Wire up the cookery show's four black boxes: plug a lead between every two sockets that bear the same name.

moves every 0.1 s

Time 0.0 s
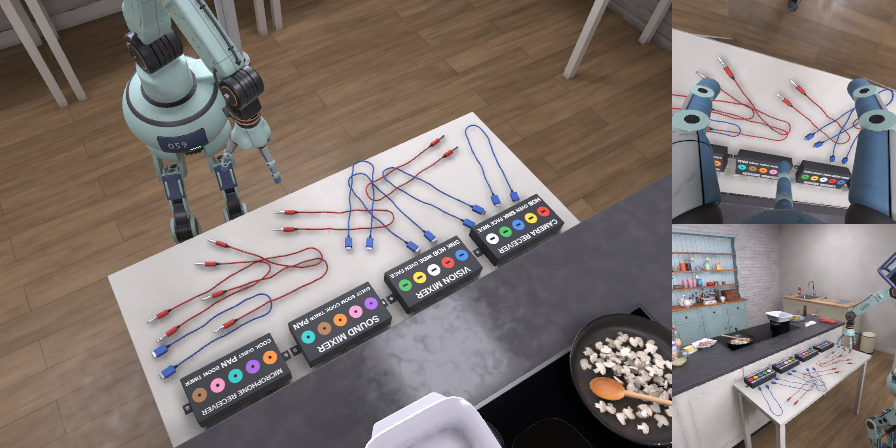C557 R446774480500600500597500525142t500418647i571541647m429541647e395660529

Rt500501500i499500500m501500500
R496501497500496501500t500512500i490494500m510494500
R489504493500491503500
R478508485500482507500t500511499i491495499m509495499
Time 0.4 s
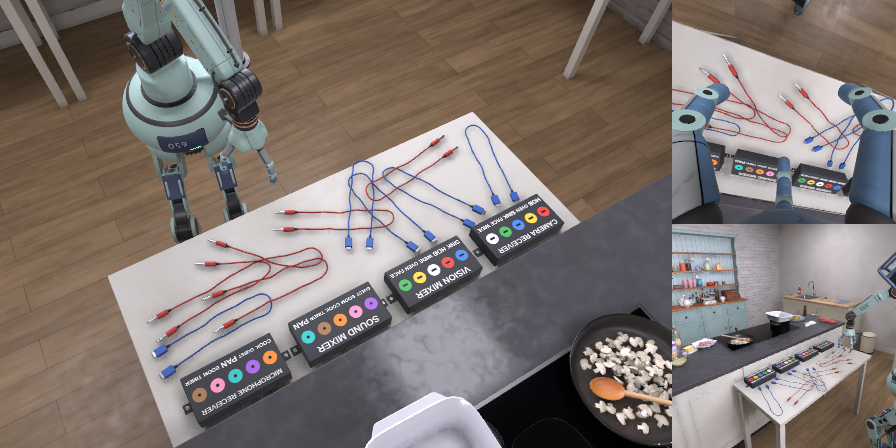C557 R442775478497600500594503534126t500429647i561535647m439535647e395660528

R467511478500473510500t500507499i491495499m509495499
R460514473501467512500t500506500i490495500m510495500
R457515471503463514500t500505500i490494500m510494500
R455515470506462515500t500506500i489494500m511494500
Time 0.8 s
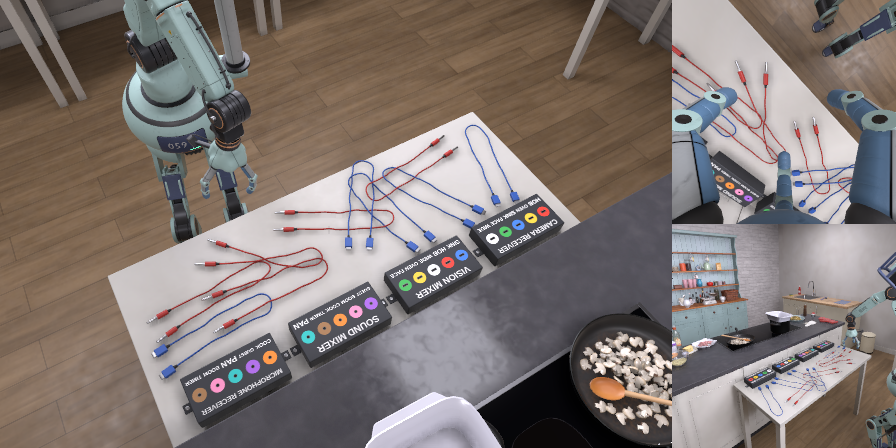C557 R427780468482598498570514570107t500436647i552530647m448530647e396663522

R455515469507462515500t500507500i490494500m510494500
R455516470509463515500t500508500i490494500m510494500
R454516470512463516500t500508500i490494500m510494500
R456515470513465515500t500508500i490494500m510494500
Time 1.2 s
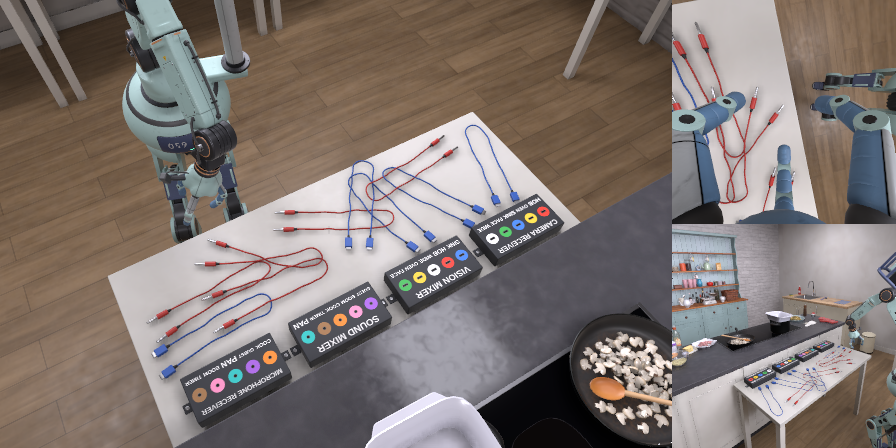C557 R404787453460592497512508599080t500446646i539522647m461523647e398669512

R458515472514467514500t500509500i490494500m510494500
R466512477512474512500t500510500i490494500m510494500
R476509484509481509500t500512500i489494500m510494500
R487505491505489505500t500512500i489494500m511494500
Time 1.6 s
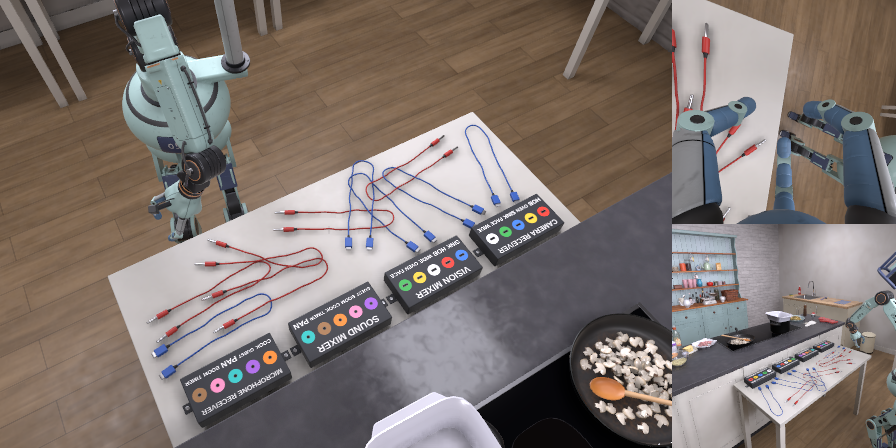C557 R391792444449586496477491597053t500459647i527516647m473516647e398675503

Rt500512500i491495500m509495500
R499500499t500512500i495497500m505497500
Rt500512500i497498500m503498500
Rt500501500i496498499m504498499
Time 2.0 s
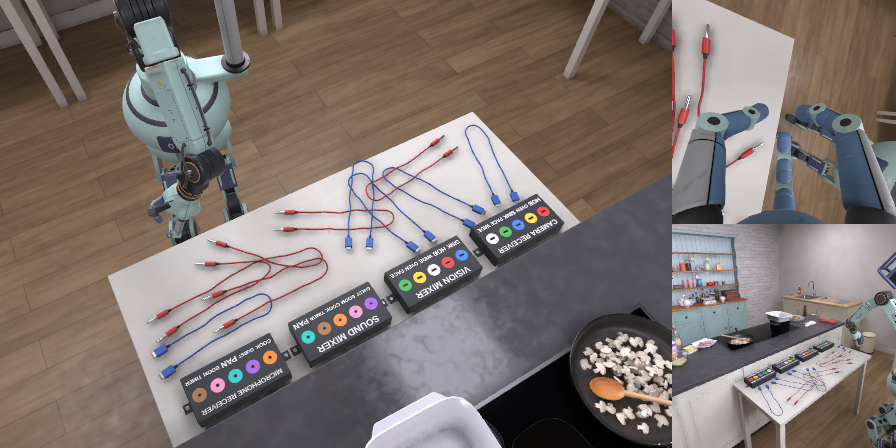C557 R390792444448585496476490596033t500473647i520512647m480512647e398676502

Rt500501500i499500500m501499500
Rt500502499i498499499m502499499 B504500503
Rt500507499i495497498m505497498 B514498510
Rt500505500i501500500m499500500 B527497519
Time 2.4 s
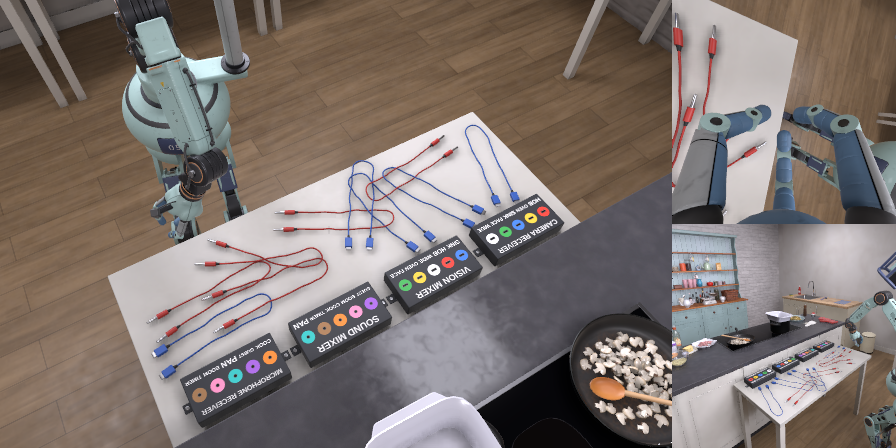C557 R393792441448585494474491596026t500476646i517510645m483510645e398676500

Rt500501499i498499499m502499499 B541496527
Rt500500501i503502501m497502501 B551495534
B558494539
B562495542
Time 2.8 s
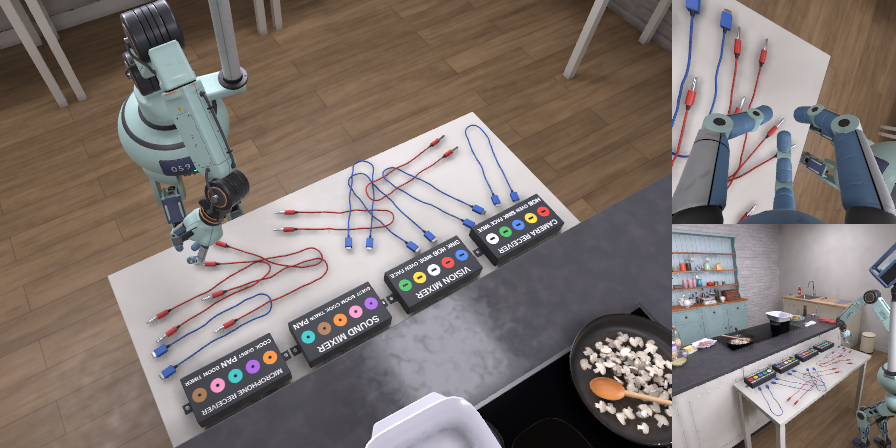C557 R408792421449585489464490593028t500477647i519511646m481511646e407676482

B562495543
B559495541
B551495535
B542496529
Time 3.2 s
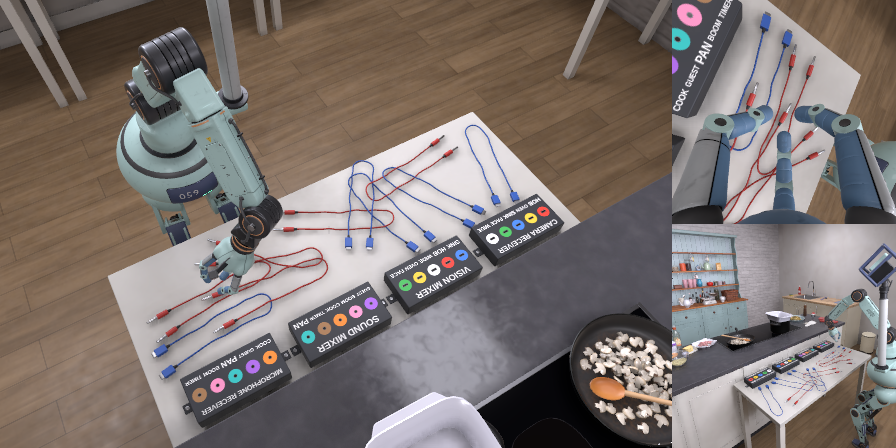C557 R426792403450585484454490588029t500477647i519511646m481511646e420676461

B530497521
B516498512
hold
hold
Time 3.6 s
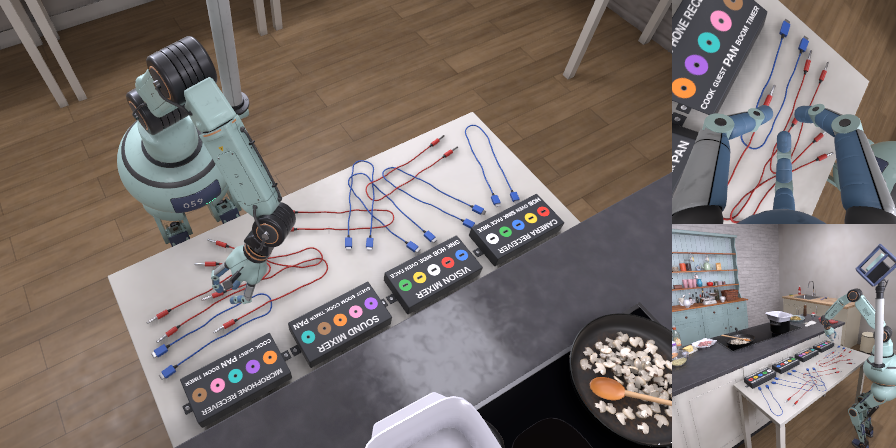C557 R434792397451585482451490586029t500477647i519511646m481511646e425676455

hold
hold
hold
hold
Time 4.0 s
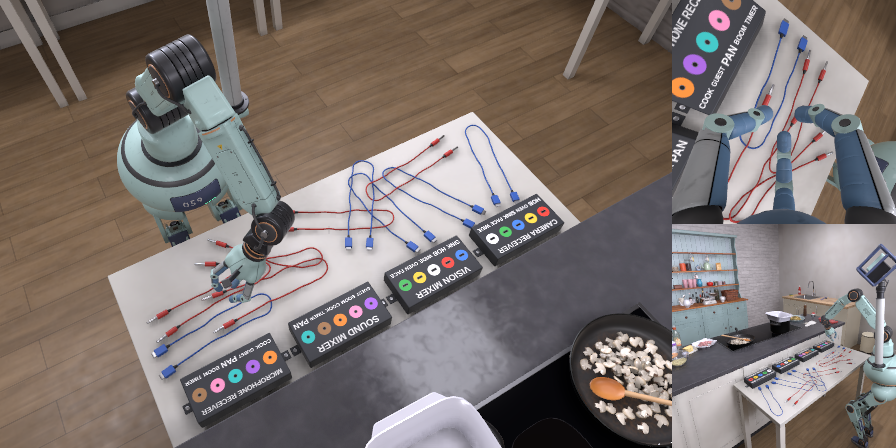C557 R434792397451585482451490586029t500477647i519511646m481511646e425676455

hold
R500509500
R500522500
R499538500
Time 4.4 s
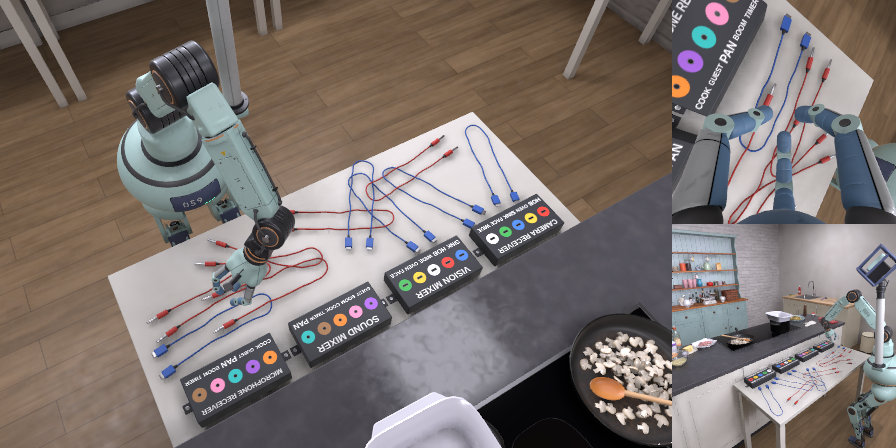C557 R434799397451585482451490586029t500477647i519511646m481511646e426678453

R499549500
R499551500
R500546500500501500500
R500531500
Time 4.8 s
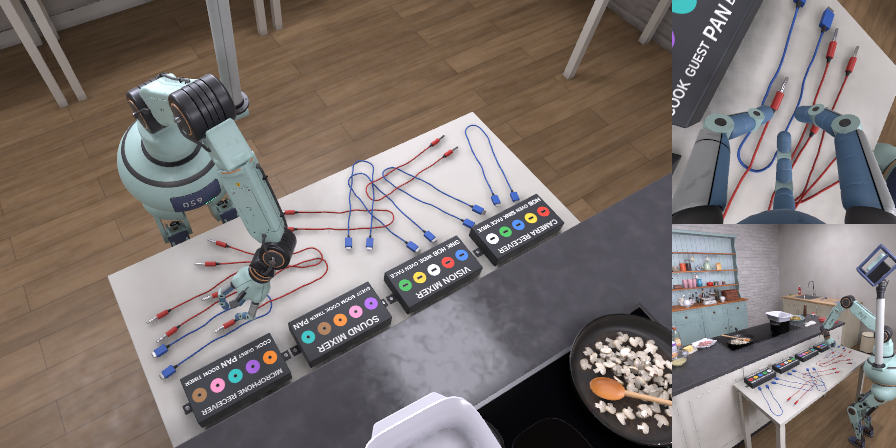C557 R433817397450585482451490587029t500477647i519511646m481511646e433691445

R500518500
R500507500
hold
hold
R500500500
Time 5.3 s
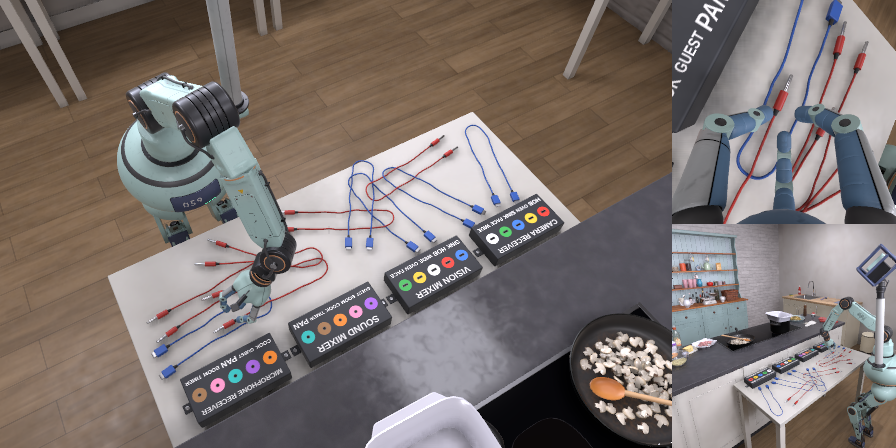C557 R433822397451585482452490587029t500477647i519511646m481511646e435694443

Rt500496499i498498500m502498500
hold
Rt500496500
Rt500494500i497499500m503499500
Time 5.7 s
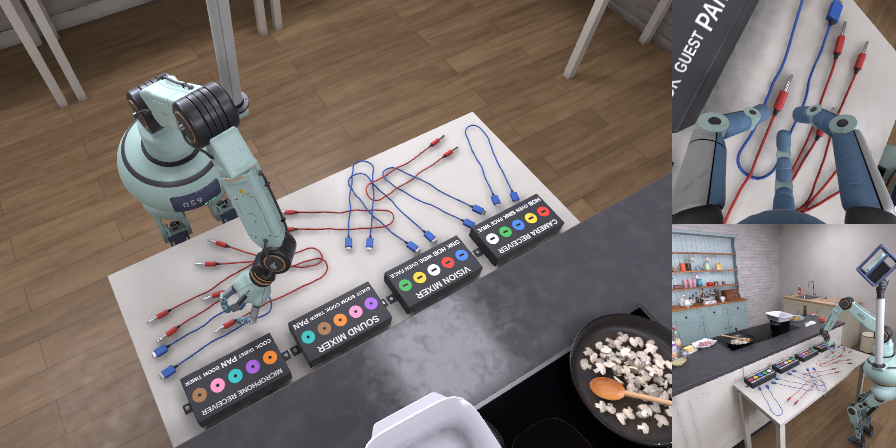C557 R433822397451585482452490587029t500473646i517510646m483510646e435694443

Ri497499500m503499500
Rt500496500
Ri498498500m503499500
Ri498498500m503498500
Ri498498500
Ri497499500m502498500
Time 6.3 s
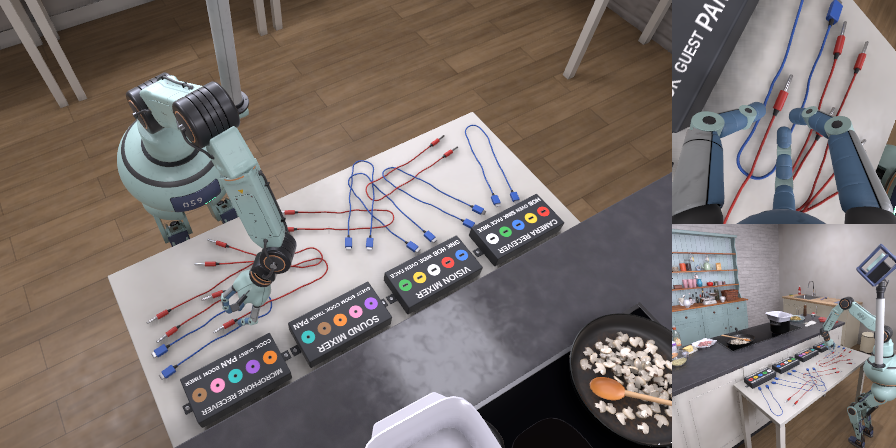C557 R433822397451585482452490587026t500468646i514508646m487508646e435694443

Ri497499500m503498500
Ri497499500
Ri497498500m503499500
Rm503499500
Ri498499500m502499500
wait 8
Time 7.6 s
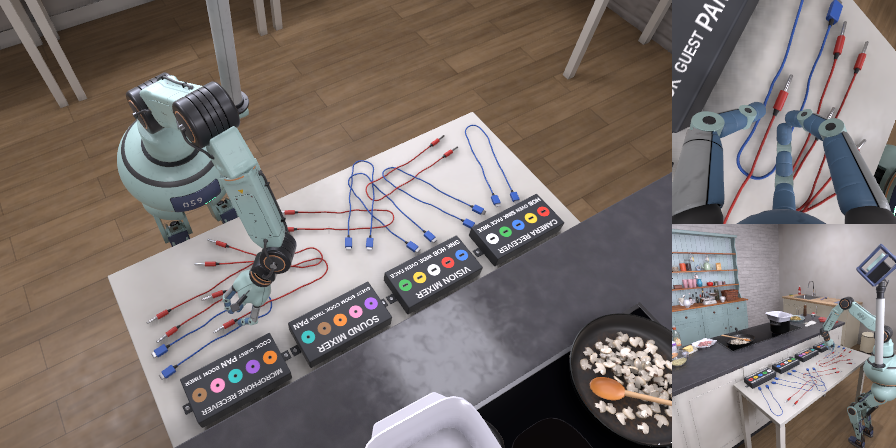C557 R433822397451585482452490587019t500468646i509505646m492505646e435694443

R491509500500497499500
R483518500500495499500
R485522501500496500500
R492520500
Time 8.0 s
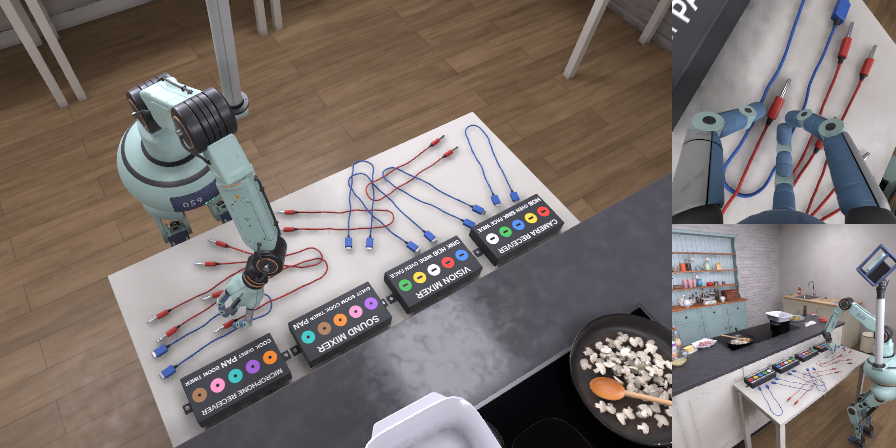C557 R428828397452585480447490584019t500468646i509505646m492505646e434696440

R495516499
R495510499
R497505499
R497505500
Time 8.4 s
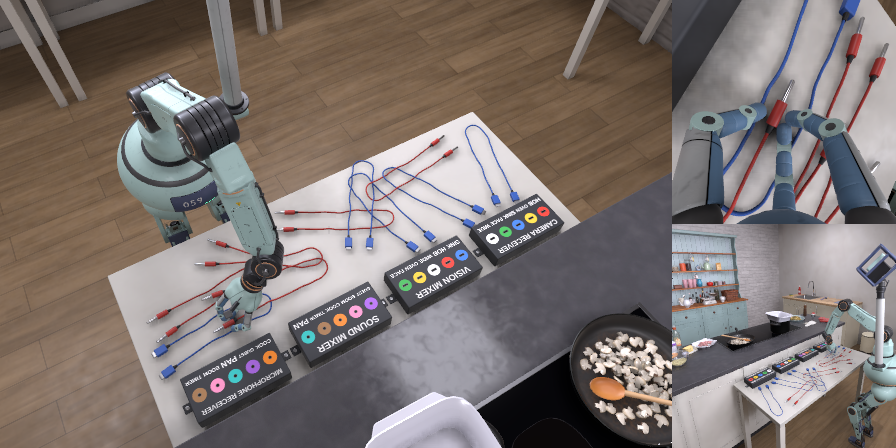C557 R427832397452585479447491584018t500469645i509505646m492505646e434699439

hold
hold
R497505500t500502501i496497500m504498500
R497506500
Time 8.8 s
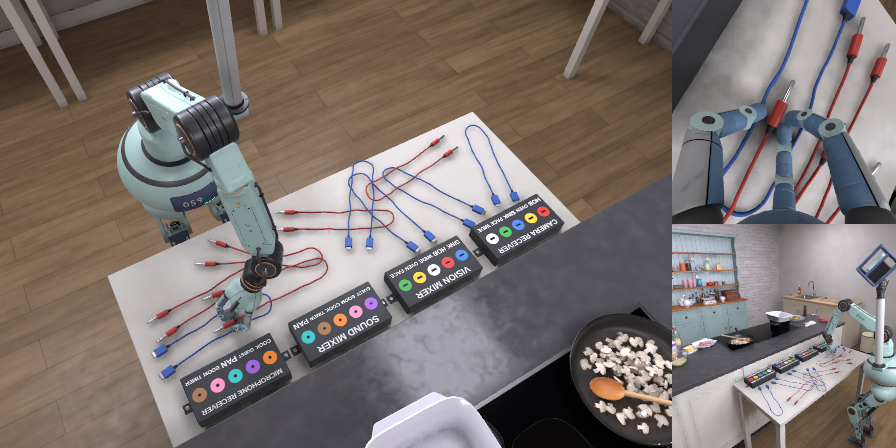C557 R427832397453586478447492584016t500470645i508505647m492505646e434699439

Rt500499501i496497500m504498500
R497506501t500496502i495497500m504497500
Ri494497499m505497499
Ri493497499m505497500
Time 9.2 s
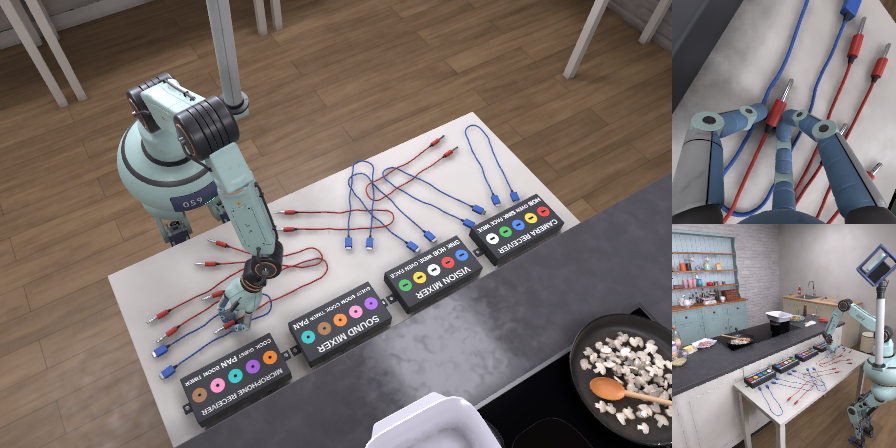C557 R427832397453585478447492584013t500470645i507502649m495502648e434699439

Rt500501501i492498496m505498497
Rt500507499i485494491m512494492
Rt500514496i477490484m519490486
Rt500517494i474489480m524489482
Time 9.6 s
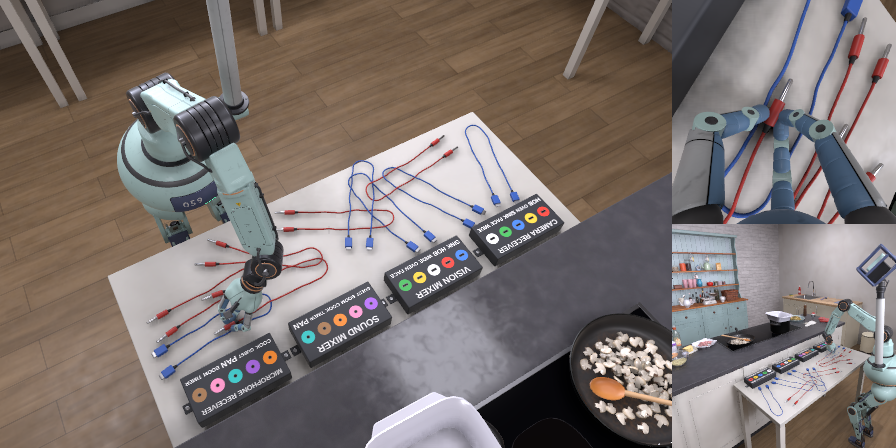C557 R427832396453585478447492584009t500474644i506498647m495498646e434699438

Rt500499501i492500497m506500498
Rt500504499i484496491m514496492
Rt500511497i477492484m521492485
R499500501501501501500t500513496i474490482m524490483
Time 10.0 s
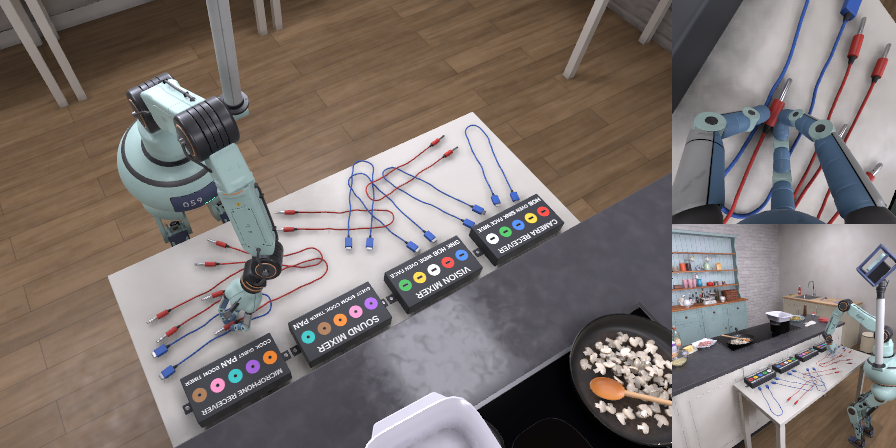C557 R427832396453585479447492584008t500474644i506498647m495498646e434699438

R501493501500503501500i474491482
R509485500495507500500t500512496
R518479500489512499500i474490482
R527480499483518498500t500512495
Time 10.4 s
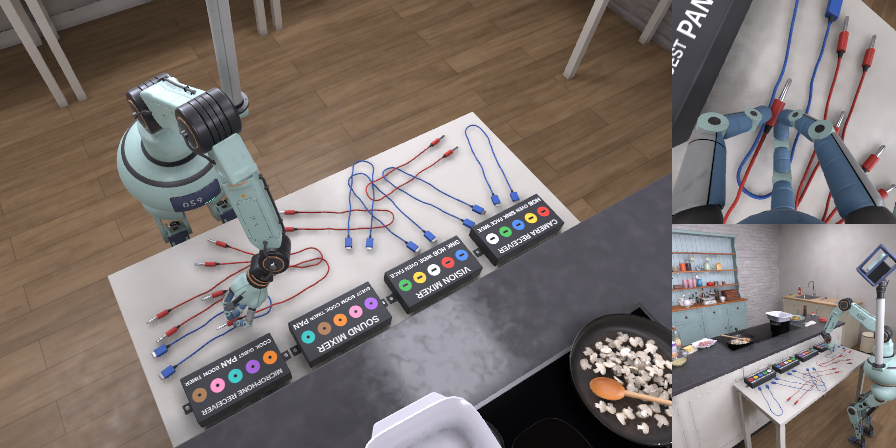C557 R431827396451584477456499590007t500476645i505498647m495499647e436697441

R534484498478523497500
R537486498475525496500t500513495i474490481m525490482
R537486498474525494500
R537486498472525492500
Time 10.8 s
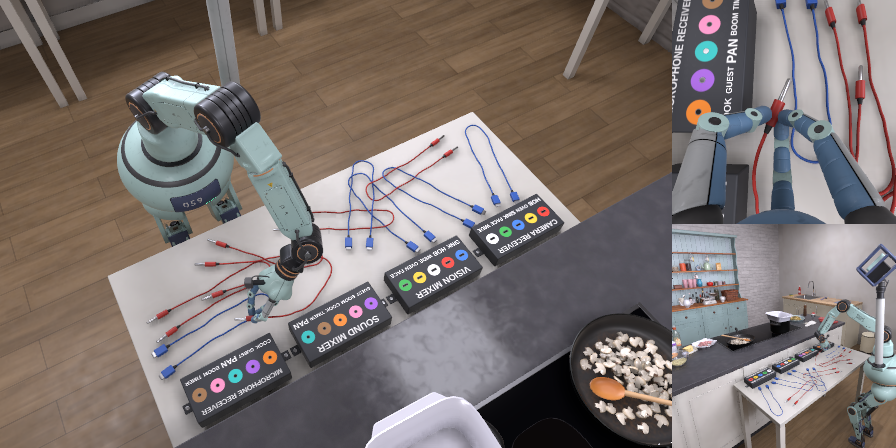C557 R448819395445576465496539592007t500476644i505498648m495499647e444698447

R537487498471525491500m525489482
R537487498471525490500
R537487498471524488500
R537487498469524486500
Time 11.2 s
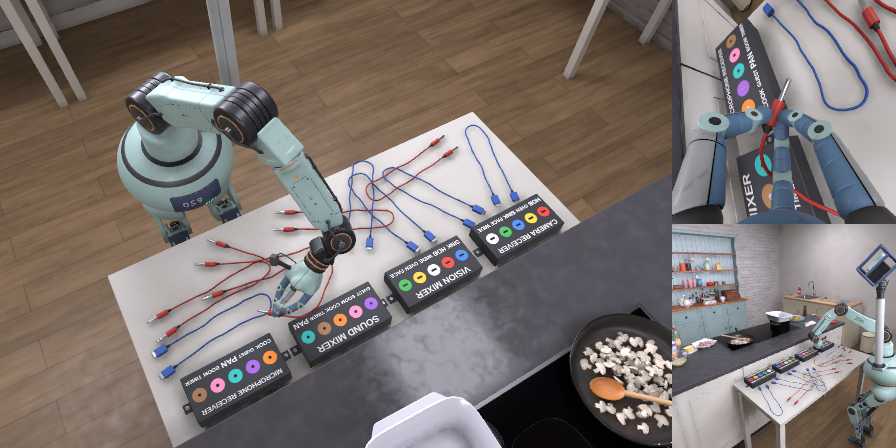C557 R464813394442567455534571561007t500476644i505498648m495499647e452703452

R537487498468525485500
R536487498468525483500
R536486498468524482500
R536487498468524480500
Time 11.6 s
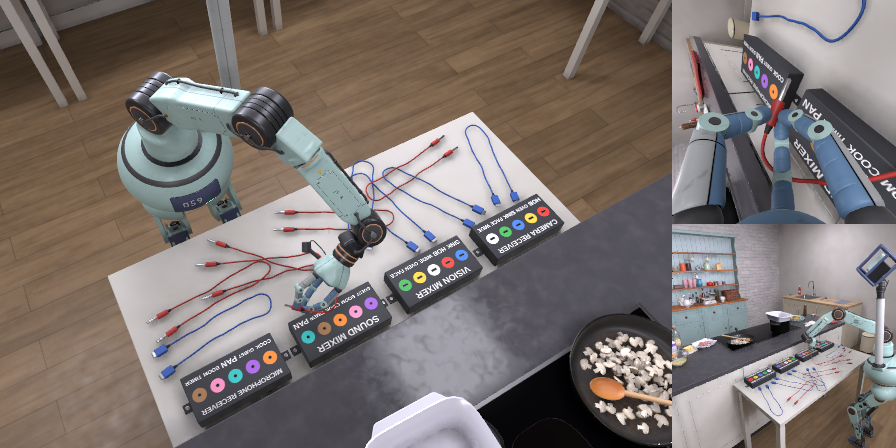C557 R478807393439559447563576513007t500476644i505498648m495499647e459711457

R536487498467524478500
R536487497466525477500
R537487497465525475500
R534490497467523475500t500508497i478492486m521492486
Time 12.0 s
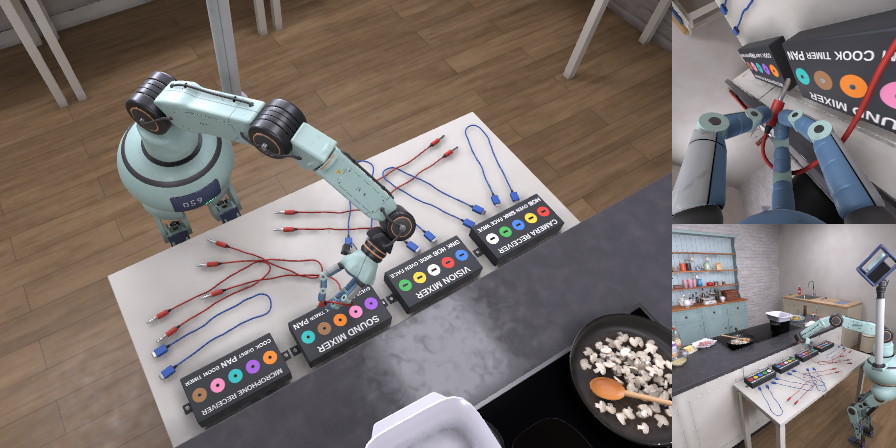C557 R495801391437552442578536448007t500476644i505498648m495499647e466723460

R529494498471520477500t500504499i483495491m516495491
R520503498479514482500t500500501i488498494m511497495
R513511499487508489500t500501500i487498494
R506512500494504495500t500502499i486497493m513496494
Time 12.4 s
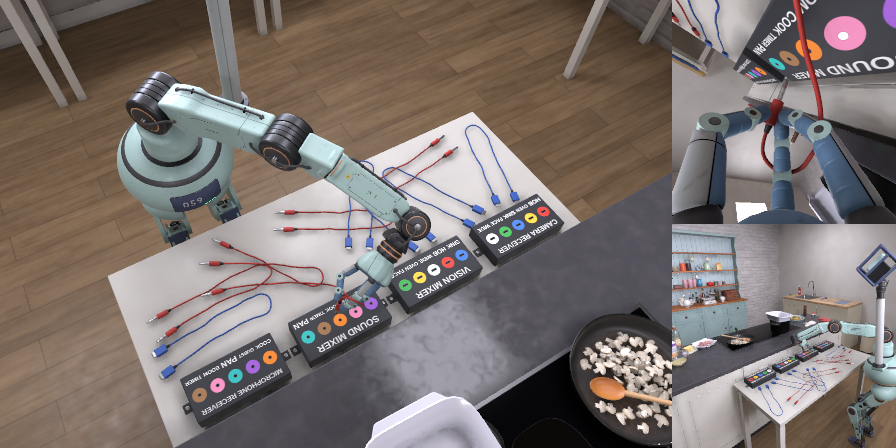C557 R503803391437550440570502428009t500474646i506498648m495500648e470736462

R502511500t500504498i485496492m514495492
R500506499t500503499i486497493m513496493
Rm512496494
hold
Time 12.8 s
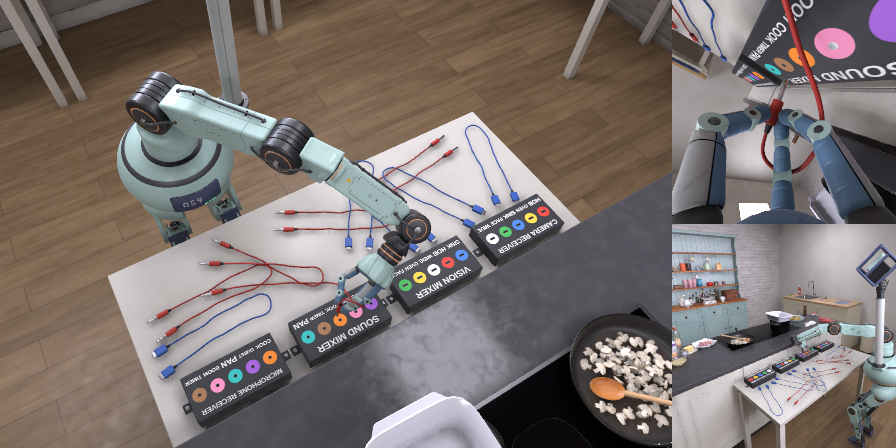C557 R503805390438550440570501428009t500475645i506498648m495499648e470739462

hold
R500505501500497496500i487497493
R500510501501494492500
R499511502503493490500
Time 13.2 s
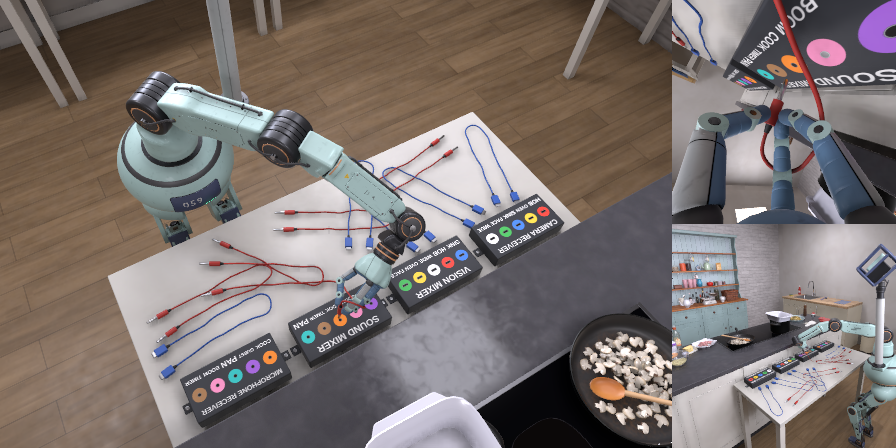C557 R504808391445555437573496432009t500475645i506498648m495499648e469733462

R498510502503493491500
R499506501502496494500
hold
hold
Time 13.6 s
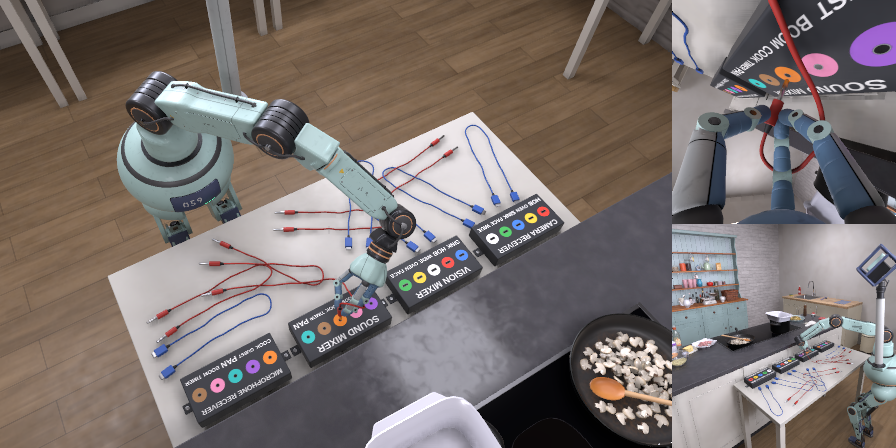C557 R503810391452560436576492436009t500475645i506498648m495499648e467725462

R500500500
hold
R501502499502503502500
R501505498504506504500
R501510498503505503500
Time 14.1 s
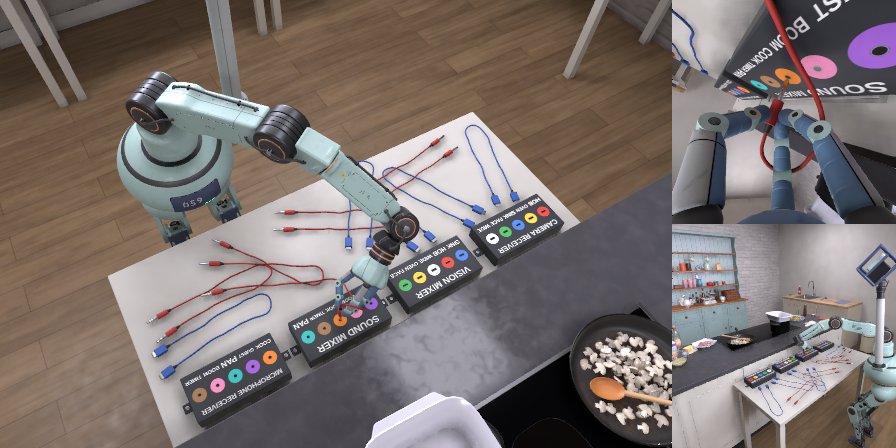C557 R504811391448560440573496432009t500475645i506498648m495499648e468730461

R500513499
R500509500
hold
R500501500
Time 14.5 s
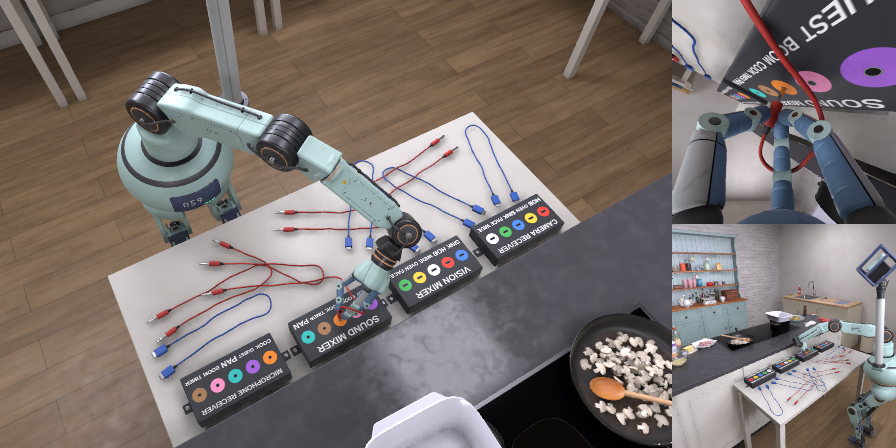C557 R504815391446560441572498431008t500475645i506498648m495499648e469735461

hold
hold
Rt500502500i494500496m506500496
Rt500503501i505507498m495507498
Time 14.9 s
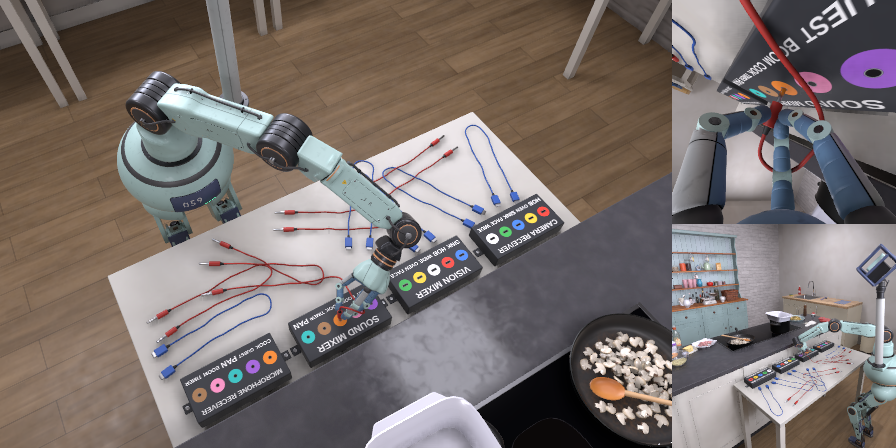C557 R504815391446560441572498431008t500475645i506498648m495499648e469734461

Ri512511498m488511498
Ri513512499m487510499
Rt500502501i513510500m486509500
Ri511508500m488507500
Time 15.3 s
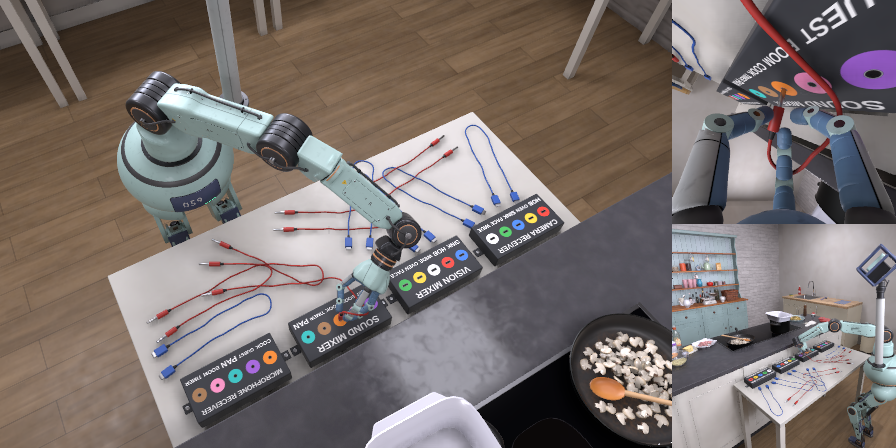C557 R503815391446560441572497431023t500478646i516510646m485510646e469734461

Rt500500501m491505500
R500499500501500499500m493503501
R498497499507503492500t500499500i502501501m497500501
R496494498513506485500i498498501m502498501
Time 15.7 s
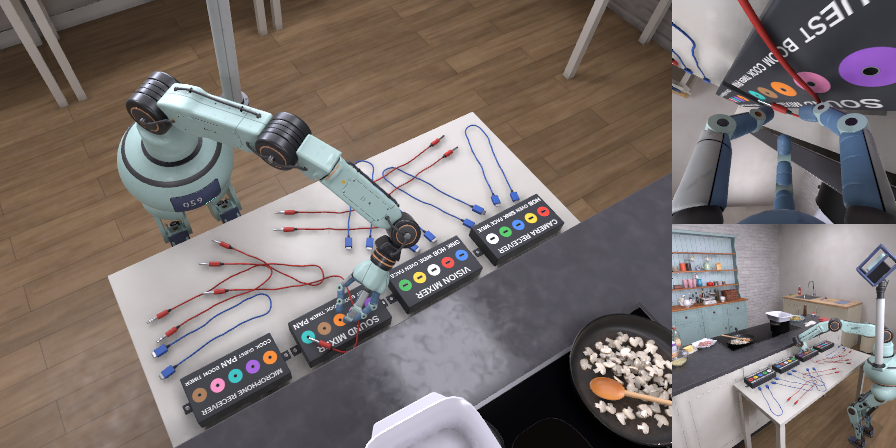C557 R503815391448565445571497430035t500478647i523514646m476514646e468731459

R494493498515507482500i496497500m505497500
R494494498516507481500i496497500
R494494498516507481500i497498500
R494494498516506481500
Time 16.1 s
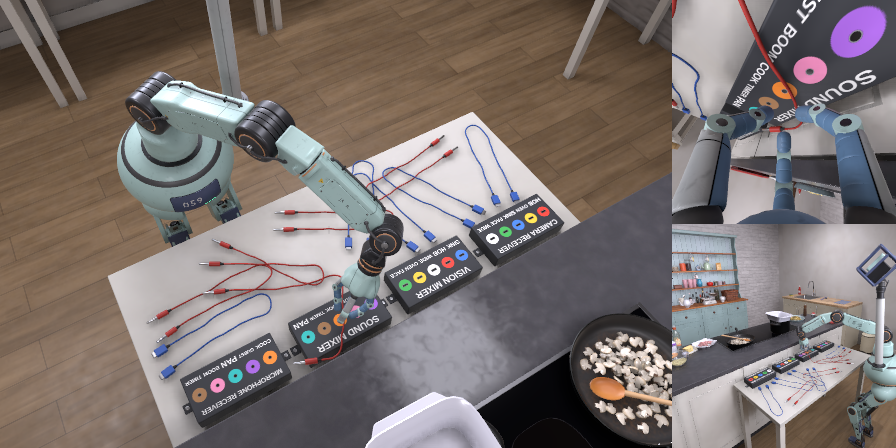C557 R501812391465588467562495422029t500478647i520512646m480511646e459716453

R494494498516506481500
R494495498516507481500
R494496497516507481500
R494496497515507482500
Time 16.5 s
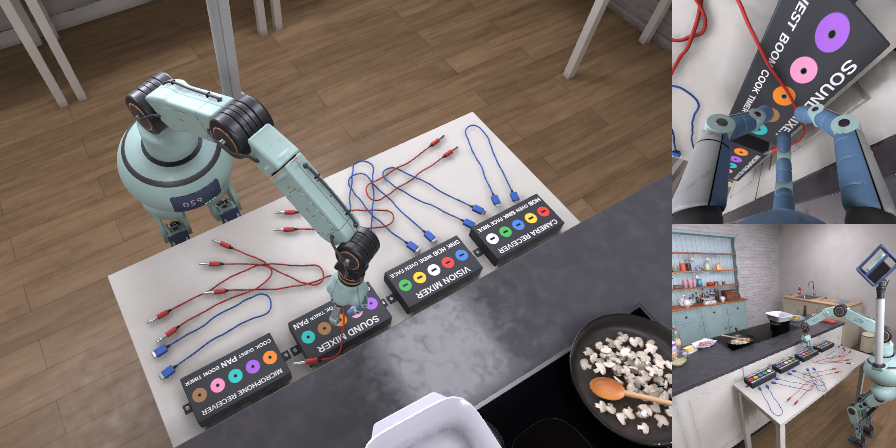C557 R500811391486598488554497416028t500478647i519511646m481511646e448706446

R496497498510504489500
hold
R501500501501500499500
hold
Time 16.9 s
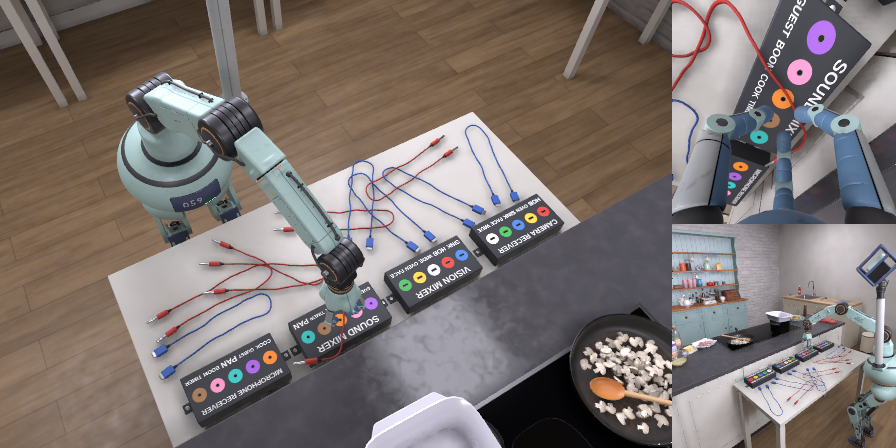C557 R499810390500600500549500413028t500478647i519511646m481511646e445705444

R499500500
R498500500500499500500
R494501502500494501500
R488502504500487503500
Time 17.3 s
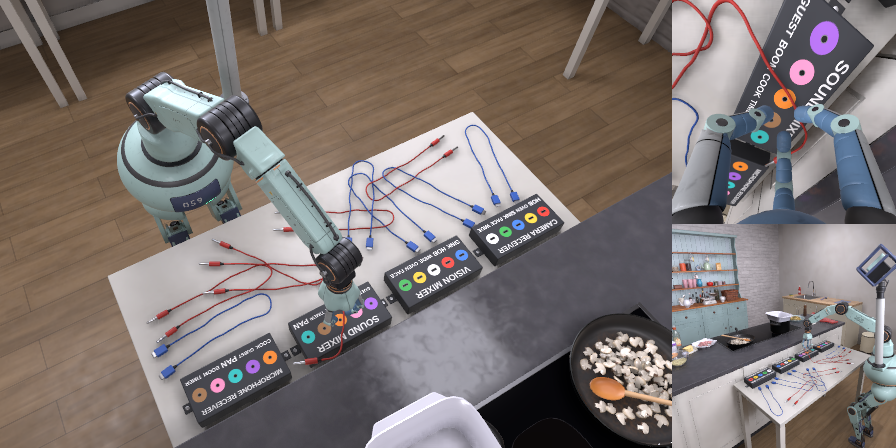C557 R498810391499600500553500415028t500478647i519511646m481511646e444704444

R479503508501477506500
R471504512502467508500
R465505514503461509500
R463505515504459509500
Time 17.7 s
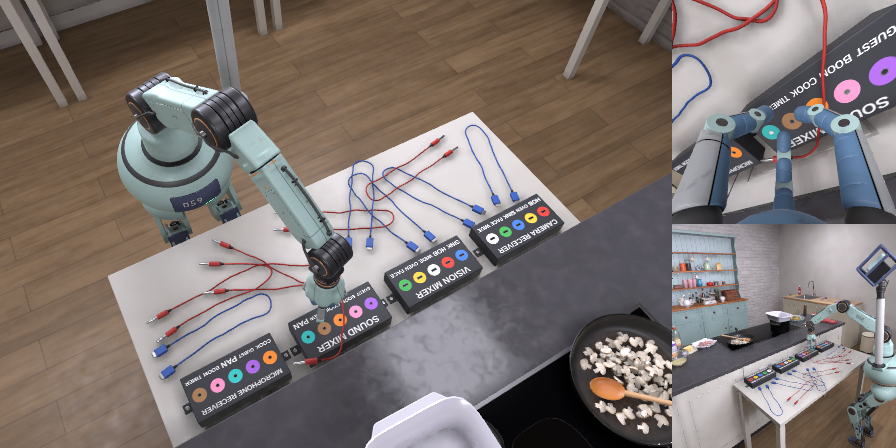C557 R486812395489599500584509446028t500478647i519511646m481511646e442699445

R462505515506458510500
R462505515508458510500
R463505514509459510500
R463505514510459509500
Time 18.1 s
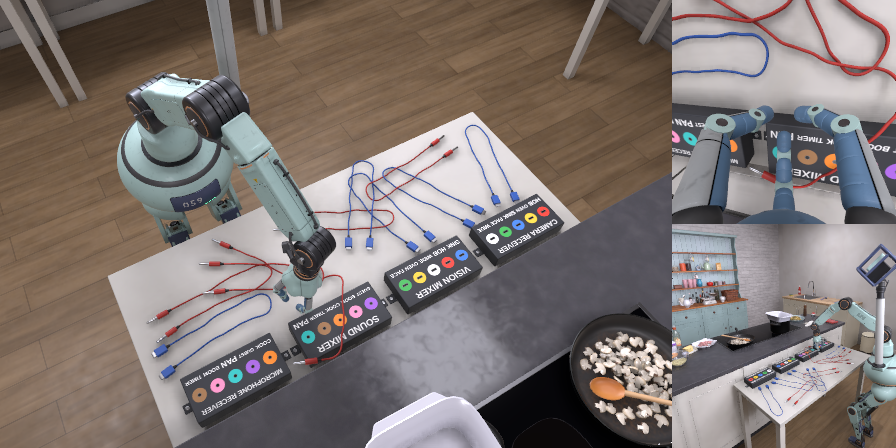C557 R471813401478597500597522499028t500478647i519511646m481511646e439693447

R463506515512459509500
R462505515513459509500
R462505515514460509500
R462506515516460509500
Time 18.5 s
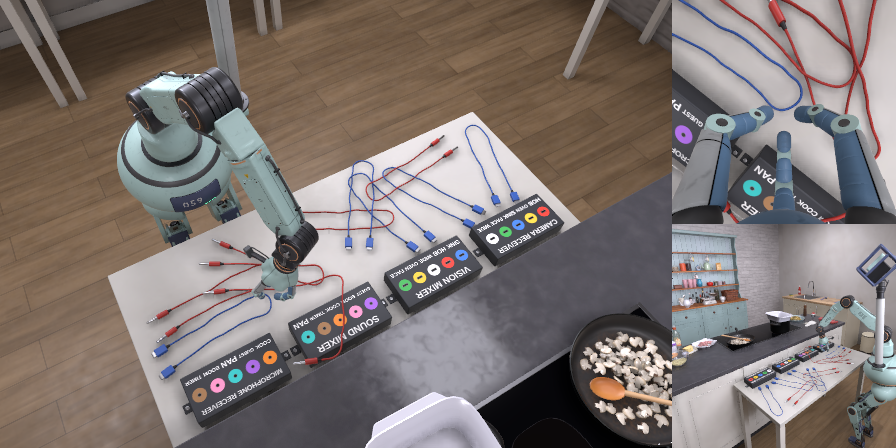C557 R452816408465594499571527565028t500478647i519511646m481511646e436689448

R462506514517460509500
R463505514518460509500
R463505515519461508500
R465507514520464508500
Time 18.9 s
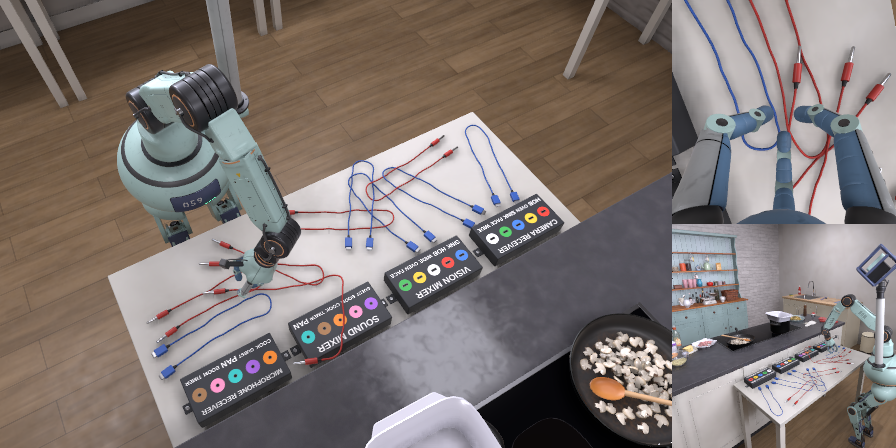C557 R436818415454589499518510598028t500478647i519511646m481511646e434688448

R471510511517471506500
R480513508512480504500
R488513505507488503500
R496510502503495501500
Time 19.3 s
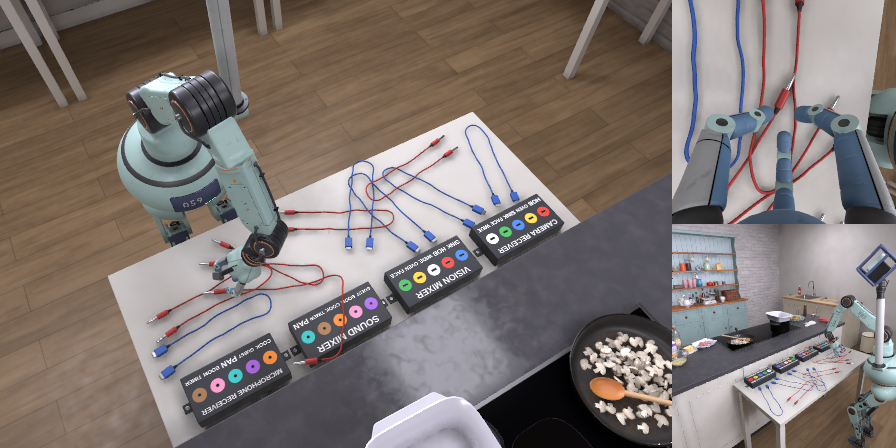C557 R426823418448585500485491598028t500478647i519511646m481511646e434690446

R499505500
R500502500
hold
hold
Rt500497499i498498501m503499501
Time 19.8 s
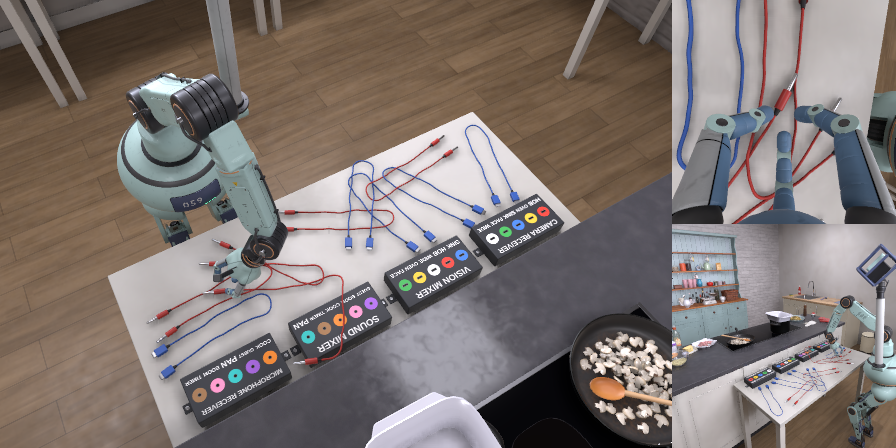C557 R426824418448586500484490598028t500478647i519511646m481511646e434691445

hold
Rt500496499i498498500
Rt500495500i497499500m502498500
Rt500494500i497499500m502498500
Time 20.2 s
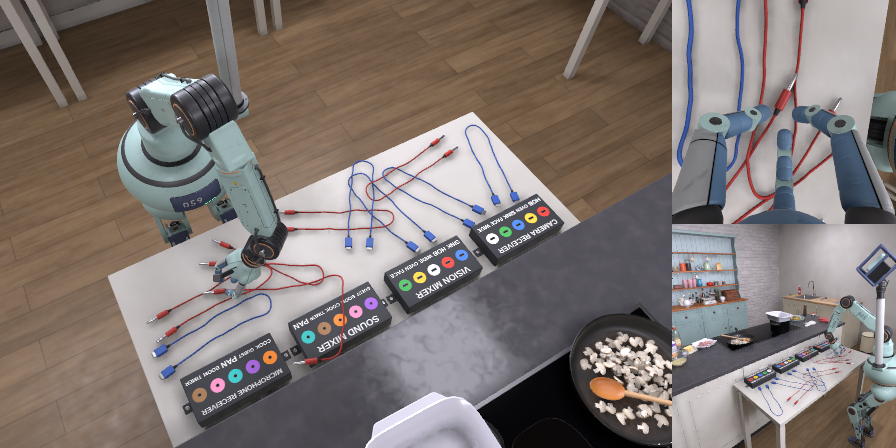C557 R426824418448586500484490598027t500474646i517509647m484510647e434691445

Rt500494500m502498500
Ri497499500m503499500
Ri497498500m503499500
Rm503499500
Ri497498500m502498500
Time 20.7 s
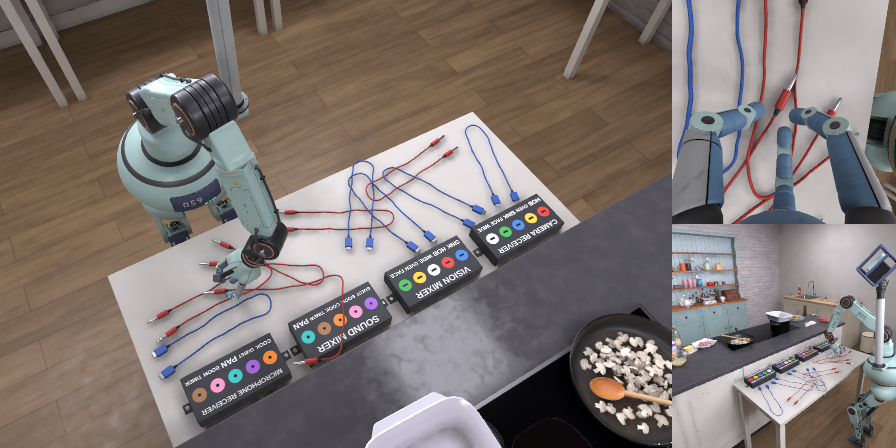C557 R426824418448586500484490598026t500468646i513508647m487508647e434691445

Ri497498500m503498500
Ri496498499
Rm503498499
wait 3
Rt500500501
hold
hold
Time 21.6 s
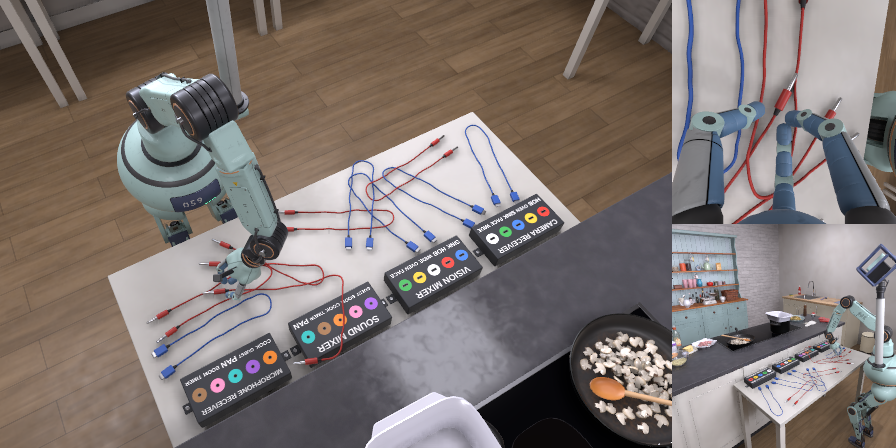C557 R426824418448586500484490598019t500468647i508505647m491505647e434691445

hold
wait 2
R492507502500501501500
R485513504500502501500
R486516504
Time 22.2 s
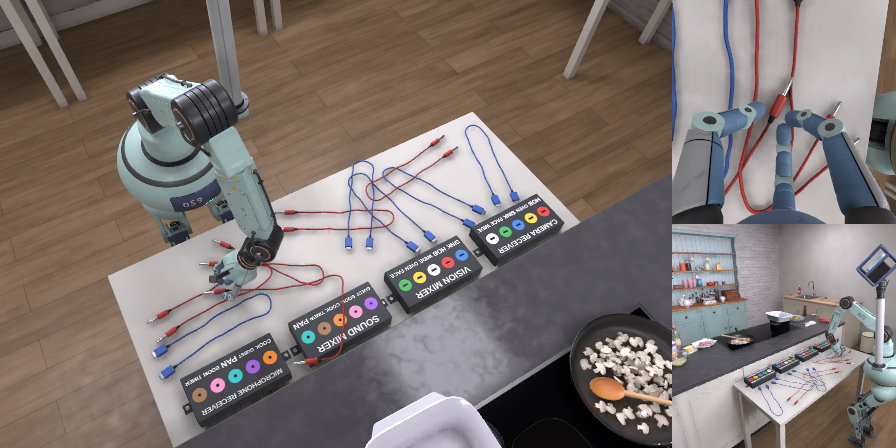C557 R422828420447585501486490598019t500468647i508505647m491505647e434693443

R492515502
R495513501
R495510500
hold
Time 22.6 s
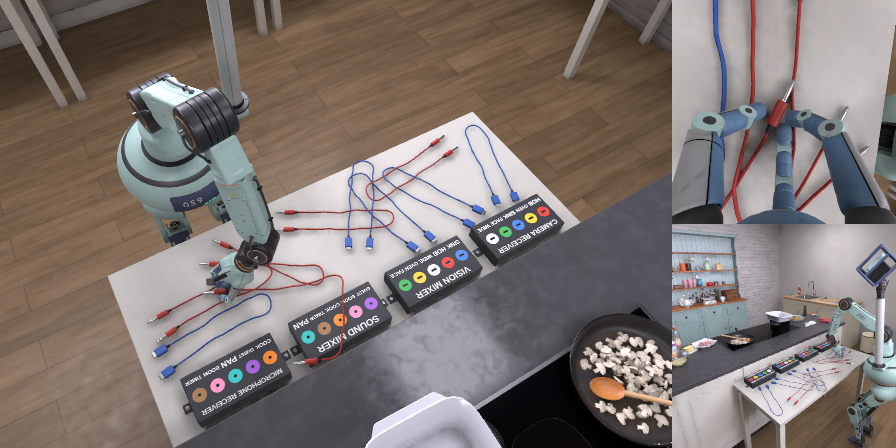C557 R420832420448585500485491599018t500469646i508505647m492505646e435696441

Rt500499500
Rm500500501
Rm501499501
Rt500503501i496497500m503498501
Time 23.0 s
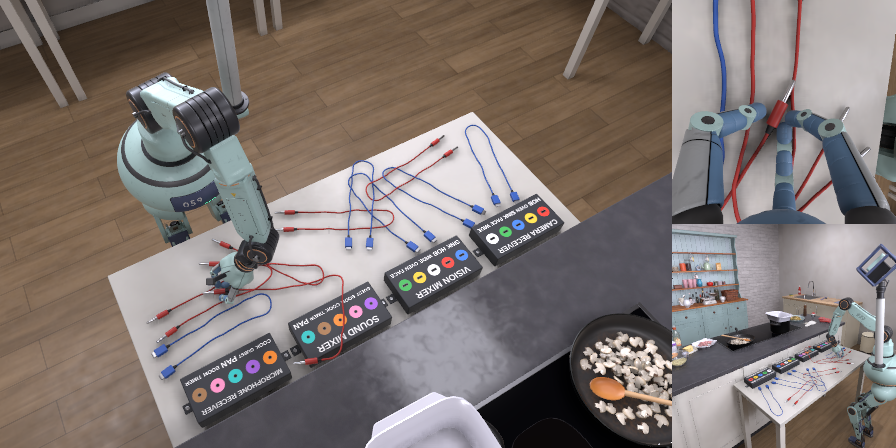C557 R420832420448585500485491599017t500469645i508505647m493504646e435696441

R497505501t500502501m503498500
R497506501i495497500m503498500
R498507502t500503501
hold
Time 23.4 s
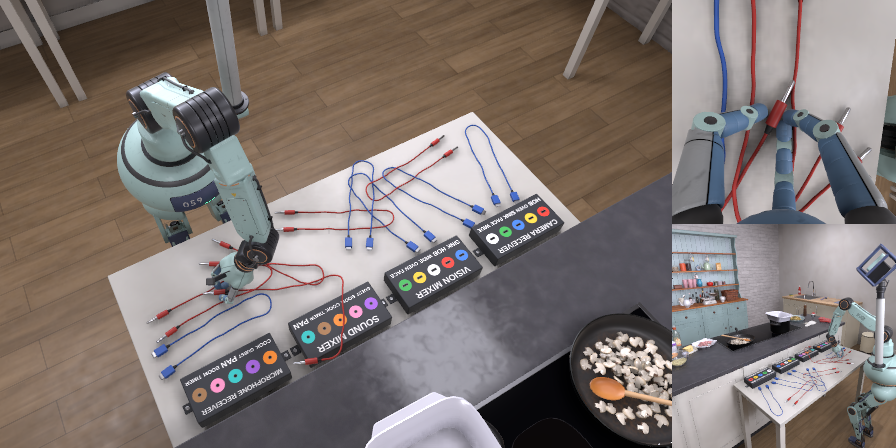C557 R420832419448585499485492599013t500471646i508503648m495503647e435696441

hold
Rt500503501
Rt500504501
hold
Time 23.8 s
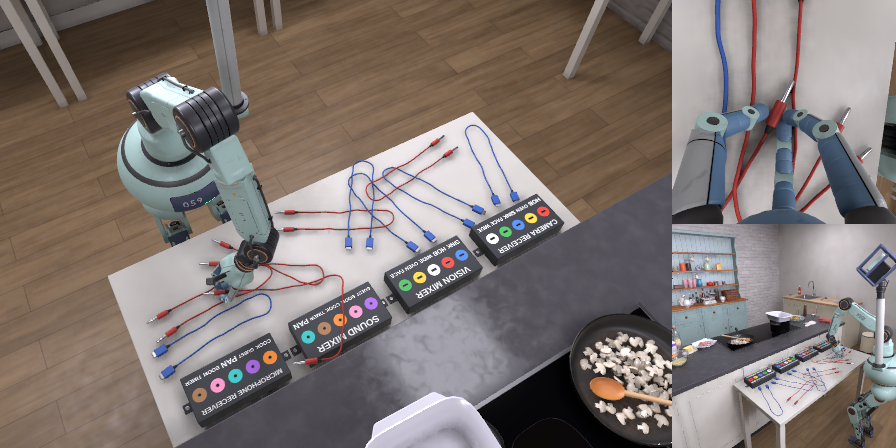C557 R420832419448585499485493599012t500472646i508503649m495503647e435696441

R497507503t500504500
Rt500505500
hold
Rt500504499i491496495m506497497
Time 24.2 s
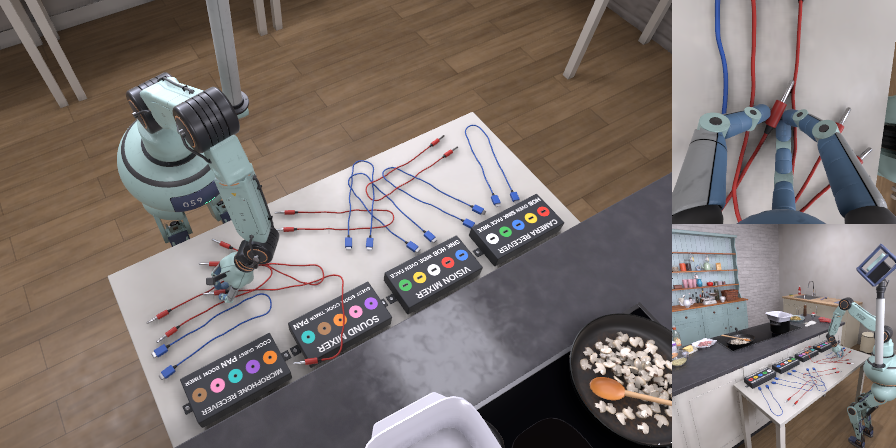C557 R420832419448585499485493599010t500474646i507503648m495502647e435696441

Rt500510496i482491489m515492491
Rt500516493i475488482m522488484
Rt500516493i474488481m522489483
hold
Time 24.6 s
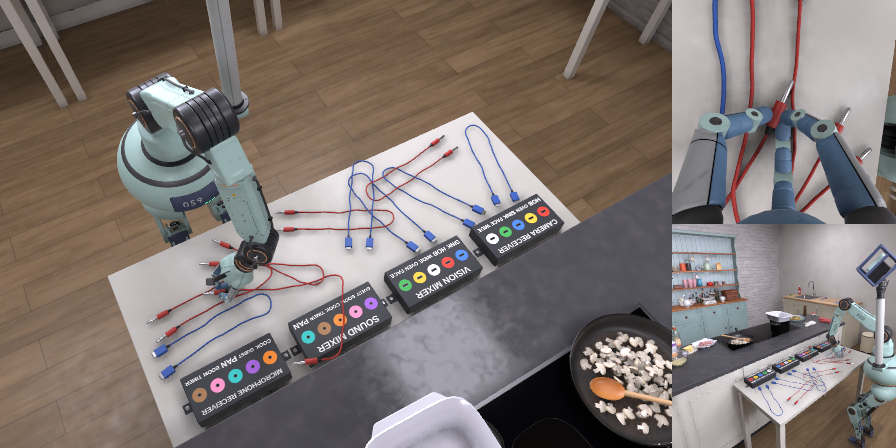C557 R420832420448585499486492599006t500477644i506500647m496500646e435696441

Rt500514495i475489482
hold
hold
R500499501501501500500
R503493501499502500500
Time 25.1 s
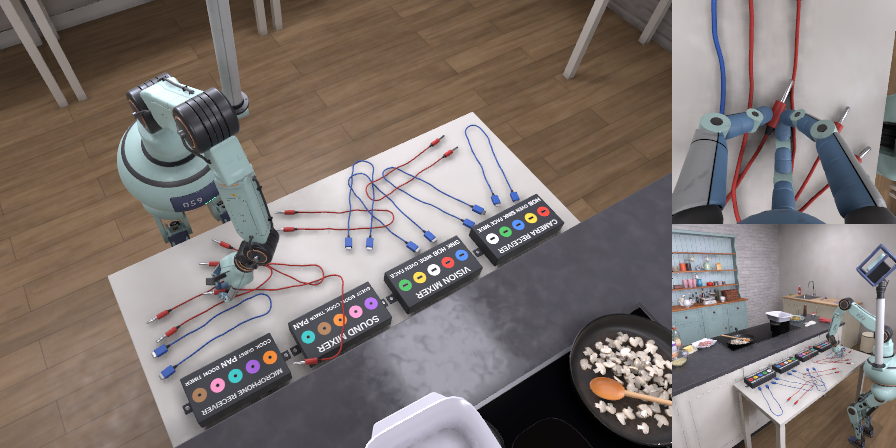C557 R420832420448585500487492599006t500477645i506500647m496500646e435696441

R512484497492503501500t500512496i478491485m519491487
R524478494484506500500t500509497i481493488m516493490
R536480490476510498500t500510496i480492487m517492489
R544483487470513495500m517492488
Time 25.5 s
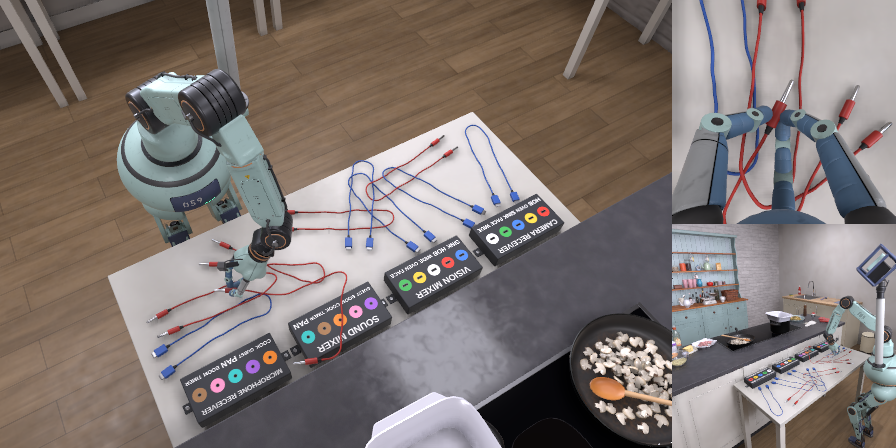C557 R432824416448583482498520598007t500477645i506500647m496501647e438691448

R548485486468514491500t500512495i478491485m519491486
R549485486467515487500t500509496i481493488m516492489
R548485486467516483500t500510496i480492487m517492488
R549485486468517479500t500512495i478491485m519491486
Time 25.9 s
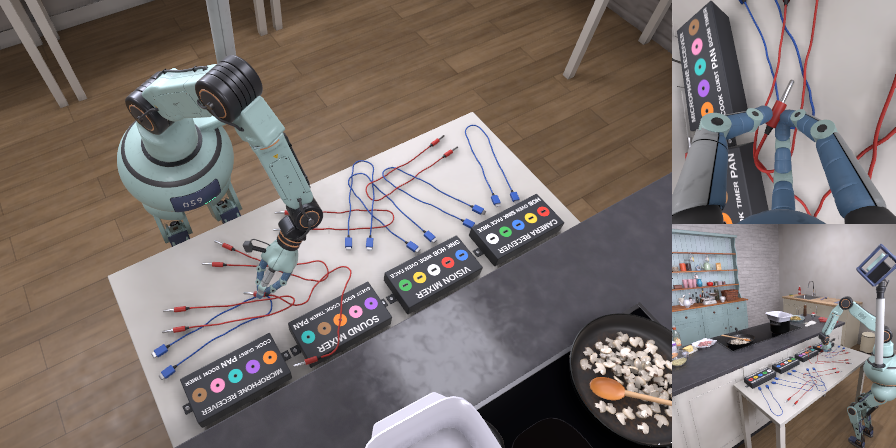C557 R453817409457578454527560575007t500477645i506500647m496501646e445690457

R549485486469517475500t500514494i476490483m521490484
R549485486470517472500t500512495i478491485m519491486
R548485486472516469500t500514494i476490483m521490484
R548485485474516466500i475489482m522489484
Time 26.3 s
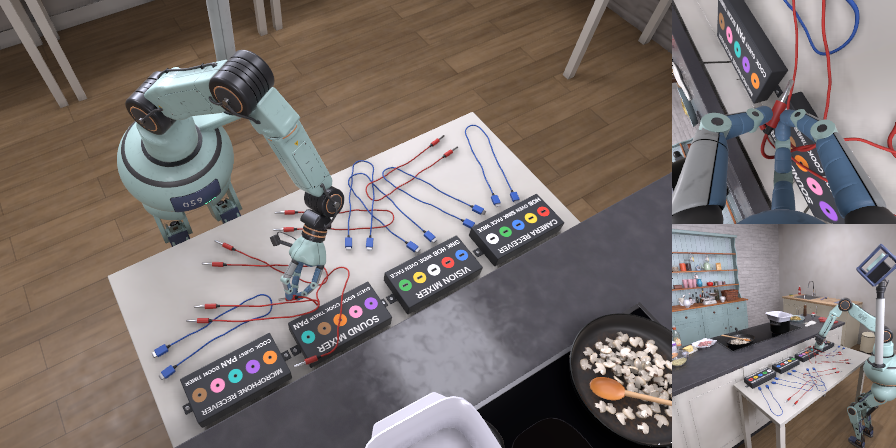C557 R472811403471569433563566540006t500477645i506500647m496501646e451692462

R547486485476515463500t500515494
R547487485478514461500
R544489486482512462500m522489483
R540493488485510464500
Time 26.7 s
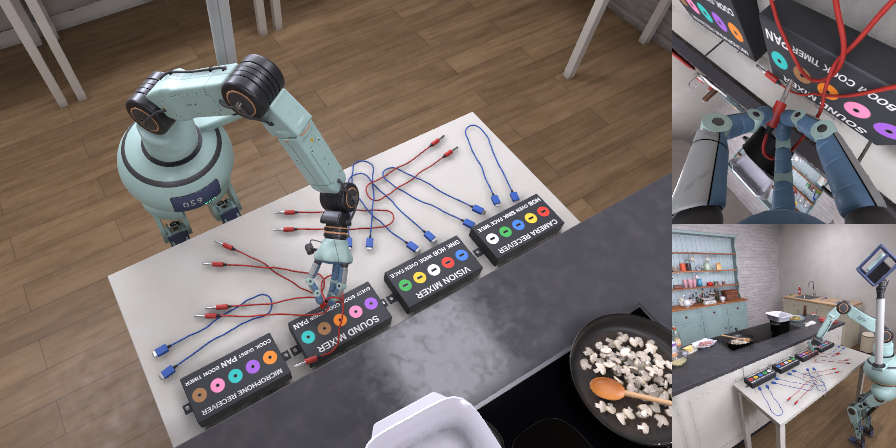C557 R495804395491554416597522504006t500477645i506500647m496501646e456696464

R528502491489507473500
R516511495494504483500
R507513497497501492500t500514494m522489484
R502511499t500509496i481492488m516492489
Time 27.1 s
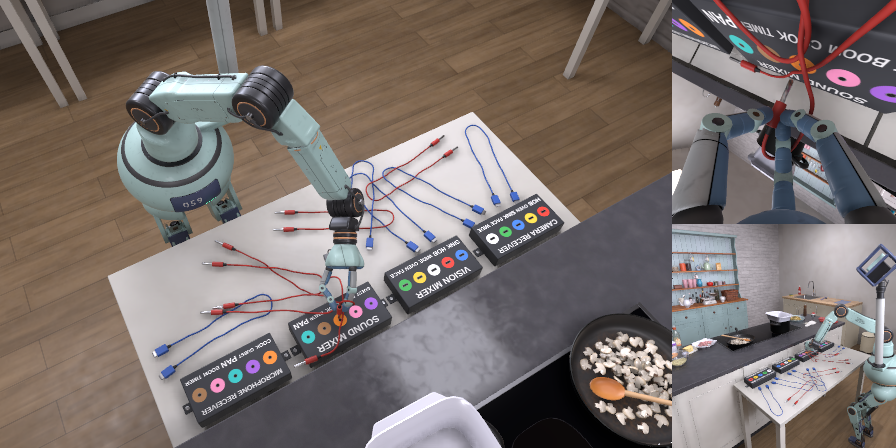C557 R502808393498547412600501498006t500477645i506500647m496501646e460703464

R499507500t500504499i486496493m511495494
Rt500502499i489497494m508496495
hold
R500500500t500504499i487496494m510496495
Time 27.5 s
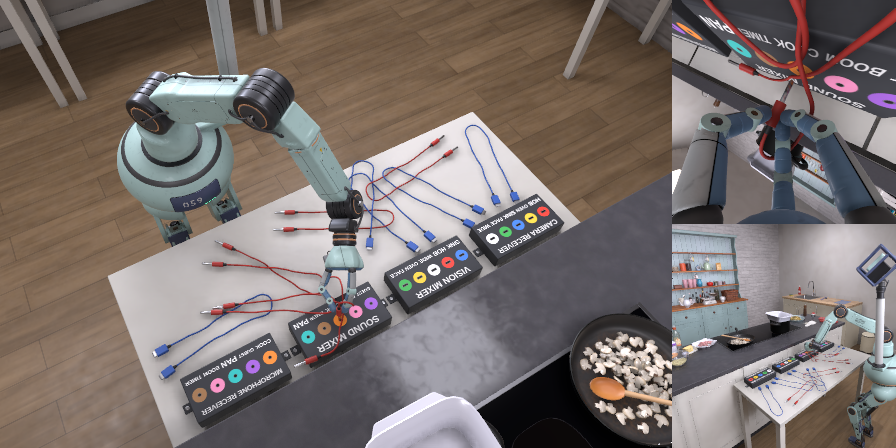C557 R501809393498547412600500498008t500476646i506500648m495501647e460705464

Rt500506498i486496493m511495494
Rt500507498i485495492m512495493
R501501501502501500500m513494492
R502503501504502501500t500504499i488497494m510496495
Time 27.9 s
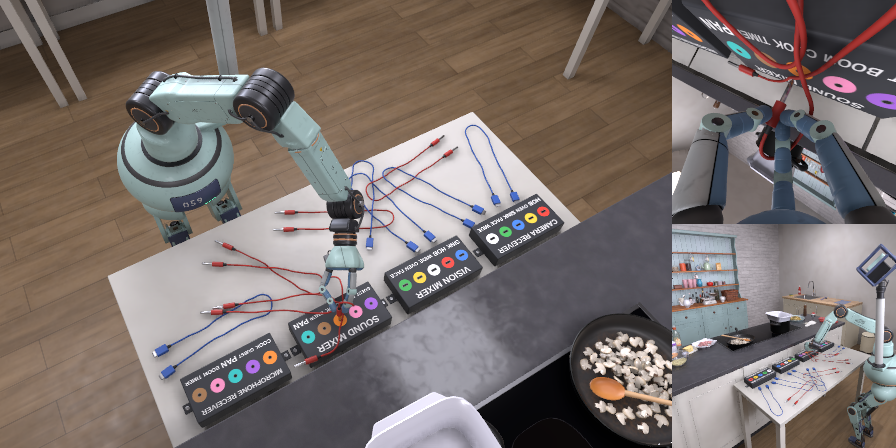C557 R502809393497549413600501497007t500476646i506500648m495501647e460705464

R503504501505502501500
R503504501504501501500t500505498i487496493m511496494
R501504500503501501500t500506498i486495492m512495493
R500505500t500507497i485494491m513494492
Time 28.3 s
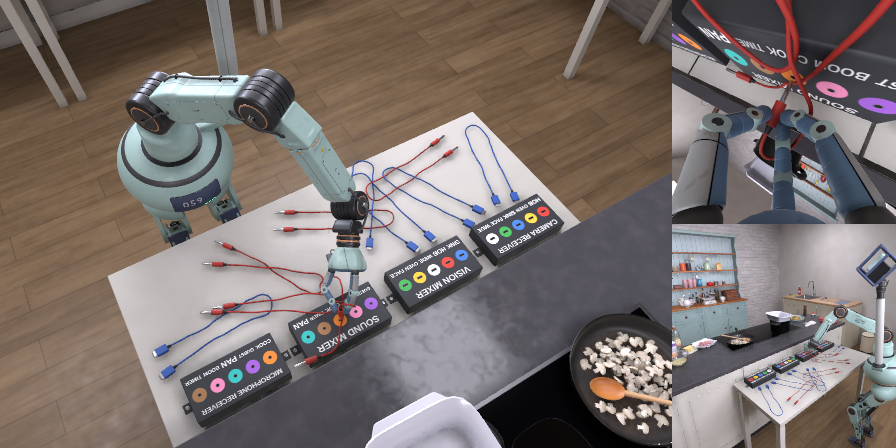C557 R502811393495554416600503495007t500476646i506500648m495501647e460705464

R500509500500500500500t500505499i488496494m510496495
R500513500
R500510500
Rt500505498i487496493m511496494
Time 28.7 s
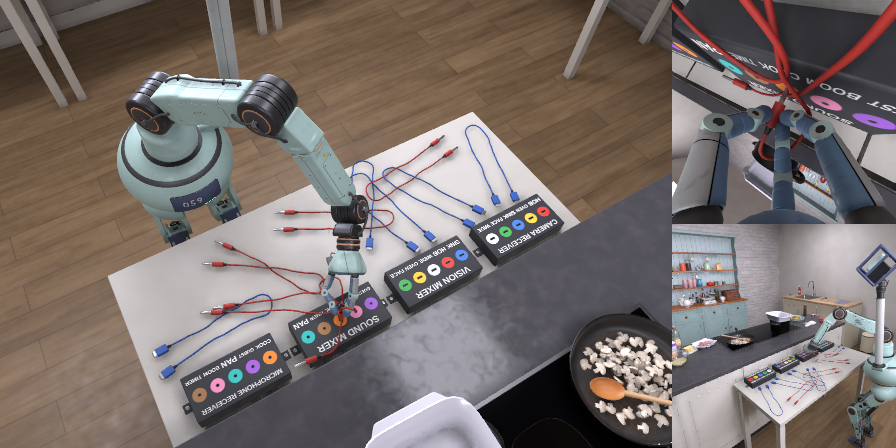C557 R502815393495553416600503495007t500476647i506500648m494501648e462708463

hold
hold
Ri490497495m509497495
Rt500503499i499503497m500502497
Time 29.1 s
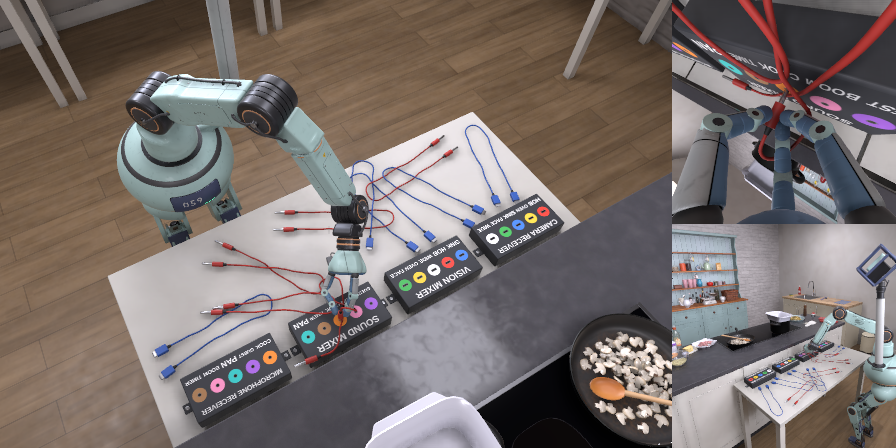C557 R502815394495553416600503495007t500477646i506500648m494501648e462708463

Rt500502500i509509498m490508498
Ri513510499m487509499
Rt500501501i512509500
Ri511507501m492505501
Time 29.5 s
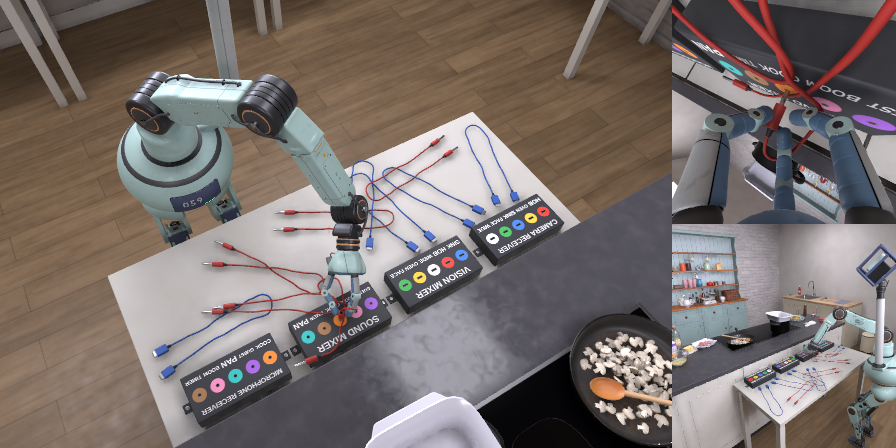C557 R502815394495553416600502495019t500478646i513508645m487508645e462708463

Rt500501500i510505501m493504501
Ri510504502m492504502
R500499499505499500500i510503502
R498496497514498501500t500501500i510502502m491503503
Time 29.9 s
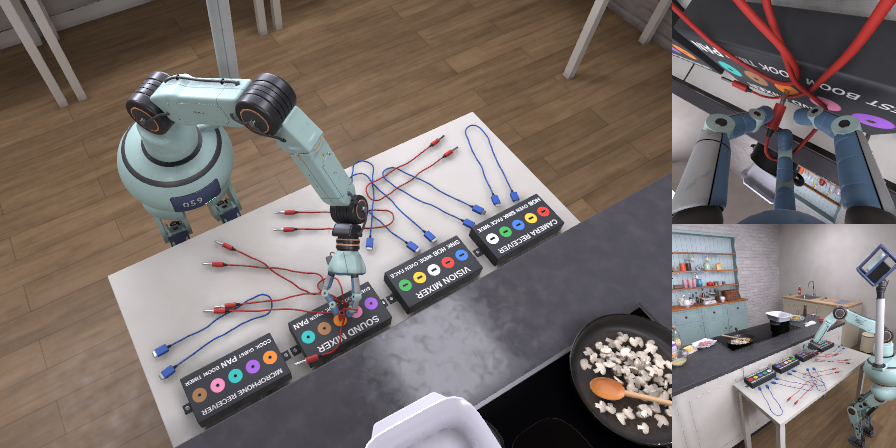C557 R502815393495558419600503496025t500478647i517512645m485511645e461707463

R497494496520496501500m490503503
R497493496523496501500i508501502
R497494496523496501500m491502502
R498494495523496501500i506500502
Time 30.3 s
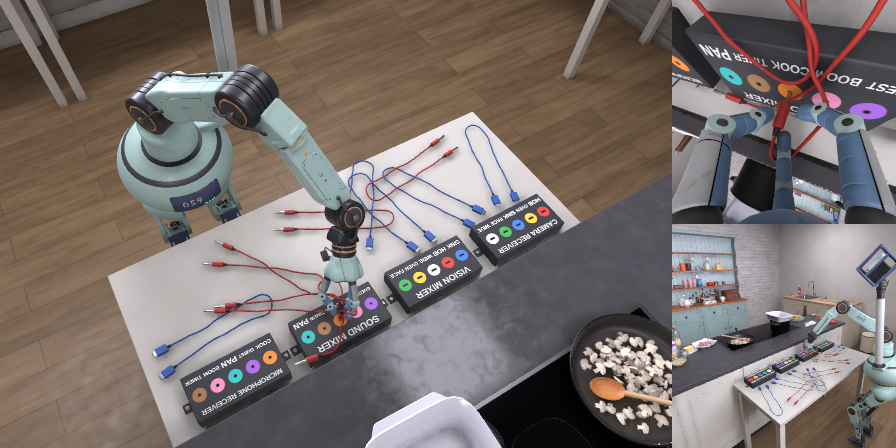C557 R501813393498581441600505503030t500479647i523513647m480511647e453698459

R499494495523495501500t500499500
R499494495523495501500i498499500
R498494494523496501500i494498499m495503501
R498495494524496501500m496503501
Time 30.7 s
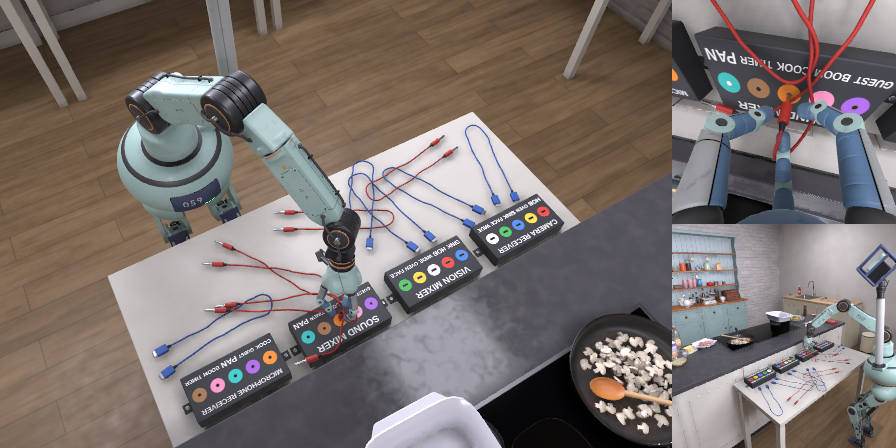C557 R500811392499596470599504510031t500478647i522512647m480511647e447696453

R499496494524496500500i495499499
R499495494524496500500m496502501
R499496496519496500500
R500499498m497501501
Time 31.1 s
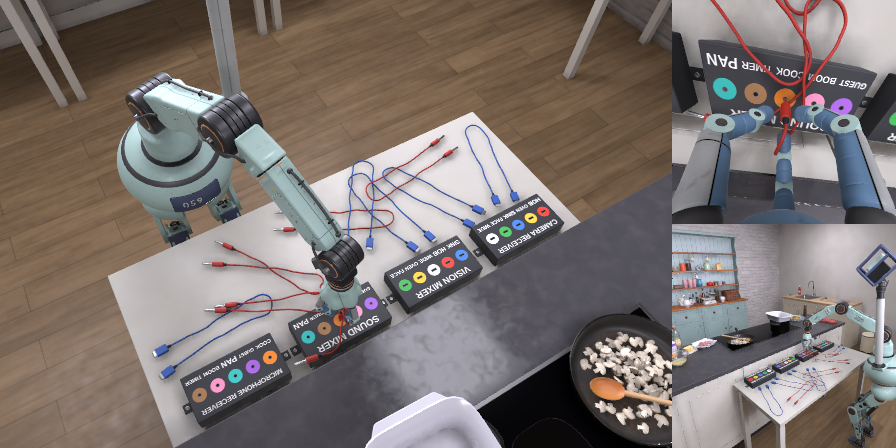C557 R499810390500600499599500516030t500478647i519511647m478513647e445703444

hold
Rm499500500
Rm500499500
R501500500t500505500i496497500m505497499
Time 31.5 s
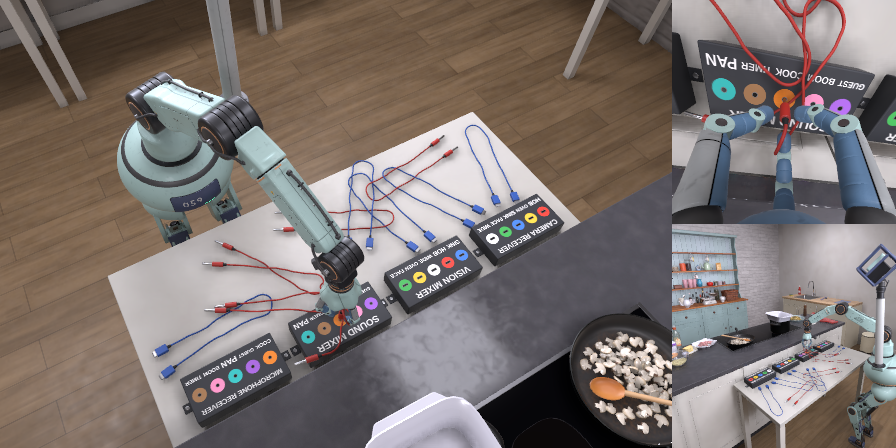C557 R500810390500600499599500517030t500478647i519511647m478513647e445704444

R503501500501500500500m506497499
R503501500t500505500i496497500m505497500
Rt500505500i495497500m504497500
Rt500505500i495498500m504497500
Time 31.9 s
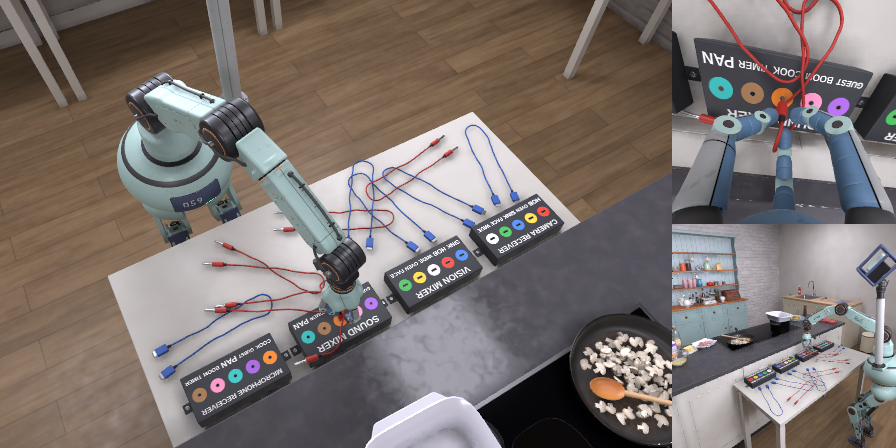C557 R500810390500600500599500517016t500485647i514507647m485509647e445705444

Rt500505500i495497500m505497500
Rt500506500i495497500
Rt500500499i495497500m505497500
R499501501t500499499i497498499m505497499
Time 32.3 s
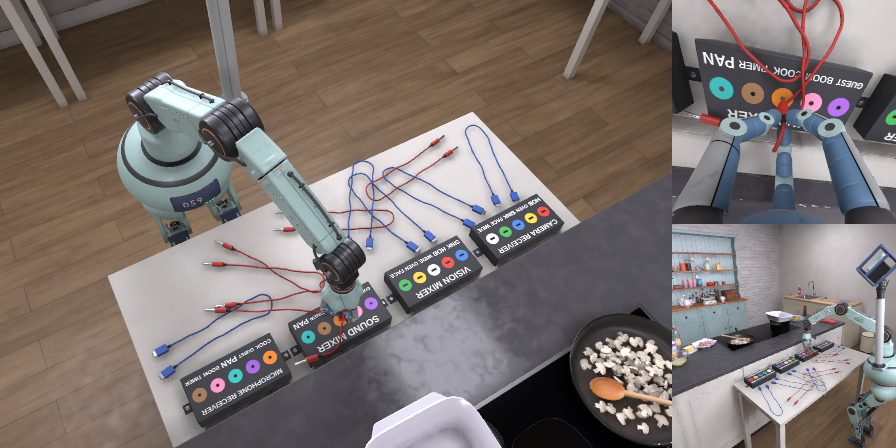C557 R500810391500600500599500517008t500487647i509505648m490506647e445705444

R498501502i499500499m505497500
R498503502m505497500
R499507501i499499499m501499499
R499510500t500505498i494496497m504497497
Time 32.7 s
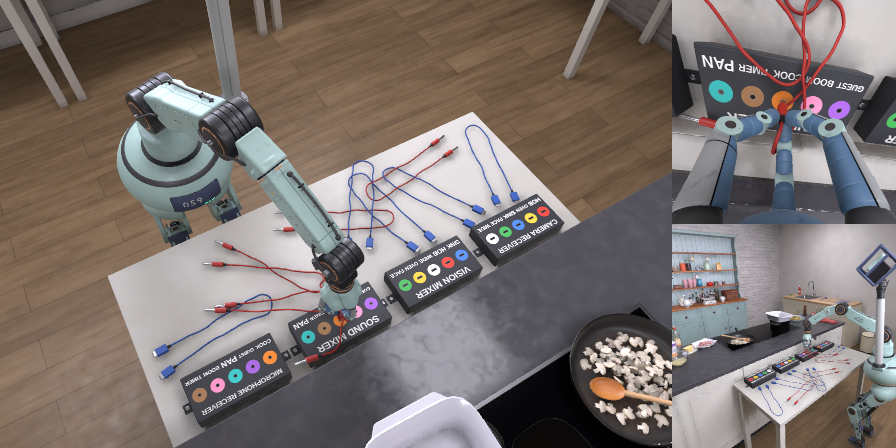C557 R500811391500600500599500517005t500486647i508505647m493504647e445705444

R499513500t500507497i491495496m506496495
R499514501m506496496
R499515501
R499518500
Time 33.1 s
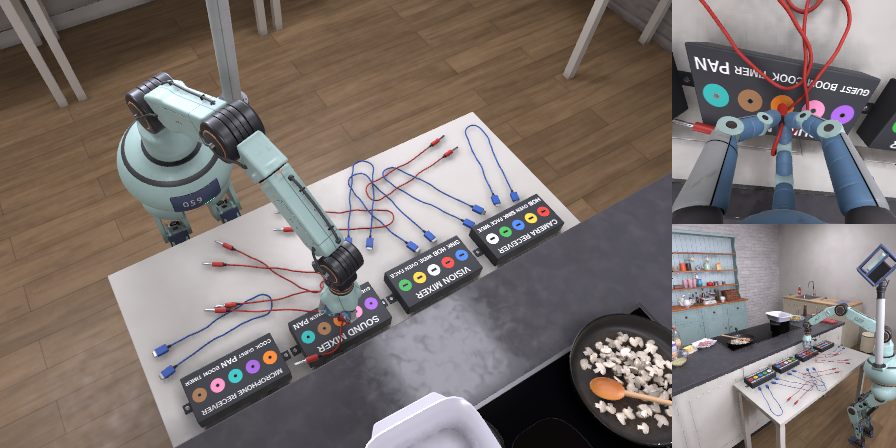C557 R500815391500600500599500517004t500487646i507505646m493504646e446707443

R499518500
R499515500
hold
R499512500
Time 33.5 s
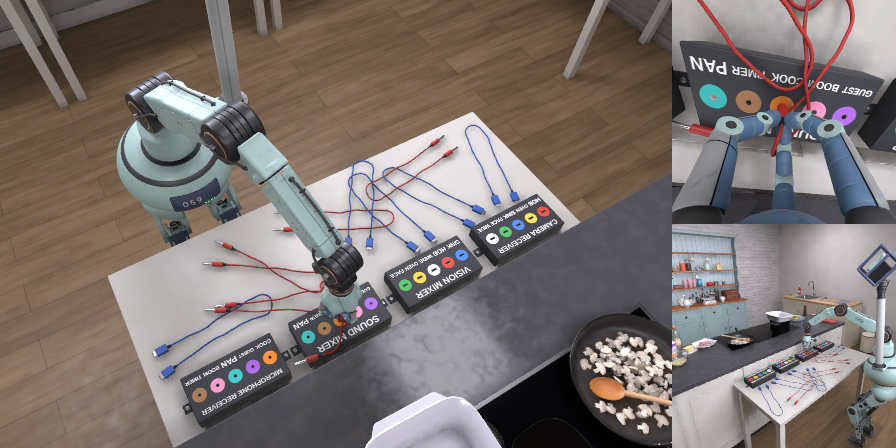C557 R500816391501600500599499517004t500487646i506505646m493504646e446708443

R499506500
R499503500
hold
hold
R499501499
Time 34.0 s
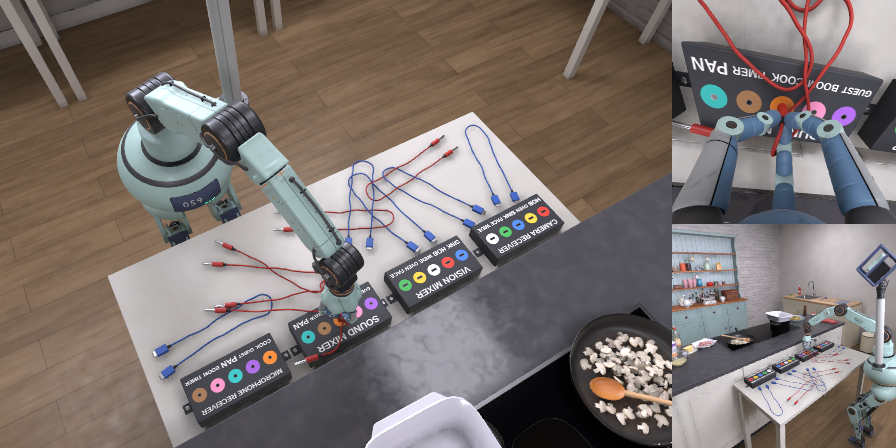C557 R500815391500600500599500517004t500487646i506505646m493505646e446707443

R499499499
R499499500
R499499500
hold
Rt500506498i493494495m508495496
hold
Rt500500499i499498498m501498498
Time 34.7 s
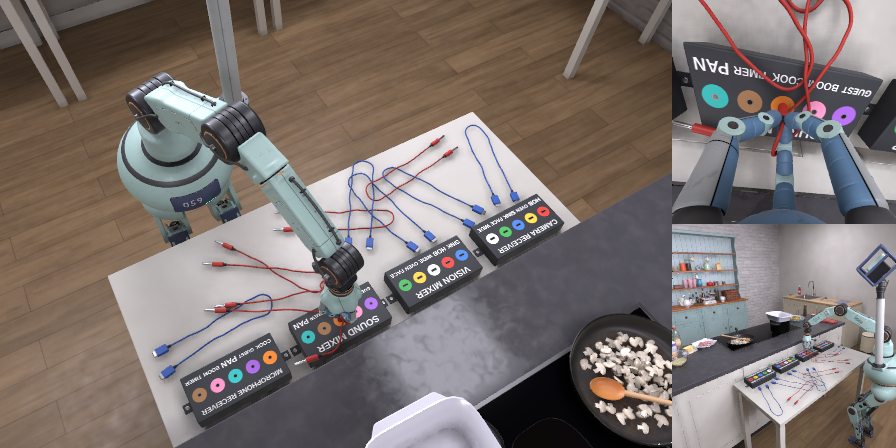C557 R500815391500600500599500517003t500488646i506505646m494505646e446707443

Rt500488500i512505500m488506500
Rt500481500i521510500m480511500
Rt500482501i521511501m479511501
Ri514507501m481510501
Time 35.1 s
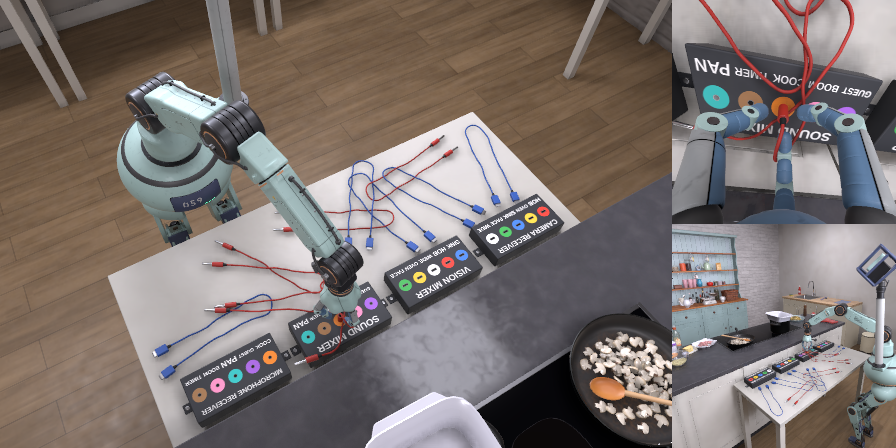C557 R499815391500600500599500517035t500472647i522513646m481512646e446707443

R501500499m484508500
Rt500499500i502501500m487506500
hold
hold
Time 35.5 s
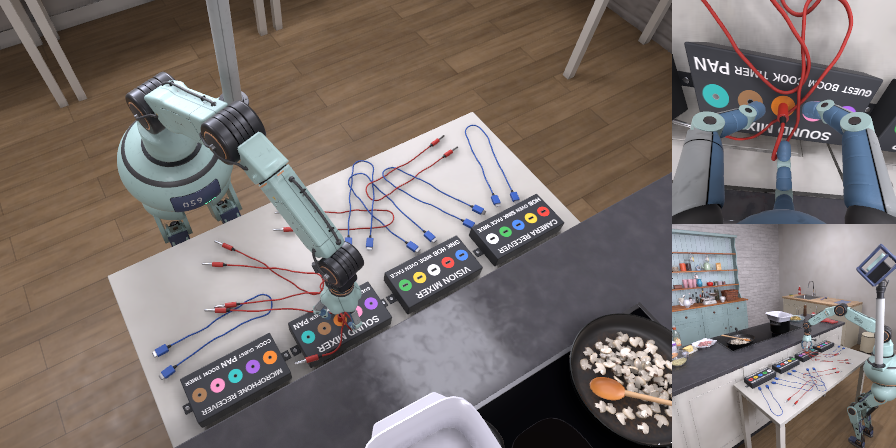C557 R500815391500600500599500517053t500468647i528516647m466519646e446707443

Rm498500501
Rm500499501
R500499500m501499501
R500493500m502499501
R500486500m502499501
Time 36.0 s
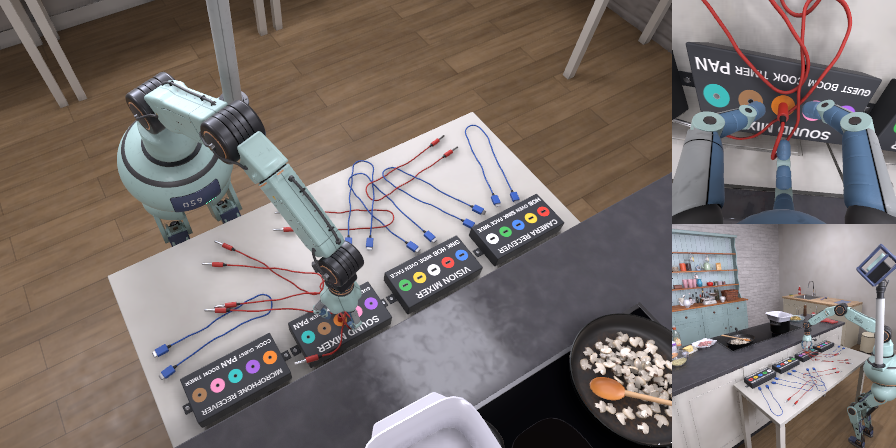C557 R500814391500600500599500517051t500468647i528516647m468518646e446706443

R500483500m502499501
R500481500m502498501
R500473500m503498500
R500465500m502499499
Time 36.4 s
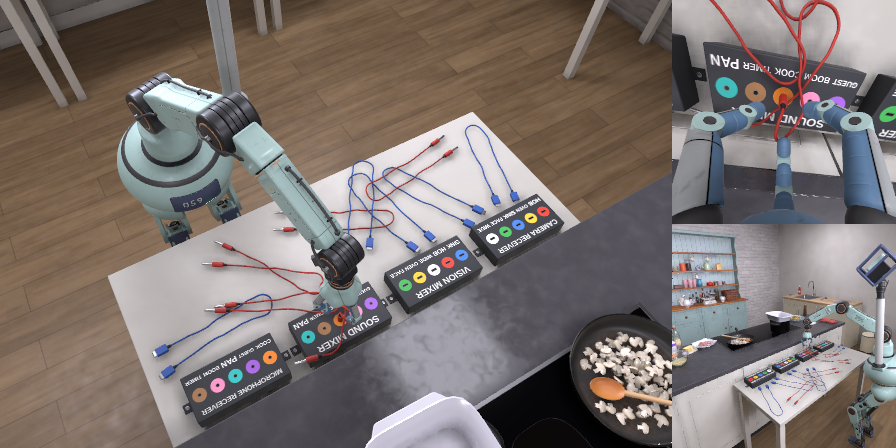C557 R500806391500600500599500517050t500468647i528516647m470517648e444701445

R500460500
R500463501
R500477501
hold
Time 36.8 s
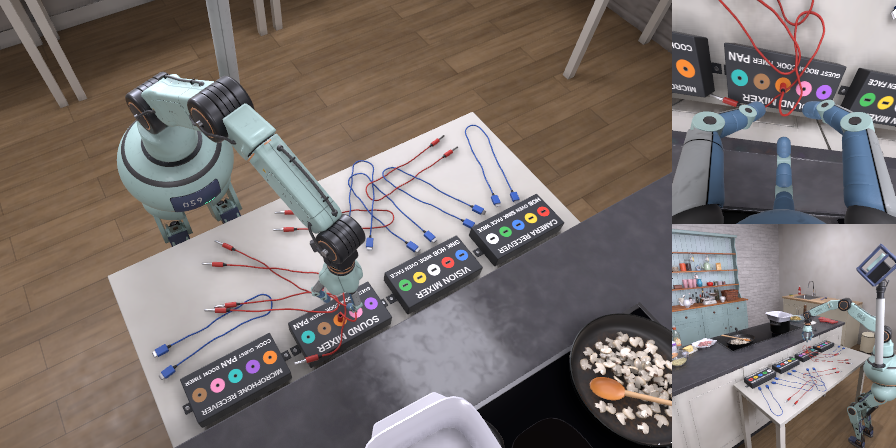C557 R500790391500600500599500517049t500468647i528516647m472516646e441695448

hold
hold
R492503502500496502500
R483508504500489505500
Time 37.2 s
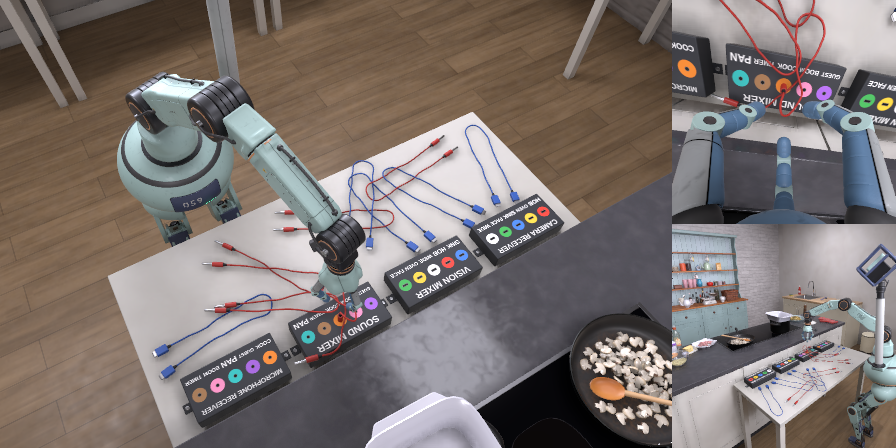C557 R498790392499600500598501519049t500468647i528516647m472516646e441695448

R471514507501480508500
R460519511502473511500
R453522513504468513500
R449524514506465514500
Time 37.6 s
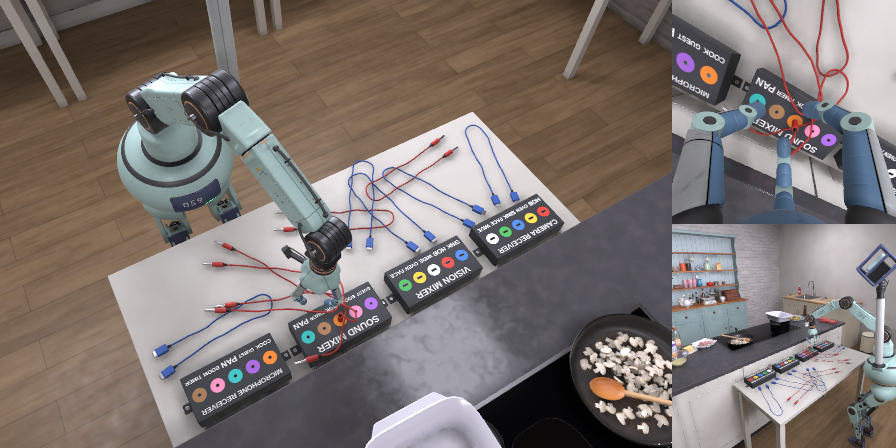C557 R482798396484599500583513554049t500468647i528516647m472516646e439691449

R448524514507464514500
R447525514509464514500
R448525514512464514500
R448525514514464513500
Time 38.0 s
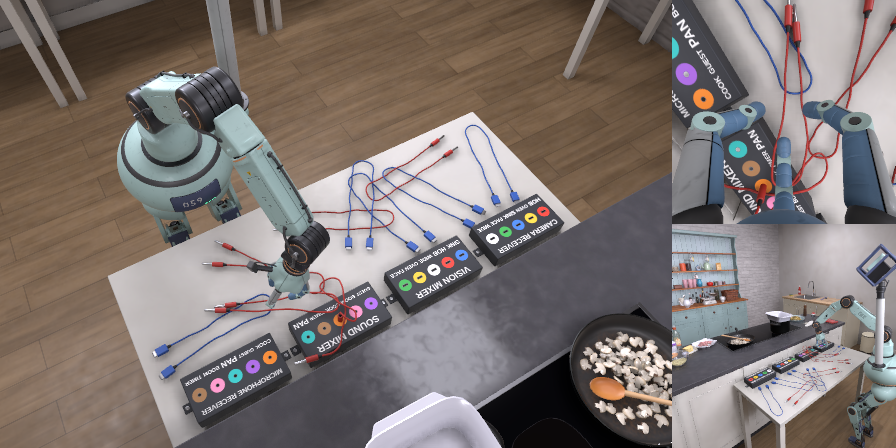C557 R459809402465594500540515591049t500468647i528516647m472516646e436690448

R449525514515465512500
R451525513516467512500
R461524511514474509500
R473522508511482506500
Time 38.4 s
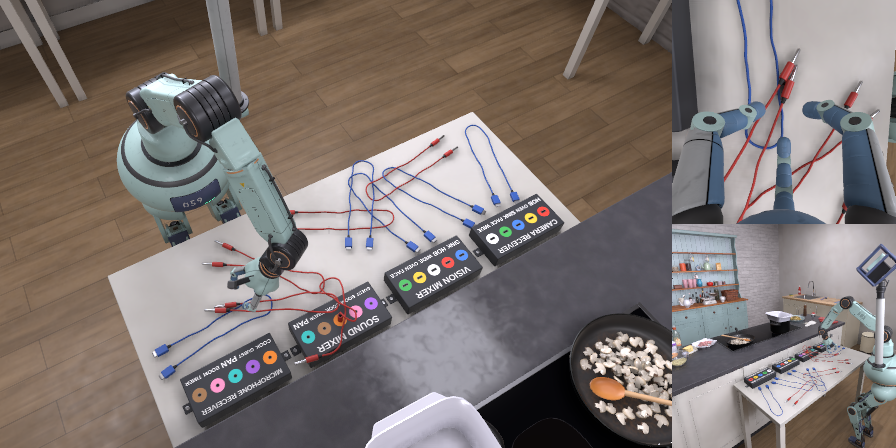C557 R438819408451587500493496600049t500468647i528516647m472516646e436693445

R485518504506490504500
R494512501
R499506500
R500502500500500500500
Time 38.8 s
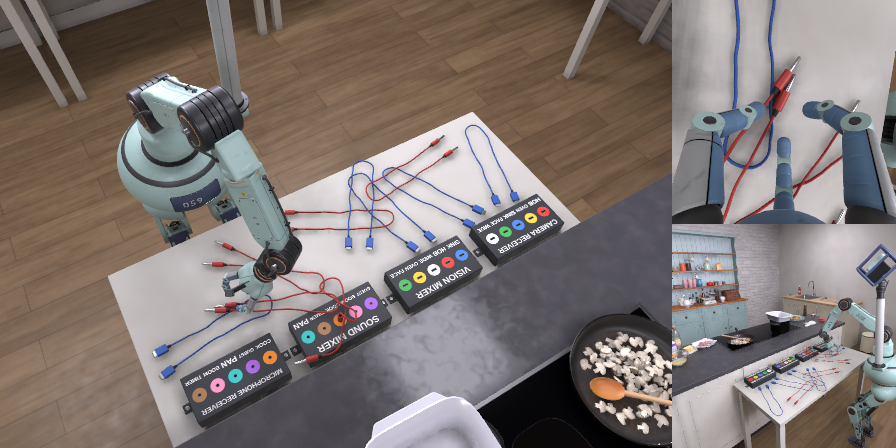C557 R434824409448585500484490598049t500468647i528516647m472516646e437696442

hold
hold
Ri498499501m503499501
hold
hold
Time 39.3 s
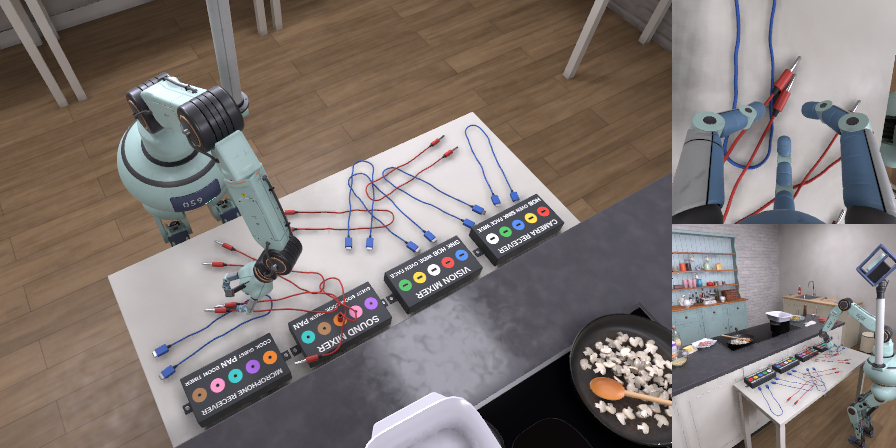C557 R434825409448585500484490598047t500468647i527516647m473516647e437696442

Ri498499501m502498501
Ri498499501m502498501
Ri498499501m502498501
Ri498499501m503499501
Ri498499501m503499501
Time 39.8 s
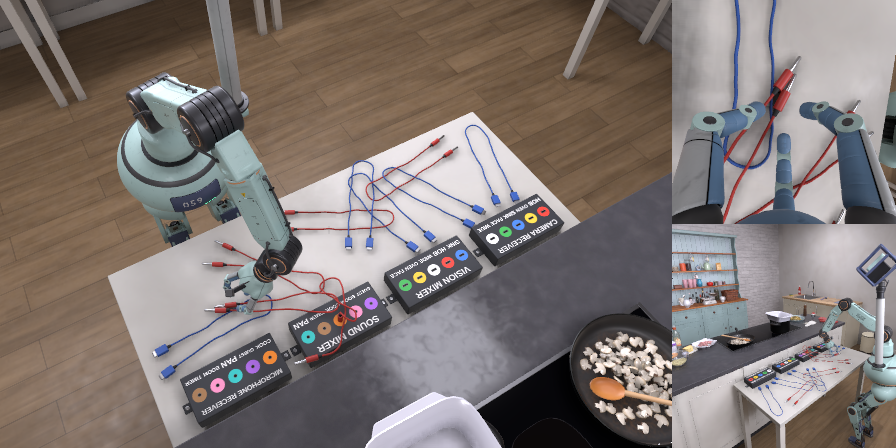C557 R434825409448585500484490598043t500468647i525514649m476513649e437696442

Ri497499501m503499501
Ri497499501m502498501
Ri497498500m503498500
Ri496497500m504498500
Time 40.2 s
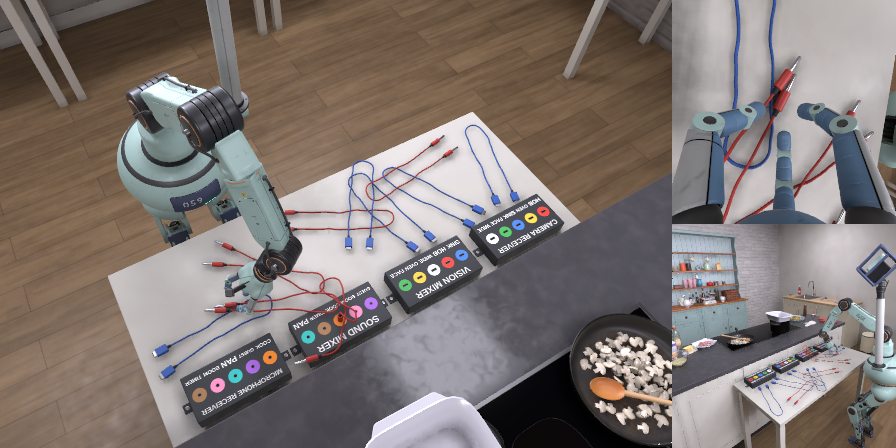C557 R434825409448585500484490598038t500468647i522513650m479512650e437696442

Ri495497498m504498498
Ri496497499m504498499
Ri496497499m504497499
Ri496498500
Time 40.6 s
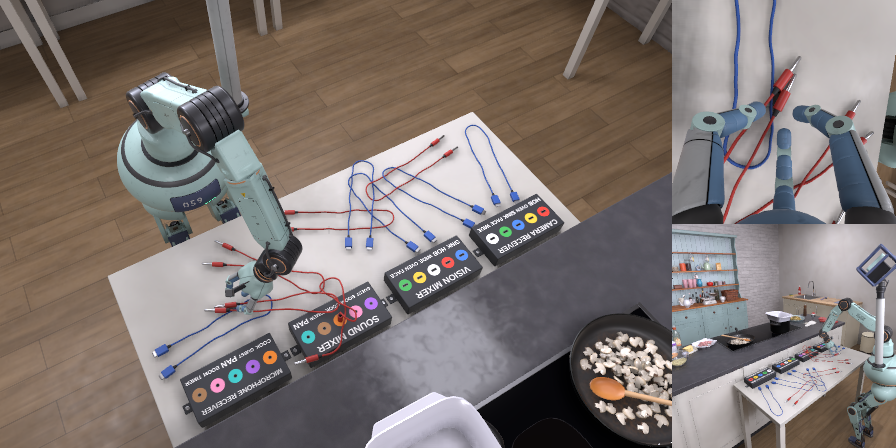C557 R434825409448585500484490598031t500468647i517510649m484510649e437696442

Ri496498500m504498500
Ri496498499m504498499
Ri495497498m504498499
Ri495497498m505497498
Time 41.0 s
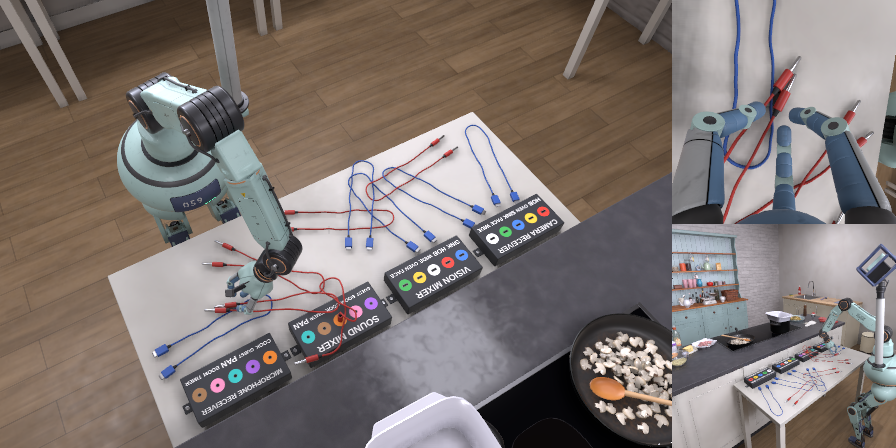C557 R434825409448585500484490598024t500468647i512507648m488507648e437696442

hold
hold
R496503504
R491507507
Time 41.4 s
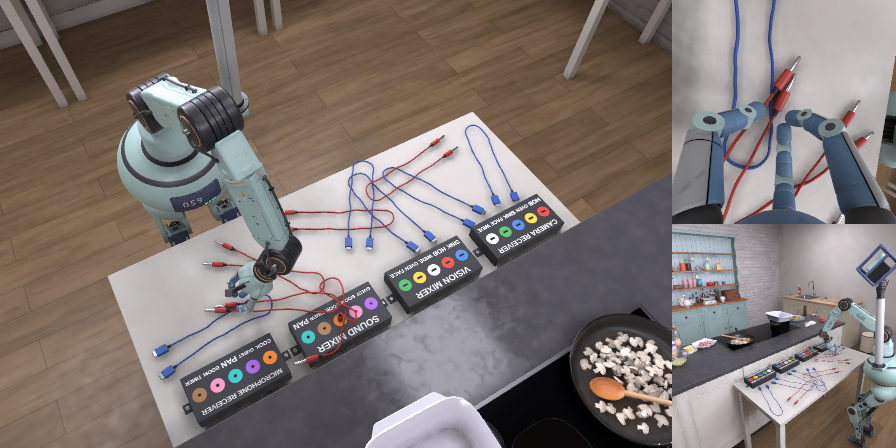C557 R433825409448585500484490598019t500468647i509505647m491505647e437696442

R489509508
R490509507
R494510504
R497510502
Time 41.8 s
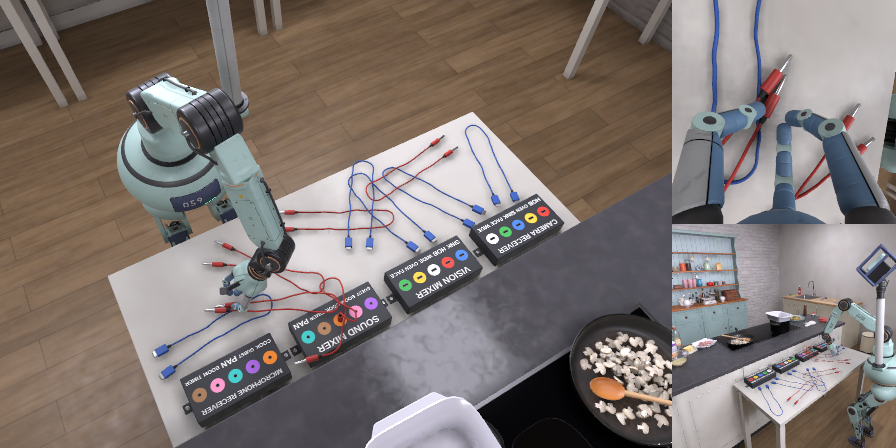C557 R429829412448585500484490598019t500468647i509505647m491505647e436697441

R499508505
R498505509
R497504511
R497503510
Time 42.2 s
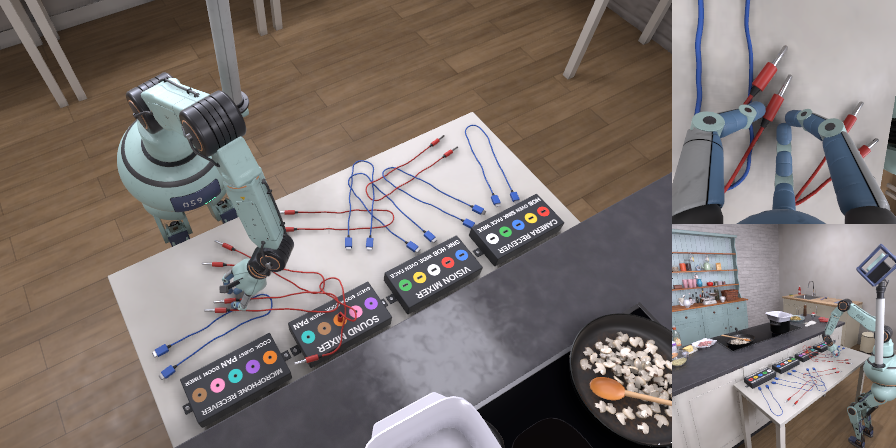C557 R428832415448585500484490598019t500468647i509505647m491505647e437698441

R497502510
R497501509t500501499
R500492505t500503499
R505483499t500504499
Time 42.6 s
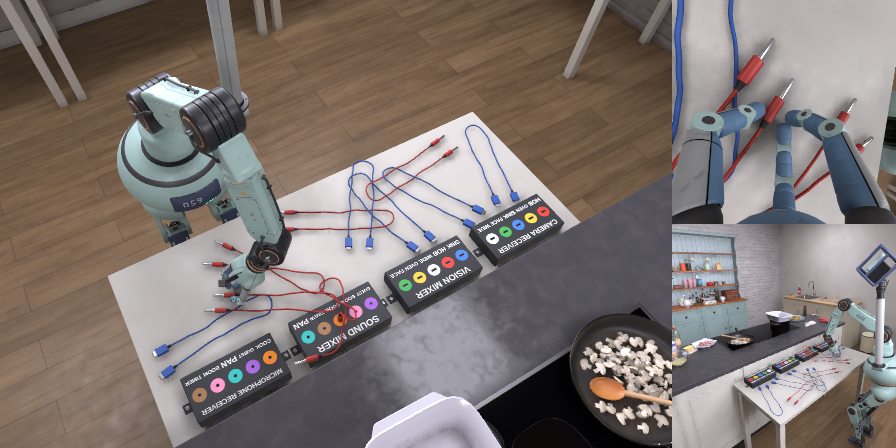C557 R428831419448585500484490598019t500468646i509505647m491505647e437696443

R512481492t500501500
R516486489t500499501
R512493492t500498501
hold
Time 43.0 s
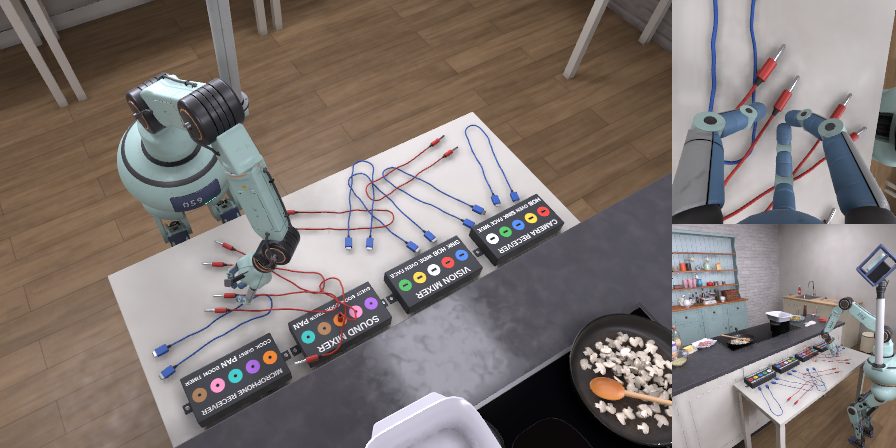C557 R433825415448585500484490598018t500469647i509505647m491505647e437694445

hold
hold
R492506502500507500500
R485513503500513500500
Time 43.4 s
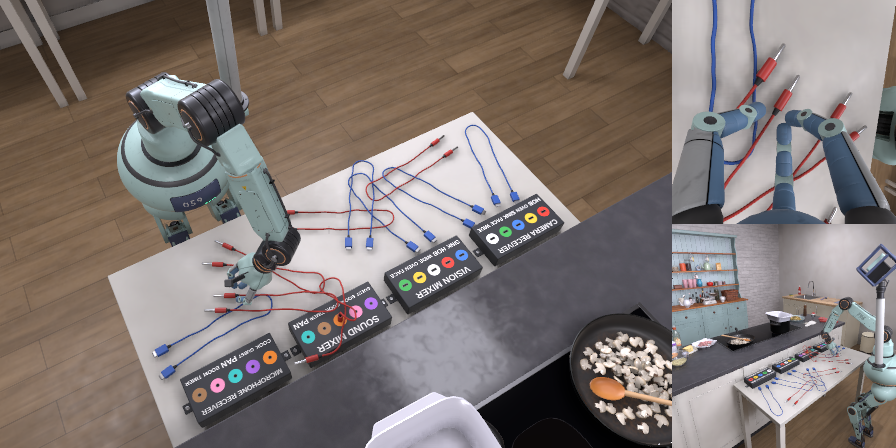C557 R432825415448585502488490599018t500468647i509505647m491505647e437695444

R486516502500510500500
R492515502
R494512502
R495509501
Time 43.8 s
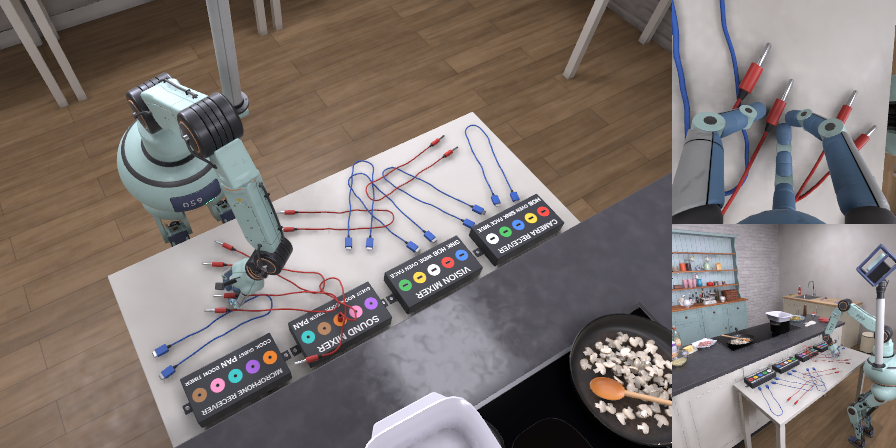C557 R428831416448585507497490599018t500468647i509505647m491505647e436699440

R497505500
R498504501
Rm499500501
hold
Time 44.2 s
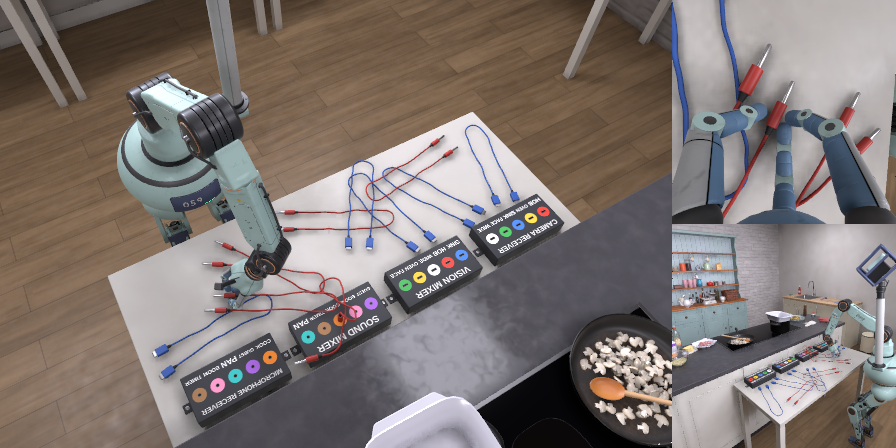C557 R427832416448585506496491600017t500470646i509505647m492505646e436699440

Rt500503501i495497500m503498501
R498505501m504498500
R498506501t500504501
R498507502t500504501
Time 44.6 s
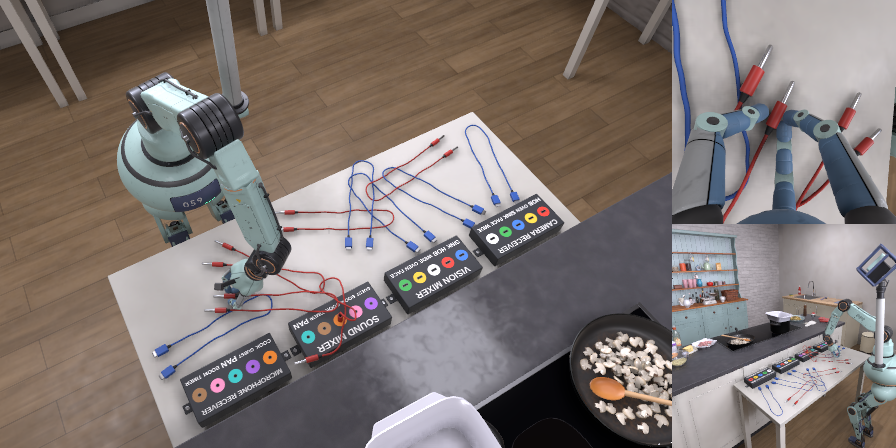C557 R427832416448585505496492600012t500472646i507503648m494503647e436699440

hold
Rt500504500
Rt500505500
hold
Rt500505500
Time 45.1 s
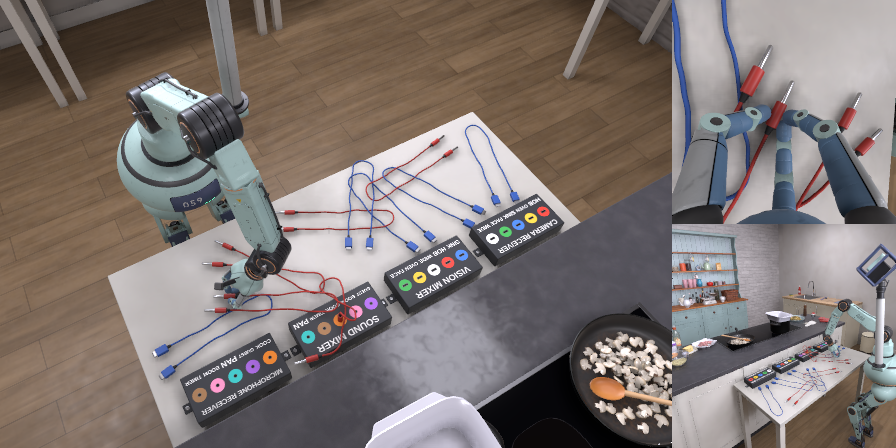C557 R427832416448585505496492600010t500475646i507503648m495503647e436699440

Rt500504500
Rt500503499i492497496m505497497
R498506503t500509496i484492490m513493491
R499501503502501500500t500515493i477488483m520489485
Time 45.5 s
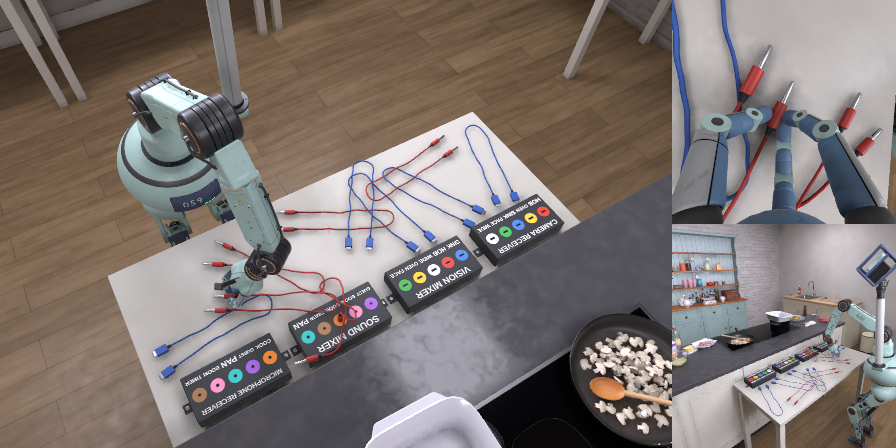C557 R427832416448585505496492600009t500476646i507502648m495503647e436699440

R502495504501502500500t500516494i476488482m522488484
R509485507498504500500t500515494
R516476511495507501500t500509497i483492489m516492490
R525468517492511501500
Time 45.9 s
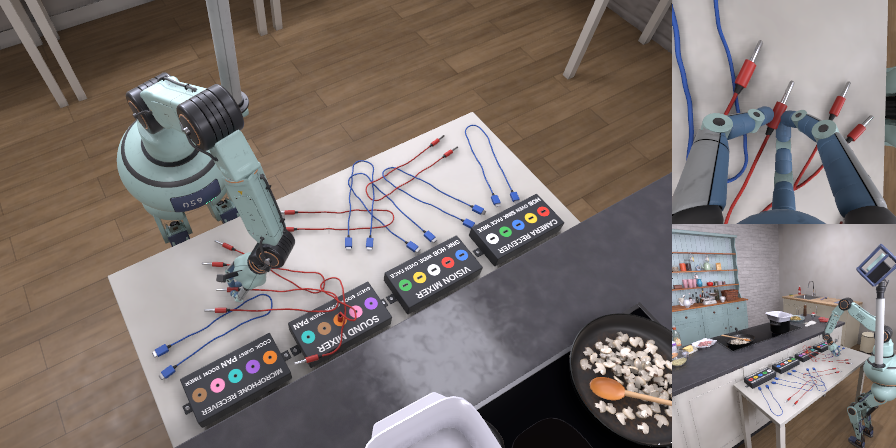C557 R430827419448585505503496600006t500478645i506501647m495502646e437695444

R533464522490514500500
R538463525487516499500t500511496i481492488m517491489
R541463527486519499500t500513495i479490486m519490487
R542461528485521498500t500514494i477489484m521489485
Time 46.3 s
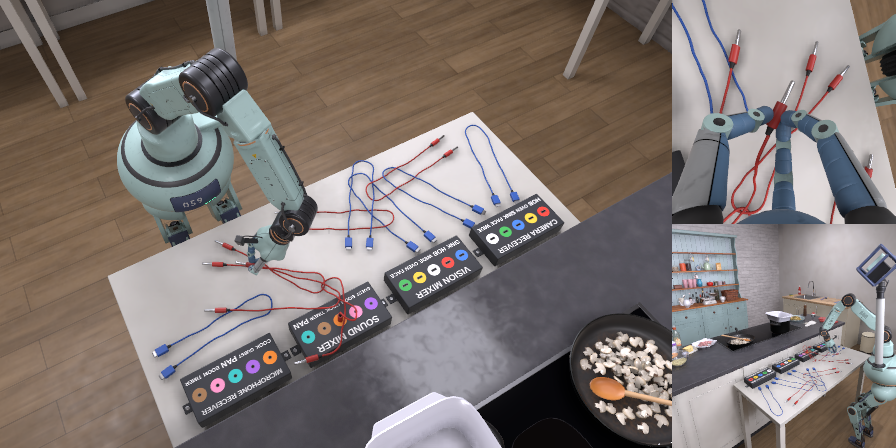C557 R446811429450586501526514595006t500478646i506501647m495502647e439684457

R542460526485522496500t500515493i476489482m522488483
R541458525486523494500i476488482
R539457523487523493500t500515493
R537456522488524493500
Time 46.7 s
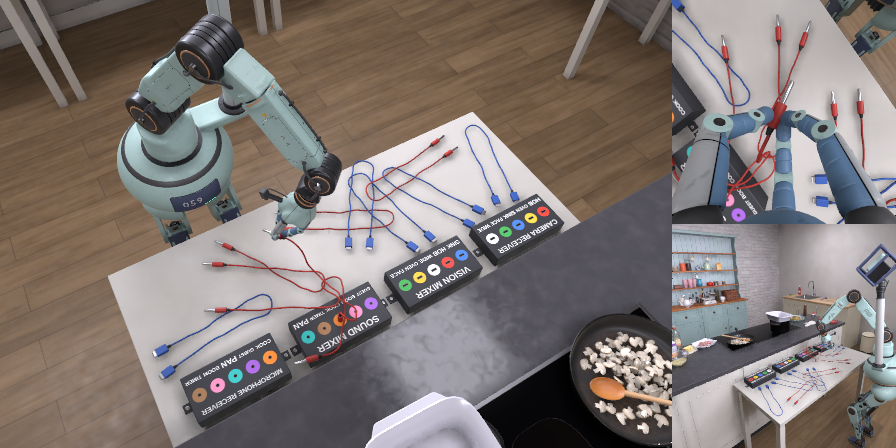C557 R464793440456590497557530576006t500478645i506501647m495502646e436675470

R536454521489526492500
R532451518489527491500
R526447515490529490500
R517442510492531489500
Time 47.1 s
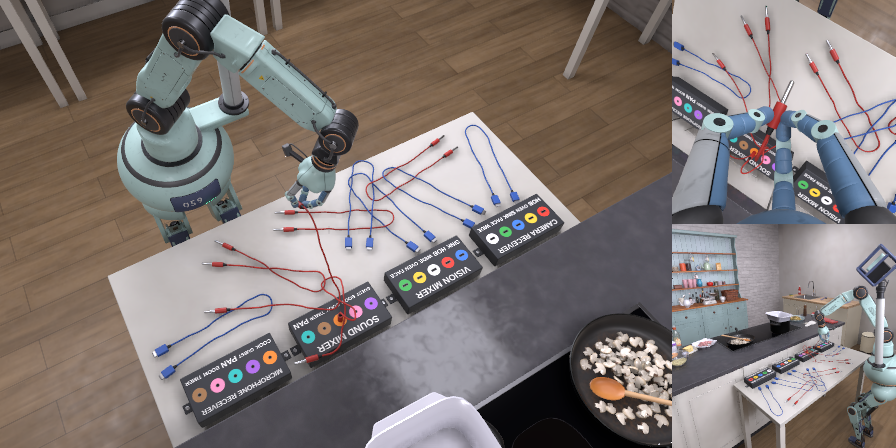C557 R479771448467594497586531541006t500478645i506501647m495502646e430667478

R510437506493532489500
R504432502493534488500
R499429500494535487500
R497427499496536487500
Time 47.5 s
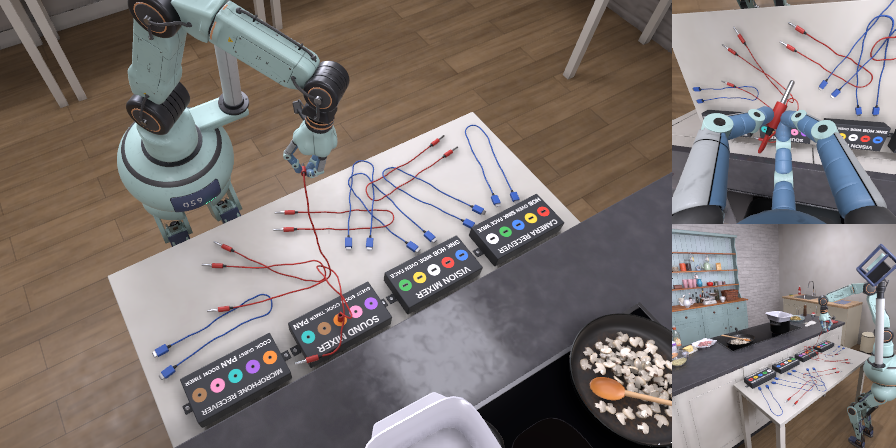C557 R482742450484599499598515491006t500478645i506501647m495502646e414659484

R496428498497535487500
R497429498498534486500
R498428499500534486500
R497428499502534486500
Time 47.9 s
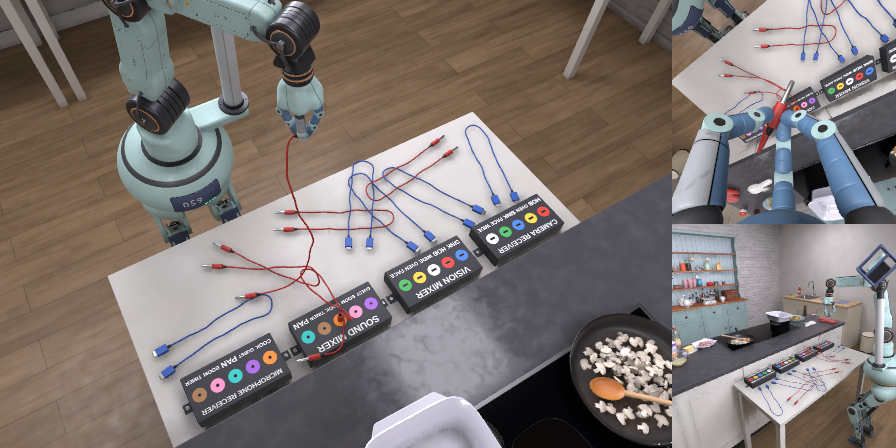C557 R481715449502600499586497448006t500478645i506501647m495502646e401654489

R497427499503533485500
R497430499504531485500
R498430499505531484500
R498429499506530484500
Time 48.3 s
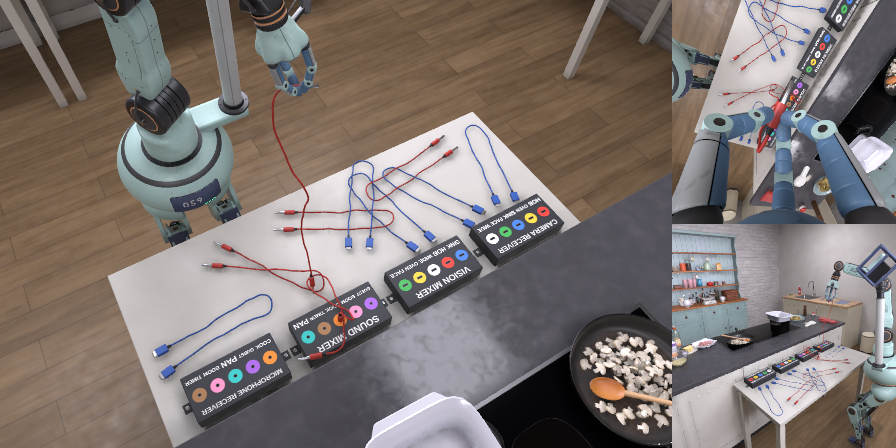C557 R481679449527596497543485411006t500478645i506501647m495502646e395653492

R498433499506527484500
R499442498506523486500
R499453499505518488500
R500468499504512491500
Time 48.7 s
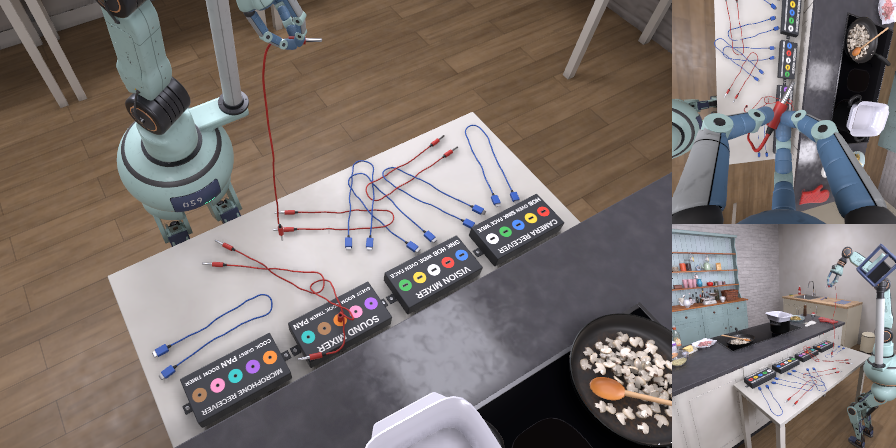C557 R480655448543590493510488401006t500478645i506501647m495502646e397654490

R500478499502508493500
R501490499
R501497499500501499500
hold
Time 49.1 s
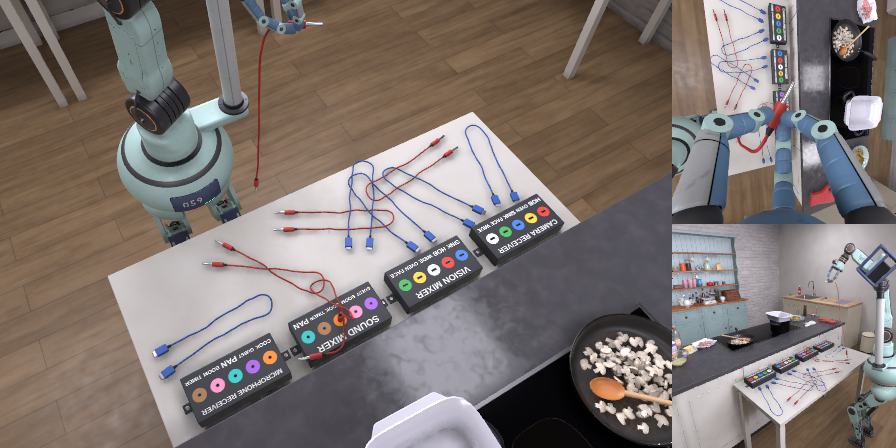C557 R480647448550586491499490401006t500478645i506501647m495502646e398654490

R500500500
hold
hold
hold
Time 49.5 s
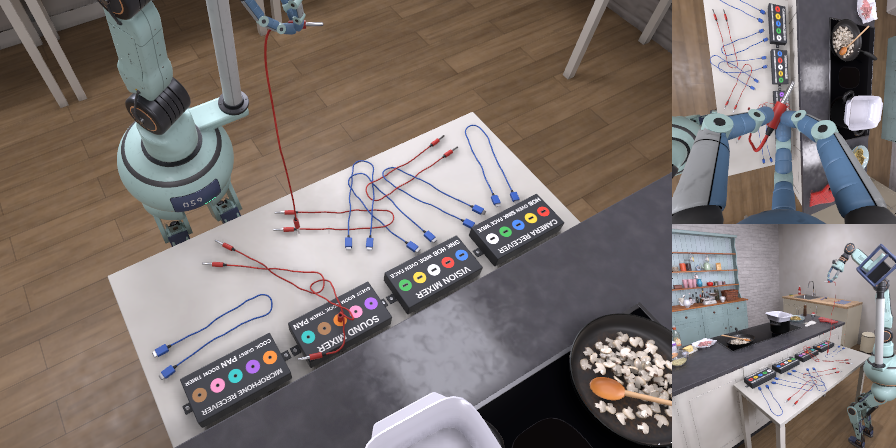C557 R480647448550586491499490401006t500478645i506501647m495502646e398654490

hold
hold
hold
hold
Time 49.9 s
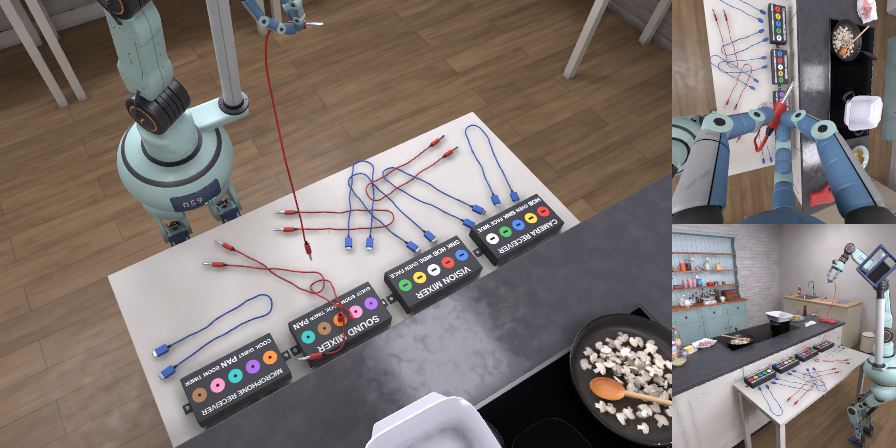C557 R480647448550586491499490401006t500478645i506501647m495502646e398654490

hold
hold
hold
hold
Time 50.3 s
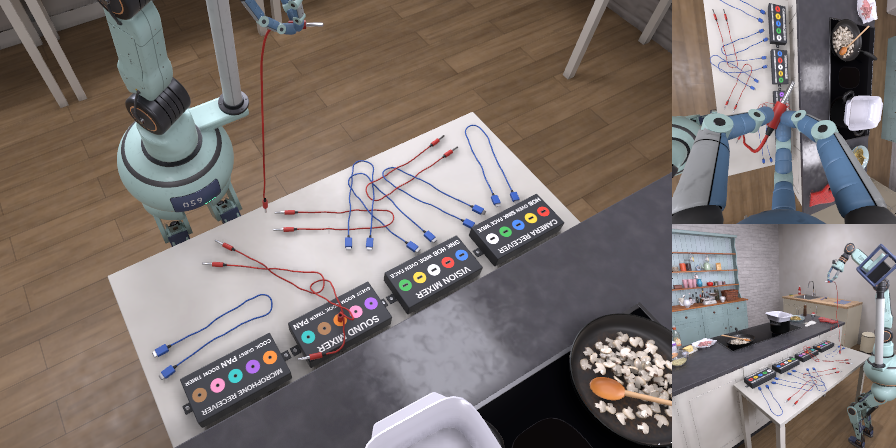C557 R480647448550586491499490401006t500478645i506501647m495502646e398654490

hold
hold
hold
hold
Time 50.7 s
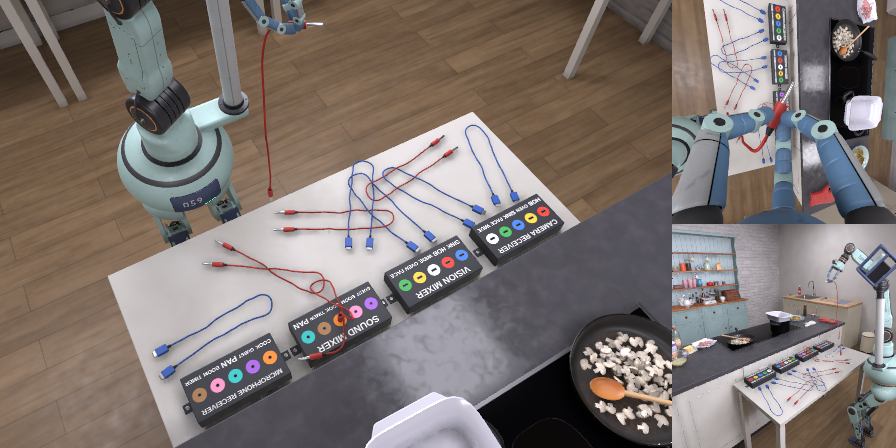C557 R480647448550586491499490401006t500478645i506501647m495502646e398654490

hold
hold
hold
hold
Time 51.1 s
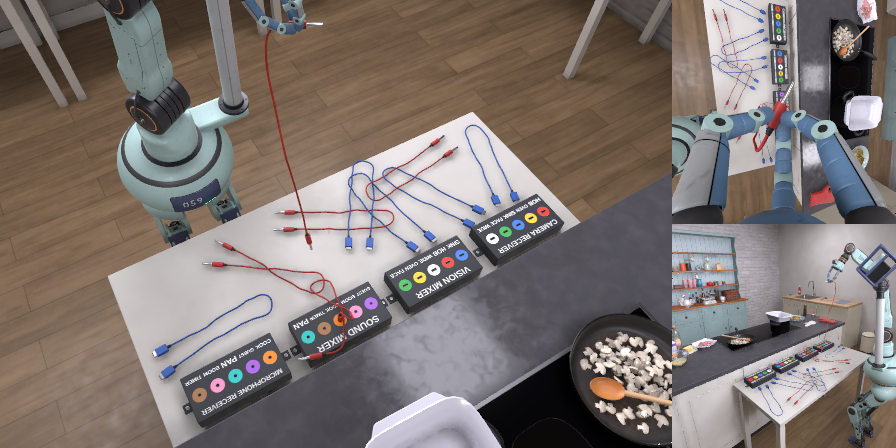C557 R480647448550586491499490401006t500478645i506501647m495502646e398654490

hold
hold
hold
hold
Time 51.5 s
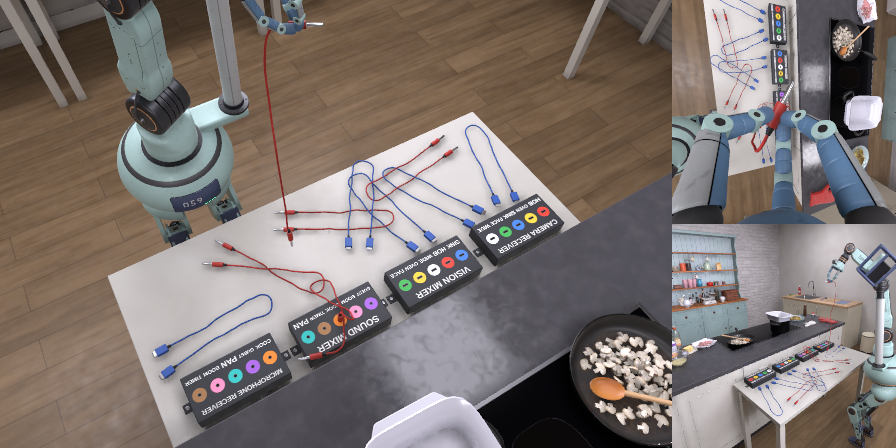C557 R480647448550586491499490401006t500478645i506501647m495502646e398654490

hold
hold
hold
hold
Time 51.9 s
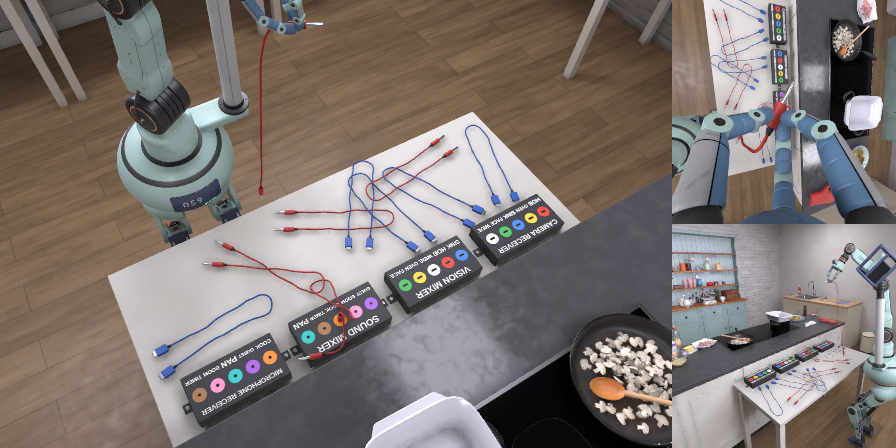C557 R480647448550586491499490401006t500478645i506501647m495502646e398654490

hold
hold
hold
hold
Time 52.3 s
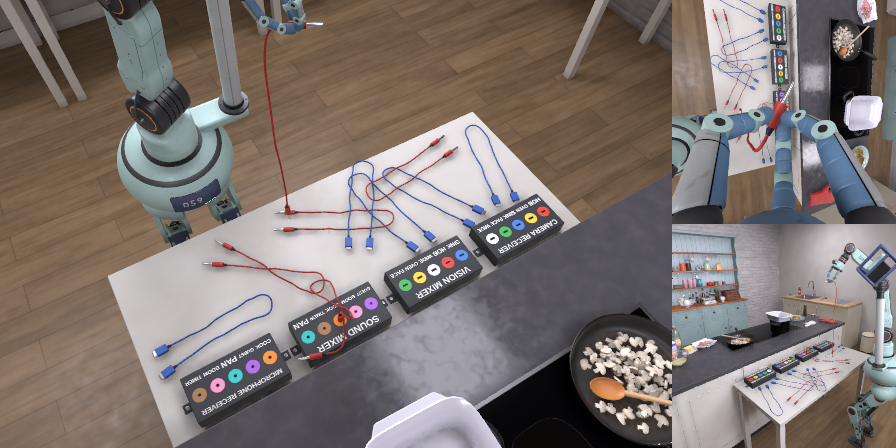C557 R480647448550586491499490401006t500478645i506501647m495502646e398654490

hold
hold
hold
hold
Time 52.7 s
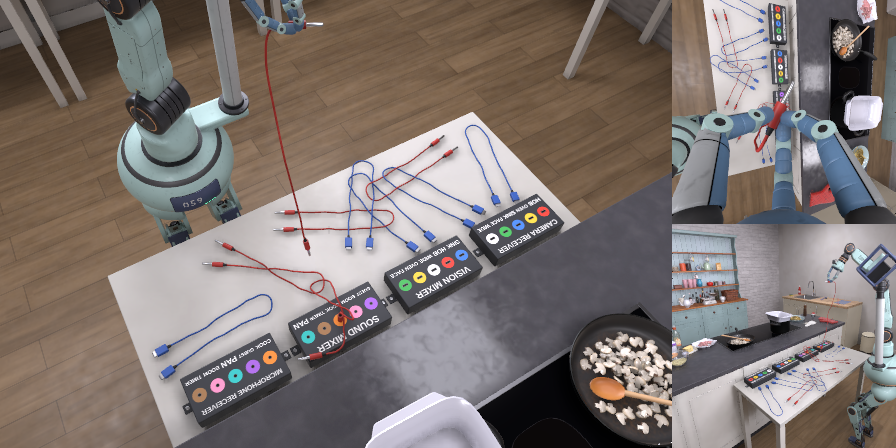C557 R480647448550586491499490401006t500478645i506501647m495502646e398654490

hold
hold
hold
hold
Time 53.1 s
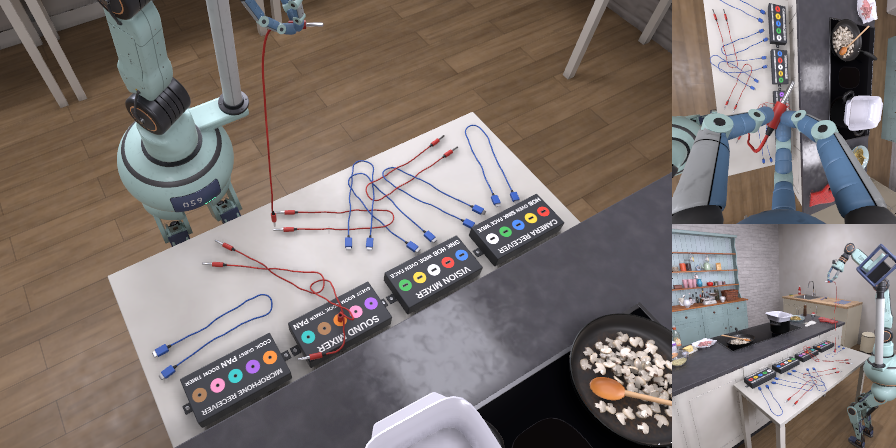C557 R480647448550586491499490401006t500478645i506501647m495502646e398654490

hold
hold
hold
hold
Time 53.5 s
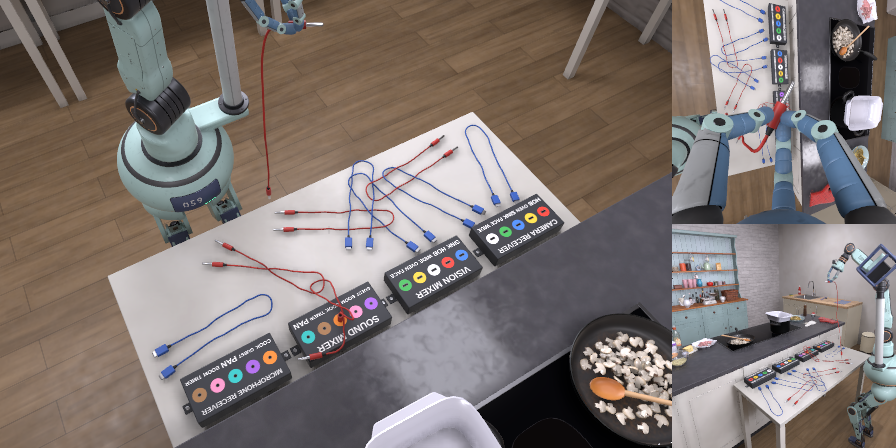C557 R480647448550586491499490401006t500478645i506501647m495502646e398654490

hold
hold
hold
hold
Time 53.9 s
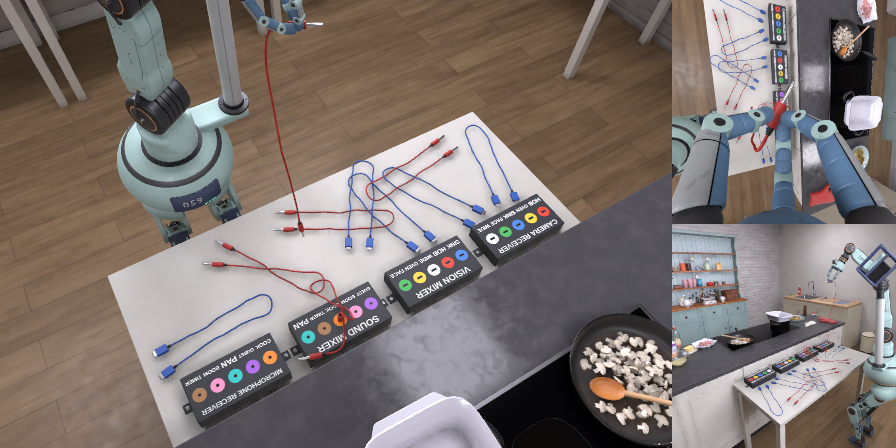C557 R480647448550586491499490401006t500478645i506501647m495502646e398654490

hold
hold
hold
hold
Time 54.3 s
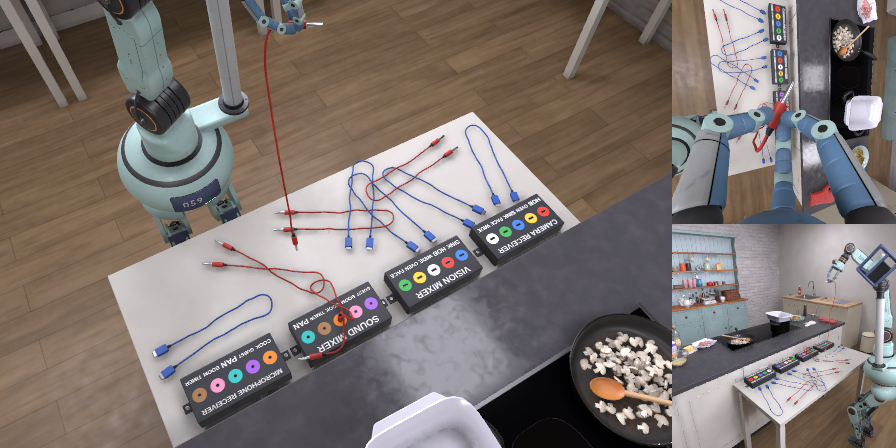C557 R480647448550586491499490401006t500478645i506501647m495502646e398654490

hold
hold
hold
hold
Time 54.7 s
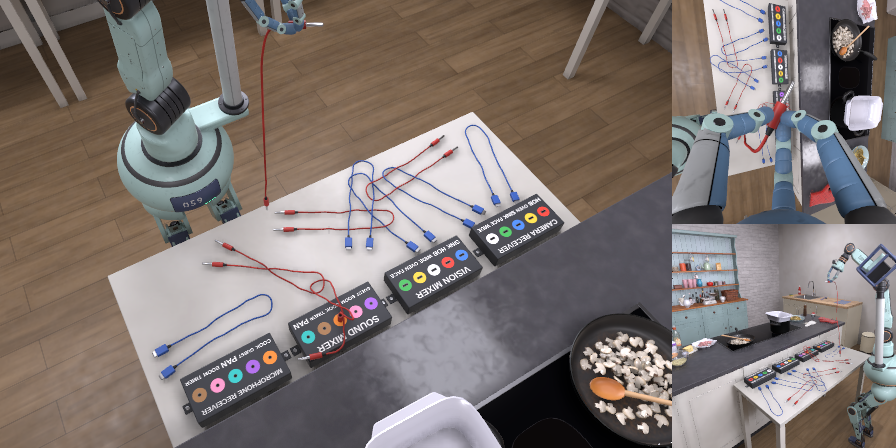C557 R480647448550586491499490401006t500478645i506501647m495502646e398654490

hold
hold
hold
hold
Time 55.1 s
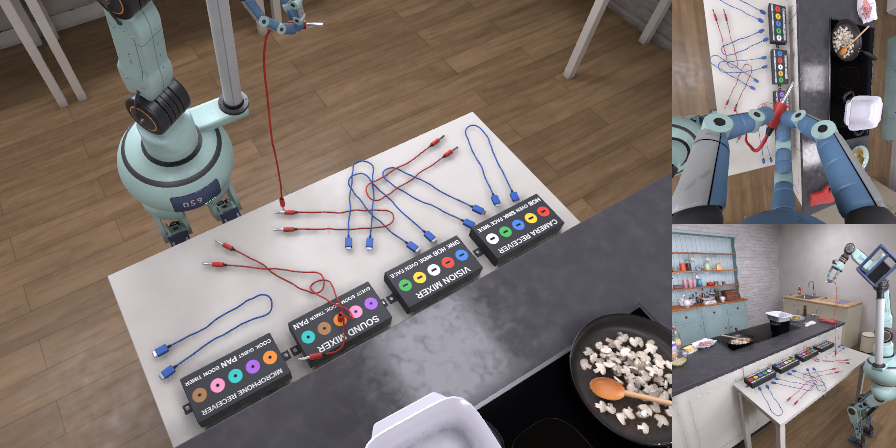C557 R480647448550586491499490401006t500478645i506501647m495502646e398654490

hold
hold
hold
hold
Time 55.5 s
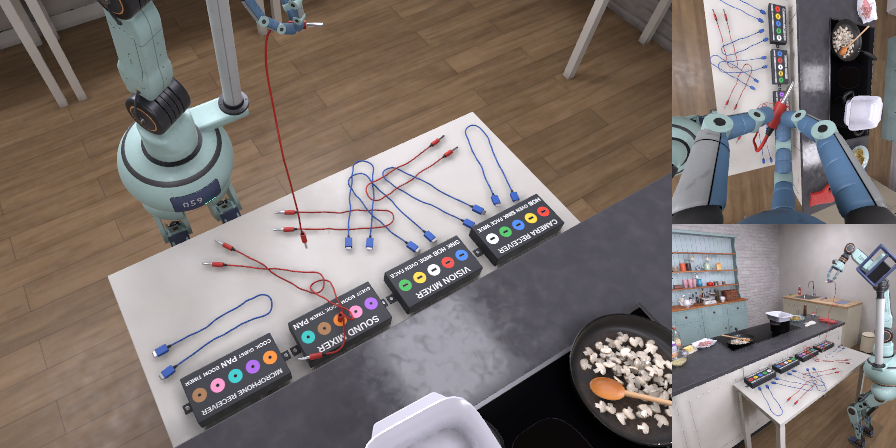C557 R480647448550586491499490401006t500478645i506501647m495502646e398654490

hold
hold
hold
hold
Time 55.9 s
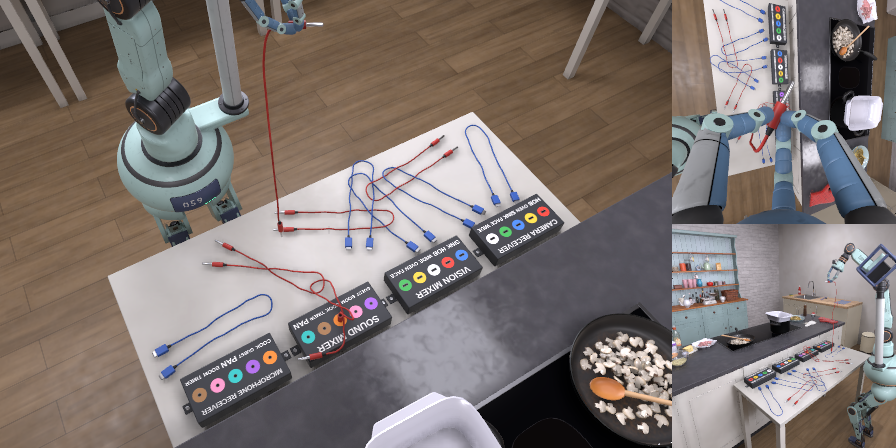C557 R480647448550586491499490401006t500478645i506501647m495502646e398654490

hold
hold
hold
hold
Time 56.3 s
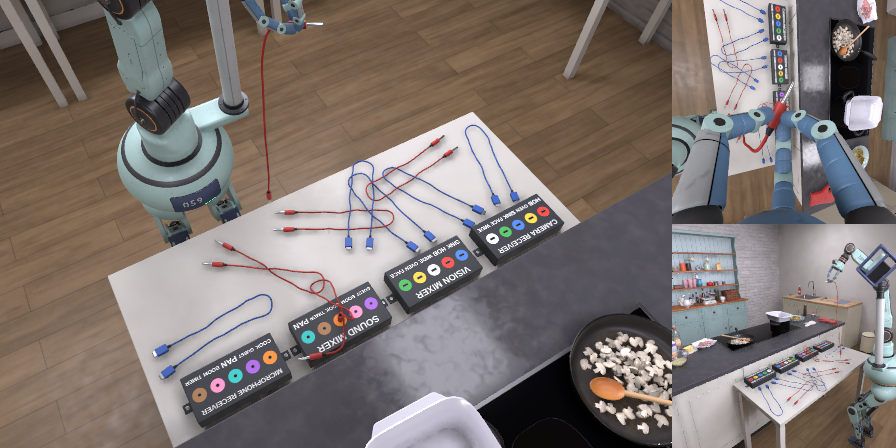C557 R480647448550586491499490401006t500478645i506501647m495502646e398654490

hold
hold
hold
hold
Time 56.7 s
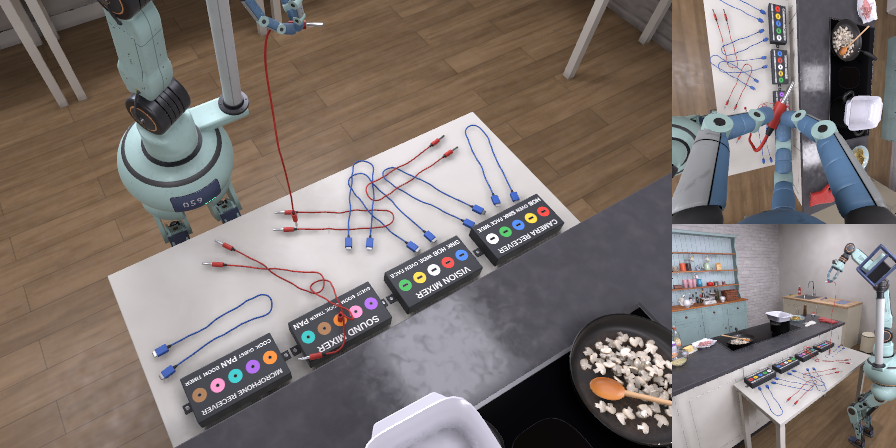C557 R480647448550586491499490401006t500478645i506501647m495502646e398654490

hold
hold
hold
hold
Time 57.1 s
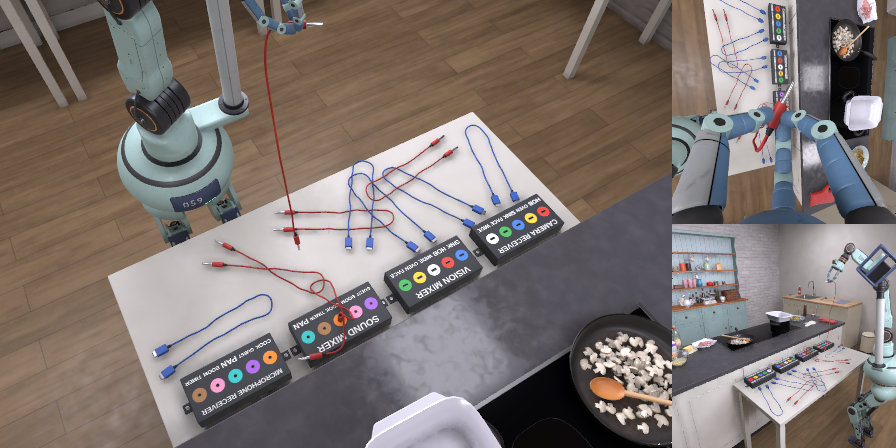C557 R480647448550586491499490401006t500478645i506501647m495502646e398654490

hold
hold
hold
hold
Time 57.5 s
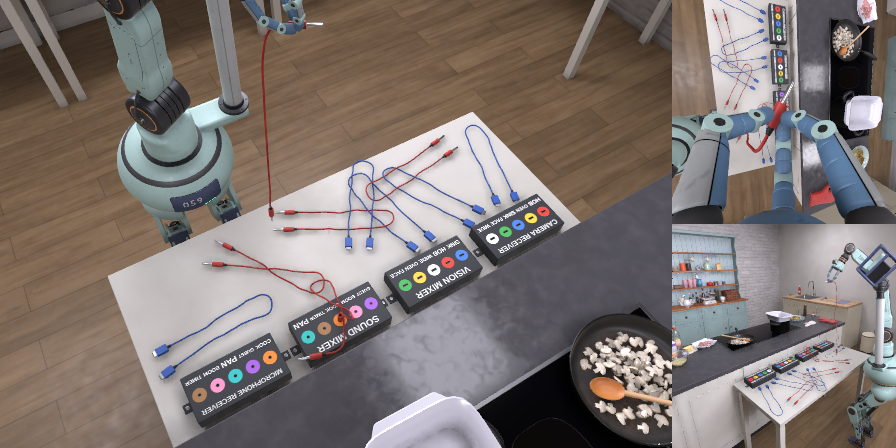C557 R480647448550586491499490401006t500478645i506501647m495502646e398654490

hold
hold
hold
hold
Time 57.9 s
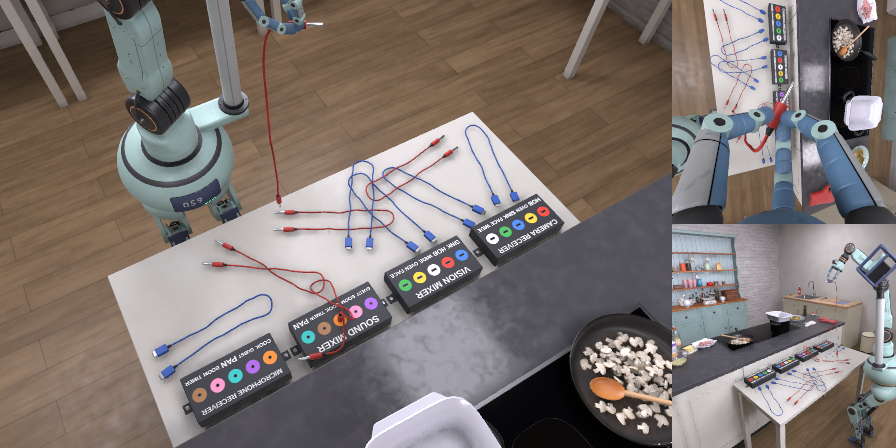C557 R480647448550586491499490401006t500478645i506501647m495502646e398654490

hold
hold
hold
hold
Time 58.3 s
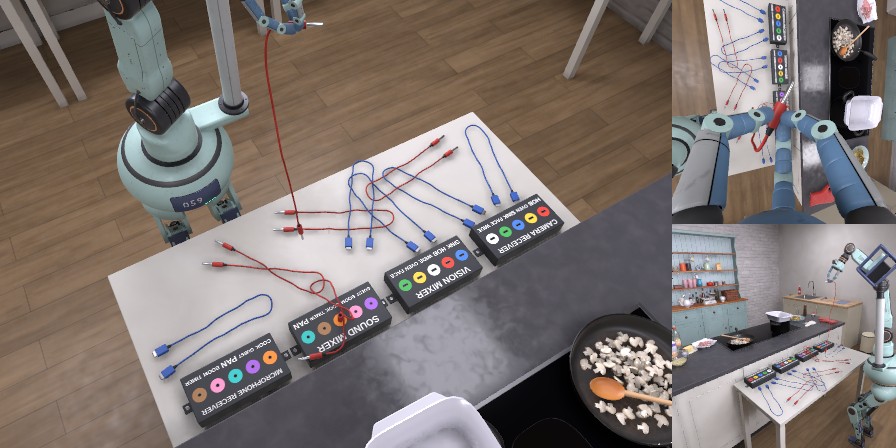C557 R480647448550586491499490401006t500478645i506501647m495502646e398654490

hold
hold
hold
hold
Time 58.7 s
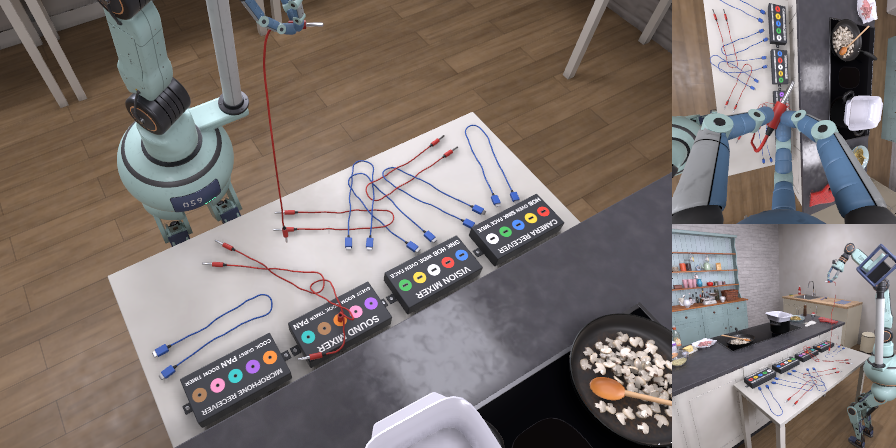C557 R480647448550586491499490401006t500478645i506501647m495502646e398654490

hold
hold
hold
hold
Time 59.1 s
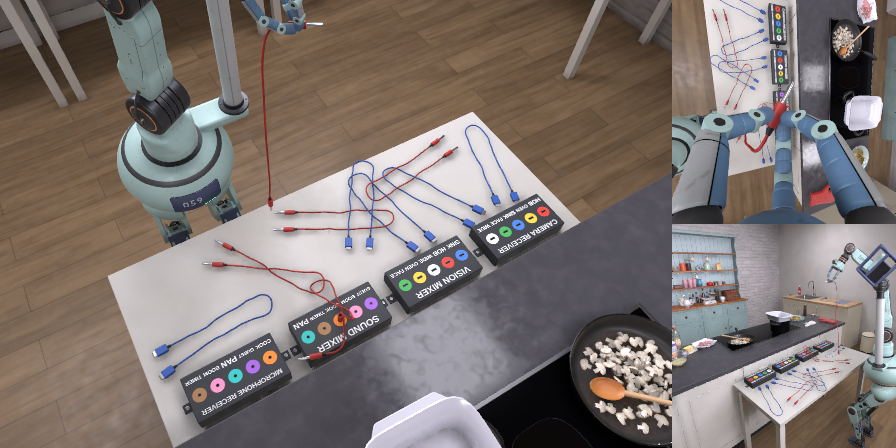C557 R480647448550586491499490401006t500478645i506501647m495502646e398654490

hold
hold
hold
hold
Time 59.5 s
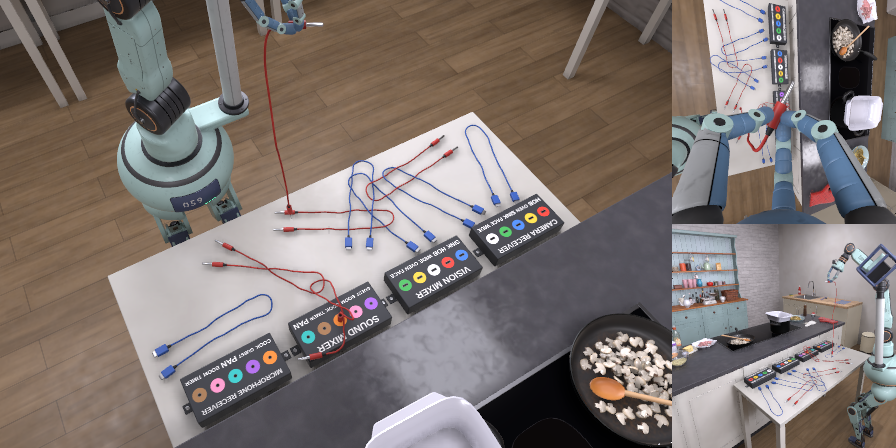C557 R480647448550586491499490401006t500478645i506501647m495502646e398654490

hold
hold
hold
hold
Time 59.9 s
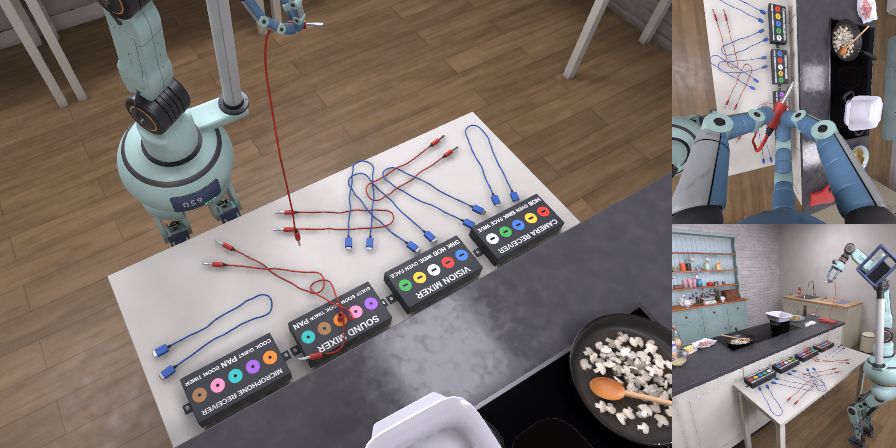C557 R480647448550586491499490401006t500478645i506501647m495502646e398654490

hold
hold
hold
hold
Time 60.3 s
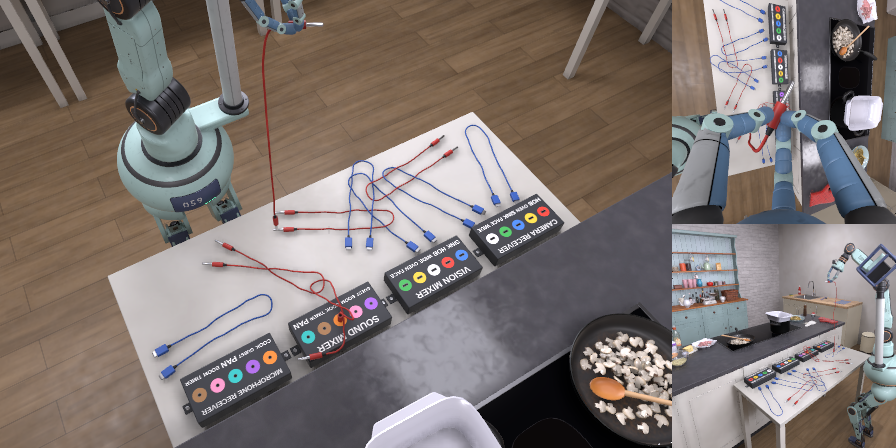C557 R480647448550586491499490401006t500478645i506501647m495502646e398654490

hold
hold
hold
hold
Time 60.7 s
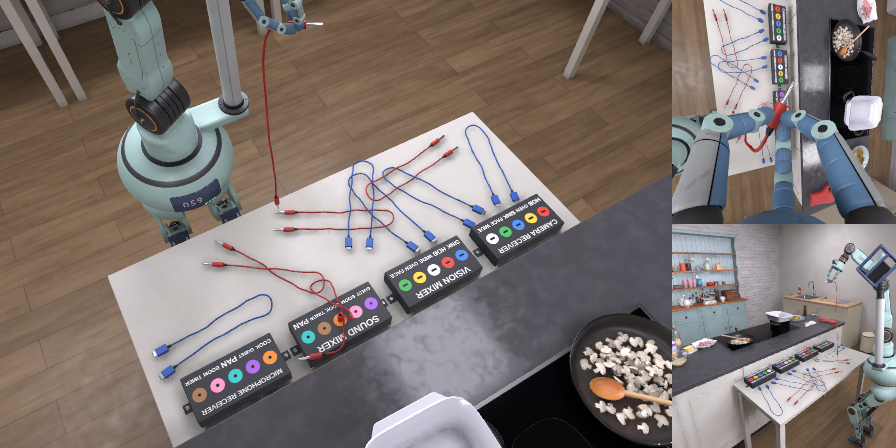C557 R480647448550586491499490401006t500478645i506501647m495502646e398654490

hold
hold
hold
hold
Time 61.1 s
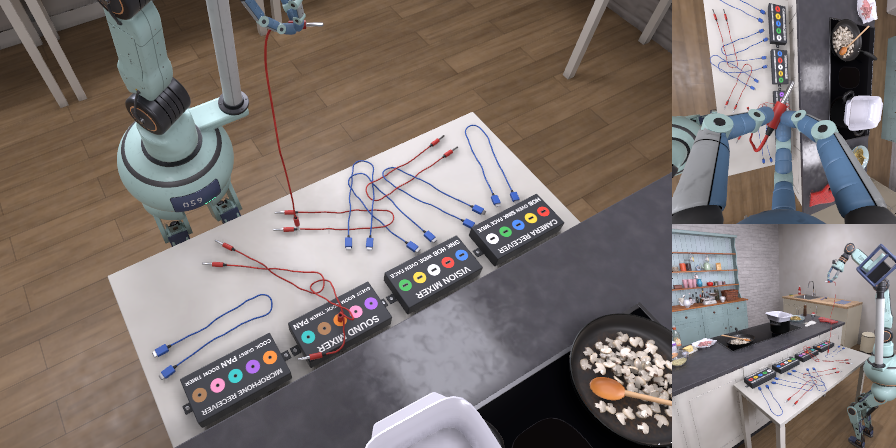C557 R480647448550586491499490401006t500478645i506501647m495502646e398654490

hold
hold
hold
hold
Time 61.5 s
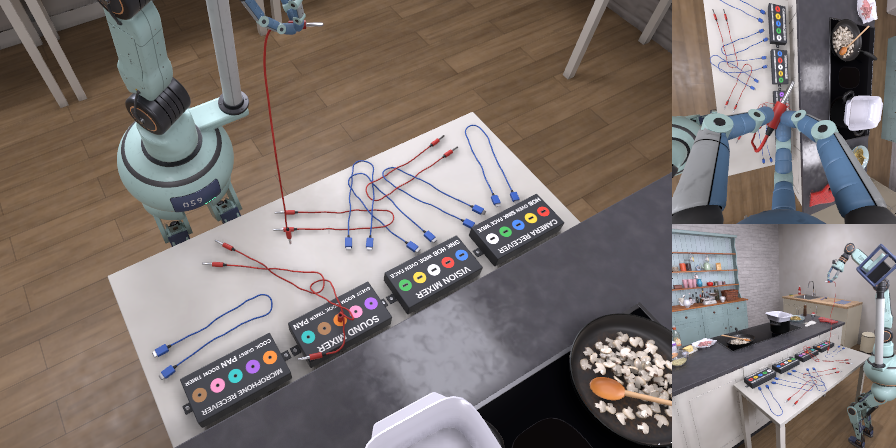C557 R480647448550586491499490401006t500478645i506501647m495502646e398654490

hold
hold
hold
hold
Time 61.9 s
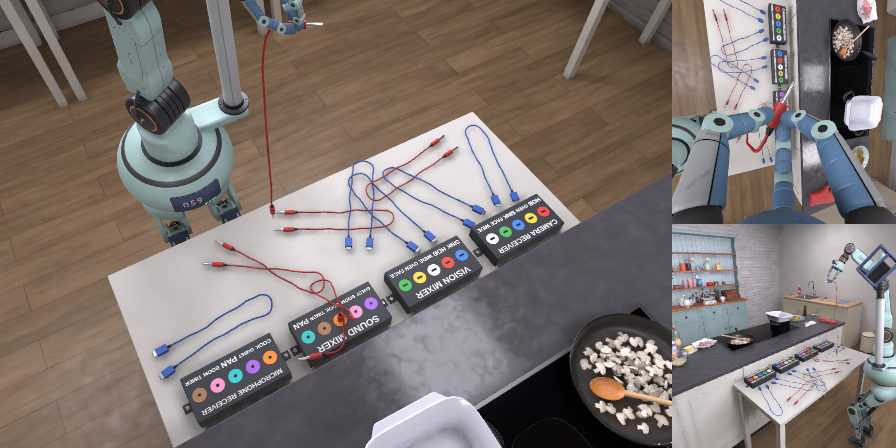C557 R480647448550586491499490401006t500478645i506501647m495502646e398654490

hold
hold
hold
hold
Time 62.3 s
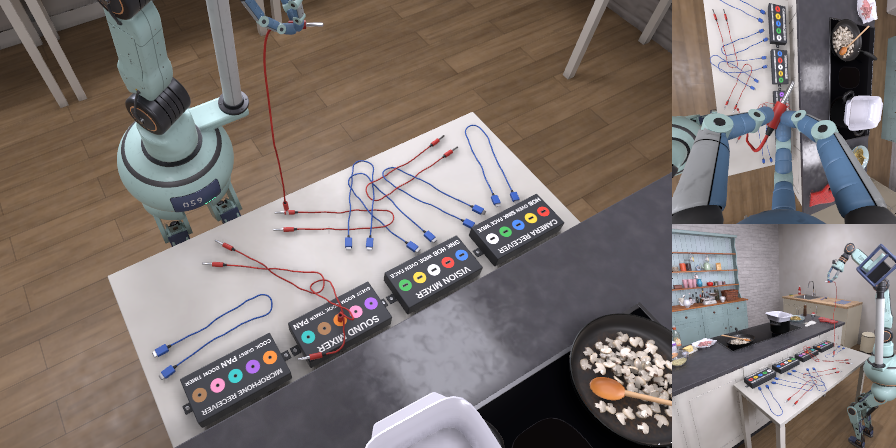C557 R480647448550586491499490401006t500478645i506501647m495502646e398654490

hold
hold
hold
hold
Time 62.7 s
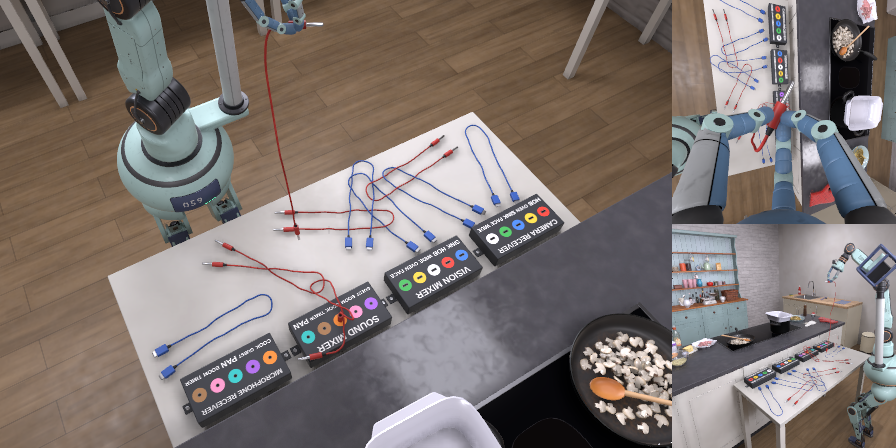C557 R480647448550586491499490401006t500478645i506501647m495502646e398654490

hold
hold
hold
hold
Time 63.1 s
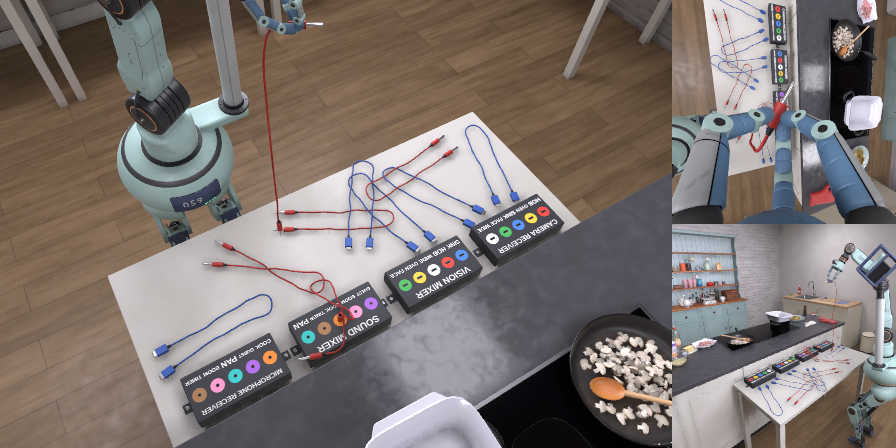C557 R480647448550586491499490401006t500478645i506501647m495502646e398654490

hold
hold
hold
hold
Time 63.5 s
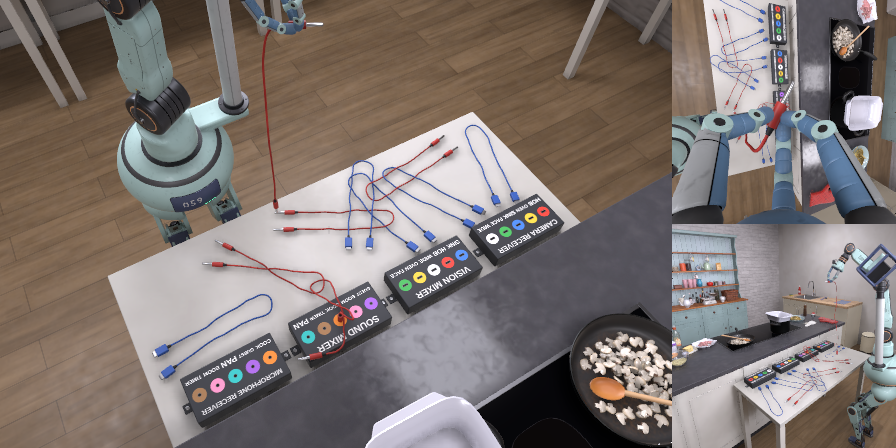C557 R480647448550586491499490401006t500478645i506501647m495502646e398654490

hold
hold
hold
hold
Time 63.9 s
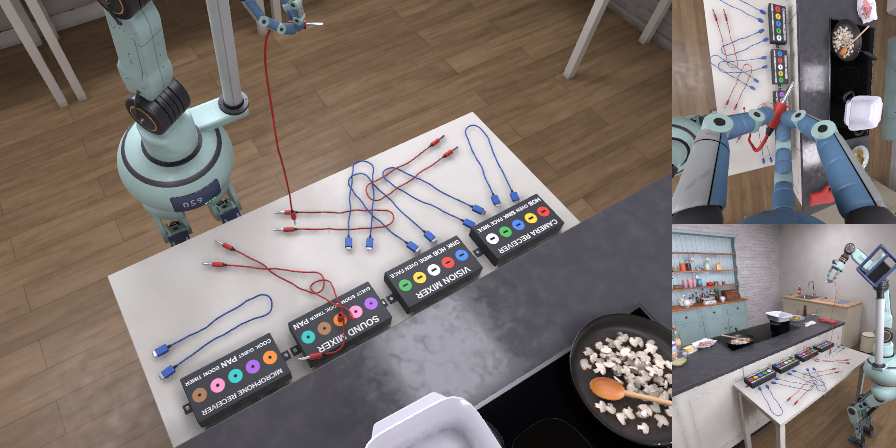C557 R480647448550586491499490401006t500478645i506501647m495502646e398654490

hold
hold
hold
hold
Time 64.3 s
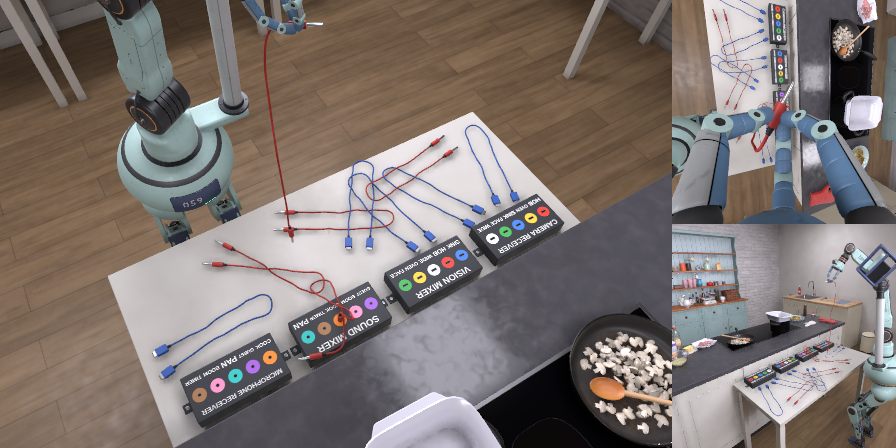C557 R480647448550586491499490401006t500478645i506501647m495502646e398654490

hold
hold
hold
hold
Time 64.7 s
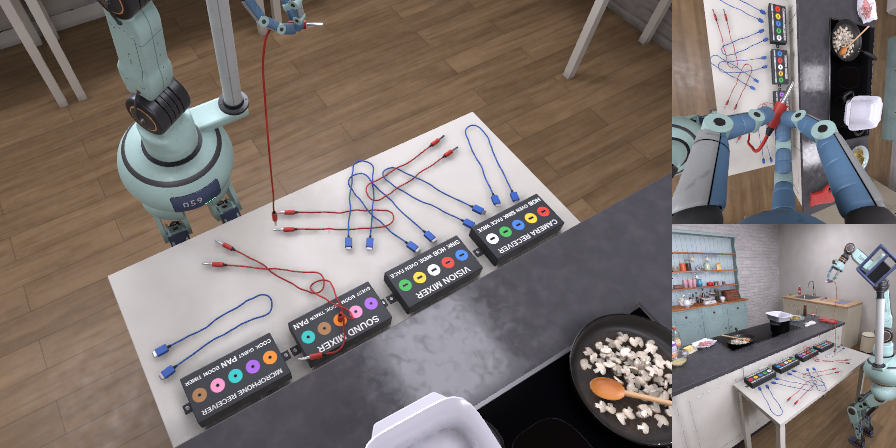C557 R480647448550586491499490401006t500478645i506501647m495502646e398654490

hold
hold
hold
hold
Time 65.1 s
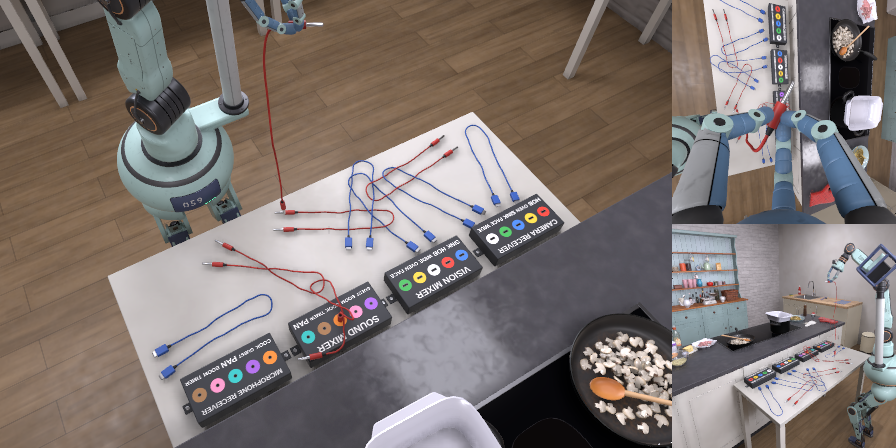C557 R480647448550586491499490401006t500478645i506501647m495502646e398654490

hold
hold
hold
hold
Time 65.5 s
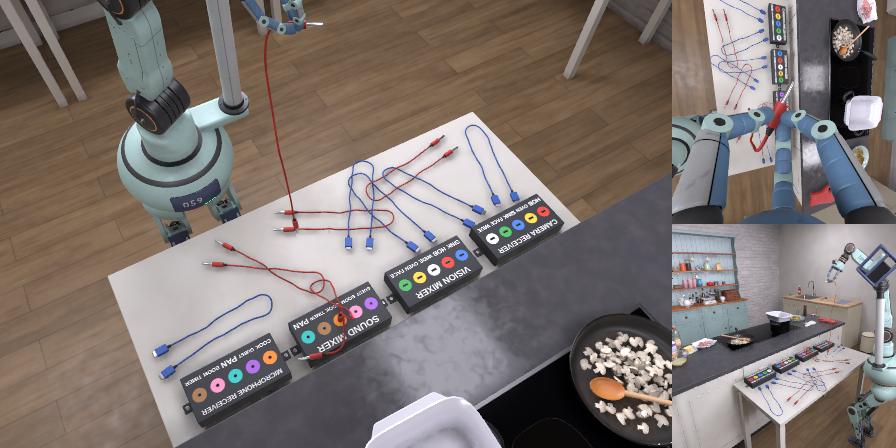C557 R480647448550586491499490401006t500478645i506501647m495502646e398654490

hold
hold
hold
hold
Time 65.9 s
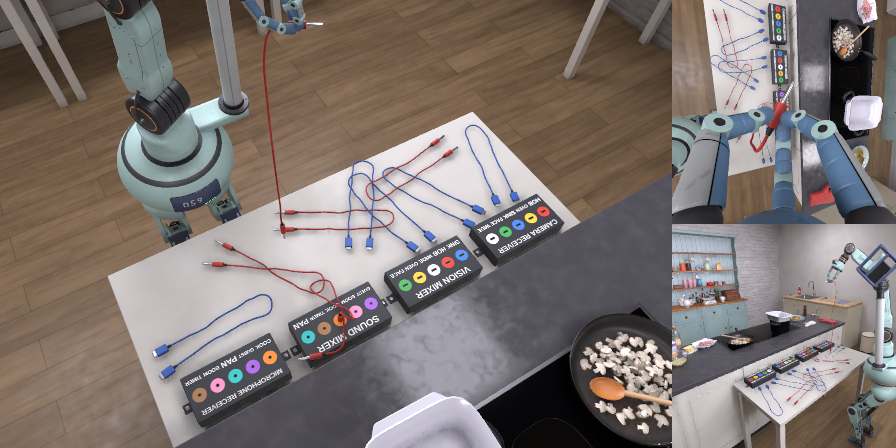C557 R480647448550586491499490401006t500478645i506501647m495502646e398654490

hold
R502505502500499502500
R505511506500497503500
R510520510500495506500
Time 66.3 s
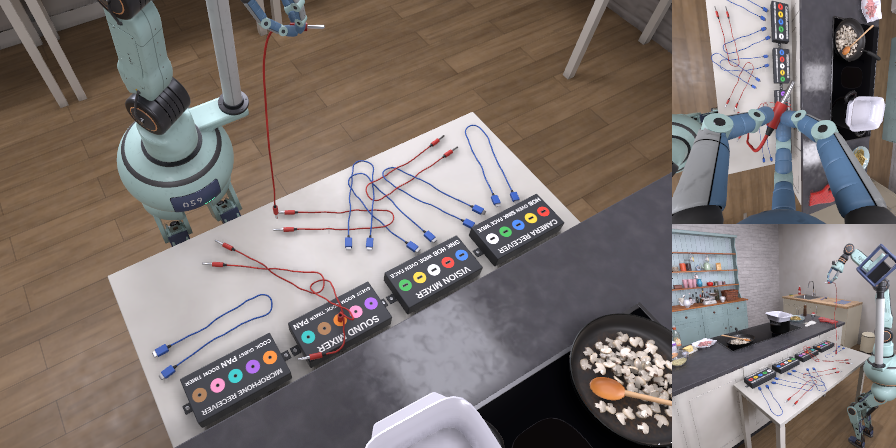C557 R481649449548587492501490401006t500478645i506501647m495502646e398654490

R513527514499494508500
R515536515498492510500
R514541515497491512500t500513494i478489484m520489485
R509544508496493513500t500515493i476488482m522488483
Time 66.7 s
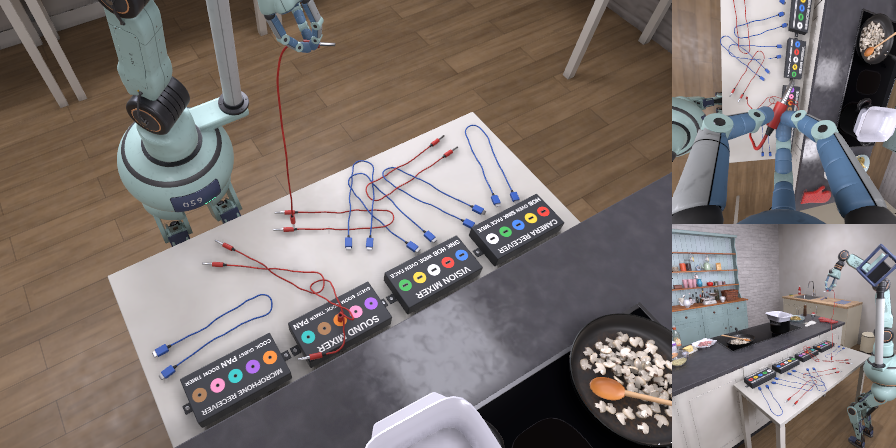C557 R486662455537593494512488401006t500478645i506501647m495502646e399654491

R503545499495496514500
R495545487495499514500
R490545479494501514500
R486544473494502514500
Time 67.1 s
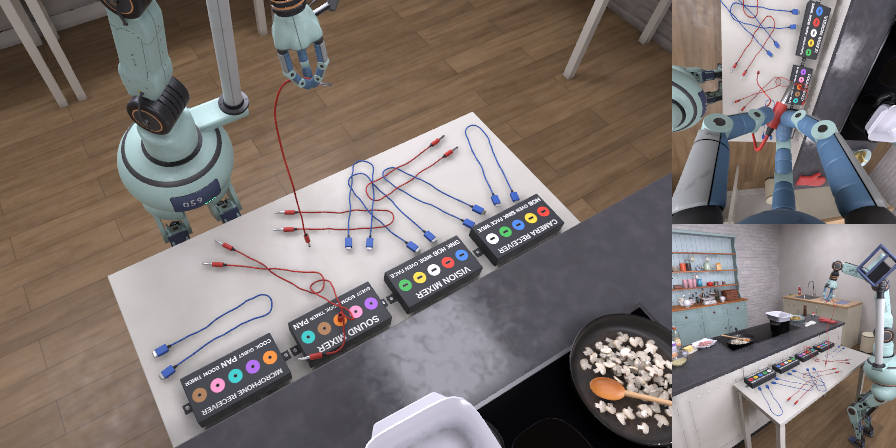C557 R485684451515598487520484403006t500478645i506501647m495502646e400654490

R484545470494503515500
R482545469494502515500
R482544468494502515500
R481542467494502515500
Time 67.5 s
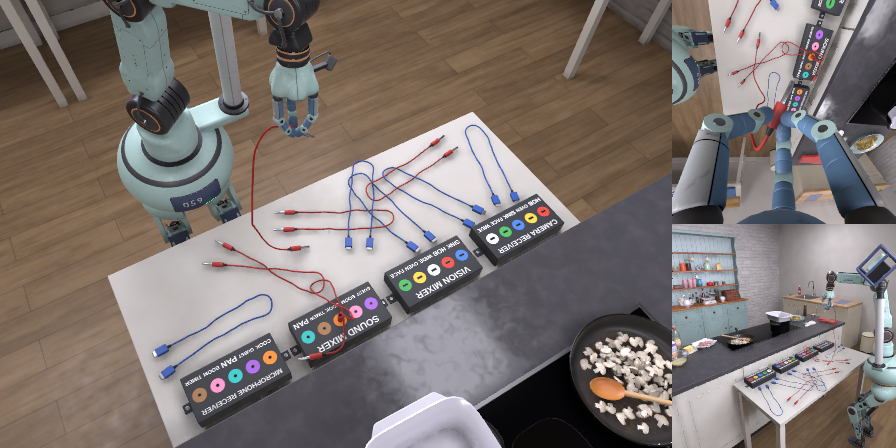C557 R476704437493597478521480404006t500478645i506501647m495502646e403655488

R480543465495502516500
R479542463495501516500
R479541461496501515500
R478541460496501515500
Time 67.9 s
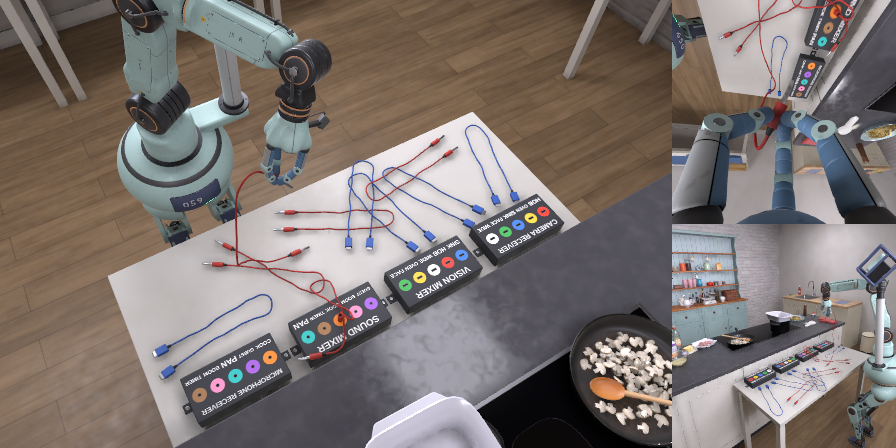C557 R467722421471592473523479405006t500478645i506501647m495502646e410658483

R478541460497500515500
R478541460498500515500
R478541460498500514500
R478542460498499514500
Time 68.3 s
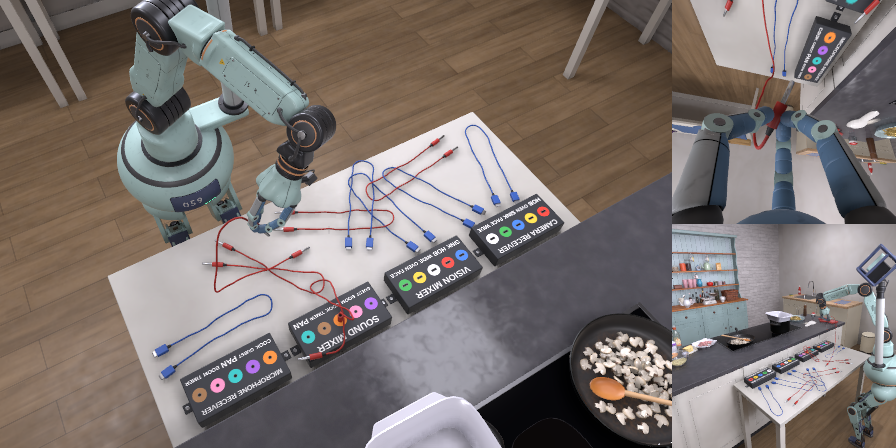C557 R456740404451582470527482406006t500478645i506501647m495502646e420664473

R477542460499498514500
R477542459499497513500
R477542459500497512500
R478541460500497511500
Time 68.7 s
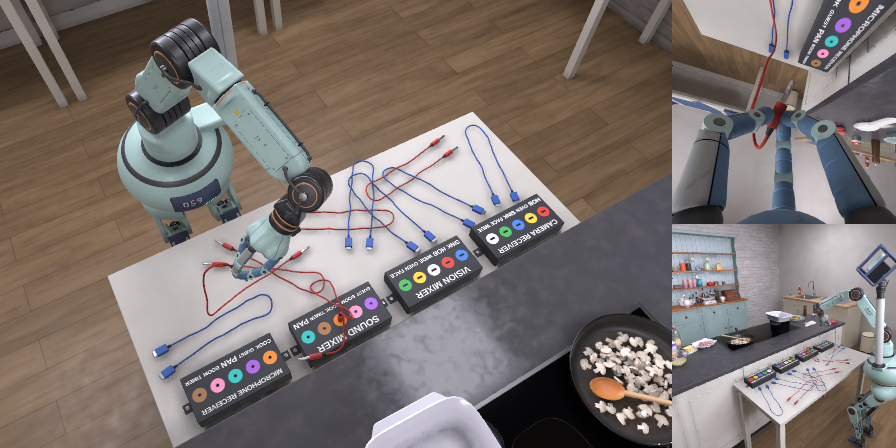C557 R445758387437571468534488407006t500478645i506501647m495502646e428674460

R477542459500497510500
R477542459500497510500
R477541460500496509500
R477542459500495508500
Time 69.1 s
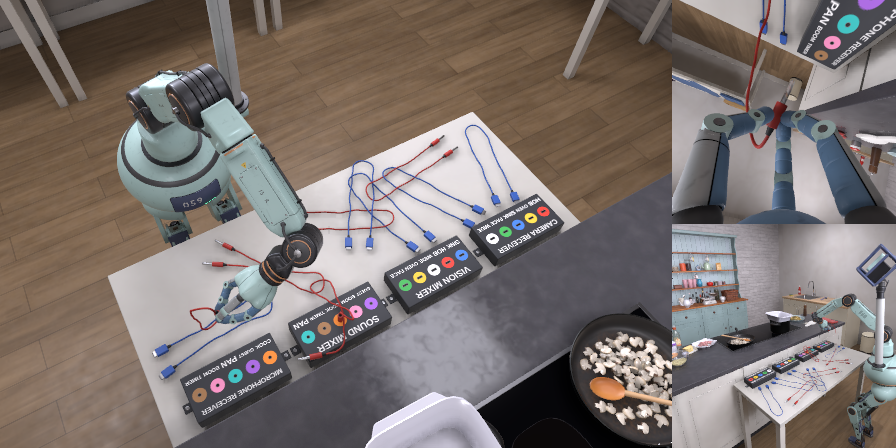C557 R436774371429562467538494408006t500478645i506501647m495502646e433689446

R477541460499495508500
R478541461499495507500
R479540462499495506500
R482538468499496505500
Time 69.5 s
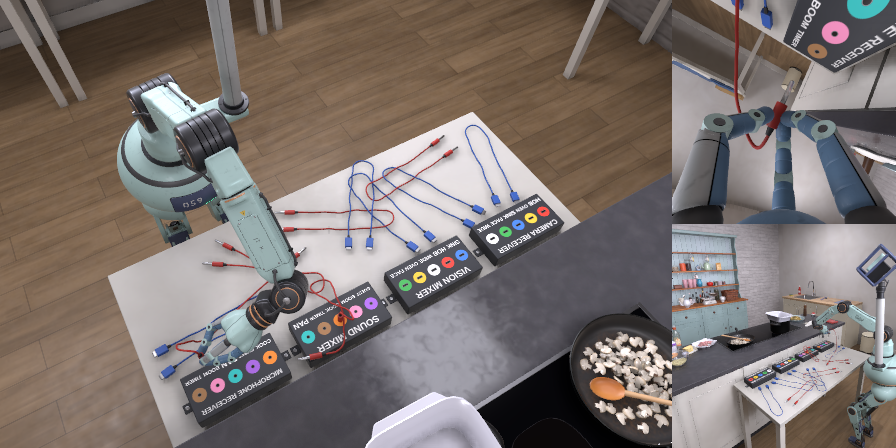C557 R425793352425553461545499411006t500478645i506501647m495502646e434706434

R485537474499497504500
R491530482499497502500
R494523489499498501500
R498515495t500512495i479490485m519490486
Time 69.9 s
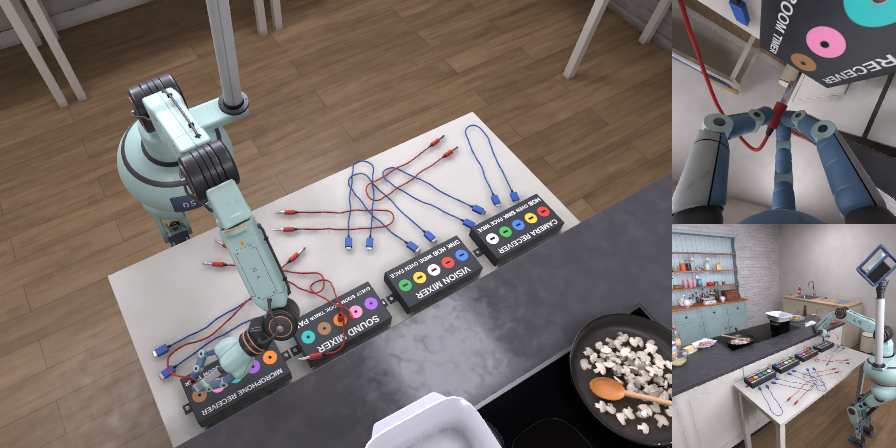C557 R420806344424550459548501412006t500478645i506501647m495502646e433719427

R500510498t500510496i482492488m516491489
R501505499
hold
hold
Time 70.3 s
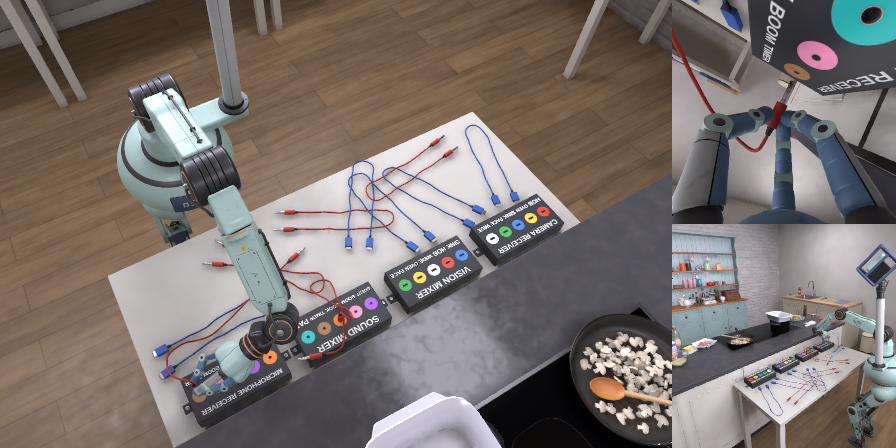C557 R420809344424550458548501412006t500478646i506501647m495502647e433722427

hold
R499502500
R498505500500499499500
R498506500
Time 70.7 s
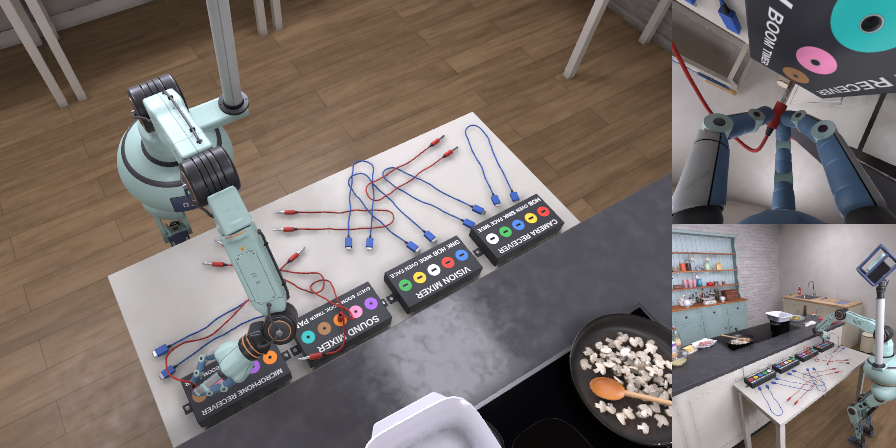C557 R419811344425550458549500413006t500478646i506501647m495502647e433722427

R499506500
R500510500
R500513500
R500510500
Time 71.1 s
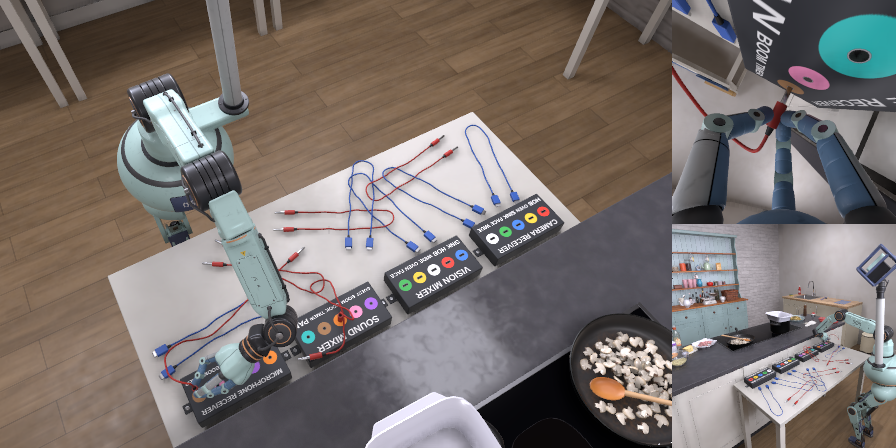C557 R419814344425550458549500413006t500478646i506501647m495502647e433724426

hold
Rt500511495i481491487m518491488
Rt500513494i479490485m520490486
Rt500515493i477489483m522488484
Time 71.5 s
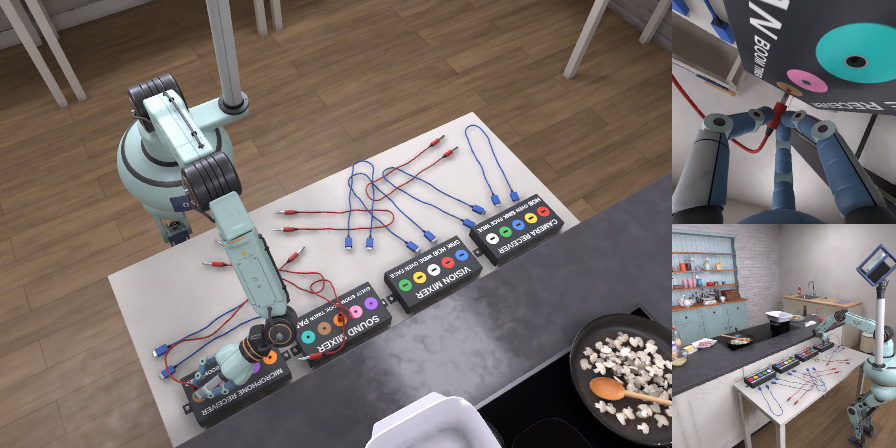C557 R419815343425550457549500413006t500478645i505501647m495502647e433725426

Rt500512495i481491487m518491488
Rt500504499i493497497m506497497
Rt500498500i501500500m499500500
Rt500496500i503502500m497501500
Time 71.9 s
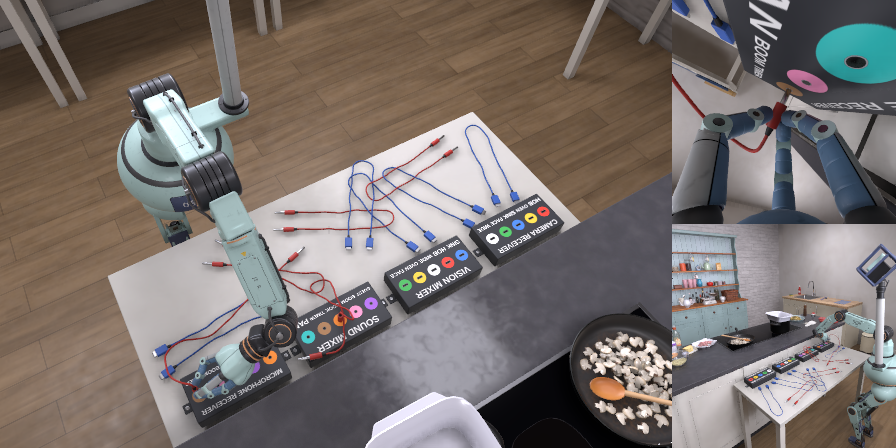C557 R419815344425550458549500413009t500477646i507502648m493503647e433725426

Rt500495500i504502499m496502499
Rt500493500i513508499m488507499
Rt500495501i511508500m488508500
Rt500500501i509507500m491506500
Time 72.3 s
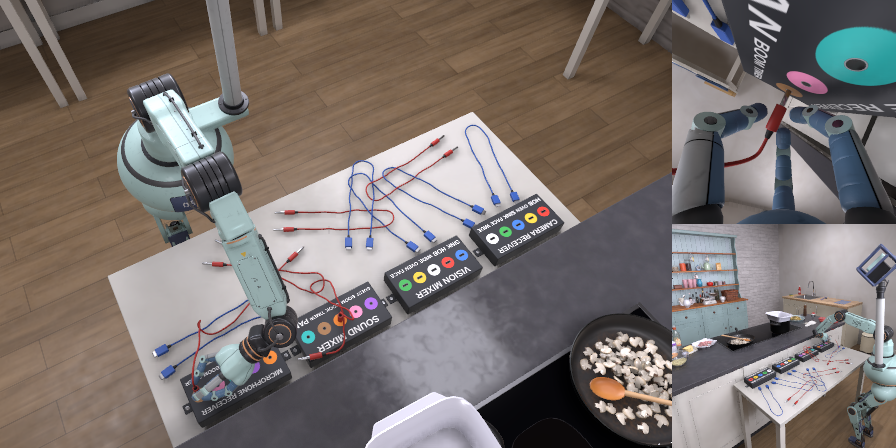C557 R419815344425550458549500413029t500470646i517508647m483509646e433725426

R500500500501500499500t500505501
R498497500505500492500t500508500
R496494499509500484500
R495493499511500480500
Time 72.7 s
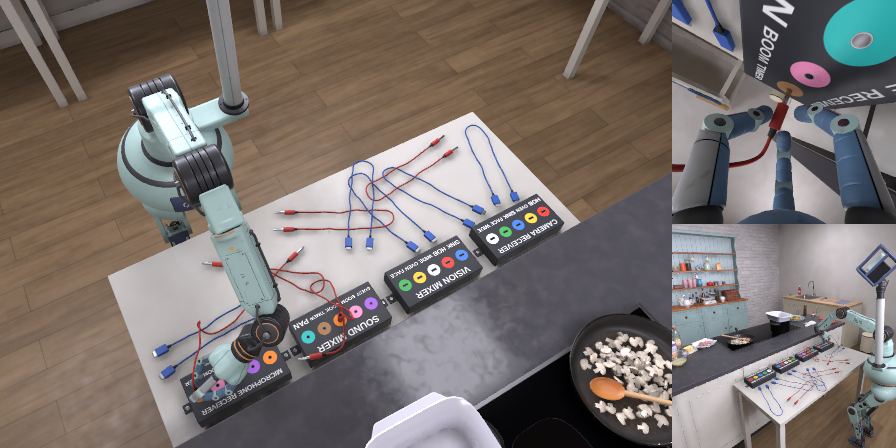C557 R418814344433565463549500413028t500478646i519511647m481511646e430719426

R496494500512500479500
R496494500512500479500
R495493499512500479500
R495494499512500480500
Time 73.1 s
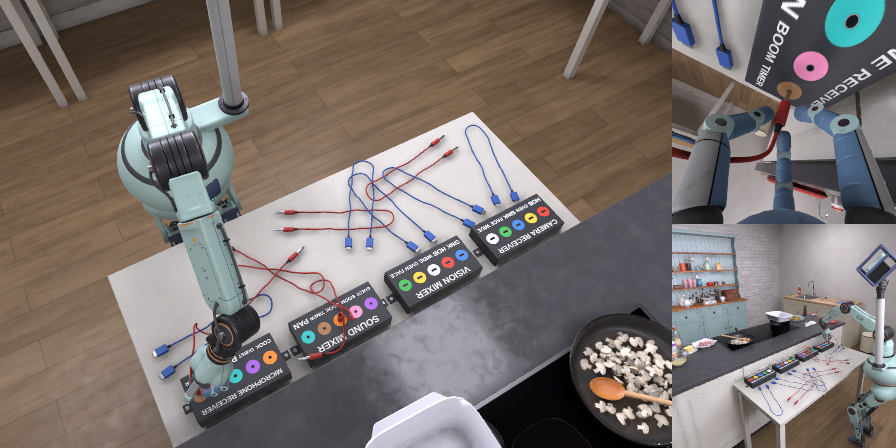C557 R417812344457587476549500413028t500478646i519511647m481511646e420708425

R495495499512500480500
R495495499512500479500
R495495499512500479500
R495495499512500479500
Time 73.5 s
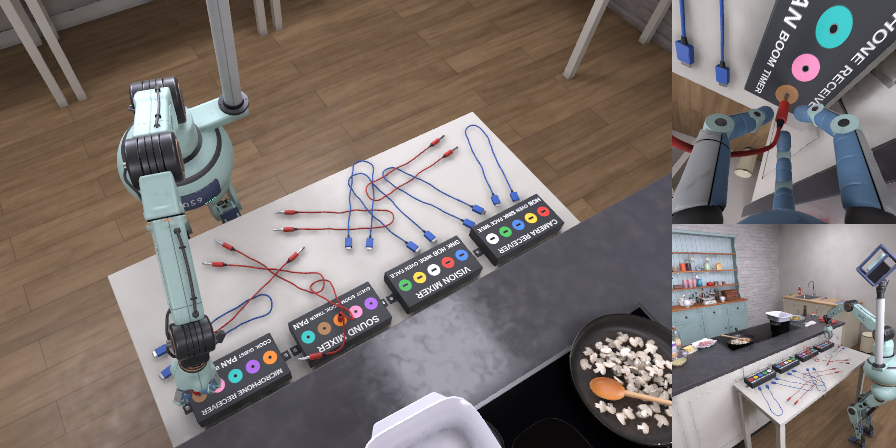C557 R416810344485599492549500413028t500478646i519511647m481511646e410705423

R495496499511500481500
R497498500507500488500
R499500500503500495500
hold
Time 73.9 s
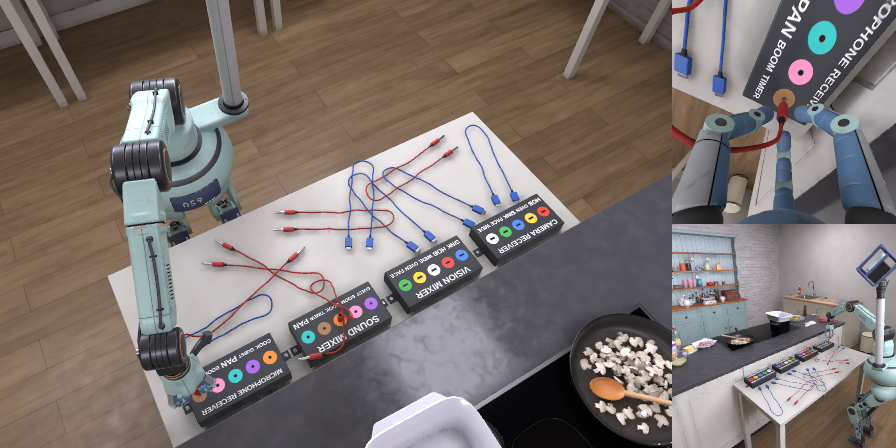C557 R415810344500600500549500413028t500478646i519511647m481511646e404707420

hold
hold
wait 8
Rt500501500i498499500m501500500
Rt500504500i495497500m504498500
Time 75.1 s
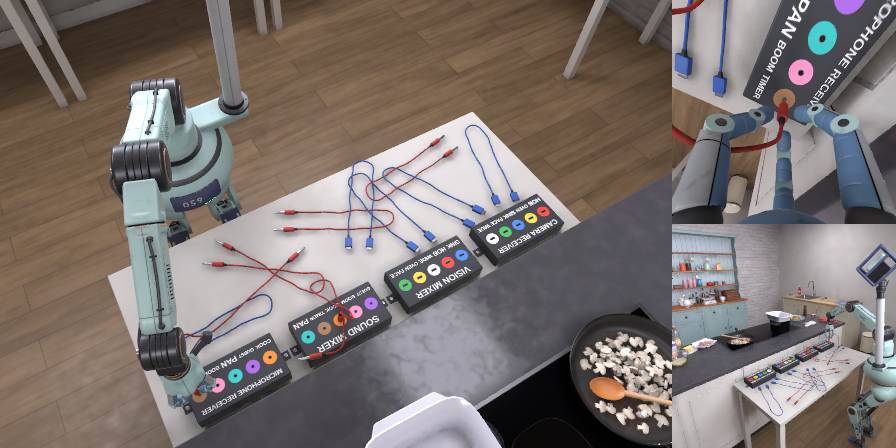C557 R415810344500600500549500413028t500478646i519511647m481511646e404707420

R499501500499500499500t500504500
Rt500504500i495497500m504498500
R499500500t500504500i495497500m504498500
Rt500504500i495497500m504498500
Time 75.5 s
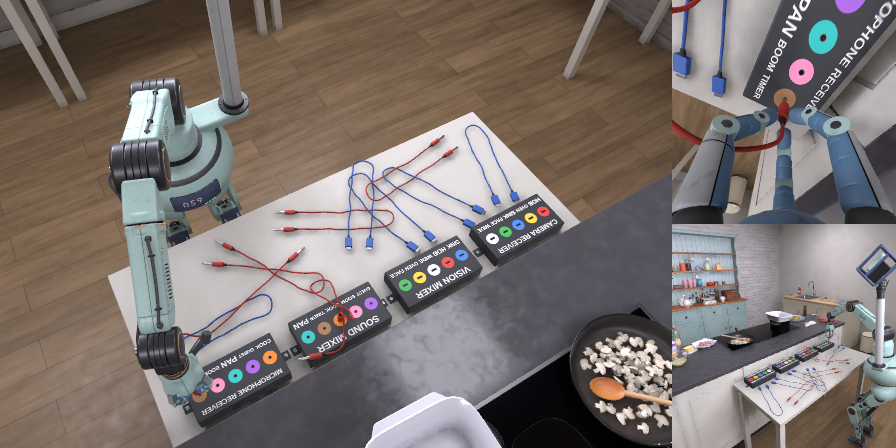C557 R415810344501600499549499413017t500483646i513507647m485509647e403707421

Rt500504500i495497499m504498500
Rt500504500i495497499m504497500
Rt500504500i495497499m504497500
R502500501t500504500i499500500m504497500
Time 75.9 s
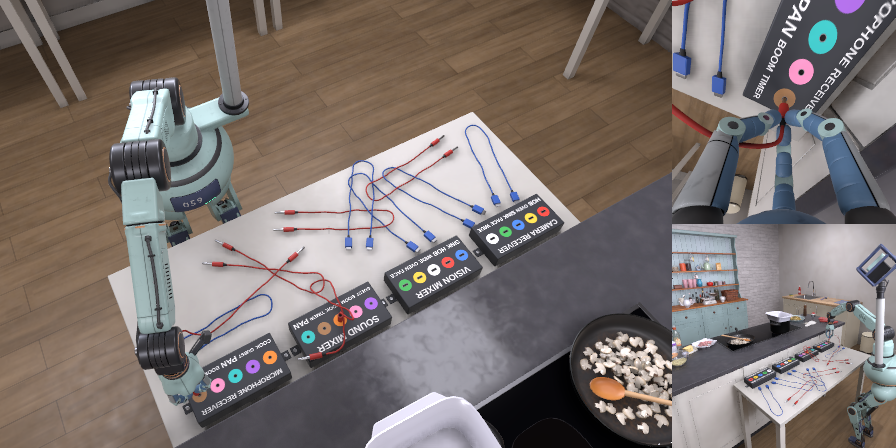C557 R415810344501600499549499413007t500488647i509505647m489506647e403707421

R503501501t500502499i497499498m503499498
R503505501t500505498i492496496m508496496
R501510501t500506497i491495495m508495495
R500512500
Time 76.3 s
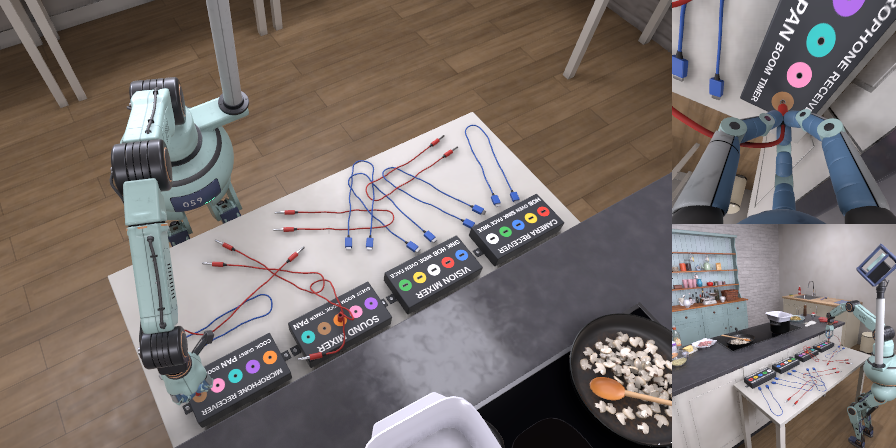C557 R416812344501600499549499413004t500489646i508504646m491505646e404707421

R500514500i492496496
R500514500
R499518501
R499520500
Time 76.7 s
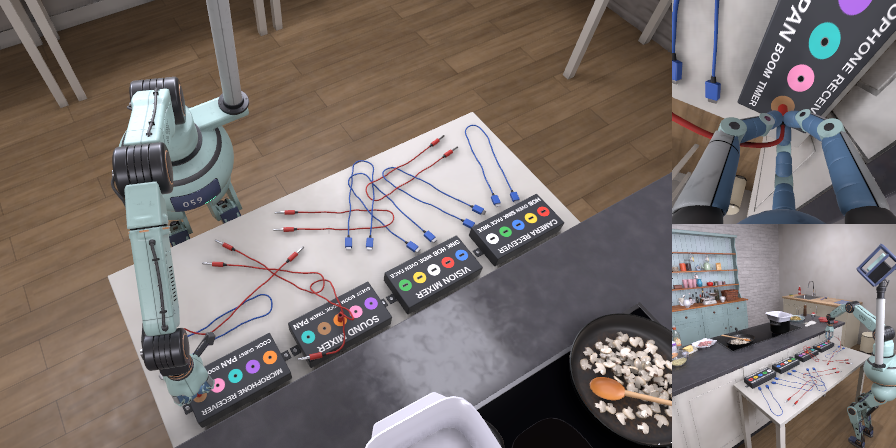C557 R416815344501600499549499413004t500490646i508504646m491505646e404709420

R499519500
R499515500
R499514500
R499509500
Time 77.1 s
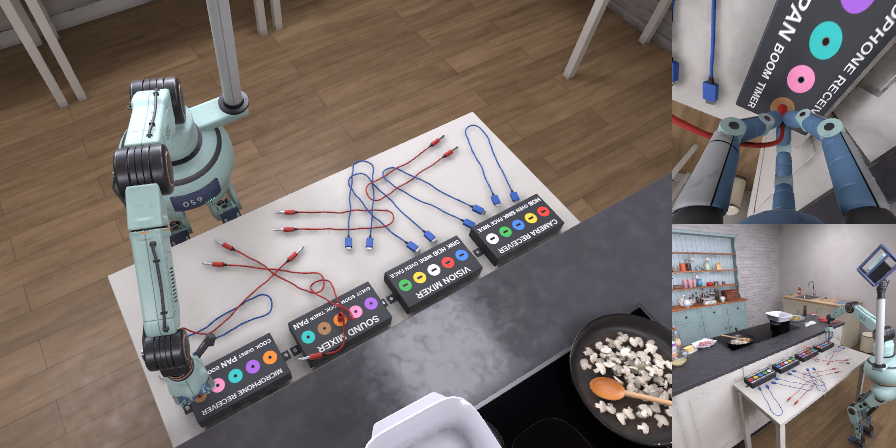C557 R416815344501600499549498413003t500489646i508504646m491505646e404710419

R499504499
R499503499
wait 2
R499501499
R499499499
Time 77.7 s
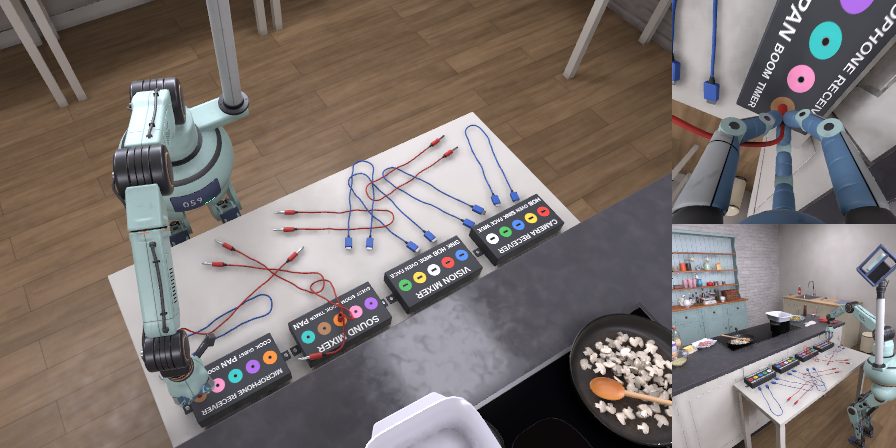C557 R416815344501600499549499413004t500489646i508504646m491505646e404710420

R499499499
hold
Rt500507497i491496496m508496496
Rt500508496i490495494m509495495
Rm510495495
Rt500503497i495498496m505497496
Rt500495499i505504499m496503499
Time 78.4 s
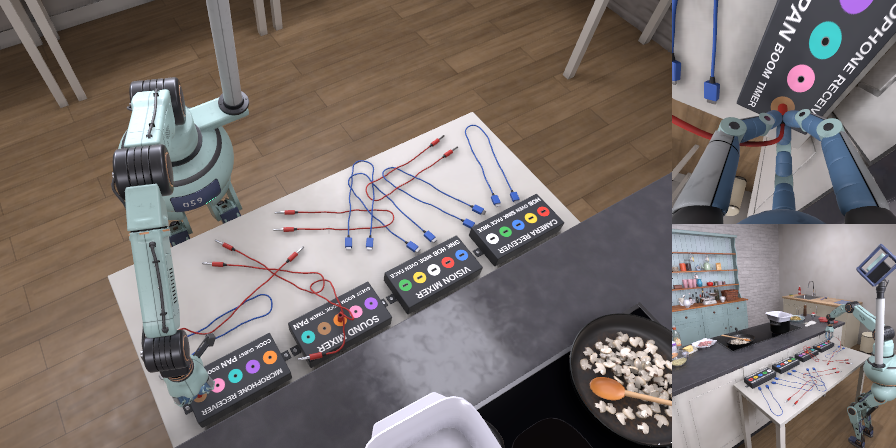C557 R416815344501600500549499413003t500489646i508503646m492505646e404709420

Rt500489500i511508500m489506500
Rt500488501i512508501m488507501
hold
Rt500497501i504502501m496502501
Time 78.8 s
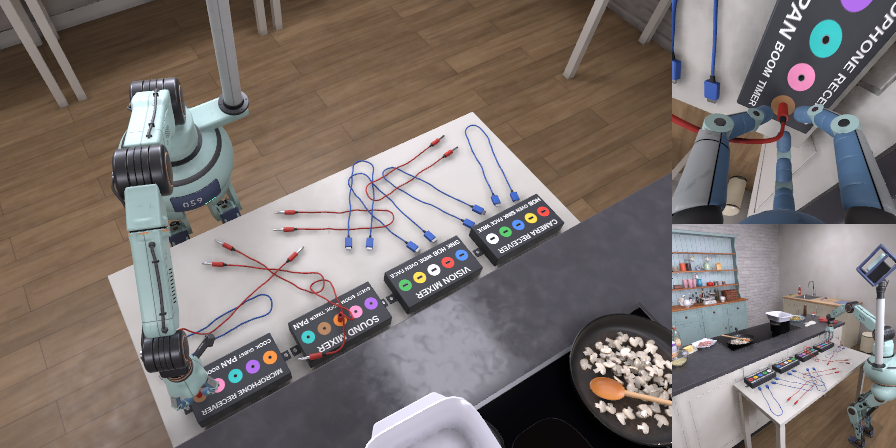C557 R416815344501600499549499413029t500477647i519511646m480511646e404709420

hold
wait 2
R500499500
R500493500
R500485501
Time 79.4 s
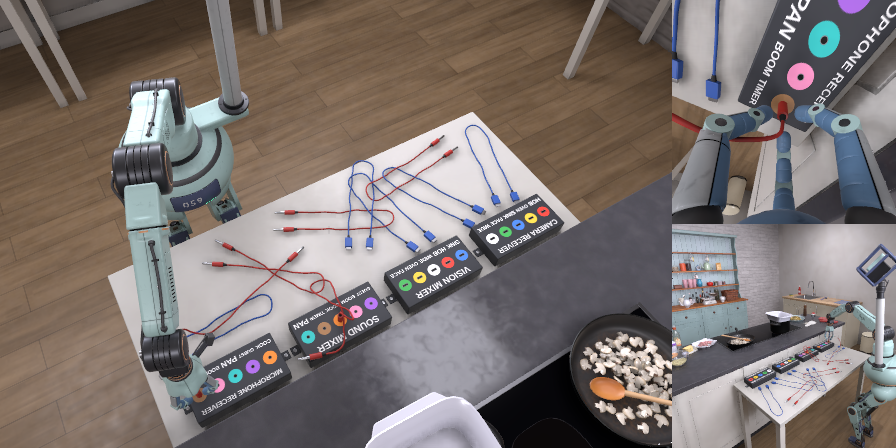C557 R416813344501600499549499413030t500477647i520511647m480511647e404709420

R501474502500500501500
R502467504500500502500
R507472514497500506500
R513481525494499511500
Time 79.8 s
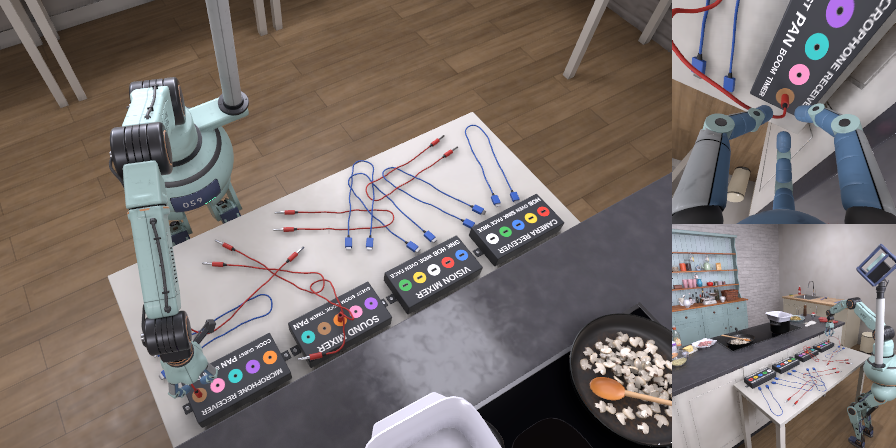C557 R418801348494600496549499413030t500477647i520511647m480511647e405700425

R521494539491496514500
R526505548487493514500
R527511553486490509500
R527513555487488503500
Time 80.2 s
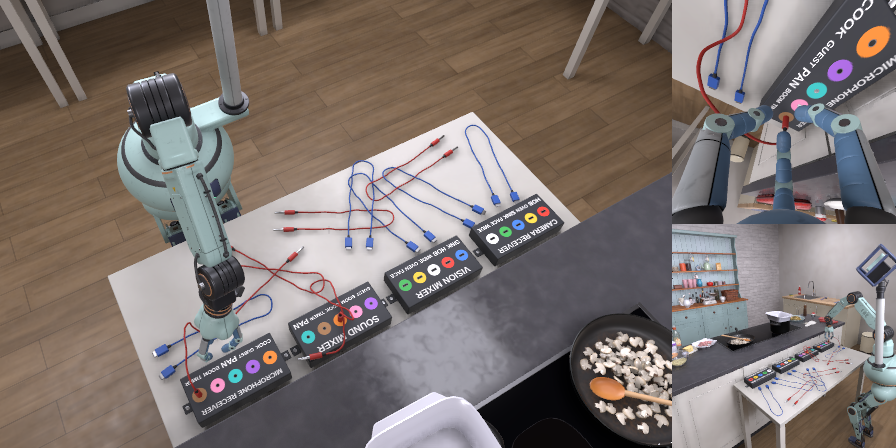C557 R427802365480596478558493419030t500477647i520511647m480511647e415684439

R525513555489487496500
R524513552493487491500
R520511546497489488500
R516509536501493488500
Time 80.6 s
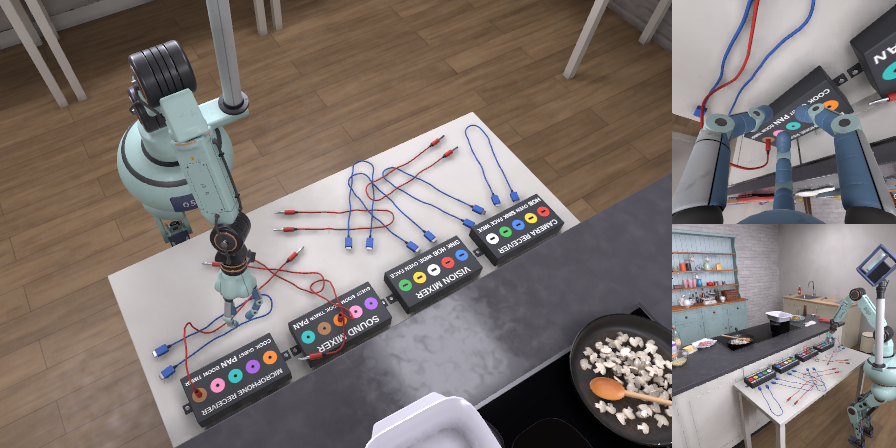C557 R439808389498593464570476433030t500477647i520511647m480511647e417675451

R513508530502494489500
R515510533505494487500
R520513544510494483500
R521512545513495482500
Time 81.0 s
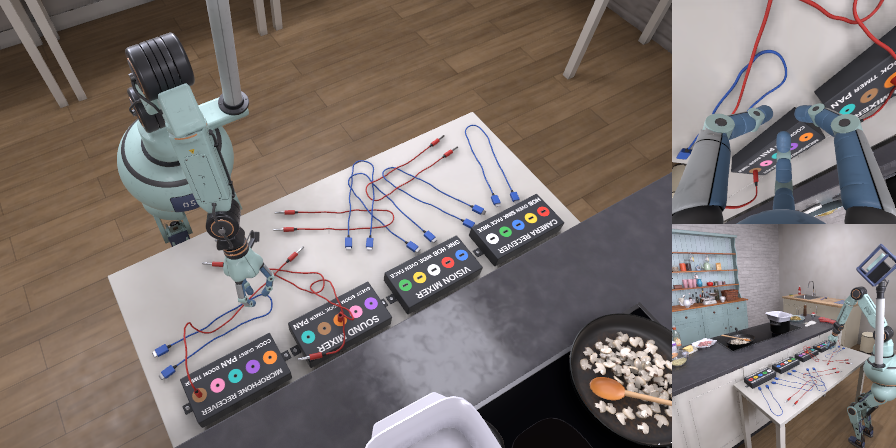C557 R448811406521594474569467436030t500477647i520511647m480511647e416673453

R518510537515495486500
R514510531516496489500
R513510528516496491500
R518511534521495491500
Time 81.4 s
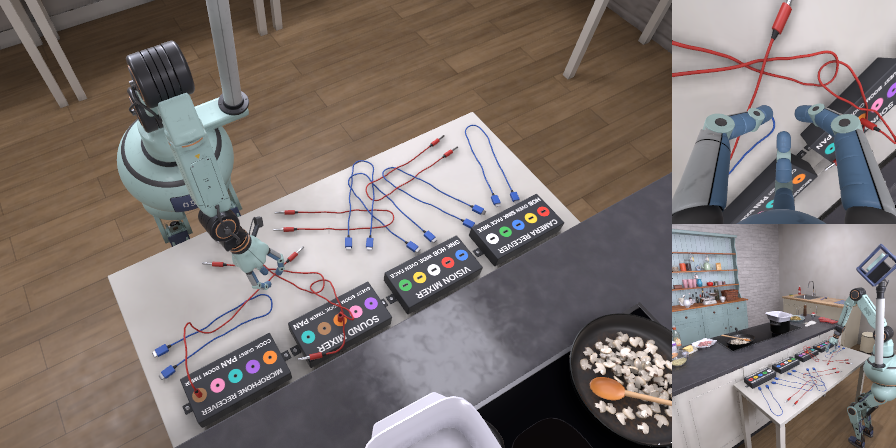C557 R454815419536593495568470434030t500477647i520511647m480511647e416675450

R522513541526492492500
R519516537524491496500
R515518527519492499500
R509516514511495500500
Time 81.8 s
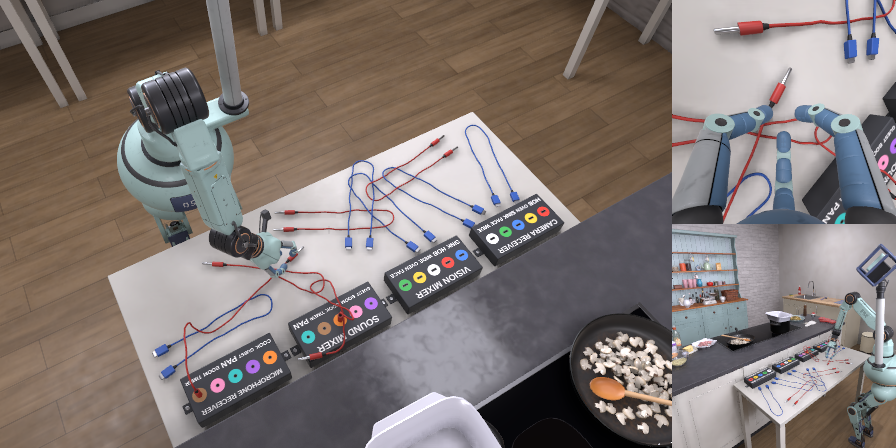C557 R462822436540586532575489435030t500477647i520511647m480511647e422685443

R504512505
R501506501
R500502500500500499500
hold
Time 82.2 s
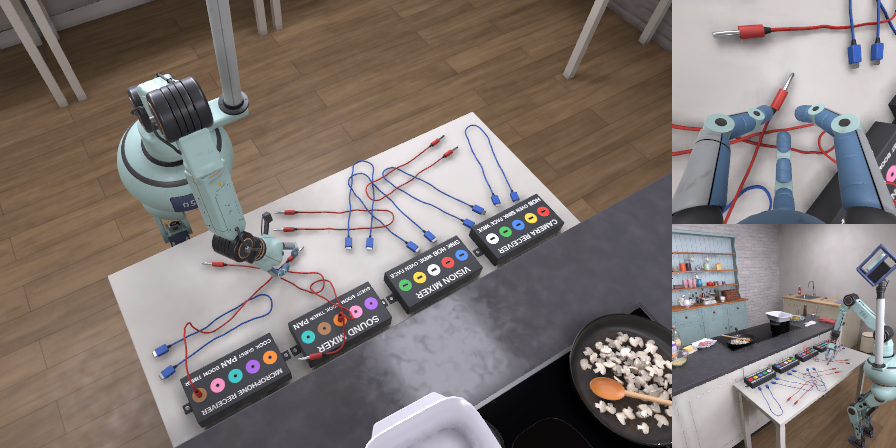C557 R463824437540585534576490435030t500477647i520511647m480511647e424688440

hold
Rt500497499i497499501m503499501
hold
Rt500496499
Rt500495500i498498500m503499500
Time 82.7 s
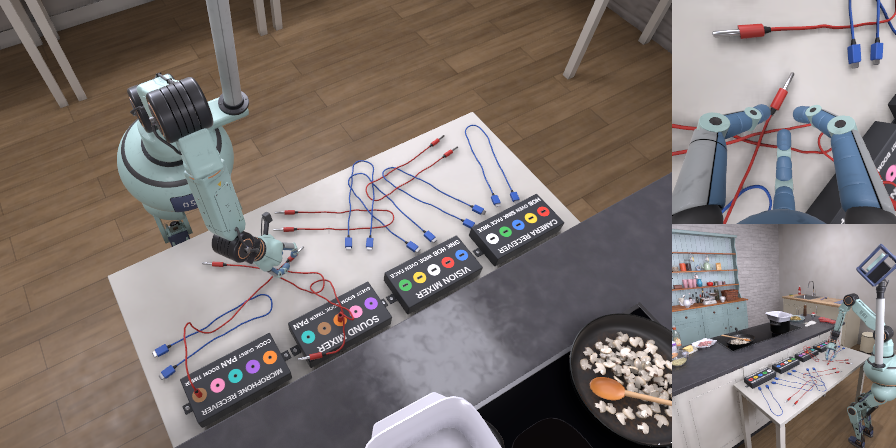C557 R463824437540585534576490435029t500474646i517510648m482510648e424688440

Rt500494500i498498500m502498500
Ri498498500m502498500
Ri497499500m502498500
Ri497499500m503499500
Ri497499500m503499500
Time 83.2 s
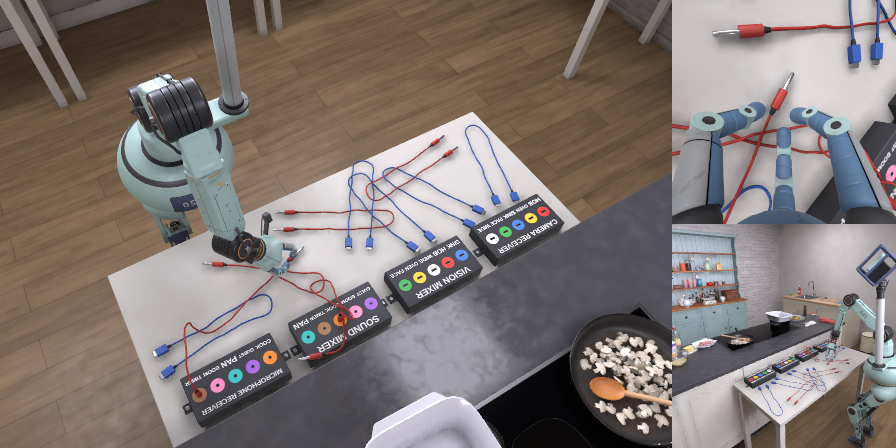C557 R463824437540585534576490435026t500468646i513508648m486508648e424688440

Ri497498500m503499500
Ri497498499m503498499
Ri496497499m504498499
Rm504498499
hold
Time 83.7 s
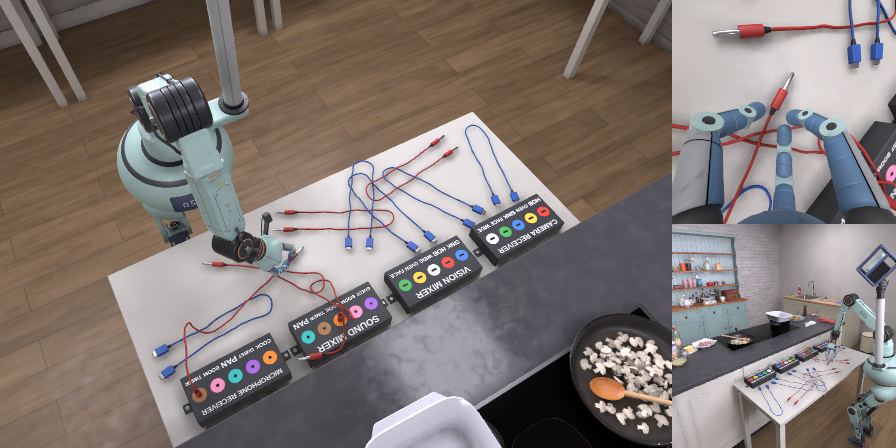C557 R463824437540585534576490435020t500468646i510505647m490506647e424688440

hold
hold
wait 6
R506507505500503500500
R511513509500505500500
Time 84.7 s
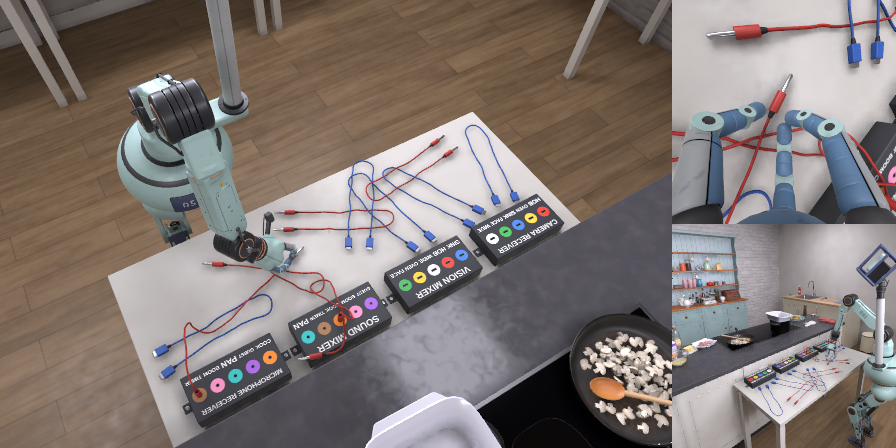C557 R464826438541585533574490433018t500468646i509505647m492505647e425689440

R510516507
R507515504
R504513503
R504510503
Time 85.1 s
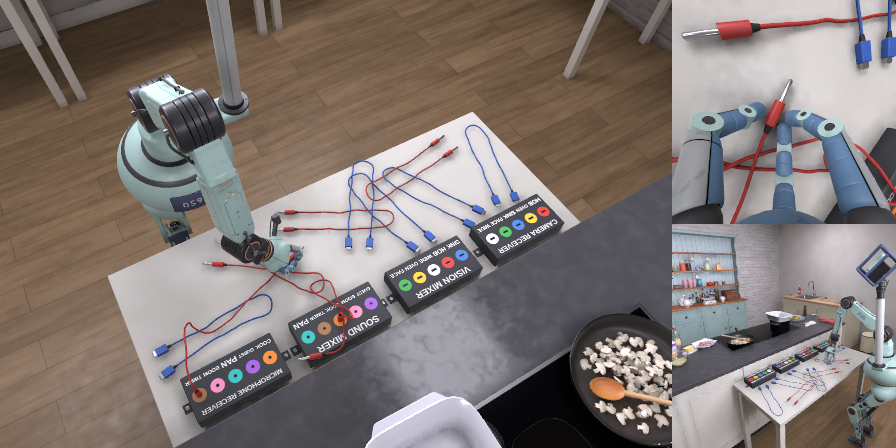C557 R467832440542585532573490432018t500469646i509505647m492505646e429694439

hold
Rm499499500
R502504500m498499501
Rm497499501
Rt500501502i495497500m503498501
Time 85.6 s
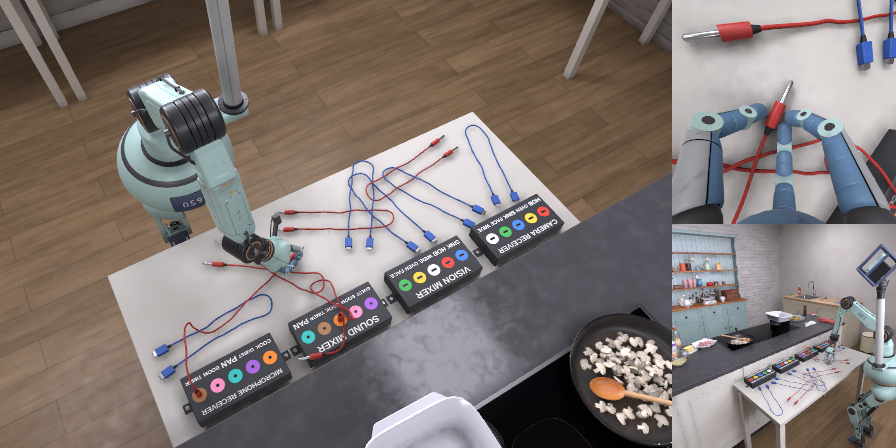C557 R467832440541585532573491432017t500470645i509505647m493505646e429694439

R502505500
R502507500t500502501m504497500
Rt500503501
hold
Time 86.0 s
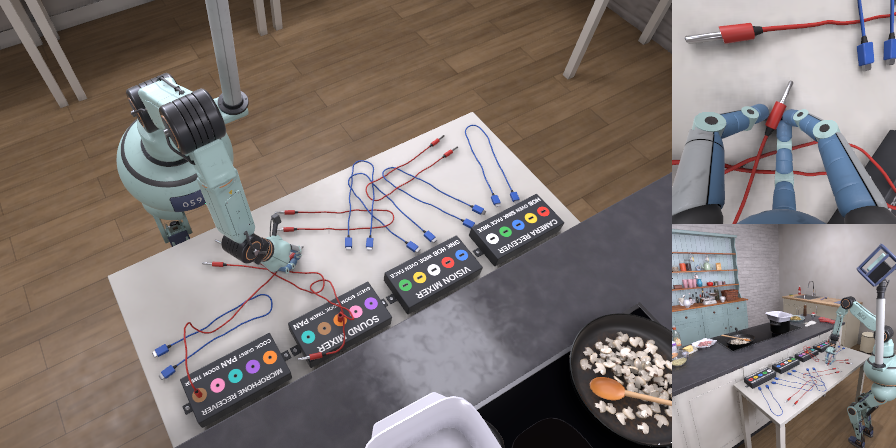C557 R467832441541585533573491432012t500472645i508503648m495503647e429694438

hold
Rt500502501
Rt500502501
hold
Rt500500501i492498496m504497497
Rt500507498i484493490m512493492
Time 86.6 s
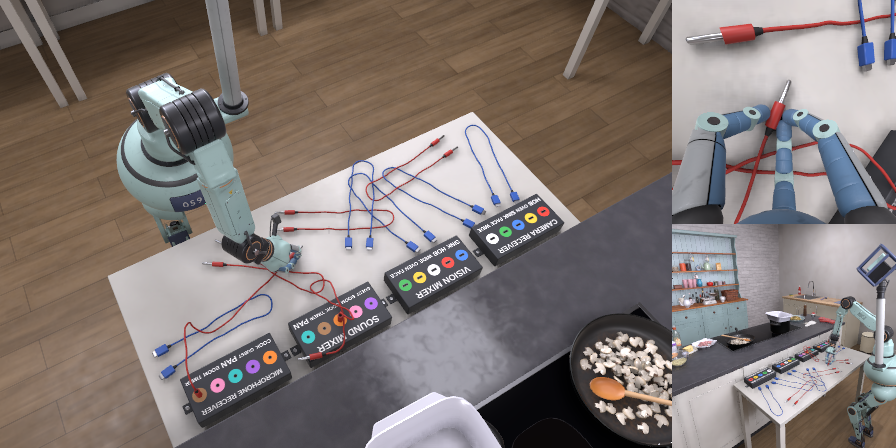C557 R467832441541585533573492432010t500474645i508502648m495503647e429694438

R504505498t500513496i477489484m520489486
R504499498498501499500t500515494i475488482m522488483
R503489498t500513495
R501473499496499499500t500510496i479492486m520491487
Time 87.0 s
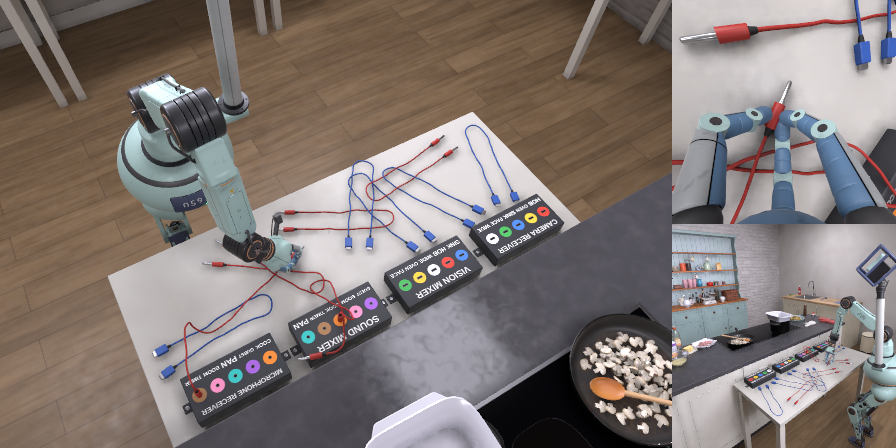C557 R468830440541585532572491432007t500476645i506499647m495500646e429693440

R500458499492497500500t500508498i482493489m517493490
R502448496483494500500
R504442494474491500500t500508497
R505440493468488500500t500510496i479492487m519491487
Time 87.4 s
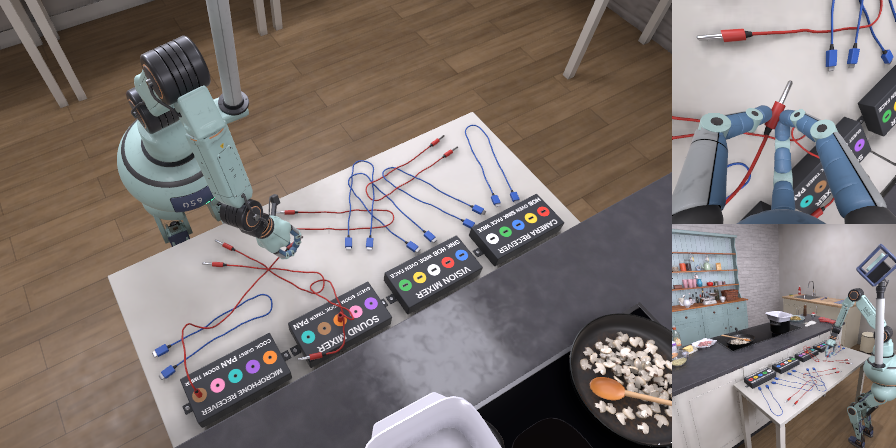C557 R468813438540590518577478440007t500476646i506499647m495500647e421673457

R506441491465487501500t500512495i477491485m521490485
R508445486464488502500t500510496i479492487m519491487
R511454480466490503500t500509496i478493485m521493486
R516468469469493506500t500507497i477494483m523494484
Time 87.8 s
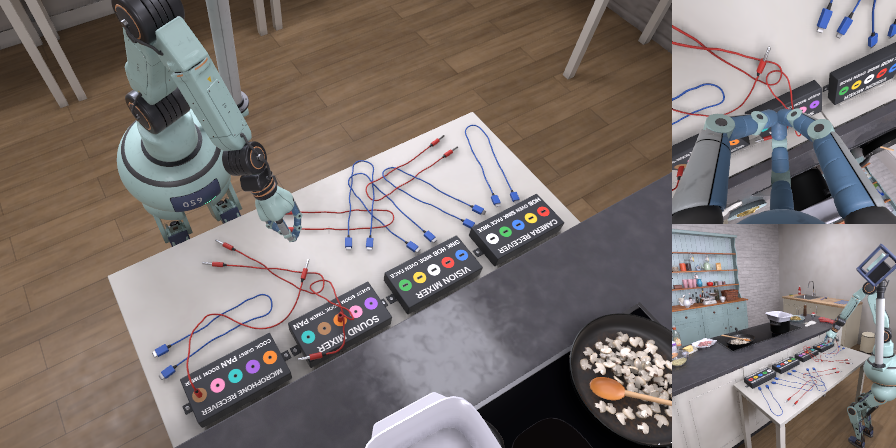C557 R471788432538590478586457472004t500484643i505495646m495496646e410659478

R520483459471496509500t500496504i498507500m501506501
R523494452473498512500t500496504
R527499446473500514500t500497504
R527507446474502516500t500502501
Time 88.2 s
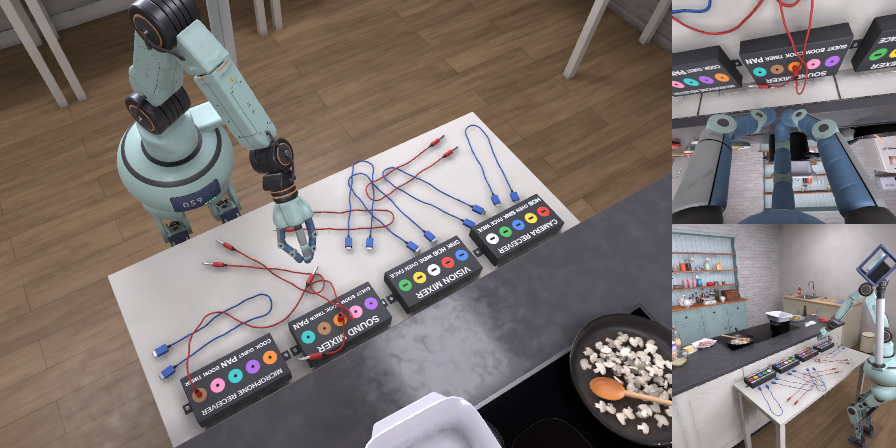C557 R481781410526576440594466497006t500481646i507502648m494502647e420664474

R525514450476503518500t500505500m503500499
R516514468484502513500t500505500i497500499
R506508488493501505500t500505500
Rt500505500
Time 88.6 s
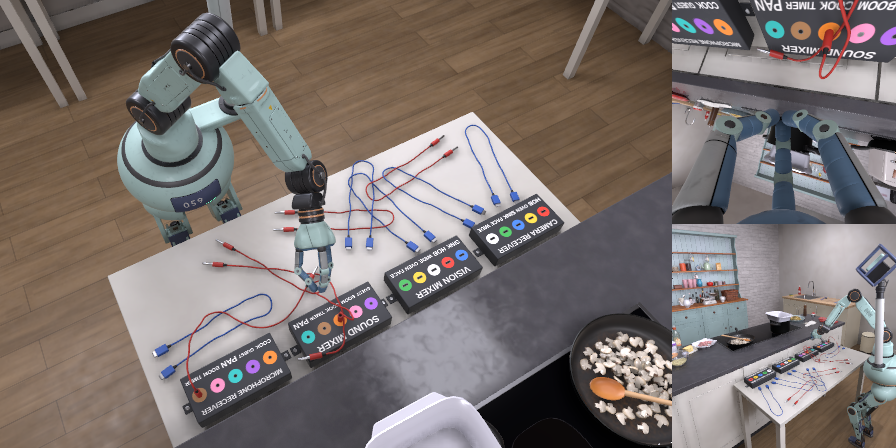C557 R488785395512563423599483501003t500486647i507502648m494502648e435675468

Rt500505500
Rt500505500
Rt500505500
R499502502503499498500t500506500
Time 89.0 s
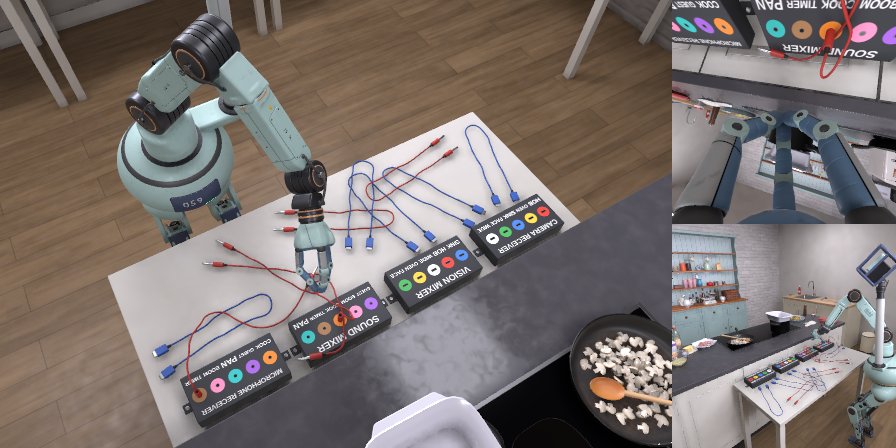C557 R488785395512563423599483501000t500491647i507503648m494503648e435675468

R497506504507498495500t500504498i492497496m507496496
R495513507514497490500t500504497i492496496
R494522511524496484500t500504497m507496496
R490529515533498483500m507496496
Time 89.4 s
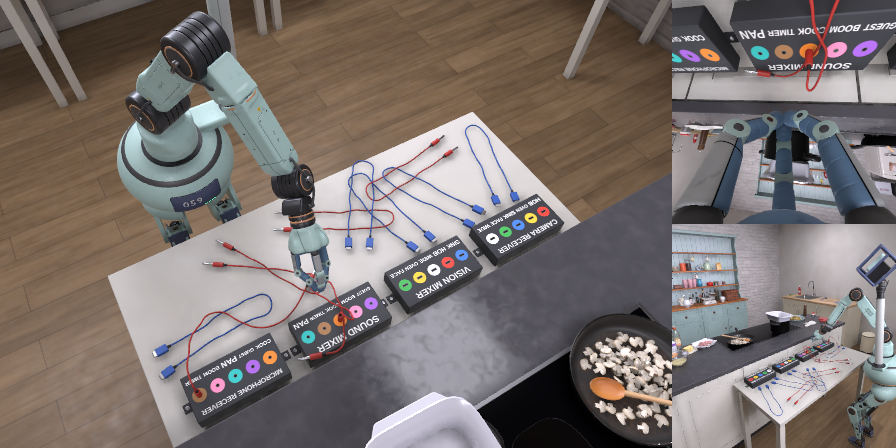C557 R486791399525575438595468500000t500492647i506503648m494503648e430672465

R488532518539500486500t500505498
R490533519541500490500
R491532517541501494500
R489534517542501499500i493496496m506496496
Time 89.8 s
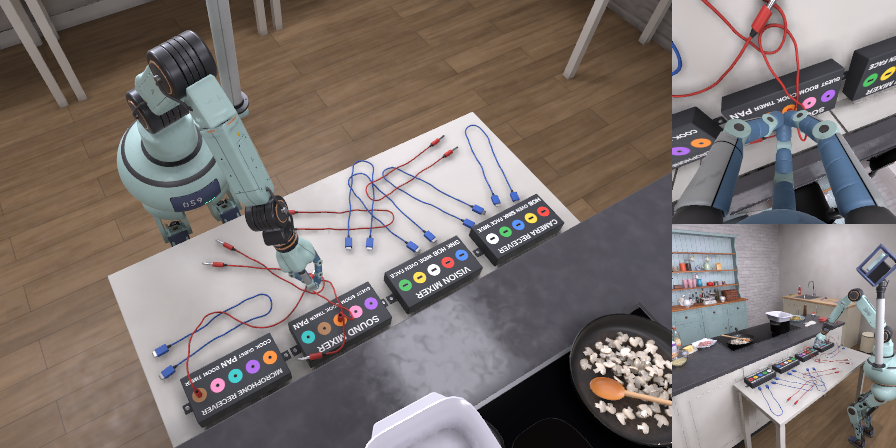C557 R482805408537592487589461476000t500492647i506503648m494503648e425677455

R491534516541500503500
R492534515538498506500
R493532511529497507500i494497496
R496527508519498506500
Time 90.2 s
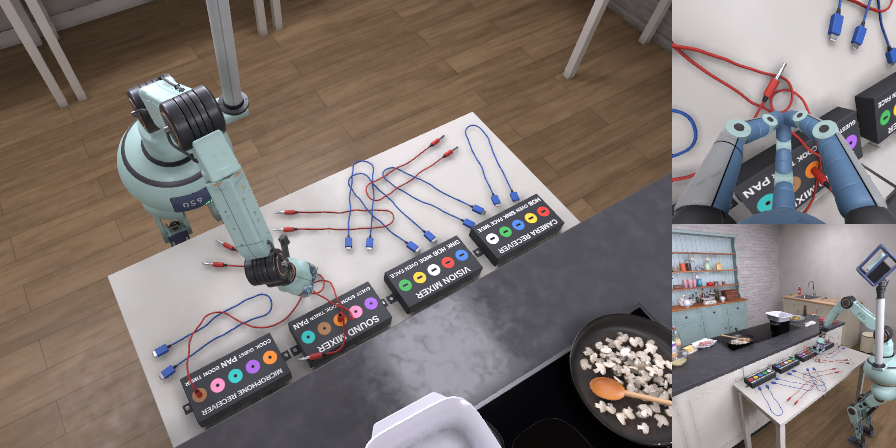C557 R479817415532589533591481463000t500492647i506503648m494503647e430695438

R498519505509499503500
R500511502503499501500
hold
Rt500504498m505496497
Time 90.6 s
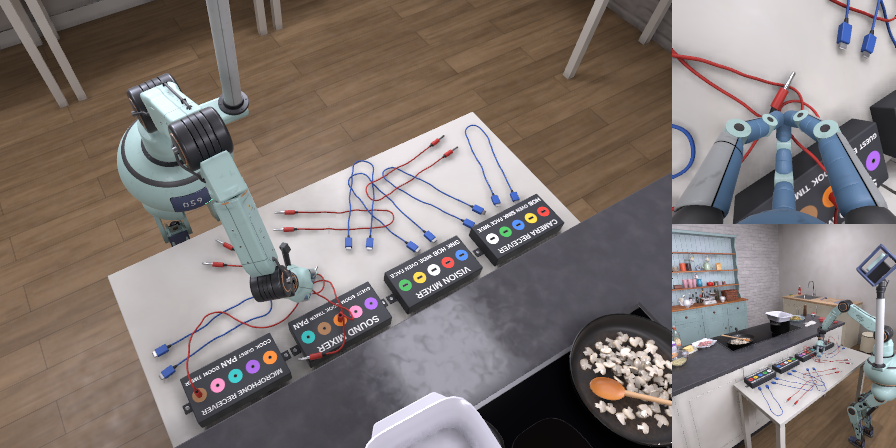C557 R478824418527585545592490463000t500492647i507503648m494503647e432702435

hold
R500501500
Rt500497499i504502500m496502500
R500500500i503502500
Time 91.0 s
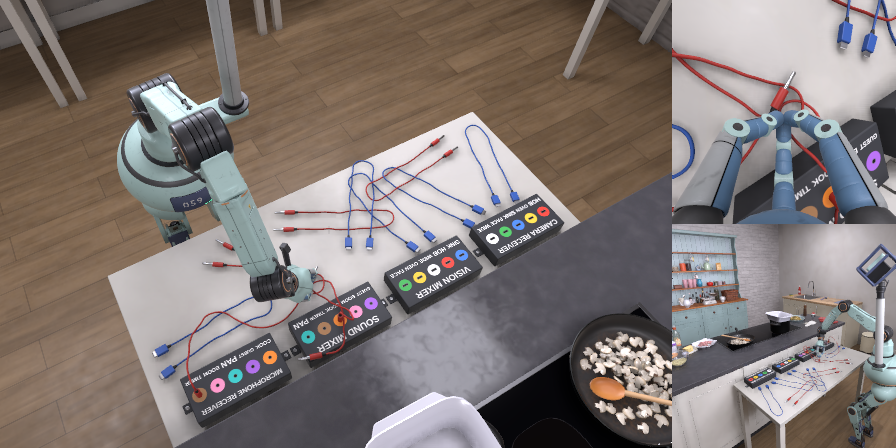C557 R478825418527585544592490463002t500490647i508504647m493504647e432702435

Rt500497499i503502500
Rt500496500i501501500m499501500
Ri500500499
Rt500496499i499500499
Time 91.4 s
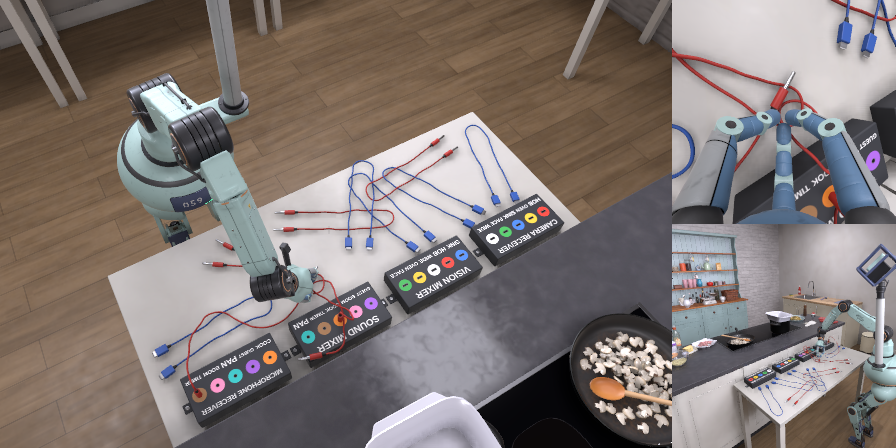C557 R478824418527585544592490463007t500486646i509505647m491505647e432702435

Rt500496499
hold
Rt500496499
Rt500495500
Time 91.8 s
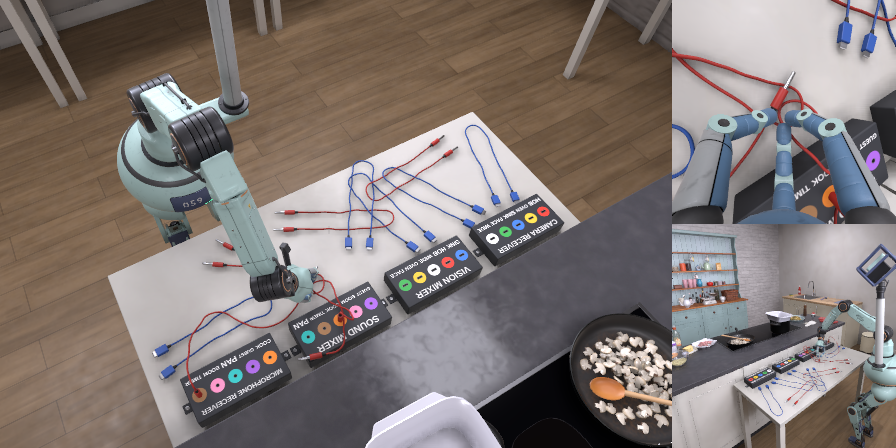C557 R478824418527585544592490463010t500482645i509505646m491505647e432702435

Rt500495500
Rt500493501
Rt500493501
Rt500493501
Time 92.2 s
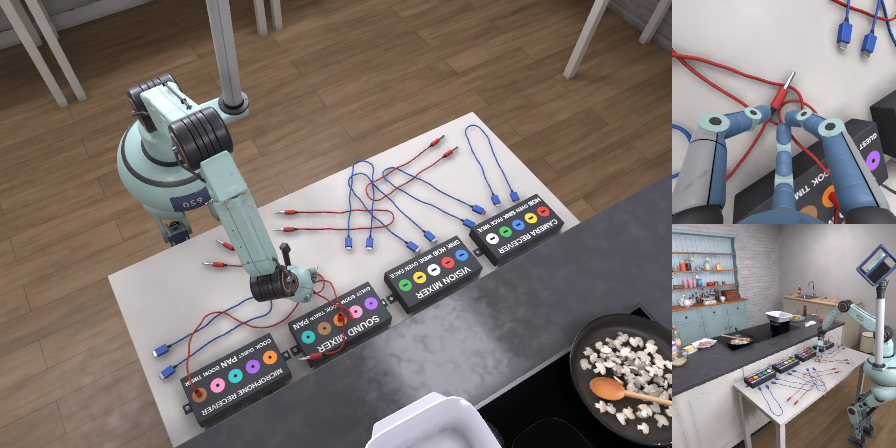C557 R478824418527585544592490463015t500474646i509505646m491505647e432702435

Rt500493501
hold
hold
hold
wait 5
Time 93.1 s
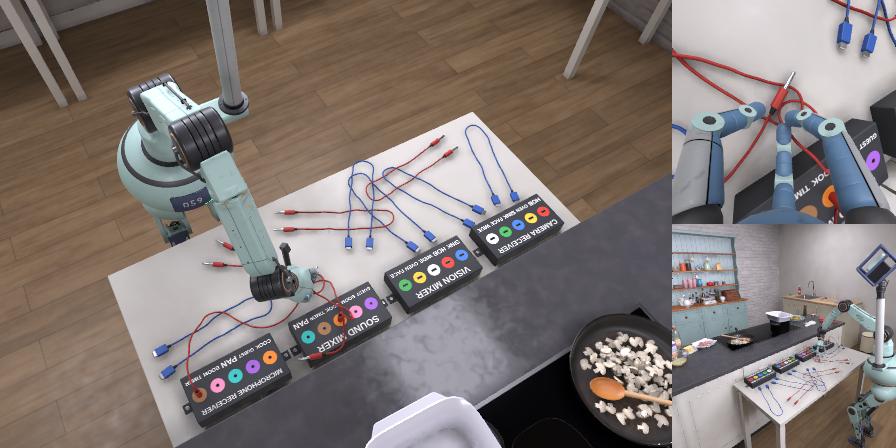C557 R478824418527585544592490463019t500468647i509505646m491505647e432702435

R504502506
R507505512
R509506514
R508506512
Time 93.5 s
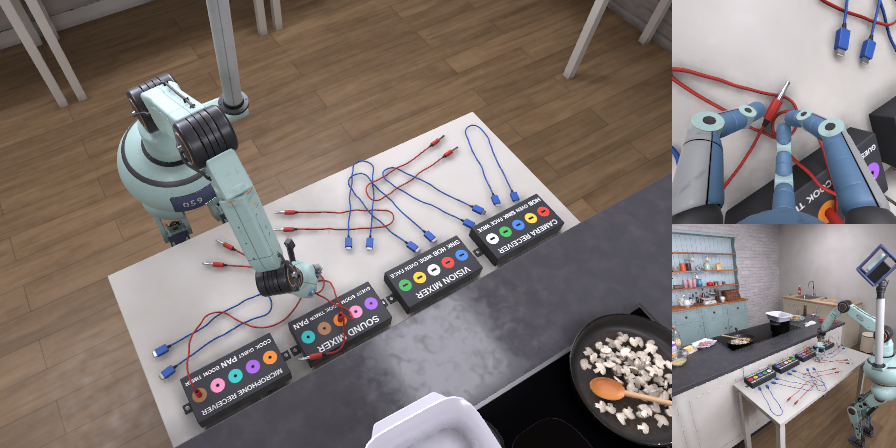C557 R481826422527585544592490463019t500468647i509505646m491505647e434702436

R505508508
R500510504
R495509502
R492505503
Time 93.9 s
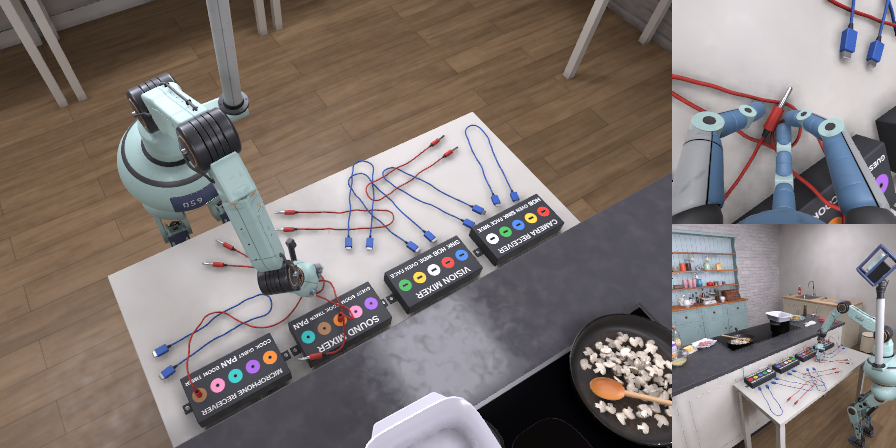C557 R480830424527585544592490462019t500468647i509505646m491505647e435704436

R491503504
R492502504
R492502504
R493500503
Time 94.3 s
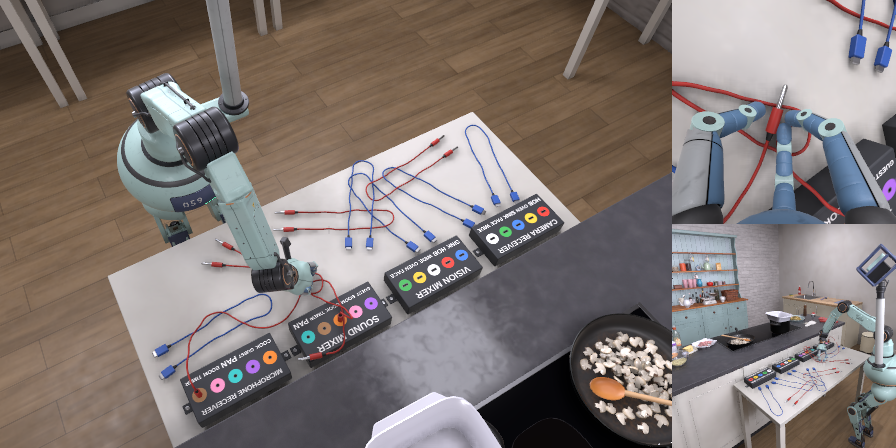C557 R477831426527585544592490462019t500468647i509505646m491506647e434703435

R496491500
R499483496
R494484487
R487490481
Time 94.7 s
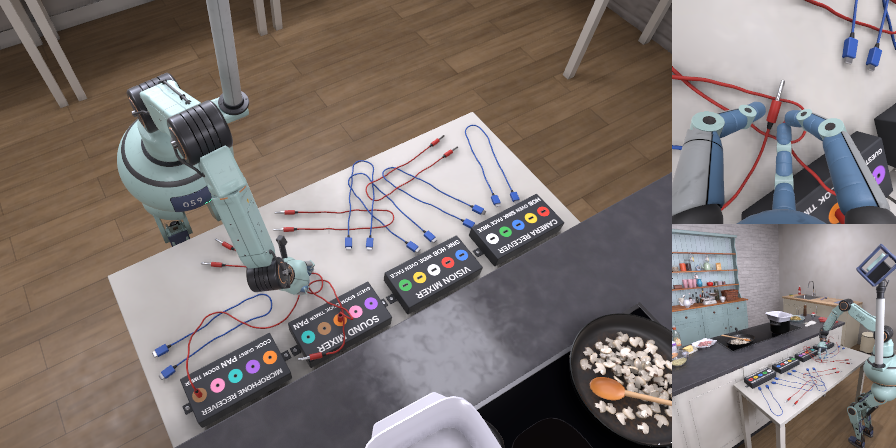C557 R474825422527585544592490462019t500468647i509505646m491505647e431700436

R489495486
hold
R500500500
R500500500
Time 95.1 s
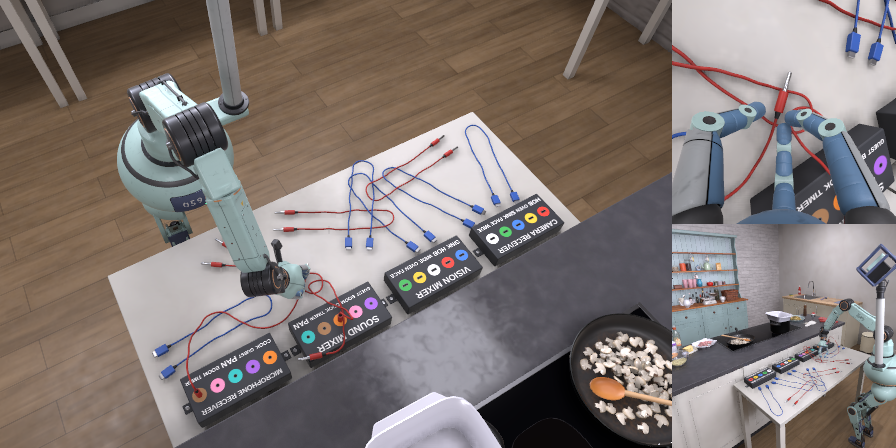C557 R473824420527585544592490462019t500468647i509505646m491505647e429699435

R500501500
R503503502500496500500
R506506505500491500500
R508507507500490500500
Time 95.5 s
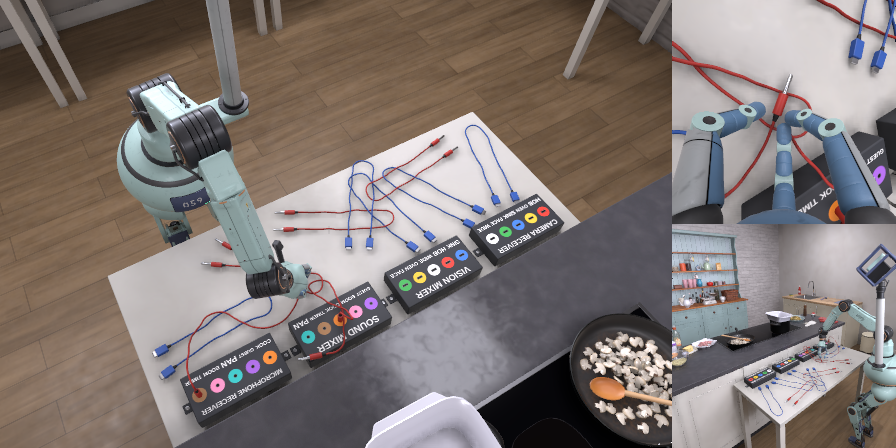C557 R474826421523585547595490470019t500468647i509505646m491505647e431701435

R508508507500490500500
R506510505
R504513504500498500500
R503512504
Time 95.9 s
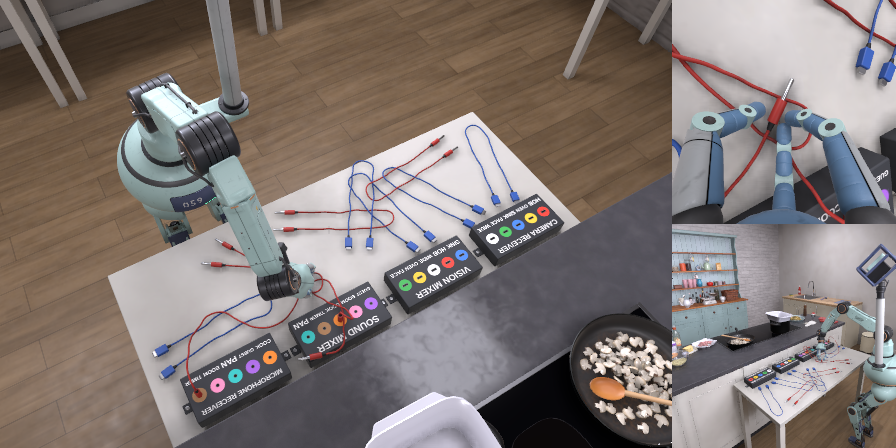C557 R476830423520585548597490477019t500468647i509505646m491505647e434705435

R502509504
R501505503
Rm499500500
hold
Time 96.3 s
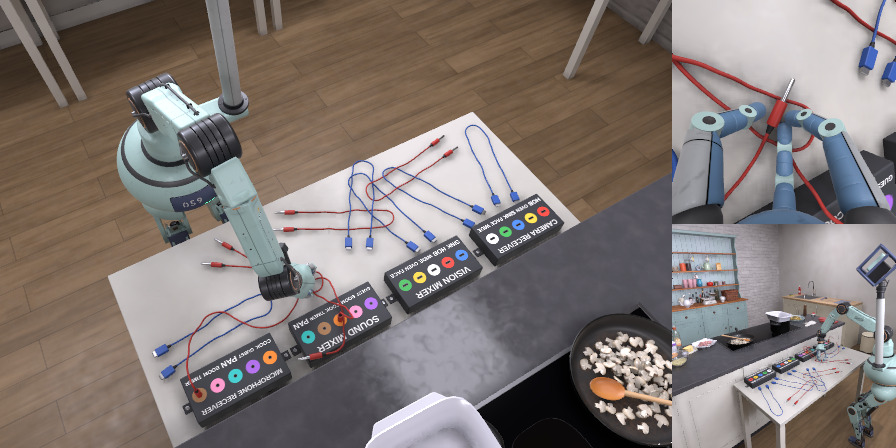C557 R477832424520585548597490477018t500469646i509505646m493505646e435707434

R500503502
R500504502t500504500i496498500m503497500
R500505502
R500506502i496498500
R501506501t500503501i495497500m504497500
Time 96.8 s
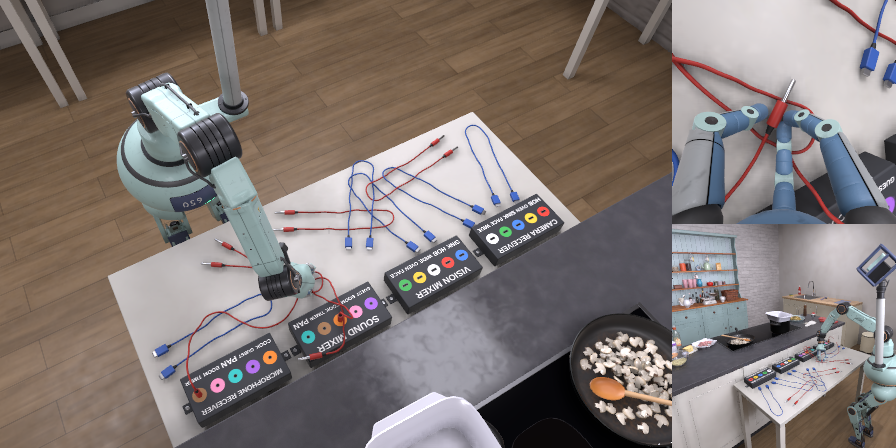C557 R476832425519585548597491477013t500472646i507503647m494504647e435707434

Rt500503501i494497499m505497500
Ri493497499
Rt500504501m505497499
Rt500504501
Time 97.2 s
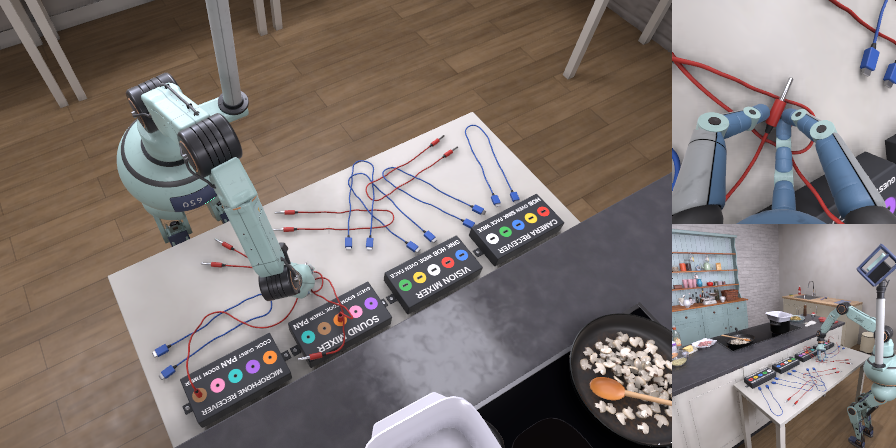C557 R476832424519585548597491477010t500473646i508501649m496502648e435707434

Rt500504500
Rt500506498i484494492m511494494
Rt500513495i476490485m520489487
R502505501t500518492i470486478m526486480
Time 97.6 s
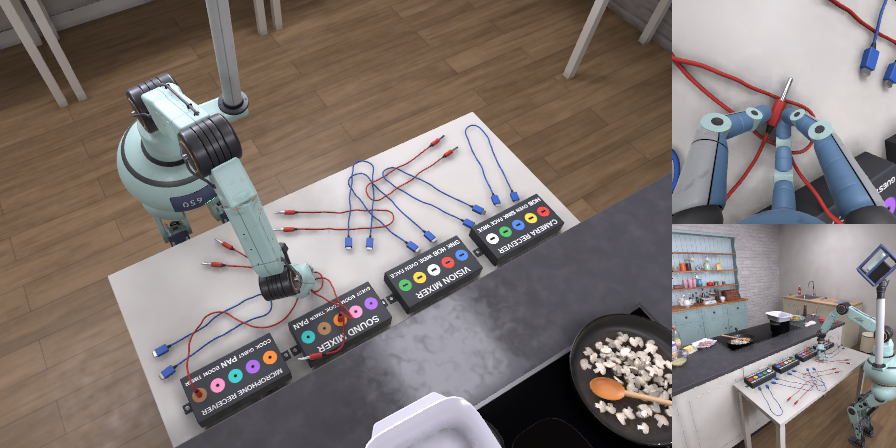C557 R476832424519585548597491477007t500476646i507500649m497501648e435707434

R501499501
R501490501498500498500
R501474500493501496500t500513495i474490482m522489484
R501459498487502494500t500511496i477491485m519490487
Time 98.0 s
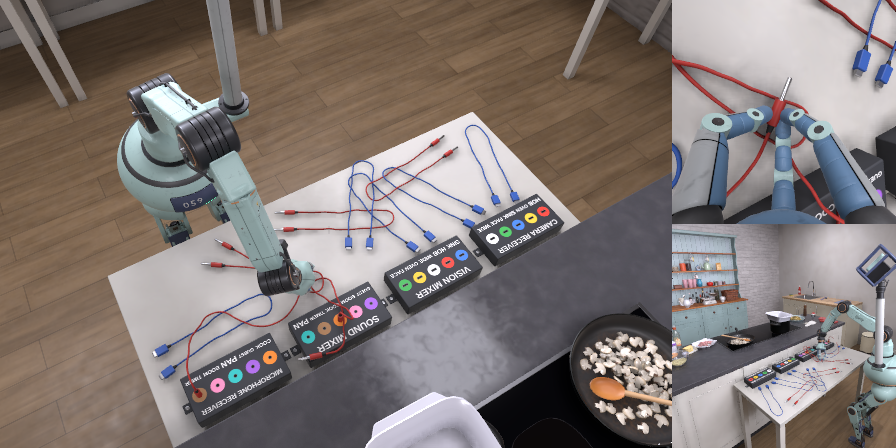C557 R477827424522587544597487477006t500477646i507499649m497501648e434701437

R502448496476503491500
R503444495467503489500
R503443493460501491500t500512495i476491484m520490485
R505449489457499495500t500511495i477491485m519490486
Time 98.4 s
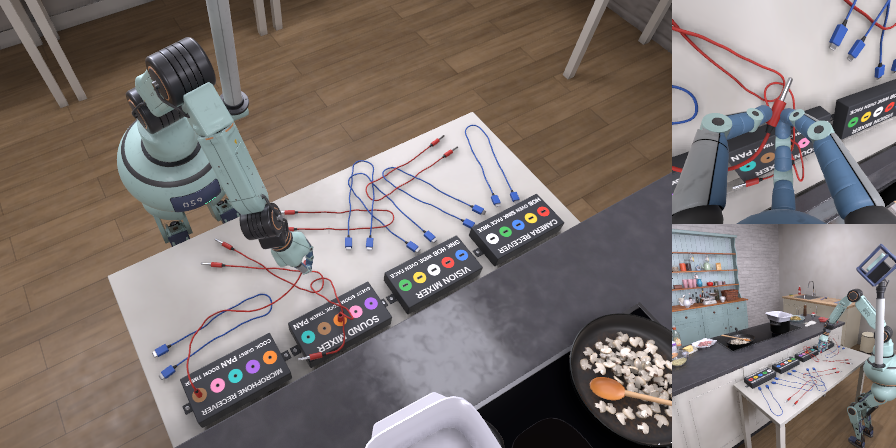C557 R479804421536593502593465485007t500476646i507499649m496500648e424674457

R510462478457499500500t500513494i475490483m521489484
R514475467458501506500t500515494i473489481m523488483
R521489456460504512500t500516493i471488479m525487481
R523500451462507518500
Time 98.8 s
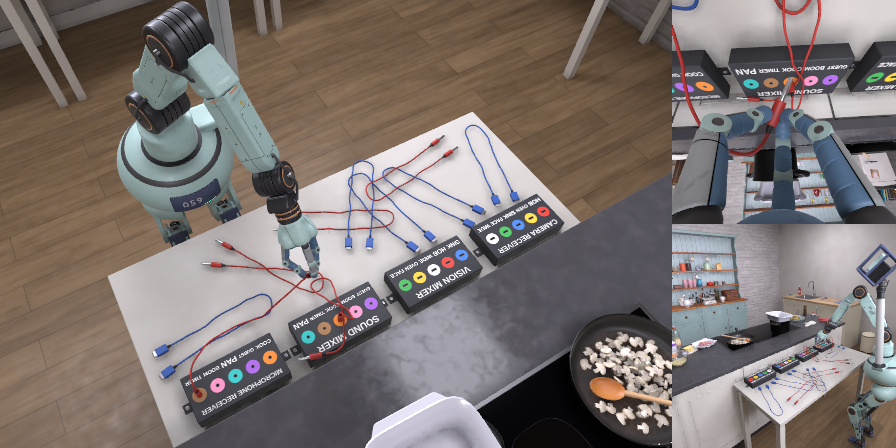C557 R484792406529579446595470507006t500477646i507499649m497500648e426670467

R522510454467509520500t500516493
R519516462473510518500m525487480
R514523475482508513500
R508528486490505507500
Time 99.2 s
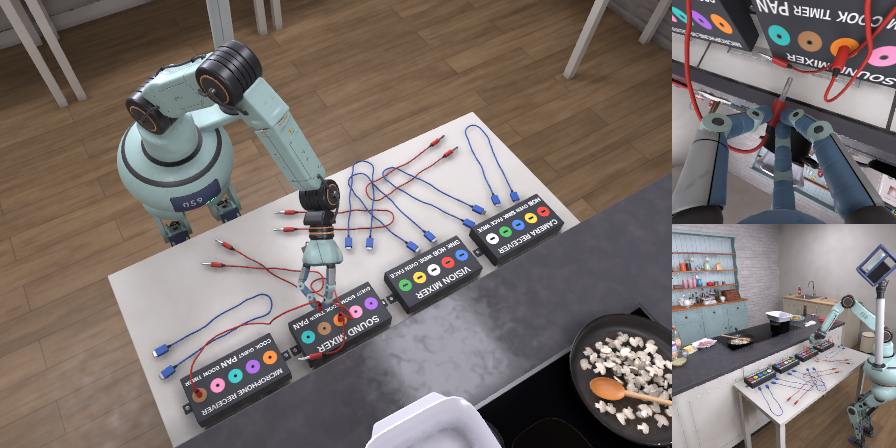C557 R490797389502557418600498501006t500477646i507499649m497500648e447688462

R504529494495502502500t500514494i474490482m522489483
R502527498t500512495i476491484m520490486
R501521500t500511496i477491485m519491487
R501514500
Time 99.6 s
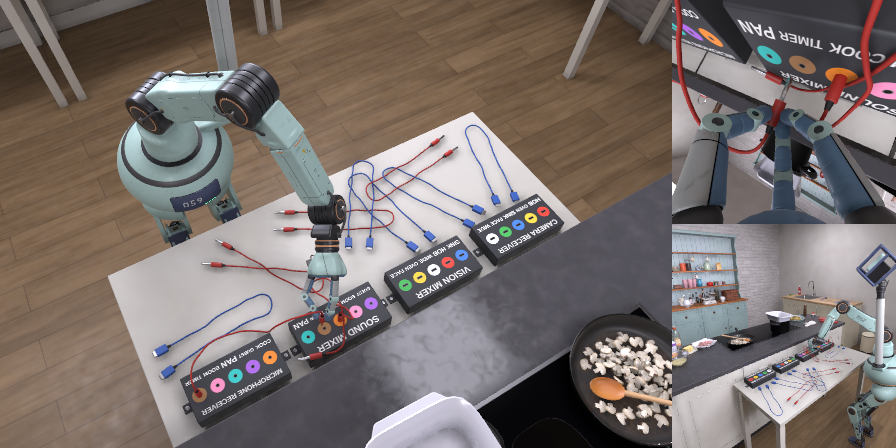C557 R491807387499553415600500499007t500476646i507499649m497500648e453698459

R500507500
R500502500
hold
hold
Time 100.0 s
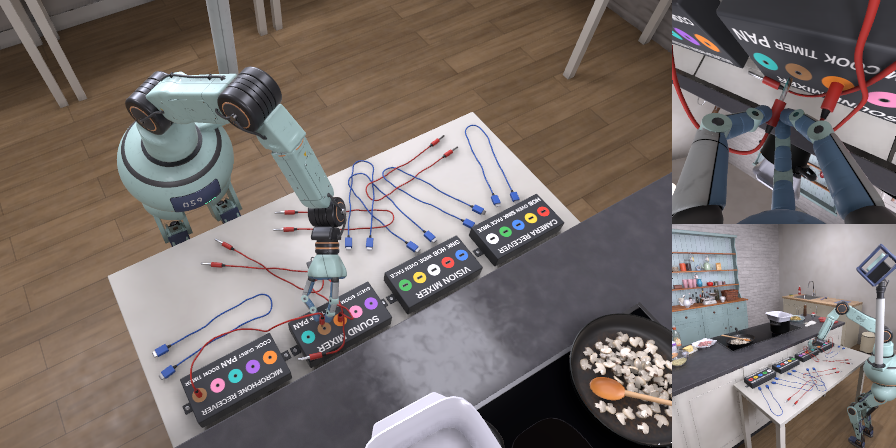C557 R491809387499553415600500499007t500476646i507499649m496500648e454699459

R501502501498496498500
R502505502496493496500
R501506502497494497500
R500506501
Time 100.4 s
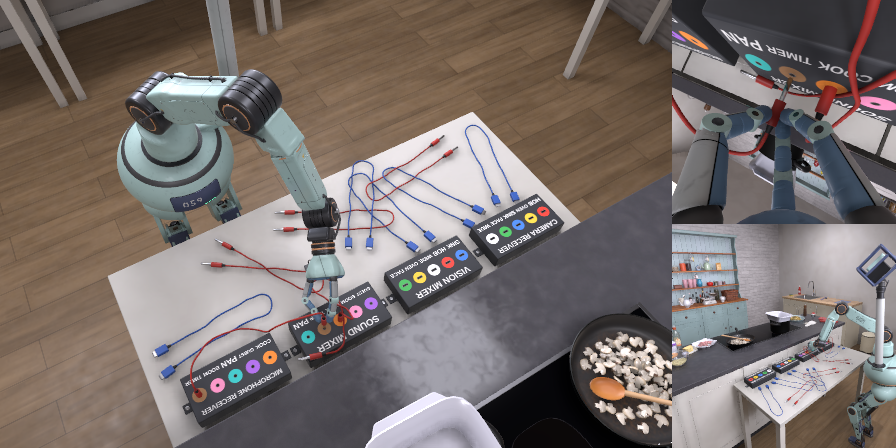C557 R492811388507550414600496506007t500476646i507499649m496500648e454700458

R500509500
R500513500
R500510500
hold
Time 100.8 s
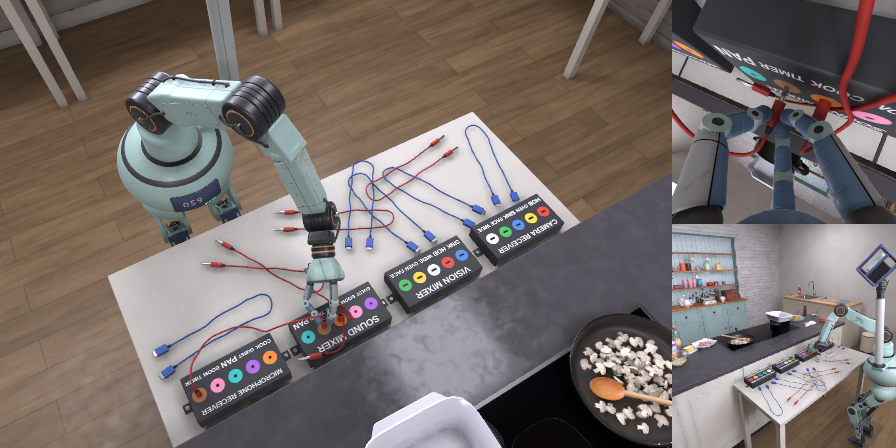C557 R492815388507550413600496507007t500476646i506499649m496500648e456704457

Rt500513494i475490483m522489484
Rt500515493i473489481m524488482
Rt500512495i479491486m519490487
Rt500504499i492497496m507497496
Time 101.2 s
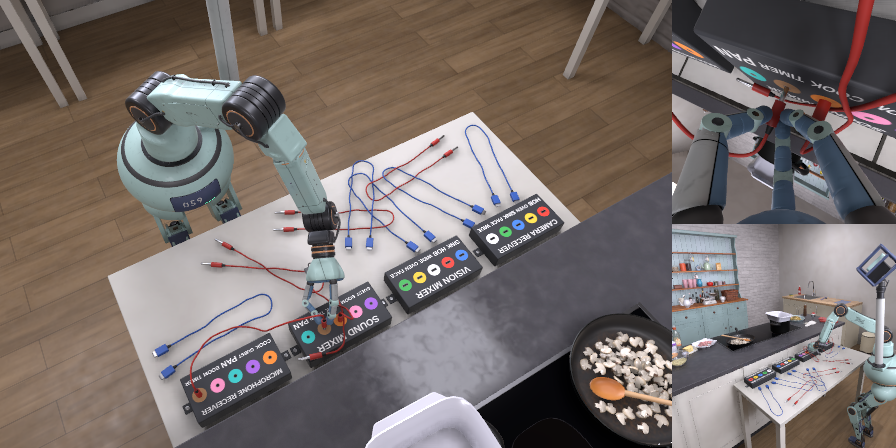C557 R492815388508550413600496507007t500477646i506499649m496500648e456704457

Rt500498500i501500500m499500500
Rt500496500i503502500m497501500
Rt500495500i504502499m496502499
Rt500491500i513510498m486509498
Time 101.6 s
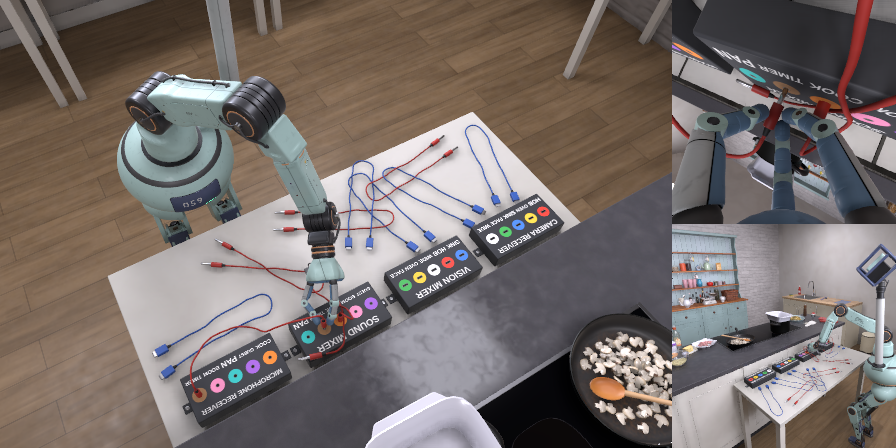C557 R492815388508550414600496507014t500472646i509501649m493502648e456704457

Rt500494500i512510498
Rt500499500i509508498m490508499
R500499500502500500500t500505500i503504499
R499497498510499501500t500508500
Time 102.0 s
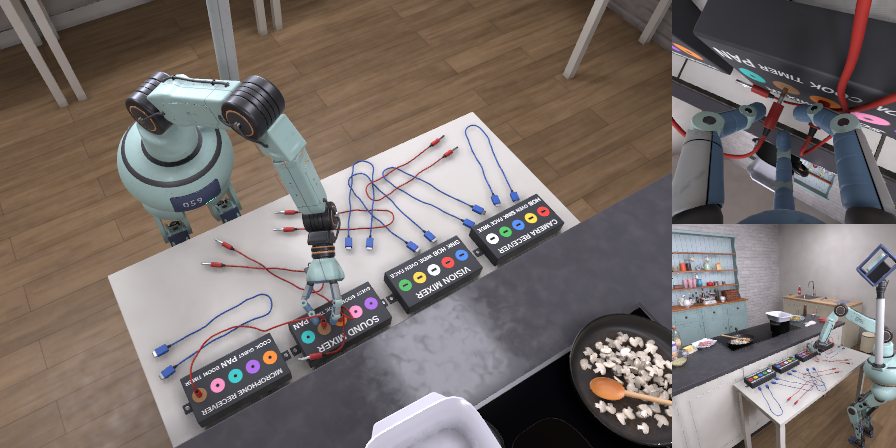C557 R492815388508552415600496507033t500470646i519510646m481511646e455703457

R498495496518498503500t500509500
R497494496522498504500
R497494497524498504500
R498495497522498503500
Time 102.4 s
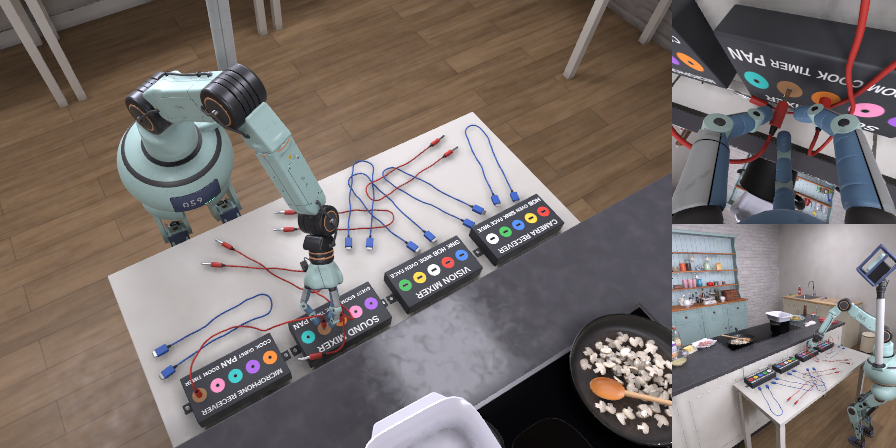C557 R491813387506577436600499508028t500478646i519510646m481511646e447694455

R499495496521497503500
R499496496520497503500
R499495496519498503500
R498496497519498503500
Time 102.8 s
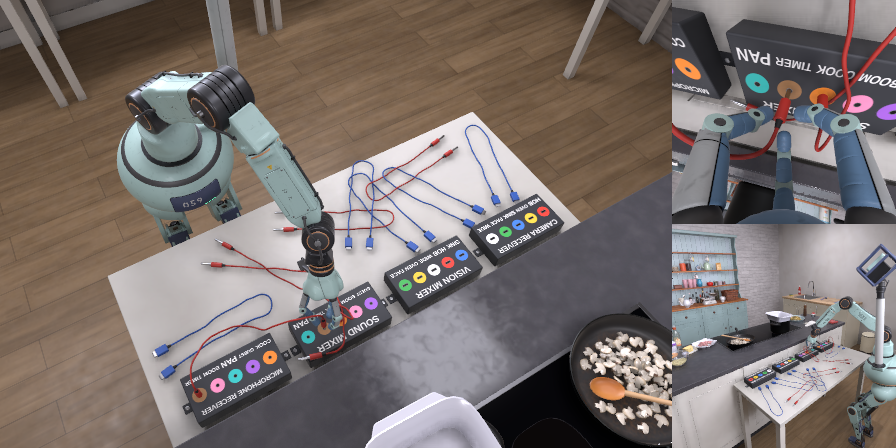C557 R490811386504592460599500511028t500478646i519510646m481511646e442692451

R498497497521498503500
R499497497523497503500
R500497497525497503500
R500497497523497503500
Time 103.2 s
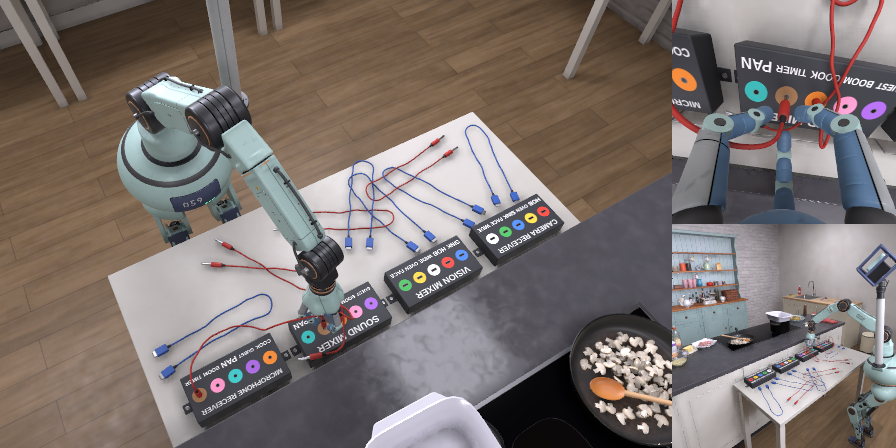C557 R490810385501600493599500515028t500478646i519510646m481511646e440698444

R500499499513498502500
R500500500504499500500
hold
hold
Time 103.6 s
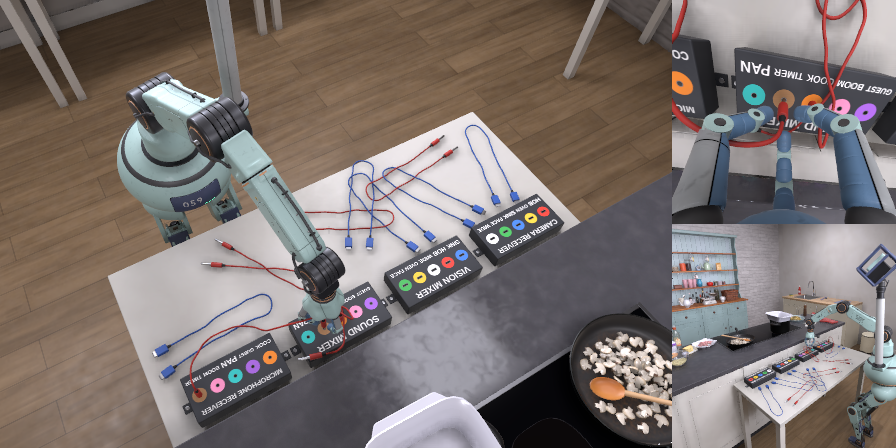C557 R490810385500600500599500516028t500478646i519510646m481511646e440702441

hold
R499500500t500504500i496498500m504498500
R499500501
Ri496498500m504498500
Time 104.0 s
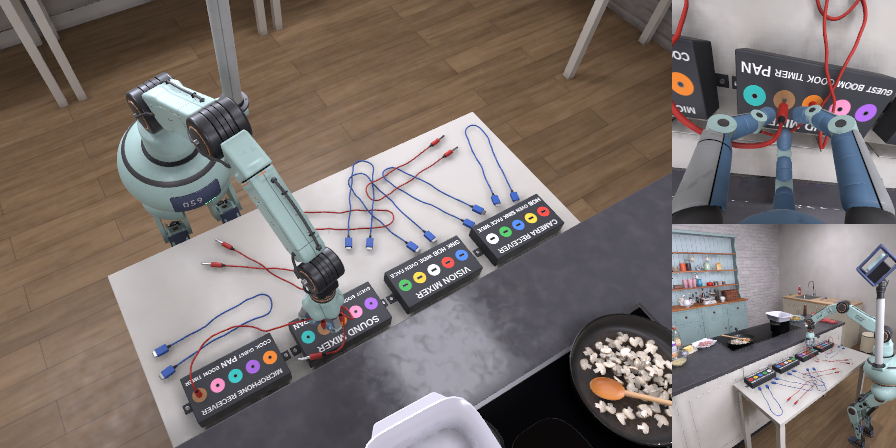C557 R489810385500600500599500516021t500481646i516509647m484510647e440702441

Rt500504500i496498500m504497500
Ri496498500m504497500
Rt500504500i496498500m504497500
Rt500504500i496498500m504498500
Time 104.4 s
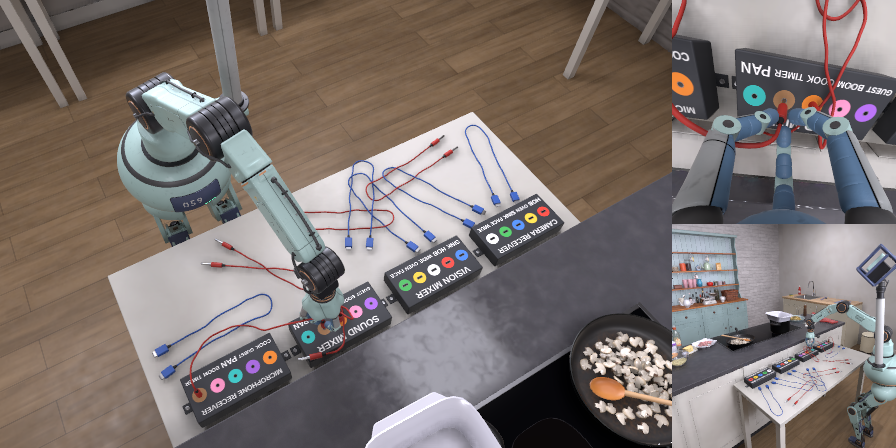C557 R489810385500600500599500516012t500485646i512507647m488507647e440702441

R500501500t500504500i496498500m504498500
R500505501t500504500i496498500m505498500
R501509501t500499500i495497500m502499500
R501511501t500502499i496498498m503498498
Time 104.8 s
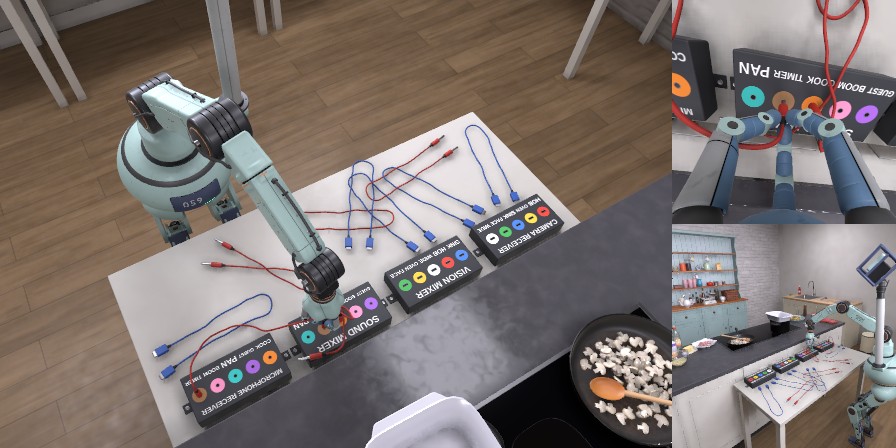C557 R490812385500600500599500516007t500487646i509505648m491506647e440703441

R500514501t500506497i492495495m508495495
R500514501
R499516500t500506498
R499519500
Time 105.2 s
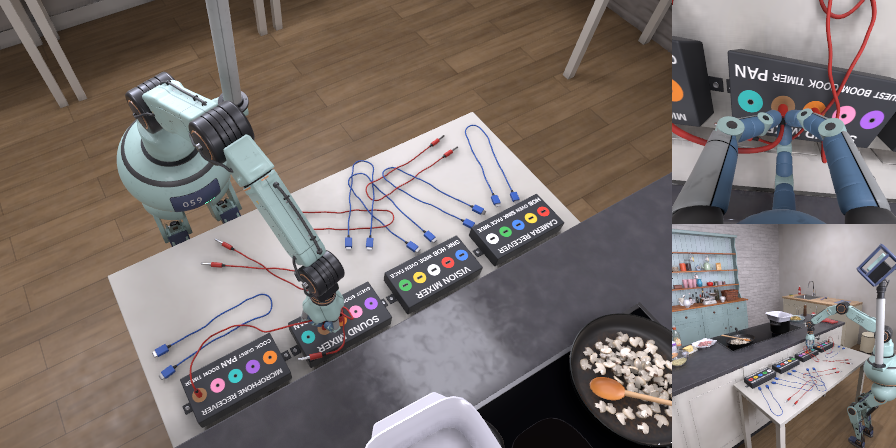C557 R489815386500600500599500516006t500488646i509505646m492506646e441704440

R500517500
R500514501
R500513501
R500507500
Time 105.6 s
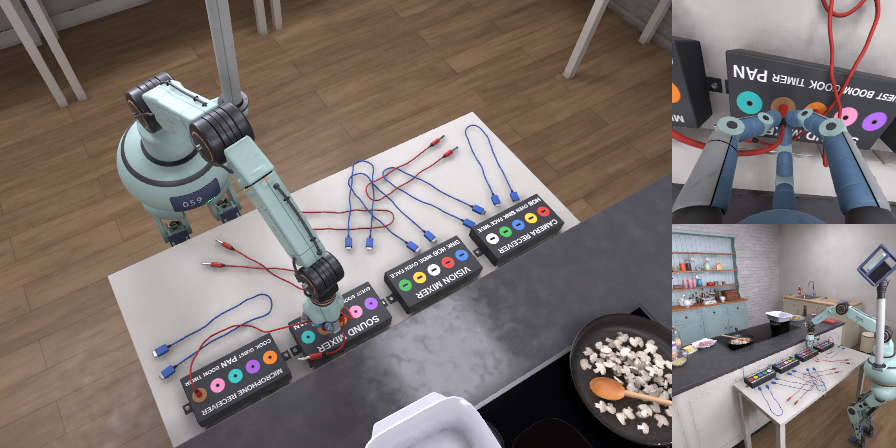C557 R489816386501600499599500516006t500488646i509505646m492506646e441705440

R501502500
R501502500
hold
R500503500
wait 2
R500501500
R500499500
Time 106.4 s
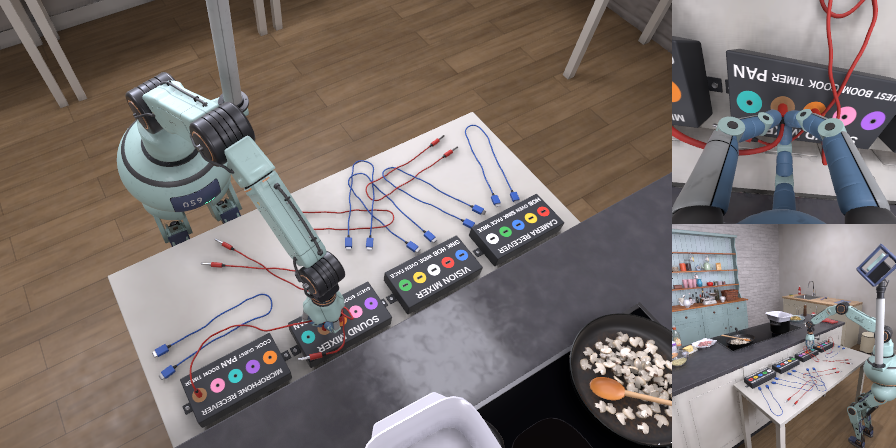C557 R490815386500600500599500516004t500488646i508504646m493505646e441705440

R500498499
hold
R500499500t500506497i493496496
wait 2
Rt500500499i500500499m500499499
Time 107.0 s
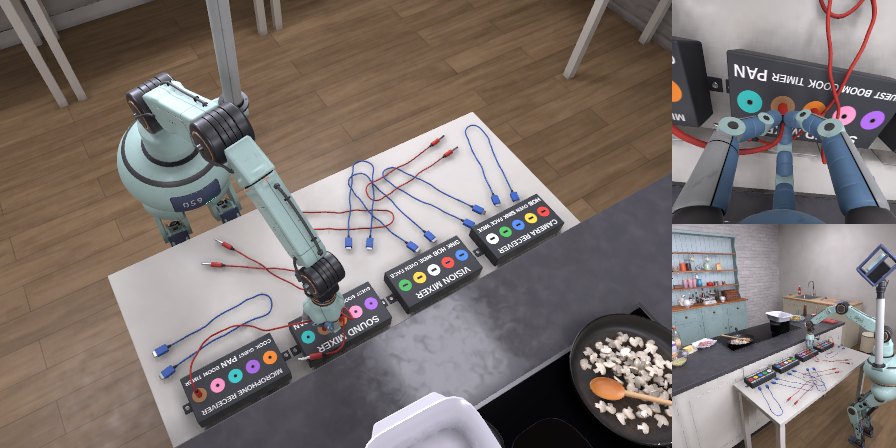C557 R490815386500600500599500516003t500488646i508504646m493505646e441705440

Rt500488500i511507500m488506500
Rt500481500i519511501m480510501
Rt500482500i519511501m481510501
Rt500489500
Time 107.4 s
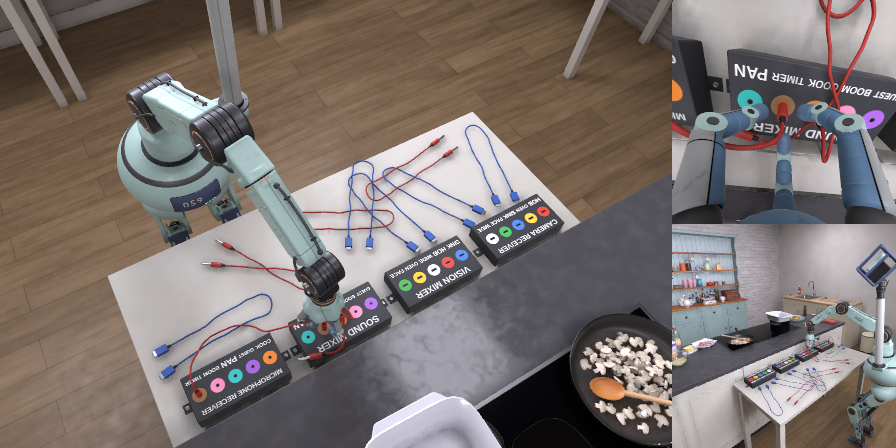C557 R490815386500600500599500516041t500470646i524514647m476514646e441704440

hold
Ri502501500
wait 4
R500499500
R500493500
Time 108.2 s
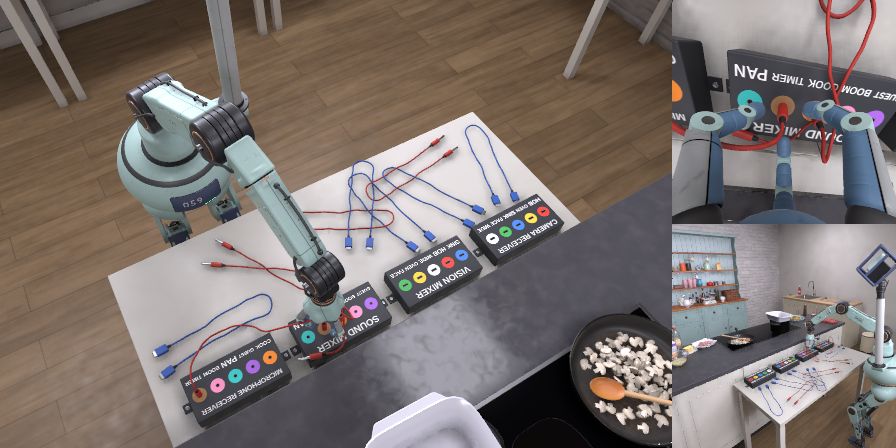C557 R490815386500600500599500516048t500468646i528516647m472516646e441704440

R500486500
R500483500
R500481500
R500473500
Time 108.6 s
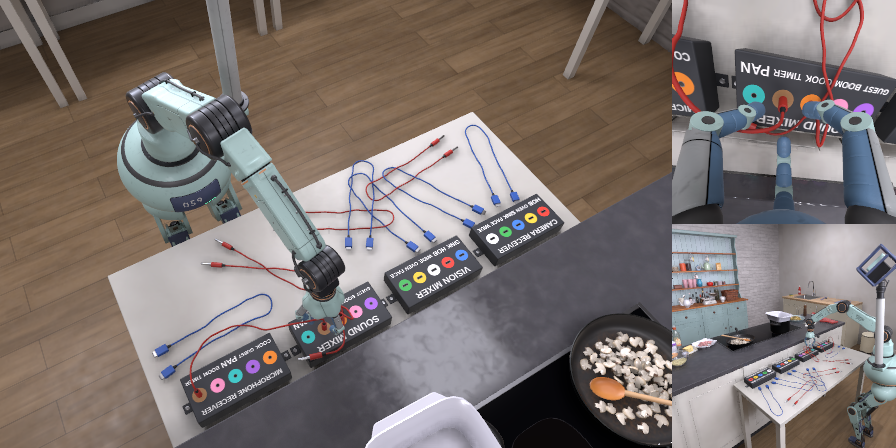C557 R490809386500600500599500516048t500468646i528516647m472516646e440701442

R500464500
R500460500
R500463500
R500477500
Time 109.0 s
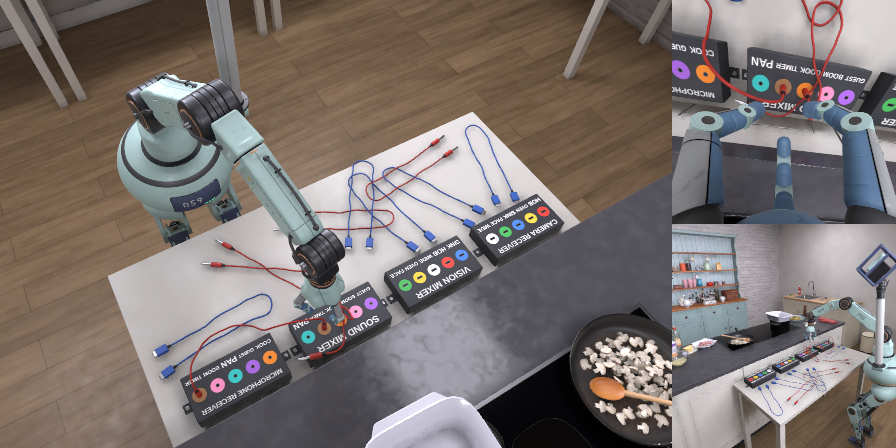C557 R490792385500600500599500516048t500468646i528516647m472516646e437693445

R500492500
hold
hold
R493503505500496502500
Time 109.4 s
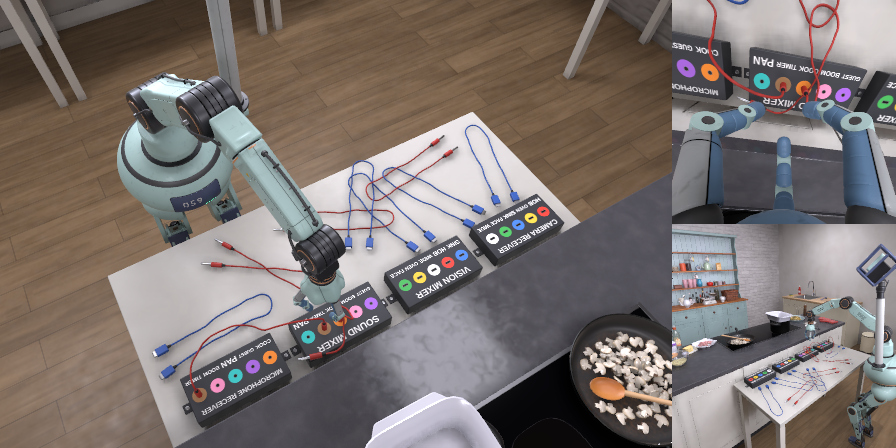C557 R490790385500600500599500516048t500468646i528516647m472516646e436693445

R485507512500492504500
R474512521501486507500
R464516528503480510500
R458518532504476511500
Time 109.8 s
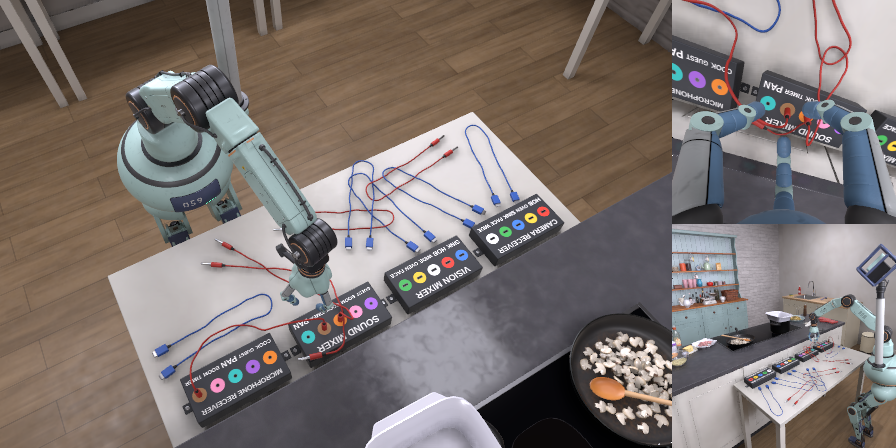C557 R479795394490600501593509536048t500468646i528516647m472516646e434687448

R456520534505475511500
R455521536507474511500
R454521536508473511500
R454520535509473511500
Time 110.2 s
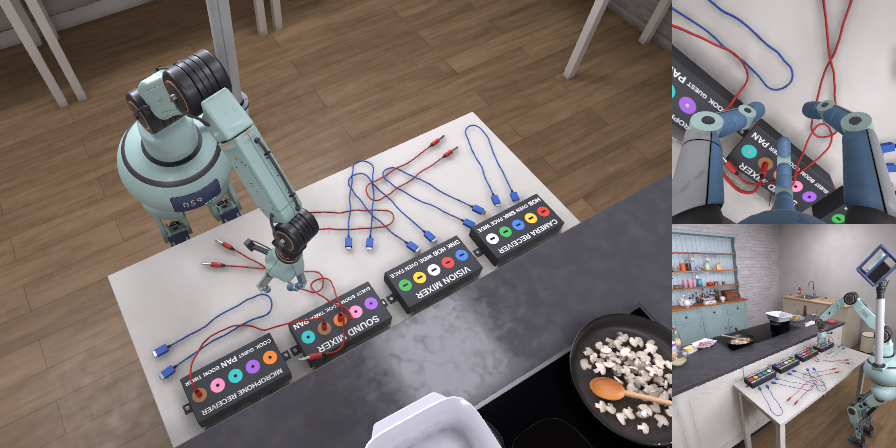C557 R459803409474597503570516570048t500468646i528516647m472516646e431682452

R454520536510473510500
R455520535512473509500
R454521535514473509500
R455521535514474509500
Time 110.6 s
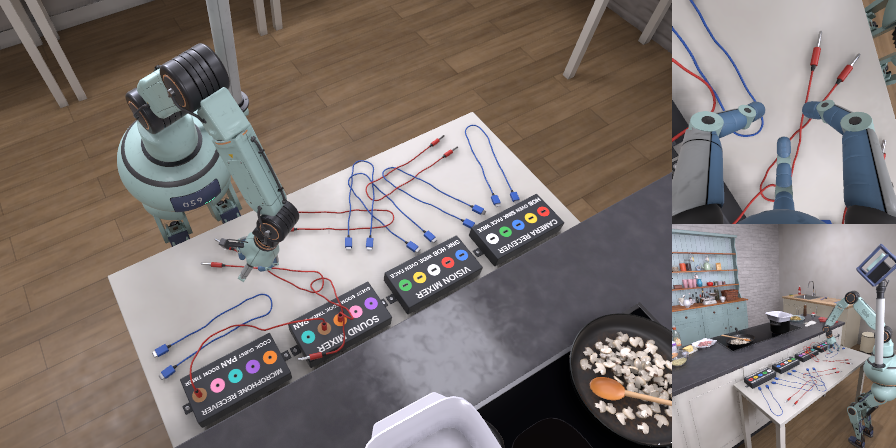C557 R438812425460591506534509594048t500468646i528516647m472516646e431681453

R457521533515475508500
R465522527513480506500
R475521519510487504500
R487517511506493502500
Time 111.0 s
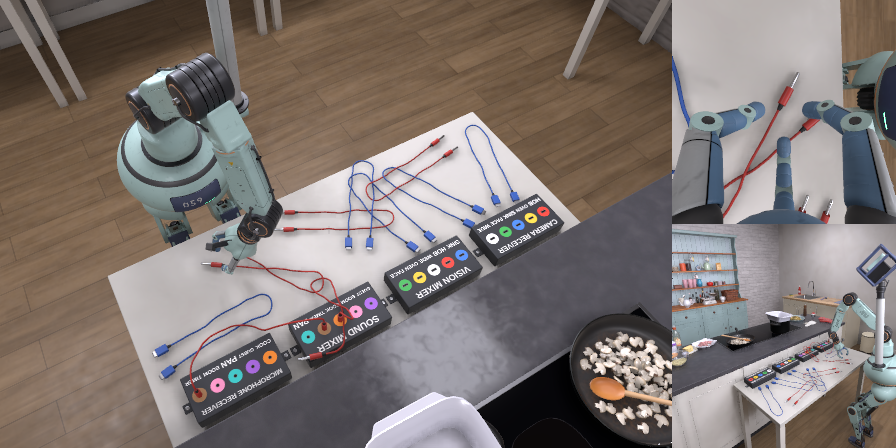C557 R423821437450586509504492600048t500468646i528516647m472516646e433685451

R494512505502497501500
R499506501
hold
R500500499500500500500
R500500500
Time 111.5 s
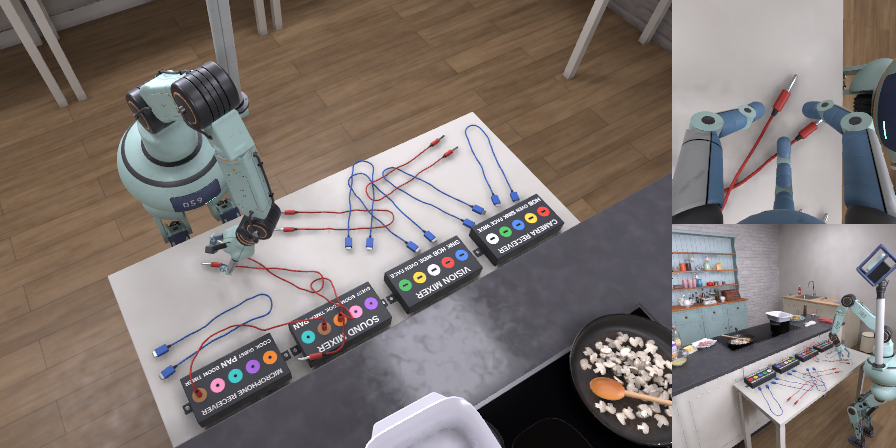C557 R421824438449585509501490600048t500468646i528516647m472516646e435687449

Ri497499501m503499501
hold
hold
Ri498498501m502498501
Ri498498501m502498501
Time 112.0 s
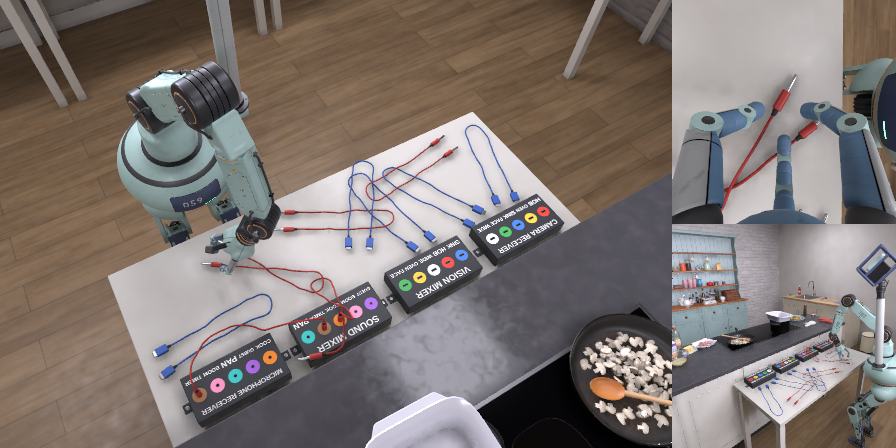C557 R421824438449585509501490600045t500468646i525515648m475515647e435687449

Ri498498501m502498501
Ri497499501m503499501
Ri497499501m503499501
hold
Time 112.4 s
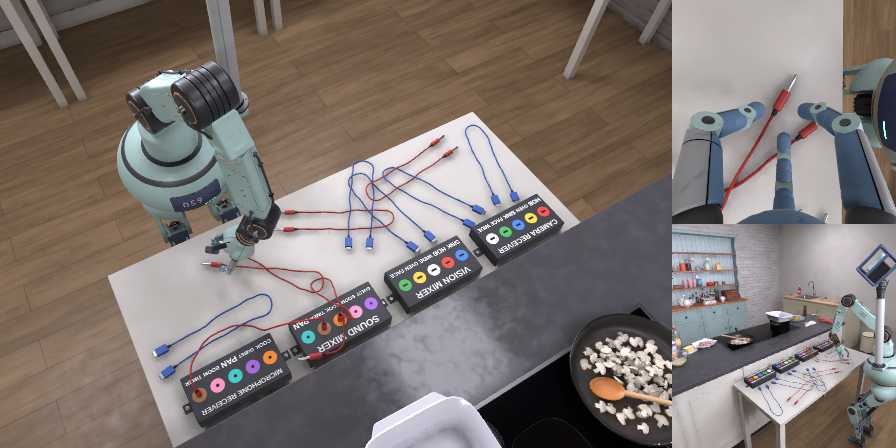C557 R421824438449585509501490600040t500468646i523513649m478513649e435687449

Ri498498500m503498500
Ri497498500m503498500
Ri497498500m503498500
Ri497498500m503498500
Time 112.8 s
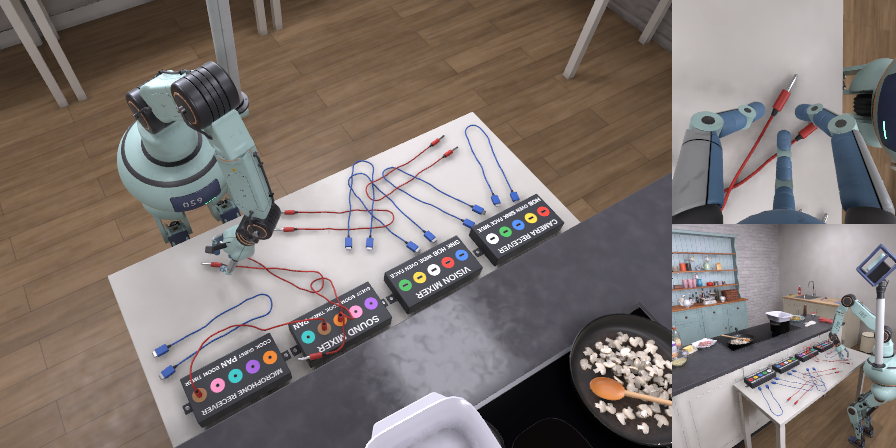C557 R421824438449585509501490600036t500468646i520511649m480511649e435687449

Ri494497498m505497498
Ri496498499m504498499
Ri496498499m504498499
Ri497498500m503498500
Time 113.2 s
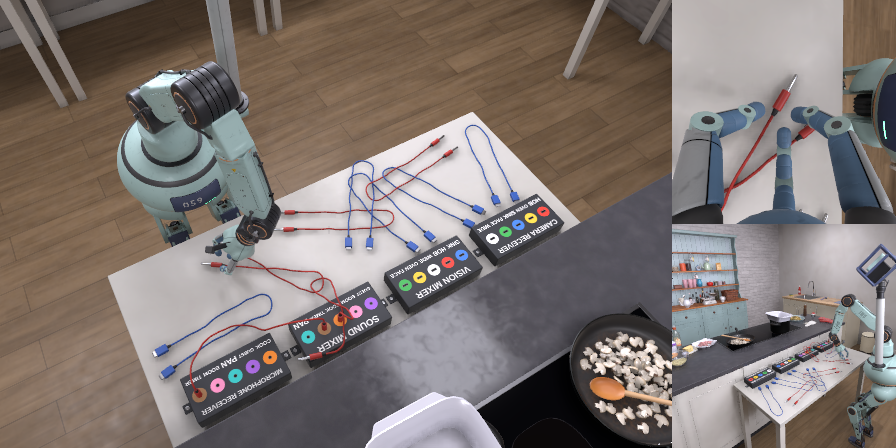C557 R421824438449585509501490600029t500468646i515509648m485509648e435687449

Ri496498499m503498499
Ri496498499m504498499
Ri496498499m504498499
Ri497498499m504498499
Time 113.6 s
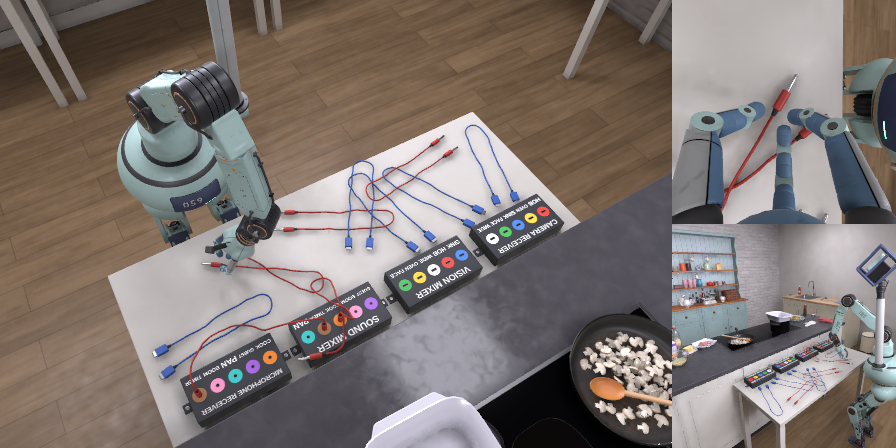C557 R421824438449585509501490600023t500468646i511506647m489506647e435687449

hold
hold
R493506503500504500500
R487512507500507500500
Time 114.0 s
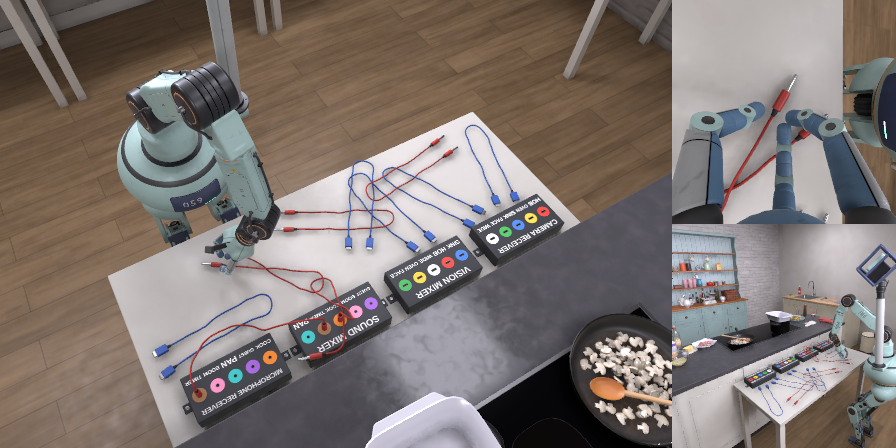C557 R420825439449585510503490599019t500468646i509505647m491505647e435688448

R489514506500505500500
R493514504
R495512502
R495509502
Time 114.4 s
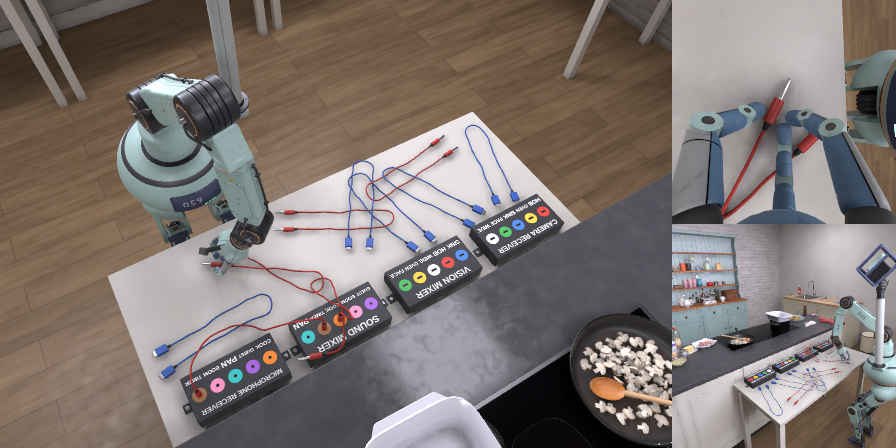C557 R416831441449585513508490599019t500468646i509505647m492505647e435692445

R498505501
Rt500500501
Rm499500501
Rm498500501
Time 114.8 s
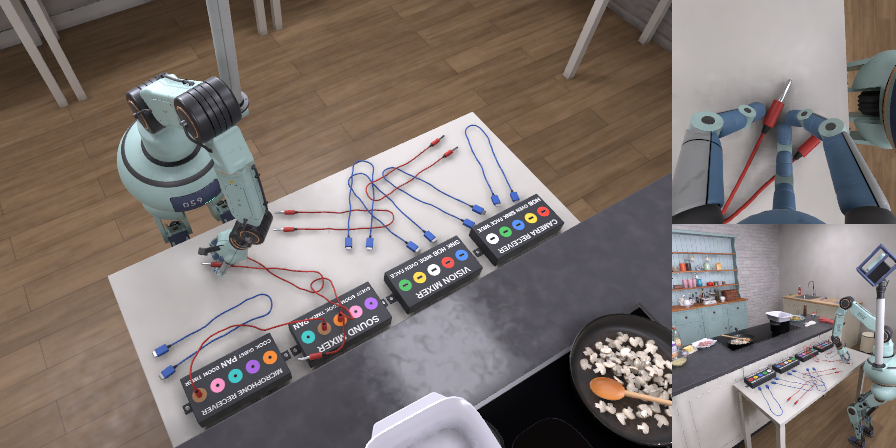C557 R416832441449585512508491599019t500468646i509505647m492505646e436693445

Rt500504501i495497500m504497501
R499505500m504497500
R499507501t500505500i495497500
Rt500505500
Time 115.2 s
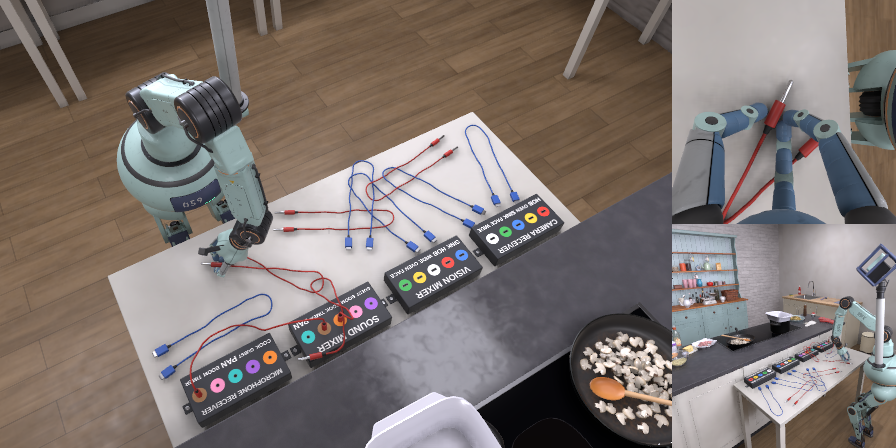C557 R416832440449585511508492599014t500470646i507503648m494503647e436693445

R499507502
hold
Rt500505500
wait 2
Rt500503499i492497496m505497497
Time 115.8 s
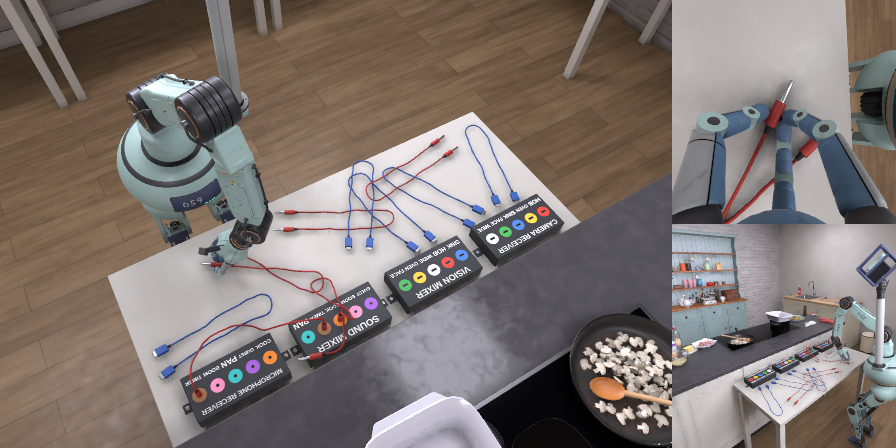C557 R416832440449585510508493599012t500472646i507503648m495503647e436693445

Rt500510497i484492490m514492492
Rt500516494i476488483m521488485
Rt500515494i475488481m522489483
hold
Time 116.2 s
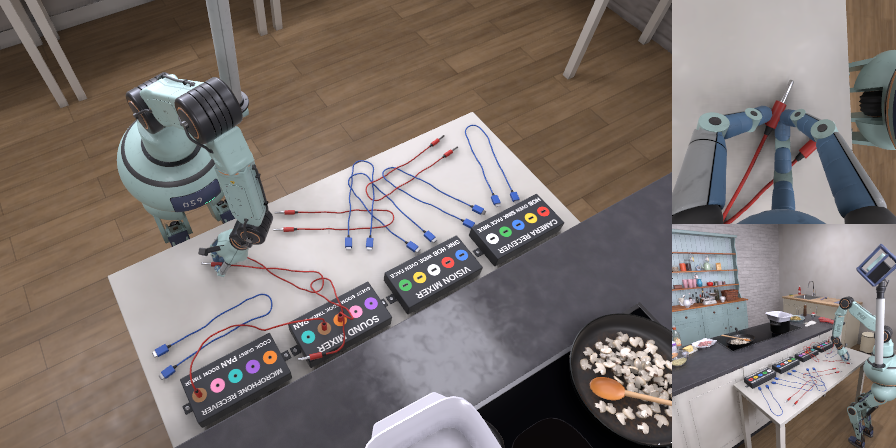C557 R416832440449585511508492599007t500476644i506499647m496500646e436693445

Ri475490482
Rm521490484
hold
R499504502
R500500502501501500500
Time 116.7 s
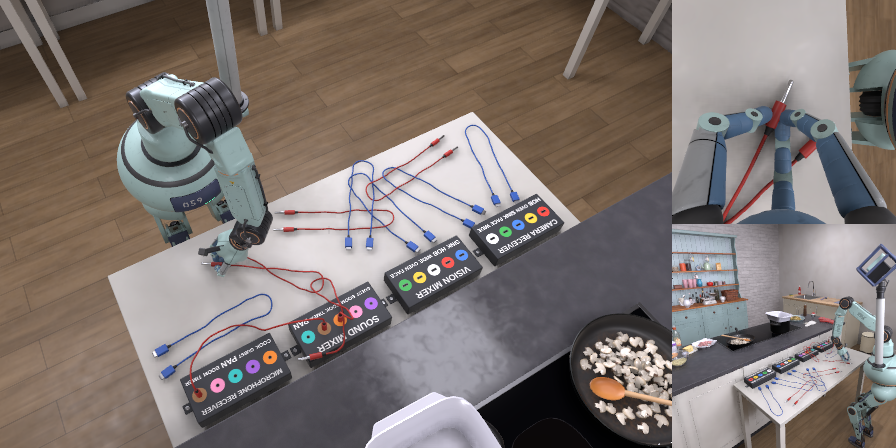C557 R416832440449585511508492599007t500476644i506499647m496500646e436693444

R503493502
R510483502498503500500t500511496i478491485m519491487
R518474503493506500500t500508498i481493489m516493490
R528466505489509501500i481493488
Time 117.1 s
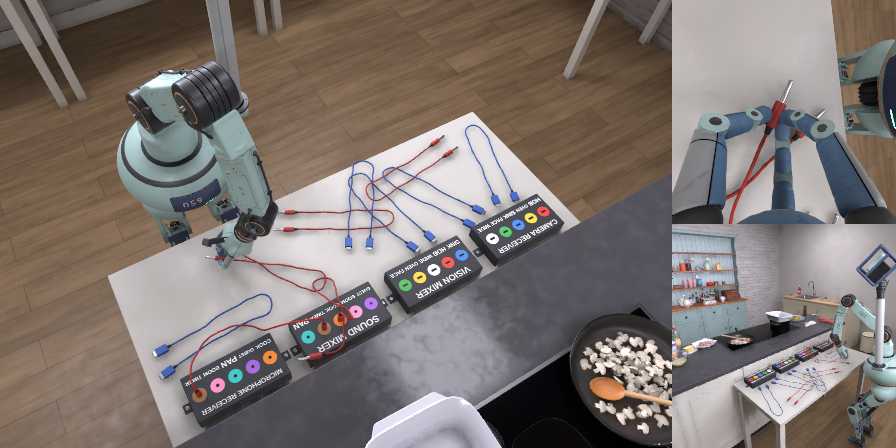C557 R421824442450586509514499599007t500476645i506500647m496500646e435687450

R536461507487512500500
R542459508485516498500t500510496i480492487m518492488
R545459508483518496500t500512495i478491485m520491486
R547459508483520495500t500514494i476490483m521490484
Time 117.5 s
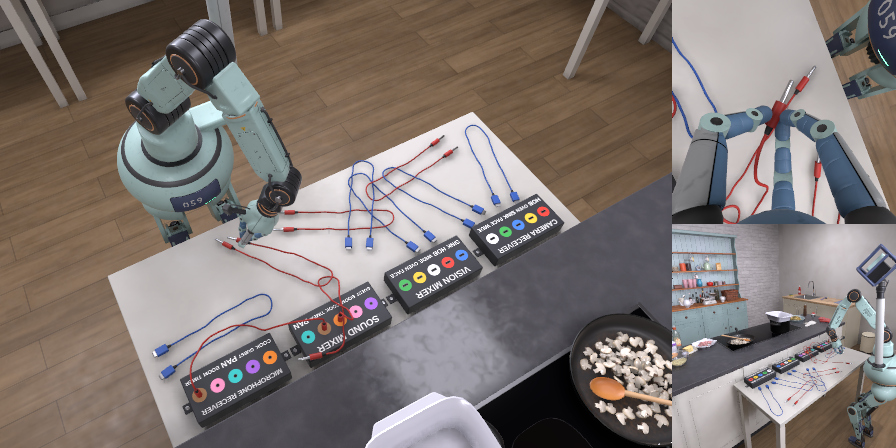C557 R440806444454589499538521590007t500476645i506500647m496500646e433675464

R547458509484522494500i475489482m522489483
R547458509486523493500t500514494
R546459509487524492500
R546458509488525491500
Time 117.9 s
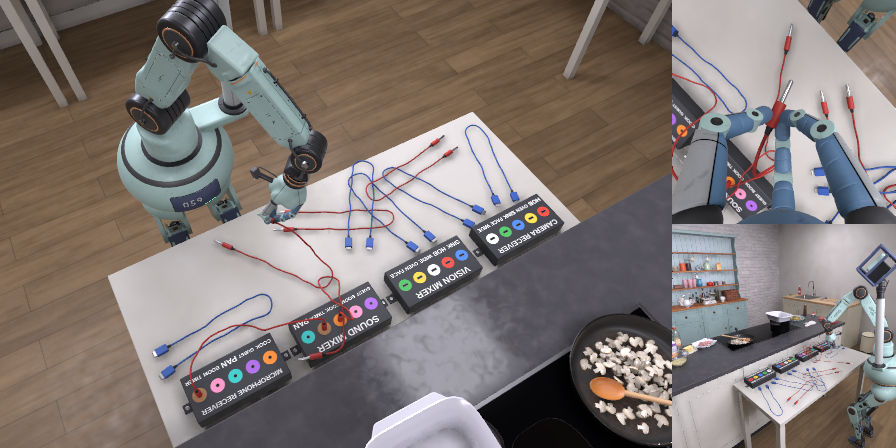C557 R461788448462592494568532566006t500477645i506500647m496500646e429668475

R544458509490526491500
R541454508491528490500
R535451506492529490500
R525445503493530490500
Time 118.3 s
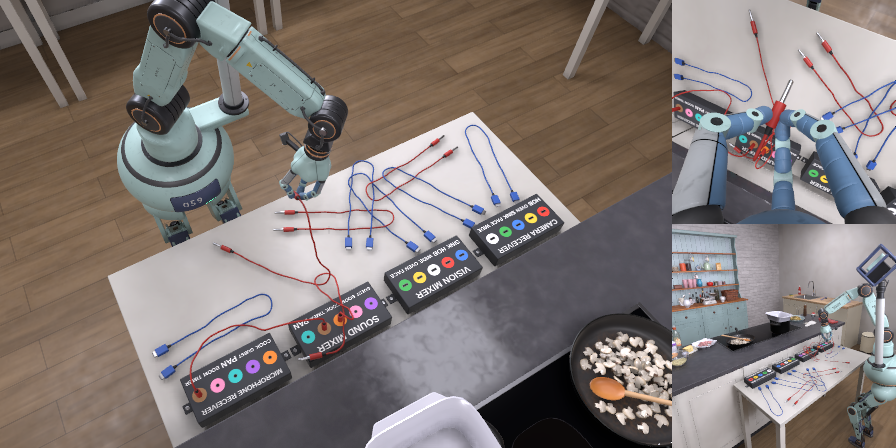C557 R478767451473596494592527527006t500477645i506500647m496500646e425664480

R517439501494532489500
R508435499495533488500
R502431497496533488500
R499428496498534487500
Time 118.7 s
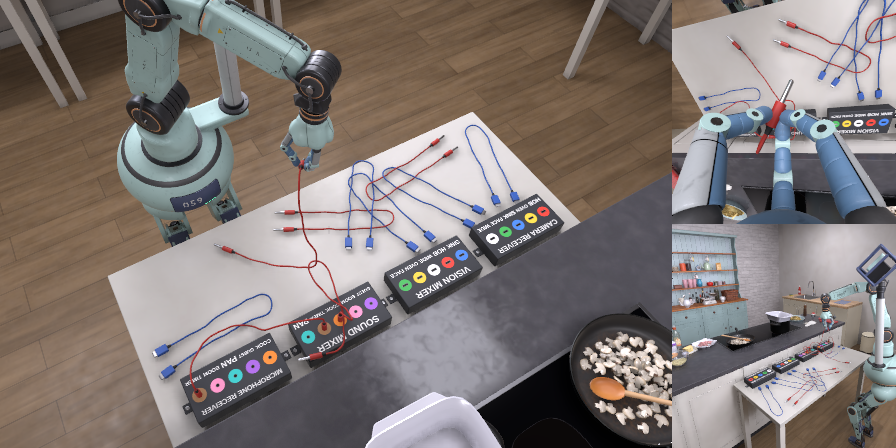C557 R481738451489599497597510477006t500477645i506500647m496500646e412658485

R499428496499534487500
R498428496500533487500
R499428496501532487500
R499428496502532487500
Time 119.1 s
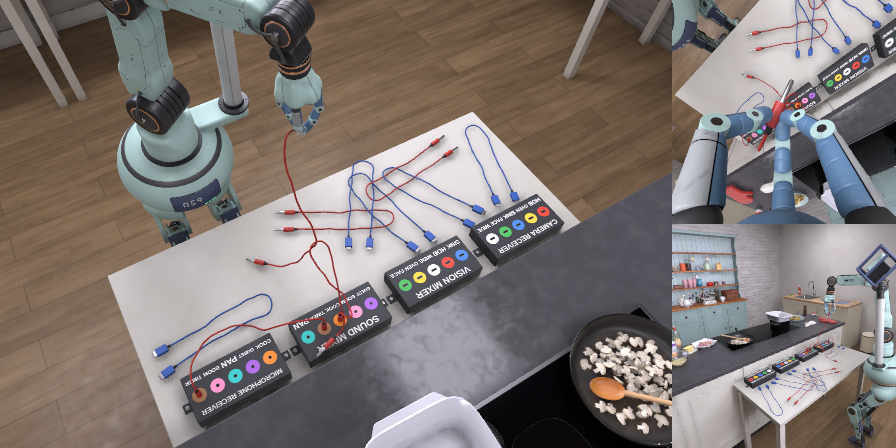C557 R481707449508600498574493434006t500477645i506500647m496500646e400654490

R499429496503531486500
R499429496504530486500i475489482
R499429496505529486500
R500431496505527485500
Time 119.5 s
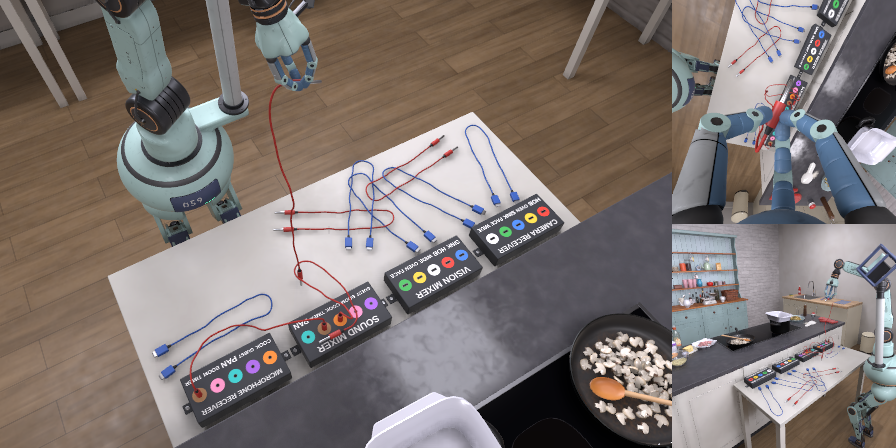C557 R481675448528596496536486408006t500477645i506500647m496500646e397654491

R500433496506526485500
R500441496505522486500
R500453497504517488500
R501467498503511491500
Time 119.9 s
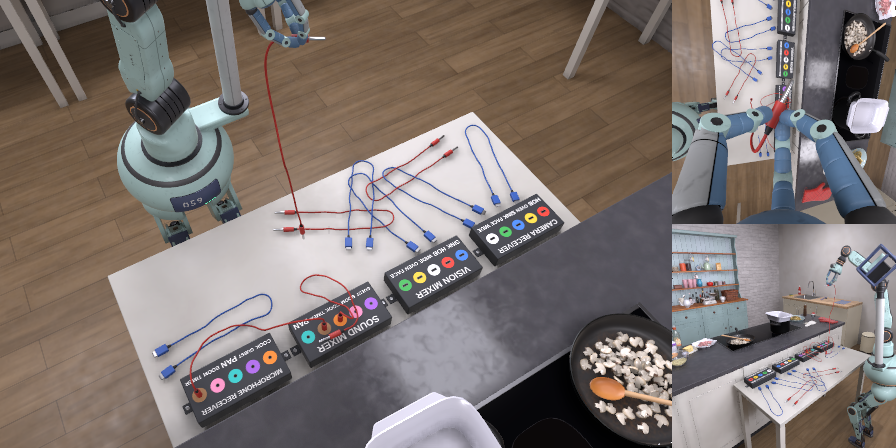C557 R481651447544589492504489401006t500477645i506500647m496500646e401655488

R501479498502507494500
R501490498501504497500
hold
hold
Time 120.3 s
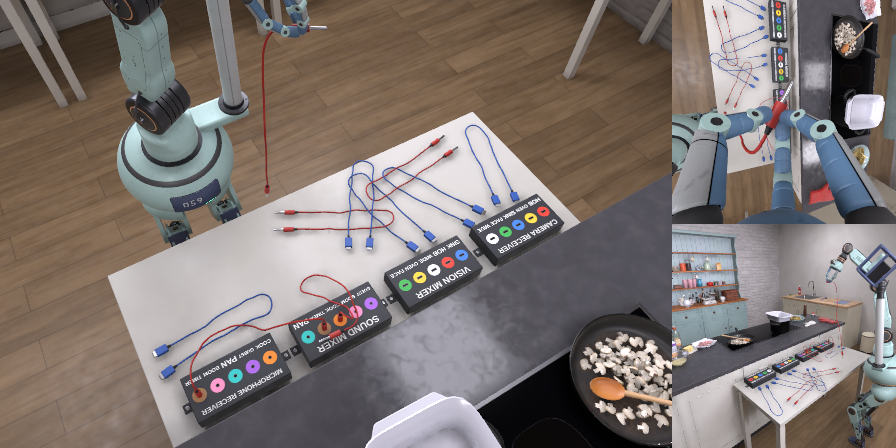C557 R482647446548588491499490400006t500477645i506500647m496500646e403655487

hold
hold
hold
hold
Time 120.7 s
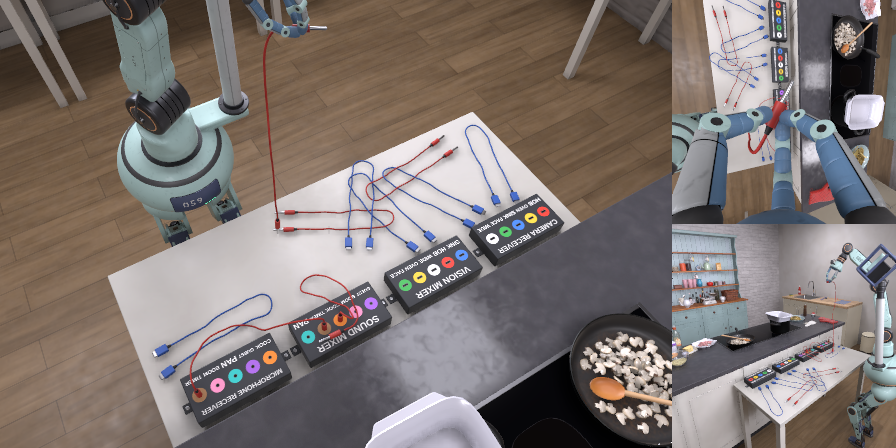C557 R482647446548588491499490400006t500477645i506500647m496500646e403655487

hold
hold
hold
hold
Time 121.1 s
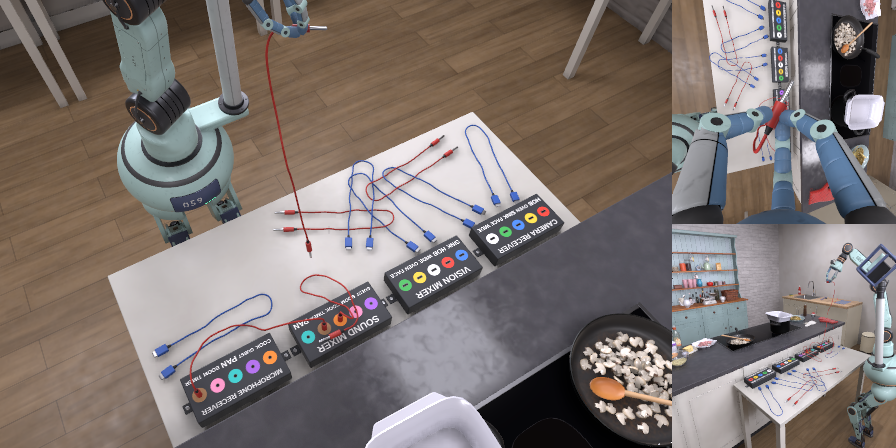C557 R482647446548587491499490401006t500477645i506500647m496500646e403655487

R499506502500499502500
R498514504500499504500
R497524507499498508500
R495533510499497511500
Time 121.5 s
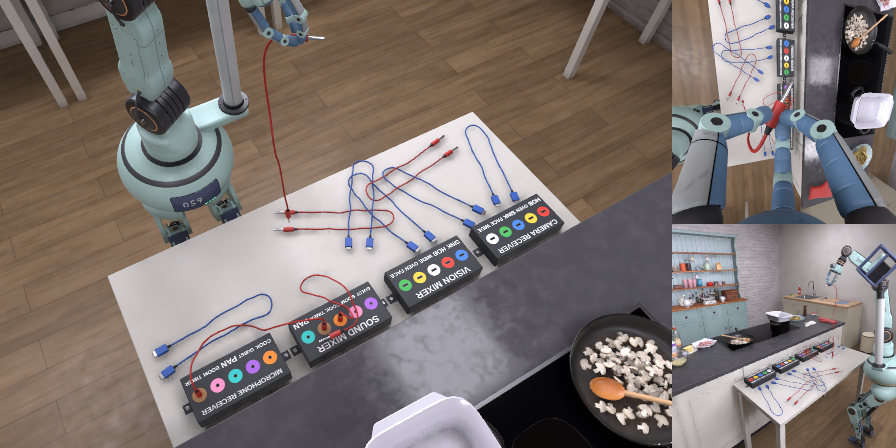C557 R481653448542590491502490401006t500477645i506500647m496500646e400654489

R494543508497497514500
R492549504496497516500
R491552496494497517500
R491553488493498517500
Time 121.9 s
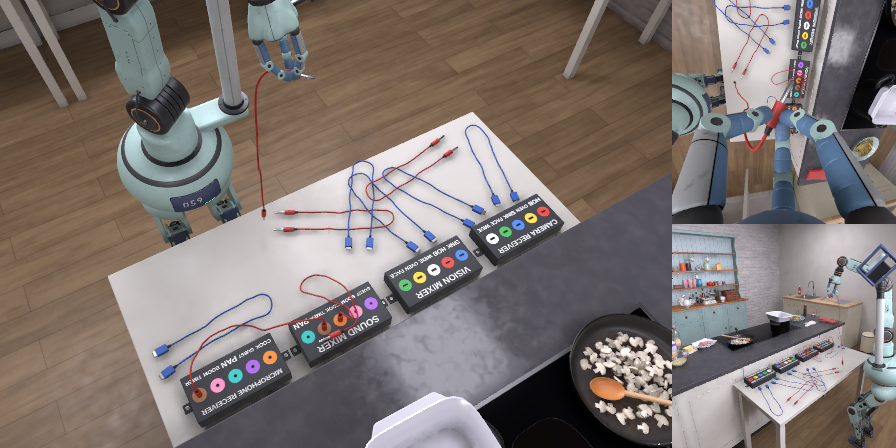C557 R476677448518597485510483402006t500477645i506500647m496500646e394653492

R491551480493500517500
R491551474492500518500
R490551471492500518500
R490550470492499518500
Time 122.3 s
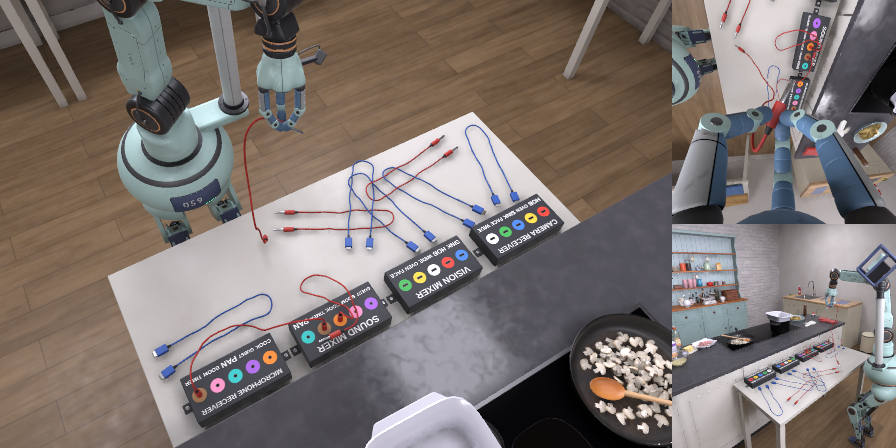C557 R471699437493596475516476404006t500477645i506500647m496500646e398654491

R489550467493498518500
R489549465493498518500
R487549462493498518500
R487549460493497518500
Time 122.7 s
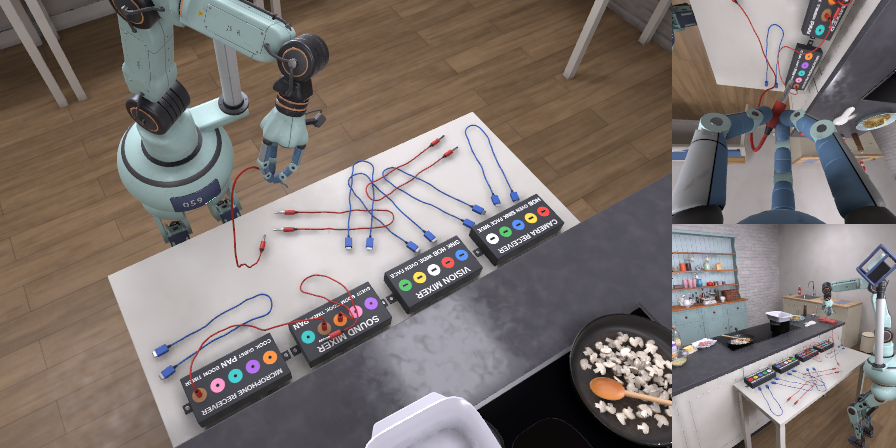C557 R465721421469588465526472407006t500477645i506500647m496500646e407656486

R486548459494497518500
R486547458495496517500
R486548458496495517500
R485548458497495516500
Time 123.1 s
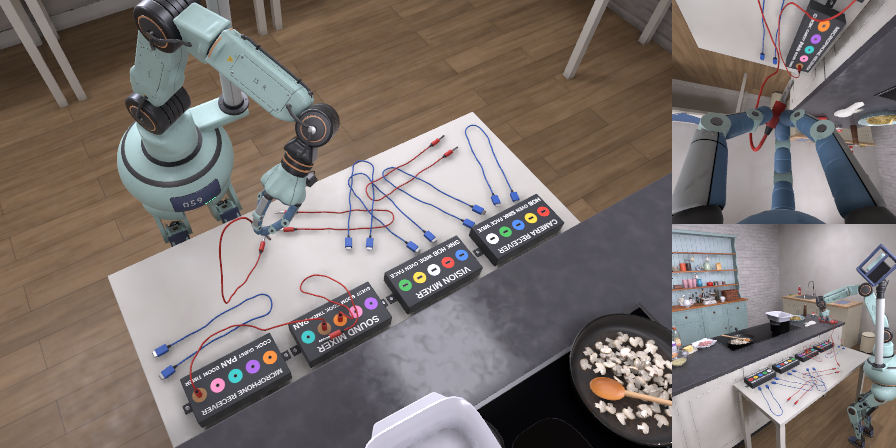C557 R458741403450575457539476411006t500477645i506500647m496500646e420663476

R485548458498494515500
R485548458498493515500
R485547458499493514500
R486547458499493513500
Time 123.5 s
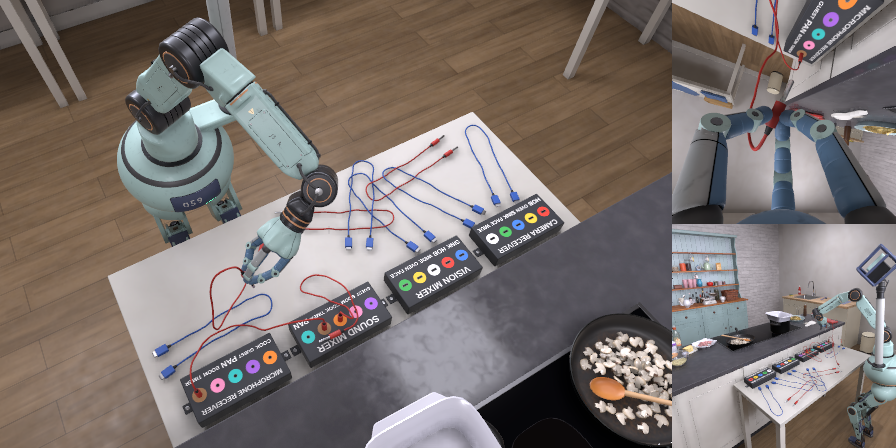C557 R451761385439562451552485416006t500477645i506500647m496500646e430674463

R485548457500492512500
R485548458500491511500
R485547459500491510500
R485546461500492509500
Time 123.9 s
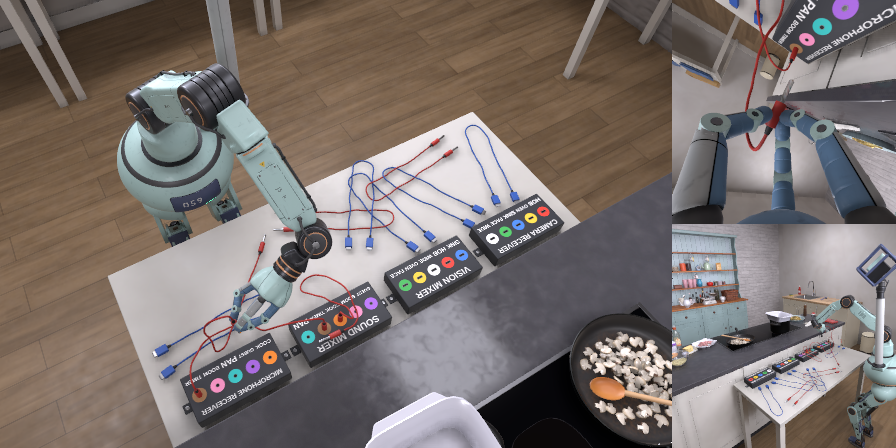C557 R444782367436552444563495423006t500477645i506500647m496500646e437689450

R487545466500493507500
R490543472500494505500
R494539480500496503500
R496535488500497502500
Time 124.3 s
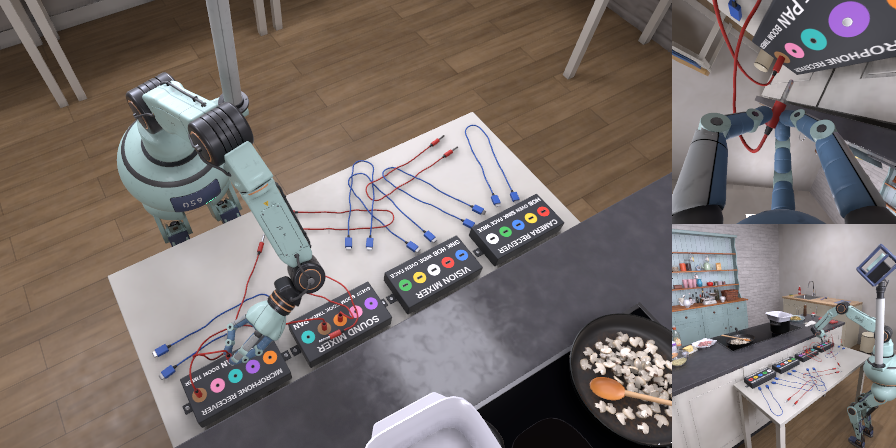C557 R440798357436548440568500427006t500477645i506500647m496500646e440704440

R498529495
R500523498t500511495i478491485m520491486
R500515500t500509497i481493488m517492489
R500510500
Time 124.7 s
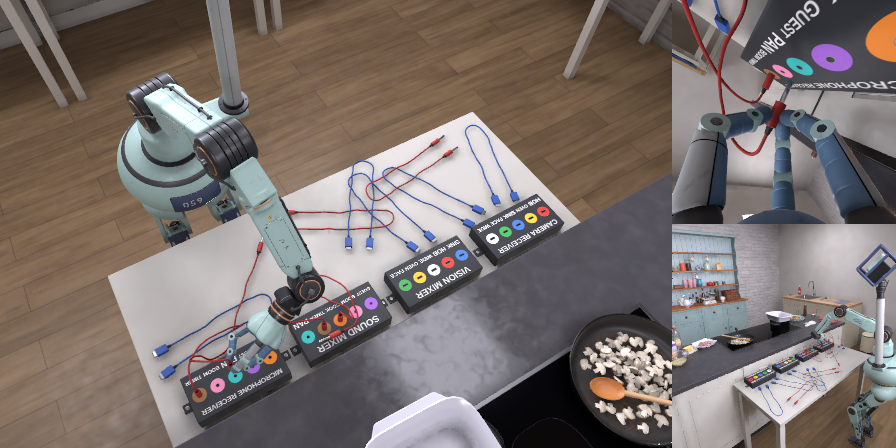C557 R440808356436548439569501428007t500477645i506500647m496501646e442712437

hold
hold
hold
hold
R500503499501501499500
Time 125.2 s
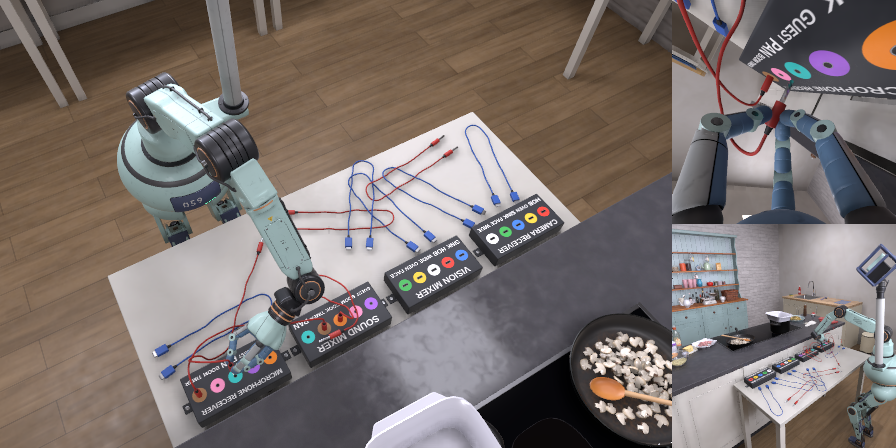C557 R440809356437548439569501428007t500476645i506500647m496501647e442713436

R500506499502502498500
R500506499
R500506500
R500510500
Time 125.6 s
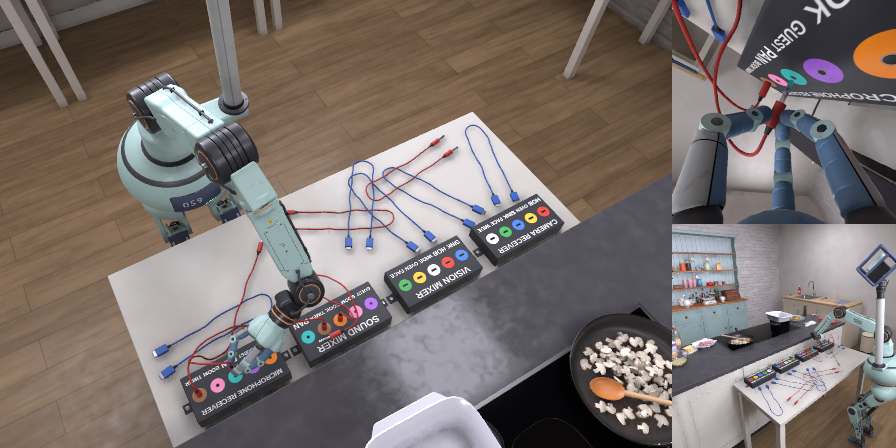C557 R440812355436550441568501427007t500476645i506500647m496501647e442715436

R500513500
R500510500
hold
Rt500510496i480492487m518492488
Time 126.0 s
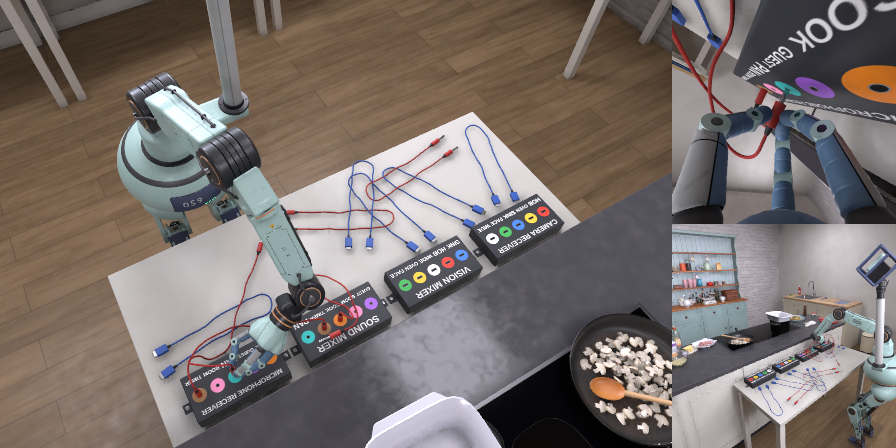C557 R440815355436550441568501427007t500476645i506500647m495501647e443717435

Rt500512495i478491485m520490486
Rt500510496i482492488m516492489
Rt500503499i494497497m506497497
Rt500499500i501501500m499501500
Rt500496500i503502500m497502500
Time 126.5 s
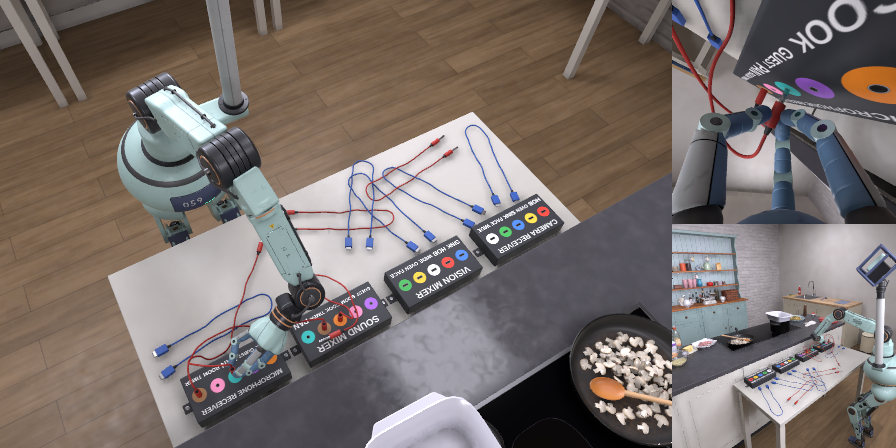C557 R440815355436550441568501427009t500476646i507500648m495501647e443717435

Rt500495500i504503499m496502499
Rt500492501i513509499m487508500
Rt500496501i511509499m488508500
Rt500501501
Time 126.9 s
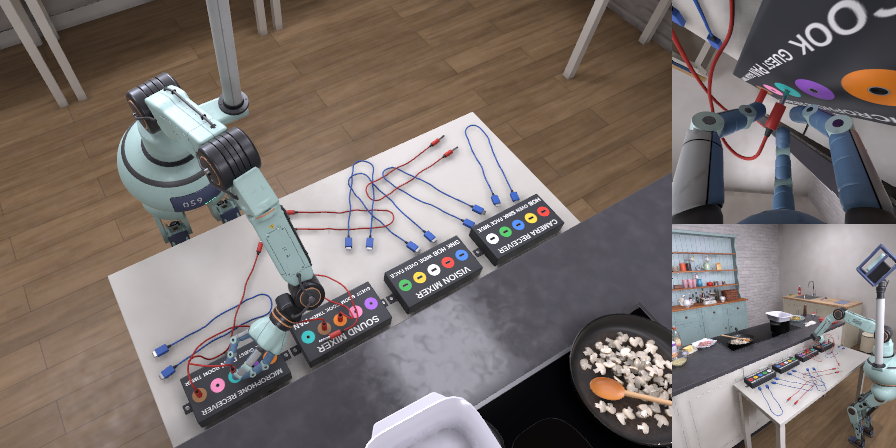C557 R440816355436550441568501427030t500469646i517508646m484508647e443717435

R499499500501500499500t500506500i503504500m496504500
R498497499506502492500t500509500
R496495499511504485500
R496493498514505482500
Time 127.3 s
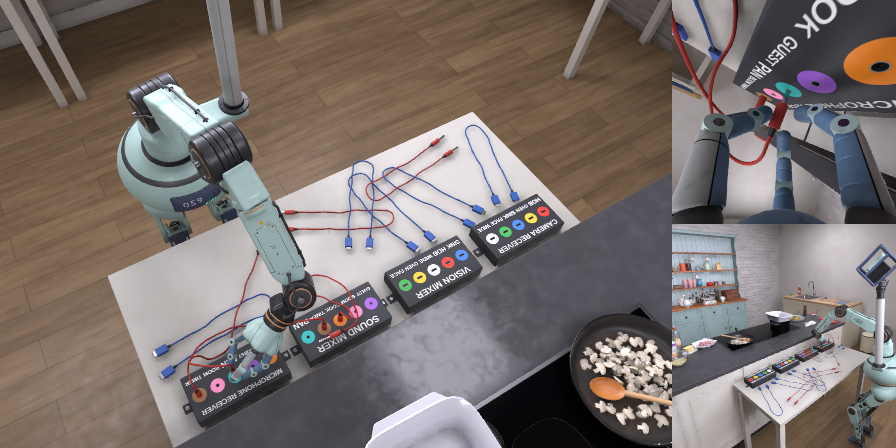C557 R439815355443564450565499424028t500477646i519510646m481511647e439712435

R496493498514505481500
R496493498514505480500
R495493499514505481500
R495494498514504481500
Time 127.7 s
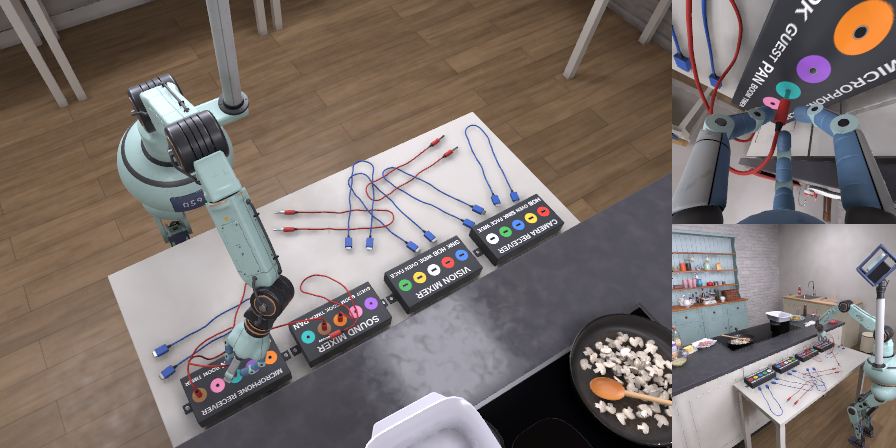C557 R438813355458585467560498420027t500478646i519511647m481511647e430703433

R495495498514505481500
R495495498514505481500
R495495498515505481500
R495496498515505481500
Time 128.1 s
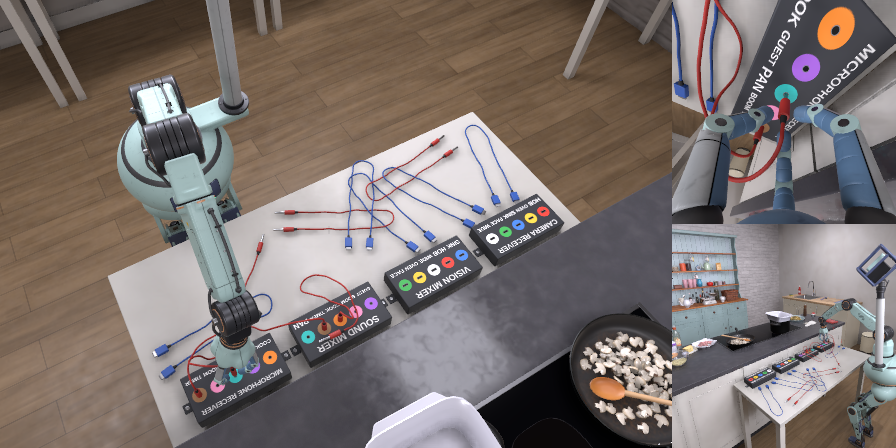C557 R436811355482598488553499415027t500478646i519511647m481511647e420700429

R495497499513504482500
R497498500508502488500
hold
hold
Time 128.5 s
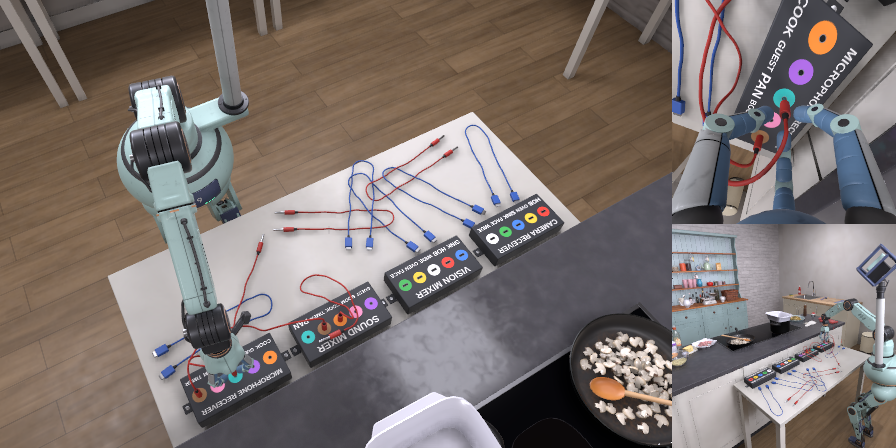C557 R435810355500600500550500413027t500478646i519511647m481511647e414702426

hold
R502501500500501500500t500505500i496498500m504497500
R503501501
R503501501t500505500i496498500m505497500
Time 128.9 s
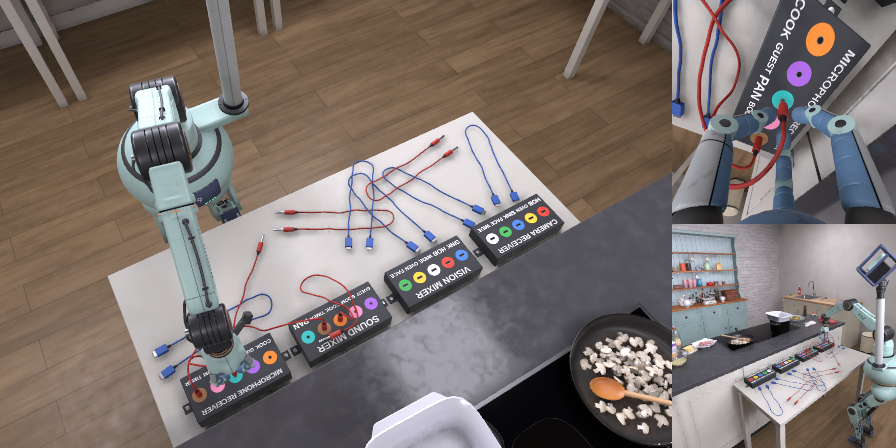C557 R436810355500600500549500413020t500482646i516509647m484509647e414702426

Rt500505500i496498500m505497500
R500500500500500499500t500505500i496498500m505498500
Rt500505500i496497500m505497500
Rt500505500i495497500m505497500
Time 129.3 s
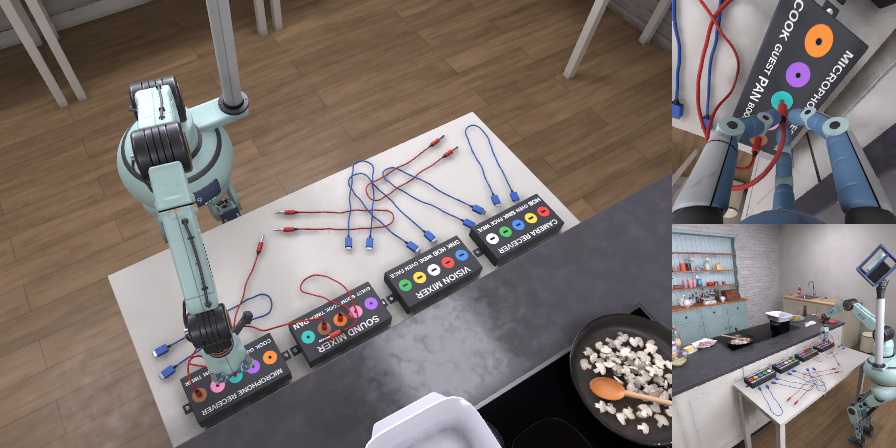C557 R436810355501600500549500413009t500488647i512507647m490506647e414702426

R500501500t500505500i495497500m505497500
R500504500t500499500i495497500m505497500
R499509500t500499500i495497500m501500500
R499513501t500504498i496498497m505497497
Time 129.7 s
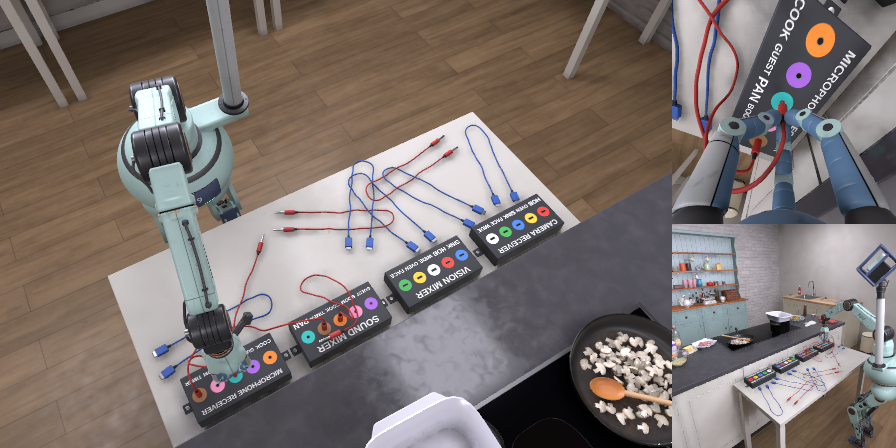C557 R436811355501600500549500413005t500488647i509504648m492504648e414702426

R499514501t500509497i493497495m508496495
R499514501
R500517501t500507497
R500517500i493496496
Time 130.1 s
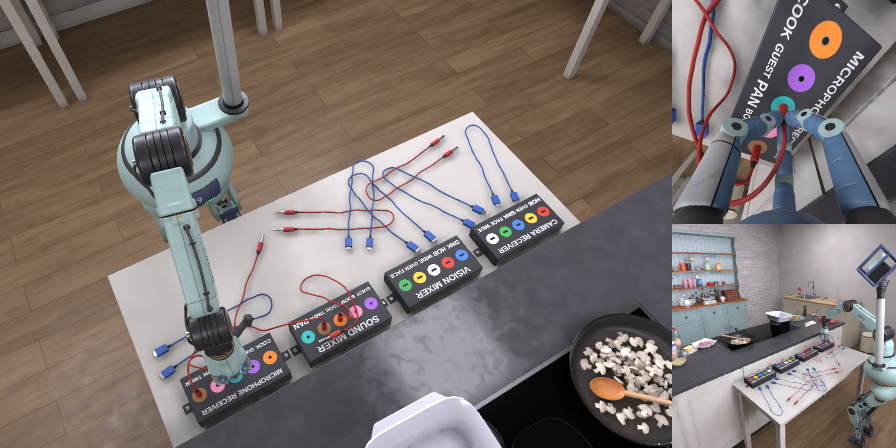C557 R436815355501600500549499413003t500490647i509505646m493505647e414704425

R500516500
R500516500
R500514500
R500509500
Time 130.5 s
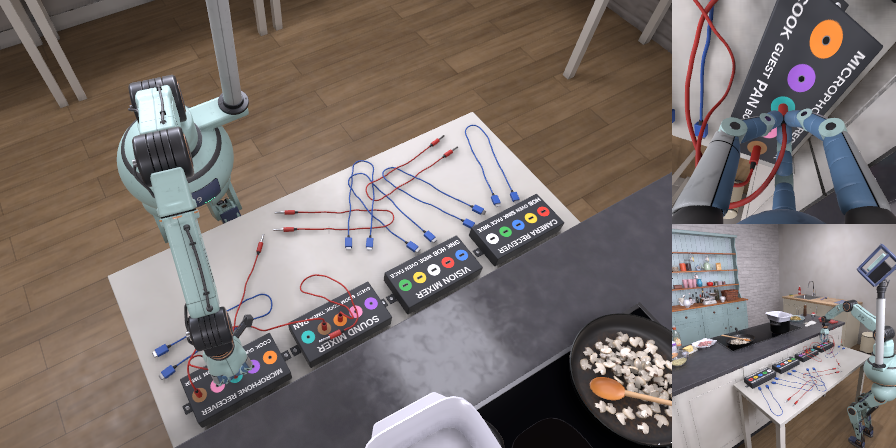C557 R436815355501600499549499413003t500490646i509505646m493505646e414705425

R500504500
R500503500
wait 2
R501501499
R500499499
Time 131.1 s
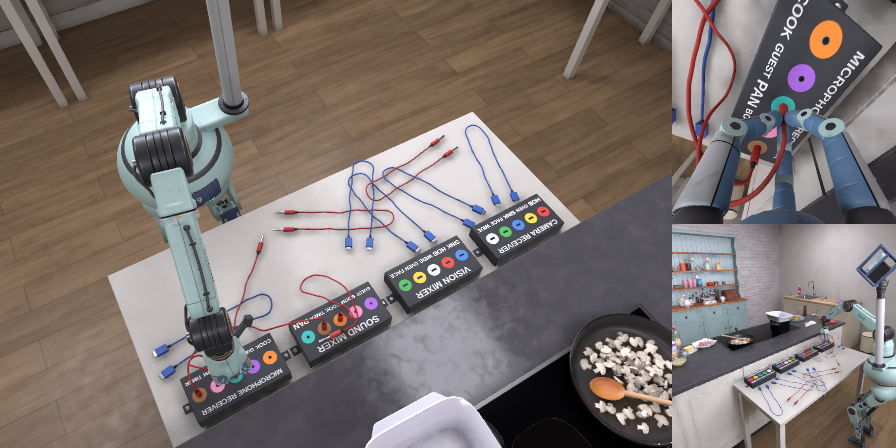C557 R436815355501600500549500413004t500489647i509505646m492505647e414704425

R500499499
R500499500i492496496m508495495
Rt500508496i491495495m509494494
Rt500509496i490495495m510494494
Ri490494494m511494493
Rt500504497i495497496m505497496
Rt500495499i504503499m495502499
Rt500488500i511506500m488506500
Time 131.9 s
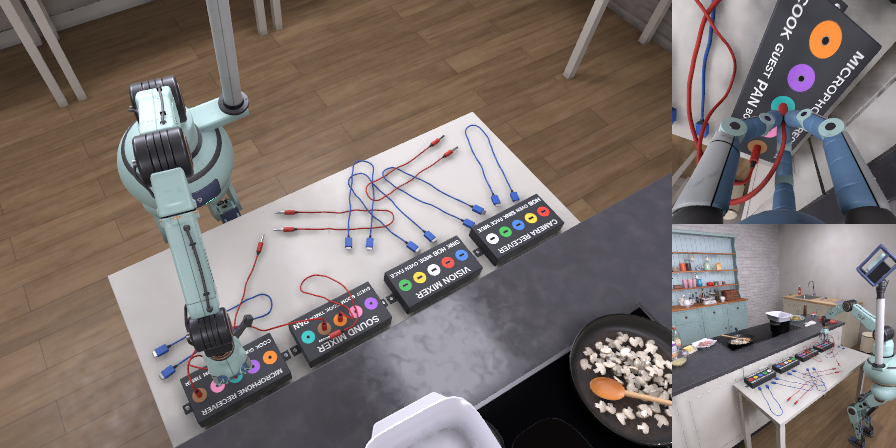C557 R436815355501600500549500413005t500488646i509505646m492505646e414704425

Rt500488500i512507501m487507501
R500500500m490506501
Rt500497500i504503500m496503500
Ri501501500m499501500
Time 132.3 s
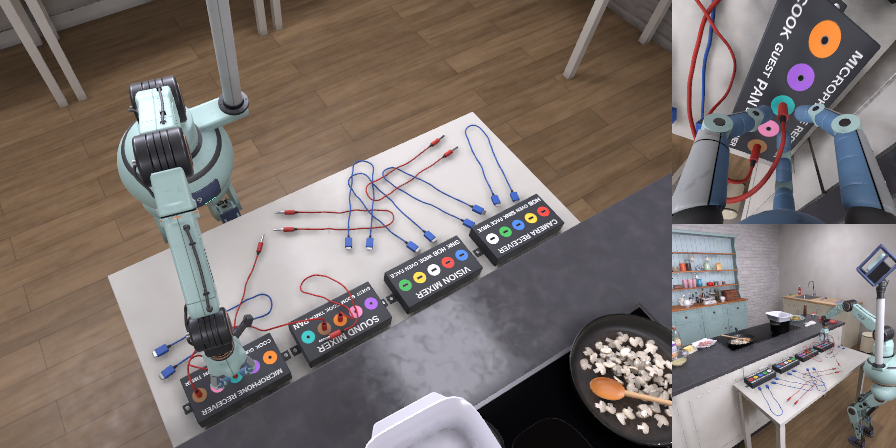C557 R436815355501600500549500413030t500477647i520512646m480512647e414704425

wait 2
R500499500
R500492500
R500483501
R500473503499500502500
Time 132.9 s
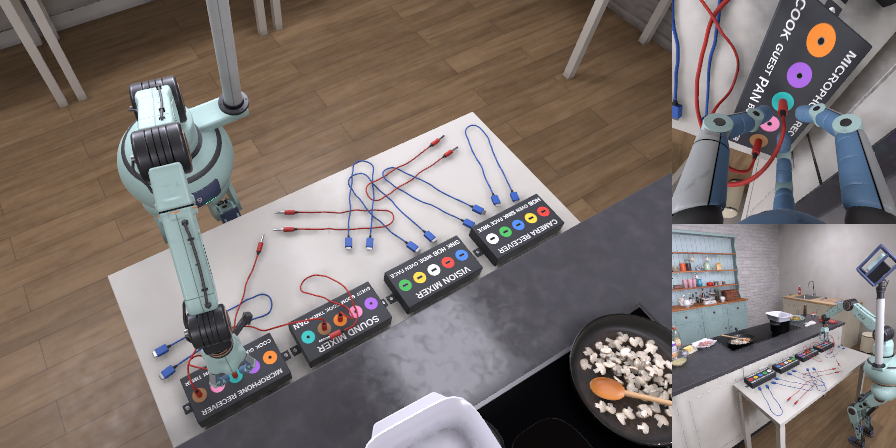C557 R436810355500600500549500413030t500477647i520512646m480512647e414702426

R501466507498498504500
R503473521493495510500
R504487537487490515500
R505501551483483515500
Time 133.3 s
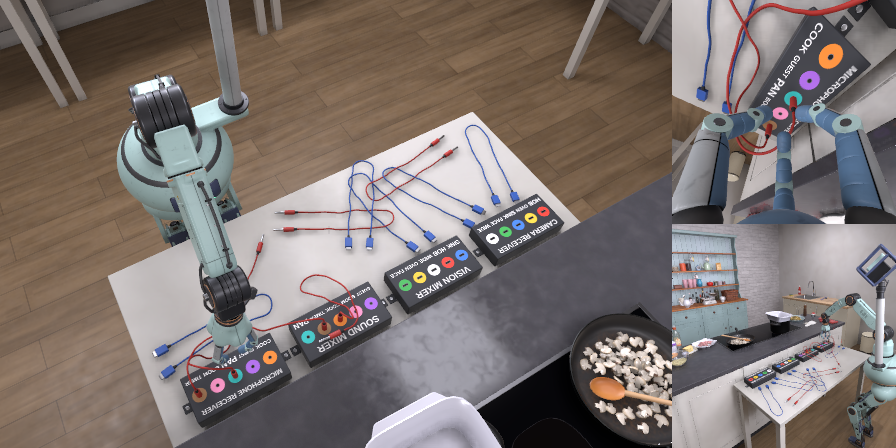C557 R437801364488599489556498417030t500477647i520512646m480512647e417688437

R504510557482478511500
R504511548487480504500
R502509535493485498500
R500508526496488496500
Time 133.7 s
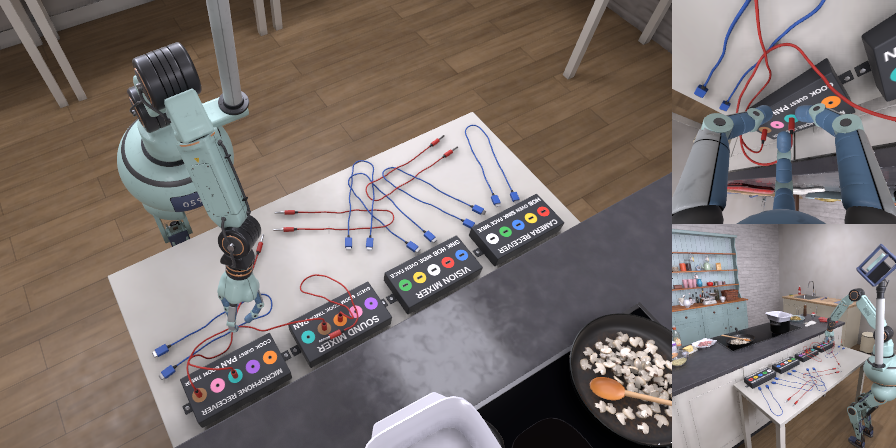C557 R438805384489593464578486439030t500477647i520512646m480512647e419676450

R500507525496489496500
R501507527496489495500
R502510538504487490500
R502514551514485484500
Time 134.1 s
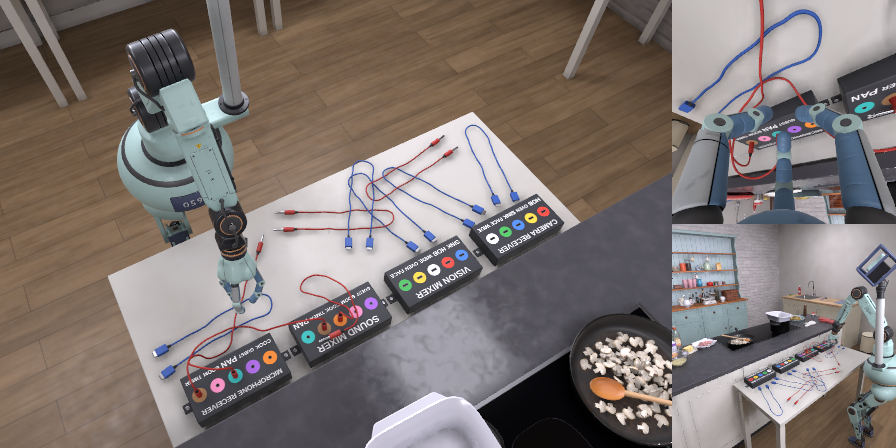C557 R440808400507594465586477454030t500477647i520512646m480512647e416672455

R501513549518487484500
R501512541518490487500
R501512535518491490500
R501511535519491491500
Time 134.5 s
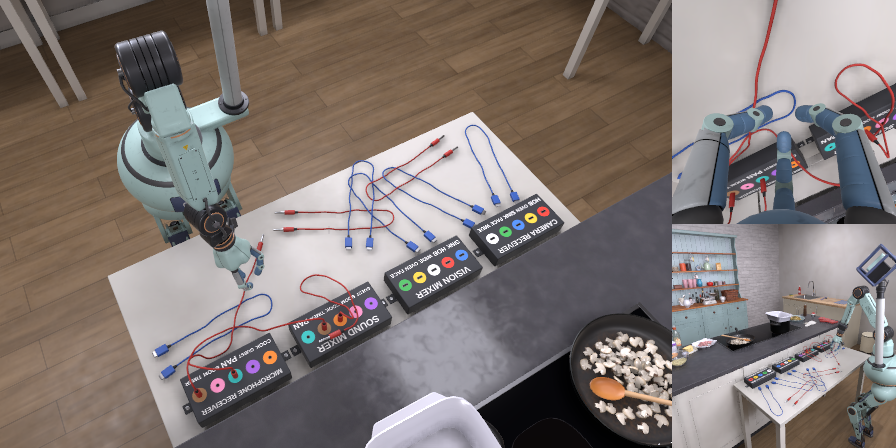C557 R441813417526596490587472460030t500477647i520512646m480512647e412671453

R503512539524488493500
R504515544529484497500
R504518542529482502500
R504520536525480505500
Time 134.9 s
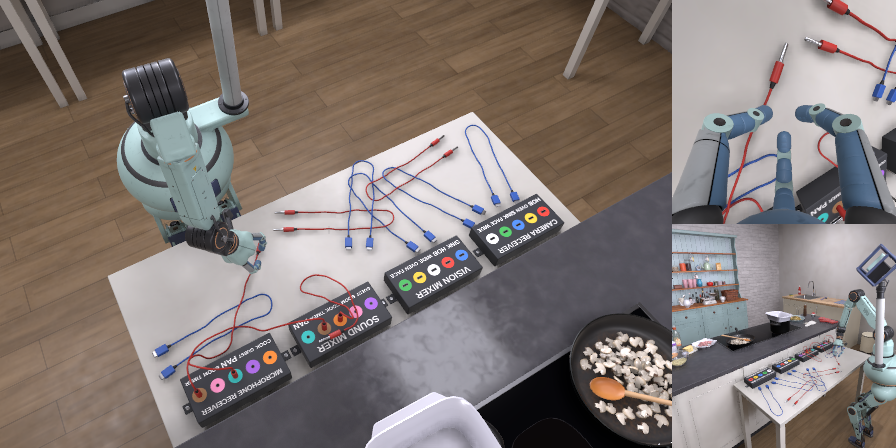C557 R443819438526589537595484472030t500477647i520512646m480512647e414679444

R503519523516485505500
R501515510507492503500
R500509503502497501500
hold
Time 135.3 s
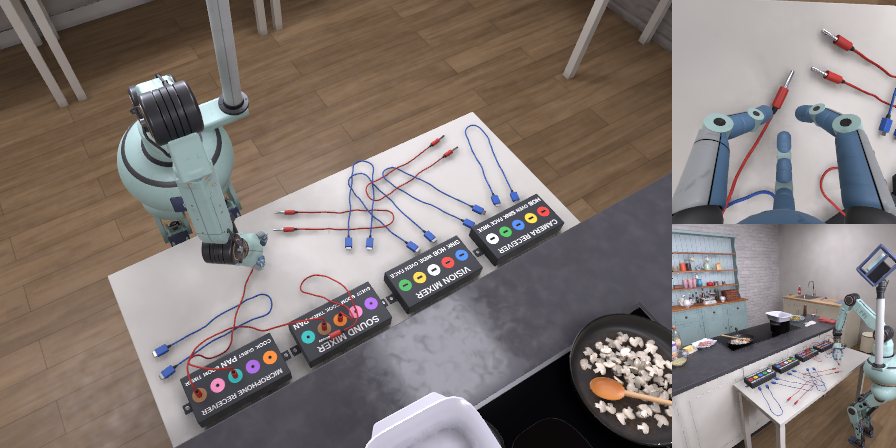C557 R443824443518585549598490482030t500477647i520512646m480512647e420688438

hold
Rt500495500i497498500m503498500
Rt500496500
Rt500495500
Rt500495500i497498500m503499500
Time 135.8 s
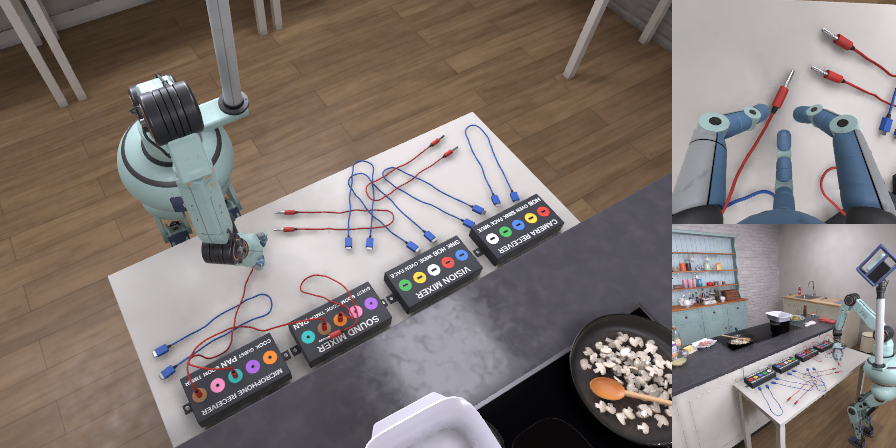C557 R443824443518585549598490482029t500473647i518510646m482510647e420688438

Rt500495500m503499500
Rt500497500i497499500m503498500
Ri497499500
Ri497499500m502498500
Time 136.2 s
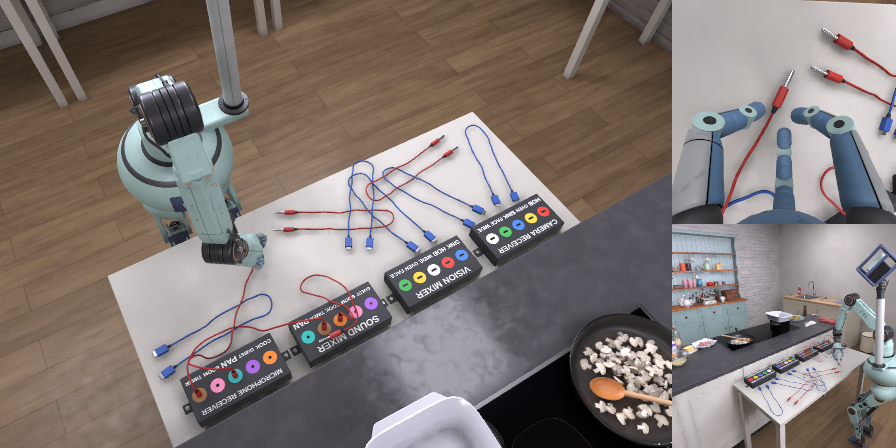C557 R443824443518585549598490482027t500468647i514509646m486508647e420688438

Ri498498500m503498500
Ri498498500
Ri498498500m503499500
Ri497499500m503499500
Ri497499500m503499500
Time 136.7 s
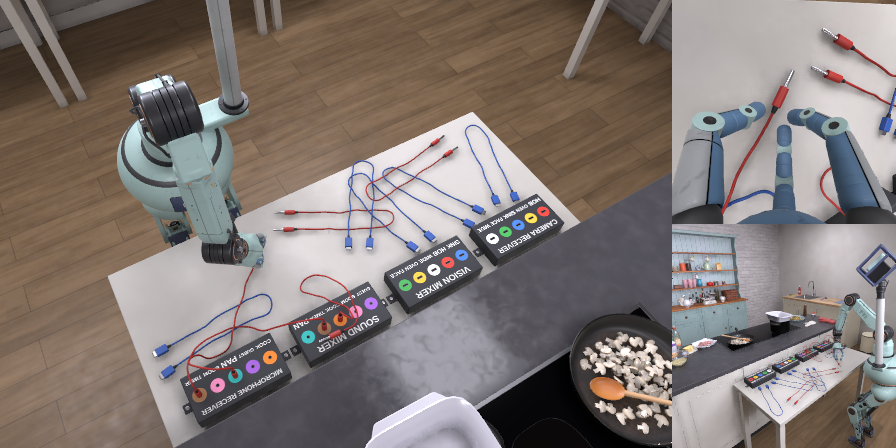C557 R443824443518585549598490482021t500468647i511506647m490506647e420688438

Ri497499500m502498500
hold
Ri499499500m501499500
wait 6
R504506508500499500500
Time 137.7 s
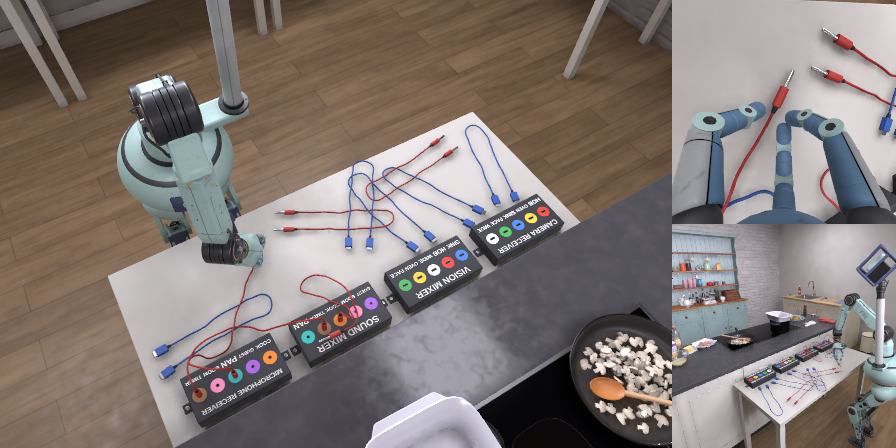C557 R443824443518585549598490482019t500468647i509505647m491505647e420688438

R507512515
R506514514
R503514508
R502512505
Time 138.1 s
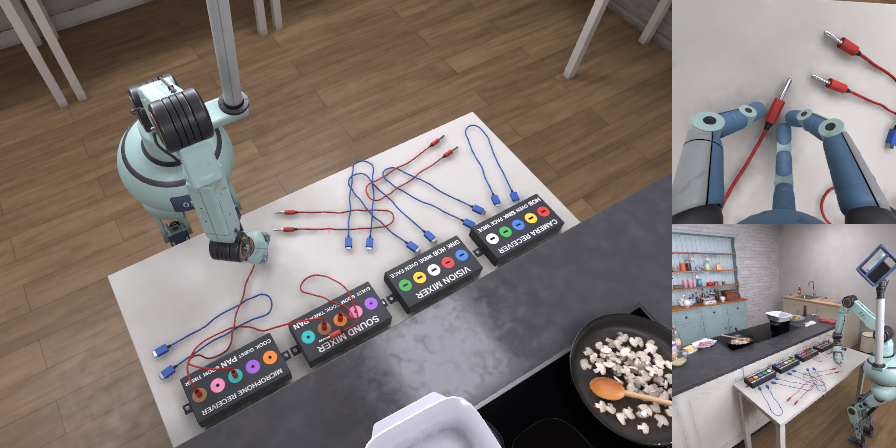C557 R445831449517585549598490483019t500468647i509505647m491505647e424692437

R502509504
R501505503
hold
Rm499500500
hold
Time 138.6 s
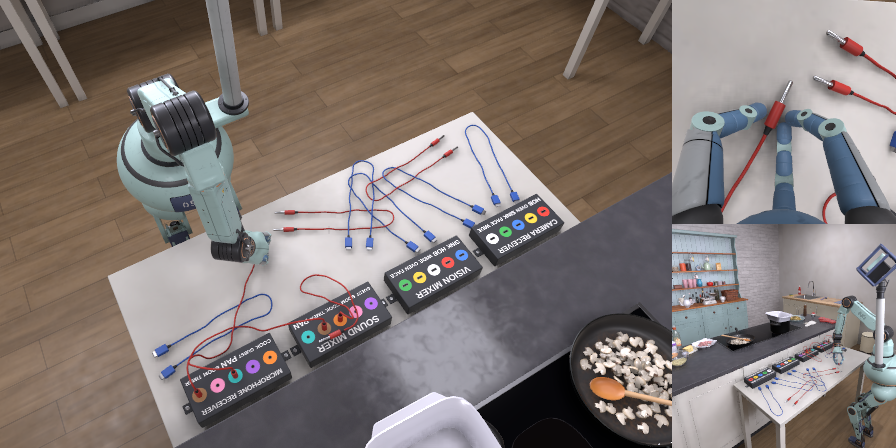C557 R445832449517585549598491483017t500469646i509505647m492505646e425693437

Rt500503501i496497500m504497500
R501505501
R501507500t500503501i495497500
R502507500500500499500t500503501
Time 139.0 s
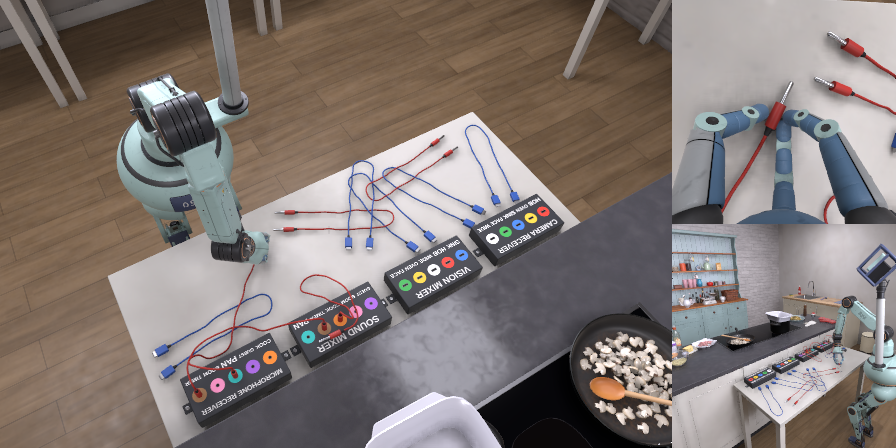C557 R445832449516585550598491483012t500472646i508503648m495503647e425694437

Rt500503501
Rt500503501
Rt500504501
hold
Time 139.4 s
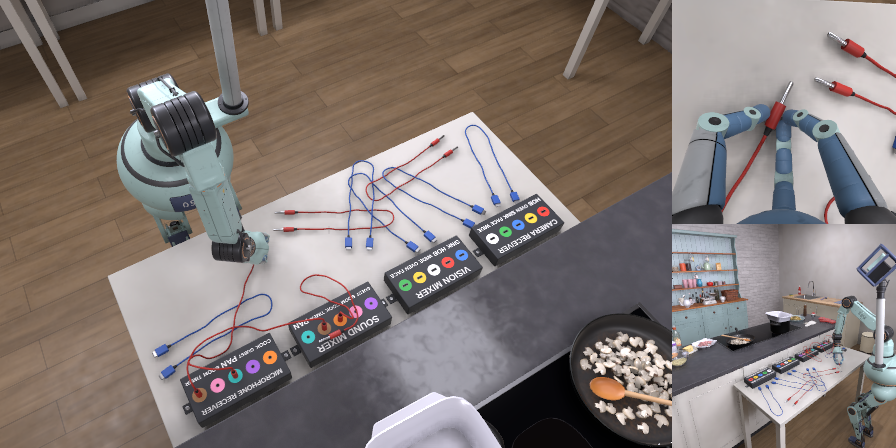C557 R445832449516585550598492483011t500474646i507503648m495503647e425694437

Rt500504500
Rt500504500
Rt500504500
R503506500t500503499i492497496m505497497
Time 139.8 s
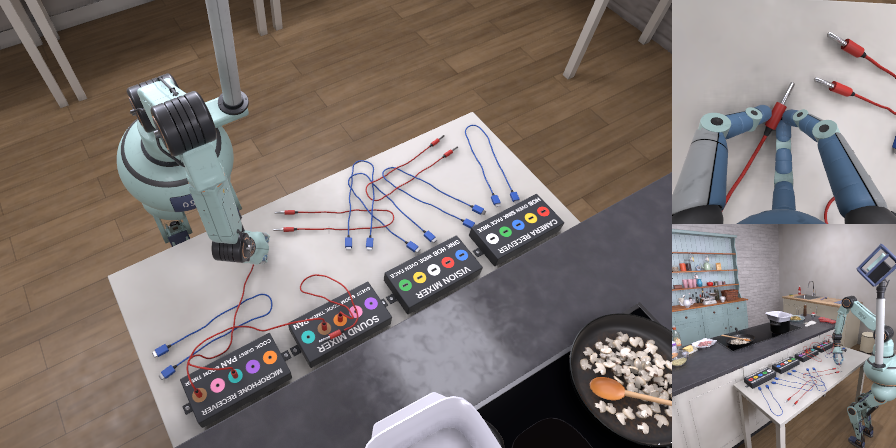C557 R445832450516585550598492483010t500475646i507503648m495503647e425694437

R504500498498500498500t500509497i484492490m513493492
R506492494495500497500t500515494i477488483m521489485
R510479485486499496500t500513495i478490485m520490486
R514470474477498496500t500510496i482492488m517492489
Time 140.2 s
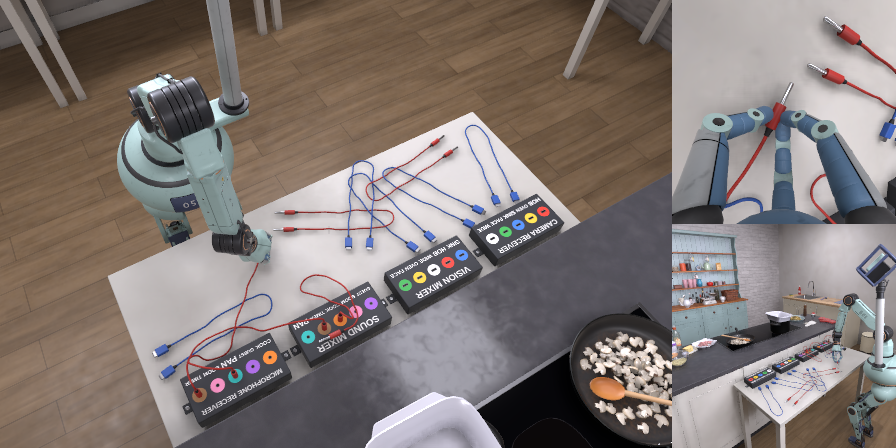C557 R448826444519591537598486486006t500478646i505501647m495501647e424688441

R521469463468498496500
R526472455463498496500
R528473451462497498500t500511495i481491487m518491488
R528474450463498501500t500513494i479490485m520490486
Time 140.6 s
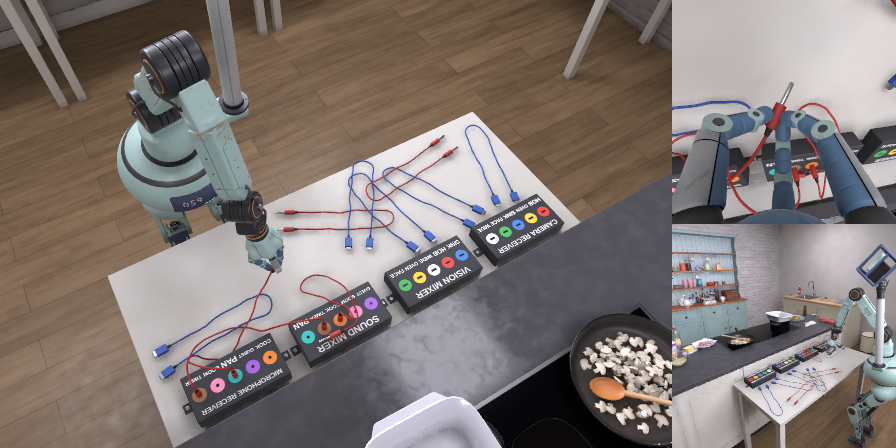C557 R458816426522597493598478498006t500478646i505501647m495501647e423674456

R529474450464499503500t500514494i477489483m522489484
R530473450464500504500t500515493i476488482m523488483
R531473449464502506500
R531475449466505507500
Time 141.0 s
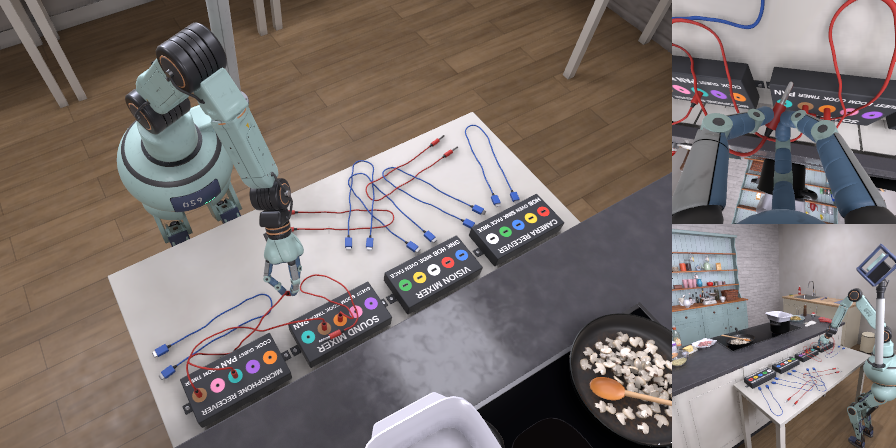C557 R471803400514579440599488508006t500478645i505501647m495501647e429675461

R529479452468507508500t500514494
R526484456471508507500
R519498469479507505500
R512512481487505503500
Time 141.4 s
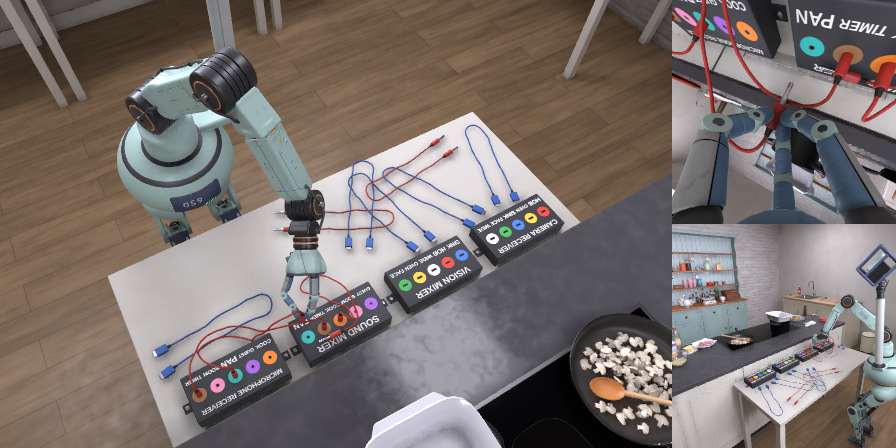C557 R480798383500554416600499500006t500478645i505501647m495501647e443686458

R506522490493502502500
R503527496t500512495i479490485m520490486
R501523500t500509496i482492488m517492489
R500516501500500499500t500508497i483493489m516492490
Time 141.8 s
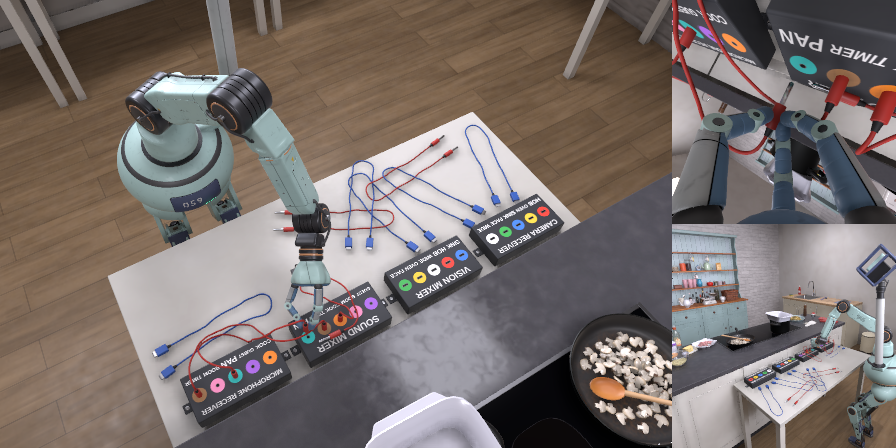C557 R481808382499550414600501499006t500478645i505501647m495501647e449697455

Rt500504499i488496494m511495494
R500503500500500500500t500503499i490497495m509496495
hold
R500500500
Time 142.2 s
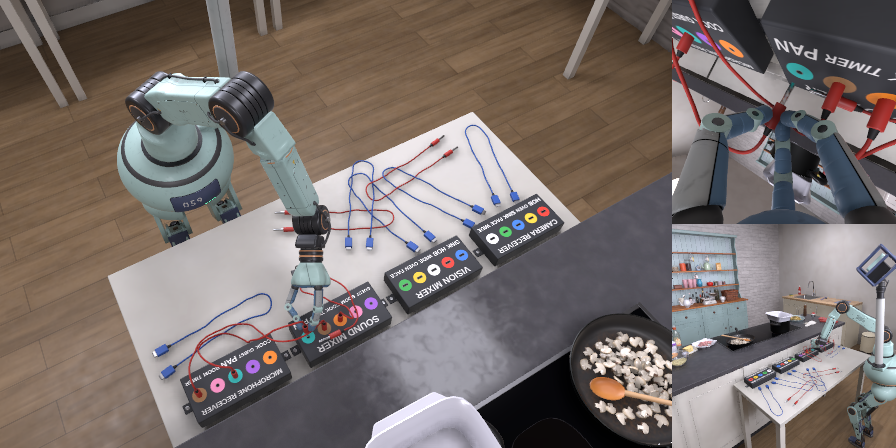C557 R481809382499550414600500498007t500477646i506501647m494501647e450698454

Rt500505498i488495493m511495494
Rt500506498i487495493m512495493
Rt500507498i486494492m513494492
R501503500500502502500t500508497i485494491m514494491
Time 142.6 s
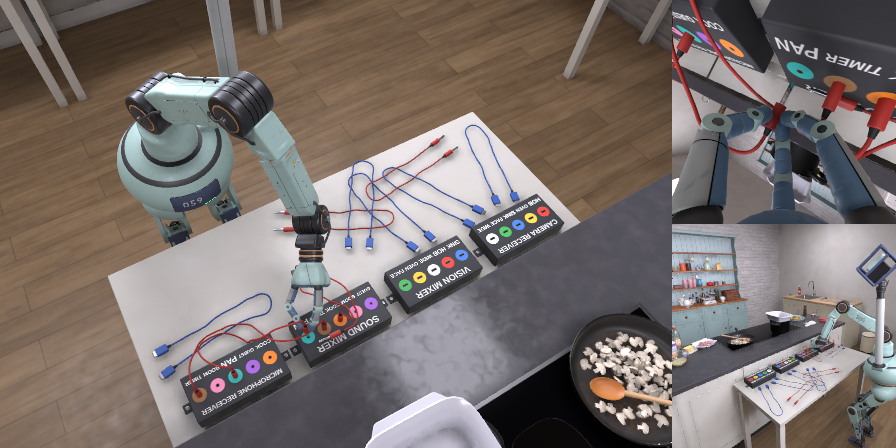C557 R481809382498550414600500498007t500477646i505501647m494501647e450698454

R504507501500506504500t500509497i484493490m515493491
R505509502500507504500t500510496i483493489m517492489
R503508502500504503500i482492488
R500508500t500511496m518491488
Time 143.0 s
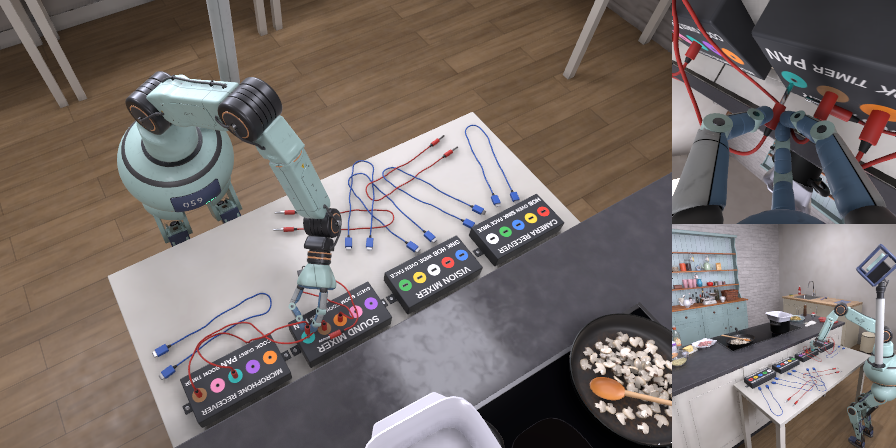C557 R482812382490550414599505491006t500478646i505501647m494501647e454703455

R500513500
R500512500
hold
Rt500511495i481491487m520491487
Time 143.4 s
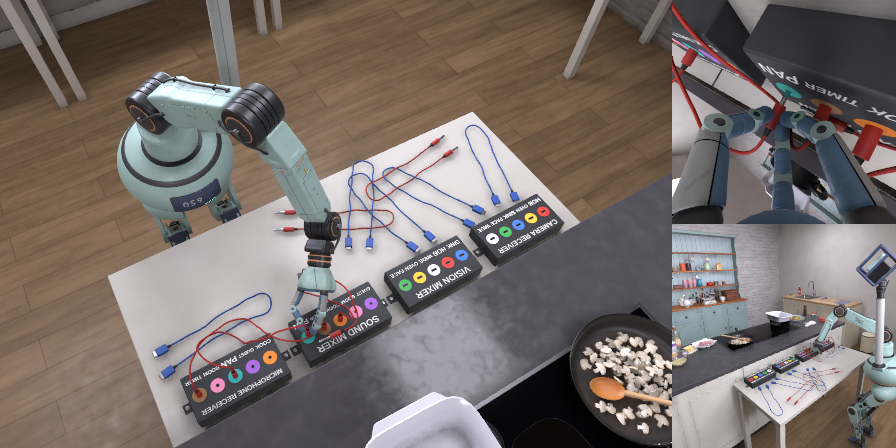C557 R482816382489550414599506491006t500478646i504501647m494501647e455706454

Rt500513494i479490485m522490485
R500502499t500515493i477489483m524489483
Rt500513494i480490485m521490485
Rt500508497i493498493m508498493
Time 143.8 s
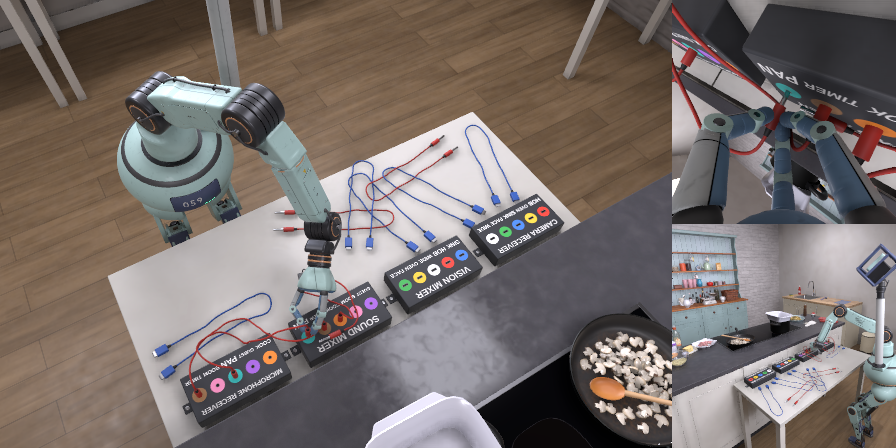C557 R482816382490550414599506491005t500479645i504501647m494501647e455706454

Rt500502500i509507498m493506498
Rt500500502i514510500m487509500
R500501500m486509500
Ri511508502m488508501
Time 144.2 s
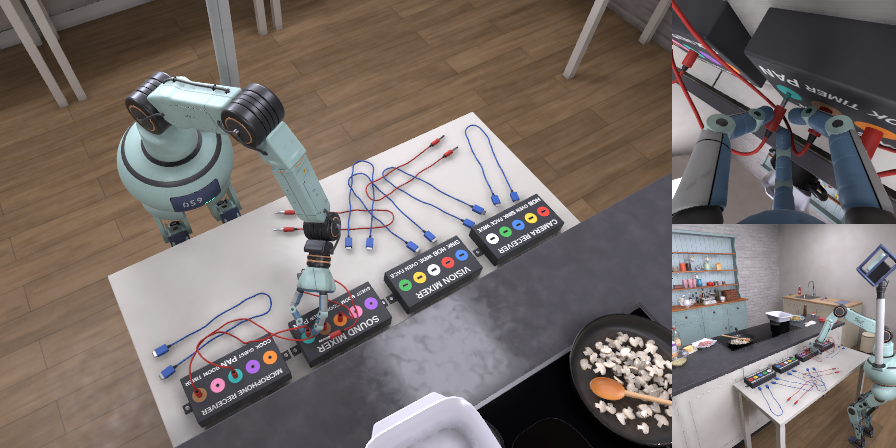C557 R482816382489550414599506491021t500478647i514506645m484508646e455706454

Ri508507501m492506500
Ri507507502
R501499499503504497500m497503501
R501497497509510493500i504506502m499502501
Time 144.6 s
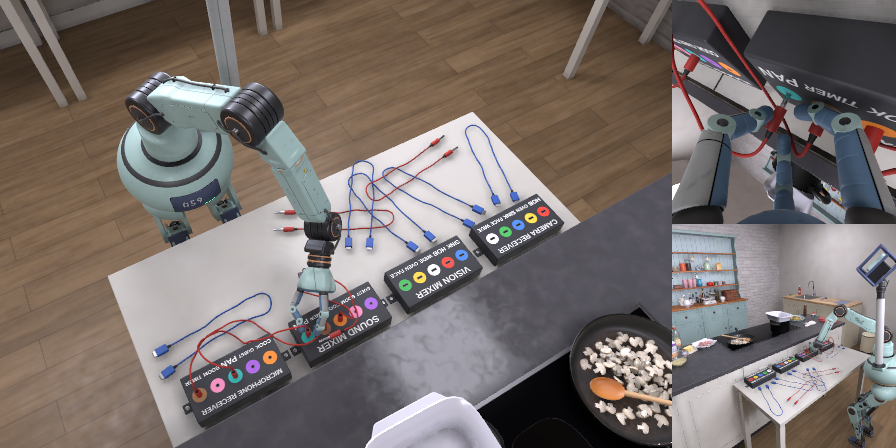C557 R481816382487553416599503487032t500478647i522509647m477514646e455706454

R501494496513514490500t500500499i502506501m501501501
R501493496515515489500m502499500
R502493496516515488500i497506500m504497500
R502493495515516488500i494509500
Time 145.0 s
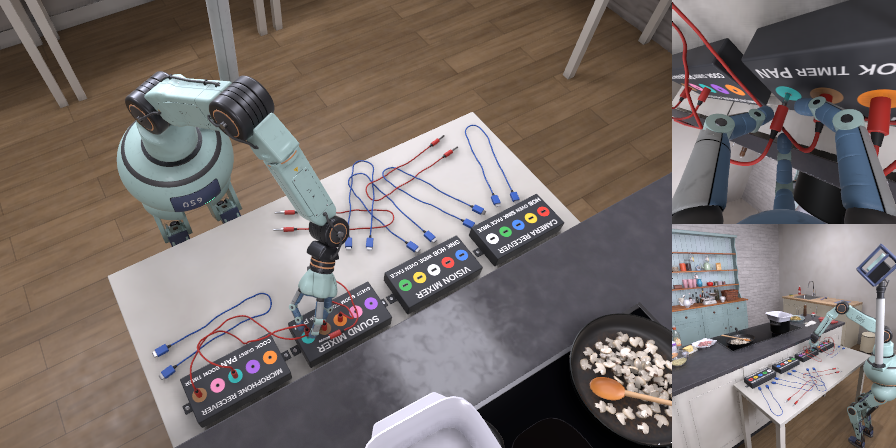C557 R481815382480572434594494466033t500478646i527506647m479513647e450700453

R501493495515516488500i492510500m503498500
R501493494515516488500i490512500
R502492493515516488500i489513500m501499500
R502493493515516488500i489515500
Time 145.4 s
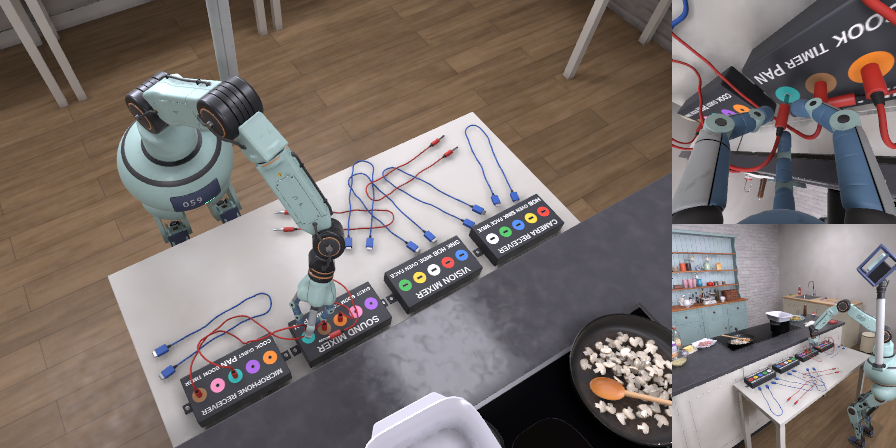C557 R480813382480588456582491444029t500478646i524503646m481511647e445697450

R501494492515516488500i490515500
R501493491514517488500i489518500
R500495492514517488500i491517500
R500493492514517487500i490518499
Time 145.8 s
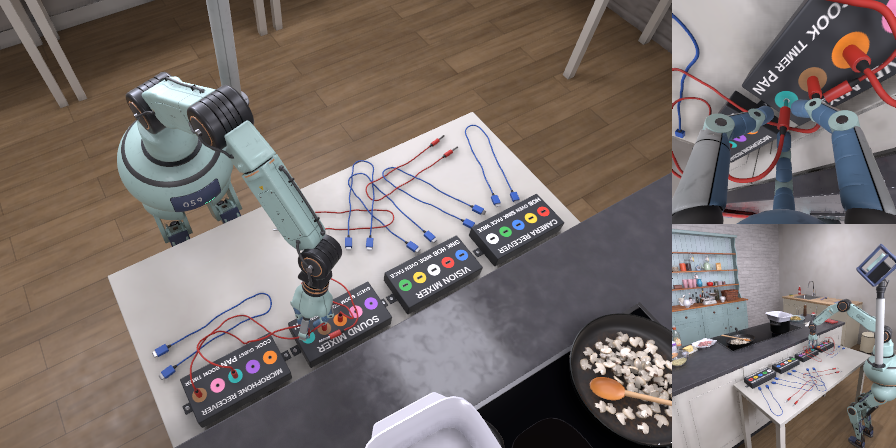C557 R479813381486596477569493428029t500478646i523504647m481511647e441698444

R500491491515517487500i488519499
R498492491515518487500i489520499
R498498495512514491500
R500498498506506495500i503496501
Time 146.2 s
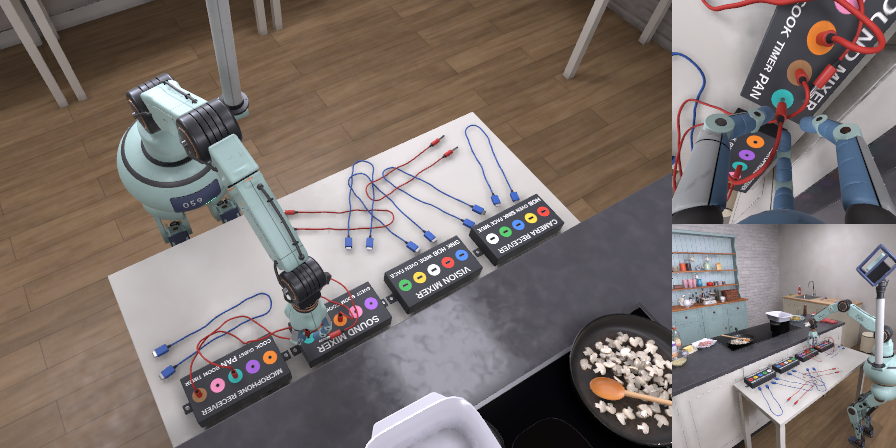C557 R479810379499600499550500413030t500478646i511524646m481511647e436700438

R500499500i507489501
Ri507489501
Ri505493500
R499500500t500505500i498494500m505497500
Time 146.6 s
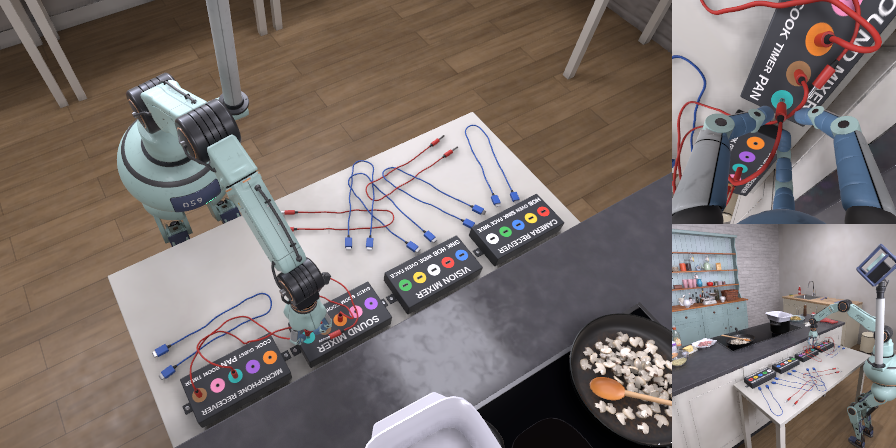C557 R479810379500600500549500413027t500478646i517513646m481511647e435701438

R498499501499501500500
Ri497496500
Rt500505500i496496500m505497500
Ri496496500m505497500
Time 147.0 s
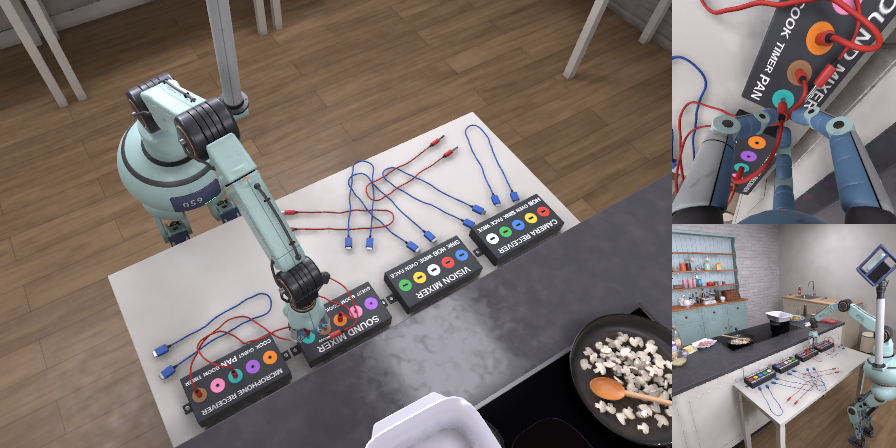C557 R479810379500600499548499413016t500485646i514510647m487507647e435700438

Rt500505500i495496499
Rt500501500i495495499m505497500
Rt500499500i494495499m505497500
R500503501m505497500
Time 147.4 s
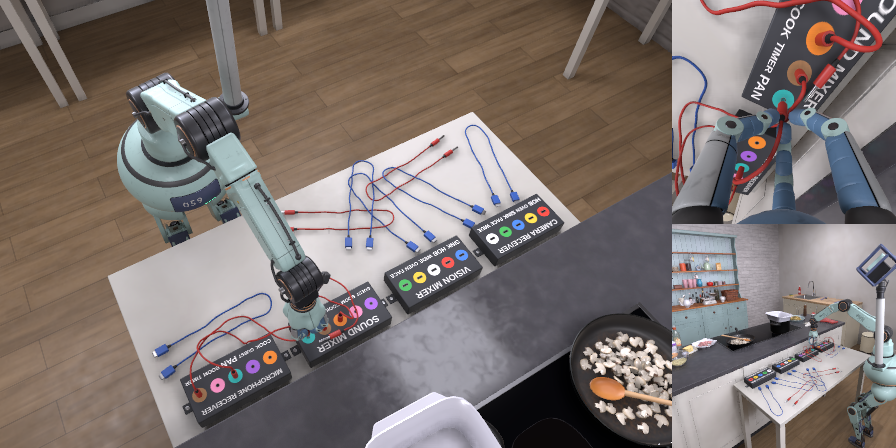C557 R479810379500600499548499413009t500485647i511508648m492504647e435700438

R500507501i494495499m505497500
R500511501i493495498m501499499
R500513501t500503499i495495497m503498498
R499516501t500507497i491493494m507496495
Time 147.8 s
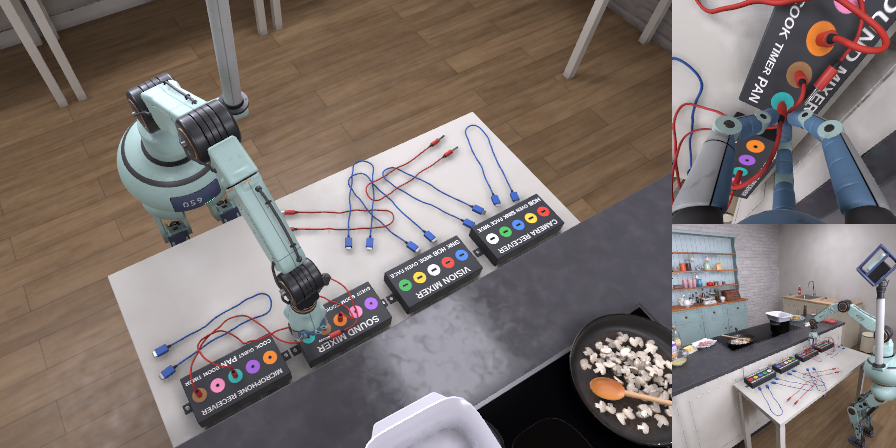C557 R479812379501600499548499412006t500485646i509508648m495504646e435701438

R499517501i491492494m508495496
R499518502t500506498
R499520502
R499517502
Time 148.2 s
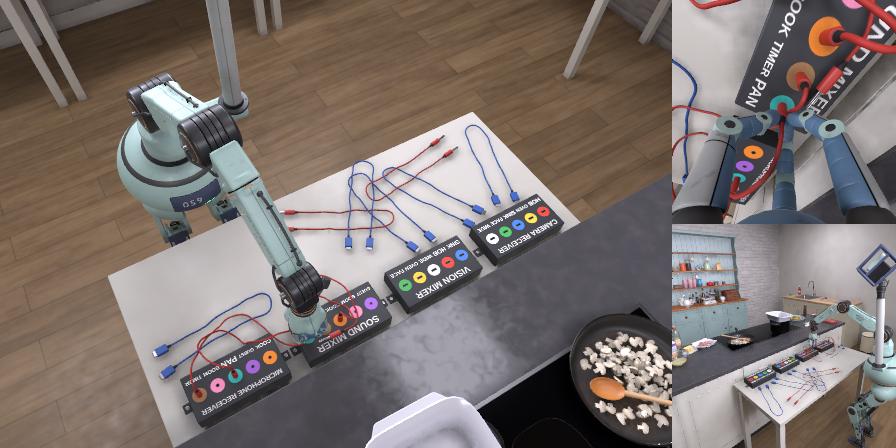C557 R479816379501600499548498413005t500486646i509508648m496505646e436703437

hold
R500511502
R500505502
R500502502
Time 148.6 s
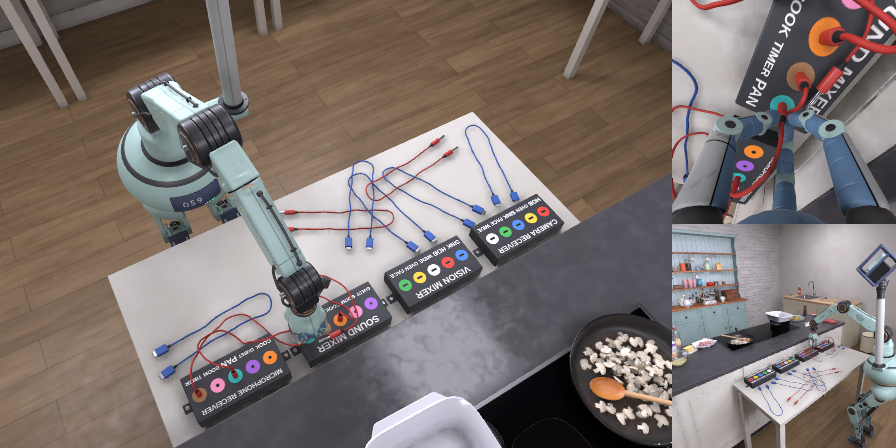C557 R479815379501600499548499412005t500487646i509508648m496505646e436703437

hold
hold
R500501501
R500499501
R500499501
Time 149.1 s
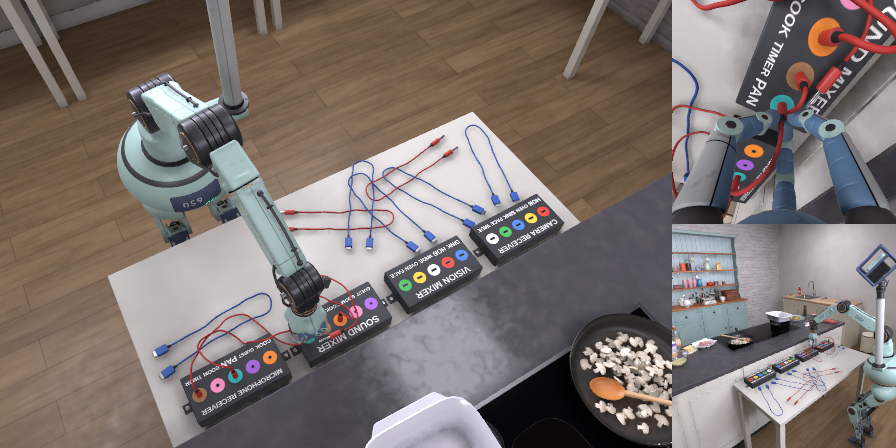C557 R479815379500600499548499413004t500487646i509507648m496504647e436703437

hold
Rt500506497i490492494m507494495
Rt500507497i488491493m509493494
hold
Rt500501498i495495495m501498497
Rt500490500i508503498m487506500
Rt500482500i517508498m477511500
R499499501t500482501i519509500m477512501
Rt500489501i518508500
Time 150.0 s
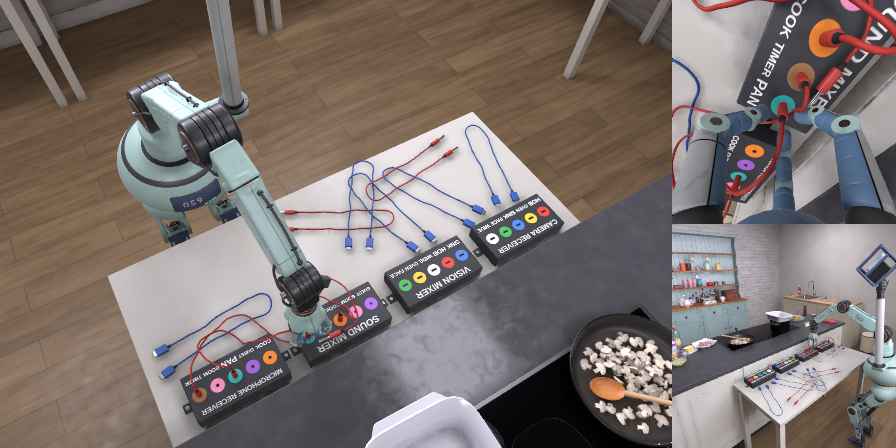C557 R479815379500600499548499413036t500471646i521513646m479512646e436703437

Rt500497500i512505500m493504500
Ri503501500
Ri498499500
hold
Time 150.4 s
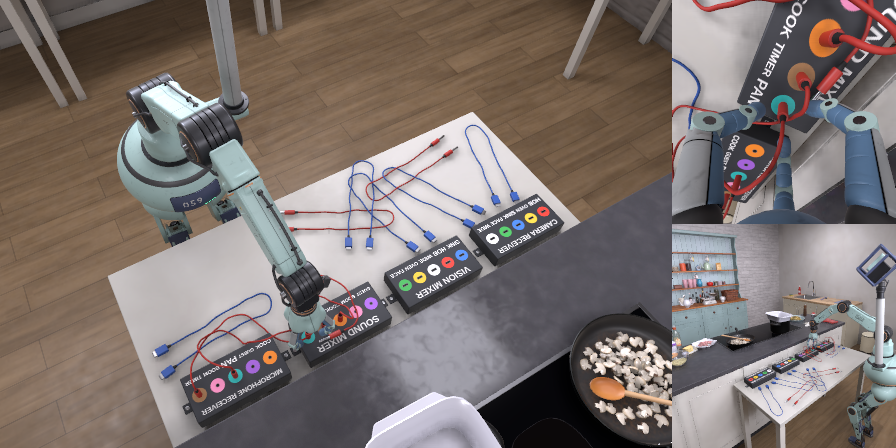C557 R479815379500600499548499413050t500468646i530517646m472516646e436702437

hold
hold
R500499500
R500493500
R500486500
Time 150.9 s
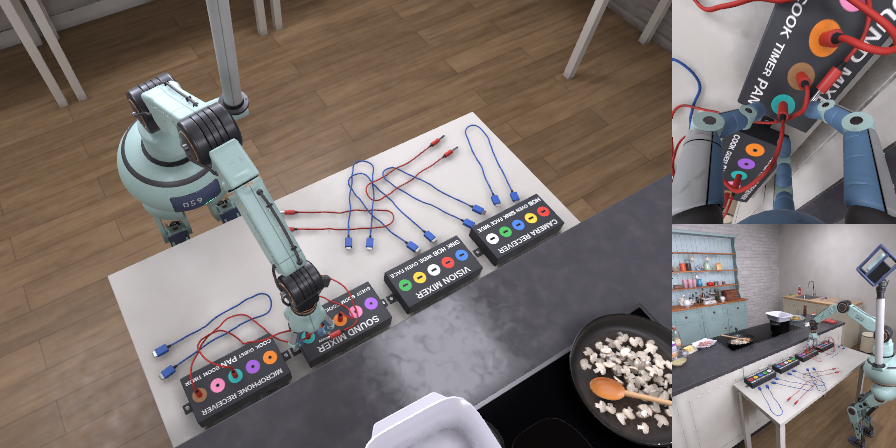C557 R479814379500600499548499413048t500468646i528516646m472516646e435702437

R500483500
R500481501
R500473501
R500465500
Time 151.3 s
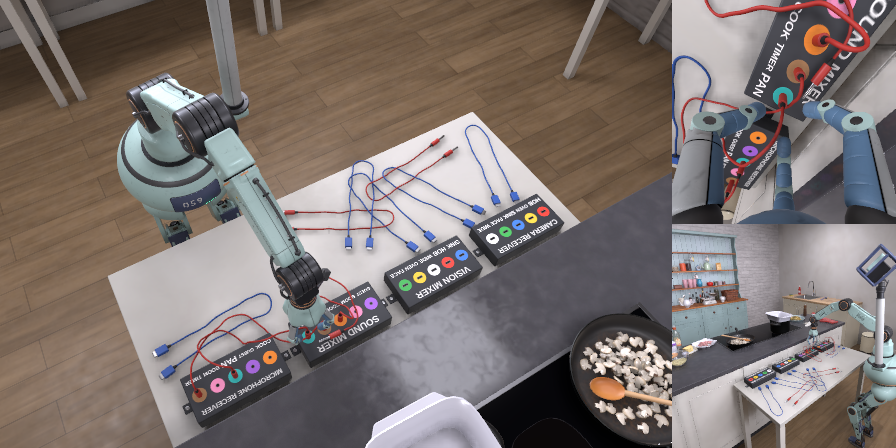C557 R479804380500600499548499413048t500468646i528516646m472516646e434697440

R500460500
R500462500
R500477500
R500493500
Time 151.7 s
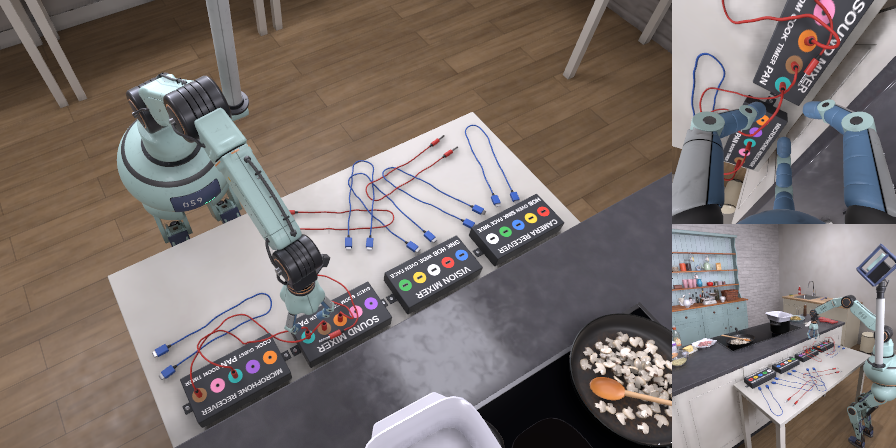C557 R479790380500600499548499413048t500468646i528516646m472516646e431690443

hold
hold
R502503504500494500500
R506505510500486501500
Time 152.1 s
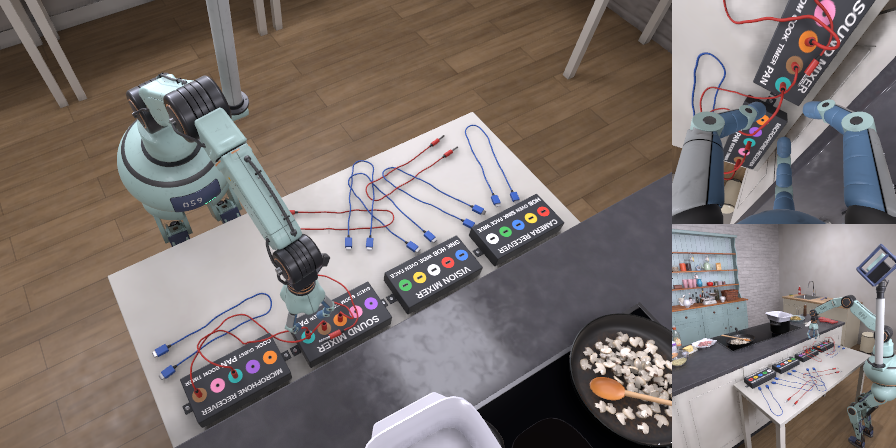C557 R479790380500600499551499414048t500468646i528516646m472516646e431690443

R511508518501475501500
R514511524501467501500
R517513529501461500500
R518514531501458500500
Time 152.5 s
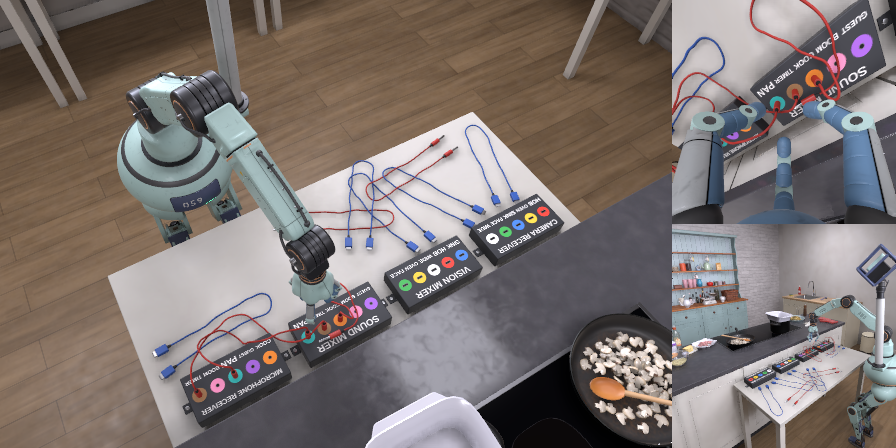C557 R485795390499600500584501446048t500468646i528516646m472516646e435690447

R518514531500458500500
R518514531500457500500
R518514531501457500500
R517514531501457500500
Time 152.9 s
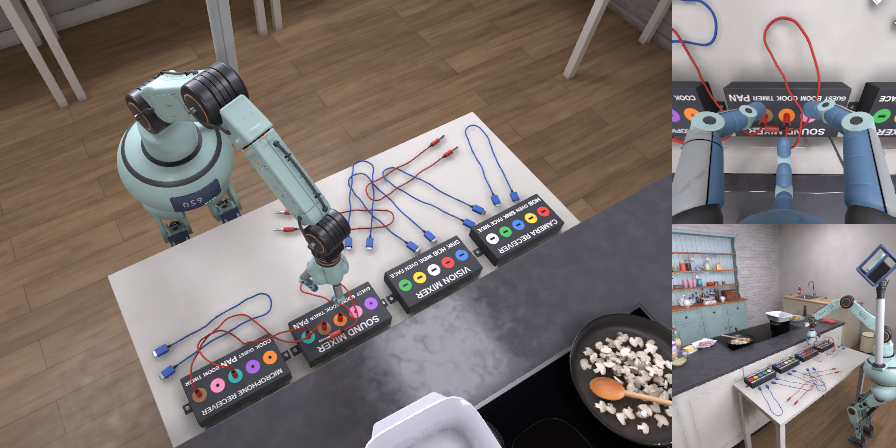C557 R493801403499600500600501507048t500468646i528516646m472516646e440689451

R517514530500458499500
R517515529500460499500
R514517524500467500500
R510518517500475500500
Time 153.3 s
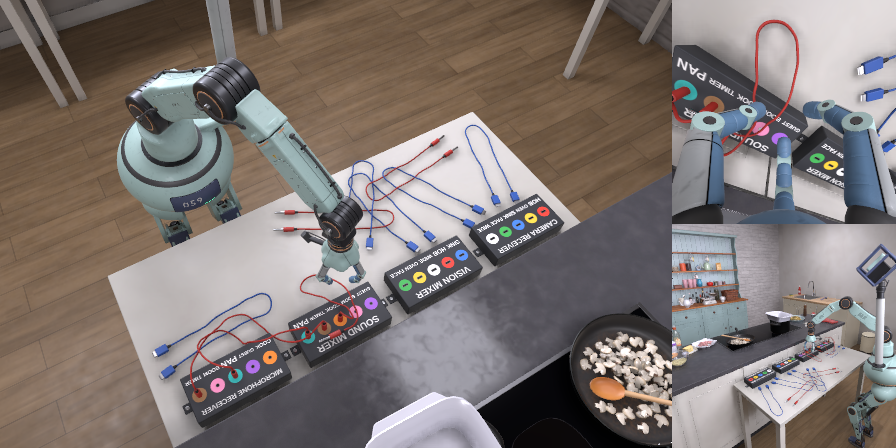C557 R499806414500600500582500557048t500468646i528516646m472516646e445691456

R505515509500486499500
R502511504500495499500
R500506501
R500502500500500500500
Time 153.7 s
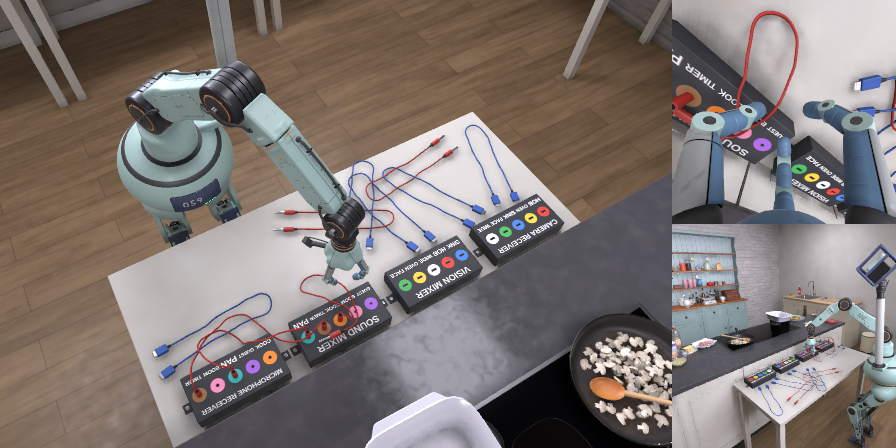C557 R501812418500600500571500571048t500468646i528516646m472516646e447693456

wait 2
Ri498499501m502498501
hold
Ri498499501m502499501
Ri497499501m503499501
Ri497499501m503499501
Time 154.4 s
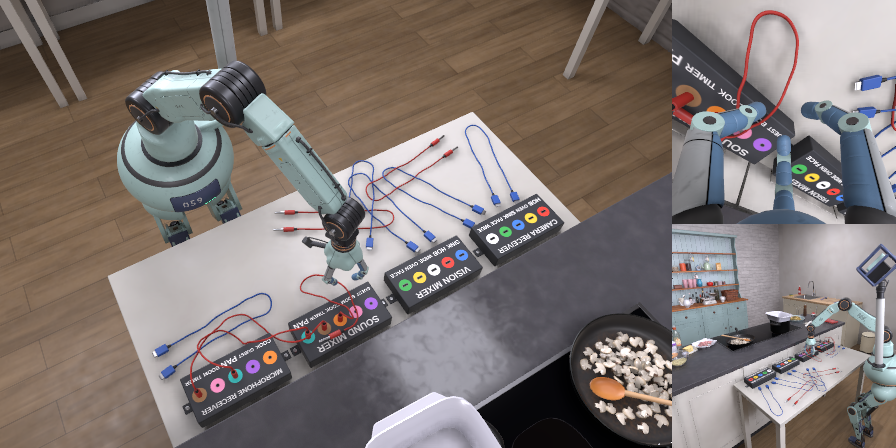C557 R501812418500600500571500571046t500468646i527515647m474515647e447693456

Ri498499501
Ri498498501m502498501
Ri498498500m502498500
Ri498498500m502498500
Ri497499500m503499500
Ri497499500
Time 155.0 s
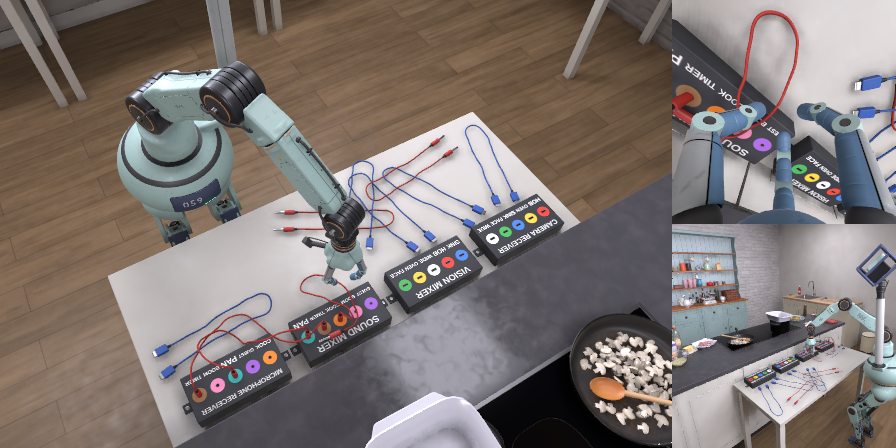C557 R501812418500600500571500571039t500468646i522513648m478512649e447693456

Rm503499500
Ri496497499m505497499
Ri498498500m502498500
Ri498498500m502498500
Ri497499500m503499500
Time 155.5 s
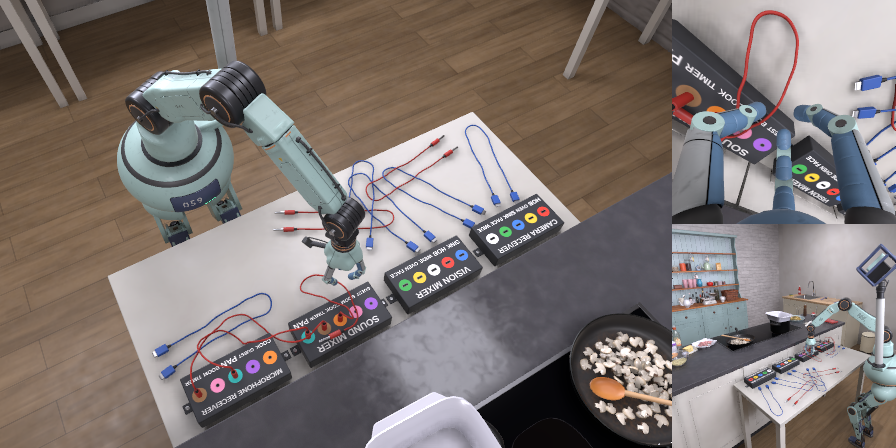C557 R501812418500600500571500571033t500469646i519510648m482510648e447693456

Ri497499500m503499500
Ri497499500m503498500
Ri497498500m503498499
Ri497498500m504498499
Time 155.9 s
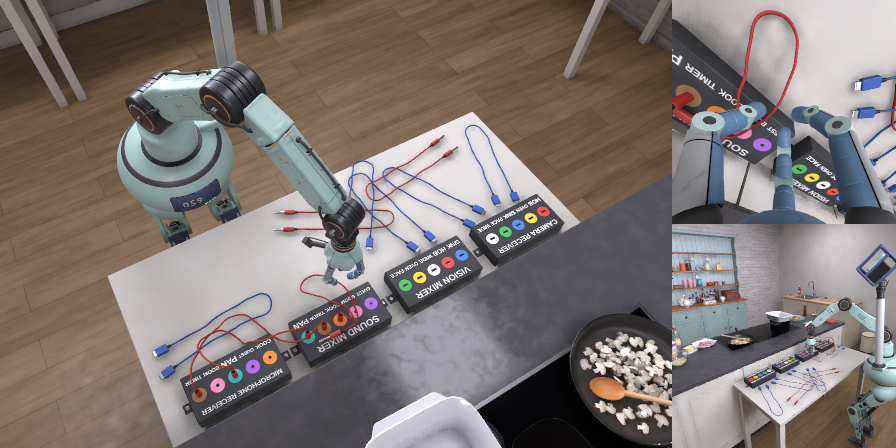C557 R501812418500600500571500571028t500469646i516509648m485508648e447693456

Ri497498499m504498499
Ri496498499m504498499
Ri496498499m504498499
Ri496498499
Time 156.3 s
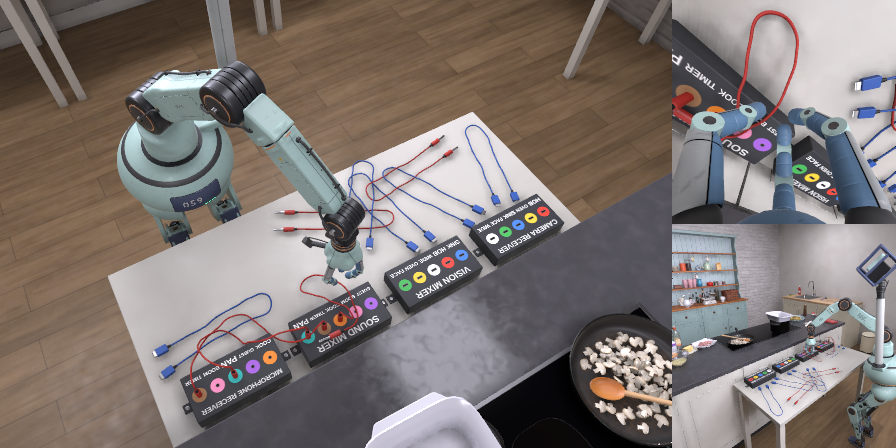C557 R501812418500600500571500571022t500469646i512507647m490506647e447693456

Ri497498499
hold
hold
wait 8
R500510500
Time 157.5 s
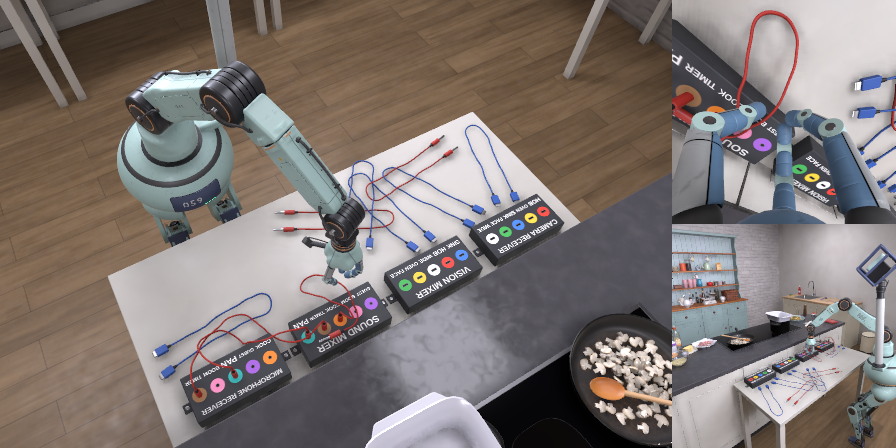C557 R501812418500600500571500571019t500469646i509505647m491505647e447693456

R500519500
R500523500
R500523500
R500523500
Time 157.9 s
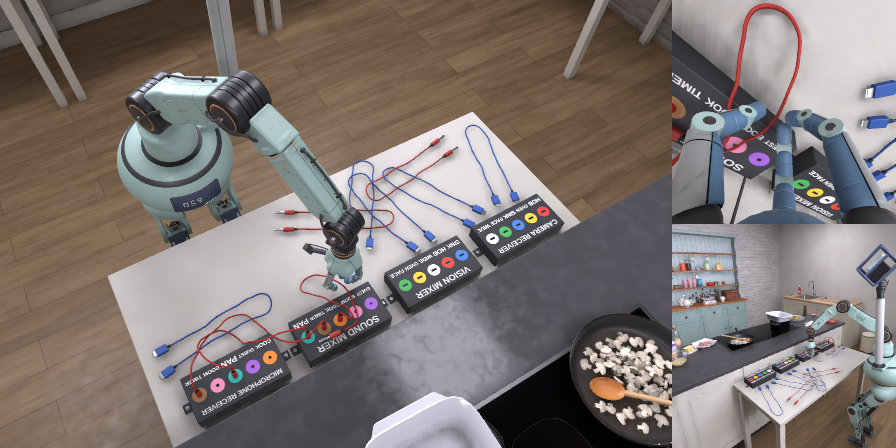C557 R501821418500600500571500571019t500469646i509505647m491505647e449698454

R500522500
R500513500
R500504500
hold
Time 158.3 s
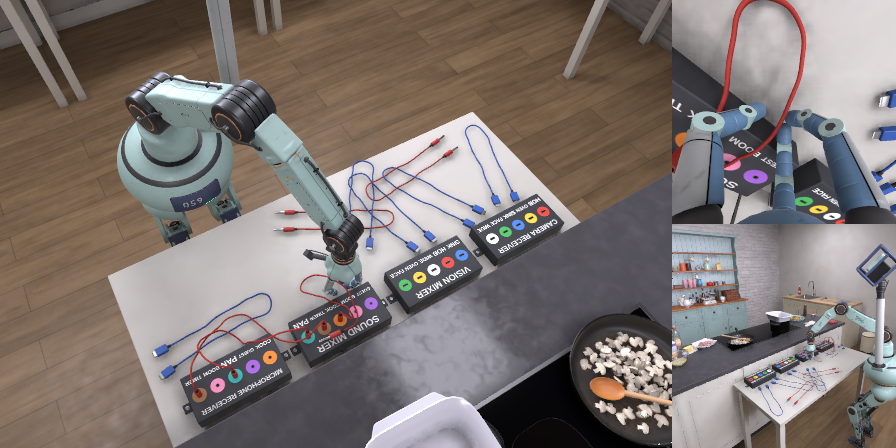C557 R501827418500600500571500571019t500469646i509505647m491505647e451702452

hold
Rt500505500i496497500m504497500
hold
Ri495497500m504497500
Rt500505500
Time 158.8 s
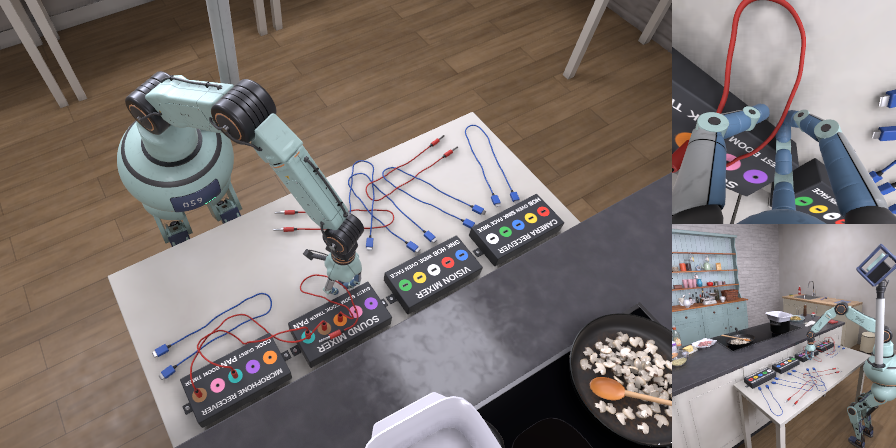C557 R501827418500600500571500571012t500473646i507503647m493503647e451702452

Rt500505500m503499499
Rt500505500
Rt500505500
Rt500505500
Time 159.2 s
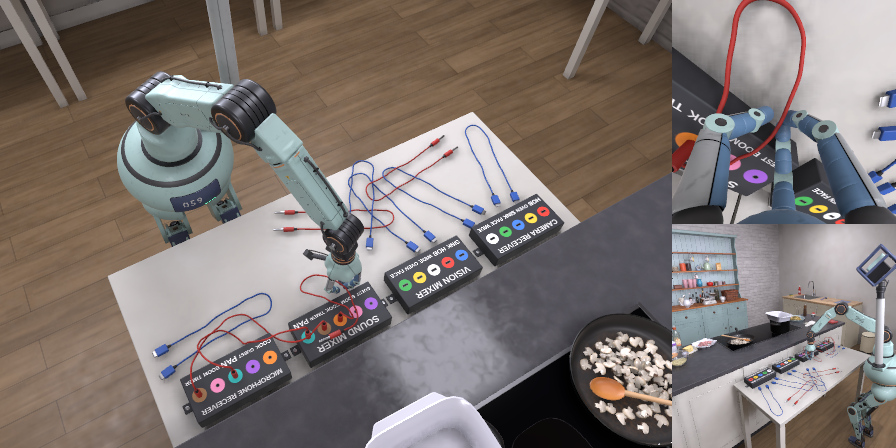C557 R501827418500600500571500571008t500478646i506502648m493503648e451702452

Rt500505500
Rt500505500
Rt500505500
Rt500505500
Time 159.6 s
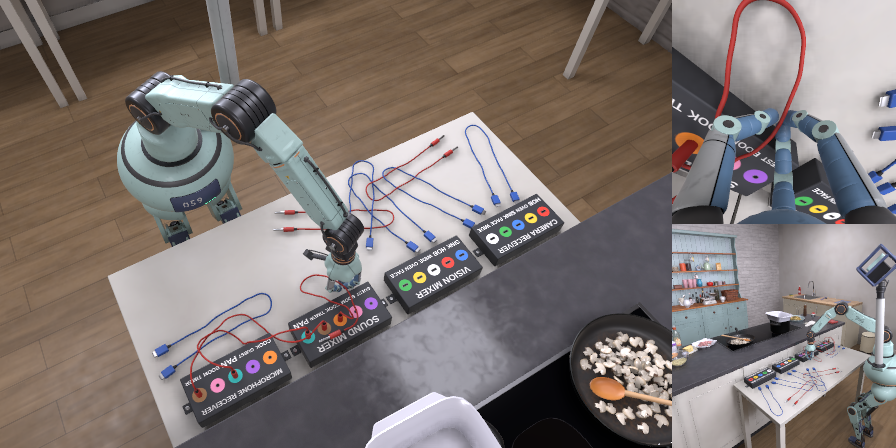C557 R501827418500600500571500571004t500484646i506502648m493503648e451702452

Rt500505500
Rt500505500
Rt500505500
Rt500505500i494498499m507497499
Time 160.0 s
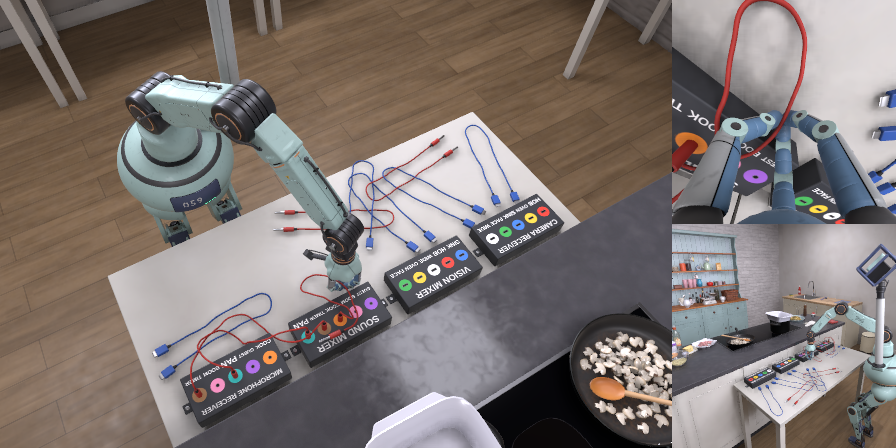C557 R501827418500600500571500571000t500490647i506503648m493503648e451702452

Rt500506500
Rt500507499
Rt500508498
Rt500506497i492496495m509496495
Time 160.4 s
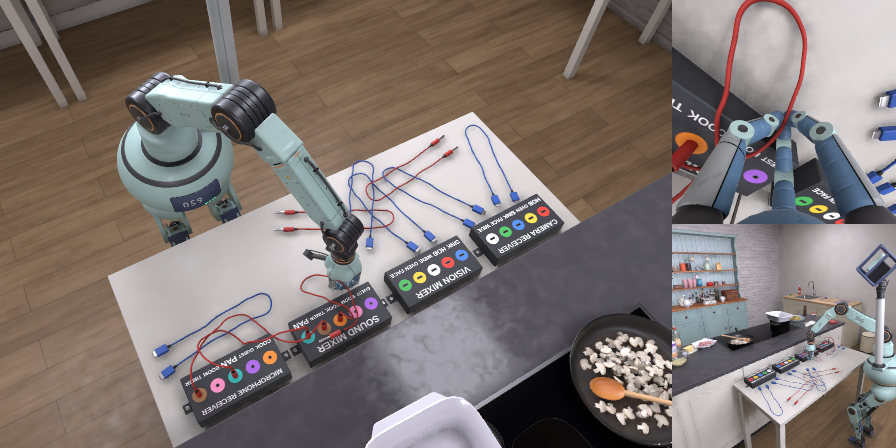C557 R501827418500600500571500571000t500493649i506503650m494504650e451702452

Rt500508495i487493492m513493492
Rt500511493i483490489m517490489
Rt500512493i482490489m518490488
Rt500512494
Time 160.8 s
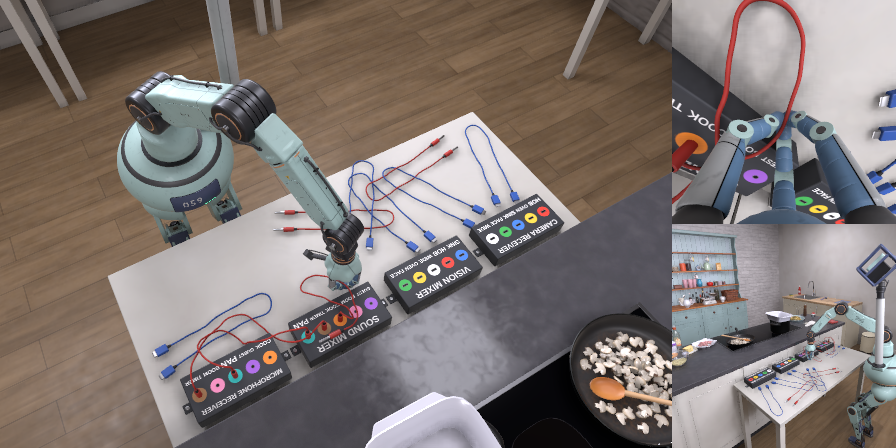C557 R501827418500600500571500571000t500493647i506503649m494503649e451702452

hold
R501500501500499500500m517490489
R503499503500498500500
R505498507499496499500
R505496510499494499500
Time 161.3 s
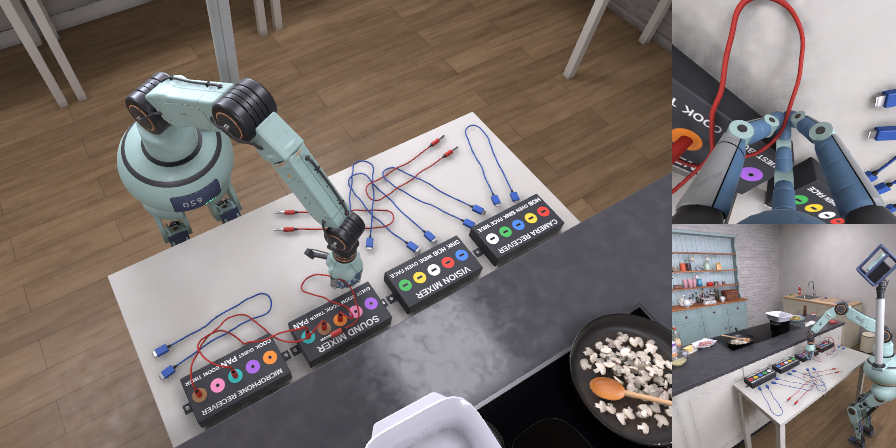C557 R502827419501600499568500573000t500493648i505502649m494503649e451701453

R505496514499492499500
R504496519498490499500
R503495524498488500500
R502495528498485500500
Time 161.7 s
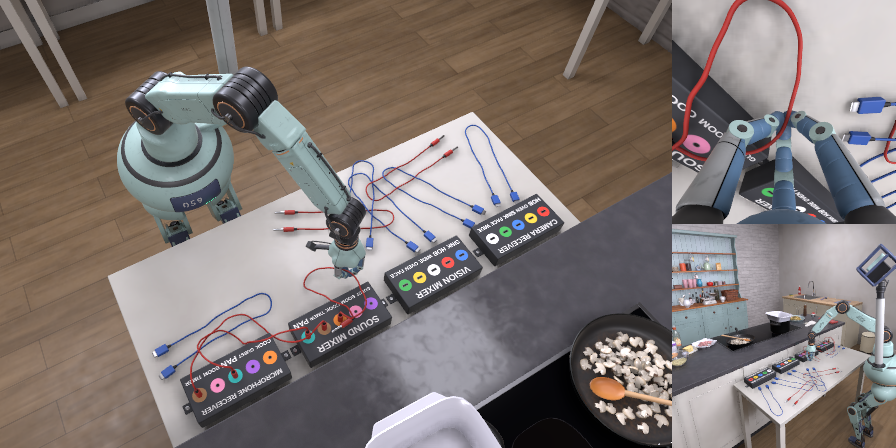C557 R504825427502600497557501582000t500493648i506502649m494503649e452697458

R499496531498484500500
R496496534499483500500
R491496535499482500500
R486498534499482500500
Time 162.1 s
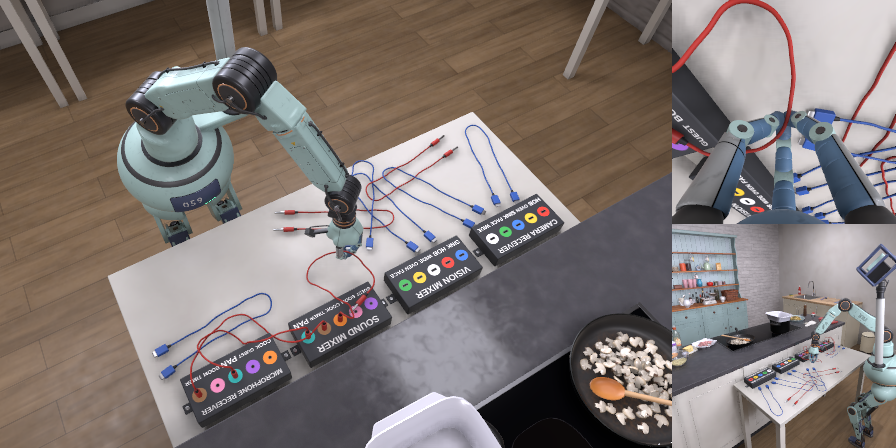C557 R503823441503600495534504594000t500493648i506503649m494503649e452691465

R481499533500483501500
R478500531501484502500
R475501528501484502500
R473502524501484502500
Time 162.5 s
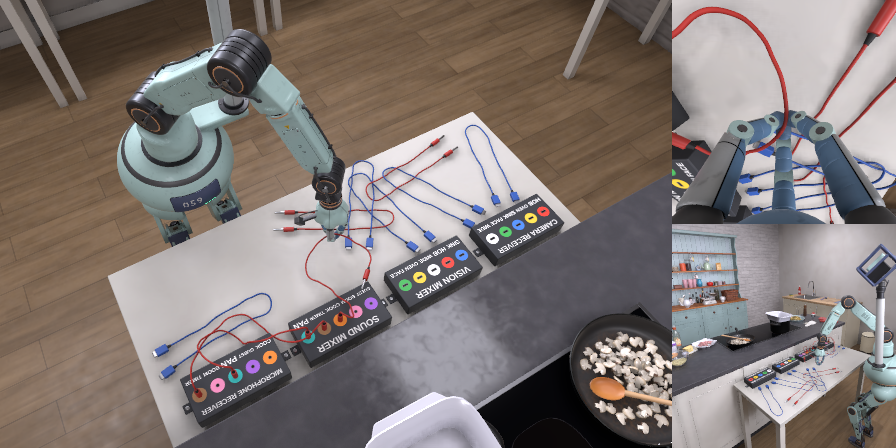C557 R493823455503600496510504599000t500493648i506503649m494503649e449685470

R471503520501485502500
R469504517501487502500
R469503514501488502500
R472503511501489501500
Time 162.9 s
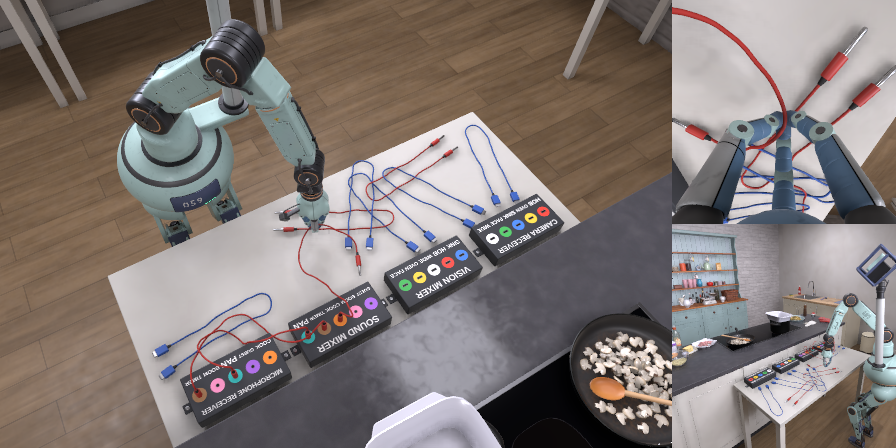C557 R480824463501600497489503599000t500493648i506503649m494503649e446681472

R475503508502491501500
R478503505502493501500
R481503503501495501500
R485502502501496501500
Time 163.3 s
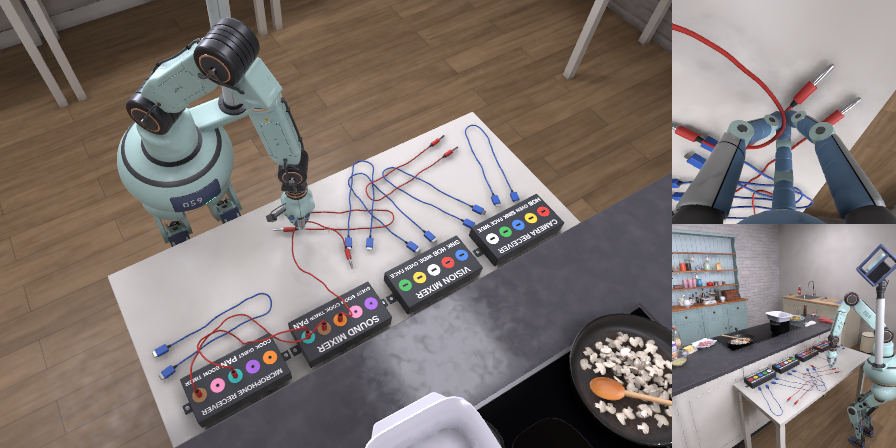C557 R471825465500600499478501597000t500493648i506503649m494503649e444680471

R489502501501497501500
R492501501
R496501500500499500500
R498500500
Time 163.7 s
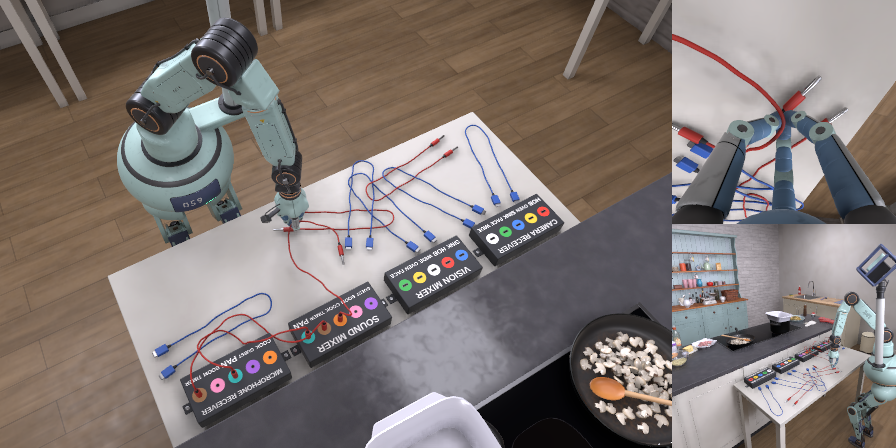C557 R467826466500600500475500597000t500493648i506503649m494503649e443679470

hold
hold
hold
hold
R499500499
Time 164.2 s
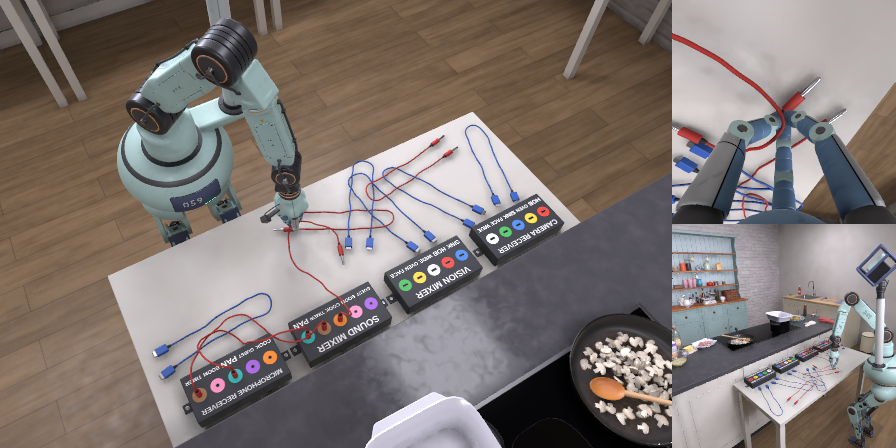C557 R467826466500600500474500597000t500493648i506503649m494503649e443679470

R497500496
R494501493
R491501491
R489501489
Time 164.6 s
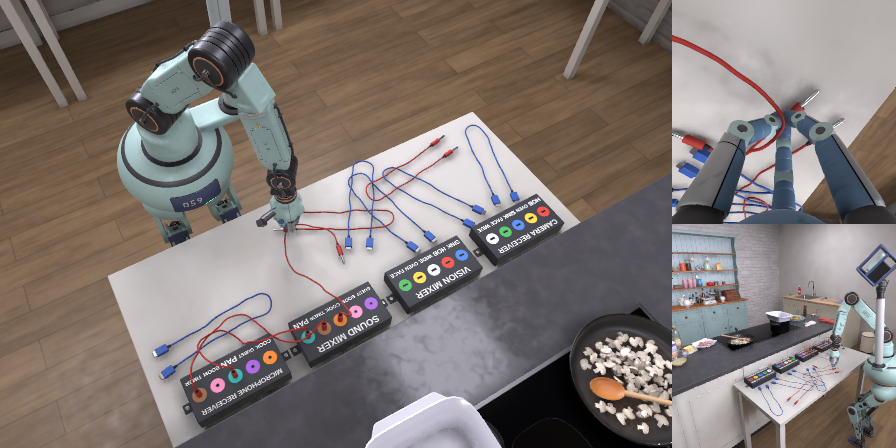C557 R464826463500600500474500597000t500493648i506503649m494503649e442679468

R487500486
R484501483
R482501481
R481501480
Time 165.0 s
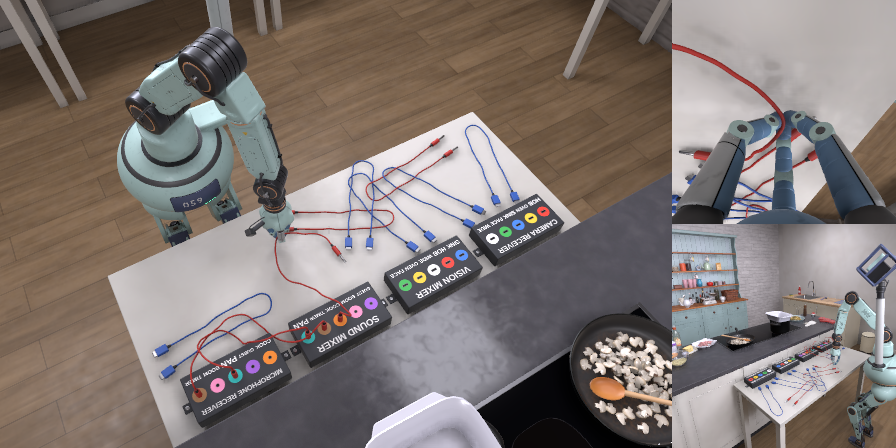C557 R457827455500600501474500597000t500493648i506503649m494503649e438679464

R482501480
R484501481
R486500484
R488500487
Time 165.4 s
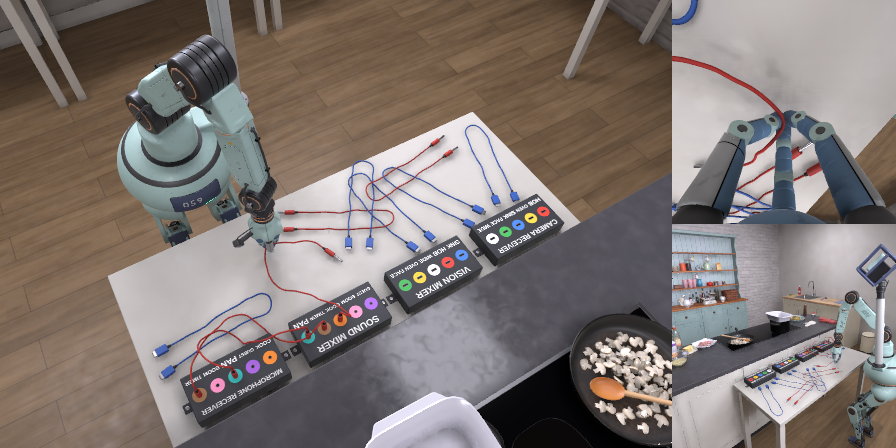C557 R450827448500600500474500597000t500493648i506503649m494503649e434679458

R490500490
R494500492
R496500494
hold
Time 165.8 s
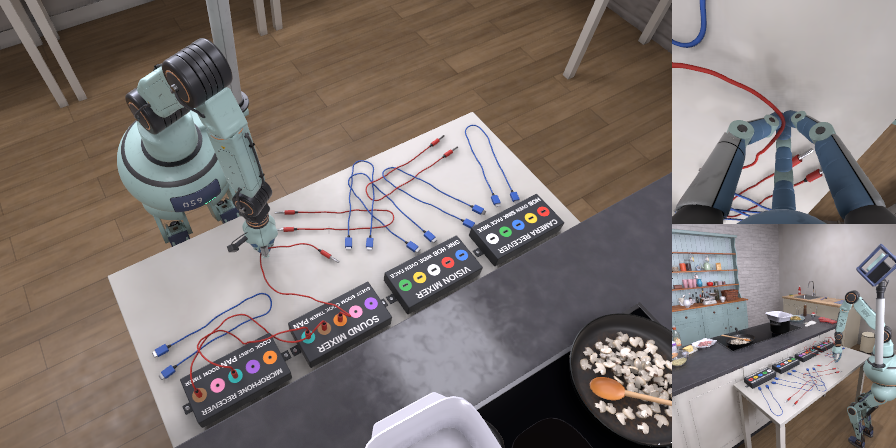C557 R447827445500600500474500597000t500493648i506503649m494503649e432679456

hold
hold
R500497500t500506496i488494492m512494492
R500495500t500481503i512508501m488508501
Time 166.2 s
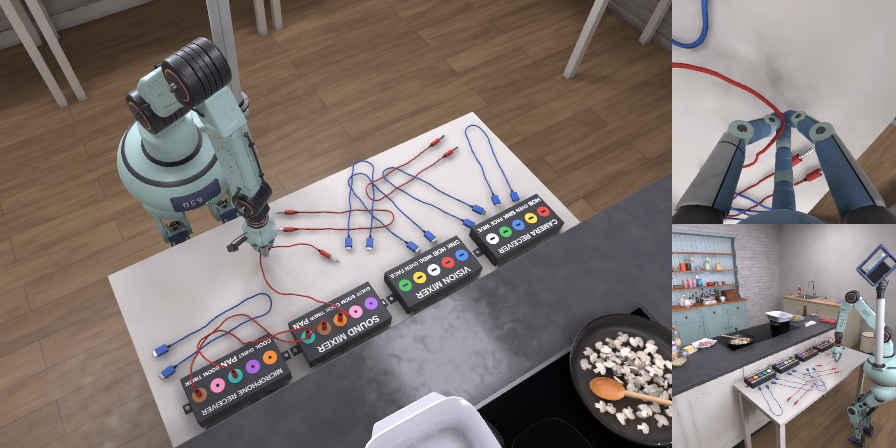C557 R447827445500600500474500597000t500493648i506503649m494503649e431679456

R500494500t500457502i540523500m460524500
R500494500t500446499i548529498m451528498
R500494500t500459496
R500495500t500480496m479512496
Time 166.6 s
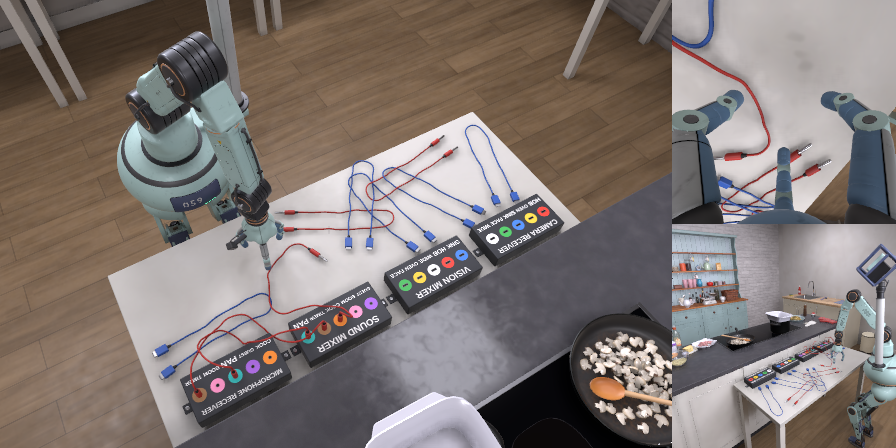C557 R447824445500600500474500597095t500442648i547527649m453527649e430677458

R500495500
R500494500
R500494500
R500494500
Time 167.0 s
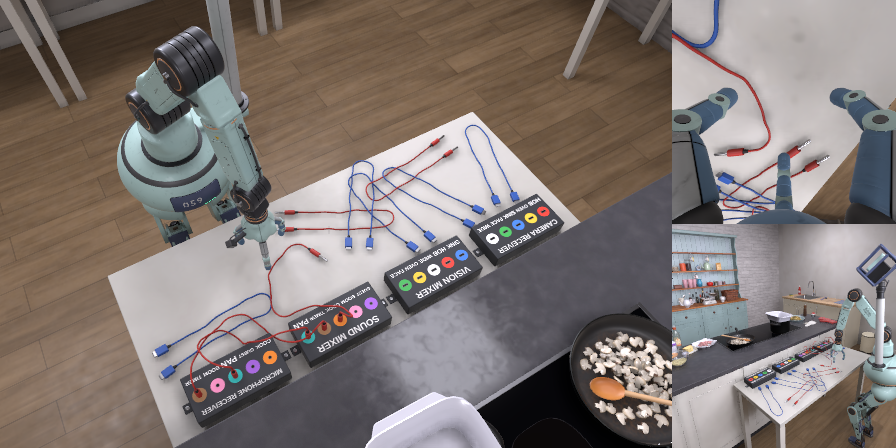C557 R447822445500600500474500597111t500436646i555532647m445532647e428675459

R500494500
R500493500
R500486501
R500479501
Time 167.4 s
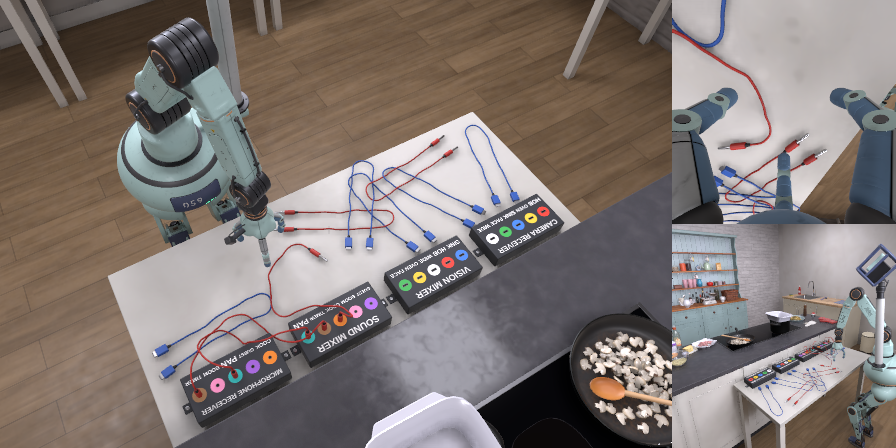C557 R447817445500600500474500597111t500436646i555532647m445532647e426672462

R500474500
R500474500
R500474500
R500475500
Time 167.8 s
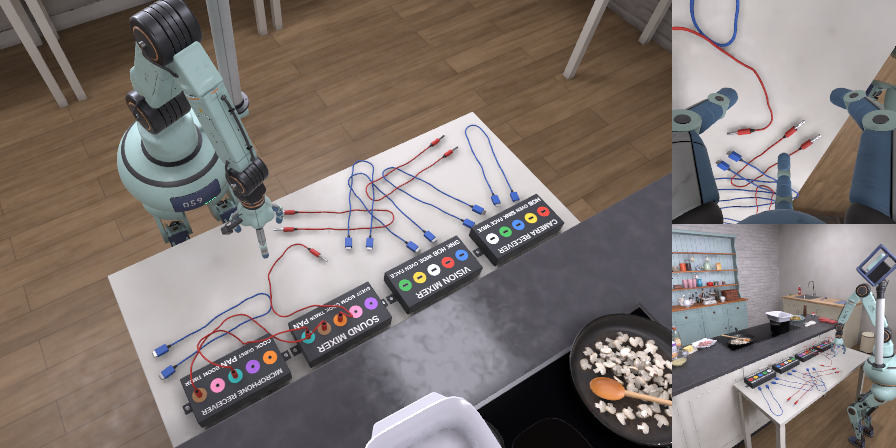C557 R447805445500600500474500597111t500436646i555532647m445532647e418665469

R500474499
R500476499
R500485500
hold
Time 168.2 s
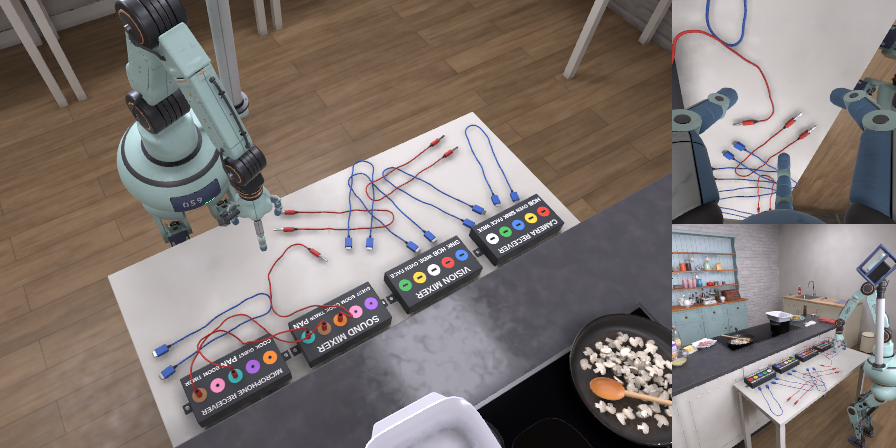C557 R447797445500600500474500597111t500436646i555532647m445532647e412661475

hold
hold
R503502500498492502500t500508500i496497500m505497500
R507505501496483505500t500514500i490494500m510494500
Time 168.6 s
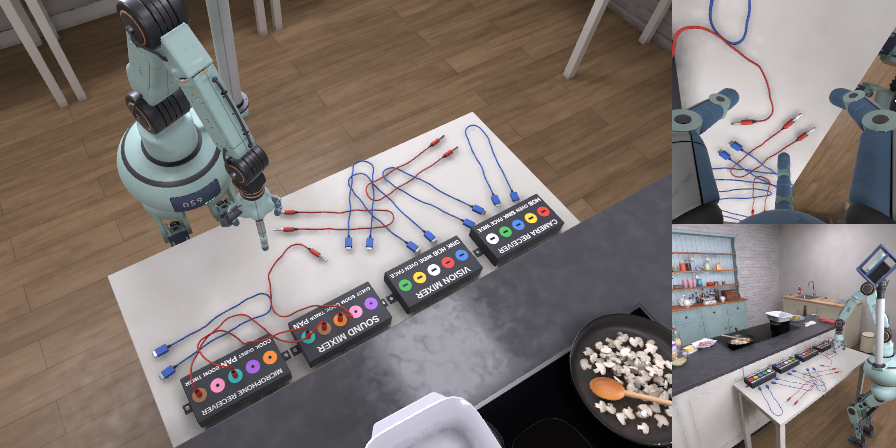C557 R447797445499600499470500595109t500438647i554532647m446531647e413661475

R512509503493471509500m510494500
R516512504490460512500i490494500m510494500
R519514504488454513500i490494500m510494500
R520515505487452513500t500502500i490494500m510494500
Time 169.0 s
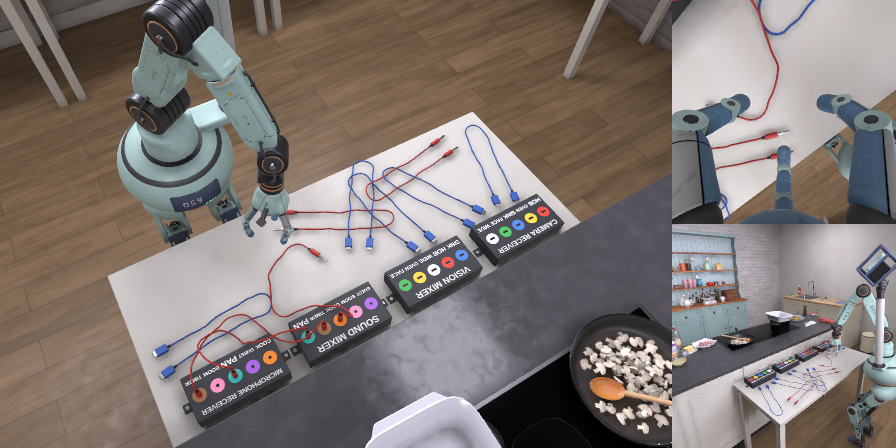C557 R455803446487597479419502559080t500450646i541523647m460523647e423665475

R519515505487452511500t500504500i490494500m510494500
R519515504487452510500t500511500i489494500m511494500
R518515504489455508500t500512500i489494500m511494500
R518515504490457506500t500512500i489494500m511494500
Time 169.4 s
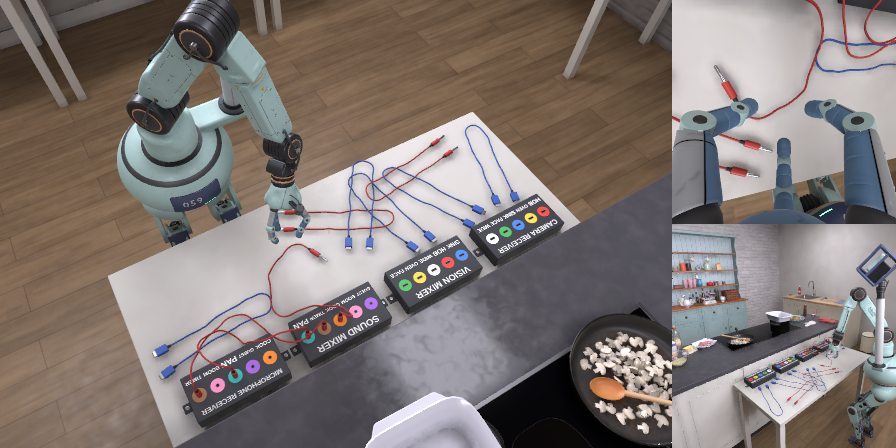C557 R463810447497590456400493493054t500461647i528517647m472516647e435670478

R519515503492458504500t500512500i490494500m510494500
R519515503494461502500t500512500i495497500m505497500
R518515502496464500500
R517515502498467498500t500503499i494496498m506496498
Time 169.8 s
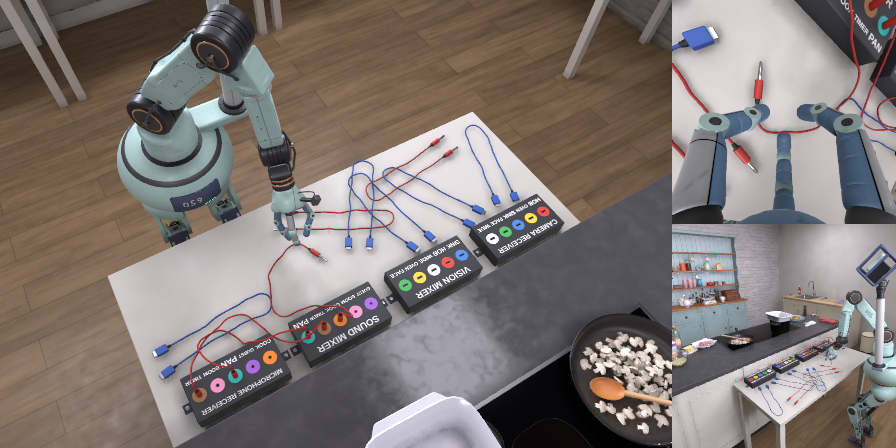C557 R471816448521586453420488442035t500474647i522513647m478512647e442676477

R513517501499475498500t500504500i498499500m502499500
R510518501500482498500t500503499i496498498m504498498
R506515500501490498500t500503500i501501500m499501500
R503511500501496499500i497498499m503499499
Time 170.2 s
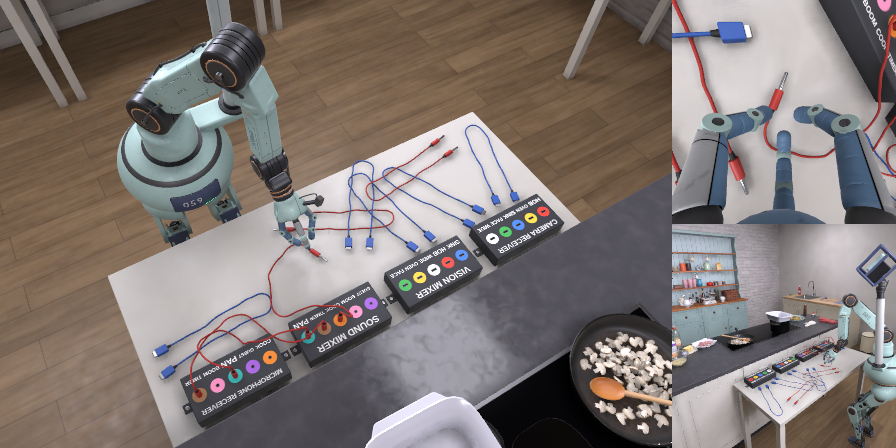C557 R475823449533585460435490425028t500477646i519511646m482510646e447682471

R501506500t500499501i502501501m498501501
Rt500502499i497498499m503498499
Rt500501500i502501501m498501501
Rt500501500
Rt500494500i497499500m503499500
Rt500495500i497499500m503499500
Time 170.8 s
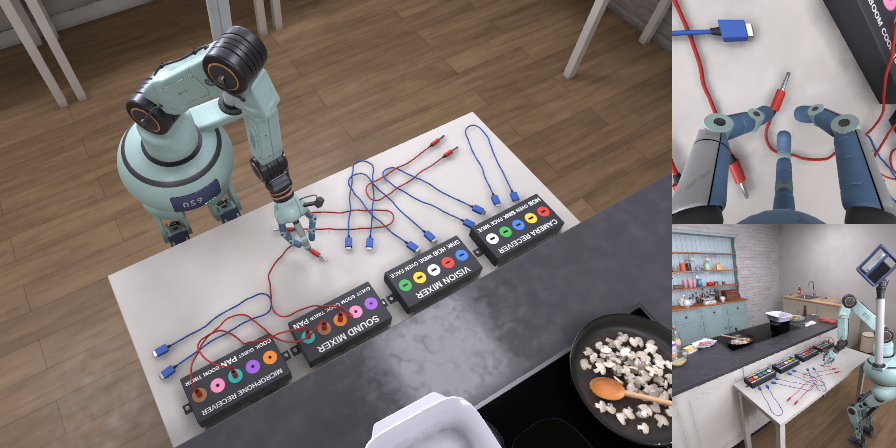C557 R475824449533586460435490425028t500478646i519511646m481511646e448684470

Rt500495500i497499500
Rt500494500i498498500m502498500
Ri498498500m502498500
Ri498498500m502498500
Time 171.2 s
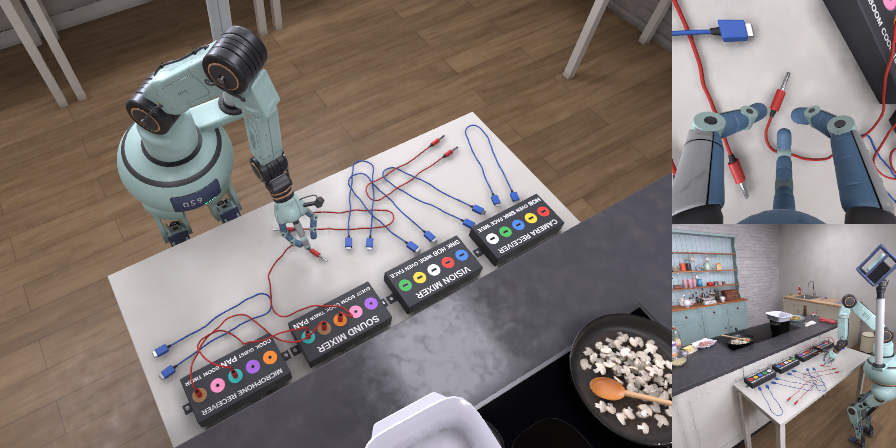C557 R475824449533586460435490425028t500469646i515509646m485509646e448684470

Ri497499500m503499500
Ri497499500m503499500
Ri497499500m503499500
Ri498498500m502498500
Ri498498500m502498500
Ri498498500m502498500
Rt500500501i497499500m503499500
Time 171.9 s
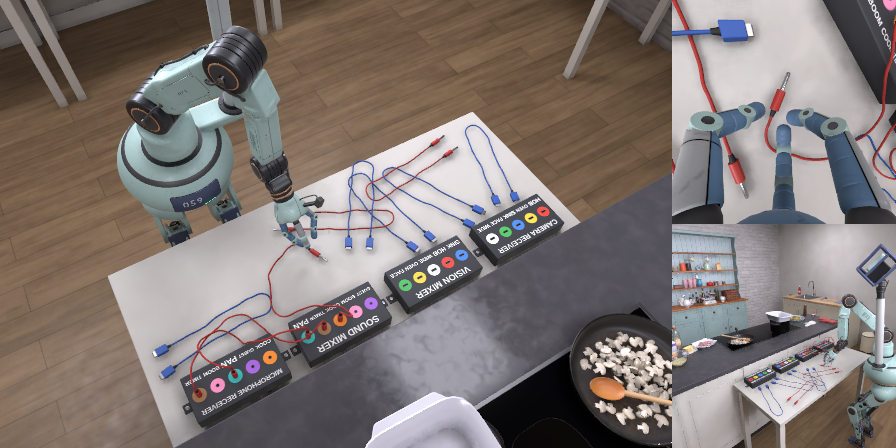C557 R475824449533586460435490425021t500468646i510506646m490505646e448684470

R500501499500499500500m502499500
R503507494499496499500
R506512490499493499500
R506514491500495500500
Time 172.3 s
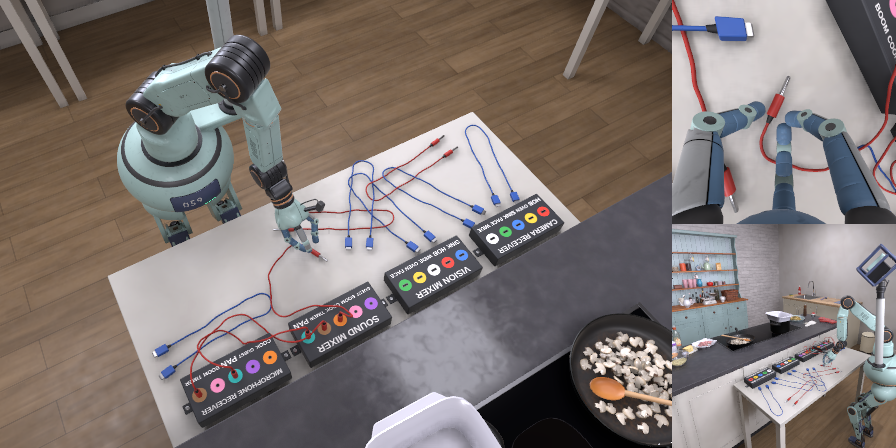C557 R477828446536585462440490421019t500468647i508505646m492505646e449687467

R504514494500498500500
R503512496
R503509497
R502505498
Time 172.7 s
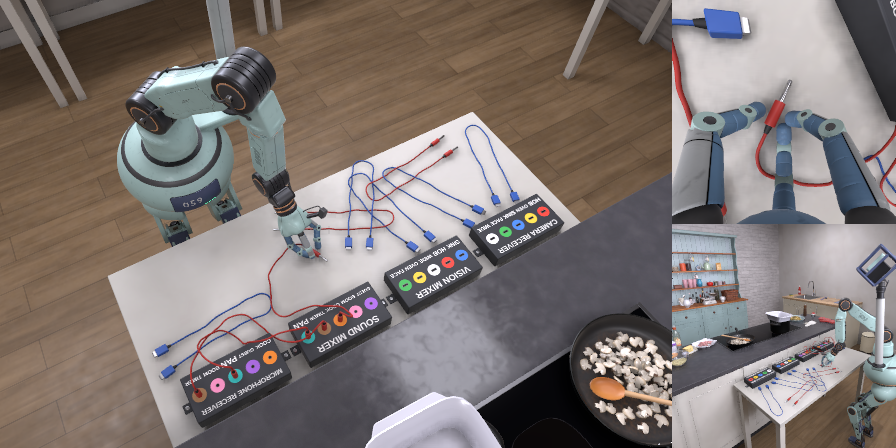C557 R478832445537585462440490420018t500468647i508505646m492505646e452692464

hold
hold
R500505499t500505500i496497500m504498500
R500506499
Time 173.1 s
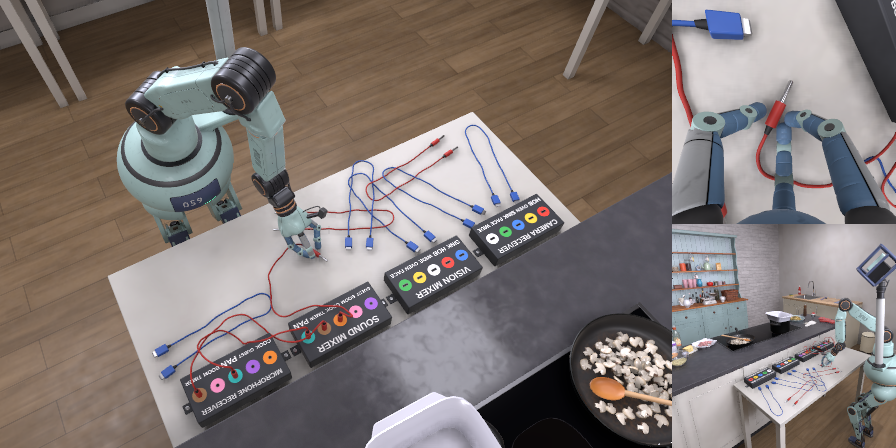C557 R478832445537585462441491420015t500470646i507504647m493504647e452692464

R500506499m504498500
Rt500504501i497498500m503498500
R499506498t500504500
Rt500504500i496499499
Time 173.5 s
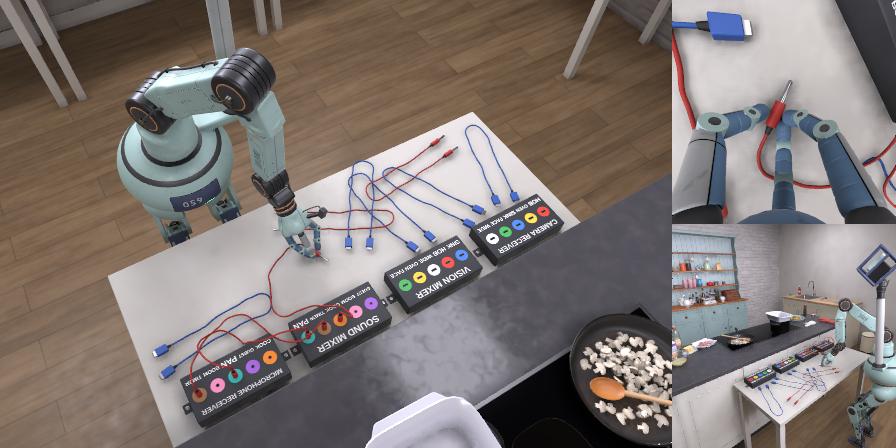C557 R479832445538585463441491420012t500473647i507503648m494503647e452692464

Rt500505500
hold
Rt500502500
Rt500505498i488495493m509495494
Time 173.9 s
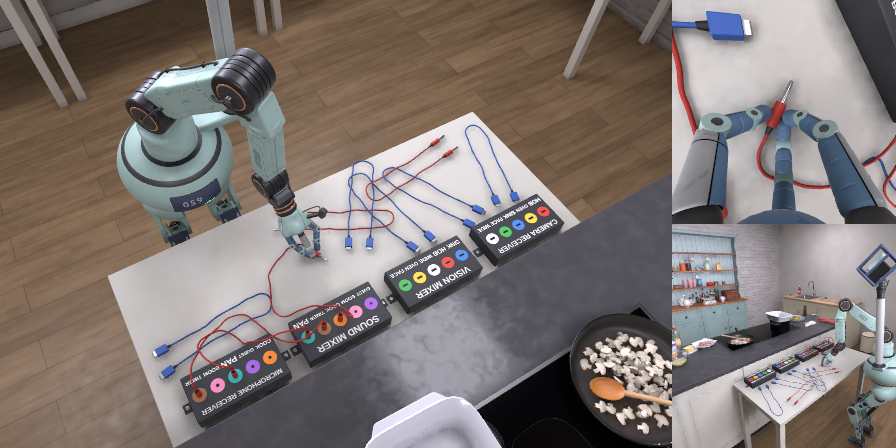C557 R479832445538585463440491420010t500475646i507502648m495502647e452692464

R499505498t500511495i480490487m517491488
R499499498499501501500t500516493i475487482m523488483
R499490498500504500500i476489482
R499477496501511495500t500512495i479491485m520490486
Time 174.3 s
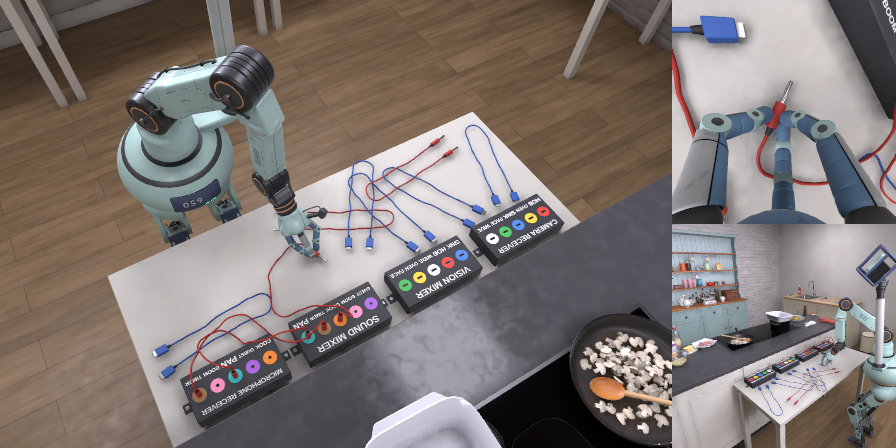C557 R478829444537585461437492423006t500477645i505500647m495501646e451691464

R498467494502519491500t500509497i482493489m517492490
R497463491504528485500m517492489
R497462489505535481500t500510496i481492488m518491488
R497462488506538478500t500512495i479491486m520490486
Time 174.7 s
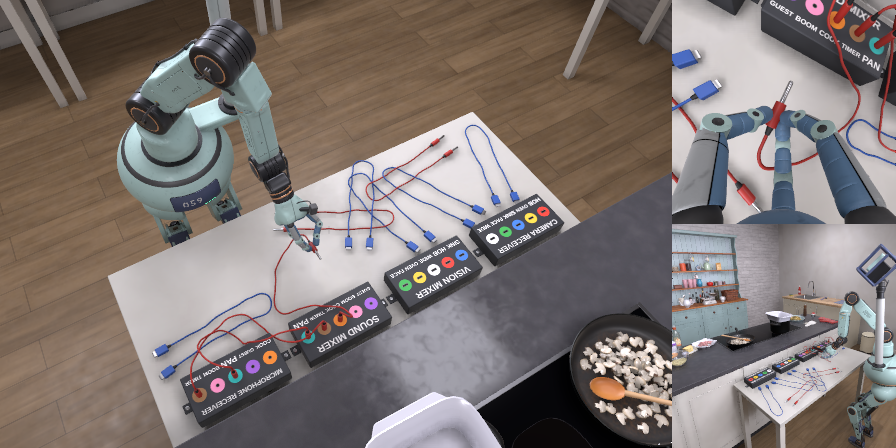C557 R477813440536579450411514458006t500477645i505500647m495501647e443679470

R496462488506537476500t500514494i477490483m522489484
R496463487505537474500m523489483
R496466485505537474500t500515493i476489482
R496473479505538473500
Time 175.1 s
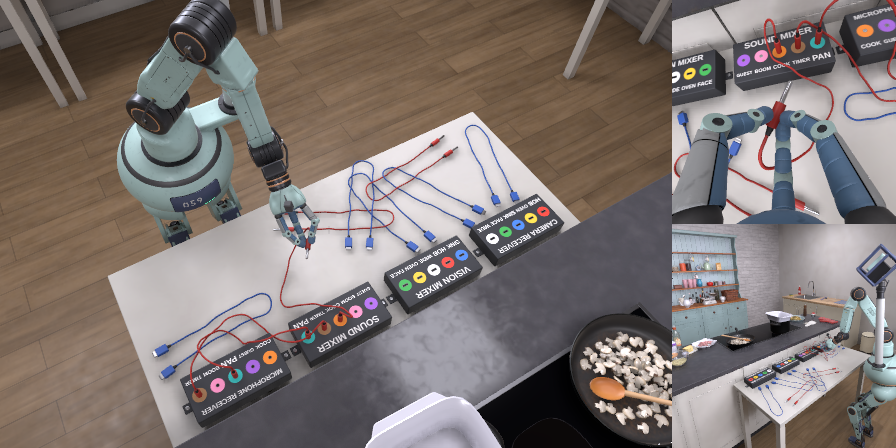C557 R475798433533570436415551512006t500478645i505500647m495501647e434670476

R494482473505539473500m523488483
R493491468504540473500t500514494
R492497464503541473500
R492500461502541472500
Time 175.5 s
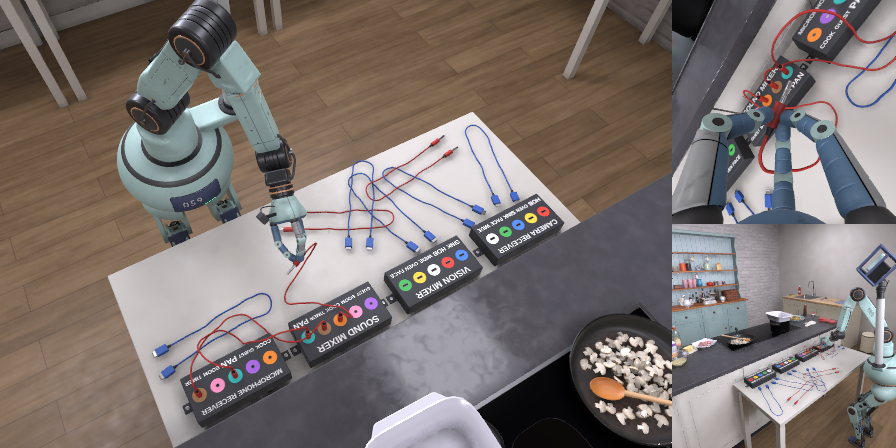C557 R472794418517563424463576554006t500478645i505500647m495501647e434671474

R492501461500540471500
R491501461498540470500
R491501461497540470500
R492500461495540469500
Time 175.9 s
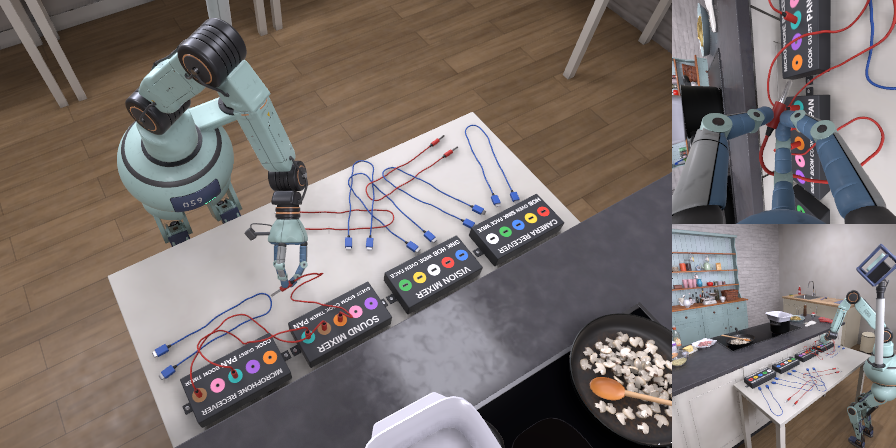C557 R468794403499558419525579556006t500478645i505500647m495501647e438677467

R492500460493540467500
R492500461490539467500
R491500460489540466500t500509496i482492488m517491488
R491500460487539466500t500511496i480491487m519490487
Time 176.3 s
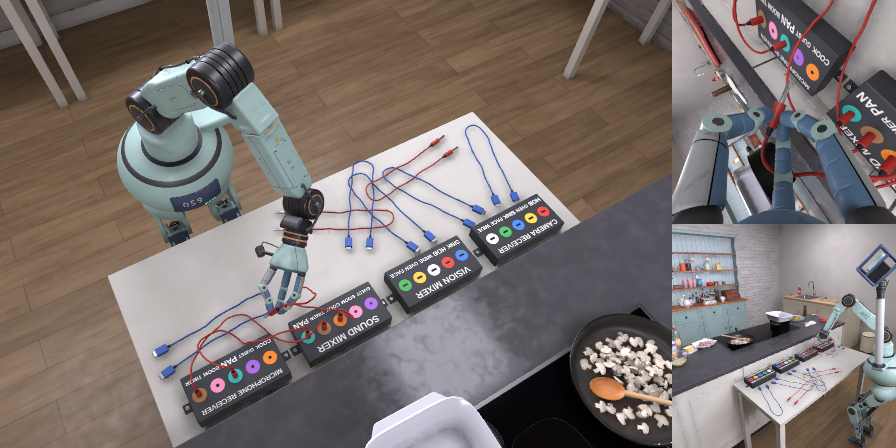C557 R463794384474553419586550505006t500478645i505500647m495502647e442685459

R491500460486538466500t500513495i478490485m521489485
R493503465486534470500t500514494i476489482m523488483
R494507470487530474500
R495515479490520482500t500515494
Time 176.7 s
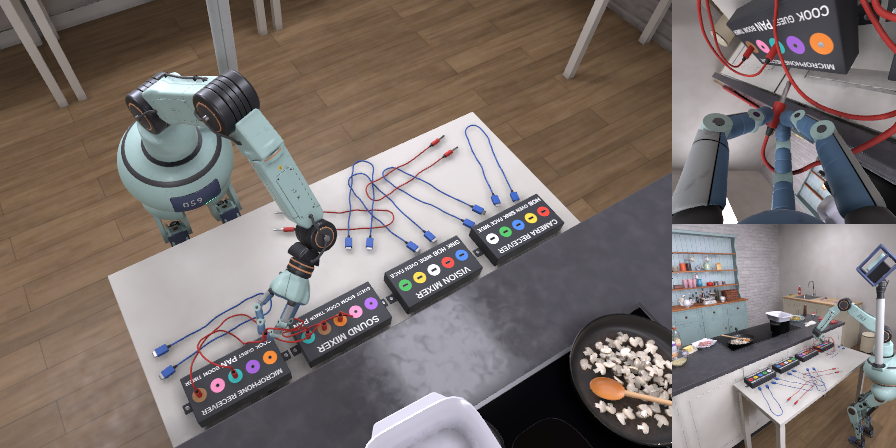C557 R459796369458552426589508454006t500478645i505500647m495501647e444694451

R497521488494510490500
R499525495498504495500t500512495i479491485m521489486
R500525499t500509496i481492488m518491488
R500520500
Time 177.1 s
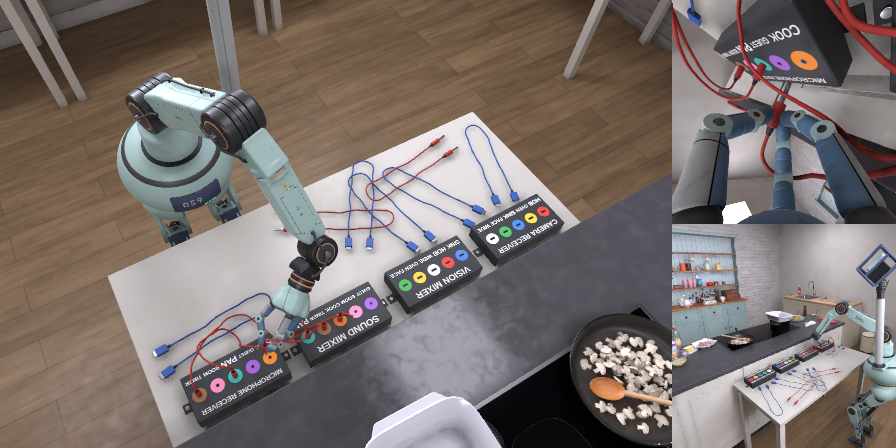C557 R459806367456552427586500449006t500478645i505500647m495502647e446703447

R501513500t500510496
R501507501
R500502501
hold
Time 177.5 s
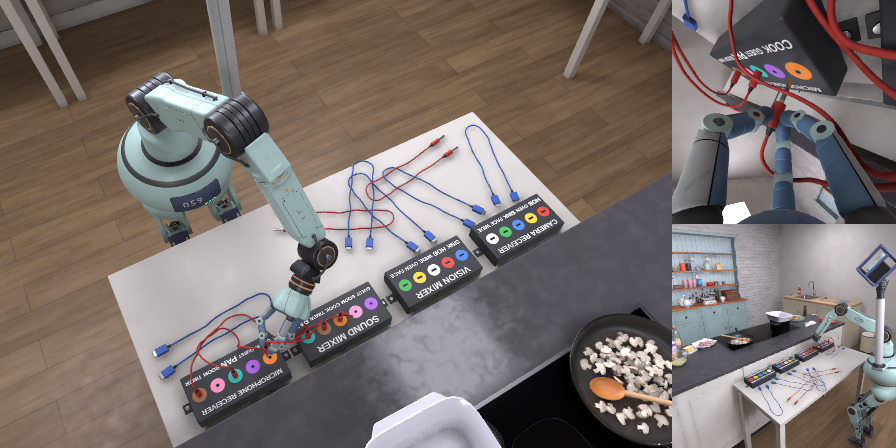C557 R459809367457552427586500449006t500478646i505500647m495502647e447705446

hold
R501503501501498497500
R501505501502496495500
R501505501502497496500
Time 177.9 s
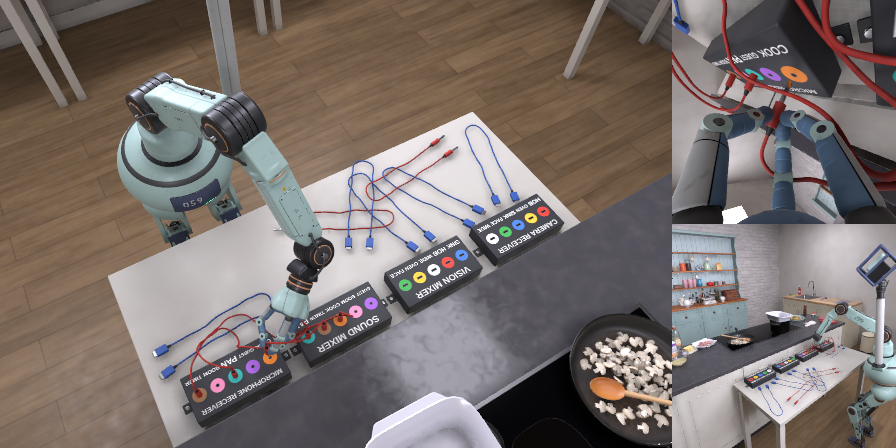C557 R459810368461555426587498452006t500478646i505500647m495502647e446704446

R500506501
R500510500
R500513499
R500510499
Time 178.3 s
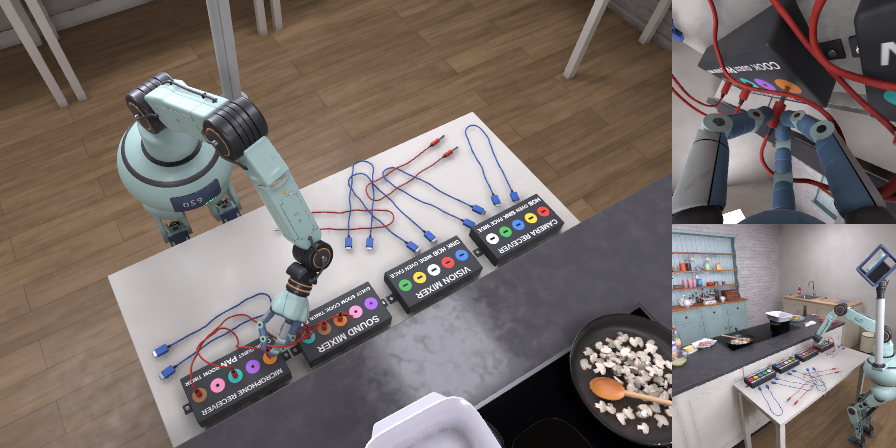C557 R459815368462556426588497452006t500478646i505500647m495502647e447706445

R500504500
Rt500511496i480491487m519490487
Rt500513495i478490485m521489485
Rt500513494i478490484m522489484
Rt500511496i486495489m514494489
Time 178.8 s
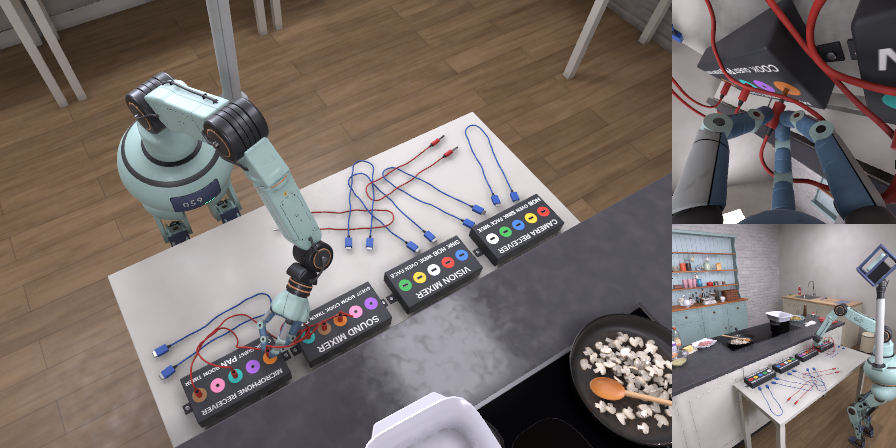C557 R459815368462556426588497452006t500478646i505500647m495501647e447706445

Rt500505499i501504496m499502496
Rt500501501i512510499m488508499
Rt500500501i514510500m487508500
Ri515510501m487506501
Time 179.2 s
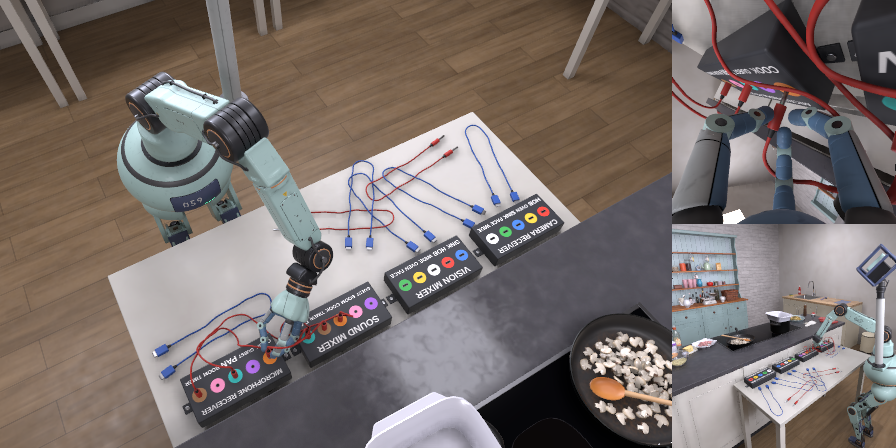C557 R459815368462556426588497452022t500478647i515509646m485509646e447707445

Ri511507501m493504501
Ri508505501m497501501
R500500500501500499500
R499498499507504494500
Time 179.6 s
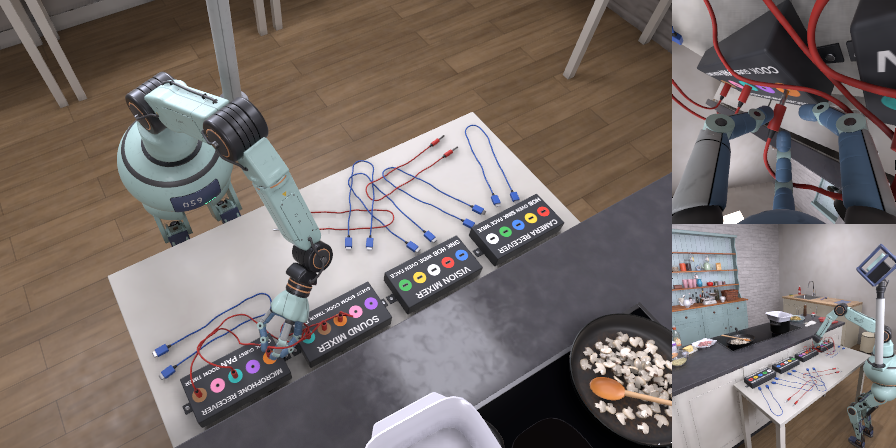C557 R459815368462558428587496452032t500478647i524514647m481511647e447706445

R497495498513509489500i500500501
R497493497516511486500i499499500
R497494497516511485500i496497500
R497494497516511485500i495497500
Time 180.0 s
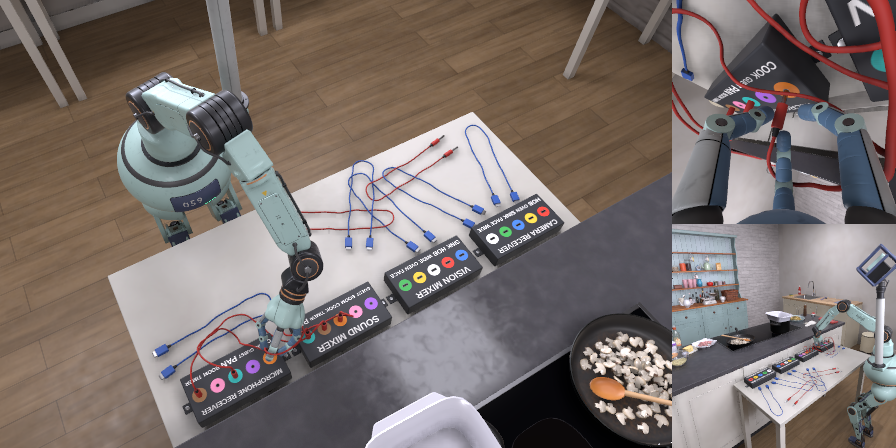C557 R458813367467579449577492437030t500478647i522513647m481511647e440700443

R497494497517511485500
R497494496517511484500m500501500
R496495496517511484500
R496495497517511485500
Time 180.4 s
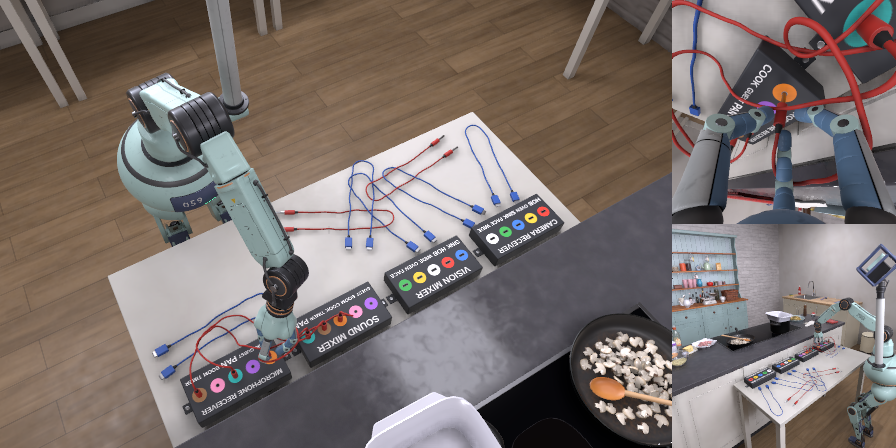C557 R457812367480595475564493423027t500478647i519511647m483511646e432697439

R496495497517511485500
R495496497516511485500
R495496497515510486500
R496497498510506491500m496501501
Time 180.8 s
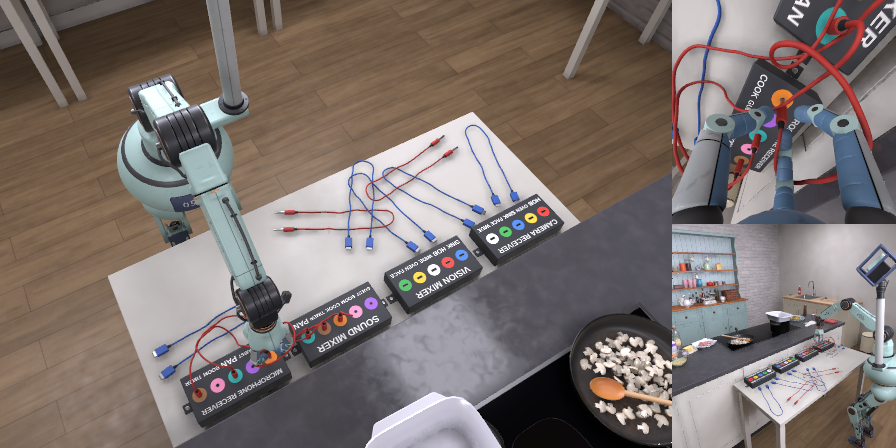C557 R456810366498600498550499414025t500478647i519511647m485510646e425699433

Rm495501501
Rm494501501
R498500500501500500500m493501501
Rm493502501
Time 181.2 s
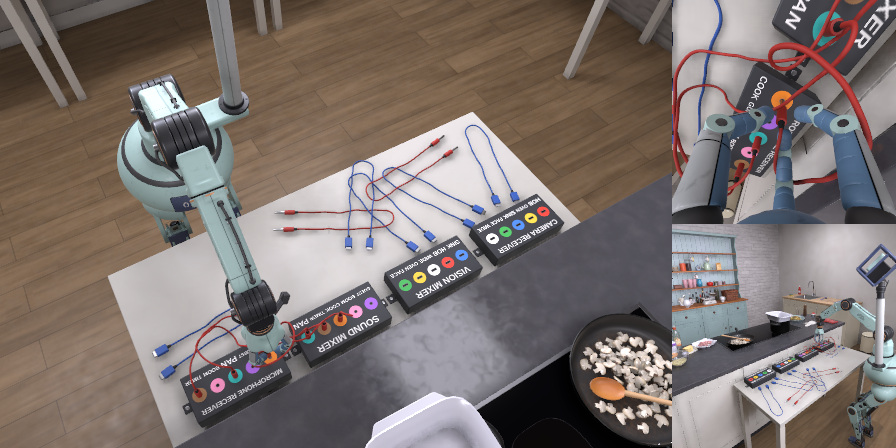C557 R456810367500600500550500413026t500478647i519511647m484510646e424699432

Rm492502501
R498500499t500505500i495497499m500499501
R497500497500501501500m501498501
R495500496t500505500i495497500m502498501
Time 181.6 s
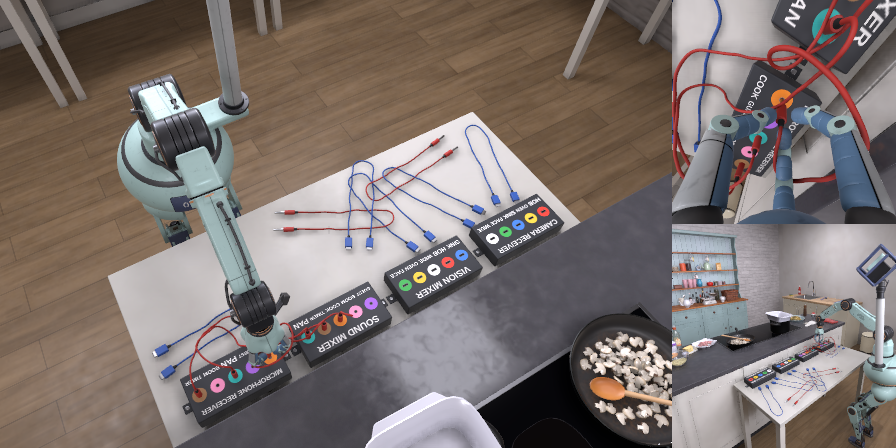C557 R456810366500600500549500413018t500483647i515509646m487508646e424699432

Rt500505500i496497500m502498501
R497500499t500505500i496498500m502498501
Rt500505500i495497500m503498501
Rt500505500m504498500
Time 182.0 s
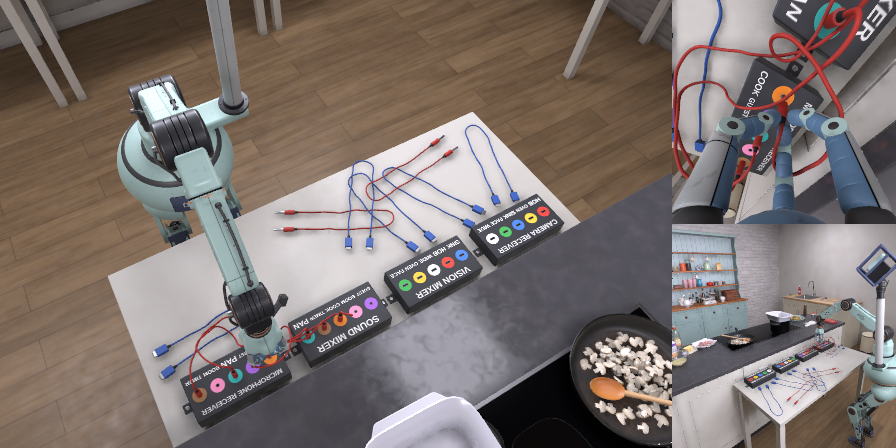C557 R455810365500600500549500413008t500488647i510506647m490506647e423700431

Rt500499500i496497500m504497500
Rt500499500i495497500m505497500
R501501502i497498500m500499500
R502502504t500506498i496498497m504498497
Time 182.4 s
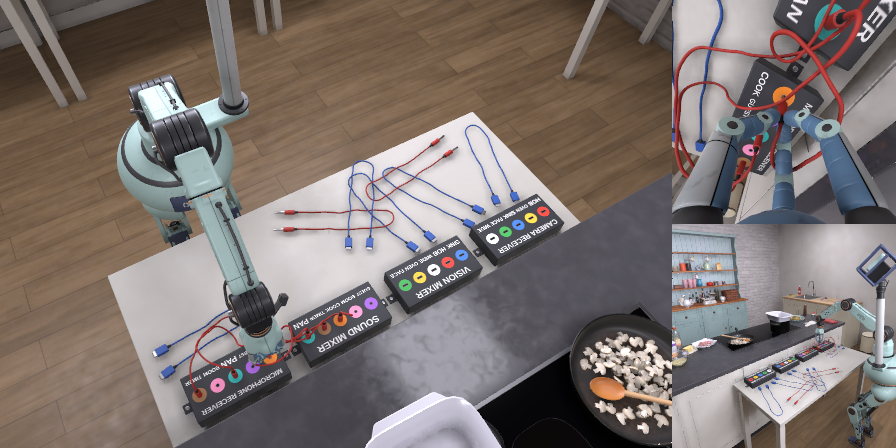C557 R455809366500600500549500413005t500486647i508504647m492504648e423699432

R501506503t500510497i493496495m508496495
R500510501
R500513500
R500515501t500507497
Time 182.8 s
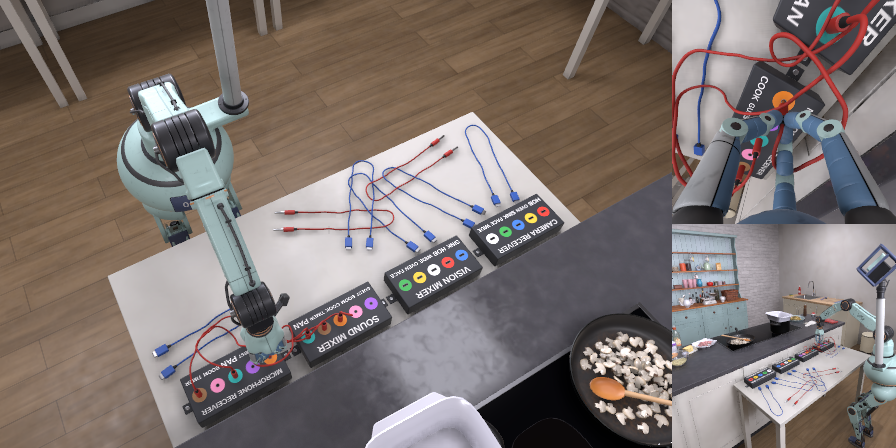C557 R456812366500600500549500413003t500489647i507505646m493506647e424700431

R499516500
R498519500
R498522500
R498524500
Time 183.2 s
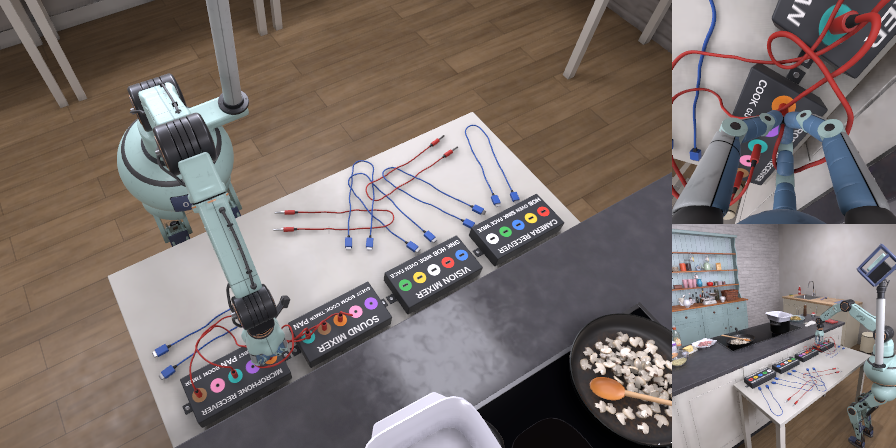C557 R456815367500600499549500413003t500489647i507505646m494506646e425702430

R499517500
R498514500
R498509499
R498504499
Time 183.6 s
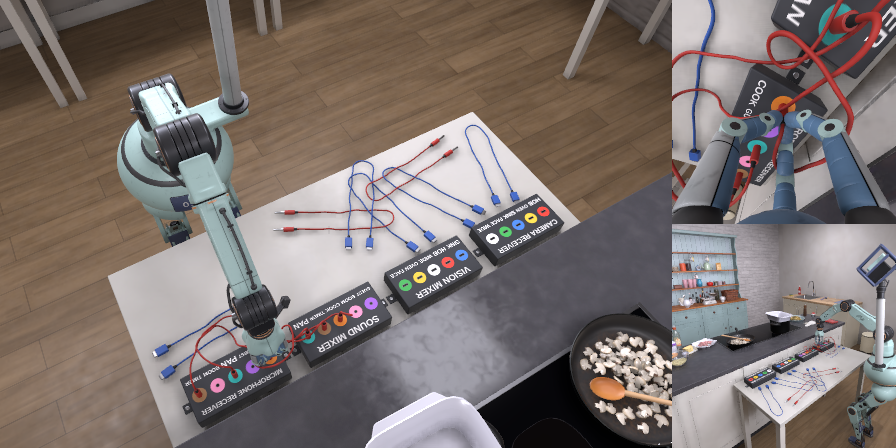C557 R456815367500600499549500413003t500489647i507505646m494506646e425702430

R498503499
hold
hold
R499501499
R499499499
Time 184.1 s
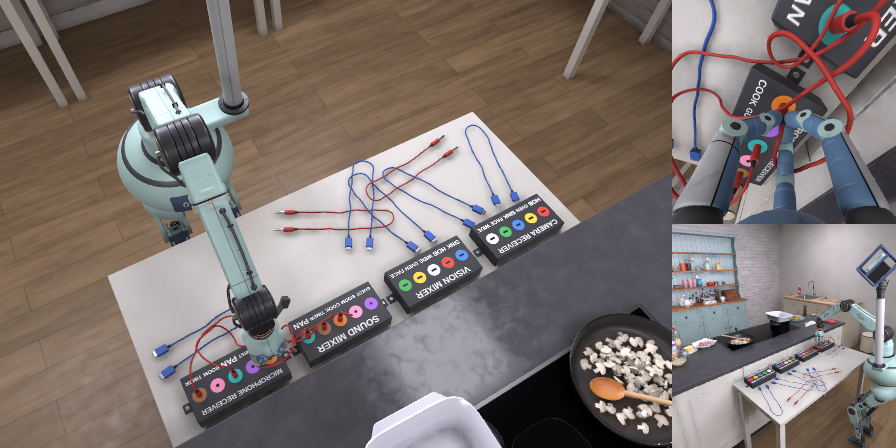C557 R456815367500600500549500413003t500489647i508505646m494506646e424702430

R499499499
Rt500508496i491495495m507493495
Rt500509495i490494494m508493494
Rt500510495i489493494m509492494
Ri489493493m509492493
Rt500503497i497497496m502496496
Rt500489499i510505499m488504499
Rt500480500i519511501m479510501
Rt500479500i521512501m477511501
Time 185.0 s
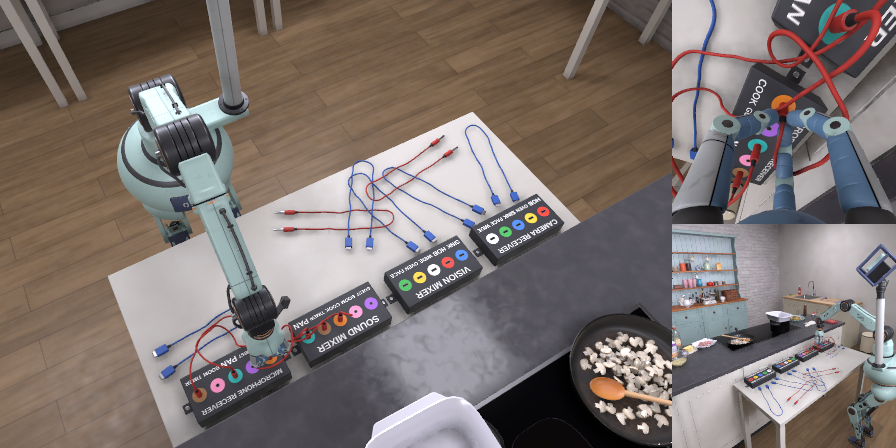C557 R456815366499600500549500413010t500484646i511506645m492506644e424702431

Rt500487500i514508501m478511502
Rt500496500i508504500m480509501
Ri505502500m481509501
Ri504502500m481508501
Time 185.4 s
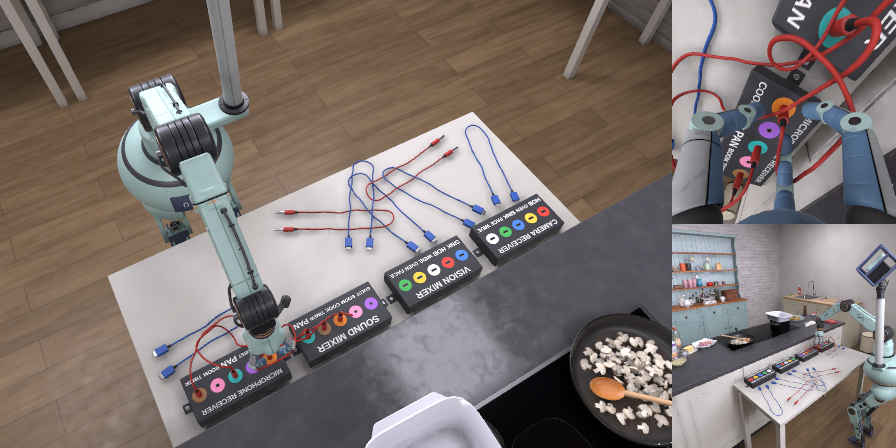C557 R456815367499600500549501413044t500468647i527516646m478514645e425702431

Rm481507501
Ri503501501m481507502
hold
R497496496m482507502
R497490496i501500500m482506502
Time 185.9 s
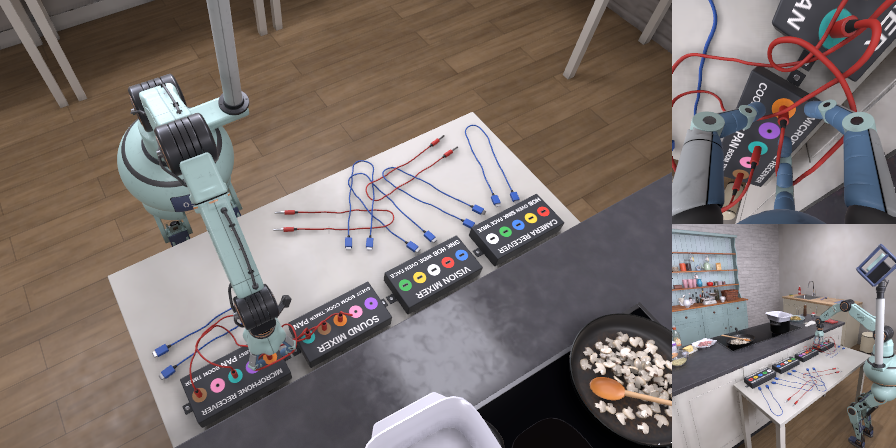C557 R456815367499600500549501413049t500468647i529517647m474516646e425702431

R497484496i501499500
R497480496m482506501
R497477495i500499500m482505501
R497467495
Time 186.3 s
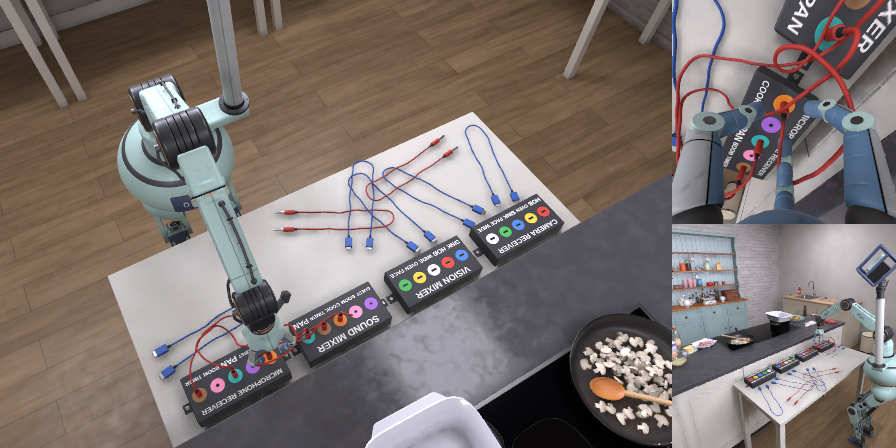C557 R457809368500600501549501413048t500468647i530517647m474516647e424699432

R496457494i499499500
R495449494m481505499
R496451496m484504499
R500476500i499500500m507498499
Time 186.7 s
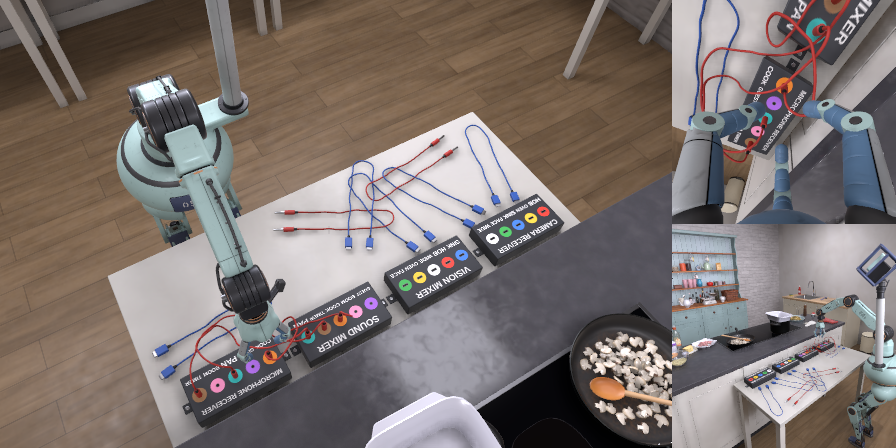C557 R455793366500600500549500413058t500468647i529516647m458520648e421691437

R501494500m514496499
Rm515495499
hold
R501500502
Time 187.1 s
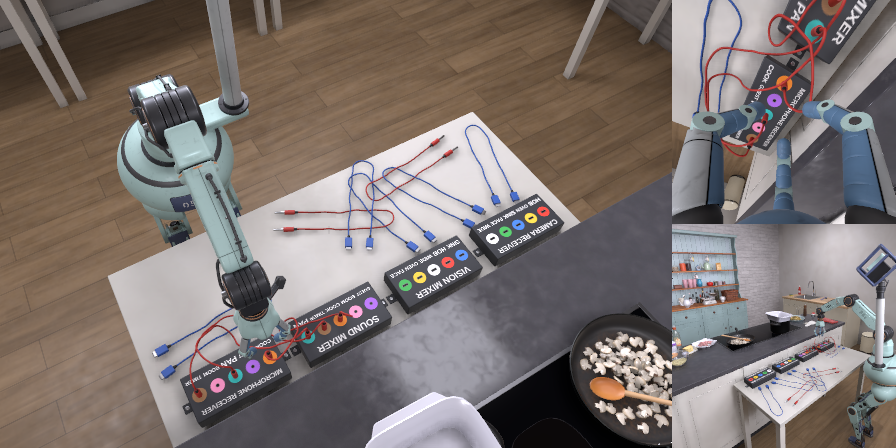C557 R455790366500600500549500413050t500468647i528516647m470517646e421690437

R504500510499501501500
R507500521497501503500
R511501538494501506500
R515502553491500506500
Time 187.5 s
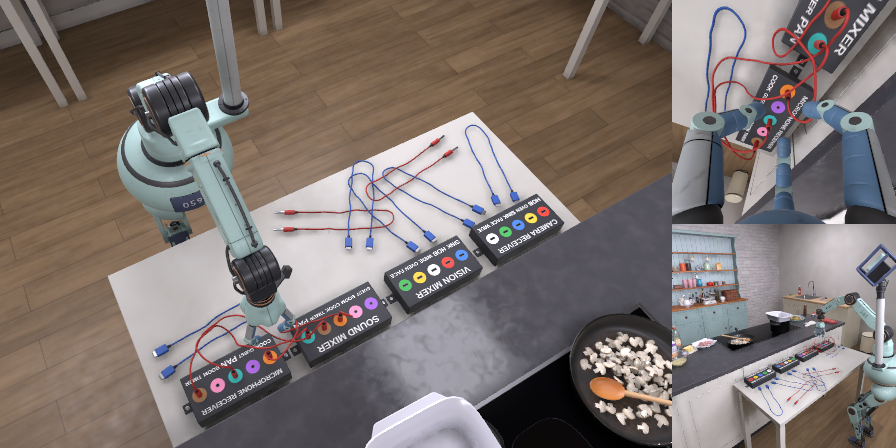C557 R458790375495600495548498412049t500468647i528516647m472516646e423684443

R518502562489498504500
R518502564489497502500
R518502564490496498500
R518503564492495495500
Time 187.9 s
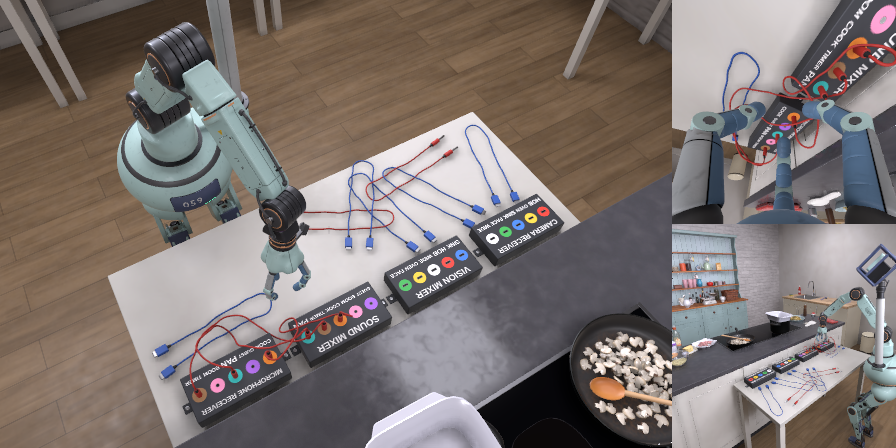C557 R466791402493597478552485416049t500468647i528516647m472516646e424671461

R517503564494493492500
R517503564496493490500
R517502564499493488500
R517503563502493486500
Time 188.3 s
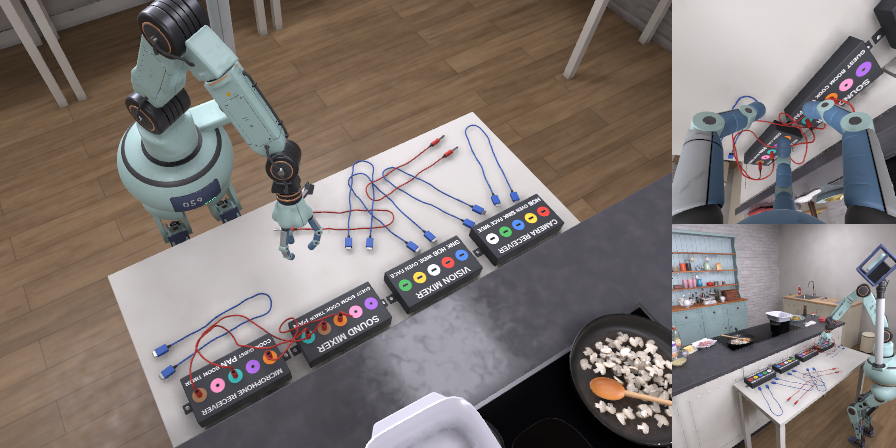C557 R473792426507595471557472422049t500468647i528516647m472516646e421664475

R516503561504493485500
R516503560506493485500
R516504560510494487500
R517504560514494488500
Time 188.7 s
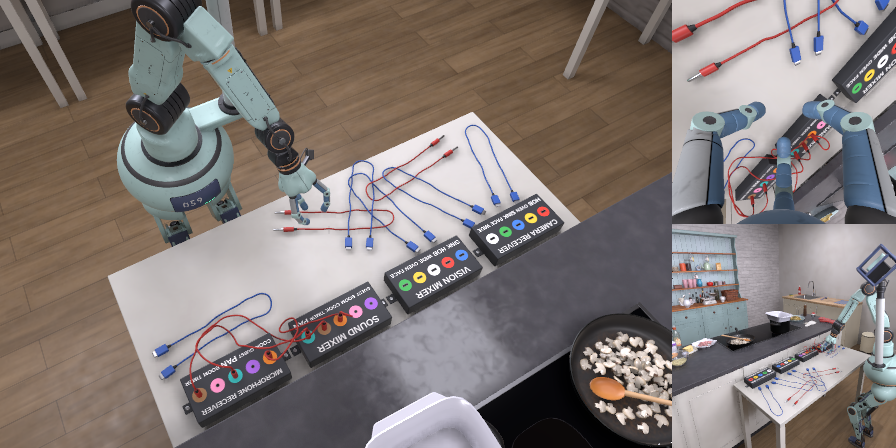C557 R481792453530593479558465427049t500468647i528516647m472516646e418660482

R514504546513496491500
R509503530510497494500
R506503522508498496500
R506503521507498497500
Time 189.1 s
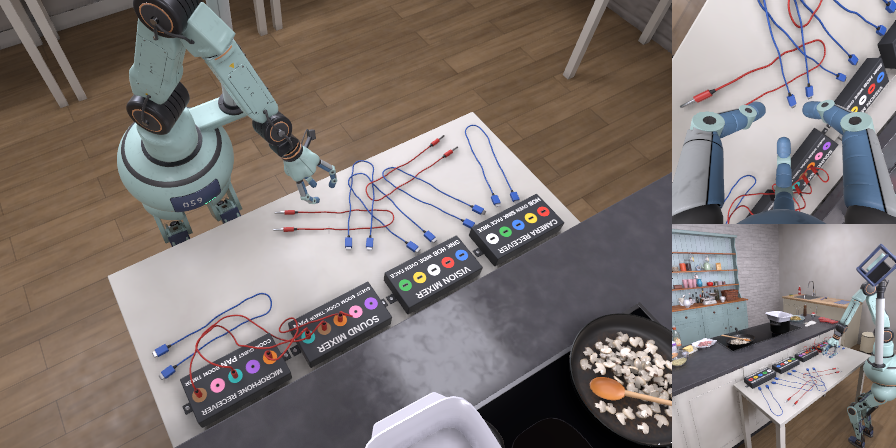C557 R487793473542591497558470424049t500468647i528516647m472516646e419660484

R507502521507498498500
R508502525508497497500
R512502537514496497500
R514502545517496498500
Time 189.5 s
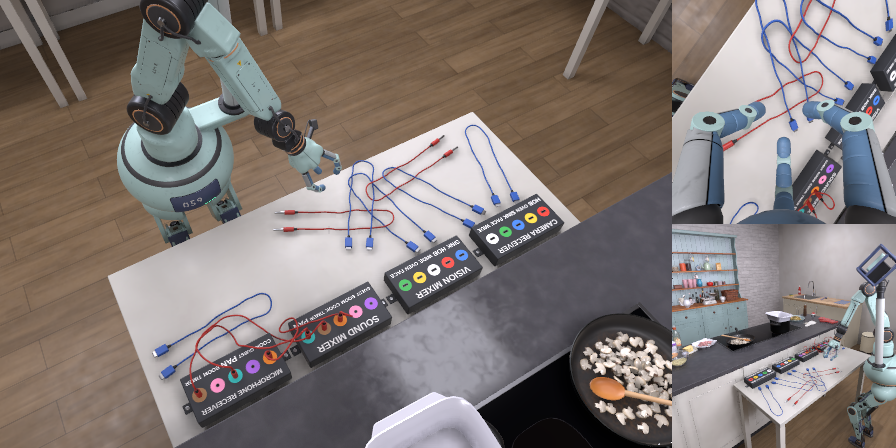C557 R491794486545588511560478423049t500468647i528516647m472516646e422661484

R511502539515496499500
R507502525510497500500
R504501511505498500500
hold
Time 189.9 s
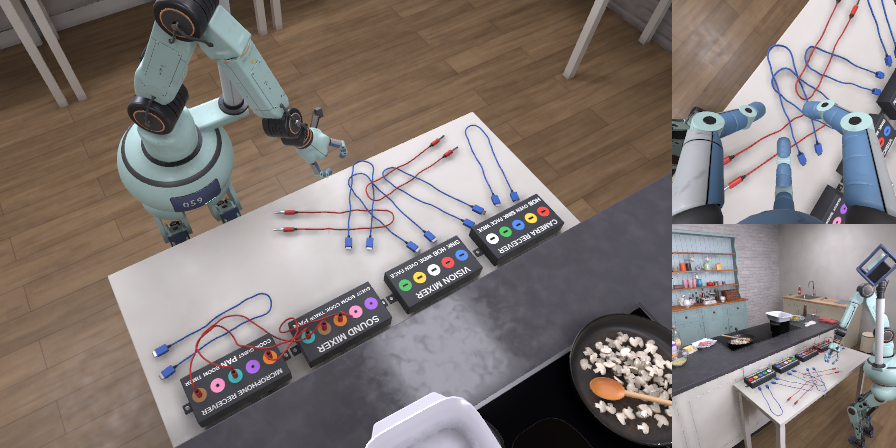C557 R494795498545586526564490423048t500468647i528516647m472516646e426663485

hold
hold
hold
B500502500
B500506500
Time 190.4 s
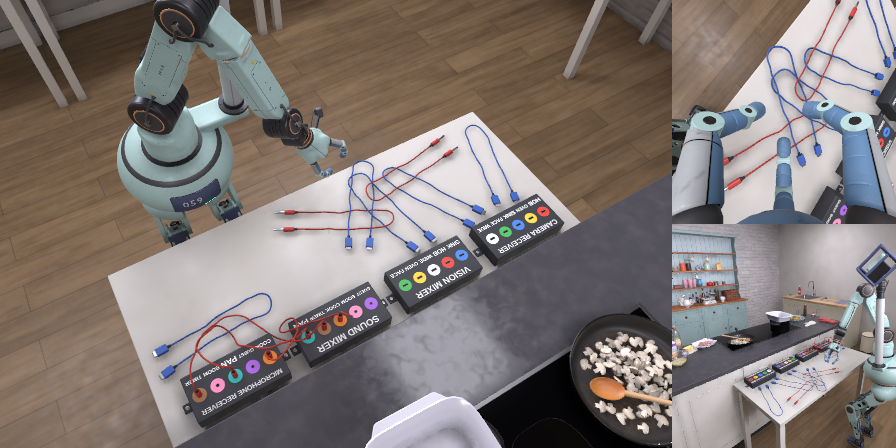C557 R494794498545585527564490424048t500468647i528516647m472516646e426663485

B500510500
B500513500
B500516500
B500519500
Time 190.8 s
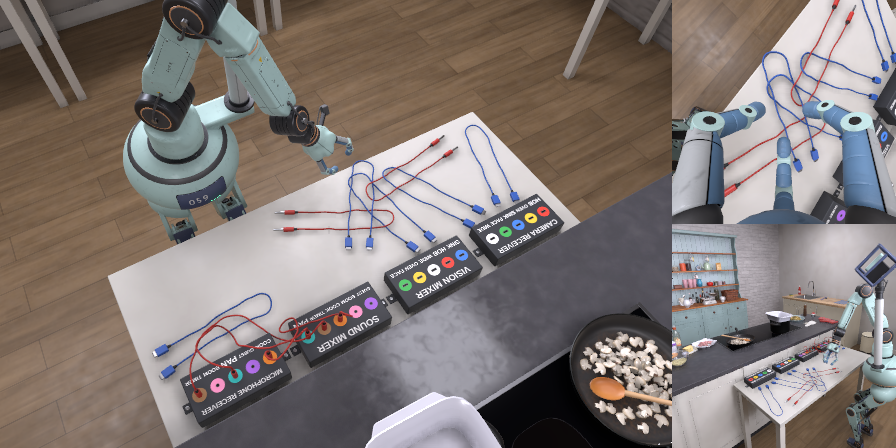C557 R499794501545585527564490424048t500468647i528516647m472516646e431663487

B500523499
B500526499
B500528500
B500530500
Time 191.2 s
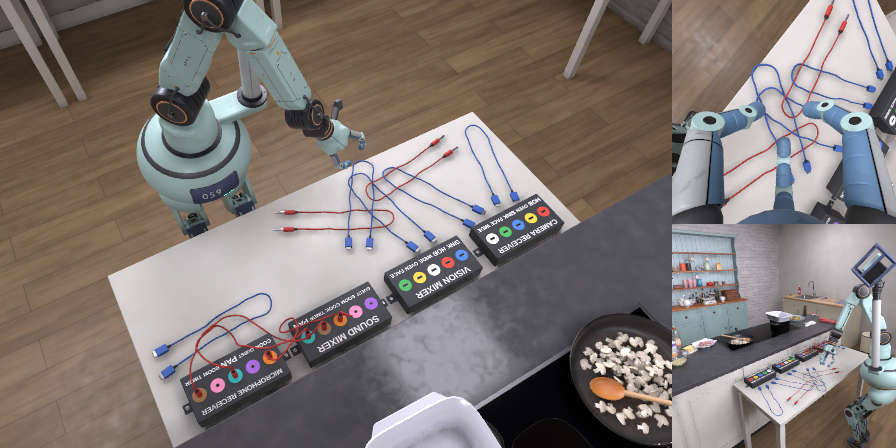C557 R508794506545585526564490424048t500468647i528516647m472516646e440663493

B500532500
B500535499
B500536499
B499537499
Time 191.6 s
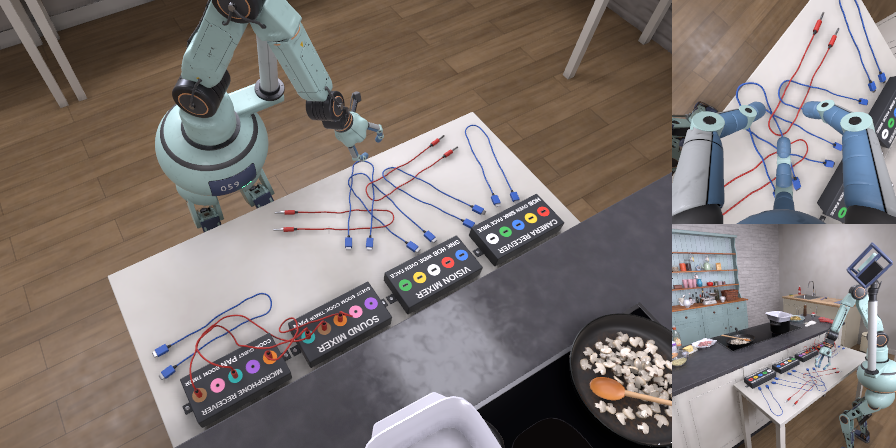C557 R521794513545585526564490423048t500468647i528516647m472516646e453663500

B499538500
B500539500
B500539500
B500539499
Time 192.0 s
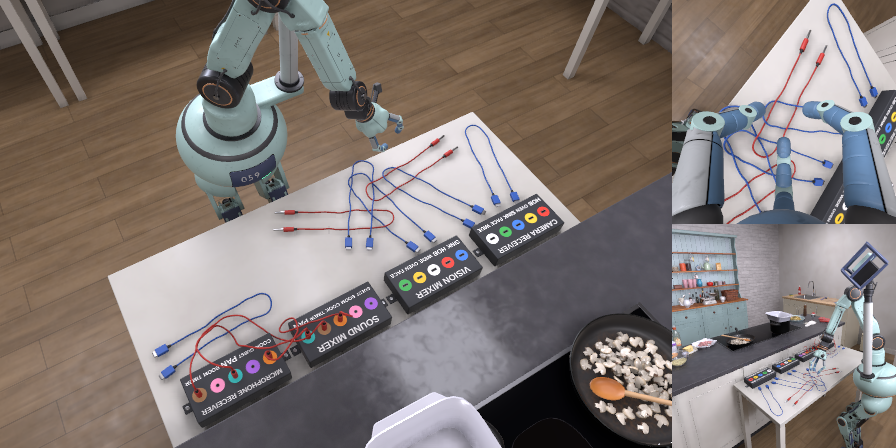C557 R534794520545585526563490423048t500468647i528516647m472516646e468663509

B500538499
B500538499
B500537500
B500535500
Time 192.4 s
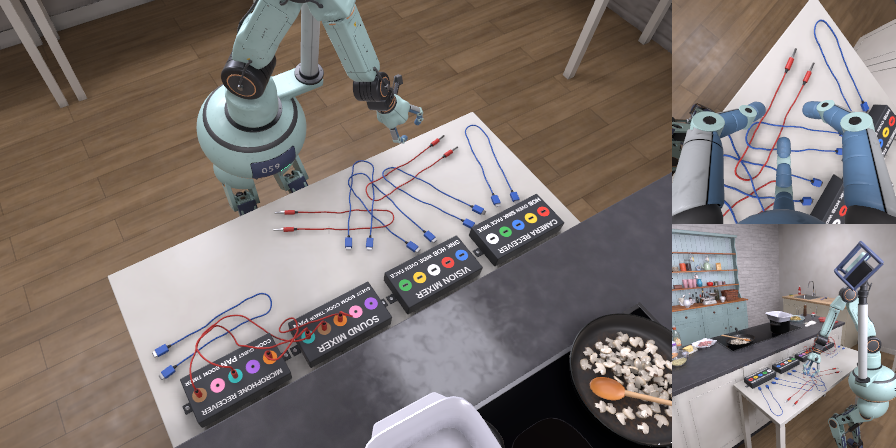C557 R550794529545585526563490423048t500468647i528516647m472516646e482663517

B500533500
B500532499
B500530499
B500527500
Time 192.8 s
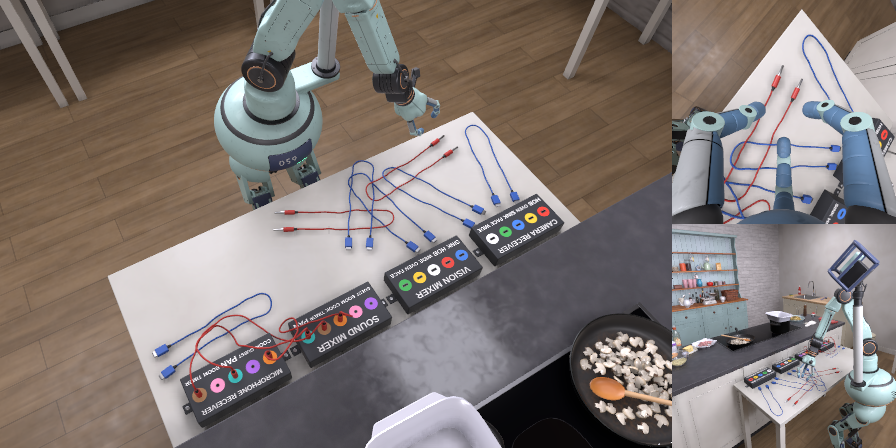C557 R562794536545585526563490423048t500468647i528516647m472516646e494663523

B500524500
B500521500
B500518500
B500515500
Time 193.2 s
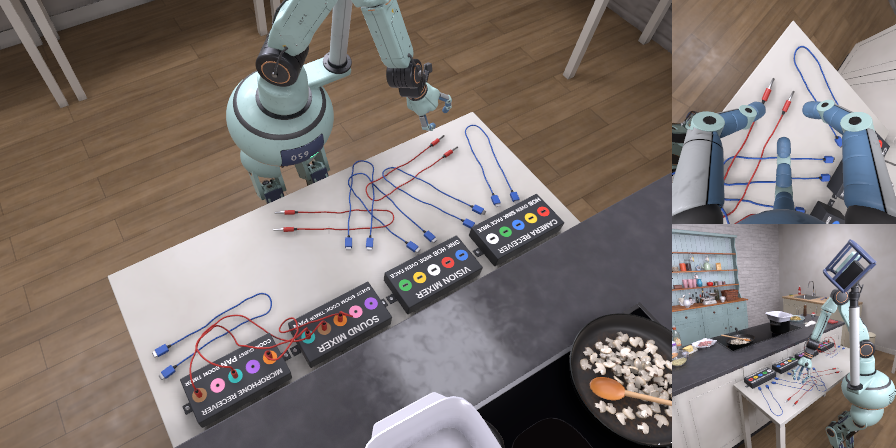C557 R571794541545585526563490423048t500468647i528516647m472516646e503663528

B500512499
B500508499
B500504500
hold
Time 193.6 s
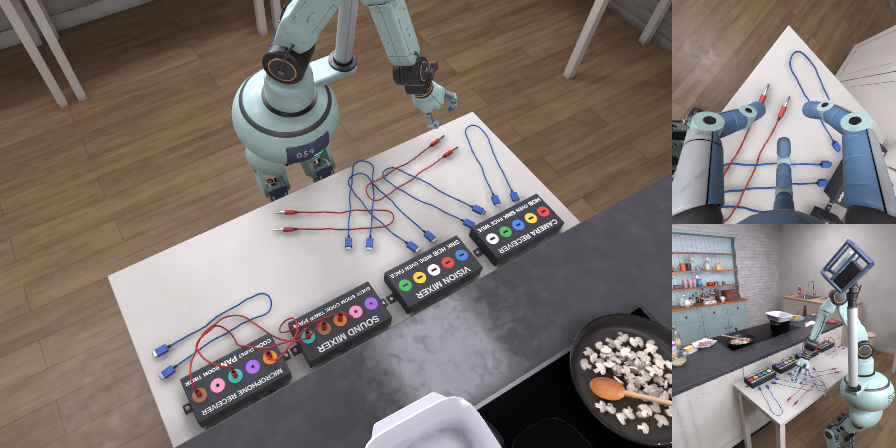C557 R574795542545585526563490423048t500468647i528516647m472516646e506663530

hold
hold
hold
R500510500501500500500
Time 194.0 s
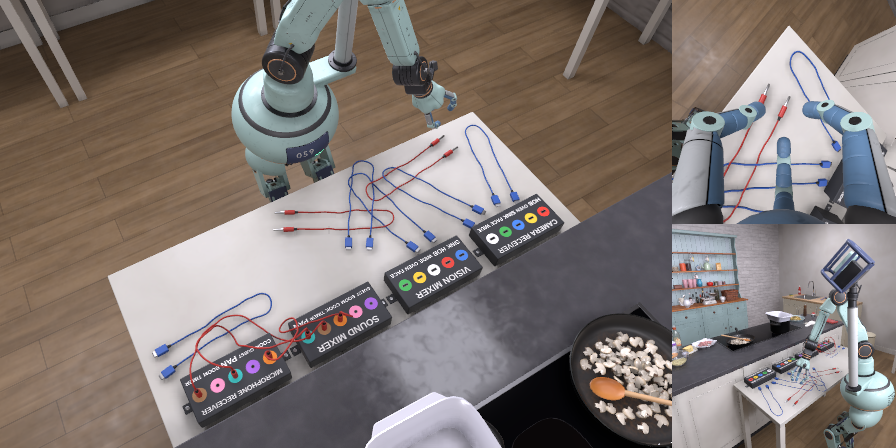C557 R574794542545585526563490423048t500468647i528516647m472516646e506663530

R499522499502500501500
R499538499
R499549499501500500500
R499550499500500499500
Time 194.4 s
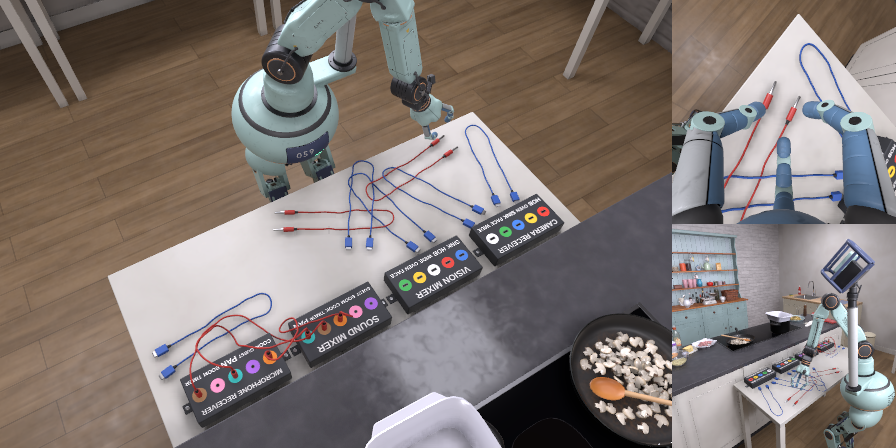C557 R573806542544585528563492423048t500468647i528516647m472516646e519673525

R498546500498500499500
R499531500
R499518500498500500500
R500507500
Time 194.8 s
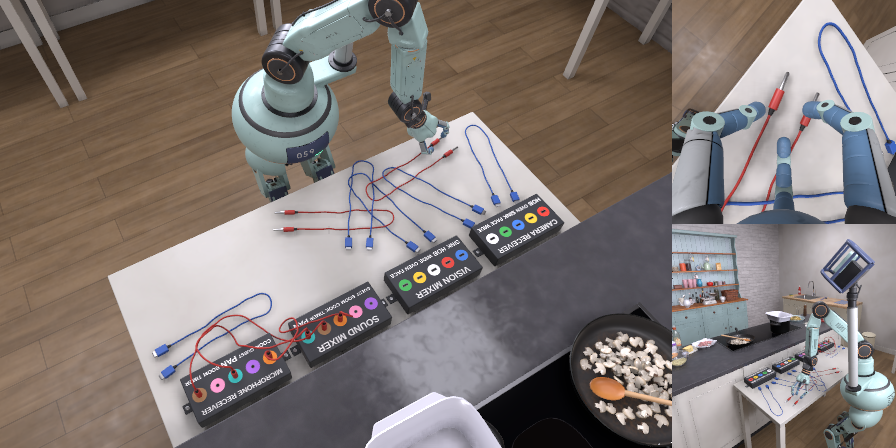C557 R573823542545585527563491423048t500468647i528516647m472516646e531684522

R500502500
hold
hold
Ri497499501m503499501
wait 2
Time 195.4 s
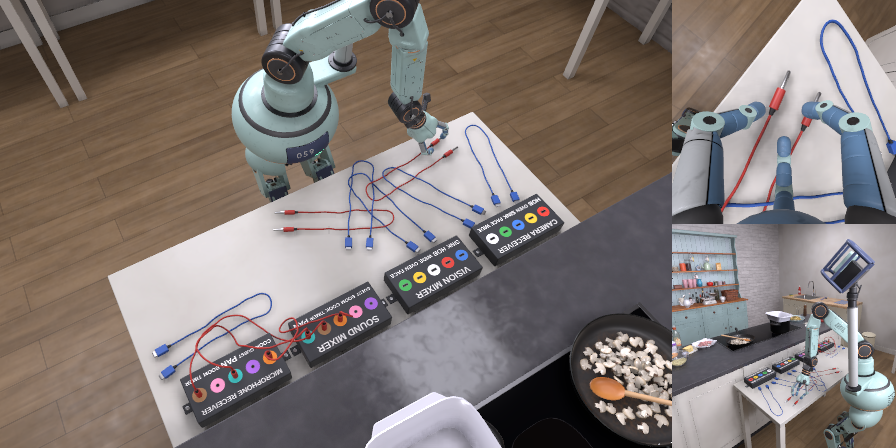C557 R573824542545585526563490423046t500468647i526515647m473516647e532685522

Ri498498501m502498501
Ri498498501m502498501
Ri498498501m502498501
Ri497499501m503499501
Ri497499501m503499501
hold
Ri497498500m503498500
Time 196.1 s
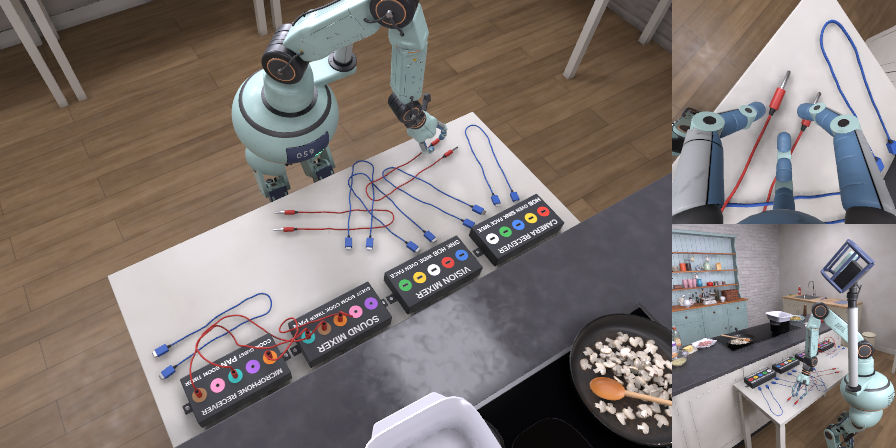C557 R573824542545585526563490423040t500468647i522513649m478513649e532685522

Ri497498500m503498500
Ri496498500
Ri494496498m506497498
Ri496497499m503498500
Ri496497499m503498500
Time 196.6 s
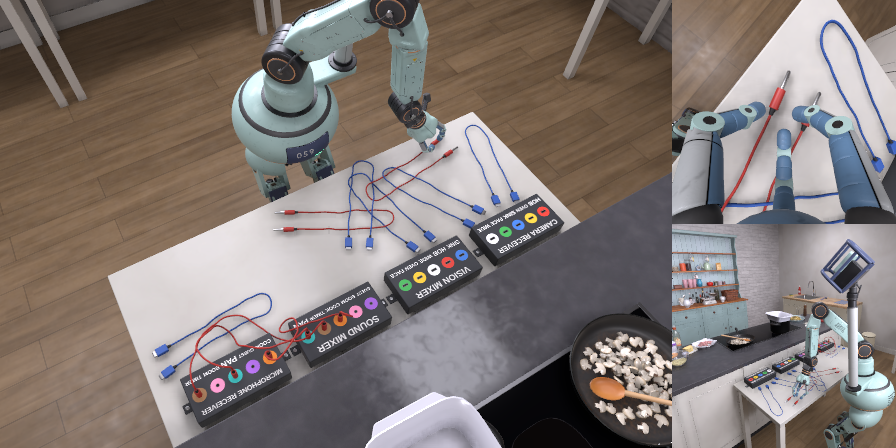C557 R573824542545585526563490423032t500468647i517510649m482510648e532685522

Ri496498499m503498500
Ri496498499m504498499
Ri496498499m504498499
Ri496498499m504498499
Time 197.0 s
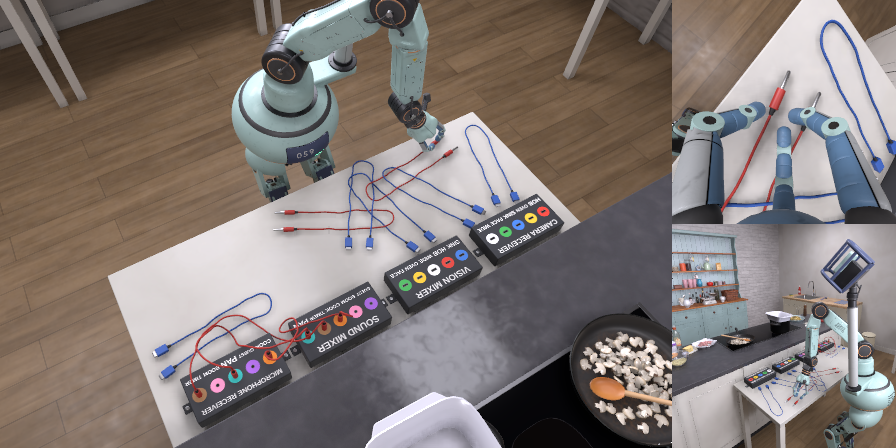C557 R573824542545585526563490423025t500468647i512507648m486508648e532685522

Rm504498499
Rm504498499
Rm503498499
Ri499499500
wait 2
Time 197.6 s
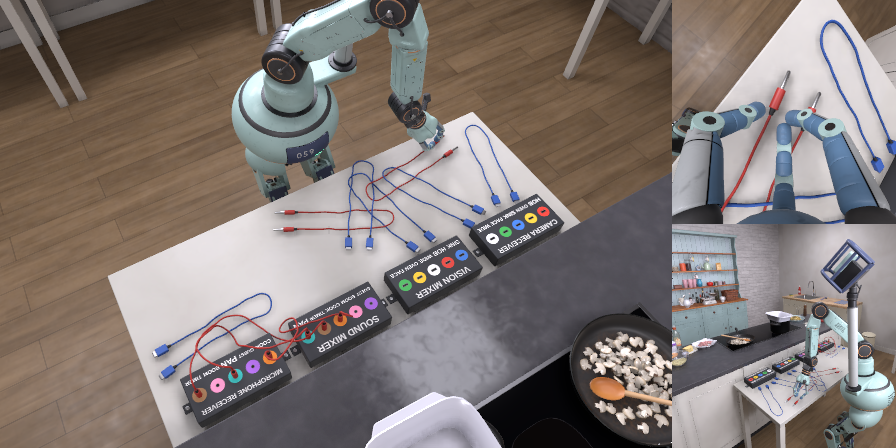C557 R573824542545585526563490423019t500468647i509505647m491505647e532685522

R506506504500498500500
R511512507500496499500
R510514506
R506514503500499500500
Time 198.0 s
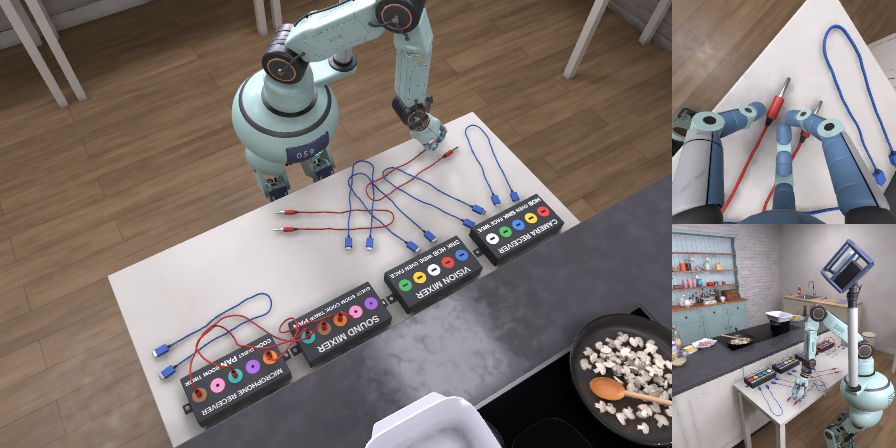C557 R576828544545585528566490425019t500468647i509505647m491505647e535689522

R504512502
R504509503
R503505502
hold
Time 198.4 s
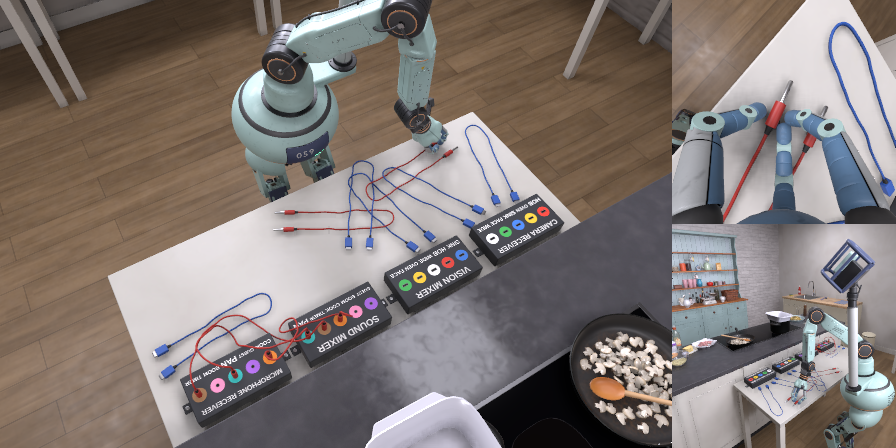C557 R577832545544585528566490426018t500469646i509505647m492505647e538692523

hold
R501504500t500504501i495497500m504498500
R501506500
Rm504497500
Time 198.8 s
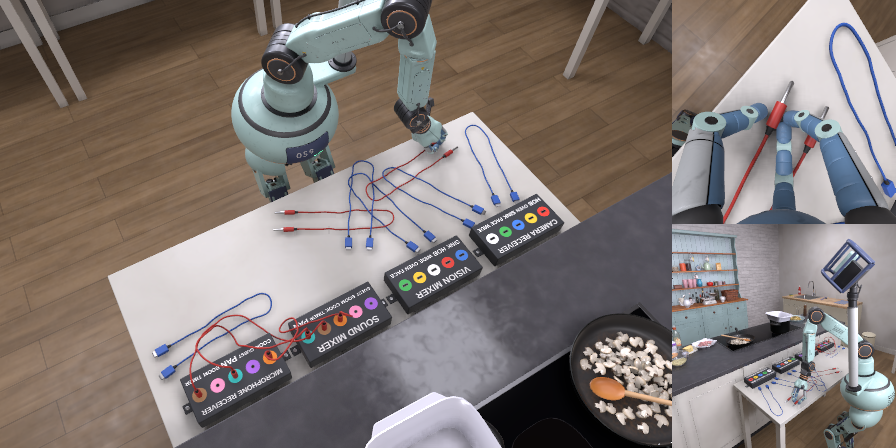C557 R577832545544585529566491426013t500471646i507503648m493504647e538692523

R503506499t500504501
Rt500504500
R503506498499500499500
Rt500505500
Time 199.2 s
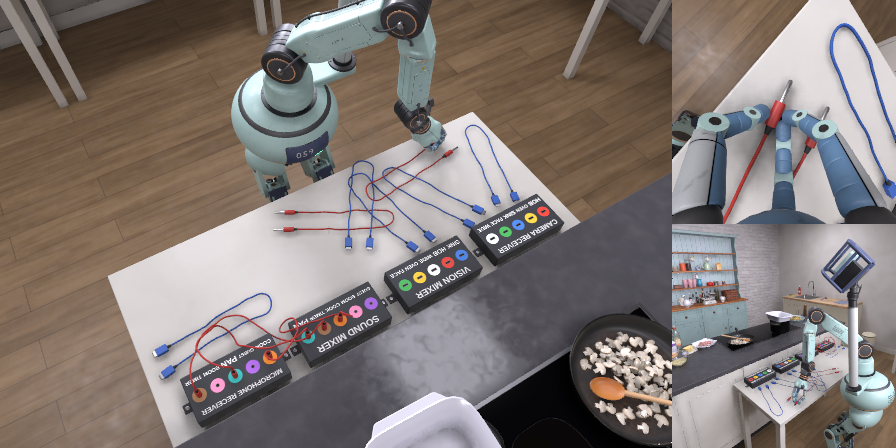C557 R577832545544585529566491426011t500474646i507502648m494502647e538692522

hold
Rt500499500i496500498m502500499
R503506499t500505498i487495493m510495494
R503505499t500511495i480491486m517491488
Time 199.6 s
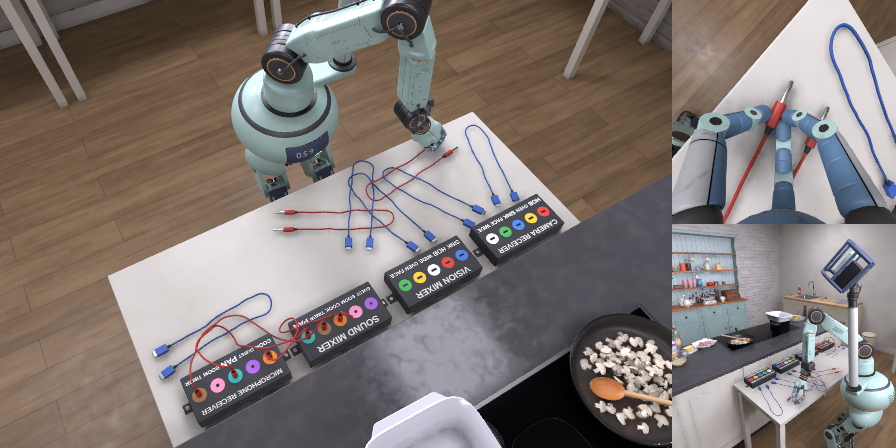C557 R577832545544585529566491426009t500475645i507502648m495502647e538693522

R502500499t500517494i475488482m523488483
R502494498t500515494
R502485495499503499500t500511496i479491486m519490487
R502478490499506499500t500508497i482493489m516492490
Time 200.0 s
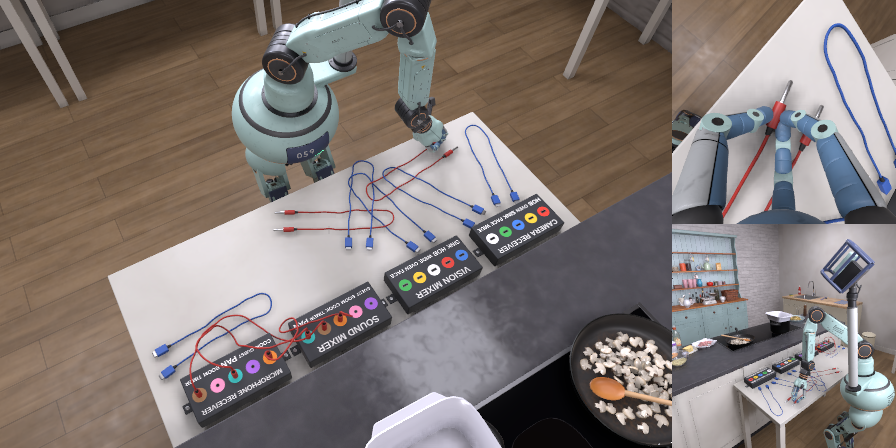C557 R578829544545585528565490425006t500478645i506500647m495501646e536690523

R503474484499511499500
R504473477499515499500
R505477470499520498500t500509496i482492488m517492489
R506484465499523498500
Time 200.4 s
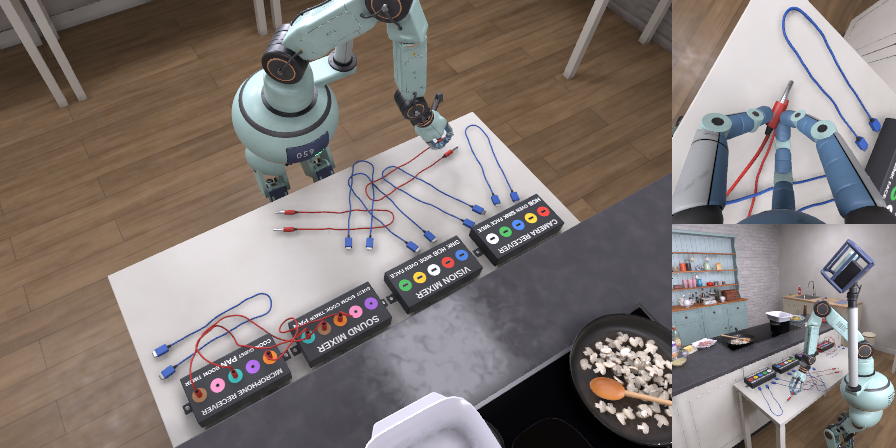C557 R580819534551584516547488412006t500477645i506500647m495501647e528681523

R506489461500525499500t500510496i481492487m518491488
R505493459500525499500
R503498458500525499500t500512495i479491485m520490486
R502502458500525500500t500513495i477490484m521489485
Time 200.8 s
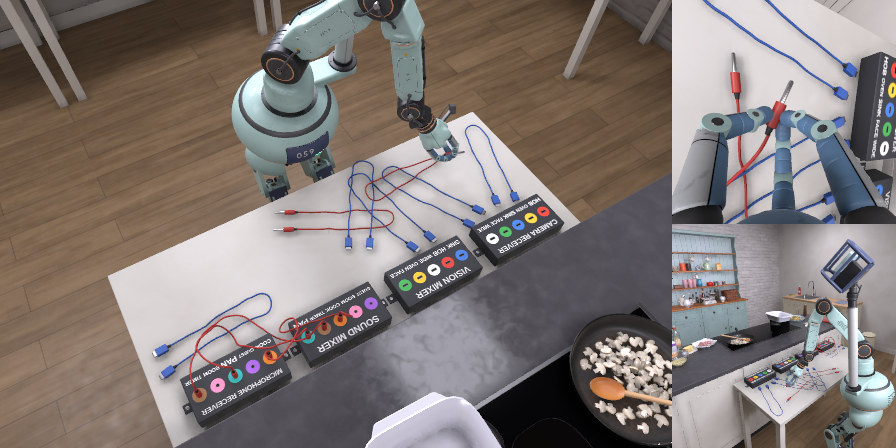C557 R582815516555583496511488401006t500477645i506500647m495501647e525679520

R500506458500525501500
R499509458500526501500
R496513461501525501500
R495516463501524501500
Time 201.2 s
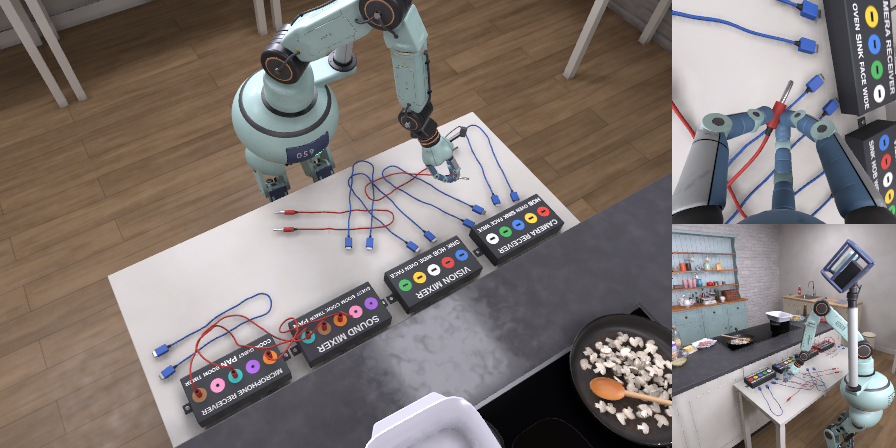C557 R581819498549584478474489404006t500478645i505500647m495501647e526682516

R495520468501520501500
R496522475500516501500
R497520483500511500500
R498518490500507500500
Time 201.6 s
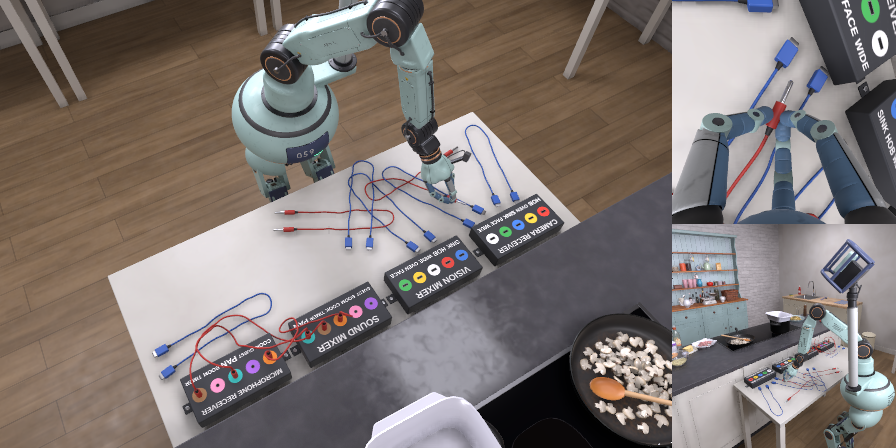C557 R579828486541585467452490413006t500478645i505500647m495501647e531690511

R499514495500504500500t500512495i479491485m520490486
R500509499t500509496i482492488m517492489
hold
R500501500
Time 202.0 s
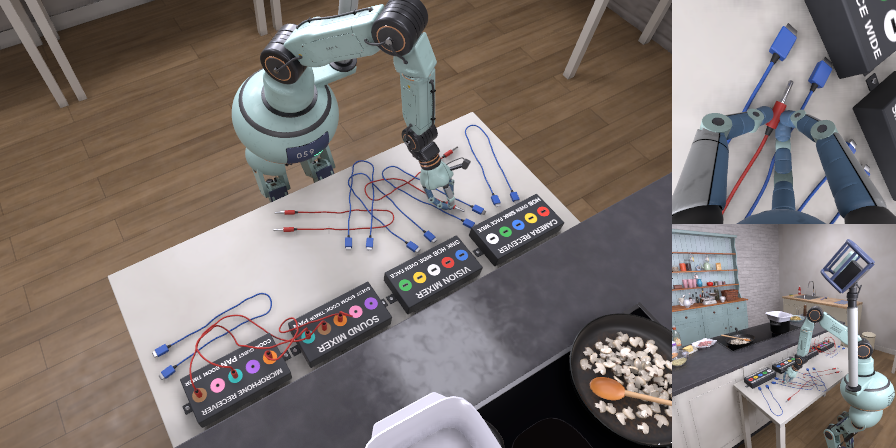C557 R579832485540585466449490415006t500477645i506500647m495501647e533694510

hold
hold
Rt500507497i486494491m513494492
Rt500502499i495498497m505498497
Rt500499500i501501500m499501500
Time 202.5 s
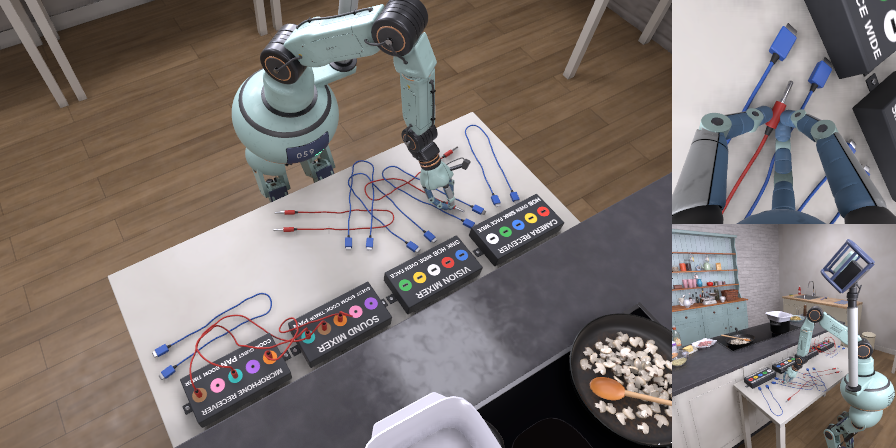C557 R579832485540585466449490415008t500477645i506500647m494502647e533694510

Rt500497500i503502500m497502500
Rt500495500i504502500m496502500
Rt500489500i515510499m485509499
Rt500492501m486509500
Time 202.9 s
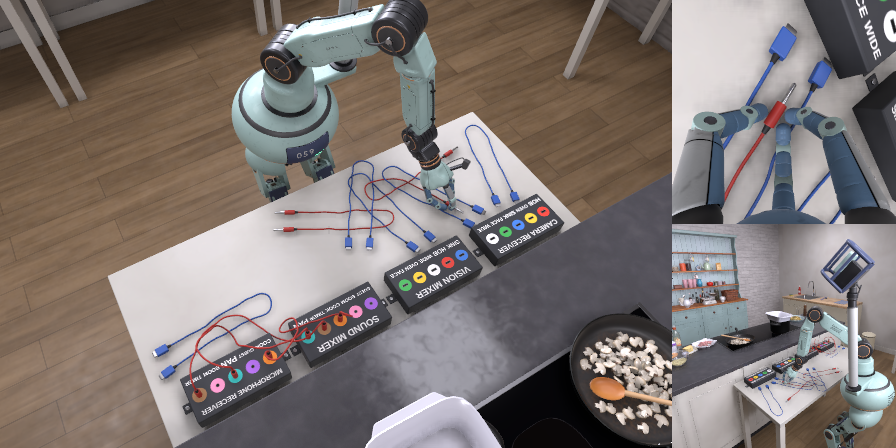C557 R579832485540585466449490415018t500471646i511503647m491504646e533694510

Rt500498501i511509499m485509500
Rt500505501m487508501
Rt500508500i501502500m488507502
Rt500507500m488506503
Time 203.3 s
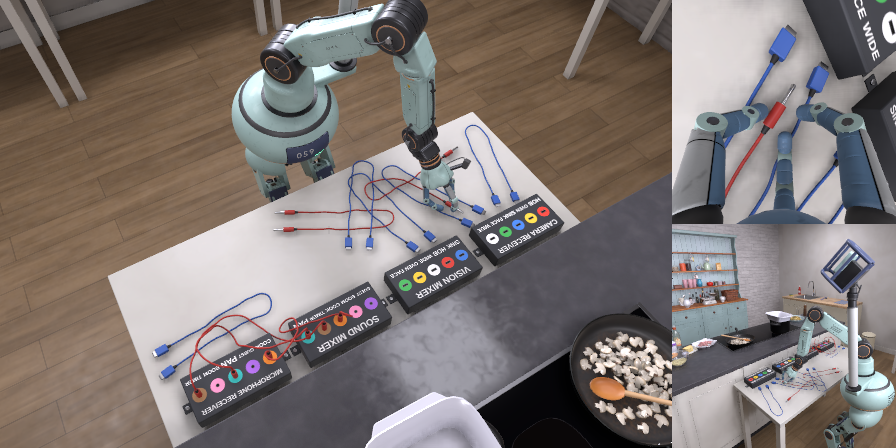C557 R579832485540585466449490415033t500473646i522512646m482512644e533694510

Rm488505503
R499500500m488505504
R499491501m488505504
R498479501m489504504
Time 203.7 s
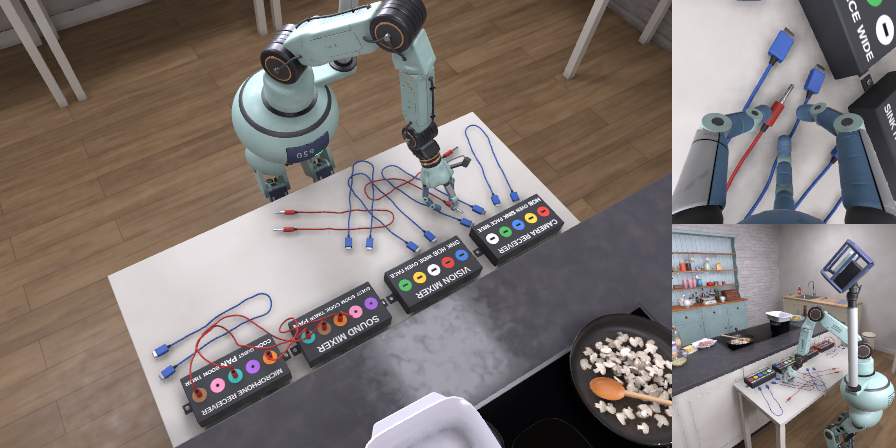C557 R579829485540585466449490415038t500475646i521512646m473516647e532692511

R498464502m497500502
R498456502m505497499
R498469502m508496498
R499490501
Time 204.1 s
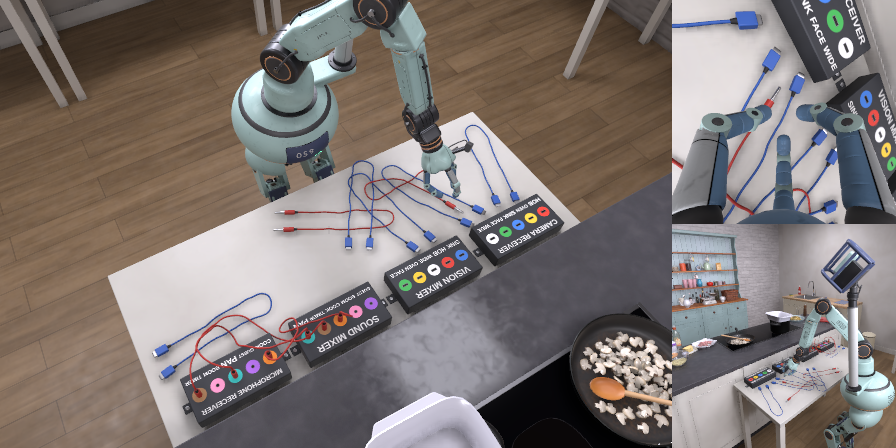C557 R578815486540585466449490415035t500475646i521512646m476514647e523680515

hold
Rm502499500
R501501500
R507504499499499499500
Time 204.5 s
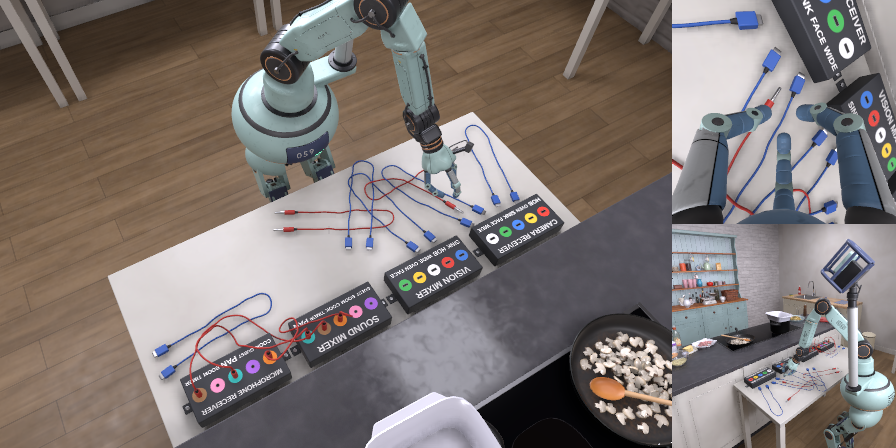C557 R578815486540585466449490415033t500475646i521512646m478512646e523680515

R515510498498499498500
R525517497496499496500
R533521497495499494500
R529519497496499495500
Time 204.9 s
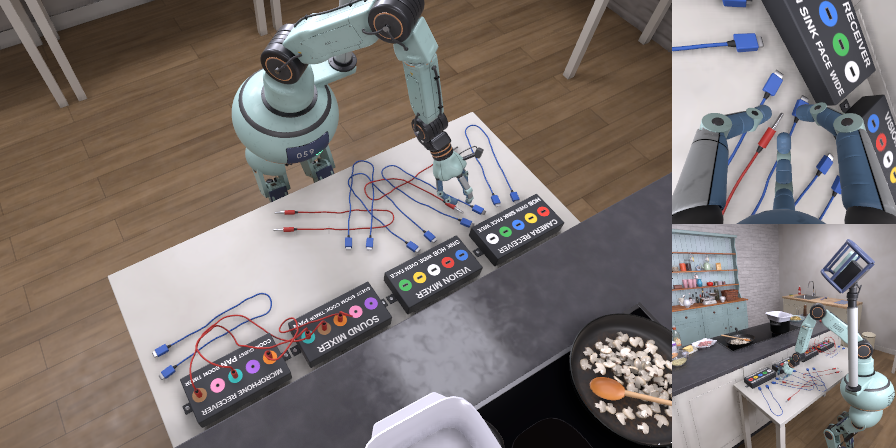C557 R588821484545581463449488414033t500475646i521512646m479512646e531688514

R520513498497499496500
R510506499498500497500
hold
R500500500
hold
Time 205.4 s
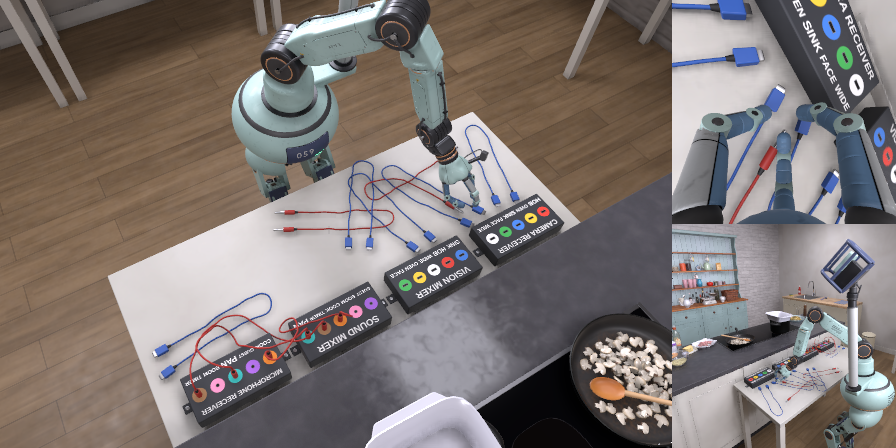C557 R594825484548578460449488415033t500475646i521512646m479512646e535693514

Rt500495500i497499501m503499501
hold
Rt500495500
Rt500495500i497498500m502498500
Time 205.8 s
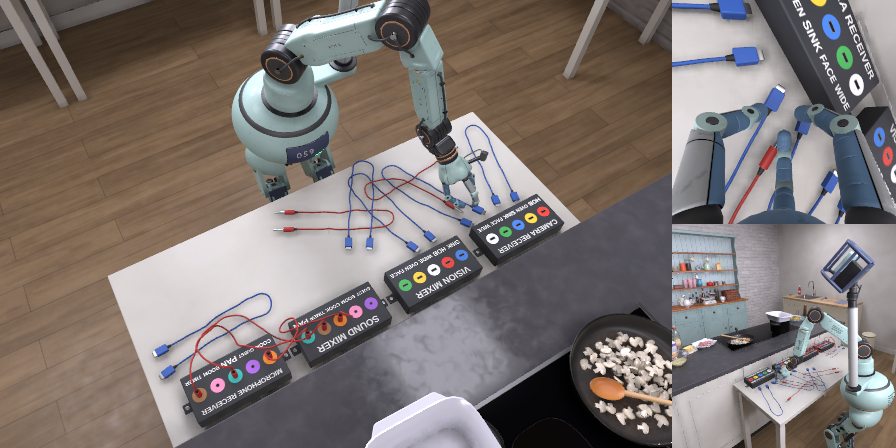C557 R594825484548578460449488415033t500470647i519511647m481511647e535693514

Rt500494500m502498500
Rt500495500i498498500m502498500
Ri497499500m503499500
Ri497499500m503499500
Ri497499500m503499500
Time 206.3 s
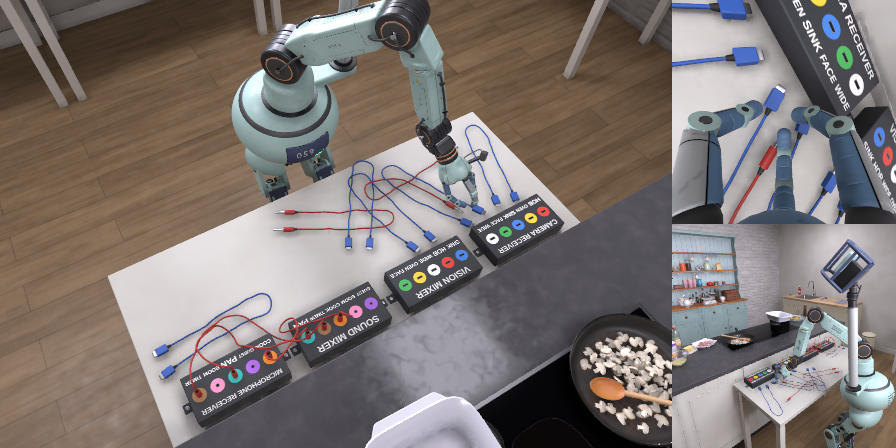C557 R594825484548578460449488415031t500465647i515509647m485509647e535693514

Ri498498500m502498500
Ri498498500m502498500
Ri498498500m502498500
Ri497499500m503499500
Ri497498500m503498500
Ri496498499m504498499
hold
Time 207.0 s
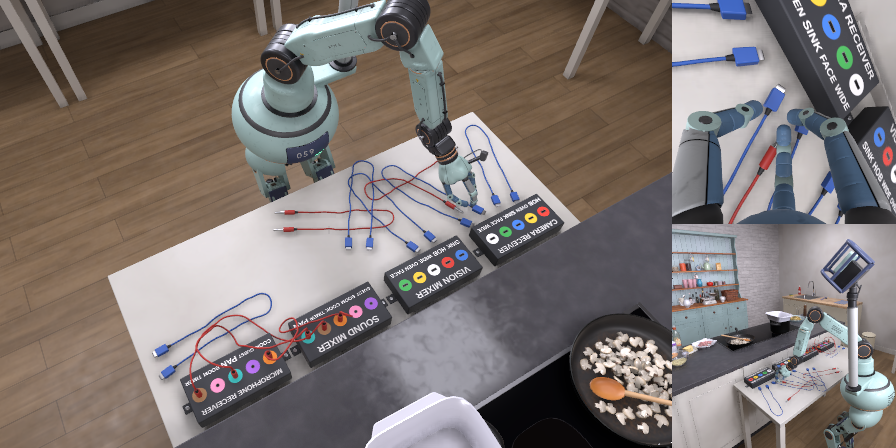C557 R594825484548578460449488415024t500465647i511506647m489506647e535693514

hold
hold
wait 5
R506506496500503500500
R511511493500506500500
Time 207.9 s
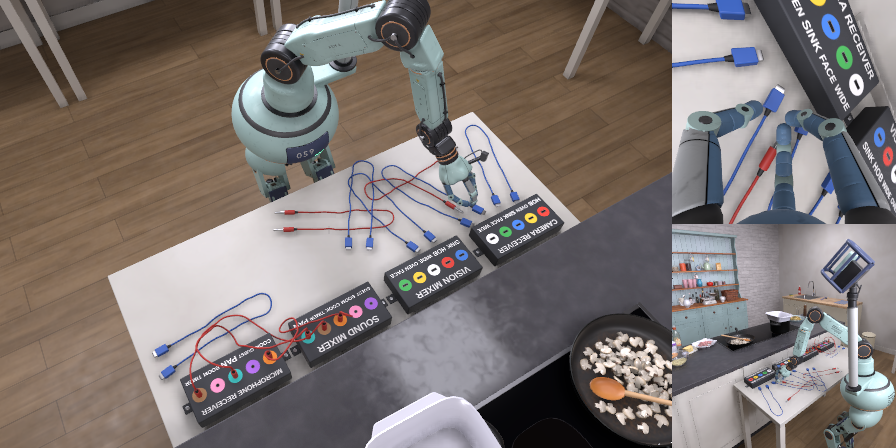C557 R594826483548578460448488415021t500465647i509505647m491505647e536694514

R510513494500505500500
R506512496
R504510496
R504508496
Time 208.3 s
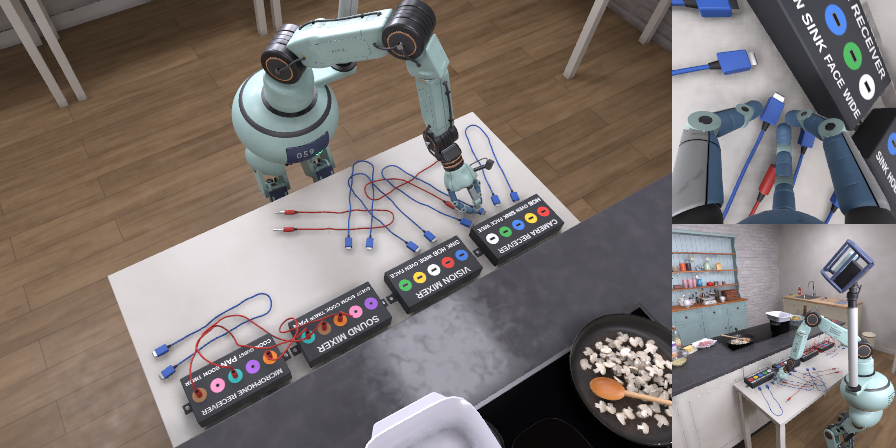C557 R598831481546578457444488418021t500465647i509505647m491505647e540700513

R503505498
hold
Rt500498501
Rm501499500
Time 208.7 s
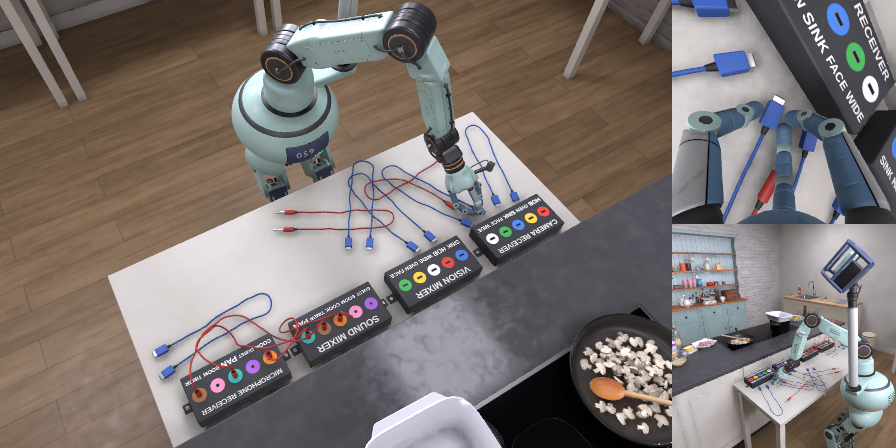C557 R598832480546578458444488418020t500466646i509505647m491505647e540701513

Rt500504500i496498500m504497500
R500504499
R500505499t500505500i496497500m504498500
R499505500t500504501i496498500
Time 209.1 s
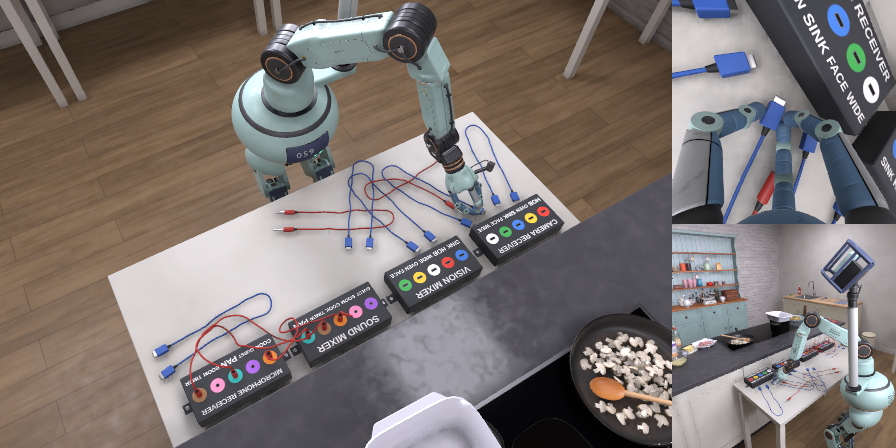C557 R599832480546578458444489418015t500468646i507504647m493503647e540701513

R499505499
Rt500501500i496499498m503499498
Rt500505498i490495494m509495494
Rt500510496i485492489m515492490
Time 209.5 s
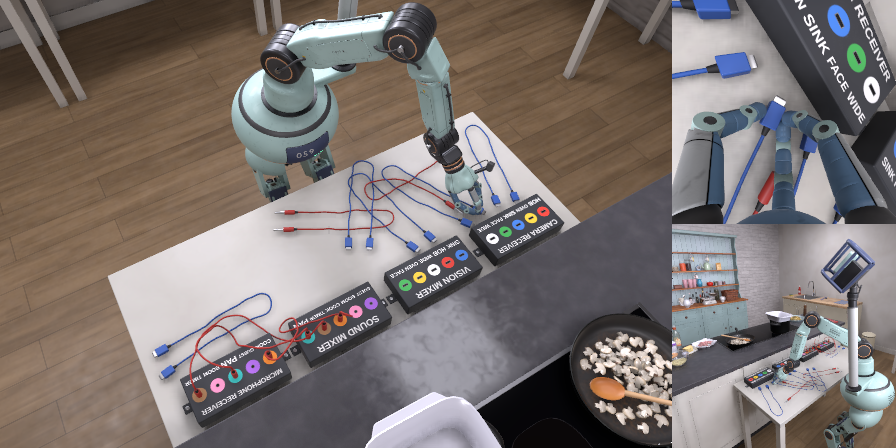C557 R599832480547578458444489418013t500470646i506502647m494502647e540701513

R499505499t500513495i482490487m519490487
R499503499t500512496i482491488m518491488
R498498499
R498489498499501501500
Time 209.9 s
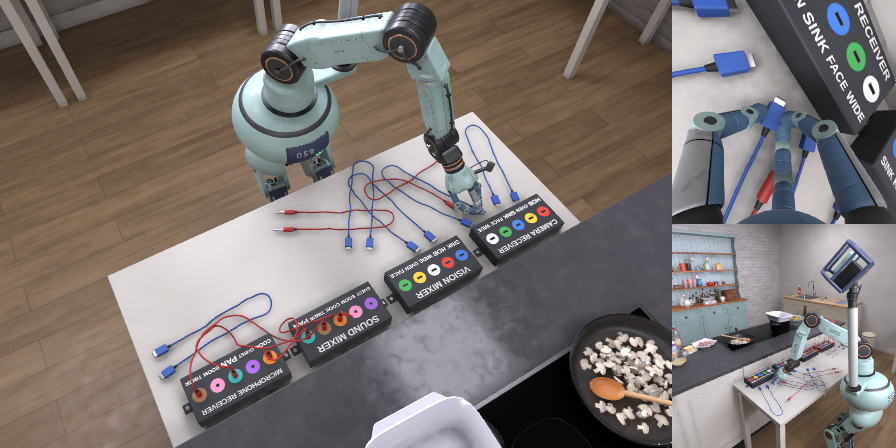C557 R598832480546578458444488418011t500471645i505501647m494501646e540701513

R499472495t500509497i485493490m515493490
R498460492499503500500t500507498i487495492m513494492
R494460482499505500500
R493468471499507500500
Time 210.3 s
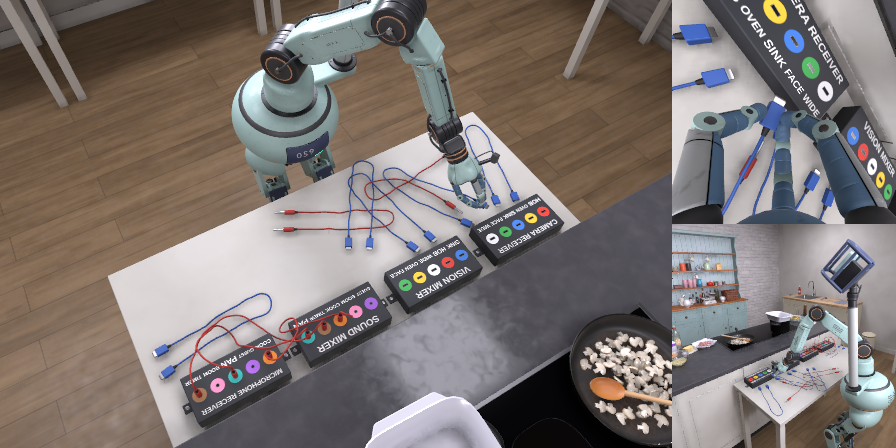C557 R597816474544577454440487421012t500470646i505501647m494501647e533690514

R491481461500509500500
R489495457501510500500
R491506464501508501500
R494512476500506501500
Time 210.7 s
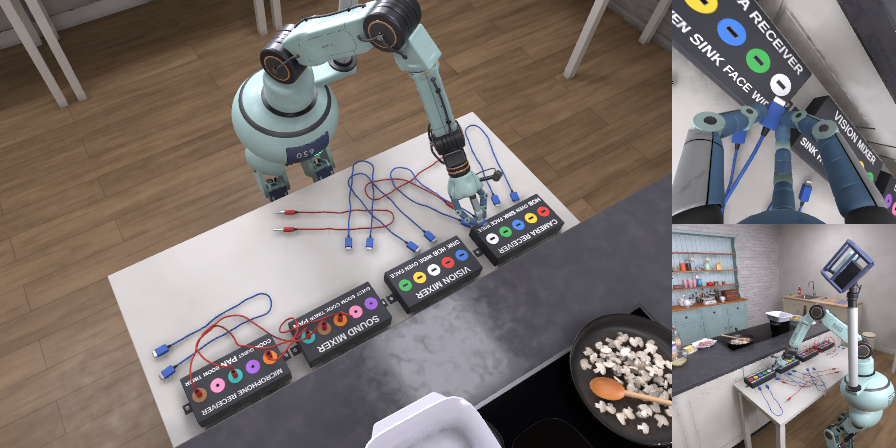C557 R593815458537578450430488429012t500470646i505501647m494501647e529690508

R497513488500503500500
R499510496
R500505500
hold
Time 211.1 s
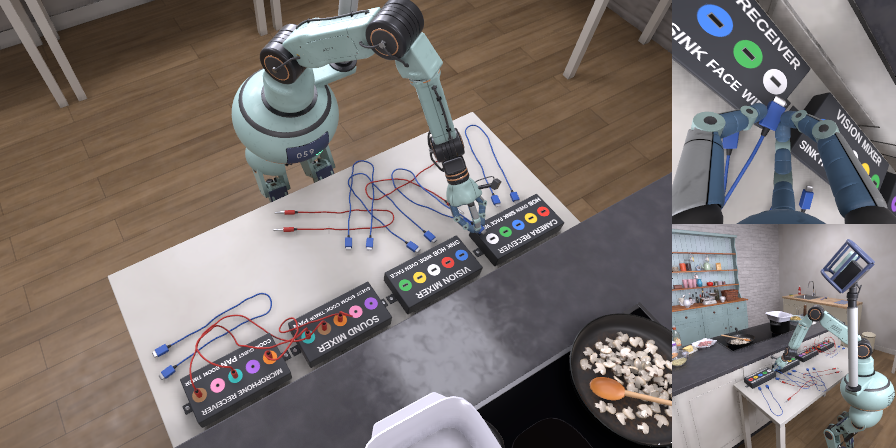C557 R592818456536578449429488430012t500470646i505501647m494501647e530693506

hold
R500501500
Rt500507498i488495493m512495493
R499503499501499499500t500505499i490496495m510496495
R499506499501497499500t500504499i491497495m509497495
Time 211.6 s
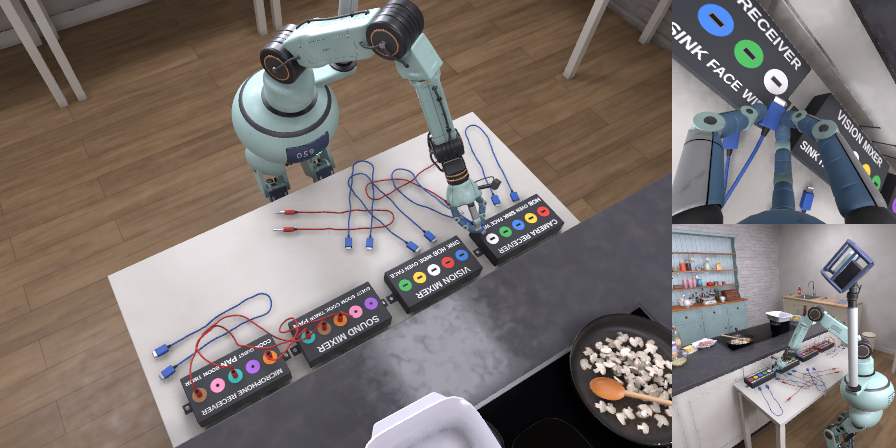C557 R592819456537578450430489430012t500470646i506501647m494502647e530693506

R499507500i492497496m508497496
R499506500500499499500t500503499i493498496
R499505500497500494500m507498496
R498505500493501489500i494498497m507498497
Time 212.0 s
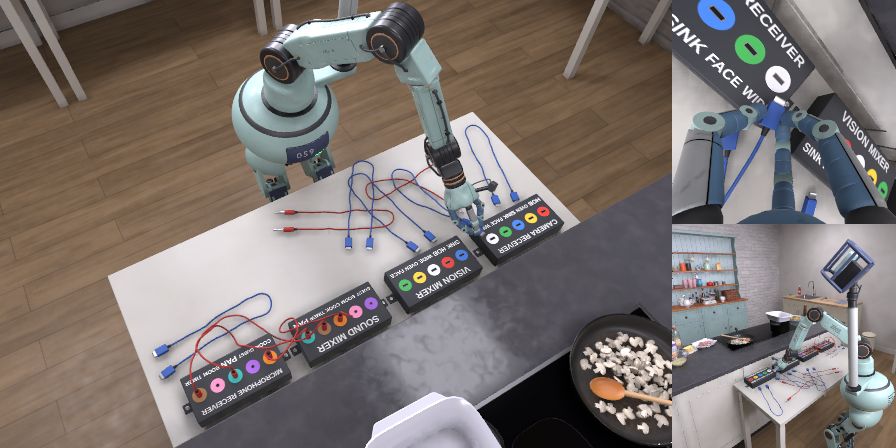C557 R592821456540577451431490428013t500470646i506502647m494502647e531695504

R498505501491501486500i493498496
R499506501491500486500m507497496
R499506501491500486500i492497496m508497496
R498506501491500486500
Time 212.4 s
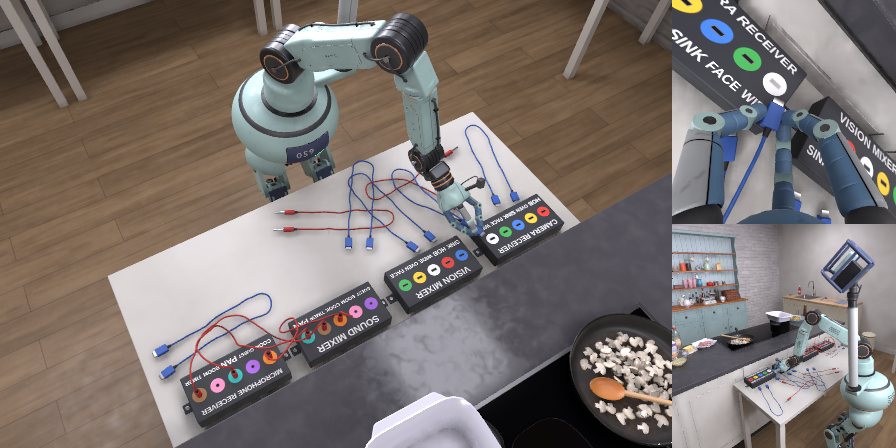C557 R591822456554561442429495430013t500470646i507502647m495502647e534701502

R498507501491500486500m507497496
R499507501491501486500
R499507501490501486500
R499507500490500486500
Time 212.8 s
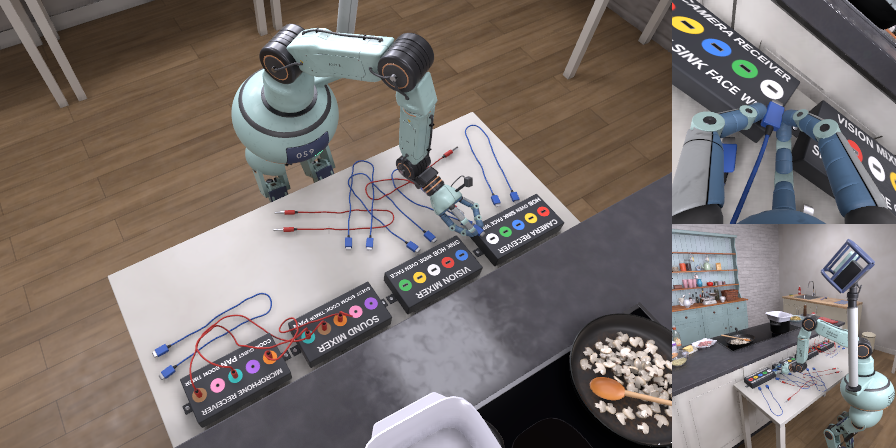C557 R591823456565537434428502431013t500470646i507502648m496502647e539713500

R499507500491500486500
R499507500491501487500
R499505500494501492500
hold
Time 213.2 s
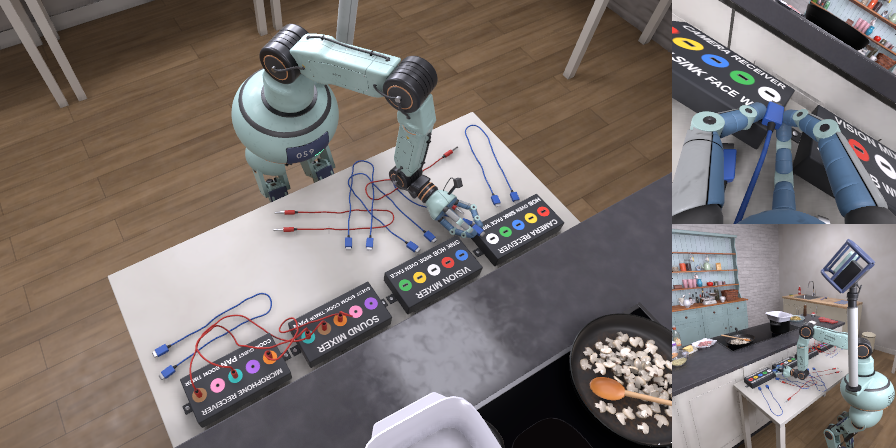C557 R591824456570517430429508430013t500469646i507502648m495502647e542726498

hold
Rt500507498i487495492m510494493
Rt500520492i473487479m524486480
Rt500533483i461480460m536480461
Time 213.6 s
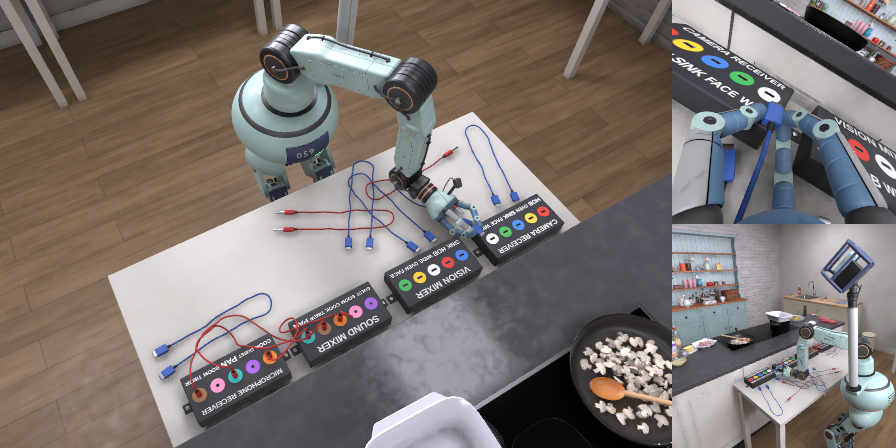C557 R591824456570517430429508430011t500470646i506501647m496502646e542727498

R499502500t500538478i457478450m540478451
R499497501500500502500
R498491502502500503500
R498482505506499505500i458478450
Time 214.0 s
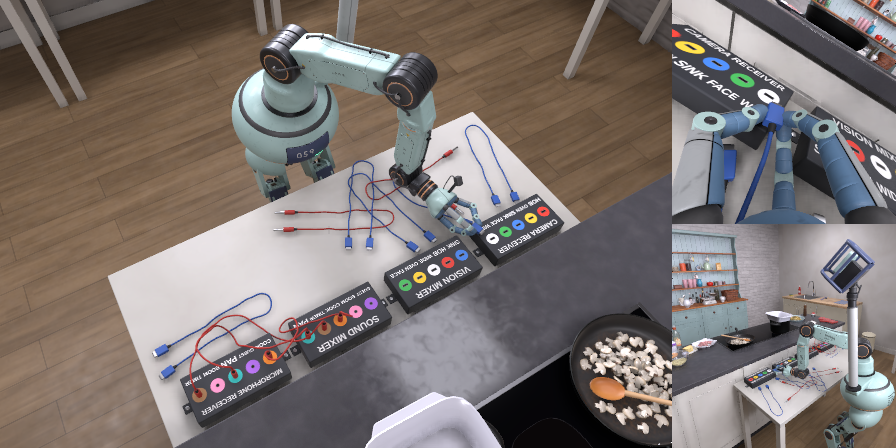C557 R591822457569520431429507430009t500472645i506501646m497502645e541723498

R498475509512498508500t500531483i461480458m536479460
R496468515518497512500t500527487i465482465m533481467
R494463520522496515500
R492463525525496516500t500531484i462480459m536480461
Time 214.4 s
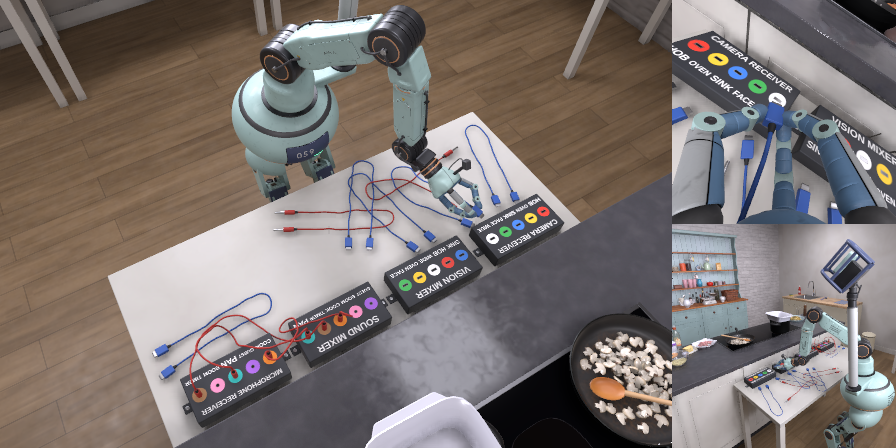C557 R589810463567545441430513430009t500472645i506501646m496502646e531696504

R491464528527496518500t500535481i459479453m539478455
R492465529526495519500t500536479i458478450m540477451
R492465528525495520500
R493465528524495521500
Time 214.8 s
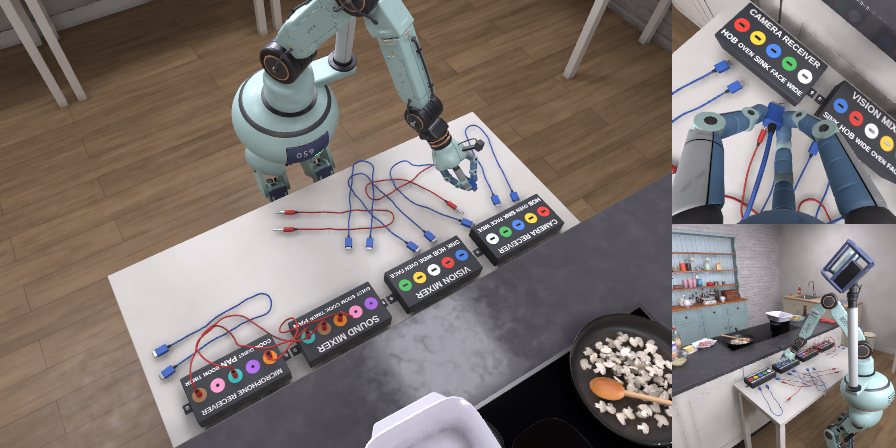C557 R585796476553579469430520432009t500472645i506501646m497502645e512672515

R493465528523495523500
R494464529521495524500
R493462529519494523500
R493459528518494519500
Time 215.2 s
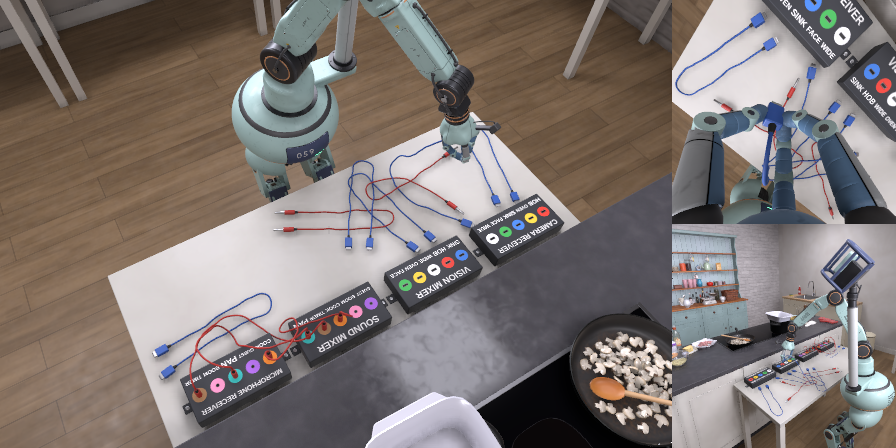C557 R580779491521598502429517432009t500472645i506501646m497502645e505666521

R492455528518494514500
R492451527517495506500
R491447527517496499500
R490444527517495493500
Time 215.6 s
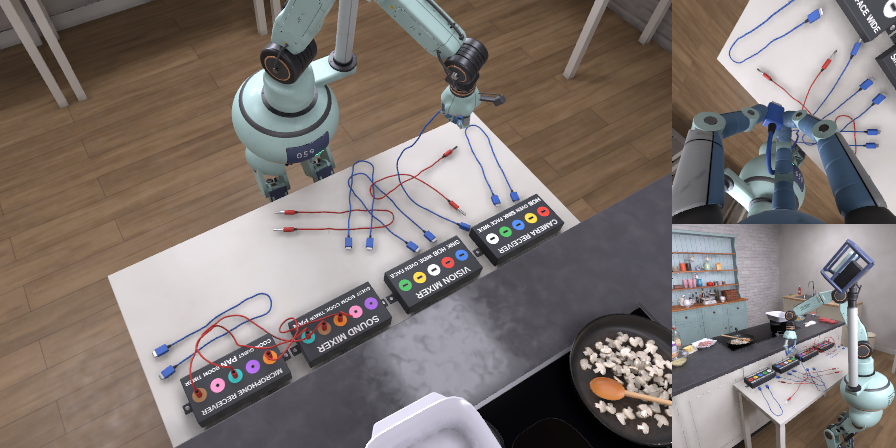C557 R576758503515595527433530432009t500472645i506501646m497502645e499662524

R490444527516495490500
R490444527516495488500
R490443527516494487500
R490443527516492485500
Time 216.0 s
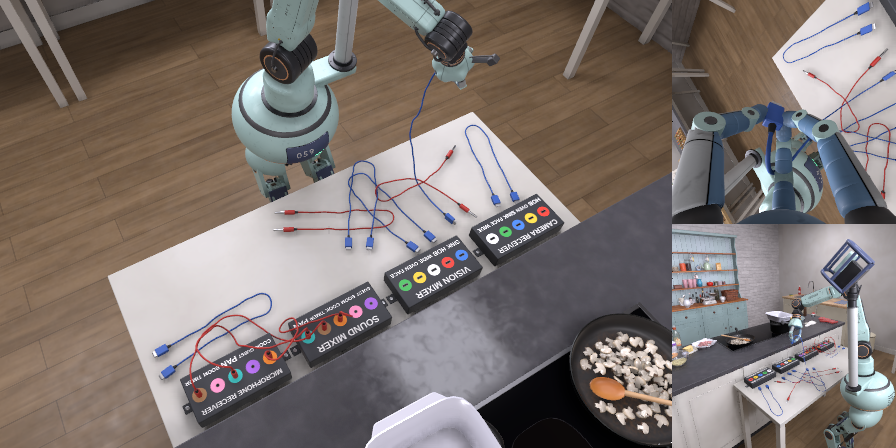C557 R572736514527585546444552436009t500472645i506501646m497502645e485656530

R490444526515492484500
R493443522514492482500
R498442517513491480500
R505439511512490478500
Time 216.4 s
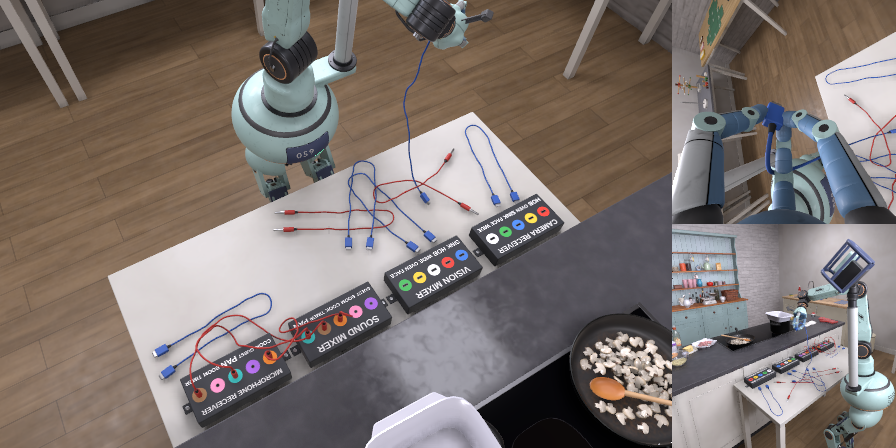C557 R570708525541562567473578444009t500472645i506501646m497502645e476654536

R511437504511489476500
R518435497509488473500
R523435491507487471500
R525433488505485469500
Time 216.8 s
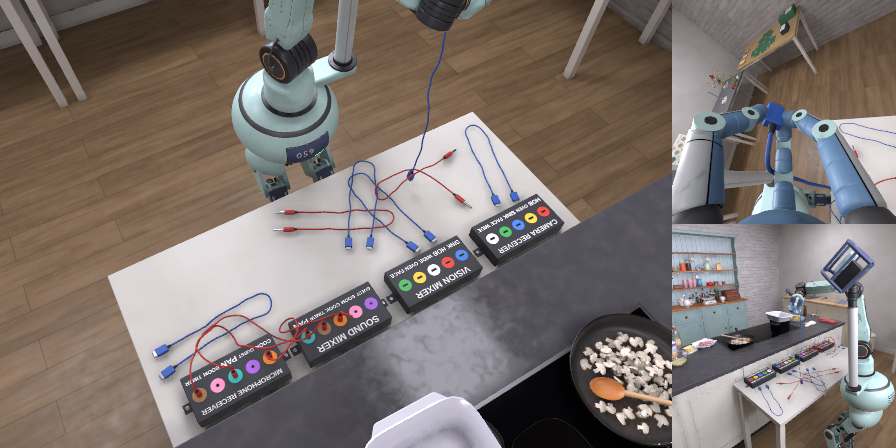C557 R577679524547537580516586452009t500472645i506501646m497502645e481655532

R525436488503485468500
R522444489501486469500
R519453491499487472500
R514467494498490479500
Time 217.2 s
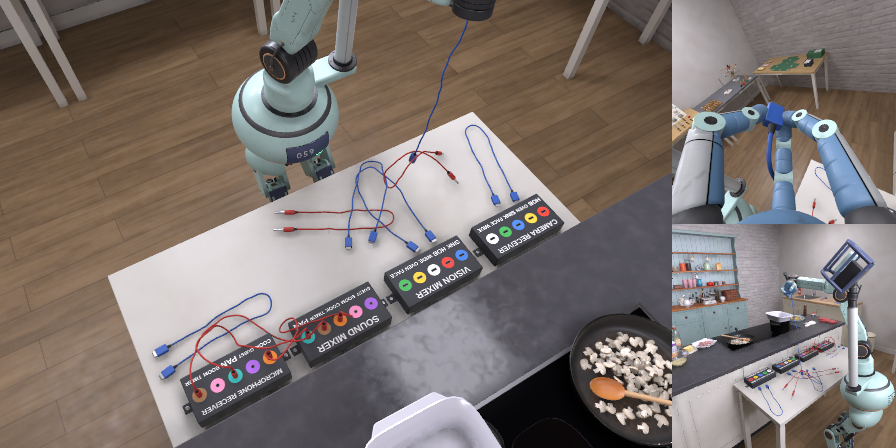C557 R586656520540520589558570458009t500472645i506501646m497502645e494661521

R509479496499494485500
R505489498500497492500
hold
hold
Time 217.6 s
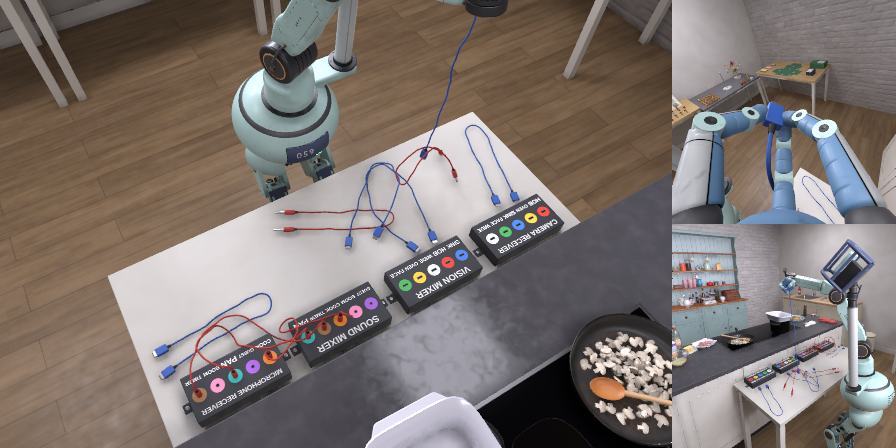C557 R587652520538517591567563460009t500472645i506501646m497502645e499664517

hold
hold
hold
hold
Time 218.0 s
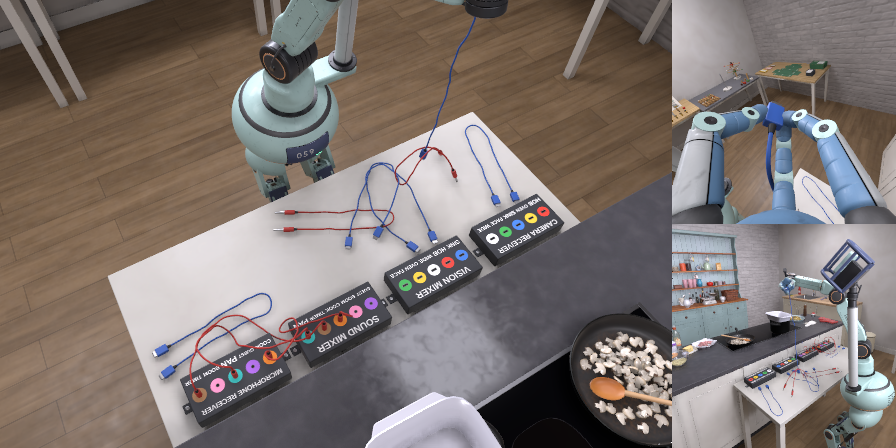C557 R587652519539516591567563460009t500472645i506501646m497502645e499664517

hold
hold
hold
hold
R501505497500501502500
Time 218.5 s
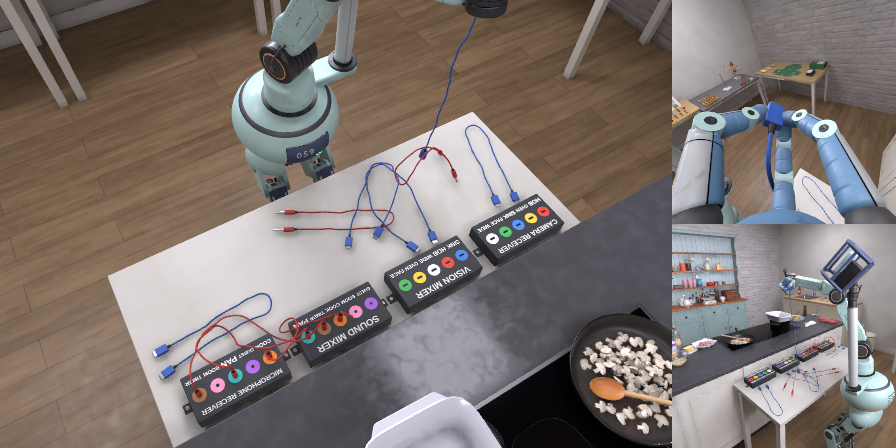C557 R587652519539516591567563460009t500472645i506501646m497502645e499664517

R503511493500503505500
R505518487499505509500
R507526482498507513500
R508536477498510517500t500531483i461480458m536479460
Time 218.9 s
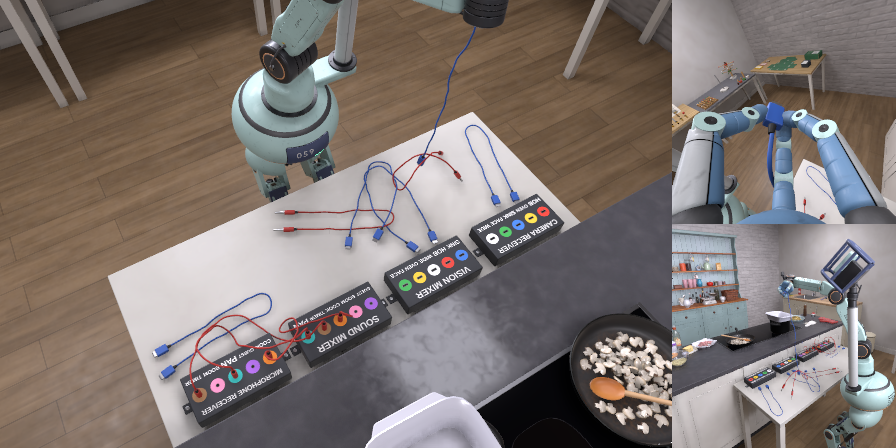C557 R589659514542522588555570455009t500472645i506501646m497502645e500665516

R507543474499512520500t500529485i463481462m535480463
R504546475499512521500t500533482i460479456m537479457
R502549475498512522500t500536479i458478450m540477451
R500551476498511523500
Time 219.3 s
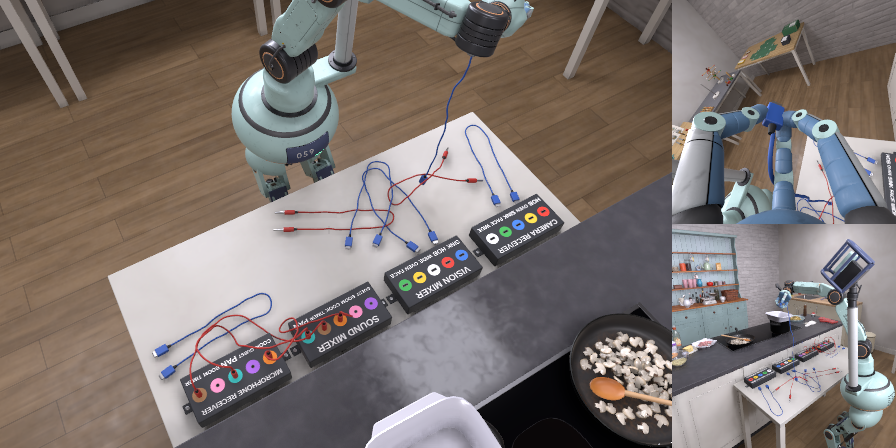C557 R592680503548538579523582448009t500472645i506501646m497502645e499666514

R498550478499510523500
R497552477499511522500
R496552477498511521500
R495551476497510520500
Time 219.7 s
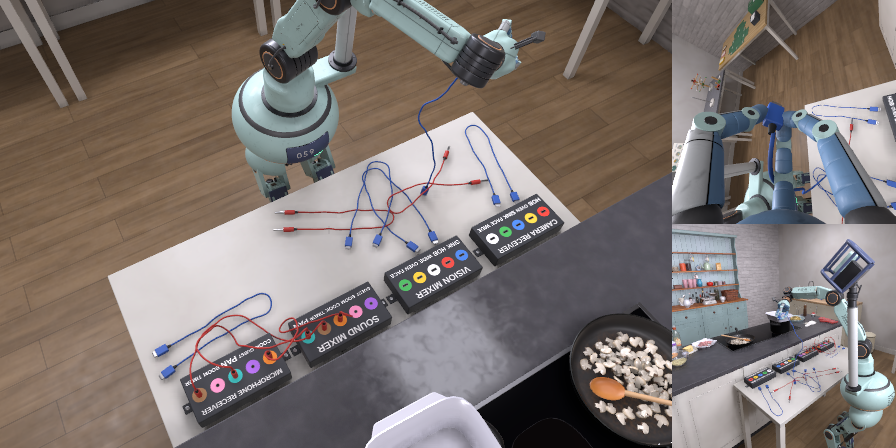C557 R590700494545551573491584446009t500472645i506501646m497502645e501668510

R496552474496509520500
R496553472495509520500
R496553471495509519500
R495552471495509518500
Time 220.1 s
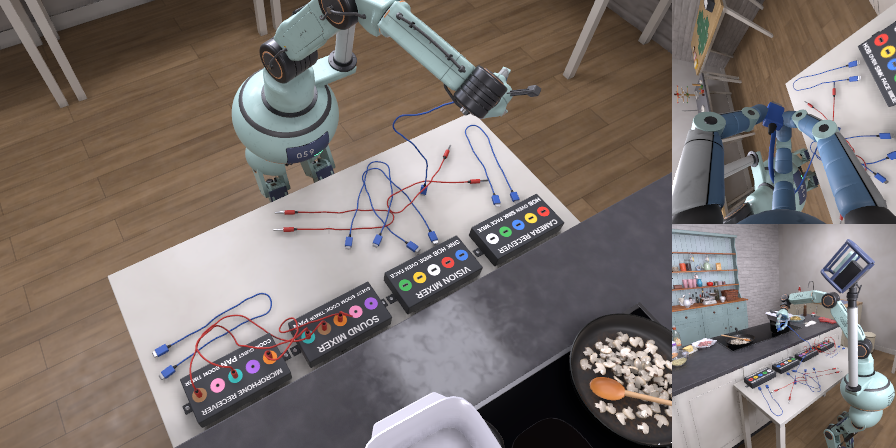C557 R588726481536569563457572446009t500472645i506501646m497502645e506674504

R495553471494509517500
R495552471493509517500
R495553471493508517500
R496553471493507515500
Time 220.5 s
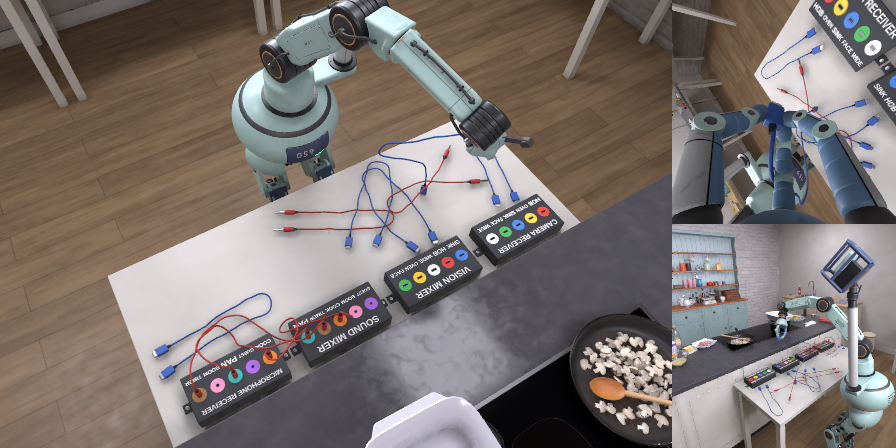C557 R585750468524582553434553447009t500472645i506501646m497502645e512683498

R496554471492507514500
R495553470491507514500
R496553470491507514500
R496553471490507513500
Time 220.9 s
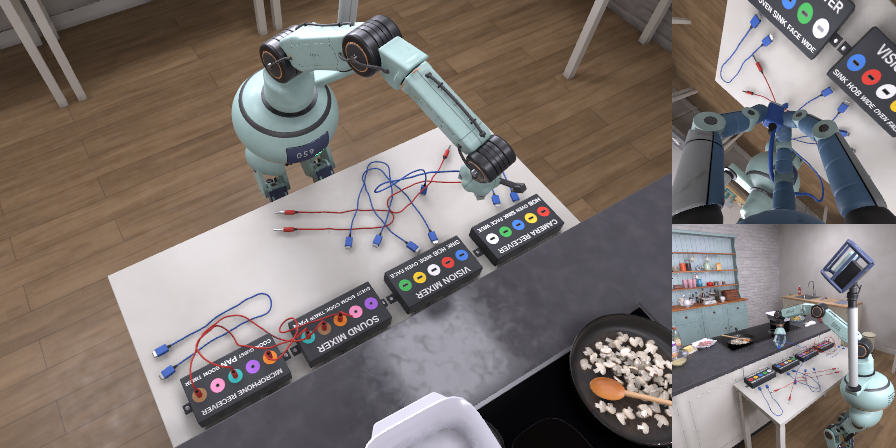C557 R583770456512590543421535450009t500472645i506501646m497502645e519695491

R496554471490506512500
R496552472490505511500
R496551473490505510500
R497548477490504508500
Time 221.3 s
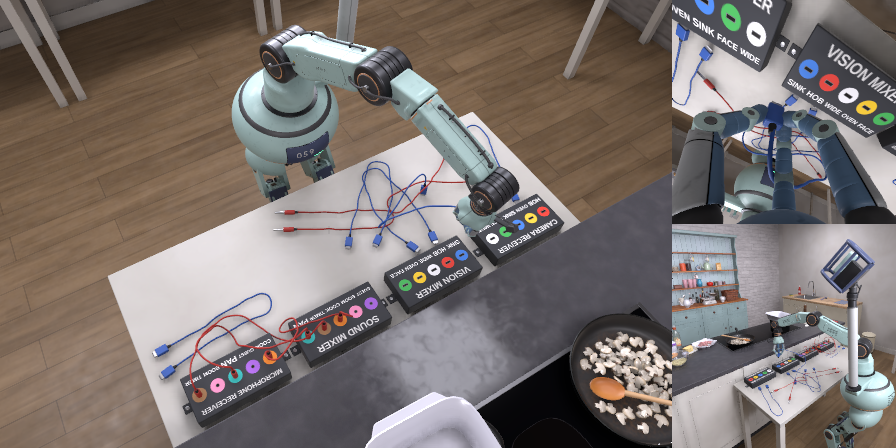C557 R580796442497596528412510455009t500472645i506501646m497502645e525711485

R497544482492503506500
R499534488494502504500
R500526493496501502500
R500517497t500534481i459479453m538478455
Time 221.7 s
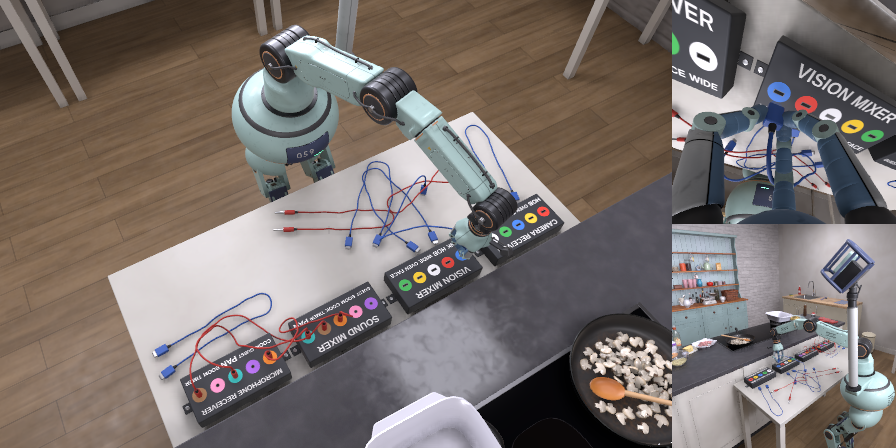C557 R579812436491598520410500457009t500472645i506501646m497502645e528722483

R500509499t500529486i463481463m534480465
R500504500t500526488i466483468m531482469
R500502500
hold
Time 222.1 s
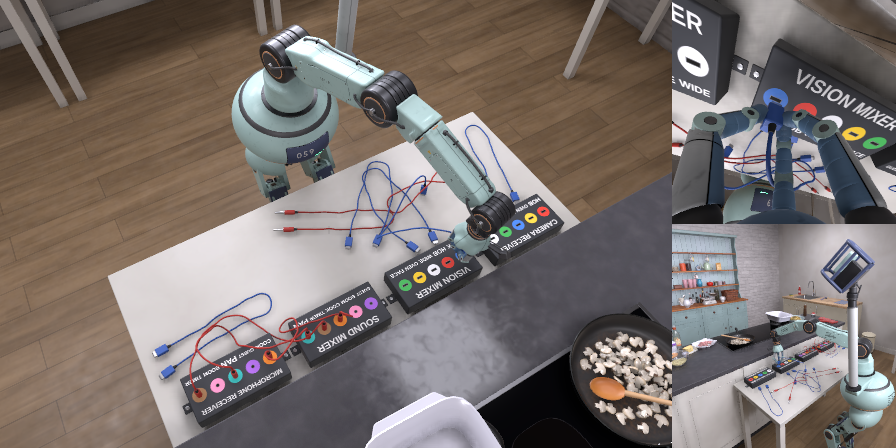C557 R579815436491598519410500457009t500472645i506501646m496502646e528723483

hold
R501501503497500501500
R502503505496499502500
R501504504497499502500
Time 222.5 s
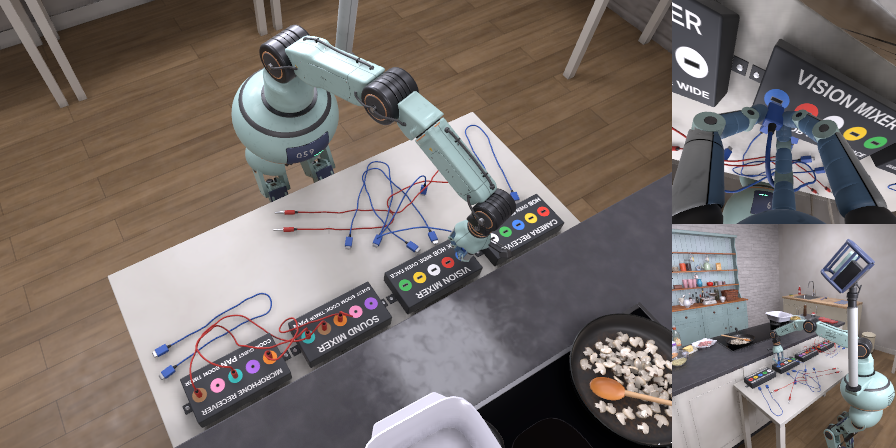C557 R579816437490598516410498456009t500472645i506501646m496502646e529722484

R500504501
R500504499
R500504499
hold
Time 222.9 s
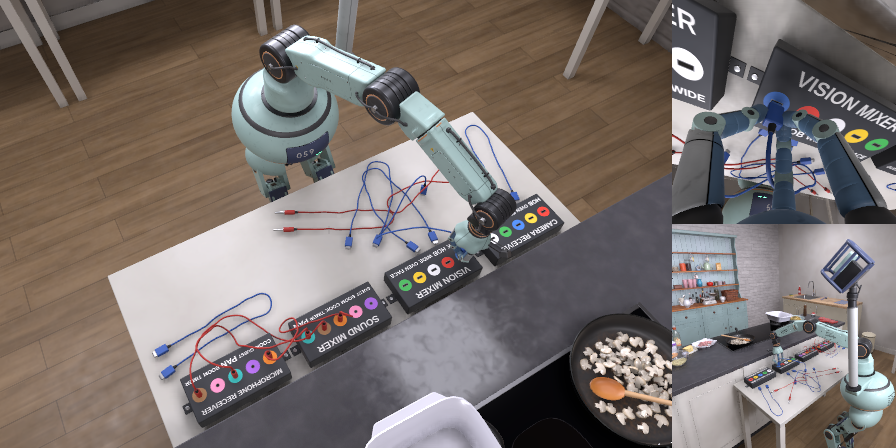C557 R579817437489598515410496456009t500472645i506501646m496502646e529722484

hold
hold
R500498500
R500496500
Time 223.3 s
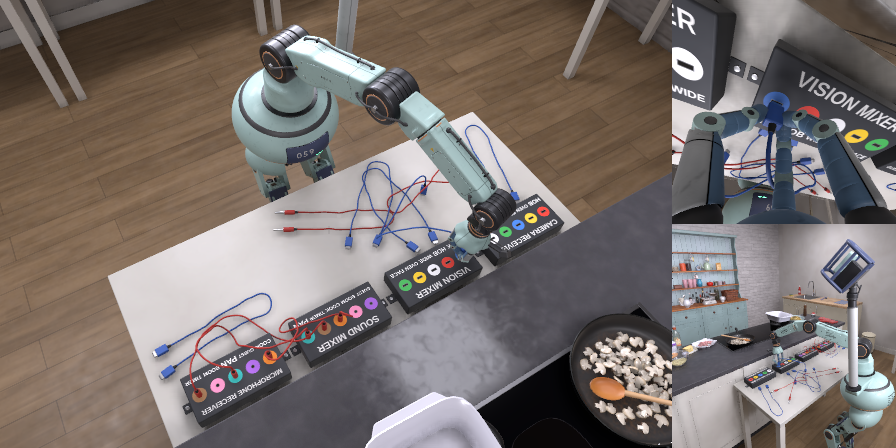C557 R579817437489598515410496456009t500472645i506501646m496502646e529722484

R500496500503500503500
R500498500507500505500
R500502500t500528486i464482465m533481466
R500503500t500531484i462480459m536479461
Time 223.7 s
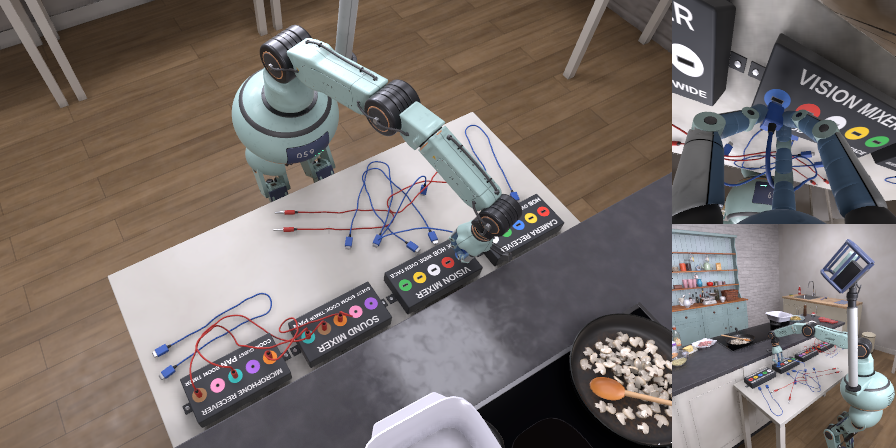C557 R579817437484597521410495456009t500472645i506501646m496502646e531730483

R500502500500500501500t500527488i466482468m532482469
R500503500t500526488i466483468
hold
hold
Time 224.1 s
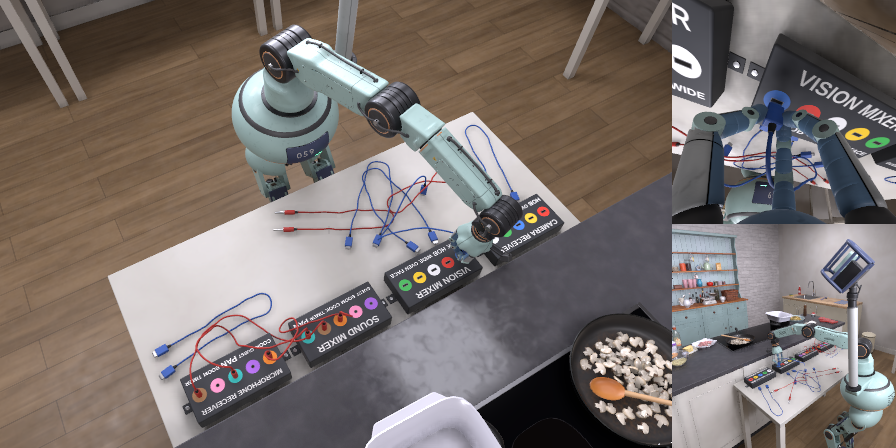C557 R579817437484596521410494456009t500472645i506501646m497502646e531732483

hold
R500498500
R500496500500500499500
R500496500497500497500
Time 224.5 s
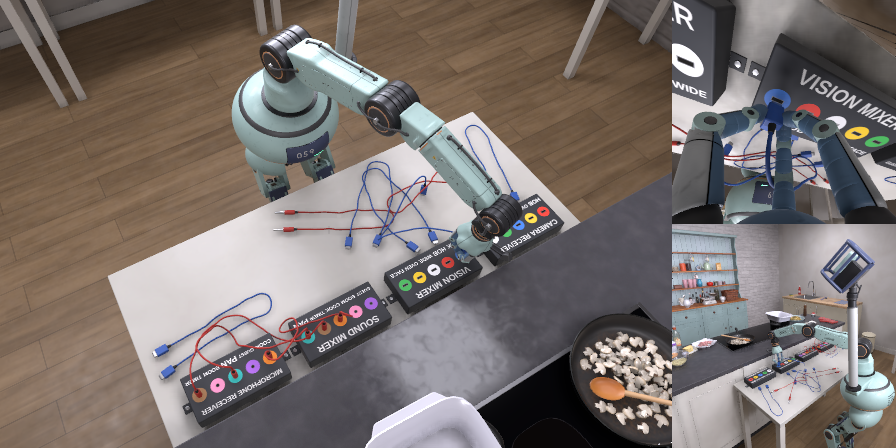C557 R579817437484597521410495456009t500472645i506501646m497502646e531731483

R499498500494500495500
R500500501495500496500t500528486i464482465m533481466
R500502501
R500503500t500528487i465482466m533481467
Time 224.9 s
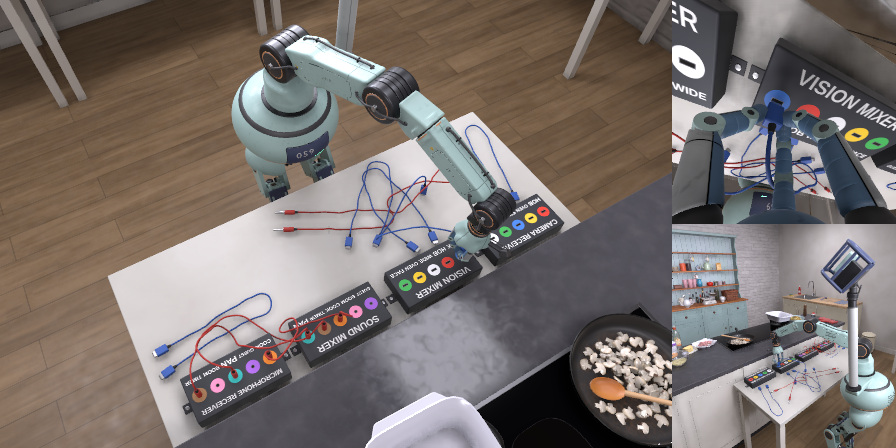C557 R579817437489598515410497456009t500472645i506501646m497502646e529722484

R500503499t500526488i466483468m532482469
hold
hold
hold
R500498500
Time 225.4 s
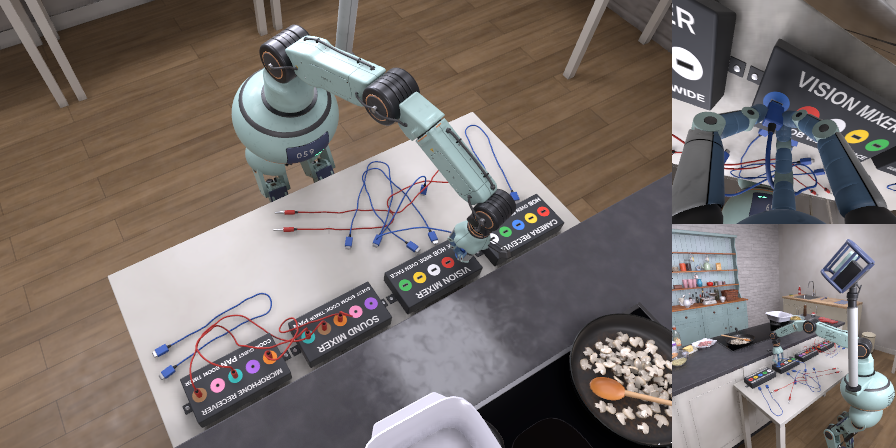C557 R579817437489598515410497456009t500472645i506501646m497502646e529722484

R500496500
R500496500504501503500
R501498500507502506500
R500502500505501505500t500528486i464482465m533481466
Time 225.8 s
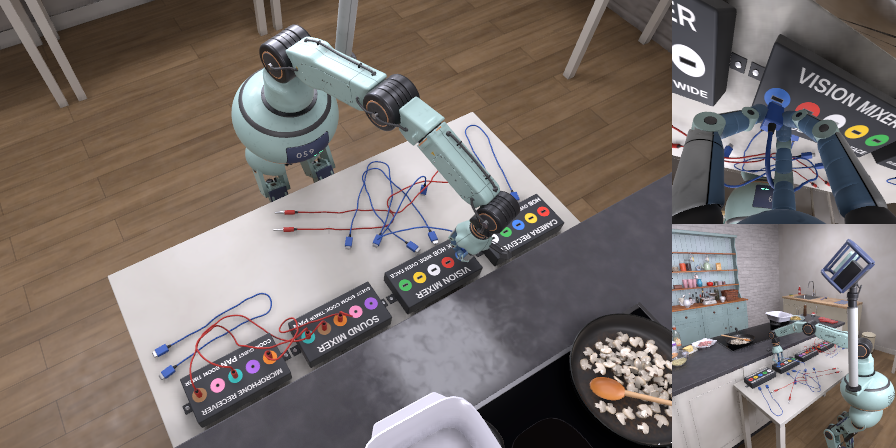C557 R579816437485597520410495457009t500472645i506501646m497502646e530729483

R500503500502500502500t500532483i461480459m536479460
R500502500t500531484i462480460m536480461
R500503500t500526488i466483468m532482469
R500502500
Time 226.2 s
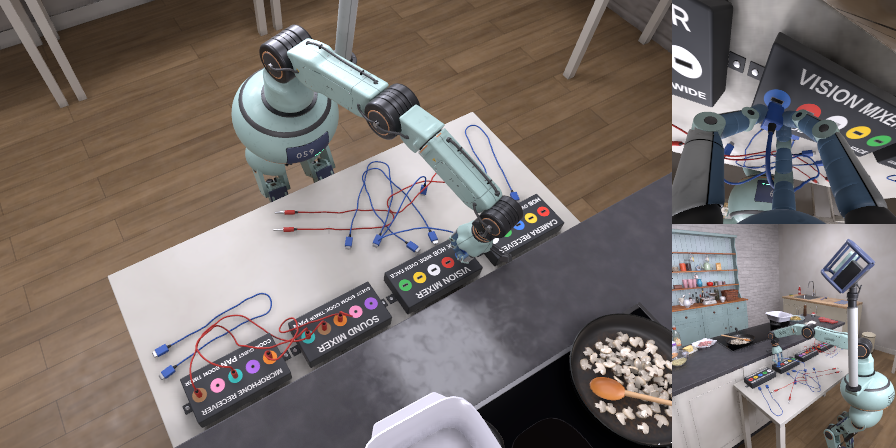C557 R579817437483596522410494457009t500472645i506501646m497502645e531733483

hold
hold
R500498500
R500496500
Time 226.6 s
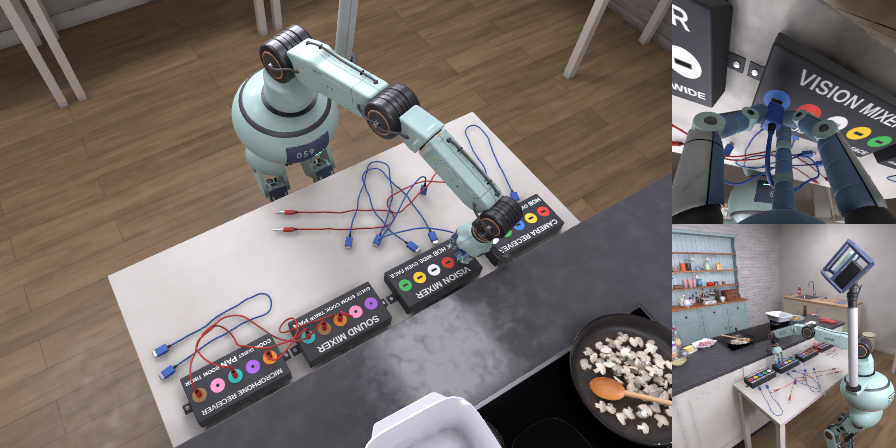C557 R579817437483596522410494457009t500472645i506501646m497502646e531733483

R500496500496500497500
R500498500493499495500
R499499501495499496500t500528486i464482465m533481466
R500502500t500528487i465482466m533481467
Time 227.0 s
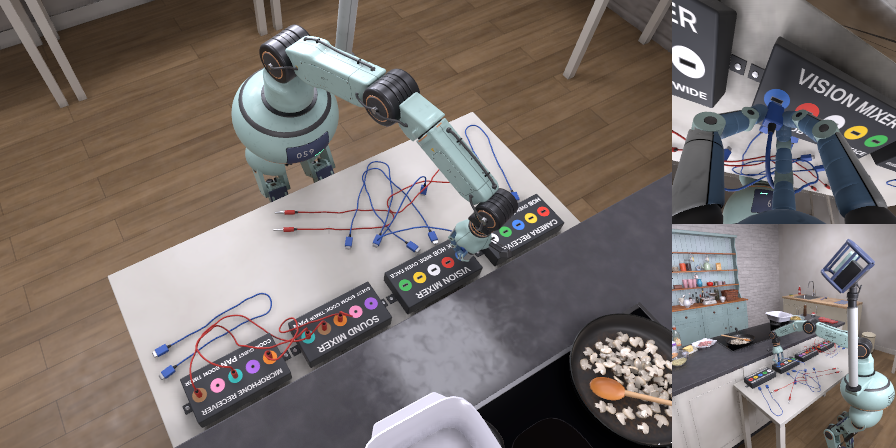C557 R579816437488598516410496457009t500472645i506501646m497502646e530723484

R500504499t500526488i466483468m532482469
R500504500
hold
hold
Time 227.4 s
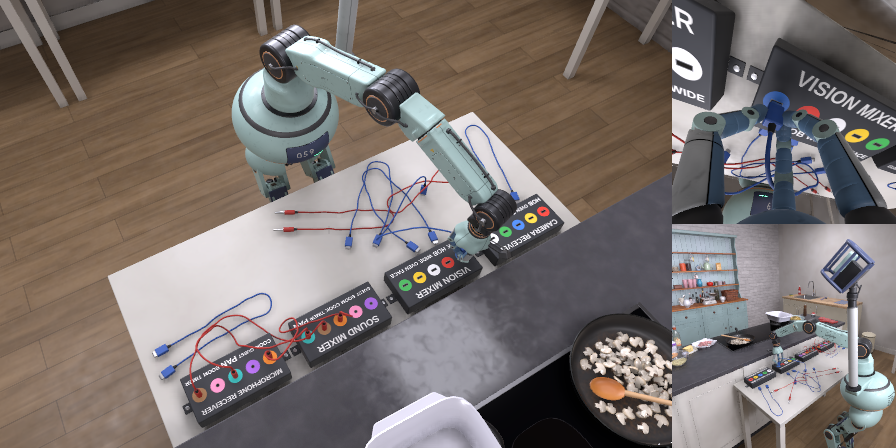C557 R579817437488598516410496457009t500472645i506501646m497502646e530723484

hold
R500504500
R500507500
R500509500
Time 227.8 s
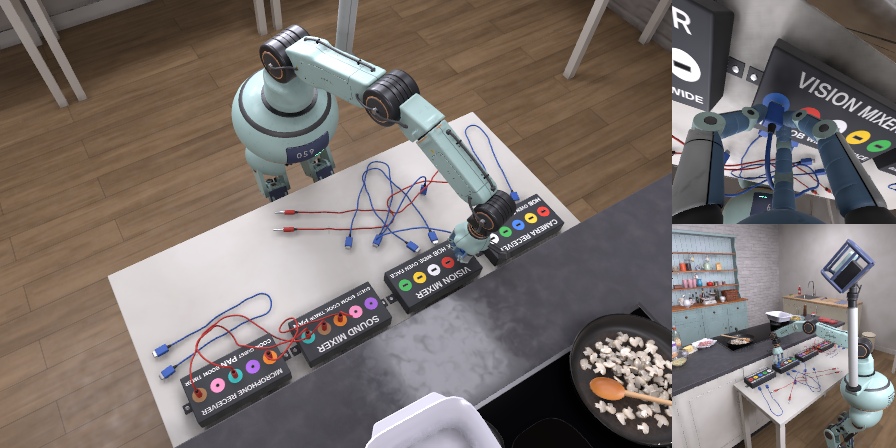C557 R579818437488598515410496457009t500472645i506501646m496502646e530724484

R500510500t500530485i463481462m535480463
R499512501t500533482i460479456m537479458
R499512501t500536479i458478450m540477452
R499512501
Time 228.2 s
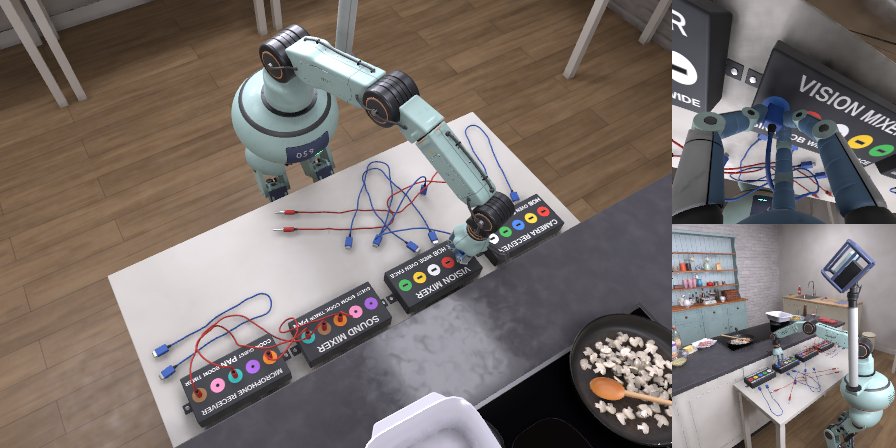C557 R579820437489598515410497457009t500472645i505501646m497502645e530725484

R499511501
R499506500
R500502500
R500502500
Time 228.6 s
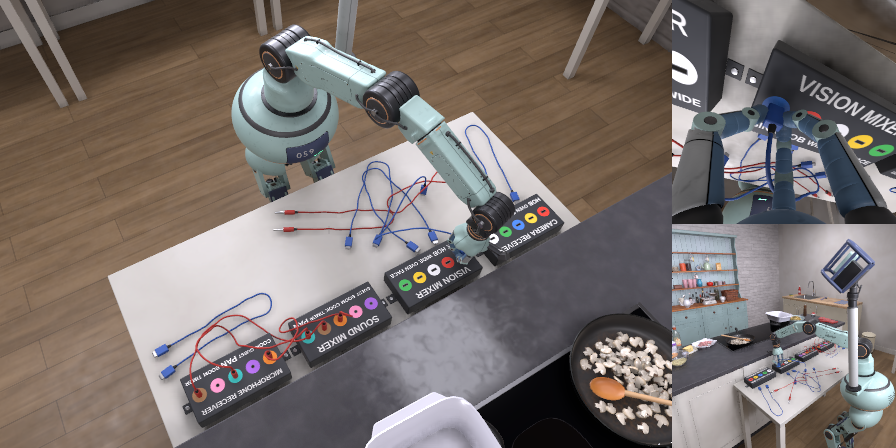C557 R579820437489598516410496457009t500472644i506501646m497502645e530725484

R500502500
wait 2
R500500500
R500498500
Rt500533482i460479454m538478456
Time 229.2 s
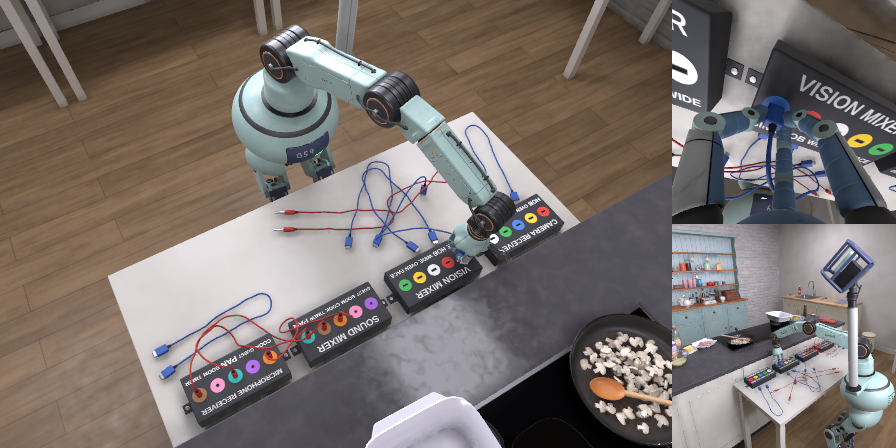C557 R579820437488598516410496457009t500472644i506501646m497502645e530725484

Rt500528486i463481463m534480465
Rt500529486m535480464
Rt500532483i460479456m537478458
Rt500534481i460479454m538478455
Rt500527487i470485470m528484471
Rt500512497i496500492m502499493
Rt500500502i517512500m481511501
Rt500498502i519512501m478512502
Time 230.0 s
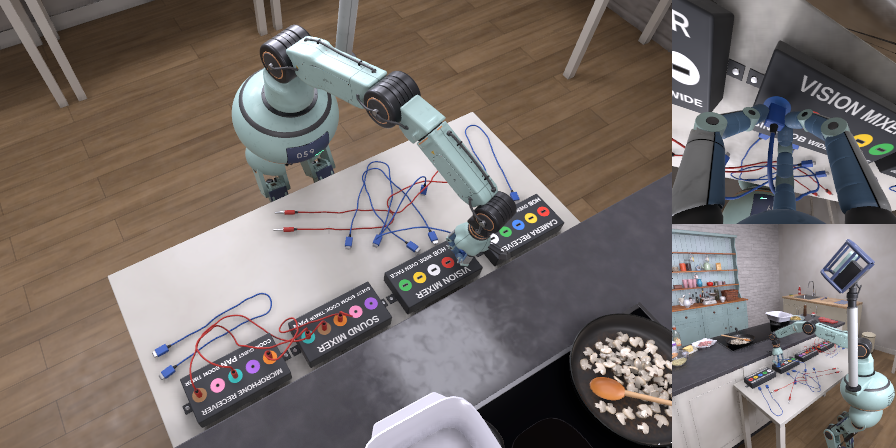C557 R580820437488598515410496457014t500473645i508505644m494505643e530725484

Ri518510503m479510503
Rm489506501
R499500500i504502500m496502500
hold
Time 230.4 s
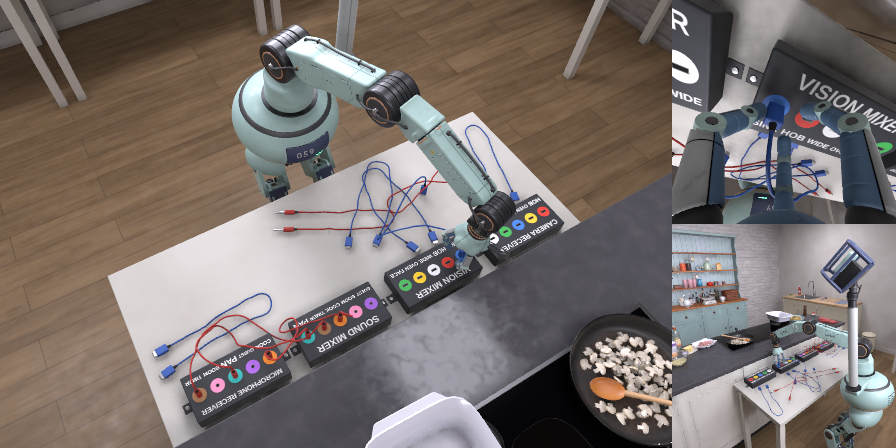C557 R579819437488598516410496457044t500470647i525515647m474515646e530724484

hold
R500499500
R500494499
R501486499
R501473498
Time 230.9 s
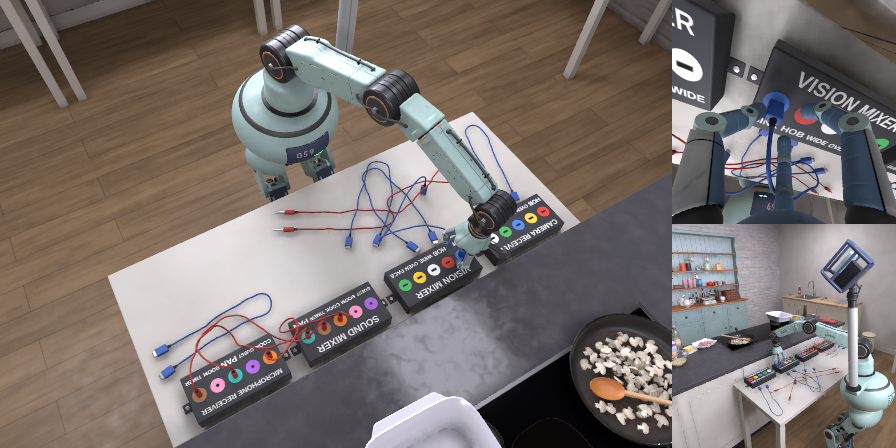C557 R579816437488598515410496457044t500469647i526515646m474515646e530723484

R501464498
R496460500501500501500t500501500
R488463505501499501500
R474470512501498500500
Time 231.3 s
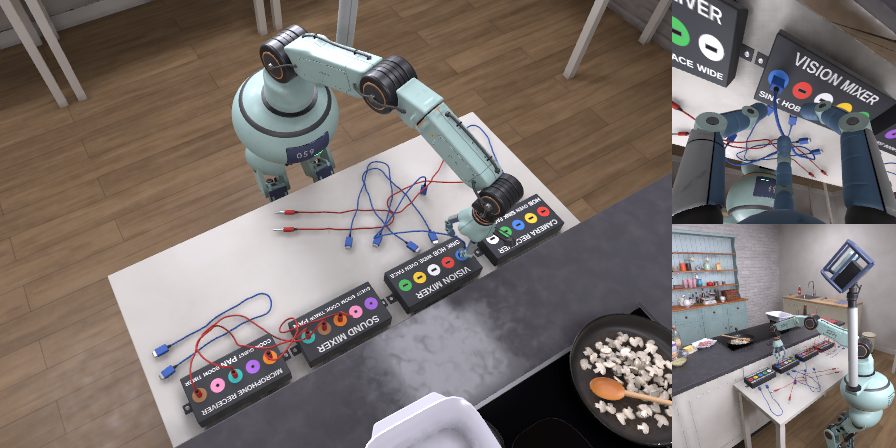C557 R577800437488598516410496456043t500471647i526515646m474515646e527713486

R461476518501498500500
R453481522501497499500
R449483525500497499500
R447484526498498498500
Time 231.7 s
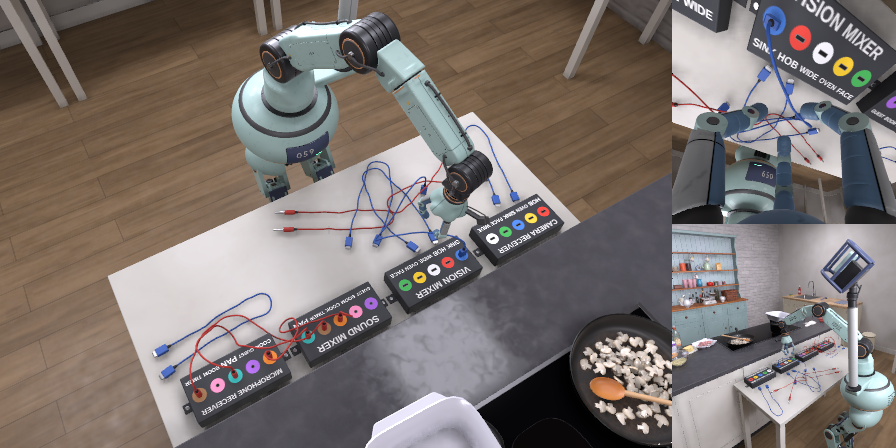C557 R558791446489598516412497453043t500471647i526515646m474515646e514688493

R447484526497498497500
R447484526496498496500
R448485526495499496500
R450486525494500496500
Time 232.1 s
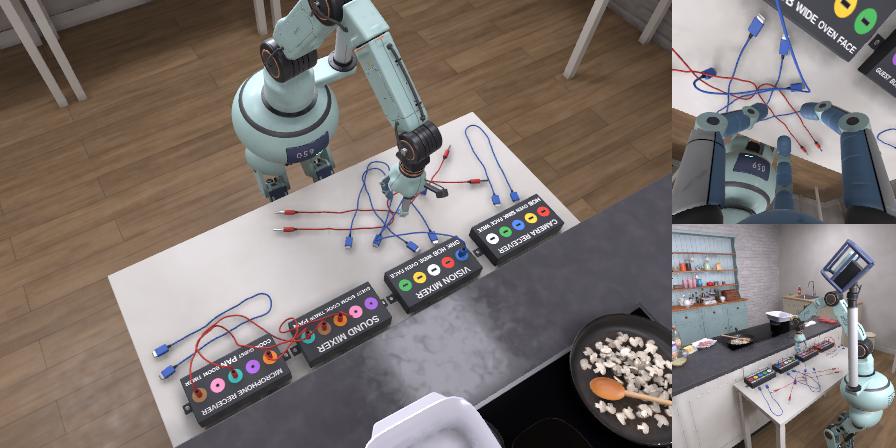C557 R538785456494599510413500451043t500471647i526515646m474515646e497668507

R455487523494500496500
R467490517495500497500
R479494511496500499500
R490497504498500500500
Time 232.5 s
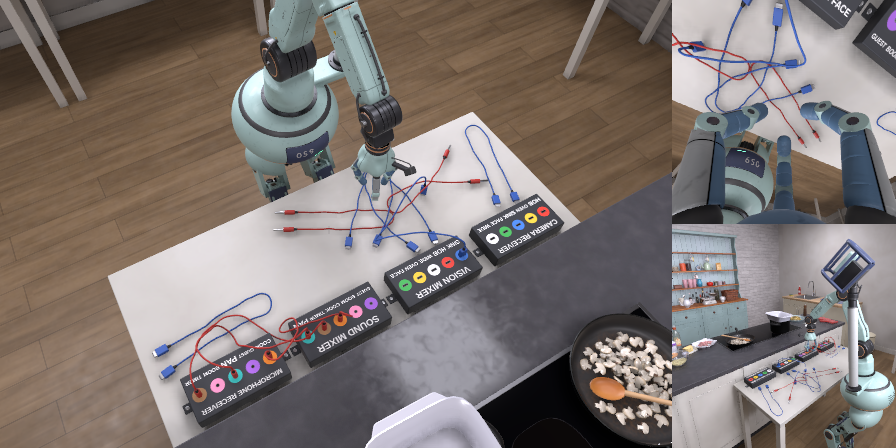C557 R521780465500600500413500451043t500471647i526515646m474515646e485659519

R497499501
hold
hold
B500501500
B500504500
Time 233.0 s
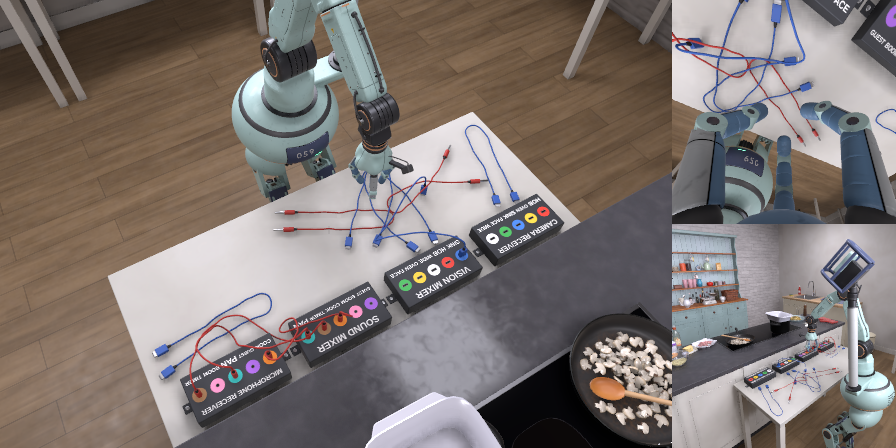C557 R520780465500600500413500451043t500471647i526515646m474515646e485659520

B500509500
B500515500
B499520500
B499525500
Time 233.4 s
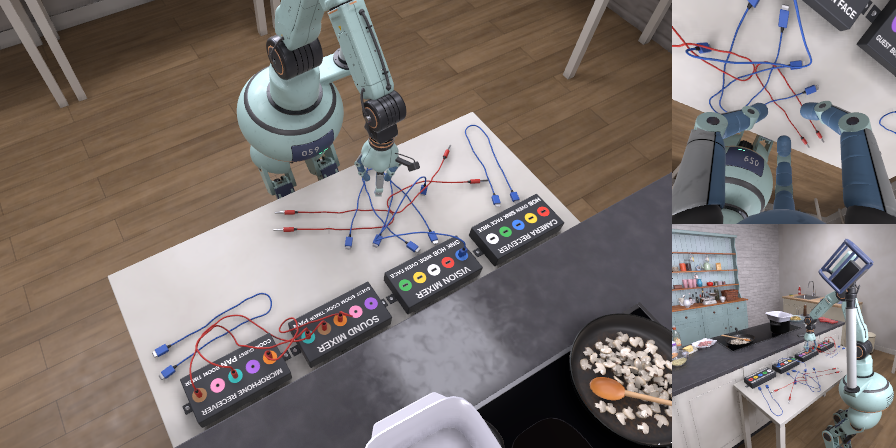C557 R525780468500600500413500451043t500471647i526515646m474515646e490659523

B499528501
B499531501
B499533500
B499535500
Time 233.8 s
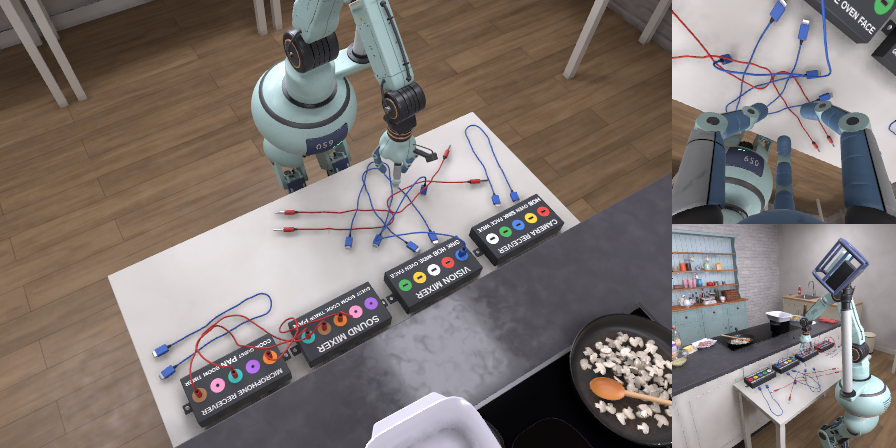C557 R536780475500600500413500451043t500471647i526515646m474515646e501659530

B499536501
B499537501
B499537500
B499536500
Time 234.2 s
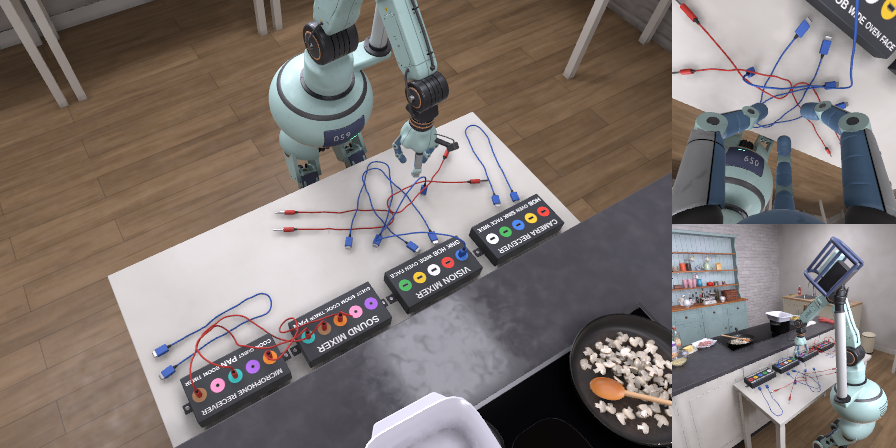C557 R550780483500600500413500451043t500471647i526515646m474515646e515659538

B499534500
B500532501
B500529501
B499525500
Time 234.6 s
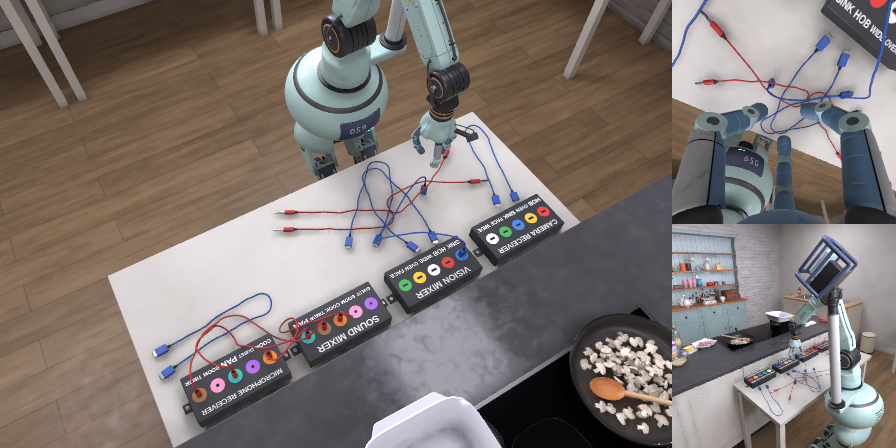C557 R563780490500600500413500450043t500471647i526515646m474515646e527659545

B499521500
B499517500
B500512500
B500507500
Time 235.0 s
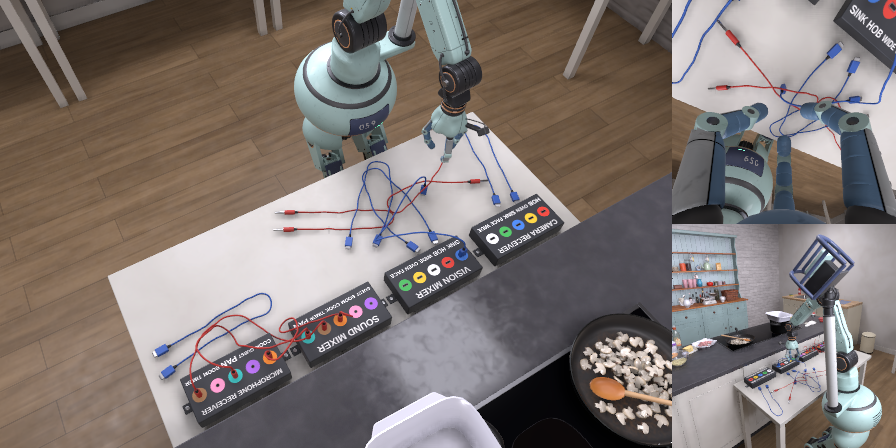C557 R569780495500600500413500450043t500471647i526515646m474515646e533659549

hold
hold
hold
hold
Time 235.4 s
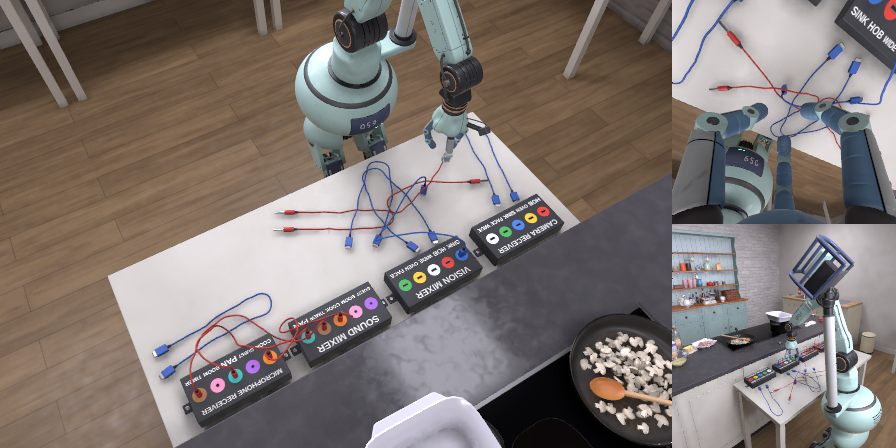C557 R569780495500600500413500450043t500471647i526515646m474515646e534659549

hold
R499502500500494500500
R497505500500486500500
R495510500500476500500
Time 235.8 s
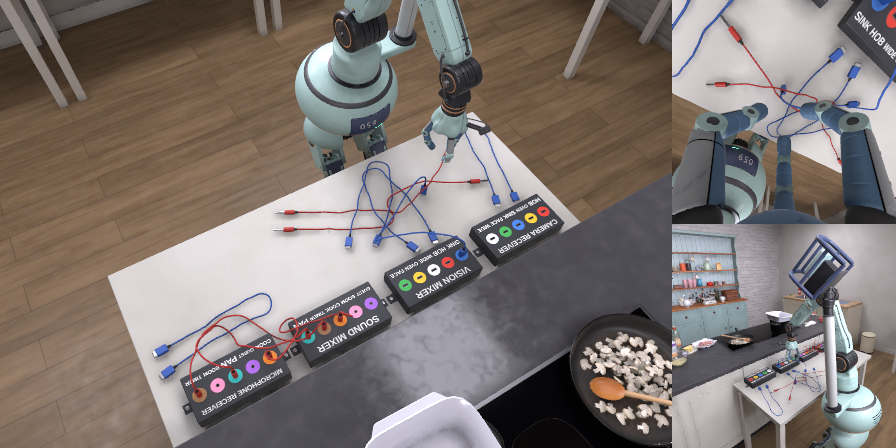C557 R569781495500600500418500442043t500471647i526515646m474515646e534659549

R494514500500468500500
R492516500500462500500
R491517500500459500500
R492516499500458500500
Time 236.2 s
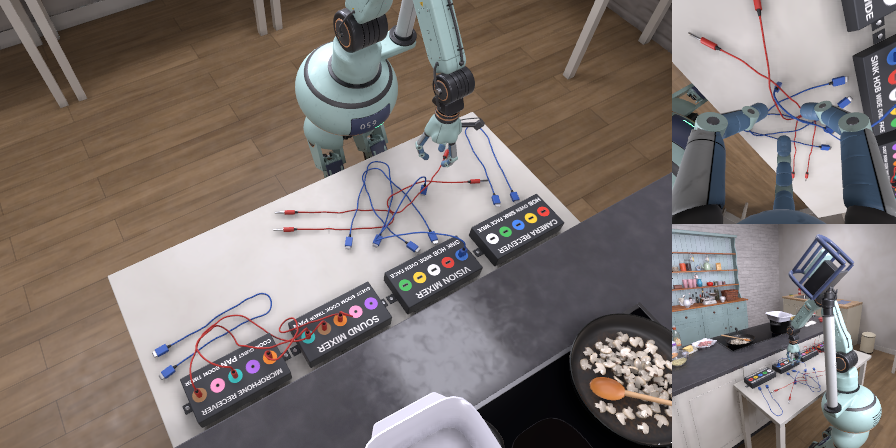C557 R566787495500600500460500408043t500471647i526515646m474515646e535661545

R492517499500458500500
R491517500500457500500
R491517500500458500500
R492517500500458500500
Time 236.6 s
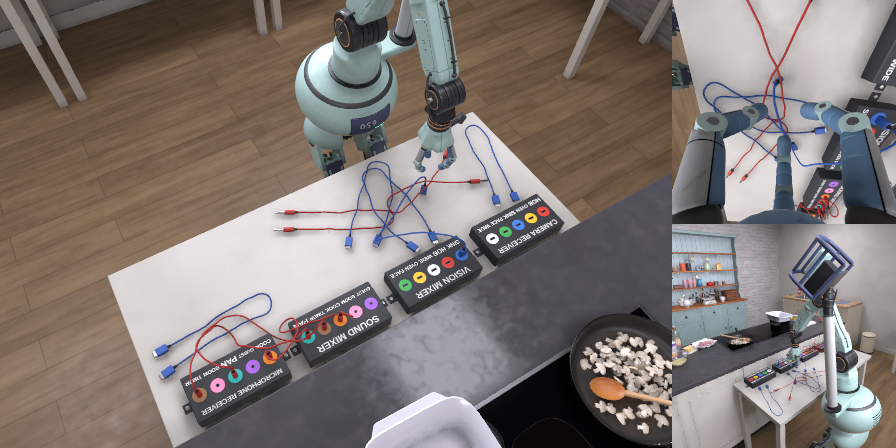C557 R562795494500600500522500402043t500471647i526515646m474515646e536663541

R492517500500459500500
R493517500499463500500
R494516500499469500500
R496513500500480500500
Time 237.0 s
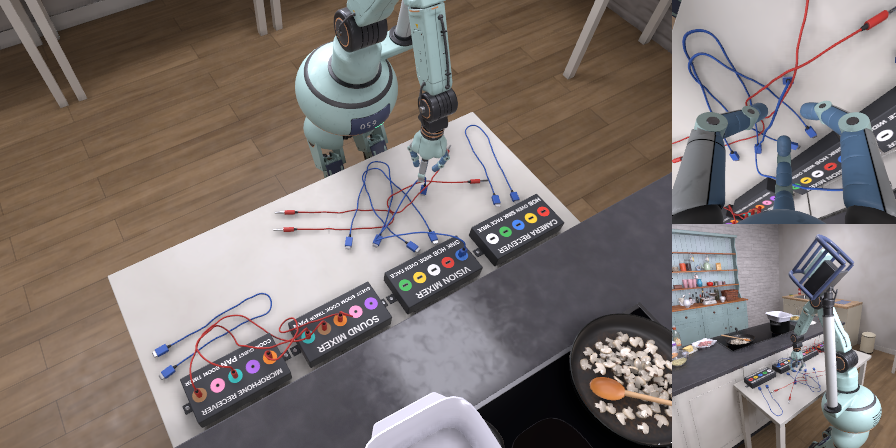C557 R559802494500600500570500428043t500471647i526515646m474515646e538666536

R498510500500489501500
R499505499
R500501500500499500500
hold
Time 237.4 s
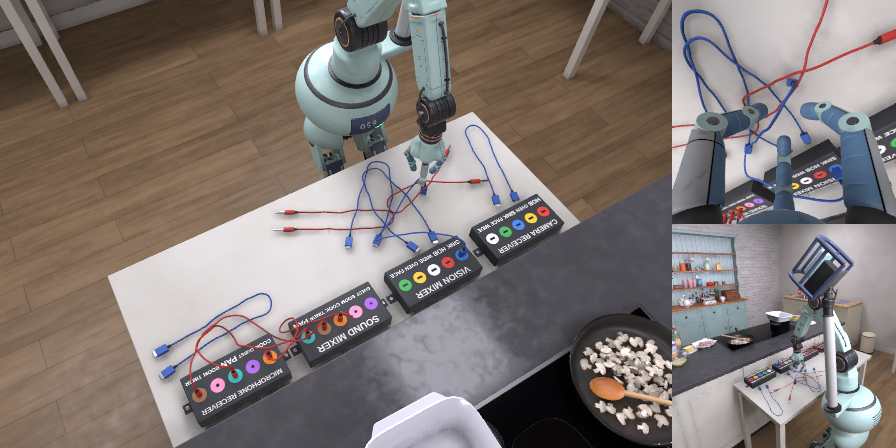C557 R558805494500600500576500436043t500471647i526515646m474515646e539667534

hold
Rt500497500i497499501m502498501
hold
hold
Ri498498501m503499501
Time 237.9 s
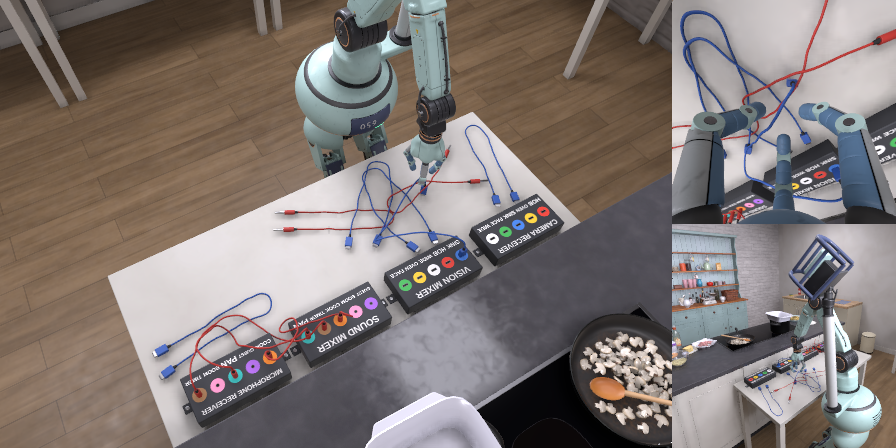C557 R558805494500600500576500435042t500468647i523514647m476513647e539667534

Ri498498501m503499501
Ri498498501
Ri497499501m503499501
Ri497499501m503499501
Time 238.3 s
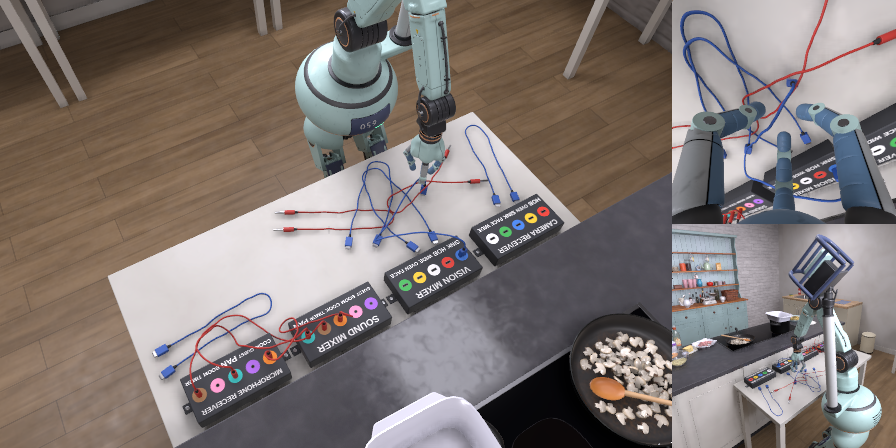C557 R558805494500600500576500435038t500468647i521512649m479512649e539667534

Rm502498501
Ri497498500m503498500
Ri496498500m503498500
Rm504498500
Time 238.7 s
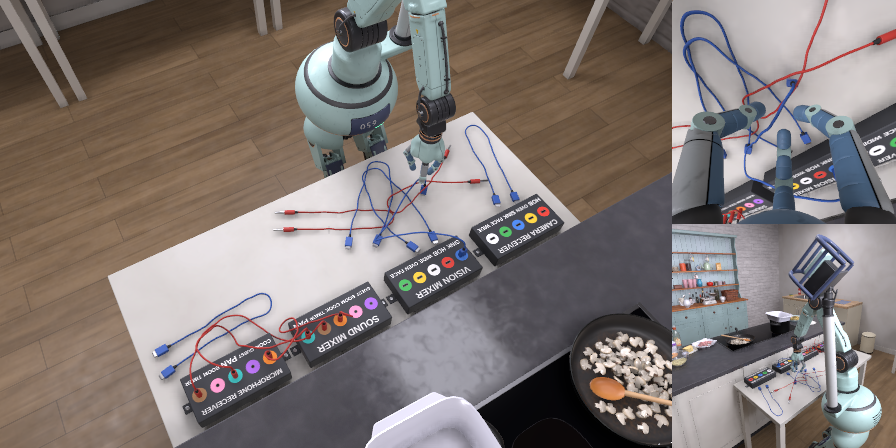C557 R558805494500600500576500435033t500468647i518511649m482511649e539667534

Ri494496498m506497498
Ri495497499m505497499
Ri495497499m505497499
Ri496498499m504498499
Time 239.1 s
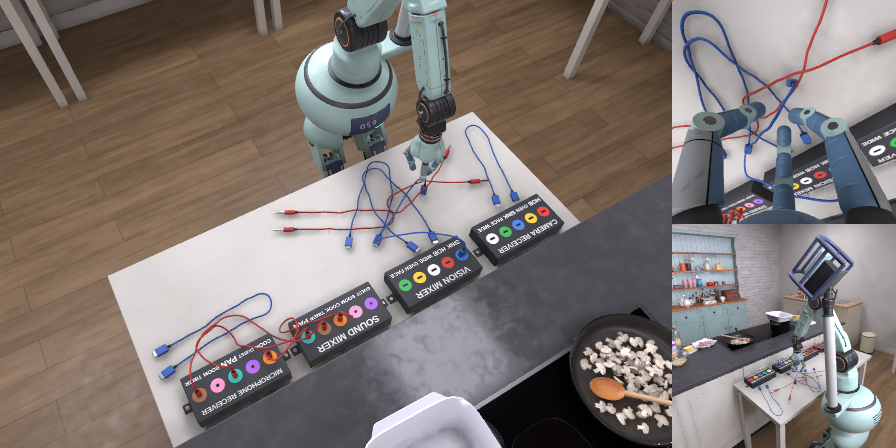C557 R558805494500600500576500435024t500468647i512507648m488507648e539667534

Ri496498499m504497499
Ri497498499m503498499
hold
hold
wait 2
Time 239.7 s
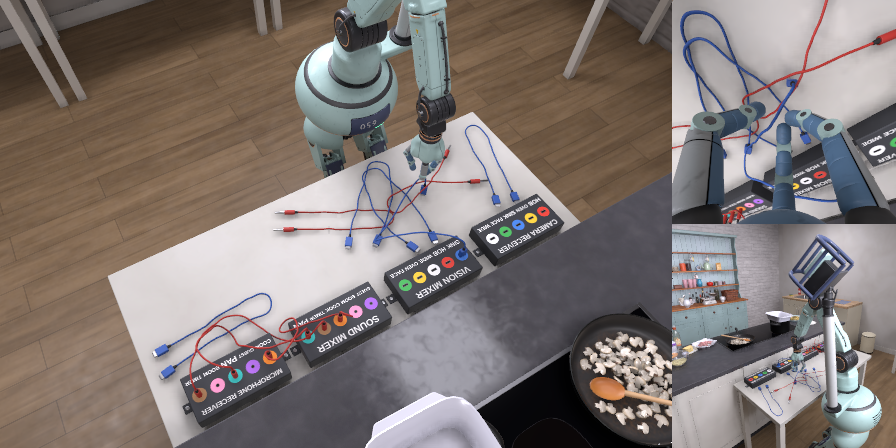C557 R558805494500600500576500435019t500468647i508505647m491505647e539667534

R500510498
R500519496
R500523495
R499522495
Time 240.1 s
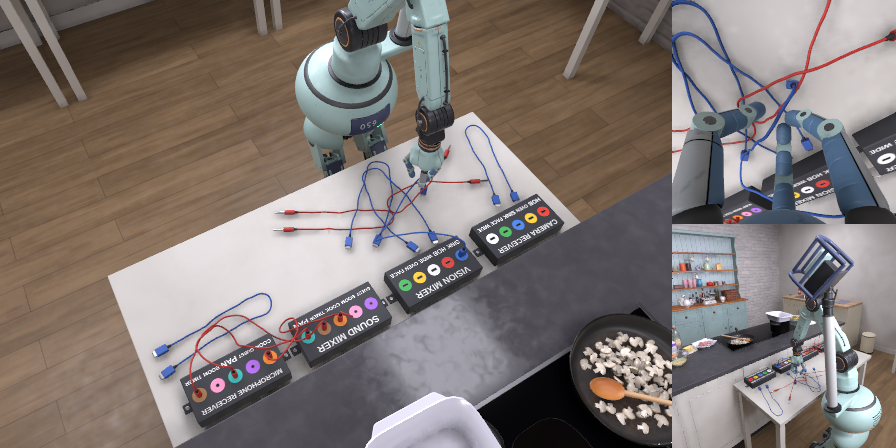C557 R558811493500600500576500436019t500468647i508505647m491505647e541671529

R499514497
R500504499
hold
hold
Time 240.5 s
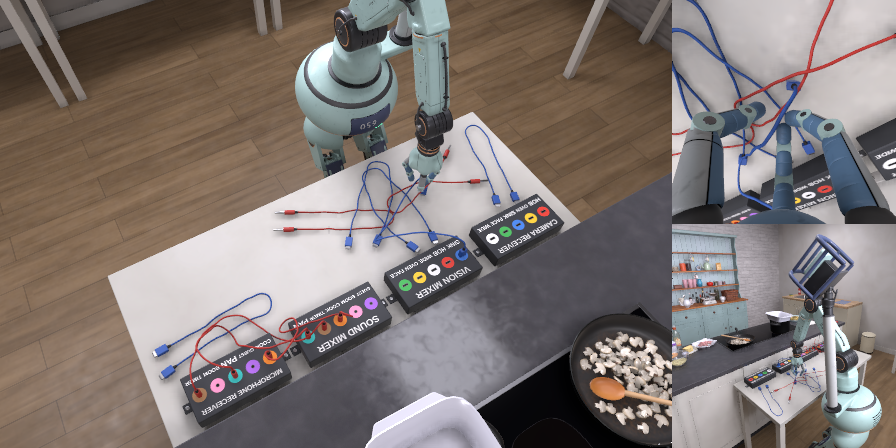C557 R558815492500600500576500435019t500468647i508505647m491505647e542673526

R500500500t500506500i495497500m505497500
hold
Rt500506500
Rt500506500
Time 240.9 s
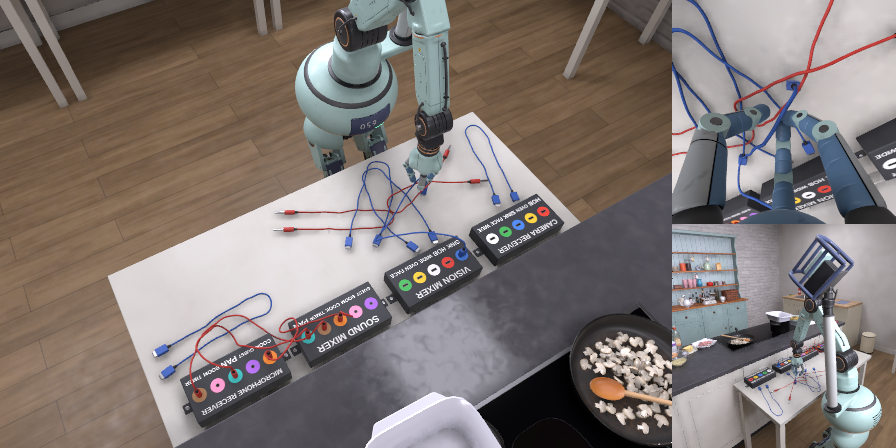C557 R558815492500600500576500435011t500474647i506503648m493503648e542673526

Rt500506500
Rt500506500
Rt500506500
Rt500506500
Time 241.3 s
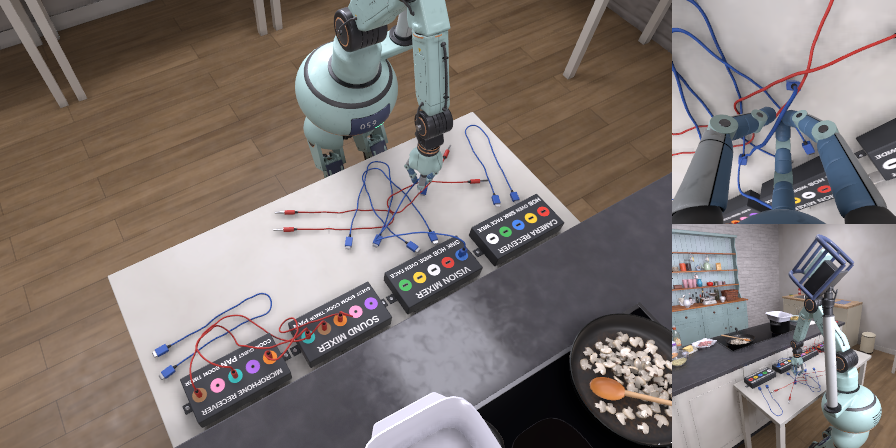C557 R558815492500600500576500435006t500482647i506502648m493503648e542673526

Rt500506500
Rt500506500
Rt500506500
Rt500506500
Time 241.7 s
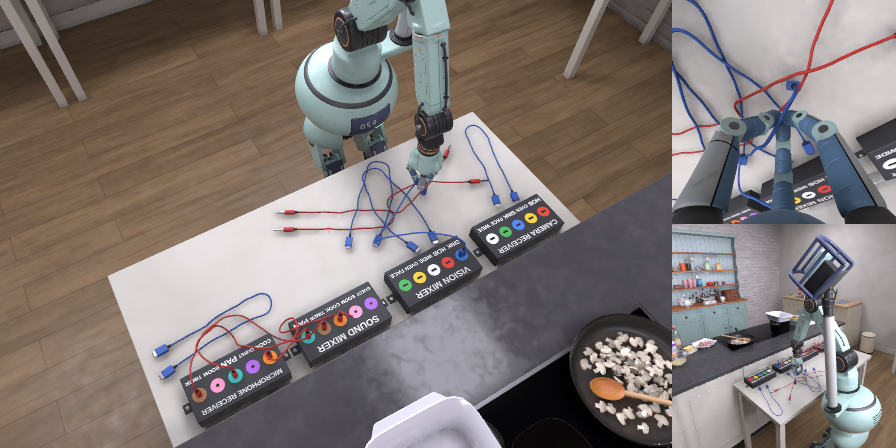C557 R558815492500600500576500435001t500489647i506502648m493503648e542673526

Rt500506500i494498499m507497499
Rt500506499m507497498
Rt500507499
Rt500508499i494497497
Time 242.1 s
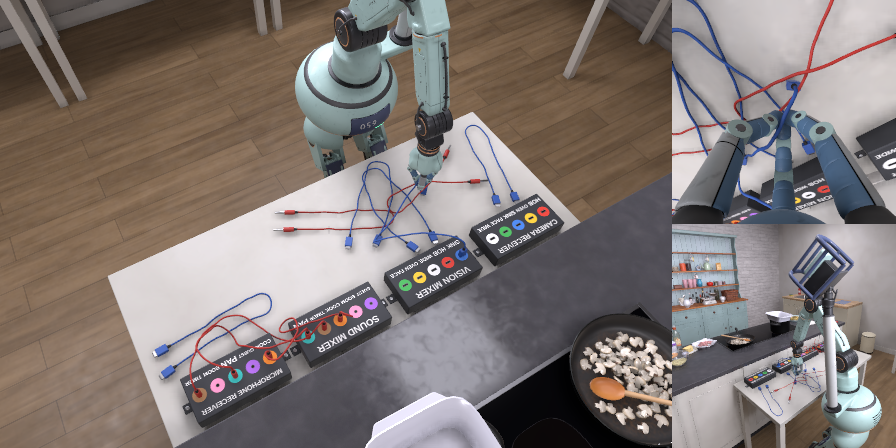C557 R558815492500600500576500435000t500492648i506503650m494503650e542673526

Rt500508498
Rt500506497i490495495m510495495
Rt500510494i486492491m514492491
Rt500513493i482489489m518489489
Ri482489489
Rt500512493
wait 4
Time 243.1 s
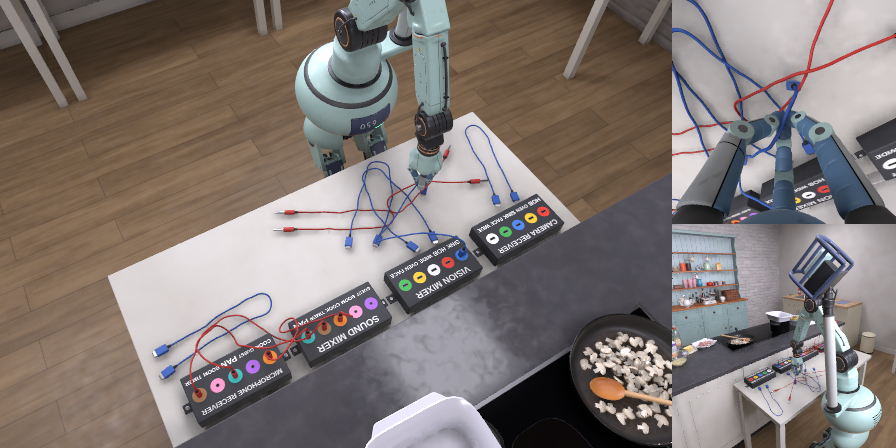C557 R558815492500600500576500435000t500493648i506503650m494503650e542673526

hold
hold
hold
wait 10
R501500499500496500500
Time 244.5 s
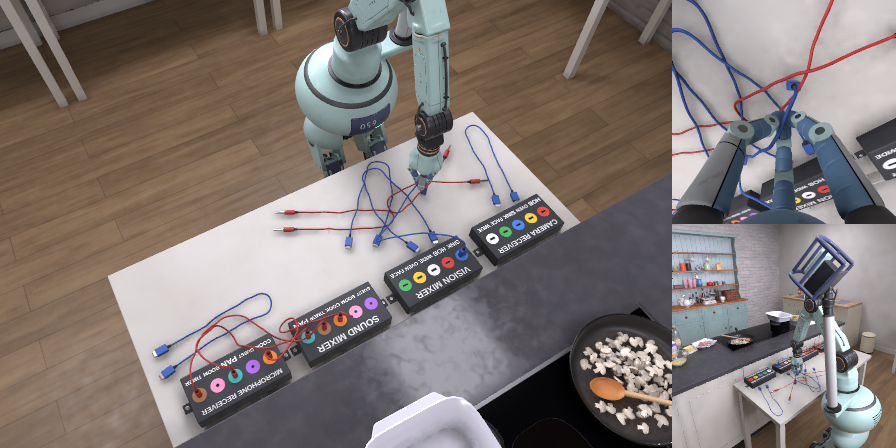C557 R558815492500600500577500436000t500493648i506503650m494503650e542673526

R503501498500491500500
R505501498500485500500
R506501497500480500500
R508502496500472500500
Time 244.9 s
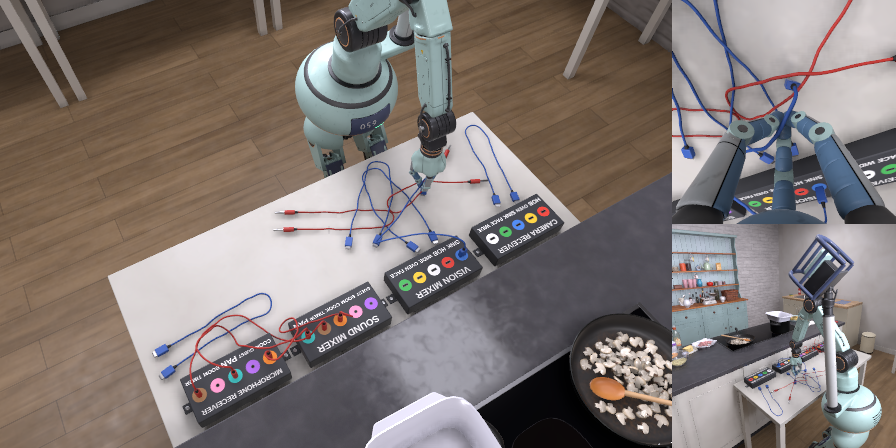C557 R560815491500600500591500458000t500493648i506503650m494503650e543674526

R510503494500467500500
R512503492500467500500
R514504490500468500500
R516505487500471500500
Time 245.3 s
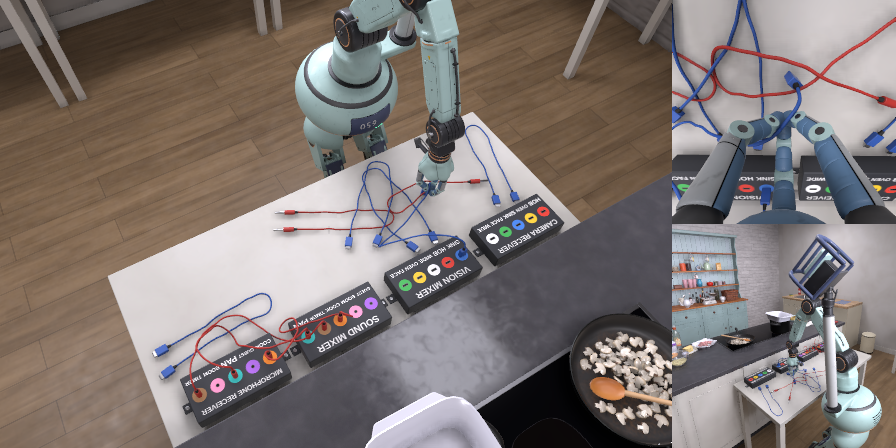C557 R566817487500600500600500506000t500493648i505503650m494503650e546677524

R518506485500477500500
R521504484500484500500
R523501484500492500500
R522495488499501500500
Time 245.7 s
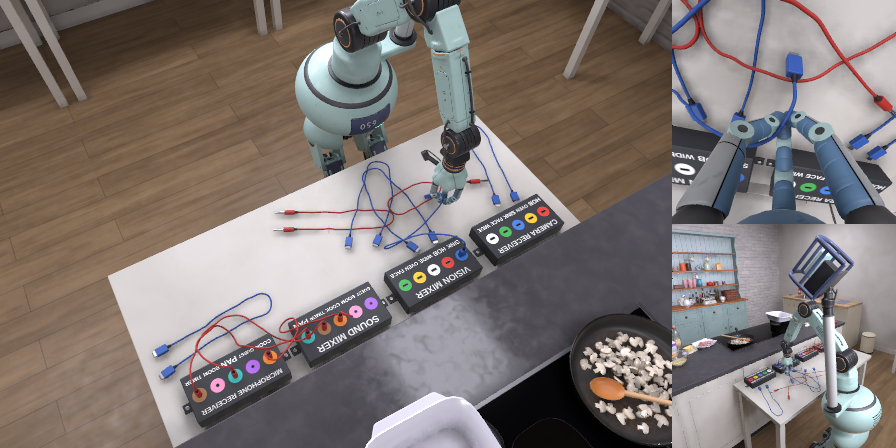C557 R575818481499600501597501525000t500493648i506503650m494503650e550681521

R521488492499507499500
R518481496500513499500
R515476499500517500500
R512476502500516500500
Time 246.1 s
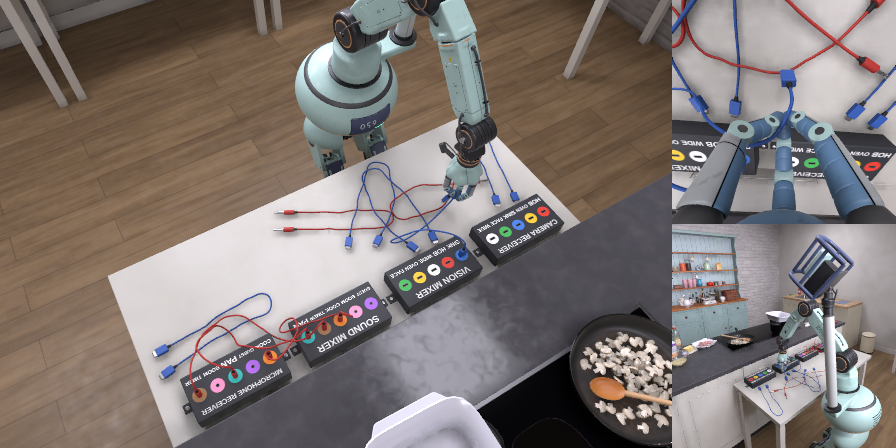C557 R582809479500600500600500505000t500494648i505503650m494503650e552679524

R508480503500514500500
R505485502500511500500
R503491502500507500500
R502496501
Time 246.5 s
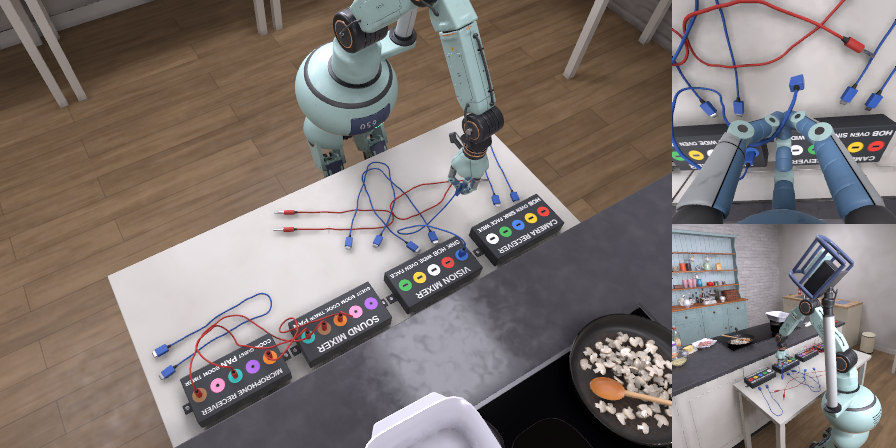C557 R585804480500600500600500491000t500494648i506503650m494503650e551676527

hold
hold
R499500500
hold
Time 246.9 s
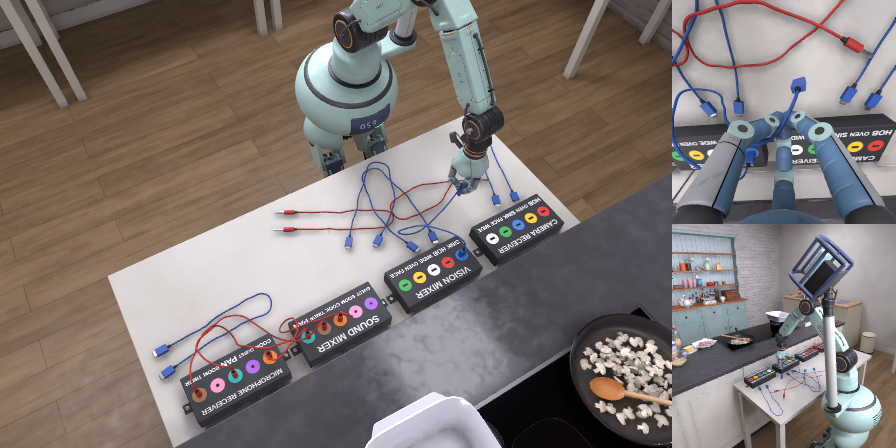C557 R585804480500600500600500491000t500494648i506503650m494503650e551676528

hold
hold
hold
hold
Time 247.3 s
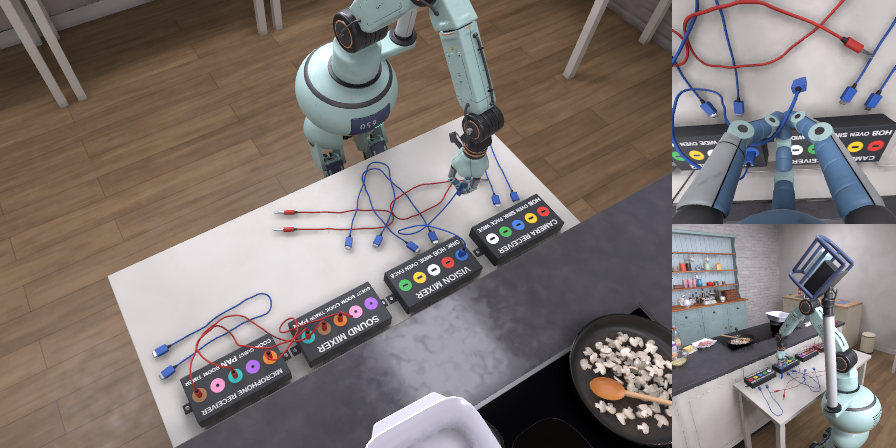C557 R584804480500600500600500491000t500494648i506503650m494503650e551676528

hold
hold
hold
hold
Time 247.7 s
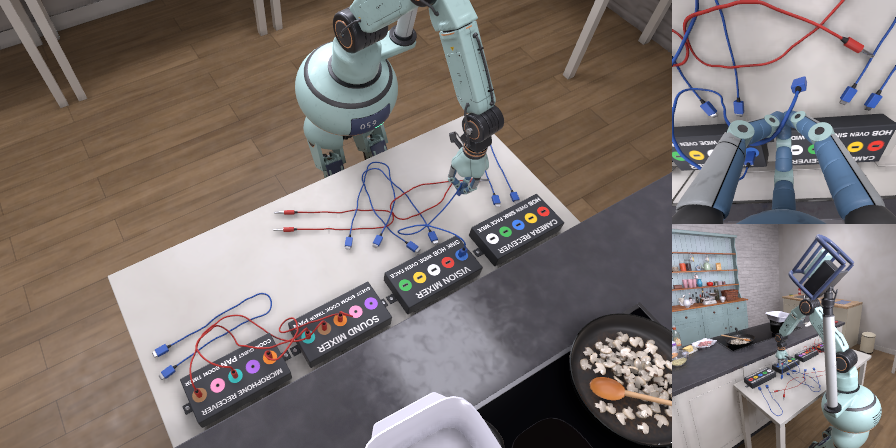C557 R584804480500600500600500491000t500494648i506503650m494503650e551676528

hold
hold
hold
hold
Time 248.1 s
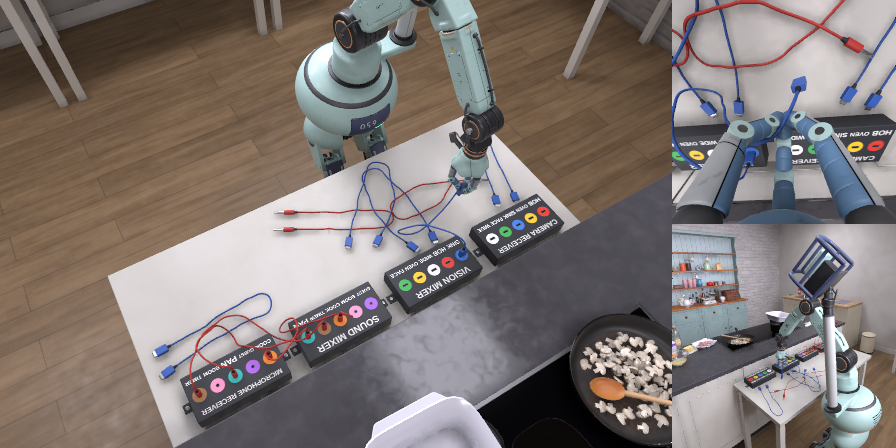C557 R584804480500600500600500491000t500494648i506503650m494503650e551676528

hold
R502501500500505500500
R503503501500510500500
R505505501500516500500
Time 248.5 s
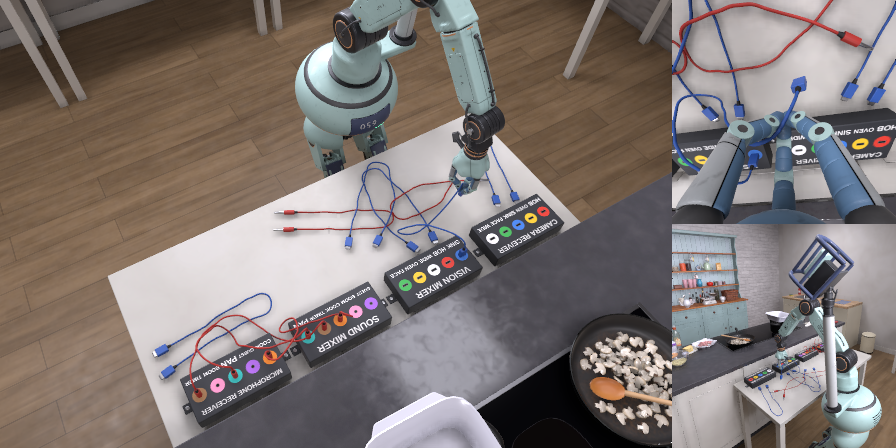C557 R585804480500600500599500484000t500494648i506503650m494503650e551676527

R507507502500523500500
R509509502500529500500
R509511501500531499500
R506514499500529499500
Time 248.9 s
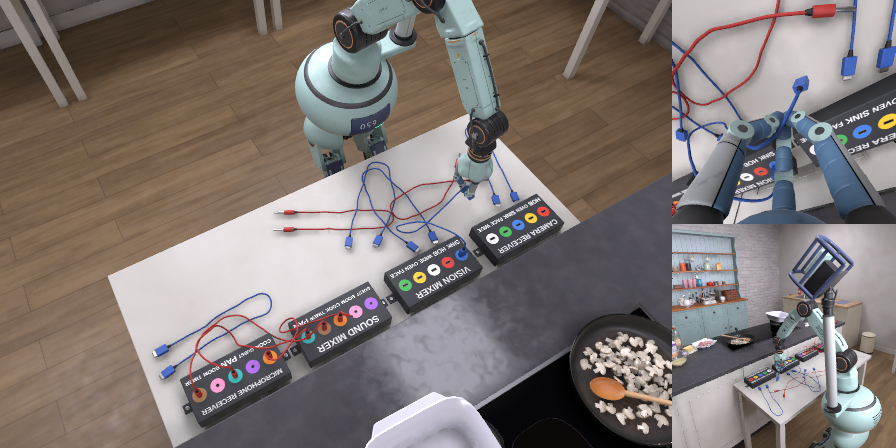C557 R589808481500600500585500447000t500494648i506503650m494503650e554679526

R501516497500525500500
R495518495500520500500
R490520492500515500500
R487522491500511500500
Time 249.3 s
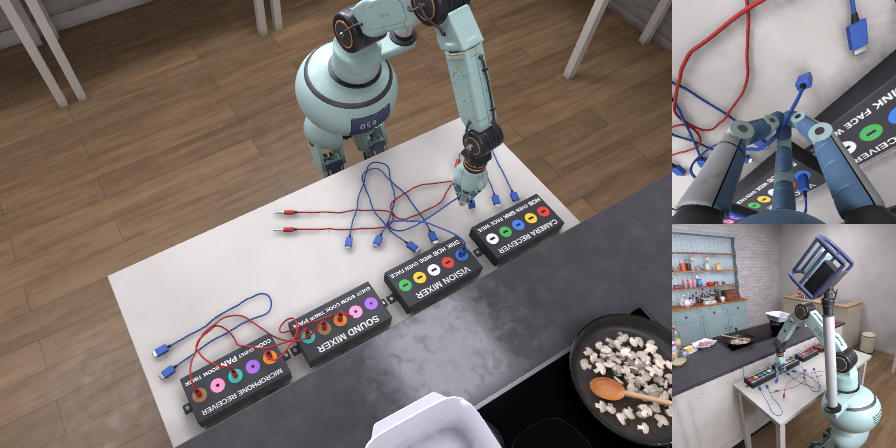C557 R586817478500600500563501422000t500494648i506503650m494503650e556684521

R486522490500509500500
R485522489500508500500
R484521490499507500500
R485518491499505500500
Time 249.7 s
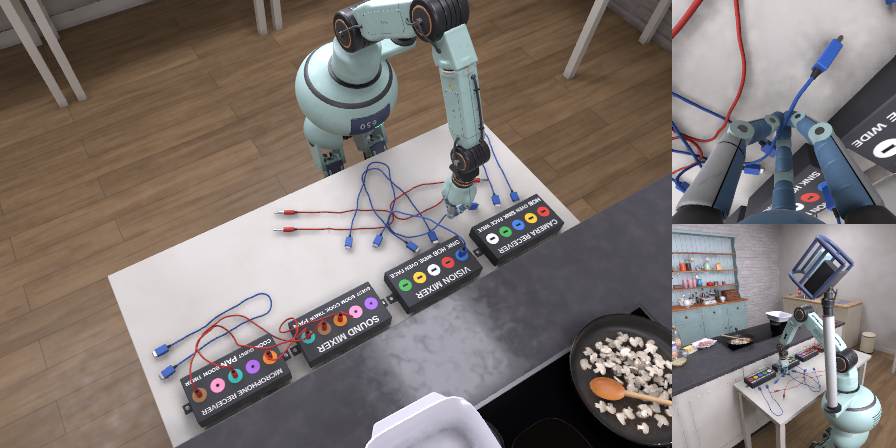C557 R580827474500600500553500415000t500494648i506503650m494503650e555690515

R487515493500504500500
R491511495500503500500
R494507496
R497503498
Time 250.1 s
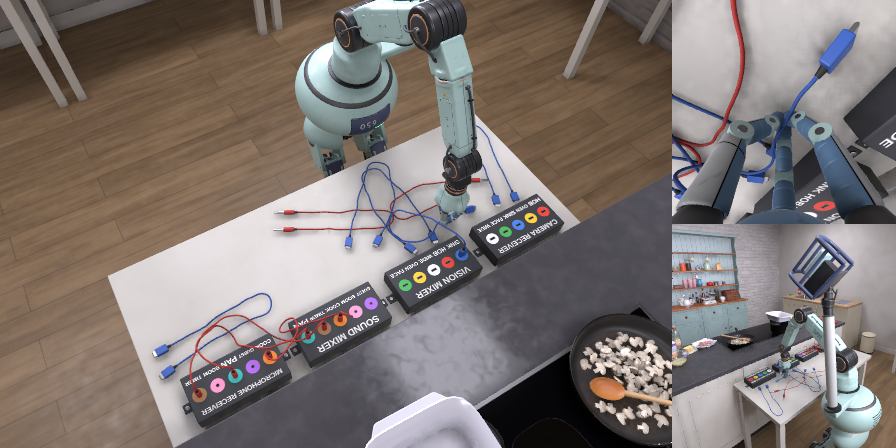C557 R576830472500600500550500413000t500494648i506503650m494503650e554693512

R499501500500501500500
hold
R500500500500500500500
hold
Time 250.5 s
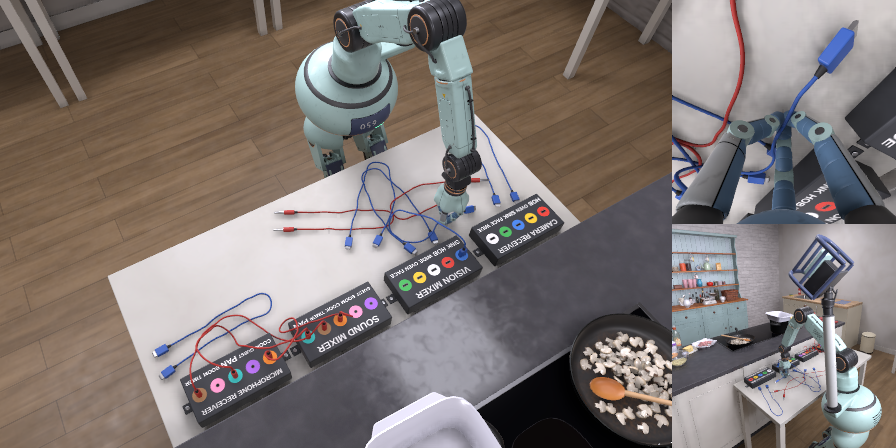C557 R576831472500600500550500413000t500494648i506503650m494503650e554694511

Ri483490489m517490489
Rt500502497i493496493m507496493
Rt500483500i512507498m488507498
Rt500473499i525515497m475515497
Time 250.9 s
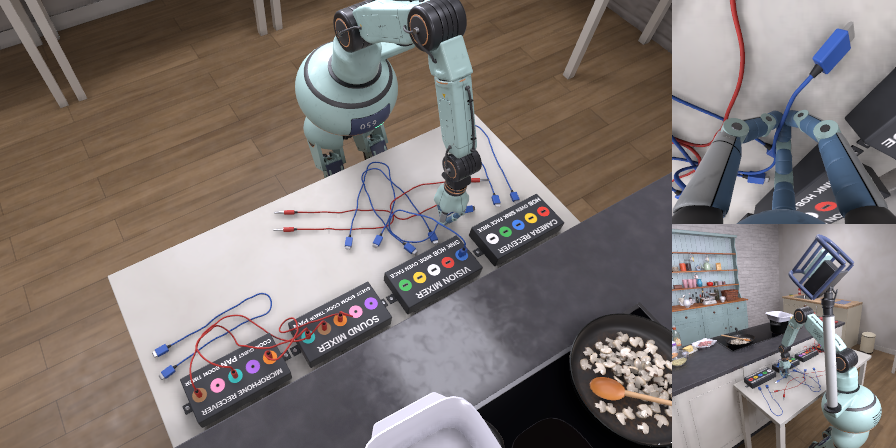C557 R576831472500600500550500413007t500486647i509505647m491505647e554694511

Ri526515499m474515499
Rt500482499i519511499
hold
hold
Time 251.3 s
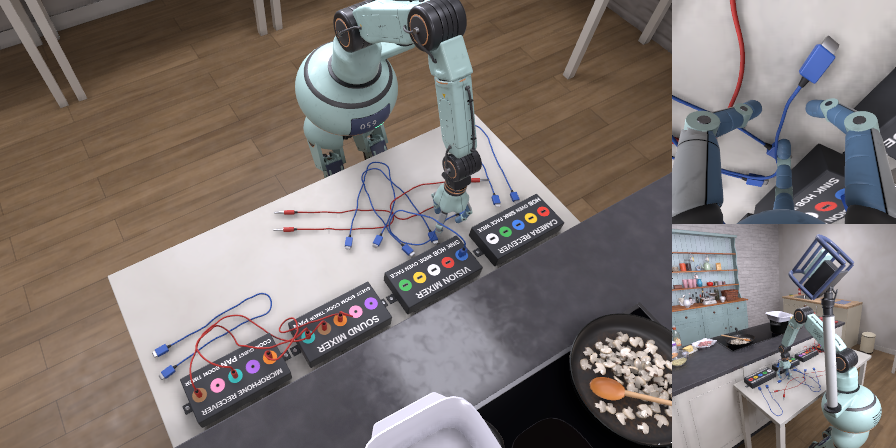C557 R576831472500600500550500413057t500463646i532518646m468518647e554694511

hold
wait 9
R500499500
R500494500
R500488500
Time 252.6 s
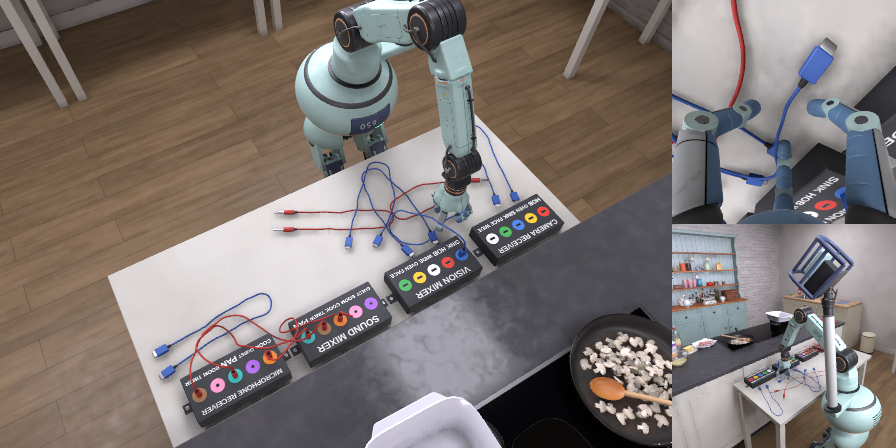C557 R576830472500600500550500413059t500462646i532519646m468519647e554693512

R500485500
R500485501
R503481502
R507476503
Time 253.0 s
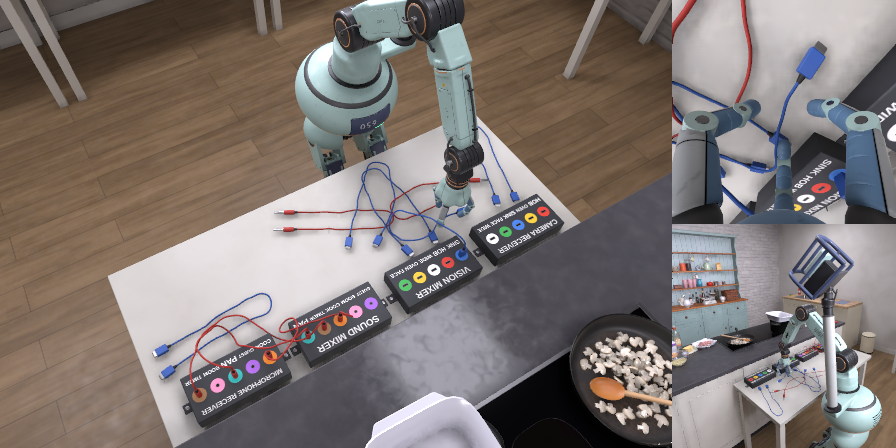C557 R576823472500600500550500413059t500462646i532519646m467519647e552688515

R508474504
R507476504
R504486503
R501495501
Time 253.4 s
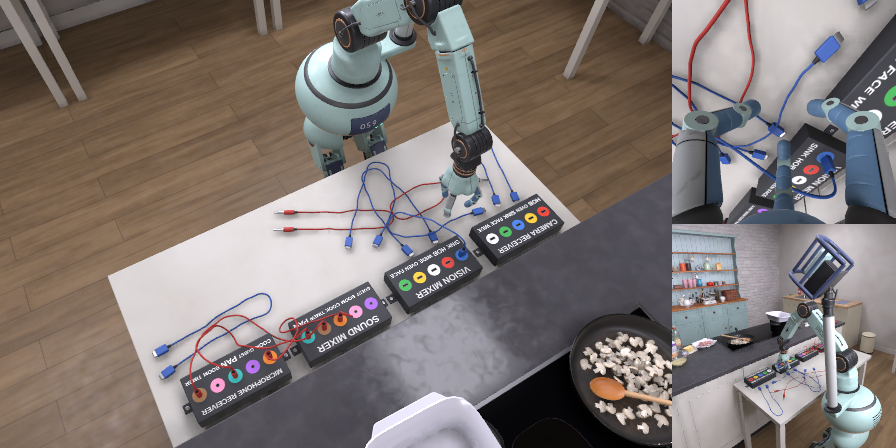C557 R579813474500600500550500413059t500462646i532519646m467519647e551682520

hold
hold
R502502500495499501500
R505504501490498501500
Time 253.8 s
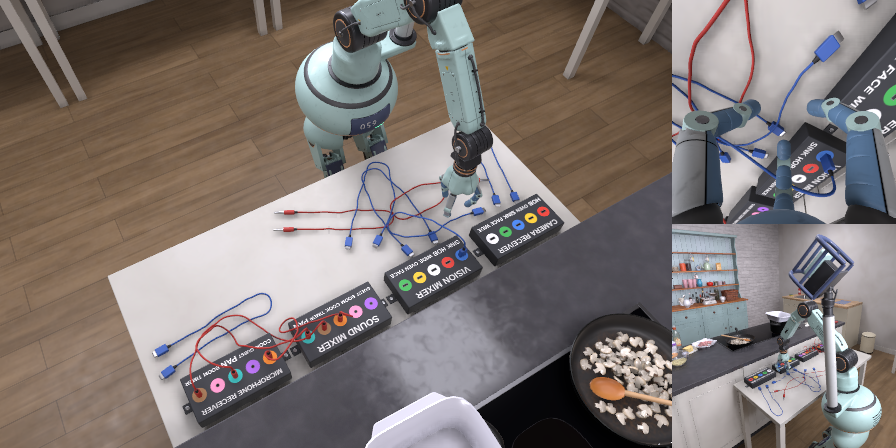C557 R579813474500600499550499413059t500462646i532519646m467519647e551682521

R506505502488498500500
R506505502487498498500
R505505501487498497500
R507505502488498496500
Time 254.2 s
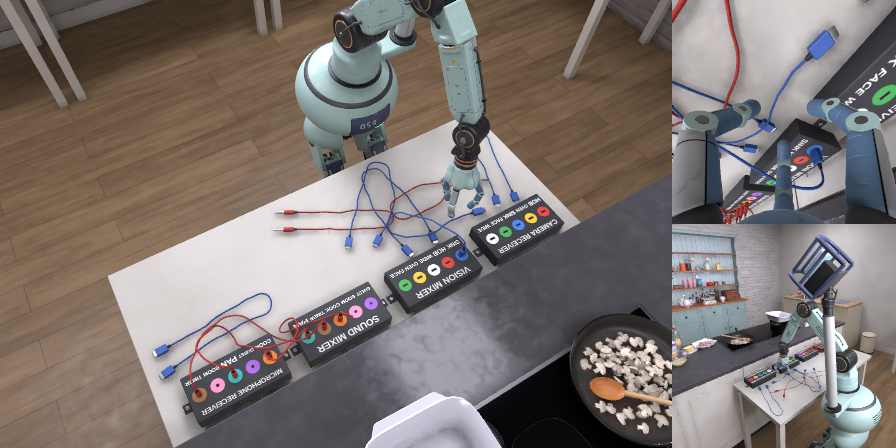C557 R582816474502598479553481417059t500462646i532519646m467519647e554680524

R510508503493500487500
R511511503499502477500
R508510500502502477500
R506507500506502483500
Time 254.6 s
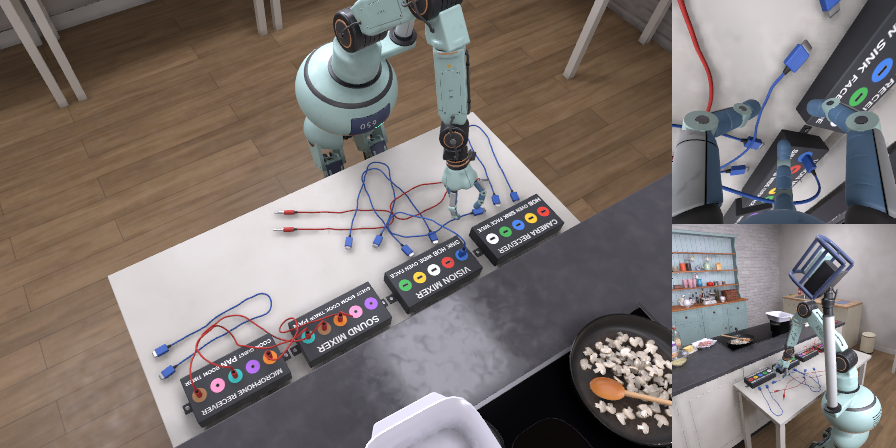C557 R587819474526593473544464418059t500462646i533519646m467519647e552681521

R505506502508501486500
R504506501508501487500
R505506499509502486500
R509508498516501483500
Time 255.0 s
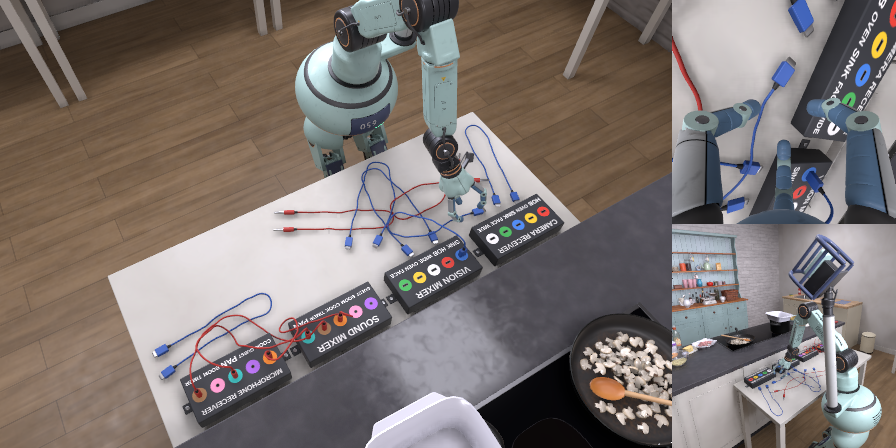C557 R590822475544589484535467412059t500462646i533519646m467519647e548685515

R510510499522499481500
R507509500521497486500
R504506500515497492500
R503503500508498497500
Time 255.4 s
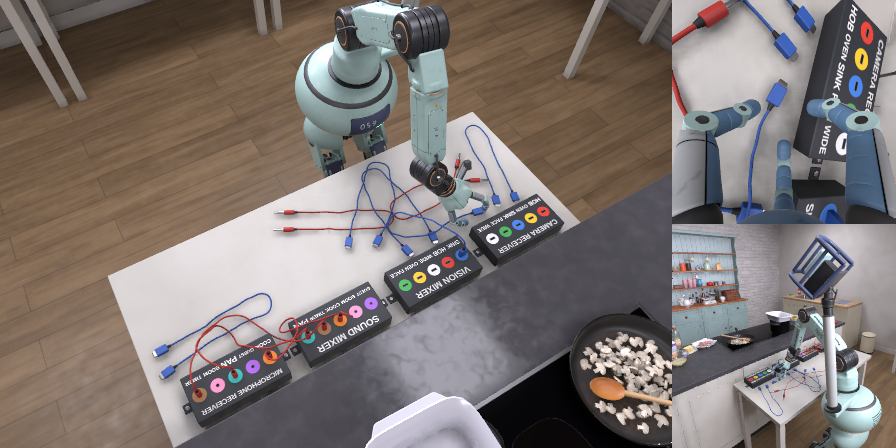C557 R594825476561579509532486406059t500462646i533519646m467519647e545696505

hold
hold
Ri498499500m502499500
Rt500502500i497499501m502499501
Rm502499501
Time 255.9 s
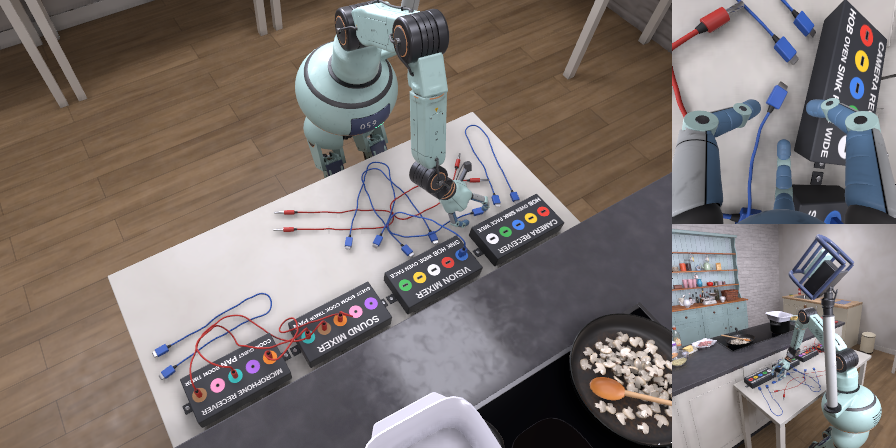C557 R594825476561578511533488406057t500463646i531518647m468518647e545697505

Ri498499501m502499501
Ri498498501m503499501
Ri498498501
Ri498499501m502499501
Ri497499501m502498501
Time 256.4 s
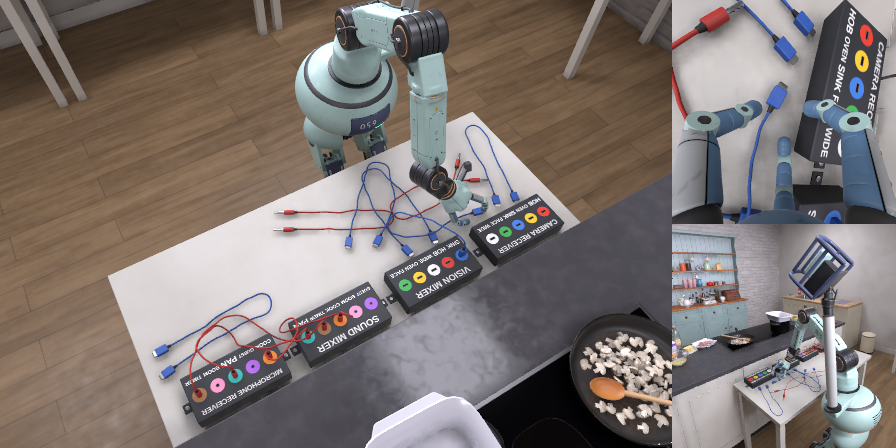C557 R594825476561578511533488406051t500464646i528516648m472517649e545697505

Ri497499501m502498501
Rm502498501
Ri498498501m503499501
Ri498498501m503499501
Ri498498500m503499500
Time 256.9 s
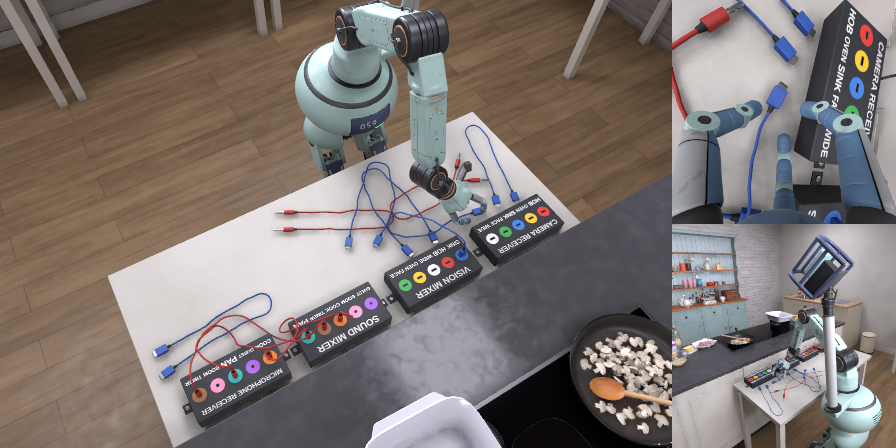C557 R594825476561578511533488406047t500464646i525514650m474515650e545697505

Ri494497498m504497498
Ri496498500m504497499
hold
Ri497499500m503499500
Ri496498499m503499500
Rm503498500
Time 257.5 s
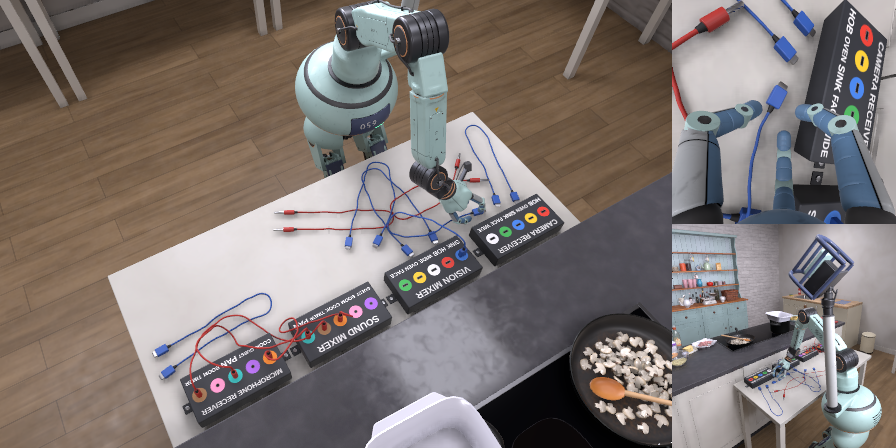C557 R594825476561578511533488406038t500464646i519511649m480512649e545697505

Ri497498500m503498500
Ri497498500m504498500
Ri497498499m504498499
Ri496498499m504498499
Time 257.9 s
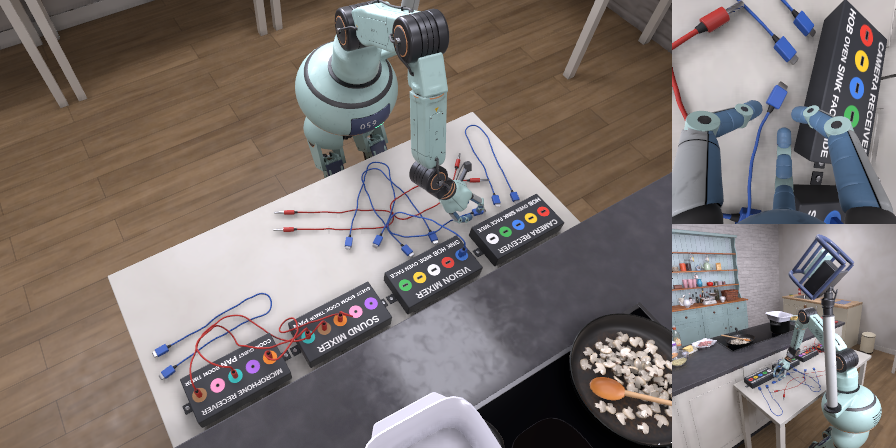C557 R594825476561578511533488406032t500464646i515509648m484509649e545697505

Ri496498499m505497499
Ri496498499
Ri496498499m504497498
Ri496498499m504498498
Ri497498499m503498499
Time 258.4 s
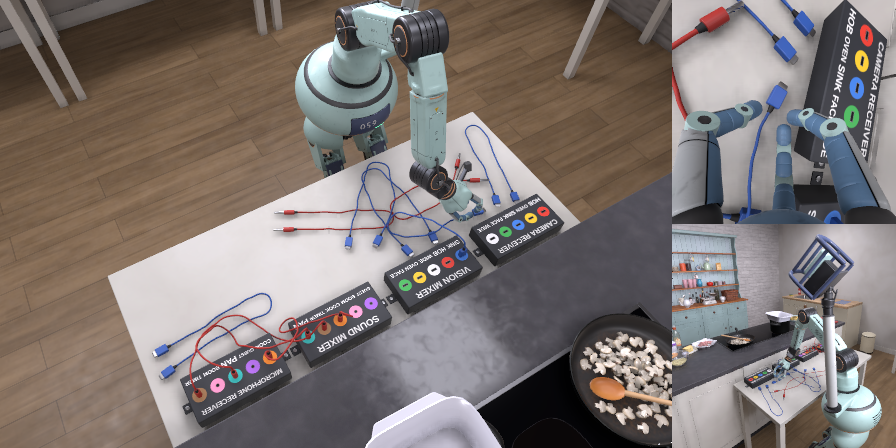C557 R594825476561578511533488406024t500464646i510506647m490506647e545697505

hold
hold
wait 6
R508505502500503499500
R516511504500505499500
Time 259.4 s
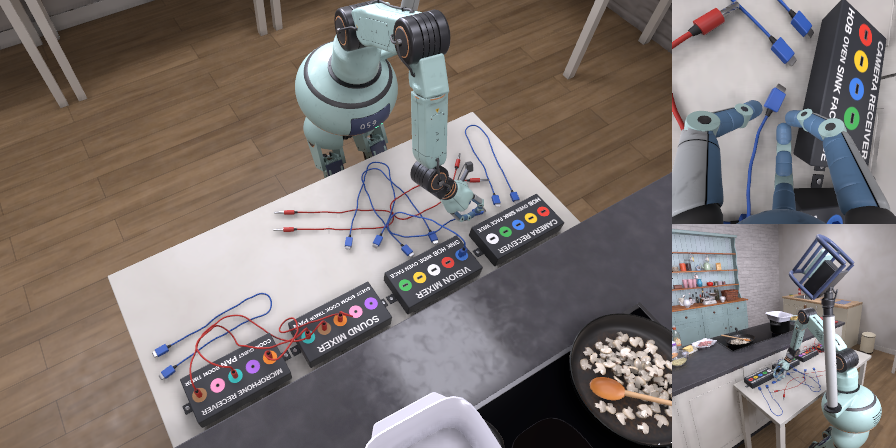C557 R596826476562578510530488405021t500464646i509505647m491505647e545697505

R514513504500504500500
R509512502
R506511501
R505509501
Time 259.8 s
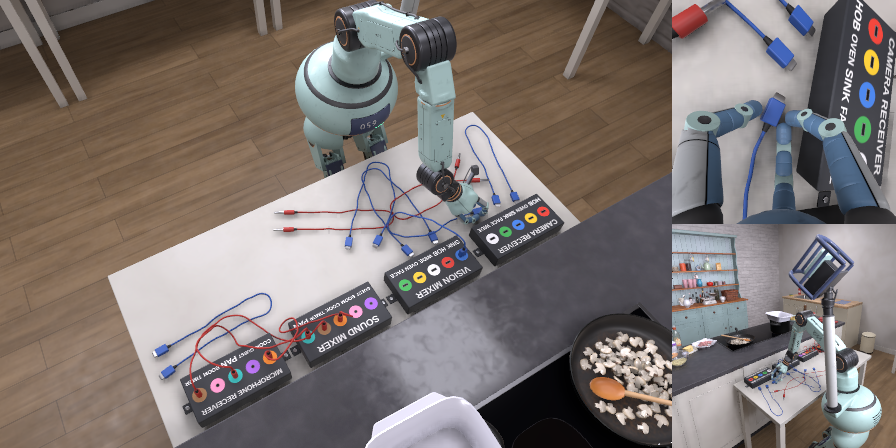C557 R600832477562578508528488405021t500464646i509505647m491505647e549701504

R504505500
hold
hold
R501502500
Rt500503501i496497500m505497500
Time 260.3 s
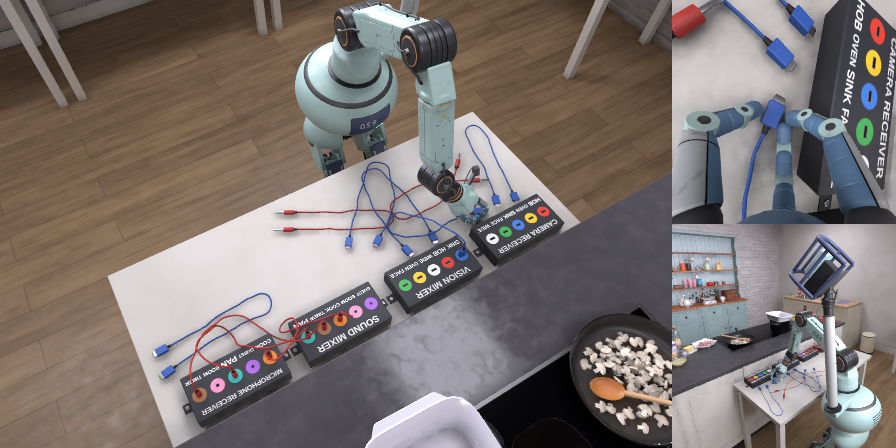C557 R601832477562578509528488405021t500465646i509505647m492505647e550702503

R501504500
R501506499t500503501i495497500
Rt500504500
Rt500504501
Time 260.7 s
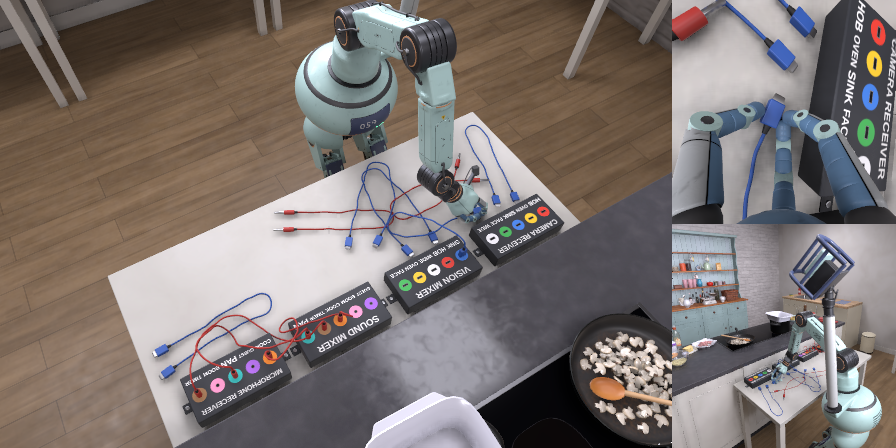C557 R601832478562578509528489405015t500467646i507503648m494503648e550703503

hold
hold
R502506498t500505500
Rt500501500i496499498m504499498
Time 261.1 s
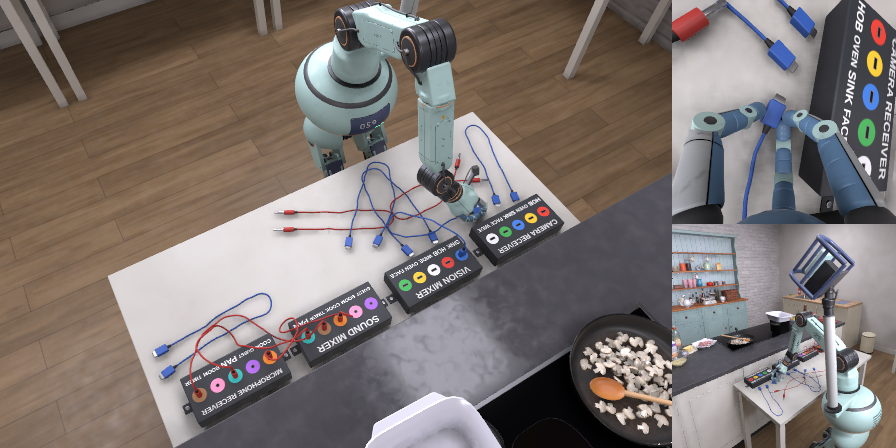C557 R601832478562578510528490405014t500469647i507503648m494503648e550703503

Rt500506498i490495494m510495494
Rt500511497i484492490m516492490
Rt500514496i480490487m520490487
Rt500513496
Rm519491487
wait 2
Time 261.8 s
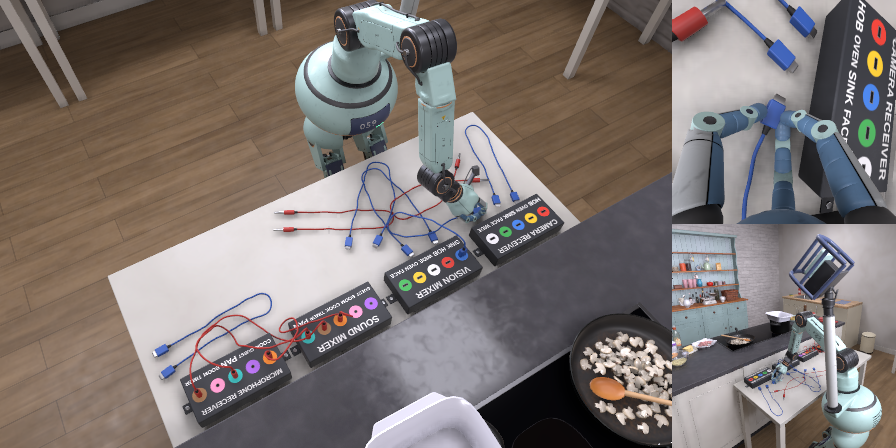C557 R601832478562578509528489405011t500470646i506501647m495501647e550703503

R501499498498501500500
R501491497498504500500
R500477497498511499500t500510497i484493489m516492489
R498466497498519498500t500508498i486494492m514494492
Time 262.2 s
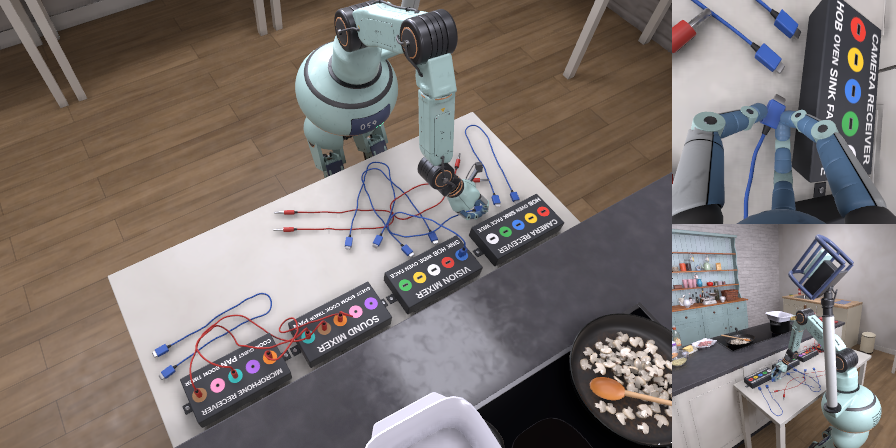C557 R601828477563578503520488403011t500470646i506501647m495501647e549698506

R496463495498527498500
R495467491498533499500m514494491
R492476483499536500500t500509497i485494490m515493490
R488485476500536500500t500511497i483493489m517492489
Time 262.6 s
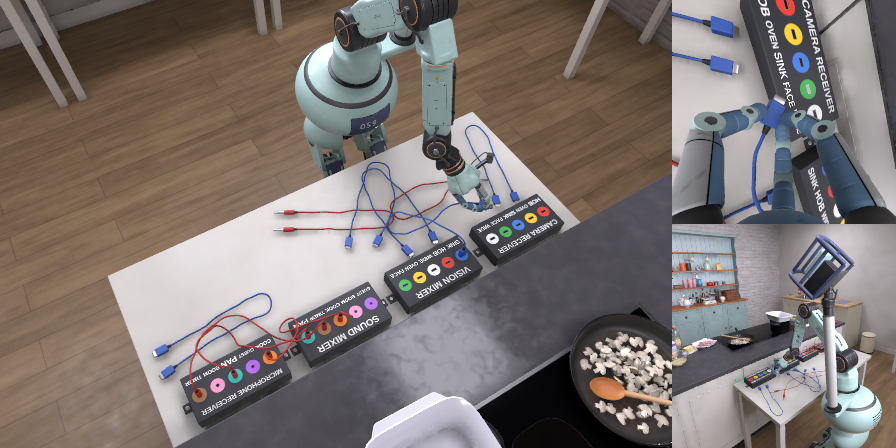C557 R598813470556577469469485406011t500470646i505501647m494501647e548684516

R486494471501535500500t500512496i482492488m518491488
R487501470502533500500t500513496i481491488m519491487
R490508476502526500500
R493513484501517500500
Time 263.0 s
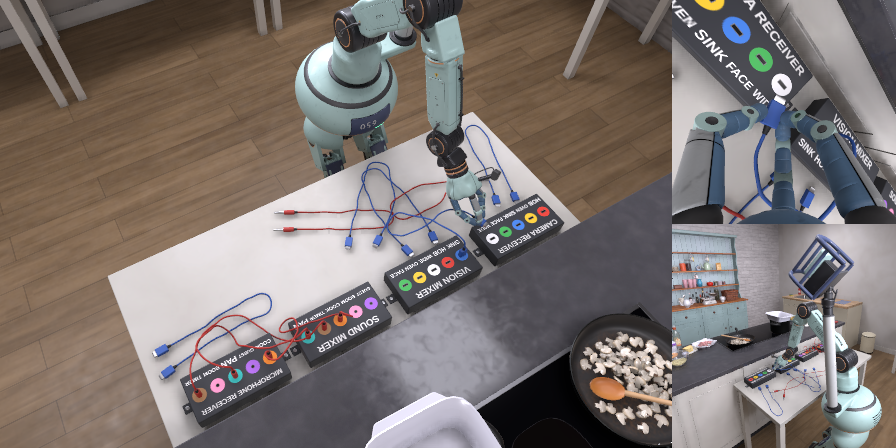C557 R592814459539578451433487427011t500471646i505501647m495501647e551684518

R496514491500509500500i481491487
R499511496500504500500t500510496i484493489m517492489
R500506499t500508497i486494491m514493491
hold
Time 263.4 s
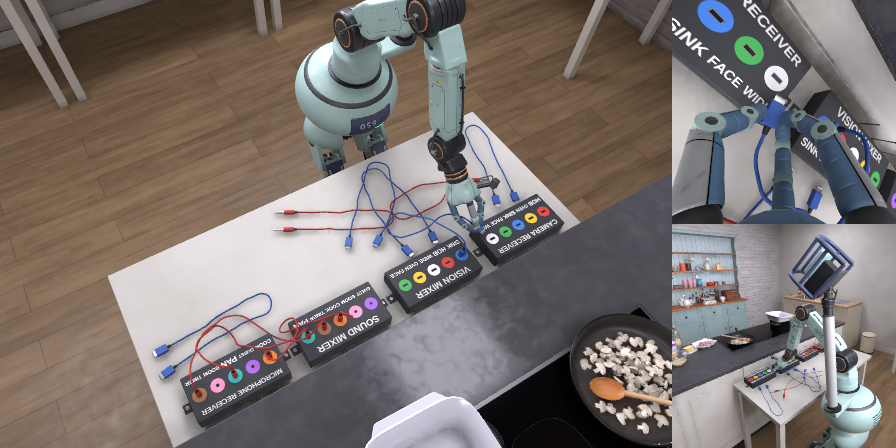C557 R591818457536578449429488431011t500470646i505501647m494501647e553688516

hold
R500502500498499499500t500507498i487495492m514494492
R501505499497499499500t500506498i489496493m512495493
R501506499498499499500t500505498i490497494m510496494
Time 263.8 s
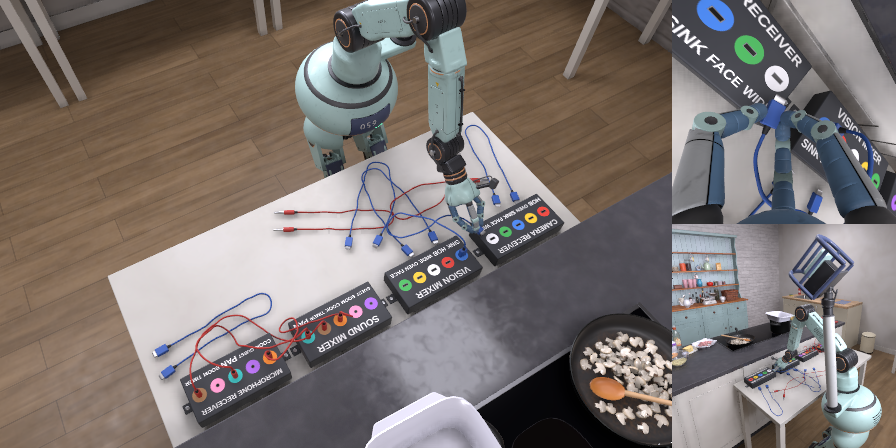C557 R591819457537577448429487431012t500470646i505501647m494501648e553689515

R500506500498500498500t500504499i491497495m509496495
R499505500496500493500i492497496m509497495
R499505500492499487500t500503499i492498496
R498506501490499483500t500504499
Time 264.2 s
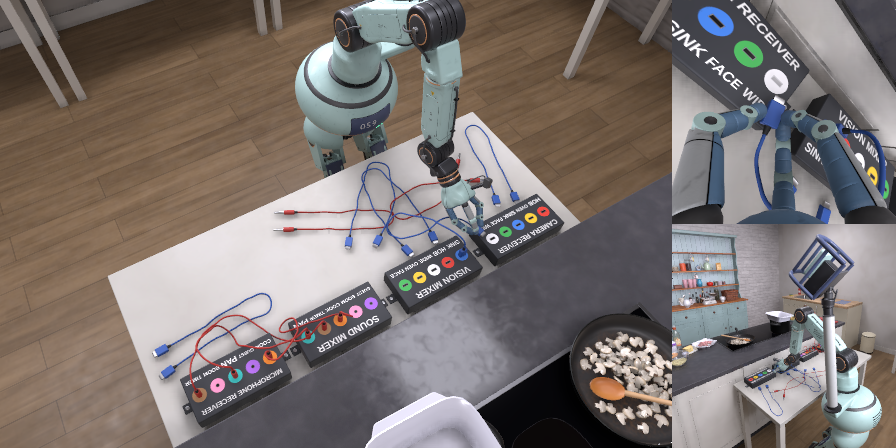C557 R592821457547566442428490431012t500470646i506501647m494502647e553693511

R498506501490499483500i491497495
R498507500491499483500m509496495
R499507500491499483500
R499507500490500482500
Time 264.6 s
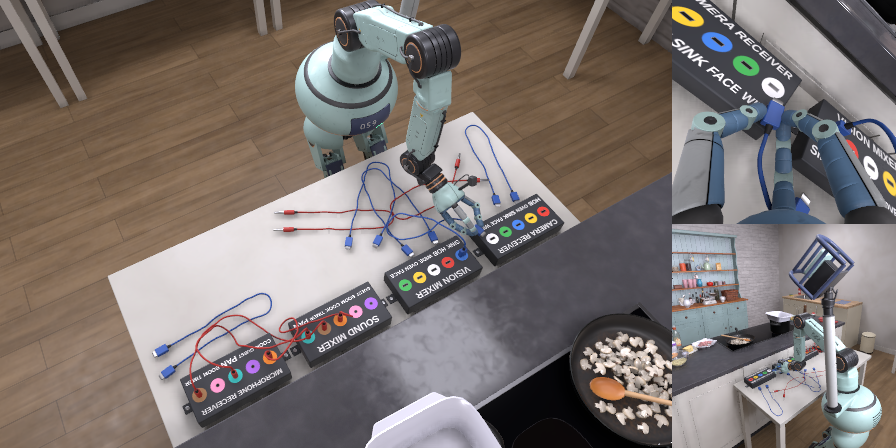C557 R591822457562543435428499431012t500470646i507502648m495502647e552706503

R499508500490500483500m508496496
R499508500490499483500
R499507500490499484500
R499505500494500490500
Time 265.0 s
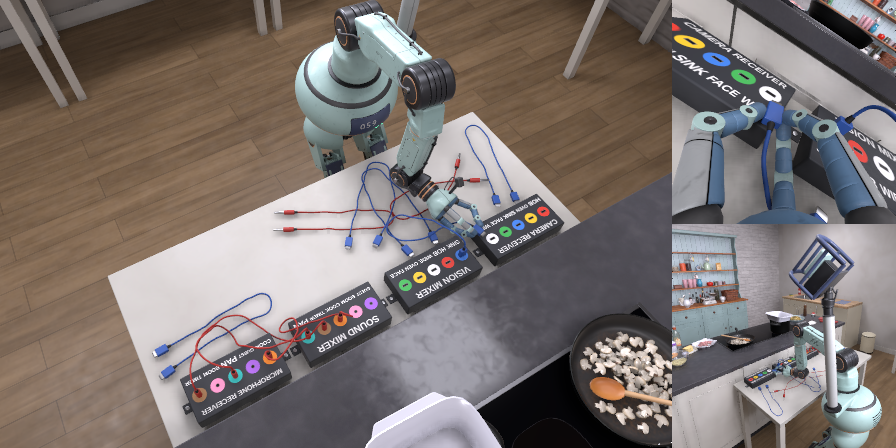C557 R591824457570518431429507430013t500469646i507502648m495502647e552724495

R500504500497500496500
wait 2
R500502499t500508497i486494492m512494492
Rt500521492i472486479m526486479
Rt500533483i460480459m538479459
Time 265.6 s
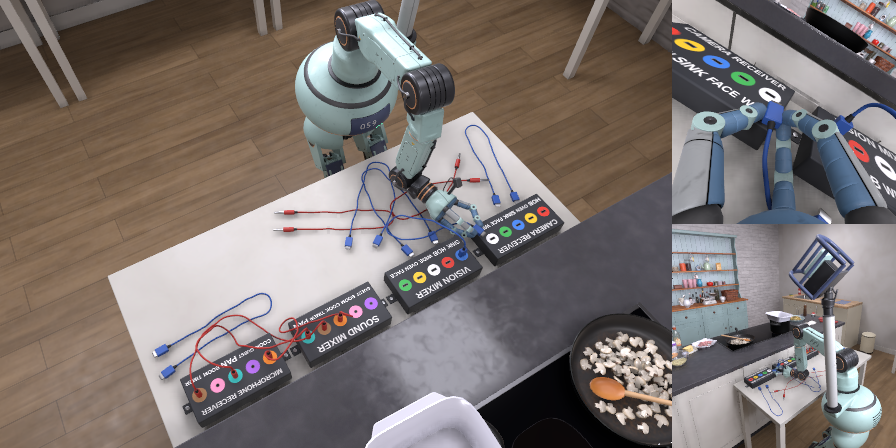C557 R591824457570516430429507430011t500470646i506501647m496502647e552727495

R500501500t500539477i456478447m542477448
R500495499501500501500
R501486497502500503500i457478448
R505476492505501508500t500535480i458478452m540478452
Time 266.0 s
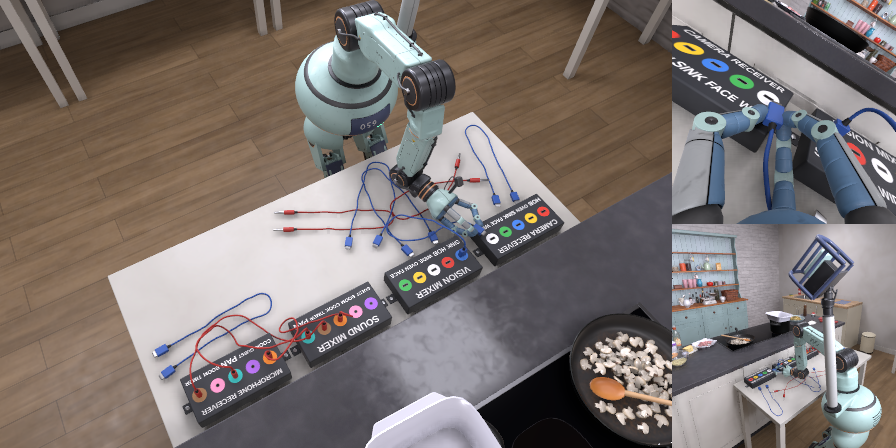C557 R591822456570518431429507430009t500472645i505501647m496502647e551722496

R510470486509501513500t500529485i462480461m536480462
R516470479513502517500t500528486i463481464m535480464
R519473473516504520500
R521481469518506520500t500532483i460479457m538478457
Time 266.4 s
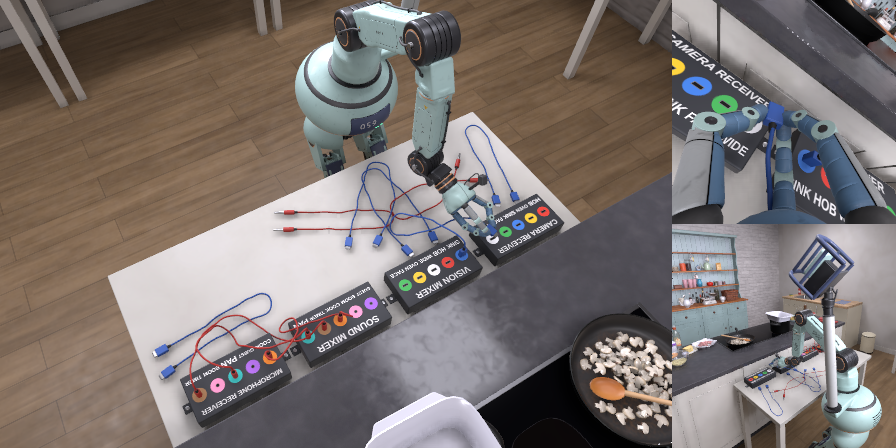C557 R598810447560545434426502433009t500472645i506501647m496502647e551697508

R523487468520508519500t500535480i458478451m540477451
R527493473522509518500t500537478i457477447m541477448
R529497484523509517500i457477448
R528498500524508517500
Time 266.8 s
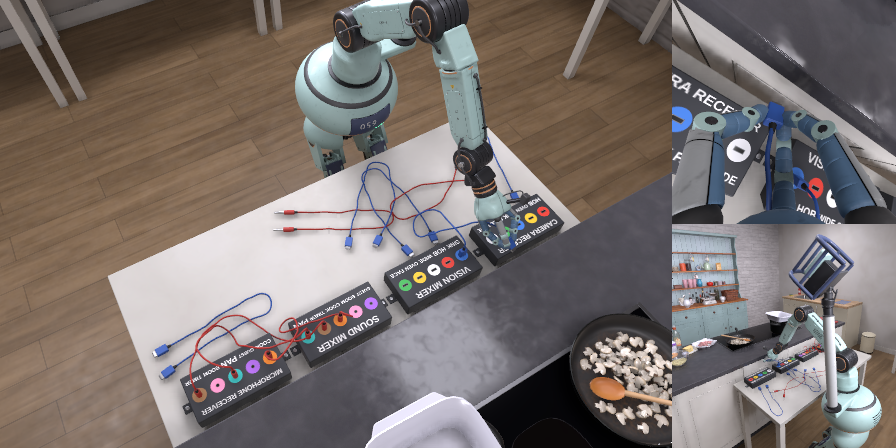C557 R607807437540573445419500442009t500472645i505501647m497502647e556691515

R525499513525507517500
R520499523527507518500
R520500532531507517500t500533482i459478454m539478455
R517501536531506516500t500536479i457477449m541477449
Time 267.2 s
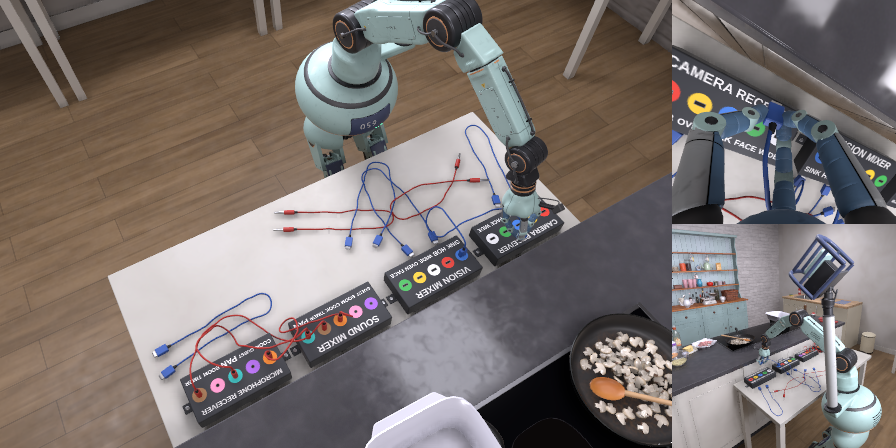C557 R618807446511598481412500452009t500472645i505501647m496502647e565698515

R514504536530505516500i457477448
R509509529525503513500
R505516520517502509500
R502518511509501505500
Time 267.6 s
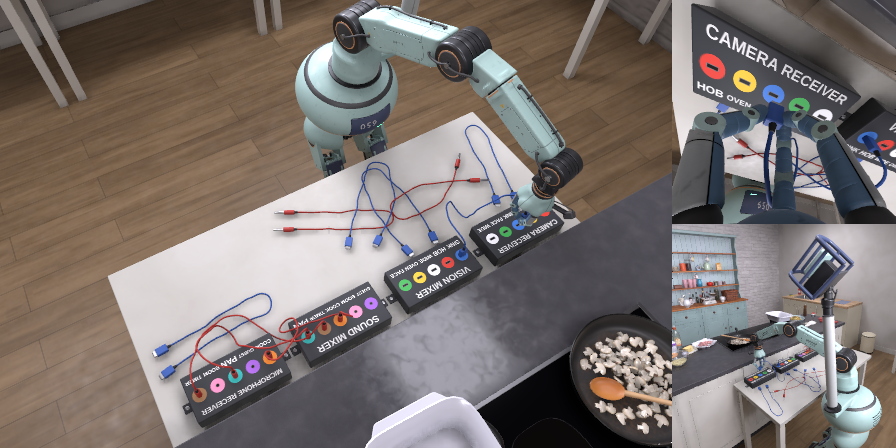C557 R622810459492599515410500457009t500472645i505501647m497502647e573717511

R500516504t500533482i459478454m539478455
R499510501501500500500t500528486i463481463m535480464
Rt500526488i465482467m533481467
hold
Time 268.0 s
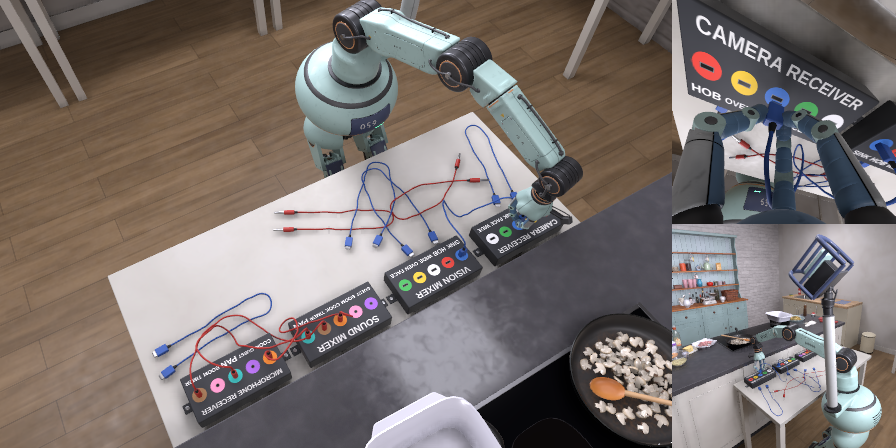C557 R622815461491598519410500457009t500472645i506501647m496502647e574722510

hold
R501502501498499501500
R501504503496499502500
R501505503496499502500
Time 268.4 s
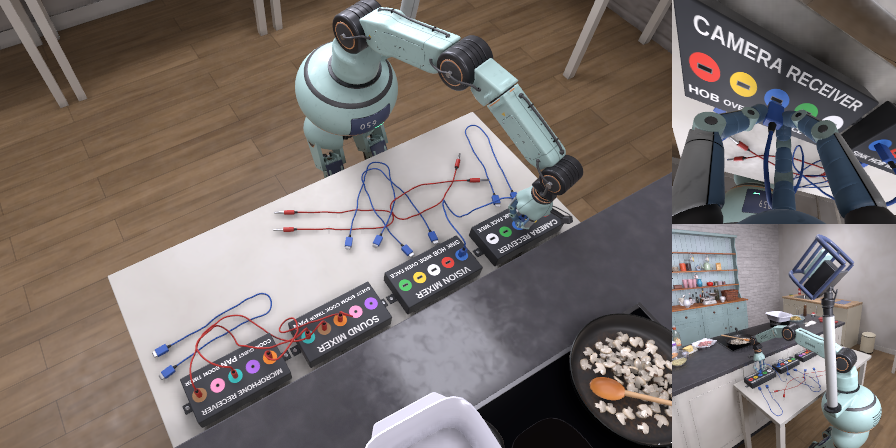C557 R622815461489598516410497456009t500472645i506501647m496502647e575721511

R501505501
R500505500
R499504500
hold
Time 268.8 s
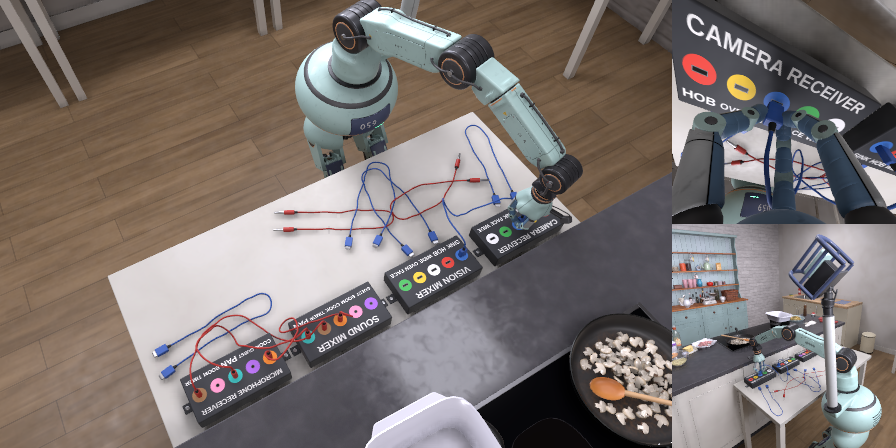C557 R622817461489598514410496456009t500472645i506501647m496502647e576721512

hold
hold
hold
R500504500
R500508500
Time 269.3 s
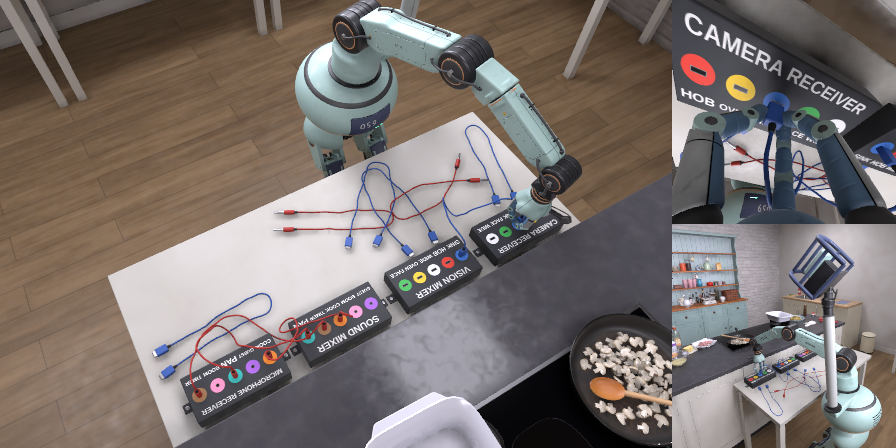C557 R622818461489598514410496456009t500472645i506501647m496502647e576721511

R500510500t500529486i463481464m535480464
R500511500t500532483i460479457m538479458
R499513500500500501500t500535480i458478451m540477451
R499513501t500537478i457477448m541477448
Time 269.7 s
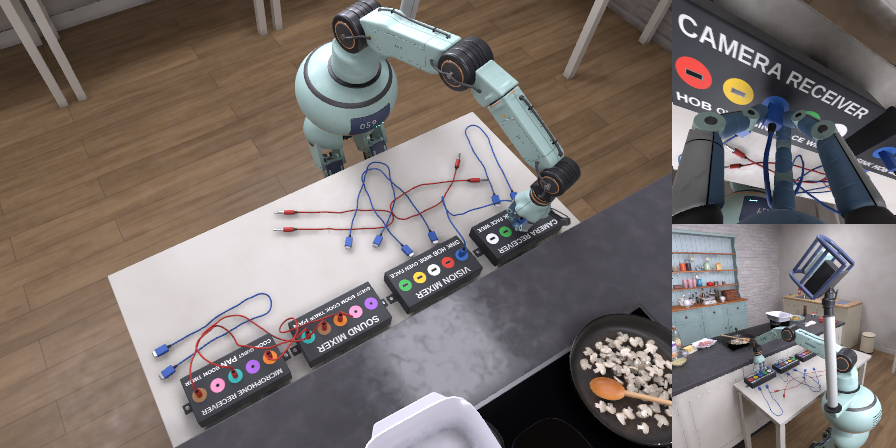C557 R622820461489598514410496456009t500472645i505501647m496501646e576723511

R499513501
Rm541477449
R499508500t500536479
R500504500
R500503500
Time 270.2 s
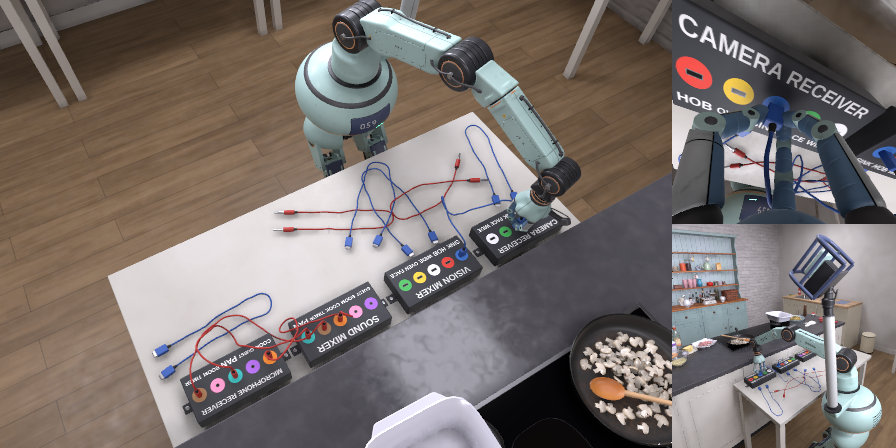C557 R622819461489598514410496456009t500472645i505501647m496502646e576723511

hold
hold
R500501500
R500499500
R500499500
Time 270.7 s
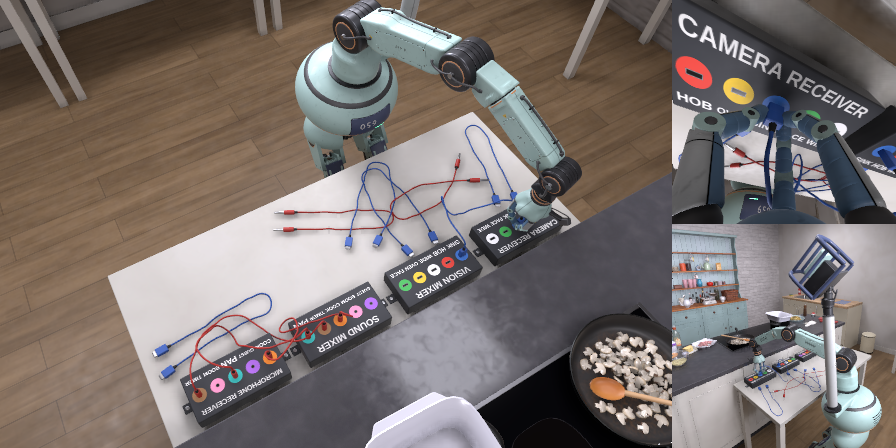C557 R622819461488598514410495456009t500472645i505501647m497502646e576722511

Rt500532483i460479457m538478457
Rt500526488i465482467m533481467
hold
Rm533481468
Rt500521492i476488479m522488480
Rt500509498i500502494m498501495
Rt500500501i518512499m481512499
R499499500t500498501i519512500m479512500
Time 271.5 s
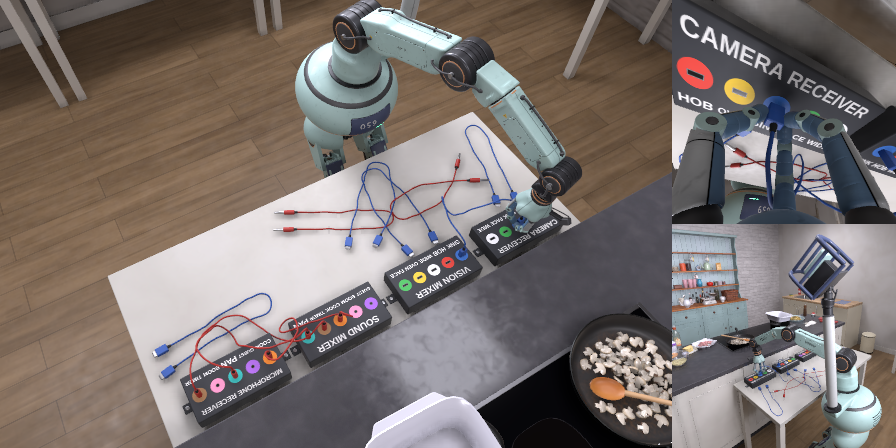C557 R623819461488598514410496456012t500472645i507504645m494504645e576722511

Rt500498501i519511502m480510502
Ri509505502
Rm495502501
Rm499501500
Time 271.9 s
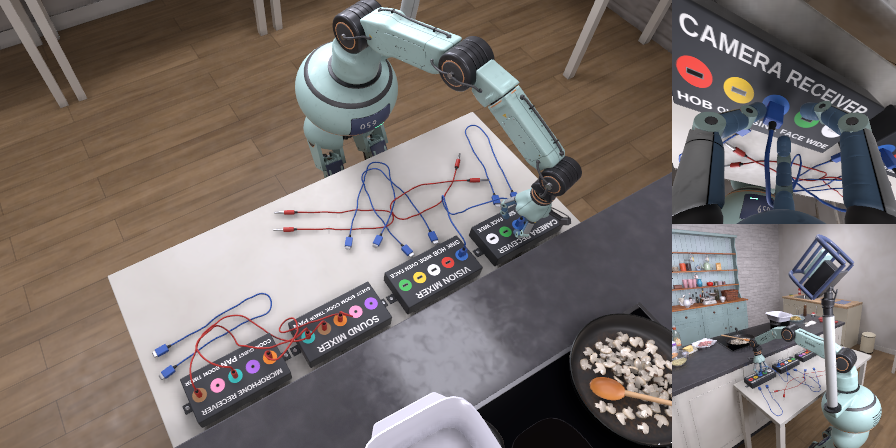C557 R622819461488598514410496456044t500469647i525515647m474515646e576722511

Rm501500500
R500499500t500502500
R500493499
R501484499
R502470498
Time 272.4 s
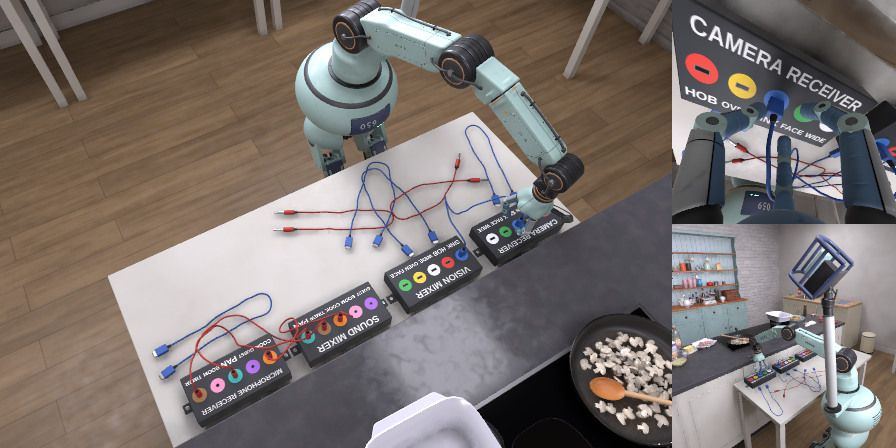C557 R623814461488598514410495456043t500470647i526515647m475515646e576721512

R503461499t500502499
R508461507500497500500
R515468517499494500500t500499500
R525480531497491500500t500499500
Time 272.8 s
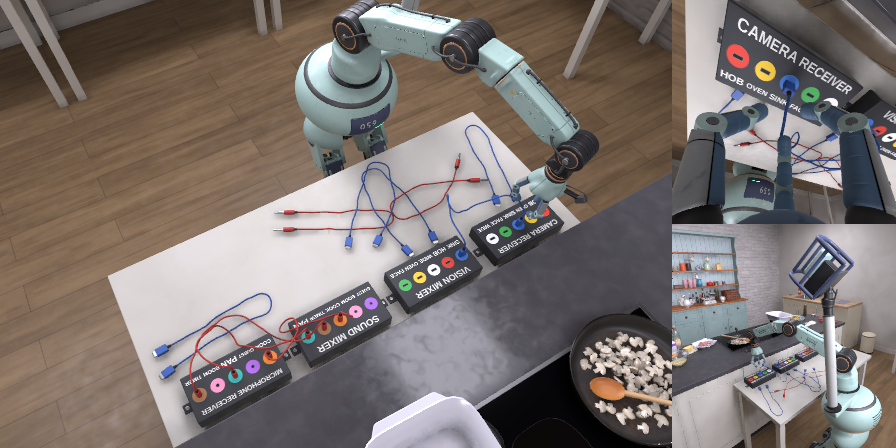C557 R627799465488599512413495451043t500471647i526515647m475515646e576712515

R533489544495487499500
R536496551494484498500
R537498553493483497500
R537499553493483495500
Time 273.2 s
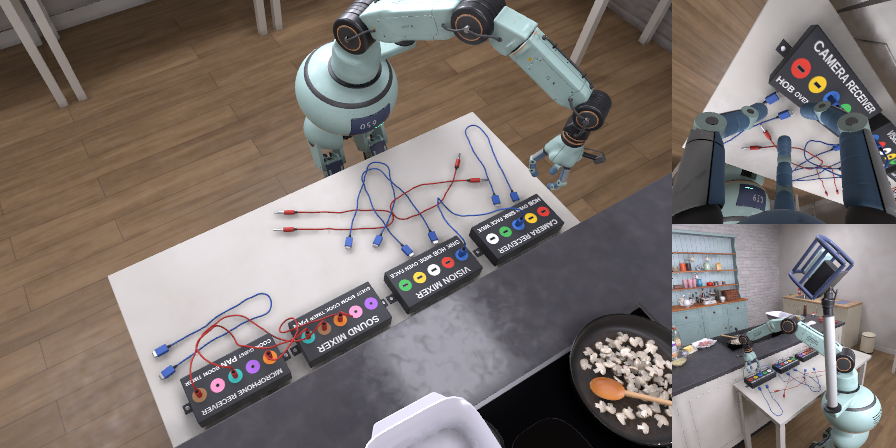C557 R643797487490599499427492432043t500470647i526515647m475515646e581702529

R536498553494483494500
R537498554494483493500
R537498553494483493500
R536499552495483492500
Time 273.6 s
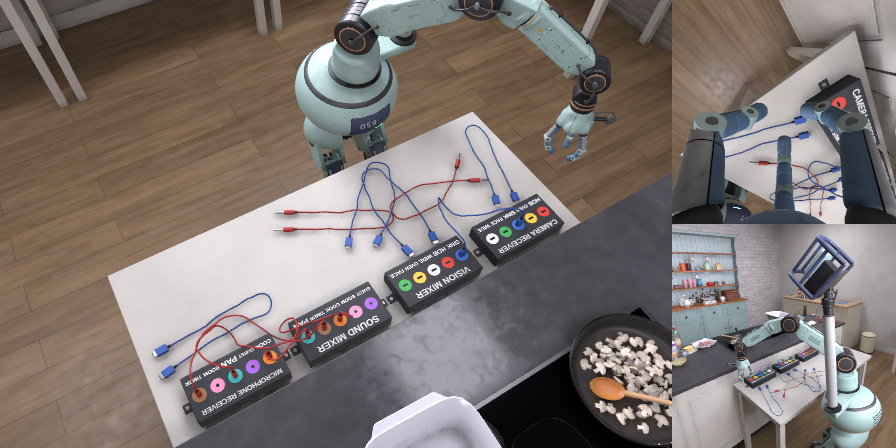C557 R658797507500599489443491418043t500470647i526515647m475515646e586695543

R536499552495483491500
R536499552495484490500
R536499552496484489500
R537499553497484489500
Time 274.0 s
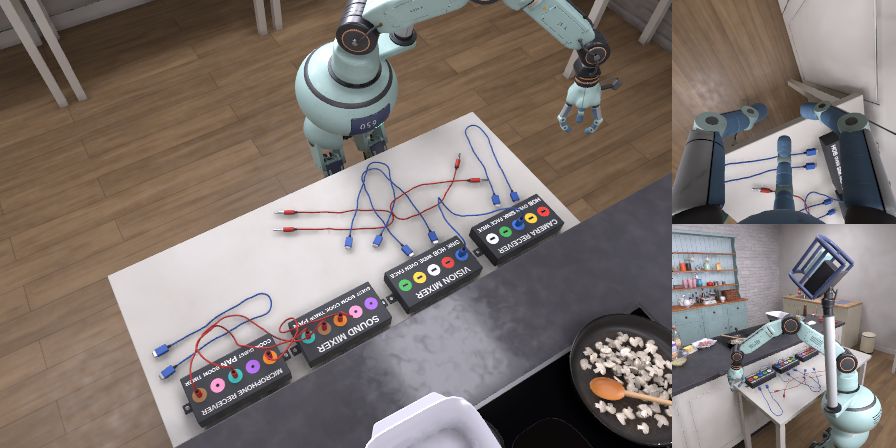C557 R674796529517597484464491407043t500470647i526515647m475515646e589693555

R536499552497484489500
R536499552497484488500
R536499552497485487500
R535499550498486487500
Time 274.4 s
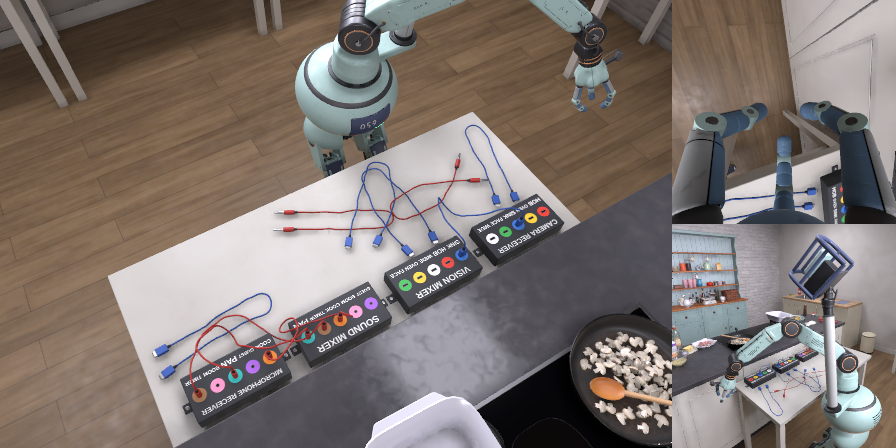C557 R692795555539591486487490401043t500470647i526515647m475515646e592694565

R533499546499487488500
R524499534499490491500
R516499521499494494500
R508500510500497497500
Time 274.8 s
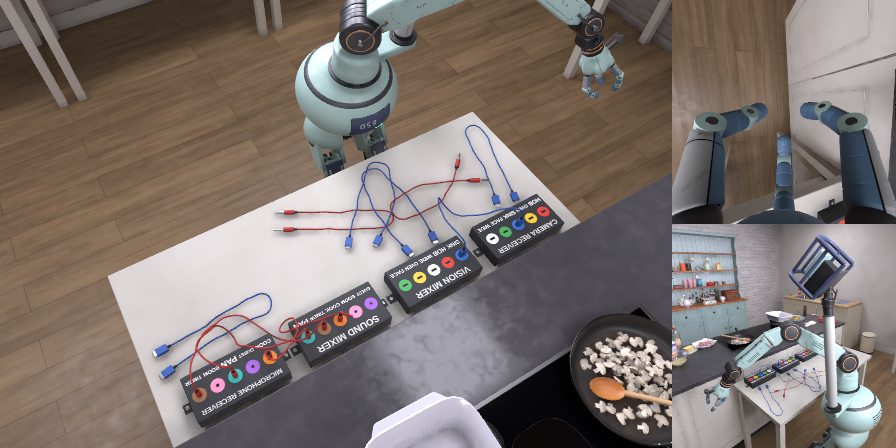C557 R702795568551586490499489401043t500470647i526515647m475515646e595697571

hold
hold
hold
hold
hold
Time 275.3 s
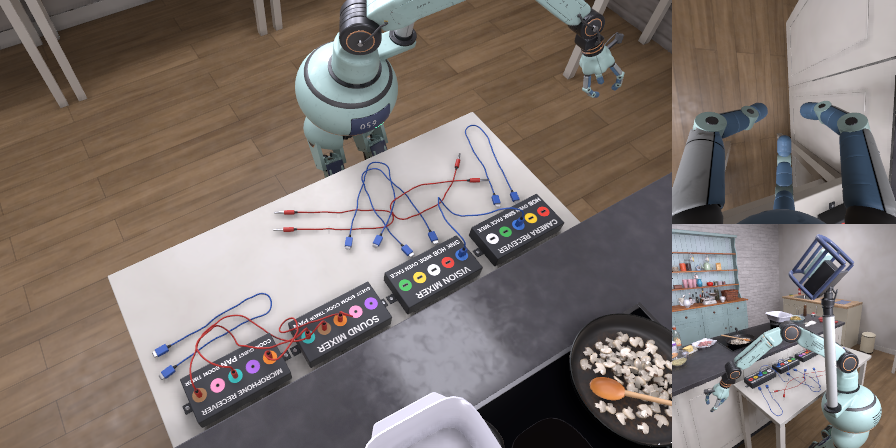C557 R702795568551585491499490401043t500470647i526515647m475515646e595697571

B500498500
B500496500
B500493500
B500490500
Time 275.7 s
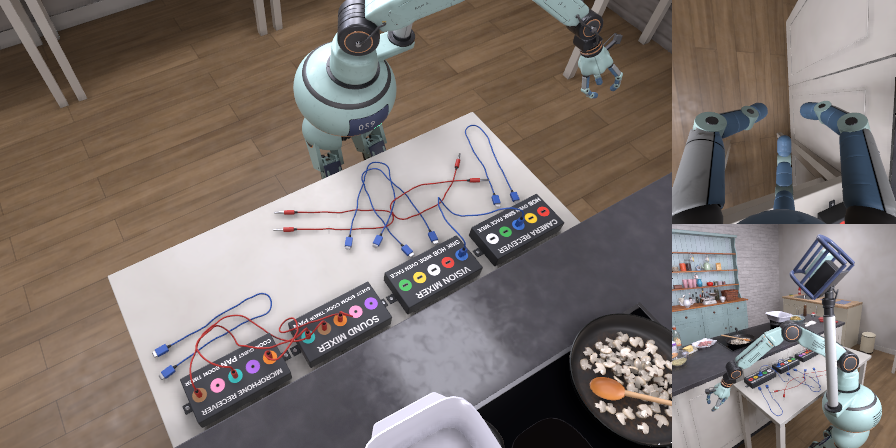C557 R700795567551586491499490401043t500470647i526515647m475515646e594697570

B500487500
B500485500
B500482500
B500480500
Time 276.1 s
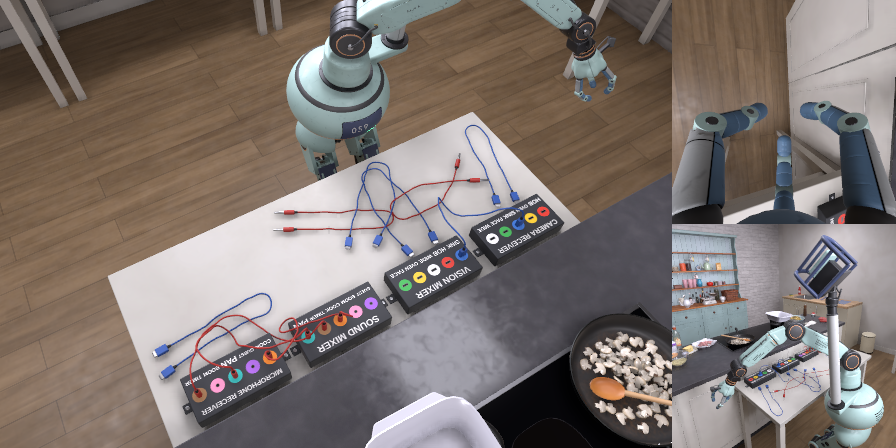C557 R694795564551586491499490401043t500470647i526515647m475515646e588697567

B499477500
B499475500
B500473500
B500471500
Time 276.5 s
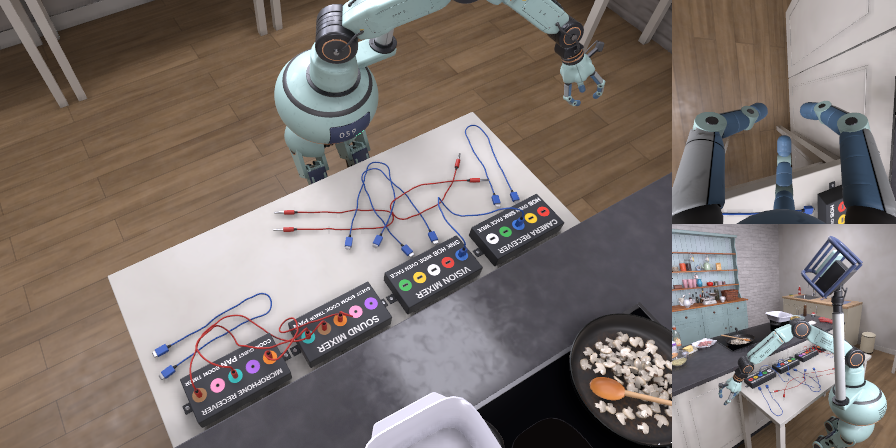C557 R686795559551585491499490401043t500470647i526515647m475515646e579697562

B500469499
B500467499
B500465500
B499464500
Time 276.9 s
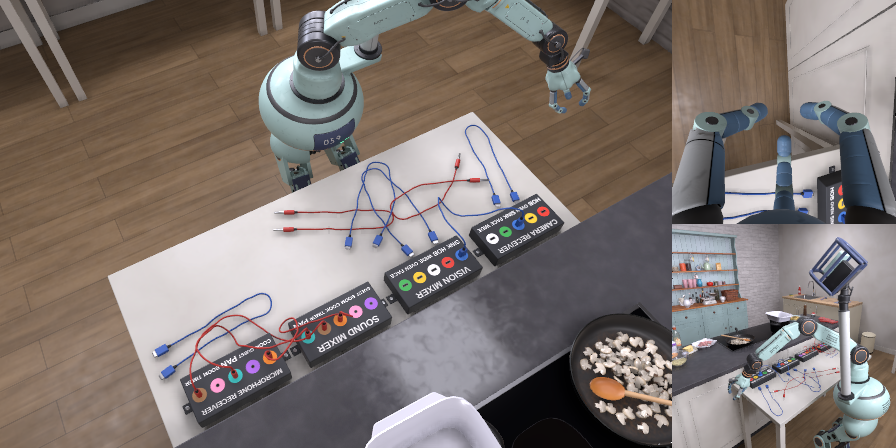C557 R672795551551586491499490401043t500470647i526515647m475515646e566697555

B499463500
B500462500
B500461500
B500460500
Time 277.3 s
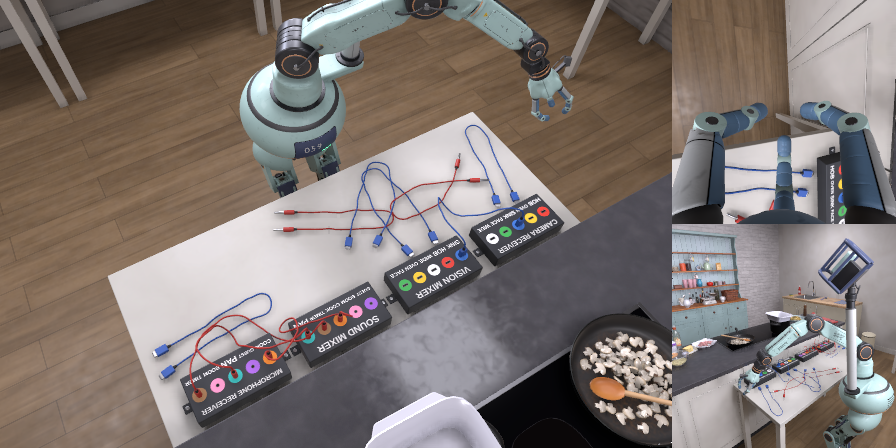C557 R657795543551586491499490401043t500470647i526515647m475515646e552697547

B499460500
B499460500
B500461500
B500461500
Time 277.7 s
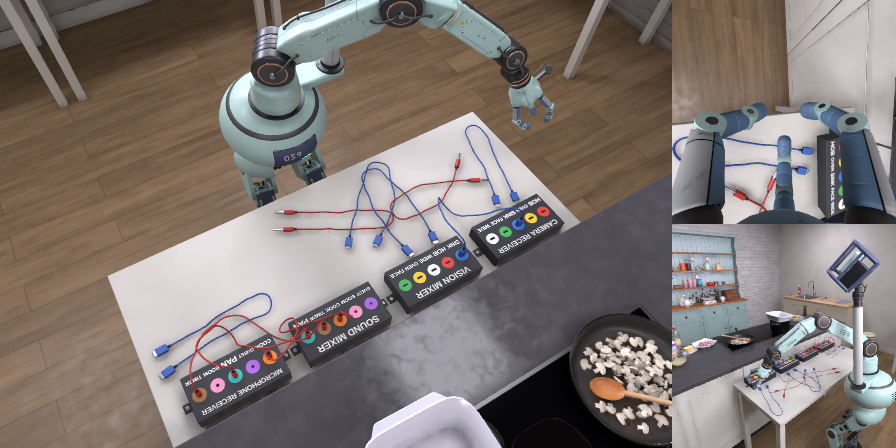C557 R643795536551585491499490401043t500470647i526515647m475515646e537697539

B500460499
B499462499
B499462500
B500463500
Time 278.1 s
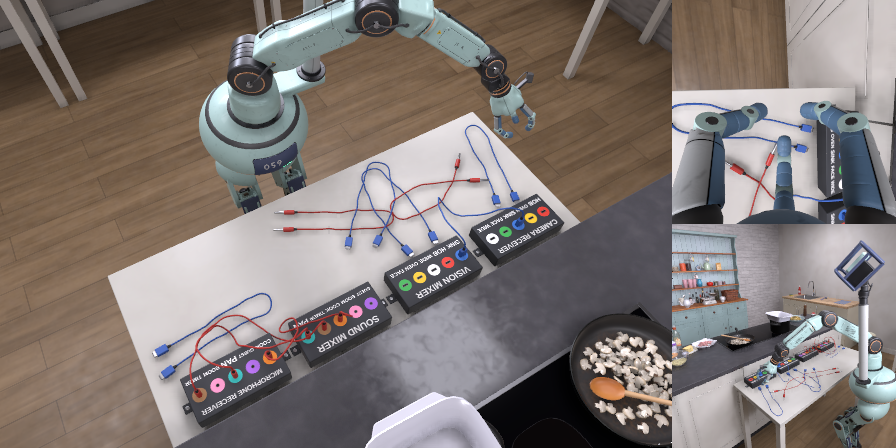C557 R627795526551585491499490401043t500470647i526515647m475515646e522697531

B500464500
B500466500
B500468500
B500470500
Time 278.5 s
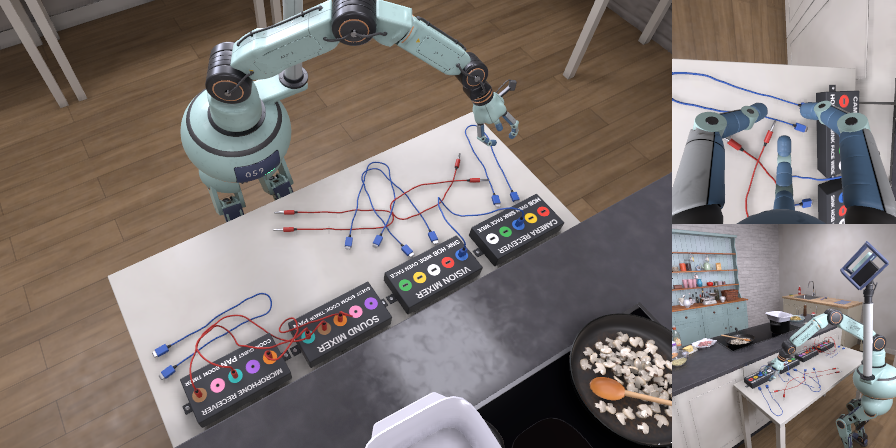C557 R616795520551585491499490401043t500470647i526515647m475515646e509697523

B499472500
B499473500
B500475500
B500478500
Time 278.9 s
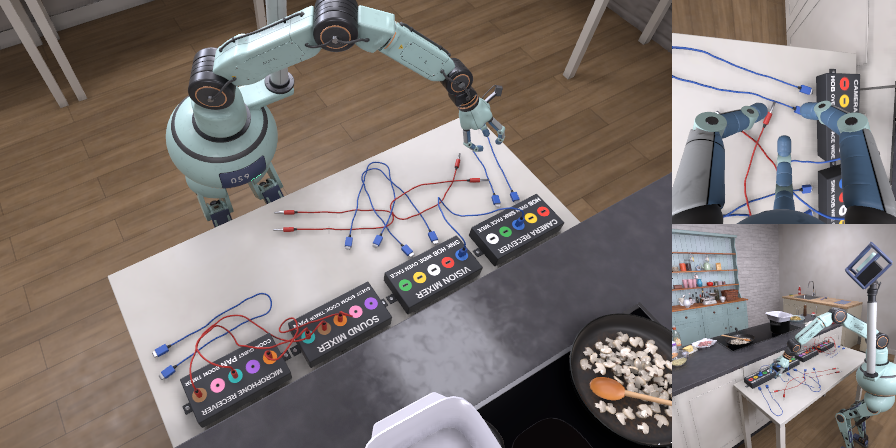C557 R604795514551585491499490401043t500470647i526515647m475515646e498697518

B500481500
B500483500
B500486500
B500489500
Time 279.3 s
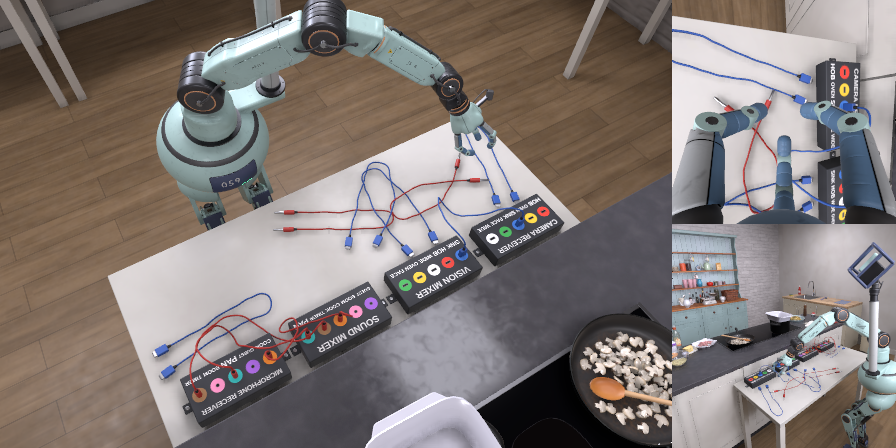C557 R599795511551585491499490401043t500470647i526515647m475515646e492697514

B500491500
B500494500
hold
hold
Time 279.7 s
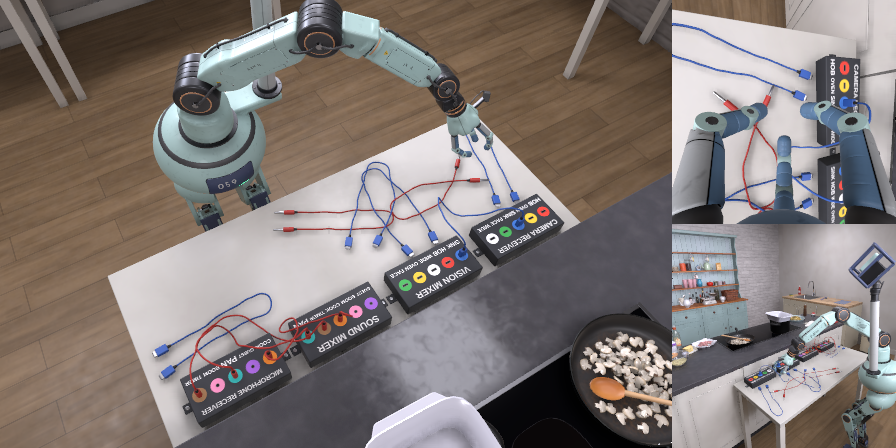C557 R596795509551585491499490401043t500470647i526515647m475515646e490697513

hold
hold
hold
R500509499
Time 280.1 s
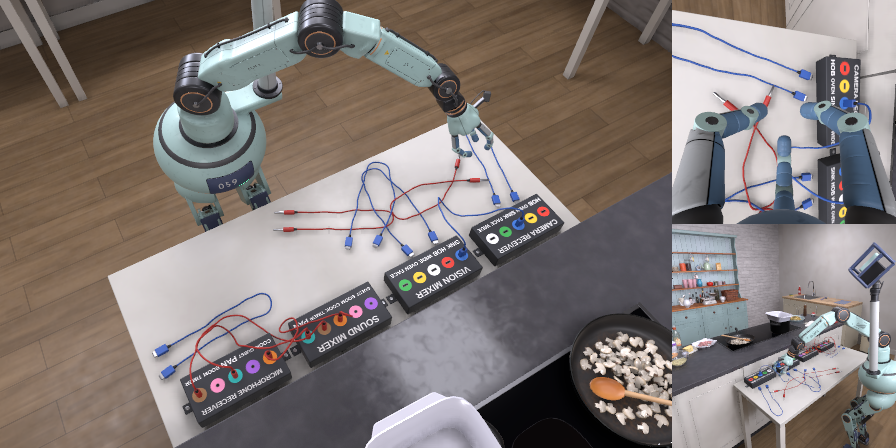C557 R597795509551585491499490401043t500470647i526515647m475515646e490697513

R500521499
R500537498
R500549497
R500551497
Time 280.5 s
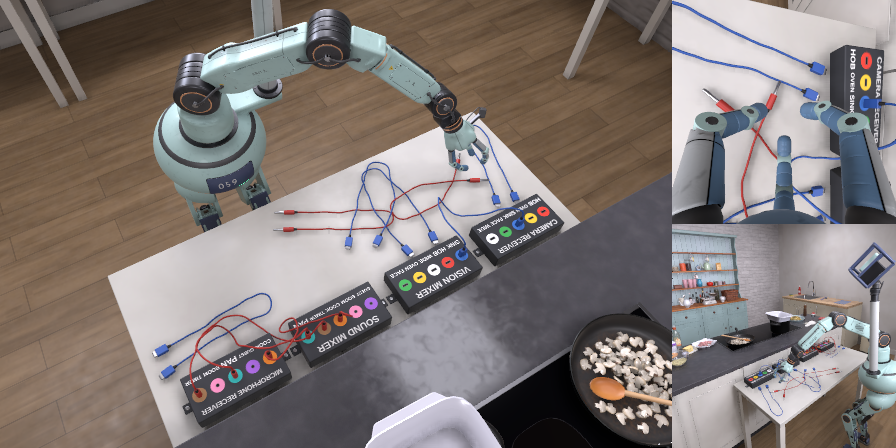C557 R597809509551586491499490401043t500470647i526515647m475515646e494705512

R500545498500500499500
R500531499
R500517500
R500507500
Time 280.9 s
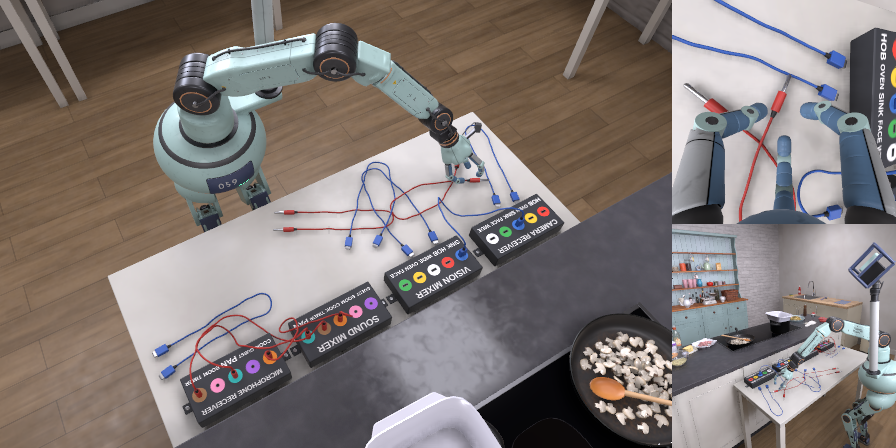C557 R597824508551585491499490401043t500470647i526515647m475515646e498714512

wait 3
Rt500498500i497499501m502498501
hold
Rt500498500m502498501
Ri498498501m503499501
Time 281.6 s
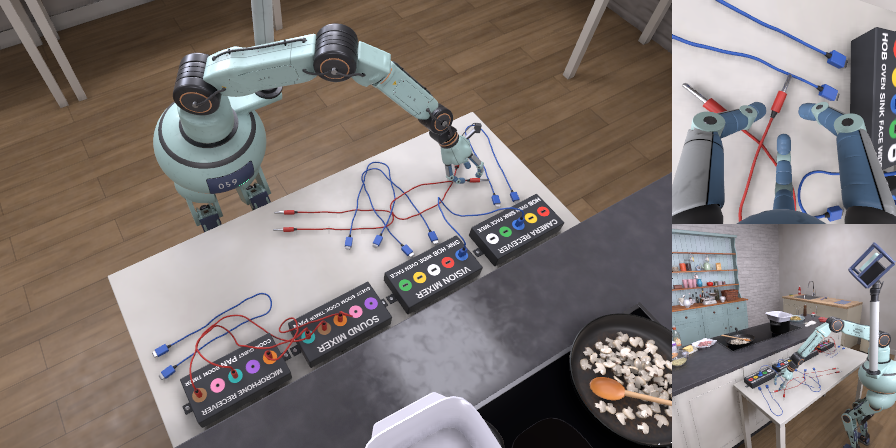C557 R597824508552585491499490401042t500469647i524514648m476514647e498714512

R500501500i498498501m503499501
Ri498498501m503499501
Ri497499500m502498500
Ri497499500m502498500
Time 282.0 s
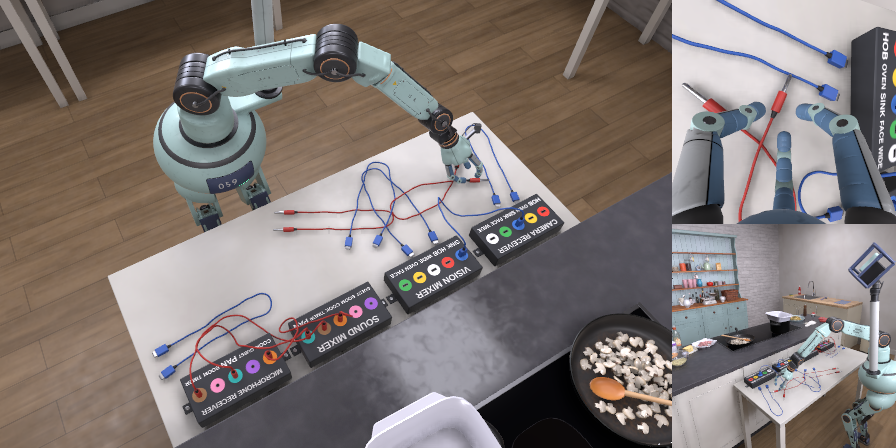C557 R597824508552585491499490401037t500468647i520512649m479512648e498714512

Ri497498500m502498500
Ri497498500m503499500
Ri497498500m503499500
Ri496498499m503499500
Ri495497498m503498500
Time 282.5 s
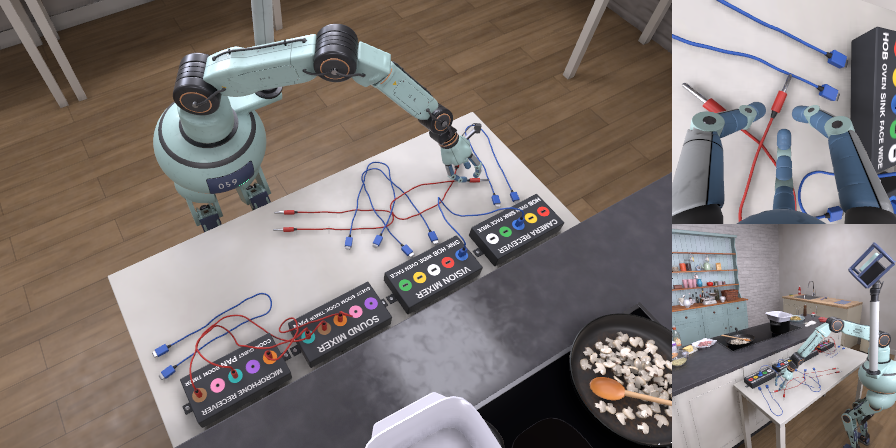C557 R597824508552585491499490401032t500468646i517510649m482510648e498714512

Ri496498499
Ri496498499m503498500
Ri497498499m503498499
Ri496498499m504498499
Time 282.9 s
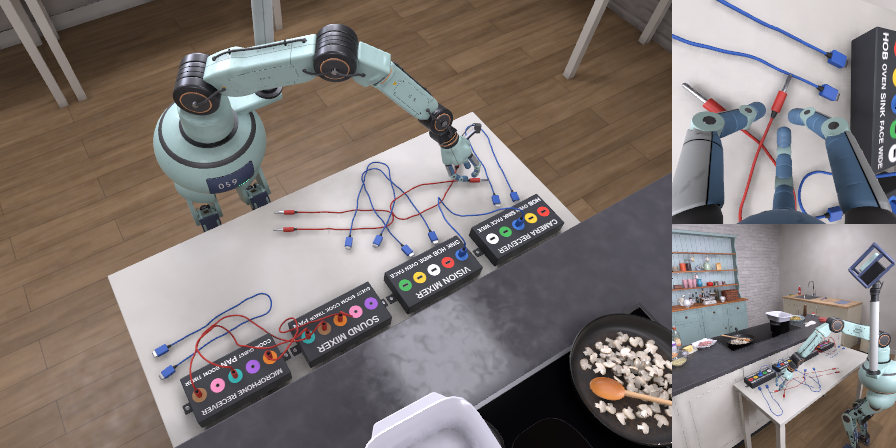C557 R597824508552585491499490401026t500468646i512507647m486508648e498714512

Ri496498499m504498499
Rm503498499
Rm504498499
hold
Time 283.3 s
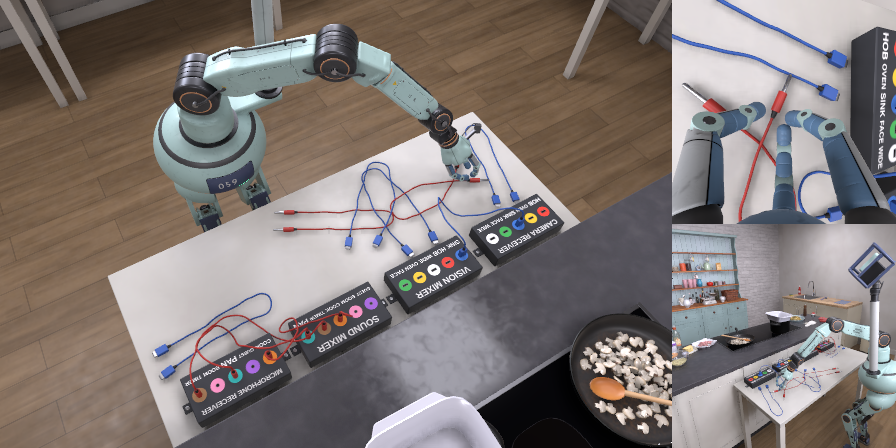C557 R597824508552585491499490401020t500468646i509505647m490506647e498714512

hold
R506506497500498500500
R511512494500496500500
R510515495
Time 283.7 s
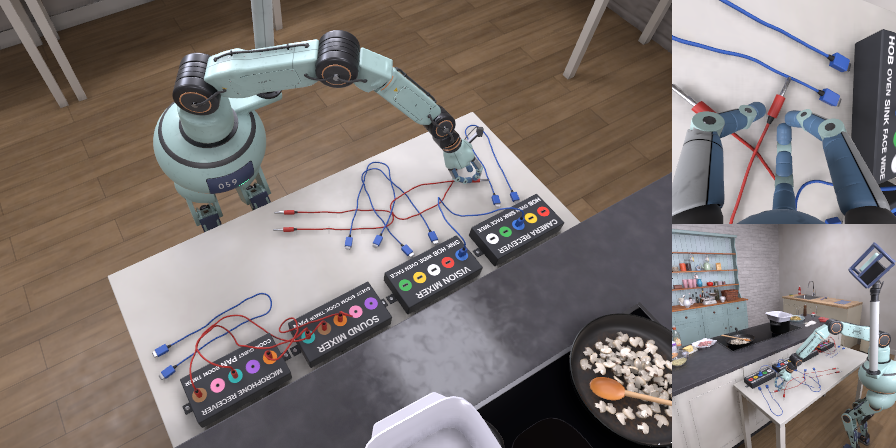C557 R600828507552585493502490401018t500468646i508505646m492505646e499718511

R507514497500499500500
R505512498
R504509499
R503505500
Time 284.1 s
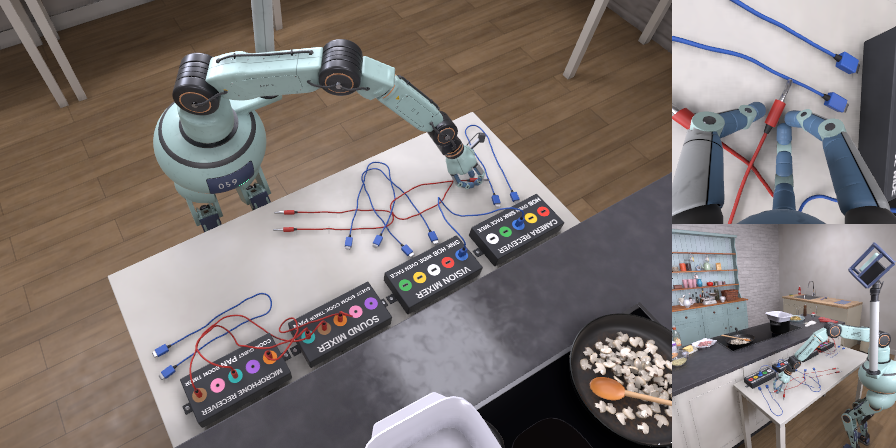C557 R602832506552585493503490401018t500469646i508505646m492505646e501724511

hold
hold
R500503499t500504500i496497500m504497500
R500505499
Ri496497500m504497500
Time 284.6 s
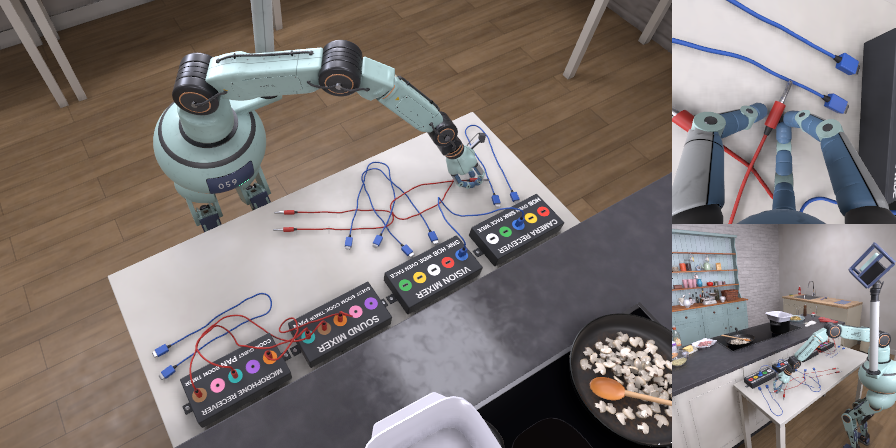C557 R602832506552585493503490401014t500471646i507503647m493504647e501725511

R500505499t500504501
hold
Rt500504501
Rt500505500
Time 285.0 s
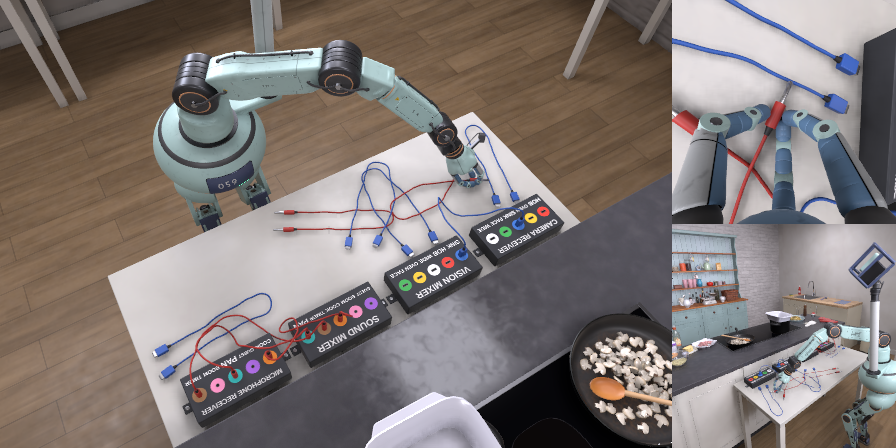C557 R602832506552585493503491400011t500474647i507502648m494503647e501725511

Rt500505500
Rt500501499i496499498m503499498
Rt500507497i488495493m511494493
R500504499t500513494i480490486m519490487
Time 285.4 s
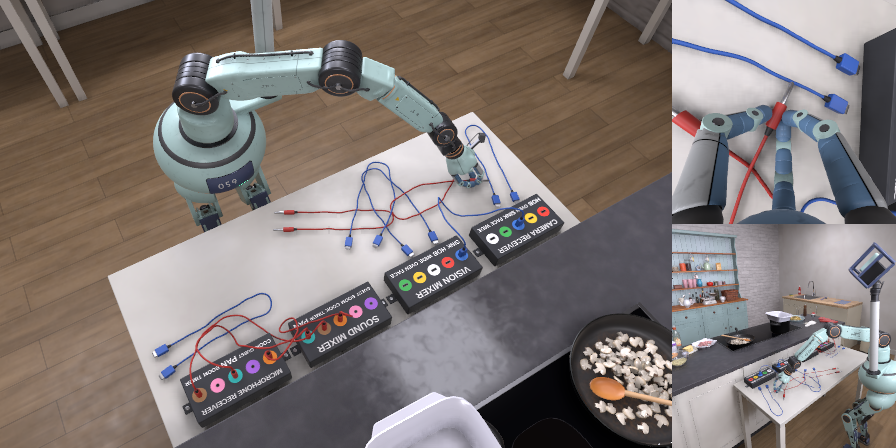C557 R602832506552585493503491400009t500476646i507502648m494503647e501725511

R499499499t500517493i476488482m523487483
R497492499499500502500
R491481499500499503500t500513495i480490486m519490486
R484472499500499505500t500510496i483492489m516491489
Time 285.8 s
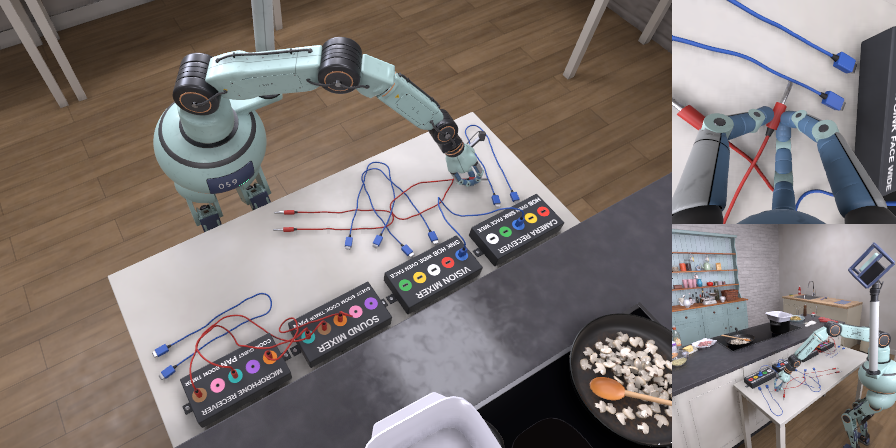C557 R601830506551586493503490401006t500478646i505501647m495502647e500721510

R476463498500500507500t500511495i482492488m518491488
R470457498501499509500t500513494i480490486m520489486
R463453497502499510500t500515494i478489484m522488484
R459452496503499511500t500515493i477489483m523488483
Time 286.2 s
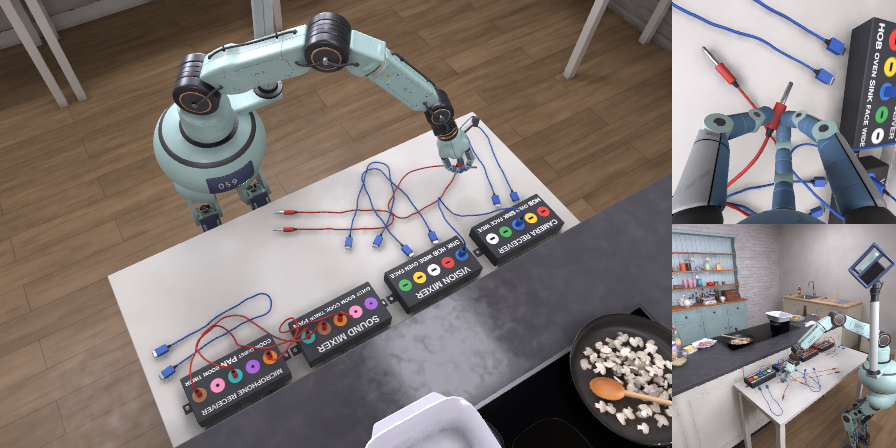C557 R587811505540591495506492400006t500478646i506501647m495502647e492702509

R458453496504498511500
R458453497504498510500
R458452495505498509500
R459451493507498508500
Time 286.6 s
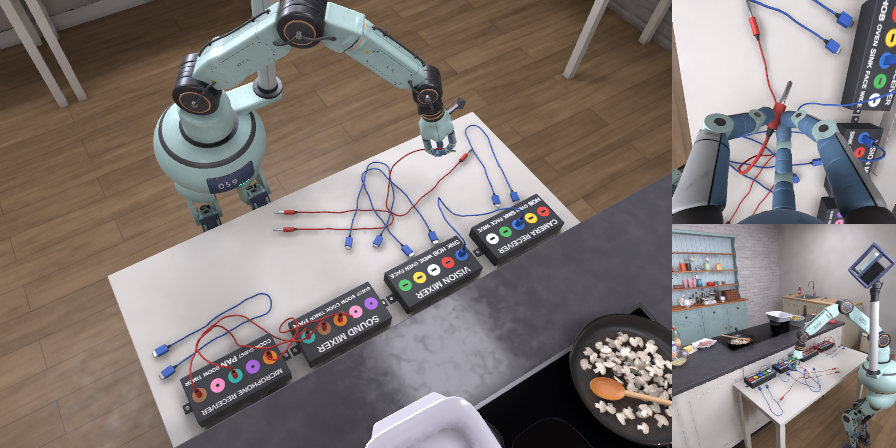C557 R571794504529596500508498400005t500479645i505501647m495502647e478683506

R461452490508499506500
R462451487508499505500
R463451483508500504500
R464450481509500502500
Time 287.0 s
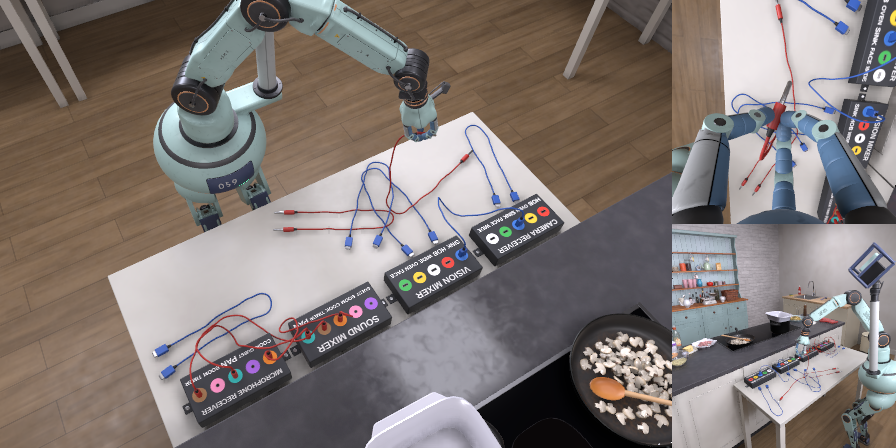C557 R552770498522597513510511401005t500479645i505501647m495502647e462670502

R465451480509500500500
R464450480510500499500
R465449479510501498500
R465450479509501497500
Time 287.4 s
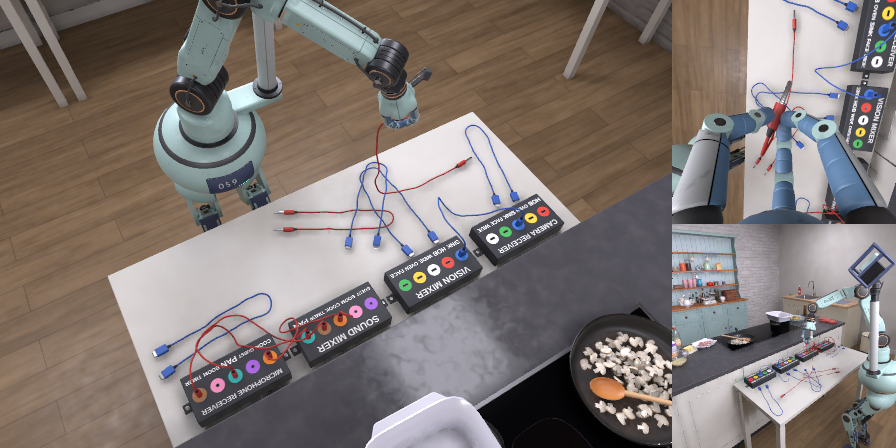C557 R539751491524594524510522403005t500479645i505501647m495502647e444661500

R465450479509500495500
R466450480508500493500
R468447480507500491500
R470444479506500489500
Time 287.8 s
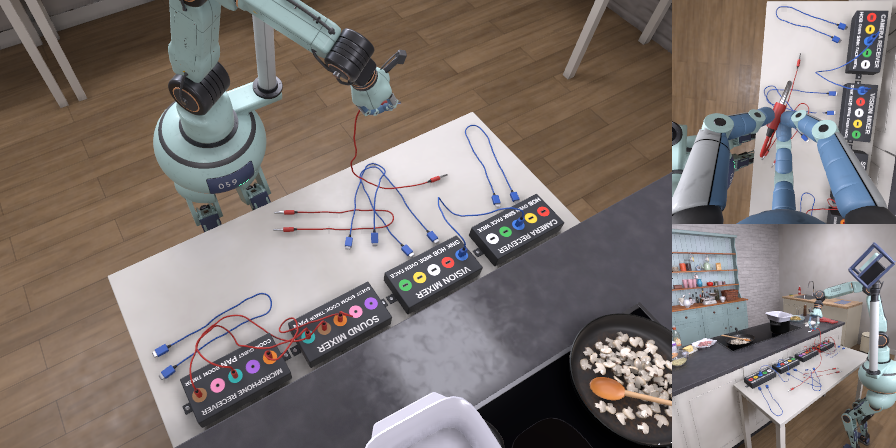C557 R523726482534587536512534407005t500479645i505501647m495502647e428656503

R474441479504499487500
R477438478502498485500
R480437479499498484500
R482436479497497484500
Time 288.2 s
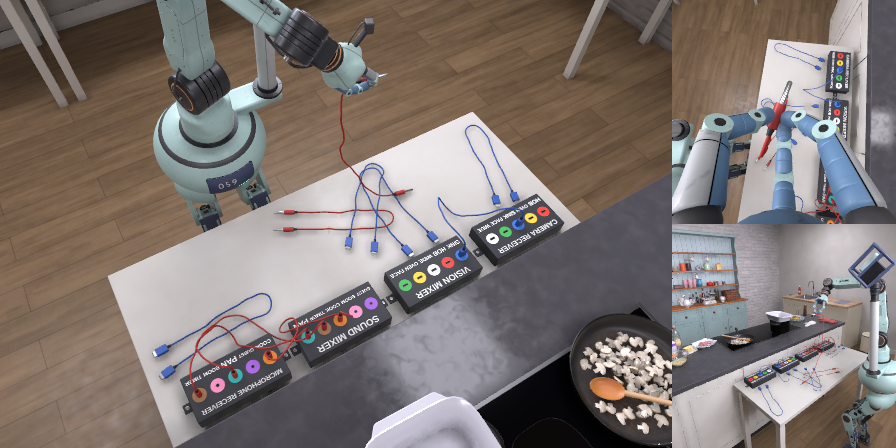C557 R513699472552576539522533408005t500479645i505501647m495502647e418653508

R483435479495495483500
R483435478493495482500
R483435478491494482500
R484437480489493483500
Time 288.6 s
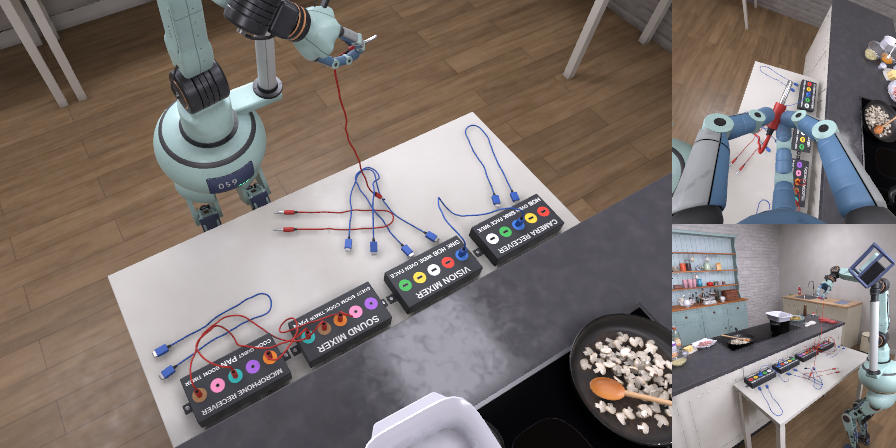C557 R507674464566565537533518408005t500479645i505501647m495502647e416653510

R487446482489494486500
R490457485490494488500
R493470489492495491500
R496480493494497494500
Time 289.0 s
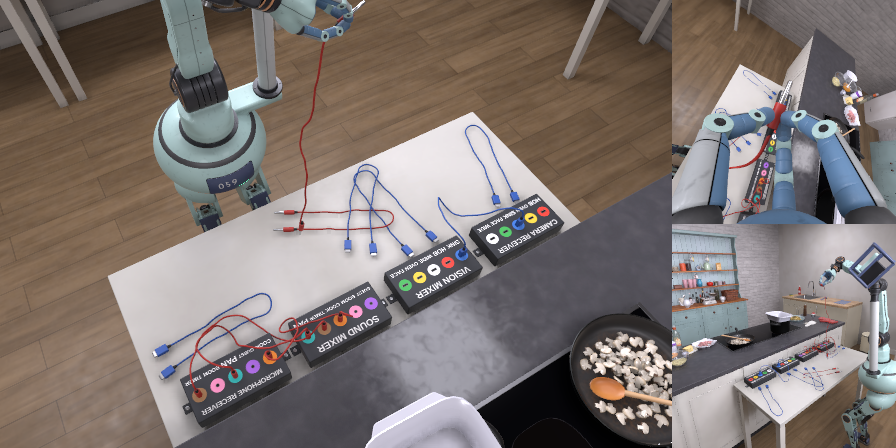C557 R501651457575557534544495410005t500479645i505501647m495502647e418654505

R498490497
R500497499499500499500
hold
hold
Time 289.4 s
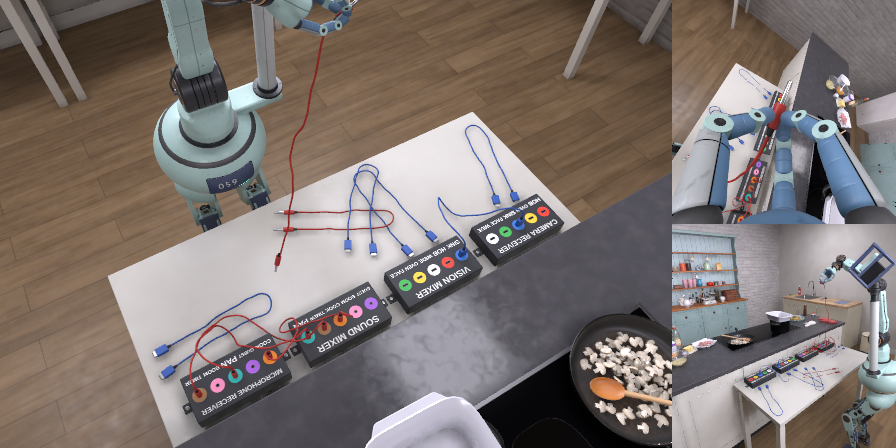C557 R501648456576556533545491411005t500479645i505501647m495502647e419654504

hold
hold
hold
hold
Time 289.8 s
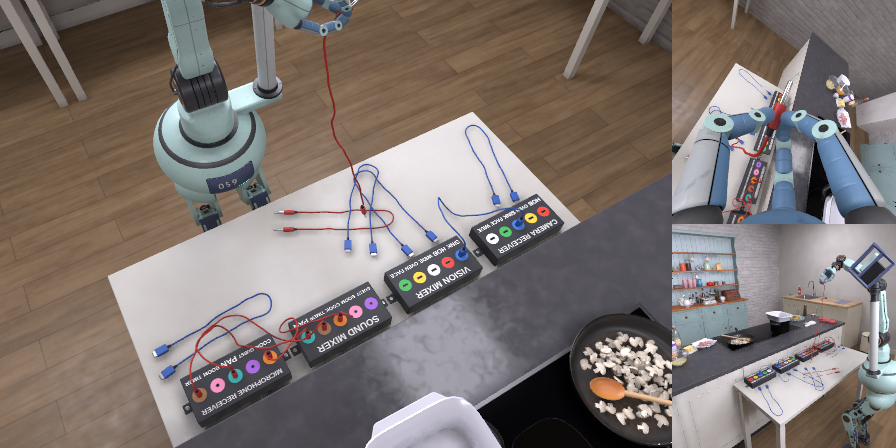C557 R501648456576556533545491411005t500479645i505501647m495502647e419654505

hold
hold
hold
hold
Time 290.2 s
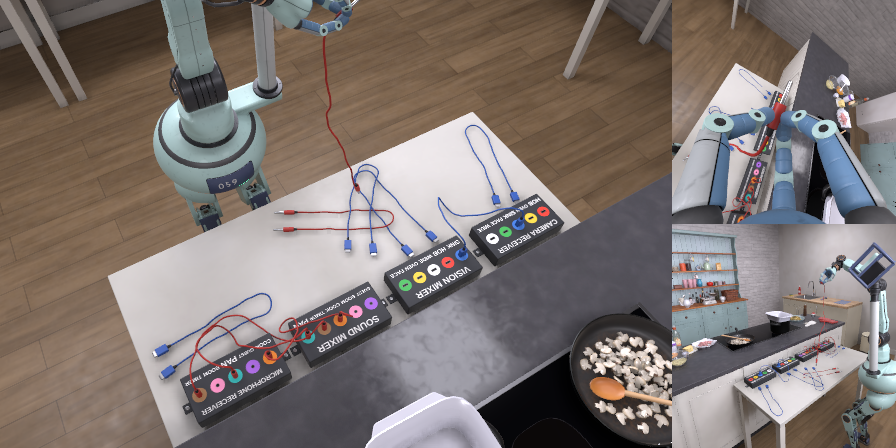C557 R501648456576556533545491411005t500479645i505501647m495502647e419654505

hold
hold
hold
hold
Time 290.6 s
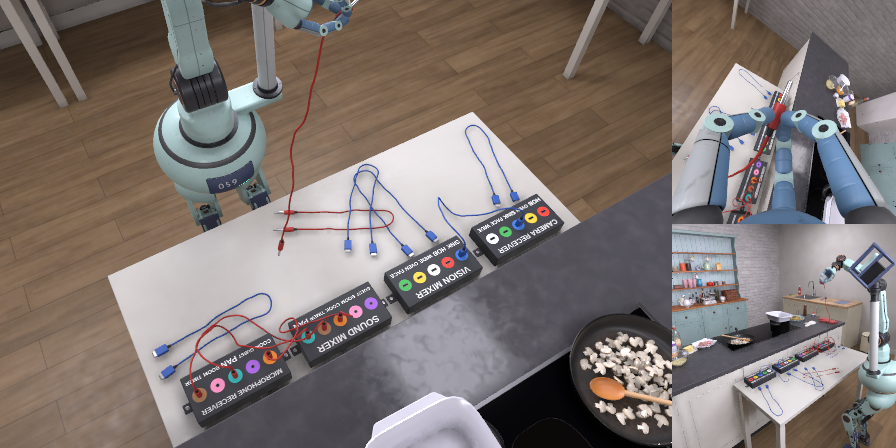C557 R501648456576556533545491411005t500479645i505501647m495502647e419654505

hold
hold
R497504496500502502500
R493508491499505504500
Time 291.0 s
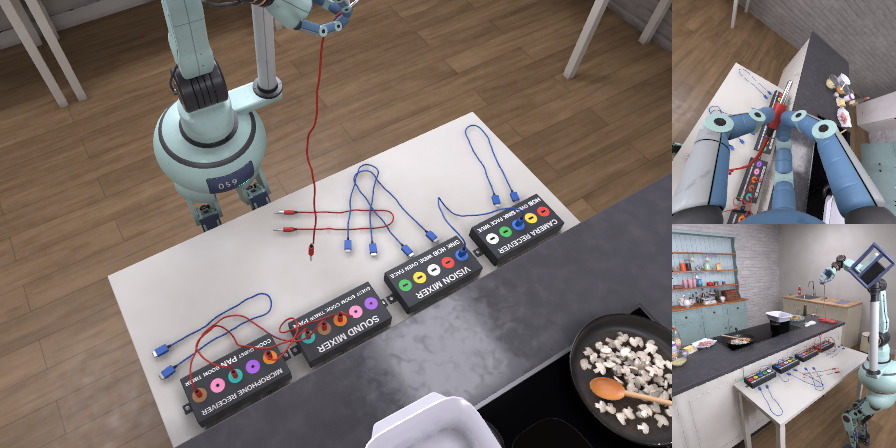C557 R500649455576556532544491411005t500479645i505501647m495502647e419654505

R487514485498508507500
R483521480497511510500
R478528474496513514500
R475531470495515516500
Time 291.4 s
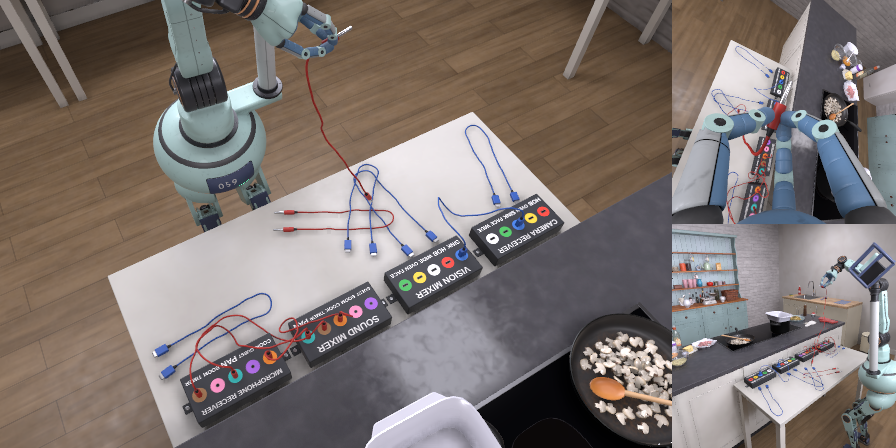C557 R493658446571568518531493405005t500479645i505501647m495502647e417653507

R474535467495515517500
R475539467496513518500
R478543469497510519500
R481546471498509519500
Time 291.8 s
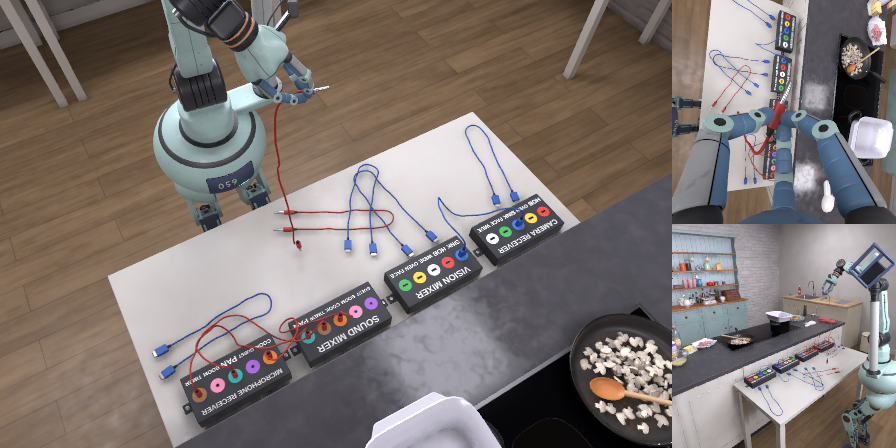C557 R482675432553585502515493401005t500479645i505501647m495502647e418654506

R484547473498507520500
R485549474498505520500
R485551473498504520500
R485551473498503521500
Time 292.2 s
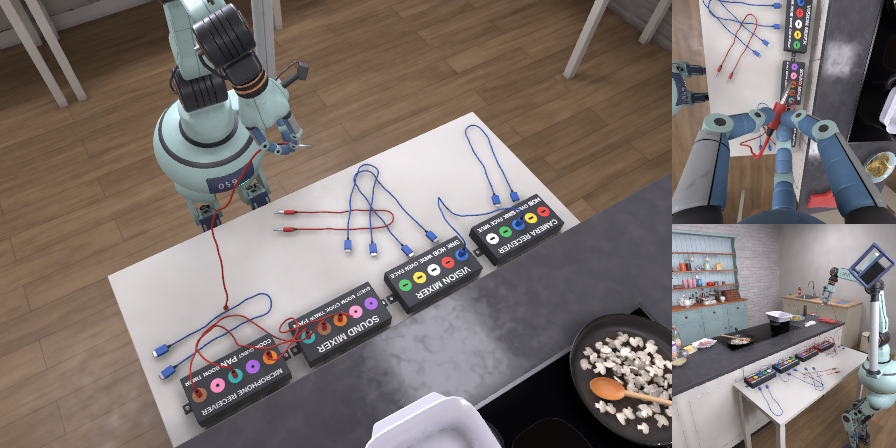C557 R474697420527596497508494401005t500479645i505501647m495502647e421655500

R485549472497502521500
R484549470497501520500
R482547468497501520500
R480548465496500521500
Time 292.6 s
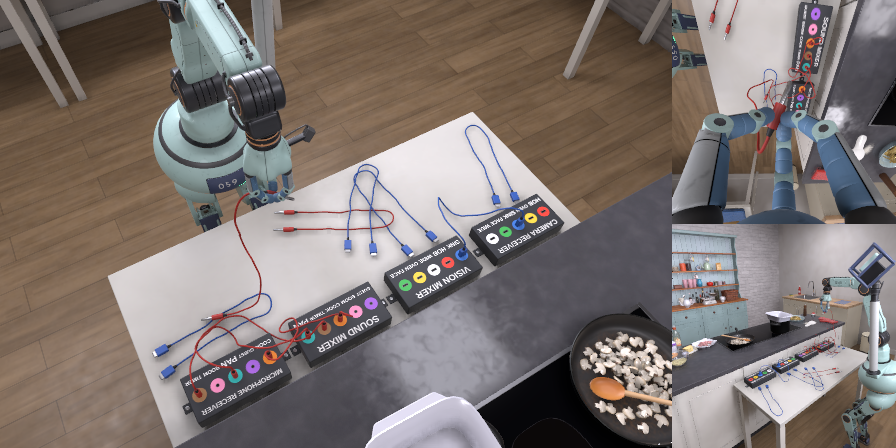C557 R465718407497600493508493401005t500479645i505501647m495502647e427659489

R480548464495499521500
R480548464496498520500
R480548464496497520500
R479548464496496520500
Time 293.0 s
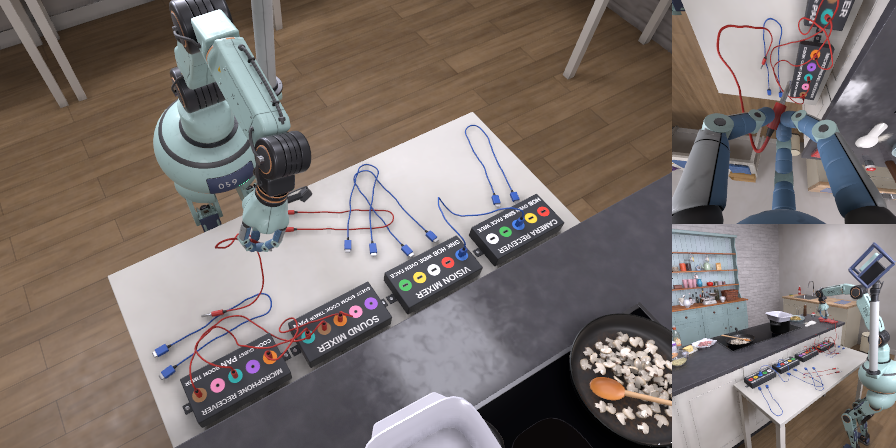C557 R457736394471595488513491401005t500479645i505501647m495502647e435668476

R479548464496495520500
R479548464496494519500
R479549464496493518500
R479549464497492518500
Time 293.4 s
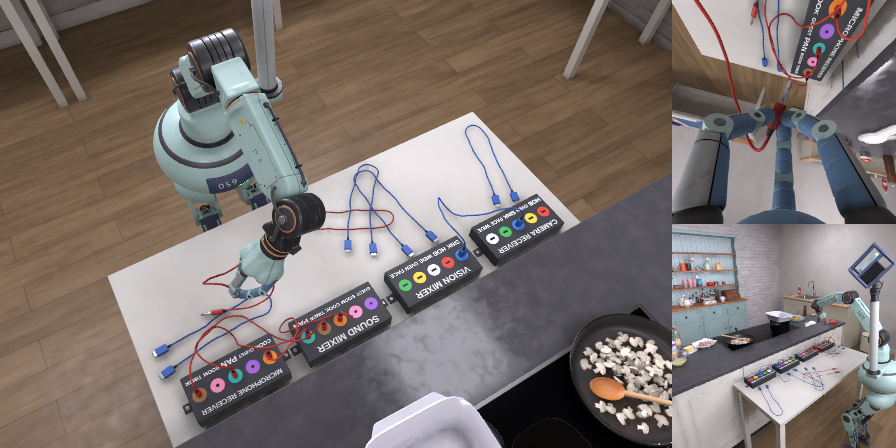C557 R446759376444580479525492403005t500479645i505501647m495502647e442680462

R479549464497492518500
R478549464497491517500
R478548465497490515500
R479548467497490514500
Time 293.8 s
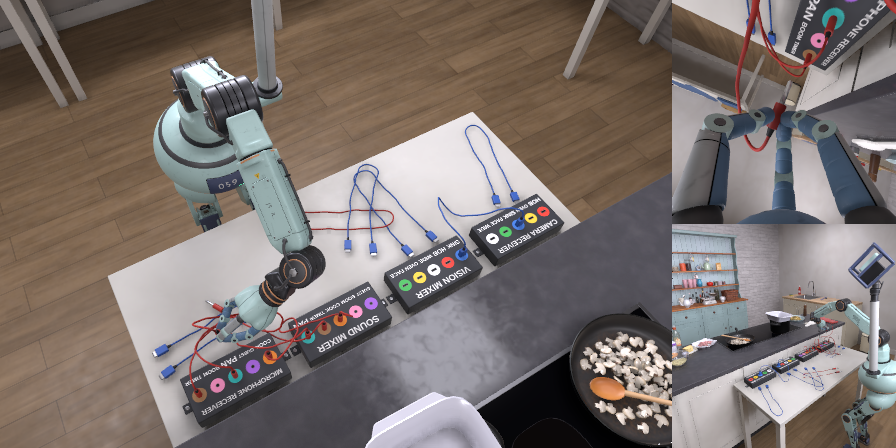C557 R436780360429563468539497408005t500479645i505501647m495502647e447698449

R482546472497492511500
R486542478498493509500
R490538485498495506500
R494535491499497503500
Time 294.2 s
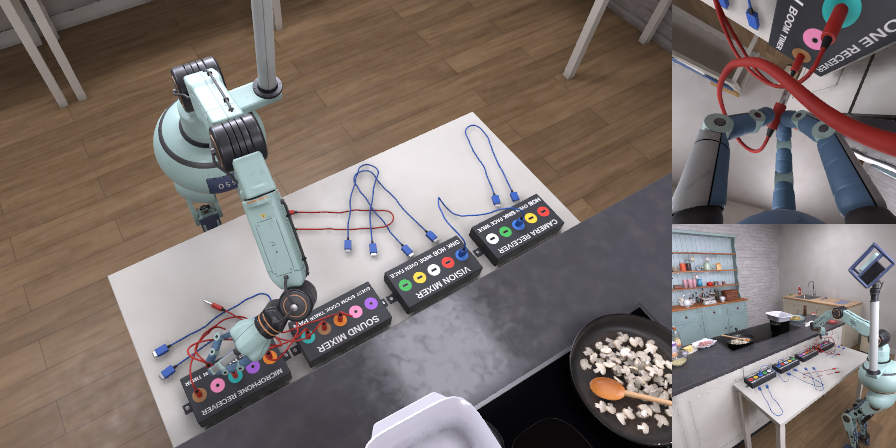C557 R429798350425552459548500412005t500479645i505501647m495503647e448715441

R497529496
R499522499t500509497i483492489m516491489
R500515501t500506498i486494492m513493492
R500510501t500502499i491497495m508496495
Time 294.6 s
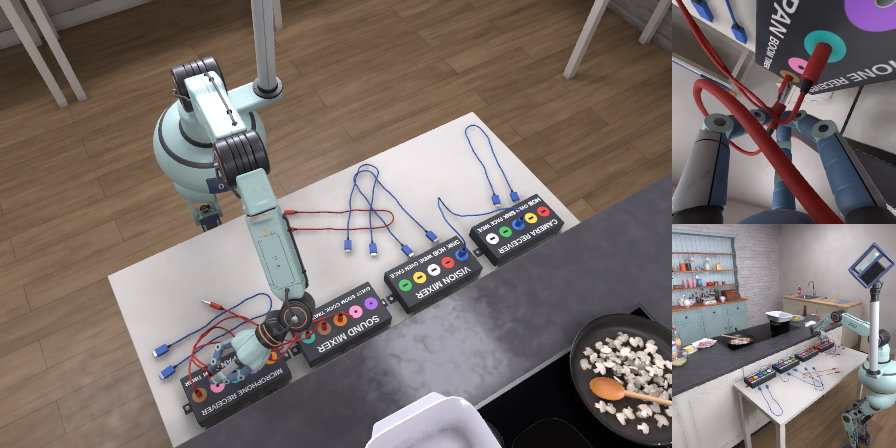C557 R429807349425551459549501413006t500479645i506501647m495502647e448722438

R500505500t500504499i490497495m509495495
Ri489496494m511494494
Rt500506498i488495493m512494493
Rt500508497i486494492m514493492
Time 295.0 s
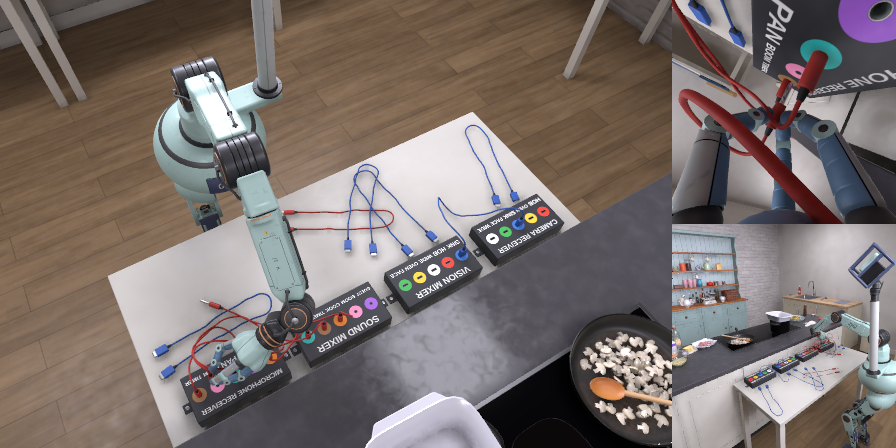C557 R429809349425552458549501413007t500478646i506501647m494502647e448723438

hold
R501500500499500500500
Rt500504498i490497495m510496494
R500500500500500499500
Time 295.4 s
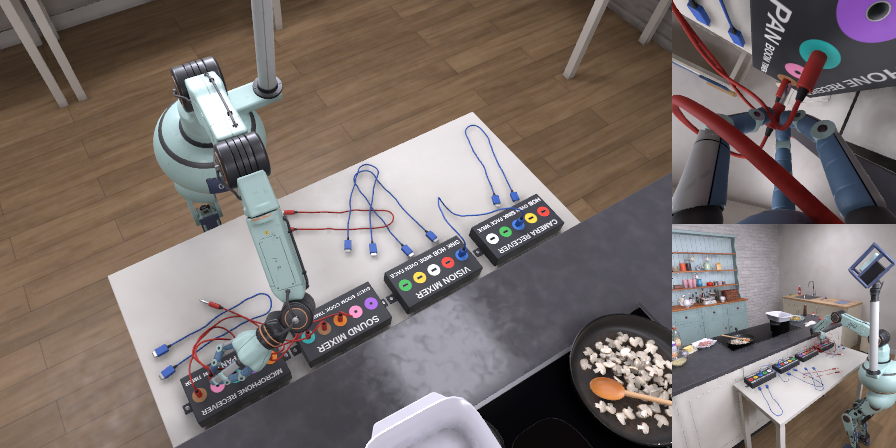C557 R429809349425551458549500413006t500478646i505500647m494502648e448723438

R500502500502500497500
R501503500503499494500t500504499
R502503500503499493500
R502502500503499493500m510495495
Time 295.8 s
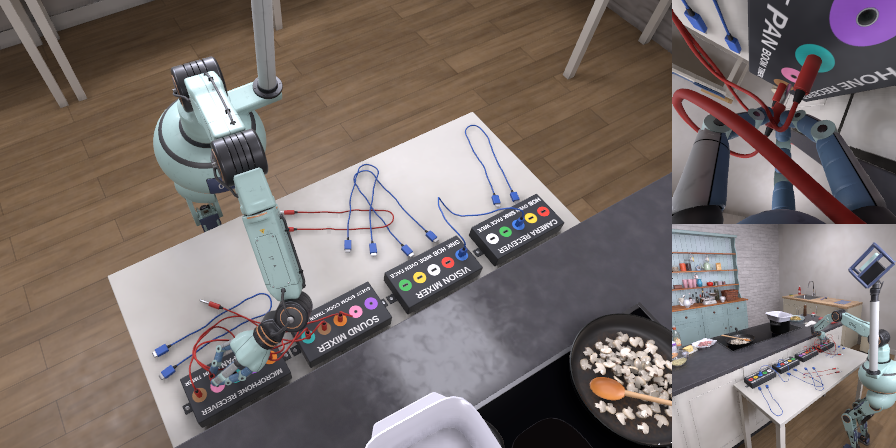C557 R429810349429558459549499413007t500478646i505500647m494502647e447721438

R501502500
hold
Rt500505498
hold
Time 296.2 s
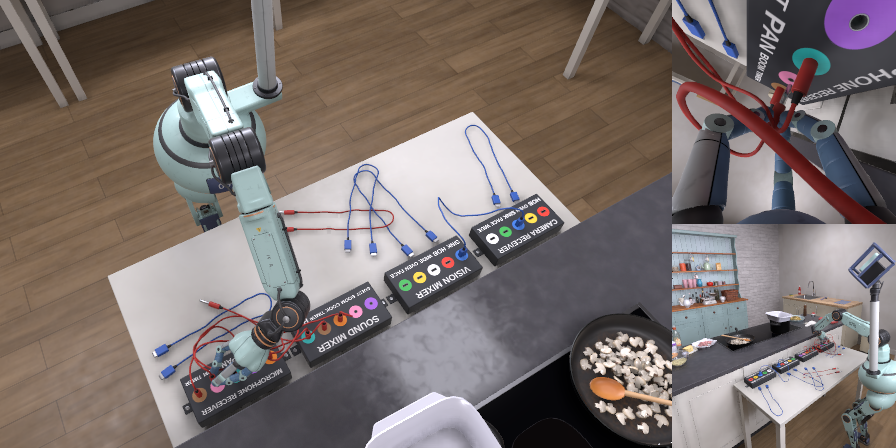C557 R430811349432561460550499413007t500478646i505500647m494502648e446720438

R500500500501501500500
R500500499504505500500
R501500498506507501500
R501502498505505501500
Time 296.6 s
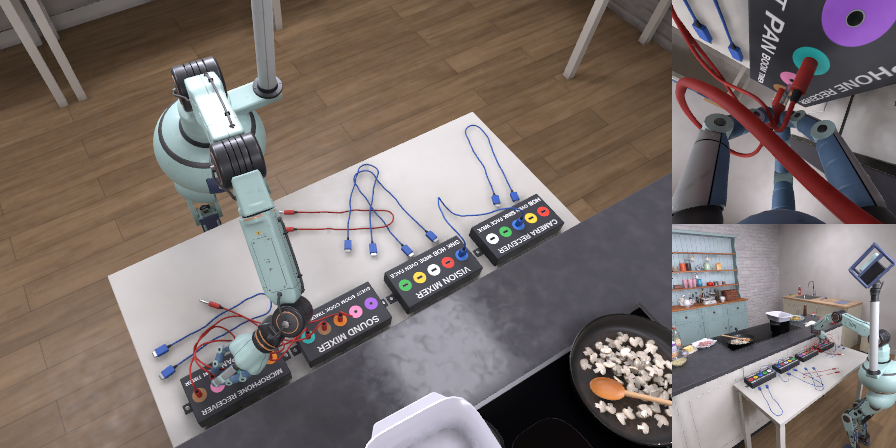C557 R430811349429562467545504411007t500478646i505500647m494502648e446724437

R501505500
R500510501
R500513500
R500509499m511495494
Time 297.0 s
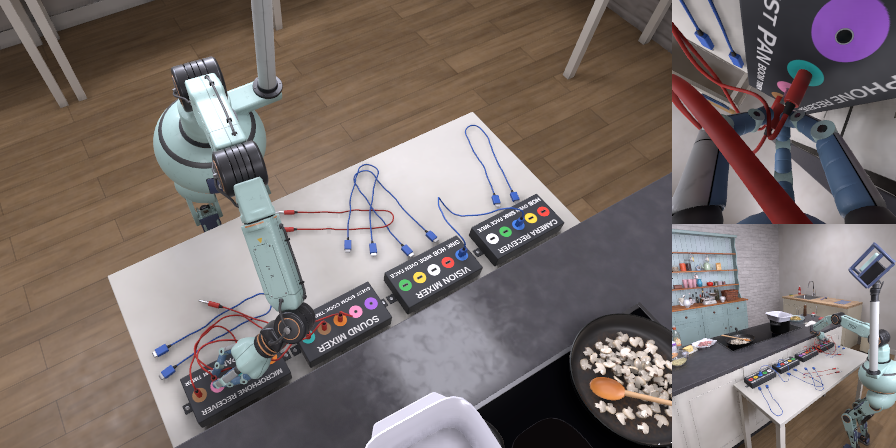C557 R430814349428563469543506410007t500478646i505500647m494502648e447729436

Rt500506498i489496494m512494493
Rt500504499i491497495m511495494
hold
Ri491498495m510496494
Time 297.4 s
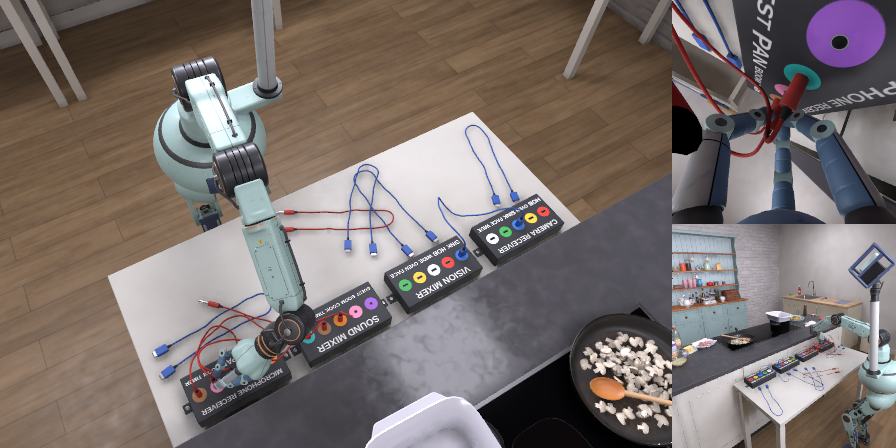C557 R430815349428563469543505410006t500479646i505500647m494502648e447729436

Rt500502499i497502497m504499496
Rt500500501i507508499m494505498
Rt500499501i513511500m488508499
Rm488507500
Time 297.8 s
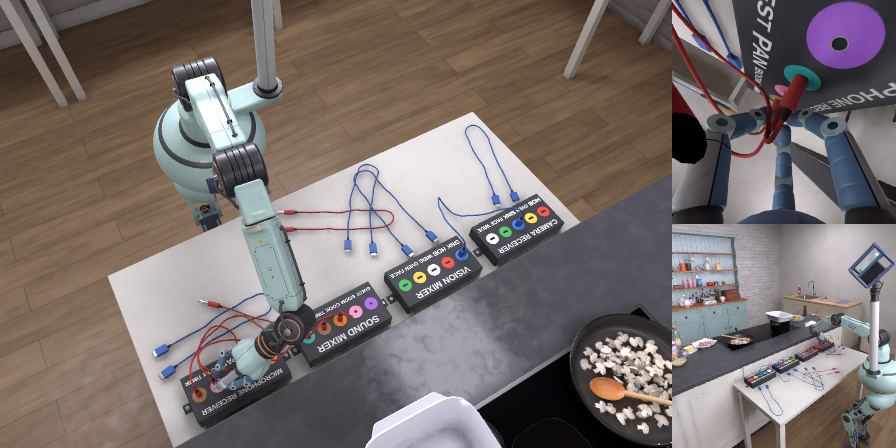C557 R430816349428563469543505410013t500479646i510505645m490505646e447729436

Ri509506501
Rt500499500
hold
R499500500501500498500
R497497500504499490500
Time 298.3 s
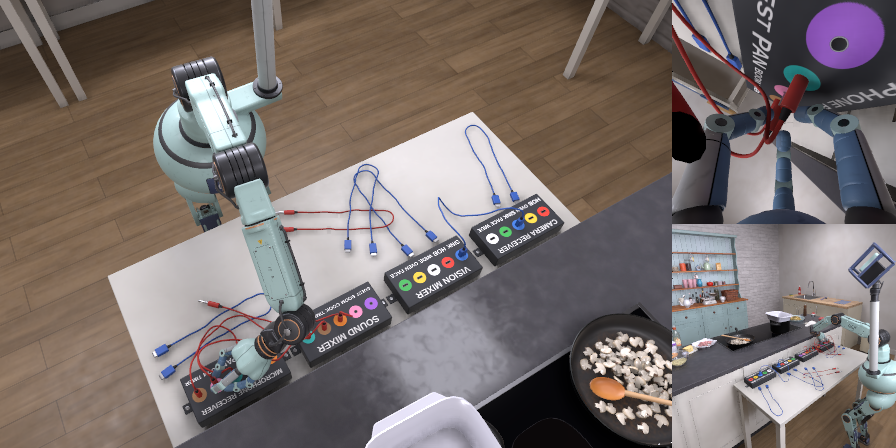C557 R430816349429563469543505410027t500478646i518511646m481510647e447729436

R495494500508499482500
R494492500510499478500t500499501
R494493500510499478500
R494493500510499478500
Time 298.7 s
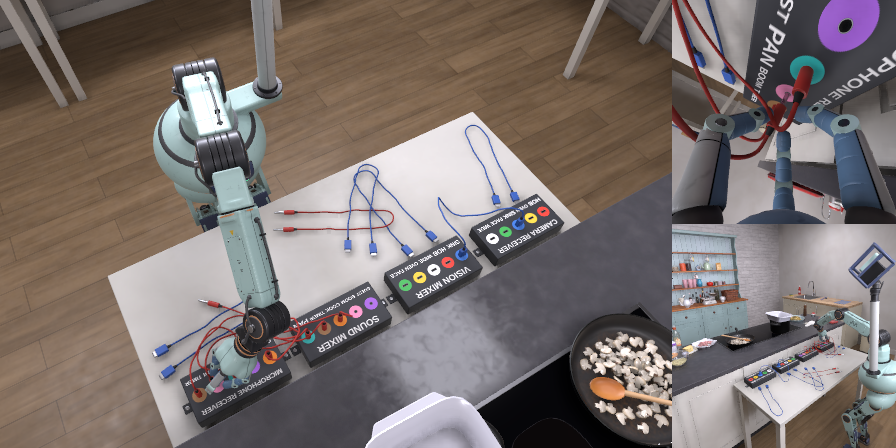C557 R428814349448582477546504411028t500478647i519511646m481510647e438718436

R494493500510499478500t500501500
R493493499510499478500
R493494499510499478500
R493495499510499477500t500500499
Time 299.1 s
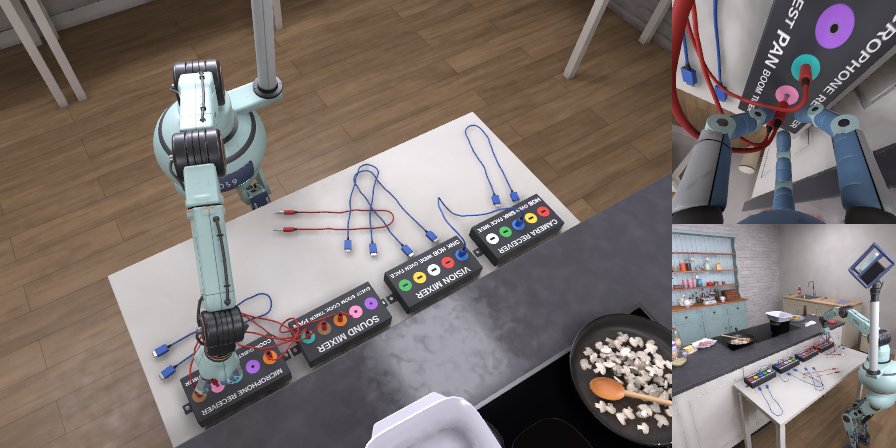C557 R426811350481598491548501412027t500478647i519511646m481510647e427715434

R494496500509499480500
R496497500506499487500
hold
hold
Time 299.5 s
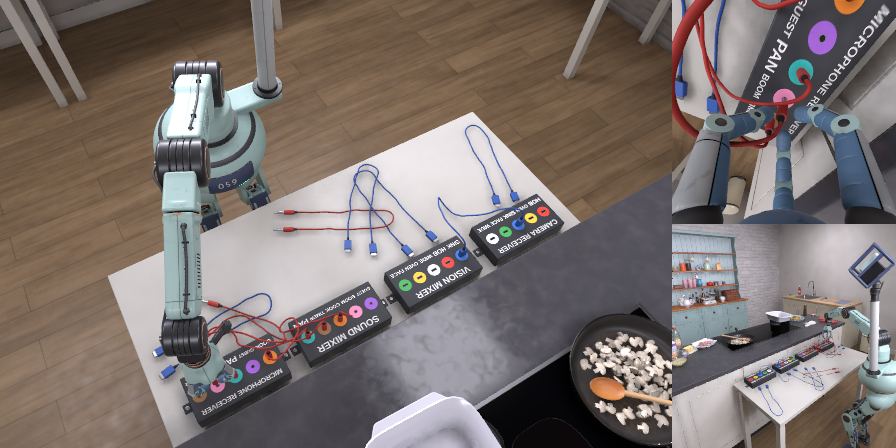C557 R425810350500600499549499413027t500479646i519511646m481510647e420718432

hold
hold
R499500501t500504500i496498500m505498500
R499500502
R499500502i496498500m505498500
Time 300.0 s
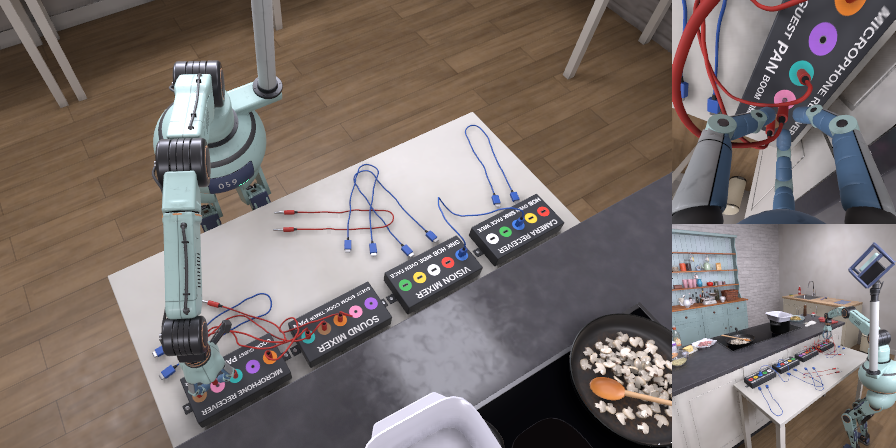C557 R425810350500600500549500413024t500480646i517510647m483510647e420717432

Rt500504501i496497500m505497500
Rt500504501i496497500m505497500
Rt500504500i496497500m505497500
Rt500506500i496497500m505497500
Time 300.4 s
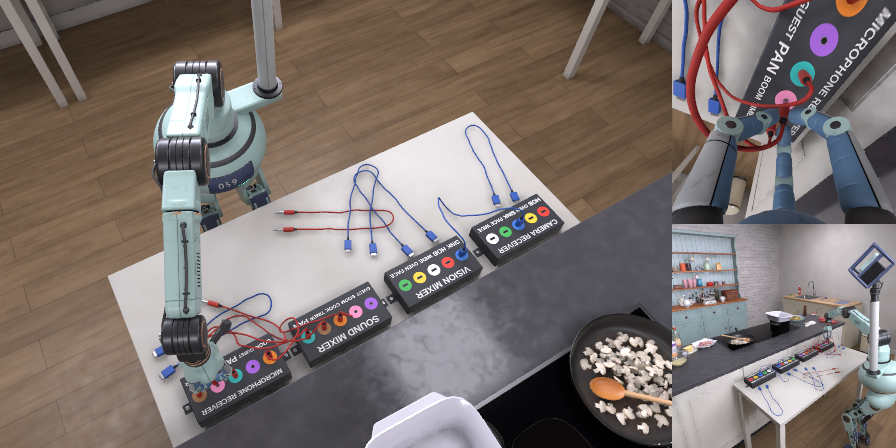C557 R425810350500600500549500413012t500485647i513507647m489507647e420717432

Rt500506500i495498500m505497500
R502500499t500505500i495498500m501499500
R503501499t500503498i496498498m505497497
R502506499t500507496i491495495m510494494
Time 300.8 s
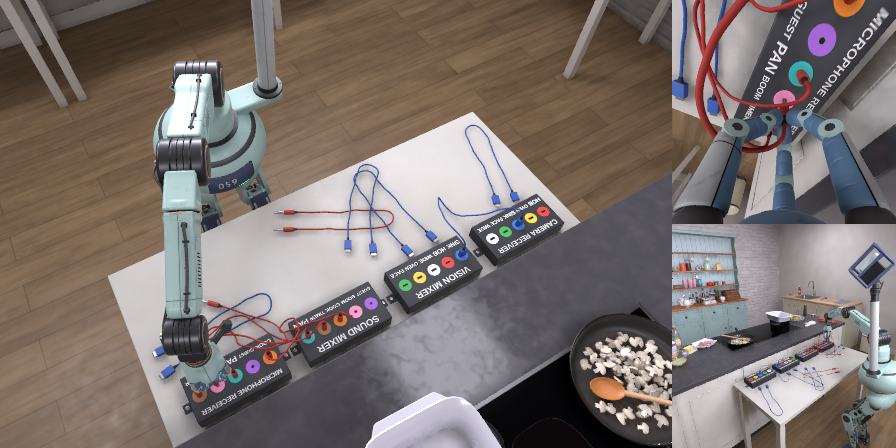C557 R426810350500600500549500413005t500490647i509506648m491506648e420717432

R501510500i491494495
R500512500t500507497m510494495
R500513500
R500514501
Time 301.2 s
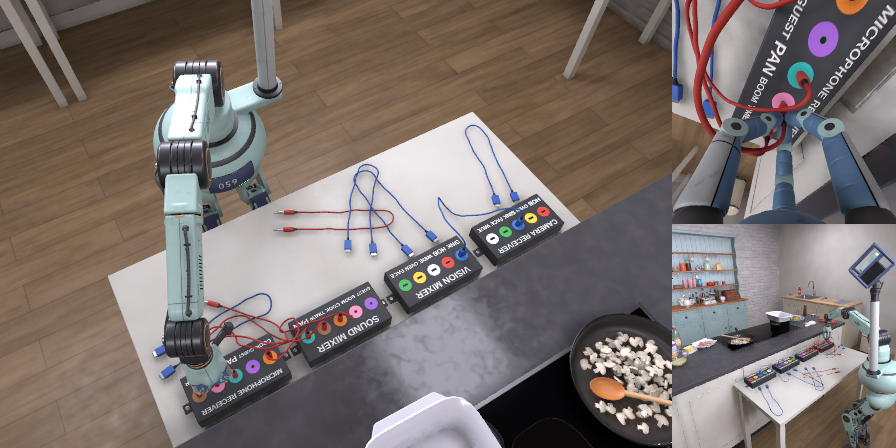C557 R426812350500600499549499413003t500490647i509505647m492505647e420719431

R500518501
R500521501
R500518500
R500516501
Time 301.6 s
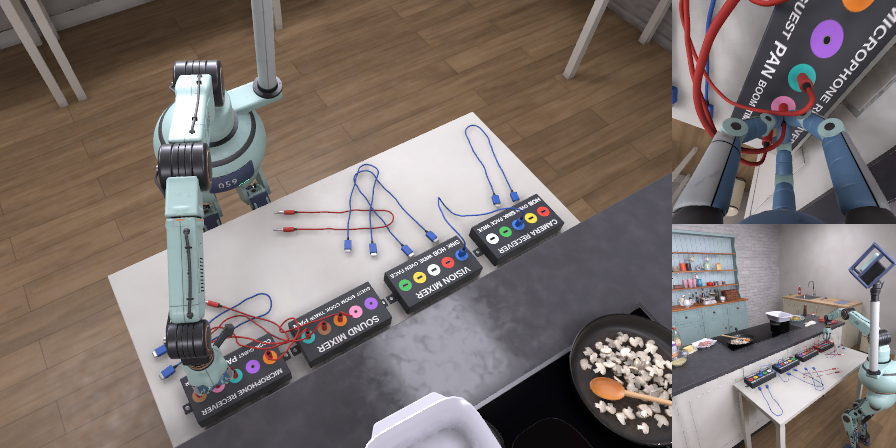C557 R426815350500600499549499413003t500490647i509504647m493505647e420721431

R500515501
R500510500
R500505500
R500504500
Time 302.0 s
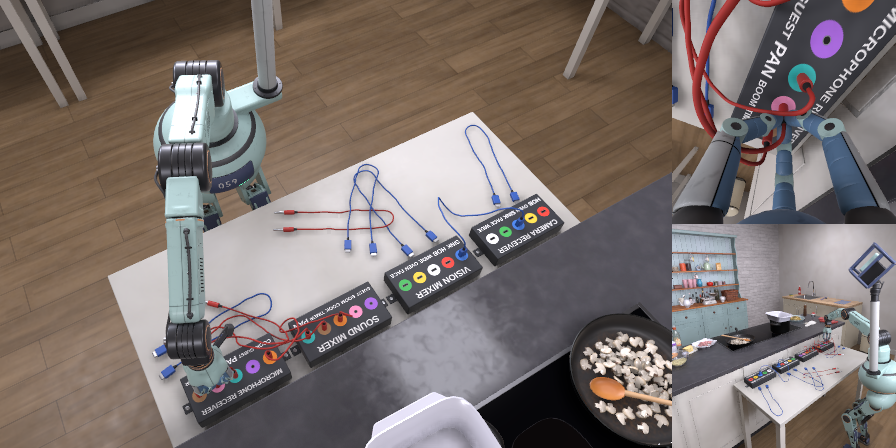C557 R426815350500600499549499413003t500490647i509504647m493505647e420721431

hold
hold
R500501500
R500499500
hold
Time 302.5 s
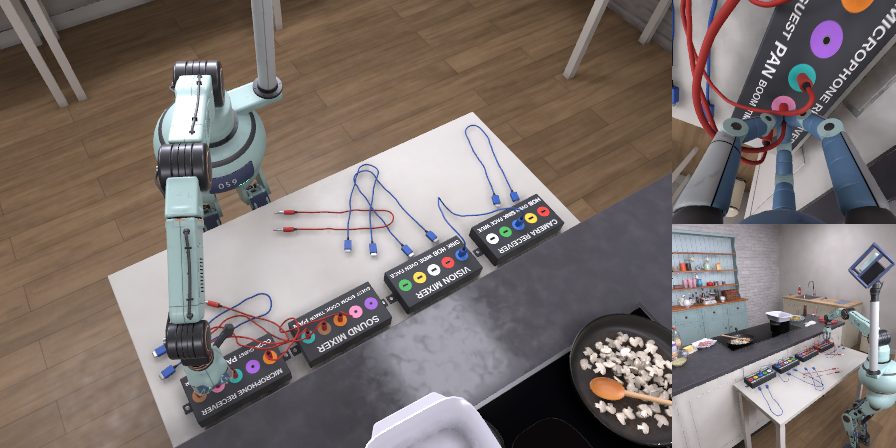C557 R426815350500600500549500413003t500490647i509505647m493505647e420720431

Rt500508497i490495495m510494495
Rt500509496i489494494m511493494
Rt500510495i488494493m512492493
Rm512492492
Rt500502497i495498496m505497495
Rt500488499i509506499m490505499
Rt500479500i518511500m481511500
R500499500t500478500i520512500m479512500
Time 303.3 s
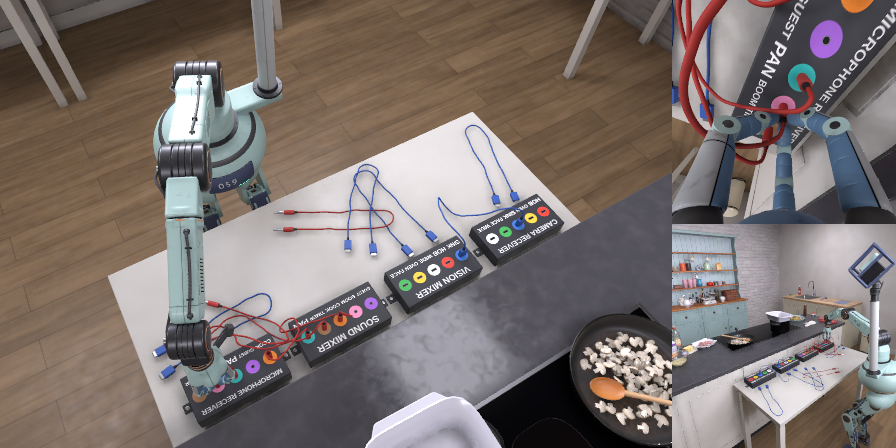C557 R426815350500600500549500413011t500485646i511506646m490506646e420720431

Rt500483500i514508501m485508501
Rt500489499i506503500m493504500
Rm498501500
hold
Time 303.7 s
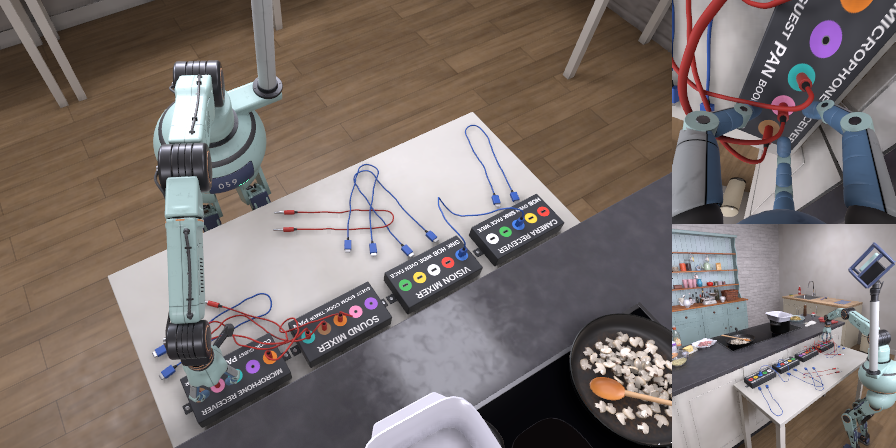C557 R426815350500600500549500413052t500463646i528516647m472516647e420720431

Rt500500501
Rt500501501
Rt500502501
R500499500t500503500
R500493500t500503500
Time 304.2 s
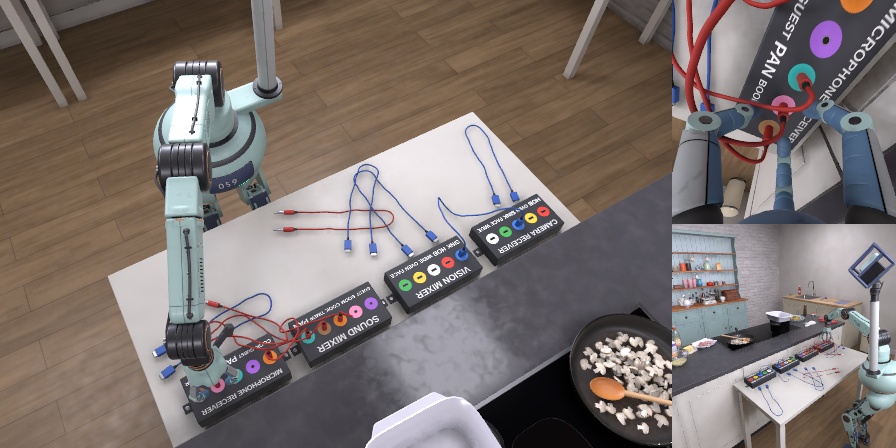C557 R426815350500600500549500413051t500464647i528516647m472516647e420720431

R500486500t500503500
R500483500t500503500
R500481500
R500473500
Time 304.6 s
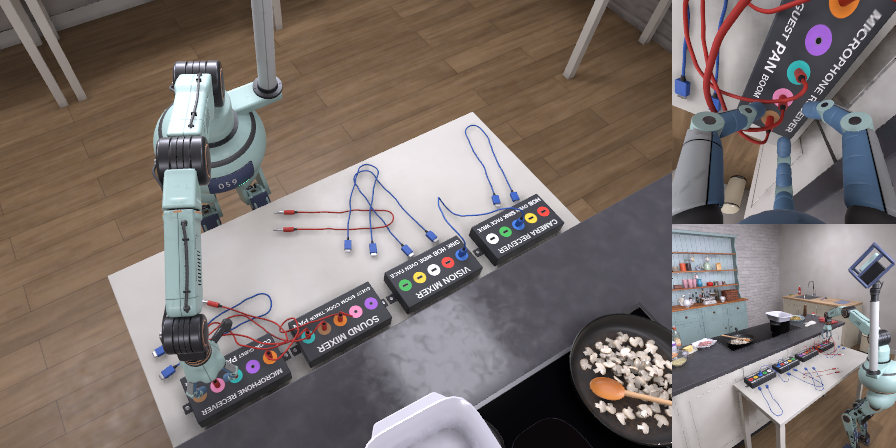C557 R426806350500600500549499413048t500468647i528516647m472516647e420717432

R499465501
R499460500
R500462500
R500477500
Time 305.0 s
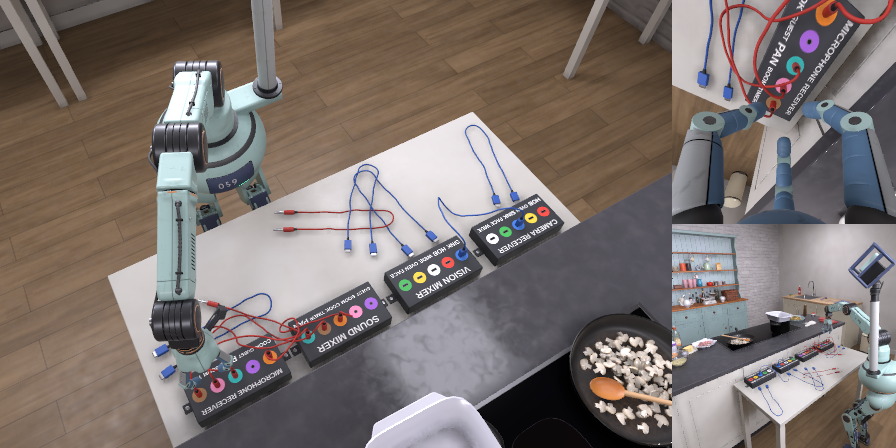C557 R426790350500600499549499413048t500468647i528516647m472516647e420709435

R500493500
R500500500
hold
R500501501500499501500
R500503506501494502500
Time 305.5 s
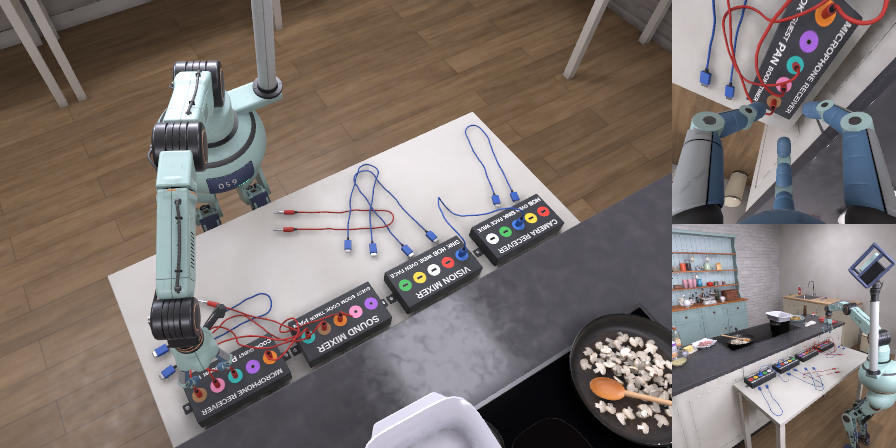C557 R426790350500600500550500413048t500468647i528516647m472516647e420709435

R500507512503487503500
R499512521506476504500
R498516529508467505500
R498518534510461506500
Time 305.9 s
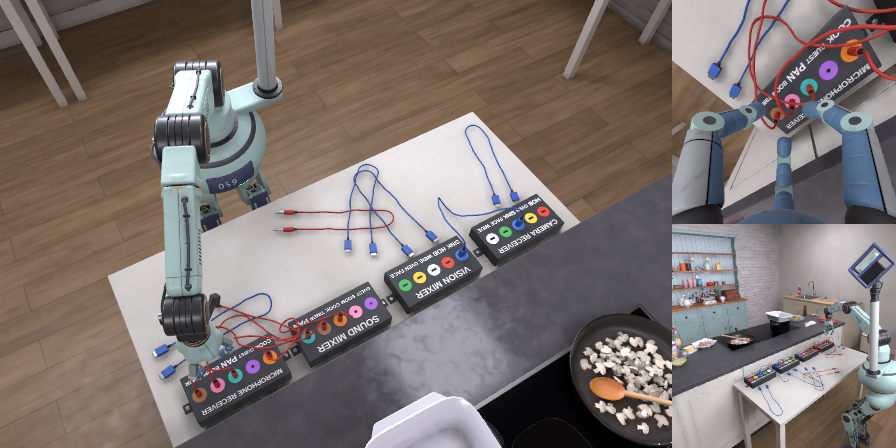C557 R425795359493600506575509435048t500468647i528516647m472516647e422705437

R499520537512459506500
R499520536513459504500
R498520536514458503500
R498520537515457502500
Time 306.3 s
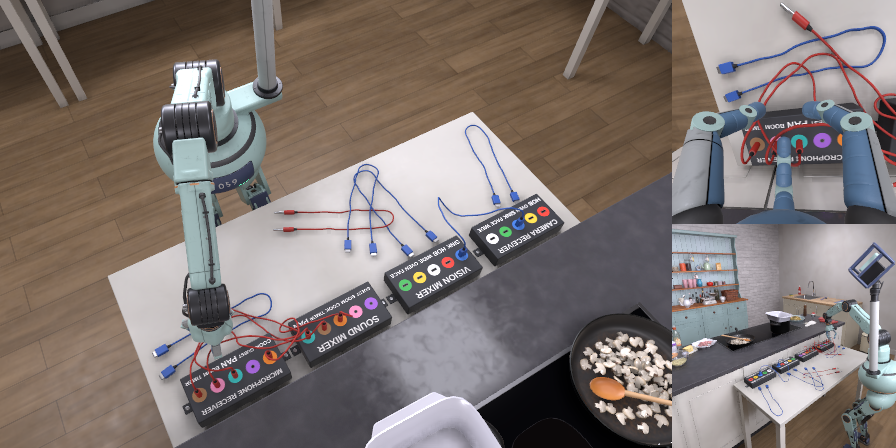C557 R424803375480597516597521493048t500468647i528516647m472516647e426700440

R499521538517457501500
R498520537518457501500
R498520537519457500500
R498520536520457499500
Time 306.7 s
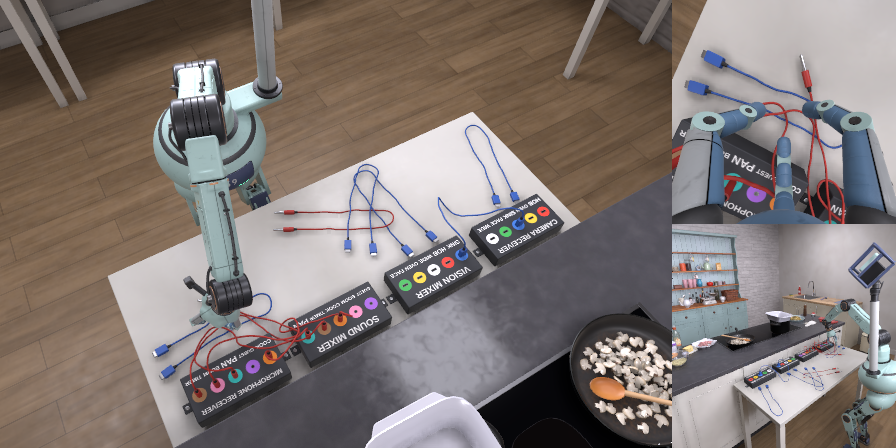C557 R423812391466591523580515558048t500468647i528516647m472516647e431699443

R499521536520459498500
R499522530518466498500
R499522522514475498500
R499518512508485499500
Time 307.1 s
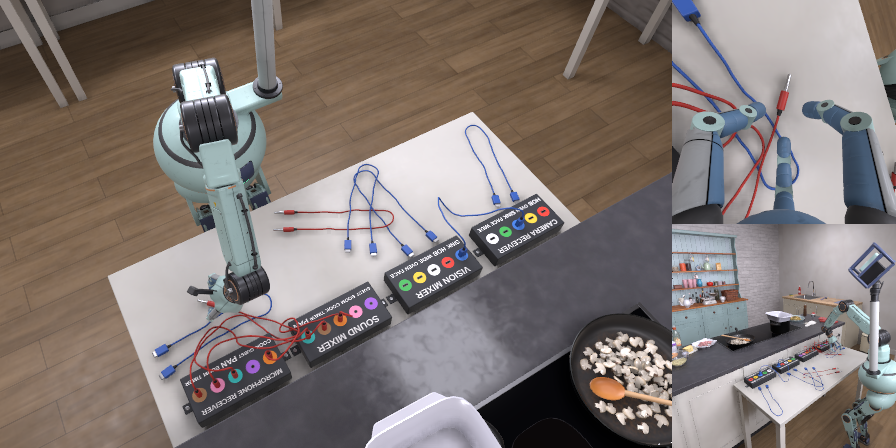C557 R422821404456586526540493591048t500468647i528516647m472516647e435701443

R500513505503494500500
R500507501501499500500
hold
hold
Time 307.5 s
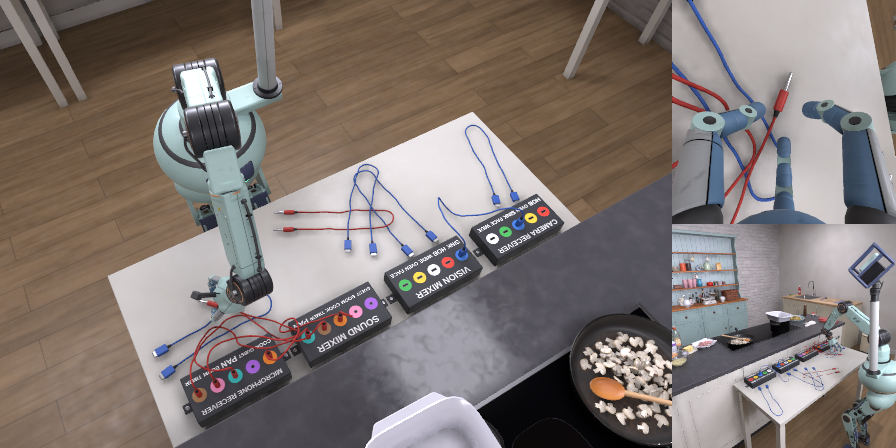C557 R422825406455585526535490593048t500468647i528516647m472516647e436703442

hold
Ri497499501m502499501
hold
Rm502499501
Ri498499501m503499501
Ri498498501m503499501
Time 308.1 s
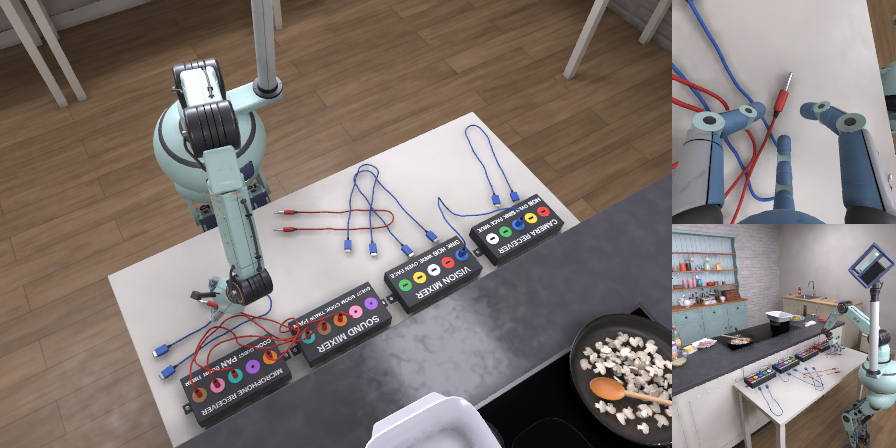C557 R422825406455585526535490593044t500468647i525515648m475515648e436703442

Ri498498501m502499501
Ri498498501m502498501
Ri497499501m502498501
hold
Ri497499500m503499500
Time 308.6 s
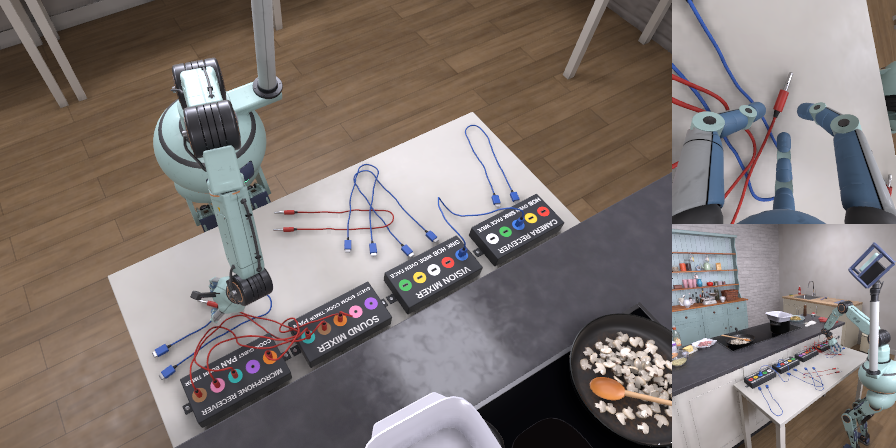C557 R422825406455585526535490593040t500468647i523513649m477513649e436703442

Ri497498500m503498500
Ri497498500m503498500
Ri494496498m506497498
Ri496498499m504498499
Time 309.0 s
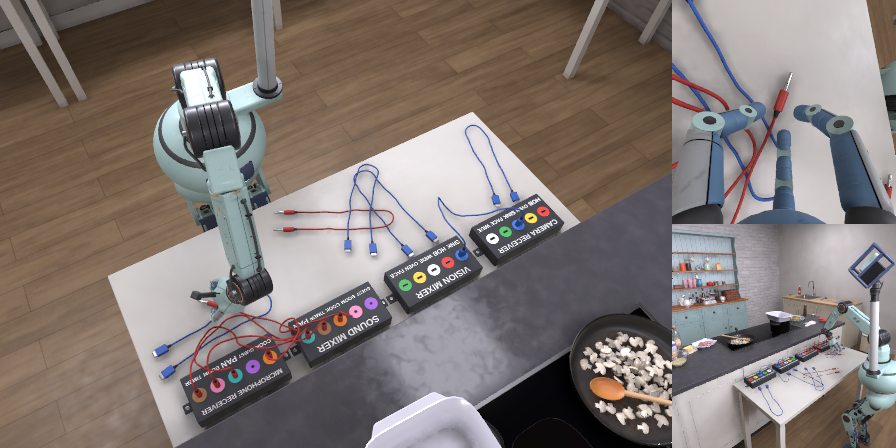C557 R422825406455585526535490593032t500468647i517510649m482510649e436703442

Ri496498499m504498499
Ri497498500m503498500
Ri497498500m503498500
Ri496498499m503498500
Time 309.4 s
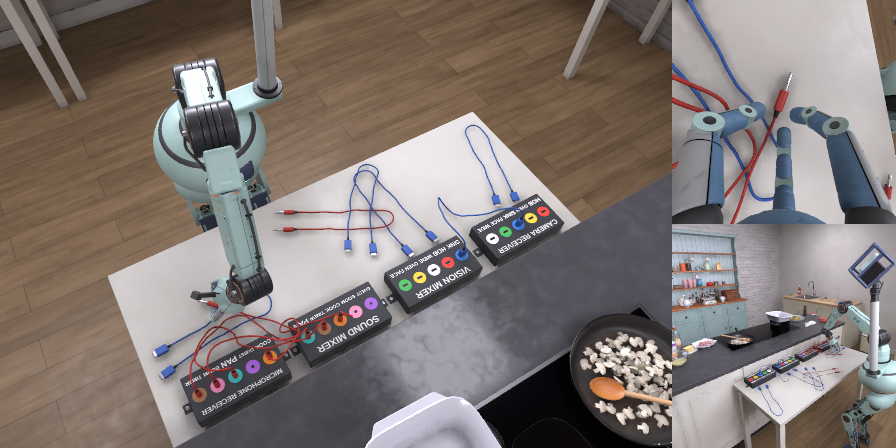C557 R422825406455585526535490593027t500468647i514508648m485508648e436703442

Ri496498499m504498499
Ri496498499m504498499
Ri497498499m504497499
Rm503498499
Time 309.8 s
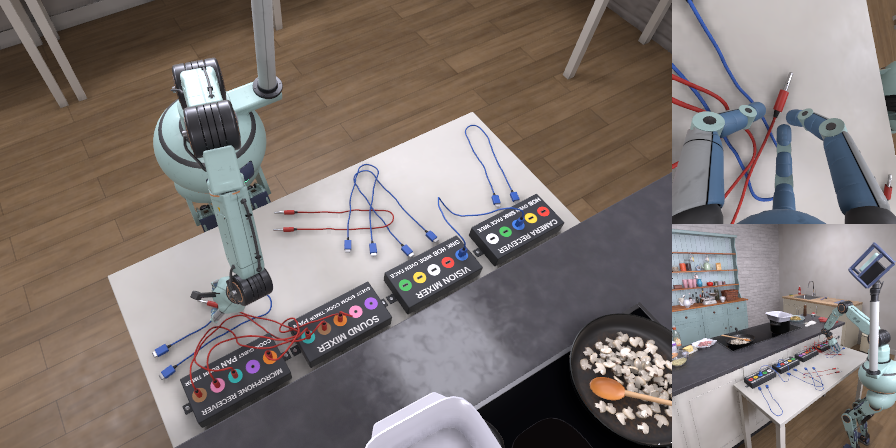C557 R422825406455585526535490593021t500468647i510506647m489506647e436703442

hold
hold
R495506506500494500500
R490512512500490500500
R491514511499493500500
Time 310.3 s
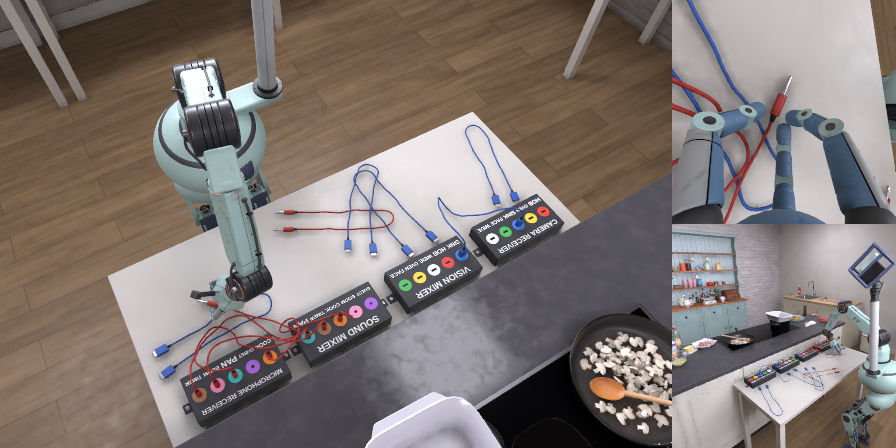C557 R420826407454585524530490595019t500468647i509505647m491505647e436702442

R495514506
R496512503
R496509502
R497505501
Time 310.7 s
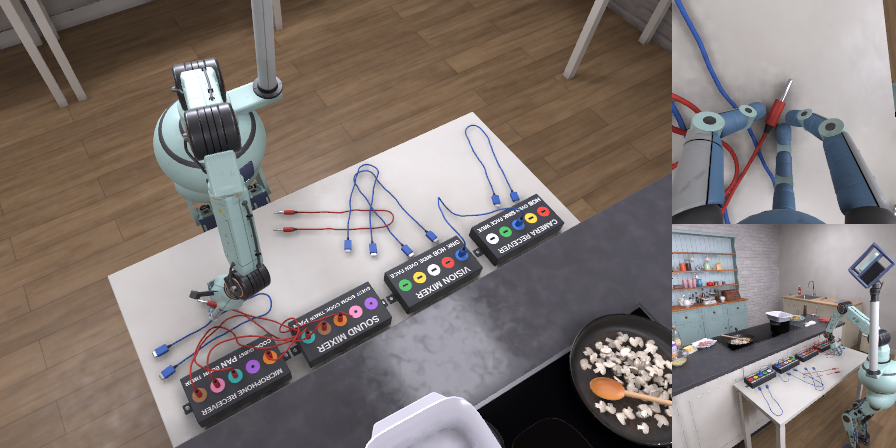C557 R417832410453585521526491596019t500469646i509505647m492505647e436704441

R499503501
R499503501501500500500
hold
hold
R499505501t500504501i495497500m504498501
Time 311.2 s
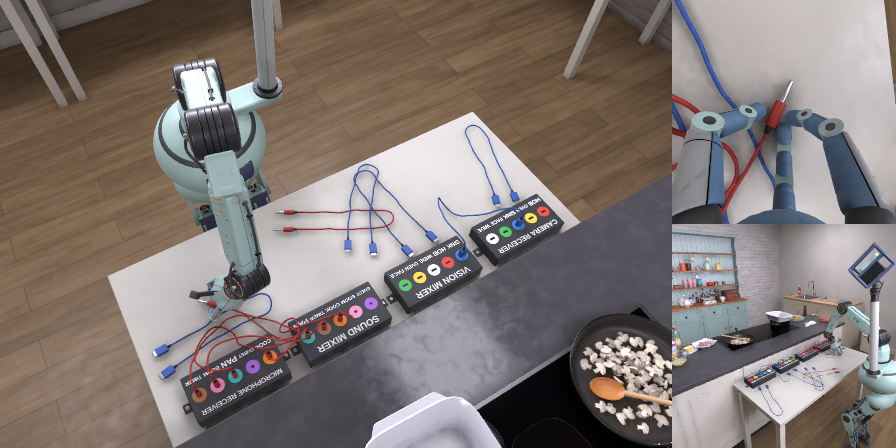C557 R417832410452585521526491596018t500469646i509505647m492505646e436704441

R499506501
Ri495497500m504497500
R499507502t500504500
R499507503t500505500
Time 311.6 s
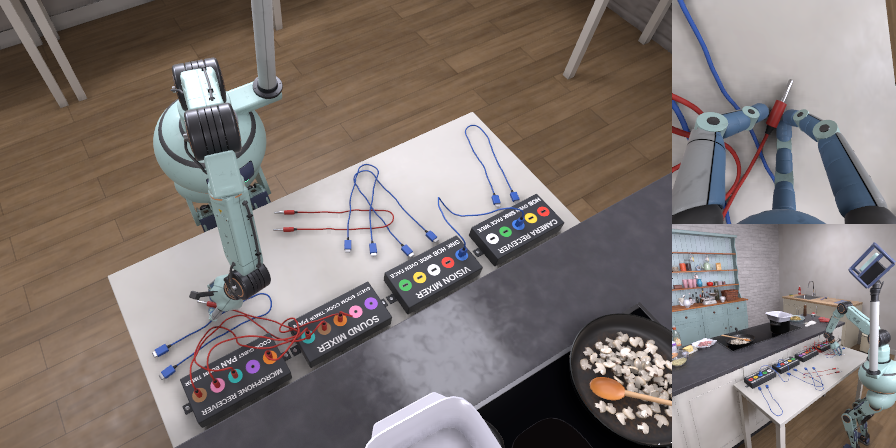C557 R417832409452585520526492596012t500472646i508503648m495503647e436704441

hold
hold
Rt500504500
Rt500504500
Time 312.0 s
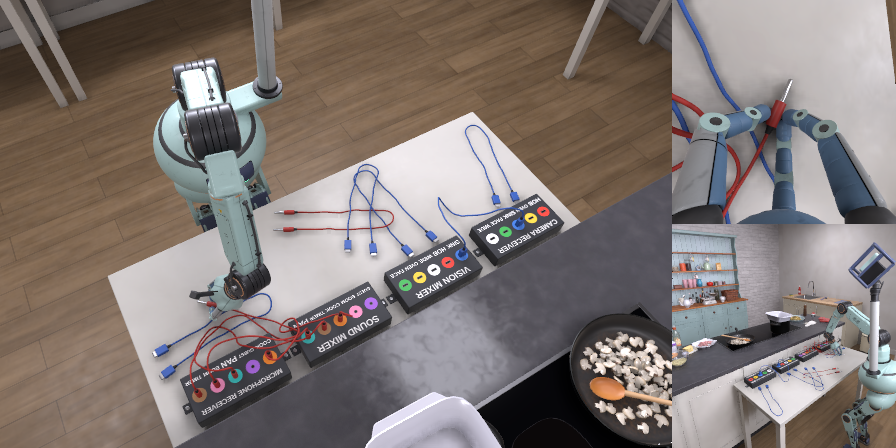C557 R417832409452585520526492596010t500474646i508503648m495503647e436704441

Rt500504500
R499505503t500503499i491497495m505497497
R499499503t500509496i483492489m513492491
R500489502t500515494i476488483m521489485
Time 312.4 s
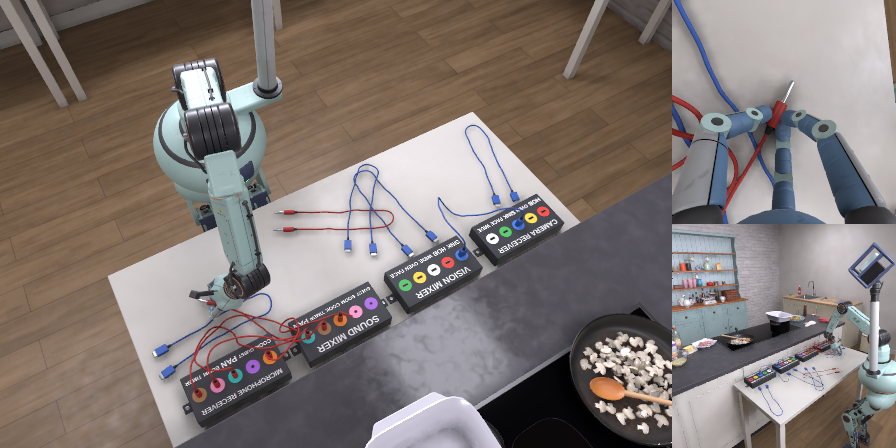C557 R417832410452585521526491596007t500477646i506501647m495501647e436704441

R502472501499501501500t500513495i478490485m520490486
R505458500495502503500t500510497i482492489m517492489
R510449500487505506500t500506498
R515444500479508508500t500505498i481495488m519495488
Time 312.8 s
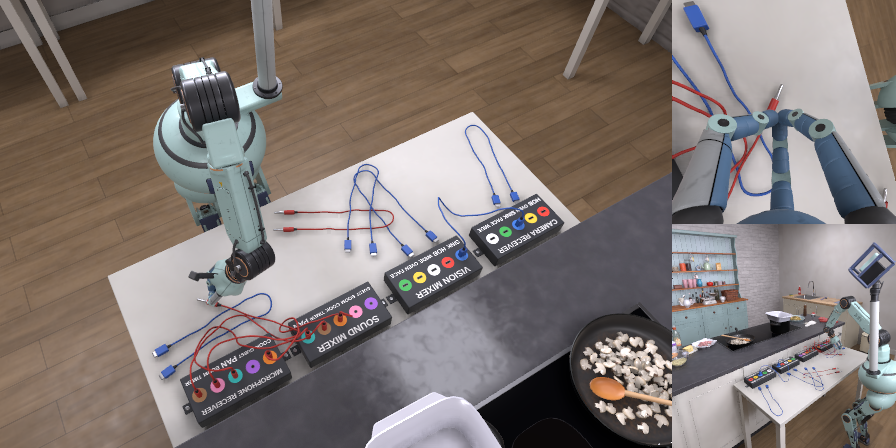C557 R420813410448585511531507595003t500485643i505497646m495497646e437691449

R519442501472510507500t500498503i498505500m502505501
R522442500467511505500
R526447500465510501500t500499503
R532454499465510497500t500502501
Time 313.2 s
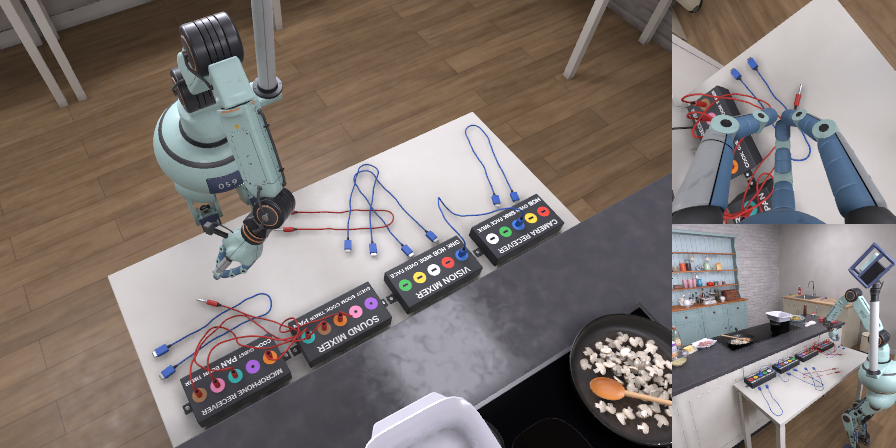C557 R431788409444580478543551574004t500483646i507501648m494502648e438673469

R542469497467508493500t500504500
R550484495470506491500t500505500m502500499
R558494494471505487500t500505500
R562499494472504484500t500505500
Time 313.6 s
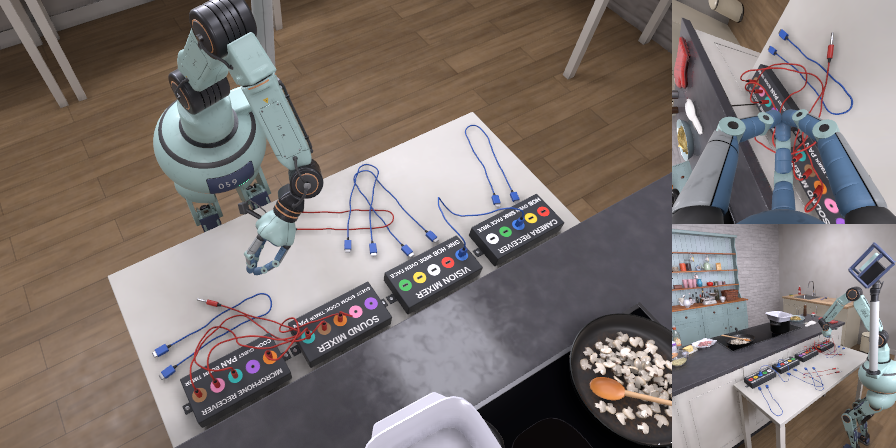C557 R453782406453571449559569542001t500488647i507502648m494502648e443669478

R563501494473504480500t500505500
R562501494475504476500t500505500
R561501494478504473500t500506500
R562503493479504471500t500504498i493497497m507497497
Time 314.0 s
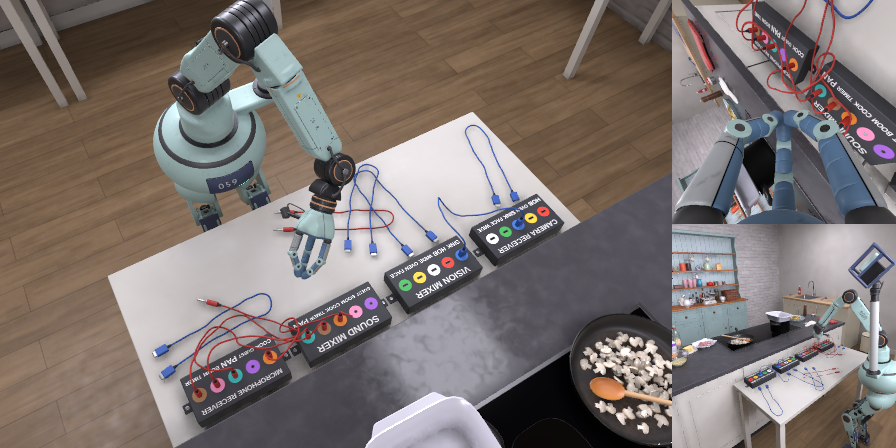C557 R481781402472562427583554515000t500492648i507503648m494504648e453673480

R560508493482504469500t500504497i492496496m507496496
R556515493485504468500t500504497
R548525494489504471500m507496496
R541534495493503474500
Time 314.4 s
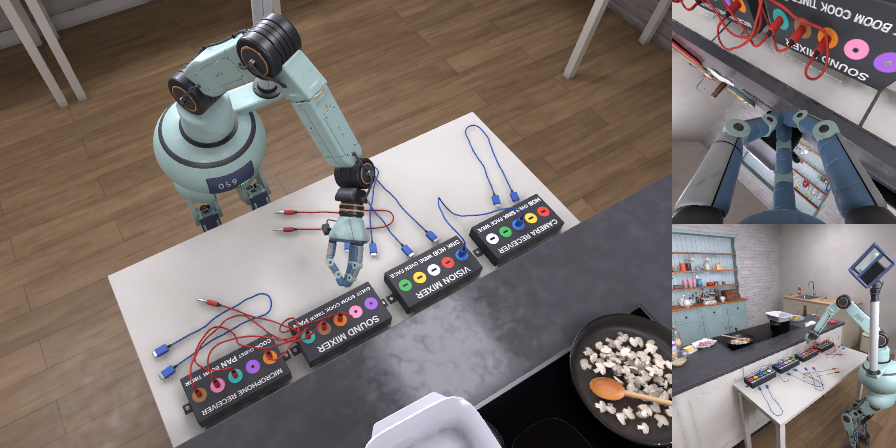C557 R504789400492554416599516501000t500492647i507503648m494503648e464682478

R528537496496502481500
R516537497498501488500t500505498m506496496
R506534498499501494500i493497496
R501530499
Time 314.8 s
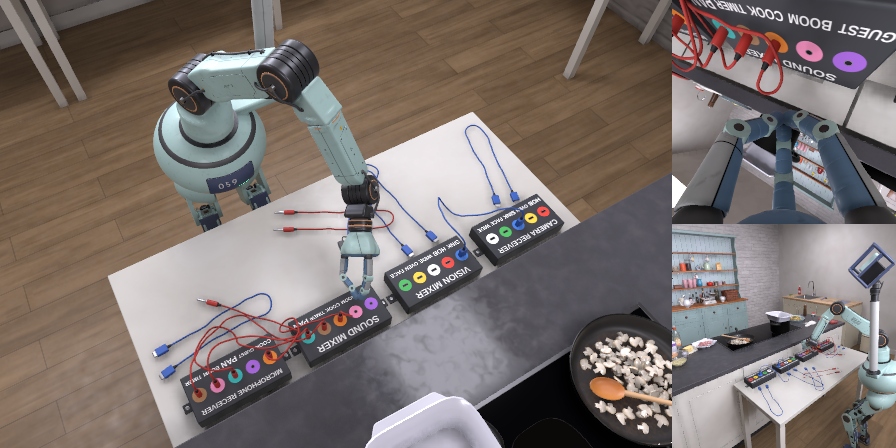C557 R511804399499552414600500498000t500492647i506503648m494503648e473695474

R499522499
R499514499
hold
R500502500i494496496m506496496
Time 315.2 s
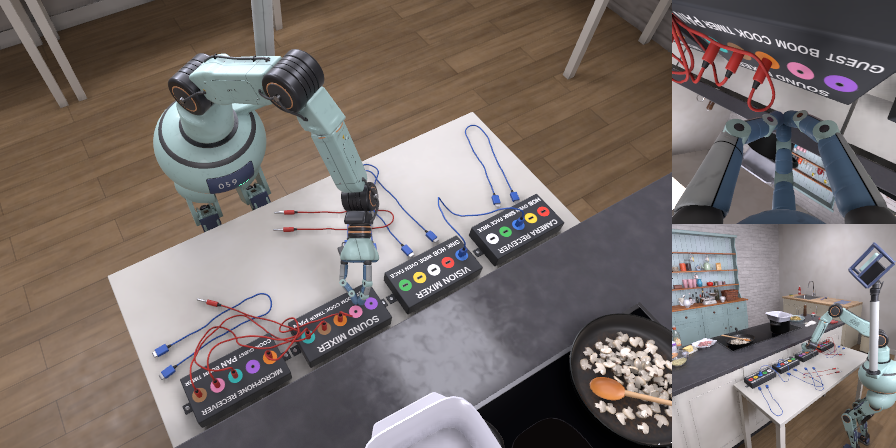C557 R511809399499552414600500498000t500492647i507503648m494503647e476700472

hold
hold
R496492501501499504500m505496497
R490481501501498509500
R484466501502498516500t500504498
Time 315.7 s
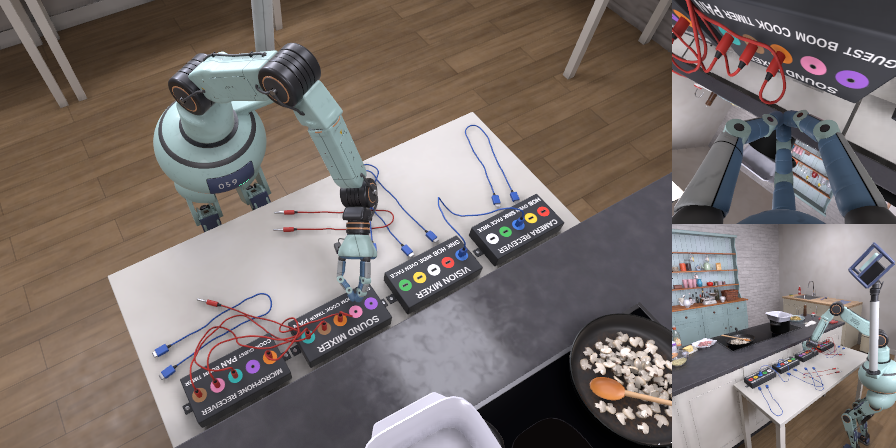C557 R508804399496553415600509501000t500492647i507503647m494503647e474696473

R478457502503498521500
R472453503505497524500
R465457503508497526500
R457469503513498527500i495497497
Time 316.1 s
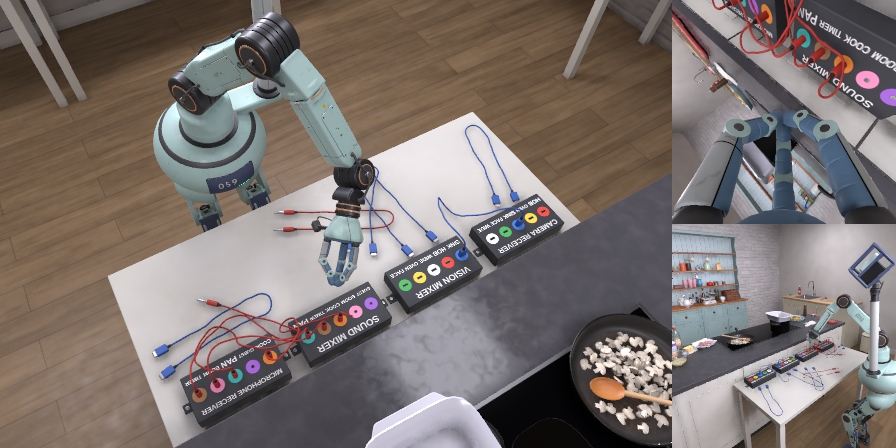C557 R494785400480556420590543508000t500492647i507503647m494503647e464682478

R449482503516498528500
R443492503519498527500
R439498504522499526500
R438499504525500524500
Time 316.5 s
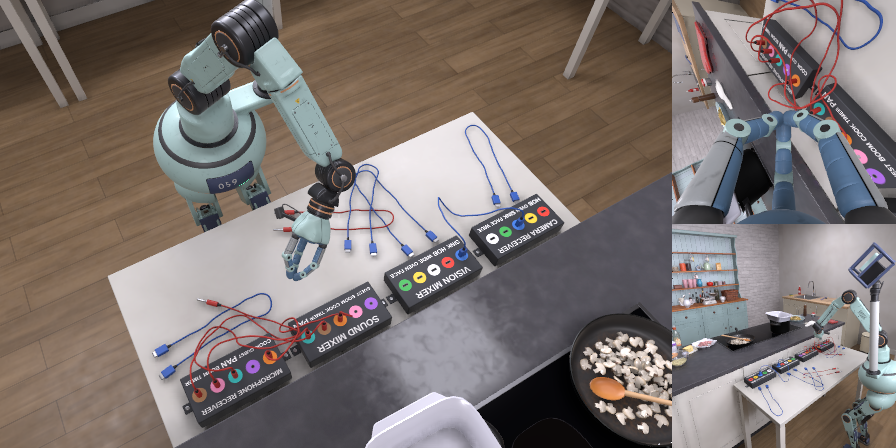C557 R469782402459566437567569528000t500492647i507503648m494503647e453674478

R437500504527500521500
R437501504529500516500
R439503504529499512500
R445511503531498509500
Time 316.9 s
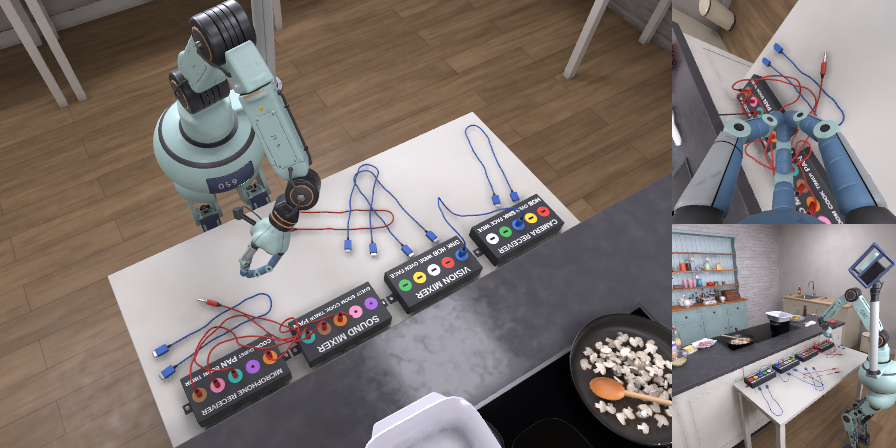C557 R445783405445575462552566554000t500492647i507503648m494503647e443671475

R454522501532497506500
R465538500534495503500
R472550499535492499500
R477556499534491494500
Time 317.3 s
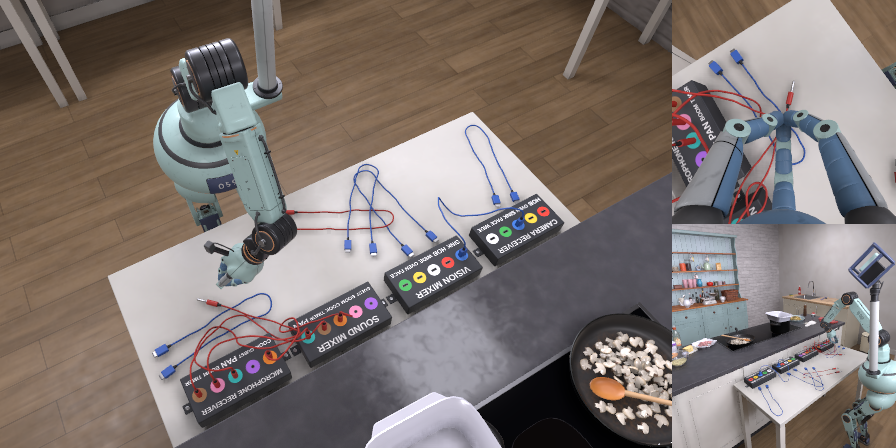C557 R429798406443582498544532584000t500492647i507503647m494503647e440681460

R479556500531491491500m505497497
R483551500524492490500
R488542499516494491500
R493529500509497494500
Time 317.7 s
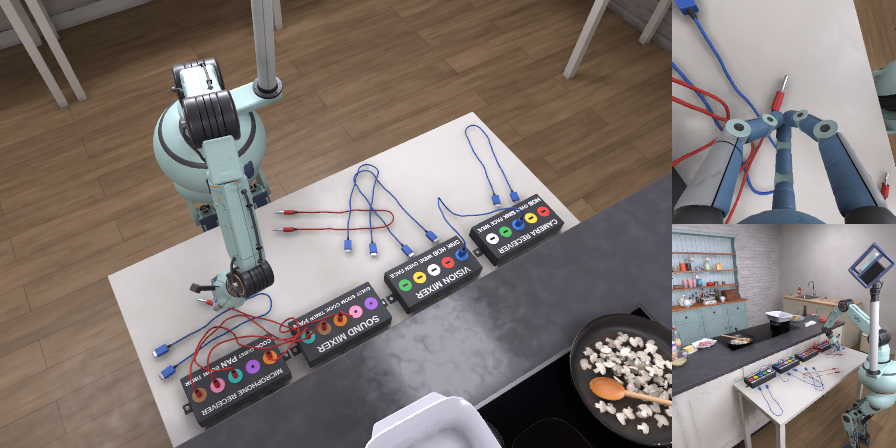C557 R421822407454585525536492593000t500492647i507503648m494503647e436698444

R497517500
R499507500
hold
hold
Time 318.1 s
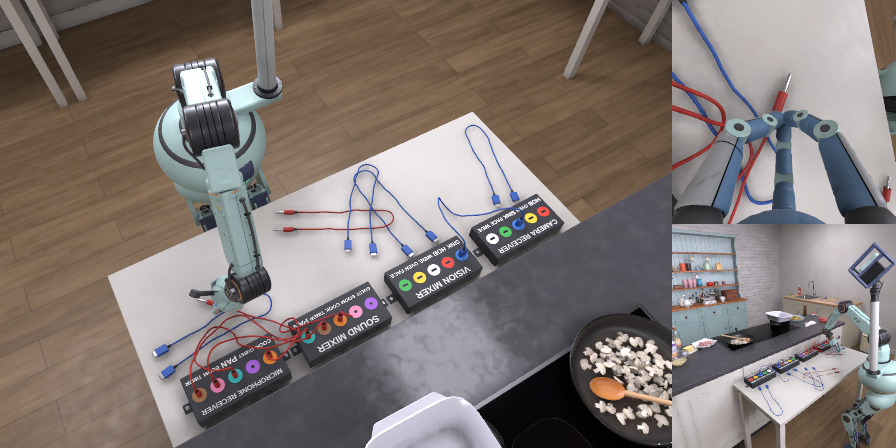C557 R421825407455585526535490593000t500492647i507503648m494503647e436702442

Rm504496497
Rt500496499i504502500m495502500
Rm496502500
hold
Rt500496500i501501500m499501500
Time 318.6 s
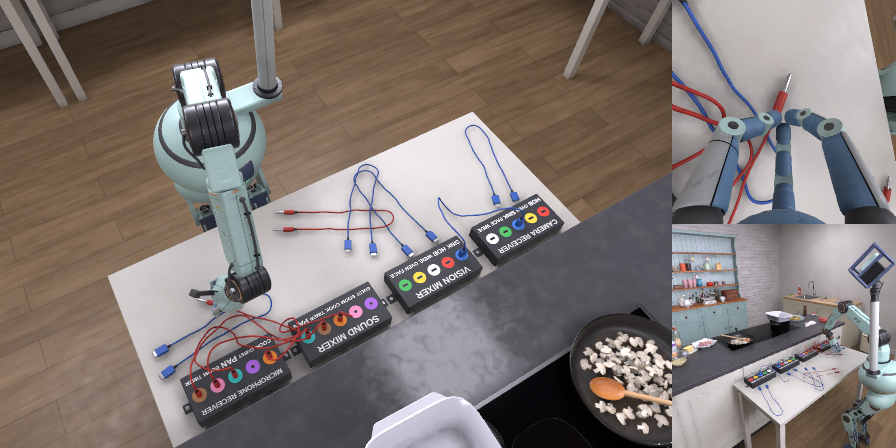C557 R421824407455585526535490593006t500488646i510504647m491505647e436702442

Rt500496499
Ri499500499
Rt500496499
Rt500496500i499500500m501500500
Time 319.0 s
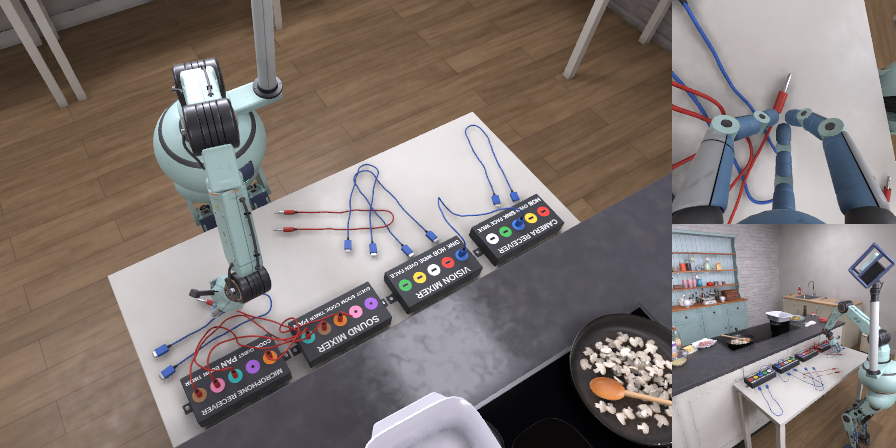C557 R421824407455585526535490593008t500485645i509505647m491505647e436702442

Rt500495500
Rt500495501
Rt500494501
Rt500494501
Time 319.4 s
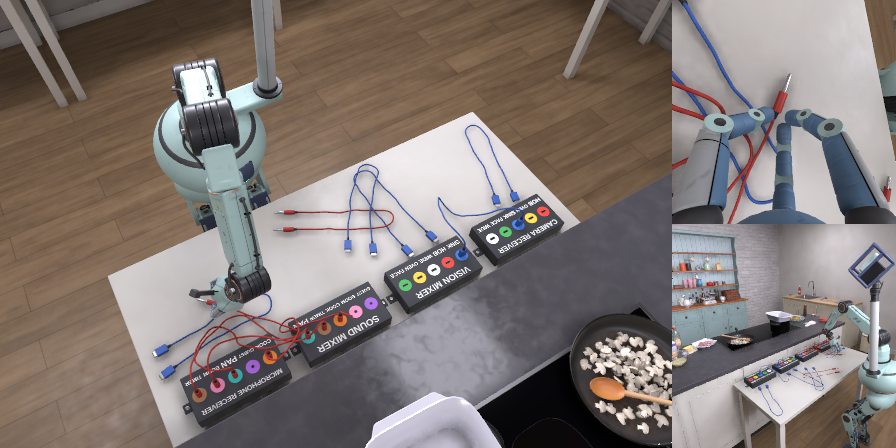C557 R421824407455585526535490593012t500479646i509505647m491505647e436702442

Rt500494501
Rt500494501
Rt500494500
hold
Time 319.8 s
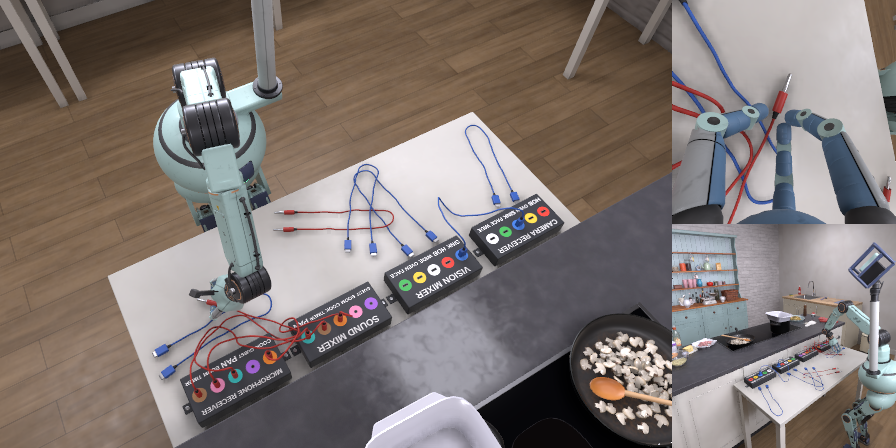C557 R421824407455585526535490593016t500471647i509505647m491505647e436702442

hold
hold
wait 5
R496506506500495500500
R492512510500491500500
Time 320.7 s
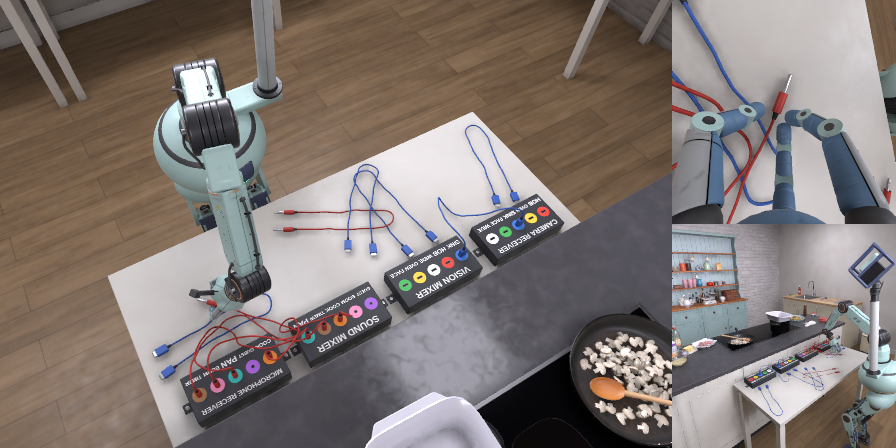C557 R420825408454585525533490594019t500468646i509505647m491505647e436702442

R493514509500494500500
R496514505500498500500
R496513503
R496509502
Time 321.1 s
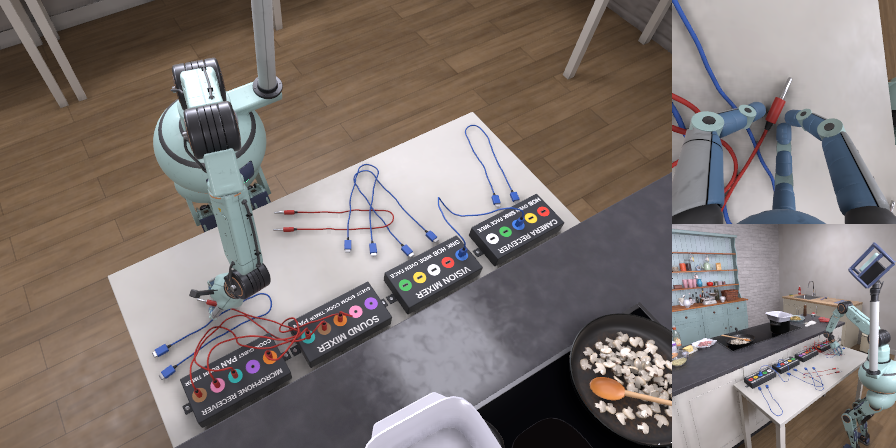C557 R418831411453585522527490596019t500468646i509505647m491505647e436704441

R497505501
Rt500499501m499500500
hold
Rm497500500
R499503501t500504500i495497499m504497500
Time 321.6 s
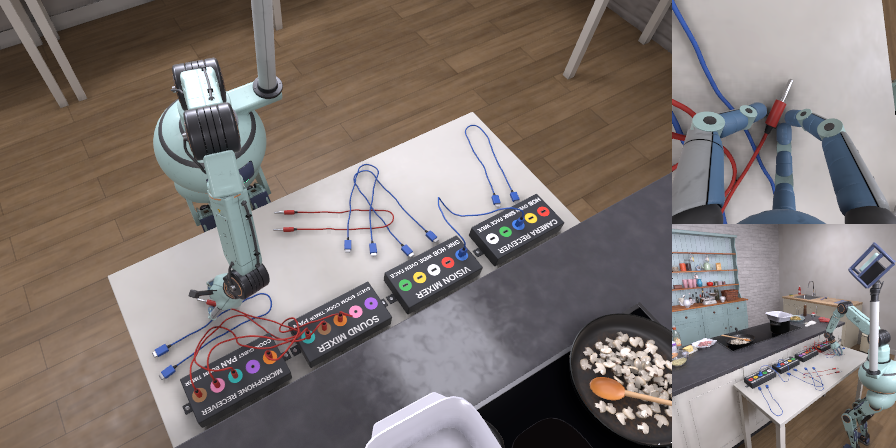C557 R417832410453585522527491596017t500469646i509505647m492505646e436704441

R499505501
R499508501
Rt500504501
hold
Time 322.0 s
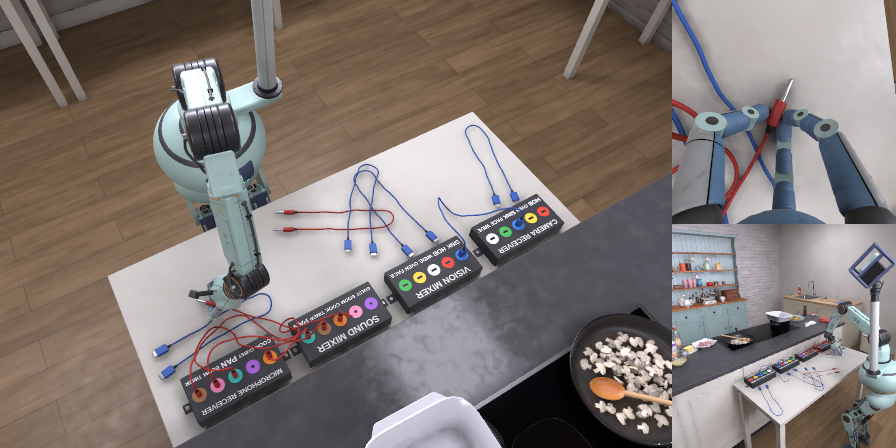C557 R417832410452585521527492596012t500472646i508502648m495503647e436704441

hold
Rt500504501
Rt500504500
Rt500505500
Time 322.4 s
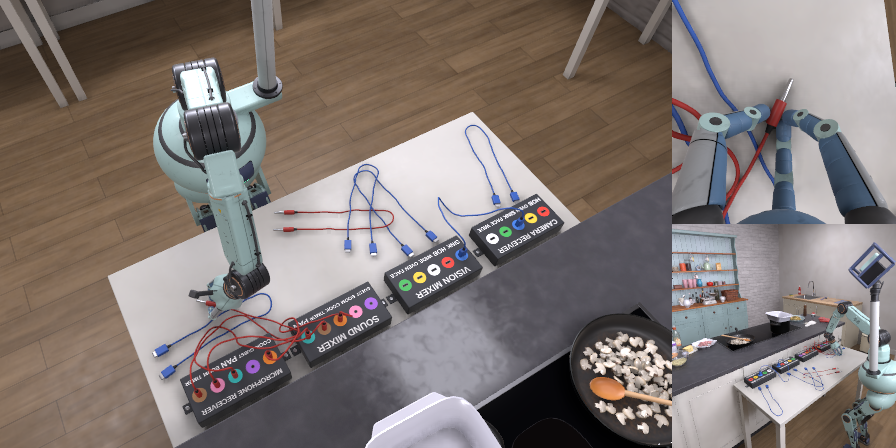C557 R417832410452585520527493596011t500473647i508502648m495503647e436704441

Rt500505500
hold
R499507504t500501500m502499499
R499502504t500507497i488495493m510495494
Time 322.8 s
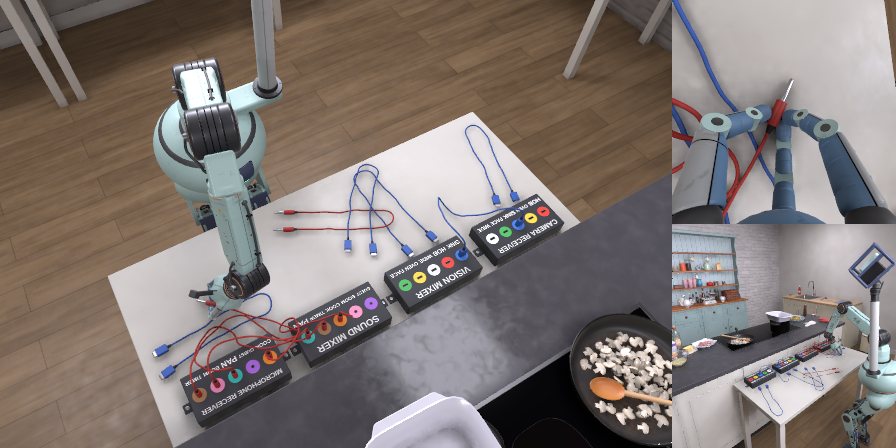C557 R417832410452585520527492596010t500475646i507502648m495502647e436704441

R499496504t500513494i480491487m518490487
R499487502t500517493i476489483m523488483
R500482501t500510496i483493489m516491489
R500488500
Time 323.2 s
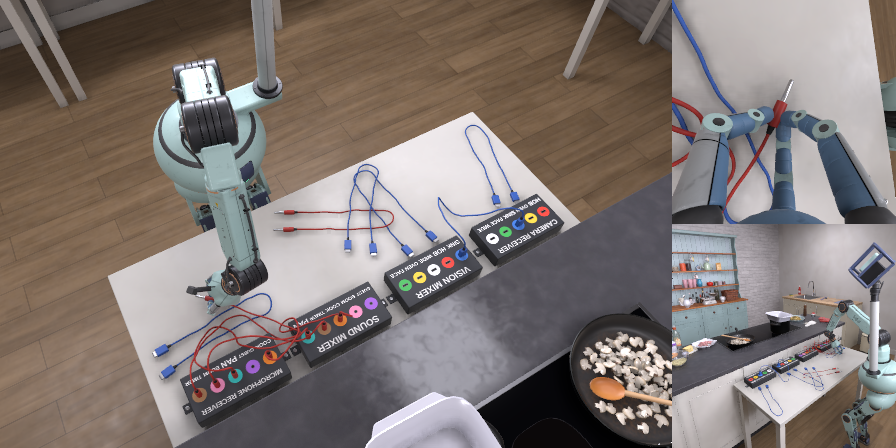C557 R417827411453585522527491596006t500478645i506501646m495502647e435701443

R500495500
hold
hold
R502492500499500501500
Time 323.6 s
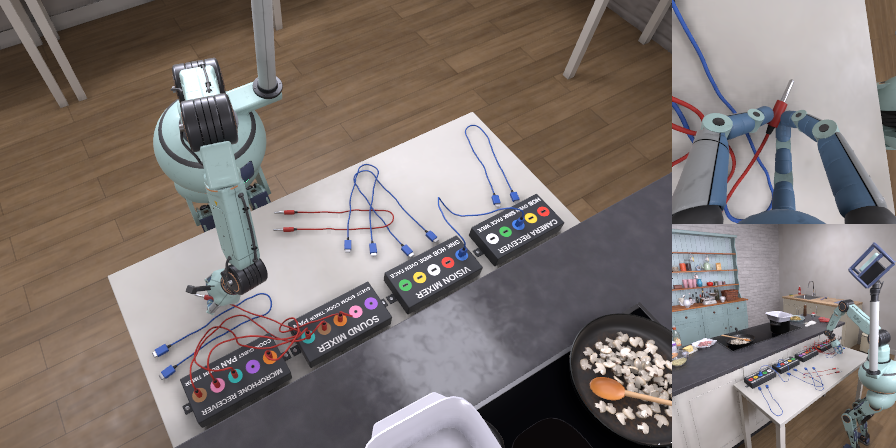C557 R417826411453585522528490596006t500478645i506501646m495502647e435700443

R503482500496501502500
R508466500490504504500
R513453500482507507500
R518444500474509508500t500511495i482492487m518490487
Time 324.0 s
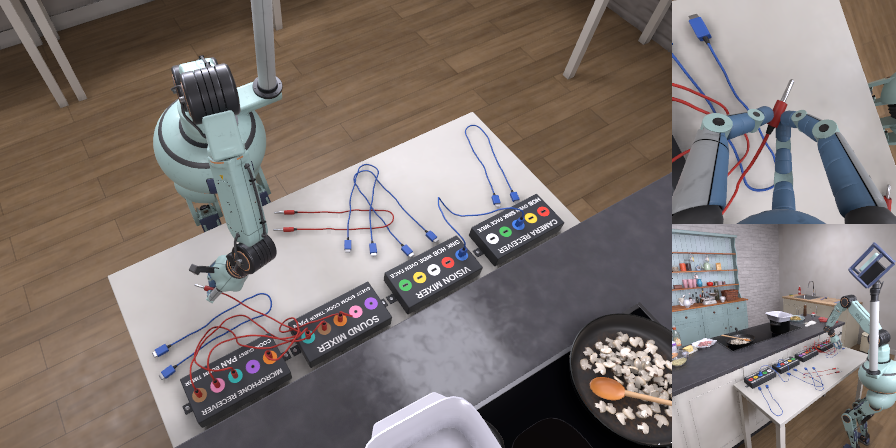C557 R421810410447585509534512593006t500478645i506501646m495502647e437689452

R522441500468510507500t500513495i480491486m520489486
R525442499465511503500t500514494i478490484m522488484
R528449499465511498500
R537461498466509494500m522488483
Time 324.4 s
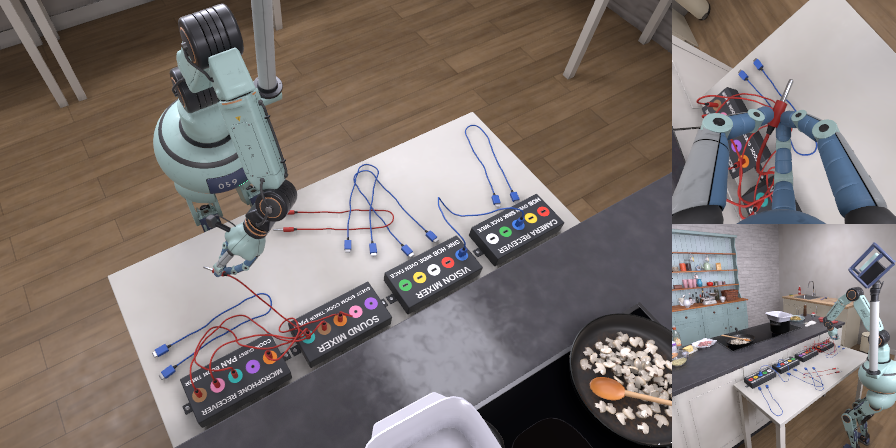C557 R433786409445579474547556569006t500478645i506501646m495502647e438671472

R547477496468506492500t500514494
R556490494470505489500
R563498493472505485500t500513495i479491486m520489486
R564501494474504481500t500514494i478489484m522488484
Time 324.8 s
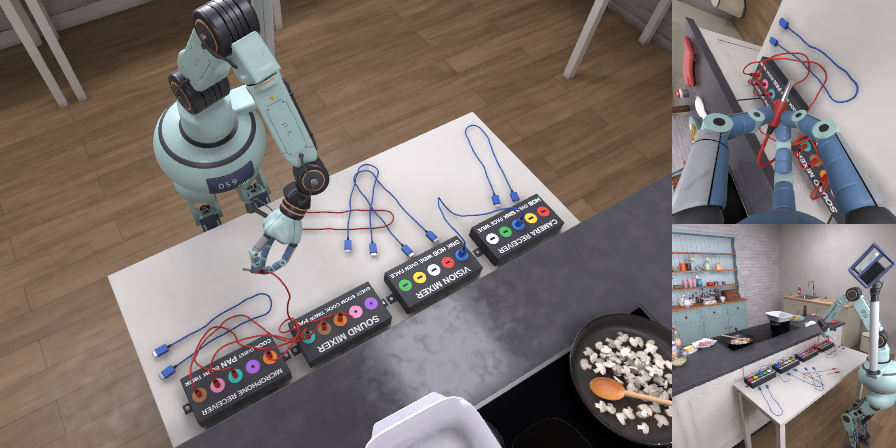C557 R458782405455570445563569537006t500478645i506501646m495502647e445670479

R564501493475504477500m522488483
R563501493477504473500
R563502493479504471500
R562506493481505469500
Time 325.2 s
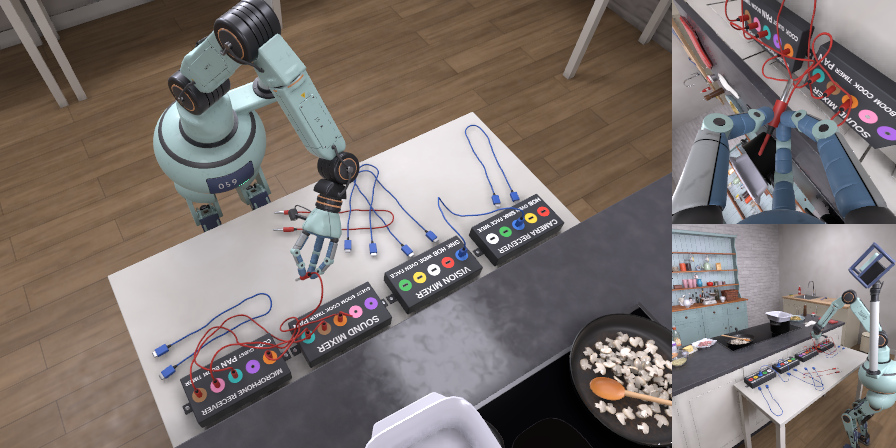C557 R486782402477561424588547511006t500478645i506501646m495502647e454674480

R558513493484505469500
R552524493488504470500
R545533493492504472500
R531537495495503479500
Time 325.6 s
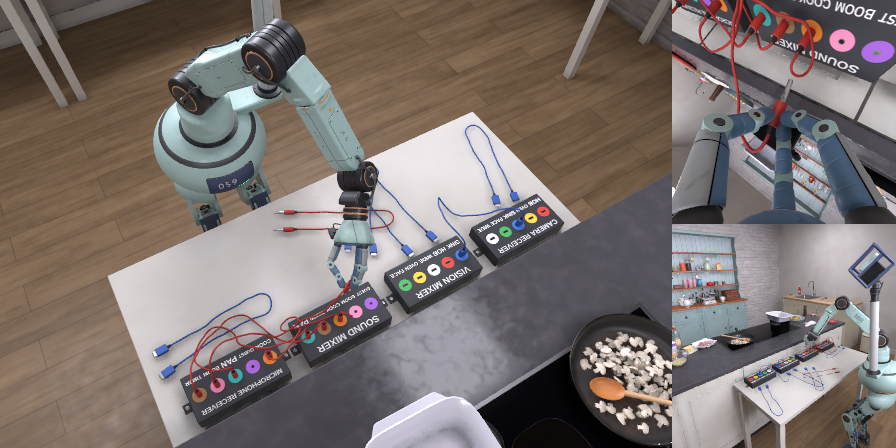C557 R506790400494555416599512501006t500478645i506501646m495502647e466685477

R518538497497501487500
R507535498499500494500
R501530499
R499523499500500499500t500512495i480491486m519489486
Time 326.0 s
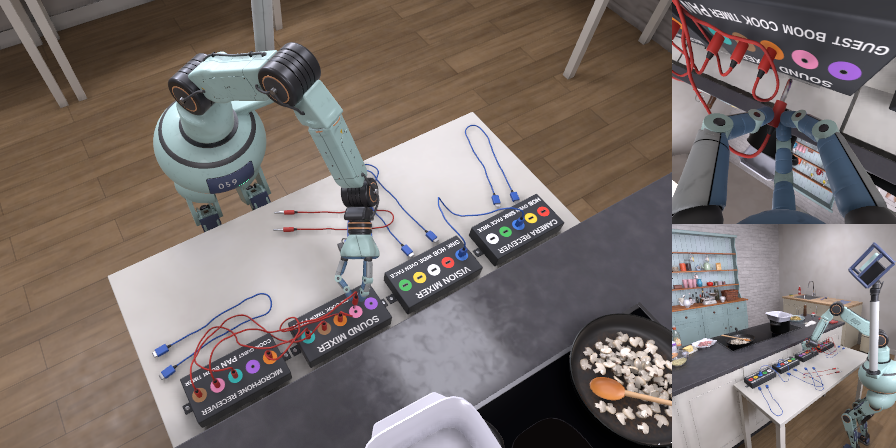C557 R511806399499553415600500499006t500478645i506501646m495502647e474696473

R499515499t500509496i483493489m516491489
R499507500
hold
R500500500
hold
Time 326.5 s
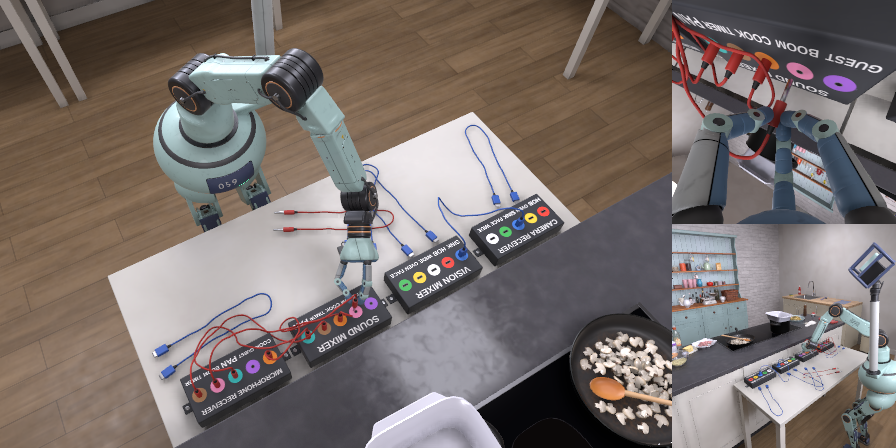C557 R511809399499553415600500499006t500478645i506501647m495502647e475699472

hold
R500501500501498499500
R500502501502496498500
R501503501502495498500
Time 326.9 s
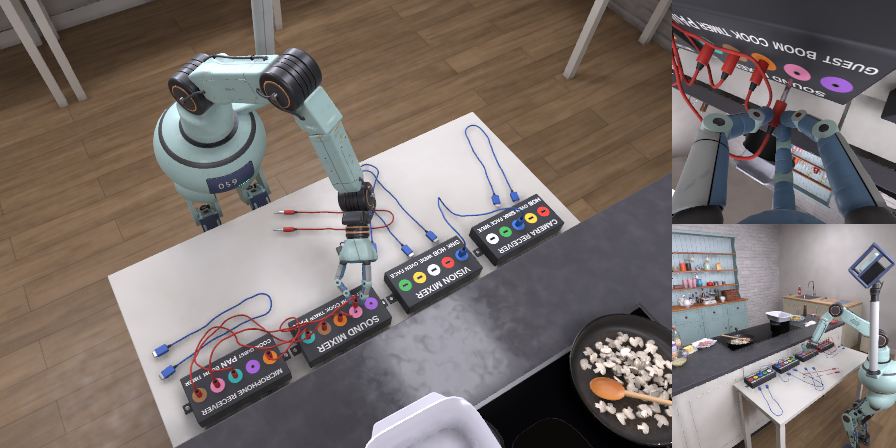C557 R511810399504554416600498503006t500478645i506501647m495502647e474698472

R501503502501496498500
R500504501501497498500
R500505500
R500510500
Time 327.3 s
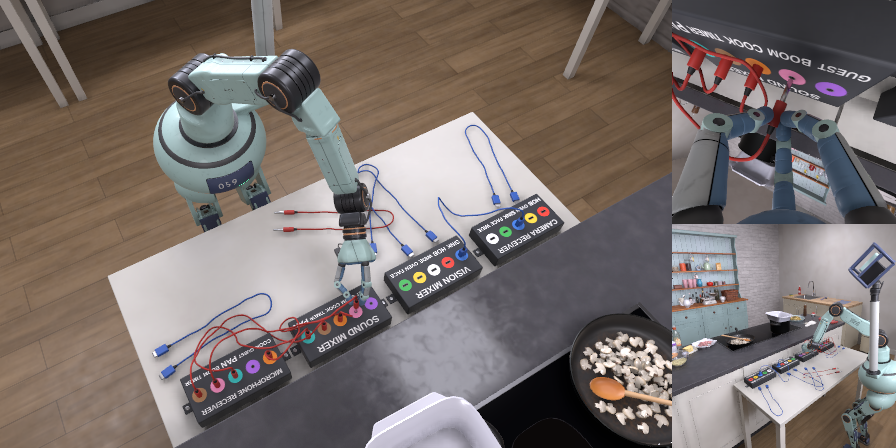C557 R511812399508555417600496506006t500478645i506501647m495502647e474698471

R500513500
R500509500
hold
Rt500510496i482492488m518490488
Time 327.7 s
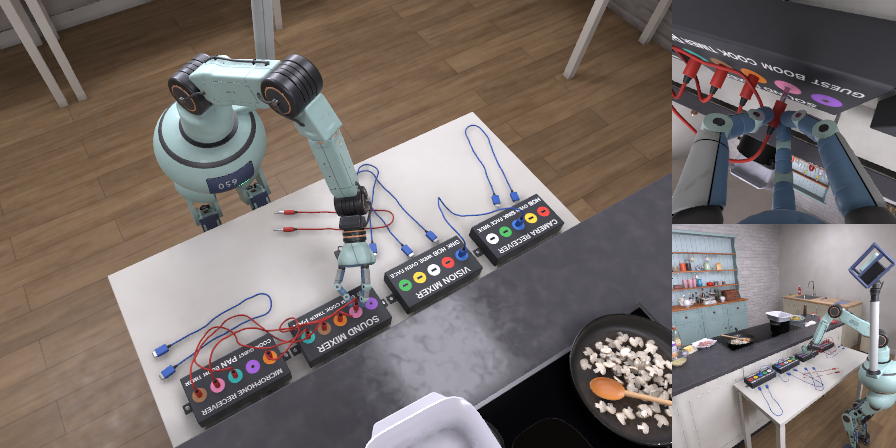C557 R511815399508555417600496506006t500478645i506501646m495502647e475701470

Rt500512495i480491486m520489486
Rt500510496i484493490m516491489
Rt500503499i494497497m506497497
Rt500499500i501501500m499501500
Rt500497500i503502500m497502500
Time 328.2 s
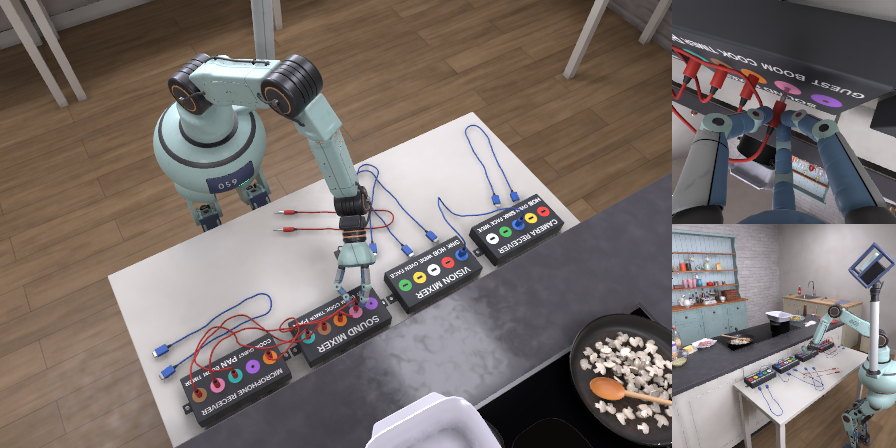C557 R511815399508555417600496506009t500477646i507501647m493503648e475701470

Rt500495500i504503500m496502500
Rt500492500i512508499m488507499
R500500500t500494501i511508500m488507499
Rt500500501m491506499
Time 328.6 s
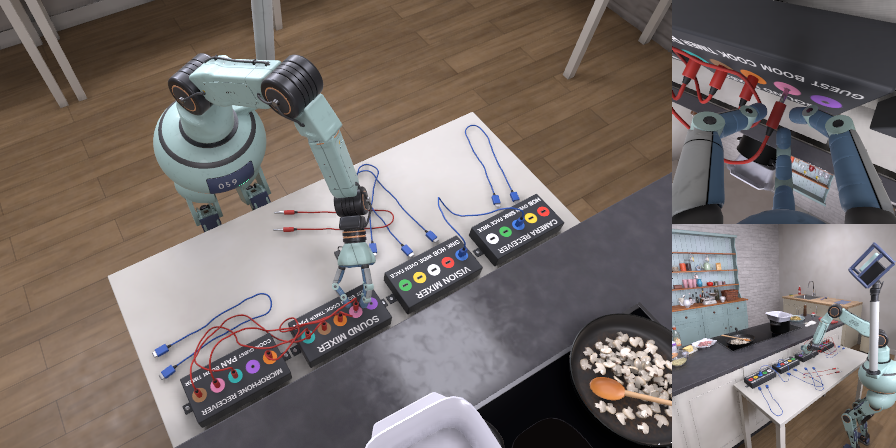C557 R511815399508555417600496506029t500470646i517508646m484509646e475701470

R500500500501502500500t500505501m496503500
R500498499506507497500t500508500i501502500
R500496498512513494500
R500495497515516493500t500504500
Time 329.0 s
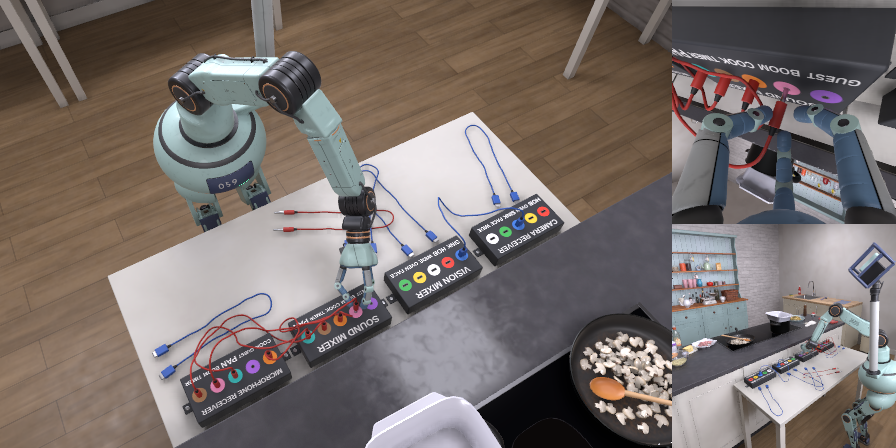C557 R511814399500564423599490492028t500477646i519511646m481511646e474699470

R500496497516517492500
R500496497516517492500
R499496497516517493500
R500495497516517492500
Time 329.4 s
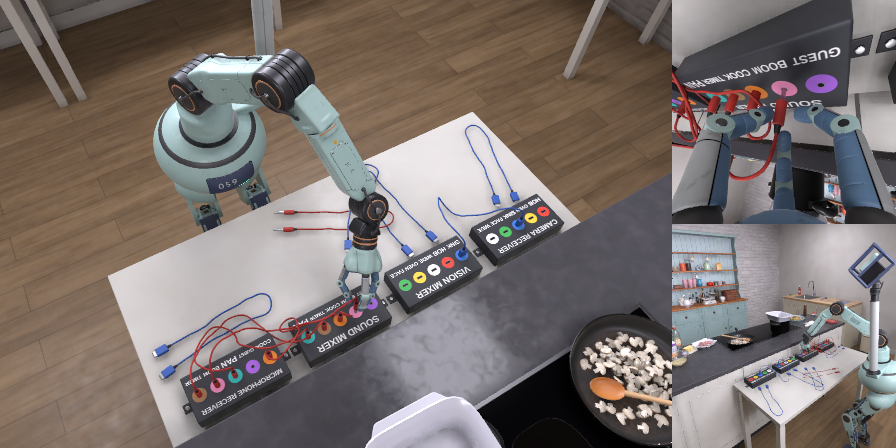C557 R511813398491580441592484464027t500478647i519511646m481511646e471697469

R499496497516517492500
R498497498516516492500
R498497497516517492500
R499497497516517492500
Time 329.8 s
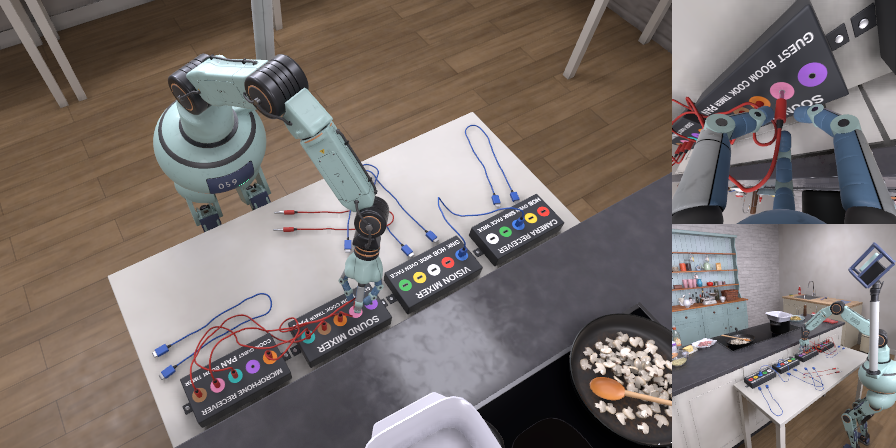C557 R511812397490591460580484442027t500478647i519511646m481511646e467697465

R498497497517517492500
R498498497516516492500
R498498497516516492500
R498498498516517493500
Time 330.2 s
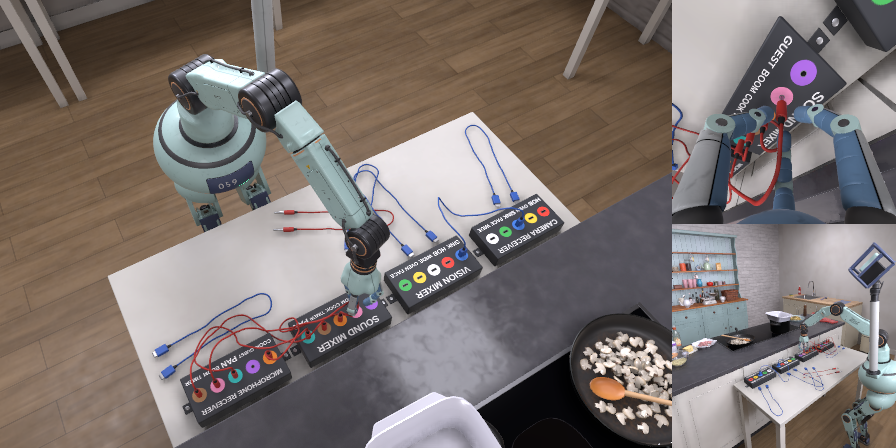C557 R510811397494599485562492422027t500479647i519511646m481511646e464701459

R498497498515516493500
R499499499509510495500
R500500499503503498500
hold
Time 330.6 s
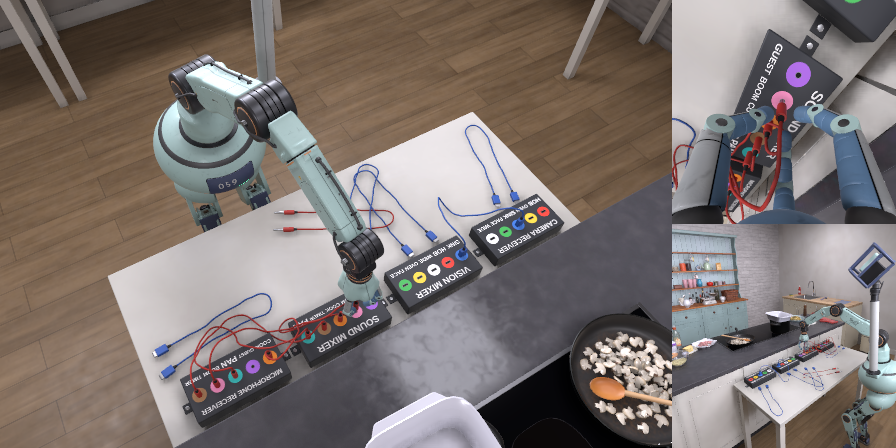C557 R510810396500600500549500413027t500479647i519511646m482511646e462704455

R500500500
hold
Rt500505500i496498500m504497500
R499500501
R498501501t500505500i496498500m504497500
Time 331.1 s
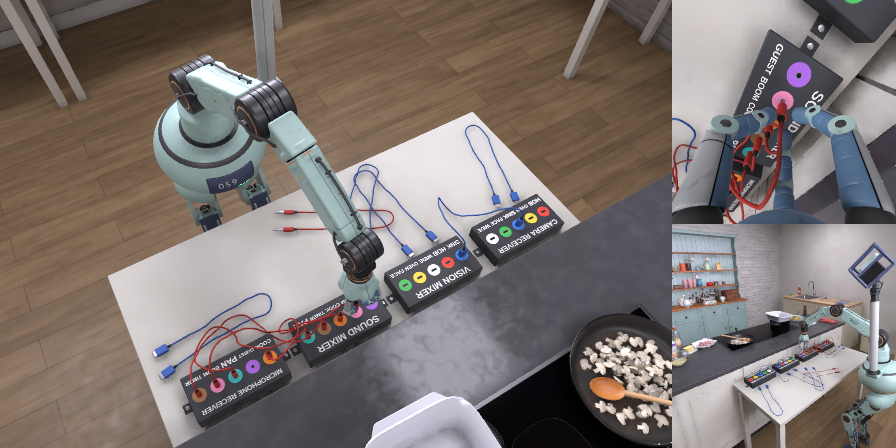C557 R510810397500600500549500413021t500482647i516510647m484510647e462704455

R498501500500500499500t500505500i496497500m504497500
Rt500505500i496497500m504497500
R499500500500500500500t500505500i496497500m504497500
Rt500505500i496498500m504497500
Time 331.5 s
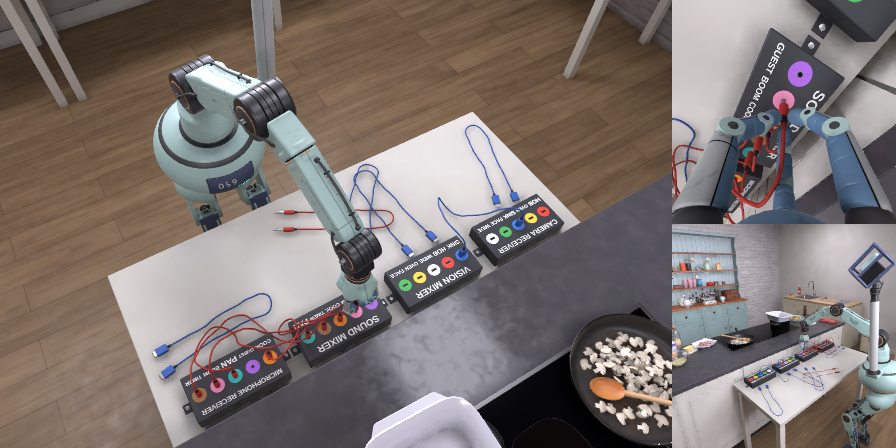C557 R509810397500600500549500413011t500488647i512507647m489507647e461703455

Rt500505500i495498500m504497500
Rt500505500i495498500m504497500
R500504500t500499500i500500499m505497500
R500509499t500504498i496497498m504497498
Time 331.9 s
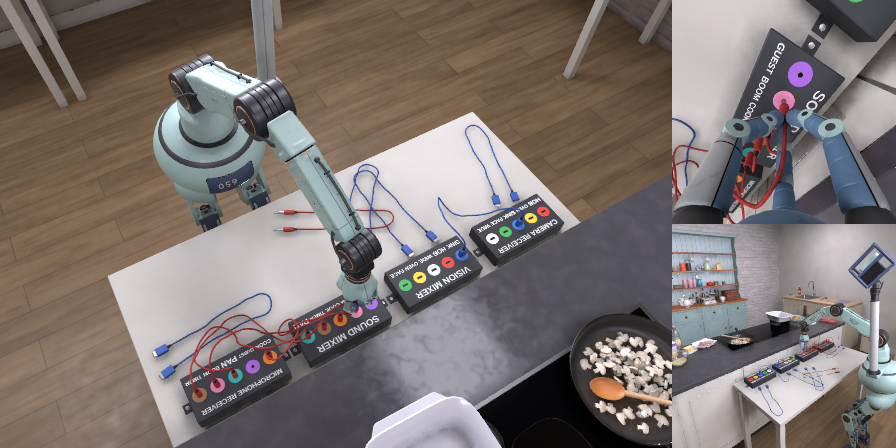C557 R509811397500600500549500413005t500490647i510506647m492505648e462703455

R500513499t500508496i491494495m509495495
R500513500
R500514500
R500517500
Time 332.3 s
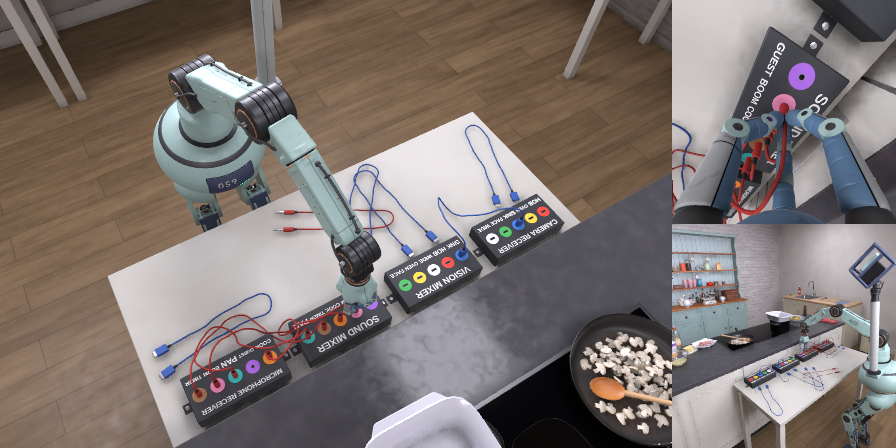C557 R509813397500600500549499413003t500491647i509505647m493505647e462705454

R500518500
R500516500
R500516500
R500515500
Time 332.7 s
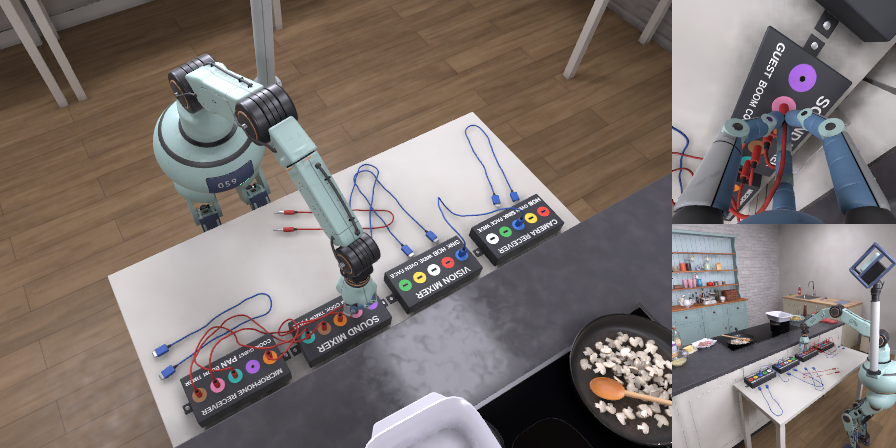C557 R509815397501600499549499413003t500491647i509505647m493504646e463706454

R500509499
R501504499
R501504499
hold
hold
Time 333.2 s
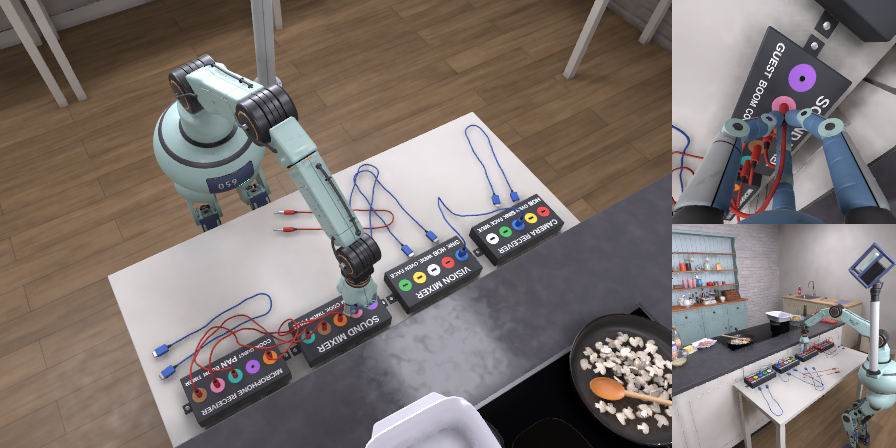C557 R509815397500600500549500413003t500491647i509505647m492504647e462706454

R500501499
R500499499
R501499499
Rt500509496i489494495m509495495
Rt500510495i488494494m510494494
Rt500511495i487493493m511494493
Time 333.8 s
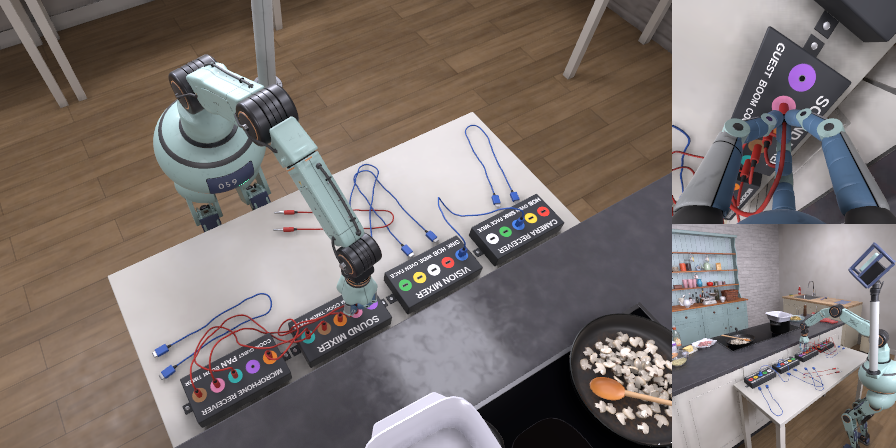C557 R509815397500600500549500413003t500490647i509505647m492504647e462706454

hold
Rt500503497i495498495m504498496
Rt500488499i508505499m490506499
Rt500479499i518511499m481511500
Rt500478500i520512501m479513501
Rt500487500i514508501m481511501
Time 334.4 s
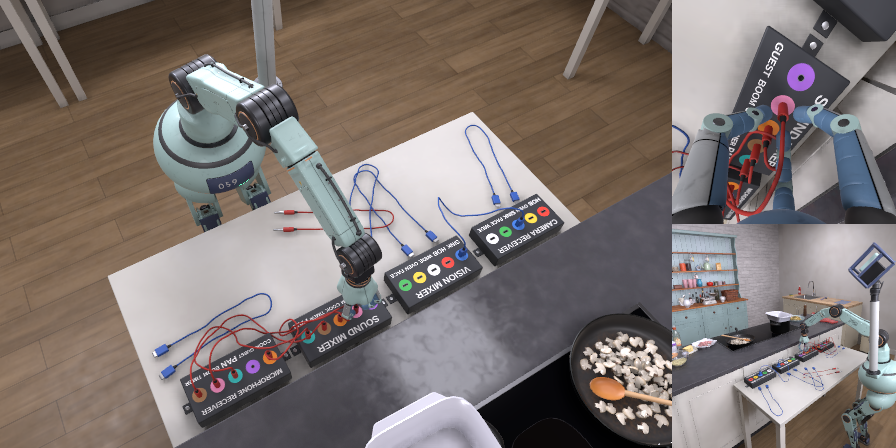C557 R509815396500600500549500413027t500476647i518510646m482510646e462706454

Rm487508500
Ri501501500m491506500
hold
hold
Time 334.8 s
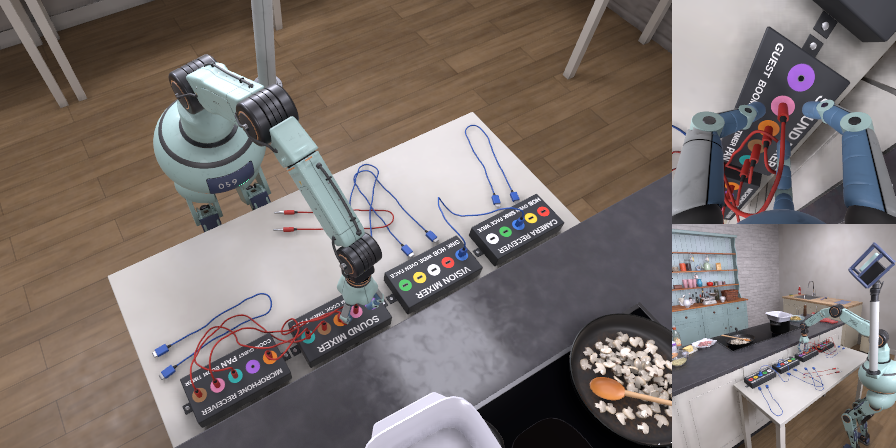C557 R509815397500600500549500413052t500468647i528516647m468518646e462706454

Rm498502500
Rm500501500
R499499500
R499493500m501500501
R500486500m502500501
R500483500m502499501
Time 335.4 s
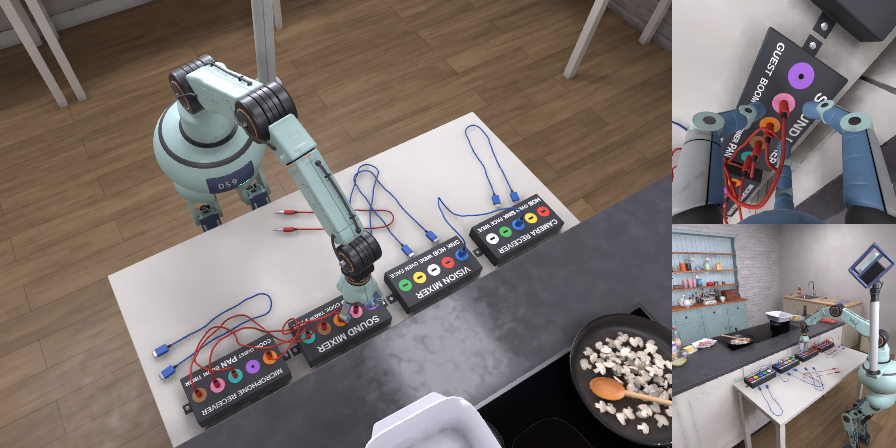C557 R509812397500600500549500413050t500468647i528516647m470518647e462704455

R500481499
R500473500m501499500
R500464500m501498500
R500460501
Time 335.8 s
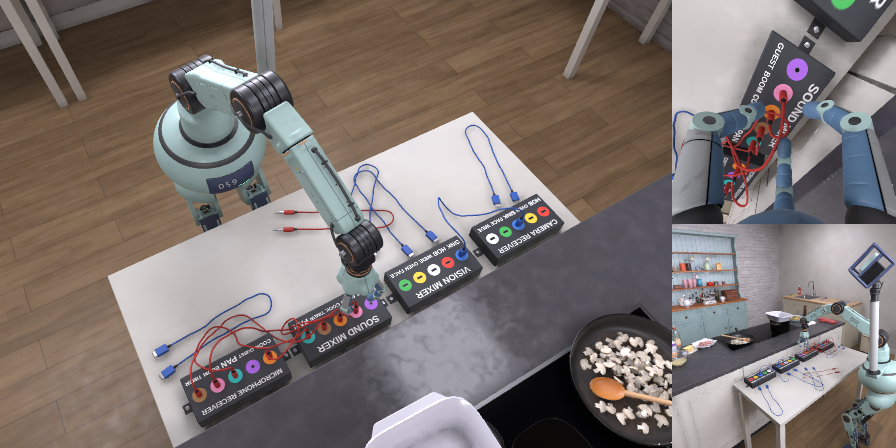C557 R509800396500600500549500413049t500468647i528516647m471517647e460698457

R500462500m501499500
R500477500
R500492500
hold
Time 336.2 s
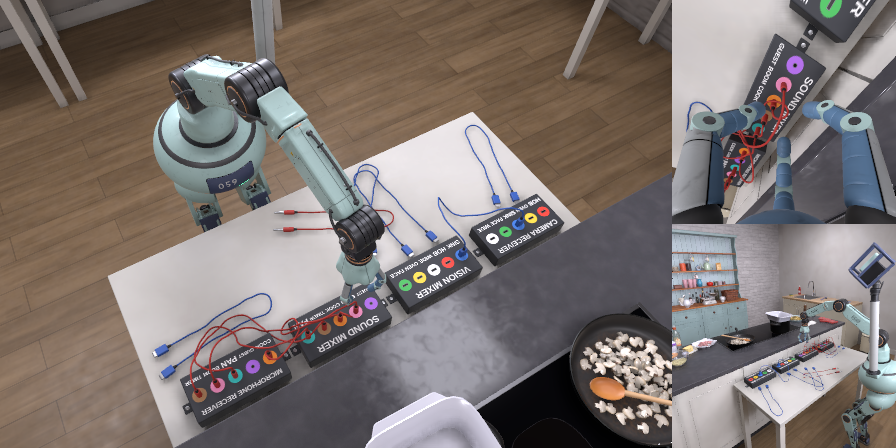C557 R509790397500600500549500413049t500468647i528516647m472516647e458694459

hold
R499501503501503497500
R499501506501508493500
R498501511502514488500
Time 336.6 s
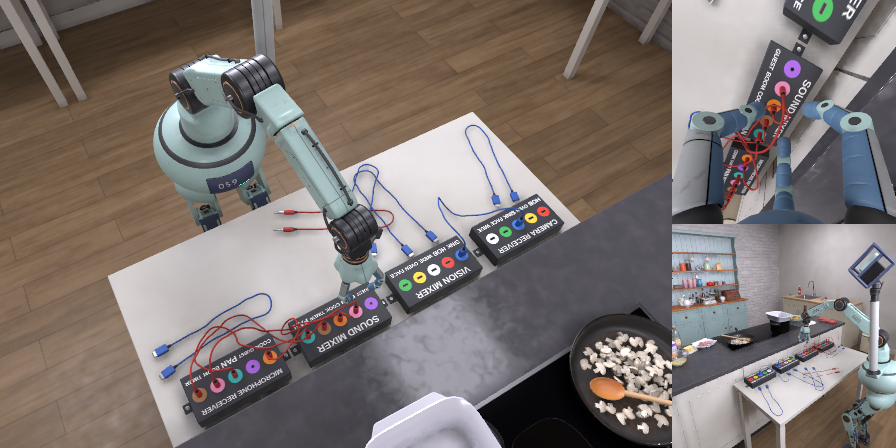C557 R509790398507600501542497409049t500468647i528516647m472516647e456692460

R497502516503520484500
R497503521503527482500
R497503524503532481500
R497503526503535482500
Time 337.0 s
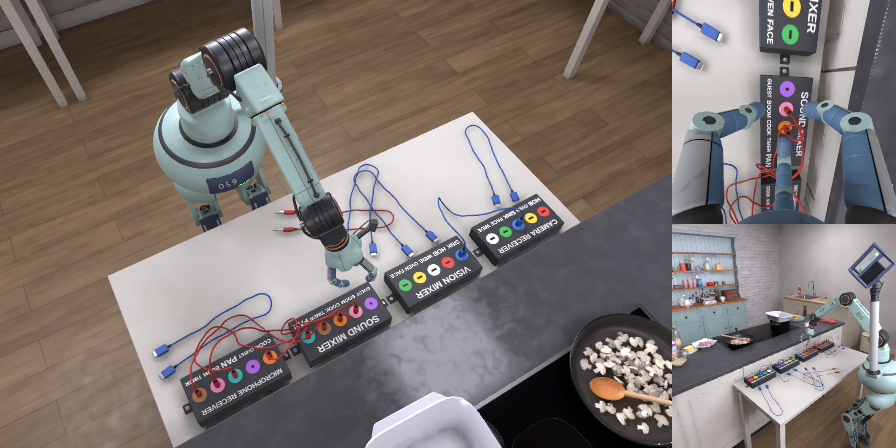C557 R509791407533594495499495400049t500468647i528516647m472516647e448680466

R497503526502535485500
R498503525500532487500
R499503523500529489500
R499503521499527493500
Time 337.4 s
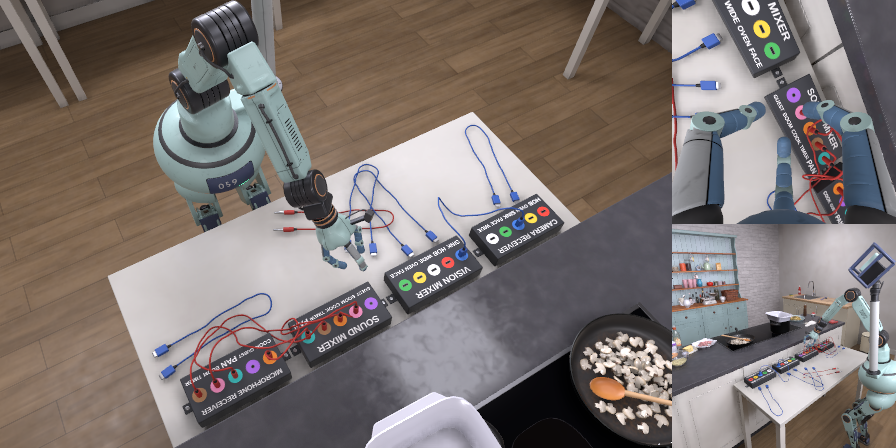C557 R508792417543587477453500412049t500468647i528516647m472516647e444672475

R499502519498524496500
R499502519498522499500
R499504521498524500500
R501504524496527499500
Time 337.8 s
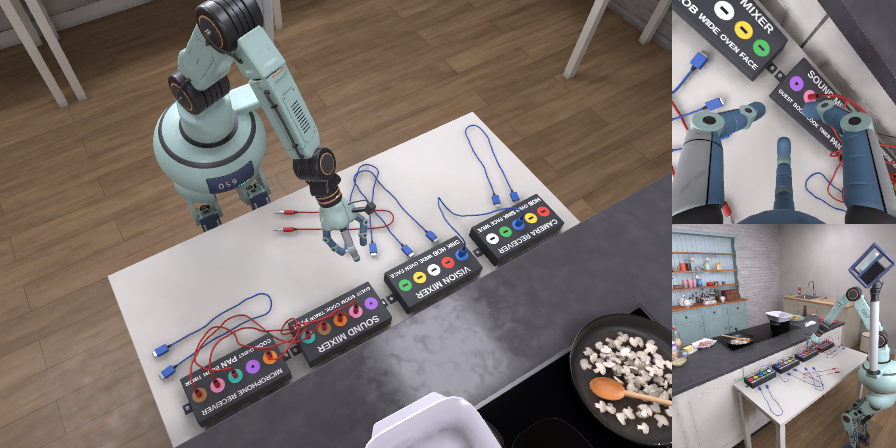C557 R507793425533585460425498434049t500468647i528516647m472516647e446669482

R501504526494528499500
R501503526493528501500
R500503524493526503500
R500503521494522504500
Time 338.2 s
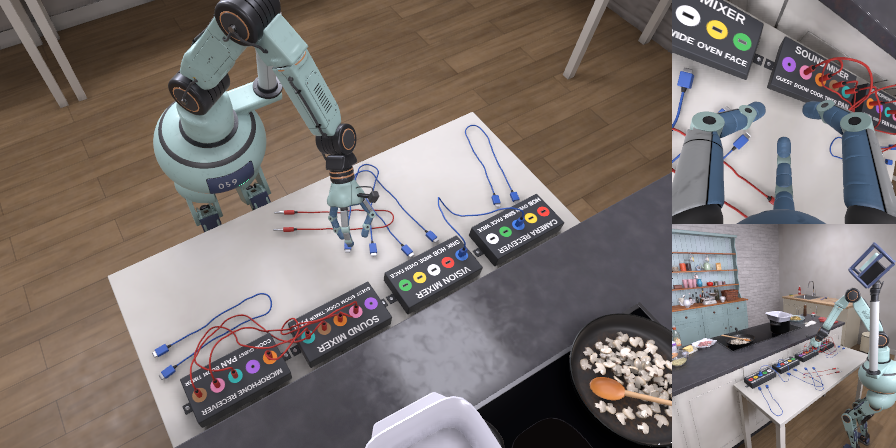C557 R507794435515581443407493465049t500468647i528516647m472516647e454670489

R500503515496517503500
R501502510497512502500
R500501505498506501500
hold
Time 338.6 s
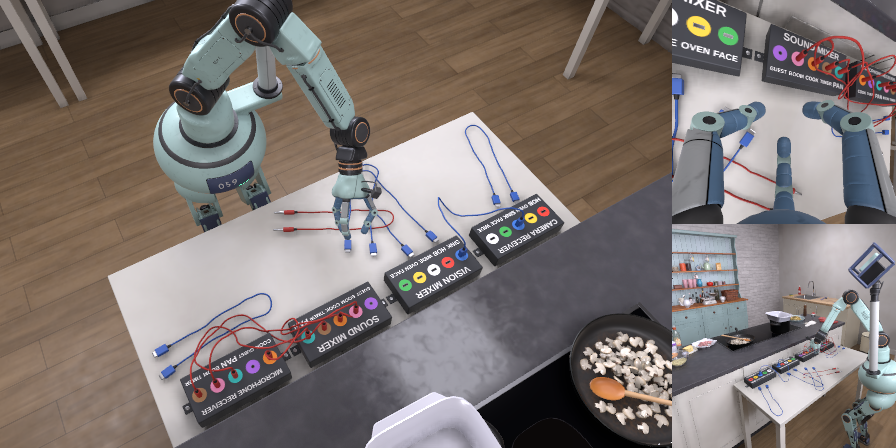C557 R506795440501578438402488484049t500468647i528516647m472516647e460672492

R500500500500500500500
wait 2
B500501500
B500503500
B500506500
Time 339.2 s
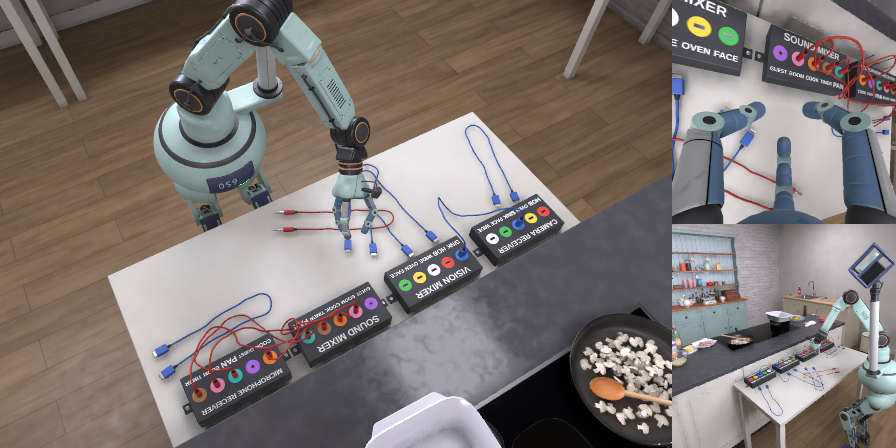C557 R507795440501578438402488484049t500468647i528516647m472516647e461672492

B500509500
B500512500
B500515500
B500517500
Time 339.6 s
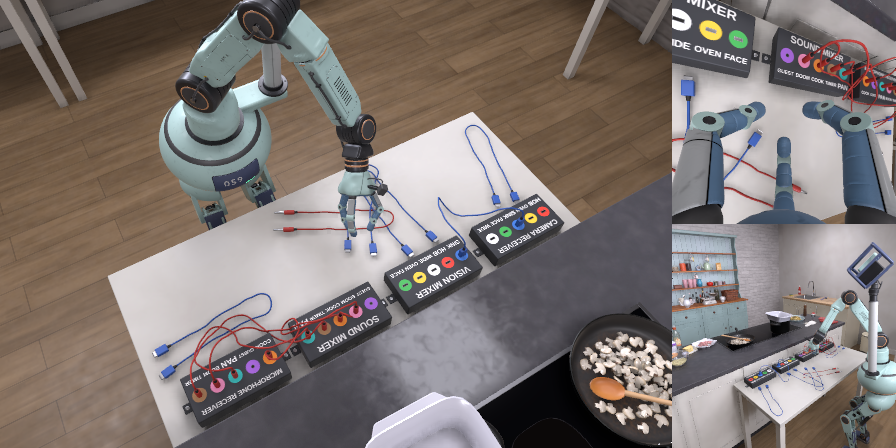C557 R511795442501578438402488484049t500468647i528516647m472516647e465672495

B500519500
B501522500
B501524500
B500526500
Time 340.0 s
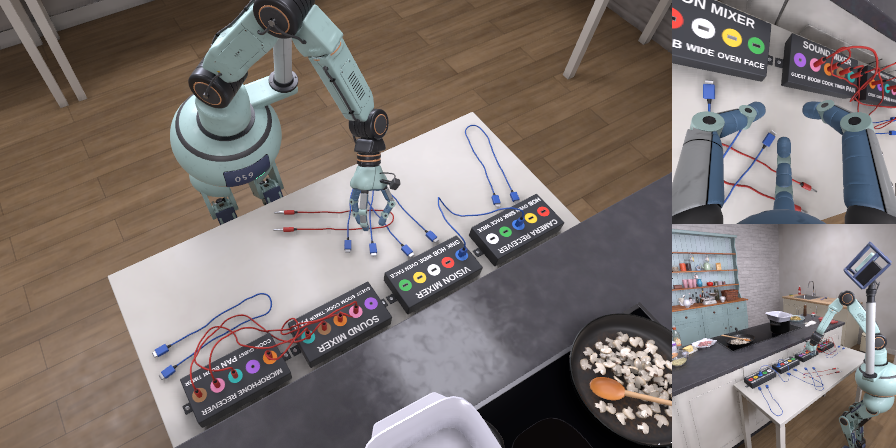C557 R519795446501578438402488484049t500468647i528516647m472516647e473672499

B500529500
B500531500
B501532500
B501533500
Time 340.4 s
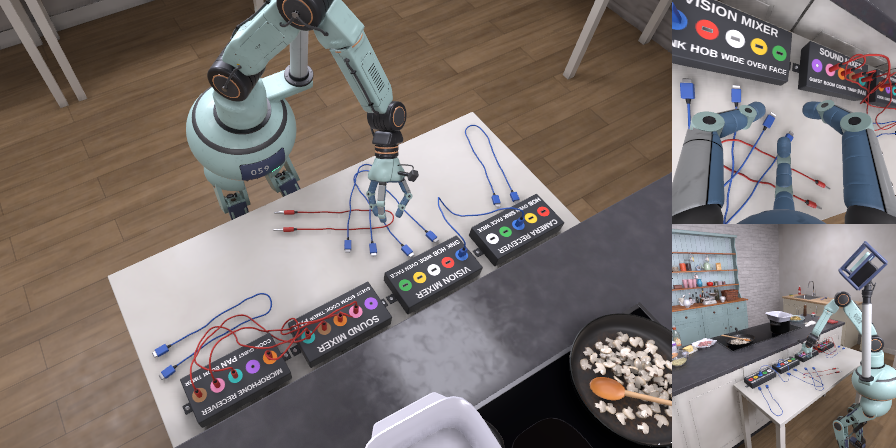C557 R531795453501578438402488484049t500468647i528516647m472516647e485672505

B500535500
B500537500
B500537501
B501538501
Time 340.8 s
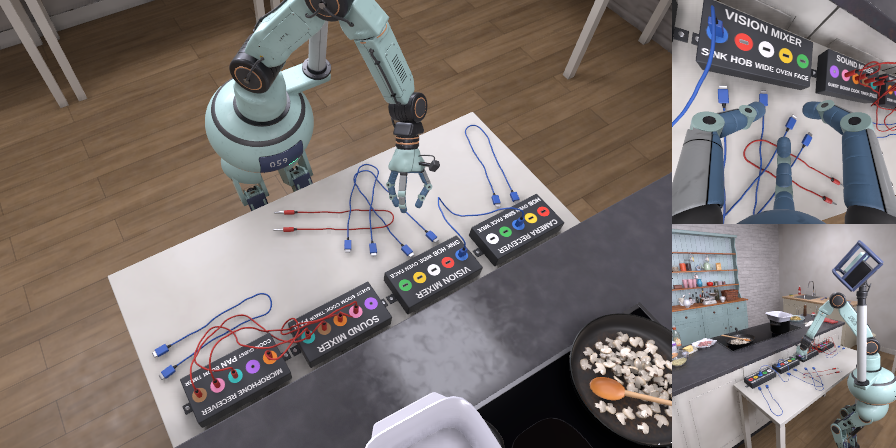C557 R545795461501578438402488484049t500468647i528516647m472516647e499672513

B501539500
B501540500
B500540500
B500541500
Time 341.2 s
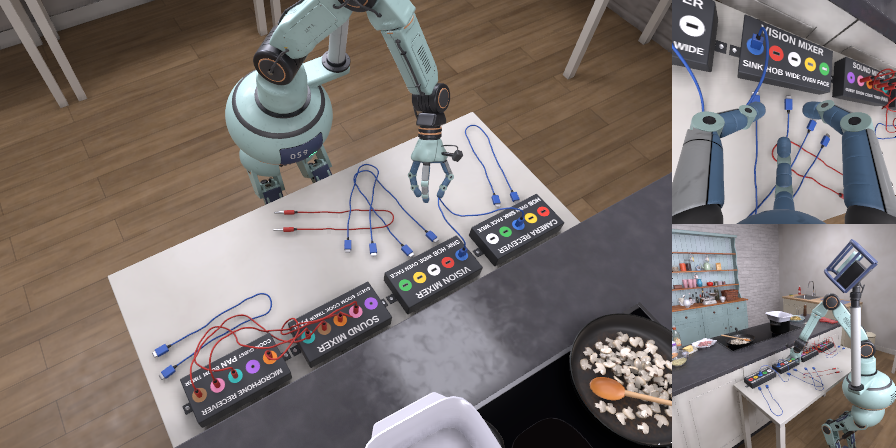C557 R560795469501578438402488483049t500468647i528516647m472516647e514672521

B500540500
B501540500
B501539500
B500538500
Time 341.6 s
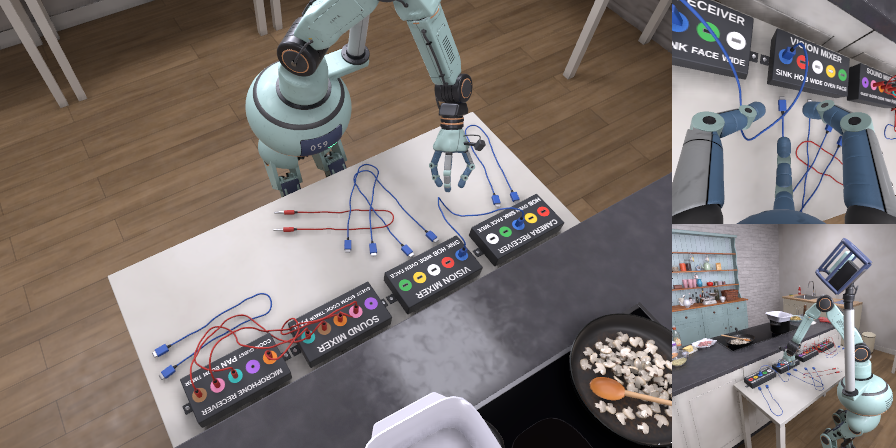C557 R575795477501578438402488483049t500468647i528516647m472516647e529672530

B500537500
B500537500
B501536500
B501534500
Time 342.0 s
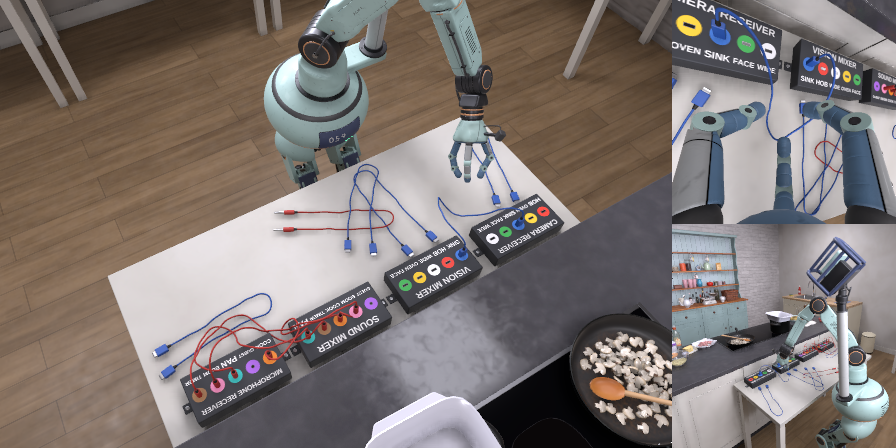C557 R589795485501578438402488483049t500468647i528516647m472516647e543672537

B500531500
B500529500
B500528500
B500526501
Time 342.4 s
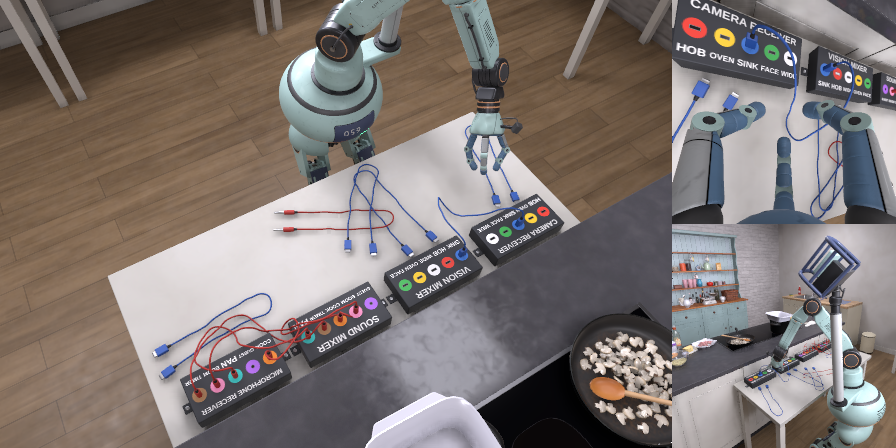C557 R600795491501578438402488483049t500468647i528516647m472516647e554672544

B500524501
B501522500
B501519500
B500516500
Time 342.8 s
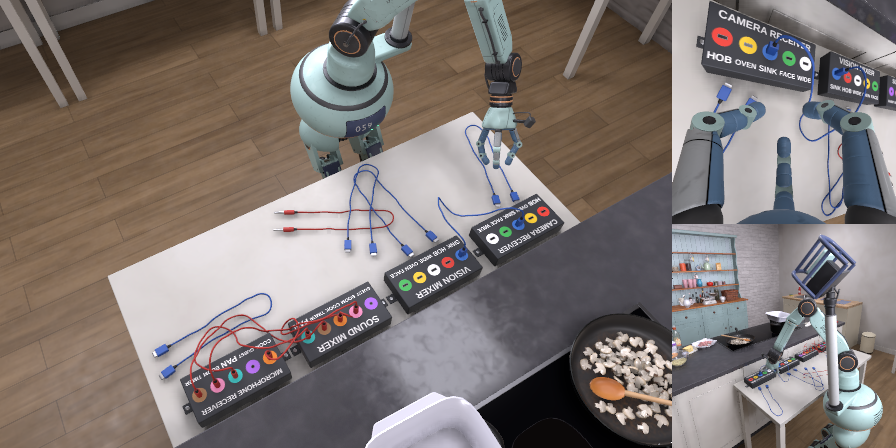C557 R609795496501578438402488483049t500468647i528516647m472516647e563672548

B500513500
B500511500
B500508500
B500505500
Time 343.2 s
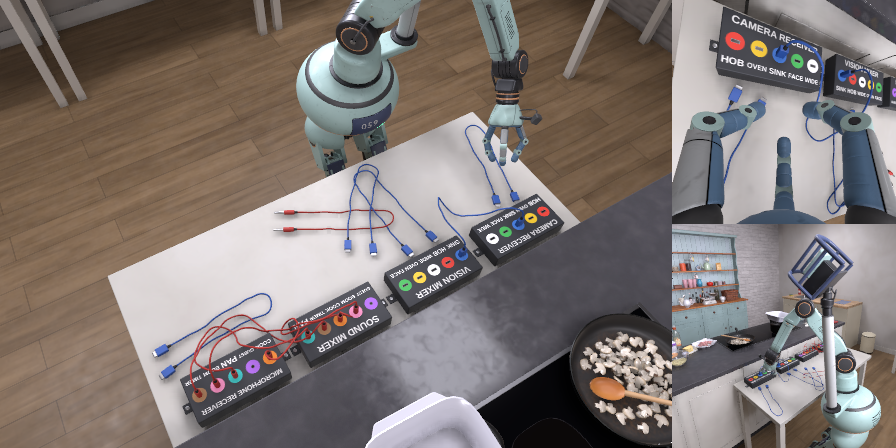C557 R613795498501578438402488483049t500468647i528516647m472516647e567672551

hold
hold
R499510499
R499522499500500501500
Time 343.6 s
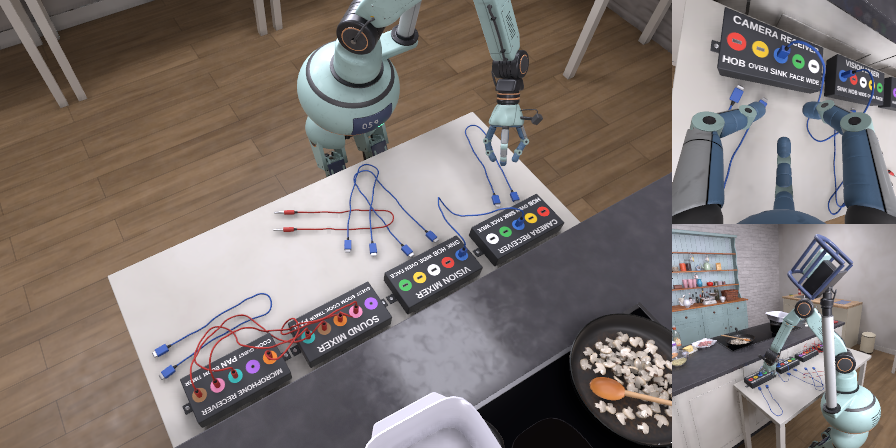C557 R614795498501578438402488483049t500468647i528516647m472516647e569673550

R499538499
R499549499
R498552499
R498547499500501499500
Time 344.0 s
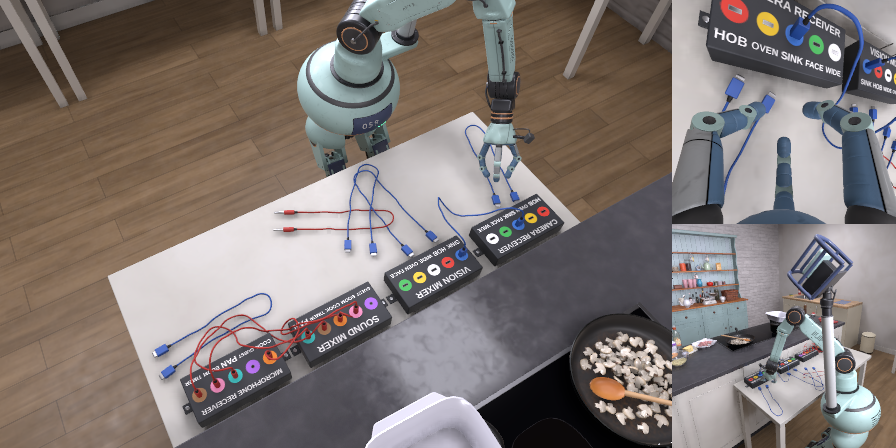C557 R613815498500578438402487484049t500468647i528516647m472516647e580686545

R499532499
R499518500
R500508500
R500502500
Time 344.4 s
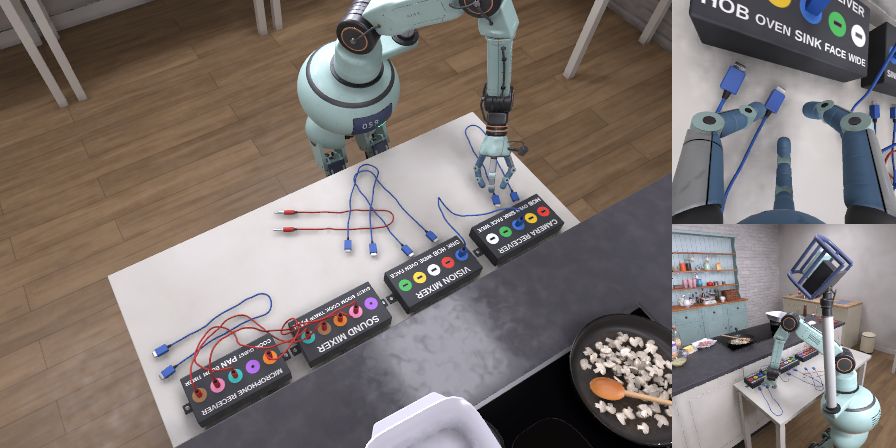C557 R613825498500578438402488484049t500468647i528516647m472516647e585693543

hold
hold
Rt500496500i497498501m503498501
Ri498498501
Rt500497500i498498501
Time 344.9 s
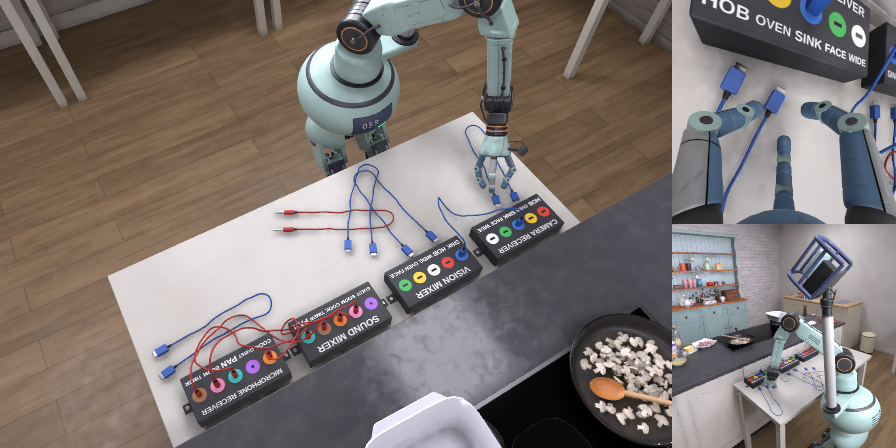C557 R613825498500578438402488484048t500465647i526515648m474515648e585693543

Ri498499501m503499501
Ri497499501m503499501
hold
Ri497499501m502498501
Ri498498501m502498501
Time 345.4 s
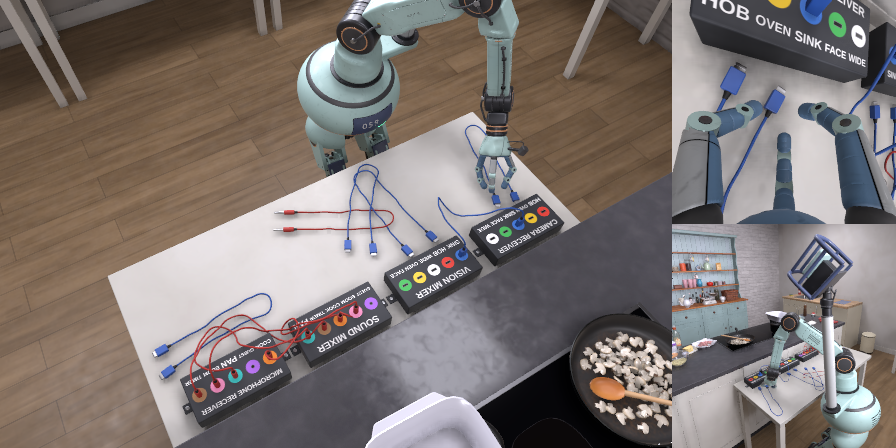C557 R613825498500578438402488484043t500464647i523514649m477513649e585693543

Ri498498501m502498501
Ri497498500m503498500
Ri496498500m504498500
Ri496498499m504498499
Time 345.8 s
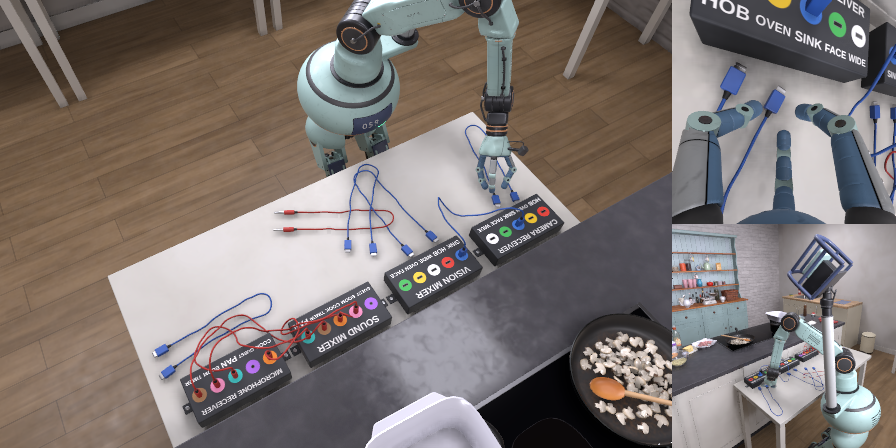C557 R613825498500578438402488484038t500464647i520511650m480511650e585693543

Ri494497498m506497498
Ri496498499m505498499
Ri496498499m504498499
Ri497498500m503498500
Ri496498499m504498499
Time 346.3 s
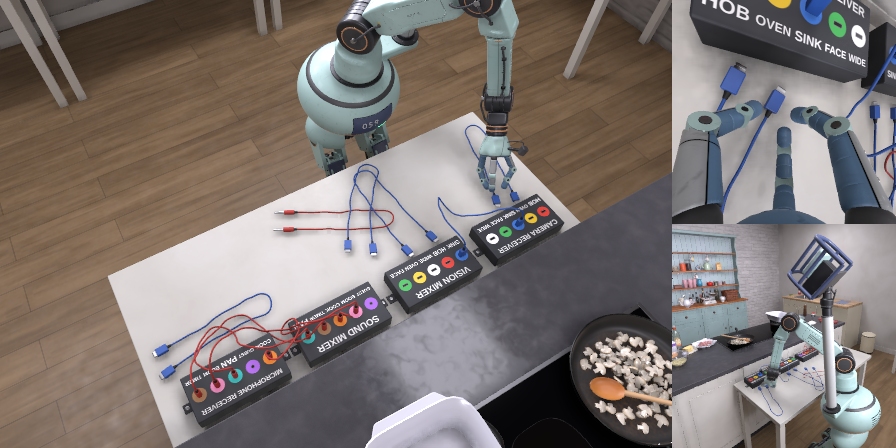C557 R613825498500578438402488484030t500464647i514508648m486508648e585693543

Ri496498499m504498499
Ri496498499m504497499
Ri496498499m503498499
hold
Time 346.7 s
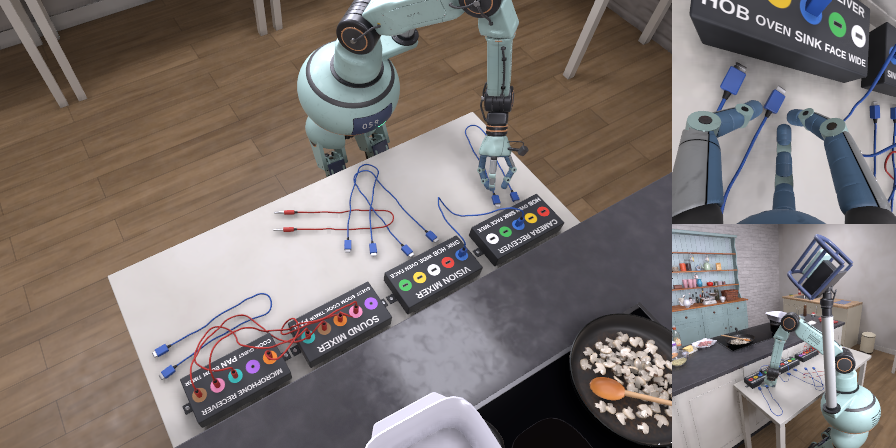C557 R613825498500578438402488484023t500464647i510506647m490506647e585693543

hold
R500506494500503500500
R501511488500507500500
R500513489
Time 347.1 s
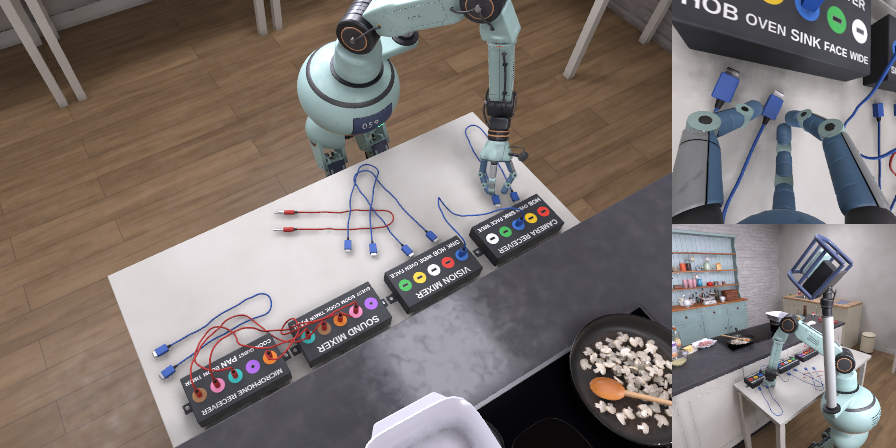C557 R613828494497578438401488490022t500464647i508505647m491505647e586696541

R500512494
R500511496
R500509495
hold
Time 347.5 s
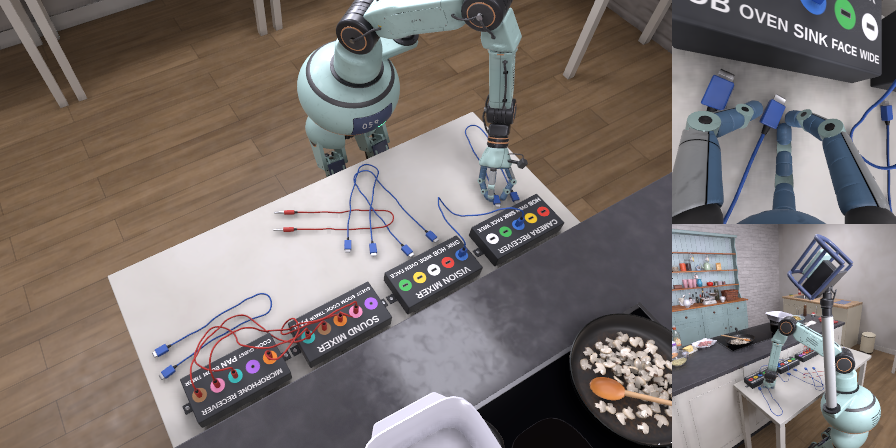C557 R613832493497578438401488490021t500465646i508505647m492505647e588700539

R499502499
Rm500499500
hold
Rt500504500i496497500m504497500
R499504499
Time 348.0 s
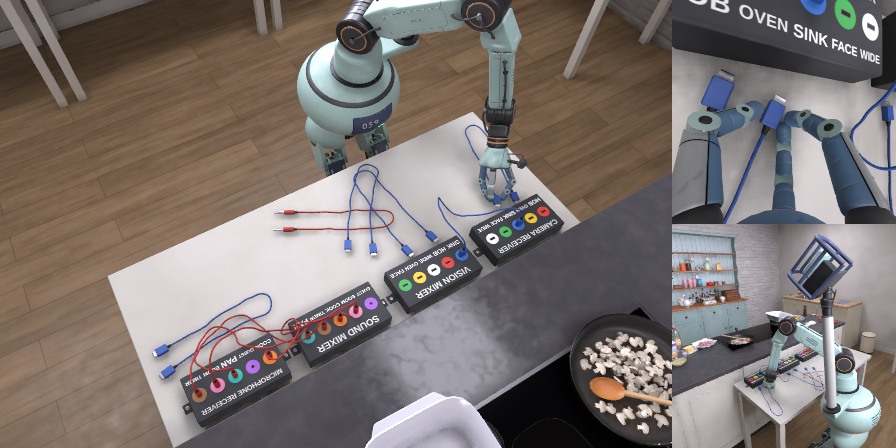C557 R613832492497578438401489490018t500466646i507504647m493504647e588700539

R499506499i496497500m504498500
Rt500504500
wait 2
Rt500504500
hold
Rt500499500i495499498
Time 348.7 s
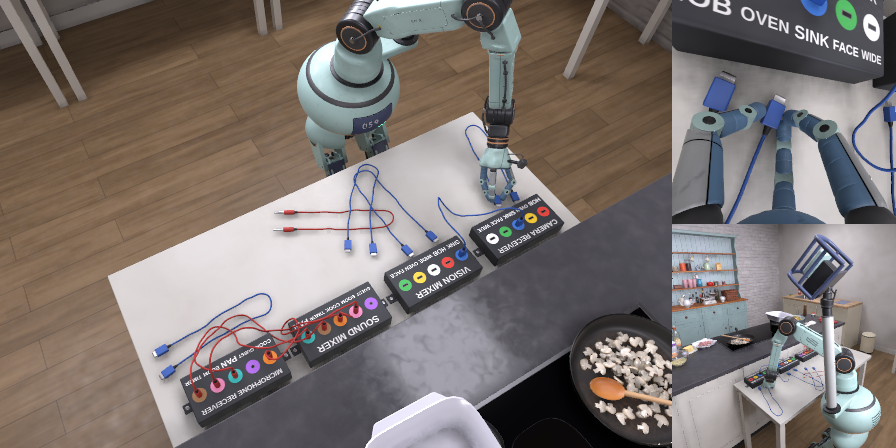C557 R613832492498578437401490490014t500469646i507503648m494503647e588700539

R498504499t500504499i489495494m508495495
R498498499t500509497i483492489m514492490
R498487499500501502500t500513496i480490486m518490487
R501468499497505502500t500510497i484492489m516493490
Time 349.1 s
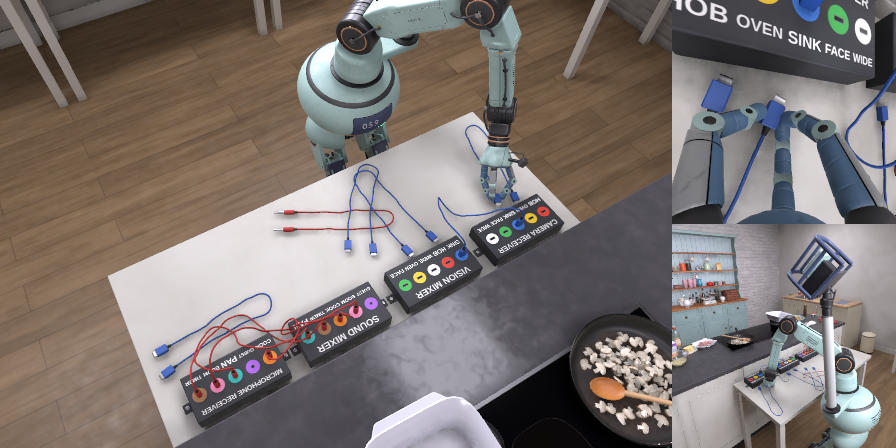C557 R612828492496578437401488492011t500470646i505501647m494501646e587698539

R503453498495510501500t500507498i486494492m513494492
R509448492495517500500t500508498i485494491m514494492
R515452485495524499500t500510497i484493490m516493490
R522474479499528499500t500511496i482492488m517492488
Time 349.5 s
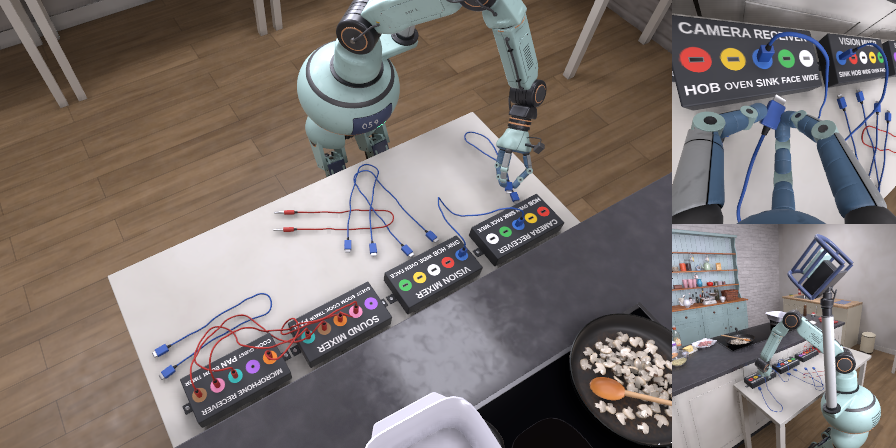C557 R616809488481573435402489516012t500470646i505501647m494501647e583689544

R526497475503529499500t500511496m518491488
R521517478505525499500t500512496i481491487
R514529486505518499500t500509497i484493489m516493490
R506525493503509499500t500507498i486494492m514494492
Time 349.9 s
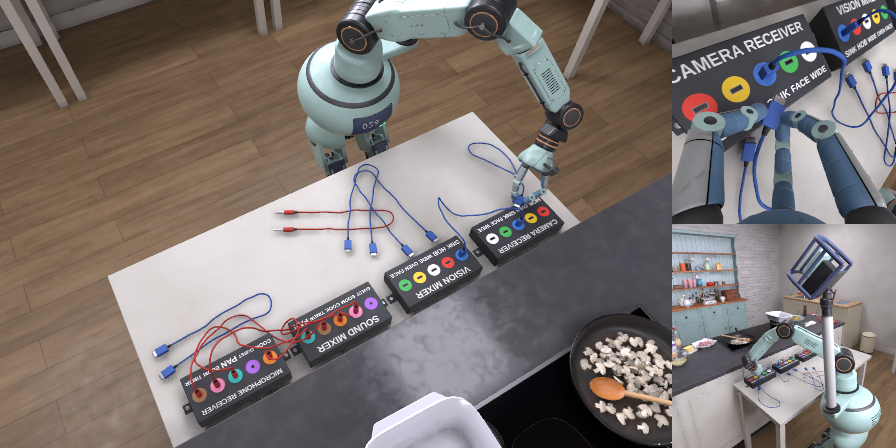C557 R624814480461577450414487549011t500470646i505501647m494501647e591705538

R502516497
R500507500
hold
hold
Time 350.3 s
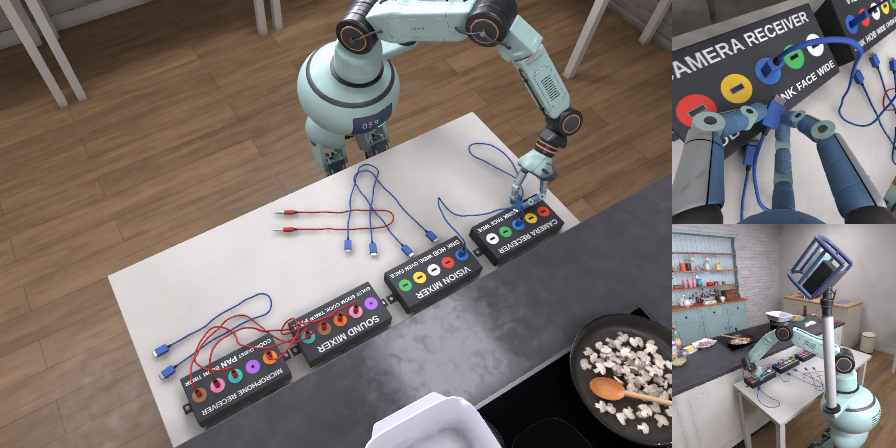C557 R624818480460578452415488551012t500470646i505501647m494502647e592709537

hold
R501503502500500499500t500506498i488495493m512495493
R501505504501501499500t500504499i490496494m510496494
R500505503501501499500i491497495m509496495
R500503501t500503500m508497496
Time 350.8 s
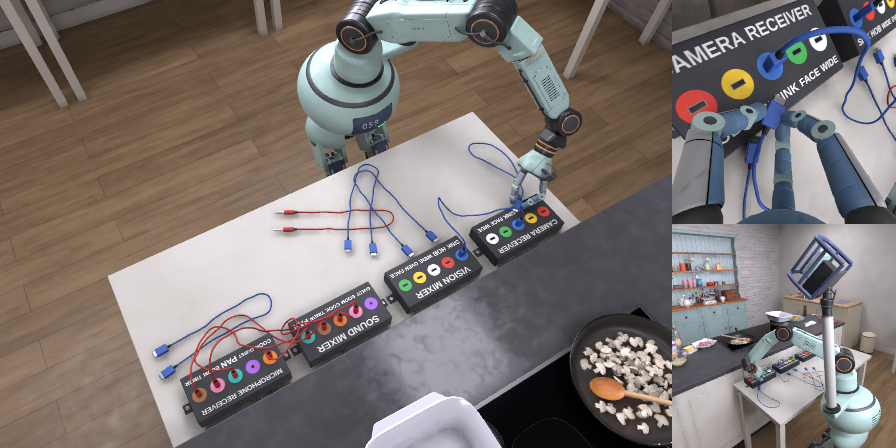C557 R625820481460579453415488551012t500470646i506501647m494502647e592710537

R500503500t500503499i492497496
R500503500499500500500t500503499
R500503500494500502500i493498496m507498496
R500503501489500504500t500502499
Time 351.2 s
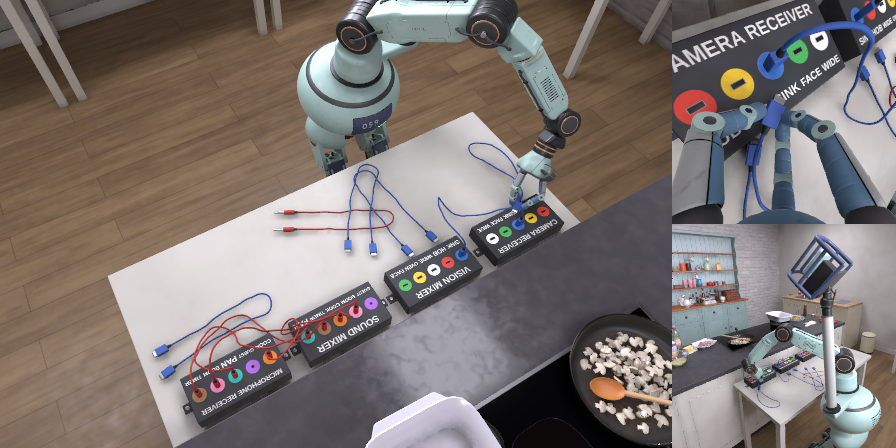C557 R624821481460577450415489552013t500469646i506501647m494502647e593711537

R500504502486500504500
R501504502486499504500t500503499i492497496
R500504502486499505500i491497496m508497497
R500505502486500505500t500504499m508497496
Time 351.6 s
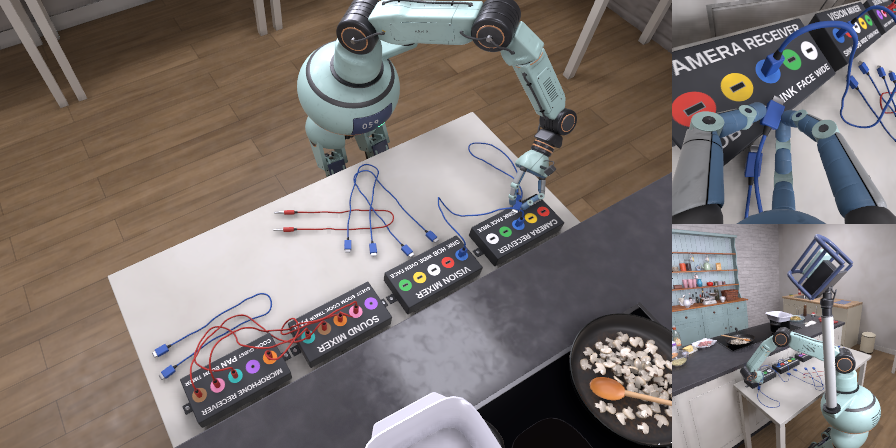C557 R624822481456562435415495553013t500469646i506501647m495502647e598717541

R500505501486500504500
R500505501486499504500
R500505501486499505500
R500506501486500505500
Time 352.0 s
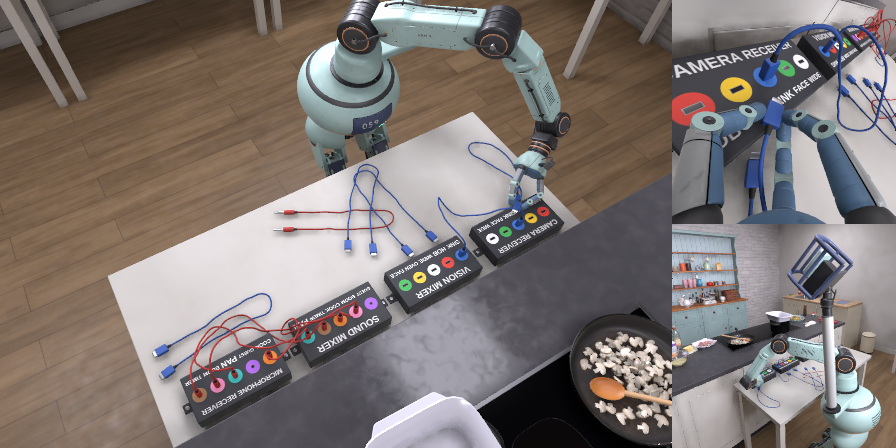C557 R625822482453547425415500553013t500469646i507502648m495502647e602726544

R500506500486500504500
R499506500486499504500m507496496
R499506500486499505500
R499506499487500505500
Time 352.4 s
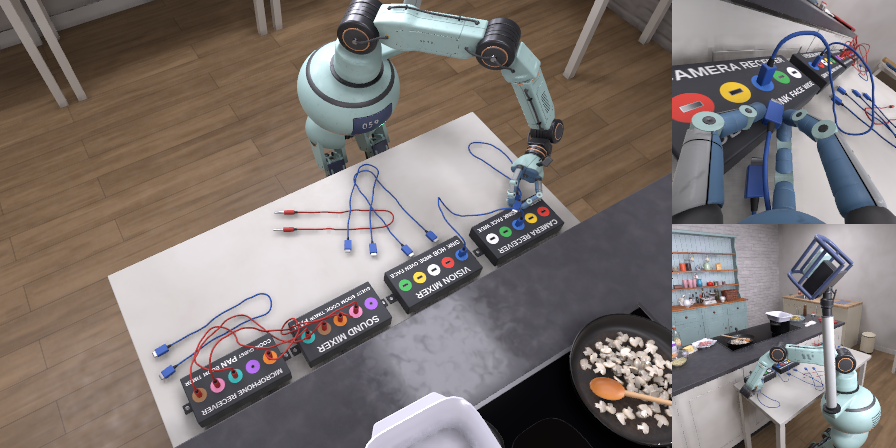C557 R625824482451525416415506552013t500469646i507502648m496503647e605738547

R499504499492500503500
hold
hold
Rt500507498i486494491m511493493
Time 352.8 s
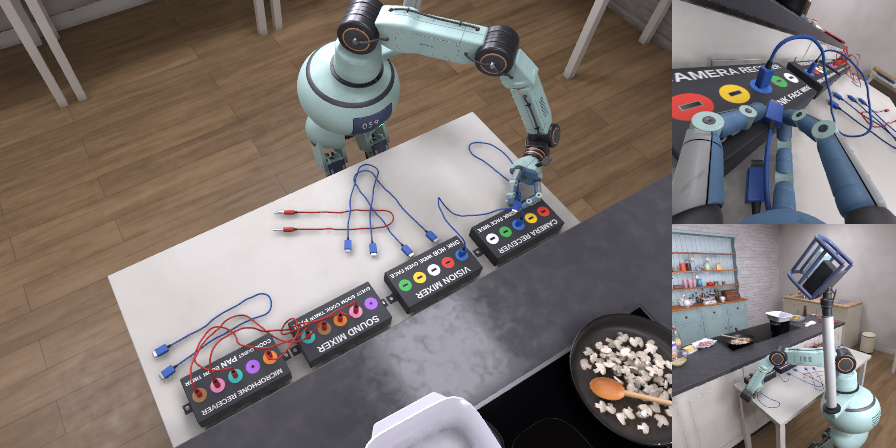C557 R624824482451517415414508551013t500469646i507502648m495503647e605743548

Rt500520493i472486478m525485480
Rt500533484i460479458m537478461
R500501498t500538478i456477447m541476449
R500495498m541476449
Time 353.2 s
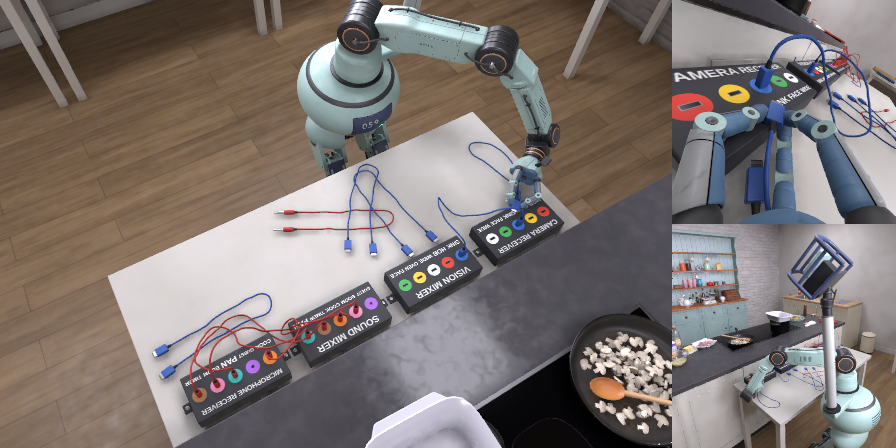C557 R624824482451518415414508551009t500472645i506501647m497502646e605743547

R500487498
R500474498501498501500
R498463499502496501500t500531483i459479456m537478458
R495453497507489499500t500526488i464481466m533480468
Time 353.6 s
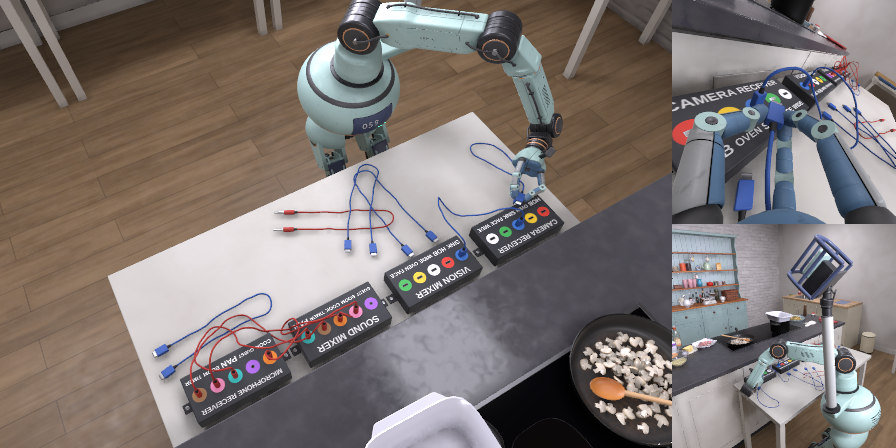C557 R624811481455520413412506546009t500473645i506501647m497502646e604731547

R491448493512481497500t500527487i462480463m534480465
R486446490517476492500t500531483i460479456m537478458
R482448488521473488500t500536479i456477447m541476449
R478452484522475485500
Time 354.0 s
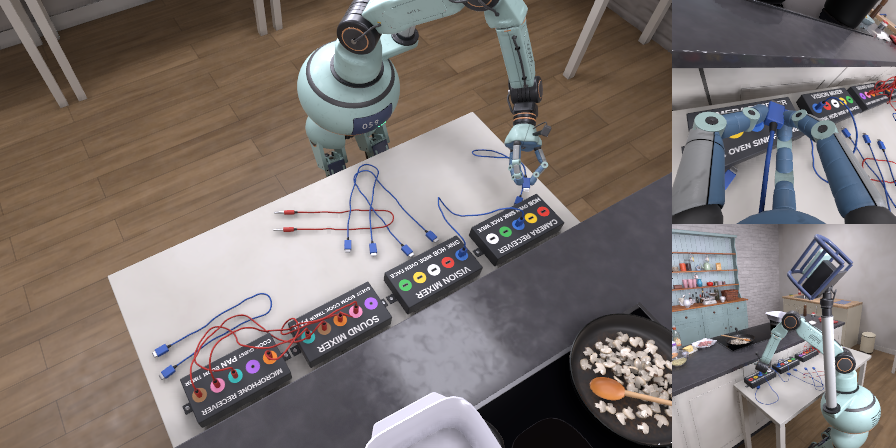C557 R619790476493547412402511513009t500473645i506501647m497502646e584690545

R474456480522477484500
R469467475521480484500
R466481471519484486500
R462491466519487491500
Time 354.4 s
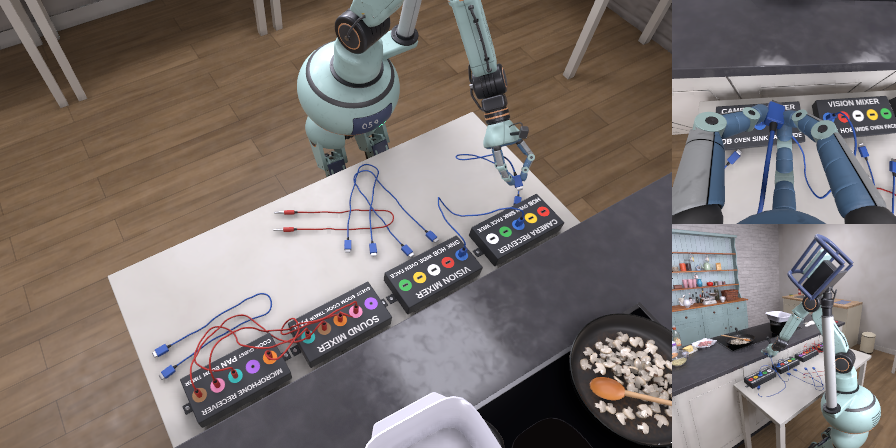C557 R609778467525566429405531494009t500473645i506501647m497502646e552667544

R458497462520488499500
R456499460520488504500
R457499460520487505500
R460502462519486506500
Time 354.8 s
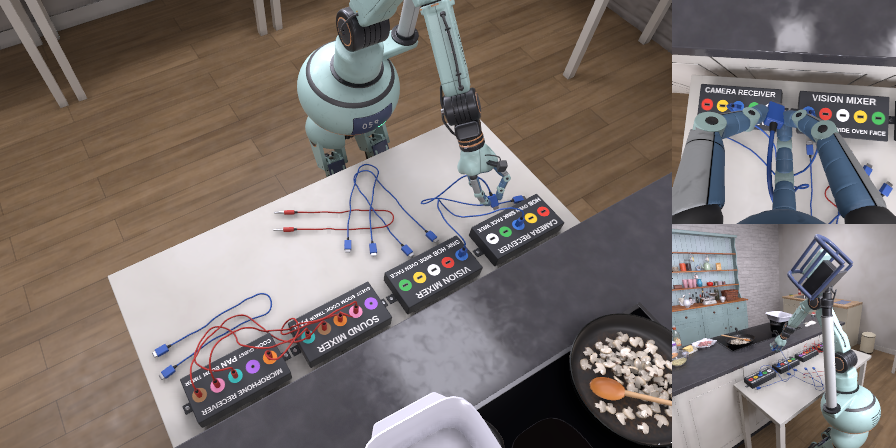C557 R589778449535585461406531485009t500473645i506501647m497502646e540666536

R461506462520484510500
R464515465522483514500
R469528469524482519500
R476538475523483522500
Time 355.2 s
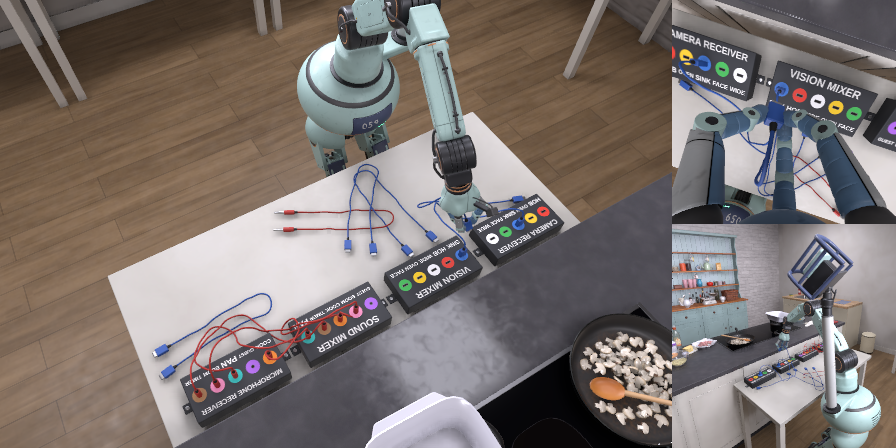C557 R575785437523597494406520471009t500473645i506501647m497502646e539682515

R482544480519486523500
R489544486514489520500
R495539492508493513500
R499533496504497507500t500535480i457477449m540476452
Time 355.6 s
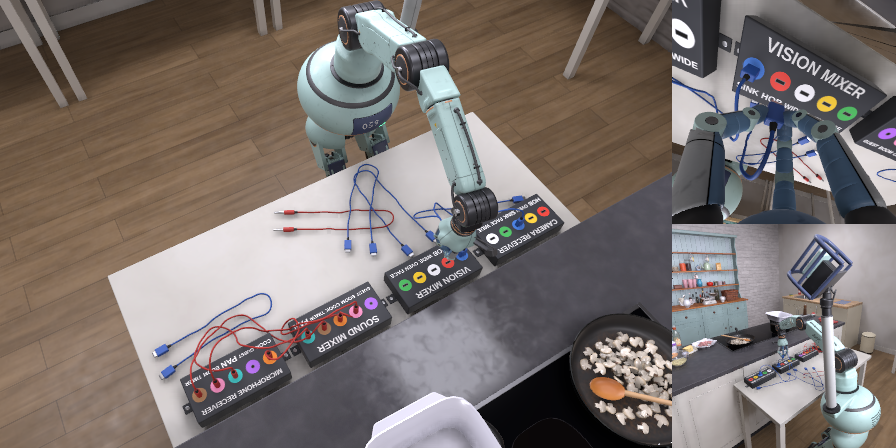C557 R568805431493598519409501458009t500473645i506501647m497502646e546711498

R500528499t500530484i460479458m536478461
R500524500t500525488i464481466m532481468
R501517500
R501511500t500526488
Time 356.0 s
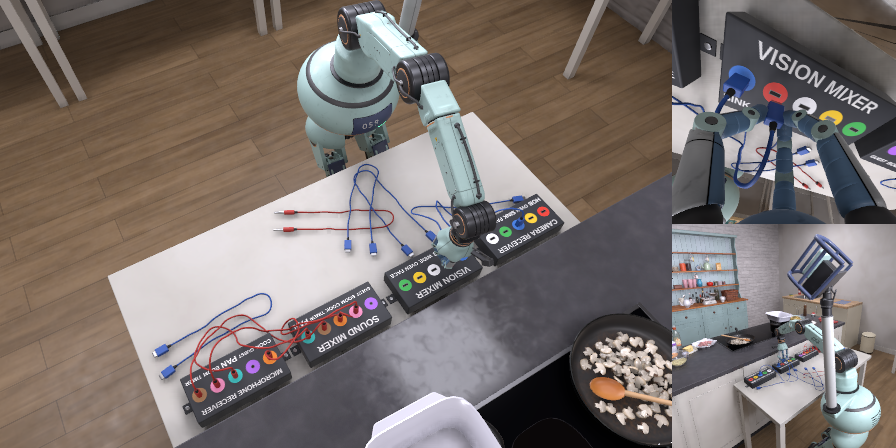C557 R567814431491598519409500458009t500472645i506501647m497502646e548719495

hold
hold
hold
R502502502495501501500
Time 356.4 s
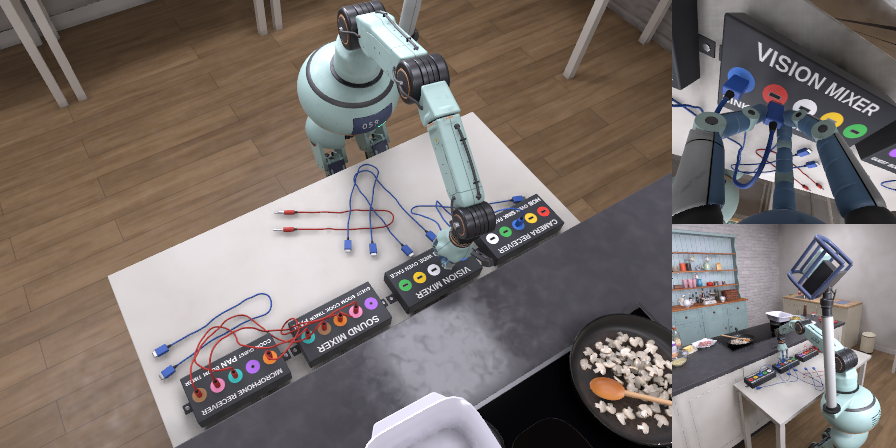C557 R568815431491598518409500458009t500472645i506501647m497502646e548719495

R504503504492502501500
R504503504494502501500t500528486i462480462m534480465
R502504501i462481463
R500505500500500500500t500526488i464481466m533481468
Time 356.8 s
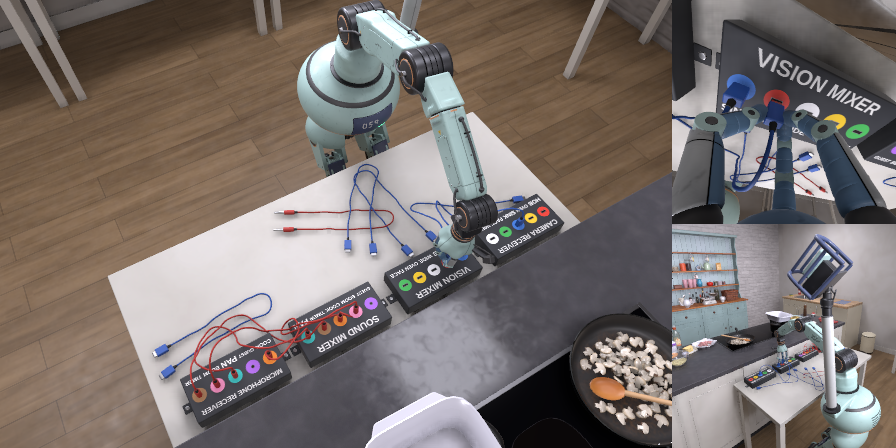C557 R569816432490599511408495460009t500472645i506501647m497502646e549714497

R500504500
hold
Rt500528486i462480462m534480465
Rt500531483i459479456m537478459
Rt500535480i457477450m539477453
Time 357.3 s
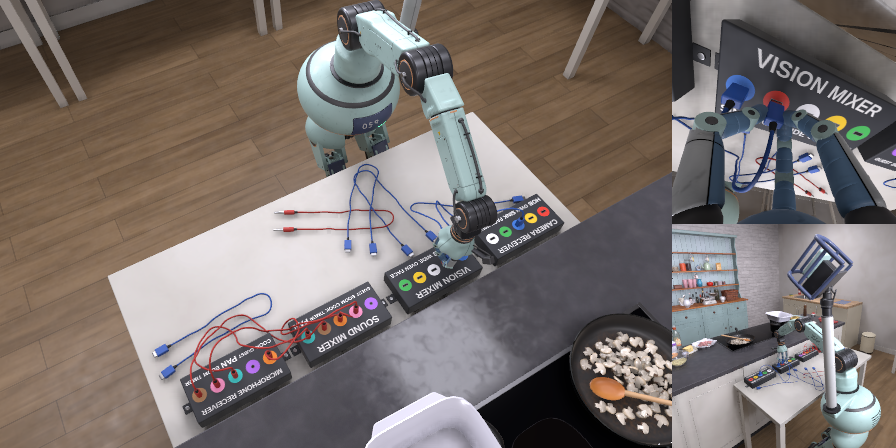C557 R569817432490599512409496460009t500472645i506501647m497502646e549714497

R500502500t500536478i456477446m540476449
R500505500
R500508501i456477447
R500510501t500535479
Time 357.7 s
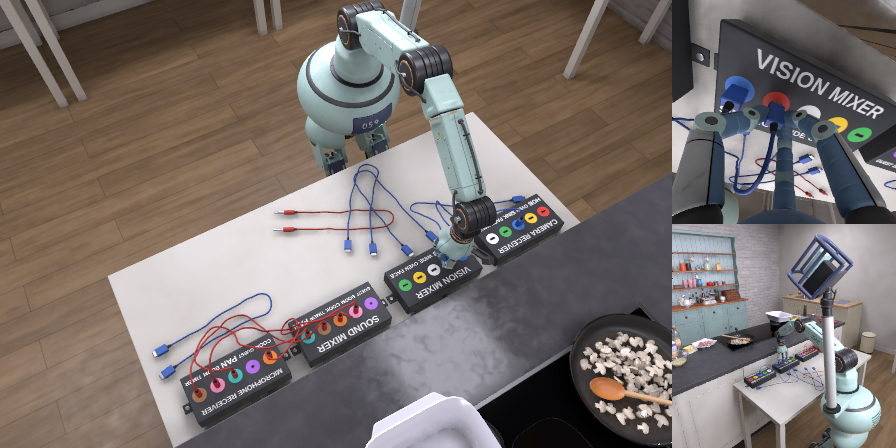C557 R569818432491599511409496460009t500473644i506502647m497503646e549715497

R500512501
R500514501
R499515501
R499513501
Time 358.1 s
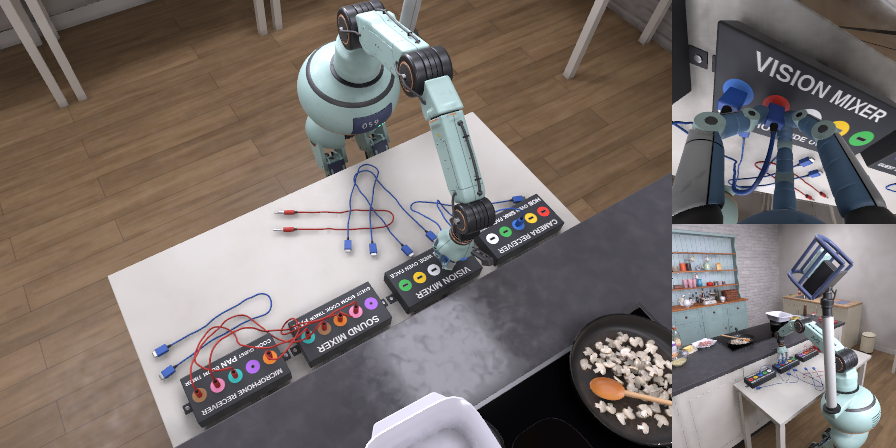C557 R569819432491599511409496460008t500473644i506502647m497503646e549716497

R499512501m540476450
R499508501
R499503500
R499503500
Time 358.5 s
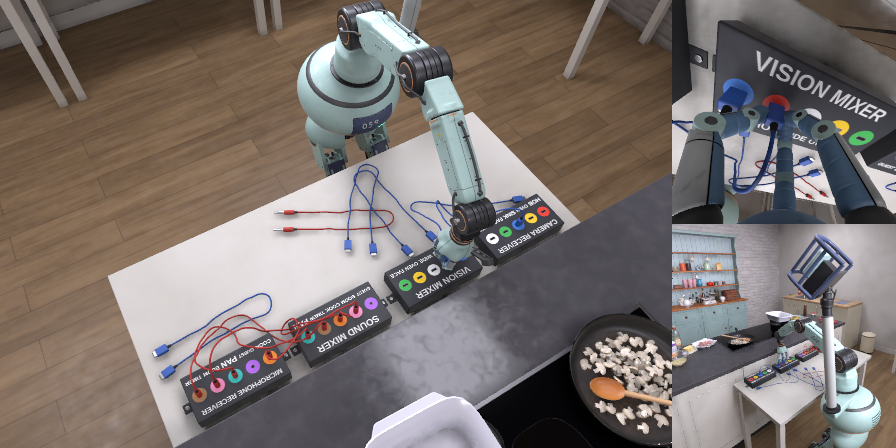C557 R569819432491599512409496460009t500473644i506502647m497503646e549716497

hold
hold
hold
R499501501
R499499501
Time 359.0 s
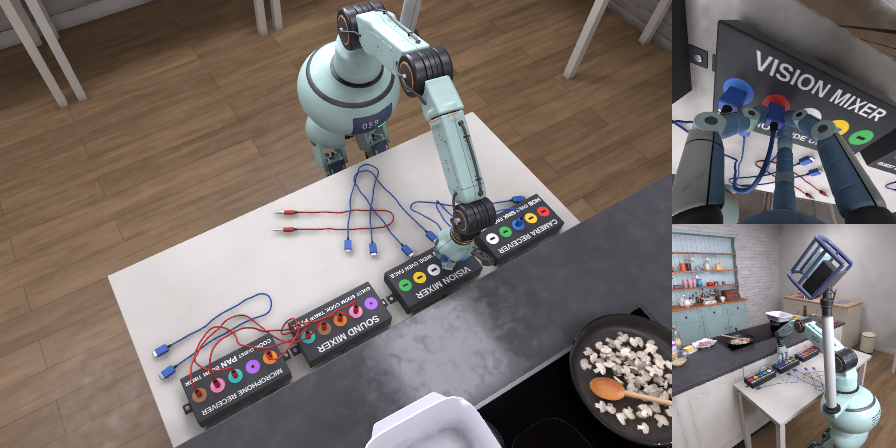C557 R569819432490599512409496460009t500473644i506502647m498503646e549715497

R499498500
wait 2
Rt500532482i459479454m536478457
Rt500520493i479490480m517489482
Rt500504500i508506496m489505498
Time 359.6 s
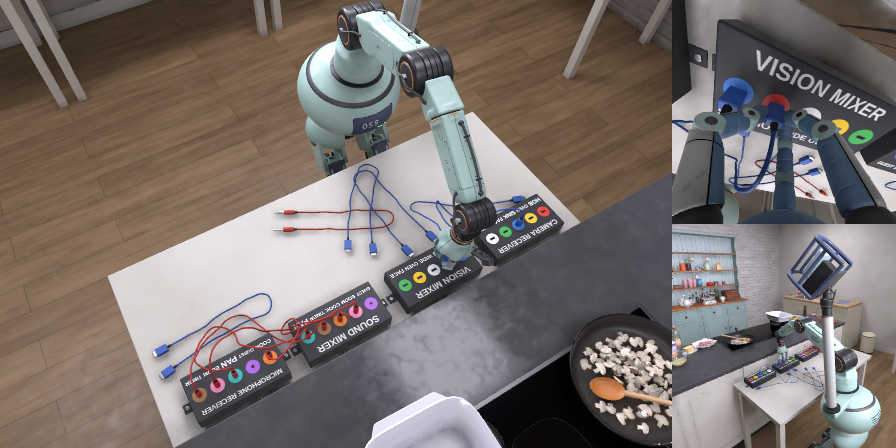C557 R569819432490599512409496460009t500473644i506502647m497503646e549715497

Rt500498502i519513499m477512501
Rt500497502
Ri515509503m483508503
Rm493503501
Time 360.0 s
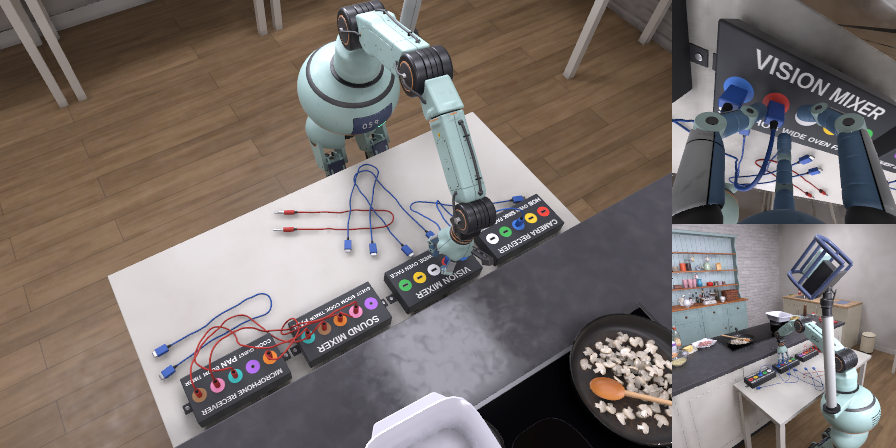C557 R569818432490599512409496460040t500470647i523513646m476514647e549715497

Rm498501500
hold
hold
R500497500t500501500
R501490500
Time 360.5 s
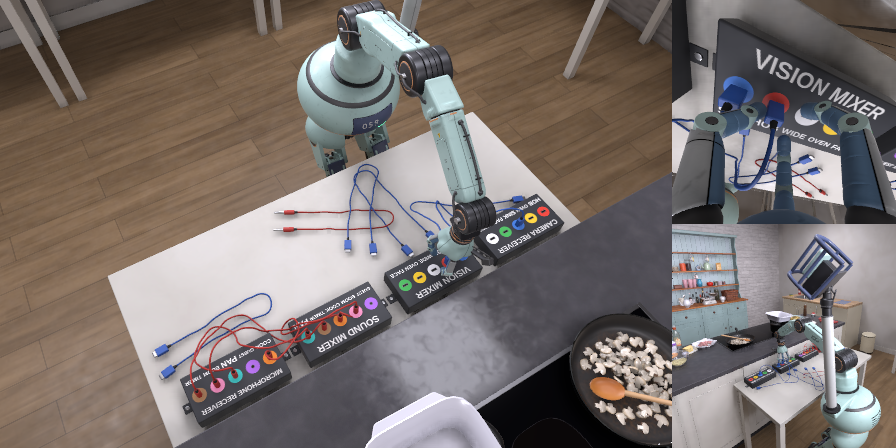C557 R569818432490599512409496460044t500469647i526515647m475515647e549715497

R501479499
R502467498
R502459497
R502454498501500500500
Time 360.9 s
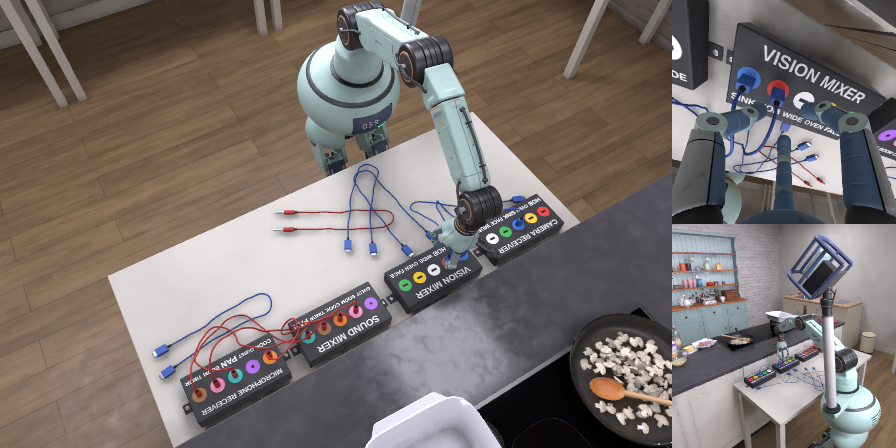C557 R569808431490599512409496460043t500470647i526515647m475515647e548709499

R504453500501498498500
R509455504501495495500
R517458511501489489500
R526464520501482482500
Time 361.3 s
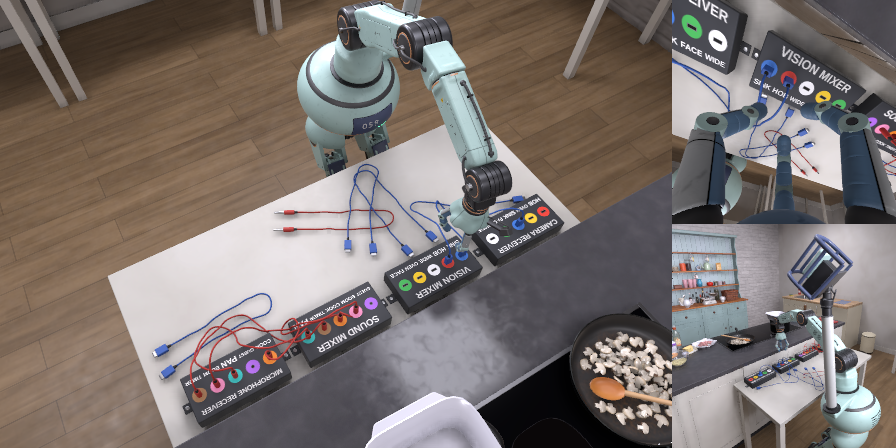C557 R573788432495599512411501455043t500470647i526515647m475515647e547699504

R534469527500477478500
R539476532498475475500
R542484535497476474500
R545491537496476474500
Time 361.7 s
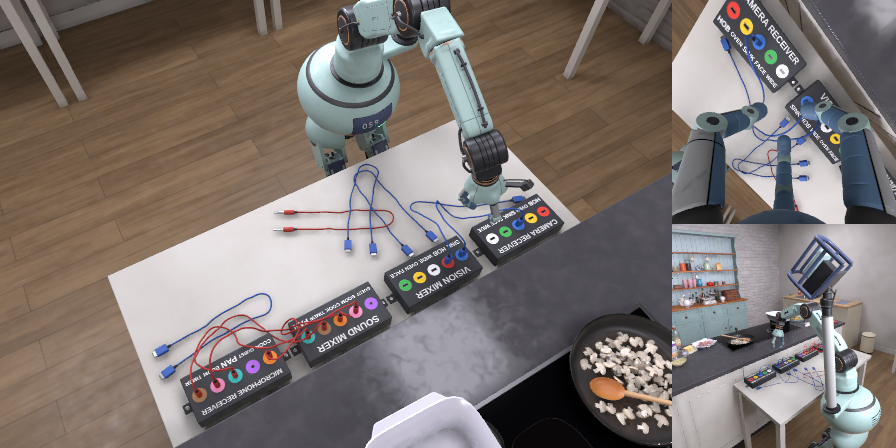C557 R591775446528595514440528425043t500470647i526515647m475515647e544685514

R546497538494477475500
R547501538492479477500
R546502539490481478500
R545502541489482480500
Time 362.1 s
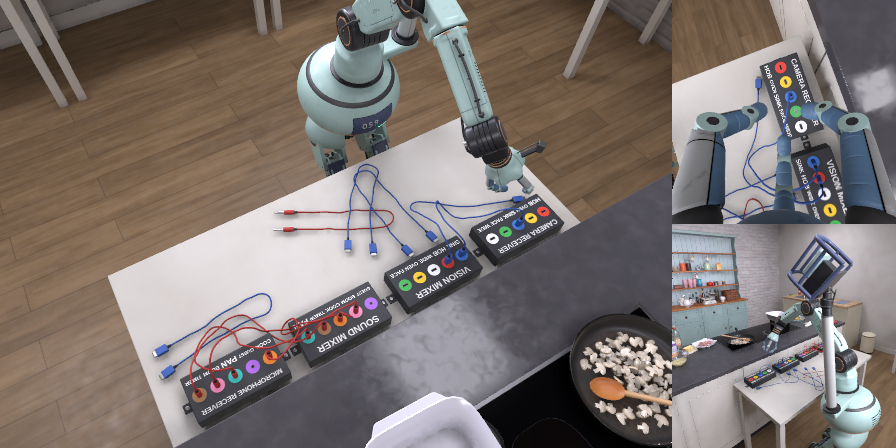C557 R612774463554583516478532408043t500470647i526515647m475515647e546678521

R539505543489484482500
R531511542489487485500
R520522536489491488500
R509537528489494492500
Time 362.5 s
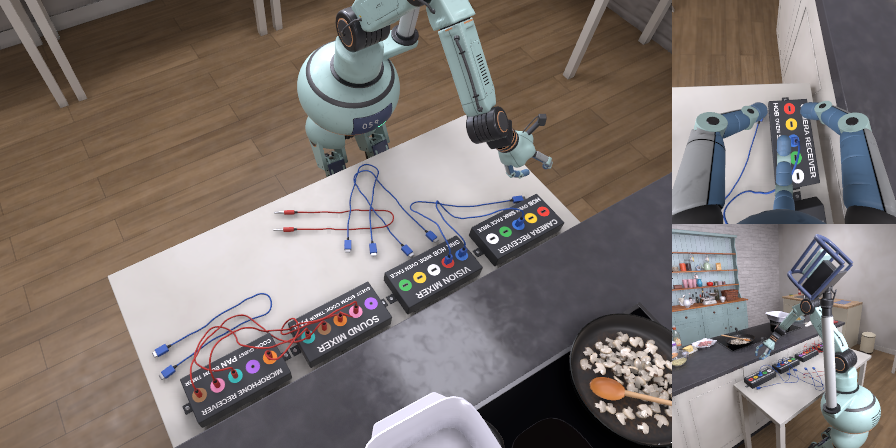C557 R626778480568572515503518402044t500470647i526515647m475515647e549675527

R502549518489495496500
R498556511489496500500
R496560509488497502500
R496560509488496504500
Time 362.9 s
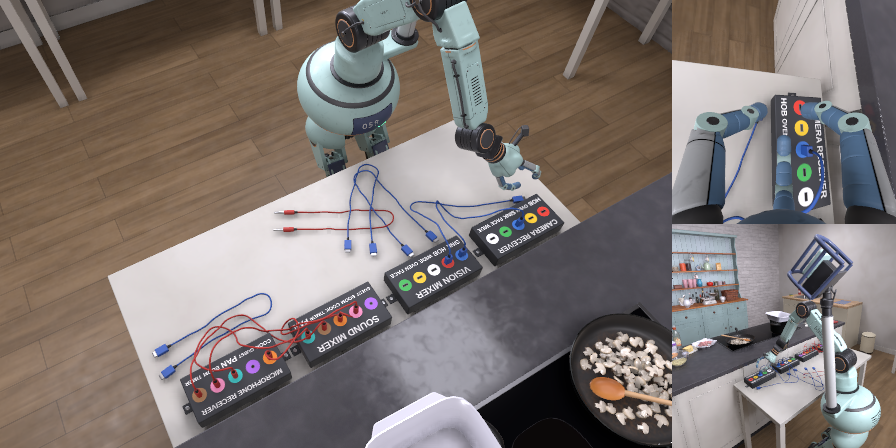C557 R625801486569573507509501400044t500470647i526515647m475515647e555683521

R497555508489495506500
R498548505491496506500
R498536503494497504500
R499522502
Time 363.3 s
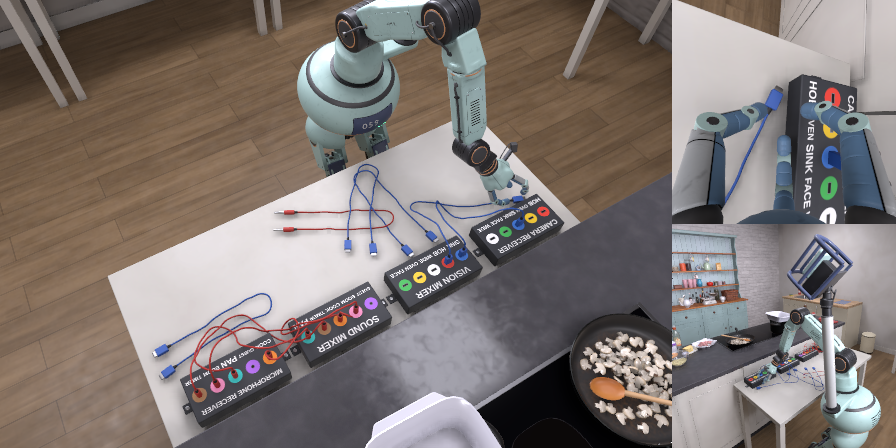C557 R624822488563578501515489402043t500470647i526515647m475515647e563694516

R500511501498499500500
R500503500499500500500
hold
R500500500
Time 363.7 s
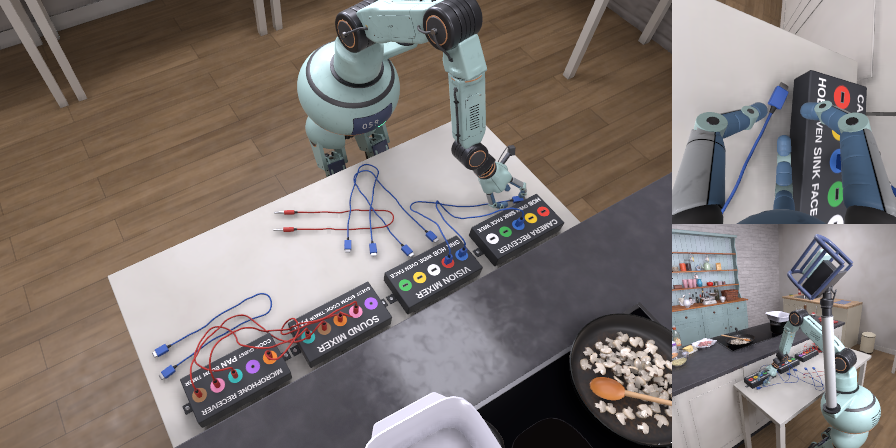C557 R624825488562578500516488402043t500470647i526515647m475515647e563696515

hold
Rt500495500i498498501m502499501
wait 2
Rt500498500i497499501m502499501
Ri497499501m502499501
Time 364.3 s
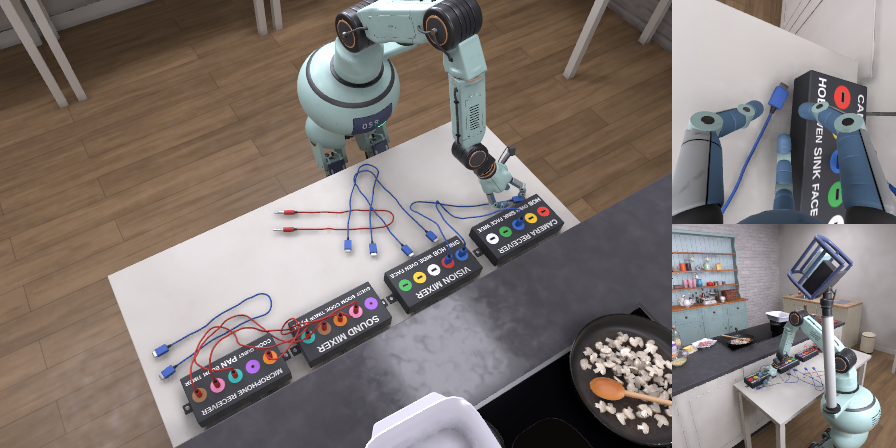C557 R624825488562578501516488402044t500465647i524513648m476514648e564696515

Rm502499501
Ri497499501m502498501
Ri497498500m503498500
Ri497498500m503499500
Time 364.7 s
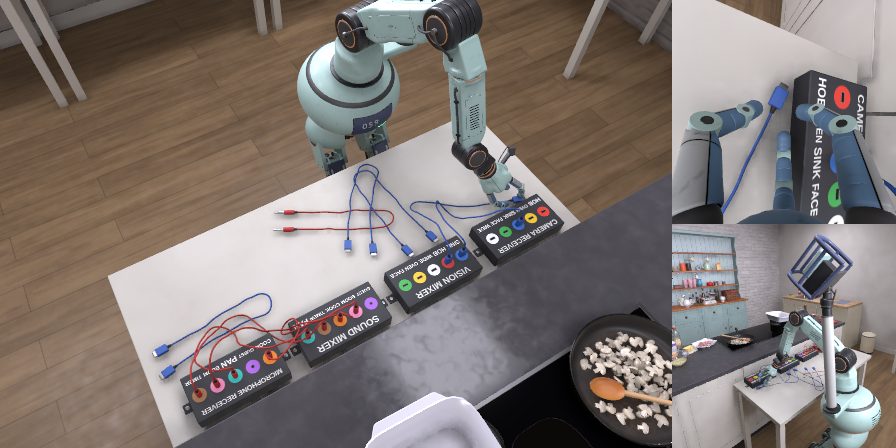C557 R624825488562578501516488402039t500465647i520512649m479512649e564696515

Ri497498499m503499500
Ri497498499m503498500
Ri497498500m503498500
Ri497498500m503498500
Ri497498500m504498500
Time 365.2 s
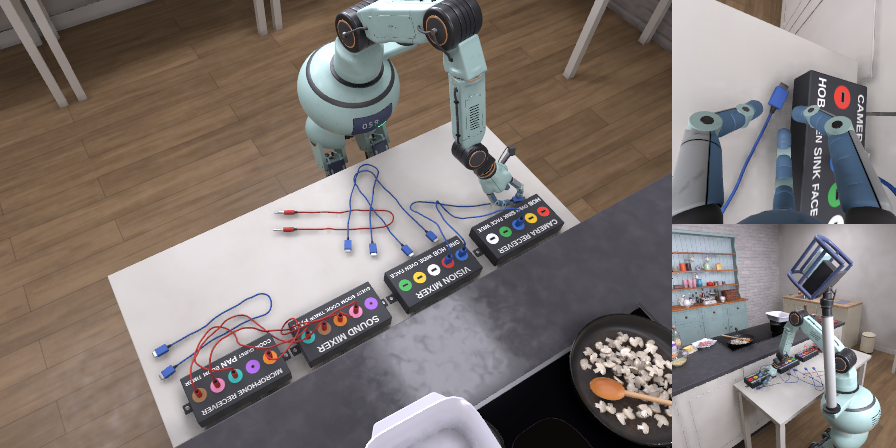C557 R624825488562578501516488402033t500465647i516509649m483510649e564696515

Ri496498499m504498499
Ri496498499m505497499
Ri496498499m505497499
Ri496498499m504497499
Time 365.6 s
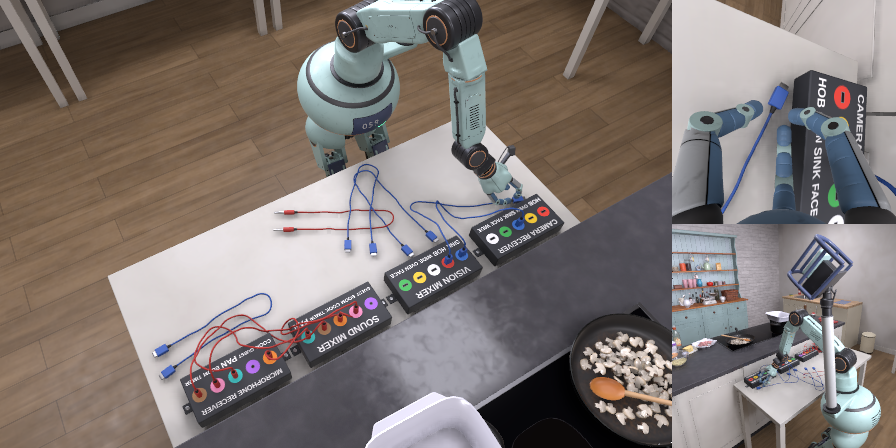C557 R624825488562578501516488402026t500465647i512507648m488507648e564696515

Ri496498499m504498499
hold
Rm502499499
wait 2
R509505500500508500500
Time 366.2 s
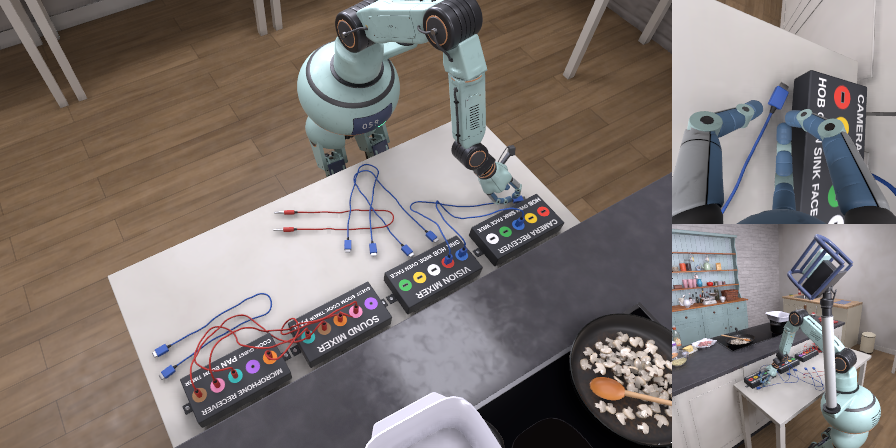C557 R624825488562578500514488402021t500465647i509505647m492505647e564696515

R516511500500514500500
R513514501499510500500
R508513500499504500500
R506511500
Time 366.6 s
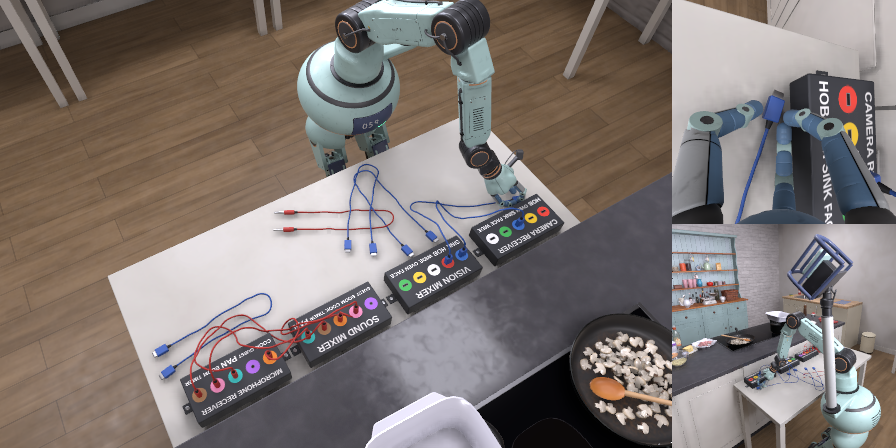C557 R629831488562578492502487401020t500465647i508502646m492505647e569700517

R506508500
R505505499i501502501
Ri502503501
Rt500498499
Rt500497499
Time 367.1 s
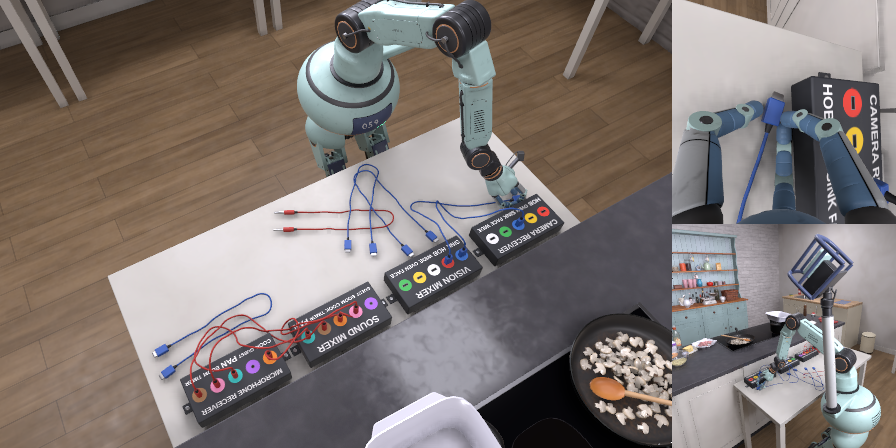C557 R630832489562578492502487401018t500465647i506501645m492505647e570701516

R501502498t500505500i497501502m505497500
R501504499t500503501
R501505499
R500506499t500504501i499502500
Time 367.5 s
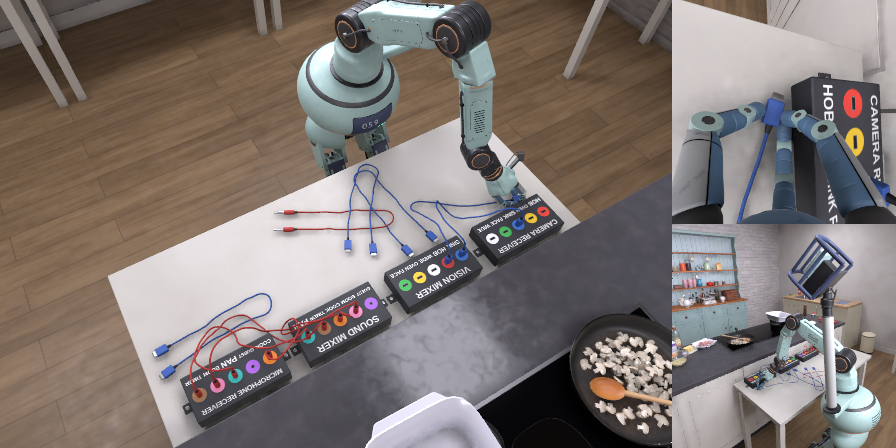C557 R631832489562578492502488401015t500468646i506501648m494504648e570702516

hold
Rt500504500
Rt500502499i494499497m506496496
Rt500507497i487495493m512492492
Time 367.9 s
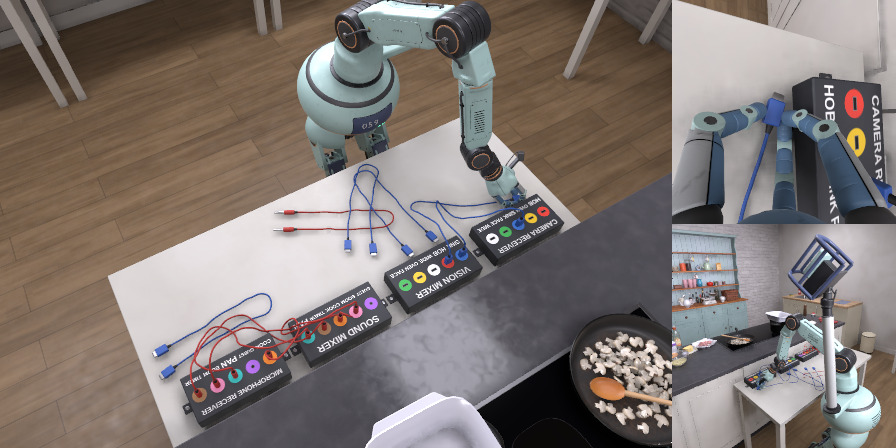C557 R631832489562578493502489401014t500469646i506501647m494504648e570702516

Rt500512496i482492489m518489488
R500504497t500513496i481491487m519489486
R500498498i481492488m519489487
R500491498
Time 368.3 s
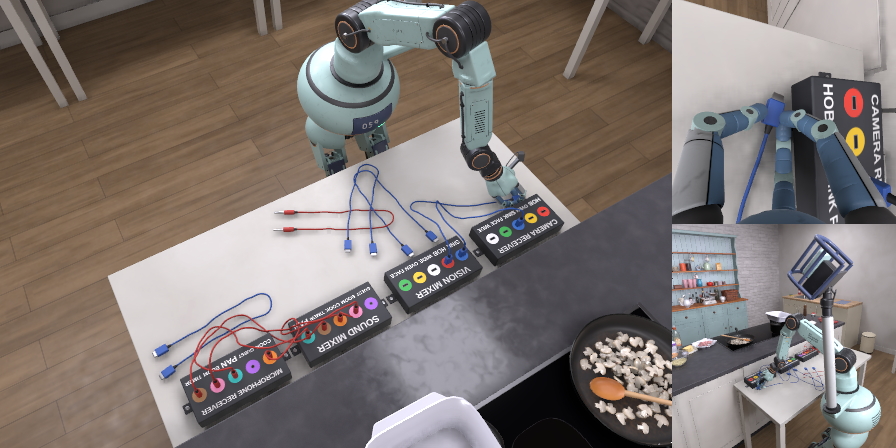C557 R631832488562578492502488401011t500471646i505500646m495502647e570702516

R501478499t500510497i484494490m516491489
R500467500500501500500t500508498i487496492m514493491
R500459500501504502500
R500456500502509504500
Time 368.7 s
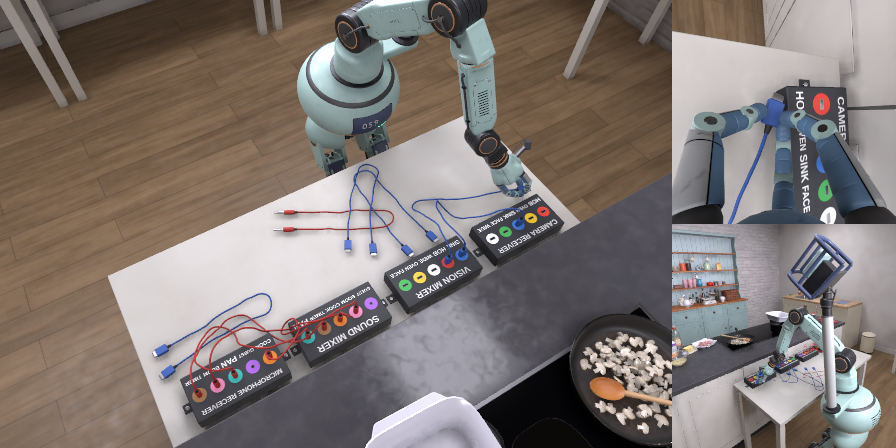C557 R631817488560579490498488401011t500470646i505500646m494502647e566691521

R501454501502518505500i486495492
R501455502502524506500t500509497m515492490
R501467502501520504500t500510497i484494490m517491489
R501481500501513502500t500509497i485495491m515492490
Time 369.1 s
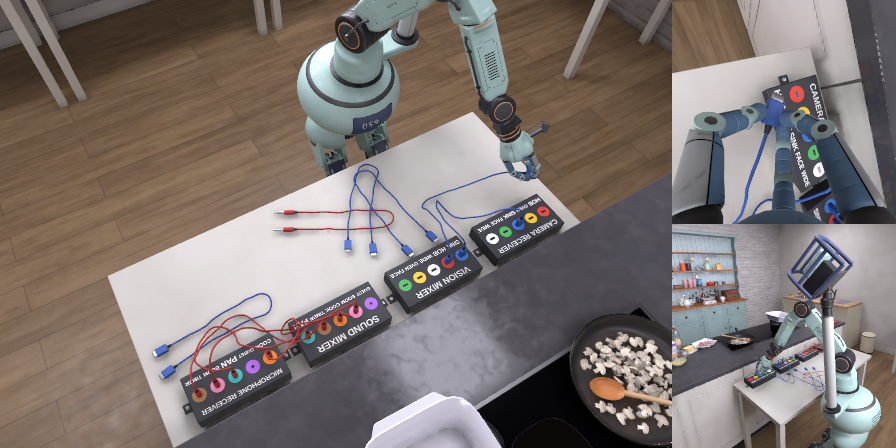C557 R631801488550583476471490405011t500470646i505500647m495502647e562677534

R501488500501510501500t500508497i486495492m514493491
R501487499501510501500
R500487500501509501500
R501488502501509501500t500508498
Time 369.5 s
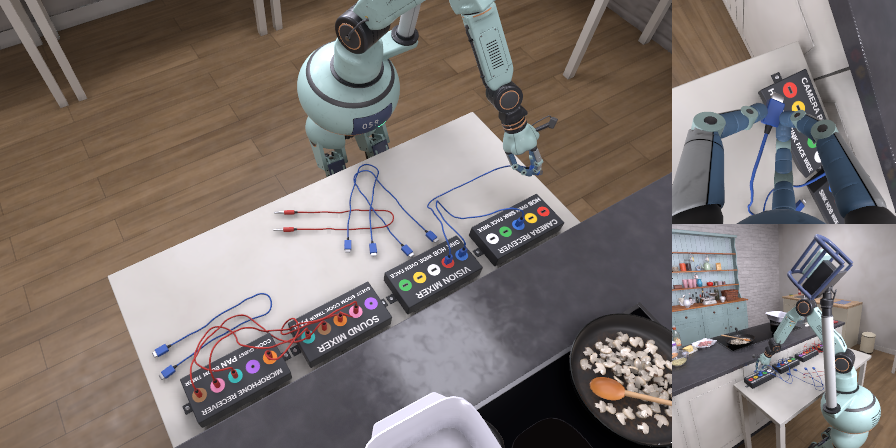C557 R631795488545584470458491410011t500470646i505500647m494502647e560674538

R501489502501509501500
R501481500501515500500
R503467499500527499500
R504468499500535499500
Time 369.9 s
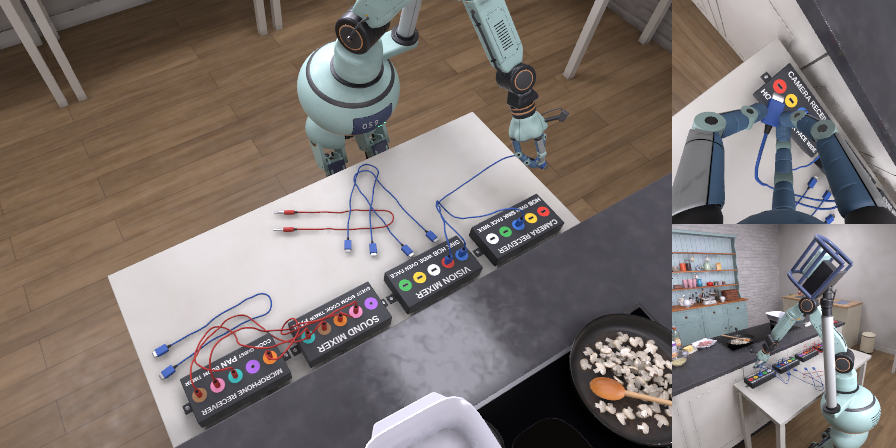C557 R631785488534585459432492427011t500470646i505500647m494502647e558670544

R506480498501539499500t500509497m515492490
R508502498502540501500t500510496i484494490m517491489
R508524498502541503500t500512496i482493489m518490488
R507539498500541504500i482493488m519490487
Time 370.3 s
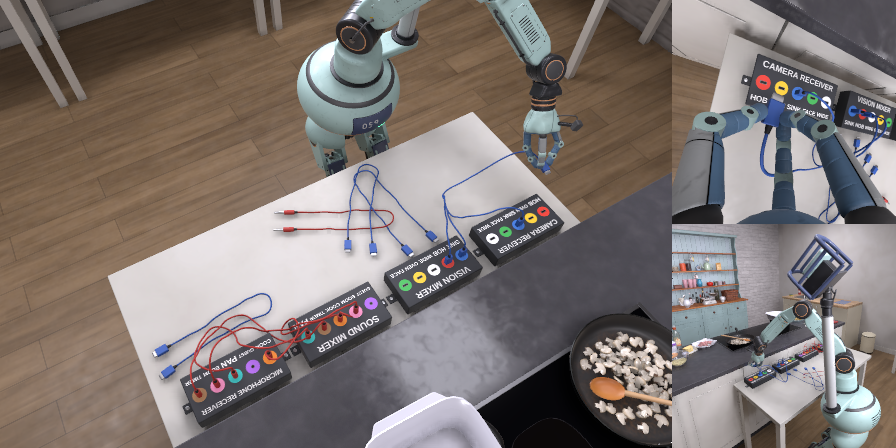C557 R633789487504586449403491477011t500471646i505500647m494503648e568675546

R505545499497542505500t500510496i483493489m517491488
R503547500494541504500t500512496i482492488m519490487
R502546500492538503500
R502541499492531502500t500507498i486495492m514492491
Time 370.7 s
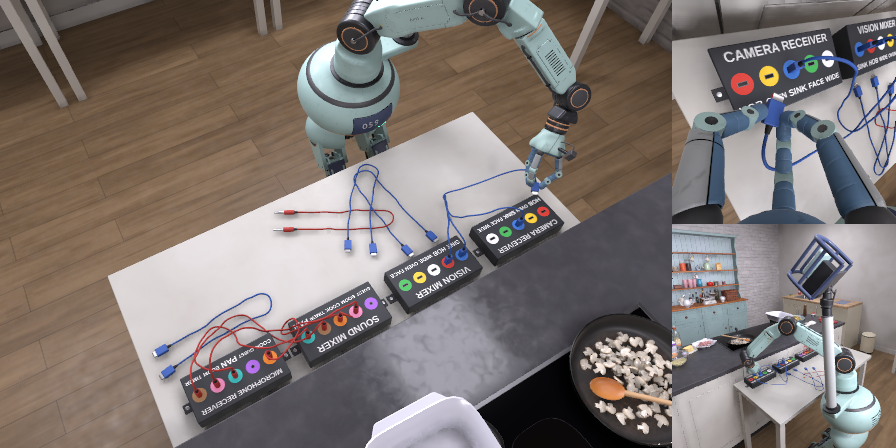C557 R634808486469581450408486536011t500471646i505500647m495503647e589699542

R501535499494521501500
R500526500496512501500
R500516500498505500500
R500508500
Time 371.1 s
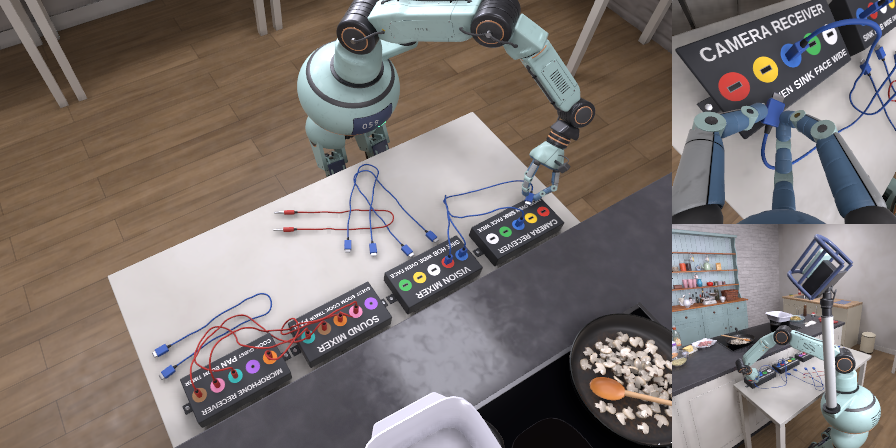C557 R634818486460578452415488551011t500471646i505500647m494502648e596713541

R500503500
hold
R500500500
hold
R500501500500501499500t500506498i488496493m512494492
R500503500500503498500t500505499i490497495m511495494
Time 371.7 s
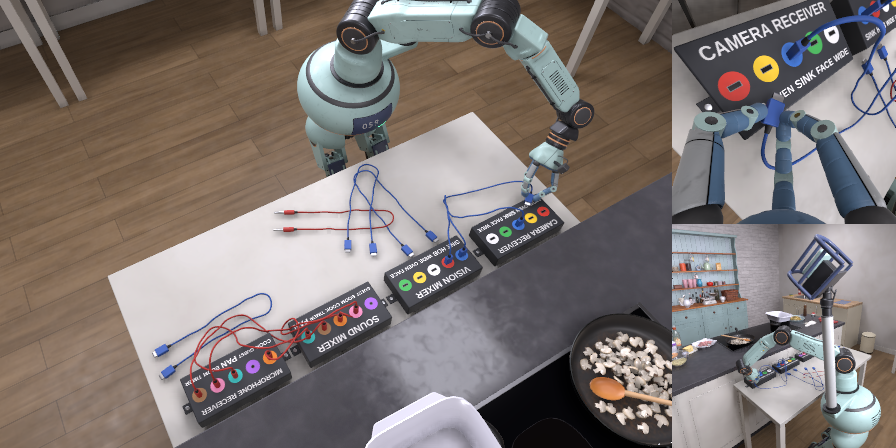C557 R634818486460578452415488551011t500471646i505500647m494502648e596714541

R500504500500504498500t500504499i491498496m510495495
R501504500t500503499i492498496m509495495
R501503500i492499496m509496495
R500503500i493499496m508496495
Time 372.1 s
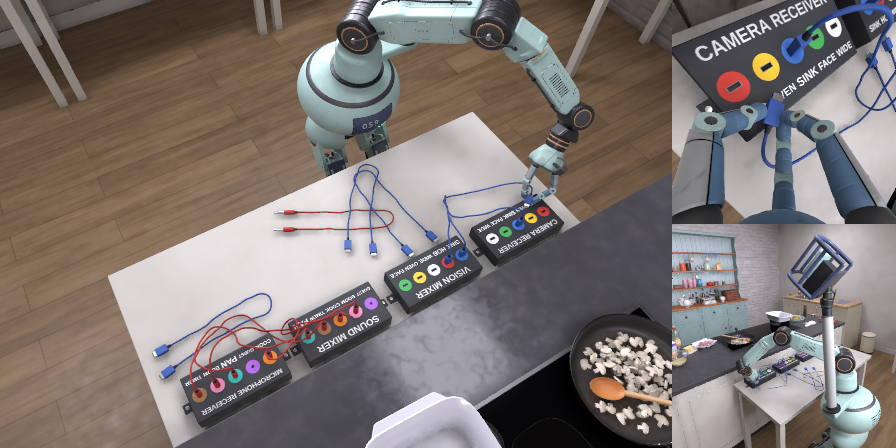C557 R634820486460579453417490554012t500470646i505500647m494503648e596715540

R500503501497499501500t500503499
R500503501491499503500i493499497m508496496
R500503502487499504500t500502499
R500504501486499505500
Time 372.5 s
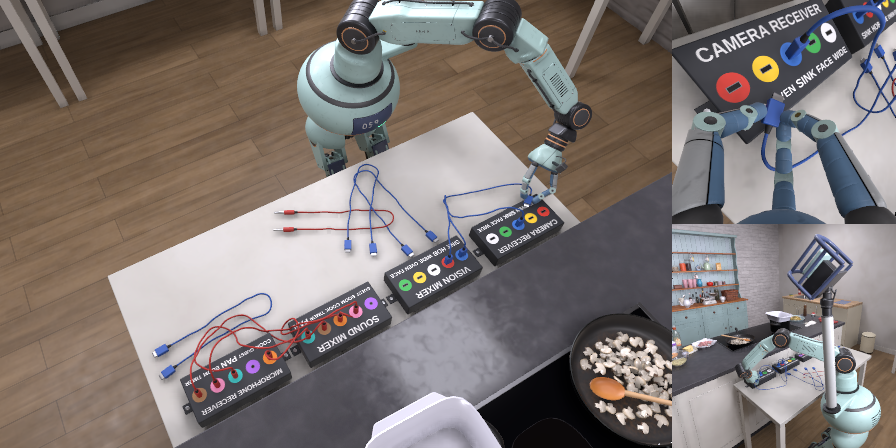C557 R634821486458572444416493554013t500470646i506500647m494503648e599718543

R499505501486499505500t500503499
R499505501486499505500t500504499i491498496m508496495
R499505501486500505500
R499505501486500505500m508496495
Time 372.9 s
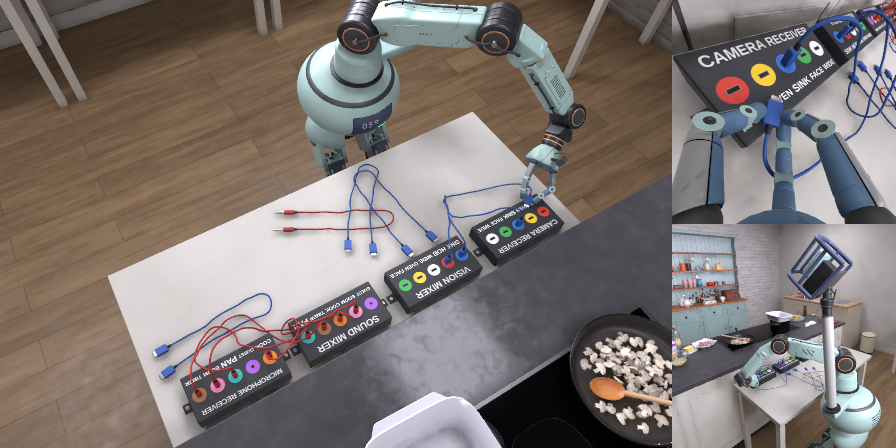C557 R634822487454556431416498554013t500469646i506500647m495503647e603726547

R499505501487499505500
R499505500486499505500
R499506500486499506500
R498506500486499506500
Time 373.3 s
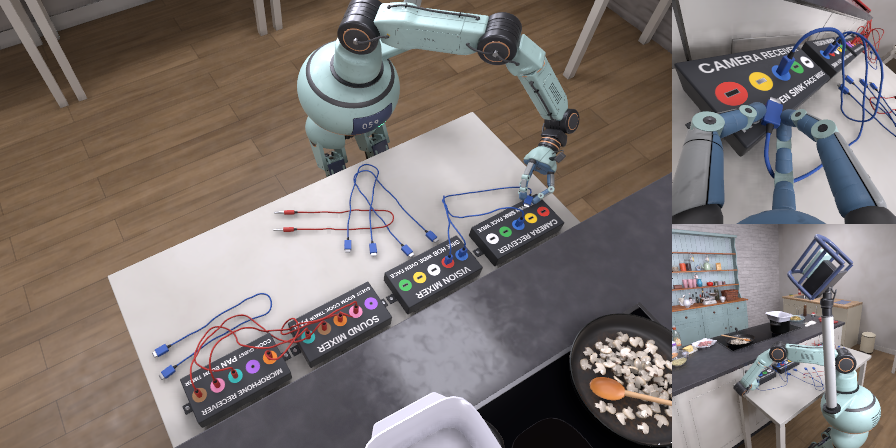C557 R633823487452540422415503553013t500469646i507500647m495503647e606736550

R498506500486499505500
R498506500486499505500
R499505500490499504500
R499503499495500502500
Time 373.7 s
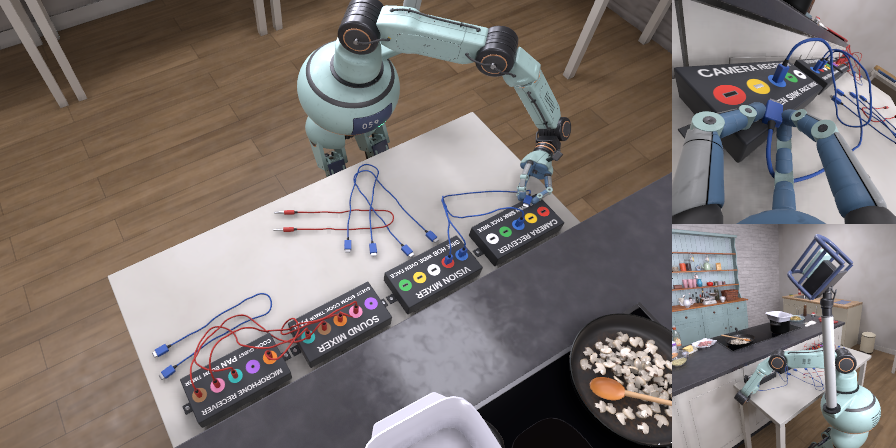C557 R633824487451518415414507551013t500469646i507501648m495503647e607747552

R499502499
R499502499500500501500
hold
Rt500514496i480491487m519489487
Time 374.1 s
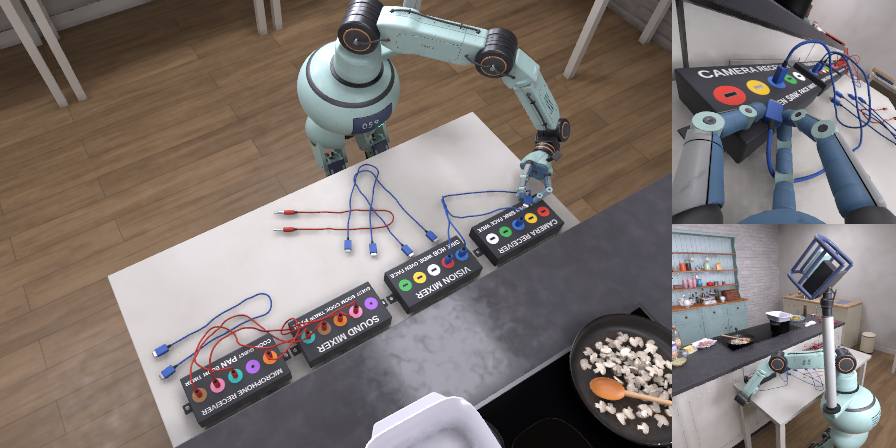C557 R633824487451517414414508551013t500469646i507501648m495503647e607748552

Rt500528488i466483470m533481470
Rt500539477i457478448m542475448
Rt500539477i456478447m542475448
R500498499
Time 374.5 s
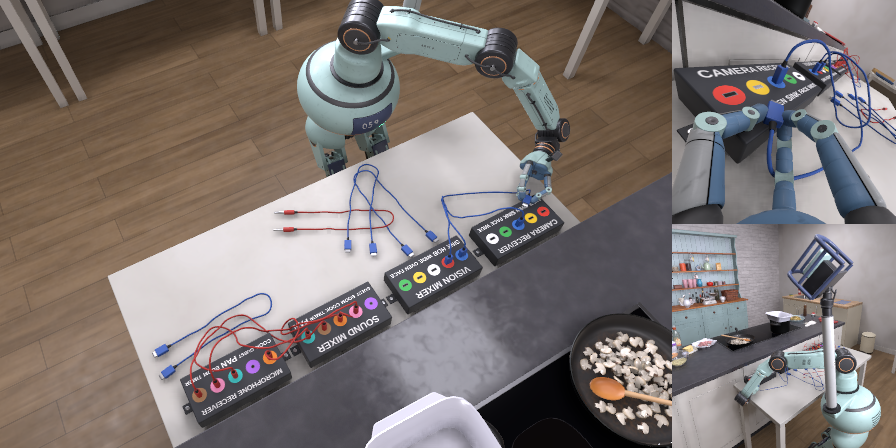C557 R633824487451517414414508551009t500472645i506501647m497502647e607748552

R500491499501498501500
R500482498505491501500t500535480i458478451m540476452
R499475498510481500500t500531483i460479457m537478458
R498472498517473495500t500532483m538478458
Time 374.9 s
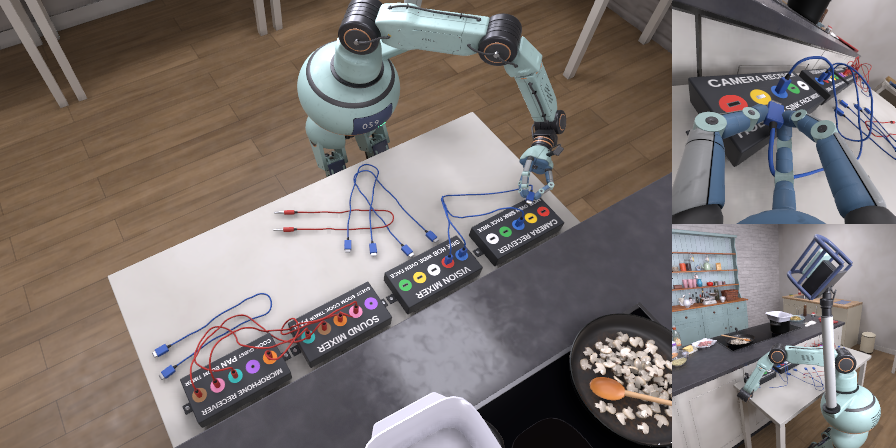C557 R634817486464523410408504538009t500472645i506501647m497502647e606732551

R497475498525469488500t500535479i457478450m540476451
R496477497532470483500t500537478i456477447m541476448
R495479497536473481500
R496480497536478481500
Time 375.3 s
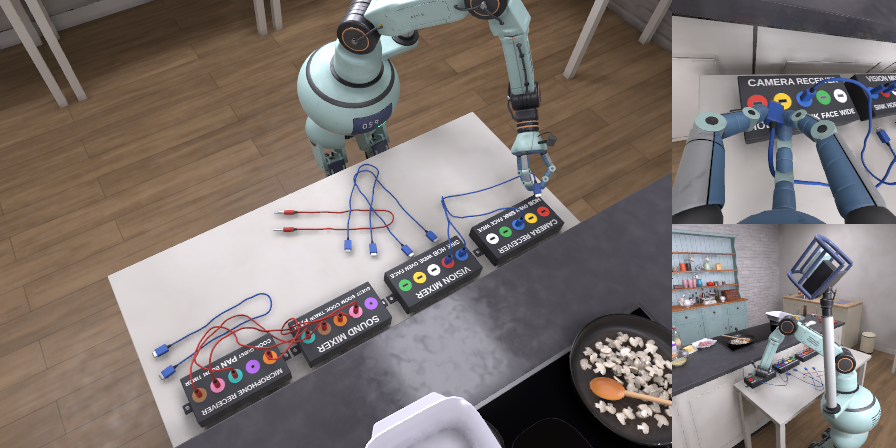C557 R634809485506557418401515503009t500472645i506501647m497502647e586693545

R497482497532482484500
R499484496528485487500
R500488495522489491500
R498495495514494497500
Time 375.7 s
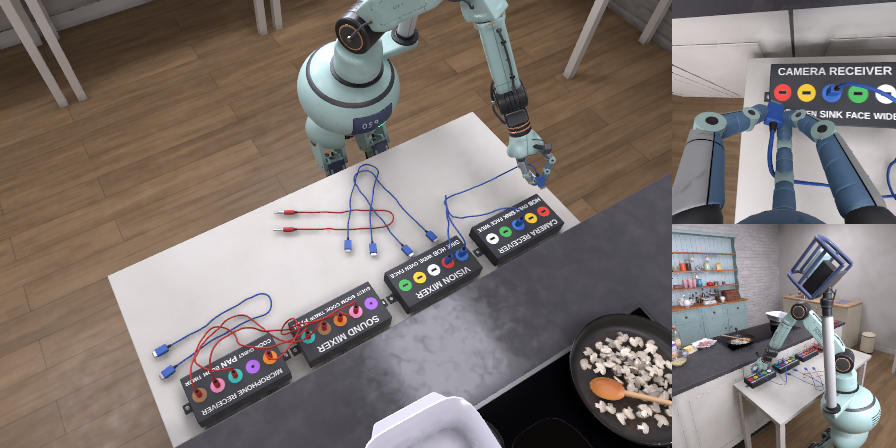C557 R634802485540582459409540490009t500473645i506501647m497502647e567679537

R498499495510495501500t500533482i459479455m538477456
R503496496508495499500t500527487i463481465m534480466
R506494496508495497500i464482466m533480467
R503496496508495498500
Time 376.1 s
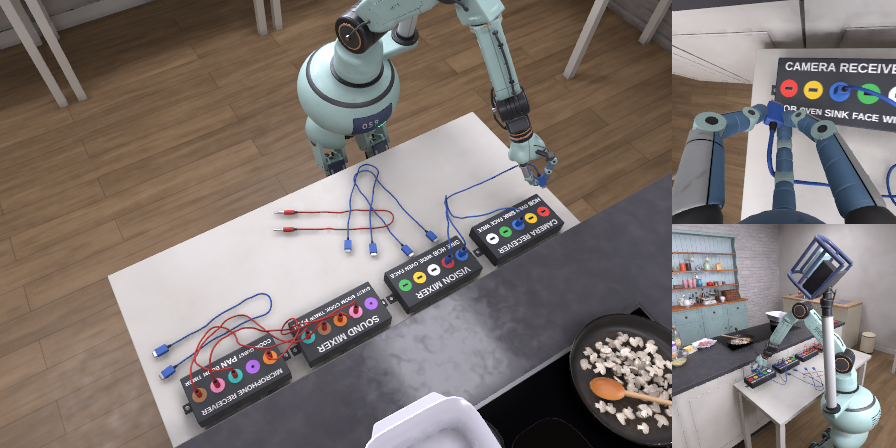C557 R635801484544586473410542489009t500472645i506501647m497503647e564679534

R501497496508495498500
R502497495509493500500
R506498491513488505500
R507499487516485509500
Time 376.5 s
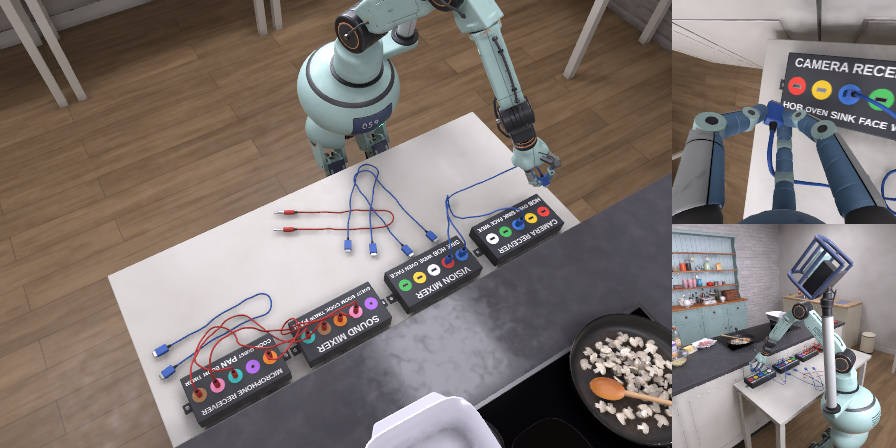C557 R636800482544589492411543485009t500472645i506501647m497503647e564682529

R508500484516482514500t500528486i463481463m535479464
R509500483514480520500t500527487i464482466m534480467
R509501484509482523500
R510503486504486524500t500530484i461480459m537478460
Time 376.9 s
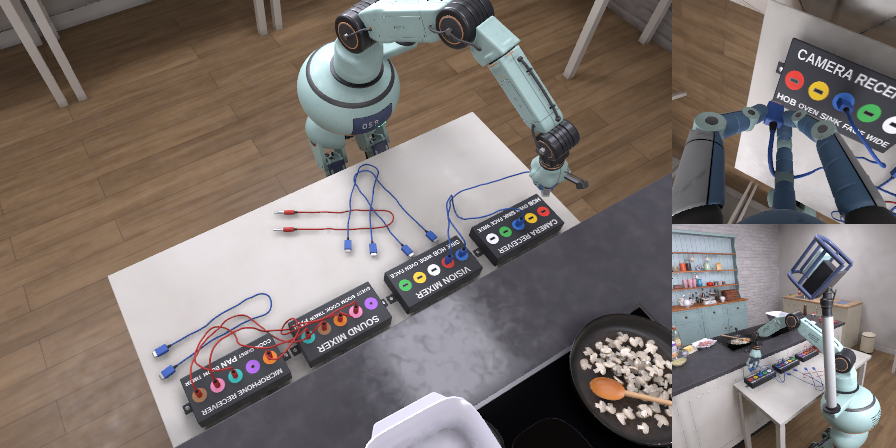C557 R639800476522596518408526470009t500472645i506501647m497503647e573701519

R508507489500490521500t500535480i457478450m540476451
R505515493498494515500t500537478i456477447m541475448
R503522497498497509500
R502526499t500535480i457478450m540476451
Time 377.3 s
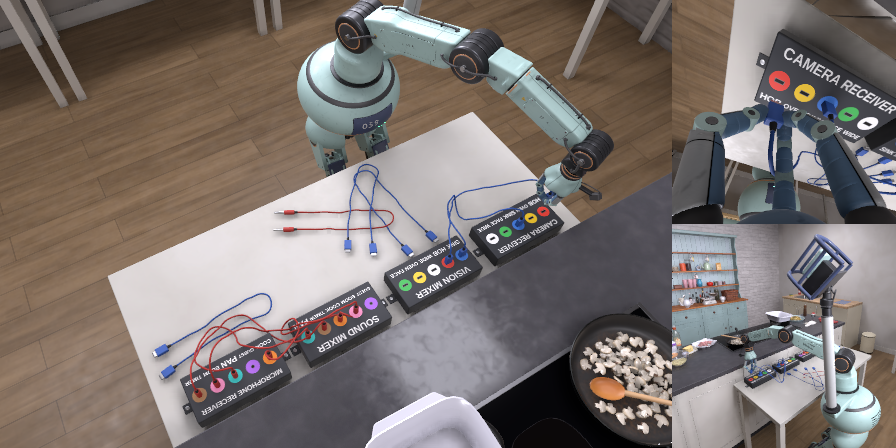C557 R640805472493598519409502458009t500473645i506501647m497502647e583723517

R502525500t500530485i461480460m536478461
R501518500t500527487i464482466m533480467
R500511500
hold
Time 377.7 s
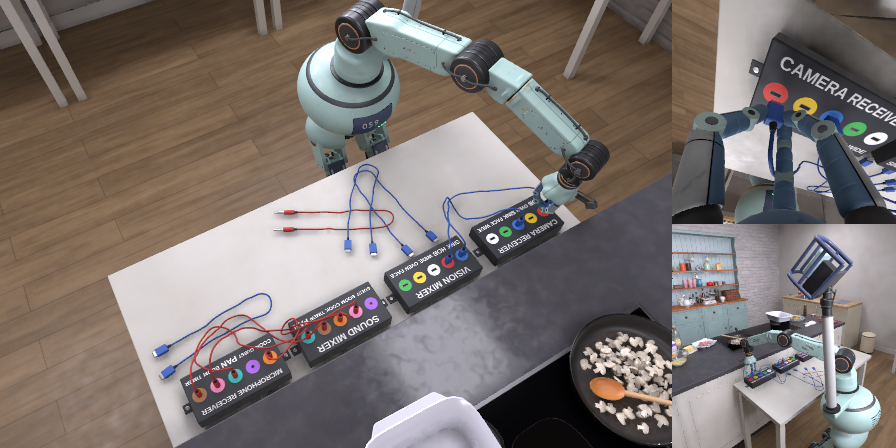C557 R641814472491598519409500458009t500472645i506501647m497503647e585729517

hold
hold
hold
R504501502495501502500
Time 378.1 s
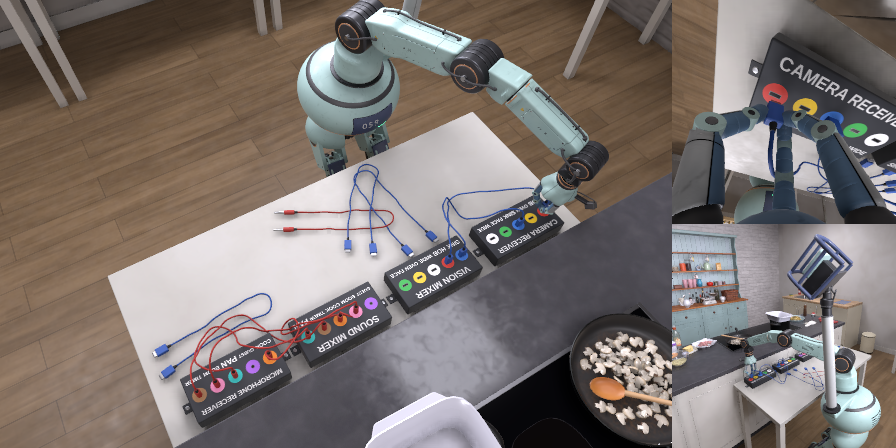C557 R641815472491598519409500458009t500472645i506501647m497503647e585729517

R507503503492502504500
R505504502494502503500t500529486i462481463m535479464
R502504501t500527487i464482466m534480466
R500504500499500500500
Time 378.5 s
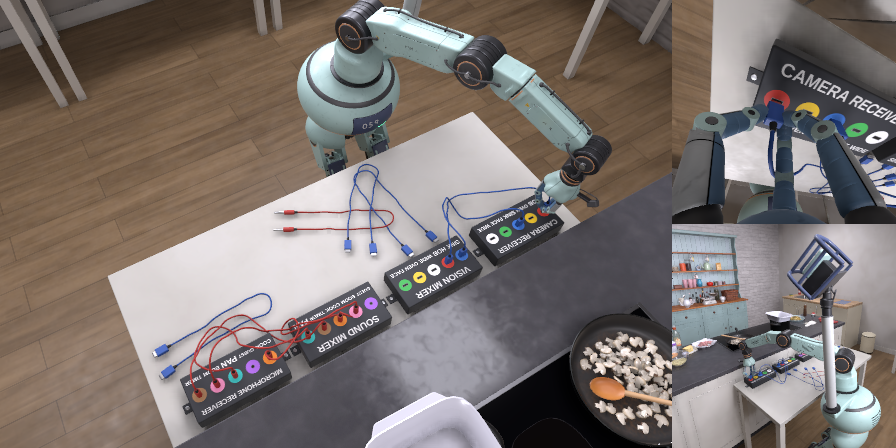C557 R643816473488599511409493460009t500472645i506501647m497503647e587728519

R500504500
hold
Rt500530484i461480459m537478460
Rt500534481i458478453m539477454
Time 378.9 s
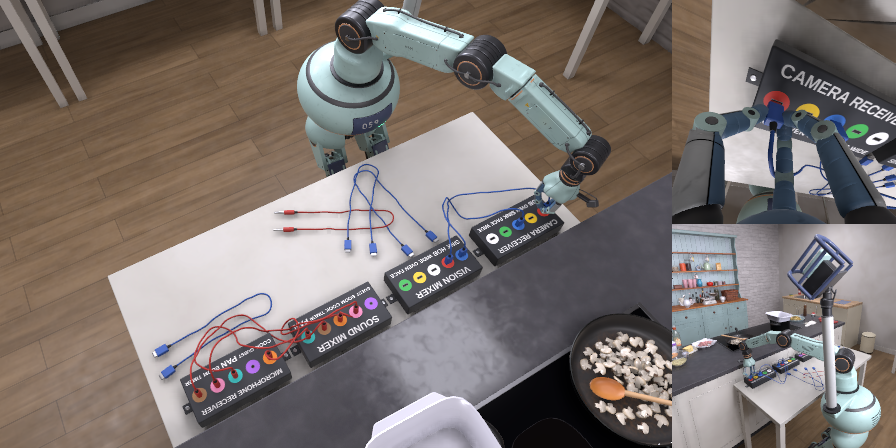C557 R643817473488599511409493460009t500472645i506501647m497503647e587728519

Rt500537478i456477447m541475448
R500502500
R499505500
R499508500
R500511500
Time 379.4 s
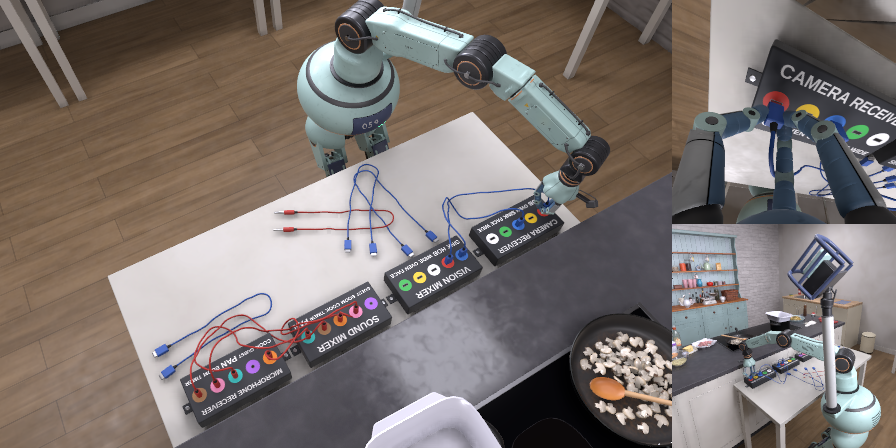C557 R642817473488599511409493460009t500473645i505501647m497503647e587728519

R500513500
R500515501m541475448
R500516501t500535479
R500516501
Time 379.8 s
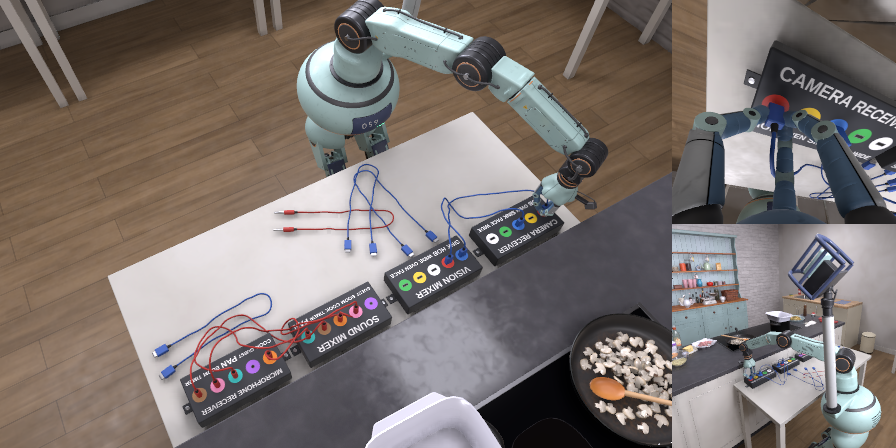C557 R642819473489599510409494460008t500474644i505502647m497503647e587729519

R499512501
R499507501
R500503501
R500503501
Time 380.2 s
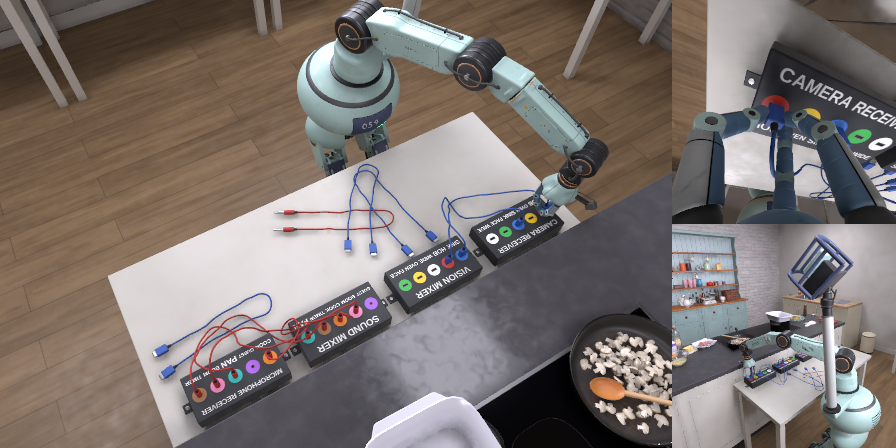C557 R642819473488599511409493460008t500474644i506502647m497503647e587729519

hold
hold
R500501501
R500498501
hold
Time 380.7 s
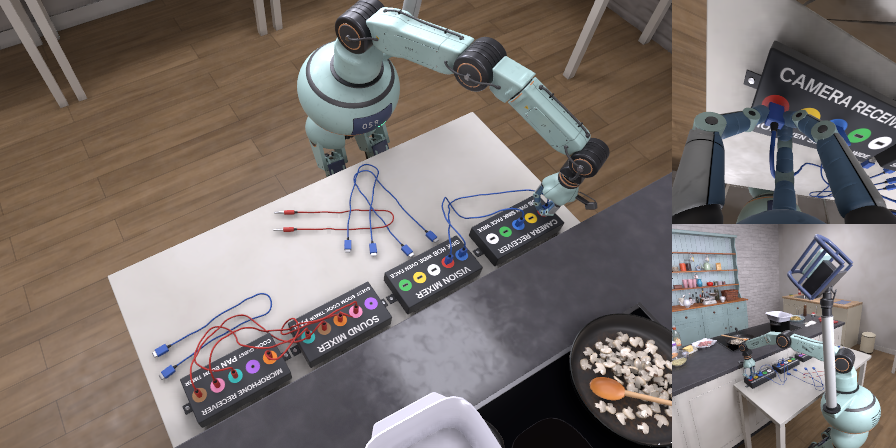C557 R642819473488599511409493460009t500473644i506502647m497503647e587729519

hold
Rt500535480i457477448m540475449
Rt500527487i467483467m530481468
Rt500510497i495499491m502497492
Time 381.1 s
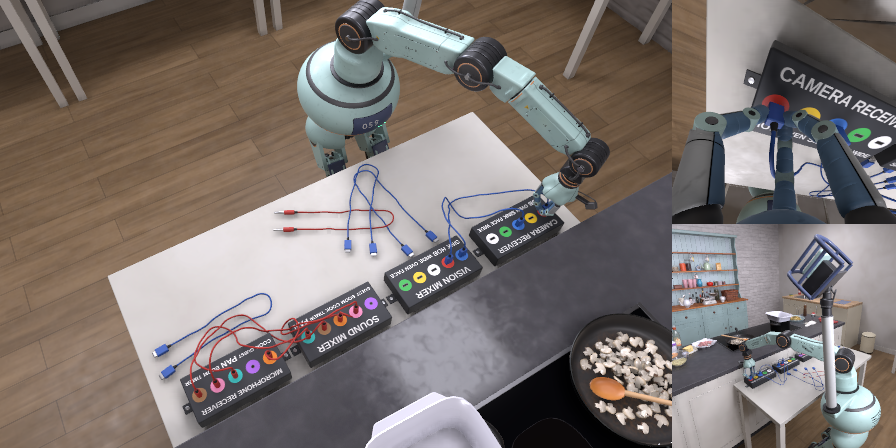C557 R642819473487599511409493460009t500473645i506502647m497503647e587729519

Rt500496502i519513499m478511500
Rt500494502i522514500m476512500
Rt500494502i522512502m477511502
R499500499i512506501m488506501
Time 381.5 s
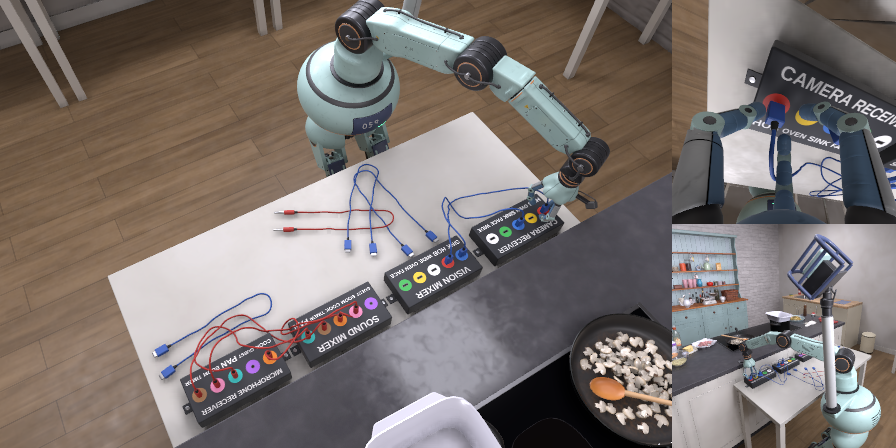C557 R642818473488599511409493460046t500468647i526515646m474515646e587729519

Rt500499500i504502500
Rm499500500
Rt500501500
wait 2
R500499500
R500493500
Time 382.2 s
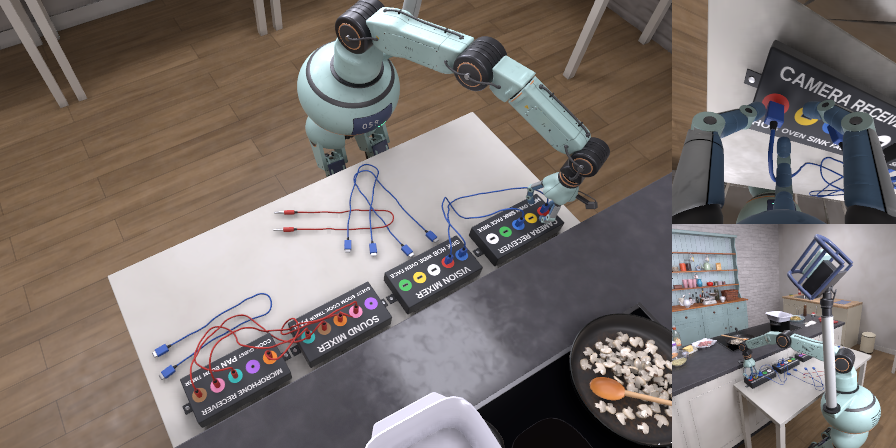C557 R642818473488599511409493460048t500468647i528516646m472516646e587729519

R500486500
R500483501
R500481501
R500473500
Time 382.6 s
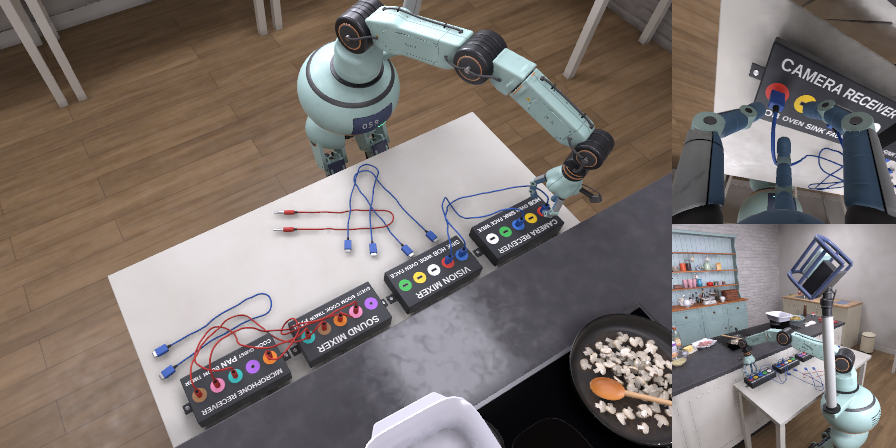C557 R642810473488599511409493460048t500468647i528516646m472516646e586724520

R500464500
R500460500
R499463500
R499477500
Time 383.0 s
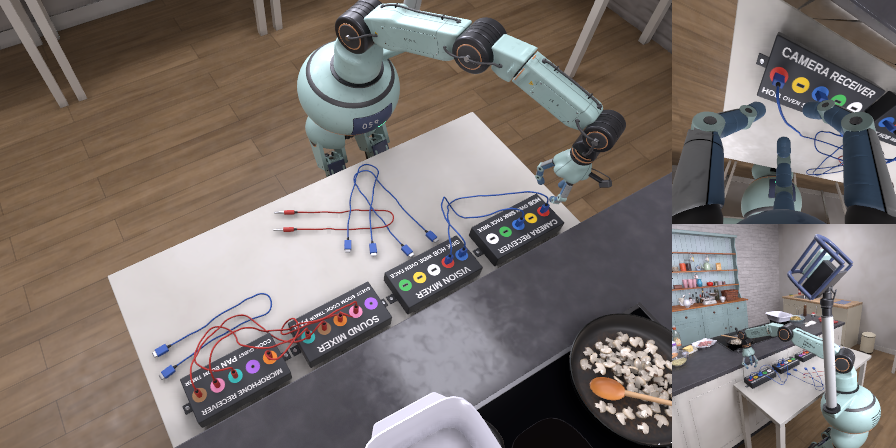C557 R642794473488599510409493460048t500468647i528516646m472516646e584717521

R500492500
hold
hold
hold
hold
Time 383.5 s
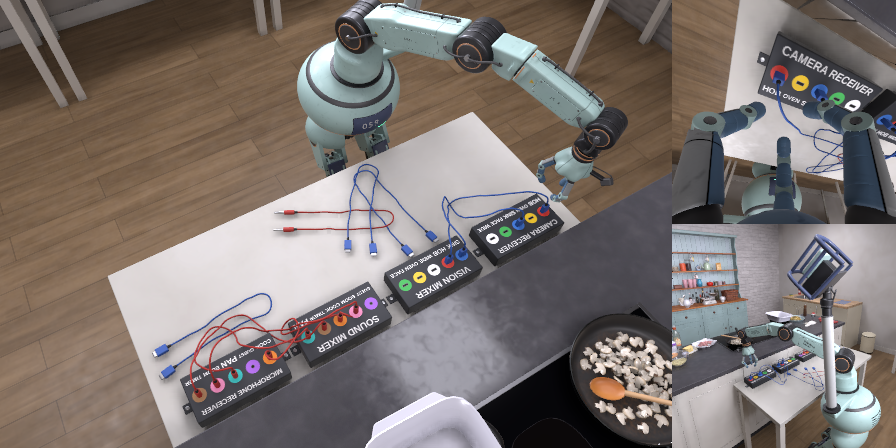C557 R642793473488599511409493460048t500468647i528516646m472516646e584716521

R492502499
R481504498
R466506495499499498500
R454509494498499497500
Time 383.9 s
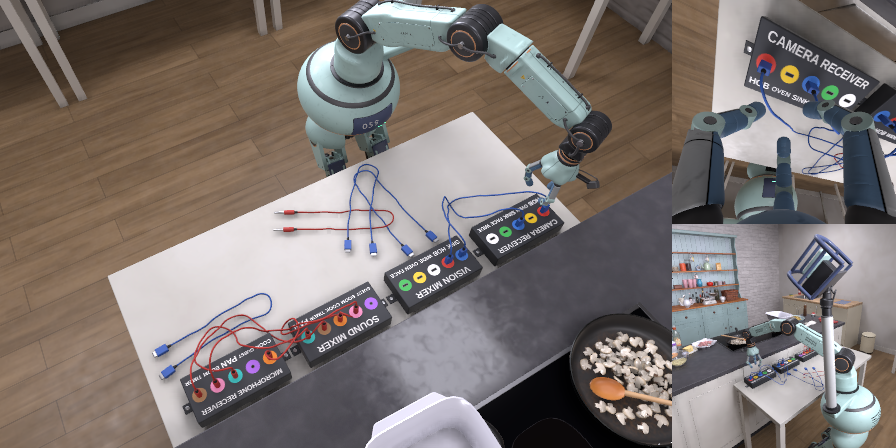C557 R632796471490599510409494459048t500468647i528516646m472516646e579708521

R446511494496500496500
R442512494494501494500
R441512494493501494500
R440513494492501494500
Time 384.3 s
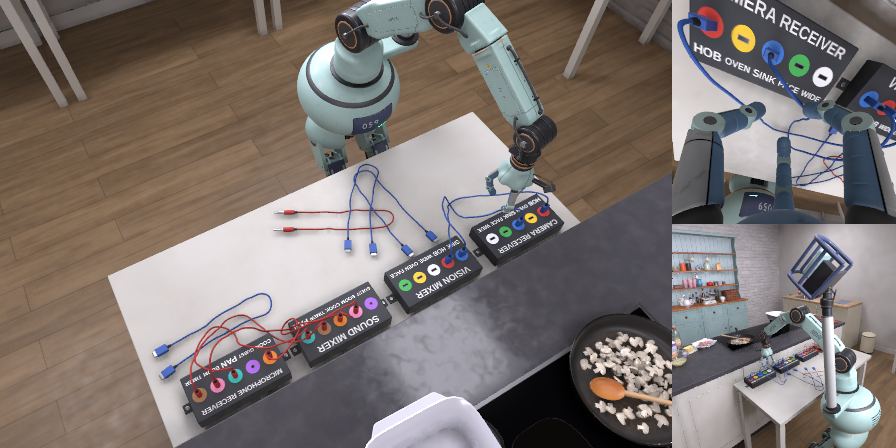C557 R607801468498600500408499460048t500468647i528516646m472516646e564689522

R440514494491502494500
R440513494490502494500
R441513495489503495500
R441513495488503496500
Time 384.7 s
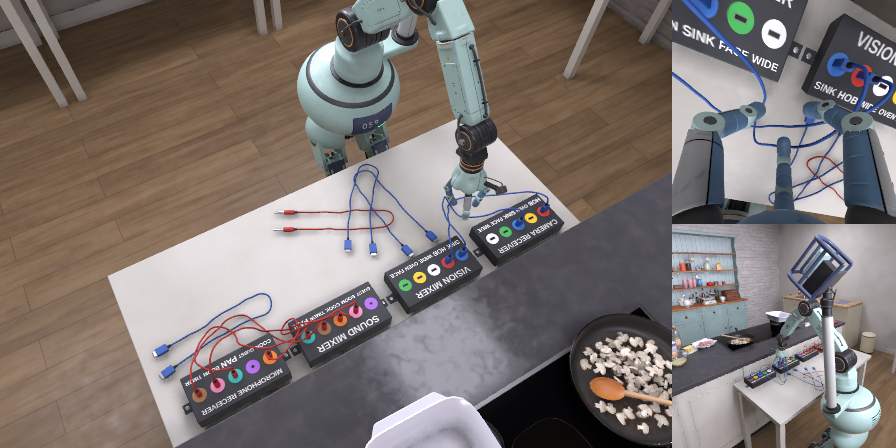C557 R581807465507599485407501464048t500468647i528516646m472516646e551679523

R441513494488504496500
R441513494487504497500
R442513493486504498500
R441514494486505499500
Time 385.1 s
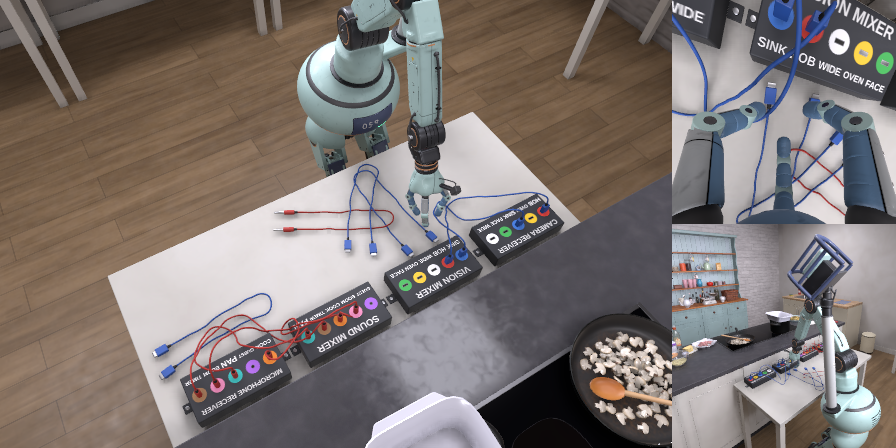C557 R556812462510593465405499470048t500468647i528516646m472516646e540675522

R441513493487505500500
R439513492486506501500
R440514492485506502500
R445515494486506503500
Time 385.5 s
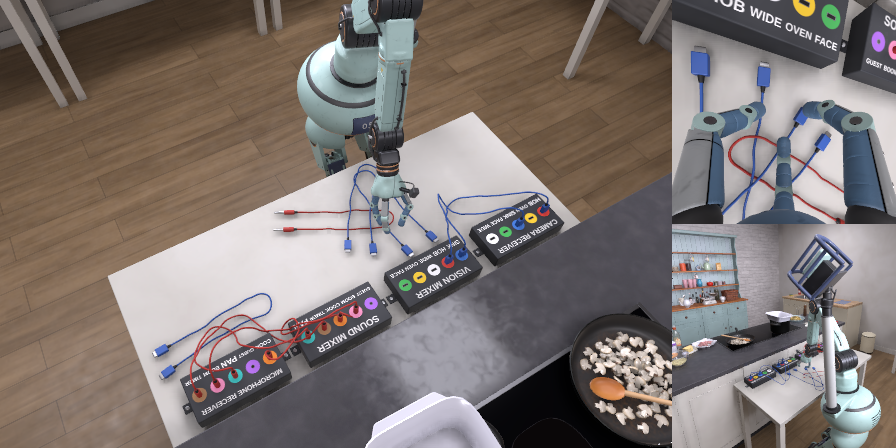C557 R534817459507585448403494477048t500468647i528516646m472516646e531679515

R455517495489505503500
R468517496492504503500
R483515497495502502500
R493511499
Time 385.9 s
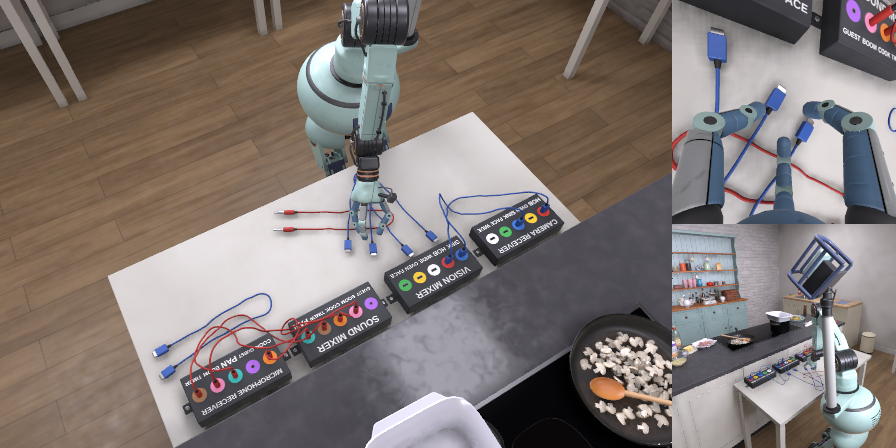C557 R519824458501578438402488483048t500468647i528516646m472516646e524688506

R499506500
hold
hold
hold
Rt500496500i498499501m503499501
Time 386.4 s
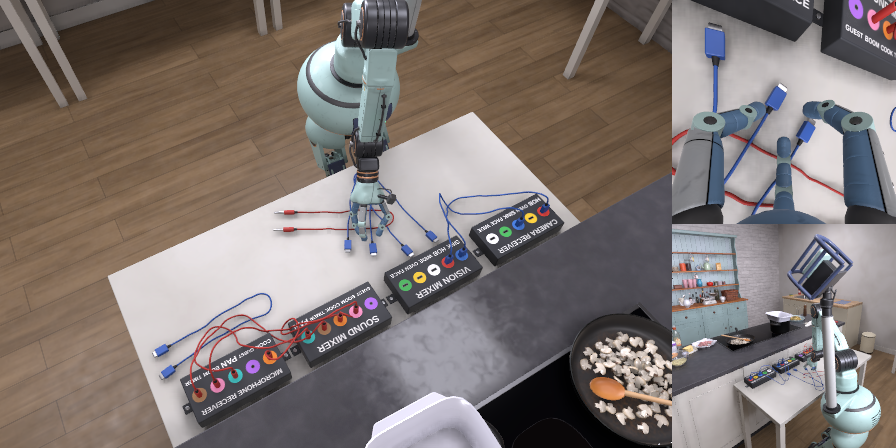C557 R519825458501578438402488484048t500468647i528516646m472516646e524689505

hold
Ri498499501
Ri498499501m502499501
Ri497499501m502498501
Rm502498501
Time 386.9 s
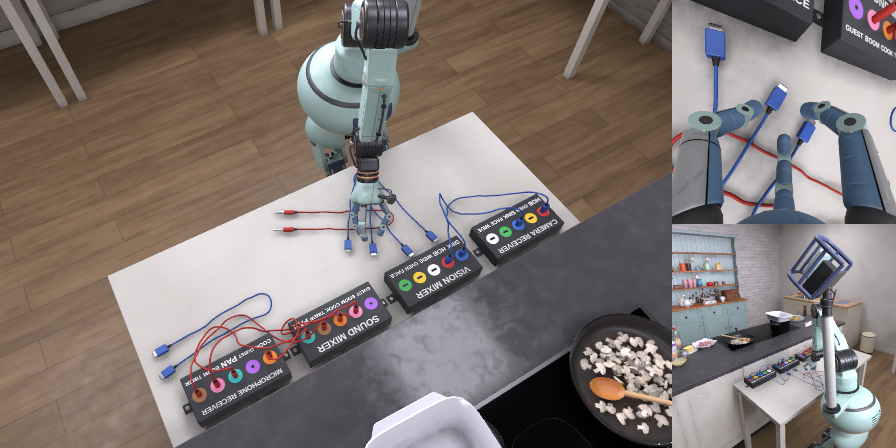C557 R519825458501578438402488484047t500464647i526515648m475514648e524689505

Ri498498501m502498501
Ri498498501m503499501
Ri498498501m503499501
Ri497499501
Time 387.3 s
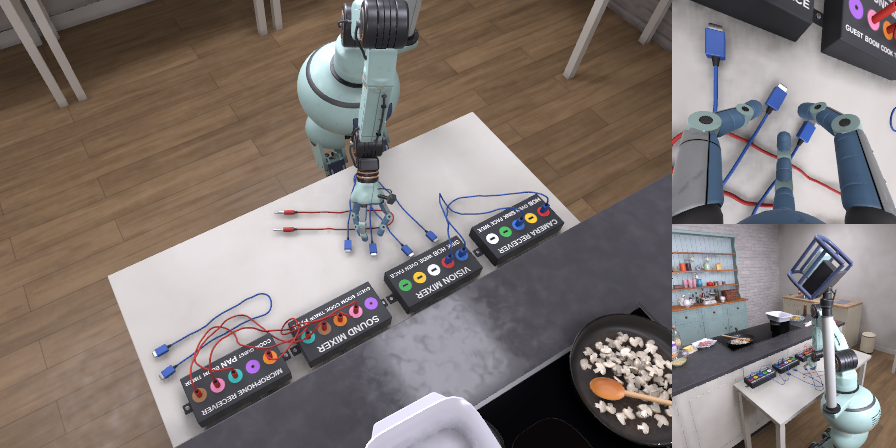C557 R519825458501578438402488484042t500464647i523513649m479512649e524689505

Ri497499500m503498500
Ri497498500m504498500
Ri495497498m506496498
Ri496498500m504498500
Ri496498500m504498499
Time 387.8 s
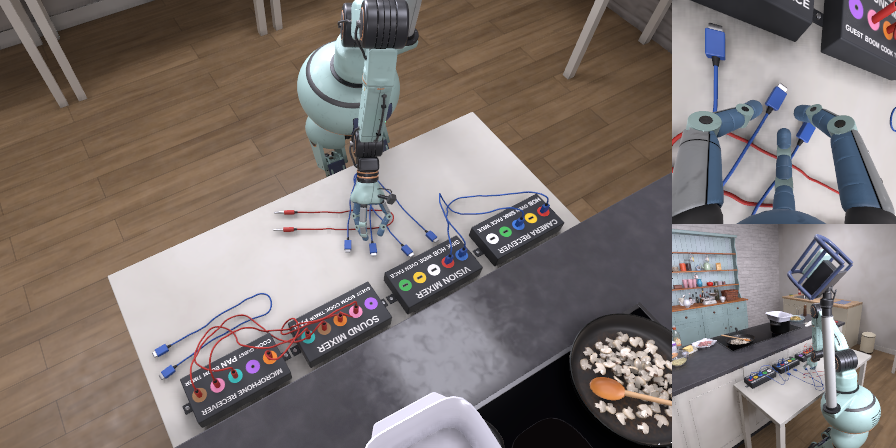C557 R519825458501578438402488484034t500464647i518510649m484509649e524689505

Ri497498500m504498499
Ri496497499m504497499
Ri495497499m504497499
Ri495497499m504498499
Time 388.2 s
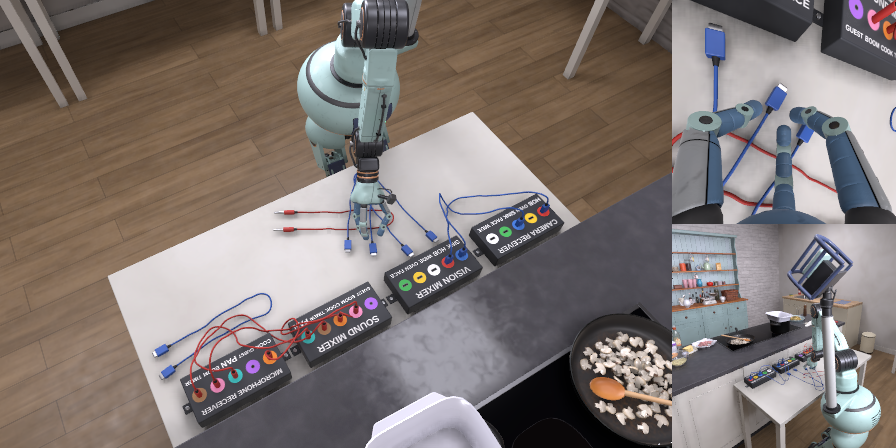C557 R519825458501578438402488484027t500464647i513507648m488506648e524689505

Ri495498499m504498499
Ri496498498
hold
hold
R501505492500506500500
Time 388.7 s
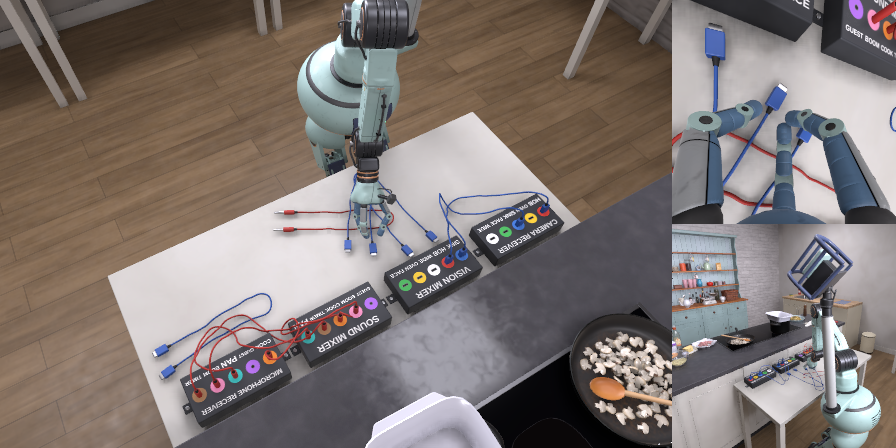C557 R519825458501578438402488484021t500464647i509505646m492505647e524689505

R502510485499510500500
R502513487499507500500
R501512492500503500500
R499511495
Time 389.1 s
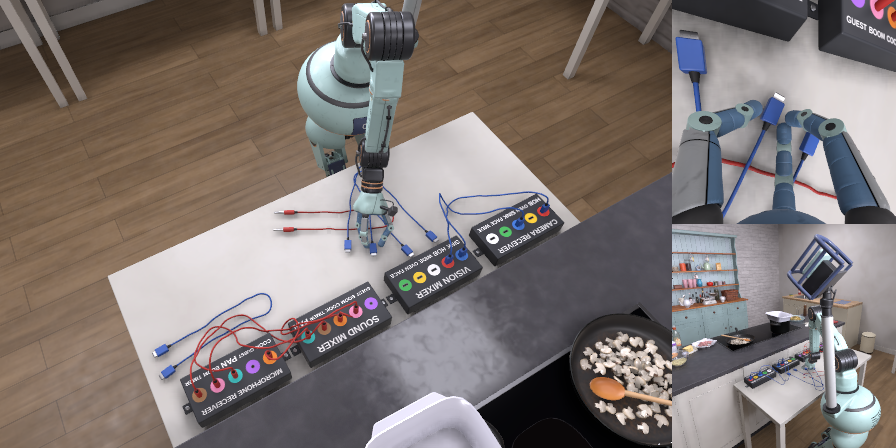C557 R519830452494578438401488493021t500464647i509505646m492505647e527694502

R499508495
R499505497
hold
Rt500499500
R500502499
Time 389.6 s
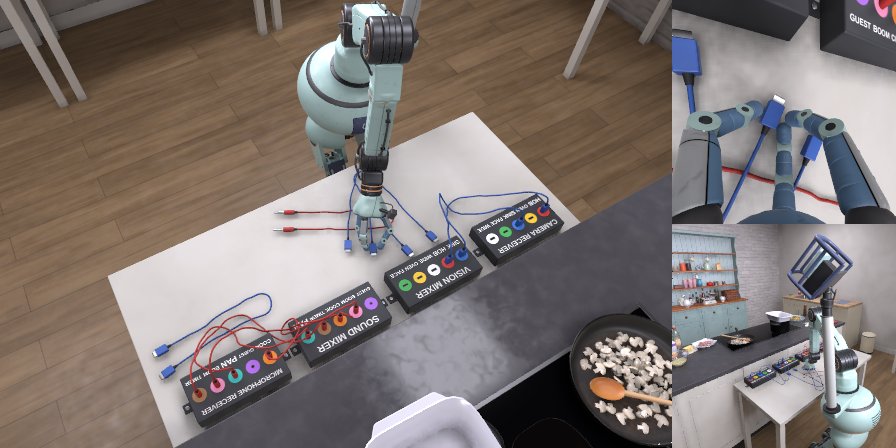C557 R519832451495578437401488493021t500465646i509505646m492505647e527696501

Rt500504500i496498500m505497500
R500504499
R499506499i496498500
Rt500504501i496498500
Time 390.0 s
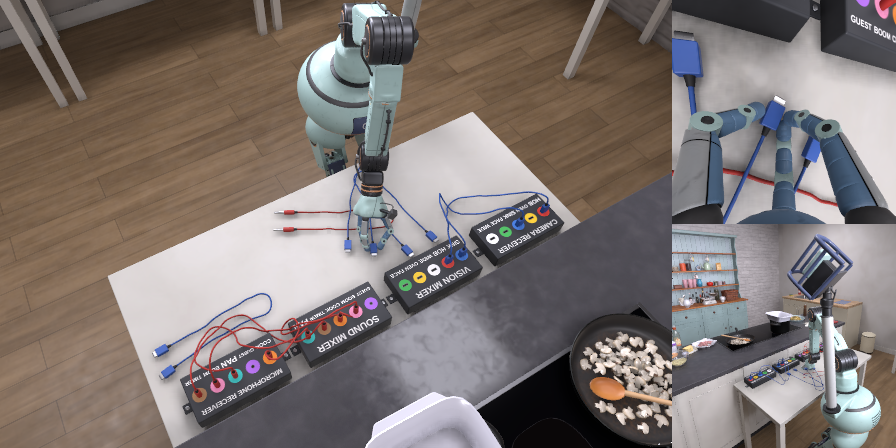C557 R519832451496578437401489493015t500468646i507504648m494503648e527697500

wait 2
Rt500505500
Rt500503499i492496496m507496496
Rt500508497i486493491m513493491
R498505499t500513496i481490487m519490487
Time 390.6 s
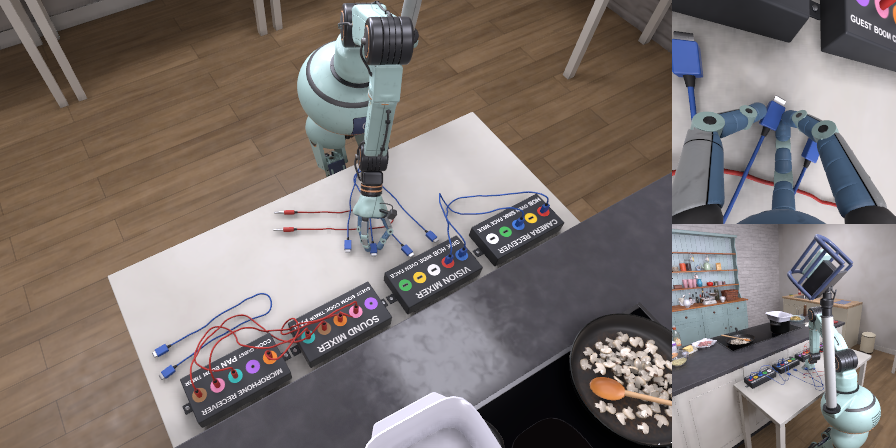C557 R519832451496578437401489493012t500470646i506502647m495501647e527697500

R499499499501500501500t500513496i480490487m519490487
R499492497500498500500i481491487
R501483490499494498500t500510497i483492490m517492490
R504478483498490496500t500508497i486494491m514494491
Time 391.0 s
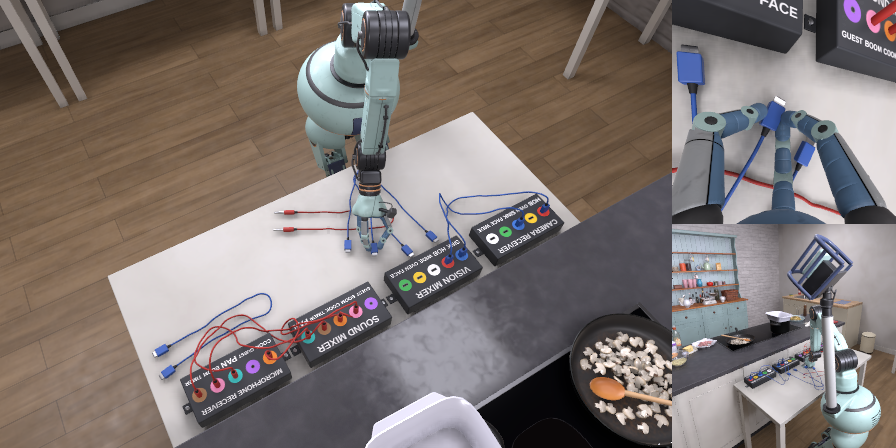C557 R520827448501577437401492487011t500470646i506501647m495501647e525694502

R506477474498485494500
R508480468498480494500
R508482466498477496500t500510497i484493490m516492490
R508483466499476499500t500511497i483492489m518492489
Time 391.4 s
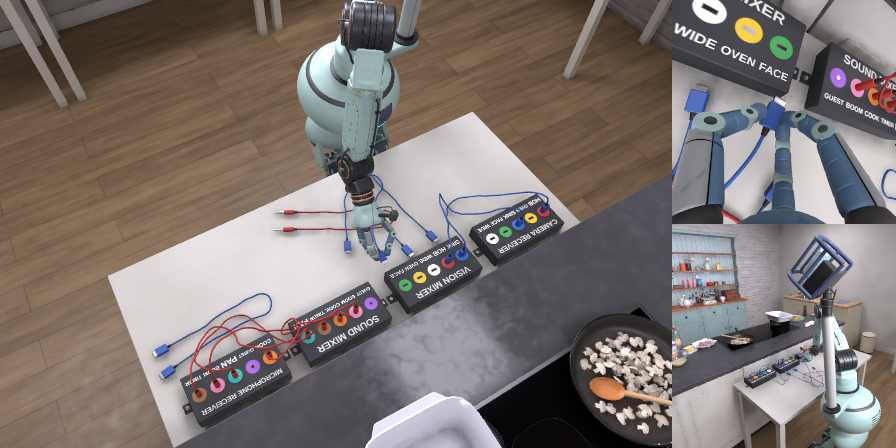C557 R524819435525575439409497459011t500470646i505501647m494501647e517690504

R508484467499475504500t500512496i481491487m519491487
R507487469499476507500t500511497i483492489m518492489
R506497476499482507500t500508497i486494491m514493491
R504505484499488506500
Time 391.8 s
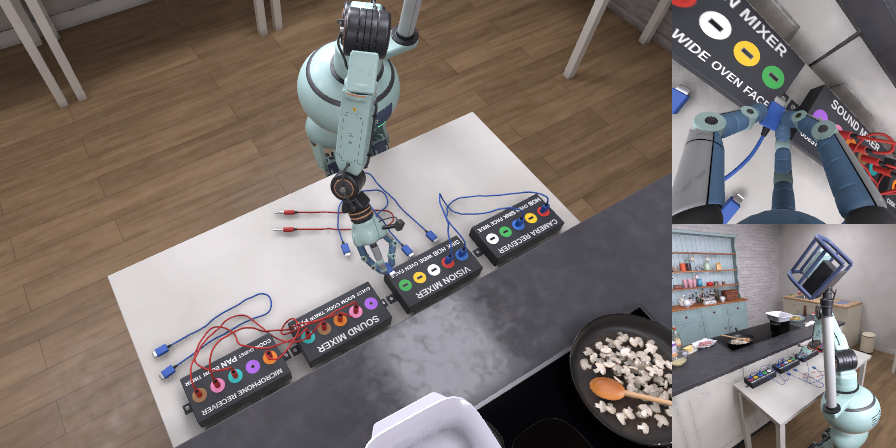C557 R527816423536577447426490434011t500470646i505501647m494501647e515693502

R503509493499493503500
R501509498
R500506500
hold
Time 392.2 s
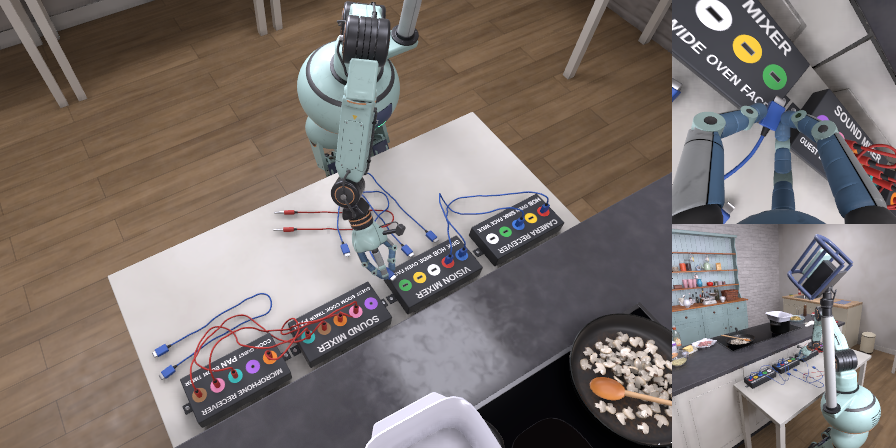C557 R528818422537577448429488431011t500470646i505501647m494501647e515696500

hold
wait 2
R502503499499498500500t500507498i488495493m513495493
R504505498498497500500t500505499i490496494m511496494
R504506499t500504499i491496495m510496495
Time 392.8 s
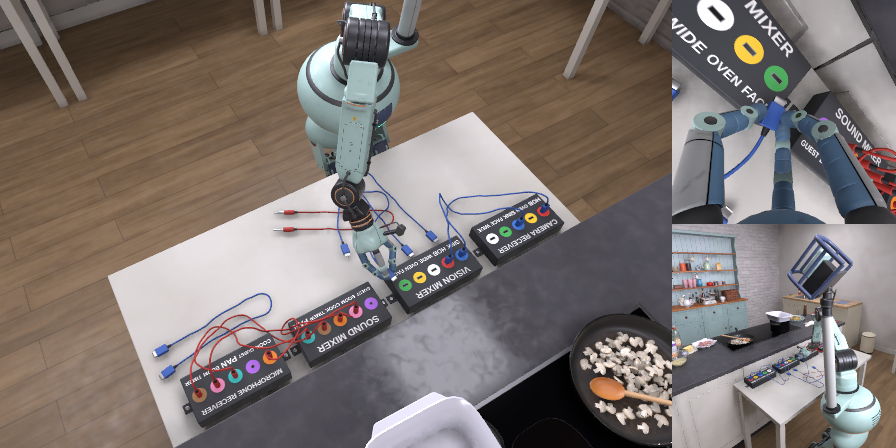C557 R528819421538577448430487430012t500470646i505501647m494501647e515698499

R502505500499499499500t500504499i492497495m509497495
R499505501496499493500t500504499i492497496
R498505501492500486500t500503499m508497496
R497506501491500483500i492497496
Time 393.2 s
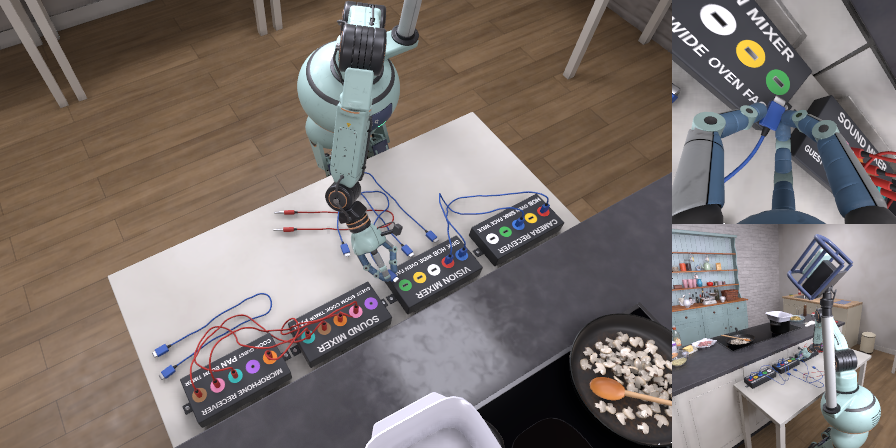C557 R529821421546569444430490430012t500470646i506502648m495502647e511701497

R497507500490500483500t500503499
R498507500490500484500t500504499i491497495m509496495
R498507501490500483500
R498507501490500483500
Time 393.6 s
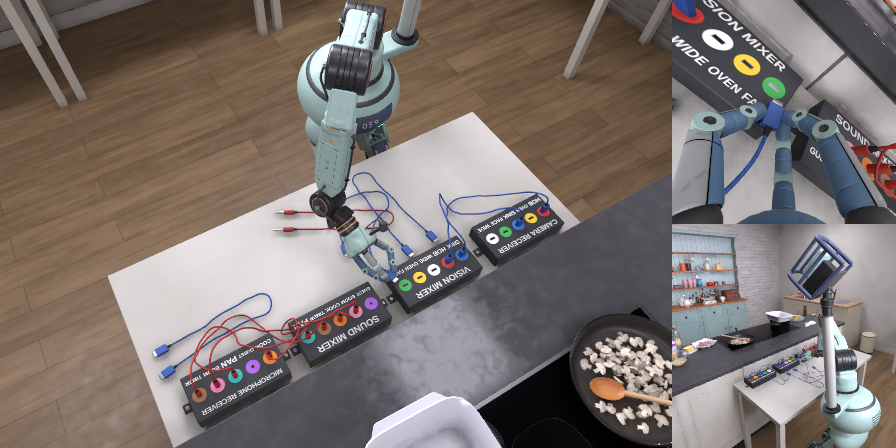C557 R529822421561546436428498431013t500469646i507502648m495502647e504713493

R498508501490500483500
R498508500490500483500
R499507500491500484500m508497496
R499505501494500490500
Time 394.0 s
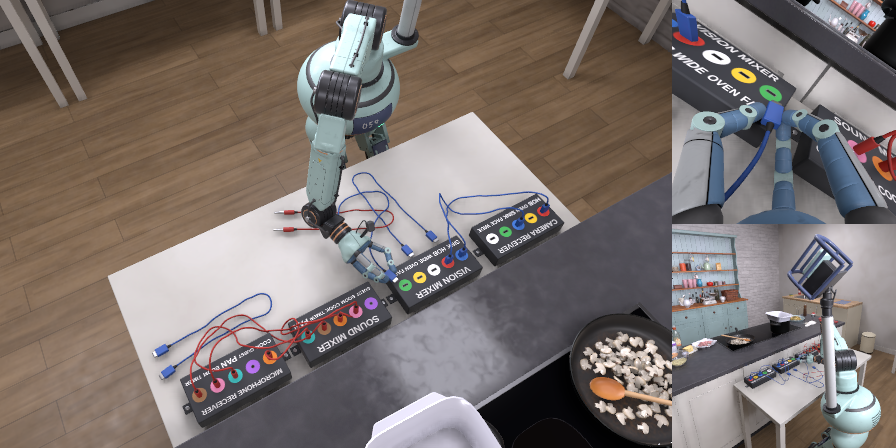C557 R528824422569520431429506430013t500469646i507502648m495502647e499728489

hold
R500502500
hold
Rt500508498i486494493m512494493
Rt500521492i472486479m526486479
Rt500534483i460480459m538479459
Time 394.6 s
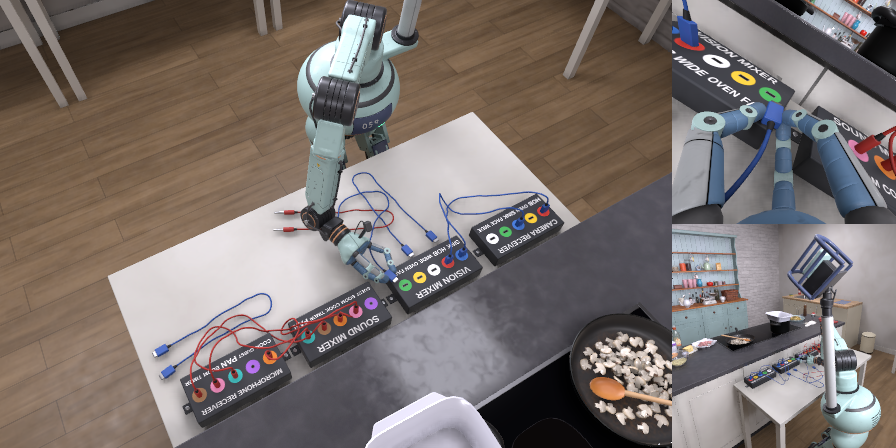C557 R528824422570517430429507430011t500470646i506500647m496501647e498730489

Rt500539477i457478447m542477448
R500501499
R501495497t500538477i457478447
R502487494
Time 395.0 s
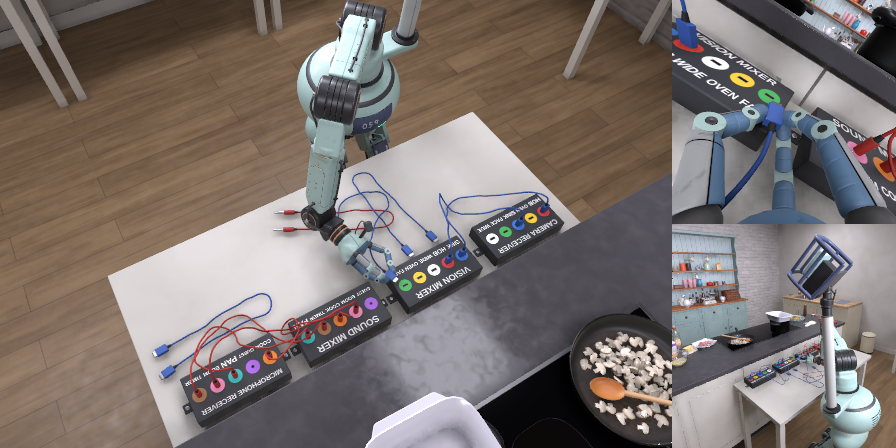C557 R529822421570517430429507430009t500472645i506501647m497501647e499730489

R505474490t500535480i458478452m540477452
R508463488501500500500t500530485i462480461m536480462
R510456485501501502500t500527487i465482466m534481466
R513456483501502504500
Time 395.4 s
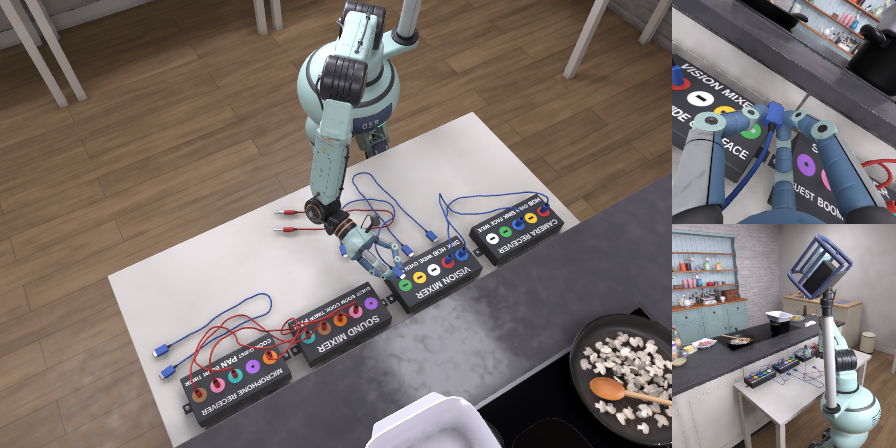C557 R532806415569519430428506431009t500472645i506501647m497502647e502717491

R520458479503506510500
R529462477507509517500
R541471482511512523500t500529486i463481463m535480464
R550482491514513525500t500533483i460479457m538478457
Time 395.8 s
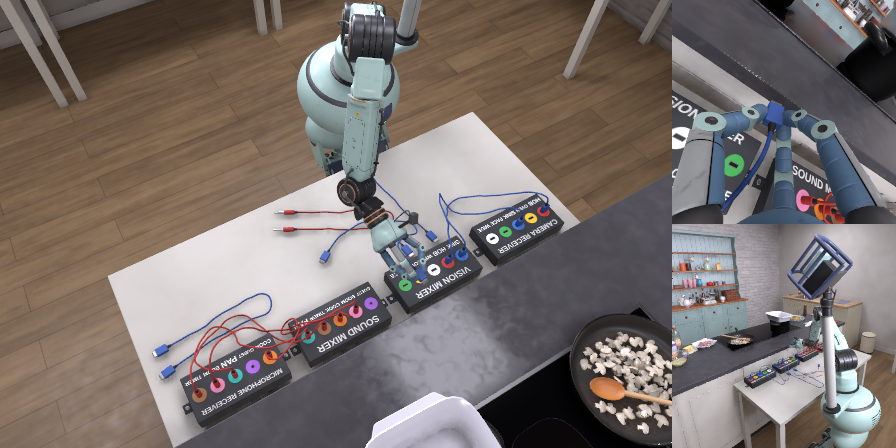C557 R546793406550544425419493442009t500472645i506501647m496501647e517696500

R556491506517513525500t500536480i458478451m541477451
R556495518518513523500t500537478i457477447m542477448
R544498523517509516500
R533500522516505510500
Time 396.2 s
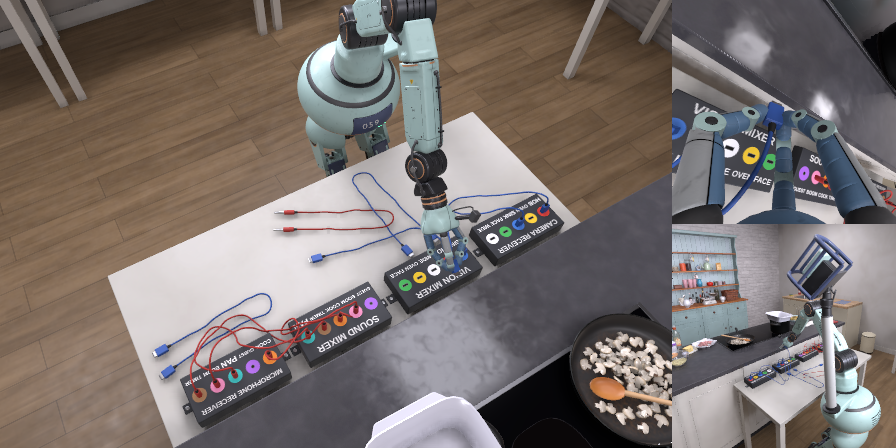C557 R566792414523572434415482451009t500472645i506501647m497501647e537684512

R524500519513505508500
R524500518512506508500
R531501525517507510500t500533482i459479455m539478455
R541502535525507511500t500528486i463481464m535480464
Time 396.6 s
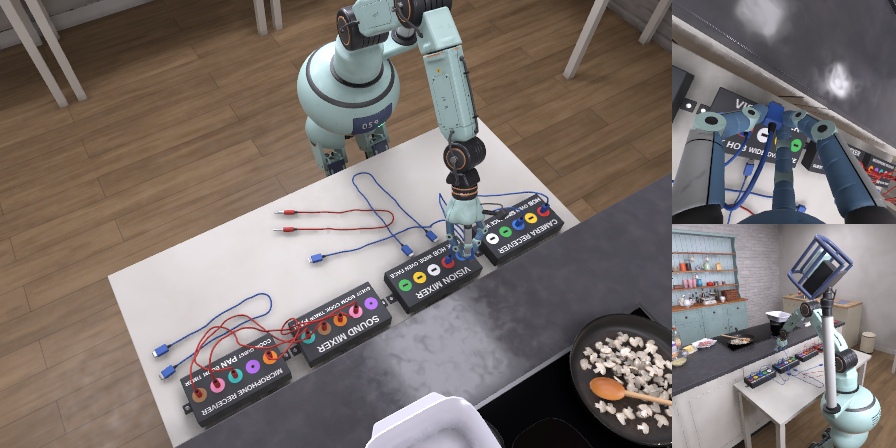C557 R578792424507587451413481455009t500472645i506501647m497501647e545683516

R547505541531507510500t500530484i461480460m537479460
R546509543534508509500t500534481i459479454m539478454
R540515539534506507500t500537478i457477447m541477448
R535521535533504504500
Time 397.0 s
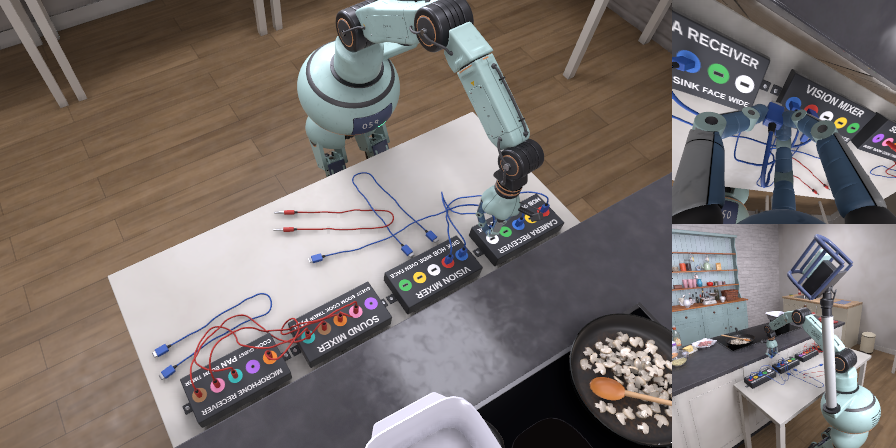C557 R596797442492600497410492457009t500472645i506501647m497501647e558695513

R525525526526502502500
R515528516517501501500
R507530508508500500500t500536479i457478449m541477450
R502529502t500531484i461480459m537479460
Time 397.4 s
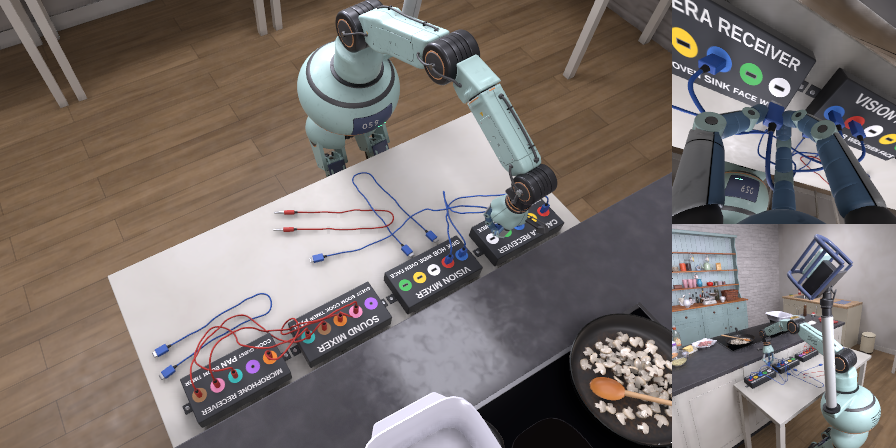C557 R602807449491598518410499457009t500472645i506501647m497502647e564713506

R500523500t500527487i464482466m533481467
R499516499
R499508500
R500503500
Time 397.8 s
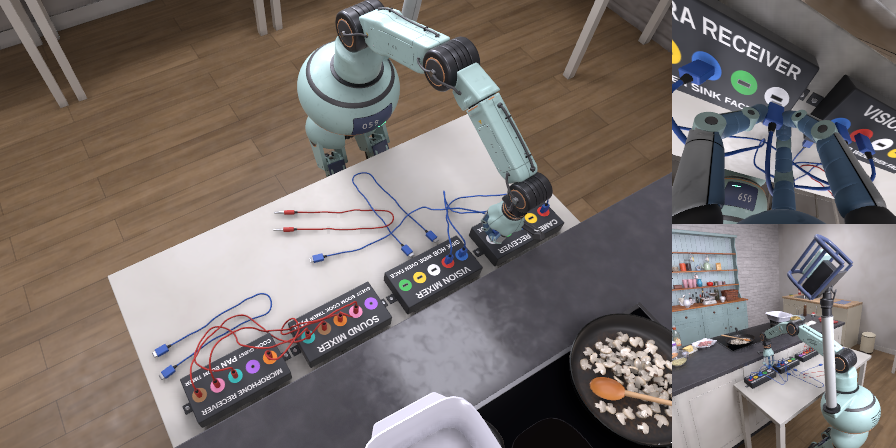C557 R602814449491598519410500457009t500472645i506501647m497502647e565716505

hold
R500500500
hold
R500502501498500500500
R500505503496500500500
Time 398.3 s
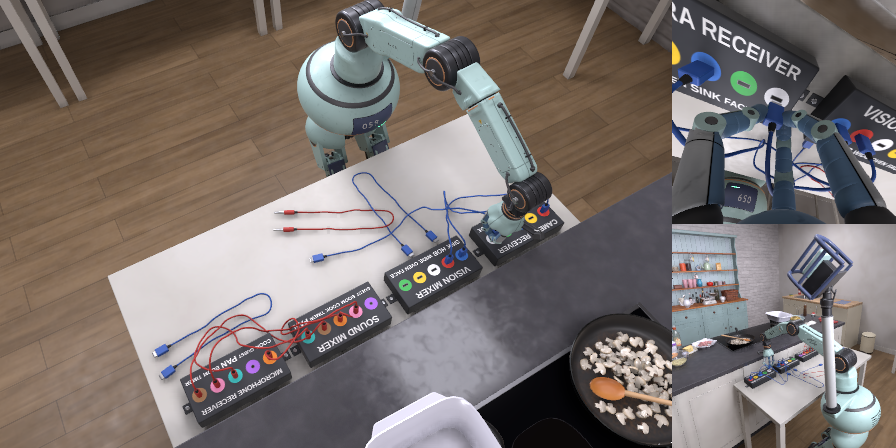C557 R602815449491598517410499457009t500472645i506501647m497502647e565716505

R500505503496500500500
R500505501
R500504500
R500504500
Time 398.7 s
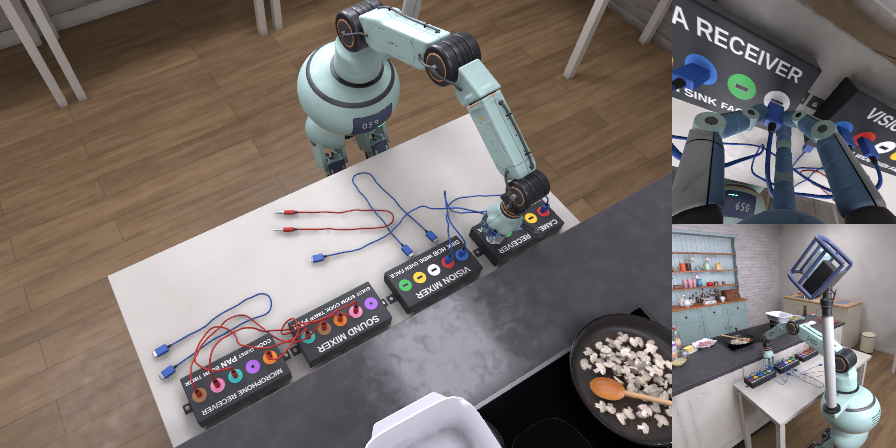C557 R602817450491599514410498457009t500472645i506501647m497502647e565714506

hold
Rt500529486i463481463m535480464
Rt500530485i462480462m536480462
Rt500529486i463481463m535480464
Rt500534481i459479454m539478454
R500504500t500537478i457477447m541476448
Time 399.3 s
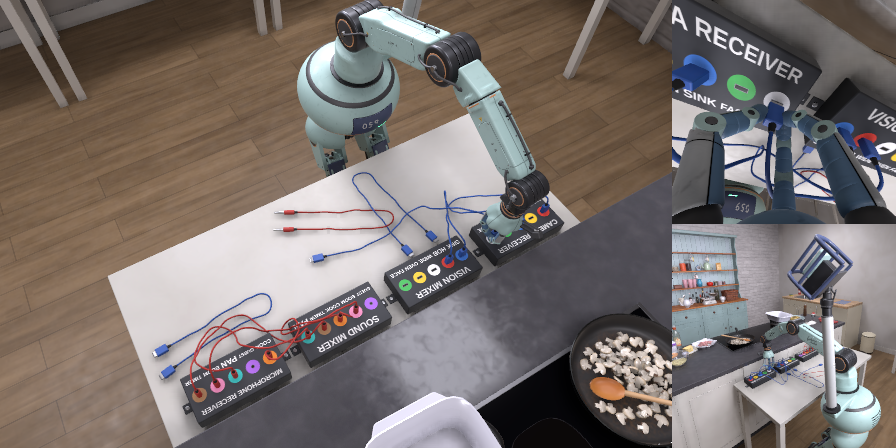C557 R602817450491599514410498457009t500472645i506501647m497502647e565714506

R500507500
R499510500
R499512501
R500514501
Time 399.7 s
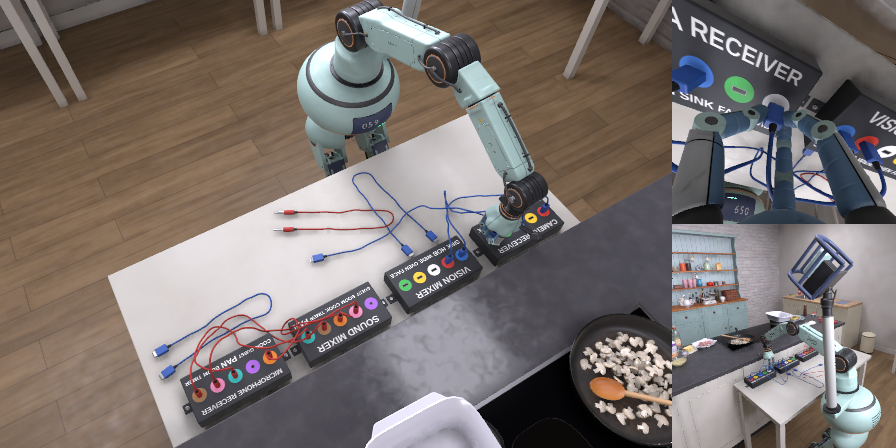C557 R602819450492599514410498457009t500473645i506501647m497502647e566715505

R500514501m541476448
R499514501
R499513501i457477448
R499509501
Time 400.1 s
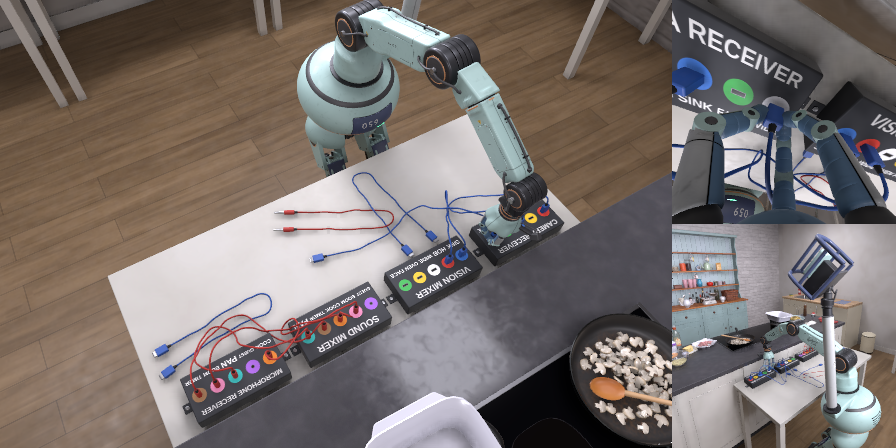C557 R602820450492599513410499457008t500473645i505501647m497502646e566716505

R499505501
R499503501
hold
hold
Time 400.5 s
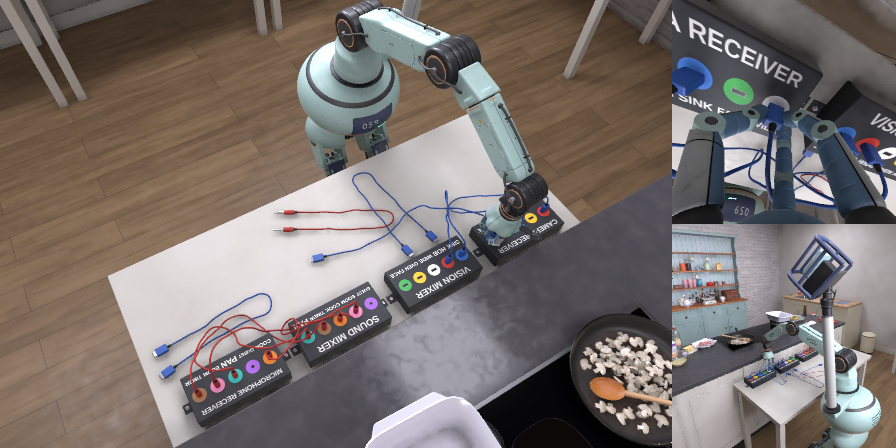C557 R602820450492599514410498457009t500472645i506501647m497502646e566716505

R500501500
R500499500
hold
R499499501t500535480i458478451m540477452
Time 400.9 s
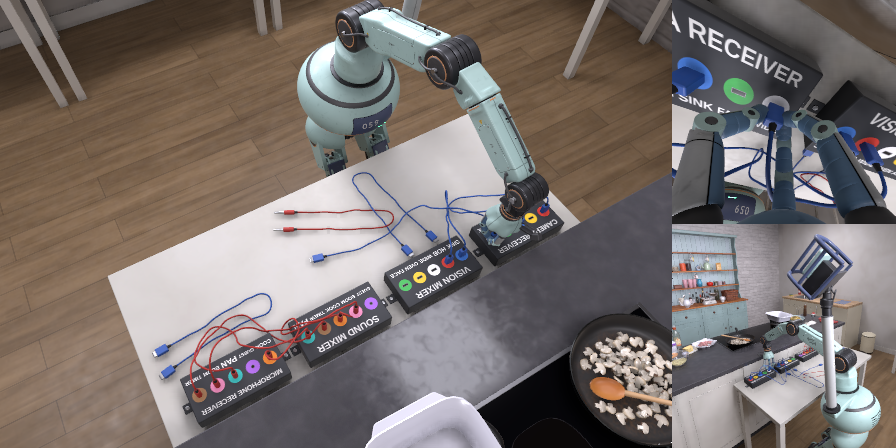C557 R602819450491599514410498457009t500472645i506501647m497502647e566716505

Rt500531484i460479458m538478459
Rt500528486i463481463m535480464
R500499500t500532483i460479457m538478458
Rt500533482i459479455m539478455
Rt500526488i470485470m528484471
Rt500511497i496500492m502499493
Rt500500501i517512499m480511499
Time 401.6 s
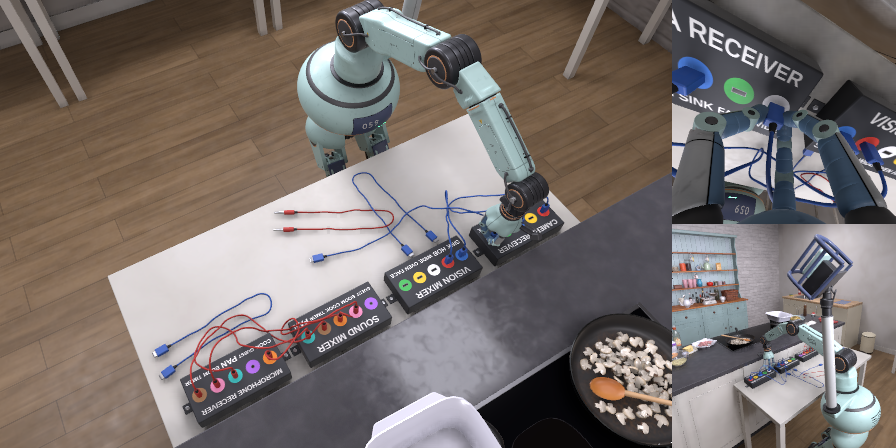C557 R602819450491599514410498457010t500473645i506502646m496503646e566715505

Rt500498502i519512501m478512501
Ri518510502m480510502
Rt500498501
Ri504502500m496502500
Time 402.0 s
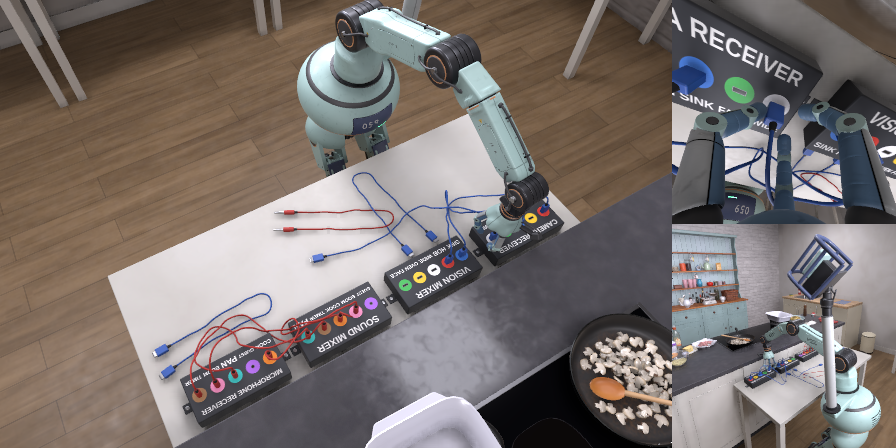C557 R602819450491599514410498457042t500470647i524514646m475514646e566715505

hold
Rt500501500
R500499500
R500493500t500501499
R500484499t500501499
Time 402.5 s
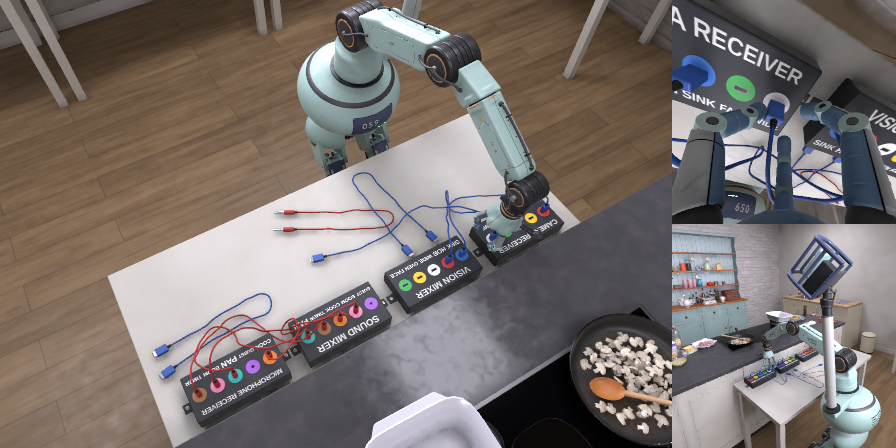C557 R602817450491599514410498457044t500470647i525515646m474515646e566715506

R501471498
R499461497500501499500t500502499
R490461497501503495500t500501500
R478468497502507491500
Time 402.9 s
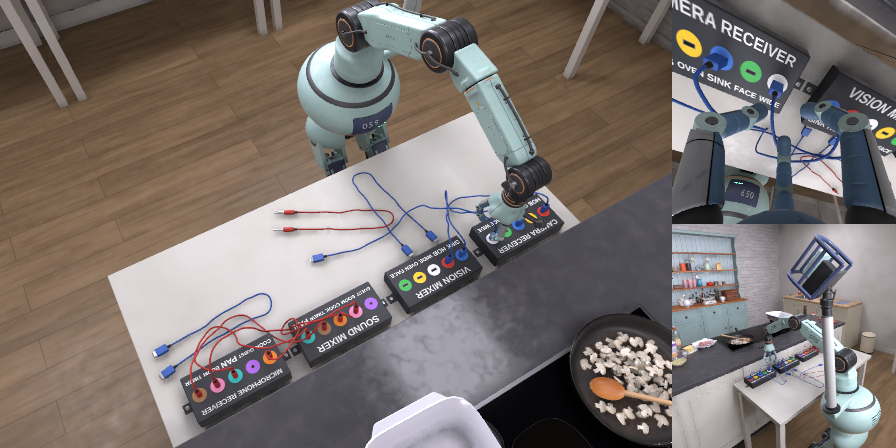C557 R600802449497599515408503460043t500471646i525515646m474515646e562706508

R460480498501514485500
R446492499500521480500
R437497499496527480500
R435499500492531483500
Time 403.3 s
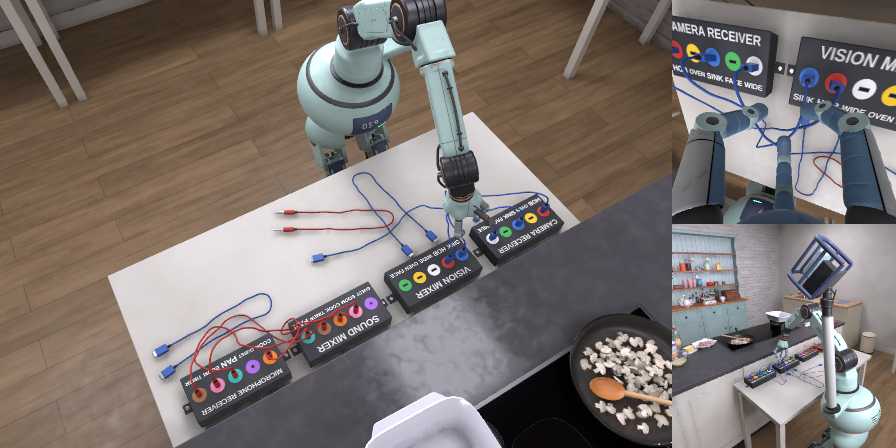C557 R580798448524597509404525487043t500471646i525515646m474515646e543688511

R436500501489532489500
R436501502488532494500
R436501502487531499500
R438501501487530504500
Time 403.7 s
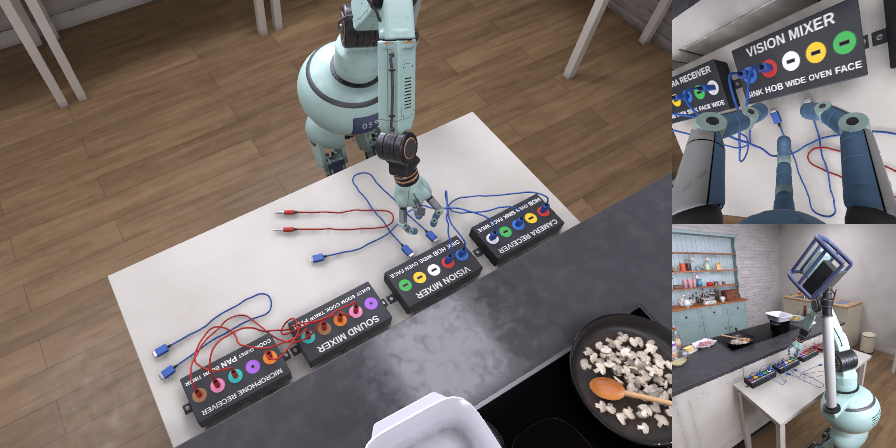C557 R552798448532592477411538526043t500471646i525515646m474515646e529675520

R445501501488527508500
R453501500490523510500
R453502500492522513500
R448503500494524516500
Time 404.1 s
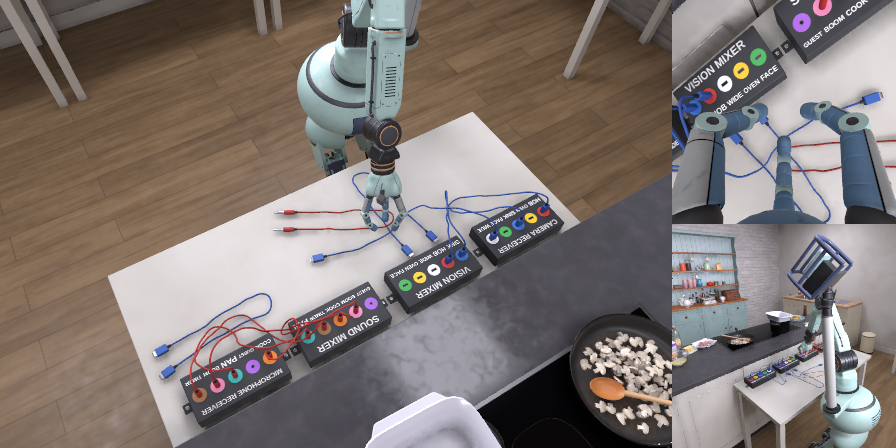C557 R525798447502589454422530555043t500471646i526515646m474515646e525670525

R447505498495525517500
R453512497499523518500
R461519497503521517500
R465530496507521518500
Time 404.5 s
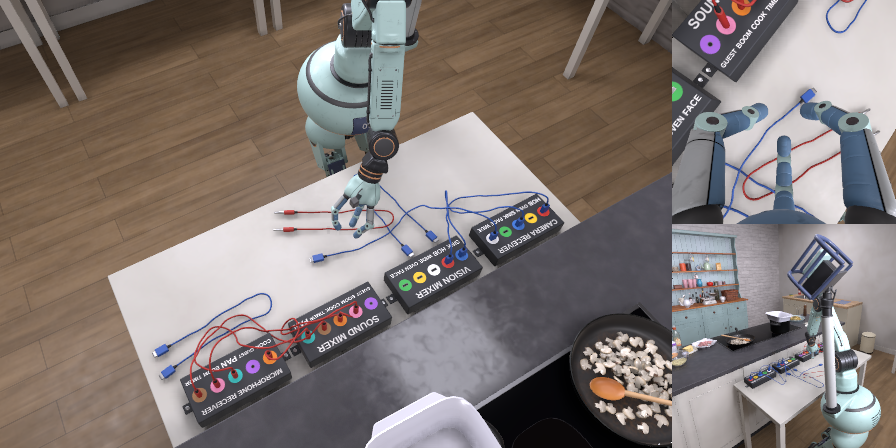C557 R503803447465585461440512579043t500471646i526515646m474515646e526674520

R467541495510523518500
R472546495510521515500
R480543495508517511500
R488533496505511507500
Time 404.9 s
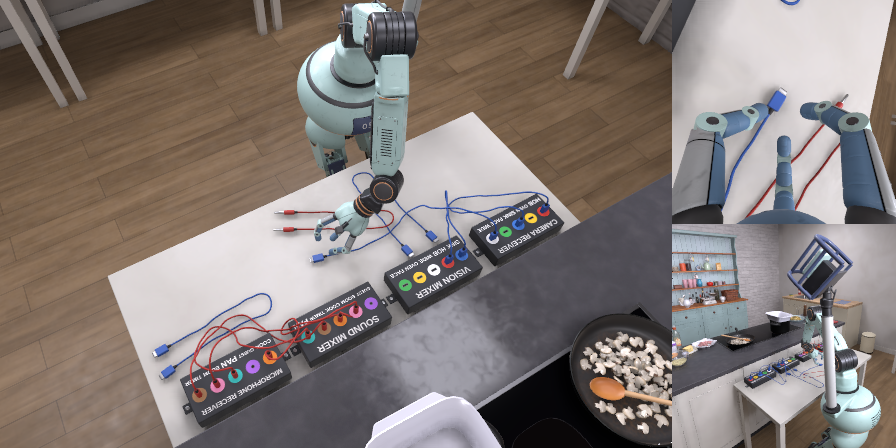C557 R492819447442580485463491592043t500471646i526515646m474515646e528694502

R496521498502505503500
R499511499
hold
hold
hold
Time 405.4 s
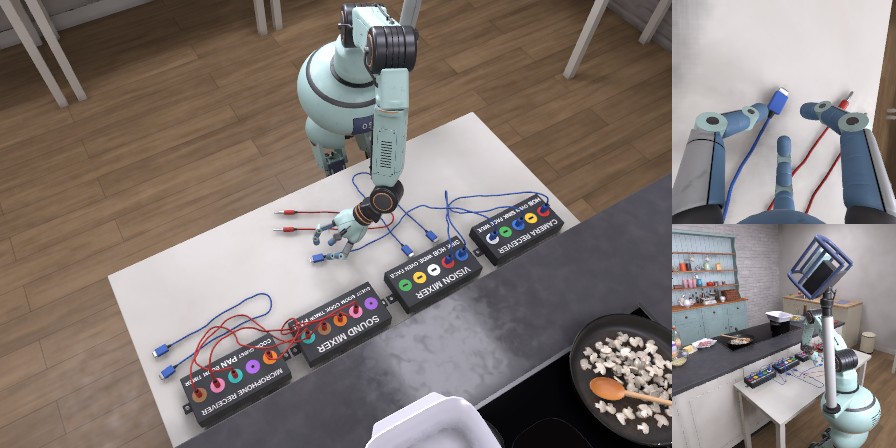C557 R490825447439578489467488594043t500471646i526515646m474515646e528701498

hold
Rt500494500i497499500m503498500
Ri497499501m502499501
Rt500494500m502499501
Ri498498501m502499501
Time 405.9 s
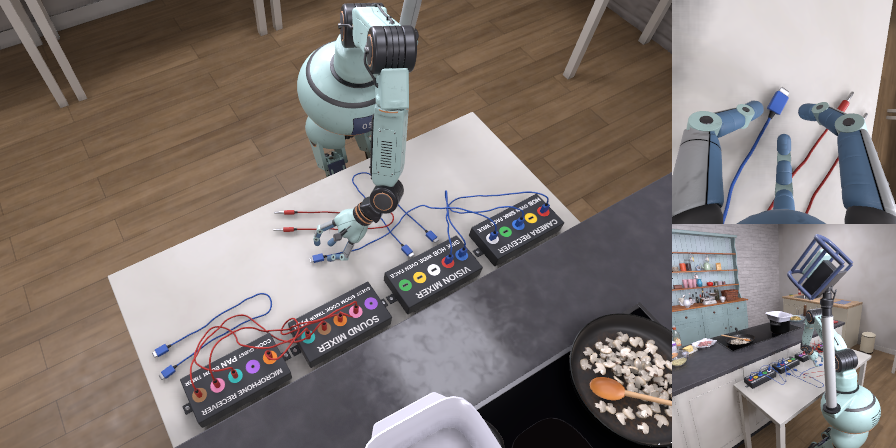C557 R490825447439578489467488594044t500465647i523513647m476514647e528701498

Ri498498501m502498501
Ri498498501m502498501
Ri497499501m503499501
Ri497499500m503499500
Ri497499500m503499500
Ri498498500m502498500
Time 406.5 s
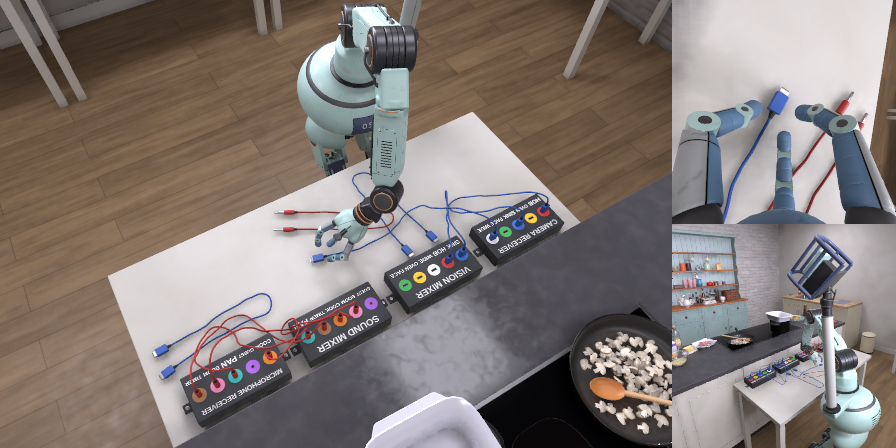C557 R490825447439578489467488594038t500464647i519511648m480512648e528701498

Ri498498500m502498500
Ri498498500m502498500
Ri496498499m504498499
Ri497499500m503499500
Ri497499500m503499500
Ri497498500m503499500
Ri496498499m503498500
Ri496498499m503498500
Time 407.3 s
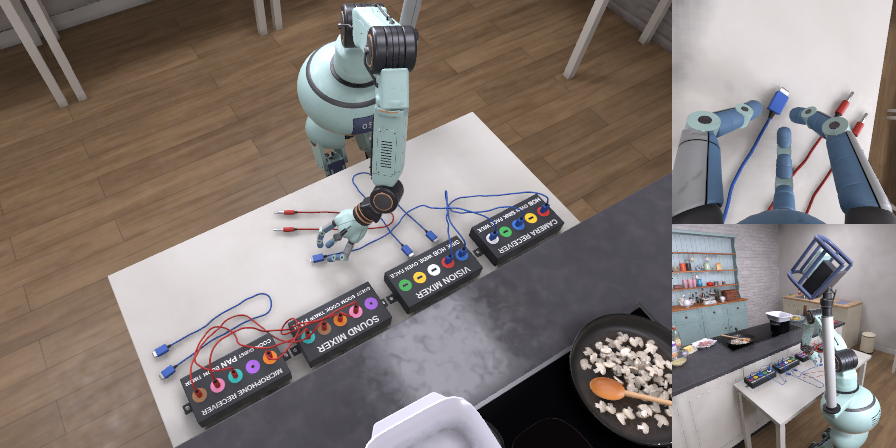C557 R490825447439578489467488594028t500464646i513507648m486508648e528701498

Ri496498499m504498499
Ri496498499m504498499
Rm504498499
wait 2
R493505502500504500500
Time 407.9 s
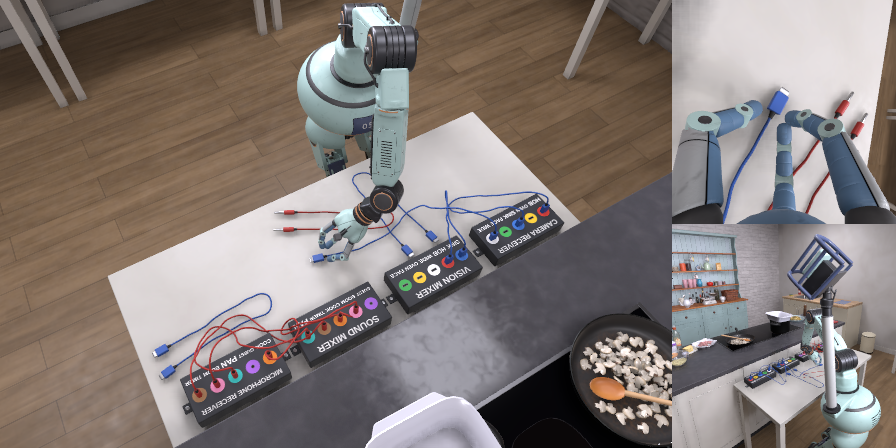C557 R490825447439578489468488594021t500464646i508505647m491505647e528701498

R486510503500507501500
R488513502500505500500
R493513502
R494510501
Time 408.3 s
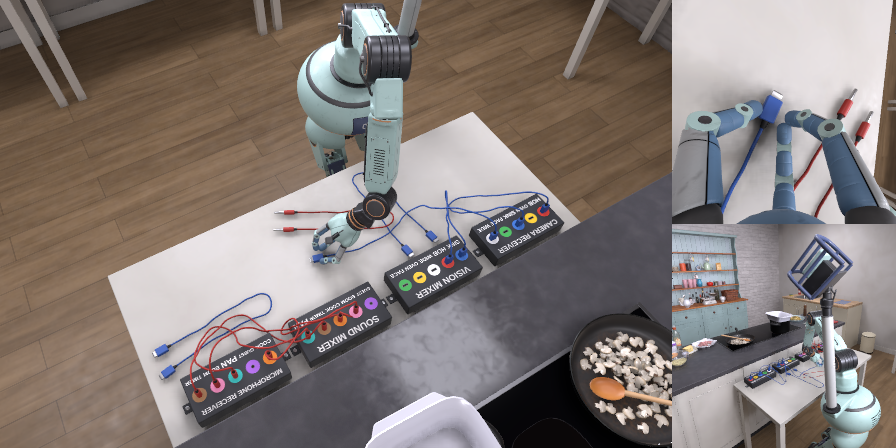C557 R486830448438578493474488596021t500464646i508505647m491505647e526705496

R494508499
R497505499
R499502500
Rm499499500
hold
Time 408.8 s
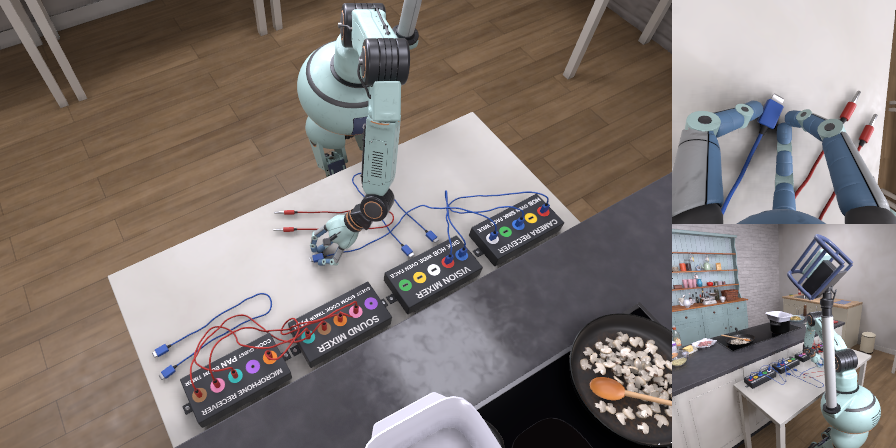C557 R484832448438578492473489596020t500465646i508505647m492505647e525706495

Rt500504501i496497500m504497500
R500504500
R500506500i496497500
R499506502t500505500
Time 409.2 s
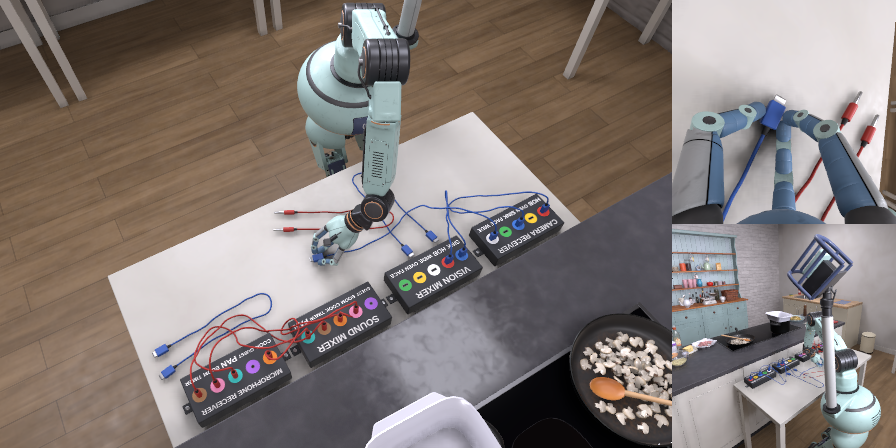C557 R485832447438578491473490596015t500468647i507503648m494503648e525707495

Rt500505500
hold
Rt500502499i494498497m505498497
Rt500507498i488494493m511494494
Rt500512496i482491488m517491489
R499504502t500514496i480490487m518490488
R500498502503499500500m518491488
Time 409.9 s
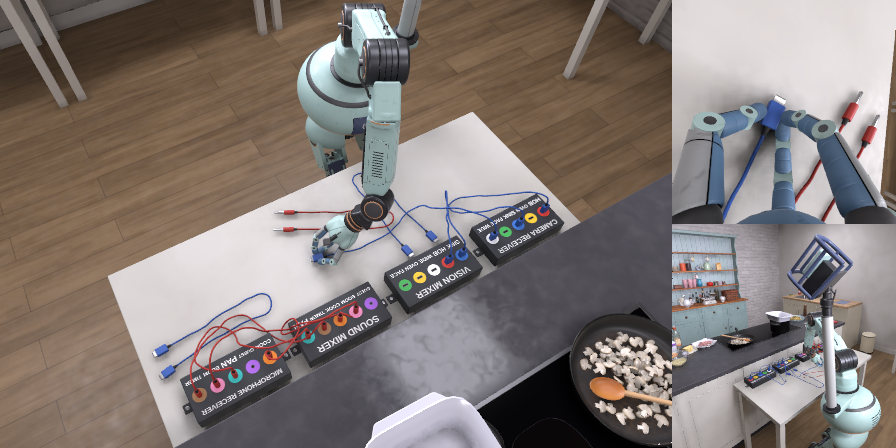C557 R484832447438578491473490596011t500470646i506501647m495501647e525707495

R501488501503496499500
R504474498504487496500t500510497i484493490m516493490
R509464496505478493500t500508497i486494491m513494491
R514463493505468492500t500509497i485494491m514494491
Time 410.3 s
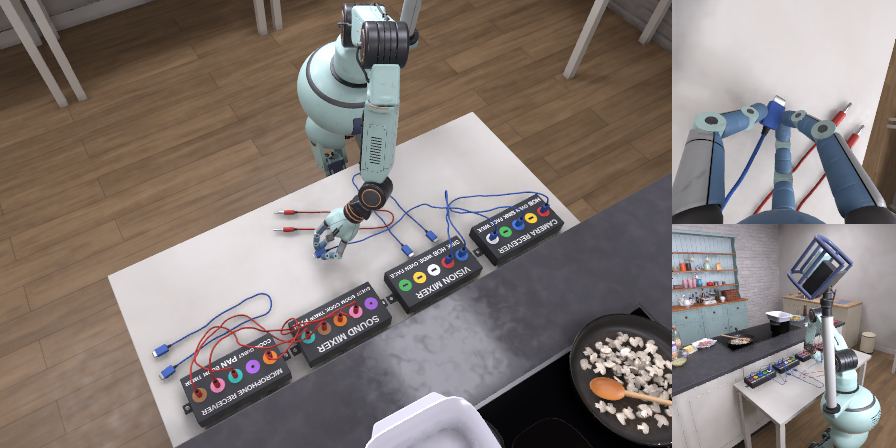C557 R487822446445582484455487588011t500471646i506501647m495502647e524696501

R518468490505461491500t500510497i484493490m516492490
R525478486504457492500t500512496i482492488m518491488
R530487482502455494500
R532495481500456495500i481491487m519491487
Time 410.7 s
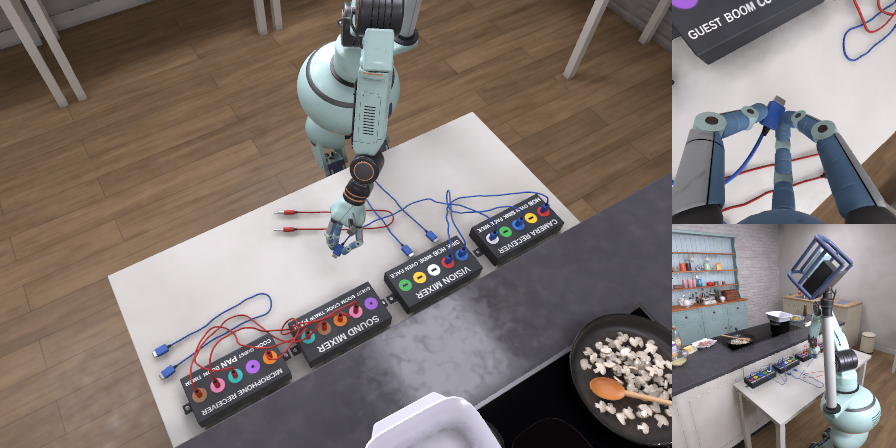C557 R496813441468588465415490551011t500471646i505501647m494502647e521683510

R532499481499458496500
R525501486499467497500
R516501490498479498500
R510500492497486499500t500511496i483492489m517492489
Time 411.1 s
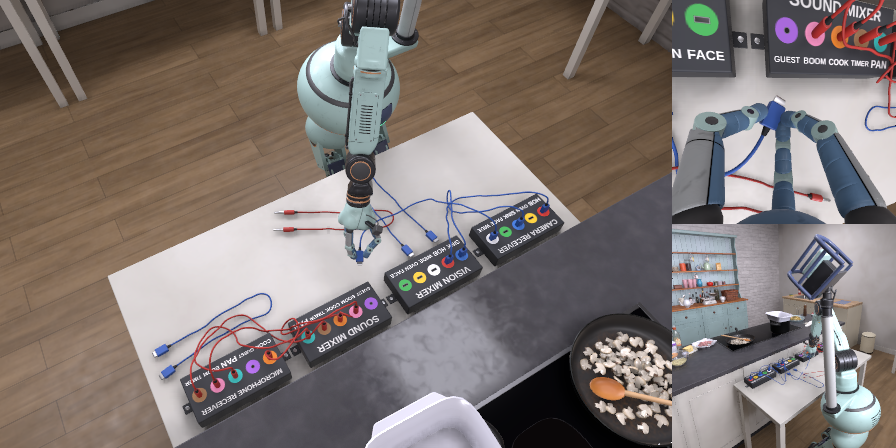C557 R509812433496589454400495497011t500471646i505501647m495502647e519684509

R509500493497488499500t500508497i486494491m514493491
R509501494497488499500
R509501494497488499500
R509500494498488499500
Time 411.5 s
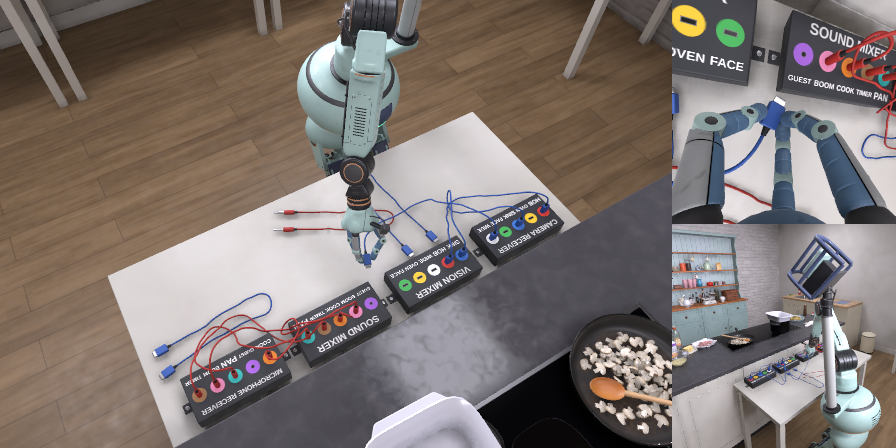C557 R514812430506587451402495480011t500471646i505501647m494502647e518685508

R513500492497484500500
R522501486493472500500
R528504483490465499500
R525509484489469499500t500510497i485493490m515493490
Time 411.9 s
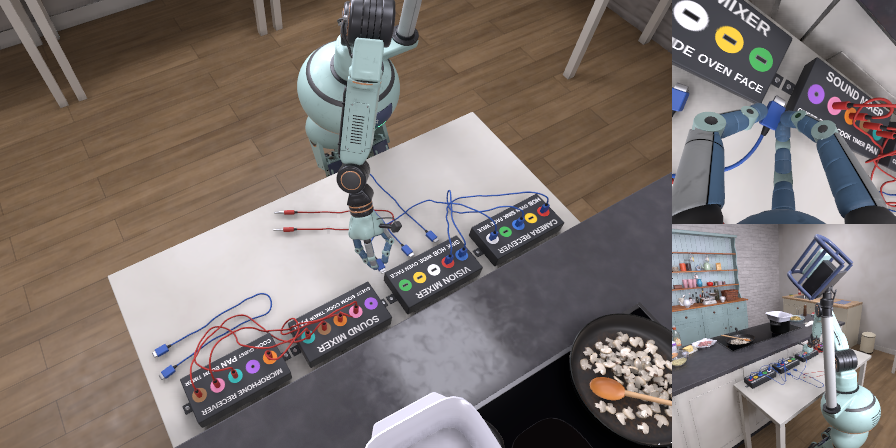C557 R523813425525582449416492446011t500471646i505501647m494502647e516689505

R517513489492479499500t500511496i483492489m517492489
R508514495496489499500t500513496i481491488m519491488
R502511499t500510497i484493490m516493490
R500506500499499500500t500508498i486494492m514494492
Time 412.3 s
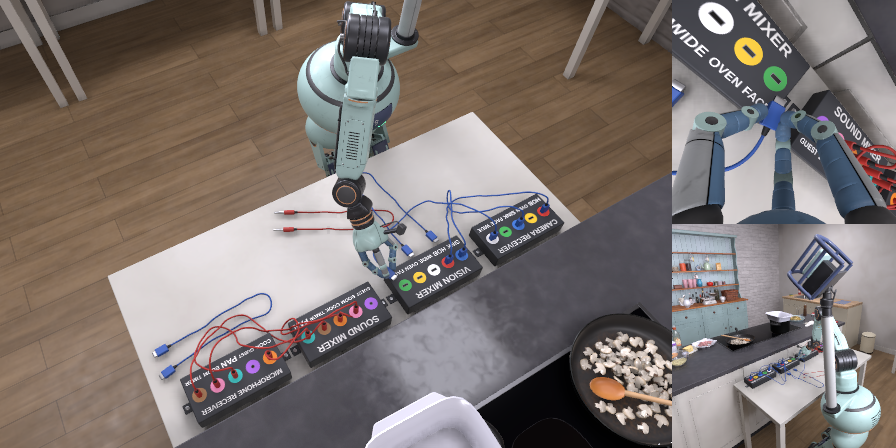C557 R528818422536578449429488431011t500471646i505501647m494502647e515696500

hold
R500500500
hold
R500501500t500507498i488495493m512494493
R502503500498499500500t500505498i490496494m511495494
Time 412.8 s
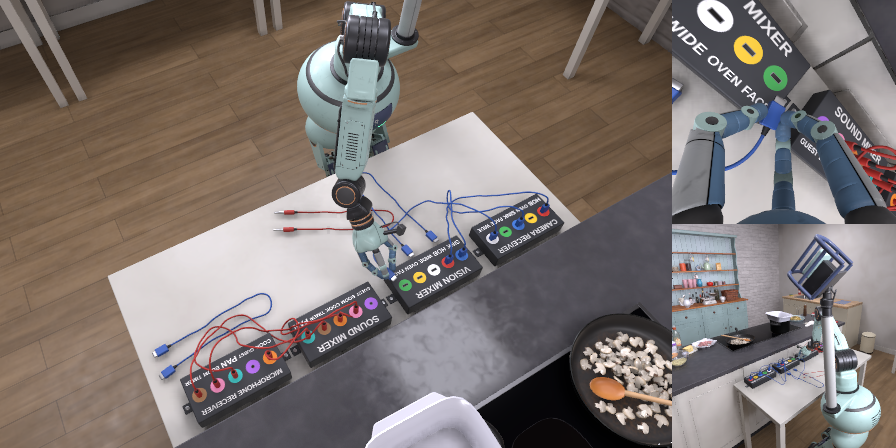C557 R528819422536578449429488431011t500471646i505501647m494502647e515696500

R503505499497498499500i491496495m510496495
R501506499498498499500t500504499i492497495m509496495
R499505500498499498500i492497496m508497496
R499504501495500492500t500503499
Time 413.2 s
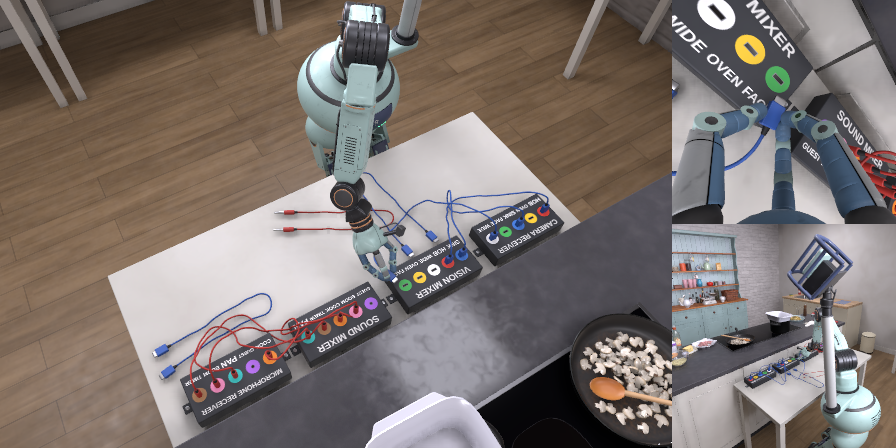C557 R528821421539575447431486429012t500470646i505501647m494502648e514699499

R499505501492500486500i493497496
R497506501491500483500i492497496
R497506501491500483500t500504499i491497495
R498506500490500482500m508496495
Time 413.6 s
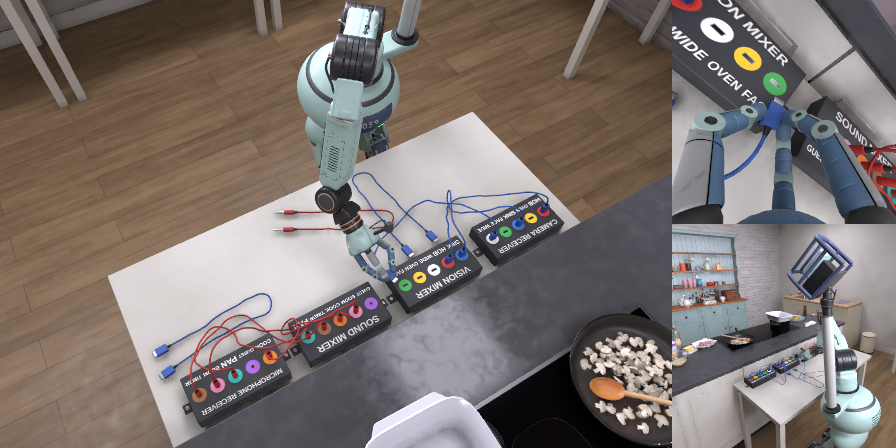C557 R528822422554558439428494431012t500470646i506501648m495502647e507707495

R498507500490500482500
R498508501490500483500
R499508501490500483500
R499507500490500483500
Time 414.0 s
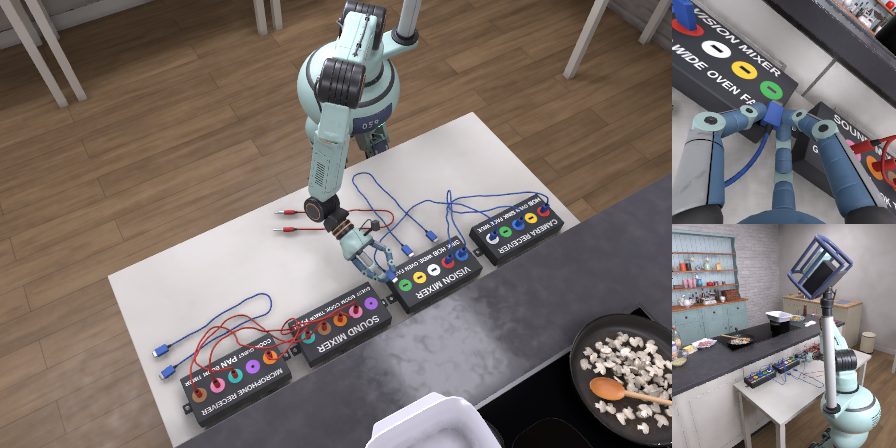C557 R528823422566533432427502431013t500469647i507502648m495502647e501721491

R499507500491500485500m507497496
R499505500495500491500
hold
hold
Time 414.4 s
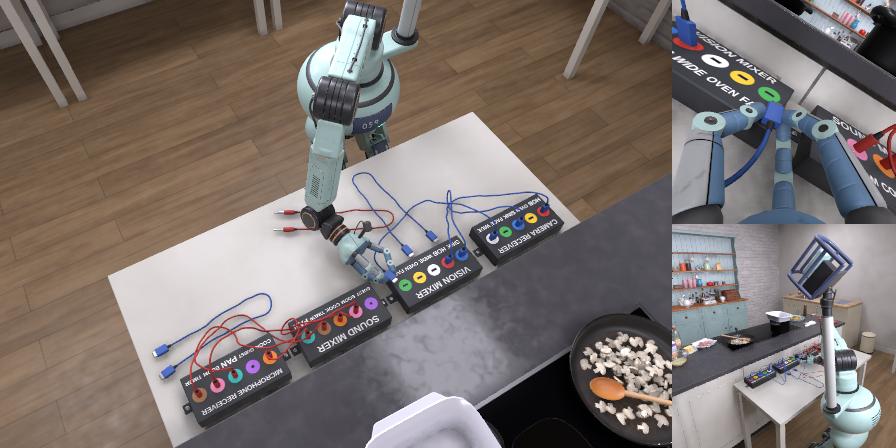C557 R528824422569517430428507431013t500469647i507501648m495502647e498730489

Rt500509497i486494492m512494493
Rt500521492i472486479m525486480
Rt500534482i460479458m537479460
R500501500t500540476i456478447m541477449
R500497501
R501491502501499499500
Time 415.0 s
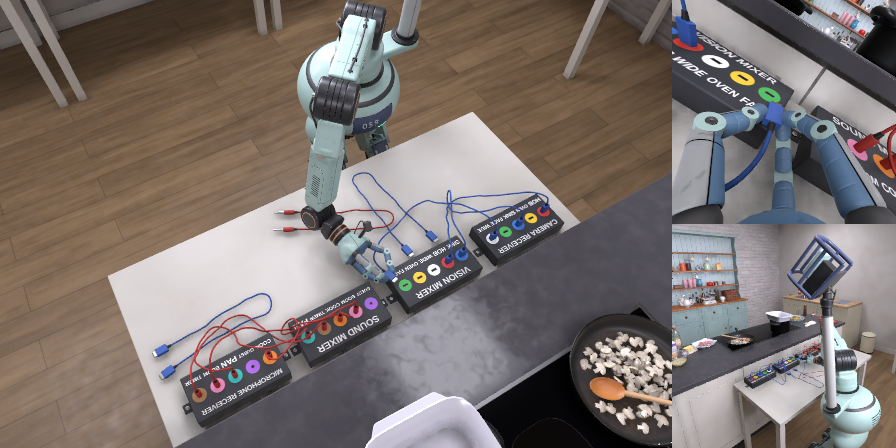C557 R528824422569517430428507431009t500471646i505500647m496501646e498730489

R505482506505495496500t500535480i458478452m540478454
R509475511510492493500t500530485i462480461m536480463
R514469518515487491500t500527487i465482466m533482468
R520464524521482491500t500531484i462480460m536480462
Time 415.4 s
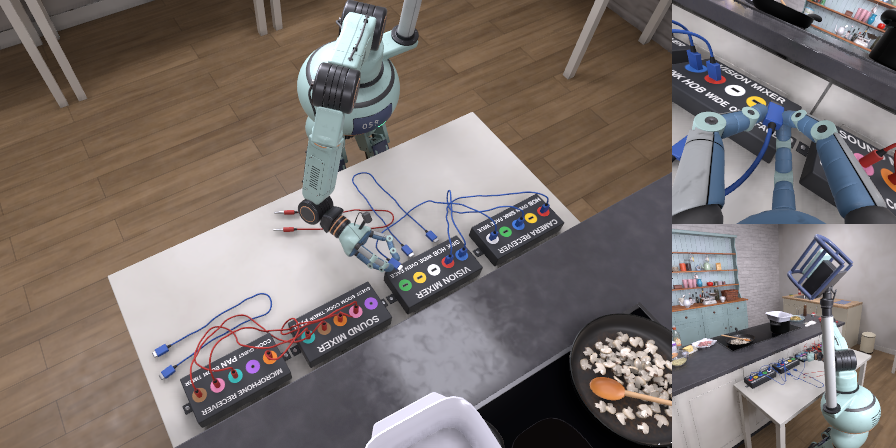C557 R532814427578519441438523425009t500472645i505501647m496502646e498720491

R525462529527478493500t500534481i459479453m539478455
R530461533531475497500t500537478i457477447m541477449
R534463533531473504500
R537464531530472511500
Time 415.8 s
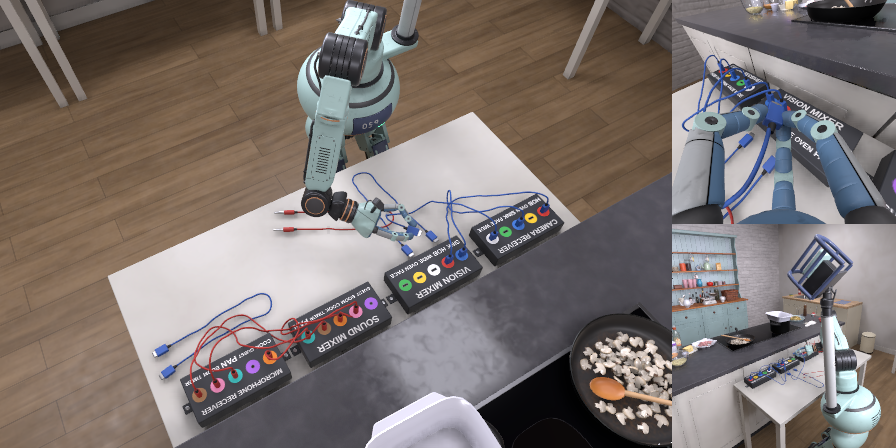C557 R545797441593533481465558426009t500472645i505501647m496501646e503704497

R540468525528474520500
R543472519524476527500
R540480508518480533500
R532490496513486537500
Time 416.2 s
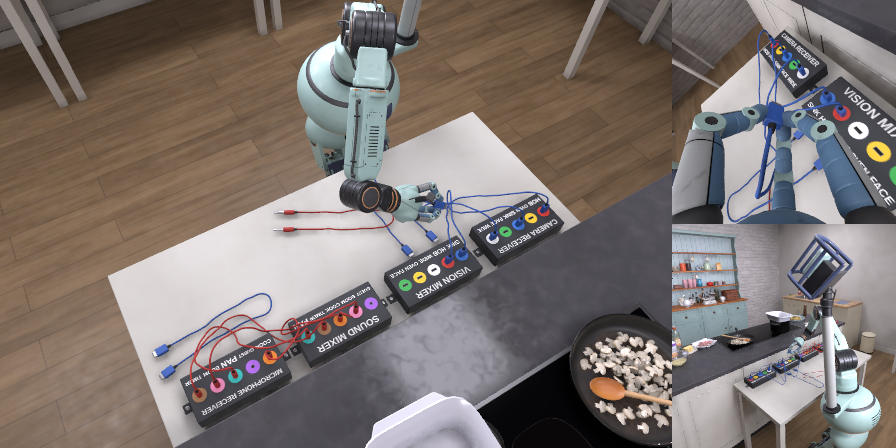C557 R561787450573563528463569438009t500472645i505501647m496502646e520694502

R519502482508495540500t500535480i458478451m539478453
R508511471503502542500t500530485i462480461m535480463
R497520462498509542500t500529486i463481463m534481465
R490527458493514539500t500532483i460479457m537479459
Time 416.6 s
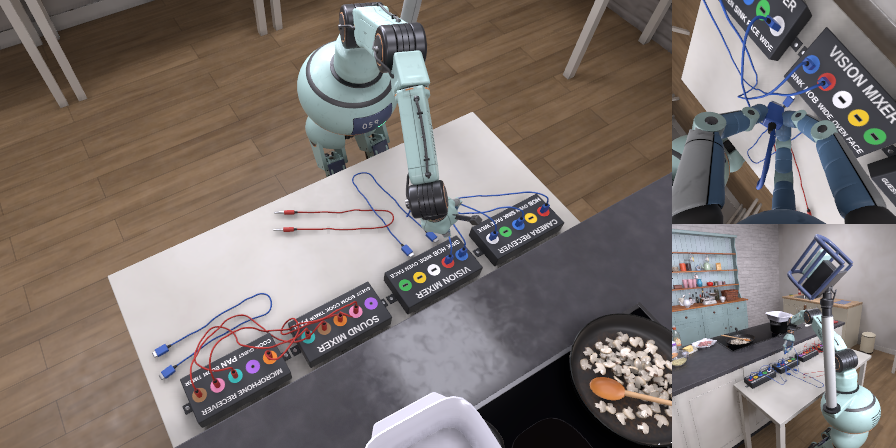C557 R564791439525591533428540443009t500472645i505501647m496502646e535702498

R488530464491515531500t500536479i458478450m540477452
R490530472491513524500t500537478i457477447m541477449
R493531481493509516500
R496531489496505509500
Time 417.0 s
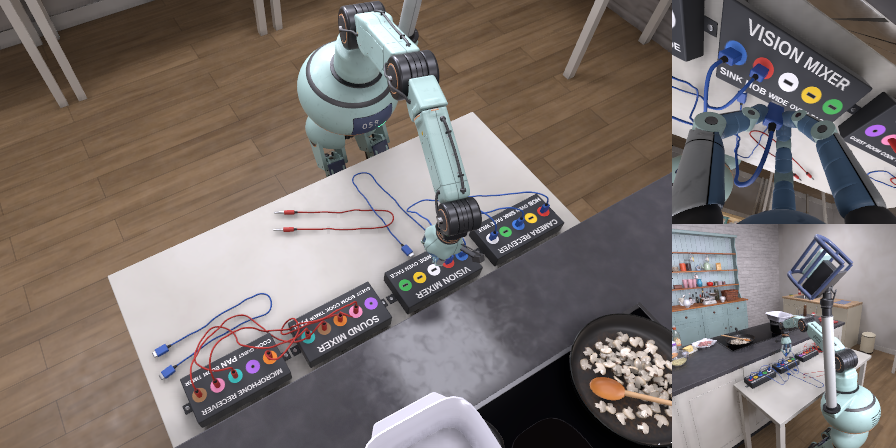C557 R559804426494598520410504456009t500472645i505501647m497502646e542717494

R497527496498502504500t500535480i458478451m539478453
R499521499t500532484i461479458m537479460
R500515500t500527487i465482466m533482468
R500510500
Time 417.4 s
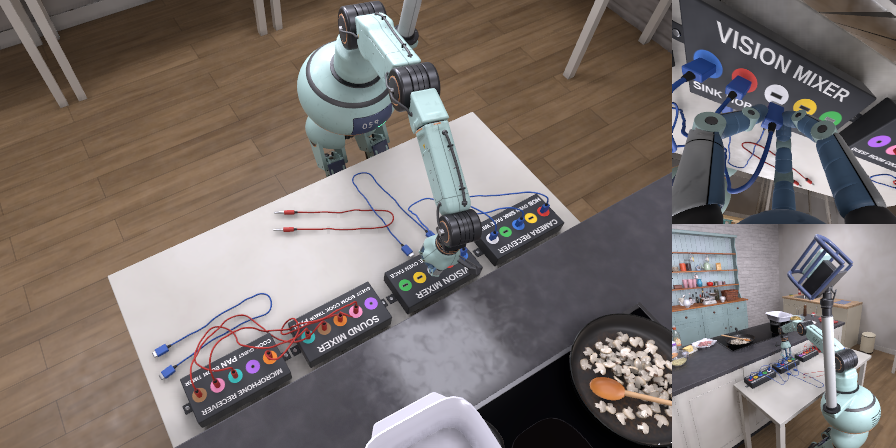C557 R558814425491598519410500457009t500472645i505501647m496502646e543723492

hold
hold
hold
R501503502496500500500
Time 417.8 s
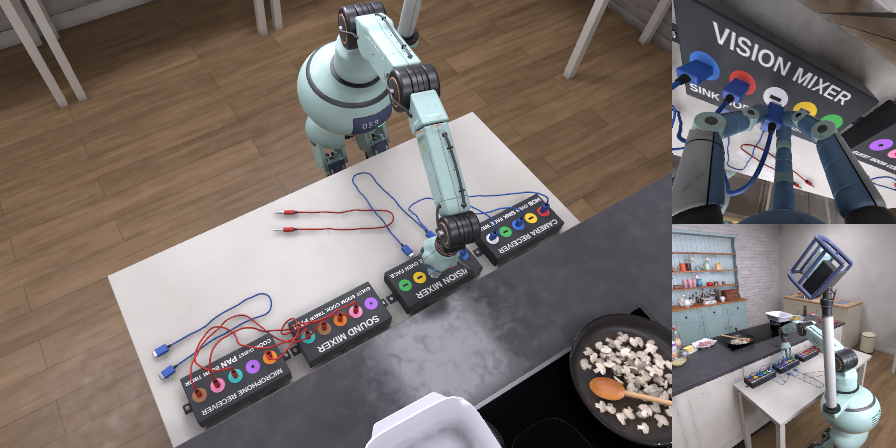C557 R558815425491598519410500457009t500472645i506501647m496502646e543723492

R501505504494499500500
R501504504496499500500t500529486i463481463m535480465
R501504502m534481465
R500504500t500527487i465482466m533481467
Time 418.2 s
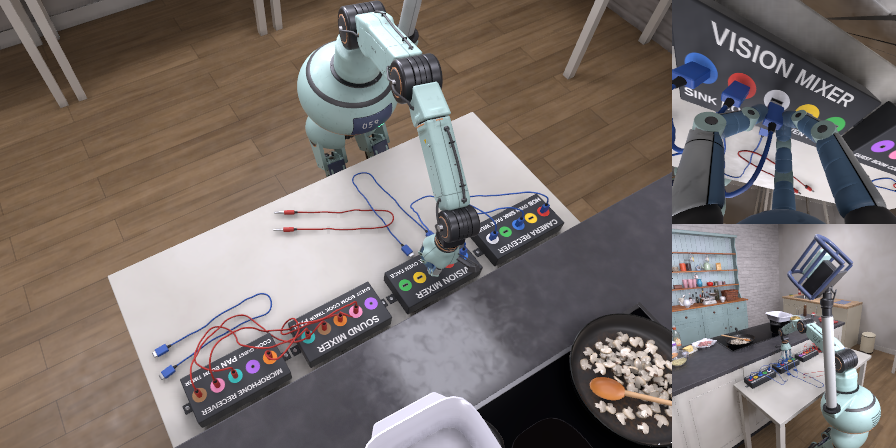C557 R559817426491599513410498457009t500472645i505501647m496502646e544718494

R500503500
R500502500
Rt500529486i463481463m535481465
Rt500532483i460479457m538479459
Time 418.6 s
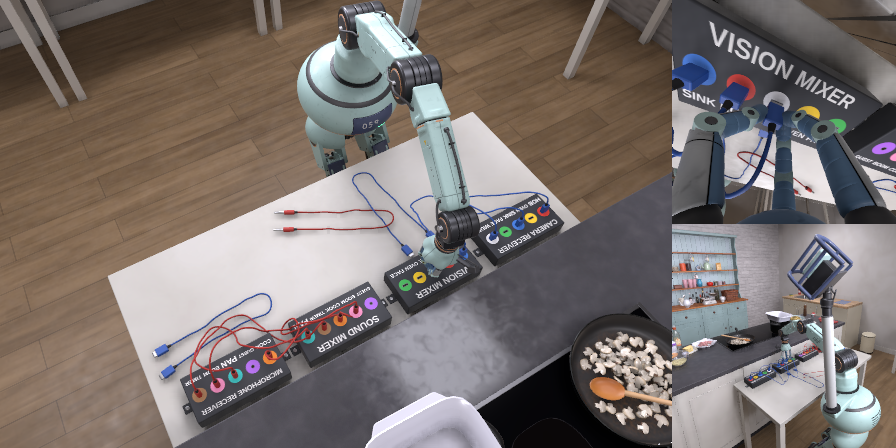C557 R559817426491599513410498457009t500472645i505501647m496502646e544719494

Rt500536480i458478450m540477452
Rt500537478i457477447m541477449
R500504500
R500508500
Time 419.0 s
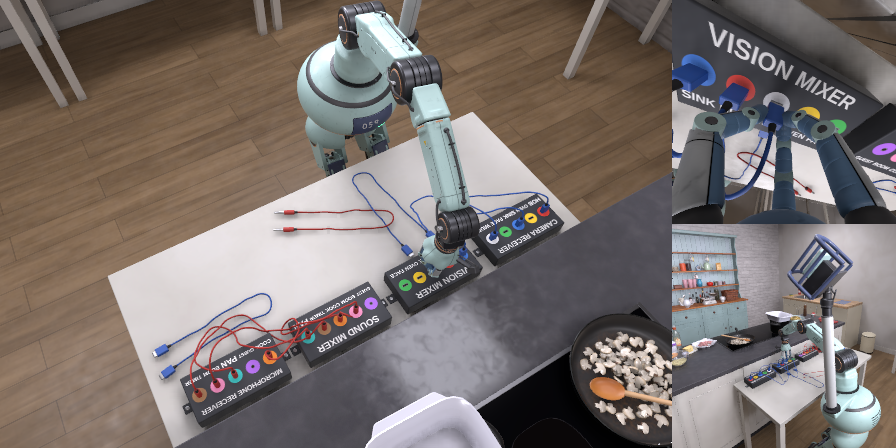C557 R559818426491599513410498457009t500472645i505501647m496502646e544719494

R500510501
R500512501
R499514501t500536479
R499514501
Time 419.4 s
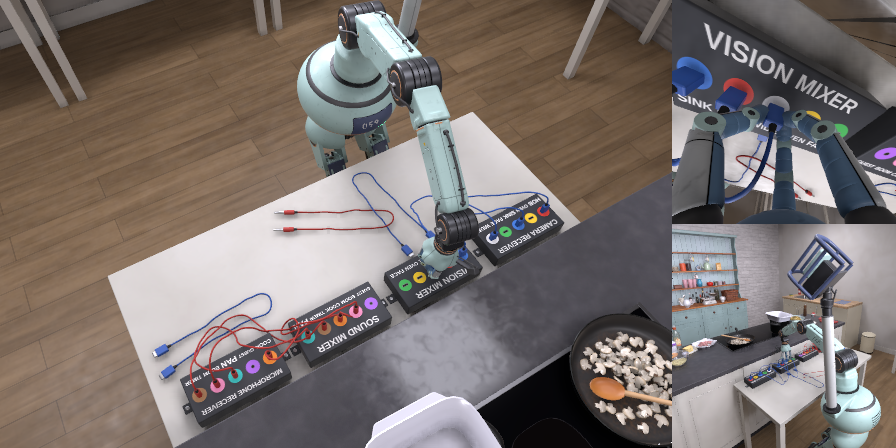C557 R559820426492599513410498457008t500473645i505501647m497502646e544720493

R499514501
R499513501
R499509501
R499504501
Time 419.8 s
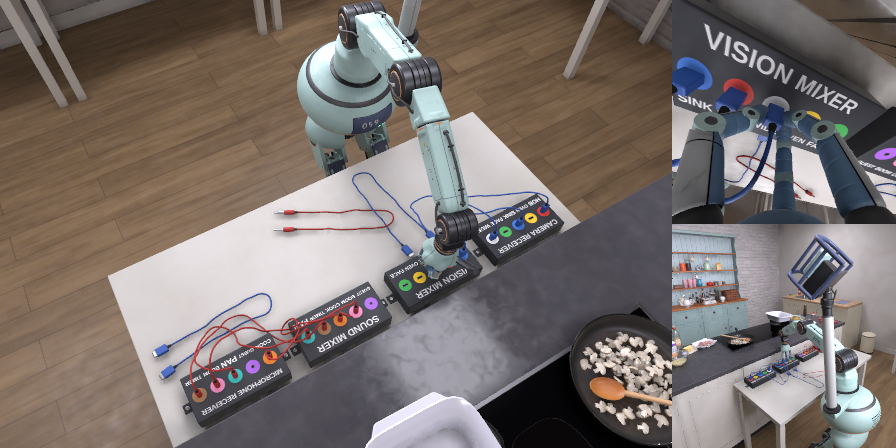C557 R559820426492599513410498457009t500473645i505501647m497502646e544720493

R499504501
R499504501
hold
hold
R499501501
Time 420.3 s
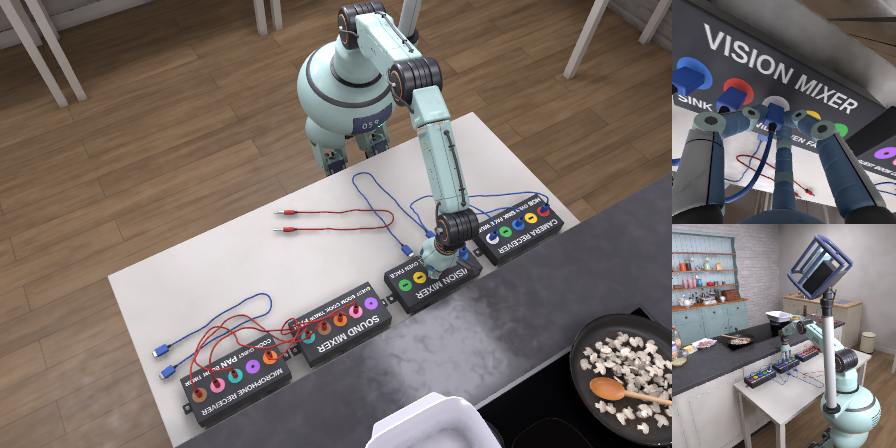C557 R559819426491599513410498457009t500473645i505501647m497502646e544720493

R499499501
R499499500
hold
hold
Rt500520491i473486478m525486479
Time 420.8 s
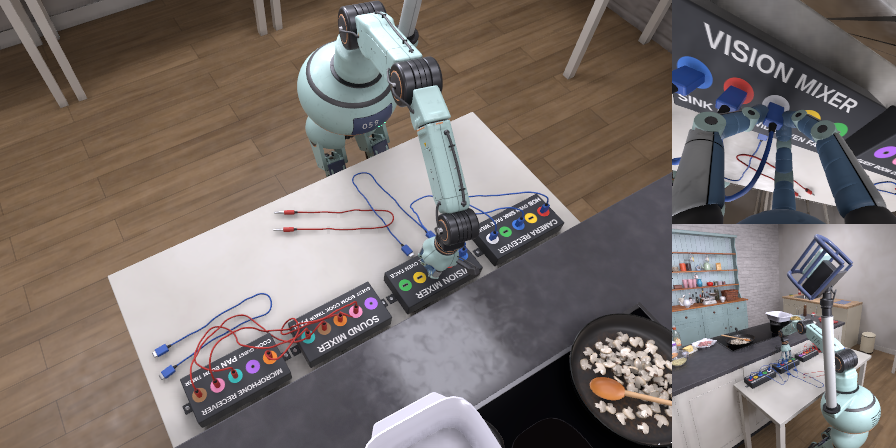C557 R559819426491599513410497457009t500472645i505501647m497502646e544720494

Rt500501500i499500500m501500500
Rt500498500i502501500m498501500
Rt500497500i503502500m497502500
Rt500490500i512507499m487507499
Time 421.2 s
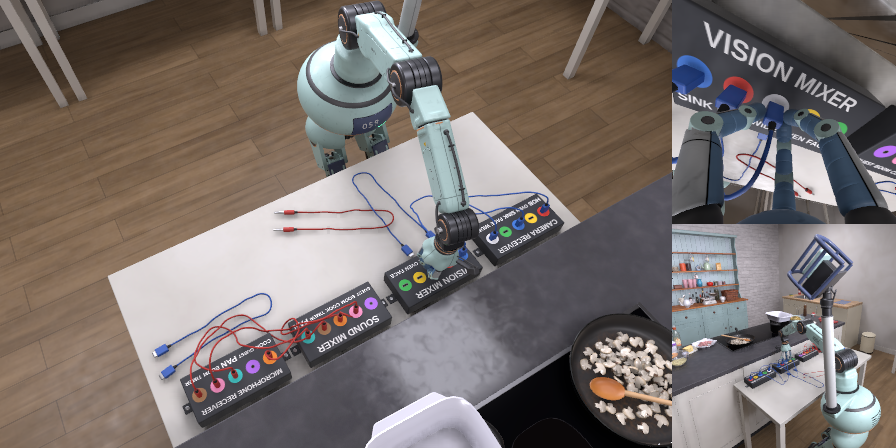C557 R559819426491599513410498457015t500469645i508503648m494504647e544720494

Rt500487501i518512499m481511500
Rt500490501
Rt500499501
Rt500500501i504503500m495503500
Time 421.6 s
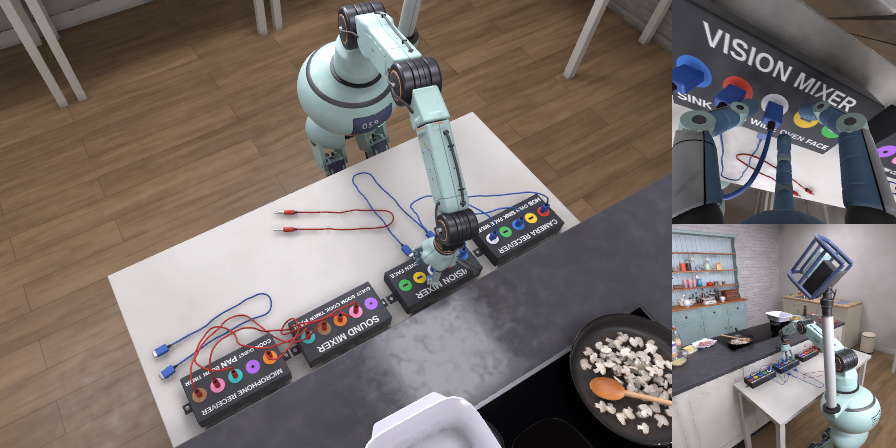C557 R559819426491599513410498457048t500460646i525514647m476514647e544720493

hold
R500497500
R500491500
R501481499t500501500
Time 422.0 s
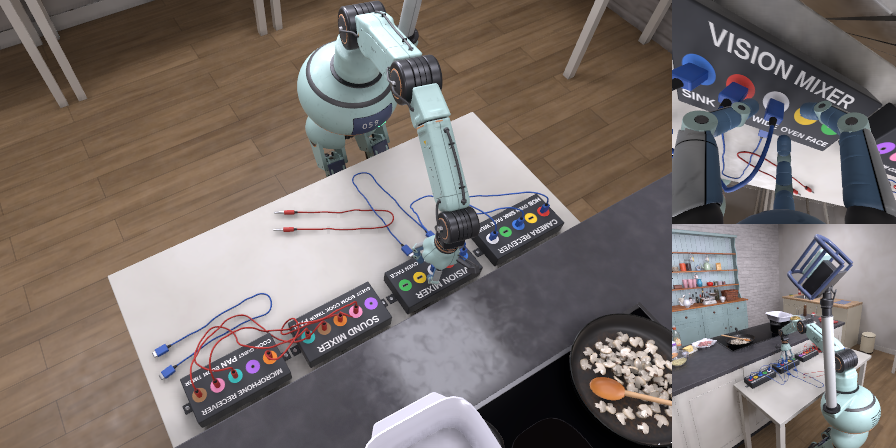C557 R559816426491599513410498457050t500460647i526514647m475515647e544719494

R502471498t500504500
R502465500500498500500t500507500
R502464504501494500500t500509500
R503470512504485500500
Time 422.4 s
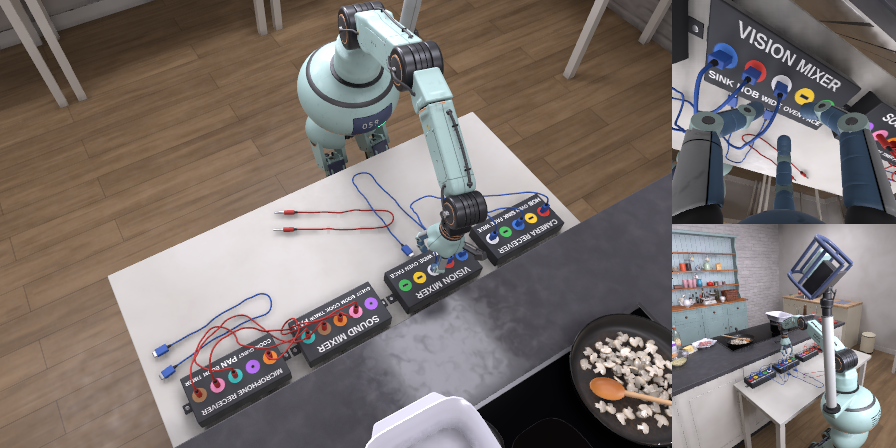C557 R560802427490599513413498450044t500468647i526514647m475515647e543711497

R505480522507475499500
R506489531509466498500
R506495538510460498500
R507498541511457497500
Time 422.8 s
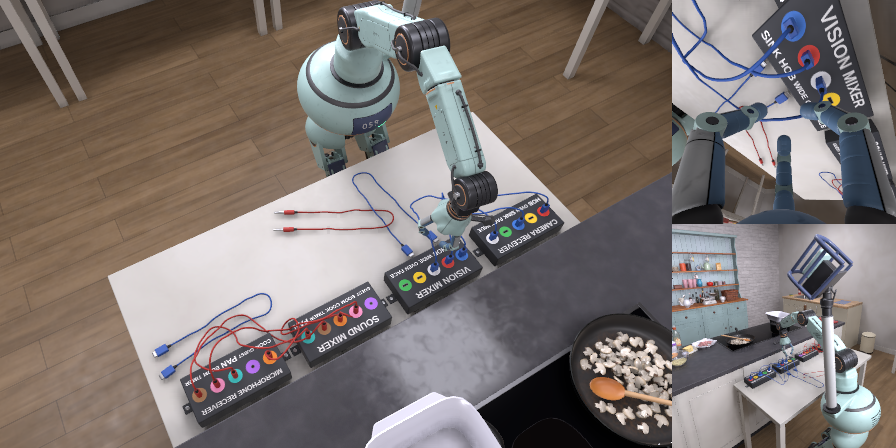C557 R562797441484597519450509414043t500470647i526514647m475515647e546701502

R507499542513454496500
R507499542513454496500
R507499542514454495500
R507499542514455494500
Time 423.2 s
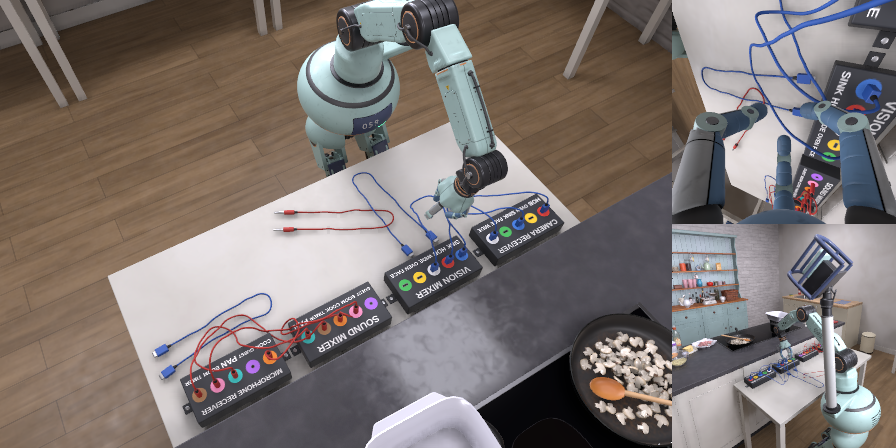C557 R565797460476594524518529406043t500470647i526514647m475515647e549692510

R507499542515454494500
R507499542516454494500
R507499542516453494500
R507499542517453493500
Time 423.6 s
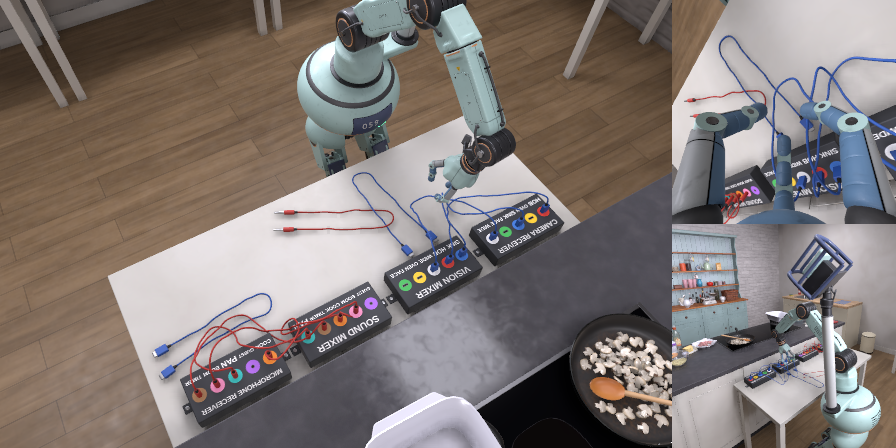C557 R568796478467591525575541448043t500470647i526514647m475515647e553684519

R507499543518453493500
R507499542518453493500
R507499543519452493500
R507499543520451494500
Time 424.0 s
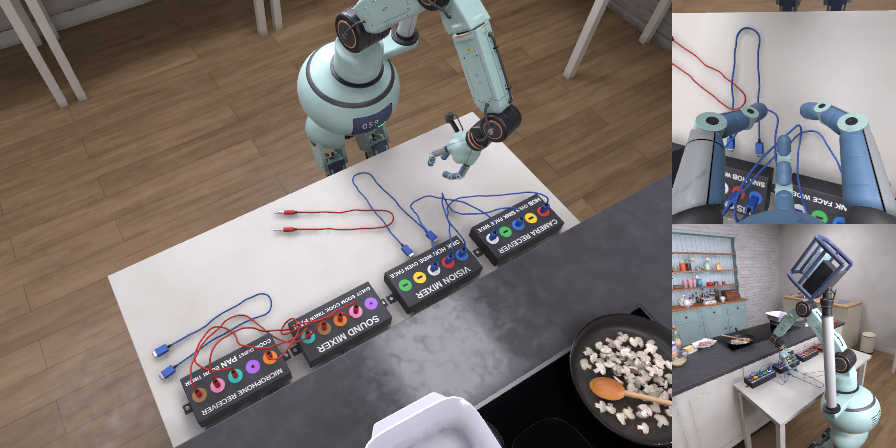C557 R570796497459588523591536522043t500470647i526514647m475515647e556678528

R507499542520451494500
R507499543521451494500
R507499543521451494500
R507499542521451495500
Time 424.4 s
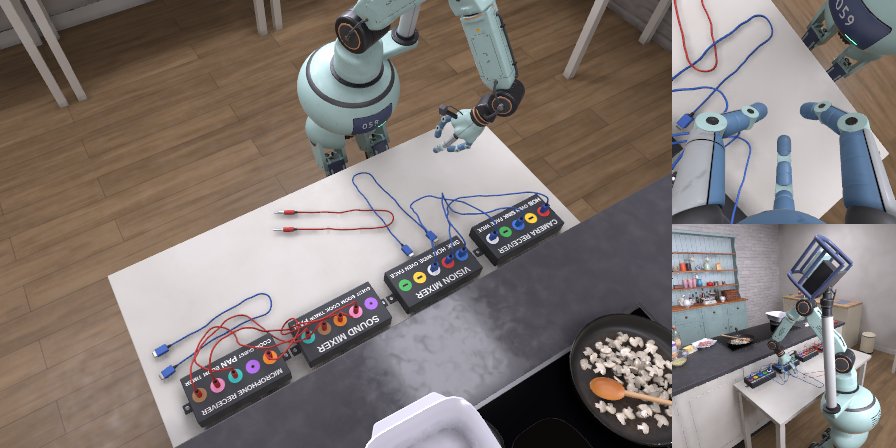C557 R573795515452586516550512585043t500470647i526514647m475515647e560674537

R506499539520454496500
R504499531516463497500
R503499521511474498500
R502500512507485499500
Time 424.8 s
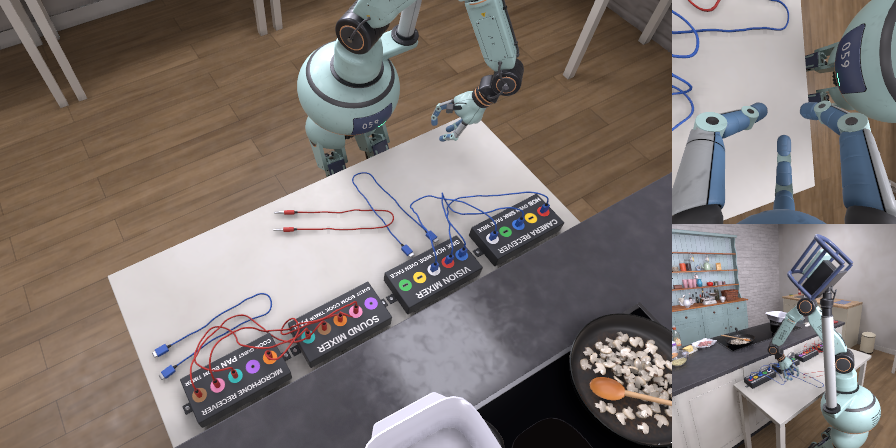C557 R575795527449586509503492600043t500470647i526514647m475515647e561671545

R501500505503494500500
hold
hold
hold
B500499500
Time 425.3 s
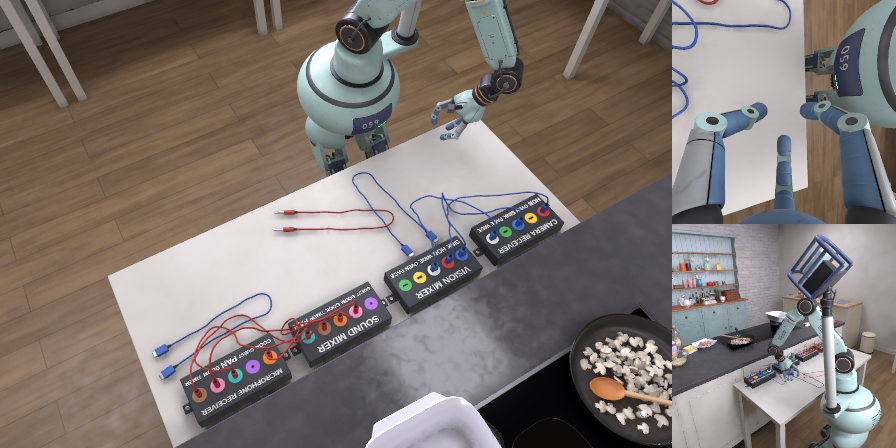C557 R575795527449585508501490600043t500470647i526514647m475515647e562671546

B500496500
B500493500
B500490500
B500488500
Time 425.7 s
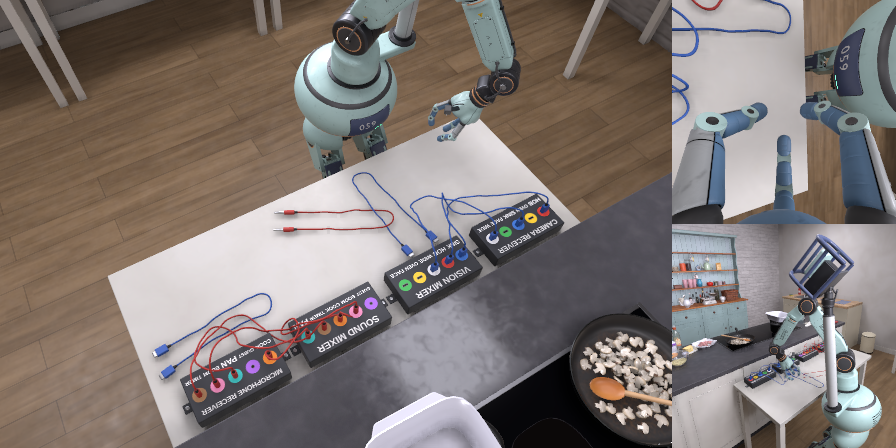C557 R572795526449585509501491600043t500470647i526514647m475515647e559671544

B500485500
B500482500
B500479500
B500477500
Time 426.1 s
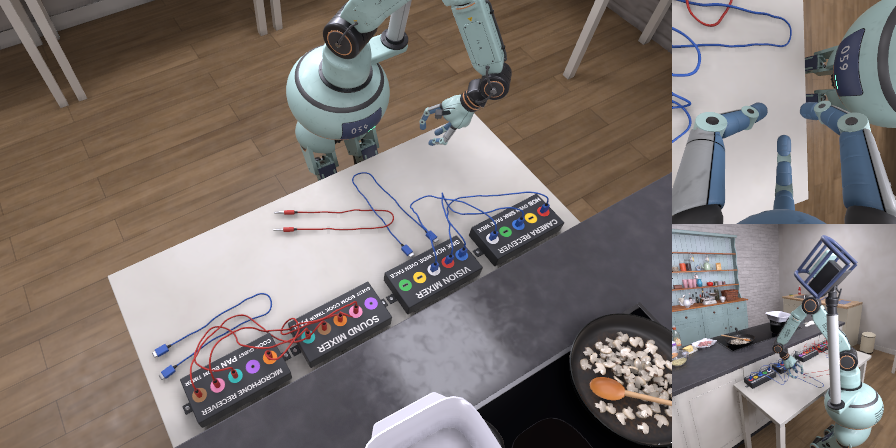C557 R565795522449585509501491600043t500470647i526514647m475515647e553671541

B500475500
B500473500
B500471499
B499469499
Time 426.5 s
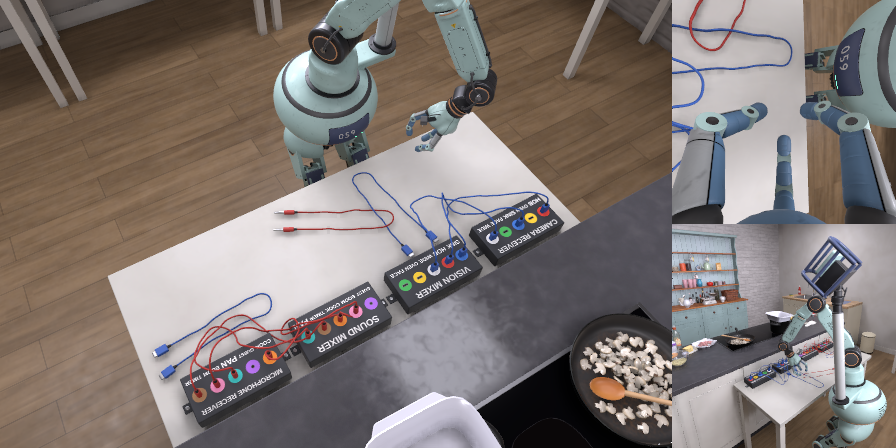C557 R555795516449585509501491600043t500470647i526514647m475515647e543671535

B499467500
B500465500
B500464500
B500463500
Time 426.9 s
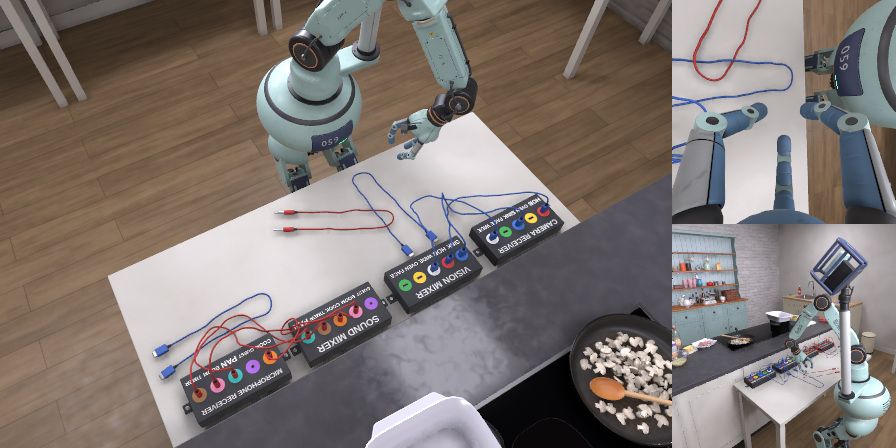C557 R541795508449585509501490600043t500470647i526514647m475515647e530671528

B500462500
B500462500
B500461500
B500460499
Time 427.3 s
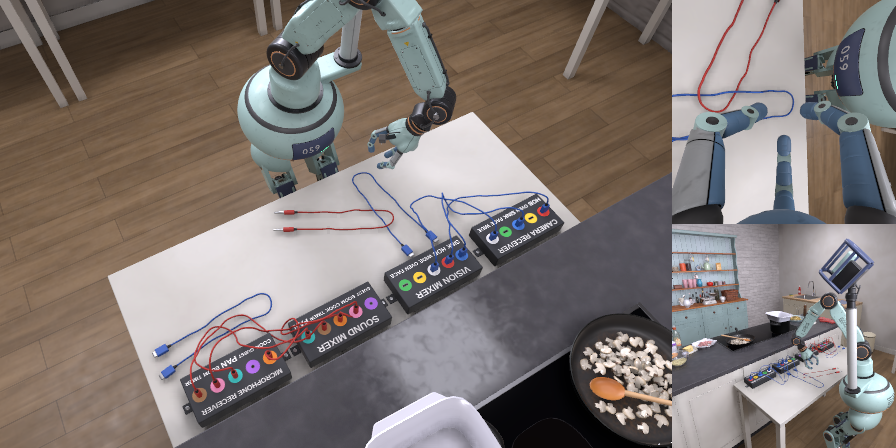C557 R527795500449585509501491600043t500470647i526514647m475515647e515671520

B500460499
B499460500
B499460500
B500461500
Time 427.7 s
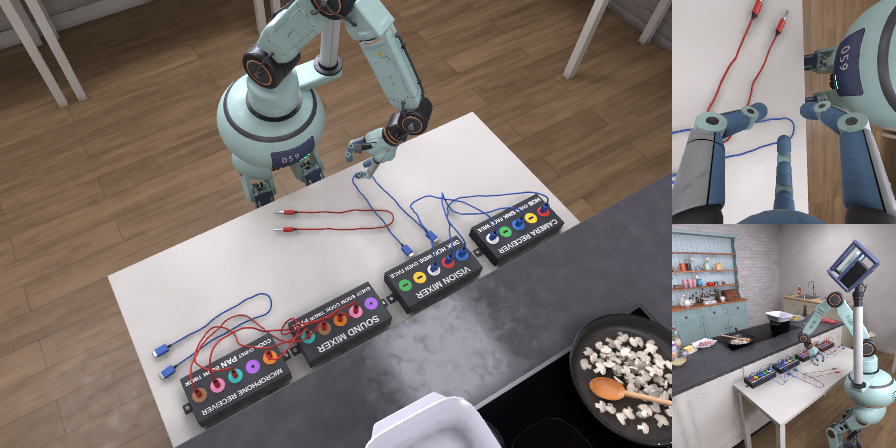C557 R511795492449585509501491600043t500470647i526514647m475515647e500671511

B500462500
B500462500
B500463500
B500464500
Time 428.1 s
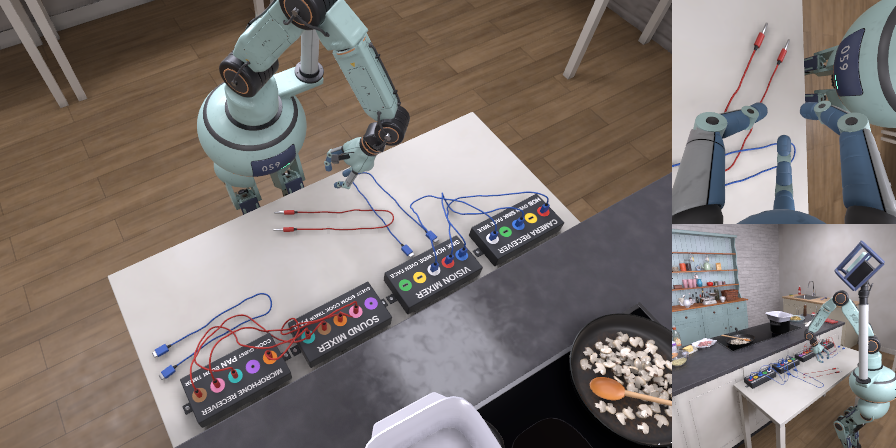C557 R497795484449585509501490600043t500470647i526514647m475515647e486671503

B500466499
B500467499
B500469500
B500471500
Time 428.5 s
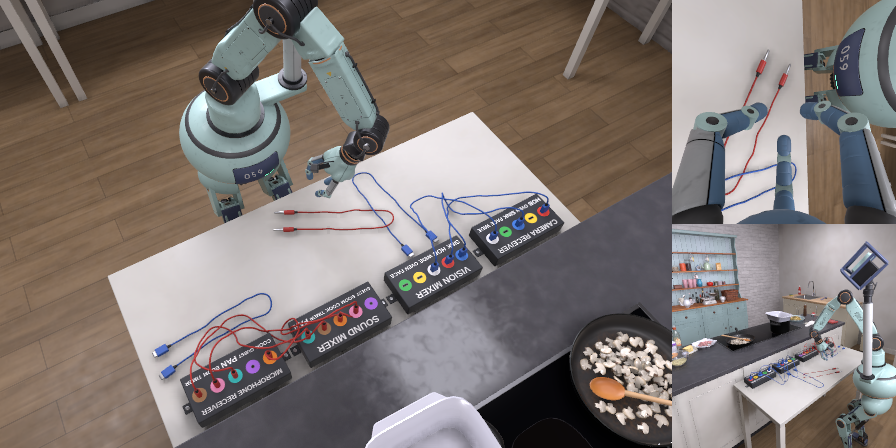C557 R485795477449585509501490600043t500470647i526514647m475515647e473671496

B499474500
B499476500
B500477500
B500479500
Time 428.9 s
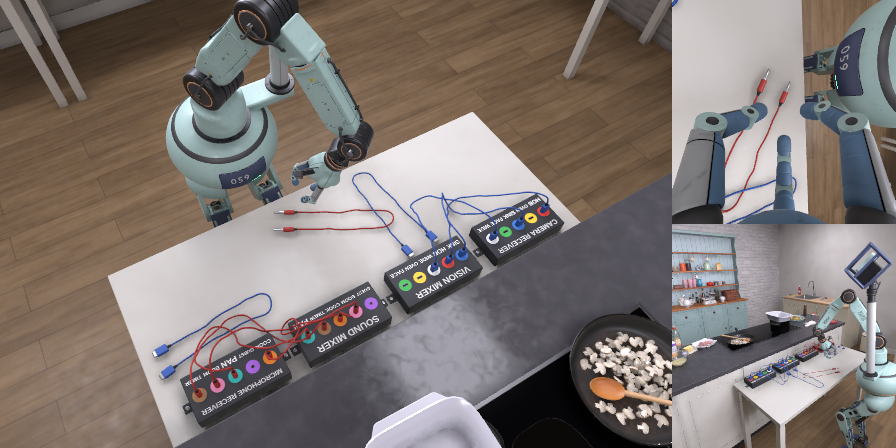C557 R477795473449585509501491600043t500470647i526514647m475515647e463671491

B500482500
B500486500
B500489500
B500491500
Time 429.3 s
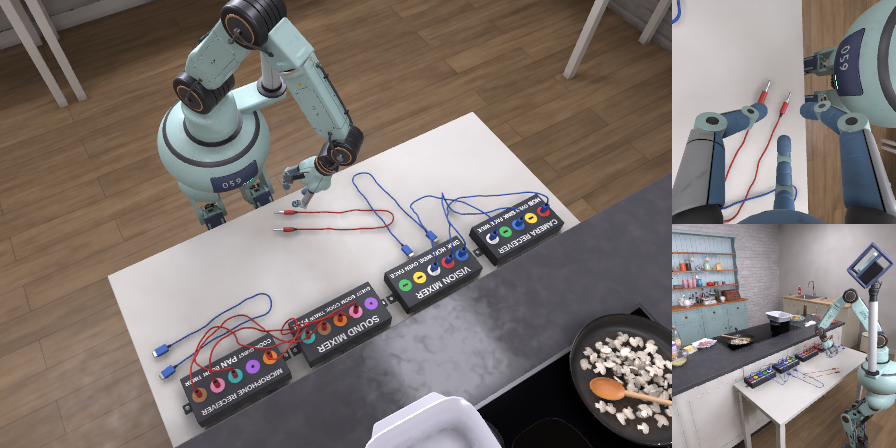C557 R470795469449585509501491600043t500470647i526514647m475515647e458671488

B500493500
B500496500
hold
hold
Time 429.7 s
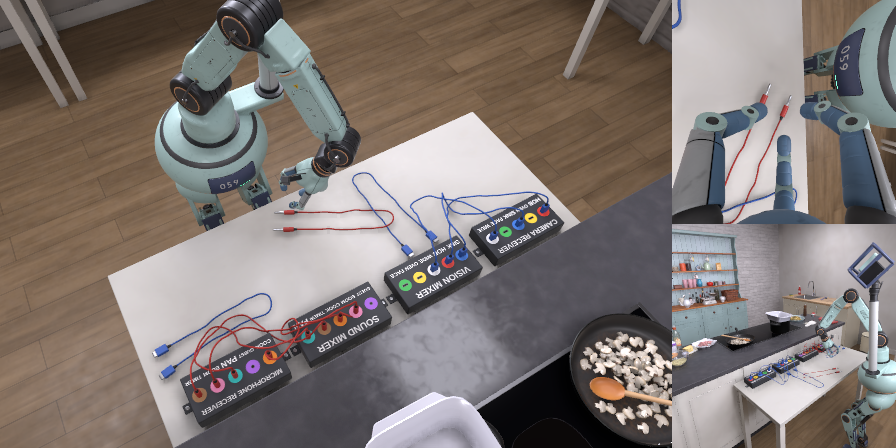C557 R469795468449585509501490600043t500470647i526514647m475515647e456671487

hold
hold
R500509500
R500521499
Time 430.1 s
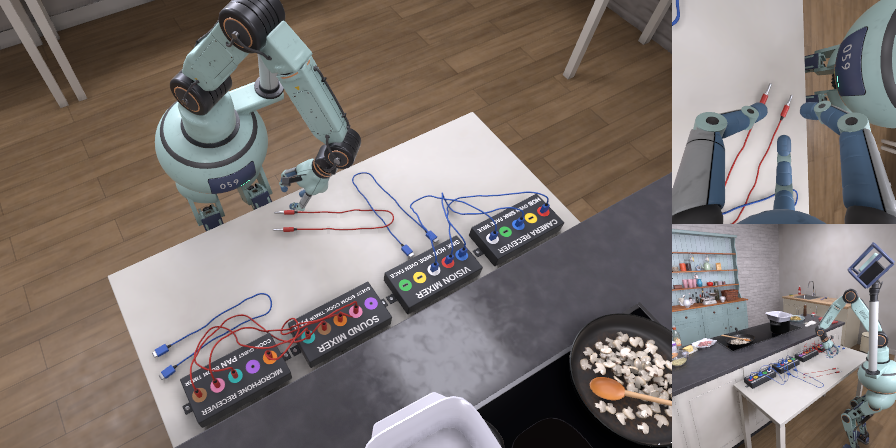C557 R469798468449585509501490600043t500470647i526514647m475515647e457672486

R500537498
R500549498
R500551499500500500500
R500545499
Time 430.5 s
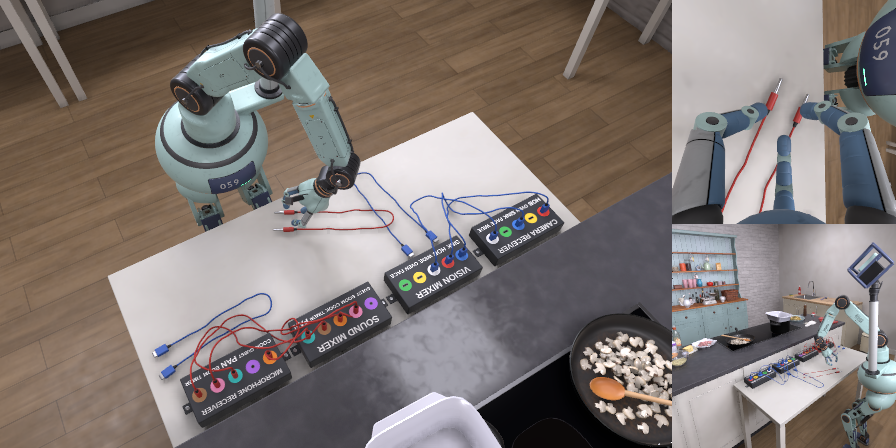C557 R469817468448585509501490599043t500470647i526514647m475515647e467683479

R499532500500500499500
R499518500
R500507500
hold
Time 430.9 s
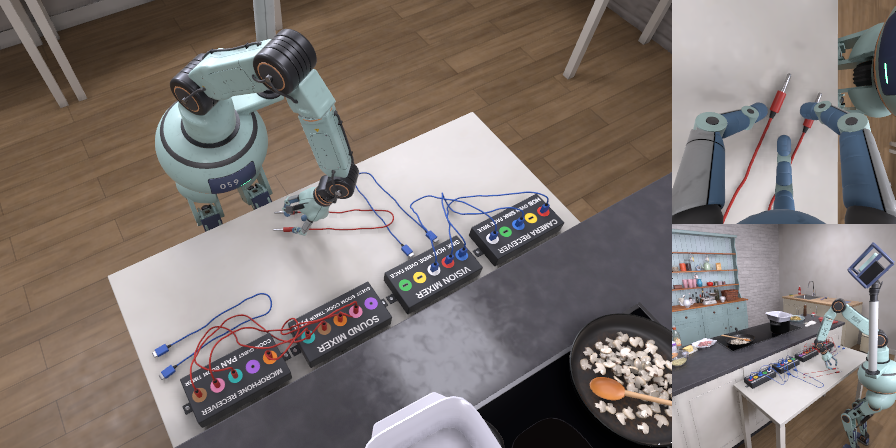C557 R469824468448585509501490599043t500470647i526514647m475515647e472690476

R500500500
hold
Rt500498500i497499501m502498501
hold
Rm502499501
Ri498498501m503499501
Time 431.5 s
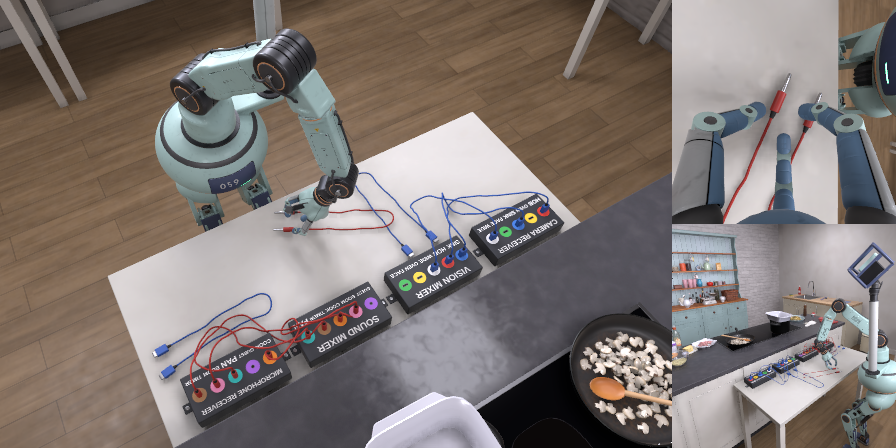C557 R469824468449585509501490599041t500468647i523514648m476513648e472690476

Ri498498501
Ri498498501m503499501
Ri497499501m502498501
Ri497499501m502498501
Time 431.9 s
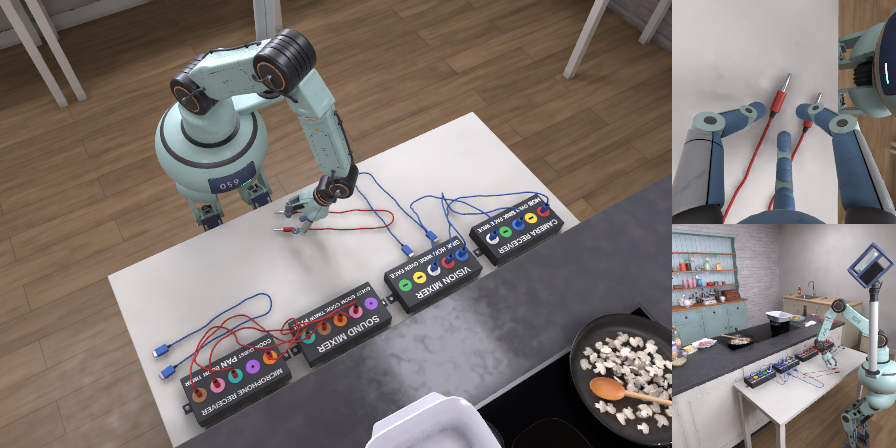C557 R469824468449585509501490599037t500468647i521512649m479512649e472690476

Ri497498500m502498500
Ri496498499m504498500
Ri495497499
Rm504498499
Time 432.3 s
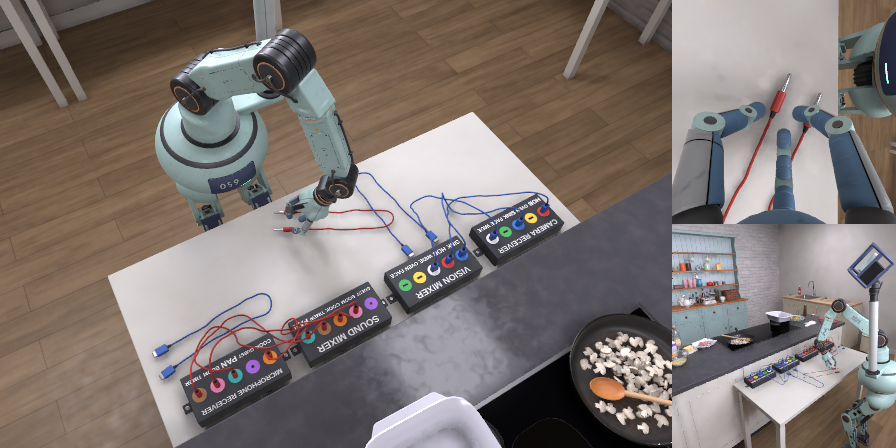C557 R469824468449585509501490599032t500468647i517510649m482510649e472690476

Ri496498499m505498499
Ri496497499m506497498
Ri496497499m504498499
Ri496497499m504497499
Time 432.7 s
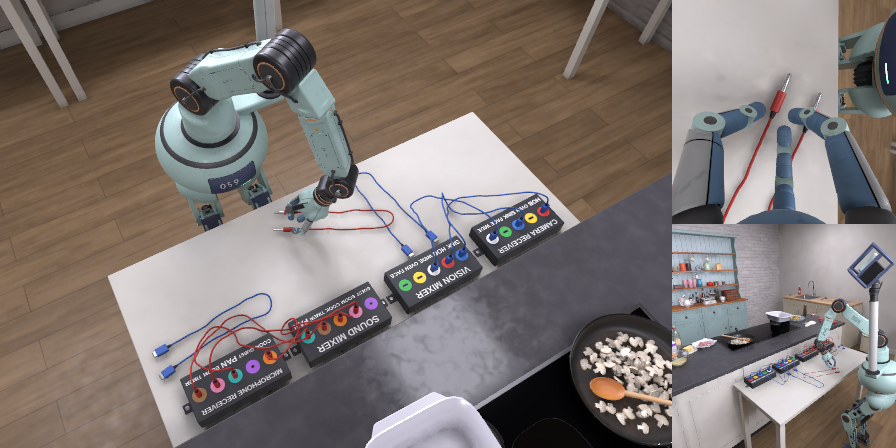C557 R469824468449585509501490599024t500468647i512506648m488507648e472690476

Ri496498499m504498499
Ri497499499m503498499
hold
hold
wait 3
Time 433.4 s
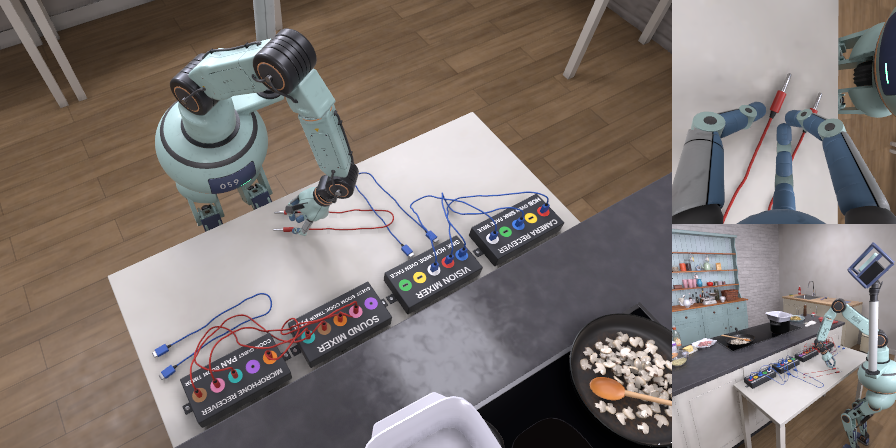C557 R469824468449585509501490599019t500468647i509505647m491505647e472690476

R495506502500497500500
R490511504500495500500
R491513504500496500500
R494513502
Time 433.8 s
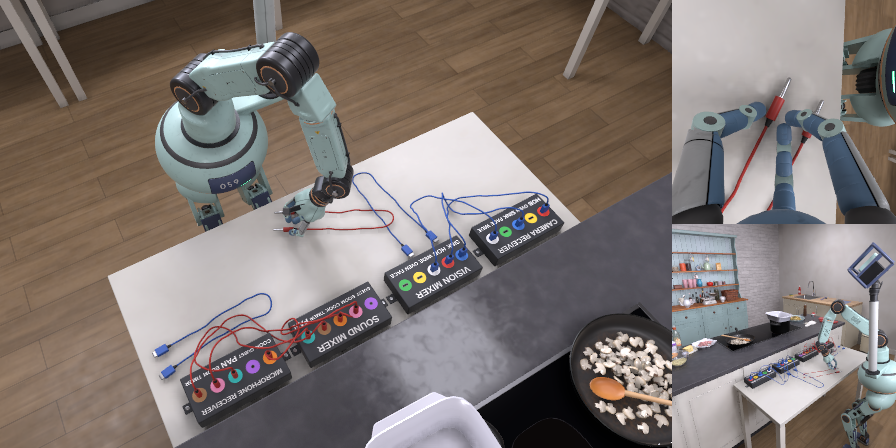C557 R466829469448585507496490599019t500468647i509505647m491505647e473692476

R495512500
R495510500
hold
R499502501
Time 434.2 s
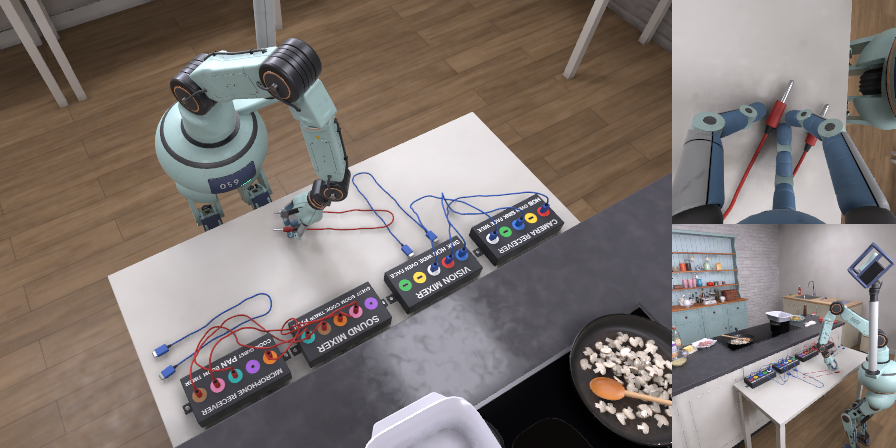C557 R464832469448585506496490599018t500469646i509505647m491505647e474694474

Rm500499500
hold
Rt500505500i495497500m504498500
R499504500m504498500
R499506500m504498500
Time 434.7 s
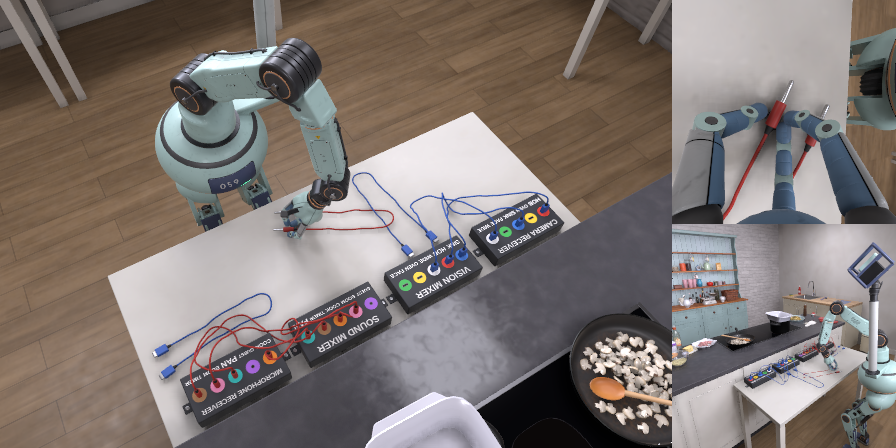C557 R464832469448585506496491600014t500471646i507504648m493504647e474694474

Rt500504500m503498500
hold
Rt500504500
hold
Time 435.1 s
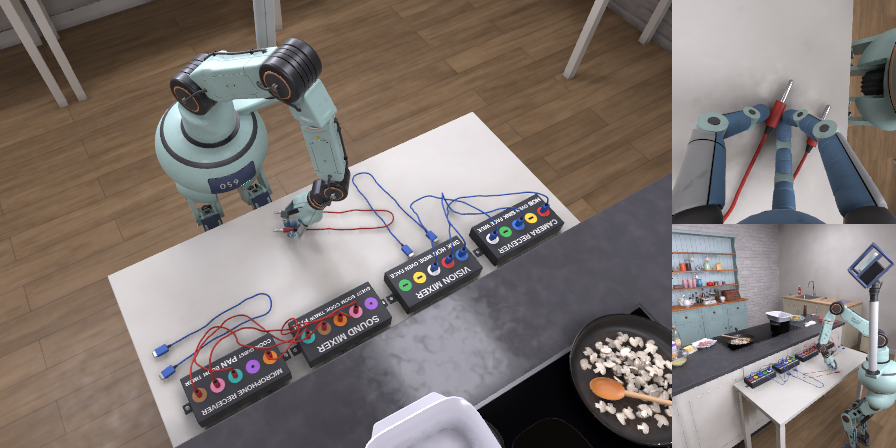C557 R464832469448585505496492600011t500473646i508503648m495503647e475695474

Rt500504500
hold
Rt500504499i488495494m509495495
R499505502t500510496i480490487m516491489
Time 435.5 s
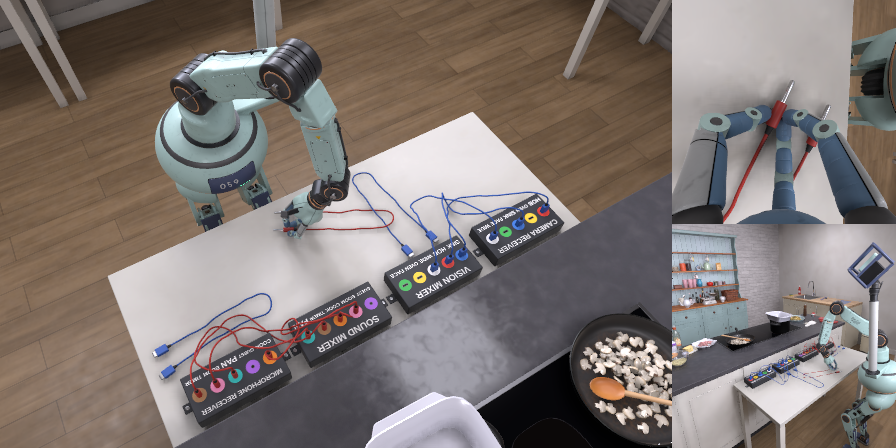C557 R464832469448585505496491600009t500475646i507502648m495502647e475695474

R499504502t500516493i474487481m523487482
R500499501501501500500m522488483
R503492501500503500500
R510481501499507498500t500511496i478491485m519490486
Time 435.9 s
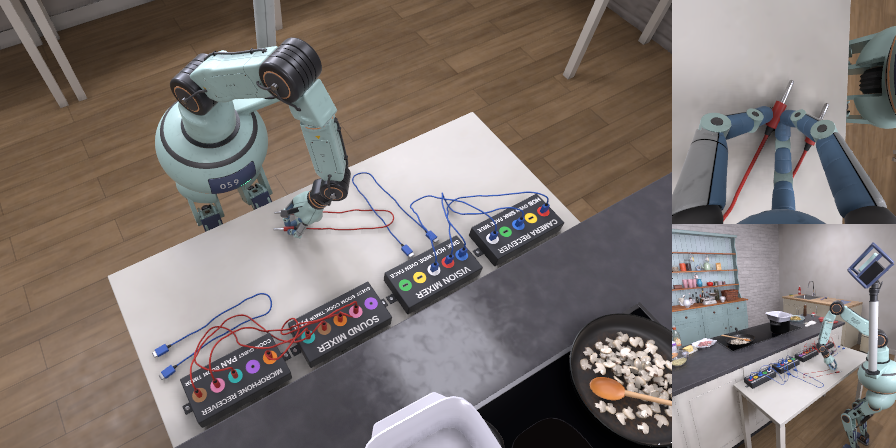C557 R465831469448585506498491600006t500477645i506500647m496501646e474694475

R517472500497512496500t500508497i481493488m516492489
R525464501495518495500
R534458501495525494500t500509497
R539455501496530492500t500510496i480492487m518492488
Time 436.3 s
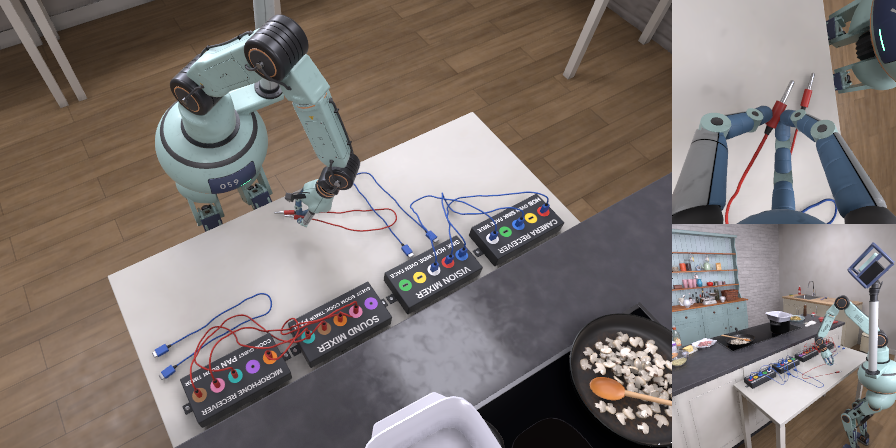C557 R473818470456589511518497598007t500477645i506500647m496501646e467682480

R543454501497533491500t500512495i478491485m520491486
R544455501500533491500t500514494i476490483m522489484
R544455501503533491500i475489482m522489483
R543455501505532491500t500514494m523489483
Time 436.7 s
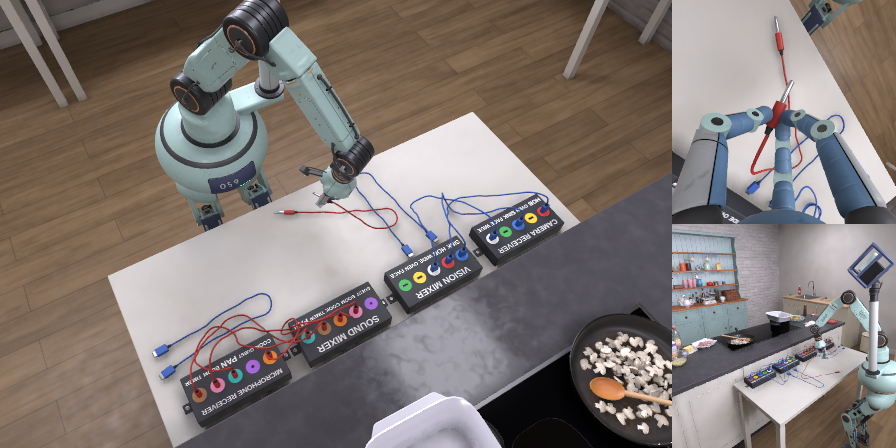C557 R493799470476594525561495579006t500477645i506500647m496501646e457673484

R543454502507531492500
R540453505510530492500
R535452508512528492500
R531450511515526493500
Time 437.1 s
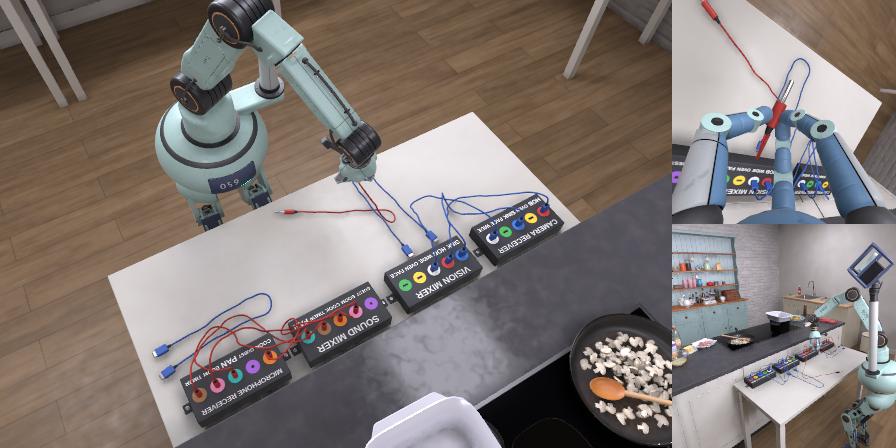C557 R511779472502592540588479542006t500477645i506500647m496501646e451668486

R529447513517524493500
R527446515518522494500
R526446517520521494500
R525447517521518495500
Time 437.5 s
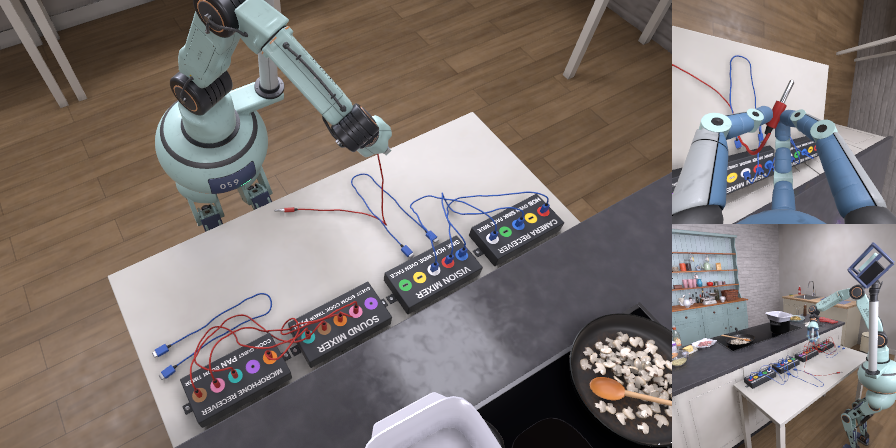C557 R526752480530576558593464498006t500477645i506500647m496501646e445664489

R525446517522516495500
R525446516524514495500
R523445514525512495500
R519442510525511495500
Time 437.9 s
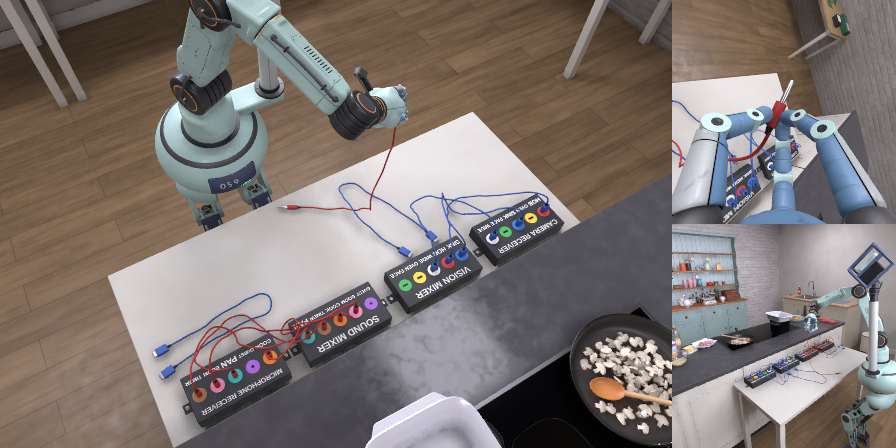C557 R536731486547555569588464469006t500477645i506500647m496501646e442662491

R515440506524510494500
R510437501524509493500
R506434496524508492500
R504431493524506491500
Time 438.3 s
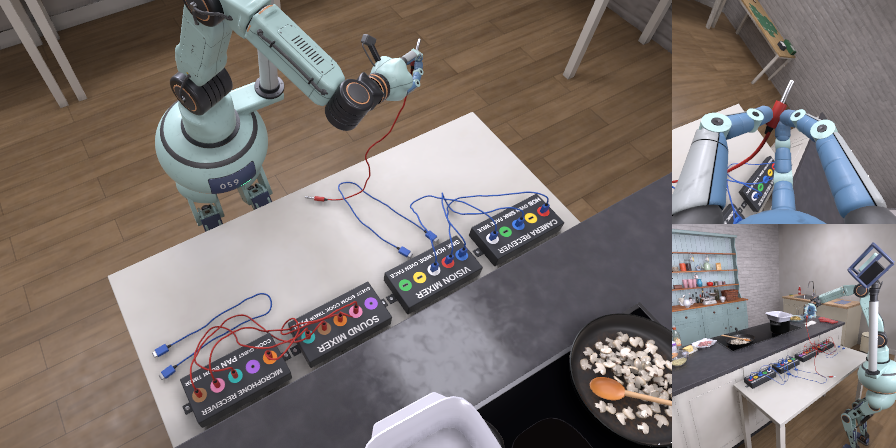C557 R542699488562520575578473443006t500477645i506500647m496501646e438661493

R503432492523503491500
R503432492522501490500
R503433492520499489500
R502443492517497489500
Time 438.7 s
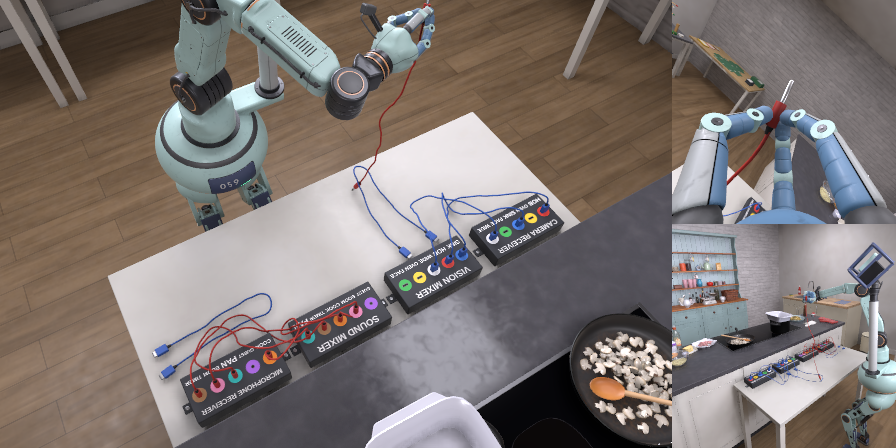C557 R544671485565491576573482435006t500477645i506500647m496501646e438660493

R502453493514496490500
R503467495510496492500
R502480497506497494500
R501491499
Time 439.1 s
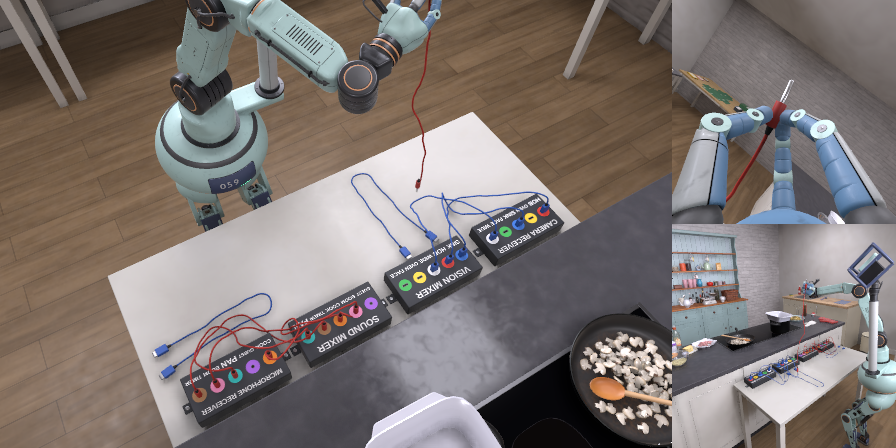C557 R544651482558469576575483436006t500477645i506500647m496501646e441662490

hold
hold
hold
hold
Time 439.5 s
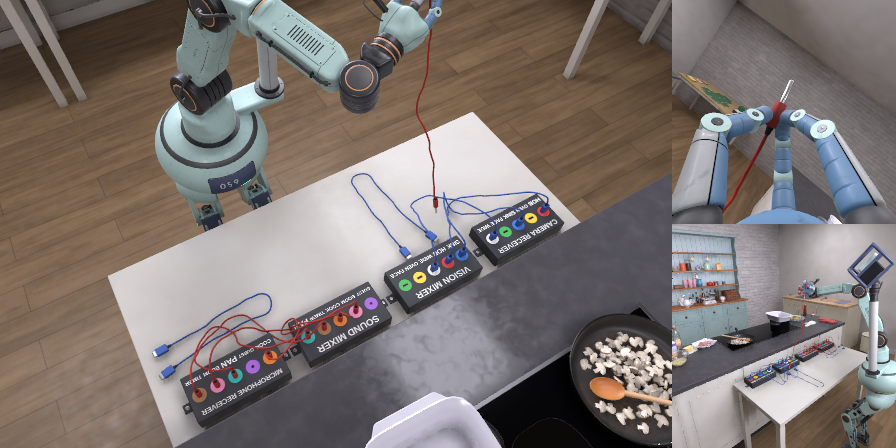C557 R544651482557468576575483436006t500477645i506500647m496501646e441662490

hold
R501500500
hold
hold
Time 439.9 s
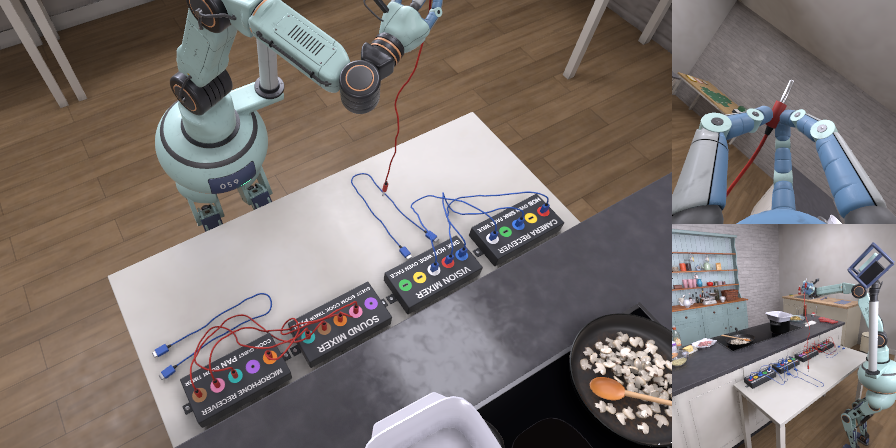C557 R545651482557468576575483436006t500477645i506500647m496501646e442663490

hold
hold
hold
hold
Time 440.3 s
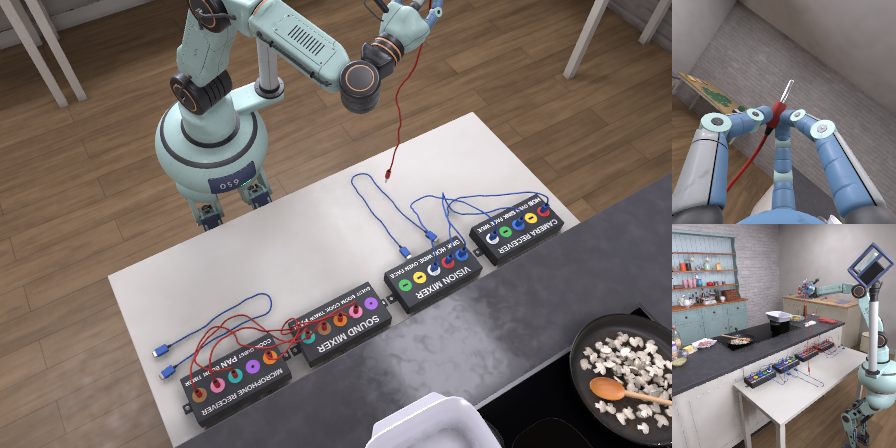C557 R544651482557468576575483436006t500477645i506500647m496501646e442663490

hold
hold
hold
hold
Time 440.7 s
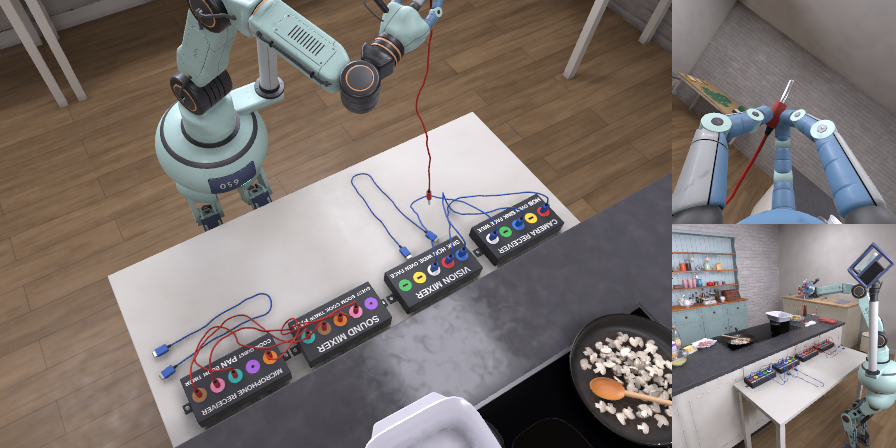C557 R544651482557468576575483436006t500477645i506500647m496501646e442663490

hold
hold
hold
hold
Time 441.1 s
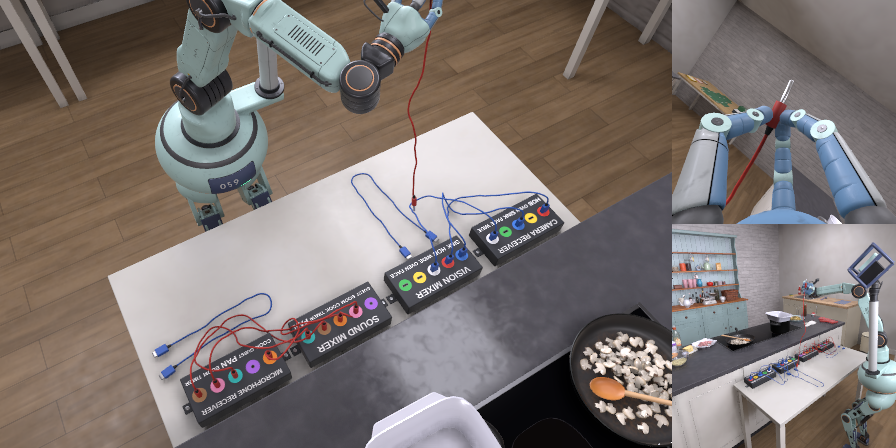C557 R544651482557468576575483436006t500477645i506500647m496501646e442663490

hold
hold
hold
hold
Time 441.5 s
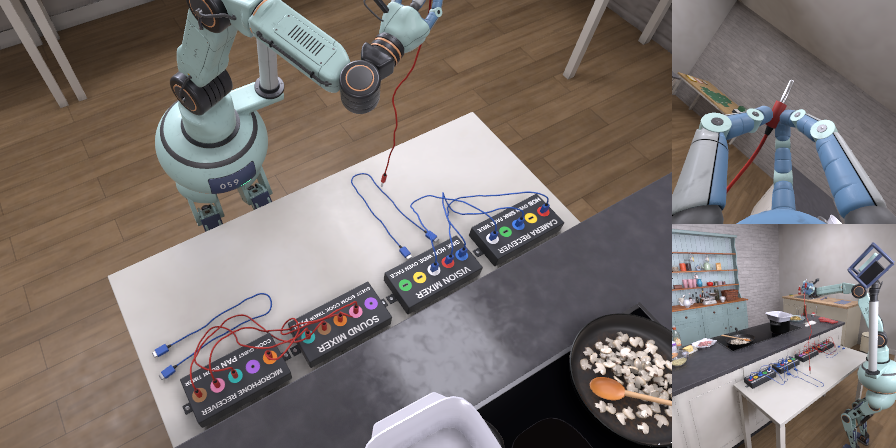C557 R544651482557468576575483436006t500477645i506500647m496501646e442663490

hold
hold
hold
hold
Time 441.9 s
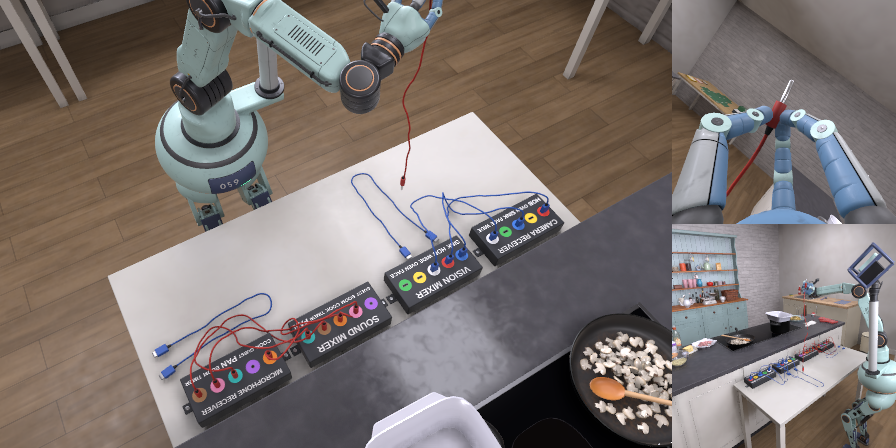C557 R544651482557468576575483436006t500477645i506500647m496501646e442663490

hold
hold
hold
hold
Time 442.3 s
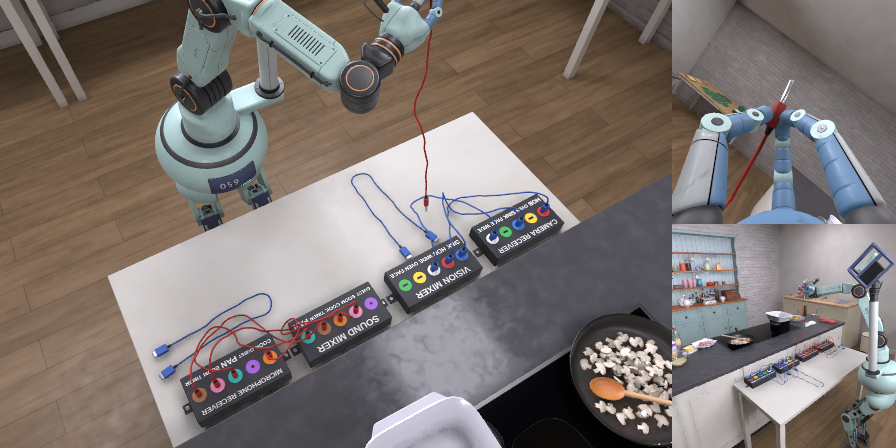C557 R545651482557468576575483436006t500477645i506500647m496501646e442663490

hold
hold
R496504496503501503500
R490508492506503508500
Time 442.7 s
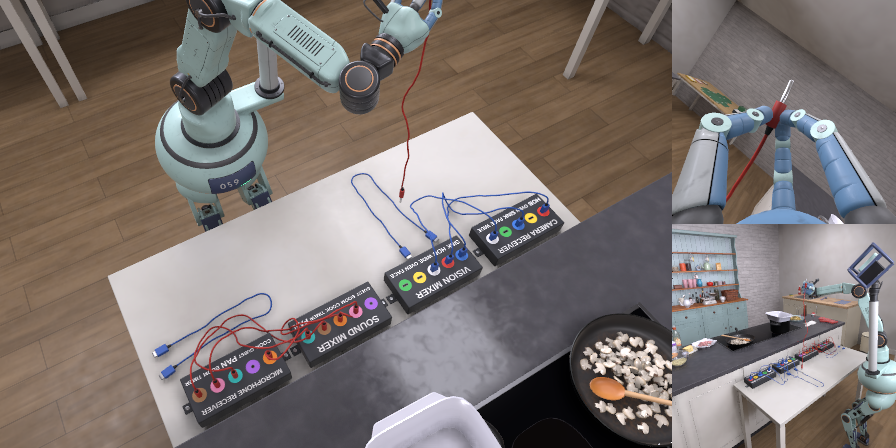C557 R544651482558468575575485435006t500477645i506500647m496501646e441662491

R482513487510506513500
R475517481514508517500
R468523475519510520500
R463527471523513522500
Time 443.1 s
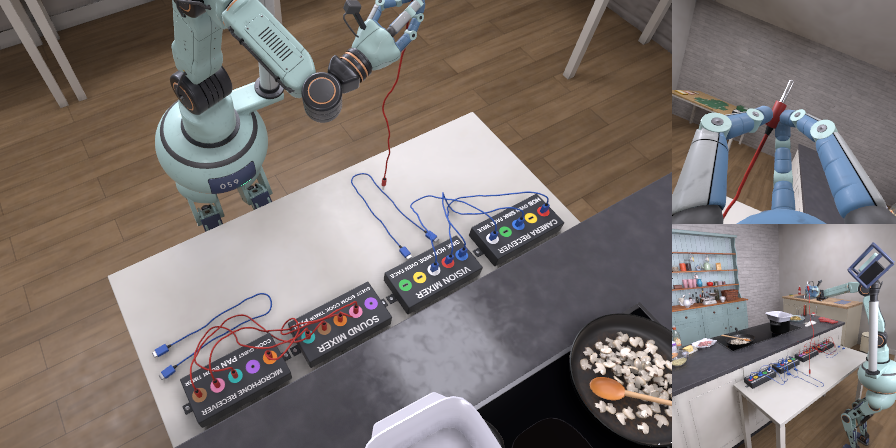C557 R534659473573469560567517427006t500477645i506500647m496501646e430657497

R462531470525514522500
R465533471526513520500
R469538470528513518500
R472541471529513517500
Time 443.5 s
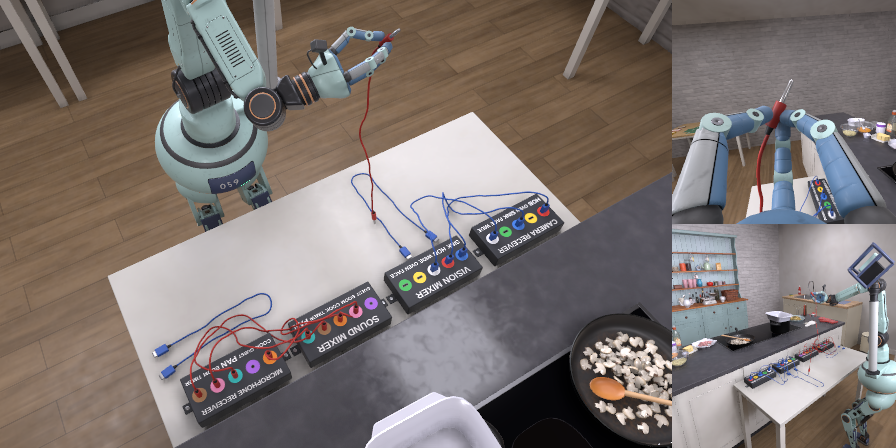C557 R521671461590474536544557430006t500477645i506500647m496501646e419654507

R475545472530512516500
R477547474530511514500
R479547474531511512500
R479547473532512511500
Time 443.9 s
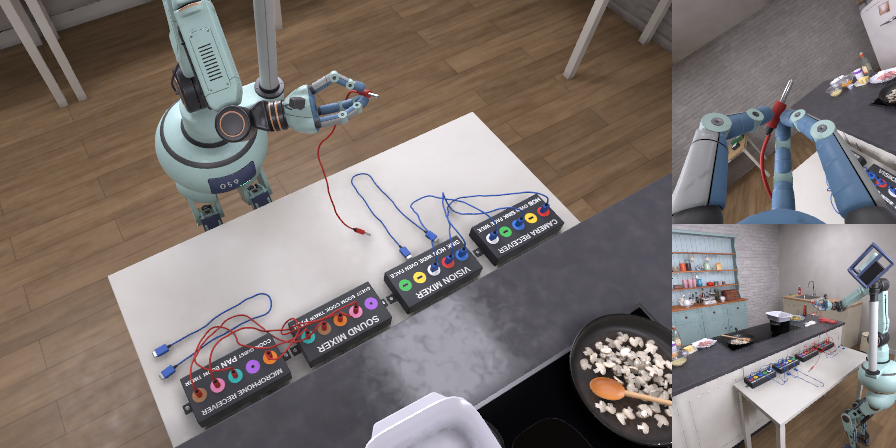C557 R509694447599486507515592464006t500477645i506500647m496501646e418653509

R478547471531513510500
R477546470530513509500
R476544468530513507500
R474543466530514505500
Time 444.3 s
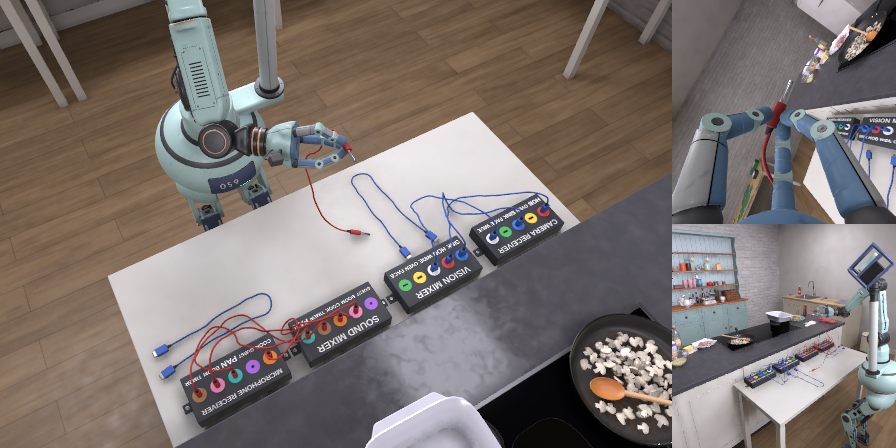C557 R498714434599500484501600509006t500477645i506500647m496501646e419654504

R473543464529516504500
R472542464528516503500
R472543464528516501500
R473542463527516500500
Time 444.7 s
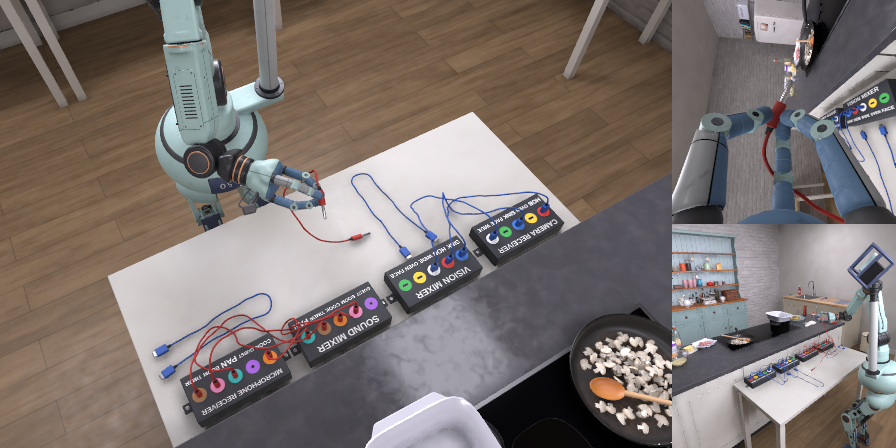C557 R486734418593515465505587550006t500477645i506500647m496501646e420657494

R473542463527516500500
R472542463526516499500
R472542463524516498500
R472543462524516497500
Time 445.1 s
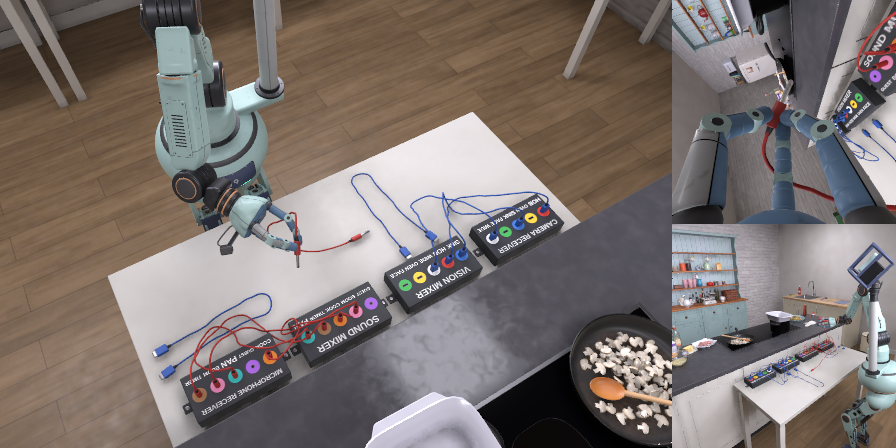C557 R475750403585527454519565574006t500477645i506500647m496501646e420662479

R472542463523517496500
R471543462522518496500
R472542463520517495500
R472543463519517495500
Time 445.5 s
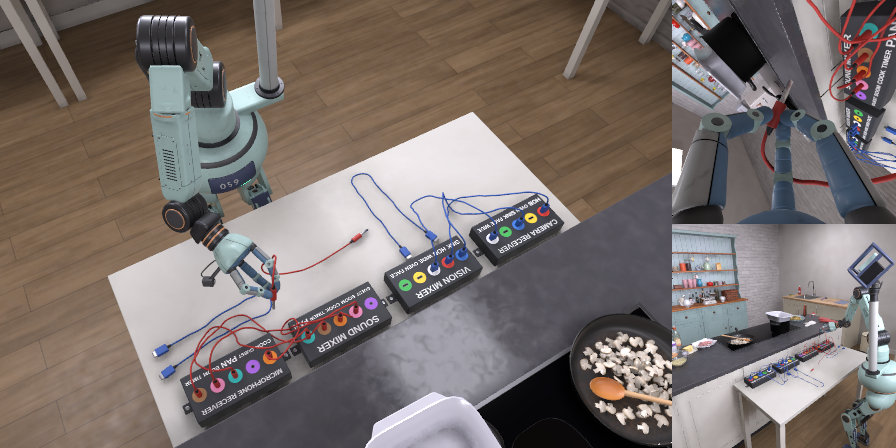C557 R461772385573540445545532583006t500477645i506500647m496501646e418672464

R472543463518517495500
R474542464517517494500
R478540470514515495500t500510496i480492487m518491488
R483537477510511496500t500505499i485495492m512494493
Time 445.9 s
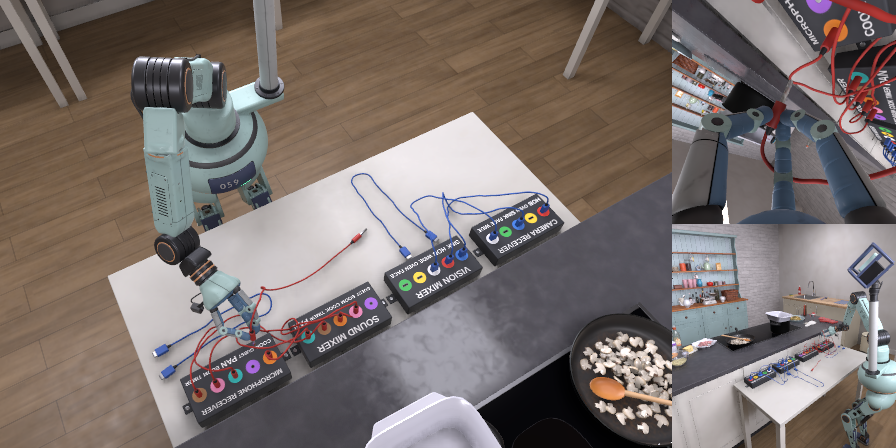C557 R450788371565548441564509576006t500477645i506500647m496501646e415684450

R488535484506508497500t500502500i489497495m508497496
R492533490503505498500t500503499i488497494m510496495
R497528496t500506498i486496492m512495493
R500522499500501500500t500507497i485495491m513494492
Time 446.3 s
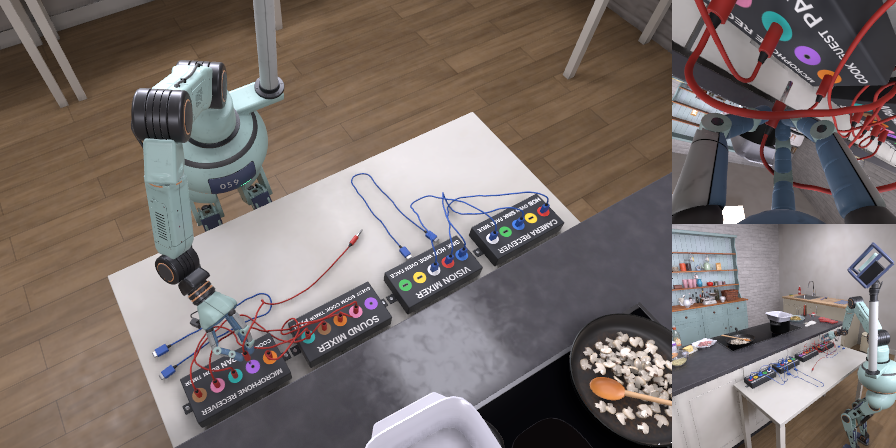C557 R445805365561550438571500570008t500476646i506500648m495501647e414695442

R500516500t500508497i484494490m514493491
R500510500t500508497i483494490m516493491
Rt500509497i482493489m517492490
R500501500500500501500t500510496i481492488m517492489
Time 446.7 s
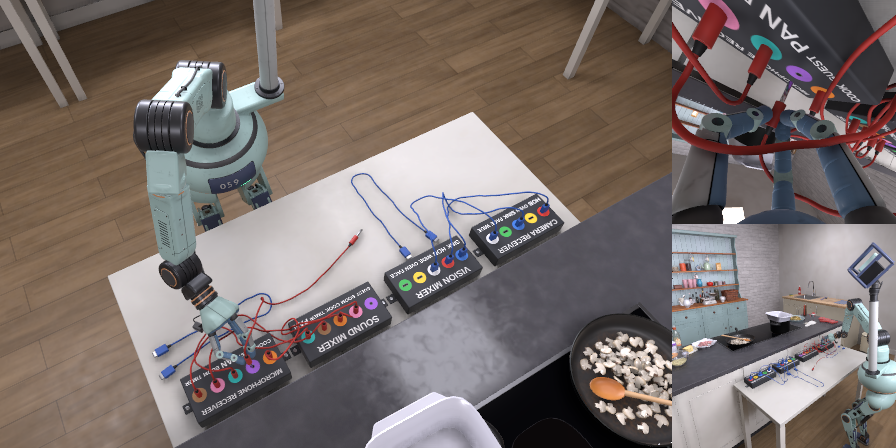C557 R445810365560550438572500570007t500477646i506500648m495501647e414699440

Ri480492487m518491488
Rt500508497i483494490m515493490
Rt500503499i488497494m510496495
hold
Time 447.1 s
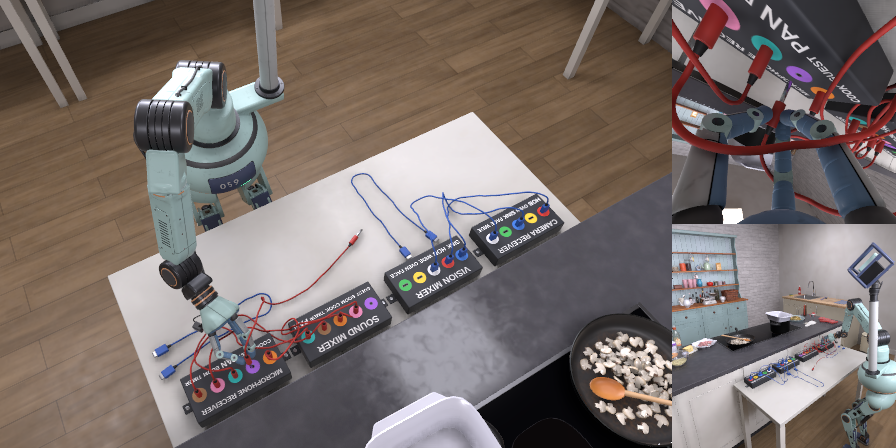C557 R445810365560551438572500570007t500477646i506500648m495501647e414699440

R500499500
hold
hold
hold
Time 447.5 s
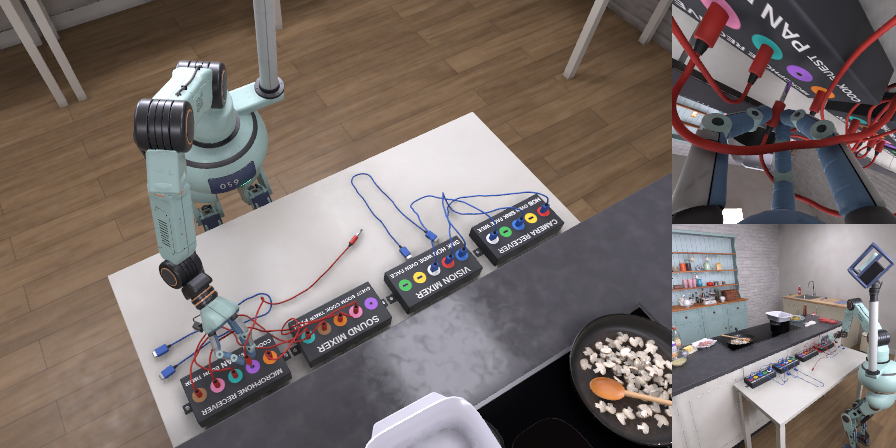C557 R445809365560551438572500570007t500476646i506500648m495501648e414698440

R501501501503500502500
R502501501506500504500
R503501501507499506500
R503502501506499506500
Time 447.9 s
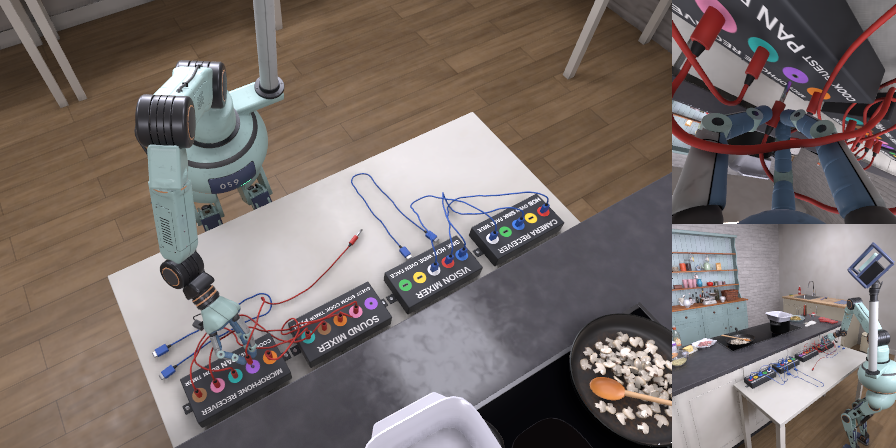C557 R446810365557558442571499570007t500476646i506500648m495501648e415696441

R502501501504500504500
hold
hold
R499501500499500499500
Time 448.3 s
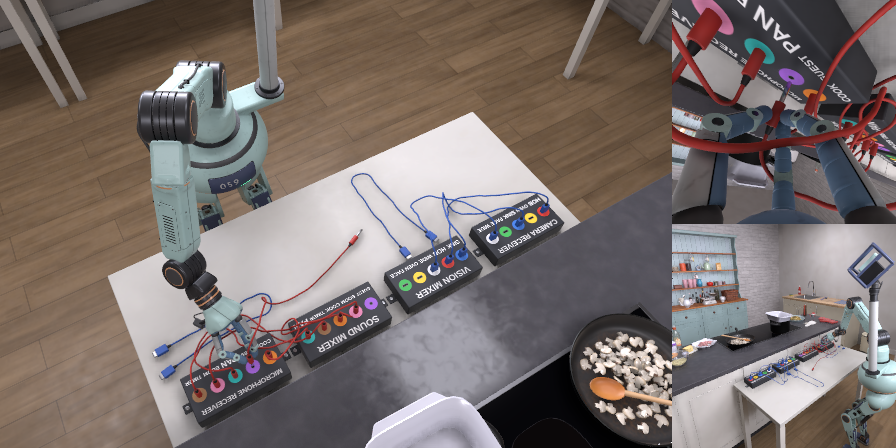C557 R446810366555562444571500570007t500476646i506500648m495501648e416695442

R499502499498501499500
R500503500
R501505500
R500510500
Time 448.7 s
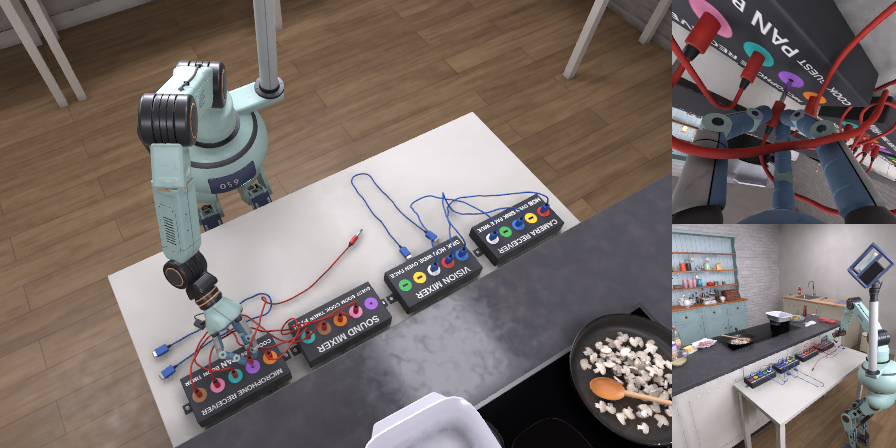C557 R446812366555560443572500570007t500476646i506500648m495501648e416696441

R500513500
R500509500
R500503500
Rt500504499
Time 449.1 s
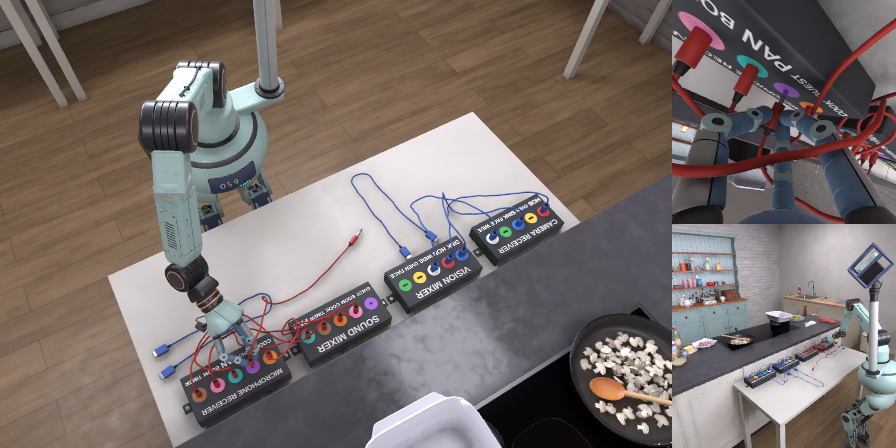C557 R446815366555560443572500570007t500477646i506500648m495501648e416699440

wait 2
Rt500503499i494500496m505499496
Rt500502500i505507498m495505498
Rt500501501i512511499m488509499
Rt500501501i512510500m488508499
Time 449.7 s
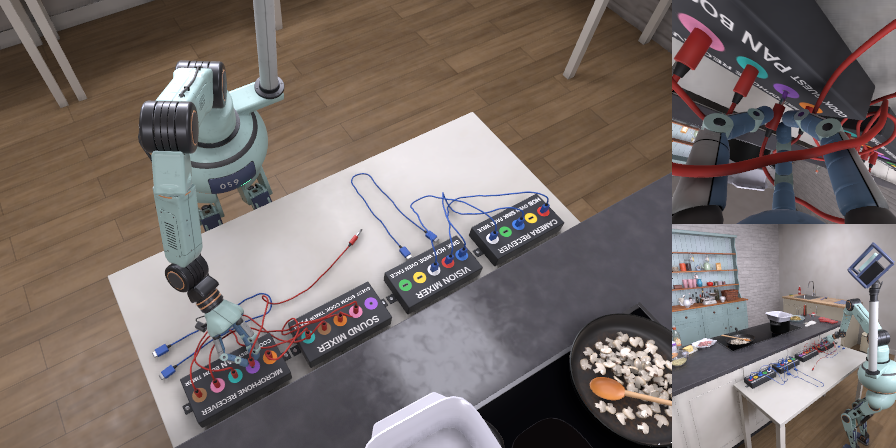C557 R446815366555560443572500569010t500478646i507502646m493504647e416699440

hold
hold
hold
R500500500500498500500
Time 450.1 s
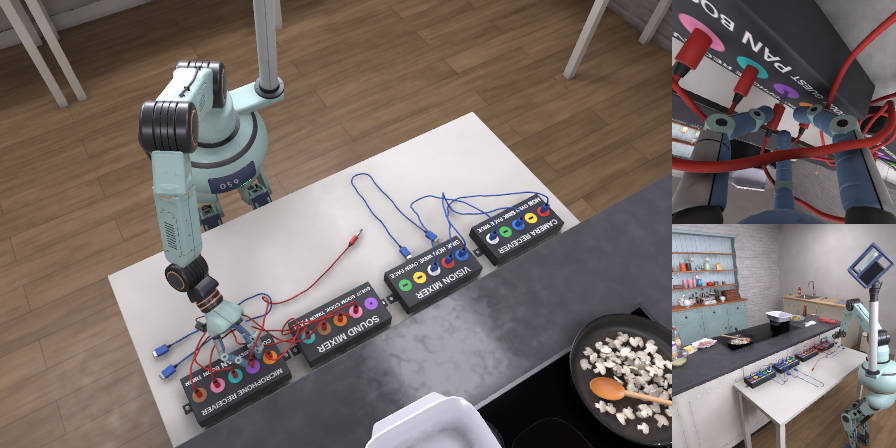C557 R446815366555560443572500569026t500478647i518510647m482510646e416699440

R501499499501492505500
R501498497502486511500i501500500
R501496497502483514500t500501499
R501496497502482515500
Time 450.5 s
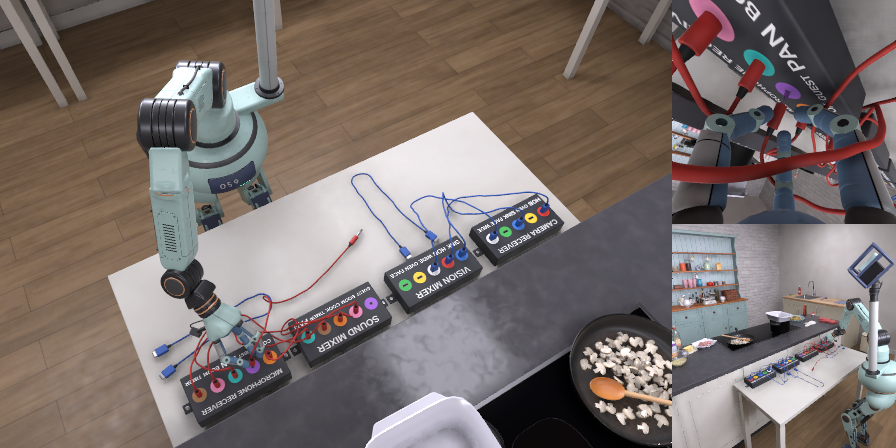C557 R446815365556569454558507581028t500477647i519511647m482511646e416698440

R501496497502482515500t500502499
R501496497502482515500
R501497498502482515500
R500497498502482515500t500502500
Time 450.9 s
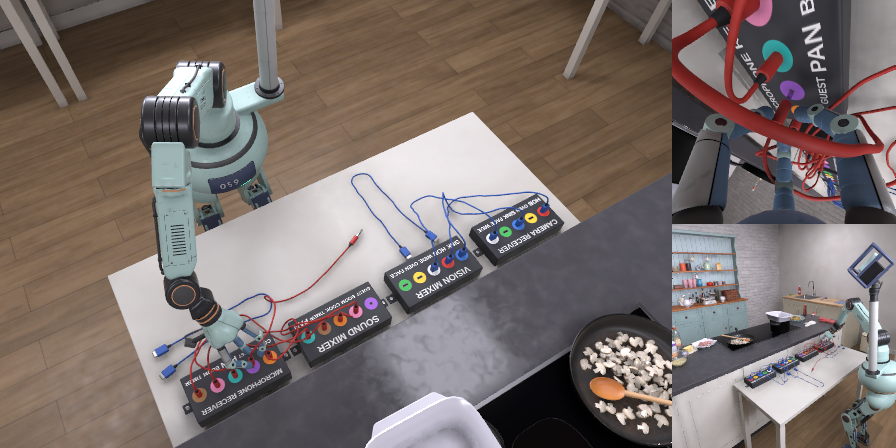C557 R446813364550582470532515594027t500478646i519511647m482511646e418697441

R501497497502482515500
R501497497502481515500
R501497498502482515500t500499500
R501497498502482515500
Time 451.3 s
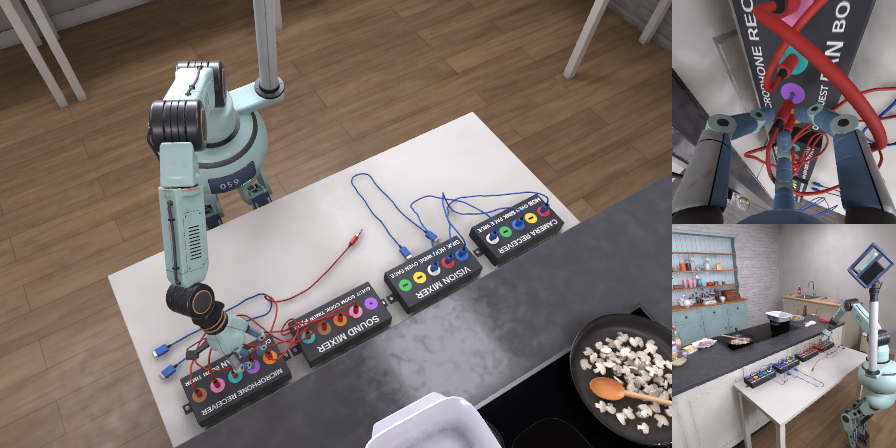C557 R446812363537592485502516599026t500480646i519511647m482511646e421699440

R501496497502482515500
R501497497502482515500
R501497497502482515500
R502497498502482514500
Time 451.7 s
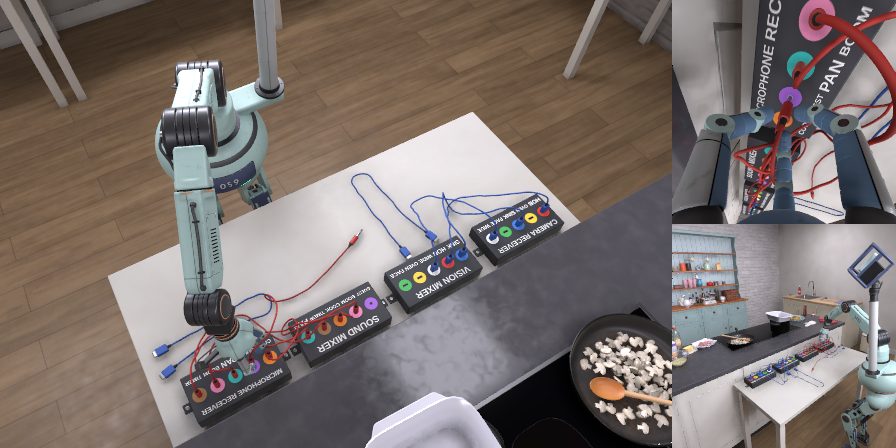C557 R446811362518598495472510596027t500478647i519511647m482511646e426703439

R502497498502483514500
R502497498502484514500
R501498498501490509500
hold
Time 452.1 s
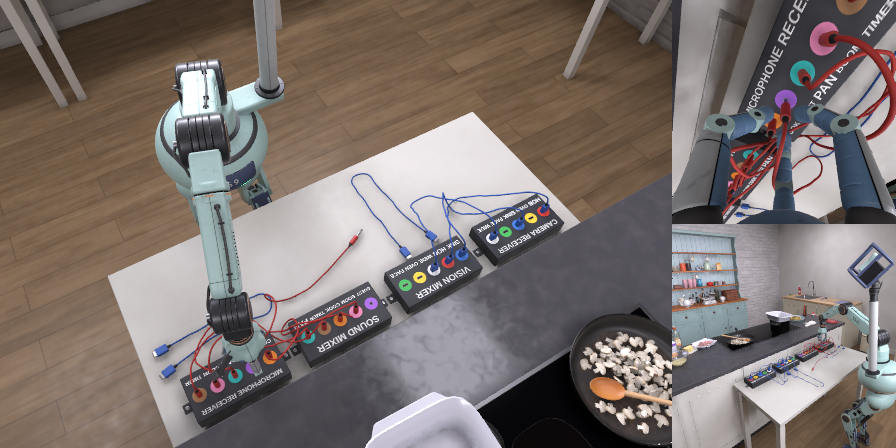C557 R447810362501600500451500587027t500478647i519511647m482511646e431707438

R500500500
hold
hold
hold
R499500501t500505500i495498500m504498500
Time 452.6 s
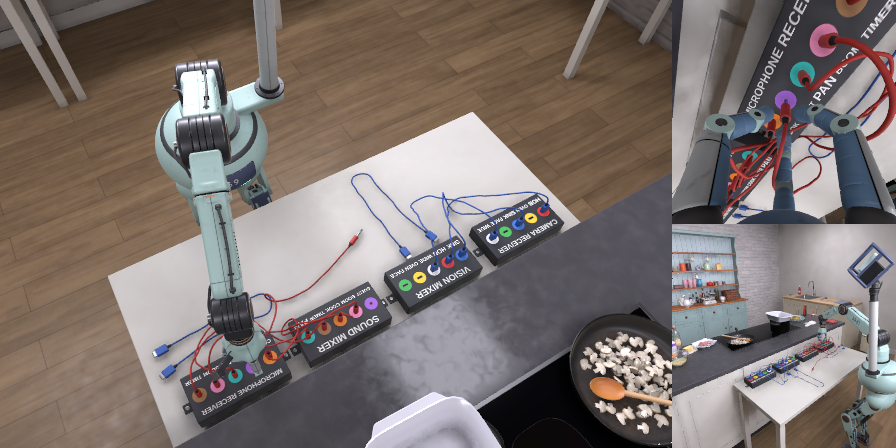C557 R447810362501600500451500587027t500478647i519511647m482511646e431707438

R499500502
R499500502t500505500i495497500m504498500
Rt500505500i495497500m504497500
Rt500505500i495497500m504497500
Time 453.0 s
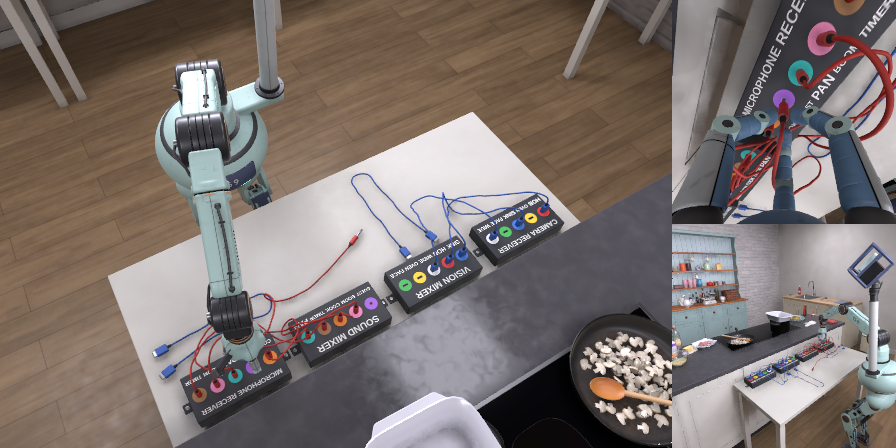C557 R446810362501600500451500587018t500484647i514508647m485509646e431706438

Rt500505500i495497500m504497500
Rt500505500i495497500m504497500
R500501500t500505500i495497500m504498500
R500505500t500500499m505498500
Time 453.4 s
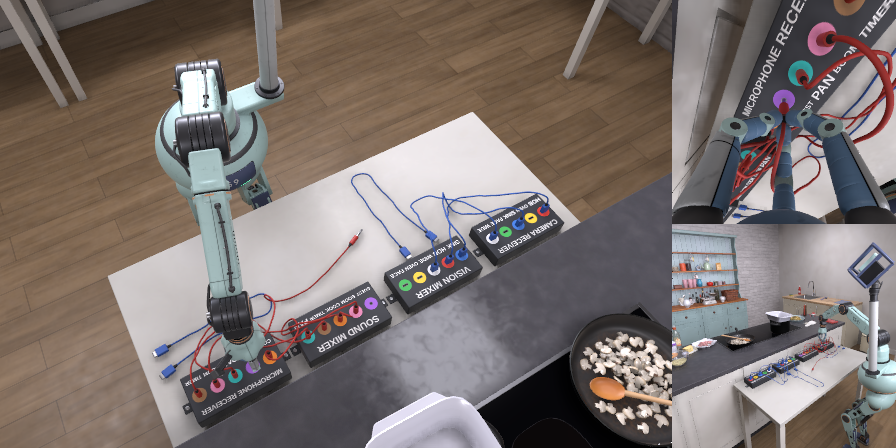C557 R446810362501600500451500587006t500489647i509506648m490505647e431706438

R499509500t500499500i499499499m505498500
R499512501t500503499i496497498m503499499
R500513501t500508497i492495495m506497495
R500514501t500509497i491495495m507496495
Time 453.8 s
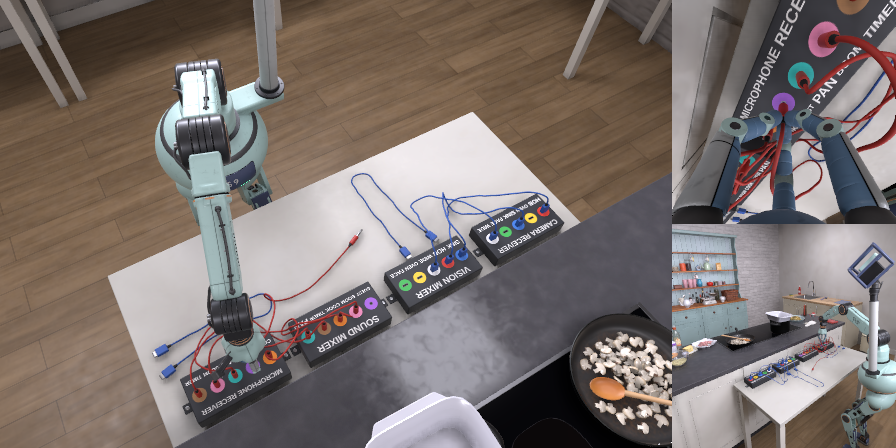C557 R446813362501600499451501587004t500489647i508505647m492505647e431708437

R500517501
R500518501501500501500
R500516502
R500516502
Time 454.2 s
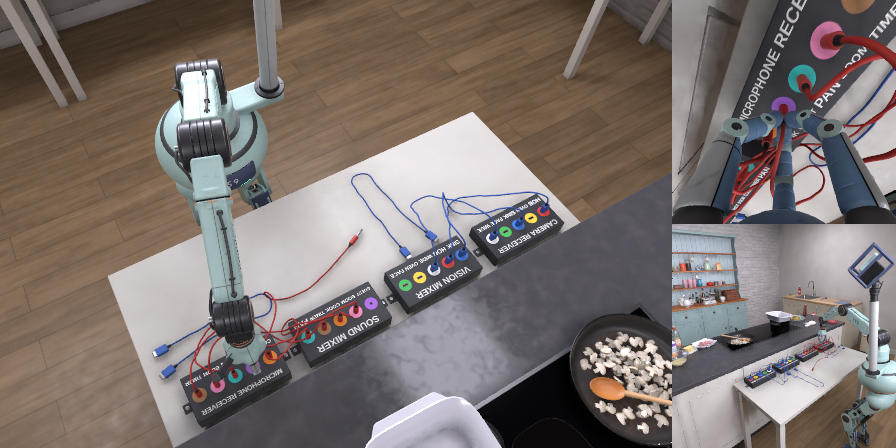C557 R446815362500600499451501587003t500490647i507505646m492505646e432710437

R500515502
R500509502
R500504502
R500504501
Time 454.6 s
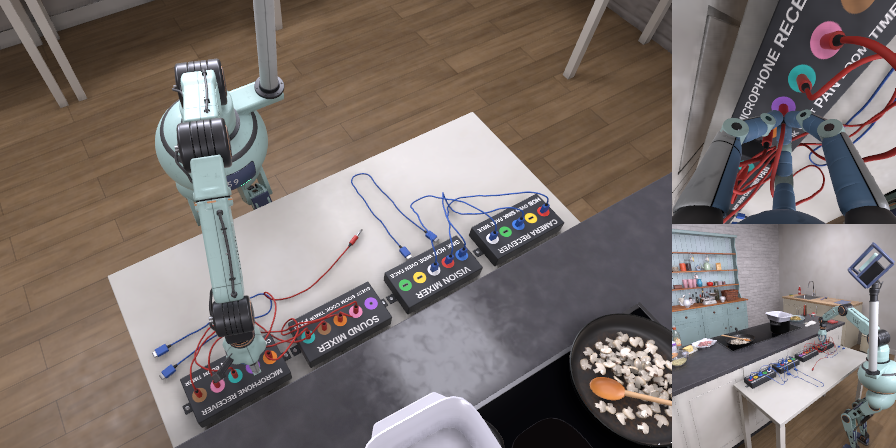C557 R446815362500600499451500587003t500490647i508505647m492505646e432709437

R500504501
hold
hold
R500501502
R500499502
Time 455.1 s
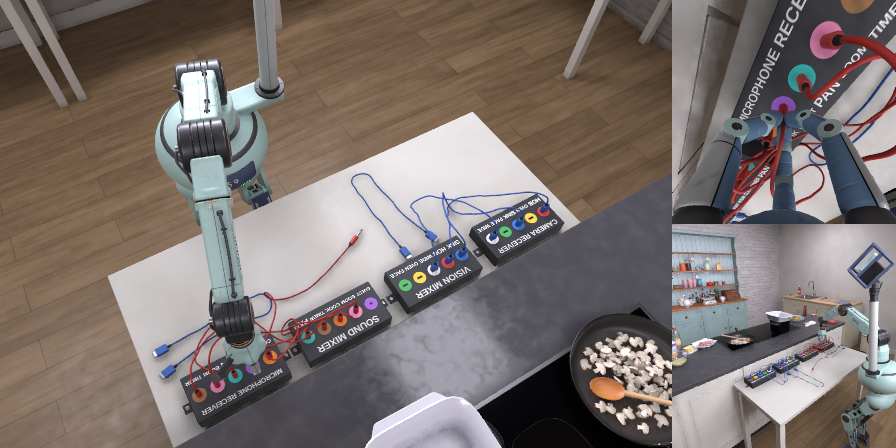C557 R446815362500600500451500587003t500490647i508505647m492505646e432709437

R500499501
Rt500509495i490494494m508496495
Rt500510495i489493494m509495495
Ri487493493m510494494
Rt500510495i488493493
Rt500503497i495497496m503498497
Rt500489499i510505499m490506500
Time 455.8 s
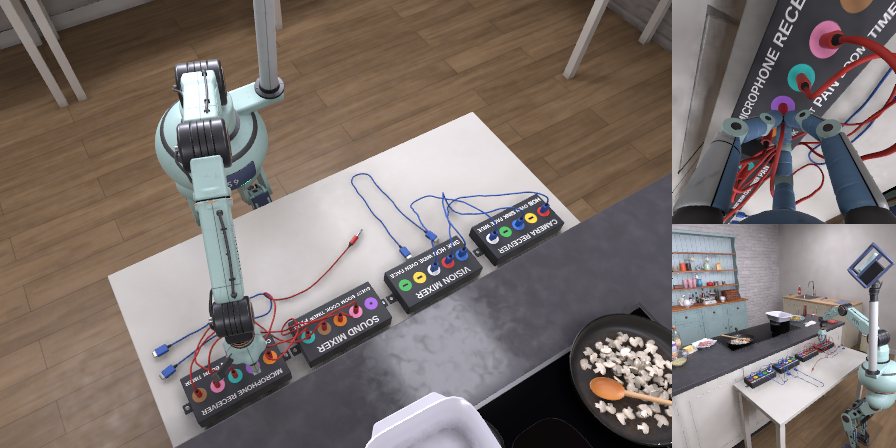C557 R446815362500600500451500587004t500489647i508505647m492504646e432709437

Rt500480499i519511499m481511500
Rt500479500i521512500m479512501
Rt500487500i515508501m486508501
Ri506504500
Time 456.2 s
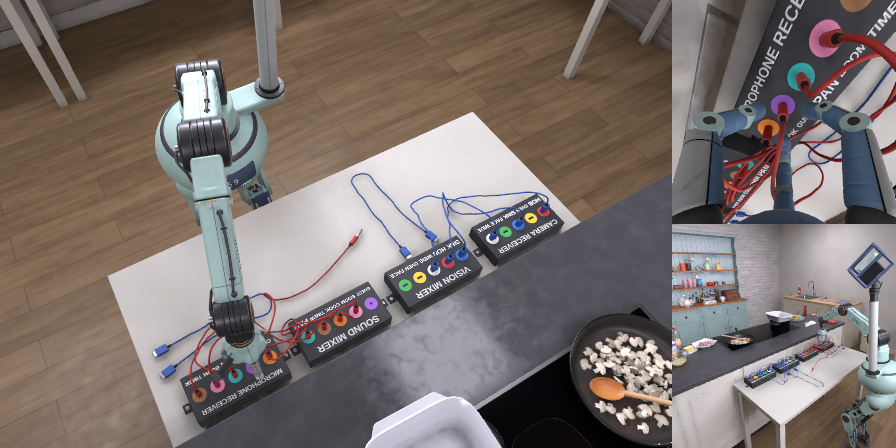C557 R446815362500600500451500587045t500468646i526515646m474515646e432709437

hold
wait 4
R500499500
R500493500
R500486500
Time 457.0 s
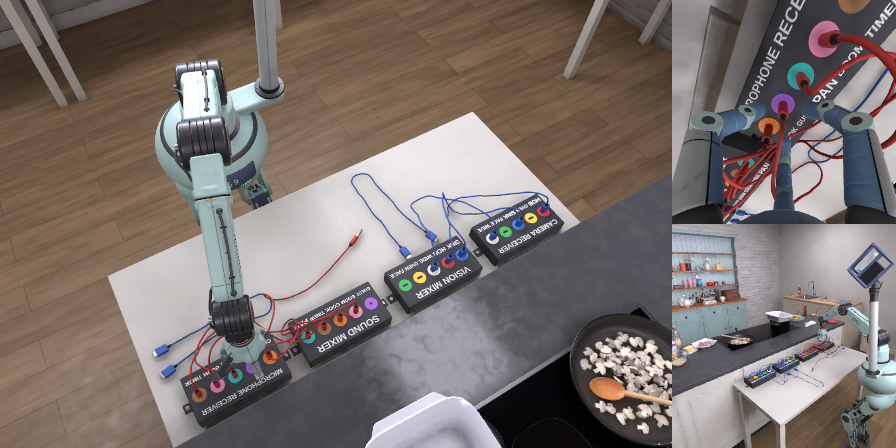C557 R446813362500600500451500587048t500468646i527516646m472516647e432709437

R500482500
R500481500
R500473500
R500465501
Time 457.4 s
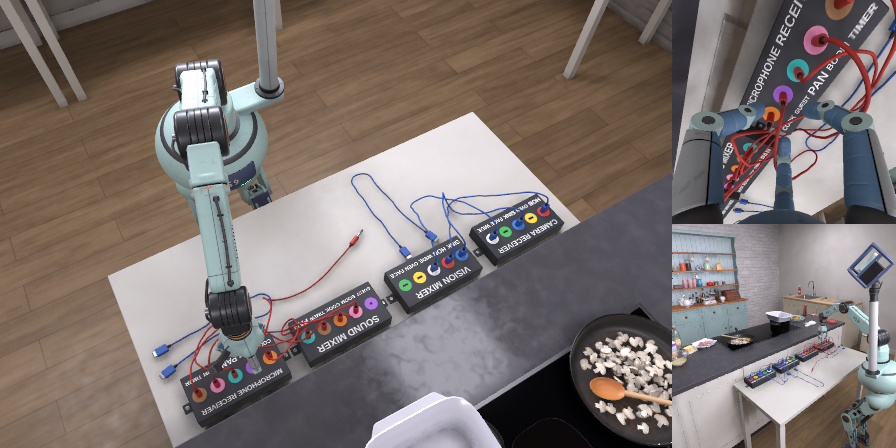C557 R446804362500600500451500587048t500468646i527516646m472516647e431704439

R500460500
R500462500
R500477500
hold
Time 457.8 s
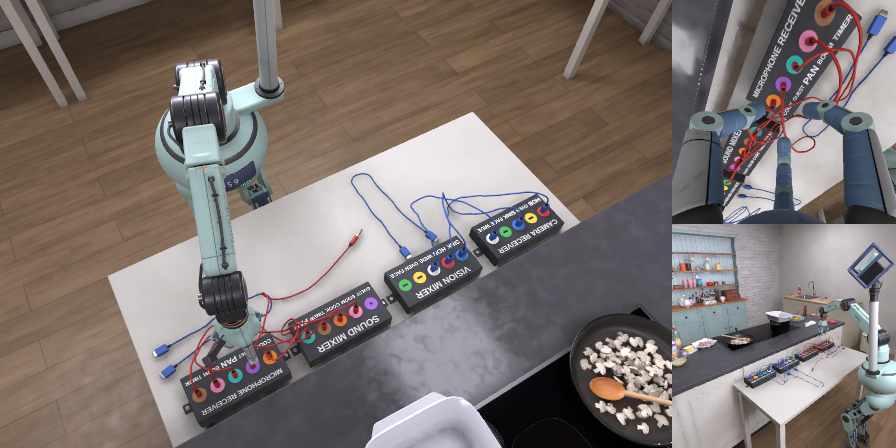C557 R446789362500600500451500587048t500468646i527516646m472516647e430697443

R500500500
hold
R501500501500499500500
R504502505499495503500
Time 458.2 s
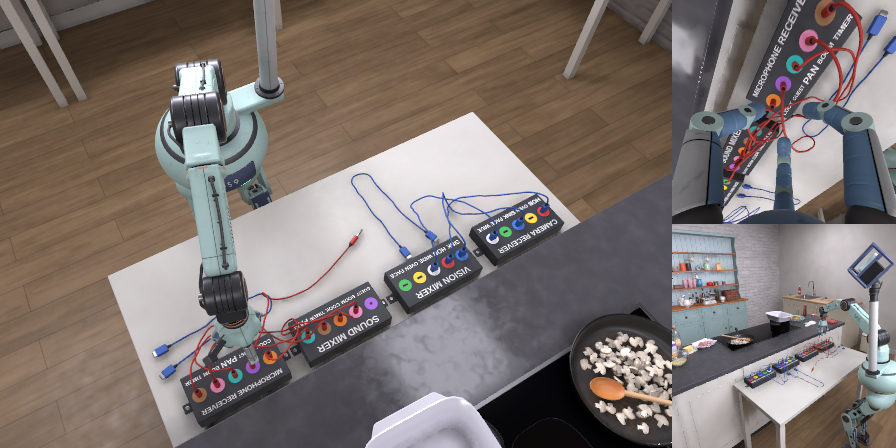C557 R446790362500600500450500587048t500468646i527516646m472516647e430697443

R508504511497489506500
R515507521495479511500
R521510529493469515500
R525511535492460516500
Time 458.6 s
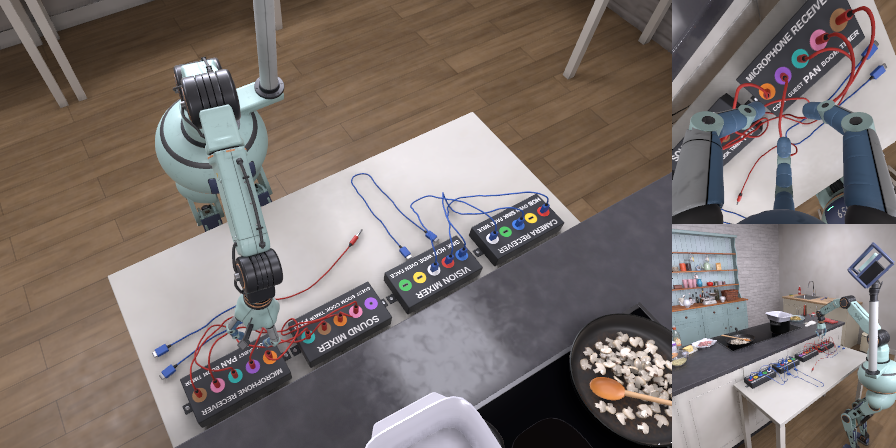C557 R452793370486599491427496568048t500468646i527516646m472516647e437690450

R527512539492454516500
R527513542493451514500
R527514542495450512500
R526514540497450509500
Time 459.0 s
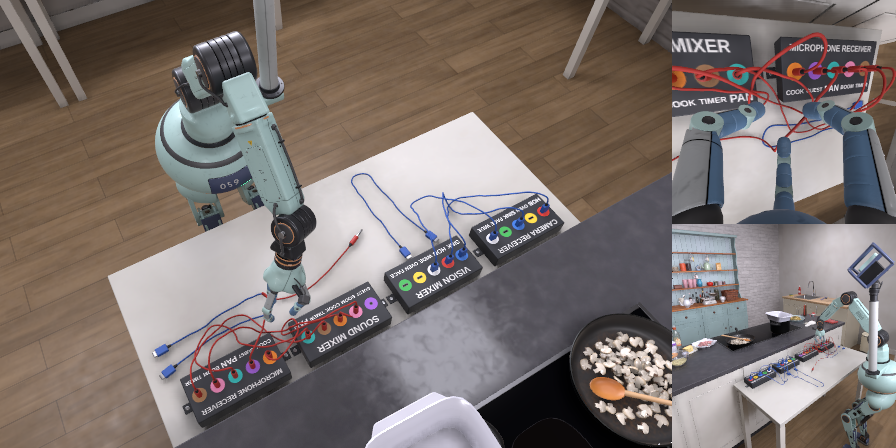C557 R463798387481593467402482505048t500468646i527516646m472516647e444680463

R526514539498450506500
R525513540499451503500
R524513539501452501500
R524514538502453500500
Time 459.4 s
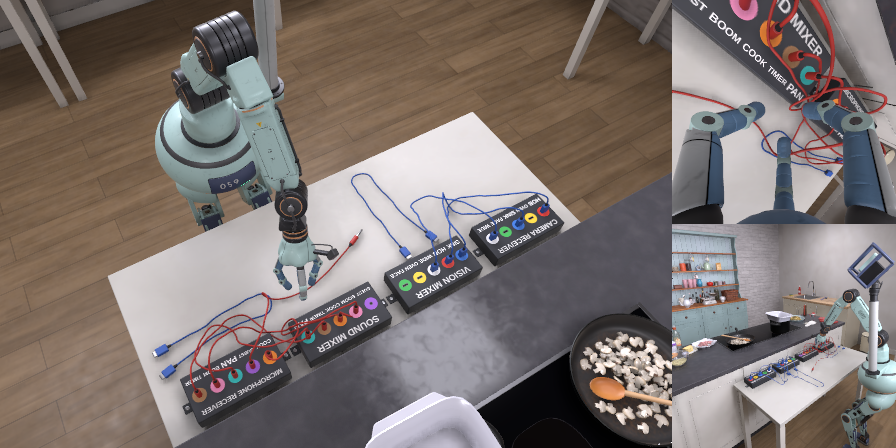C557 R477804406508591460432476431048t500468646i527516646m472516647e445674470

R525514537503454498500
R524515538503455496500
R524515537503455495500
R524514534504458495500
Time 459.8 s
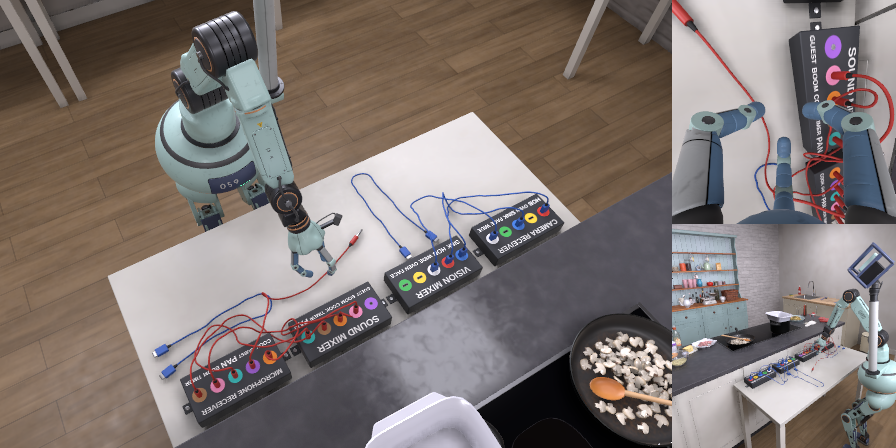C557 R488810423534591479489481402048t500468646i527516646m472516647e444674470

R523513531506460495500
R523513531508458495500
R524514532507455495500
R525515531506454495500
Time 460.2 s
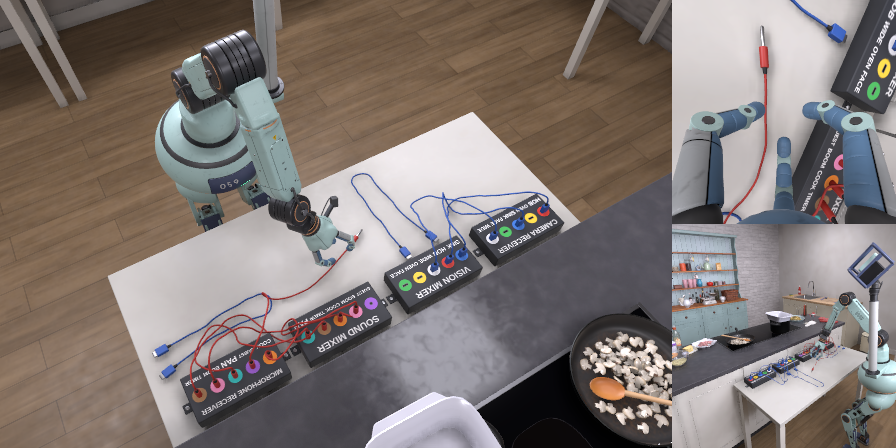C557 R498815438543590509543489410048t500468646i527516646m472516647e448681464

R525516529506456495500
R521517524505464496500
R515517517503474497500
R509514509501484498500
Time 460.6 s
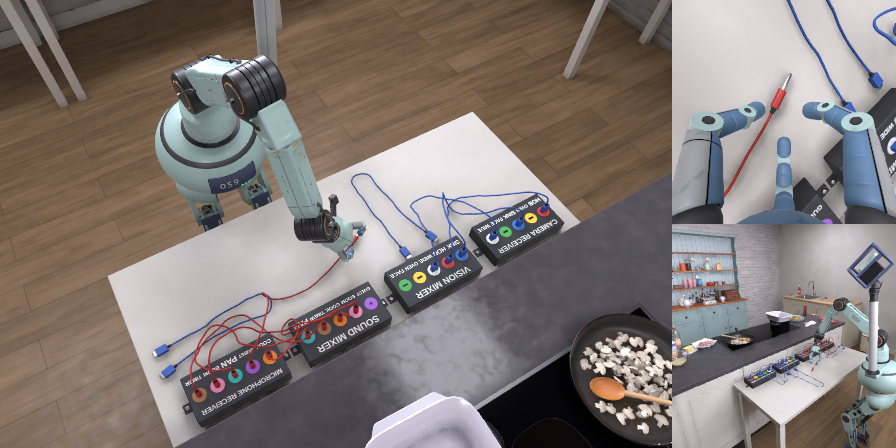C557 R506821450535586538583490444048t500468646i527516646m472516647e457692459

R503510503
R501506500500499500500
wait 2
Ri497498500m503498500
Ri498498501m502499501
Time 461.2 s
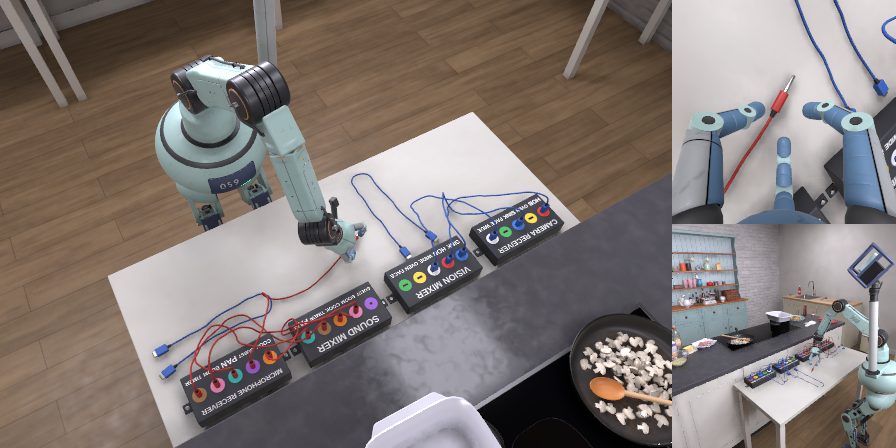C557 R507824450534585540586490449048t500468646i527516646m472516647e459695458

Ri498498501m502499501
Ri498498501m502499501
Ri497499501m502499501
Ri497499501m503499501
Ri497499501m503499501
Ri498498501m502498501
Ri498498500m502498500
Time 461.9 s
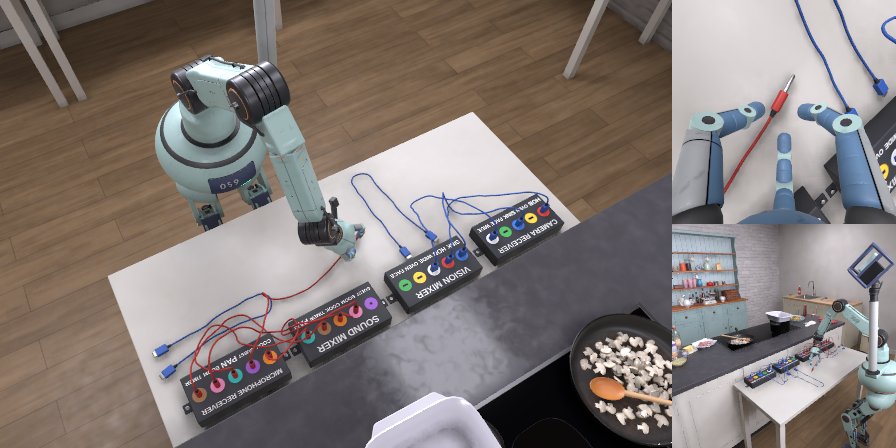C557 R507824450534585540585490449040t500468646i522513648m477513649e459695458

Ri498498500m502498500
Ri497499500m503499500
Ri497499500m503499500
Ri495498499m505497499
Ri497498500m503498500
Rm503498500
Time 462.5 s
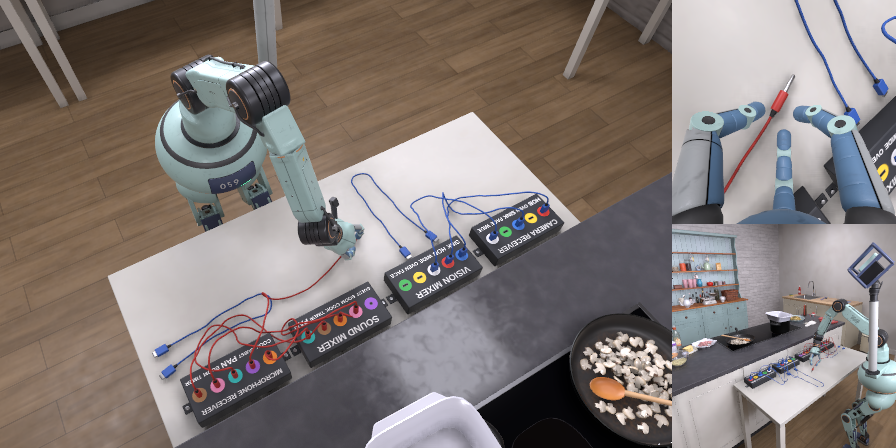C557 R507824450534585540585490449034t500468646i518511648m481511648e459695458

Ri498498500m503498500
Ri497498500m503498500
Ri497498500m504498499
Ri497498499m504498499
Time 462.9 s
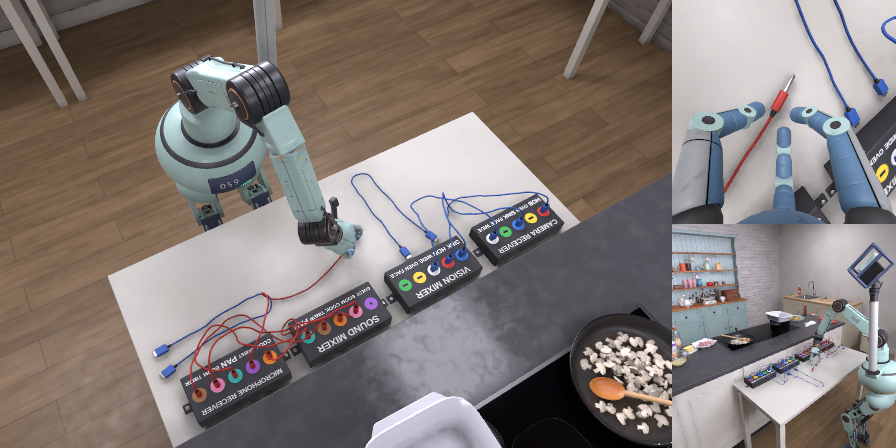C557 R507824450534585540585490449027t500468646i514508648m486508648e459695458

Ri496498499m504498499
Ri496498499m504498499
Ri496498499m504498499
Rm503498499
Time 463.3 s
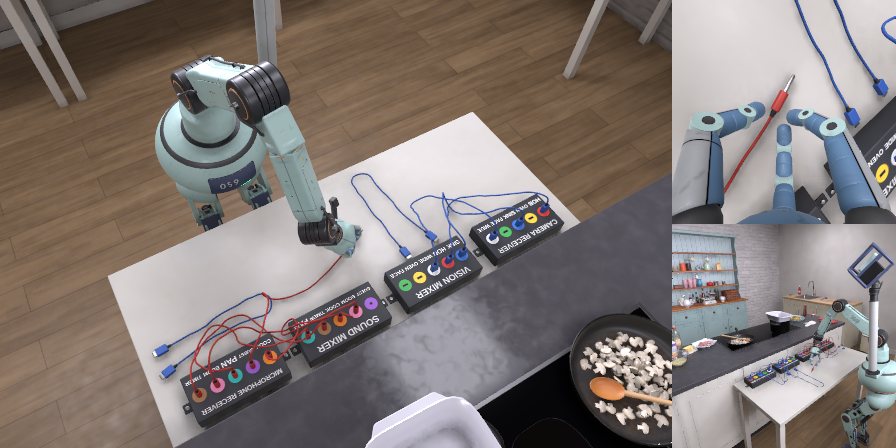C557 R507824450534585540585490449022t500468646i511506647m490506647e459695458

hold
hold
R505506505500503500500
R509512508500506500500
R508515507
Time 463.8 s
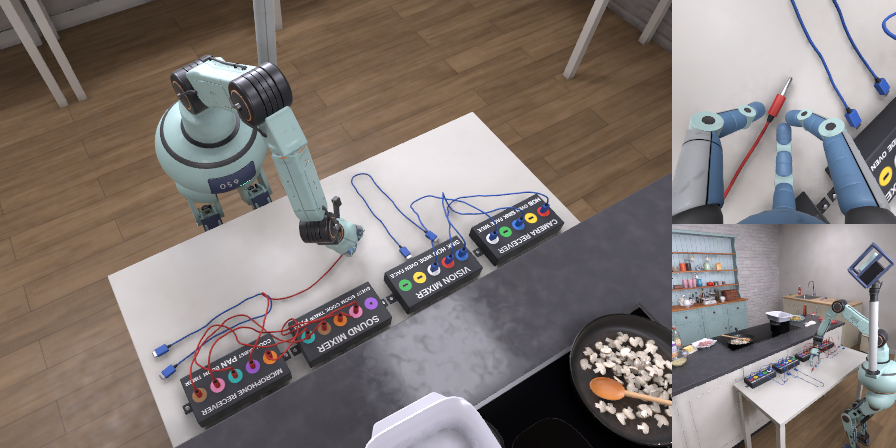C557 R508826452535585539584490447019t500468646i509505647m491505647e460696458

R504514504
R503512503
R503509504
R502505503
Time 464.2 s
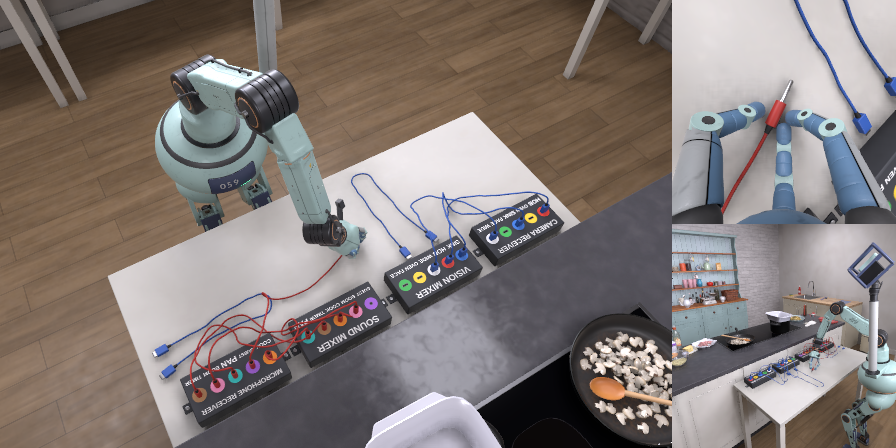C557 R511832453536585538583490445019t500468646i509505647m491505647e463700458

hold
R501502500
Rt500499501
Rt500503501i495497500m504498500
R501505500
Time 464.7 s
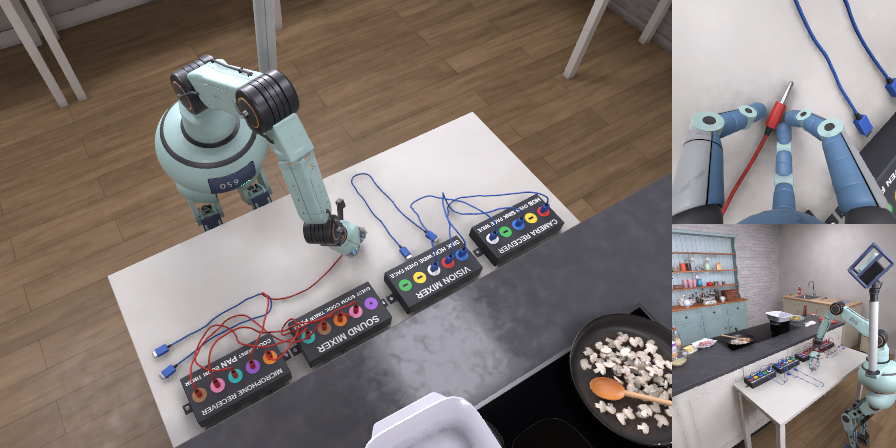C557 R511832454535585538583491445016t500470646i508504647m493504647e463700458

R501507500t500504501i495497500m504498500
hold
R503507499t500503501
R503507499t500504500
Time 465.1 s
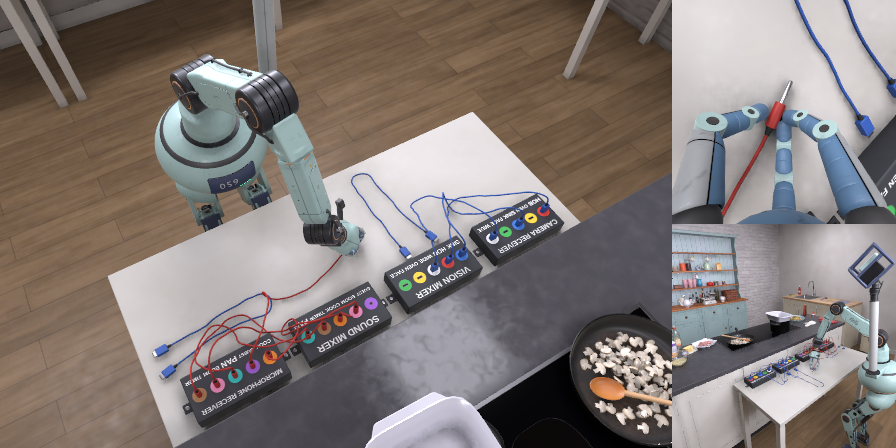C557 R510832454535585539583492445012t500472646i507503648m494503647e463700457

hold
hold
Rt500504500
Rt500504499i488495494m508495495
Rt500511496i481490487m516491489
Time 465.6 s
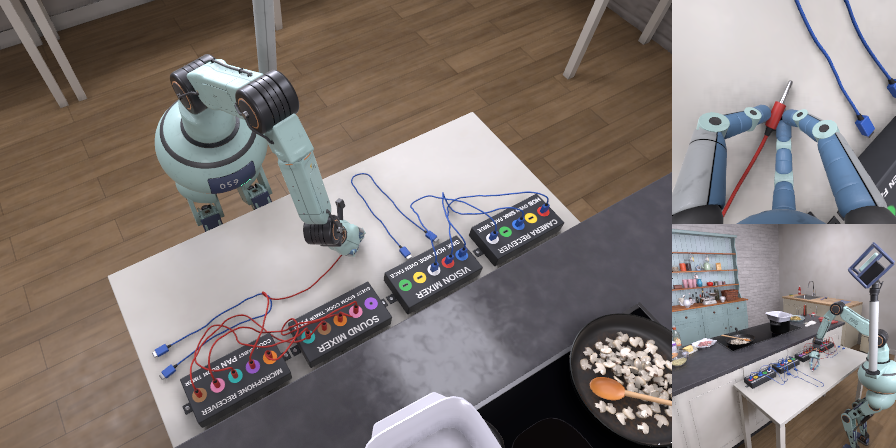C557 R510832454535585539583492445009t500475646i507502648m495503647e463700457

Rt500515494i474487481m522487483
hold
Rt500512496i477490484m520490486
Rt500508498i482494489m515493490
Rt500503500i488497494m510496495
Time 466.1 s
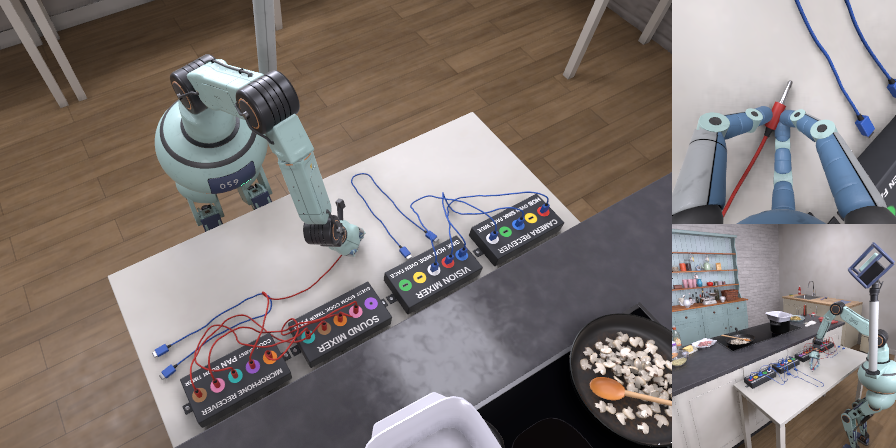C557 R511832454535585539583491445007t500477644i506500647m496501646e463700457

R502505499t500501500i490498495m507498496
R502500499
R501494499t500502500
R501486500m508497496
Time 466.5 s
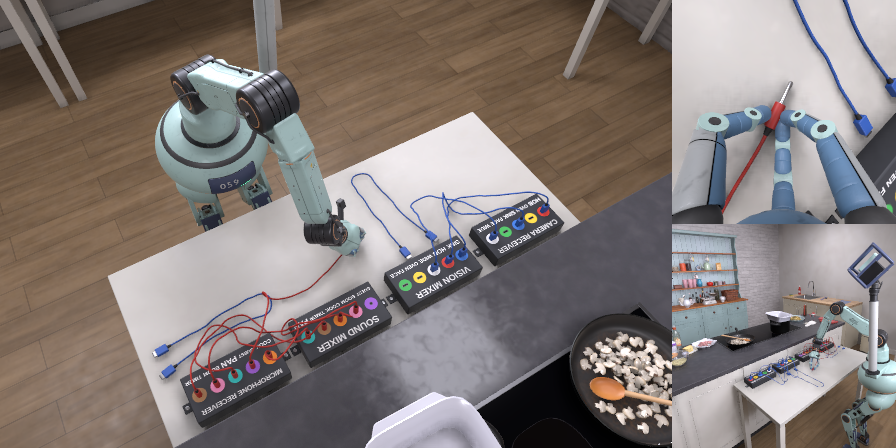C557 R511831454535585538583491445008t500475645i506500647m495501646e463699458

R500482500500500499500
R500487500t500504499i489497494m509497495
Ri488496493m511496494
R500500500
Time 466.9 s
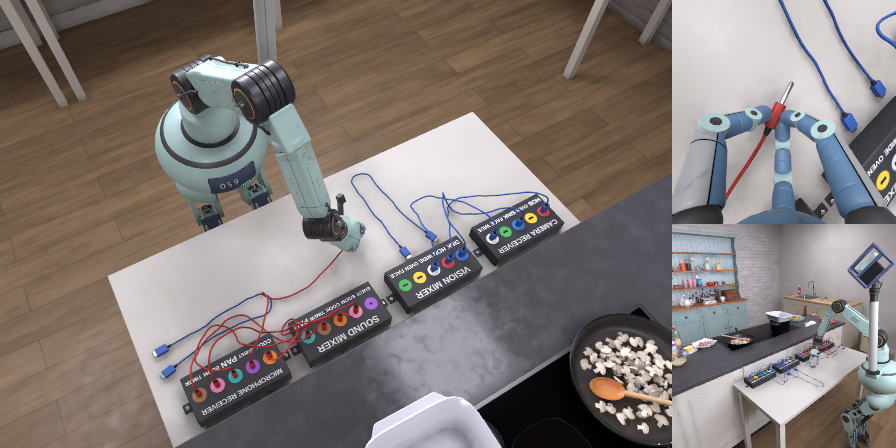C557 R511826454536585538583490444008t500476645i506500647m494501647e461695460

Rt500505499i487496493
R500499500499500500500t500506498i486495492m513495493
R500495496496500499500t500507497i485494491m514494492
R502489491490499499500t500508497i484494490m515493491
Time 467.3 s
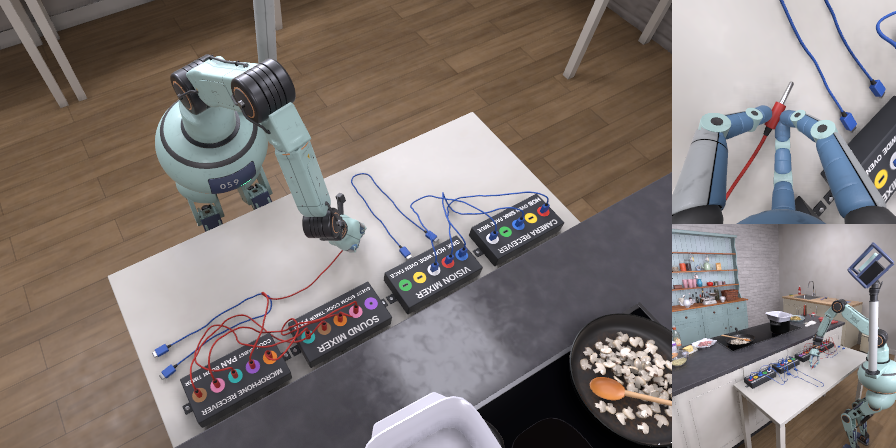C557 R511825453536586536583488445007t500476645i506500647m495501647e461694460

R504481482479497498500t500508497i483493490m516493491
R506476474468495498500
R507474468462493501500
R509474465460492504500t500508497i482493489m516493490
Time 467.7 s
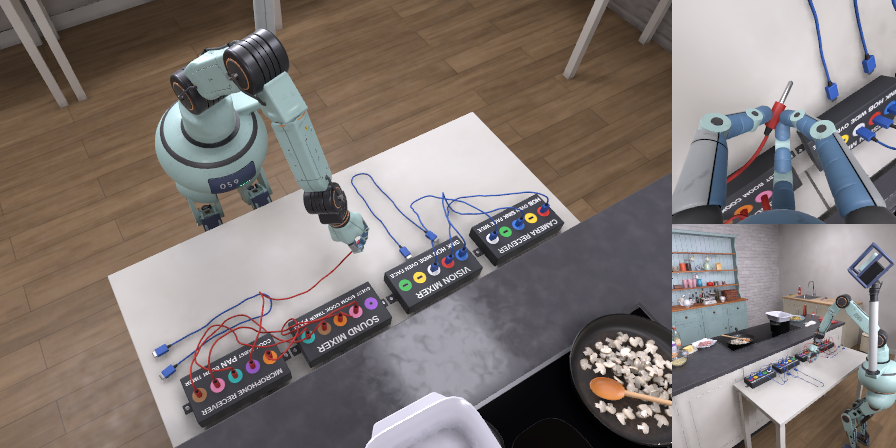C557 R513818444537593507585469457007t500477645i506500647m495501647e458682470

R510474462458491507500
R509475461457492511500
R510474459458495516500
R511474459459497521500
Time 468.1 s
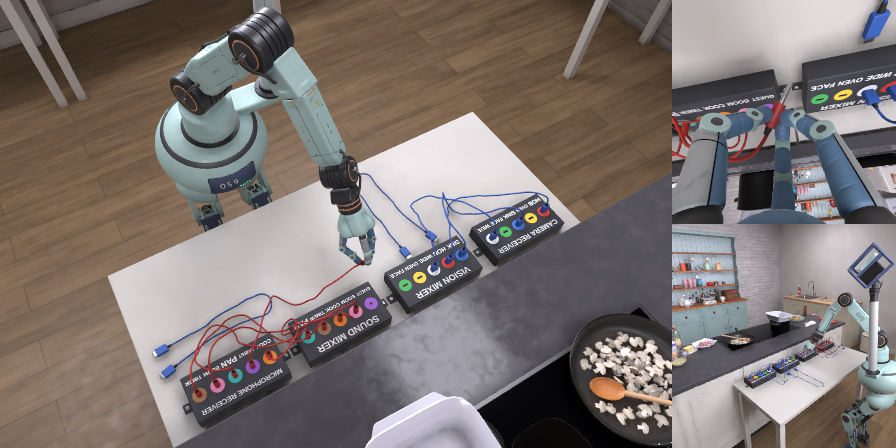C557 R517805423526582449594467494007t500477645i506500647m495501647e462679479

R511478462464501523500
R510484465468504522500
R507497474476504517500
R505511485485504511500
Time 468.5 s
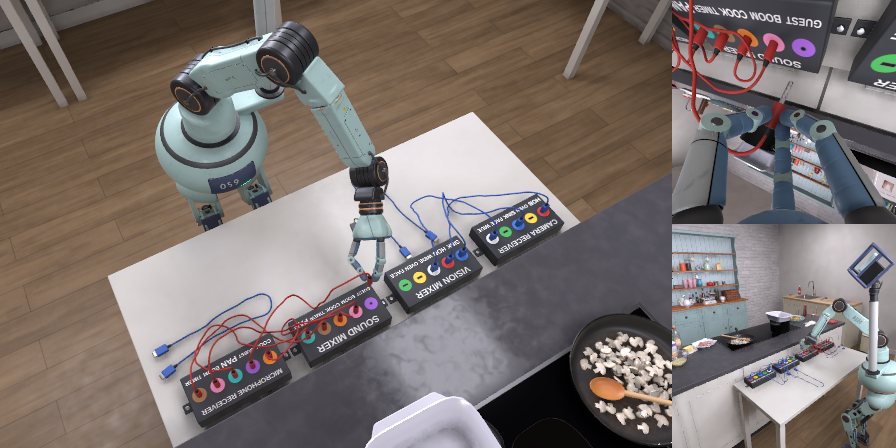C557 R520798407503556417600496501007t500477645i506500647m495501647e474690480

R503521493492503505500
R501525498
R500522499
R500516500
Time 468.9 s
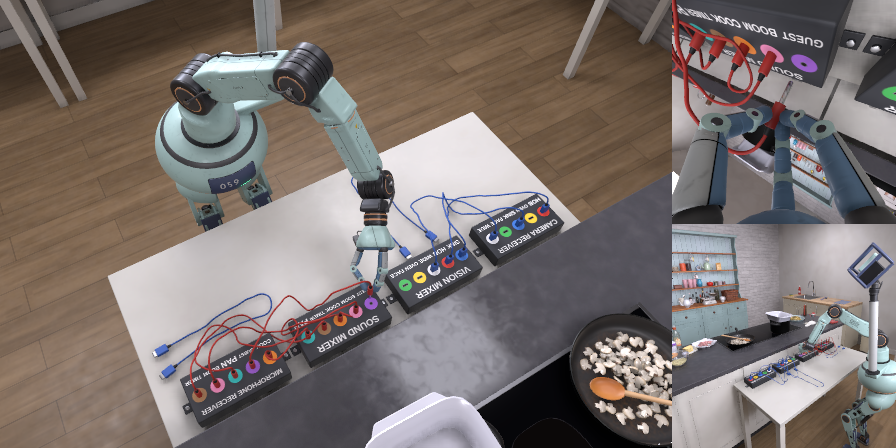C557 R521806405498550414600500498007t500477645i506500647m495501647e481700477

R500509500
hold
hold
R502504499501500501500
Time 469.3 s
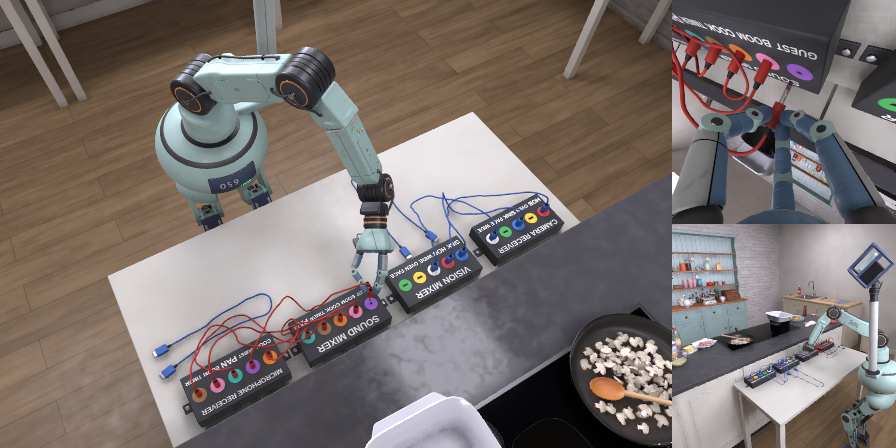C557 R521809405498550414600500498007t500477645i506500647m495501647e482702477

R505508499502500501500
R504508499
R502506499
R500509500
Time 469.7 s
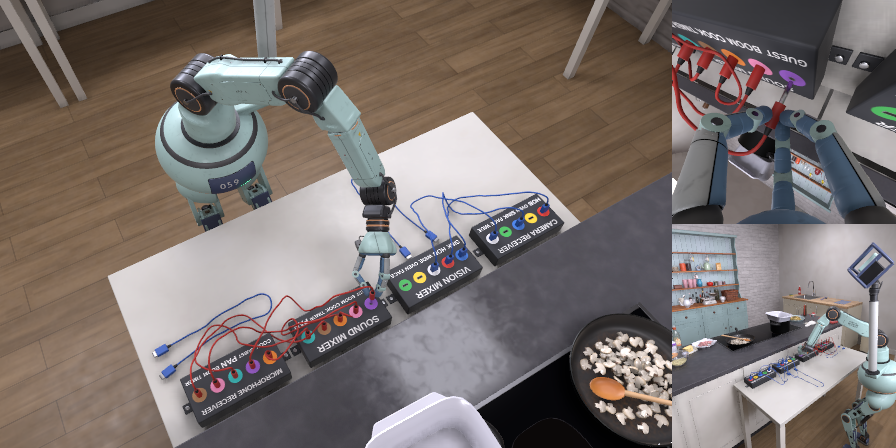C557 R522812405498552414600501498007t500477645i506500647m495501647e483705476

R500513500
R500510500
hold
hold
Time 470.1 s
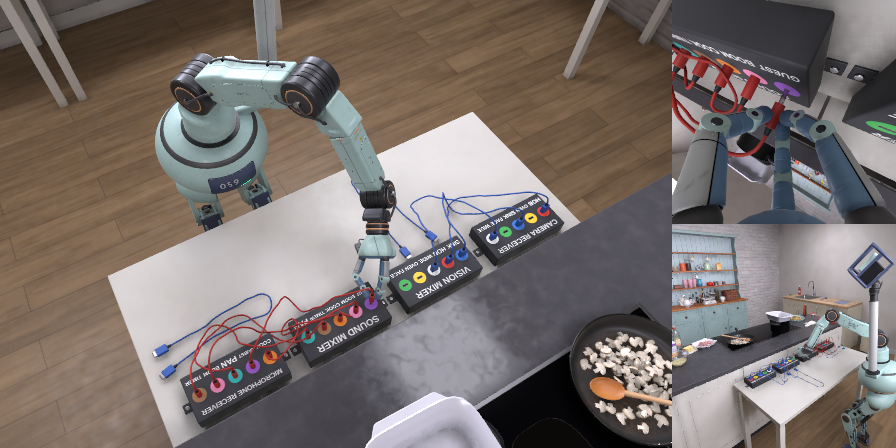C557 R522816405498552414600501498007t500477645i505500647m495501647e484707476

Rt500504498i491497495m508496495
Rt500501500i500499500m501500500
Rt500498500i502501500m498501500
Rt500496500i504502500m497502500
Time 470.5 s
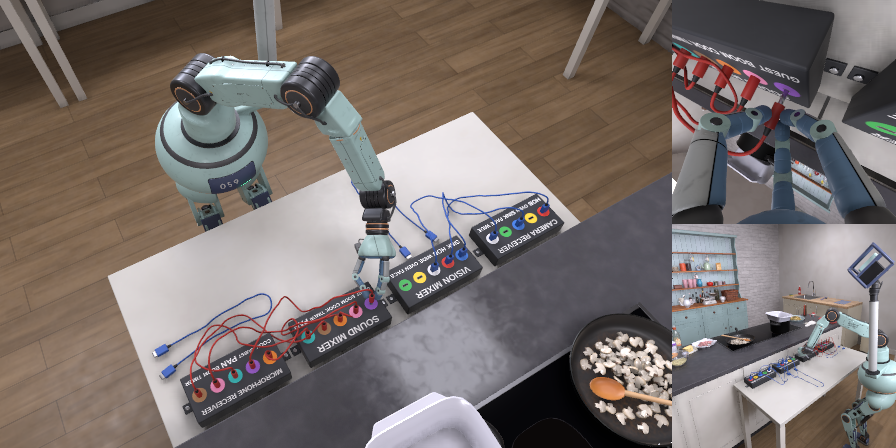C557 R522816405498552414600501498010t500475646i507500648m493501648e484707476

Rt500493500i509507499m491506499
Rt500492501i512510499m488508499
R500500500t500497501m490508500
Rt500503501i506506500
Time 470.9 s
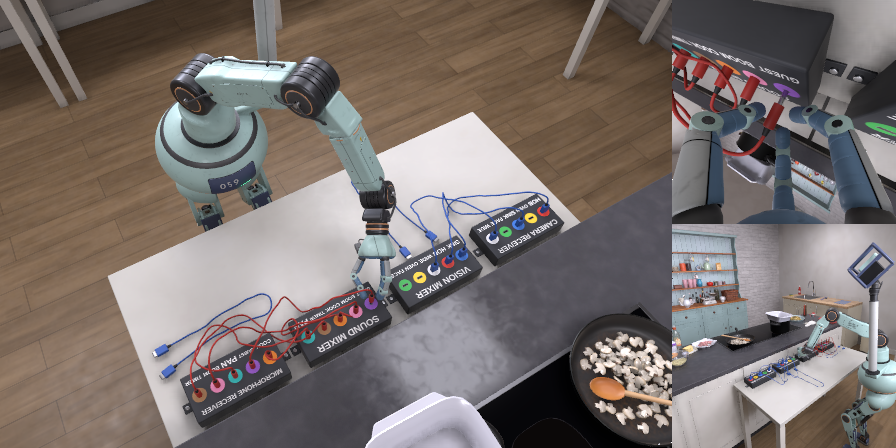C557 R522816405498552414600501498027t500468646i515507647m485507646e484707476

R499499499505500501500t500507500
R498496498514498502500t500509500m499501500
R497493496521497502500
R497493496524497501500
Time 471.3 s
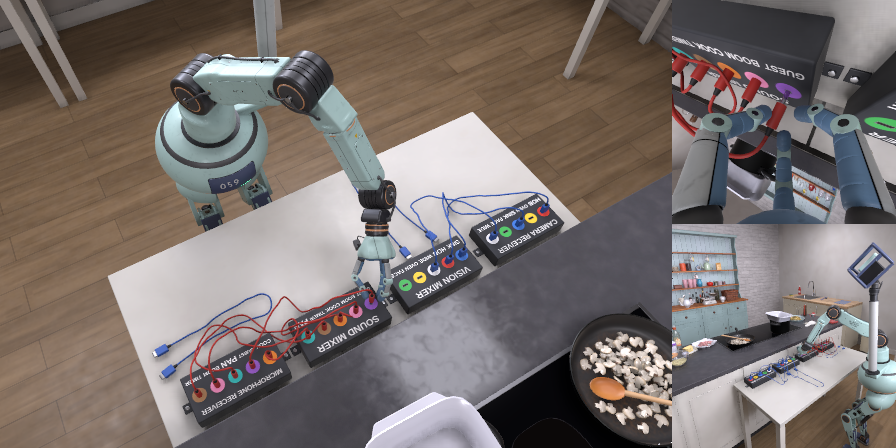C557 R521815404498566425600503501029t500477647i519511647m481511647e479701474

R498494496524496501500
R498494496523496502500
R498494496523496502500
R498494496523496501500
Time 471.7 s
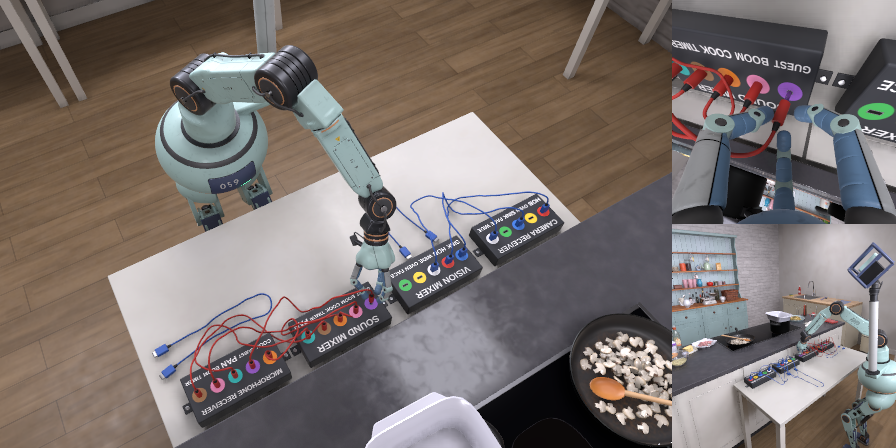C557 R521813404500585448600504506028t500478646i519511647m481511647e471695470

R498495496523496501500
R498495496524496502500
R498496497524496502500
R499496497524496501500
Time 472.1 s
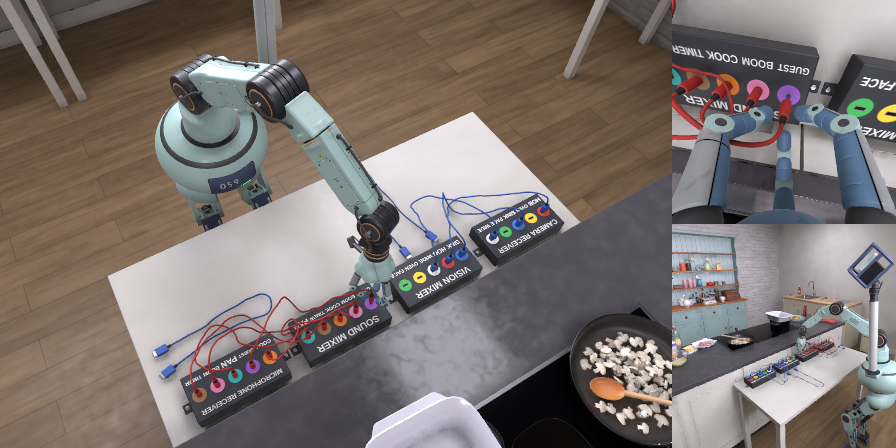C557 R520811402499599483599503513028t500478646i519511647m481511647e468699462

R499497498519497500500
R500499499
hold
hold
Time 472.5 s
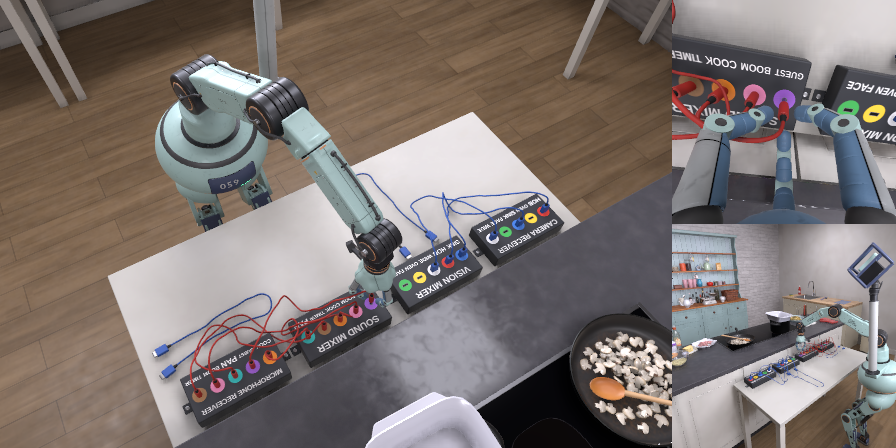C557 R520810402500600500599500516028t500478646i519511647m481511647e468705458

hold
hold
R500500500501500500500t500505500i495497500m505497500
R499501500
R499501500500499500500t500505500i495497500m505497500
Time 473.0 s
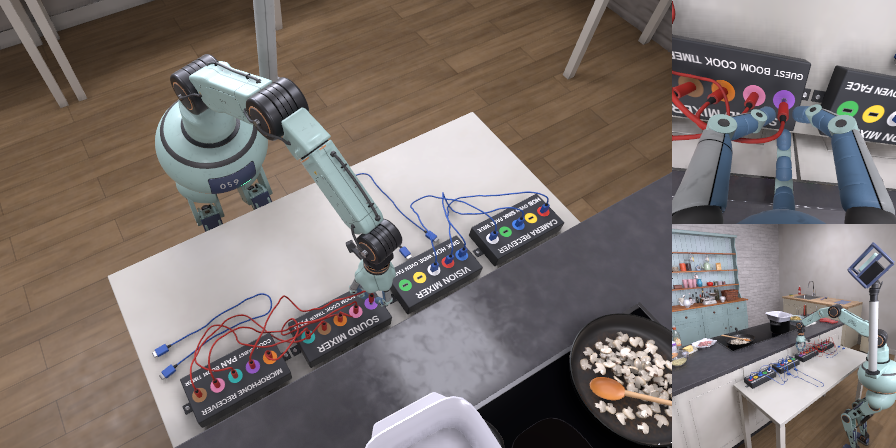C557 R519810402500600501599500516021t500481647i516509647m484509647e467705458

Rt500505500i495497500m505497500
Rt500505500i495497500m505497500
Rt500505500i495497500m505497500
Rt500505500i494497499m505497499
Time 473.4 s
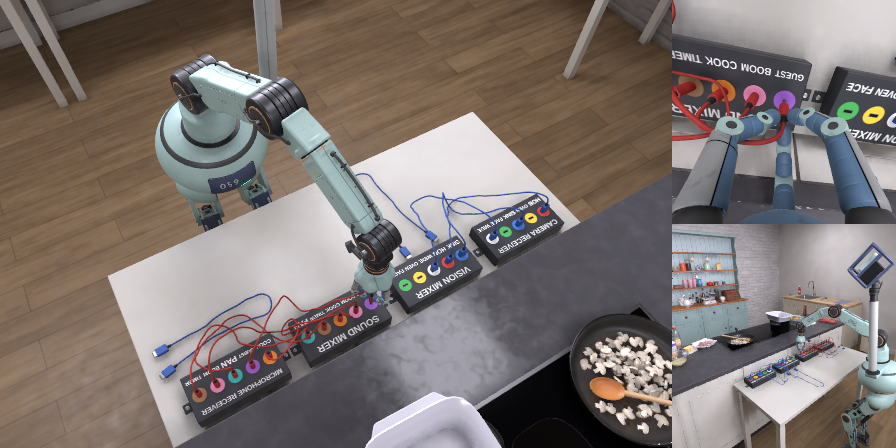C557 R519810402500600500599500517009t500487647i511506647m489506647e467705458

R500501500t500505500i494497499m505497499
R501504500t500501500i499499500m505497500
R501509501t500503499i495497498m505497498
R500512501t500507497i490494495m509495495
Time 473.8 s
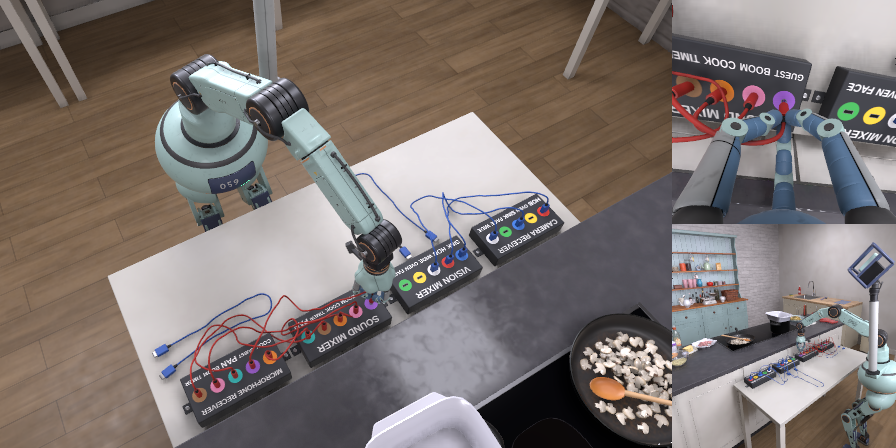C557 R520811402500600500599500517004t500489647i509505648m492504648e468706458

R500513501t500511495i486492492m513493492
R499514501t500509495i488494493m511494493
R499517501t500507497i491495495m508496495
R500517500
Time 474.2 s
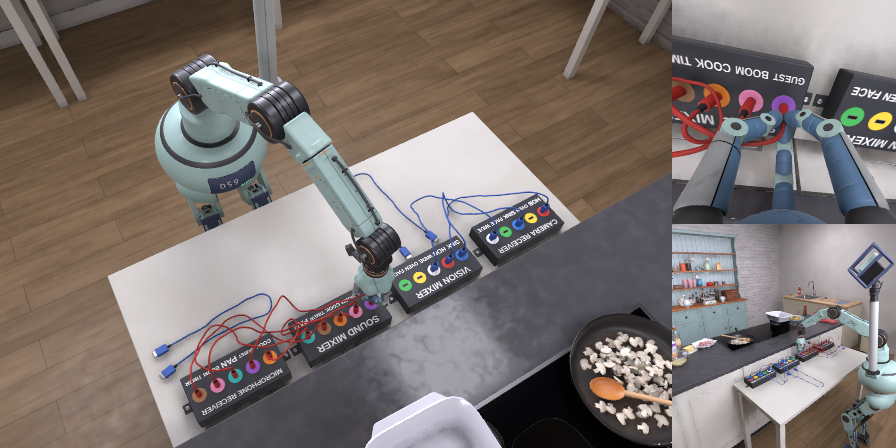C557 R519815402500600500599500517003t500490647i508504647m493504647e468708457

R500515500
R499516501
R500515500
R500509500
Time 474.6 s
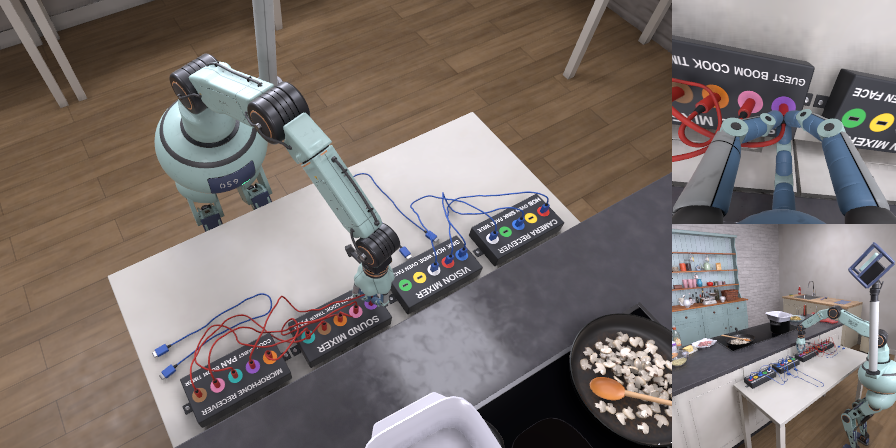C557 R519815402500600500599500517003t500490647i508504646m493504646e469708457

R500504500
R500504500
hold
R500504500
hold
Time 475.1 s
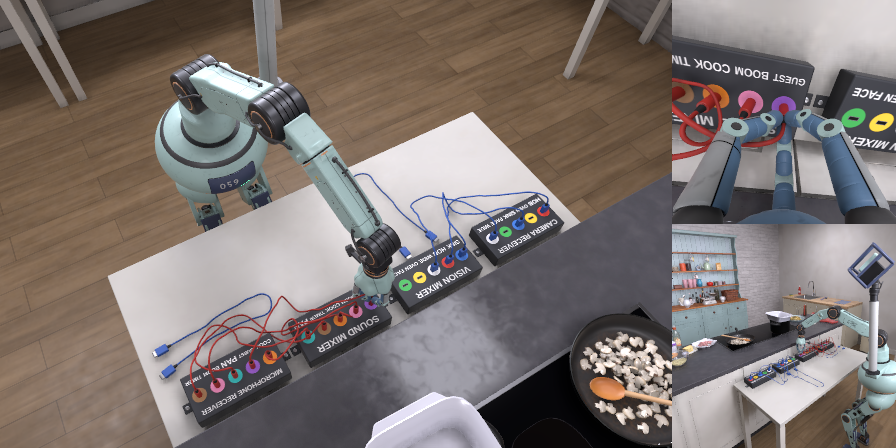C557 R519815402500600500599500517003t500490647i508505647m493504646e468708457

hold
R501501500
R501499500
R500498500
Rt500508496i489494494m510494495
Rt500509495i488493493m511494494
Rt500510495i487493492m512493493
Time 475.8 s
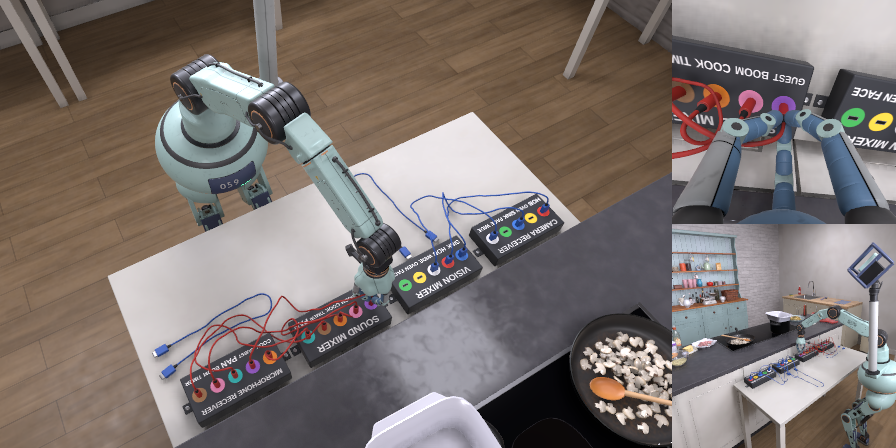C557 R519815402500600500599500517003t500490647i508505647m493504647e468707457

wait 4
R501498500
hold
hold
hold
Rt500505497i493496495m506497496
Rt500495498i504502498m495503498
Rt500488499i511506499m488507499
Rt500488500i512507500m487508500
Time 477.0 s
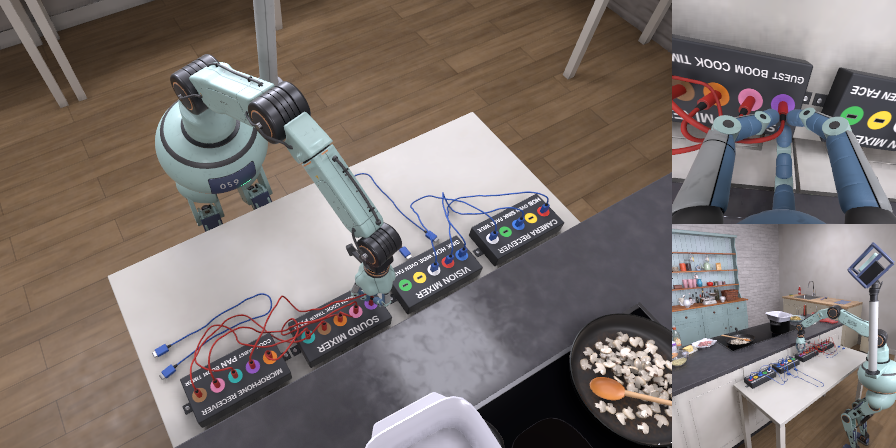C557 R520814402500600500599500517016t500482646i513507646m487508645e468707457

R499501500m490506502
Ri504503501
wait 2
Rt500501500
R500499500
R500493500
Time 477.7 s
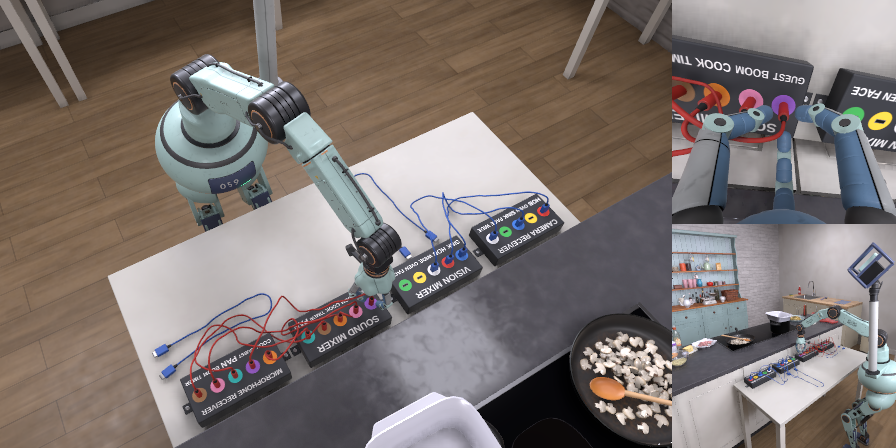C557 R520814402500600500599500517030t500477647i520512647m480512647e468707457

R500484500
R500472502500501499500
R501465504501504498500
R503468510502512495500
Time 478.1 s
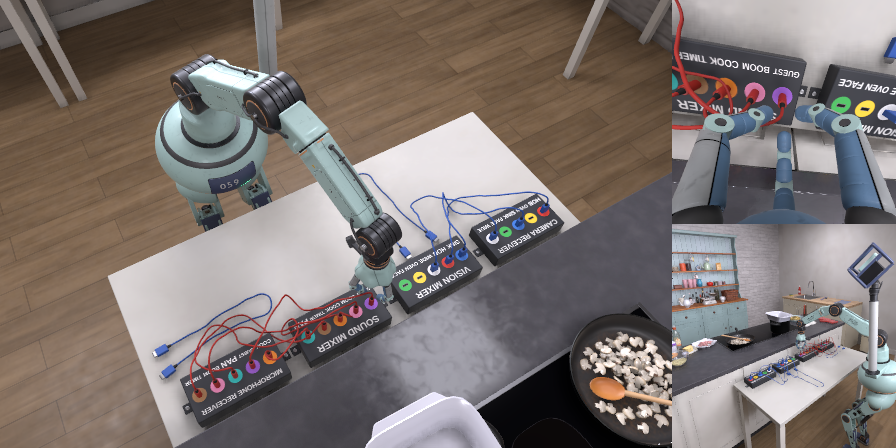C557 R520804403501600500599499514030t500477647i520512647m480512647e466701459

R507476518502520490500
R510487527504530486500
R512495533506537484500
R513499535507540485500
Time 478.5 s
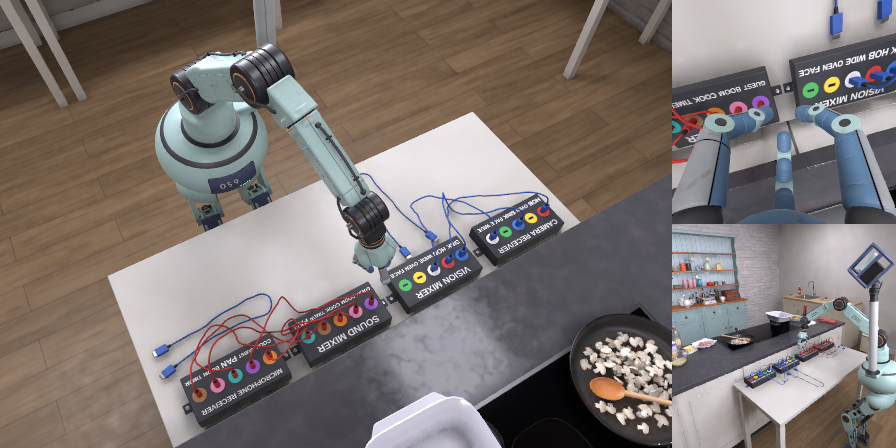C557 R524797412517598501596483479030t500478647i520512647m480512647e461688466

R513500536507542485500
R513501538508543485500
R513501537508541486500
R514500537509540486500
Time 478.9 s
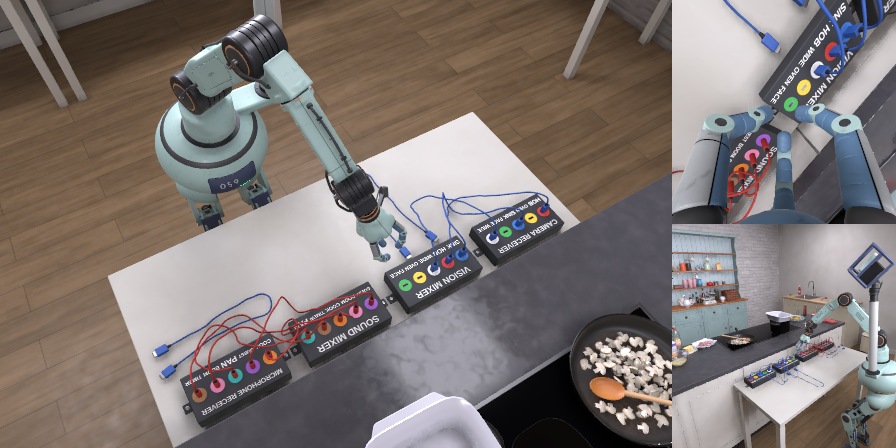C557 R531797430539592492553470421030t500478647i520512647m480512647e458679475

R514501536509538486500
R512505530507535489500
R509510523506532492500
R508516520505532493500
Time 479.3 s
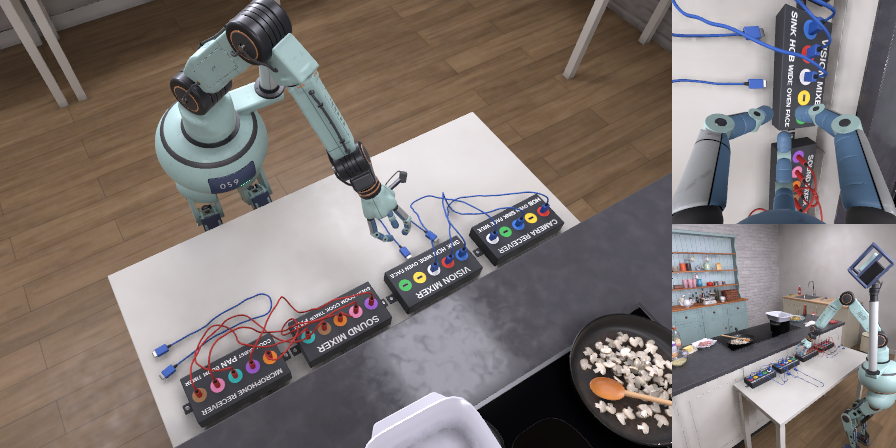C557 R535798441546586479506474404030t500478647i520512647m480512647e461676482

R508525517505536492500
R508532515504538490500
R507536514502538490500
R506536513500534491500
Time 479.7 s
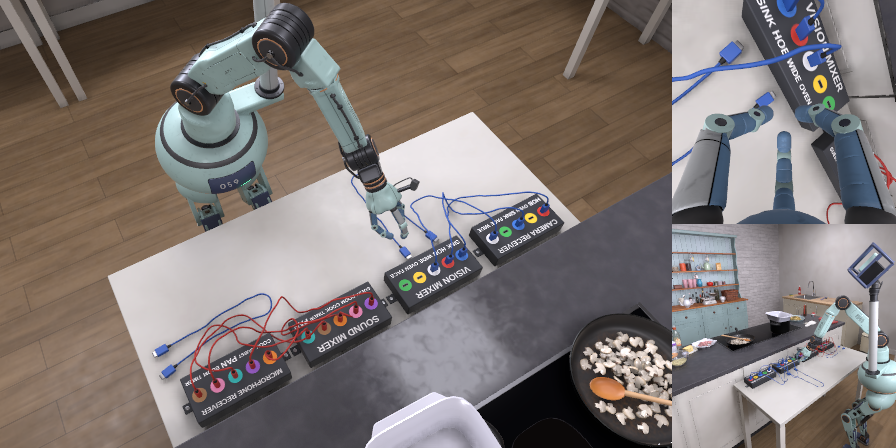C557 R538812448539582458446484418030t500478647i520512647m480512647e473684487

R505534510499527493500
R503528506499518495500
R501520503499509497500
R500511501
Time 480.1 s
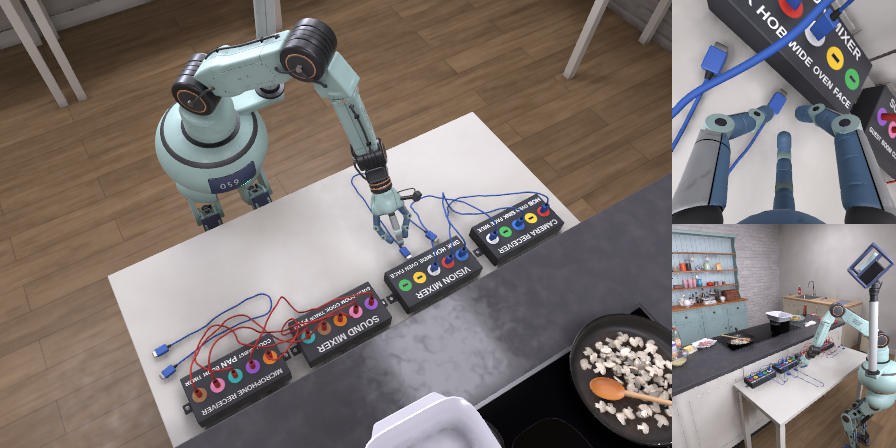C557 R539823451532579447424488436030t500478647i520512647m480512647e484695490

hold
R500501500
R500500500500500500500
hold
Rt500497499i498498500m502498500
hold
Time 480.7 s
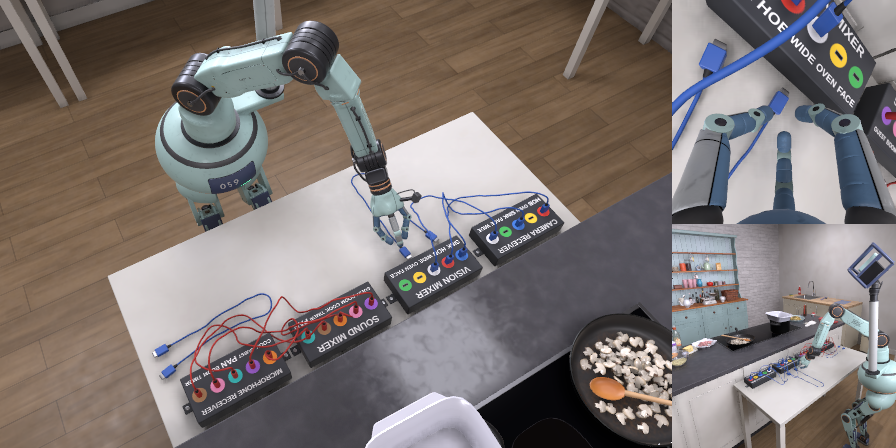C557 R539825451532578446423488437030t500477647i519511647m480512647e484696490

Rt500496499i498498500
Rt500494500i497499500m503499500
Rt500494500i497499500m503499500
Rt500493501
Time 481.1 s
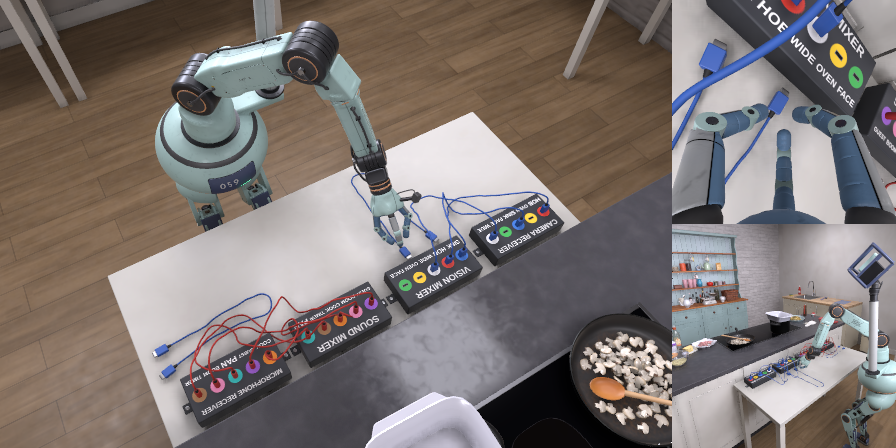C557 R539825451532578446423488437029t500471646i516510647m483510647e484696490

Rt500494500i497498500m503498500
hold
Rt500497500i497498500m502498500
Rm503498500
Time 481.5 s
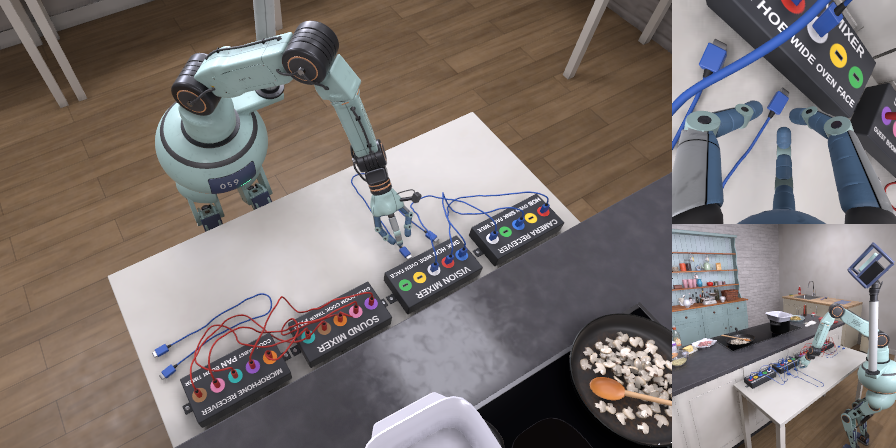C557 R539825451532578446423488437028t500464646i513507647m486508647e484696490

Ri497499500
Ri497499500m503499500
Ri497498500m503499500
Ri497498500m503498500
hold
R500501500
hold
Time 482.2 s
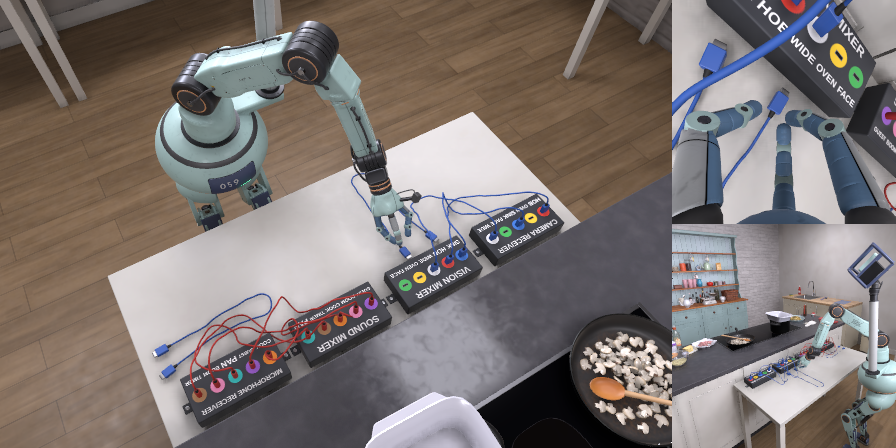C557 R539825451532578446423488437022t500464646i509505647m491505647e484696490

R500501500
hold
hold
R501505493500506500500
R502511486499511500500
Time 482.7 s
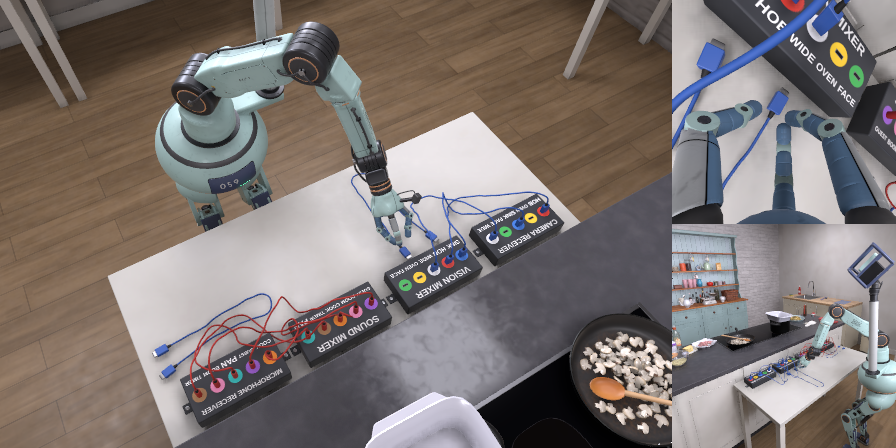C557 R539826450530578445421488440021t500464646i508505647m491505647e485697490

R502513487499509500500
R501512493
R501510495
R502509495
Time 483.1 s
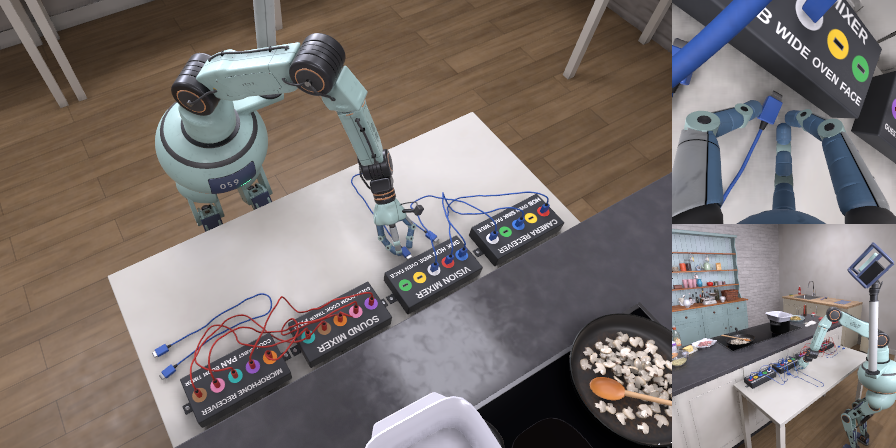C557 R540831446525578443417487446021t500464646i508505647m491505647e488703488

hold
R500502499
Rt500500501
hold
Rt500504501i495497500m505497500
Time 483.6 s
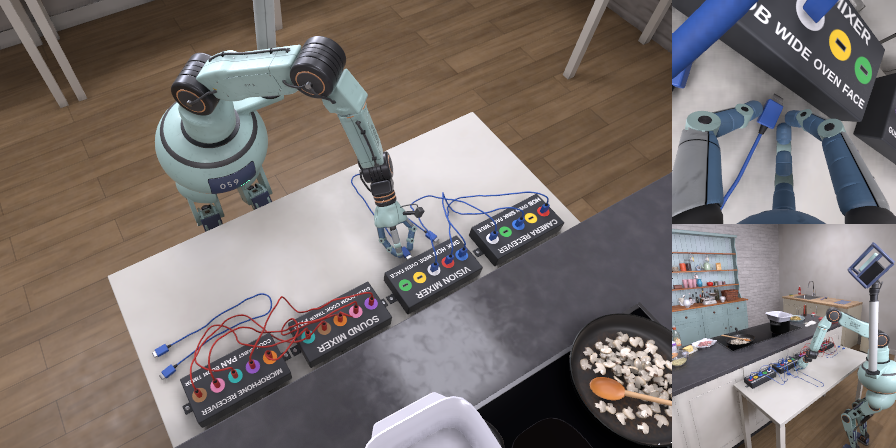C557 R540832445526578443417488446021t500465646i508505647m492505647e488704488

R500504499t500505500
R500506499t500505500
Rt500505500
R498506499
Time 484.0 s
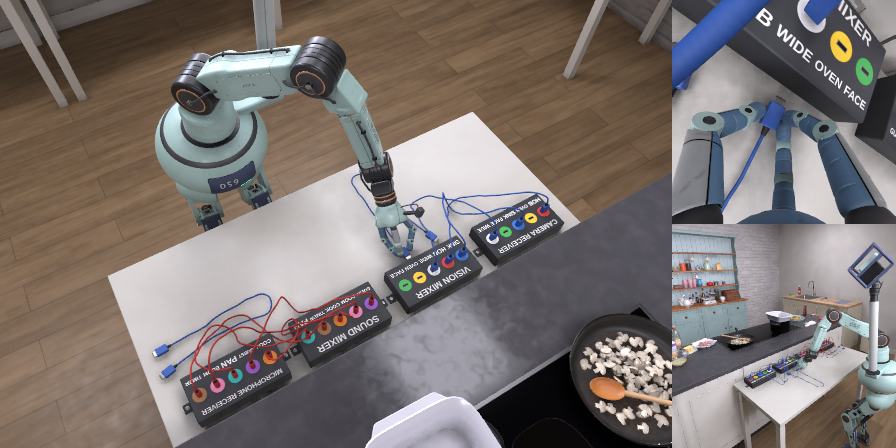C557 R541832445527578443417489446015t500468647i507503648m494503648e489704488

R498506499t500501500i496499498
Rt500505498i490495494m509495494
Rt500510497i484492490m515492490
Rt500514495i480490486m519490486
R498504499t500513496m519491487
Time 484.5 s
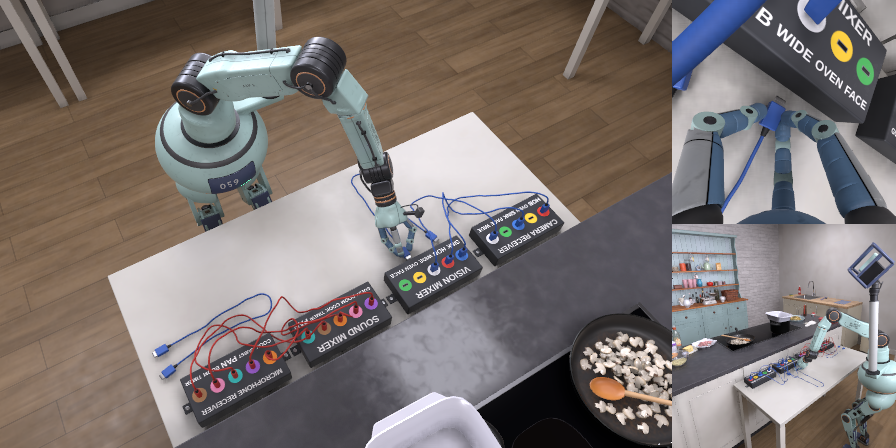C557 R541832445527578443417489446011t500470646i506501647m495501647e489704488

R498498499i481491487
R498489499500499502500
R497472496500497500500t500510497i483492490m516492490
R495460492500495499500t500508498i486494492m514494492
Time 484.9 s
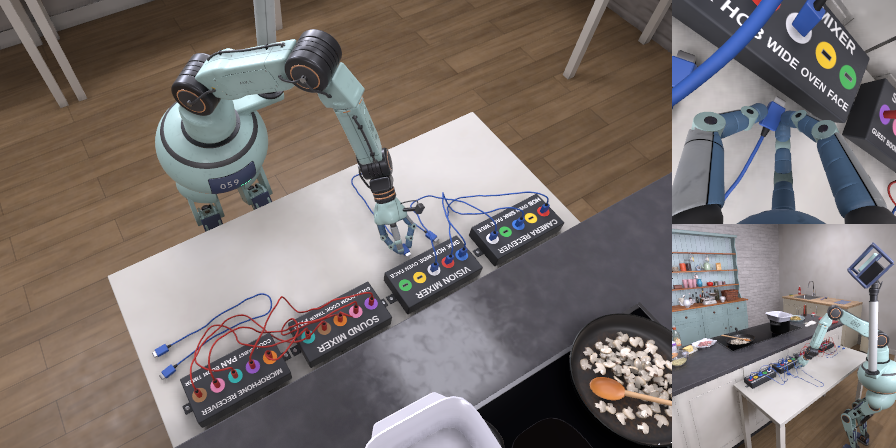C557 R540824444528578444418489444011t500471646i505501647m495501647e486699487

R490459482500492499500
R486466472500491499500
R482481461500492500500
R479494456500493501500
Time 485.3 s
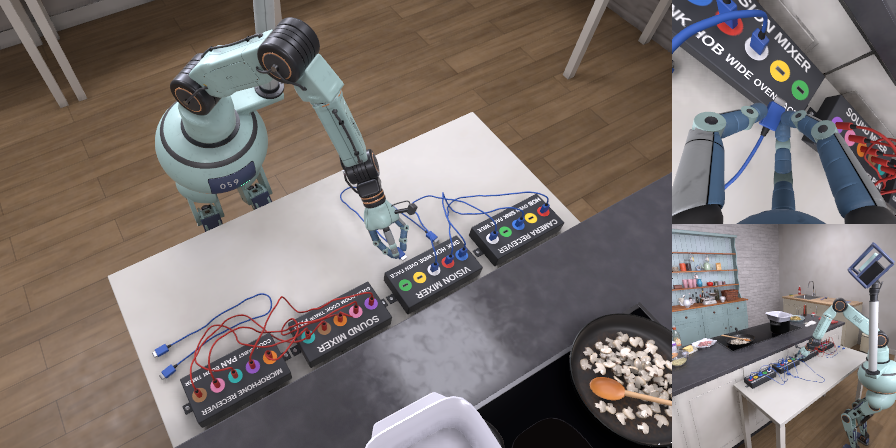C557 R534813430535578448426489434011t500470646i505501647m494502647e474688482

R482507464500495502500
R488514475500497502500
R495514487
R498511496
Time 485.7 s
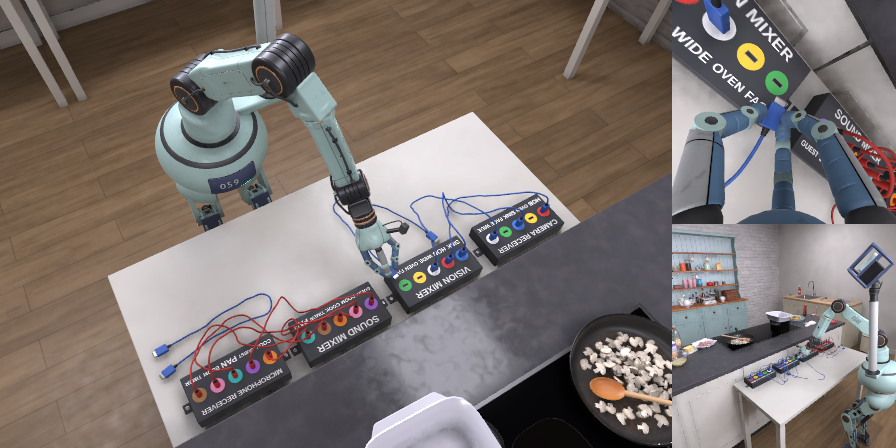C557 R529818421536578449429488431011t500470646i505501647m494502647e471691474

R500506500
R500502500
hold
R500500500500499500500
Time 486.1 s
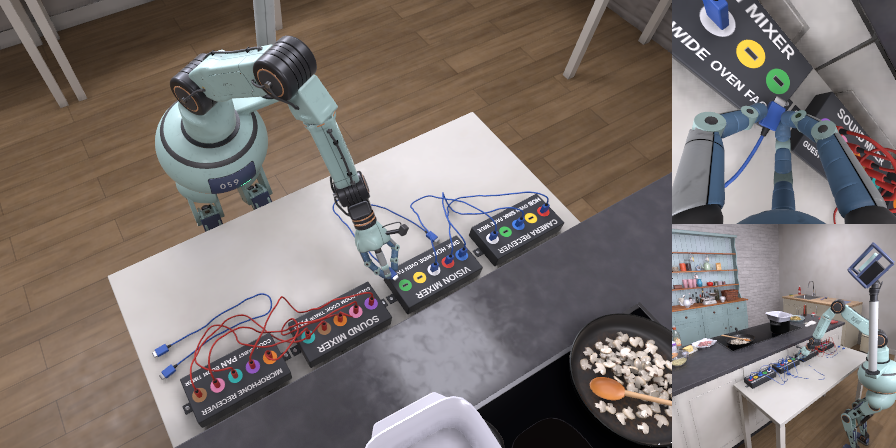C557 R529819421536578449429488431011t500470646i505501647m494502647e472692473

hold
hold
R498502499498499500500t500507498i487494492m513494492
R498505498496497499500t500505498i489495493m511495493
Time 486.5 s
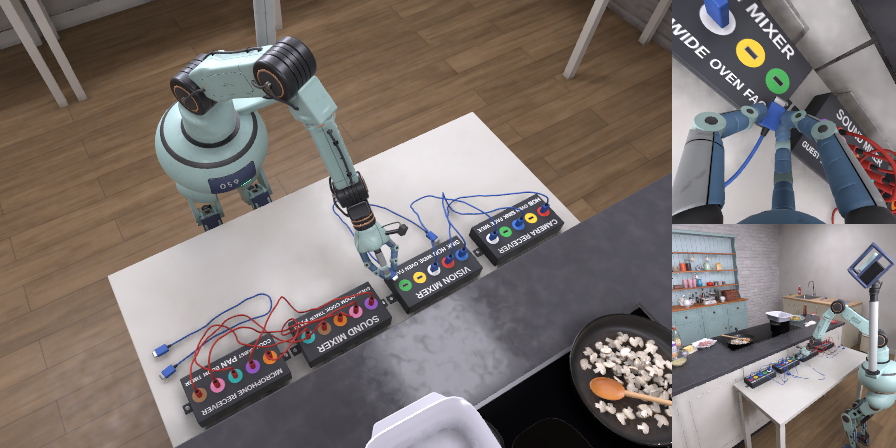C557 R529819421537577448430487430012t500470646i505501647m494502647e472692473

R499506498t500504499i490496495m510496495
R499506499498499499500i491497495m509496495
R498505500495500493500t500503499i492497496m509497496
R498505501492500486500m508497496
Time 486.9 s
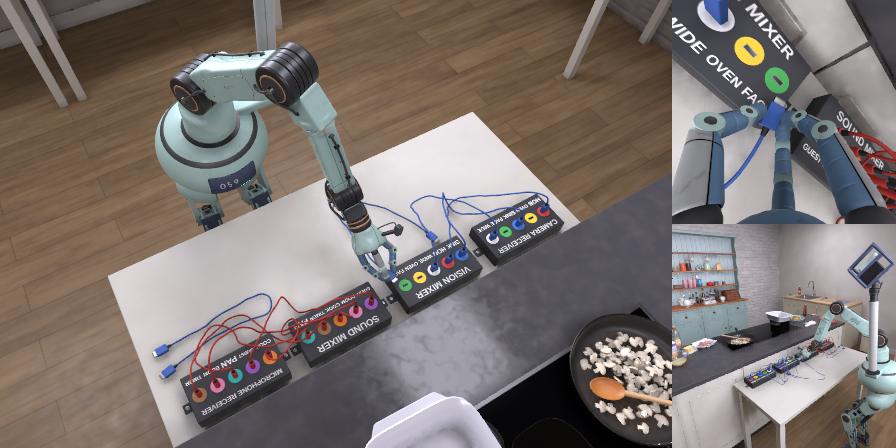C557 R528821420543571444430487430012t500470646i506502648m494502648e473695472

R498506501491500483500
R498507501491500483500i491497495m509497495
R498507501490500483500t500504499m509496495
R499507501490500483500
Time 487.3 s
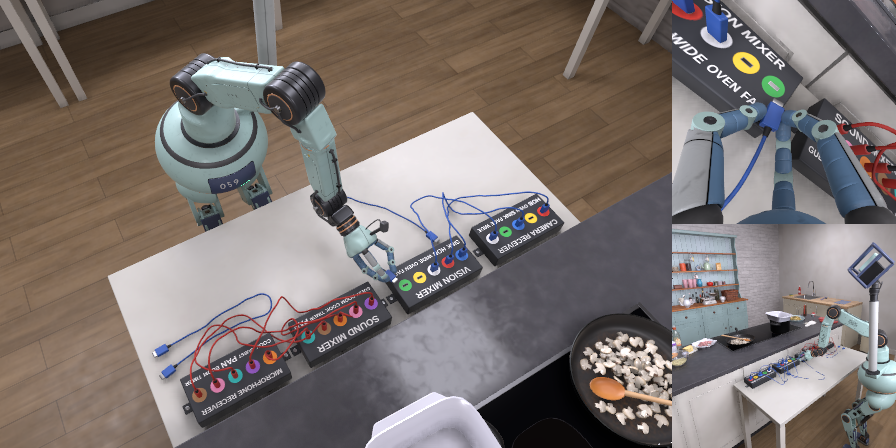C557 R528822421559549436428496431012t500470646i507502648m495502647e476704468

R499508501491500483500
R499508500491500483500
R499508500490500483500
R499508500490500484500m507496496
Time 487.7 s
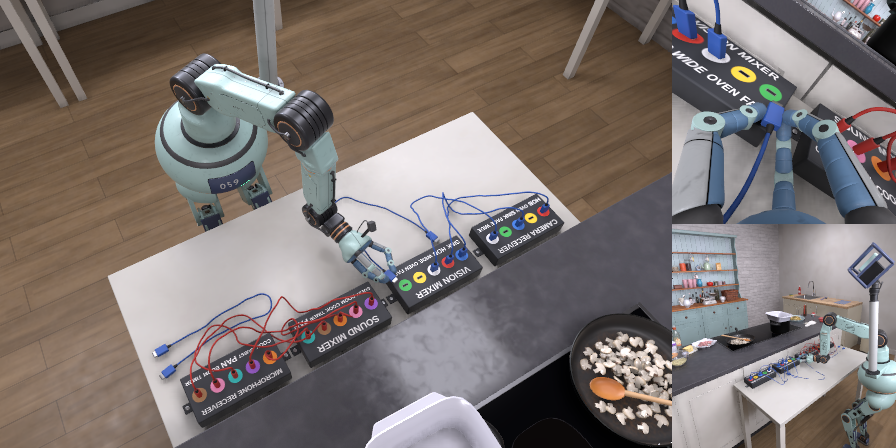C557 R528824421568524431428505431012t500470646i507502648m495502647e480719463

R499506500494500490500
hold
R499502500499500500500
hold
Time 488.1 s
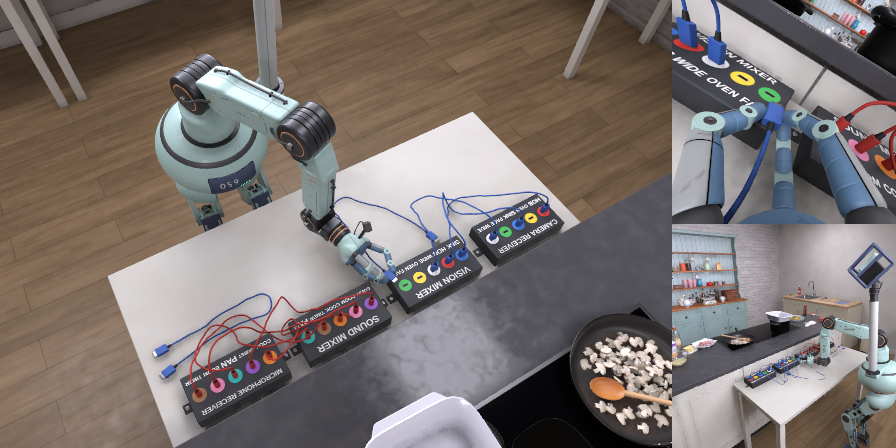C557 R528824421570517430429507430013t500469646i507502648m495502647e482726462

Rt500504499
Rt500508498i486494492m512494493
Rt500520492i472486478m526486479
Rt500533483i460479459m538479460
Rt500539477i456477447m541477448
hold
R499497500m541478449
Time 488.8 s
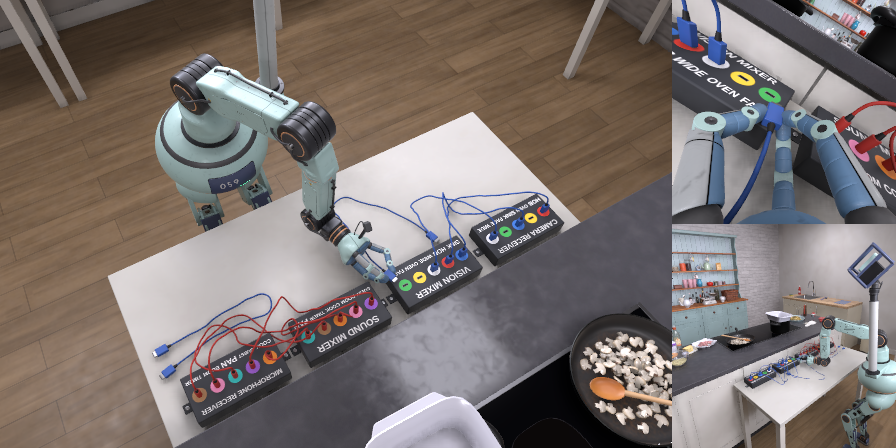C557 R528824421570516430429507430009t500471645i506500647m497501646e482726462

R497491501501500502500
R491482503505500504500t500535480i458478451m539478453
R483474505509501507500t500529485i462481461m535480462
R475467507512502510500t500528486i463481463m534481464
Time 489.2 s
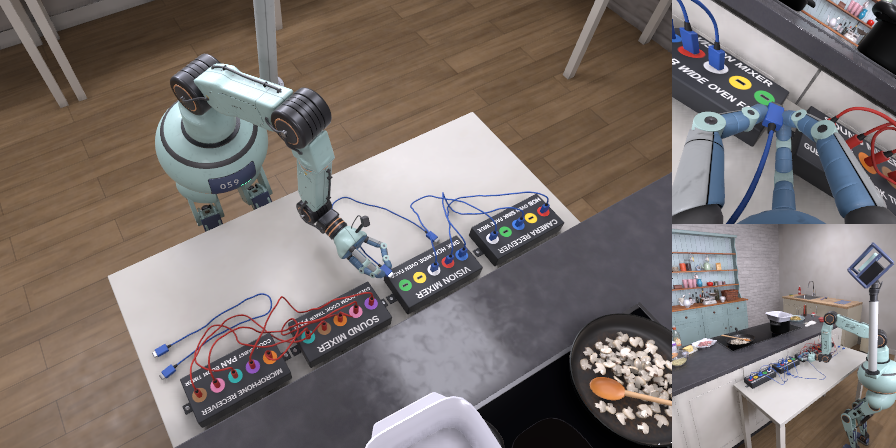C557 R524817422568526431428508431009t500472645i506501647m497501646e478714463

R467462509515503511500t500532483i460479457m537479458
R458462511518504512500t500535480i458478450m540478452
R451463512520505512500t500537478i457478447m541477449
R448468510520507512500
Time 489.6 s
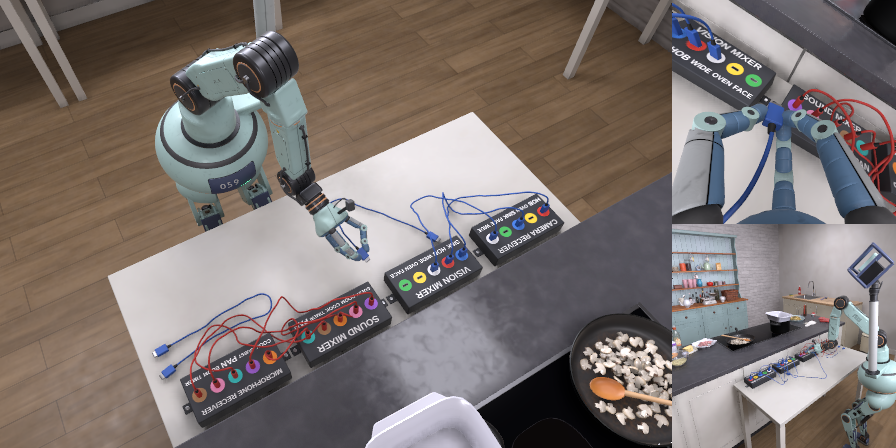C557 R510804426560549437424511436009t500472645i506501647m497501646e460683471

R446473507519509511500
R444479502518512511500
R442483498518513511500t500536479
R440486495519515510500
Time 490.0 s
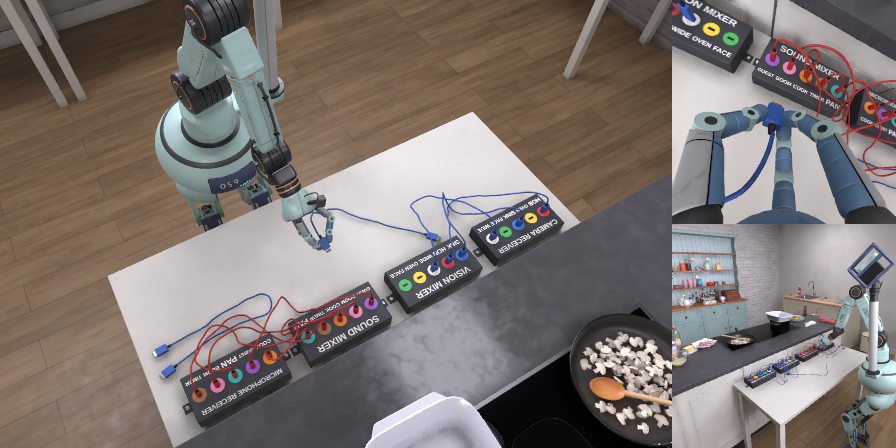C557 R482793429539576448412514454009t500472645i506501647m497501646e438664484

R438489493520517510500
R439491492520518510500
R438492491520518510500
R437494490522519509500
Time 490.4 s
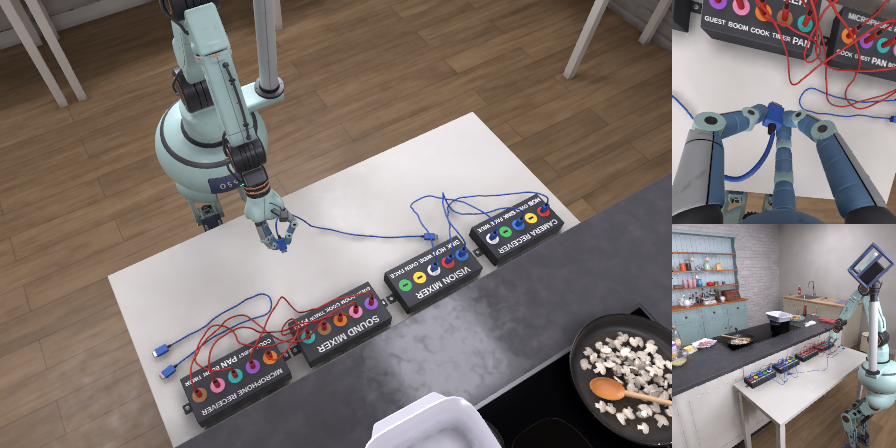C557 R456789427517592465402510481009t500472645i506501647m497501646e426658492

R434497488523521509500
R436501488525521509500
R437504487527521509500
R437507486527521507500
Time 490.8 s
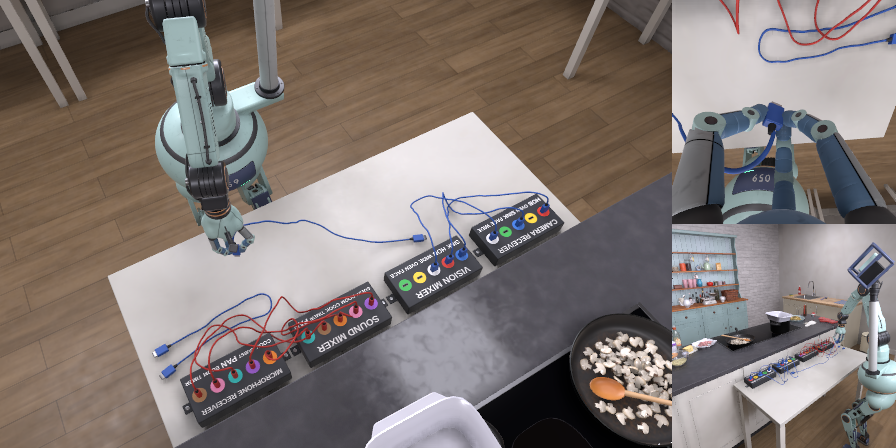C557 R429789424500600499401500514009t500472645i506501647m497501646e422661482

R437509486528522506500
R437509487528521505500
R440509487527520503500
R447509489523517502500
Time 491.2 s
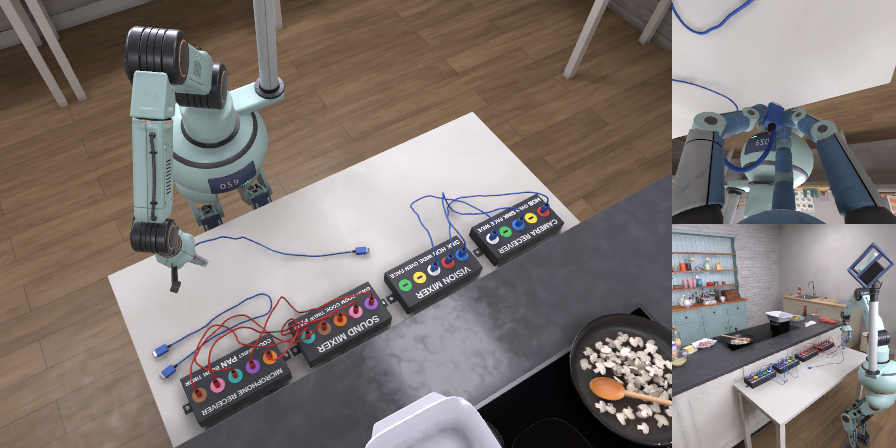C557 R402792419501592540410483540009t500472645i506501647m497501646e412676458

R456508492518513501500
R469505495513509501500
R481503497508506501500t500534481i458478452m539478453
R491502498504503500500t500531484i460480458m537479459
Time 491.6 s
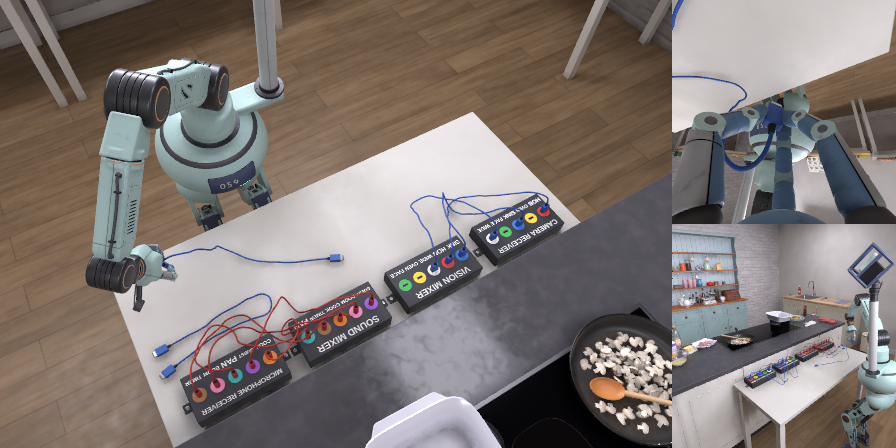C557 R389794417507582556416474548009t500472645i506501647m497501646e402688447

Rt500526488i464482466m533481468
hold
hold
Rm533481467
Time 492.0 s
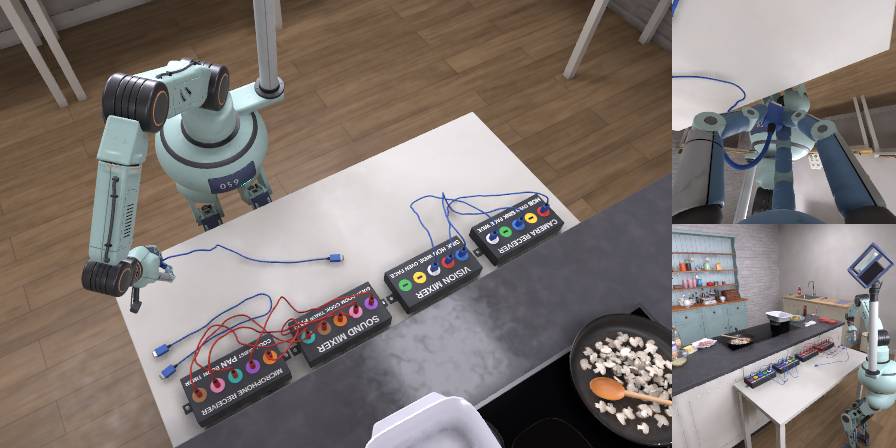C557 R388795417508581558417473549009t500472645i506501647m496501647e401689446

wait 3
B500501500
B500503500
B500506500
B500509500
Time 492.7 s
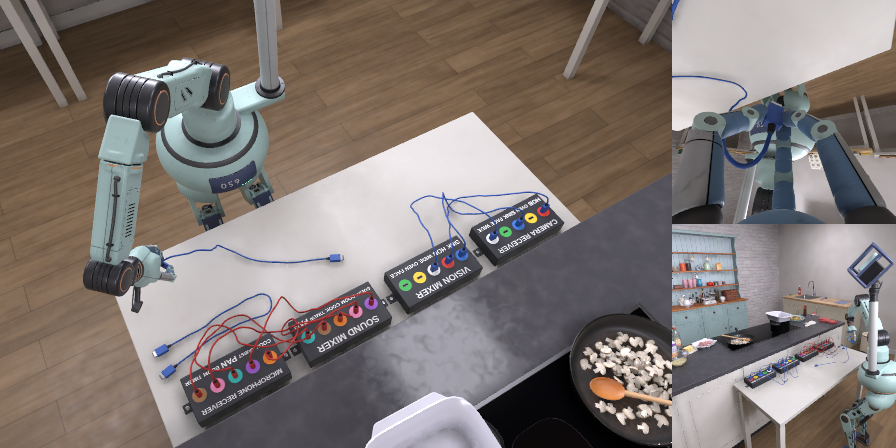C557 R388795418508581558417473549009t500472645i506501647m496501647e403689447

B500512500
B500515500
B500518500
B500520500
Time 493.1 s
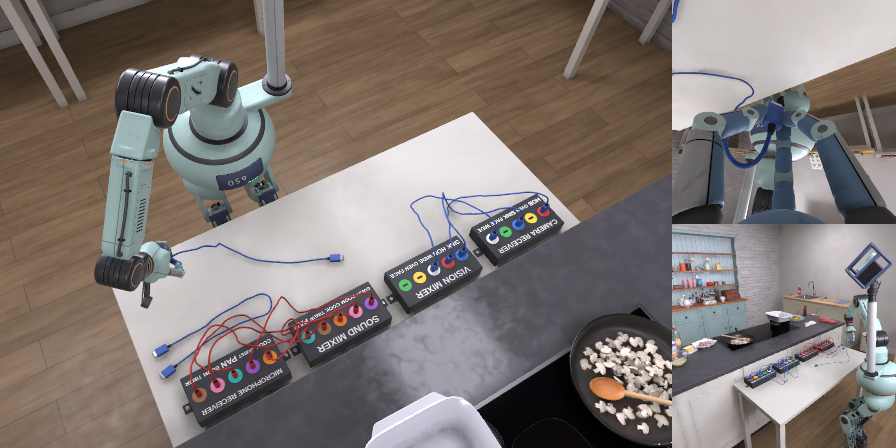C557 R393795420508581558417473549009t500472645i506501647m496501647e408689450

B500523500
B500525500
B500527500
B500530500
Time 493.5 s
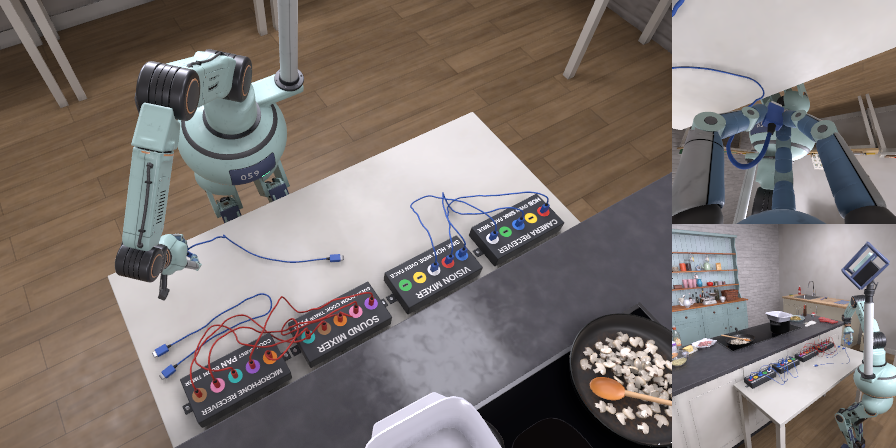C557 R403795426508581558417473549009t500472645i506501647m496501647e417689455

B500532500
B500534500
B500535500
B500536500
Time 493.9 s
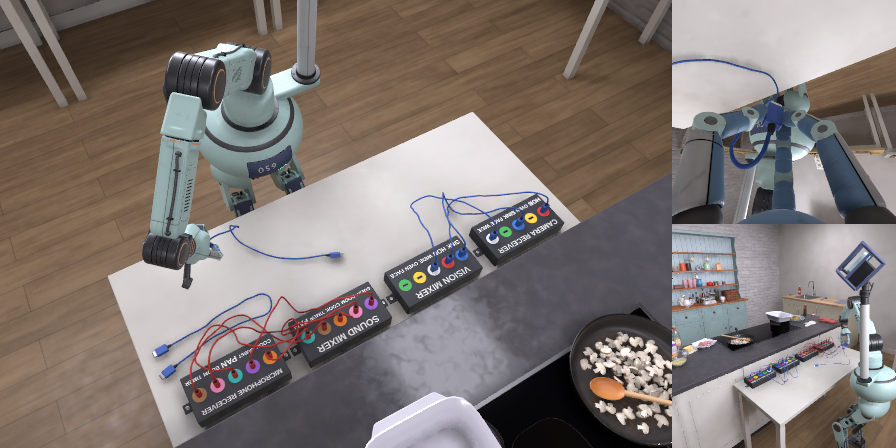C557 R414795432508581558417473549009t500472645i506501647m496501647e430689462

B500537500
B500538501
B501539501
B501540500
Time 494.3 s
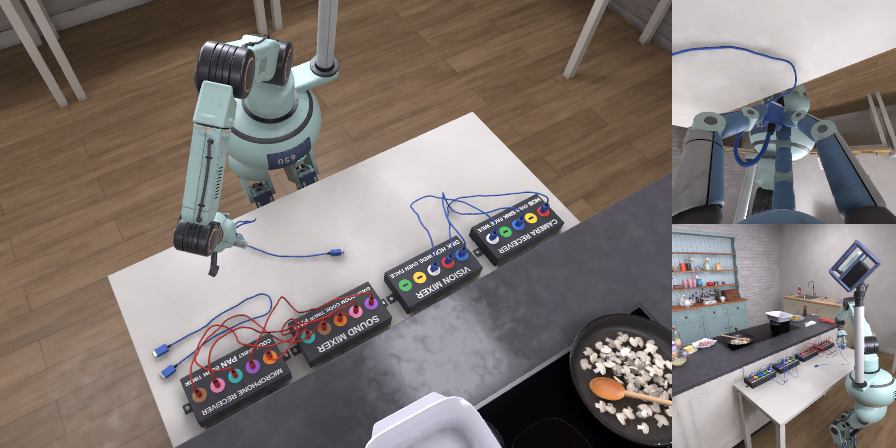C557 R431795441508581558417473549009t500472645i506501647m496501647e445689470

B500539500
B500540500
B500539500
B500539500
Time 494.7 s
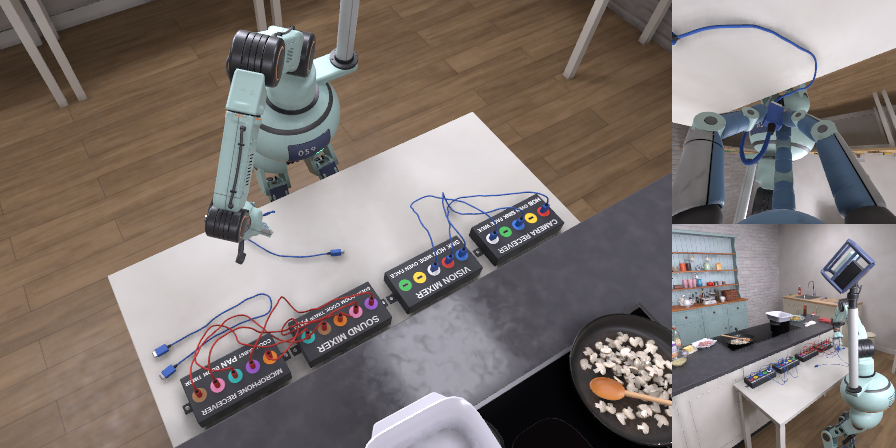C557 R444795449508581558417473549009t500472645i506501647m496501647e460689479

B500538500
B500537500
B500536500
B500535500
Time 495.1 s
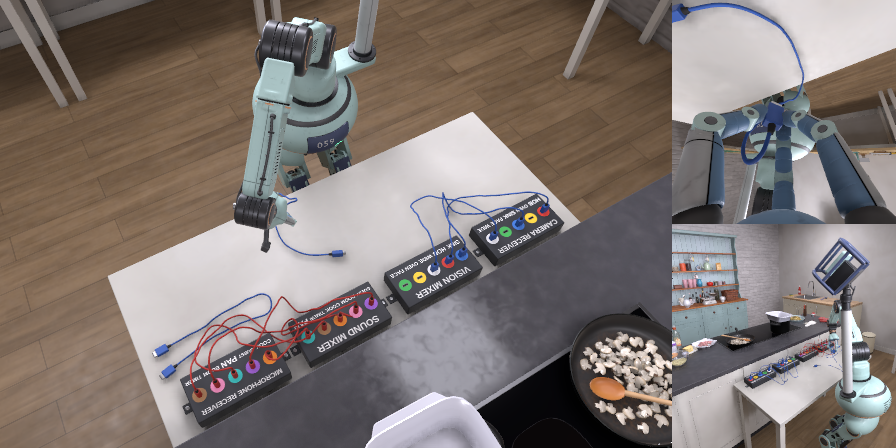C557 R460795457508581558417473549009t500472645i506501647m496501647e474689487

B500533500
B500531500
B500528500
B500526500
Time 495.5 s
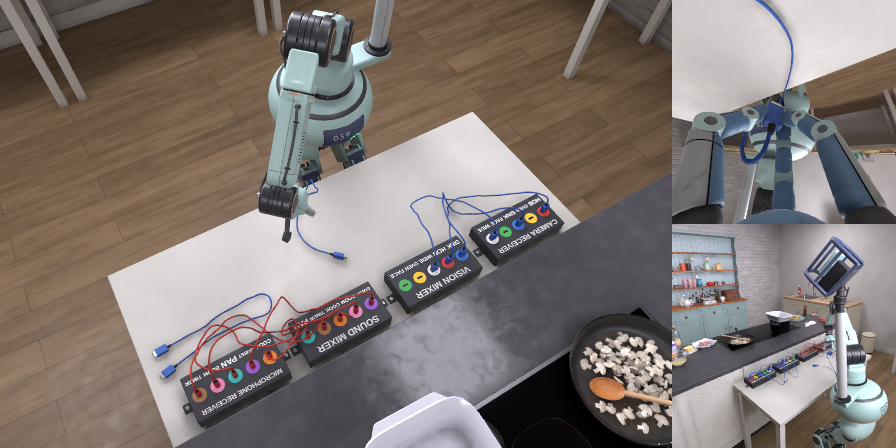C557 R472795464508581558417473549009t500472645i506501647m496501647e486689493

B500524500
B500522500
B500520500
B500517500
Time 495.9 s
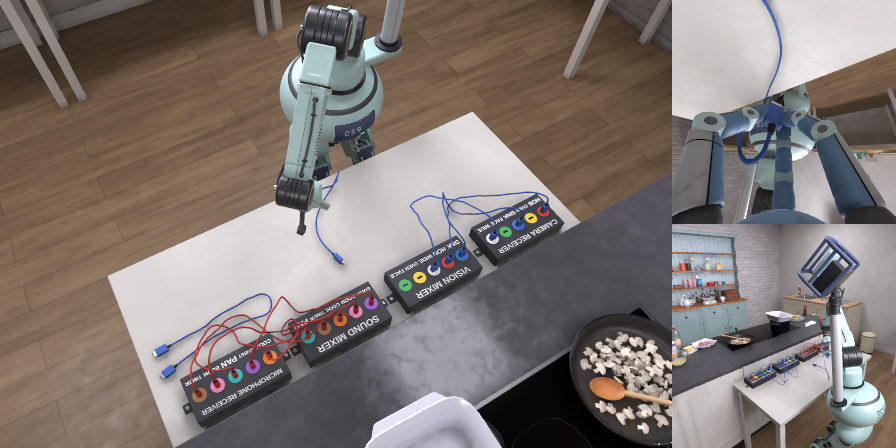C557 R479795468508581558417473549009t500472645i506501647m496501647e494689498

B500514500
B500511500
B500508500
hold
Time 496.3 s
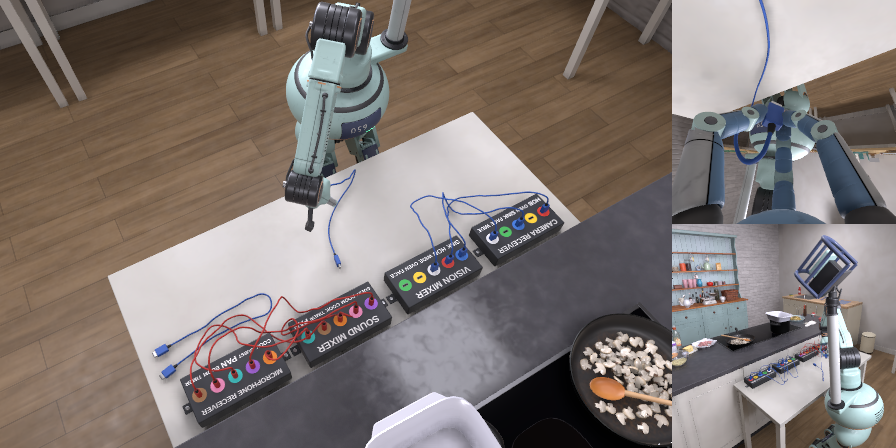C557 R484795471508581558417473549009t500472645i506501647m496501647e498689501

B500501500
hold
hold
hold
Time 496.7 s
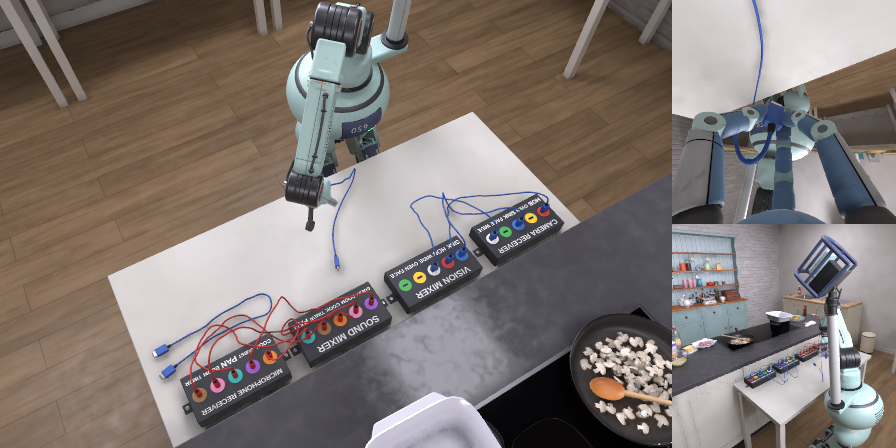C557 R485795471508581558417473549009t500472645i506501647m496501647e499689501

hold
hold
hold
hold
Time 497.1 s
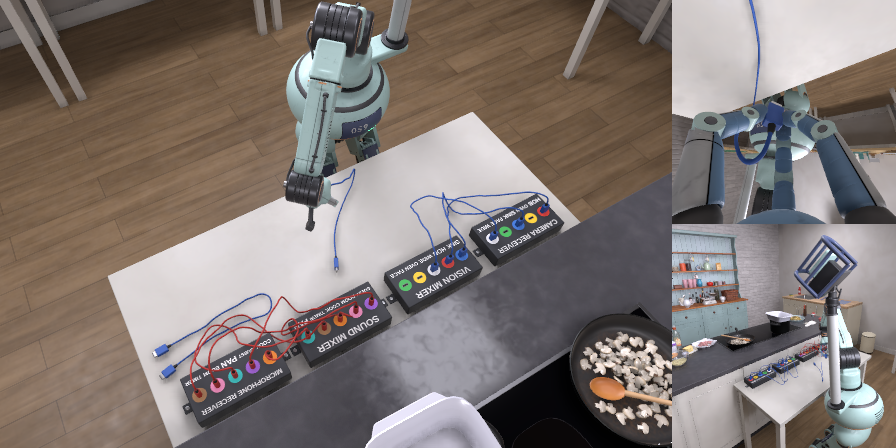C557 R485795471508581558417473549009t500472645i506501647m496501647e499689501

hold
R506498503501499500500
R513497506502497499500
R524494511502495499500
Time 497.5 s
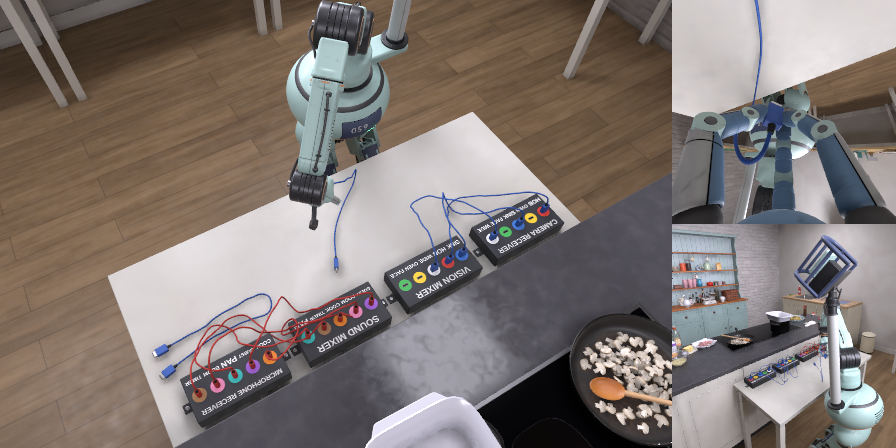C557 R487794473507580559416473547009t500472645i506501647m496501647e500689501

R533492516503492499500
R544489521504489498500
R552487525505487498500
R556486526504485498500t500529486i463481463m535480464
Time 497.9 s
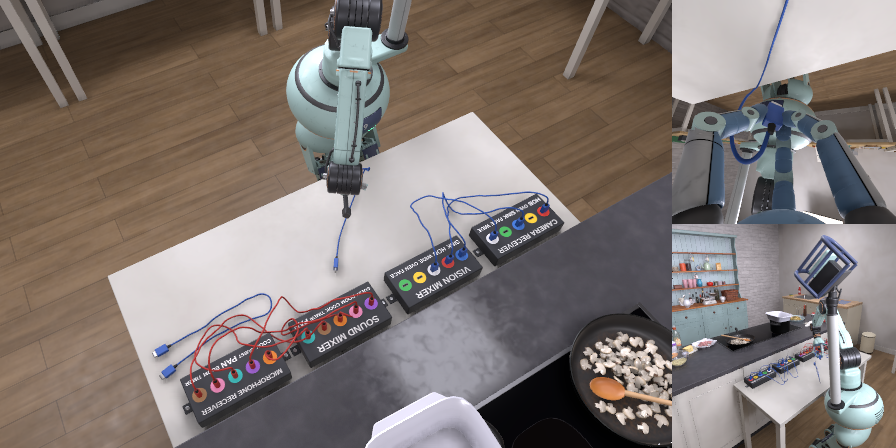C557 R505789481499577564409473532009t500472645i506501647m496501647e512683506

R557486524503484498500t500532483i460479457m538479458
R559485520501483497500t500535480i458478450m540477451
R560486515500482497500t500537478i457477447m541477448
R561486511498482496500
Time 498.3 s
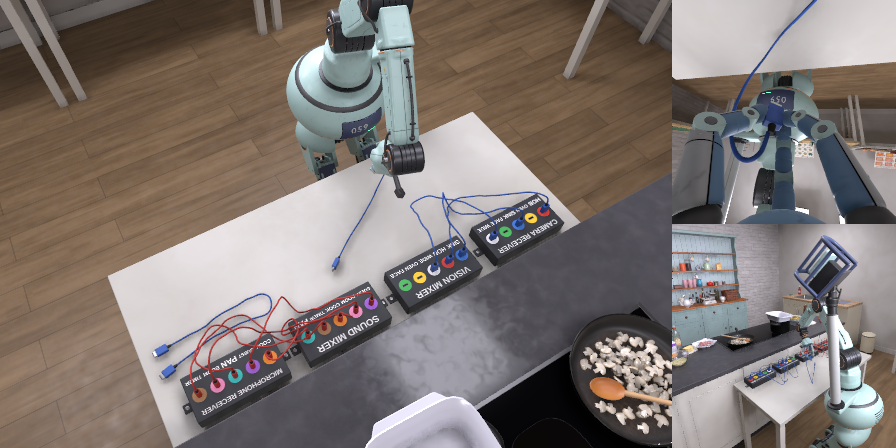C557 R530783490484576563403475506009t500472645i506501647m497501646e526677514

R562486508496482495500m541477449
R563486506495483494500t500536479
R563486505495484494500
R563486504495485494500
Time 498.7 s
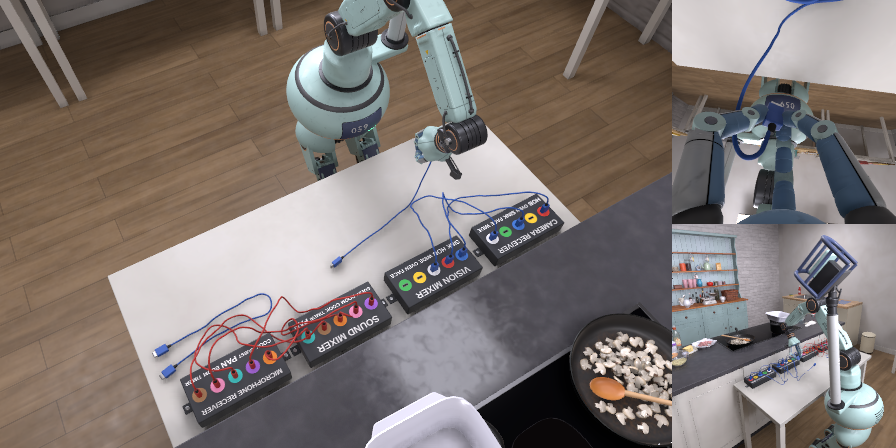C557 R557777493475582552403481482009t500472645i506501647m497502646e538675522

R562488503494486493500
R561492499494488492500
R561496493494489492500
R559502487494491493500
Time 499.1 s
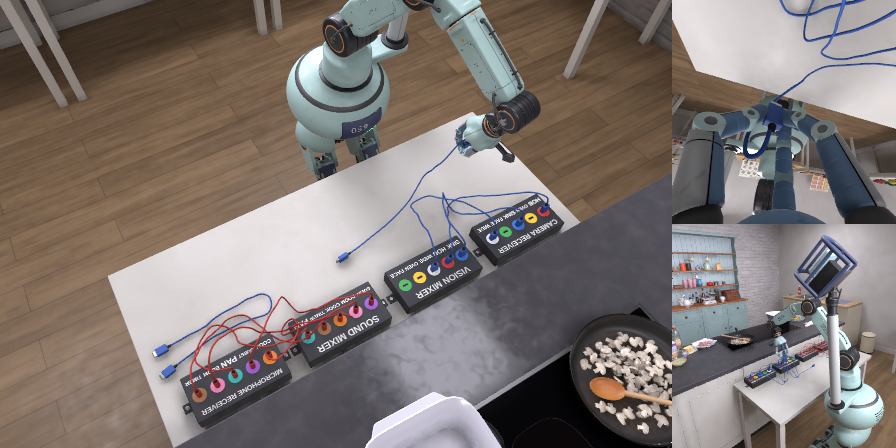C557 R580774493474588541407488466009t500472645i506501647m497502646e549678525

R558506482494494493500
R558509478494495492500
R555512476494496492500
R552518474494497492500
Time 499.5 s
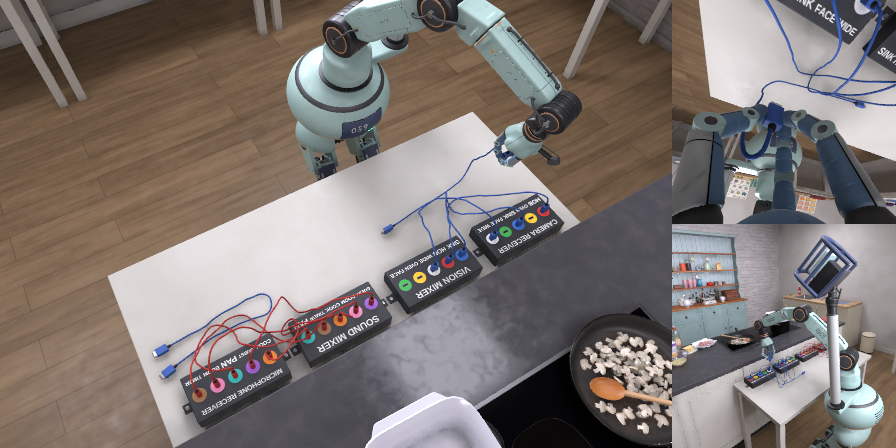C557 R609777483480594529410494457009t500472645i506501647m497502646e561690522

R546524473494499493500
R539532472495500494500
R532538472496500495500
R522542475496501496500
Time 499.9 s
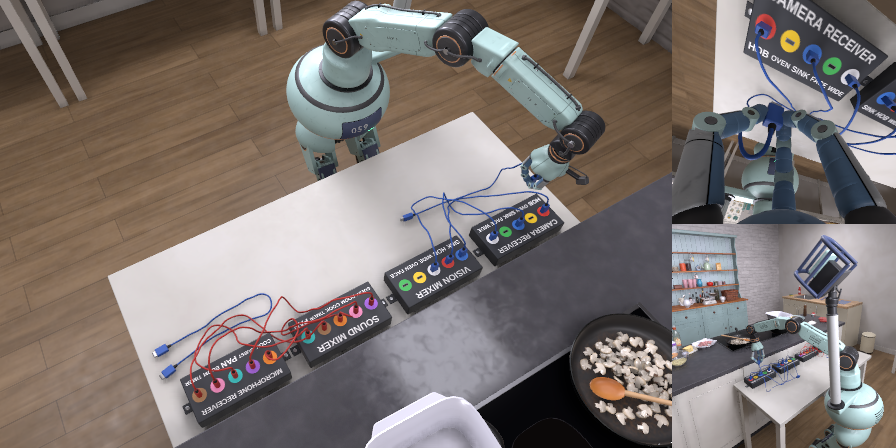C557 R627790472487597522410498456009t500472645i506501647m497502646e572711515

R514543479497502497500
R508541484498501497500
R504536490498501498500
R502530495t500534481i458478452m539478453
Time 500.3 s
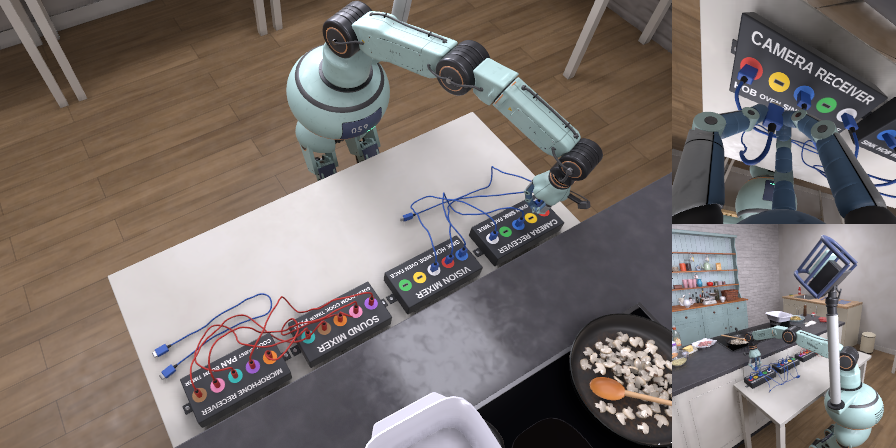C557 R631807466491598520410500457009t500472645i506501647m497502646e575727512

R501524498t500531484i460480458m537479459
R500516499t500526488i464482466m533481467
R500509499
R500505500
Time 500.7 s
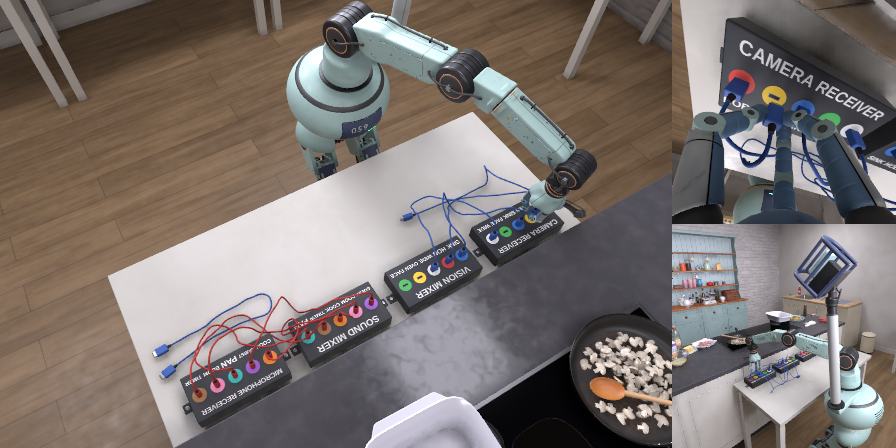C557 R631814465491598519410500457009t500472645i506501647m496502647e576731511

hold
hold
hold
hold
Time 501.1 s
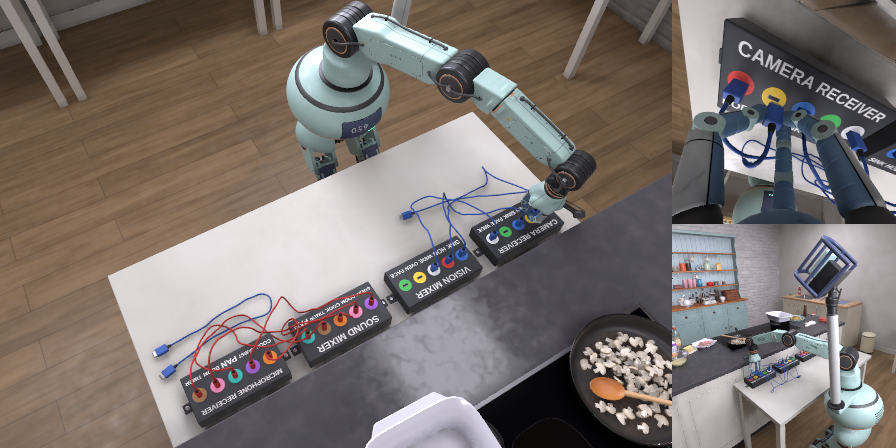C557 R631815465491598519410500457009t500472645i506501647m496502647e576731511

hold
hold
hold
R501503503497500500500
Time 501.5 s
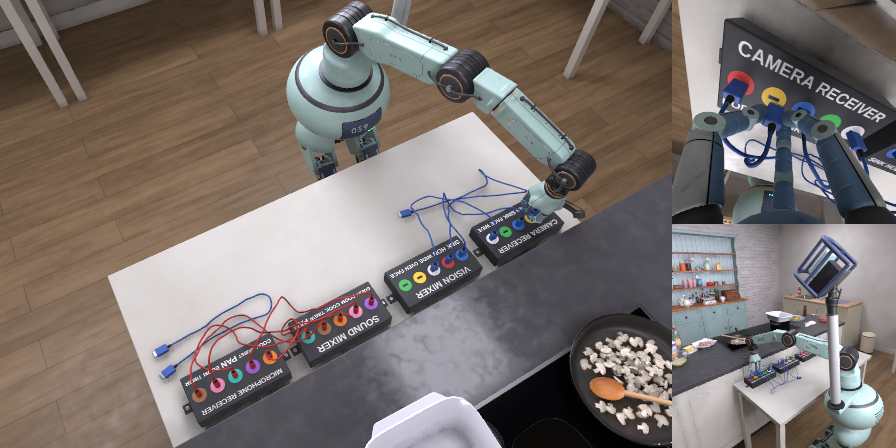C557 R631815465491598519410500457009t500472645i506501647m496502647e576731511

R502505505495499500500
R502505505496499499500t500529486i463481463m535480464
R500505502t500527488i464482466m533481467
R500503500
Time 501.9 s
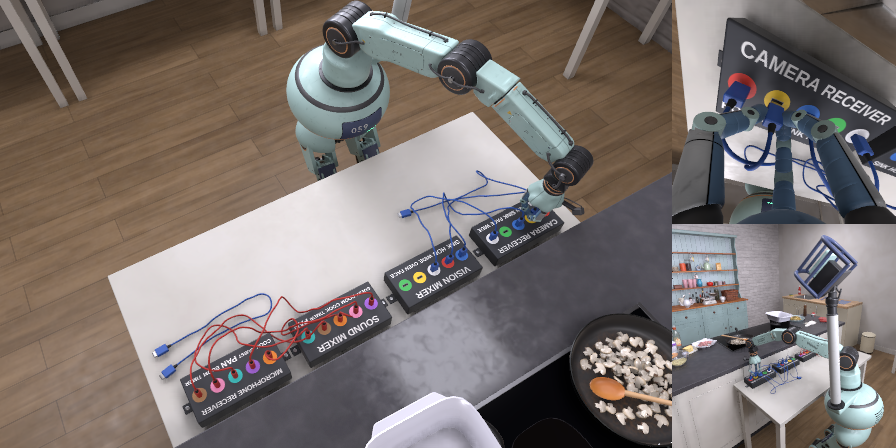C557 R632817467492599514410498457009t500472645i506501647m496502647e576726513

R500503499
hold
R500501500
hold
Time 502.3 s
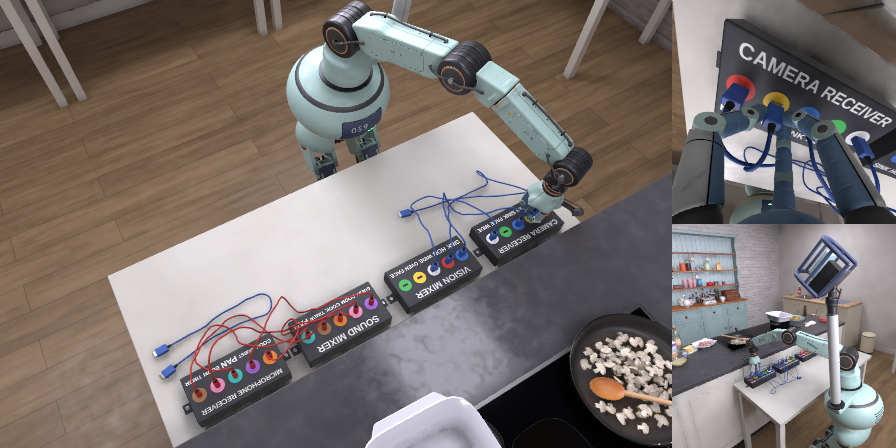C557 R632818467492599514410499457009t500472645i506501647m496501647e576727513

hold
R500504500t500528486i463481464m535481465
R500508500t500527487i464482466m533481467
R500510500t500529486i463481463m535480464
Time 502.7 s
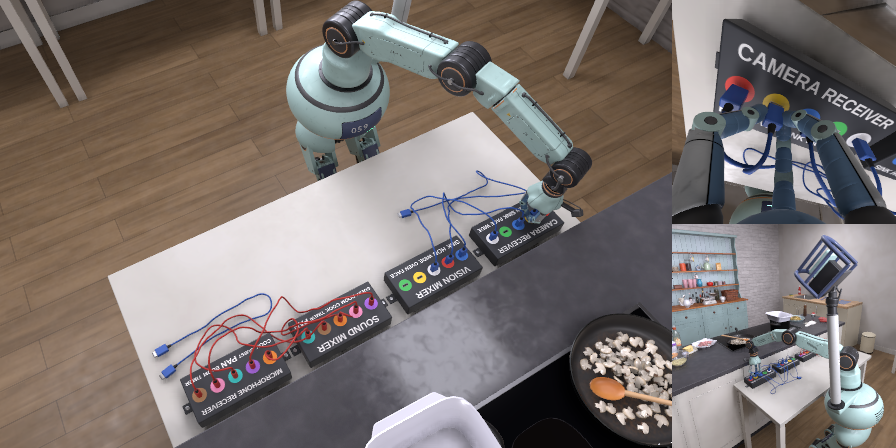C557 R632819467492599514410499457009t500472645i506501647m496502647e576727513

R499511500t500532483i460479457m538479458
R499513501500500501500t500535480i458478450m540477451
R500514501t500537478i457477447m541477448
R499513501m541477449
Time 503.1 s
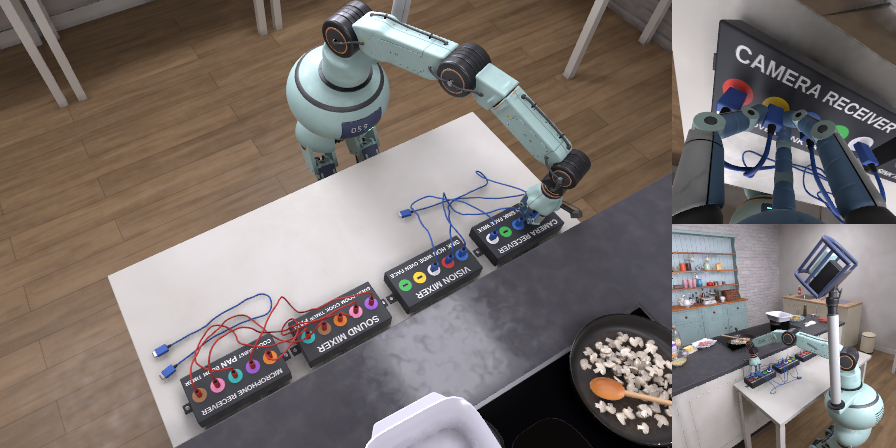C557 R632820467492599513410499457009t500472645i505501647m497501646e576728513

R499511501t500536479i457477448
R499507500
R499503500
R500502500
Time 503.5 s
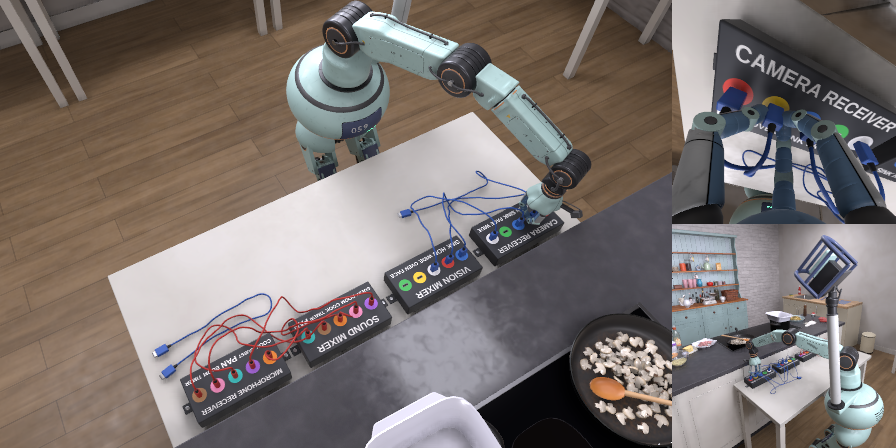C557 R632820467492599514410498457009t500472645i506501647m497501646e576728513

hold
hold
R499500500
R499498500
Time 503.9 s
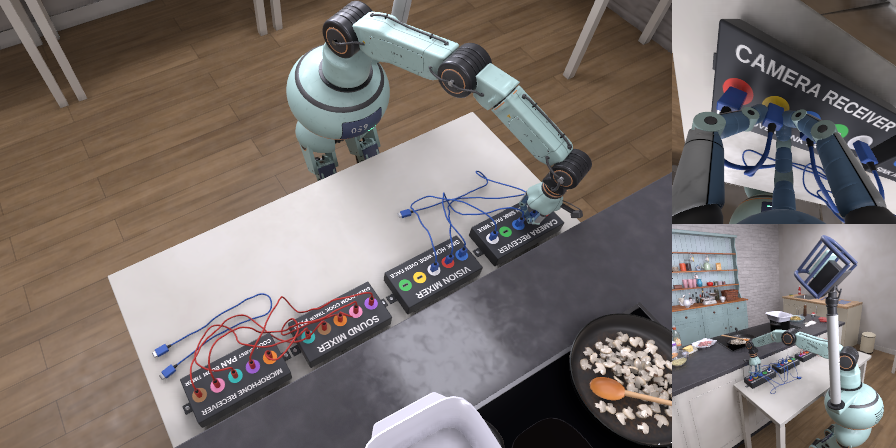C557 R632820467491599514410498457009t500472645i506501647m497501646e576728513

hold
R500498500
hold
hold
Rt500520492i473486479m525486479
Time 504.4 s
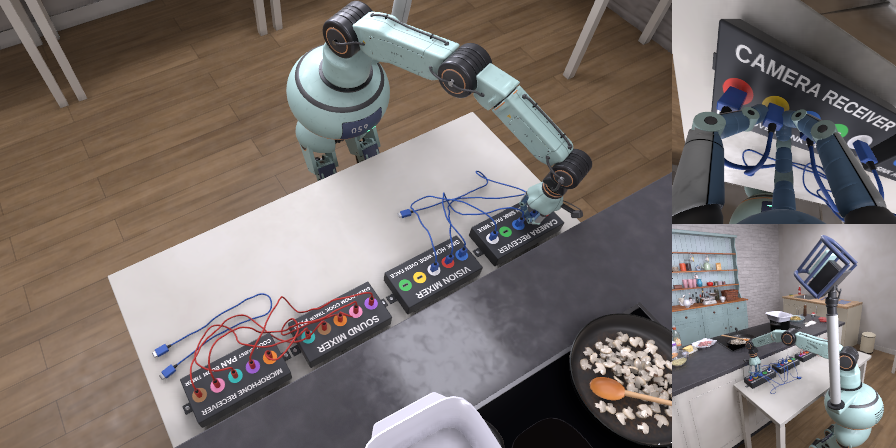C557 R632820467491599514410498457009t500472645i506501647m497502646e576728513

Rt500499500i499500500m501500500
Rt500498500i502501500m498501500
Rt500496499i503502499m497501499
Rt500490500i512507499m488507499
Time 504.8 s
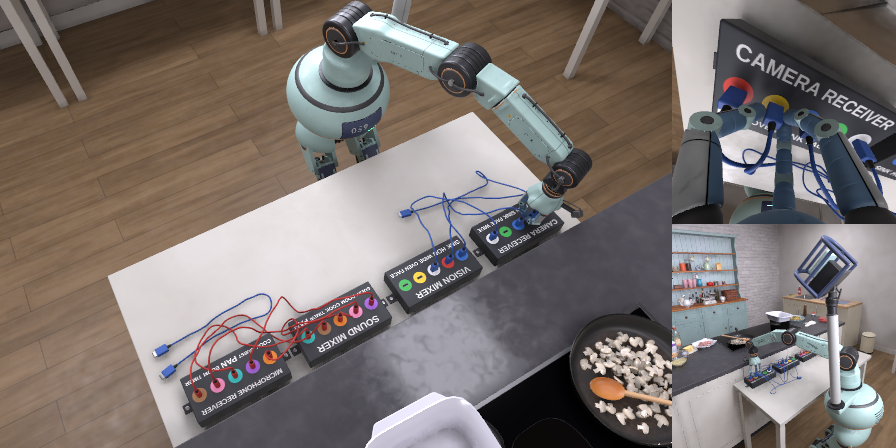C557 R632819467491599514410498457017t500468645i509503647m494504647e576728513

Rt500487501i518511499m481511500
Rt500492501i516511499
Rt500496501m488507500
Rt500497501
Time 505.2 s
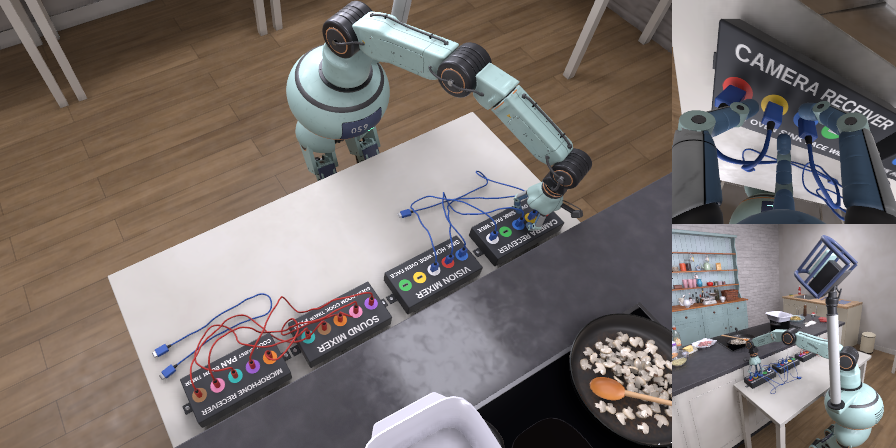C557 R632819467491599514410498457048t500460646i525514646m476514647e576728513

hold
R500498501t500497501
R501493500t500497501
R501485499t500497501
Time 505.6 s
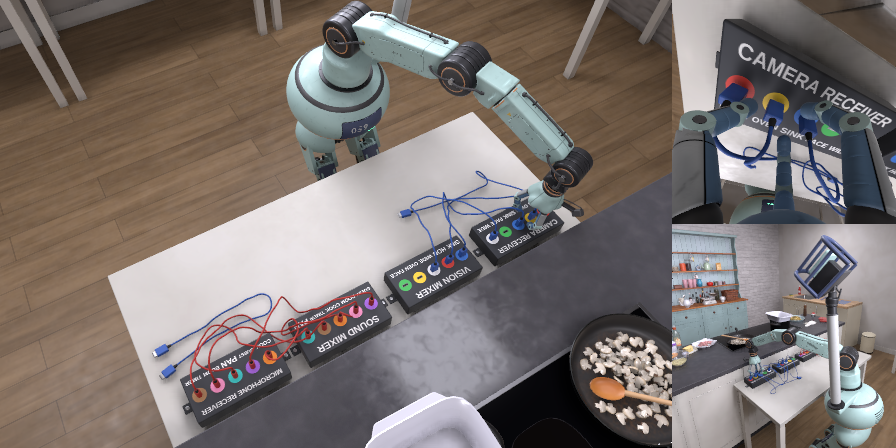C557 R632818467491599514410498457051t500459647i526515646m475515646e576727513

R501476499
R498469499501501499500t500503500
R492463499503502497500t500507499
R483462499505505493500t500510499
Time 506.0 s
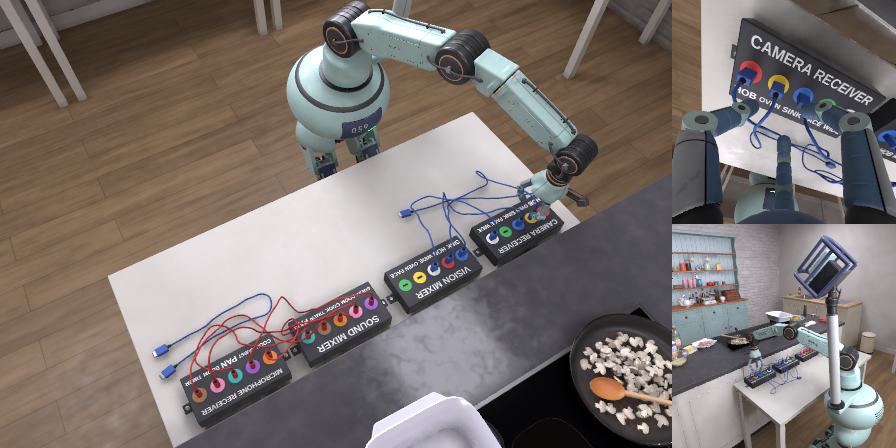C557 R631805466494599516409501458050t500460647i526515646m474515646e573719513

R472463501507509489500t500510499
R460466504508515484500t500507500
R451471507506521480500
R444476508502526480500
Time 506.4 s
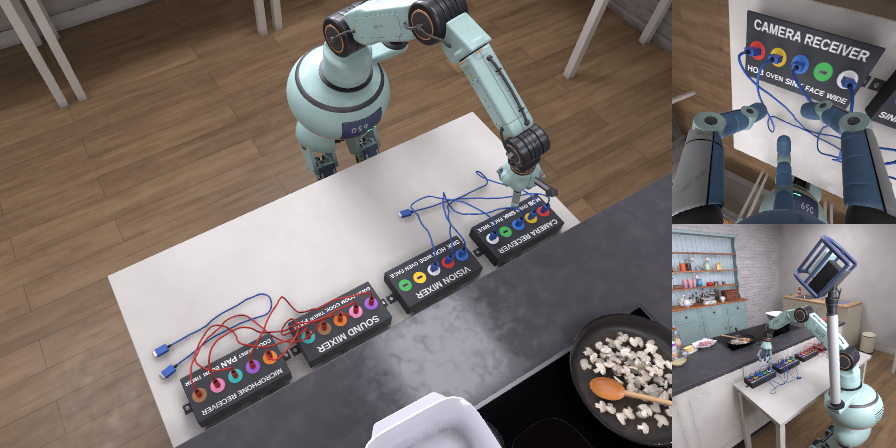C557 R616790468521595523406526480044t500470646i526515646m474515646e555691515

R442481508498530482500
R441488506495533487500
R440495503492534492500
R440501501490534497500
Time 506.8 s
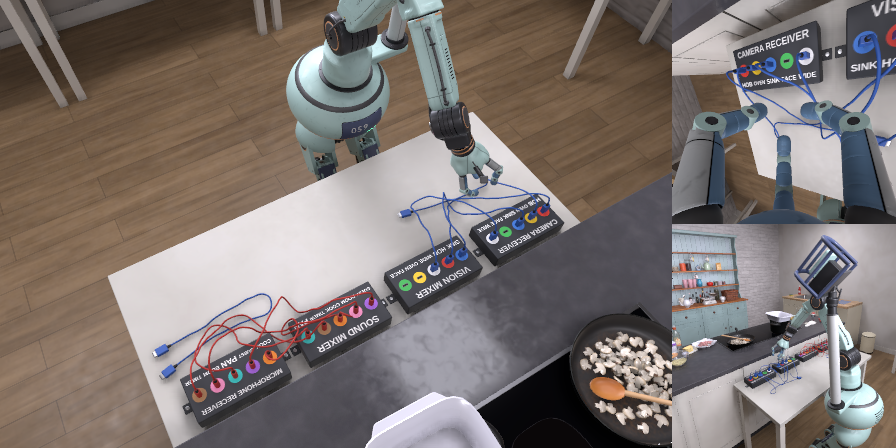C557 R588784469547588493415547525043t500470646i526515646m474515646e533669528

R441505499489533502500
R440509497489533507500i499500500
R441510496489531511500
R443512498490528515500
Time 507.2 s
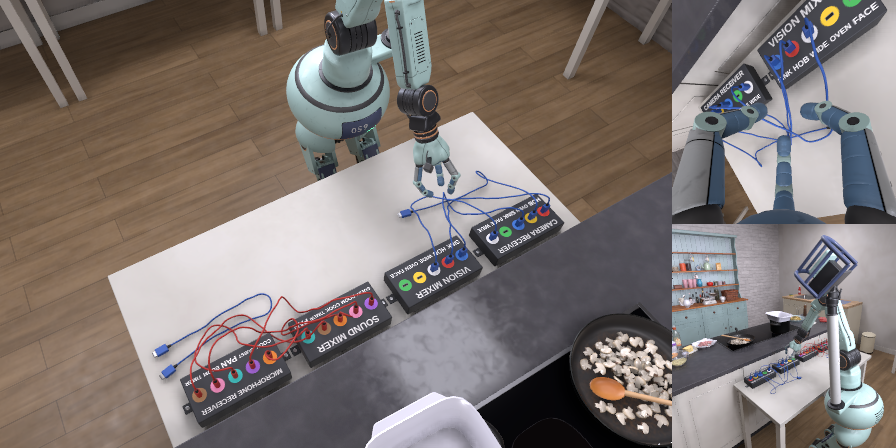C557 R564786467530588463428546552043t500470646i526515646m474515646e526661538

R446516501492527517500
R453519503496524519500
R462523506501521521500
R470525510506518521500
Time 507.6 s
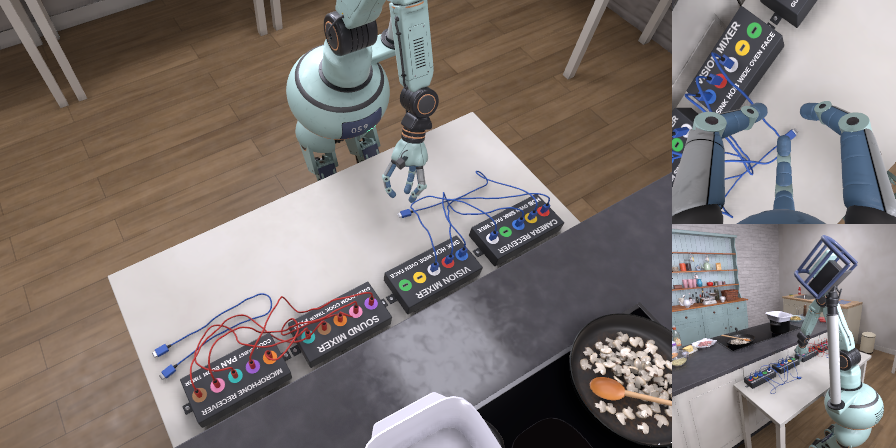C557 R540794468485588455441529575043t500470646i525515646m474515646e528663537

R473530514510518522500
R474537519512519524500
R481540519513517522500
R486541517512514519500
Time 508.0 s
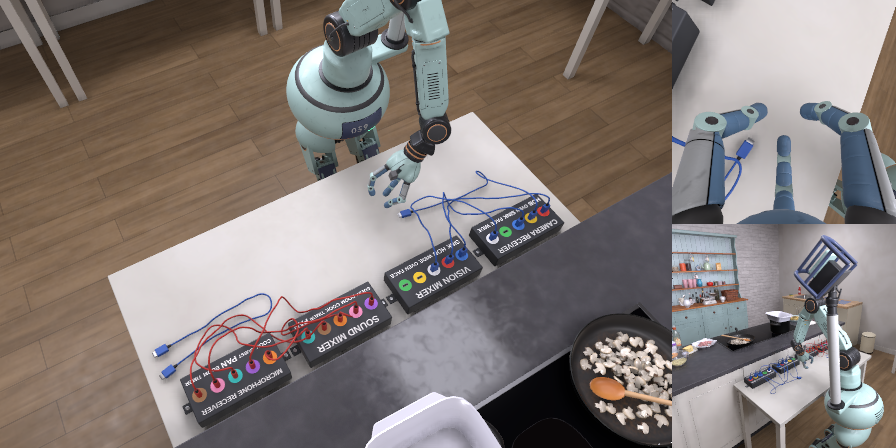C557 R528809477448583479459497591043t500470646i525515646m474515646e540675523

R492538512508510513500
R498534507505506507500
R501528504502503503500
R503523502
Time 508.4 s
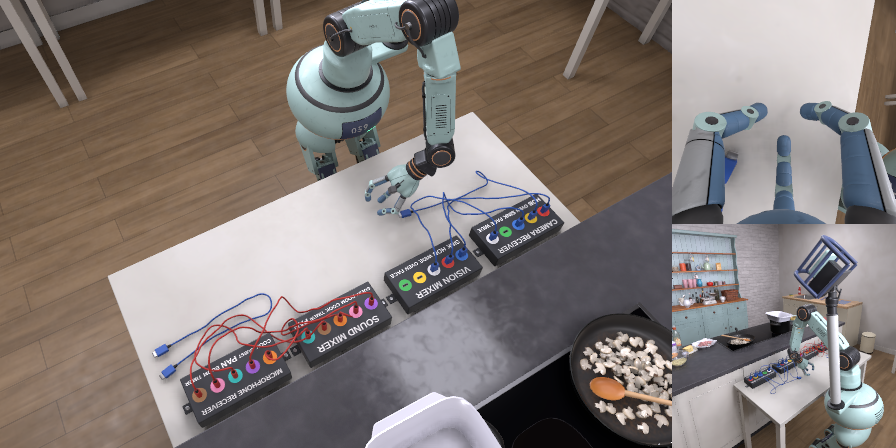C557 R526821481439578489467488594043t500470646i525515646m474515646e549690512

R503516501
R502511501
R501505500
hold
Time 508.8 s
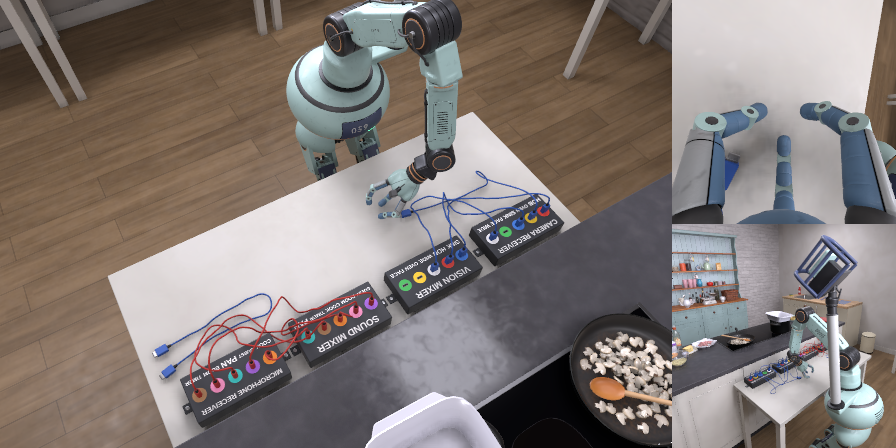C557 R527826481439578488467488594043t500470646i525515646m474515646e551694510

hold
Rt500494500i498499501m503499501
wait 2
Ri498498501m502498501
Ri498498501m502498501
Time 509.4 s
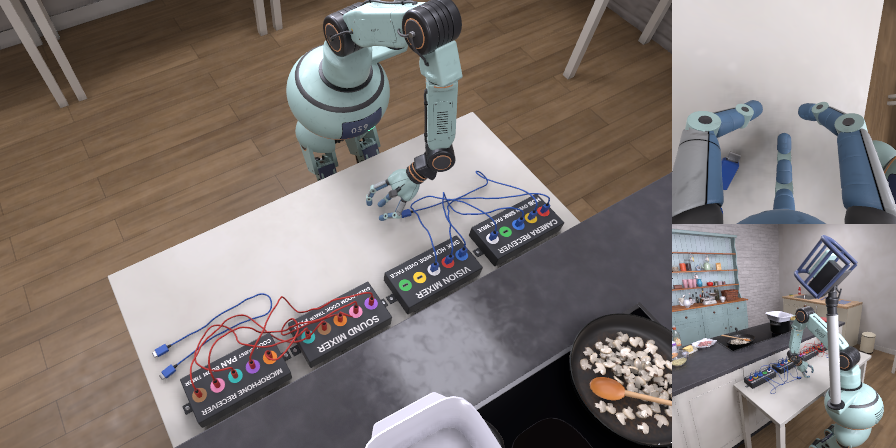C557 R527826481439578488467488594043t500464646i523513648m478513648e551694510

Ri497499501m502498501
Ri497499500m503499500
Ri497499500m503499500
Rm503499500
Ri498498500m502498500
Ri498498500m502498500
Ri498498500m502498500
Ri496498499m503498499
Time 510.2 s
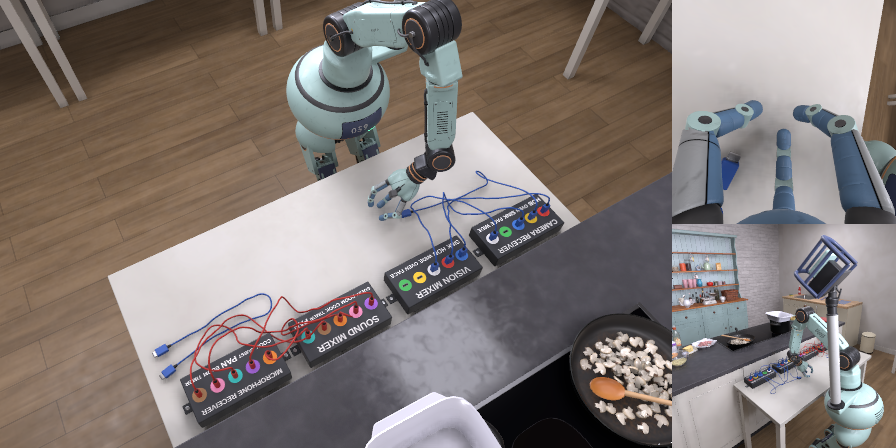C557 R527826481439578488467488594034t500464646i517510648m483510648e551694510

Ri497499500m503499500
Ri497499500m503499500
Ri497499500m503499500
Ri497498500m503498499
Ri497498500m504498499
Ri497498499m504498499
Ri496498499m503498499
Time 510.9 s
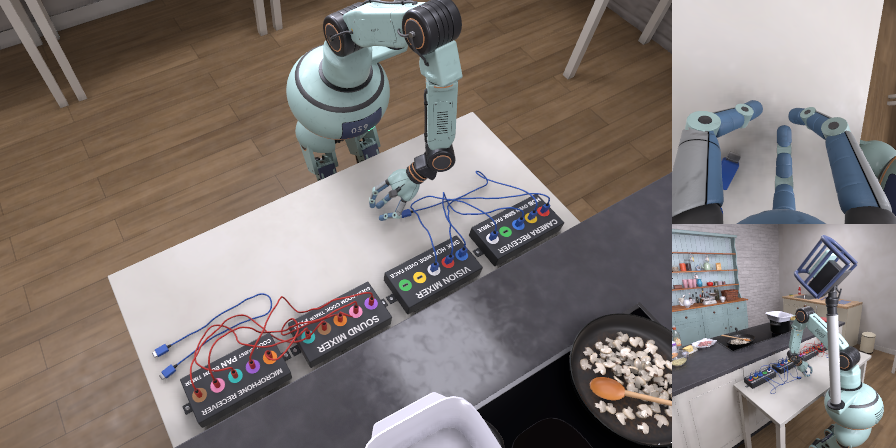C557 R527826481439578488467488594026t500465646i512507648m488507647e551694510

Ri496498499m503498499
hold
hold
hold
R512501503
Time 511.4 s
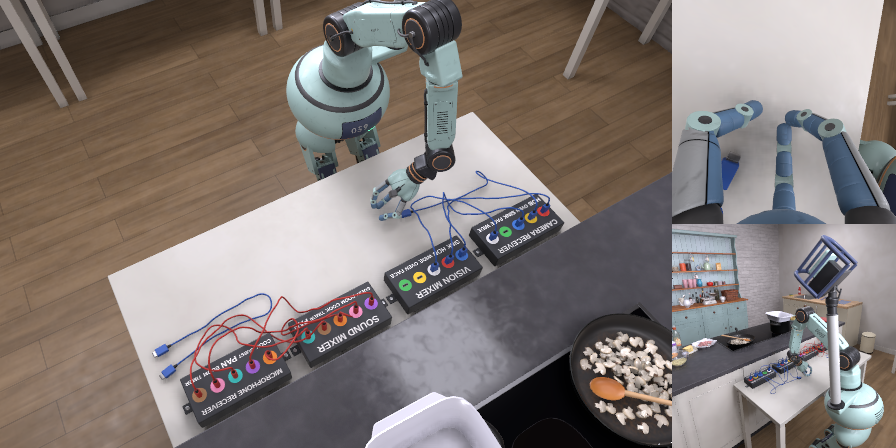C557 R527826481439578488467488594021t500465646i509505647m491505646e551694510

R523502506
R528502507
R528502506
R525502503
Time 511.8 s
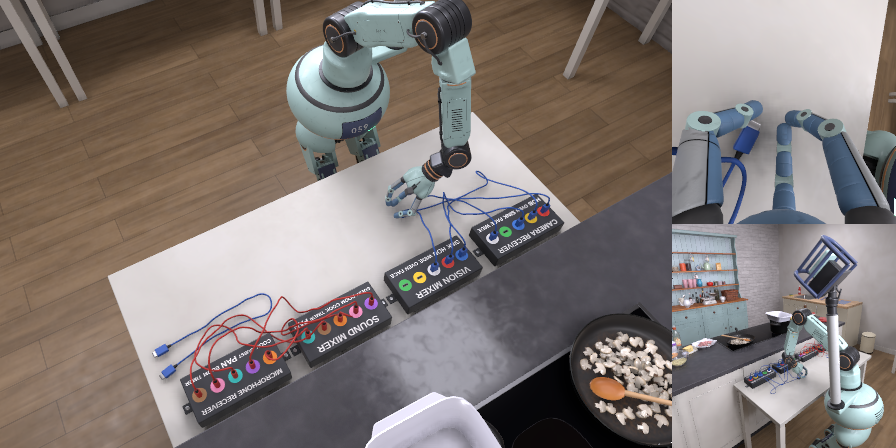C557 R538827483439578488467488594021t500465646i508505647m491505646e557696513

R523503500
R521503499
R520503499
R513502499
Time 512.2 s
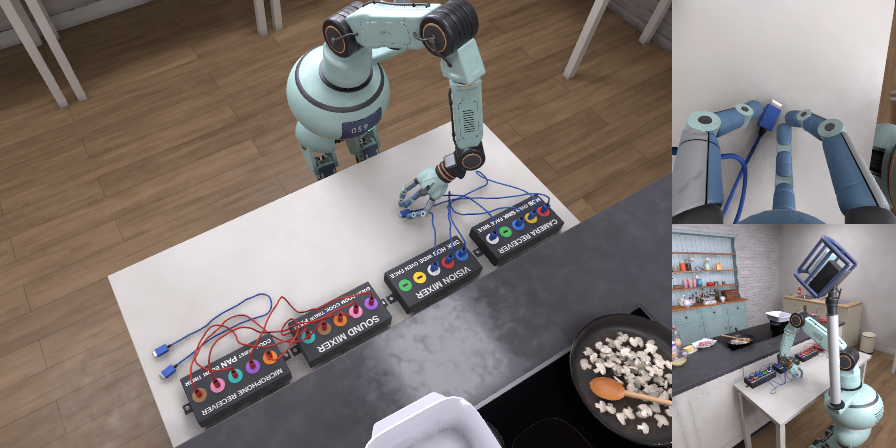C557 R548828483439578488467488594021t500465646i508505647m491505646e562699514

hold
hold
hold
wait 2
R501502502500502500500
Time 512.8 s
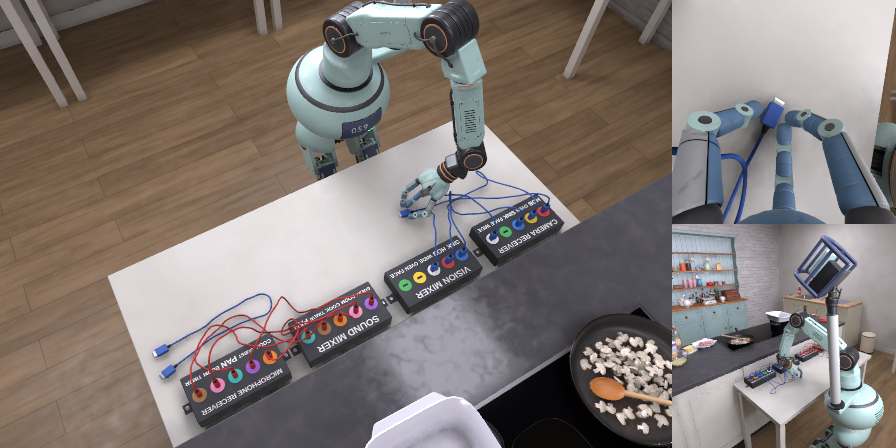C557 R549828483439578488467488594021t500465646i508505647m491505646e562699514

R502503503501504500500
R502504503
R501505501500502500500
R498506500
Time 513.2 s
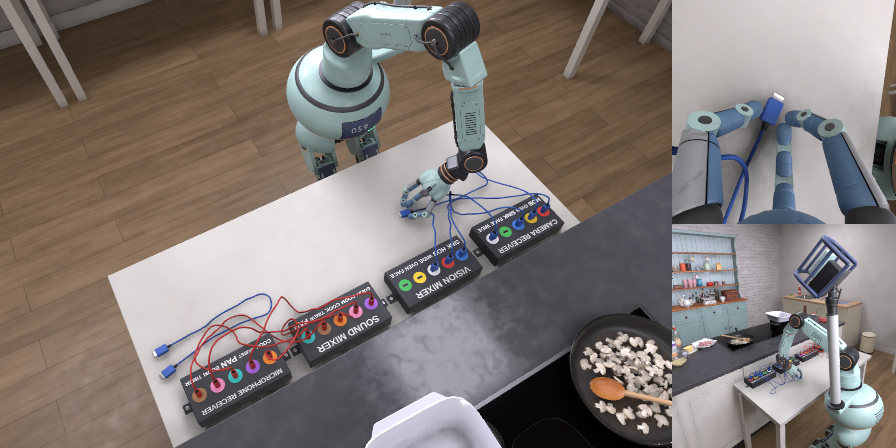C557 R549830484438578491471488595021t500465646i508505647m491505646e563701514

R496507499500500500500
R497505500
R499502500
hold
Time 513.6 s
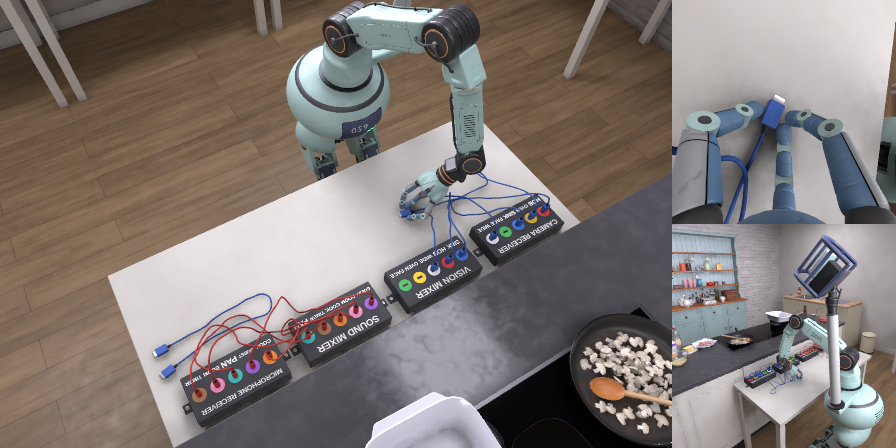C557 R548832484438578491471488595021t500465646i508505647m491505646e563702513

hold
R499504500t500504501i495497500m504498500
R499506500
hold
Rt500504501i494497499m505497500
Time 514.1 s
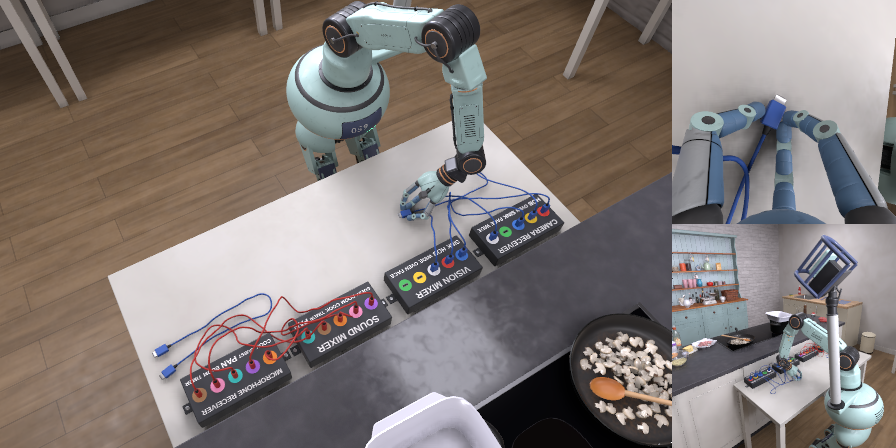C557 R549832483439578490471489595016t500468646i507503648m493504647e563702513

Ri493497499
Rt500505500m506497499
Rt500506500
Rt500502500i493497497m504498498
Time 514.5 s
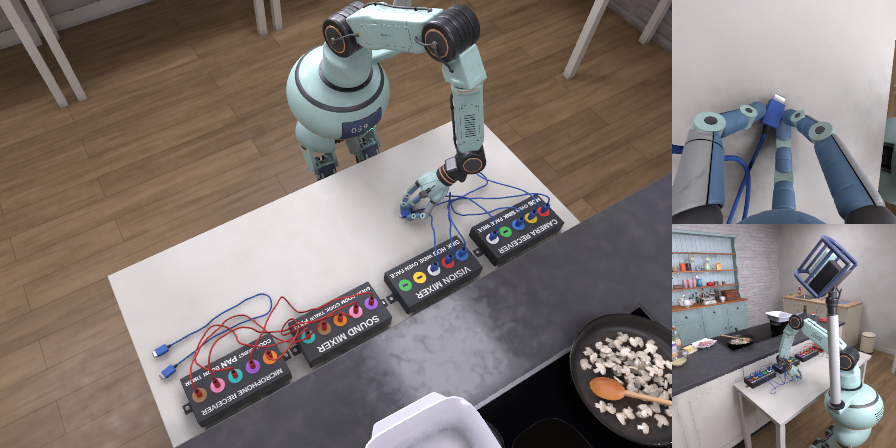C557 R549832483439578490471490595014t500469647i507502650m495503648e563702513

R496506501t500507498i486494492m510495494
R491504500t500512496i480490487m517491489
R483501497t500516495i476489484m521489486
R471496492t500514495i477489484
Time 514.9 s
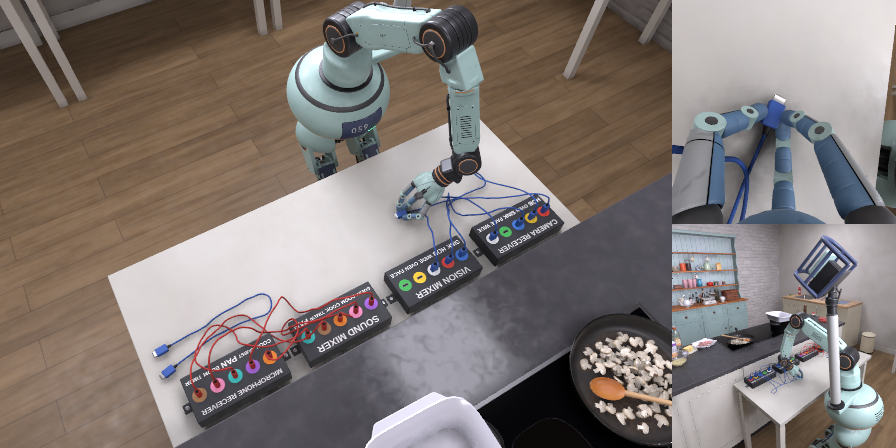C557 R546832483439578490471489595011t500471646i506501649m495502648e562701512

R463489488502499500500
R464481486503494497500t500509497i482492489m516492490
R470476484504487493500
R480470481506478489500
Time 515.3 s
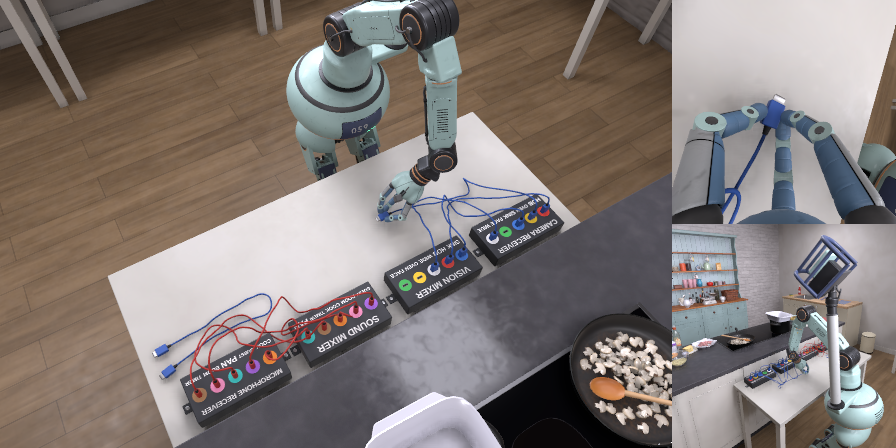C557 R530823476446583487457486589011t500470646i505501649m495502648e549692510

R490467479507470486500
R495470474506464486500t500510497i481491488m517492489
R497479469504462487500t500512496i480490487m518491488
R497489462501460490500t500513495i478489485m520490486
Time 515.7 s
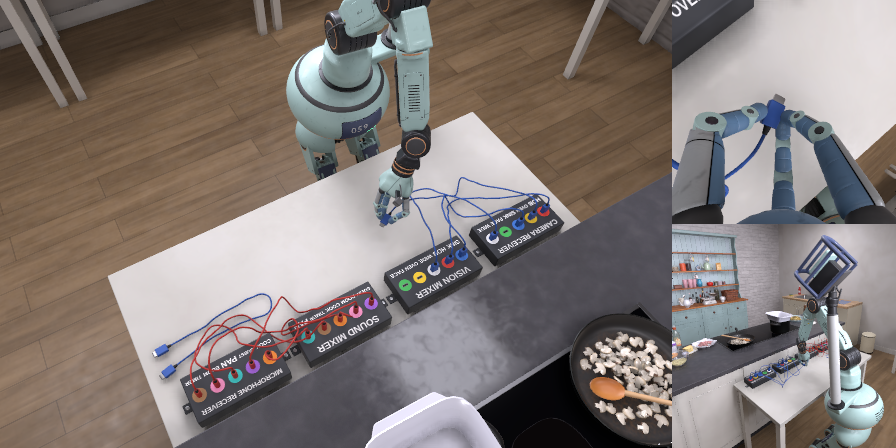C557 R529813463475593473416493554011t500470646i505501649m495501648e534677517

R497495458498460493500t500514495i477489484
R498499462497465495500
R499500467496469496500
R499499471496472497500
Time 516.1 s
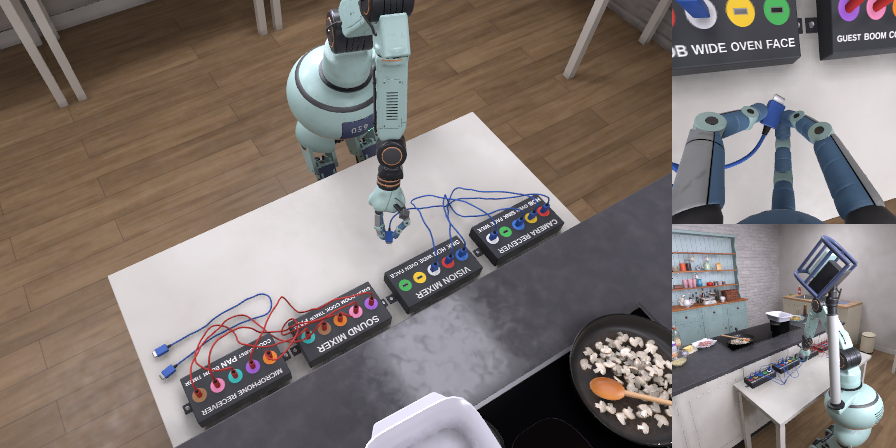C557 R529812448499593462400501505011t500471646i505501649m495501648e525677513

R499499478496479498500
R499499483495485499500t500512496i480491487m518491488
R499499485495487500500t500509497i482492489m516493490e494505495
R499499488495488500500t500510497i482491488m517492489e495503490
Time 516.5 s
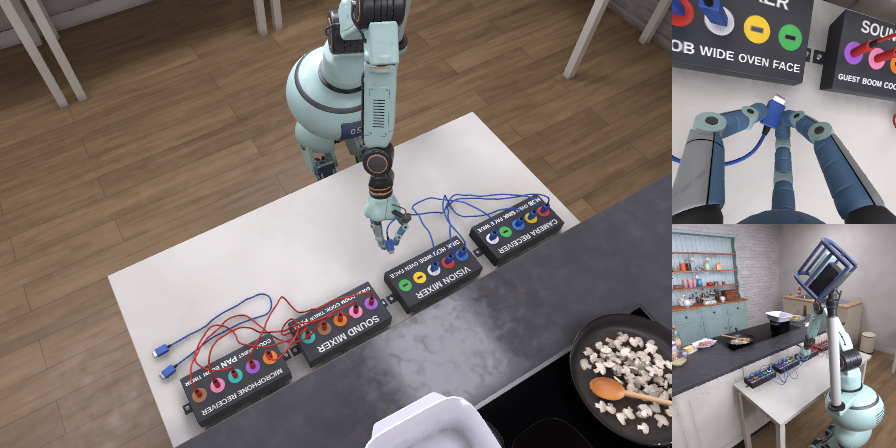C557 R528812441510590457402502482011t500470646i505501649m495501648e521681511

R500495483495488500500t500512496i480490487m518491488
R499506486497488500500t500510497i481491488m517492489
R498500486495485500500i482492489m516493490
R498500476490475501500
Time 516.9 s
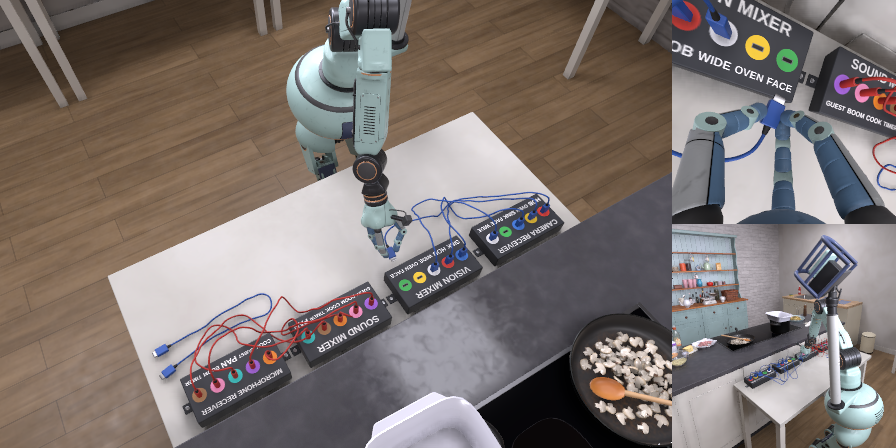C557 R529812434519587454408500460011t500470647i505501649m495501648e518682507

R498504466485468501500
R498510469486472501500i481491488m517492489
R498513479489480501500t500512496i480491487m518491488
R499513490494490501500t500514495i478490485m520490486
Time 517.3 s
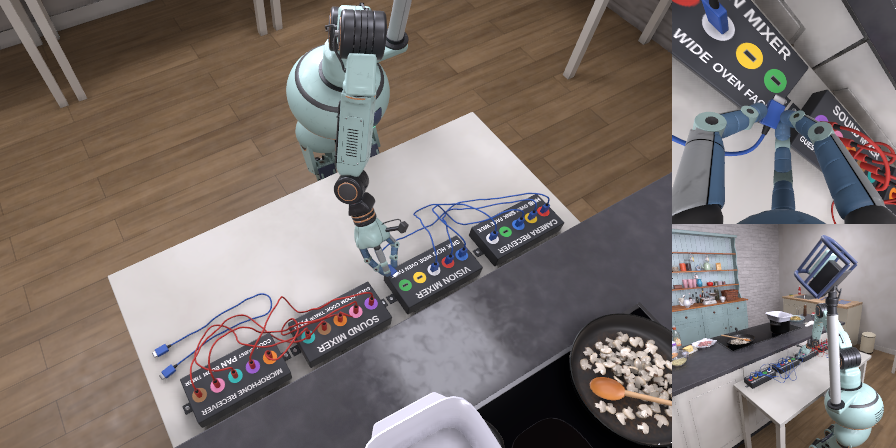C557 R528816422536579450428488431011t500470647i505501649m495501648e512691499

R500510497t500512496i480491487m518491488
R500506499t500510497i482492489m516493490
hold
hold
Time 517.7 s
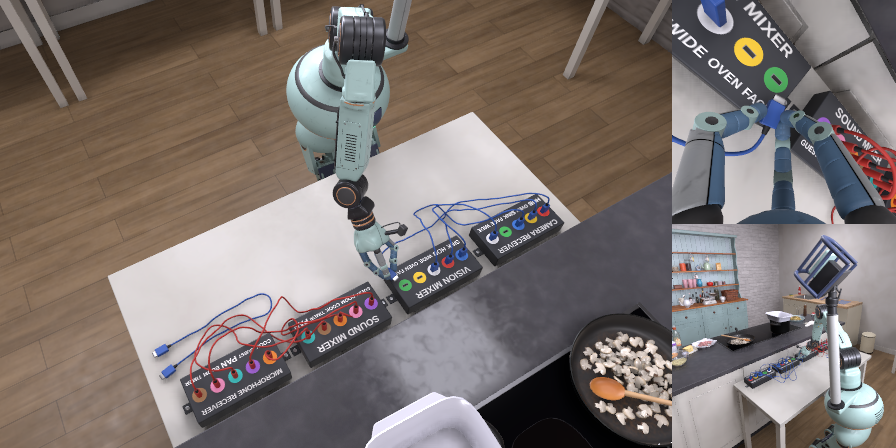C557 R528818422536578449429488431011t500470647i505501649m495501648e512694497

hold
R500502500t500508498i484493491m514494492
R500505500501500501500t500507498i486494492m512495493
R500506500t500506498i487495493m511496494
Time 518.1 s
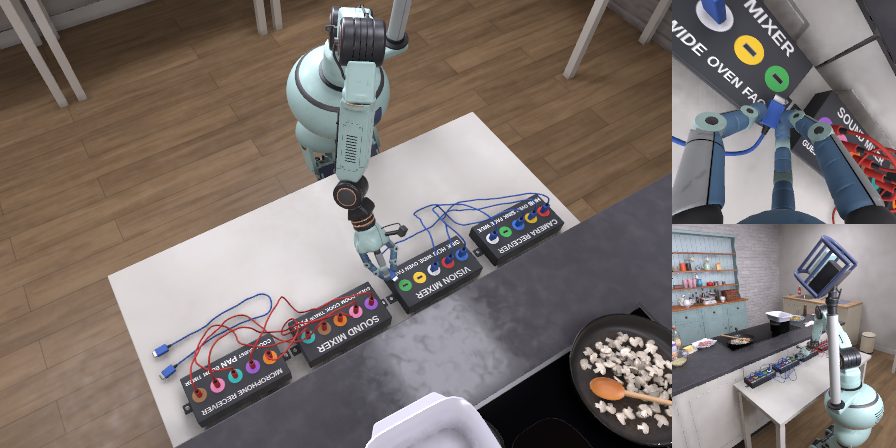C557 R528820422535579450429488431012t500470647i505501649m494501648e512694497

R500506500500500499500t500506498i488495493m510496494
R499505501496499494500i489496494m510496495
R498504501493499489500t500505499
R498505501491500486500
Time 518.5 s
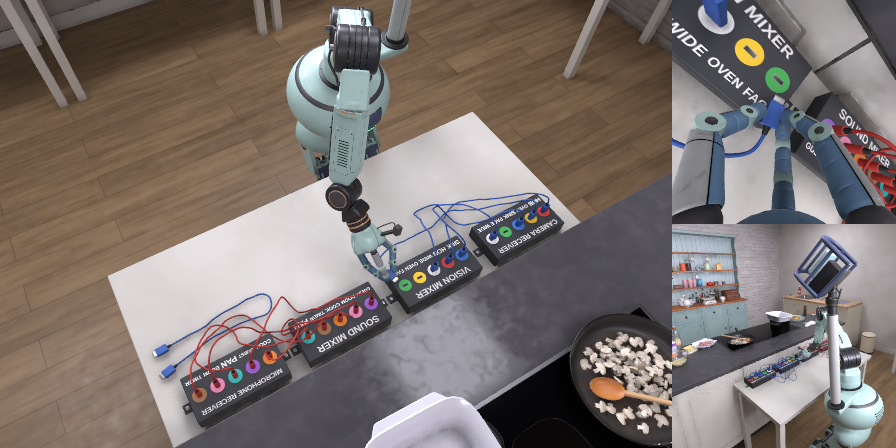C557 R528821422544571445428491431012t500470647i506501649m494502648e509698495

R498505501491500485500i488495493
R498506500491499485500t500506498m511496494
R498506500490499485500
R498506501490500485500m510496494
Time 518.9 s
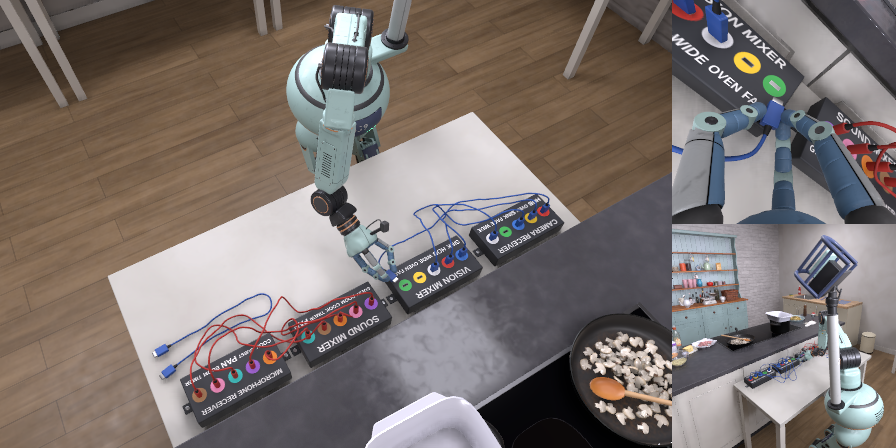C557 R528822422558551437427498431012t500469647i506501649m495501648e503707490

R498506500491500485500
R499506500491499486500
R499506500490499486500m509496495
R499507500490500485500
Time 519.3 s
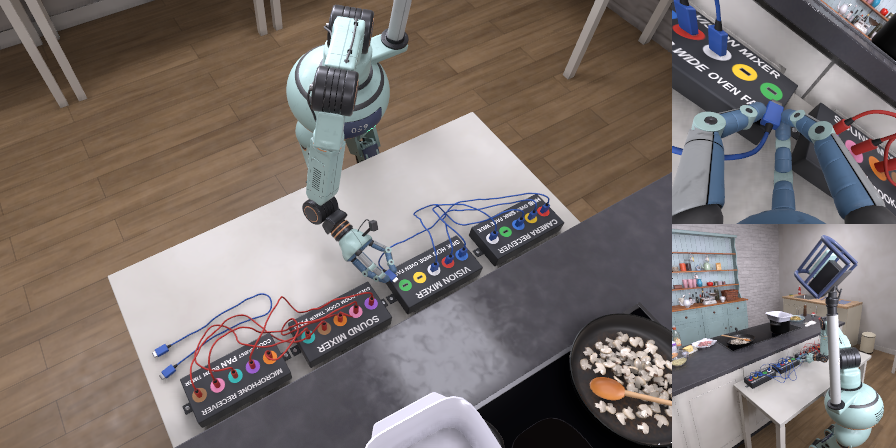C557 R528823422567529432428504431012t500469647i506501649m495501648e497719486

R499507500491500486500
R499505500495500491500
Rt500506498
hold
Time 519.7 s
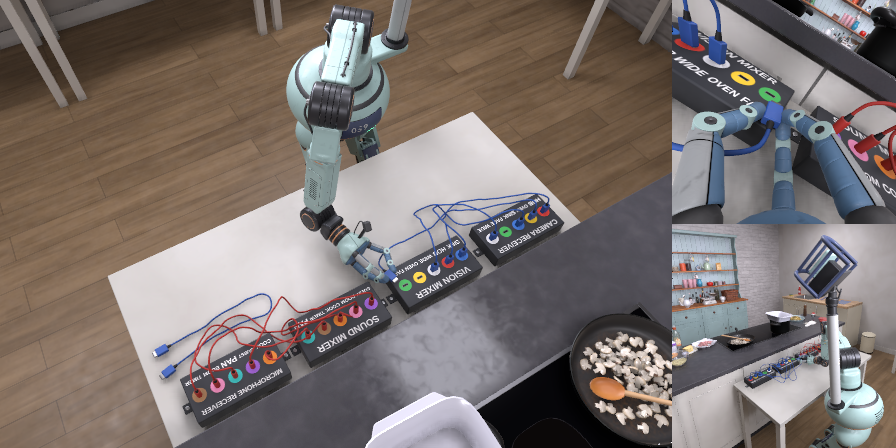C557 R528824422570517430429507430013t500469647i506501649m495501648e495729484

R499502500499500500500
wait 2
Rt500510497i483493490m514494492
Rt500523491i469485476m528486478
Rt500536482i457478455m539479458
R500500500t500541476i453477442m543477446
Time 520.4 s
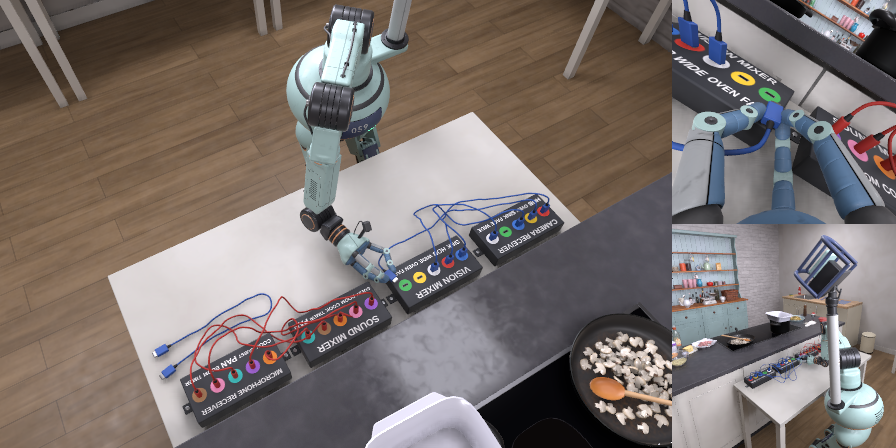C557 R528824422570516430429507430010t500470647i506500649m496500647e495729483

R499494500
R499485500501499500500
R500473500504496497500t500534482i457478452m539478456
R501464499508491493500t500528486i461480462m535481465
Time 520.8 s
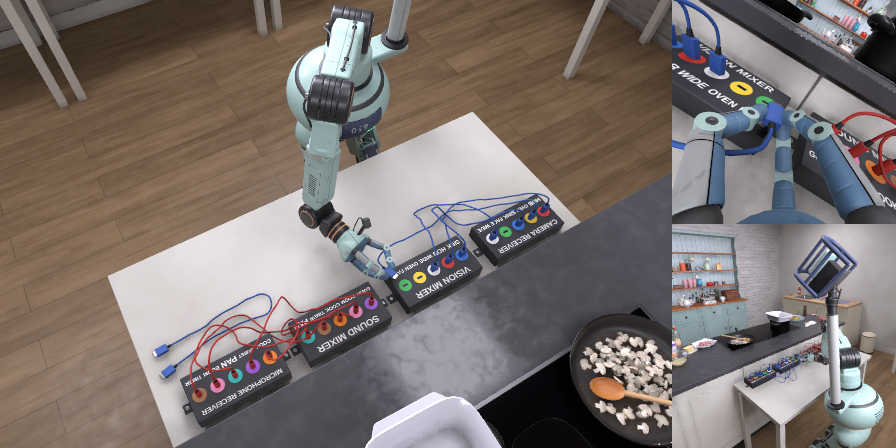C557 R528818422572517432430510429009t500472646i505500649m496501647e495723485

R502464498515483490500
R503466497522475490500t500532483i458479455m538479459
R503468497527472497500t500535480i456477449m540478453
R504469497530472507500t500538477i454476442m543476446
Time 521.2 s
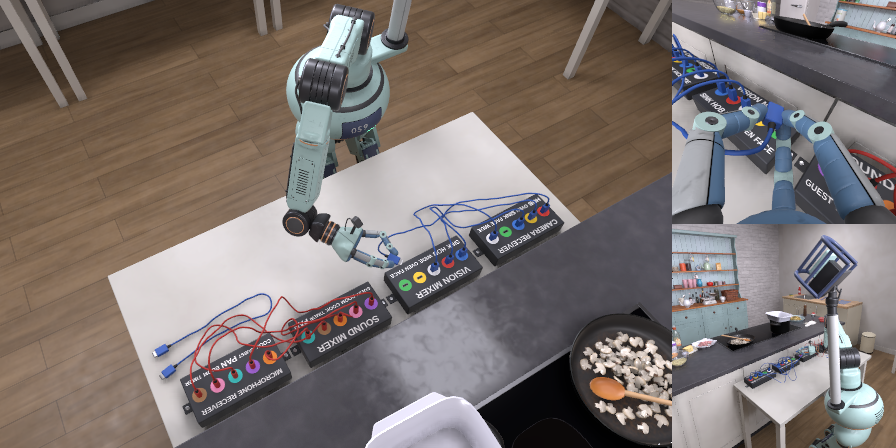C557 R530805422589520458454536419009t500472646i505501649m496501647e491715488

R508471496531476519500
R513476496530480529500
R521484496528487537500
R526492496524493542500t500536479i455477446m541477450
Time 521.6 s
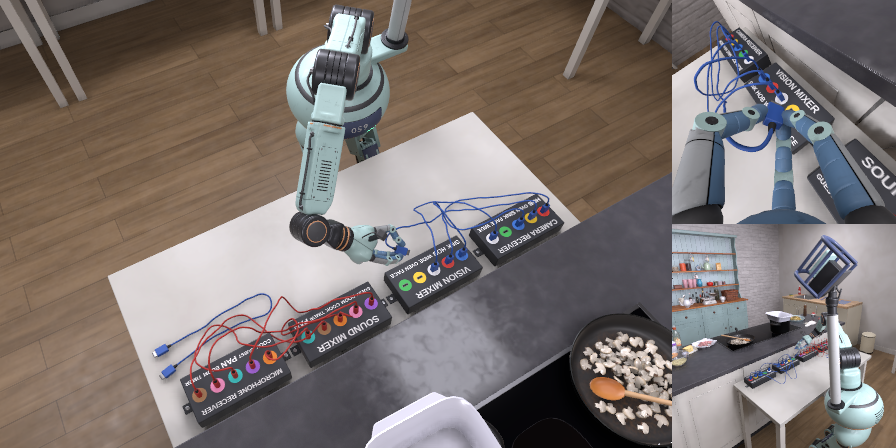C557 R535794421578562509460559430009t500472645i505501649m497501647e500710489

R530497496519501547500
R531503497514507550500t500538478i454476442m542476447
R527510498507513548500
R522519499501515544500
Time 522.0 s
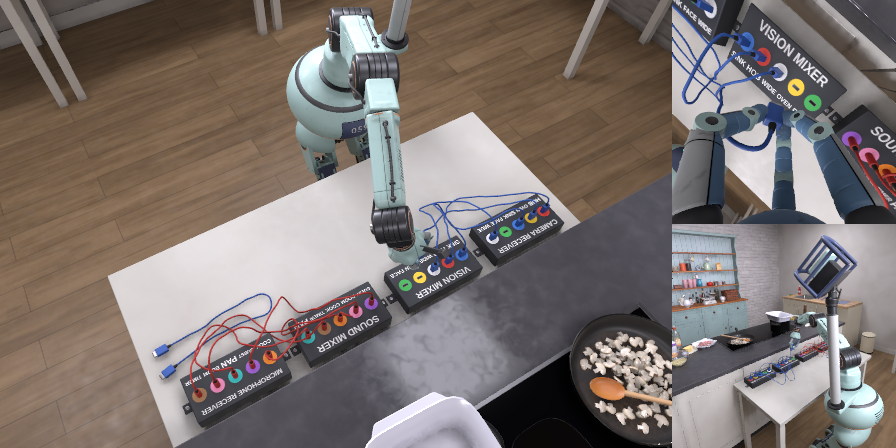C557 R546796420522595523421531446009t500472645i505501649m497501647e522712489

R514526500498512532500
R508530501497508520500
R503532501498504510500t500536479i455476446m541477450
R501531501t500531484i459479456m537479460
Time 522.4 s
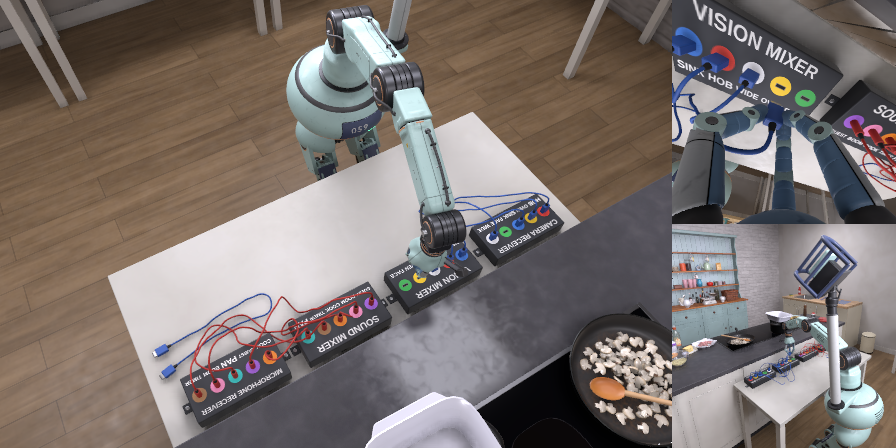C557 R549807420491598519410500457009t500472645i505501649m497501647e533720488

R500524501t500528487i461480462m535481466
R500515500
R500508501
Rm535480465
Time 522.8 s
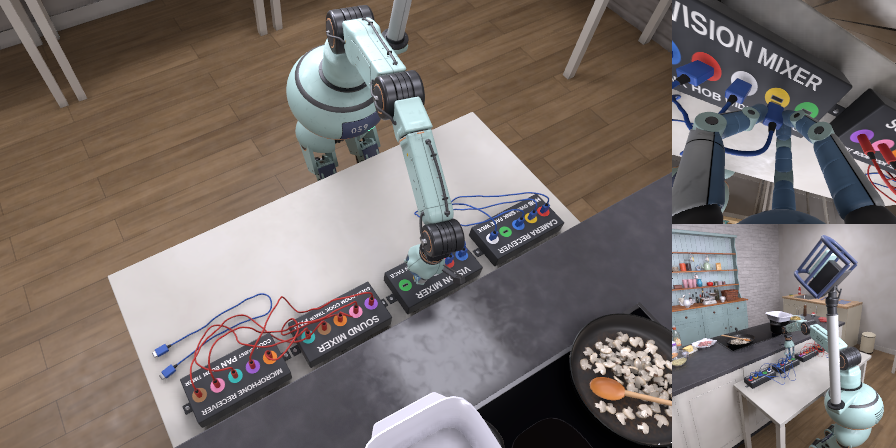C557 R549815420491598519410500457009t500472646i505501649m496502647e534724487

hold
hold
R499502501496499500500
R499503502493499500500
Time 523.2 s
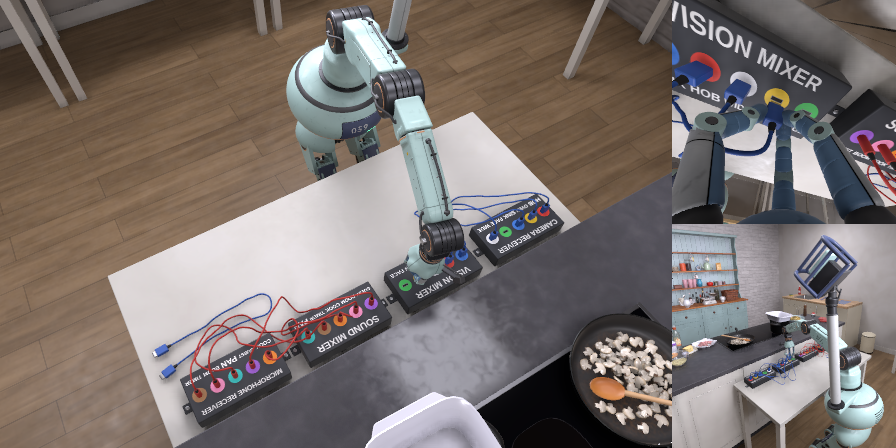C557 R549815420491598516410499457009t500472646i505501649m496501647e534722488

R500503502494499500500t500530485i460479458m536480462
R500504501i460479459m536480463
R500504500t500528486i461480461m535481465
R500504500i461480462
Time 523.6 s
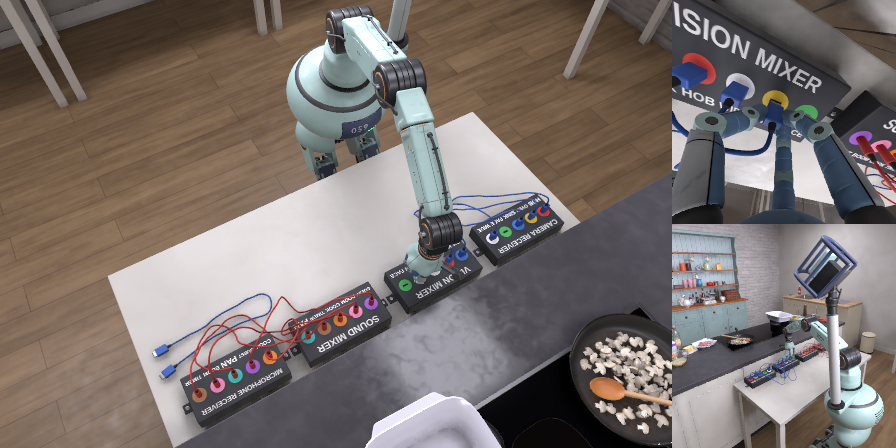C557 R549817420491599511410497456009t500472646i505501649m496501647e534717489

hold
hold
R500505500t500533482i457478452m539478456
R500509501t500537479i455476445m542477449
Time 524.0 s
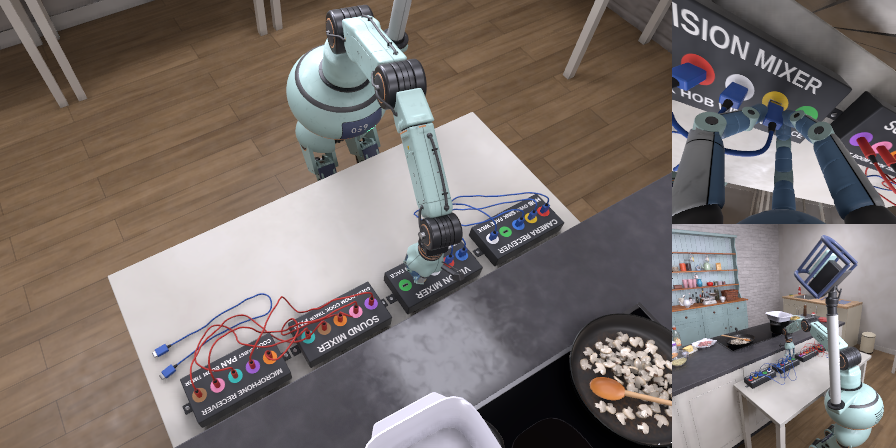C557 R549817420491599511410497456009t500472646i505501649m496501647e534718489

R500511501t500538477i454476442m542476446
R500512500
R500514500t500537478
R500514501
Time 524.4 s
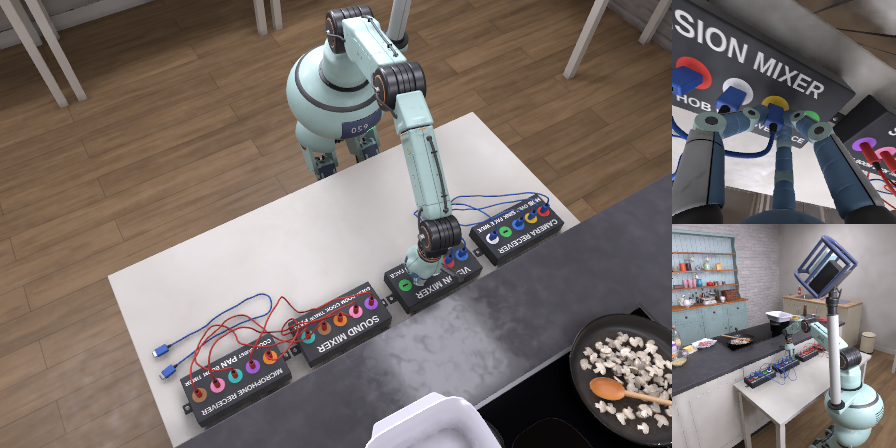C557 R549819420492599511410497456008t500473645i505501649m497502647e534719489

R499514501
R499513501m542476447
R499508501
R499504500
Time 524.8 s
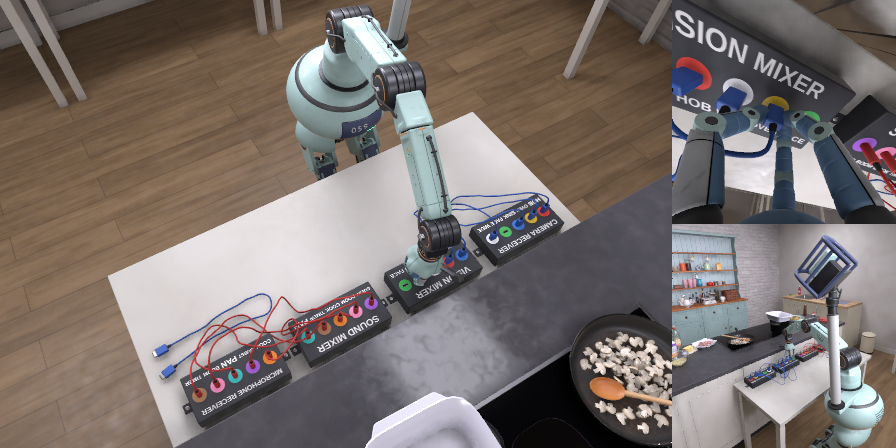C557 R549819420492599511410497456008t500473645i505501649m497502647e534719489

R499504500
R499504500
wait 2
R499501500
R499499500
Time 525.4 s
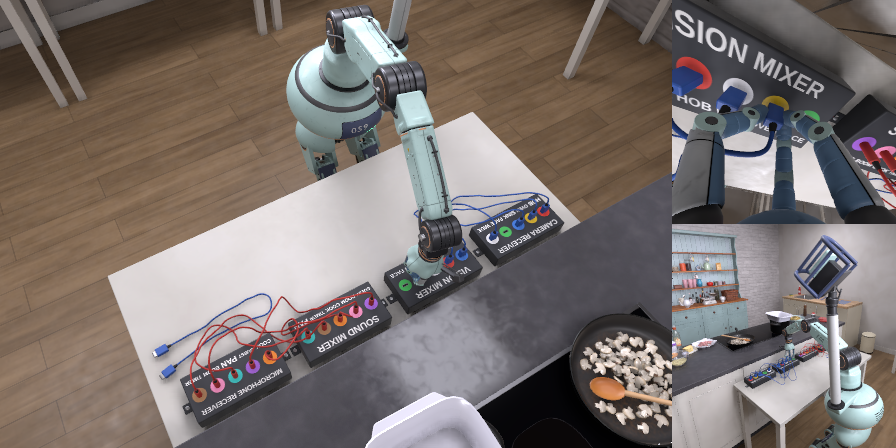C557 R549819420491599511410497456008t500473645i505501649m497502647e534719489

R499498500
hold
hold
Rt500520491i470484476m526485478
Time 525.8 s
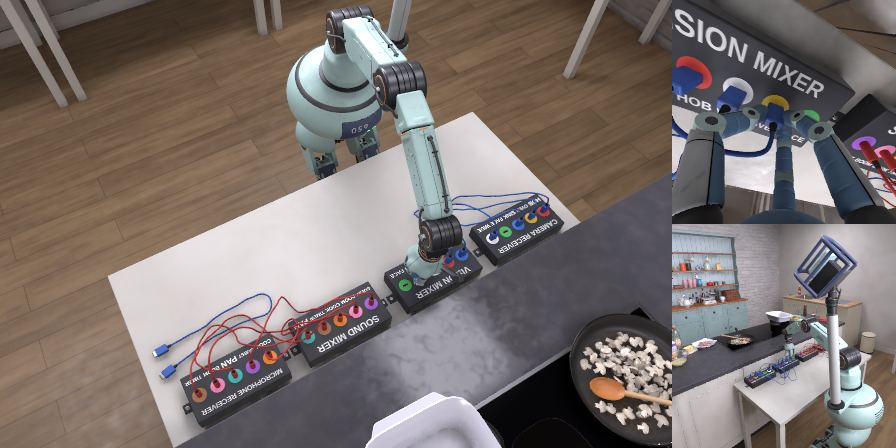C557 R549819420491599511410497456008t500473645i505501649m497502647e534719489

Rt500499500i499500500m501500500
Rt500498500i502501500m498501500
Rt500497500i503502499m497502499
Rt500491500i511507498m488507499
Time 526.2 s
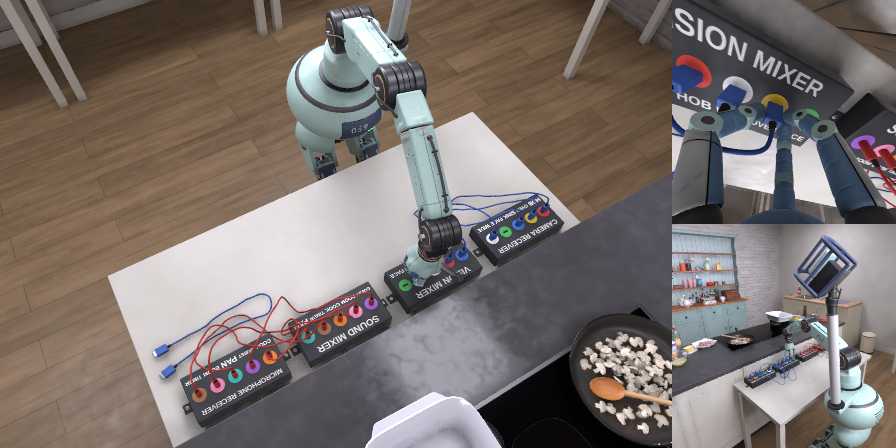C557 R549819420491599511410497456015t500469645i508503650m494503648e534719489

Rt500485501i519512498m480511499
Rt500489501i517511498
Rt500497501i511508499m488507500
hold
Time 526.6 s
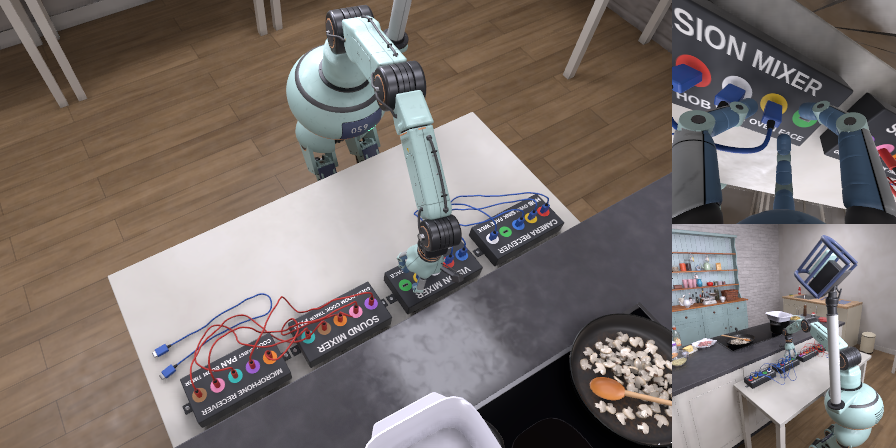C557 R549819420491599511410497456049t500459646i525514647m476514647e534719489

hold
R501497500
R501491500i499500500
R501480499
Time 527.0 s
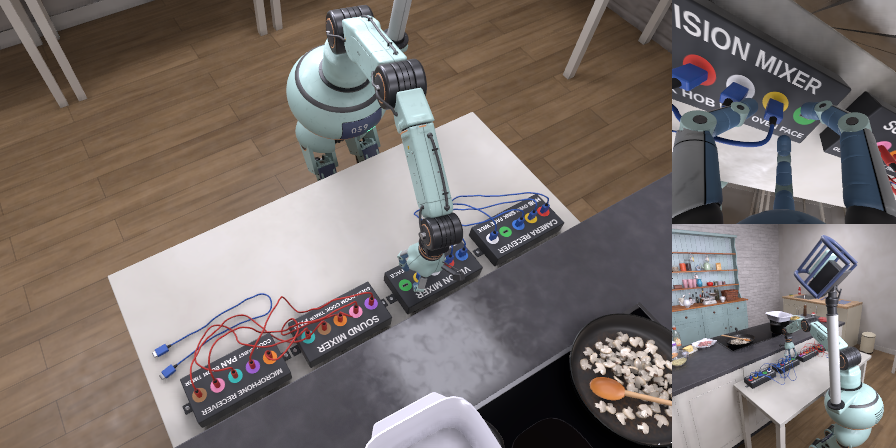C557 R549816420491599511410497456051t500459647i526515647m475515647e534718489

R501468499t500503500
R497461498500501498500t500506500
R489463497500503493500t500508500
R474472496497507486500t500509500
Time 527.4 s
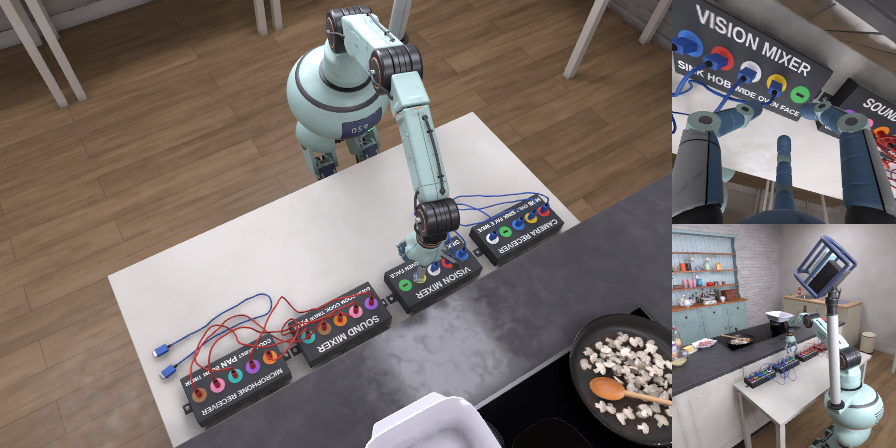C557 R546800419499599510409503459046t500466647i525515647m475515647e531709492

R458482496493512479500
R446491497488517477500
R441495497483522478500
R438496497480525484500
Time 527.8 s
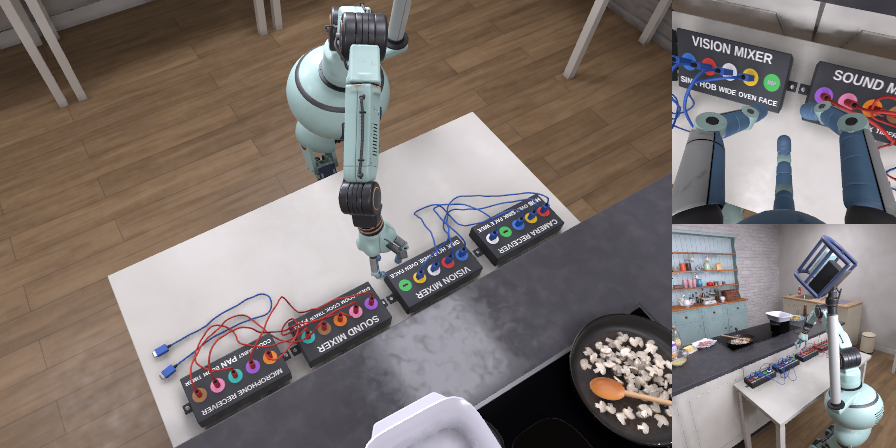C557 R524796417530594485405527482043t500470647i525515647m475515647e513692498

R439497497479527491500
R440498496480528498500
R440498496482529505500
R447498497486525509500
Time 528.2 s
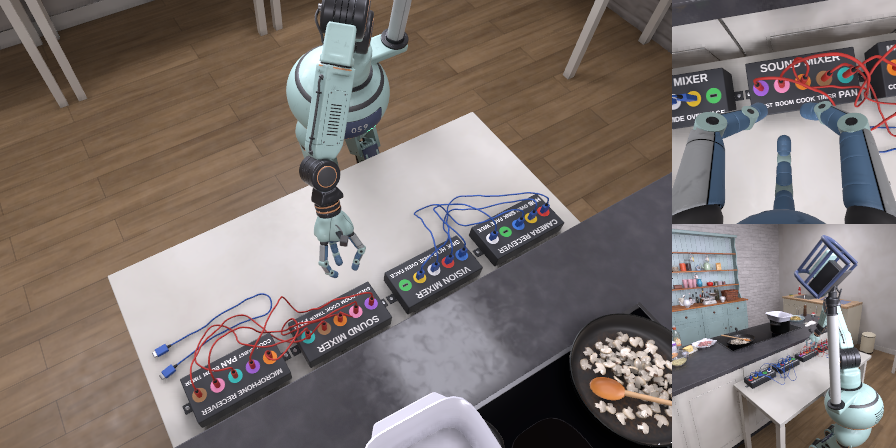C557 R500795414520586453404528509043t500471647i525515647m475515647e503682506

R457499498491521511500
R466499496494517511500
R466498494494517511500
R457499494496521514500
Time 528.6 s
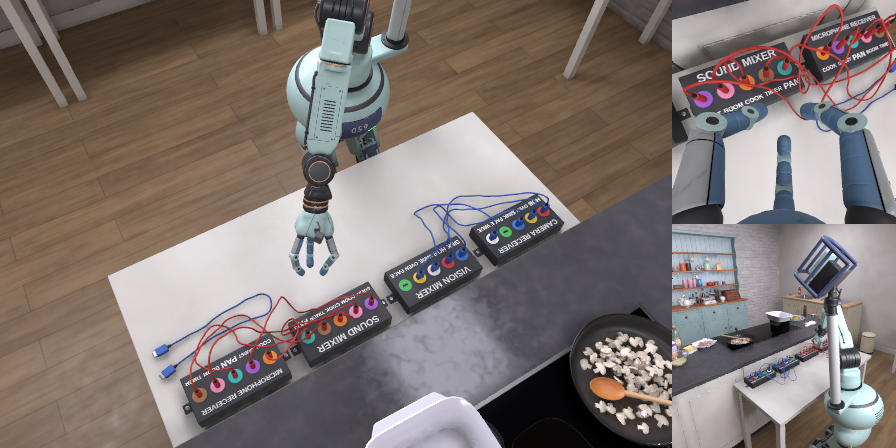C557 R479794413487580442408513538043t500471647i525515647m475515647e503680508

R450499494497524516500
R455497492500523513500
R463497492503520510500
R466498492505519507500
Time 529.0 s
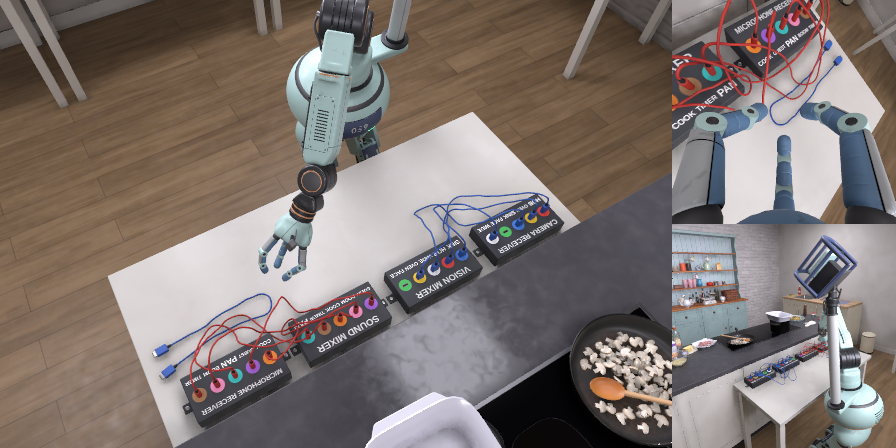C557 R459793412456576453424496565043t500471647i525515647m475515647e502685504

R461498491505521505500
R455498491506524503500
R460498493505521501500
R473499495503514499500
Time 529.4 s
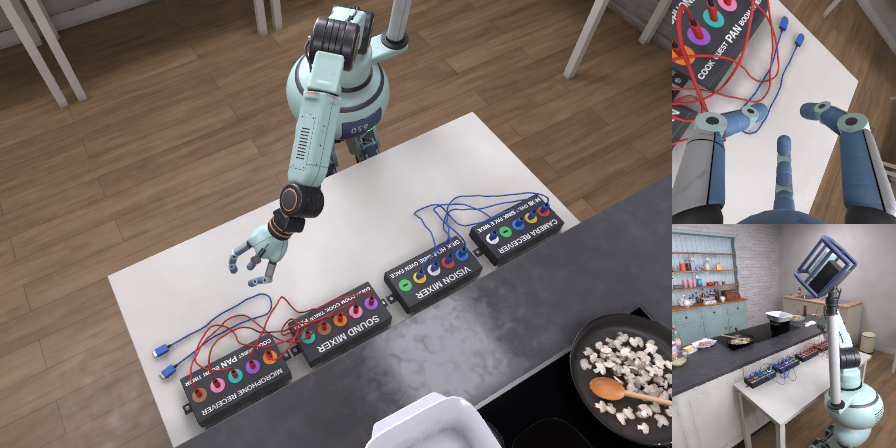C557 R441793410443578475447488584043t500471647i525515647m475515647e497695497

R486499497501508500500
R496499499
hold
hold
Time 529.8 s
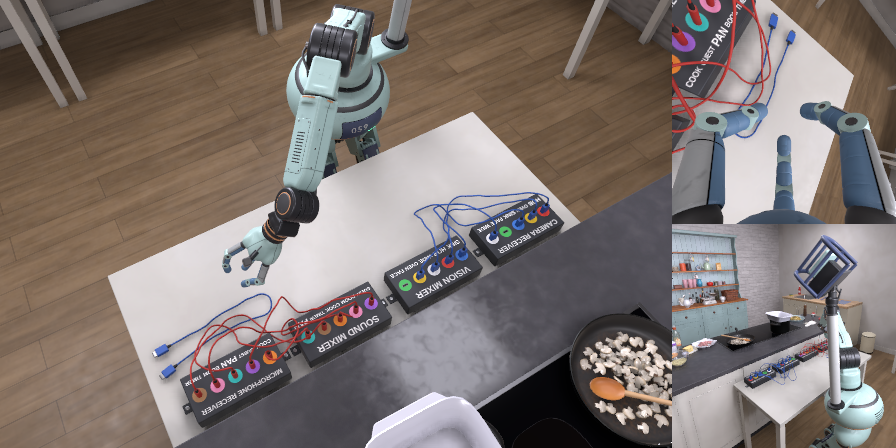C557 R439792409441578478451488587043t500471647i525515647m475515647e496698495

hold
B500498500
B500494500
B500488500
B500482500
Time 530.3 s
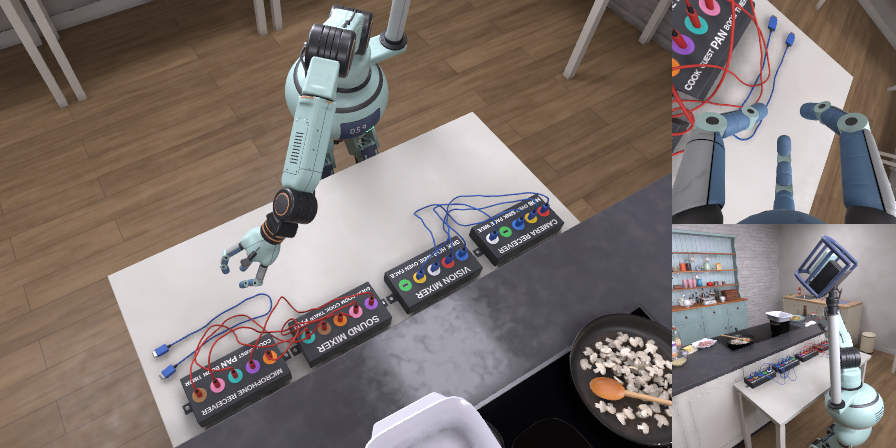C557 R438792409441578478451488587043t500471647i525515647m475515647e494698494

B500478500
B500474500
B500471500
B500467500
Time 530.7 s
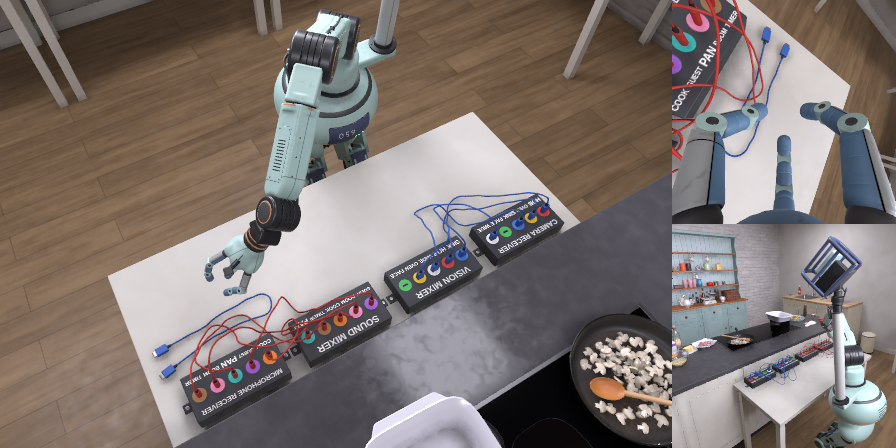C557 R429792404441578478451488586043t500471647i525515647m475515647e484698489

B501465500
B501464500
B500464500
B500464500
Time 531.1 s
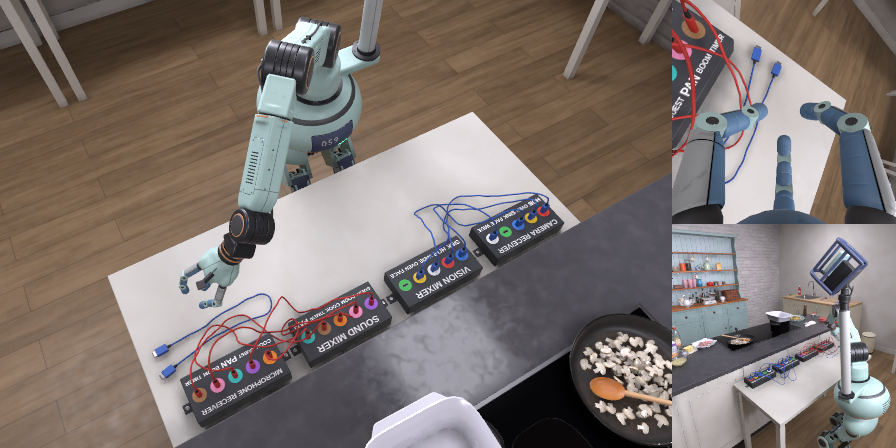C557 R414792395441578478451488586043t500471647i525515647m475515647e471698481

B500464499
B500466499
B500468500
B500472500
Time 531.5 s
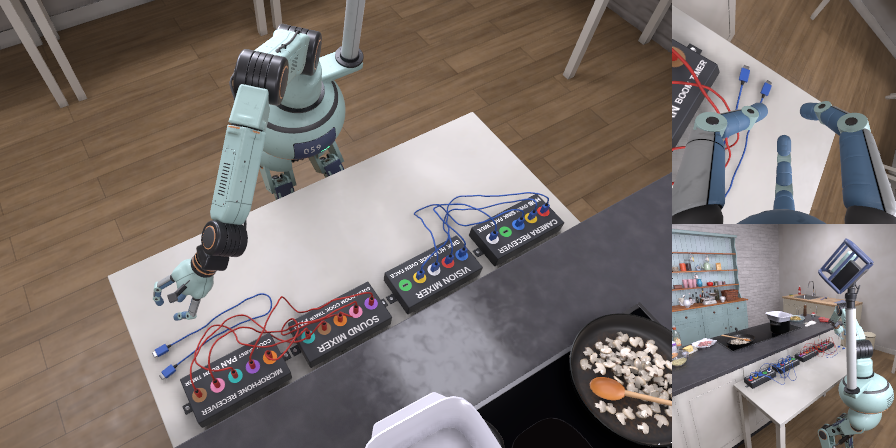C557 R401792388441578478451488587043t500471647i525515647m475515647e458698473

B500476500
B500480500
B500485500
B500490500
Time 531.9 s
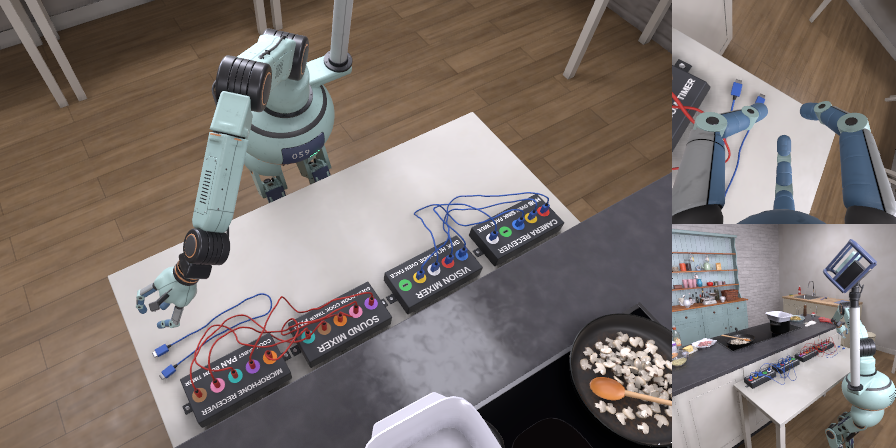C557 R393792383441578478451488587043t500471647i525515647m475515647e450698469

B500495500
hold
hold
hold
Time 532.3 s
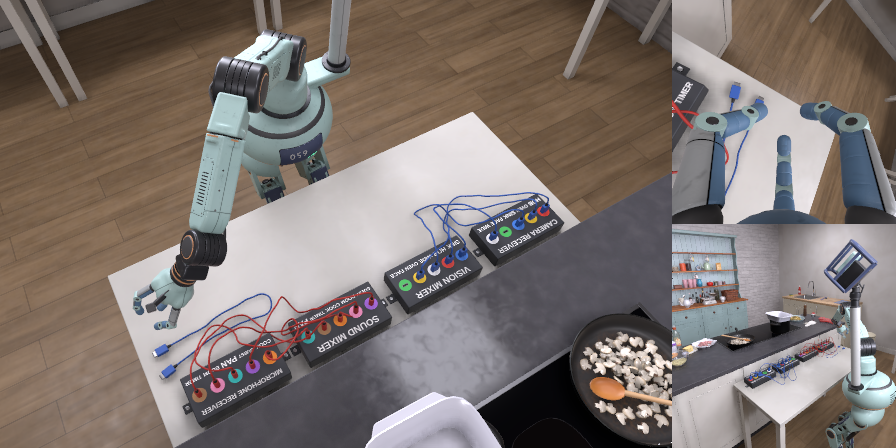C557 R392792383441578478451488587043t500471647i525515647m475515647e449698468

hold
R500511500
R499524500
R499541499
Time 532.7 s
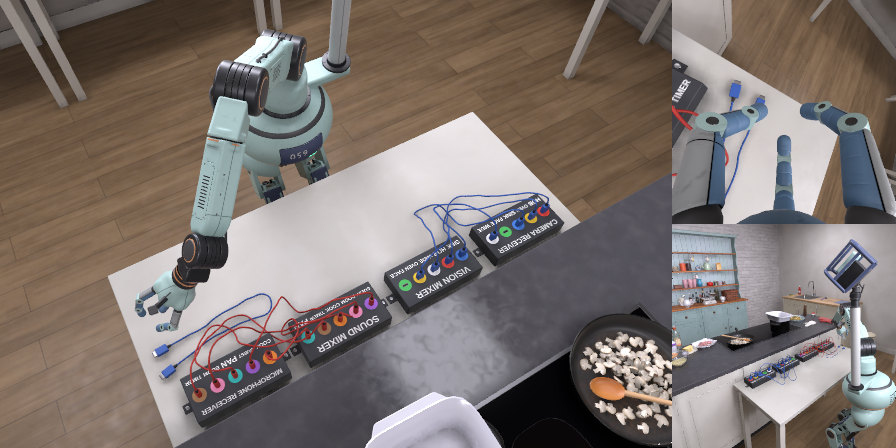C557 R392797383441578478452488587043t500471647i525515647m475515647e448701467

R499554498
R499556498500500500500
R499551500
R499535500
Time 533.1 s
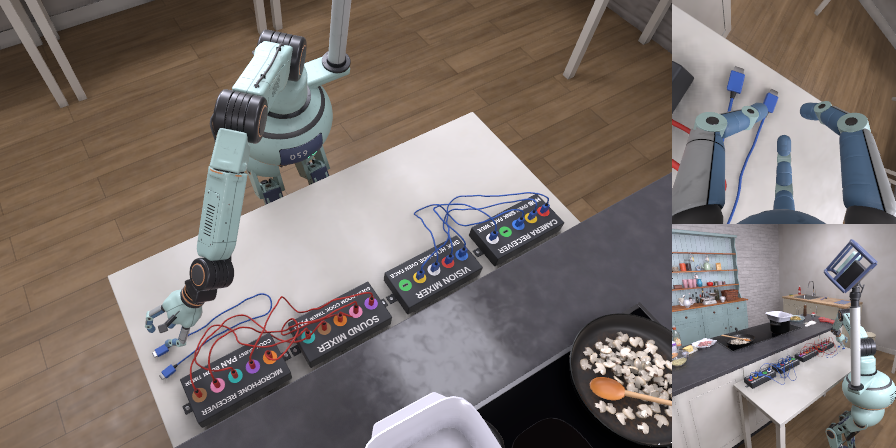C557 R391817382441578479452487587043t500471647i525515647m475515647e447716461

R500520500
R500508500
R500502500
hold
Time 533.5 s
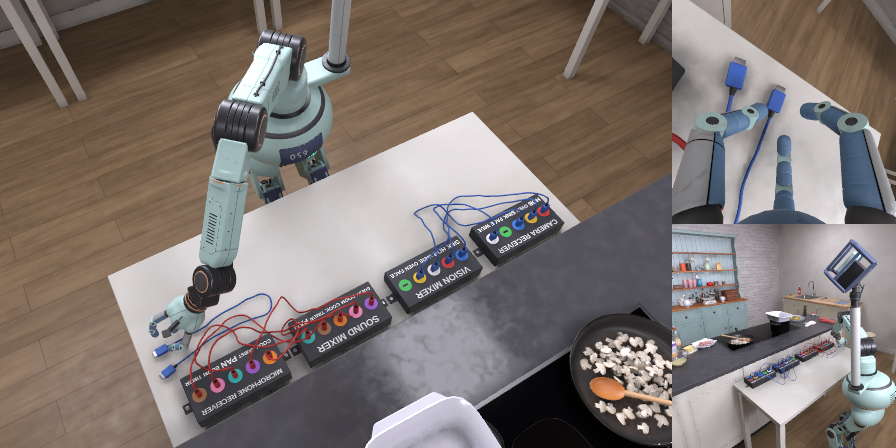C557 R391825382441578478452488587043t500471647i525515647m475515647e446719459

hold
Rt500495500i498498501m502498501
hold
Rt500495500i498498501
Rt500497500i497499501m503499501
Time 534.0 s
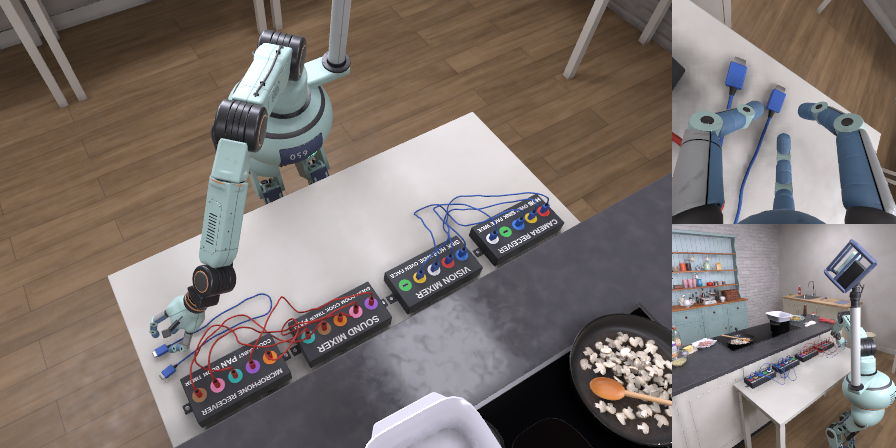C557 R391825382441578478452488587043t500465647i523513648m476513648e446719459

Ri497499501m503499501
hold
Ri497499501m503499501
Ri498498501m502498501
Ri497498500m502498500
Ri496497499m503498500
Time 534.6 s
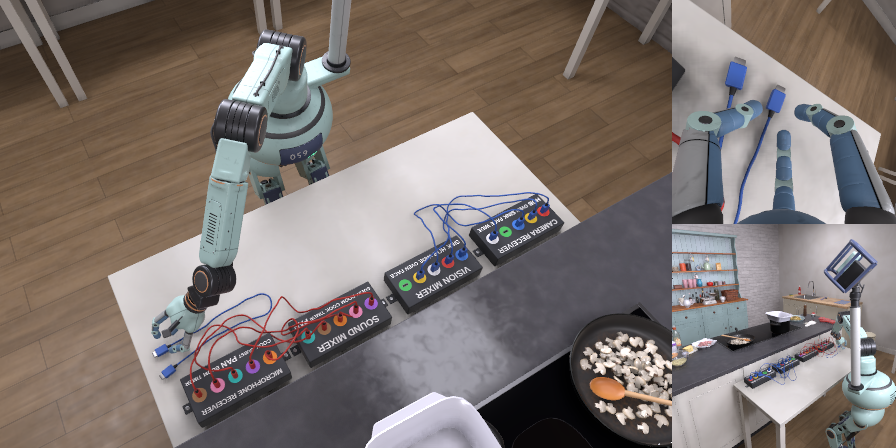C557 R391825382441578478452488587038t500464647i519511650m480511649e446719459

Ri495497499m504498499
Rm504498499
Ri495497498m506497498
Ri495498499m504498499
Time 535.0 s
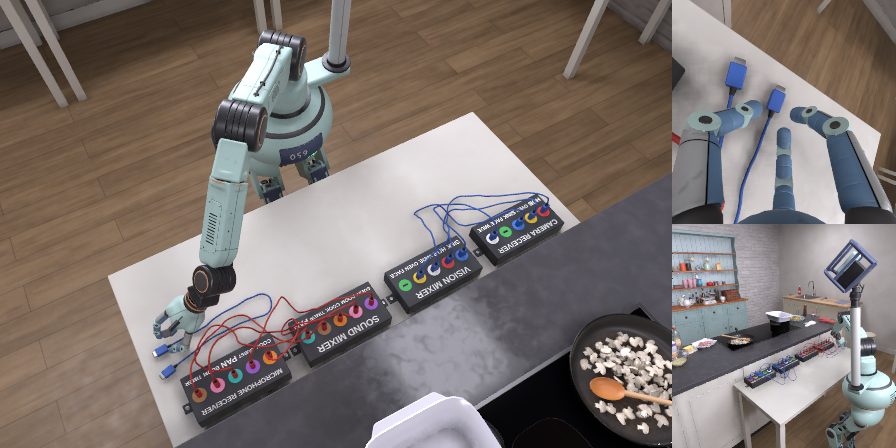C557 R391825382441578478452488587030t500464647i514508648m485508648e446719459

Ri496498499m504498500
Ri496498499m503498500
Ri497498499m504498499
Rm504498498
Rm503498499
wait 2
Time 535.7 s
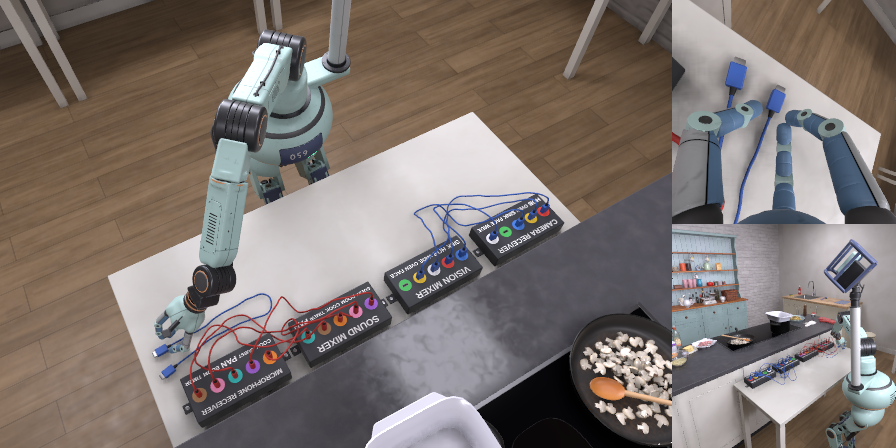C557 R391825382441578478452488587022t500464647i509505647m491505647e446719459

hold
R492505499500496499500
R485511498500493499500
R487513498500495500500
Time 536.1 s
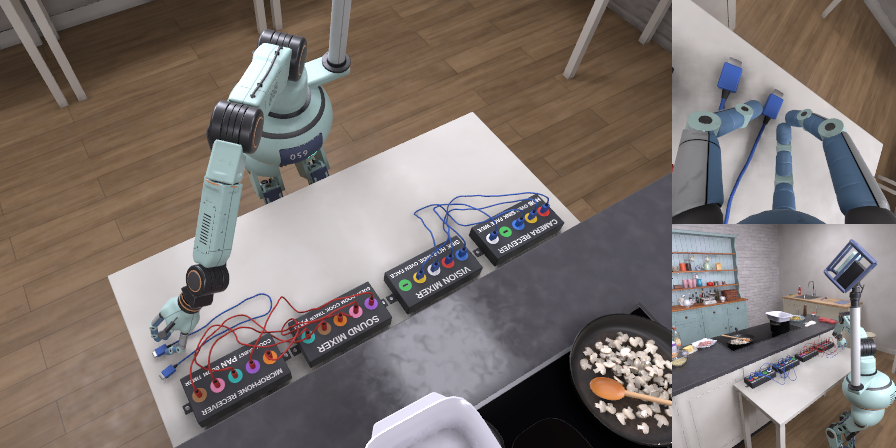C557 R387828382443579475446488584021t500464647i509505647m491505647e444721460

R493512498
R495510498
R495509498
R496505499
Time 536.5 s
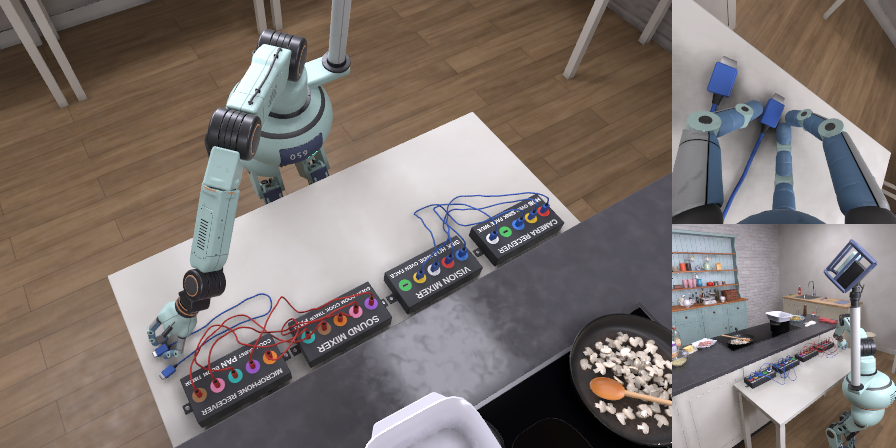C557 R385832381443578474446488583021t500465646i509505647m491505647e442725459

hold
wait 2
R500504500t500505500i495497500m505497500
R500506500
hold
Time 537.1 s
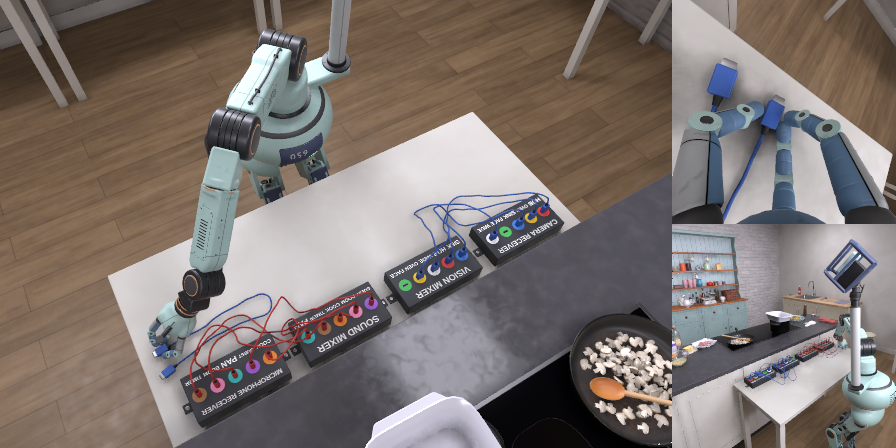C557 R385832380443578474446489583016t500467646i507504648m493503648e442726459

R499506501501500500500t500504500
Rt500505500
hold
Rt500502499i493497496m506497496
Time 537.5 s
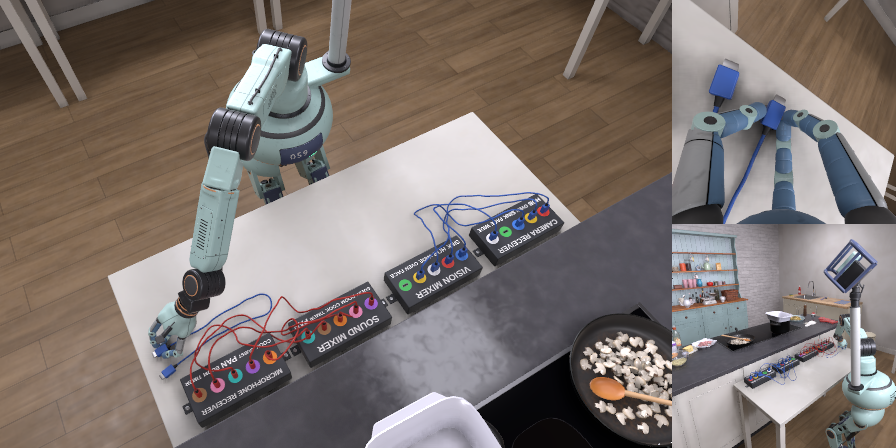C557 R385832380444578473445490583014t500469647i507503648m494503648e442726459

Rt500507498i486493492m513493492
R499504503t500512496i481490488m518490488
R498501505t500513496i481491487m519490487
R497496507502499500500
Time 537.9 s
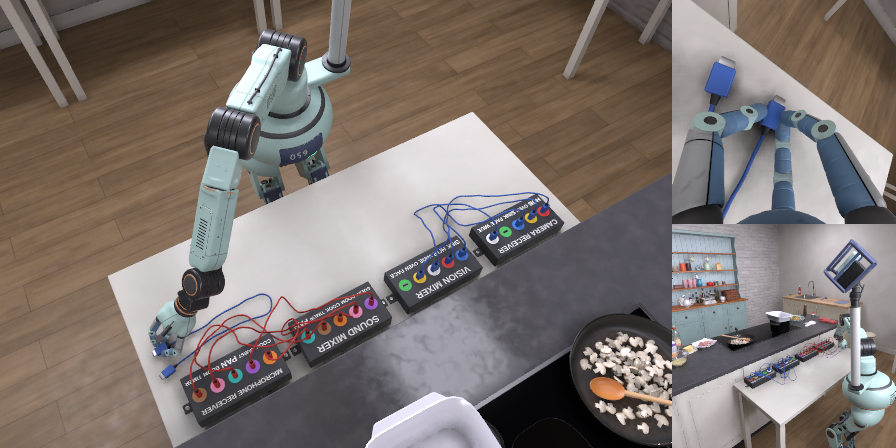C557 R385832381444578474445489583011t500470646i506501647m495501647e442725459

R495488511503495501500
R494479516504491501500t500508498i486494492m514494492
R493475524506485501500
R491473530508479501500t500509497i485494491m515493491
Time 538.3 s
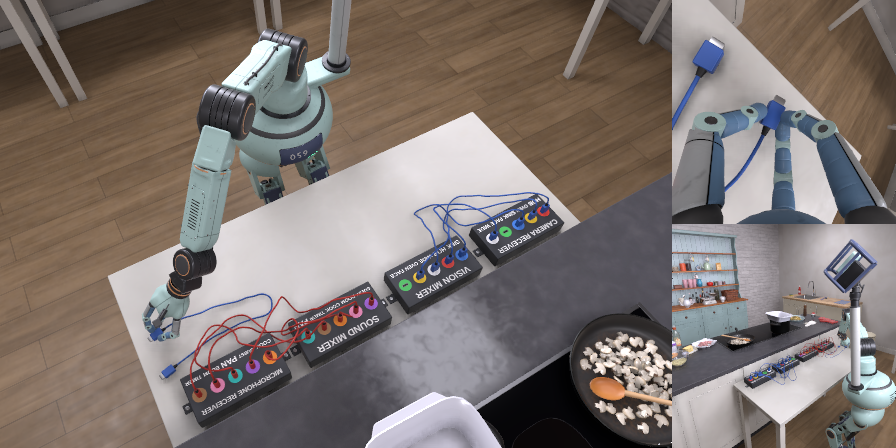C557 R382825388447579470435484574012t500470646i506501647m494501647e440713463

R491473535508474501500t500510496i483493489m517492489
R492475538508471501500t500511496i482492488m519491488
R497482534507474500500t500512496i481491487m519491487
R500487528506479499500
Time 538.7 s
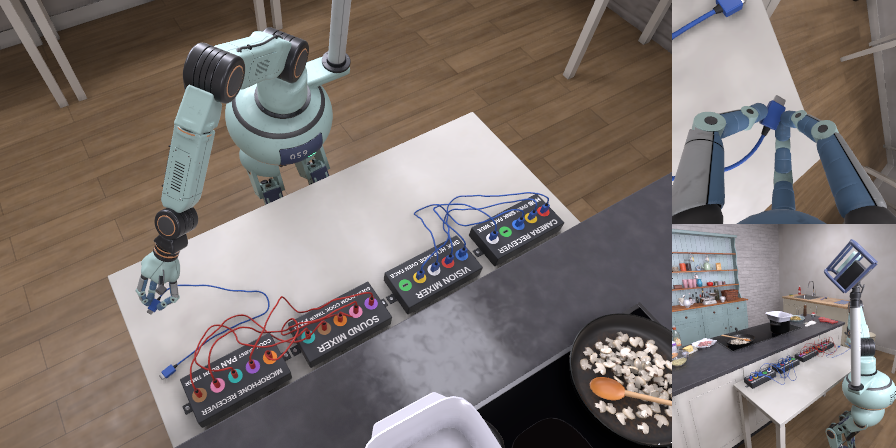C557 R380814402459582460412476541011t500471646i505501647m495501647e435695474

R502490526505481499500
R504490528505480498500
R507489532504477498500
R510489534503475498500
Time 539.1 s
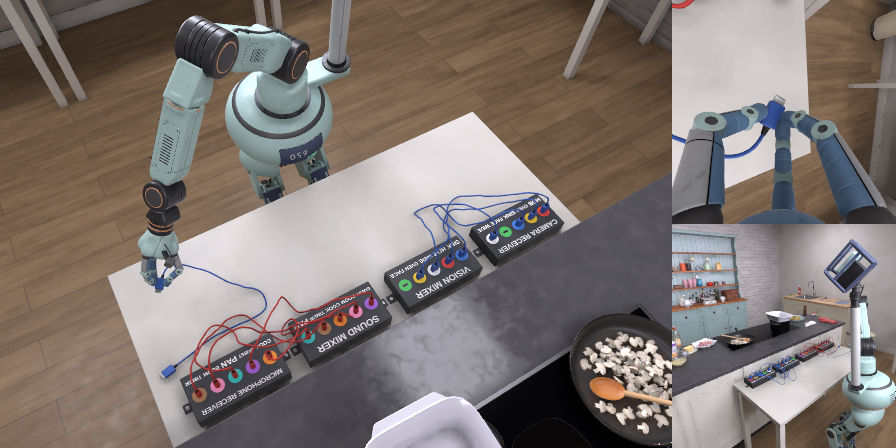C557 R383808415477586455403477505011t500471646i505501647m495501647e432686482

R513489538502471498500
R516489541502469497500
R519489540502467496500
R523491537501466495500
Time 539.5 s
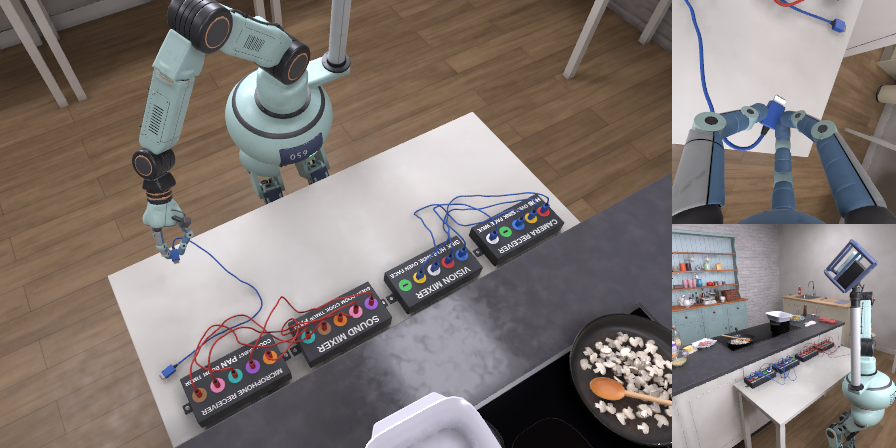C557 R391803432503588452410481460011t500471646i505501647m495501647e429678493

R528493534500465494500
R531494531499464493500
R532495527498464492500
R532497525498465491500
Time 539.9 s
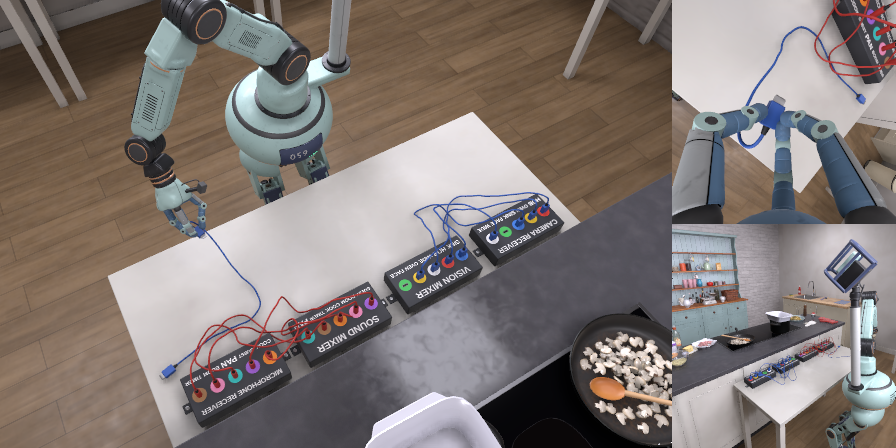C557 R405800445535584459441486421011t500471646i505501647m495501647e425675498

R529498521498469491500
R524499517498474492500
R516499511498481494500
R510500507499488496500t500509497i484493490m517492489
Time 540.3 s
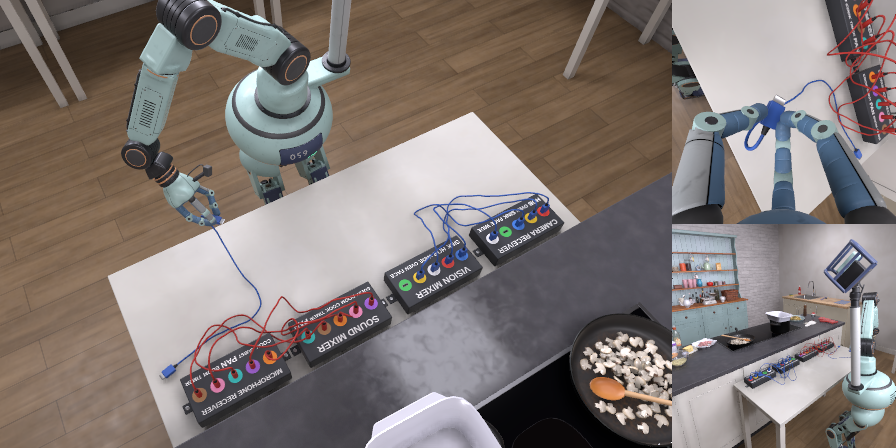C557 R415799452555579472470488405011t500471646i505501647m495501647e422678497

R506500504500494498500t500507498i486494492m514493491
R502500501
hold
hold
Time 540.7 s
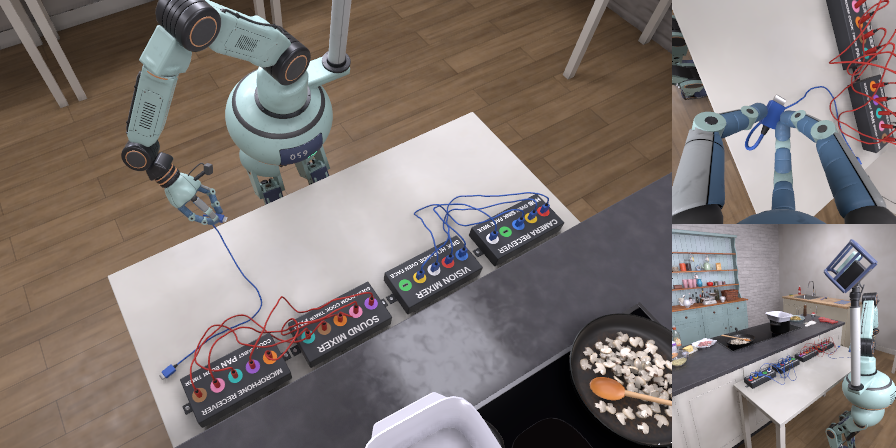C557 R416799453557578474473488405011t500470646i505501647m495501647e422679496

R499495499
R498489499
R497480499499500499500
R496472499
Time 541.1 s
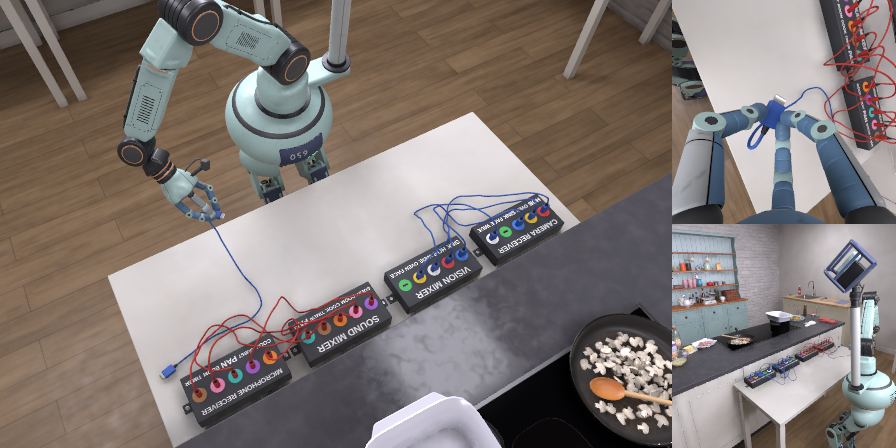C557 R416795452557578474473488405011t500470646i505501647m495501647e423676498

R495466499
R495464499
R495463499
R495464499
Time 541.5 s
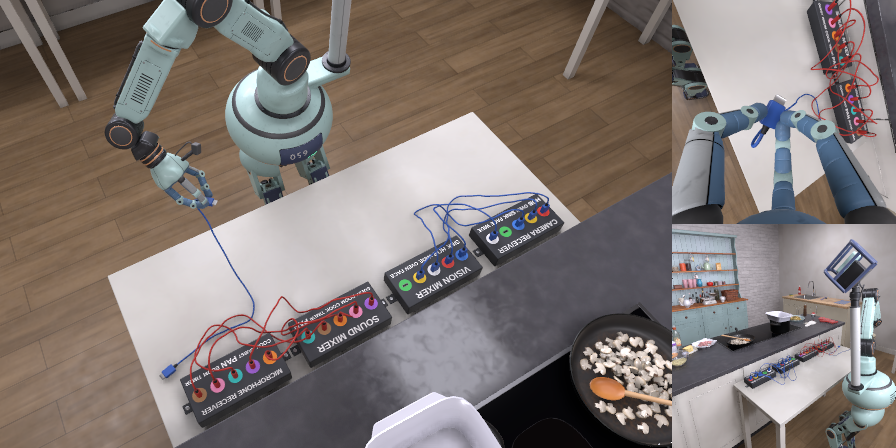C557 R413779452557577473472487405011t500470646i505501647m495501647e429670504

R495465499t500509497i484494490m516492490
R495469499501500500500t500511496i483493488m518492488
R497477499t500512496i481492487m519491487
R498486499500499501500t500510496i484493489m517492489
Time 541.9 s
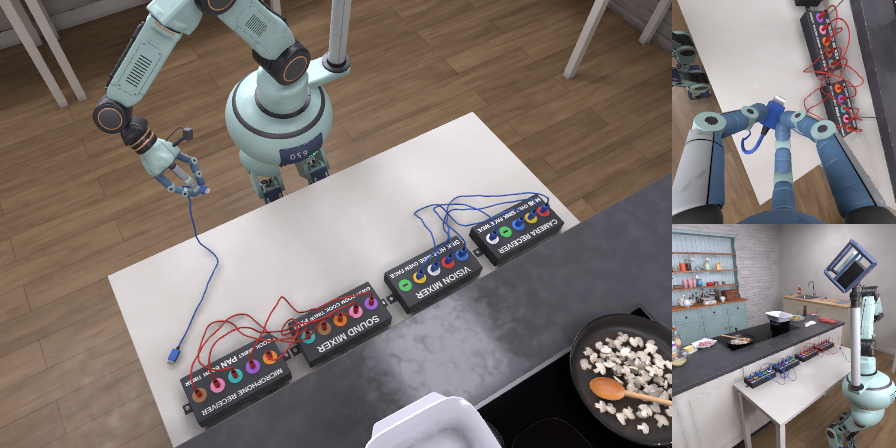C557 R411765451557578474473488405011t500471646i505501647m495501647e433666509

R499493499t500507498i486494492m514493491
R500498500500500500500
hold
hold
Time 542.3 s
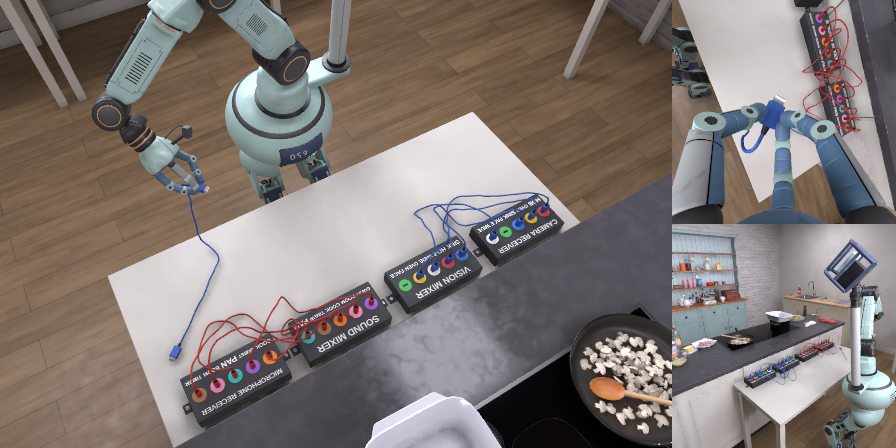C557 R411764451557578474473488405011t500470646i505500647m494501647e434665509

hold
B500503500
B500509500
B500516500
B500521500
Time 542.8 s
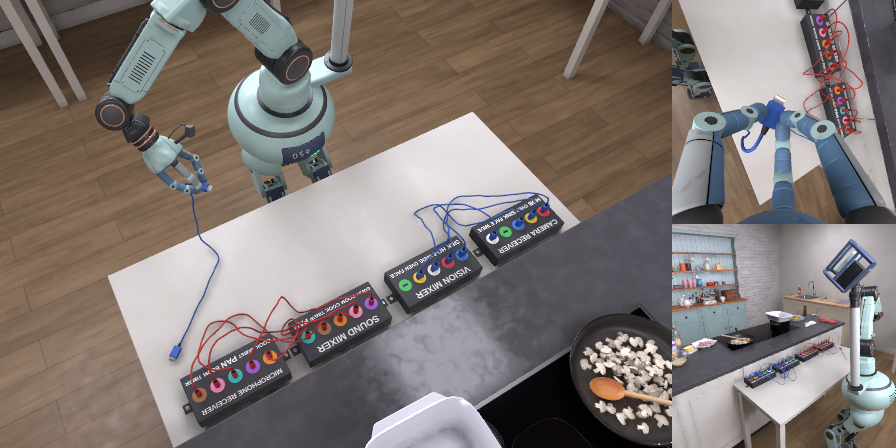C557 R414765453557578474473488404011t500470646i505500647m494501647e437665511

B499526500
B499530500
B500533500
B500535500
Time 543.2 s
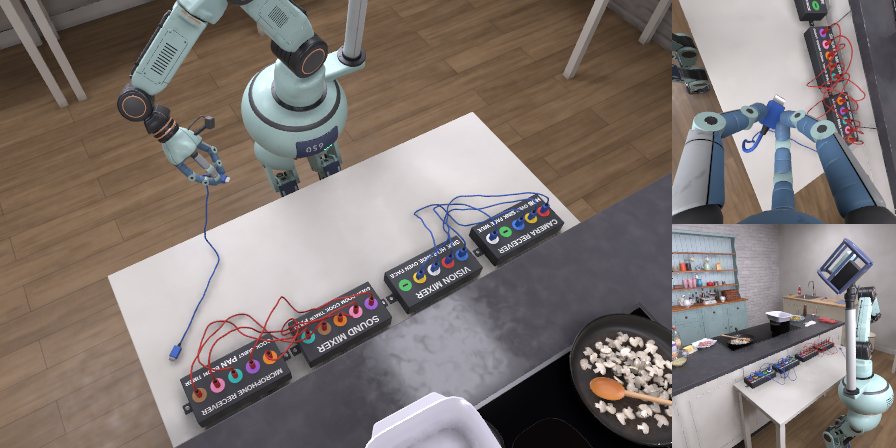C557 R425764459557578474473488405011t500470646i505500647m494501647e447665517

B500535500
B499534500
B499533500
B500531500
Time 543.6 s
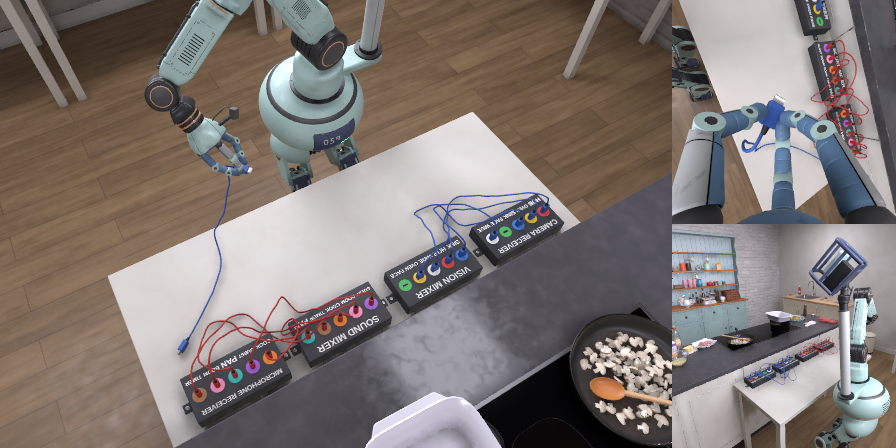C557 R438765467557578474473488405011t500470646i505500647m494501647e460665525

B500526500
B500521500
B500516500
B500510500
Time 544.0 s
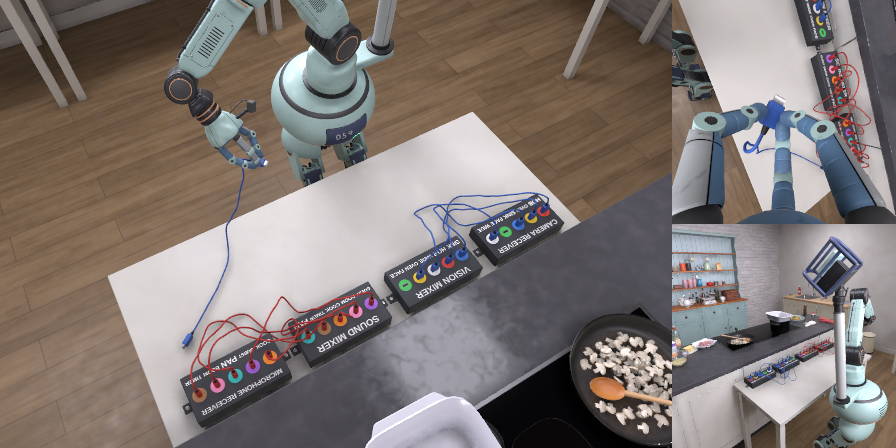C557 R447764472557578474473488405011t500470646i505500647m494501647e469665529

hold
hold
hold
B500501500
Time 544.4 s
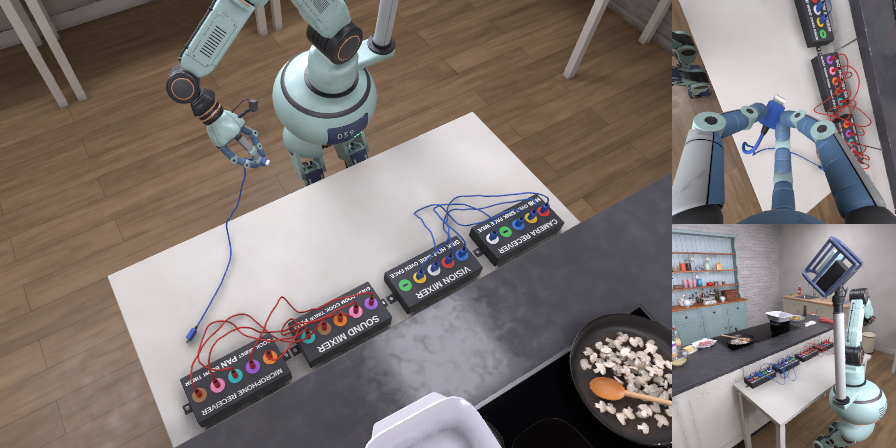C557 R447765472557578474473488405011t500470646i505500647m494501647e470665530

hold
hold
hold
hold
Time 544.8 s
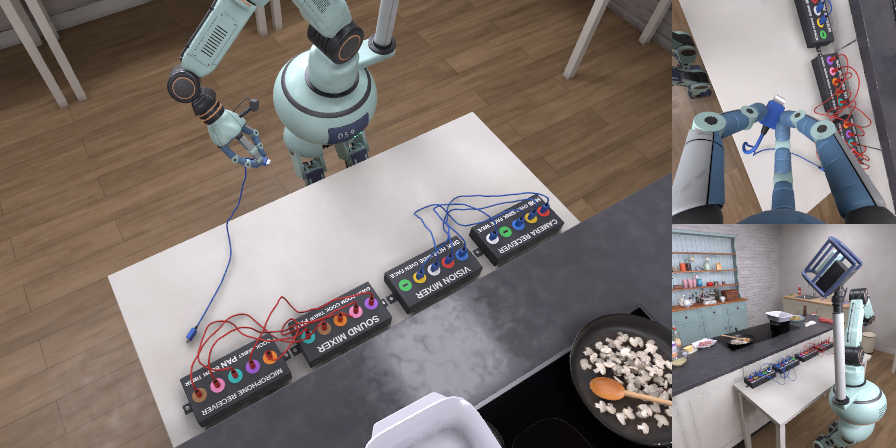C557 R448764472557578474473488405011t500470646i505500647m494501647e470665530

R506502500500501499500
R513504501499503498500
R522506501499506497500
R530508500499507496500
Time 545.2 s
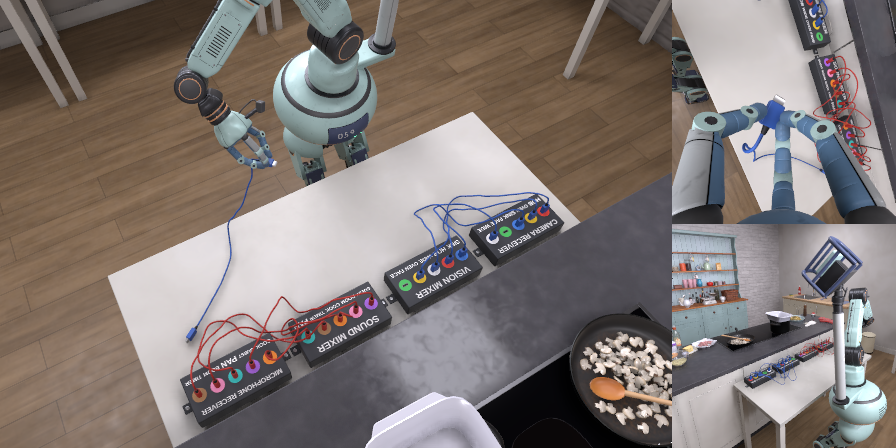C557 R451766472558577471470488406011t500470646i505500647m494501647e472664531

R541512500499509495500
R547514500500510494500t500509497i485494491m515493491
R549516499501509495500
R549518496501508496500t500510496i484493489m517492489
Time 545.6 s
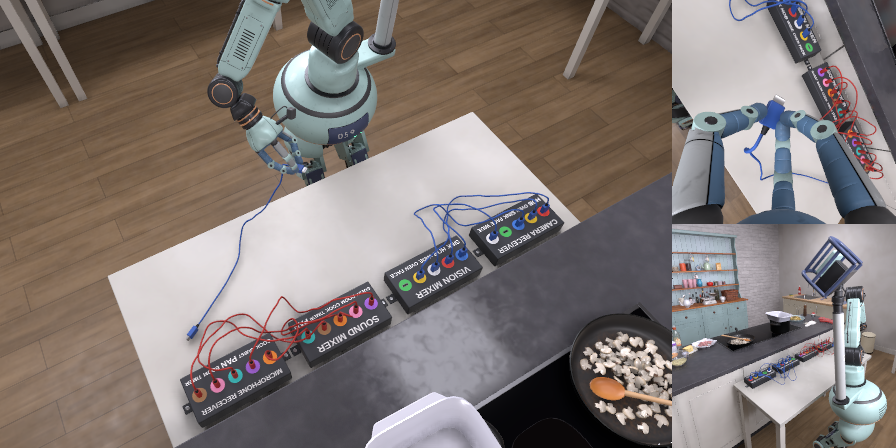C557 R470771472559572463456490411011t500470646i505500647m494501647e480662532

R547521491502507497500t500511496i482492488m519491488
R544522486502505498500t500512496i482492487m519491487
R542525480502504499500
R540527476502503500500
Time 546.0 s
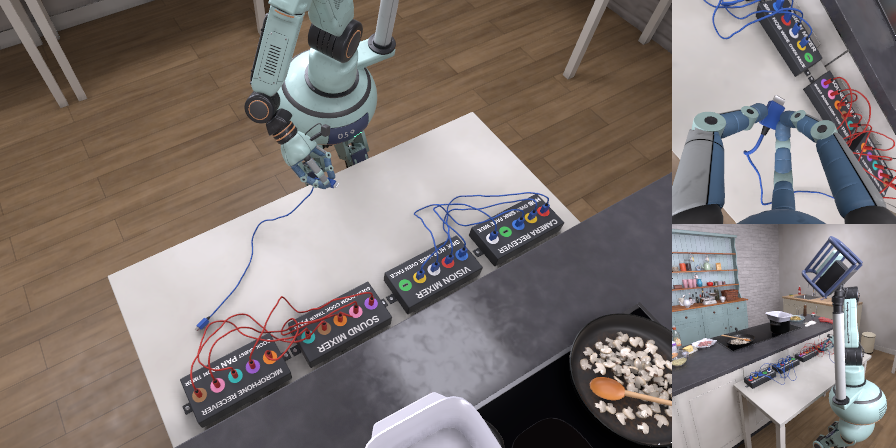C557 R492782466557572460447495415011t500471646i505501647m495501647e486663527

R539529475503503501500
R538529474502503502500
R537528471501503503500
R535526468501504503500
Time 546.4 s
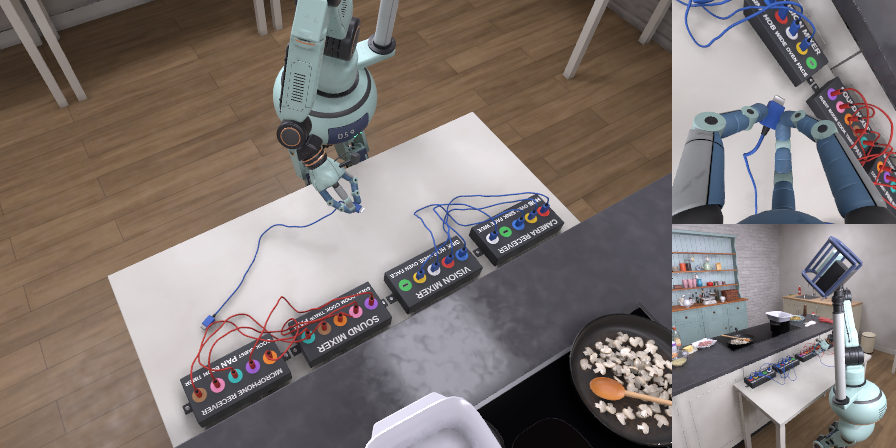C557 R508794455553575460444496417011t500471646i505501647m495502647e492670515

R532525464500505504500
R529524461499506504500
R525522457498507504500
R522520455498508504500
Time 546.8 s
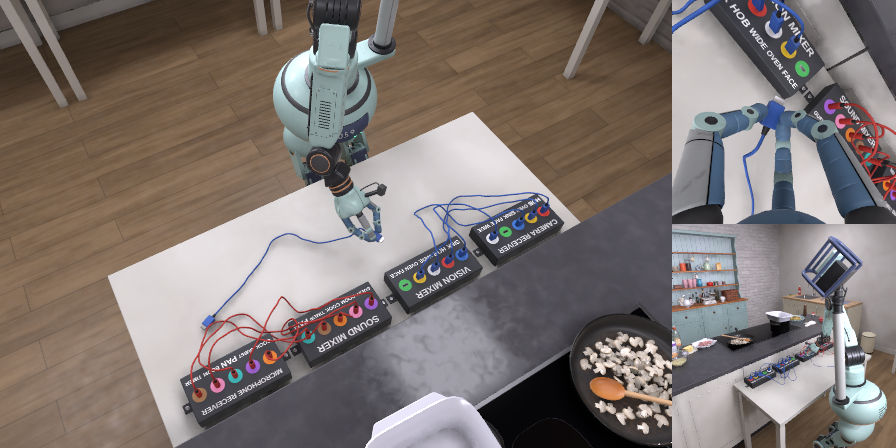C557 R519804441546577457438494422011t500471646i505501647m495502647e500678504

R519521459498508503500
R515521466497507502500
R511520474498506501500
R507517481498504501500
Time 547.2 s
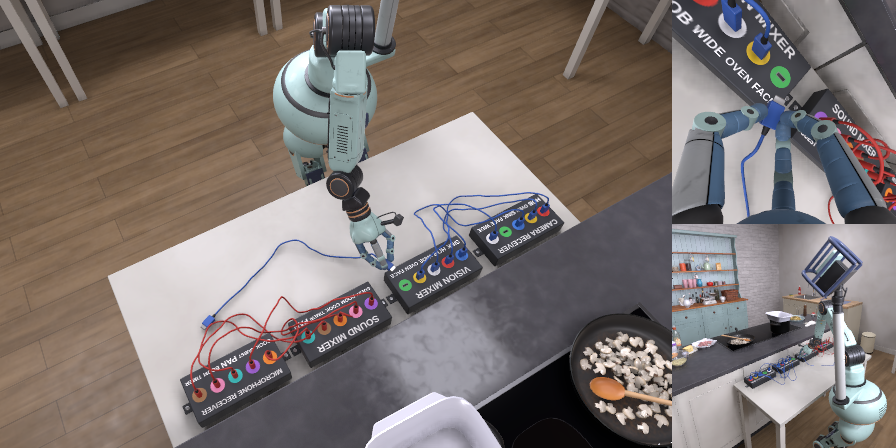C557 R527814425538578451430489429011t500471646i505501647m495502647e506688496

R504513489
R501509496t500509497i484493490m517492489
Rt500507498i486494492m514493491
hold
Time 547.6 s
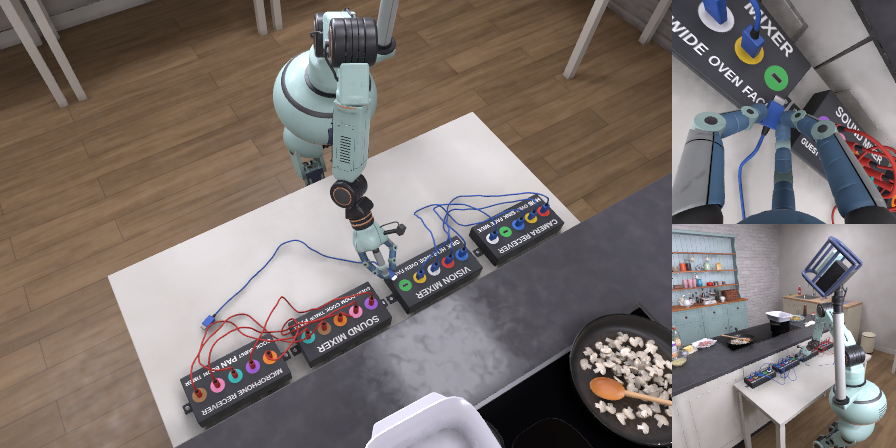C557 R528819422537578449429488431011t500471646i505501647m495502647e507692493

hold
hold
hold
R502502499501501502500t500507498i487495492m513494492
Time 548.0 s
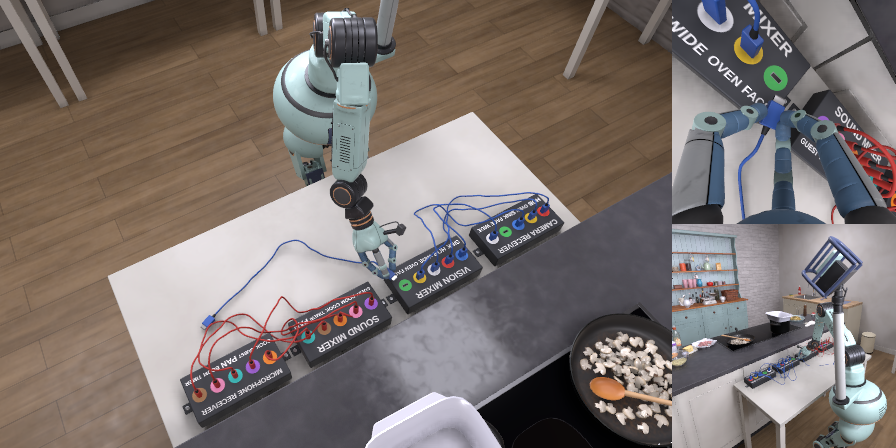C557 R528819422536578449429488431011t500470646i506500647m495502647e507692493

R503504499501502503500t500505498i489496493m511495493
R503505499501501502500t500504499i490497495m510496495
R501505500500500500500t500503499i491498495m509496495
R499505501497500494500i492498496
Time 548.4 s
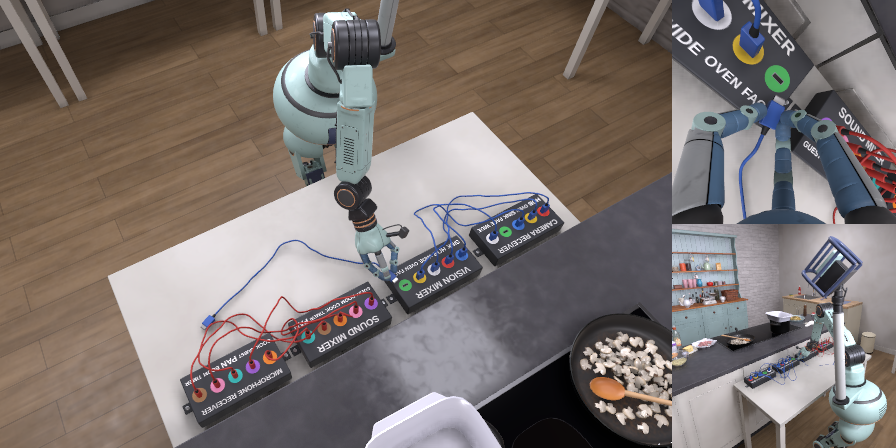C557 R529820421535579449428487432012t500470646i506501647m494502648e508693493

R498505501493500488500t500503499m508497495
R498505501491499486500
R498506501490499485500m508496495
R498506501490499485500t500504499i490497495m509496495
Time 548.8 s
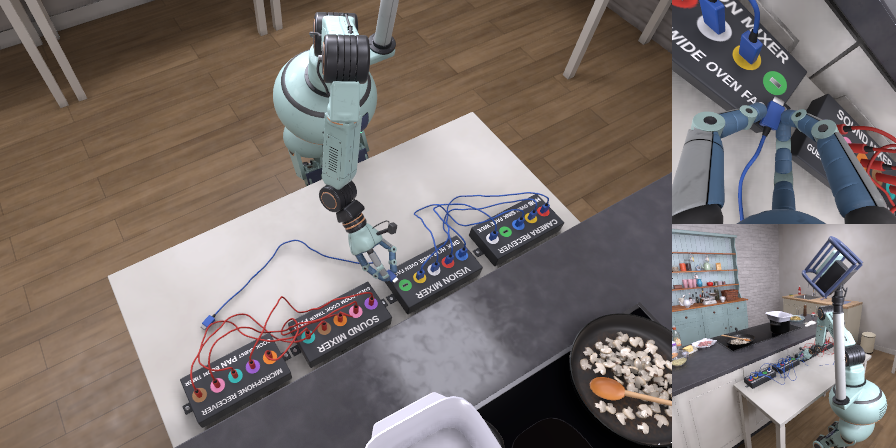C557 R528822422550562440427493432012t500470646i507501647m495502647e503699488

R498506500491499485500i491497495
R498507500491499485500m508496496
R498507500490499484500t500503499i491498495
R499507500490499485500
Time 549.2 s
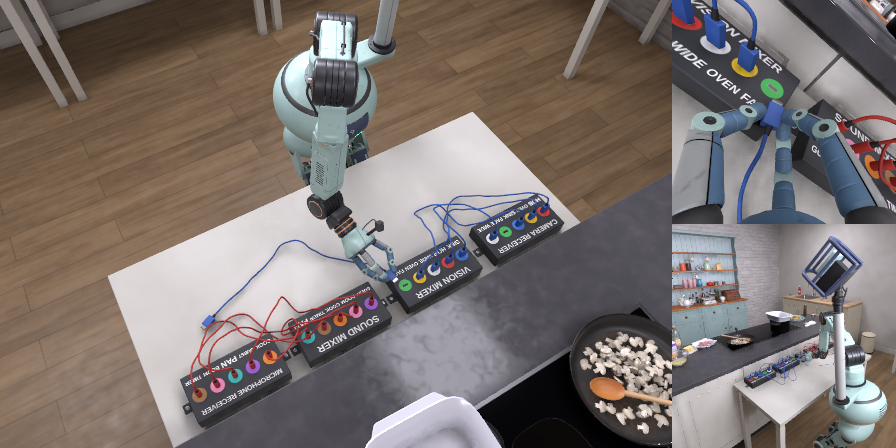C557 R528823421563541433427500432013t500469646i507501647m496502647e497710482

R499507500491499485500
R499507501491500485500
R499506501491500486500
R499505501494499491500
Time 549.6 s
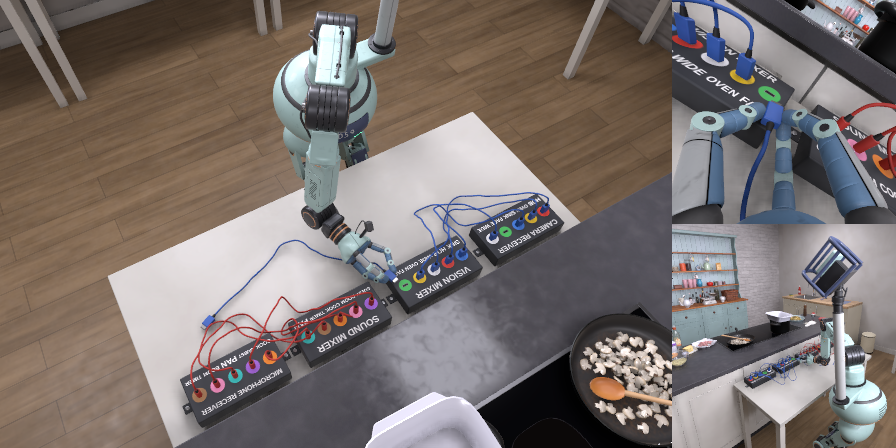C557 R528824421569519430428507431013t500469646i507501647m496502647e493725478

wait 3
Rt500514496i479491487m518490487
Rt500527488i466483470m532482470
Rt500539478i456478449m542477449
R499501500t500539477i457478448m541477448
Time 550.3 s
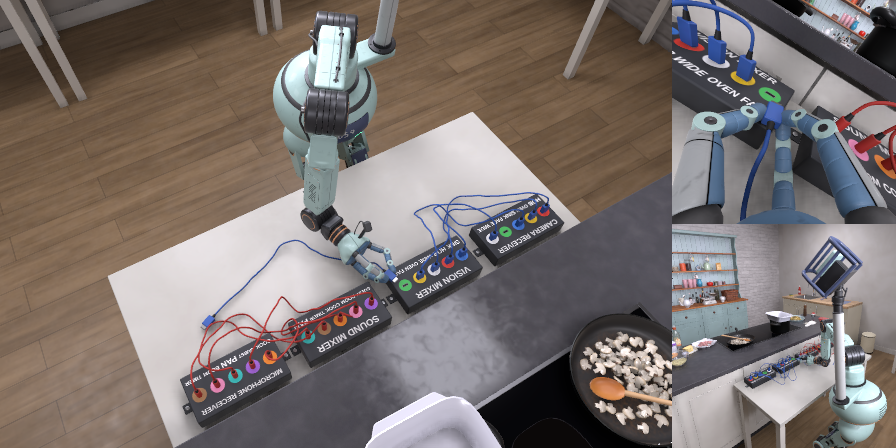C557 R528824422570517430428507431010t500470646i506500647m497500646e492728477

R499497501m541478449
R499491503501500499500
R498484508505499497500t500535480i458479452m539478453
R498479515509497494500t500529485i462481462m535480462
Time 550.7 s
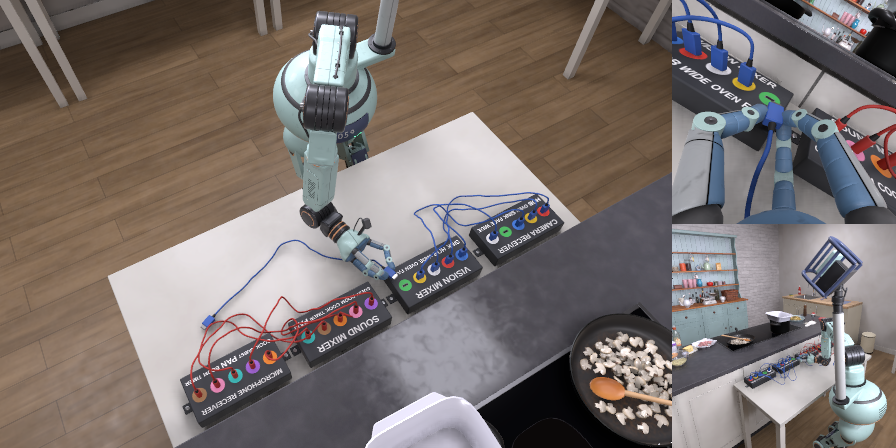C557 R528821423570518431429511431009t500472645i506500647m497501646e492723478

R497474525515496490500t500526488i465483467m533482468
R496471533520495487500t500528486i463482464m534481464
R495471541524493484500t500532483i460480458m537479458
R497474547527492483500t500535480i458479451m540477452
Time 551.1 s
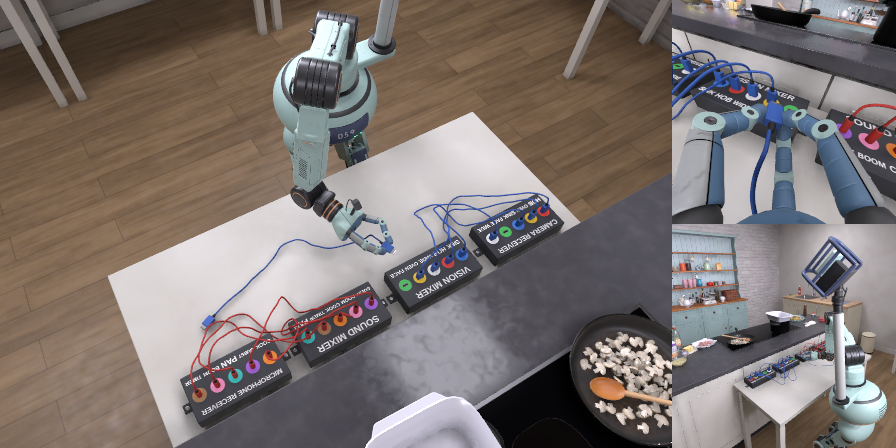C557 R526809437578522441438542434009t500472645i506500647m497501646e487709484

R501477549529491484500t500537479i457478449m541477449
R505479549531490485500
R509482549531489486500
R513484550532487488500
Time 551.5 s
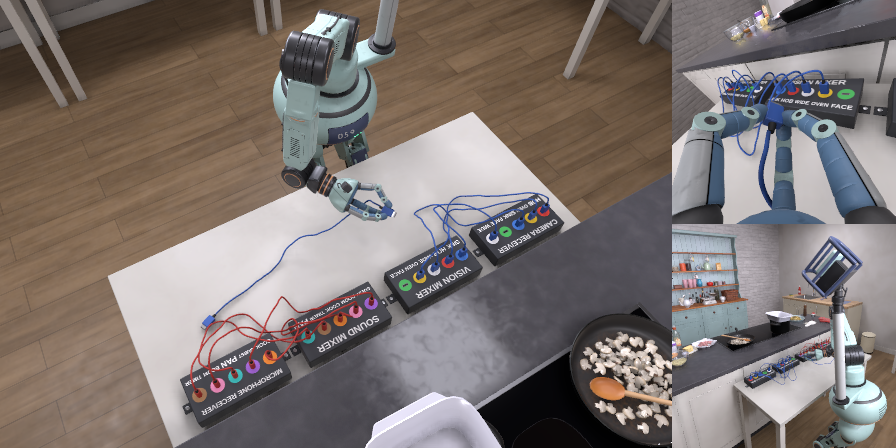C557 R528800459590524463460580455009t500472645i506500647m497501646e483698490

R517486548531484491500
R520487545530481494500
R527488539527478499500
R534488533523473503500
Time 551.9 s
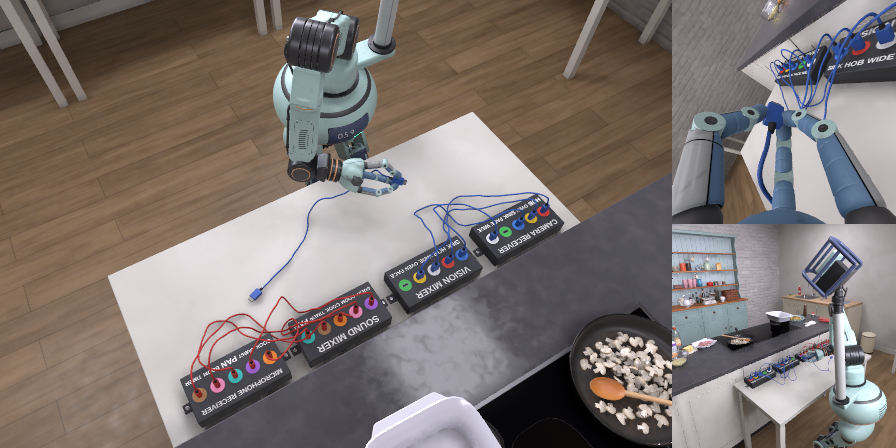C557 R536794477597525492474595482009t500472645i506500647m497501646e488692493

R542490525518468507500
R547491518513466510500
R552491513508466514500t500534481i458479453m539478453
R555492509504466518500t500529485i462481462m535480462
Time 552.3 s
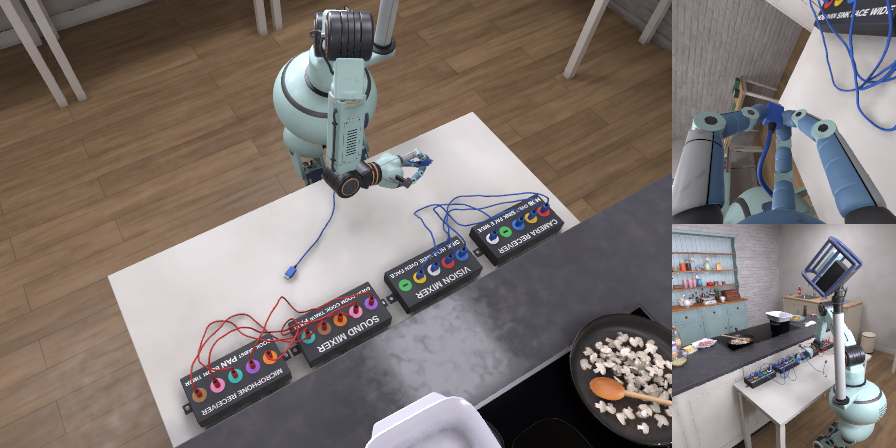C557 R557790489580535548465593491009t500472645i506500647m497501646e508689496

R555492503499470520500t500526488i465483467m533481468
R555493496494474521500
R553494488490480522500t500530485i461481461m536480461
R550496481487486523500t500529486i463482464m535480464
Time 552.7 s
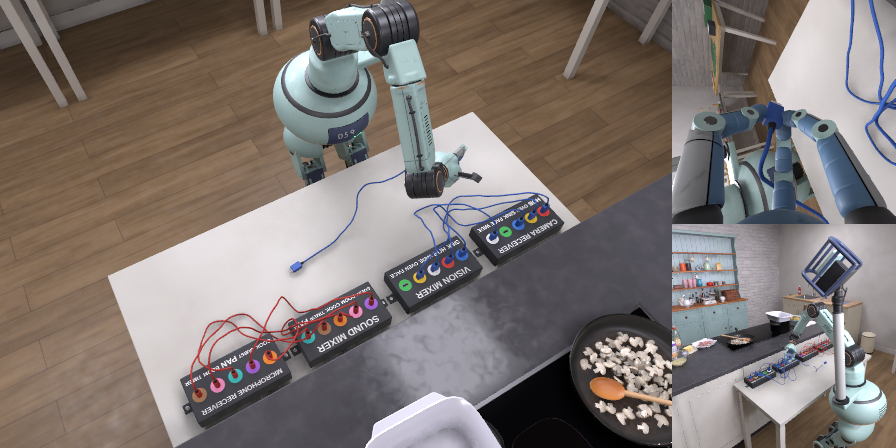C557 R577788489545555570448580470010t500471645i506501647m497501647e529689501

R548498474484492522500t500532483i460480458m538479458
R546500469482496521500t500535480i458478451m540477451
R542505466480502521500t500537478i457478448m541477448
R537510465480506520500
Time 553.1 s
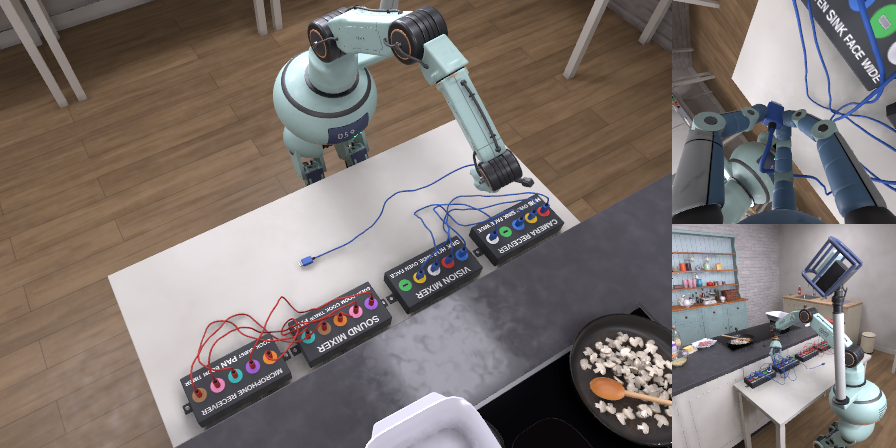C557 R598789475511584554428544446009t500472645i506501647m497501646e545697504

R531516464480510518500t500536479
R526522465480512516500
R519527469482512513500
R513531475486511509500
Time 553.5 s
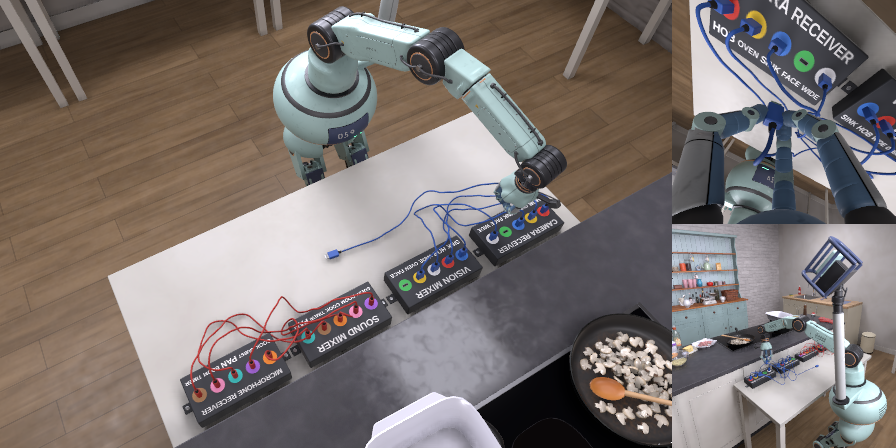C557 R610797460495596528414510451009t500472645i506501647m497502646e556712504

R507532482490508505500
R503531490494505503500
R501527495
R500522498t500532483i460480457m538478457
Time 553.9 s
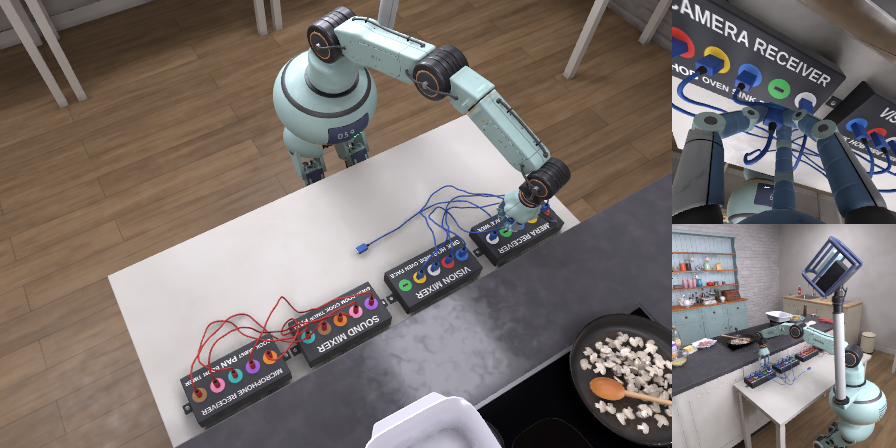C557 R612810455491598519409500458009t500472645i506501647m497502646e560723503

R499516500t500526488i464482467m533481467
R499510500i465482467
R500505500
R500503500
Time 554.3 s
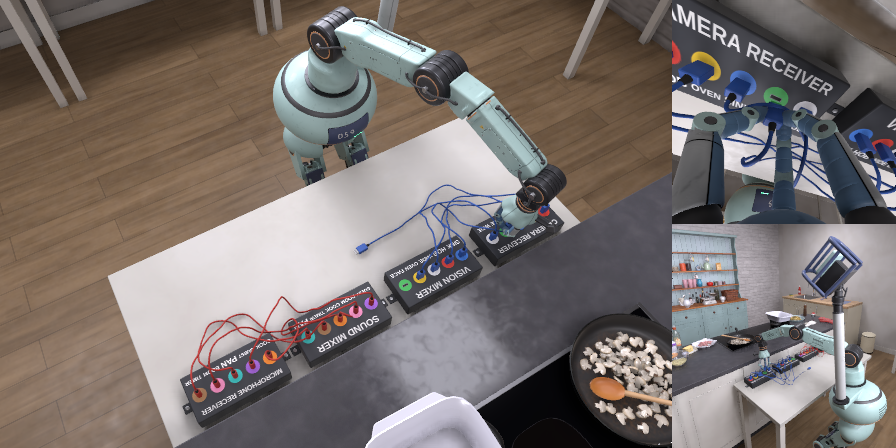C557 R612814455492598519409501458009t500472645i506501647m497502647e560725502

Rt500528487i463481464m535480464
Rt500532484i460480458m538479458
Rt500535480i458478451m540477451
R500501501499500500500t500536478i457478448m541477448
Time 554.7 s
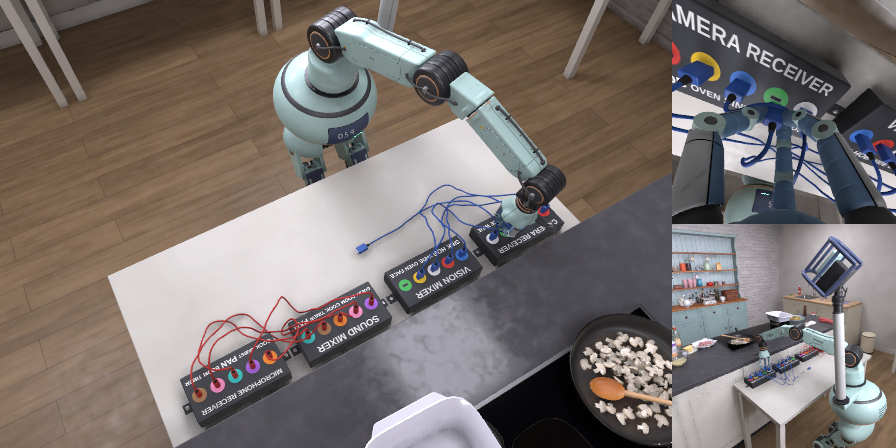C557 R612815455492598519409501458009t500472645i506501647m497501646e560725502

R500503503496504501500
R500505506494507501500t500534481i458479452m539477452
R500506505495505500500t500529486i462481462m535479462
R500505502498502500500i461480461m536479461
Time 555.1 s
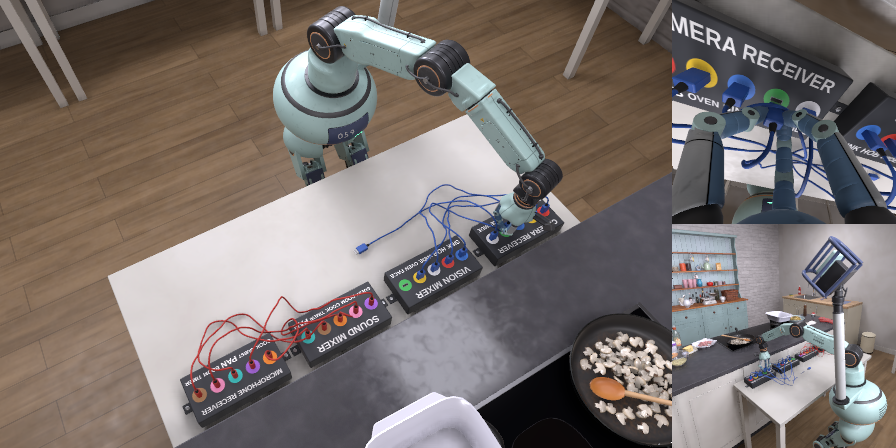C557 R612816456493599513407498464009t500472645i506501647m497502647e560719504

R501506500t500532482i459479454m539478454
R501505500t500536479i457477448m541476448
hold
hold
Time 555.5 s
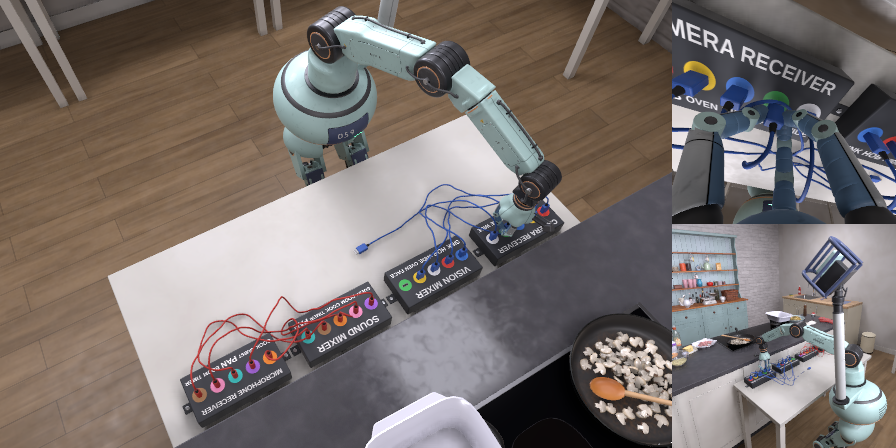C557 R612817456493599513406498465009t500473645i506501647m497502646e560720504

hold
hold
R500506501
R500510501
R500512501
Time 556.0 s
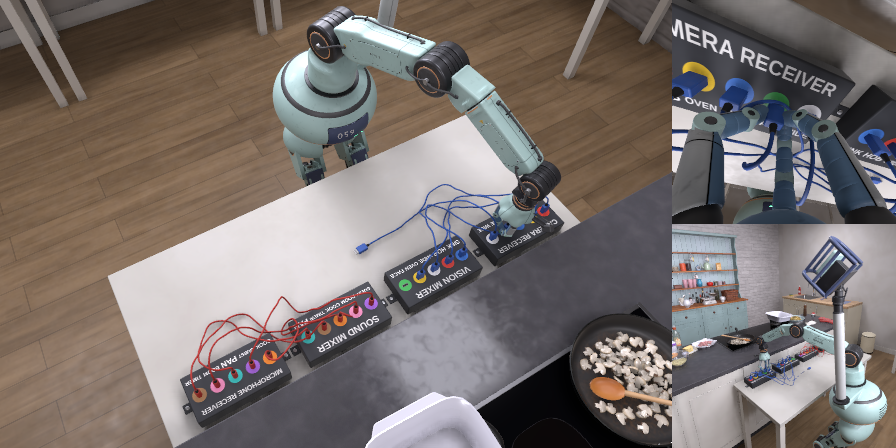C557 R612818456493599513406498465009t500473644i506501647m497502646e560720504

R500514501
R500518501t500535480
R499520502
R499518502
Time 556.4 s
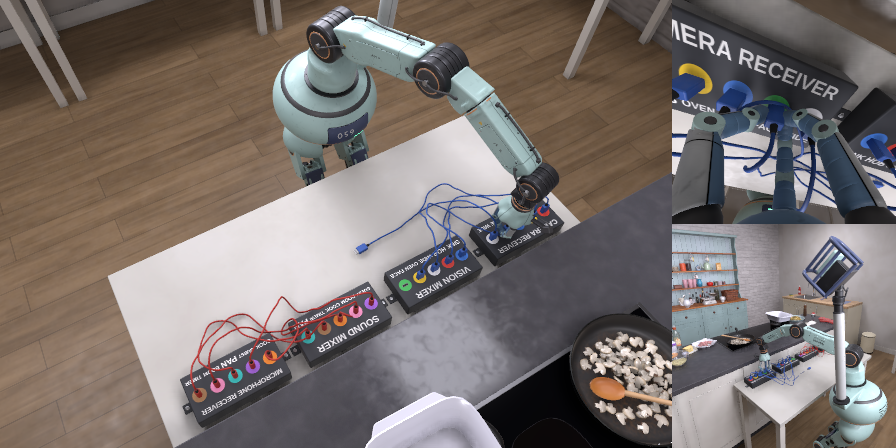C557 R612820456494599513407499464009t500473644i506501647m498503646e560721504

R499514501
R500510501m540476449
R500506501
R500505501
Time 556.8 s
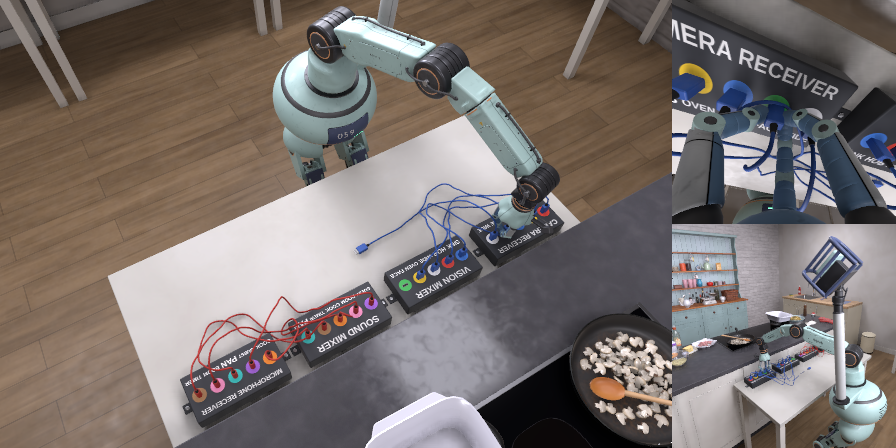C557 R612819456494599513407499464009t500473644i507501647m498503646e560721504

hold
hold
R500504501499500503500
R501503501498500504500
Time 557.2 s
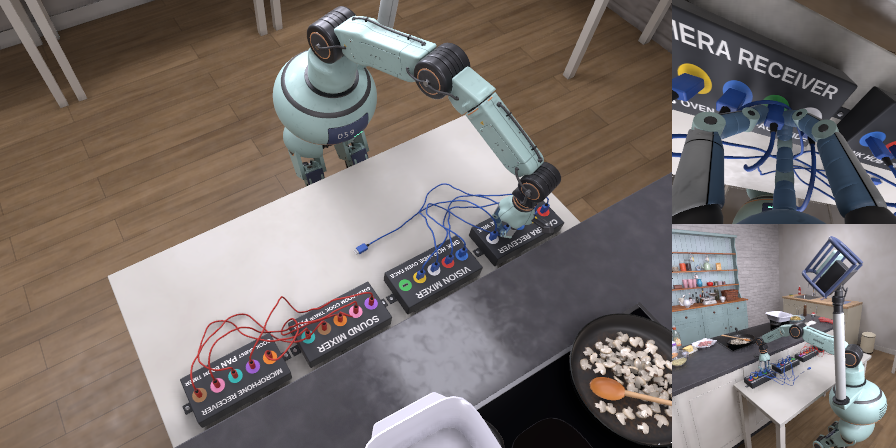C557 R612819456492599512407497464009t500473644i507501647m498503646e561721504

R501502502498500505500
R501502502498500505500
R501506502
R500511502
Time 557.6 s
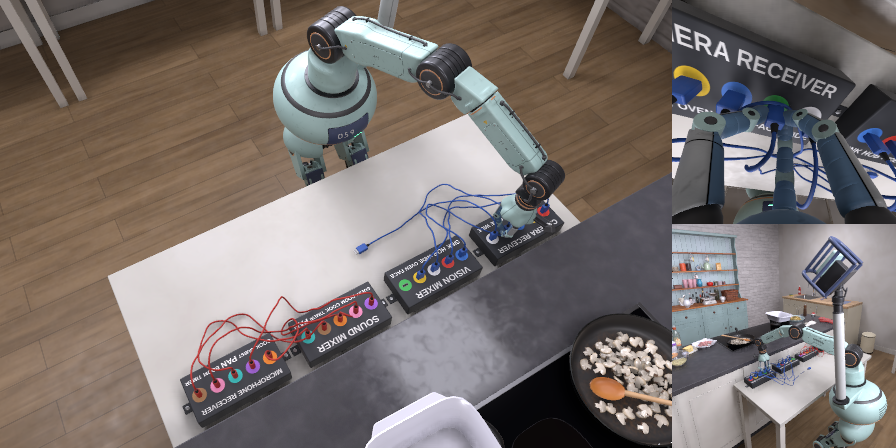C557 R612819456489599510407493465009t500473644i507501647m498503646e562723505

R499515502
R499519502
R499519502
R499517502
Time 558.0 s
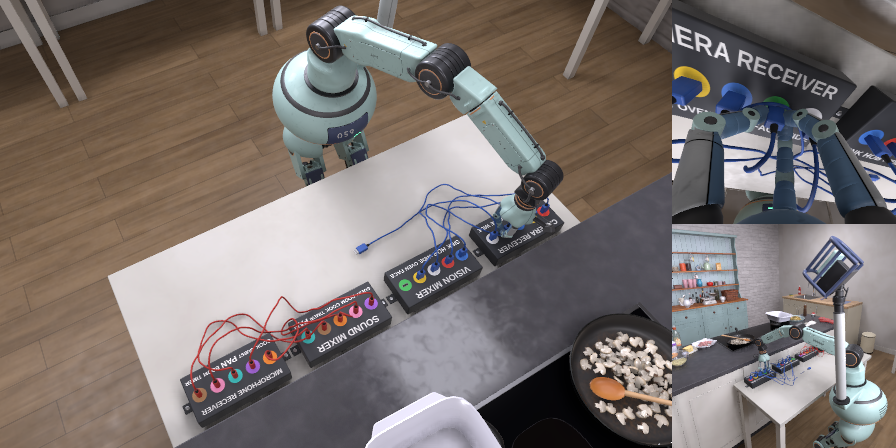C557 R612820456490599510407494465009t500473644i506501647m498503646e562723505

R499512502
R500506501
R500505501
R500506501500500502500
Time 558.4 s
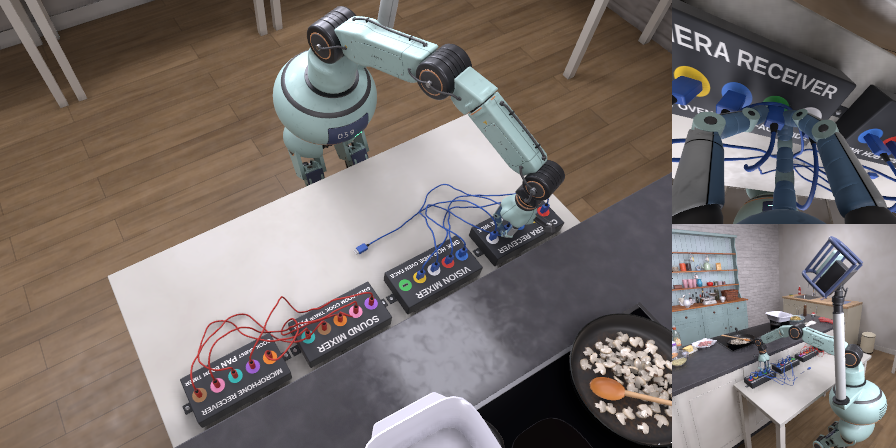C557 R612819456489599510407493465009t500473644i507501647m498503646e562723505

hold
hold
R500502501
R500500501
R500499501
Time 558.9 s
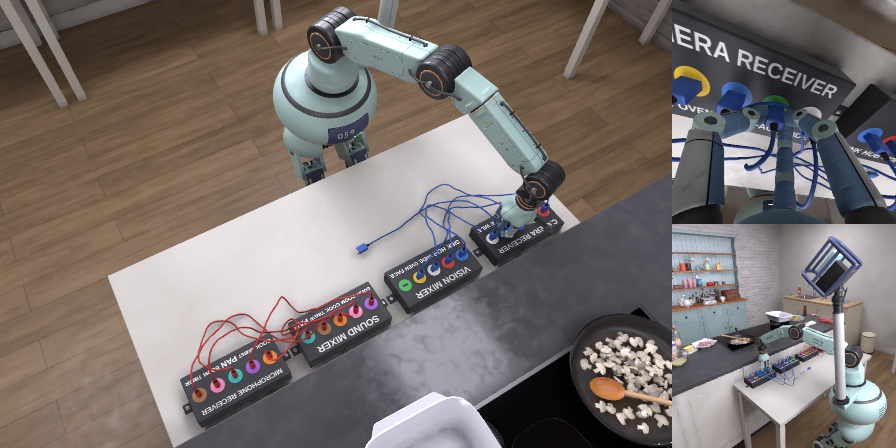C557 R612819456488599511407492465009t500473644i507501647m498503646e562723505

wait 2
Rt500532483i459479455m536478457
Rt500520492i478490480m517489481
Rt500504501i507507497m488505498
Rt500498502i518513499m477512500
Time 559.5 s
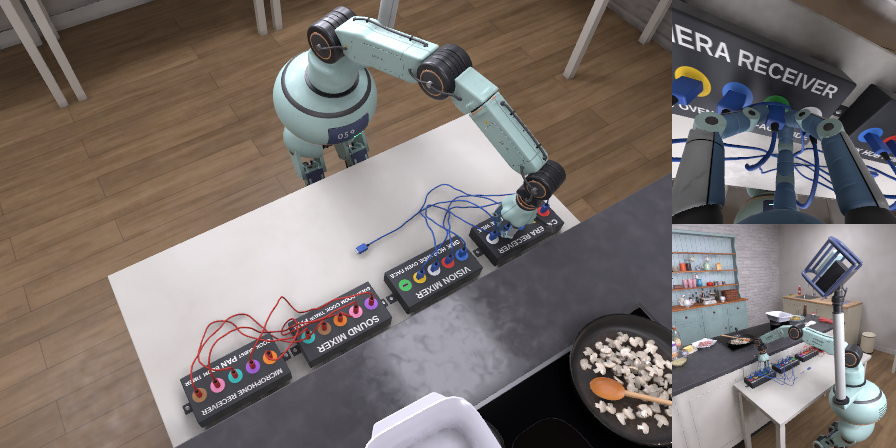C557 R612819456488599511407492465011t500473645i508503646m496505645e562723505

Rm478510502
Rt500497501i516509502m483508502
Rt500498501i507504501m493504501
Rt500498501m498501500
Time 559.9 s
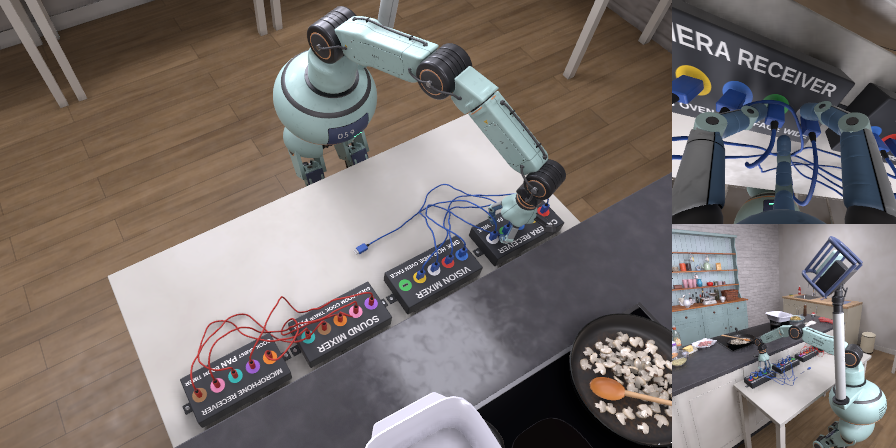C557 R612819456488599510407492465042t500471647i525515646m475514646e562722505

R500502501
hold
R500498501
R500491501
R500485501
R500482501
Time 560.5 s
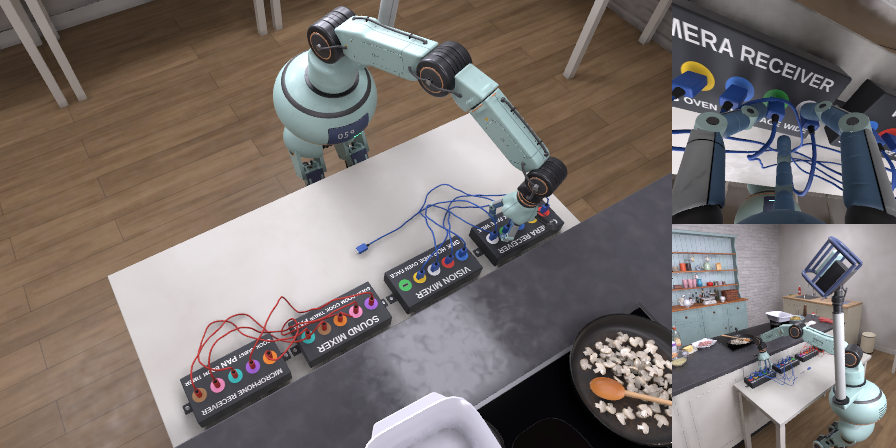C557 R612815456488599510407492465044t500469647i526515647m475515646e562720506

R499477501t500500499
R498468503t500501499
R497462504
R497460505t500501500
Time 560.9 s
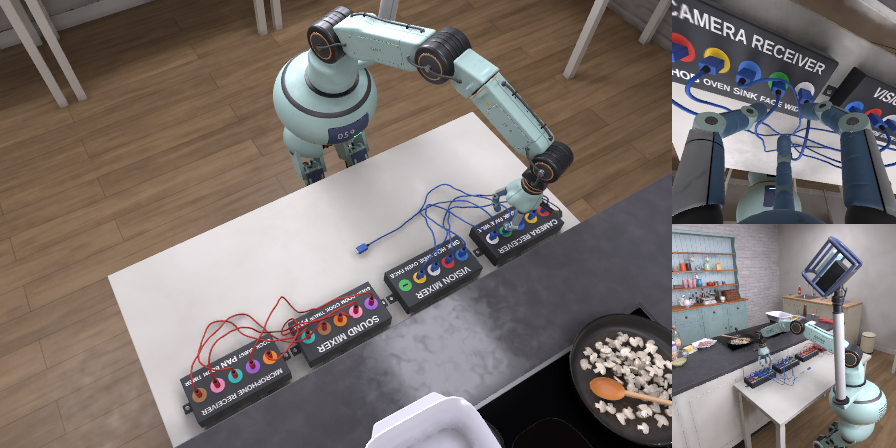C557 R612802457488599510407492465043t500470646i526515647m475515646e560711508

R498469504
R499485502
hold
hold
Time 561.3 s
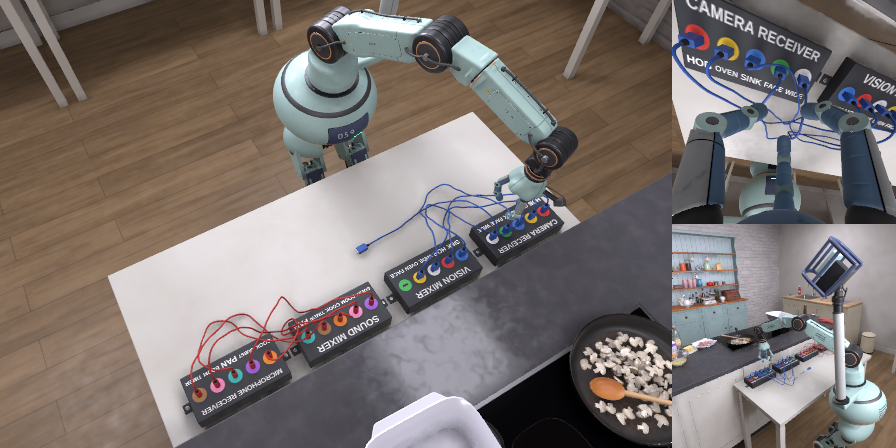C557 R611794459487599510407492465043t500471647i526515647m475515646e558706509

hold
hold
R493499500502502497500
R485498500504504493500
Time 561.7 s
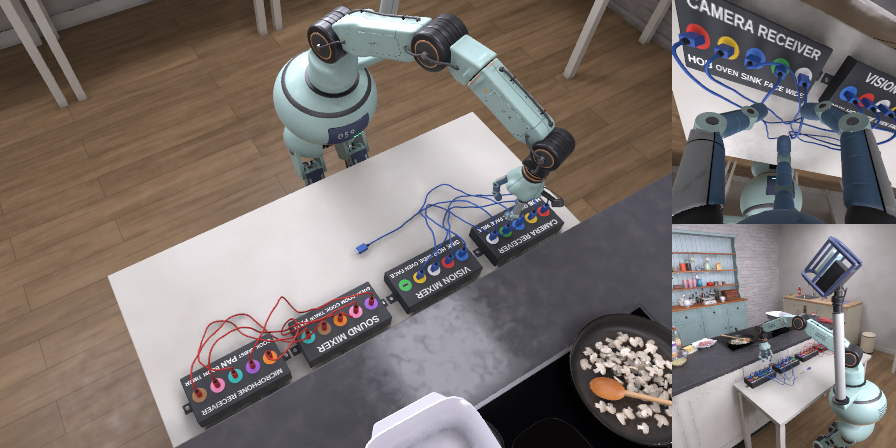C557 R610794459489599511406494466043t500471647i526515647m475515646e557705509

R473496499505508487500
R463495499505513482500
R451494500503520478500
R443495500500527476500
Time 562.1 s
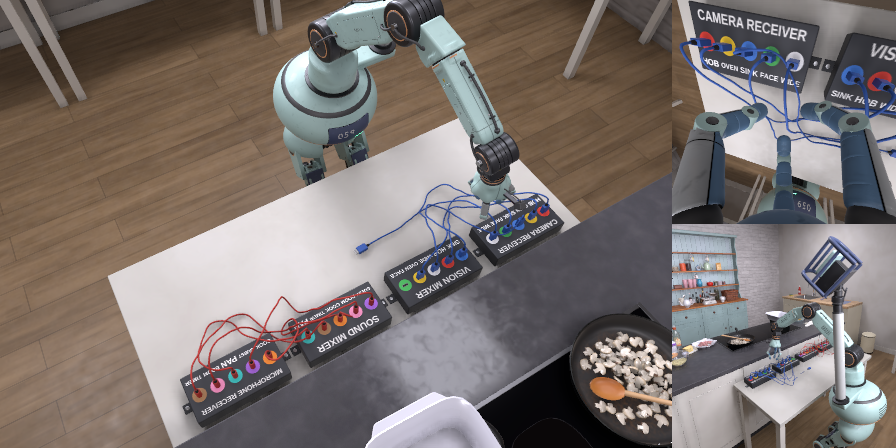C557 R593792458522596515403524489043t500471647i526515647m475515646e540688509

R439498500495531480500
R439501501491533485500
R450504501489529492500
R460506500489524497500
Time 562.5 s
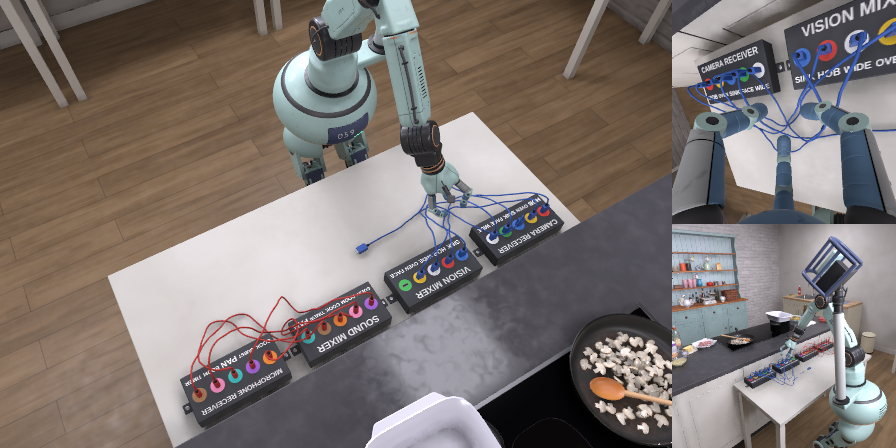C557 R569792457542590487414544526043t500471647i526515647m475515646e522671518

R467506500490520499500
R461507500490521504500
R451510499490525513500
R448514498491526520500
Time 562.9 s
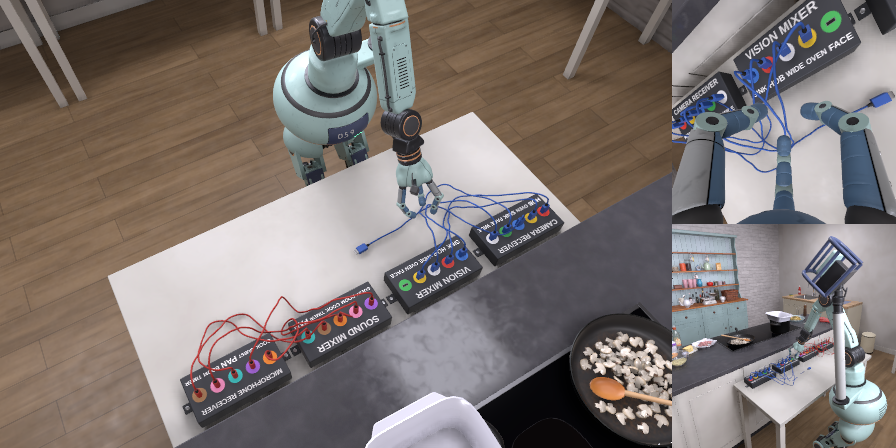C557 R550795456522590462422540548043t500471647i526515647m475515646e518666524

R449521497492526525500
R454528497496524528500
R461535498501523530500
R467540498504523529500
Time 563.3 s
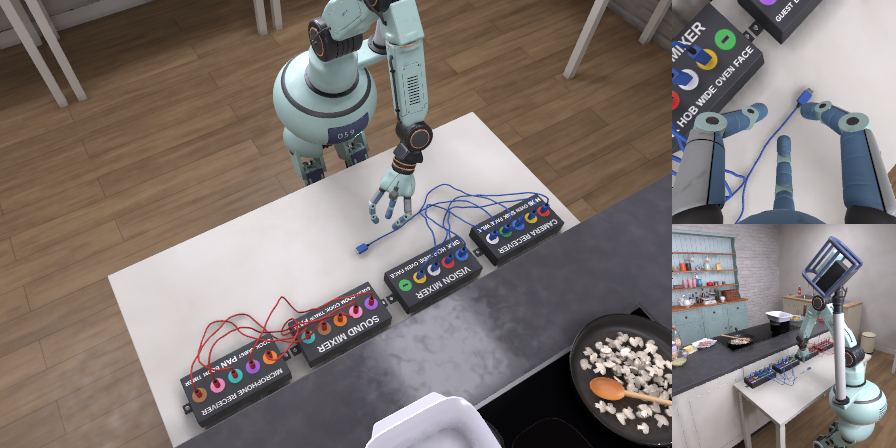C557 R531805455477588458430515570043t500471647i526515647m475515646e526673518

R476543498507520524500
R484539498507516518500
R489533499505512513500
R494523499503508508500
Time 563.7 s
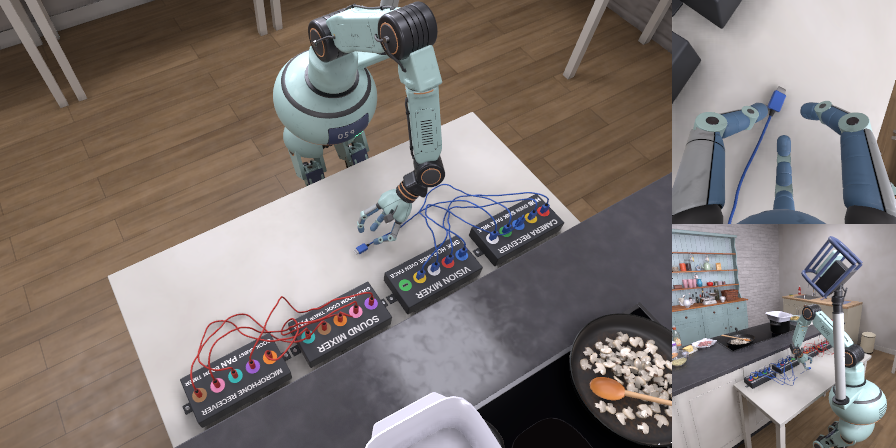C557 R521822456443579477450489586043t500471647i526515647m475515646e537692503

R498515500
R500508500
hold
hold
R500500500
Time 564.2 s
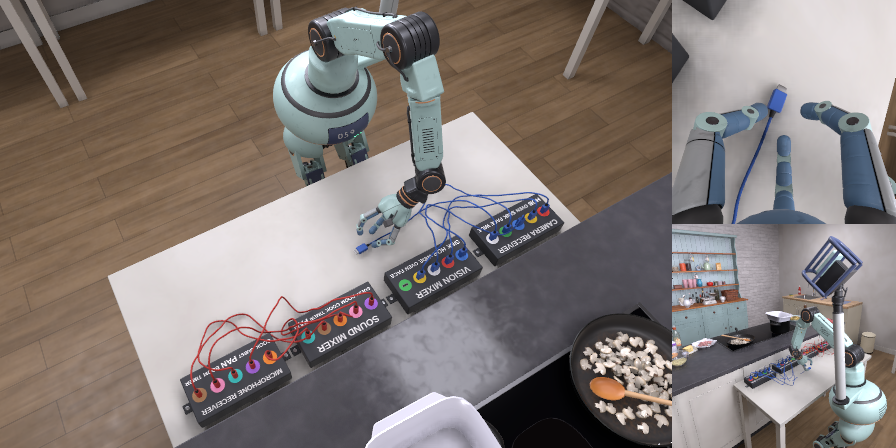C557 R520825456442578479452488587043t500471647i526515647m475515646e538697501

hold
hold
Rt500494500i498499501m503499501
hold
hold
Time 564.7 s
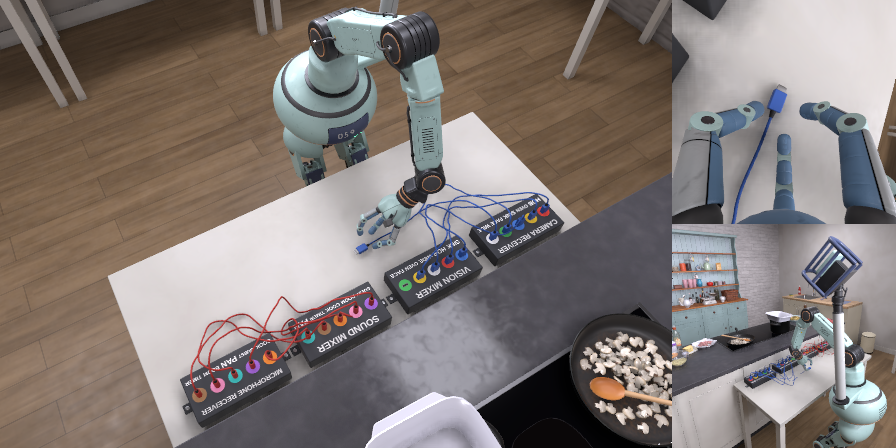C557 R520825456442578479452488587044t500466647i524514647m477514647e538697501

Rt500498500i498498501m502498501
Ri498498501m502498501
Ri497499501m502498501
Ri497499501m503499501
Rm503499501
Ri498498501
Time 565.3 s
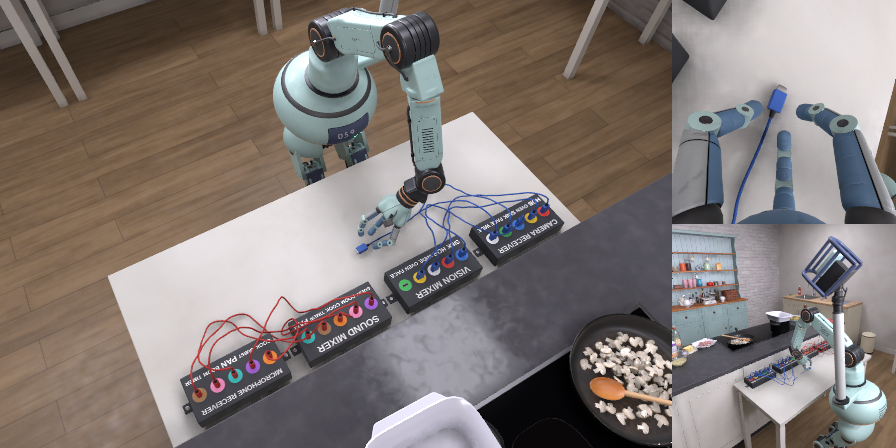C557 R520825456442578478452488587039t500465647i521512649m480512649e538697501

Ri497498500m503498500
Ri497498500m504498500
Ri496498499m504498499
Ri494497498m506496498
Ri496498499m504497499
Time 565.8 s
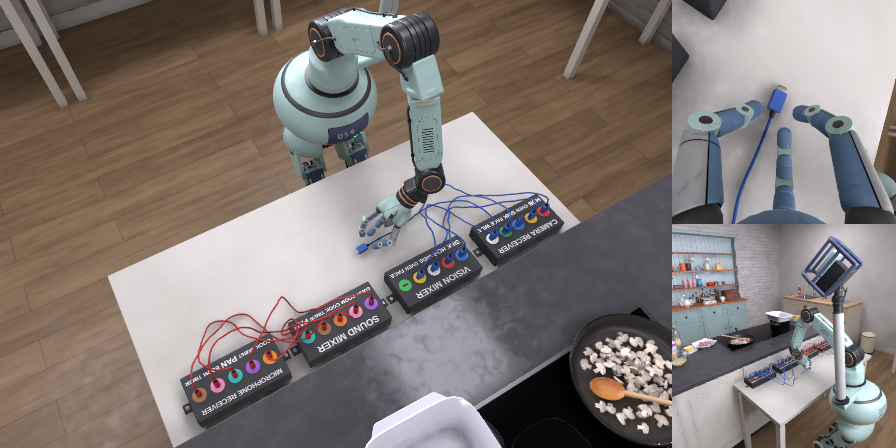C557 R520825456442578478452488587034t500465647i517510649m484510649e538697501

Ri496498499m504497499
Ri497498500m504498499
Ri496498499m504498499
Ri496498499
Ri496498499
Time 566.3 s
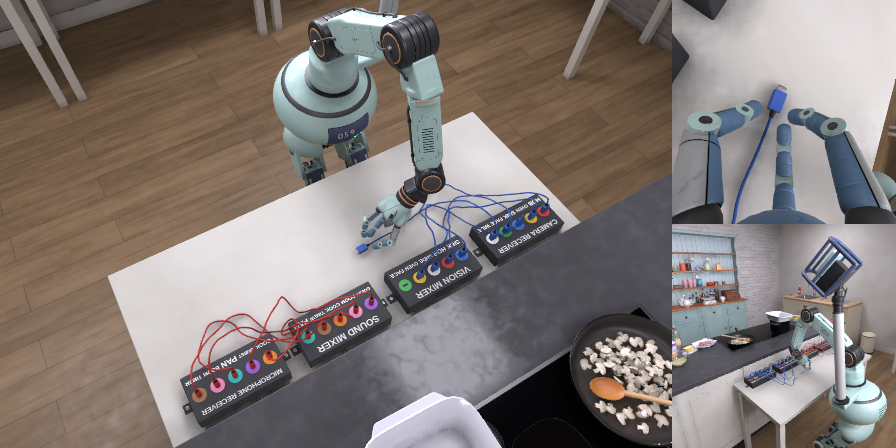C557 R520825456442578478452488587024t500464647i511507647m491506647e538697501

hold
hold
hold
R492506499499496500500
R485511498499493500500
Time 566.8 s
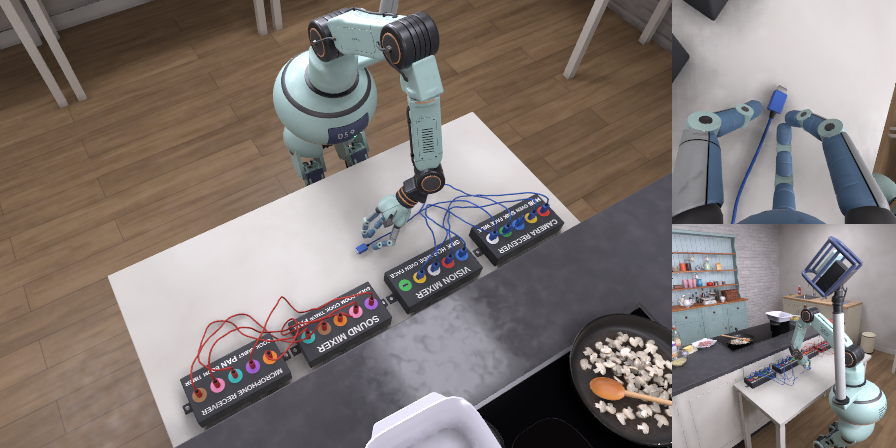C557 R519826455442578477450488586021t500465647i508505647m491505647e538697500

R486513498500495500500
R491512499
R495510499
R496508498
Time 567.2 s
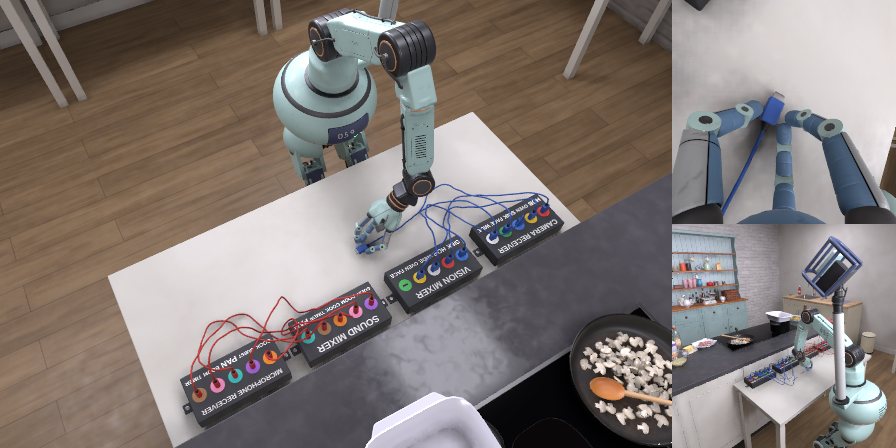C557 R515831455443578474446488583021t500465647i508505647m491505647e537700497

R497505498
hold
Rm499499500
hold
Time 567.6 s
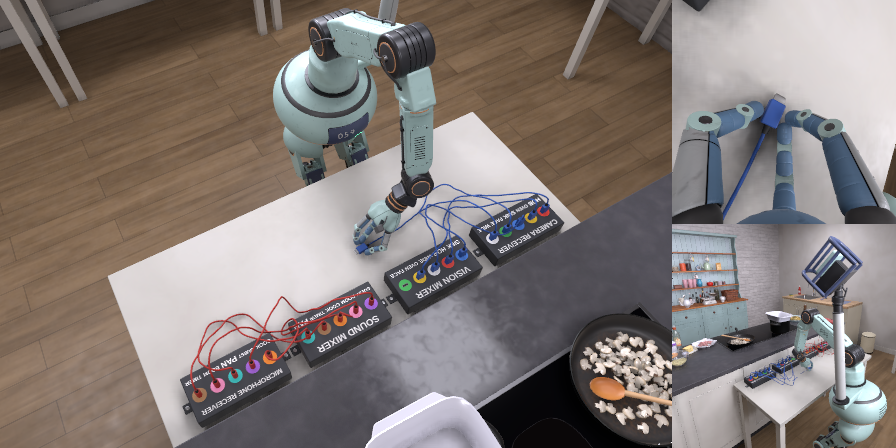C557 R514832454444578473446489583020t500466646i508505647m492505646e537700497

Rt500504501i495497500m504497500
R498504500
R498506500
R498507501t500505500
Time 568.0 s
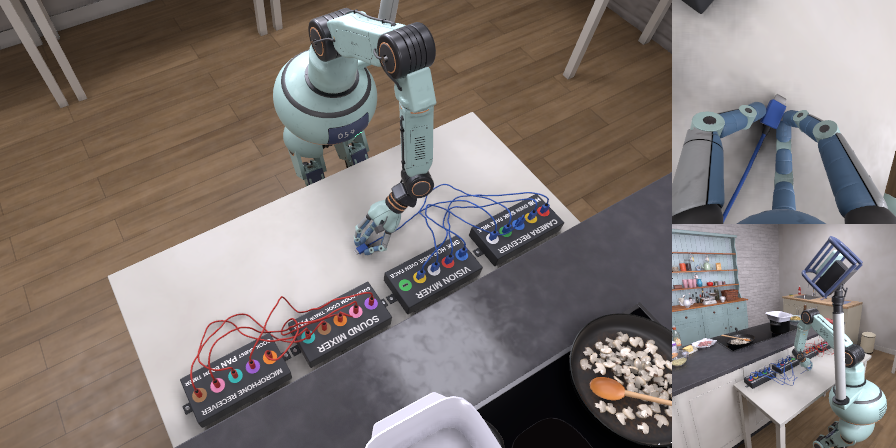C557 R514832454444578473445490583015t500469646i507503648m494503647e537701497

Rt500505500
Rt500502500
Rt500504499i490495495m507496496
Rt500509497i484492490m513492491
Rt500514495i480489486m518490487
R497505502
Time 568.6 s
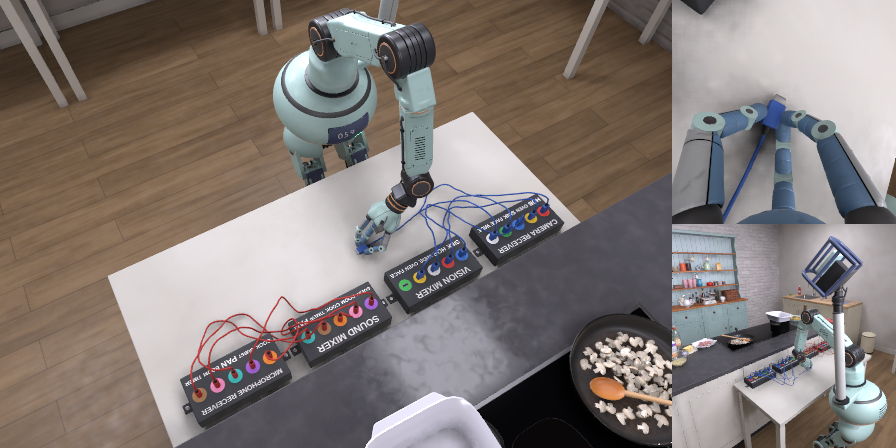C557 R514832454444578472446490583012t500470646i506501647m495502646e537701497

R497500501503499501500
R498494500504497500500
R501485494506492496500
R504479488509485493500t500508498i486494491m513494492
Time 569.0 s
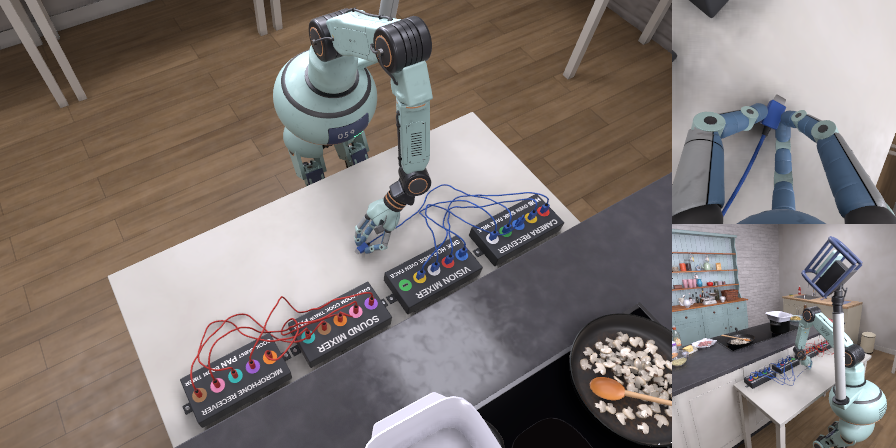C557 R515828452449582473438487577011t500471646i506501647m495502646e534697498

R506481482511475490500i485493491
R508484477512467488500t500510497i483492489m515493490
R508486475509462489500t500512496i482491488m517492489
R508487474504459490500i481491487
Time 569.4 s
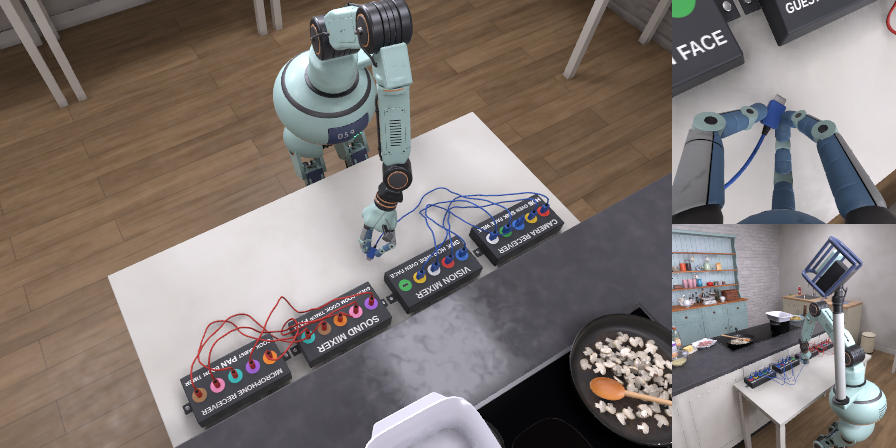C557 R518822444474591469410489543011t500470646i506501647m495501646e524687501

R508488475500459491500
R508489477498460493500t500512496
R507491482496468495500
R505493487495478497500
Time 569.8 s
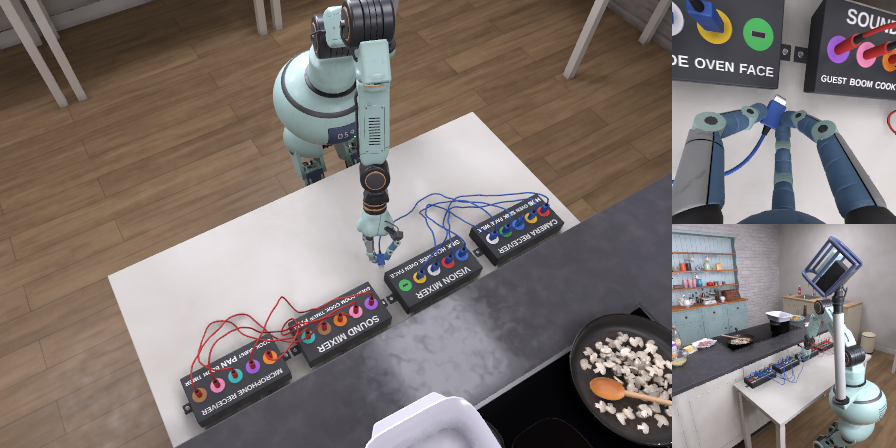C557 R523818434504592461401499489011t500471646i505501647m495502646e515684501

R503495490495484498500t500510497i484492490m515493491
R503496491494486498500t500508497i486494491m513494492
R503497491494486499500
R503496489493482499500
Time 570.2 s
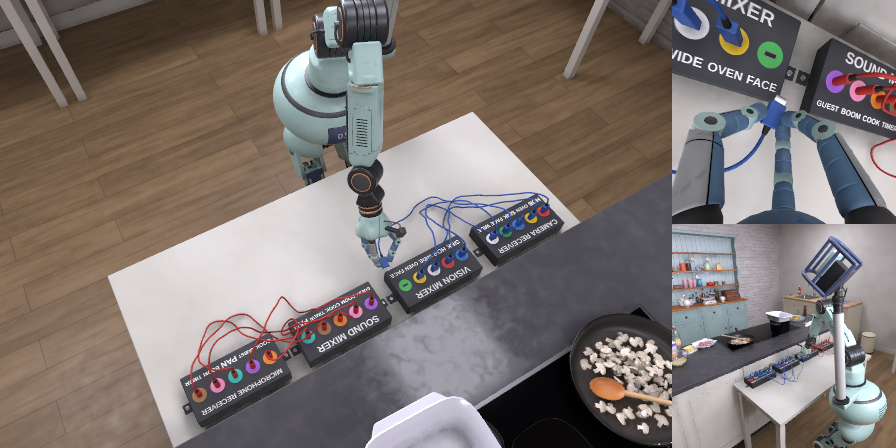C557 R524816430515589457406500467011t500470646i505502647m494502647e512684500

R505495485489474499500
R506497482485471500500
R505503484486476501500t500509497i485493490m514493491
R503509490490485501500t500511497i483492489m516492490
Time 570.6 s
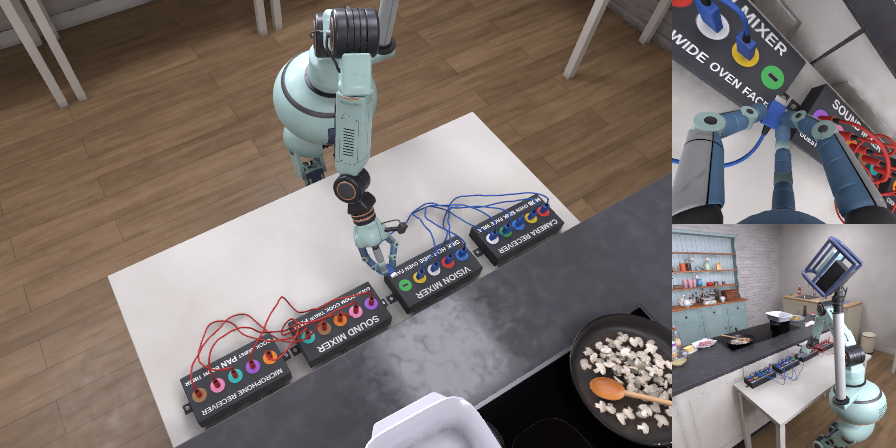C557 R527816422534580450426490434011t500470646i505501647m494502647e508688496

R502510496495492500500t500508497i486494491m513494492
R500508499
R500505500
Rt500508498
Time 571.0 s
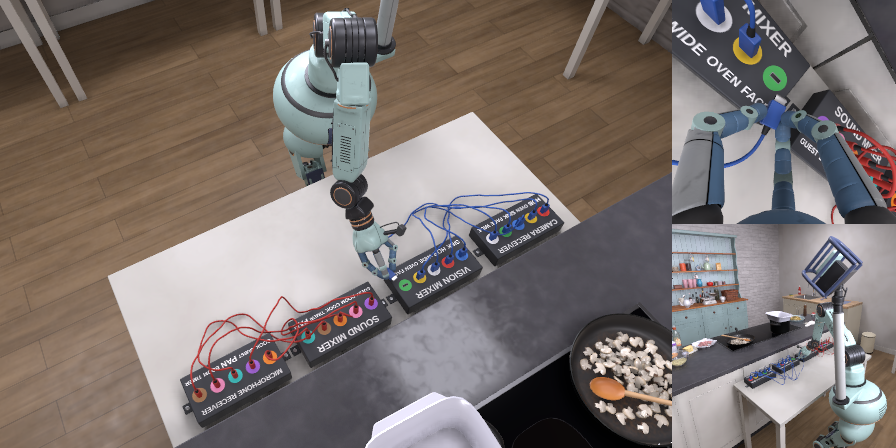C557 R528818421536578449429488431012t500470646i505501647m494502647e507692493

hold
hold
R501503501500498499500i487494492m512495493
R501506501500497499500t500506498i489495494m510496494
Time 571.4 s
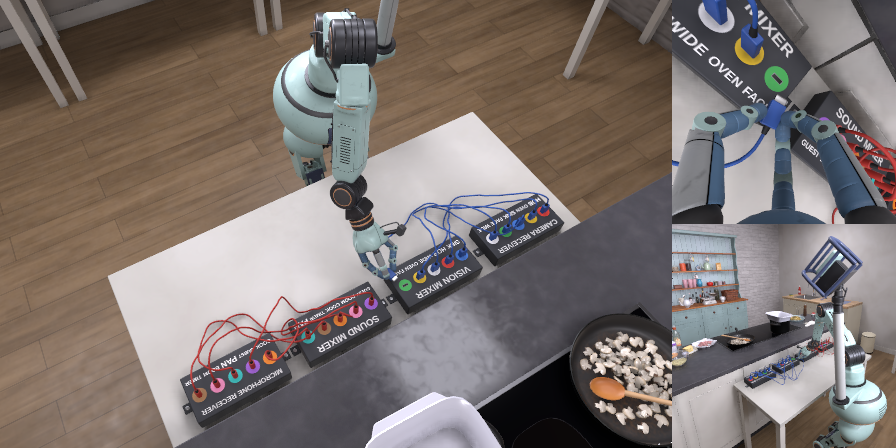C557 R528819422538578450430489430012t500470646i505501647m494501647e507692493

R501507500t500505498i490496494m509497495
R501506500500499499500t500504499i491497495m508497496
R500505500497500494500i492497496
R498504501493500489500t500503499m507498496
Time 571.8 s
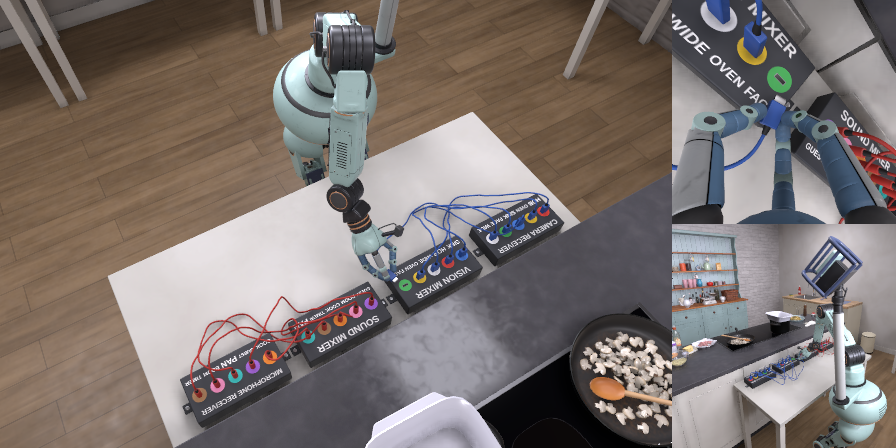C557 R528821422543574448430491429012t500470646i506502648m494502647e506695491

R498505501491500486500
R498506500491500486500t500504499m508497496
R498506500491500486500i491496495
R498506500491500486500
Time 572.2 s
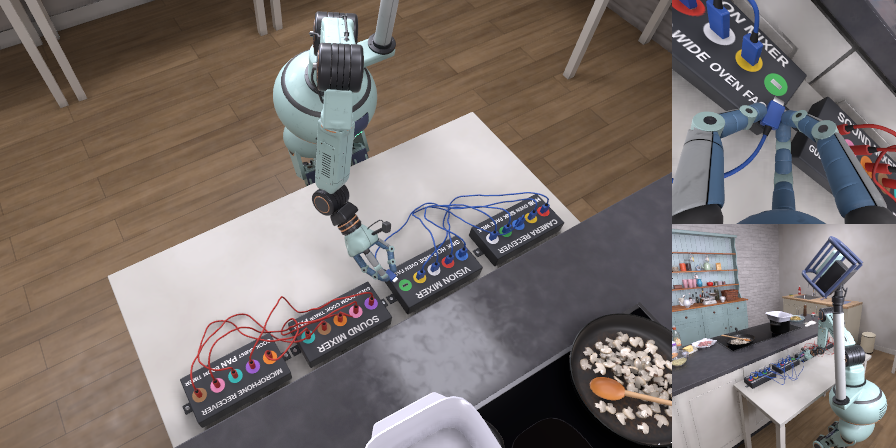C557 R528822422557556439428497430012t500470646i506502648m494502647e500703486

R498506500491500486500
R499507500491500486500i491497495
R499507500491501486500
R499507500491501486500t500504499
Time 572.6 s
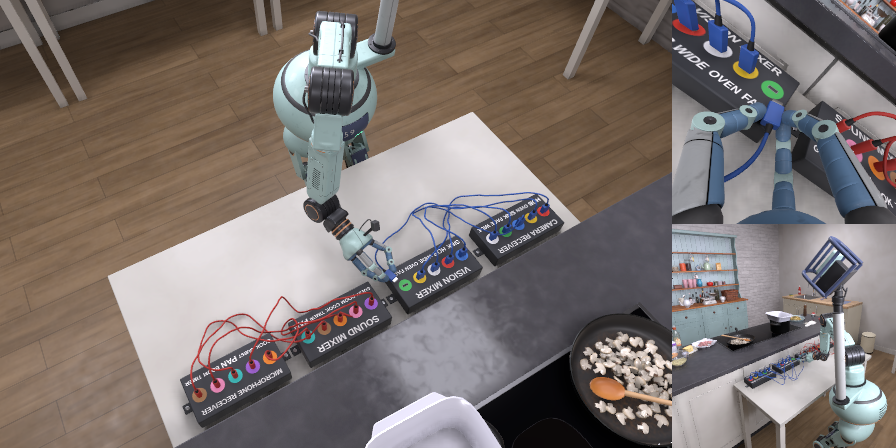C557 R528823422566534433428503431013t500469646i506502648m495502647e495715481

R499507500491500486500
R499506500491500487500
R499505500494500492500
R499503500498500497500
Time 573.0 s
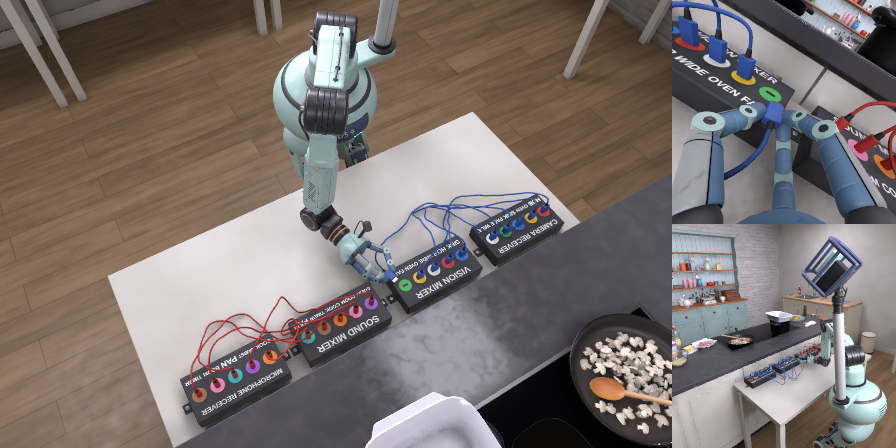C557 R528824422570517430429507430013t500469646i506502648m495502647e492727477

Rm507497496
hold
R500502500t500508498i487494493m511495494
Rt500521492i473486479m525487481
Rt500534483i461480459m537480461
Rt500539477i457478448m541478450
R499501500i457478448
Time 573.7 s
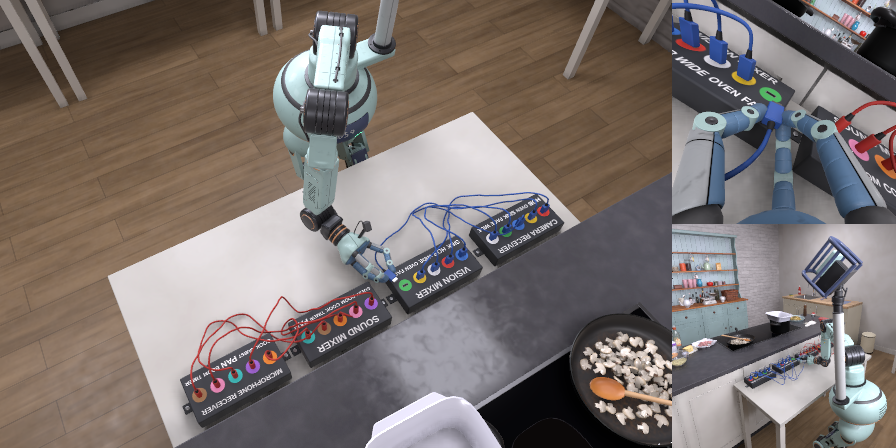C557 R528824422570517431429507430010t500471646i506500647m496501646e492728477

R499495500
R499487499500500500500
R500476499502497497500t500535480i458478451m539478454
R500469499506493493500t500530485i462480461m535480464
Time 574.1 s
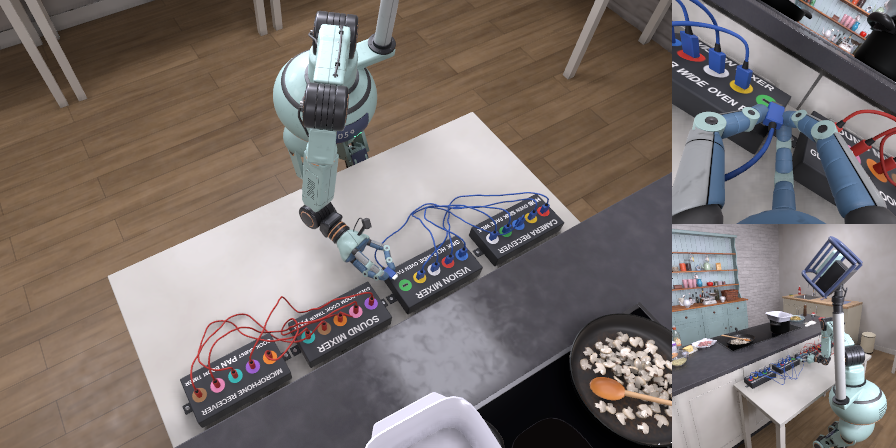C557 R528820422570517431429508430009t500472645i505501647m497502646e492723478

R500469498513486488500t500527488i465482467m532482469
R500471497519479486500t500528486i463481463m534481466
R500474496523474490500t500532483i460479457m537479460
R500476496525472498500t500536479i458478450m539478453
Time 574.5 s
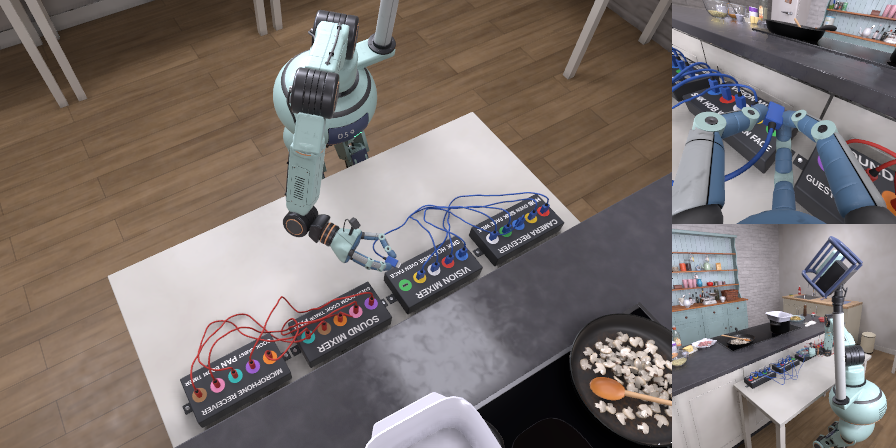C557 R529806421589517459455539420009t500472645i505501647m496502646e486716481

R501475496527472508500t500537478i457477447m540477450
R502475496528474518500
R505478495526479528500t500534481i459478454m538478457
R509482493524485536500t500537478i457477447m540477450
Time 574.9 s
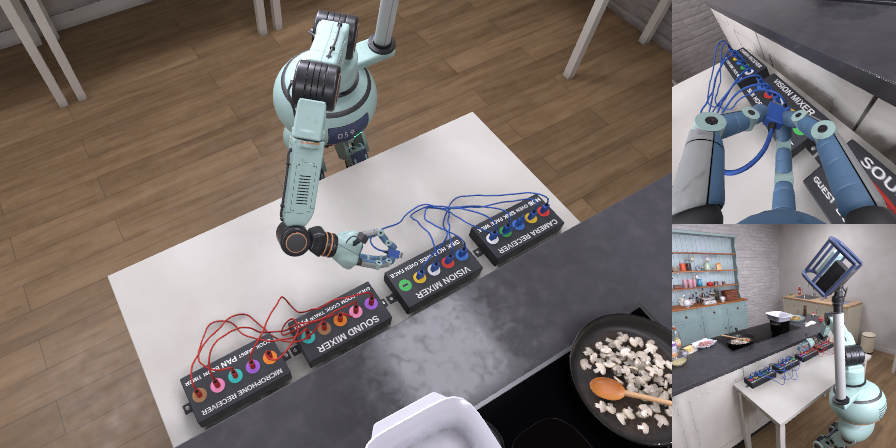C557 R529797421591540500473561426009t500472645i505501647m497502646e489711482

R514487490520492541500
R517493488515498545500
R519500488511505548500
R518507490506511548500
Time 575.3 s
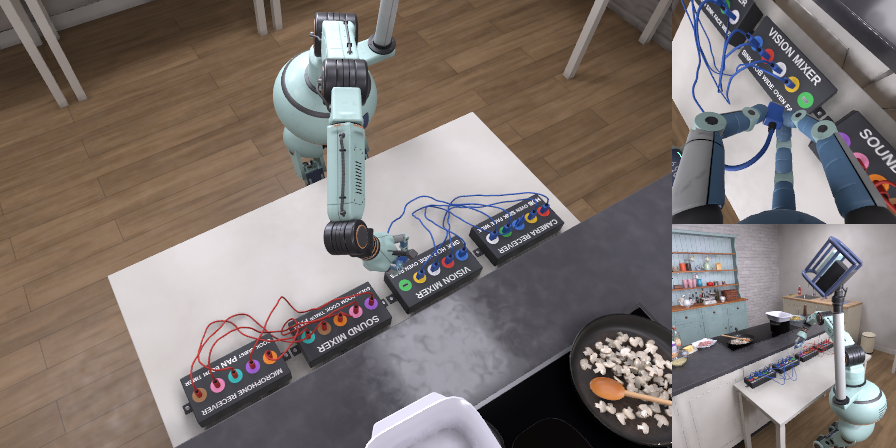C557 R535794416544586525436549441009t500472645i505501647m497502646e505711483

R514515493501514544500
R510521496497514537500
R506526499497510526500
R503529501498506515500
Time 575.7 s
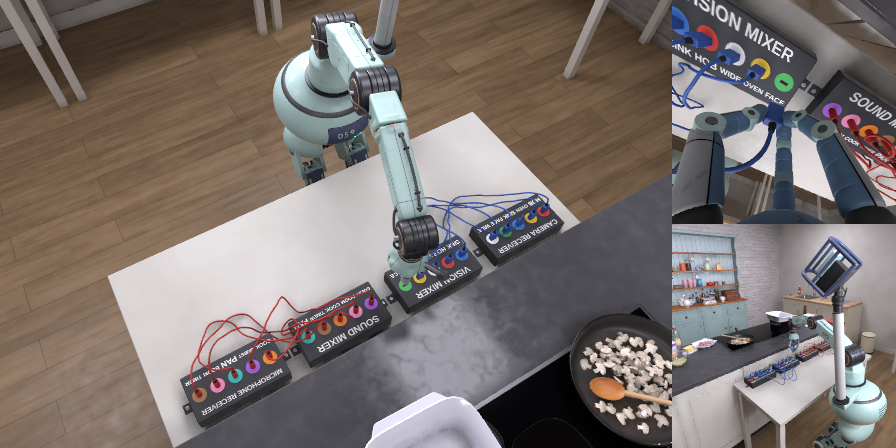C557 R538801413500598520412509454009t500472645i505501647m497502646e521718483

R501531501499503507500t500535480i458478451m539478454
R501528501t500530485i462480461m535480464
R500521501t500527488i465482467m532482469
R500513500t500527487i465482466
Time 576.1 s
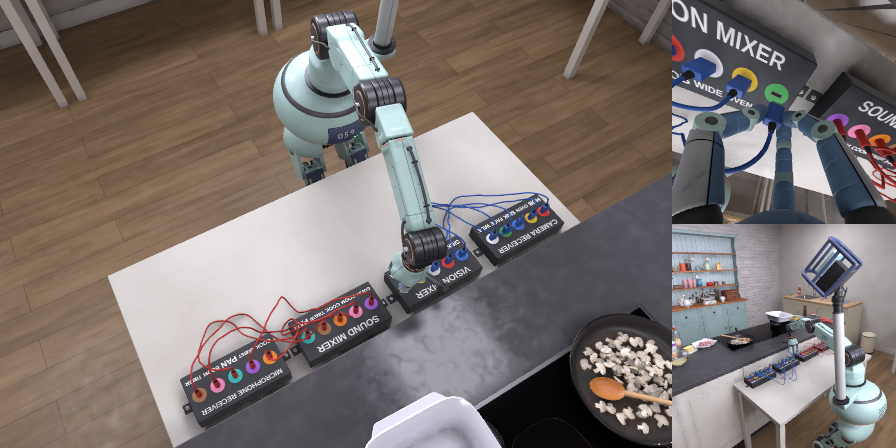C557 R538813414491598519409500458009t500472645i506501647m496502646e523724482

R500506500
hold
hold
hold
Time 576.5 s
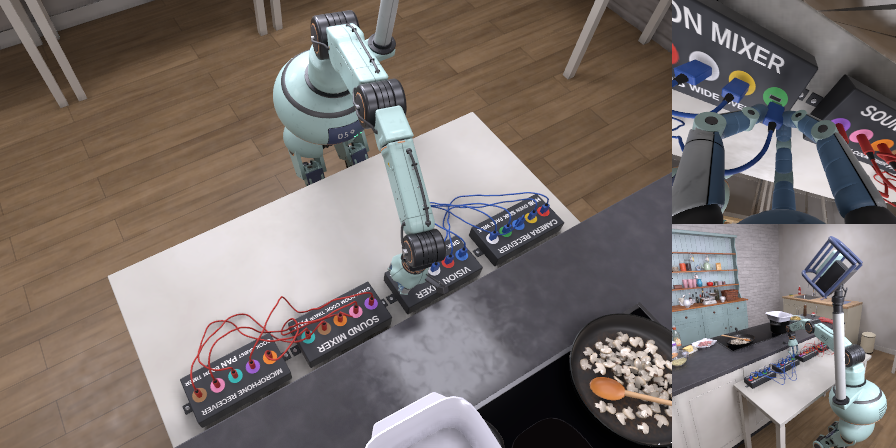C557 R538815414491598519409500457009t500472645i506501647m496502646e523725481

R501503502498500500500
R502505504496500499500
R501504504
R500504502499499500500
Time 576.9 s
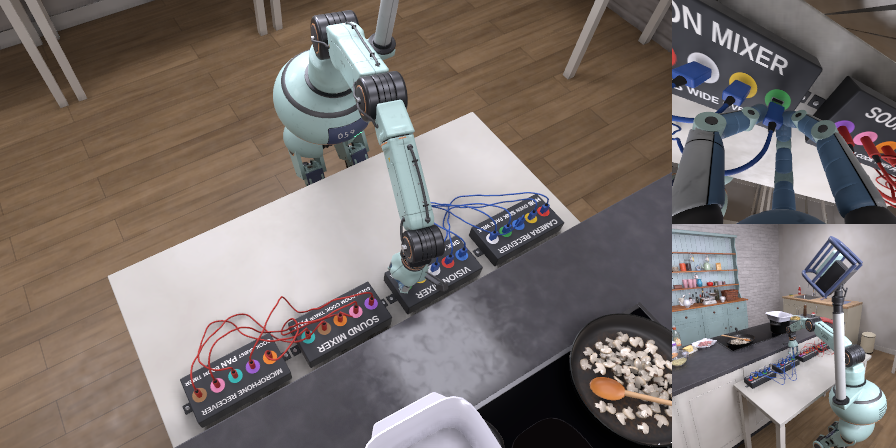C557 R539816415492598516409499458009t500472645i506501647m496502646e523721483

R500504499
R500504499500500500500
Rt500529485i463481463m534481465
Rt500532483i460479457m537479460
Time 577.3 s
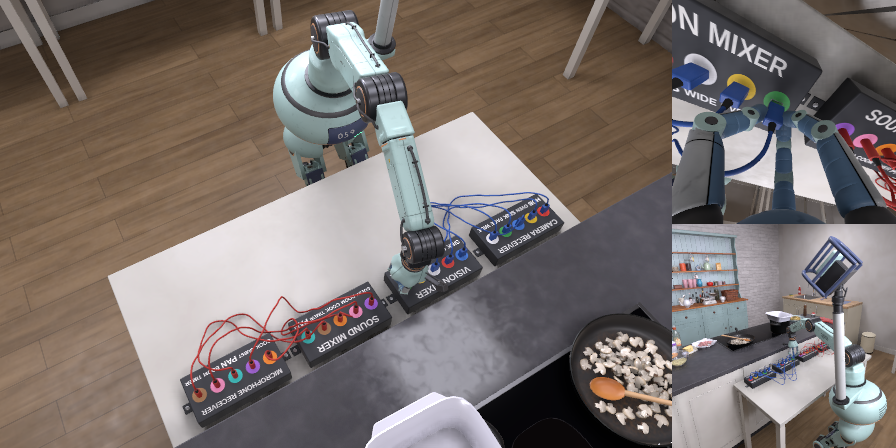C557 R539817415492598515410499457009t500472645i506501647m496502646e524721482

Rt500536480i458478451m539478454
Rt500537478i457477447m540477450
R500502500
R500505501
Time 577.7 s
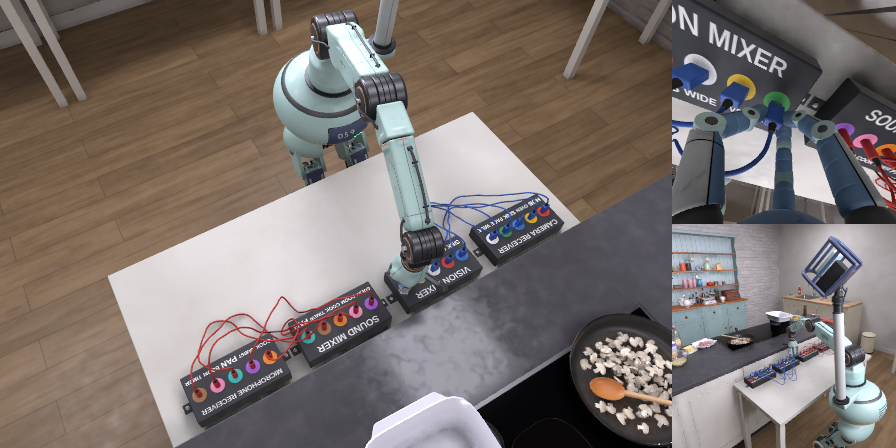C557 R539818415492598515410499457009t500472645i505501647m497502646e523721482

R500508501
R500511501i457477448
R500513501
R500515501
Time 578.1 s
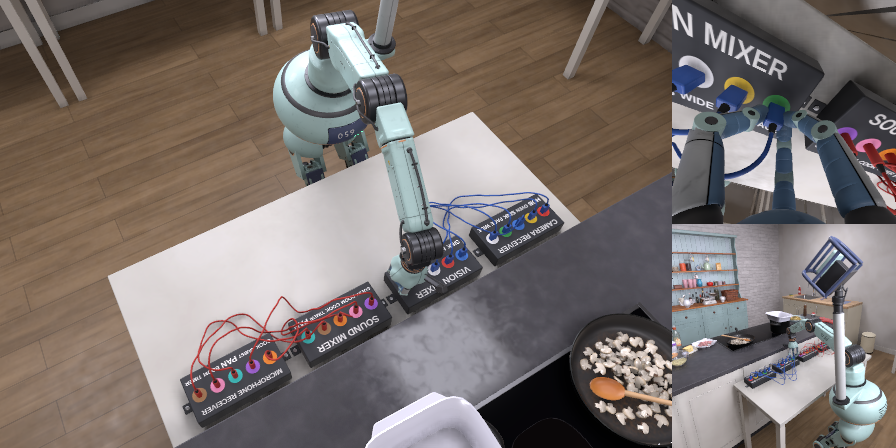C557 R539820415492599515410499457008t500473645i505501647m497502646e524722482

R499514501m540477451
R499514501
R499513501
R499509501
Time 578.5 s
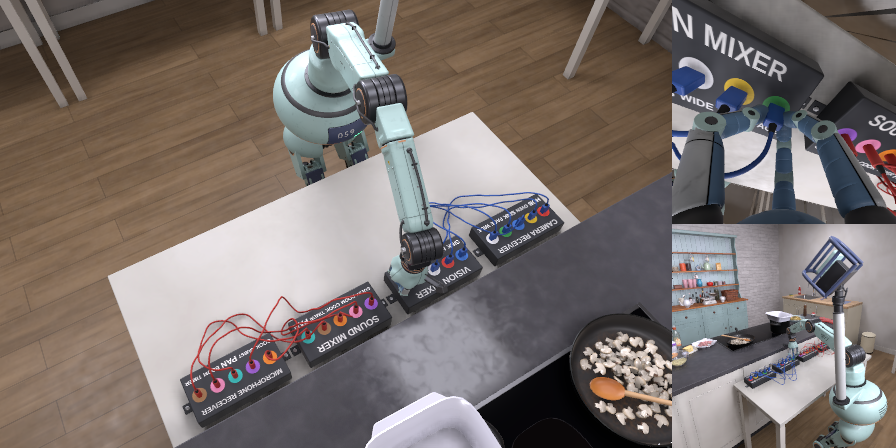C557 R539820415492599515410500457008t500473645i505501647m497502646e524723482

R499505501
R499504500
hold
hold
R499502500
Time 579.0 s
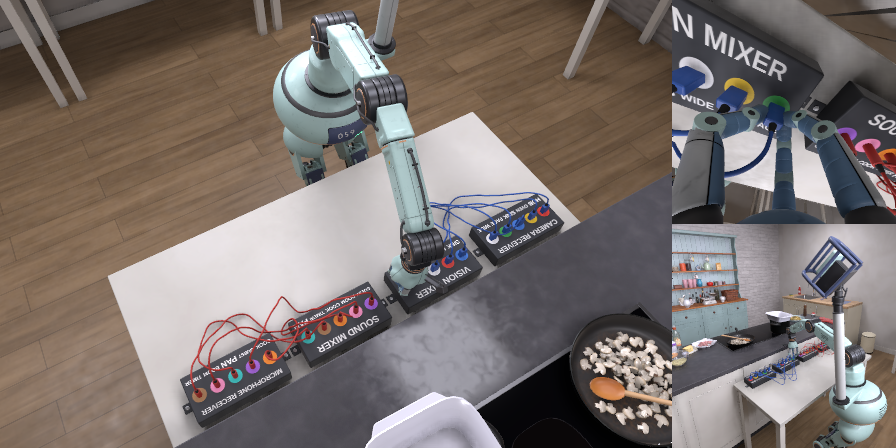C557 R539819415492599515410499457009t500473645i505501647m497502646e524723482

R499499501
hold
R499499500
hold
hold
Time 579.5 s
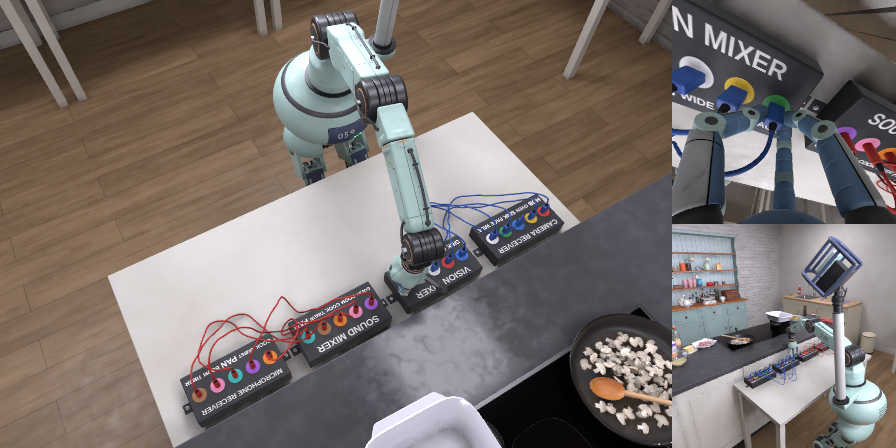C557 R539819415492598515410499457009t500473645i506501647m497502646e524722482

Rt500520491i473485478m525486479
Rt500501500i499500500m501500500
Rt500498500i502501500m498501500
Rt500497500i503502500m497502500
Rt500490500i512507499m487507499
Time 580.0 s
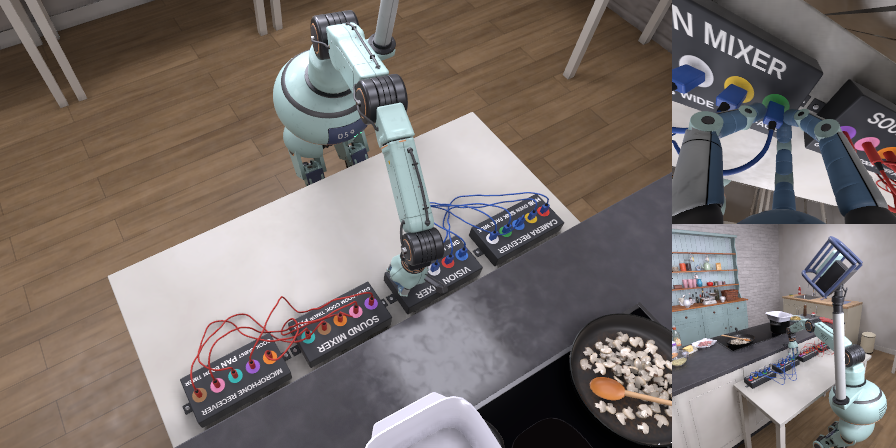C557 R539819415492598515410499457016t500469645i509503648m494504646e524722482

Rt500487501i518511499m481511500
Rt500490501
Rt500499501
Rt500502501i504504500m495503500
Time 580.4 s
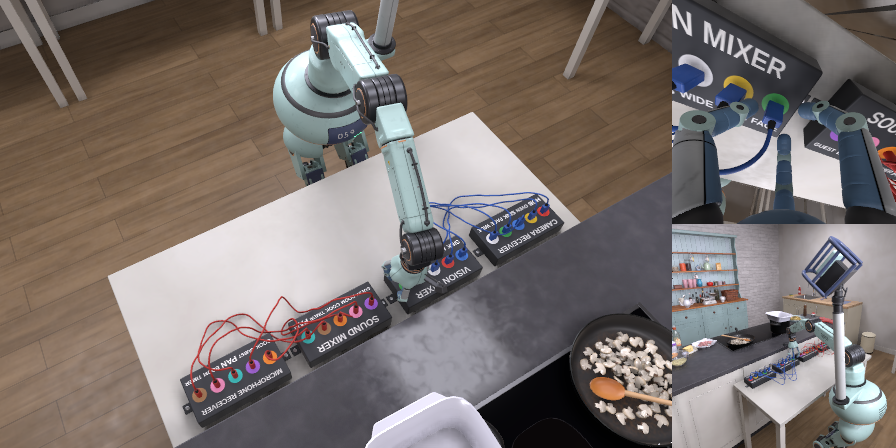C557 R539819415492598515410499457048t500460646i525513647m476514647e523722482

hold
R501497500t500502500
R500491500t500504500
R501480499t500506500
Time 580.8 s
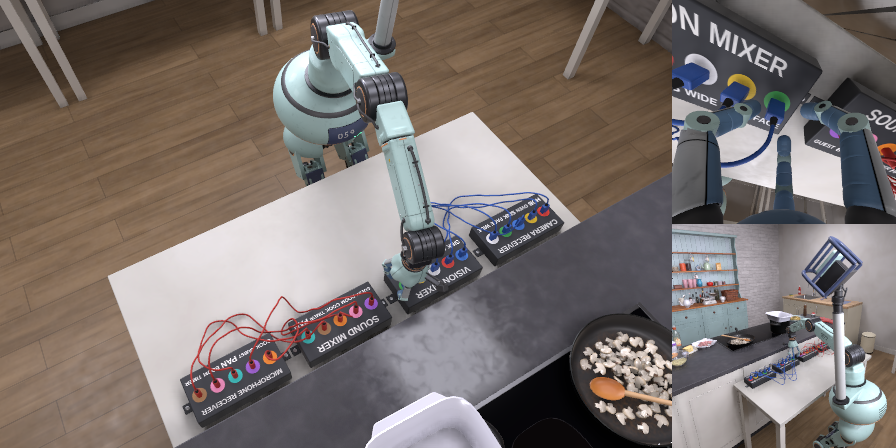C557 R539816415492598515410499457048t500464647i526515647m475515646e524721482

R501468497t500508500
R502460497
R502455497
R501453499
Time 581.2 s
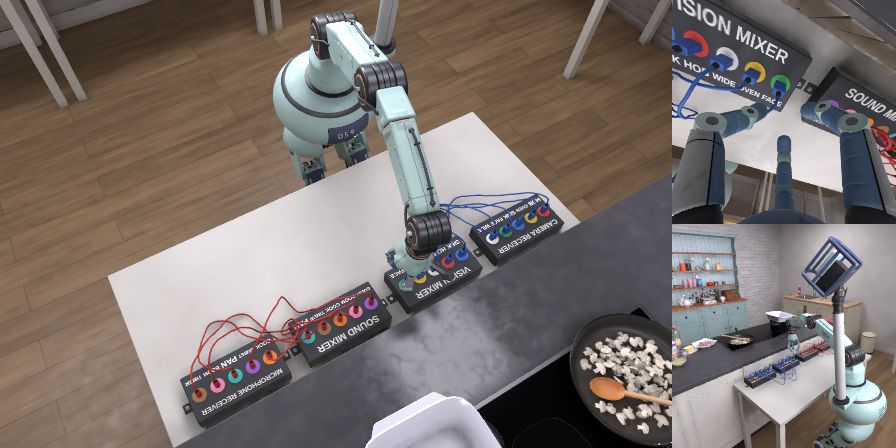C557 R540798413492599515410499457043t500470647i526515647m475515646e523714485

R500452502
R498453511499500500500
R497455521498501500500
R495460532
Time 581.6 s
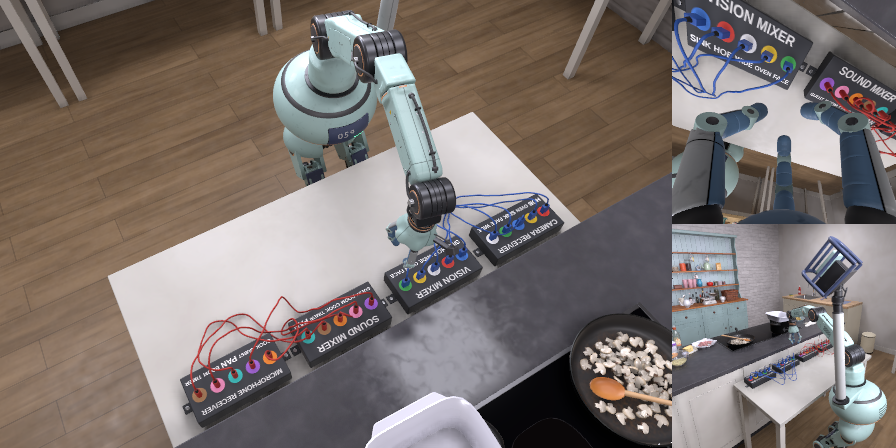C557 R539779419492599513409498458043t500471647i526515647m475515646e522699491

R493471542
R491484550501500500500
R490494555502500500500
R490499558503500501500
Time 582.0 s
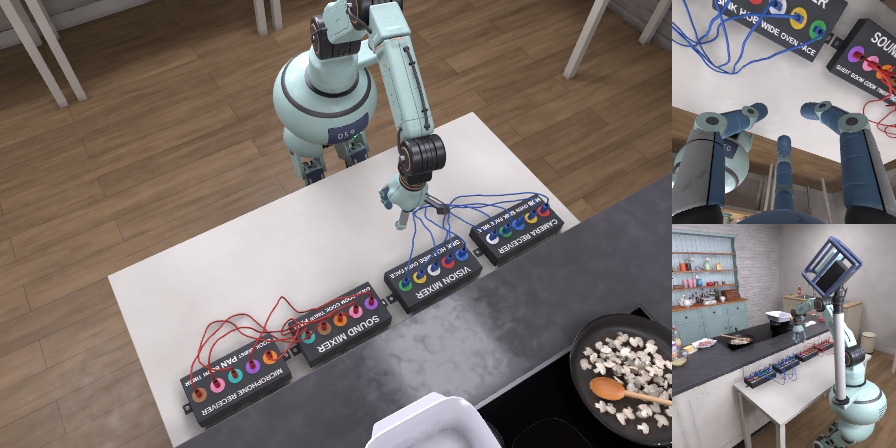C557 R535772442492599514409499458043t500471647i526515647m475515646e518678508

R490500559503500501500
R490500557
R490500554
R492501545
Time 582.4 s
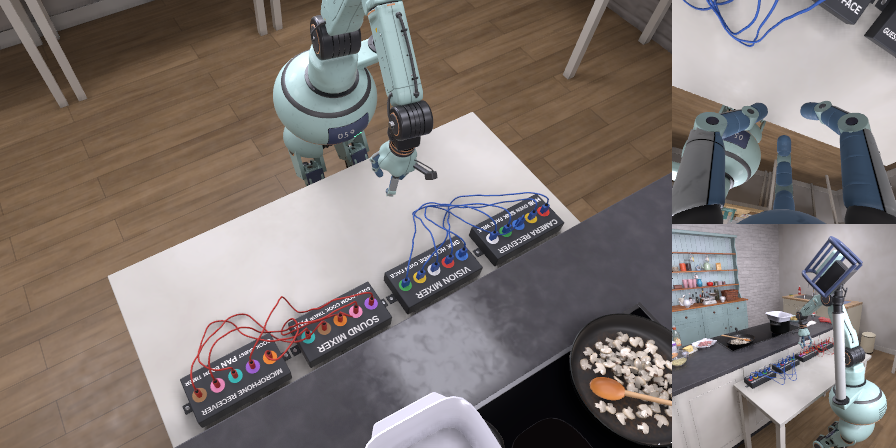C557 R531772463492598515409499458043t500471647i526515647m475515646e515665525

R494501531500499500500
R497500517
R499500506
hold
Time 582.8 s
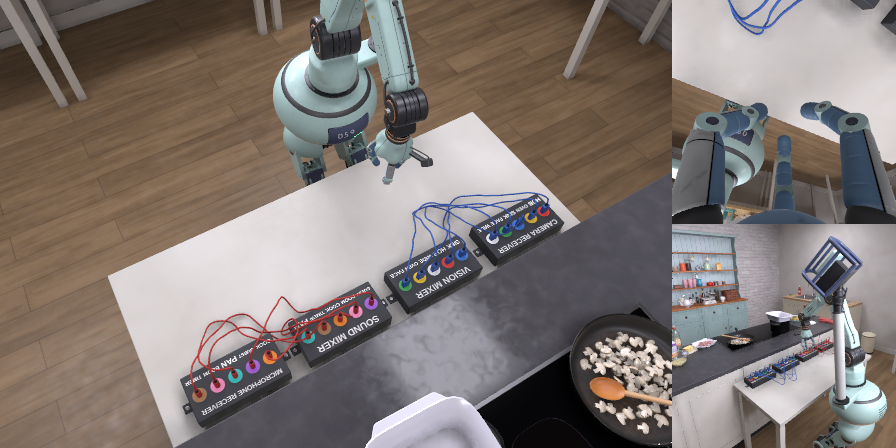C557 R529772472491599515410499457043t500471647i526515647m475515646e513661532

hold
R500500500
R503502497501500500500
R508504492
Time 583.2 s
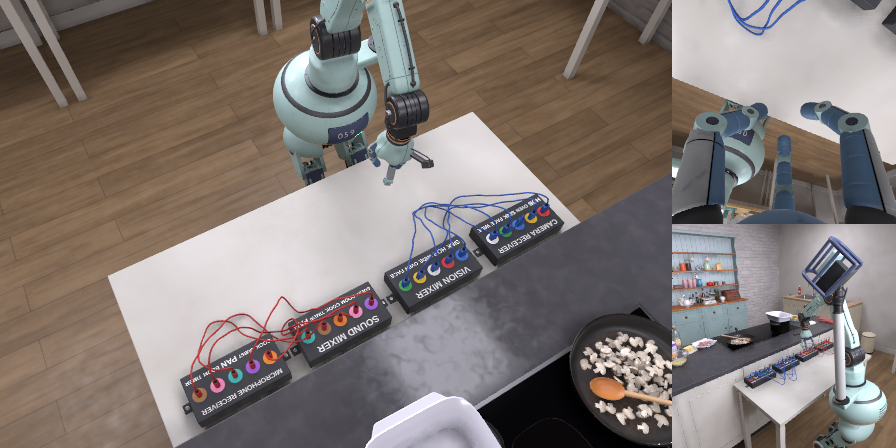C557 R530773471491598516410499457043t500471647i526515647m475515646e513662531

R516509483502499500500
R525514473503498501500
R532519466504497501500
R536521462503497501500
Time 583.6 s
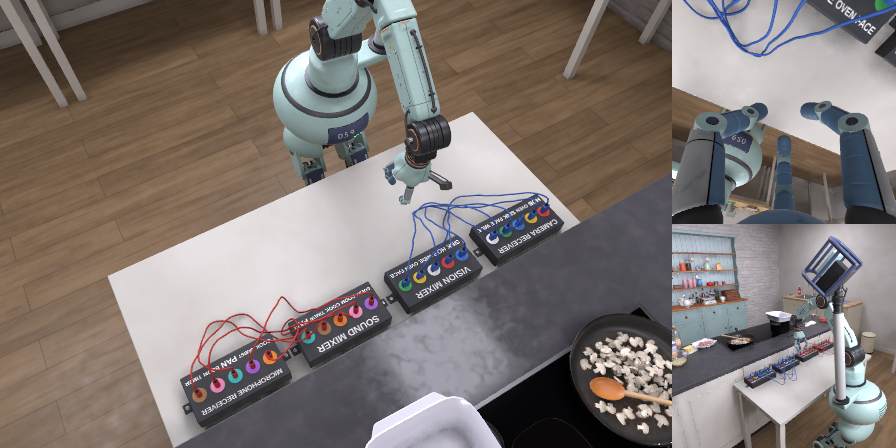C557 R542779459489597520411500454043t500471647i526515647m475515646e520670518

R538522460
R538521460500499500500
R538521461499498499500
R537522461
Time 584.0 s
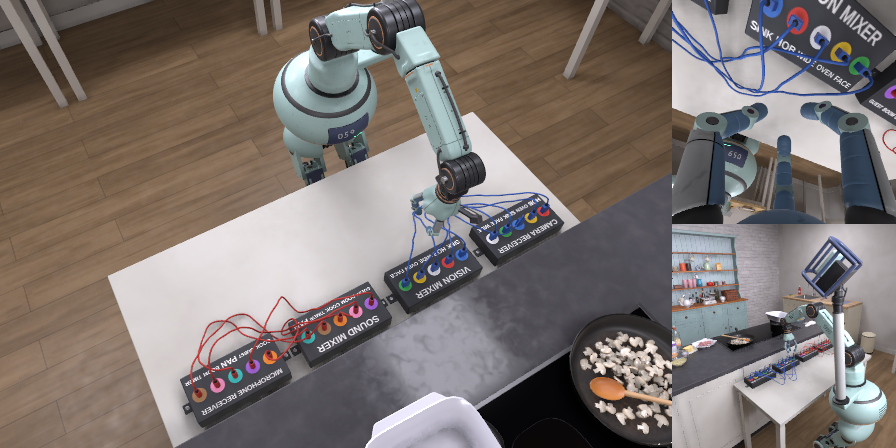C557 R558789442488597521412500452043t500471647i526515647m475515646e530689502

R534523465498499498500
R528524471497500498500
R519524480
R509524490498500499500
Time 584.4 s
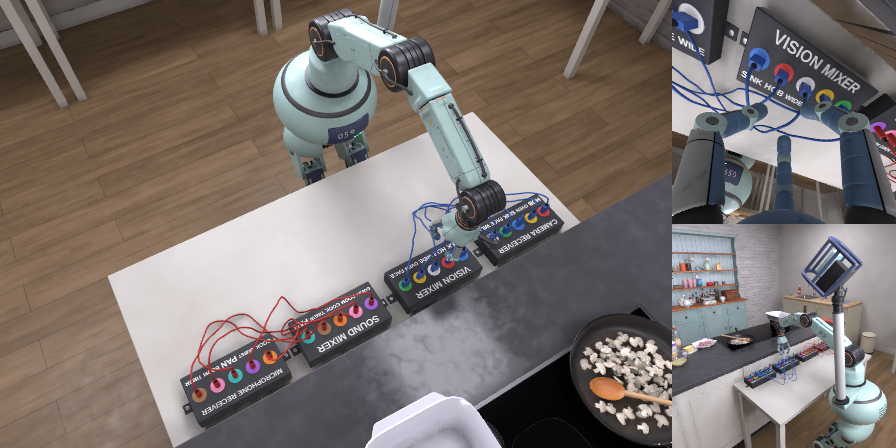C557 R568799431490598519412500452043t500471647i526515647m475515646e537707493

R503521496
R501515499
R501509500
hold
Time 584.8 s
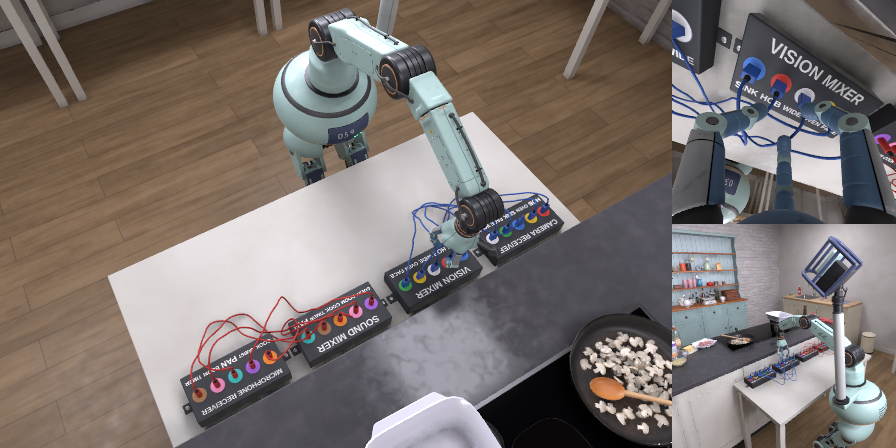C557 R569805431490598518413500451043t500471647i526515647m475515646e538711492

hold
hold
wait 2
R499500499
hold
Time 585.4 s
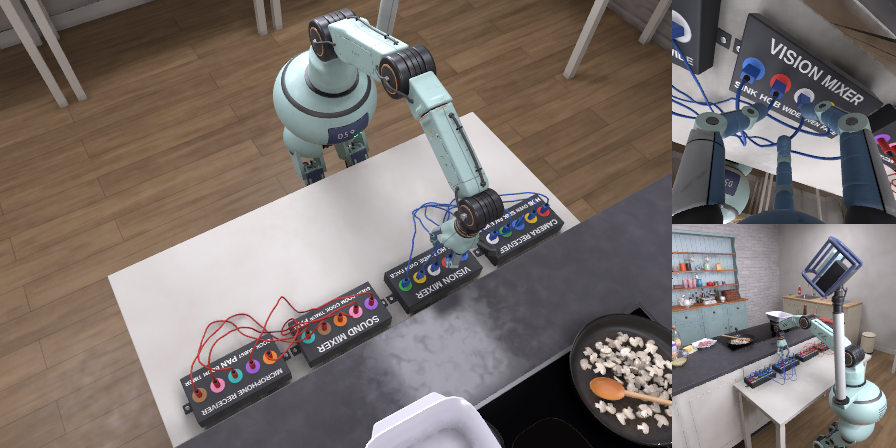C557 R569805431490598518413500451043t500471647i526515647m475515646e538711492

hold
hold
Rt500496500i498498501m502498501
hold
Rt500496500
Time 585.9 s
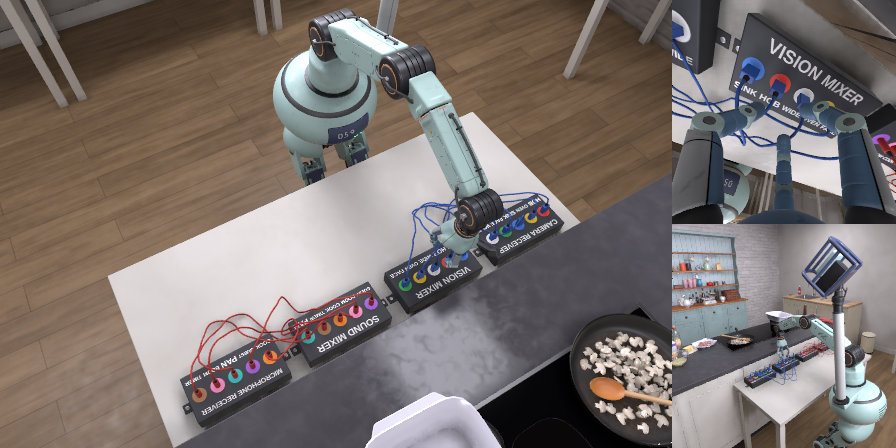C557 R569805431490598518413500451043t500467647i524514648m476513647e538711492

Ri497499501m503499501
Ri497499501m503499501
hold
Ri497498501m503499501
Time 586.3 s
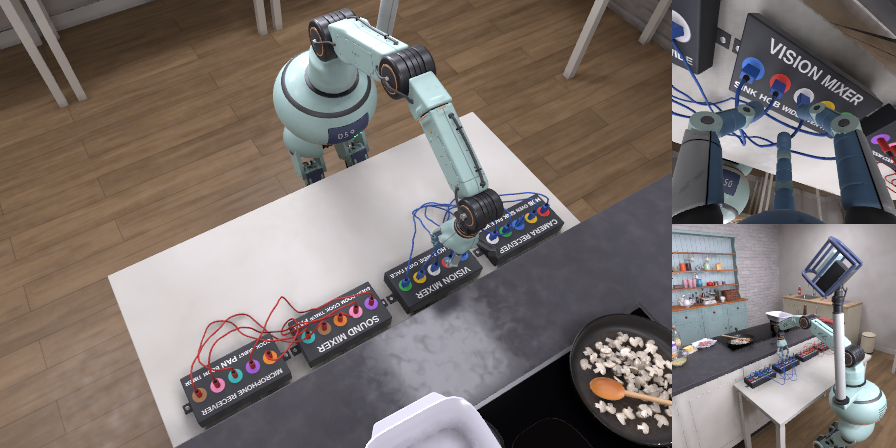C557 R569805431490598518413500451040t500466647i522513649m479512648e538711492

Ri497498500m503499501
Ri496498499m503498500
Ri495497499m504497500
Rm504497499
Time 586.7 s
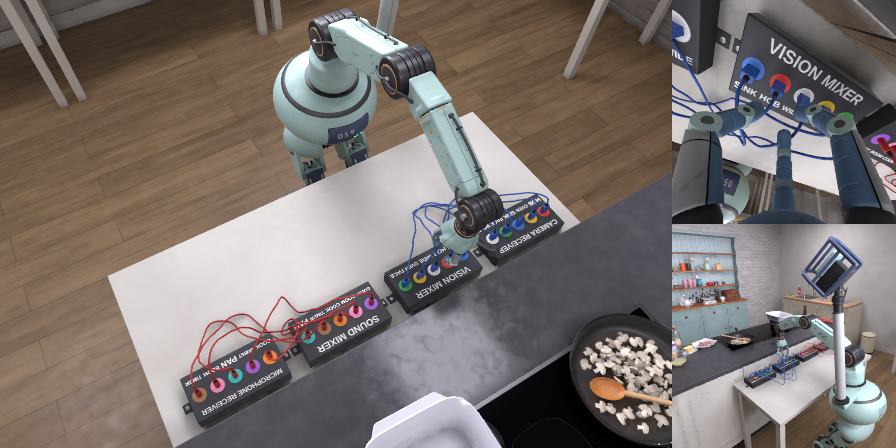C557 R569805431490598518413500451035t500466647i518510649m481511649e538711492

Ri496498499m504497499
Ri496497499m505497499
Ri496497499m505498499
Ri496498499m505498499
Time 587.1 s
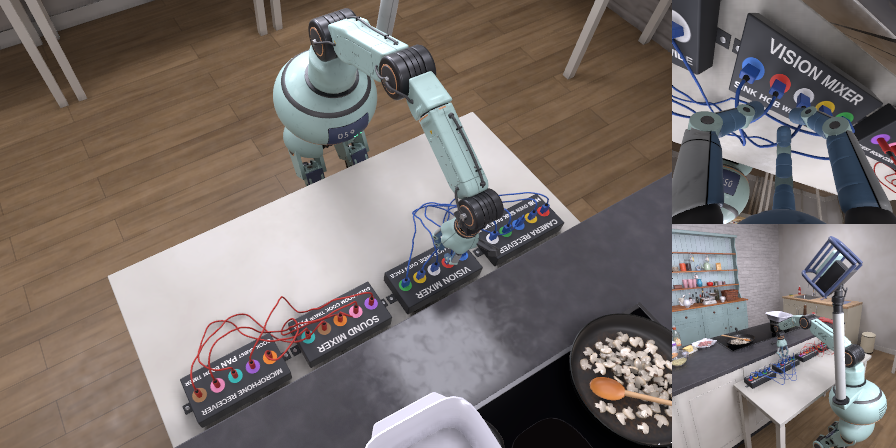C557 R569805431490598518413500451026t500466647i513507648m487507648e538711492

Ri497498499m503498499
Ri498499499
hold
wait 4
R501515501
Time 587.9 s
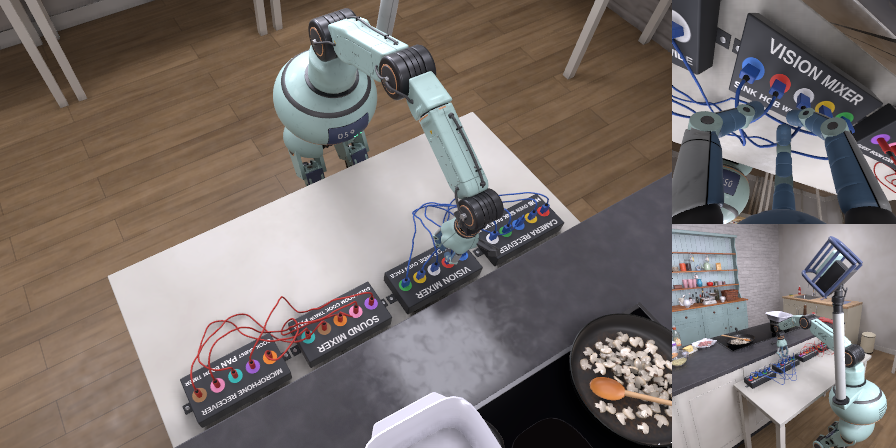C557 R569805431490598518413500451023t500466647i511506647m489506647e538711492

R502529502499499500500
R502528502
R501516500
R500510500
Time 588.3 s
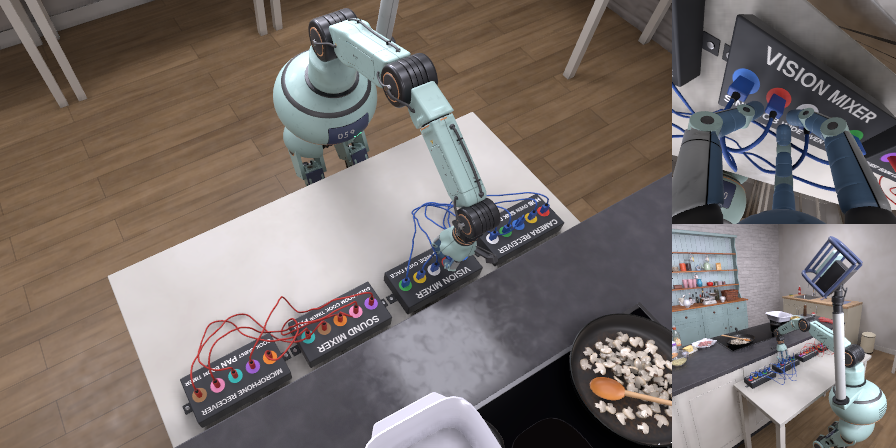C557 R569815431490598517413500451023t500466647i511506647m489506647e539716491

R500507500
R500507500
R500507500
hold
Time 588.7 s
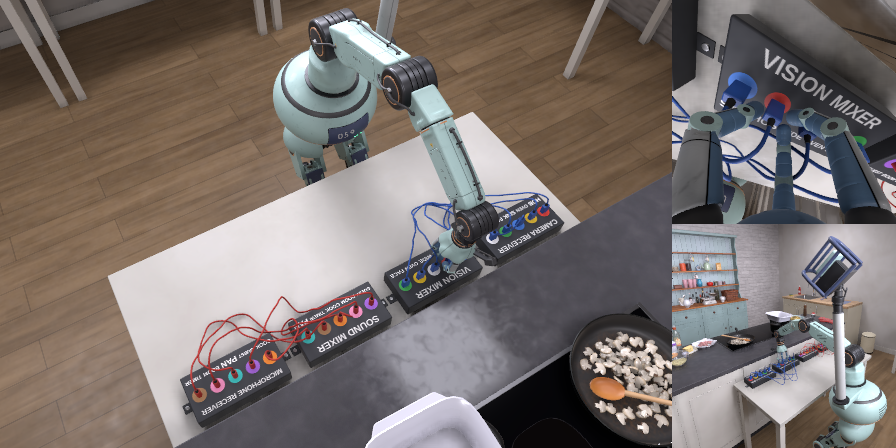C557 R569818431490598517413500451023t500466647i511506647m489506647e540718490

hold
hold
Rt500505500i496498500m505497500
hold
Rt500505500i496498500m506497499
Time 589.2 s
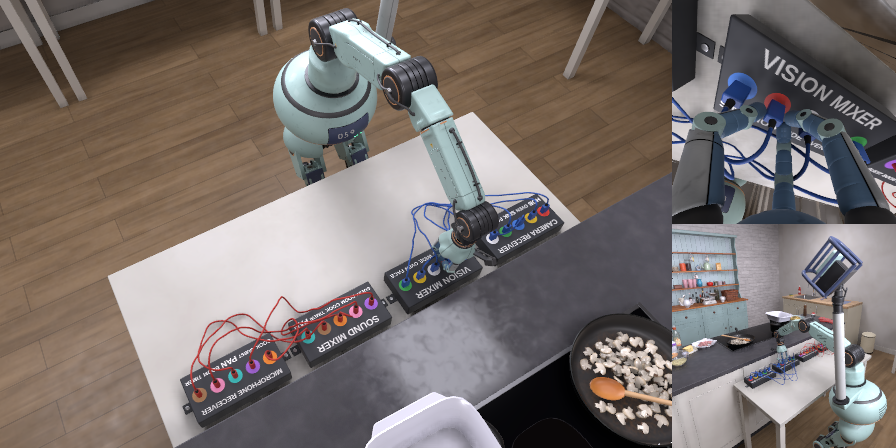C557 R569818431490598517413500451016t500470647i508504647m493504647e540718490

Rt500499500i495497500m506497499
Ri495497500m504498499
Rt500502499i498499498
Rt500519494i480489485m521489485
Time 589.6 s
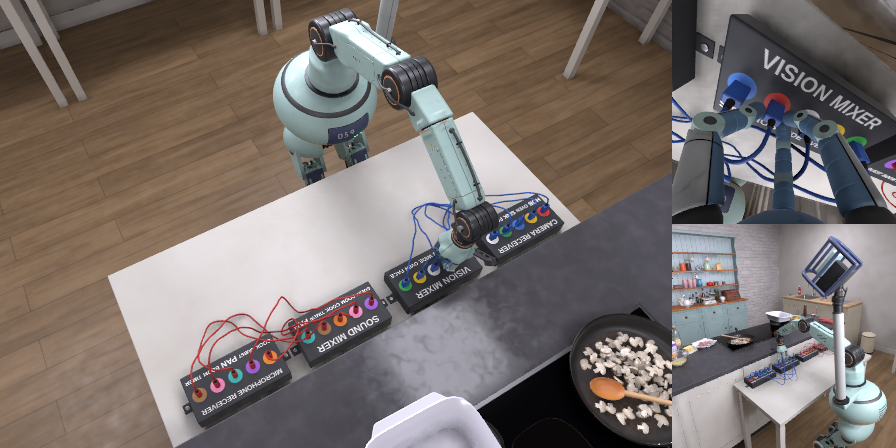C557 R569818431490598517413500451014t500469647i507503647m494503648e540718490

R500501500t500533484i466481466m535481465
Rt500541475i459477450m542477447
Rm541477448
Ri460478451m541477449
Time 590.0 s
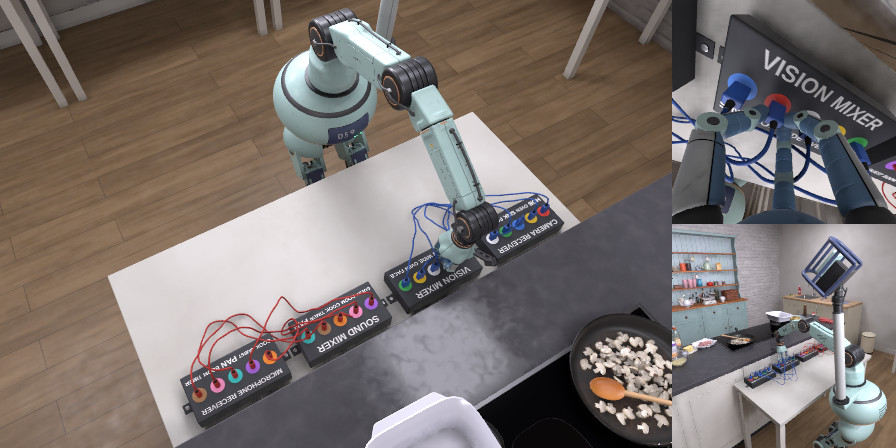C557 R569818431490598517413500451009t500473645i505503646m496502646e540718490

Rt500538477i460477452
hold
Rt500537477
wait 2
R499501500
R499505500
R499508500
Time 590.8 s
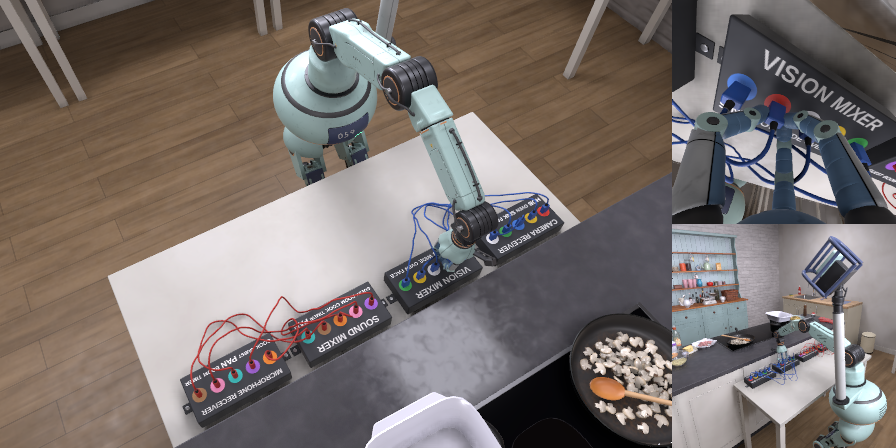C557 R569819431490598517413500451009t500474645i505503646m496503646e540718490

R499511500
R499513500
Rm541476450
R499509500
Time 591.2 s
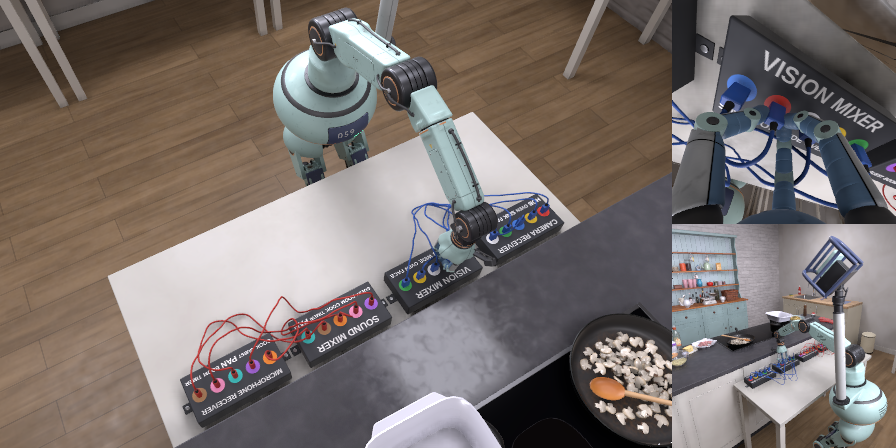C557 R569819431491598517413500451008t500474645i504503645m496503646e540719490

R499504500
R499502500
hold
hold
R499500500
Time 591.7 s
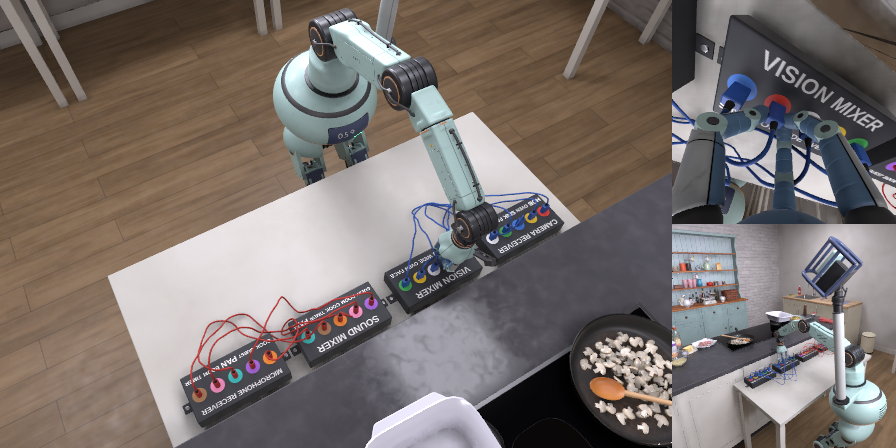C557 R569819431490598517413500451009t500474645i505503646m496503646e540718490

R499498499
hold
hold
Rt500498500i487492490m515491487
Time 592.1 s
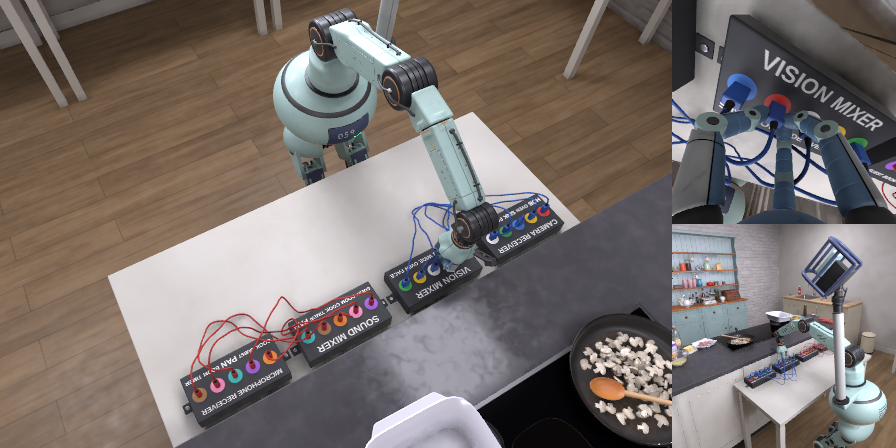C557 R569819431490598517413500451009t500474645i505503646m496503646e540718490

Rt500495500i505503501m494503500
Rt500495500
Rt500500499
Rt500505499
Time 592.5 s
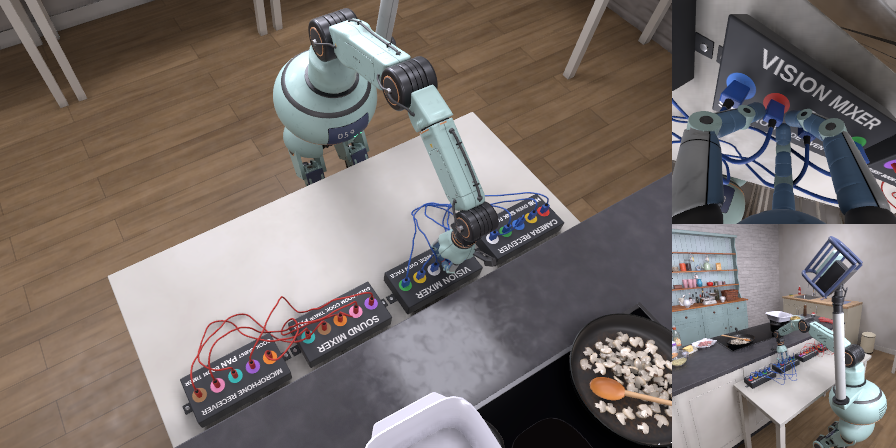C557 R569818431490598517413500451019t500468645i509505646m490505646e540718490

R500500501t500504499
Rt500505499
Rt500506499
Rt500508498
Rt500509498
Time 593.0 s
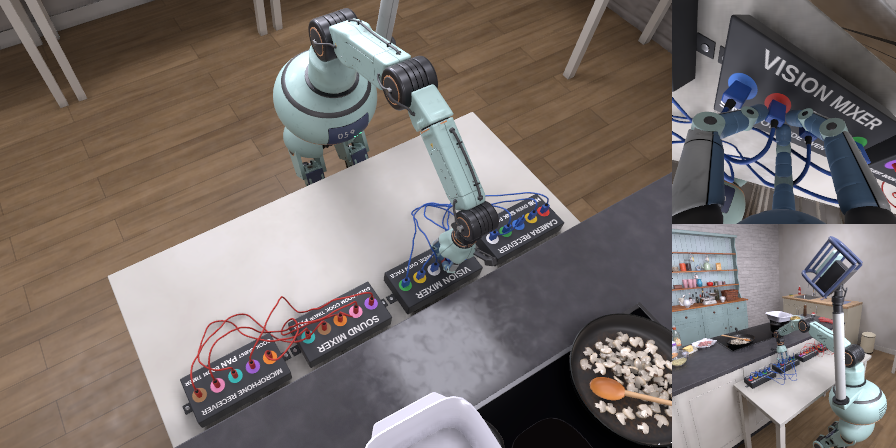C557 R569818431490598517413500451018t500472645i510506647m490505646e540718490

Rt500510497
hold
Rt500508497i501499500
Rt500506497
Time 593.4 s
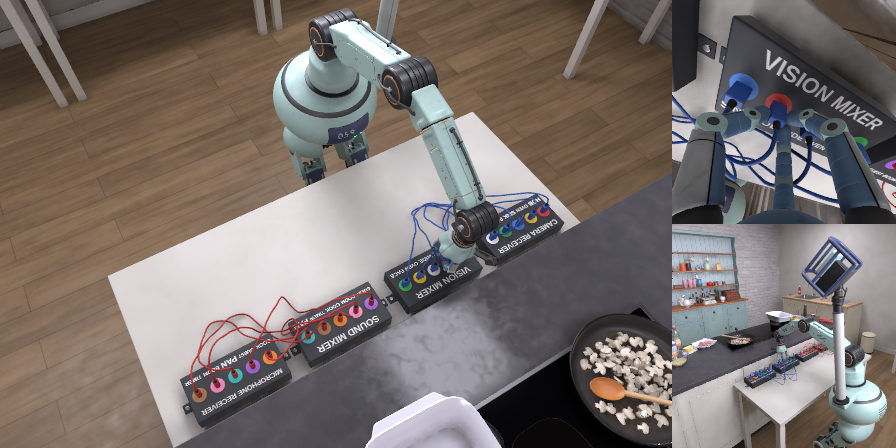C557 R570818432490598517413500451017t500475644i510507647m490506646e540718490

R498500499t500504497i501497499
R498495499t500502498i501496499
R499488499t500501498i501496499
R499477499t500501499i499496499
R500467501501500500500
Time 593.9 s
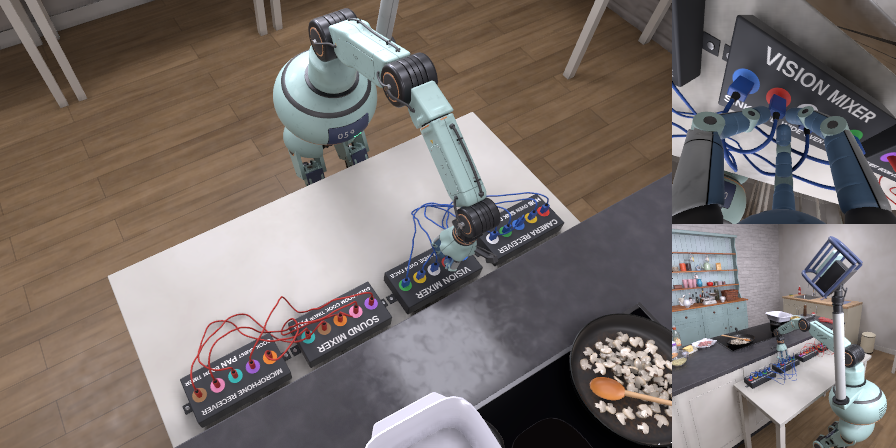C557 R569815431490598517413500451017t500474643i512504646m490505646e539715491

R506462505t500495503i498503500
R514461509t500493503
R524465515t500493503i500503501
R534471520501500501500
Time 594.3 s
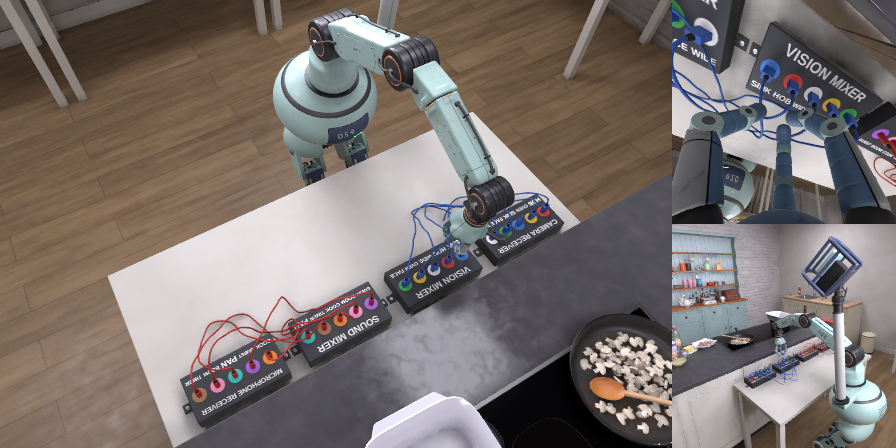C557 R575797435490598517413500451020t500469646i510506646m490506646e540707495

R544480526t500498501
R552488531501500501500
R556494532t500499500
R557500531501500500500
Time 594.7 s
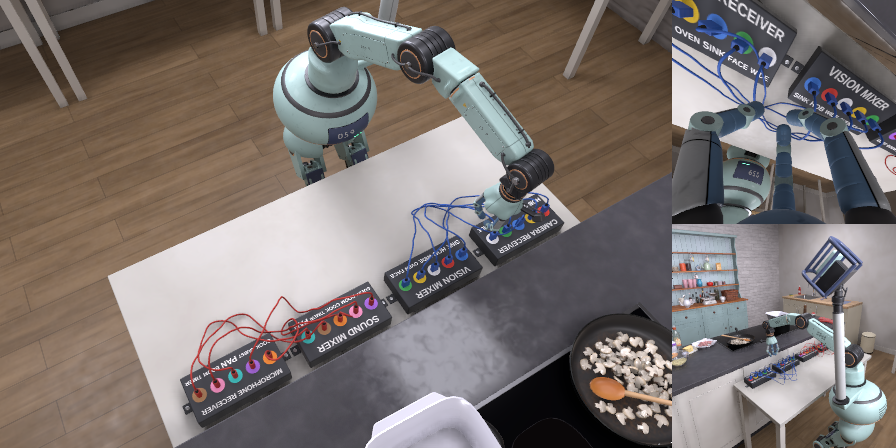C557 R596790447489598518413499451022t500467647i510506647m490506646e551708502

R554506528
R550512526500500499500
R539517520499501499500
R528521514499501499500
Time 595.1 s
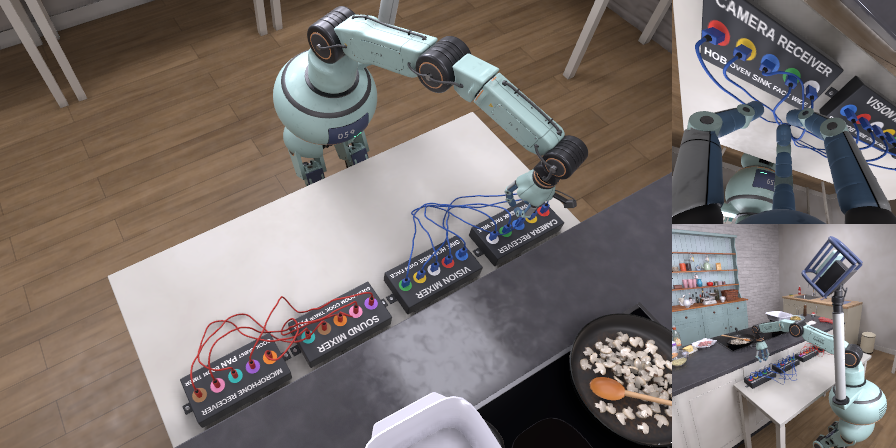C557 R617795458489598518413499451022t500466646i510506647m490506646e562719506

R516522508
R508520503500500499500
R502515500
R500511500
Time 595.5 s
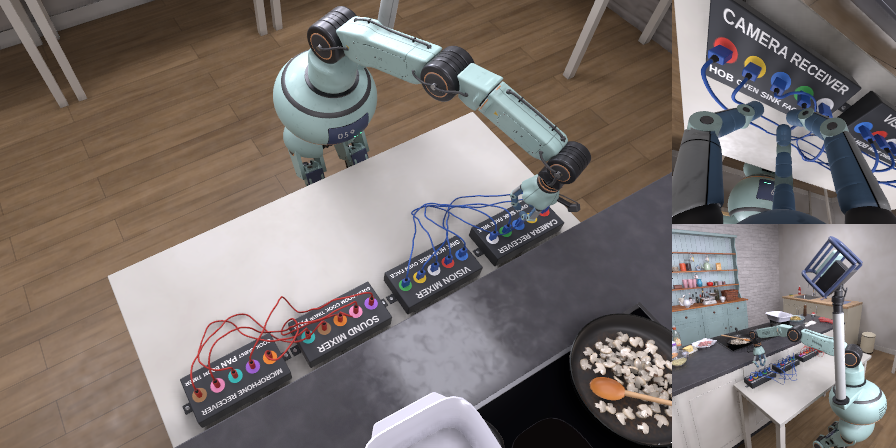C557 R622803460490598518413500451022t500466646i510506647m490506646e565726507

hold
hold
hold
R497510508
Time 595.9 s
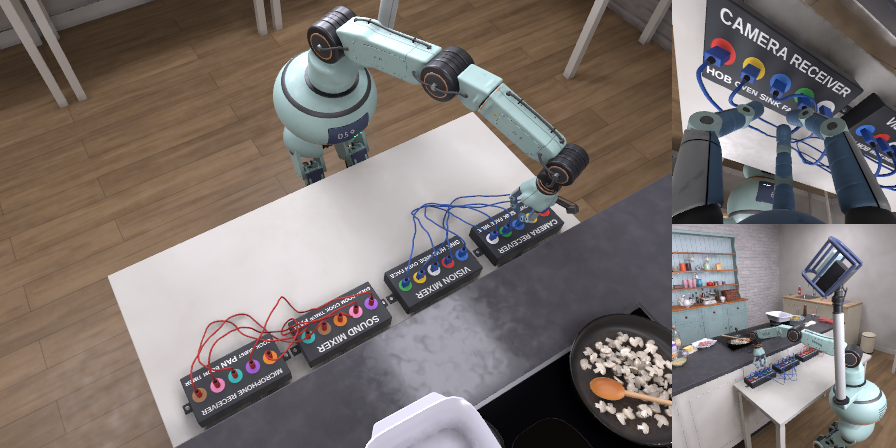C557 R622805461490598518413500451022t500466646i510506647m490506646e565726507

R494521515499499499500
R496525512
R500523503
R503519495
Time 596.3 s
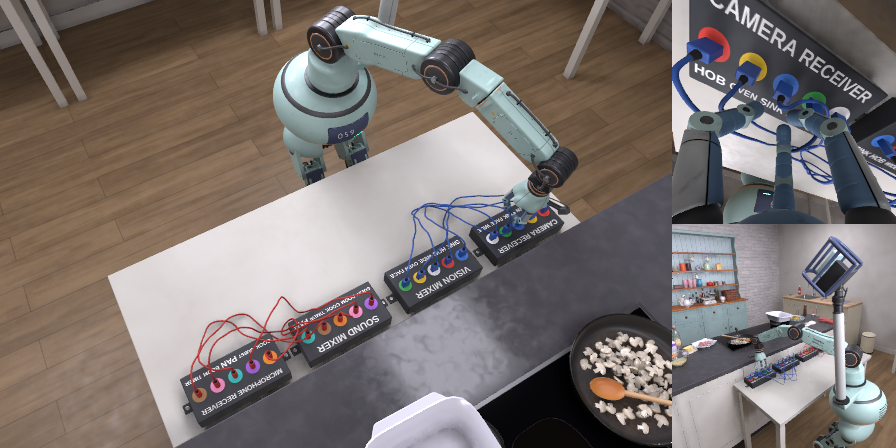C557 R620814465491598517413500451022t500466646i510506647m490506646e565723508

R505514491
R505508492
R503505493
hold
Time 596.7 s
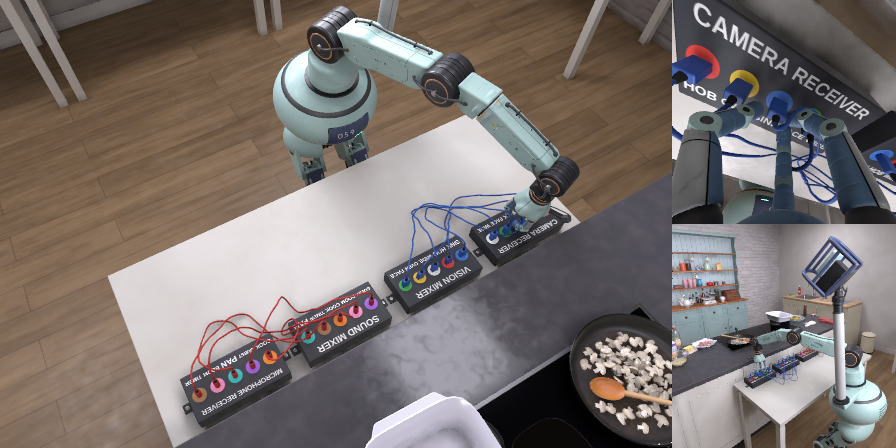C557 R622818461491598517413500450021t500466646i508505646m490506646e566731507

hold
hold
hold
Rt500505500i497498501m504498500
hold
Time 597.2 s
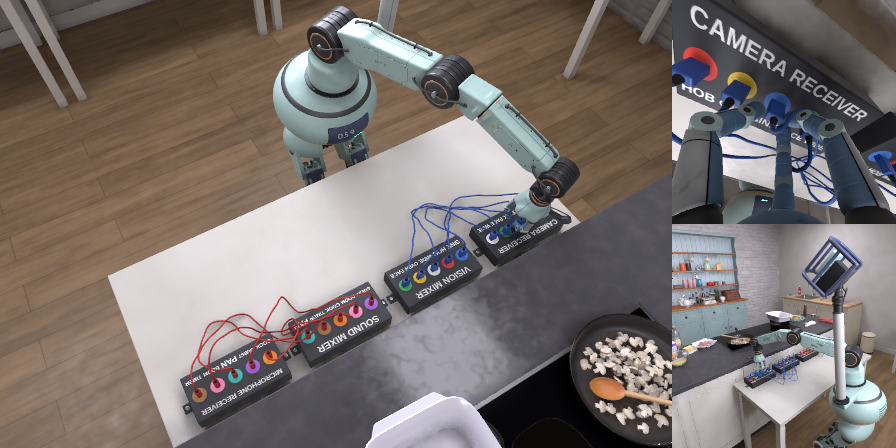C557 R622818461491598517413500451020t500467646i508505646m490505647e566732506

Ri497498500m505498500
Rt500499500i496497500m505498500
Rt500499500i495497500m506497500
Ri495496499m506497499
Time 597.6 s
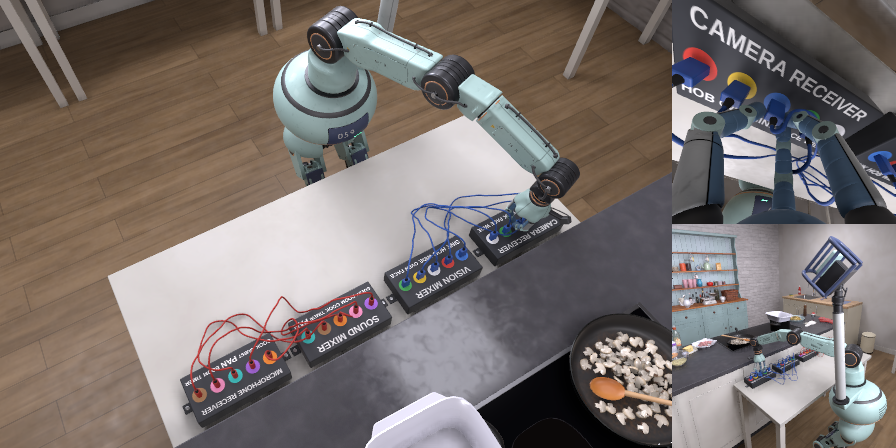C557 R622818461491598517413500451015t500468647i505503648m493503649e566732506

Rt500501500i497498498m505498498
R501500500t500517494i478488483m523488483
R501499500t500532485i464480464m537480464
R501498500t500540476i457476446m544477446
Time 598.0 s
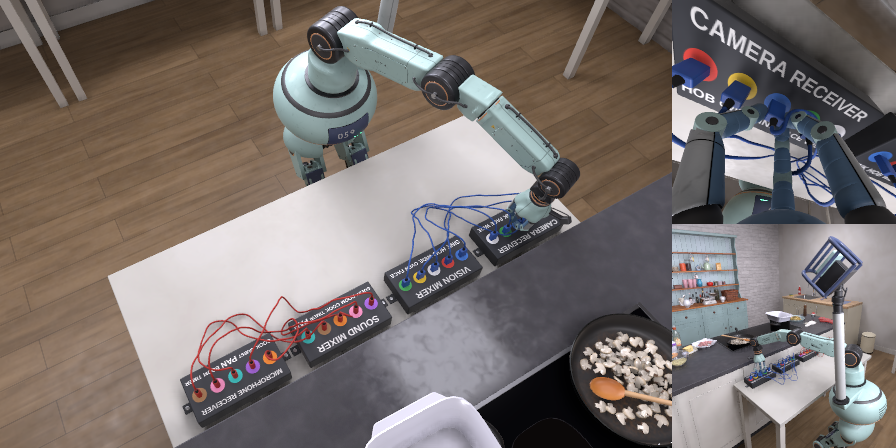C557 R622818461491598517413500451010t500472646i504502647m494500647e566732506

hold
R500497499m543478447
hold
Ri459476448
Rt500536478m543478448
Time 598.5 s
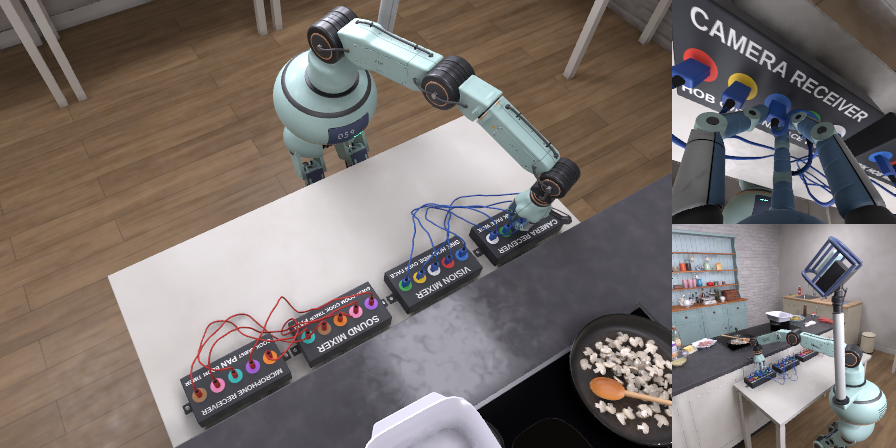C557 R622819461490598517413500451009t500473645i503502647m494500647e566733506

R500498499t500529485i469482466m533484466
R500499499t500513496i496497491m507499491
Rt500500501i518510499m484512499
Rt500498501i522512500m482513500
R497498502t500498502i525511502
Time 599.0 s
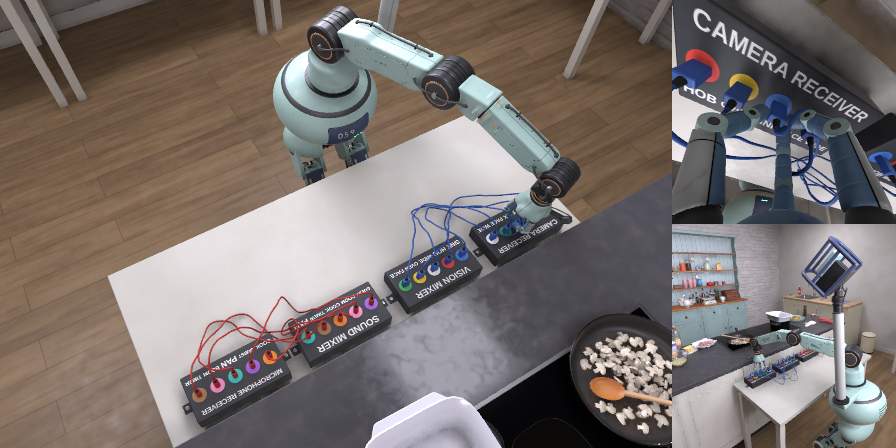C557 R623818461491598517413500451024t500472646i512509644m485508645e566733506

R495496506t500499501i521509502
R495491508i516507501
R495484509
R496472508i504502501
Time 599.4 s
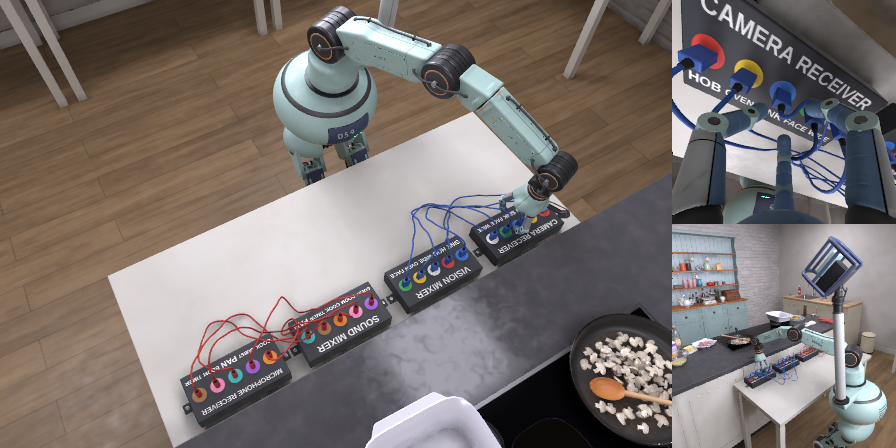C557 R621814464491598517413500451047t500471647i533518646m476514646e565723508

R496459506t500501499i495497501
R496451507i492496501
R496451508i492496500
R497468505
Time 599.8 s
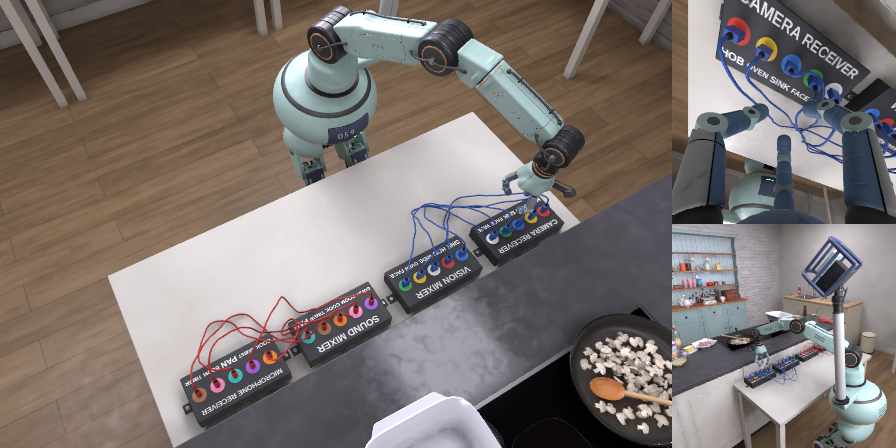C557 R619795467491598516413500451043t500472646i527515647m476514646e561708511

Ri497499500
hold
hold
R494497505501500501500t500496500i503502500m497502500
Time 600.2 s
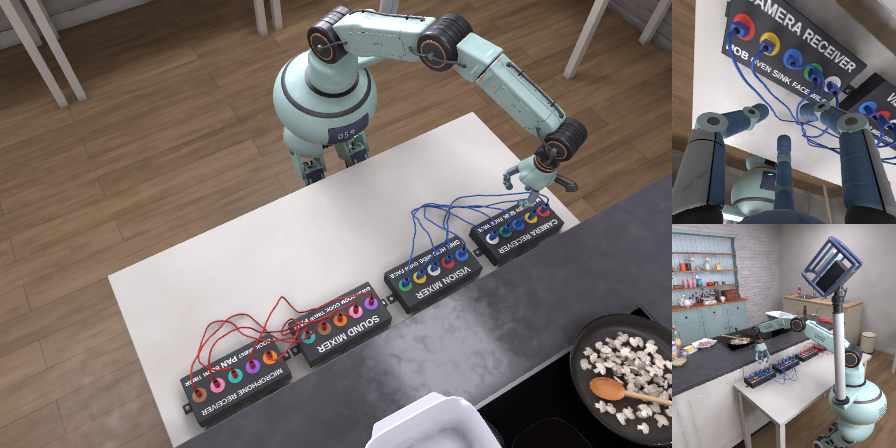C557 R619792467491598517413500451041t500472646i525514647m476514646e561707512

R487493511
R477488518501500502500
R468484525502500502500
R461481530502500502500
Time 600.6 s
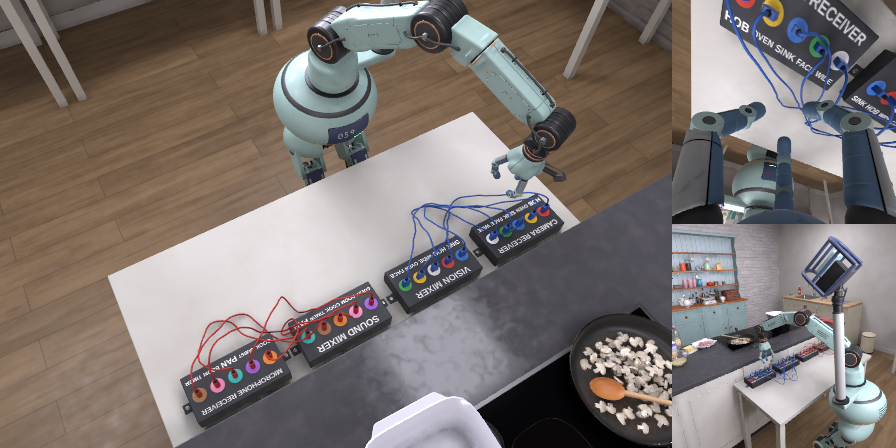C557 R609788475489598519413499451048t500468646i528516647m473516646e555694516

R458480532
R456479534
R456479534500500500500
R459480532499500499500
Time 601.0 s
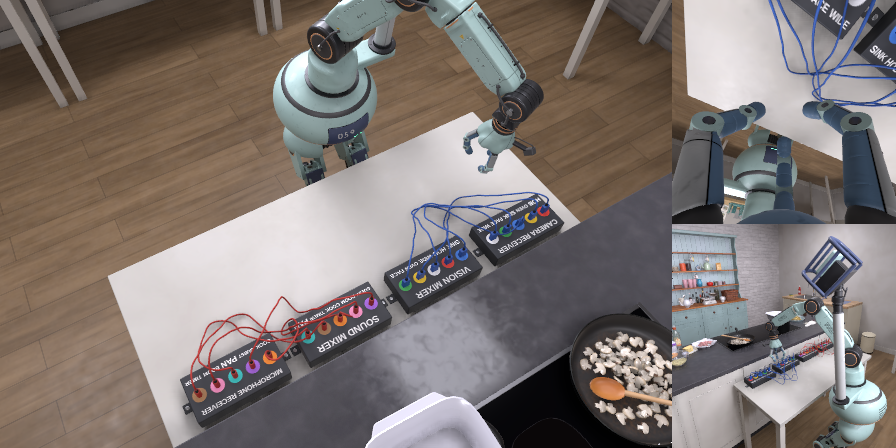C557 R593780487488597519413499451048t500468646i528516647m473516647e541674527

R463482529499500499500
R472487522499500499500
R482491514
R492496506500500500500
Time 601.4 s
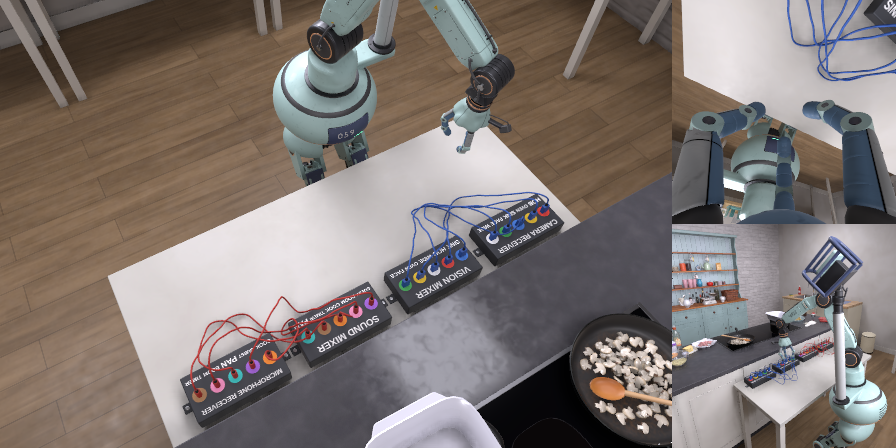C557 R578773499491598517413500451048t500468646i528516647m473516647e529664536

hold
hold
hold
hold
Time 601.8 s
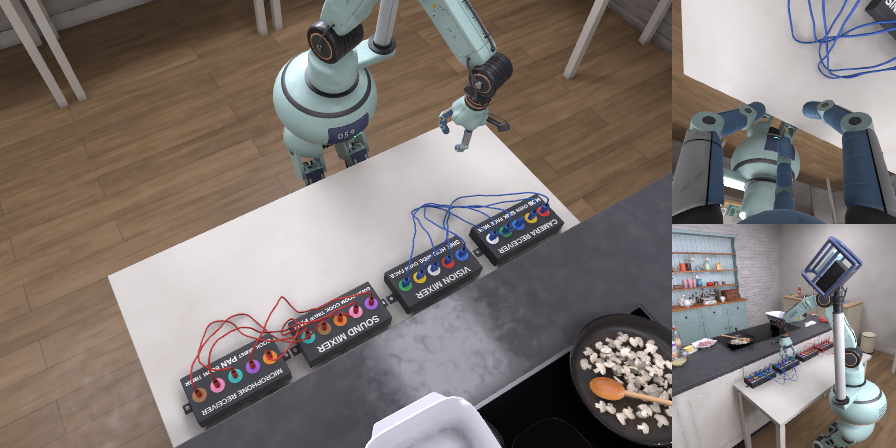C557 R578773499490598517413500451048t500468646i528516647m473516647e529664537

hold
hold
hold
hold
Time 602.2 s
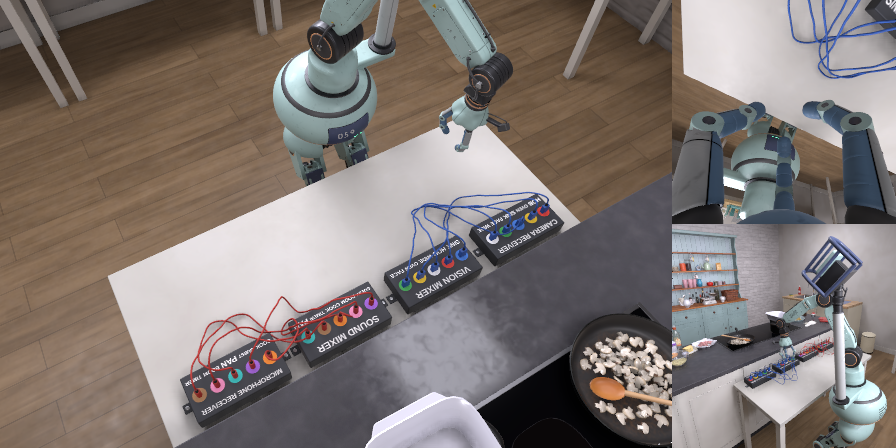C557 R578773499490598517413500451048t500468646i528516647m473516647e529664536

hold
hold
hold
hold
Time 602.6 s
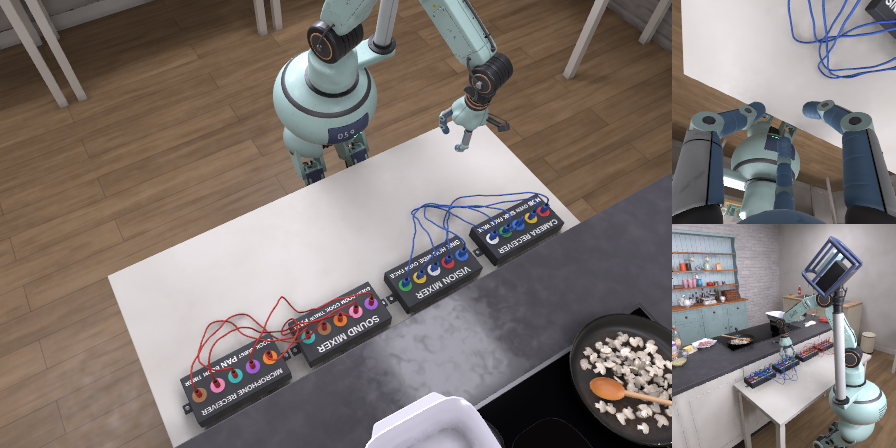C557 R578773499490598517413500451048t500468646i528516647m473516647e529664536

done
